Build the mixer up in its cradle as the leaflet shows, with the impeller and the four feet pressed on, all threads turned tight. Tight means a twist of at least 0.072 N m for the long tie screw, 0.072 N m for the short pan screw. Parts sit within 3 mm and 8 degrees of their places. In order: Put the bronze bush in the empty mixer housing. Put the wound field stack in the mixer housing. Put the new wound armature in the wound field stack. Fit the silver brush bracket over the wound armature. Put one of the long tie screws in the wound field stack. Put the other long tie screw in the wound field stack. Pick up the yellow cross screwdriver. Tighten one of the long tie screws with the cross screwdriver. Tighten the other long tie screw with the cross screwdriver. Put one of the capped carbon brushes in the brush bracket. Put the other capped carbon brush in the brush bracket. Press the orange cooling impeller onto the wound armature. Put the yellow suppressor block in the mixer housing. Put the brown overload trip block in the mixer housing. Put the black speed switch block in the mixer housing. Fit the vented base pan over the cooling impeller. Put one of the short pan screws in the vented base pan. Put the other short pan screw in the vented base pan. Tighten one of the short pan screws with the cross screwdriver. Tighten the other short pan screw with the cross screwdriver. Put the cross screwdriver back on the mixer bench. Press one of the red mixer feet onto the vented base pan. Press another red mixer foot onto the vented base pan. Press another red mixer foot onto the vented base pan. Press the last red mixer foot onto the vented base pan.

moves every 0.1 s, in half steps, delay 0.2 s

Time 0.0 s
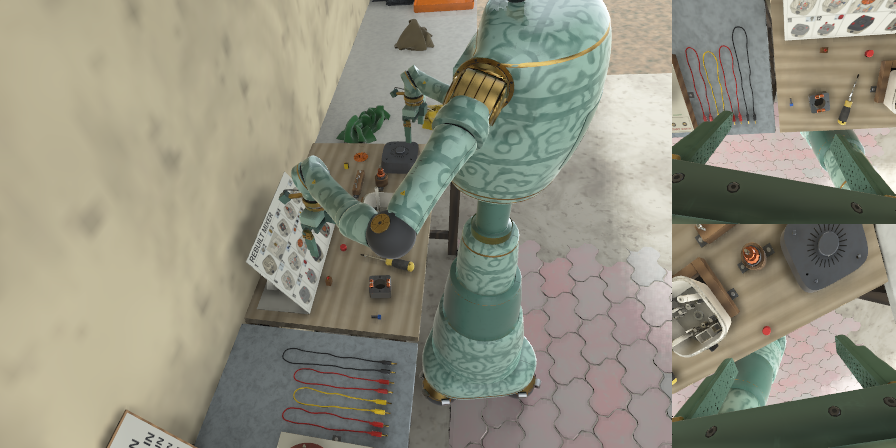C546 R536760609500600499547500588110e588706559 L462724453501600499547500588110e503660395

hold
L501500502
L503506505502500499500
L506514510502500496500e497500502
L510524515502500496500e491500508
L512530523504498495500e487500513
L516538528506498494500e485500514
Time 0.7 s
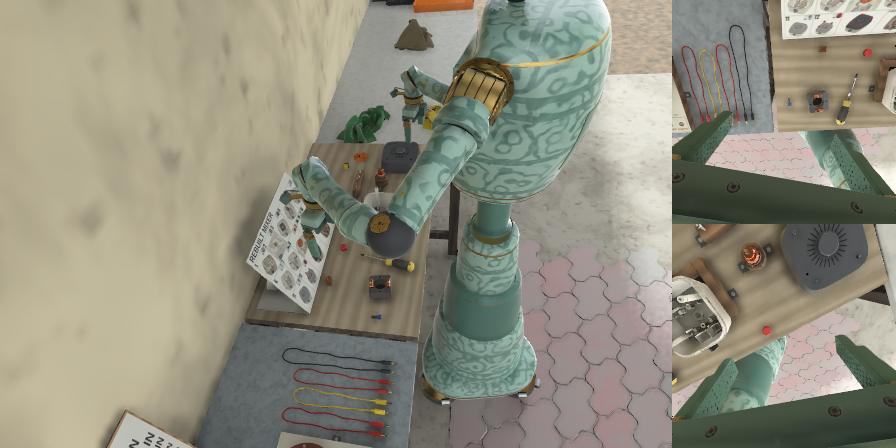C546 R536760609501600499547500588110e588706559 L462725454502600500547499588110e503661395

L517546530505500492500e483502518
L518550529505500492500e480500520
L516552525504498495500e478496521
L515554519502500496500e478496521
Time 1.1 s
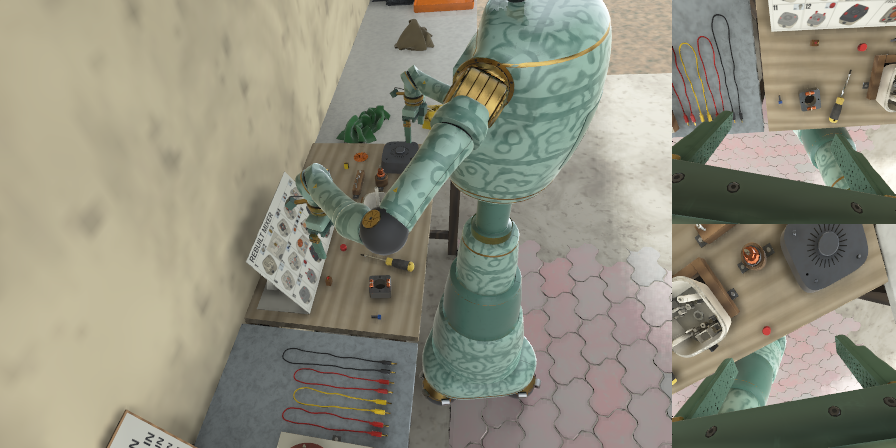C546 R536760609500600499547500588110e588706559 L465734459507600503546494589110e499661399

L513554513502500496500e476492522
L508554505502500499500e476488522
L500550496499500503500e478486521
L496546486498500504500e478486521
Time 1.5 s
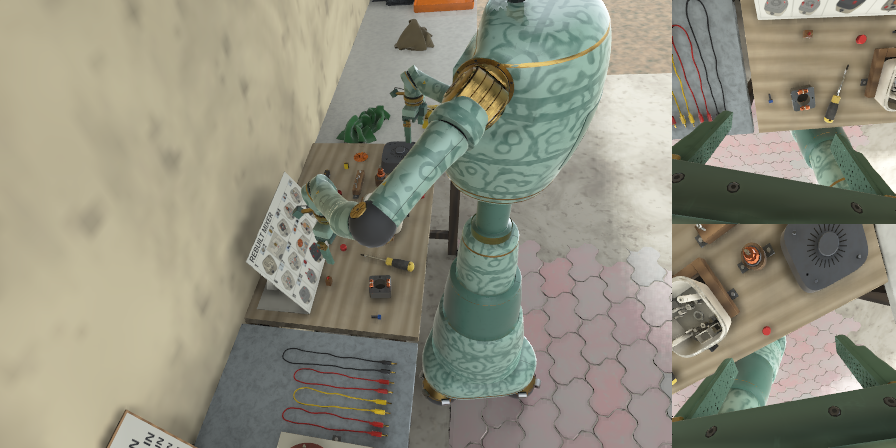C546 R536760609500600499547500588110e588706559 L468746464511599505545491589110e494660404

L490540478497500507500e480484517
L486534474495502508500e482482516
L482526471495502508500e482482516
L482520471497500507500e486484511
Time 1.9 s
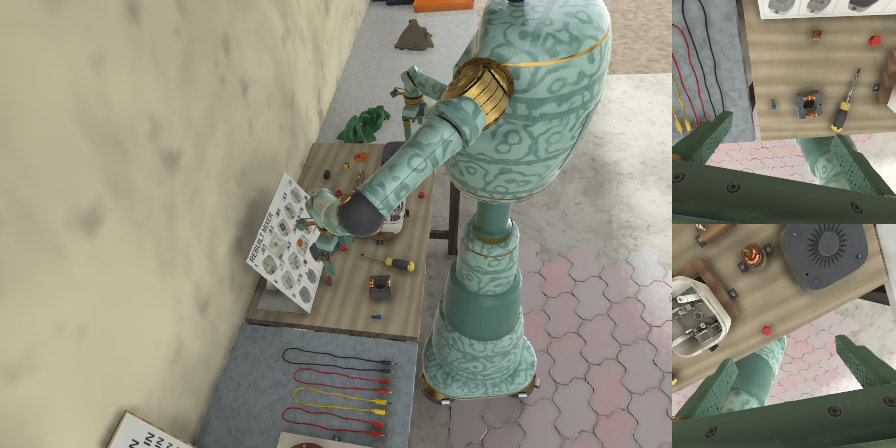C546 R536760609501600499547500588110e588706559 L467756461508600503545493589110e489657408

L483514473497500507500e488486510
L486510478496500505500e491488508
L490504485498502504500e497494502
L496502493e498496501
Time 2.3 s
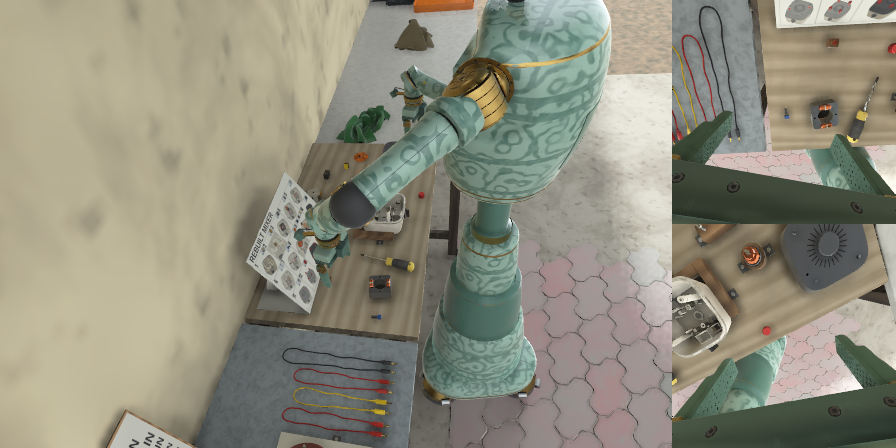C546 R536760609500600499547500588110e588706559 L463761455503600501546498589110e486654411

hold
hold
L500498500
hold
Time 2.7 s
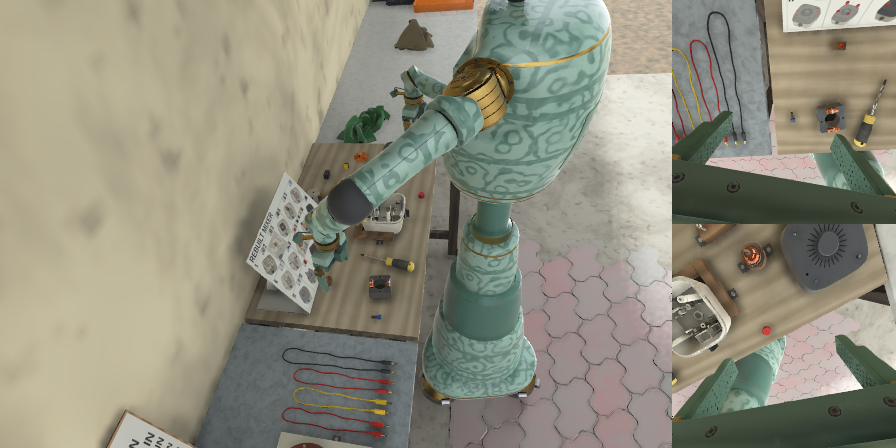C546 R536760609501600499547500588110e588706559 L462762453501600500547500588110e485653412

hold
R501498502502498499500
R500498504505496497500
R501498509510494494500
R499498513516490492500e506502506
R497496514521486489500e511502510
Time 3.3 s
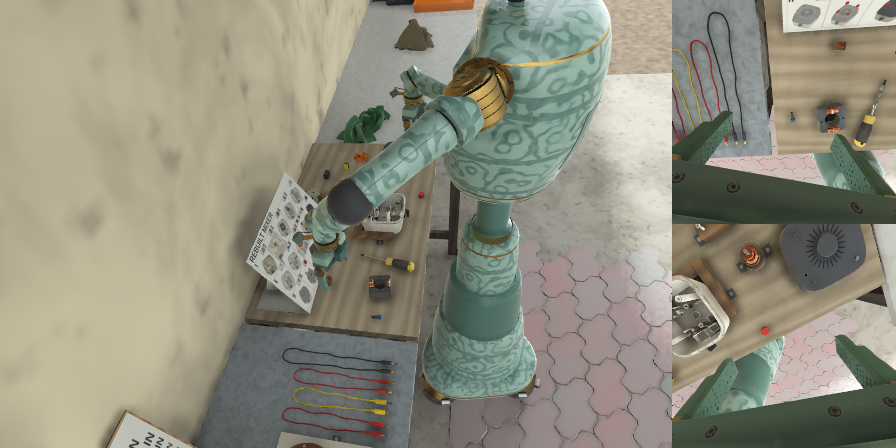C546 R536760609502600501546498589110e588706559 L462762453501600500547500588110e485653412

R496494517525482487500e509502511
R492492521529478486500e508502509
R488490522535474485500e511502510
R485484521540472484500e514502510
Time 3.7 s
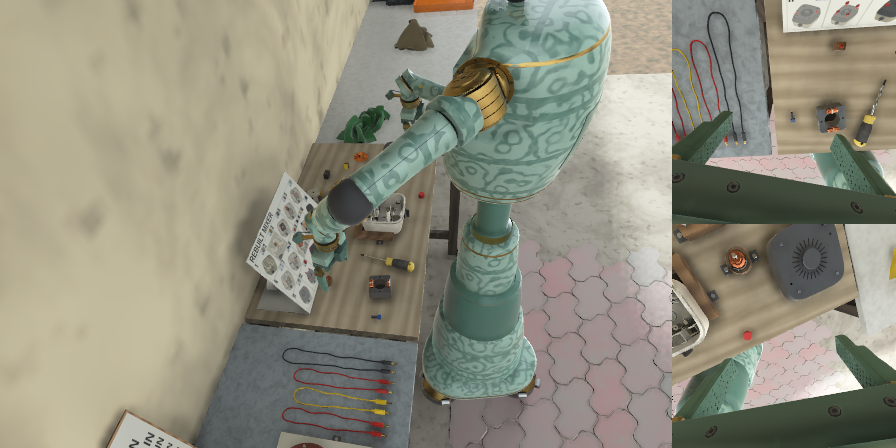C546 R536759613509598517536481591110e589706561 L462762453501600500547500588110e485653412

R480478520544468484500e515502512
R472474516547462484500e516502514
R465472508550458485500e519500514
R458470498554452487500e521500515
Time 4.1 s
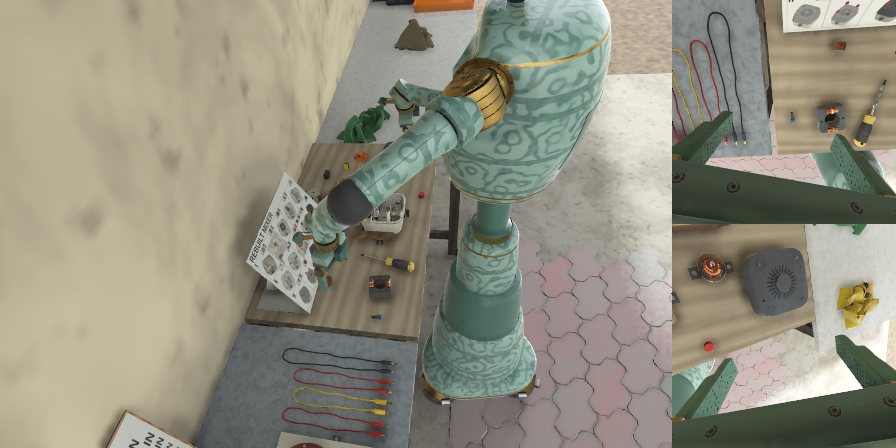C546 R532756617513588547512452587110e592707564 L462762453501600500547500588110e485653412

R450466482556446488500e525502517
R446468463556442491500e526502519
R437462453562430489500e527500523
R418438469574414479500e528496539
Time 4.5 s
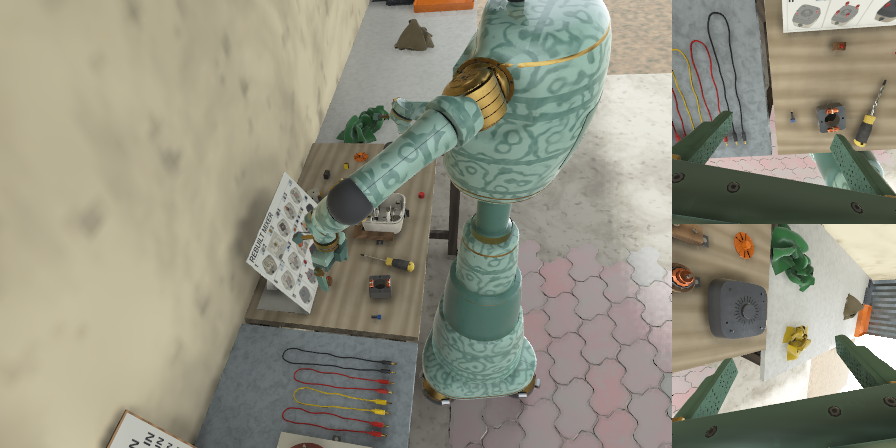C546 R523749617497561579479422559110e596707567 L462762453501600500547500588110e485653412

R404416495586410467500e523490554
R402412503592414458500e517486563
R411426488597418452500e517482567
R426450466603420449500e519478566
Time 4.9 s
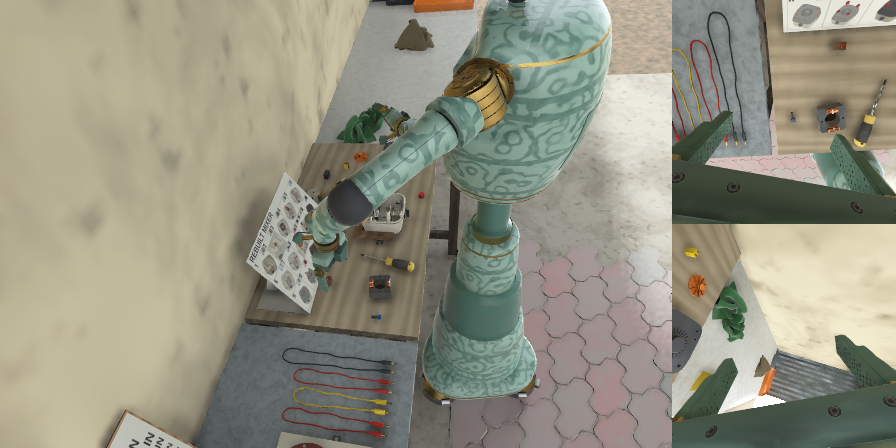C546 R506737610452519586449414490110e601706575 L462762452501600500547500588110e485653412

R443478451605424445500e519474566
R463510445608428443500e518470565
R481538444604430443500e515468561
R492556443589432446500e508468557
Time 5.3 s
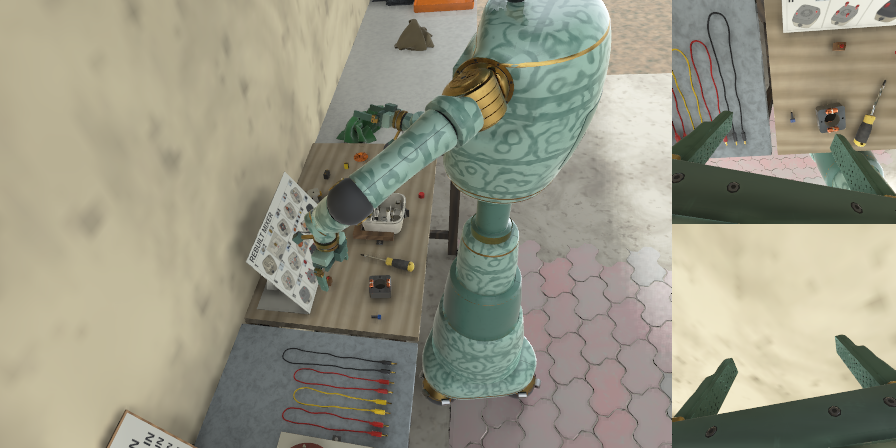C546 R489726604411494546457474414110e604702588 L462762453501600500547500588110e485653412

R501560442574436448500e500468552
R511560439567436452500
R518554427567428457500
R524544423569422463500e457450559
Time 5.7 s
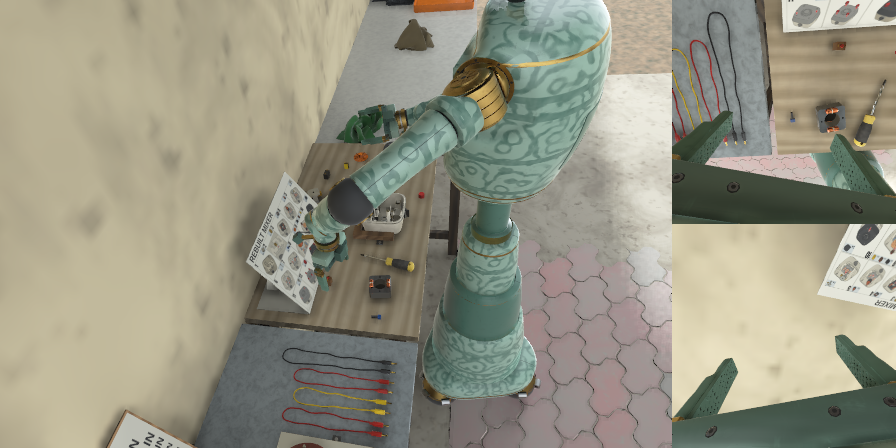C546 R487737591401517499509545411110e606696599 L462762453501600499547500588110e485653412

R536540437565422468500e449442558
R550542463562426470500e451440553
R563542491560428471500e456438550
R573540518557434473500e461438544
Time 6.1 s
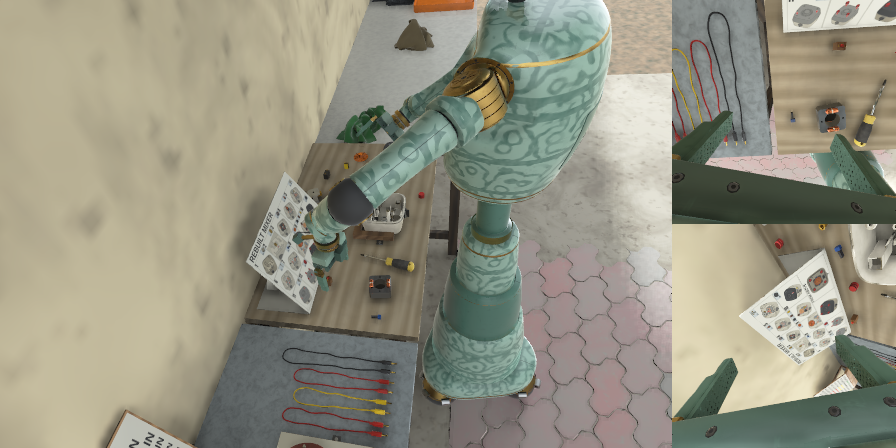C546 R493749576422552466562569463110e598686610 L462762453501600500547500588110e485653412

R579536538552440474500e470440538
R579528554548444472500e476444532
R578520566544448472500e481448529
R574512571539454472500e483450525
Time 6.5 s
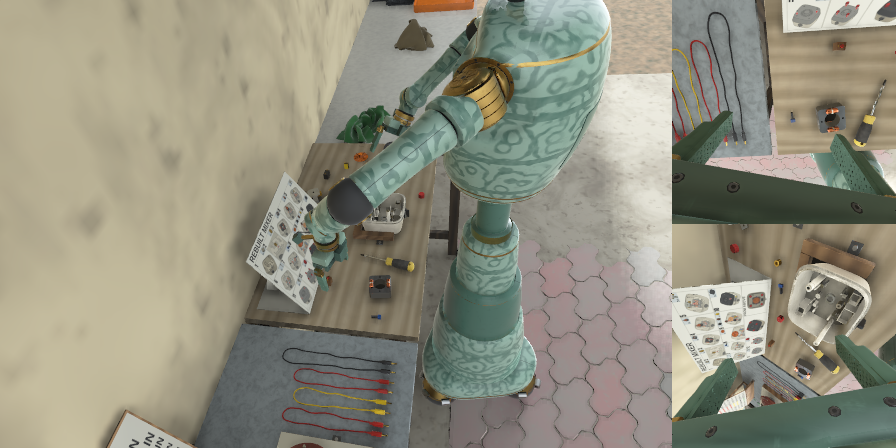C546 R509759578453581464578557526110e591674619 L462762453501600500547500588110e485653412

R571506571533460474500e487454520
R563500569529466474500e489458516
R554494563527468478500e490464514
R541490552521470482500e490470511
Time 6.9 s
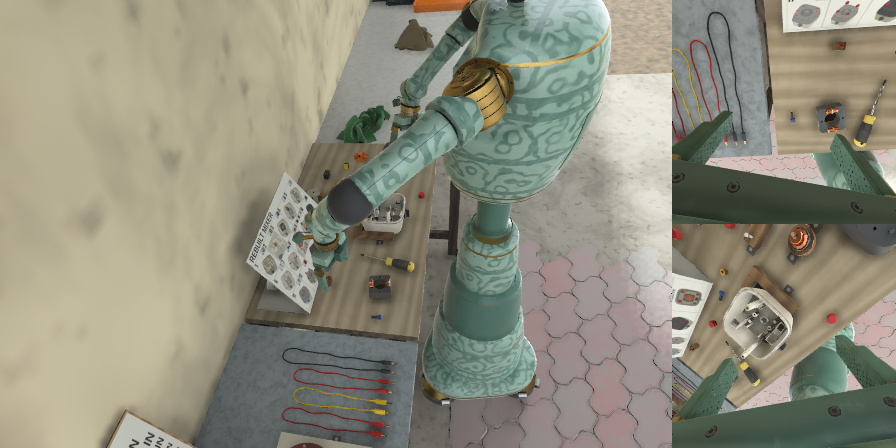C546 R525763594480596480570528566110e588664625 L462762453501600500547500588110e485653412

R527488542517472486500e487478506
R515488531514476489500e488480503
R507488519510482494500e489486502
R504492510507488496500
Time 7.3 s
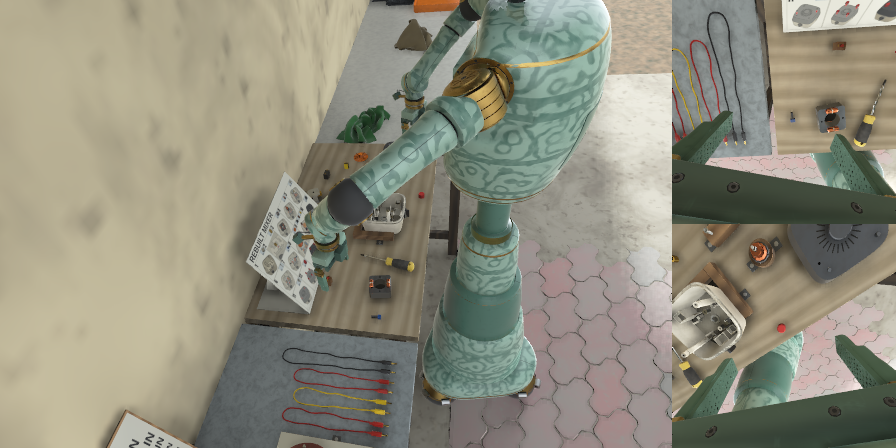C546 R535762606497600494555507583110e587657627 L462762453501600500547500588110e485653412

hold
hold
hold
hold
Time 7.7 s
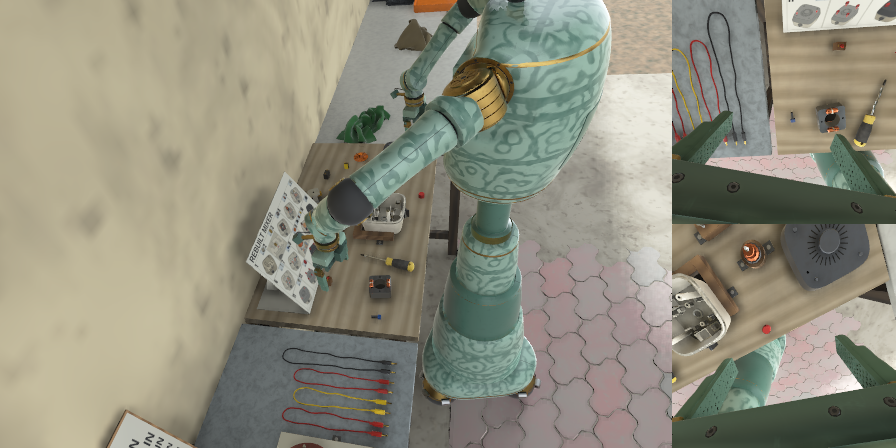C546 R536760609501600500547500588110e585655627 L462762453501600500547500588110e485653412

hold
R500498500
Re502502503 Le501504497
hold
Re505506504 Le501506494
Re505506504 Le502506492
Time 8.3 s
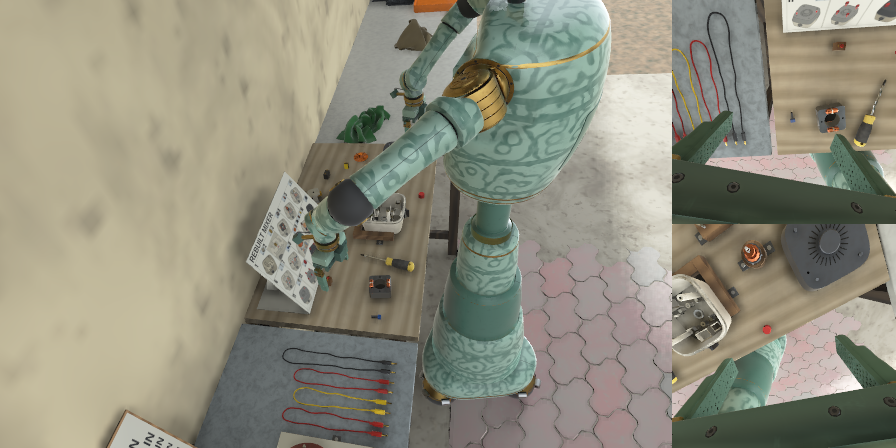C546 R536760609501600500547500588110e586655627 L462762453501600500547500588110e485653411

Re506508506 L502498499e502508492
Re506506506 Le502508492
Re506508506 Le502510492
Re506510506 L500498500e502510489
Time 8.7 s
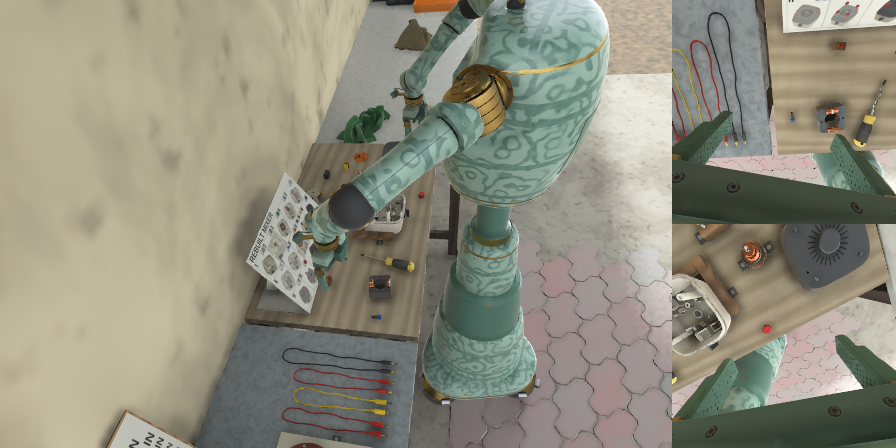C546 R536760609501600500547500588110e587657628 L462762453501600500547500588110e486654410

Re509510506 Le504512488
Re509510506 Le504514488
Re509512506 Le504514488
Re510514508 Le503516486
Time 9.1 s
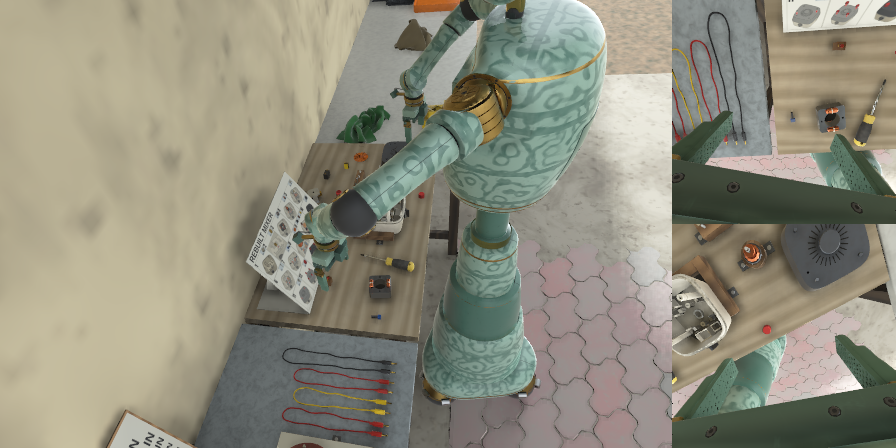C546 R536760609500600500547500588110e588659630 L462762453501600500547500588110e487656407

R500498500e510514508 Le505518485
Re512516507 Le506520484
Re512516507 L500498500e507520486
Re512518507 Le507522486
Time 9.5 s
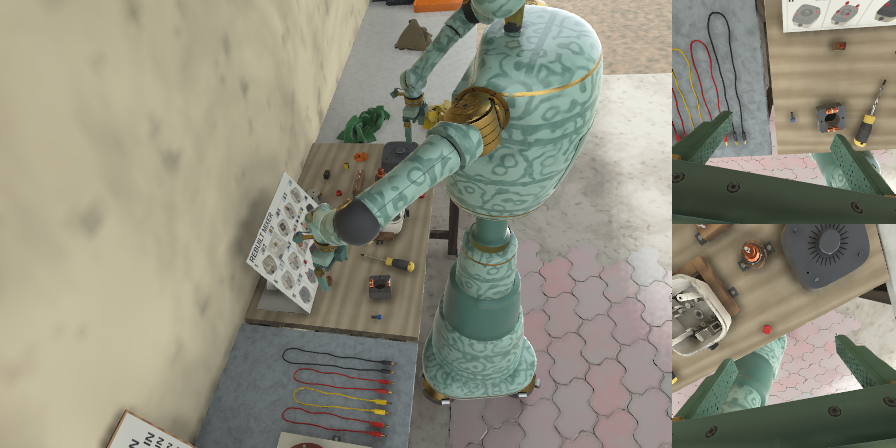C546 R536760609500600500547500588110e590662631 L462762453501600500547500588110e488660404

Re512518507 Le507524486
Re512520507 Le509526485
Re513520506 L502498499e509526485
Re510520505 L499498498e509524487
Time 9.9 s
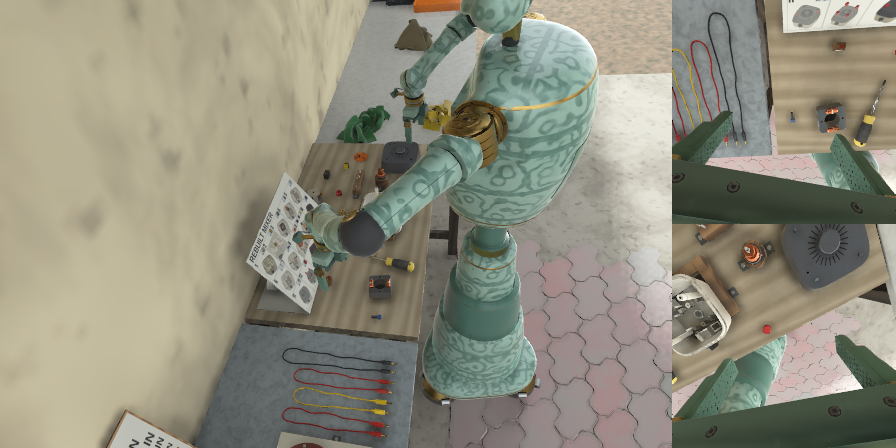C546 R536760609500600500547500588110e592666633 L462762453501600500547500588110e489665401

Re510518505 Le507524488
Re510520505 Le507528488
Re512524504 L502500499e509532487
Re512522504 L502500499498500501500e509530487
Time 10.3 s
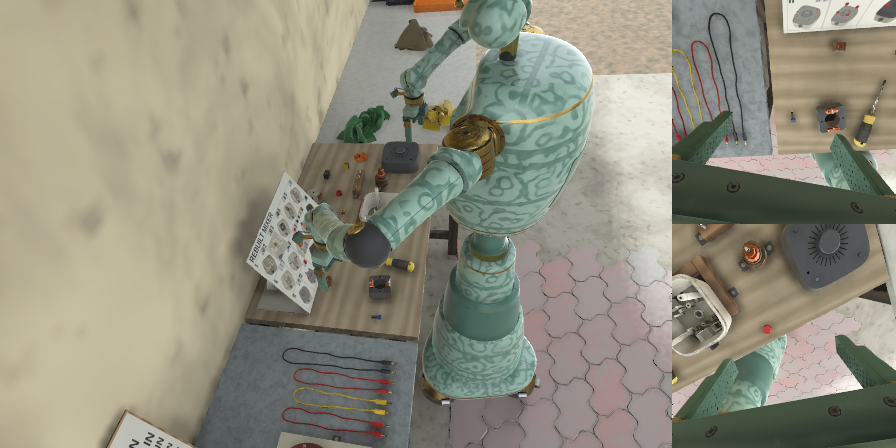C546 R536760609500600500547500588110e595670634 L462762453501600500547500588110e491670398

Re509522504 Le506530491
R502500499e509522504 Le506530491
Re509522504 L500498500e506528491
Re509522504 Le508530490
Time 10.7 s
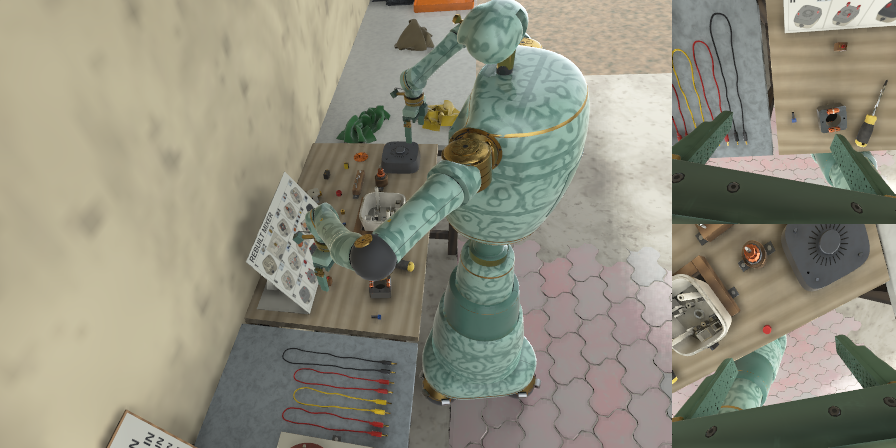C546 R536760609500600500547500588110e597675635 L462762453500600499547500588110e493677395

Re507522503 Le506530491
Re507522503 Le505530492
Re508526502 Le506534491
Re508526502 Le505536492
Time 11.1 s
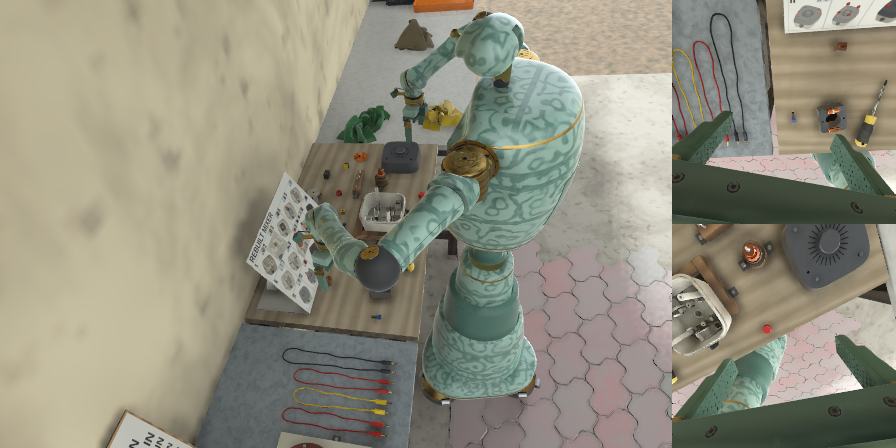C546 R536760609500600500547500588110e599680635 L462762453500600499547500588110e495683393

Re507524503 L502502499e506534494
Re506524501 Le504532495
Re504520502 Le502528496
Re504520502 L502500499e502526496
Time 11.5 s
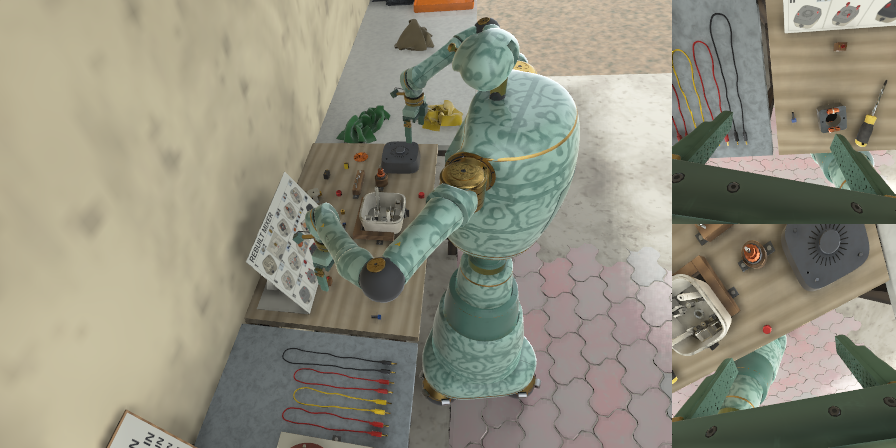C546 R536760609500600500547500588110e601685636 L462762453500600499547500588110e496690392

Re504520502 Le502526496
Re504520502 Le501528497
R502502499e504522502 Le501530497
Re504524502 Le499532498
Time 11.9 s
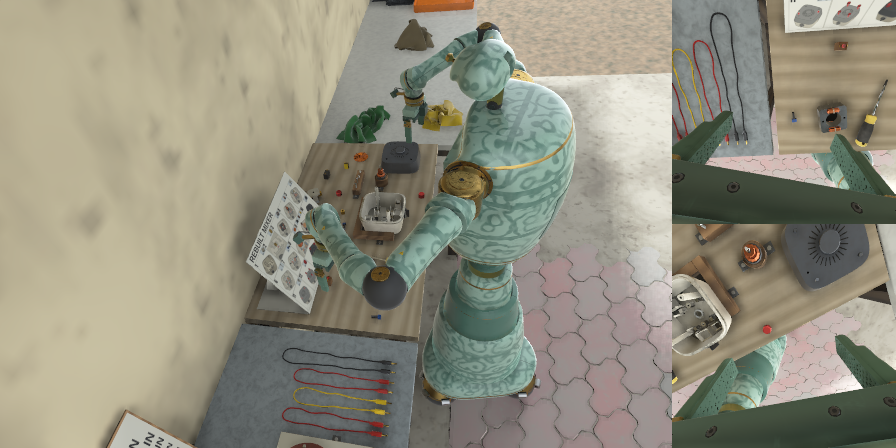C546 R536760609500600500547500588110e602690636 L462762453501600499547500588110e497696391

Re504524502 Le499534498
Re503524501 Le499534498
Re501526502 Le499534498
Re501526502 Le497534499
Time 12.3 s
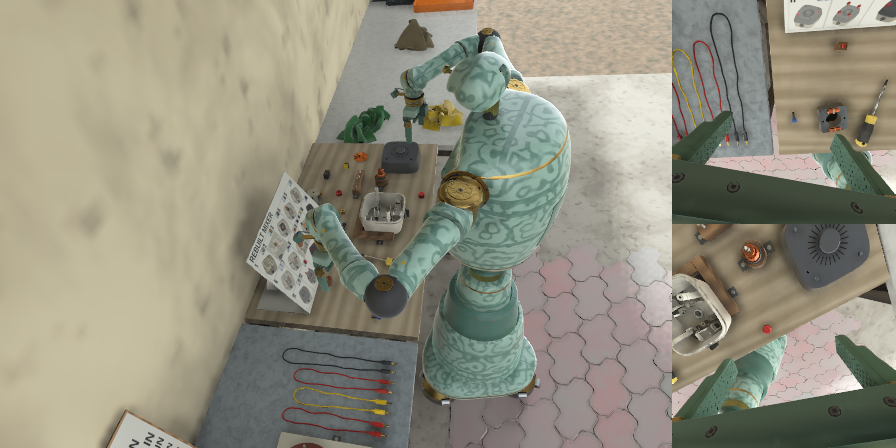C546 R536760609500600499547500588110e603695637 L462762453501600500547500588110e497703390

Re501526502 L502502499e497536502
Re501526502 Le497536502
Re501526502 Le495534503
Re498522501 Le495530503
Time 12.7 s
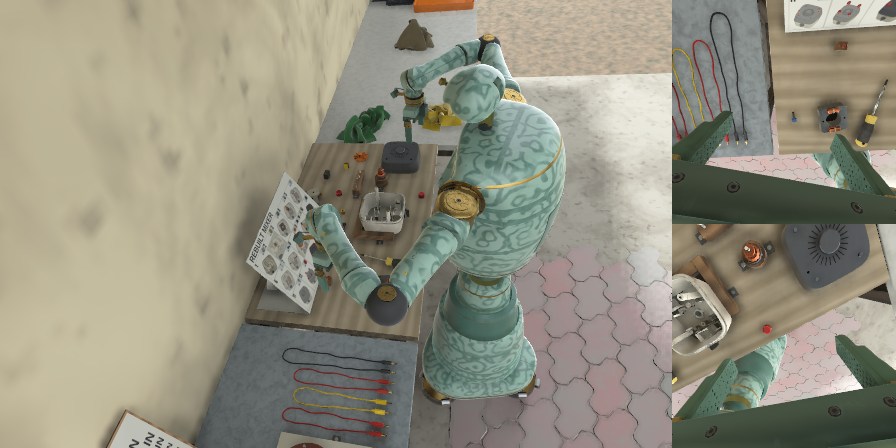C546 R536760609500600500547500588110e603700637 L462762453501600500547500588110e497711390

R500502500e498518501 Le495526503
Re498516501 Le495522503
Re498514501 Le495518503
Re498512501 Le495516503
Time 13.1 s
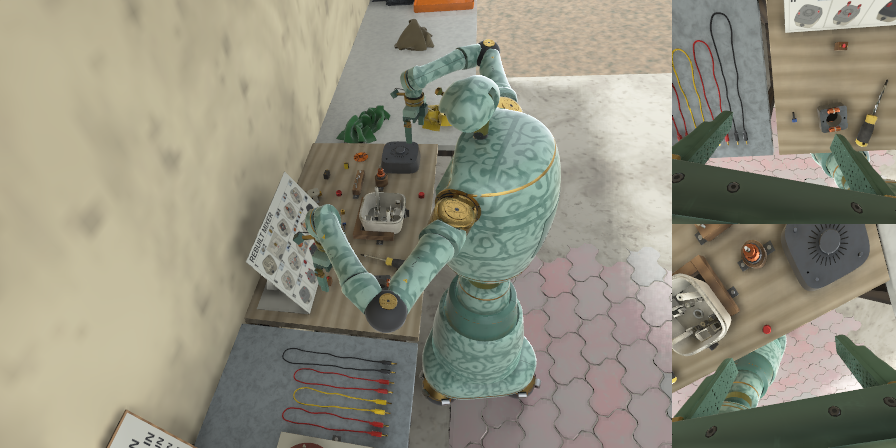C546 R536760609500600500547500588110e603705638 L462762453501600500547500588110e496718390

Re498512501 L500502500e497514502
Re498510501 Le497514502
hold
R502502499e500506500 Le497508502
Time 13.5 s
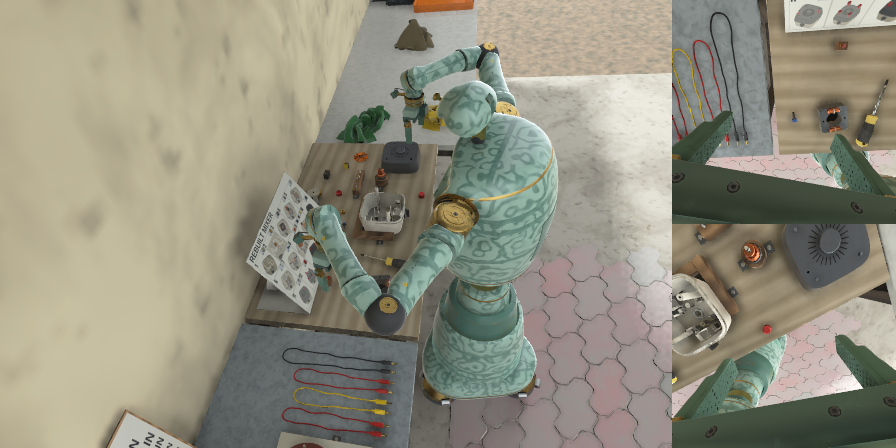C546 R536760609500600499547500588110e603708638 L462762453501600500547500588110e496721391

Re501508502
hold
hold
R500500500
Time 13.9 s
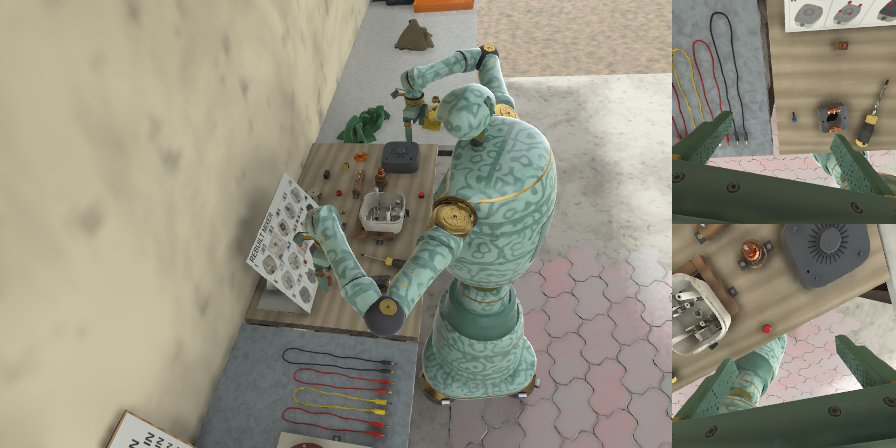C546 R536760609500600499547500588110e603710638 L462762453501600500547500588110e495723391

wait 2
B500498500
B501492501
B501482503
B502472505
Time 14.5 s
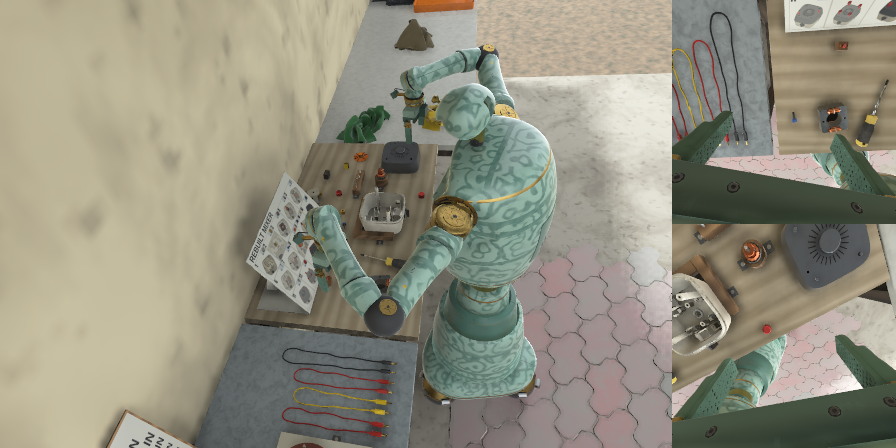C546 R536760609501600500547500588110e603710638 L462762453501600500547500588110e495723391

B503463506
B504455507
B504450508
B504446509
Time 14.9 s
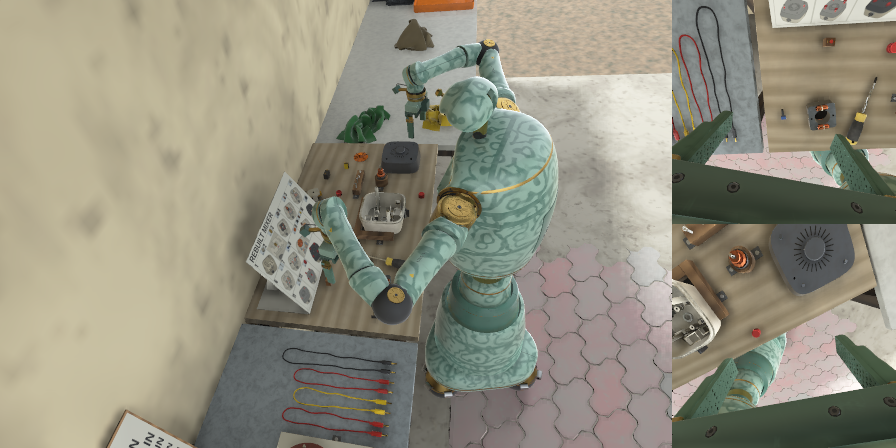C546 R539760619501600500546500589110e605710649 L467762462501600500546500589110e501723401

B505443509
B505442509
B505443509
B504446509
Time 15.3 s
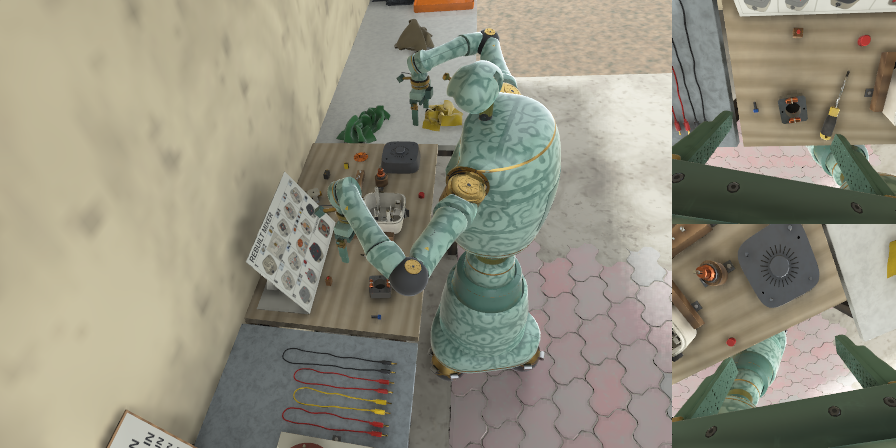C546 R546760639501600500544500590110e611710671 L477762480501600500543500590110e513723420

B503452508
B503459507
B503467505
B502477503
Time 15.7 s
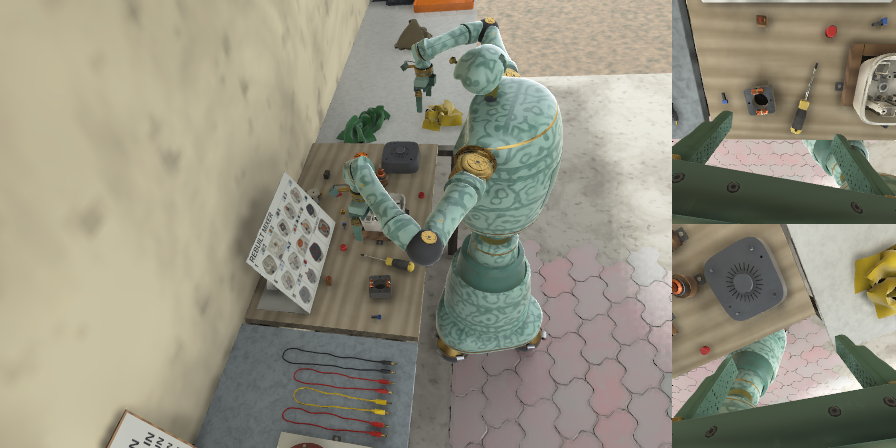C546 R551760660501600499541500591110e615710693 L487762499501600499541500591110e524723439

B501487502
hold
hold
hold
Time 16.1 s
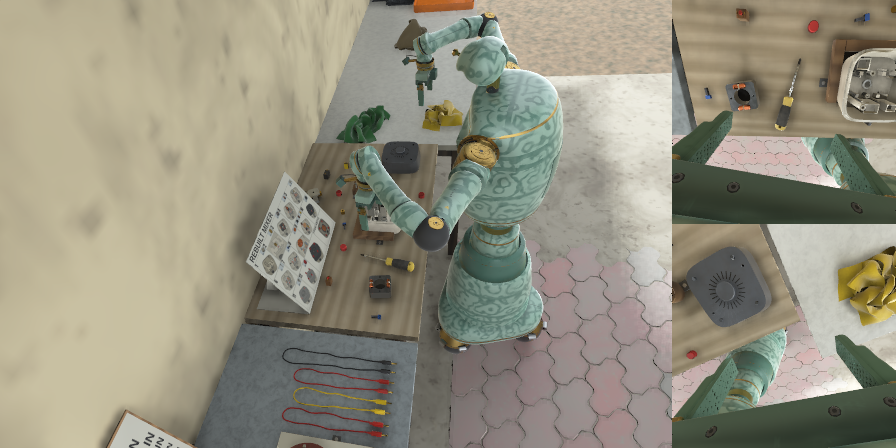C546 R554761669501600499540500591110e617710703 L491762508501600499540500592110e529723448

hold
hold
hold
hold
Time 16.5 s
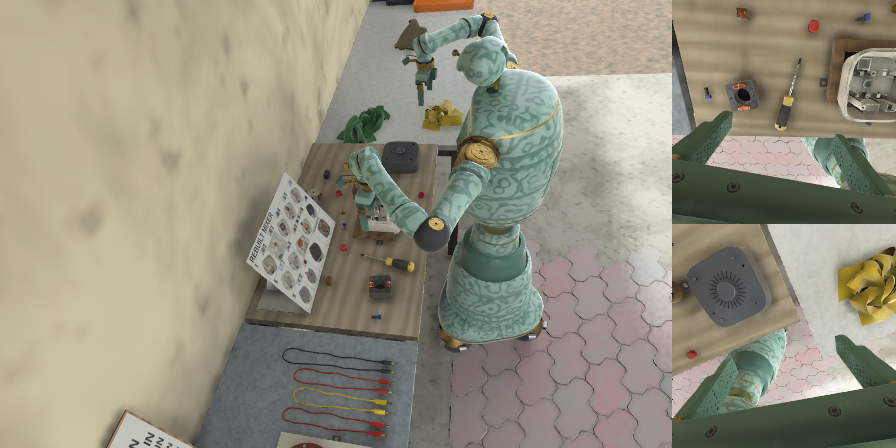C546 R553760669501600500540500592110e617710703 L491762507501600500540500592110e529723448

L496506509500500500460
L492514523500498500460
L485526540500496500460
L477536555500496500460
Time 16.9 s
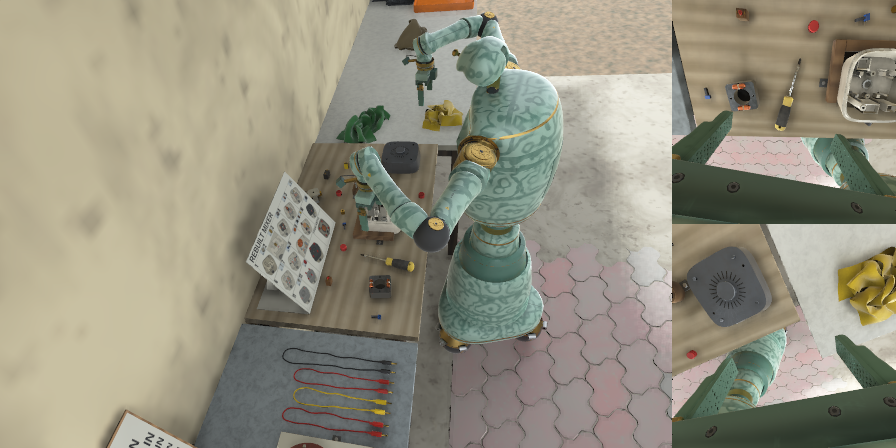C546 R554760669501600500540500592110e617710703 L491763508501600500540500592108e528723449

L471546568500494500464
L466550577500494500500
L465554582501494502500
L465554582501492502500
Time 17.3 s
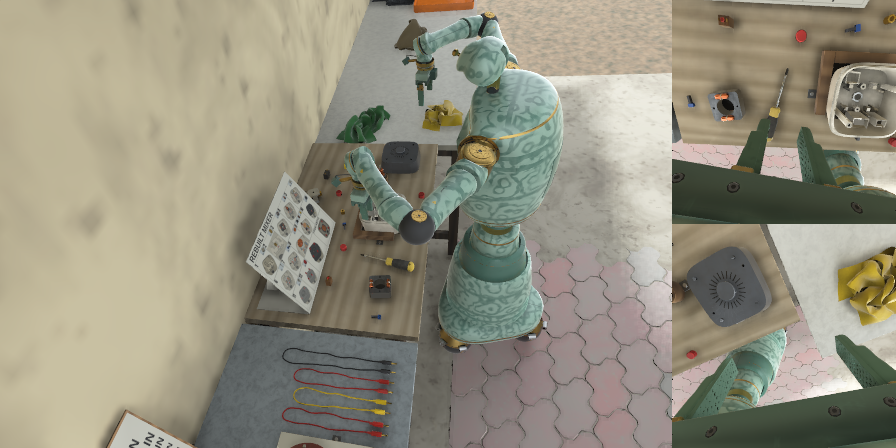C546 R553760669501600500540500592110e617710703 L486770519501600499537501593032e519722456

L466554581501492502500
L465554582501492502500
L465554582501494502500
L465554582501494502500
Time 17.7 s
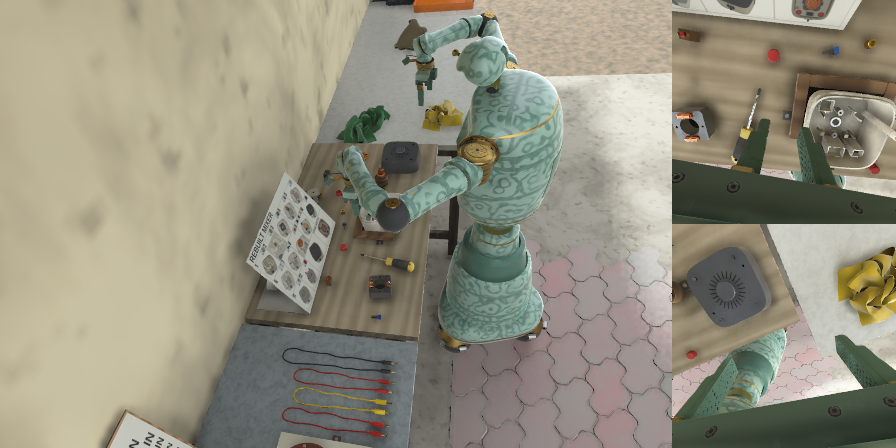C546 R553760669501600500540500592110e617710703 L478782536502600498532502595032e505723471

L466554581501492502500
L466554581501492502500
L464554581501494502500
L466552580501494502500
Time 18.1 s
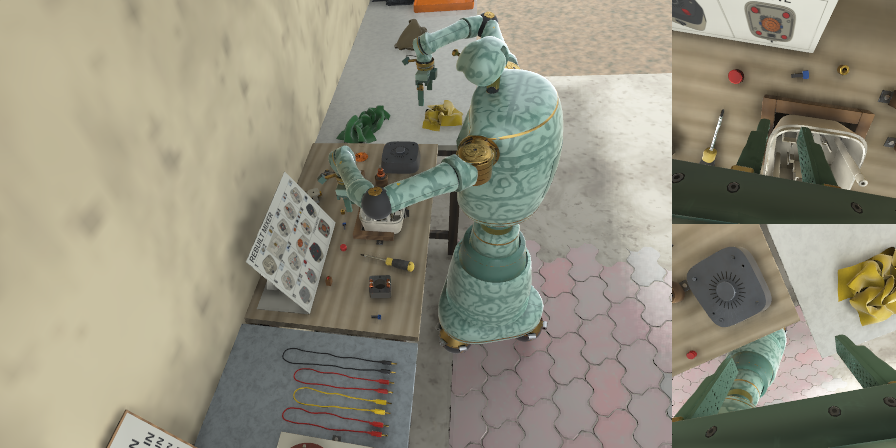C546 R553760669501600500540500592110e617710703 L470794554502600497527502596032e496728489

L469548573501494502500
L473542564501494502500
L482530546501496502500
L488518529
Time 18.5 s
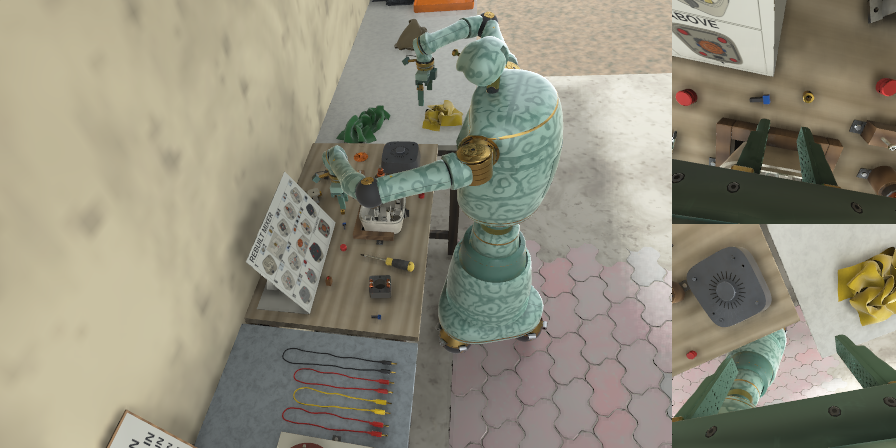C546 R553760669501600500540500592110e617710703 L462806570502600497522503597032e492735508

L493508513501498502500
hold
hold
hold
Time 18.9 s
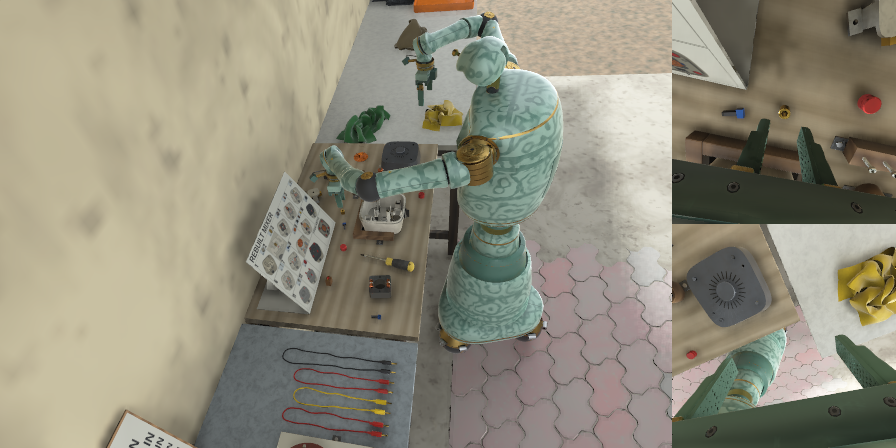C546 R553760669501600500540500592110e617710703 L459811577502600497520503598032e492739517

hold
hold
L500496500
hold
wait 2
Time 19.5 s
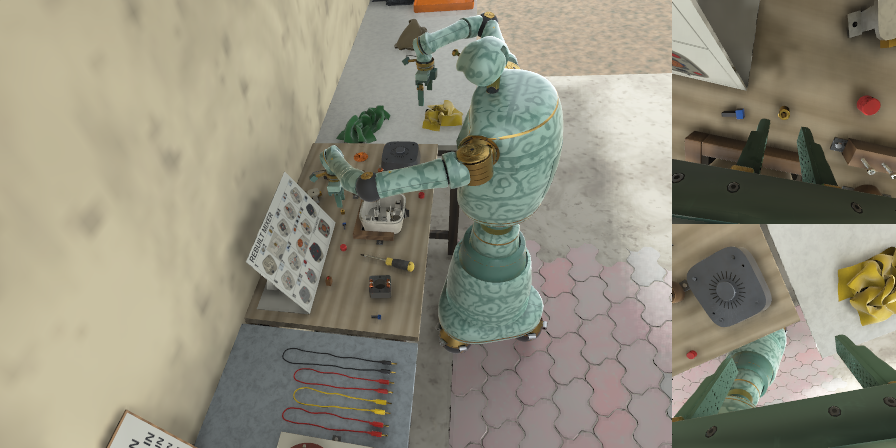C546 R553760669501600499540500592110e617710703 L459810577501600497520503598032e492738517

L502508499
L501520497
L501534497
L500544500
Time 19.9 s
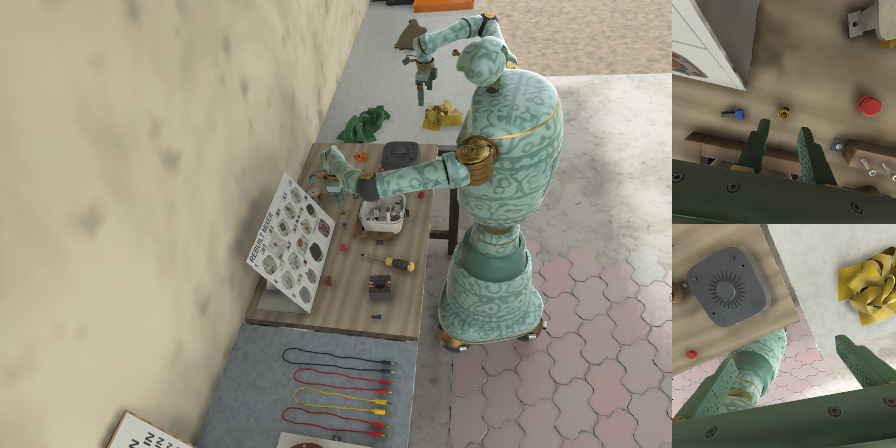C546 R553760669501600500540500592110e617710703 L459811577501600497520503598032e492739517

L500542500501500502500
L502536499
L501522497
L501512497
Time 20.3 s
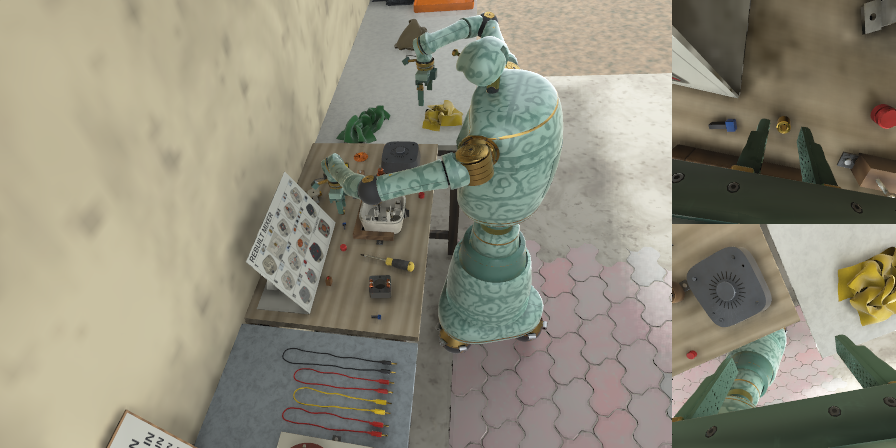C546 R553760669501600499540500592110e617710703 L459820577501600497520503598032e493744519

L500504500
hold
hold
L500498500500500500468
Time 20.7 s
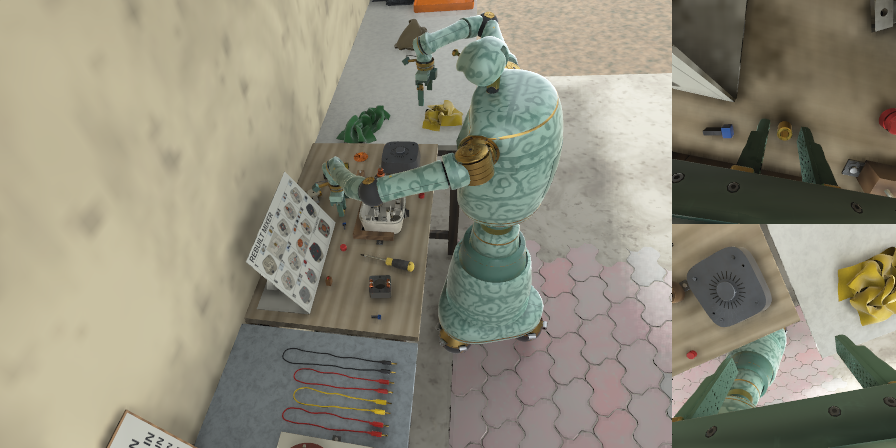C546 R553760669501600500540500592110e617710703 L459823577501600497520503598032e494746519

hold
hold
hold
hold
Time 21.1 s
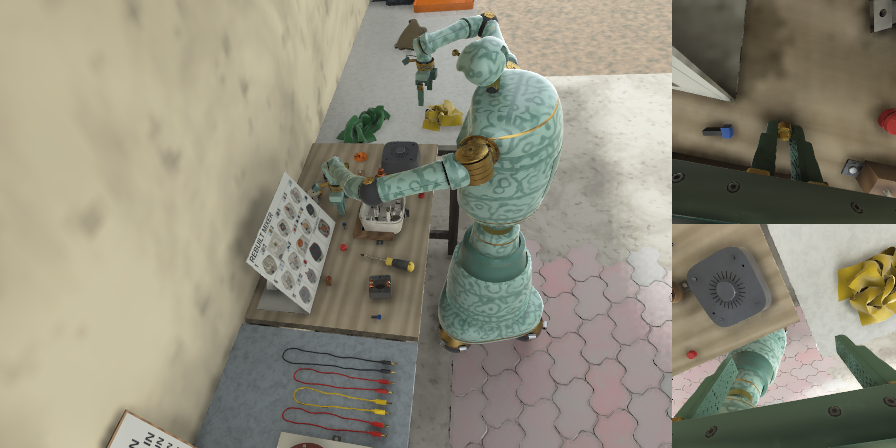C546 R553760669501600500540500592110e617710703 L459823577501600497520503598015e494746519

hold
L502496499
L501492497
L499486498
L502480499
L508468498500502500500
L515456494500506500500e492468481
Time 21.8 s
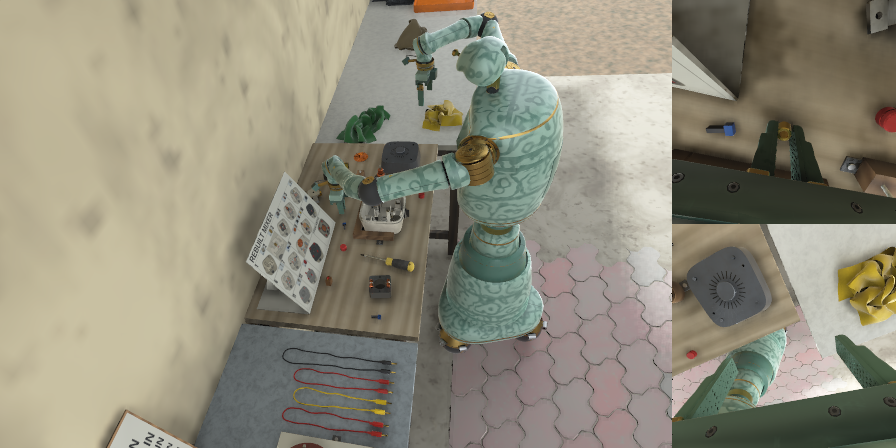C546 R553760669501600500540500592110e617710703 L459821577501600497520503598015e493745519

L527442490500510500500
L540432485499512498500
L553424481499516498500
L563422478499520498500
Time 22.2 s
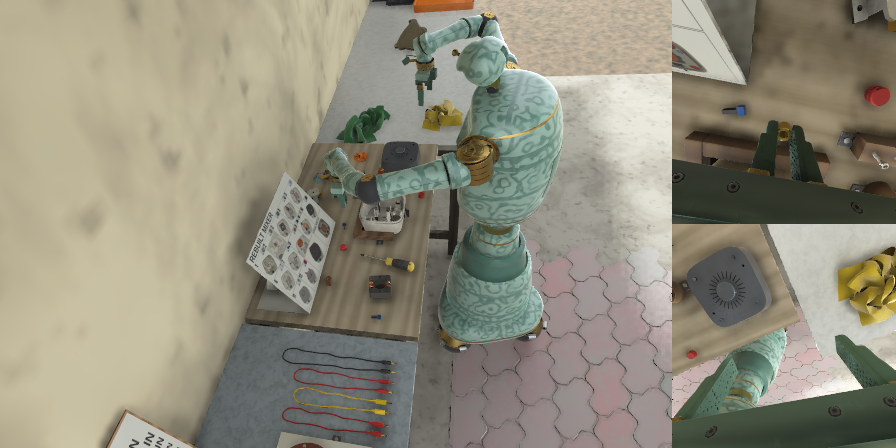C546 R553760669501600499540500592110e617710703 L463810576500600498525502597015e492739514

L572428473499524498500
L578438472498526496500
L585448468498528496500
L587460467498530496500
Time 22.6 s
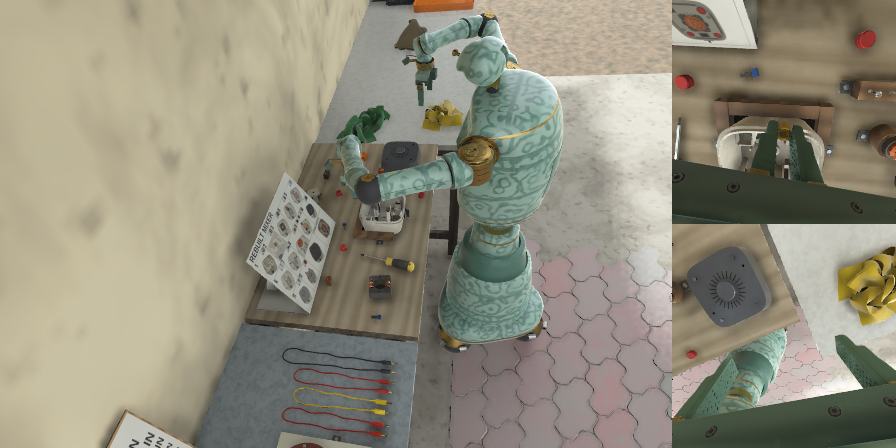C546 R553760669501600499540500592110e617710703 L477795571499600498540502592015e492729504

L579482469499526498500
L567502473499522498500
L549524481499516498500
L528542489499510498500
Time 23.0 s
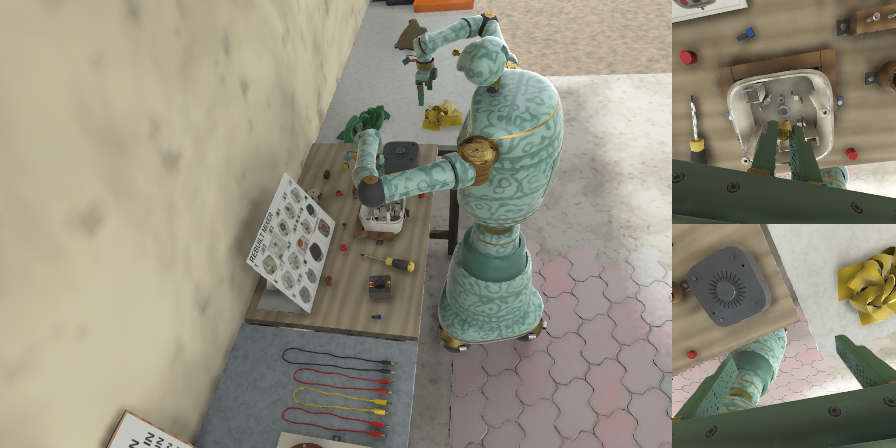C546 R554760669501600499540500592110e617710703 L494788565500600497557502582015e494724495

L512556493
L505562497
L502564499
L502562499
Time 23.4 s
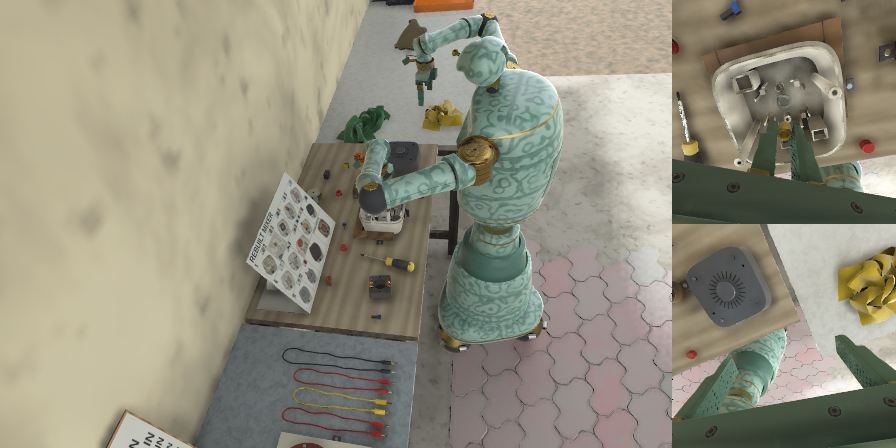C546 R553760669501600499540500592110e617710703 L500798562501600497562502578015e494729493

L501558497502500499500
L501550497
L501536497
L502522499
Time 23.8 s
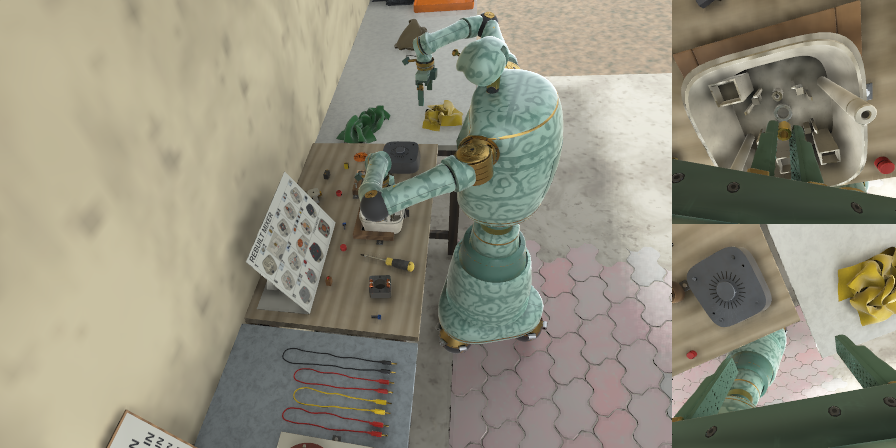C546 R553760669501600500540500592110e617710703 L500811562501600497562502578015e495737494

L500510500
hold
hold
hold
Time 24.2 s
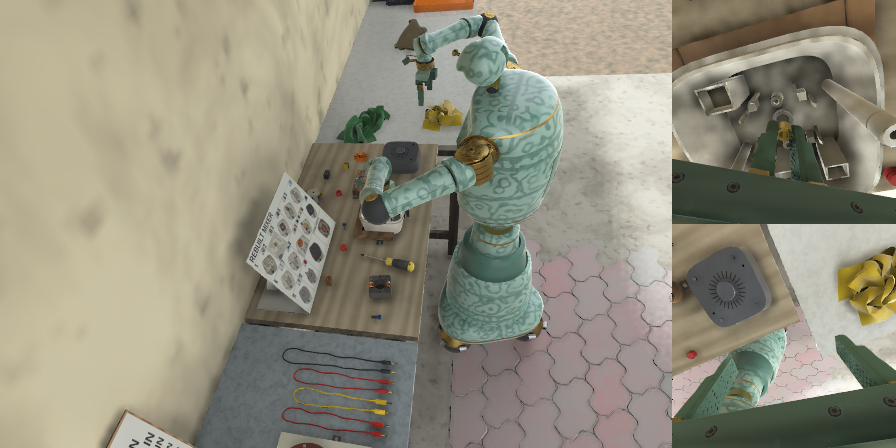C546 R553760669501600500540500592110e617710703 L500816562501600497562501578015e495741494

L500500500
L499502498501500502500
L499506498
L499508498499500503500
L499510498
L500510500
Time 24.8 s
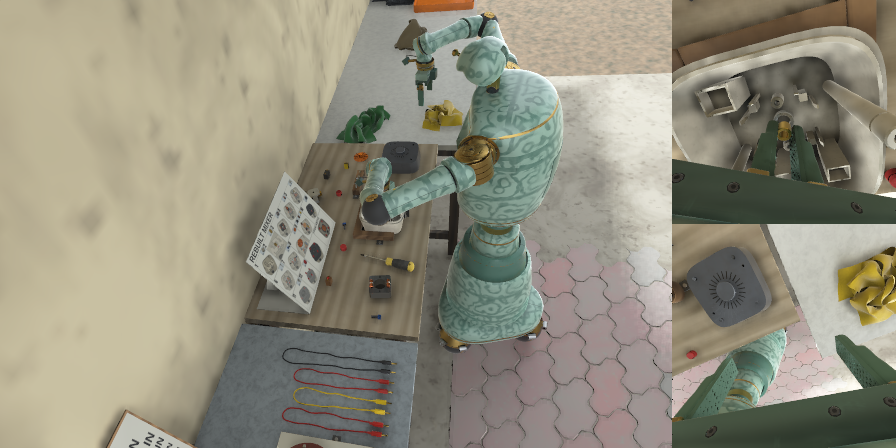C546 R553760669501600500540500592110e617710703 L500817562500600498562502578015e496741494

L500508500
L502508499
L502510499
L502510499
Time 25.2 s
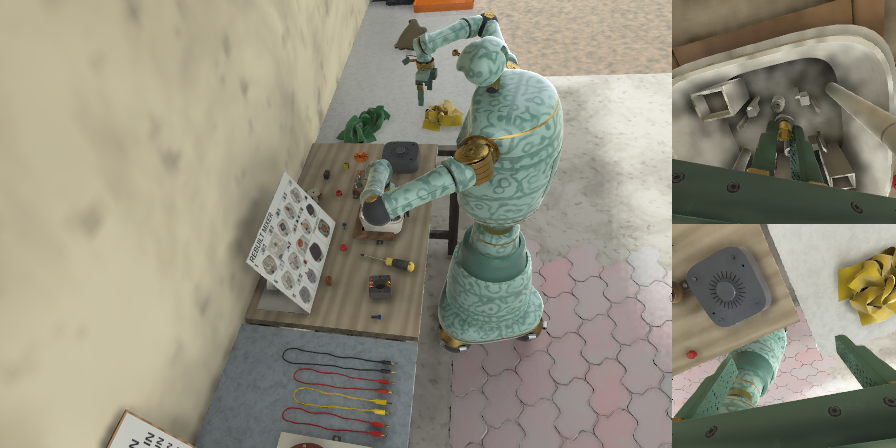C546 R553760669501600500540500592110e617710703 L499819562500600497562503578015e496742494

L500508500
L500506500
L500504500
hold
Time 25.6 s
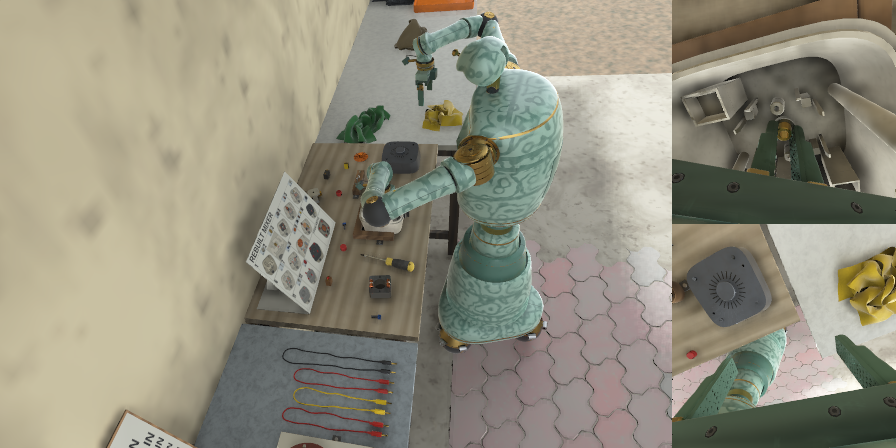C546 R553760669501600500540500592110e617710703 L499821562500600497562503578015e496744495

hold
L502500499500500500510
L502500499500500500505
hold
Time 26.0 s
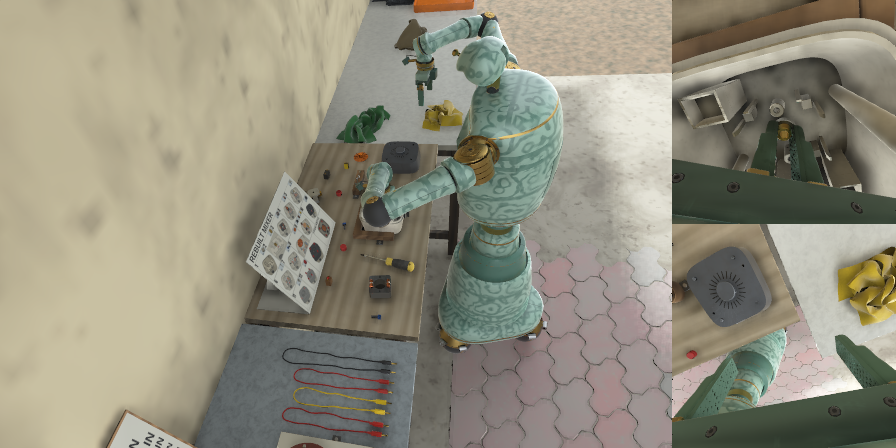C546 R553760669501600500540500592110e617710703 L499822562500600497562503578015e496744495

hold
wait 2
L500488500
L502474499
L502454499
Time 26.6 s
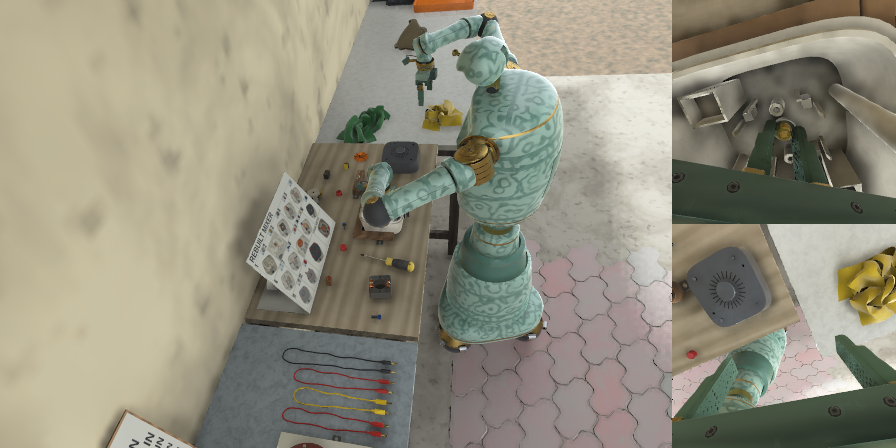C546 R553760669501600500540500592110e617710703 L500822562500600497562503578020e496744495

L499436498
L499422498
L502414499
L502410499
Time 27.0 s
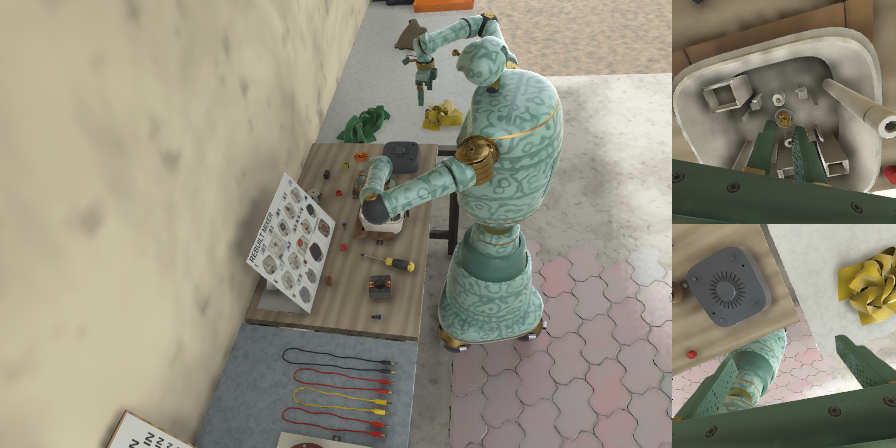C546 R553760669501600500540500592110e617710703 L499812562499600497562503578020e495739493

L502414495500502500540
L499428480500506500540
L495446462499512498540
L493470436499520498530
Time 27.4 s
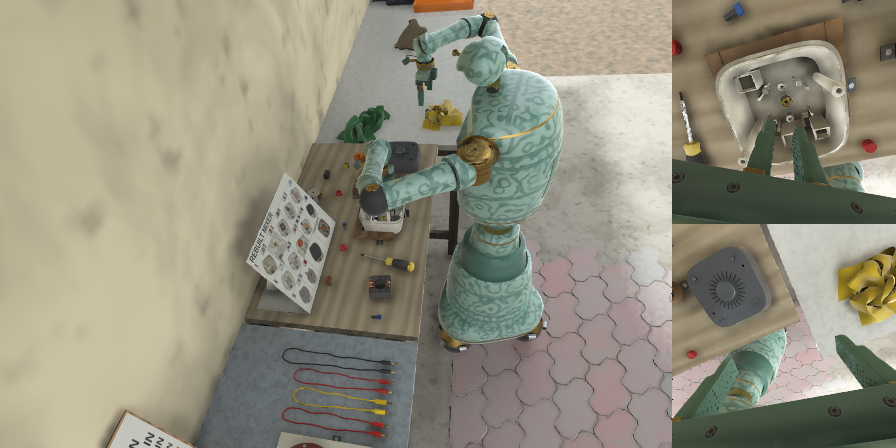C546 R553760669501600499540500592110e617710703 L500794561499600498563502578032e495727491

L490490414500528500500
L490504401500534500500
L489510395498536501500
L488516393498534501500
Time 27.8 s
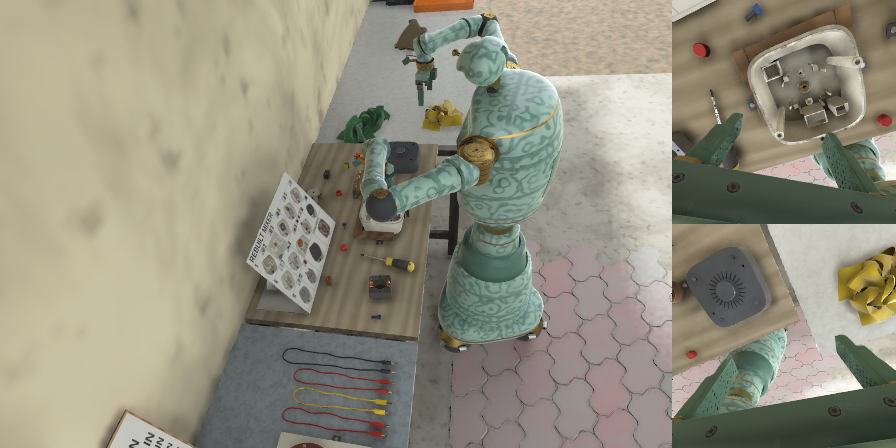C546 R553760669501600499540500592110e617710703 L498786549499600499573501568090e501724477

L487522396500534500500
L488528397500534500500
L488532397498534501500
L488536397497534499500
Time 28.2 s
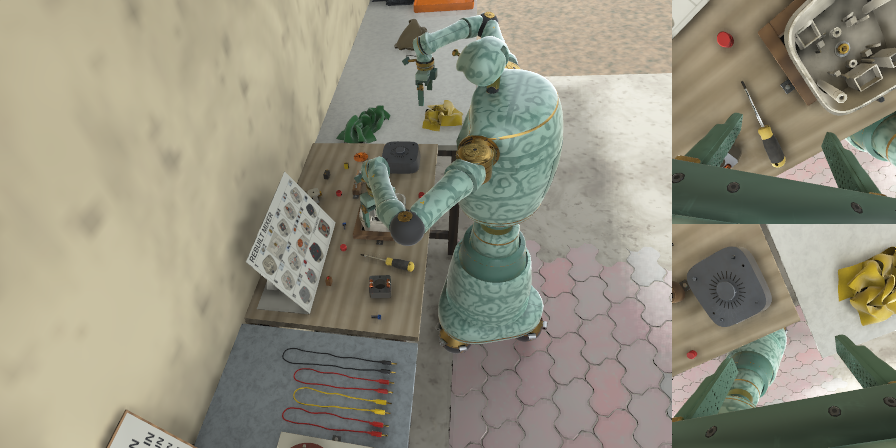C546 R553760669501600499540500592110e617710703 L496790526499600500589501547090e517728457

L489536399499534498500
L489536399500532500500
L488536402500532500500
L490534410500532500500
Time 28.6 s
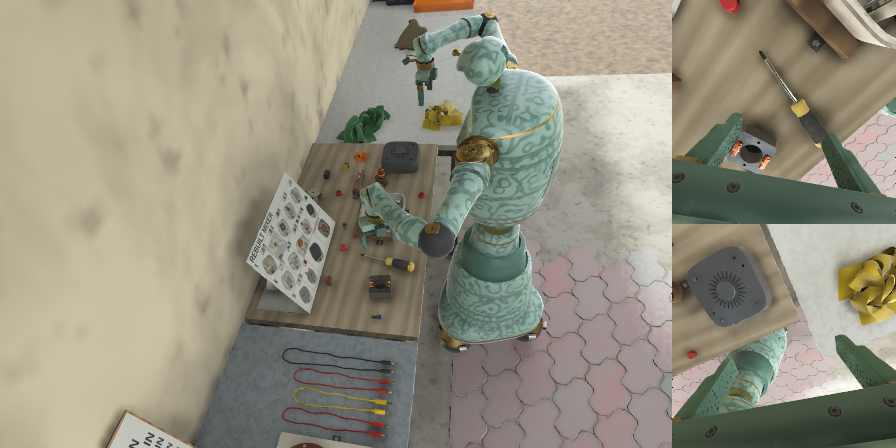C546 R553760669501600499540500592110e617710703 L494797504500600500597500523090e534727446

L492530421498528501500e539498484
L494522442498520501500e527504490
L496512463500512500500
L498504483
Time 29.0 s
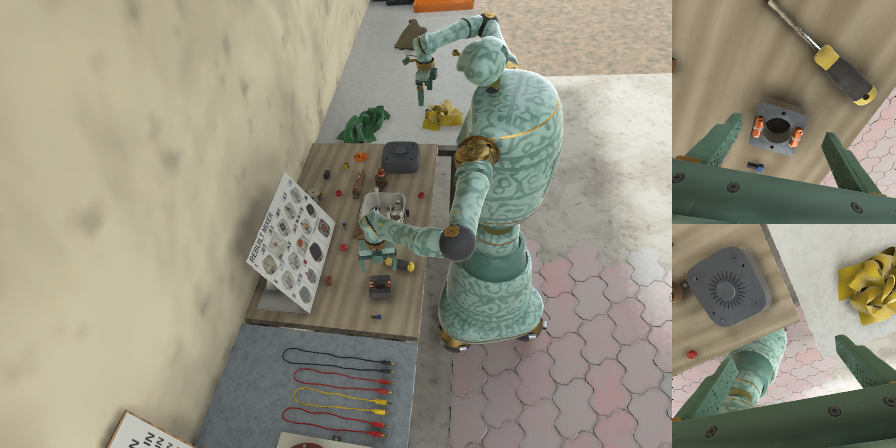C546 R553760669501600499540500592110e617710703 L492805484500600500600500500090e545726441

hold
L500500500
hold
hold
hold
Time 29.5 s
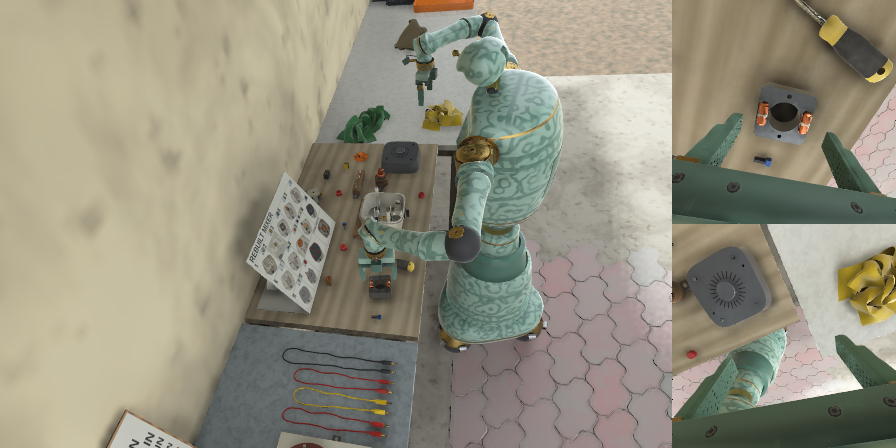C546 R554760669501600500540500592110e617710703 L491807479500600500600500495090e547726440

L502508499
L502520499
L501534502
L501544502498502501500
L501542502
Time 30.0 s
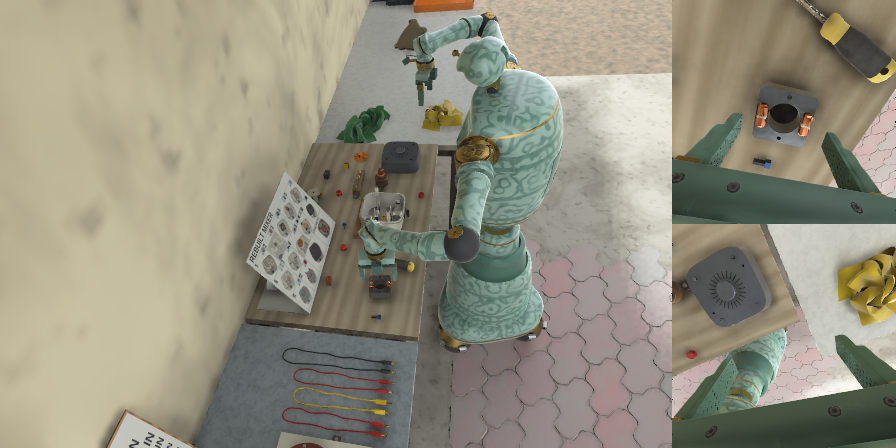C546 R554760669501600500540500592110e617710703 L491809479500600500600500495090e546726441

L500534500501500502500
L500522500
L502512499
hold
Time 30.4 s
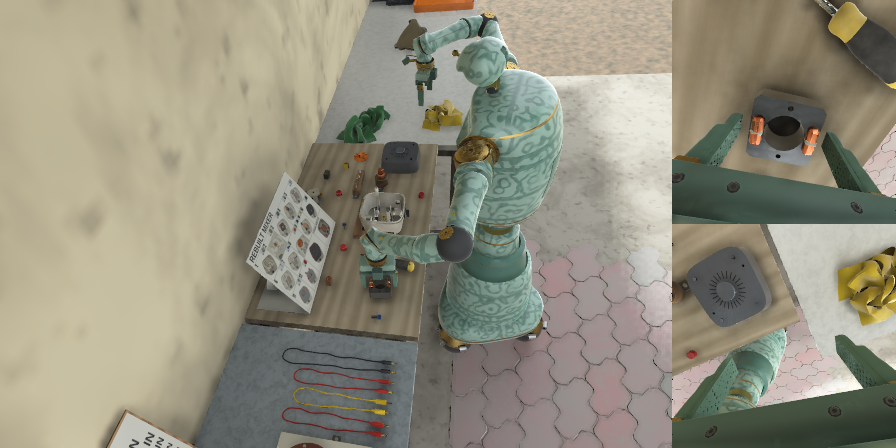C546 R553760669501600500540500592110e617710703 L491818480500600500600500494090e542727442

hold
L500500500
L500500500500500500460
L500500500500500500460
L500498500500500500460
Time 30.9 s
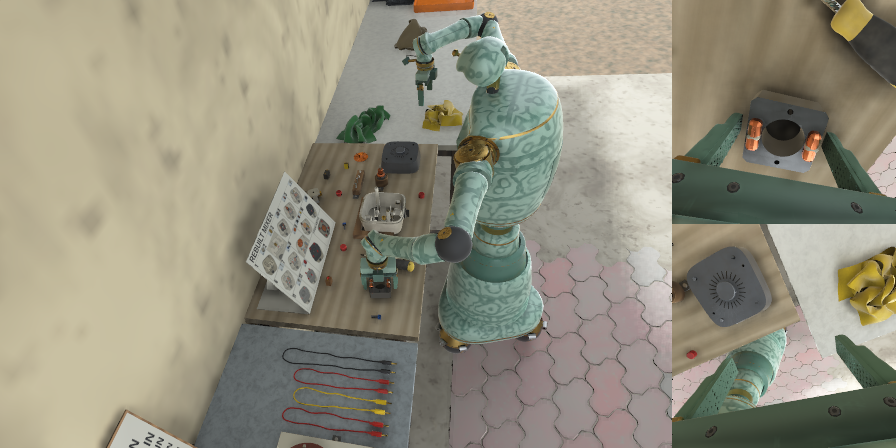C546 R554760669501600500540500592110e617710703 L492819479500600500600500494090e542728442

L500498500500500500490
L500498500500500500490
L500498500500500500490
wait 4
L502496499
L502492499
L502484499
L501474502
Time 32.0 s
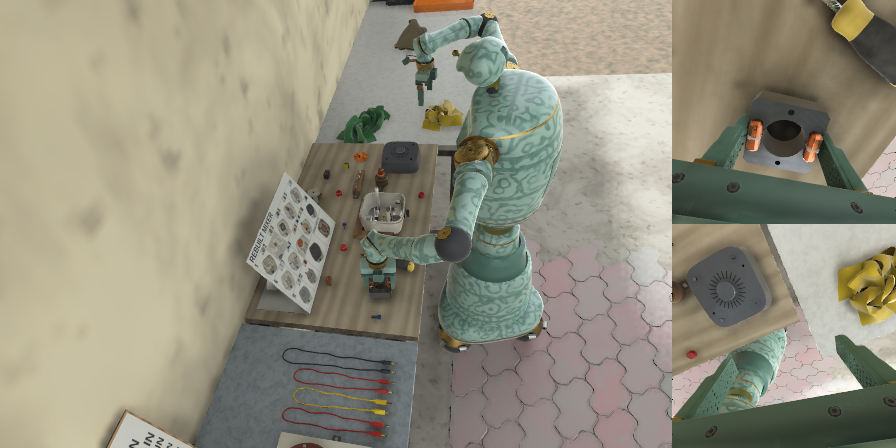C546 R553760669501600500540500592110e617710703 L492819479500600500600500494072e542728442

L502466512500494500500
L503454526500488500500
L504446546500478500500
L509444563500470500500
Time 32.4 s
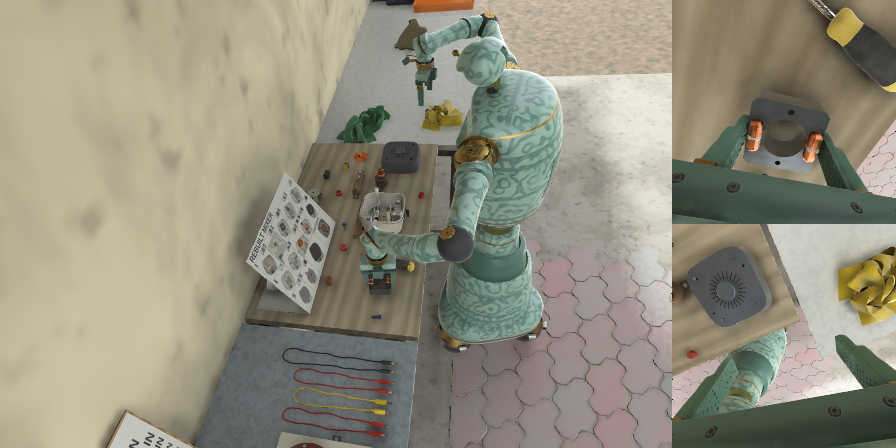C546 R553760669501600500540500592110e617710703 L492815481500600500600500497072e543727442

L510444578500462500500
L510440587501458502500
L511440592503456501500
L512440591502456499500
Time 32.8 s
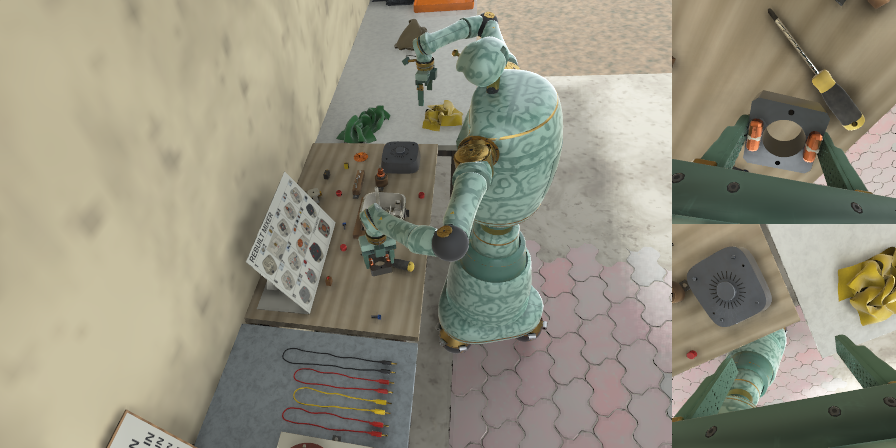C546 R553760669501600500540500592110e617710703 L493803495500600499598500522072e540727443

L512442591502456499500
L512444594502456499500e429494545
L513450595502454499500e425492556
L512456598500452500500e423488564
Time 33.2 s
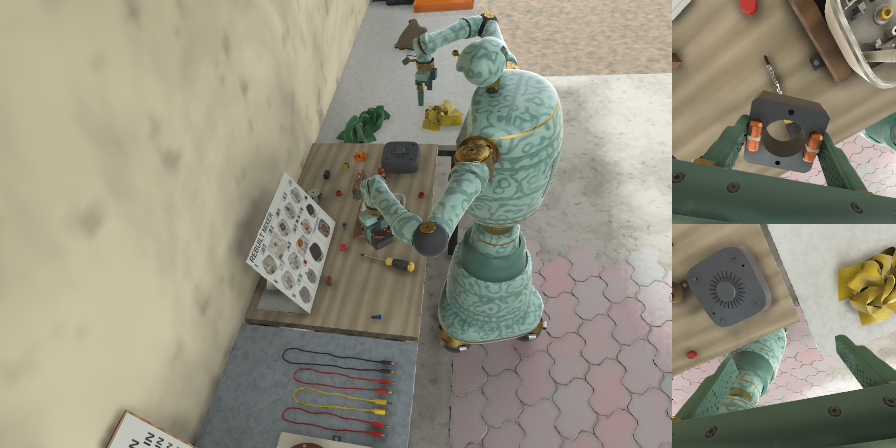C546 R553760669501600500540500592110e617710703 L495792514500600500585500553072e528728449

L514470602502450499500e422486576
L512478603503450501500
L513486604502450499500
L515490603502450499500
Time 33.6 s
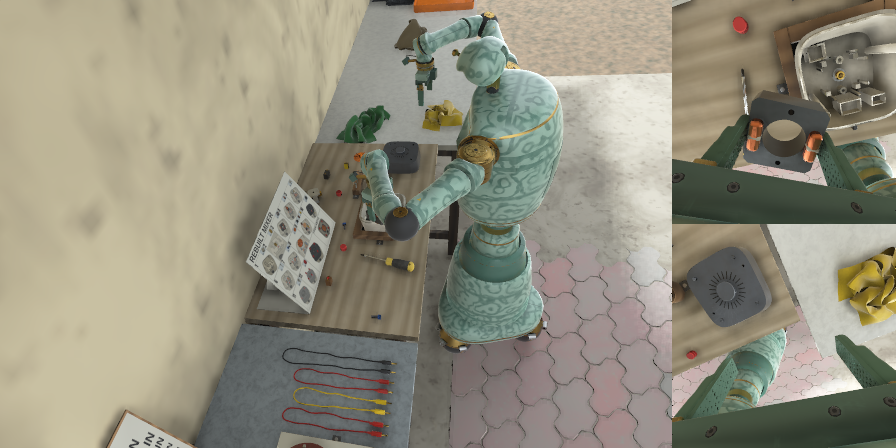C546 R553760669501600500540500592110e617710703 L497785536500600500560500580072e512726463

L512500591500454500500
L510512574501464502500
L506530549503476501500
L503544528503486501500
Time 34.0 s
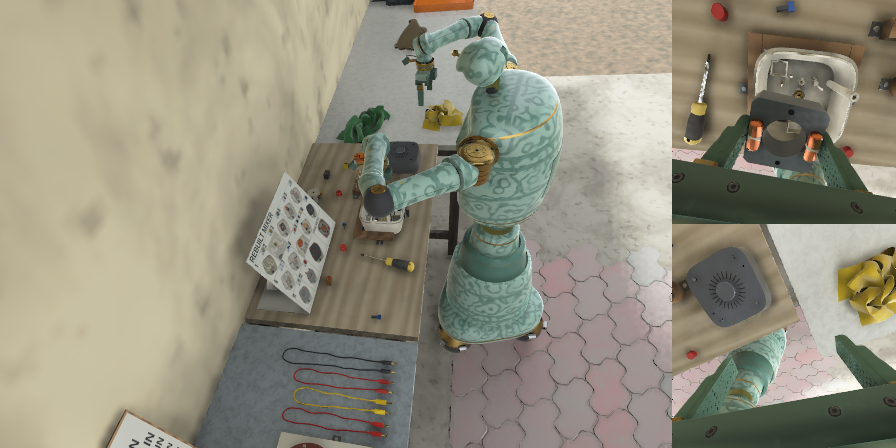C546 R553760669501600500540500592110e617710703 L499785556500600499529501596072e498722483

L501554511502494499500
L501558502
L502554499
L501546497
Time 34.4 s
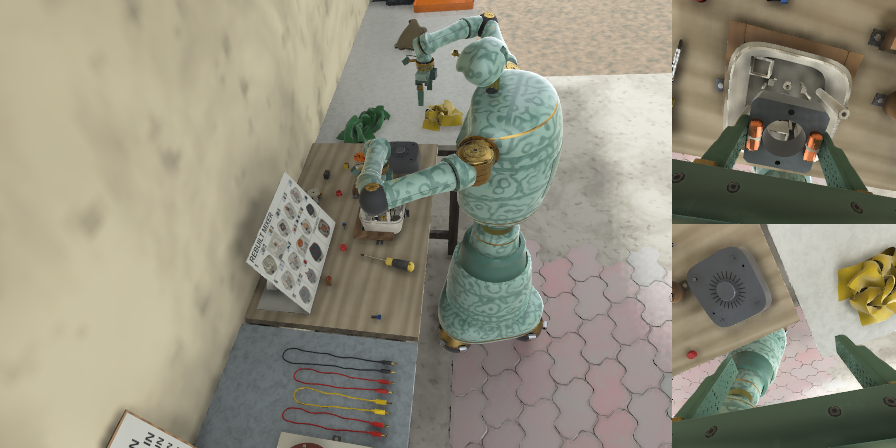C546 R553760669501600500540500592110e617710703 L499796562500600500520500598072e495727491

L501532497
L499518498
L500506500
L502498499
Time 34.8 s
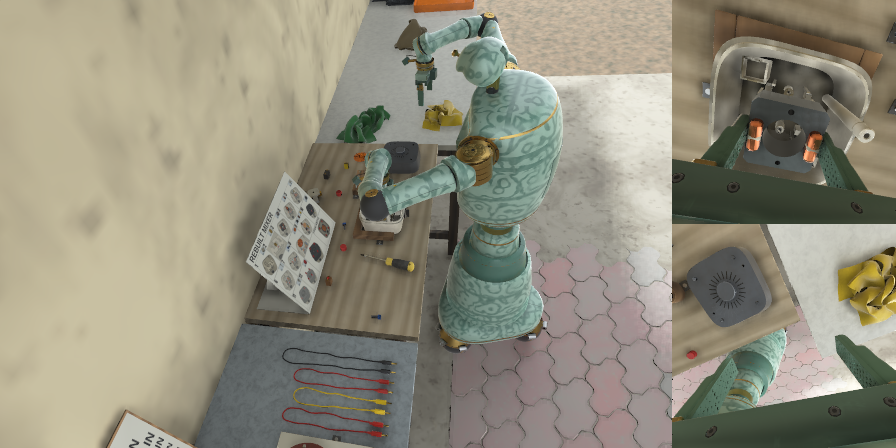C546 R553760669501600500540500592110e617710703 L500806562500600500520500598072e495734491

hold
hold
hold
L500498500
L500500500498500501500
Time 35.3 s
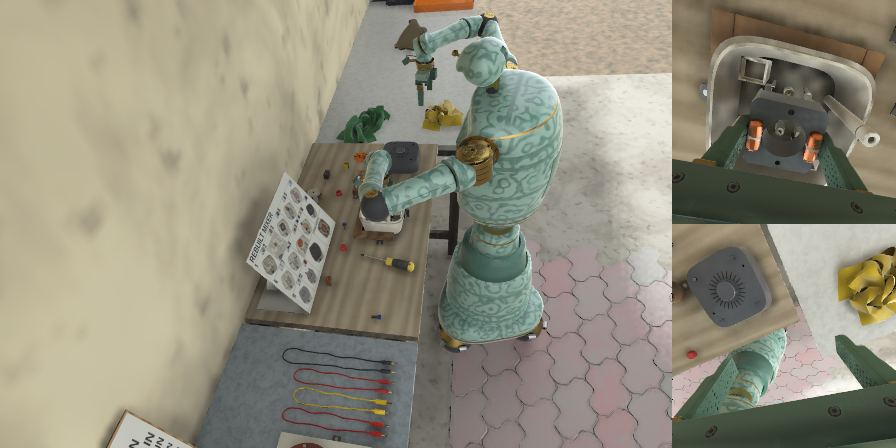C546 R553760669501600500540500592110e617710703 L500807562500600500520500598072e495735491

L502502499
L502504499498498501500
L502506499
L500504500
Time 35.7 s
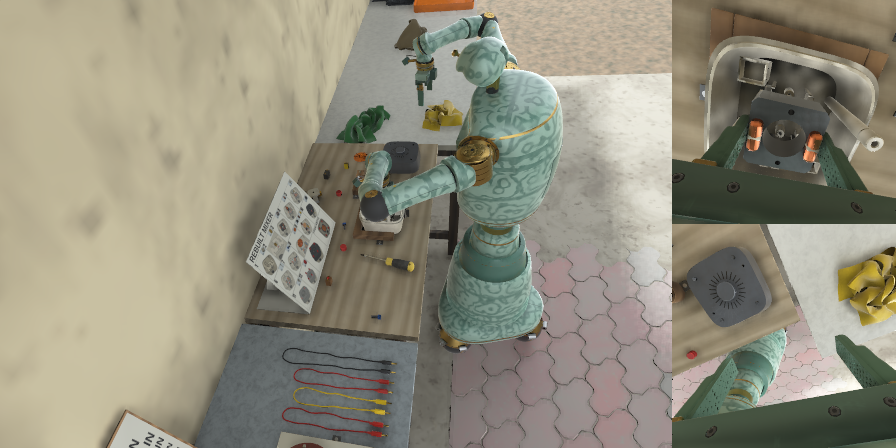C546 R553760669501600500540500592110e617710703 L499808562500600499520501598072e495735492

L500504500
L503504501
L503504501
L502504499
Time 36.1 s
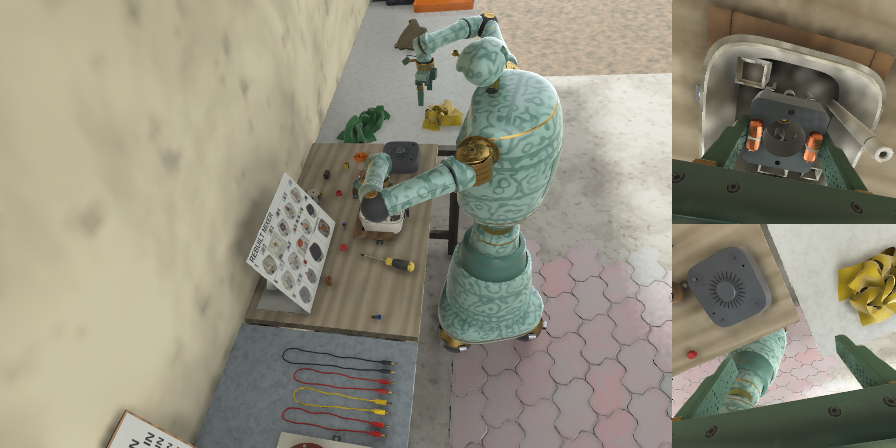C546 R553760669501600500540500592110e617710703 L499811562500600499520501598072e495737493

L502504499
L502504499
L502504499
L502504499
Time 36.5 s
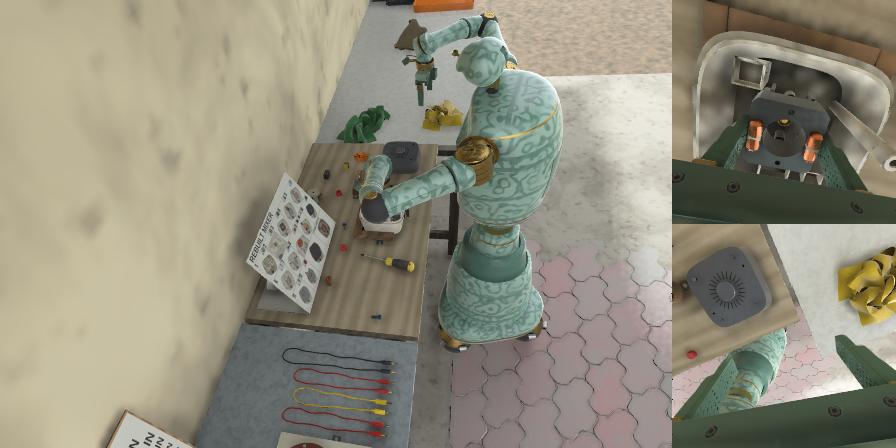C546 R553760669501600500540500592110e617710703 L499813562500600499520501598072e495738493

L502504499
L500504500
L500502500
L502502499
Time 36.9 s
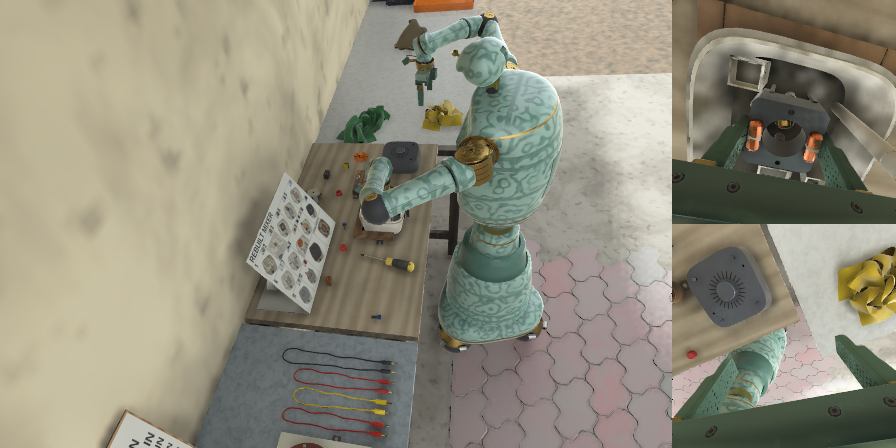C546 R553760669501600500540500592110e617710703 L500815562500600499520501598072e495739493

L502500499500500500500
hold
L502494499
hold
hold
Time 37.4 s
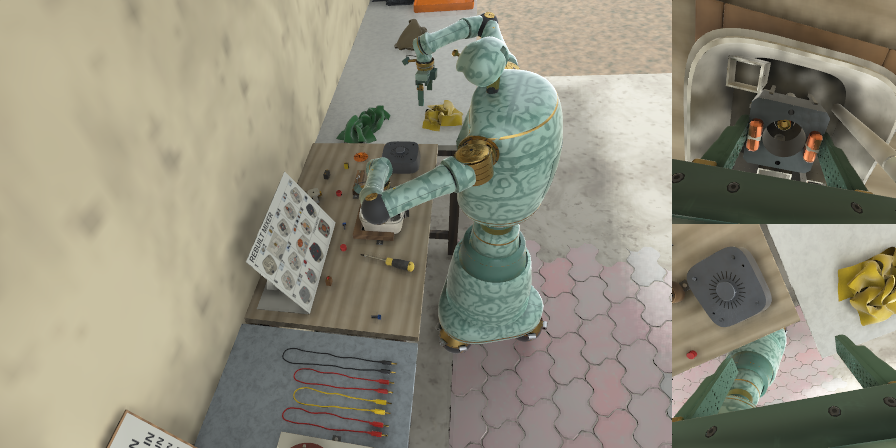C546 R553760669501600499540500592110e617710703 L499816562500600498520502598072e495740494

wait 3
L501500502500500500510
L501500502500500500507
hold
hold
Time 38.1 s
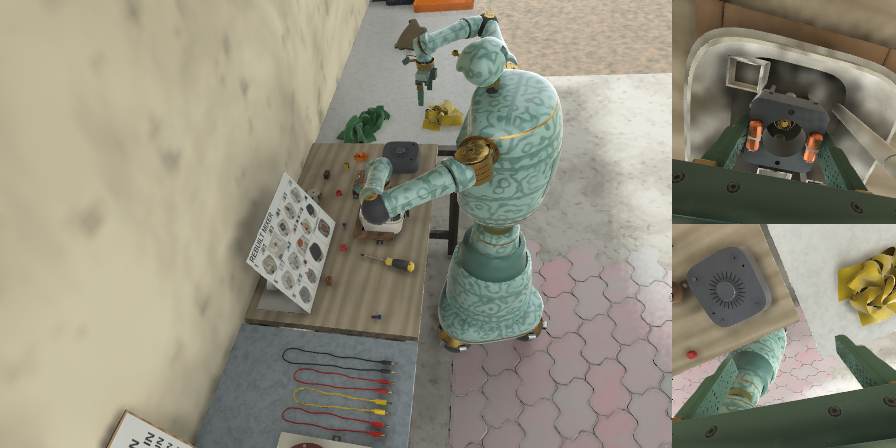C546 R553760669501600500540500592110e617710703 L499816562500600498520502598074e495740494

hold
hold
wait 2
L502488499
L502474499
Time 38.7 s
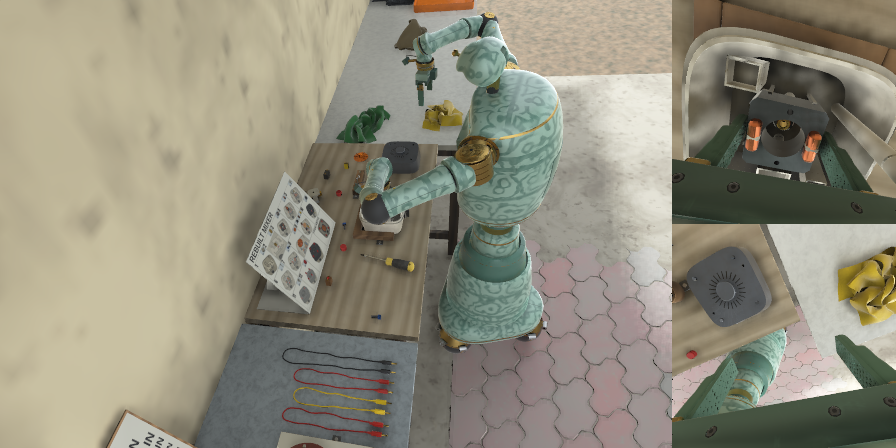C546 R553760669501600499540500592110e617710703 L500816562500600498520502598079e495740494

L500452500
L502434499
L502420499
L501414502
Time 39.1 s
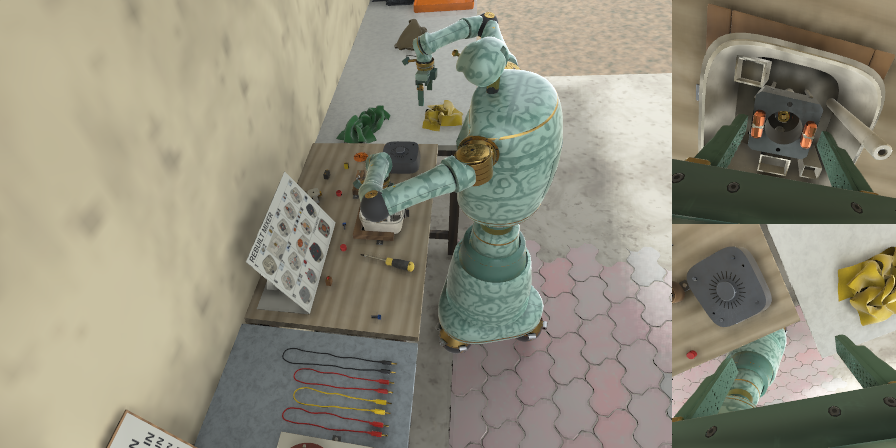C546 R553760669501600500540500592110e617710703 L500808562500600498520502598079e495737493

L500418509
L502430521500500500460
L502452546500500500460
L502472572499500498471
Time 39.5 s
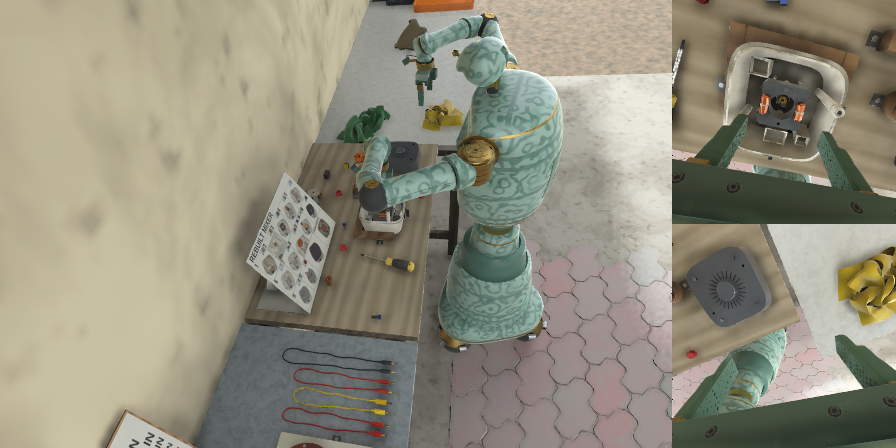C546 R553760669501600500540500592110e617710703 L500791563499600499520501598079e495726492

L503490591
L504504605
L506510608503500501500
L506512608
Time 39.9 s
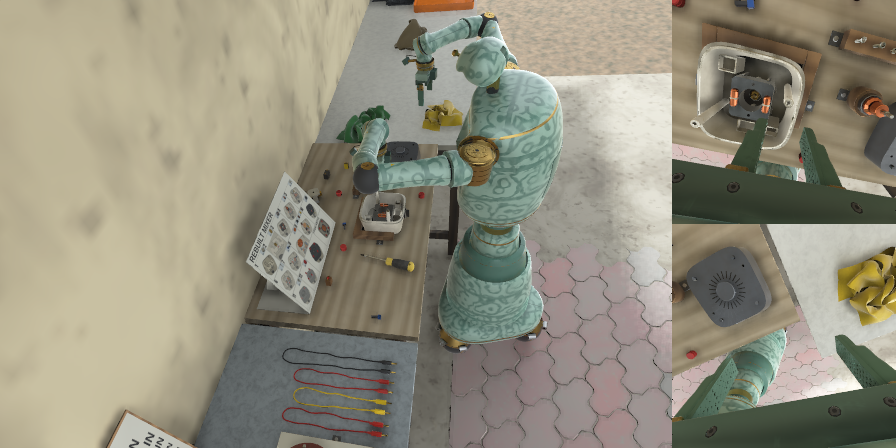C546 R553760669501600500540500592110e617710703 L500786580500600498520502598038e492721507

L505518606
L505524602e519532594
L504532588e521538577
L503536569504500500500e520534562
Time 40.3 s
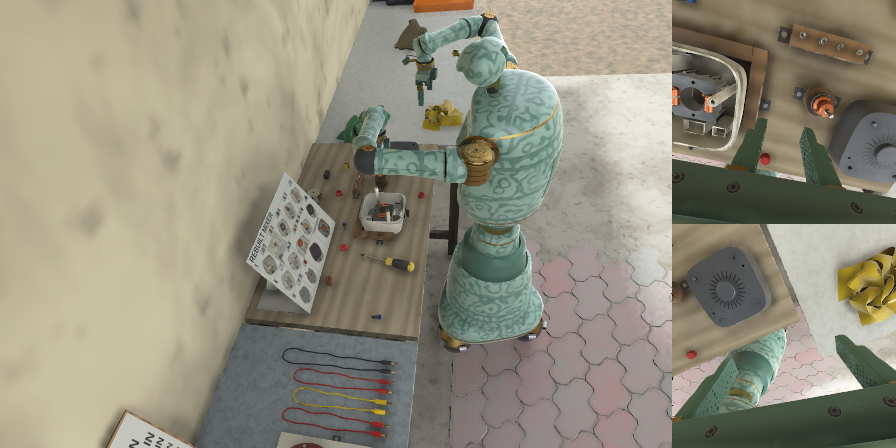C546 R553760669501600500540500592110e617710703 L500790603500600498520502598038e492723530

L500530543
L500522521
L499512507
hold
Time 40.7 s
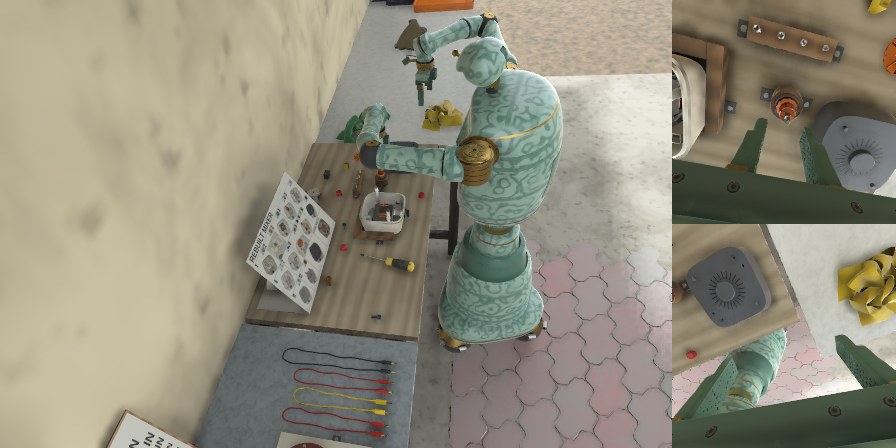C546 R553760669501600500540500592110e617710703 L500796616500600499520500598038e496729544

L500500500
hold
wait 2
L500508500
L500520500
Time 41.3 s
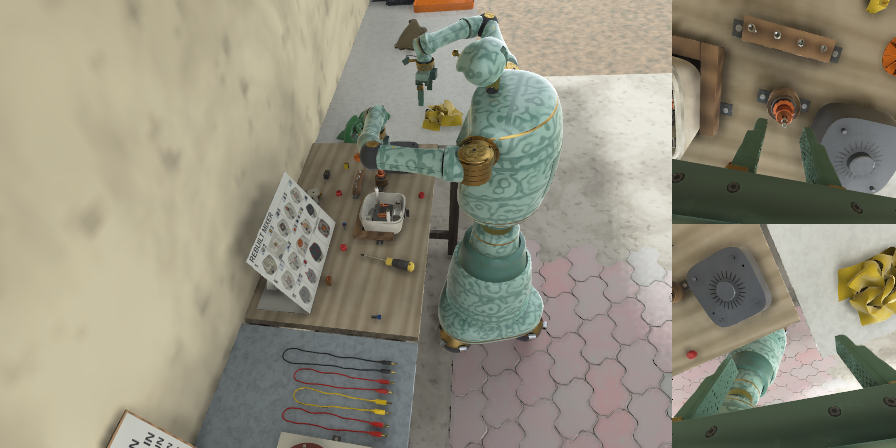C546 R553760669501600499540500592110e617710703 L500797616500600500520500598038e497731545

L502534499
L502544499
L500542500
L499536498
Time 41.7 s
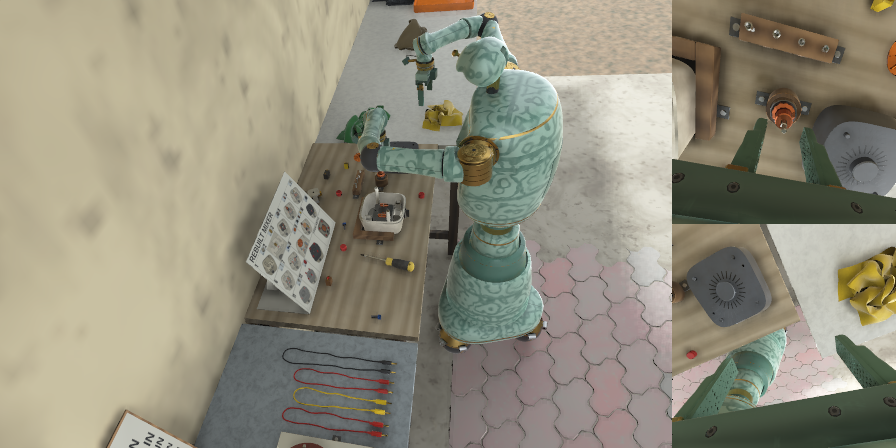C546 R553760669501600499540500592110e617710703 L500802617500600500520500598038e497733545

L499522498
L502512499
hold
hold
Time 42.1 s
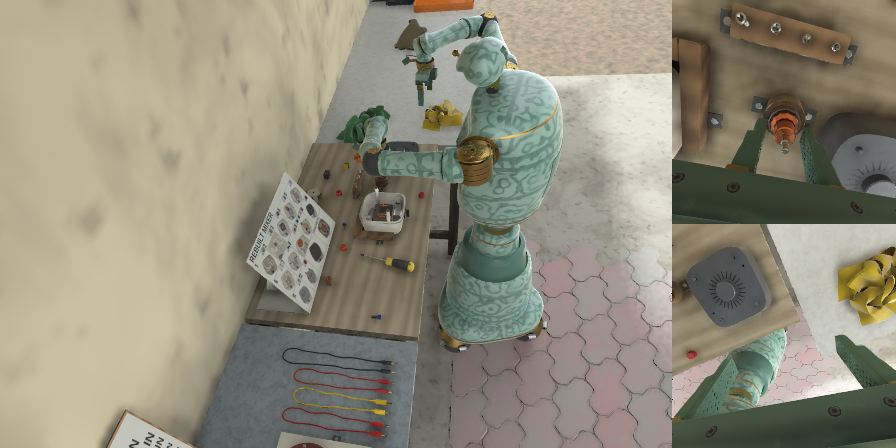C546 R553760669501600499540500592110e617710703 L500809616500600500520500598038e498738546

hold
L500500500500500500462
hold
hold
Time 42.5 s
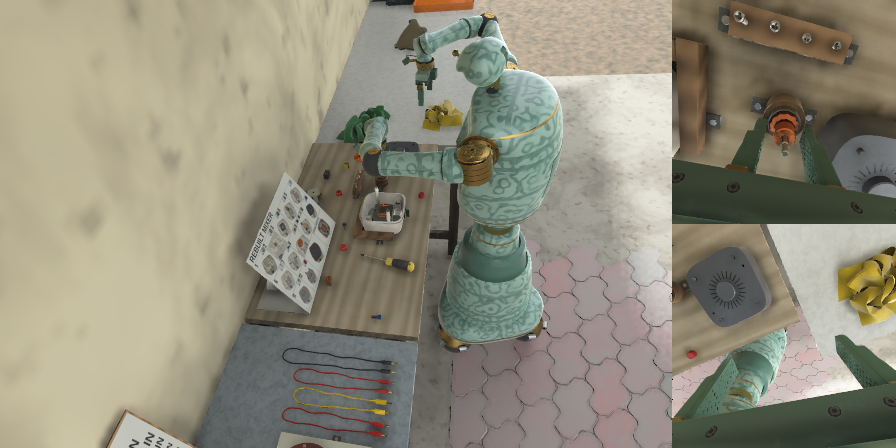C546 R553760669501600500540500592110e617710703 L500810616500600500520500598038e498739546

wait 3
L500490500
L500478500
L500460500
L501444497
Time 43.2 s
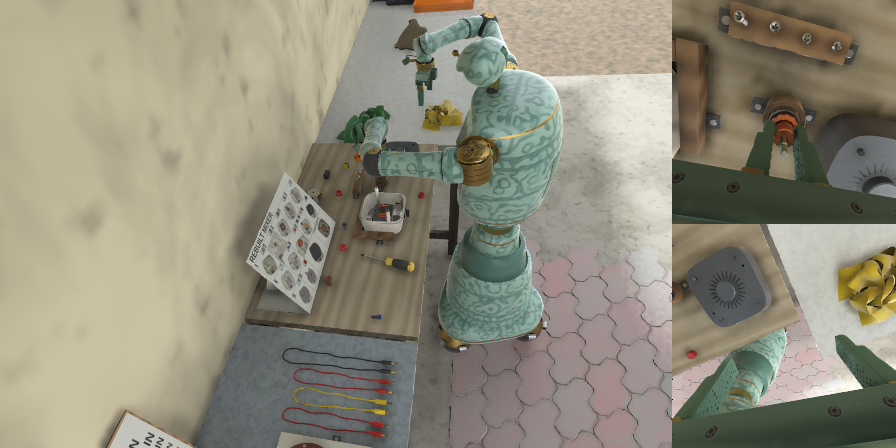C546 R553760669501600499540500592110e617710703 L500810616500600500520500598022e498738546

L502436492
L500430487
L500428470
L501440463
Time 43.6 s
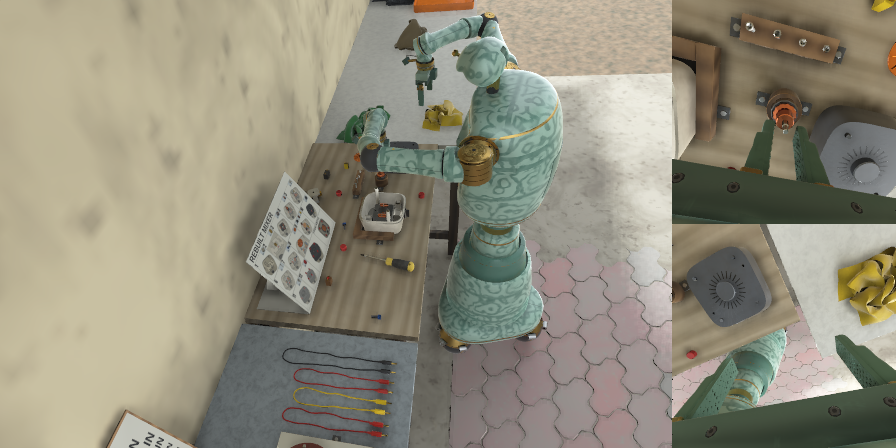C546 R554760669501600499540500592110e617710703 L500799616500600501520500598014e497731544

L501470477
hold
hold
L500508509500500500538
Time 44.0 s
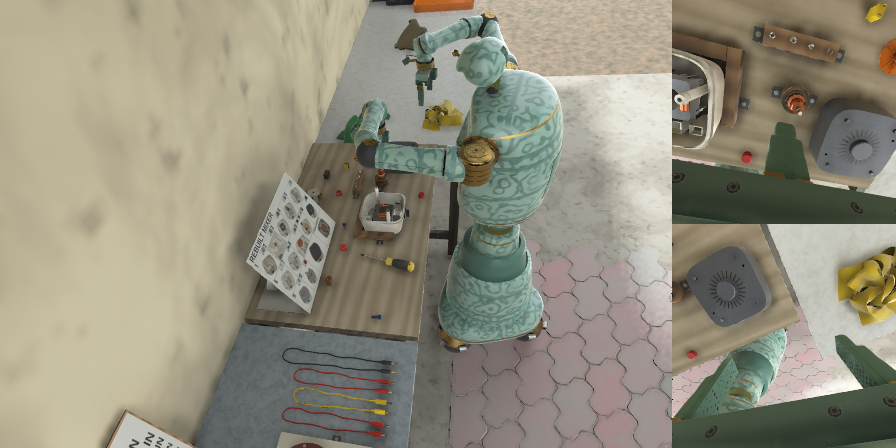C546 R554760669501600500540500592110e617710703 L500787610500600501520499598000e495723539

L501518515
L502532521
L502540524
L501536520
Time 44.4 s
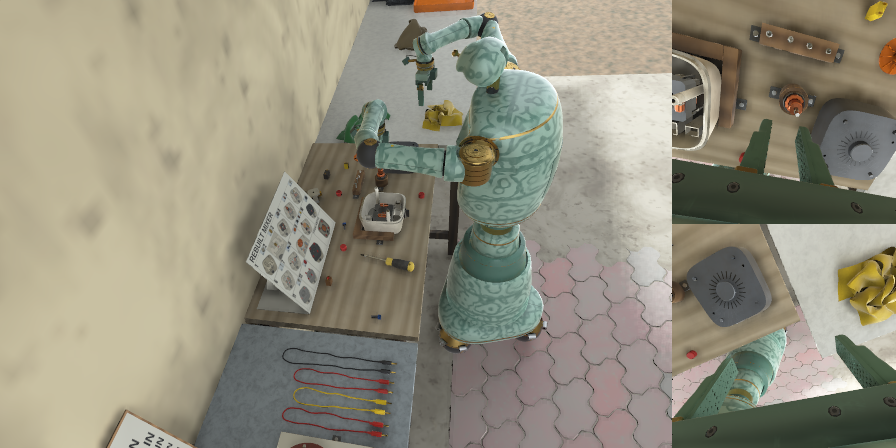C546 R554760669501600500540500592110e617710703 L500789612500600500520500598038e495725541

L501526511500500500500
L500512504
hold
hold
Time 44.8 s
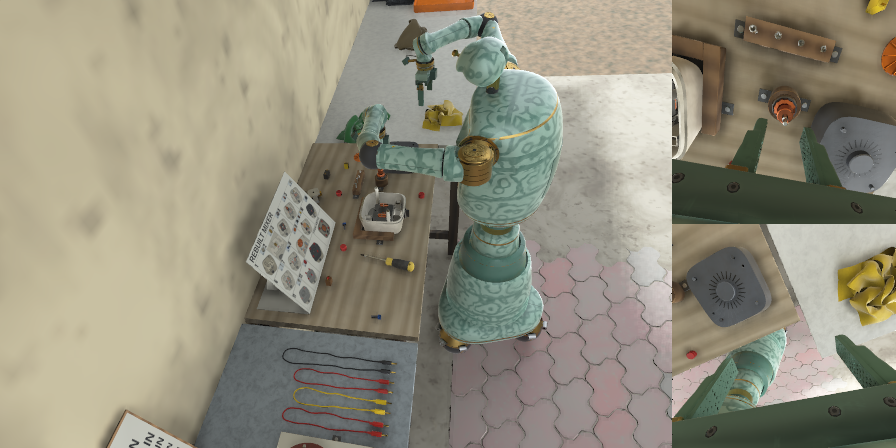C546 R553760669501600500540500592110e617710703 L500797616500600500520500598038e497730545

L502508499
L502520499
L500534500
L500544500
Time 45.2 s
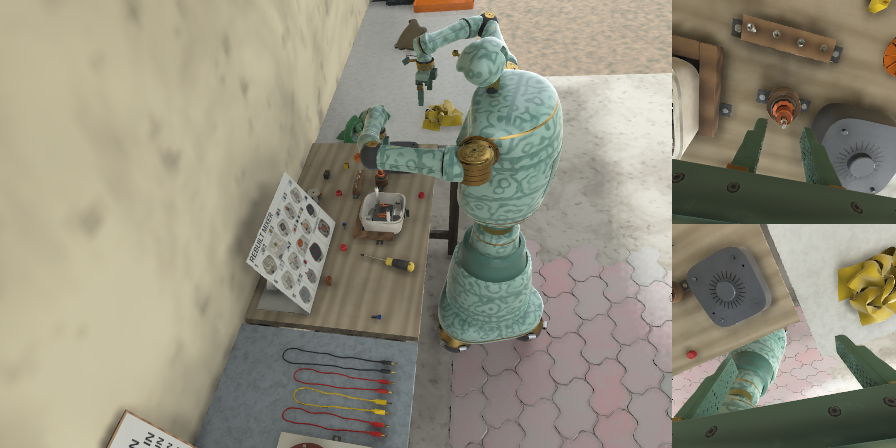C546 R553760669501600500540500592110e617710703 L500799617500600500520500598038e497731545

L502544499
L501536497
L500522500
L500512500
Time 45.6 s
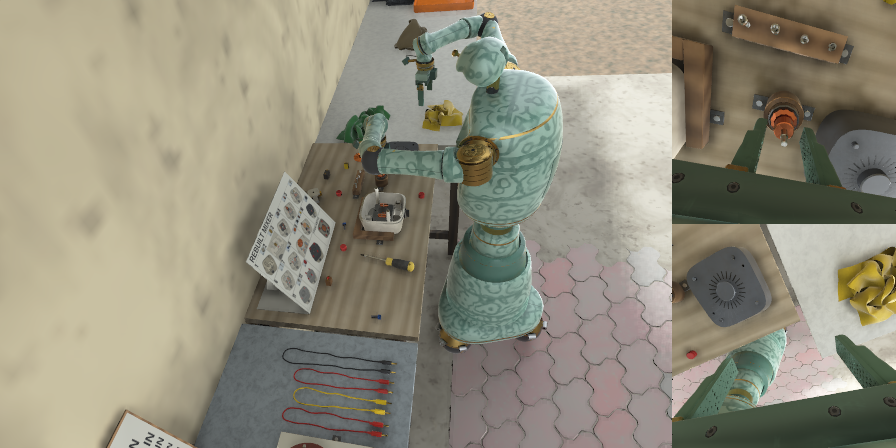C546 R553760669501600499540500592110e617710703 L500808617500600500520500598038e498736546

hold
hold
L502498499500502500462
hold
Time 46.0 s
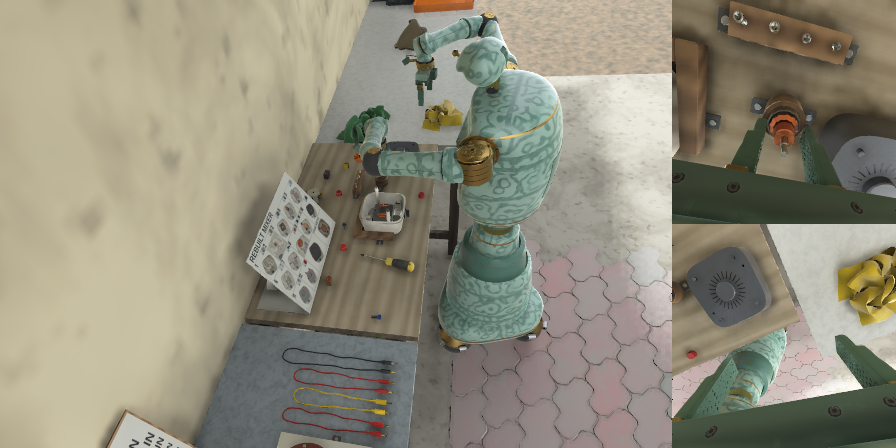C546 R553760669501600499540500592110e617710703 L500810617500600500520500598038e498738546

L502500499500500500500
hold
hold
L500500500
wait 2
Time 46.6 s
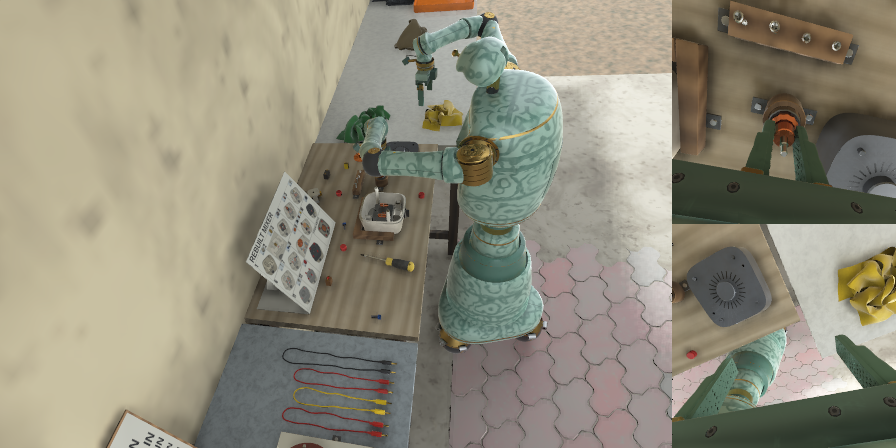C546 R553760669501600500540500592110e617710703 L500810616500600500520500598022e498738546

L502490499
L502480499
L500460500
L501444497
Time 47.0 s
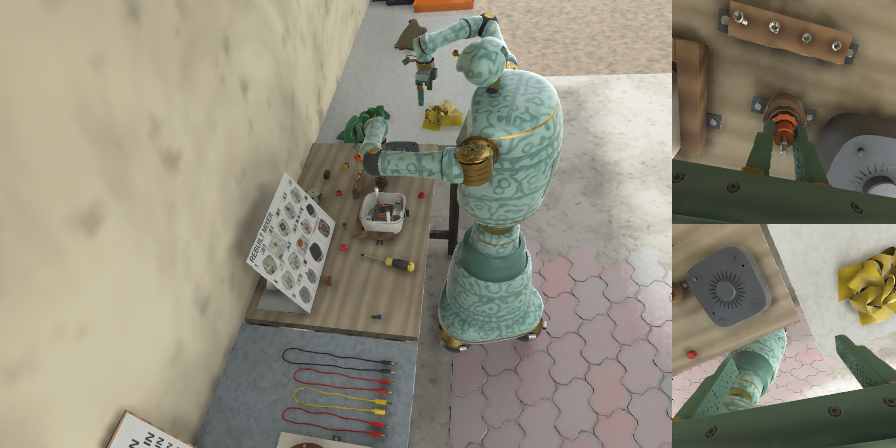C546 R553760669501600499540500592110e617710703 L500810616500600500520500598022e498738546

L502430495
L500426487
L498426471
L501428454
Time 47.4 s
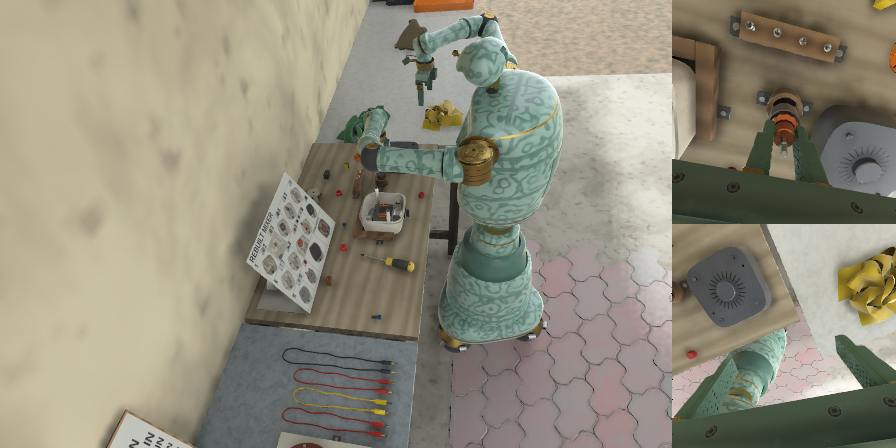C546 R553760669501600499540500592110e617710703 L500799616500600500520500598022e497731545

L499430435
L499432421
L498442412
L498452408
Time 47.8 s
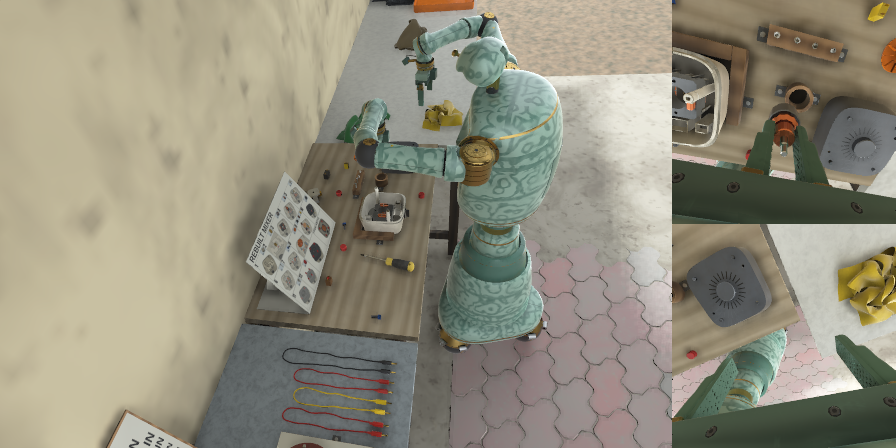C546 R553760669501600499540500592110e617710703 L500784607500600501520499598022e494721535

L498468403498500501500
L497482397e501496400
L496494395
L496502400
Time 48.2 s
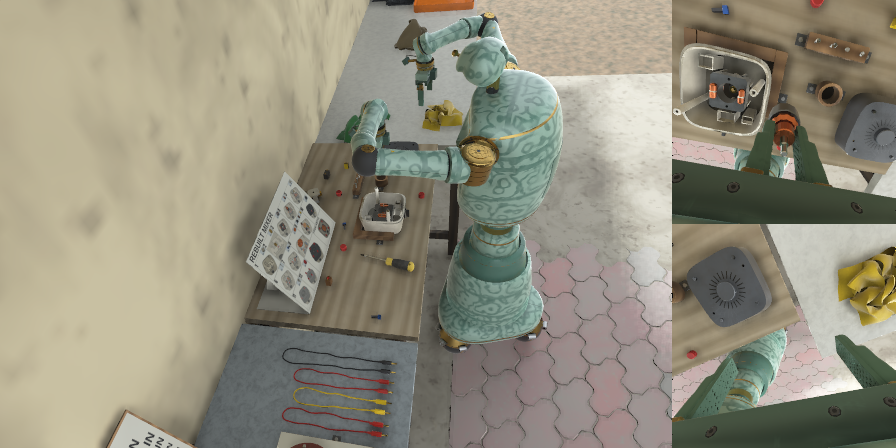C546 R553760669501600499540500592110e617710703 L500774588500600501520499598022e492713516

L499514417
L500526436
L500542462
L500554482
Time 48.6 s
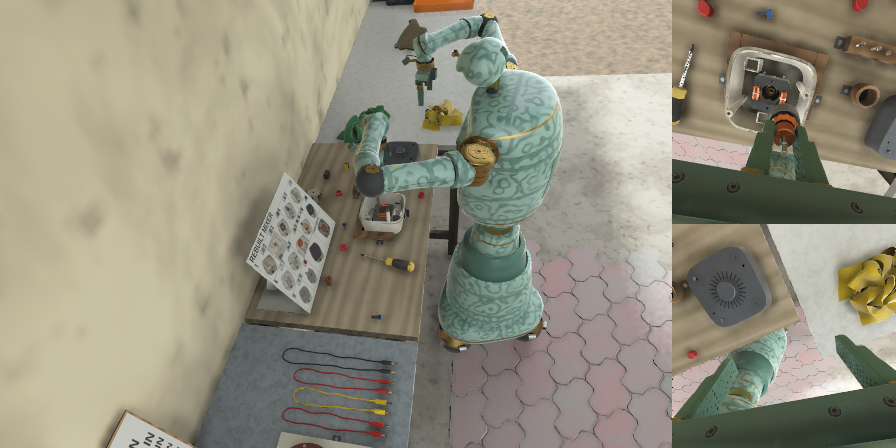C546 R553760669501600499540500592110e617710703 L500775567500600501520499598022e495715495

L500560496
L502560499
L502556499
L502548499
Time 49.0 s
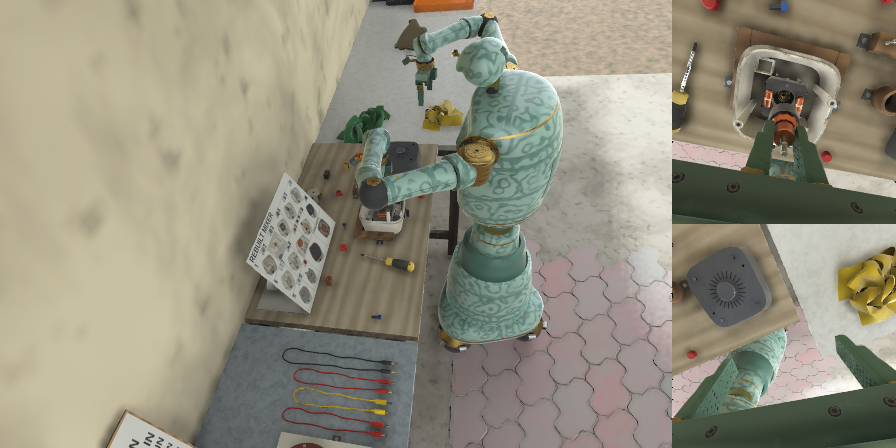C546 R553760669501600499540500592110e617710703 L499786562500600500520500598022e495722490

L500534500
L500520500
L502508499
hold
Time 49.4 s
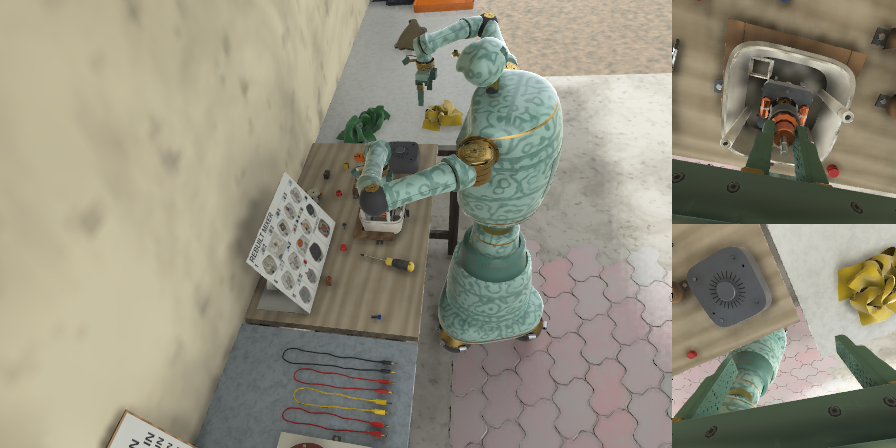C546 R553760669501600500540500592110e617710703 L499797562500600500520500598022e495729491

hold
hold
L500498500
L500502500
L500506500
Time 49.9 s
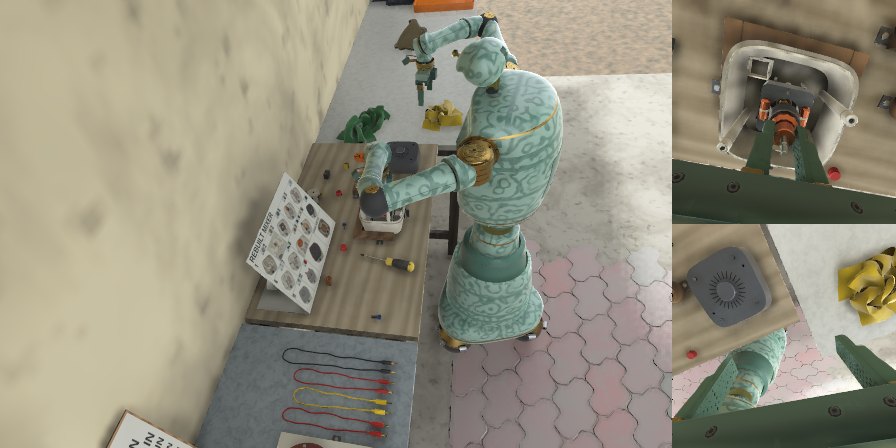C546 R553760669501600500540500592110e617710703 L500799562500600500520500598022e495730491

L500506500499500498500
L500506500
L500508500
L502508499
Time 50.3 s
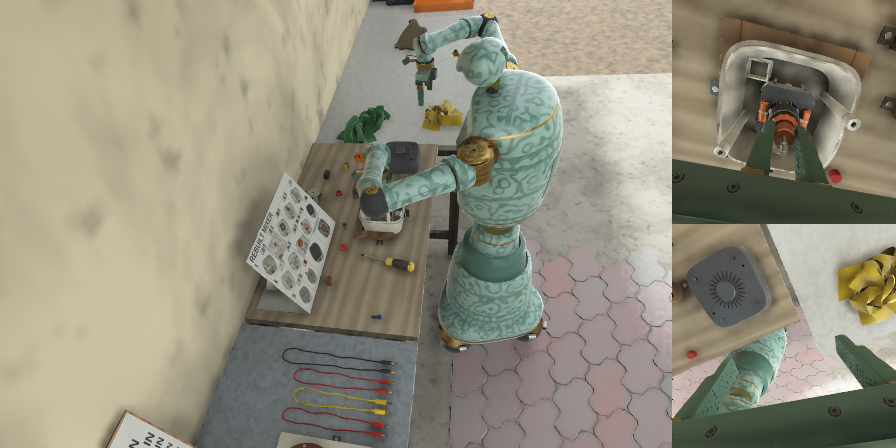C546 R553760669501600500540500592110e617710703 L499800562501600499520500598022e495731491

L502508499
L502506499
L500506500
L503506501
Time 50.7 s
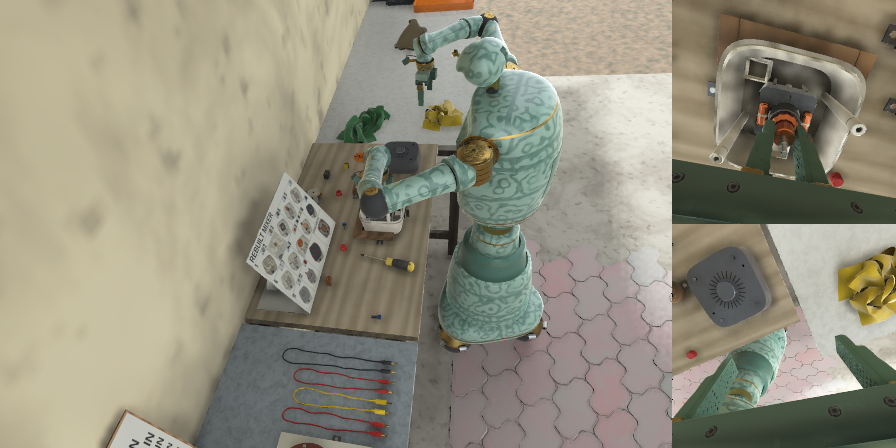C546 R553760669501600500540500592110e617710703 L499803562501600499520500598022e495732491

L503508501
L502508499
L499508498
L500506500
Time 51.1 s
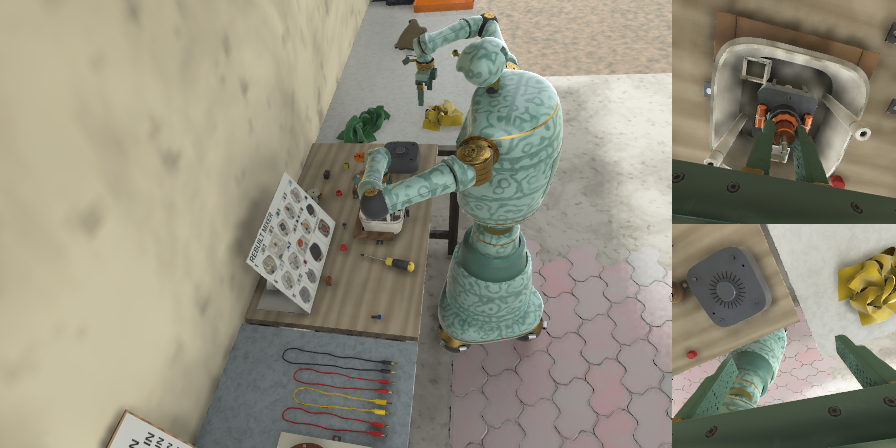C546 R553760669501600500540500592110e617710703 L499805562501600499520501598022e495733492

L500506500
L502506499
L502508499
L502506499
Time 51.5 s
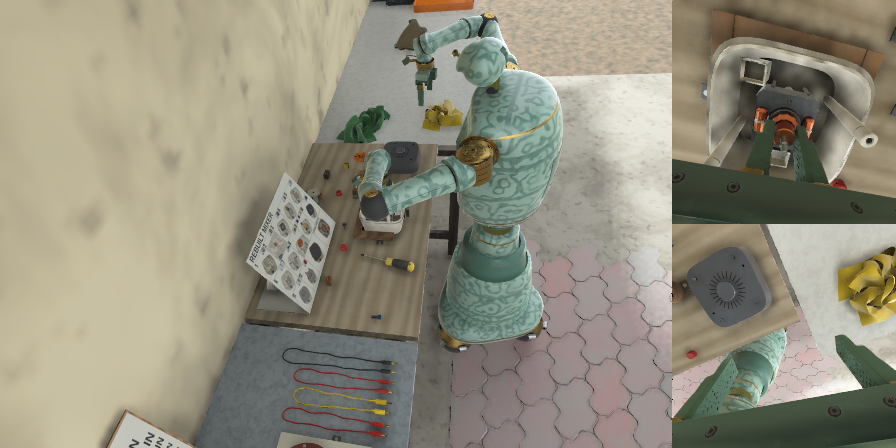C546 R553760669501600500540500592110e617710703 L499807562501600499520501598022e495735492

L500506500
hold
hold
hold
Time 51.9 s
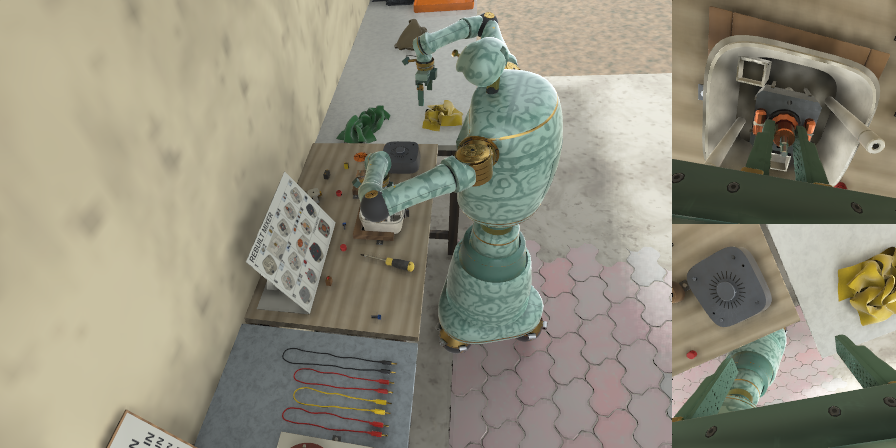C546 R554760669501600500540500592110e617710703 L499809562501600499520501598022e495736492

L500498500
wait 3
L500498500500500500511
L502502499
hold
hold
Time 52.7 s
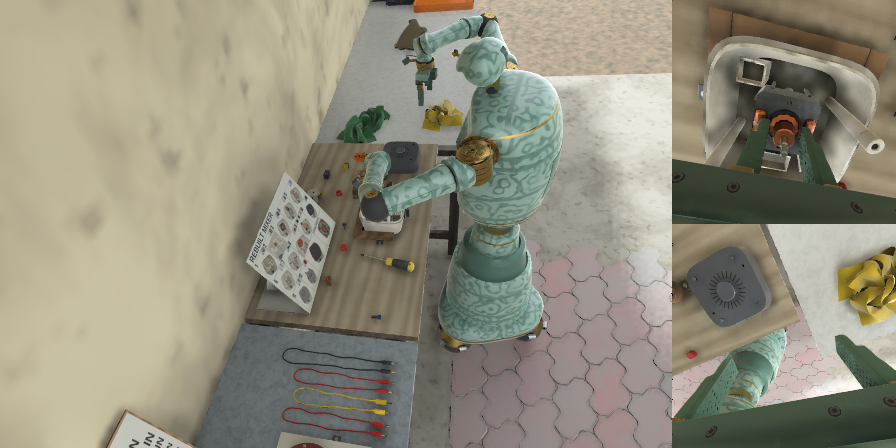C546 R553760669501600500540500592110e617710703 L499808562501600499520501598033e495736492

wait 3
L500492500
L500480500
L502464499
L502450499
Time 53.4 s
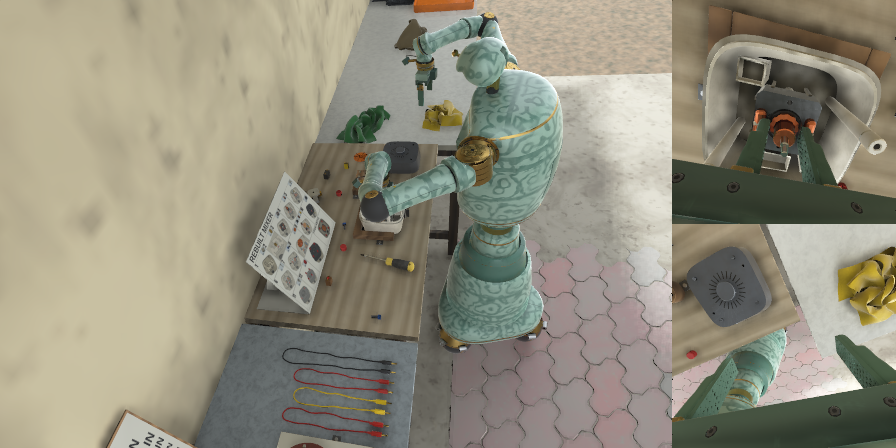C546 R553760669501600500540500592110e617710703 L499808562501600499520501598033e495736492

L500434500
L500426500
L502432499
L502442499500500500500
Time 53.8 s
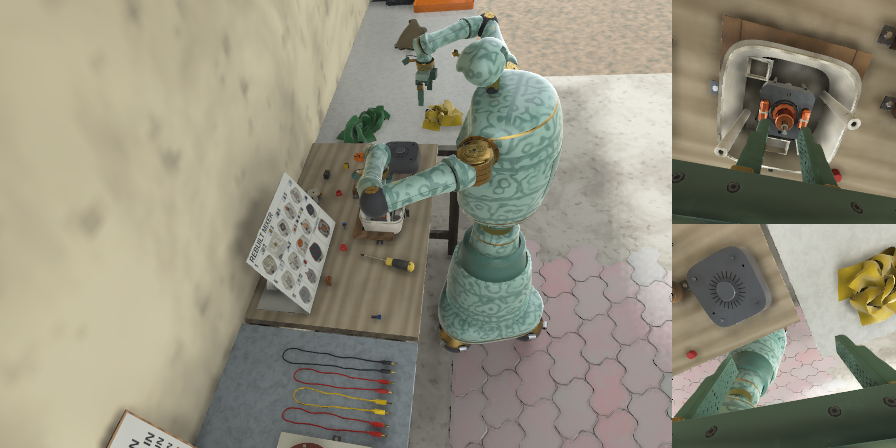C546 R553760669501600500540500592110e617710703 L499798562501600500520500598033e495729491

L500458500501500502500
L500474500
L502488499
hold
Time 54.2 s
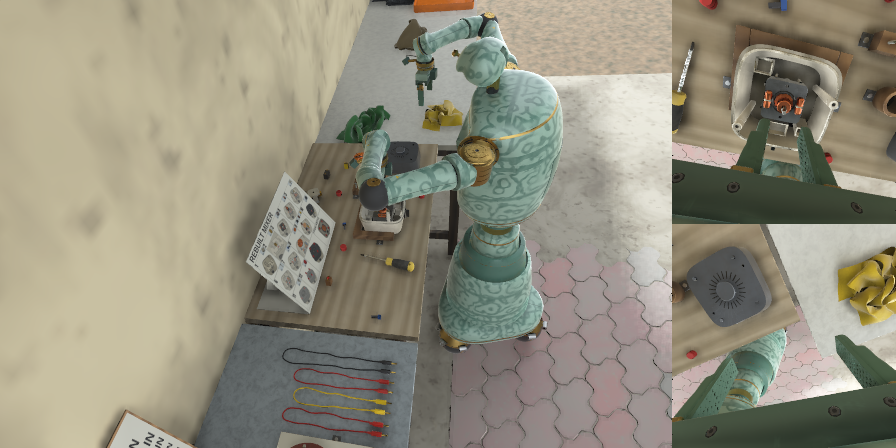C546 R553760669501600500540500592110e617710703 L499785562500600500520500598033e495722490

hold
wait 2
B500501503
B502503512
B504506525
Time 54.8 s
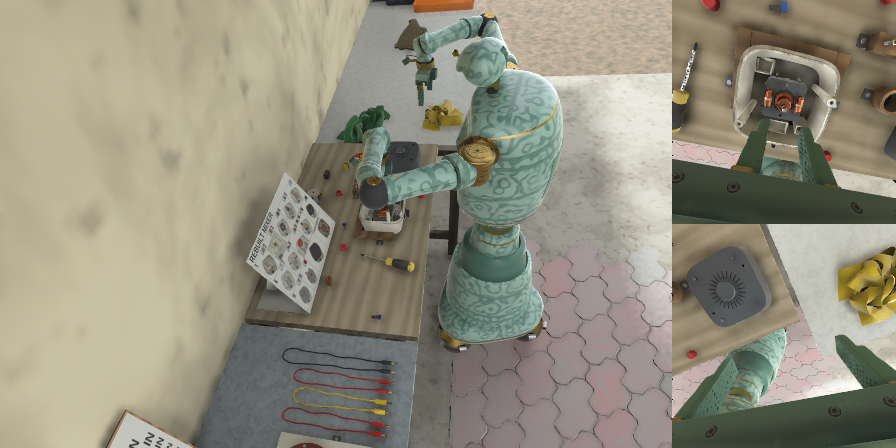C546 R553760669501600499540500592110e617710703 L500784562500600500520500598033e495721490

L496500497 B505510537
B507513548
B508516558
B509518567
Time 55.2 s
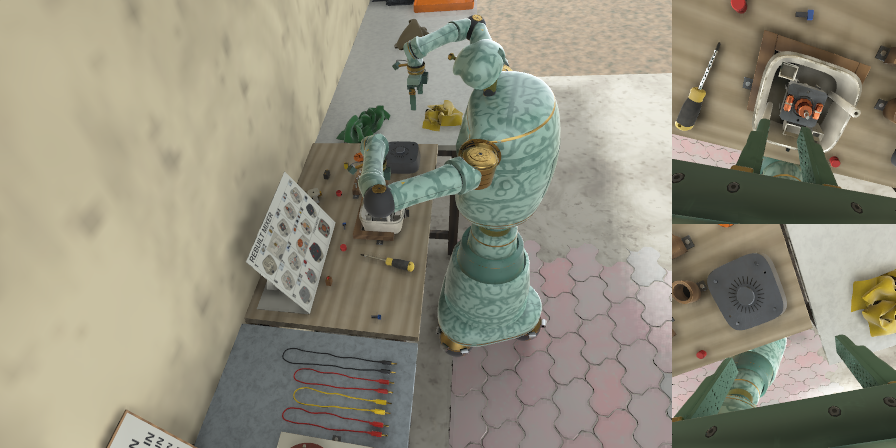C546 R542760661501600499532500595110e605710701 L497784550500600500512500599033e498721481

B510519572
B510520575
B510521576
B510520574
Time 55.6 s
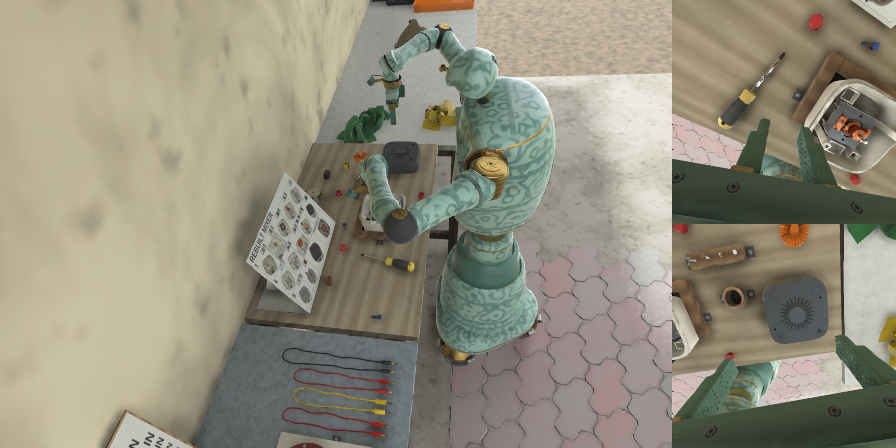C546 R517760640501600500512500599110e573710693 L495784522500600500491500600033e510721455

B510519570
B509517564
B508515555
B506512544
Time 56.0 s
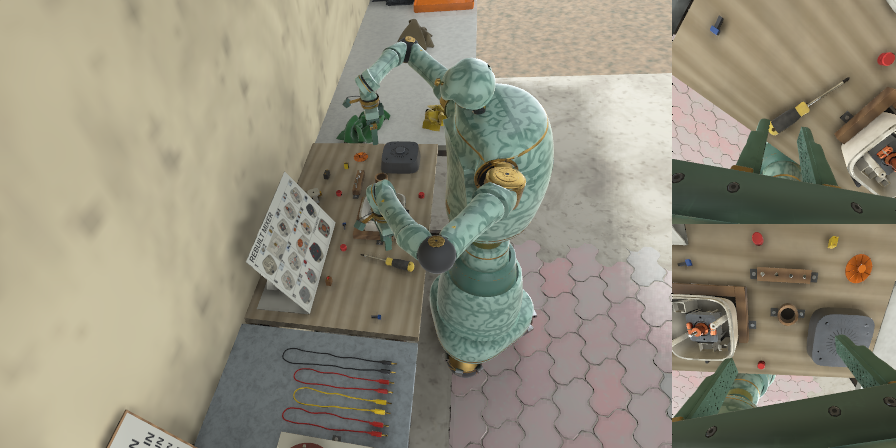C546 R495760612501600500490500600110e538710675 L500784492500600500470500595033e530721430

B504508533
B503505520
hold
hold
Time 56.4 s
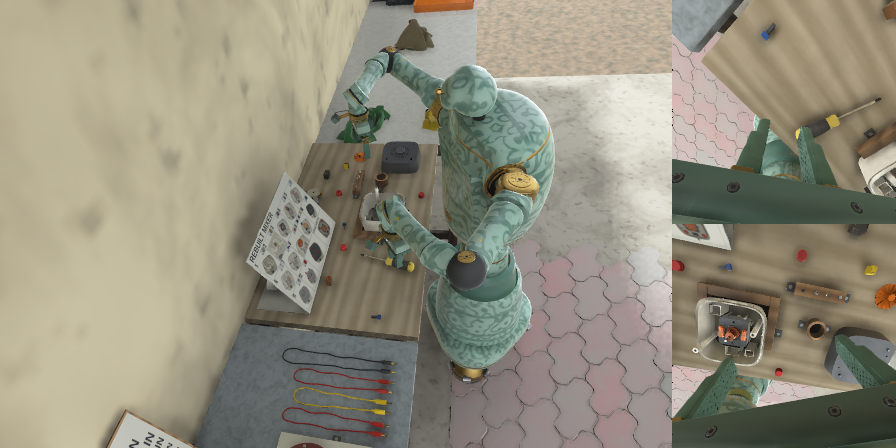C546 R487760594501600500478500598110e519710660 L506784476500600500458500591033e545721417

hold
hold
hold
hold
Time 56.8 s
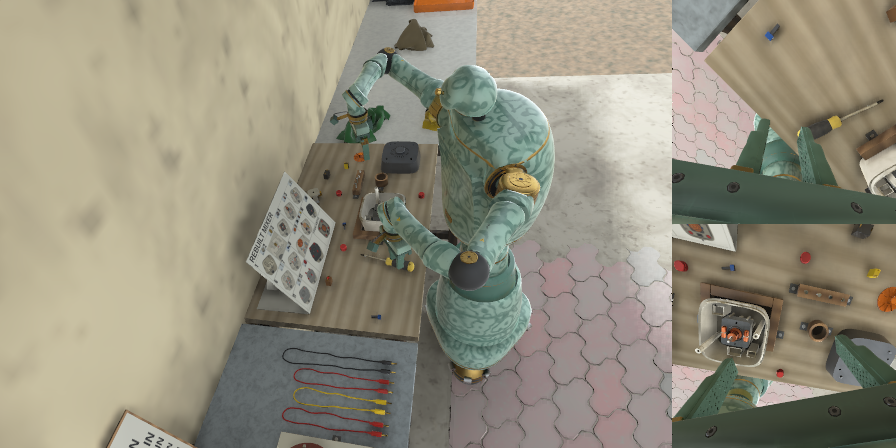C546 R486760594501600500478500598110e517710659 L506784476500600500458500591033e546721415

hold
R492508503500500500460
R477518503500500500460
R459532504500498500460
R442544508500498500482
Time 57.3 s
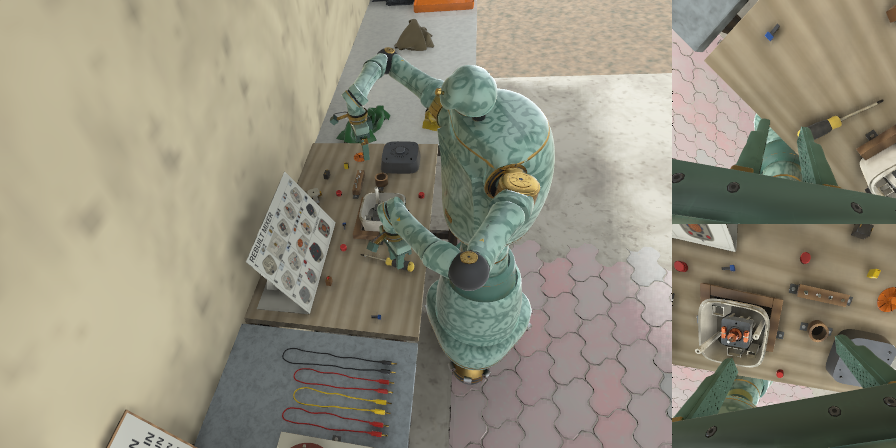C546 R485761594501600500478500598110e517710659 L506784476500600500458500591033e546721415

R428556512500496502500
R419562512
R415566512500498502500
R415566512500496502500
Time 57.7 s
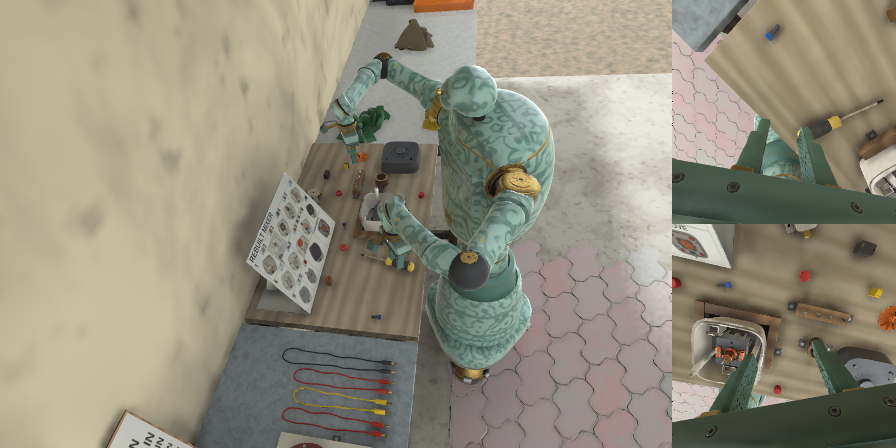C546 R474770595501600500476500597062e513714656 L506784476500600500458500591033e546721415

R415564512
R415564512499498504500
R415566512499496504500
R418564510
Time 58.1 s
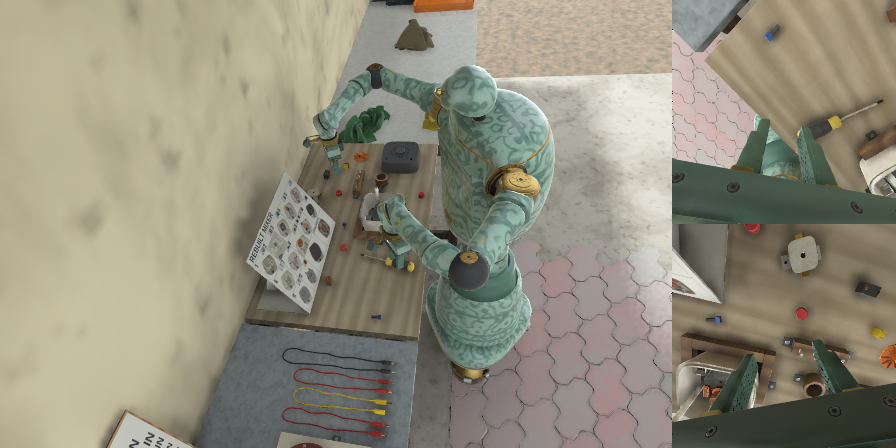C546 R455785598502600500474500597062e505720649 L506784476500600500458500591033e546721415

R424560509500498502500
R432550508499498504500
R450536507
R469522506501498504500
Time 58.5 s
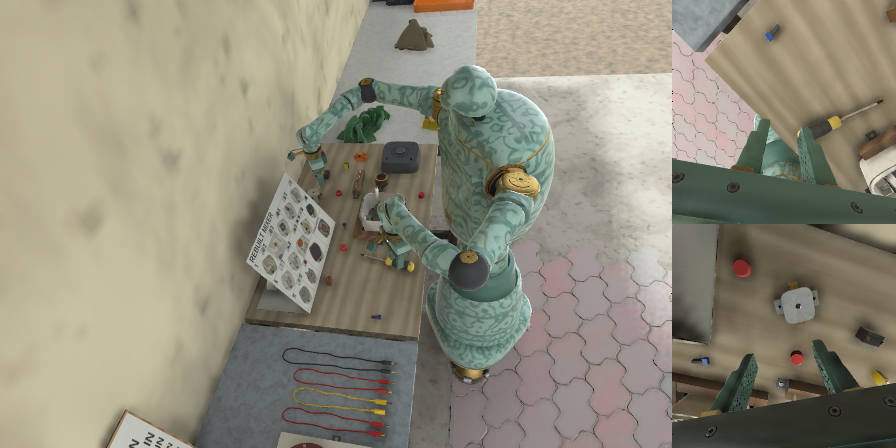C546 R438799600502600500472501596062e496728639 L506784476500600500458500591033e546721415

R485510504
R496502499
hold
R500498500
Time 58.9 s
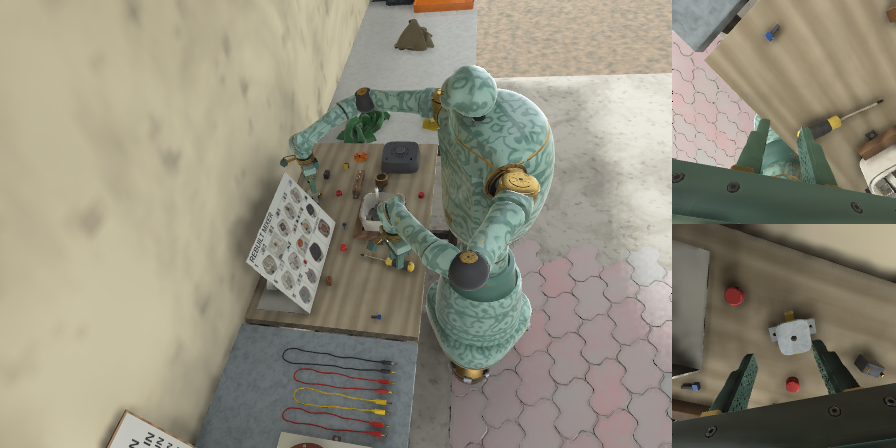C546 R430805601500600500471500596062e493732632 L506784476500600500458500591033e546721415

R500500502
R499508506
R501516510
R500530514
R500542516500502500500
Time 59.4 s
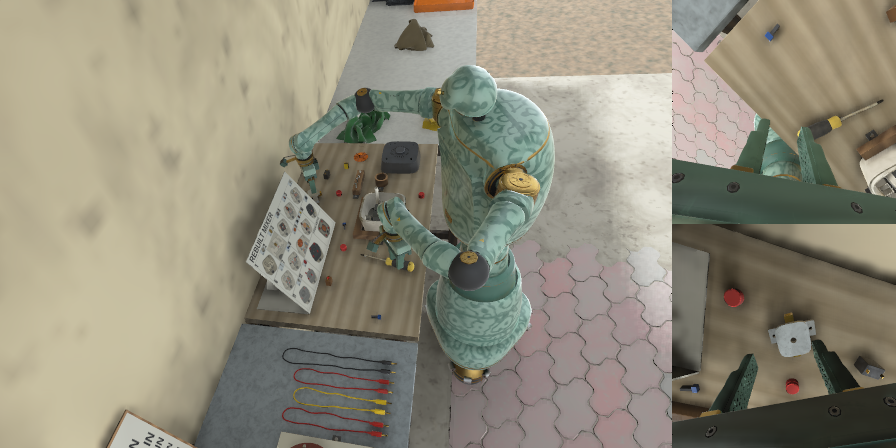C546 R430806601500600500471500596062e493733632 L506784475500600500458500591033e546721415

R499542510
R499534506
R500522502e497506493
R502512500
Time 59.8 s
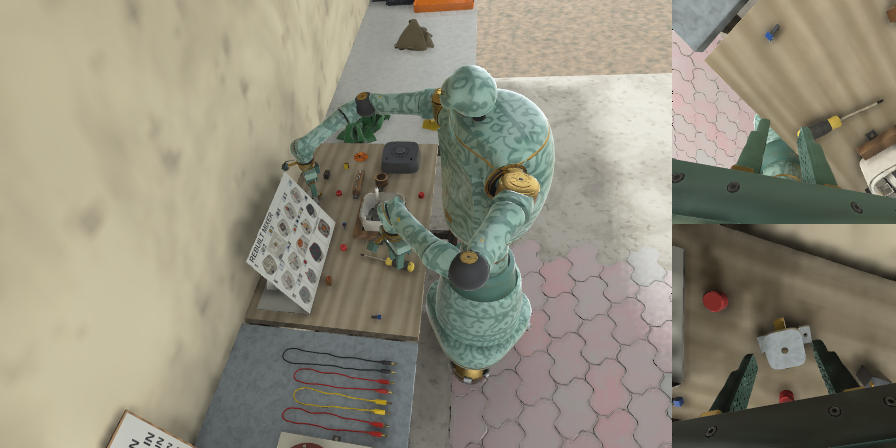C546 R430814604500600500472500596062e493737632 L506784476500600500458500591033e546721415

hold
hold
R500500500
R500500500500500500460
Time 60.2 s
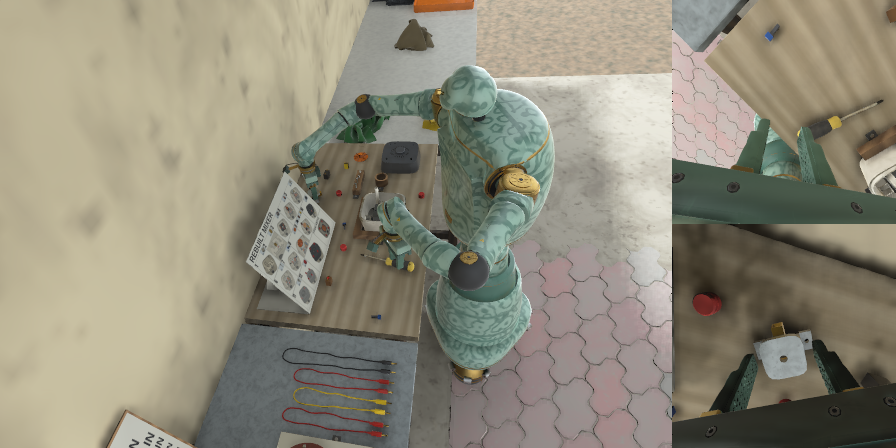C546 R430817604500600500472500596062e493738631 L506784476500600500458500591033e546721415

R502500500498500500460
R502498500498500500460
R502498500500500500490
R500498500500500500490
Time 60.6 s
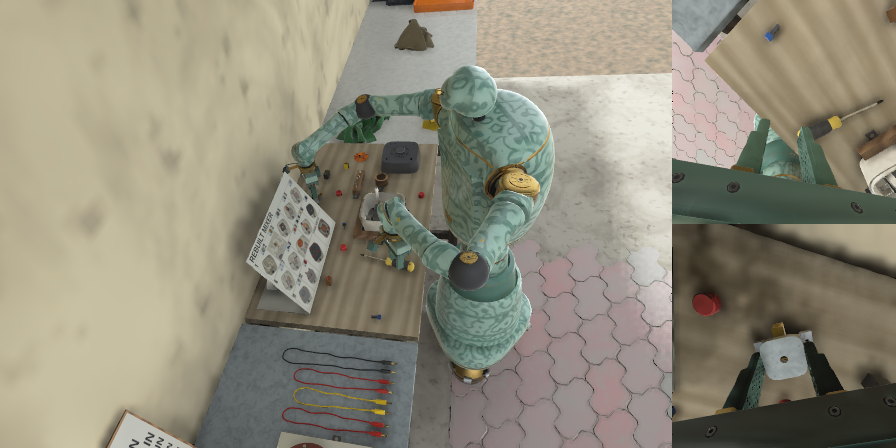C546 R430817604500600500472500596044e493738631 L506784475500600500458500591033e546721415

R500498500500500500490
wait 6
R502498498
hold
hold
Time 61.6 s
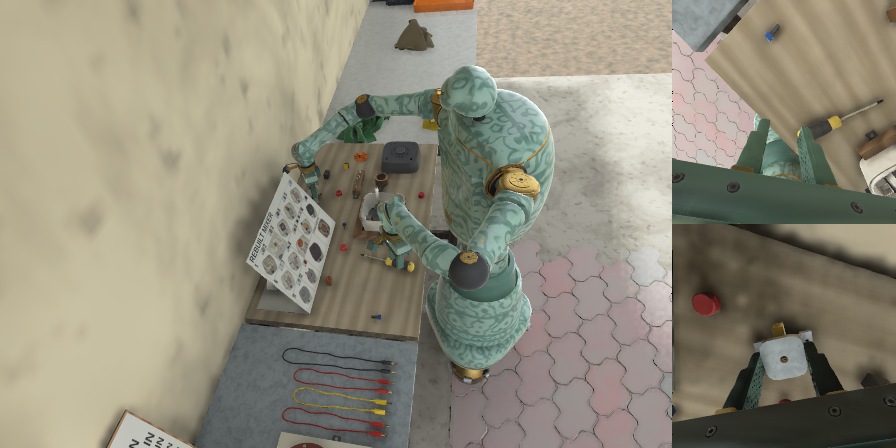C546 R430817604500600500472500596044e493738631 L506784476500600500458500591033e546721415

hold
R500494500
R500490500
R502484500
R504478499
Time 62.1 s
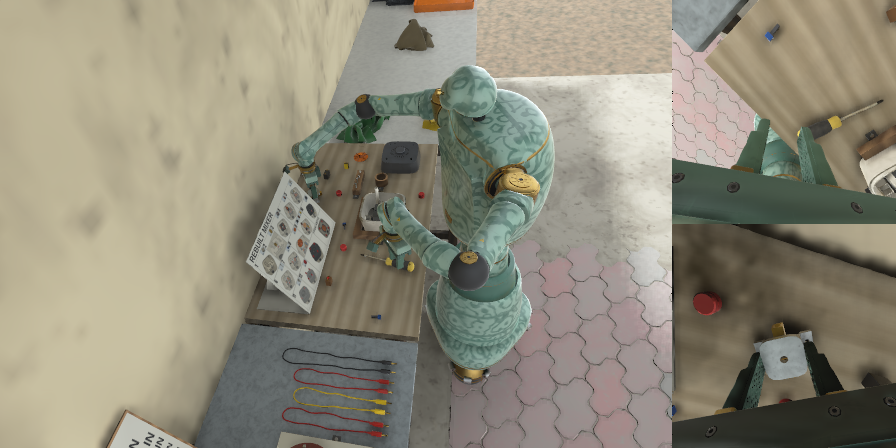C546 R430817604500600500472500596044e493738631 L506784476500600500458500591033e546721415

R513470492500494500500
R527462482500488500500
R549456471500480500500
R564452461500472498500
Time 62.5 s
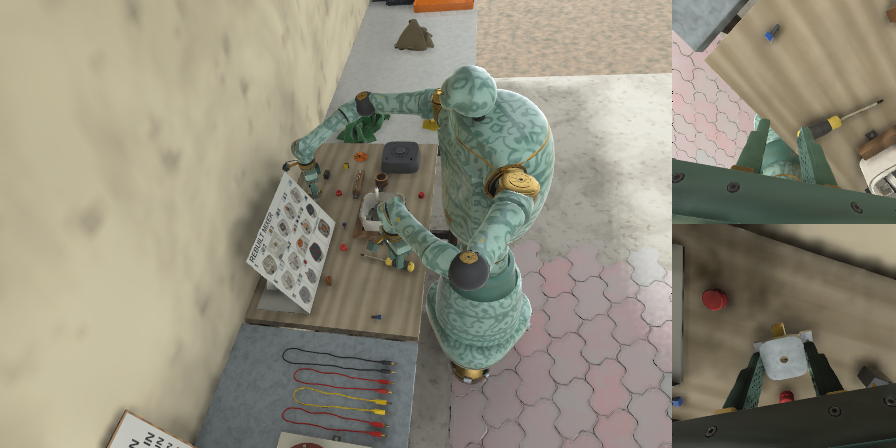C546 R431812603500600500470500595044e494736633 L506784476500600500458500591033e546721415

R576450452500468498500
R582448447500464498500
R585448446500462498500
R585448446500464498500
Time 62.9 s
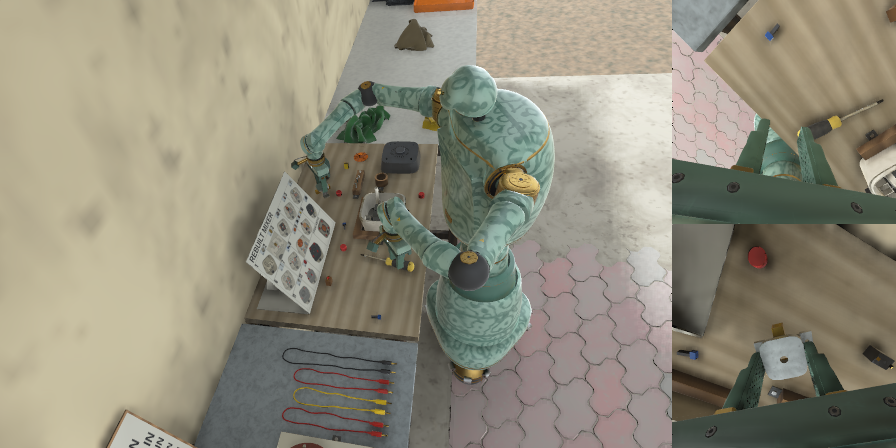C546 R443802595499600500453499588044e498730641 L506784476500600500458500591033e546721415

R585448446500464498500e505466505
R585448446500462498500
R585450446501462496500
R585454446500462498500
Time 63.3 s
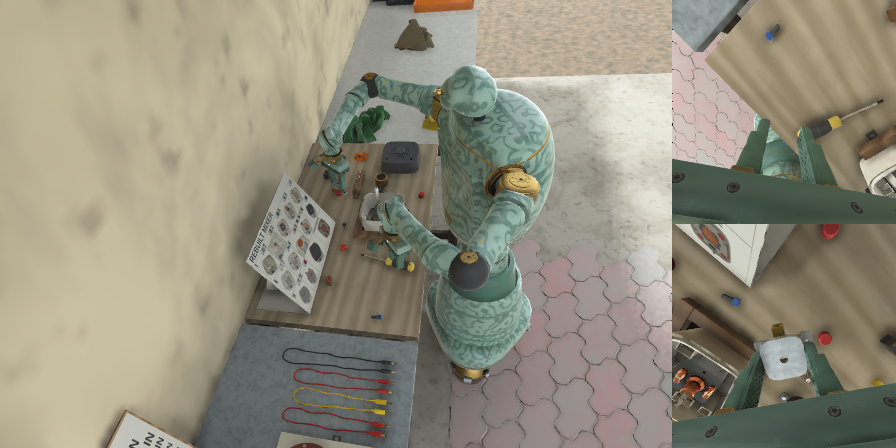C546 R461791584499600500430499572044e500724644 L506784476500600500458500591033e546721415

R587462442500462498500
R591472443500462498500
R589486442500462498500
R583500445498462498500
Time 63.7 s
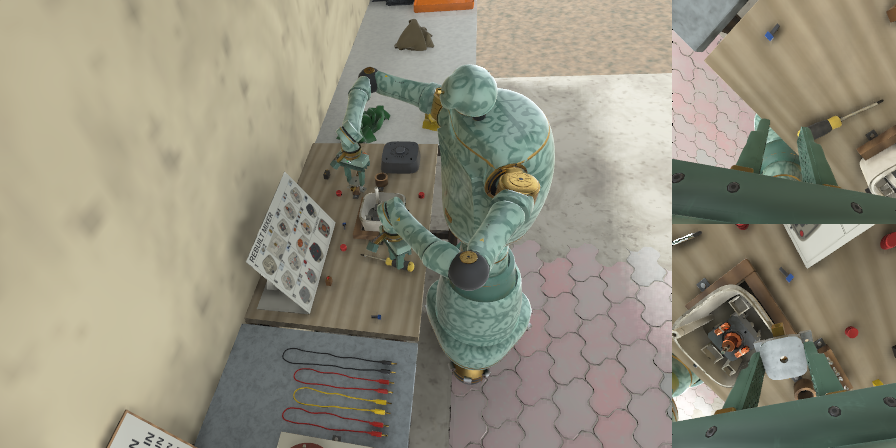C546 R479782572499600500413499550044e499718642 L506784476500600500458500591033e546721416

R567514455498470498500
R549526469500478498500
R527530484
R511524494498496500500
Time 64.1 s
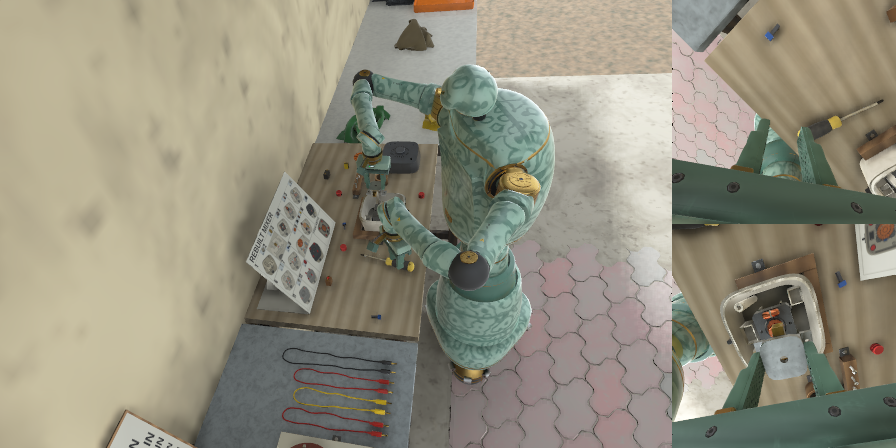C546 R497781561499600500403500526044e494716633 L506784475500600500458500591033e546721416

R504512499
hold
R502500500
hold
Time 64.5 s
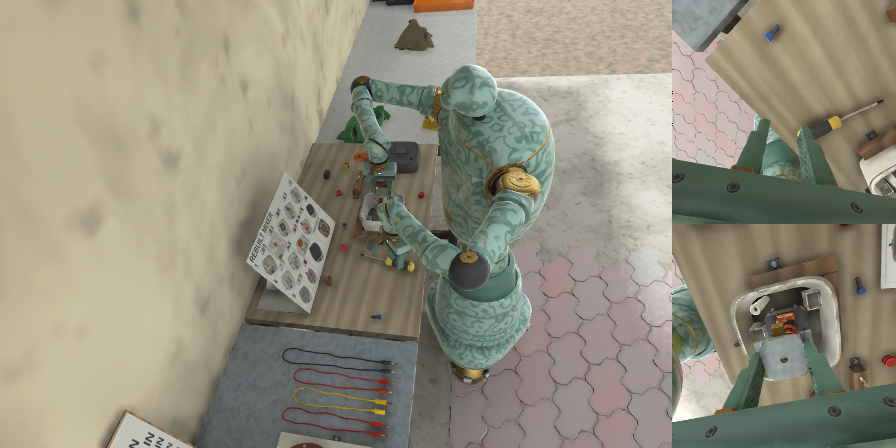C546 R500786559500600500402500520044e493720631 L506784476500600500458500591033e546721416

hold
R499504504
R499512506
R497524510
R496532512
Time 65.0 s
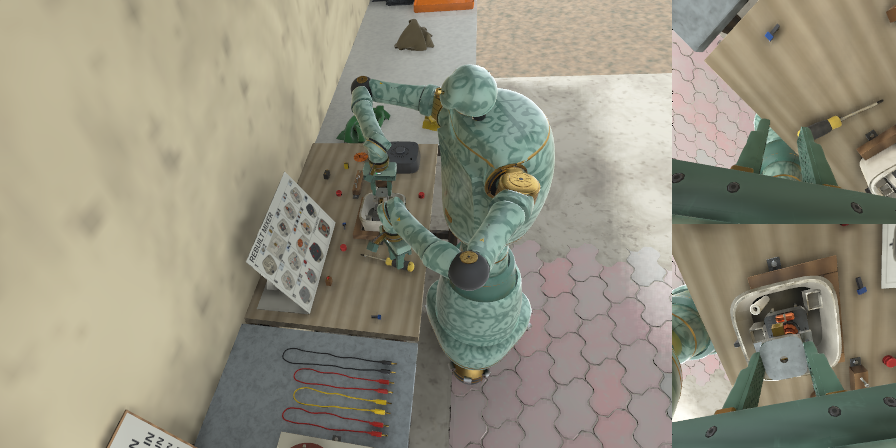C546 R500787560500600500402500520044e493720631 L506784475500600500458500591033e546721415

R499534510
R499532508
R499526504
R502516500
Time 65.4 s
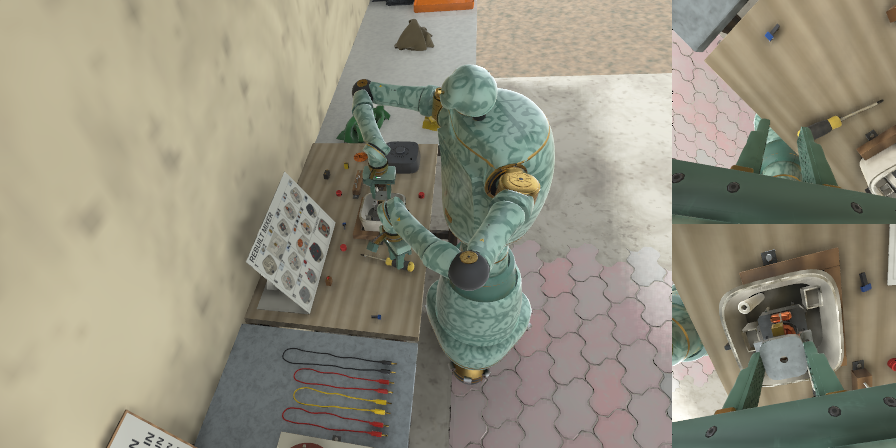C546 R499793562500600500402500520044e493725633 L506784476500600500458500591033e546721415

R502506500
hold
hold
hold
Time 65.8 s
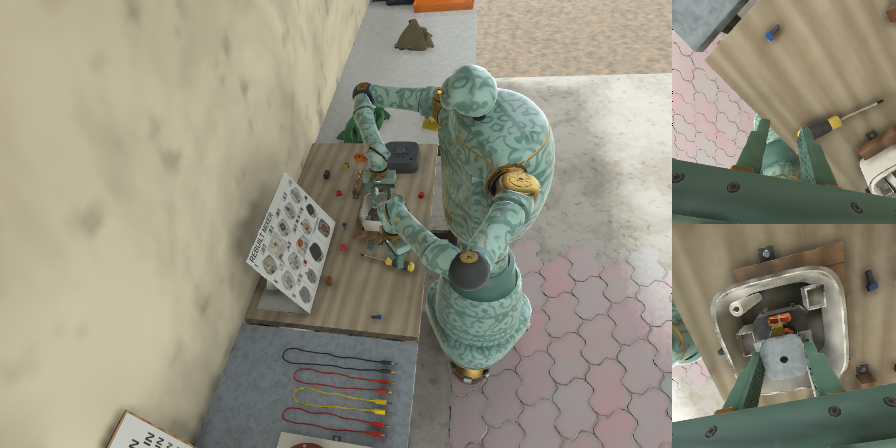C546 R499798562500600500402500520044e494727633 L506784475500600500458500591033e546721415

R500502500
R502504500
R502506500
R502508500
R500510500
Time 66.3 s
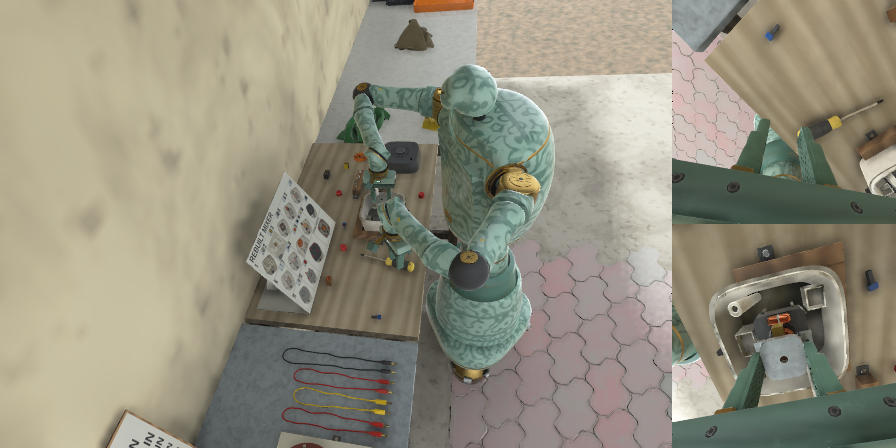C546 R499798562500600500402500520044e494728633 L506784475500600500458500591033e546721415

R500510500
R500510500
R502510500
R502508500
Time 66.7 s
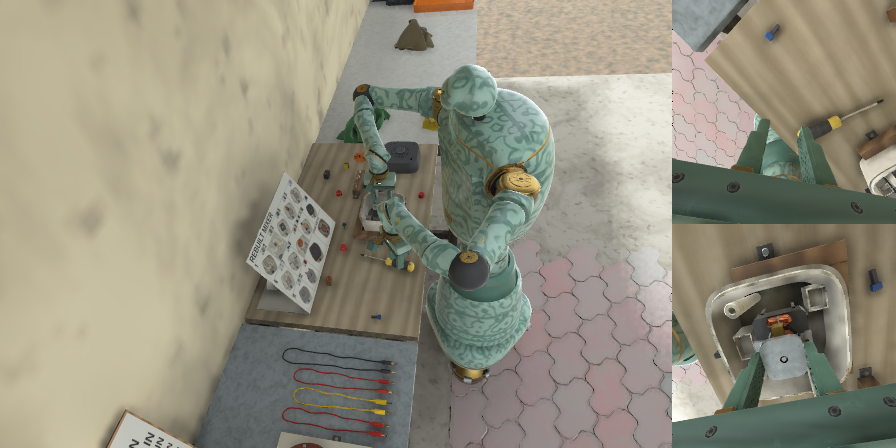C546 R499801562500600500402500520044e494729633 L506784476500600500458500591033e546721415

R500508500
R500508500
R500508500
R500506500
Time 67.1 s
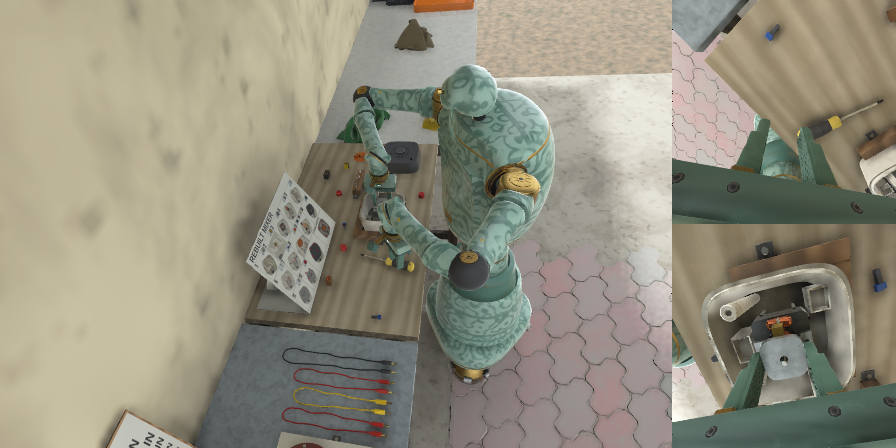C546 R499803562500600500402500520044e494731633 L506784476500600500458500591033e546721415

hold
hold
R502502500500500500510
R502498500500500500508
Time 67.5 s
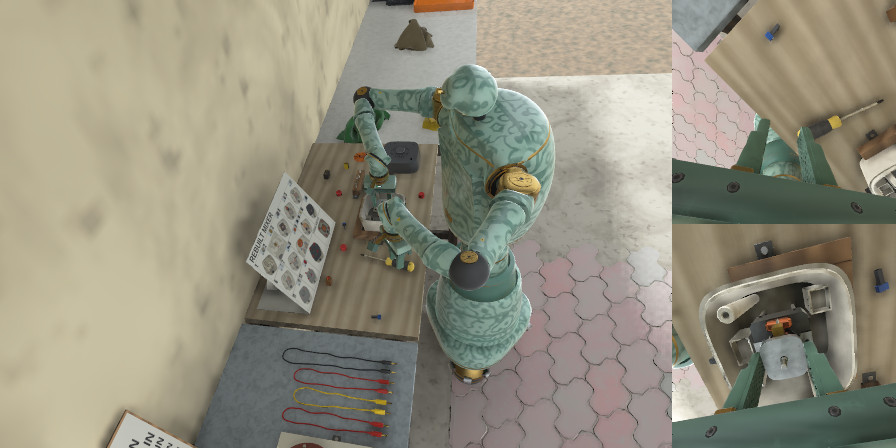C546 R499804562500600500402500520044e494731633 L506784476500600500458500591033e546721415

hold
hold
hold
hold
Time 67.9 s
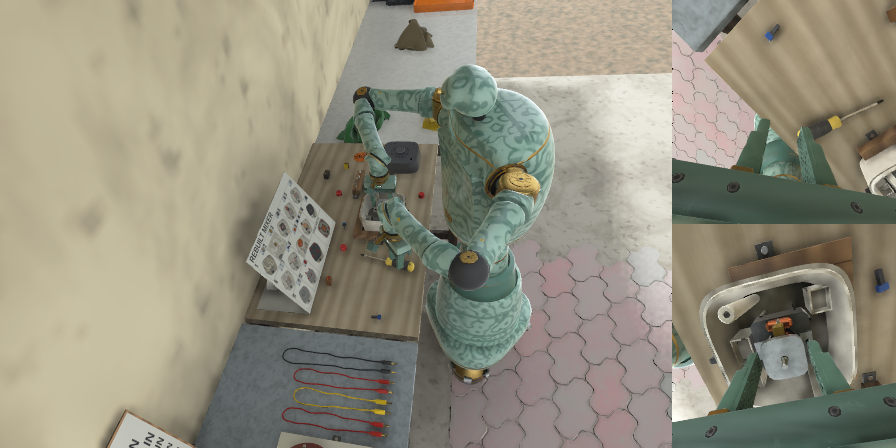C546 R499804562500600500402500520052e493731633 L506784475500600500458500591033e546721415

hold
R500490500
R500478500
R502460500
R502444502
R497438508500504500500
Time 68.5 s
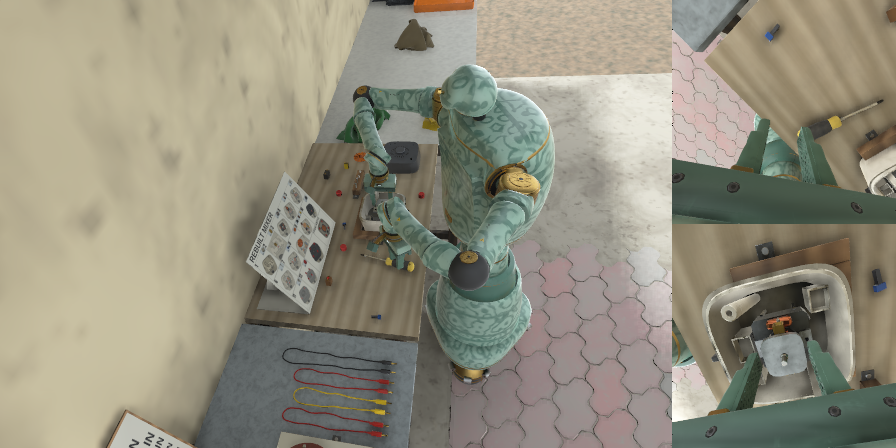C546 R499801562500600500402500520052e494730633 L506784476500600500458500591033e546721415

R489442519500510500470
R478456537500520500500
R468474556502528500500
R459492573502536500500
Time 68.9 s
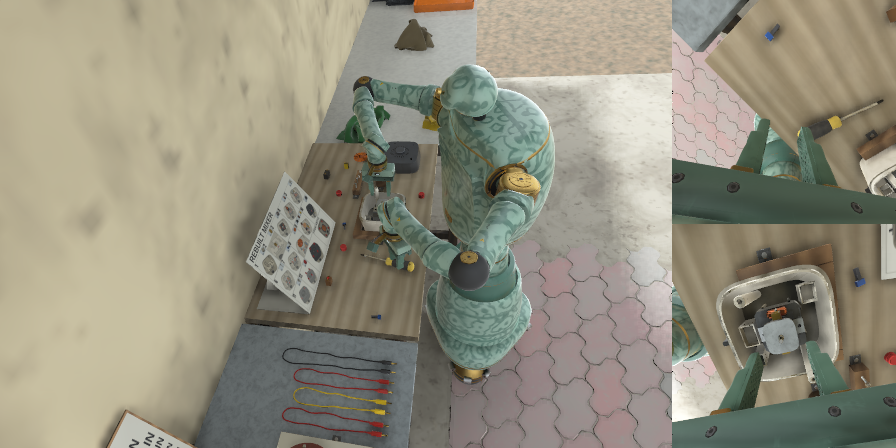C546 R498789564500600499403500524034e495722636 L506784475500600500458500591033e546721415

R452504582500542500500
R449512586500544500500
R451518586500544500500
R452528582500542500500
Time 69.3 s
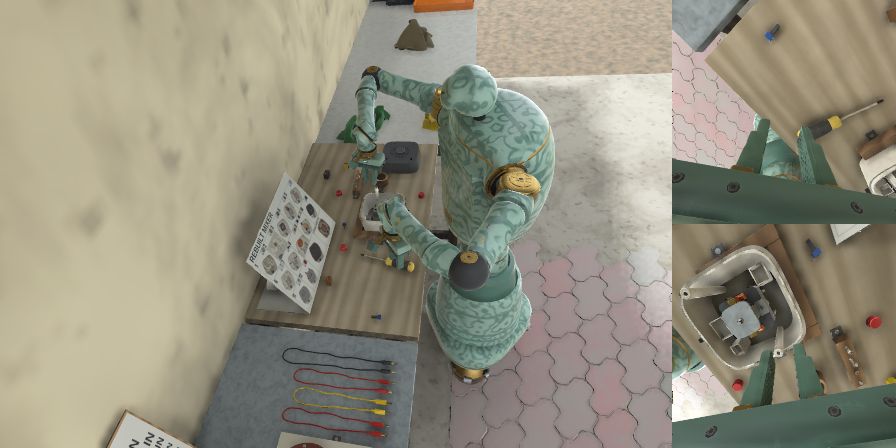C546 R489786579499600500412500548022e505721649 L506784475500600500458500591033e546721415

R454538576502540500500
R460542567502534500500
R466542556502528500500
R478532541502520500500
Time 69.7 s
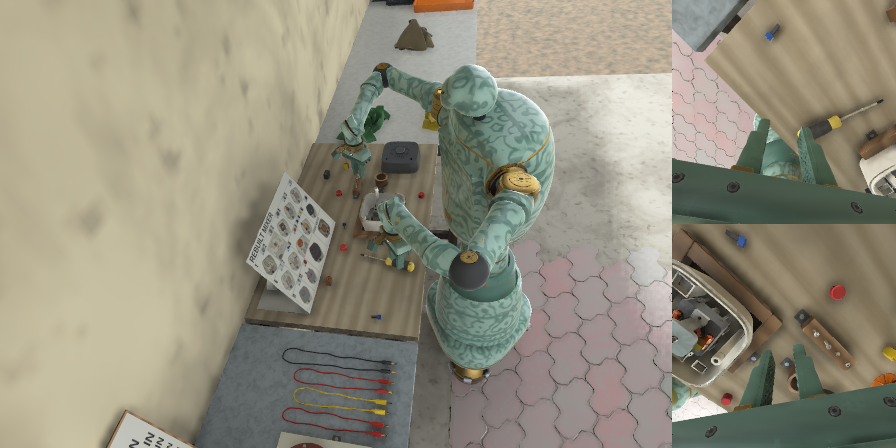C546 R478792596500600500432500573022e514724659 L506784476500600500458500591033e546721415

R486520524500514502500
R494508511
R499502504
hold
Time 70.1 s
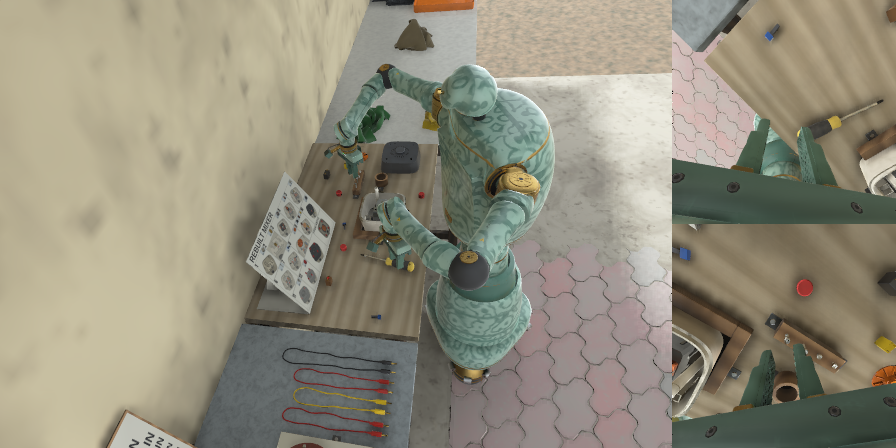C546 R473799606500600500445500583022e517727661 L506784476500600500458500591033e546721415

hold
hold
R502508498
R502520498
R502534500
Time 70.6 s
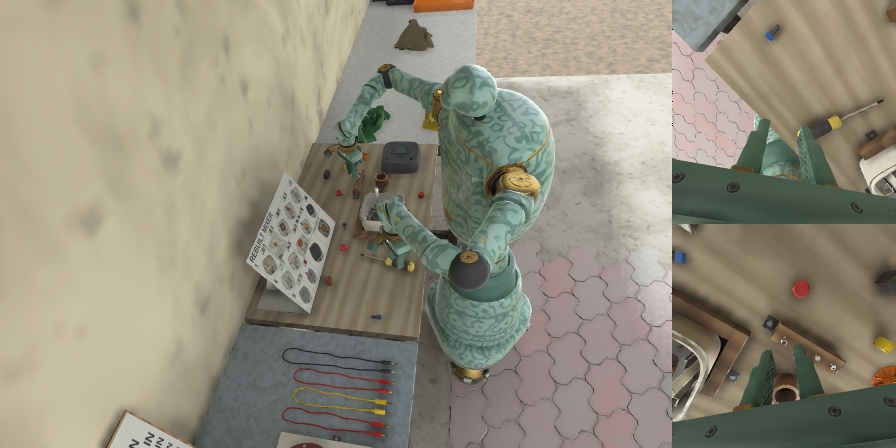C546 R473800606499600500445500584022e517727661 L506784476500600500458500591033e546721415

R502544500
R502544500
R502536500500500500500
R500522500
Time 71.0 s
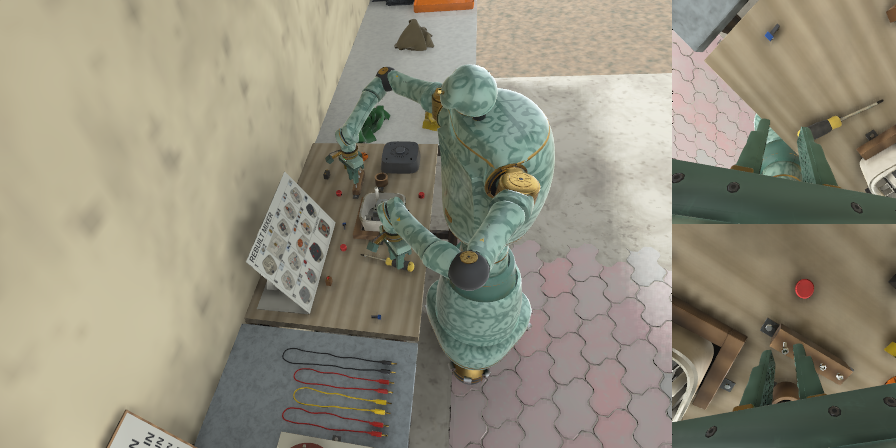C546 R473808606500600500445500584022e516729660 L506784476500600500458500591033e546721415

R500510500
R500504500
hold
hold
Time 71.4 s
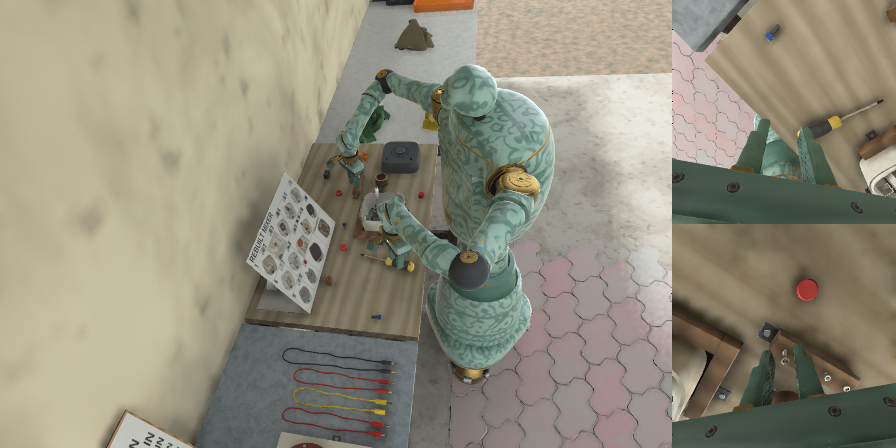C546 R473813606500600500445500583022e515731659 L506784476500600500458500591033e546721415

R502498500500500500478
hold
hold
hold
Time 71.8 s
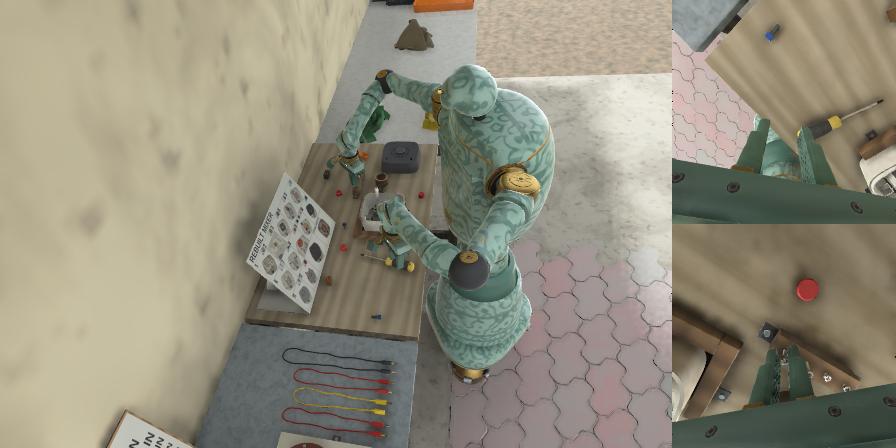C546 R473813606500600500445500583008e515732659 L506784476500600500458500591033e546721415

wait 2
R500492500
R500482500
R502466500
R502452498
R506444489500506500500
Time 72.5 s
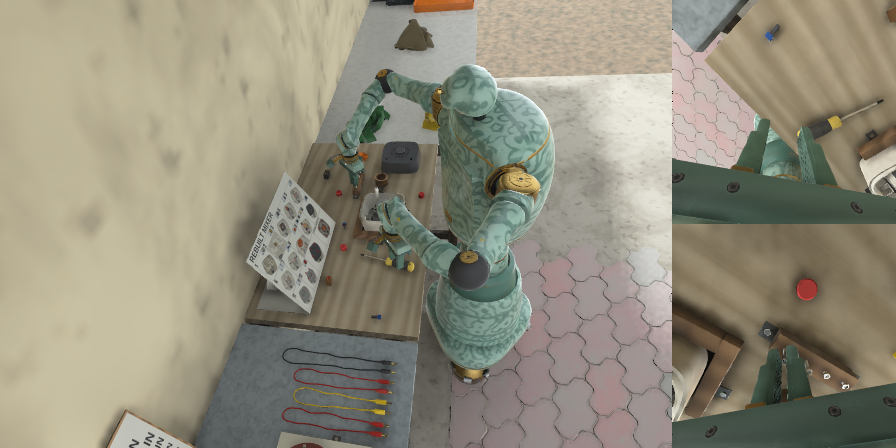C546 R473811606500600500445500584008e515731660 L506784476500600500458500591033e546721415

R509440477500514500500
R519442456500522498500
R527446437500532498500e471470478
R531450424500540498500
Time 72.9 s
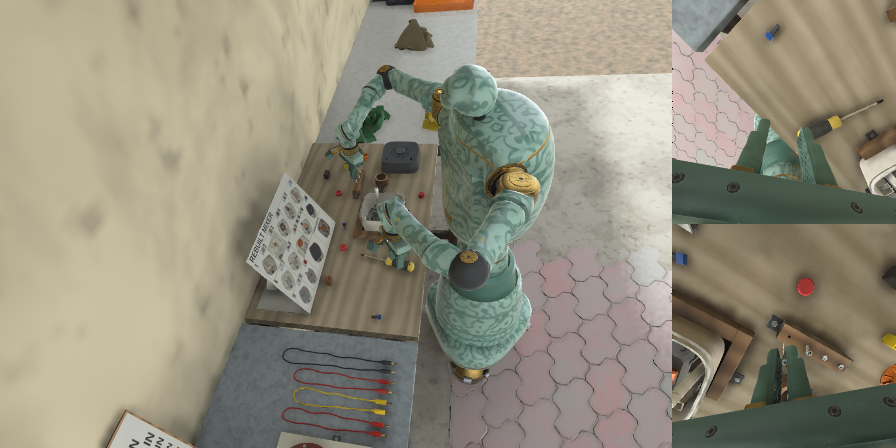C546 R474799604499600500449500586008e517727660 L506784476500600500458500591033e546721415

R535450416500546500500
R537452410500548500500
R537456410500548500500
R537468414498546498500
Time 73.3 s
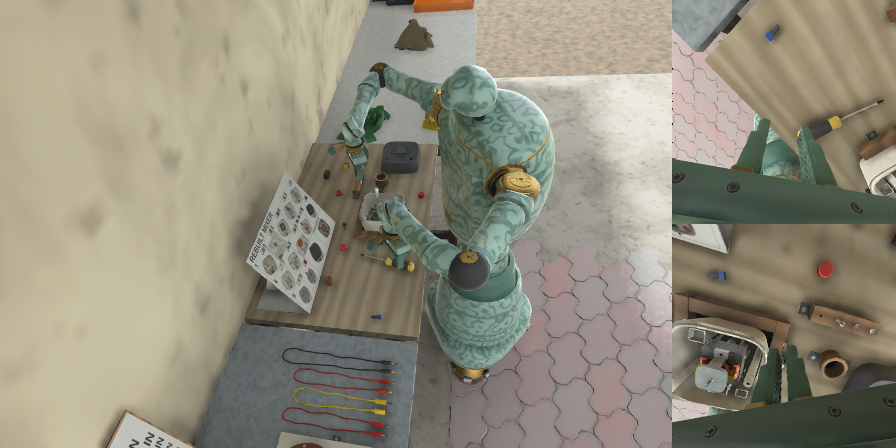C546 R481788588500600500476500597008e509721654 L506784476500600500458500591033e546721415

R534482422498542498500
R525502439498532500500
R516518458498522500500
R509530479498512500500
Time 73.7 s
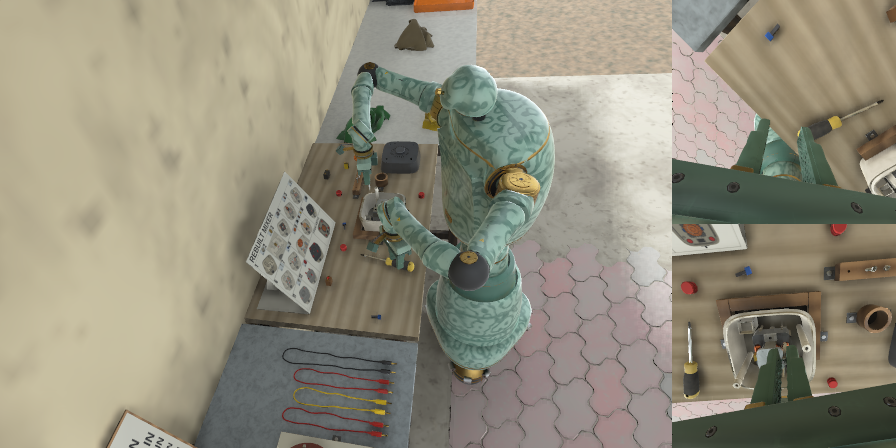C546 R488781570500600501510499600008e499712640 L506784475500600500458500591033e546721415

R505536493
R502528500
R500516500
R500508500
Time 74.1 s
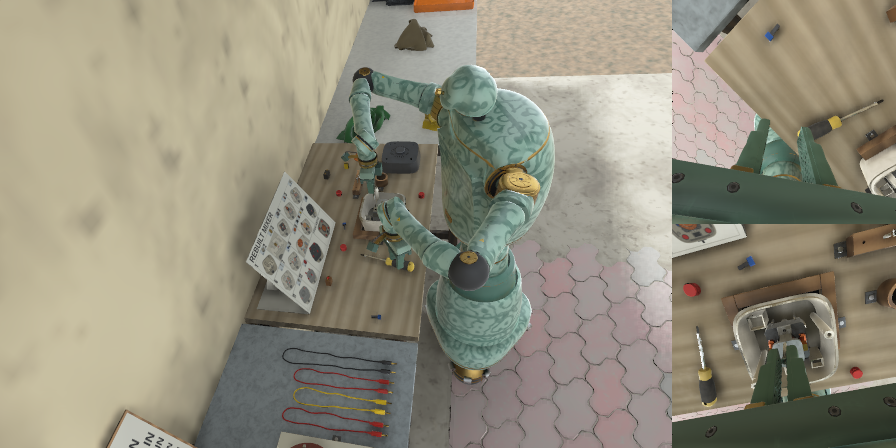C546 R491787564500600500520500598008e495714634 L506784476500600500458500591033e546721415

hold
hold
hold
R500506500
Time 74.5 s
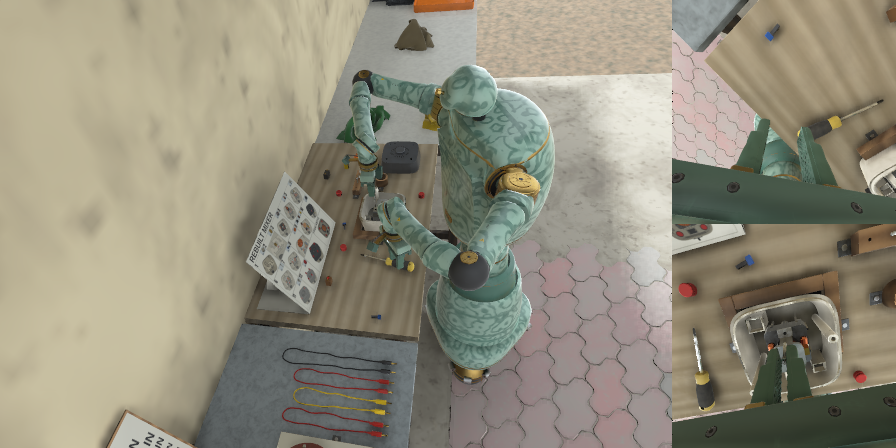C546 R491789564500600500520500598008e495716634 L506784476500600500458500591033e546721415

R500516500
R500528500
R500534502
R502530502
R502518500500500500500
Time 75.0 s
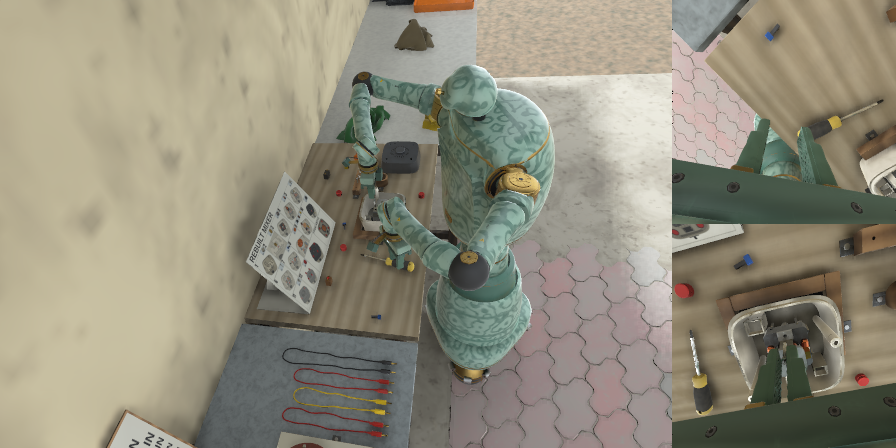C546 R491793564500600500520500598008e494718634 L506784475500600500458500591033e546721415

R502508500
hold
hold
hold
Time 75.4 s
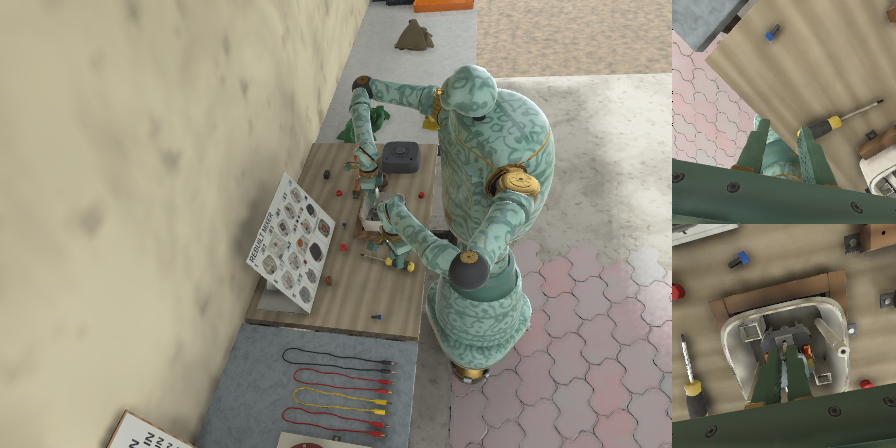C546 R491798564500600500520500598008e494721633 L506784476500600500458500591033e546721415

R500500500
R500504498
R502508498
R502510500
R502510500
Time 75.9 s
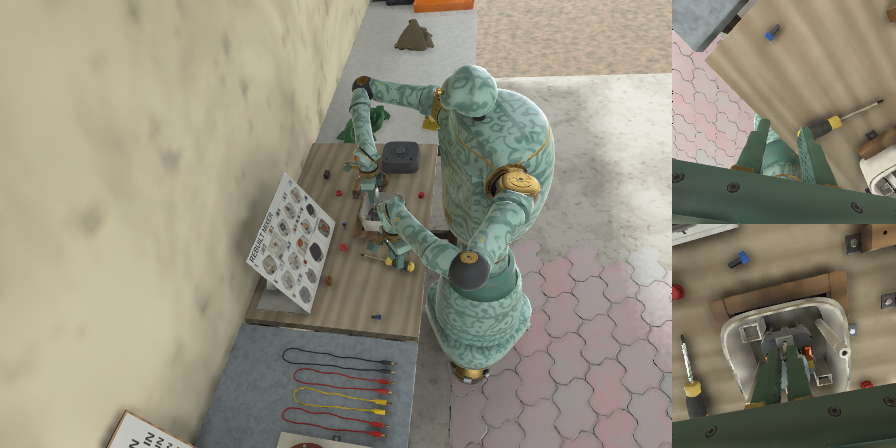C546 R491798564500600500520500598008e494721633 L506784476500600500458500591033e546721415

R500510500
R500510500
R500508500
R502508502
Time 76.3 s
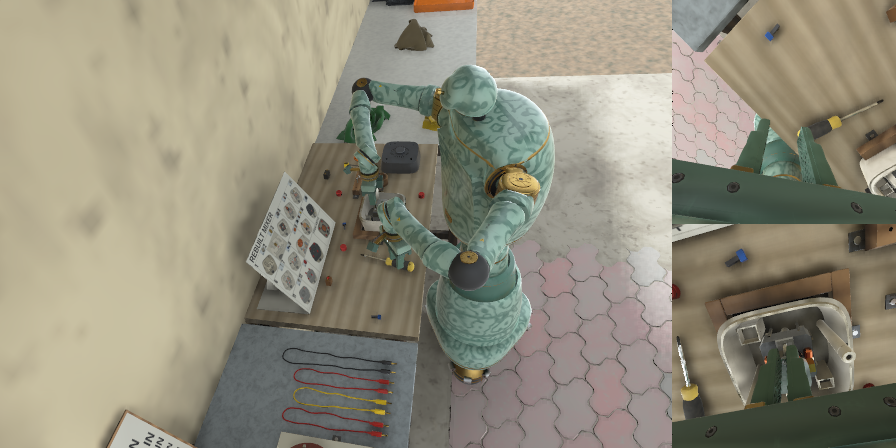C546 R491801564500600500520500598008e493723633 L506784476500600500458500591033e546721415

R502510502
R502510500
R500510500
R500510500
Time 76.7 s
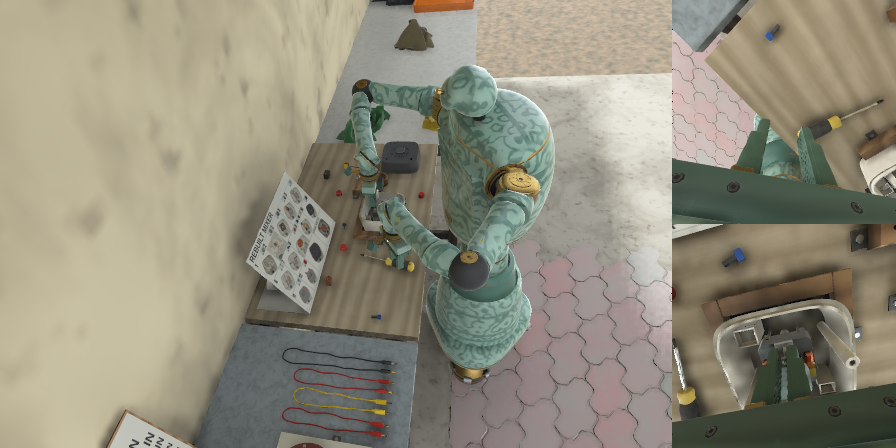C546 R491803564500600500520500598008e493724633 L506784476500600500458500591033e546721415

R502510500
R502510500
R502510500
R500510500
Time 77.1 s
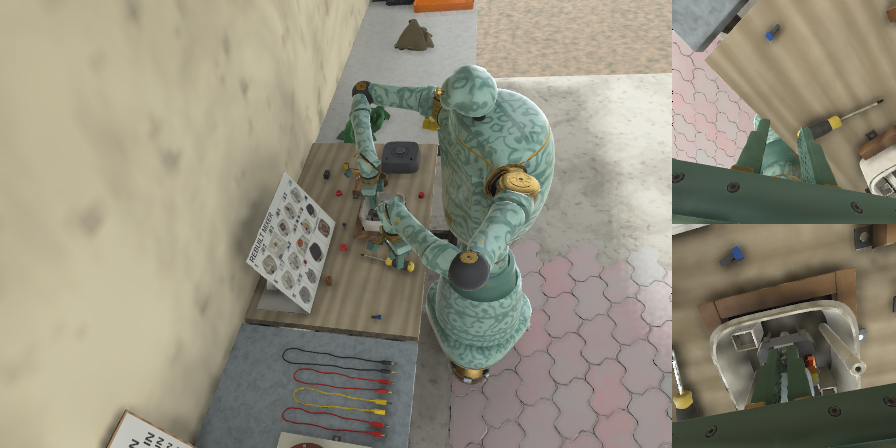C546 R491805564500600500520500598008e493725632 L506784476500600500458500591033e546721415

R500510500
R500508500
R502508500
R502506500
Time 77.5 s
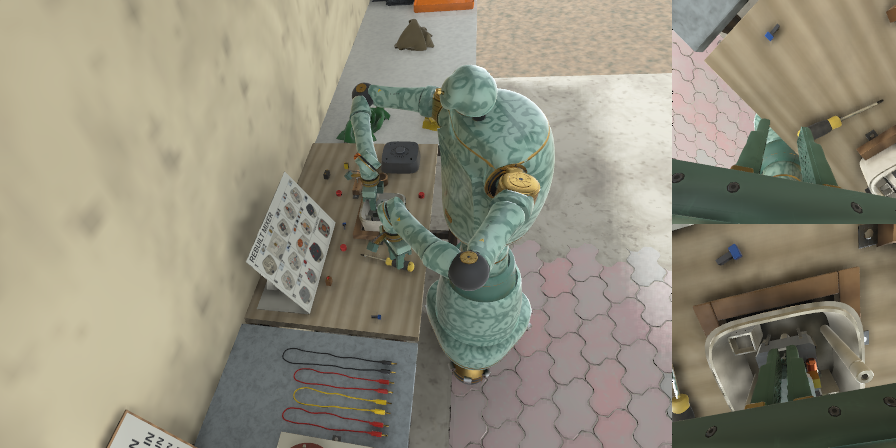C546 R491808564500600500520500598008e493727632 L506784476500600500458500591033e546721415

hold
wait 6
R500500500500500500510
R500500500500500500506
hold
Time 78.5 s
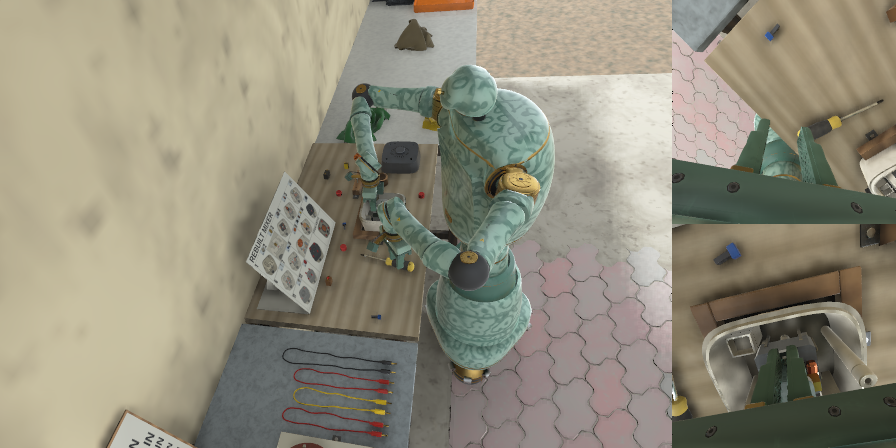C546 R491809564500600500520500598008e493728632 L506784476500600500458500591033e546721415

hold
hold
hold
R500488500
R500474500
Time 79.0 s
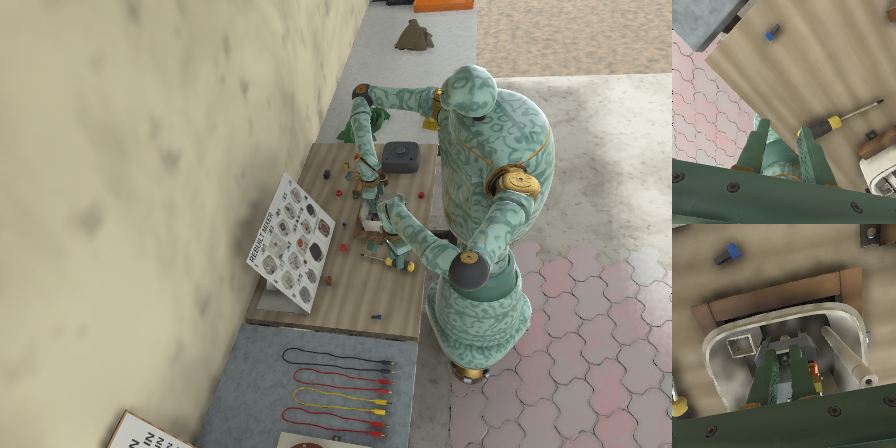C546 R491809564500600500520500598014e493728632 L506784476500600500458500591033e546721415

R502454500
R502436500
R500424502
R497422510500500500508
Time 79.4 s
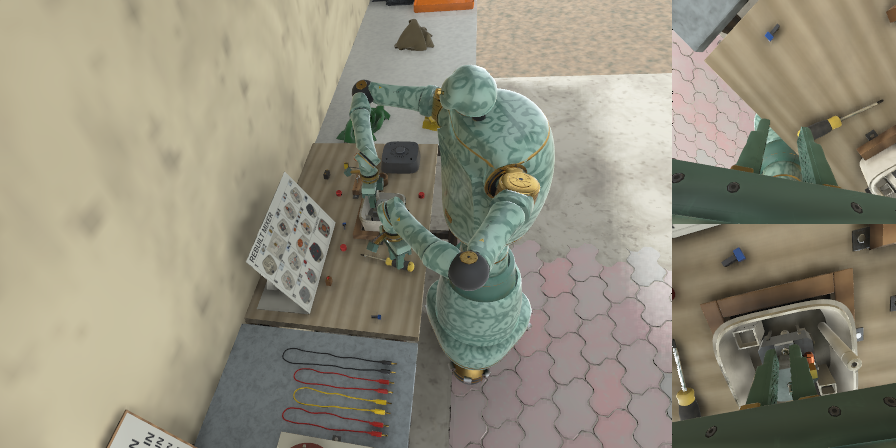C546 R491802564500600500520500598014e493724633 L506784476500600500458500591033e546721415

R494438527
R489462549
R481488572
R477508590
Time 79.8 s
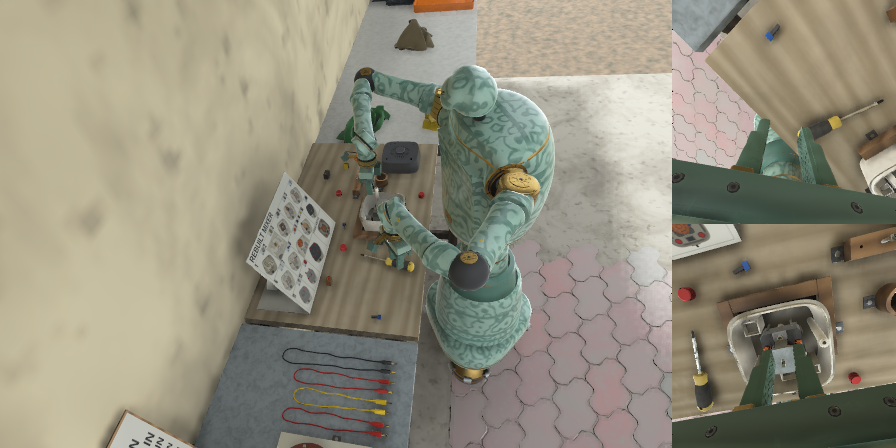C546 R490787568500600500520500598022e497715637 L506784475500600500458500591033e546721415

R476522598
R475530599
R475534599
R476536596502502500500
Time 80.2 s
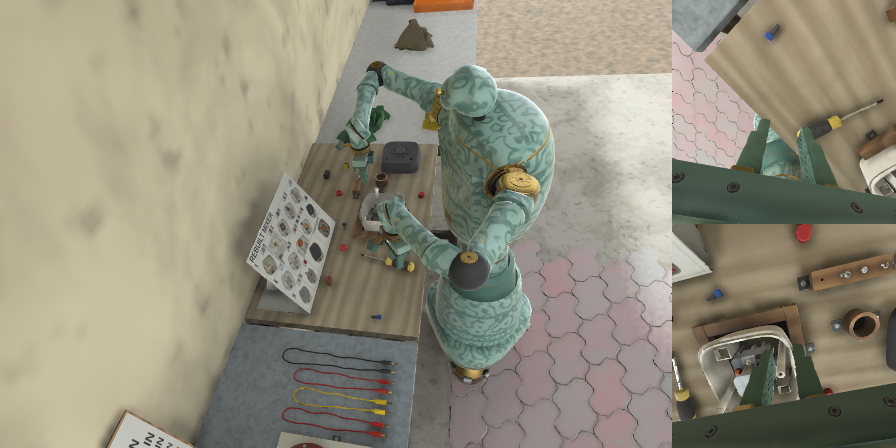C546 R484789587500600499520501598022e508719652 L506784476500600500458500591033e546721415

R477534590
R479530578
R486520557
R491512535
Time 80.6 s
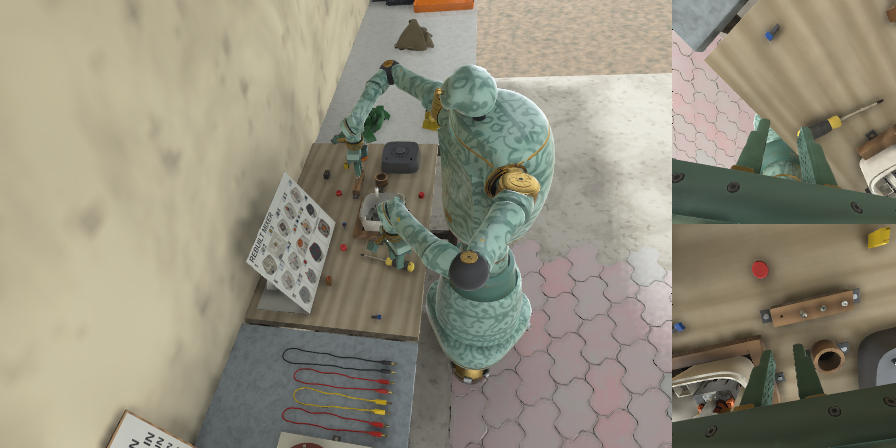C546 R479797607501600500521500598022e520725663 L506784476500600500458500591033e546721415

R495504518
hold
hold
hold
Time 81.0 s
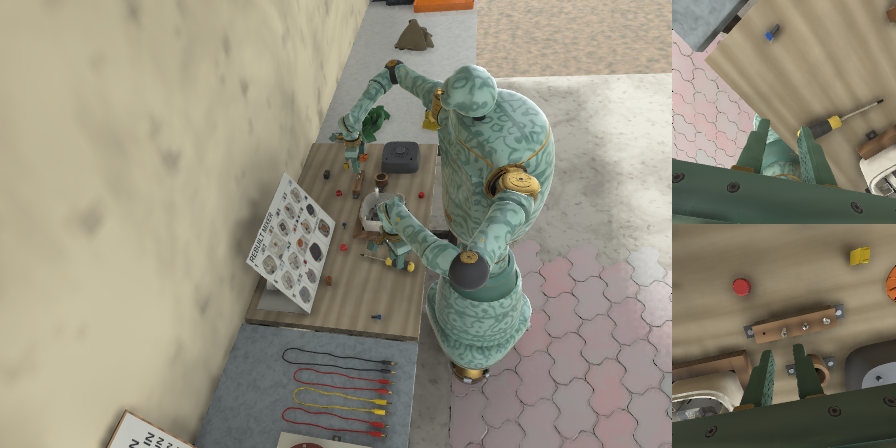C546 R477799614501600500521500598022e524726666 L506784476500600500458500591033e546721415

R502510500
R502520500
R502534500
R502544500
R502544500
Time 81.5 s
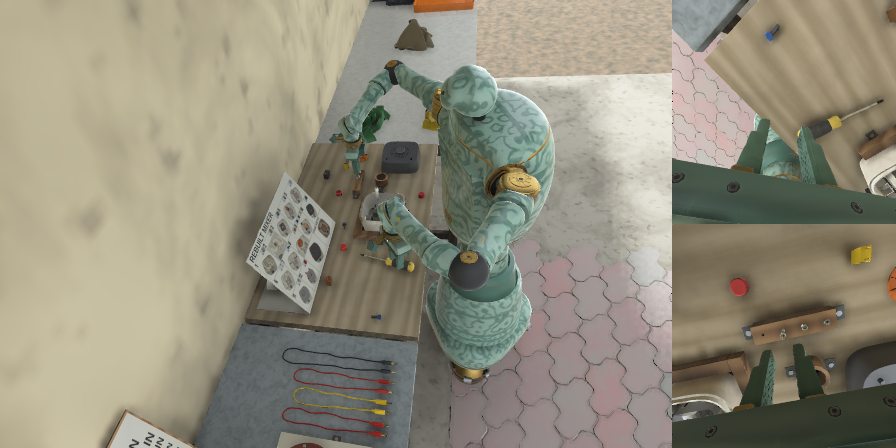C546 R477802614501600500521500598022e524727665 L506784476500600500458500591033e546721415

R502536500
R502524500
R502512500498500502500
R500504500
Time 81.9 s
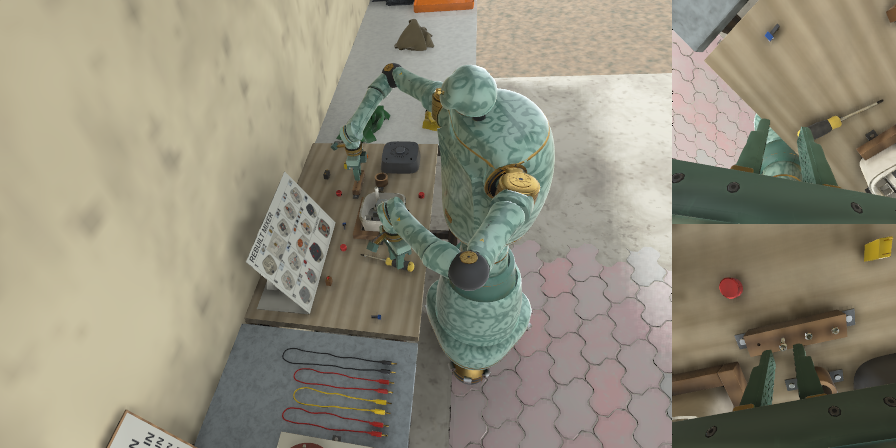C546 R477811614501600500521499598022e522729664 L506784476500600500458500591033e546721415

hold
hold
R502500500500500500478
hold
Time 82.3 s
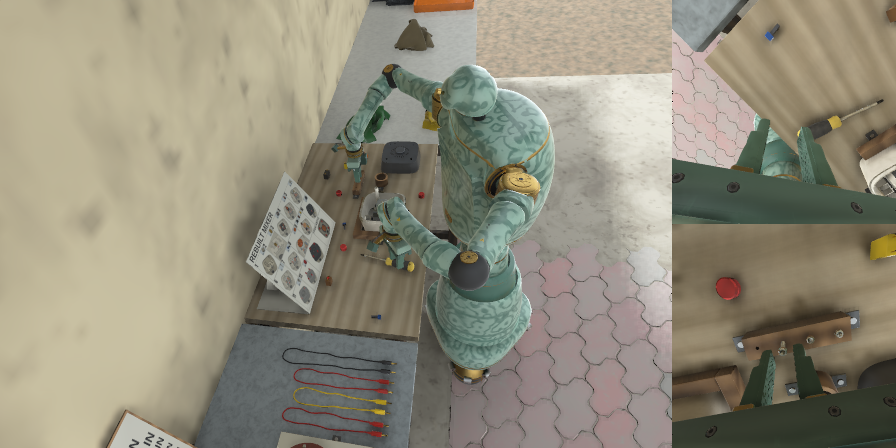C546 R477813614500600499521501598022e522729664 L506784476500600500458500591033e546721415

hold
R500498500
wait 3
R502492500
R502482500
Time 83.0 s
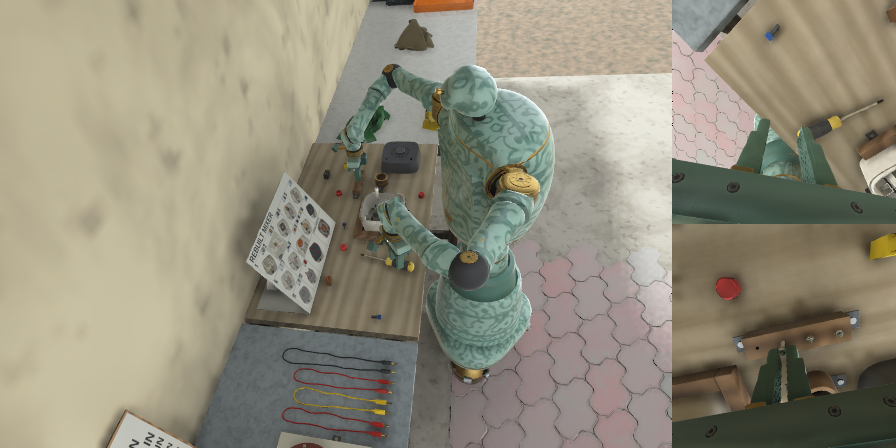C546 R477813614500600499521501598008e522729664 L506784476500600500458500591033e546721415

R502468500
R500454498
R503444492
R511438483
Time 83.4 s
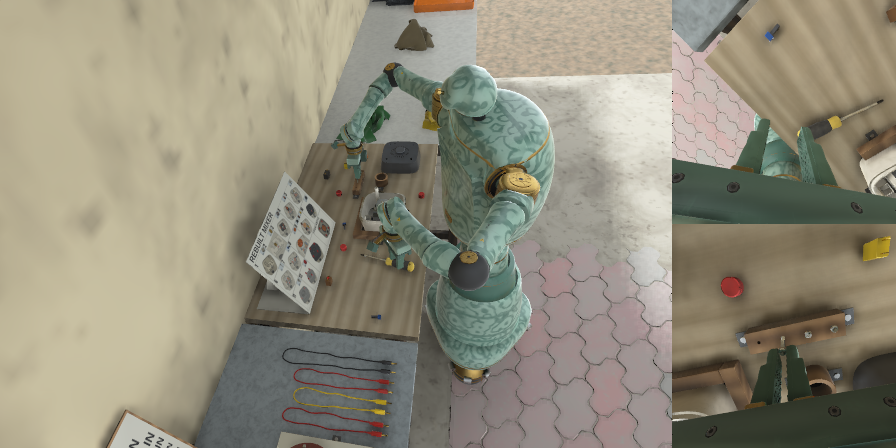C546 R477808614500600499521501598008e523729665 L506784476500600500458500591033e546721415

R519436468
R525434451e485474492
R531434438
R536436431
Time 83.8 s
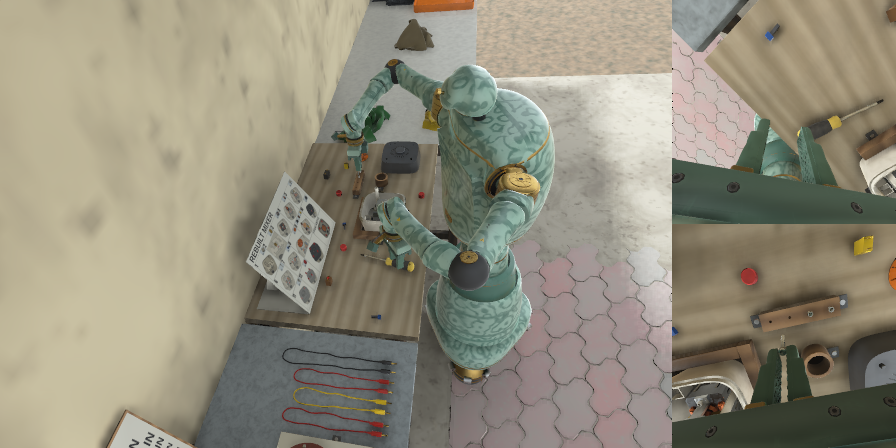C546 R480794609500600499521501598008e525726666 L506784476500600500458500591033e546721415

R539444425
R540450421
R543464415
R547480412500500498500
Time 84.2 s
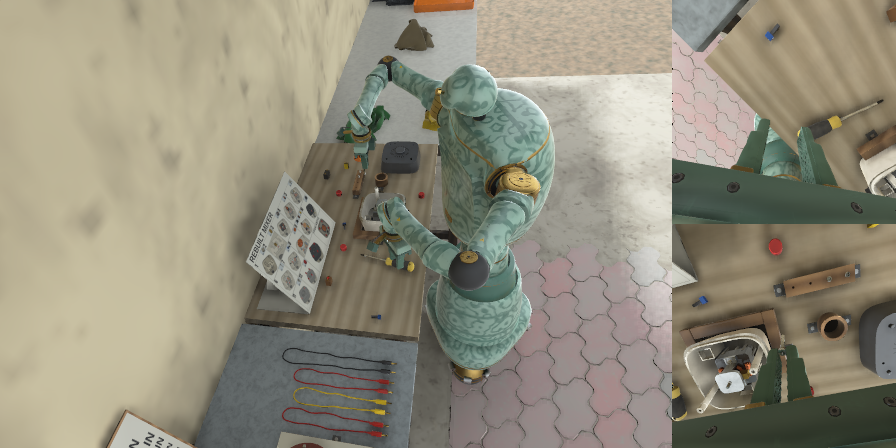C546 R488781594499600500521500598008e518720661 L506784476500600500458500591033e546721416

R550492410
R550500410
R549508416
R547518426
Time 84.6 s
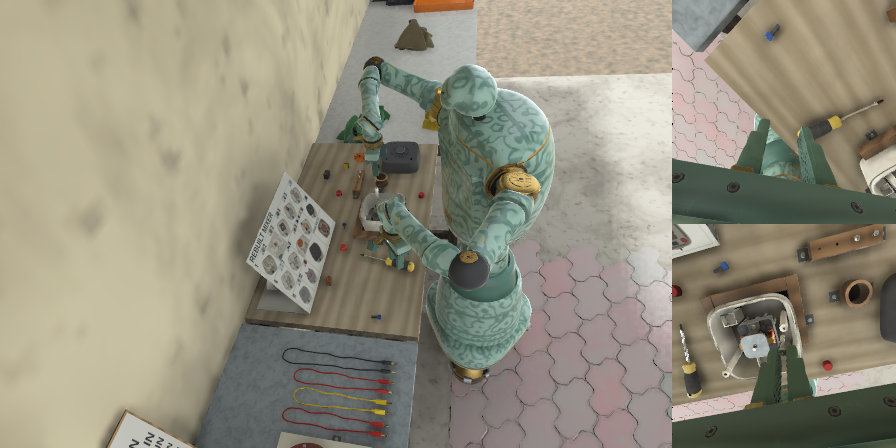C546 R498777576500600501521499598008e506712649 L506784476500600500458500591033e546721416

R538528445
R527536466
R514538484
R505536495
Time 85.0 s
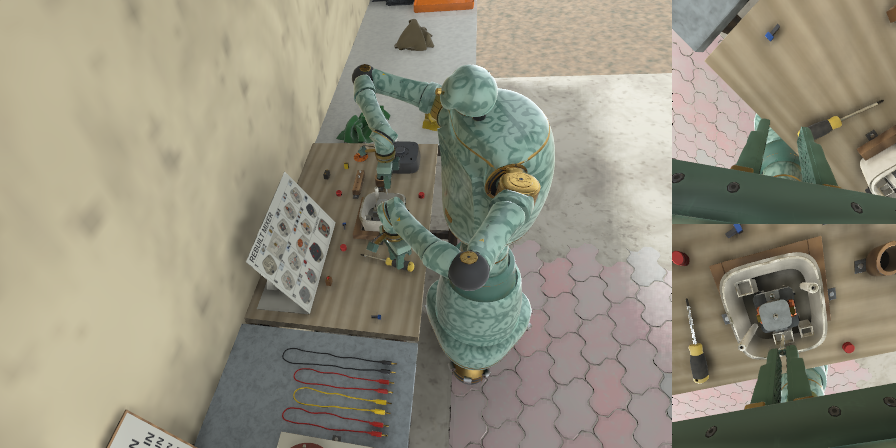C546 R507782562500600501521499598008e495709632 L506784475500600500458500591033e546721416

R502526498
R502516498
R502508500
hold
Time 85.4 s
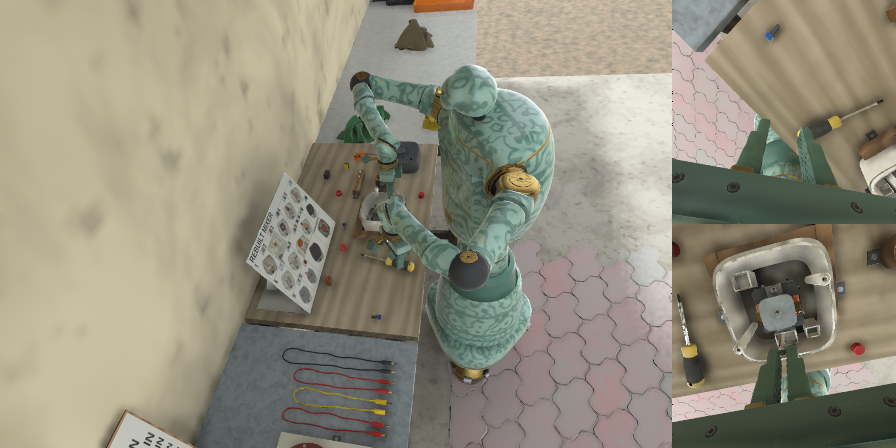C546 R508789560500600500521500598008e493714629 L506784476500600500458500591033e546721416

hold
hold
R500508498
R500518498500500498500
R500528500
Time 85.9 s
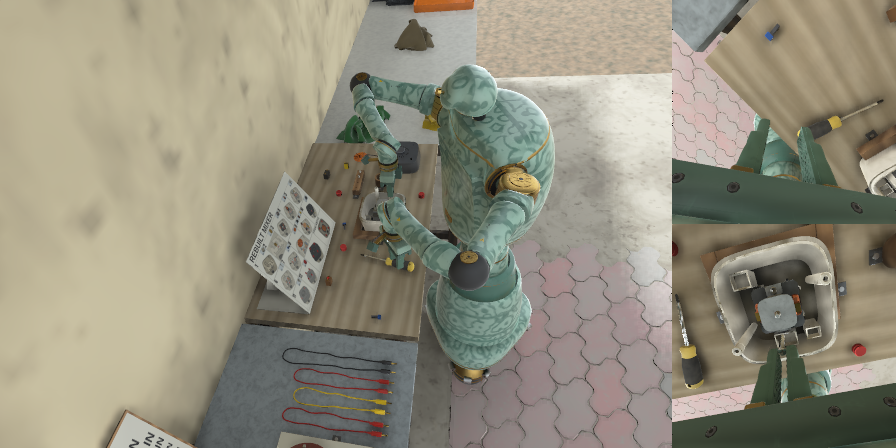C546 R508789561500600500521500598008e492715629 L506784476500600500458500591033e546721415

R500534502498500498500
R502528500
R502518500
R502508500
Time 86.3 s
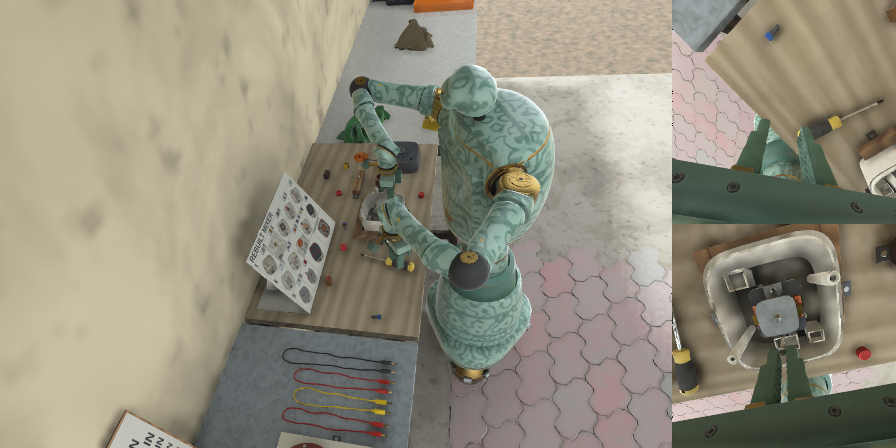C546 R508795560502600500521500598008e492719628 L506784475500600500458500591033e546721415

hold
R500500500
hold
hold
hold
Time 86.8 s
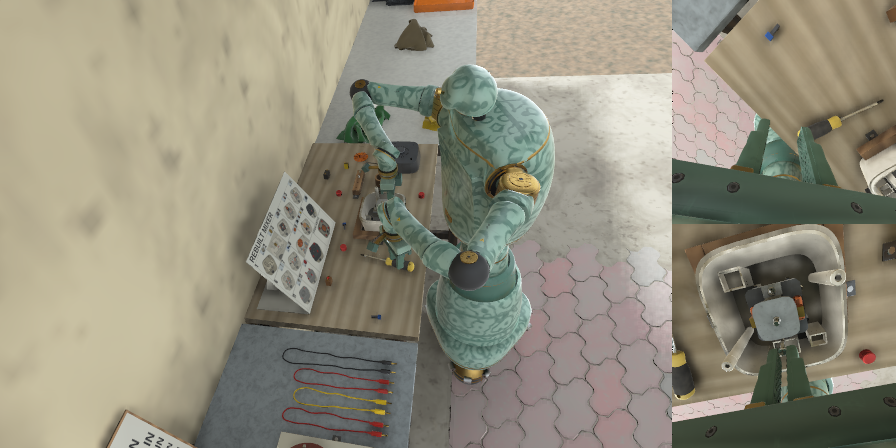C546 R508798560502600499521500598008e492721628 L506784476500600500458500591033e546721415

R502500500
R502504500
R502508500
R500510500
R500510502
R500510502
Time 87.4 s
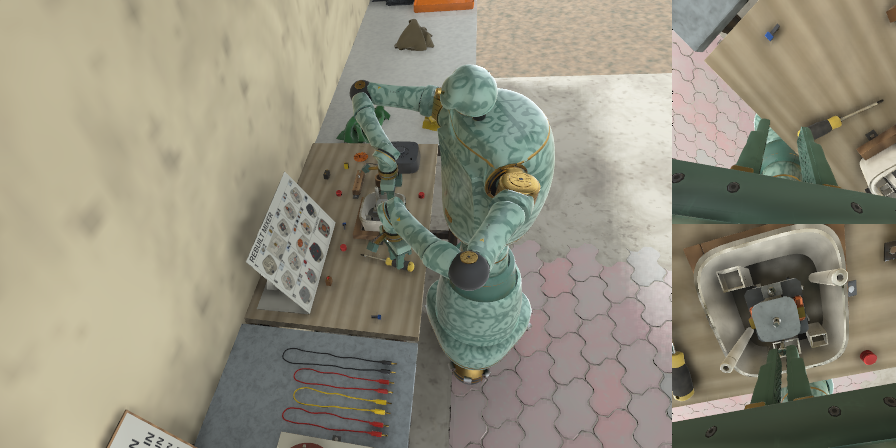C546 R508799560502600499521500598008e491722628 L506784476500600500458500591033e546721415

R502508500
R502508500
R500510500
R500510500
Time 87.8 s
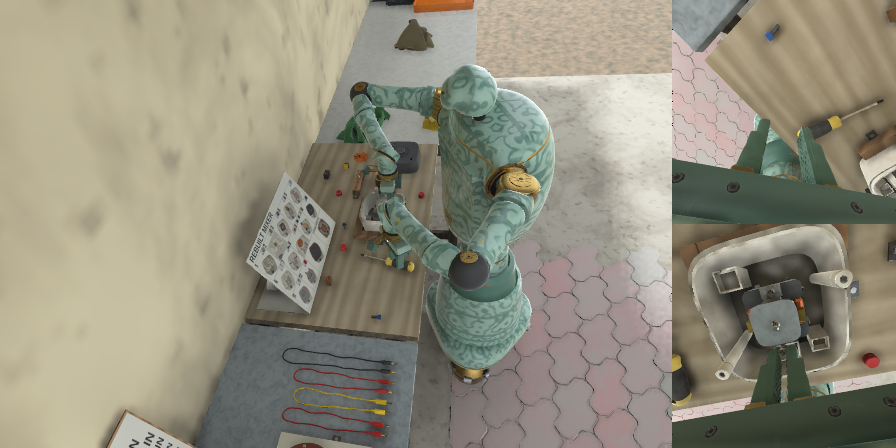C546 R508801561502600499521500598008e491724628 L506784476500600500458500591033e546721415

R502510500
R502510500
R502510500
R500510500
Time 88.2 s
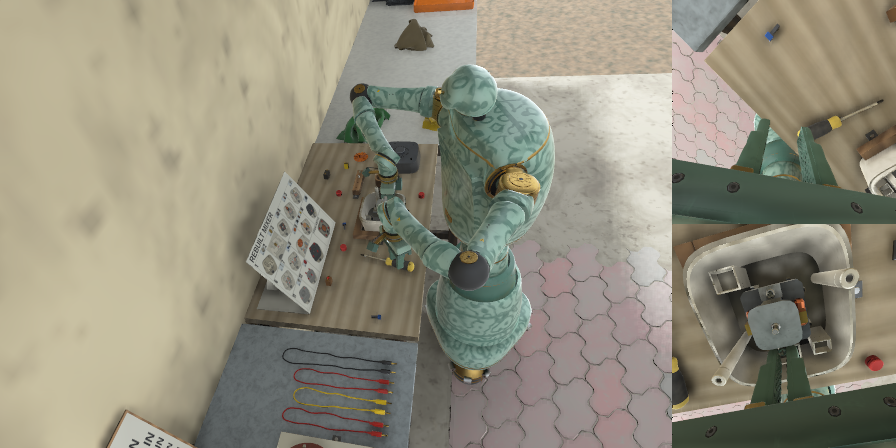C546 R508803560502600499521500598008e491725628 L506784476500600500458500591033e546721415

R500510500
R502510500
R502510500
R500510500
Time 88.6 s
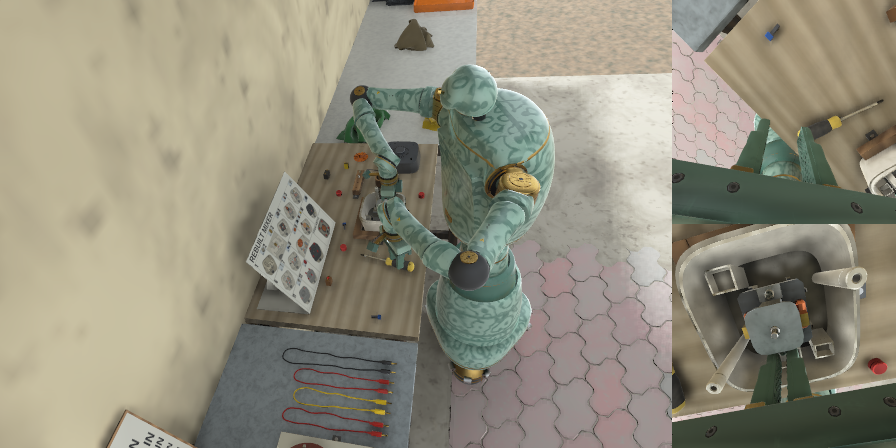C546 R508806560502600499521500598008e491727628 L506784476500600500458500591033e546721415

R500508500
R500508500
hold
R502502500
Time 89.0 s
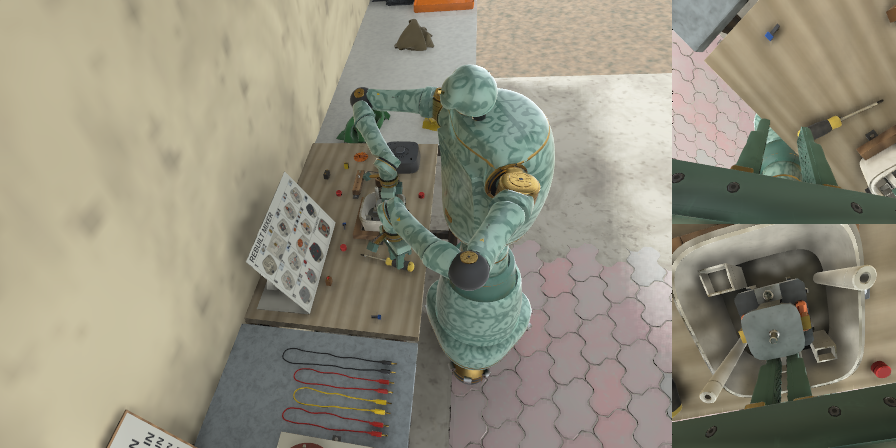C546 R508808560502600499521500598008e491729627 L506784476500600500458500591033e546721415

hold
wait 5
R500498500500500500510
R500498500500500500506
hold
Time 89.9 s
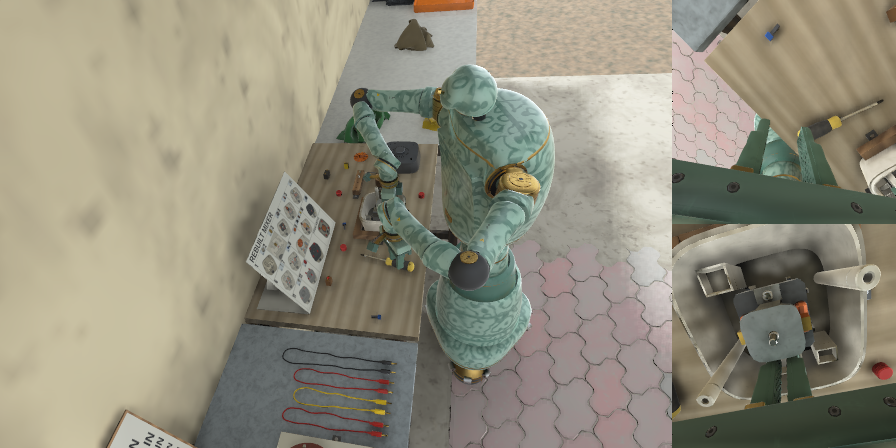C546 R508809561502600499521500598008e491729627 L506784476500600500458500591033e546721415

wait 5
R502500500
hold
R502500502
hold
hold
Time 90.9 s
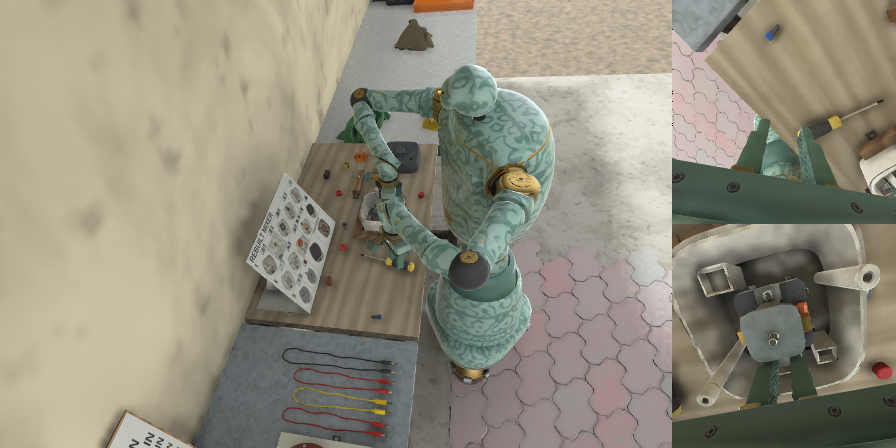C546 R508809561502600499521500598014e491729627 L506784476500600500458500591033e546721415

R500488500 L501500490
R500474500 L503500476
R502454500 L509498455
R502434500 L511498437
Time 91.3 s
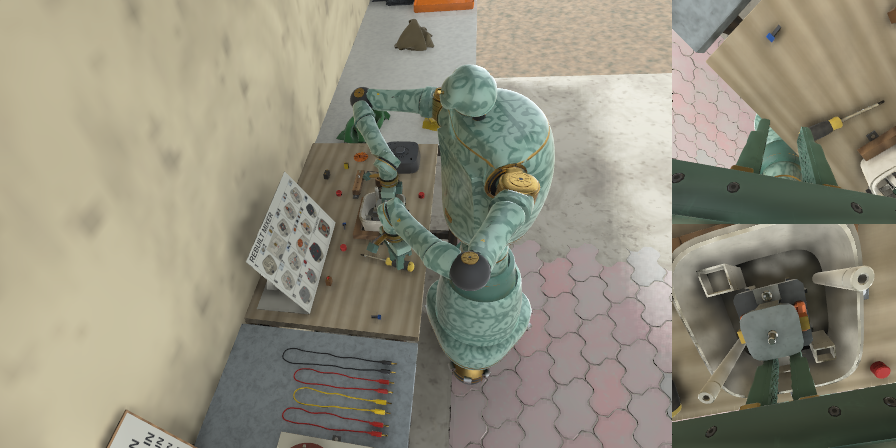C546 R508807561502600499521500598014e491729628 L506784474500600500458500591033e547721415

R500422498500498500500 L512498421
R501422496500494500534 L511498409
R500436488500482500500 L512498403
R499454480500468500500 L514498405
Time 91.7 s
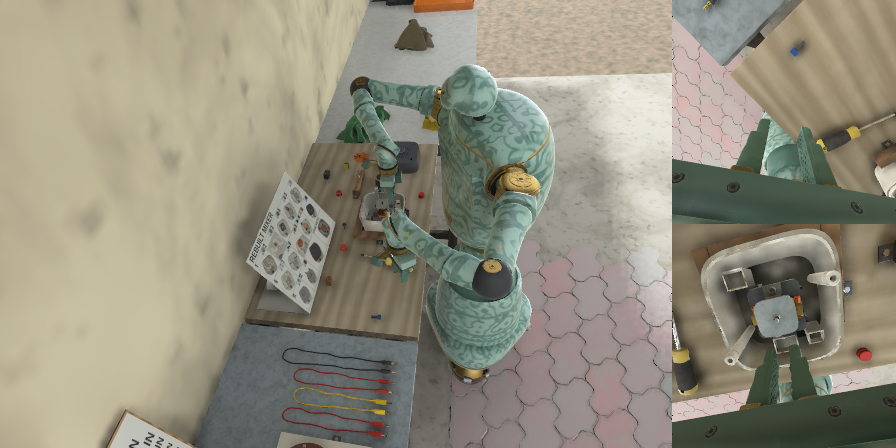C546 R508793560502600499520501598014e492719629 L509784459500600500458500591033e557722409

R496478471502452498500 L512498415
R495494463502442500500 L508498428
R496502459500438500500 L505498450
R496502459500436500500 L505498468
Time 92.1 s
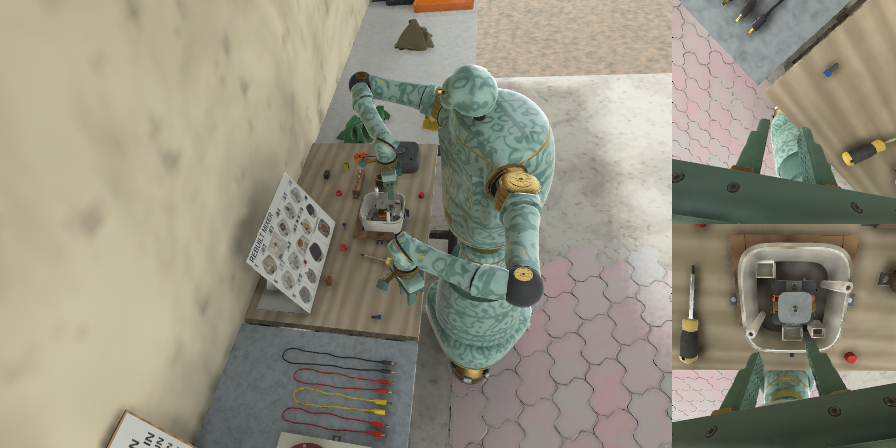C546 R507785555502600500492500600048e492713626 L512783440500600501458499591033e573724404

R496502461500434500500e485524461 L502498484
R496504459498434502500e487528462
R496504459498434502500e487528462
R496504459500434500500 L502500502
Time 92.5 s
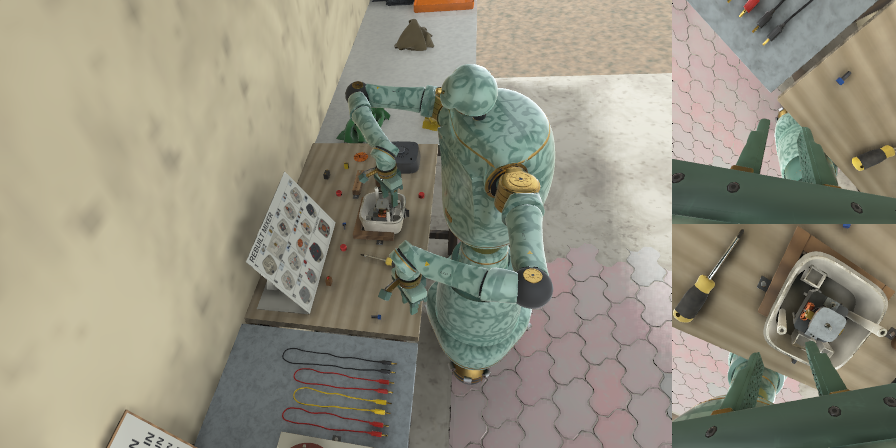C546 R506785546502600501446500584048e488716616 L512783434500600501458499591033e578724403

R496504459500436500500
R496506459498436502500
R496512459498434502500
R496518459500434500500
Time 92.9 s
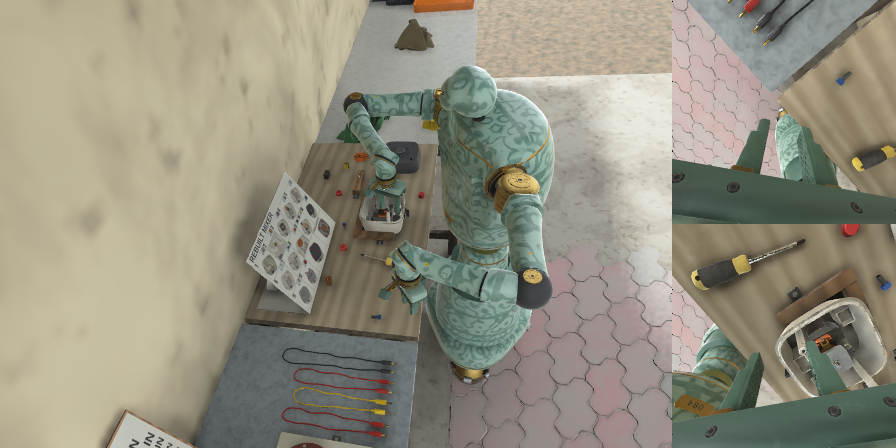C546 R506786537501600501412501548048e486721607 L512783434500600500458500591033e578725403

R496524459500436500500
R496530459498436502500e503552464
R496534459498434502500
R496536459498434500500
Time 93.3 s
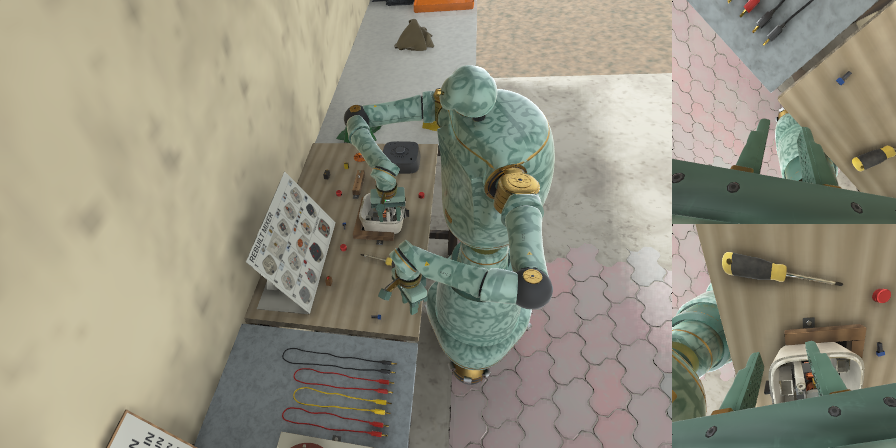C546 R505791528501600501400501501048e485729598 L512783434500600500458500591033e577725403

R496538459498434500500
R494538459498436502500
R496536459498436502500
R496536459498436502500e517550466
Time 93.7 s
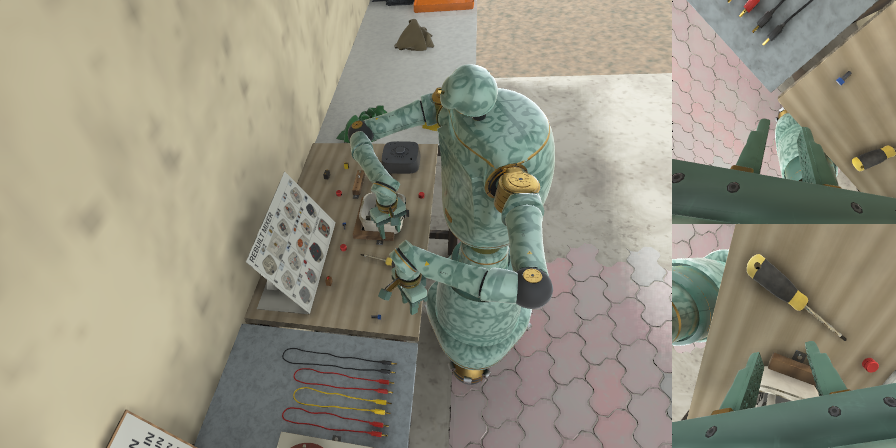C546 R504799519501600501412501453048e487740590 L512783434500600500458500591033e577724403

R496534461498440502500e519548468
R497530467498448502500e518538472
R498520475498462502500e513526480
R498512486500476500500
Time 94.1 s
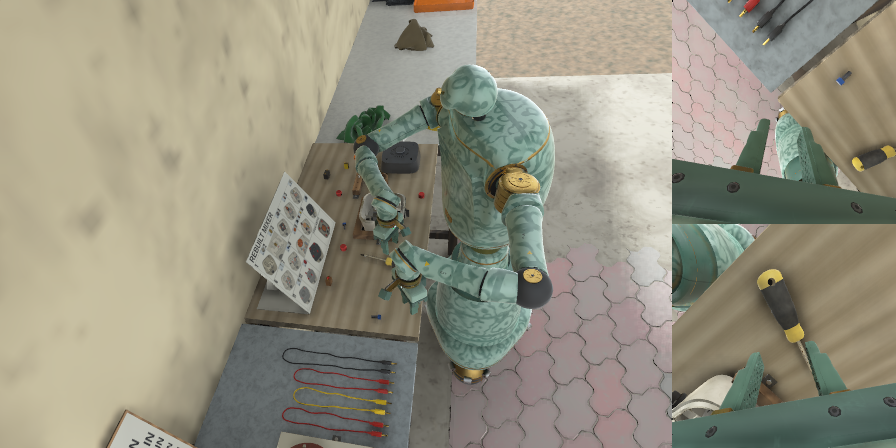C546 R503807510501600500442501418048e490750583 L512783434500600500458500591033e577725403

R499506494500488500500
hold
hold
hold
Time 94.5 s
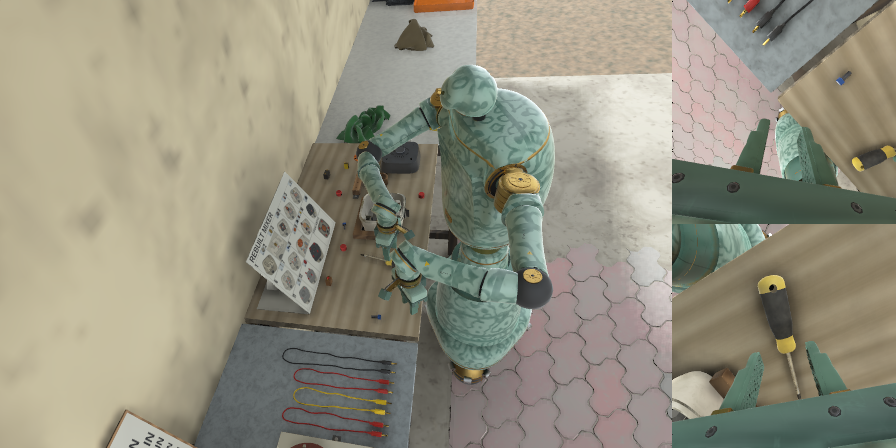C546 R503809507501600500456501410048e492754579 L512783434500600500458500591033e577725403

R500510500
R500522500
R502538502
R502548502500502502500
R500546500
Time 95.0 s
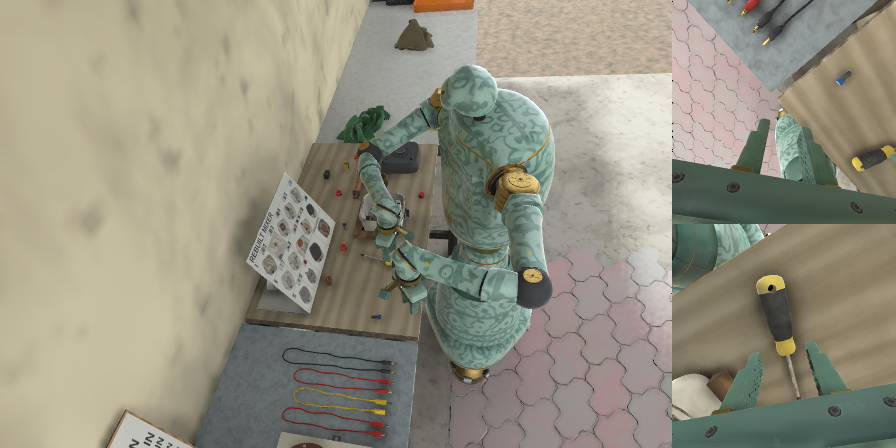C546 R502812507501600500456500410048e493755579 L512783434500600500458500591033e577725403

R500538498
R500526500
R500514502
hold
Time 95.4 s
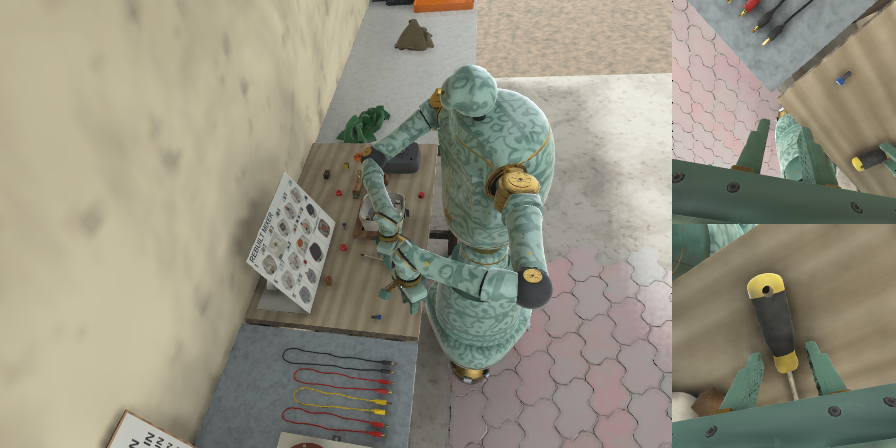C546 R503821507500600500455500411048e496761579 L512783434500600500458500591033e577725403

hold
R500500500500500500460
R500500500500500500460
R502500500500500500470
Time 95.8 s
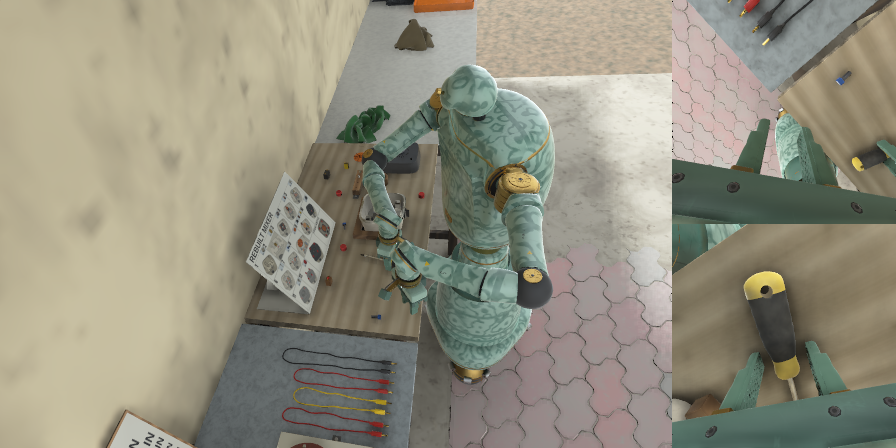C546 R502823508500600500455500411048e496763580 L512783434500600500458500591033e577725403

hold
hold
hold
R500494500 L498494512502500502524
R500488500 L496486526508502503500
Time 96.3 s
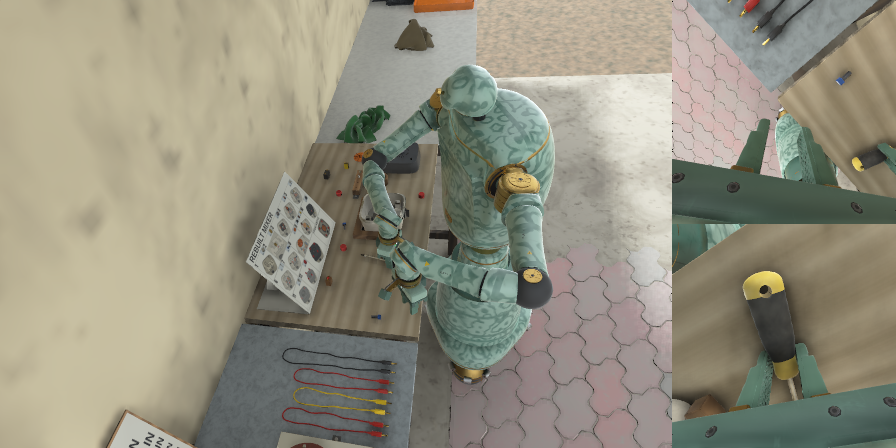C546 R502823508500600500455500411027e496763580 L512783434500600500458500591033e577725403

R500480500 L493472547514504504500
R502472502 L490462567519506507500
R501458504497504495500 L486454585523508509500
R499444508495510493500 L484448593527508510500
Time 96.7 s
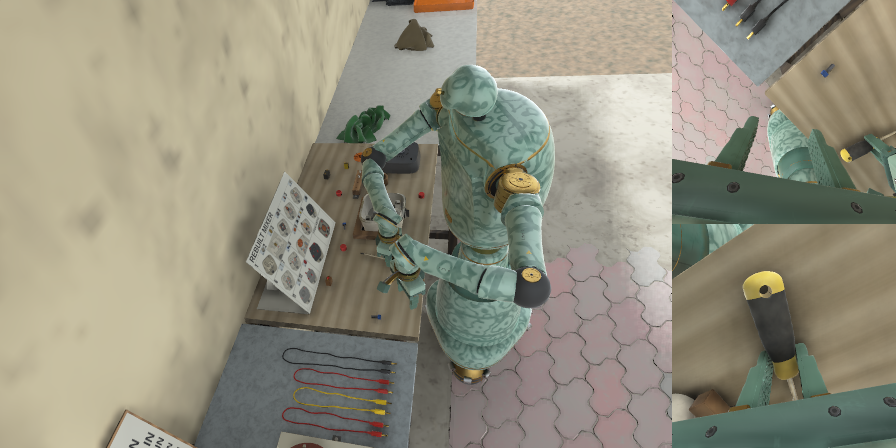C546 R502821508500600500455500411027e496761580 L511779441497600507460492591057e576724403

R496428514490520486500 L484446597527508510500
R497412518487528480500 L484446597529508510500
R495402521483534477500e479464558 L484444599529508510500
R495398523479538475500 L484444599529508510500
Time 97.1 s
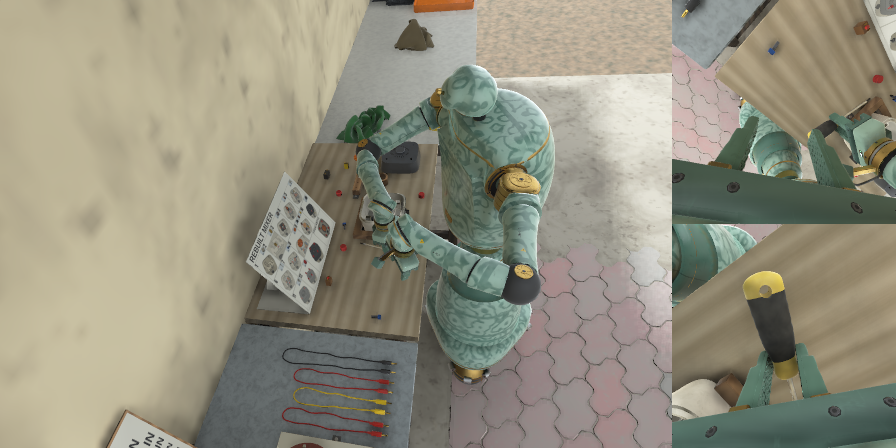C546 R502807510507600494446498416027e492755584 L507768461491596526467472590057e571722404

R492400525475542474500 L486444599529508508500
R490402527472546474500 L486444597531508509500e461490517
R488406527467548475500 L484442597531508509500e459486520
R486408528463548478500 L486442595529508508500e456492522
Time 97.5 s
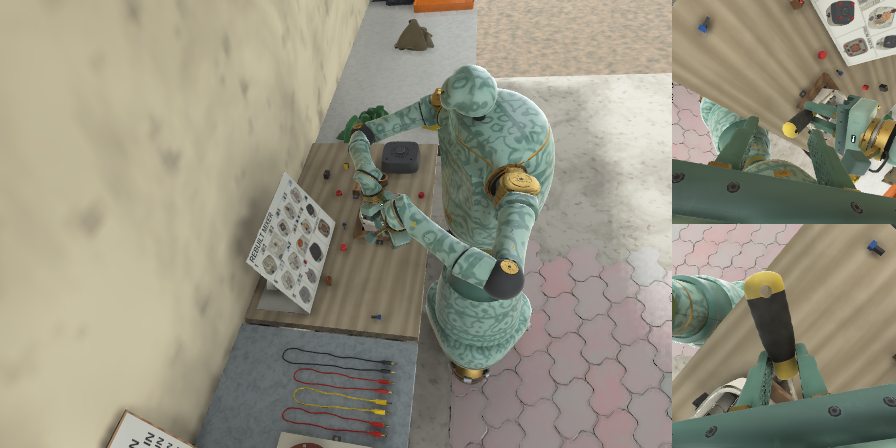C546 R500786515520594474423498436027e488748598 L503756482486588546474452584057e563720407

R486414526464544483500 L487446587527508506500
R489426523470540485500 L489456575523506505500
R490446515477530489500 L492468553518504505500
R494466511485518494500 L495478534512502504500
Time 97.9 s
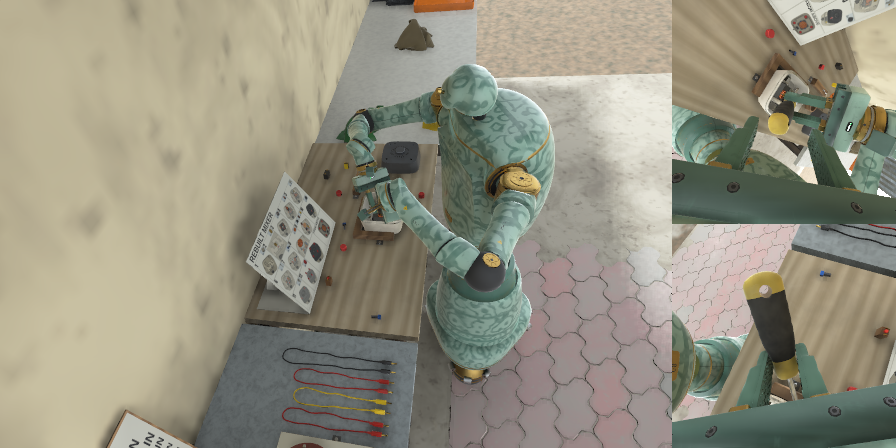C546 R497767520518581444406498466027e490746618 L499745502485576563482435574057e553718411

R497482506492508497500 L498488516508502503500
hold
hold
hold
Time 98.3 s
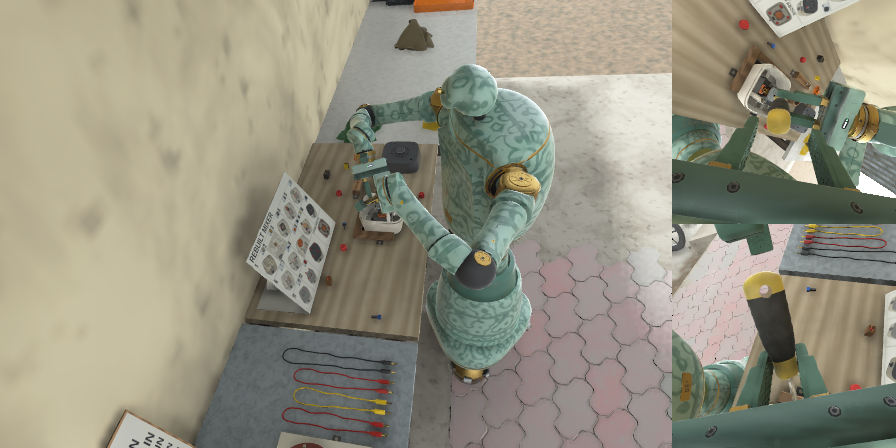C546 R496760522515574435402500478027e493746625 L498741508484571569485429569057e549718414

L501506506
L500516514
L499530522
L498538528
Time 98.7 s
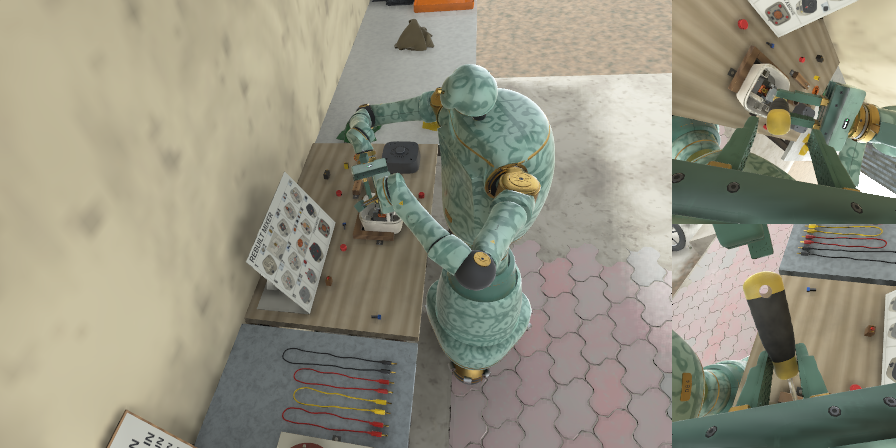C546 R496761522515575435402500478027e493746625 L498742509484571569485429569057e549718414

L495540532498500498500
L495538534
L496532530500500500500
L497524524
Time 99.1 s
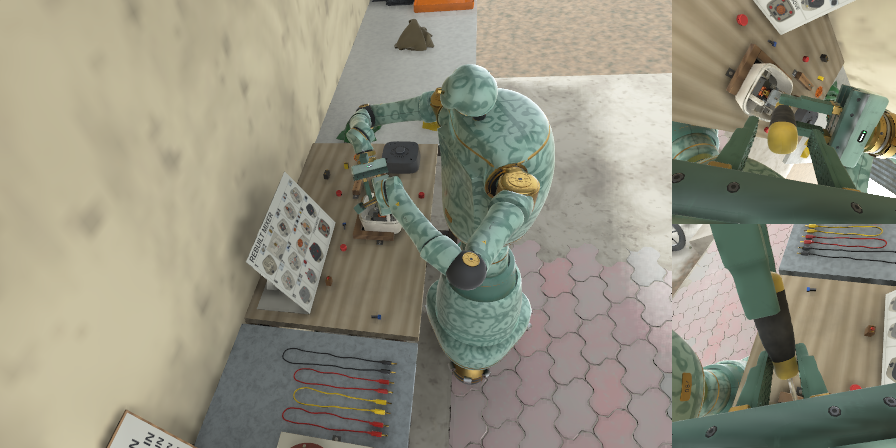C546 R496761522515575435402500478027e493746625 L497750515485571568484430570057e544721416

L498514514
L499506508
hold
hold
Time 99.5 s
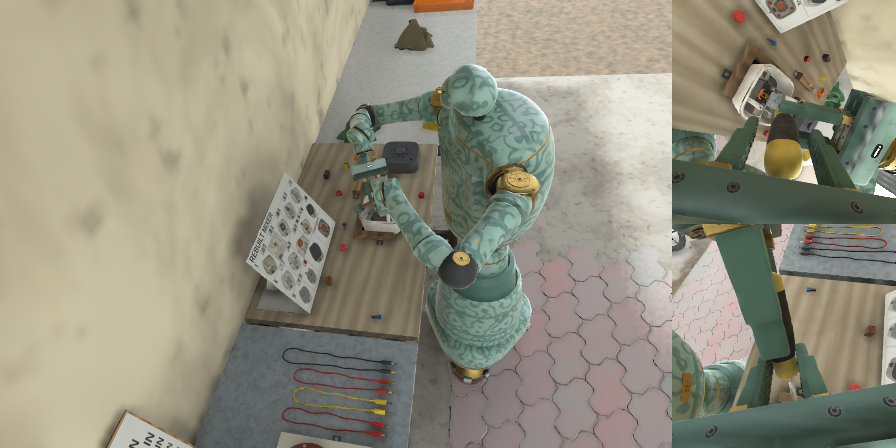C546 R496761522515575435402500478027e493746625 L496755519485571569484430570057e541724419

L502500500500500500460
L502500500500500500460
L500500500500500500462
hold
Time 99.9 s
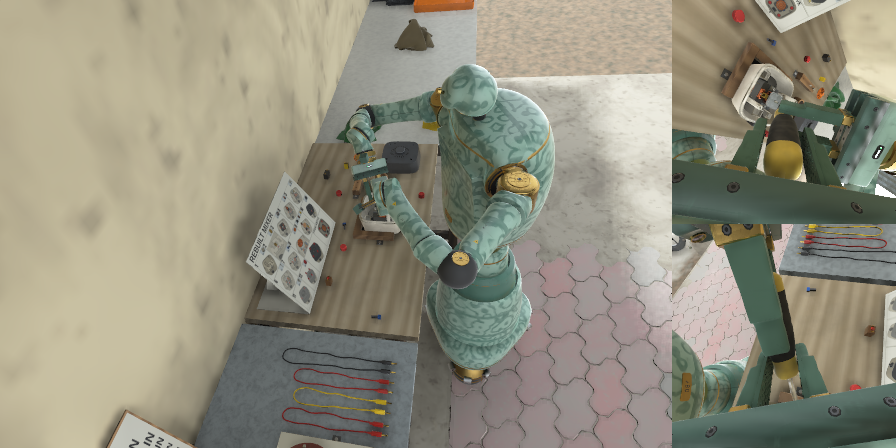C546 R496761522515575435402500478027e493746625 L496755519485571569484430570029e540724420

hold
hold
R502500500500500500521 L502498500
hold
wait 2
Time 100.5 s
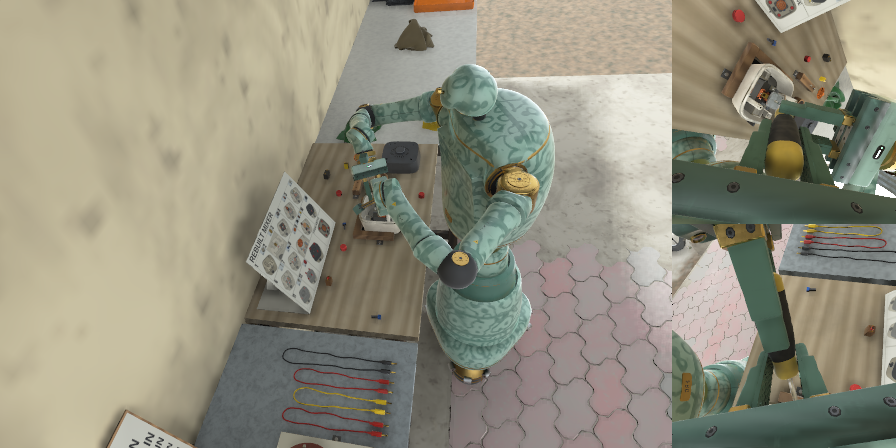C546 R496761522515575435402500478029e493746625 L496755519485571569484430570029e540724420

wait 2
R499490508
R498480516
R496468528
R494456540
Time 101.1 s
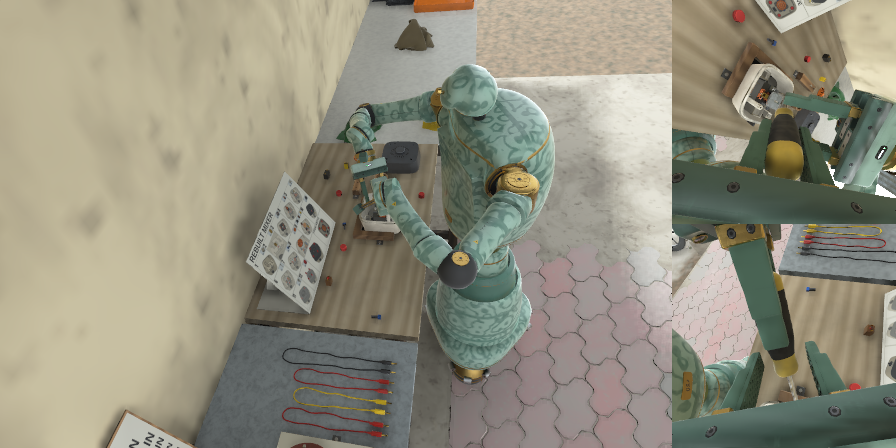C546 R495759523515575435402500478048e493746626 L496755519485571569484430570029e540724420

R490448551
R490450557504500501500
R490474565514500502500
R494500572525500506500 L500500500498500500500
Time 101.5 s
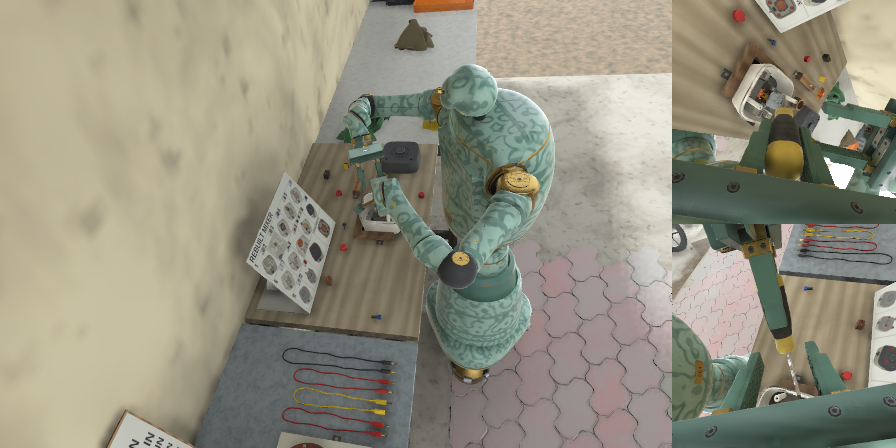C546 R493750533514575435402500478048e495740633 L496755519485571569484430570029e540724420

R494532580537500507500 L493500495492500499500
R493558586547500509500 L484498487484500498500
R493570590553500510500 L469498477469500493500
R495572592553500510500 L454498467455500491500
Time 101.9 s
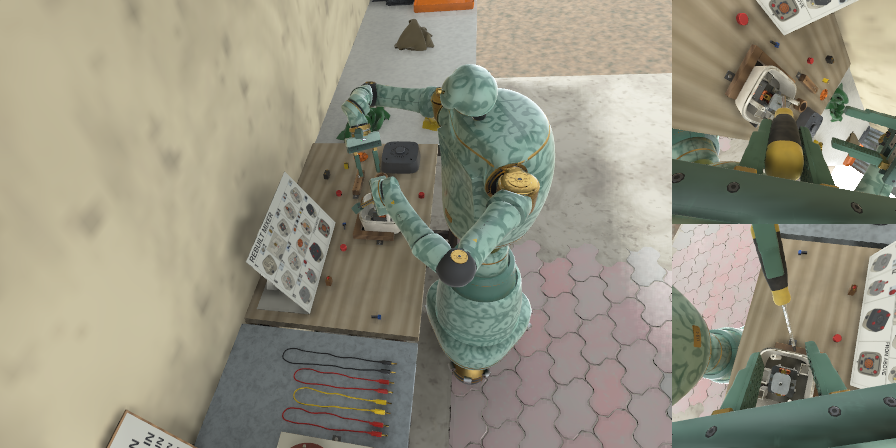C546 R491752549510587452402500479048e498732641 L495755519486574566484433572029e539723420

R495566586549500509500 L443496459445500490500
R495556576545498511500 L438492457439498489500
R496540554533498507500 L440490457441498489500
R499526534521500505500e498504498 L447490460447500490500
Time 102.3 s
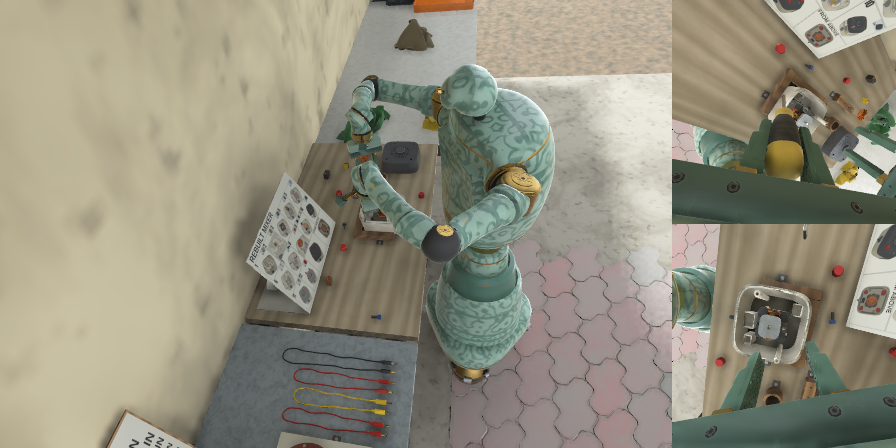C546 R490767567503599486402500479048e501728644 L485755511493593537480463591029e532711430

R501512518 L462492468460500494500
R501504506504500501500 L477494480474500498500
L489496490488500500500
hold
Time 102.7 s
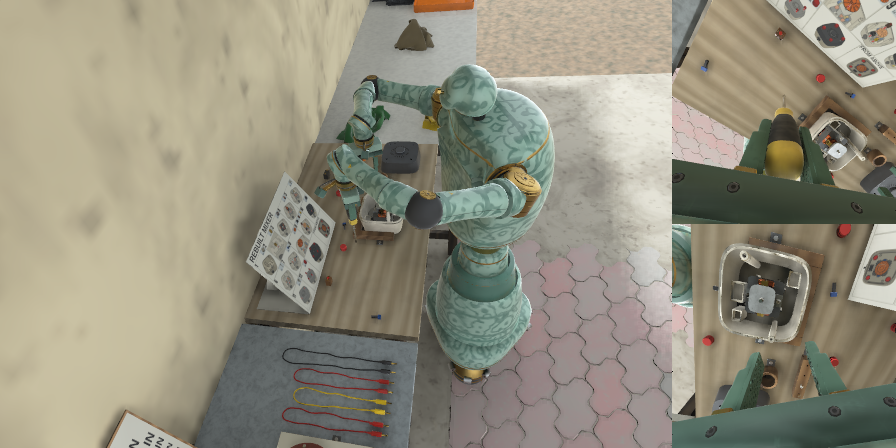C546 R489772574500600499402500478048e501728645 L475753503499600503478497598029e524699447

hold
hold
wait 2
B499499496
B496495485
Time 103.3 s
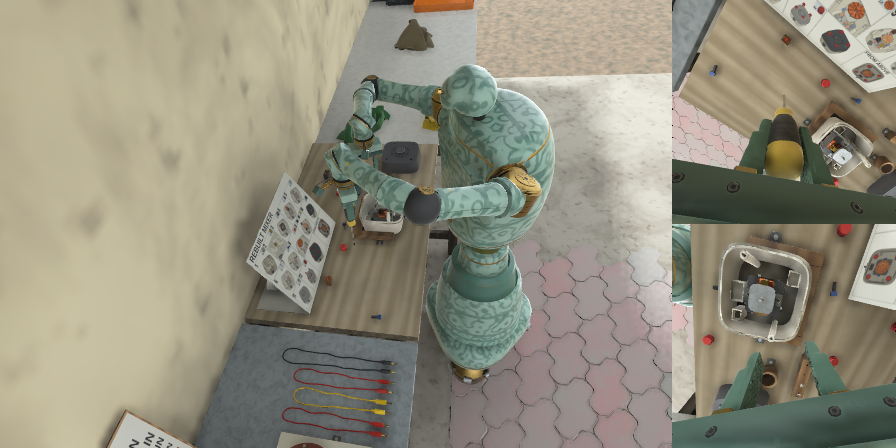C546 R489772574500600500402500478048e501728645 L474753502499600500478500598029e524698449

B492489470
L503496506498500500500 B489484455
B486480443
B483477434
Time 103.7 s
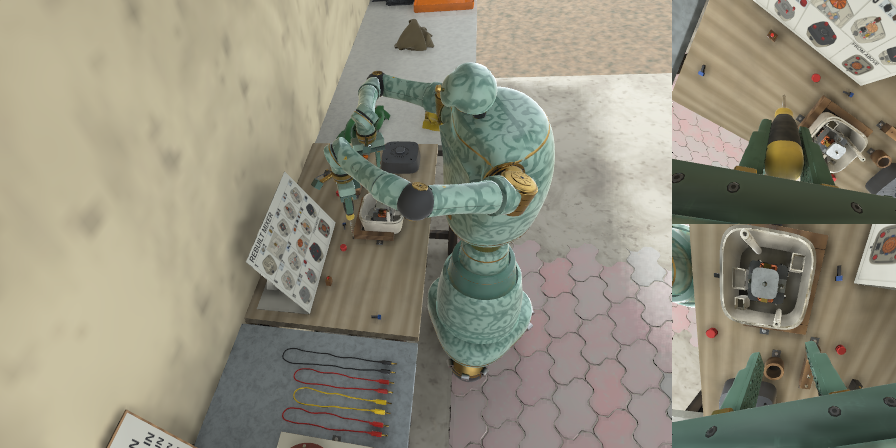C546 R493772583500600500401500484048e507728651 L473753513500600501485499599029e521698455

B482476431
B482476431
B483478435
B485481444
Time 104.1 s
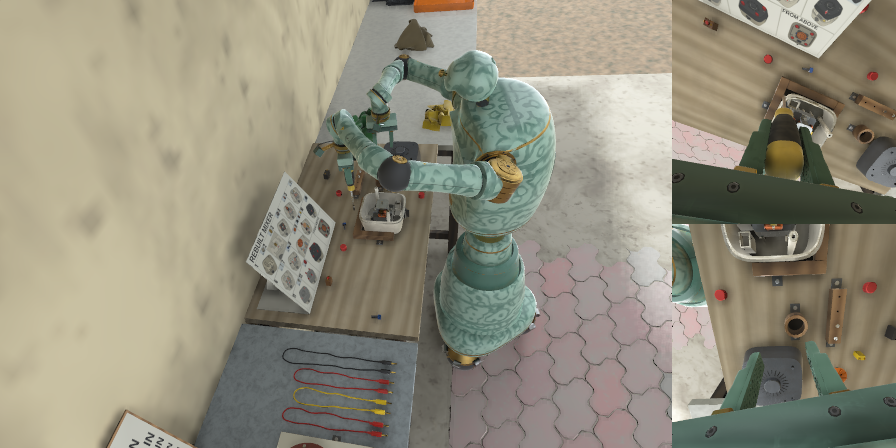C546 R508772614500600499400500504048e534728676 L475753549500600500504500600029e511698481

B489485457
B493490472
B497495488
hold
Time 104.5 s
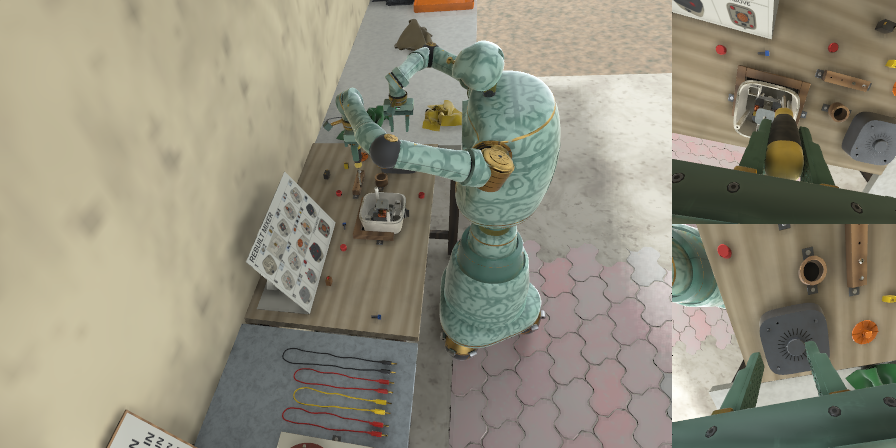C546 R525772634500600499402500519048e562728693 L482753575500600500519500598029e506698505

hold
hold
hold
L505500496500508500500
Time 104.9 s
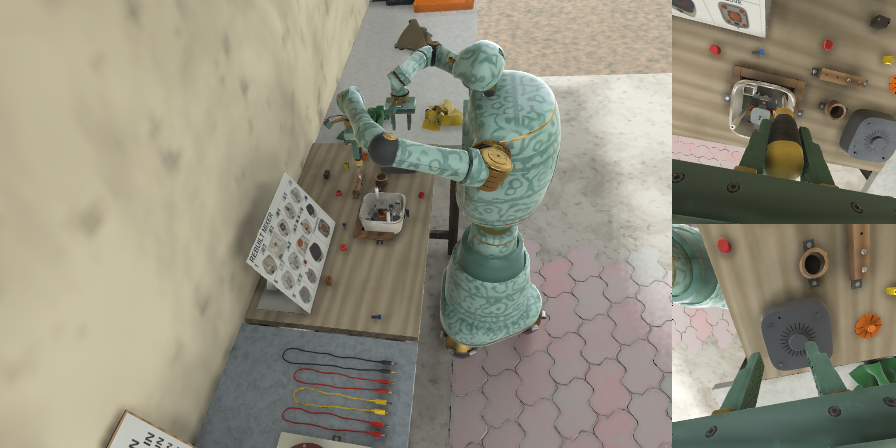C546 R526772635500600500402500520048e565728695 L482753577500600500520500598029e506698508

L507502490500516500500
L512504482500528500500
L518506476500542500500
L525508470500552500500
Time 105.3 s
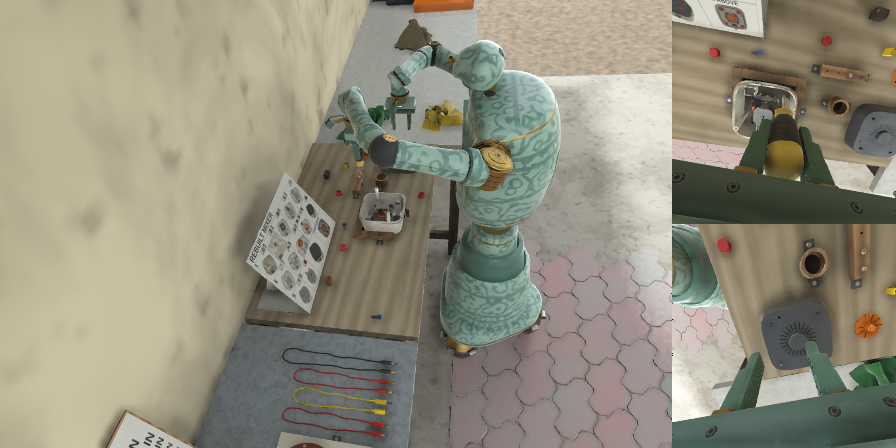C546 R526772635500600500402500520048e565728695 L483753575500600500529500596029e506698507

L526508468500558500500
L524514468498556501500
L523518473498548501500
L517528480500536500500
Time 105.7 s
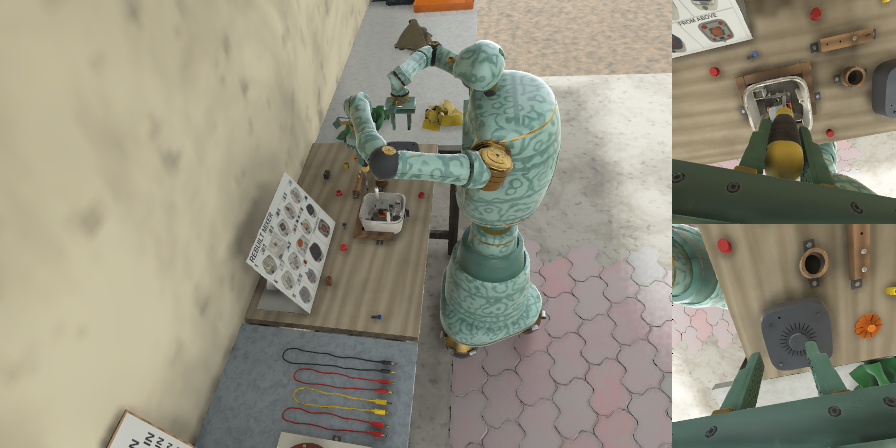C546 R526772635500600499402500520048e565728695 L488756569499600501564500577029e505703499

L511536487500524500500
L505540495
L502538499
L502528499500500500500
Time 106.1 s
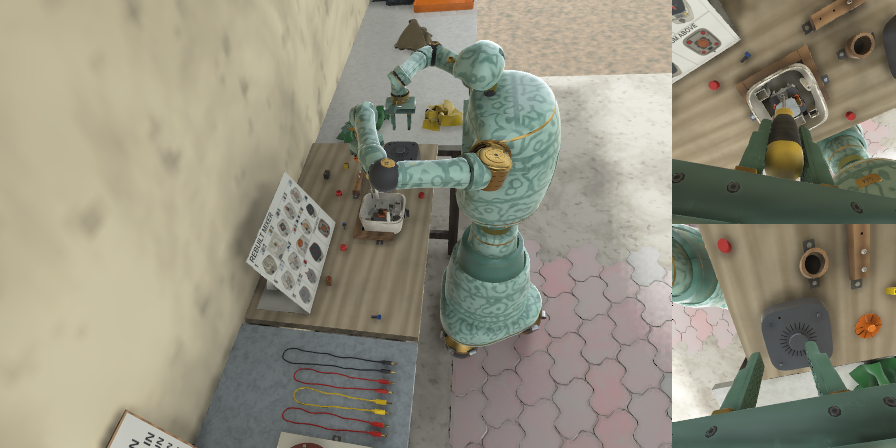C546 R526772635500600499402500520048e565728695 L491763565499600500580500560029e504709494

L502518499
L502508499
hold
hold
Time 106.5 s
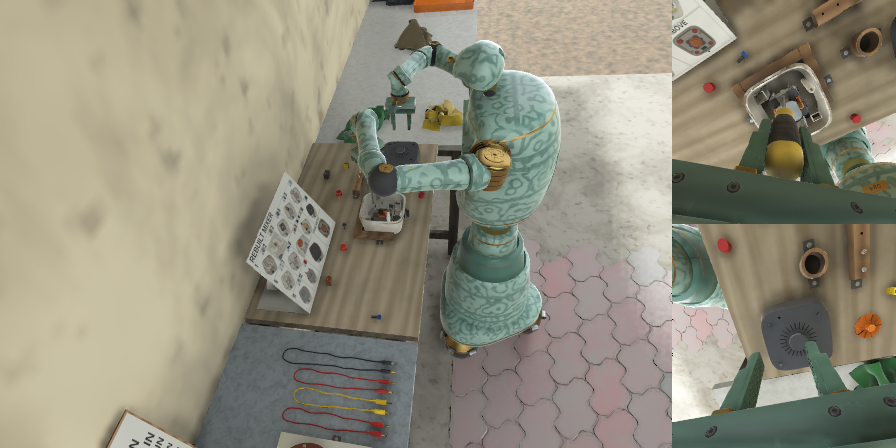C546 R526772635500600500402500520048e565728695 L491768565499600500580500560029e503713494

hold
L507508490
L512516482500502500500
L508512485
L504506493
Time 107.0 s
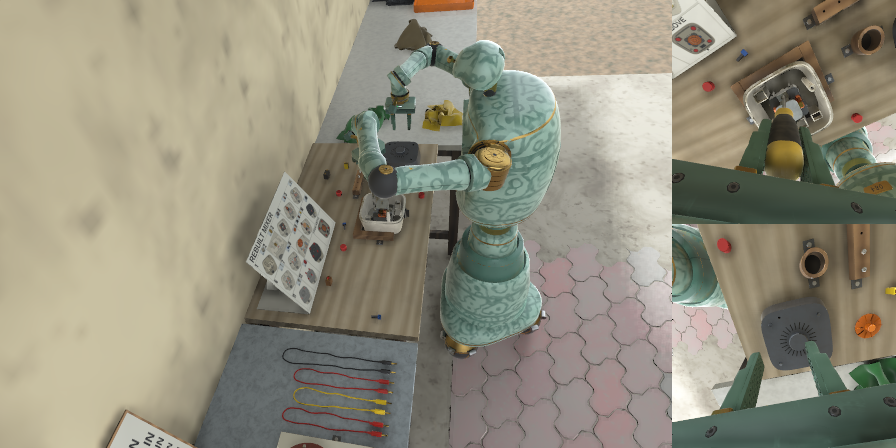C546 R526772635500600499402500520048e565728695 L492770564499600500580500559029e503714493

L502506499
L500506500
L500506500500502500500
L502506499500510500500
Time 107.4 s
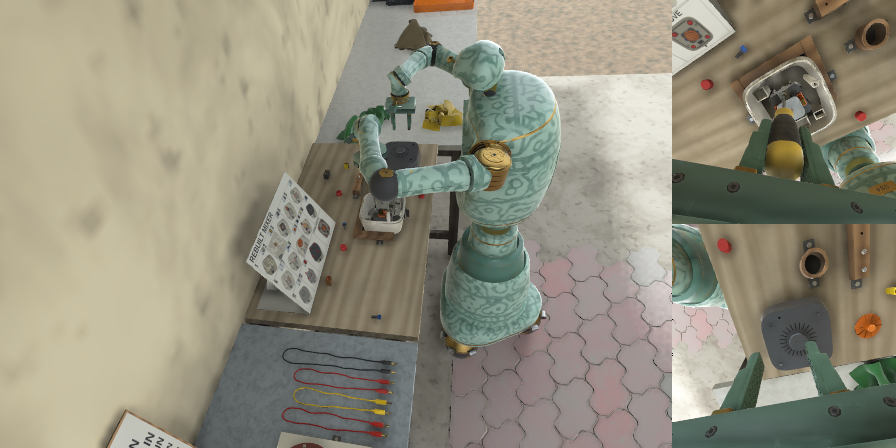C546 R526772635500600500402500520048e565728695 L493772563499600500581500559029e503715491

L501506498498544501500
L499508498498584501500e496540499
L498506499498604501500
L498504499498608501500
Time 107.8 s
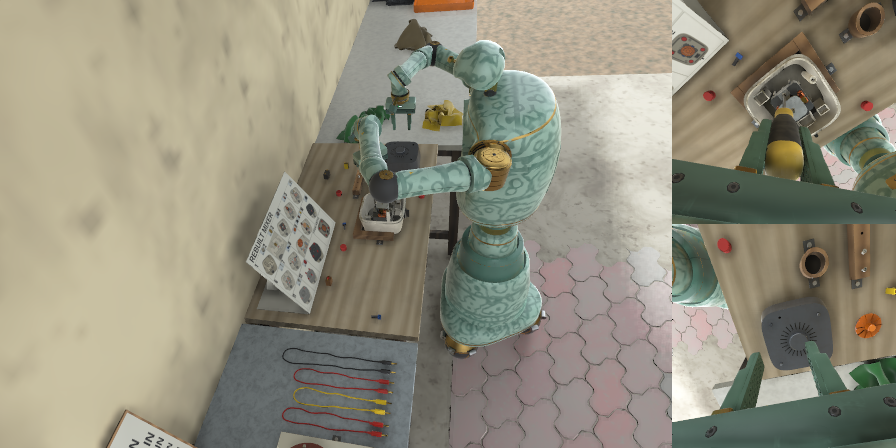C546 R526772635500600499402500520048e565728695 L493772563499600500592501539029e503717491

L499504498500610500500
L499504498498610501500
L500504500498610501500e500546506
L498504501498612501500
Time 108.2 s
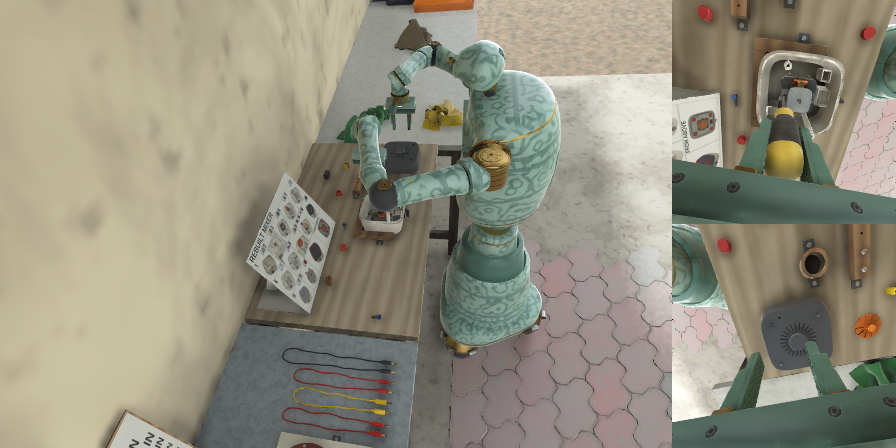C546 R526772635500600500402500520048e565728695 L492772563499600500592501460029e502725491

L498504501498612501500
L499504498498610501500
L499504498501610502500e503546512
L500504500499610502500e503534510
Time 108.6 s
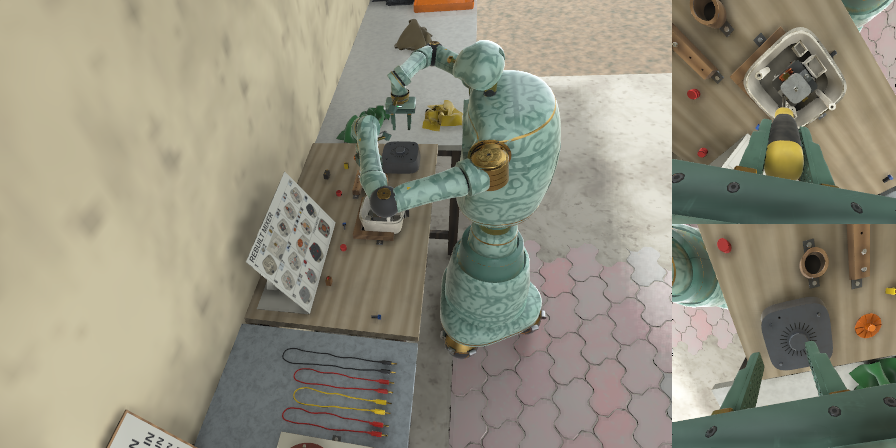C546 R526772635500600500402500520048e565728695 L492772563500600500533500406029e502733493

L500504500498610501500e502512506
L500504500498610501500e501504502
L500504500499612502500e500502500
L500504500499604502500
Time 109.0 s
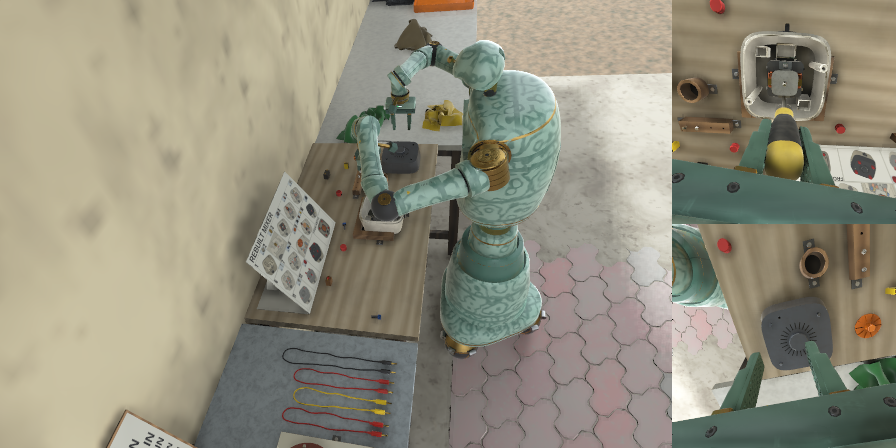C546 R526772635500600500402500520048e565728695 L492772563500600501453500412029e503739495

L500504500498564501500
L500504500498524501500
hold
hold
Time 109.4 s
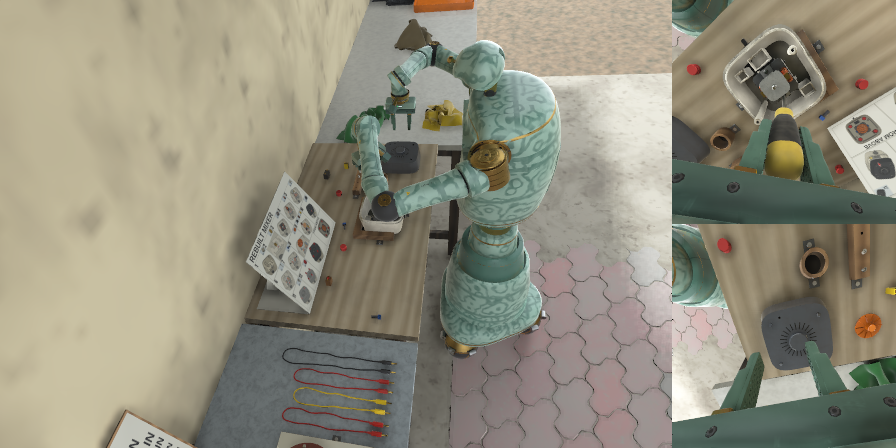C546 R526772635500600500402500520048e565728695 L492772564500600500412500453029e503740496

L502494499
L502486499500492500500
L502486499500452500500
L501494498500408500500
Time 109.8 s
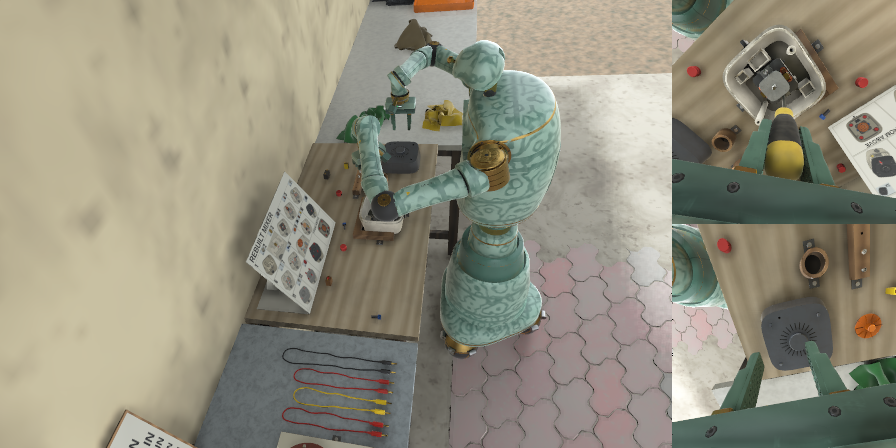C546 R526772635500600500402500520048e565728695 L492772564500600500412500453029e503740496

L499496498500388500500
L499498498502384499500
L501498498502384499500
L501498498502386499500
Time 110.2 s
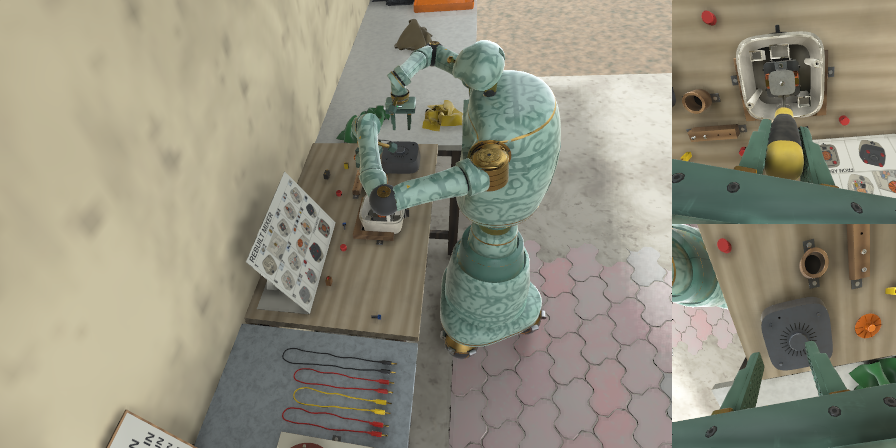C546 R526772635500600500402500520048e565728695 L492770563499600500460499408029e502732494

L502496499502386499500e502464493
L504498499501384498500
L503498497501384498500
L501498498500384500500
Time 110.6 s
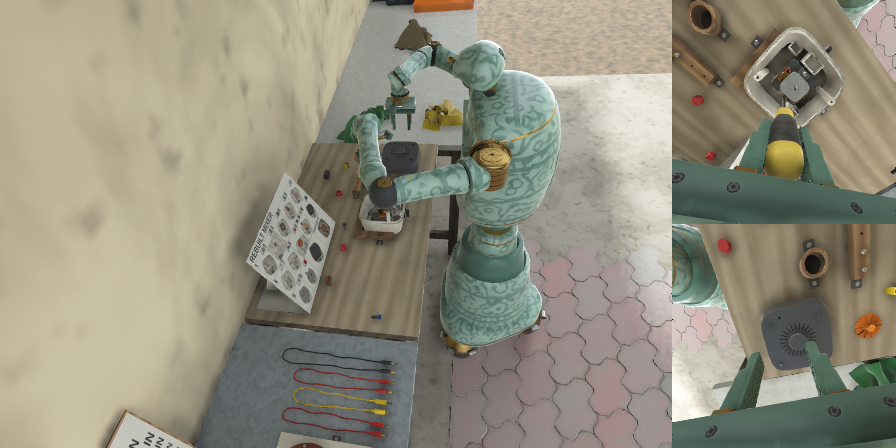C546 R526772635500600500402500520048e565728695 L492770563499600500544500410029e502723492

L502498499500384500500
L504498501502384499500
L504498501502386499500
L502498499501386498500
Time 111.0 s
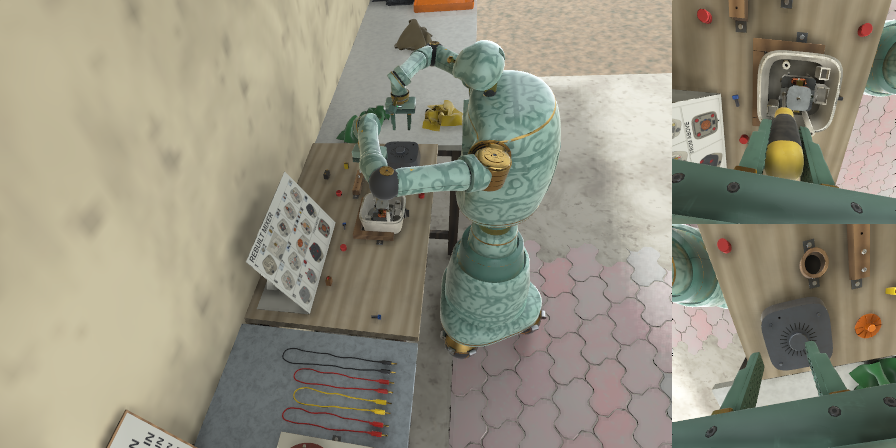C546 R526772635500600500402500520048e565728695 L493770563499600500597501477029e503714491

L502498499501384498500
L502498501500384500500
L502498501500384500500
L502498501502384499500
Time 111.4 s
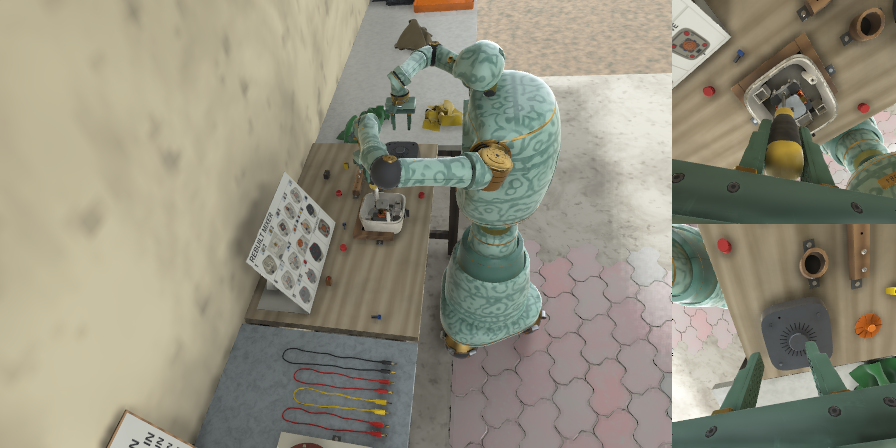C546 R526772635500600500402500520048e565728695 L493770563500600500580500560029e505705492

L502498501502384499500
L502498501502386499500
L501498502502386499500
L500498500500392500500
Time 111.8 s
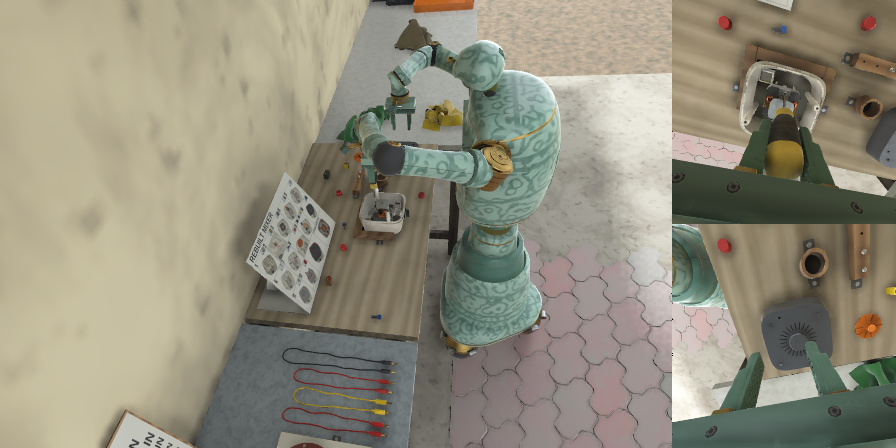C546 R526772635500600500402500520048e565728695 L493770563499600500506500600029e508695495

L500498500500432500500
L500498500500476500500
hold
hold
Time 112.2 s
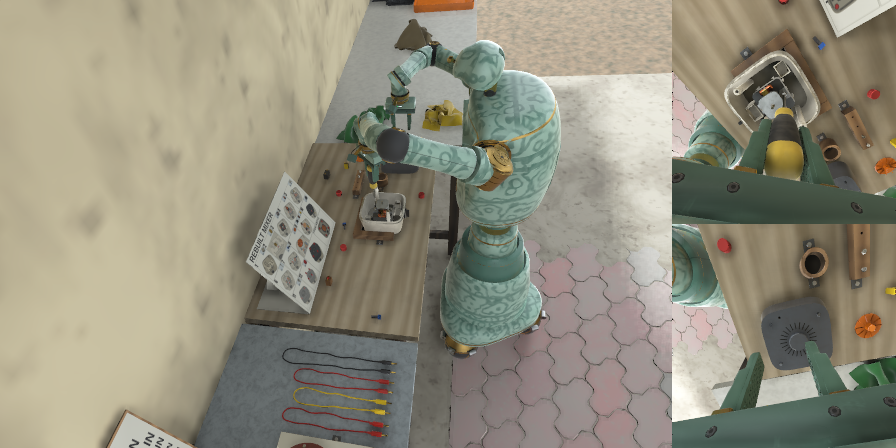C546 R526772635500600500402500520048e565728695 L493770563499600500446500584029e511688499

L501500502
L499504502
L499506502
L500506500
L502506499
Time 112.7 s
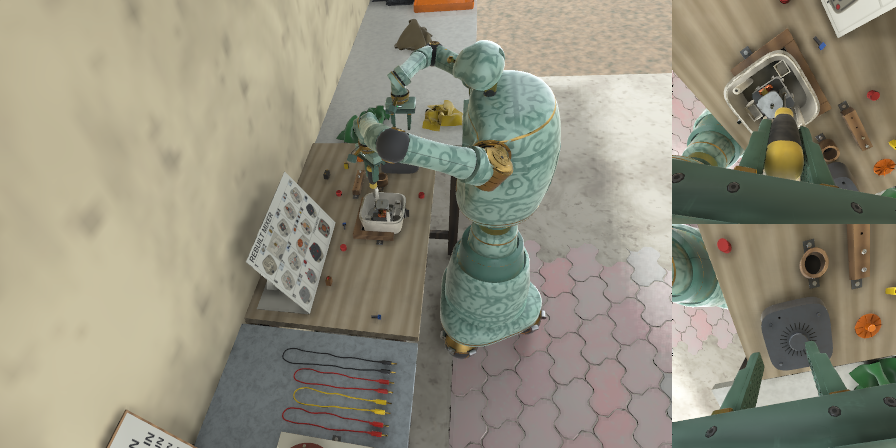C546 R526772635500600500402500520048e565728695 L493771564499600500446500584029e511688499

L502506499
hold
hold
hold
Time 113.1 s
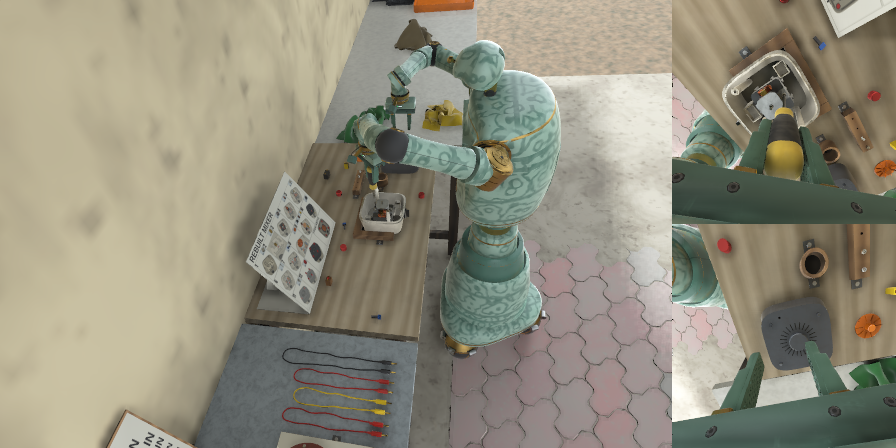C546 R526772635500600500402500520048e565728695 L492772564499600500446500584029e511689500

L499506498500538500500
L501506498500578500500
L501506498500598500500
L501506498500604500500
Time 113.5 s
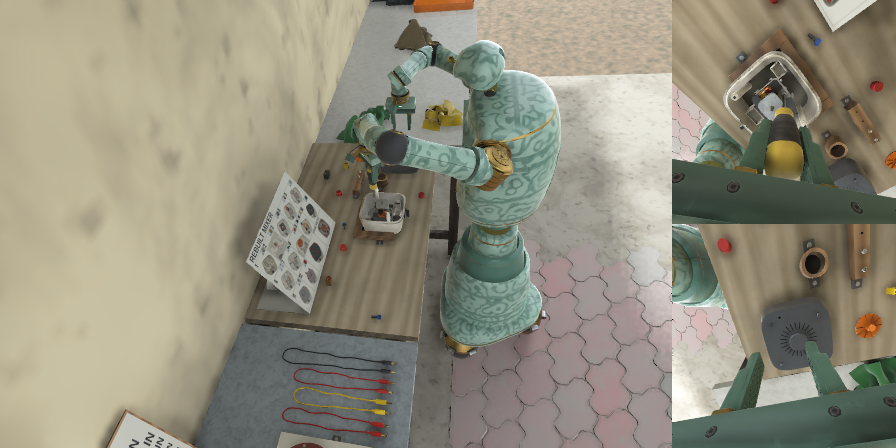C546 R526772635500600500402500520048e565728695 L493772564499600500463500593029e510690499

L499506498500608500500
L499506498500610500500
L499506498500610500500
L499506498500608500500
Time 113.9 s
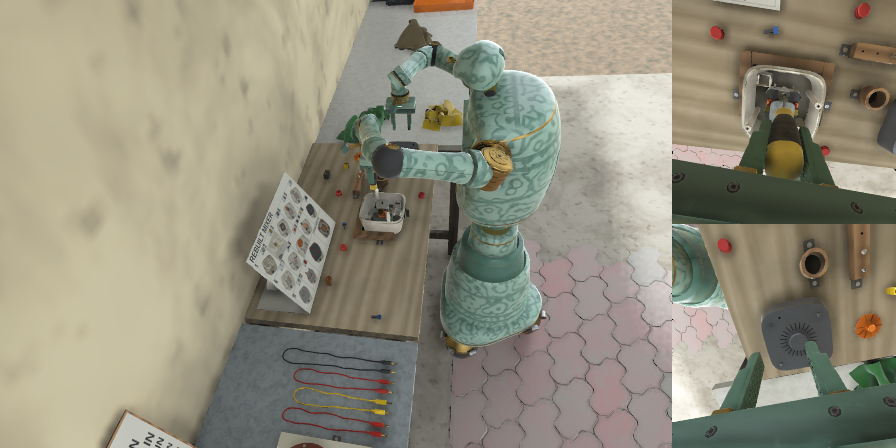C546 R526772635500600500402500520048e565728695 L493772563499600500539501592029e507698495

L499506498500608500500
L499506498500610500500
L499506498500610500500
L499506498500608500500
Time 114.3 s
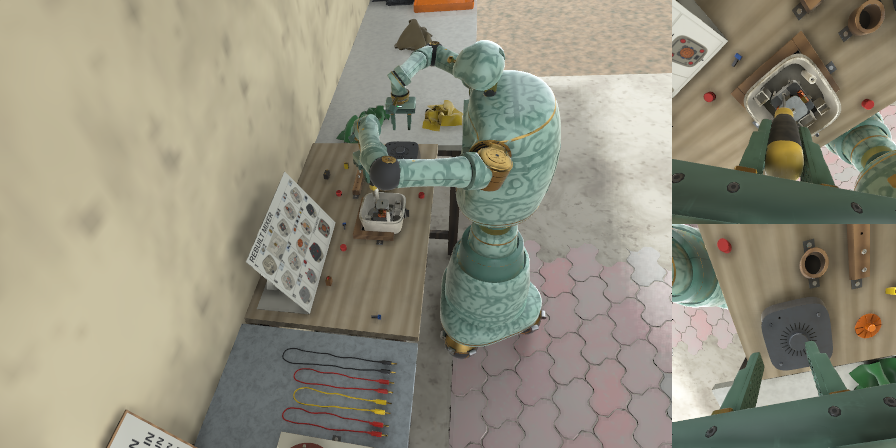C546 R526772635500600500402500520048e565728695 L493772563499600499593501536029e505706493

L499506498500608500500
L500506500500610500500
L500506500500610500500
L500506500500610500500
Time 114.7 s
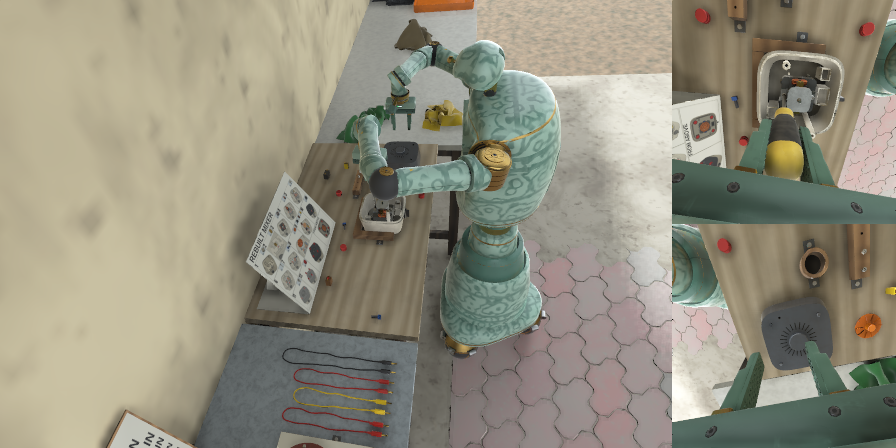C546 R526772635500600500402500520048e565728695 L492772563499600500590501457029e503714491

L500506500500608500500
L500506500500608500500e497548505
L500506500500610500500
L501506502500610500500
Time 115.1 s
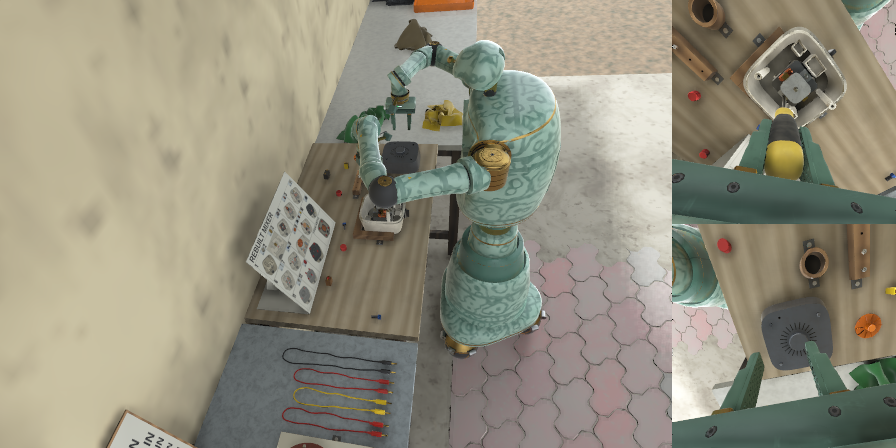C546 R526772635500600500402500520048e565728695 L492772563499600500531500405029e502722492

L502506501498610501500
L502506501498608501500
L502506499500608500500e502548508
L502504499500602500500
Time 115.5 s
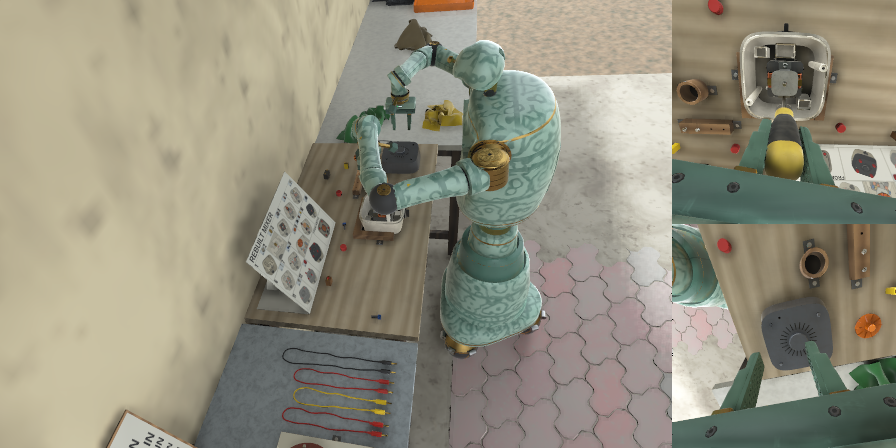C546 R526772635500600500402500520048e565728695 L492772564499600500452499412029e502730493

L502496499500566500500
L502486499500516500500
L501486498502456499500
L499492498502408499500
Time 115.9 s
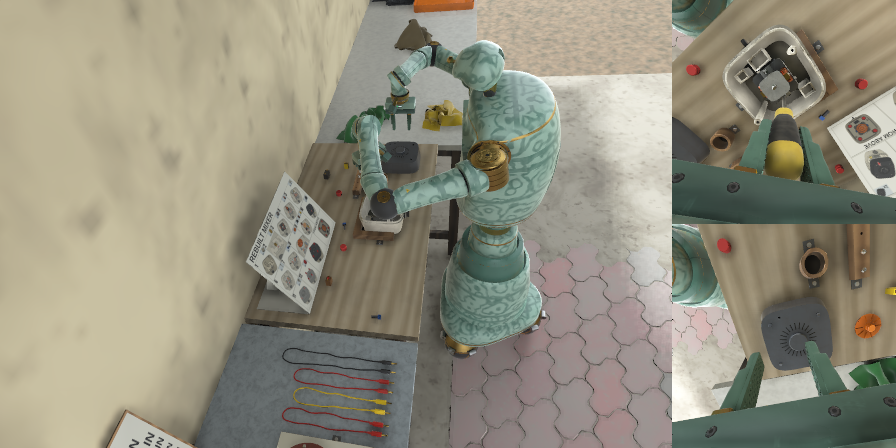C546 R526772635500600500402500520048e565728695 L492772564500600500412500453029e502737495

L499498498502388499500e500462492
L499498498499386498500
L501498498501386498500
L501498498502384499500
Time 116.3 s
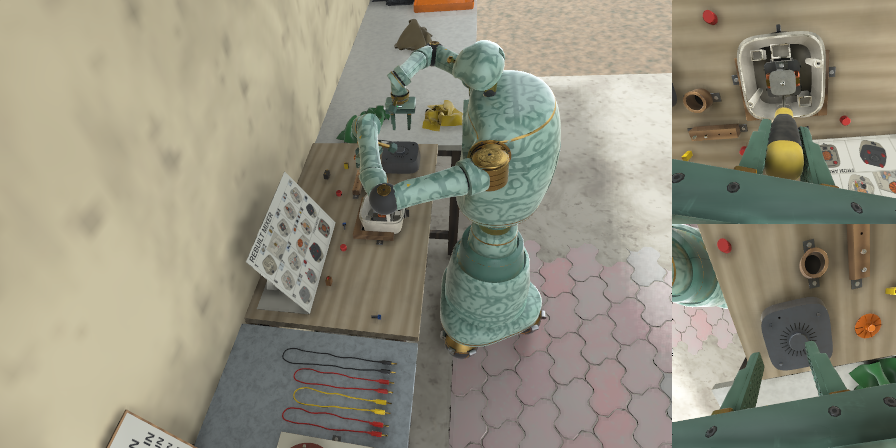C546 R526772635500600500402500520048e565728695 L492771563499600500460500408029e502730493

L501498498500384500500
L502498499500384500500
L502498499502384499500e504466499
L502498499501386498500
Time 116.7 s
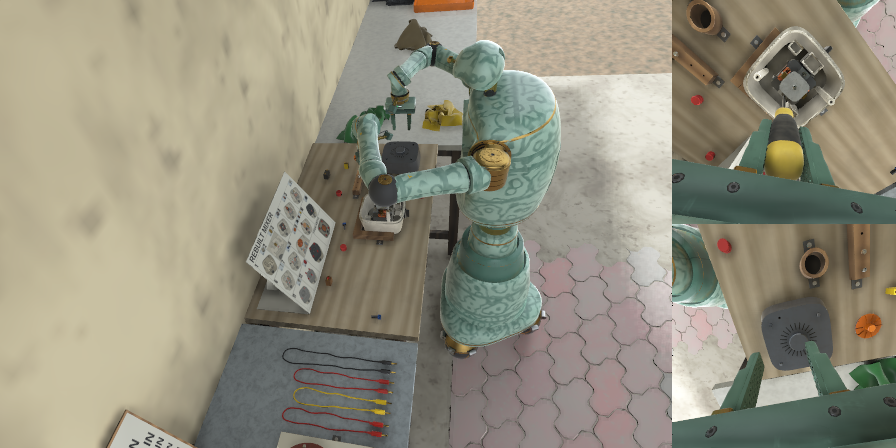C546 R526772635500600500402500520048e565728695 L492771563499600500545500411029e503720491

L502498499501386498500
L502496499502384499500
L504496501500384500500
L504498501499384498500
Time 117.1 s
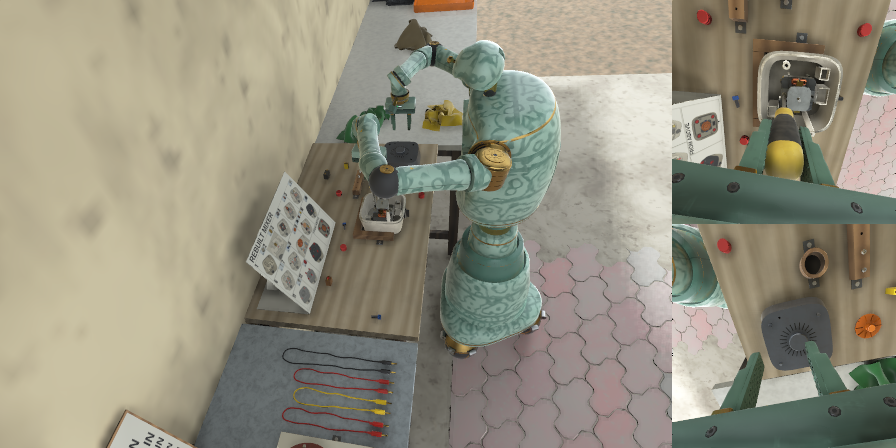C546 R526772635500600500402500520048e565728695 L492771563500600500597500477029e504712491

L502498501502384499500
L502498501502384499500
L502498501502384499500
L501498502502386499500
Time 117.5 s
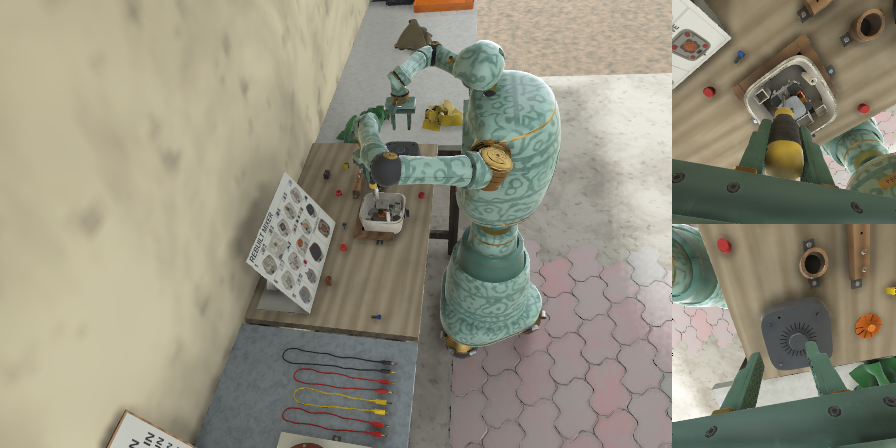C546 R526772635500600500402500520048e565728695 L493770563499600500580501560029e506703493

L501498502502386499500
L502498501499384498500
L500498500499384498500
L500500500500392500500
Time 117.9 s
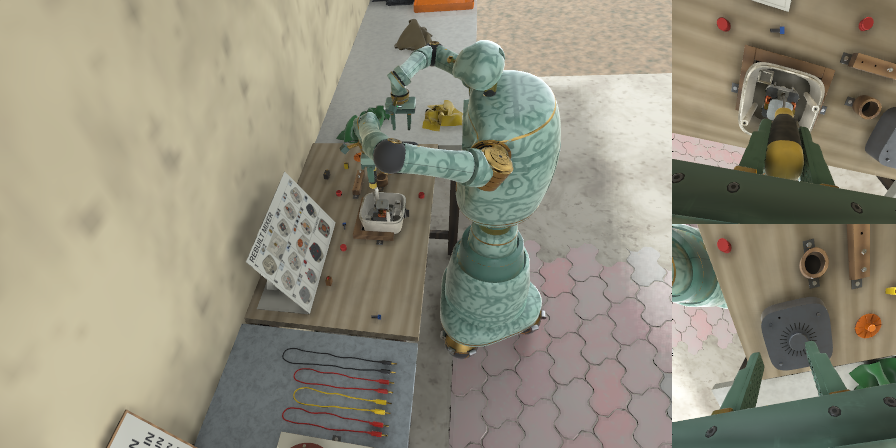C546 R526772635500600500402500520048e565728695 L493770564499600500506500600029e509694496

L500504500500432500500
L502510499
L502512499
L500510500501500502500
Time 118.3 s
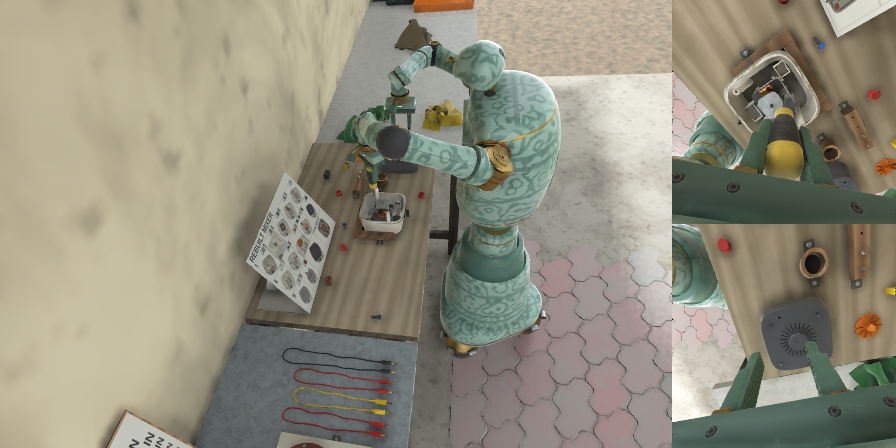C546 R526772635500600500402500520048e565728695 L492771564500600500446500584029e512687500

hold
hold
L500506500
hold
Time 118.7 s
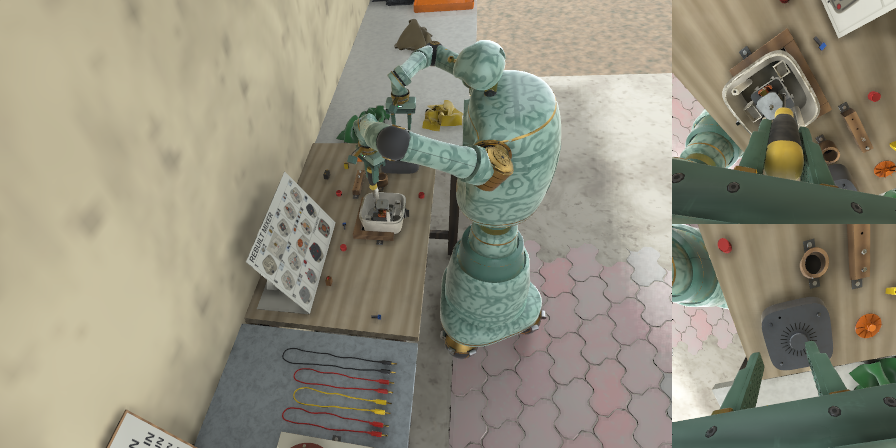C546 R526772635500600500402500520048e565728695 L492772564499600500446500584029e511687501

L500506500502508499500
L502506499500540500500
L502506499500574500500
L501506498502596499500
L499506496502606499500
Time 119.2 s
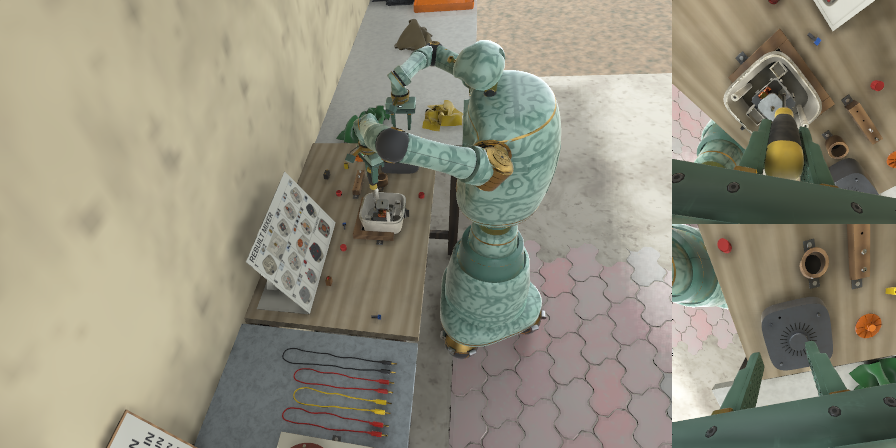C546 R526772635500600500402500520048e565728695 L493772564499600499463500593029e511688500

L499506498500610500500
L499506498500610500500
L499506498500610500500
L499506498500610500500
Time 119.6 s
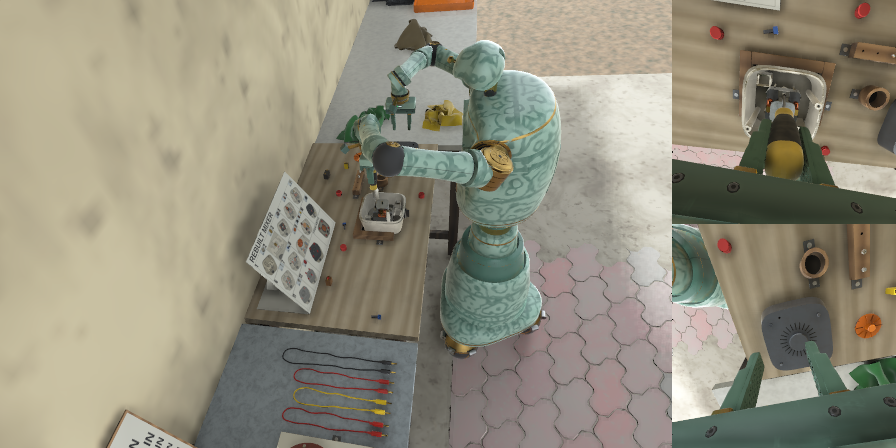C546 R526772635500600500402500520048e565728695 L493772563499600499539501592029e508697496

L499506498500610500500
L499506498500608500500
L499506498500608500500
L499506498500610500500
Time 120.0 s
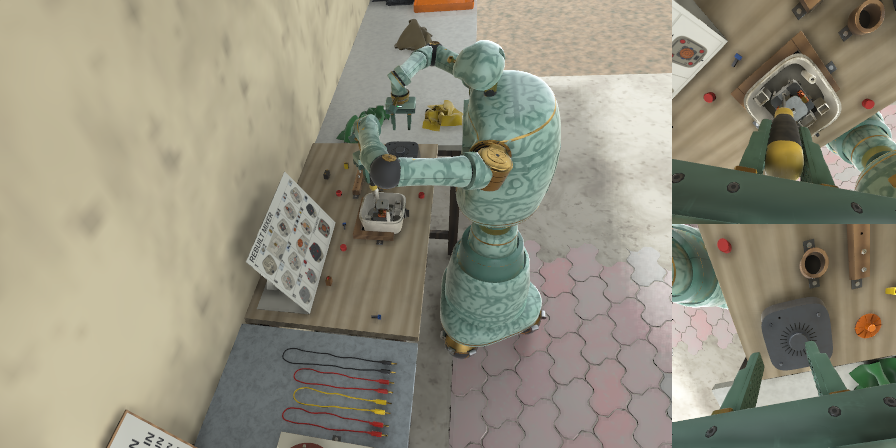C546 R526772635500600500402500520048e565728695 L493772563499600500594501535029e505705493

L499506498500610500500
L498506501500610500500
L498506501500610500500
L500506500500610500500
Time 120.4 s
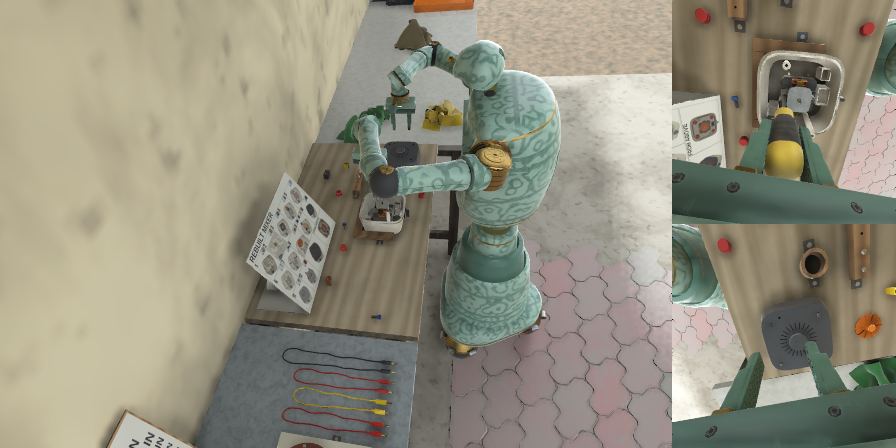C546 R526772635500600500402500520048e565728695 L492772563499600500590501457029e504713492

L500506500500610500500
L500506500500610500500
L500506500500610500500
L500506500500610500500
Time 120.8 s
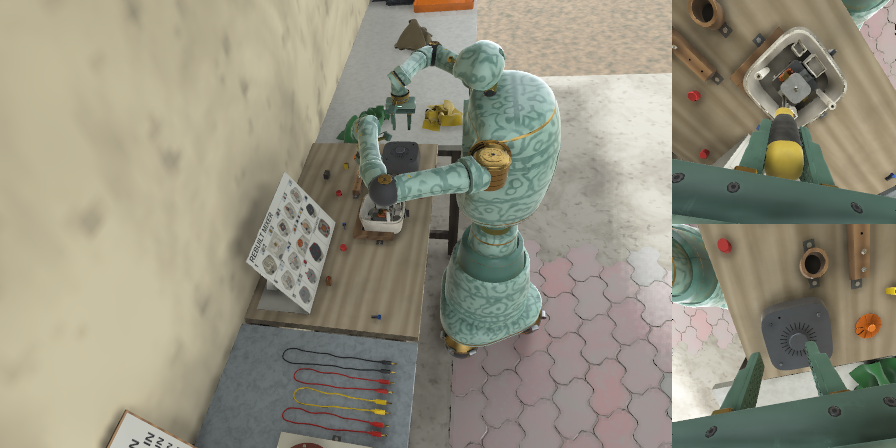C546 R526772635500600500402500520048e565728695 L492772563499600500531500405029e503721492

L500506500500610500500
L502506499498610501500
L502506501498610501500
L502504499500602500500e503546510
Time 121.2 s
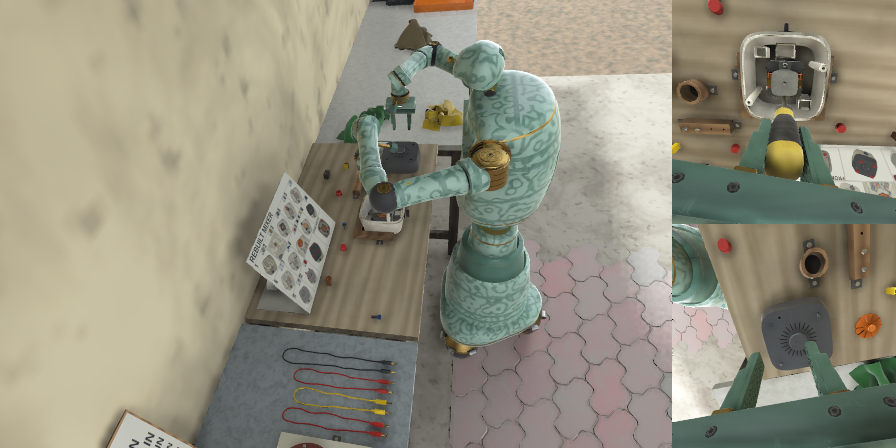C546 R526772635500600500402500520048e565728695 L492772563499600500452500412029e502728493

L501496498500564500500
L501486498500516500500
L499486498500458500500
L500492500502410499500
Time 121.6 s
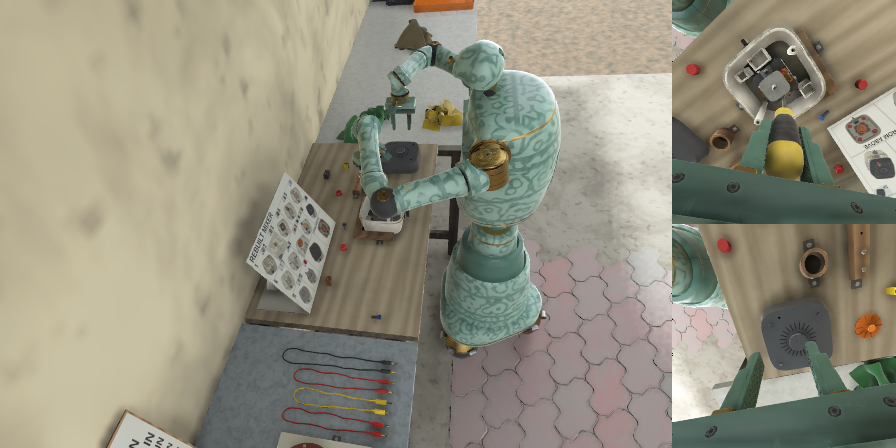C546 R526772635500600500402500520048e565728695 L492772564499600500412499452029e502735494

L500498500502388499500
L499498498501384498500
L499498496501384498500
L501498498502384499500e503462495
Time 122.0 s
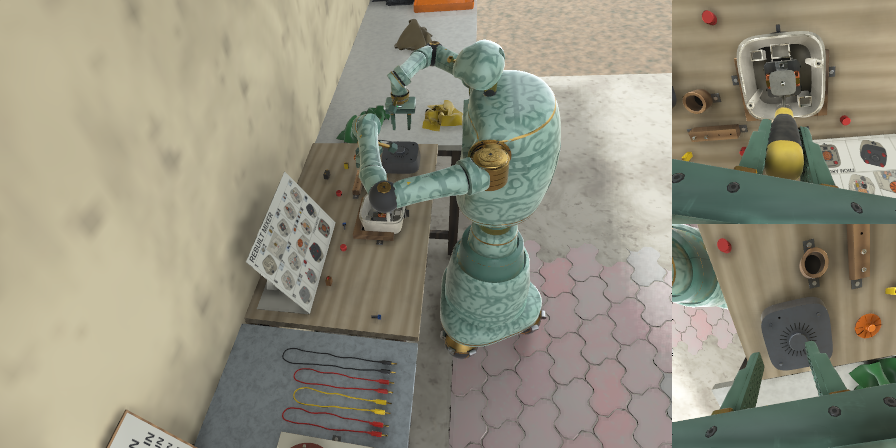C546 R526772635500600500402500520048e565728695 L492771563499600500460500408029e502728493

L502498499500386500500
L502496499500386500500
L502496499502384499500
L504498499502384499500
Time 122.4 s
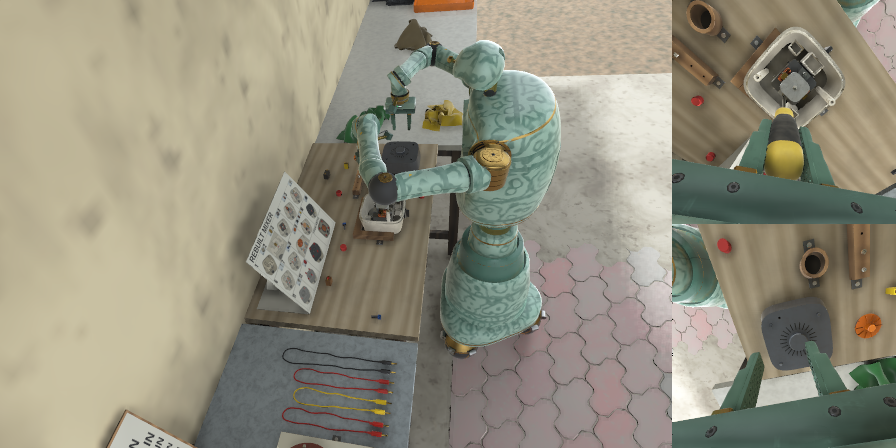C546 R526772635500600500402500520048e565728695 L492771563499600500544500410029e503719492

L503498497501384498500
L504498499501384498500
L502498501500384500500
L502498501500384500500
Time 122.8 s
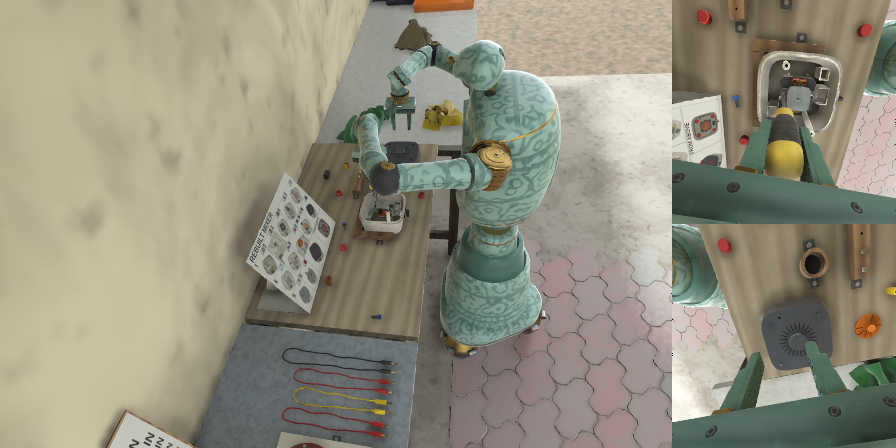C546 R526772635500600500402500520048e565728695 L492771563500600500597500477029e504710491

L502498501502384499500
L502498499501386498500
L502498501501386498500
L501498502502384499500
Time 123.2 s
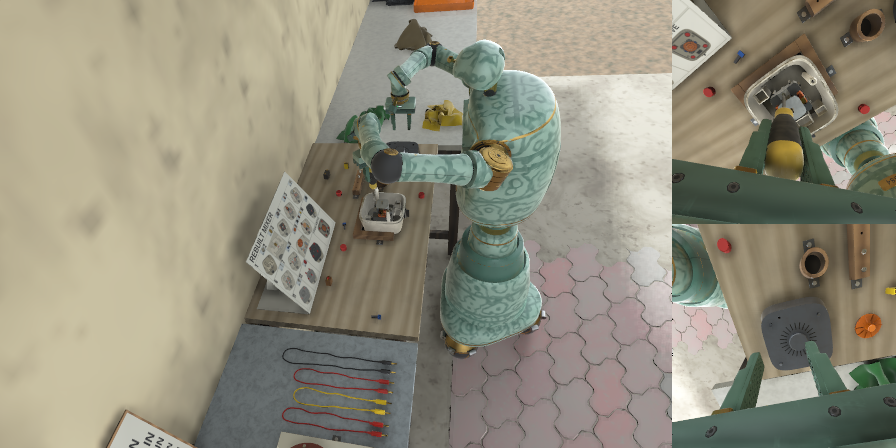C546 R526772635500600500402500520048e565728695 L493771563499600500580501560029e506701493

L501498502500384500500
L502498501500384500500
L501498502500384500500e514470519
L500498500502392499500e509482510
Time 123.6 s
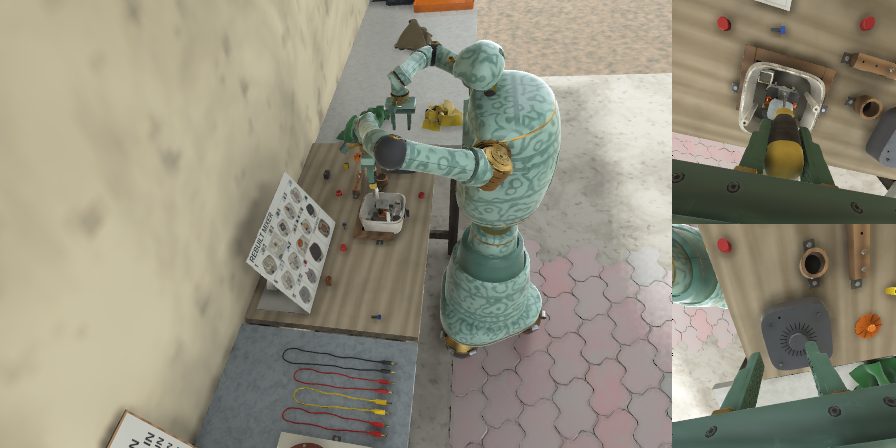C546 R526772635500600500402500520048e565728695 L493770563500600500506500600029e509692497

L500506500502434499500
L500510500500478500500
L502512499
L502508499500500500500
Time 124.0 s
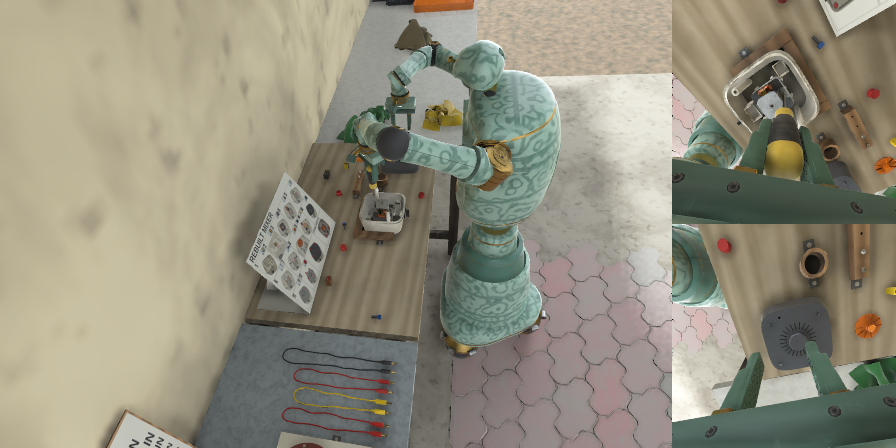C546 R526772635500600500402500520048e565728695 L492771564500600500447500585029e512687500

L502506499
hold
hold
L502506499500538500500
L502506499500578500500
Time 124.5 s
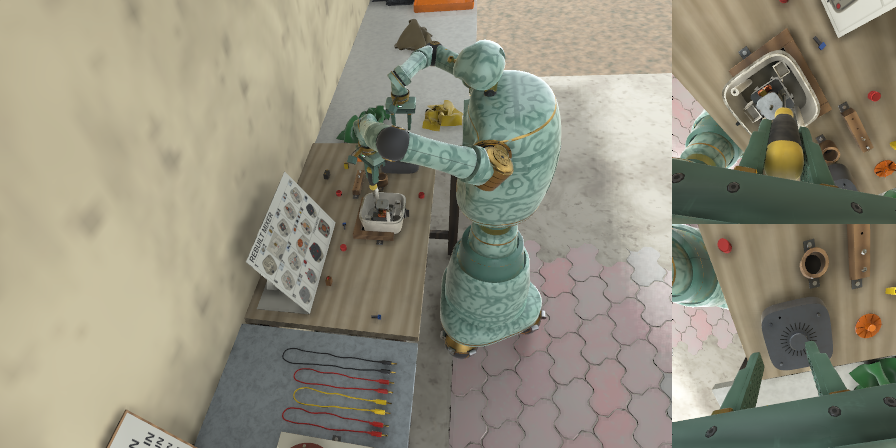C546 R526772635500600500402500520048e565728695 L492772564499600500446500584029e511687500

L501506498500598500500
L501506498500606500500
L499506498500610500500
L499506498500610500500
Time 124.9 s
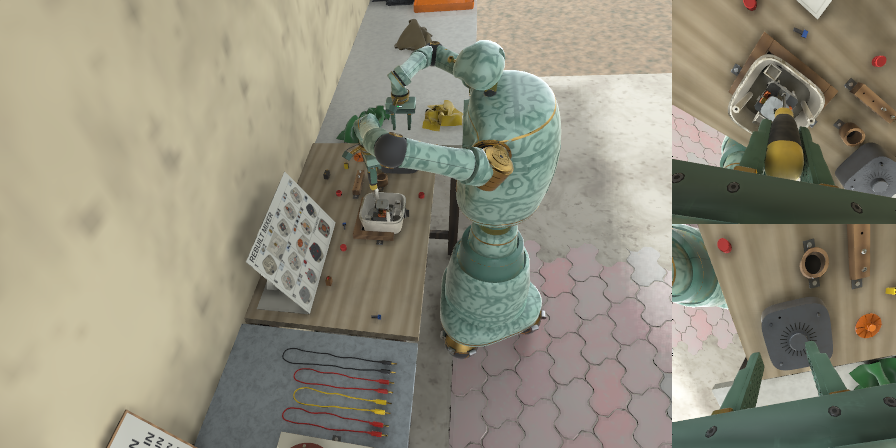C546 R526772635500600500402500520048e565728695 L493772564499600500489500599029e509692498

L499506496500610500500
L499506498500610500500
L499506498500610500500
L499506498500610500500
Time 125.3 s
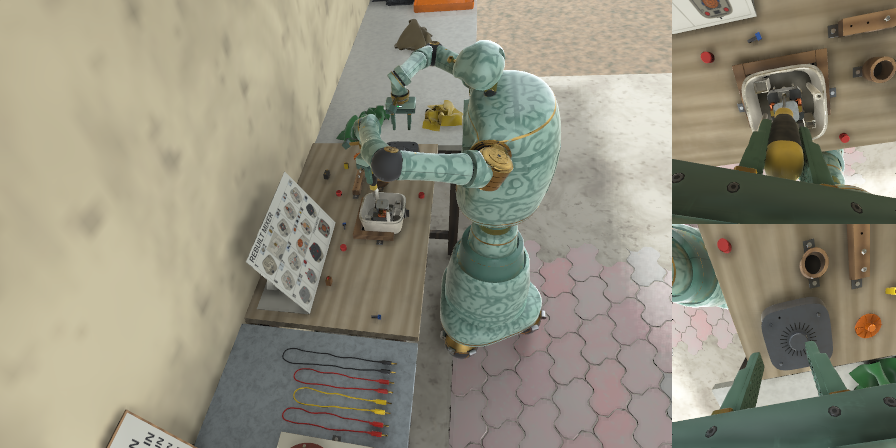C546 R526772635500600500402500520048e565728695 L493772563499600500565501576029e506701494

L499506498500610500500
L499506498500610500500
L498506499500610500500
L498506501500610500500
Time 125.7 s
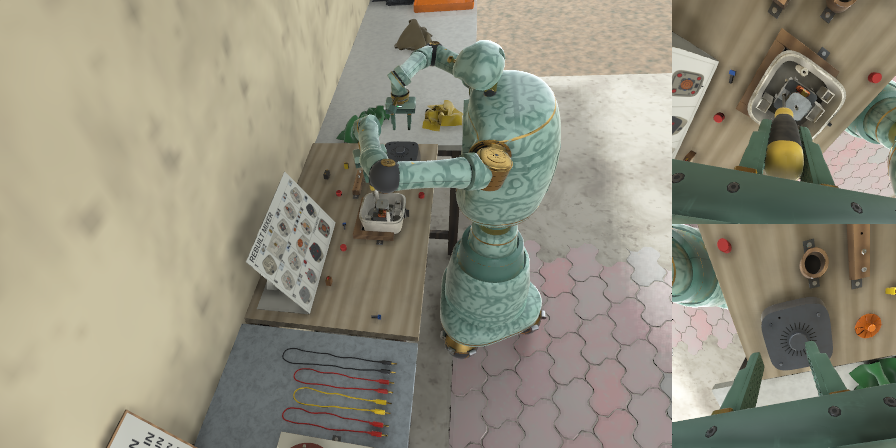C546 R526772635500600500402500520048e565728695 L493772563499600500600501506029e504709492

L500506500500610500500
L500506500500608500500
L500506500500608500500
L500506500500610500500
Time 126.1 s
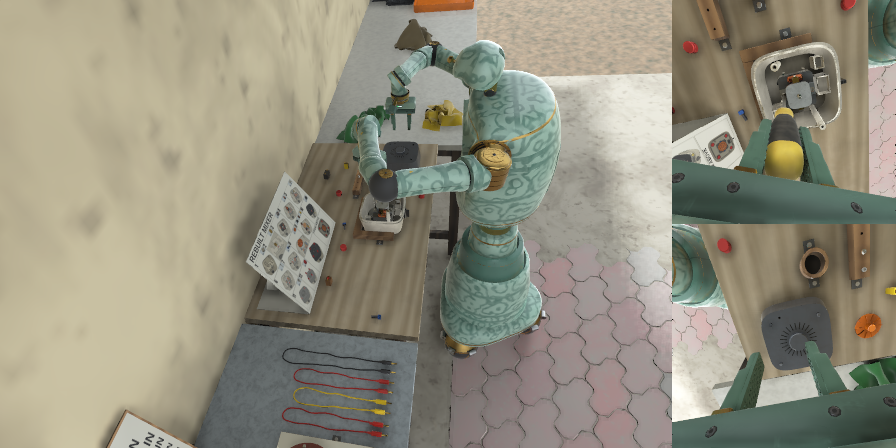C546 R526772635500600500402500520048e565728695 L492773563499600500573500431029e503717492

L500506500500610500500
L500506500500610500500
L502506499500610500500e500548506
L502506499501610502500
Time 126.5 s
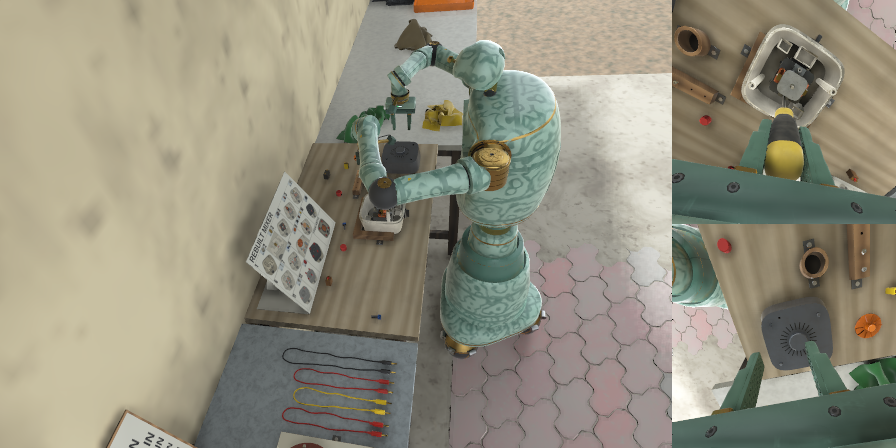C546 R526772635500600500402500520048e565728695 L492773563500600500501500400029e502725492

L502506499500610500500
L502504499500602500500
L502496499500564500500
L502486499500518500500
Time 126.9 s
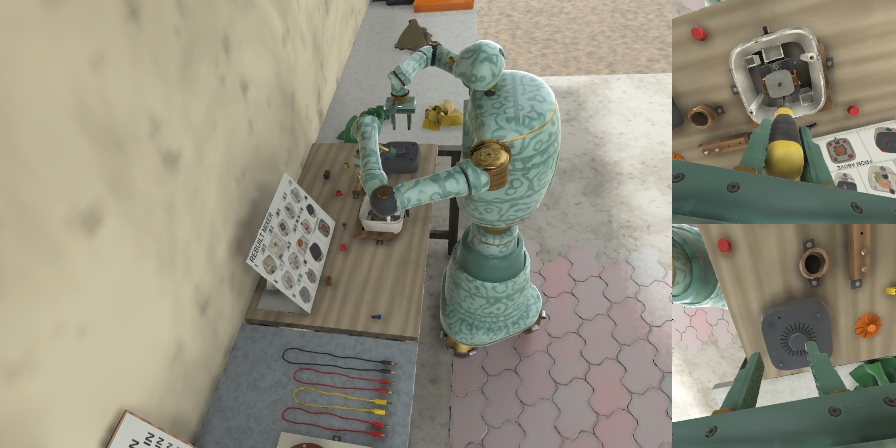C546 R526772635500600500402500520048e565728695 L492773564499600500428500431029e502733493

L500486500500458500500
L500494500500408500500e498468494
L499498498502388499500
L499498498502386499500
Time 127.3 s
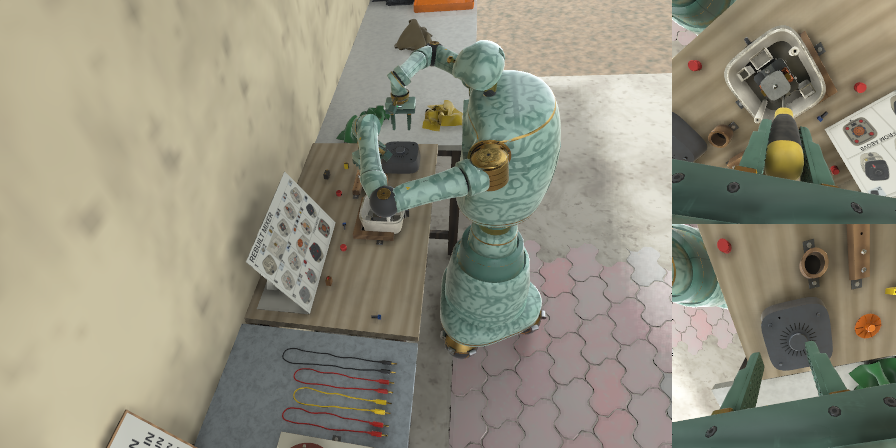C546 R526772635500600500402500520048e565728695 L492771564500600500419500441029e502732494

L501496498501384498500
L501496498501384498500
L501498498500384500500
L501498498500384500500
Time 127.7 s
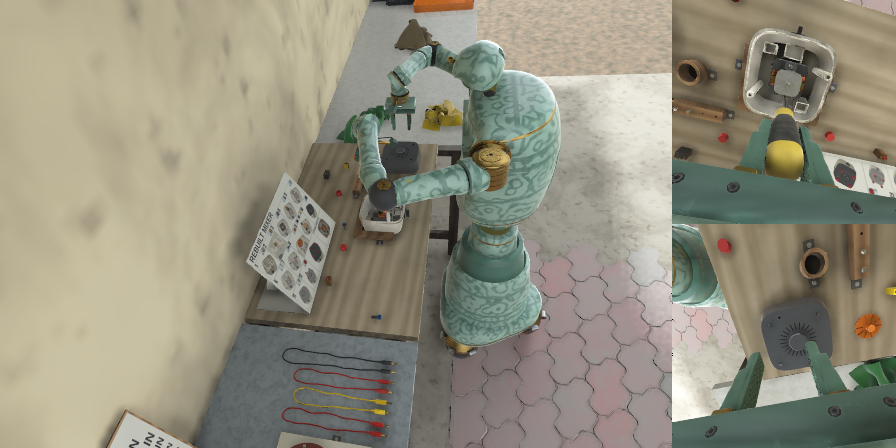C546 R526772635500600500402500520048e565728695 L492771563500600500492500400029e502724492

L502498499502386499500
L502498499502386499500
L504498499501384498500
L504498499501384498500e506466507
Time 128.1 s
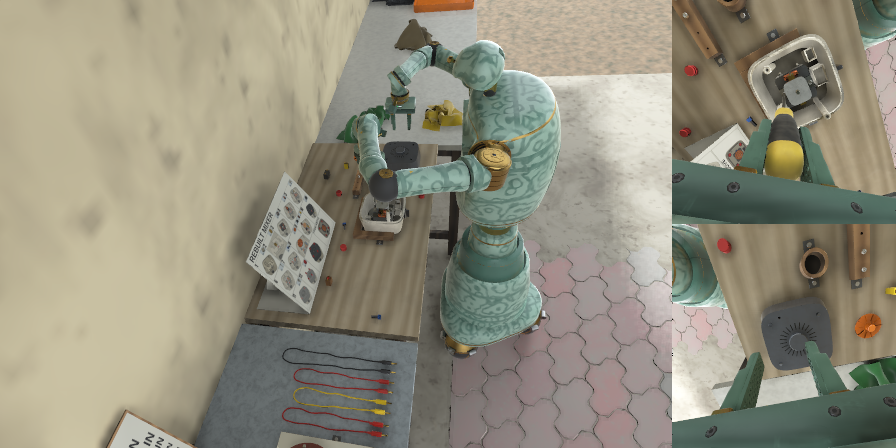C546 R526772635500600500402500520048e565728695 L492771563499600500571501430029e503715491

L502498501499384498500
L502498501500384500500
L502498501502384499500
L502498501502384499500
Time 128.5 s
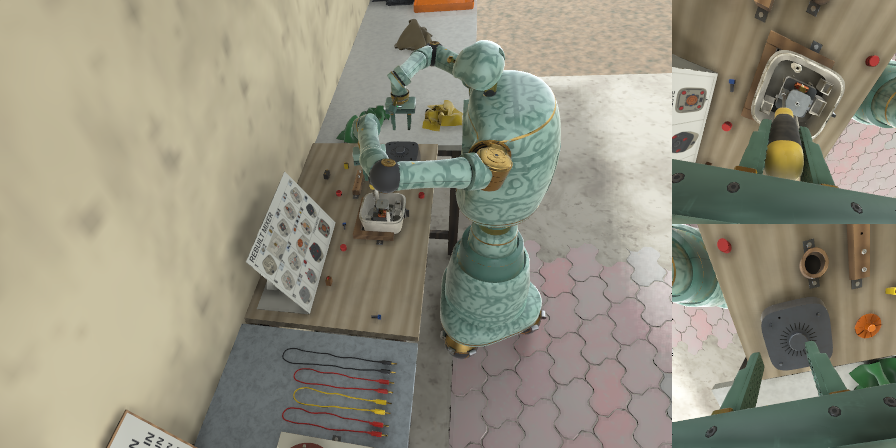C546 R526772635500600500402500520048e565728695 L493771563500600500600500509029e505707492

L502498501502386499500
L502498501500386500500
L502498501499384498500
L501498502501384498500
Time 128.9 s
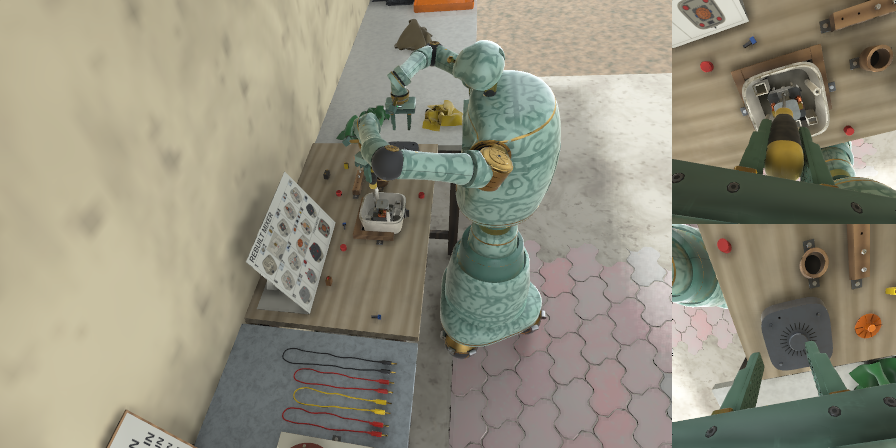C546 R526772635500600500402500520048e565728695 L493771563499600500557500582029e507698495

L498498501502384499500
L500498500500392500500e510478514
L500504500500432500500
L500510500
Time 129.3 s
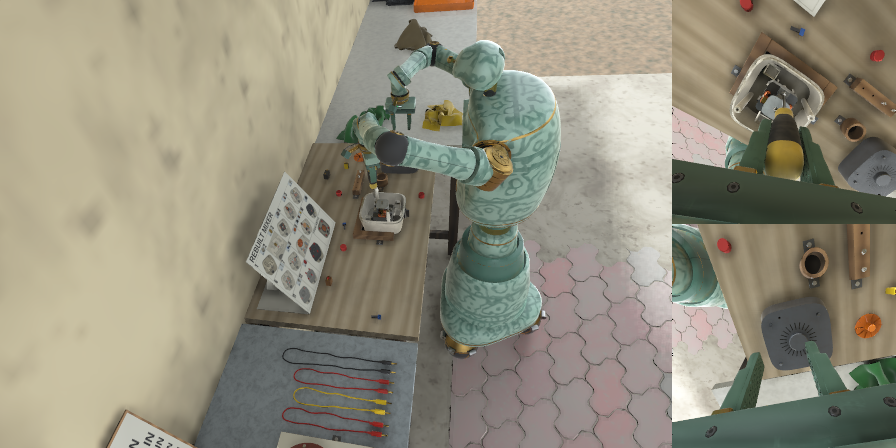C546 R526772635500600500402500520048e565728695 L492771564500600500473500596029e511689499

L502512499
L502508499
L502506499
hold
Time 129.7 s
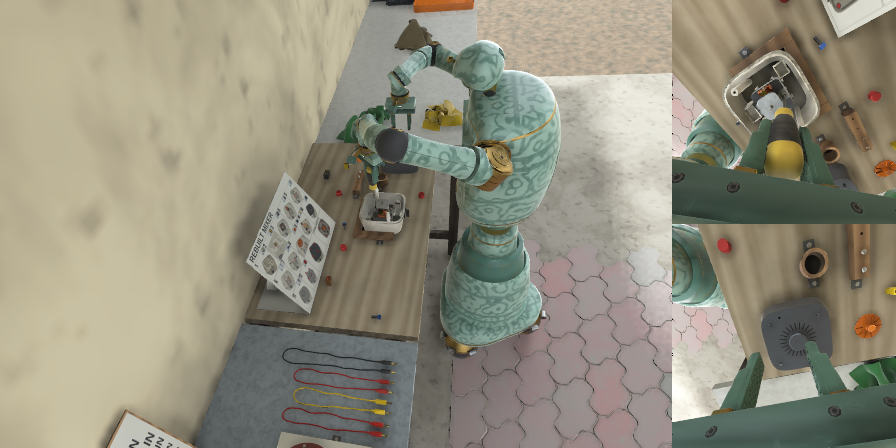C546 R526772635500600500402500520048e565728695 L492772564500600500446500584029e511688500

hold
L502506499500538500500
L502506499500578500500
L501506498500598500500
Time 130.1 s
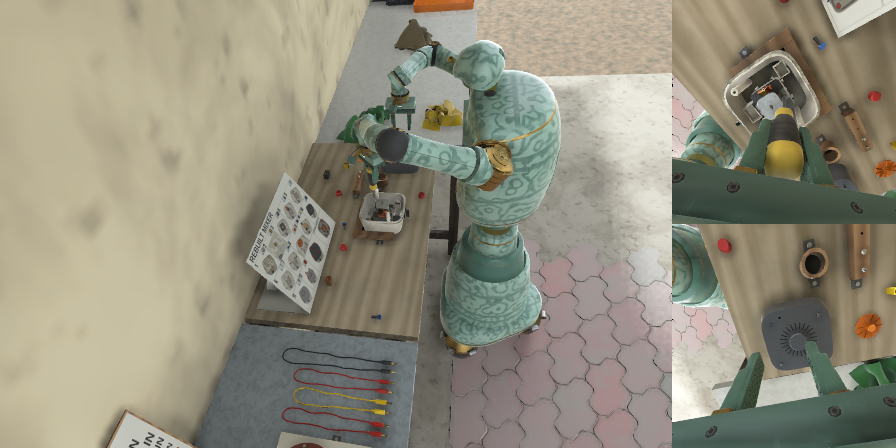C546 R526772635500600500402500520048e565728695 L492772564499600500449500586029e511688500

L501506498500606500500
L501506498500610500500
L499506498500610500500
L499506496499610498500
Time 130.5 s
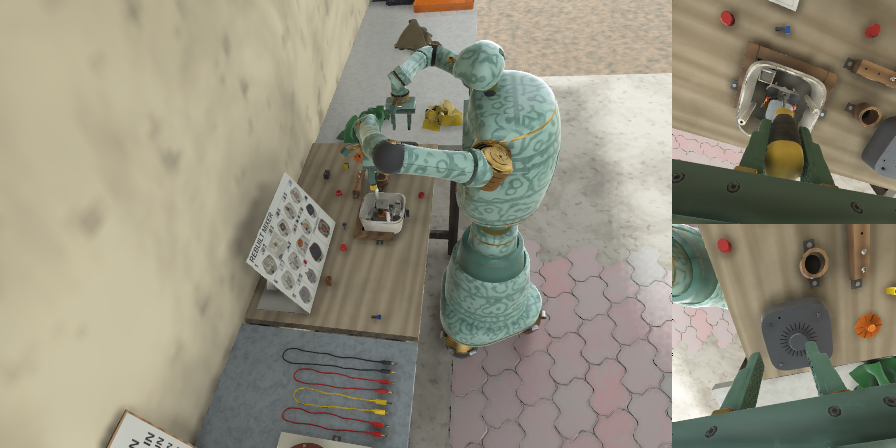C546 R526772635500600500402500520048e565728695 L493772563499600500520501598029e508695496

L499506496500610500500
L499506498500610500500
L499506498500610500500
L499506498500610500500
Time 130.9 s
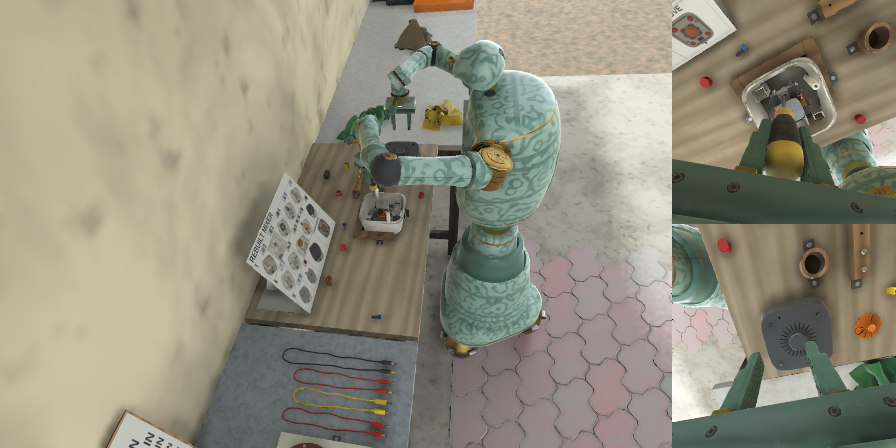C546 R526772635500600500402500520048e565728695 L493773563499600500585501553029e505704493

L499506498500608500500
L499506498500608500500
L498506501500610500500
L498506501500610500500
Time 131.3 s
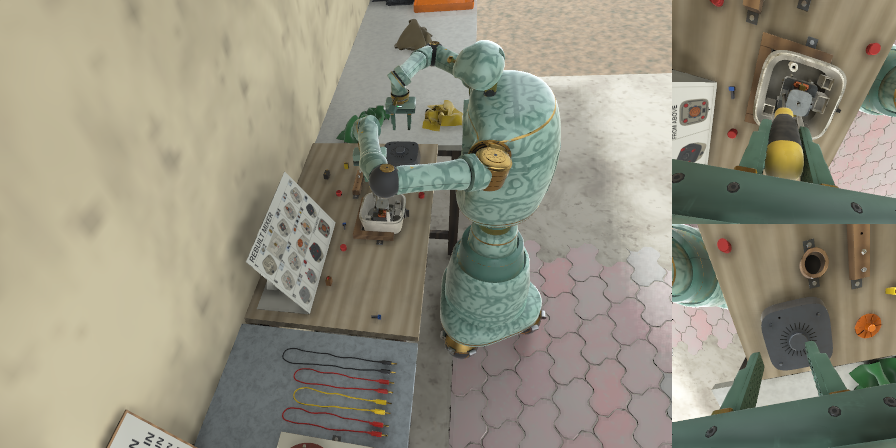C546 R526772635500600500402500520048e565728695 L492773563499600500597501476029e504712492

L500506500500610500500
L500506500501610502500
L500506500501610502500
L500506500500610500500
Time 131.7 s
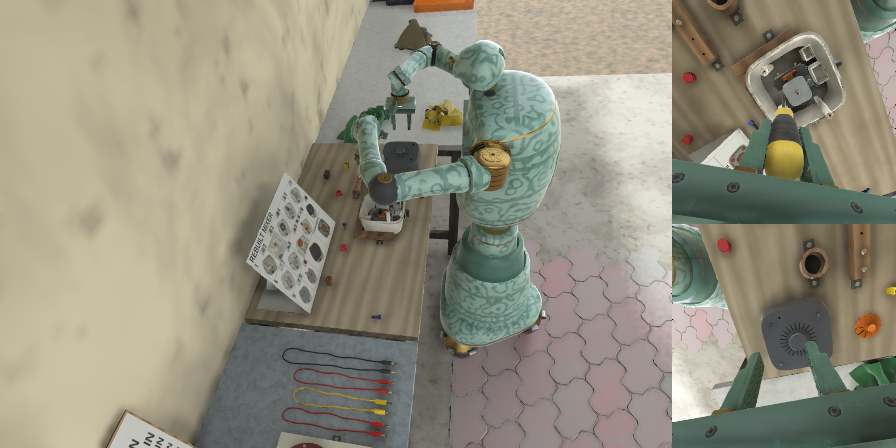C546 R526772635500600500402500520048e565728695 L492773563500600500549500413029e503720492

L501506502500610500500
L501506502500610500500
L502506499500610500500e501550510
L502506499500610500500
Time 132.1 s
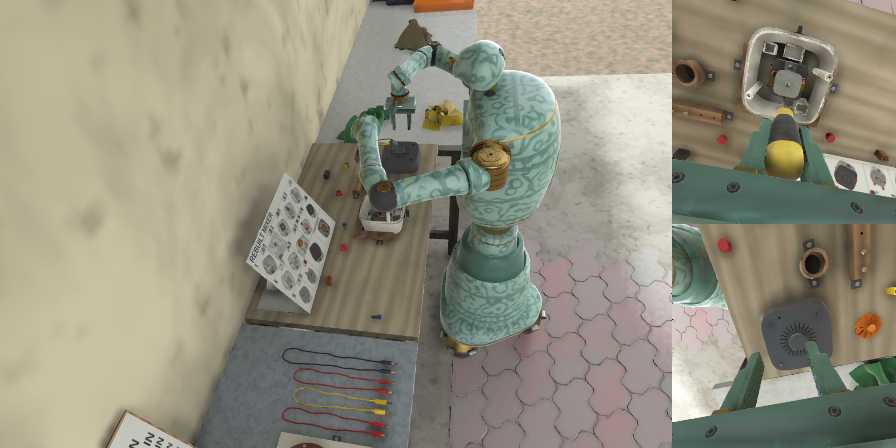C546 R526772635500600500402500520048e565728695 L492773563500600500471500404029e502727492

L502504499500602500500
L502496499500564500500
L502486499500516500500
L500486500502456499500
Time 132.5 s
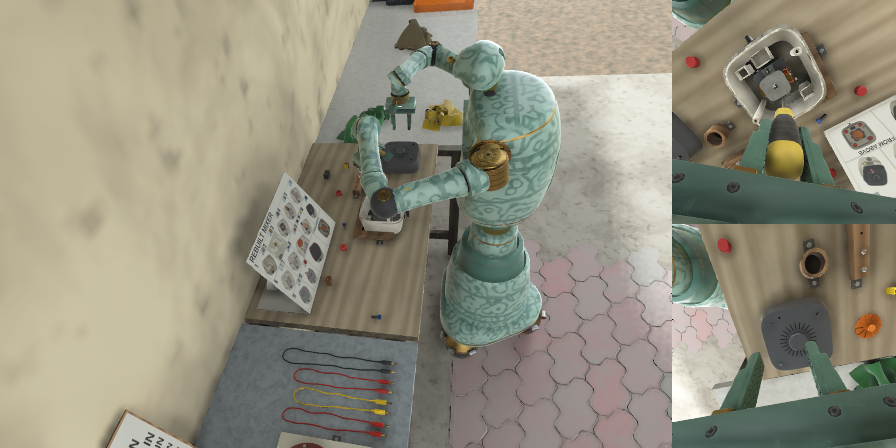C546 R526772635500600500402500520048e565728695 L492773564499600500414499450029e502735494

L499492498502410499500
L499496498502390499500
L499498498500384500500e500462494
L501498498499384498500
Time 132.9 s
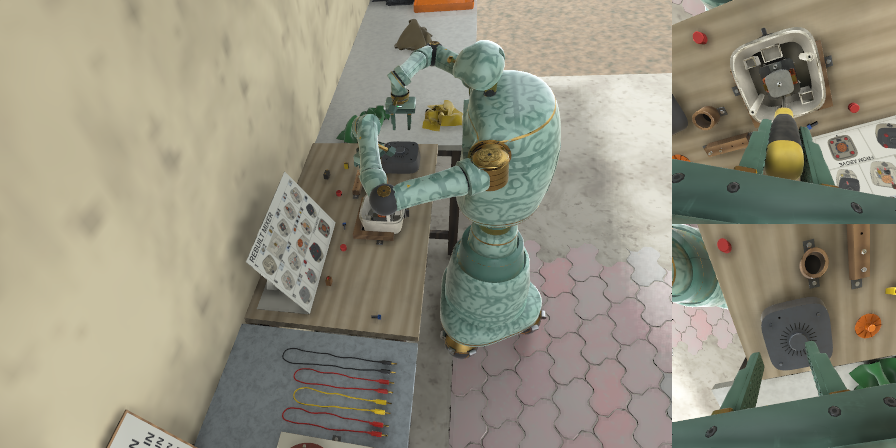C546 R526772635500600500402500520048e565728695 L492771563499600500441500419029e502731493

L501498498501384498500
L501498498502384499500
L501498498502384499500
L502498499500386500500
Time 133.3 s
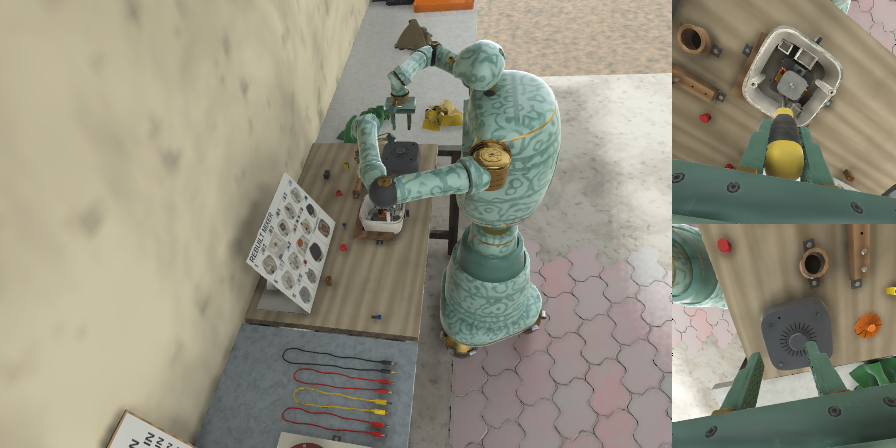C546 R526772635500600500402500520048e565728695 L492771563500600500524500403029e502722492

L502498499499386498500
L504498499501384498500
L504498499502384499500
L502498499500384500500
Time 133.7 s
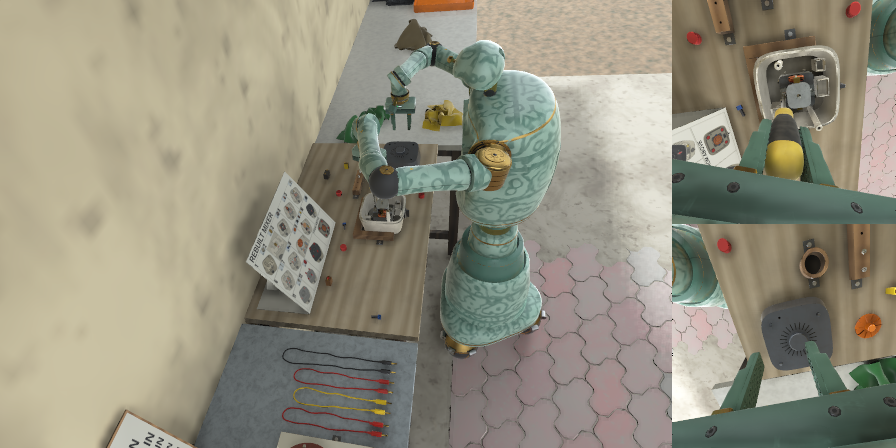C546 R526772635500600500402500520048e565728695 L492771563500600500590500456029e504713492

L502496501500384500500
L502496501502384499500
L502498501502384499500
L502498501501386498500
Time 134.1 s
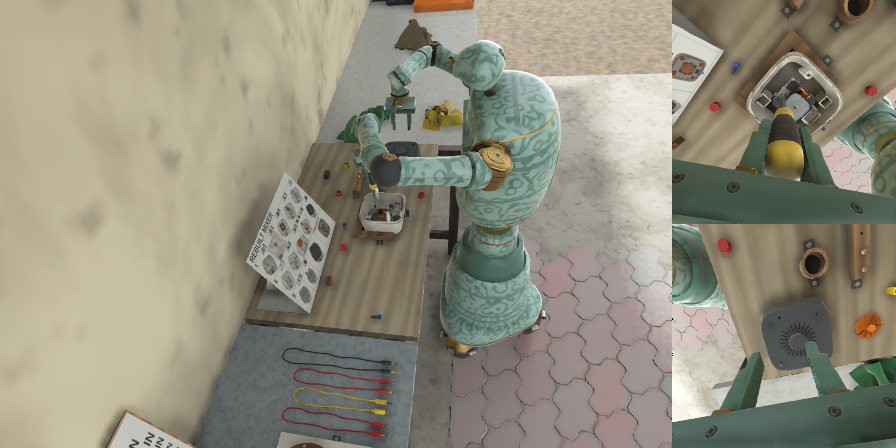C546 R526772635500600500402500520048e565728695 L493771563499600500591501541029e505704493

L502498501501386498500
L501498502500384500500
L501498502500384500500
L501498502500384500500
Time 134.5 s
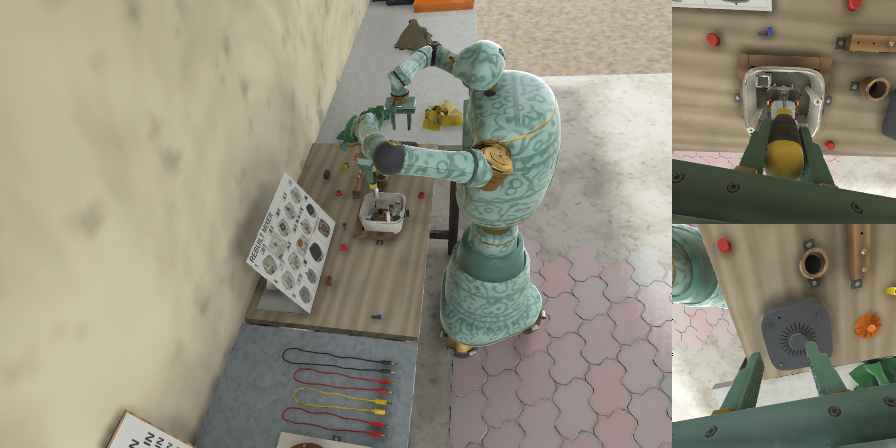C546 R526772635500600500402500520048e565728695 L493771563500600500528500596029e508695495

L501500502502392499500e510480512
L500504500502434499500
L499510498500476500500
L500512500
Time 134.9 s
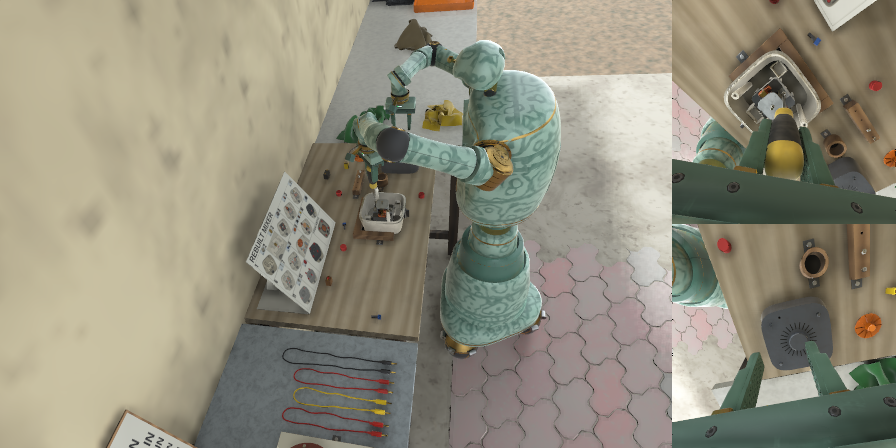C546 R526772635500600500402500520048e565728695 L492771564500600500450500586029e511688500

L502510501
hold
hold
hold
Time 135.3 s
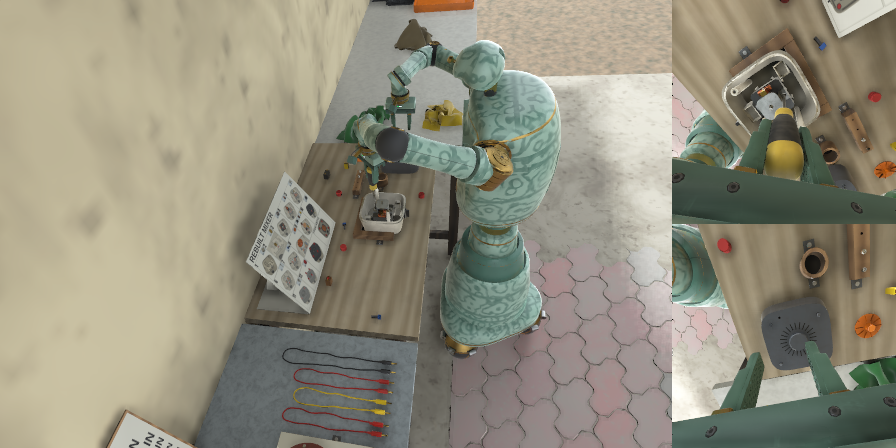C546 R526772635500600500402500520048e565728695 L492772564499600500446500584029e511688500

L502506499502540499500
L501506498500580500500
L501506498500598500500
L501506498500606500500
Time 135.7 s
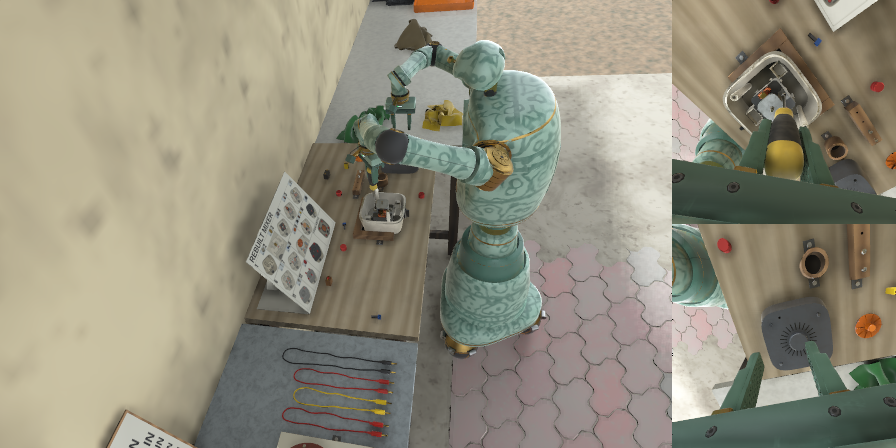C546 R526772635500600500402500520048e565728695 L493773564499600500463500593029e510689500

L501506498500610500500
L499506498500610500500
L499506498499610498500
L499506498500610500500
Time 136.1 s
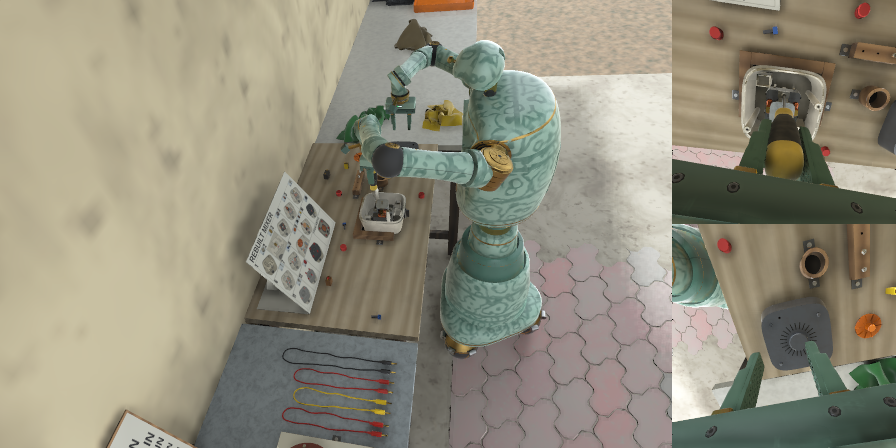C546 R526772635500600500402500520048e565728695 L493773563499600500539501592029e507697495

L499506498500610500500
L499506498500610500500
L499506498500610500500
L499506498500608500500
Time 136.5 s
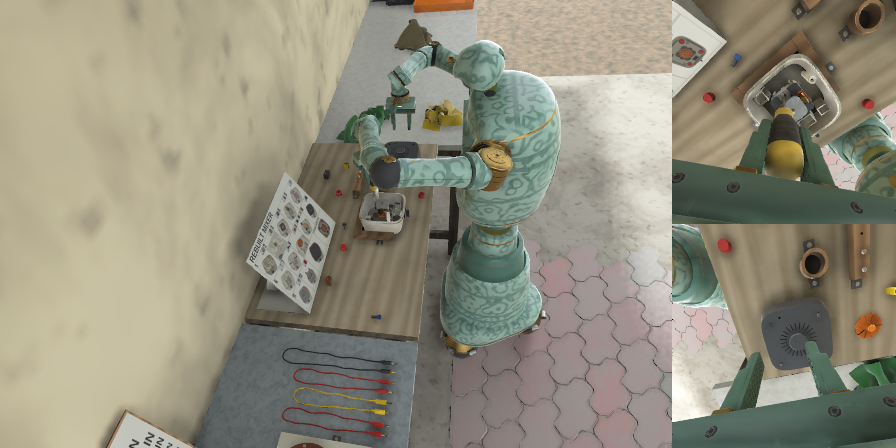C546 R526772635500600500402500520048e565728695 L493773563499600500594501535029e505706493

L499506498500608500500
L499506498500610500500
L500506500500610500500
L500506500500610500500
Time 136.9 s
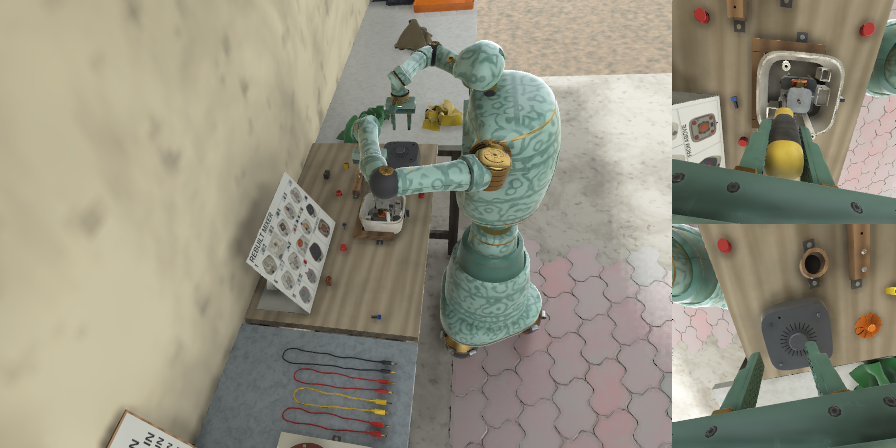C546 R526772635500600500402500520048e565728695 L492773563500600500590500457029e503714492

L500506500500610500500
L500506500500610500500
L500506500500610500500e498550507
L500506500500610500500
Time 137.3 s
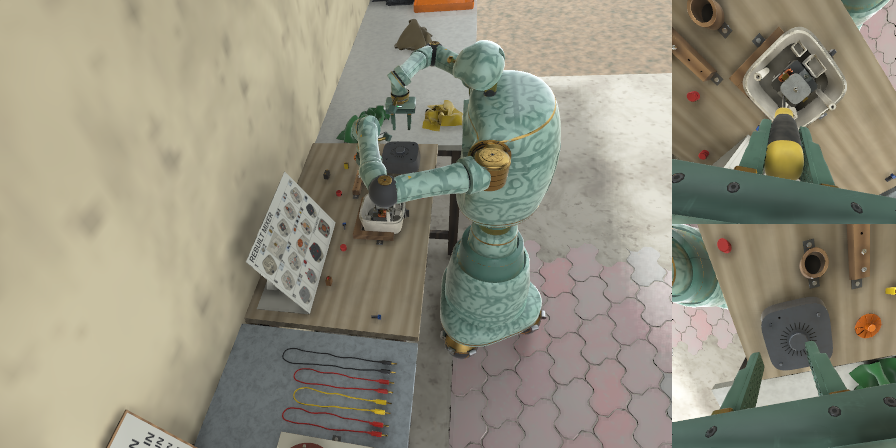C546 R526772635500600500402500520048e565728695 L492773563500600500531500405029e503721492

L500506500501610502500
L502506501501610502500
L502506501500610500500
L502504499500602500500
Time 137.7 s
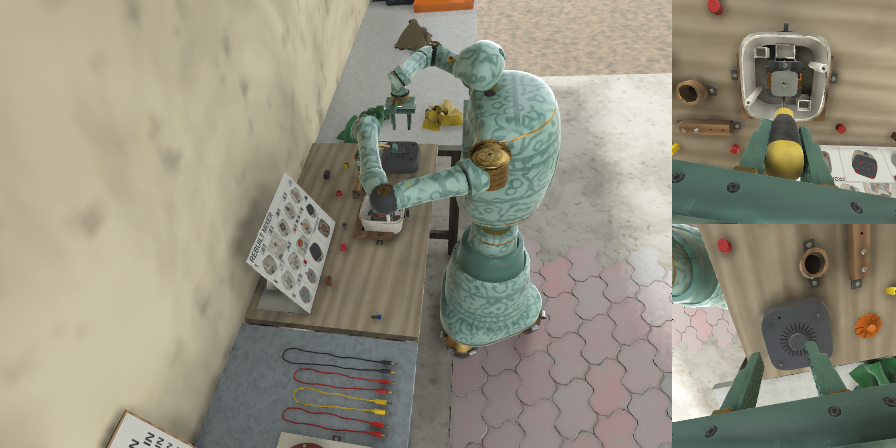C546 R526772635500600500402500520048e565728695 L492773563499600500452500412029e502730493

L502496499500564500500
L502486499500516500500
L500486500502458499500e498480501
L499492498502410499500e499470490
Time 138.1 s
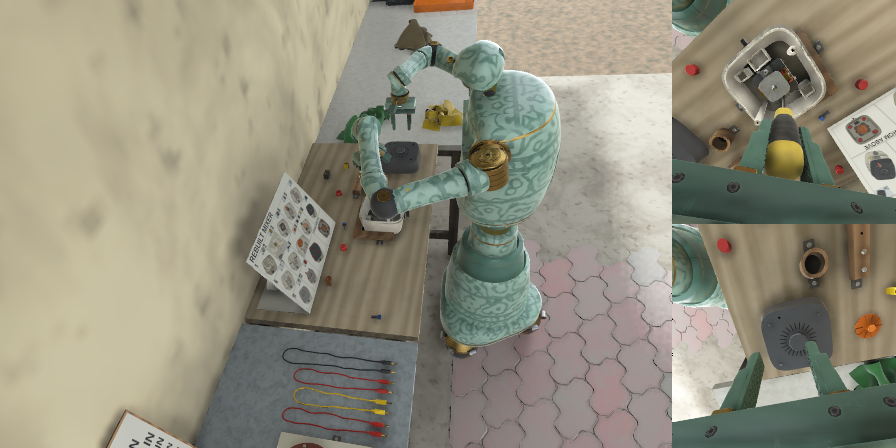C546 R526772635500600500402500520048e565728695 L492772564499600500412499452029e502736494

L499498498502388499500e499462490
L499498498499384498500
L501498498501384498500
L501498498502384499500
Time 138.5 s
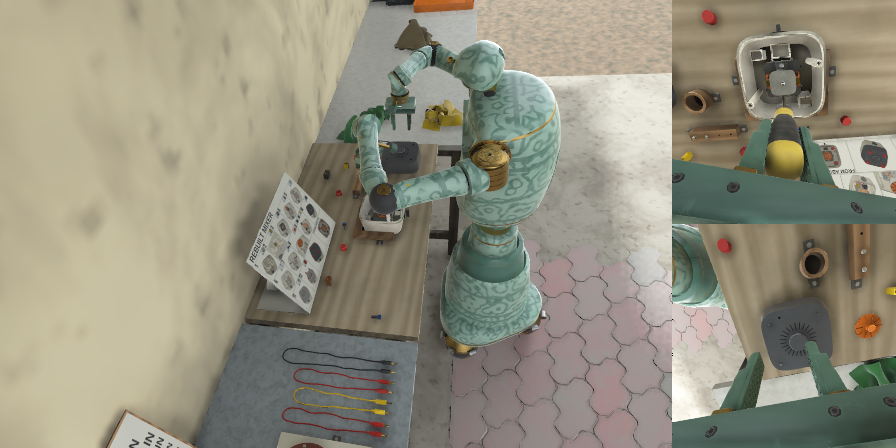C546 R526772635500600500402500520048e565728695 L492771563499600500460500408029e502730493

L501498498500386500500
L501496498500386500500
L502498499502384499500e504468499
L502498499501384498500
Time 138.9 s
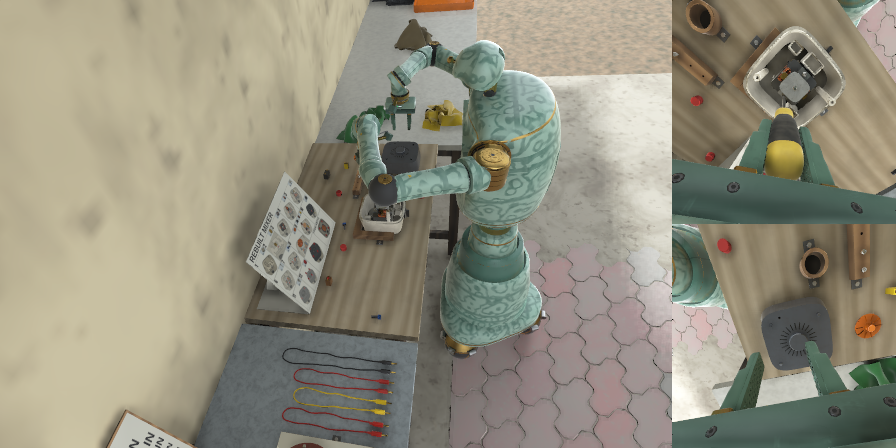C546 R526772635500600500402500520048e565728695 L492771563499600500544500410029e503720491

L504498499501384498500
L504498499500384500500
L502498501500384500500
L502498501502386499500
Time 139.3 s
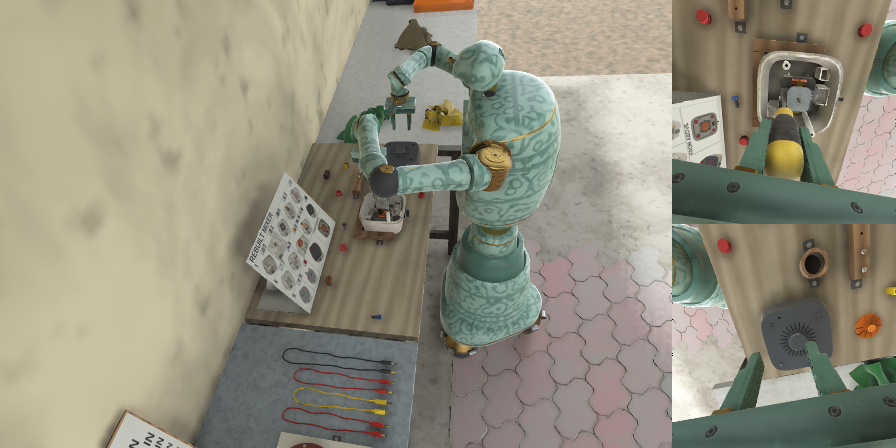C546 R526772635500600500402500520048e565728695 L492771563499600500597501477029e504712491

L502498501502386499500
L502498499501384498500
L502498501501384498500
L502498501500384500500
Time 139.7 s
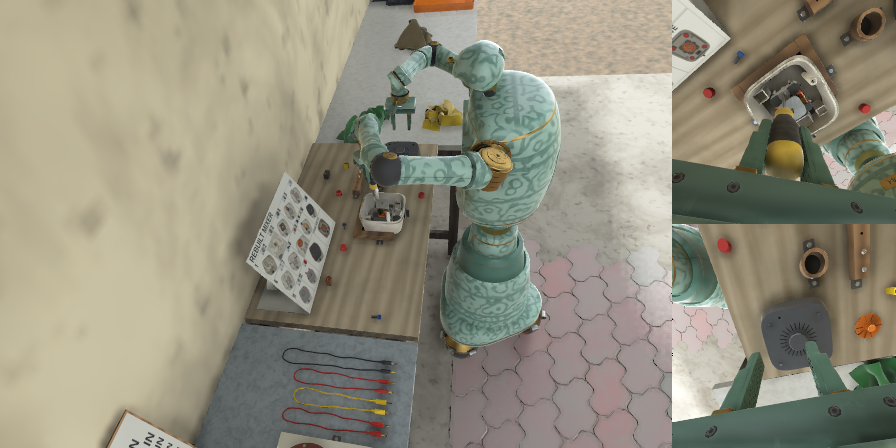C546 R526772635500600500402500520048e565728695 L493771563499600500581501559029e506703493

L501498502500384500500
L501498502502384499500
L501498502502384499500
L501498502500392500500e510476514
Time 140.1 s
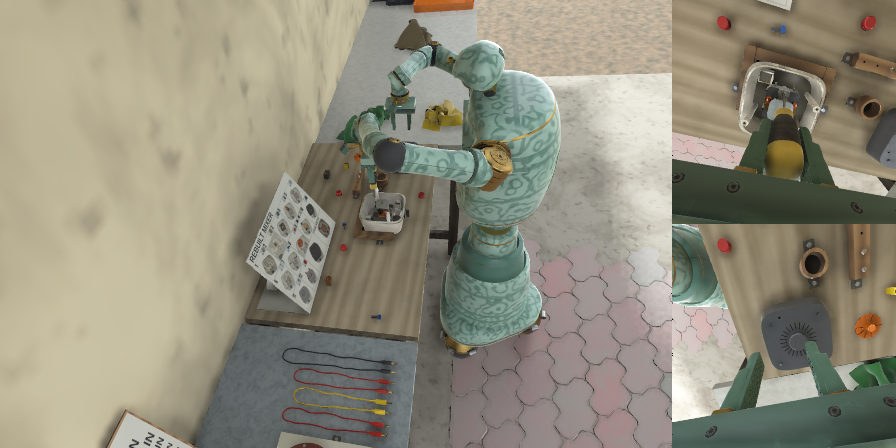C546 R526772635500600500402500520048e565728695 L493771564500600500506500600029e509694496

L500504500500434500500
L502512499500478500500
L502512499
L500508500500500500500
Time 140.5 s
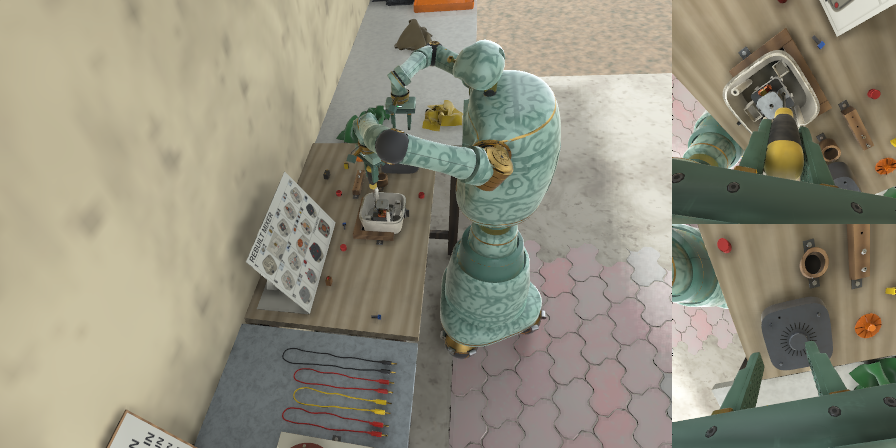C546 R526772635500600500402500520048e565728695 L492772564500600500446500584029e511689499

hold
hold
hold
L502506499502538499500
L501506498500578500500
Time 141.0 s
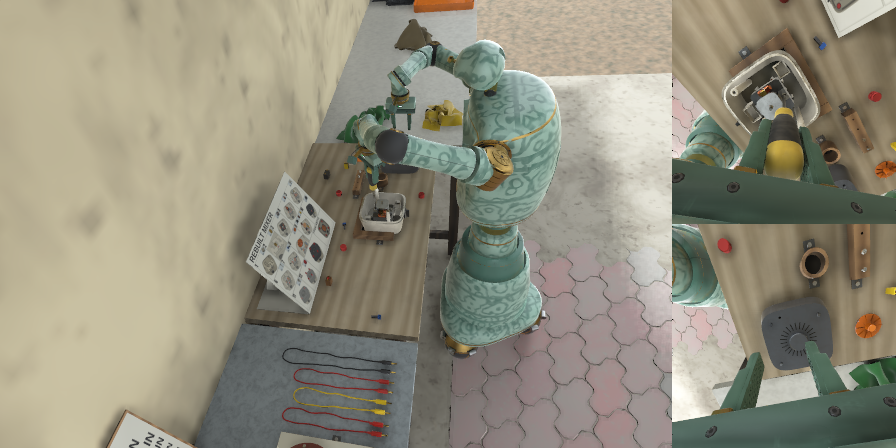C546 R526772635500600500402500520048e565728695 L492773564499600500446500584029e510689500

L501506498500598500500
L501506498500606500500
L501506498500610500500
L499506498500610500500
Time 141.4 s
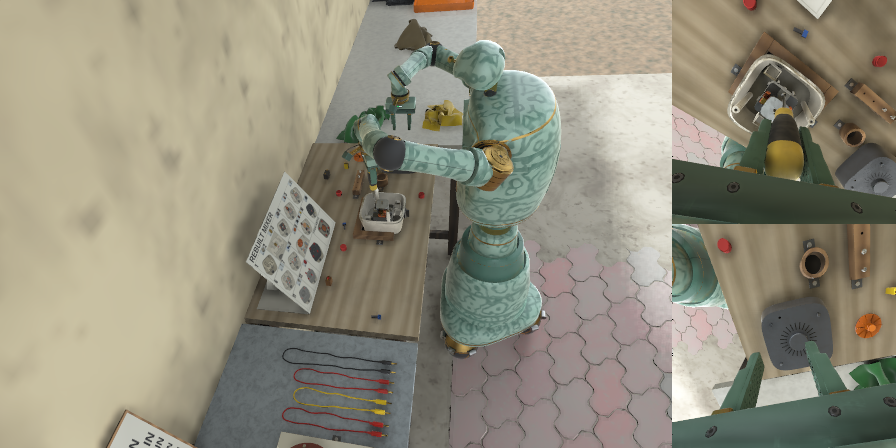C546 R526772635500600500402500520048e565728695 L493773564499600500489500599029e508694497

L499506498500610500500
L499506496500610500500
L499506496500610500500
L499506498500610500500
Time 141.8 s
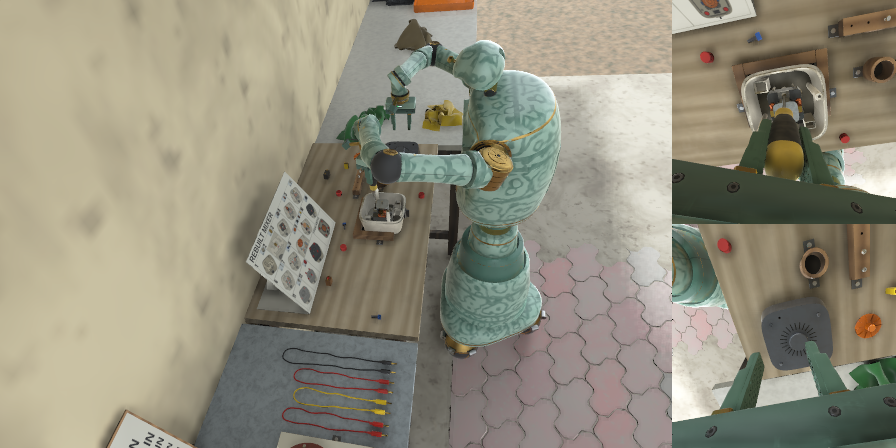C546 R526772635500600500402500520048e565728695 L493773563499600499565501576029e506703494

L499506498500610500500
L498506499500610500500
L498506499500610500500
L500506500500610500500
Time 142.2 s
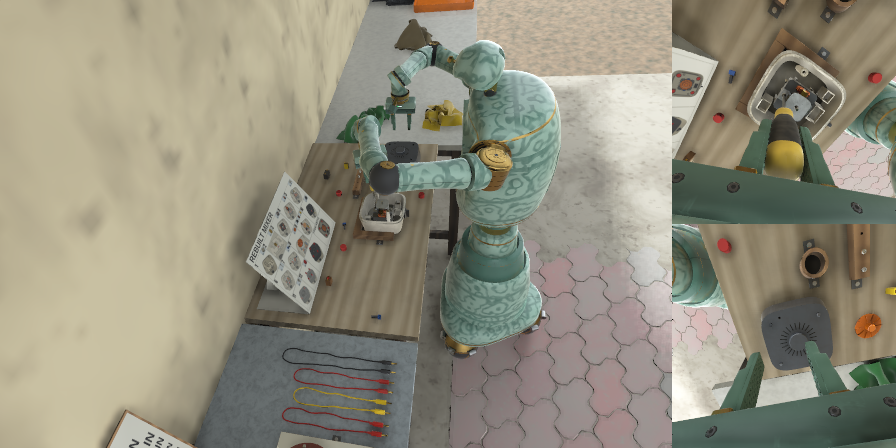C546 R526772635500600500402500520048e565728695 L493773563499600500600501506029e504711492

L500506500501608502500
L500506500500610500500
L498506501500610500500
L500506500500610500500
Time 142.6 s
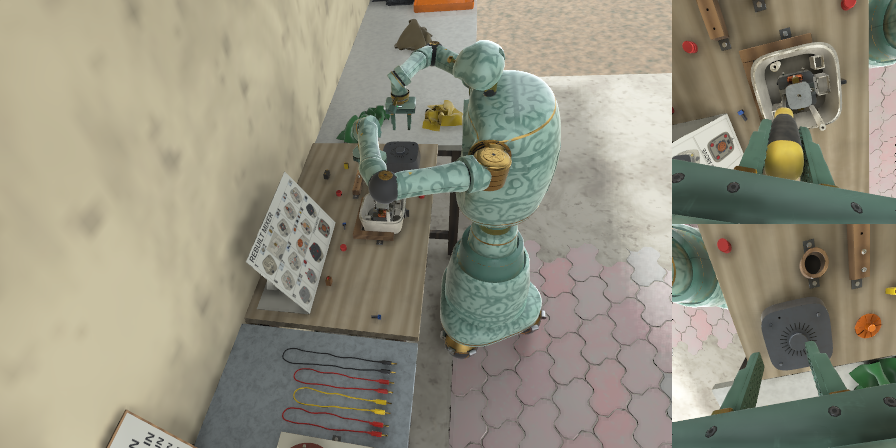C546 R526772635500600500402500520048e565728695 L492773563499600500573500432029e503718492

L500506500501610502500
L500506500501610502500e499550504
L500506500500610500500
L500506500500610500500
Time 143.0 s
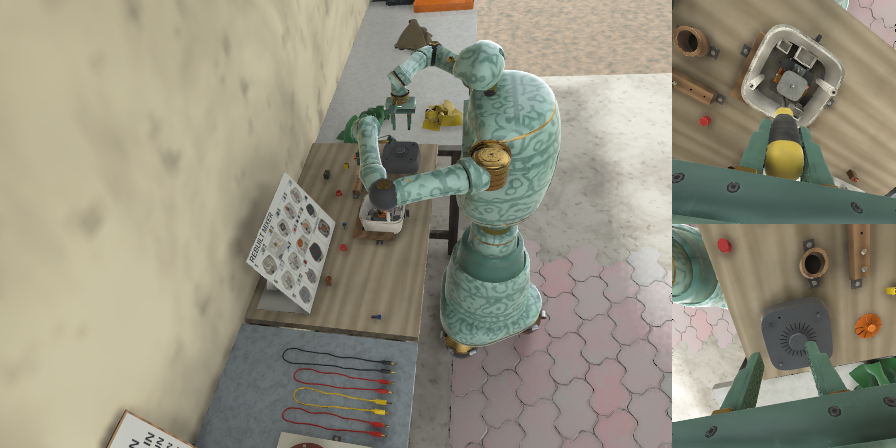C546 R526772635500600500402500520048e565728695 L492773563499600500501500400029e502726492

L502506499500610500500
L502504499501602502500
L502496499500564500500
L500486500500516500500
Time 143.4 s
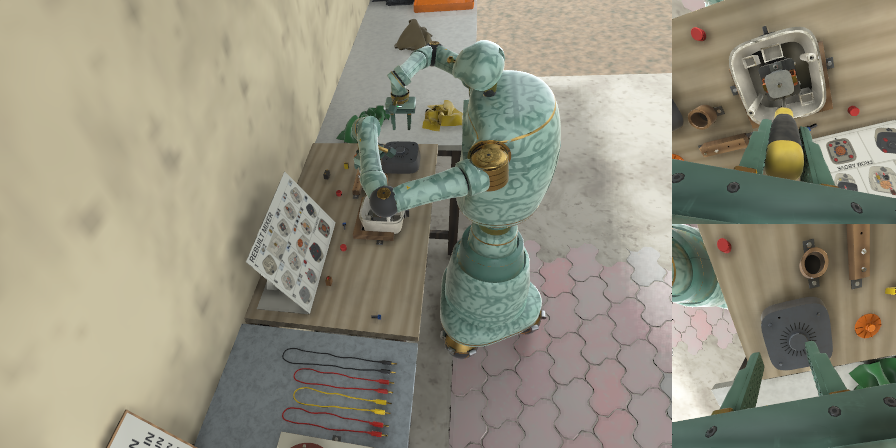C546 R526772635500600500402500520048e565728695 L492773564500600500428500431029e502734494

L500484500500458500500e499480496
L501490498500410500500
L501498498501388498500
L499498498502384499500
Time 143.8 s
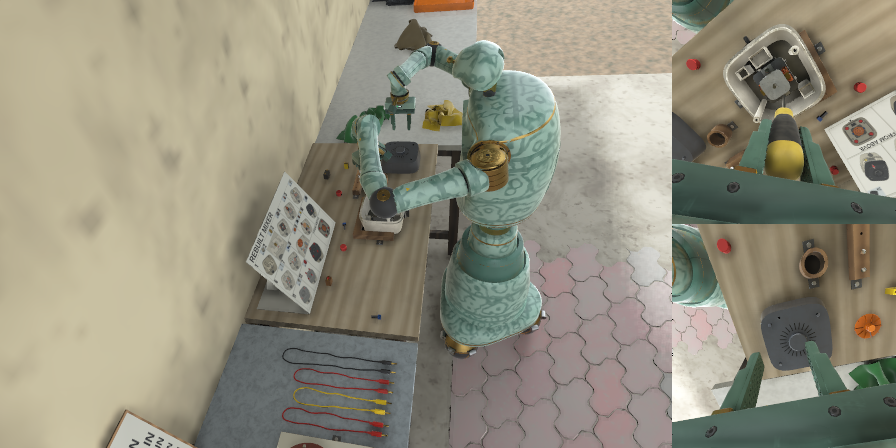C546 R526772635500600500402500520048e565728695 L492771564499600500419500441029e502734494

L499498498502384499500
L501498498502386499500
L501498498501386498500e502466499
L502498499499384498500
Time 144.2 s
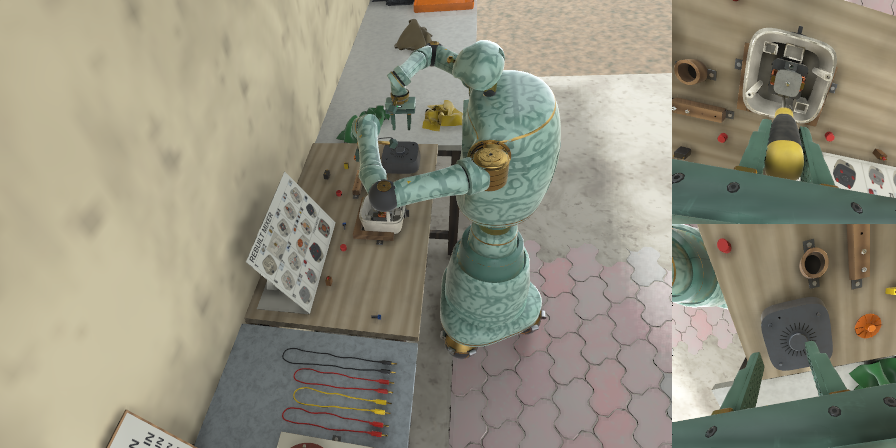C546 R526772635500600500402500520048e565728695 L492771563499600500492500400029e502725492

L502498499499384498500
L502498499500384500500
L504498499502384499500
L504498499502384499500
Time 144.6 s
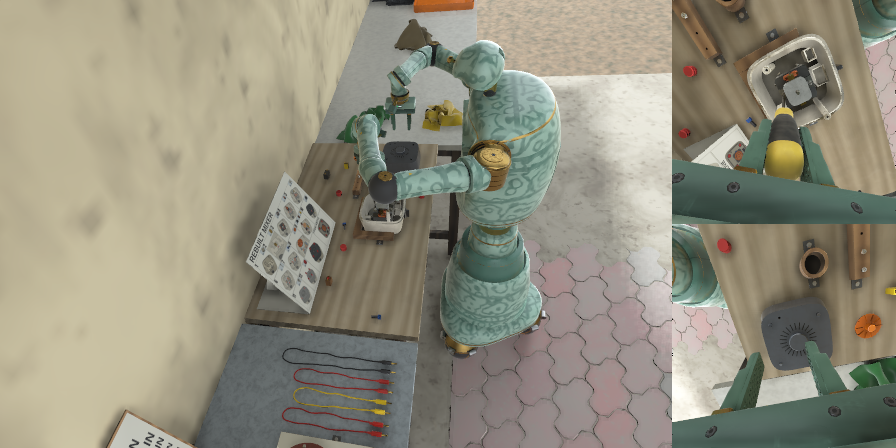C546 R526772635500600500402500520048e565728695 L492771563500600500571500430029e503717492

L502498499502384499500
L502498501499384498500
L502498501499386498500
L502496501502384499500
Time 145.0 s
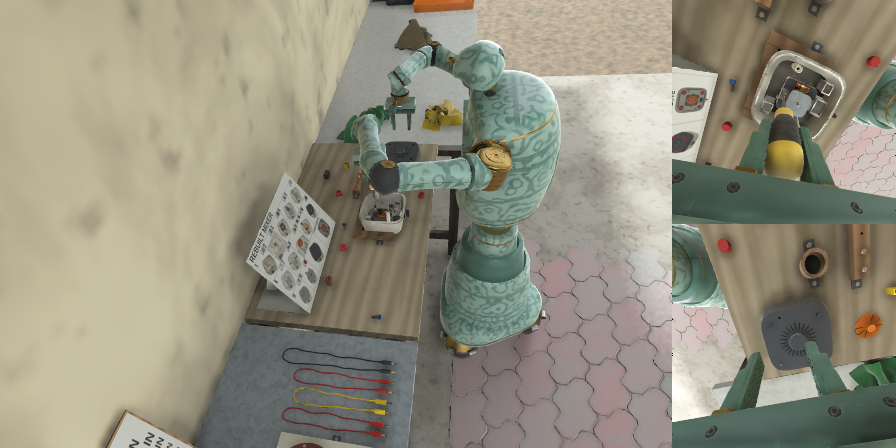C546 R526772635500600500402500520048e565728695 L492771563499600500600501510029e505708492

L502498501502384499500
L502498501500384500500
L501498502500384500500
L501498502502386499500
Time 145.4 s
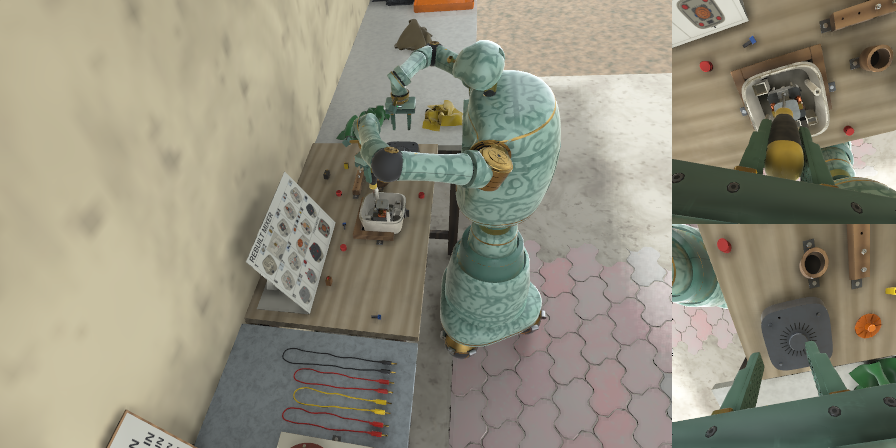C546 R526772635500600500402500520048e565728695 L493771563500600500557500582029e507699494

L500498500502386499500
L500498500500392500500
L500504500500432500500
L502510501500476500500
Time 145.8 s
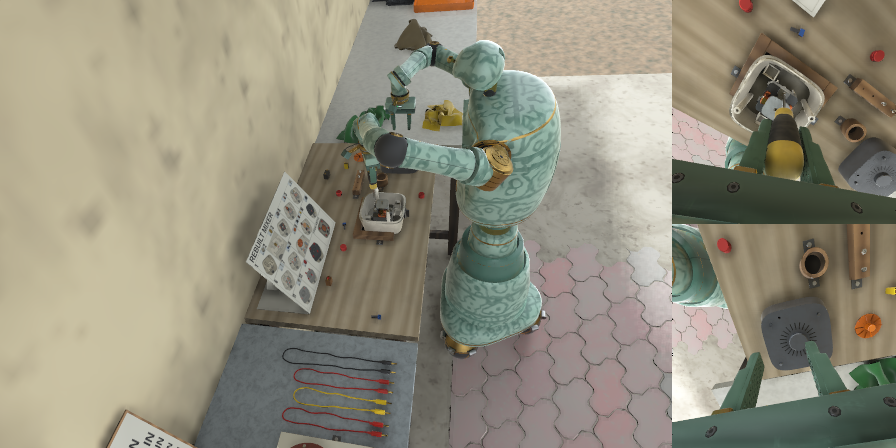C546 R526772635500600500402500520048e565728695 L493771564500600500474500597029e510690498

L502512499
L500510500
hold
L502506499
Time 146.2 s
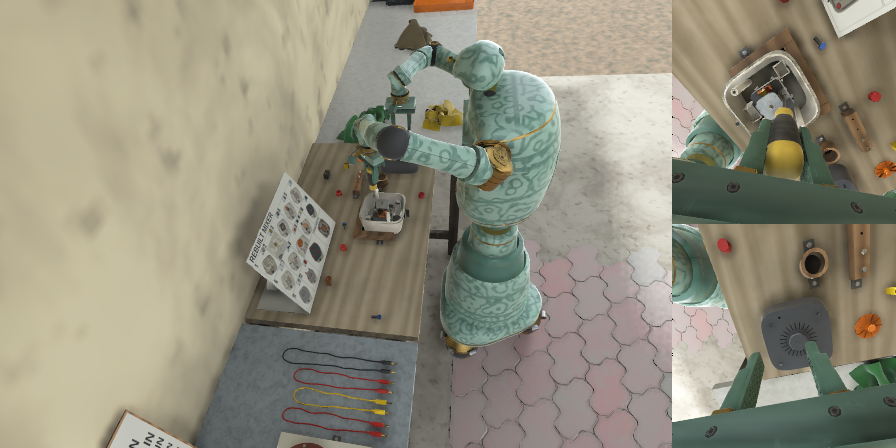C546 R526772635500600500402500520048e565728695 L492773564499600500446500584029e511687501

hold
hold
L502506499502538499500
L501506498500578500500
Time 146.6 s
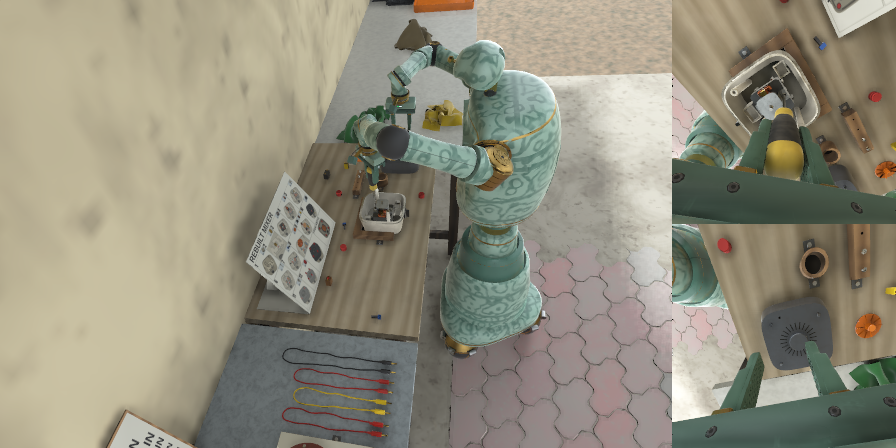C546 R526772635500600500402500520048e565728695 L492773564499600500446500584029e511687501

L501506498500600500500
L501506498499602498500
L501506498500580500500
L500498500500468500500
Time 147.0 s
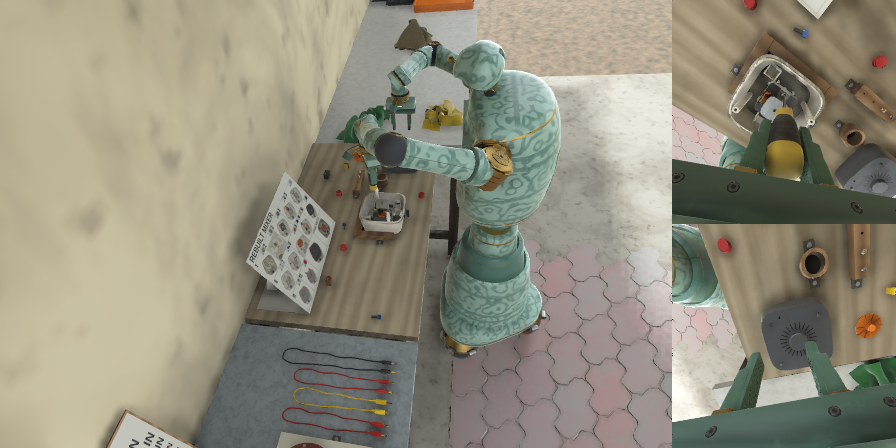C546 R526772635500600500402500520048e565728695 L493773564499600500489500599029e509692498

hold
hold
hold
hold
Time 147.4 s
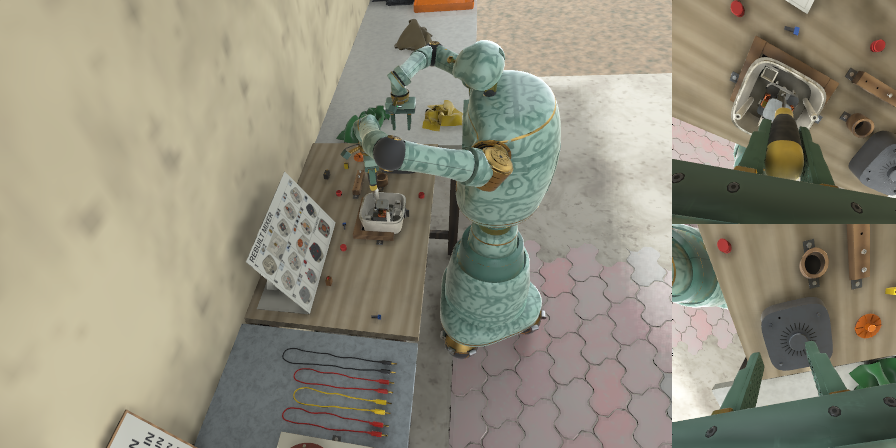C546 R526772635500600500402500520048e565728695 L493773564499600500493500600029e509693498

L502488499
L502474499
L502454499
L502438499
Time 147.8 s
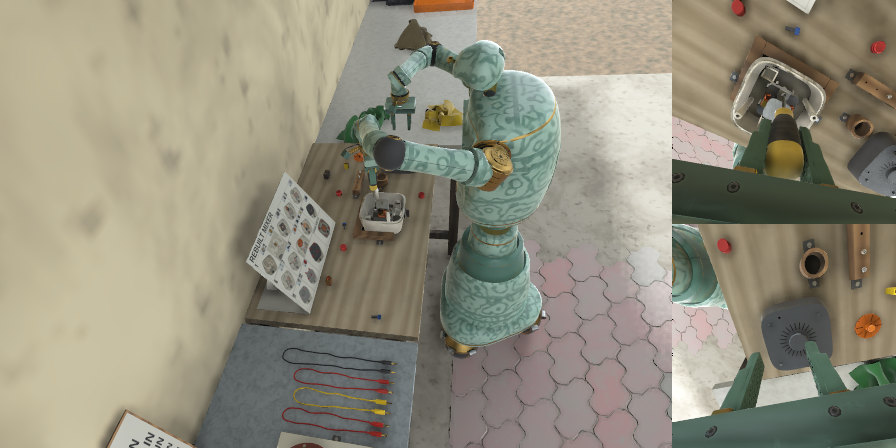C546 R526772635500600500402500520048e565728695 L493772564499600500493500600029e509693498

L501426498
L504422499500504500500
L510438497500516500500
L517462495500528500500
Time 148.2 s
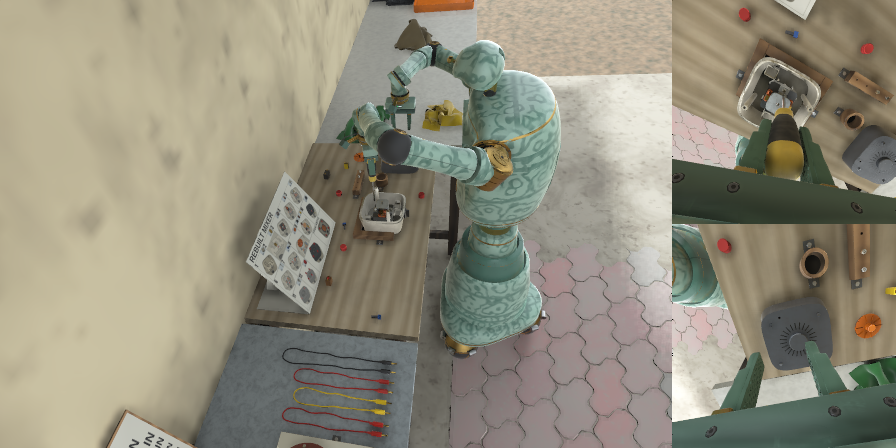C546 R526772635500600500402500520048e565728695 L493760563499600500493500600029e513686496

L527488492500544500500
L531506491500554500500
L535518490498560501500
L537522490498562499500
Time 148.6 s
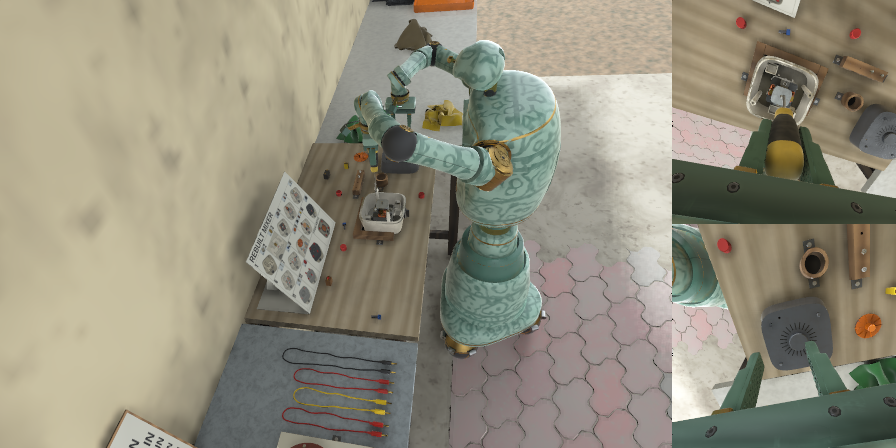C546 R526772635500600499402500520048e565728695 L496751563499600500514500599029e515684493

L535526492499560498500
L531528491499552498500
L525534493500540500500
L515540496500526500500
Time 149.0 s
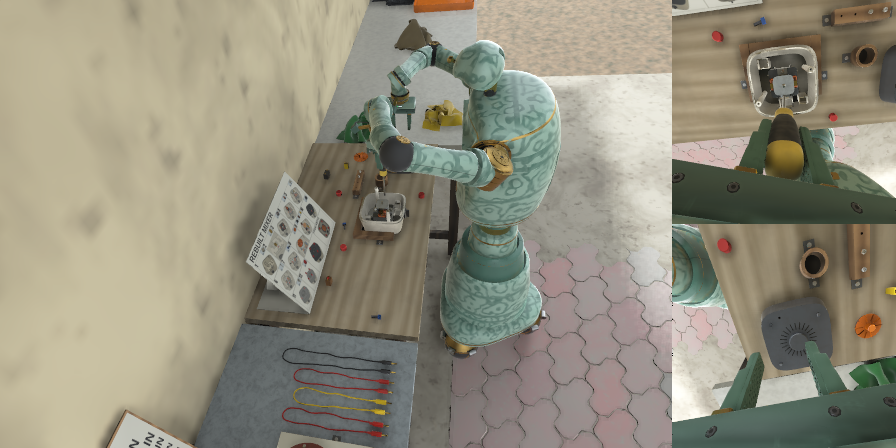C546 R526772635500600499402500520048e565728695 L504756561499600500556500583029e512690490

L508542498500514500500
L504542499
L502532499
L502518499
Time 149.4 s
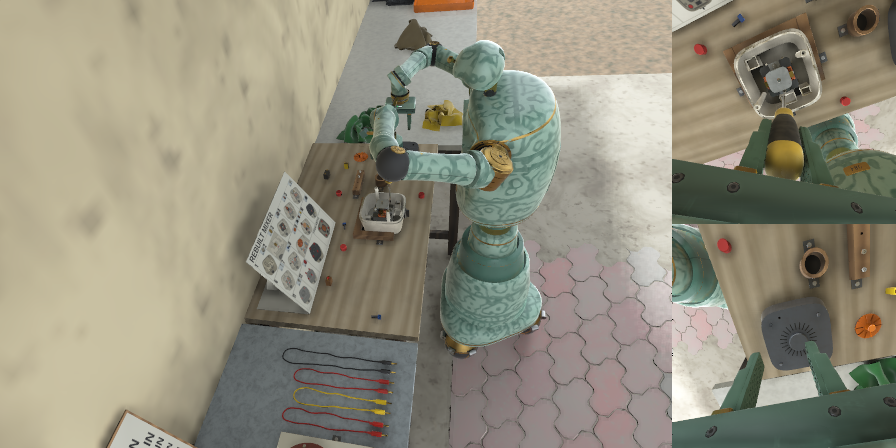C546 R526772635500600500402500520048e565728695 L507764560500600500573500568029e509696489

L500508500
hold
hold
hold
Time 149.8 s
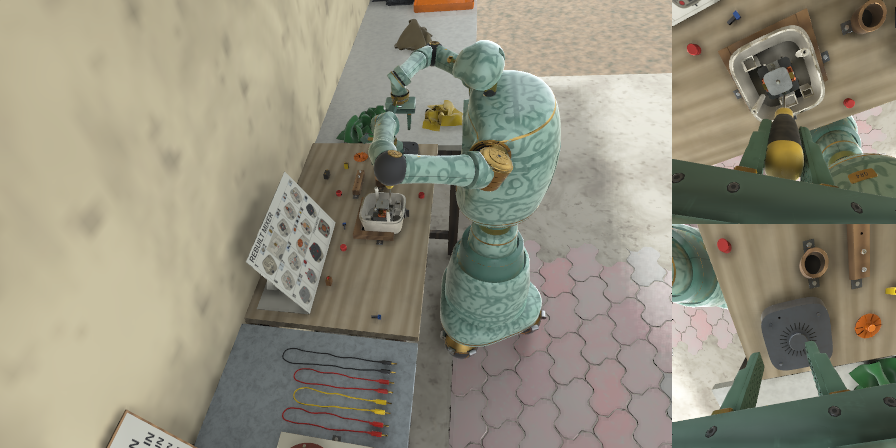C546 R526772635500600500402500520048e565728695 L507769560500600500573500568029e508699489

L501502502
L499508502
L501508502500502500500
L500506500
L500504500
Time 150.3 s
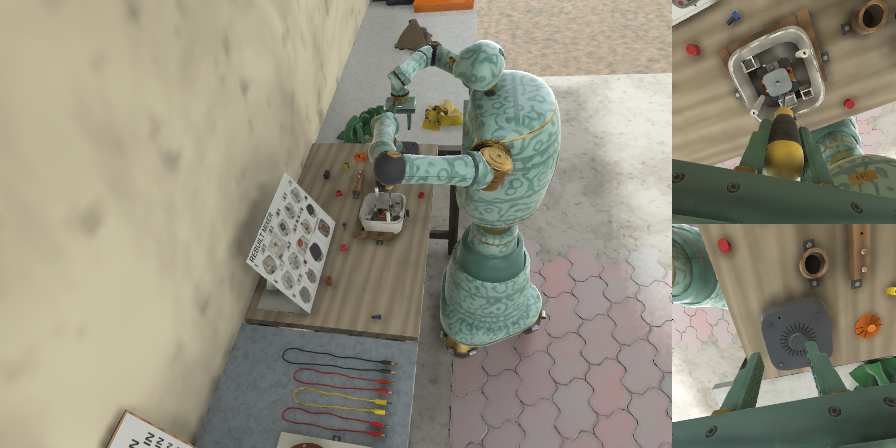C546 R526772635500600500402500520048e565728695 L507770560500600500573500568029e508700490

L502504499
L502504499
L502506499500508500500
L500508500500544500500
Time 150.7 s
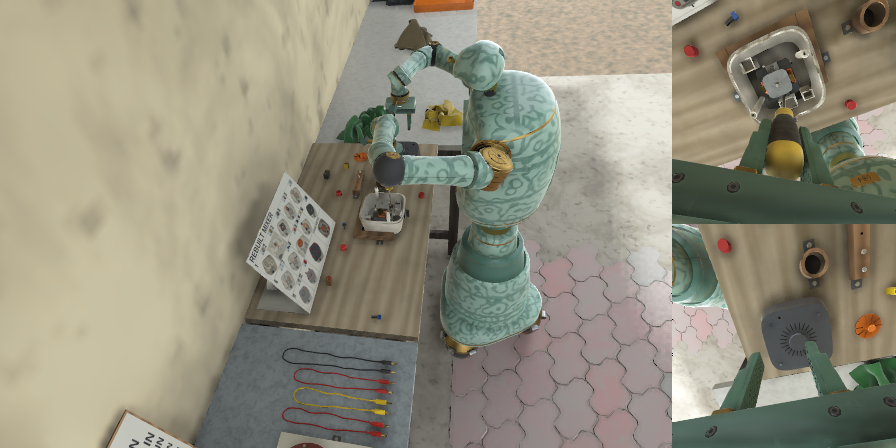C546 R526772635500600500402500520048e565728695 L507772560499600500574500568029e507701490

L500508500500582500500
L499508498500600500500
L499506498500606500500
L499506498500608500500
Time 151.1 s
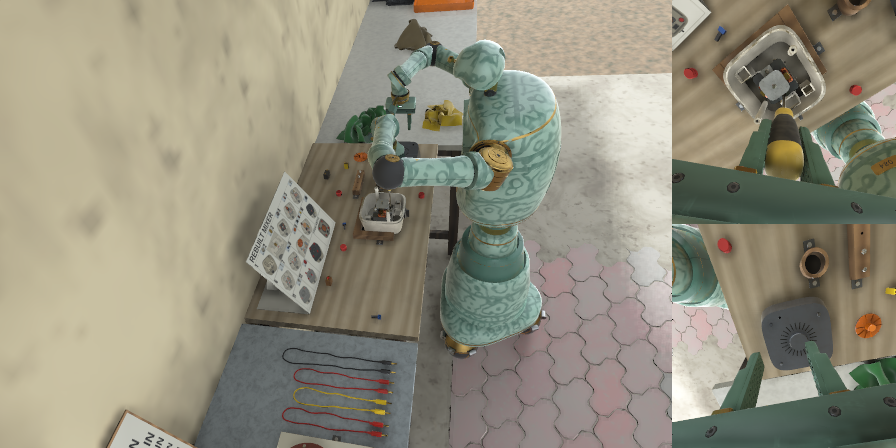C546 R526772635500600500402500520048e565728695 L507772560499600500591501541029e506704489

L498508501500608500500
L498508501500608500500
L500506500500608500500
L500506500500606500500
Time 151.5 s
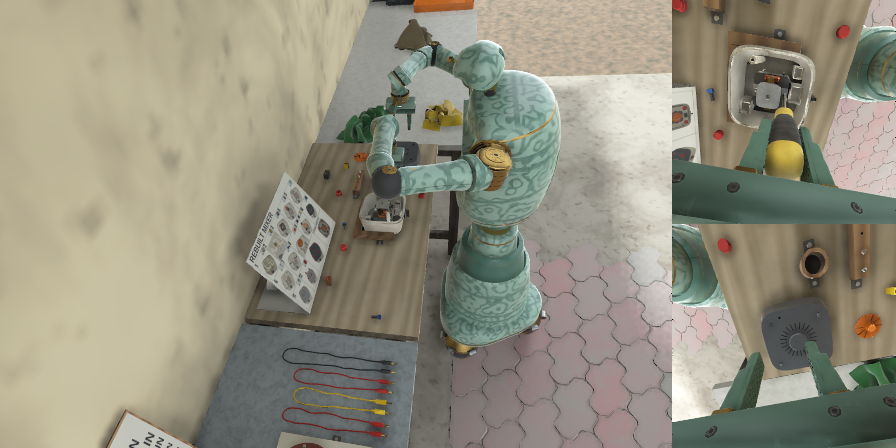C546 R526772635500600500402500520048e565728695 L507772560499600500593501464029e505712488

L500504500500606500500
L500504500500608500500e496550499
L500506500500608500500
L500504500500608500500
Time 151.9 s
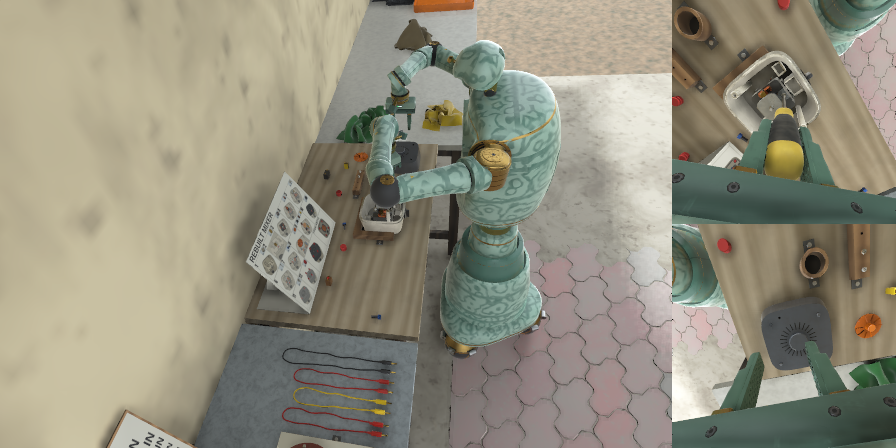C546 R526772635500600500402500520048e565728695 L506772560499600500540500408029e504719488

L500504500500608500500
L500504500500606500500
L500504500500606500500
L501504502501608502500e503550510
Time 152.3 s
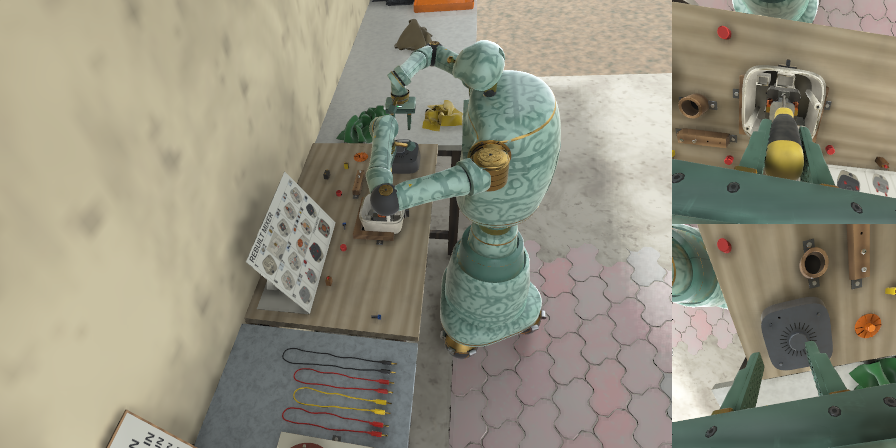C546 R526772635500600500402500520048e565728695 L506772560500600500461500408029e503728489

L501504502501600502500
L500504500501562502500
L500504500500524500500
hold
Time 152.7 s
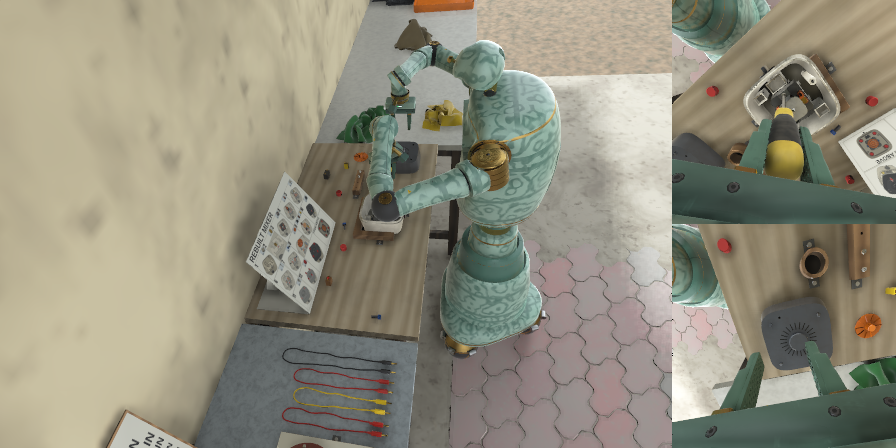C546 R526772635500600500402500520048e565728695 L506772561500600500408500461029e503736491

hold
L502494499
L504486499501492502500
L504486499502452499500
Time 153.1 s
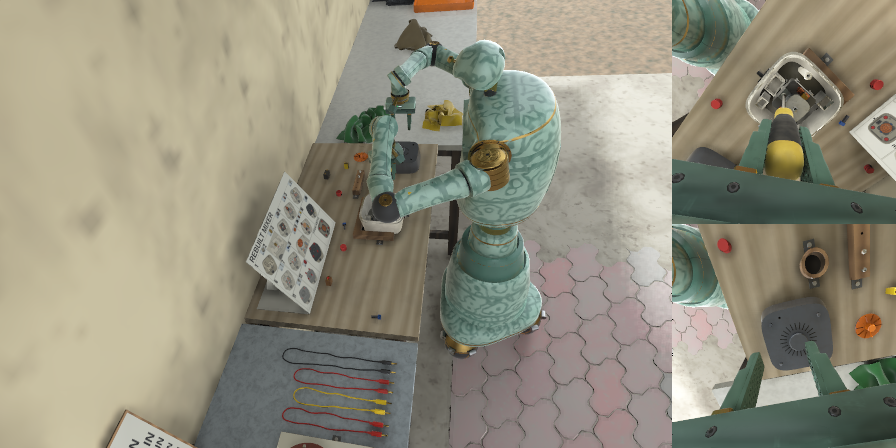C546 R526772635500600500402500520048e565728695 L506772561500600500404500471029e503737491

L502494499501408498500
L499498498501388498500e500462492
L499498498500384500500
L501498498500384500500
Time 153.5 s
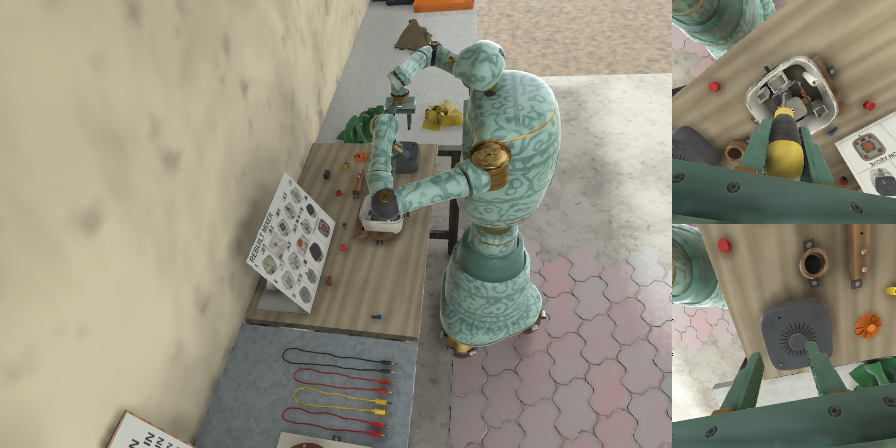C546 R526772635500600500402500520048e565728695 L507770561500600500420500439029e503731490

L501496498502384499500
L502498499502386499500
L502498499501386498500e504466499
L502498499501384498500
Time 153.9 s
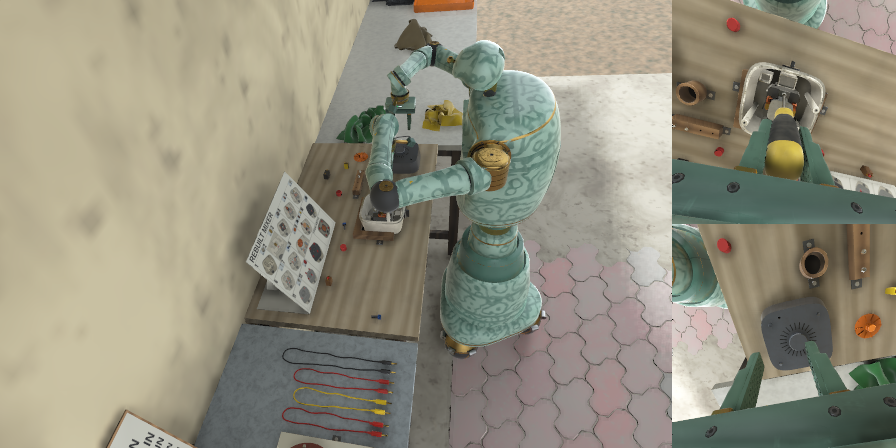C546 R526772635500600500402500520048e565728695 L507770560500600500495500400029e503722488

L501498498499384498500
L504498499499384498500
L504498499500384500500
L502498499502384499500
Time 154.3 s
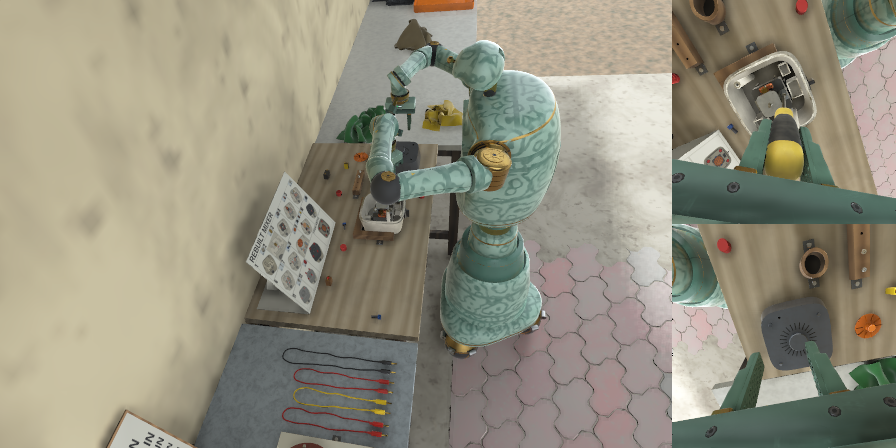C546 R526772635500600500402500520048e565728695 L507770560500600500573500432029e504714488

L502498501502386499500
L502498501501386498500
L502498501501384498500
L502498501499384498500
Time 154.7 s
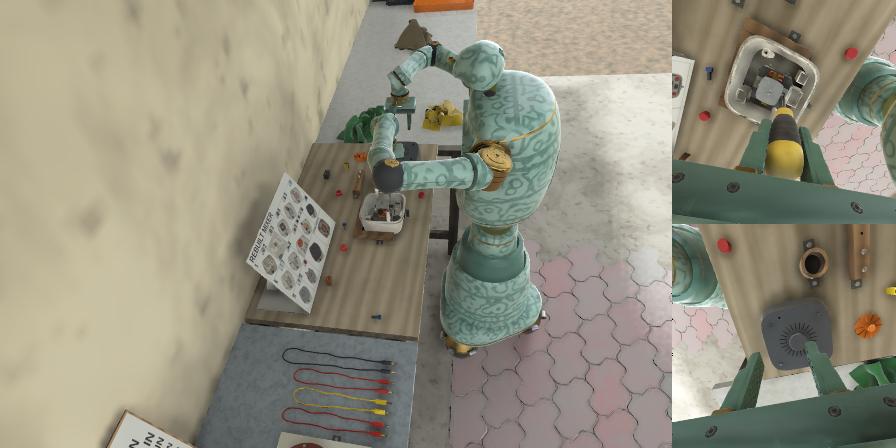C546 R526772635500600500402500520048e565728695 L507770560499600500599501513029e507704488

L502498499500384500500
L501498502500384500500
L501498502502384499500
L501498502502384499500
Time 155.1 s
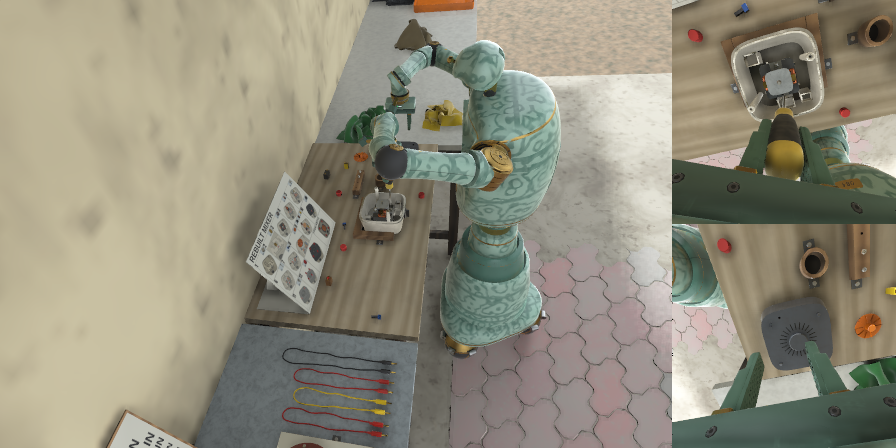C546 R526772635500600500402500520048e565728695 L507770560500600500554500584029e510694491

L500498500500394500500
L500498500500434500500
L502498499502476499500
hold
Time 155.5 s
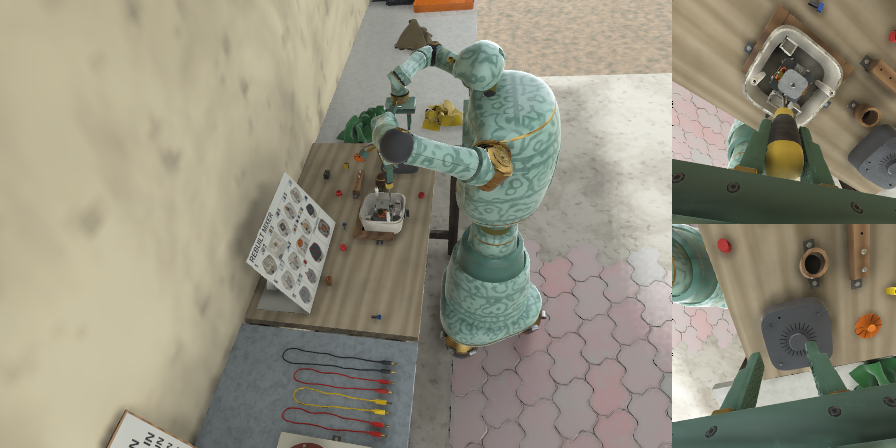C546 R526772635500600500402500520048e565728695 L507770561499600500473500596029e514684495

hold
L500502500
L498506499
L498508499
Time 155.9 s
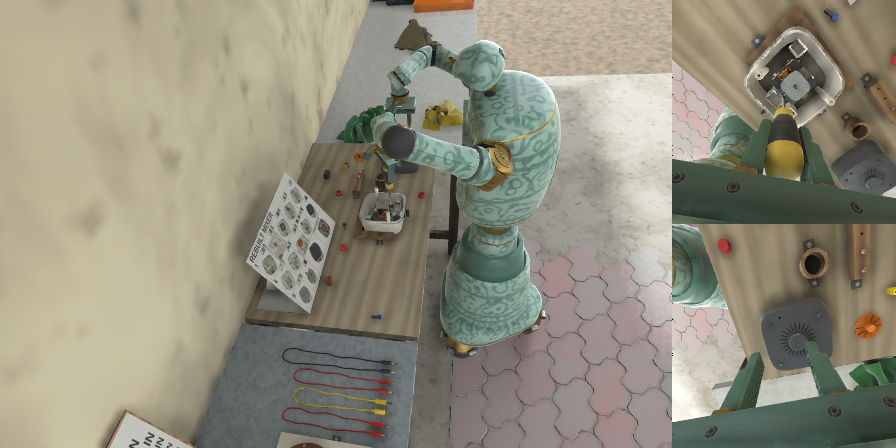C546 R526772635500600500402500520048e565728695 L507770561500600501462499593029e515683495

L500506500
L502506499
L502506499
hold
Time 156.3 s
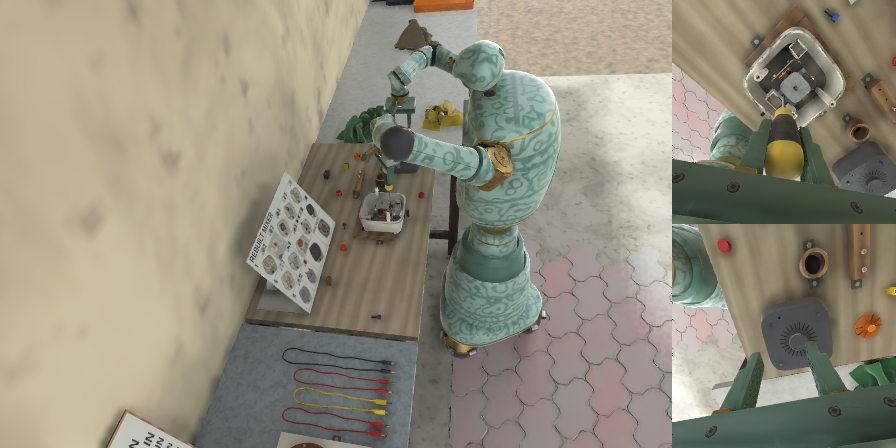C546 R526772635500600500402500520048e565728695 L506772561500600501463499593029e514684496

hold
L500506500500538500500
L502506499500578500500
L501506498500598500500
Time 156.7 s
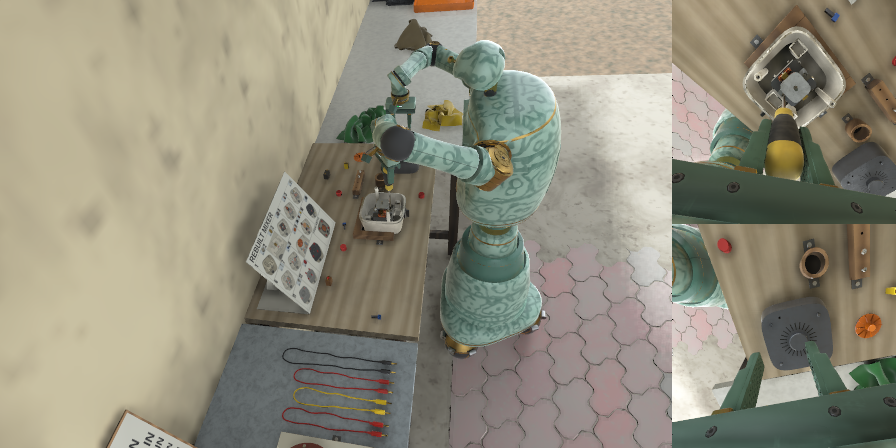C546 R526772635500600500402500520048e565728695 L507772561499600501463499593029e514684496

L501506498500604500500
L501506498500608500500
L499506498500610500500
L499506498500610500500
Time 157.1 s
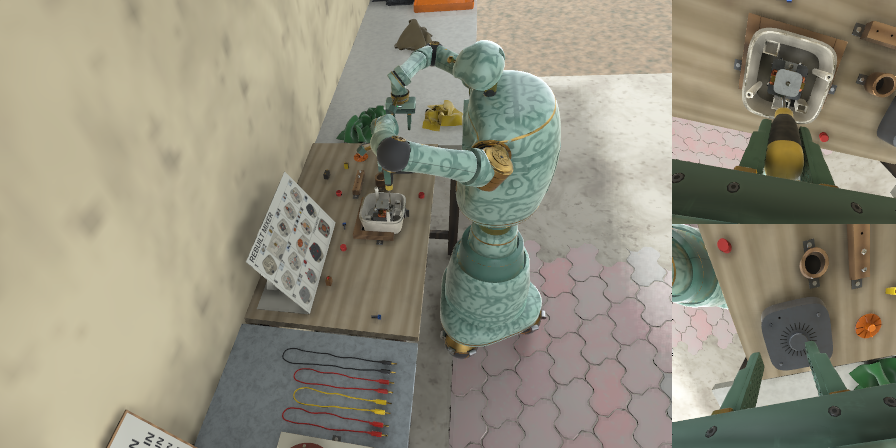C546 R526772635500600500402500520048e565728695 L507772560499600500528500596029e510692493

L499506498500608500500
L501506498500608500500
L501506498500610500500
L499506498500610500500
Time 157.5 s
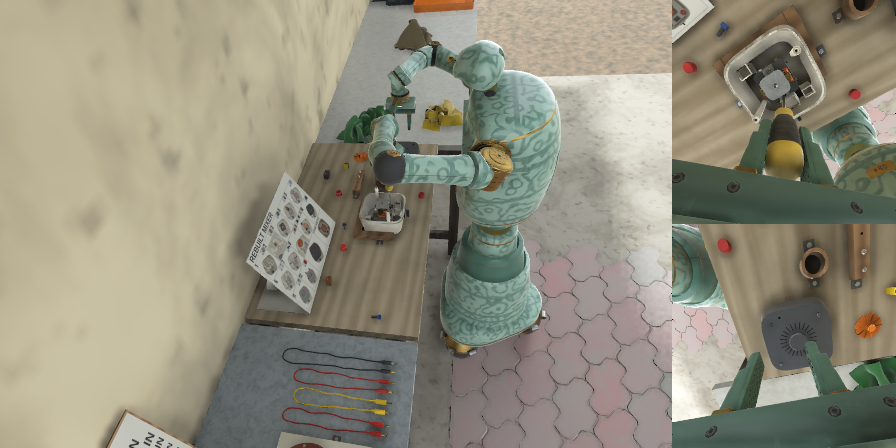C546 R526772635500600500402500520048e565728695 L507772560500600500589500546029e507700490

L499506498500610500500
L500506500500610500500
L500506500500608500500e491550498
L500506500500608500500
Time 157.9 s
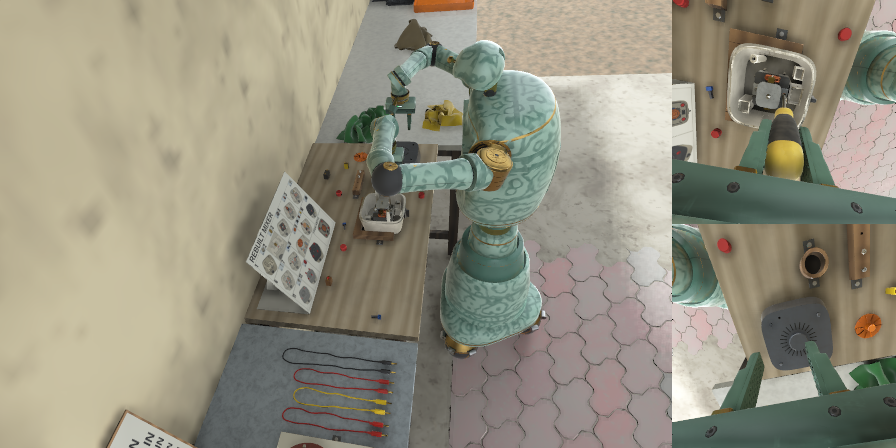C546 R526772635500600500402500520048e565728695 L507772560499600500594501467029e505709488

L500506500500610500500
L500506500500610500500
L500506500500608500500
L500506500500608500500
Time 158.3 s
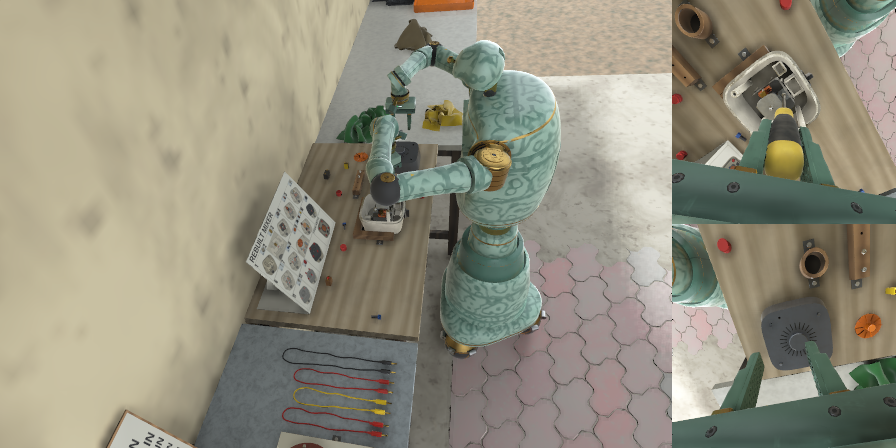C546 R526772635500600500402500520048e565728695 L506772560499600500541500409029e504717488

L502506499500610500500
L502506499500610500500e499552504
L502506501500608500500
L502506501500608500500
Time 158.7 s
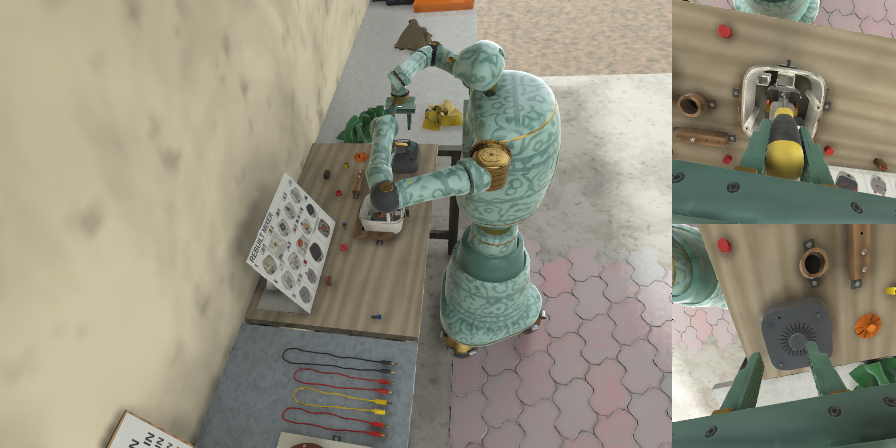C546 R526772635500600500402500520048e565728695 L506772560499600500463500407029e503725489

L502504499500602500500
L502496499502566499500
L502486499502516499500
L502486499502456499500
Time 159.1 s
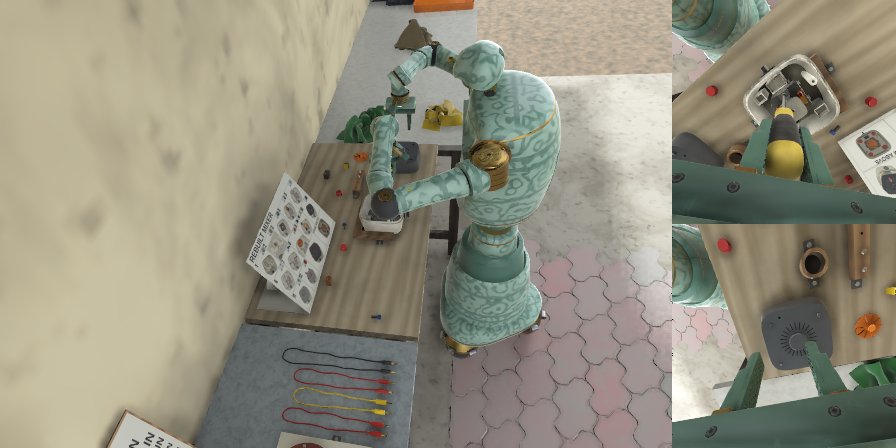C546 R526772635500600500402500520048e565728695 L507772561499600500408499461029e503734491

L500492500499408498500e499466496
L499498498499388498500
L499498498502386499500
L499498498502386499500
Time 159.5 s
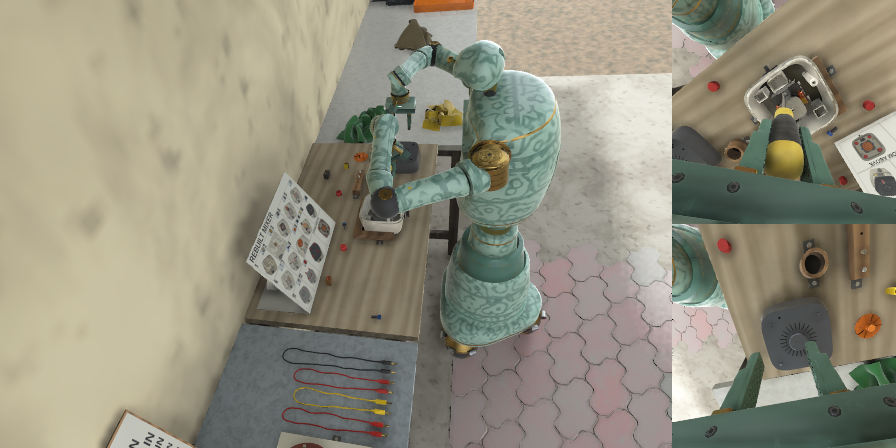C546 R526772635500600500402500520048e565728695 L507770561500600500421500439029e503730490

L501498498501384498500
L501498498499384498500
L501498498500384500500
L502498499500384500500
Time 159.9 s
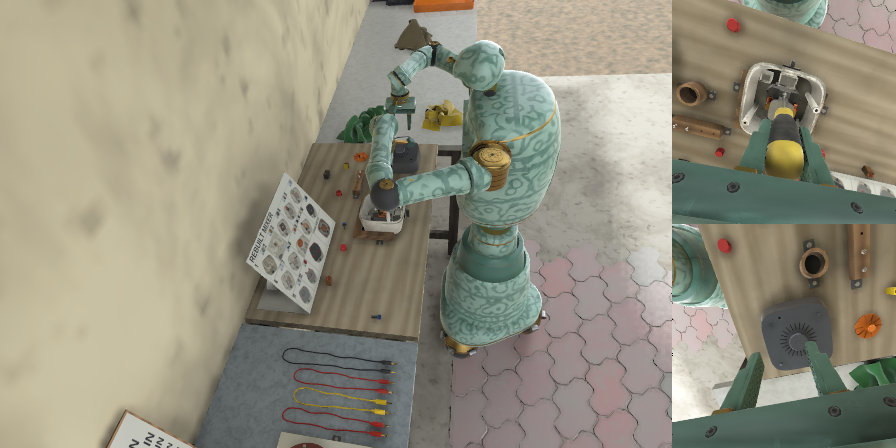C546 R526772635500600500402500520048e565728695 L506770560500600501495501400029e503720488

L502498499501386498500e506466500
L502498499501386498500
L501498498500384500500
L504496499500384500500
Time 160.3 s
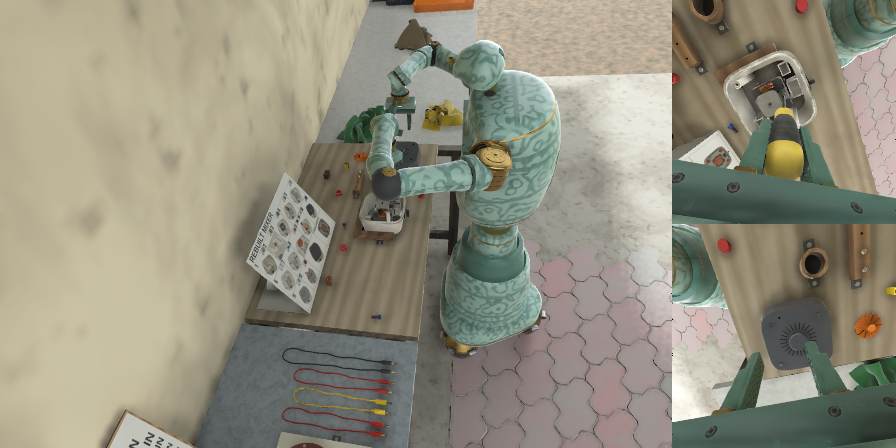C546 R526772635500600500402500520048e565728695 L507770560500600500573500432029e505711488

L504496501501384498500
L502498501501384498500
L500500500500384500500
L500498500500384500500
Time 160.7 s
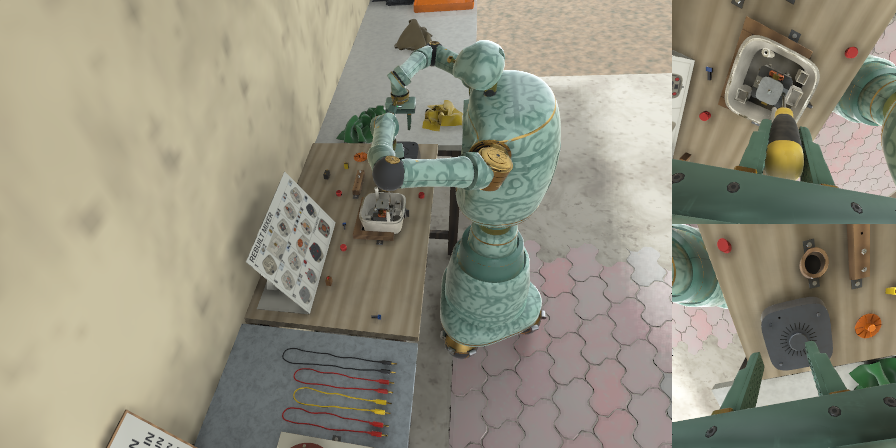C546 R526772635500600500402500520048e565728695 L507770560500600500599500513029e507702489

L502498501502384499500
L502498501501386498500
L500498500501386498500
L500498500500384500500
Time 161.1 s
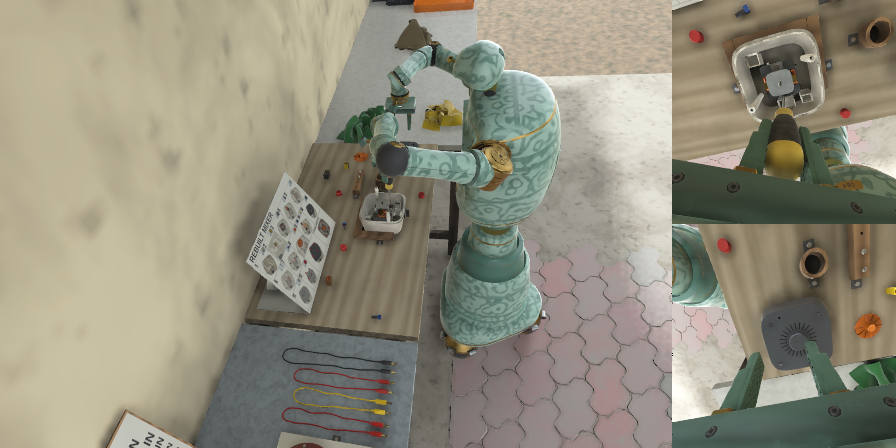C546 R526772635500600500402500520048e565728695 L507770560499600500554500584029e510692491

L501500502500392500500
L501504502500434500500
L500510500500476500500
L499512498
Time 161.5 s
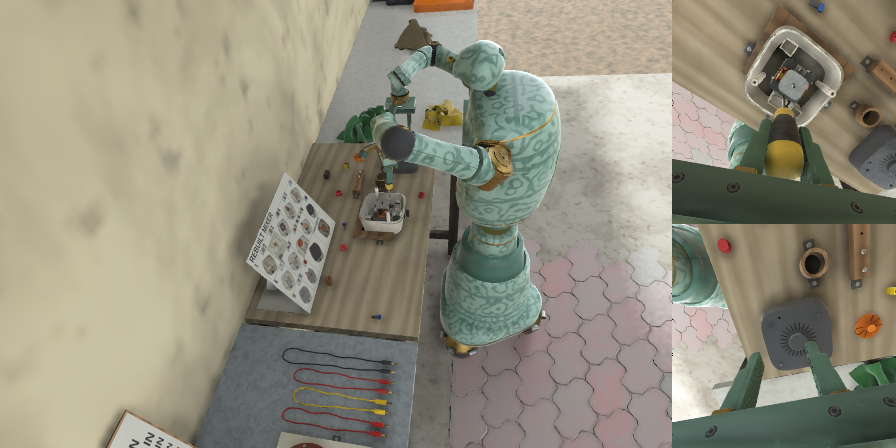C546 R526772635500600500402500520048e565728695 L507770560500600500473500596029e515683496

L501508498
L502506499
hold
hold
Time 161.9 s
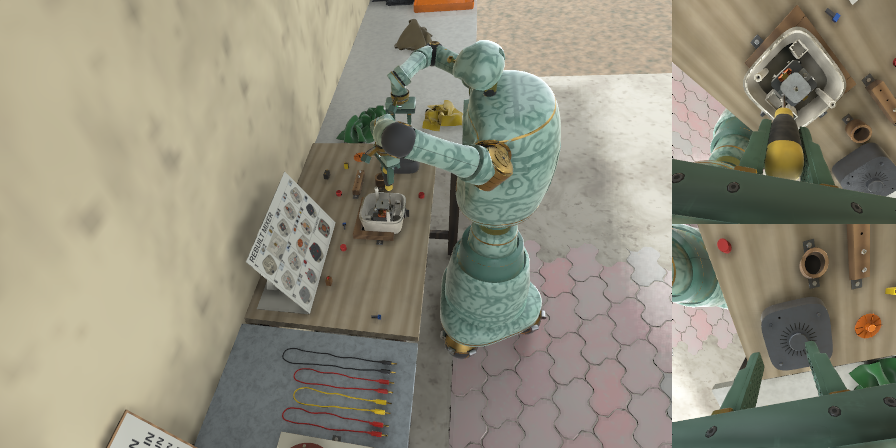C546 R526772635500600500402500520048e565728695 L506772561500600500462499593029e515683497

hold
hold
L501506498500540500500
L501506498500578500500
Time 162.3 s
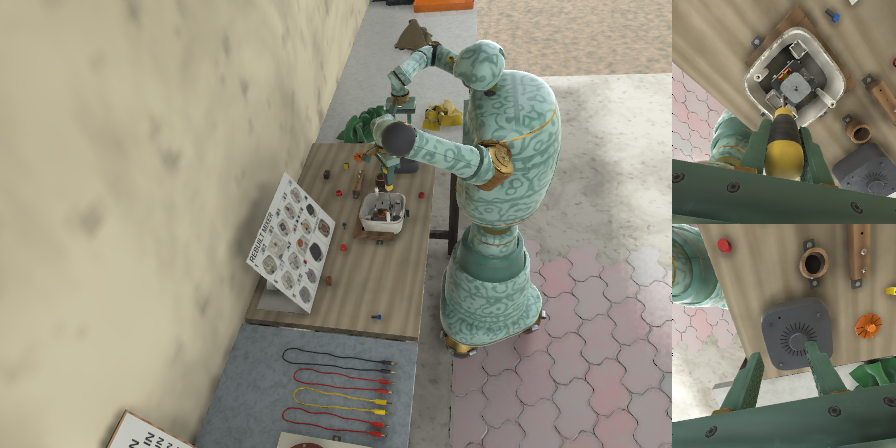C546 R526772635500600500402500520048e565728695 L506772561500600500462500593029e515682497

L501506498500598500500
L501506498500606500500
L501506498500610500500
L501506498500610500500
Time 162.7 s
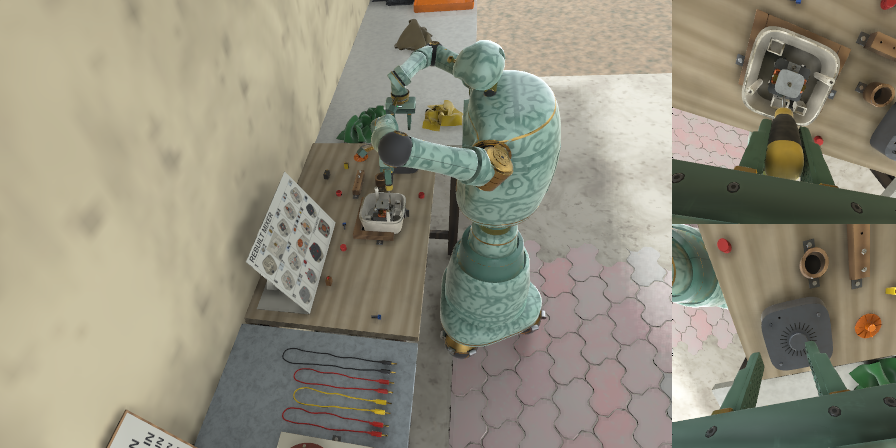C546 R526772635500600500402500520048e565728695 L507772560499600500518500598029e512688494

L501506498500610500500
L499504498500610500500
L499504498500610500500
L500506500500610500500
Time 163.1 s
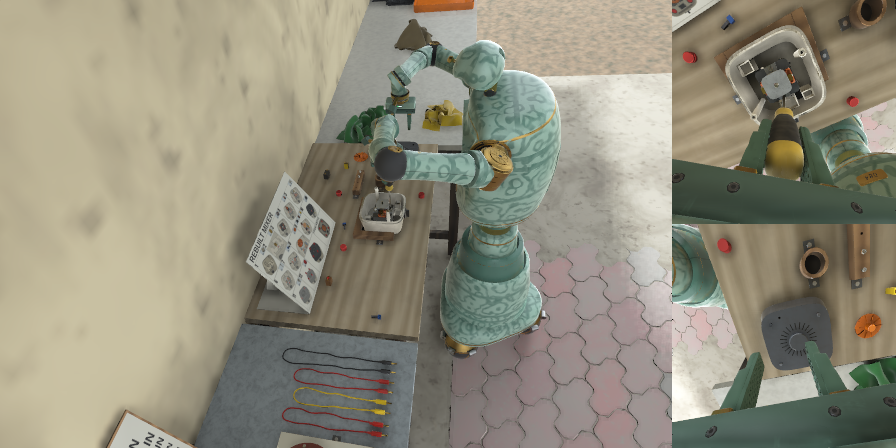C546 R526772635500600500402500520048e565728695 L507772560499600500583500555029e509697491

L500506500500610500500
L500504500500610500500
L499506498500610500500
L499506498500610500500
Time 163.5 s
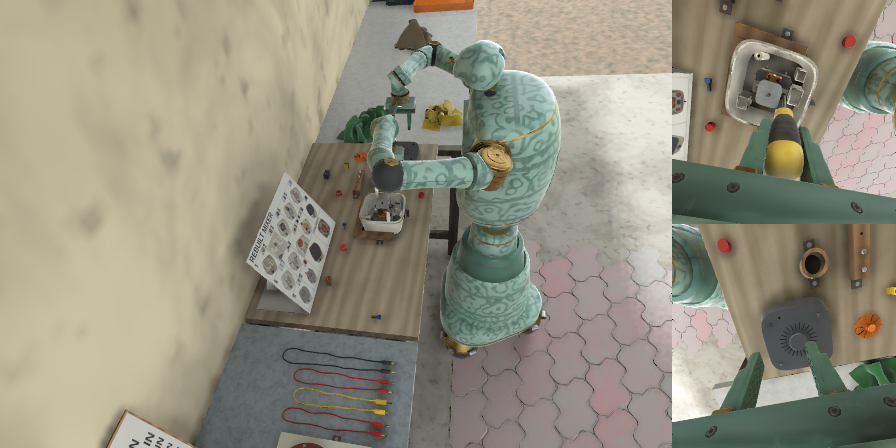C546 R526772635500600500402500520048e565728695 L507772560500600500597500477029e506705489

L500506500500610500500
L500506500500610500500
L500506500500610500500
L502506499500610500500
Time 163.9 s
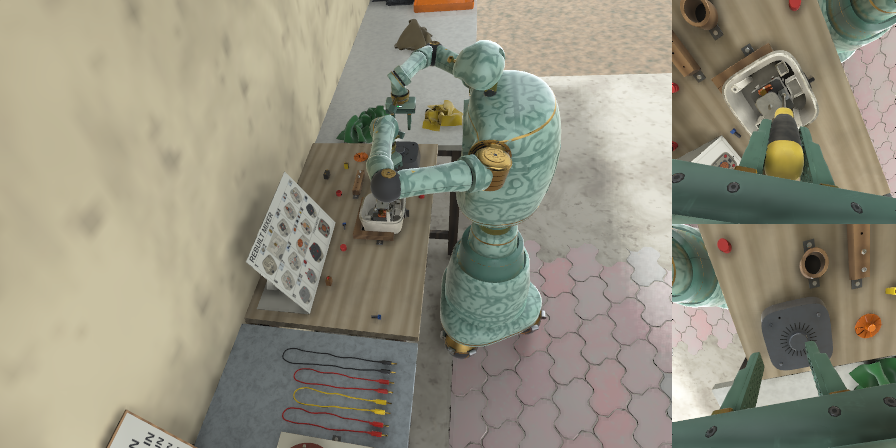C546 R526772635500600500402500520048e565728695 L506772560500600500551500414029e504713488

L502506499500610500500
L502506499500610500500
L500506500500610500500e498552501
L501506502500610500500
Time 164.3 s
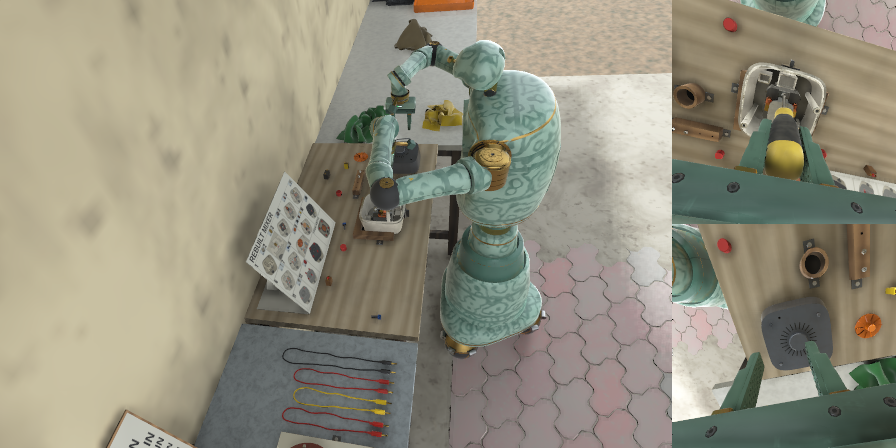C546 R526772635500600500402500520048e565728695 L506772560499600500472500404029e503721488

L502506501500610500500
L502504501500602500500
L502494499502564499500
L502486499502516499500
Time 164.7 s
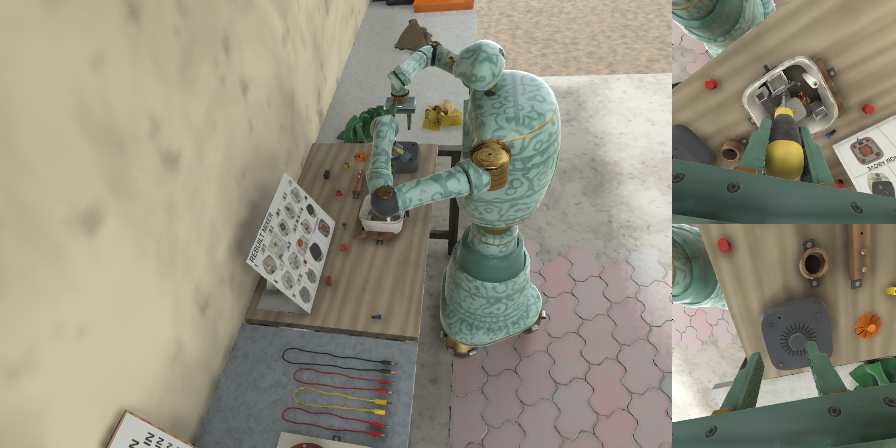C546 R526772635500600500402500520048e565728695 L507772561499600500412499453029e503730490

L501486498502456499500
L499494498499410498500e500466494
L499498498501390498500
L499498498502386499500
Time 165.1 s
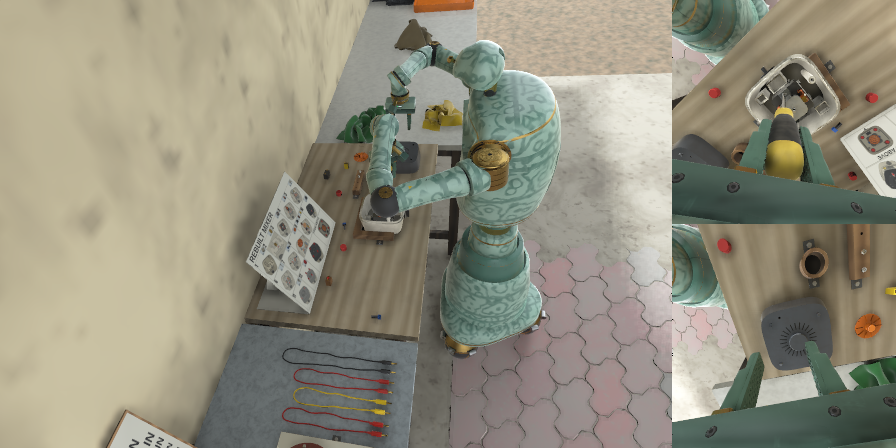C546 R526772635500600500402500520048e565728695 L507771561500600500415500448029e503729490

L499498498500384500500
L501498498499384498500
L502496499501384498500
L502496499502384499500
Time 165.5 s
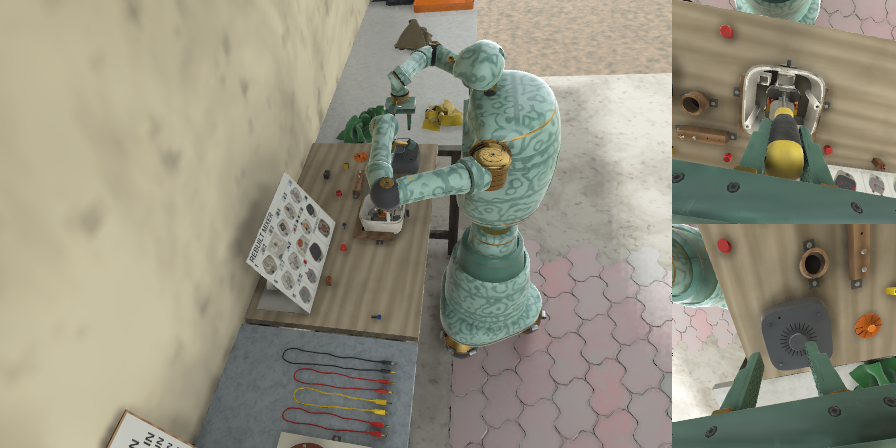C546 R526772635500600500402500520048e565728695 L506771560500600500484500401029e503720488

L501498498500384500500e506462500
L502498499499386498500
L502498499501386498500
L502498499500384500500
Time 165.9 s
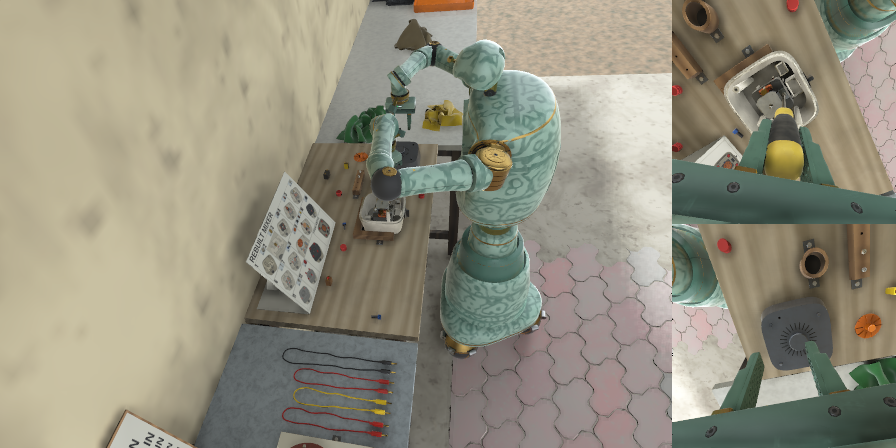C546 R526772635500600500402500520048e565728695 L507770560500600500565501424029e505711488

L504498499500384500500
L504498499501384498500
L502498501501384498500
L500498500499384498500
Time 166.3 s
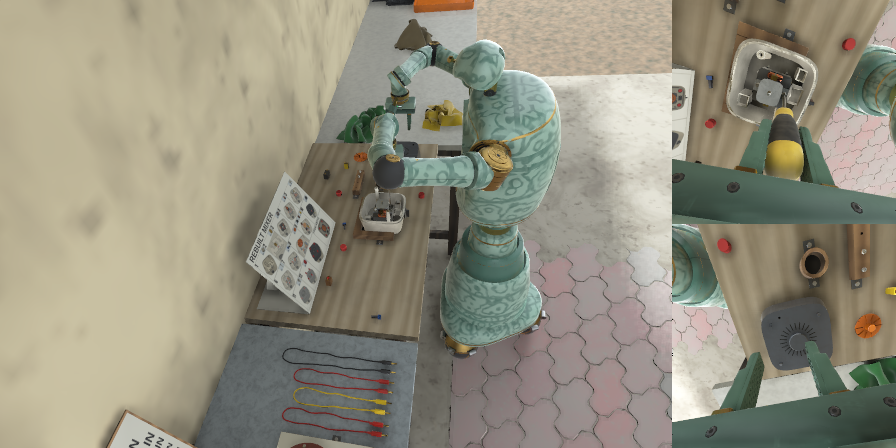C546 R526772635500600500402500520048e565728695 L507770560499600500600501501029e507702489

L501498502500384500500
L502498501500386500500
L502498499502386499500
L500498500502384499500
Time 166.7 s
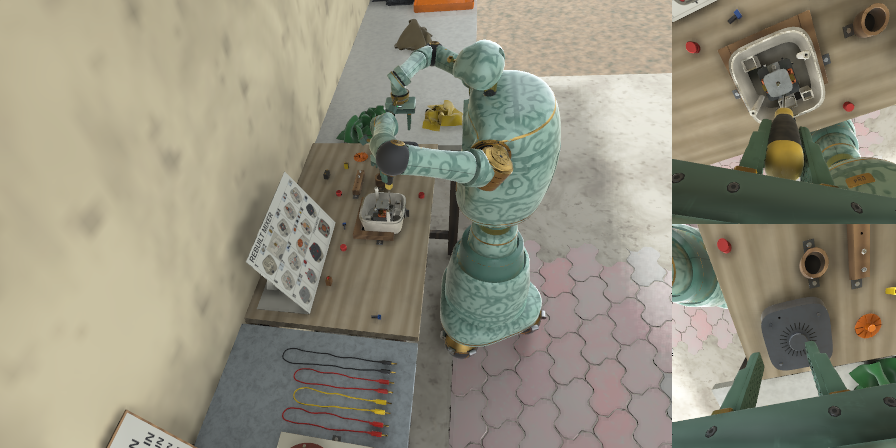C546 R526772635500600500402500520048e565728695 L507770560500600500563500578029e510693492

L500498500500384500500
L501500502500392500500e519466522
L501504502502432499500e504494507
L500510500
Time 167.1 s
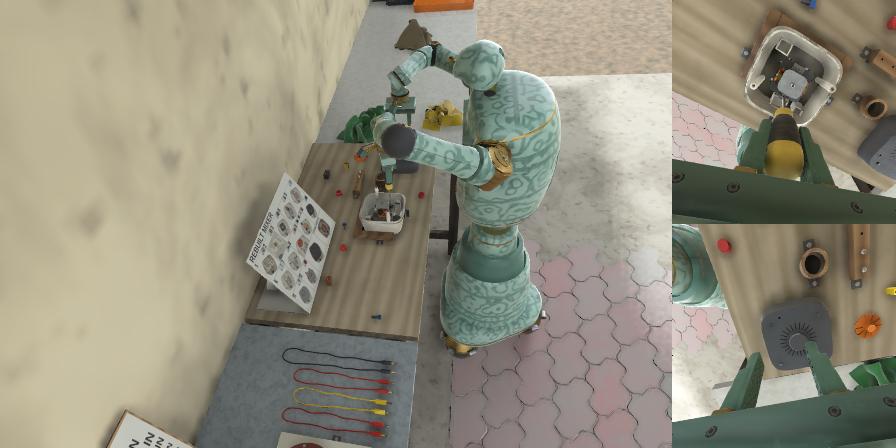C546 R526772635500600500402500520048e565728695 L507770560500600500482500598029e515683496

L499512498
L502510499500500500500
hold
hold
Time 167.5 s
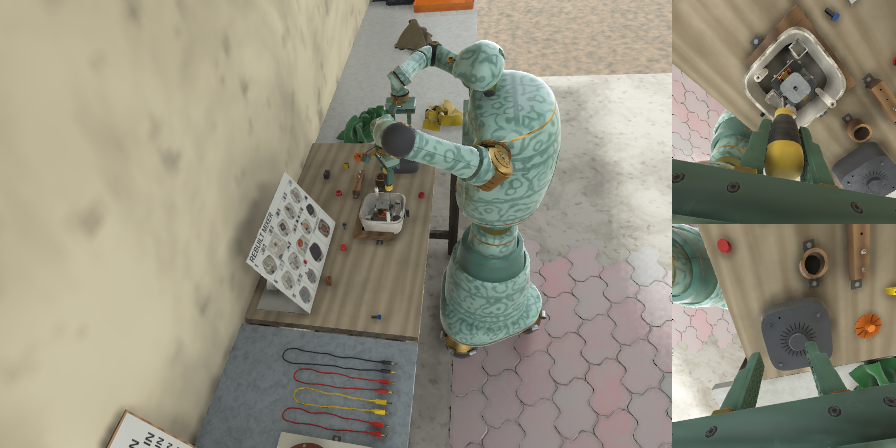C546 R526772635500600500402500520048e565728695 L506772560500600501463499593029e515683497

hold
L501506498500540500500
L502506499500578500500
L501506498500598500500
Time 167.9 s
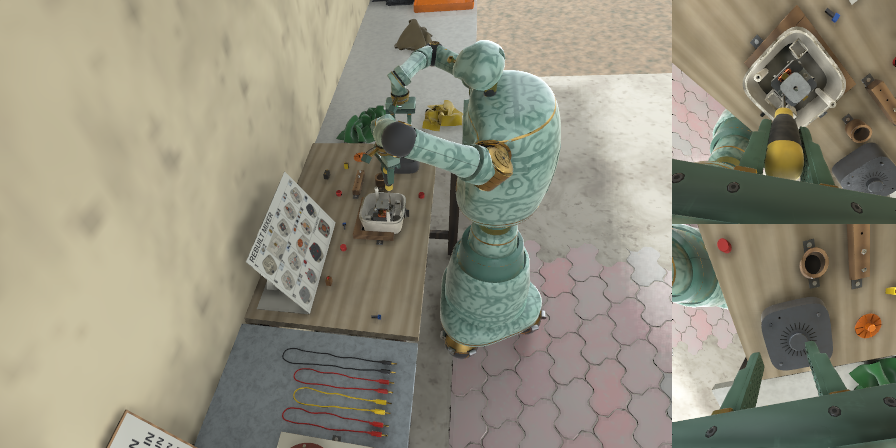C546 R526772635500600500402500520048e565728695 L507772561499600500466499594029e515682497

L501506498500606500500
L501506498500610500500
L499506498500610500500
L499506498500610500500
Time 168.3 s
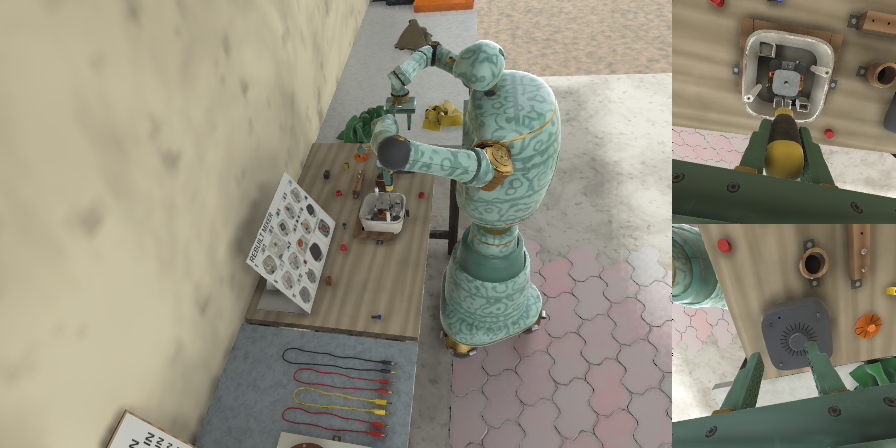C546 R526772635500600500402500520048e565728695 L507772560499600500537500593029e511690493

L499506498500610500500
L502506499500610500500
L502506499500610500500
L500504500500610500500
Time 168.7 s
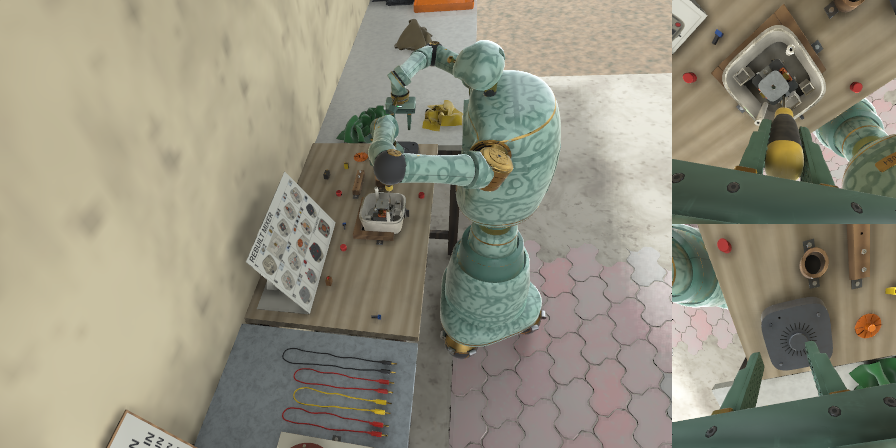C546 R526772635500600500402500520048e565728695 L507772560500600500593500537029e508699490

L499504498500608500500
L500506500500610500500
L500506500500610500500
L500506500500610500500
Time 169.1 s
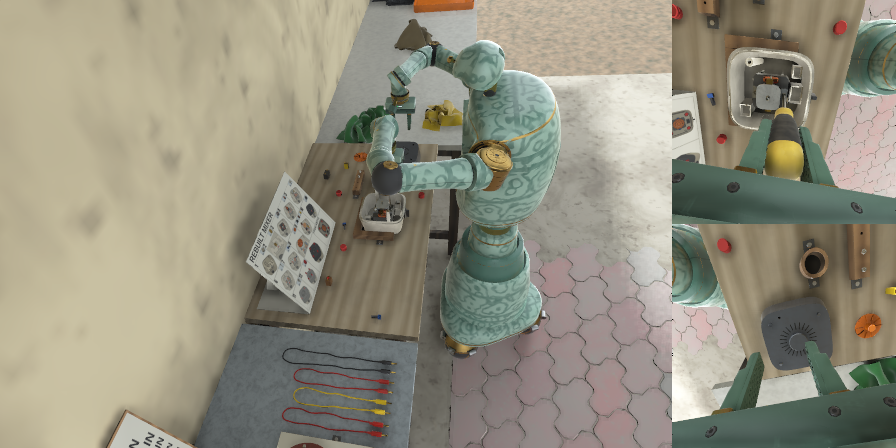C546 R526772635500600500402500520048e565728695 L507772560500600500591500458029e506707488

L500506500500610500500
L500506500500610500500
L500506500500610500500e495550497
L502506499500610500500
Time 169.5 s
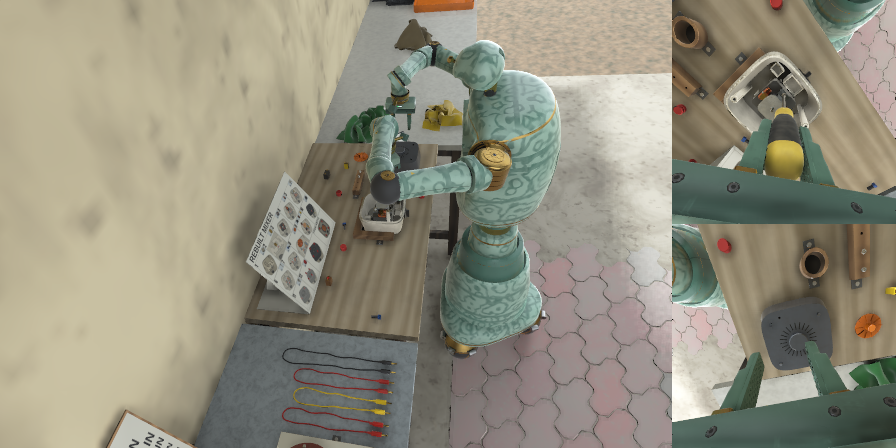C546 R526772635500600500402500520048e565728695 L506772560500600500532500405029e504715488

L502506499500608500500
L502506501500608500500
L502506501500610500500
L502506501500610500500e500552506
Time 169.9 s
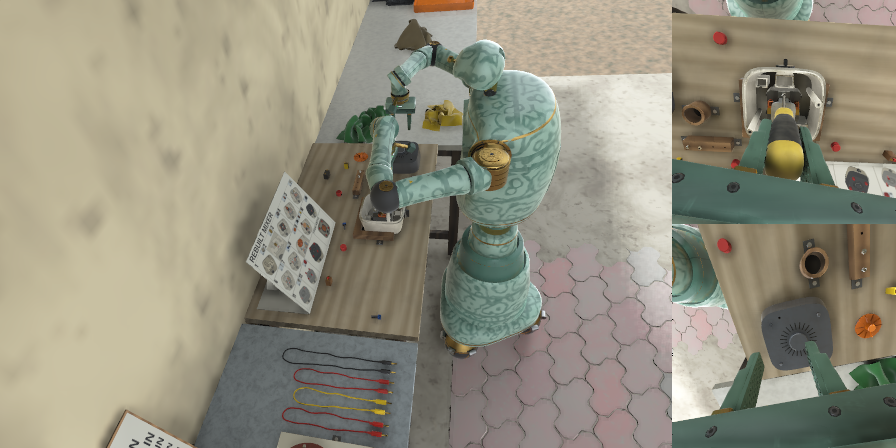C546 R526772635500600500402500520048e565728695 L506773560499600500454500411029e503724488

L502504499500602500500
L502494499502566499500
L502486499502518499500
L500486500502456499500
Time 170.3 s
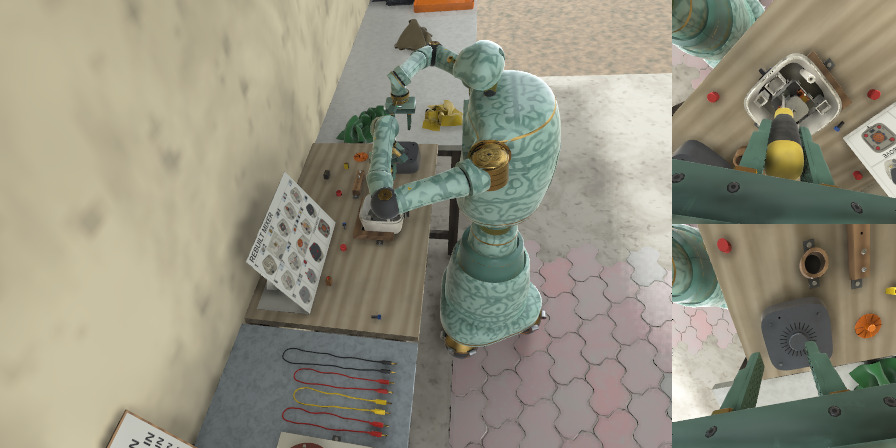C546 R526772635500600500402500520048e565728695 L507773561499600500406499466029e503732490

L500494500499408498500
L499498498499388498500
L499498498502386499500e502464493
L501496498502386499500
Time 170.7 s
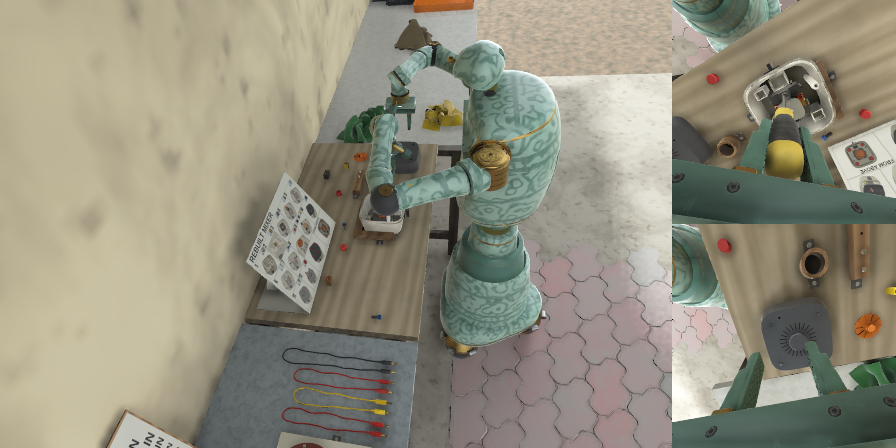C546 R526772635500600500402500520048e565728695 L507771561500600500427500431029e503728489

L501498498502384499500
L501498498499384498500
L501498498499384498500
L502498499502384499500
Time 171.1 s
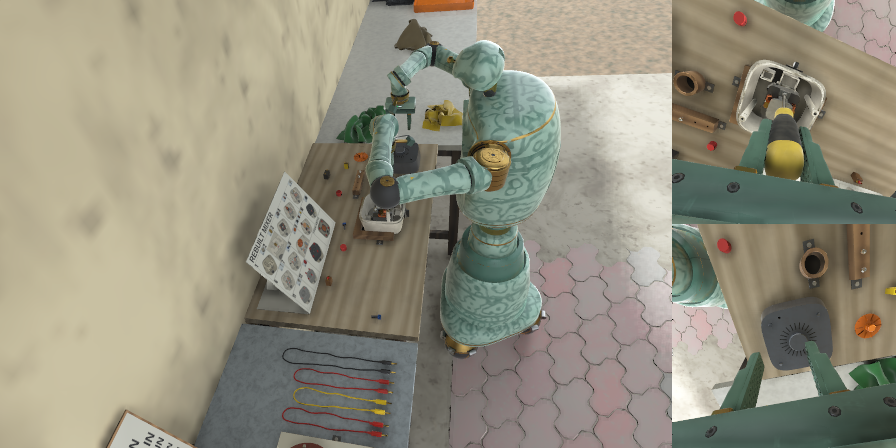C546 R526772635500600500402500520048e565728695 L507771560500600501506501400029e504719488

L502498499502386499500
L502498499501386498500
L502498499499384498500
L502498499499384498500
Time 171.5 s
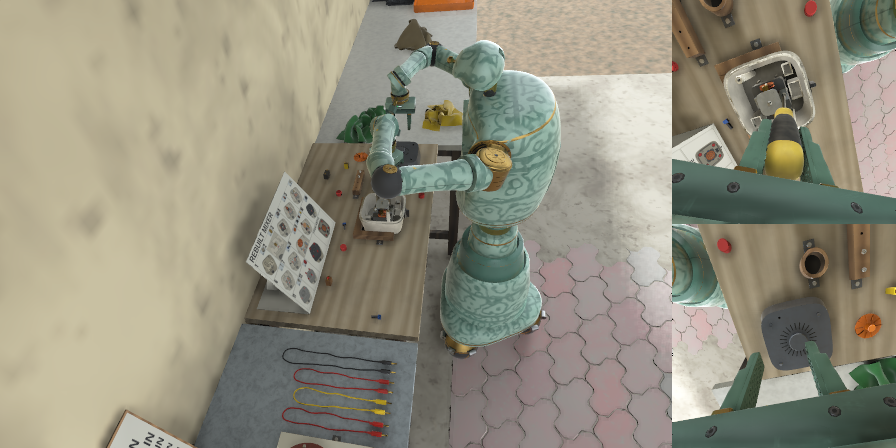C546 R526772635500600500402500520048e565728695 L507771560499600501580501440029e505709488

L502498499500384500500
L502498499502384499500
L502498501502384499500
L502498501501384498500
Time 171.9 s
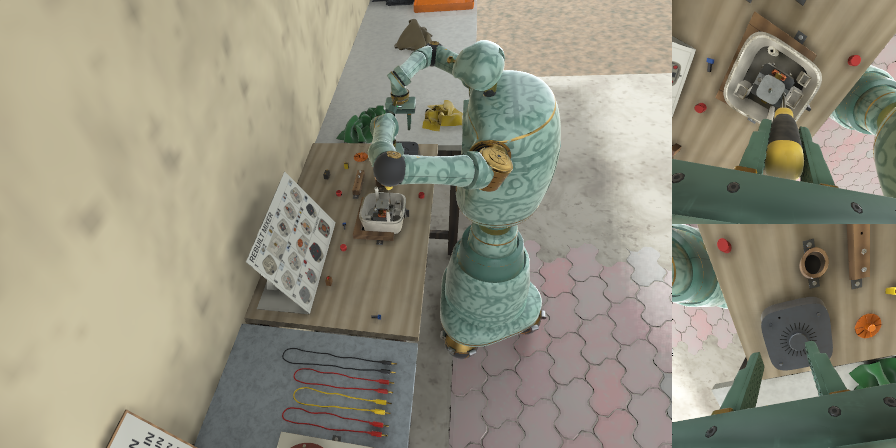C546 R526772635500600500402500520048e565728695 L507771560499600500597501523029e508700489

L502498501499386498500
L502498501499386498500
L500498500500384500500
L500498500502384499500
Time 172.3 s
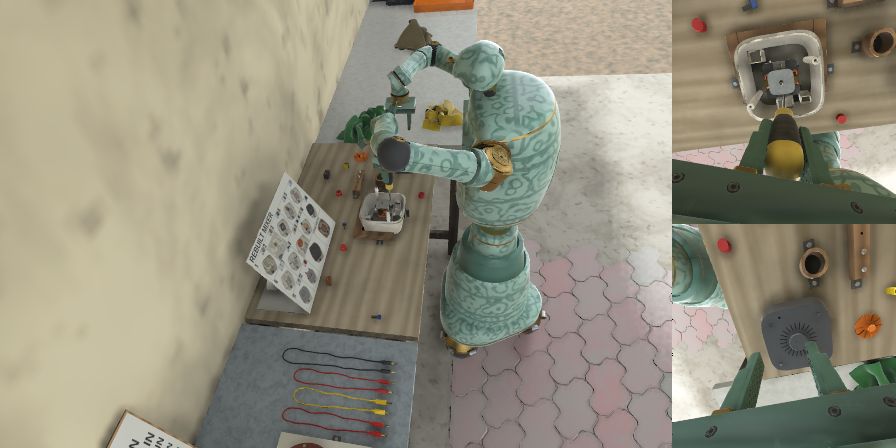C546 R526772635500600500402500520048e565728695 L507771560500600500545500589029e511690492

L500498500502392499500e517470516
L500504500500432500500e502494508
L500510500
L500512500
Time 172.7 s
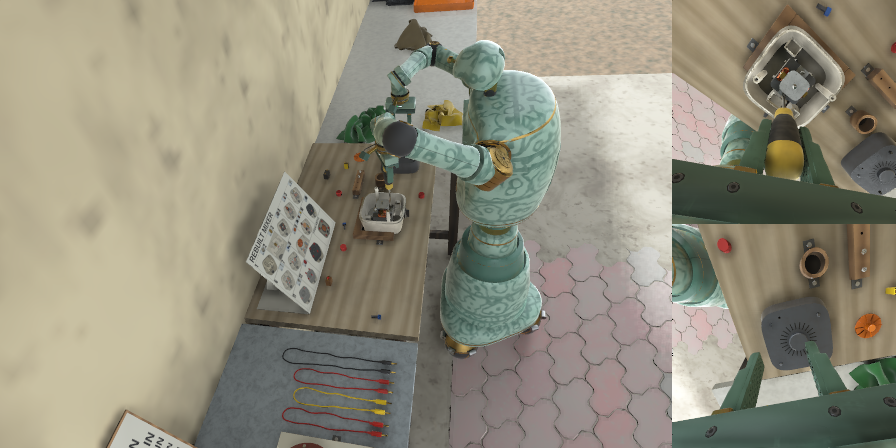C546 R526772635500600500402500520048e565728695 L507770561500600501467499594029e516682497

L500508500
L502506499500500500500
hold
hold
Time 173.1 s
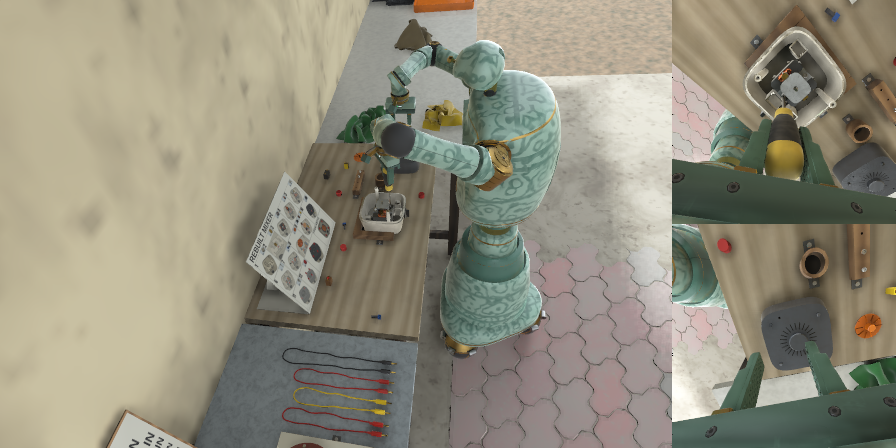C546 R526772635500600500402500520048e565728695 L506772561500600500463500593029e515683497

hold
L502506499500538500500
L502506499500578500500
L501506498500600500500
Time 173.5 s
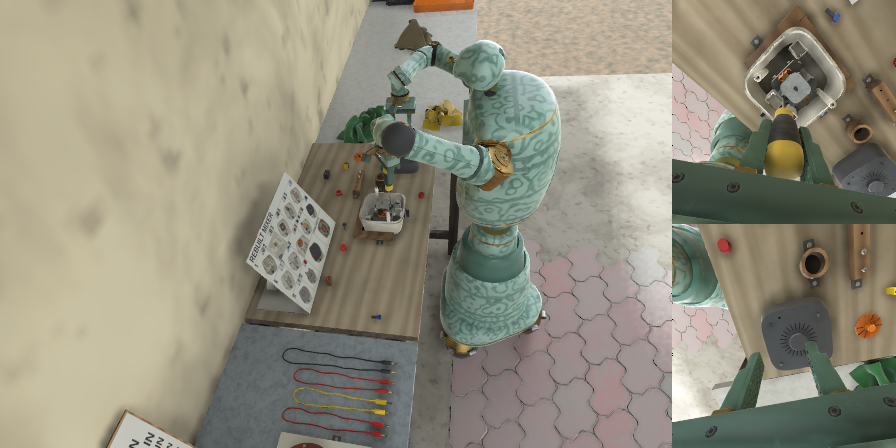C546 R526772635500600500402500520048e565728695 L506772561500600500465500594029e515683497

L501506498500606500500
L501506498500608500500
L501504498500610500500
L501504498500610500500
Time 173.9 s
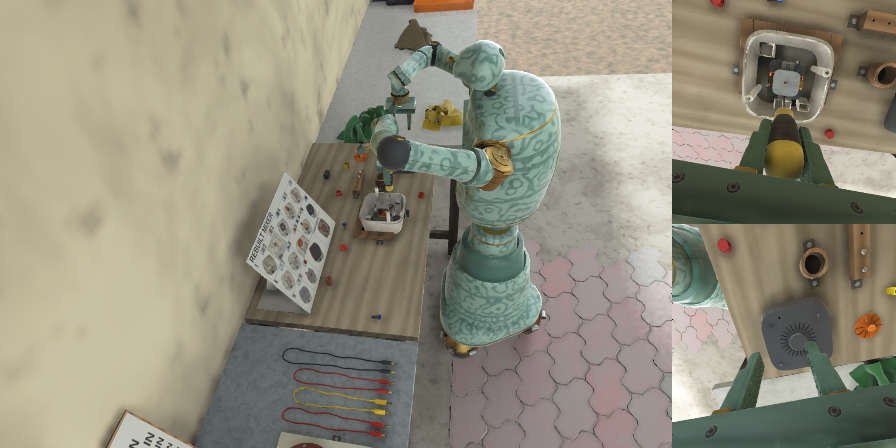C546 R526772635500600500402500520048e565728695 L507772560499600500537500593029e511690493

L499504498500610500500
L499504498500610500500
L499504498500610500500
L499504498500610500500
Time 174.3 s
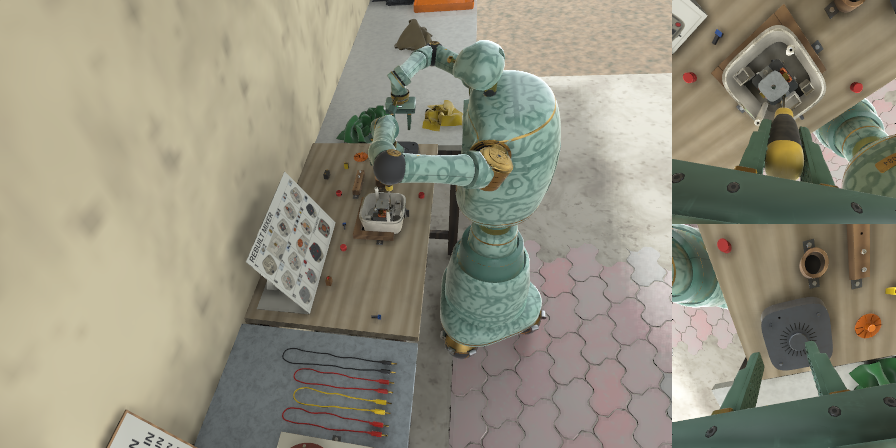C546 R526772635500600500402500520048e565728695 L507772560500600500593500537029e508699490

L500504500500610500500
L500504500500610500500
L500504500501610502500
L502506499501608502500
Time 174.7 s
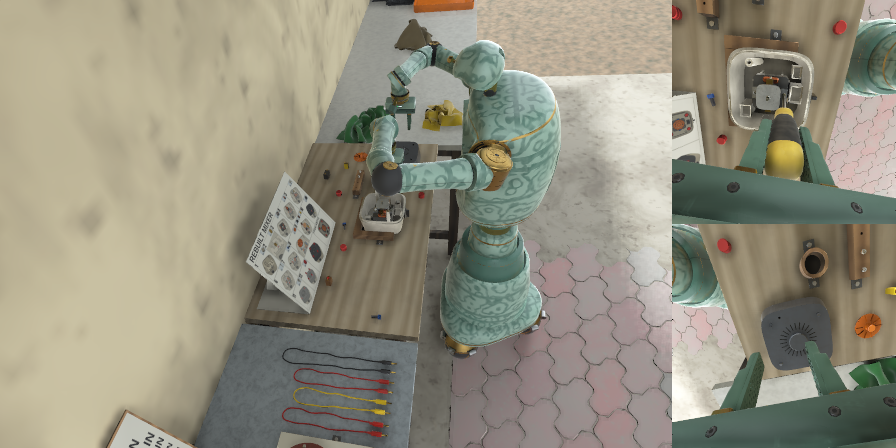C546 R526772635500600500402500520048e565728695 L507773560500600500591500458029e506707488

L500506500500608500500
L500506500500610500500e494550500
L500506500500610500500
L500506500500610500500
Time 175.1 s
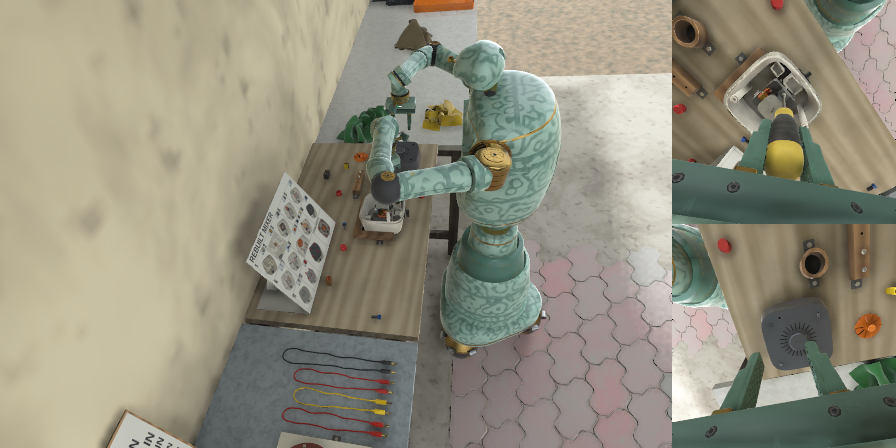C546 R526772635500600500402500520048e565728695 L506773560500600500532500405029e504715488

L500506500500610500500
L502506501500610500500
L502506501500610500500
L502506501500610500500e500552508
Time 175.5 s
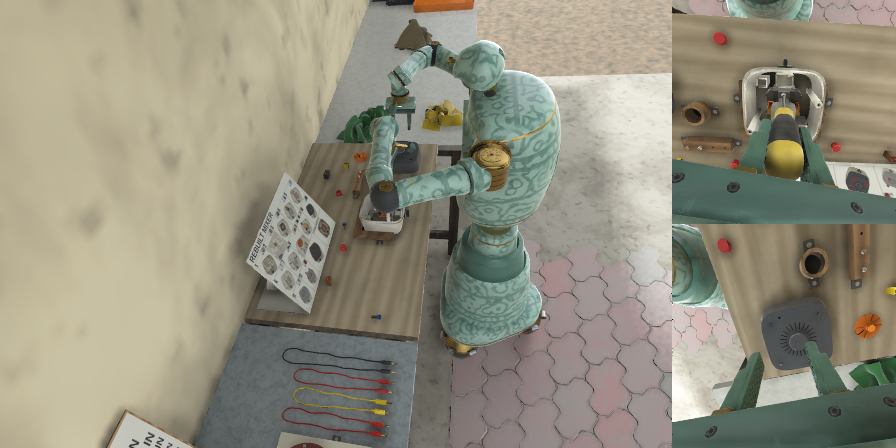C546 R526772635500600500402500520048e565728695 L506773560500600500454500411029e503724489

L502504499500602500500
L502494499502564499500
L502486499502516499500
L500486500502458499500
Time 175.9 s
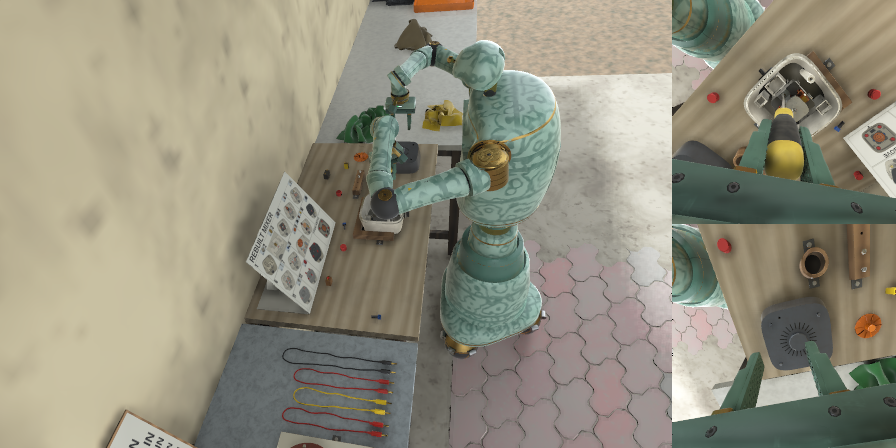C546 R526772635500600500402500520048e565728695 L507773561499600500406499467029e503732490

L499494498501410498500
L499498498501388498500
L499498498500384500500
L501496498500384500500e503460495
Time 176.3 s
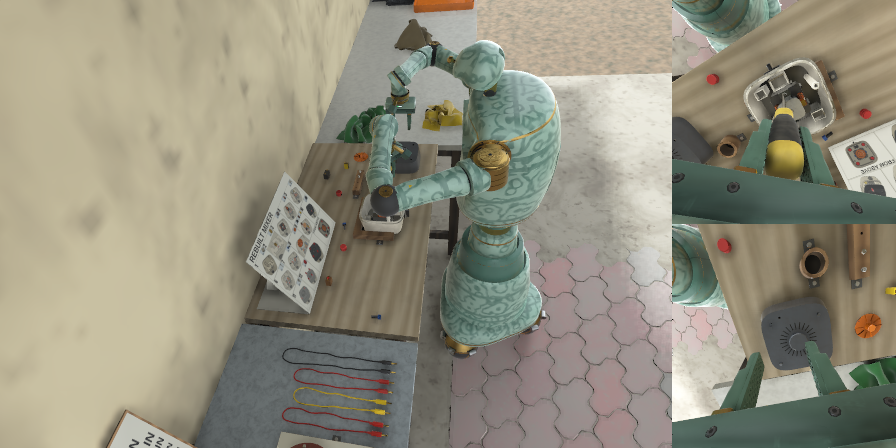C546 R526772635500600500402500520048e565728695 L507771561500600501427501431029e503728489

L501496498502384499500
L501498498501384498500
L501498498499384498500
L502498499499386498500
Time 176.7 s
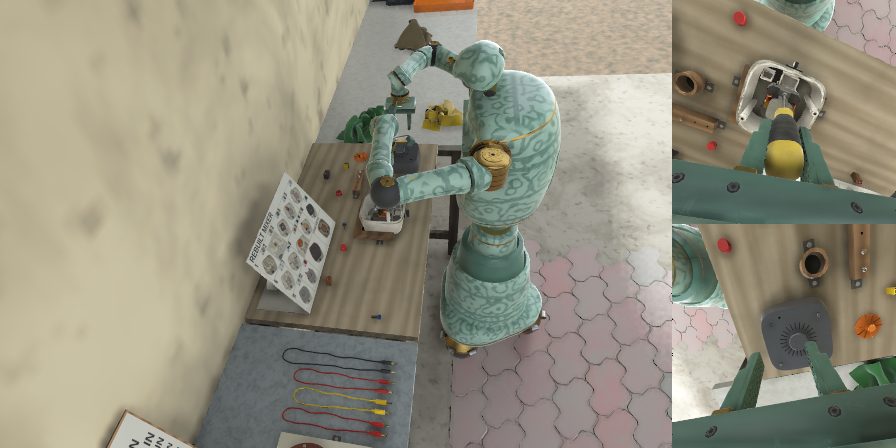C546 R526772635500600500402500520048e565728695 L506771560500600501506501400029e504719488

L502498499500386500500
L502498499502384499500
L502498499502384499500
L504498499501384498500
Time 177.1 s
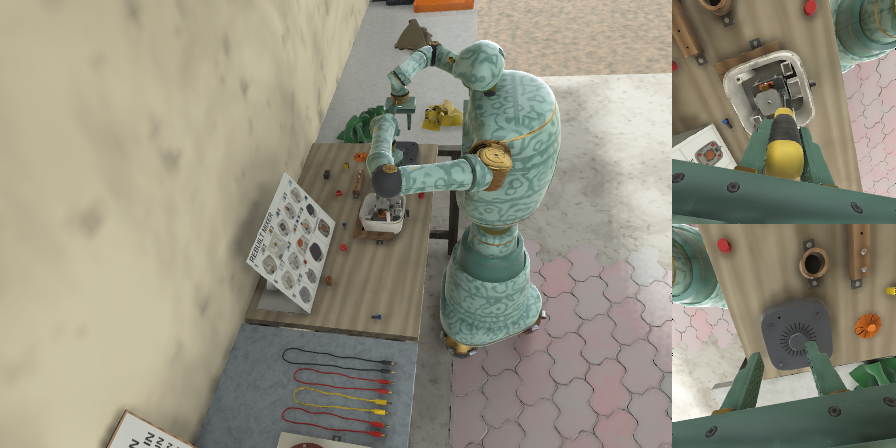C546 R526772635500600500402500520048e565728695 L506771560499600500580501440029e505709488

L504498501499384498500
L502498501499384498500
L500498500500386500500
L502498499502386499500
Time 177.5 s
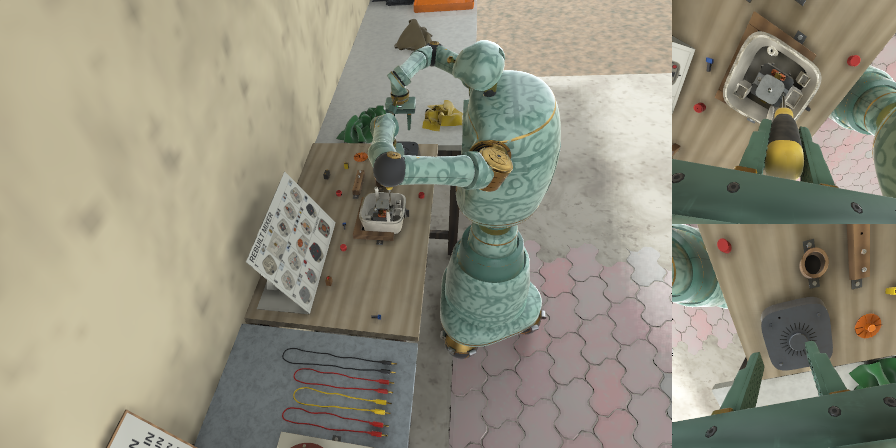C546 R526772635500600500402500520048e565728695 L507771560500600500597500523029e508700489

L502498501502384499500
L501498502501384498500
L501498502499384498500
L500498500500384500500
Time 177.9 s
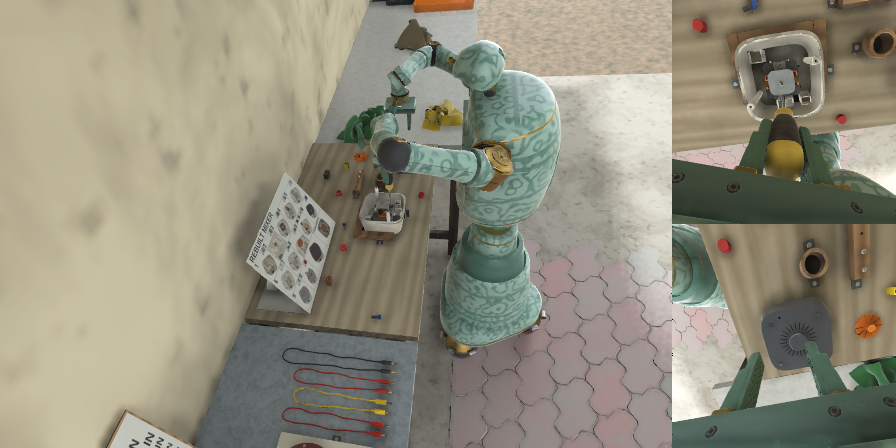C546 R526772635500600500402500520048e565728695 L507771560500600500545500589029e511691492

L500500500500392500500
L500504500500434500500
L500510500500476500500
L500512500
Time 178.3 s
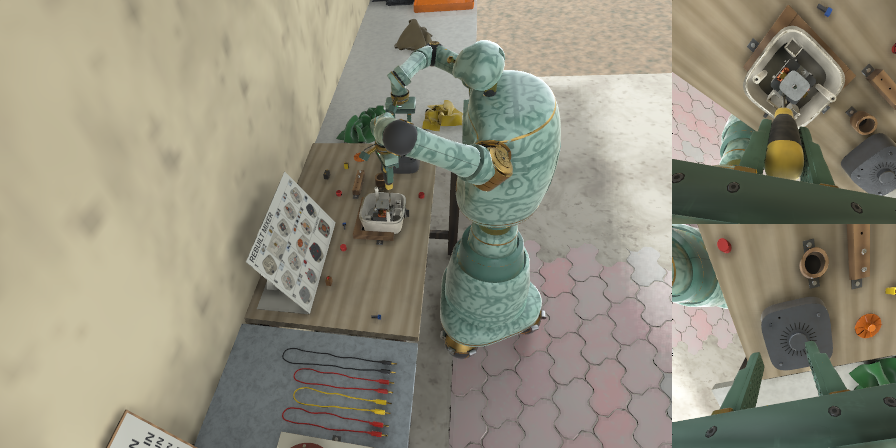C546 R526772635500600500402500520048e565728695 L507771560500600500466500594029e516681497

L502510499
hold
hold
hold
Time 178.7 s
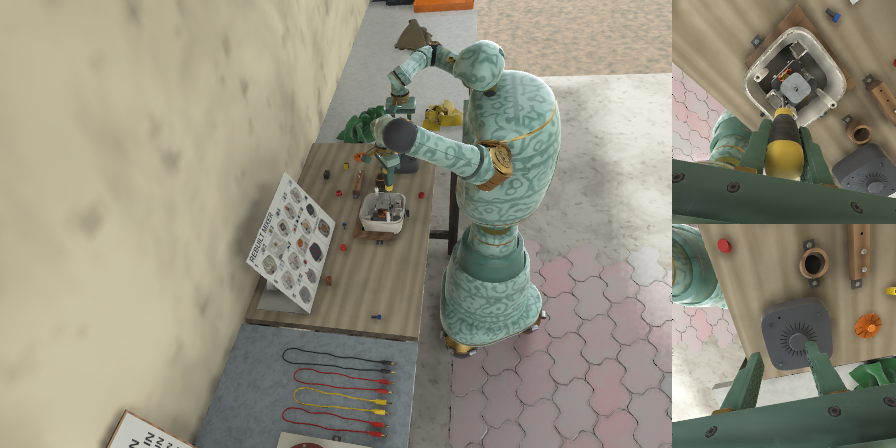C546 R526772635500600500402500520048e565728695 L506772561499600500462500592029e516681499

L501506498500540500500
L501506498500580500500
L501506498500600500500
L501506498500606500500
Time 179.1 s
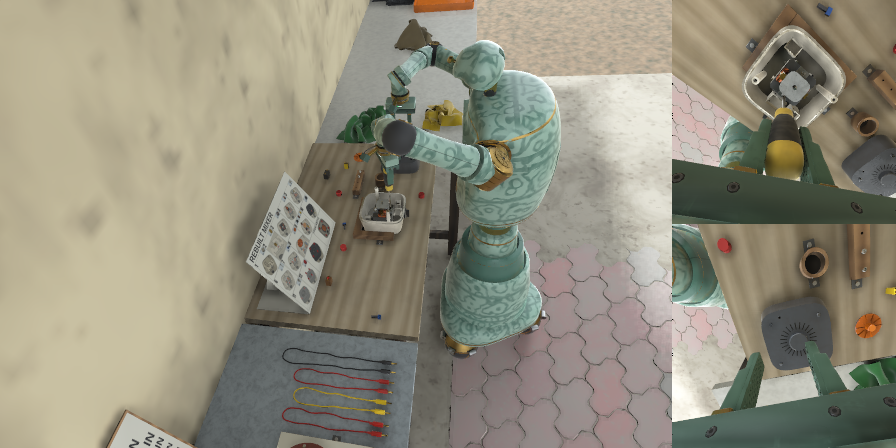C546 R526772635500600499402500520048e565728695 L507772561499600500481500598029e515682498

L501506498500608500500
L501504498500610500500
L501504498500610500500
L499504498500610500500
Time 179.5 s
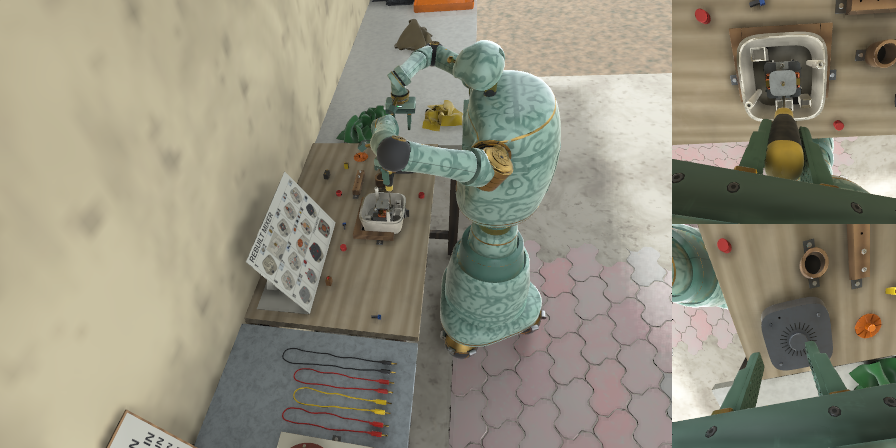C546 R526772635500600500402500520048e565728695 L507773560499600500555500584029e511691493

L499504498500610500500
L500504500500610500500
L502504499500610500500
L500504500500610500500
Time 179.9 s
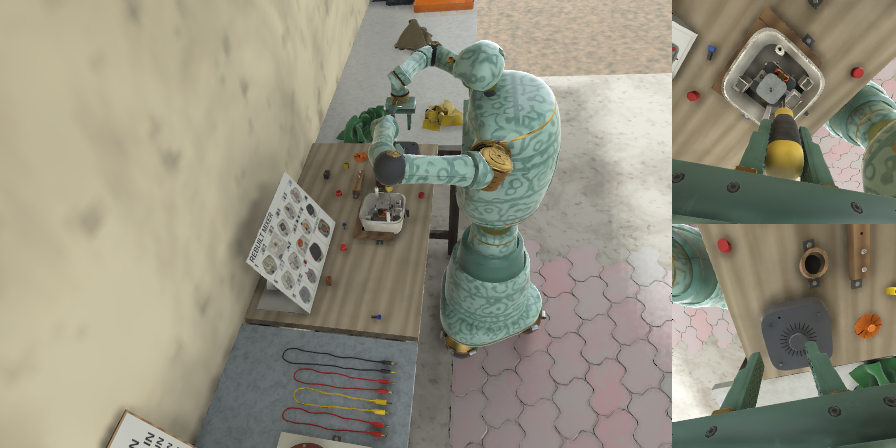C546 R526772635500600500402500520048e565728695 L507773560500600500598500518029e508700490

L500504500500610500500
L500504500500610500500
L500504500500610500500
L500504500500610500500
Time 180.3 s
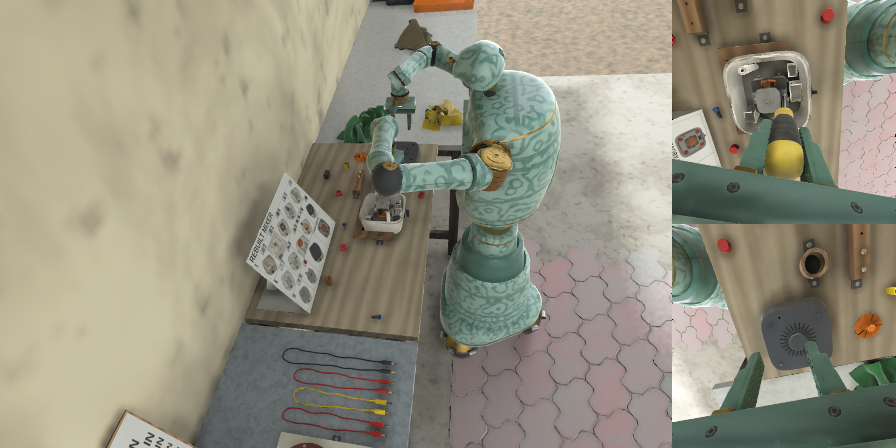C546 R526772635500600500402500520048e565728695 L506773560500600500581500441029e505708488

L500504500500610500500
L502504499500610500500
L502506499500610500500
L502506499500610500500
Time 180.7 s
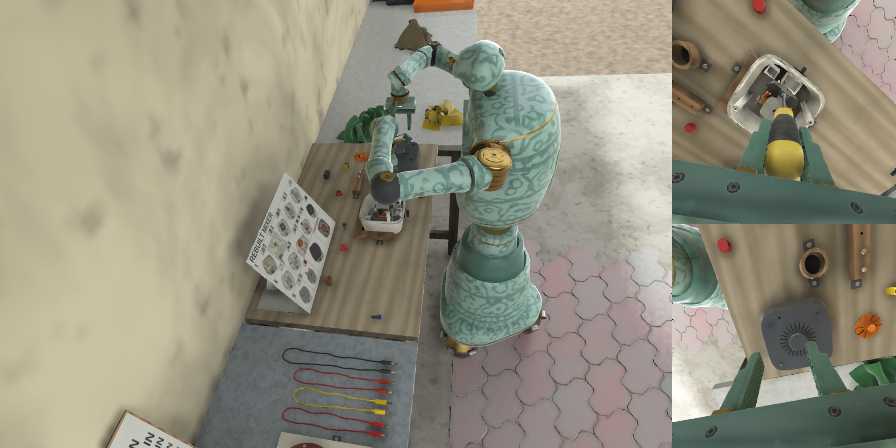C546 R526772635500600500402500520048e565728695 L506773560500600500513500401029e504716488

L500506500500610500500
L500506500500610500500
L502506499500610500500
L502504501500602500500e500548506
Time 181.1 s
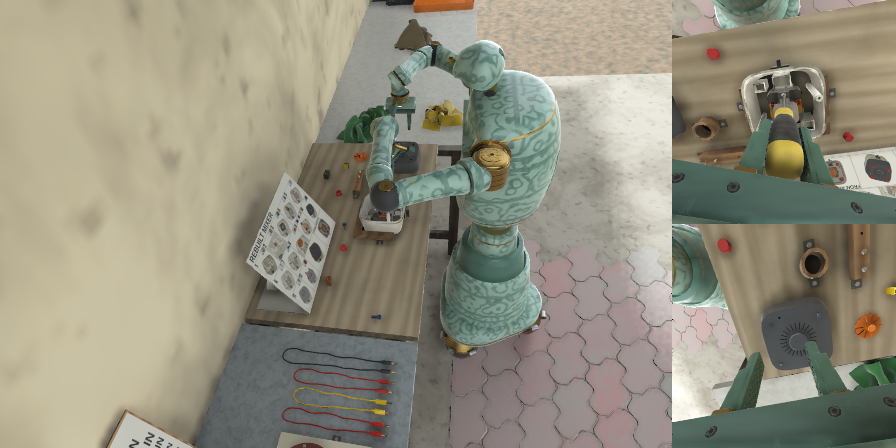C546 R526772635500600500402500520048e565728695 L507773561499600500437499423029e503724489

L502494499502564499500
L500486500502516499500
L502486499502458499500
L502492499500410500500
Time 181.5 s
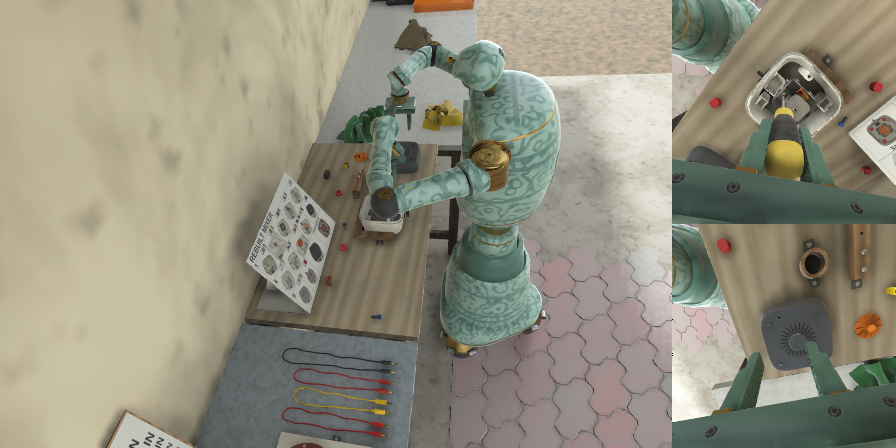C546 R526772635500600500402500520048e565728695 L507772561500600500405500469029e503731490

L499498498501388498500
L499498498501384498500
L499498498500384500500
L501498498500384500500
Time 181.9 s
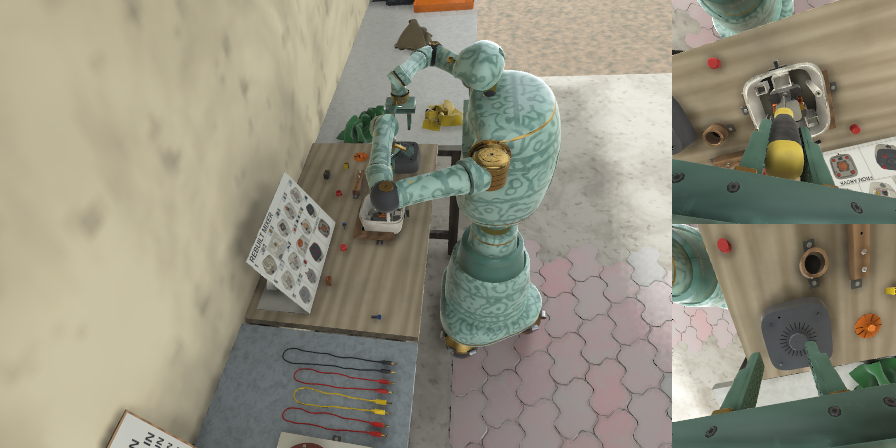C546 R526772635500600500402500520048e565728695 L507771561500600501444501417029e503724488

L501498498502386499500
L501498498501386498500
L501498498501384498500e507466502
L502498499499384498500
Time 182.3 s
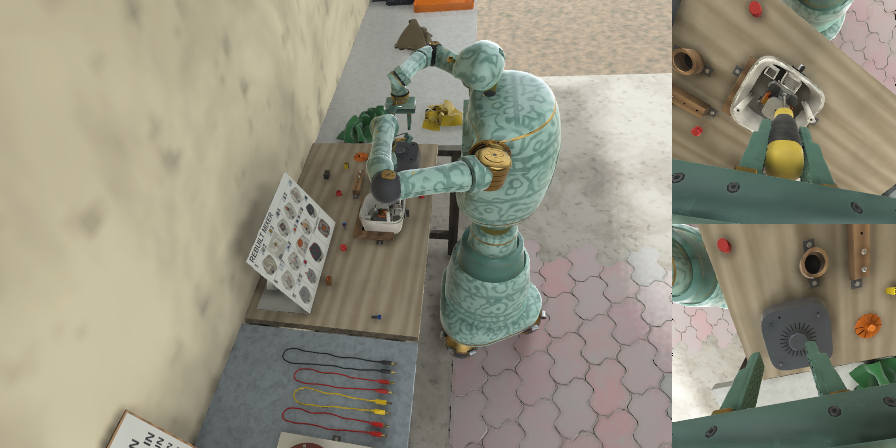C546 R526772635500600500402500520048e565728695 L506771560499600501527501404029e504714488

L502498499499384498500
L502498499500384500500
L502498499500384500500
L504498499501386498500
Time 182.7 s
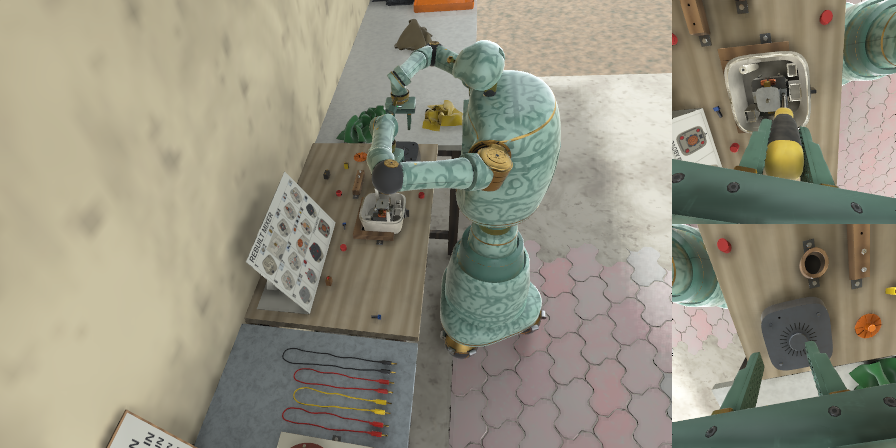C546 R526772635500600500402500520048e565728695 L506771560500600500591500459029e506706488

L502498501501386498500
L502498501500384500500
L502498501500384500500
L502498501502384499500
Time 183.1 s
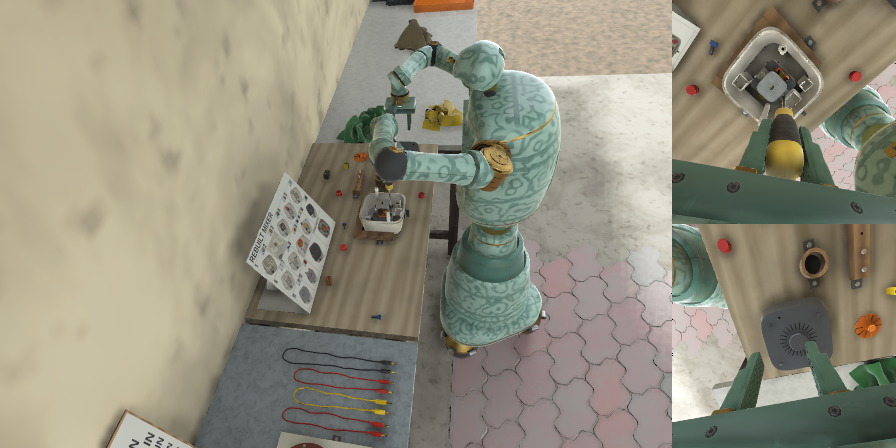C546 R526772635500600500402500520048e565728695 L507771560500600500590500544029e509696490

L500498500501384498500
L500498500499384498500
L501498502500384500500e521460523
L501498502500392500500e515474515
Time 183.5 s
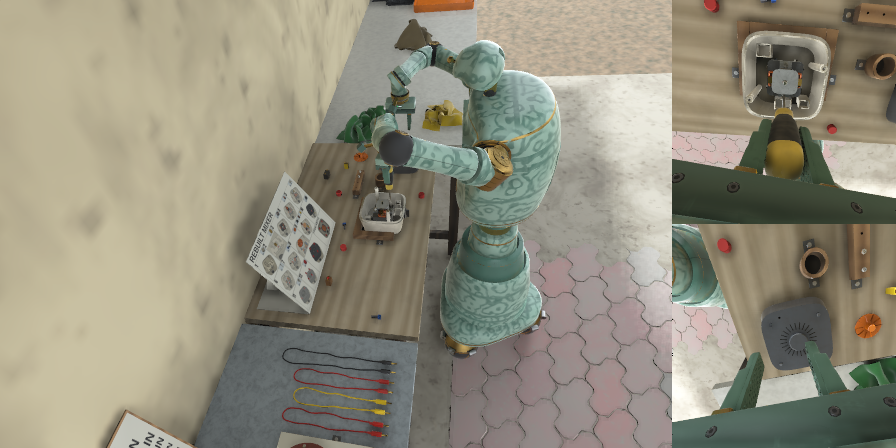C546 R526772635500600500402500520048e565728695 L507771560500600501524499597029e513687494

L500504500500434500500
L499512498500478500500
L500512500
L502508499
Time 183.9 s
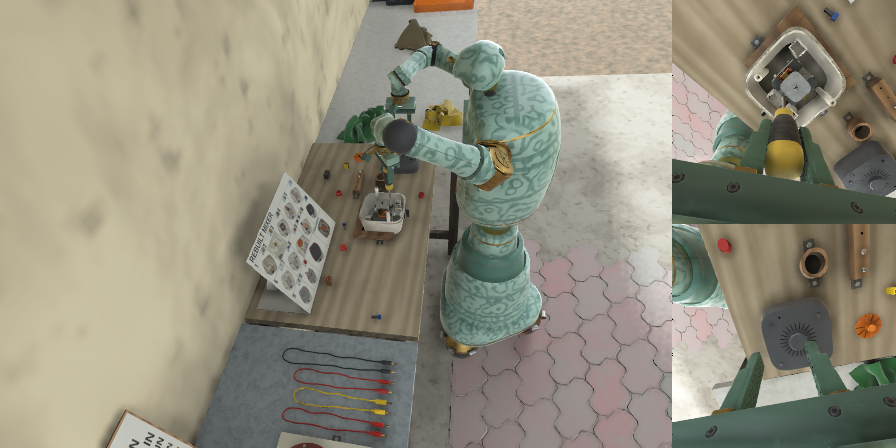C546 R526772635500600500402500520048e565728695 L507772561500600500463500593029e516681498

L502506499500500500500
hold
hold
L501506498500538500500
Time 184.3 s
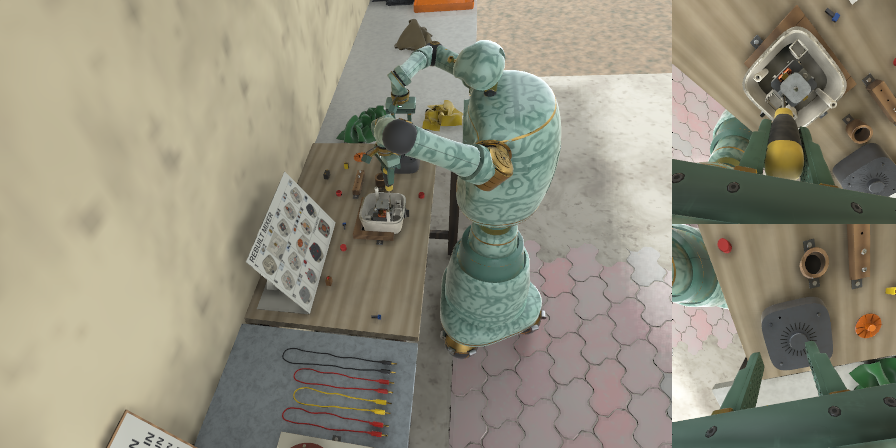C546 R526772635500600500402500520048e565728695 L507773561499600500462500593029e516681498

L501506498500578500500
L501506498500600500500
L501506498500606500500
L501506498500608500500
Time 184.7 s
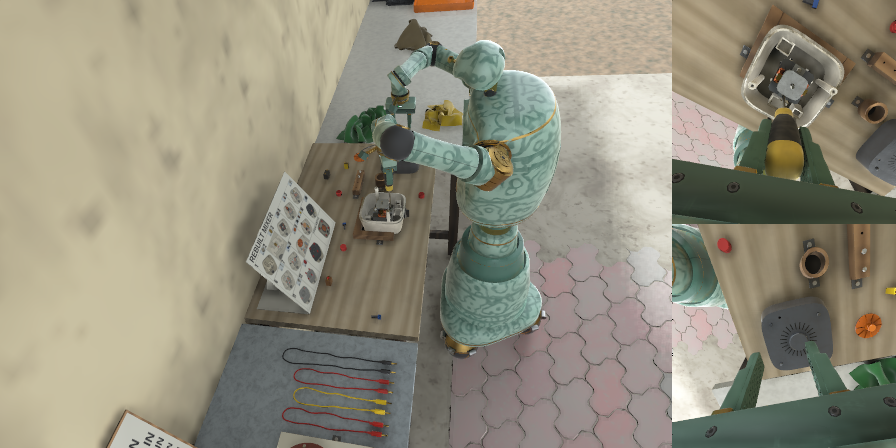C546 R526772635500600500402500520048e565728695 L507773561499600500498500600029e514684496

L501506498500610500500
L501506498500610500500
L499506498500610500500
L499506498500610500500
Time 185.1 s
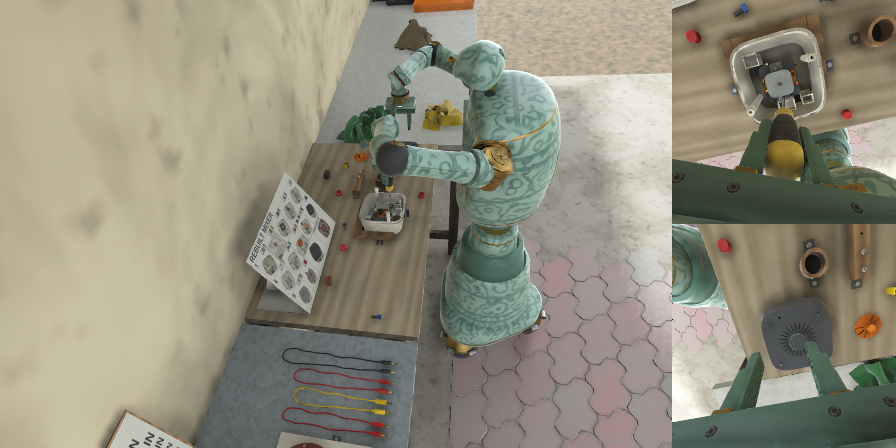C546 R526772635500600500402500520048e565728695 L507773560499600500571500571029e510693492

L499506498500610500500
L500506500500610500500
L500506500500610500500
L500506500500610500500
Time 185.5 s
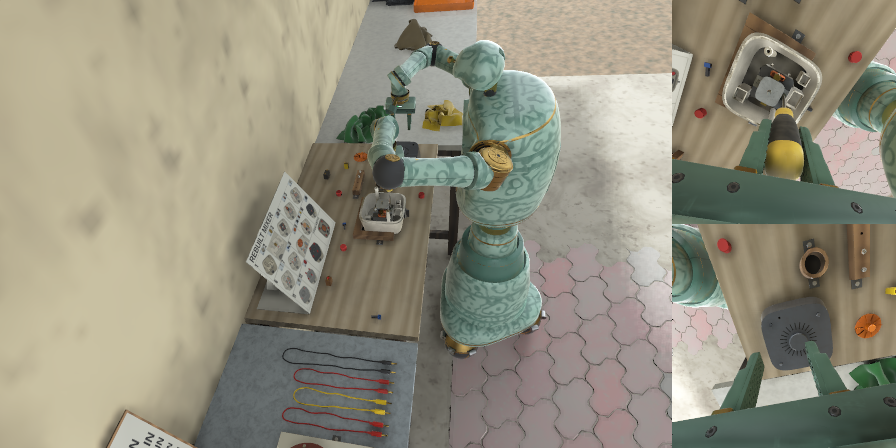C546 R526772635500600500402500520048e565728695 L507773560500600500600500497029e507702489

L500506500500610500500
L500506500500610500500
L500506500500610500500
L500506500500608500500
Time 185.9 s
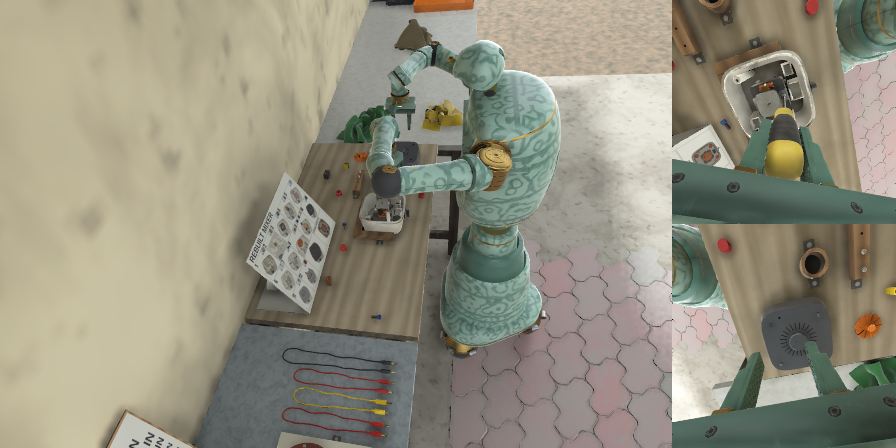C546 R526772635500600500402500520048e565728695 L506773560500600500567500426029e505710488

L500506500500608500500
L502506499502610499500
L502506499502610499500
L502506499500610500500
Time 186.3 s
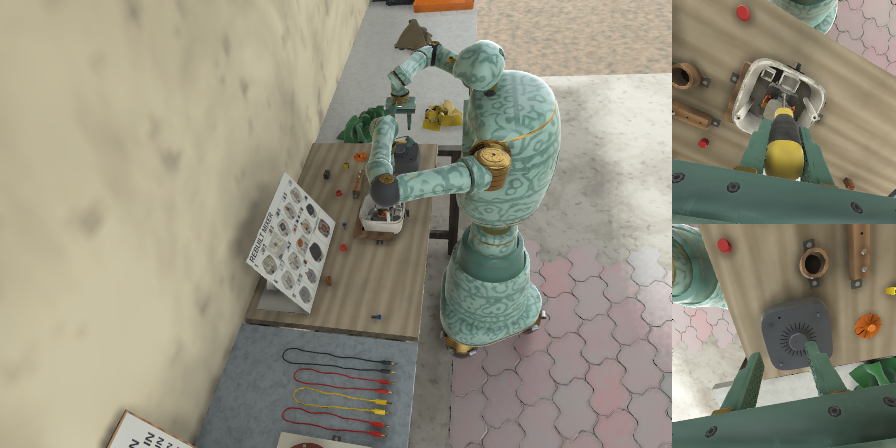C546 R526772635500600500402500520048e565728695 L506773560500600500493499400029e504718488

L502506501500610500500
L502506501500610500500
L502504501500602500500e500548506
L502496499502564499500
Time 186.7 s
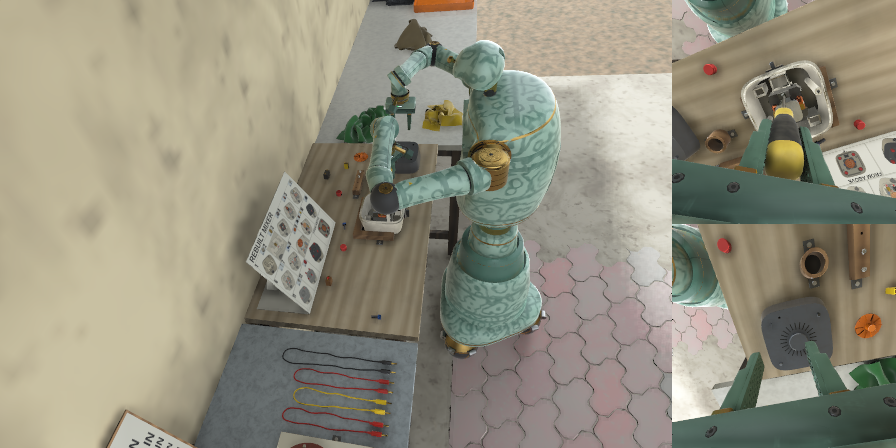C546 R526772635500600500402500520048e565728695 L507773561499600500422499437029e503726489

L500486500502516499500
L500486500502458499500
L502492499502410499500
L499498498501388498500
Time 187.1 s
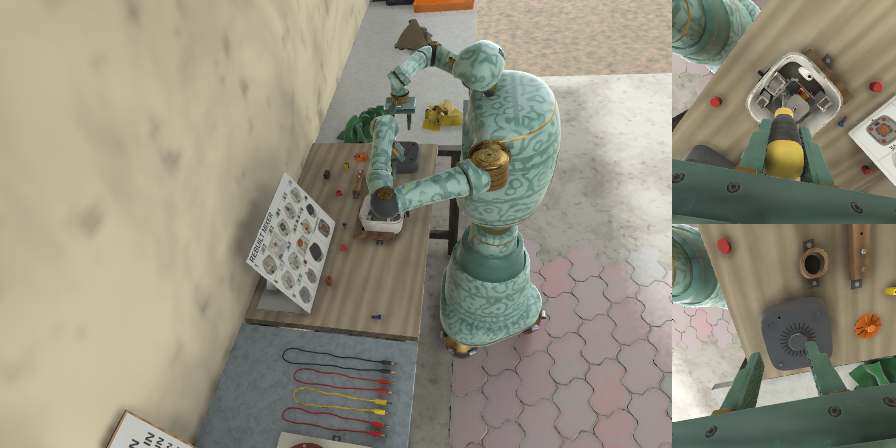C546 R526772635500600500402500520048e565728695 L507771561500600500407500464029e503731490

L499498496501384498500
L499498498500384500500
L501498498500386500500
L501498498501386498500
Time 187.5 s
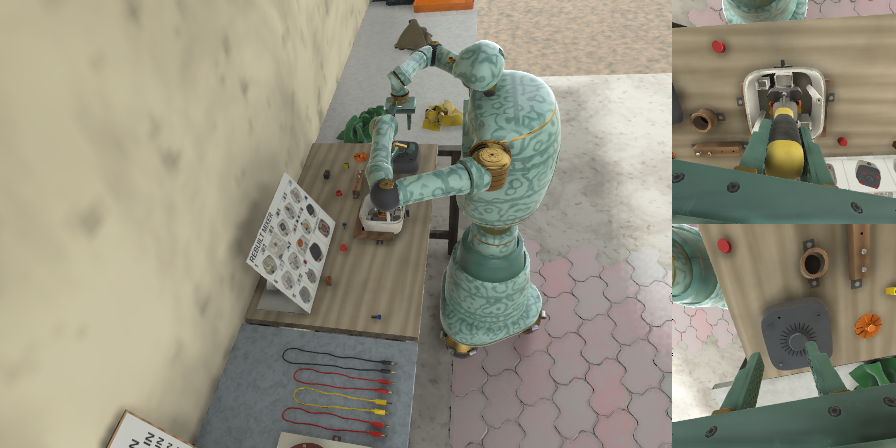C546 R526772635500600500402500520048e565728695 L506771560500600501463501407029e503722488

L501498498501384498500e506466500
L502498499499384498500
L504498499500384500500
L502498499500384500500
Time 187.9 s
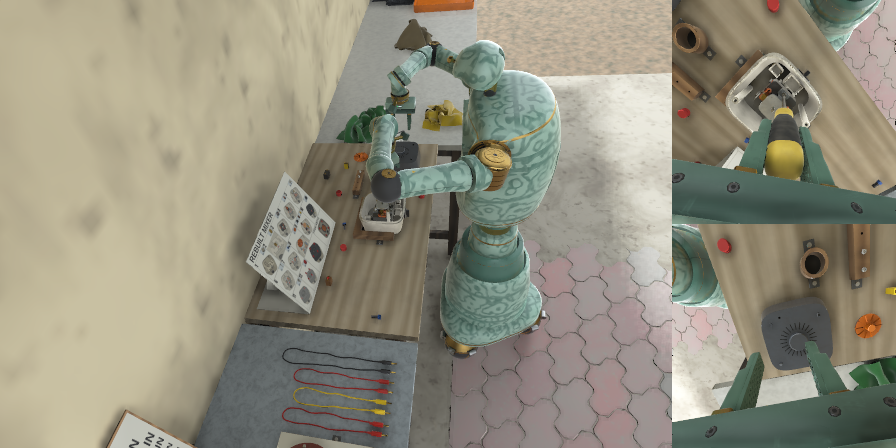C546 R526772635500600500402500520048e565728695 L506771560500600501547500412029e505713487

L502498499501384498500
L502498499501384498500
L502498499500384500500
L504498501500386500500
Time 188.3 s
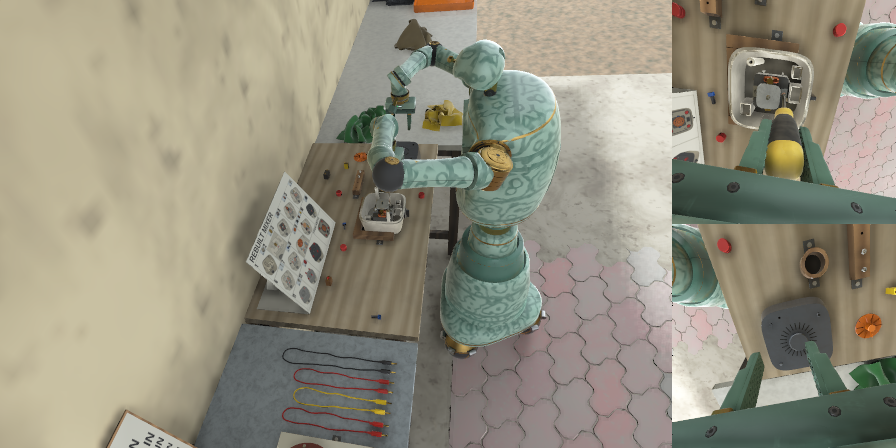C546 R526772635500600500402500520048e565728695 L507771560500600501598500480029e507704488

L502498501501386498500
L502498501501384498500
L500498500500384500500
L500498500500384500500
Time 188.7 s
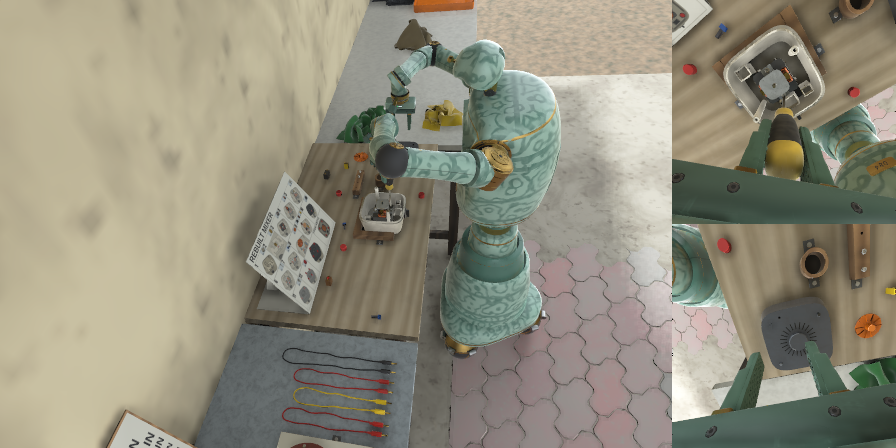C546 R526772635500600500402500520048e565728695 L507771560500600500578500562029e510694491

L502498501502384499500
L501498502502384499500
L500498500499392498500e515474516
L500504500500434500500
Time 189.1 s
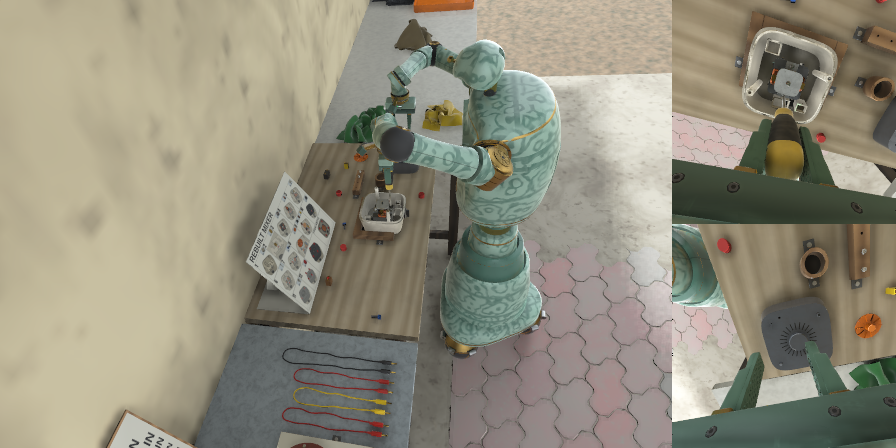C546 R526772635500600500402500520048e565728695 L507771560500600501503499600029e514685495

L500512500500478500500
L500512500
L502508499500500500500
L502506499
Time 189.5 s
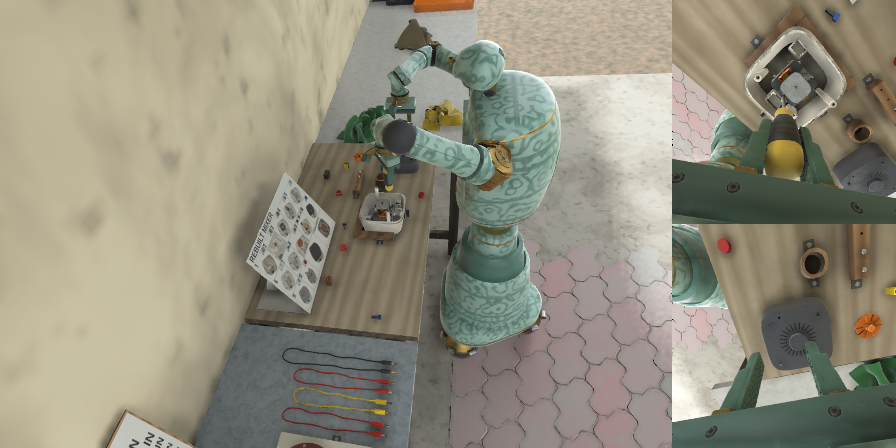C546 R526772635500600500402500520048e565728695 L506773561500600500463500593029e516681498

hold
hold
L501506498500538500500
L501506498500578500500
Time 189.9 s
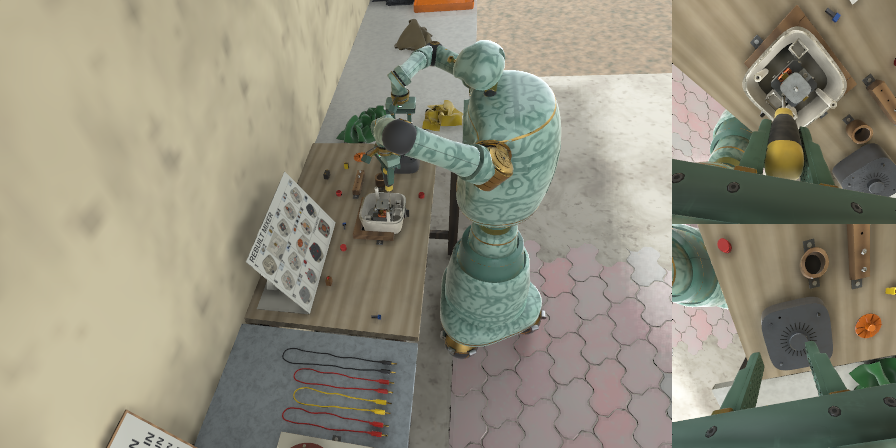C546 R526772635500600500402500520048e565728695 L506773561499600500462500593029e515681498

L501506498500600500500
L501506498500606500500
L501506498500608500500
L501506498500606500500
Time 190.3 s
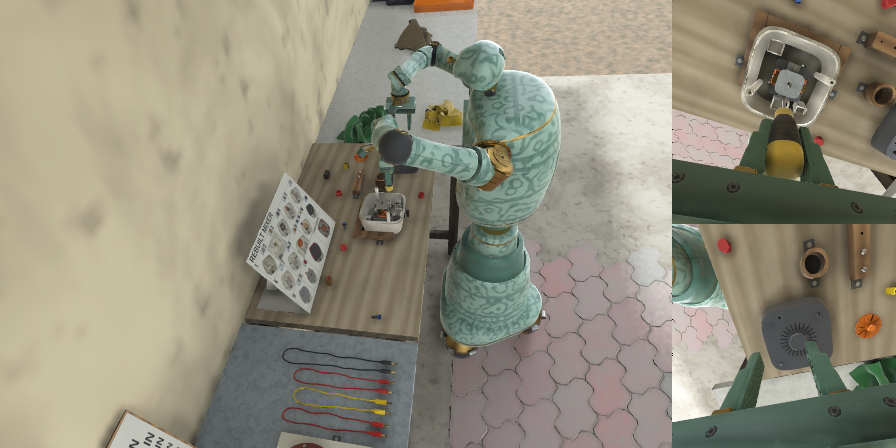C546 R526772635500600500402500520048e565728695 L507773560499600500518500598029e513687495

L501506498500580500500
L500498500500492500500
hold
hold
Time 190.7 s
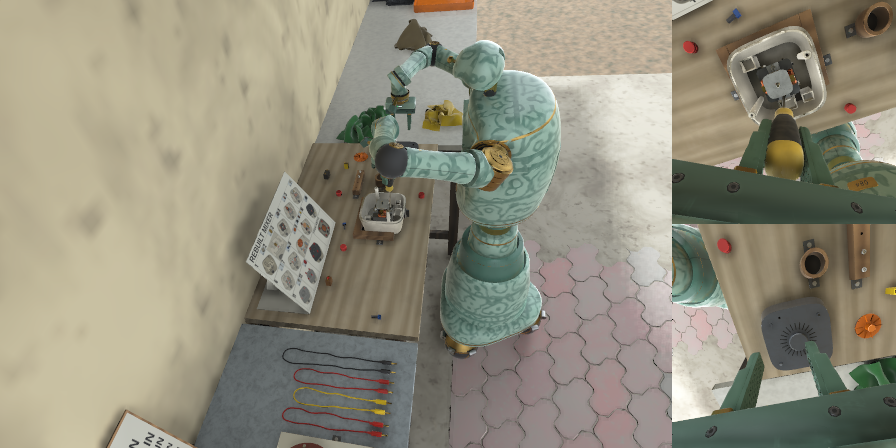C546 R526772635500600500402500520048e565728695 L507773560499600500570500571029e509695491

hold
hold
L502490499
L502476499
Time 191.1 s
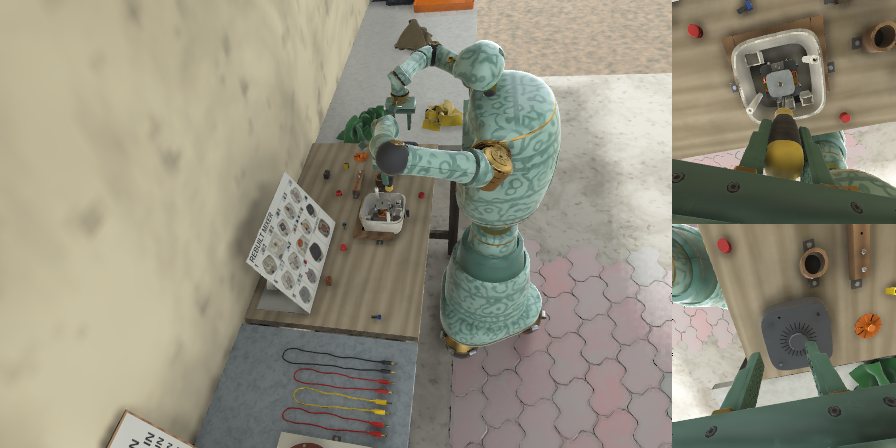C546 R526772635500600500402500520048e565728695 L507773560499600500559500581029e510693492

L502458499
L499442498
L499430498
L500424494
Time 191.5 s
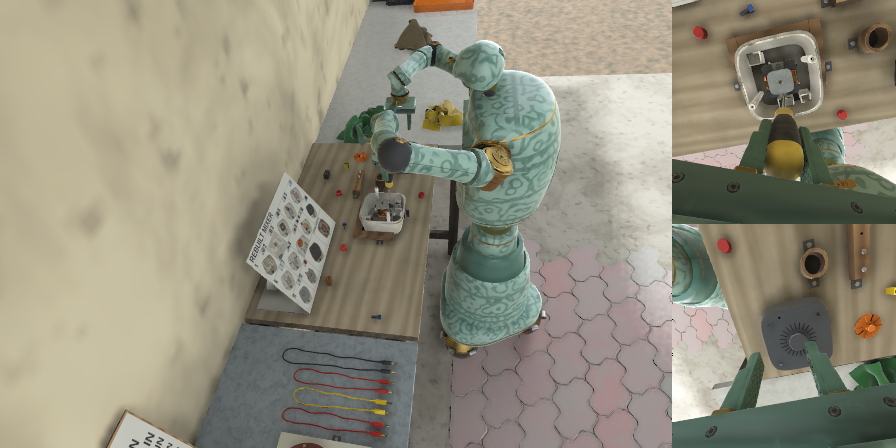C546 R526772635500600500402500520048e565728695 L507766560499600500559500581029e511690491

L498436480
L493454462
L486476437
L481496420
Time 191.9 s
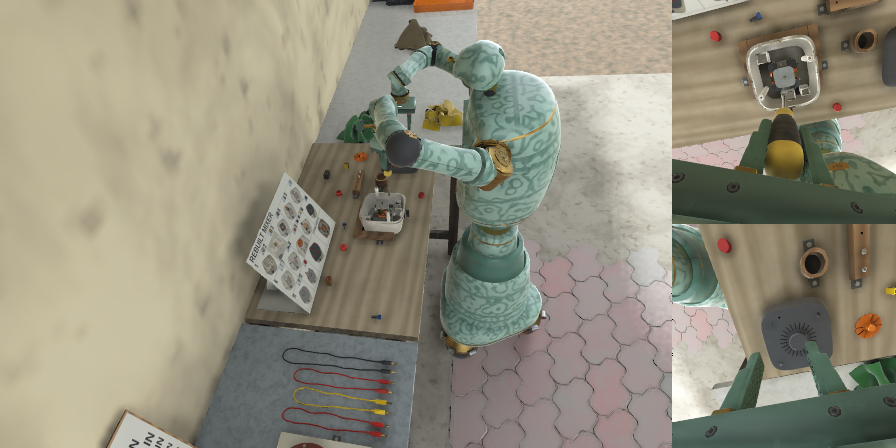C546 R526772635500600499402500520048e565728695 L506752557499600501559500581029e517683488

L480508408
L481516404
L480520402
L480522402
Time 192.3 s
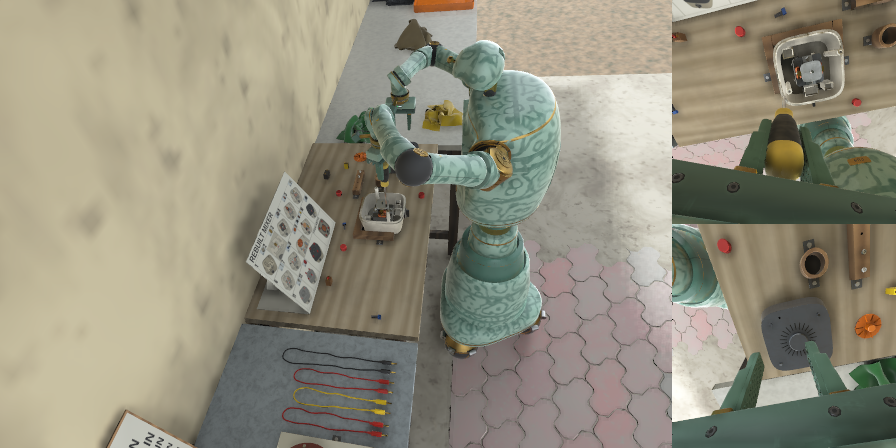C546 R526772635500600499402500520048e565728695 L503751540499600501559499581029e522687472

L478524402
L478524402
L480524402
L480524402
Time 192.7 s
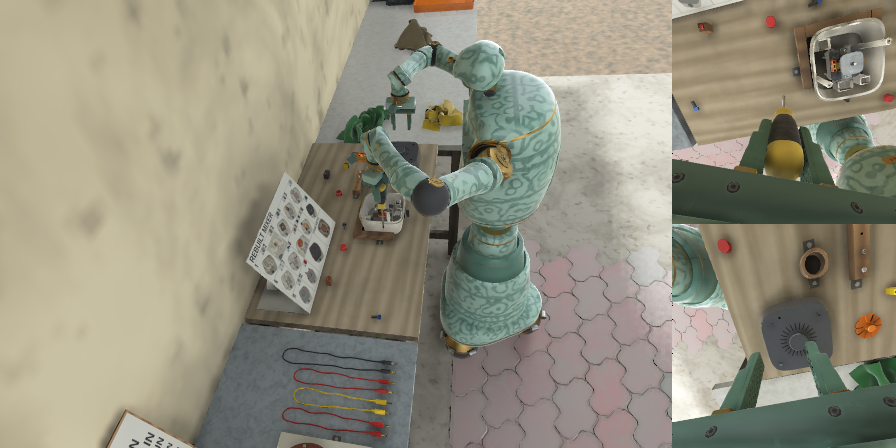C546 R526772635500600499402500520048e565728695 L498756519500600501559499581029e530697455

L480526402
L479526404
L481522412
L484518423
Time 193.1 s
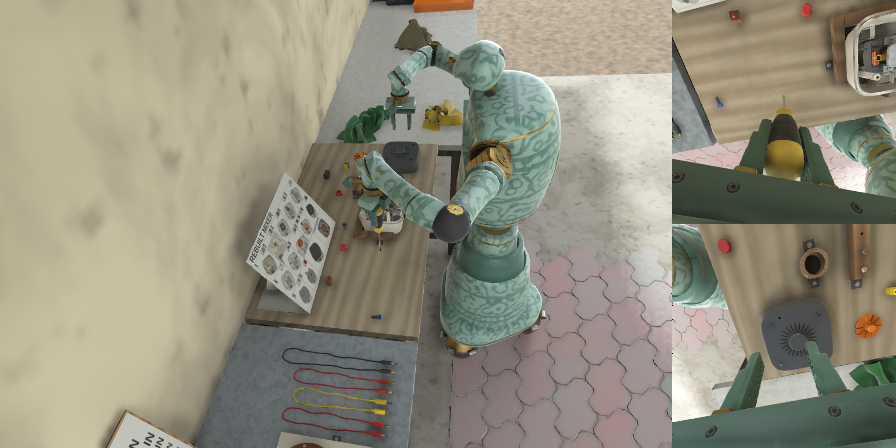C546 R526772635500600499402500520048e565728695 L494762498500600501559499580029e540709443

L488514445
L493508467
L498502484
hold
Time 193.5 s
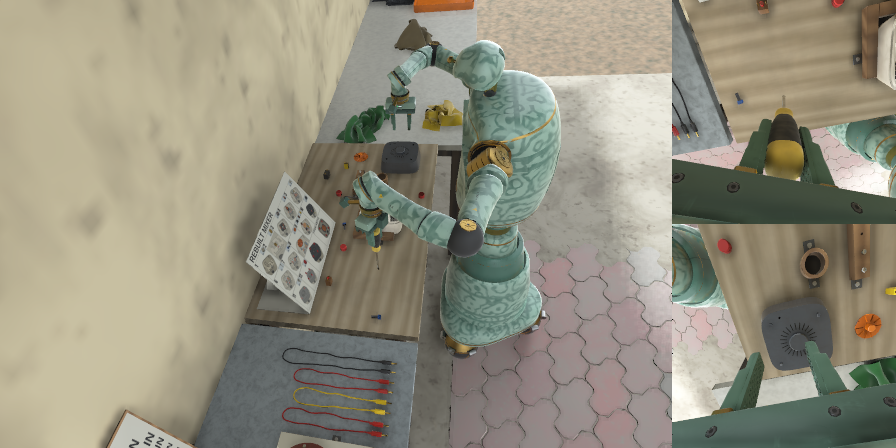C546 R526772635500600500402500520048e565728695 L492766483500600501559499580029e547717437

L500500500
L500500500
hold
B499506504
B498515512
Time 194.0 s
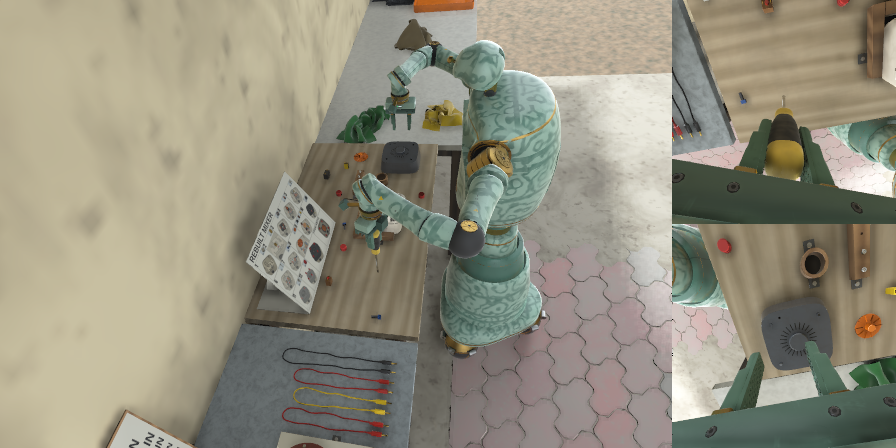C546 R526772635500600500402500520048e565728695 L491766482500600500559500580029e548718437

B497525519
B496534525
B494540530
B493544534
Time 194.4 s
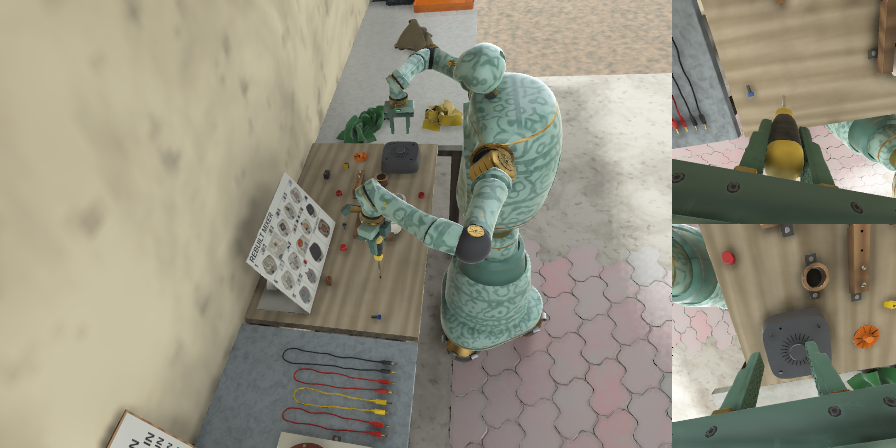C546 R523772627500600499401500517048e561728688 L494766473500600500557500582029e552718429

B493545534
B494543532
B495539529
B496531524
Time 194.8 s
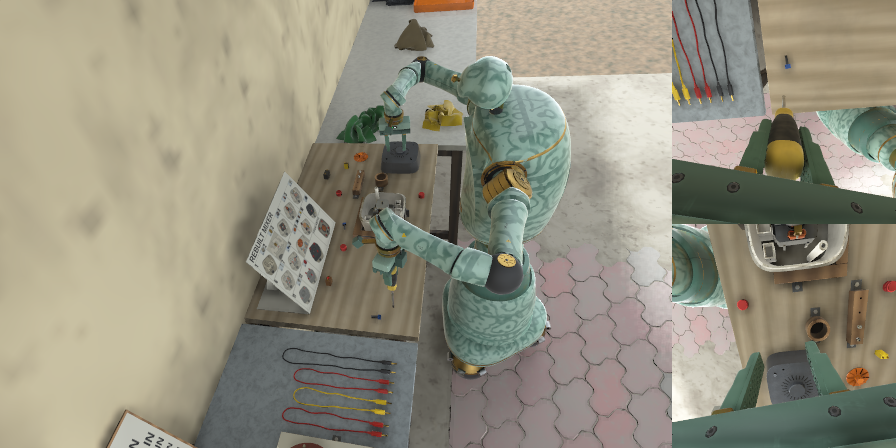C546 R517772600500600500400500507048e548728664 L502766443500600501548500587029e564718406

B497522517
B499512509
B500507505
B501513510
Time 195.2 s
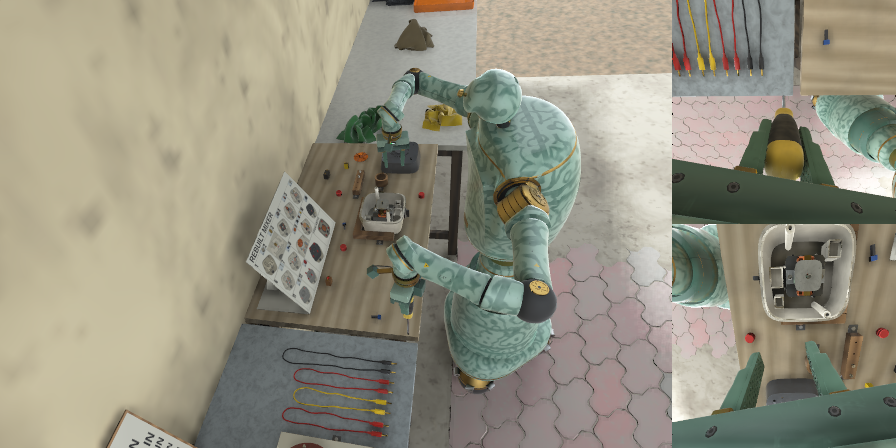C546 R514772579500600500400500500048e540728646 L511766422500600501542499591029e575718389

B502525519
B503536528
B503543534
B503547537
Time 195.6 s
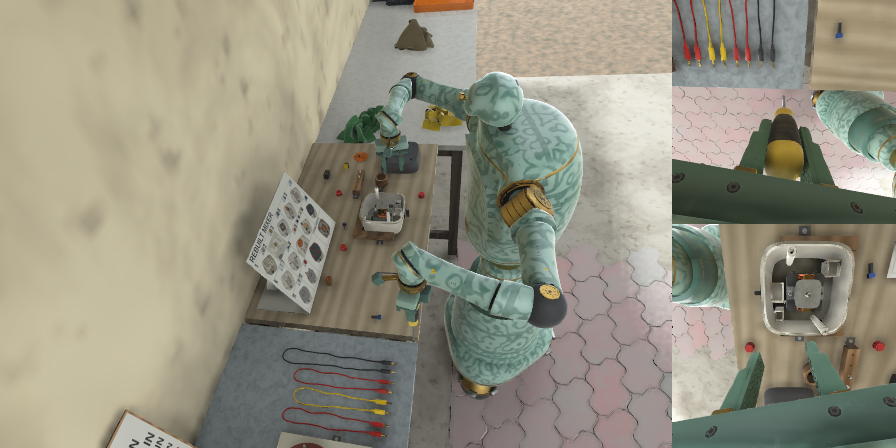C546 R511772571500600499400500497048e536728637 L514765414500600500539500592029e579718382

B503548537
B502546535
B502540531
B502531524
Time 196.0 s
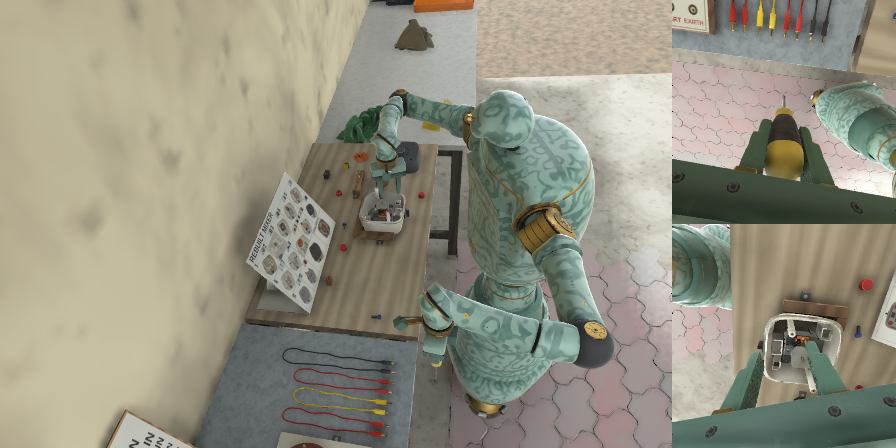C546 R506772539500600500401500486048e523728609 L526766383500600500529500596029e594718360

B502519514
hold
hold
hold
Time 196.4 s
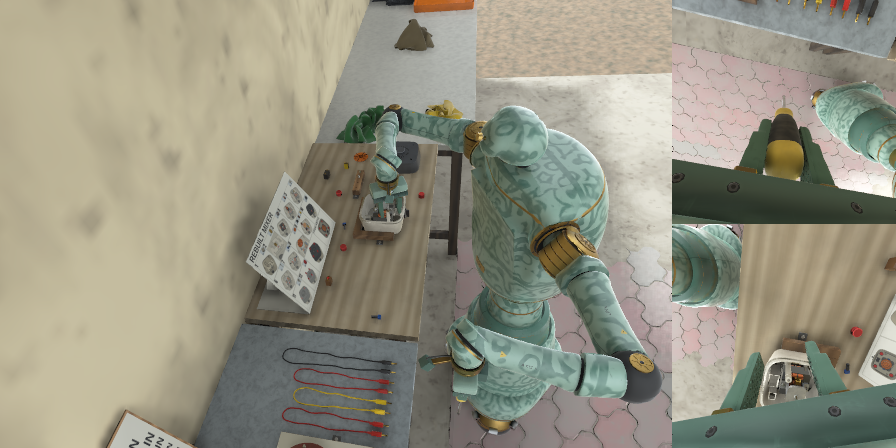C546 R505772518500600500402500479048e517728589 L536766364499600501522499598029e605718346

hold
hold
hold
hold
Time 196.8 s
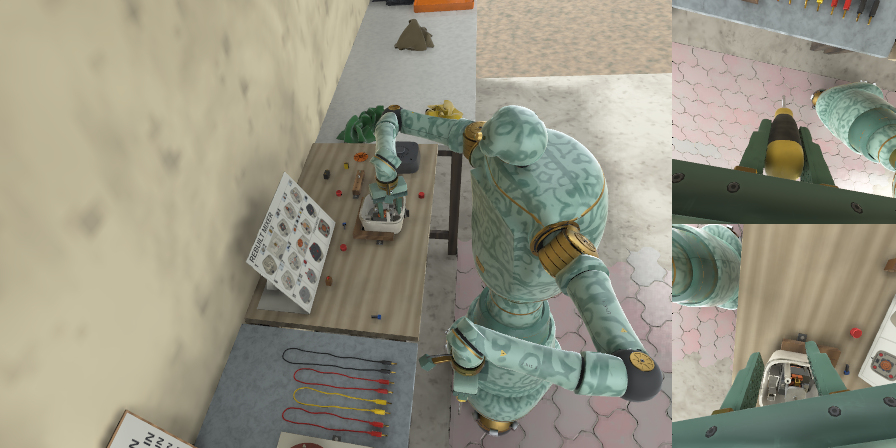C546 R505772518500600500402500479048e517728589 L536766364500600500522500598029e605718346

E496499
E477496
E446490
E412484
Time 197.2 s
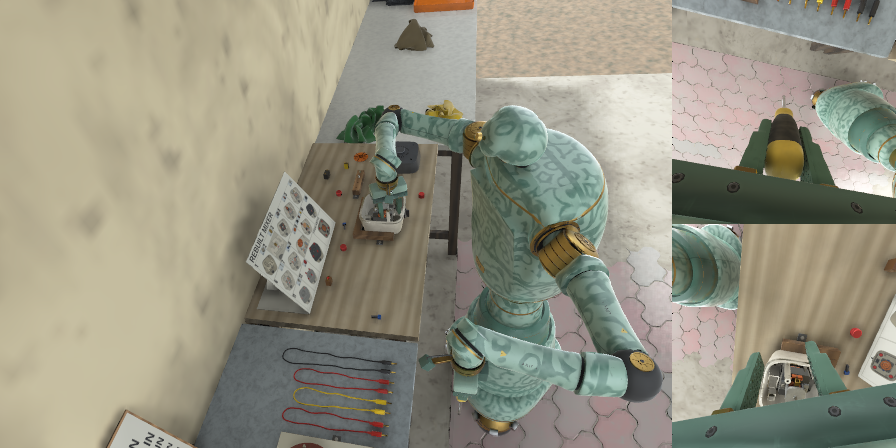C546 R505772518500600500402500479048e517728589 L535766364500600500522500598029e605718346

E388479
E378477
E386479
E411484
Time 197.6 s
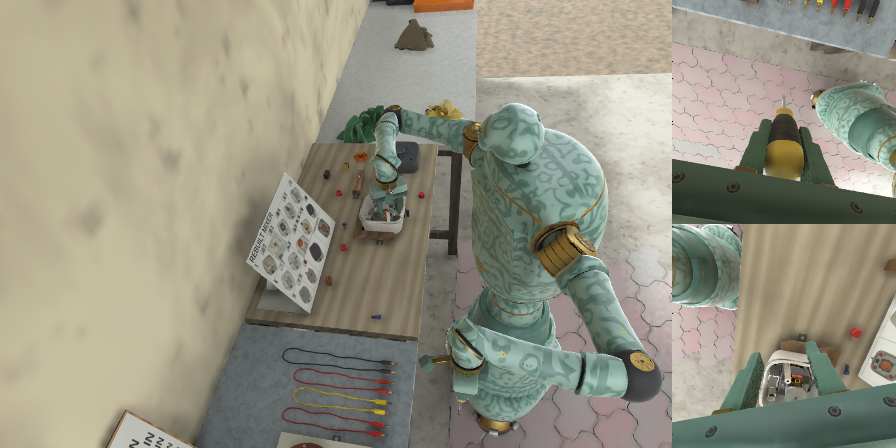C546 R505772518500600500402500479048e517728589 L535766364500600500522500598029e605718346

E446490
hold
hold
hold
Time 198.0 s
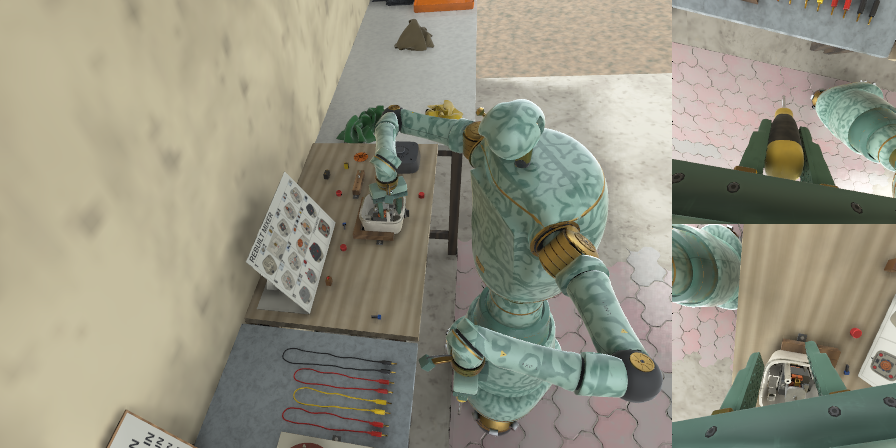C546 R505772518500600500402500479048e517728589 L535766364500600500522500598029e605718346

hold
hold
hold
R493504507500500500476
R482512520500502500500
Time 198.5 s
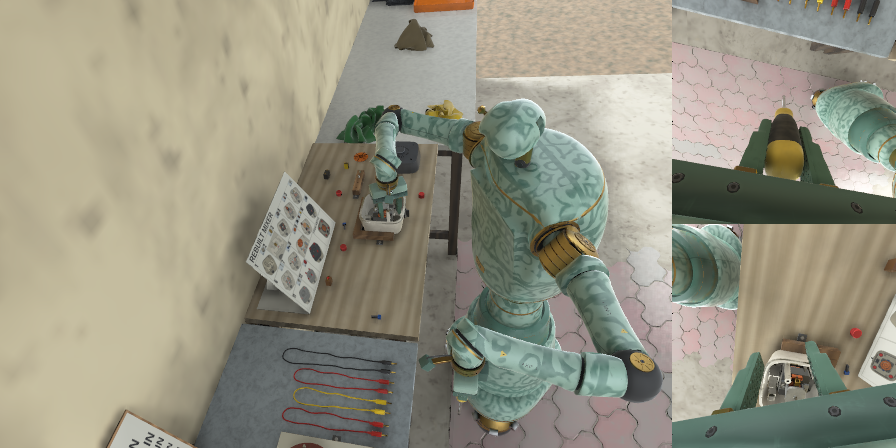C546 R505772518500600500402500479048e517728589 L535766364500600500522500598029e605718346

R467522536500504500500
R454530548500506500500
R439536559500506500500
R434540565500506500500
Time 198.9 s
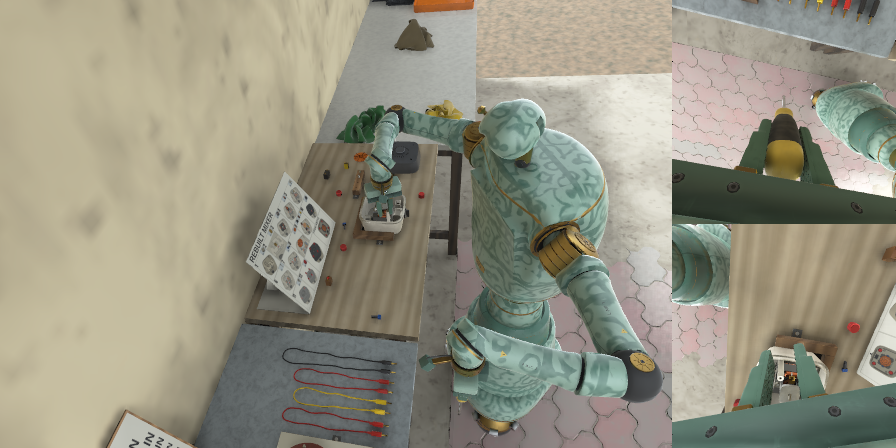C546 R500776524500600500402500481024e519730592 L535766364500600500522500598029e605718346

R432542569500508503500
R432542569500508503500
R432542569501508502500
R432542569501508502500
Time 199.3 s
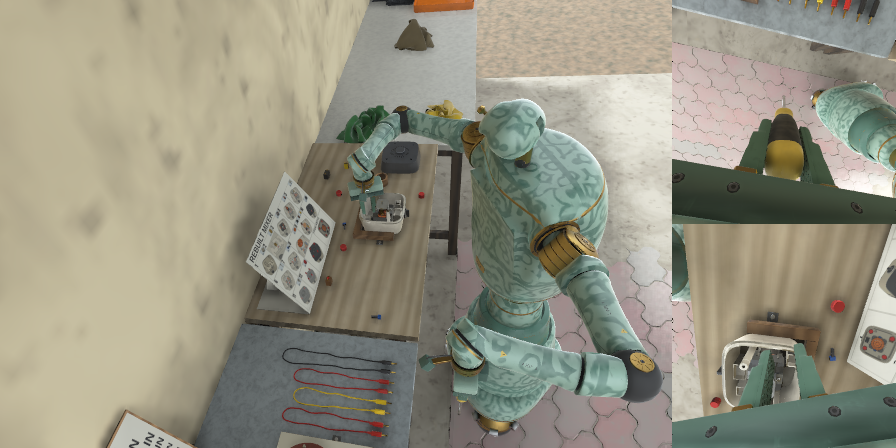C546 R485785538501600499401501486024e525735597 L535766364499600500522500598029e605718346

R430542568501508502500
R432544566501508502500
R442550557500506503500
R454556546500504503500
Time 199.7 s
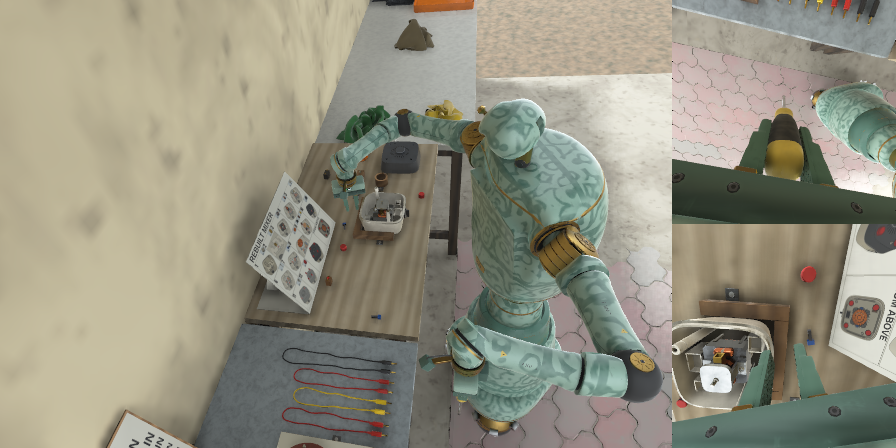C546 R470794552501600500400501492024e526739598 L535766364499600500522500598029e605718346

R469560529
R483558515501502502500
R492546503
R497530500
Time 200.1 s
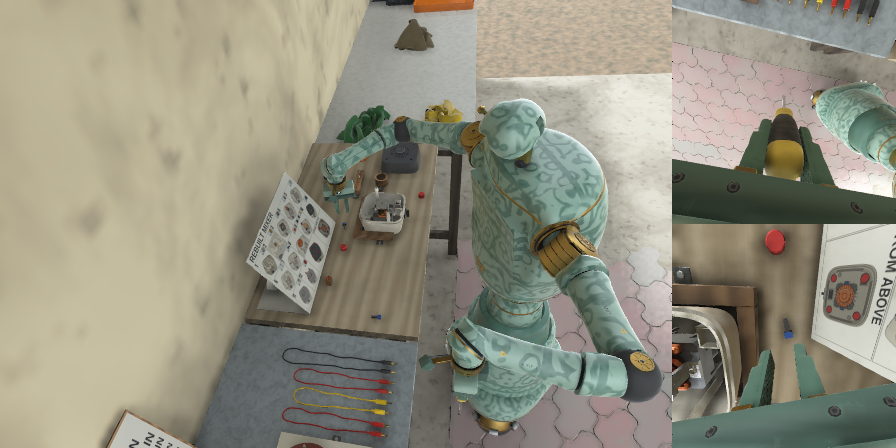C546 R461807561501600500400501495024e525744595 L535766364500600500522500598029e605718346

R500514500
hold
hold
hold
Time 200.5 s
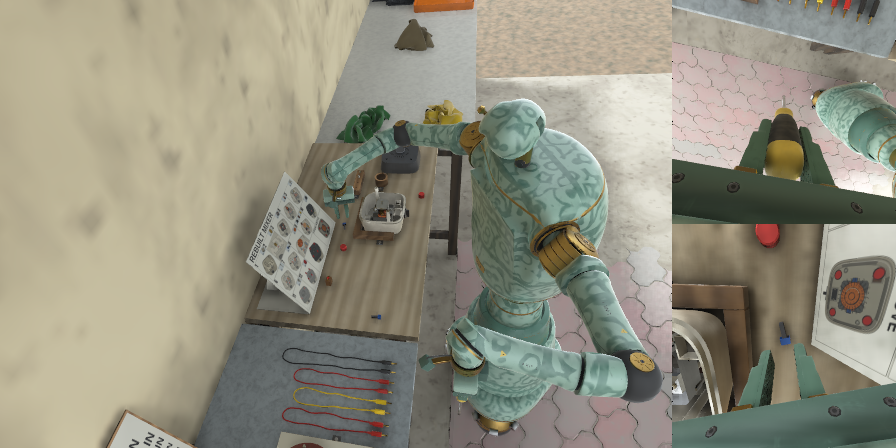C546 R461812561501600500400501495024e525747594 L535766364500600500522500598029e605718346

hold
R502498499
R500498497
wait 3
R501508504
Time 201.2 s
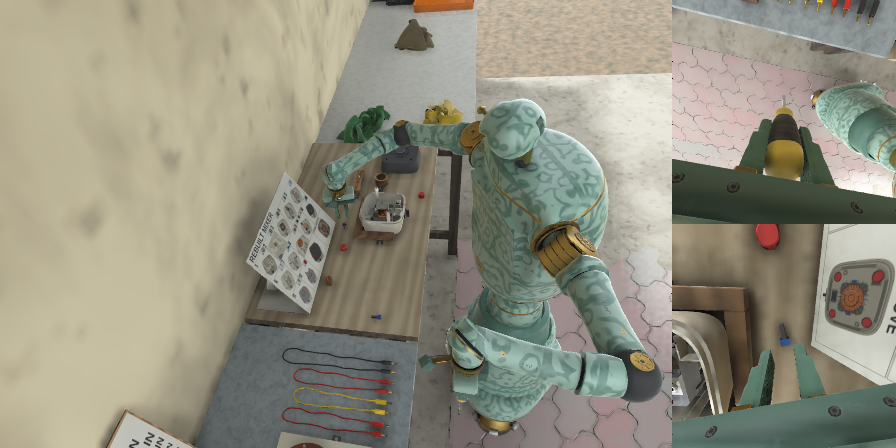C546 R461812561501600500400501495024e525747594 L535766364500600500522500598029e605718346

R500520507
R500534507500502500500
R500542510
R499542508500502503500
R501536504
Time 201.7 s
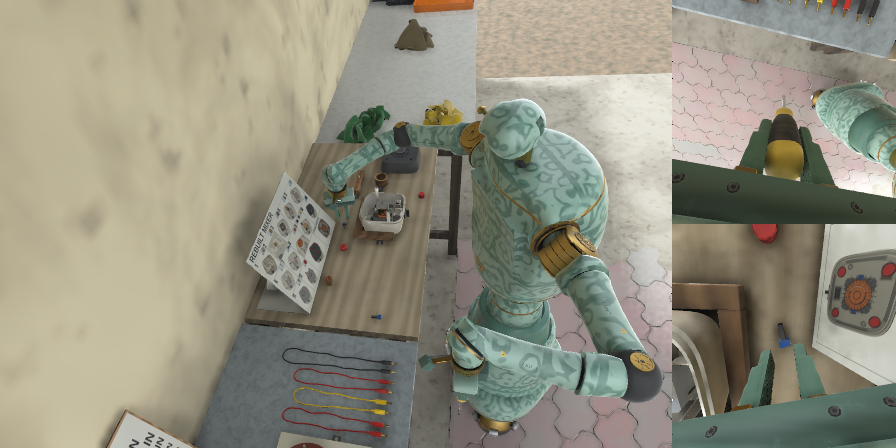C546 R461816562501600500400501496024e525749593 L535766364500600500522500598029e605718346

R501524502
R500512500
R500504500500500500500
hold
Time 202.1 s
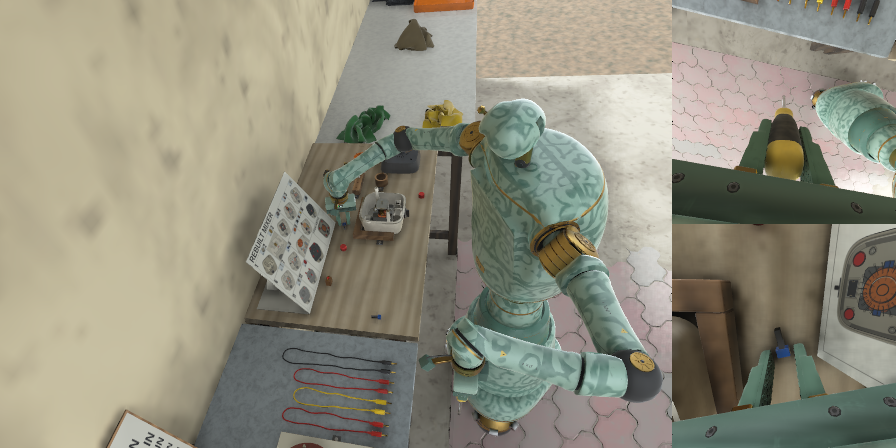C546 R461824563500600500400500496024e525752592 L535766364500600500522500598029e605718346

hold
R502502499500500500476
hold
R500502500
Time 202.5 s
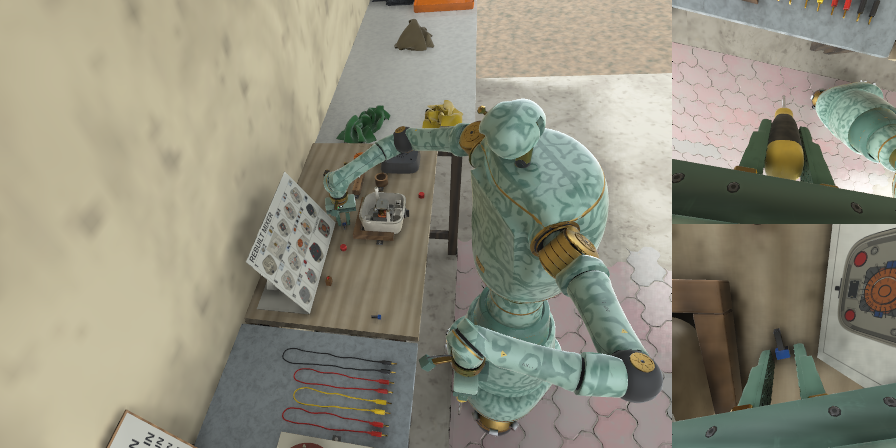C546 R461824563500600500400500496023e525753592 L536766364500600500522500598029e605718346

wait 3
R500494500
R500486500
R501472502
R503460500
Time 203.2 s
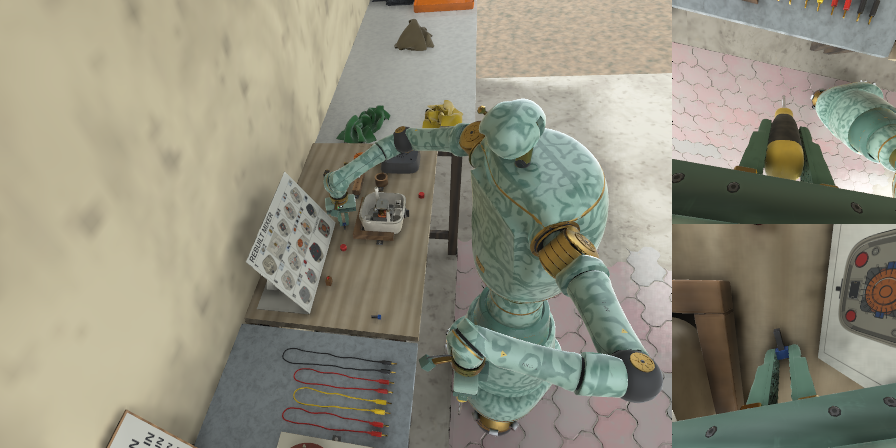C546 R461824563500600500400500496013e525753592 L535766364500600500522500598029e605718346

R504450502
R507442503
R518432504499504498500
R531426509499506498500
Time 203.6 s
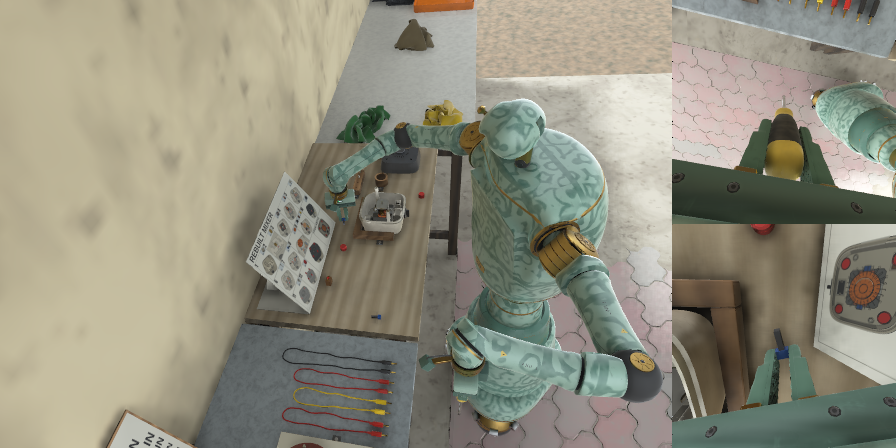C546 R461816563500600500400500496013e526749594 L535766364500600500522500598029e605718346

R545424514500508500500
R559424517502508499500
R572432522500510497500
R582442525498514497500
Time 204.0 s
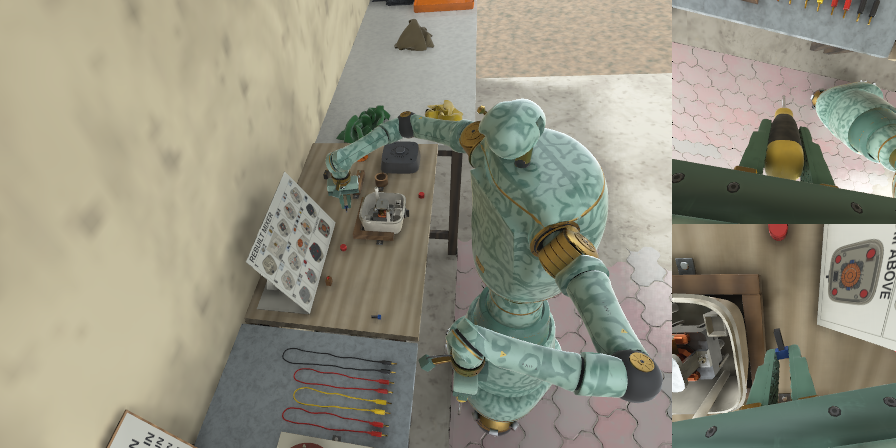C546 R467801565499600500400499500013e531742601 L535766364500600500522500598029e605718346

R589456527499516498500
R594470528500514497500
R593488526500514497500
R584504523498514497500
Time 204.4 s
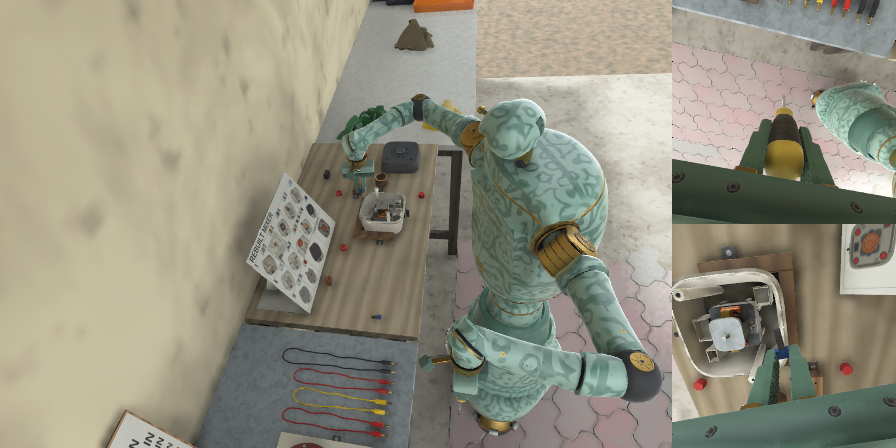C546 R483788570499600500400499510013e544733611 L535766364500600500522500598029e605718346

R565522517498510497500
R544532513499506498500
R522532506500504500500
R507524503
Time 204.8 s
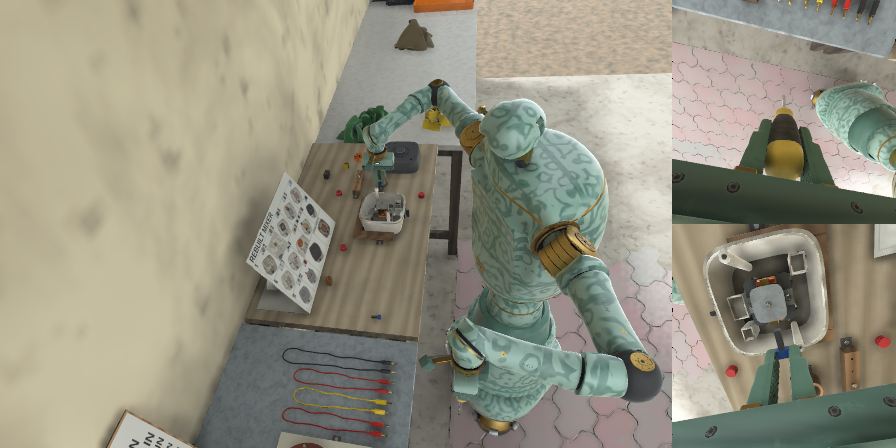C546 R501789575500600500402500519013e559725617 L536766364499600500522500598029e605718346

R501514502
hold
hold
hold
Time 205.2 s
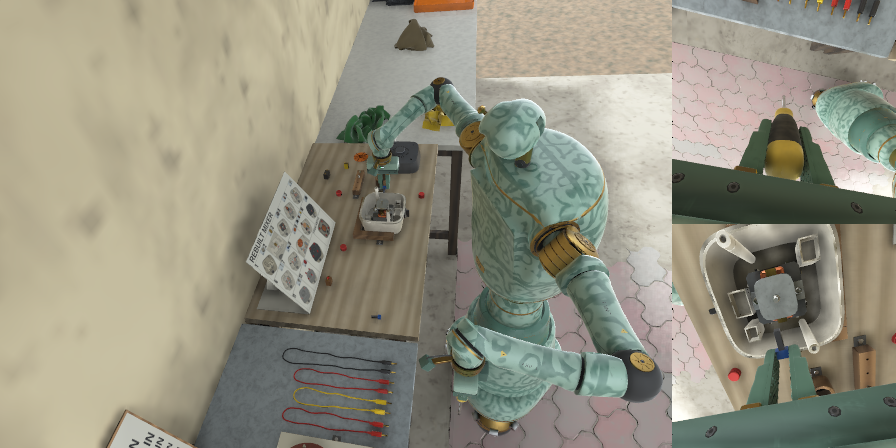C546 R503794576500600500402500521013e561724618 L535766364500600500522500598029e605718346

R500504503
R499510506
R499520508
R499528508
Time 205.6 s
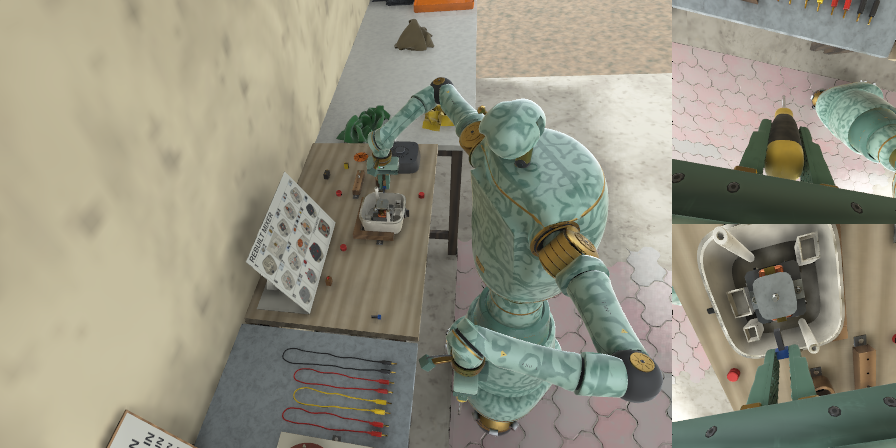C546 R503795577500600500402500521013e561724618 L535766364500600500522500598029e605718346

R499536506
R501538504502502499500
R500532503
R500524500500500500500
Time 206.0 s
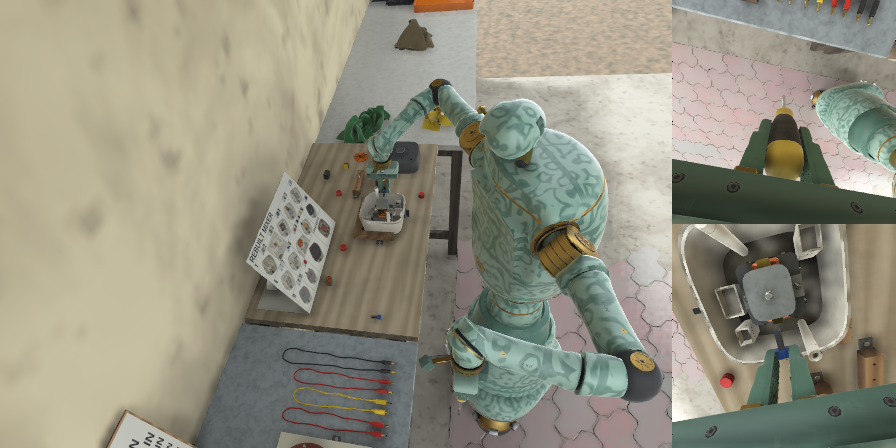C546 R503802578500600500402500521013e560725618 L535766364500600500522500598029e605718346

R500516500
R500508500
hold
hold
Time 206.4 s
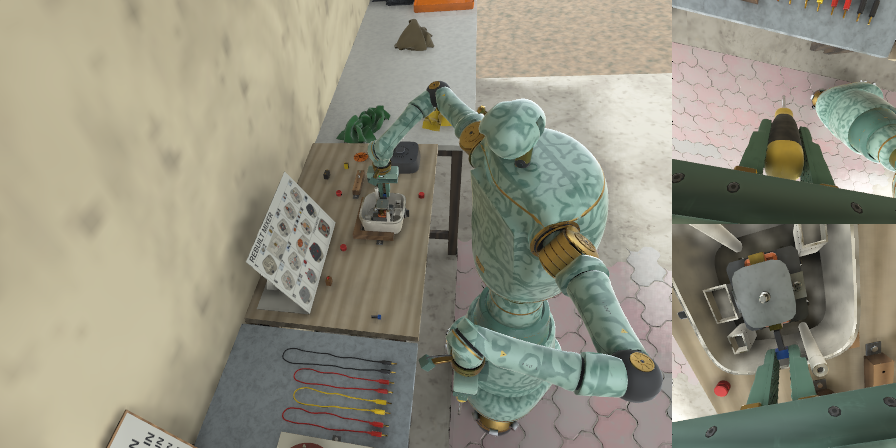C546 R503807578501600500402500521013e559727617 L535766364500600500522500598029e605718346

R503500500
hold
hold
R499500498
R498500497
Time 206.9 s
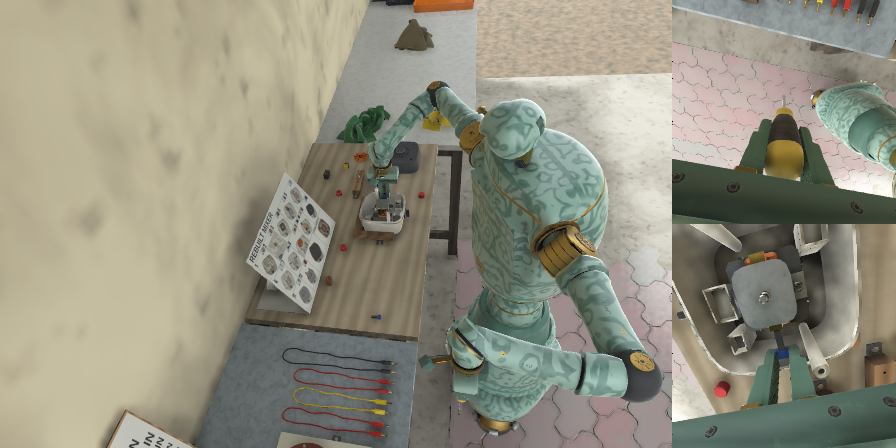C546 R503807578500600500402500521013e559727617 L535766364500600500522500598029e605718346

R498500494
R499500491
R500500490
R499500491
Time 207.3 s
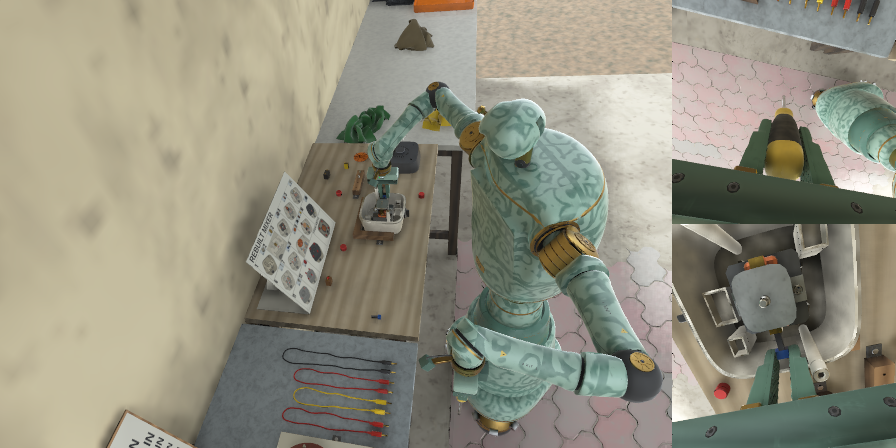C546 R502807577500600500402500521013e558727617 L535766364500600500522500598029e605718346

R499500491
R499500491
R497500490
R497500490
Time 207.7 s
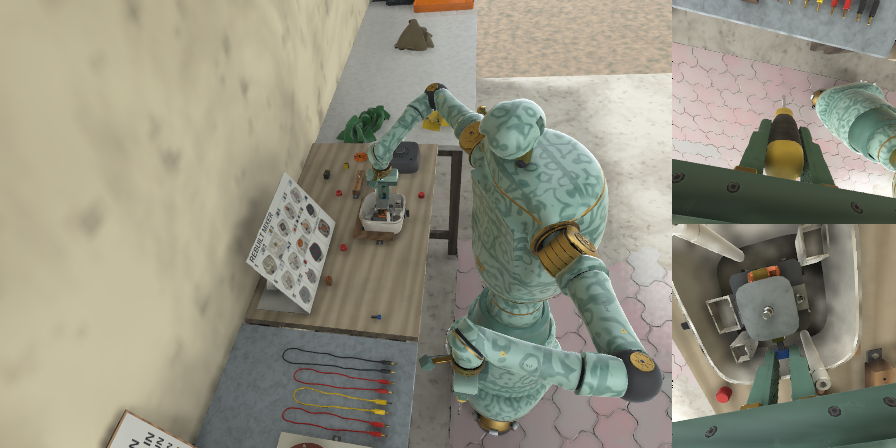C546 R502807575500600500402500521013e557728617 L535766364500600500522500598029e605718346

R499500491
R500500493
hold
hold
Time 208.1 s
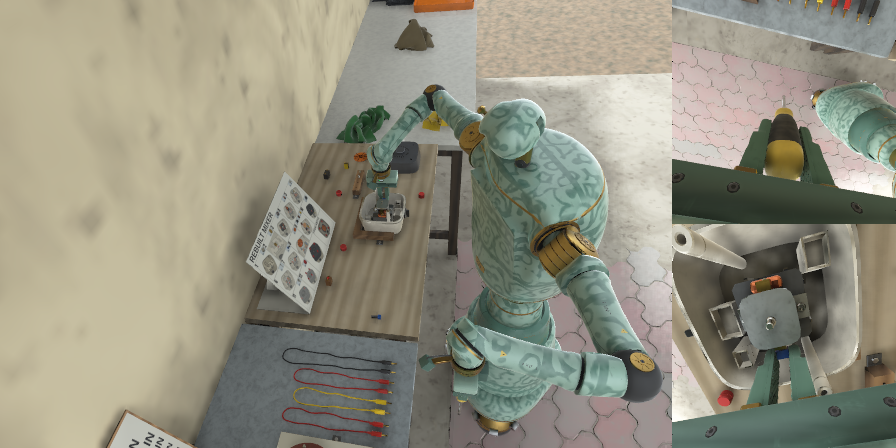C546 R502807573500600500402500521013e555729616 L535766364500600500522500598029e605718346

hold
R500500500500500500510
R500500500500500500507
hold
hold
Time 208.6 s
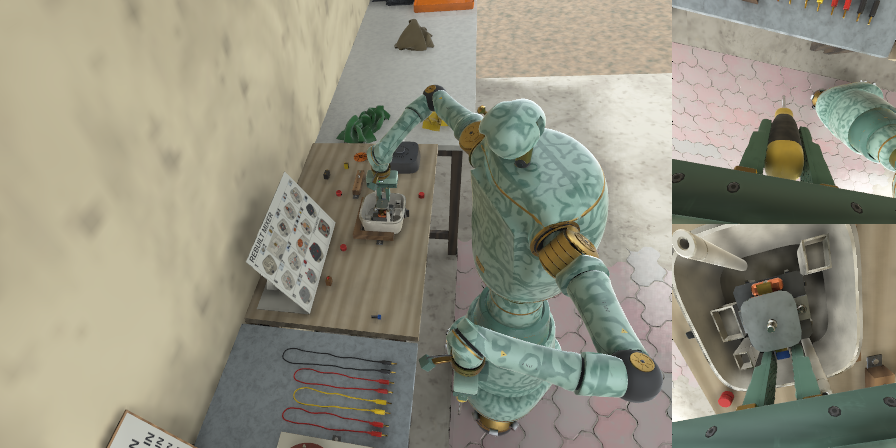C546 R501807573500600500402500521023e555730616 L535766364500600500522500598029e605718346

hold
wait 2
R501488502
R501476502
R501456502
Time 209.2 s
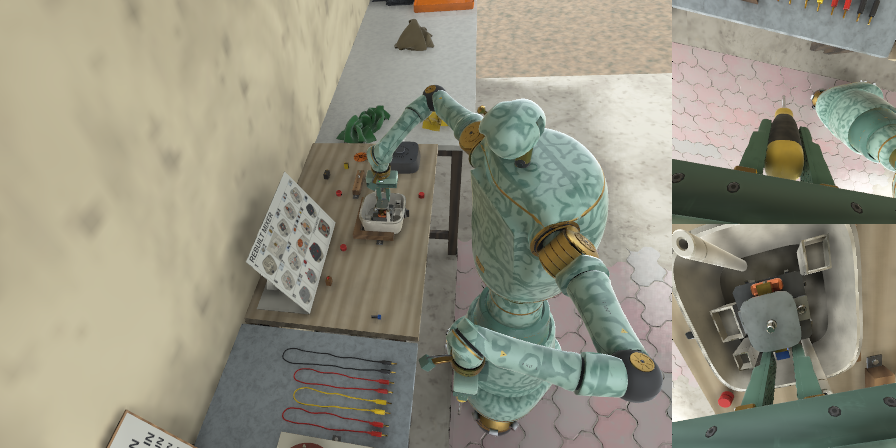C546 R501807573501600500402500521020e555730616 L535766364500600500522500598029e605718346

R502440499
R501428494500498500500
R498426487500494500504
R497442468499486498500
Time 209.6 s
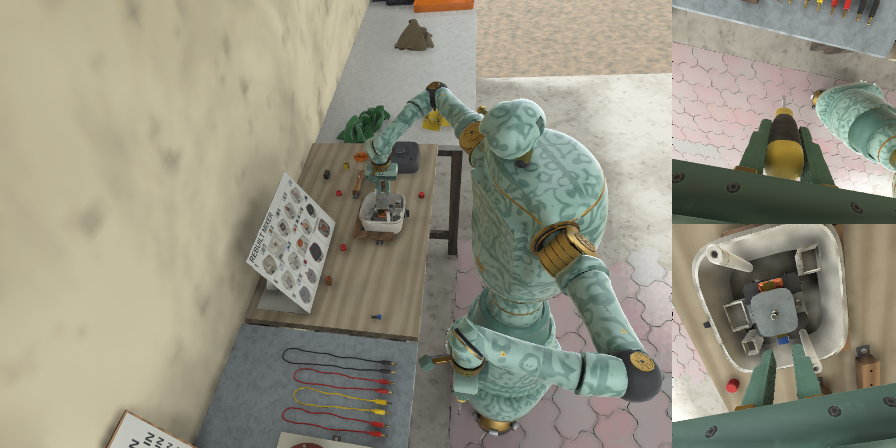C546 R501796573500600500402500521020e557727617 L535766364500600500522500598029e605718346

R493462446500478497500
R491484423502470499500
R491500405500462500500e424532466
R489506397500458500500
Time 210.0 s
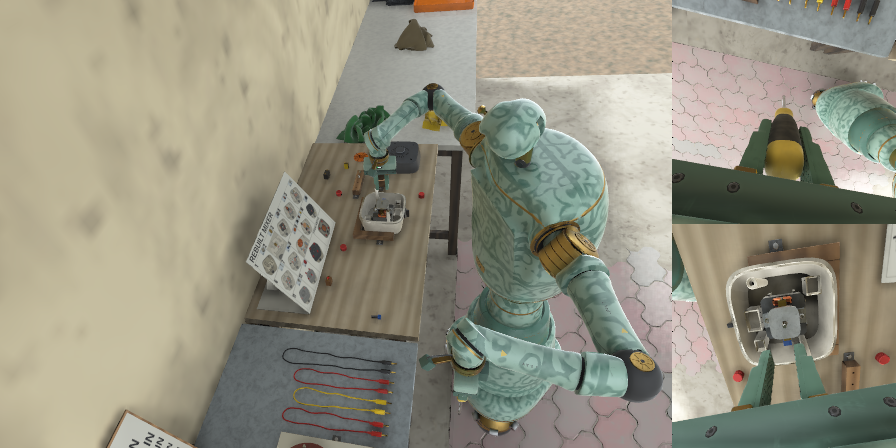C546 R500785564501600500400501509024e554728616 L536766364500600500522500598029e605718346

R488508395500458500500
R488512395498458501500
R488514398498458501500
R491518398500458500500
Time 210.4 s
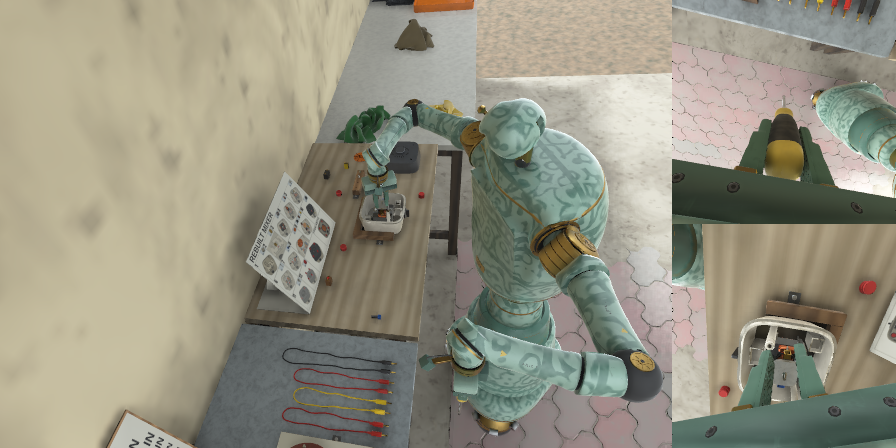C546 R498787542501600501403501478024e536736606 L535766364500600500522500598029e605717346

R491522398500458500500
R488526398498458501500
R489530399498460501500
R489530399498460501500
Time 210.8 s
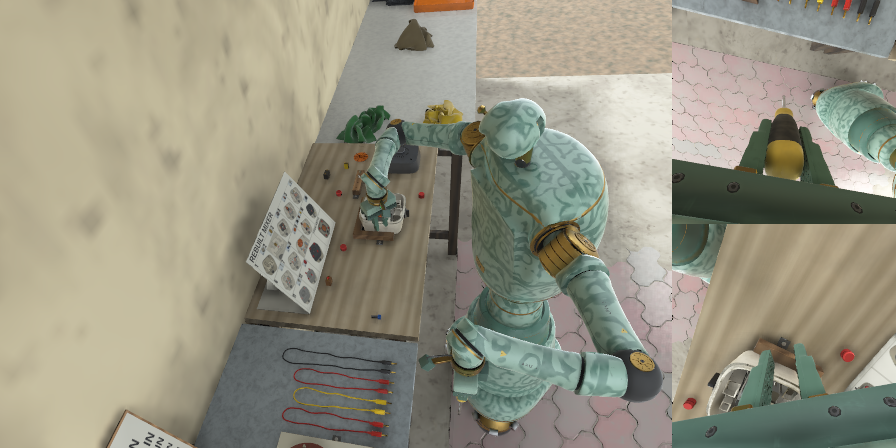C546 R496791520501600501415501448024e520743590 L535766364500600500522500598029e605718346

R489530399498460501500
R489530399498460501500
R488530402498460501500
R488532402498460501500
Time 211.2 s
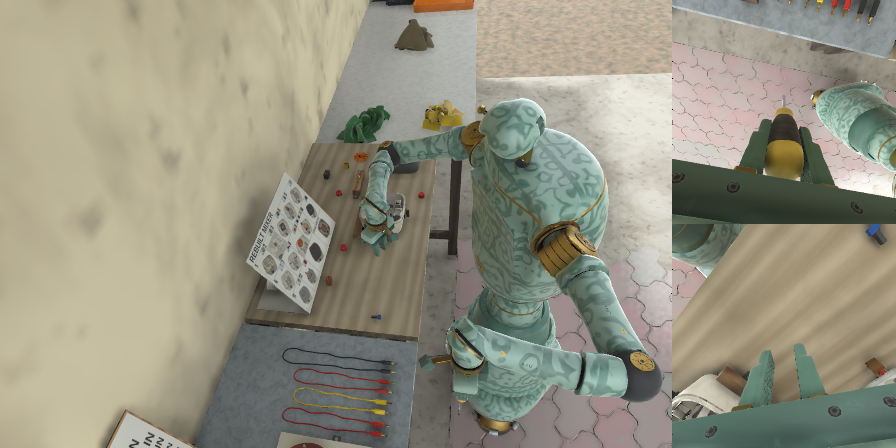C546 R494798497501600501434501425024e510750570 L535766364500600500522500598029e605717346

R489532399498460501500
R489530399498458501500e504536400
R488530402498460501500
R489528409497464502500
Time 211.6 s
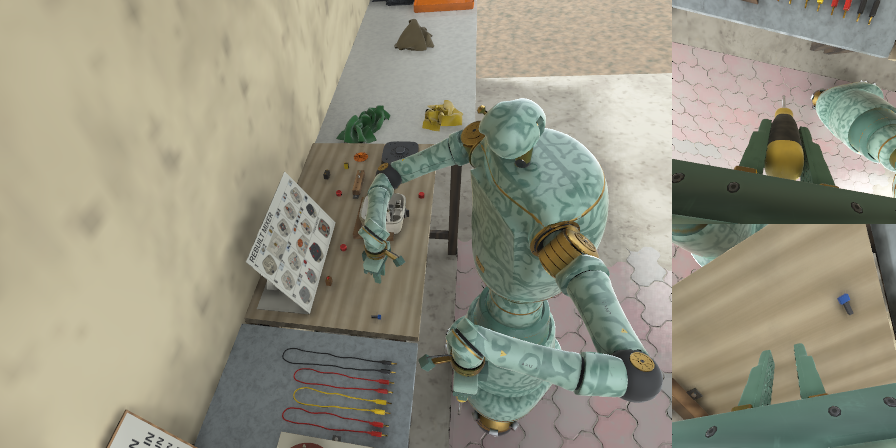C546 R492805475501600501460501408024e508757548 L535766364500600500522500598029e605717346

R491524423497468502500
R493518446498476501500
R493512466498486501500
R495506484
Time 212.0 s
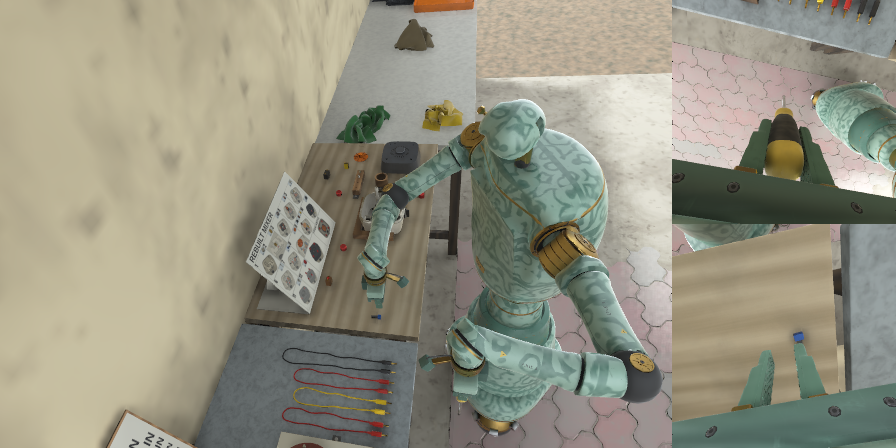C546 R490811457501600501486501401024e511761527 L535766364500600500522500598029e605718346

hold
R500500503498500501500
hold
hold
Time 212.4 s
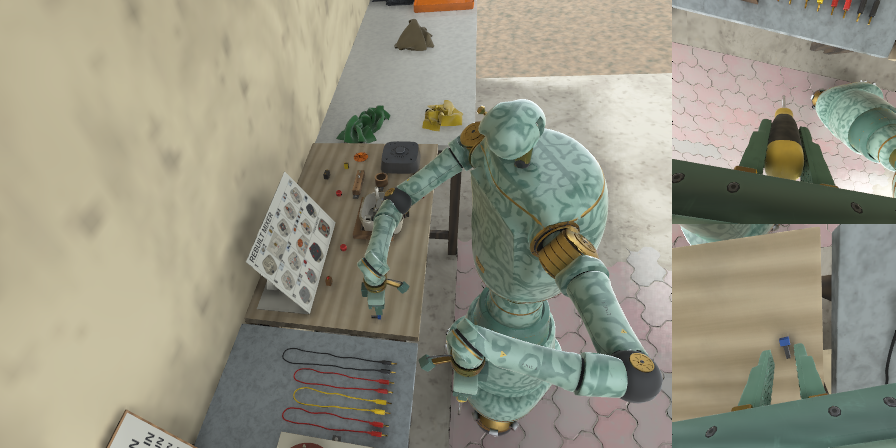C546 R489812454500600500490500401024e512761522 L535766364500600500522500598029e605718346

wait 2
R501508502
R503520500
R502534499
R502542499500502500500
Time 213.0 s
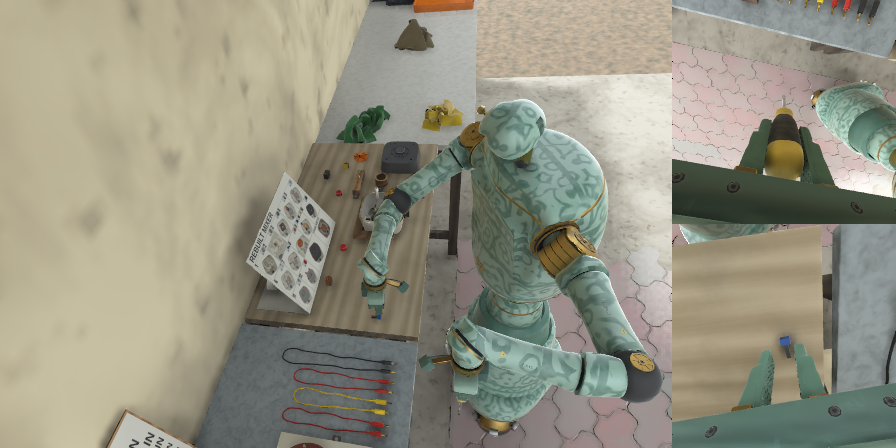C546 R489812454500600500490500401024e512762523 L535766364500600500522500598029e605718346

R502542499
R502536499
R501524502
R501512502
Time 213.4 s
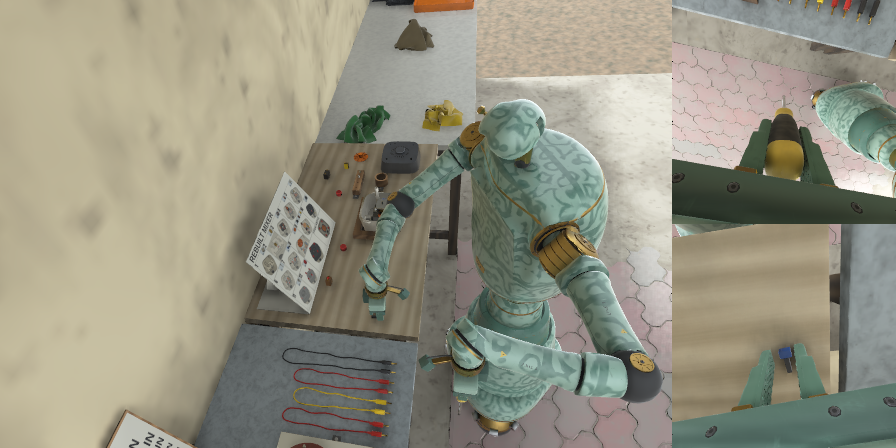C546 R490821453500600500489501401024e515766521 L535766364500600500522500598029e605718346

hold
hold
R500500500500500500476
hold
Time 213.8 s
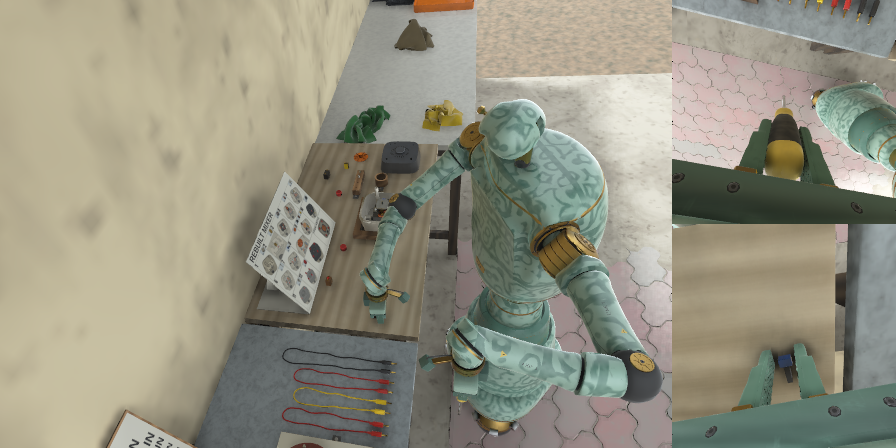C546 R490824454500600500489500401024e516767521 L535766364500600500522500598029e605718346

hold
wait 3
R501496502
R501492502
R500486500
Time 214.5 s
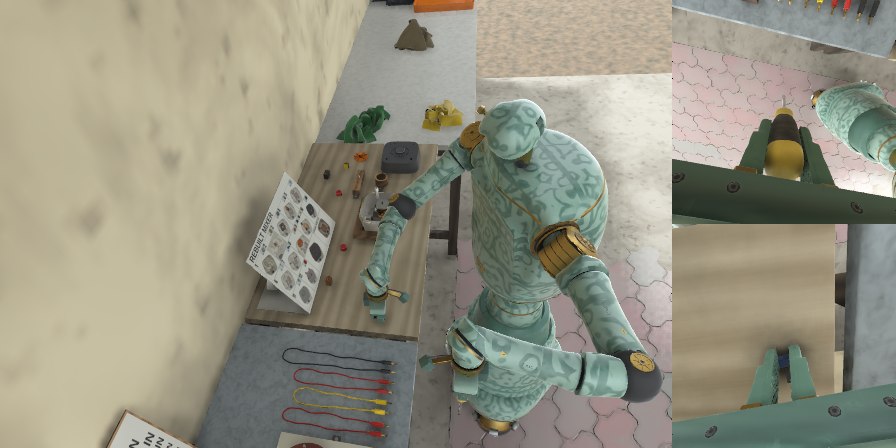C546 R490824454500600500489500401013e516767521 L535766364500600500522500598029e605718346

R501482502
R503476510500506500500
R503470525500514500500
R505466548499524498500
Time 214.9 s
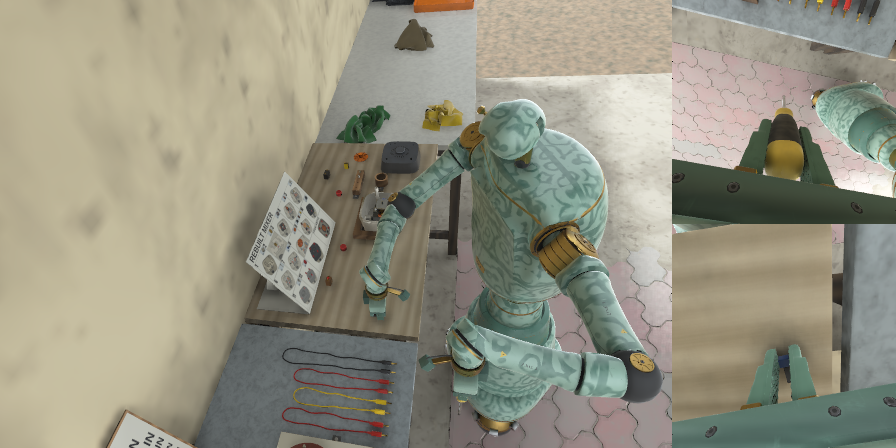C546 R490821454500600500489500401013e515766522 L535766364500600500522500598029e605718346

R505464568500532500500
R507462584502542499500
R510460592500548497500
R510460596500550497500
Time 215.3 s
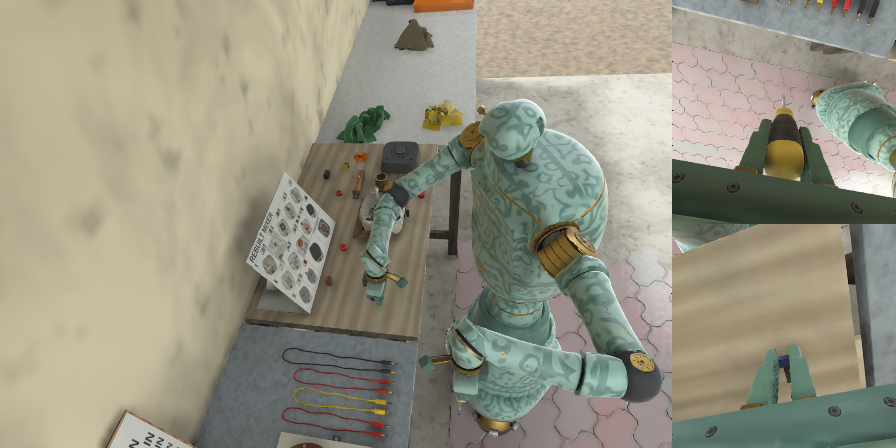C546 R490814465499600499469499405013e512765533 L535766364500600500522500598029e605718346

R510460599500550497500
R510458599502548496500e504466594
R509460597503550498500
R509460597502550499500
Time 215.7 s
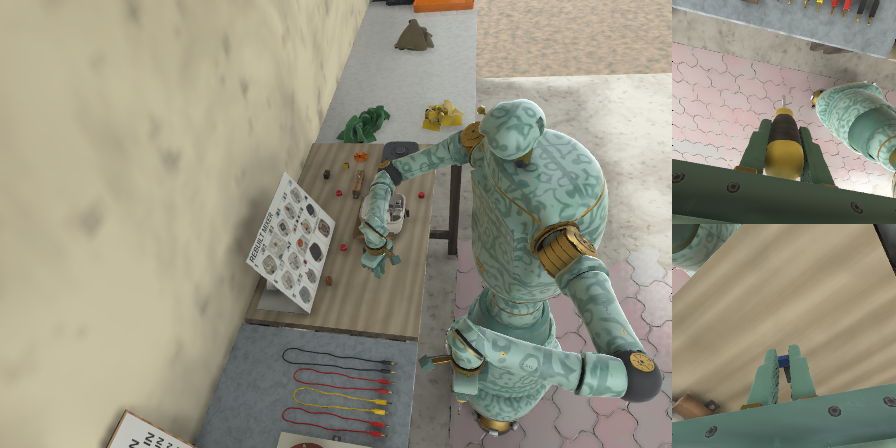C546 R492805486499600499437499423013e509759554 L535766364500600500522500598029e605718346

R509460597500550497500
R509458597500550497500
R509460597502550499500
R509460597502550499500
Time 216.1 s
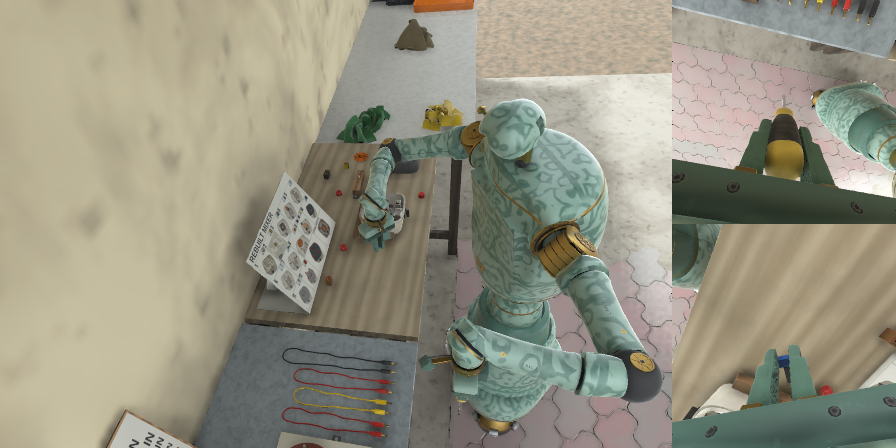C546 R493796507500600499413499451013e512751574 L535766364500600500522500598029e605718346

R509462597502550499500
R510468599502550499500
R509478597500550500500
R507496589499546498500
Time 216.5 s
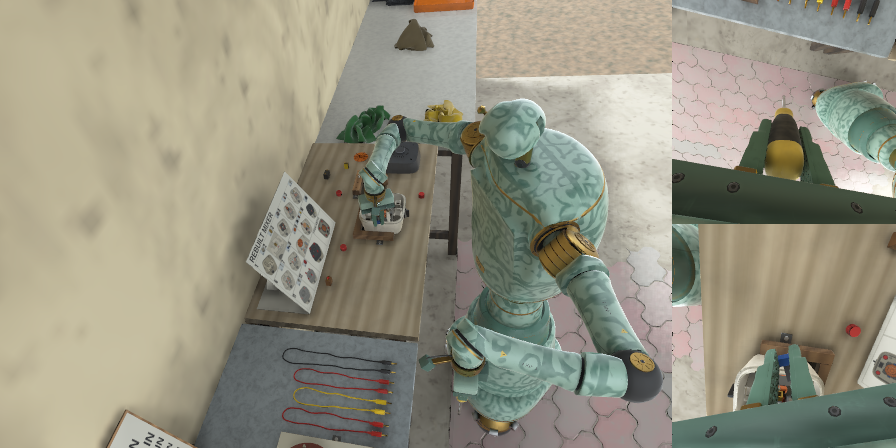C546 R495788527500600500401500486013e521741592 L535766364500600500522500598029e605718346

R506516573500538497500
R504536546502524499500
R502548526501514502500
R501552512
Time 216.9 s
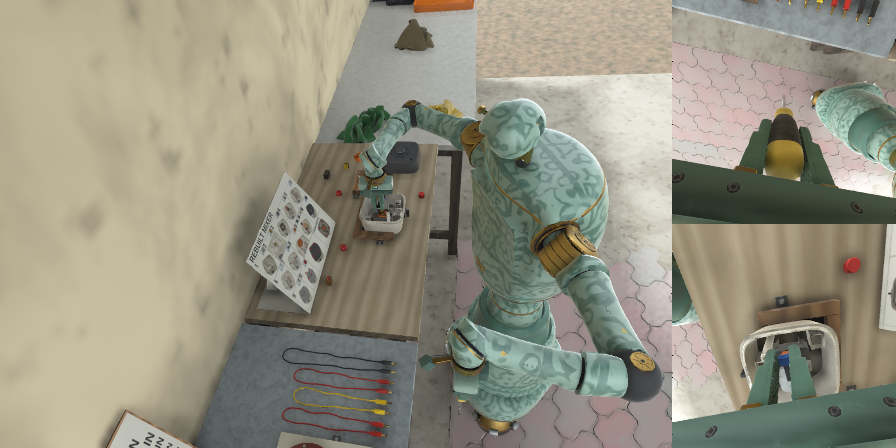C546 R496789545500600500401500517013e534736605 L536766364499600500522500598029e605718346

R501548504
R500534500500500500500
R502520499
R502510499
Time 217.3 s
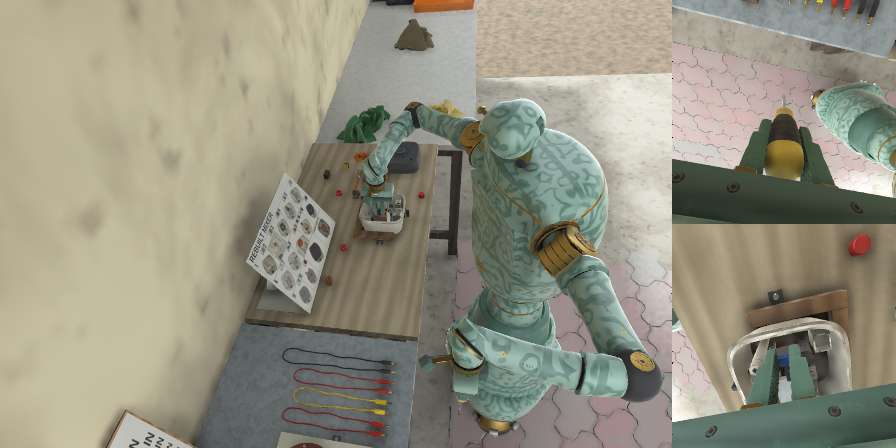C546 R496800547500600500402500521013e537738606 L535766364500600500522500598029e605718346

hold
hold
hold
R500504500
R500510500500498500500
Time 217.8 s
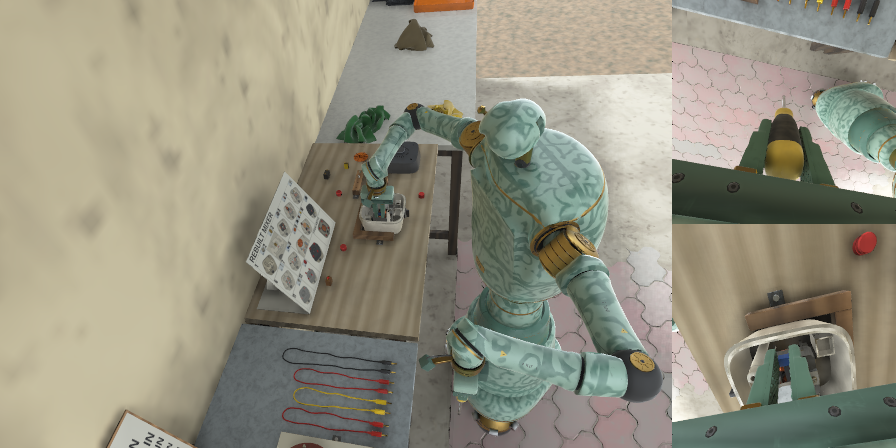C546 R496802547500600500402500521013e537740606 L535766364500600500522500598029e605718346

R499516498
R500520497499498498500
R502516499
R500510500
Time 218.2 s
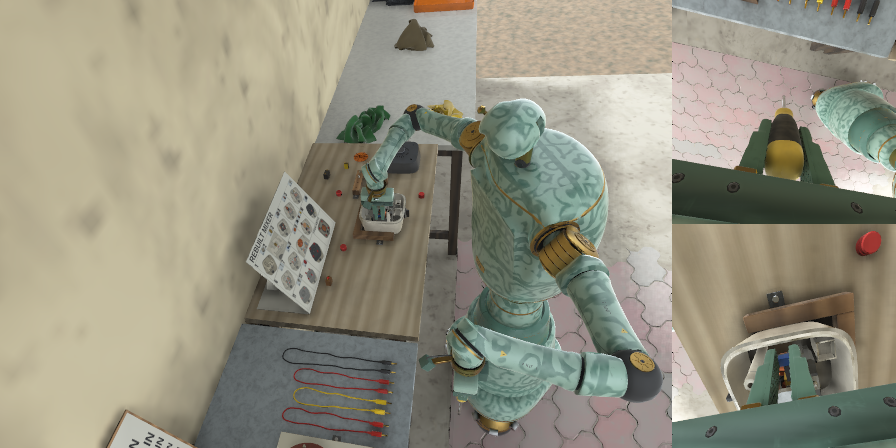C546 R496805546500600500402500520013e537740606 L535766364500600500522500598029e605718346

R501510502
hold
hold
hold
hold
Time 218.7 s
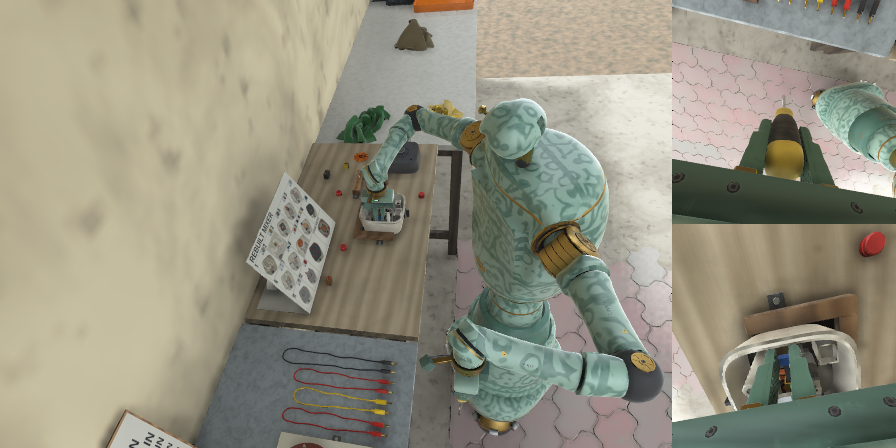C546 R496806546500600499402500519013e537741606 L536766364499600500522500598029e605718346

R501512502
R501514502
R502516503
R498500501500500500500
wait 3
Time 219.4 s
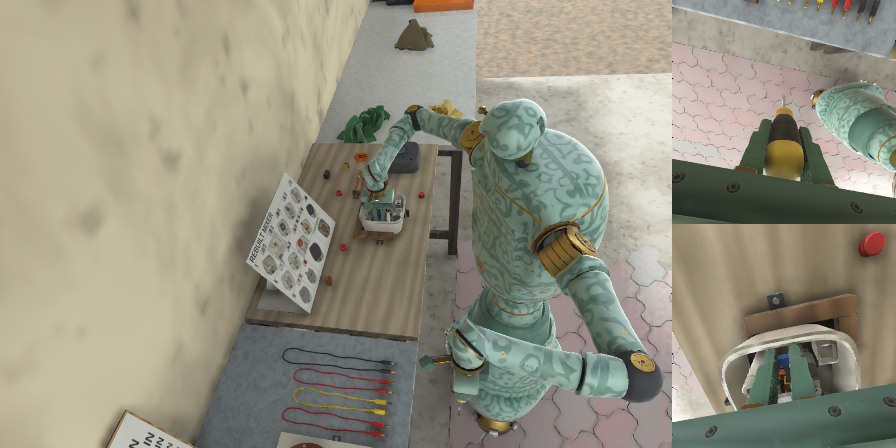C546 R495806546500600499402500519013e537741606 L535766364500600500522500598029e605718346

hold
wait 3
R501500502
R502500503
hold
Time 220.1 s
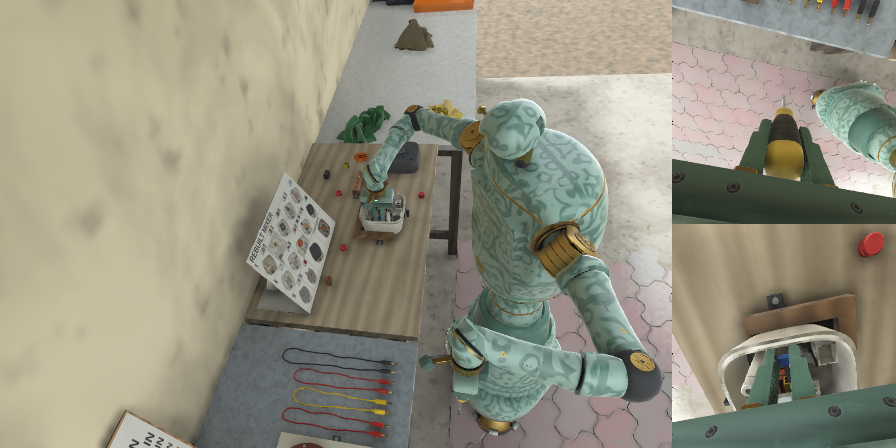C546 R495806546500600499402500519013e537741606 L535766364500600500522500598029e605718346

R501500502
R501500502
R501500504
hold
hold
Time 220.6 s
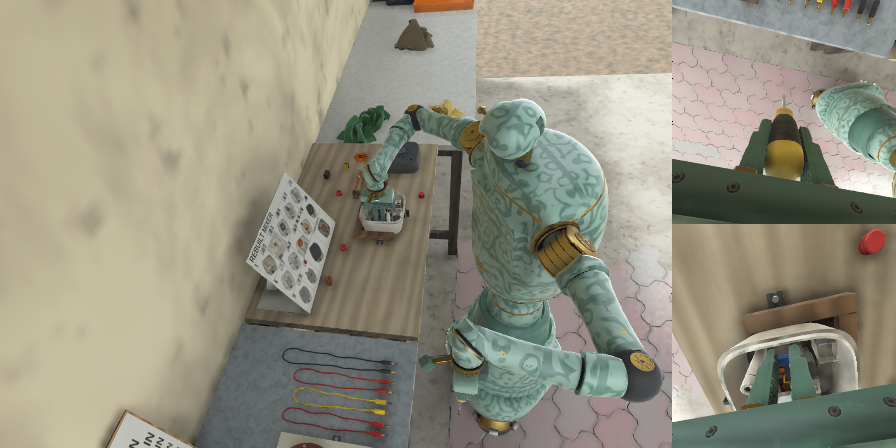C546 R496806547500600499402500519013e537741606 L535766364500600500522500598029e605718346

R501500504
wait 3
R500500503
R498498504
R501498504
R502498503
R504498502
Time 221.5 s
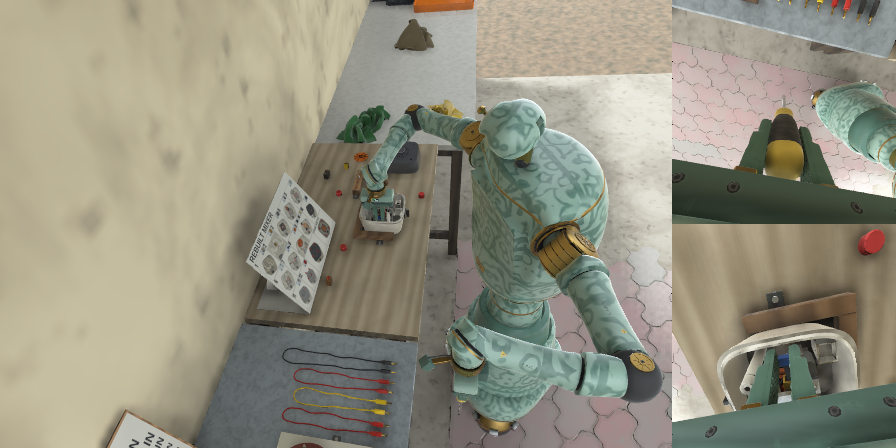C546 R496806547500600499402501519013e537741606 L535766364500600500522500598029e605718346

R505500504
R504502502
R502504503
R501504504
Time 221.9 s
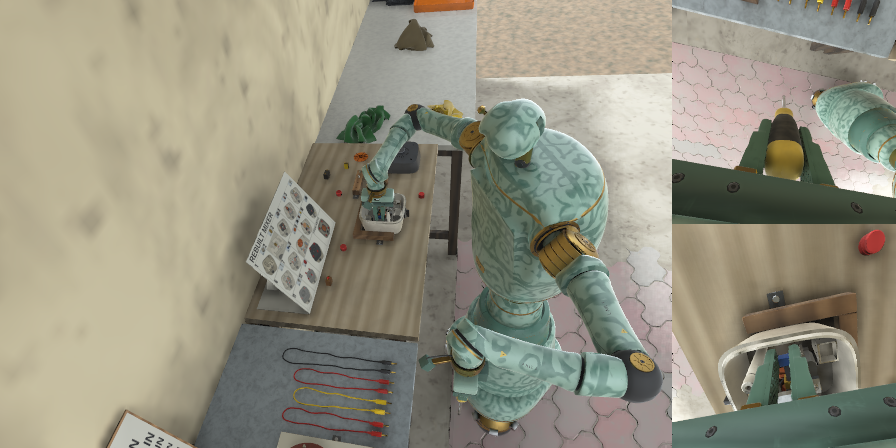C546 R496806547500600499402500519013e538741606 L535766364500600500522500598029e605718346

R498502504
hold
R500498500
R501498502500500500500
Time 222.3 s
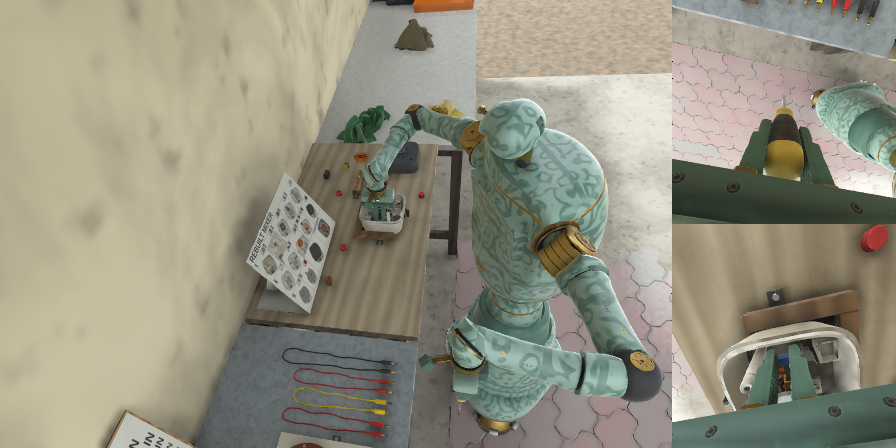C546 R496806548501600499402501520013e538741606 L536766364500600500522500598029e605718346

R501498504
hold
hold
R502500503
hold
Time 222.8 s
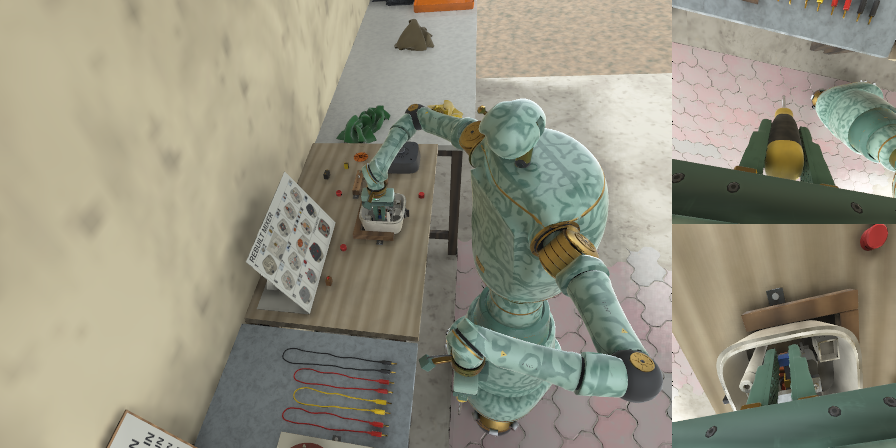C546 R496806548501600499402501520013e538741607 L536766364500600500522500598029e605718346

R502498503499500498500
R501498504
hold
hold
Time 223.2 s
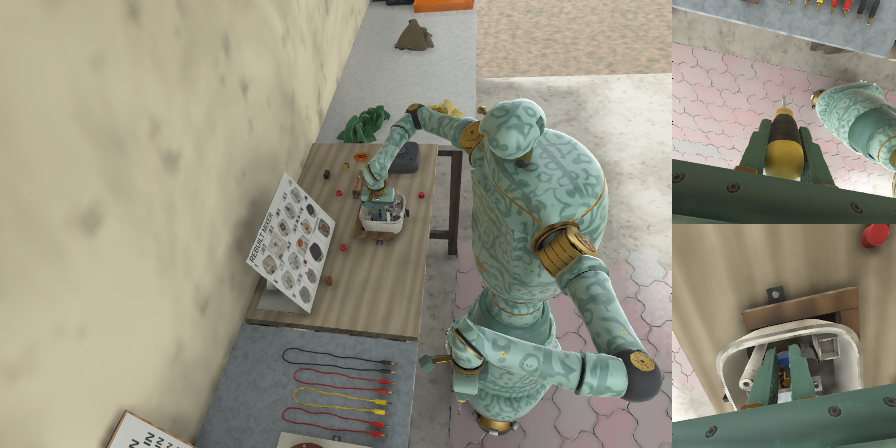C546 R496806549501600499402501520013e538740607 L535766364500600500522500598029e605718346

R502500503
hold
R502498503
hold
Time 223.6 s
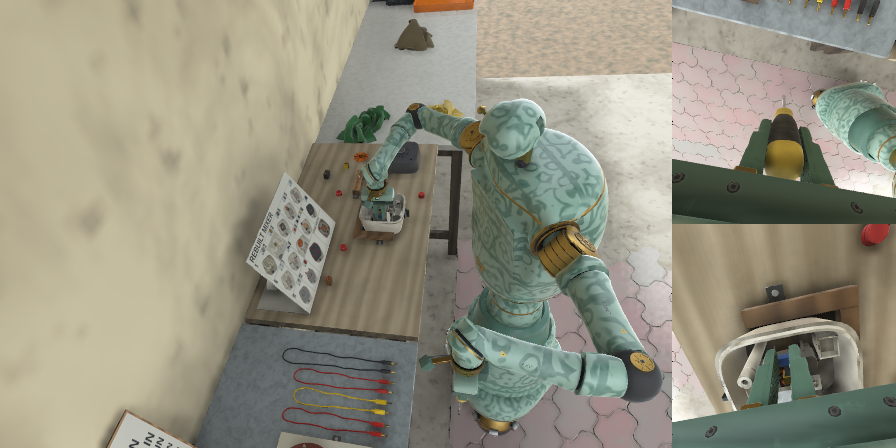C546 R497806549501600499402501520013e539740607 L535766364500600500522500598029e605718346

R500500503
R501500504
R502498503
R502498503
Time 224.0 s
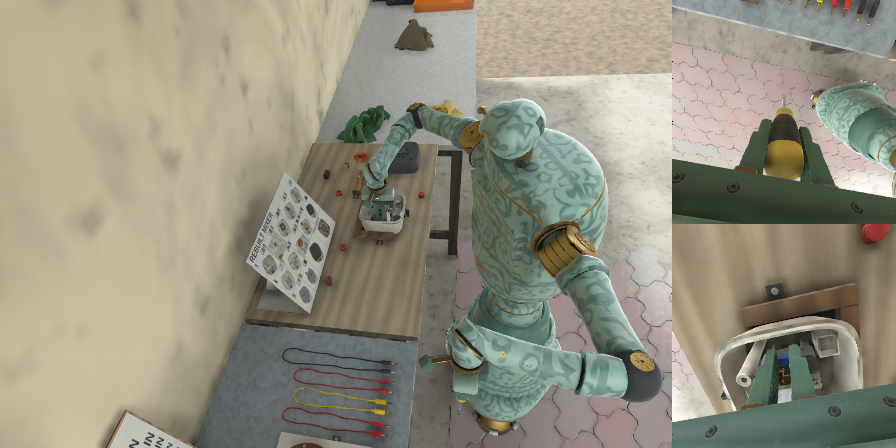C546 R497806550501600499402502520013e539740608 L535766364500600500522500598029e605718346

hold
hold
R502500503
hold
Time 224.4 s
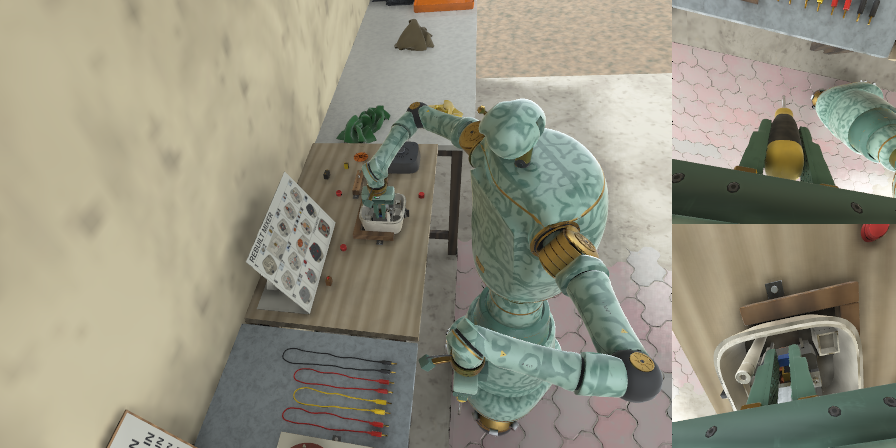C546 R497806550501600499402501520013e540740608 L535766364500600500522500598029e605718346

R501498504
R501498504
hold
R502498503
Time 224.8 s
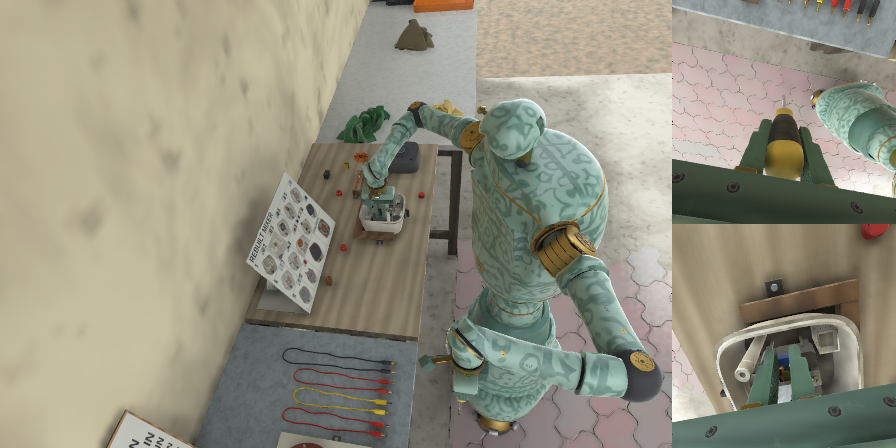C546 R497806551501600499402502520013e540740608 L535766364500600500522500598029e605718346

R502500503
R502500503
hold
R502498503
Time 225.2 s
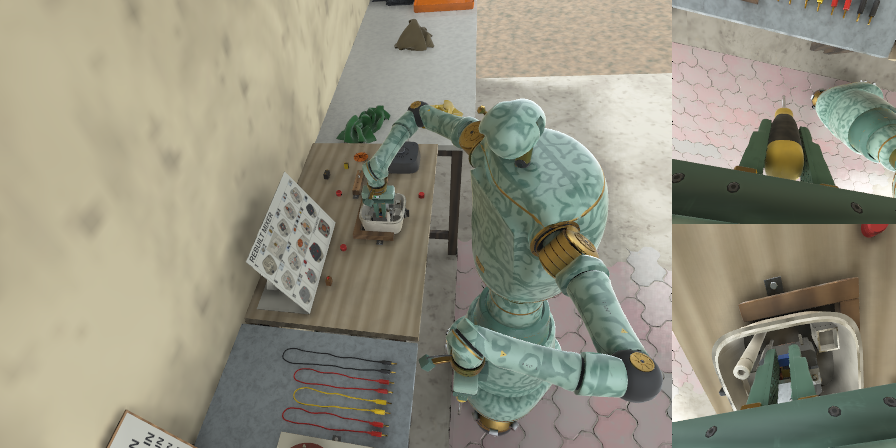C546 R497806551501600499402501520013e541739609 L535766364500600500522500598029e605718346

hold
R501500504
hold
R502498503
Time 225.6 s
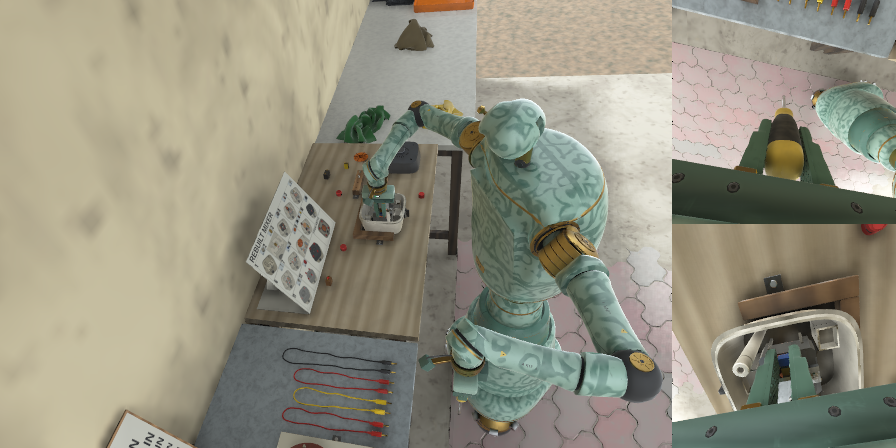C546 R497806552501600499402501520013e541739609 L535766364500600500522500598029e605718346

hold
R502500506
hold
R502500503500502497500
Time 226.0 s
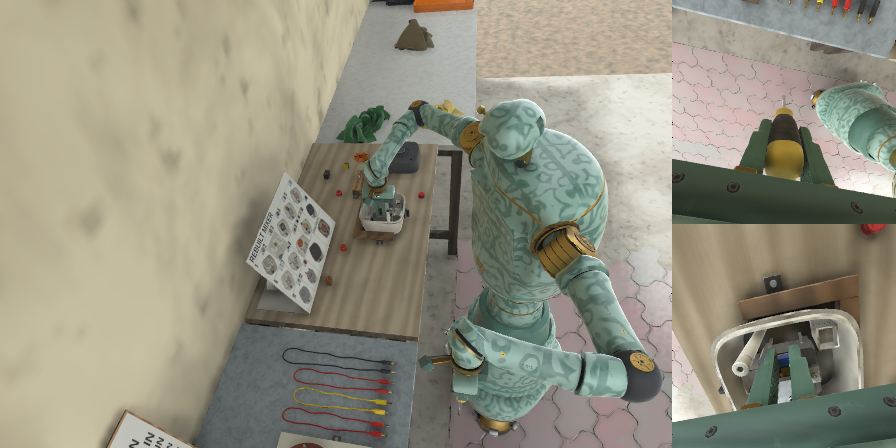C546 R497806552501600498402502520013e541739609 L535766364500600500522500598029e605718346

R501500502499502498500
hold
hold
R501500502
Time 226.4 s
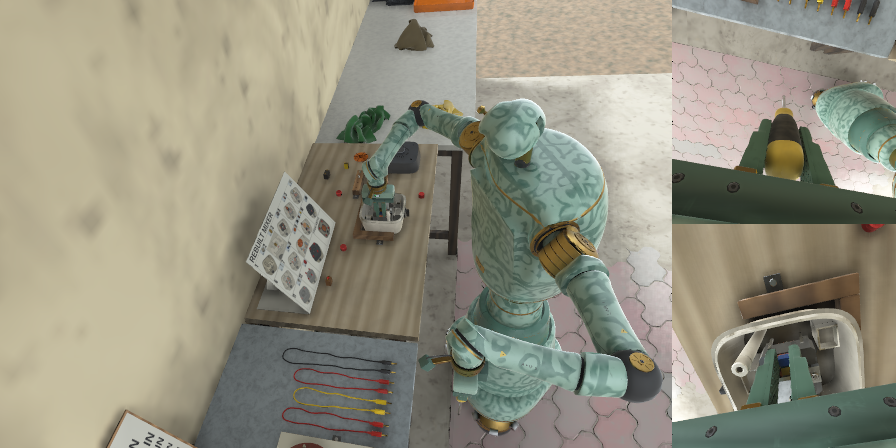C546 R497806552502600498402502520013e541739609 L535766364500600500522500598029e605718346

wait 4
R501500502500500500510
R501500502500500500507
hold
R502498499
hold
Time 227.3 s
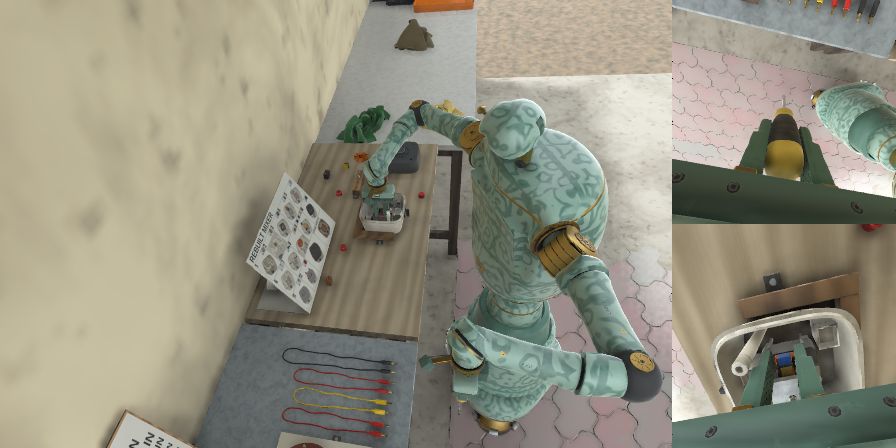C546 R497807553502600498402502520020e542739609 L535766364500600500522500598029e605718346

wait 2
R500492500
R500482500
R501466502
R501452502
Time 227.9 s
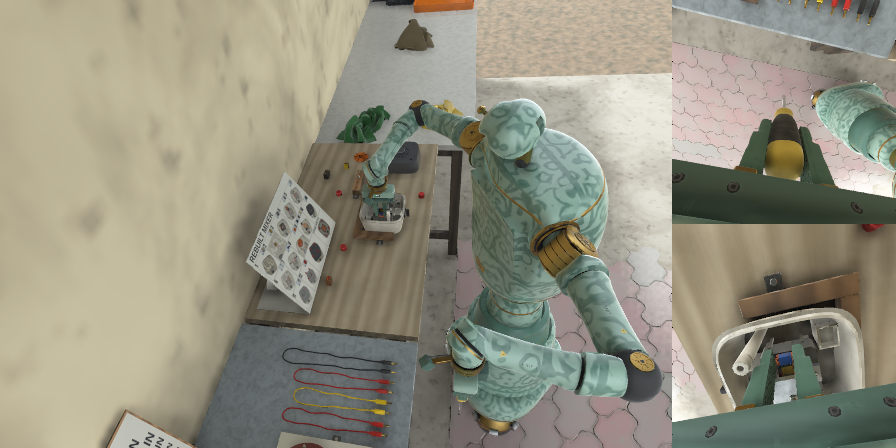C546 R497806553502600498402502520020e542739609 L535766364500600500522500598029e605718346

R500440500
R500432500
R501436502501500502500
R501448502
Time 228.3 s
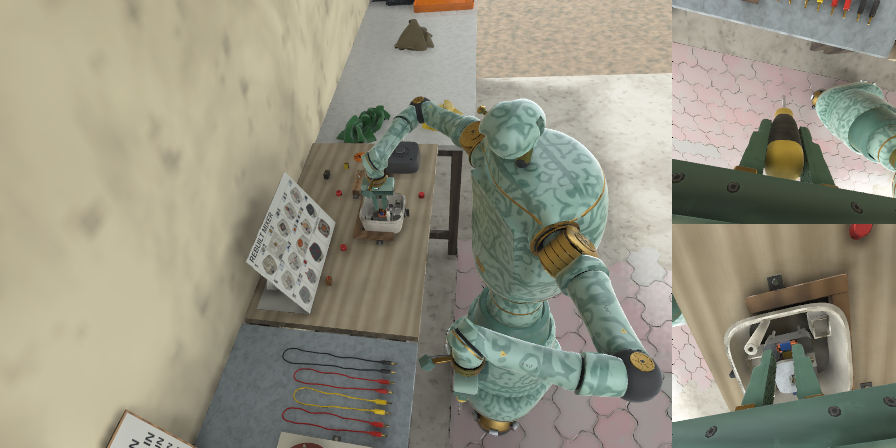C546 R497796553502600498402502521020e542736610 L535766364500600500522500598029e605718346

R500462500503500500500
R500476500503500500500
hold
hold
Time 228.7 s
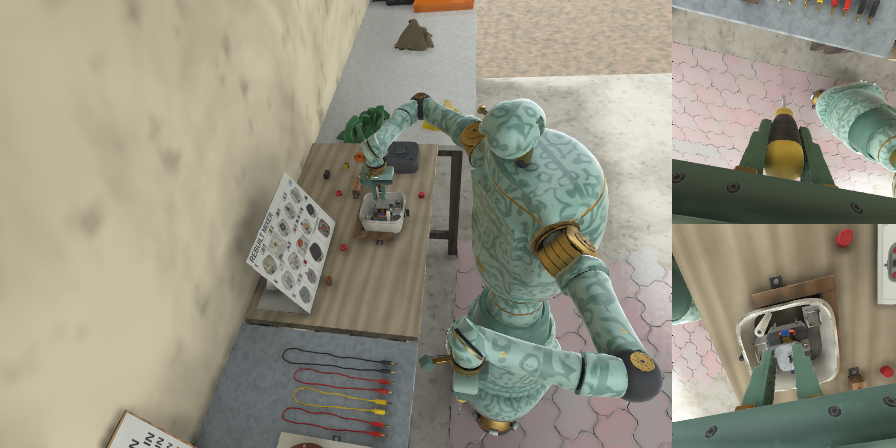C546 R497784553500600499402501521020e542732610 L536766364500600500522500598029e605718346

hold
hold
hold
R501500502
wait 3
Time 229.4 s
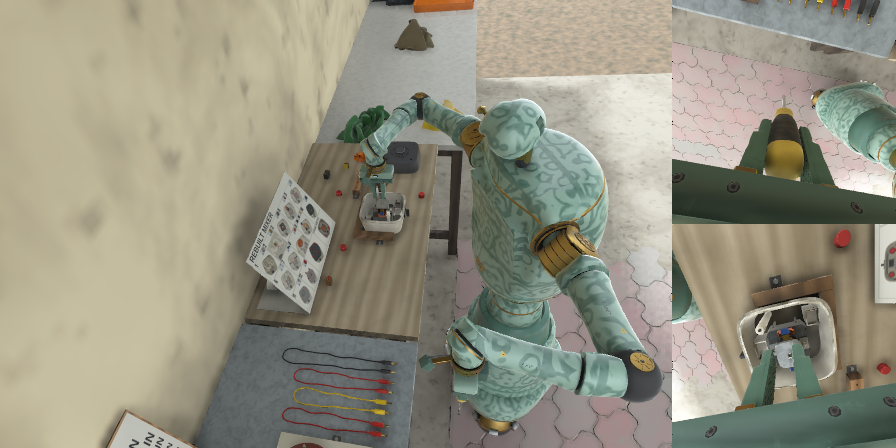C546 R497783553500600499402500521020e542732610 L535766364500600500522500598029e605718346

B500497498
B501488492
B501476483
R499502508500500500500 B502465475
B502456469
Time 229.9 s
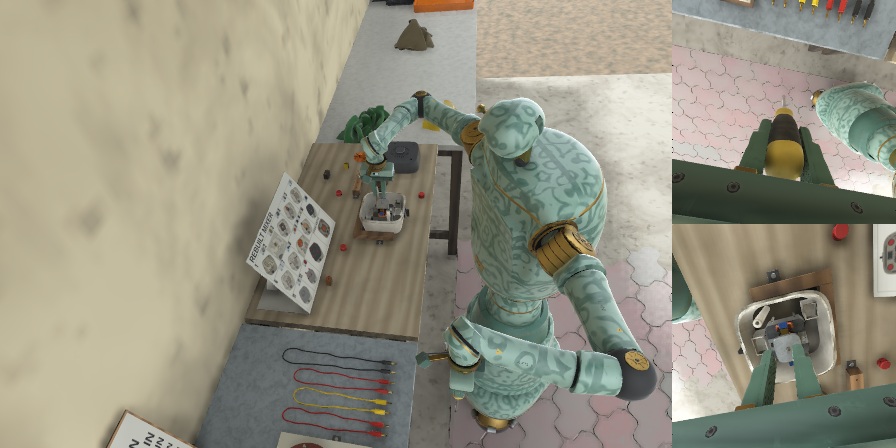C546 R498783557500600500403500522020e543732613 L533766368499600501523499597029e603718348

R500500503 B502451465
B502449464
B502450465
B502455468
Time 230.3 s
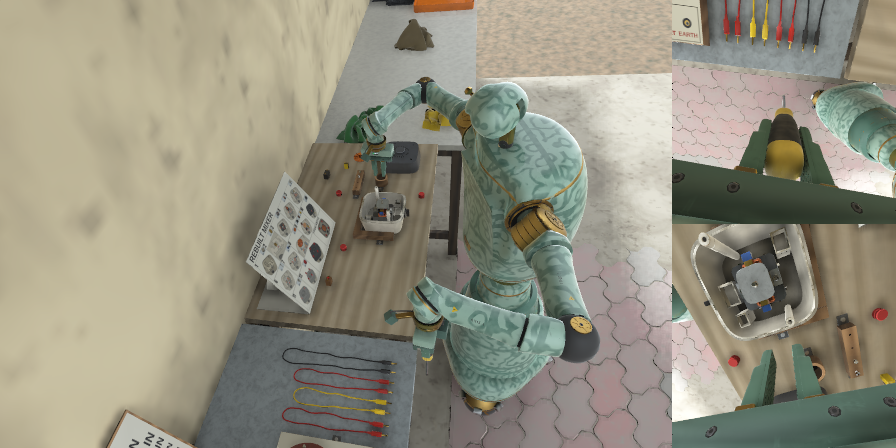C546 R500783587500600500405500532020e550732636 L517766395500600500533500595029e587718366

B501463474
B501474482
B501487491
hold
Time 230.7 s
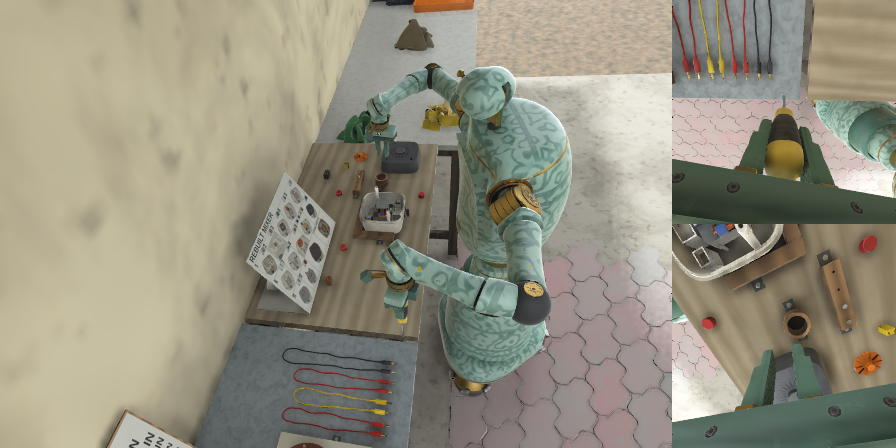C546 R505784614500600499408500540020e560732659 L505766422500600500541500591029e571718387

hold
hold
hold
hold
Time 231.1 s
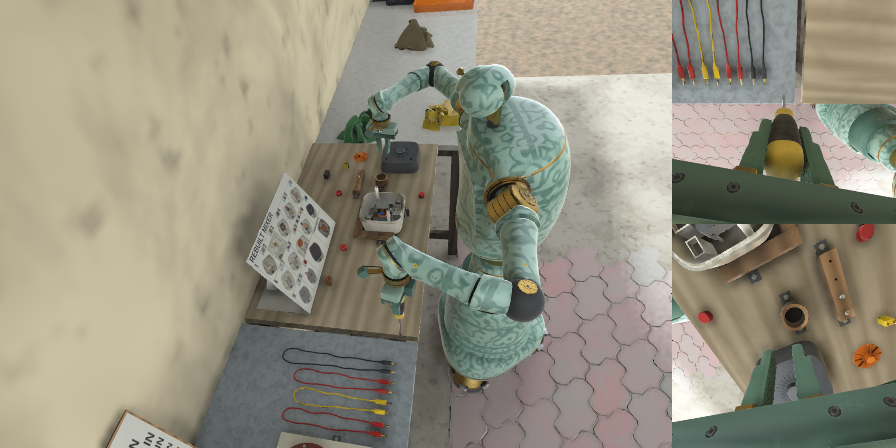C546 R506783616500600500409500541020e562732663 L504766423500600501542500591029e569718391

hold
R496504510500504500514
R488512525500508500500
R478524545500514500500
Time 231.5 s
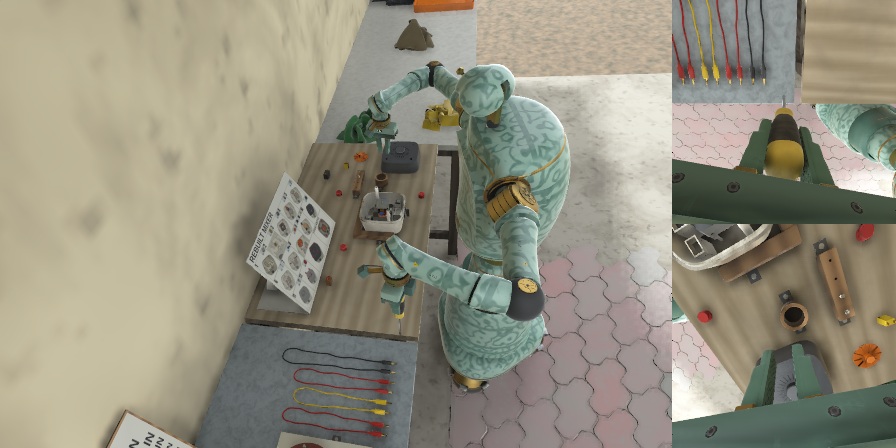C546 R506783616500600500409500541020e561732663 L504766424500600500542500591029e569718391

R469532564500520500500
R461538578500526500500
R456544584500528500500
R456546587501530501500
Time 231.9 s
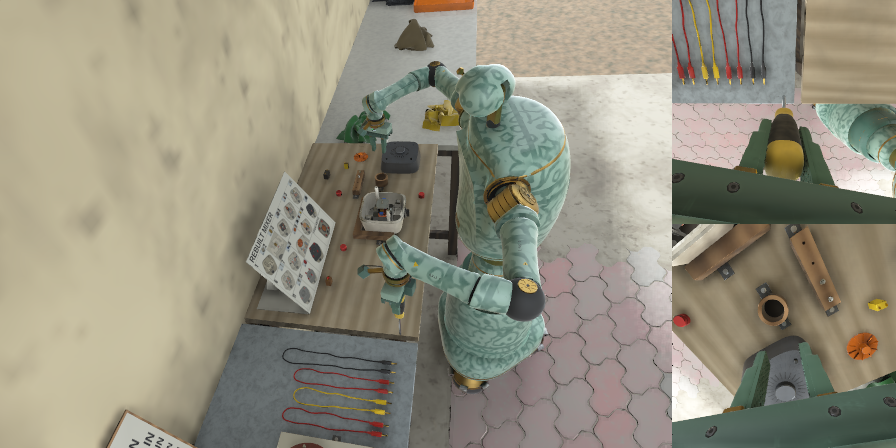C546 R500789627501600500414501552034e563733663 L504766424500600500542500591029e569718391

R455544589500530503500
R455544589500530503500
R455544589501530501500
R459542581501526501500
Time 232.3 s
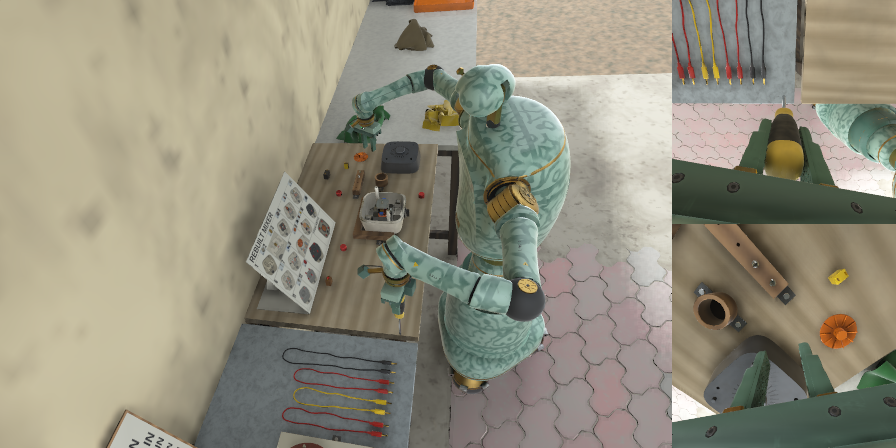C546 R490799646501600499428501569034e561736662 L504766424500600500542500591029e569718391

R463536571503524503500
R473524551503518503500
R482514532501512501500
R491506516
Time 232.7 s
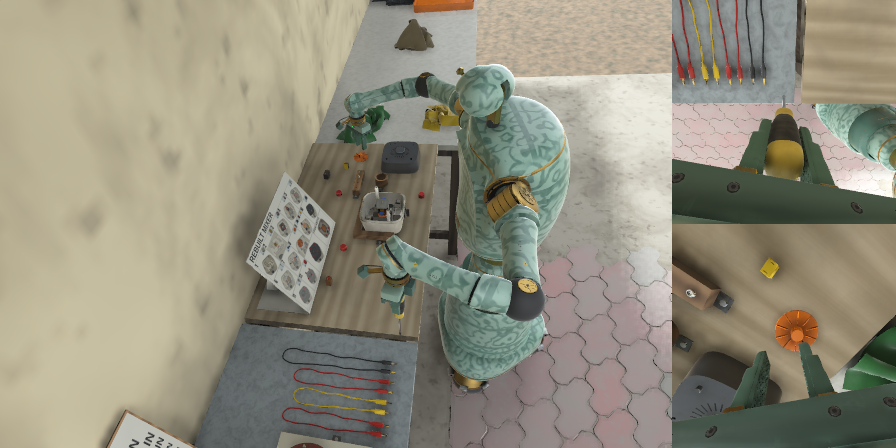C546 R482808663501600499442501582034e554741659 L504766424500600500542500591029e569718391

hold
hold
hold
hold
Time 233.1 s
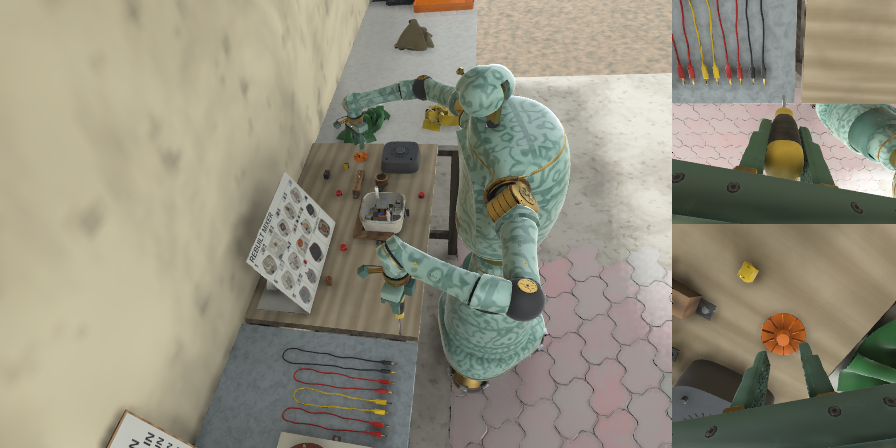C546 R480809665501600499445501584034e551742657 L504766424500600500542500591029e569718391

hold
R501508499
R501520499
R501534499
R501544499501502501500
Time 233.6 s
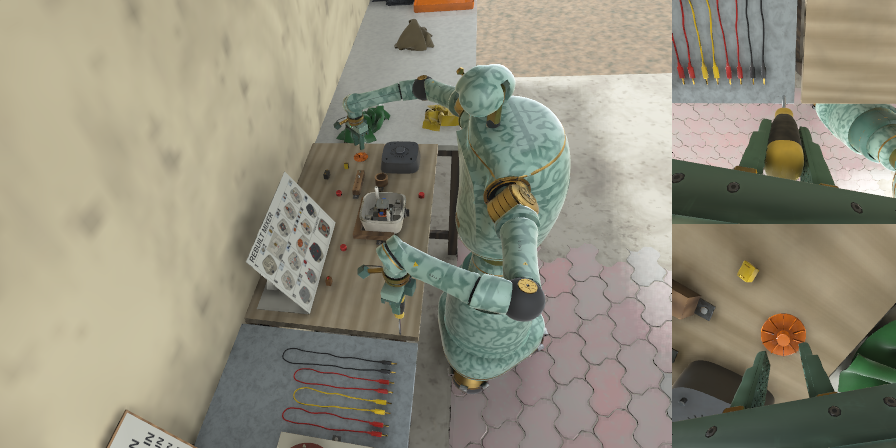C546 R480811665501600500445501584034e551743657 L504766424500600500542500591029e569718391

R500544497
R500536500
R500522500
R501512499
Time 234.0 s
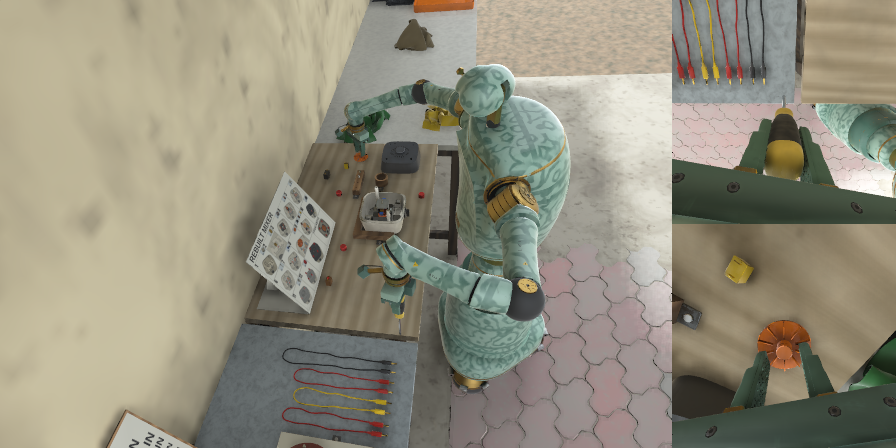C546 R480820665500600500446500584034e550746656 L504766424500600500542500591029e569718391

hold
R501500501
R501500501500500500466
hold
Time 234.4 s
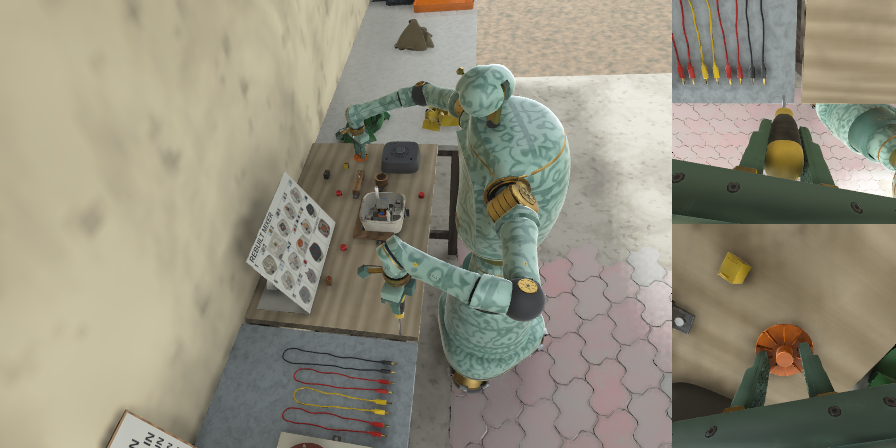C546 R480822665500600500446500584034e550748655 L504766424500600500542500591029e569718391

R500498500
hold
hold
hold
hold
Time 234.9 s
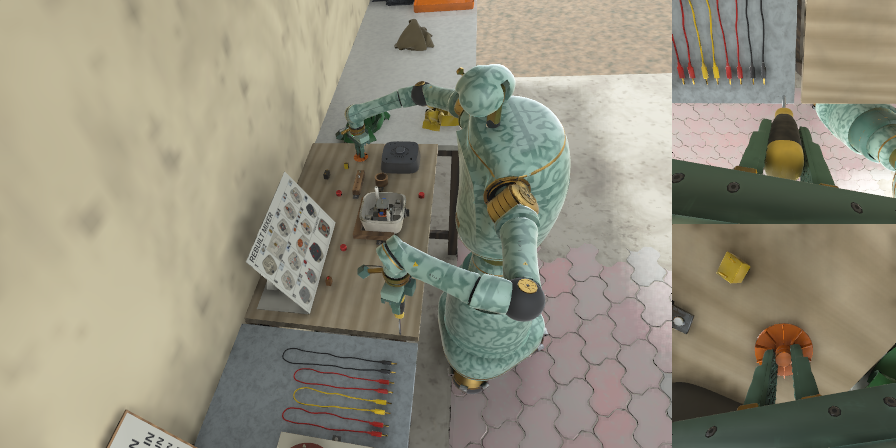C546 R480822665500600500446500584017e550748655 L504766424500600500542500591029e569718391

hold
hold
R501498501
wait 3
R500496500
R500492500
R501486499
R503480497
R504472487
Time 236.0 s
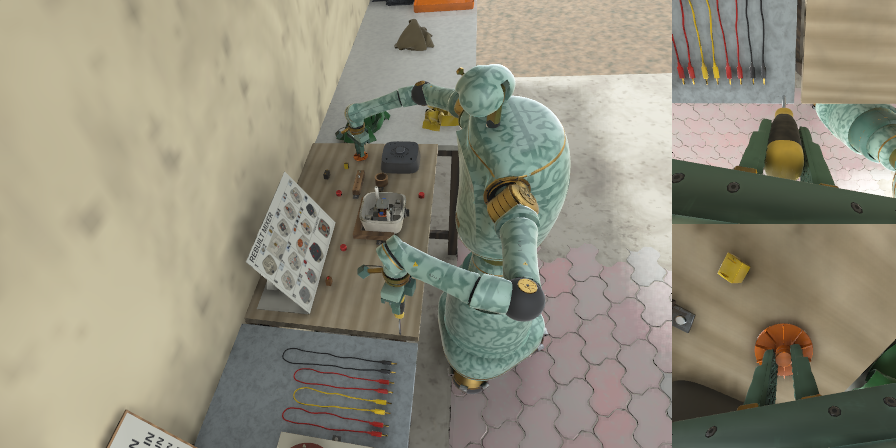C546 R480821665500600500446500584017e550747655 L504766424500600500542500591029e569718391

R507464474500502500500
R512458451499504499500
R514456431499504499500
R516454414499506499500
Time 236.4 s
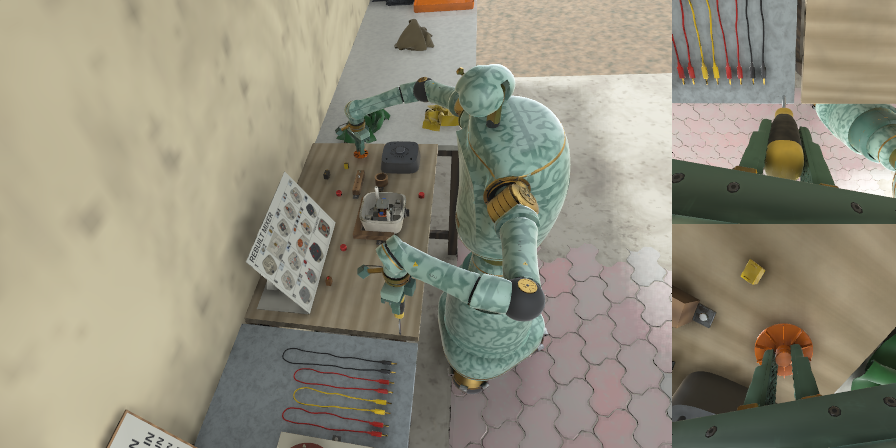C546 R481815661500600501447499585017e552745657 L504766424500600500542500591029e569718391

R518454406499508499500
R518454403499506499500e497480503
R518456403499506499500
R519456401499508499500
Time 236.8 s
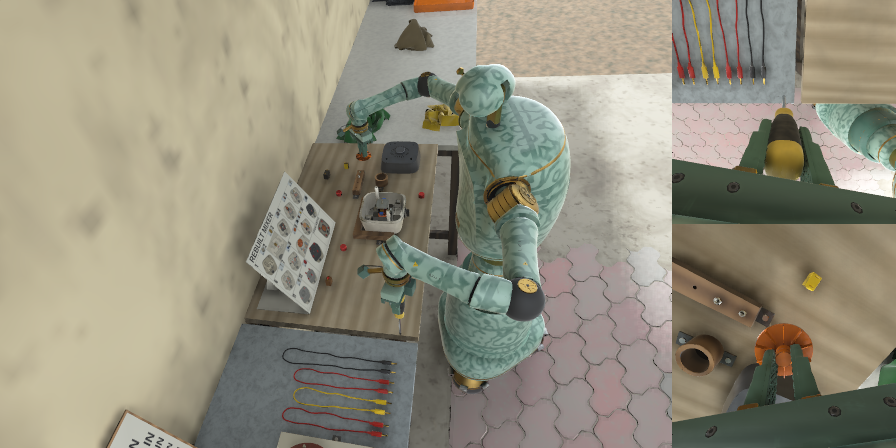C546 R485805643500600500451499587017e555741660 L504766424500600500542500591029e569718391

R519456401499508499500
R519456401499506499500
R518456400499506499500
R518458400499506499500
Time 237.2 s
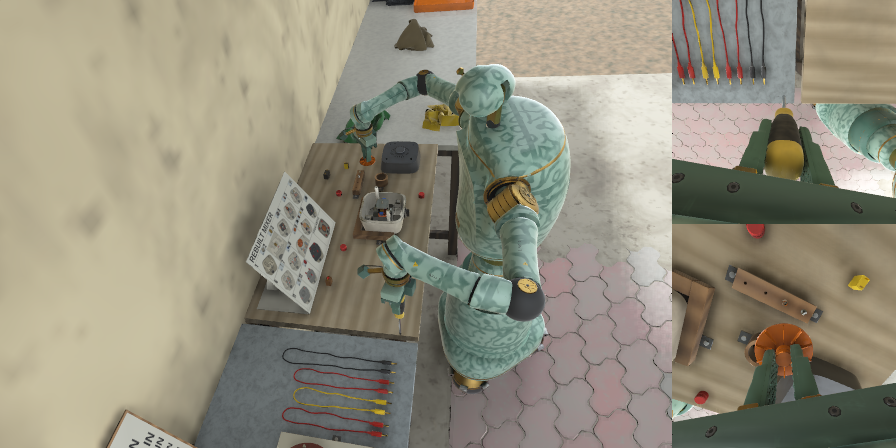C546 R489795622500600500456499590017e552738659 L504766424500600500542500591029e569718391

R518460400499506499500
R519466399500506500500
R519474399500508500500
R519482396499508499500
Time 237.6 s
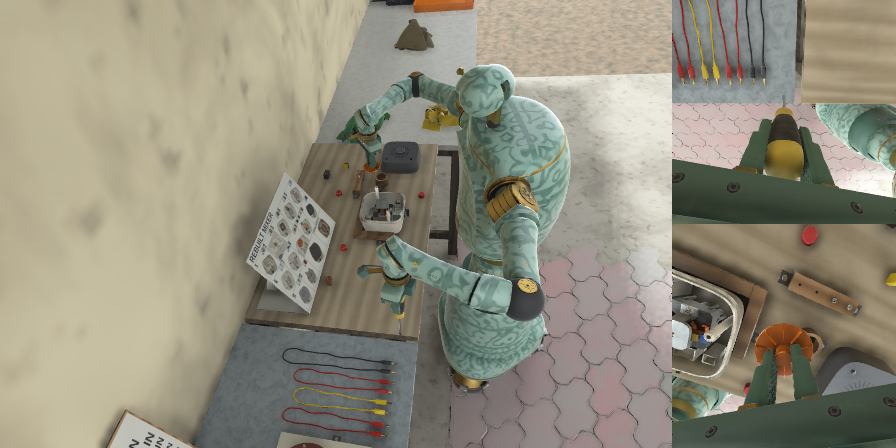C546 R493786600500600500460500592017e544736655 L504766424500600500542500591029e569718391

R520490394499506499500
R519498399500506500500
R517506407497506500500
R515518427497506500500
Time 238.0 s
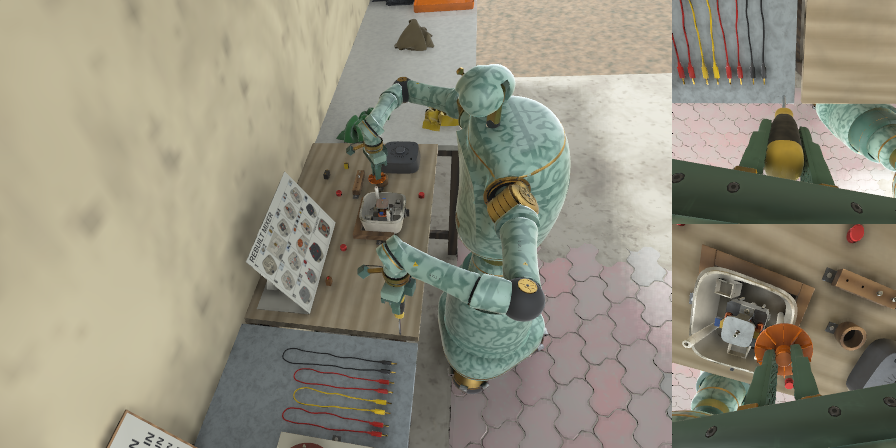C546 R497783578500600501465499594017e530734645 L504766424500600500542500591029e569718391

R510530450
R506534473
R502532491
R500522500
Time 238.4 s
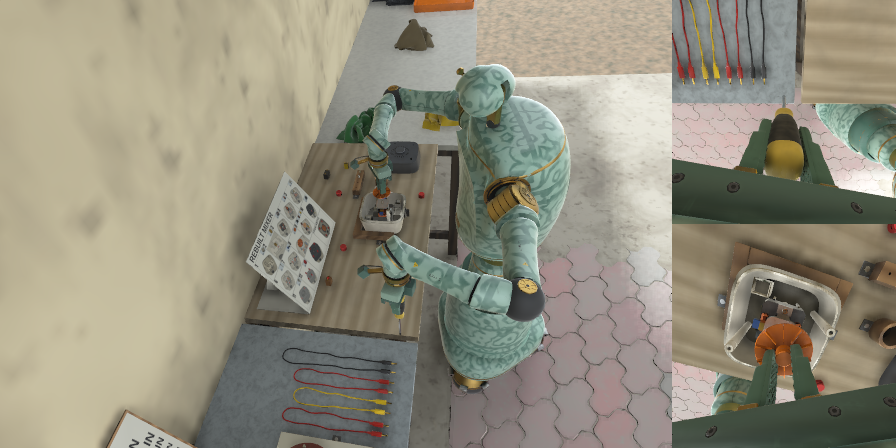C546 R500788564500600500468500595017e521736634 L504766424500600500542500591029e569718391

R501512501
hold
hold
hold
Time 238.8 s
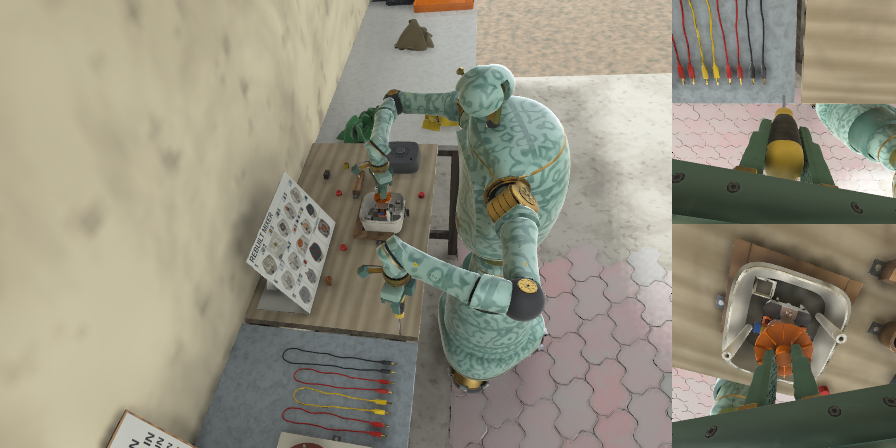C546 R500792563500600500468500595017e521739633 L504766424500600500542500591029e569718391

R500500500
R499504499
R499506499
R497508500
R499508499
R499508499
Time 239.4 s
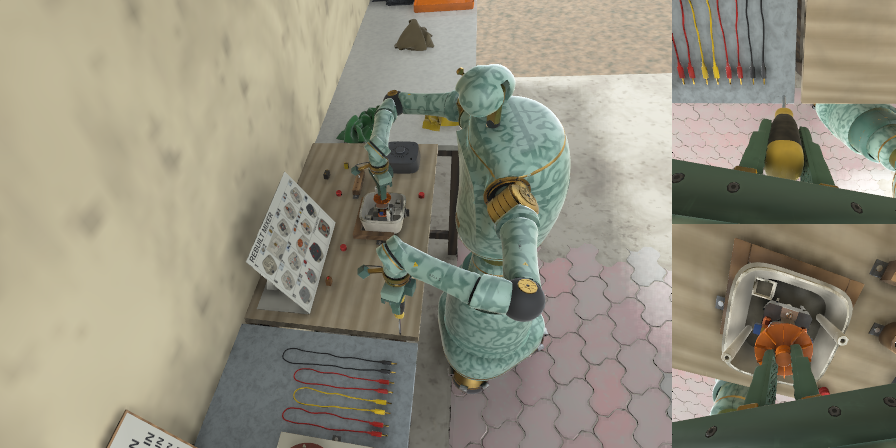C546 R500793563500600500468500595017e521740633 L504766424500600500542500591029e569718391

R500510500
R500510500
R503510500
R503510500
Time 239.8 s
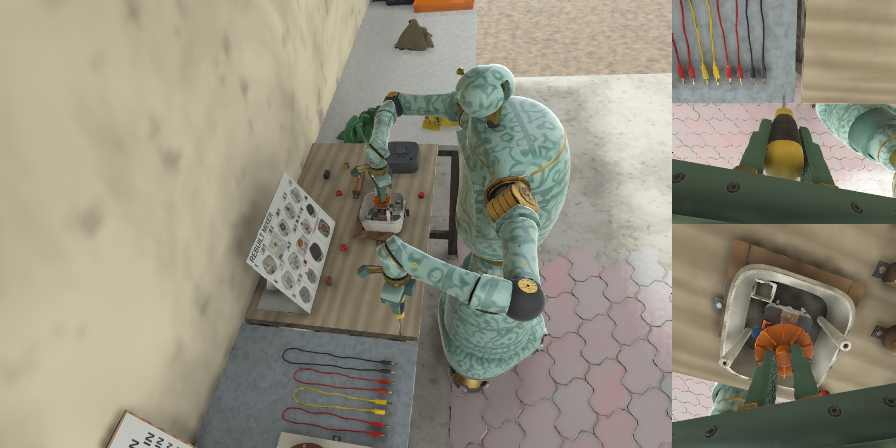C546 R499796563500600500468500595017e521741632 L504766424500600500542500591029e569718391

R500510500
R500508500e501512496
hold
R500502500500502500500
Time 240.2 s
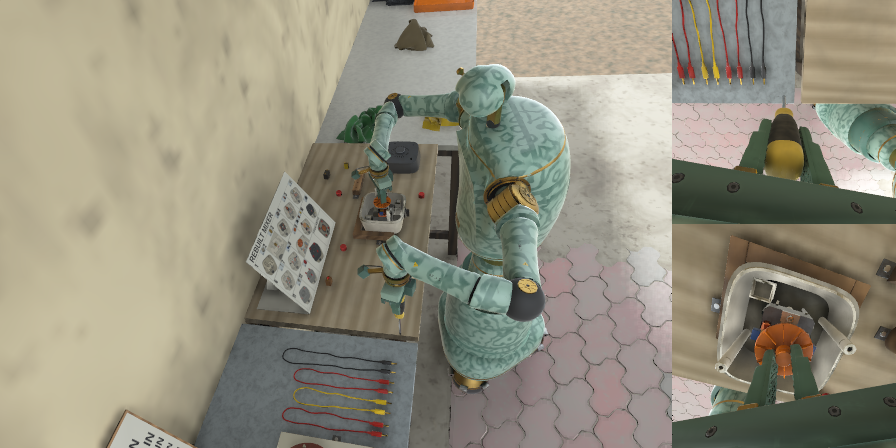C546 R499798563500600500468500595017e521743632 L504766424500600500542500591029e569718391

R500500500
hold
hold
R500502500
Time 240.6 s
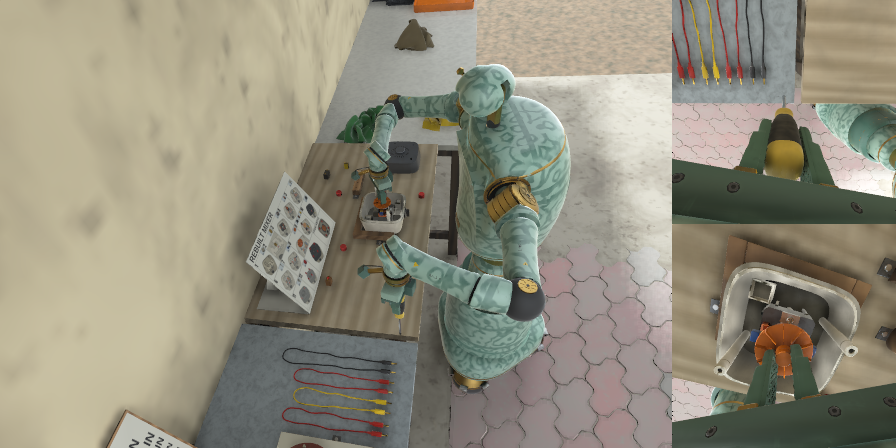C546 R499798563500600500469500595017e521744632 L504766424500600500542500591029e569718391

R500506500
R501512501
R501516501
R501520501
R501524501
R501528501
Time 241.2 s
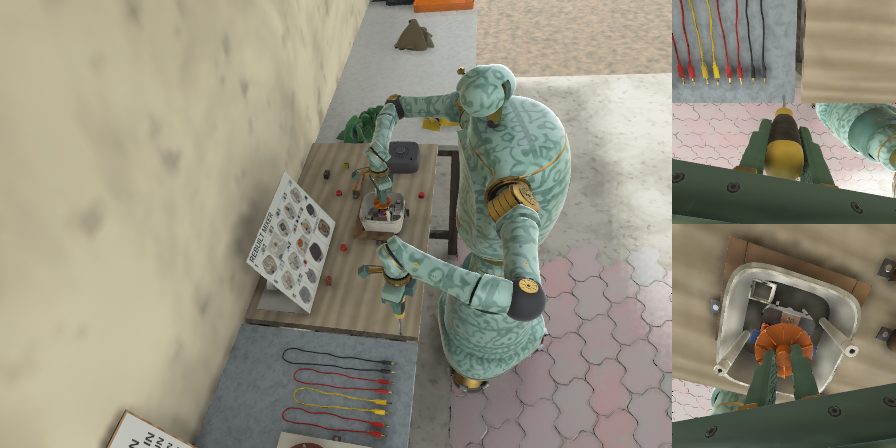C546 R499799563500600500469500595017e522744632 L504766423500600500542500591029e569718391

R499500501500500500500
R500500503
hold
R501500501500500500500
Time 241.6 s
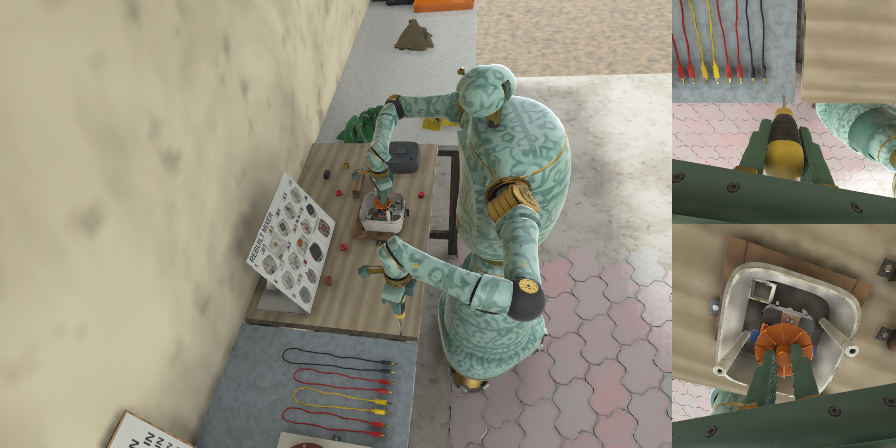C546 R499799563500600500469500595017e521744632 L504766423500600500542500591029e569718391

hold
hold
R501500501501500499500
R501498501
R501496501
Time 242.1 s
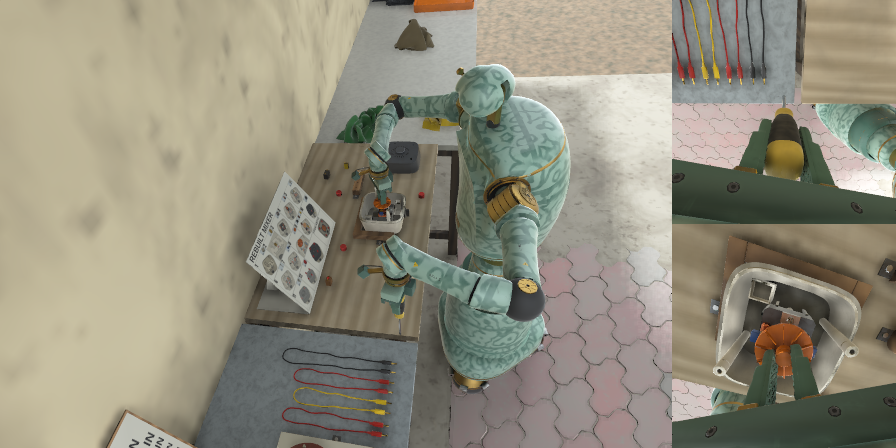C546 R499799563500600500469500595017e522744632 L504766424500600500542500591029e569718391

hold
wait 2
R501498501500500500512
hold
hold
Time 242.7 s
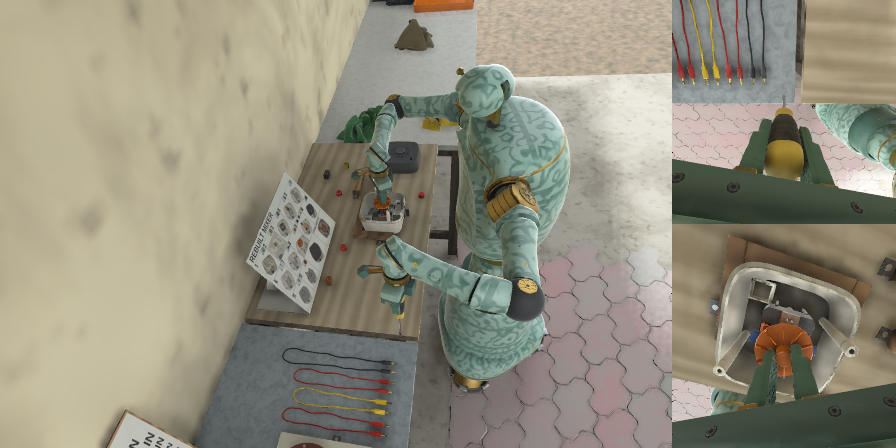C546 R499799563500600500469500595017e521744632 L504766423500600500542500591029e569718391

hold
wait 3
R500492500
R500482500
R501470501
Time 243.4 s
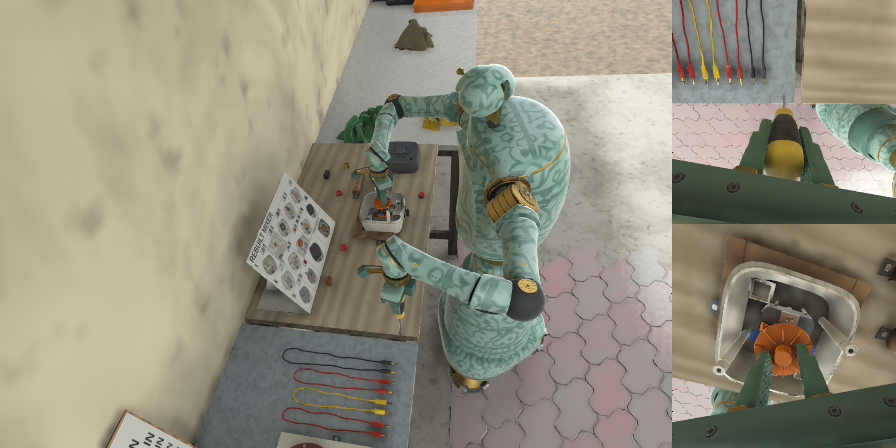C546 R499799563500600500469500595029e521744632 L504766424500600500542500591029e569718391

R500460503
R498454509500496500500
R493456520500492500506
R484468545500486500500
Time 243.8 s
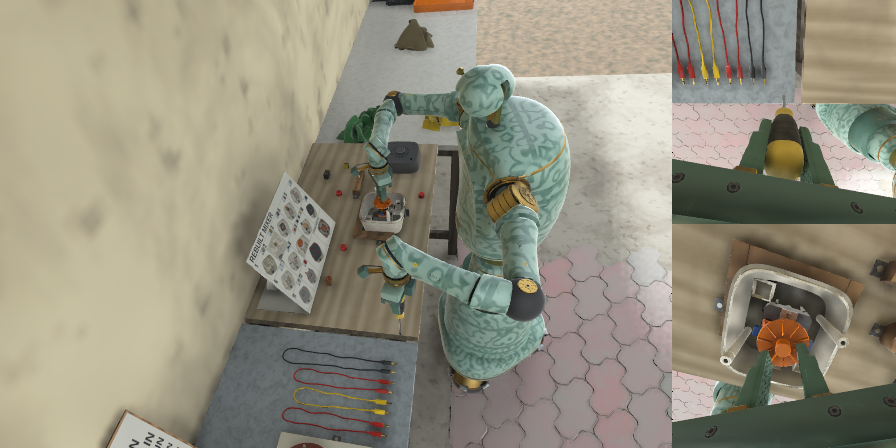C546 R499793563500600500469500595029e521739633 L504766424500600500542500591029e569718391

R474482568500480500500
R466494585500474500500
R461504594500470500500e545516543
R460510598501468501500e546520539
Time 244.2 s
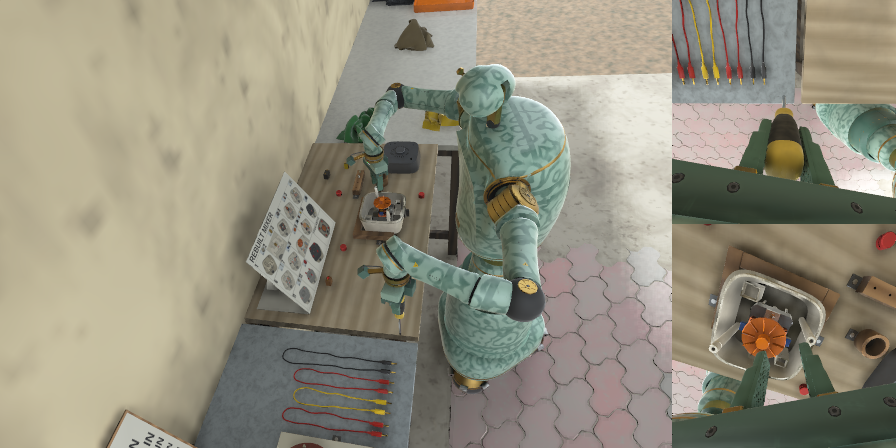C546 R496786572500600500459500591035e525735639 L504766423500600501542500591029e569718391

R460516601501470501500e541518532
R461522600501470501500
R461528597501468501500
R461530597501468501500
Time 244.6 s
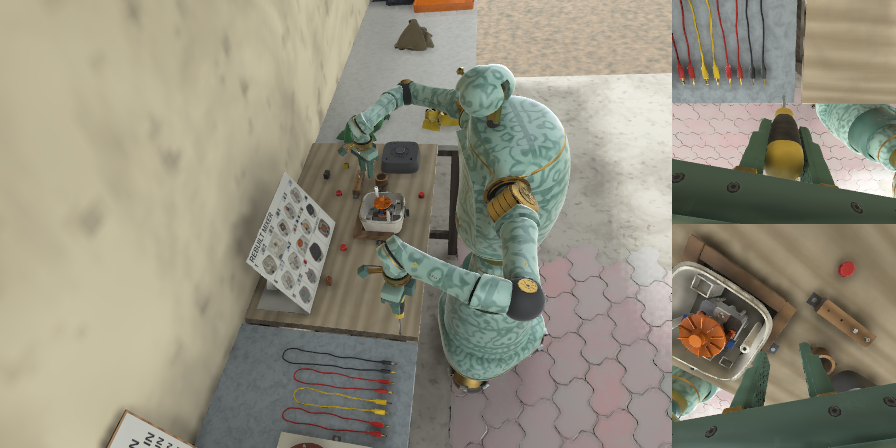C546 R487788593500600499440501580035e534739647 L504766424500600501542500591029e569718391

R461534597501470501500
R461534597501470501500
R461534594501470501500
R461534594501470501500
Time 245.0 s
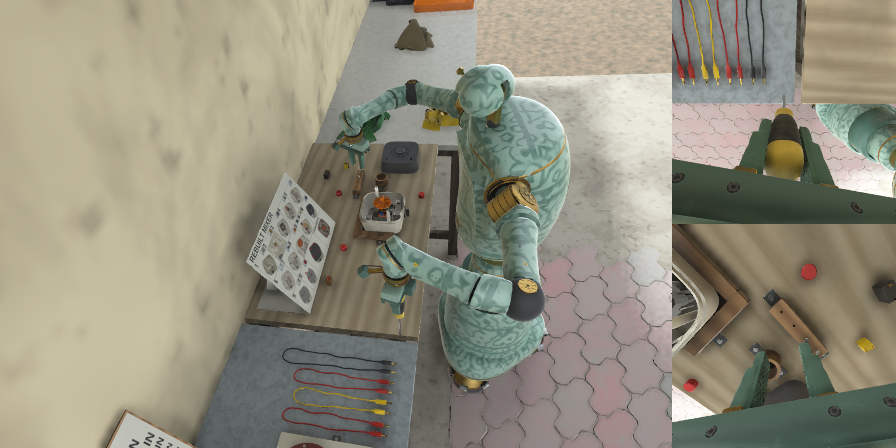C546 R478794614500600500423501563035e540742651 L504766424500600501542500591029e569718391

R461534594501470501500
R462532587501472501500
R467528575500476503500
R476520554500482503500
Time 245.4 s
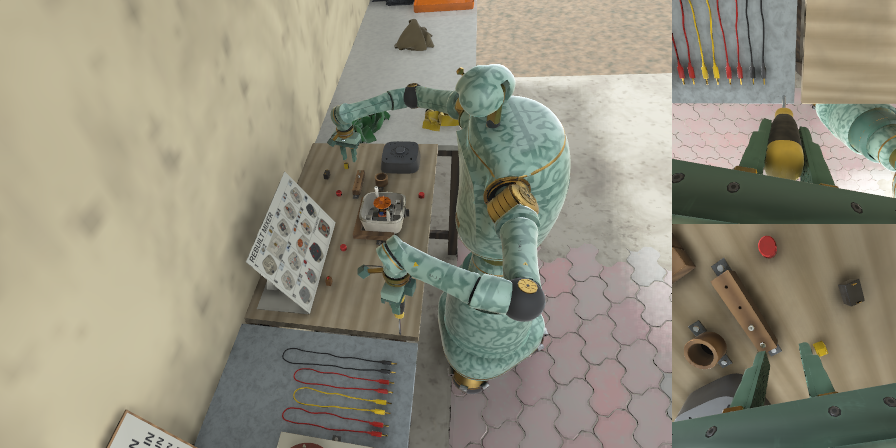C546 R469802635501600500410501544035e540746650 L504766424500600500542500591029e569718391

R485512535503490503500
R492506515
R497502503501498501500
hold
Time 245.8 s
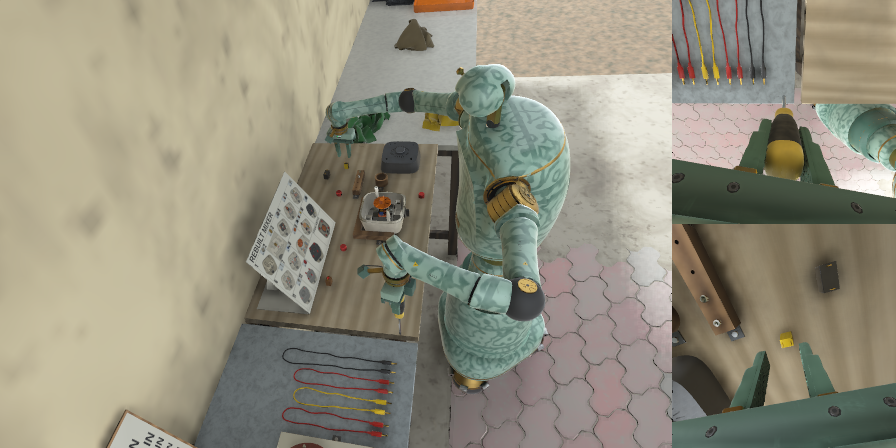C546 R464806647501600499405501532035e536748646 L504766424500600500542500591029e569718391

hold
hold
hold
hold
R499498499
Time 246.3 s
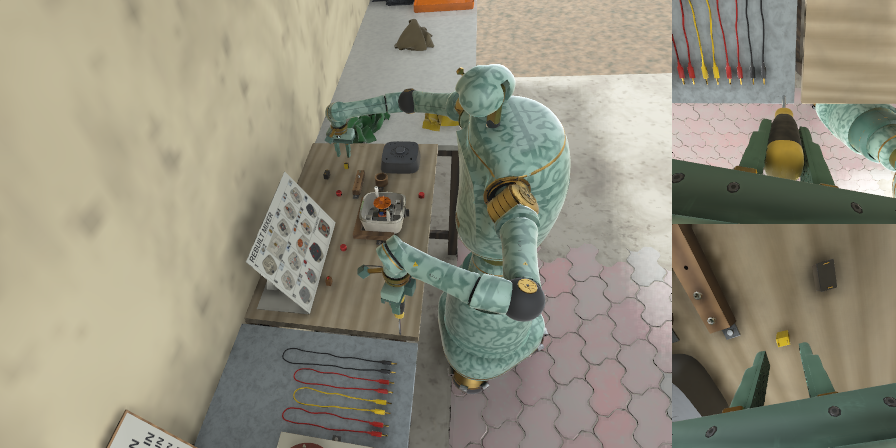C546 R463807648500600500405500531035e536748646 L504766424500600500542500591029e569718391

hold
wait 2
R503510500
R503520500500498500500
R503536500
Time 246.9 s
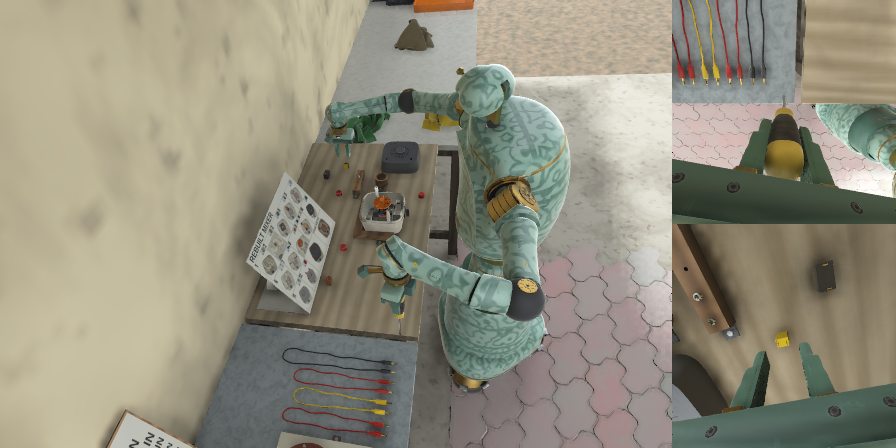C546 R463807648500600500405500531035e536748646 L504766424500600500542500591029e569718391

R504546498500498500500
R504546498
R501536501500498500500
R500524500
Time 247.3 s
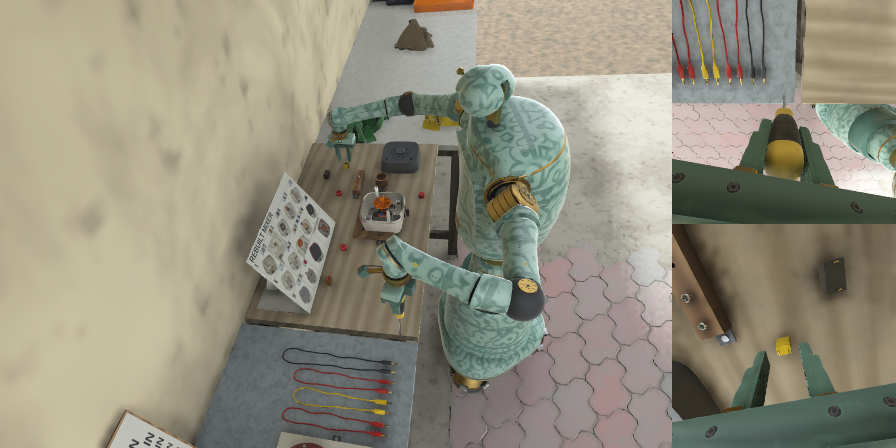C546 R464814647500600500404501529035e536751645 L504766424500600500542500591029e569718391

R500512500
hold
hold
R503498500501500501466
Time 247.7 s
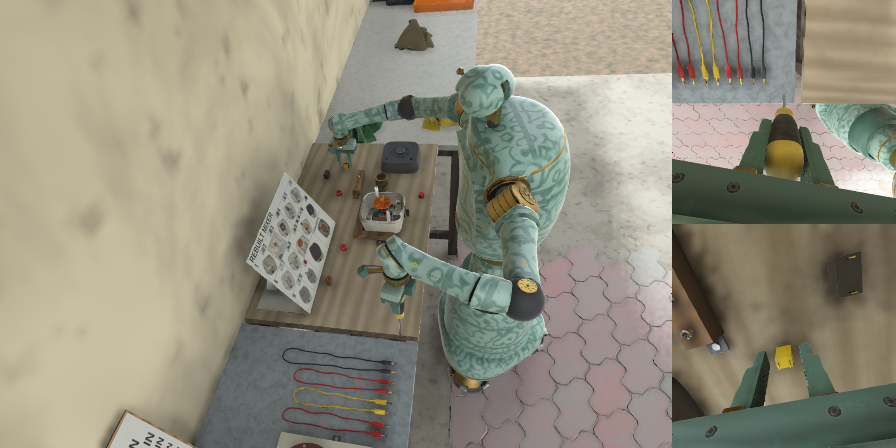C546 R464820647501600500404501529035e535753643 L504766424500600500542500591029e569718391

hold
R501500501
hold
R500500500
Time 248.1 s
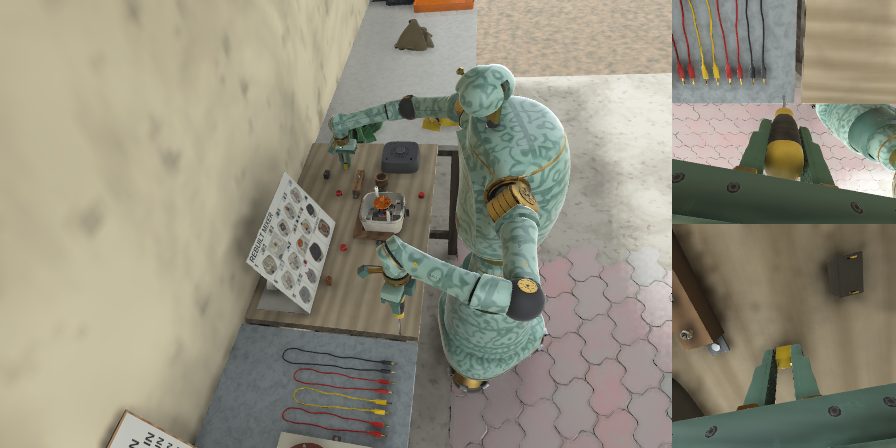C546 R464820647500600500404500528017e536753644 L504766424500600500542500591029e569718391

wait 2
R500496500
R500492500
R501484501
R504478498
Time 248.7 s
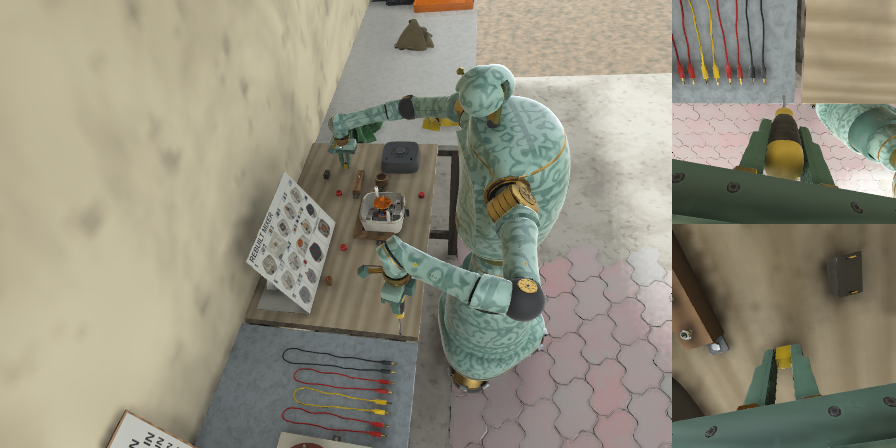C546 R464820647500600500404500529017e535753643 L504766424500600500542500591029e569718391

R508468488500506500500
R514460475499514499500
R528456458499524499500
R541454440499534499500
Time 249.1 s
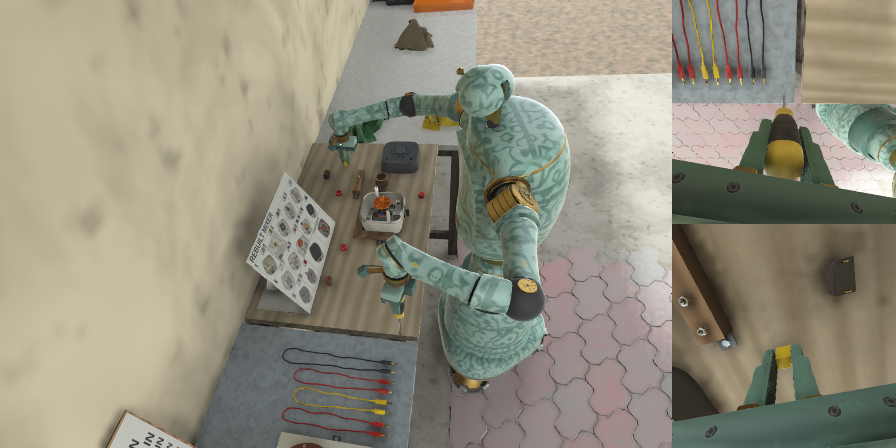C546 R465814646500600501405500532017e537752645 L504766424500600500542500591029e569718391

R553458424499542499500
R557462414499546499500
R558466409499550499500
R559468411497550497500
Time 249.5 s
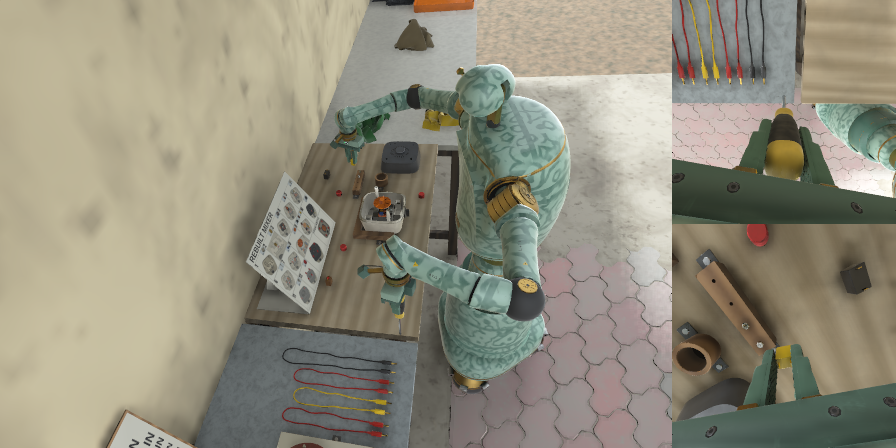C546 R474805632499600501417499556017e543748652 L504766424500600500542500591029e569718391

R559468411497550497500
R559468411497550497500
R558468409499550499500
R558468409499550499500
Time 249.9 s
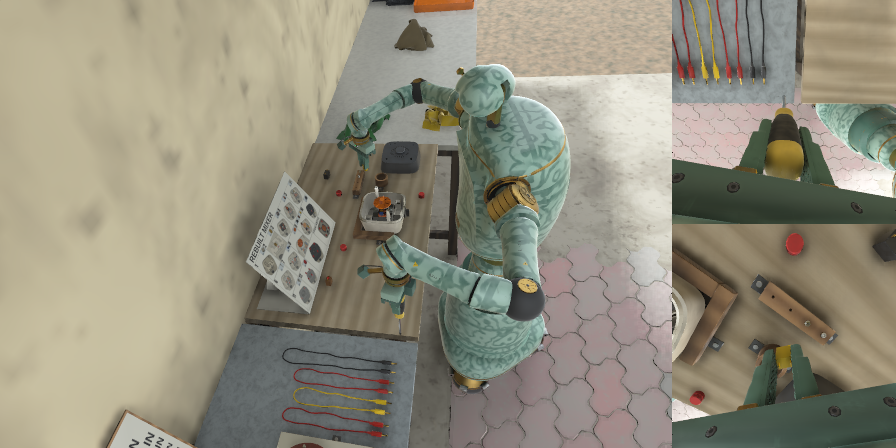C546 R486798613499600501443499582017e546744655 L504766424500600500542500591029e569718391

R559468408499550499500
R559468408499550499500
R558468409499552499500
R557470414499550499500
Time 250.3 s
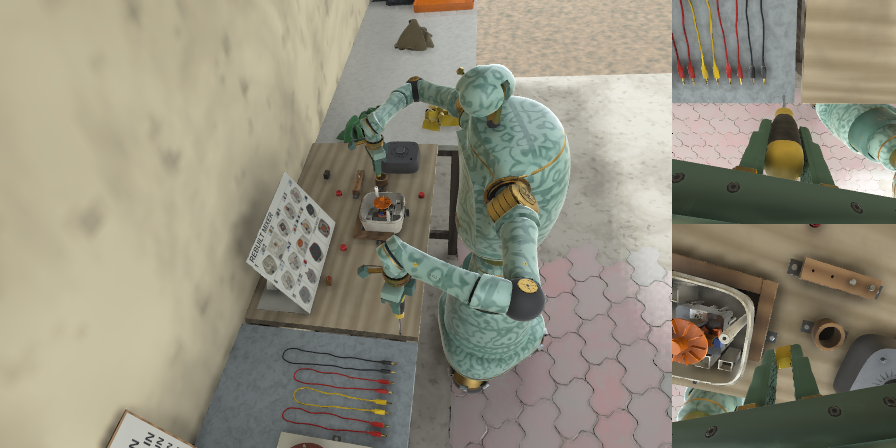C546 R499791594499600501477499597017e543740653 L504766424500600500542500591029e569718391

R551482422499544499500
R542496436499536499500
R529520456499524499500
R517540475499514499500
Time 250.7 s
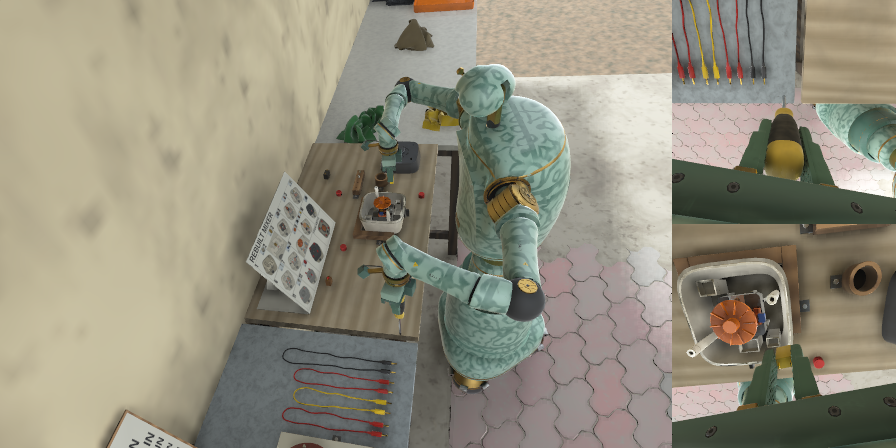C546 R510786577499600501511499599017e533736647 L504766423500600500542500591029e569718391

R509552490
R503552497
R500538500
R500524500
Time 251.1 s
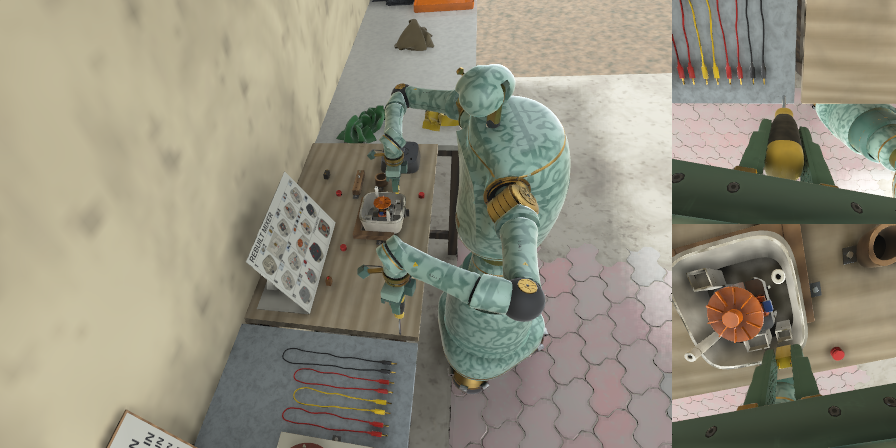C546 R513795572500600500520500598017e529740643 L504766424500600500542500591029e569718391

R501512501
hold
hold
R500498500
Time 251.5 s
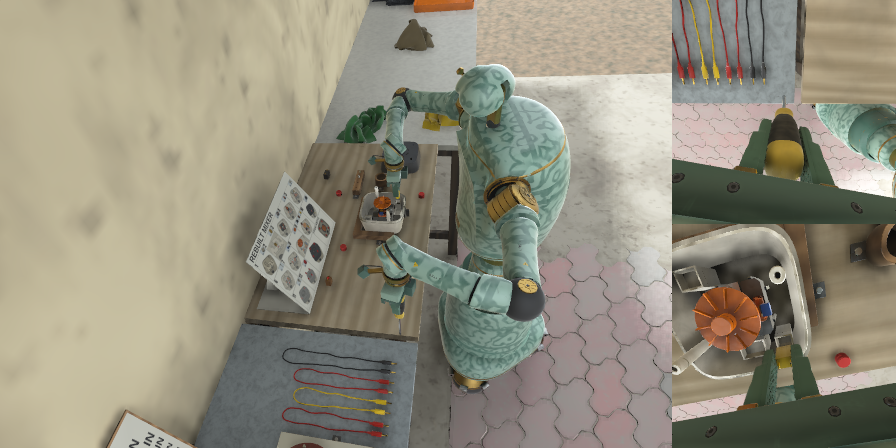C546 R513800572500600500520500598017e530744642 L504766424500600500542500591029e569718391

hold
R500504500
R500510500
R500514500
R500518500
R500516500
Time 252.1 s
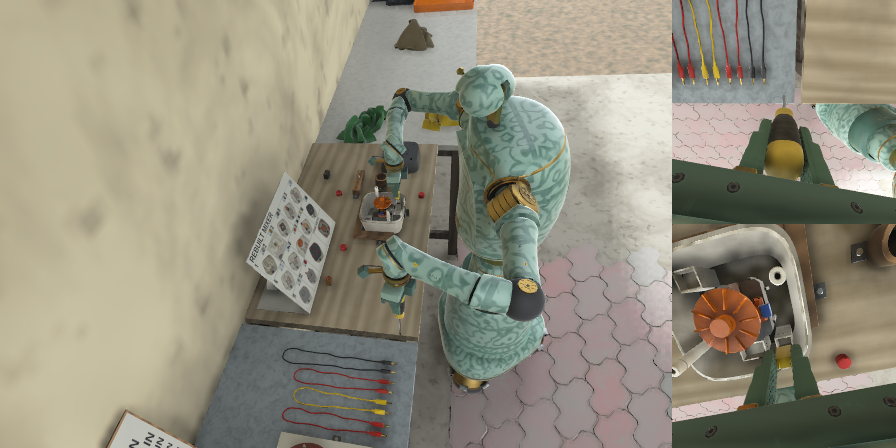C546 R513801572500600500520500598017e530744642 L504766424500600500542500591029e569718391

R500512500
hold
hold
hold
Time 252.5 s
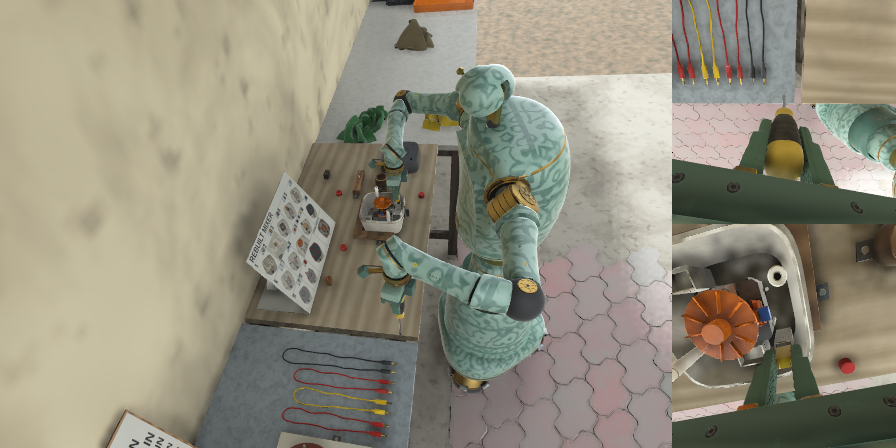C546 R513804572500600500520500598017e531747642 L504766424500600500542500591029e569718391

R501500501
R501504501
R501506501
R500508500
R500508500
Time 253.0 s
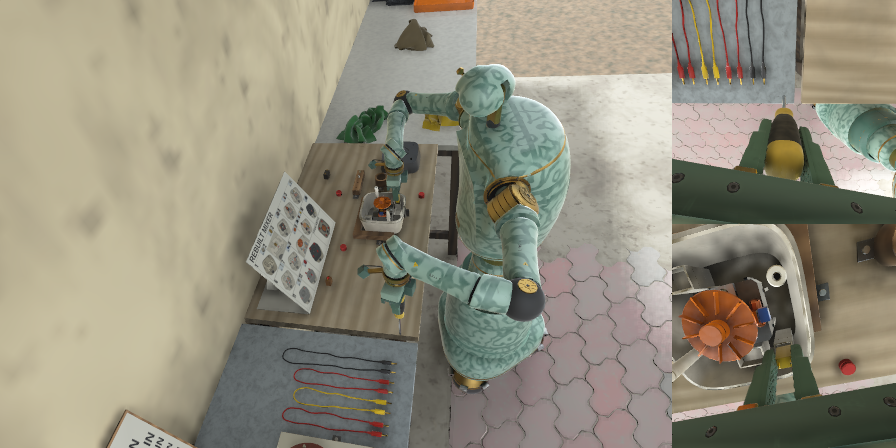C546 R513805572500600500520500598017e531747642 L504766424500600500542500591029e569718391

R501510499
R500510500
R501510501
R501508501
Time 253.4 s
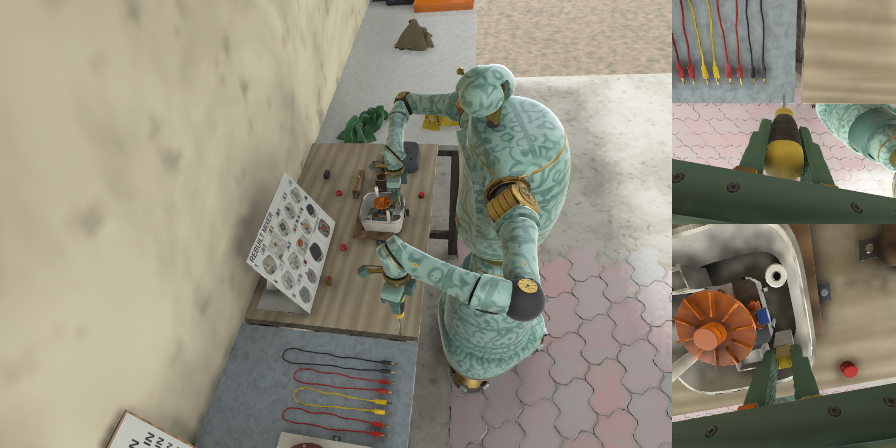C546 R513807572500600500520500598017e531748642 L504766424500600500542500591029e569718391

R501506499
R501504499
hold
hold
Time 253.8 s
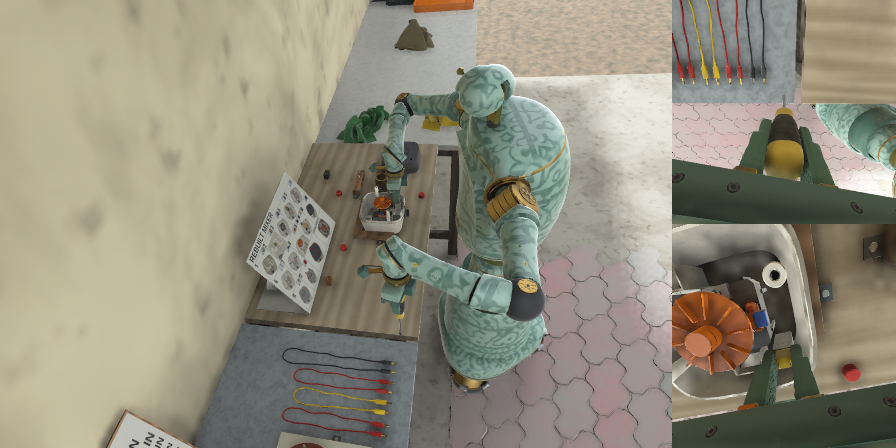C546 R513809572500600500520500598017e532749642 L504766424500600500542500591029e569718391

R501500501499500499510
R500500500500500500505
hold
hold
R501498501
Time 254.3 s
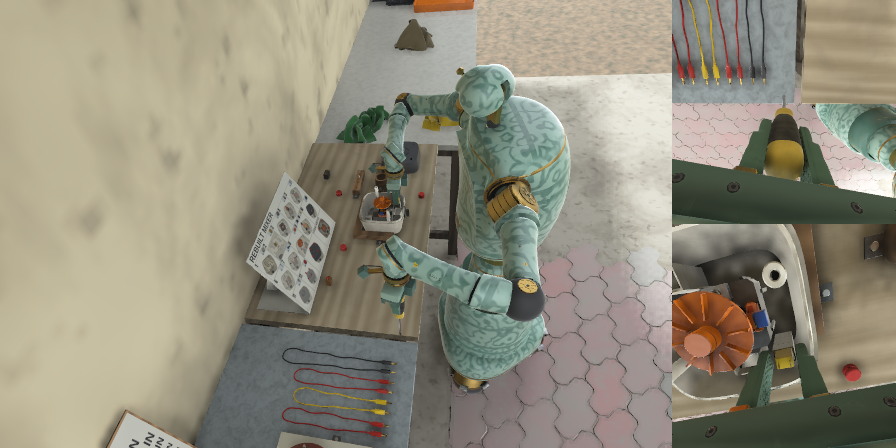C546 R513809572500600500520500598027e532749642 L504766424500600500542500591029e569718391

hold
hold
hold
R500490500
R500478500
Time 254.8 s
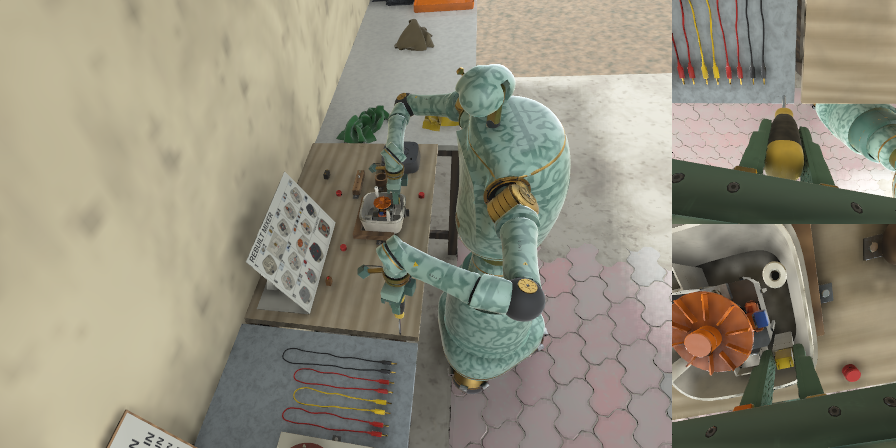C546 R513809572500600500520500598022e532749642 L504766424500600500542500591029e569718391

R500460500
R503446500e493472505
R501432501e492464503
R501424501500498500500
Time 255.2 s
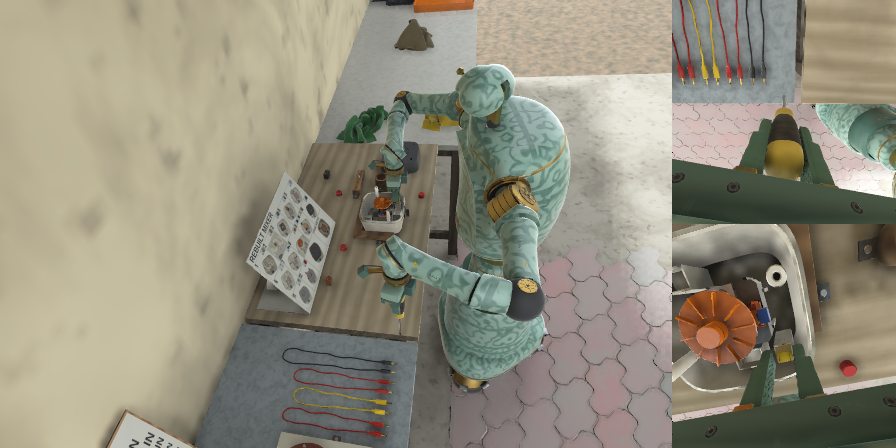C546 R513804572500600500520500598022e531746642 L504766424500600500542500591029e569718391

R500430500500496500500
R500442500500494497500
R500460500500492497500
R500478500500494500500
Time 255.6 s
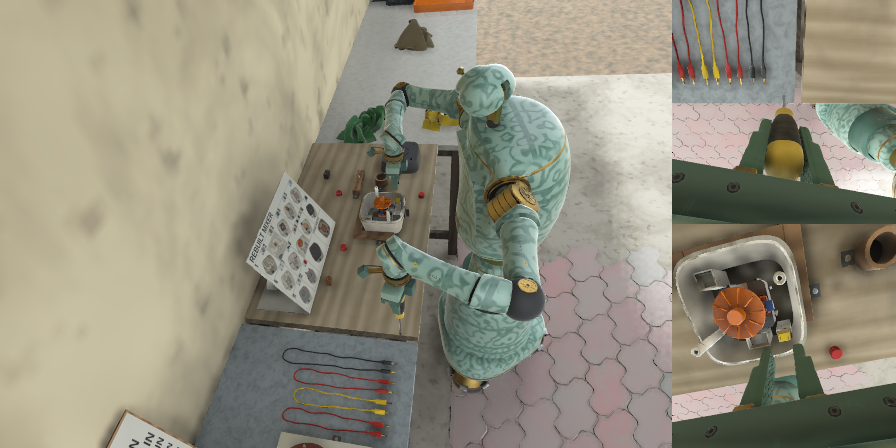C546 R513789572499600500519500598022e529737643 L504766424500600500542500591029e569718391

R500490500500496500500
hold
hold
R503500500
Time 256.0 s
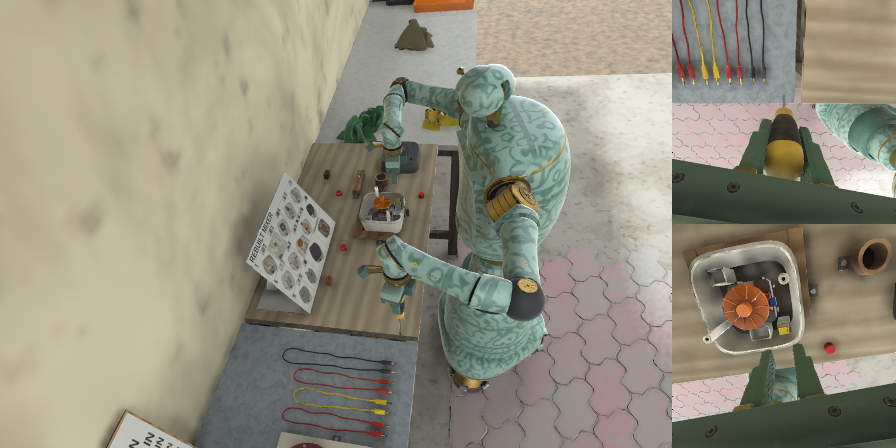C546 R513783572500600500514500599022e528733643 L504766424500600500542500591029e569718391

hold
B504501506
B509504517
B515506529
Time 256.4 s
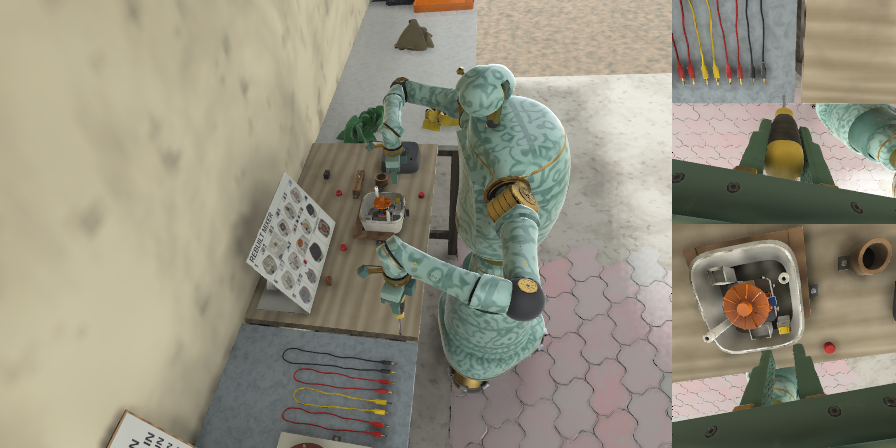C546 R513783572500600500514500599022e528733643 L504766424500600500542500591029e569718391

B520508537
B523509542
B523509543
B521508540
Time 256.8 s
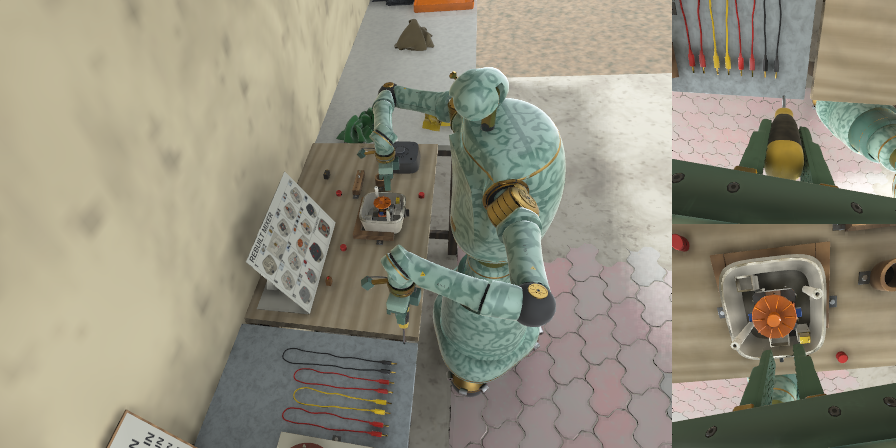C546 R504783562500600500506500600022e514733634 L507766414500600500534500594029e574718386

B518507533
B513505524
B506503512
hold
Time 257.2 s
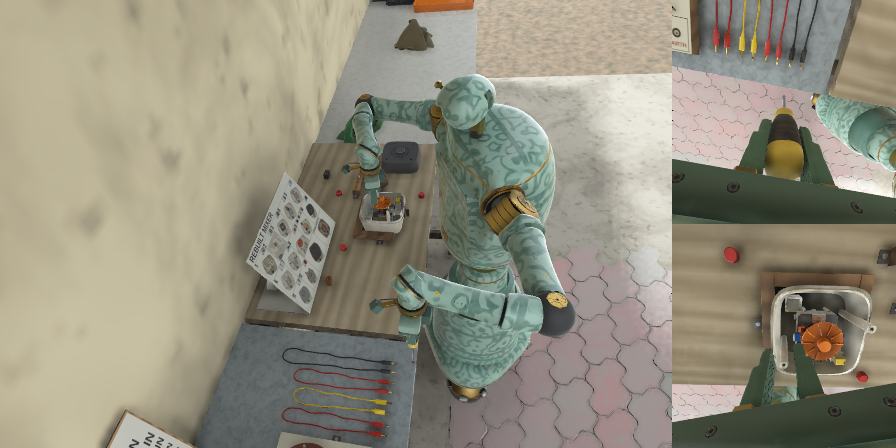C546 R492783547500600500495500600022e493733620 L511766400500600501523500597029e581718381

hold
hold
hold
hold
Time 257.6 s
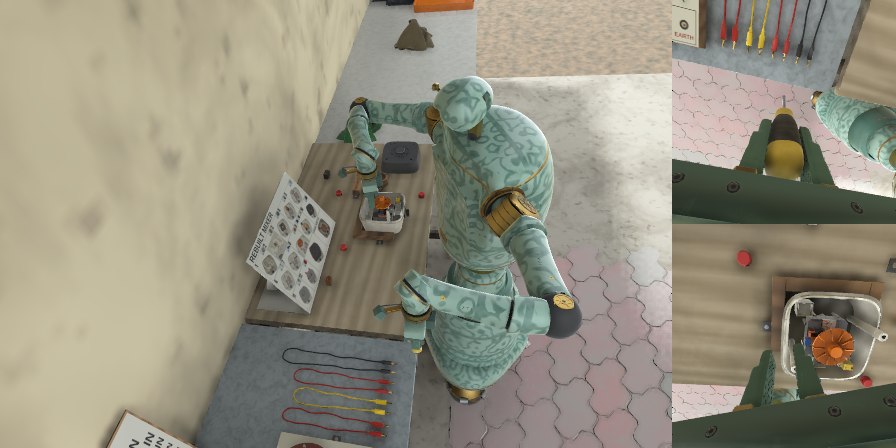C546 R490783544500600500493500600022e489733617 L513766397499600500521500598029e583718379

hold
R494504492500502500516
R482510478500504500500
R468516462500506500500
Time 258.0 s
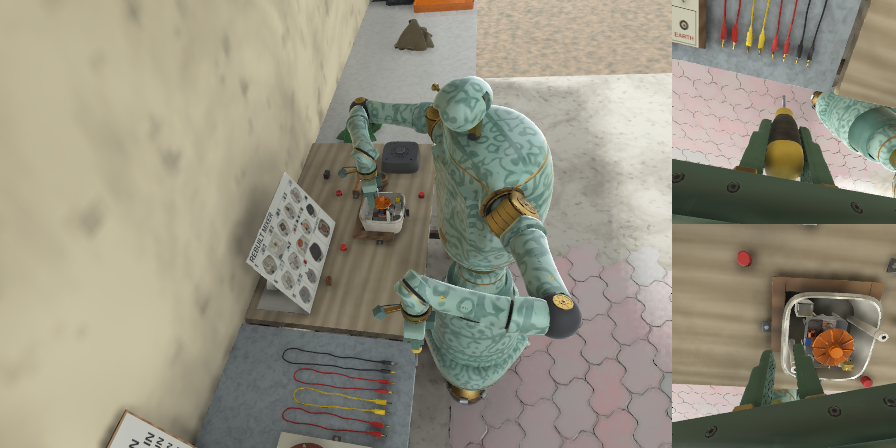C546 R490783544500600500493500600022e489733617 L513766397500600500521500598029e583718379

R456524445500510500500
R445530433500514500500
R438532426498514501500
R435534423498514501500
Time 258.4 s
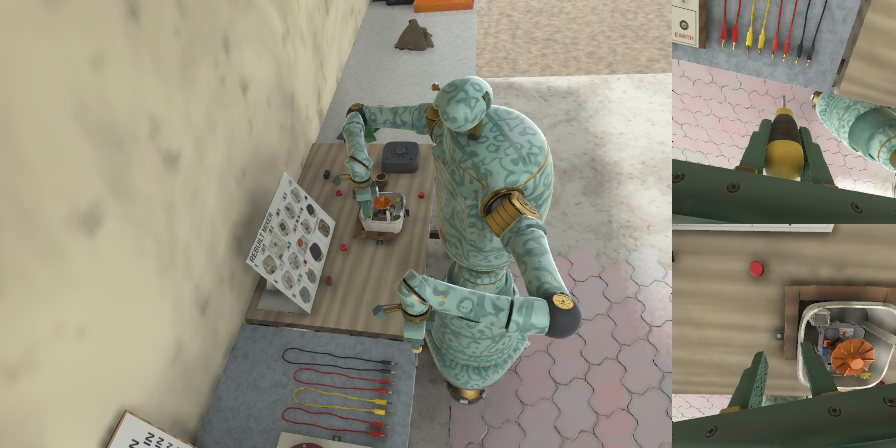C546 R483787536501600500498500600038e485736609 L513766397500600500521500598029e583718379

R437534422498514501500e482532417
R436534420500514503500
R436534420498516504500
R434534422498516504500
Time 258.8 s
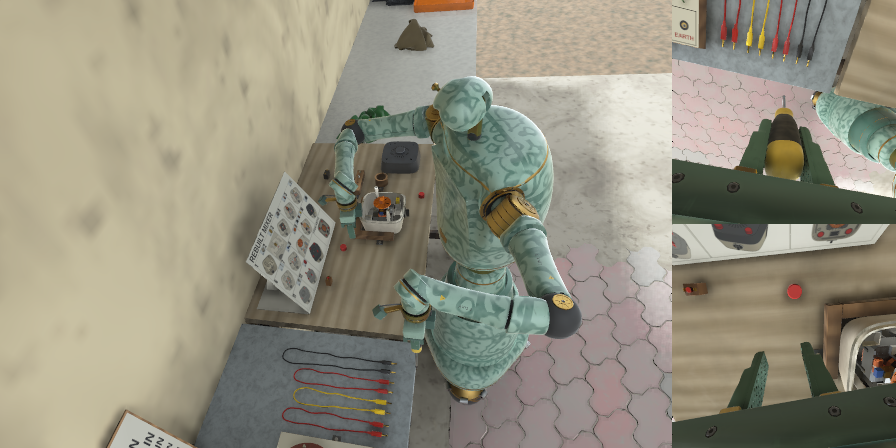C546 R470794520502600500508500600038e480741592 L513766397500600500521500598029e583718379

R435532423500514503500
R442530429498512501500
R449526438497512502500
R463518455498510504500
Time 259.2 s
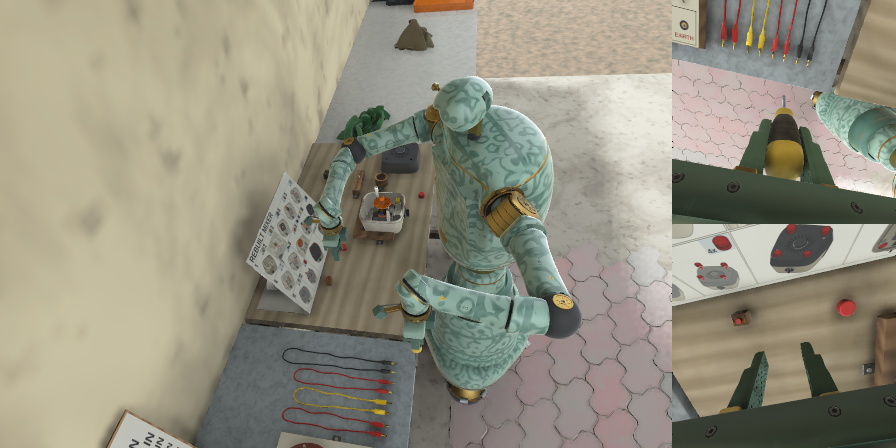C546 R456802503501600501520499598038e480745571 L513766397500600500521500598029e583718379

R477512472
R489506488
hold
R500498500
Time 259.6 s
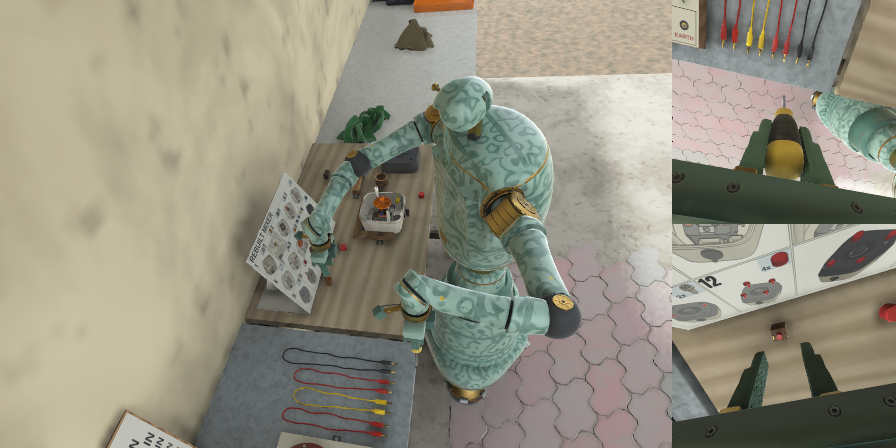C546 R448807493501600500526500597038e482747556 L513766397500600500521500598029e583718379

hold
R500500500
R500508500
R500520500
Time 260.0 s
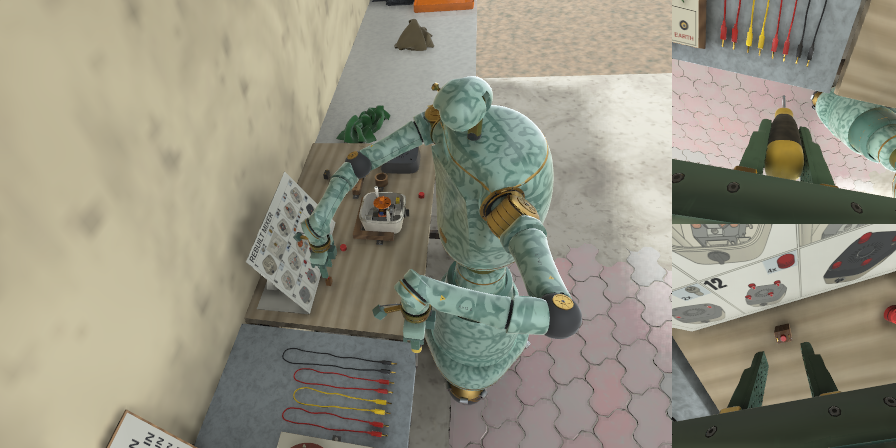C546 R448807492500600500526500597038e482747556 L513766397500600500521500598029e583718379

R501534502
R501544502
R502544499
R500536500
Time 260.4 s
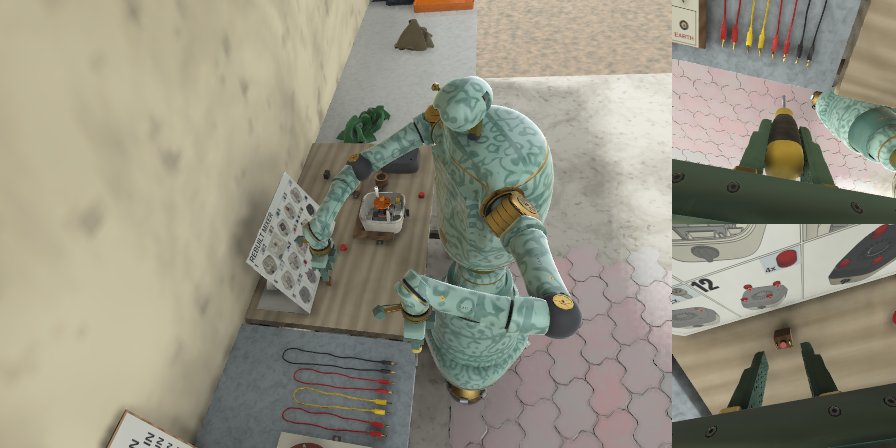C546 R448813492500600500526500597038e483749555 L513766397500600500521500598029e583718379

R500524500
R500512500
hold
R501500502
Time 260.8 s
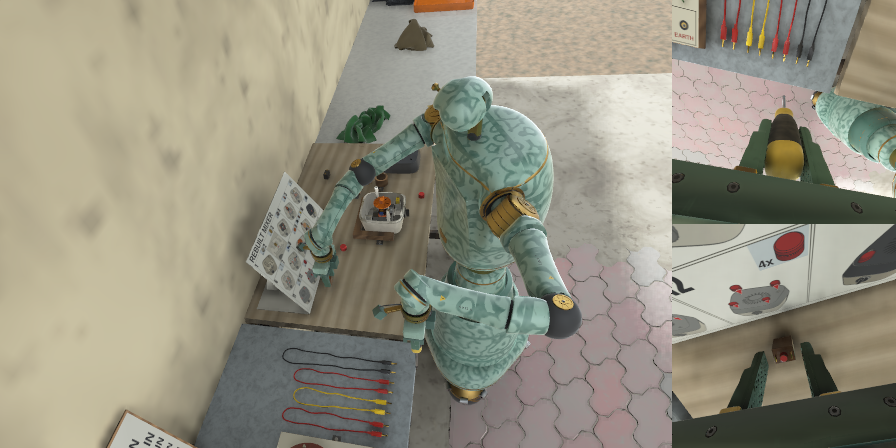C546 R448820492500600500526500597038e485753553 L513766397500600500521500598029e583718379

R501500502500502500462
hold
hold
hold
hold
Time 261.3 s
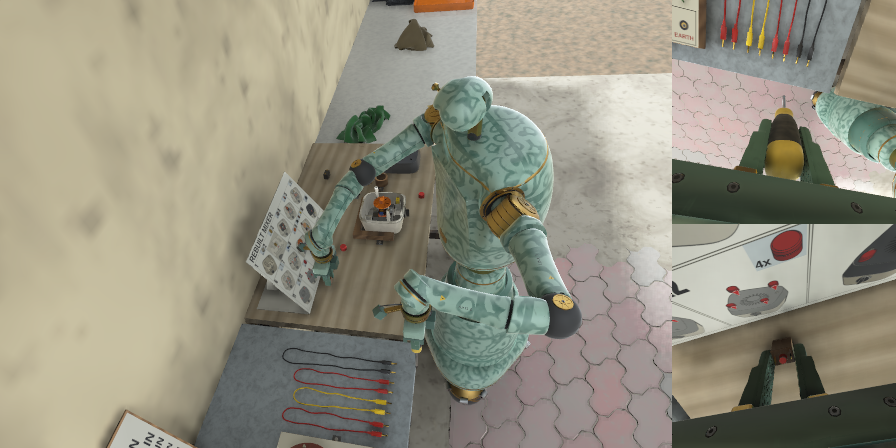C546 R448820492500600500527500596021e485753553 L513766397500600500521500598029e583718379

hold
R500496500
R500492500
R501486502
R502480503
R507476510
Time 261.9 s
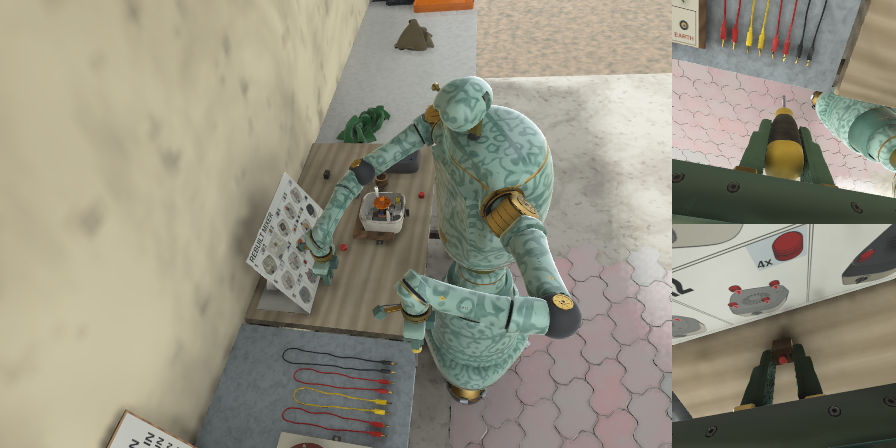C546 R448819492500600500527500596021e485753553 L513766397500600500521500598029e583718379

R513474518
R523470535500498500500
R533468553
R543466570500498497500
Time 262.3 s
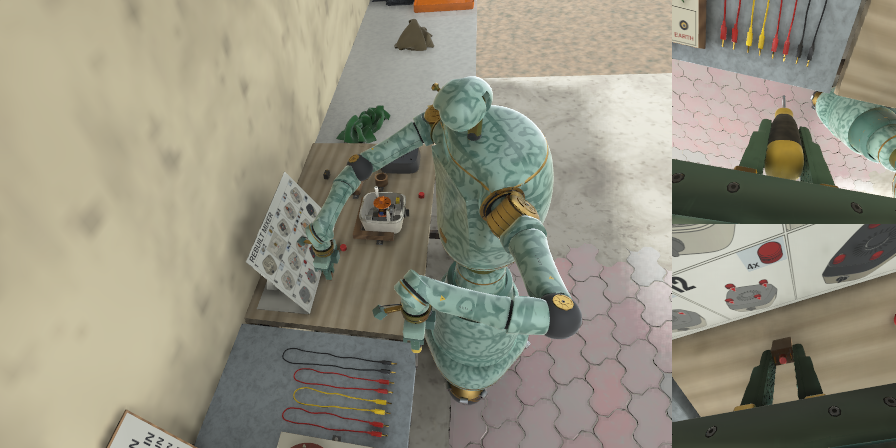C546 R449814495500600500527500596021e483751558 L513766397500600500521500598029e583718379

R550466580500498497500
R554466582500498497500
R554466582502498499500
R552466583502496499500
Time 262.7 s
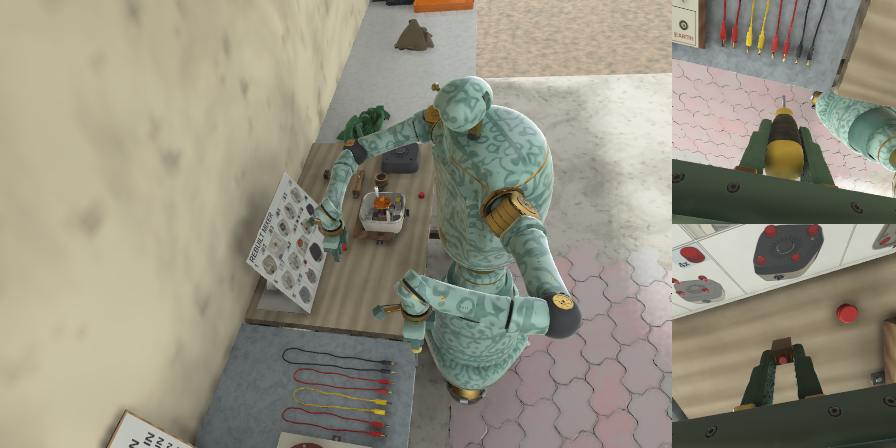C546 R458807510499600499525501597021e481749577 L513766397500600500521500598029e583718379

R552466583
R551464582502498496500
R551464582502498496500
R552466583502498499500
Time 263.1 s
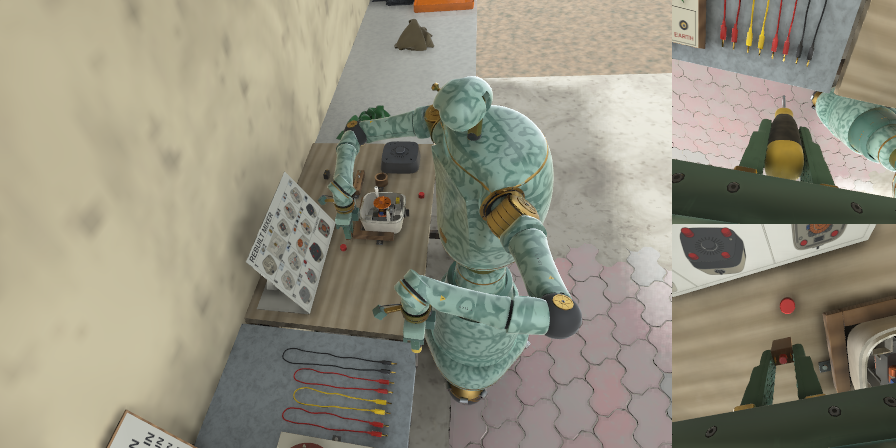C546 R469799528499600499523502597021e483744598 L513766397500600500521500598029e583718379

R553468580502498499500e540480580
R548472574
R540478563502498499500
R530484545
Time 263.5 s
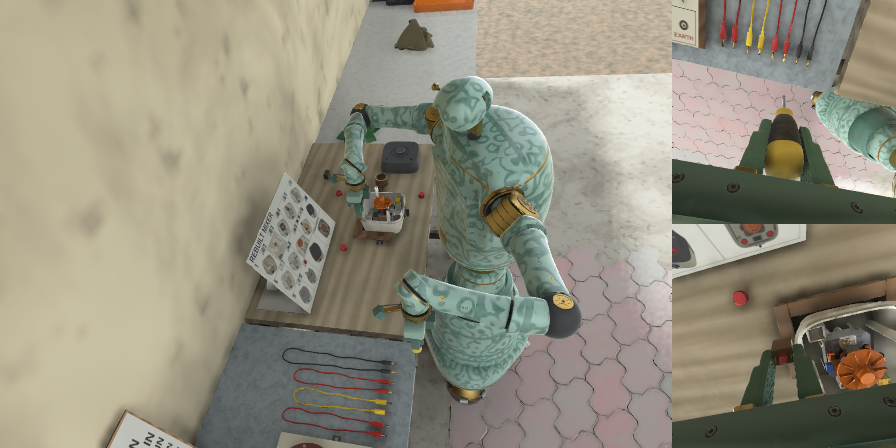C546 R480792545499600499521501598021e490739616 L513766397500600500521500598029e583717379

R518490529502498499500
R508496514
R503500505
hold
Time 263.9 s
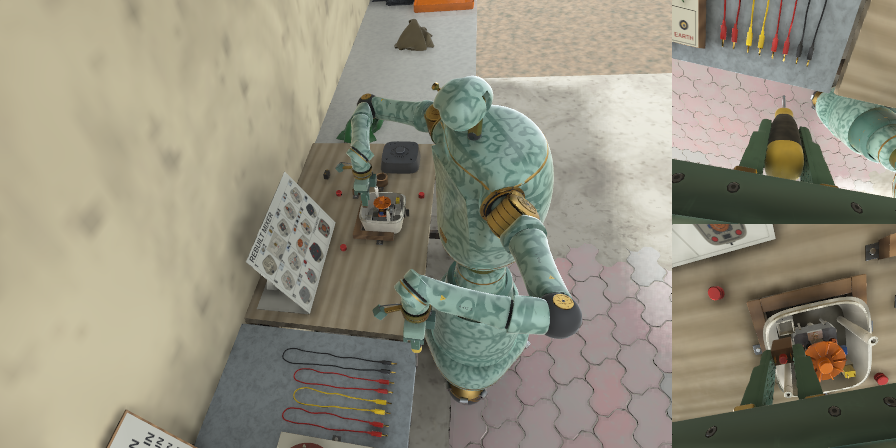C546 R485789554499600500520500598021e496736625 L513766397500600500521500598029e583717379

hold
R500506500
R500514500499500498500
R501524502
R501534502
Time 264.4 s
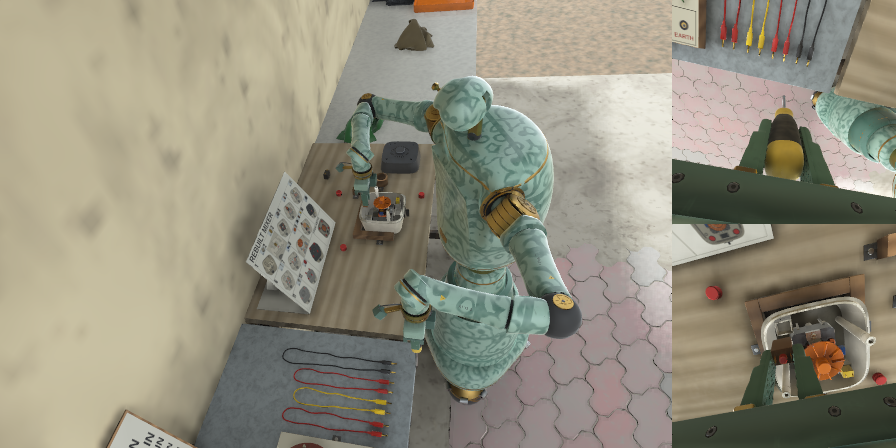C546 R485790554500600500520500598021e497736626 L513766397500600500521500598029e583717379

R501538502500502500500
R502538499
R502536499
R500532500
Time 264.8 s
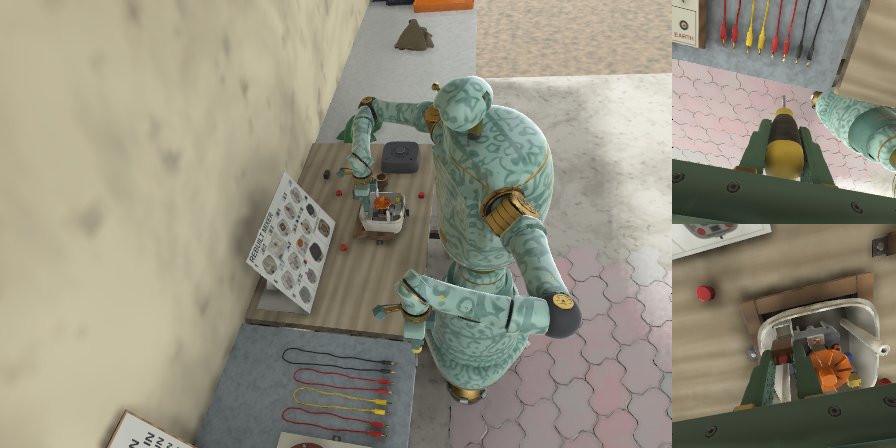C546 R485797554501600500521500598021e497740626 L513766397500600500521500598029e583717379

R501524502
R503514500
R500506500
hold
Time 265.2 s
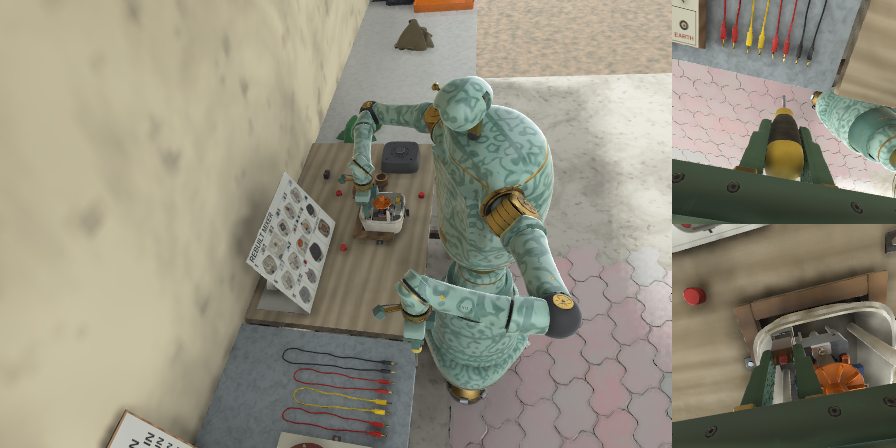C546 R485804554501600500521500598021e498743626 L513766397500600500521500598029e583717379

hold
hold
R503500500
R503504500
R501506502
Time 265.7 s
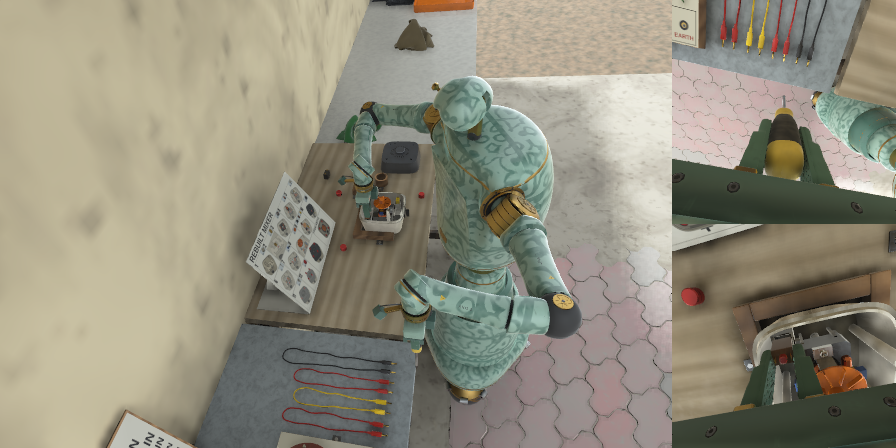C546 R485805554501600500521500598021e498744626 L513766397500600500521500598029e583717379

R500508500
R500510500
R503510500
R501508502
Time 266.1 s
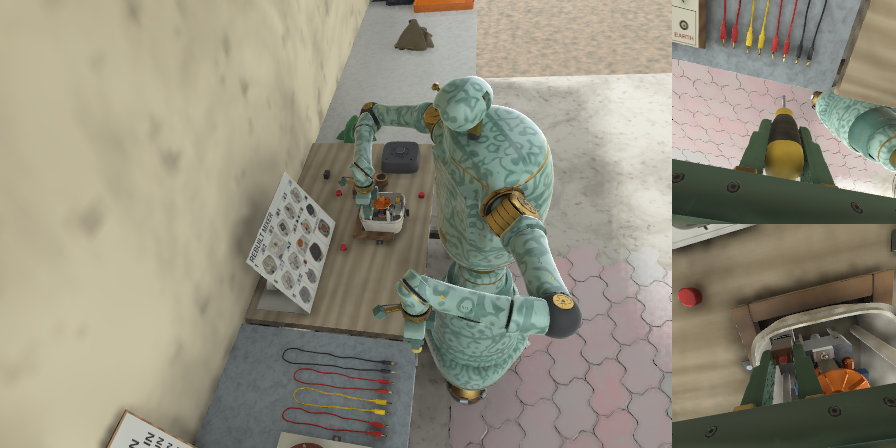C546 R485806554501600500521500598021e498745626 L513766397500600500521500598029e583717379

R501508502
R500508500
R502508499
hold
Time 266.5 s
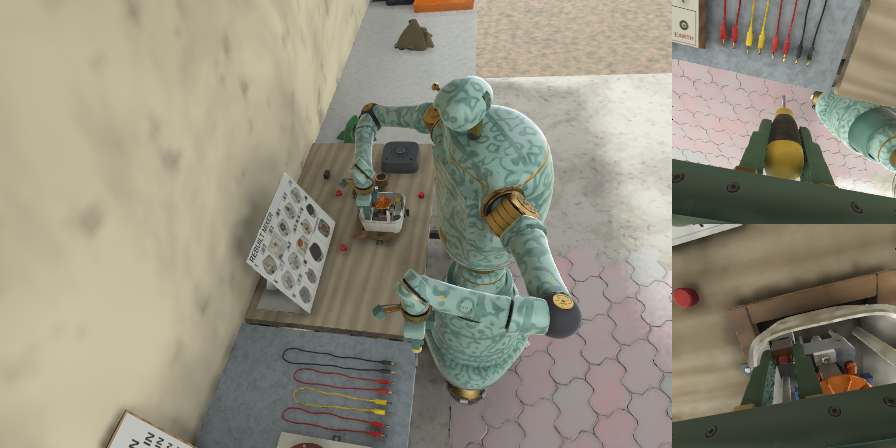C546 R485808554501600499521500598021e499746626 L513766397500600500521500598029e583717379

R501502502
hold
hold
R501500502500500500510
R500498500500500500505
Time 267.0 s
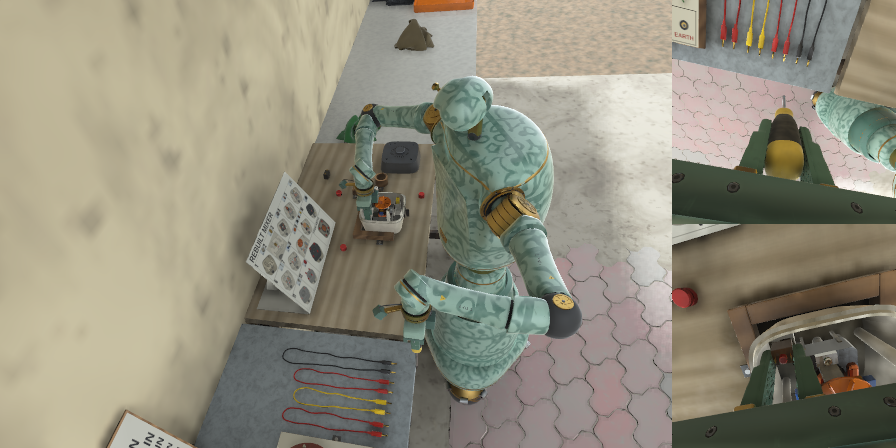C546 R485809554500600500521500598021e499746625 L513766397500600500521500598029e583717380

R500498500
hold
hold
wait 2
R501490502
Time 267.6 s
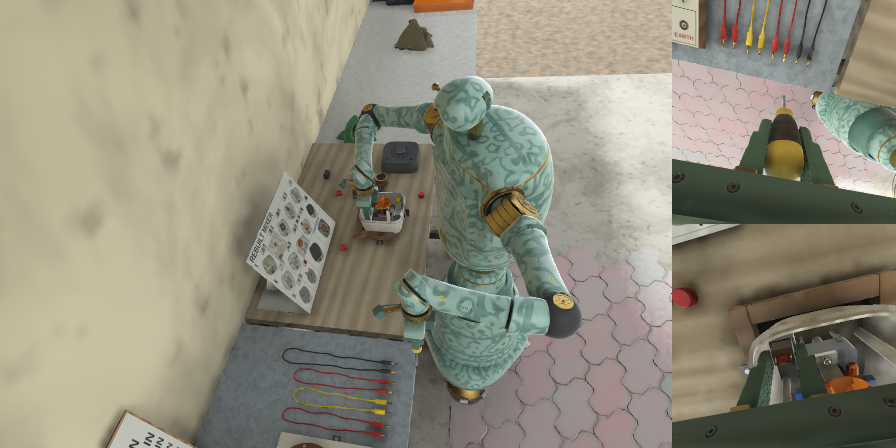C546 R485809554500600500521500598026e499746625 L513766397500600500521500598029e583717379

R501476502
R502456499
R502440499
R500428503
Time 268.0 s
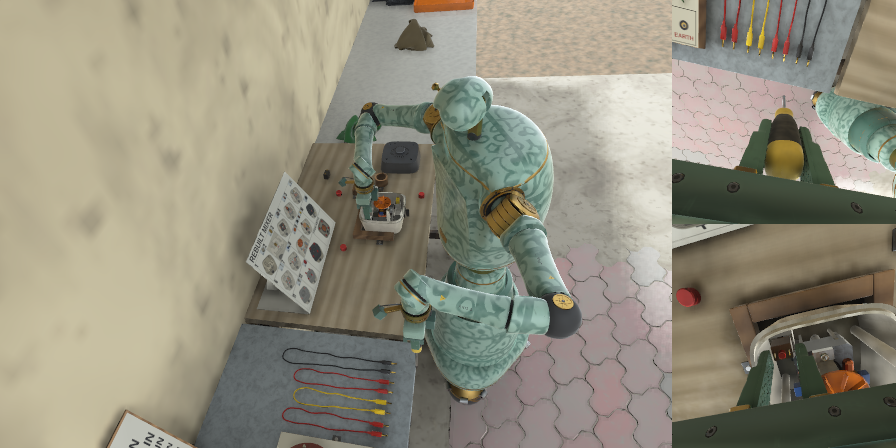C546 R485805554500600500521500598026e499745626 L513766397500600500521500598029e583717379

R497424507500500500522
R491438521
R481460538
R470486558499502498500
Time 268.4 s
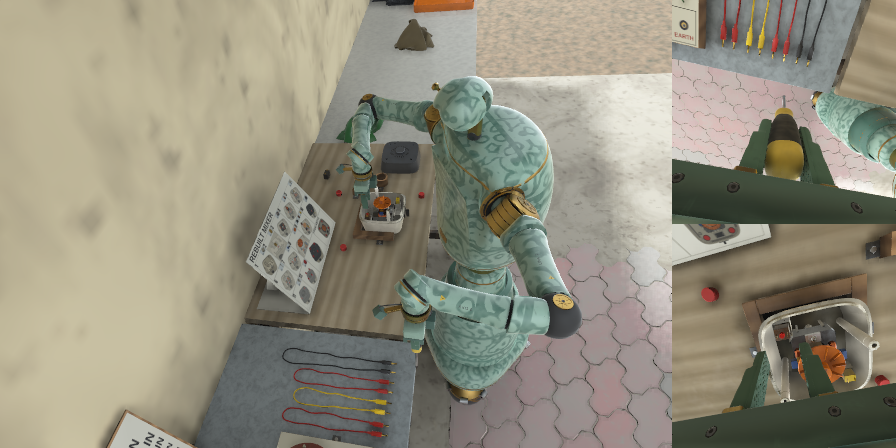C546 R485790555500600499521501598047e498737627 L513766397500600500521500598029e583717379

R463506576
R457520587502502499500
R453524590
R453524590501502502500
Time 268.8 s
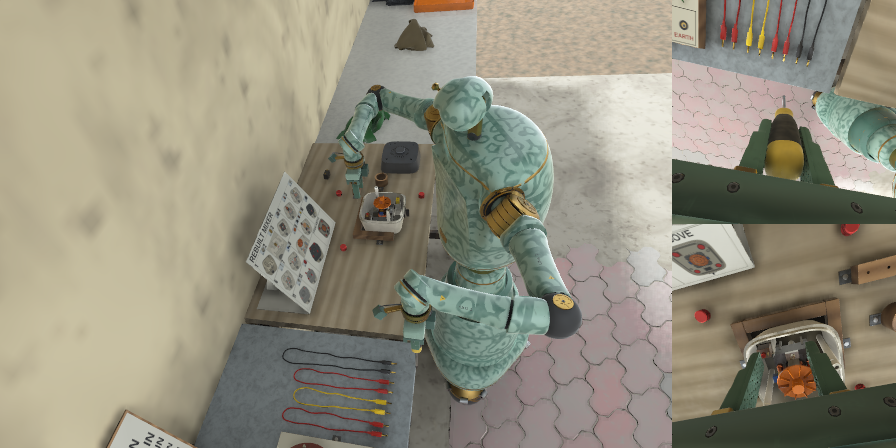C546 R478788569501600499522501598048e505733635 L513766397500600500521500598029e583717379

R455524591501504502500
R455524591
R455524591501502502500
R453526590501502502500
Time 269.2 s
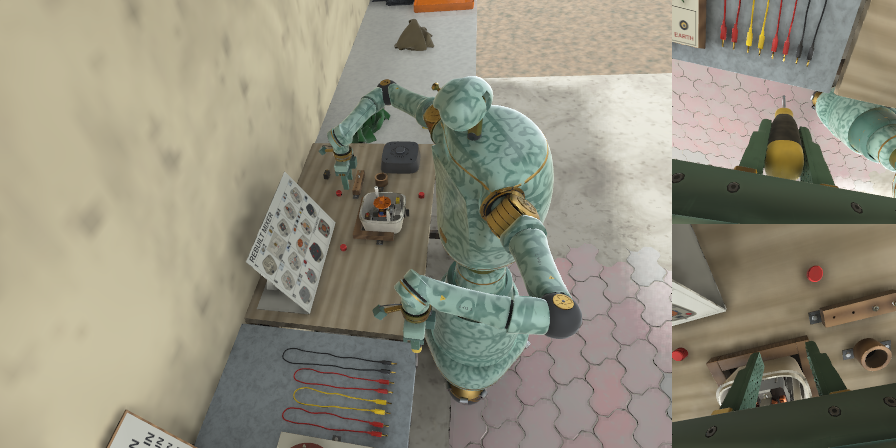C546 R467794589501600499524501597048e515733642 L513766397499600500521500598029e583717379

R455526589501504502500
R455524591
R455524591501502502500
R453524590501502502500
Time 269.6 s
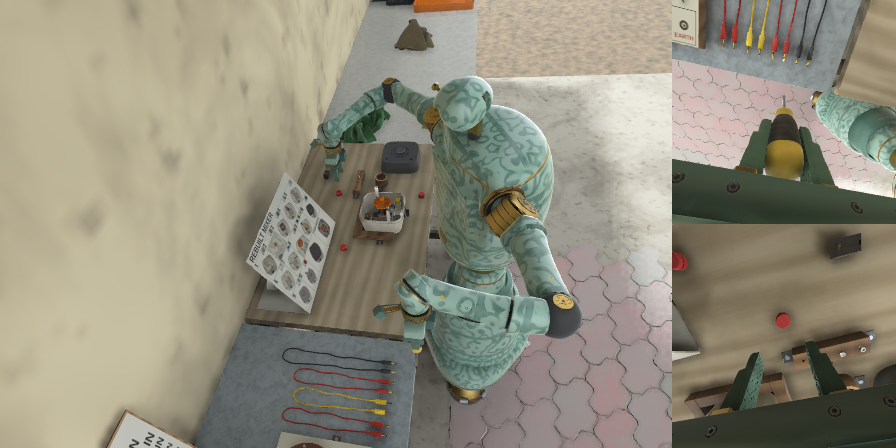C546 R457800608501600499526501597048e519733644 L513766397499600500521500598029e583717379

R454524587501502502500
R456522580501502502500
R463520568501502502500
R474514550501502502500
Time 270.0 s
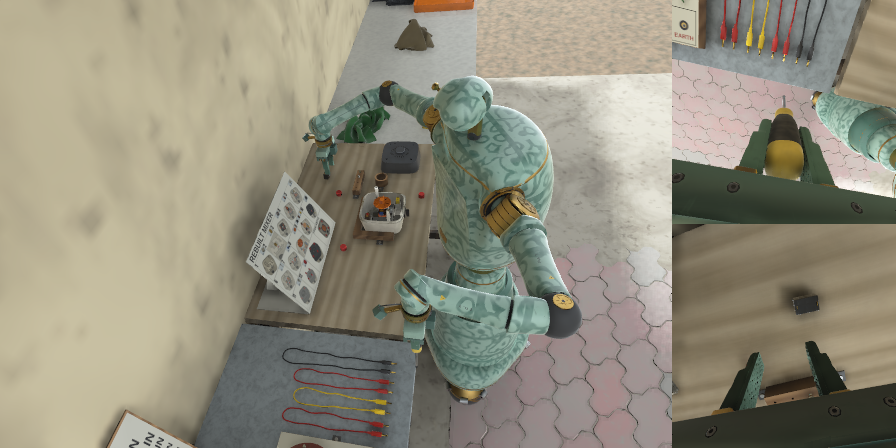C546 R447805627501600499527501596048e517735643 L513766397499600500521500598029e583717379

R483508532
hold
R497500502
hold
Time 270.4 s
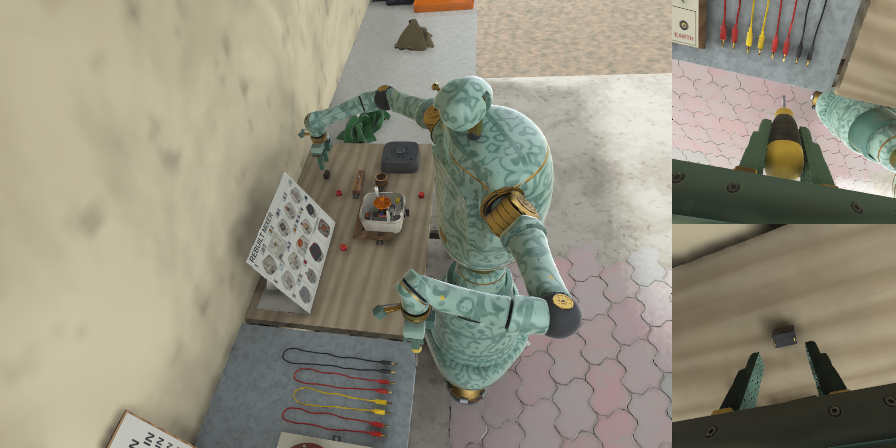C546 R442808637501600499528501596048e513738640 L513766397500600500521500598029e583717379

hold
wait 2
R502510499
R503522500
R503534500
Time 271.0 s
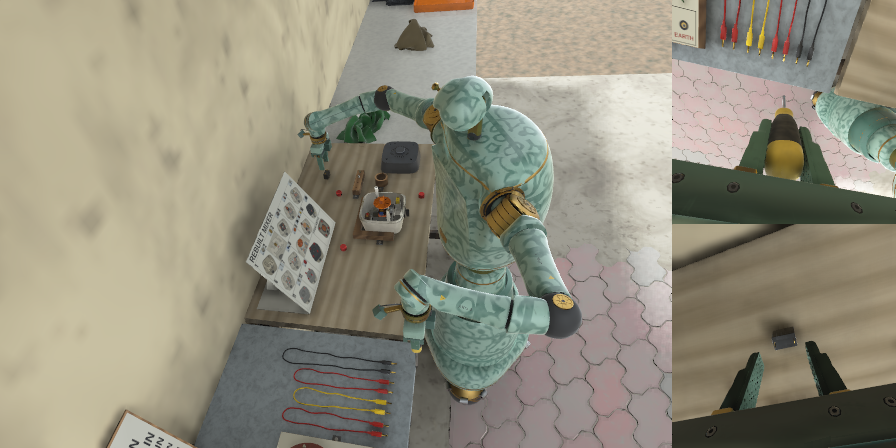C546 R442808637500600500528500596048e513738640 L513766397500600500521500598029e583717379

R502544499
R502544499
R503536500
R501522502
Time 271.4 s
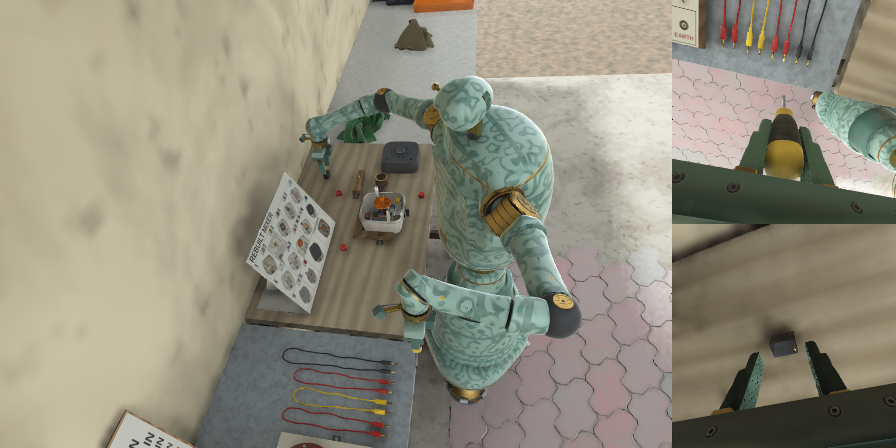C546 R442815637500600499528500596048e512740639 L513766397500600500521500598029e583717379

R500512500
hold
hold
R502498499500500500460
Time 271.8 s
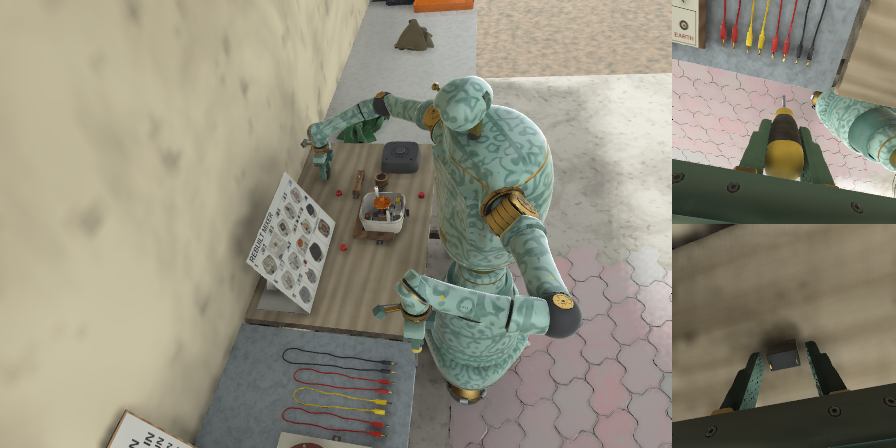C546 R442821637500600500528500596048e511743638 L513766397500600500521500598029e583717380

R502498499500500500460
R501500502500500500469
hold
hold
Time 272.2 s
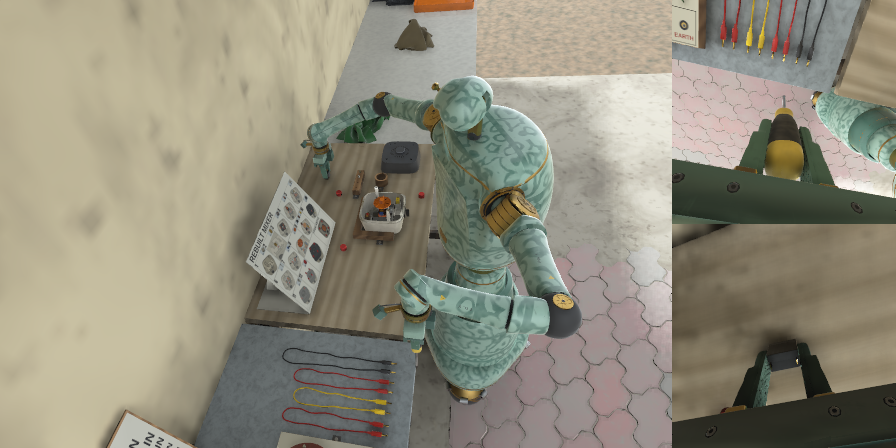C546 R442821637500600500528500596031e511743638 L513766397500600500521500598029e583717379

hold
R500490500
R500478500
R500458500
R502440499
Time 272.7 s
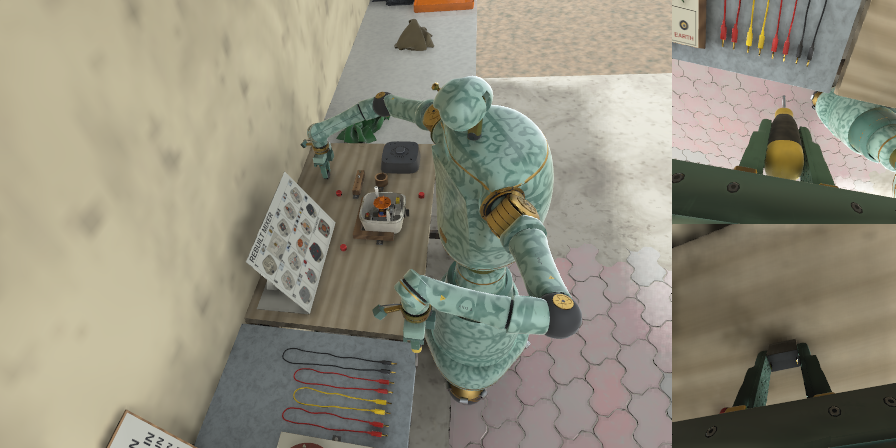C546 R442820637500600500528500596031e511742638 L513766397500600500521500598029e583717379

R503424500
R503414500
R500408500
R500406500
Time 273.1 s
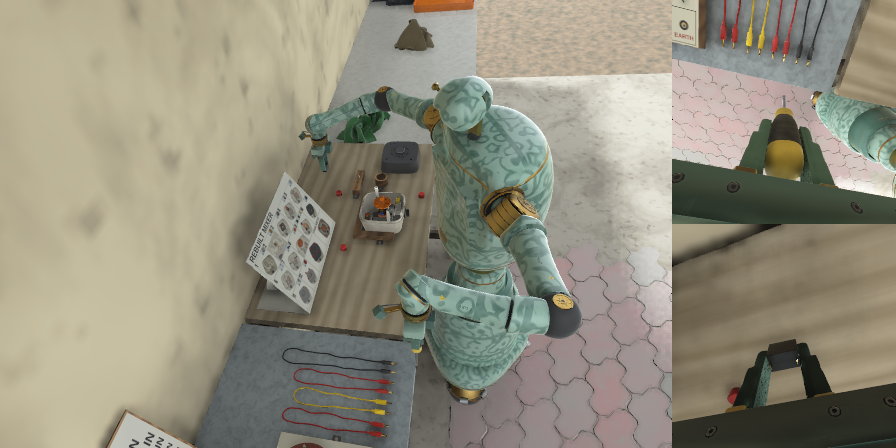C546 R442808637500600500528500596031e513738640 L513766397500600500521500598029e583717379

R501410502
R500420500
R500442500
R500464500
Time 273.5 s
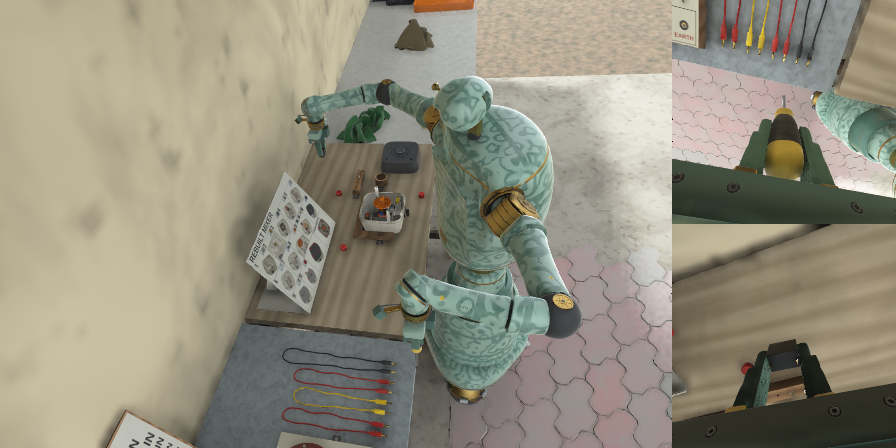C546 R442788637500600500528500596031e515732642 L513766397500600500521500598029e583717379

R500484500
hold
hold
R502498499
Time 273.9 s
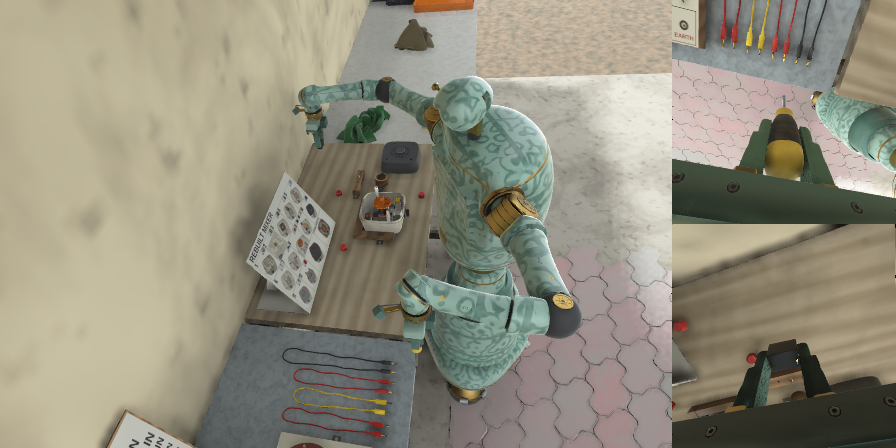C546 R442780637500600500528500596031e514730642 L513766397500600500521500598029e583717379

hold
B498497492
R501500502 B493492477
B488486462
B484482449
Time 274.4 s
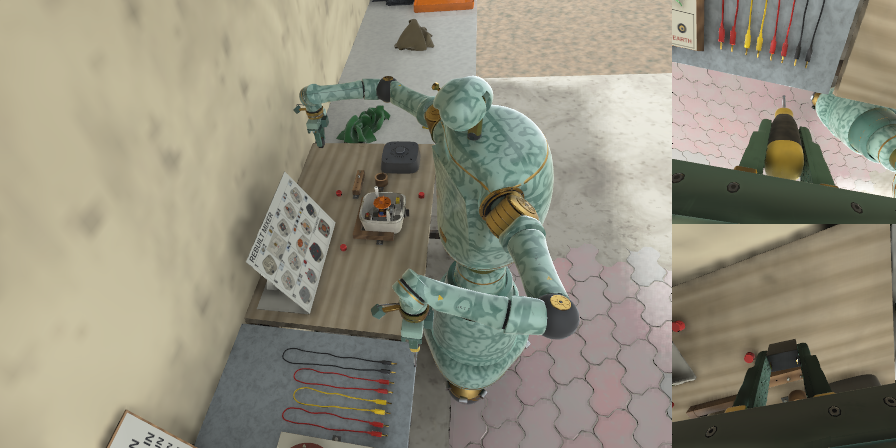C546 R445779640500600500530500596031e516730643 L511766399500600501523499597029e582717380

B481479438
B479477432
B478476431
B479477434
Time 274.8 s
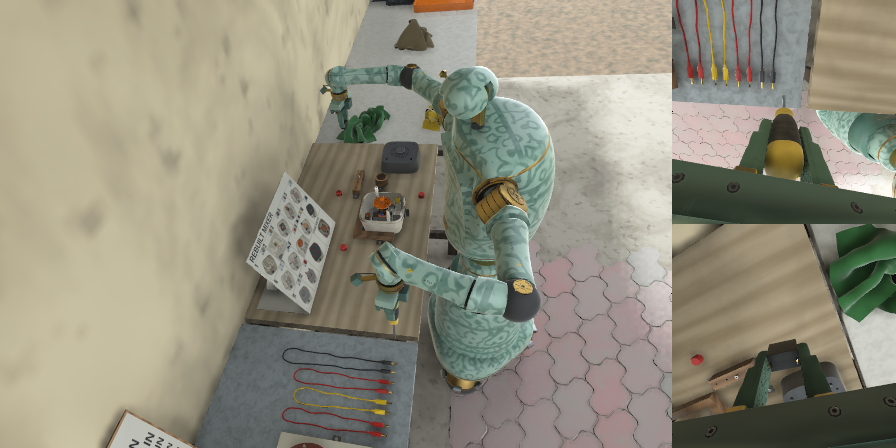C546 R472780671500600499545500589031e539730660 L498766423500600500538500592029e566717390

B482479440
B485482450
B489487464
B494493480
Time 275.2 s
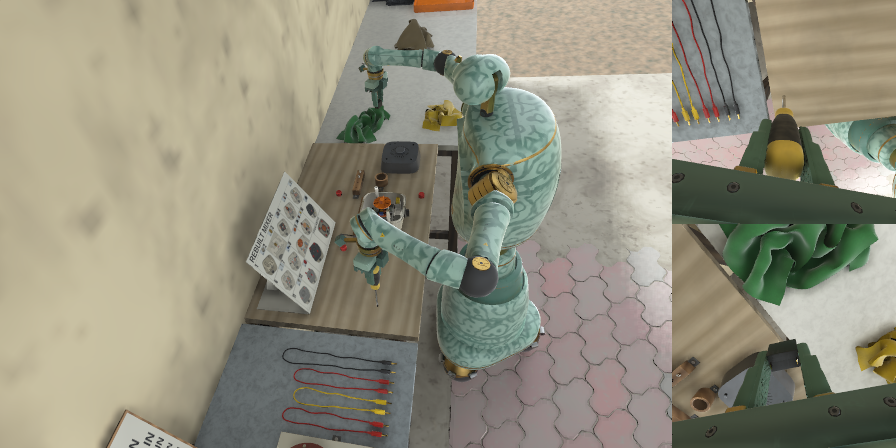C546 R510780701500600499561501579031e575730677 L488766452500600500555500583029e548717408

R499496495503500499500
hold
hold
hold
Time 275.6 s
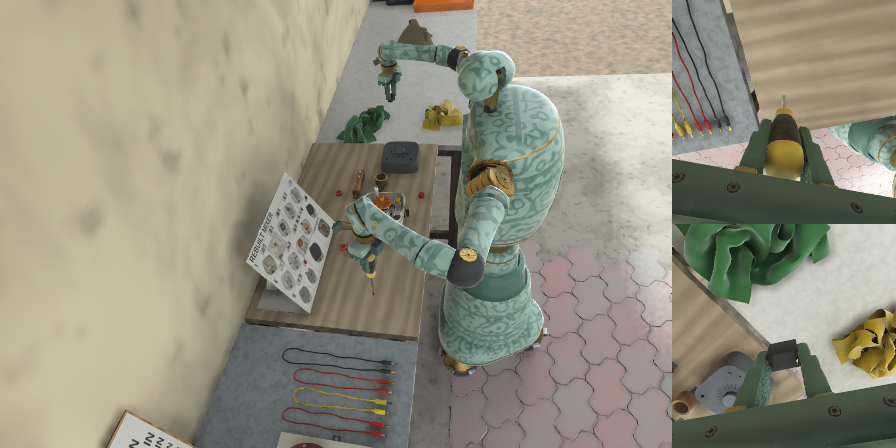C546 R520779707500600500565500576031e588730682 L486766460500600500559500580029e543717415

hold
hold
hold
R501500487
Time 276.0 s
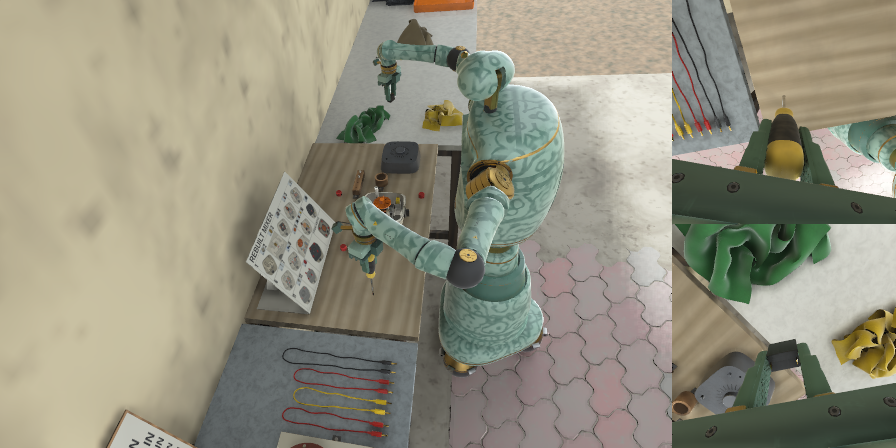C546 R520779707500600500565500576031e588730682 L486766460500600500559500581029e543717415

R500502472500498500500
R498502448498494499500
R497502426498492499500
R495502409500490500500
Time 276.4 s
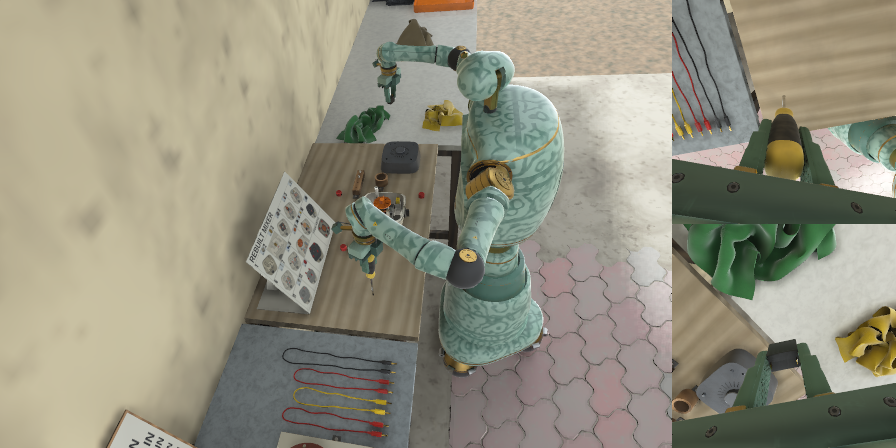C546 R520780703500600500564500577031e589730682 L486766460500600500559500581029e543717415

R497502399497490501500
R497504394497490501500
R495504393498490499500
R494504392498490499500
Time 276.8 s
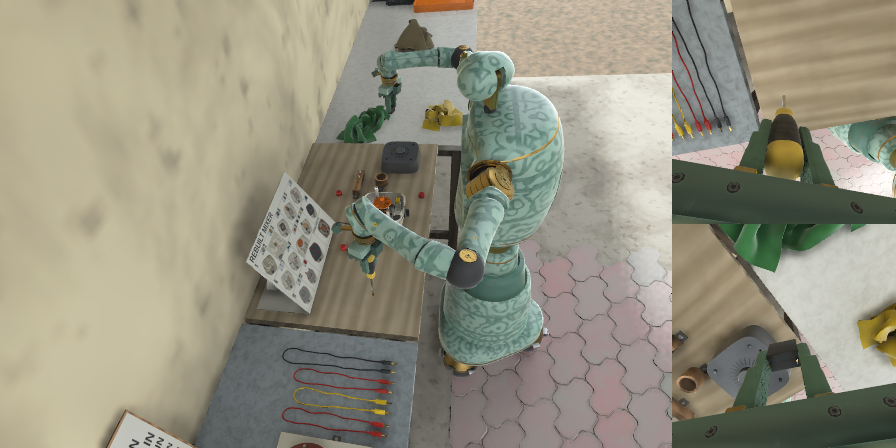C546 R519780683500600500558500581031e592730682 L486766460500600500559500581029e543717415

R494504392498490499500
R494504392498488499500
R495502393498488499500
R495502393500490500500
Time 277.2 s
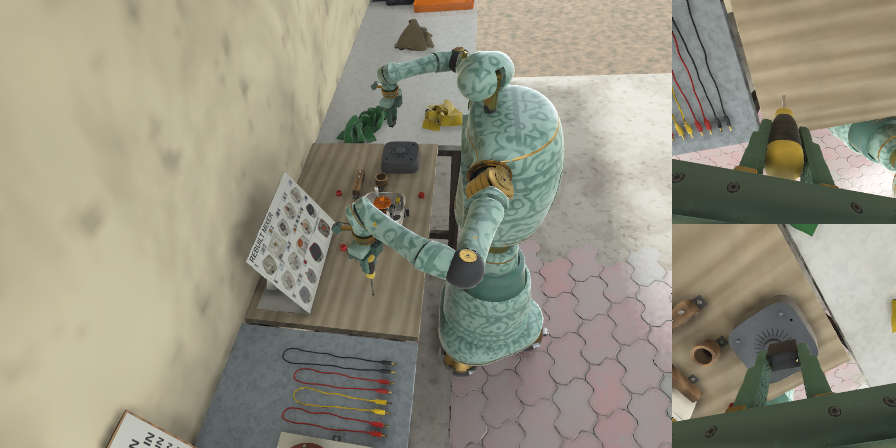C546 R518782660500600500552500586031e588731682 L486766460500600500559500581029e543717415

R494504395499490502500
R494504395497490501500
R495504393498490499500
R494502392500488500500
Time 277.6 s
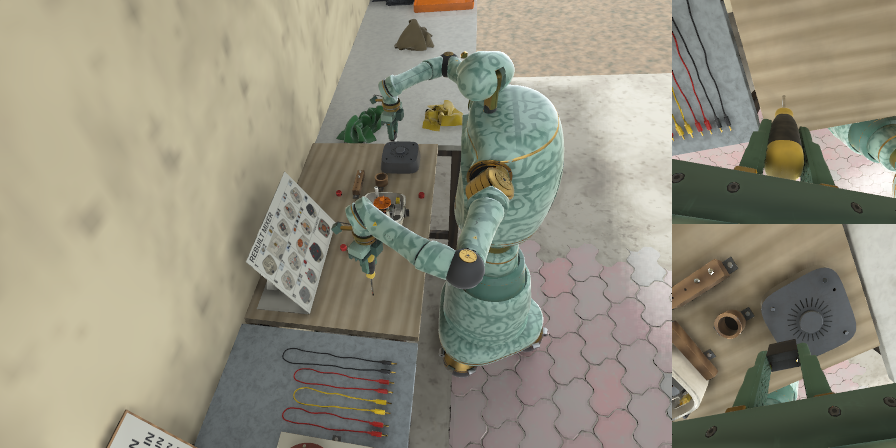C546 R517782637500600500545500589031e577733680 L486766460500600500559500581029e543717415

R494502395500488500500
R494502395497490501500
R494504395497490501500
R494504395498490499500
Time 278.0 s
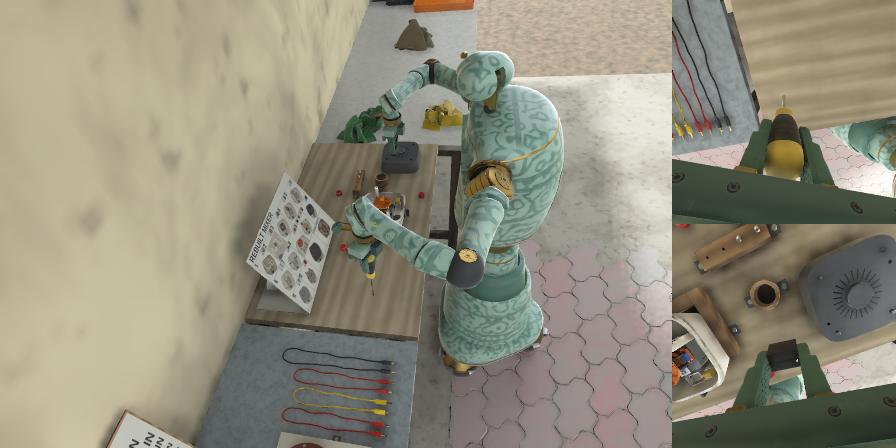C546 R516783614500600501537499593031e561735673 L486766460500600500559500581029e543717415

R494504395500490500500
R494502395499490502500
R494502395497488501500e433506421
R496504396497488501500e438510415
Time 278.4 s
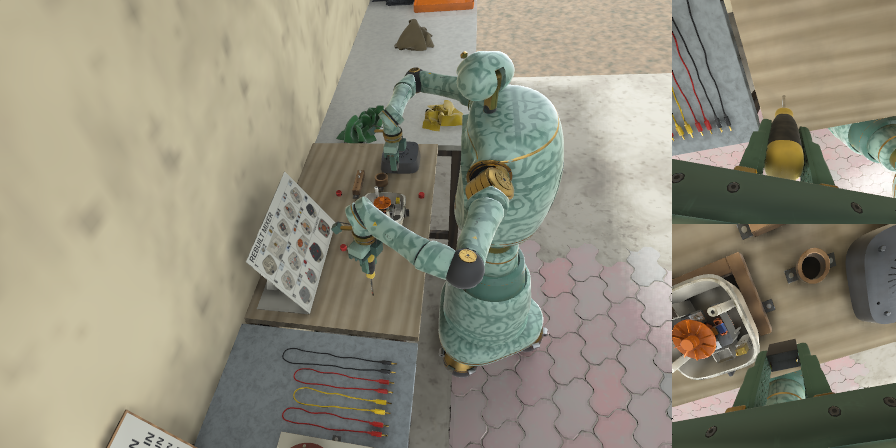C546 R515784591500600501530499595031e543735660 L486766460500600500559500581029e543717415

R496506400499490502500e446508415
R495510414499492502500e460510426
R495514432497494501500e473514440
R496514459497496501500e486516464
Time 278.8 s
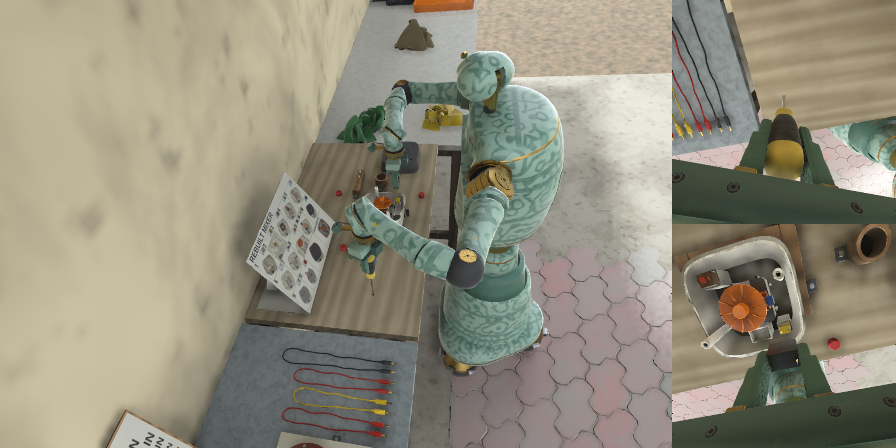C546 R514786569500600501523499597031e530735642 L486766460500600500559500581029e543717415

R498514480
R500508493
hold
hold
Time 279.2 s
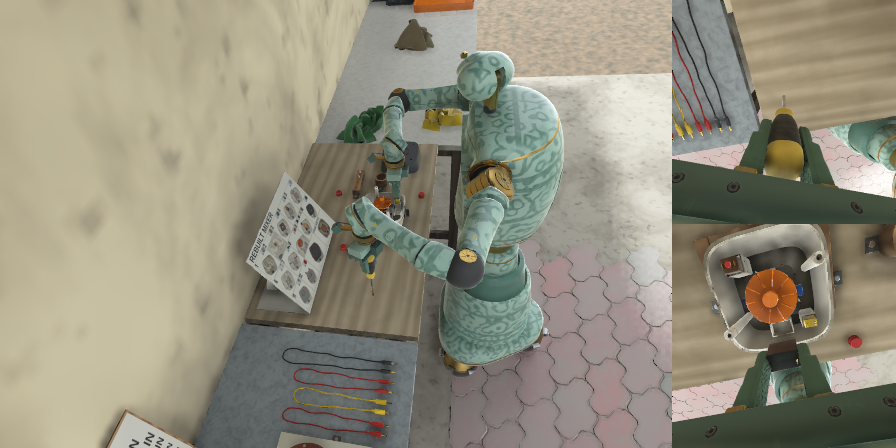C546 R513789560500600500520500598031e526738632 L486766460500600501559500581029e543717415

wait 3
R501498503
hold
R502500501
hold
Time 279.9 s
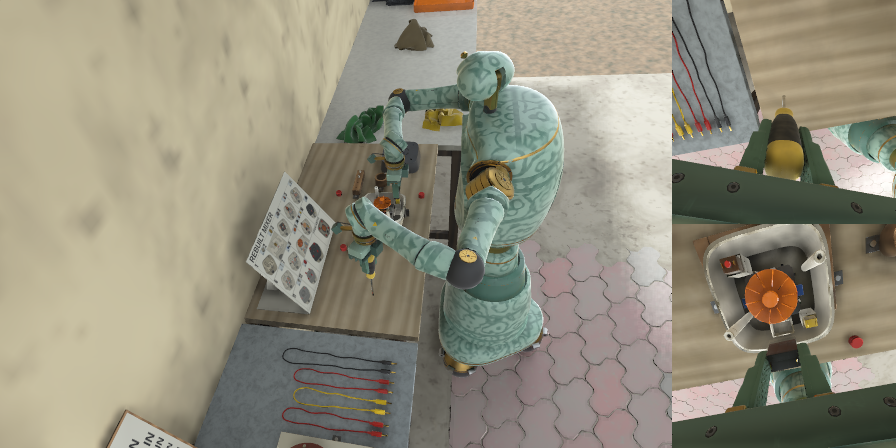C546 R513789561500600499520501598031e526739632 L486766460500600501559500581029e543717414

hold
R500506500
R499514497
R500528496
R499538495
R499542497
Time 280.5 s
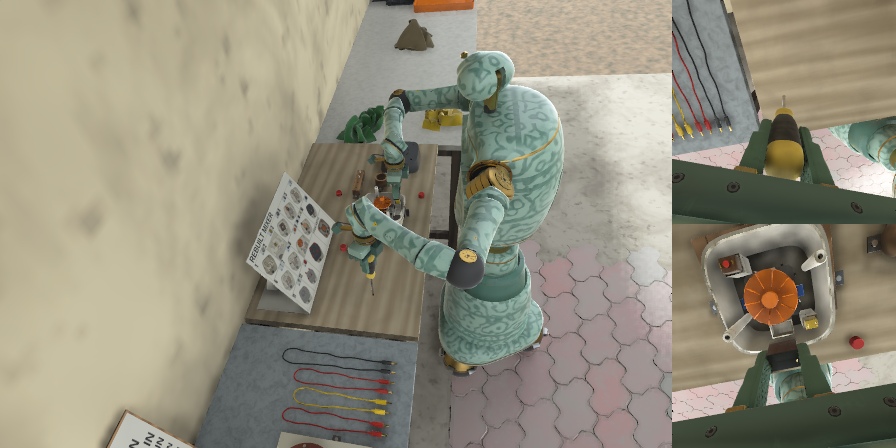C546 R513791561500600499520501598031e526740632 L486766460500600501559500581029e543717414

R500540500497500501500e512540500
R500540500e512540500
R500536500e510534499
R501528498
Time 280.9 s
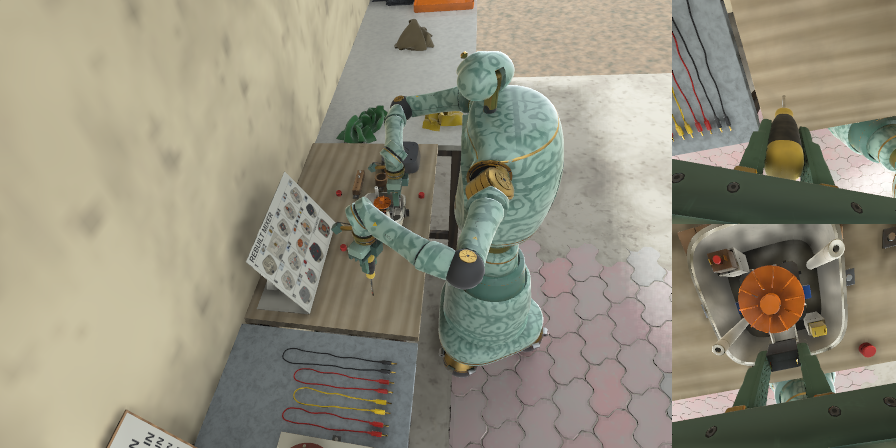C546 R513799560500600499520501598031e528747632 L486766459500600501559500581029e543717415

R503518499
R502508501
hold
hold
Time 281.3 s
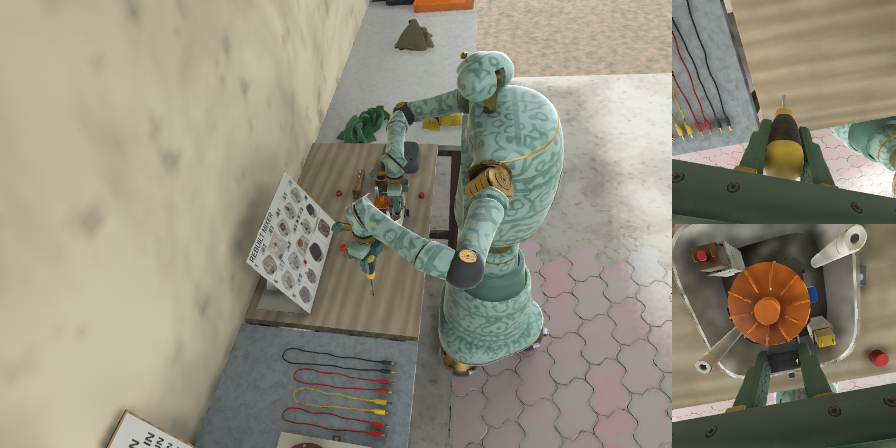C546 R513806560500600499520501598031e529753631 L486766460500600501559500581029e543718414

hold
R500500500
R500504500
R502506501
R502508501
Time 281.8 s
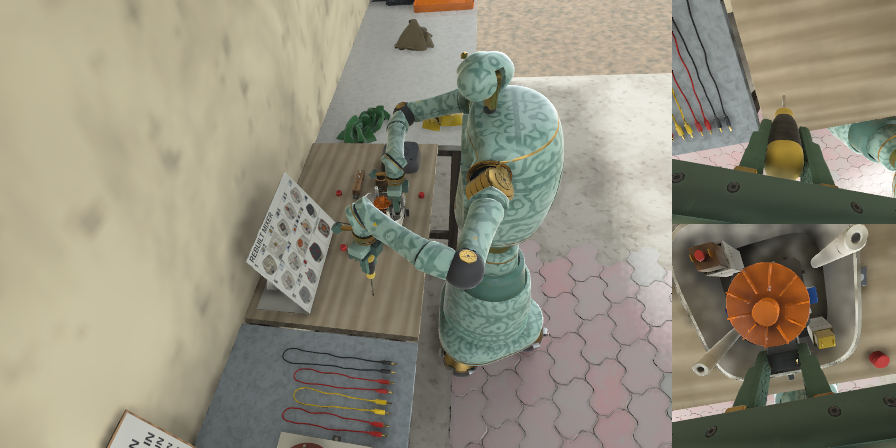C546 R513806560500600498520502598031e529753631 L486766460500600501559500581029e543718414

R500508500
R500510500
R503510499
R503510499
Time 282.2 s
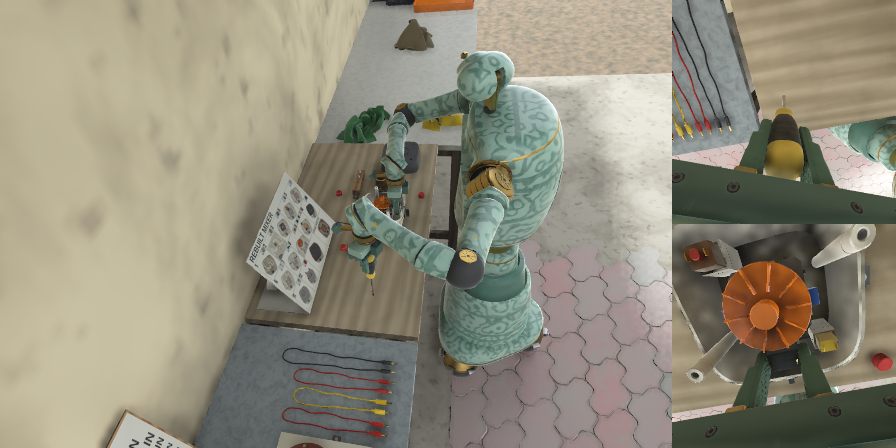C546 R513808560500600498520501598031e530754631 L486766460500600501559500581029e543718414

R500508500
R500508500
hold
R503502499
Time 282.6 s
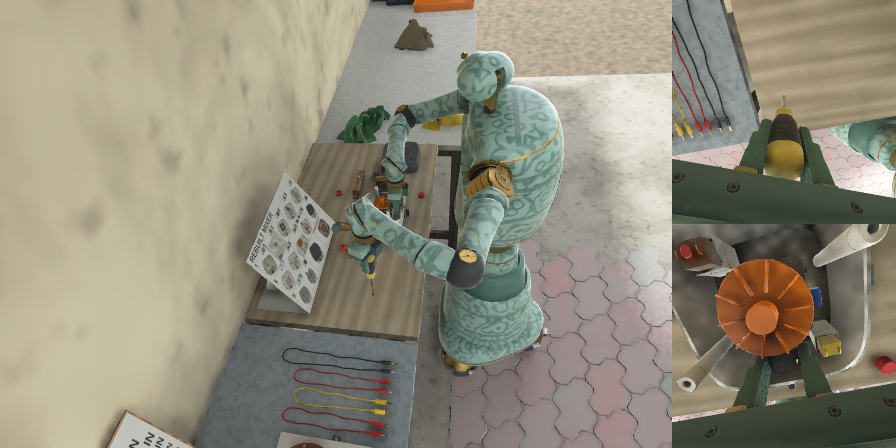C546 R513810560500600499520501598031e530756631 L486766460500600501559500581029e543718414

hold
hold
R503500499500500500510
R502498501500500500507
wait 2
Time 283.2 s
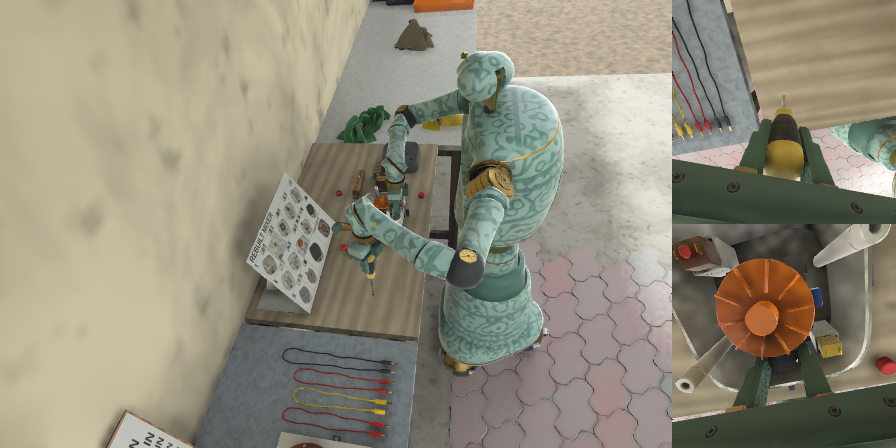C546 R513811560500600499520501598036e530756631 L486766460500600501559500581029e543718414

hold
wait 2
R501488498
R501476498
R500458500
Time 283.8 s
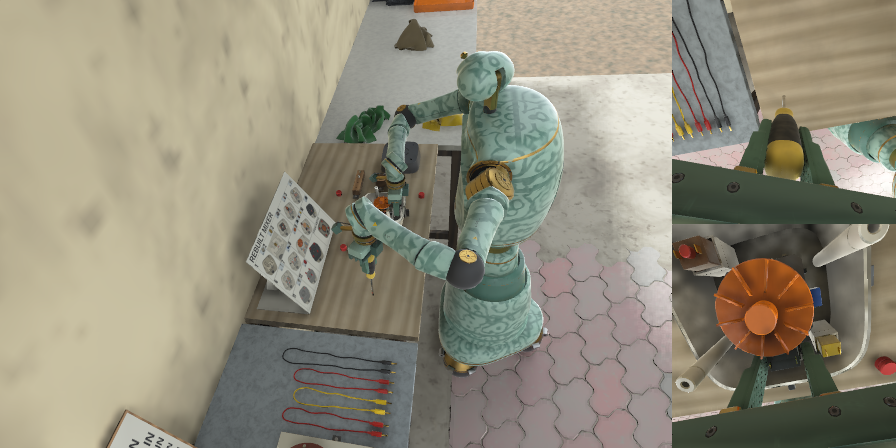C546 R513810560500600499520501598038e530756631 L486766460500600501559500581029e543718414

R502442501
R501428503e486450504
R501422505501500498522e488446505
R503430515
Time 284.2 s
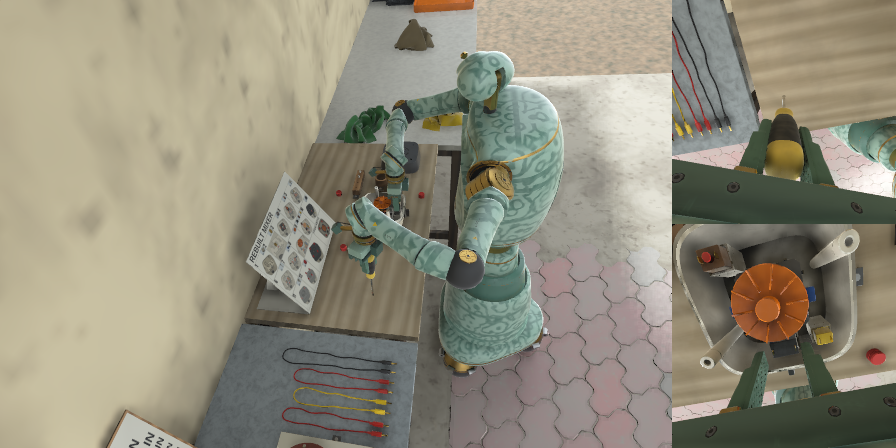C546 R513802560500600499520501598038e528749632 L486766460500600501559500581029e543718414

R505446531
R509470556
R510490578
R513506593e550512580
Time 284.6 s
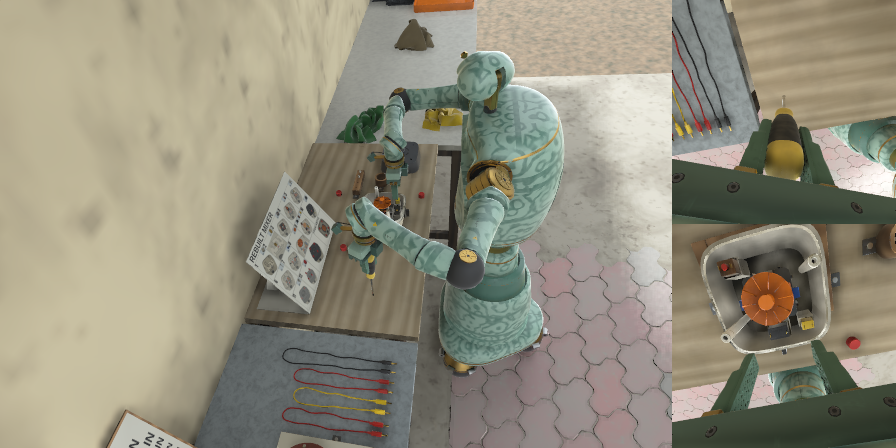C546 R513787563500600499520501598060e527738635 L486766459500600501559500581029e543717415

R514514599e561520582
R513516600e569518580
R513516600e573514573
R515518601
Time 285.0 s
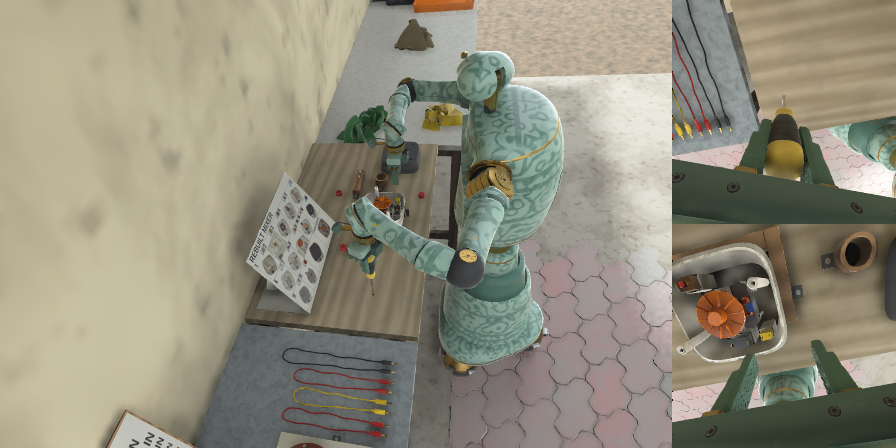C546 R515787582500600499520501598060e537739652 L486766460500600501559500581029e543717414

R515518601
R512516602
R513516600
R515516601
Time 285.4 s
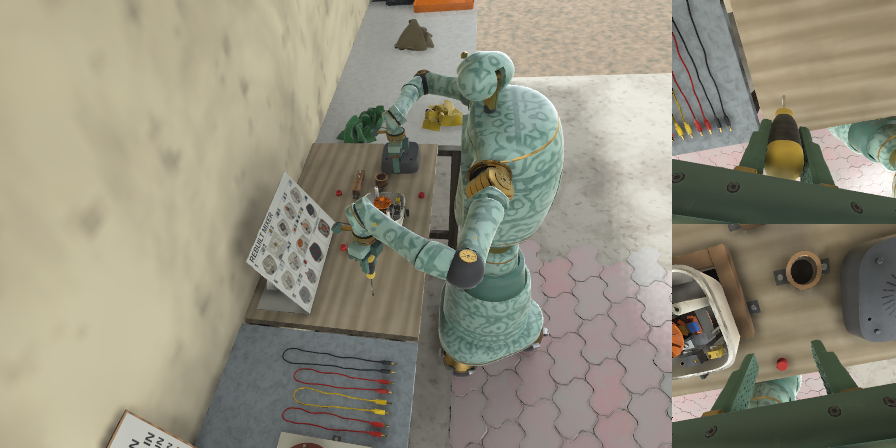C546 R518791604500600498520501598060e554741667 L486766460500600501559500581029e543717414

R513514600
R513514600503500499500
R513514600
R512514590
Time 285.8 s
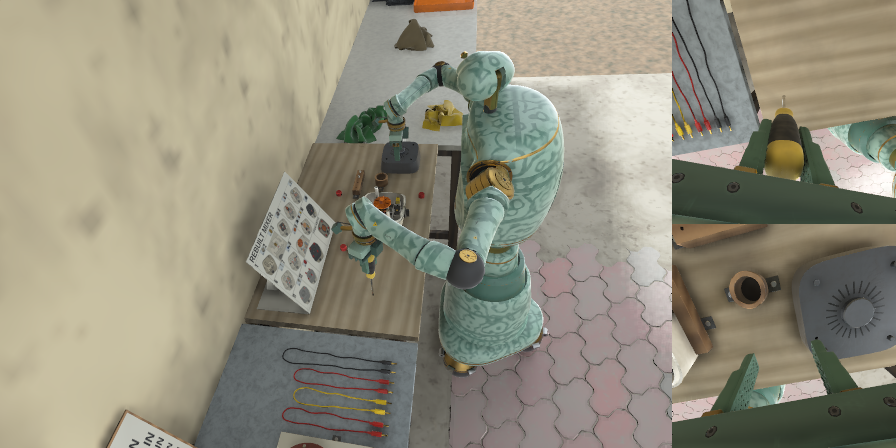C546 R520795626500600499520501598060e573740677 L486766460500600501559500581029e543717414

R510512578
R507508555
R505504535
R504502516
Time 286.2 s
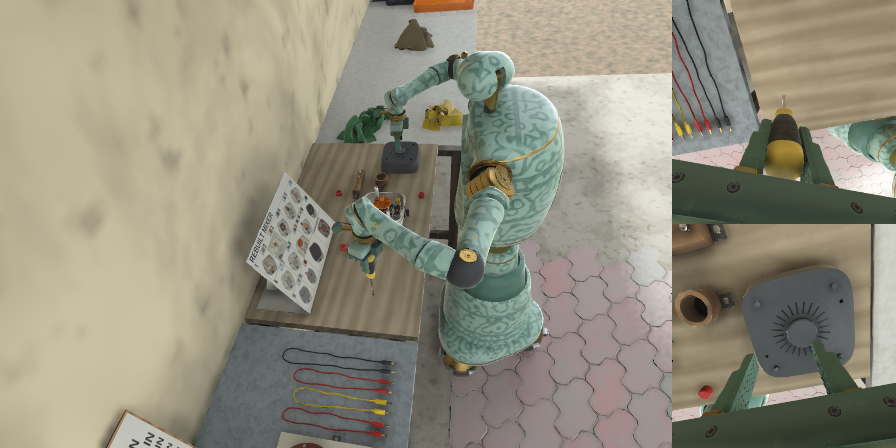C546 R523798646501600499520501598060e586738681 L486766460500600501559500581029e543717414

hold
hold
hold
hold
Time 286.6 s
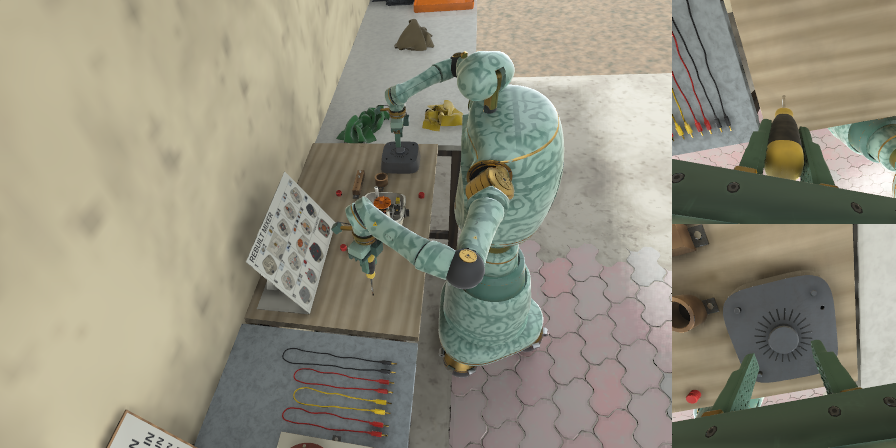C546 R523798651501600500520500598060e589737681 L486766460500600501559500581029e543717414

hold
R501500498
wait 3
R501508498
R501520498
R503536499
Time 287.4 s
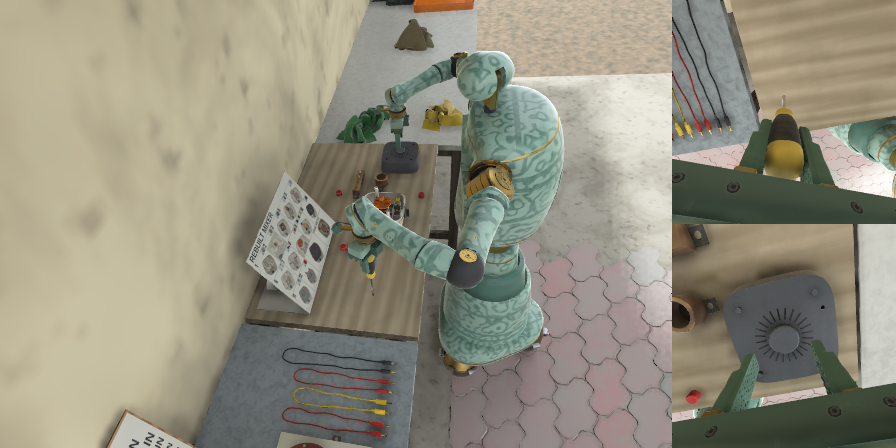C546 R523799650500600500520500598060e589737681 L486766460500600501559500581029e543717415

R502544501499502502500
R502542501
R501536498
R501524498
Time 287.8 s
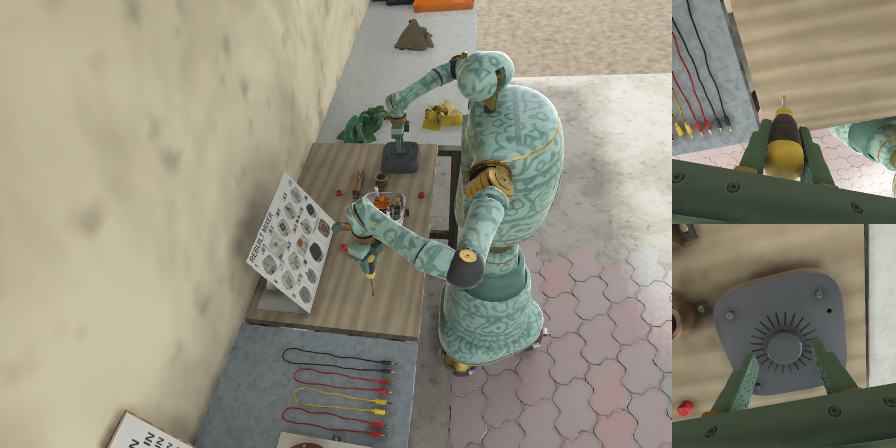C546 R524807650500600499521501598060e588739681 L486766460500600501559500581029e543717414

R500512500
hold
hold
R503500499500500500460
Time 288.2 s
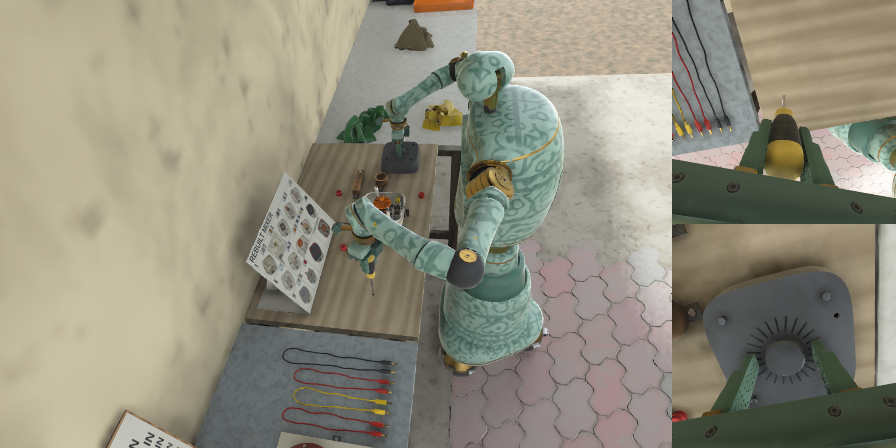C546 R524811650500600499521501598060e588741681 L486766460500600501559500581029e543717414

R503500499500500500460
R500500500500500500460
R500500500500500500490
R500500500500500500490
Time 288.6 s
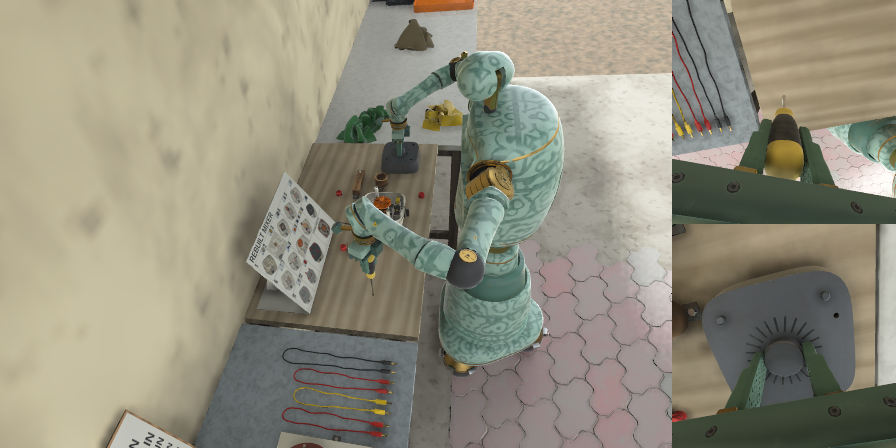C546 R524812650500600499521501598041e588741681 L486766460500600501559500581029e543717415

R502500501500500500490
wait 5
R500492500
R501484498
R501470498
R500456500
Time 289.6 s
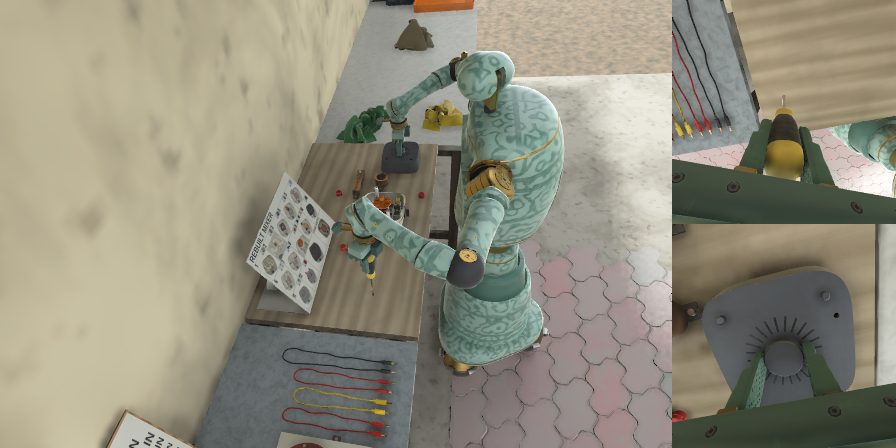C546 R524811650500600499521501598041e588741681 L486766460500600500559500581029e543717415

R498446496
R496442486
R494444471
R486446452
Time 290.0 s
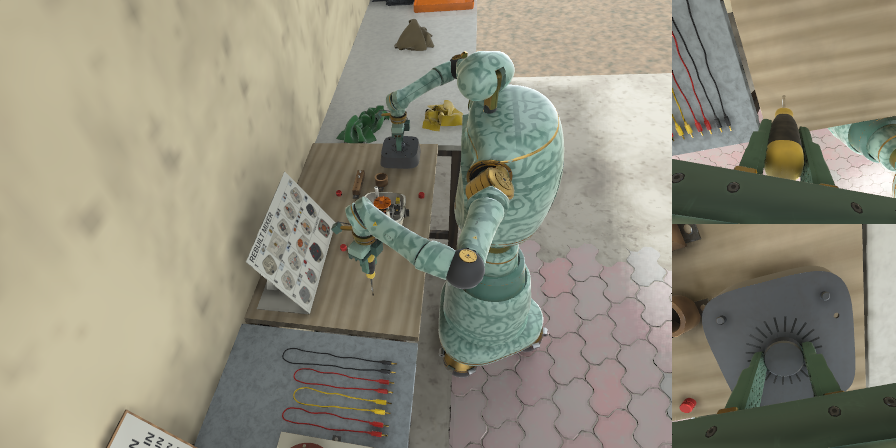C546 R524803650500600499521501598041e589738681 L486766460500600500559500581029e543717415

R481446433
R476448419
R474450413
R475450411
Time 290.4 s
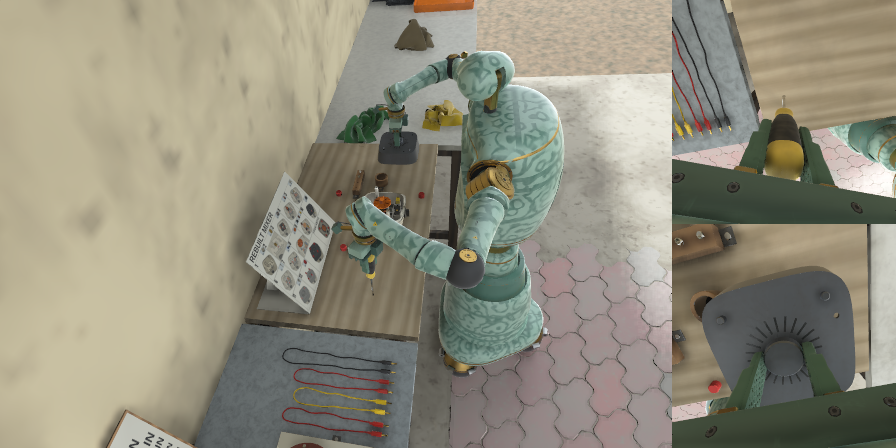C546 R521791640500600499521501598041e582737680 L486766460500600500559500581029e543717415

R475452411
R475454409
R473462408
R474472406e415482443
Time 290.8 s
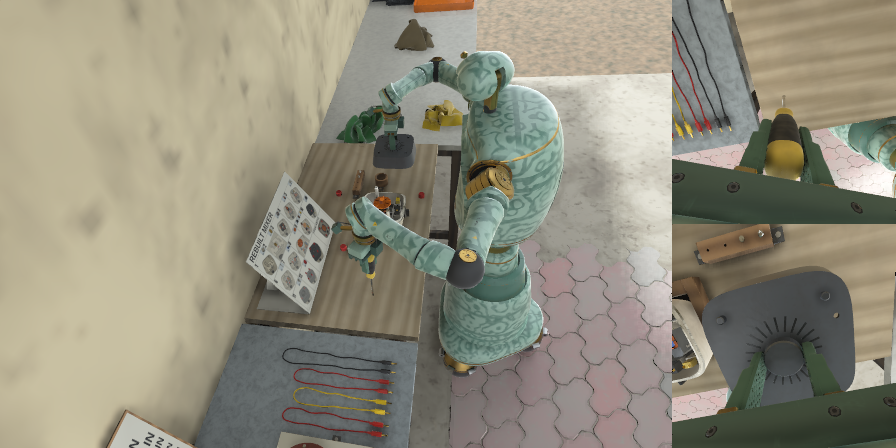C546 R516780621500600500521500598041e564734674 L486766460500600500559500581029e543717415

R473480403e419488436
R472488400500498500500e422488431
R471492399e425490422
R471494399499500502500e434492419
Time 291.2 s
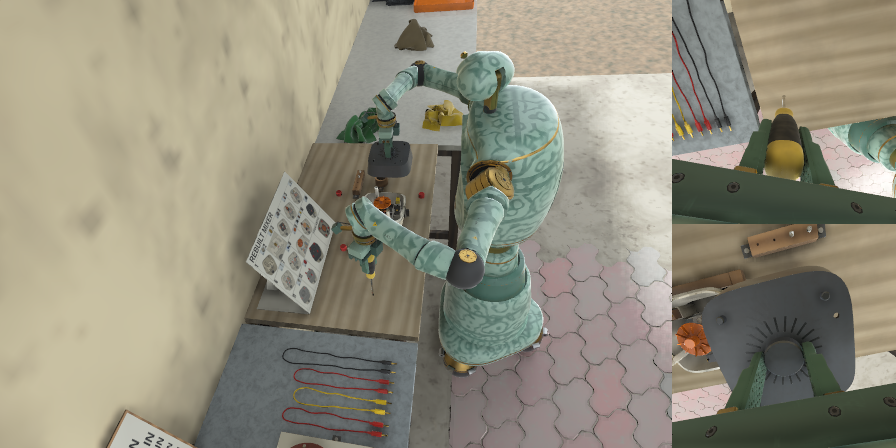C546 R510774600500600500521500598041e545730662 L486766460500600500559500581029e543717415

R472494400e442492417
R473498403e451496418
R477508417e462506427
R481522433e474520441
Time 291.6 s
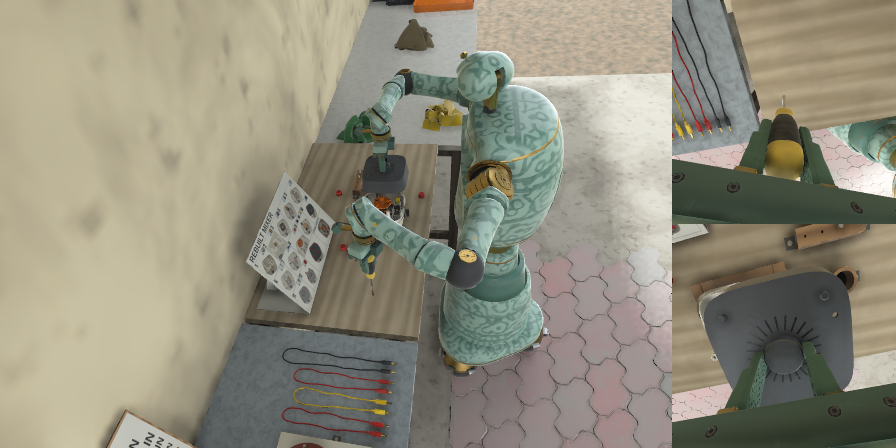C546 R504773578501600501521499598041e531727645 L486766460500600500559500581029e543718415

R488540458
R493552480
R499556495
R500550500
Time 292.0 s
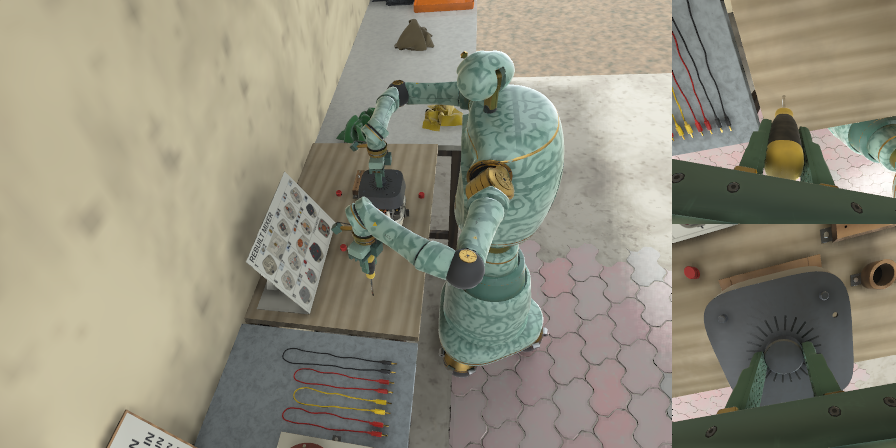C546 R500777563500600501521499598041e525730631 L486766459500600501559500581029e543717415

R502536501
R502522501
R502510501
hold
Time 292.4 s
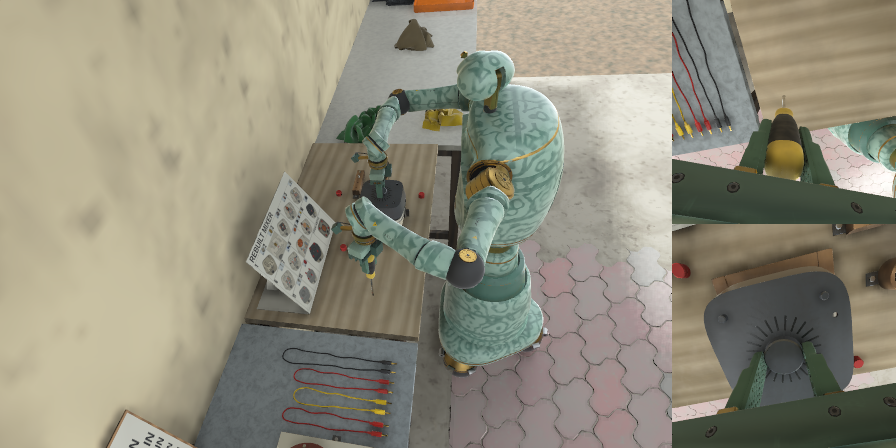C546 R499788562500600500521500598041e525738630 L486766460500600501559500581029e543717415

hold
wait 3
R500502500
R500504500
R502508501500498500500
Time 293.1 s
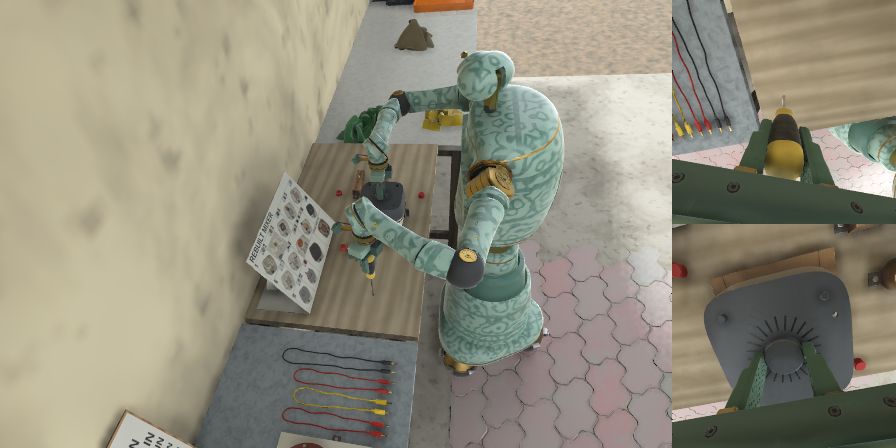C546 R499790563500600500520500598041e525739630 L486766460500600501559500581029e543717415

R502508501
R502508501e503516499
R500508500e501516498
R501508498e501510498
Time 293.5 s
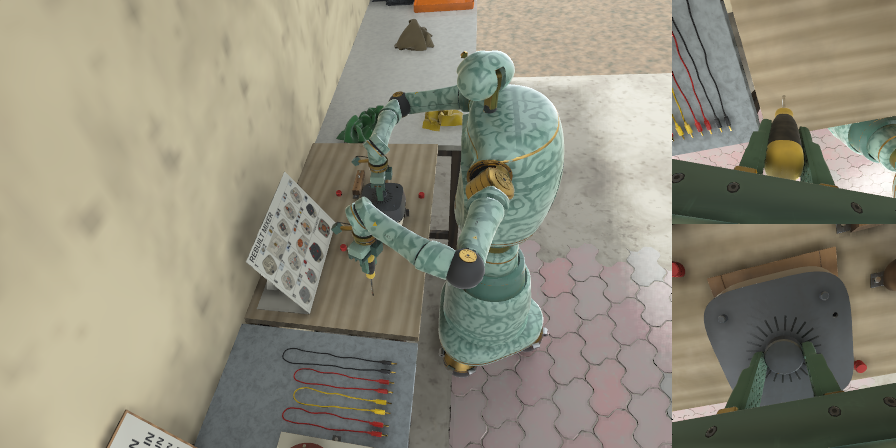C546 R499791563500600500520500598041e526741630 L486766460500600501559500581029e543717415

R503506499
hold
R502502501
hold
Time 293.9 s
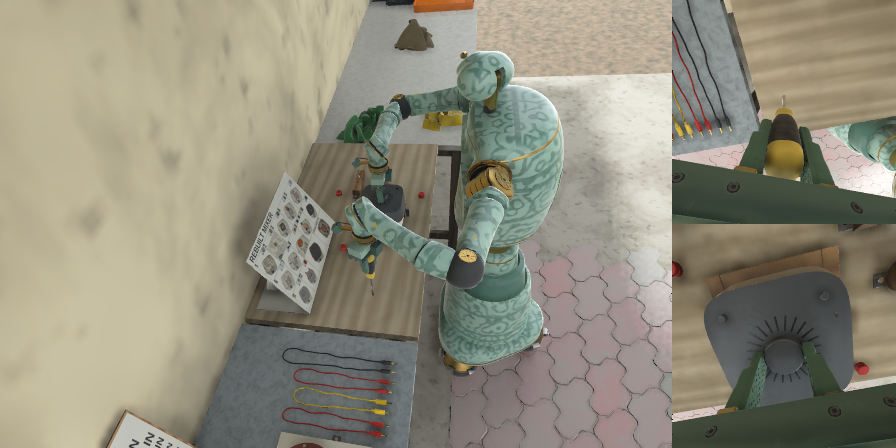C546 R499793563500600500520500598041e526743630 L486766460500600501559500581029e543717415

hold
R500500500500500500513
hold
hold
R502498501
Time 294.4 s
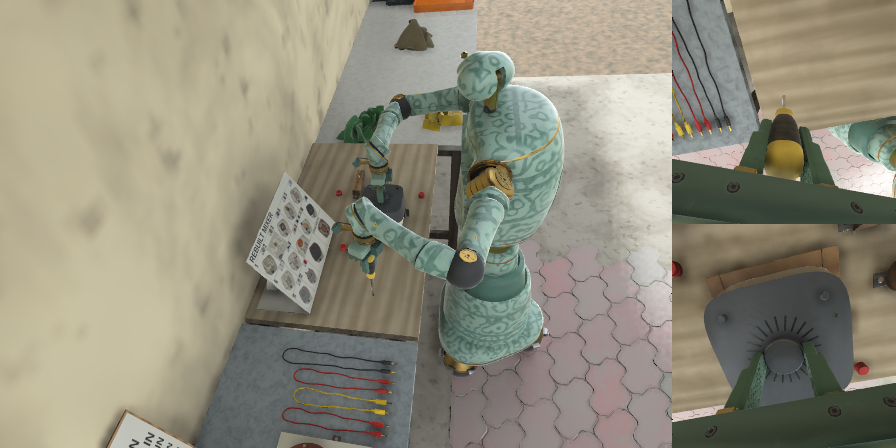C546 R499793563500600500520500598054e526743630 L486766460500600501559500581029e543717415

hold
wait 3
R501494498
R501488498
R502478501
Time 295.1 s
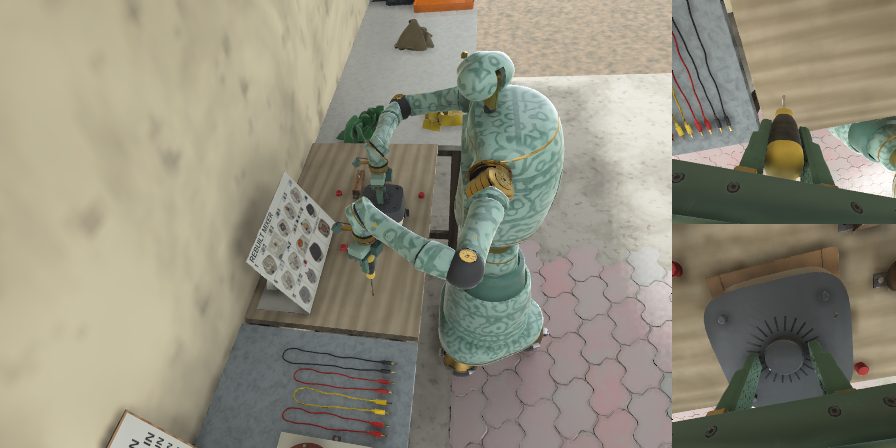C546 R499793563500600500520500598054e526743630 L486766460500600501559500581029e543717415

R501470503
R498466511500496500500
R493466524500488500468
R484476546500478500500
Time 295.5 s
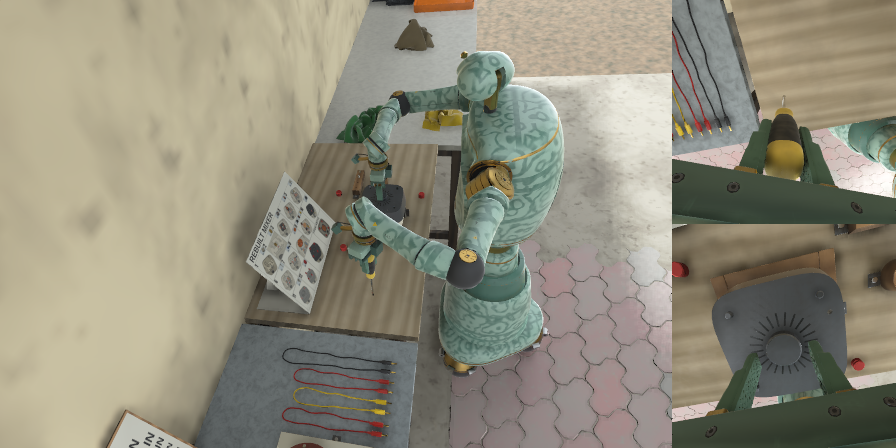C546 R499788563500600500519500598054e525740630 L486766460500600501559500581029e543717415

R478486566500468500500
R471498585500458500500e527522548
R465504595500452500500e532530549
R465508600501450498500e532530544
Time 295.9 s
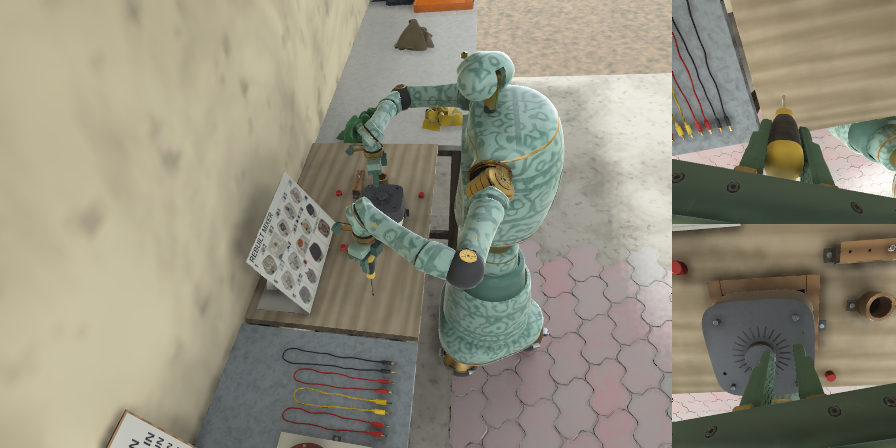C546 R495783574500600499500501600022e528737637 L486766460500600501559500581029e543717414

R465510600503450499500e534528541
R467518596502452501500e533534531
R469530593502456501500
R470546587502458501500
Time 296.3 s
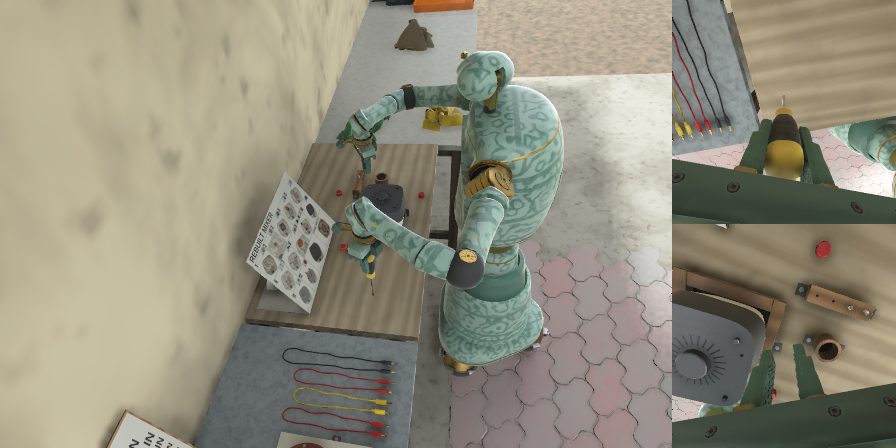C546 R487785595501600499463501593022e535744647 L486766460500600501559500581029e543718414

R471556581502460501500
R474558573502464501500
R478552561502468501500
R484538544501478503500
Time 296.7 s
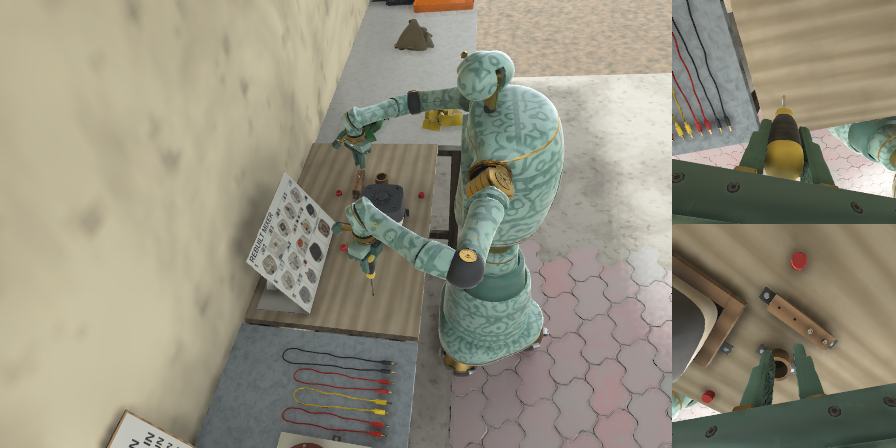C546 R481796614501600500437501577022e541753650 L486766460500600501559500581029e543717414

R491524527501486503500
R496512511
hold
hold
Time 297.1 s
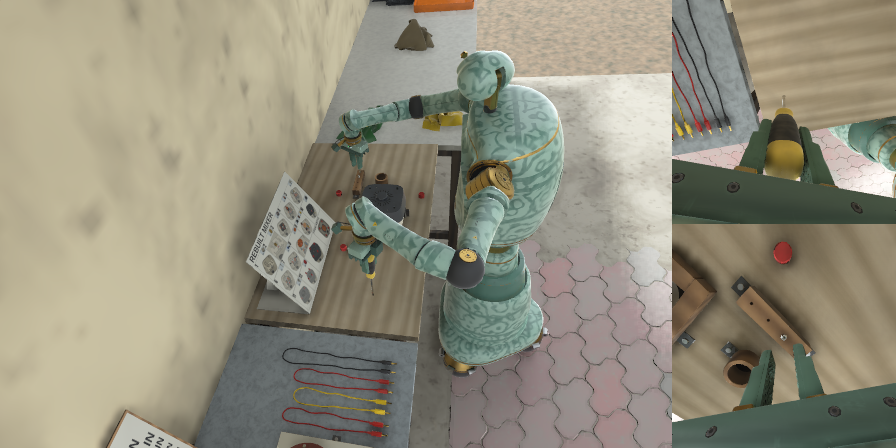C546 R477803623500600500425501567022e544758650 L486766460500600501559500581029e543717415

R500498500500500500500
hold
hold
R503510499
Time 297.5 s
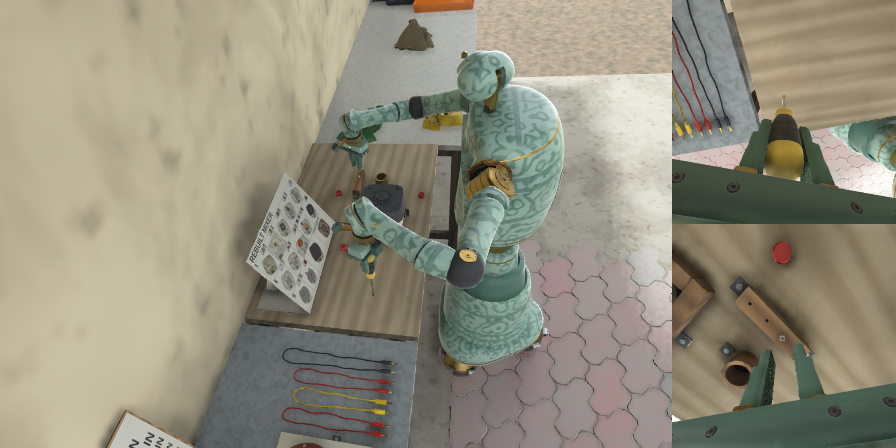C546 R477803623500600500425500567022e544759650 L486766460500600501559500581029e543717415

R503522499
R504536498
R503546499e510530487
R503544499e508530486
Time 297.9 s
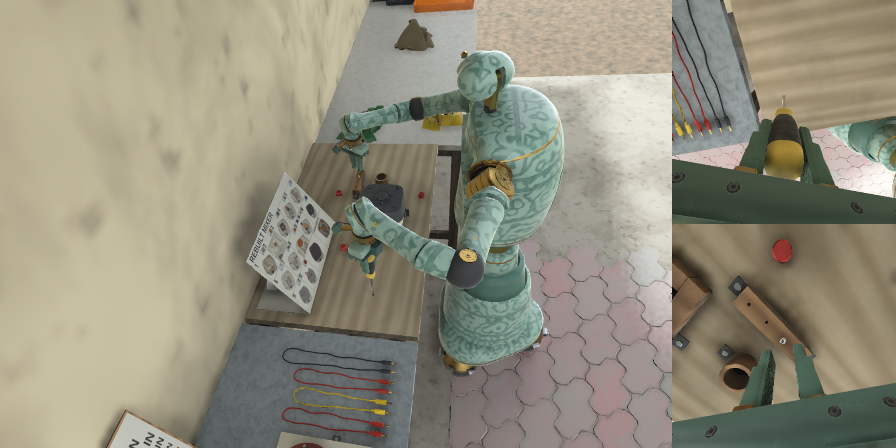C546 R477807622500600500425500567022e544760650 L486766460500600501559500581029e543717415

R503536499
R501524498
R500512500
hold
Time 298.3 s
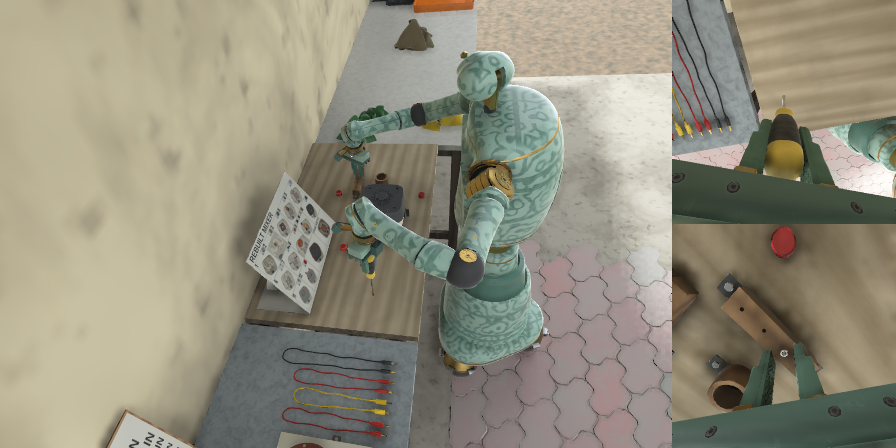C546 R478816622501600500425501567022e546765647 L486766460500600501559500581029e543717415

hold
R502500501500500500478
hold
hold
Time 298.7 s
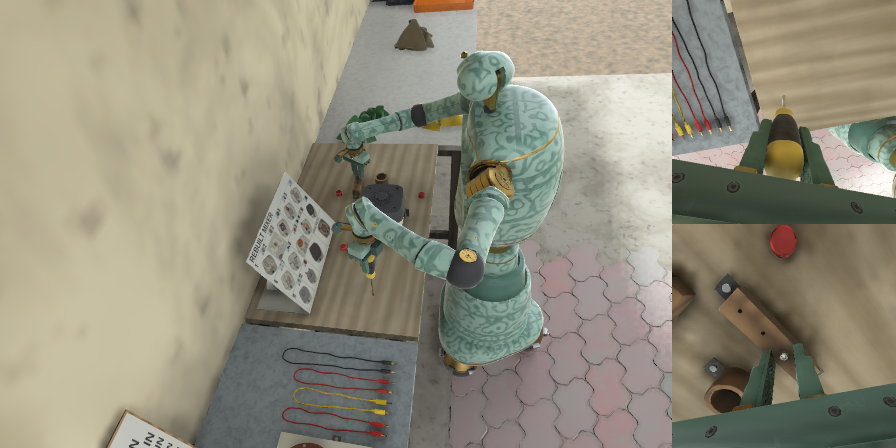C546 R478817622500600500425500567017e546766647 L486766460500600501559500581029e543717415

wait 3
R501496498
R501492498
R502484501
R503478499
R503470495
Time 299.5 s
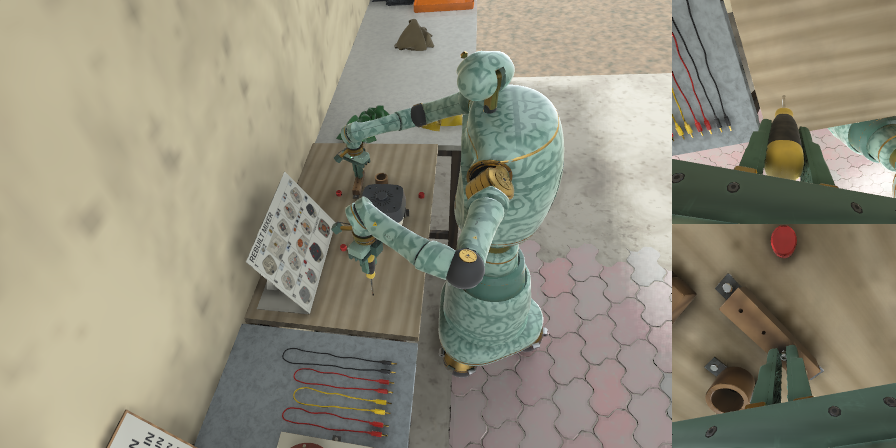C546 R478816622500600500425500567008e546766647 L486766460500600501559500581029e543717415

R506462485
R511452469
R516444456
R523436444
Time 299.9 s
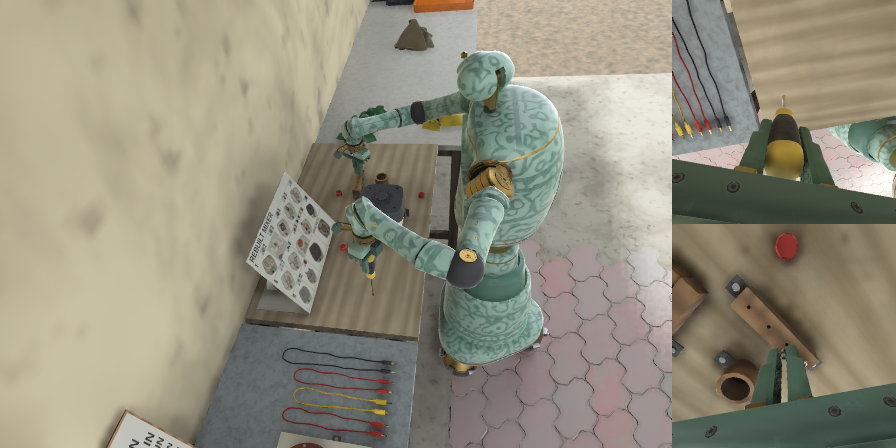C546 R479810621500600500425500567008e545763648 L486766460500600501559500581029e543717415

R527432435
R529432431
R530432429
R530438425
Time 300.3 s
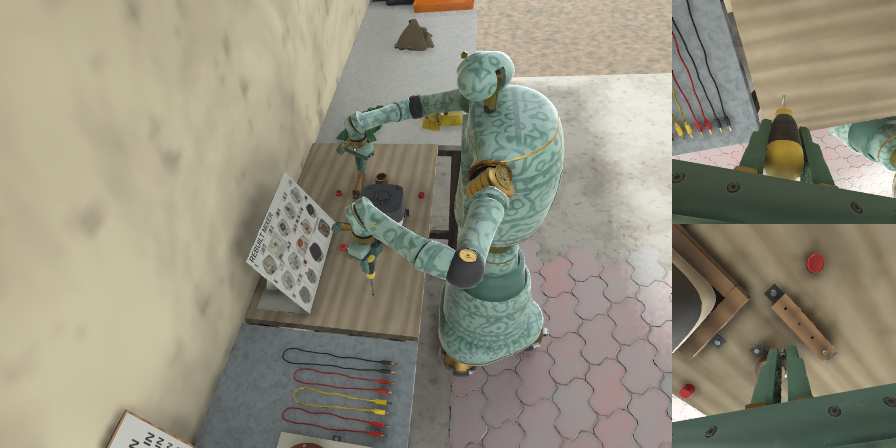C546 R483797609500600500425499567008e542756650 L486766460500600500559500581029e543717415

R531450419
R533468420e470474468
R531486423e474490466
R525506438e481502468
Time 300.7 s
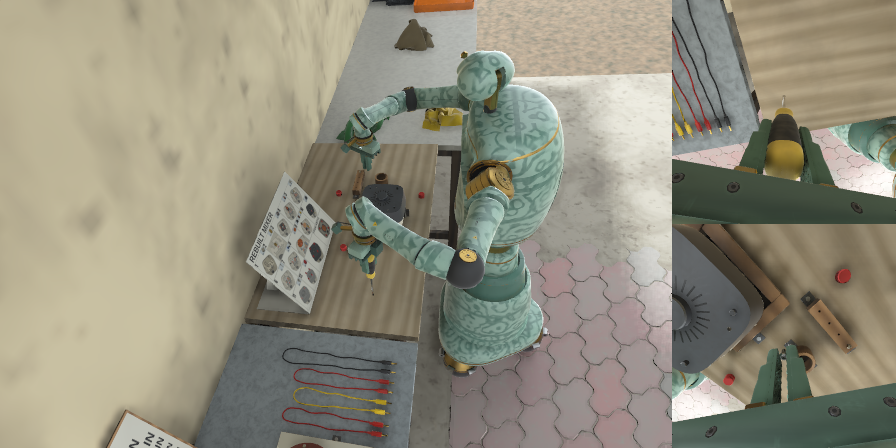C546 R489784593500600500425500567008e535746647 L486766460500600500559500581029e543717415

R517518455e489512475
R511522477e497520485
R505522491
R501516498
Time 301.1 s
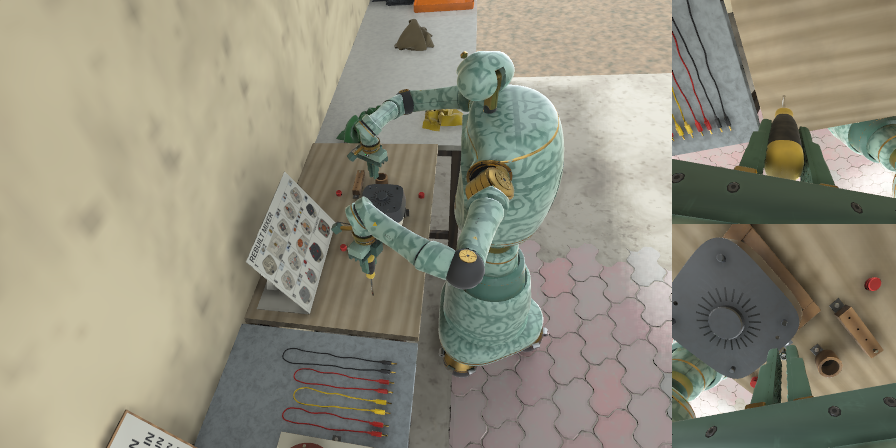C546 R495784580500600500425500567008e531746640 L486766459500600501559500581029e543717415

R500510500
hold
hold
hold
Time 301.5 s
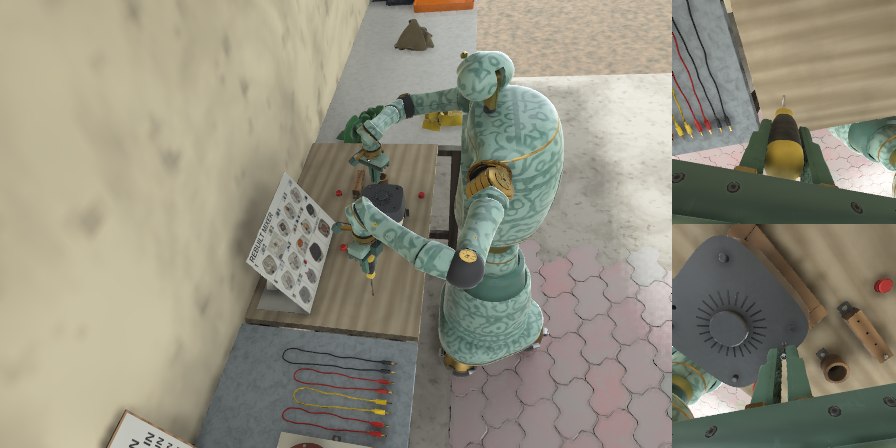C546 R495788579500600500425500567008e532749639 L486766460500600501559500581029e543717415

hold
hold
R502498501
hold
R502500501
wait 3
R502502501
R500504500
R500508500
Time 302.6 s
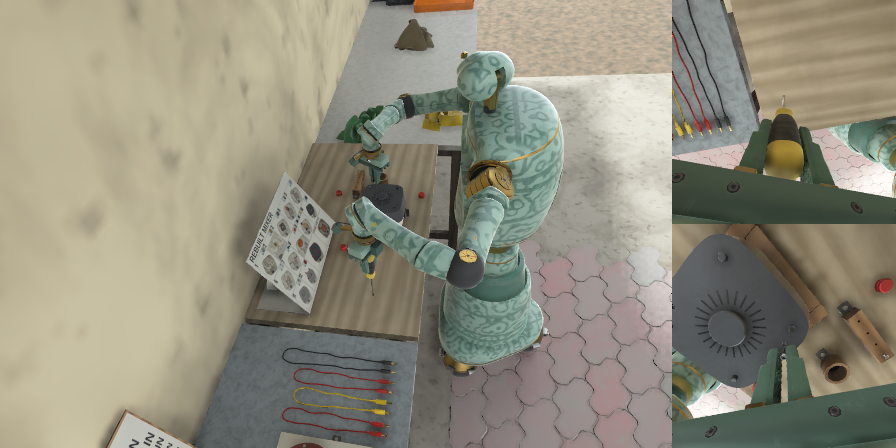C546 R495788579500600500425500567008e532749640 L486766460500600501559500581029e543717414

R500508500
R500508500
R501508498
R503510499
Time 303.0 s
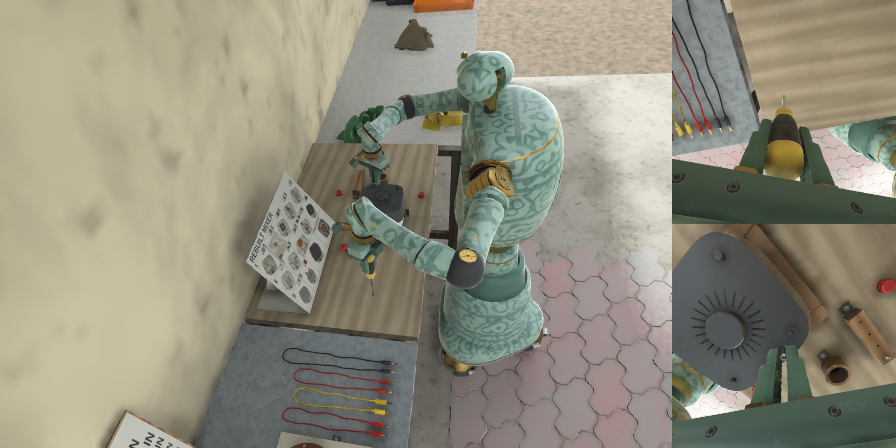C546 R495790579500600500425500567008e532750639 L486766460500600501559500581029e543717414

R502510501
R500510500
R500508500
R502506501
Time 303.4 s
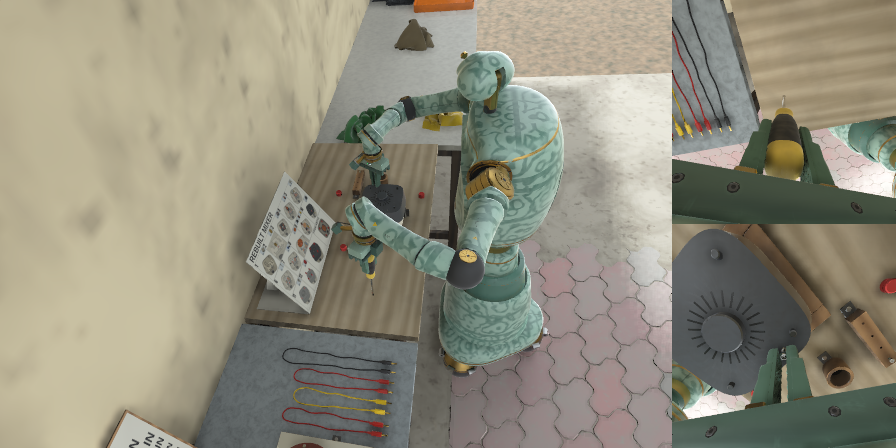C546 R495792579500600500425500567008e533752639 L486766460500600501559500581029e543717414

R502506501
hold
R502498501
hold
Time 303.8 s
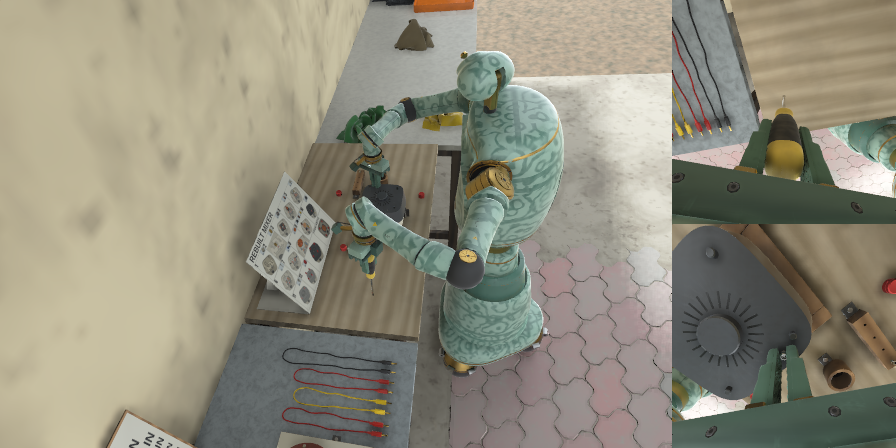C546 R495794579500600500425500567008e533753639 L486766460500600501559500581029e543717414

hold
hold
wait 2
R502498501500500500510
R502498501500500500507
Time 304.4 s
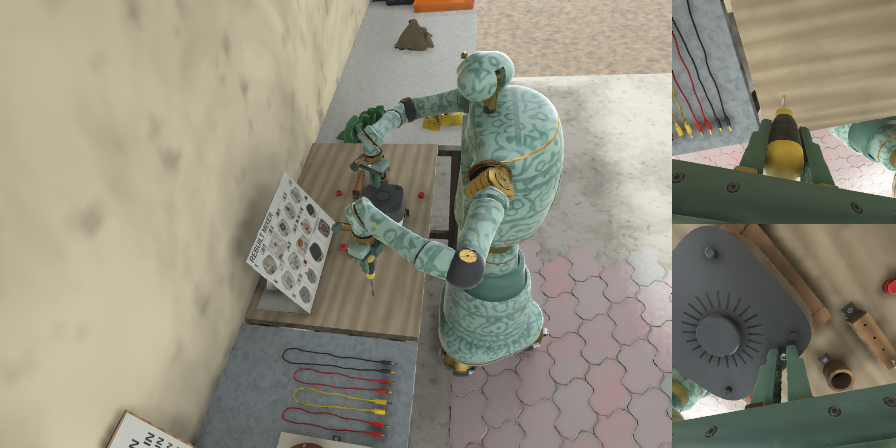C546 R495794579500600500425500567008e533753639 L486766459500600501559500581029e543717414

hold
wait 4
R501500498
hold
hold
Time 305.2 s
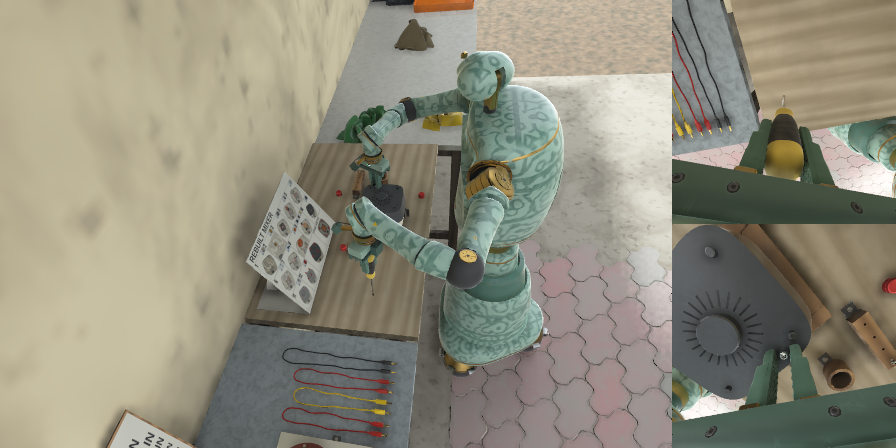C546 R495794579500600500425500567015e533753639 L486766460500600501559500581029e543717415

hold
R500494500
R500486500
R501476498
R502468501500502500507
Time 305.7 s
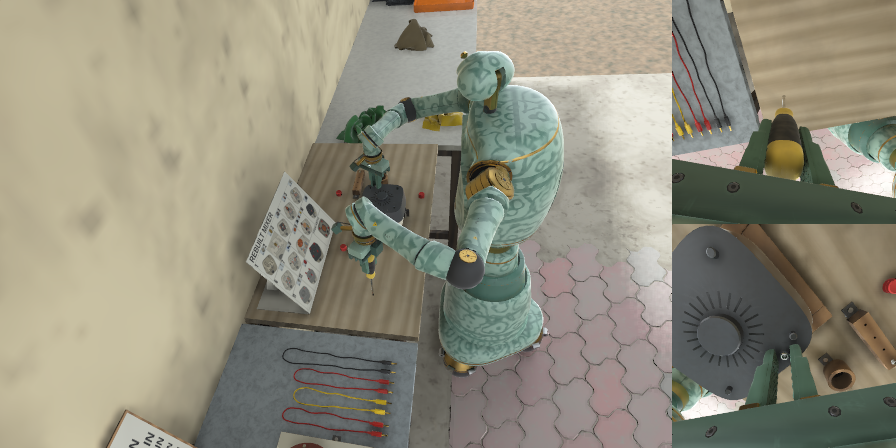C546 R495793579500600500425500567015e533753639 L486766460500600501559500581029e543717415

R498464511500504500500
R492466525500510500500
R486478547500520500500
R481490568500530500500
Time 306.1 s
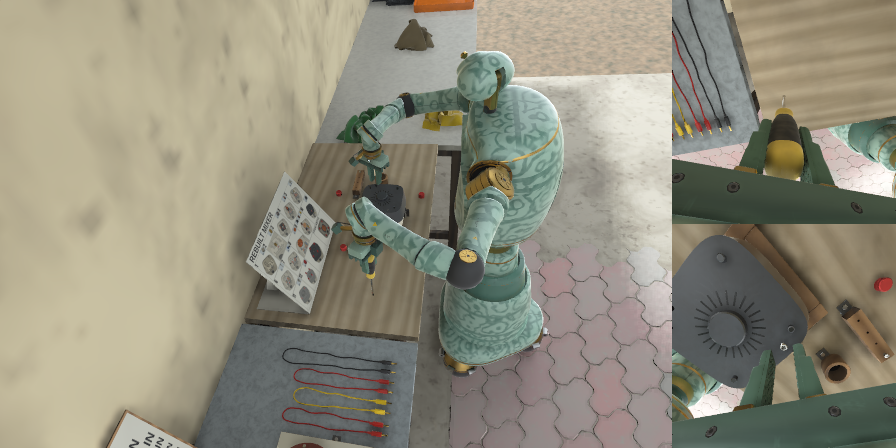C546 R495787580500600500426500568022e532748640 L486766459500600501559500581029e543717414

R476506585500536500500e530504540
R472520592500540500500e533516538
R472532595500542500500e533520535
R472540592500540500500
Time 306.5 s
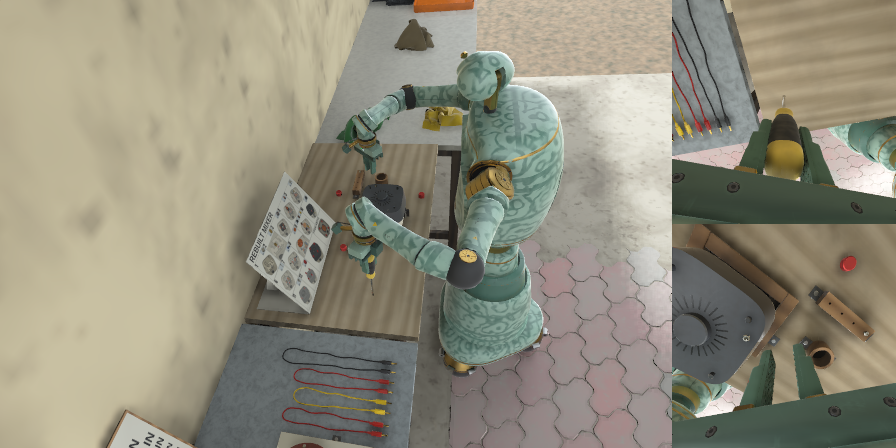C546 R491785593500600500442500581022e536745648 L486766460500600501559500581029e543717414

R473546591502540501500
R474548589502538501500
R476546581502534501500
R479540571501532503500
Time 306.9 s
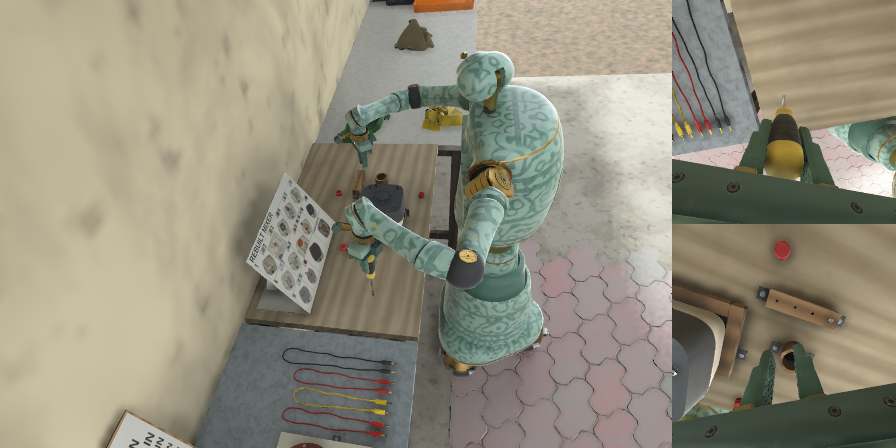C546 R484793613501600500469500595022e543749655 L486766460500600501559500581029e543718414

R484530551501522503500
R492518530500514500500
R496508514
hold
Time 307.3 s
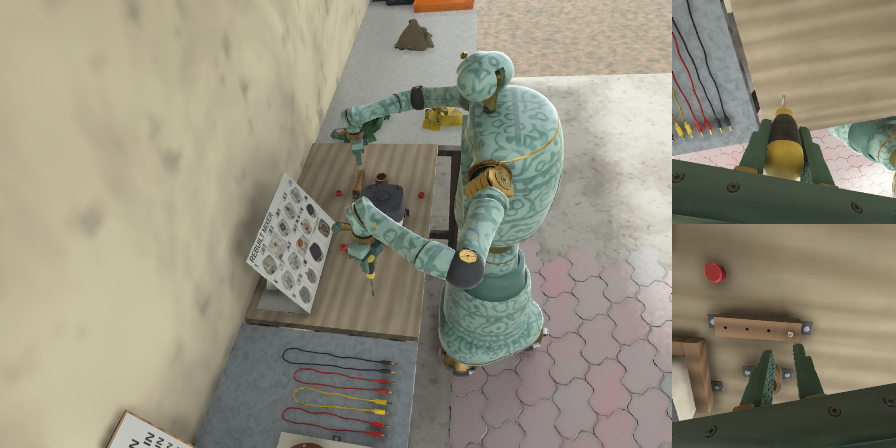C546 R479802629500600500491500600022e546753657 L486766460500600501559500581029e543718414

hold
R501498498
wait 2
R501508498
R503520499
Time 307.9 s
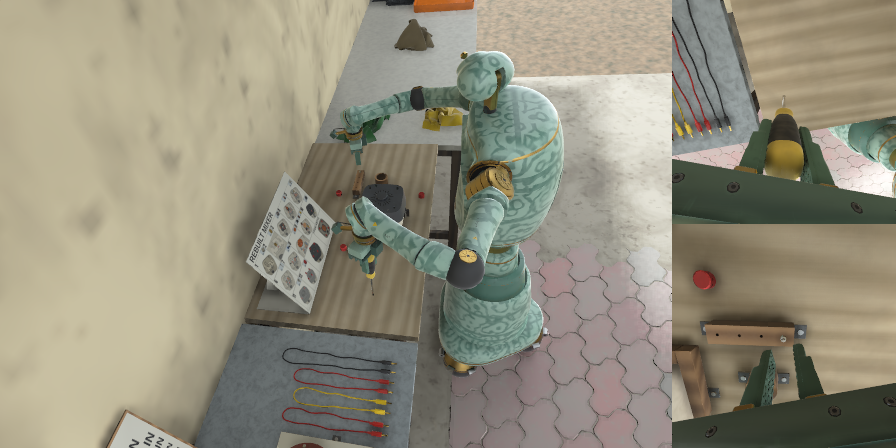C546 R479803630501600500494500600022e546753657 L486766460500600501559500581029e543718414

R503536499
R504544498501500503500
R503544499
R503536499
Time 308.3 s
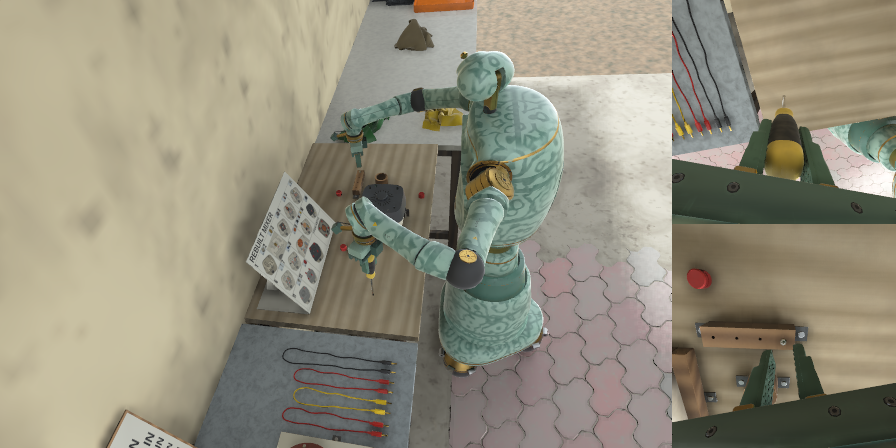C546 R479808630501600500494500600022e547755656 L486766460500600501559500581029e543718414

R501524498
R500512500
hold
hold
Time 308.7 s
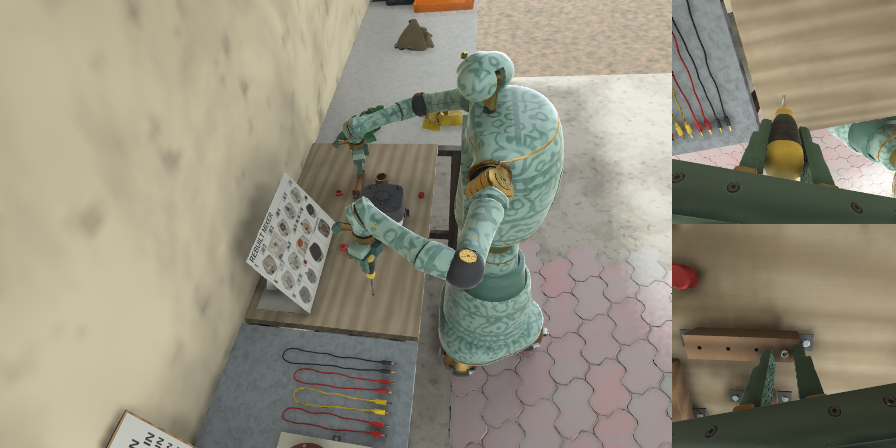C546 R479816630500600500494500600022e548759655 L486766460500600501559500581029e543718414

R502498501500500500478
hold
hold
hold
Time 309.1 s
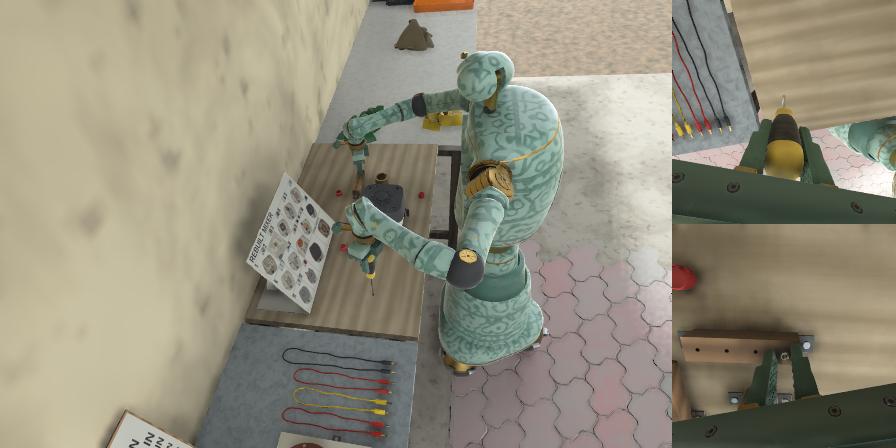C546 R479816630500600500494500600008e548759655 L486766460500600501559500581029e543718414

R500500500
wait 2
R500494500
R500490500
R502484501
R503476499
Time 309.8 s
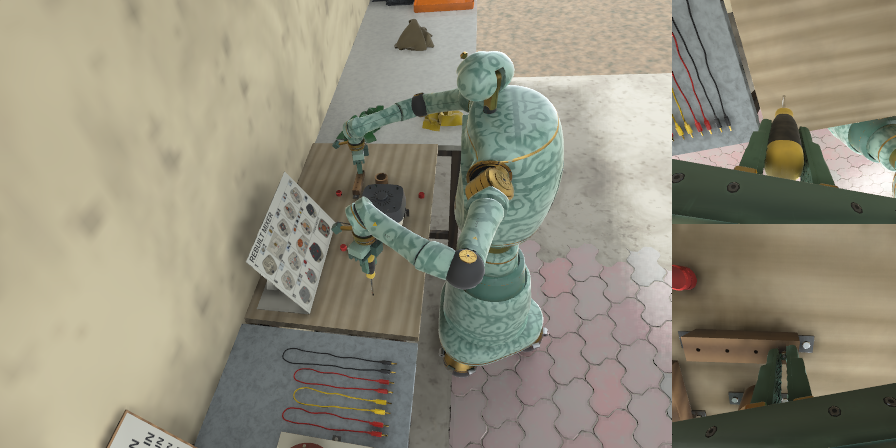C546 R479816630500600500494500600008e548759654 L486766460500600501559500581029e543718414

R503468490
R507462481
R511454462
R516444445e488482497
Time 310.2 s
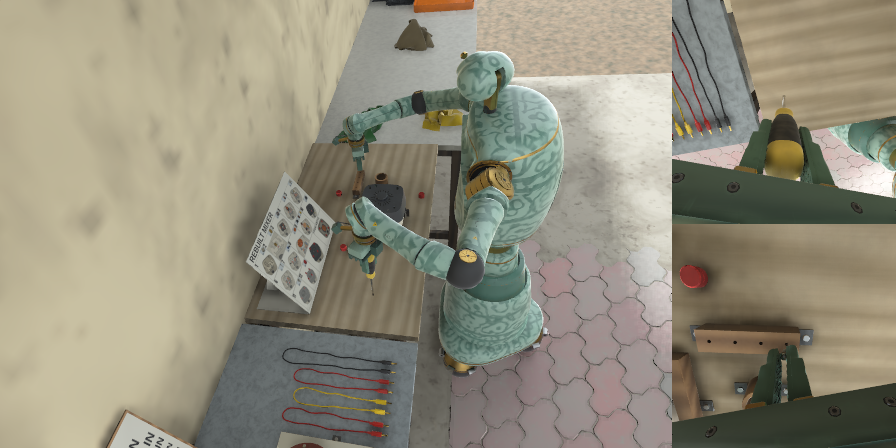C546 R480810629499600500494500600008e547757656 L486766460500600500559500581029e543718414

R520438430
R522436423
R524436419
R525436417
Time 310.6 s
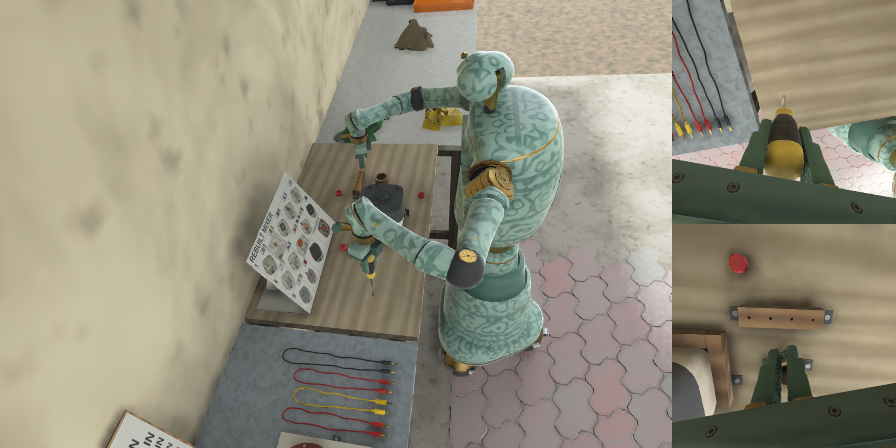C546 R483798616499600501494499600008e545753656 L486766460500600500559500581029e543718414

R524442415
R524452412
R527466407e462474457
R528478401e464484451
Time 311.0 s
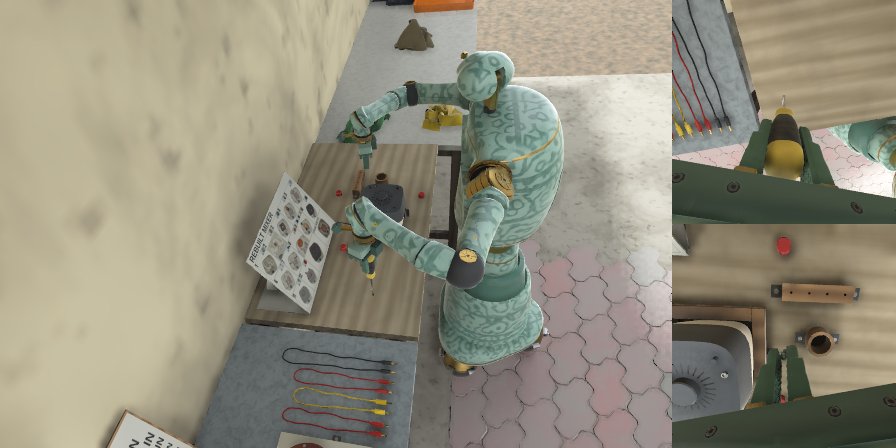C546 R488786598499600501494499600008e538744652 L486766460500600500559500581029e543718415

R529488399498500499500e463486444
R529492399e464486439
R529494399e467488434
R529496399e468488428
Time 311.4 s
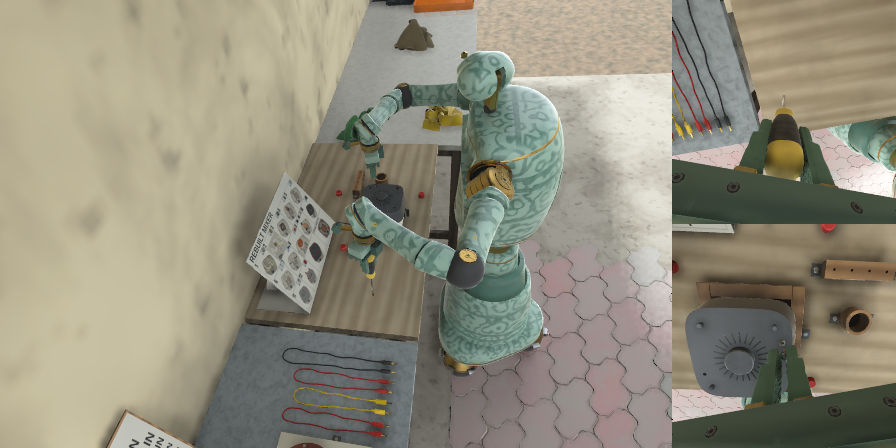C546 R495781577500600501494499600008e530739641 L486766460500600500559500581029e543717415

R527498402e474496429
R526506411
R521514429
R515522451
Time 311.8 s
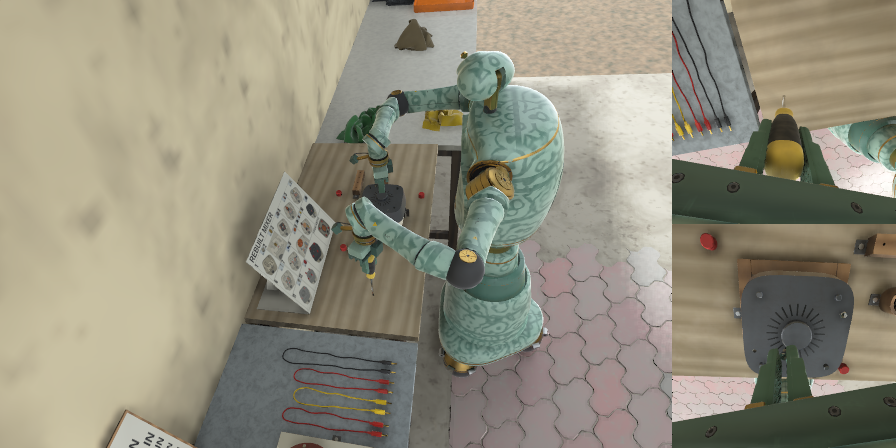C546 R501781556500600501494499600008e523736626 L486766459500600500559500581029e543717415

R508526475
R503526490
R501518498
R502510501
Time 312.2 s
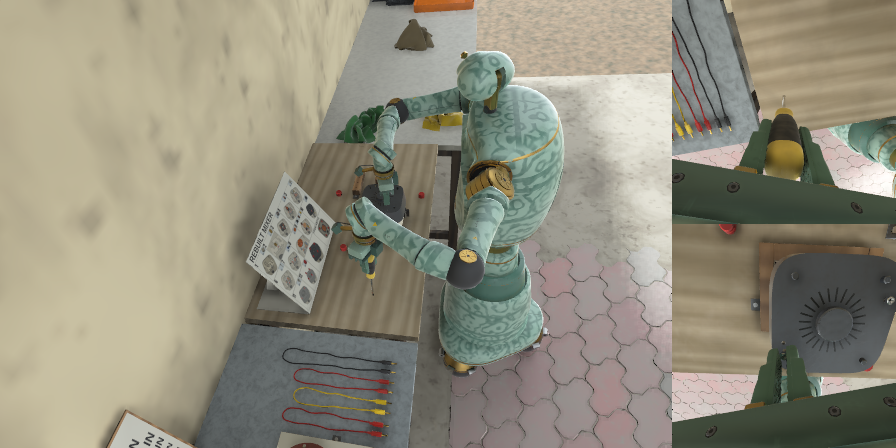C546 R503786546500600500494500600008e522738616 L486766459500600501559500581029e543717415

hold
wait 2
R500500500
R500504500
R500506500
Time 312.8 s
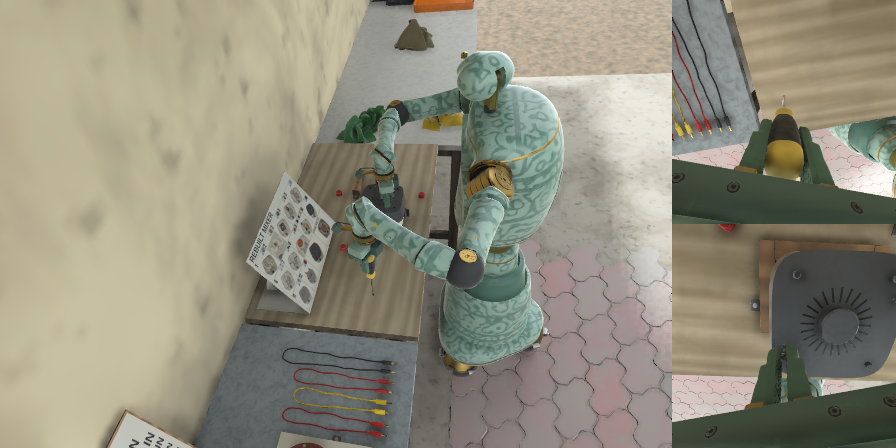C546 R504788546500600500494500600008e522741616 L486766460500600501559500581029e543717414

R502508501
R502508501
R503508499
R503508499498500499500
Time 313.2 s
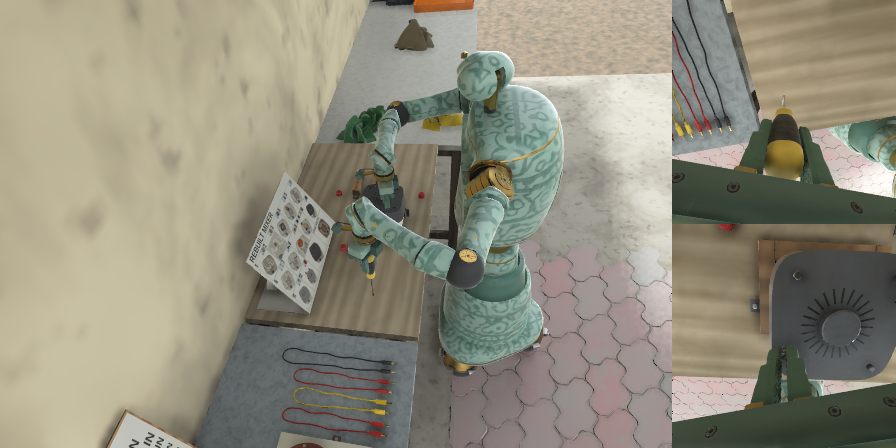C546 R503789546500600500494500600008e522741616 L486766460500600501559500581029e543717414

R502508501
R502508501e503514499
R500508500
R500508500
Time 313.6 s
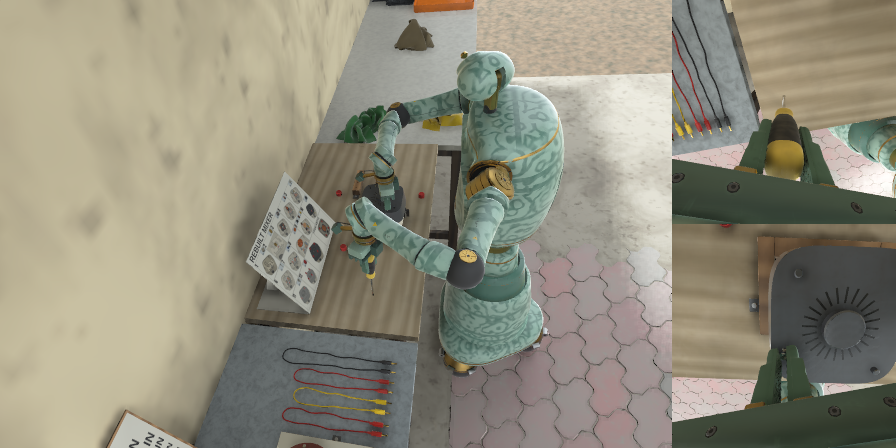C546 R504791546500600499494501600008e523743616 L486766459500600501559500581029e543717414

R502508501
R502506501
hold
hold
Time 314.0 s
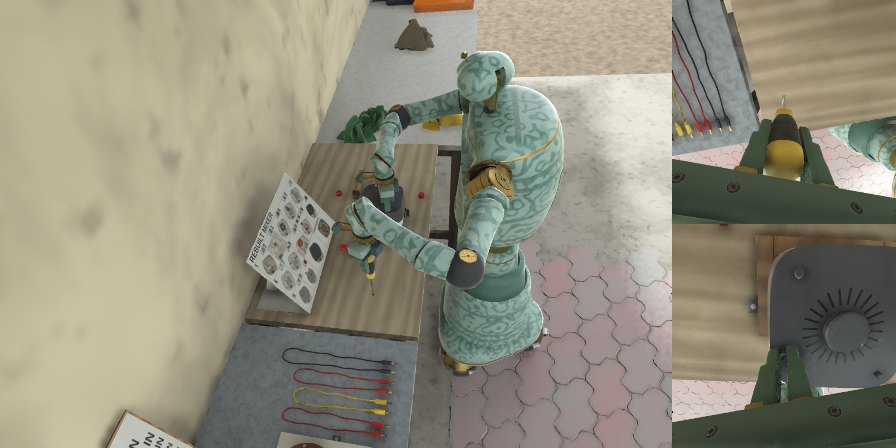C546 R504793546501600500494500600008e523745616 L486766460500600501559500581029e543717414

hold
hold
hold
hold
hold
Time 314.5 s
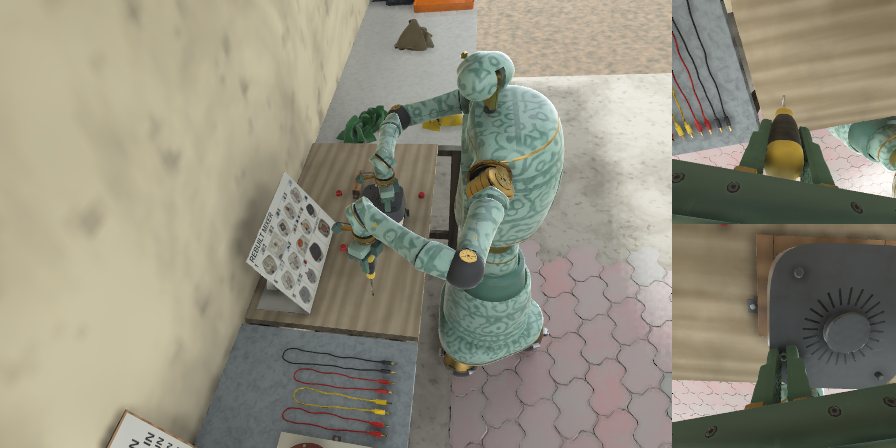C546 R504794546500600500494501600008e523746616 L486766460500600501559500581029e543717415

R500498500500500500510
R500498500500500500507
hold
hold
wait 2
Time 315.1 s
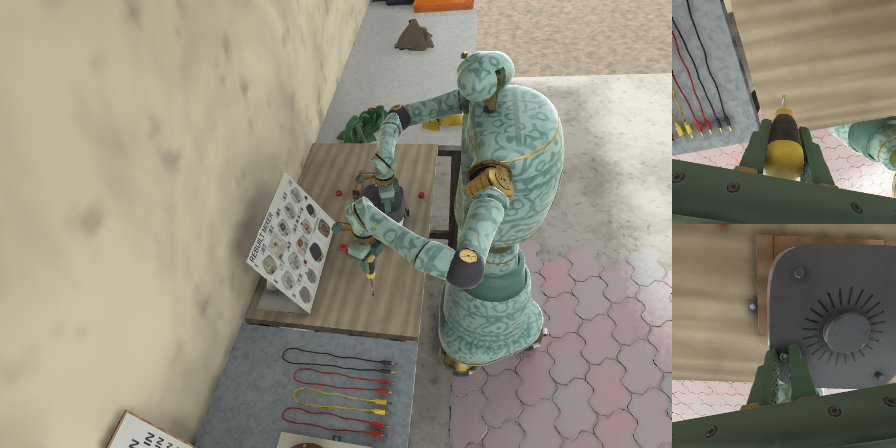C546 R504794546500600500494500600015e523745616 L486766460500600501559500581029e543717415

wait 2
R502494501 L505496512500502500500
R502488501 L507492527500504500500
R502478501 L509486552500506500500
R501470503 L513482573502508501500
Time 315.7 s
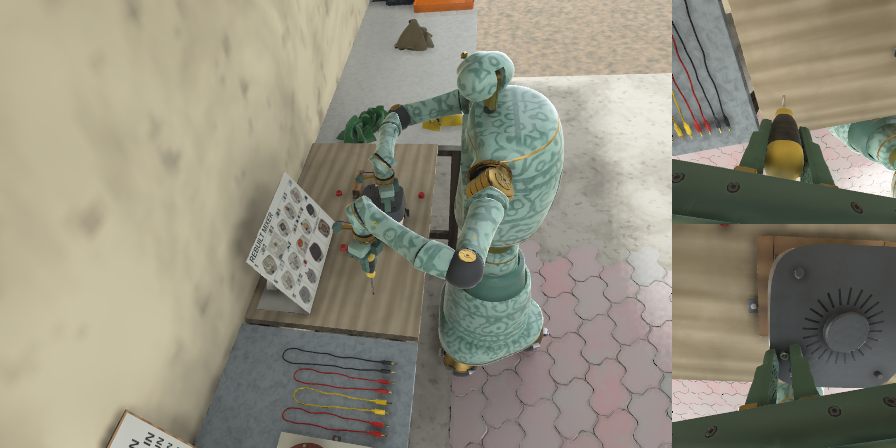C546 R504793546500600500494500600015e523745616 L487766461500600500560500580029e542717415

R497468512 L517478589500508500500
R494470529 L519474599500510500500
R491478555 L518474603500512500500
R487486578e517498566 L520474604502512501500e451446557
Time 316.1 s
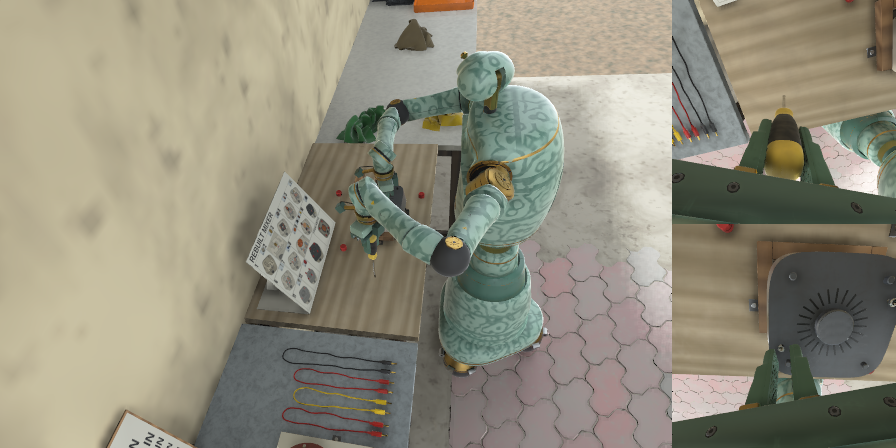C546 R503787548500600500494500600015e522740617 L489762477500600500564500576029e535711419

R484492595e526506575 L521474603503510499500e453444565
R483496604e532506579 L521474603503510499500
R481498607e537504580 L523474604500510500500
R481498607e538504573 L524474602500510500500
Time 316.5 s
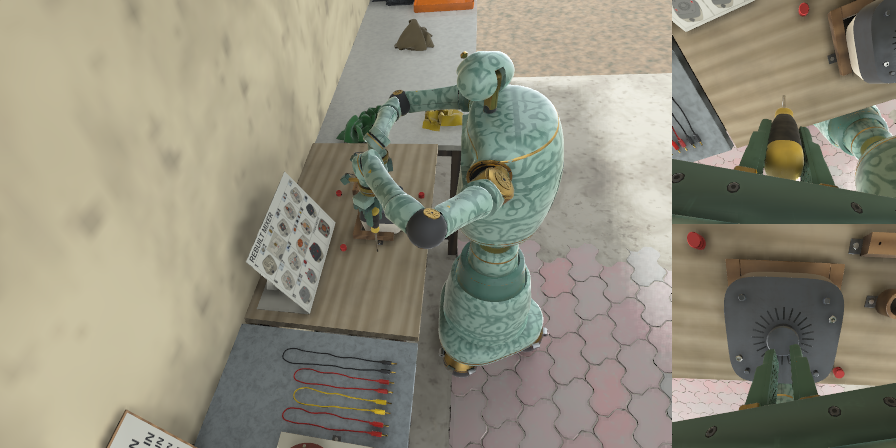C546 R500784566500600499494501600015e525739631 L493756500500600500570500571029e524699432

R481498607e541504565 L526474603503512499500
R482498606e544504560 L527476601503512499500
R482496606e544502556 L527480601502512501500
R481496604e542502548 L525486600502510501500
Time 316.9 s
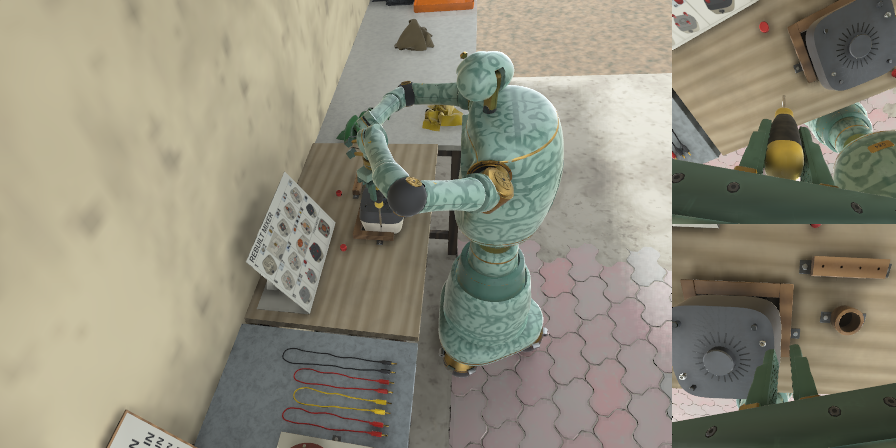C546 R495784589500600499494501600015e534740647 L497751522500600500576500565029e515689449

R482498598e539502541 L522498589500508500500
R484498586e529504529 L518506573502508501500
R490498561 L512514547503506499500
R494498538 L506516525
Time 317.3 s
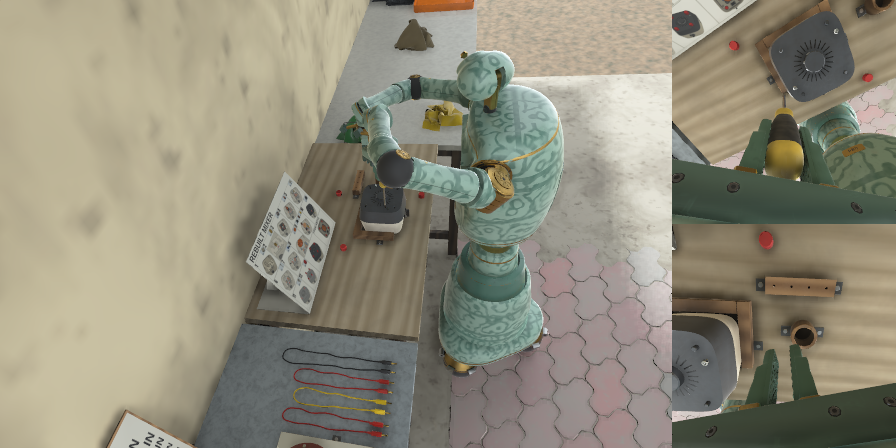C546 R491783611500600499494501600015e543741658 L502750542500600499581501559029e510684469

R497498517 L502512508
L499506502
R501498498502500501500 L500504500
hold
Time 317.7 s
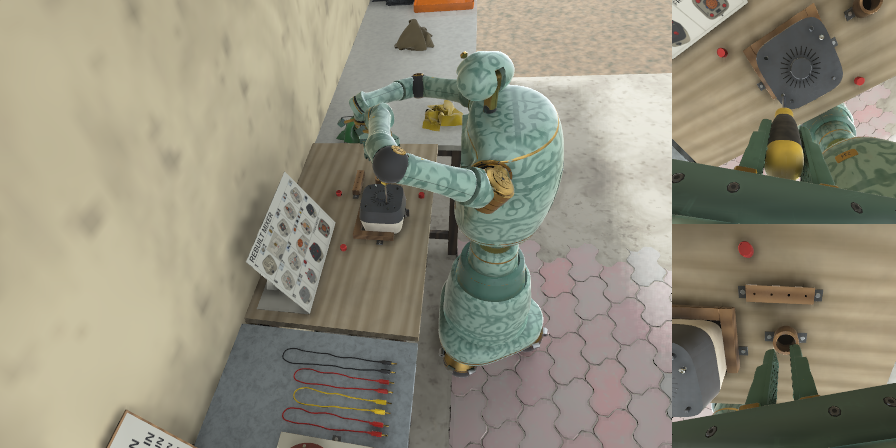C546 R489783618500600499494501600015e546742661 L503753547500600500582500558029e508685476

hold
hold
L503504495
L506510490
L505510491500502500500
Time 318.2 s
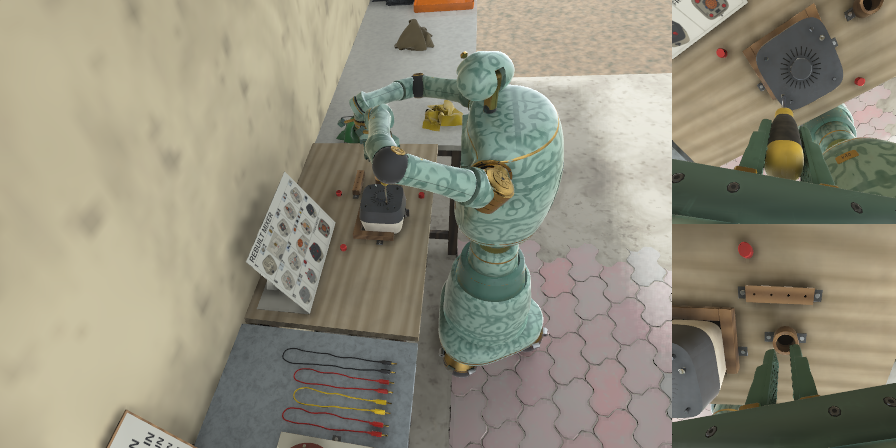C546 R489783618500600500494500600015e546741661 L503753547500600500582500558029e508685476

L502508497
L500506500
L502504501
L502504501499502502500
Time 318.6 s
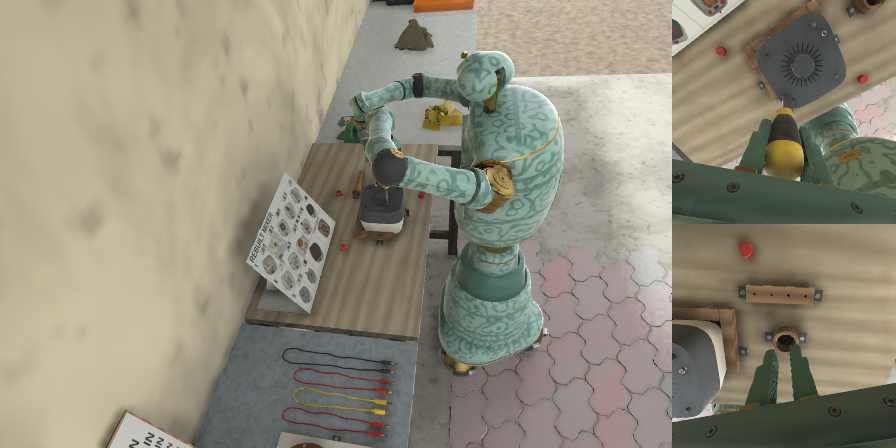C546 R489783618500600500494500600015e546741661 L504756546500600501582500557029e507687474

L501506498499510502500
L501506498500548500500
R500500500 L499506497500588500500
L498504499498610499500
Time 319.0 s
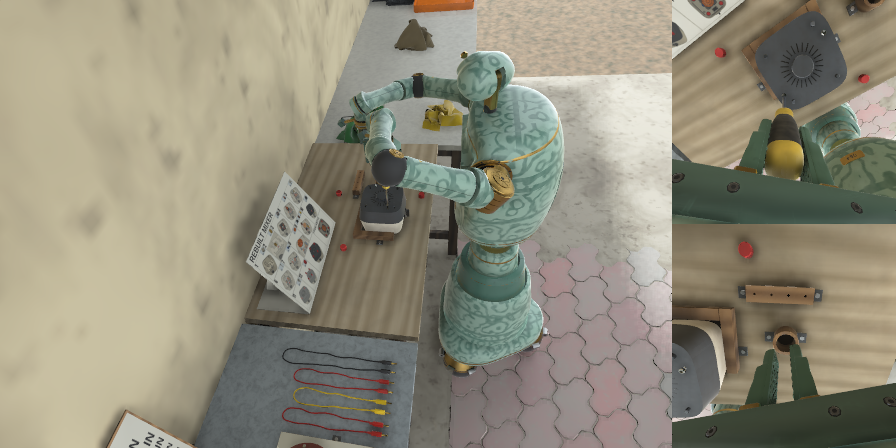C546 R489783618500600500494500600015e546741661 L504757546499600500584500554029e507687475

L498504499500616500500
L499506497499616502500
L499506497499618502500
L498502499499618502500
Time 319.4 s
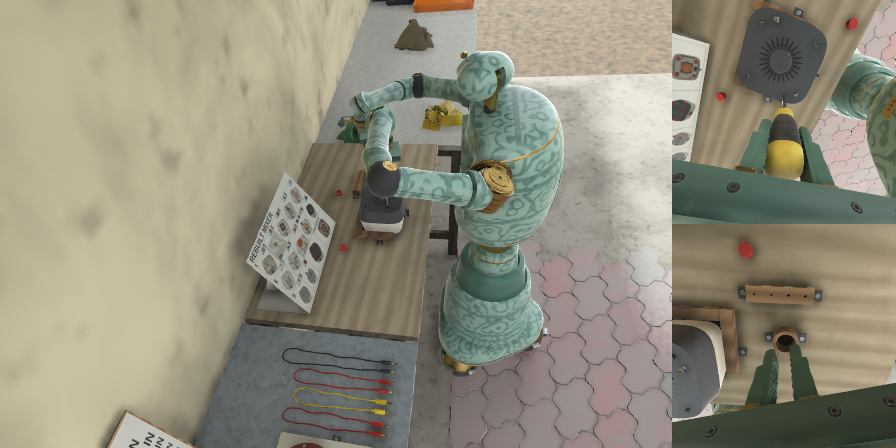C546 R489783618500600500494500600015e546742661 L504757546500600500599500483029e502696474

L498502499499616502500
L498502499499616502500
L498502499499616502500e488554509
L498502499499616502500
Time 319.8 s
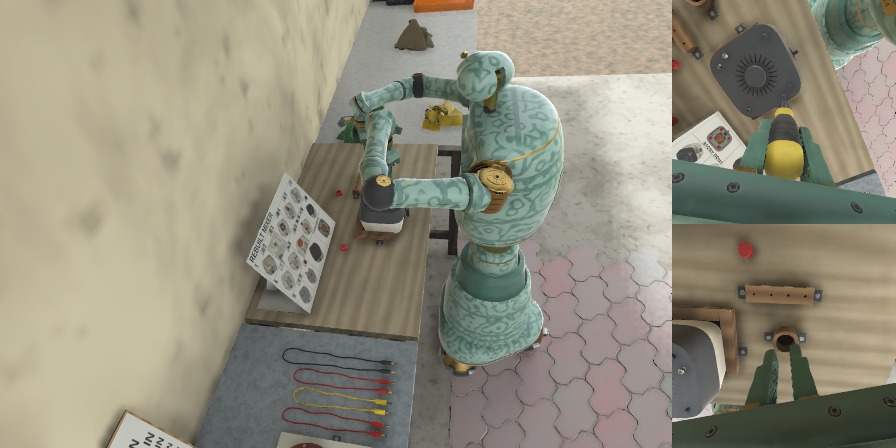C546 R489783618500600500494500600015e546742661 L503757546500600500550500414029e499707473

L498502499499616502500
L498502499499616502500
L500502500499616502500
L500502500498616503500e497524505
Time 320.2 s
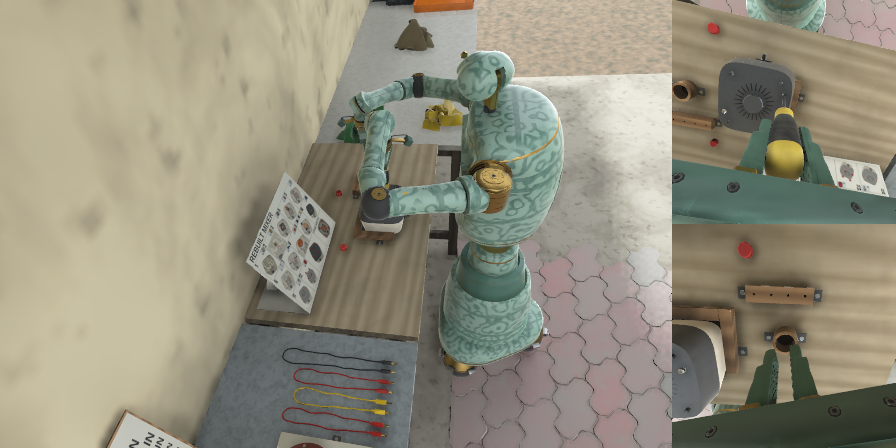C546 R489783618500600500494500600015e546741661 L503757546500600501466501406029e497718475

L500502500498608503500e499504502
L498502499499568502500
L498502499499524502500e500498500
L499502497499504502500
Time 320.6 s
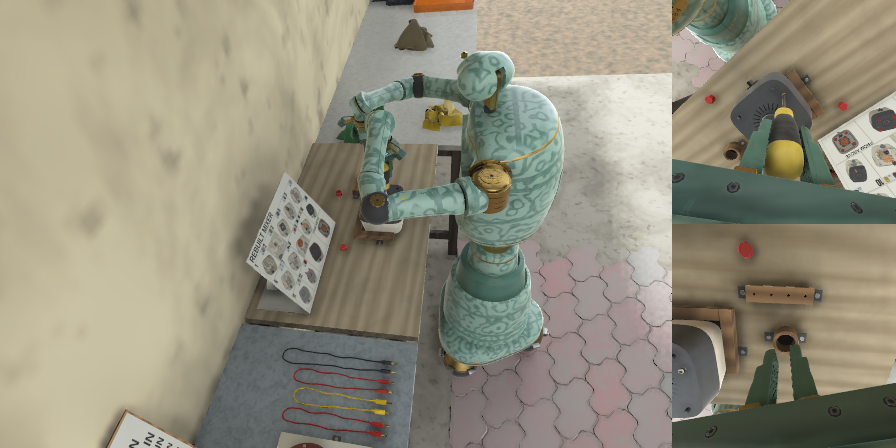C546 R489783618500600500494500600015e546742661 L503757546500600501407500463029e496723477

hold
hold
L500494500
L502486501499490502500
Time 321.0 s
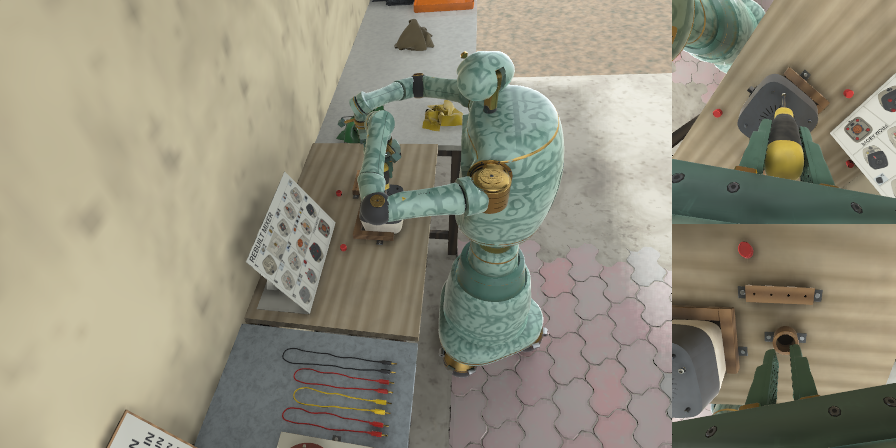C546 R489783618500600500494500600015e546742661 L503757546500600501403501474029e496723477

L503486499499450502500
L503492499500408500500
L501496498501388498500
L501498498501384498500
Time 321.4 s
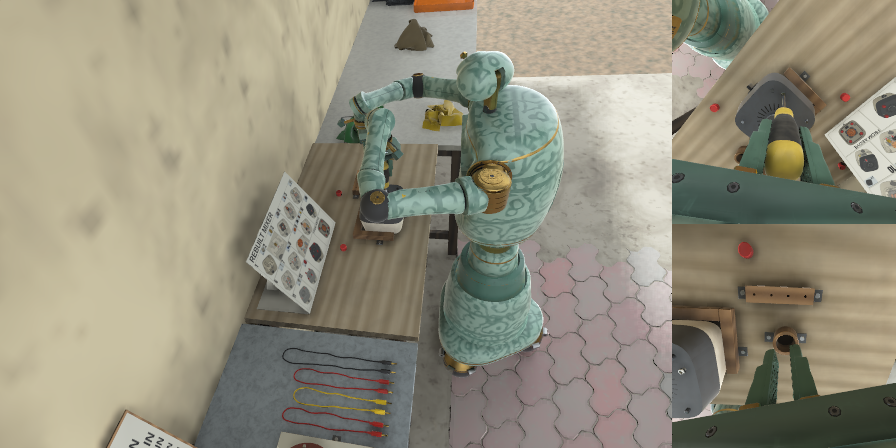C546 R489783618500600500494500600015e546742661 L503755546500600500409500459029e496719477

L501498498500384500500
L501498498500384500500
L504498498503386499500
L503498499503386499500
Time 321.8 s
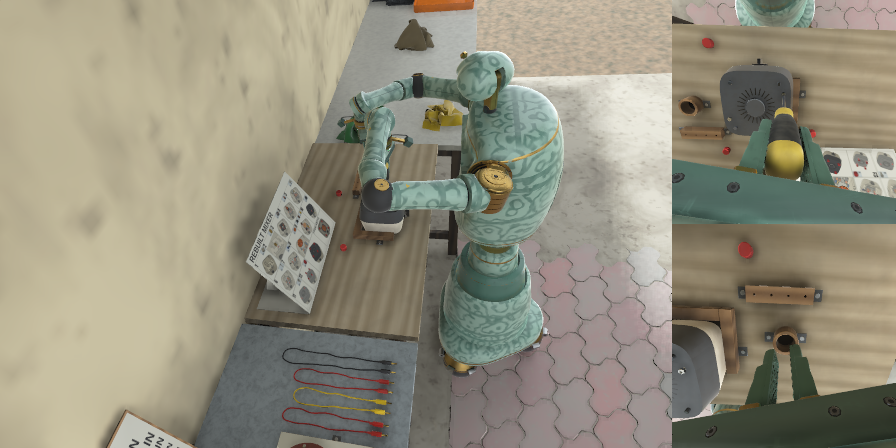C546 R489783618500600500494500600015e546742661 L503755546500600500471500404029e499707474

L503498499500384500500
L503496499500384500500
L503496499501384498500
L503498499501384498500
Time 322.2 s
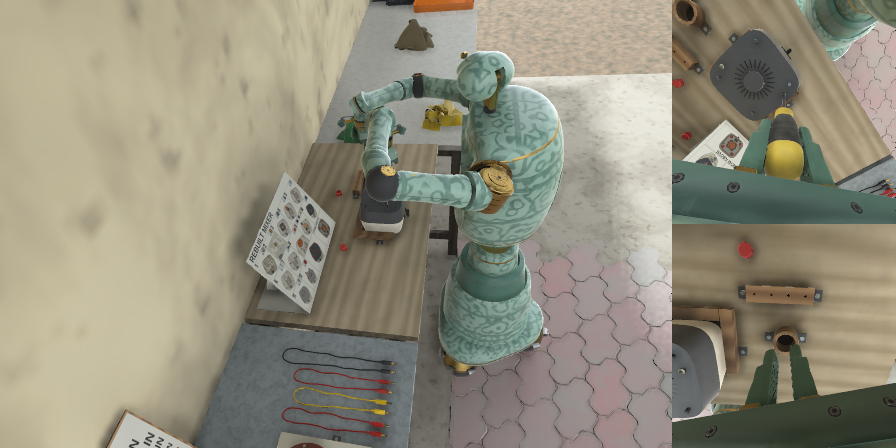C546 R489783618500600500494500600015e546742661 L504755546499600500555500416029e502696473

L503498499501384498500
L502498501500386500500
L502498501500386500500
L502498501501384498500
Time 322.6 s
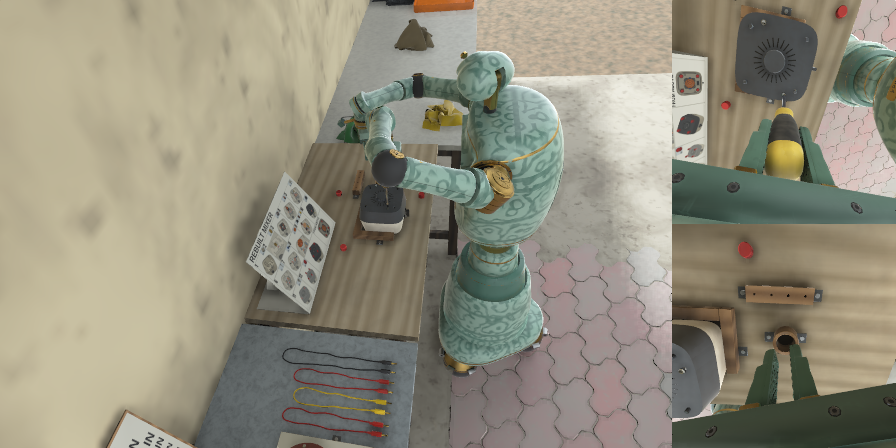C546 R489783618500600500494500600015e546742661 L504755546500600500599500489029e508686475

L503498499500384500500
L502498501500384500500e519474511
L502498501502386501500e506492501
L500498500503386499500e501500498
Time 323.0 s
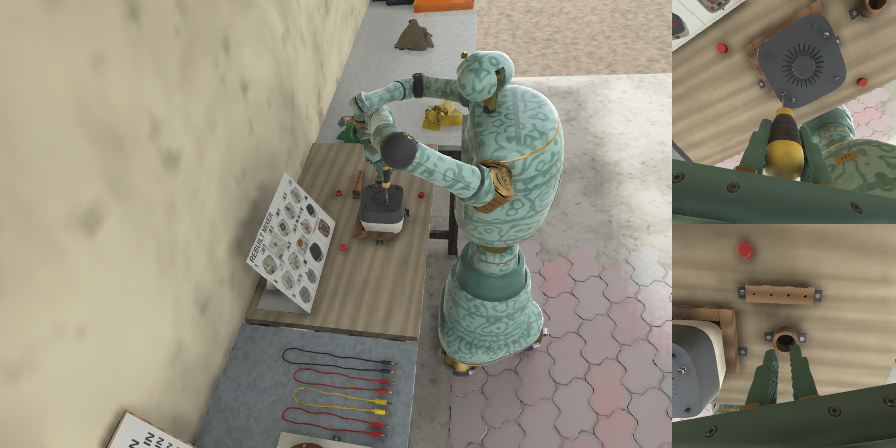C546 R489783618500600500494500600015e546742661 L504755546500600500573500569029e515675479

L500498500501384498500e498502499
L500498500500392500500e497504501
L500500500500434500500
L501500498500476500500
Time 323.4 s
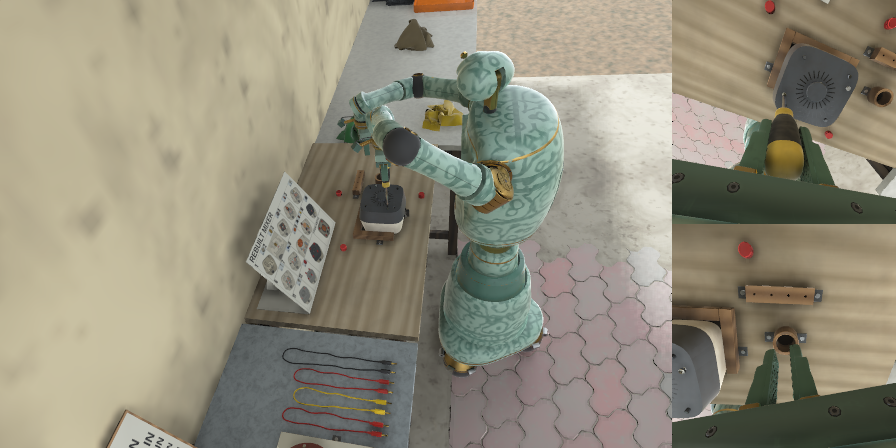C546 R489783618500600500494500600015e546741661 L504755546500600500495500600029e515675479

hold
L502498501
hold
L502502501
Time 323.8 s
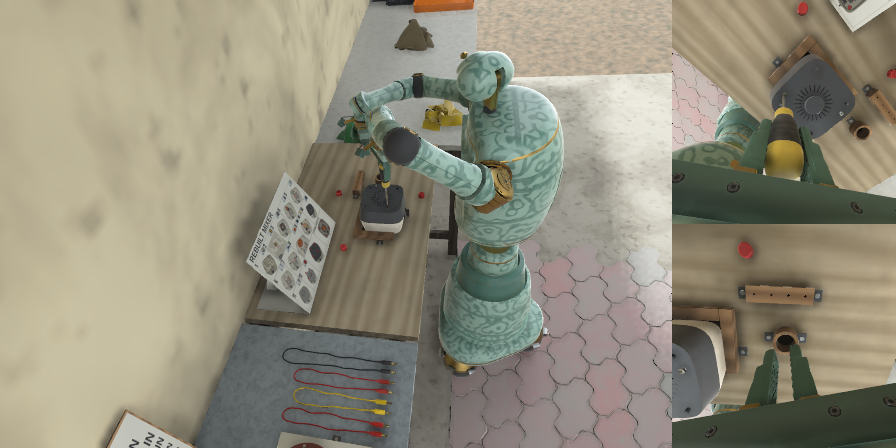C546 R489783618500600500494500600015e546742661 L504755546500600500465500594029e515674479

L502506501
L502506501
L502506501
L502506501
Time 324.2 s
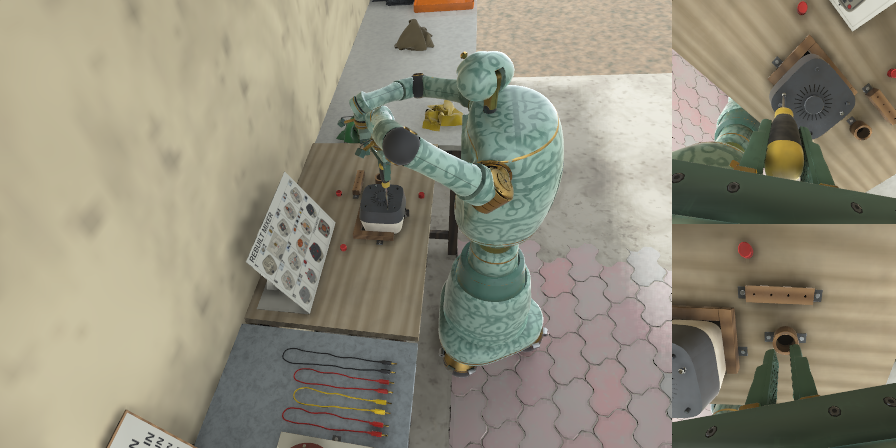C546 R489783618500600500494500600015e546742661 L504756546500600500465500594029e515675480

L502506501
L501504498
hold
hold
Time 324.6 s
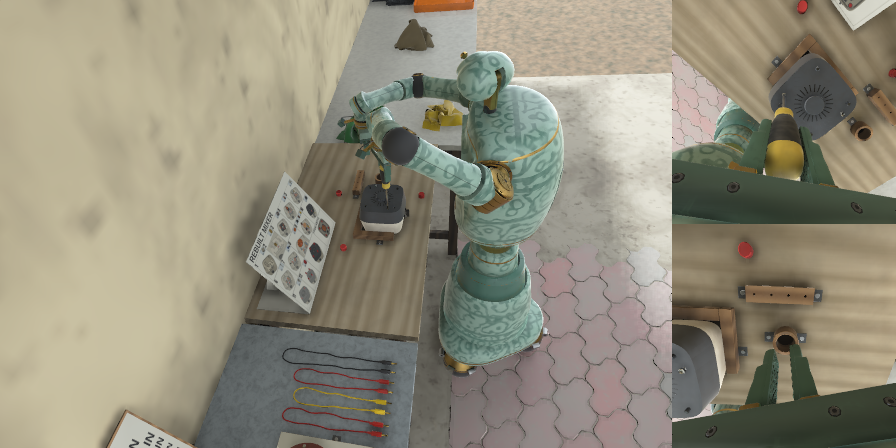C546 R489783618500600500494500600015e546742661 L504757547500600500465500594029e515675480

L500504500
L500504500500506500500
L501504498500538500500
L501504498500574500500
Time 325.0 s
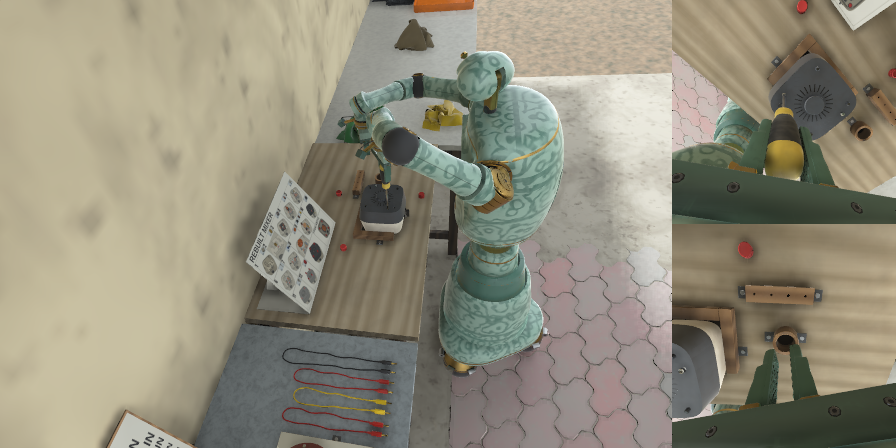C546 R489783618500600500494500600015e546742661 L504757547500600500465500594029e515675480

L501506498500596500500
L499504497500604500500
L499504497500608500500
L499504497500610500500
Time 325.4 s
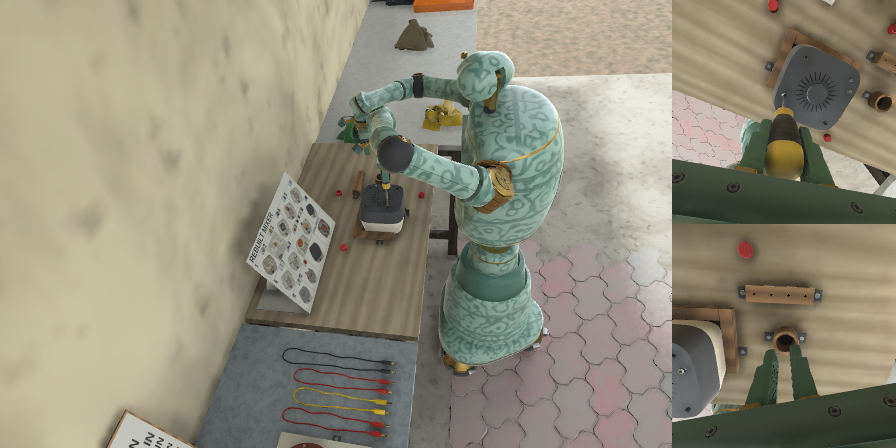C546 R489783618500600500494500600015e546742661 L504757546499600500511501599029e511681478

L499504497500610500500
L498504499500608500500
L498504499500608500500
L498504499500608500500
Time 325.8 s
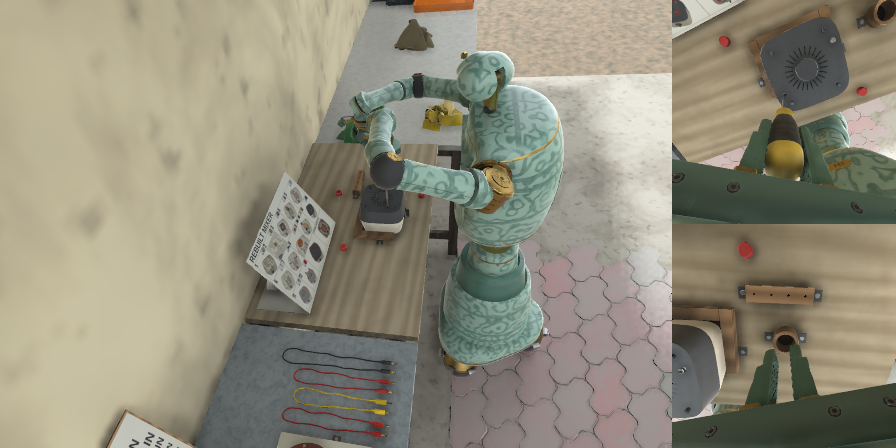C546 R489783618500600500494500600015e546742661 L504757546499600500580501561029e505691475

L499504497502610501500
L499504497502610501500
L498504499500608500500e483558502
L500504500500608500500
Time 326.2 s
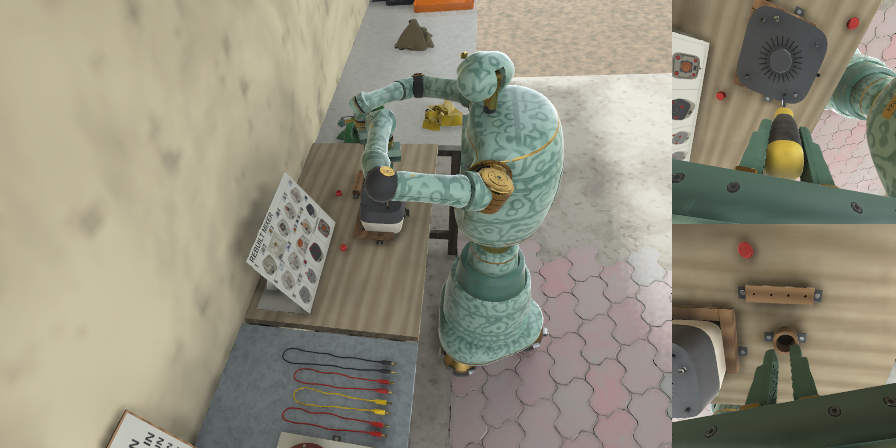C546 R489783618500600500494500600015e546742661 L504757546499600500599500484029e501700474

L500504500500610500500
L500504500500610500500
L500504500500608500500
L500504500500608500500
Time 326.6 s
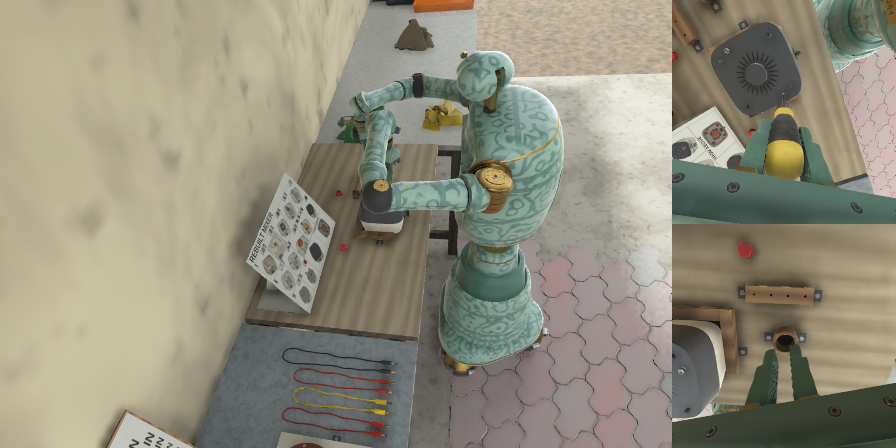C546 R489783618500600500494500600015e546742661 L504757546499600500557500418029e498711474

L501504498500610500500e494556510
L501504498500610500500e495548509
L501506498500608500500e498524503
L500506500499608502500e500508504
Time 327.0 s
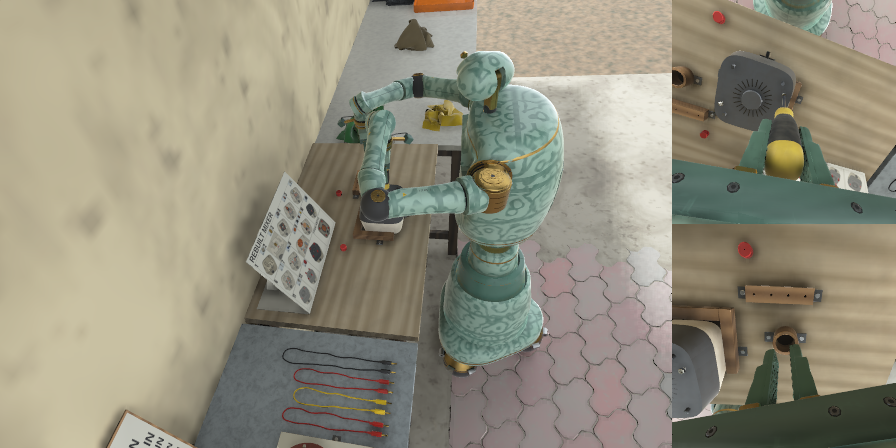C546 R489783618500600500494500600015e546741661 L504757546499600500479500402029e496720476

L500506500499610502500e500504500
L500504500497602501500e500502500
L501494498497564501500e500490496
L501486498500516500500
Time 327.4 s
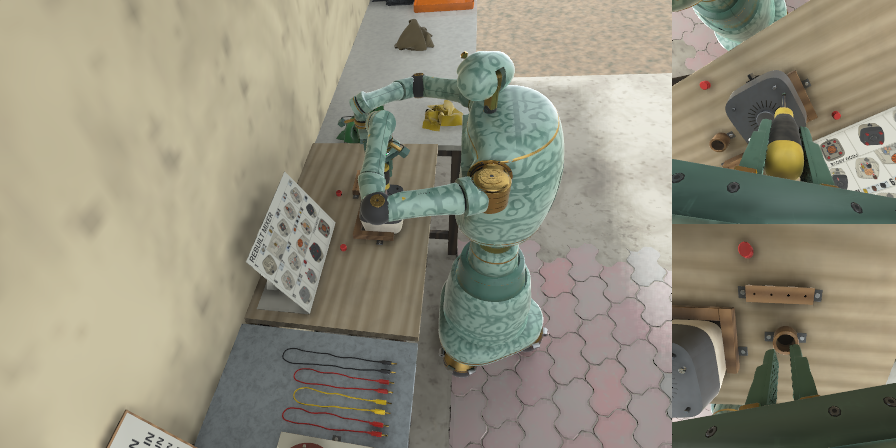C546 R489783618500600500494500600015e546742661 L504757546499600501415500448029e496723477

L499486497500456500500
L501492498500408500500
L501496498500388500500
L501498498501386498500
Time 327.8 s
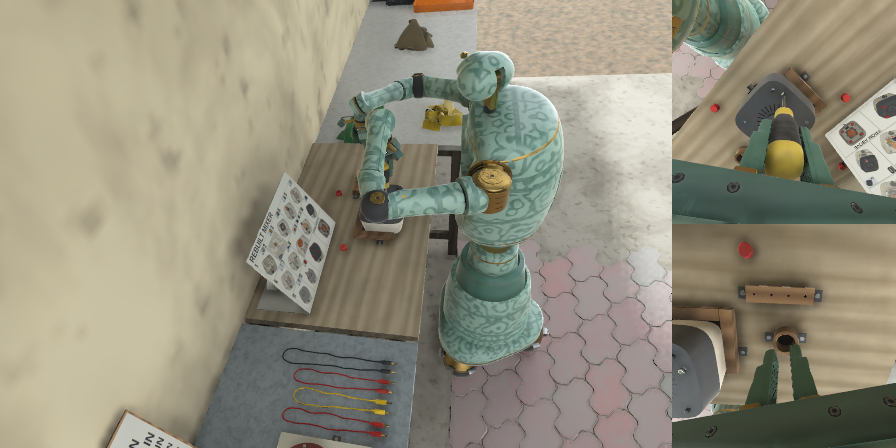C546 R489783618500600500494500600015e546741661 L504756546500600500409500459029e496719476

L500498500501384498500
L503498499503384499500
L503498499502386501500
L503496499500386500500e512464500
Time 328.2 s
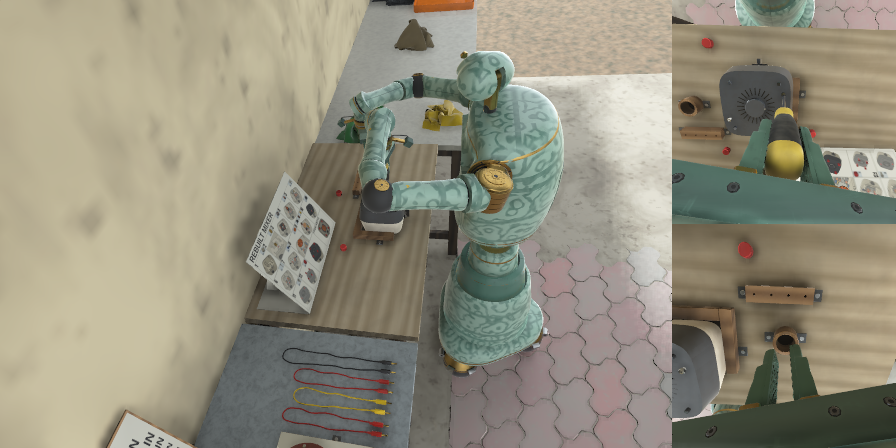C546 R489783618500600500494500600015e546741661 L503755546500600500471500404029e499707474

L503496499501384498500
L503500499501384498500
L503498499501384498500
L502498501501386498500
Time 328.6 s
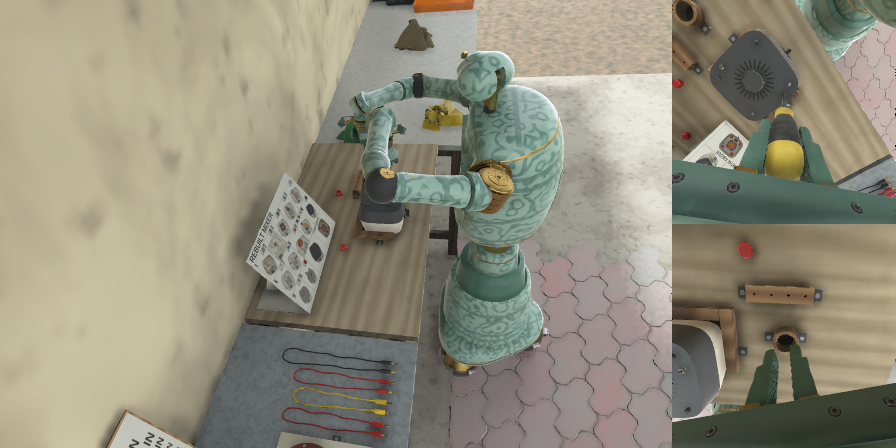C546 R489783618500600500494500600015e546742661 L504755546499600500555501416029e502698473

L502498501500386500500
L502498501500384500500
L504498500501384498500
L503498499501384498500
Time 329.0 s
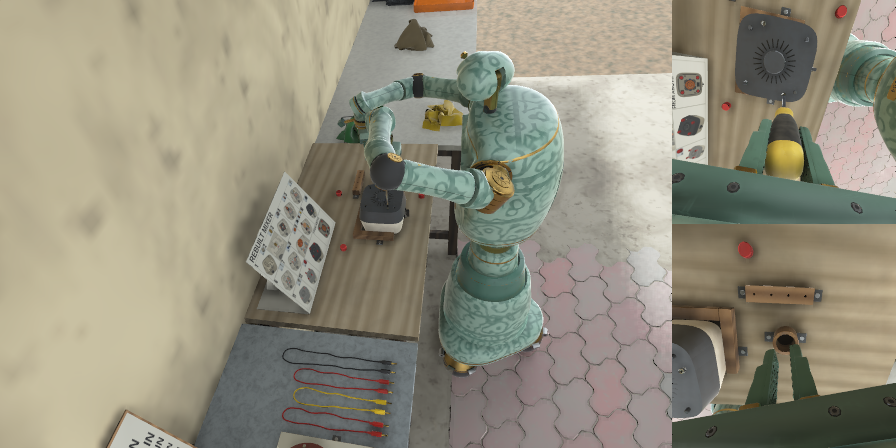C546 R489783618500600500494500600015e546742661 L504755546500600500599500488029e506688475

L502498501500384500500e537446519
L501498503500384500500e529460517
L502498501500386500500e516480509
L500498500502386501500e503496502
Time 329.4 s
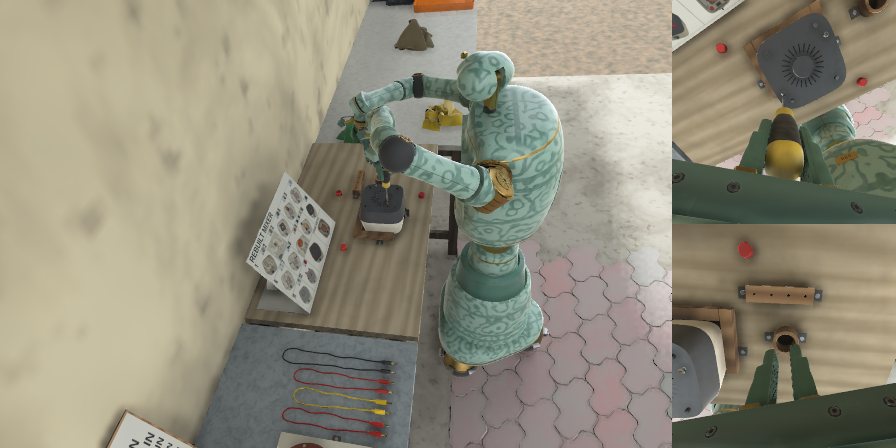C546 R489783618500600500494500600015e546741661 L504755546500600500573500569029e513677478

L500498500502384501500e498502499
L502500501501392498500e497504501
L502504501501434498500e494508499
L500510500500476500500
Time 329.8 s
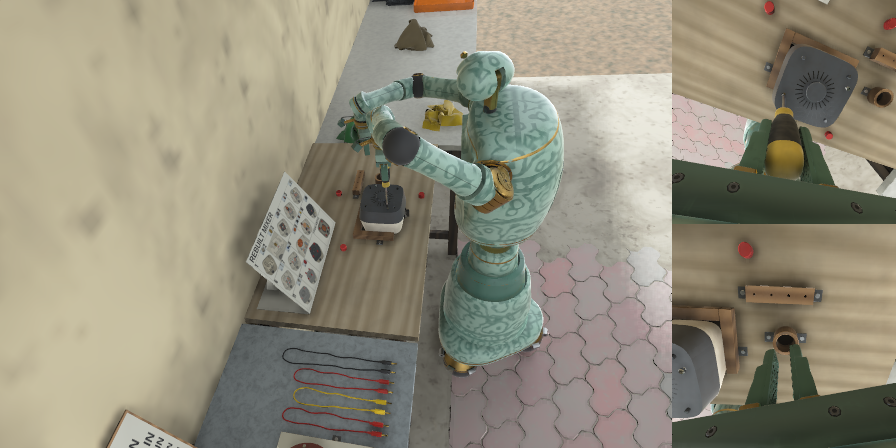C546 R489783618500600500494500600015e546741661 L504755546499600500495500600029e515675479

L501512498e489512498
L501510498
hold
hold
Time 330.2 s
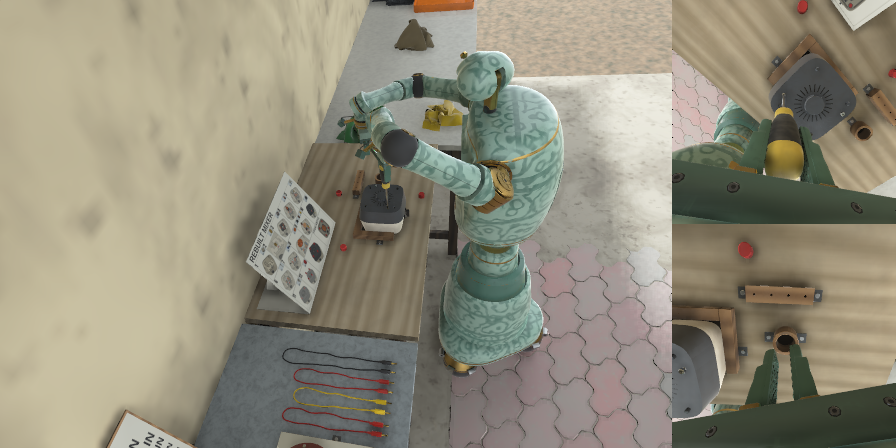C546 R489783618500600500494500600015e546741661 L504757546500600500465500594029e514676479

hold
L500504500500538500500
L501504498500578500500
L501504498500600500500
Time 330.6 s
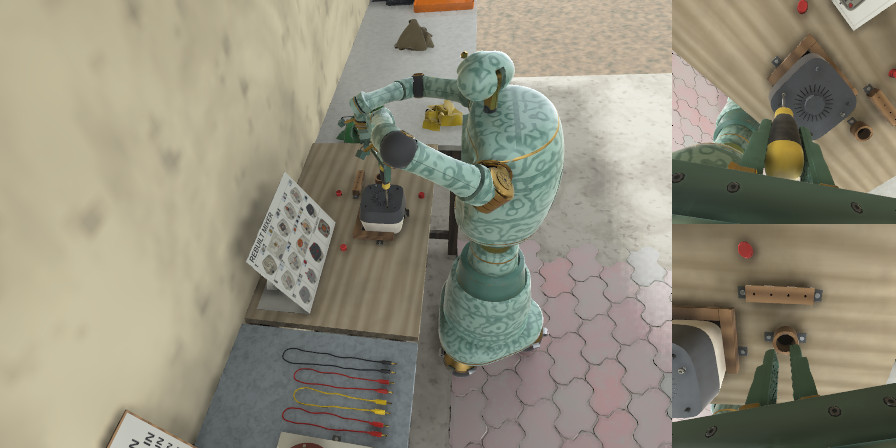C546 R489783618500600500494500600015e546742661 L504757546500600500468500595029e513677479

L501504498500606500500
L501504498500608500500
L499504497500610500500
L498504499500610500500
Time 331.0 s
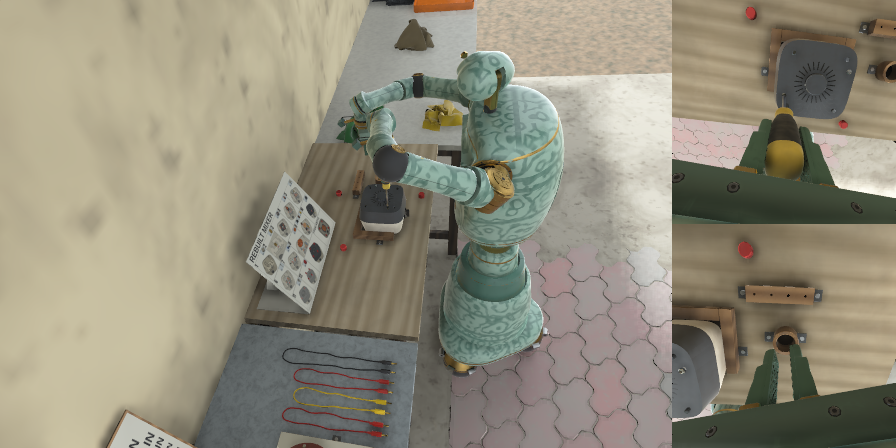C546 R489783618500600500494500600015e546741661 L504757546499600500540501592029e508685476

L498504499500610500500
L498504499502610501500
L499504497502610501500
L498504499502608501500
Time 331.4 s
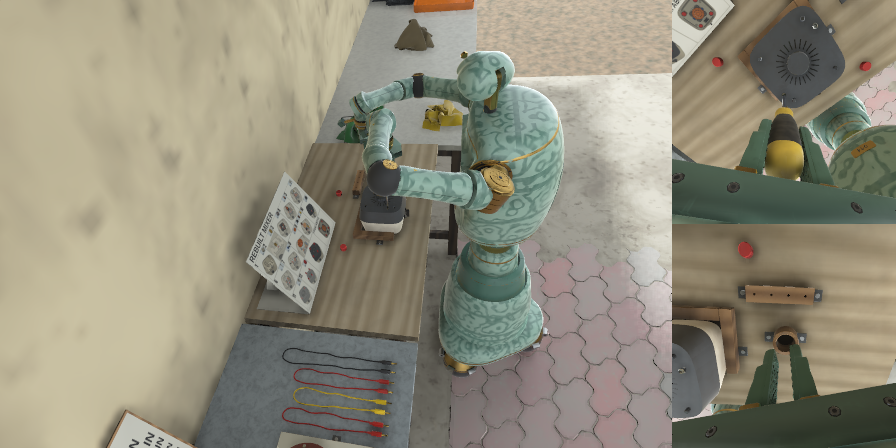C546 R489783618500600500494500600015e546741661 L504757546500600499594501534029e503694475

L498504499500608500500
L500504500500610500500
L500504500502610501500
L500504500502610501500e488554505
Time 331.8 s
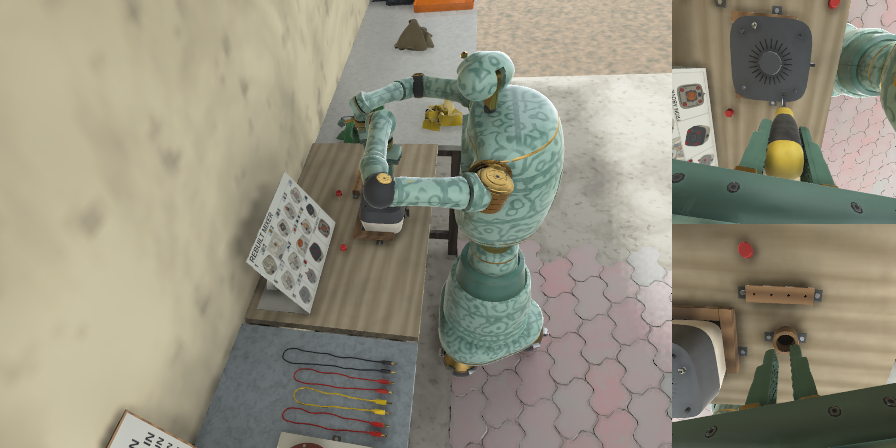C546 R489783618500600500494500600015e546741661 L504757546500600500590500456029e500704474

L500504500500610500500
L500504500500610500500e490556508
L500504500500610500500
L501504498500610500500
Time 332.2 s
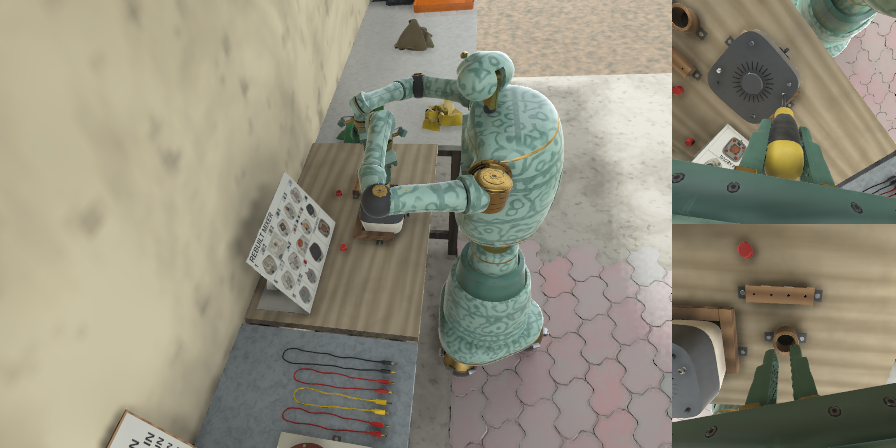C546 R489783618500600500494500600015e546742661 L503757546500600500530500404029e497714475

L501504498500610500500
L500506500499610502500e499520506
L500506500499610502500e500502500
L501506498499610502500e501500498
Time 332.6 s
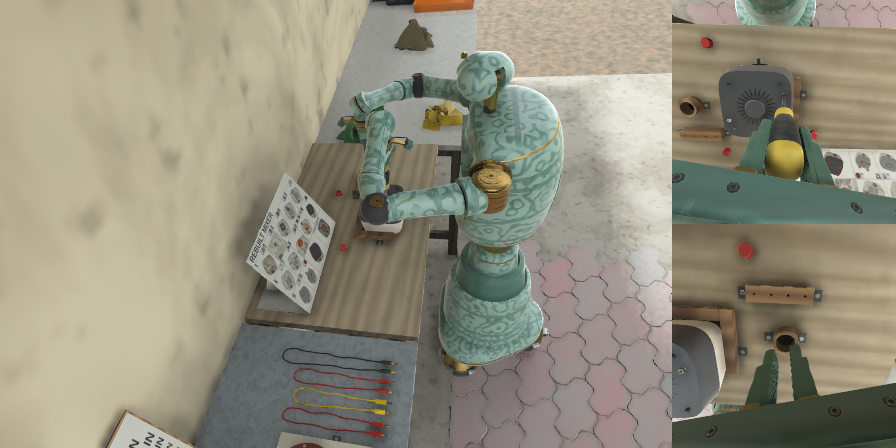C546 R489783618500600500494500600015e546742661 L503757546500600500451500413029e496723477

L501504498497602501500e500498500
L500494500497564501500
L501486498497516501500
L501486498500458500500
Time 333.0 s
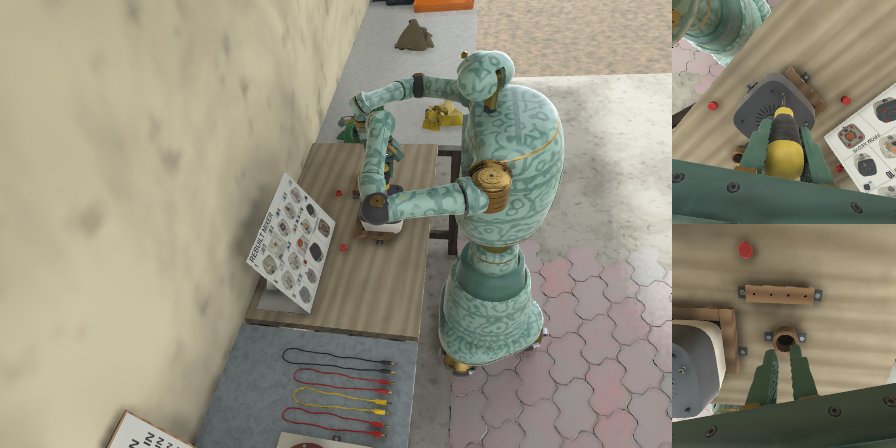C546 R489783618500600500494500600015e546741661 L504757546500600501405500469029e496723477

L501492498501410498500
L501496498501388498500
L500498500500384500500
L503498499500384500500
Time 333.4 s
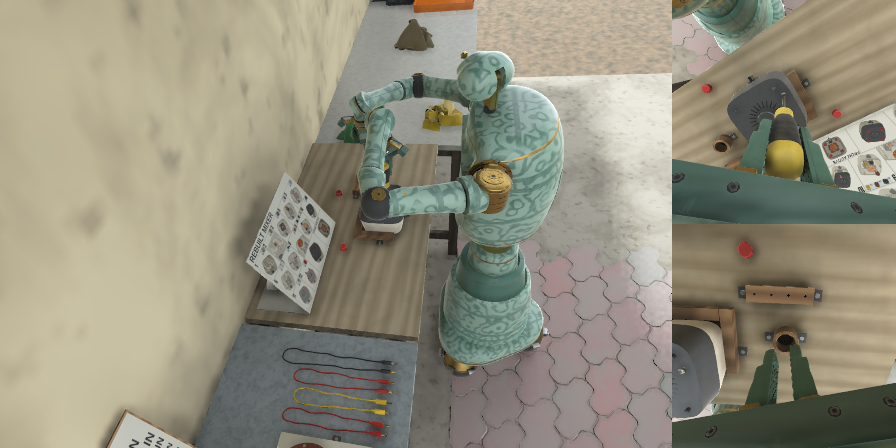C546 R489783618500600500494500600015e546741661 L503755546500600500425500433029e497717476

L503498499502386501500
L503498499503386499500
L501498498501384498500e511466497
L501498498501384498500
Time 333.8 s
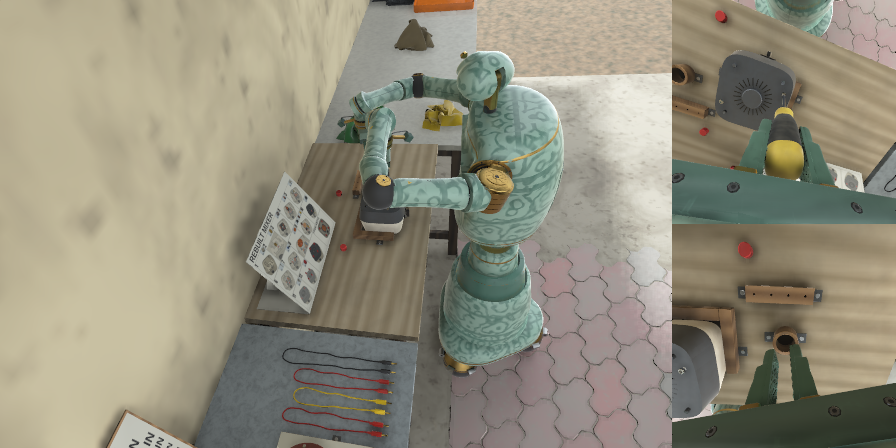C546 R489783618500600500494500600015e546742661 L504755546499600500503500400029e499705474

L503498499500384500500
L504498500500386500500
L503496502501386498500
L502498501501384498500
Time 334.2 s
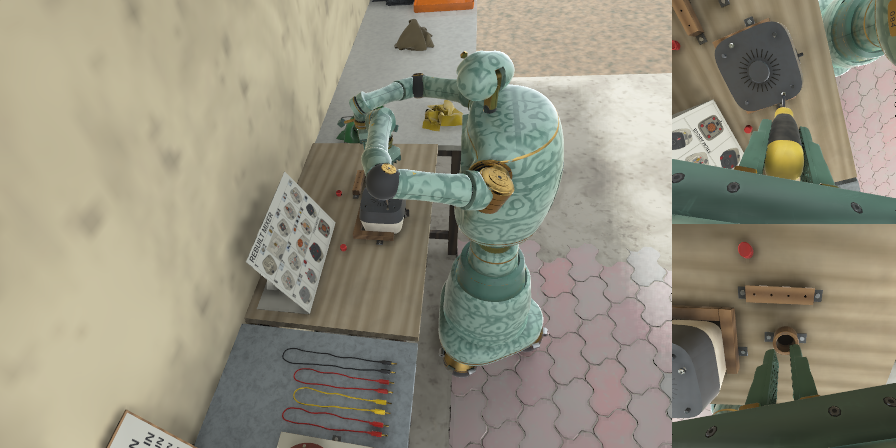C546 R489783618500600500494500600015e546741661 L504755546499600500579501438029e502696473

L502498501500384500500
L503498499500384500500
L503498499503384499500
L502498501503384499500
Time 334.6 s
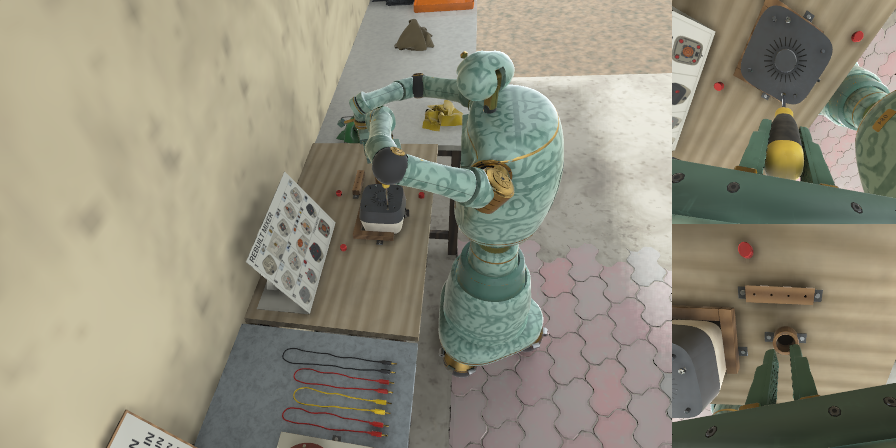C546 R489783618500600500494500600015e546741661 L504755546500600500598501520029e508686475

L502498501500386500500
L501498503500386500500e521474515
L501498503500384500500e503496502
L500498500501384498500e497504498
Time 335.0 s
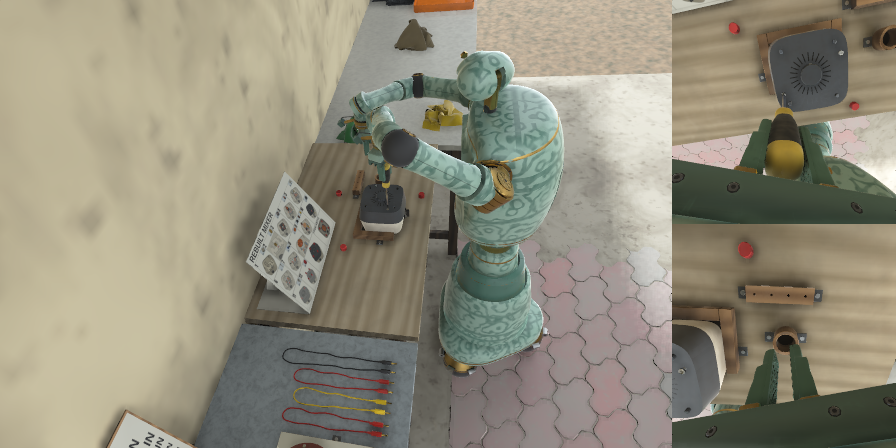C546 R489783618500600500494500600015e546741661 L504755546499600500548500588029e514675479

L500498500503392499500e502498501
L502506501502432501500
L503512499500476500500
L501512498
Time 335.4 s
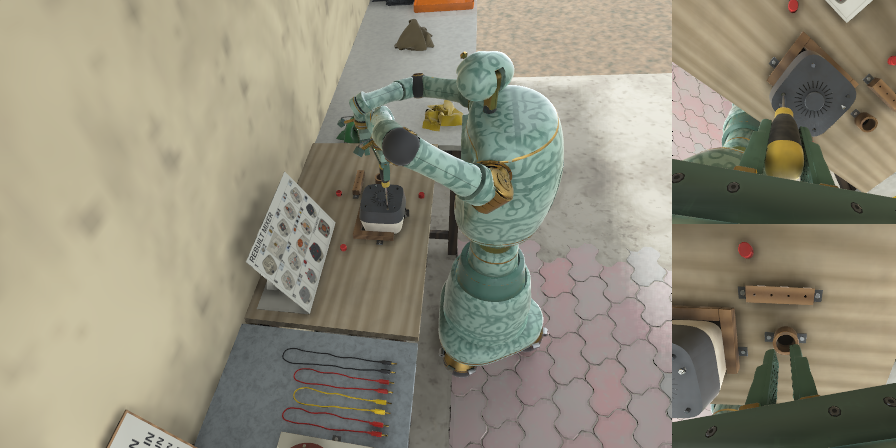C546 R489783618500600500494500600015e546742661 L504755546500600501469499595029e515675479

L500508500
L500506500
hold
hold
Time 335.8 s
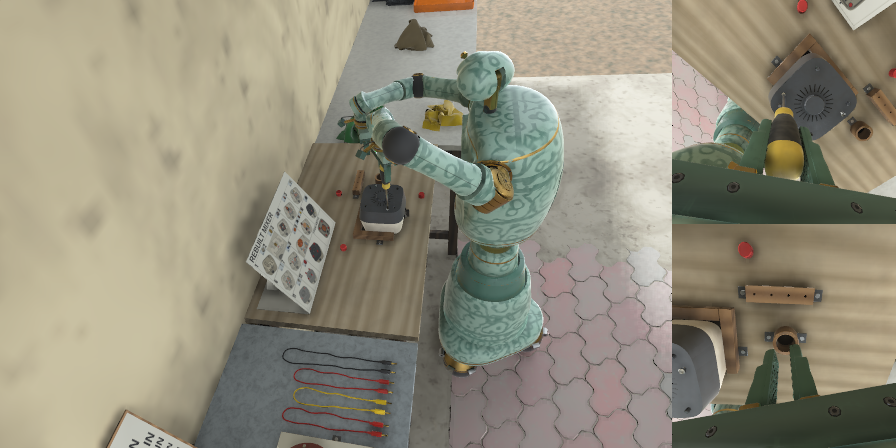C546 R489783618500600500494500600015e546741661 L504757547500600500465500594029e515675480

hold
L501504498500538500500
L501504498500578500500
L501504498500600500500
L499504497500606500500
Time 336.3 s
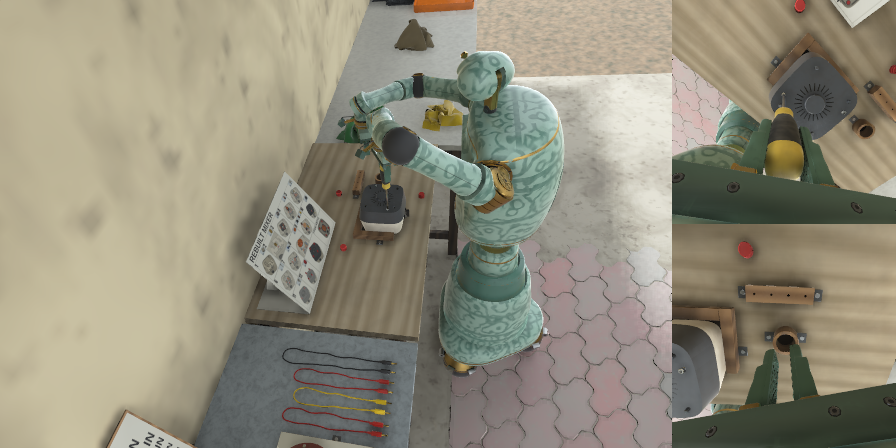C546 R489783618500600500494500600015e546742661 L504757547499600500475500597029e514676480

L499504497500608500500
L499504497500610500500
L498504499502610501500
L498504499502610501500
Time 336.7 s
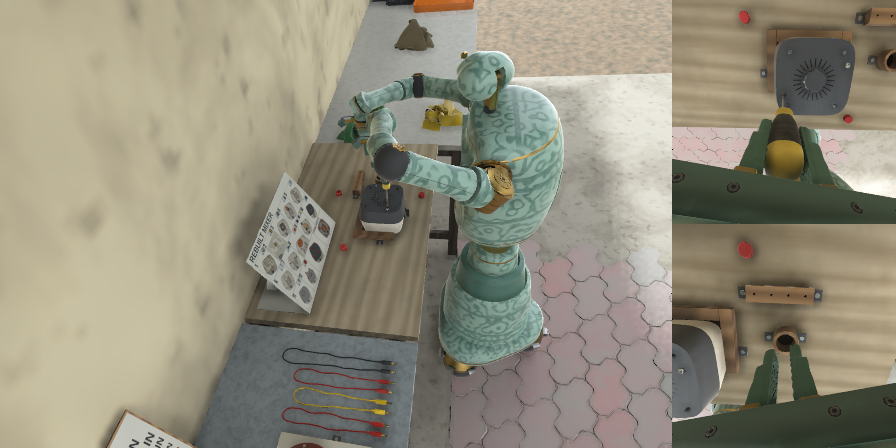C546 R489783618500600500494500600015e546742661 L504757546500600500549501587029e508685476

L500504500502610501500
L500504500502610501500
L498504499500610500500
L498504499500610500500
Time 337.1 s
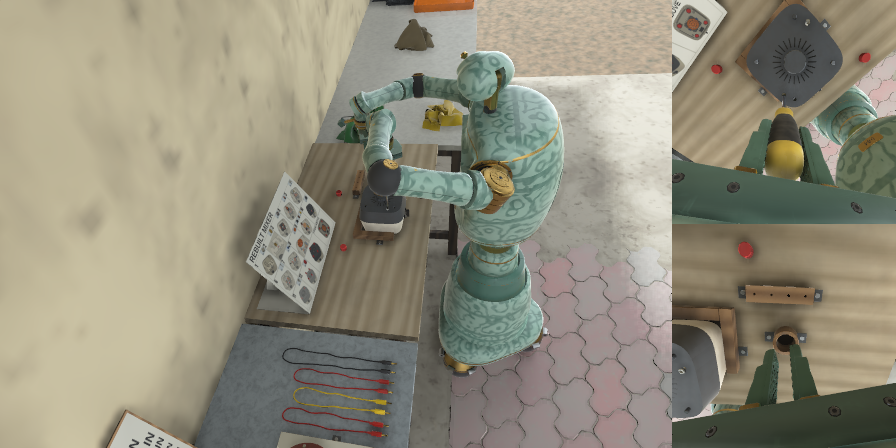C546 R489783618500600500494500600015e546742661 L504757546500600500597501524029e503695474

L500504500502608501500
L500504500502610501500e484560500
L500504500500610500500
L500504500500610500500
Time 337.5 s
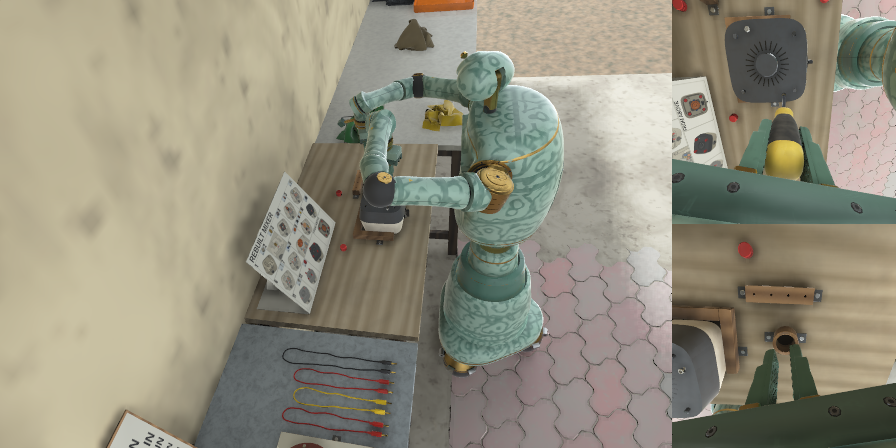C546 R489783618500600500494500600015e546742661 L504757546499600500585500447029e500704474

L500504500500610500500
L500504500500610500500
L500504500500610500500e493554508
L501504498500610500500
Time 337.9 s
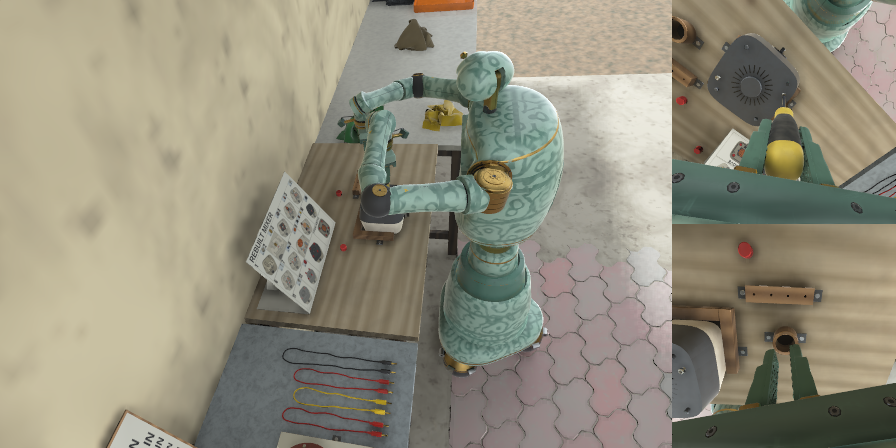C546 R489783618500600500494500600015e546742661 L504757546499600500520500402029e497715475

L501504498500610500500e498530503
L501504498500610500500e499514502
L500504500499608502500e500506504
L500504500497602501500e500504504
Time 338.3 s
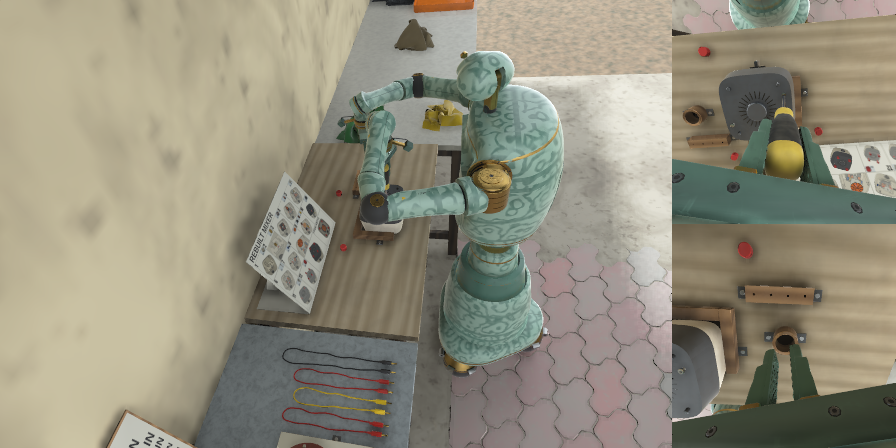C546 R489783618500600500494500600015e546741661 L504757546499600500442500418029e496723477

L501494498497564501500
L501486498499516502500
L501486498500458500500
L501492498501410498500
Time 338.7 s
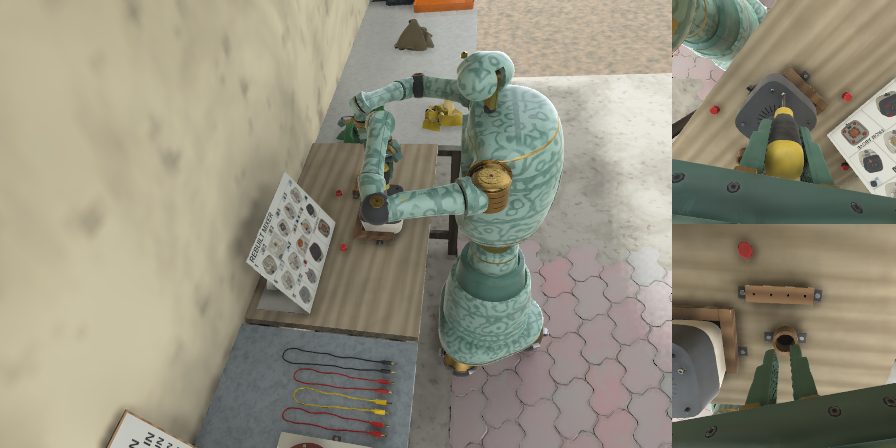C546 R489783618500600500494500600015e546742661 L504757546500600501404500472029e496724477

L501496498501388498500
L500498500501384498500
L501498498500384500500
L501498498500386500500
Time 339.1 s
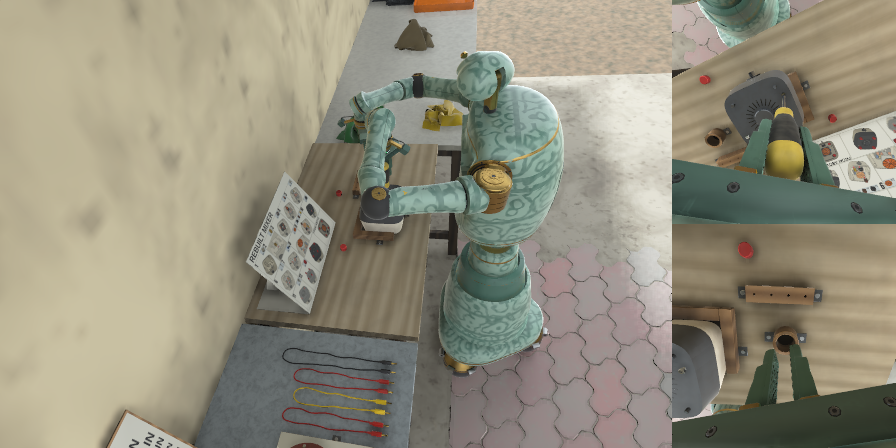C546 R489783618500600500494500600015e546741661 L504756546500600500433500426029e497715475

L503498499503386499500
L503498499503384499500e513460494
L503496499500384500500e511468502
L503496499501384498500
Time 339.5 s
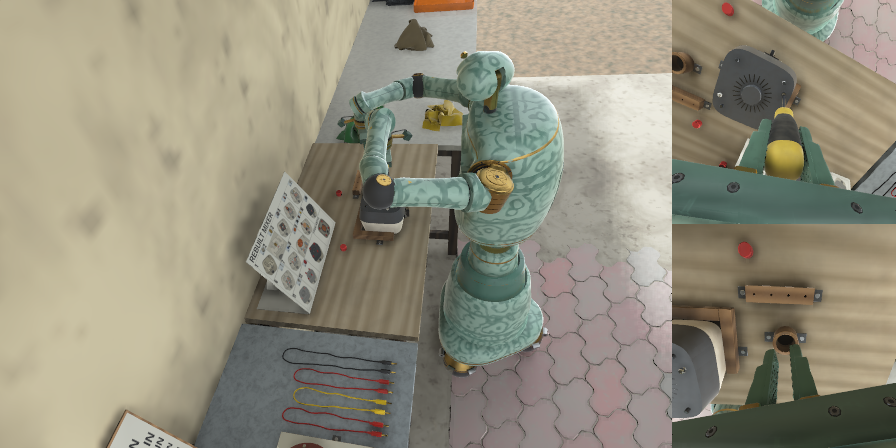C546 R489783618500600500494500600015e546742661 L503756546500600500514500401029e500703473

L502498501501384498500
L503498499501386498500
L504498500500386500500
L502498501500384500500
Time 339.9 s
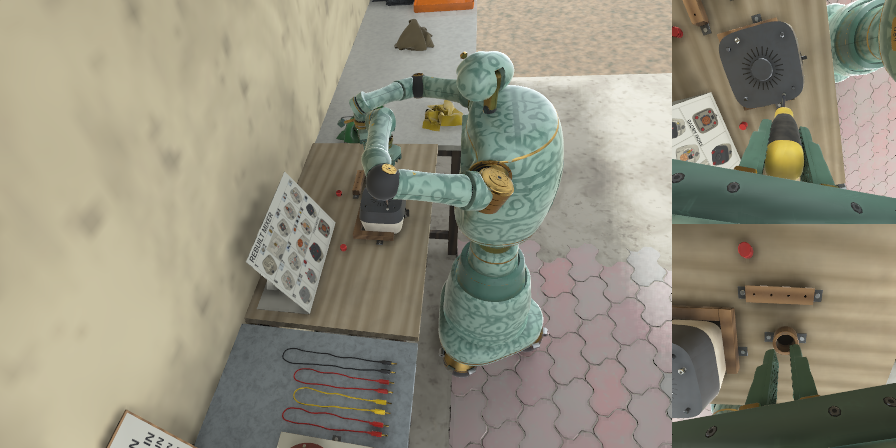C546 R489783618500600500494500600015e546742661 L504755546500600500585501447029e503695473

L502498501501384498500
L502498501501384498500
L502498501500384500500e536446518
L503498502500386500500
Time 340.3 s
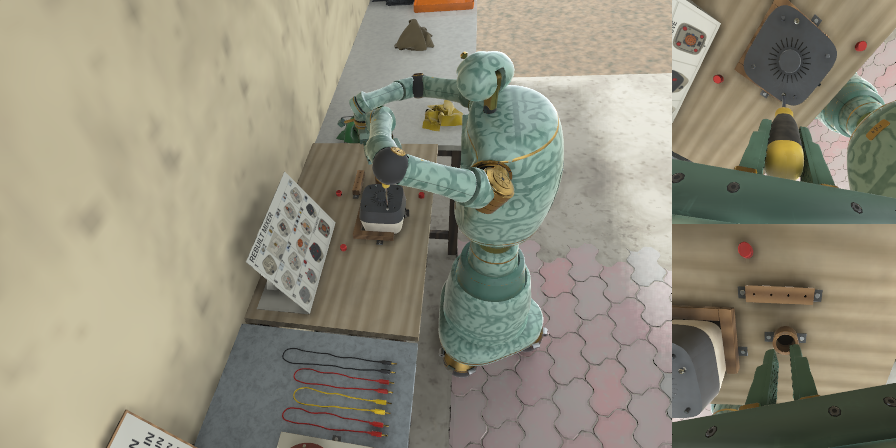C546 R489783618500600500494500600015e546742661 L504755546500600500595500531029e508684475

L502498501502386501500e525468512
L500498500502384501500e506492501
L500498500501384498500e502498501
L500500500501394498500e496504500
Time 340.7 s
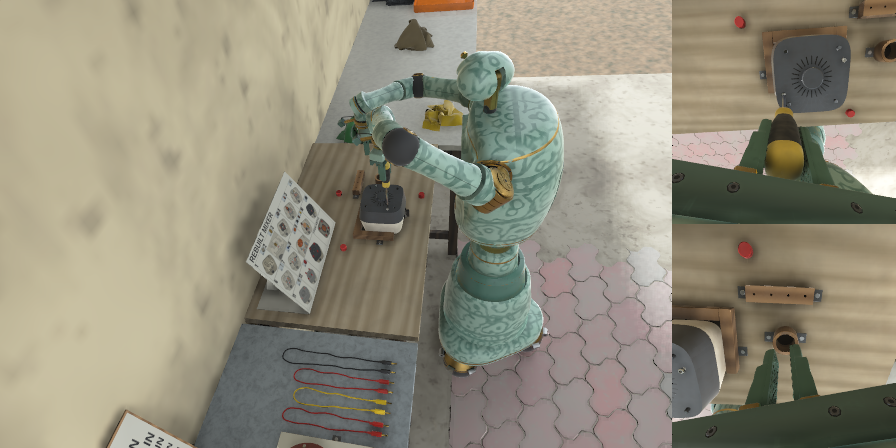C546 R489783618500600500494500600015e546742661 L504755546499600500537500593029e515675479

L502506501500434500500e492508498
L502510501502476501500
L500512500
L501510498500500500500
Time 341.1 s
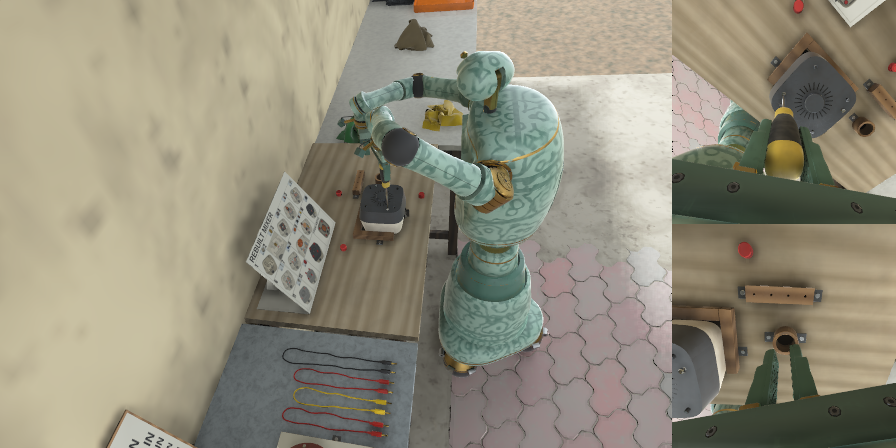C546 R489783618500600500494500600015e546741661 L504756547500600500467500594029e514675479

hold
hold
hold
L500504500500538500500
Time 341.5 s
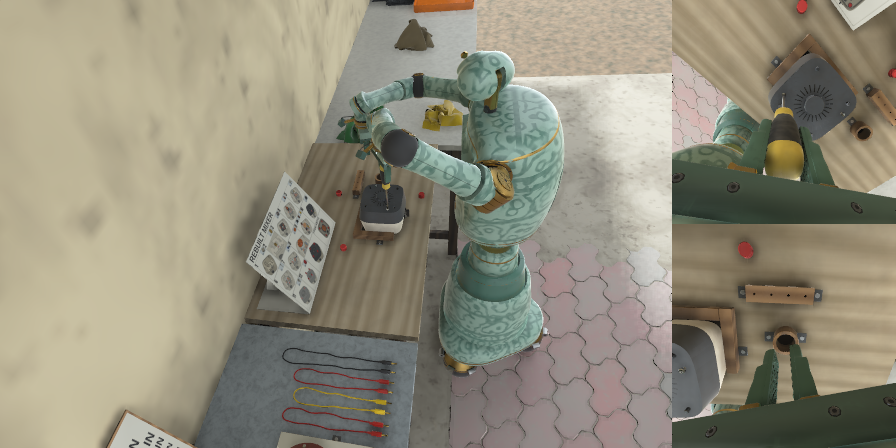C546 R489783618500600500494500600015e546741661 L504757546499600500465499594029e514676480

L501506498500578500500
L501506498500598500500
L499506497500606500500
L499504497500610500500
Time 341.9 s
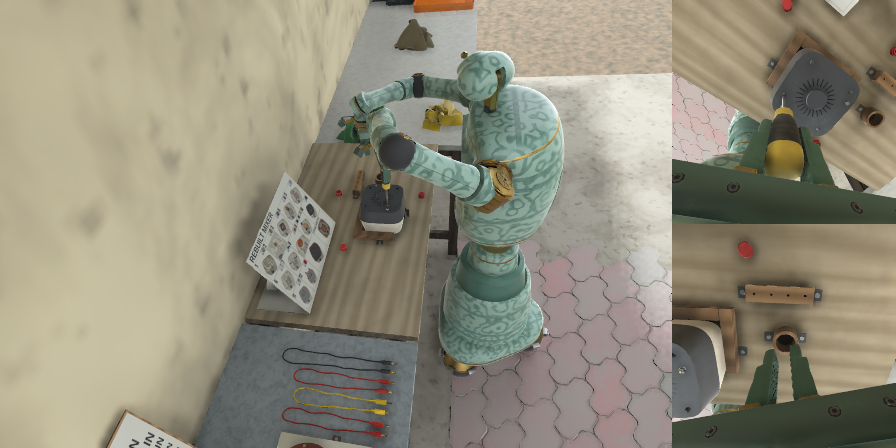C546 R489783618500600500494500600015e546742661 L504757546499600500492500600029e511679478

L499504497500610500500
L498504499500610500500
L498504499500610500500
L499504497502608501500
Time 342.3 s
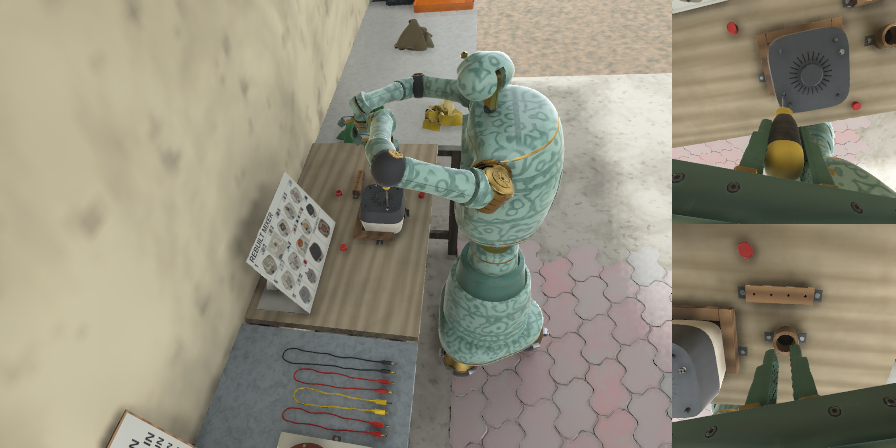C546 R489783618500600500494500600015e546742661 L504757546500600500566500575029e506689475

L499504497502608501500
L498504499502610501500
L500504500500610500500
L500504500502610501500
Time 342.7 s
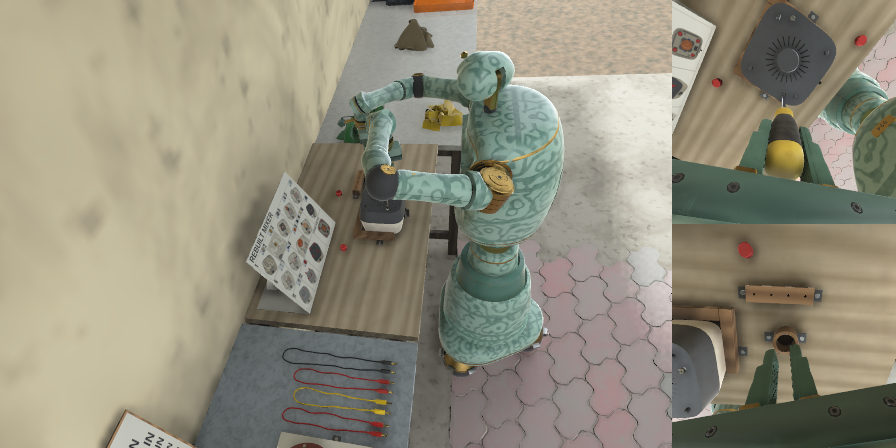C546 R489783618500600500494500600015e546741661 L504757546500600500600500505029e501699474

L500504500502610501500e486556501
L500504500502610501500
L500504500500610500500
L500504500500610500500
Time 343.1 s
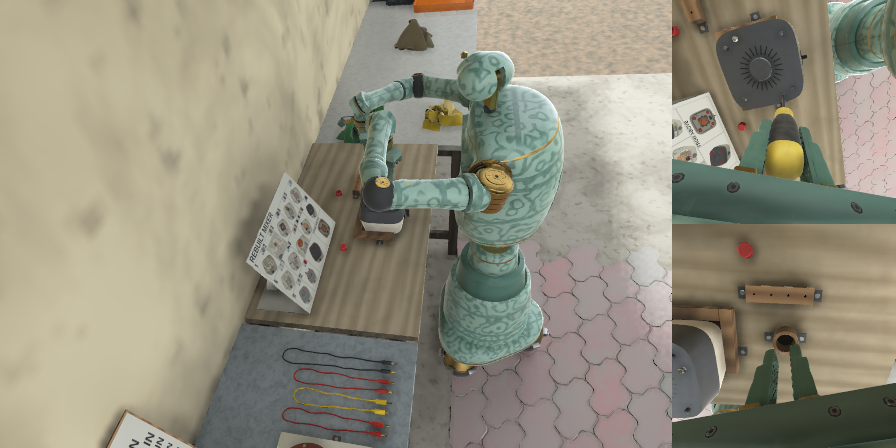C546 R489783618500600500494500600015e546742661 L504757546500600500572500431029e498708474

L500504500500610500500e492556509
L500506500500610500500
L500506500500610500500
L500506500500608500500e498524503
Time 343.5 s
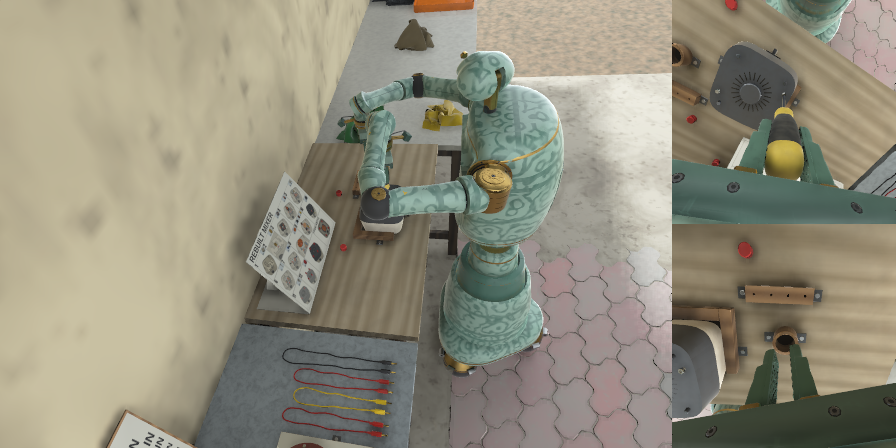C546 R489783618500600500494500600015e546741661 L503758546499600500499500400029e497718476

L501506498500608500500e499510497
L501506498499610502500e499504497
L503504499499604502500e500500500
L500496500497564501500
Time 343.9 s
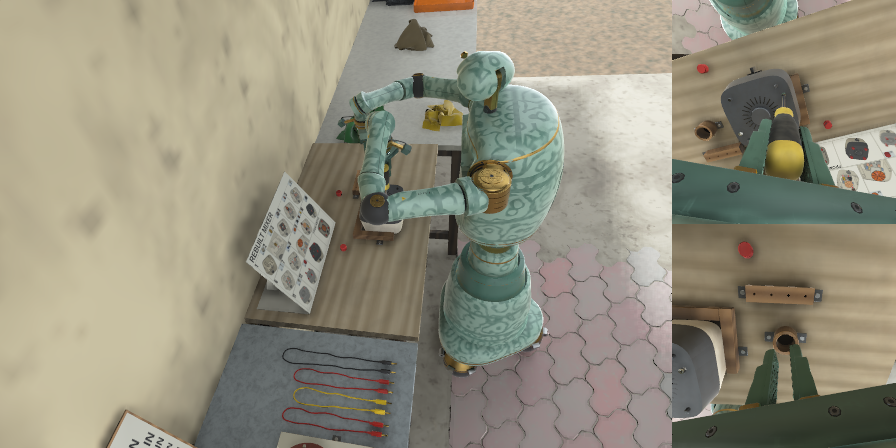C546 R489783618500600500494500600015e546742661 L503758546500600501428500431029e496723477

L501486498498516499500e502474497
L501484498500456500500e504456489
L501490498500410500500e506452490
L501498498501390498500
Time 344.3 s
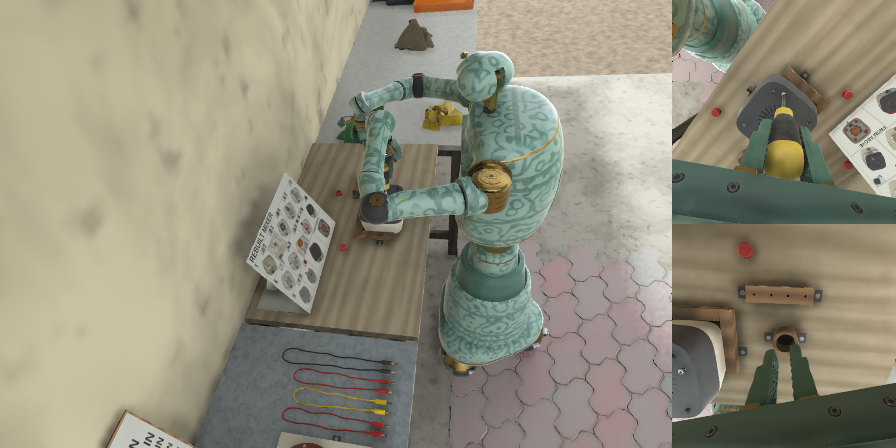C546 R489783618500600500494500600015e546742661 L503757546500600500404500471029e496721477

L500498500503384499500
L501498498502384501500
L503498499500384500500
L503498499501384498500
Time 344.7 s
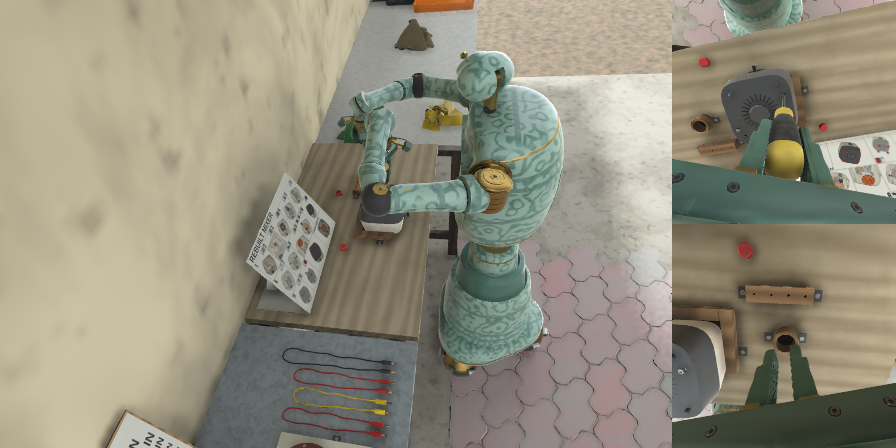C546 R489783618500600500494500600015e546742661 L503756546500600500451500413029e498711474

L501496498501386498500e513462498
L501498498501386498500
L503498499501384498500
L504498500500384500500
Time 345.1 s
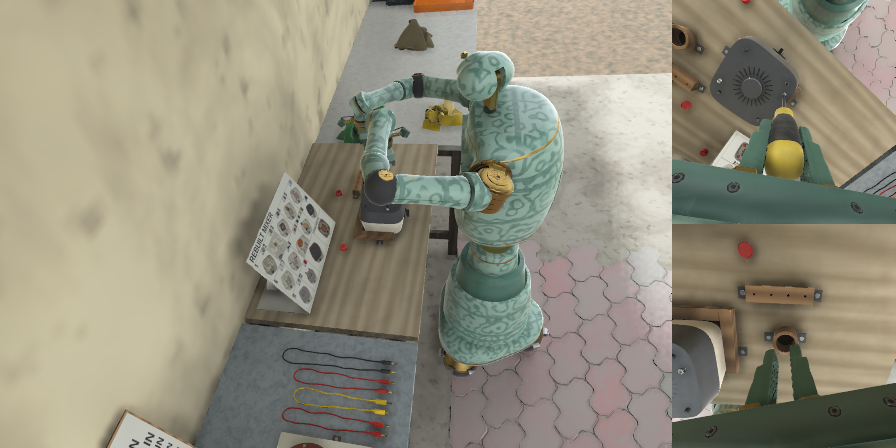C546 R489783618500600500494500600015e546742661 L503756546500600500535500406029e501701473

L504498500500384500500
L502498501501384498500
L502498501501386498500
L502498501500386500500
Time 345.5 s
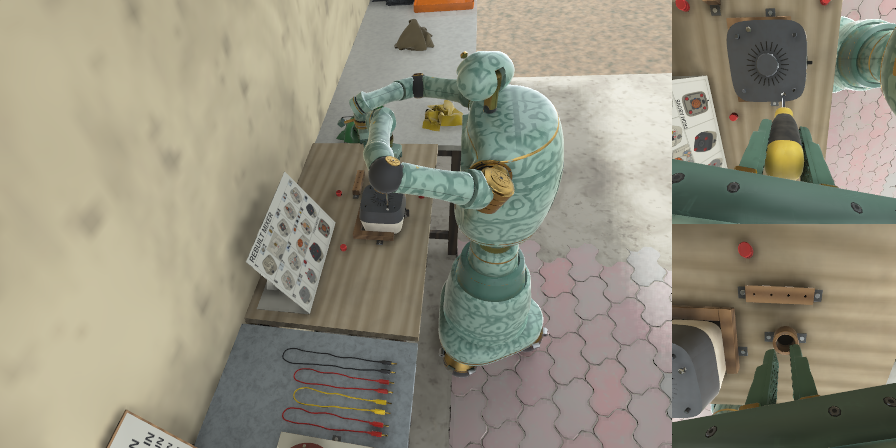C546 R489783618500600500494500600015e546742661 L504756546499600500594501467029e505690474

L502498501500384500500
L503498502501384498500
L502498501503384499500e529462517
L500498500502384501500e516480509
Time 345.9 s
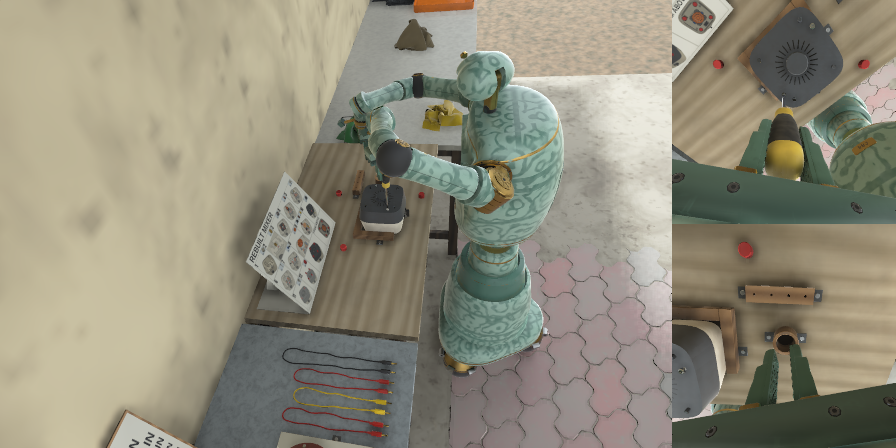C546 R489783618500600500494500600015e546742661 L504756546500600500586500551029e511680477

L500498500500386500500e502496504
L502498501501386498500e502498501
L502500501501392498500e497504501
L500504500500432500500e490512497
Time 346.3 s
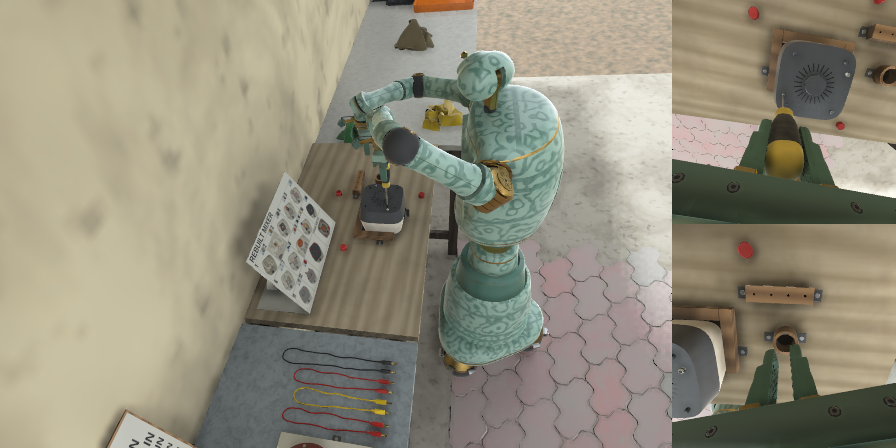C546 R489783618500600500494500600015e546741661 L504755546499600500517500599029e515675479

L500510500
L501512498500496500500e490512497
L503510499
hold
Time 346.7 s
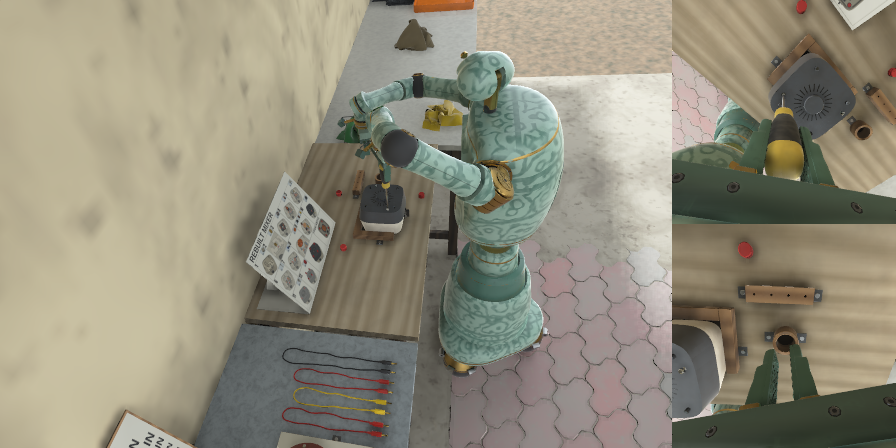C546 R489783618500600500494500600015e546742661 L504757547500600500466500594029e514676479

hold
hold
L500504500500540500500
L501504498500578500500
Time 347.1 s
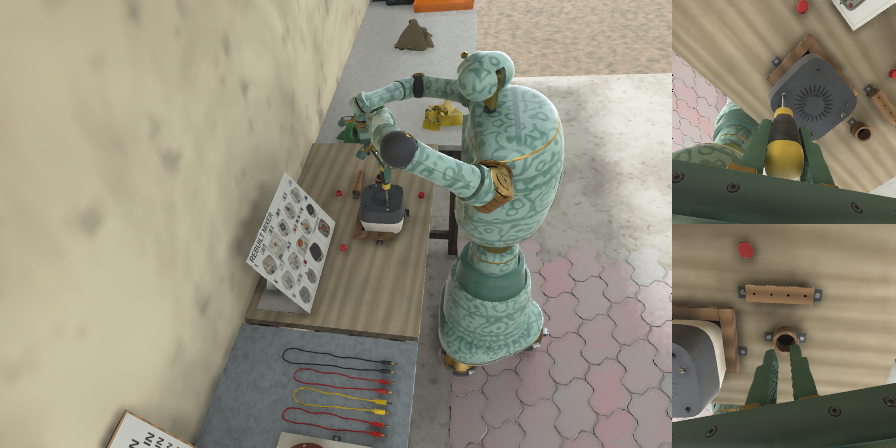C546 R489783618500600500494500600015e546742661 L504757547499600500465500594029e513677479

L501504498500598500500
L499504497500606500500
L499504497500610500500
L499504497500610500500
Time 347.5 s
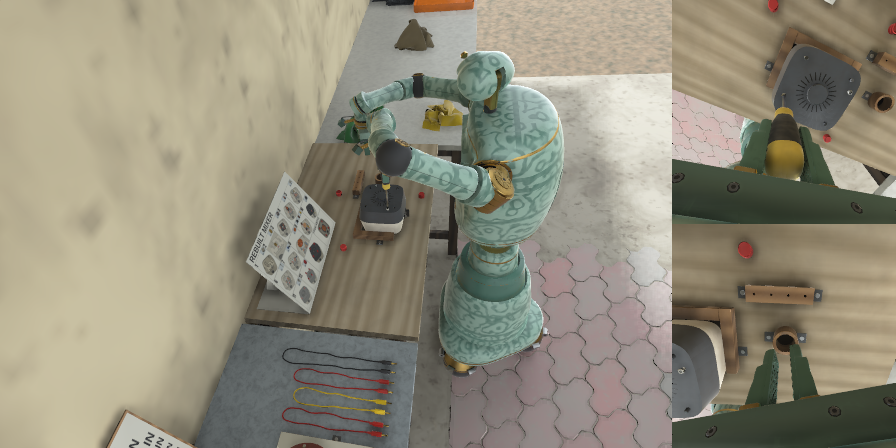C546 R489783618500600500494500600015e546742661 L504757546499600500511500599029e509683477

L499504497502610501500
L498504499502610501500
L498504499500610500500
L500504500500610500500
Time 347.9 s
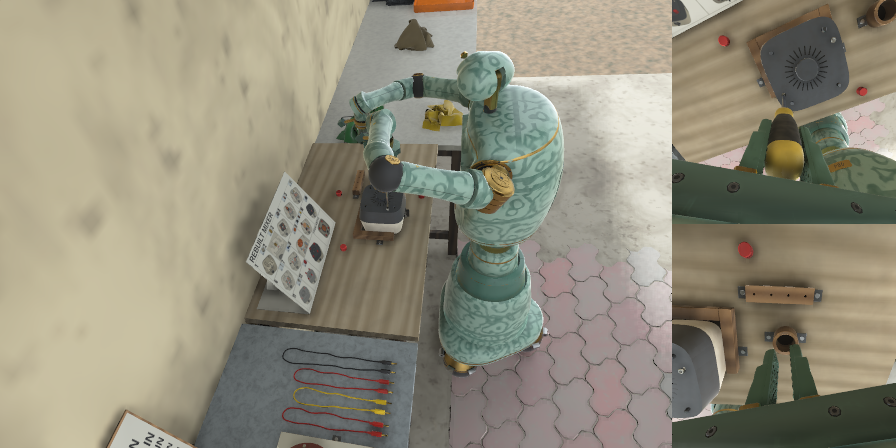C546 R489783618500600500494500600015e546742661 L504757546500600500580500561029e504693474

L500504500502608501500
L501504498502608501500
L498504499502610501500
L498504499502610501500e486560501
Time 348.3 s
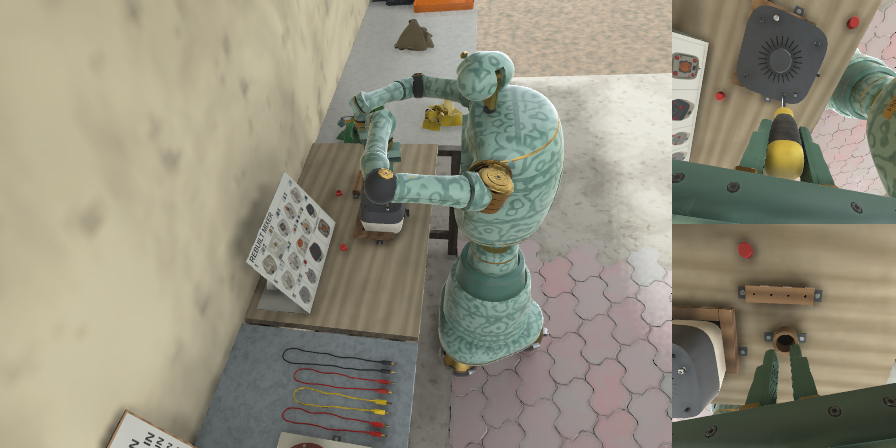C546 R489783618500600500494500600015e546742661 L504758546500600499599500485029e500702474

L500504500500610500500
L500504500500610500500
L500504500502610501500
L500504500502610501500
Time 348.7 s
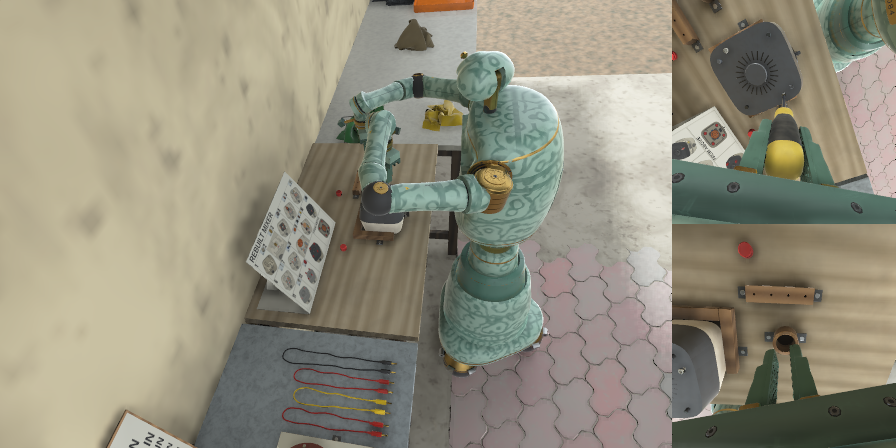C546 R489783618500600500494500600015e546742661 L504758546500600500557500418029e498712474

L500504500500610500500e495554513
L500504500499610502500e497540510
L500504500499610502500e499516502
L500504500499608502500e500506500
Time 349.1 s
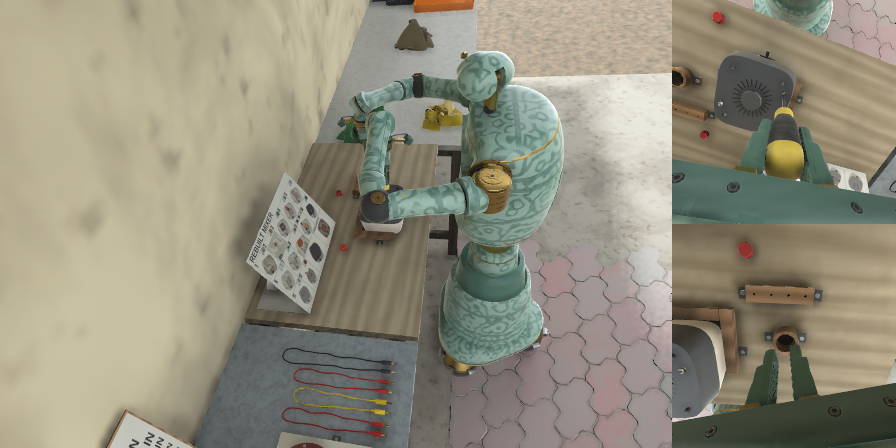C546 R489783618500600500494500600015e546742661 L503758546500600500479500402029e496722477

L500506500499608502500e500504500
L500504500499602502500e500498500
L501494498499564502500
L501486498500516500500
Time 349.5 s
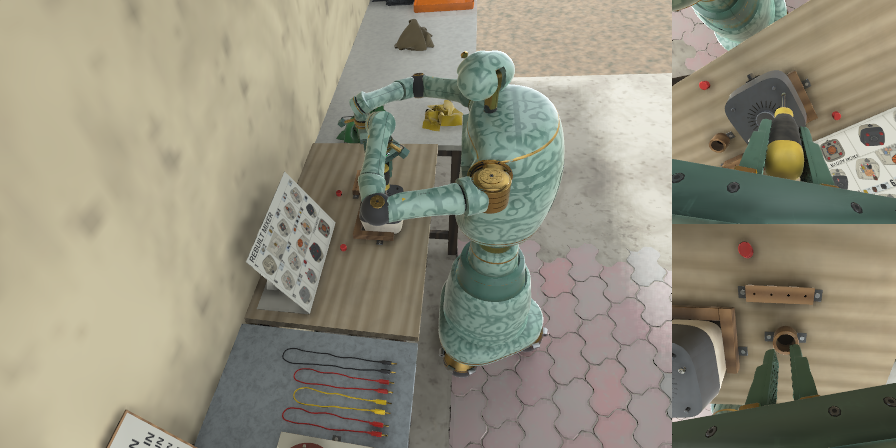C546 R489783618500600500494500600015e546741661 L504758546499600501415500447029e496724477

L501486498500458500500
L503492499500410500500
L500496500500388500500
L501498498501384498500
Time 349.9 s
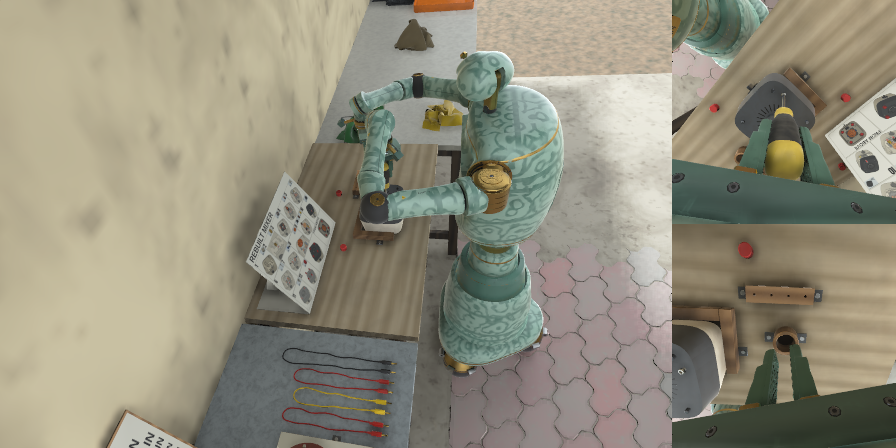C546 R489783618500600500494500600015e546742661 L503756546500600501409500460029e496720476

L501498498501384498500
L503498499501384498500
L503496499501384498500
L503498499500386500500e512462495
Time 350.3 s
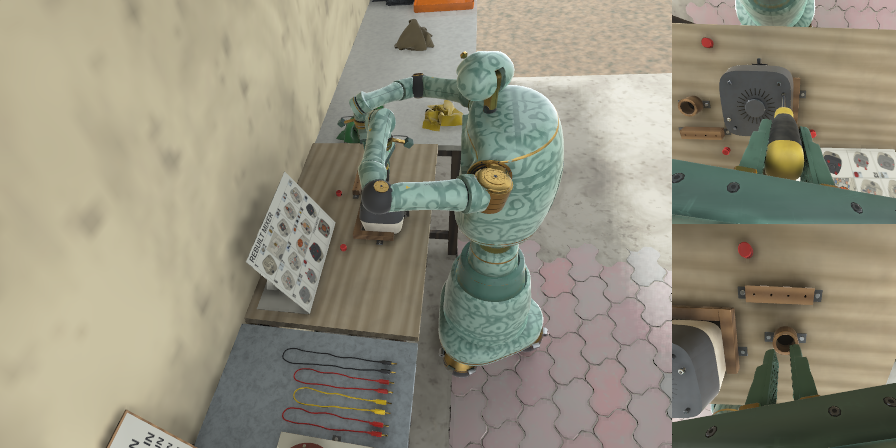C546 R489783618500600500494500600015e546742661 L503756546500600500471500404029e498708474

L501498498500386500500
L503498499501384498500
L502498501501384498500
L503498502500386500500
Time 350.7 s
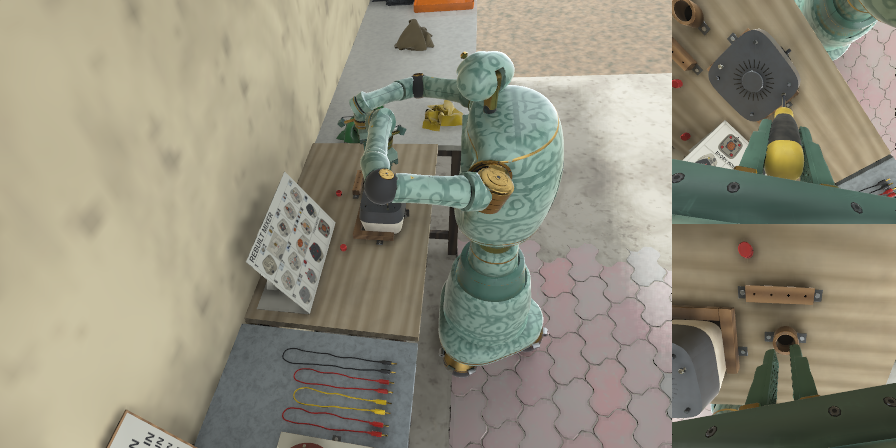C546 R489783618500600500494500600015e546742661 L504756546500600500554500416029e501699473

L502498501500386500500
L503498499500384500500
L503498499501384498500
L502498501502384501500
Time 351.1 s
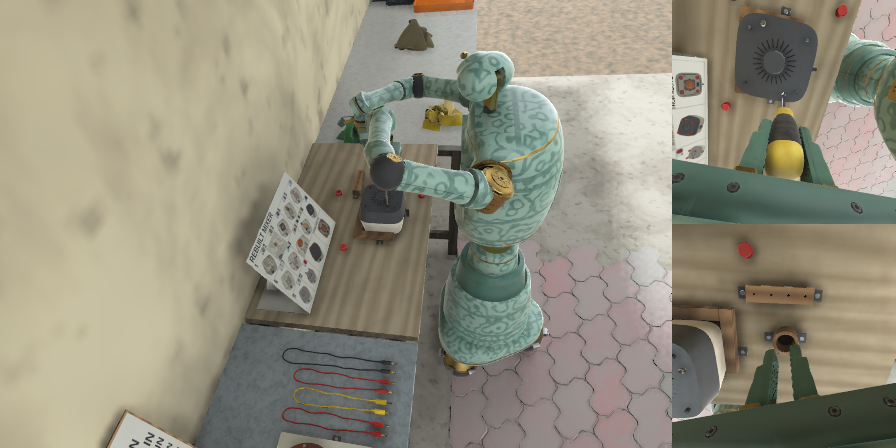C546 R489783618500600500494500600015e546742661 L504756546500600500599500487029e506688475

L502498501500384500500
L503498502501384498500
L502498501502386501500e516478509
L500498500500386500500e504494505
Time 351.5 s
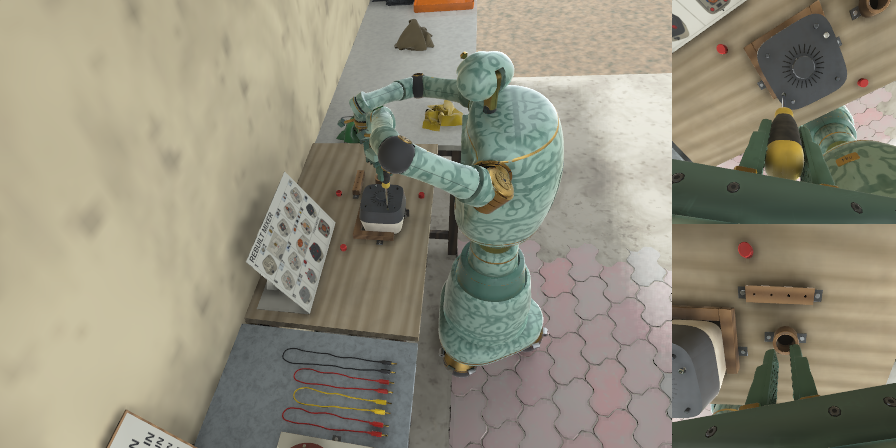C546 R489783618500600500494500600015e546742661 L504756546500600500573500568029e513678478

L500498500501384498500e501500503
L499498502502392501500e500502500
L502504501502432501500
L503512499
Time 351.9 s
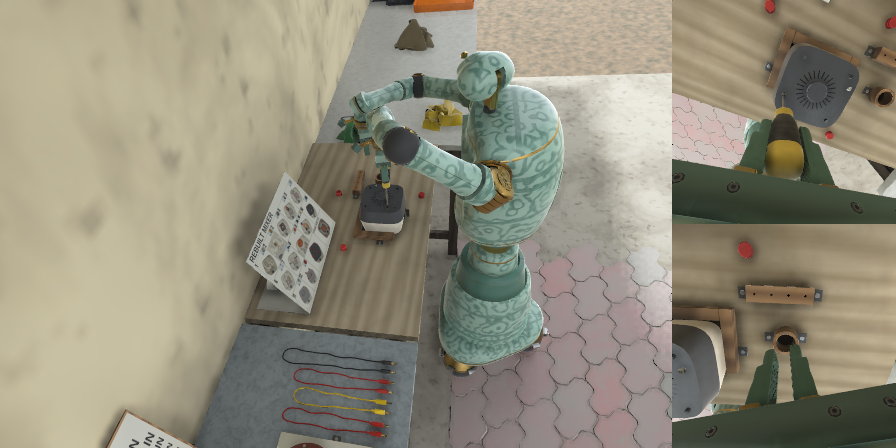C546 R489783618500600500494500600015e546742661 L504756546500600500495500600029e515675480

L501512498
L500508500500500500500
hold
L502506501
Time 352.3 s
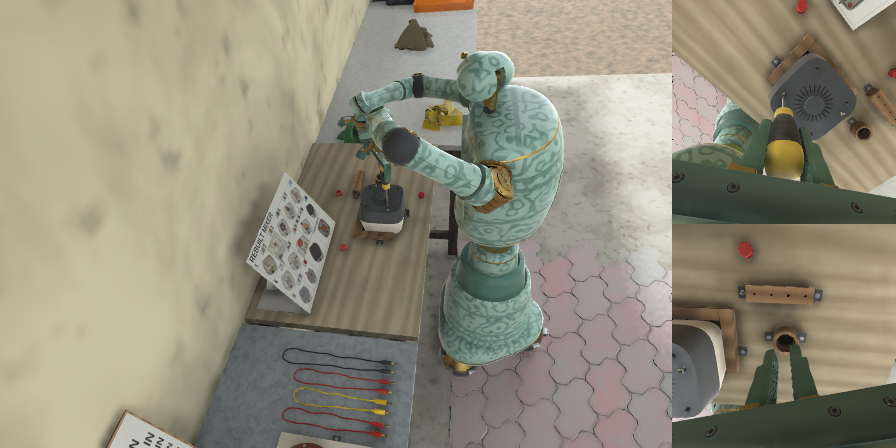C546 R489783618500600500494500600015e546742661 L504757546499600500466499594029e515675480

hold
hold
L500504500500538500500
L501504498500578500500
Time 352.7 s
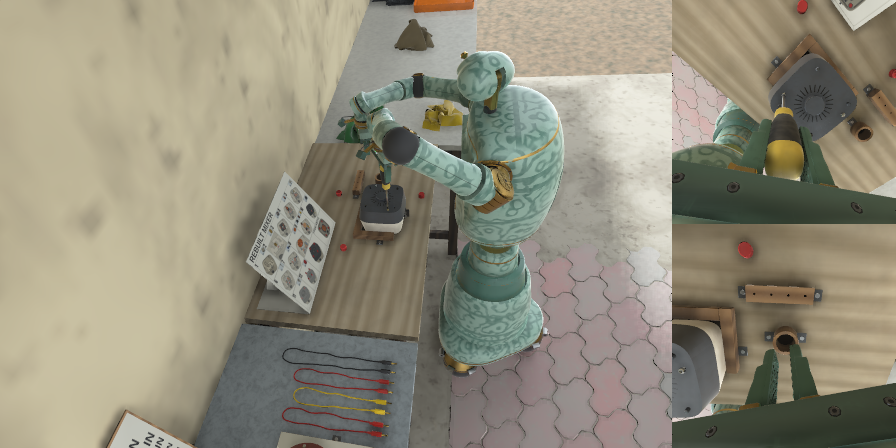C546 R489783618500600500494500600015e546742661 L504757547499600500465500594029e515675480

L499504497501600498500
L499504497501606498500
L501504498500608500500
L501504498502610501500
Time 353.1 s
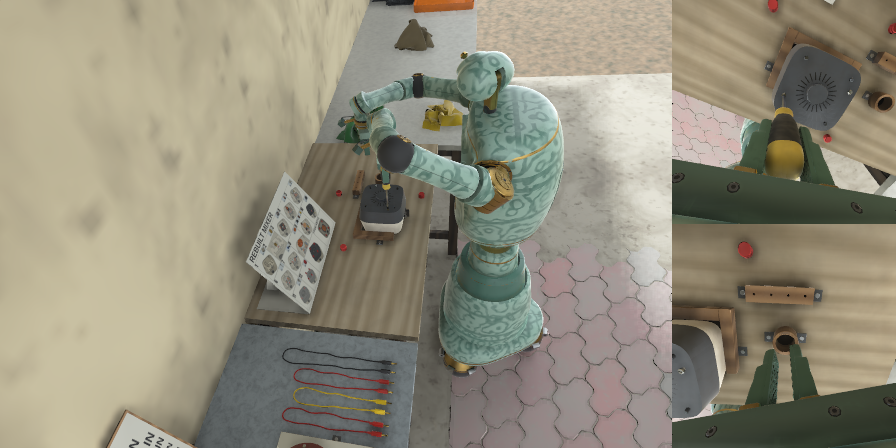C546 R489783618500600500494500600015e546742661 L504758546500600500511500599029e511681478

L499504497502610501500
L498504499500610500500
L498504499500610500500
L500504500502610501500
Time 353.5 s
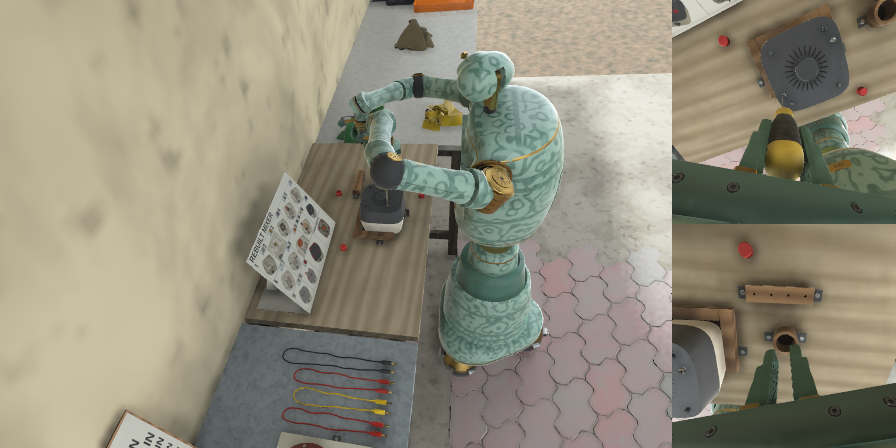C546 R489783618500600500494500600015e546742661 L504758546500600500579500561029e505691475

L498504499502608501500
L498504499502608501500
L498504499502610501500
L500504500502610501500e485558503
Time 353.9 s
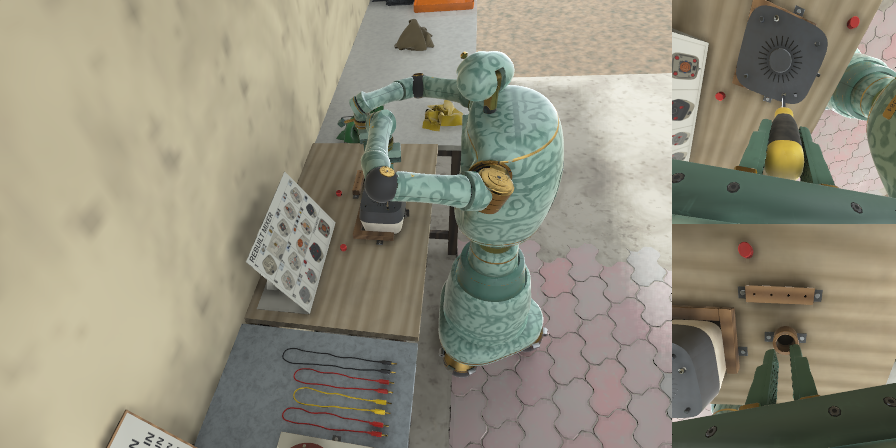C546 R489783618500600500494500600015e546742661 L504758546500600500599500484029e501700474

L500504500502610501500
L500504500502610501500
L500504500500610500500
L500504500500610500500
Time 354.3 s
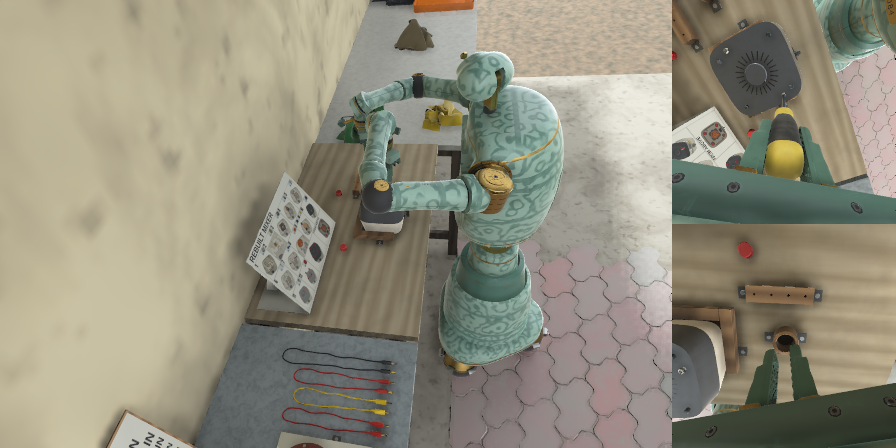C546 R489783618500600500494500600015e546742661 L504758546500600500557500418029e498711474

L500504500500610500500e494556510
L500504500500610500500
L500504500500610500500e498532508
L503504499499610502500e499512502
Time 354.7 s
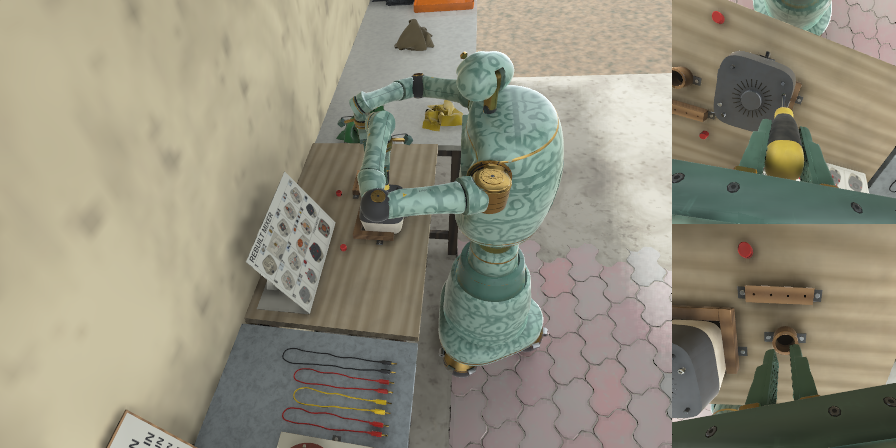C546 R489783618500600500494500600015e546742661 L503758546500600500479500402029e496720476

L503504499499608502500e500504500
L500504500499602502500e500502500
L500494500498564499500
L501486498498516499500
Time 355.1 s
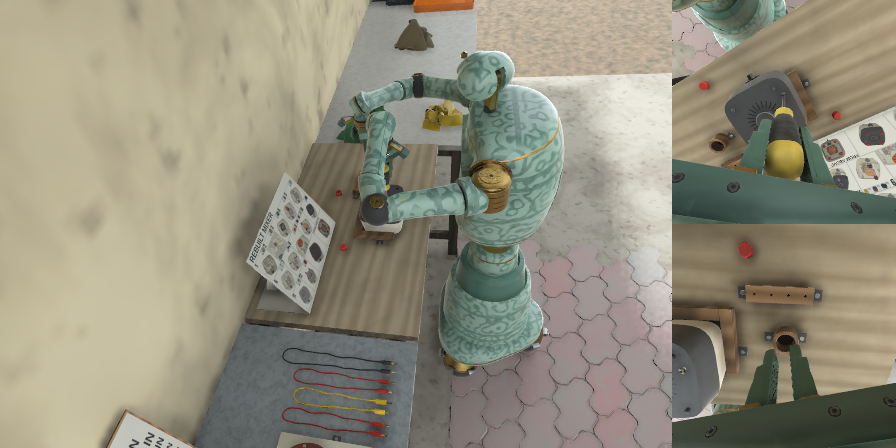C546 R489783618500600500494500600015e546741661 L504758546499600501415500448029e496724477

L501486498500456500500
L501492498500408500500
L501496498501388498500
L501498498503386499500
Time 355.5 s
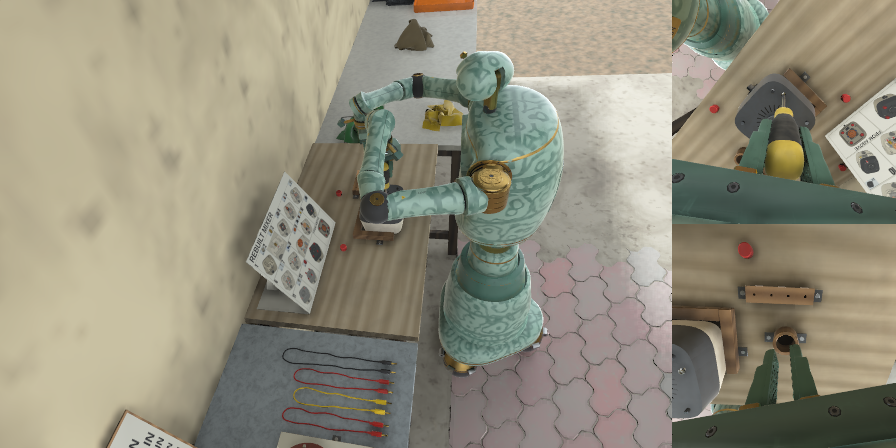C546 R489783618500600500494500600015e546742661 L503756546500600500409500459029e496720477

L501498498502386501500
L503498499500384500500
L503498499501384498500e513454494
L502498501501386498500e511464497
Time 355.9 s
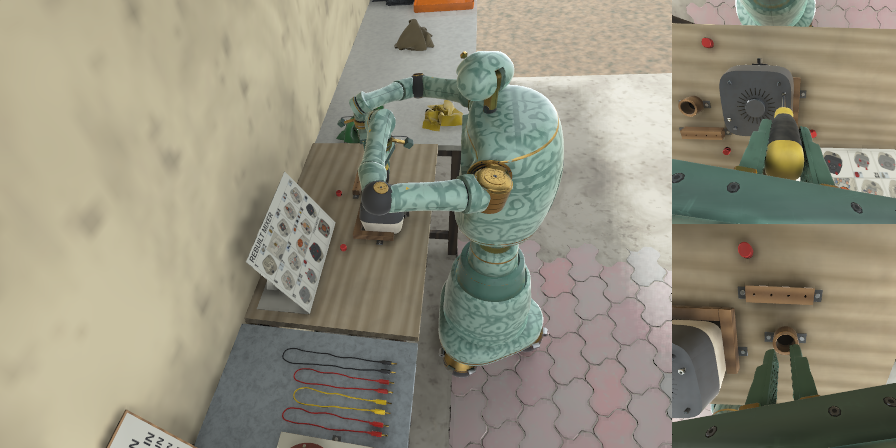C546 R489783618500600500494500600015e546742661 L503756546499600500471500404029e498709474

L501498498501386498500
L503498499501384498500
L504496500500384500500
L504496500500384500500
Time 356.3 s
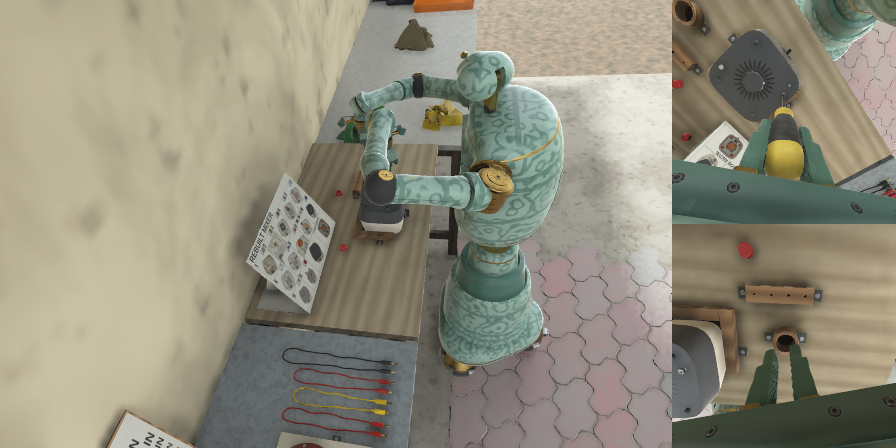C546 R489783618500600500494500600015e546742661 L503756546500600500554500416029e501700473

L502498501501384498500
L502498501501384498500
L502498501500386500500
L502498501500386500500
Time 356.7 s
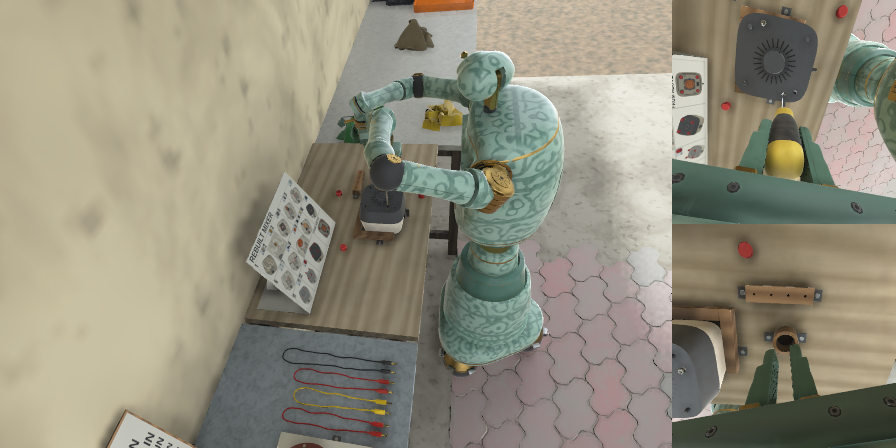C546 R489783618500600500494500600015e546741661 L504756546500600500599500488029e506689474

L502498501501384498500
L502498501503384499500
L500498500500384500500e521474512
L502498501500384500500e508490507
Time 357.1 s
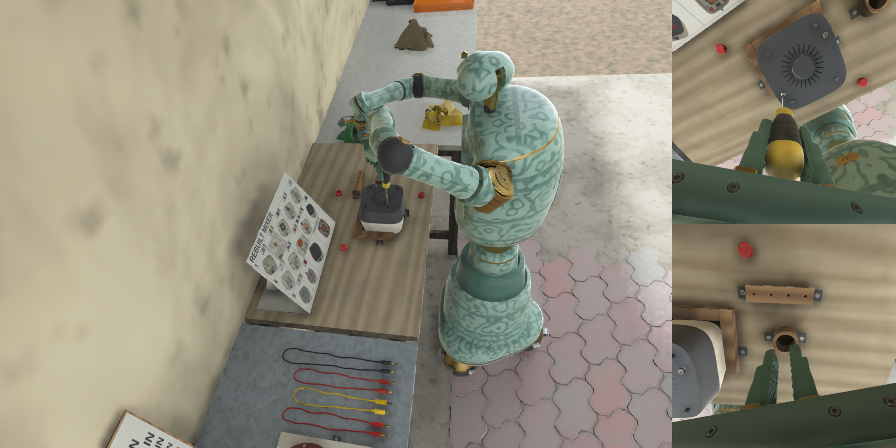C546 R489783618500600500494500600015e546741661 L504756546500600500573500568029e512678478

L502498501500386500500e502496504
L500500500502394501500e502498501
L500506500502432501500e494508499
L502510501
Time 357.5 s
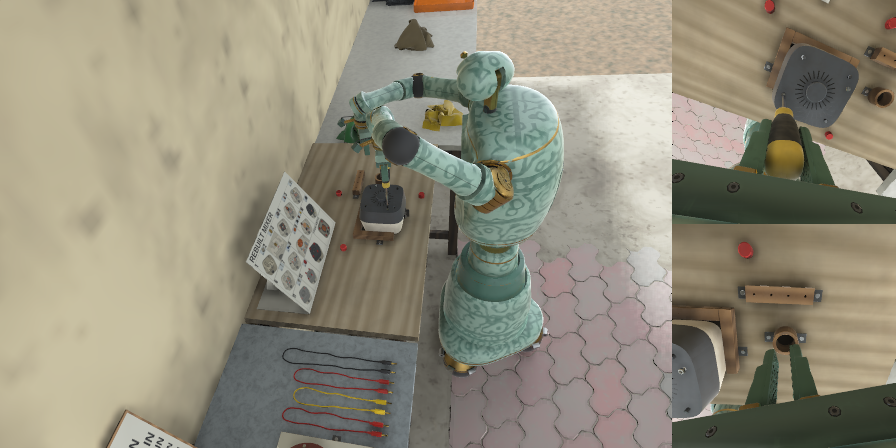C546 R489783618500600500494500600015e546741661 L504756546500600500495500600029e515674480

L500510500
L501508498500500500500
L502506501
L502504501500500500500
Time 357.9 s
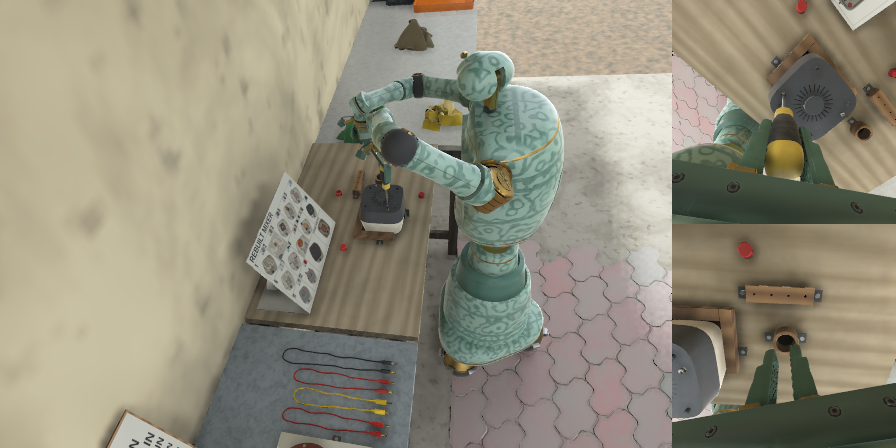C546 R489783618500600500494500600015e546741661 L504757546500600500466500594029e514676480

L500504500
hold
L501504498500506500500
L501504498500538500500
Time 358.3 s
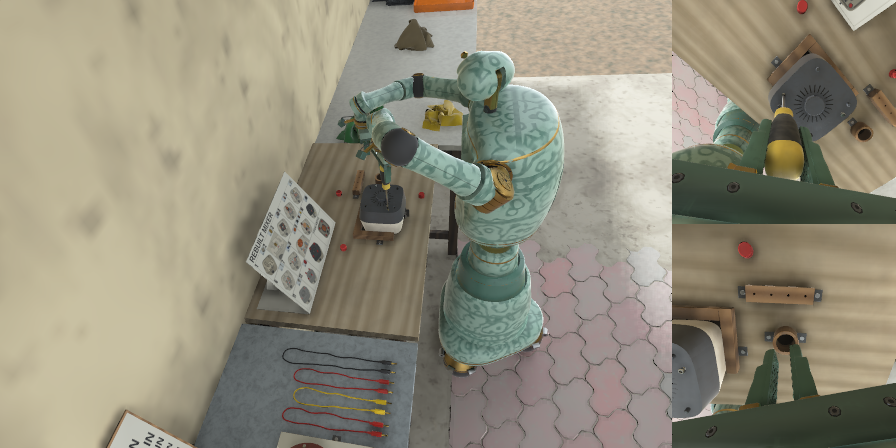C546 R489783618500600500494500600015e546742661 L504758547499600500465500594029e514676480

L501506498500576500500
L501504498500598500500
L499504497500606500500
L499504497500608500500
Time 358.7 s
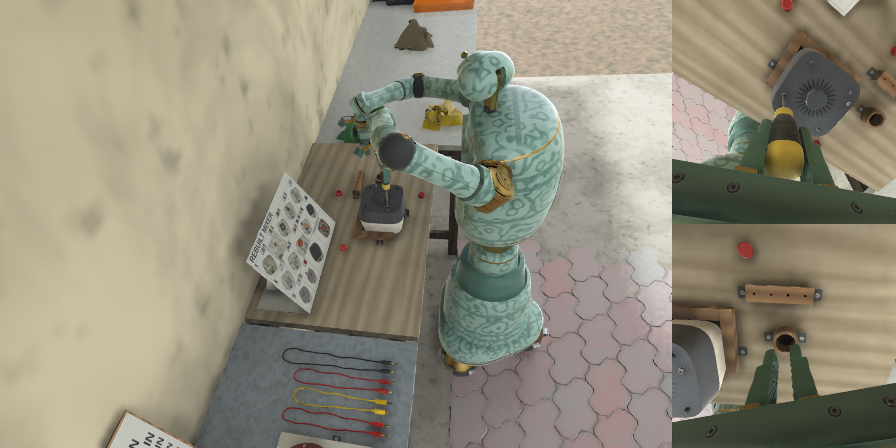C546 R489783618500600500494500600015e546742661 L504758547499600500492500600029e511679478

L499504497500608500500
L499504497502610501500
L498504499502606501500
L500498500500482500500
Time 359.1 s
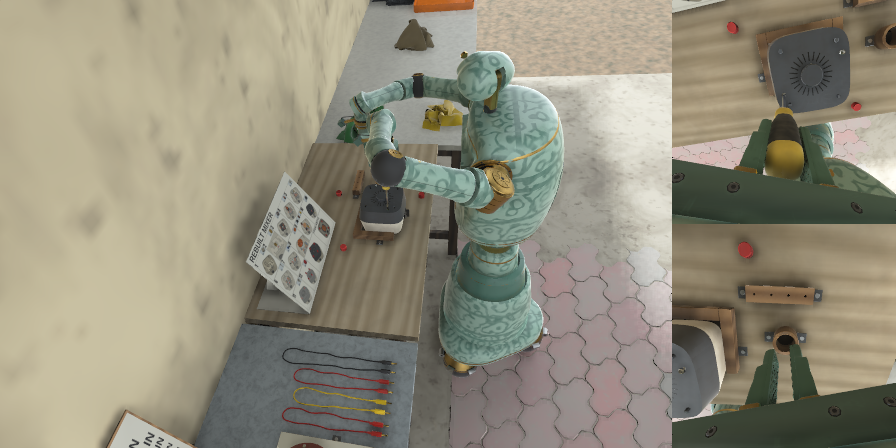C546 R489783618500600500494500600015e546742661 L504758546500600500565500576029e506689475

hold
hold
hold
hold
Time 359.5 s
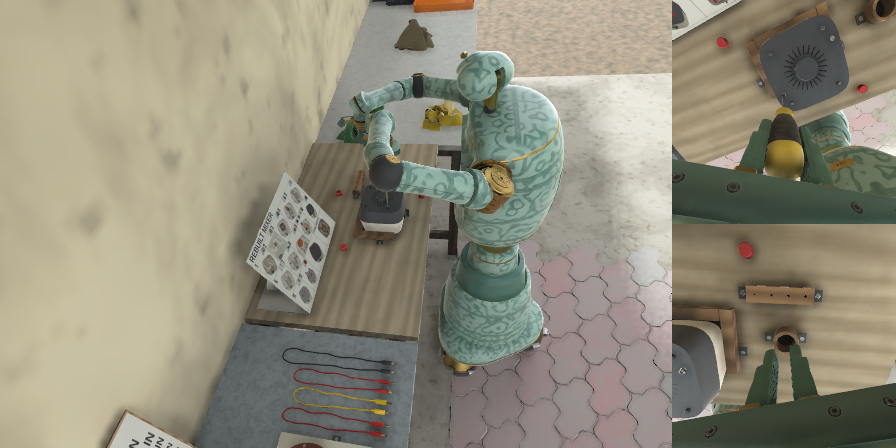C546 R489783618500600500494500600015e546741661 L504758546500600500574500567029e505690475

R505498512 L501494498
R508498530 L503486499
R513500554 L502474501
R517500575 L502468501499498502500
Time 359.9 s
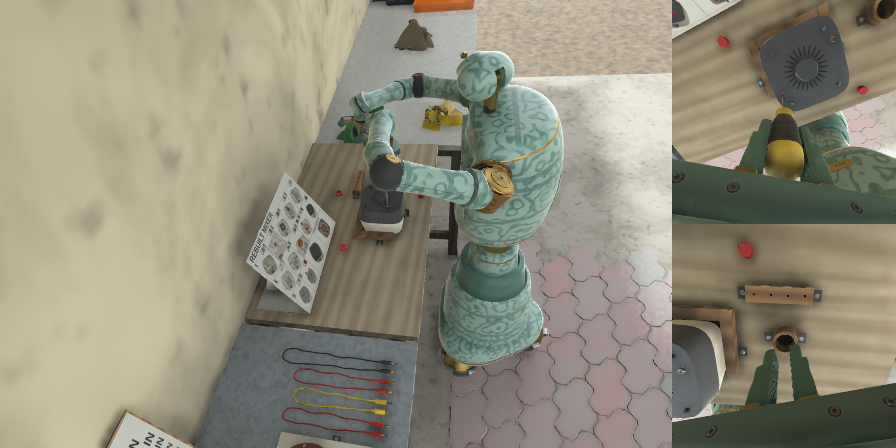C546 R490783619500600500494500600015e547741662 L504758546500600500574500567029e505690475

R521498591 L500466507500492500500
R522498601 L497468517500484500500
R521498598 L494480529500468500500
R519500586e541504522 L490490541500454500500
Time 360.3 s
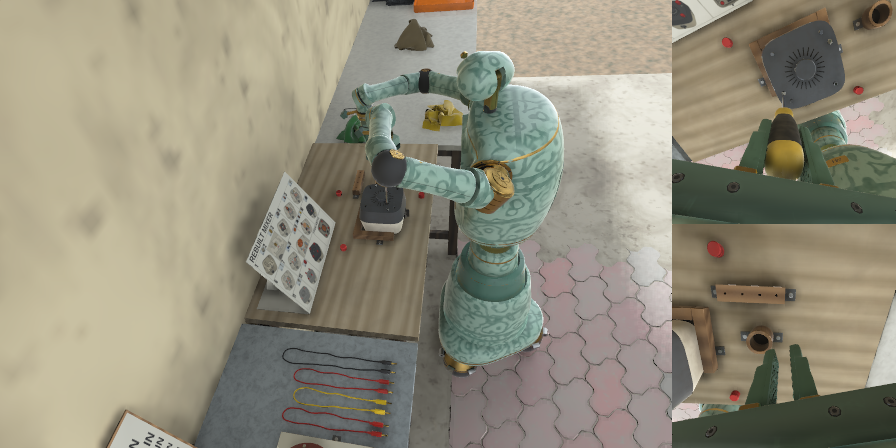C546 R493783634500600500494500600015e555741668 L504751546500600500572500569029e507686475

R515500562 L487498550500446500500
R508500537 L486502556500440500500
R503498518 L486504559502436501500
L486504559502436501500
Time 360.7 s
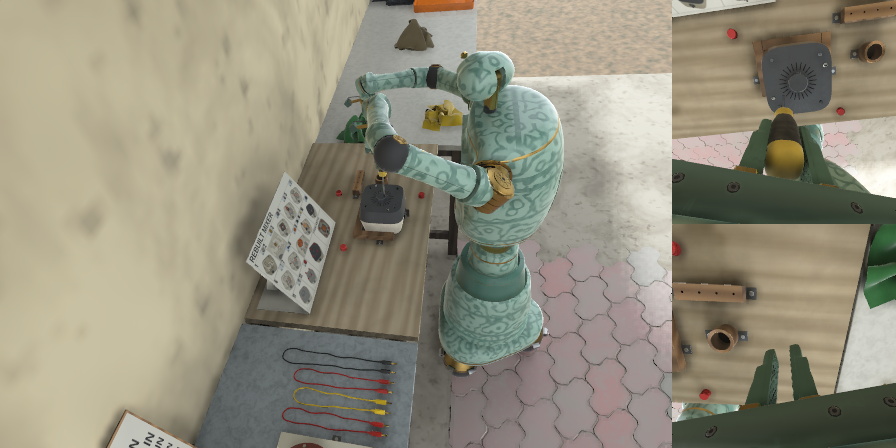C546 R496783652500600499494501600015e565741674 L501749555500600499547501588029e509682484

L486504559502436501500e501510558
L485504558502436501500e489530554
L486506552502442501500e487536546
L490510545502452501500e491532539
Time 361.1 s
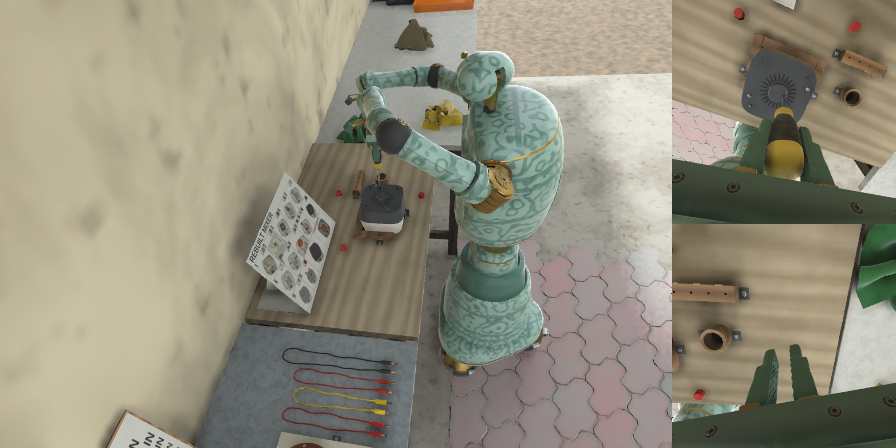C546 R497783655500600500494500600015e565741674 L498750568500600499501501600029e511681498

L493512531502466501500e493526528
L496514519502480501500e493520517
L498512508502490501500
L501508503
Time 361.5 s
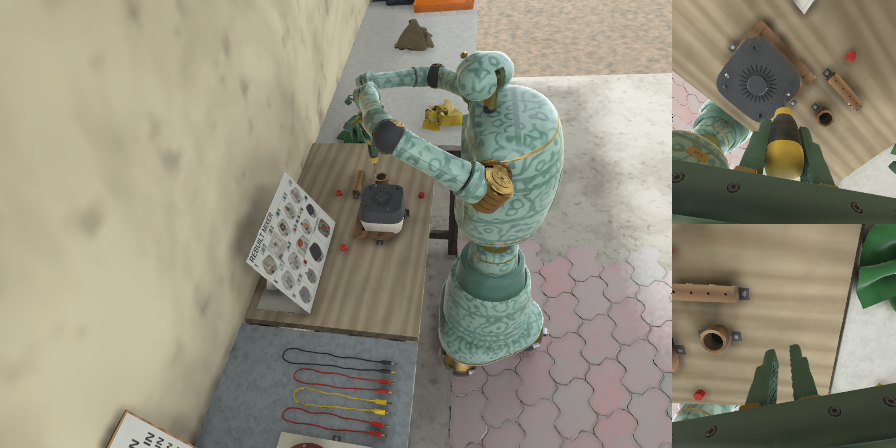C546 R497783655500600500494500600015e565741674 L495752577500600499465501594029e509687507

hold
L501500498
hold
hold
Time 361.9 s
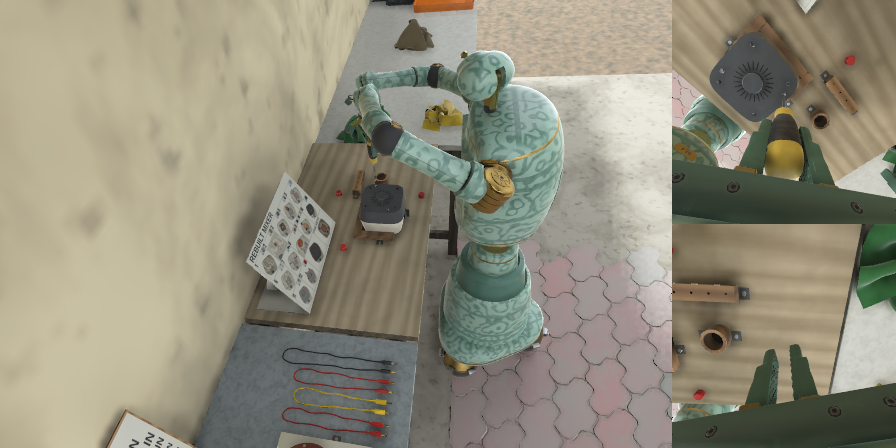C546 R497783655500600500494500600015e565741674 L495754579499600500461500592029e509689508

L503502499
L504506500
L502506501
L500506500501502498500
L501504498
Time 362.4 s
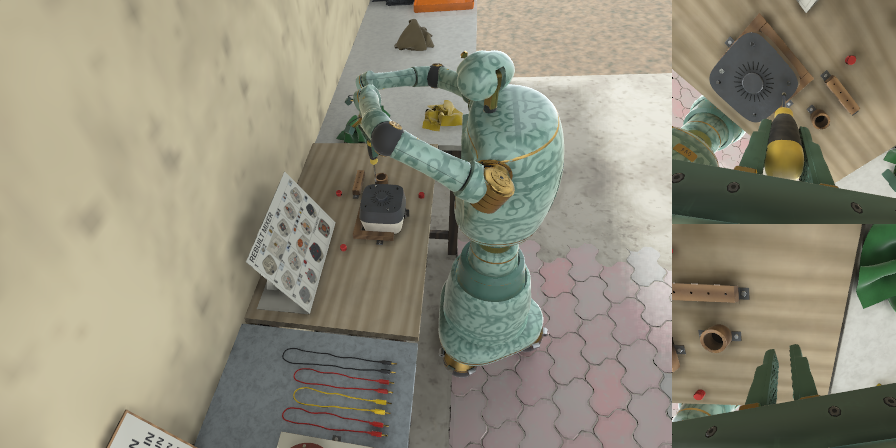C546 R497783655500600500494500600015e565741674 L495755579499600500461500592029e508689508

L501504498
L502506501
L502508501499508502500
L503506499500548500500
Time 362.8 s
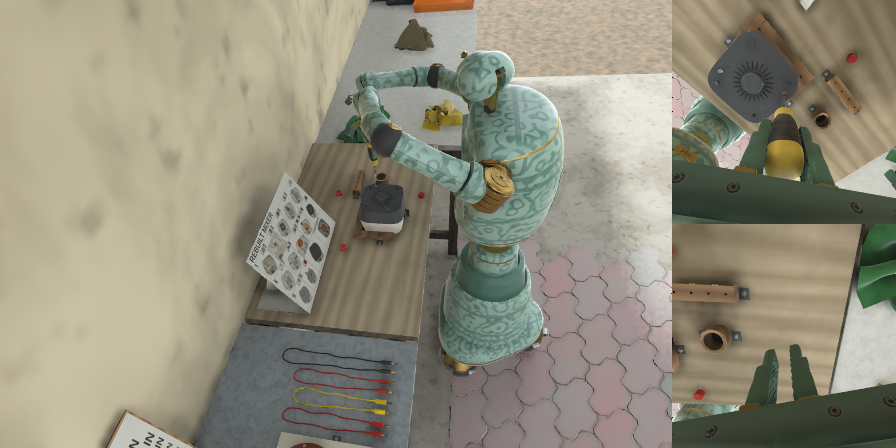C546 R497783655500600500494500600015e565741674 L495756579500600500462500593029e508690508

L502506497500588500500
L501506498499608497500
L499506497499614497500
L501504498500614500500
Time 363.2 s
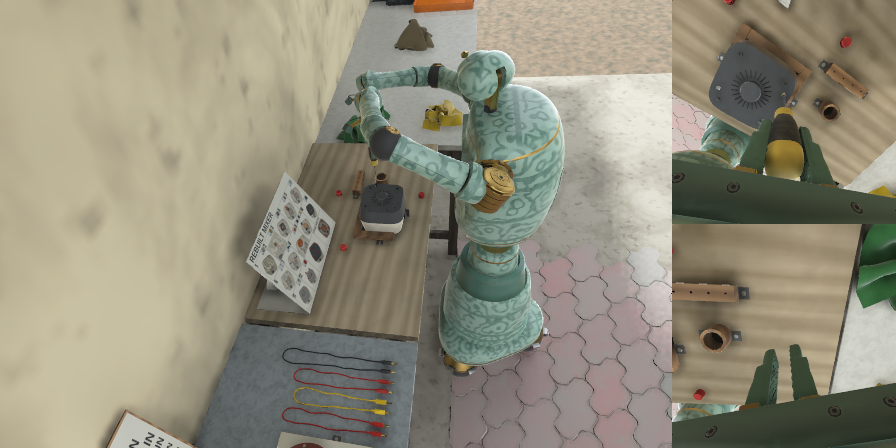C546 R497783655500600500494500600015e565741674 L495757579499600500495500600029e506693507

L501502498500614500500
L501502498500614500500
L499502497500614500500
L499502497500614500500
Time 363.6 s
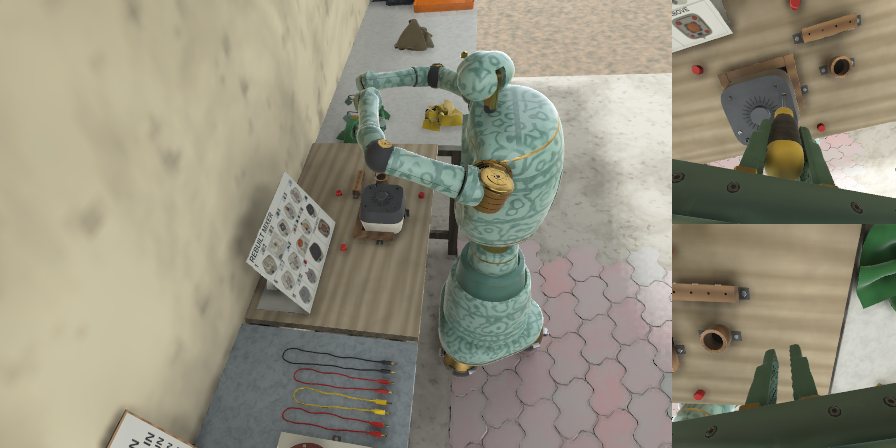C546 R497783655500600500494500600015e565741674 L495757578499600500572501570029e502703507

L499502497500614500500
L498502499500614500500e493556505
L498502499500616500500
L498502499500614500500
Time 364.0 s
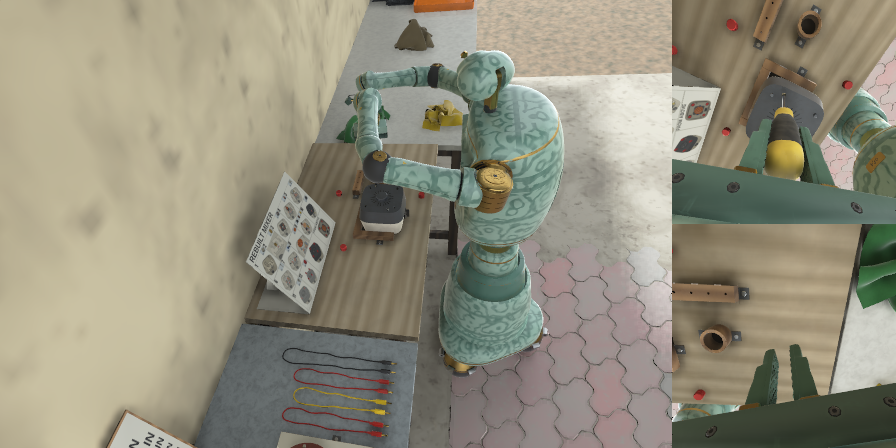C546 R497783655500600500494500600015e565741674 L495757578500600500600500492029e500712507

L498502499502614501500
L500502500502614501500
L499502502500614500500e501520505
L499502502500616500500e501504503
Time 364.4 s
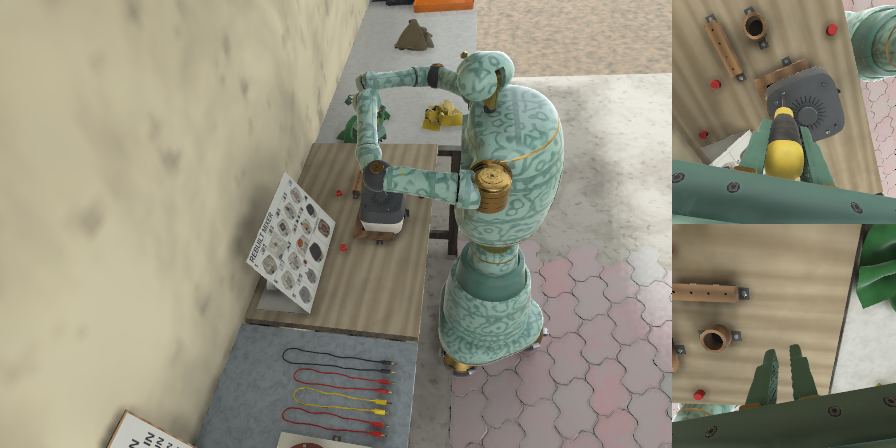C546 R497783655500600500494500600015e565741674 L495757578500600500560500420029e499722509

L500502500500616500500e500502500
L502502501502614501500e500504500
L502502501500614500500e500502500
L502502501500614500500e500502500
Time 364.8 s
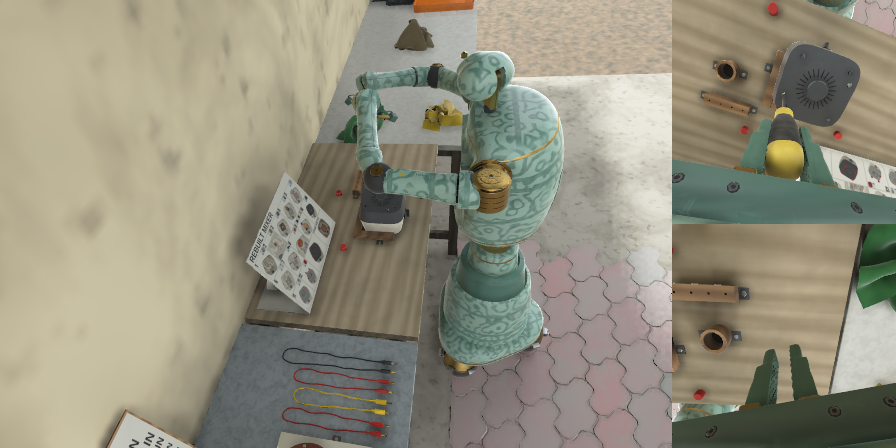C546 R497783655500600500494500600015e565741674 L495757578500600500478500402029e499724510

L502502501500606500500e500500500
L502502501500568500500
hold
L501502498500504500500
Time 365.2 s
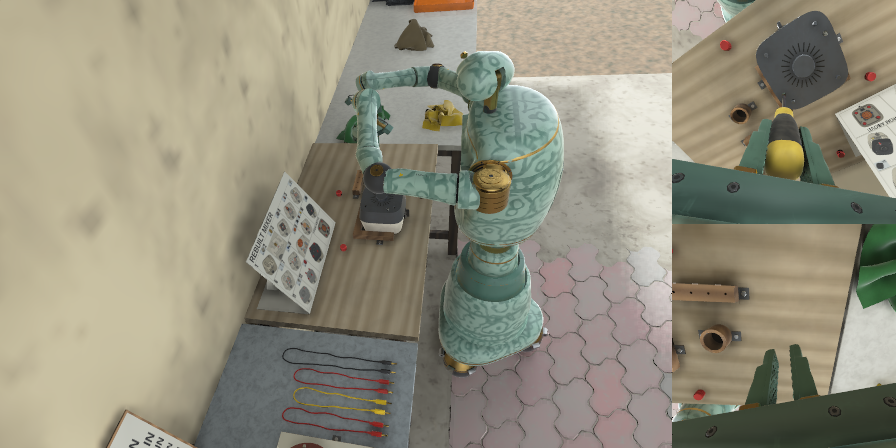C546 R497783655500600500494500600015e565741674 L495757579500600500413500450029e499724510

hold
hold
L503494499
L504486500500492500500
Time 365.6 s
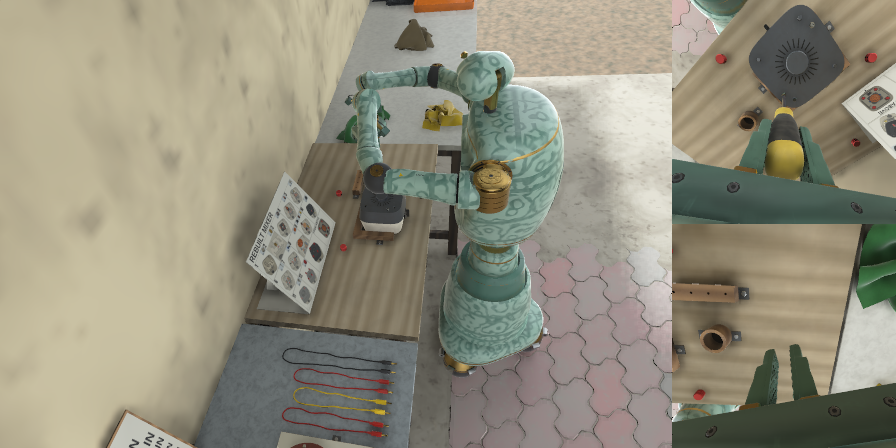C546 R497783655500600500494500600015e565741674 L495757579500600500408500460029e499724510

L504486500500452500500
L502492497500408500500
L500496496501388498500
L501498498501384498500
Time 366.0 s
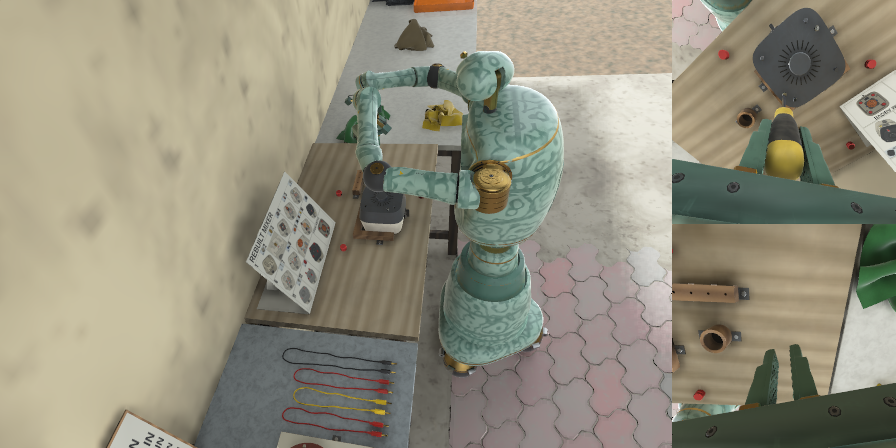C546 R497783655500600500494500600015e565741674 L495756579500600500415500447029e499721510

L501498498498384499500
L501498498498384499500
L503498499500384500500
L502498497500386500500
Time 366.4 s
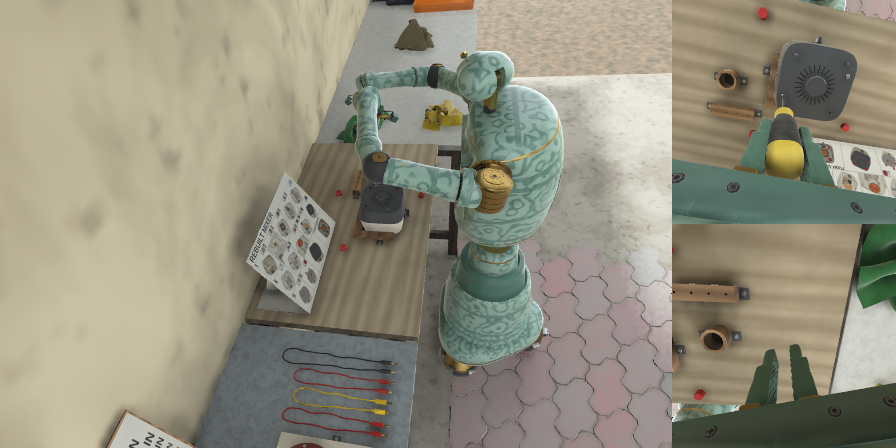C546 R496783655500600500494500600015e565741674 L495755578500600500485500401029e500711507

L504496498501386498500
L503498499501384498500
L503498499500384500500
L503498499500384500500
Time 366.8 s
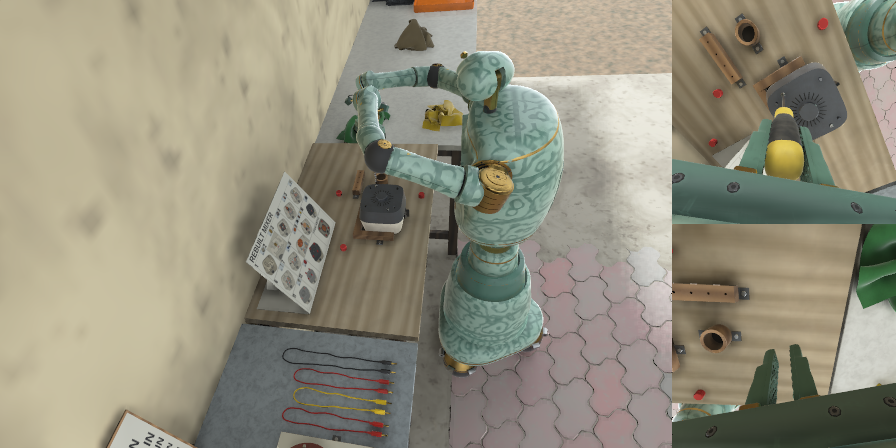C546 R497783655500600500494500600015e565741674 L495755578500600500566500425029e503700506

L503498499500384500500
L503498499500386500500
L502498501500386500500e516476505
L502498501501384498500e504494505
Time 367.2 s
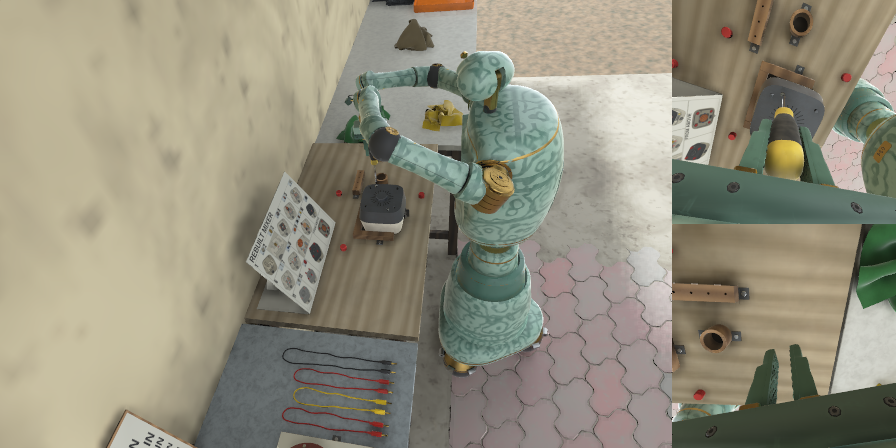C546 R497783655500600500494500600015e565741674 L495755578500600500600500503029e507691507

L502498501501384498500e501500503
L500498500500384500500e499502502
L502498501500384500500e499502502
L502498501500386500500e499502502
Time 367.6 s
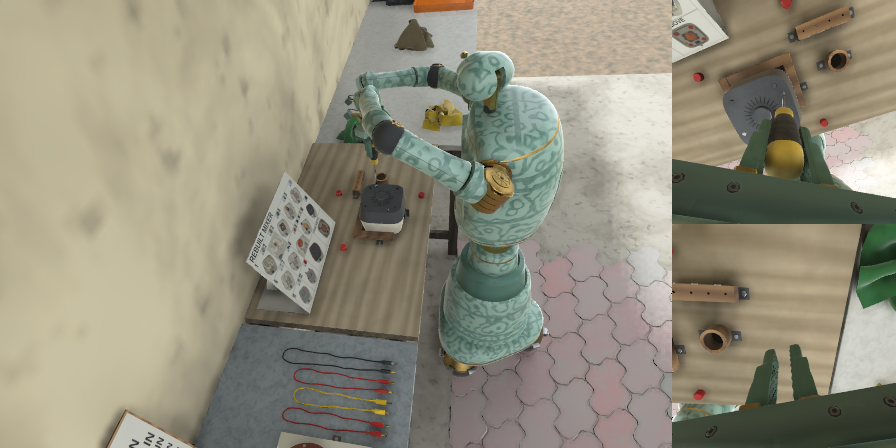C546 R497783655500600500494500600015e565741674 L495755578500600500562500578029e509688508

L500498500500386500500e501500503
L499498502501392498500e502498501
L500498500500432500500
L501498498500476500500
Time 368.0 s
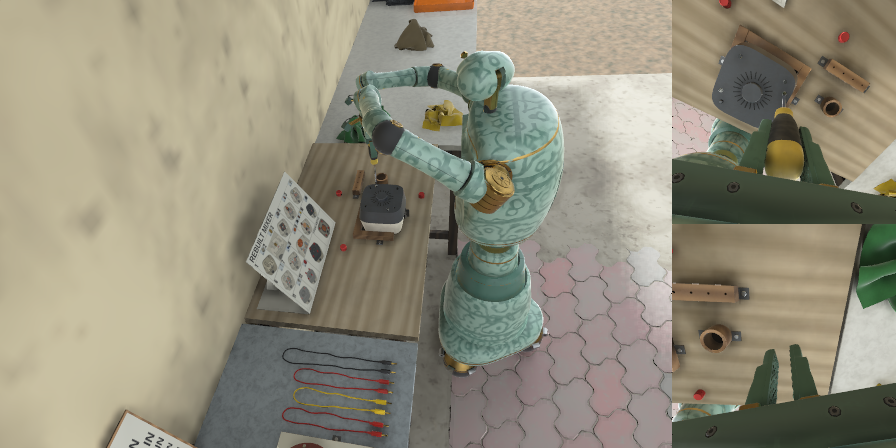C546 R497783655500600500494500600015e565741674 L495755579500600500481500598029e509688509

hold
hold
L500502500500500500500
L497506501
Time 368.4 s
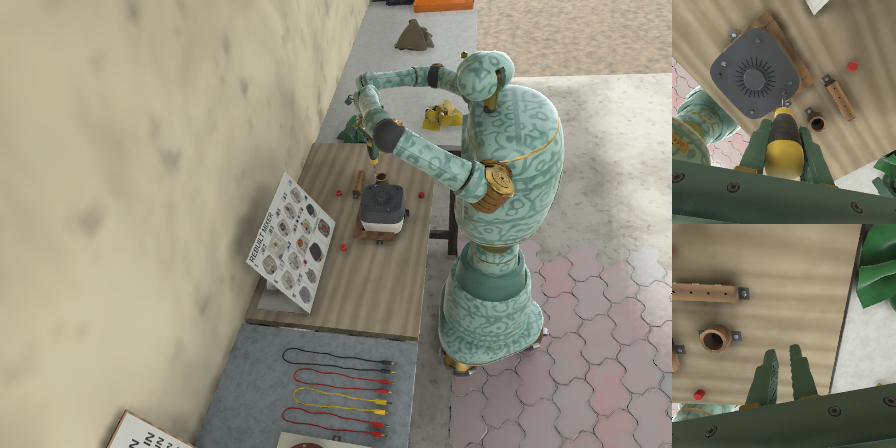C546 R497783655500600500494500600015e565741674 L495755579500600500452500588029e510687509

L499508502
L500506500
L501506498
L501506498
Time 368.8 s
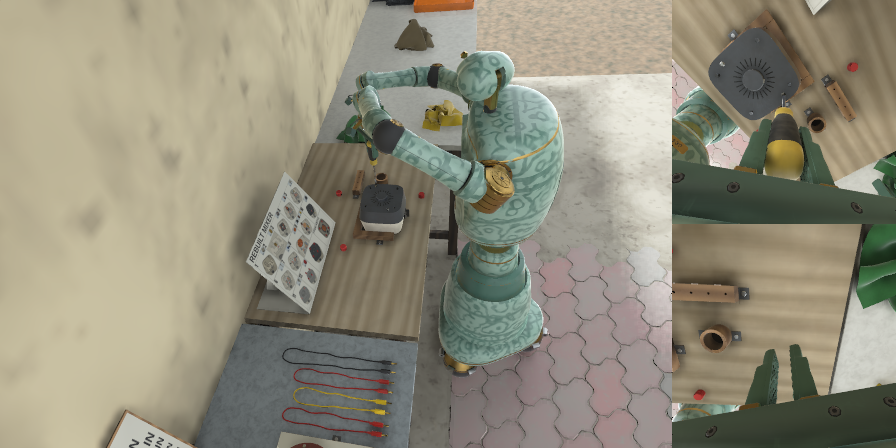C546 R497783655500600500494500600015e565741674 L495756579500600500452500588029e509688509

hold
L500504500
hold
hold
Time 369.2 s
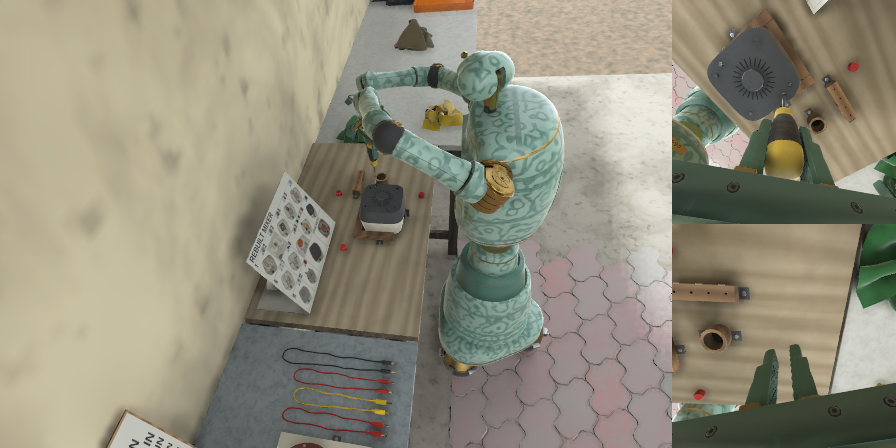C546 R497783655500600500494500600015e565741674 L495757579500600500452500588029e509689509

L501506498502538501500
L501506498502578501500
L501506498500598500500
L501506498500604500500
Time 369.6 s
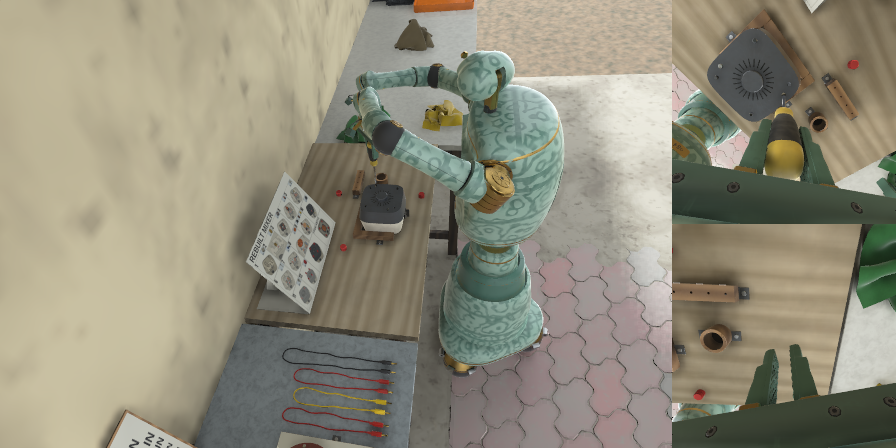C546 R497783655500600500494500600015e565741674 L495757579500600500462500592029e508690509

L501506498500608500500
L501506498500608500500
L499506497500608500500
L499506497500608500500
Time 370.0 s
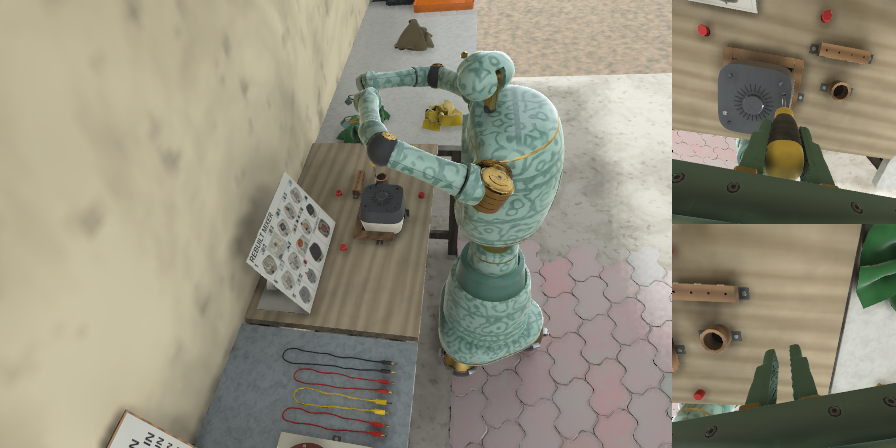C546 R497783655500600500494500600015e565741674 L495757579500600500536500593029e504698507

L499506497500610500500e484554495
L498504499500610500500
L498504499501610498500
L498506499502608501500
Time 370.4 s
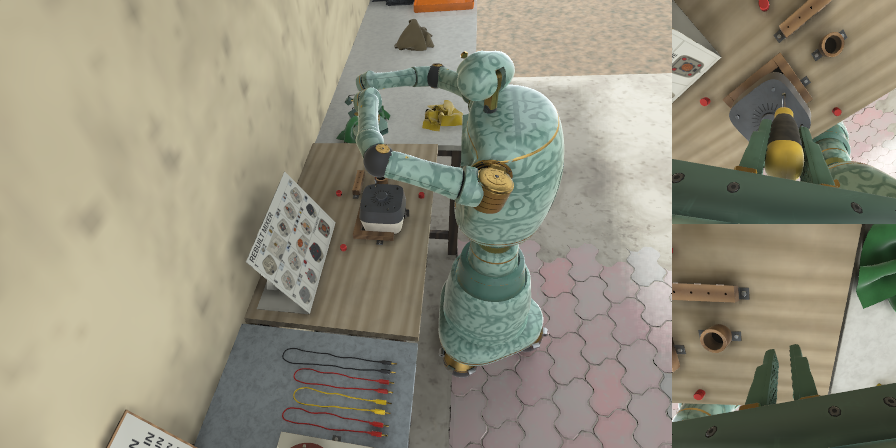C546 R497783655500600500494500600015e565741674 L495757578499600499592501538029e501707506

L501506498502608501500
L500504500502608501500e496552507
L500504500500610500500
L500504500500610500500
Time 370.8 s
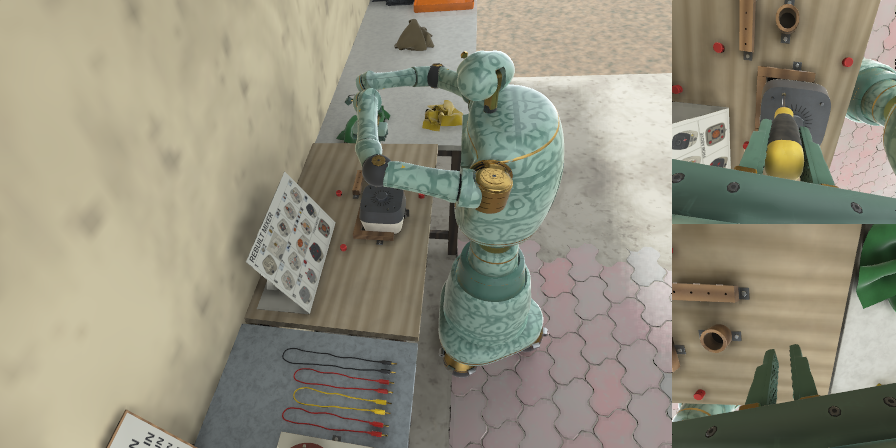C546 R497783655500600500494500600015e565741674 L495757578500600500592500460029e499716507

L500506500500610500500
L500506500500608500500e501524503
L500506500500608500500e499506502
L502506501500610500500e499502497
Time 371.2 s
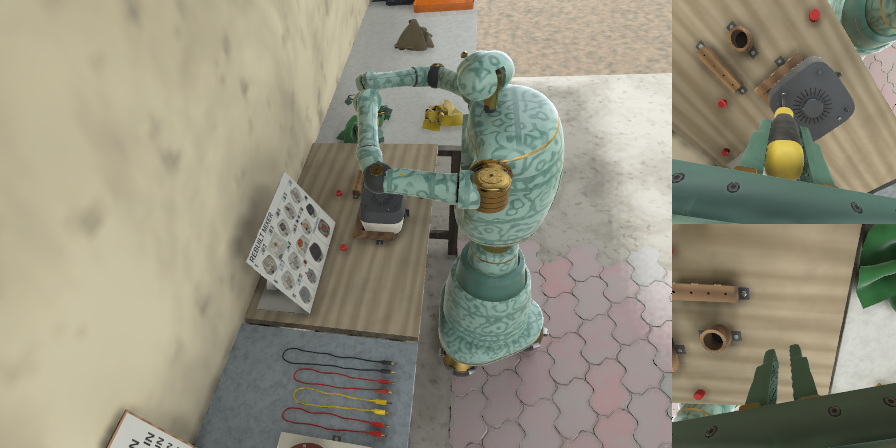C546 R497783655500600500494500600015e565741674 L495757578499600500534500406029e499724510

L502506501500610500500e500502500
L502506501500608500500e500504500
L503506499498608499500e500508500
L503504499498602499500
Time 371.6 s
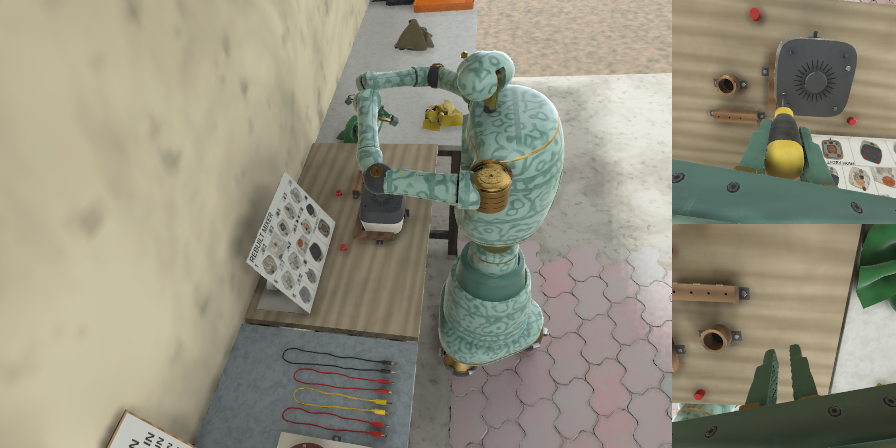C546 R497783655500600500494500600015e565741674 L495757578499600500455500411029e499724510

L503496499498566499500
L503486499500516500500
L504486498501456498500
L501492498499410497500
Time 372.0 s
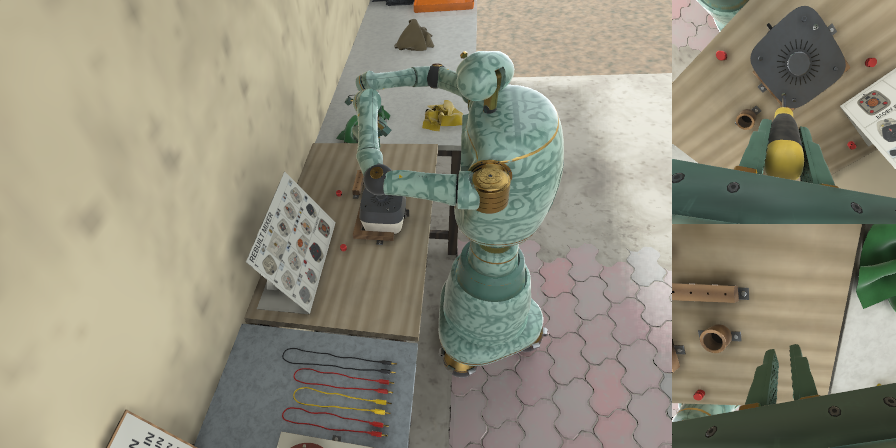C546 R496783655500600500494500600015e565741674 L495757579500600500409500458029e499726510

L498496499500388500500
L499498497500384500500e500458484
L502498497501386498500
L501498498501386498500
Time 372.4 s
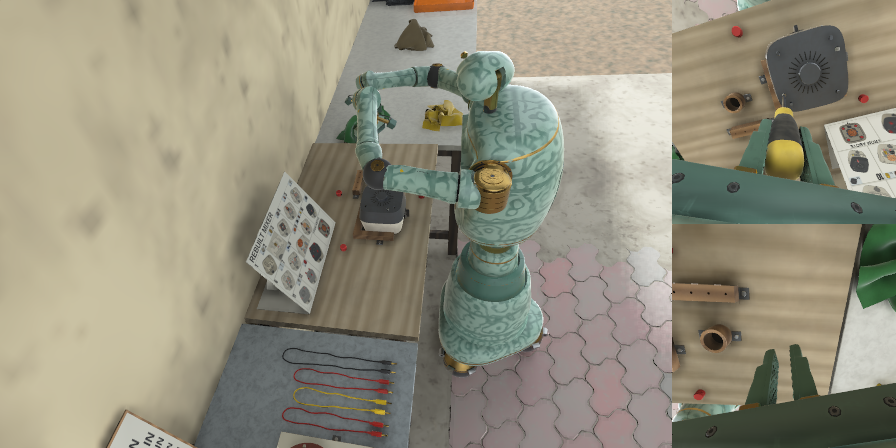C546 R497783655500600500494500600015e565741674 L495755578500600500445500417029e499718509

L501498498500384500500
L503498499498384499500
L503498499500384500500
L503498499500384500500
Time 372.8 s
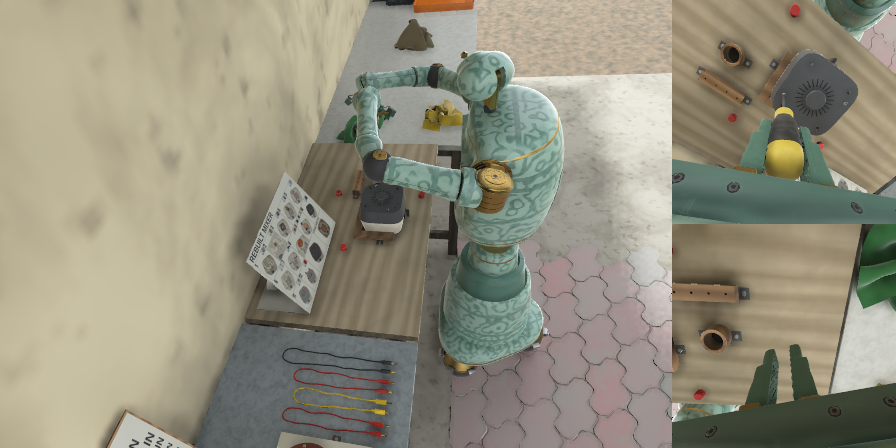C546 R497783655500600500494500600015e565741674 L495756578500600500528500404029e500709506

L503498499501384498500
L503498499501386498500
L503498499500386500500
L502498501500384500500
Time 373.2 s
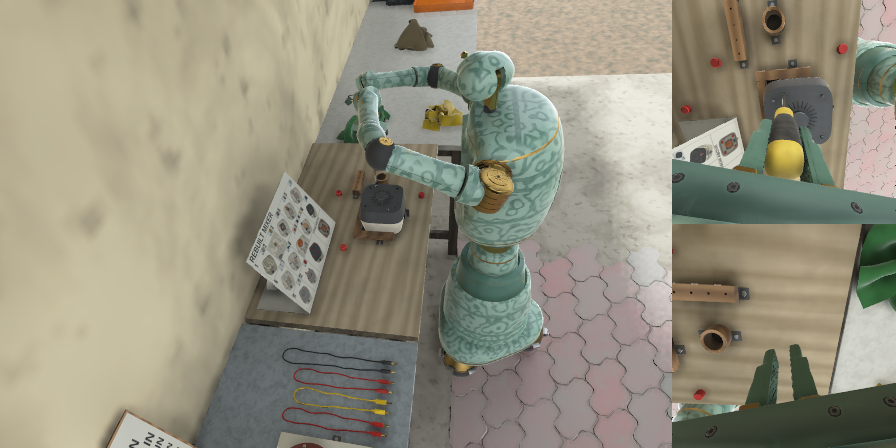C546 R497783655500600500494500600015e565741674 L495756578500600500592500461029e503699506

L502498501500384500500
L502498501501384498500e517474507
L500496500501384498500e505492503
L500498500500386500500e501500503
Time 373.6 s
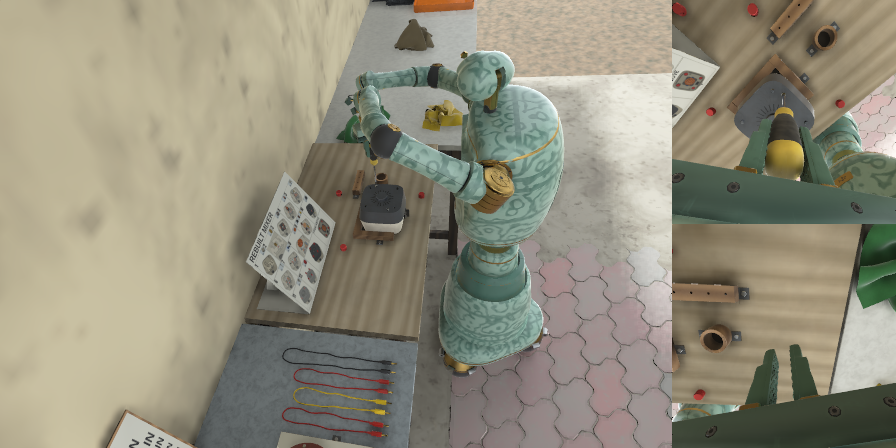C546 R497783655500600500494500600015e565741674 L495755578500600500589500545029e508689508

L499498502500386500500e500502504
L501498503500384500500e500502504
L502498501500384500500e499502502
L500500500500392500500
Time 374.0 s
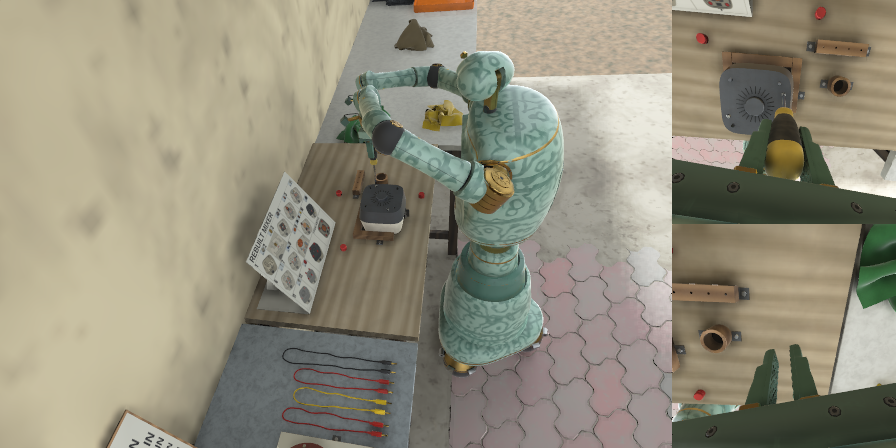C546 R497783655500600500494500600015e565741674 L495755579500600500524500597029e509688509

L498506499500432500500
L500510500
L503510499
L501508498
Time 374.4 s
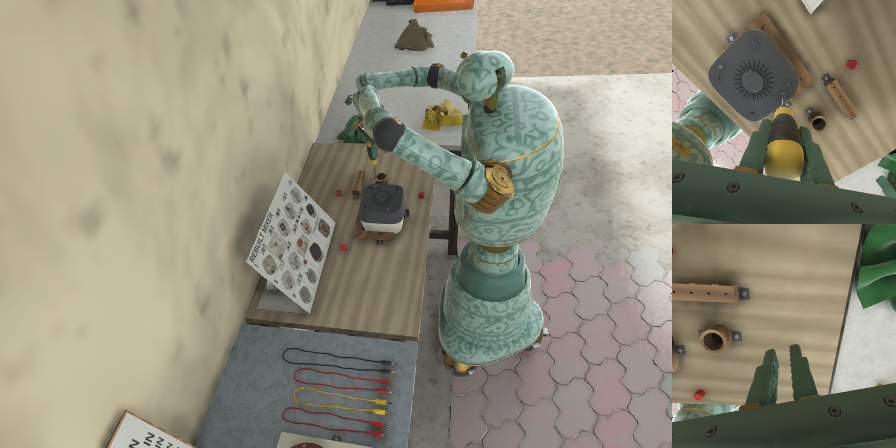C546 R497783655500600500494500600015e565741674 L495756579500600500453500588029e510687510

L501506498
hold
L500506500500500500500
hold
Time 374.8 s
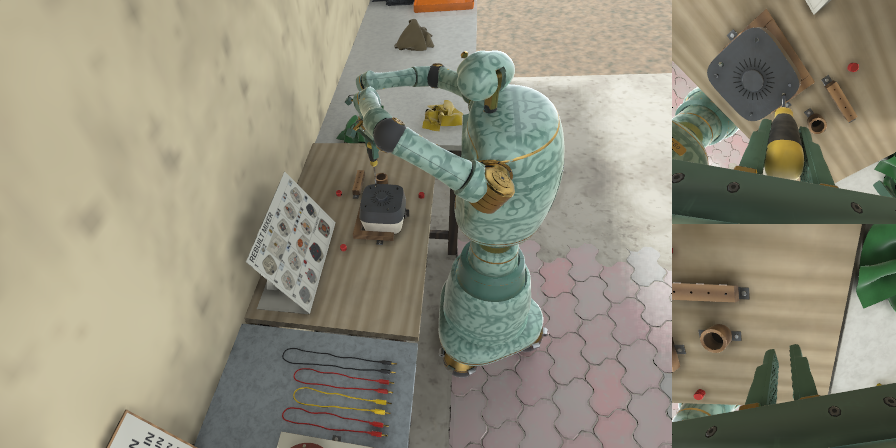C546 R497783655500600500494500600015e565741674 L495757579500600500452500588029e510687510

L500506500500506500500
L501506498500538500500
L501506498500576500500
L501506498500598500500
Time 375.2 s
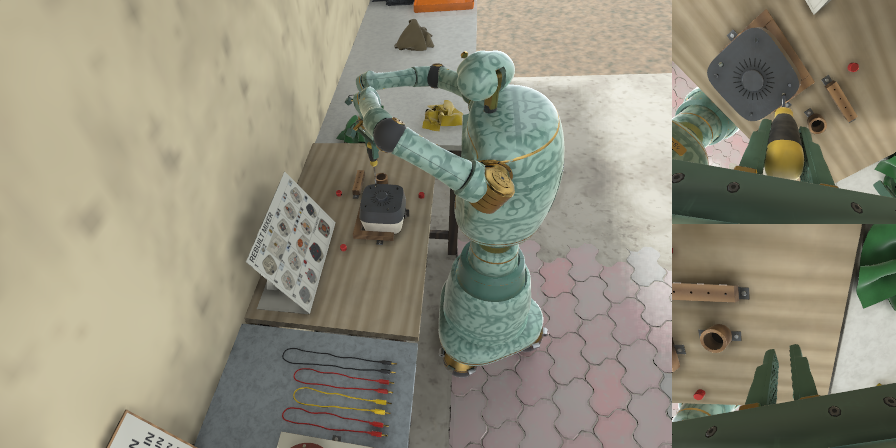C546 R497783655500600500494500600015e565741674 L495757579500600500453500588029e510687510

L501506498501606498500
L501506498501608498500
L501506498500608500500
L501506498500610500500
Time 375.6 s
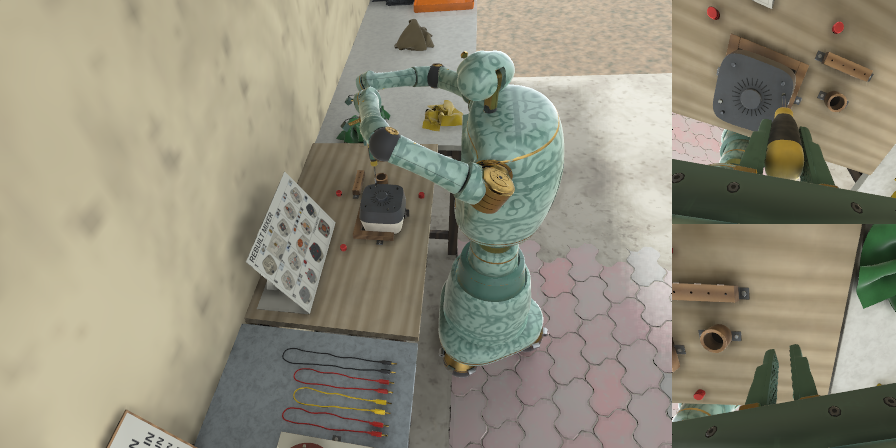C546 R497783655500600500494500600015e565741674 L495757579500600500517501599029e506694508

L499504497501610498500
L499504497501610498500
L499504497503610499500
L501504498502610501500
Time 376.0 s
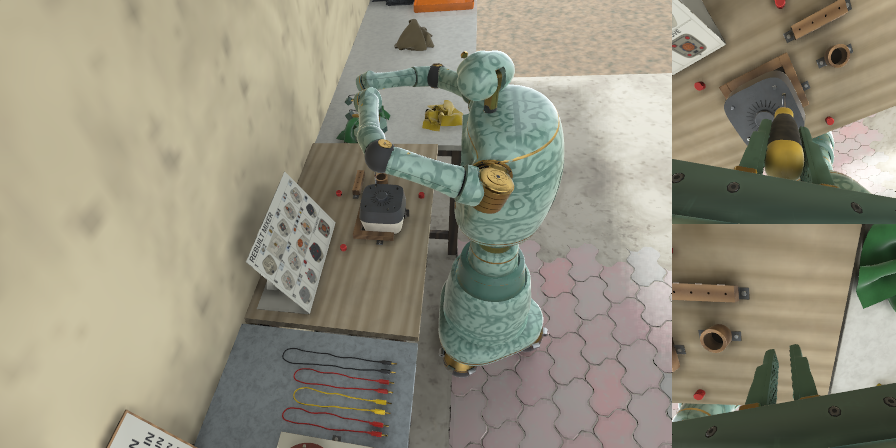C546 R497783655500600500494500600015e565741674 L495757578500600499583501556029e502703507

L500504500500610500500
L500504500500610500500
L498504499500610500500e494554506
L498504499502608501500
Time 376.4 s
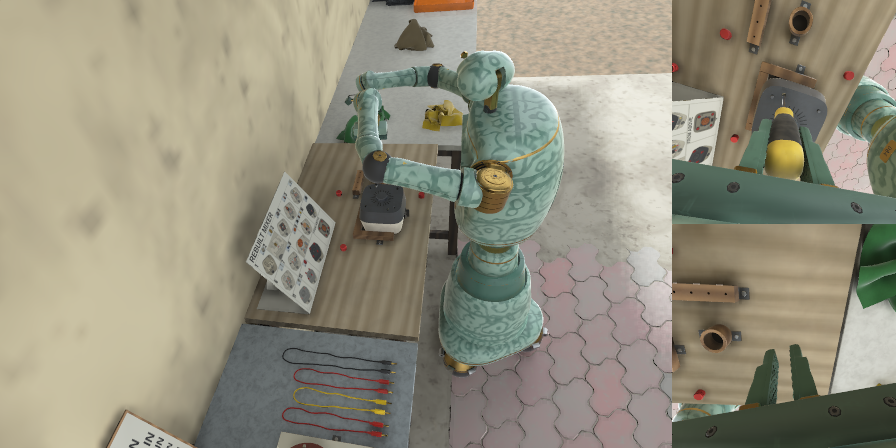C546 R497783655500600500494500600015e565741674 L495757578499600500598500478029e500712507

L500504500501608498500
L500504500500610500500
L500506500500610500500e501530505
L501506498500610500500e500518500
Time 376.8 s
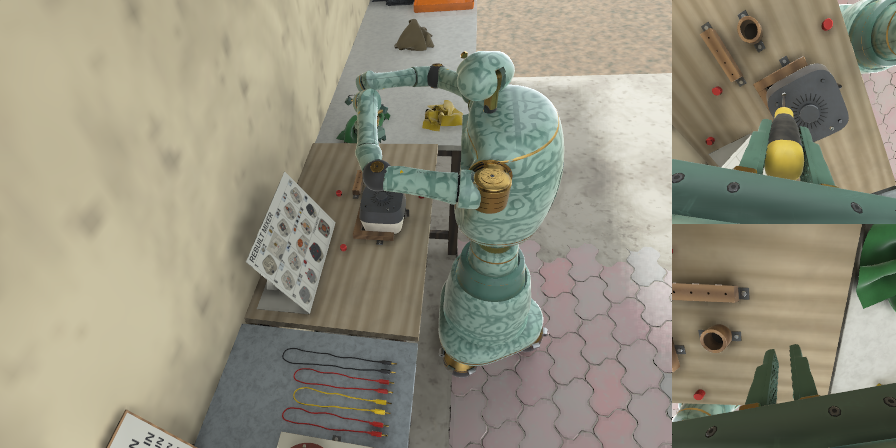C546 R497783655500600500494500600015e565741674 L495757578500600500552500415029e499721509

L503506499500610500500e500512500
L502506501500610500500e500510500
L502506501498610499500e500504500
L502506501498610499500e500504500
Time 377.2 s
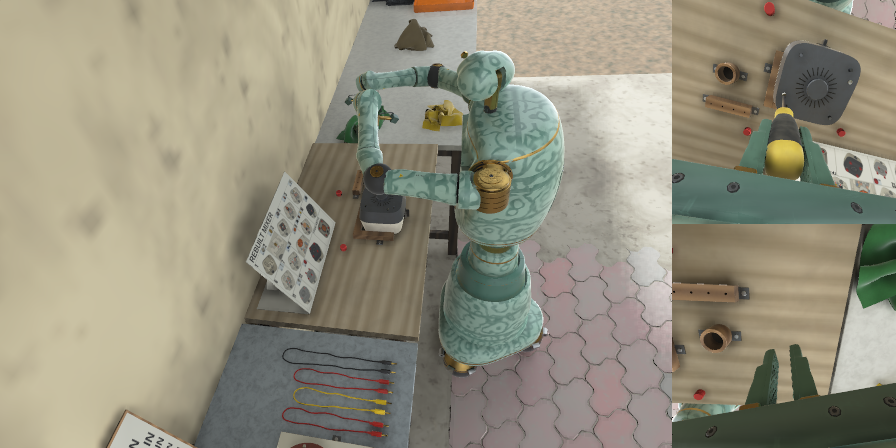C546 R497783655500600500494500600015e565741674 L495757578499600500474500403029e499725509

L503504499500602500500
L503496499500564500500
L501486498498516499500
L501484498499458497500
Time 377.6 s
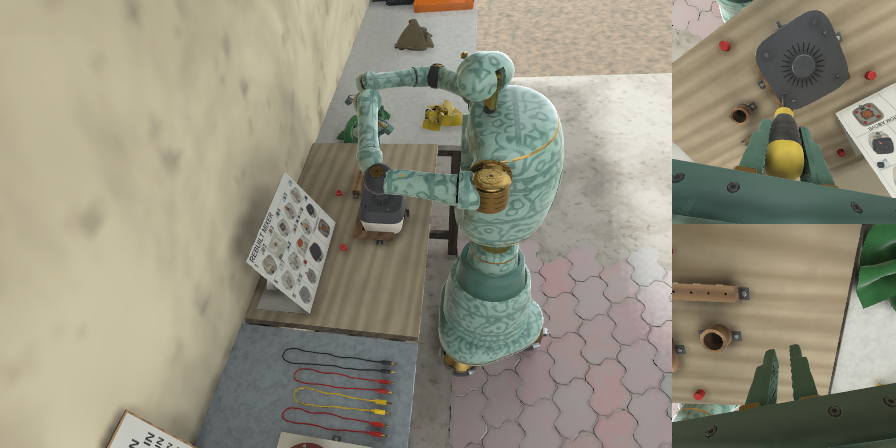C546 R497783655500600500494500600015e565741674 L495757579499600500413499450029e499726510

L503492499501410498500e499466490
L501498498500388500500e499464486
L499498497500384500500
L499498497500384500500
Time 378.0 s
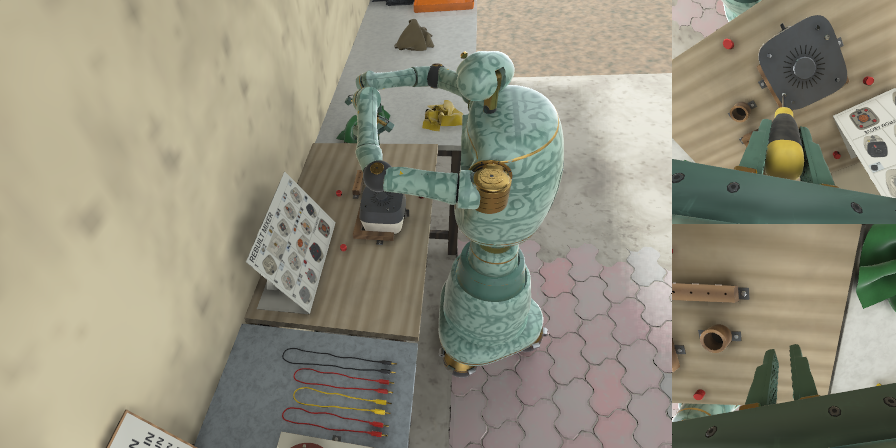C546 R497783655500600500494500600015e565741674 L495756579500600500428500431029e499721509

L501498498501386498500
L503498499501386498500
L503498499500384500500
L503498499500384500500
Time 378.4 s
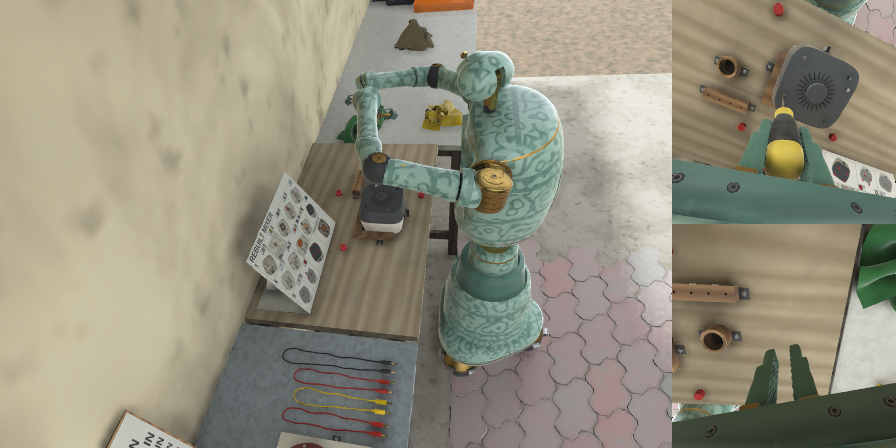C546 R497783655500600500494500600015e565741674 L495756578500600500507500400029e500712507

L503498499501384498500
L503496499501384498500
L501498498500386500500
L503498499498386499500
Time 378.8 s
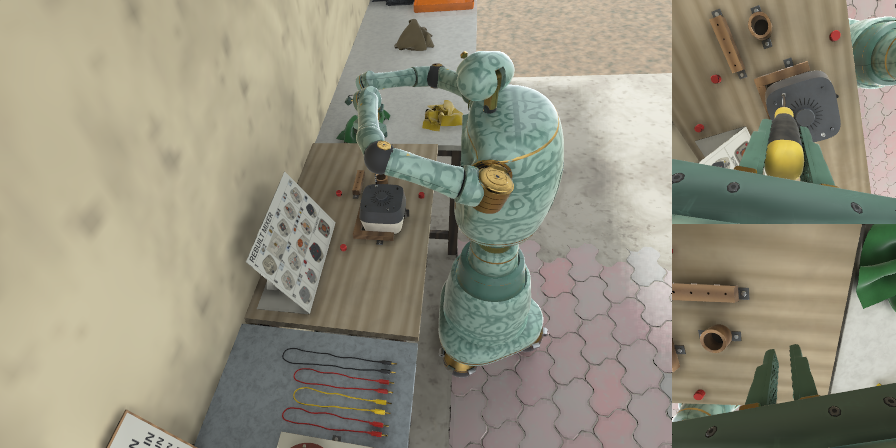C546 R497783655500600500494500600015e565741674 L495756578500600500581500441029e502701506

L503498499499384497500
L502498501500384500500
L502498501500384500500e517474507
L502498501500384500500e507490504
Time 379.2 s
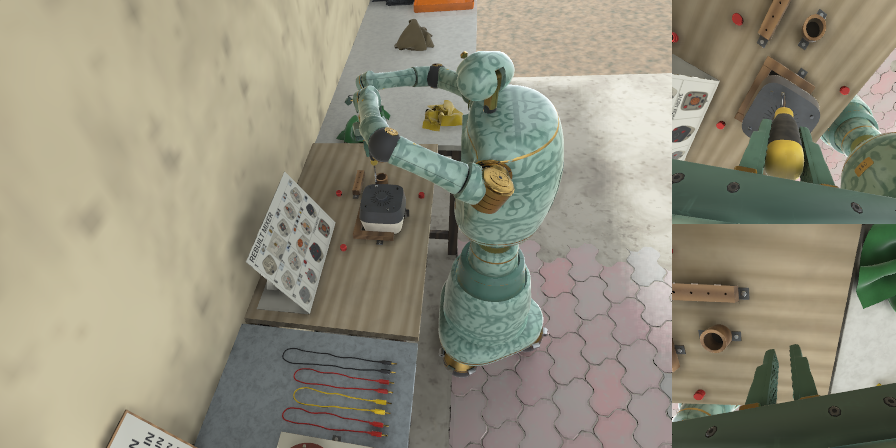C546 R497783655500600500494500600015e565741674 L495755578500600500597500524029e507692507

L499498502500386500500e502498501
L499498502500386500500e501500503
L500498500500384500500e499502497
L500498500500384500500e498504499
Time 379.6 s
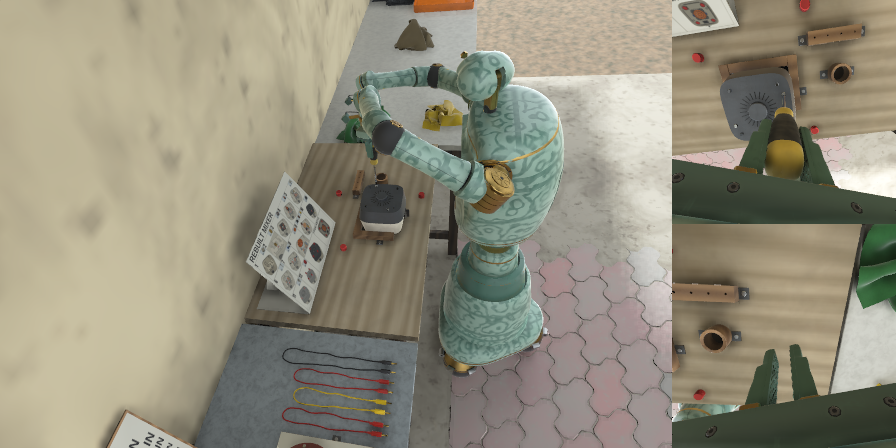C546 R497783655500600500494500600015e565741674 L495755579500600500544500590029e509688509

L500500500500392500500e500500500
L500506500500432500500
L500510500
L503512499
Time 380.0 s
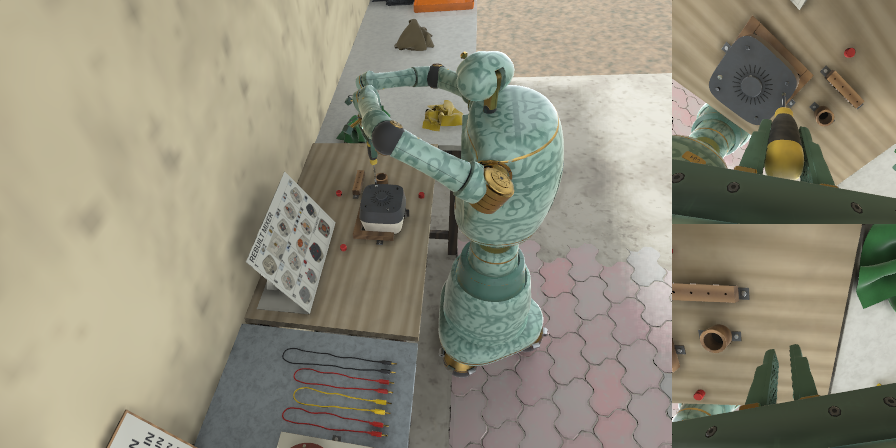C546 R497783655500600500494500600015e565741674 L495755579500600500462500592029e509689509

L503508499502500501500
L500506500
hold
hold
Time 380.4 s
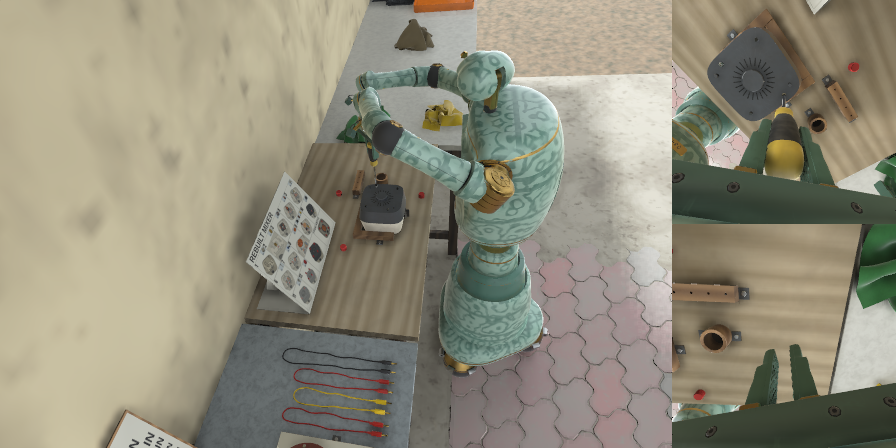C546 R497783655500600500494500600015e565741674 L495757579500600500452500588029e509689509

R500500500
L500506500
hold
L500506500500512500500
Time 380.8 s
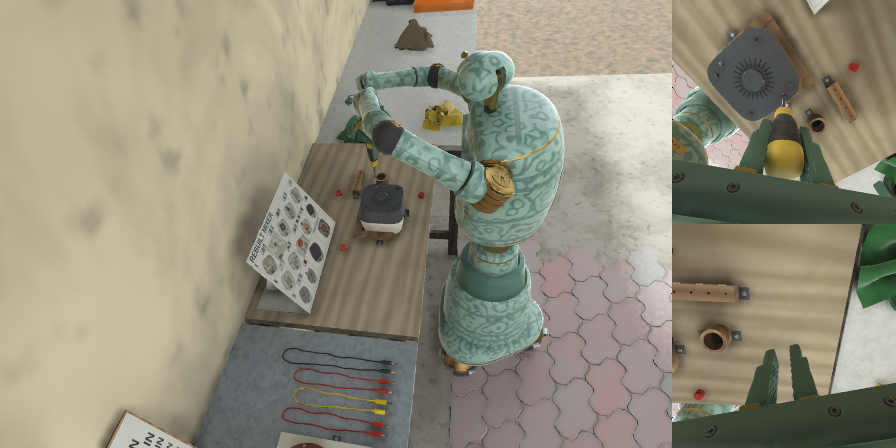C546 R497783655500600500494500600015e565741674 L495757579500600500452500588029e509689509

L500506500500546500500
L501506498500580500500
L501504498502600501500
L501504498502606501500
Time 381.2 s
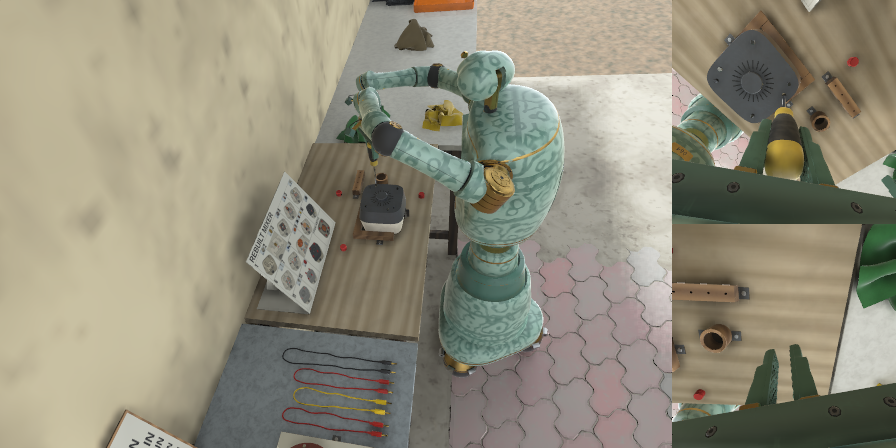C546 R497783655500600500494500600015e565741674 L495757579500600500465500594029e508690509

L499504497501608498500
L498504499500610500500
L501504498500610500500
L501504498502610501500
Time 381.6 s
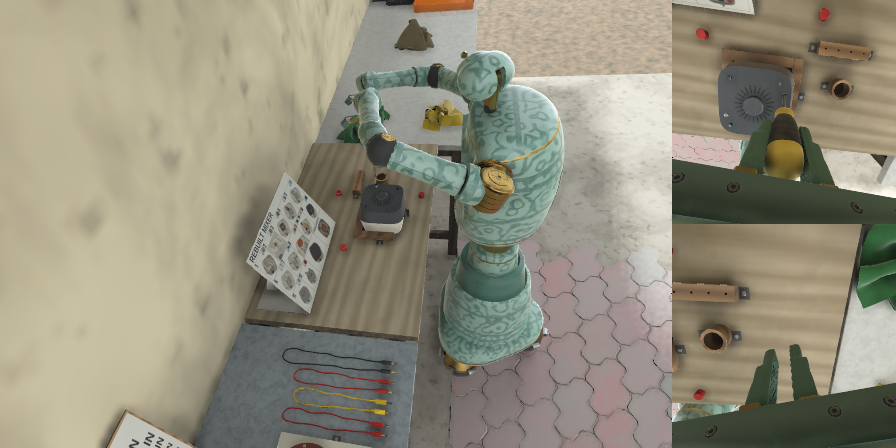C546 R497783655500600500494500600015e565741674 L495757578500600500540500592029e504699507

L499504497503608499500
L498504499501608498500
L500504500500610500500
L500504500502610501500e491554507
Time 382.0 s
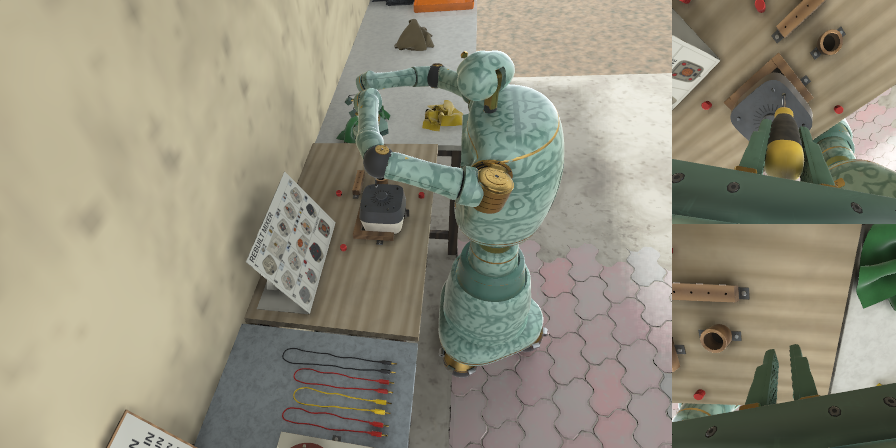C546 R497783655500600500494500600015e565741674 L495757578500600500594500535029e501707506

L501504498502610501500
L498504499503610499500
L500504500500610500500
L500504500500610500500
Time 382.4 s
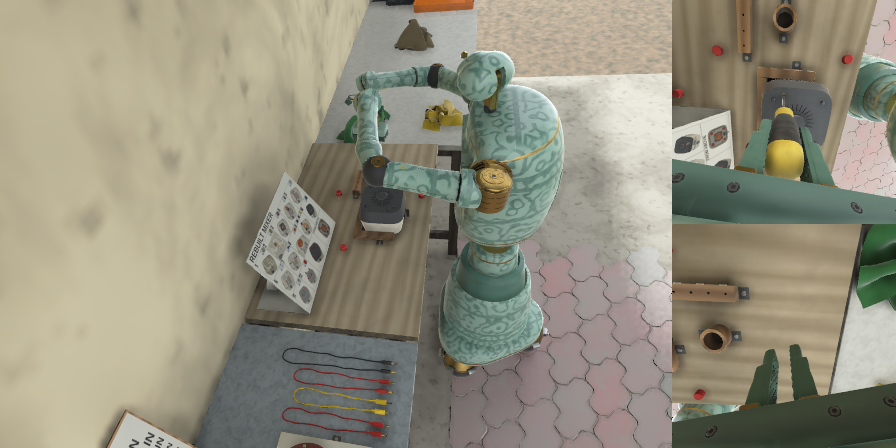C546 R497783655500600500494500600015e565741674 L495757578499600500590500456029e499717507

L500504500500610500500
L500504500500610500500e501522503
L501504498500610500500e500510500
L503506499500610500500e500506500
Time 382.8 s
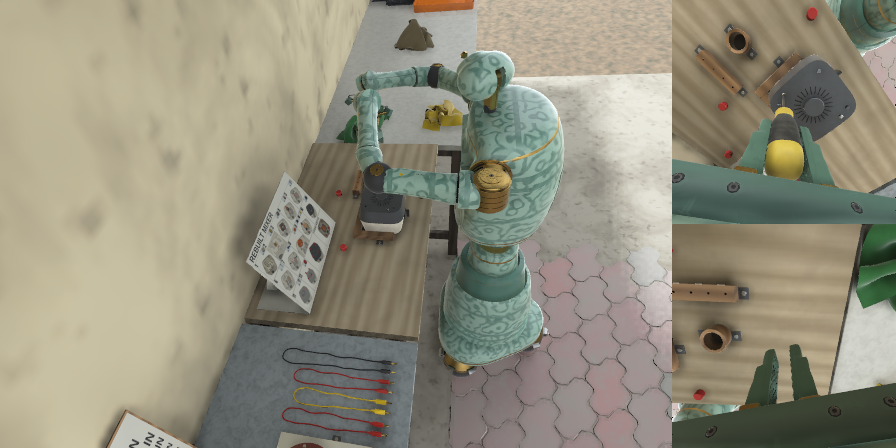C546 R497783655500600500494500600015e565741674 L495758578500600500530500405029e499724510

L502506501500610500500e500502500
L502506501498610499500e500502500
L502506501498608499500e500504500
L503502499500596500500
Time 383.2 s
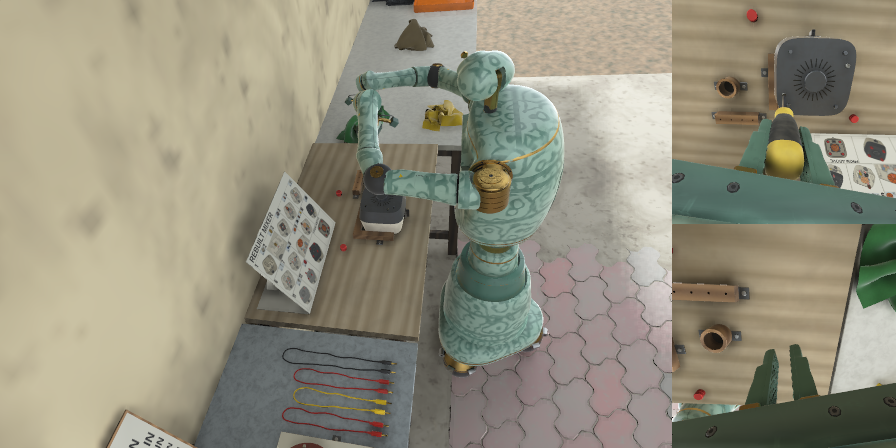C546 R497783655500600500494500600015e565741674 L495758578499600500451500413029e499725510

L503492499500556500500
L503486499500506500500
L501486498501446498500
L501494498501402498500
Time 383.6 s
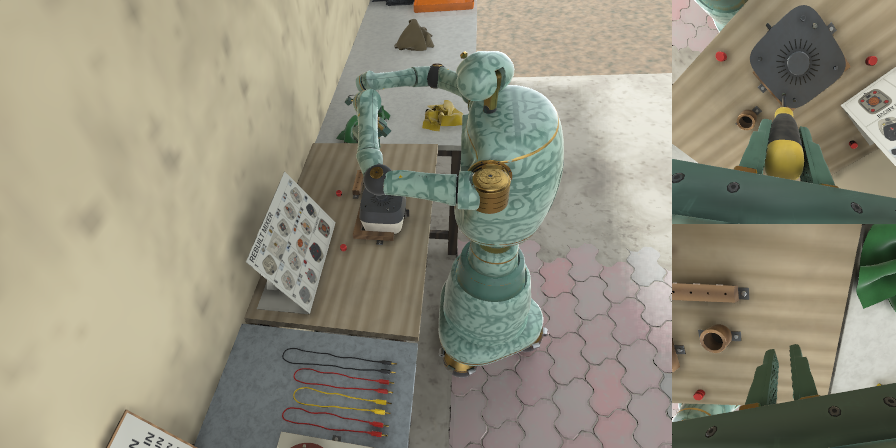C546 R497783655500600500494500600015e565741674 L495757579500600500409500459029e499726510

L499498497499386497500e500458488
L499498497498386499500
L501498498500386500500
L503498499500384500500
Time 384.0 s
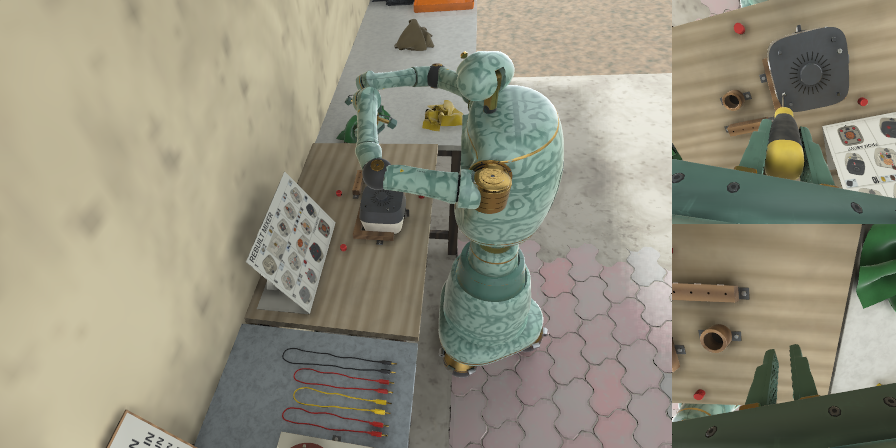C546 R497783655500600500494500600015e565741674 L495756578500600500448500414029e499718508

L502498497501384498500
L501496498501384498500
L503498499500384500500
L504498500500386500500
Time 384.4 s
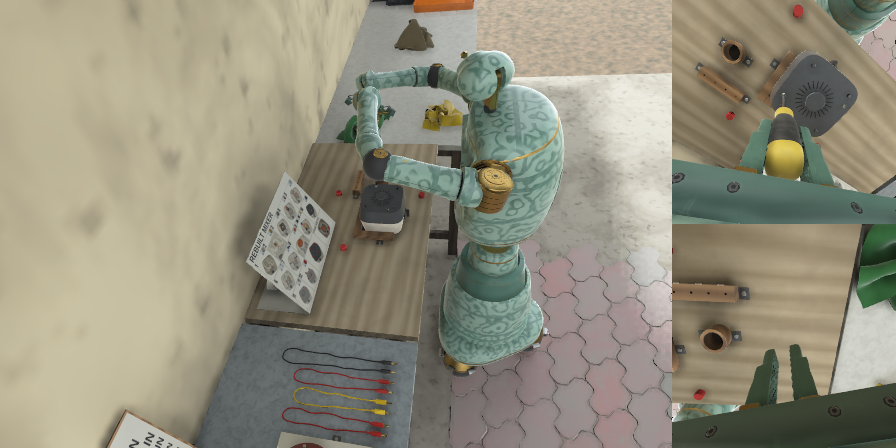C546 R497783655500600500494500600015e565741674 L495756578500600500532500405029e500708506

L503498499500386500500
L503498499501384498500
L503498499501384498500
L503498499499384497500
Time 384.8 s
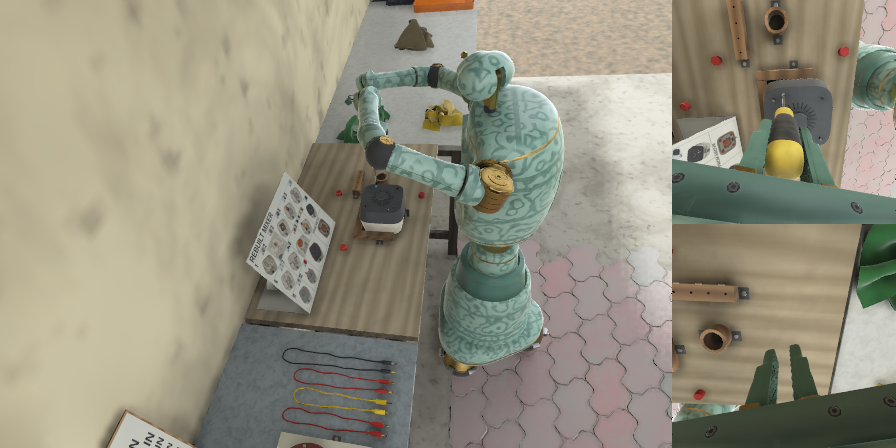C546 R497783655500600500494500600015e565741674 L495756578499600500593501464029e504698506

L502498501498384499500
L501498503500384500500e514480508
L501498503500386500500e503498499
L500498500500386500500e500502500
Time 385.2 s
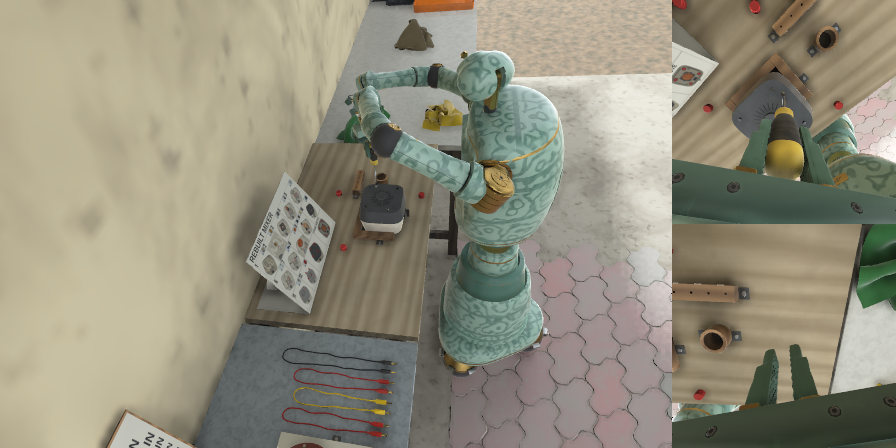C546 R497783655500600500494500600015e565741674 L495756578500600500587500549029e509689508

L500498500500384500500e499502502
L500498500500384500500e500500500
L500498500500384500500e503496499
L500500500500398500500
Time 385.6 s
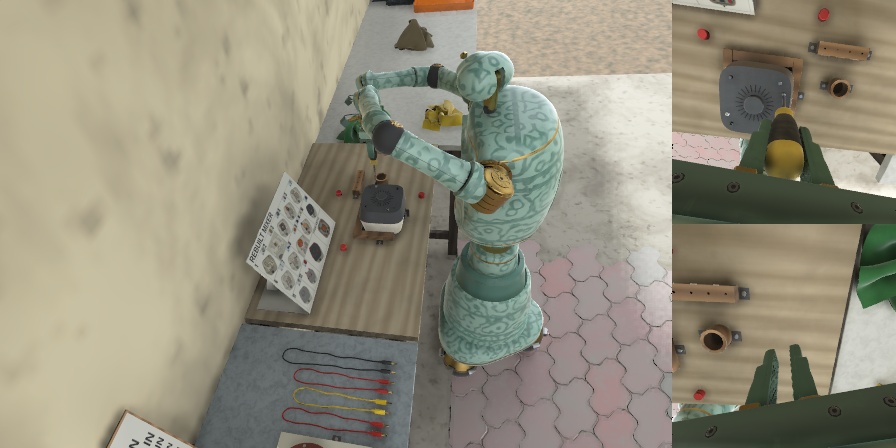C546 R497783655500600500494500600015e565741674 L495755579500600500519500598029e509689509

L500506500500442500500
L502512501
L500512500
L501508498500500500500
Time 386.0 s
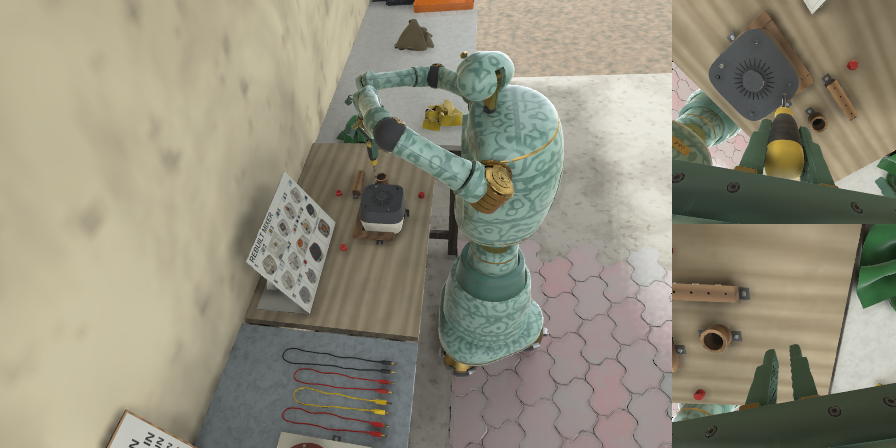C546 R497783655500600500494500600015e565741674 L495756579500600500453500588029e510687510

hold
hold
L500506500
hold
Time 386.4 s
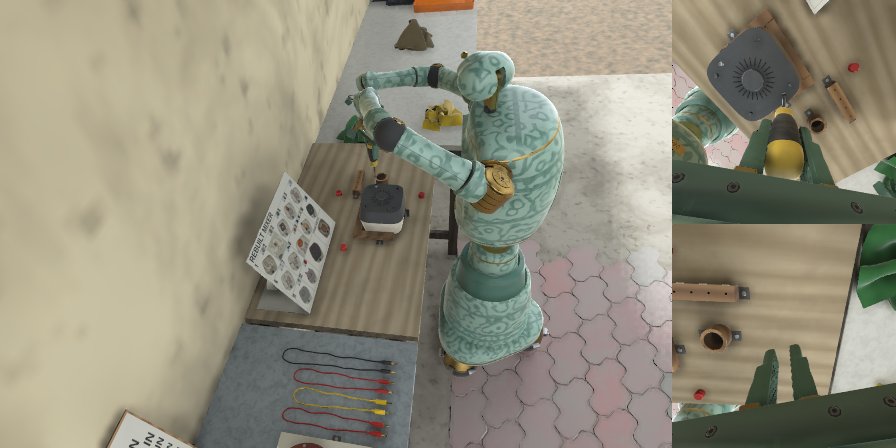C546 R497783655500600500494500600015e565741674 L495757579500600500452500588029e510687510

L501506498500512500500
L501506498502546501500
L501506498500580500500
L501506498500600500500
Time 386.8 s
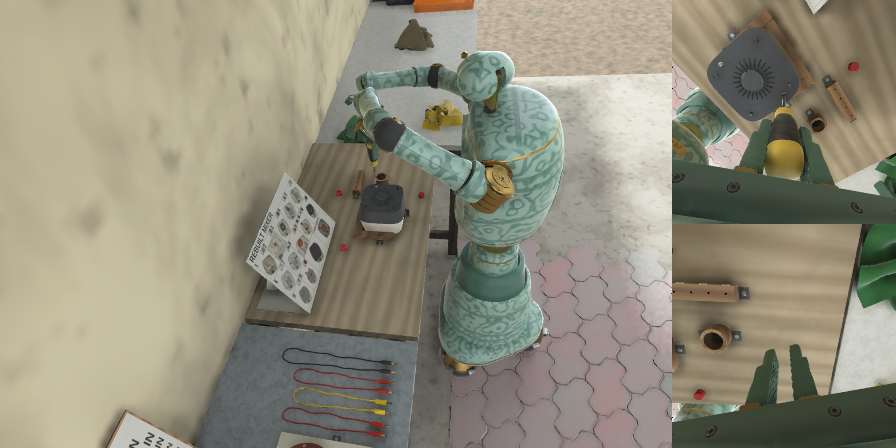C546 R497783655500600500494500600015e565741674 L495757579500600500454500589029e510688510

L501504498500608500500
L499504497501610498500
L499504497501608498500
L501504498502608501500
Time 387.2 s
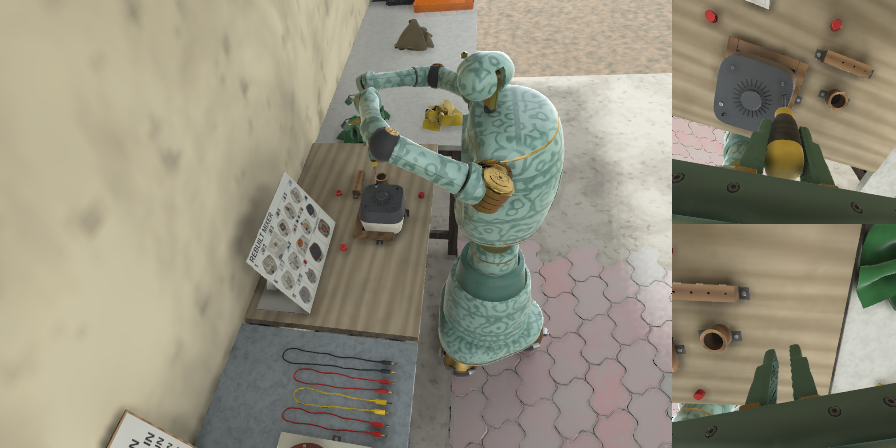C546 R497783655500600500494500600015e565741674 L495757579499600499521501598029e505695508

L501504498502610501500
L498504499500610500500
L498504499501610498500
L498504499500610500500
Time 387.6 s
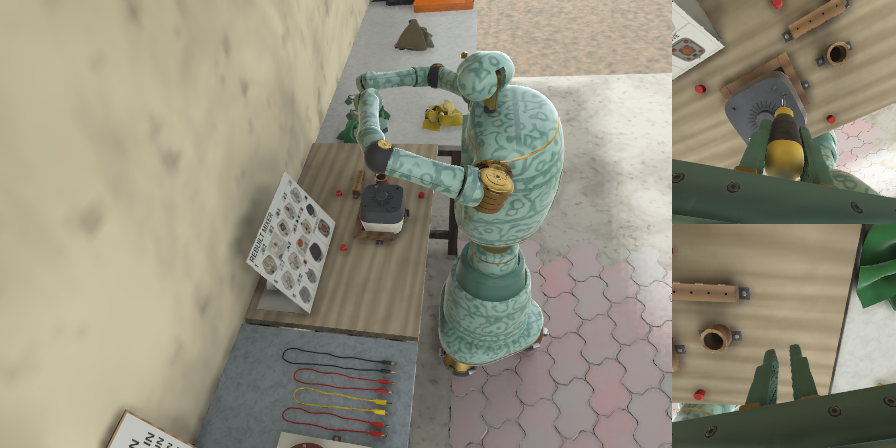C546 R497783655500600500494500600015e565741674 L495757578499600500585501553029e502703506

L501504498502610501500
L501504498502610501500
L500504500501610498500e494554506
L500504500501610498500
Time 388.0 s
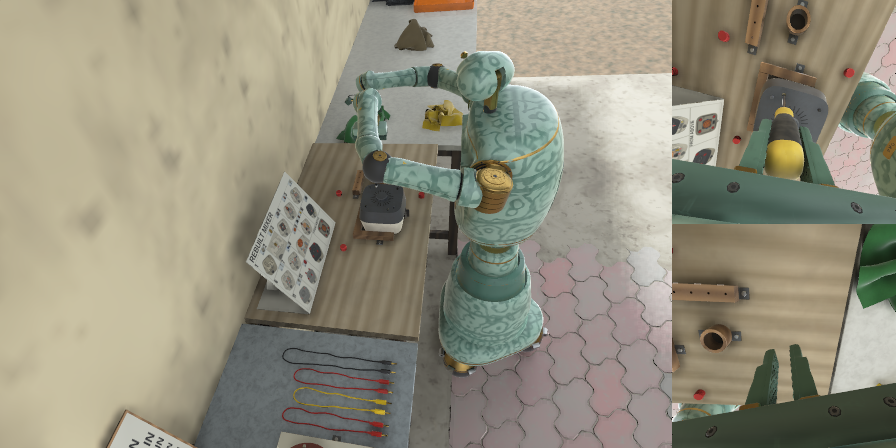C546 R497783655500600500494500600015e565741674 L495758578499600499597500475029e500712507

L500504500500610500500
L500504500500610500500
L500504500500608500500e502532508
L501504498500608500500e501518503
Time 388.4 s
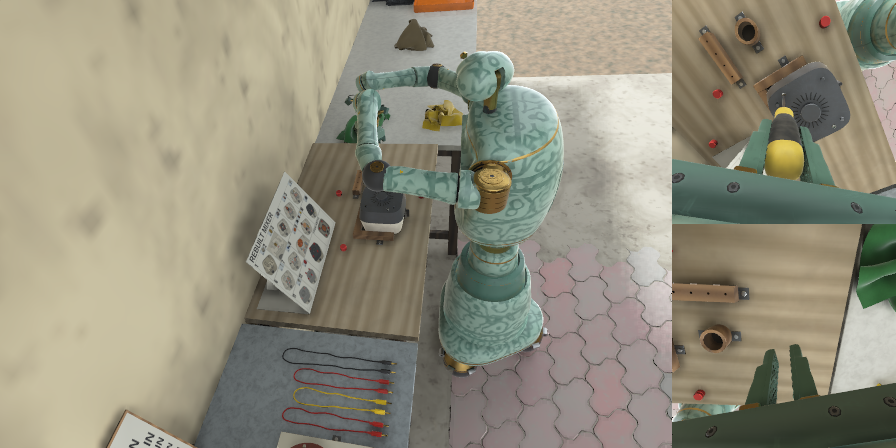C546 R497783655500600500494500600015e565741674 L495758578499600500548500412029e499721509

L503504499500610500500e500506500
L502504501500610500500e500502500
L502506501498610499500e500504500
L503506499498610499500e500506500
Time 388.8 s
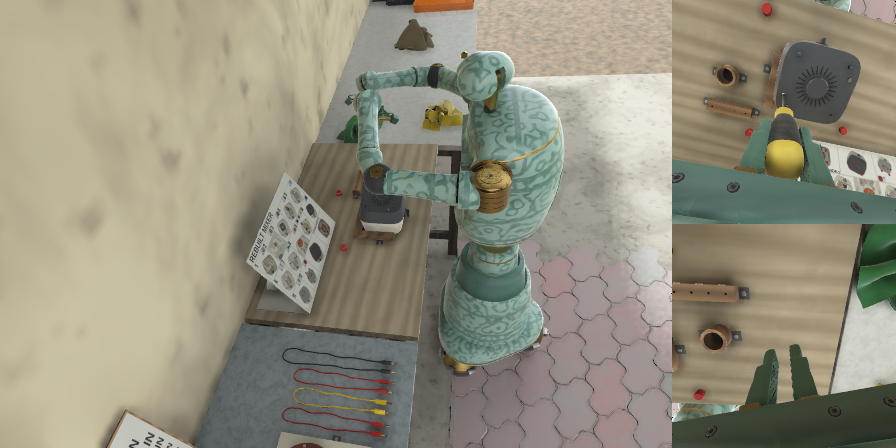C546 R497783655500600500494500600015e565741674 L495758578499600500470500405029e499725510

L503502499498596499500
L501492498498556499500
L501484498501506498500
L502486497501446498500
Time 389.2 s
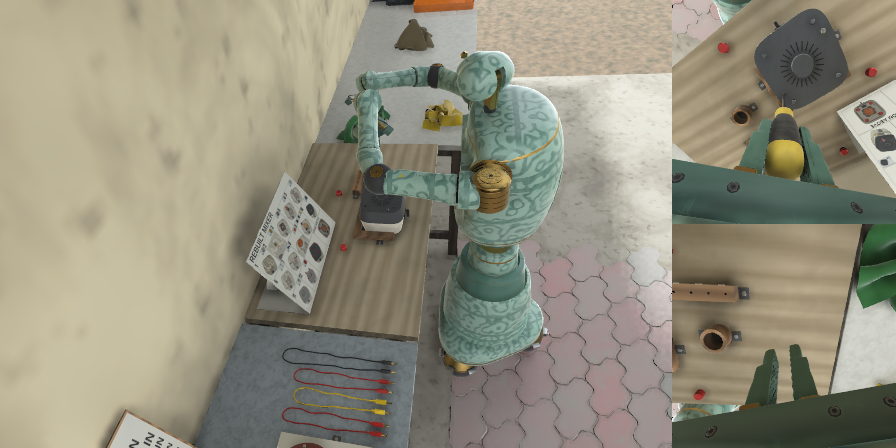C546 R497783655500600500494500600015e565741674 L495758579499600500412499452029e499726510

L502494497500402500500e498464492
L501498498500386500500
L500498500501386498500
L501498498501386498500
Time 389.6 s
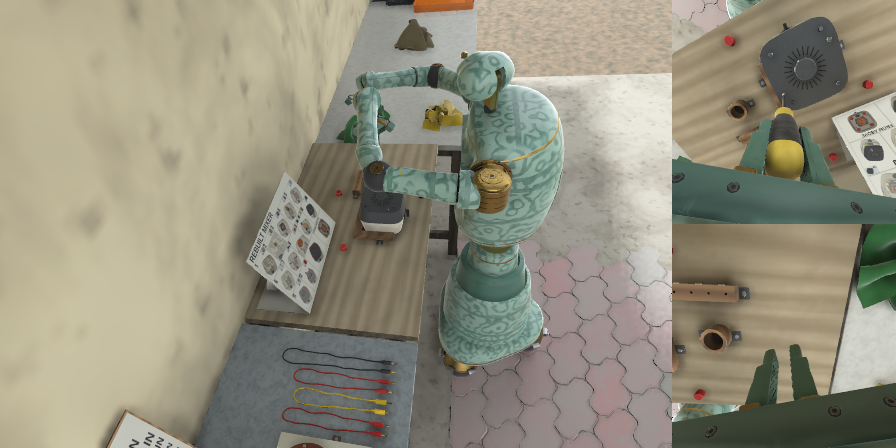C546 R497783655500600500494500600015e565741674 L495756578500600500431500427029e499721509

L501498498500384500500
L501498498500384500500
L501498498501384498500
L503498499501384498500
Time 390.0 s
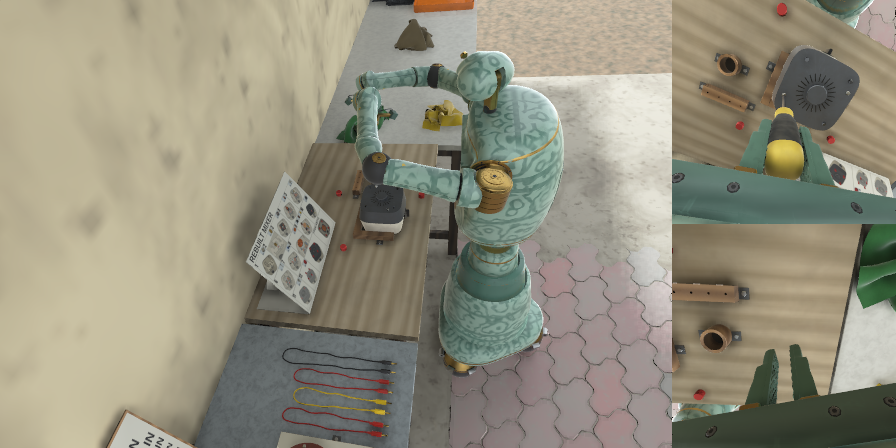C546 R497783655500600500494500600015e565741674 L495756578499600500511500401029e500711507

L503498499499386497500
L503498499499386497500
L503498499500384500500
L503498499500384500500
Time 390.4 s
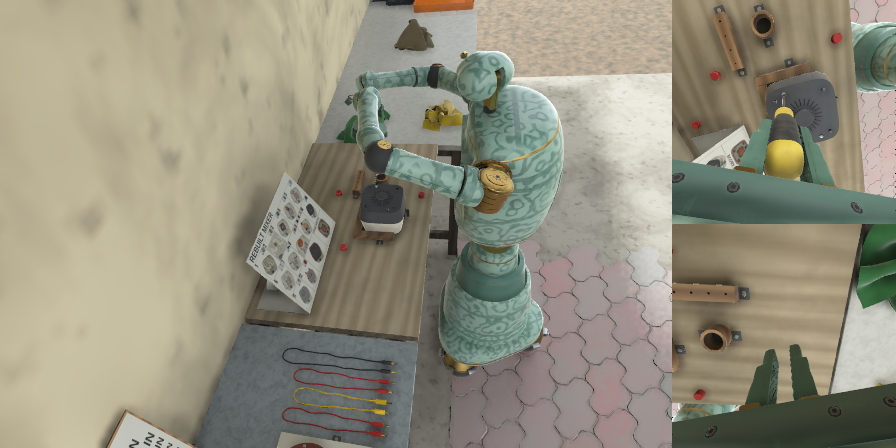C546 R497783655500600500494500600015e565741674 L495756578500600500583500445029e502701506

L503498499500384500500
L502498501500384500500
L502498501500386500500e516476509
L501496503501386498500e504494505
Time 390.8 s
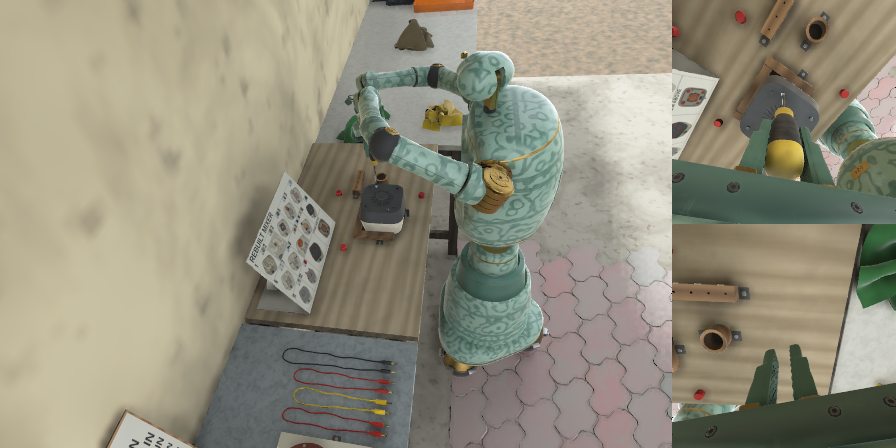C546 R497783655500600500494500600015e565741674 L495756578500600500596500529029e507691507

L499498502501384498500e499502502
L500498500500384500500e499502502
L500498500500384500500e499502502
L500498500500384500500e498504503
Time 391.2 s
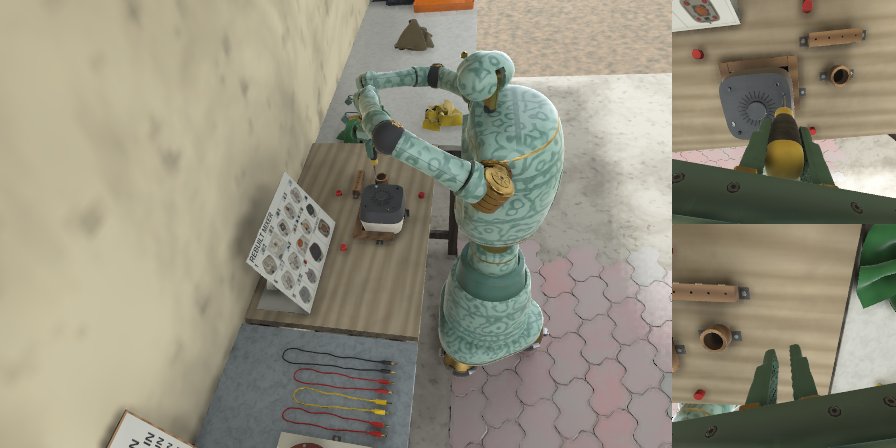C546 R497783655500600500494500600015e565741674 L495756579500600500540500592029e509688509

L500500500500398500500e501500503
L500506500500442500500
L500512500
L503512499
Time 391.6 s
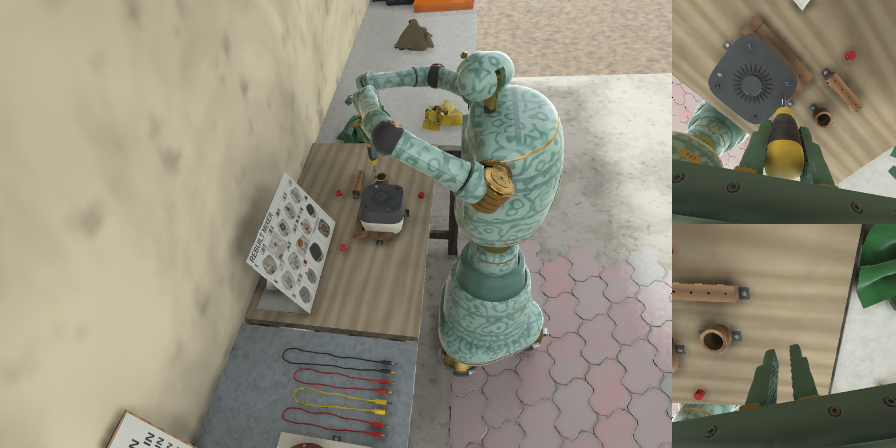C546 R497783655500600500494500600015e565741674 L495756579500600500459500591029e509689509

L503508499
hold
hold
L500506500500538500500
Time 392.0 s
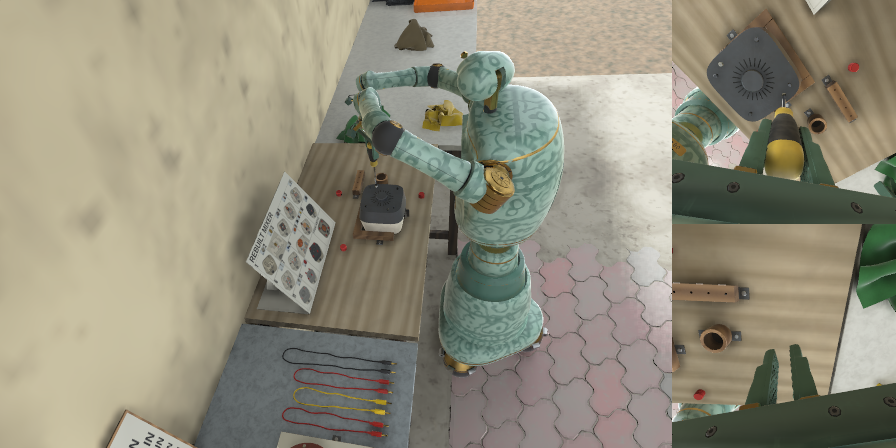C546 R497783655500600500494500600015e565741674 L495757579500600500452500588029e509689509

L501506498500578500500
L501506498501598498500
L501506498501606498500
L501506498500608500500
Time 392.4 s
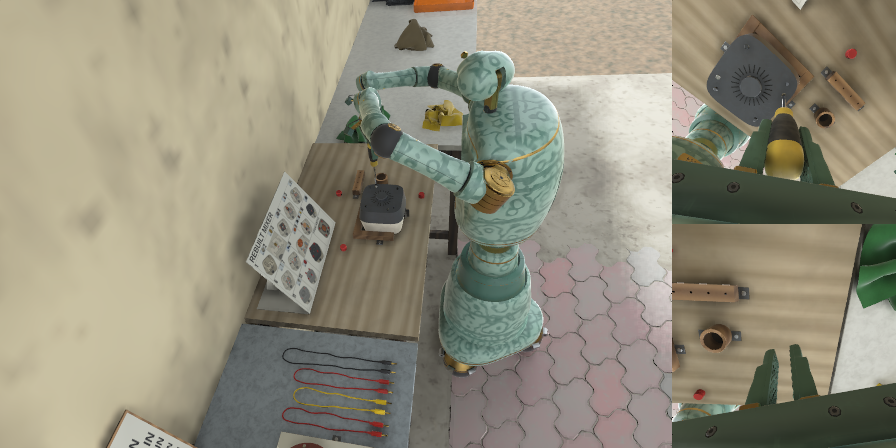C546 R497783655500600500494500600015e565741674 L495757579499600500478500598029e507692508

L501506498500608500500
L499506497501610498500
L499506497501610498500
L499506497502610501500
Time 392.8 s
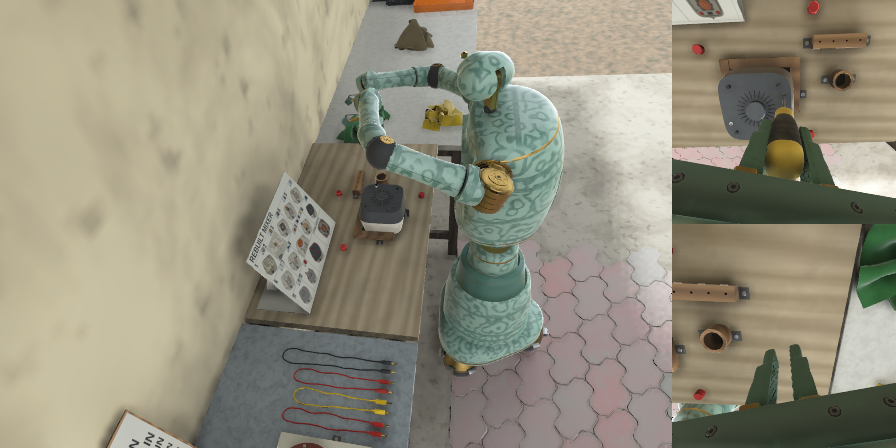C546 R497783655500600500494500600015e565741674 L495758579499600499554501584029e503700507

L499506497502610501500
L498506499500610500500
L498506499500608500500
L500504500500608500500
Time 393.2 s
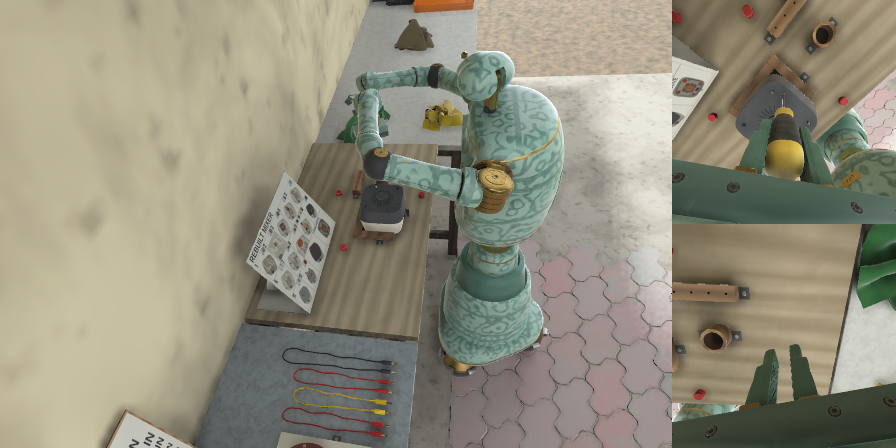C546 R497783655500600500494500600015e565741674 L495758578500600500598500519029e500709506

L500504500502610501500e496554507
L500504500502610501500
L498506499500610500500
L500506500500610500500
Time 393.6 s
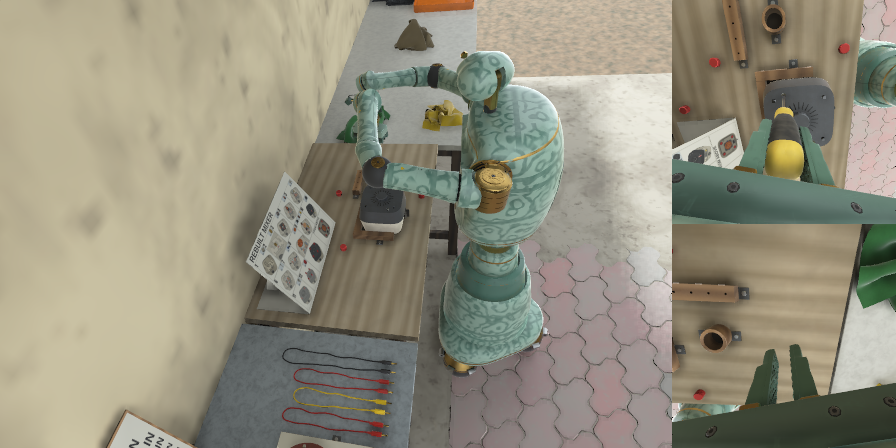C546 R497783655500600500494500600015e565741674 L495758578500600499582500442029e499718508

L500506500500610500500e501524503
L501506498500610500500e499512497
L501506498500610500500e499506497
L502506501500610500500e499502497
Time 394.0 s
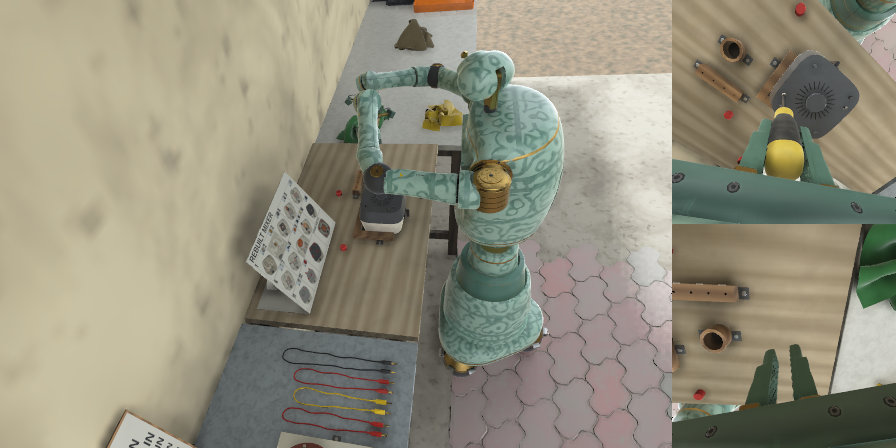C546 R497783655500600500494500600015e565741674 L495758578499600500514500401029e499725510

L502506501500610500500e500506504
L502506501498610499500e501510503
L502504501498602499500e501508505
L503496499500564500500
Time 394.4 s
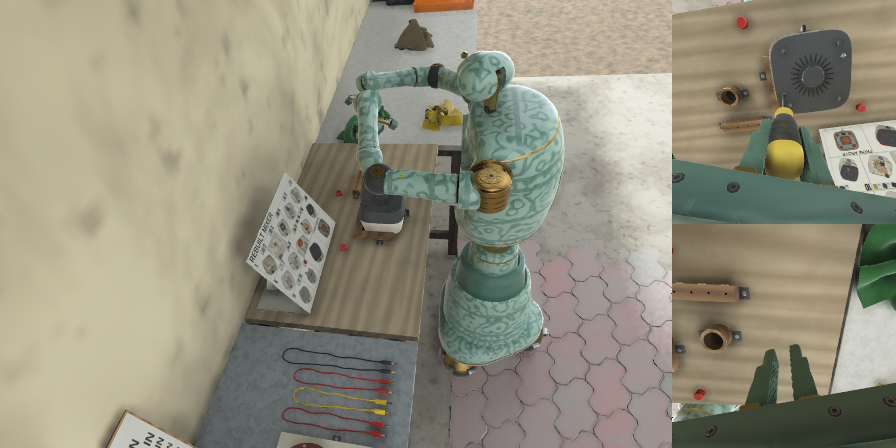C546 R497783655500600500494500600015e565741674 L495758578499600500438500422029e499725510

L504486498501516498500
L501486498501456498500
L501492498500410500500
L501496498500388500500
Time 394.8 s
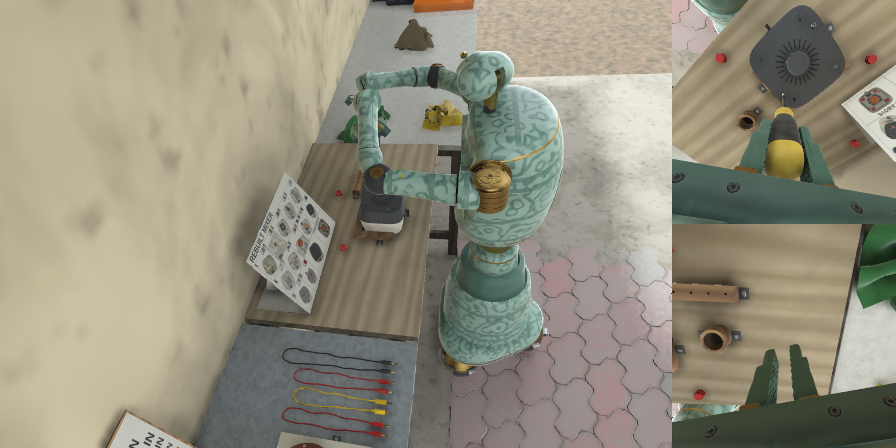C546 R497783655500600500494500600015e565741674 L495757579500600500409500458029e499725510

L499498497501384498500e501460491
L499498497501384498500
L501498498501386498500
L503498499500386500500
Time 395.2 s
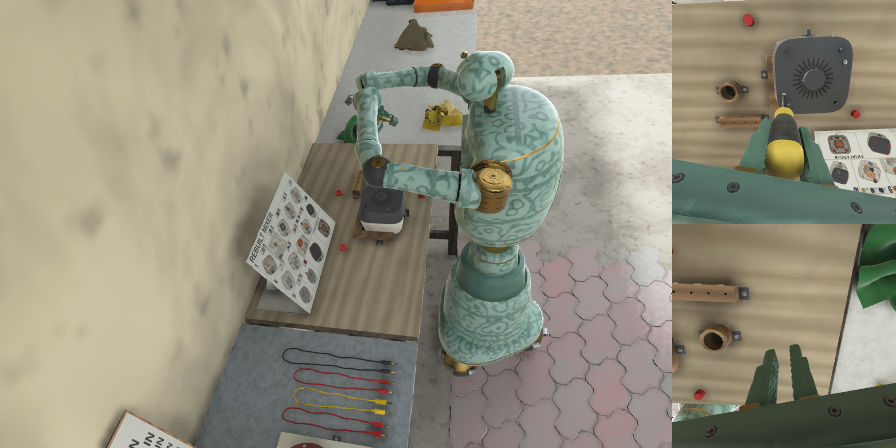C546 R497783655500600500494500600015e565741674 L495756578500600500464500407029e499716508

L503498499498384499500
L503498499499384497500
L503498499501384498500
L501498498500386500500
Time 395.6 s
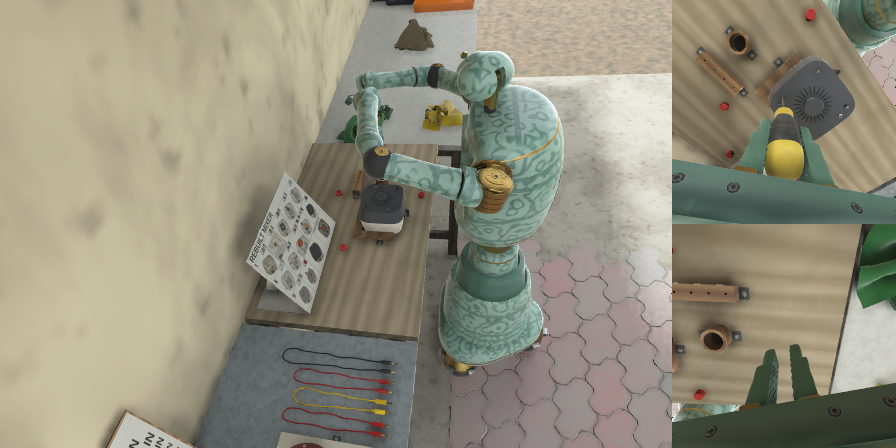C546 R497783655500600500494500600015e565741674 L495756578500600500548500413029e501706506

L503498499500386500500
L503498499500384500500
L503498499500384500500
L502498501500384500500
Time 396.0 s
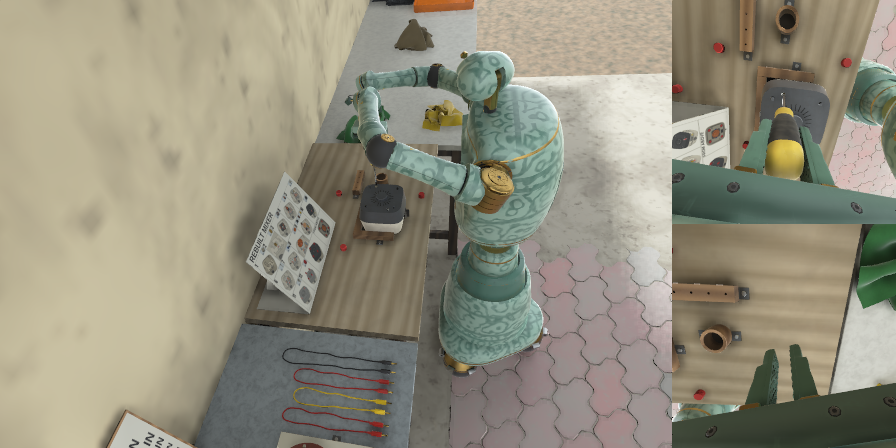C546 R497783655500600500494500600015e565741674 L495756578500600500598500481029e504696506

L502498501501384498500e516476509
L502498501501384498500e504494505
L500498500500386500500e501500503
L499498502500386500500e498504499
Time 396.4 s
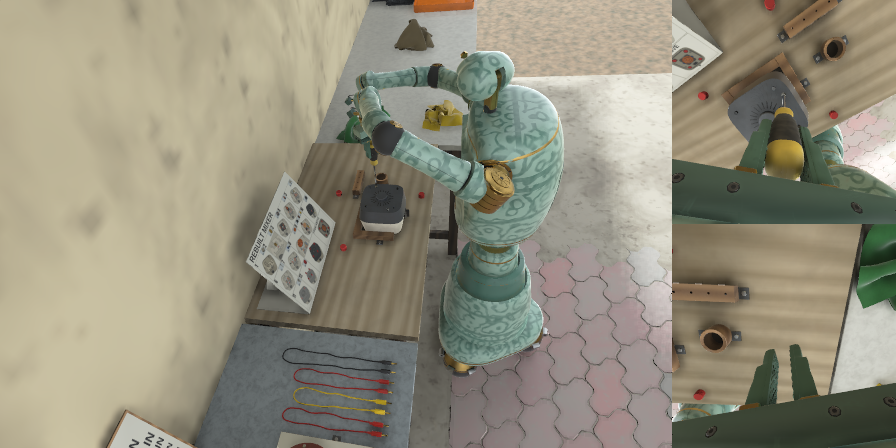C546 R497783655500600500494500600015e565741674 L495756578500600500578500563029e509688508

L499498502500384500500e499502502
L499498502500384500500e501500503
L500500500500392500500
L500506500500432500500
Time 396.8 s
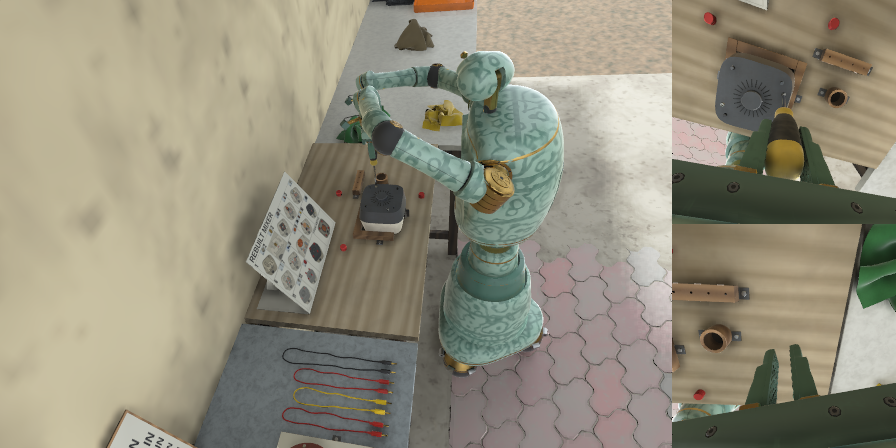C546 R497783655500600500494500600015e565741674 L495756579500600500502500600029e509689509

L503510499
L503510499
L501508498500500500500
L500506500
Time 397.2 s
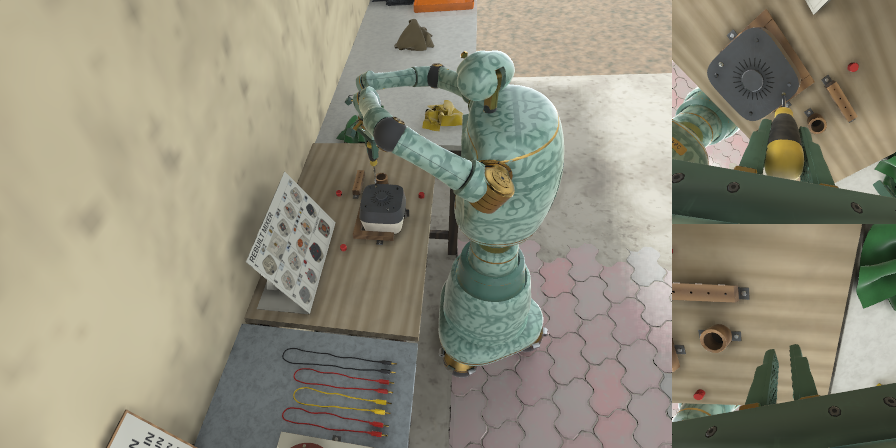C546 R497783655500600500494500600015e565741674 L495757579500600500452500588029e510687510

hold
hold
L501506498502538501500
L501506498502578501500
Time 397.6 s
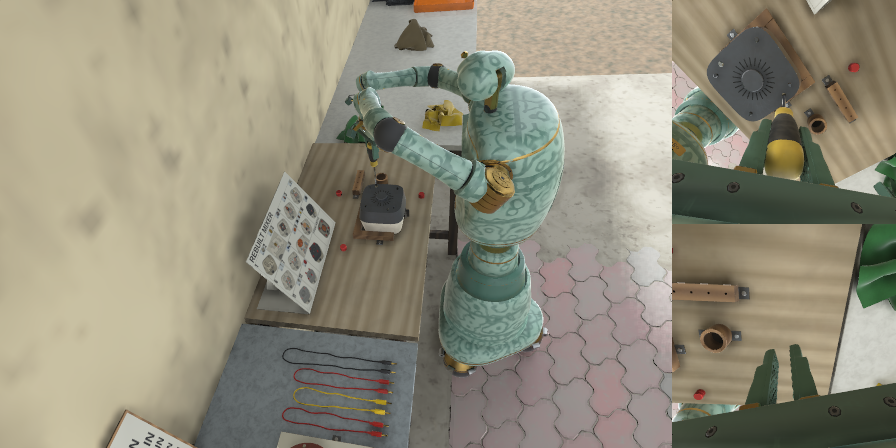C546 R497783655500600500494500600015e565741674 L495757579500600500452500588029e510687510

L501506498500600500500
L501506498500606500500
L501506498500608500500
L499506497501610498500
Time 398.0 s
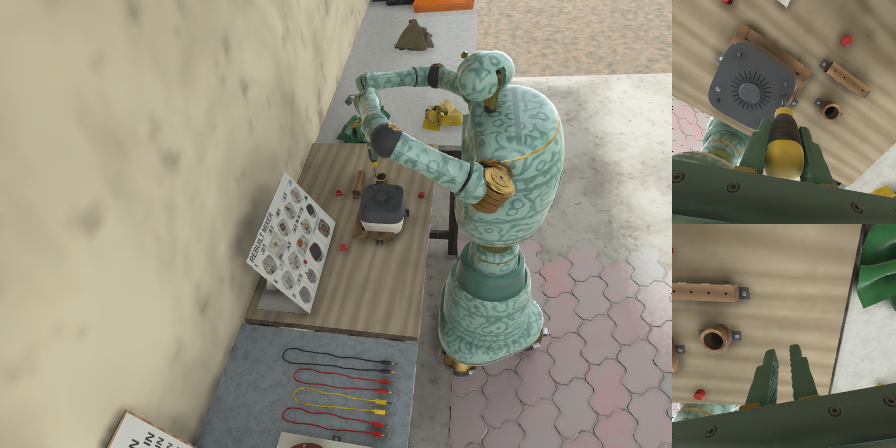C546 R497783655500600500494500600015e565741674 L495758579499600500497500600029e507692508

L499506497501610498500
L499506497500610500500
L501506498500610500500
L498504499500610500500
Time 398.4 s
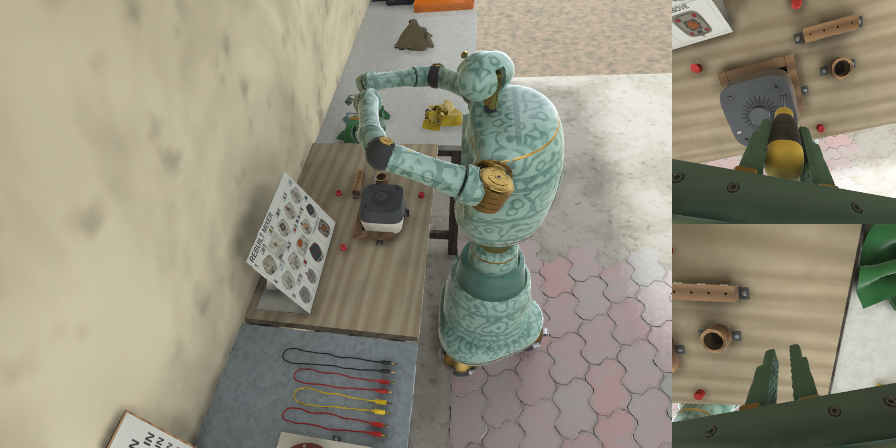C546 R497783655500600500494500600015e565741674 L495758578500600500570500572029e503701507

L498504499500610500500
L499504497502608501500
L501504498502610501500
L498504499500610500500e494554506
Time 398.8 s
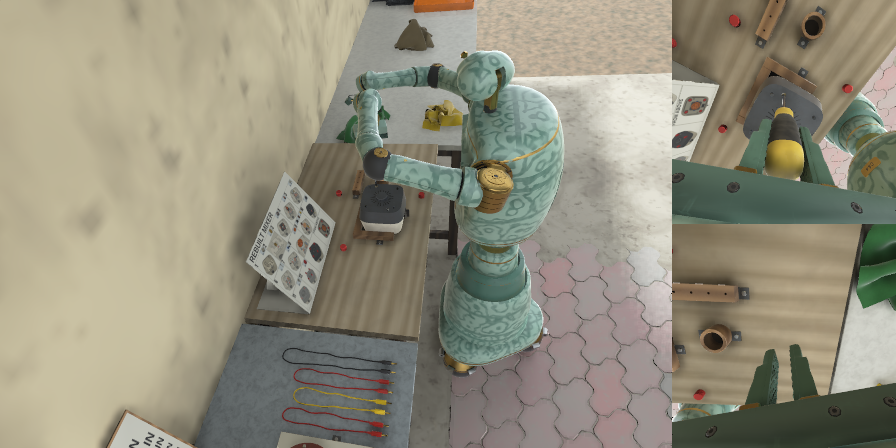C546 R497783655500600500494500600015e565741674 L495758578500600499600500499029e500710507

L500504500500610500500
L500504500500608500500
L500504500500610500500
L500506500501610498500
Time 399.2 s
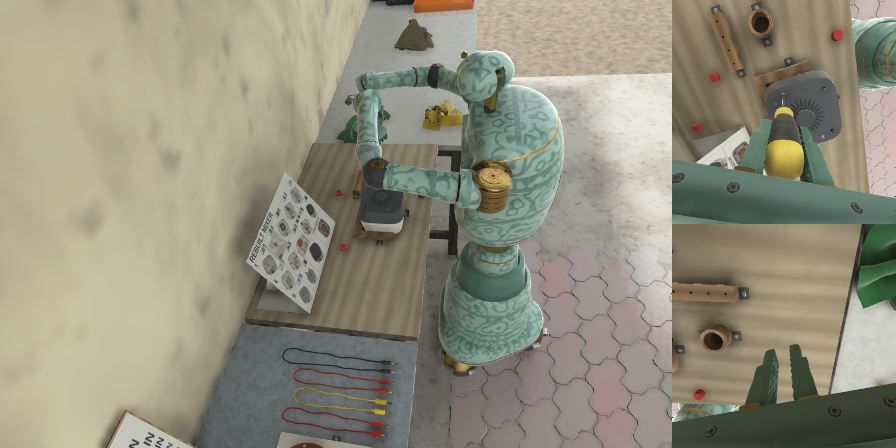C546 R497783655500600500494500600015e565741674 L495758578499600500568500427029e499719508

L500506500500610500500e501522503
L503506499500610500500e500510500
L503506499500610500500e500508500
L502506501498610499500e500504500
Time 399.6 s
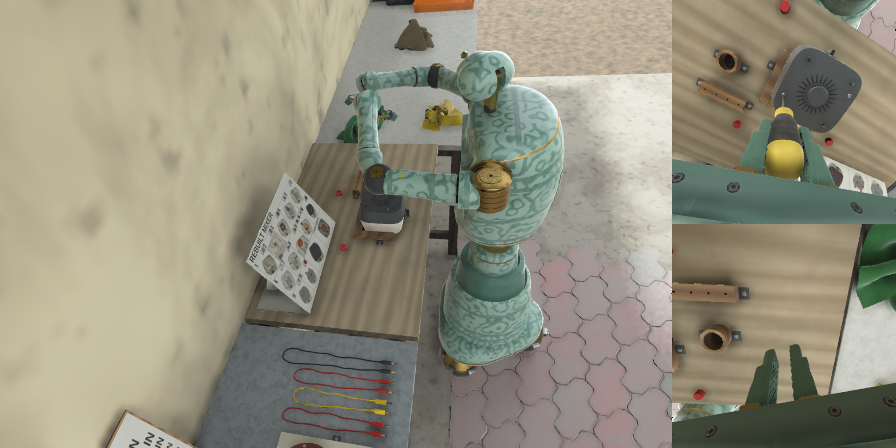C546 R497783655500600500494500600015e565741674 L495758578499600500494500400029e499725510

L502506501498610499500e500502500
L503506499498602499500
L500498500500486500500e500500500
hold
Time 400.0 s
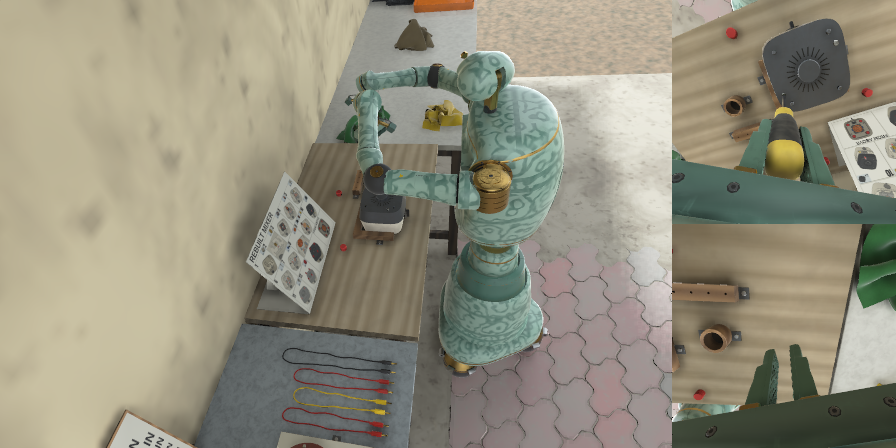C546 R497783655500600500494500600015e565741674 L495758579499600500424499435029e499725510

hold
hold
hold
L501494498
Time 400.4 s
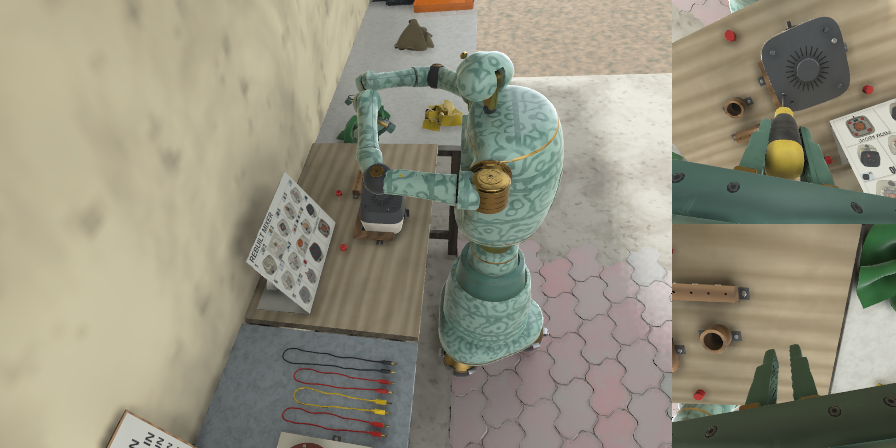C546 R497783655500600500494500600015e565741674 L495758579499600500428499431029e499725510

L501486498
R501500498 L501472498
L503464499
L503462499500494500500
L502464497500486500500
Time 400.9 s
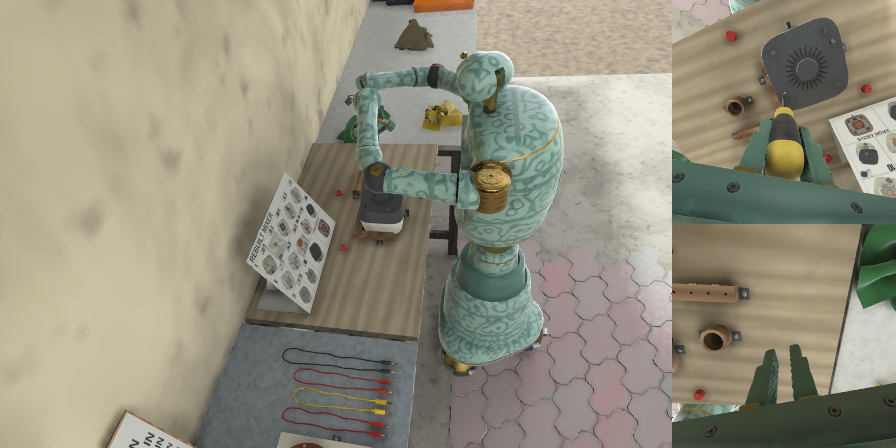C546 R497783655500600500494500600015e565741674 L495755578499600500428499431029e499723510

L502472492500472500500
L504482489500458500500
L504492486500446500500
L505496484498440499500
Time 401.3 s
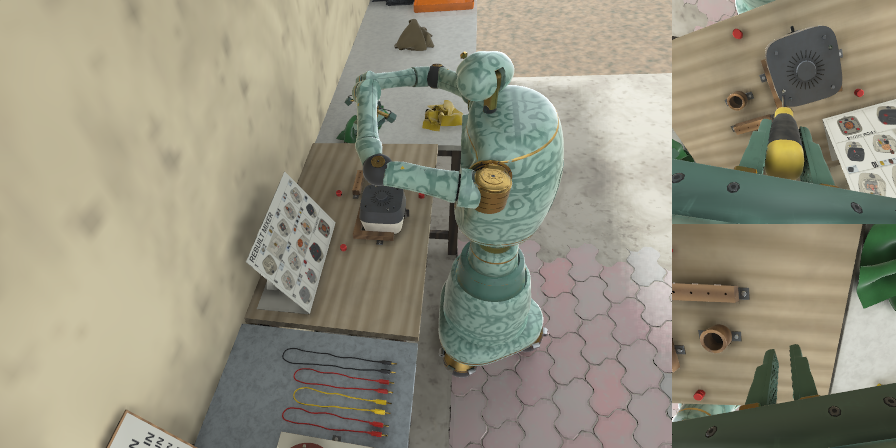C546 R497783655500600500494500600015e565741674 L495748578499600500436499423029e500715509

L505498484498438499500
L505500484498438499500
L506502485498436499500
L505502484496436500500
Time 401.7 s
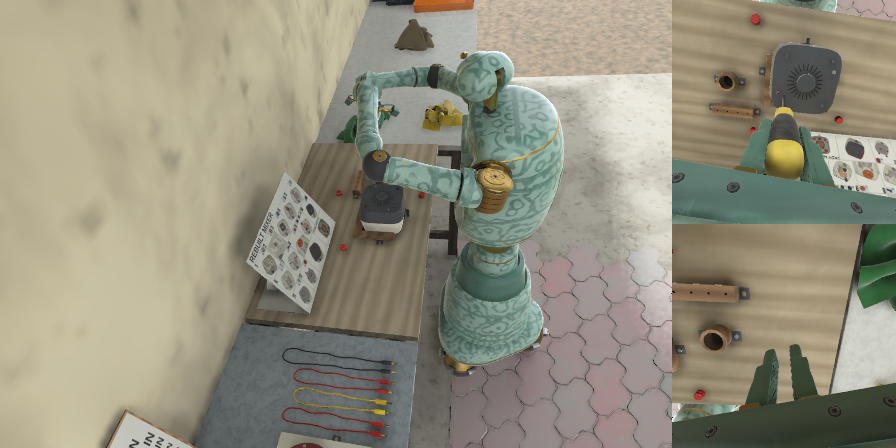C546 R497783655500600500494500600015e565741674 L496747575499600499475499403029e500708505

L505502484494438499500e505478491
L507500483495438497500e505478491
L507502483494438494500
L507502483494438494500
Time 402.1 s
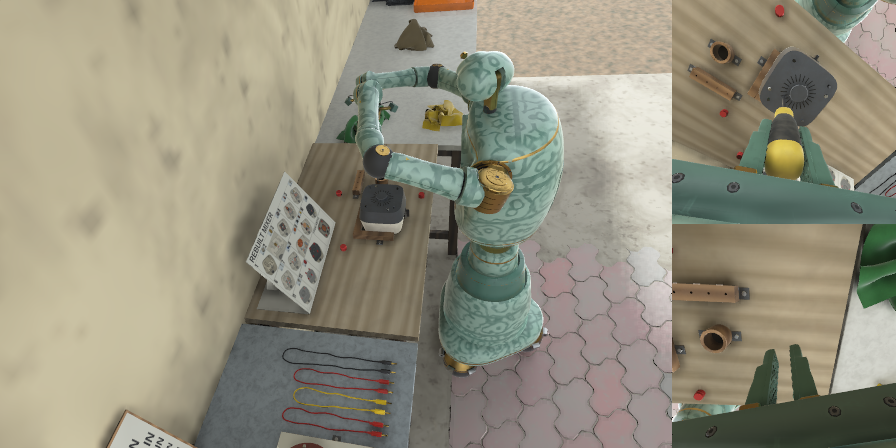C546 R497783655500600500494500600015e565741674 L497748572501600496523496403029e501703502

L506502485493438496500
R501498498500500500533 L506500485493438496500
R502494489500494500500 L506500485495438493500
R502490476500488500500 L508502486494438490500
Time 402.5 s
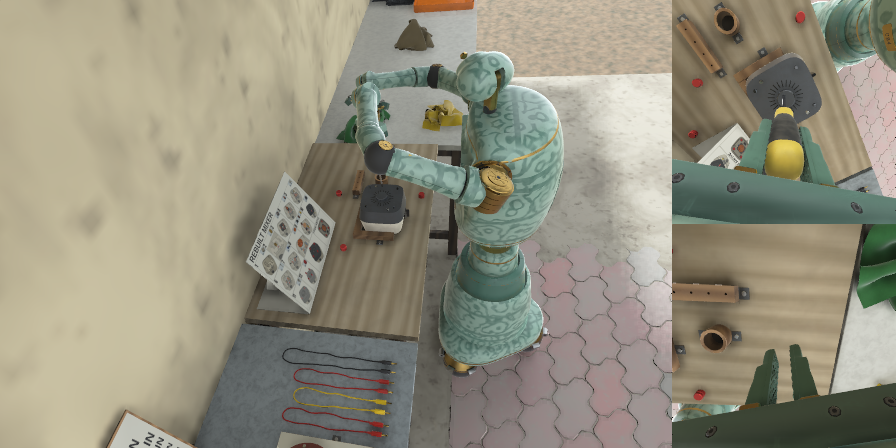C546 R497783655500600500494500600015e565741674 L498749568507600493564491424029e502697500

R505482456499478502500 L509502484495438488500
R506474439498468503500 L510500487496438486500
R507466421498460503500 L510500487500440484500
R505462408497456505500 L509500489500440484500e491508467
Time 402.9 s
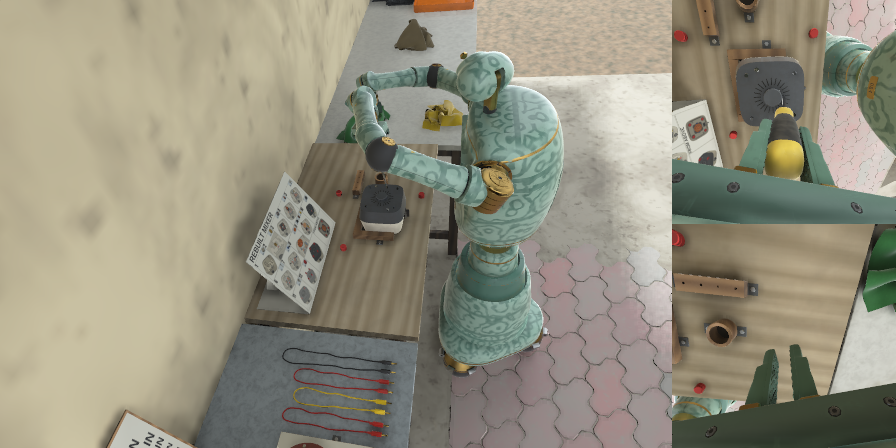C546 R497781650500600500485500599015e564741674 L499749565516599495591483462029e504693497

R505460404494454506500 L507500488498440483500e489516463
R505460404492454509500 L508502491499440481500e490518457
R507462405488454512500 L508502491503440483500e487528451
R505460404486452513500 L507502492506440482500e486538445
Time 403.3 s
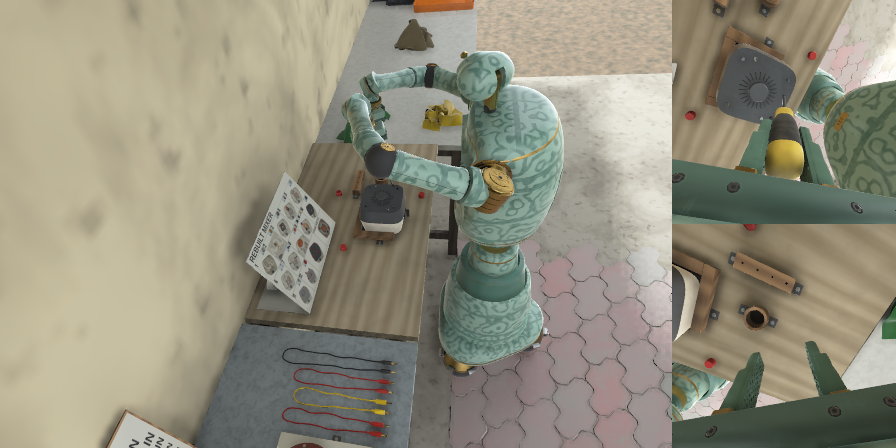C546 R498773631496600497454501589048e559738671 L501750563528596505596472507029e502694490

R506460402480452514500 L505504491508440482500e488540442
R506460399476454514500 L504506493511440481500
R507460400470456515500e468530467 L506506494514442480500
R509460401466456515500e467542462 L505506496516442481500
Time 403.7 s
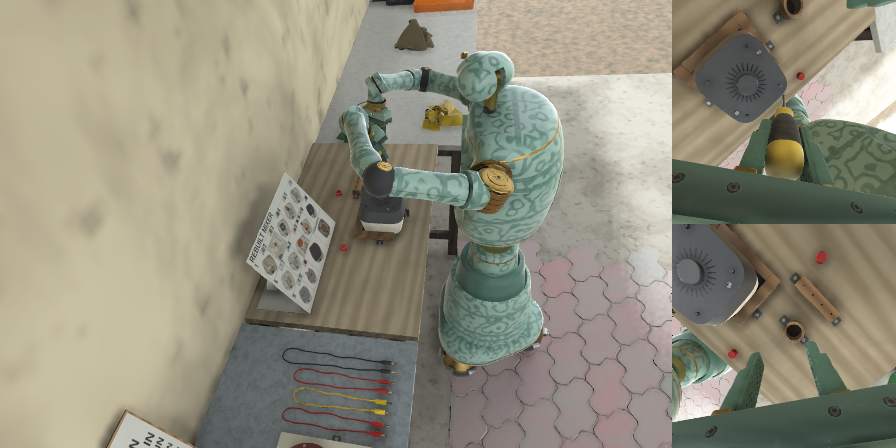C546 R500765610490598484426504567048e552740666 L502751561535591523579459546029e500701478

R507460405462458513500 L500506496519442483500
R508460407459460511500 L499506495522444485500
R511464418460464509500 L500508493521448487500
R510470432465470508500 L499508495519456491500e521506445
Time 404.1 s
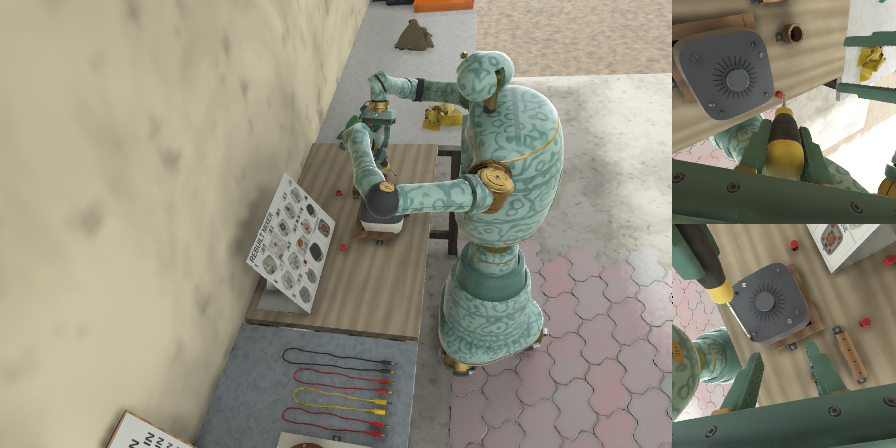C546 R501756589490590457408507538048e545747659 L503752561530582548546443568029e502706463

R507478453475478504500 L499506497515468495500
R504486470485486503500 L500502500509480496500
R502494485492494502500e495516485 L500500500505490499500
Re498510492
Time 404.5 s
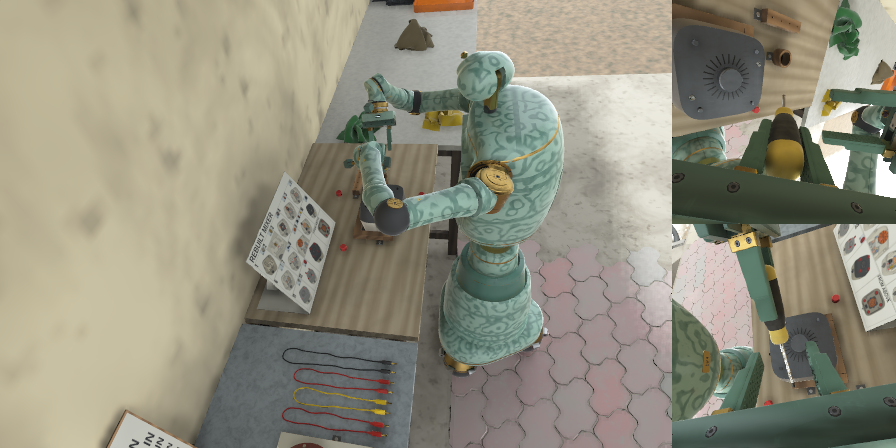C546 R503750574498576435401509513048e542754651 L502754559516572567518431570029e506708452

R502498501
hold
hold
hold
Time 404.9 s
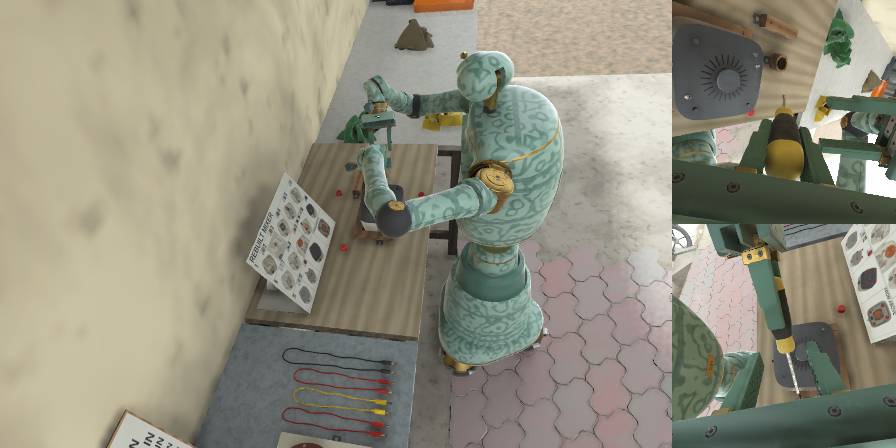C546 R503749572499573432401509510048e541756649 L502754559514571569515429569029e507708450

R500506496
R500512488
R500520479
R500528472499500502500
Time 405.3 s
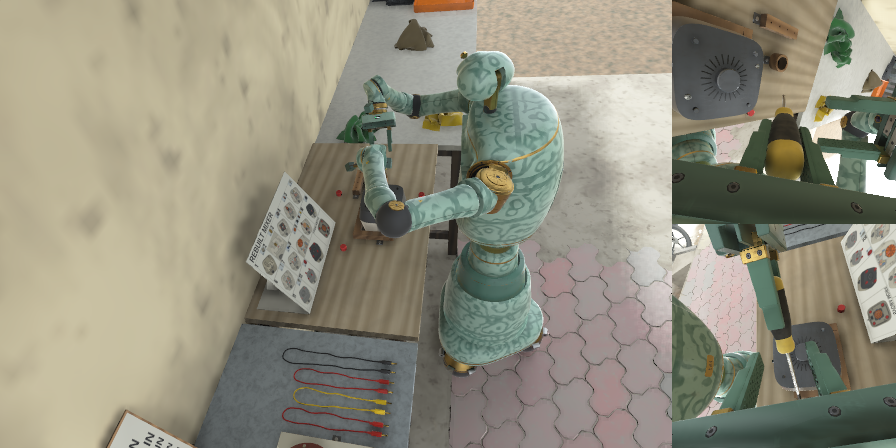C546 R503750571499574432401509511048e541757649 L502754559514571569515429569029e506708450

R501532470
R501532470
R501526475
R500520479e500522479
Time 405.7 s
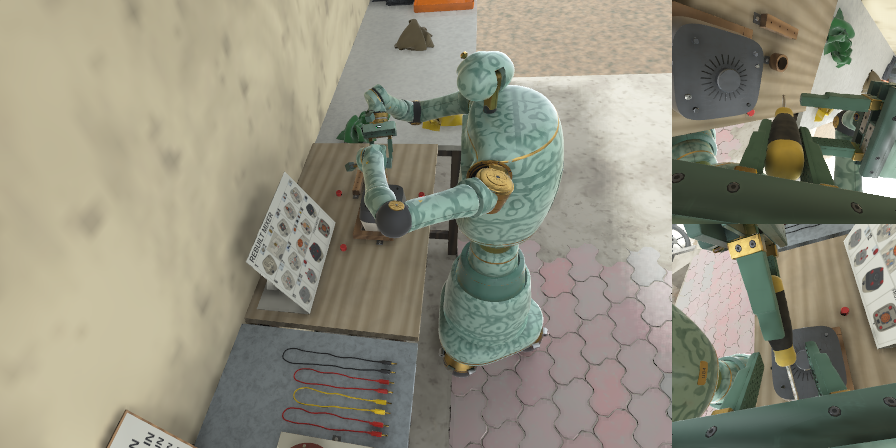C546 R503756566499573432401508510048e541761645 L502754559514571569515429569029e506708450

R501512487
R501506494
hold
R501500498
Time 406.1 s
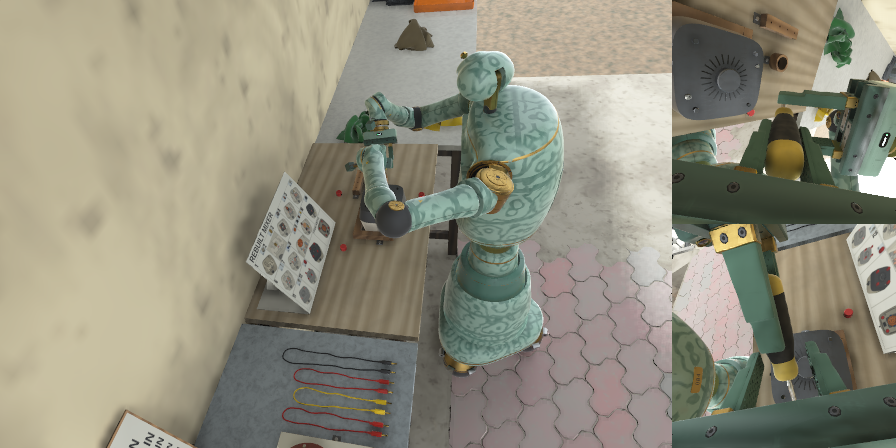C546 R503760562499573432401508510048e541766641 L502754559514571569515429569029e506708450

R501500498500500500460
R502500501500500500460
R502498501500500500467
hold
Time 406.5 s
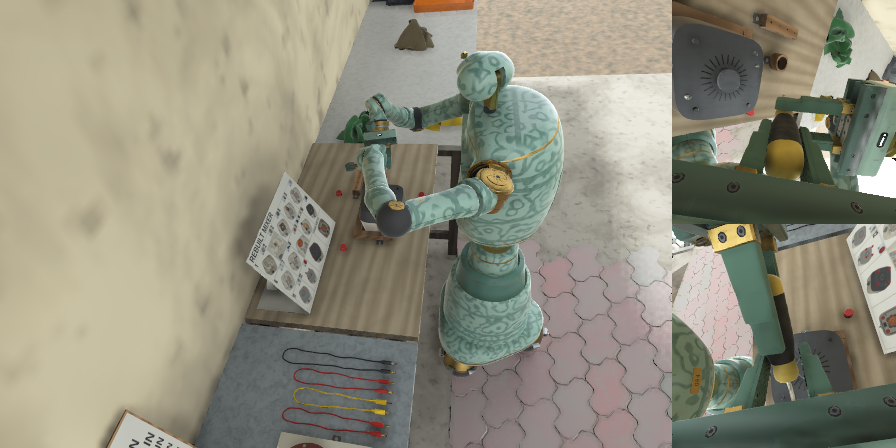C546 R503760562499573432401508510027e541766640 L502754559514571569515429569029e506708450

hold
hold
L501498498500500500527
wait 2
L503500499
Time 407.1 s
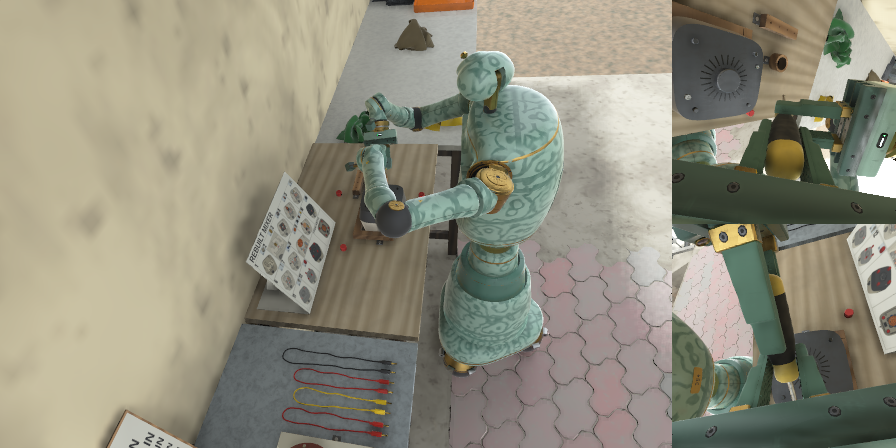C546 R503760562499573432401508510026e541766641 L502754559514571569515429569031e506708450

hold
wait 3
L500492493
L497484485
L496472472
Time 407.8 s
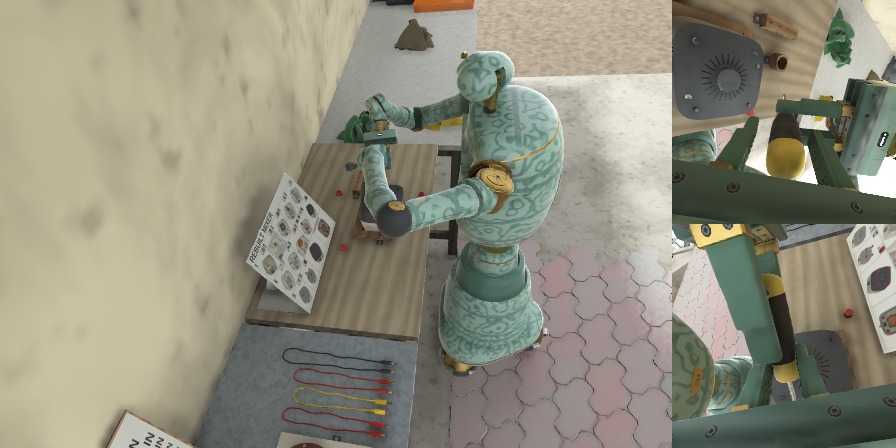C546 R503760562499573432401508511026e541766641 L502754559514571569515429569056e507708450

L494460459
L490450450
L485450443497500501500
L479466437492500502500
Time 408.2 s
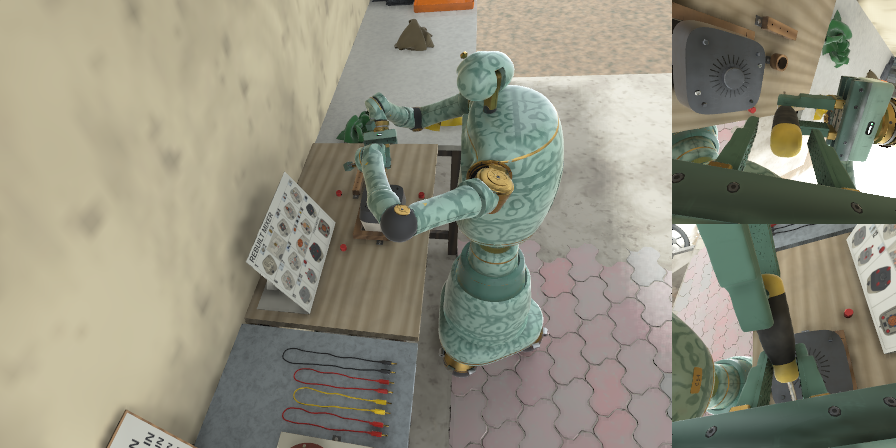C546 R503760562499573432401508510026e541766641 L501749553514570570515429569056e510707445

L470486432486500504500
L459510427479500504500
L451532425472500504500e512494488
R502502501507500500500 L448546423469500505500e509492493
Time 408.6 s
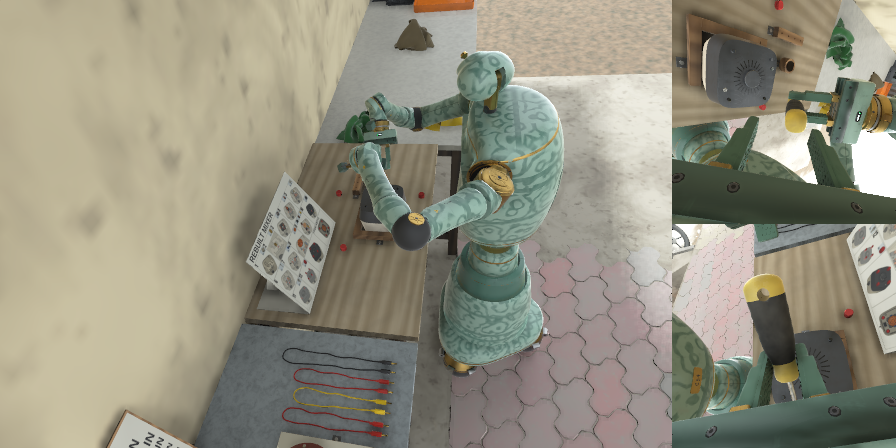C546 R503760562499573432401508510026e541766641 L497742540512574566516433572056e516707437

R501506503517500498500 L447550420468500507500
R501510505531500499500 L445552417465500508500
R501514510544500500500 L442550417465500508500
R502522513554500499500 L444550418465500508500
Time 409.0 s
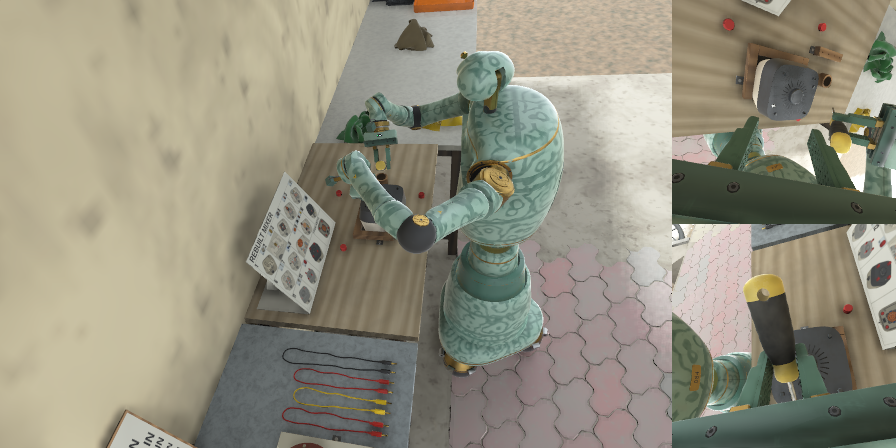C546 R503761562499577436401508511026e540763641 L486750523510586549518450585056e518706434

R501528514559500498500e457414479 L446550418465500508500
R501532514559500498500e461424468 L445550417467500509500
R499532513551500500500 L444548418467498509500
R500524512537500501500 L448542426470498508500
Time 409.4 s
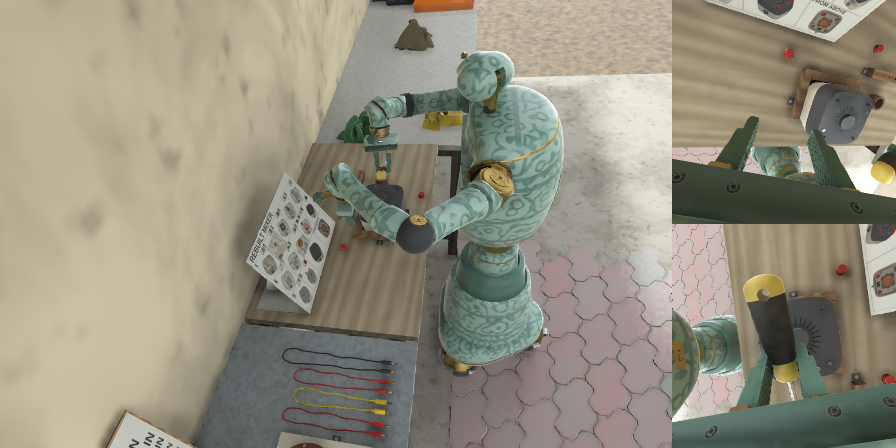C546 R503766564500595470401504513026e531747639 L475761505506596527520473594056e518707435

R502514508523500500500 L457536438474500505500
L471526455479500504500
R502500501503500499500 L480516470486500504500
L490506485494500503500
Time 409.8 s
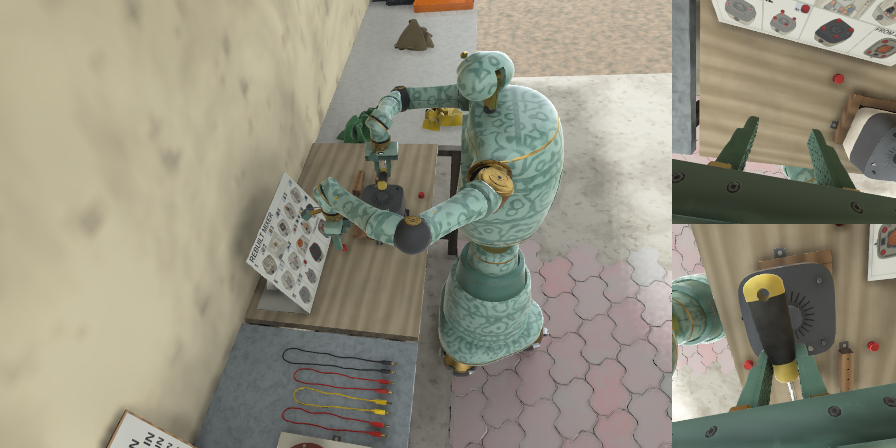C546 R503772567500600499401500514026e526736634 L464770490502600506521493598056e516709436

hold
hold
hold
B501500504
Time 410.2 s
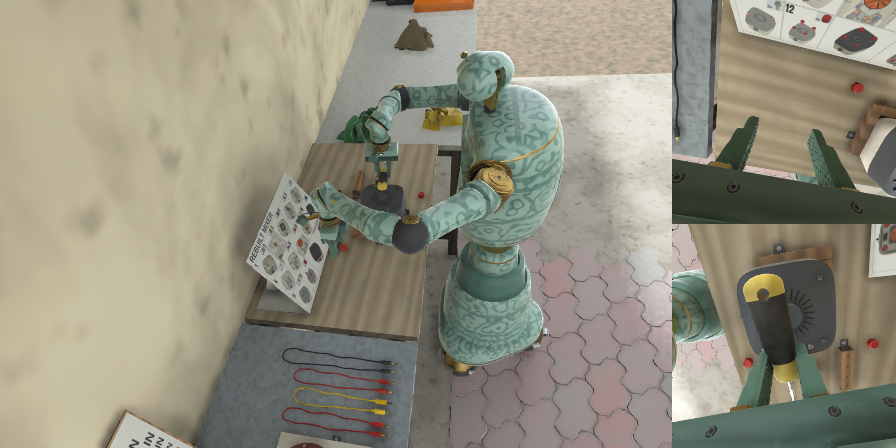C546 R503772567500600500401500514026e526736633 L462772485500600500521500598056e515709437

B503500515
B505499531
B508499545
B510499557
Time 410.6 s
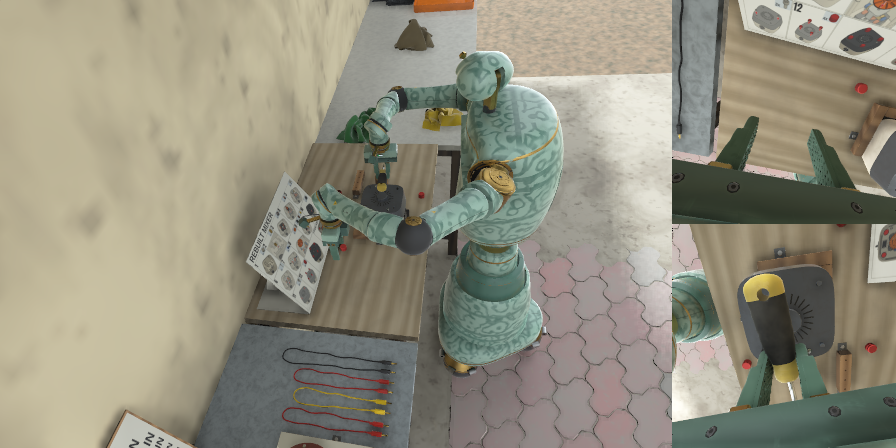C546 R502772564500600500401500511026e524736632 L463772482500600500518500598056e516709436

B512498565
B513498569
B512498568
B511499562
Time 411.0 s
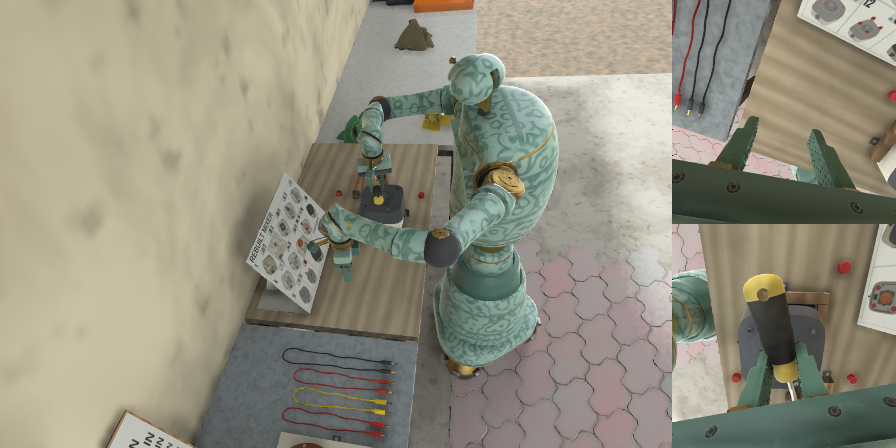C546 R495772547500600500400500493026e506736619 L471772459500600500500500600056e531709425

B510499553
B507499541
B504499525
hold
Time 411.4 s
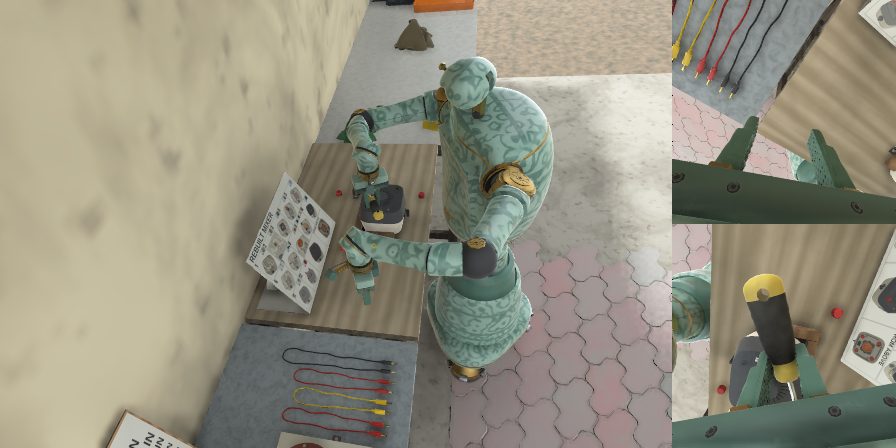C546 R491772530500600500403500476026e489736602 L483772439500600500483500598056e549709415

hold
hold
hold
R500504497499498506500
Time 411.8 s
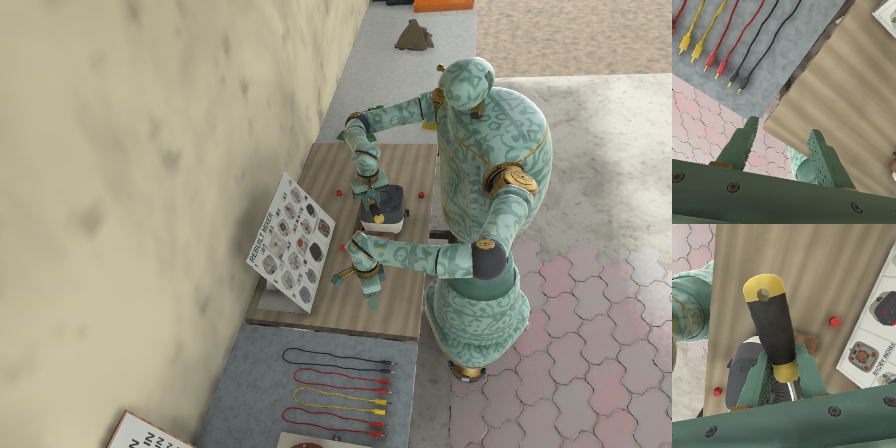C546 R491772527500600500404500473026e485736597 L485772436500600500480500598056e554709413

R501508494499494516500
R500516490497488527500
R499522486497484540500
R500530480497478547500e507536480
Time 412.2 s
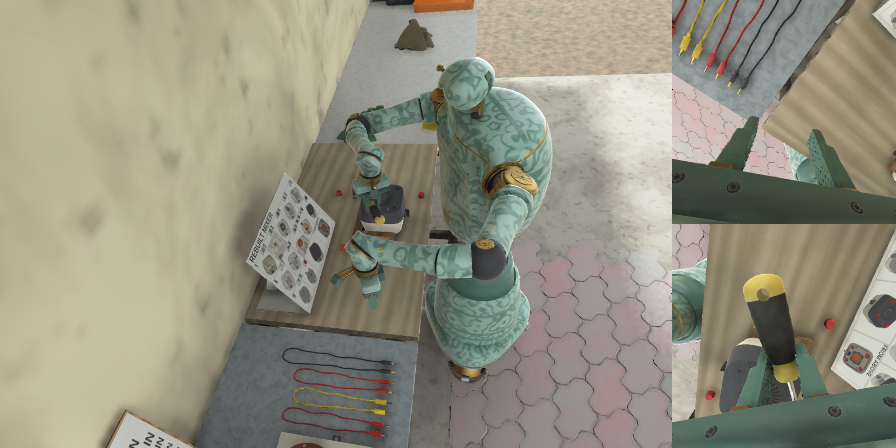C546 R491773526492600499405492470026e485737597 L485772436500600500480500598056e554709413

R501534474498474551500
R503540470500472552500e509532471
R508546467504468546500e512532469
R516554464511464529500e519550469
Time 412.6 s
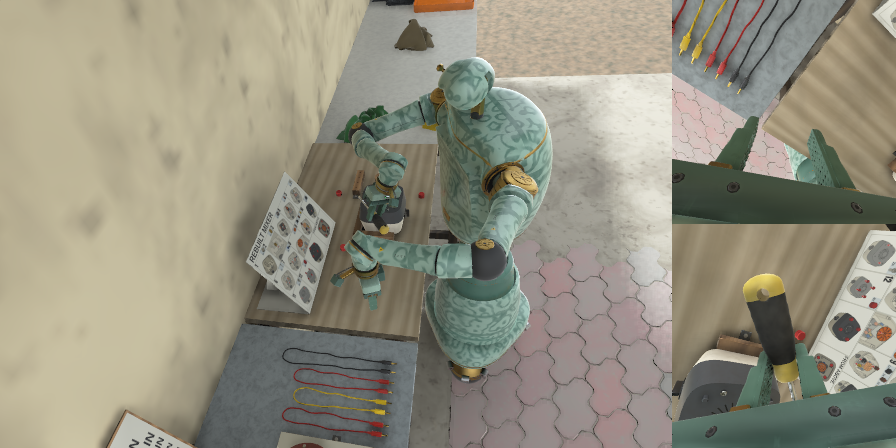C546 R491781522459591493420461455026e487744593 L485772436500600500480500598056e554709413

R521560465517464510500e526562471
R524562465521464487500
R526560468522466469500
R528554474521470457500
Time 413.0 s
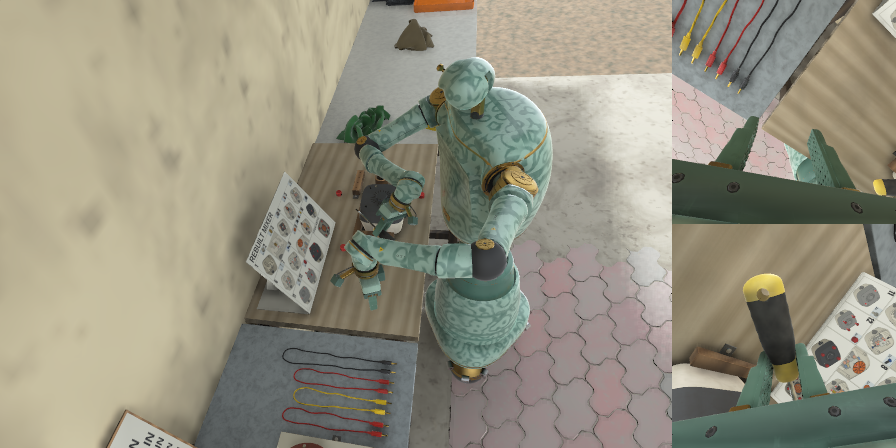C546 R494793514447584488442454433026e491753586 L485772436500600500480500598056e554709413

R527548480519472451500
R524544482515476449500
R521542485511480455500e521530485
R516546491508486467500e522534486
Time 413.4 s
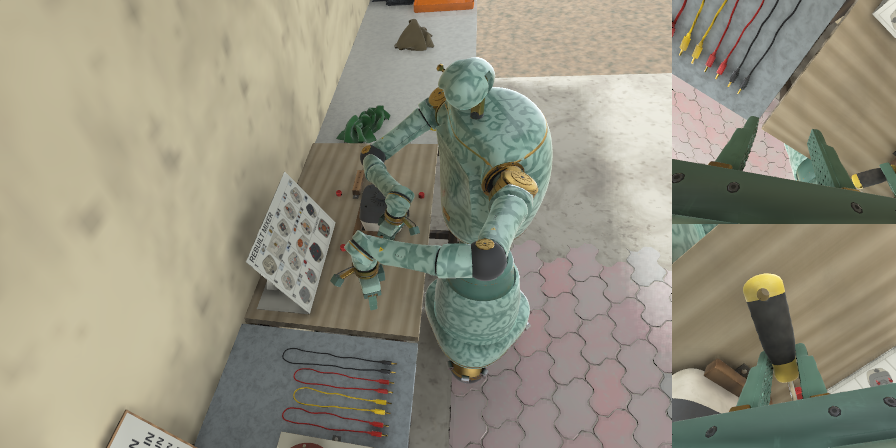C546 R500804509478597494449484415026e495761582 L485772436500600500480500598056e554709413

R511548495505492479500e523532491
R506546498503496490500
R502542499
R501532502
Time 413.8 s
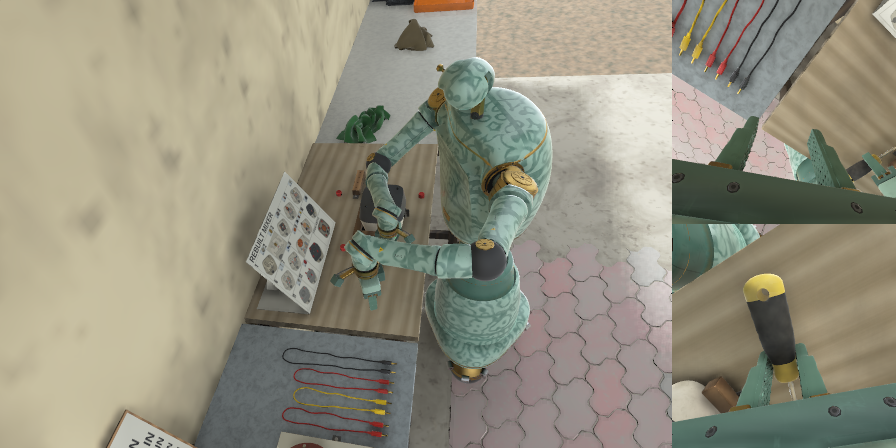C546 R503815507501600500455500411026e500768579 L485772436500600500480500598056e554709413

R501518502
R500508500
hold
hold
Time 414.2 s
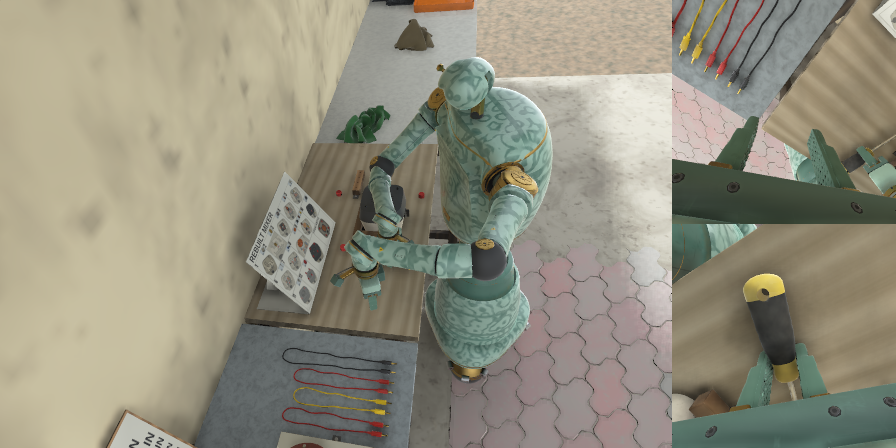C546 R503821507501600500456500410026e503772579 L485772436500600500480500598056e554709413

hold
R501500502
R501504502
R501506502
R500508500
R500510500
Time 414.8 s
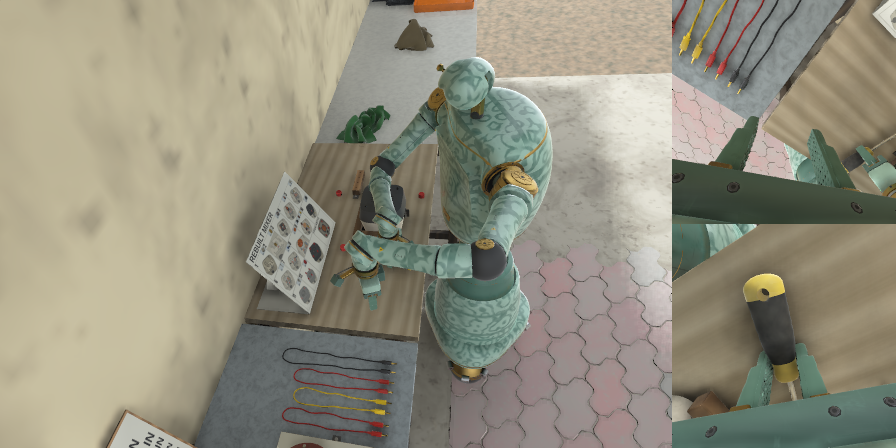C546 R503822507501600500456500410026e503772579 L485772436500600500480500598056e554709413

R502508499
R502508499
R501508502
R500500500
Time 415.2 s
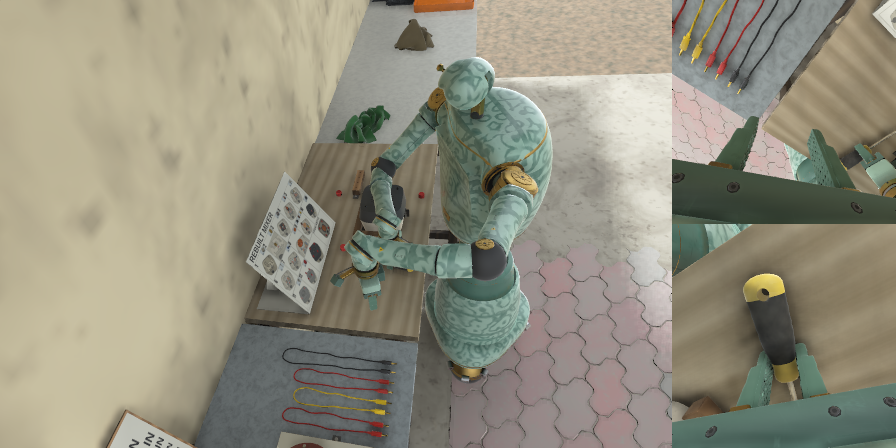C546 R503824507501600500455500410026e504773579 L485772436500600500480500598056e554709413

hold
hold
R501500502
hold
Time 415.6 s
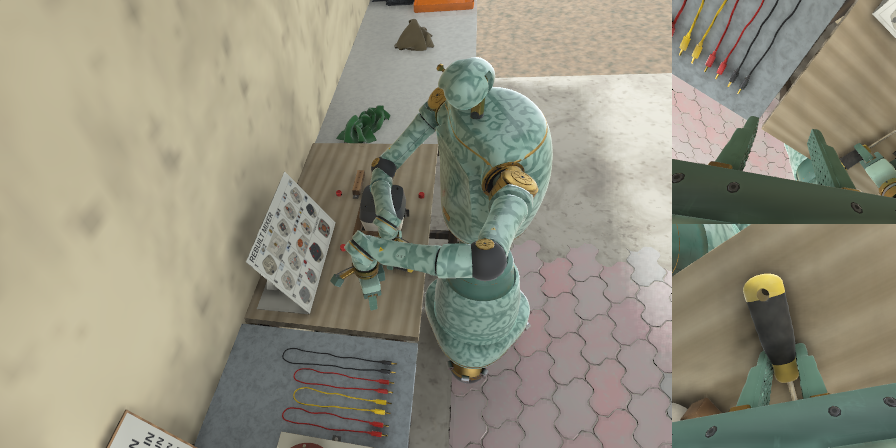C546 R503824506501600500456500410026e504773579 L485772436500600500480500598056e554709413

hold
R501500502500500500518
hold
hold
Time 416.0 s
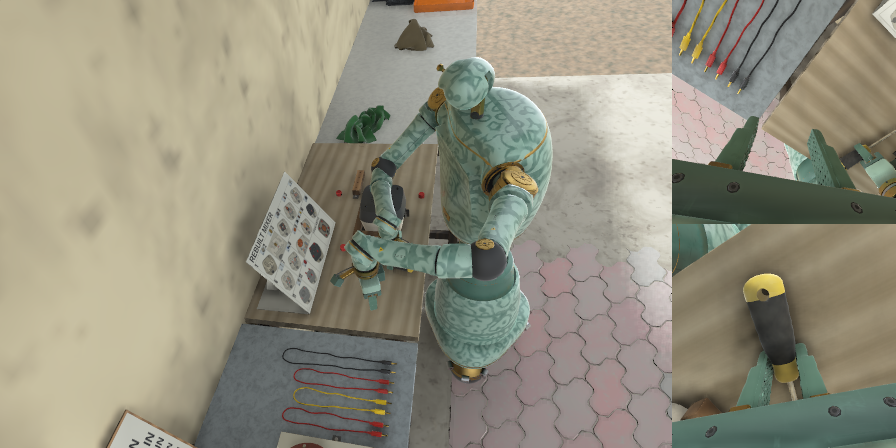C546 R503824506501600500455500410026e504773579 L485772436500600500480500598056e554709413

hold
hold
hold
R500486500
R500472500
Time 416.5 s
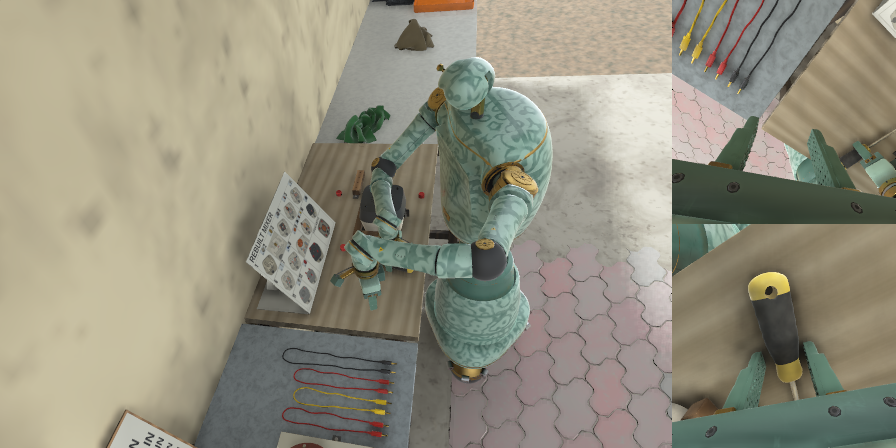C546 R503824507501600500455500410044e504773579 L485772436500600500480500598056e554709413

R501452502
R501436502500500500496
R491424509500502500500
R481422519500506500500
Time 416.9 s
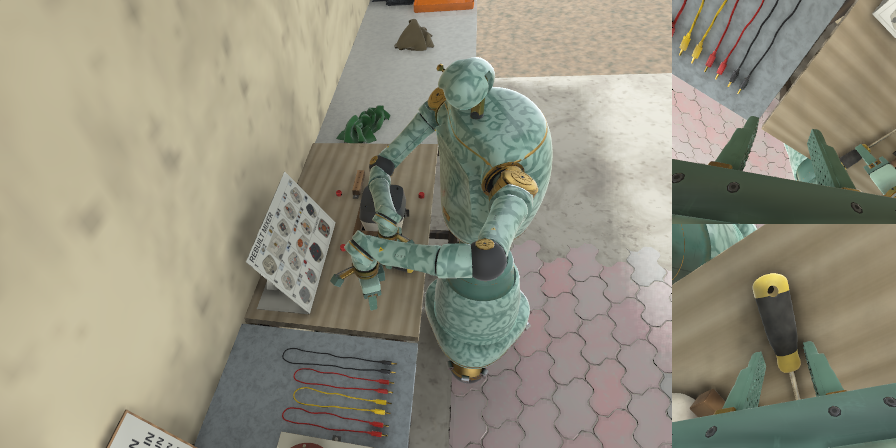C546 R503818507501600499455500410044e502770579 L485772436500600500480500598056e554709413

R464428536498510501500
R449436549497514500500e469460550
R438442560497518500500e475466560
R431446565497520502500
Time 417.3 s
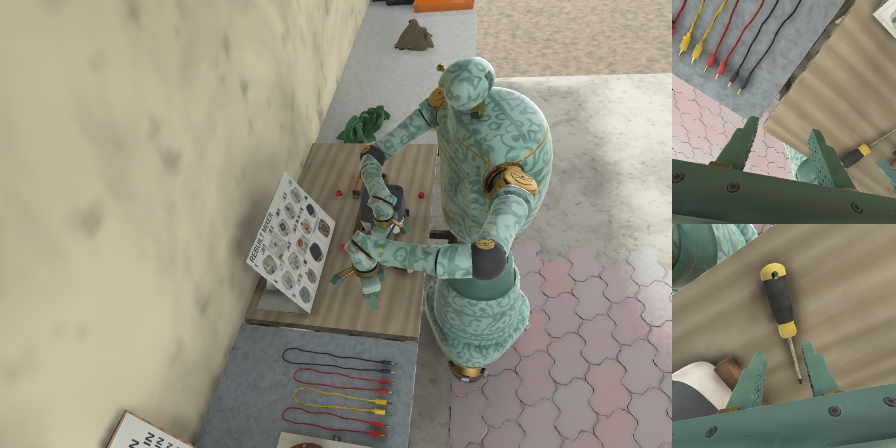C546 R498802511500600498452499412040e494759583 L485772436500600500480500598056e554709413

R428448567497520502500
R429448566497520502500
R429448566497520502500
R431448568497520502500
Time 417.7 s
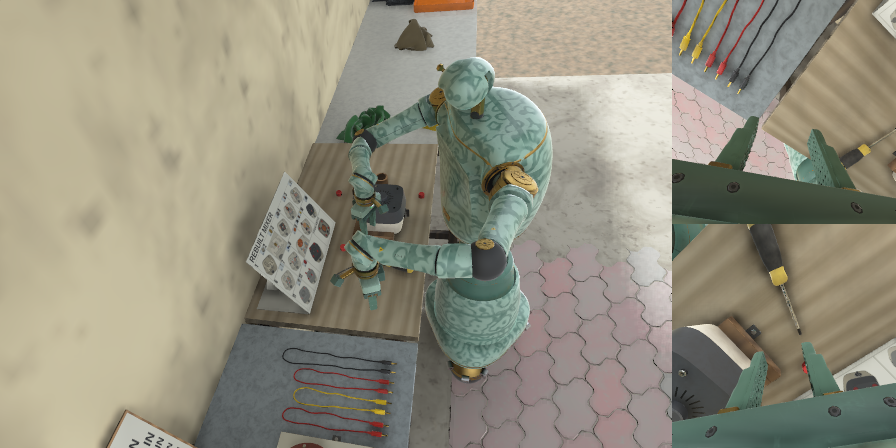C546 R484791524499600495440495420040e489752597 L485772436500600500480500598056e554709413

R431448568496520501500e499474553
R429448566497520502500
R429448566498520504500
R429446566496520505500
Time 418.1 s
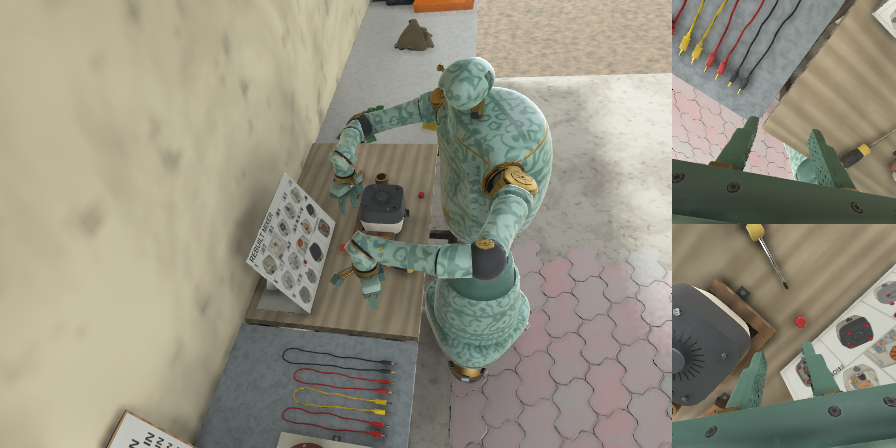C546 R468779538497600492429492430040e488744610 L485772436500600500480500598056e554709413

R431448568495520504500
R429448569497520502500
R428448567498520504500
R429446566496520505500
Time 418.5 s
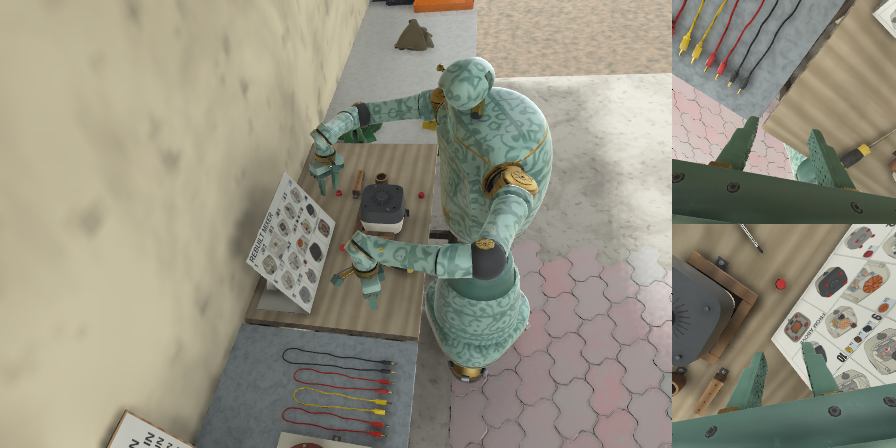C546 R453768552493599490419488442040e488737619 L485772436500600500480500598056e554709413

R429450566496520505500
R427458570499520506500
R429472569499520506500e498490494
R433488564498518507500
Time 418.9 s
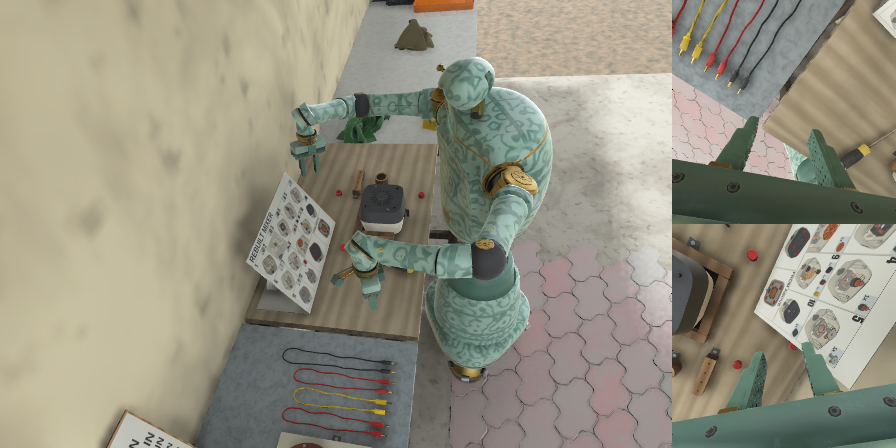C546 R437757567489599489412485455040e488730623 L485772436500600500480500598056e554709413

R446518552499514506500
R462544535501512504500
R479568518
R492582506
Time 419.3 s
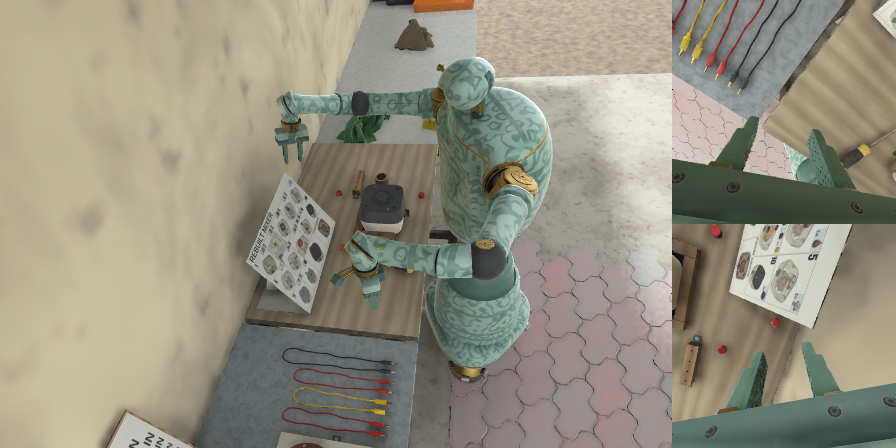C546 R422755580485598489407482467040e488729621 L485772436500600500480500598056e554709413

R500592500
R502592499
R502592499
R502590499
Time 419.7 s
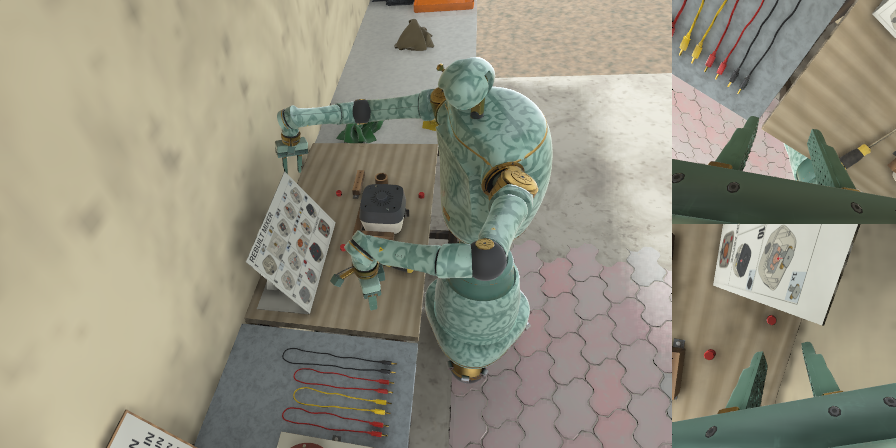C546 R419772583484598490407481470040e489739622 L485772436500600500480500598056e554709413

R502590499498500501500
R501588502
R501584502
R502572499
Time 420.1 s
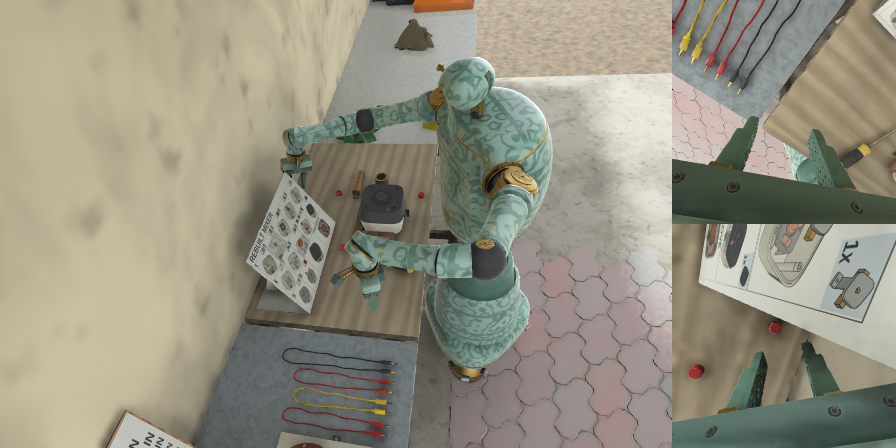C546 R420792583484598489407481470040e492749622 L485772436500600500480500598056e554709413

R502552499
R500532500
R501514502
R503504500
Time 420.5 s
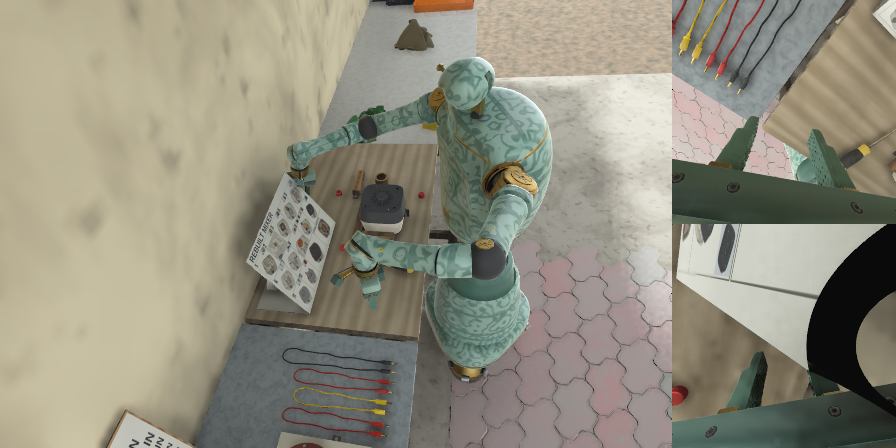C546 R420807583484598489407481470040e494756621 L485772436500600500480500598056e554709413

hold
hold
R500508500
R498520501
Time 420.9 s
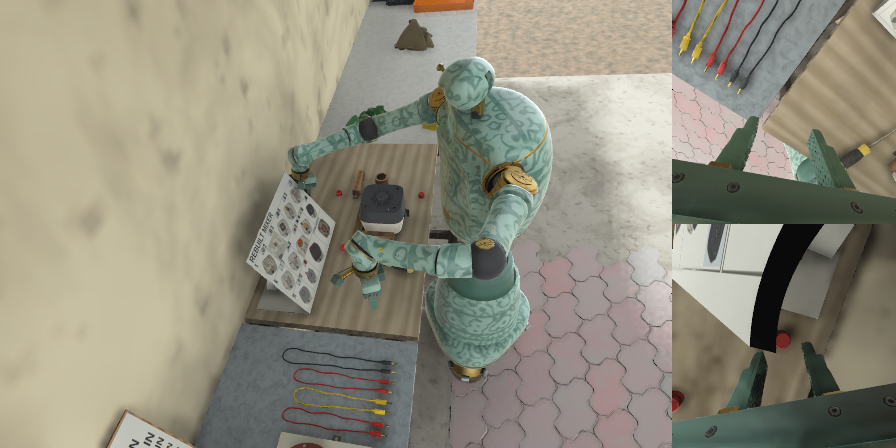C546 R420810583483598489407481470040e494757621 L485772436500600500480500598056e554709413

R497534500
R494542499
R494542499
R496534498
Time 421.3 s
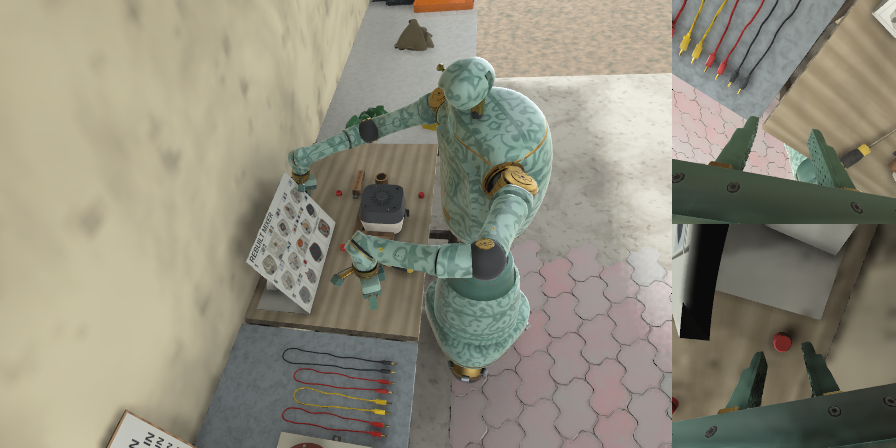C546 R419814583484598489407481470040e494758619 L485772436500600500480500598056e554709413

R497522500
R499512498
hold
hold
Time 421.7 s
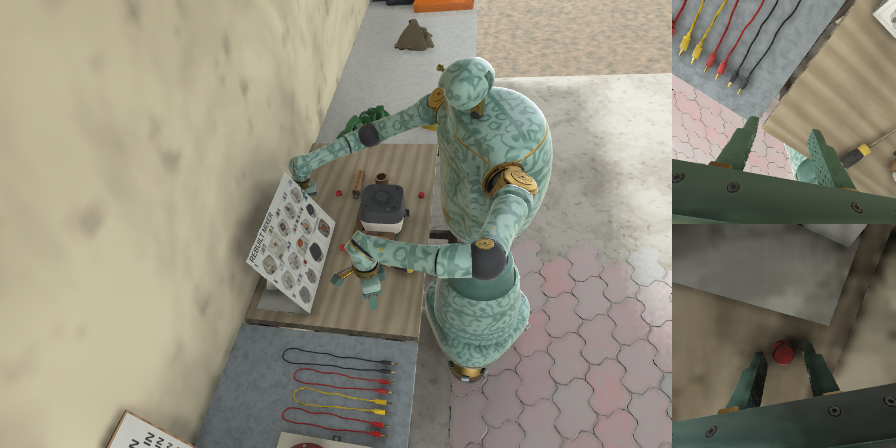C546 R418822583484598489407481470040e494760615 L485772436500600500480500598056e554709413

R500498500500502500460
hold
R500498500500500500500
hold
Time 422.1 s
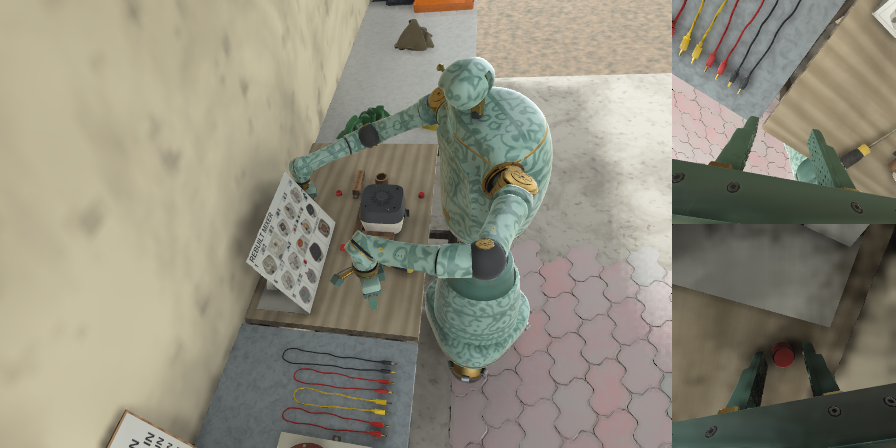C546 R418822582484598489406481470040e494760615 L485772436500600500480500598056e554709413

hold
hold
R501488502
R501476502
R501456502
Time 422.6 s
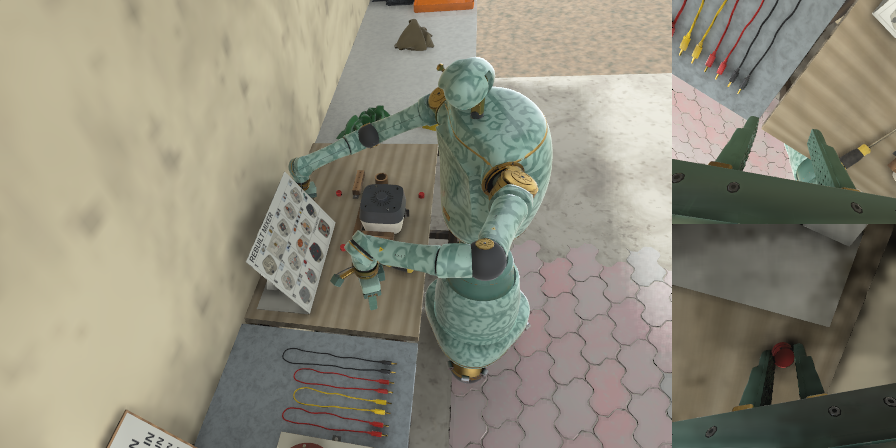C546 R418822582484598489406481470023e494760615 L485772436500600500480500598056e554709413

R502436499
R502422499
R503416500
R500410500
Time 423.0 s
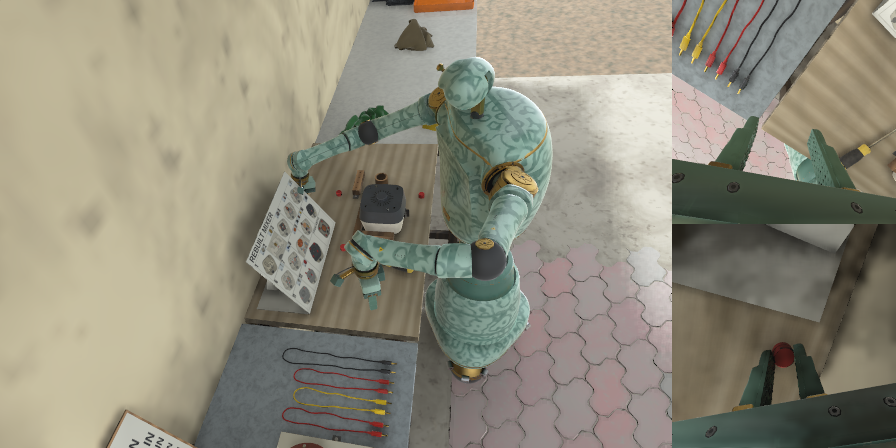C546 R418813582483598489407481470023e494758618 L485772436500600500480500598056e554709413

R500410500
R502410499
R503410500
R503408500
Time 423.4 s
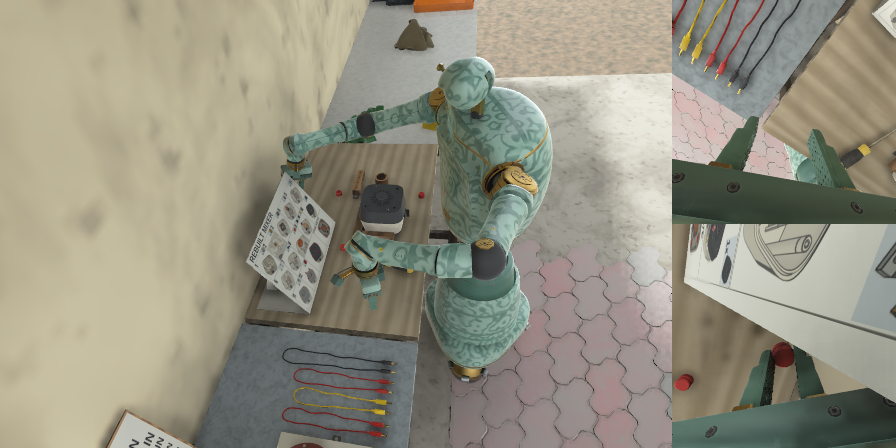C546 R418795582483598489407481470023e492751620 L485772436500600500480500598056e554709413

R506408498
R515412494500500497500
R526422488
R546442479502500496500
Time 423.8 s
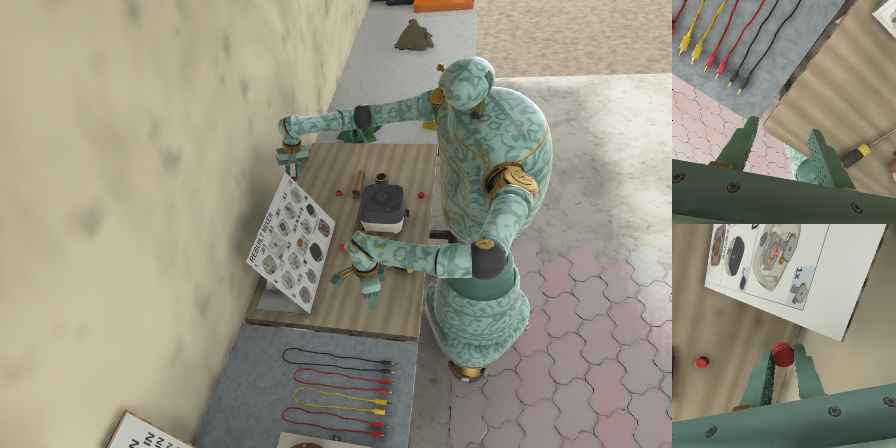C546 R418775582483598489407481470023e489742621 L485772436500600500480500598056e554709413

R566466469502500493500
R581492461501500492500
R590514457502500489500
R594530456502498489500
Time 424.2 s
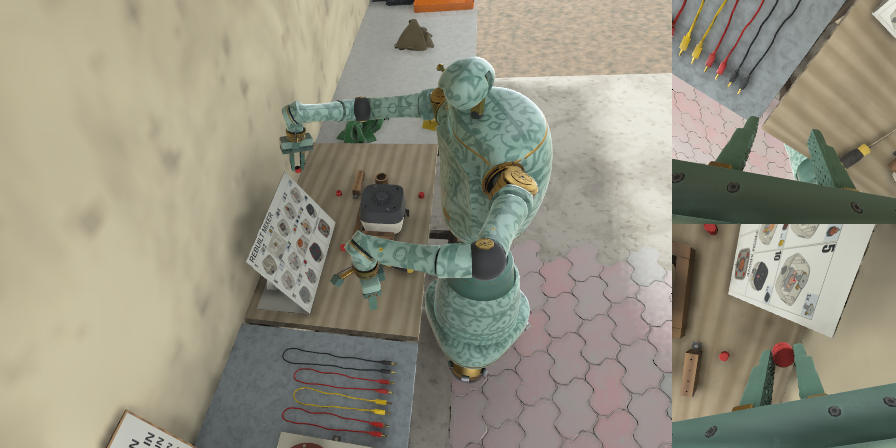C546 R428762578485598490406483470023e489736624 L485772436500600500480500598056e554709413

R597536457502498489500
R597538457500500490500
R594538456501500492500
R593538454503500490500
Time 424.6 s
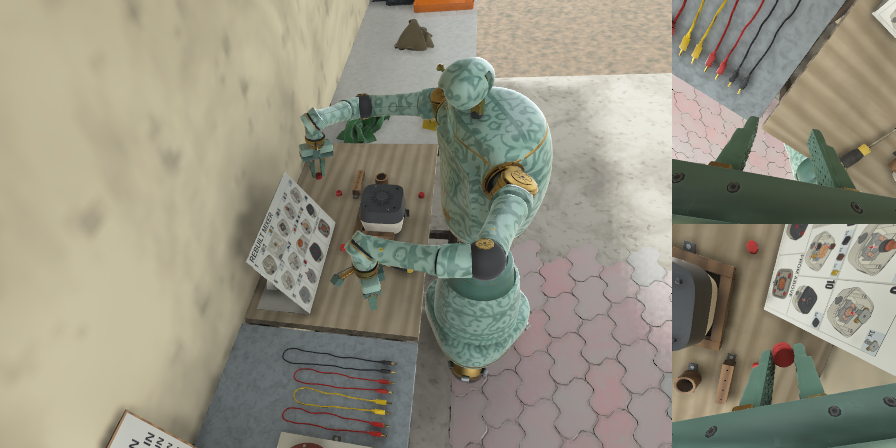C546 R447767569491599492405489469023e491737629 L485772436500600500480500598056e554709413

R593540454502500489500
R594540456500500490500
R589542460501500492500
R572542467502498493500
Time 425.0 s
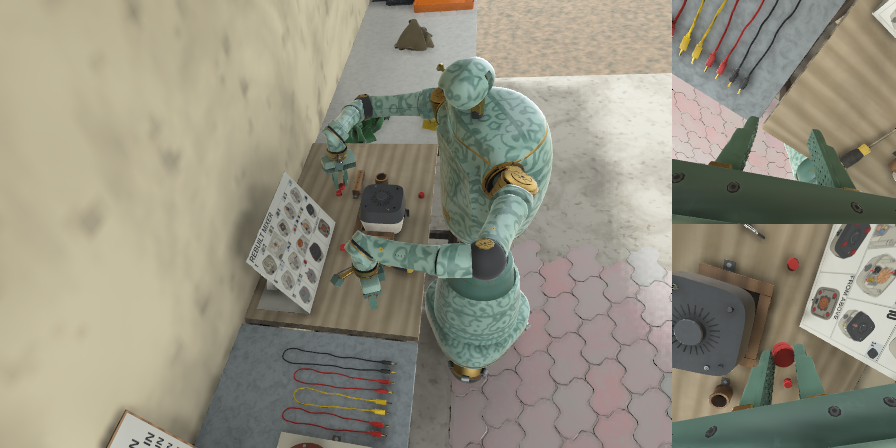C546 R467775560496600494405495470023e492738630 L485772436500600500480500598056e554709413

R553542474501498494500
R533534484499500496500
R515524494
R506512498
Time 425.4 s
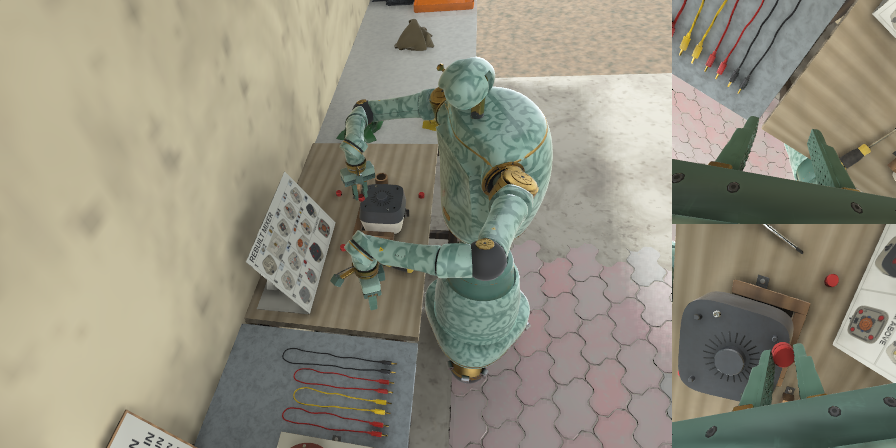C546 R482784553501600495405499469023e491742626 L485772436500600500480500598056e554709413

hold
hold
hold
R500500503498500507500e505512504
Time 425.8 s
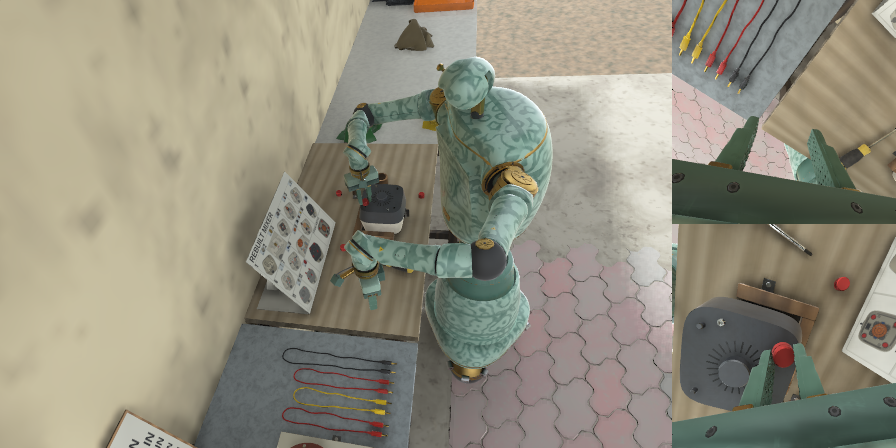C546 R484787552502600495405500469023e492745626 L485772436500600500480500598056e554709413

R500502503495500514500
R501504504494500519500
R501506504494498522500
R501506502494498519500
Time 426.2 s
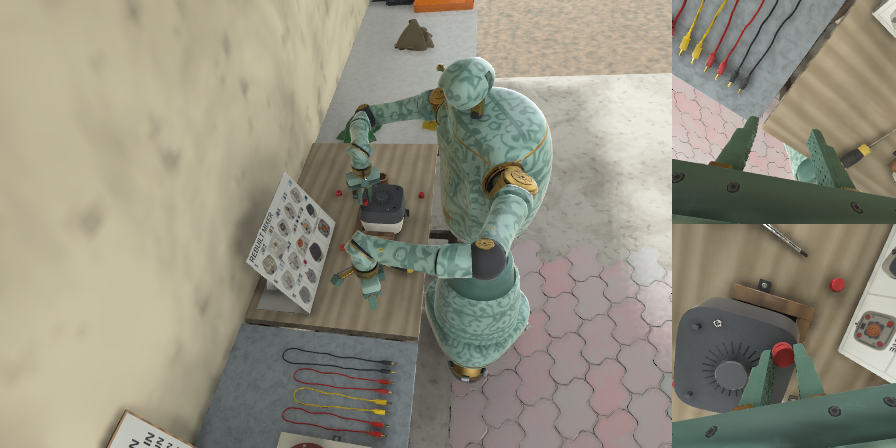C546 R484788552495600493405493469023e493747627 L485772436500600500480500598056e554709413

R501504502497500512500
hold
R500500500498500501500
R500500500
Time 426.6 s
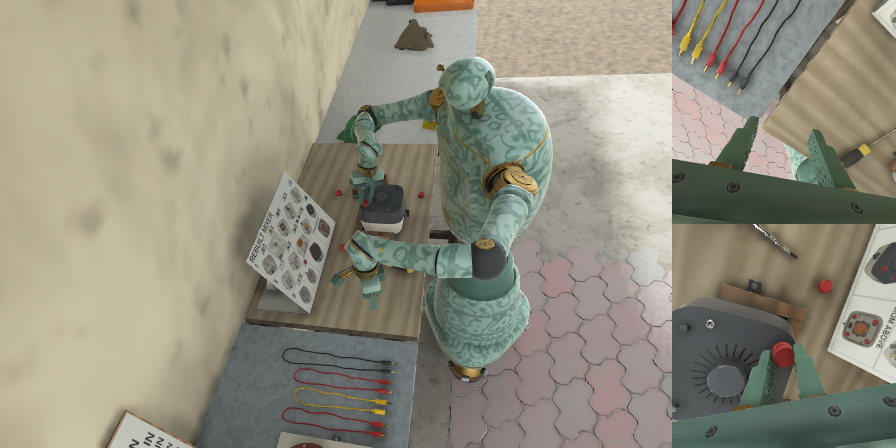C546 R484789553484598489407481469023e495750630 L485772436500600500480500598056e554709413

hold
hold
R503502500
R503504500
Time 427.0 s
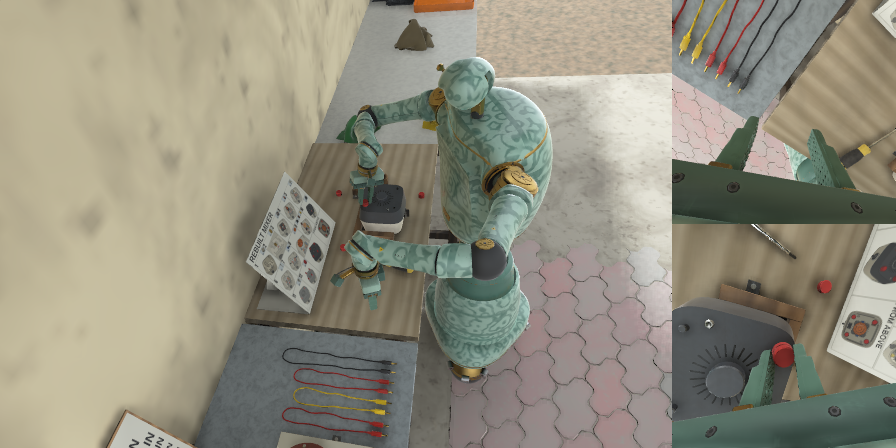C546 R484789553483598489407481469023e495750630 L485772436500600500480500598056e554709413

R503506500
R500508500
R500508500
R500506500
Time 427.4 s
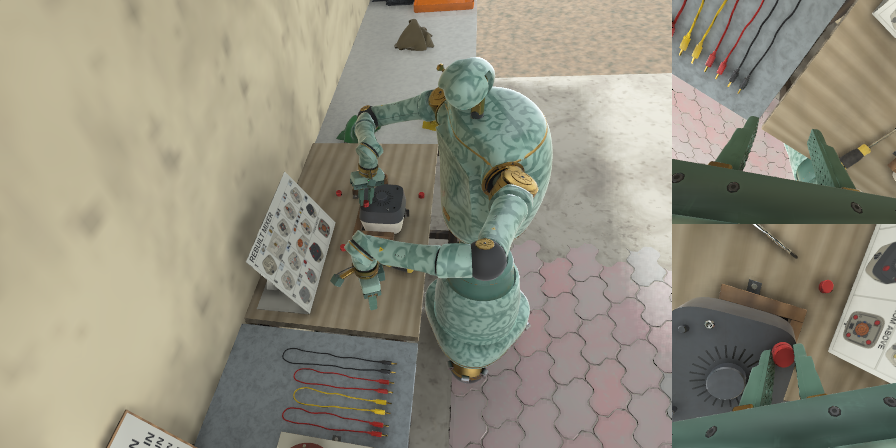C546 R484790553484598489407481469023e495751630 L485772436500600500480500598056e554709413

R502506499501500502500
R502506499
hold
hold
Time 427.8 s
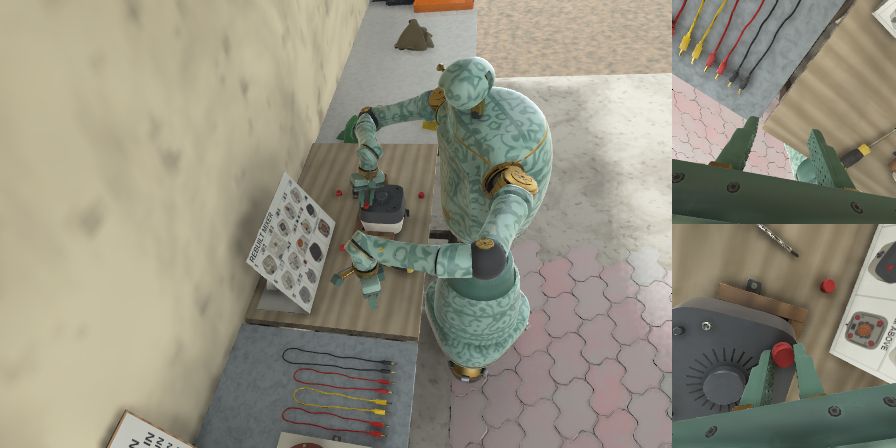C546 R484792553483598489407480469023e496752630 L485772436500600500480500598056e554709413

R500504500
R500508500
R500514500
R500518500
R500522500
R499500498500500500500
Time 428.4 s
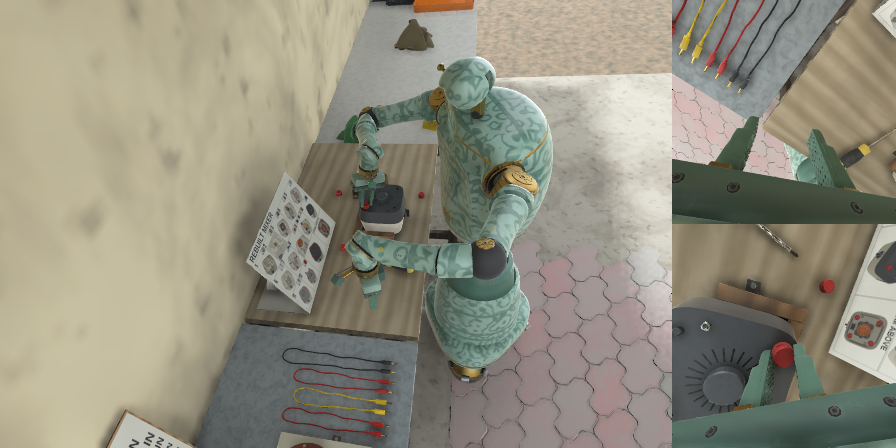C546 R484792553482598489407480469023e496752630 L486772436500600500480500598056e554709413

R500500500
hold
hold
hold
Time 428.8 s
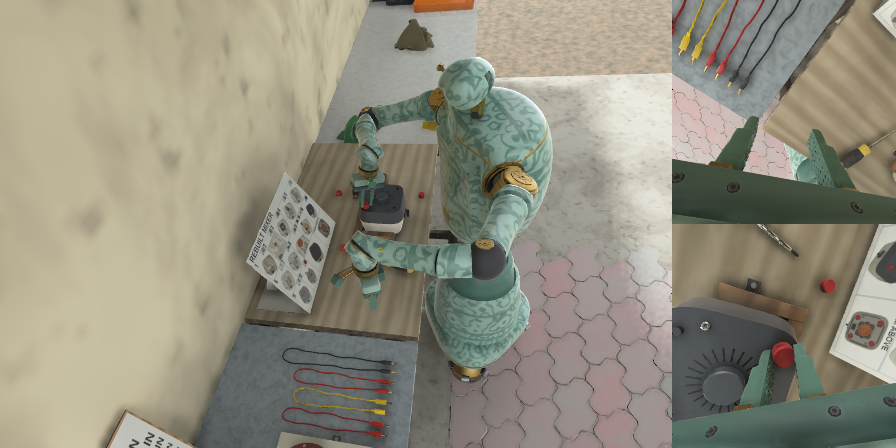C546 R484792553483598489407481469023e496752630 L485772436500600500480500598056e554709413

R500500500500500500500
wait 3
R502498499
hold
R502496499
hold
hold
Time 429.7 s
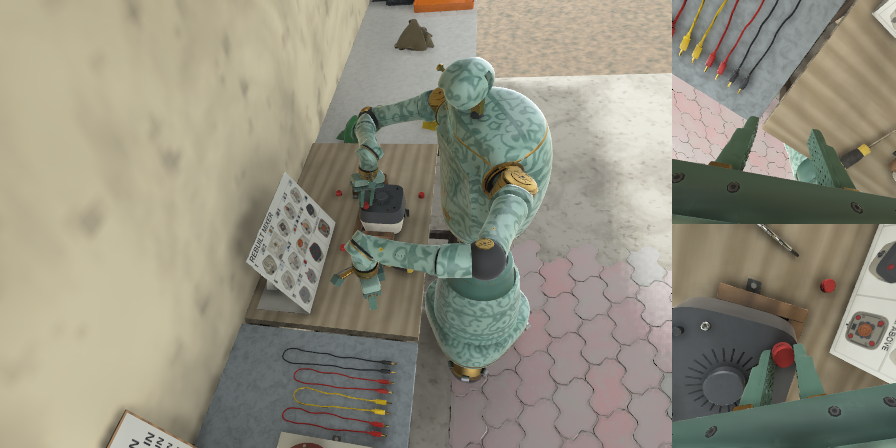C546 R484792553483598489407481469023e496752630 L485772436500600500480500598056e554709413

hold
R500498500500500500510
hold
hold
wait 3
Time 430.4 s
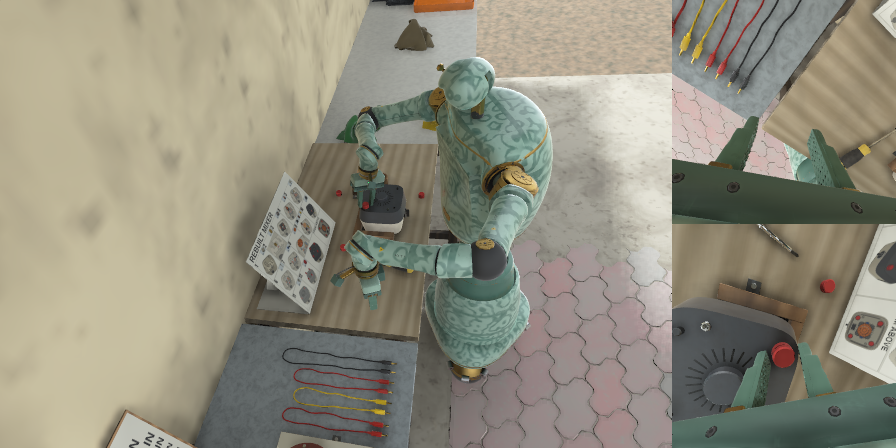C546 R484792553483598489407481469033e496752630 L485772436500600500480500598056e554709413

R502494499
R502486499
R500476500
R500470503
R497468510500504500500
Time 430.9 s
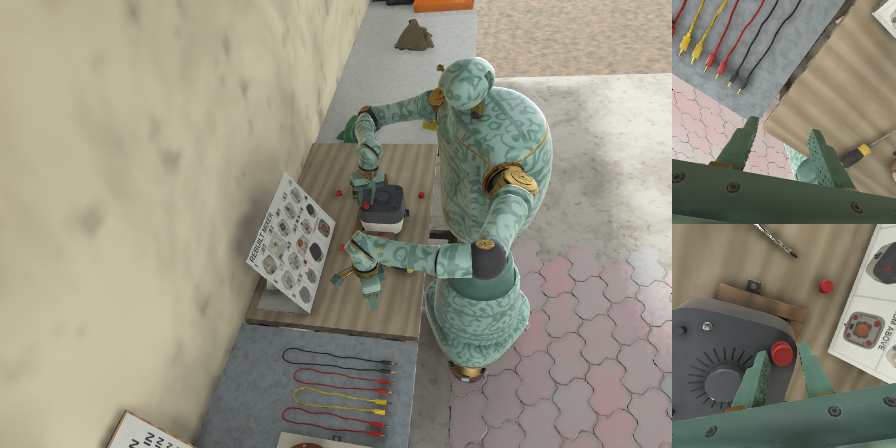C546 R484790553483598489407481469033e495751630 L485772436500600500480500598056e554709413

R491470521500508497507
R479476543502518496500
R467486564502526493500
R458498582503534490500
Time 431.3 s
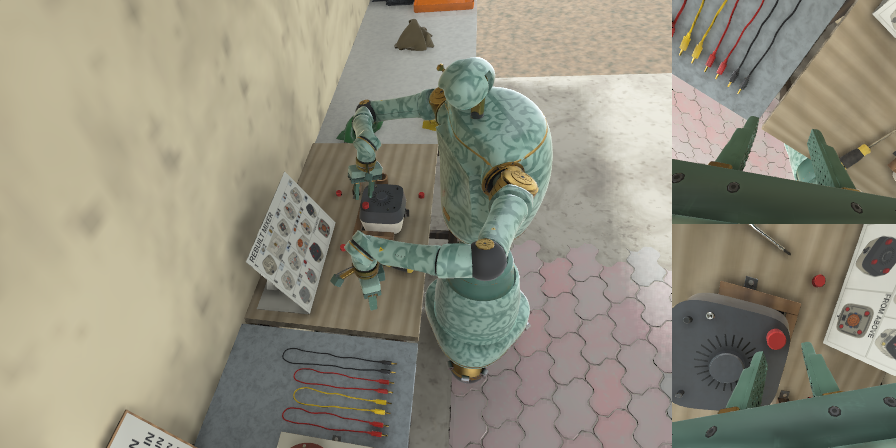C546 R482783556484598490405482473040e494745631 L485772436500600500480500598056e554709413

R452504594503540490500e534492557
R452512597503540490500
R456522592503538490500
R457536583504536492500
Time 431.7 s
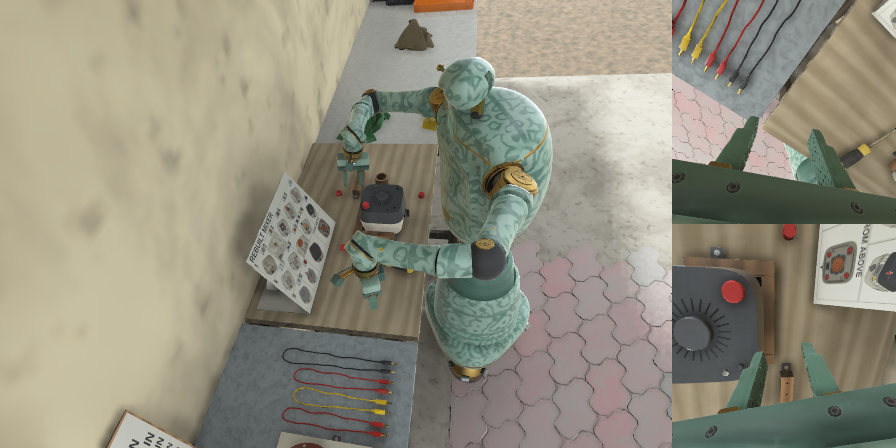C546 R472783574488599496401488499040e499741643 L485772436500600500480500598056e554709413

R461550578502534493500
R463564572500530493500
R465572568500528493500
R470572561501526494500
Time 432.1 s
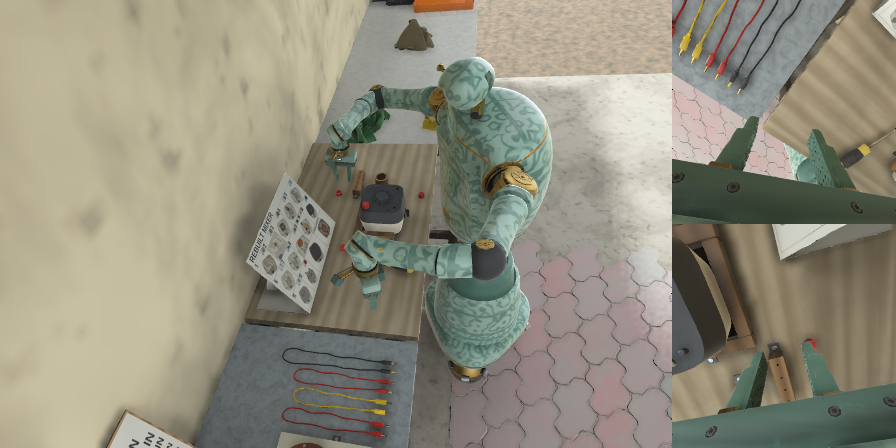C546 R463792592495600500403495525040e506743651 L485772436500600500480500598056e554709413

R473562552499522496500
R480546537500516497500
R488528524500510500500
R495514511500504500500
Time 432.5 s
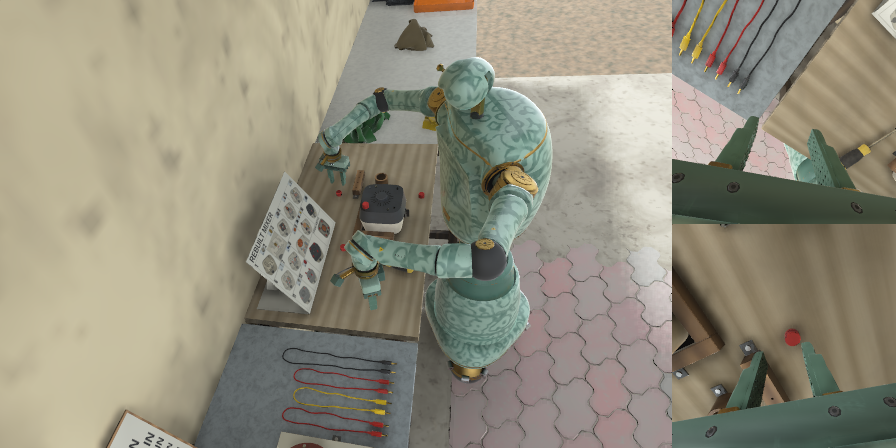C546 R456807604500600500409500542040e510747653 L485772436500600500480500598056e554709413

hold
hold
hold
hold
R502508499
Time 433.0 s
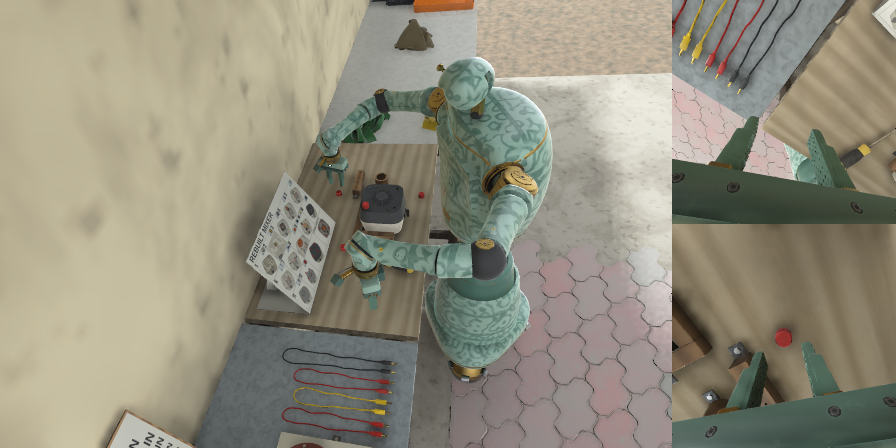C546 R455810606500600500411500545040e511749653 L485772436500600500480500598056e554709413

R502520499
R501534502
R501544502
R500544500
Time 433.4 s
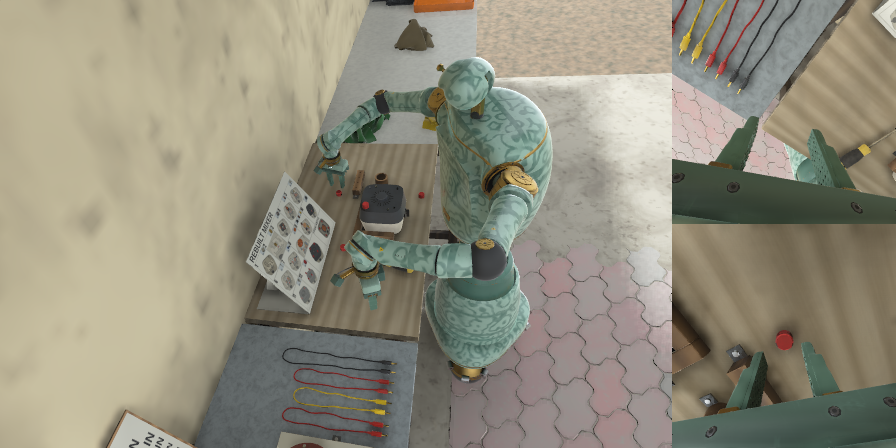C546 R455813606500600500411500545040e511750653 L485772436500600500480500598056e554709413

R502538499
R501524502501502502500
R500512500
hold
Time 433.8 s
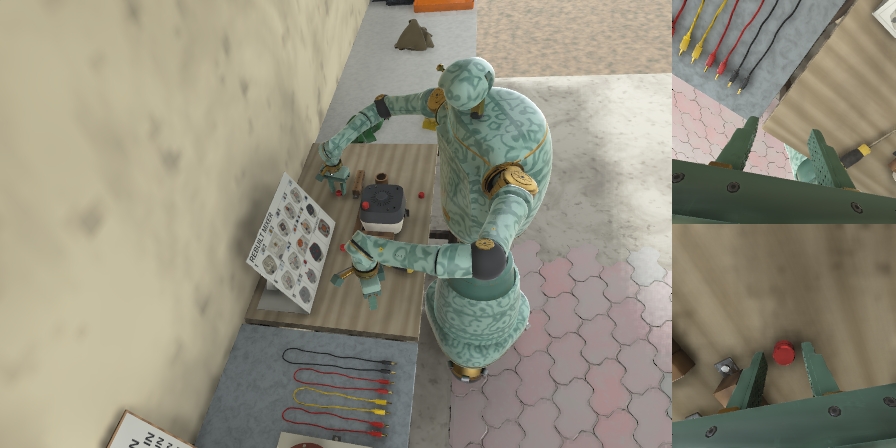C546 R456822606501600500411501545040e511754651 L485772436500600500480500598056e554709413

hold
R503498500500500500460
hold
hold
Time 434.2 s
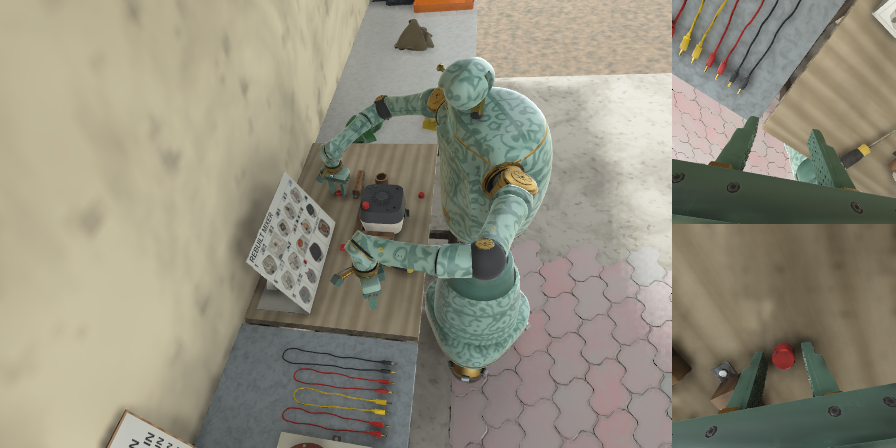C546 R455823606500600500411500546040e511754651 L485772436500600500480500598056e554709413

R500500500
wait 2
R500496500
R500492500
R500486500
R503480500
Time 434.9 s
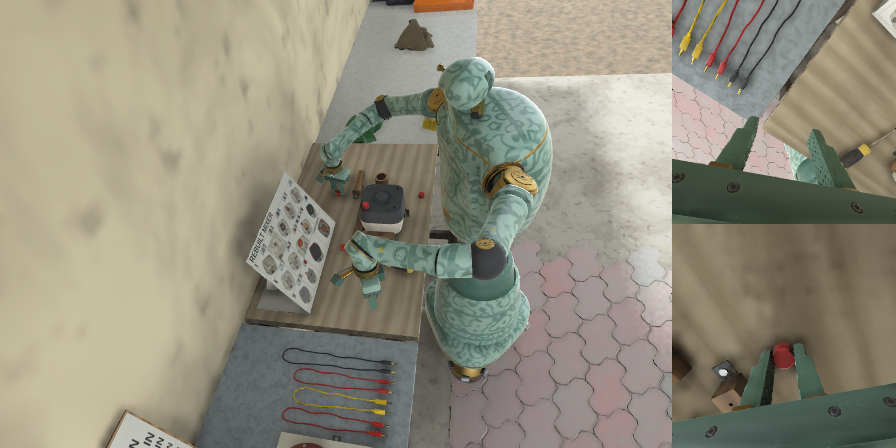C546 R455823606500600500411500546023e511754651 L485772436500600500480500598056e554709413

R505470496
R510458493
R520446483
R531434475
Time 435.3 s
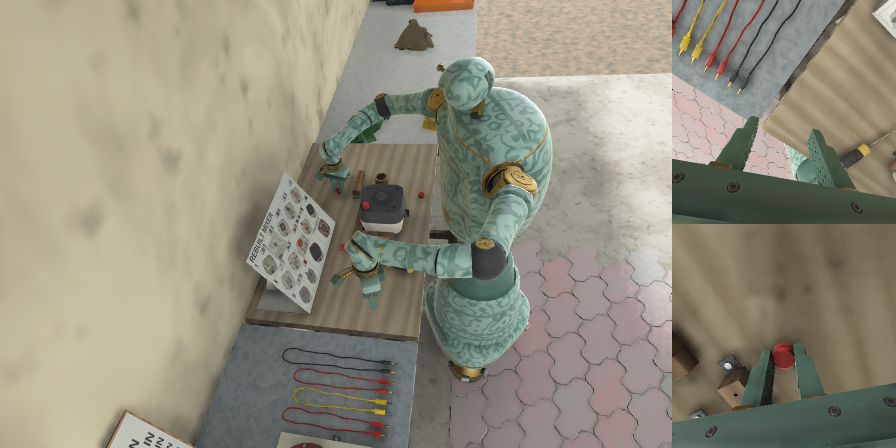C546 R456818606500600500411500546023e511752652 L485772436500600500480500598056e554709413

R541424468
R545418463
R547418459
R550424456
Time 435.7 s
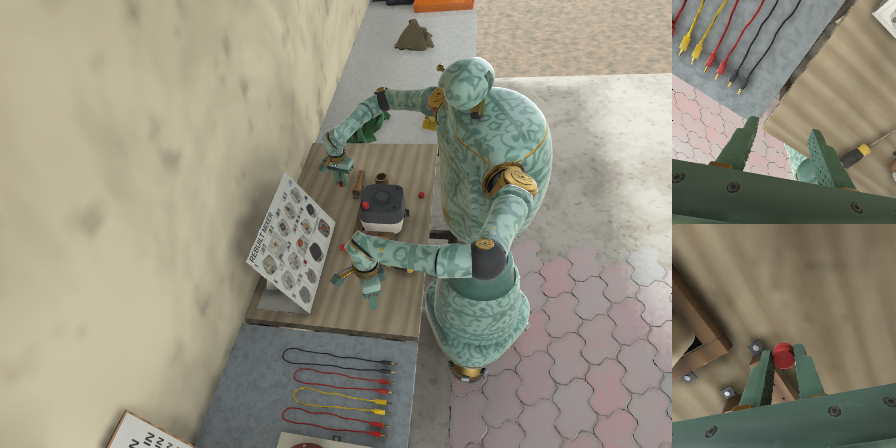C546 R462804601499600500411499545023e511747655 L485772436500600500480500598056e554709413

R556432452
R561444448
R565464443
R566482442
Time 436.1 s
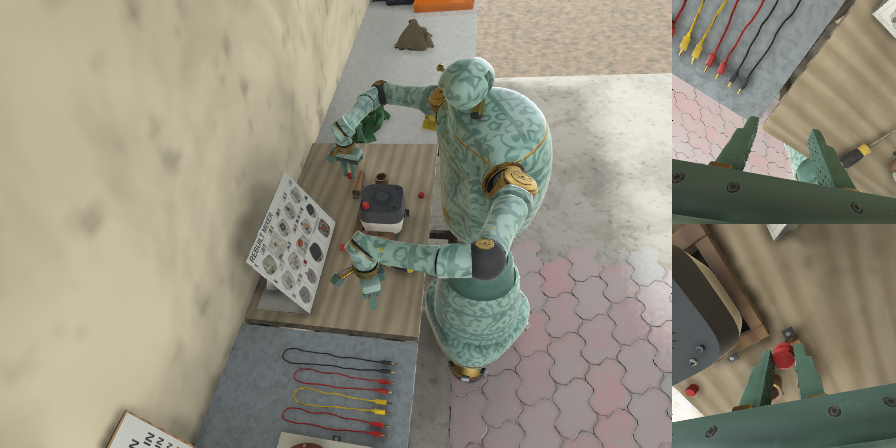C546 R472788592499600500411499546023e509739655 L485772436500600500480500598056e554709413

R557500449
R543514461
R528520477
R513516491
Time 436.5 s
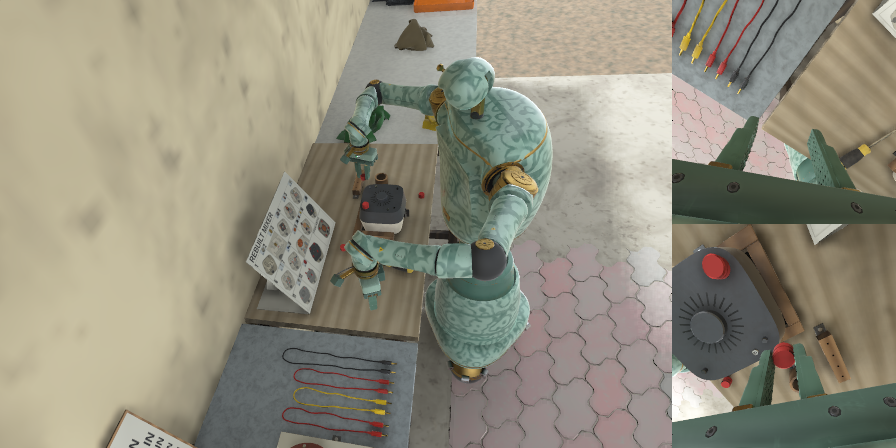C546 R486783580499600501411499546023e504737650 L485772436500600500480500598056e554709413

R505510496
hold
hold
hold
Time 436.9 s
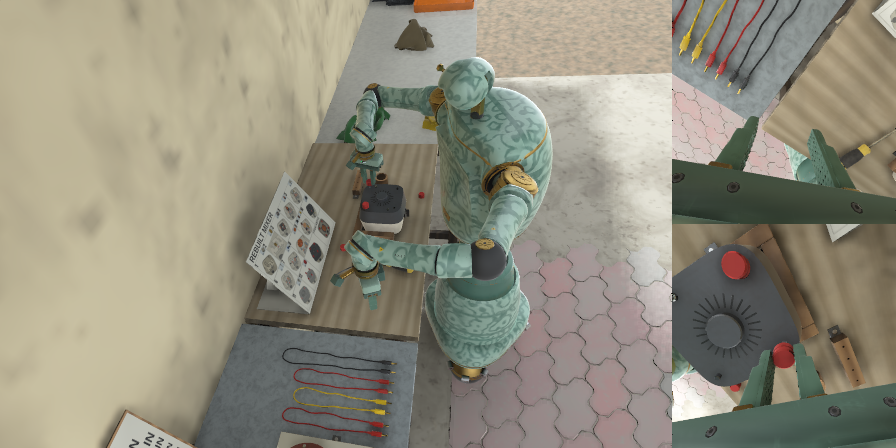C546 R489787577500600500411500546023e503739648 L485772436500600500480500598056e554709413

hold
R500502500
R500506500
R500508500
R500508500
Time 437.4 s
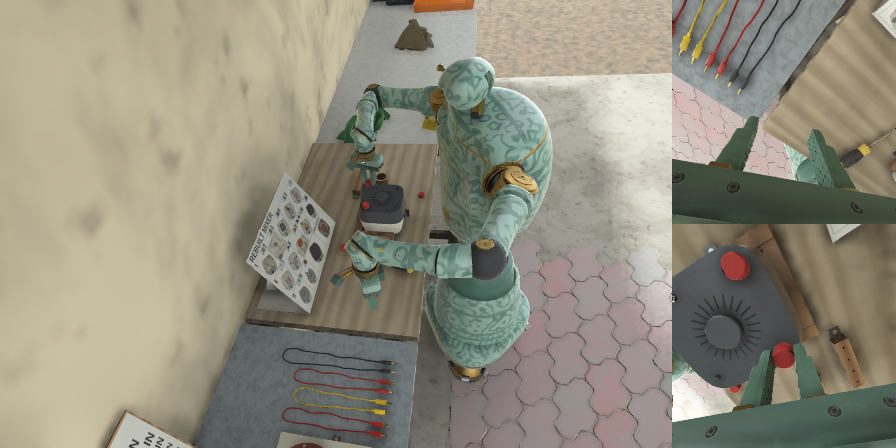C546 R489788577500600500411500546023e503739648 L485772436500600500480500598056e554709413

R501508502498500501500
R501508502
R500508500
R500510500
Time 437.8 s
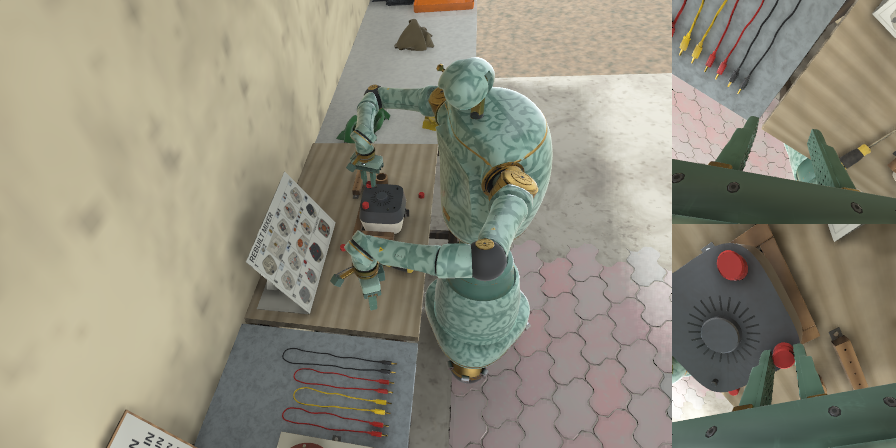C546 R489790577500600500411500546023e503740648 L485772436500600500480500598056e554709413

R500510500
R500500500
R500498500
hold
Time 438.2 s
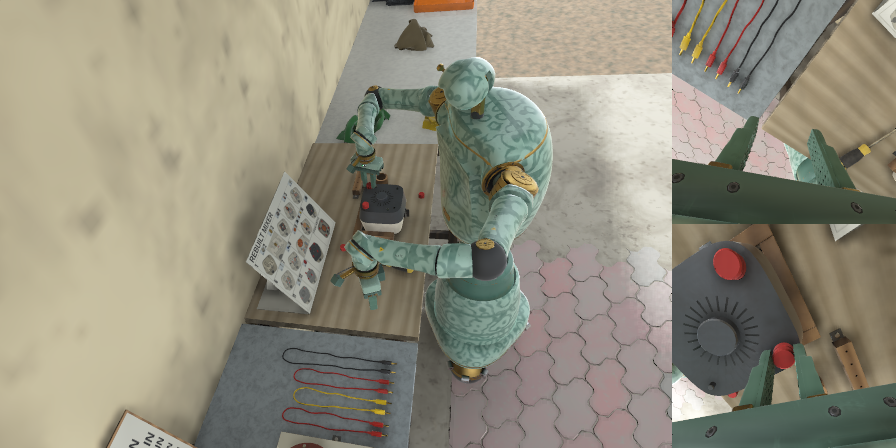C546 R489791577500600500411500545023e504741648 L486772436500600500480500598056e554709413

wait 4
R503502500
R503506500
R500510500
R500510500
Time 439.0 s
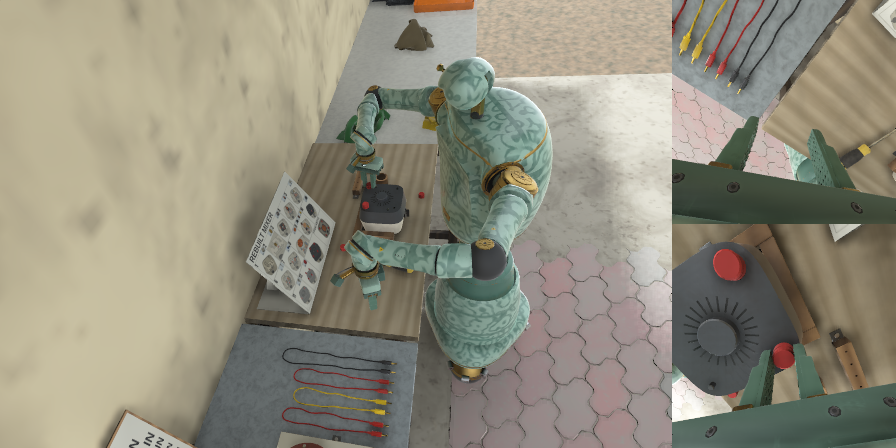C546 R489791577499600500411500546023e504741648 L485772436500600500480500598056e554709413

R500510500
R500514500
R500518500
R500522500
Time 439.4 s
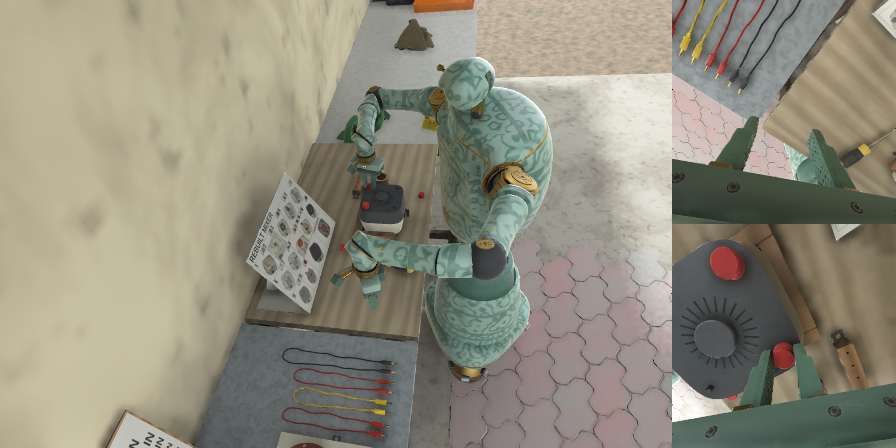C546 R489792577499600500411499546023e504742648 L486772436500600500480500598056e554709413

R498500501
R500498500
hold
hold
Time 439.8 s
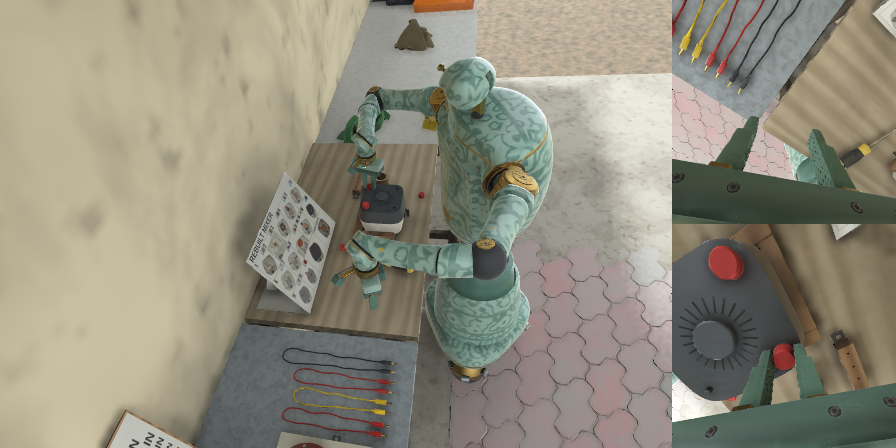C546 R489793577499600500411500545023e504743648 L486772436500600500480500598056e554709413

hold
hold
R503496500
hold
R503494500
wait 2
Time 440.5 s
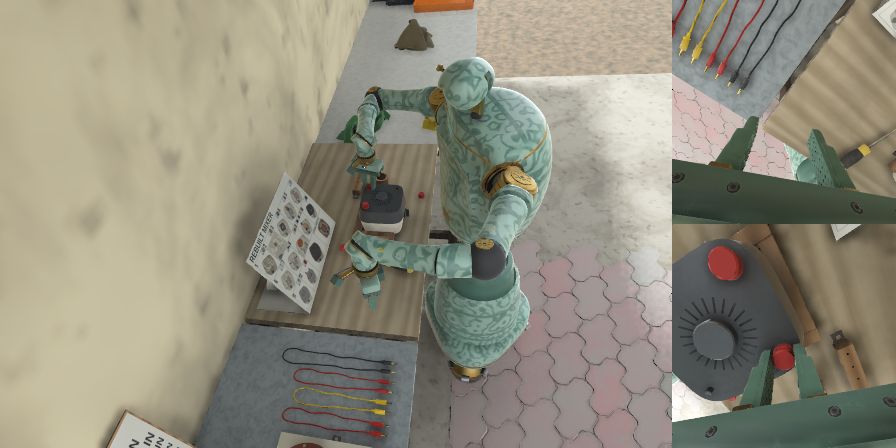C546 R489793577499600500411500546023e504742648 L485772436500600500480500598056e554709413

R502496499
R502498499500500500510
hold
hold
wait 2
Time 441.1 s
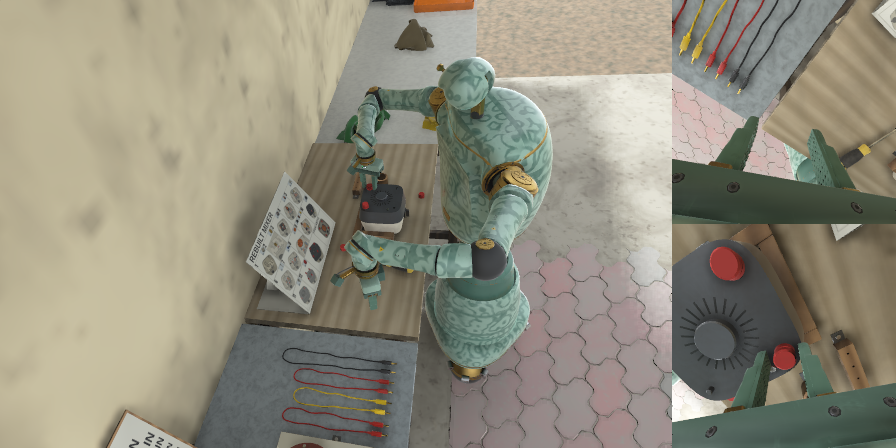C546 R489793577499600500411499546033e504742648 L485772436500600500480500598056e554709413

hold
R501496502
R500490500
R502482499
R500478500
R494474509
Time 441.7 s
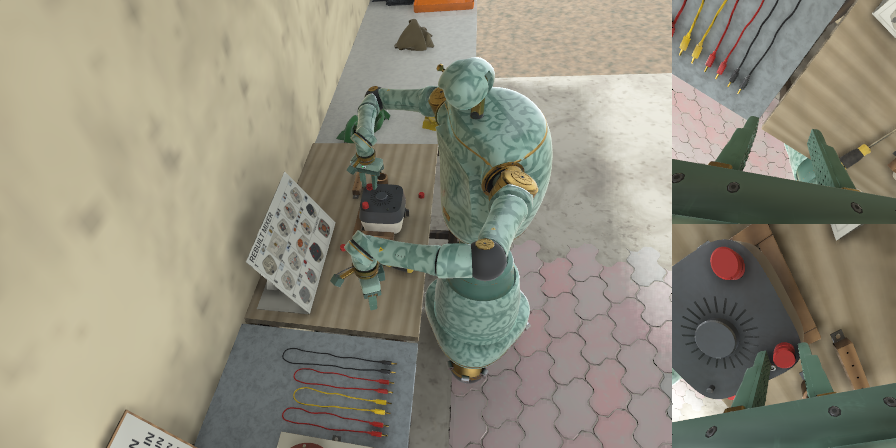C546 R489792577499600500411500546033e504742648 L485772436500600500480500598056e554709413

R487474519
R474476539
R461482555
R456486562
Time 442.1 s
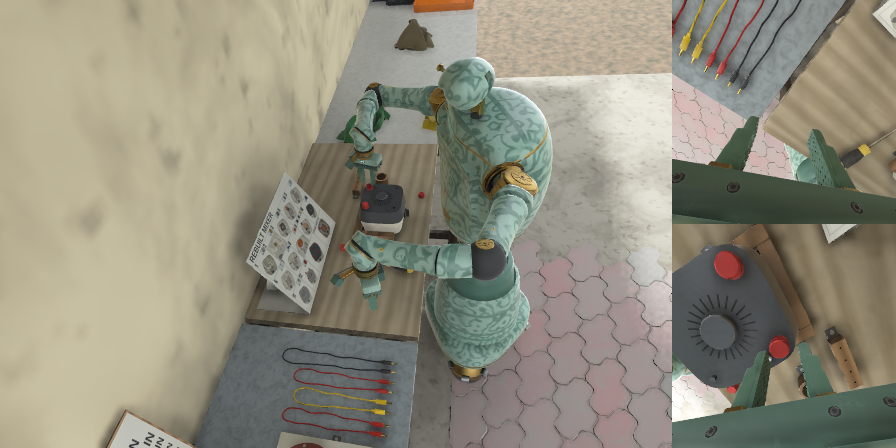C546 R487787579499600500411500546033e504738650 L485772436500600500480500598056e554709413

R458490561502500499500
R467494546
R480496530500500500500
R491498514
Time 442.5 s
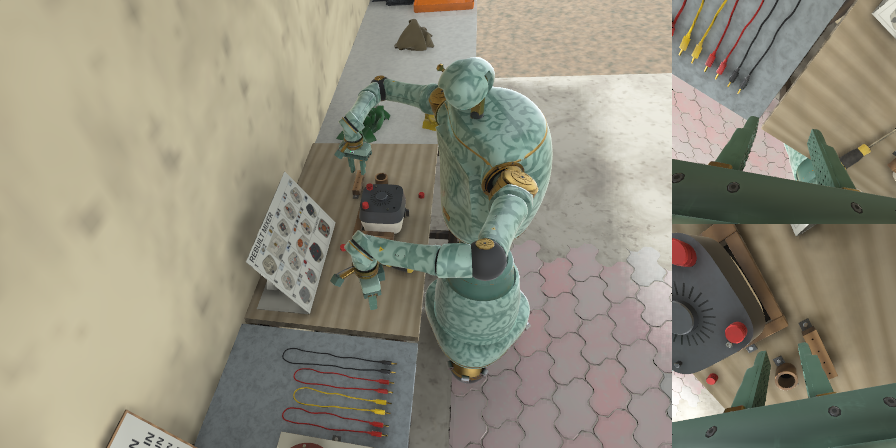C546 R478784591500600500411500545033e510736656 L485772436500600500480500598056e554709413

hold
hold
hold
B499500497
R501498502 B496499488
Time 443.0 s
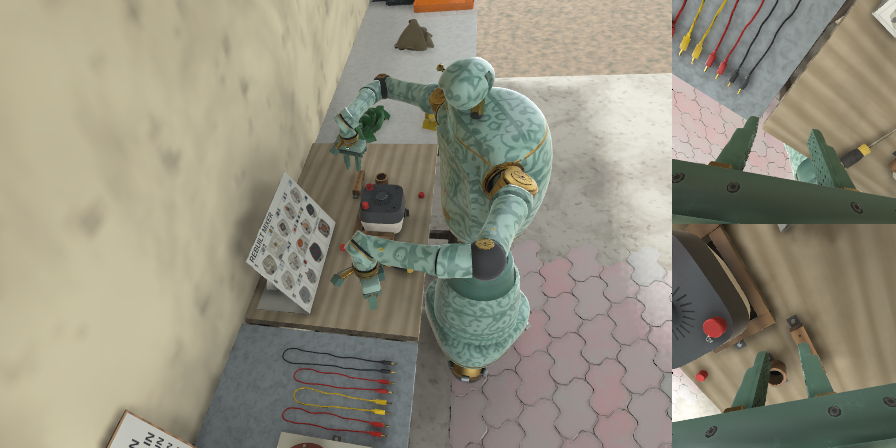C546 R475783595500600500411500545033e512735658 L485772436500600500480500598056e554709413

B492497475
B488496462
B484495451
B481495441
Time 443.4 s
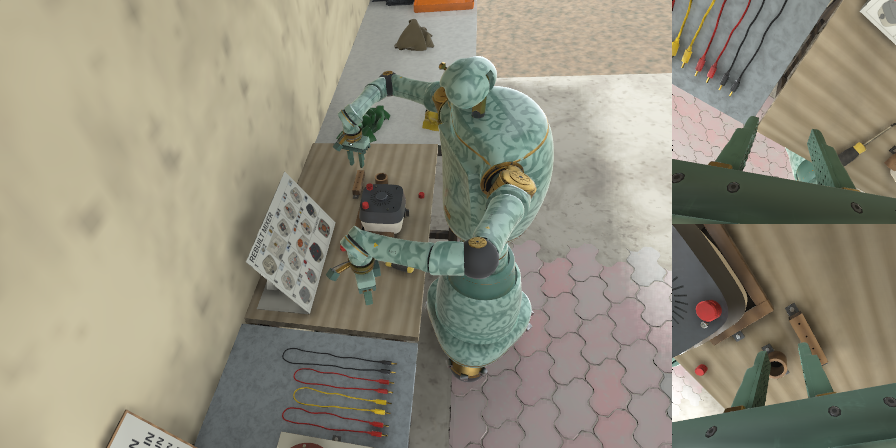C546 R480783603500600500413500550033e518735662 L482773443500600500485500599056e550709416

B479494433
B477494428
B476494425
B476493425
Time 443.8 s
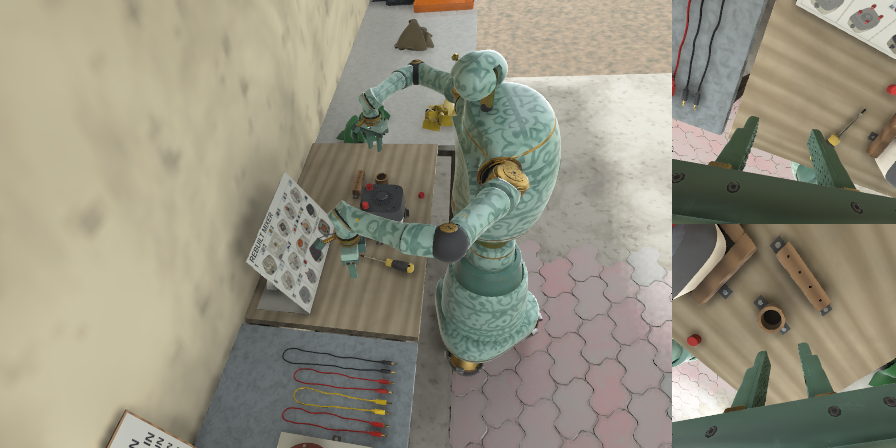C546 R501783626500600500424500565033e546735676 L473772468500600500503500600056e536709428

B476493427
B478494431
B480495438
B483495448
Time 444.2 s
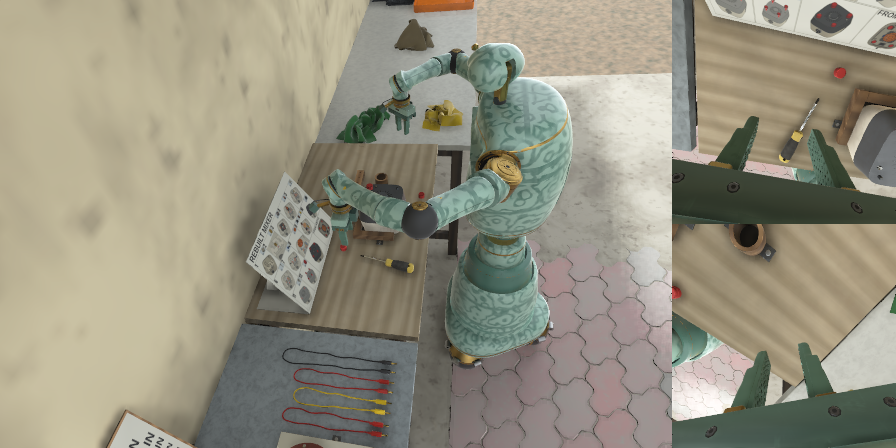C546 R531783649500600500440500580033e587735688 L469772501500600500526500597056e522709448

B487496459
B491497471
B495498484
hold
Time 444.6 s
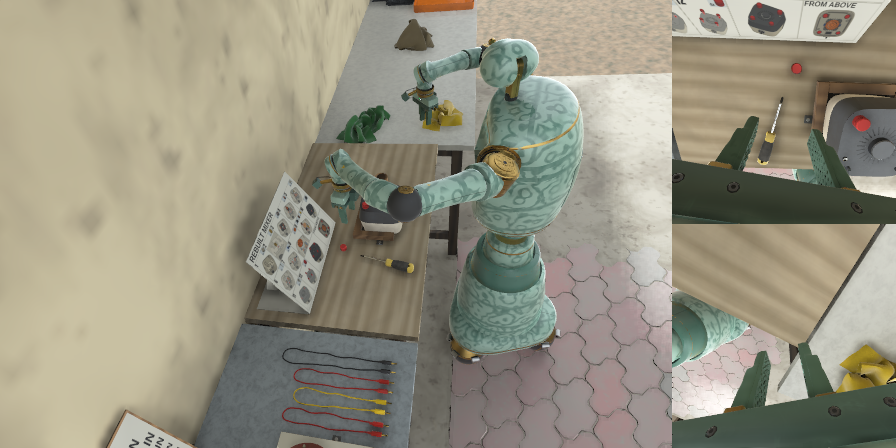C546 R553783659500600500453500588033e617735690 L471772522500600500539500592056e514709464

hold
hold
hold
hold
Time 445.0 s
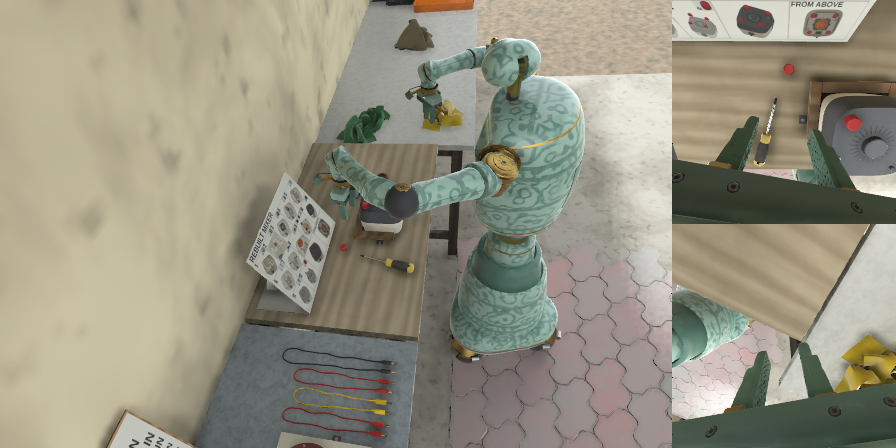C546 R556783660500600500454500589033e622735690 L471772525500600500541500591056e513709467

E507500
E529500
E560500
E594500
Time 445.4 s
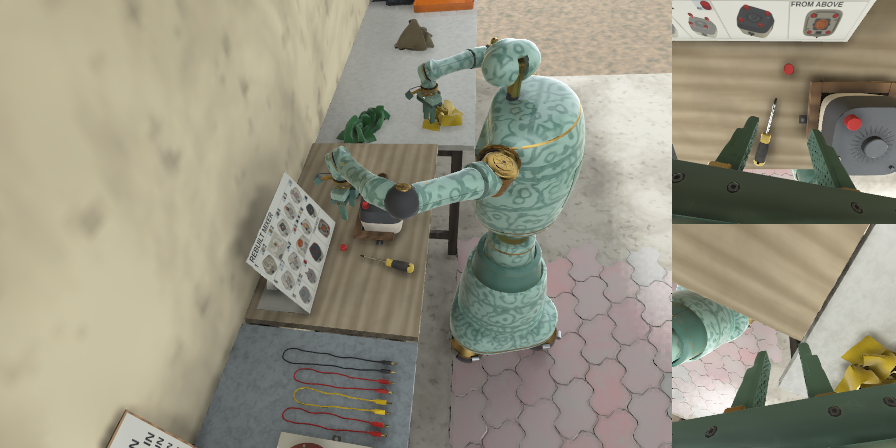C546 R556783660500600500454500589033e622735690 L471772525500600500541500591056e513709466

E620500
E637500
E640500
E629500
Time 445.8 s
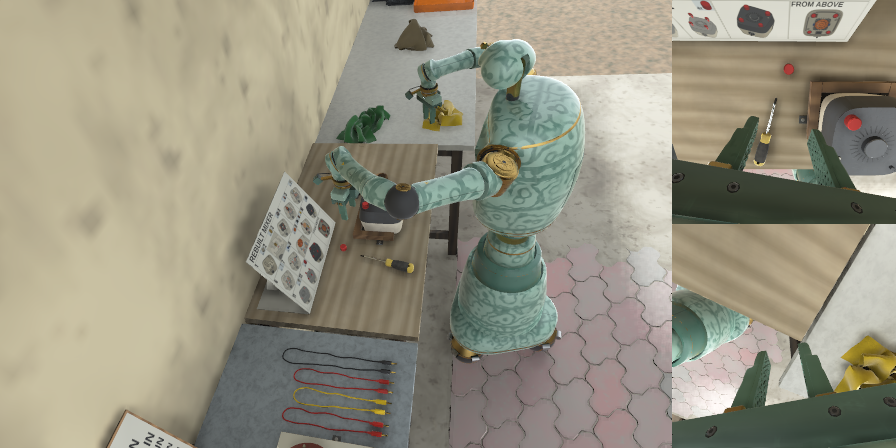C546 R556783660500600500454500589033e622735690 L471772525500600500541500591056e513709466

E606500
E572500
hold
hold
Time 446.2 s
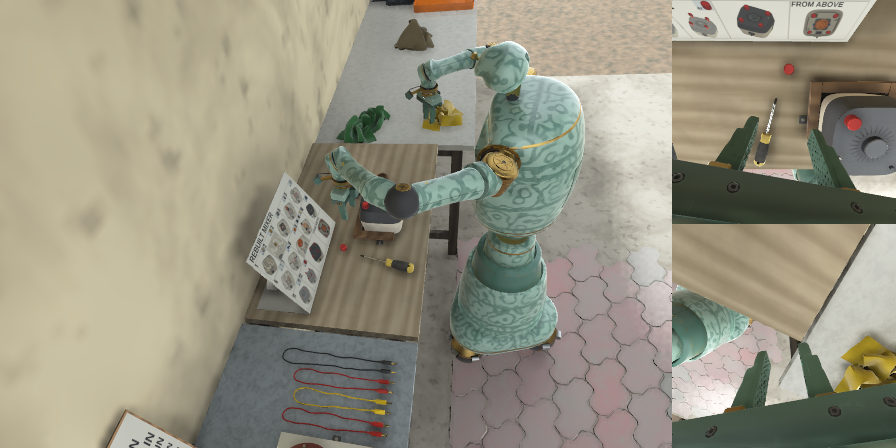C546 R556783660500600500454500589033e622735690 L471772525500600500541500591056e513709466

hold
hold
hold
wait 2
L498508500500498500500
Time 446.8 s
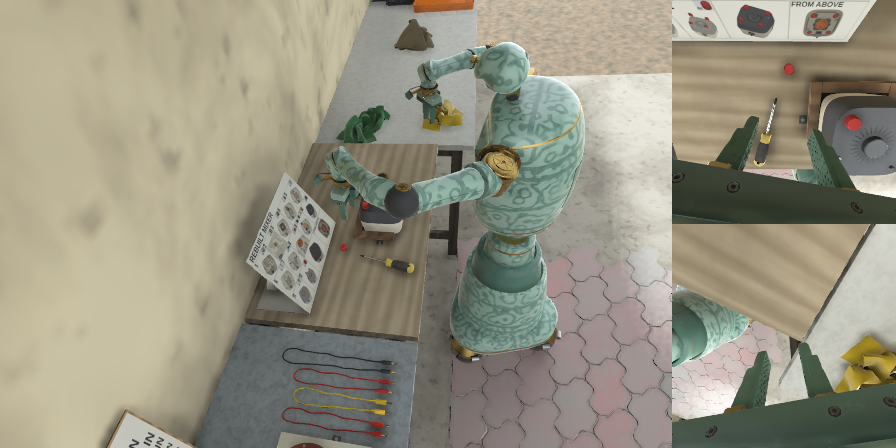C546 R556783660500600500454500589033e622735690 L471772525500600500541500591056e513709466

L495522503500496500484
L490540508500494500500
L484556512500492500500
L478572513500488500500
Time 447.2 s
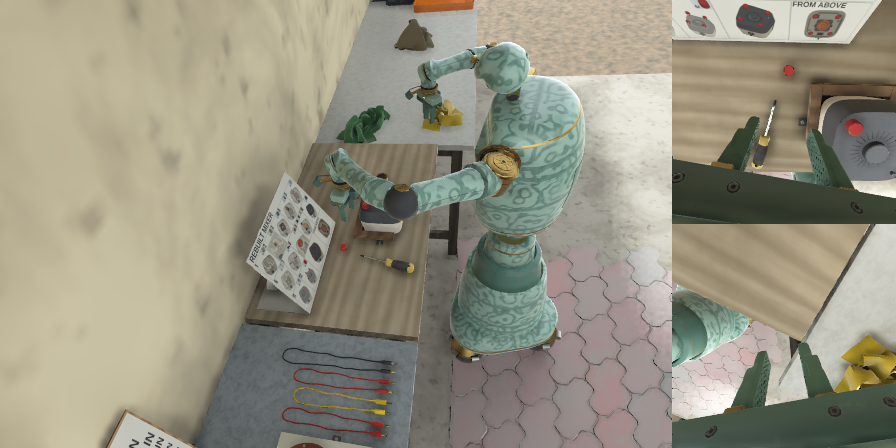C546 R556783660500600500454500589033e622735690 L470776525500600500539500592041e512710467

L475582516500486500500
L475586518500484502500
L475586518502486502500
L477578515502488502500
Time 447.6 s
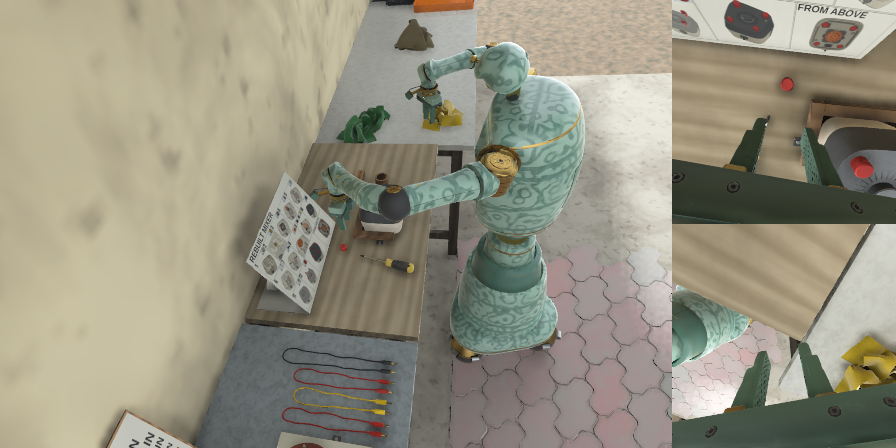C546 R556783660500600500454500589033e622735690 L465792528501600499530500595040e509717473

L480564512500488502500
L488544509500492502500
L493528506500496502500
L497514503
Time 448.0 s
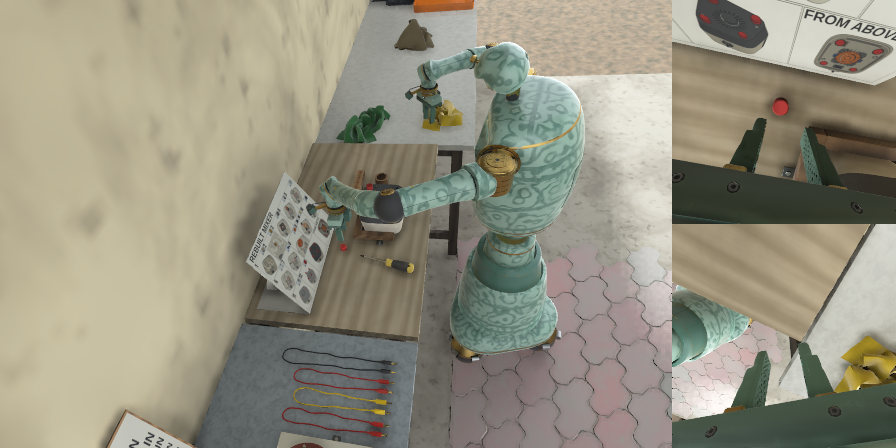C546 R556783660500600500454500589033e622735690 L460808531501600500521500598040e505726481

hold
hold
hold
L501508496
L501520494
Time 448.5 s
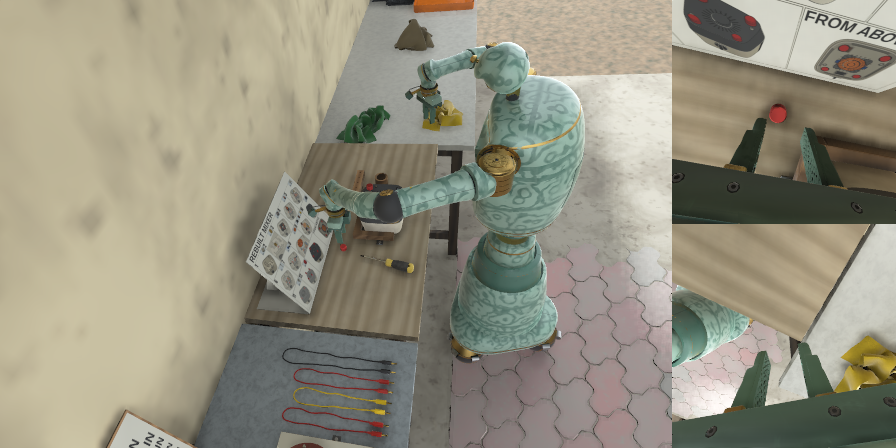C546 R556783660500600500454500589033e622735690 L460810532500600500521500598040e505728482

L500534492
L500542492e499516506
L501542494500498500500
L499534496
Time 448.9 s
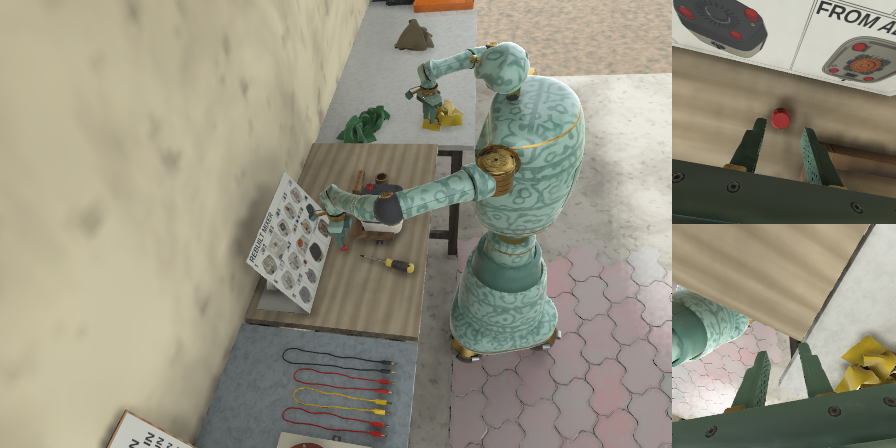C546 R556783660500600500454500589033e622735690 L460816531500600500521500598040e505730483

L502524498
L502514500
hold
hold
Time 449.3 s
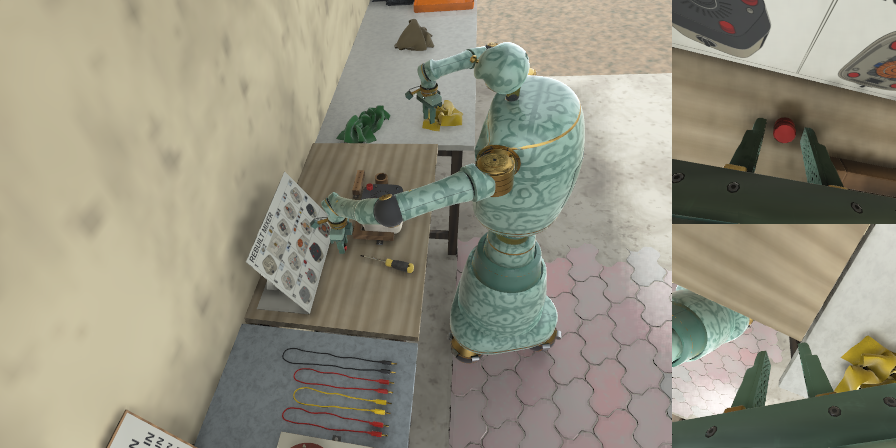C546 R556783660500600500454500589033e622735690 L460823530500600500520500598040e505734484

L500498500500500500460
hold
hold
hold
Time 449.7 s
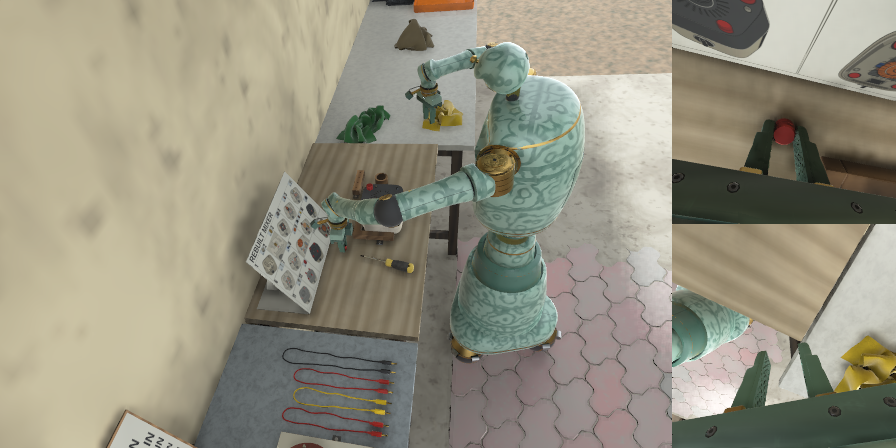C546 R556783660500600500454500589033e622735690 L459823530500600500520500598023e505734485

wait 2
L502496500
L502492500
L502486500
L502480500
L502468500
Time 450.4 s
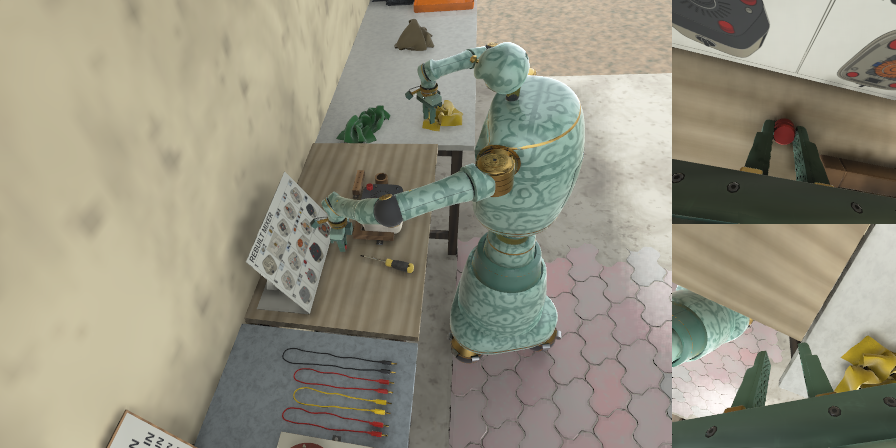C546 R556783660500600500454500589033e622735690 L460822530500600500520500598023e505734484

L506454501
L515438505
L524424507
L535414511
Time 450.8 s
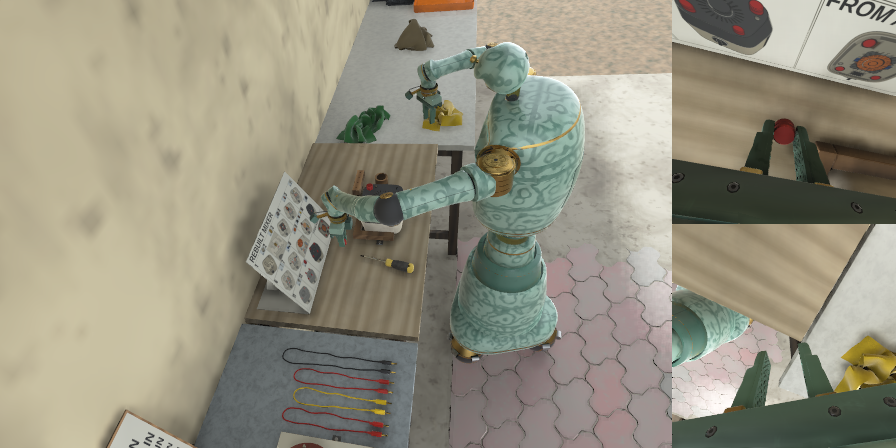C546 R556783660500600500454500589033e622735690 L461814530500600500520500598023e505730482

L544410515e510442479
L551414518
L559422520
L570440524
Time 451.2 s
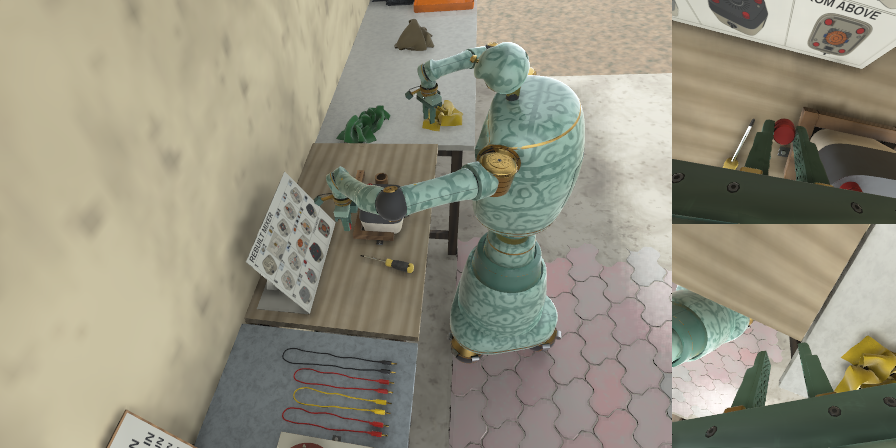C546 R556783660500600500454500589033e622735690 L468796533499600500519500598023e507720476

L582456528
L591474532500502498500
L597486533
L597494535
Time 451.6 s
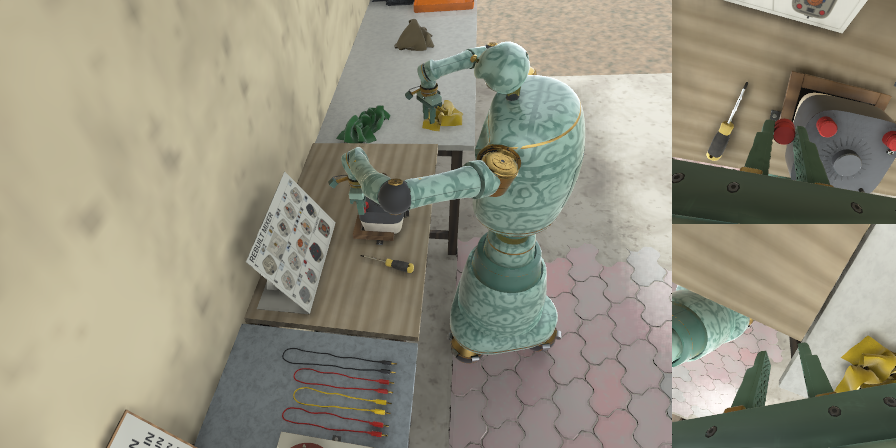C546 R556783660500600500454500589033e622735690 L484784539500600500520500598023e509711474

L593500533
L575510527
L558518521
L535520511
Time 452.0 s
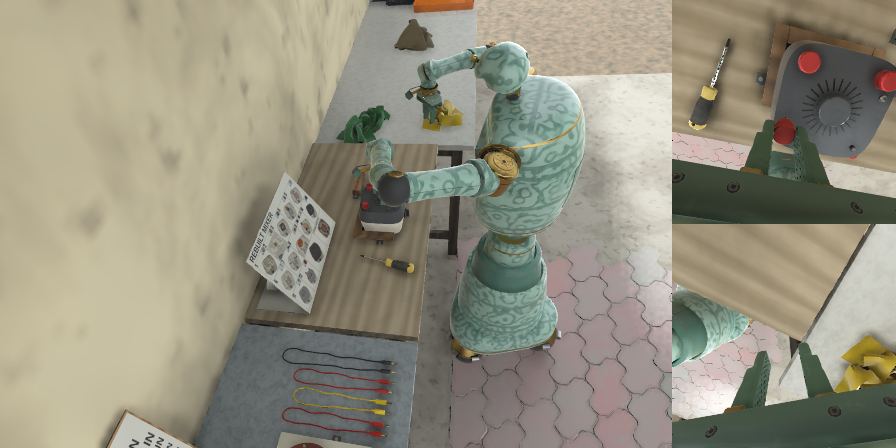C546 R556783660500600500454500589033e622735690 L503783546500600500520500598023e509707477

L515518505
hold
L502504502
L502500500
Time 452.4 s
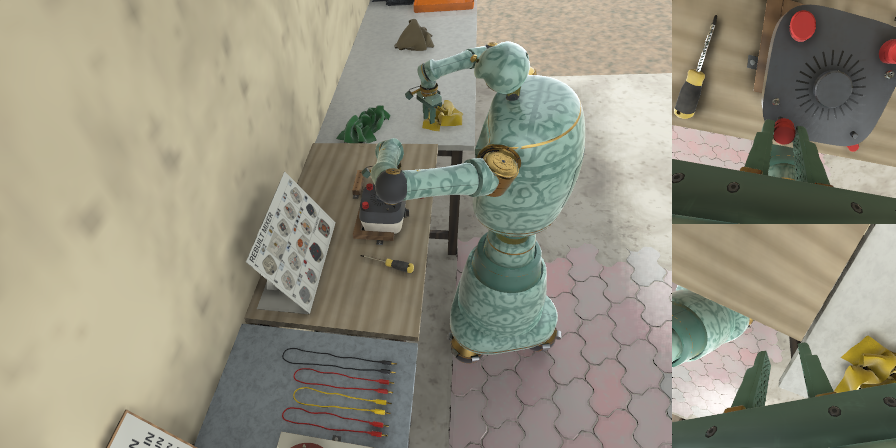C546 R556783660500600500454500589033e622735690 L509787549500600500520500598023e508707480

hold
hold
L500502498
L501504496
L501506494
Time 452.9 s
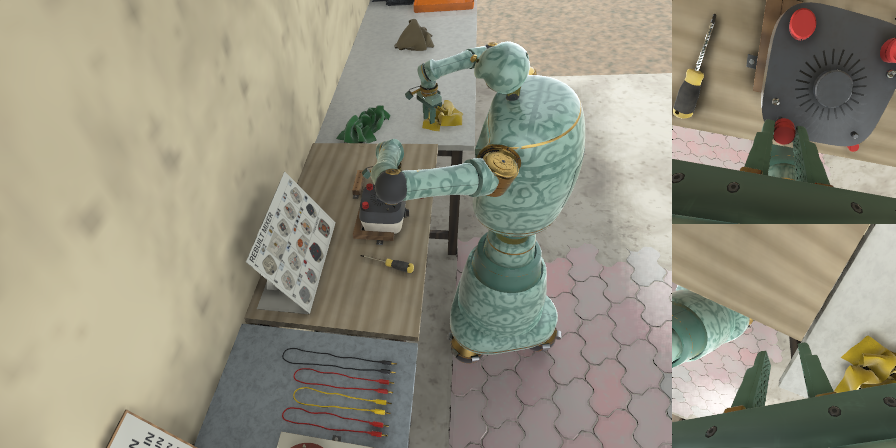C546 R556783660500600500454500589033e622735690 L510788549500600500520500598023e508708480

L501506494500500502500
L499508494
L499508496
L500508498
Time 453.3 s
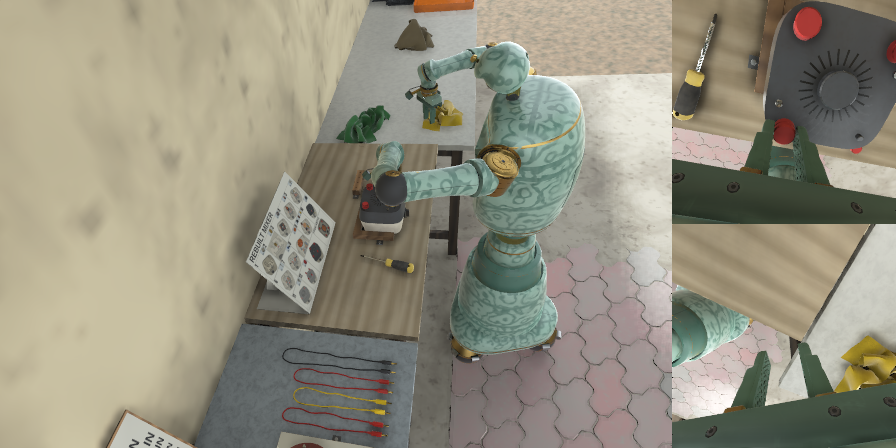C546 R556783660500600500454500589033e622735690 L509789547500600500520500598023e508709480

L502508500
L502510500
L502510500
L500508500
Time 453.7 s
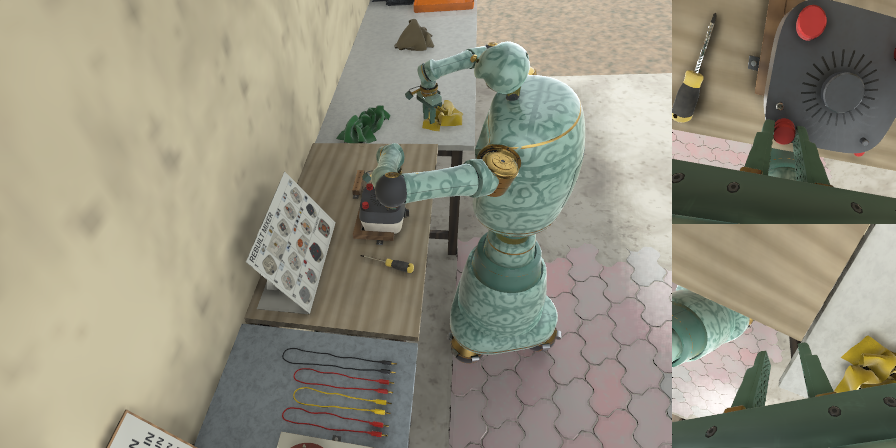C546 R556783660500600500454500589033e622735690 L509791547500600500520500598023e507710479

L500498500
hold
hold
hold
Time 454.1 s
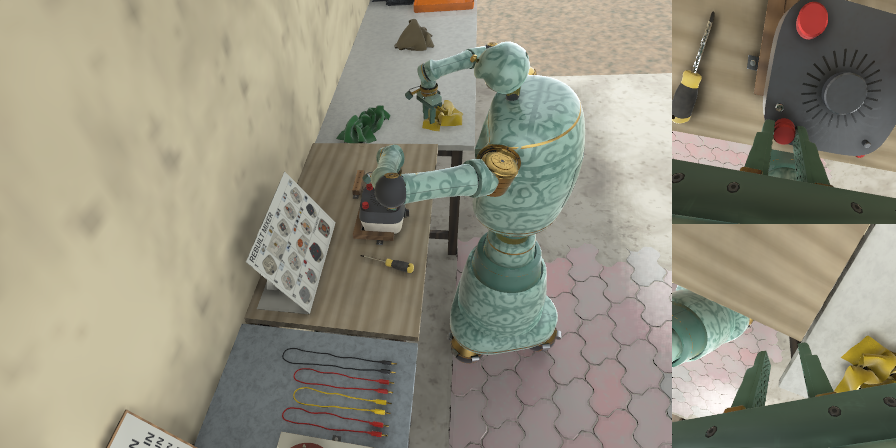C546 R556783660500600500454500589033e622735690 L509792547500600500520500598023e507711480

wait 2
L502500500
L502504500
L502508500
L500510500
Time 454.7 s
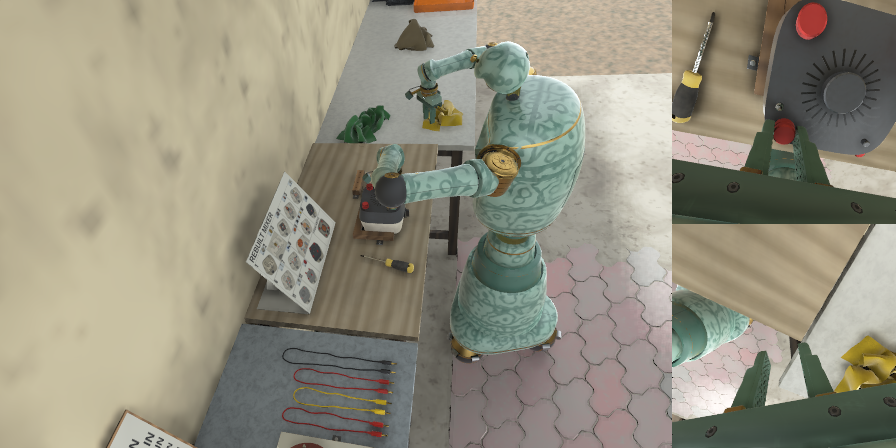C546 R556783660500600500454500589033e622735690 L509792547500600500520500598023e507710480

L500510500
L500514500
L500518500
L500522500
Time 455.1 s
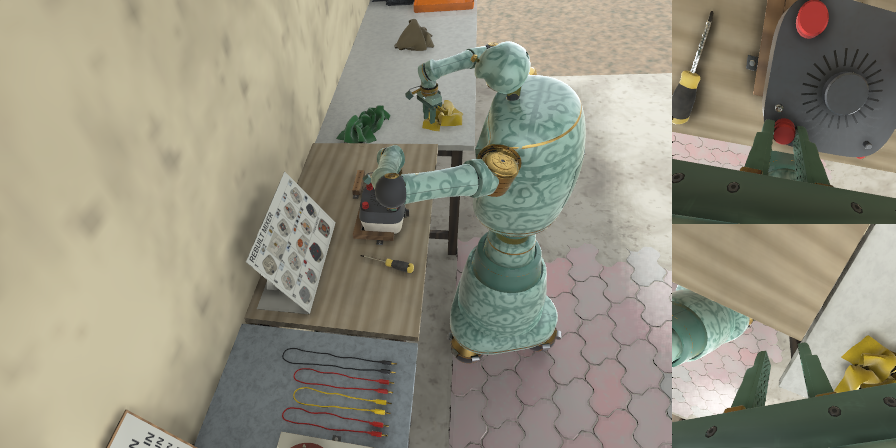C546 R556783660500600500454500589033e622735690 L509793547499600500520500598023e507711480

L502526500
L500498500
hold
hold
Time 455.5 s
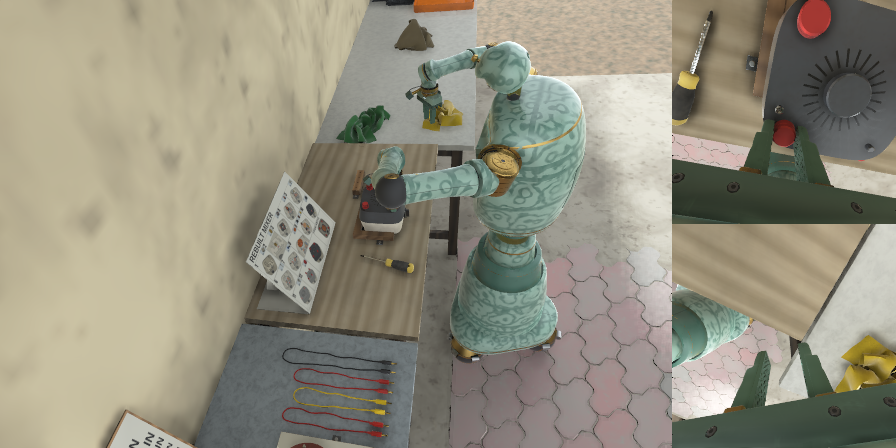C546 R556783660500600500454500589033e622735690 L509794547499600500520500598023e507712480

hold
hold
hold
L504492499
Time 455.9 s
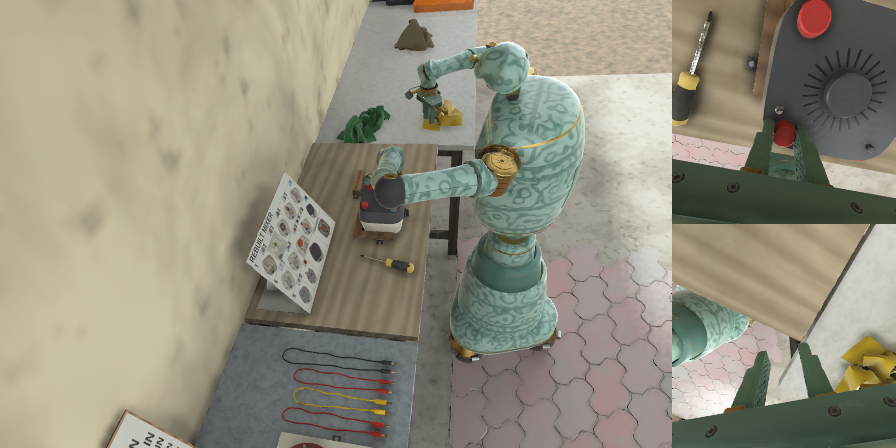C546 R556783660500600500454500589033e622735690 L509794547500600500520500598023e507712480

hold
L502490500
hold
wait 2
L502494500
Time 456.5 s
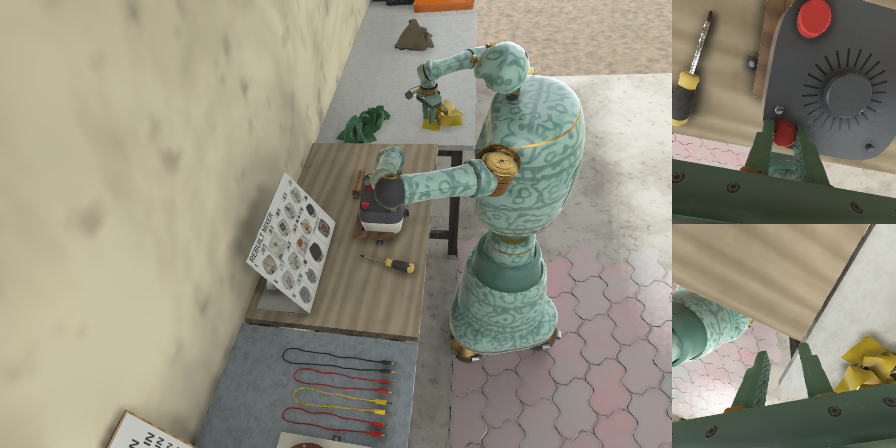C546 R556783660500600500454500589033e622735690 L509794547500600500520500598023e507712480

L502496500500500500510
hold
hold
hold
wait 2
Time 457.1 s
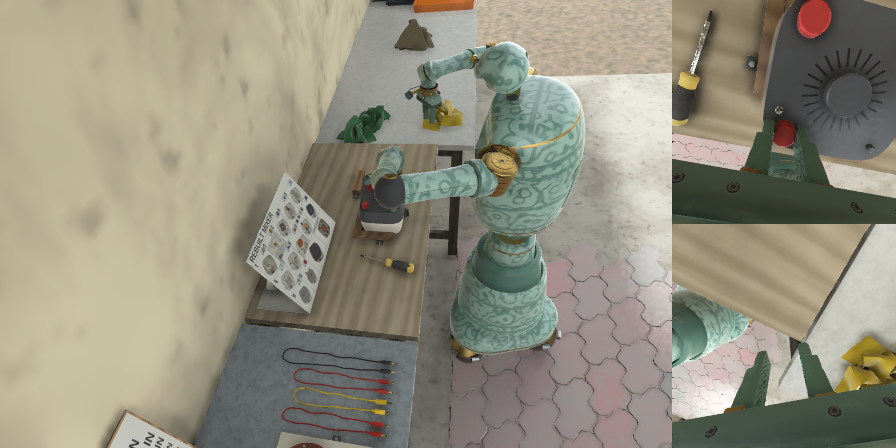C546 R556783660500600500454500589033e622735690 L509794547500600500520500598025e507712480

hold
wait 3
L503500497
hold
L502500500
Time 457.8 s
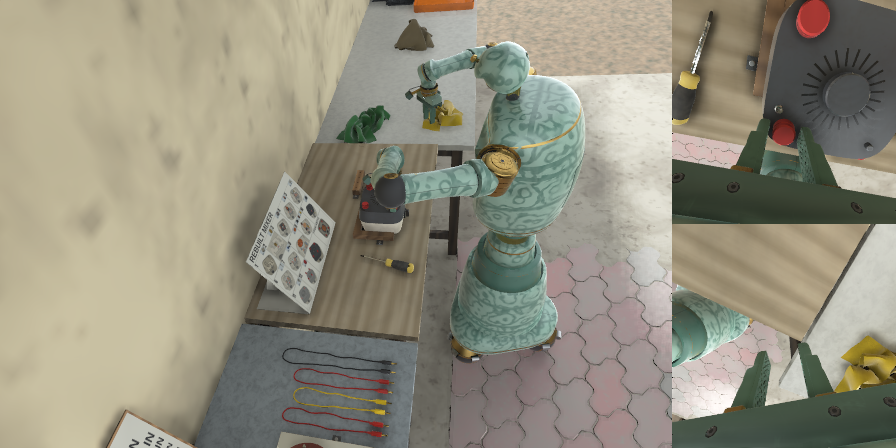C546 R556783660500600500454500589033e622735690 L509794547500600500520500598033e507711480

L500500500
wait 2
L502494500
L502486500
L502478500
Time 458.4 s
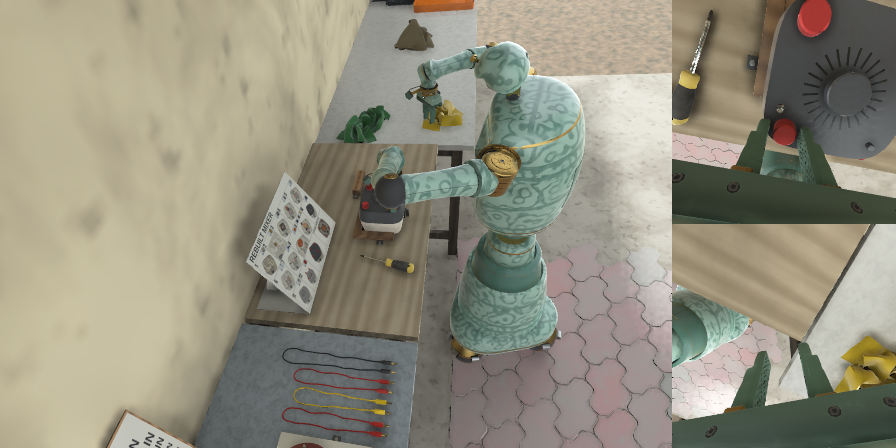C546 R556783660500600500454500589033e622735690 L509794547500600500520500598033e507711480

L502472500
L508468507500502500500
L514468519500504500508
L527478539500506500500
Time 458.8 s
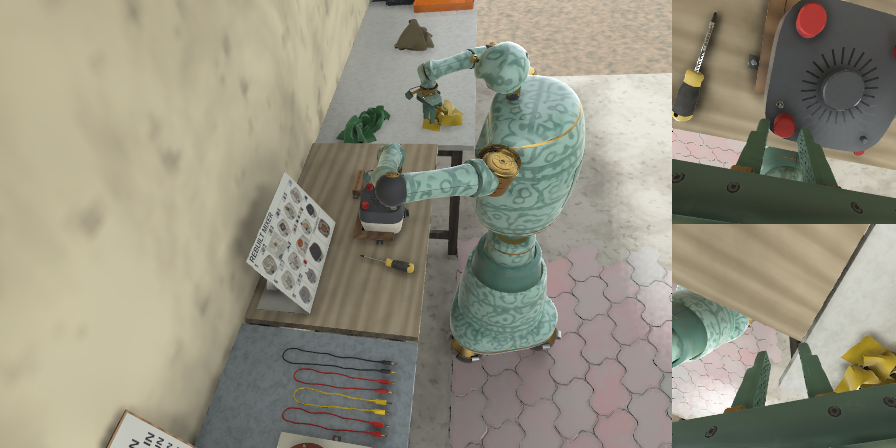C546 R556783660500600500454500589033e622735690 L510790547500600500520500598033e508709479

L541488557500510500500
L552496573500514500500
L559502584500514500500
L561504587500514498500
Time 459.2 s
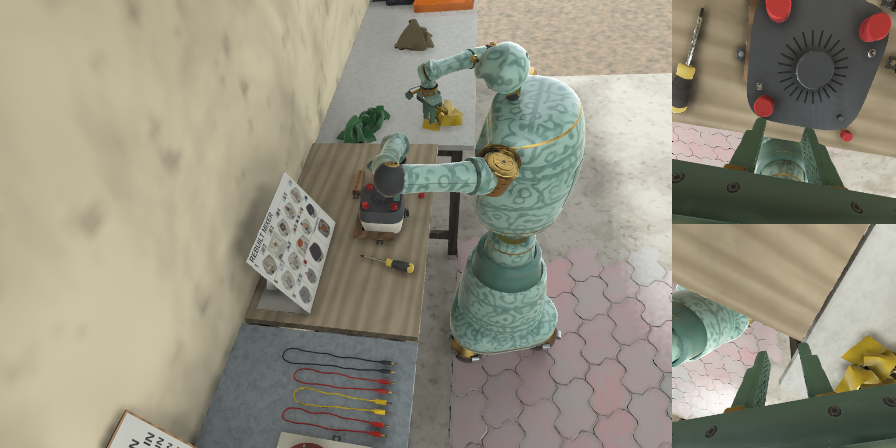C546 R556783660500600500454500589033e622735690 L515785555500600500525500597041e507705488

L561508585502516498500
L555522578502514500500
L549538569502512500500
L541558557502510500500
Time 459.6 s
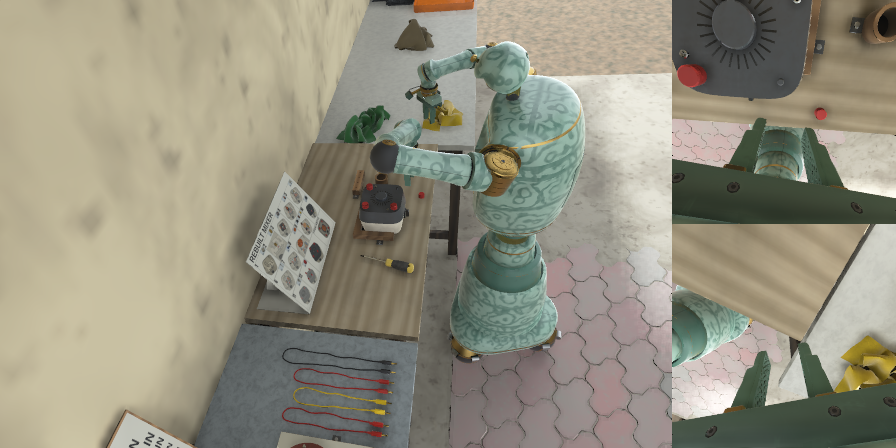C546 R556783660500600500454500589033e622735690 L527786574500600499536500593041e506704510

L532574546502508500500
L521578532502506500500
L515572521
L509552512502502500500
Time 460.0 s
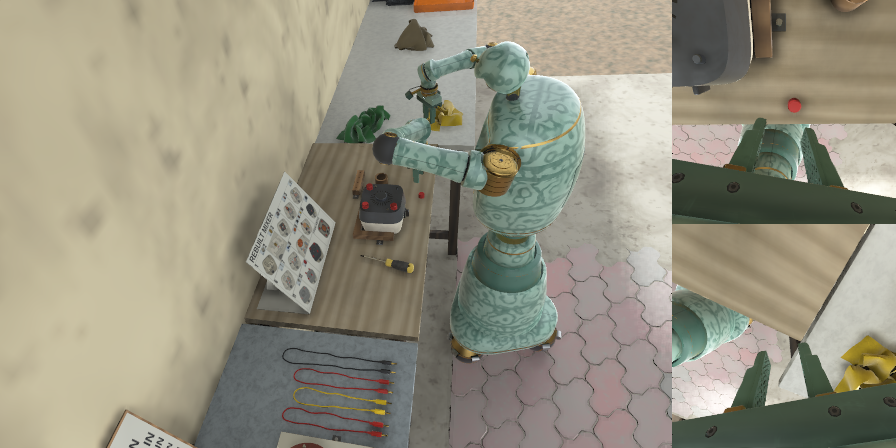C546 R556783660500600500454500589033e622735690 L536798587500600499543501590041e508712528

L503532505
L500514500
L500506498
hold
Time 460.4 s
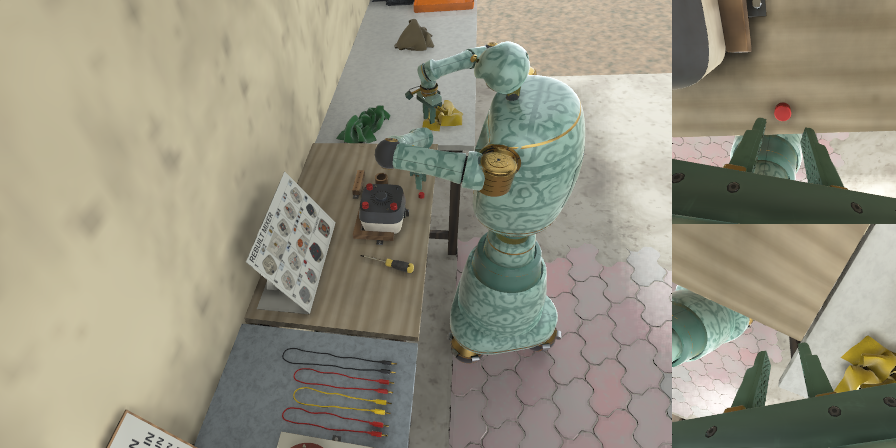C546 R556783660500600500454500589033e622735690 L538809590500600500545500589041e509721533

hold
L500508500
L502518498
L502534498
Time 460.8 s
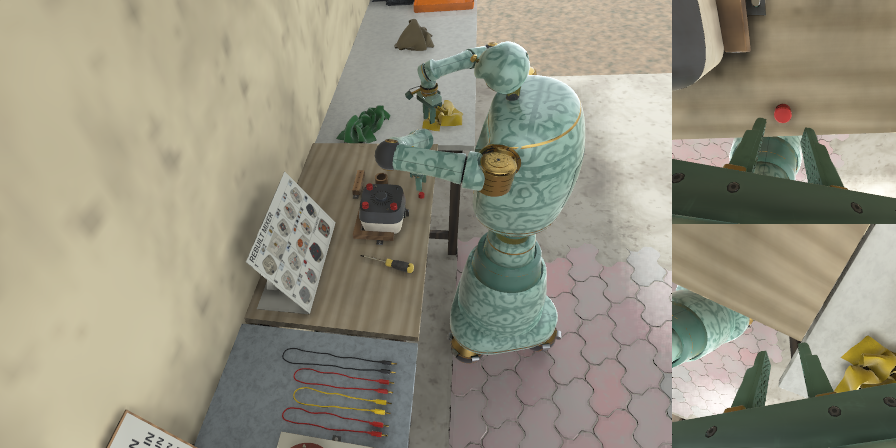C546 R556783660500600500454500589033e622735690 L538810590500600500545500589041e509722533

L500544498
L500544498
L500536500
L502524500
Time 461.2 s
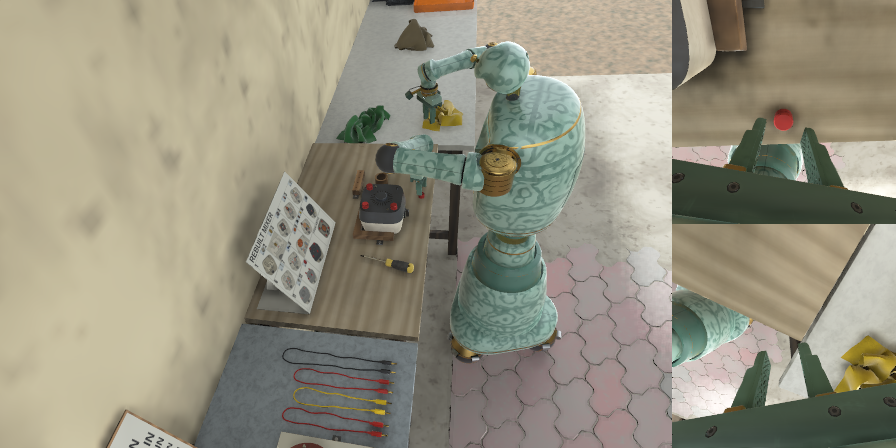C546 R556783660500600500454500589033e622735690 L538817590500600500545500589041e509727533

L500512500
hold
hold
L502498500500500500460
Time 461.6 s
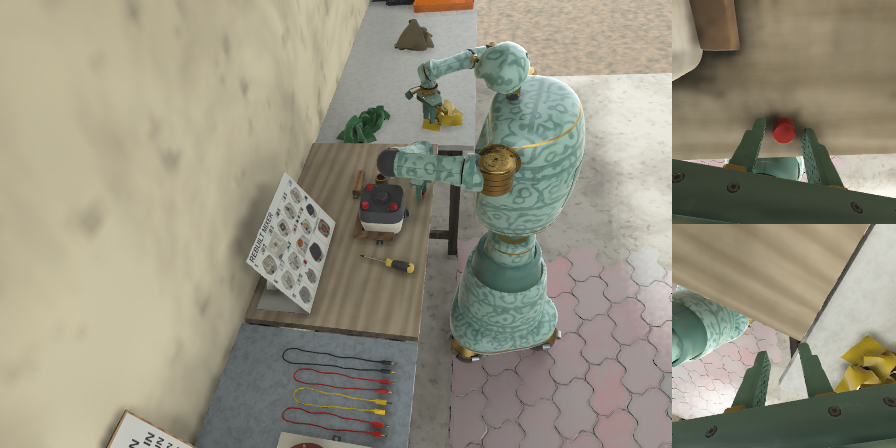C546 R556783660500600500454500589033e622735690 L538823590500600500545500589041e510731534

hold
hold
hold
hold
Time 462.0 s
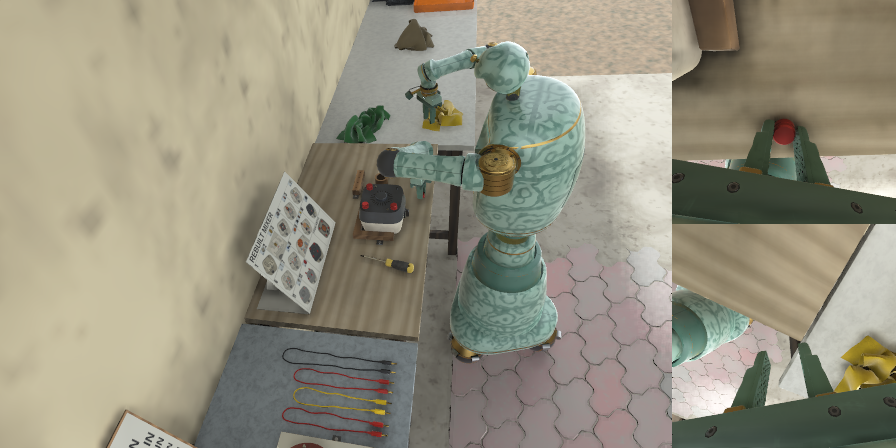C546 R556783660500600500454500589033e622735690 L538823590500600500545500589023e510731534

hold
L502492498
L502482498
L500470500
L500458500
L500446498
L497436497
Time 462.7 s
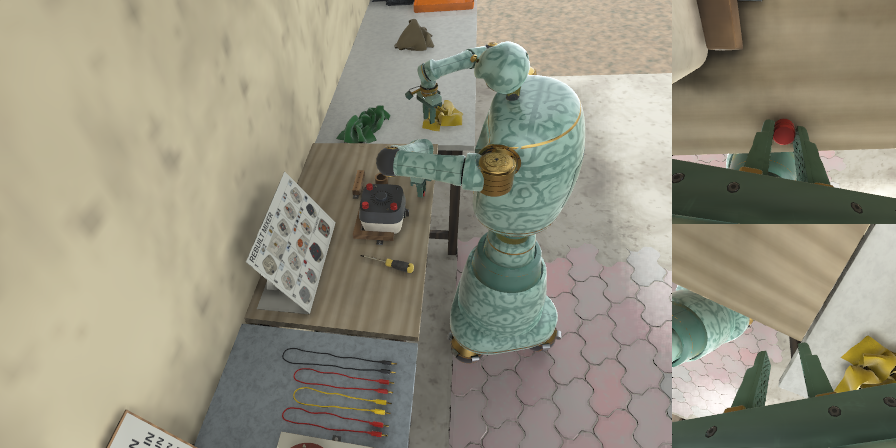C546 R556783660500600500454500589033e622735690 L538819590500600500545500589023e509728534

L492428493
L487422488
L478416482e491448459
L470416476
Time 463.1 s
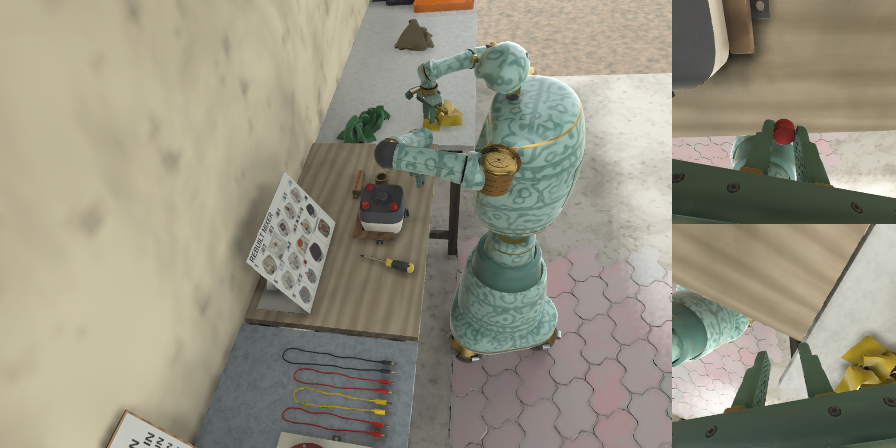C546 R556783660500600500454500589033e622735690 L538806589500600500545500589023e509718531

L458426468
L447440460
L437462452498500500500
L432484451
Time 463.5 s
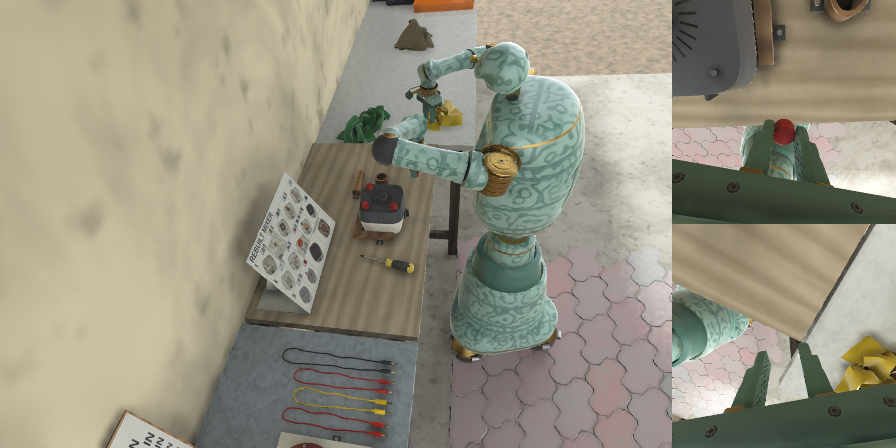C546 R556783660500600500454500589033e622735690 L531789584500600501545499590023e507707521

L440502458
L456514466500500502500
L475520481
L490518492
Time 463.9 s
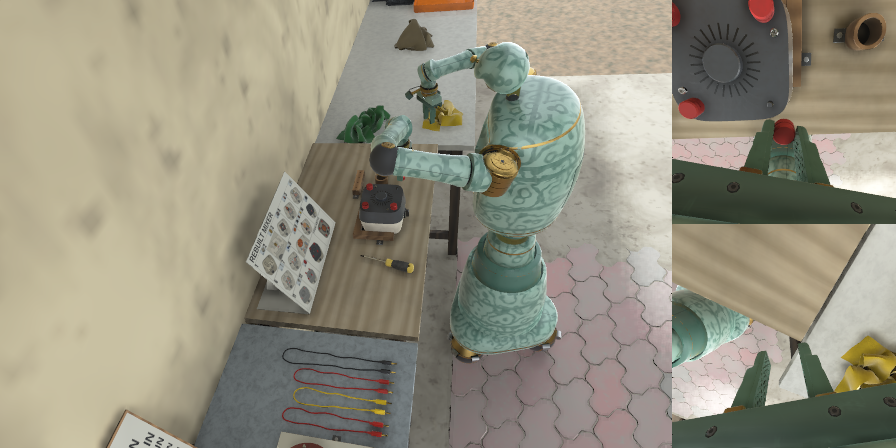C546 R556783660500600500454500589033e622735690 L518784574501600500545499589023e505706507

L497510497
hold
hold
hold
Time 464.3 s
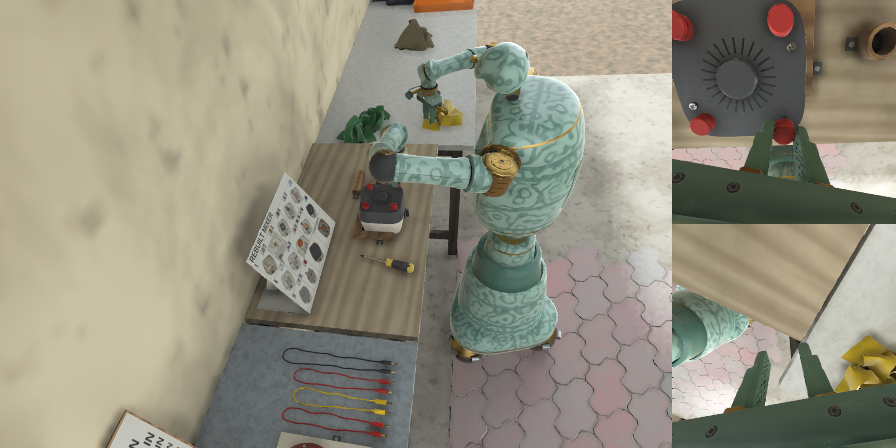C546 R556783660500600500454500589033e622735690 L514788571500600500545500589023e504709504

L500500502
L500502502
L500506502
L498508500
L498508500
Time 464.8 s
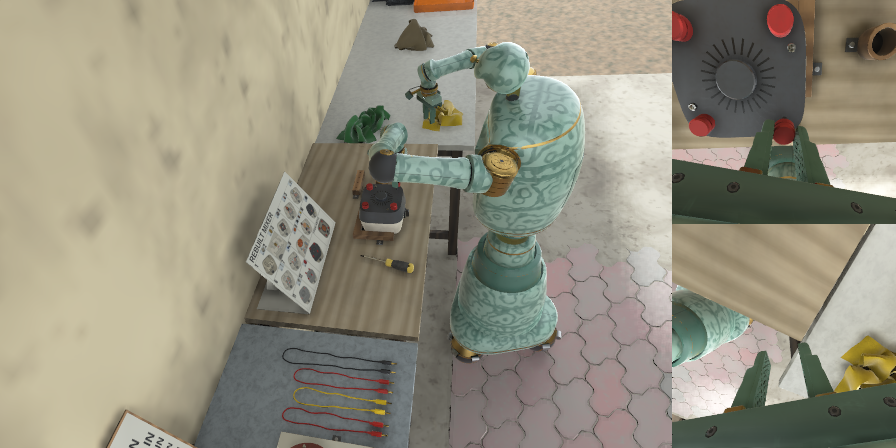C546 R556783660500600500454500589033e622735690 L514788572500600500545500589023e504709504

L500508500
L500508500
L500508500
L500508500
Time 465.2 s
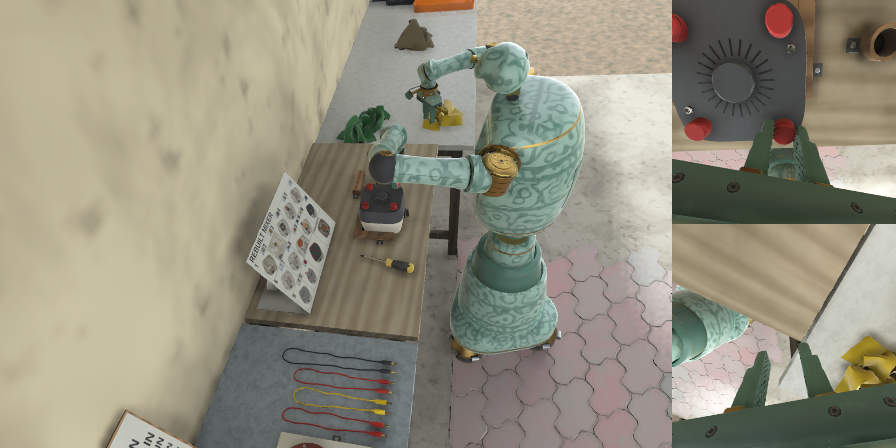C546 R556783660500600500454500589033e622735690 L514790572500600500545500589023e504710504

L502508500
L502508500
L500508500
L500506500
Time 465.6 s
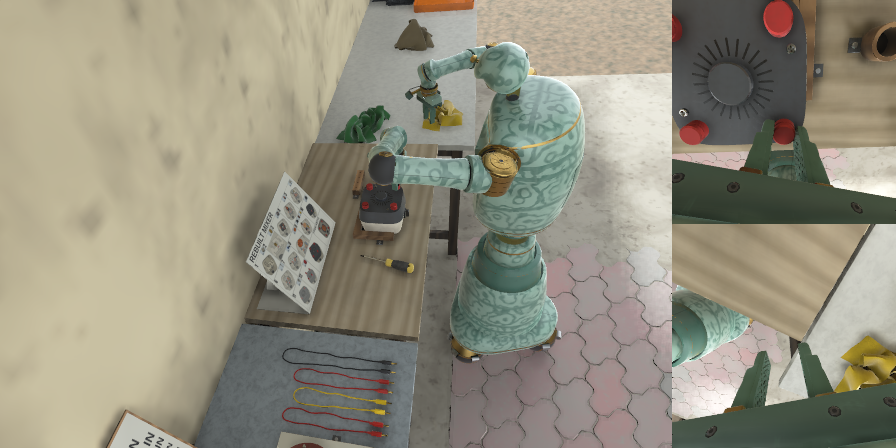C546 R556783660500600500454500589033e622735690 L514792572500600500545500589023e504711505

hold
hold
L500504500
L500508500
L500512500
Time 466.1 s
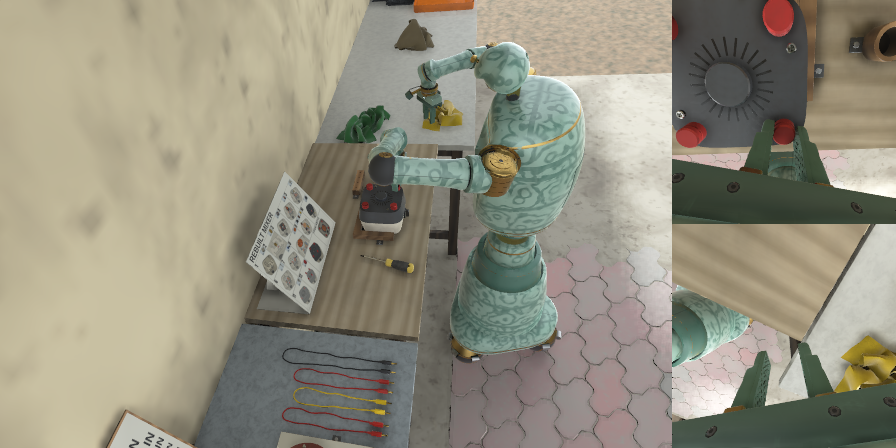C546 R556783660500600500454500589033e622735690 L514793572500600500545500589023e504712505

L500516500
L500522500
L500524500
L500500500
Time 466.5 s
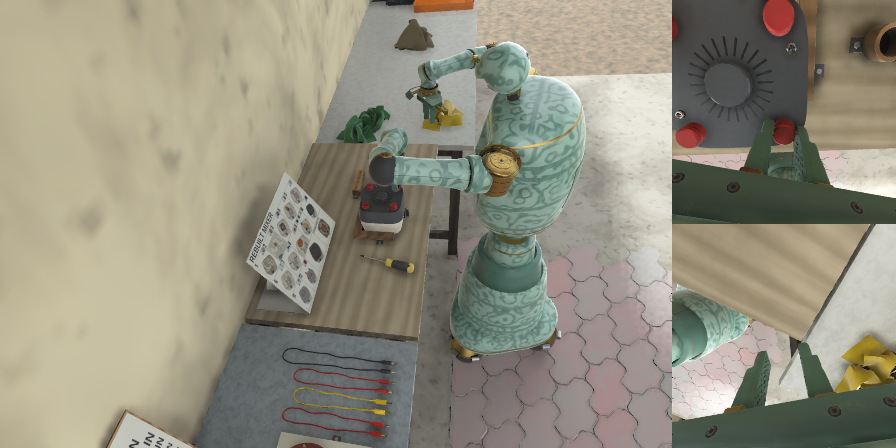C546 R556783660500600500454500589033e622735690 L514793572499600500545500589023e504713505

hold
hold
hold
hold
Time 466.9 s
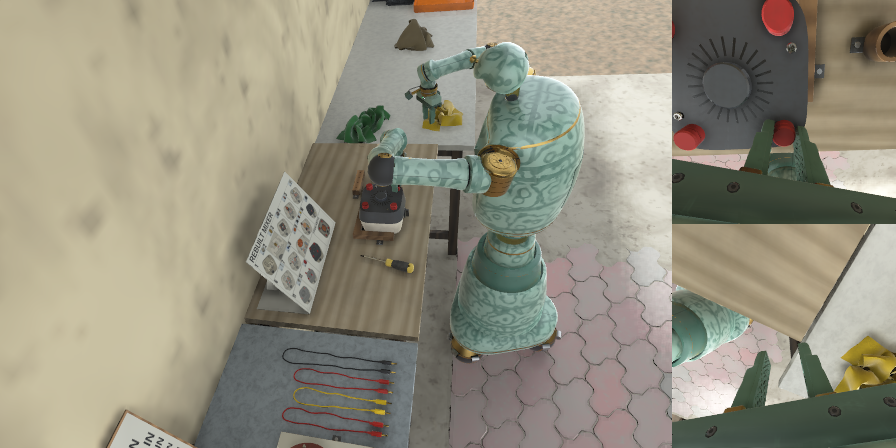C546 R556783660500600500454500589033e622735690 L514794572500600500545500589023e504713505

hold
L502494500
hold
L502492500
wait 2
L502494500
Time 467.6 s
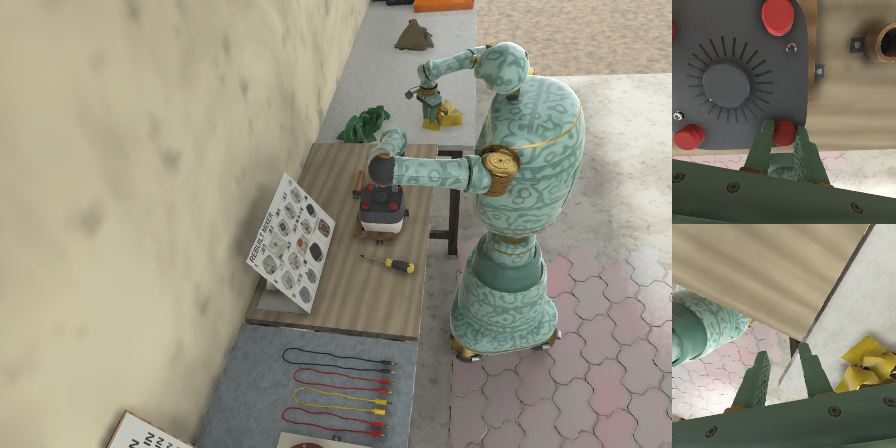C546 R556783660500600500454500589033e622735690 L514794572500600500545500589023e504713505

L502496500500500500510
L502498500500500500509
L502500498
hold
hold
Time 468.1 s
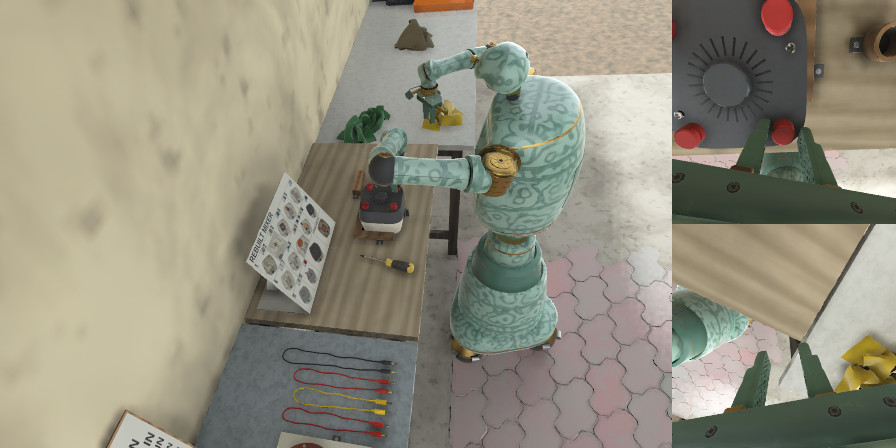C546 R556783660500600500454500589033e622735690 L514793572500600500545500589032e504713505

hold
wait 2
L500494500
L502488500
L502478500
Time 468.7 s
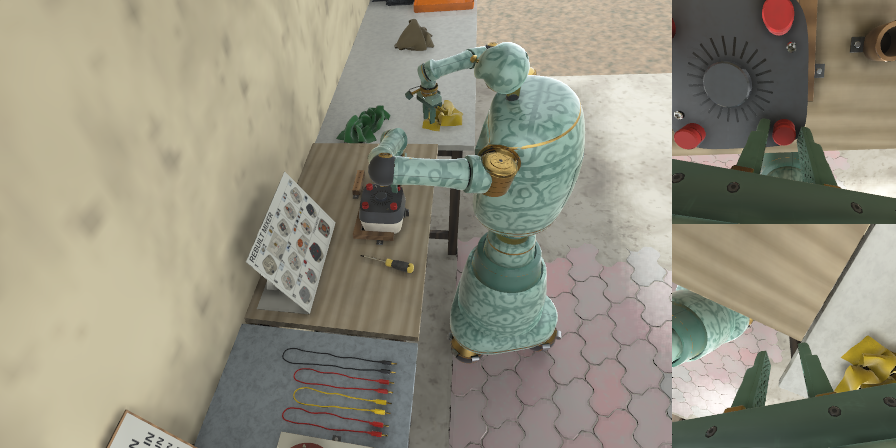C546 R556783660500600500454500589033e622735690 L514794572500600500545500589032e504713505

L499472496
L497470484
L493472469
L486480446
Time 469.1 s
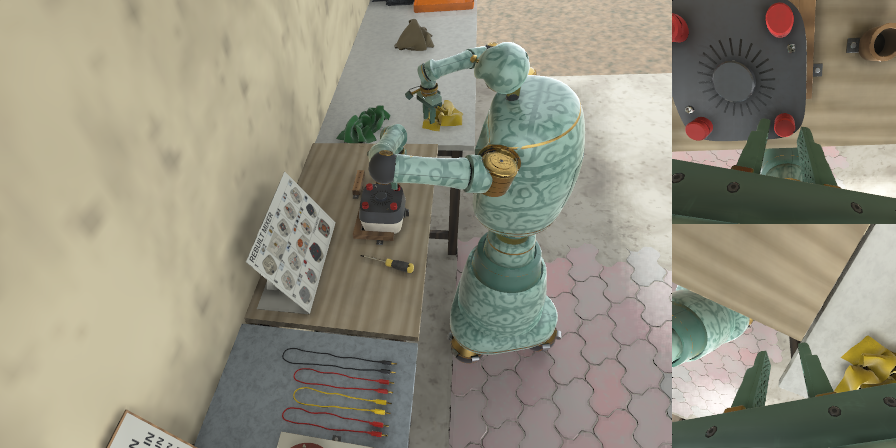C546 R556783660500600500454500589033e622735690 L514789571500600500545500589032e504710504

L479486423
L476492407
L474496397
L473498393
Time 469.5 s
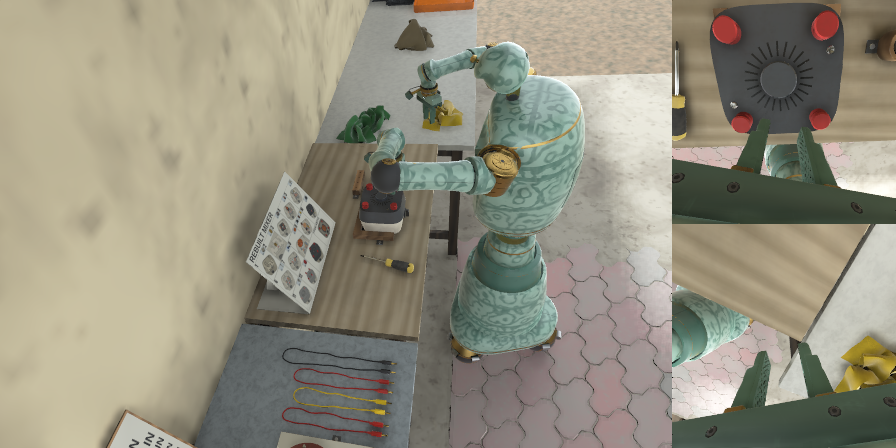C546 R556783660500600500454500589033e622735690 L511785558500600501545499589032e505708491

L473496391
L473496393
L474496395
L475498401
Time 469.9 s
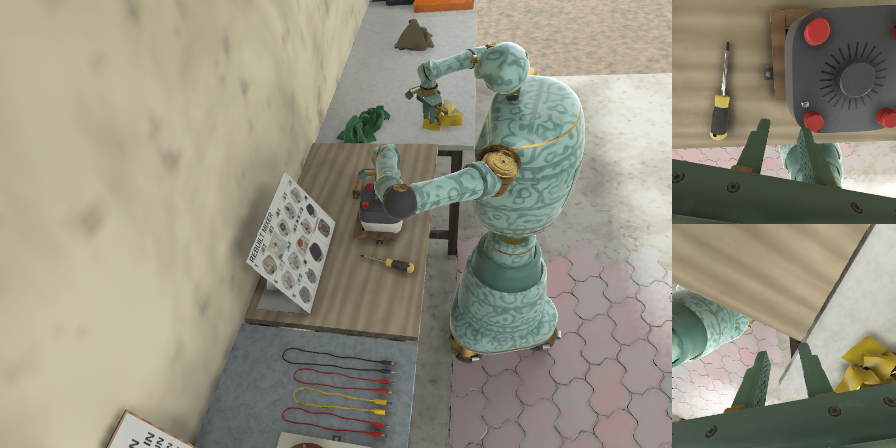C546 R556783660500600500454500589033e622735690 L505784535500600501545499589032e512711468

L479498412
L484498436496500501500
L489498459
L494500481
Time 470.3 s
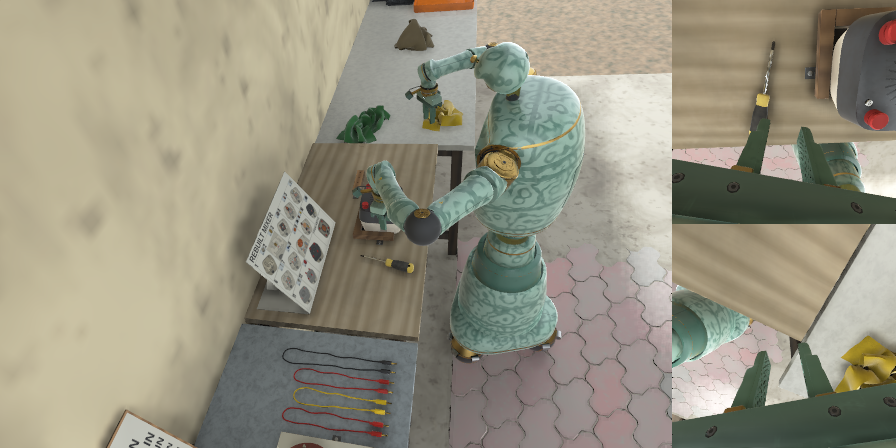C546 R556783660500600500454500589033e622735690 L501783515500600501545499589032e524716449

hold
hold
hold
hold
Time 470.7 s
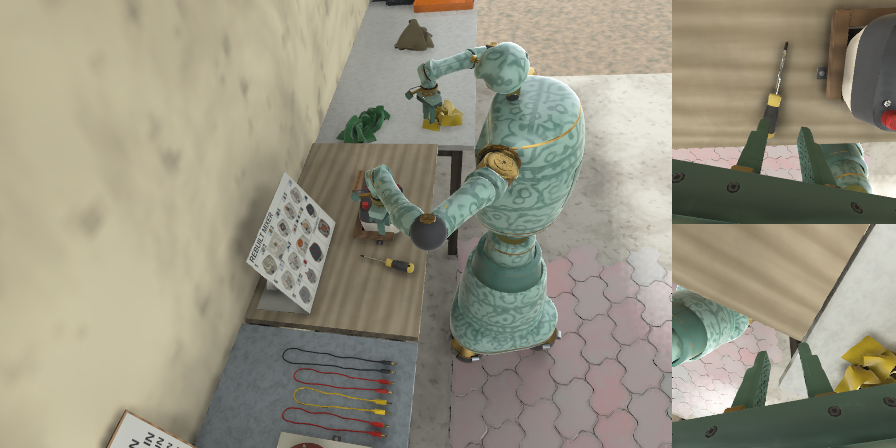C546 R556783660500600500454500589033e622735690 L500784512500600500545500589032e527718446

hold
hold
hold
hold
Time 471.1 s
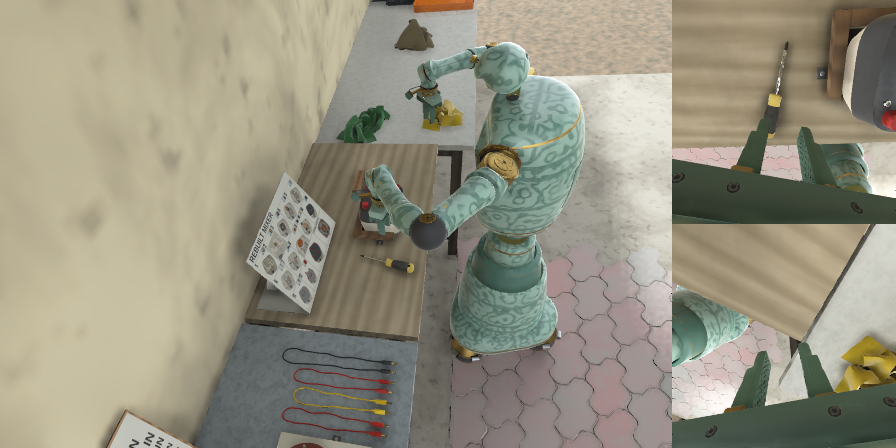C546 R556783660500600500454500589033e622735690 L500784512500600500545500589032e527718446

hold
hold
hold
hold
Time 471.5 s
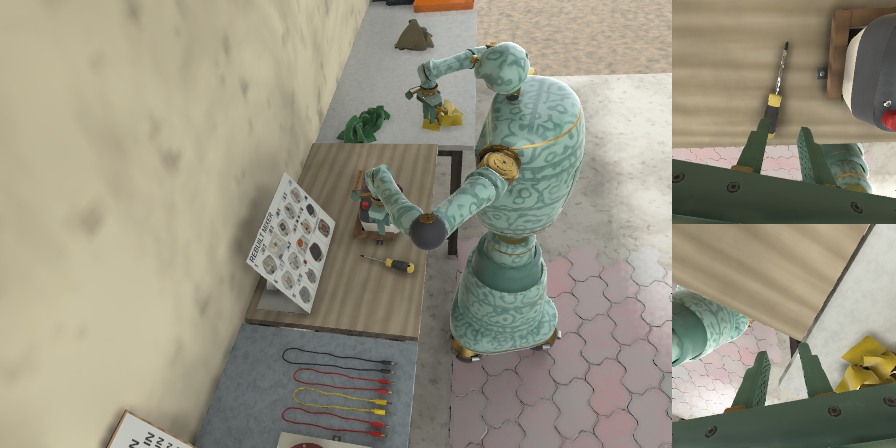C546 R556783660500600500454500589033e622735690 L500784512500600500545500589032e527718446

done
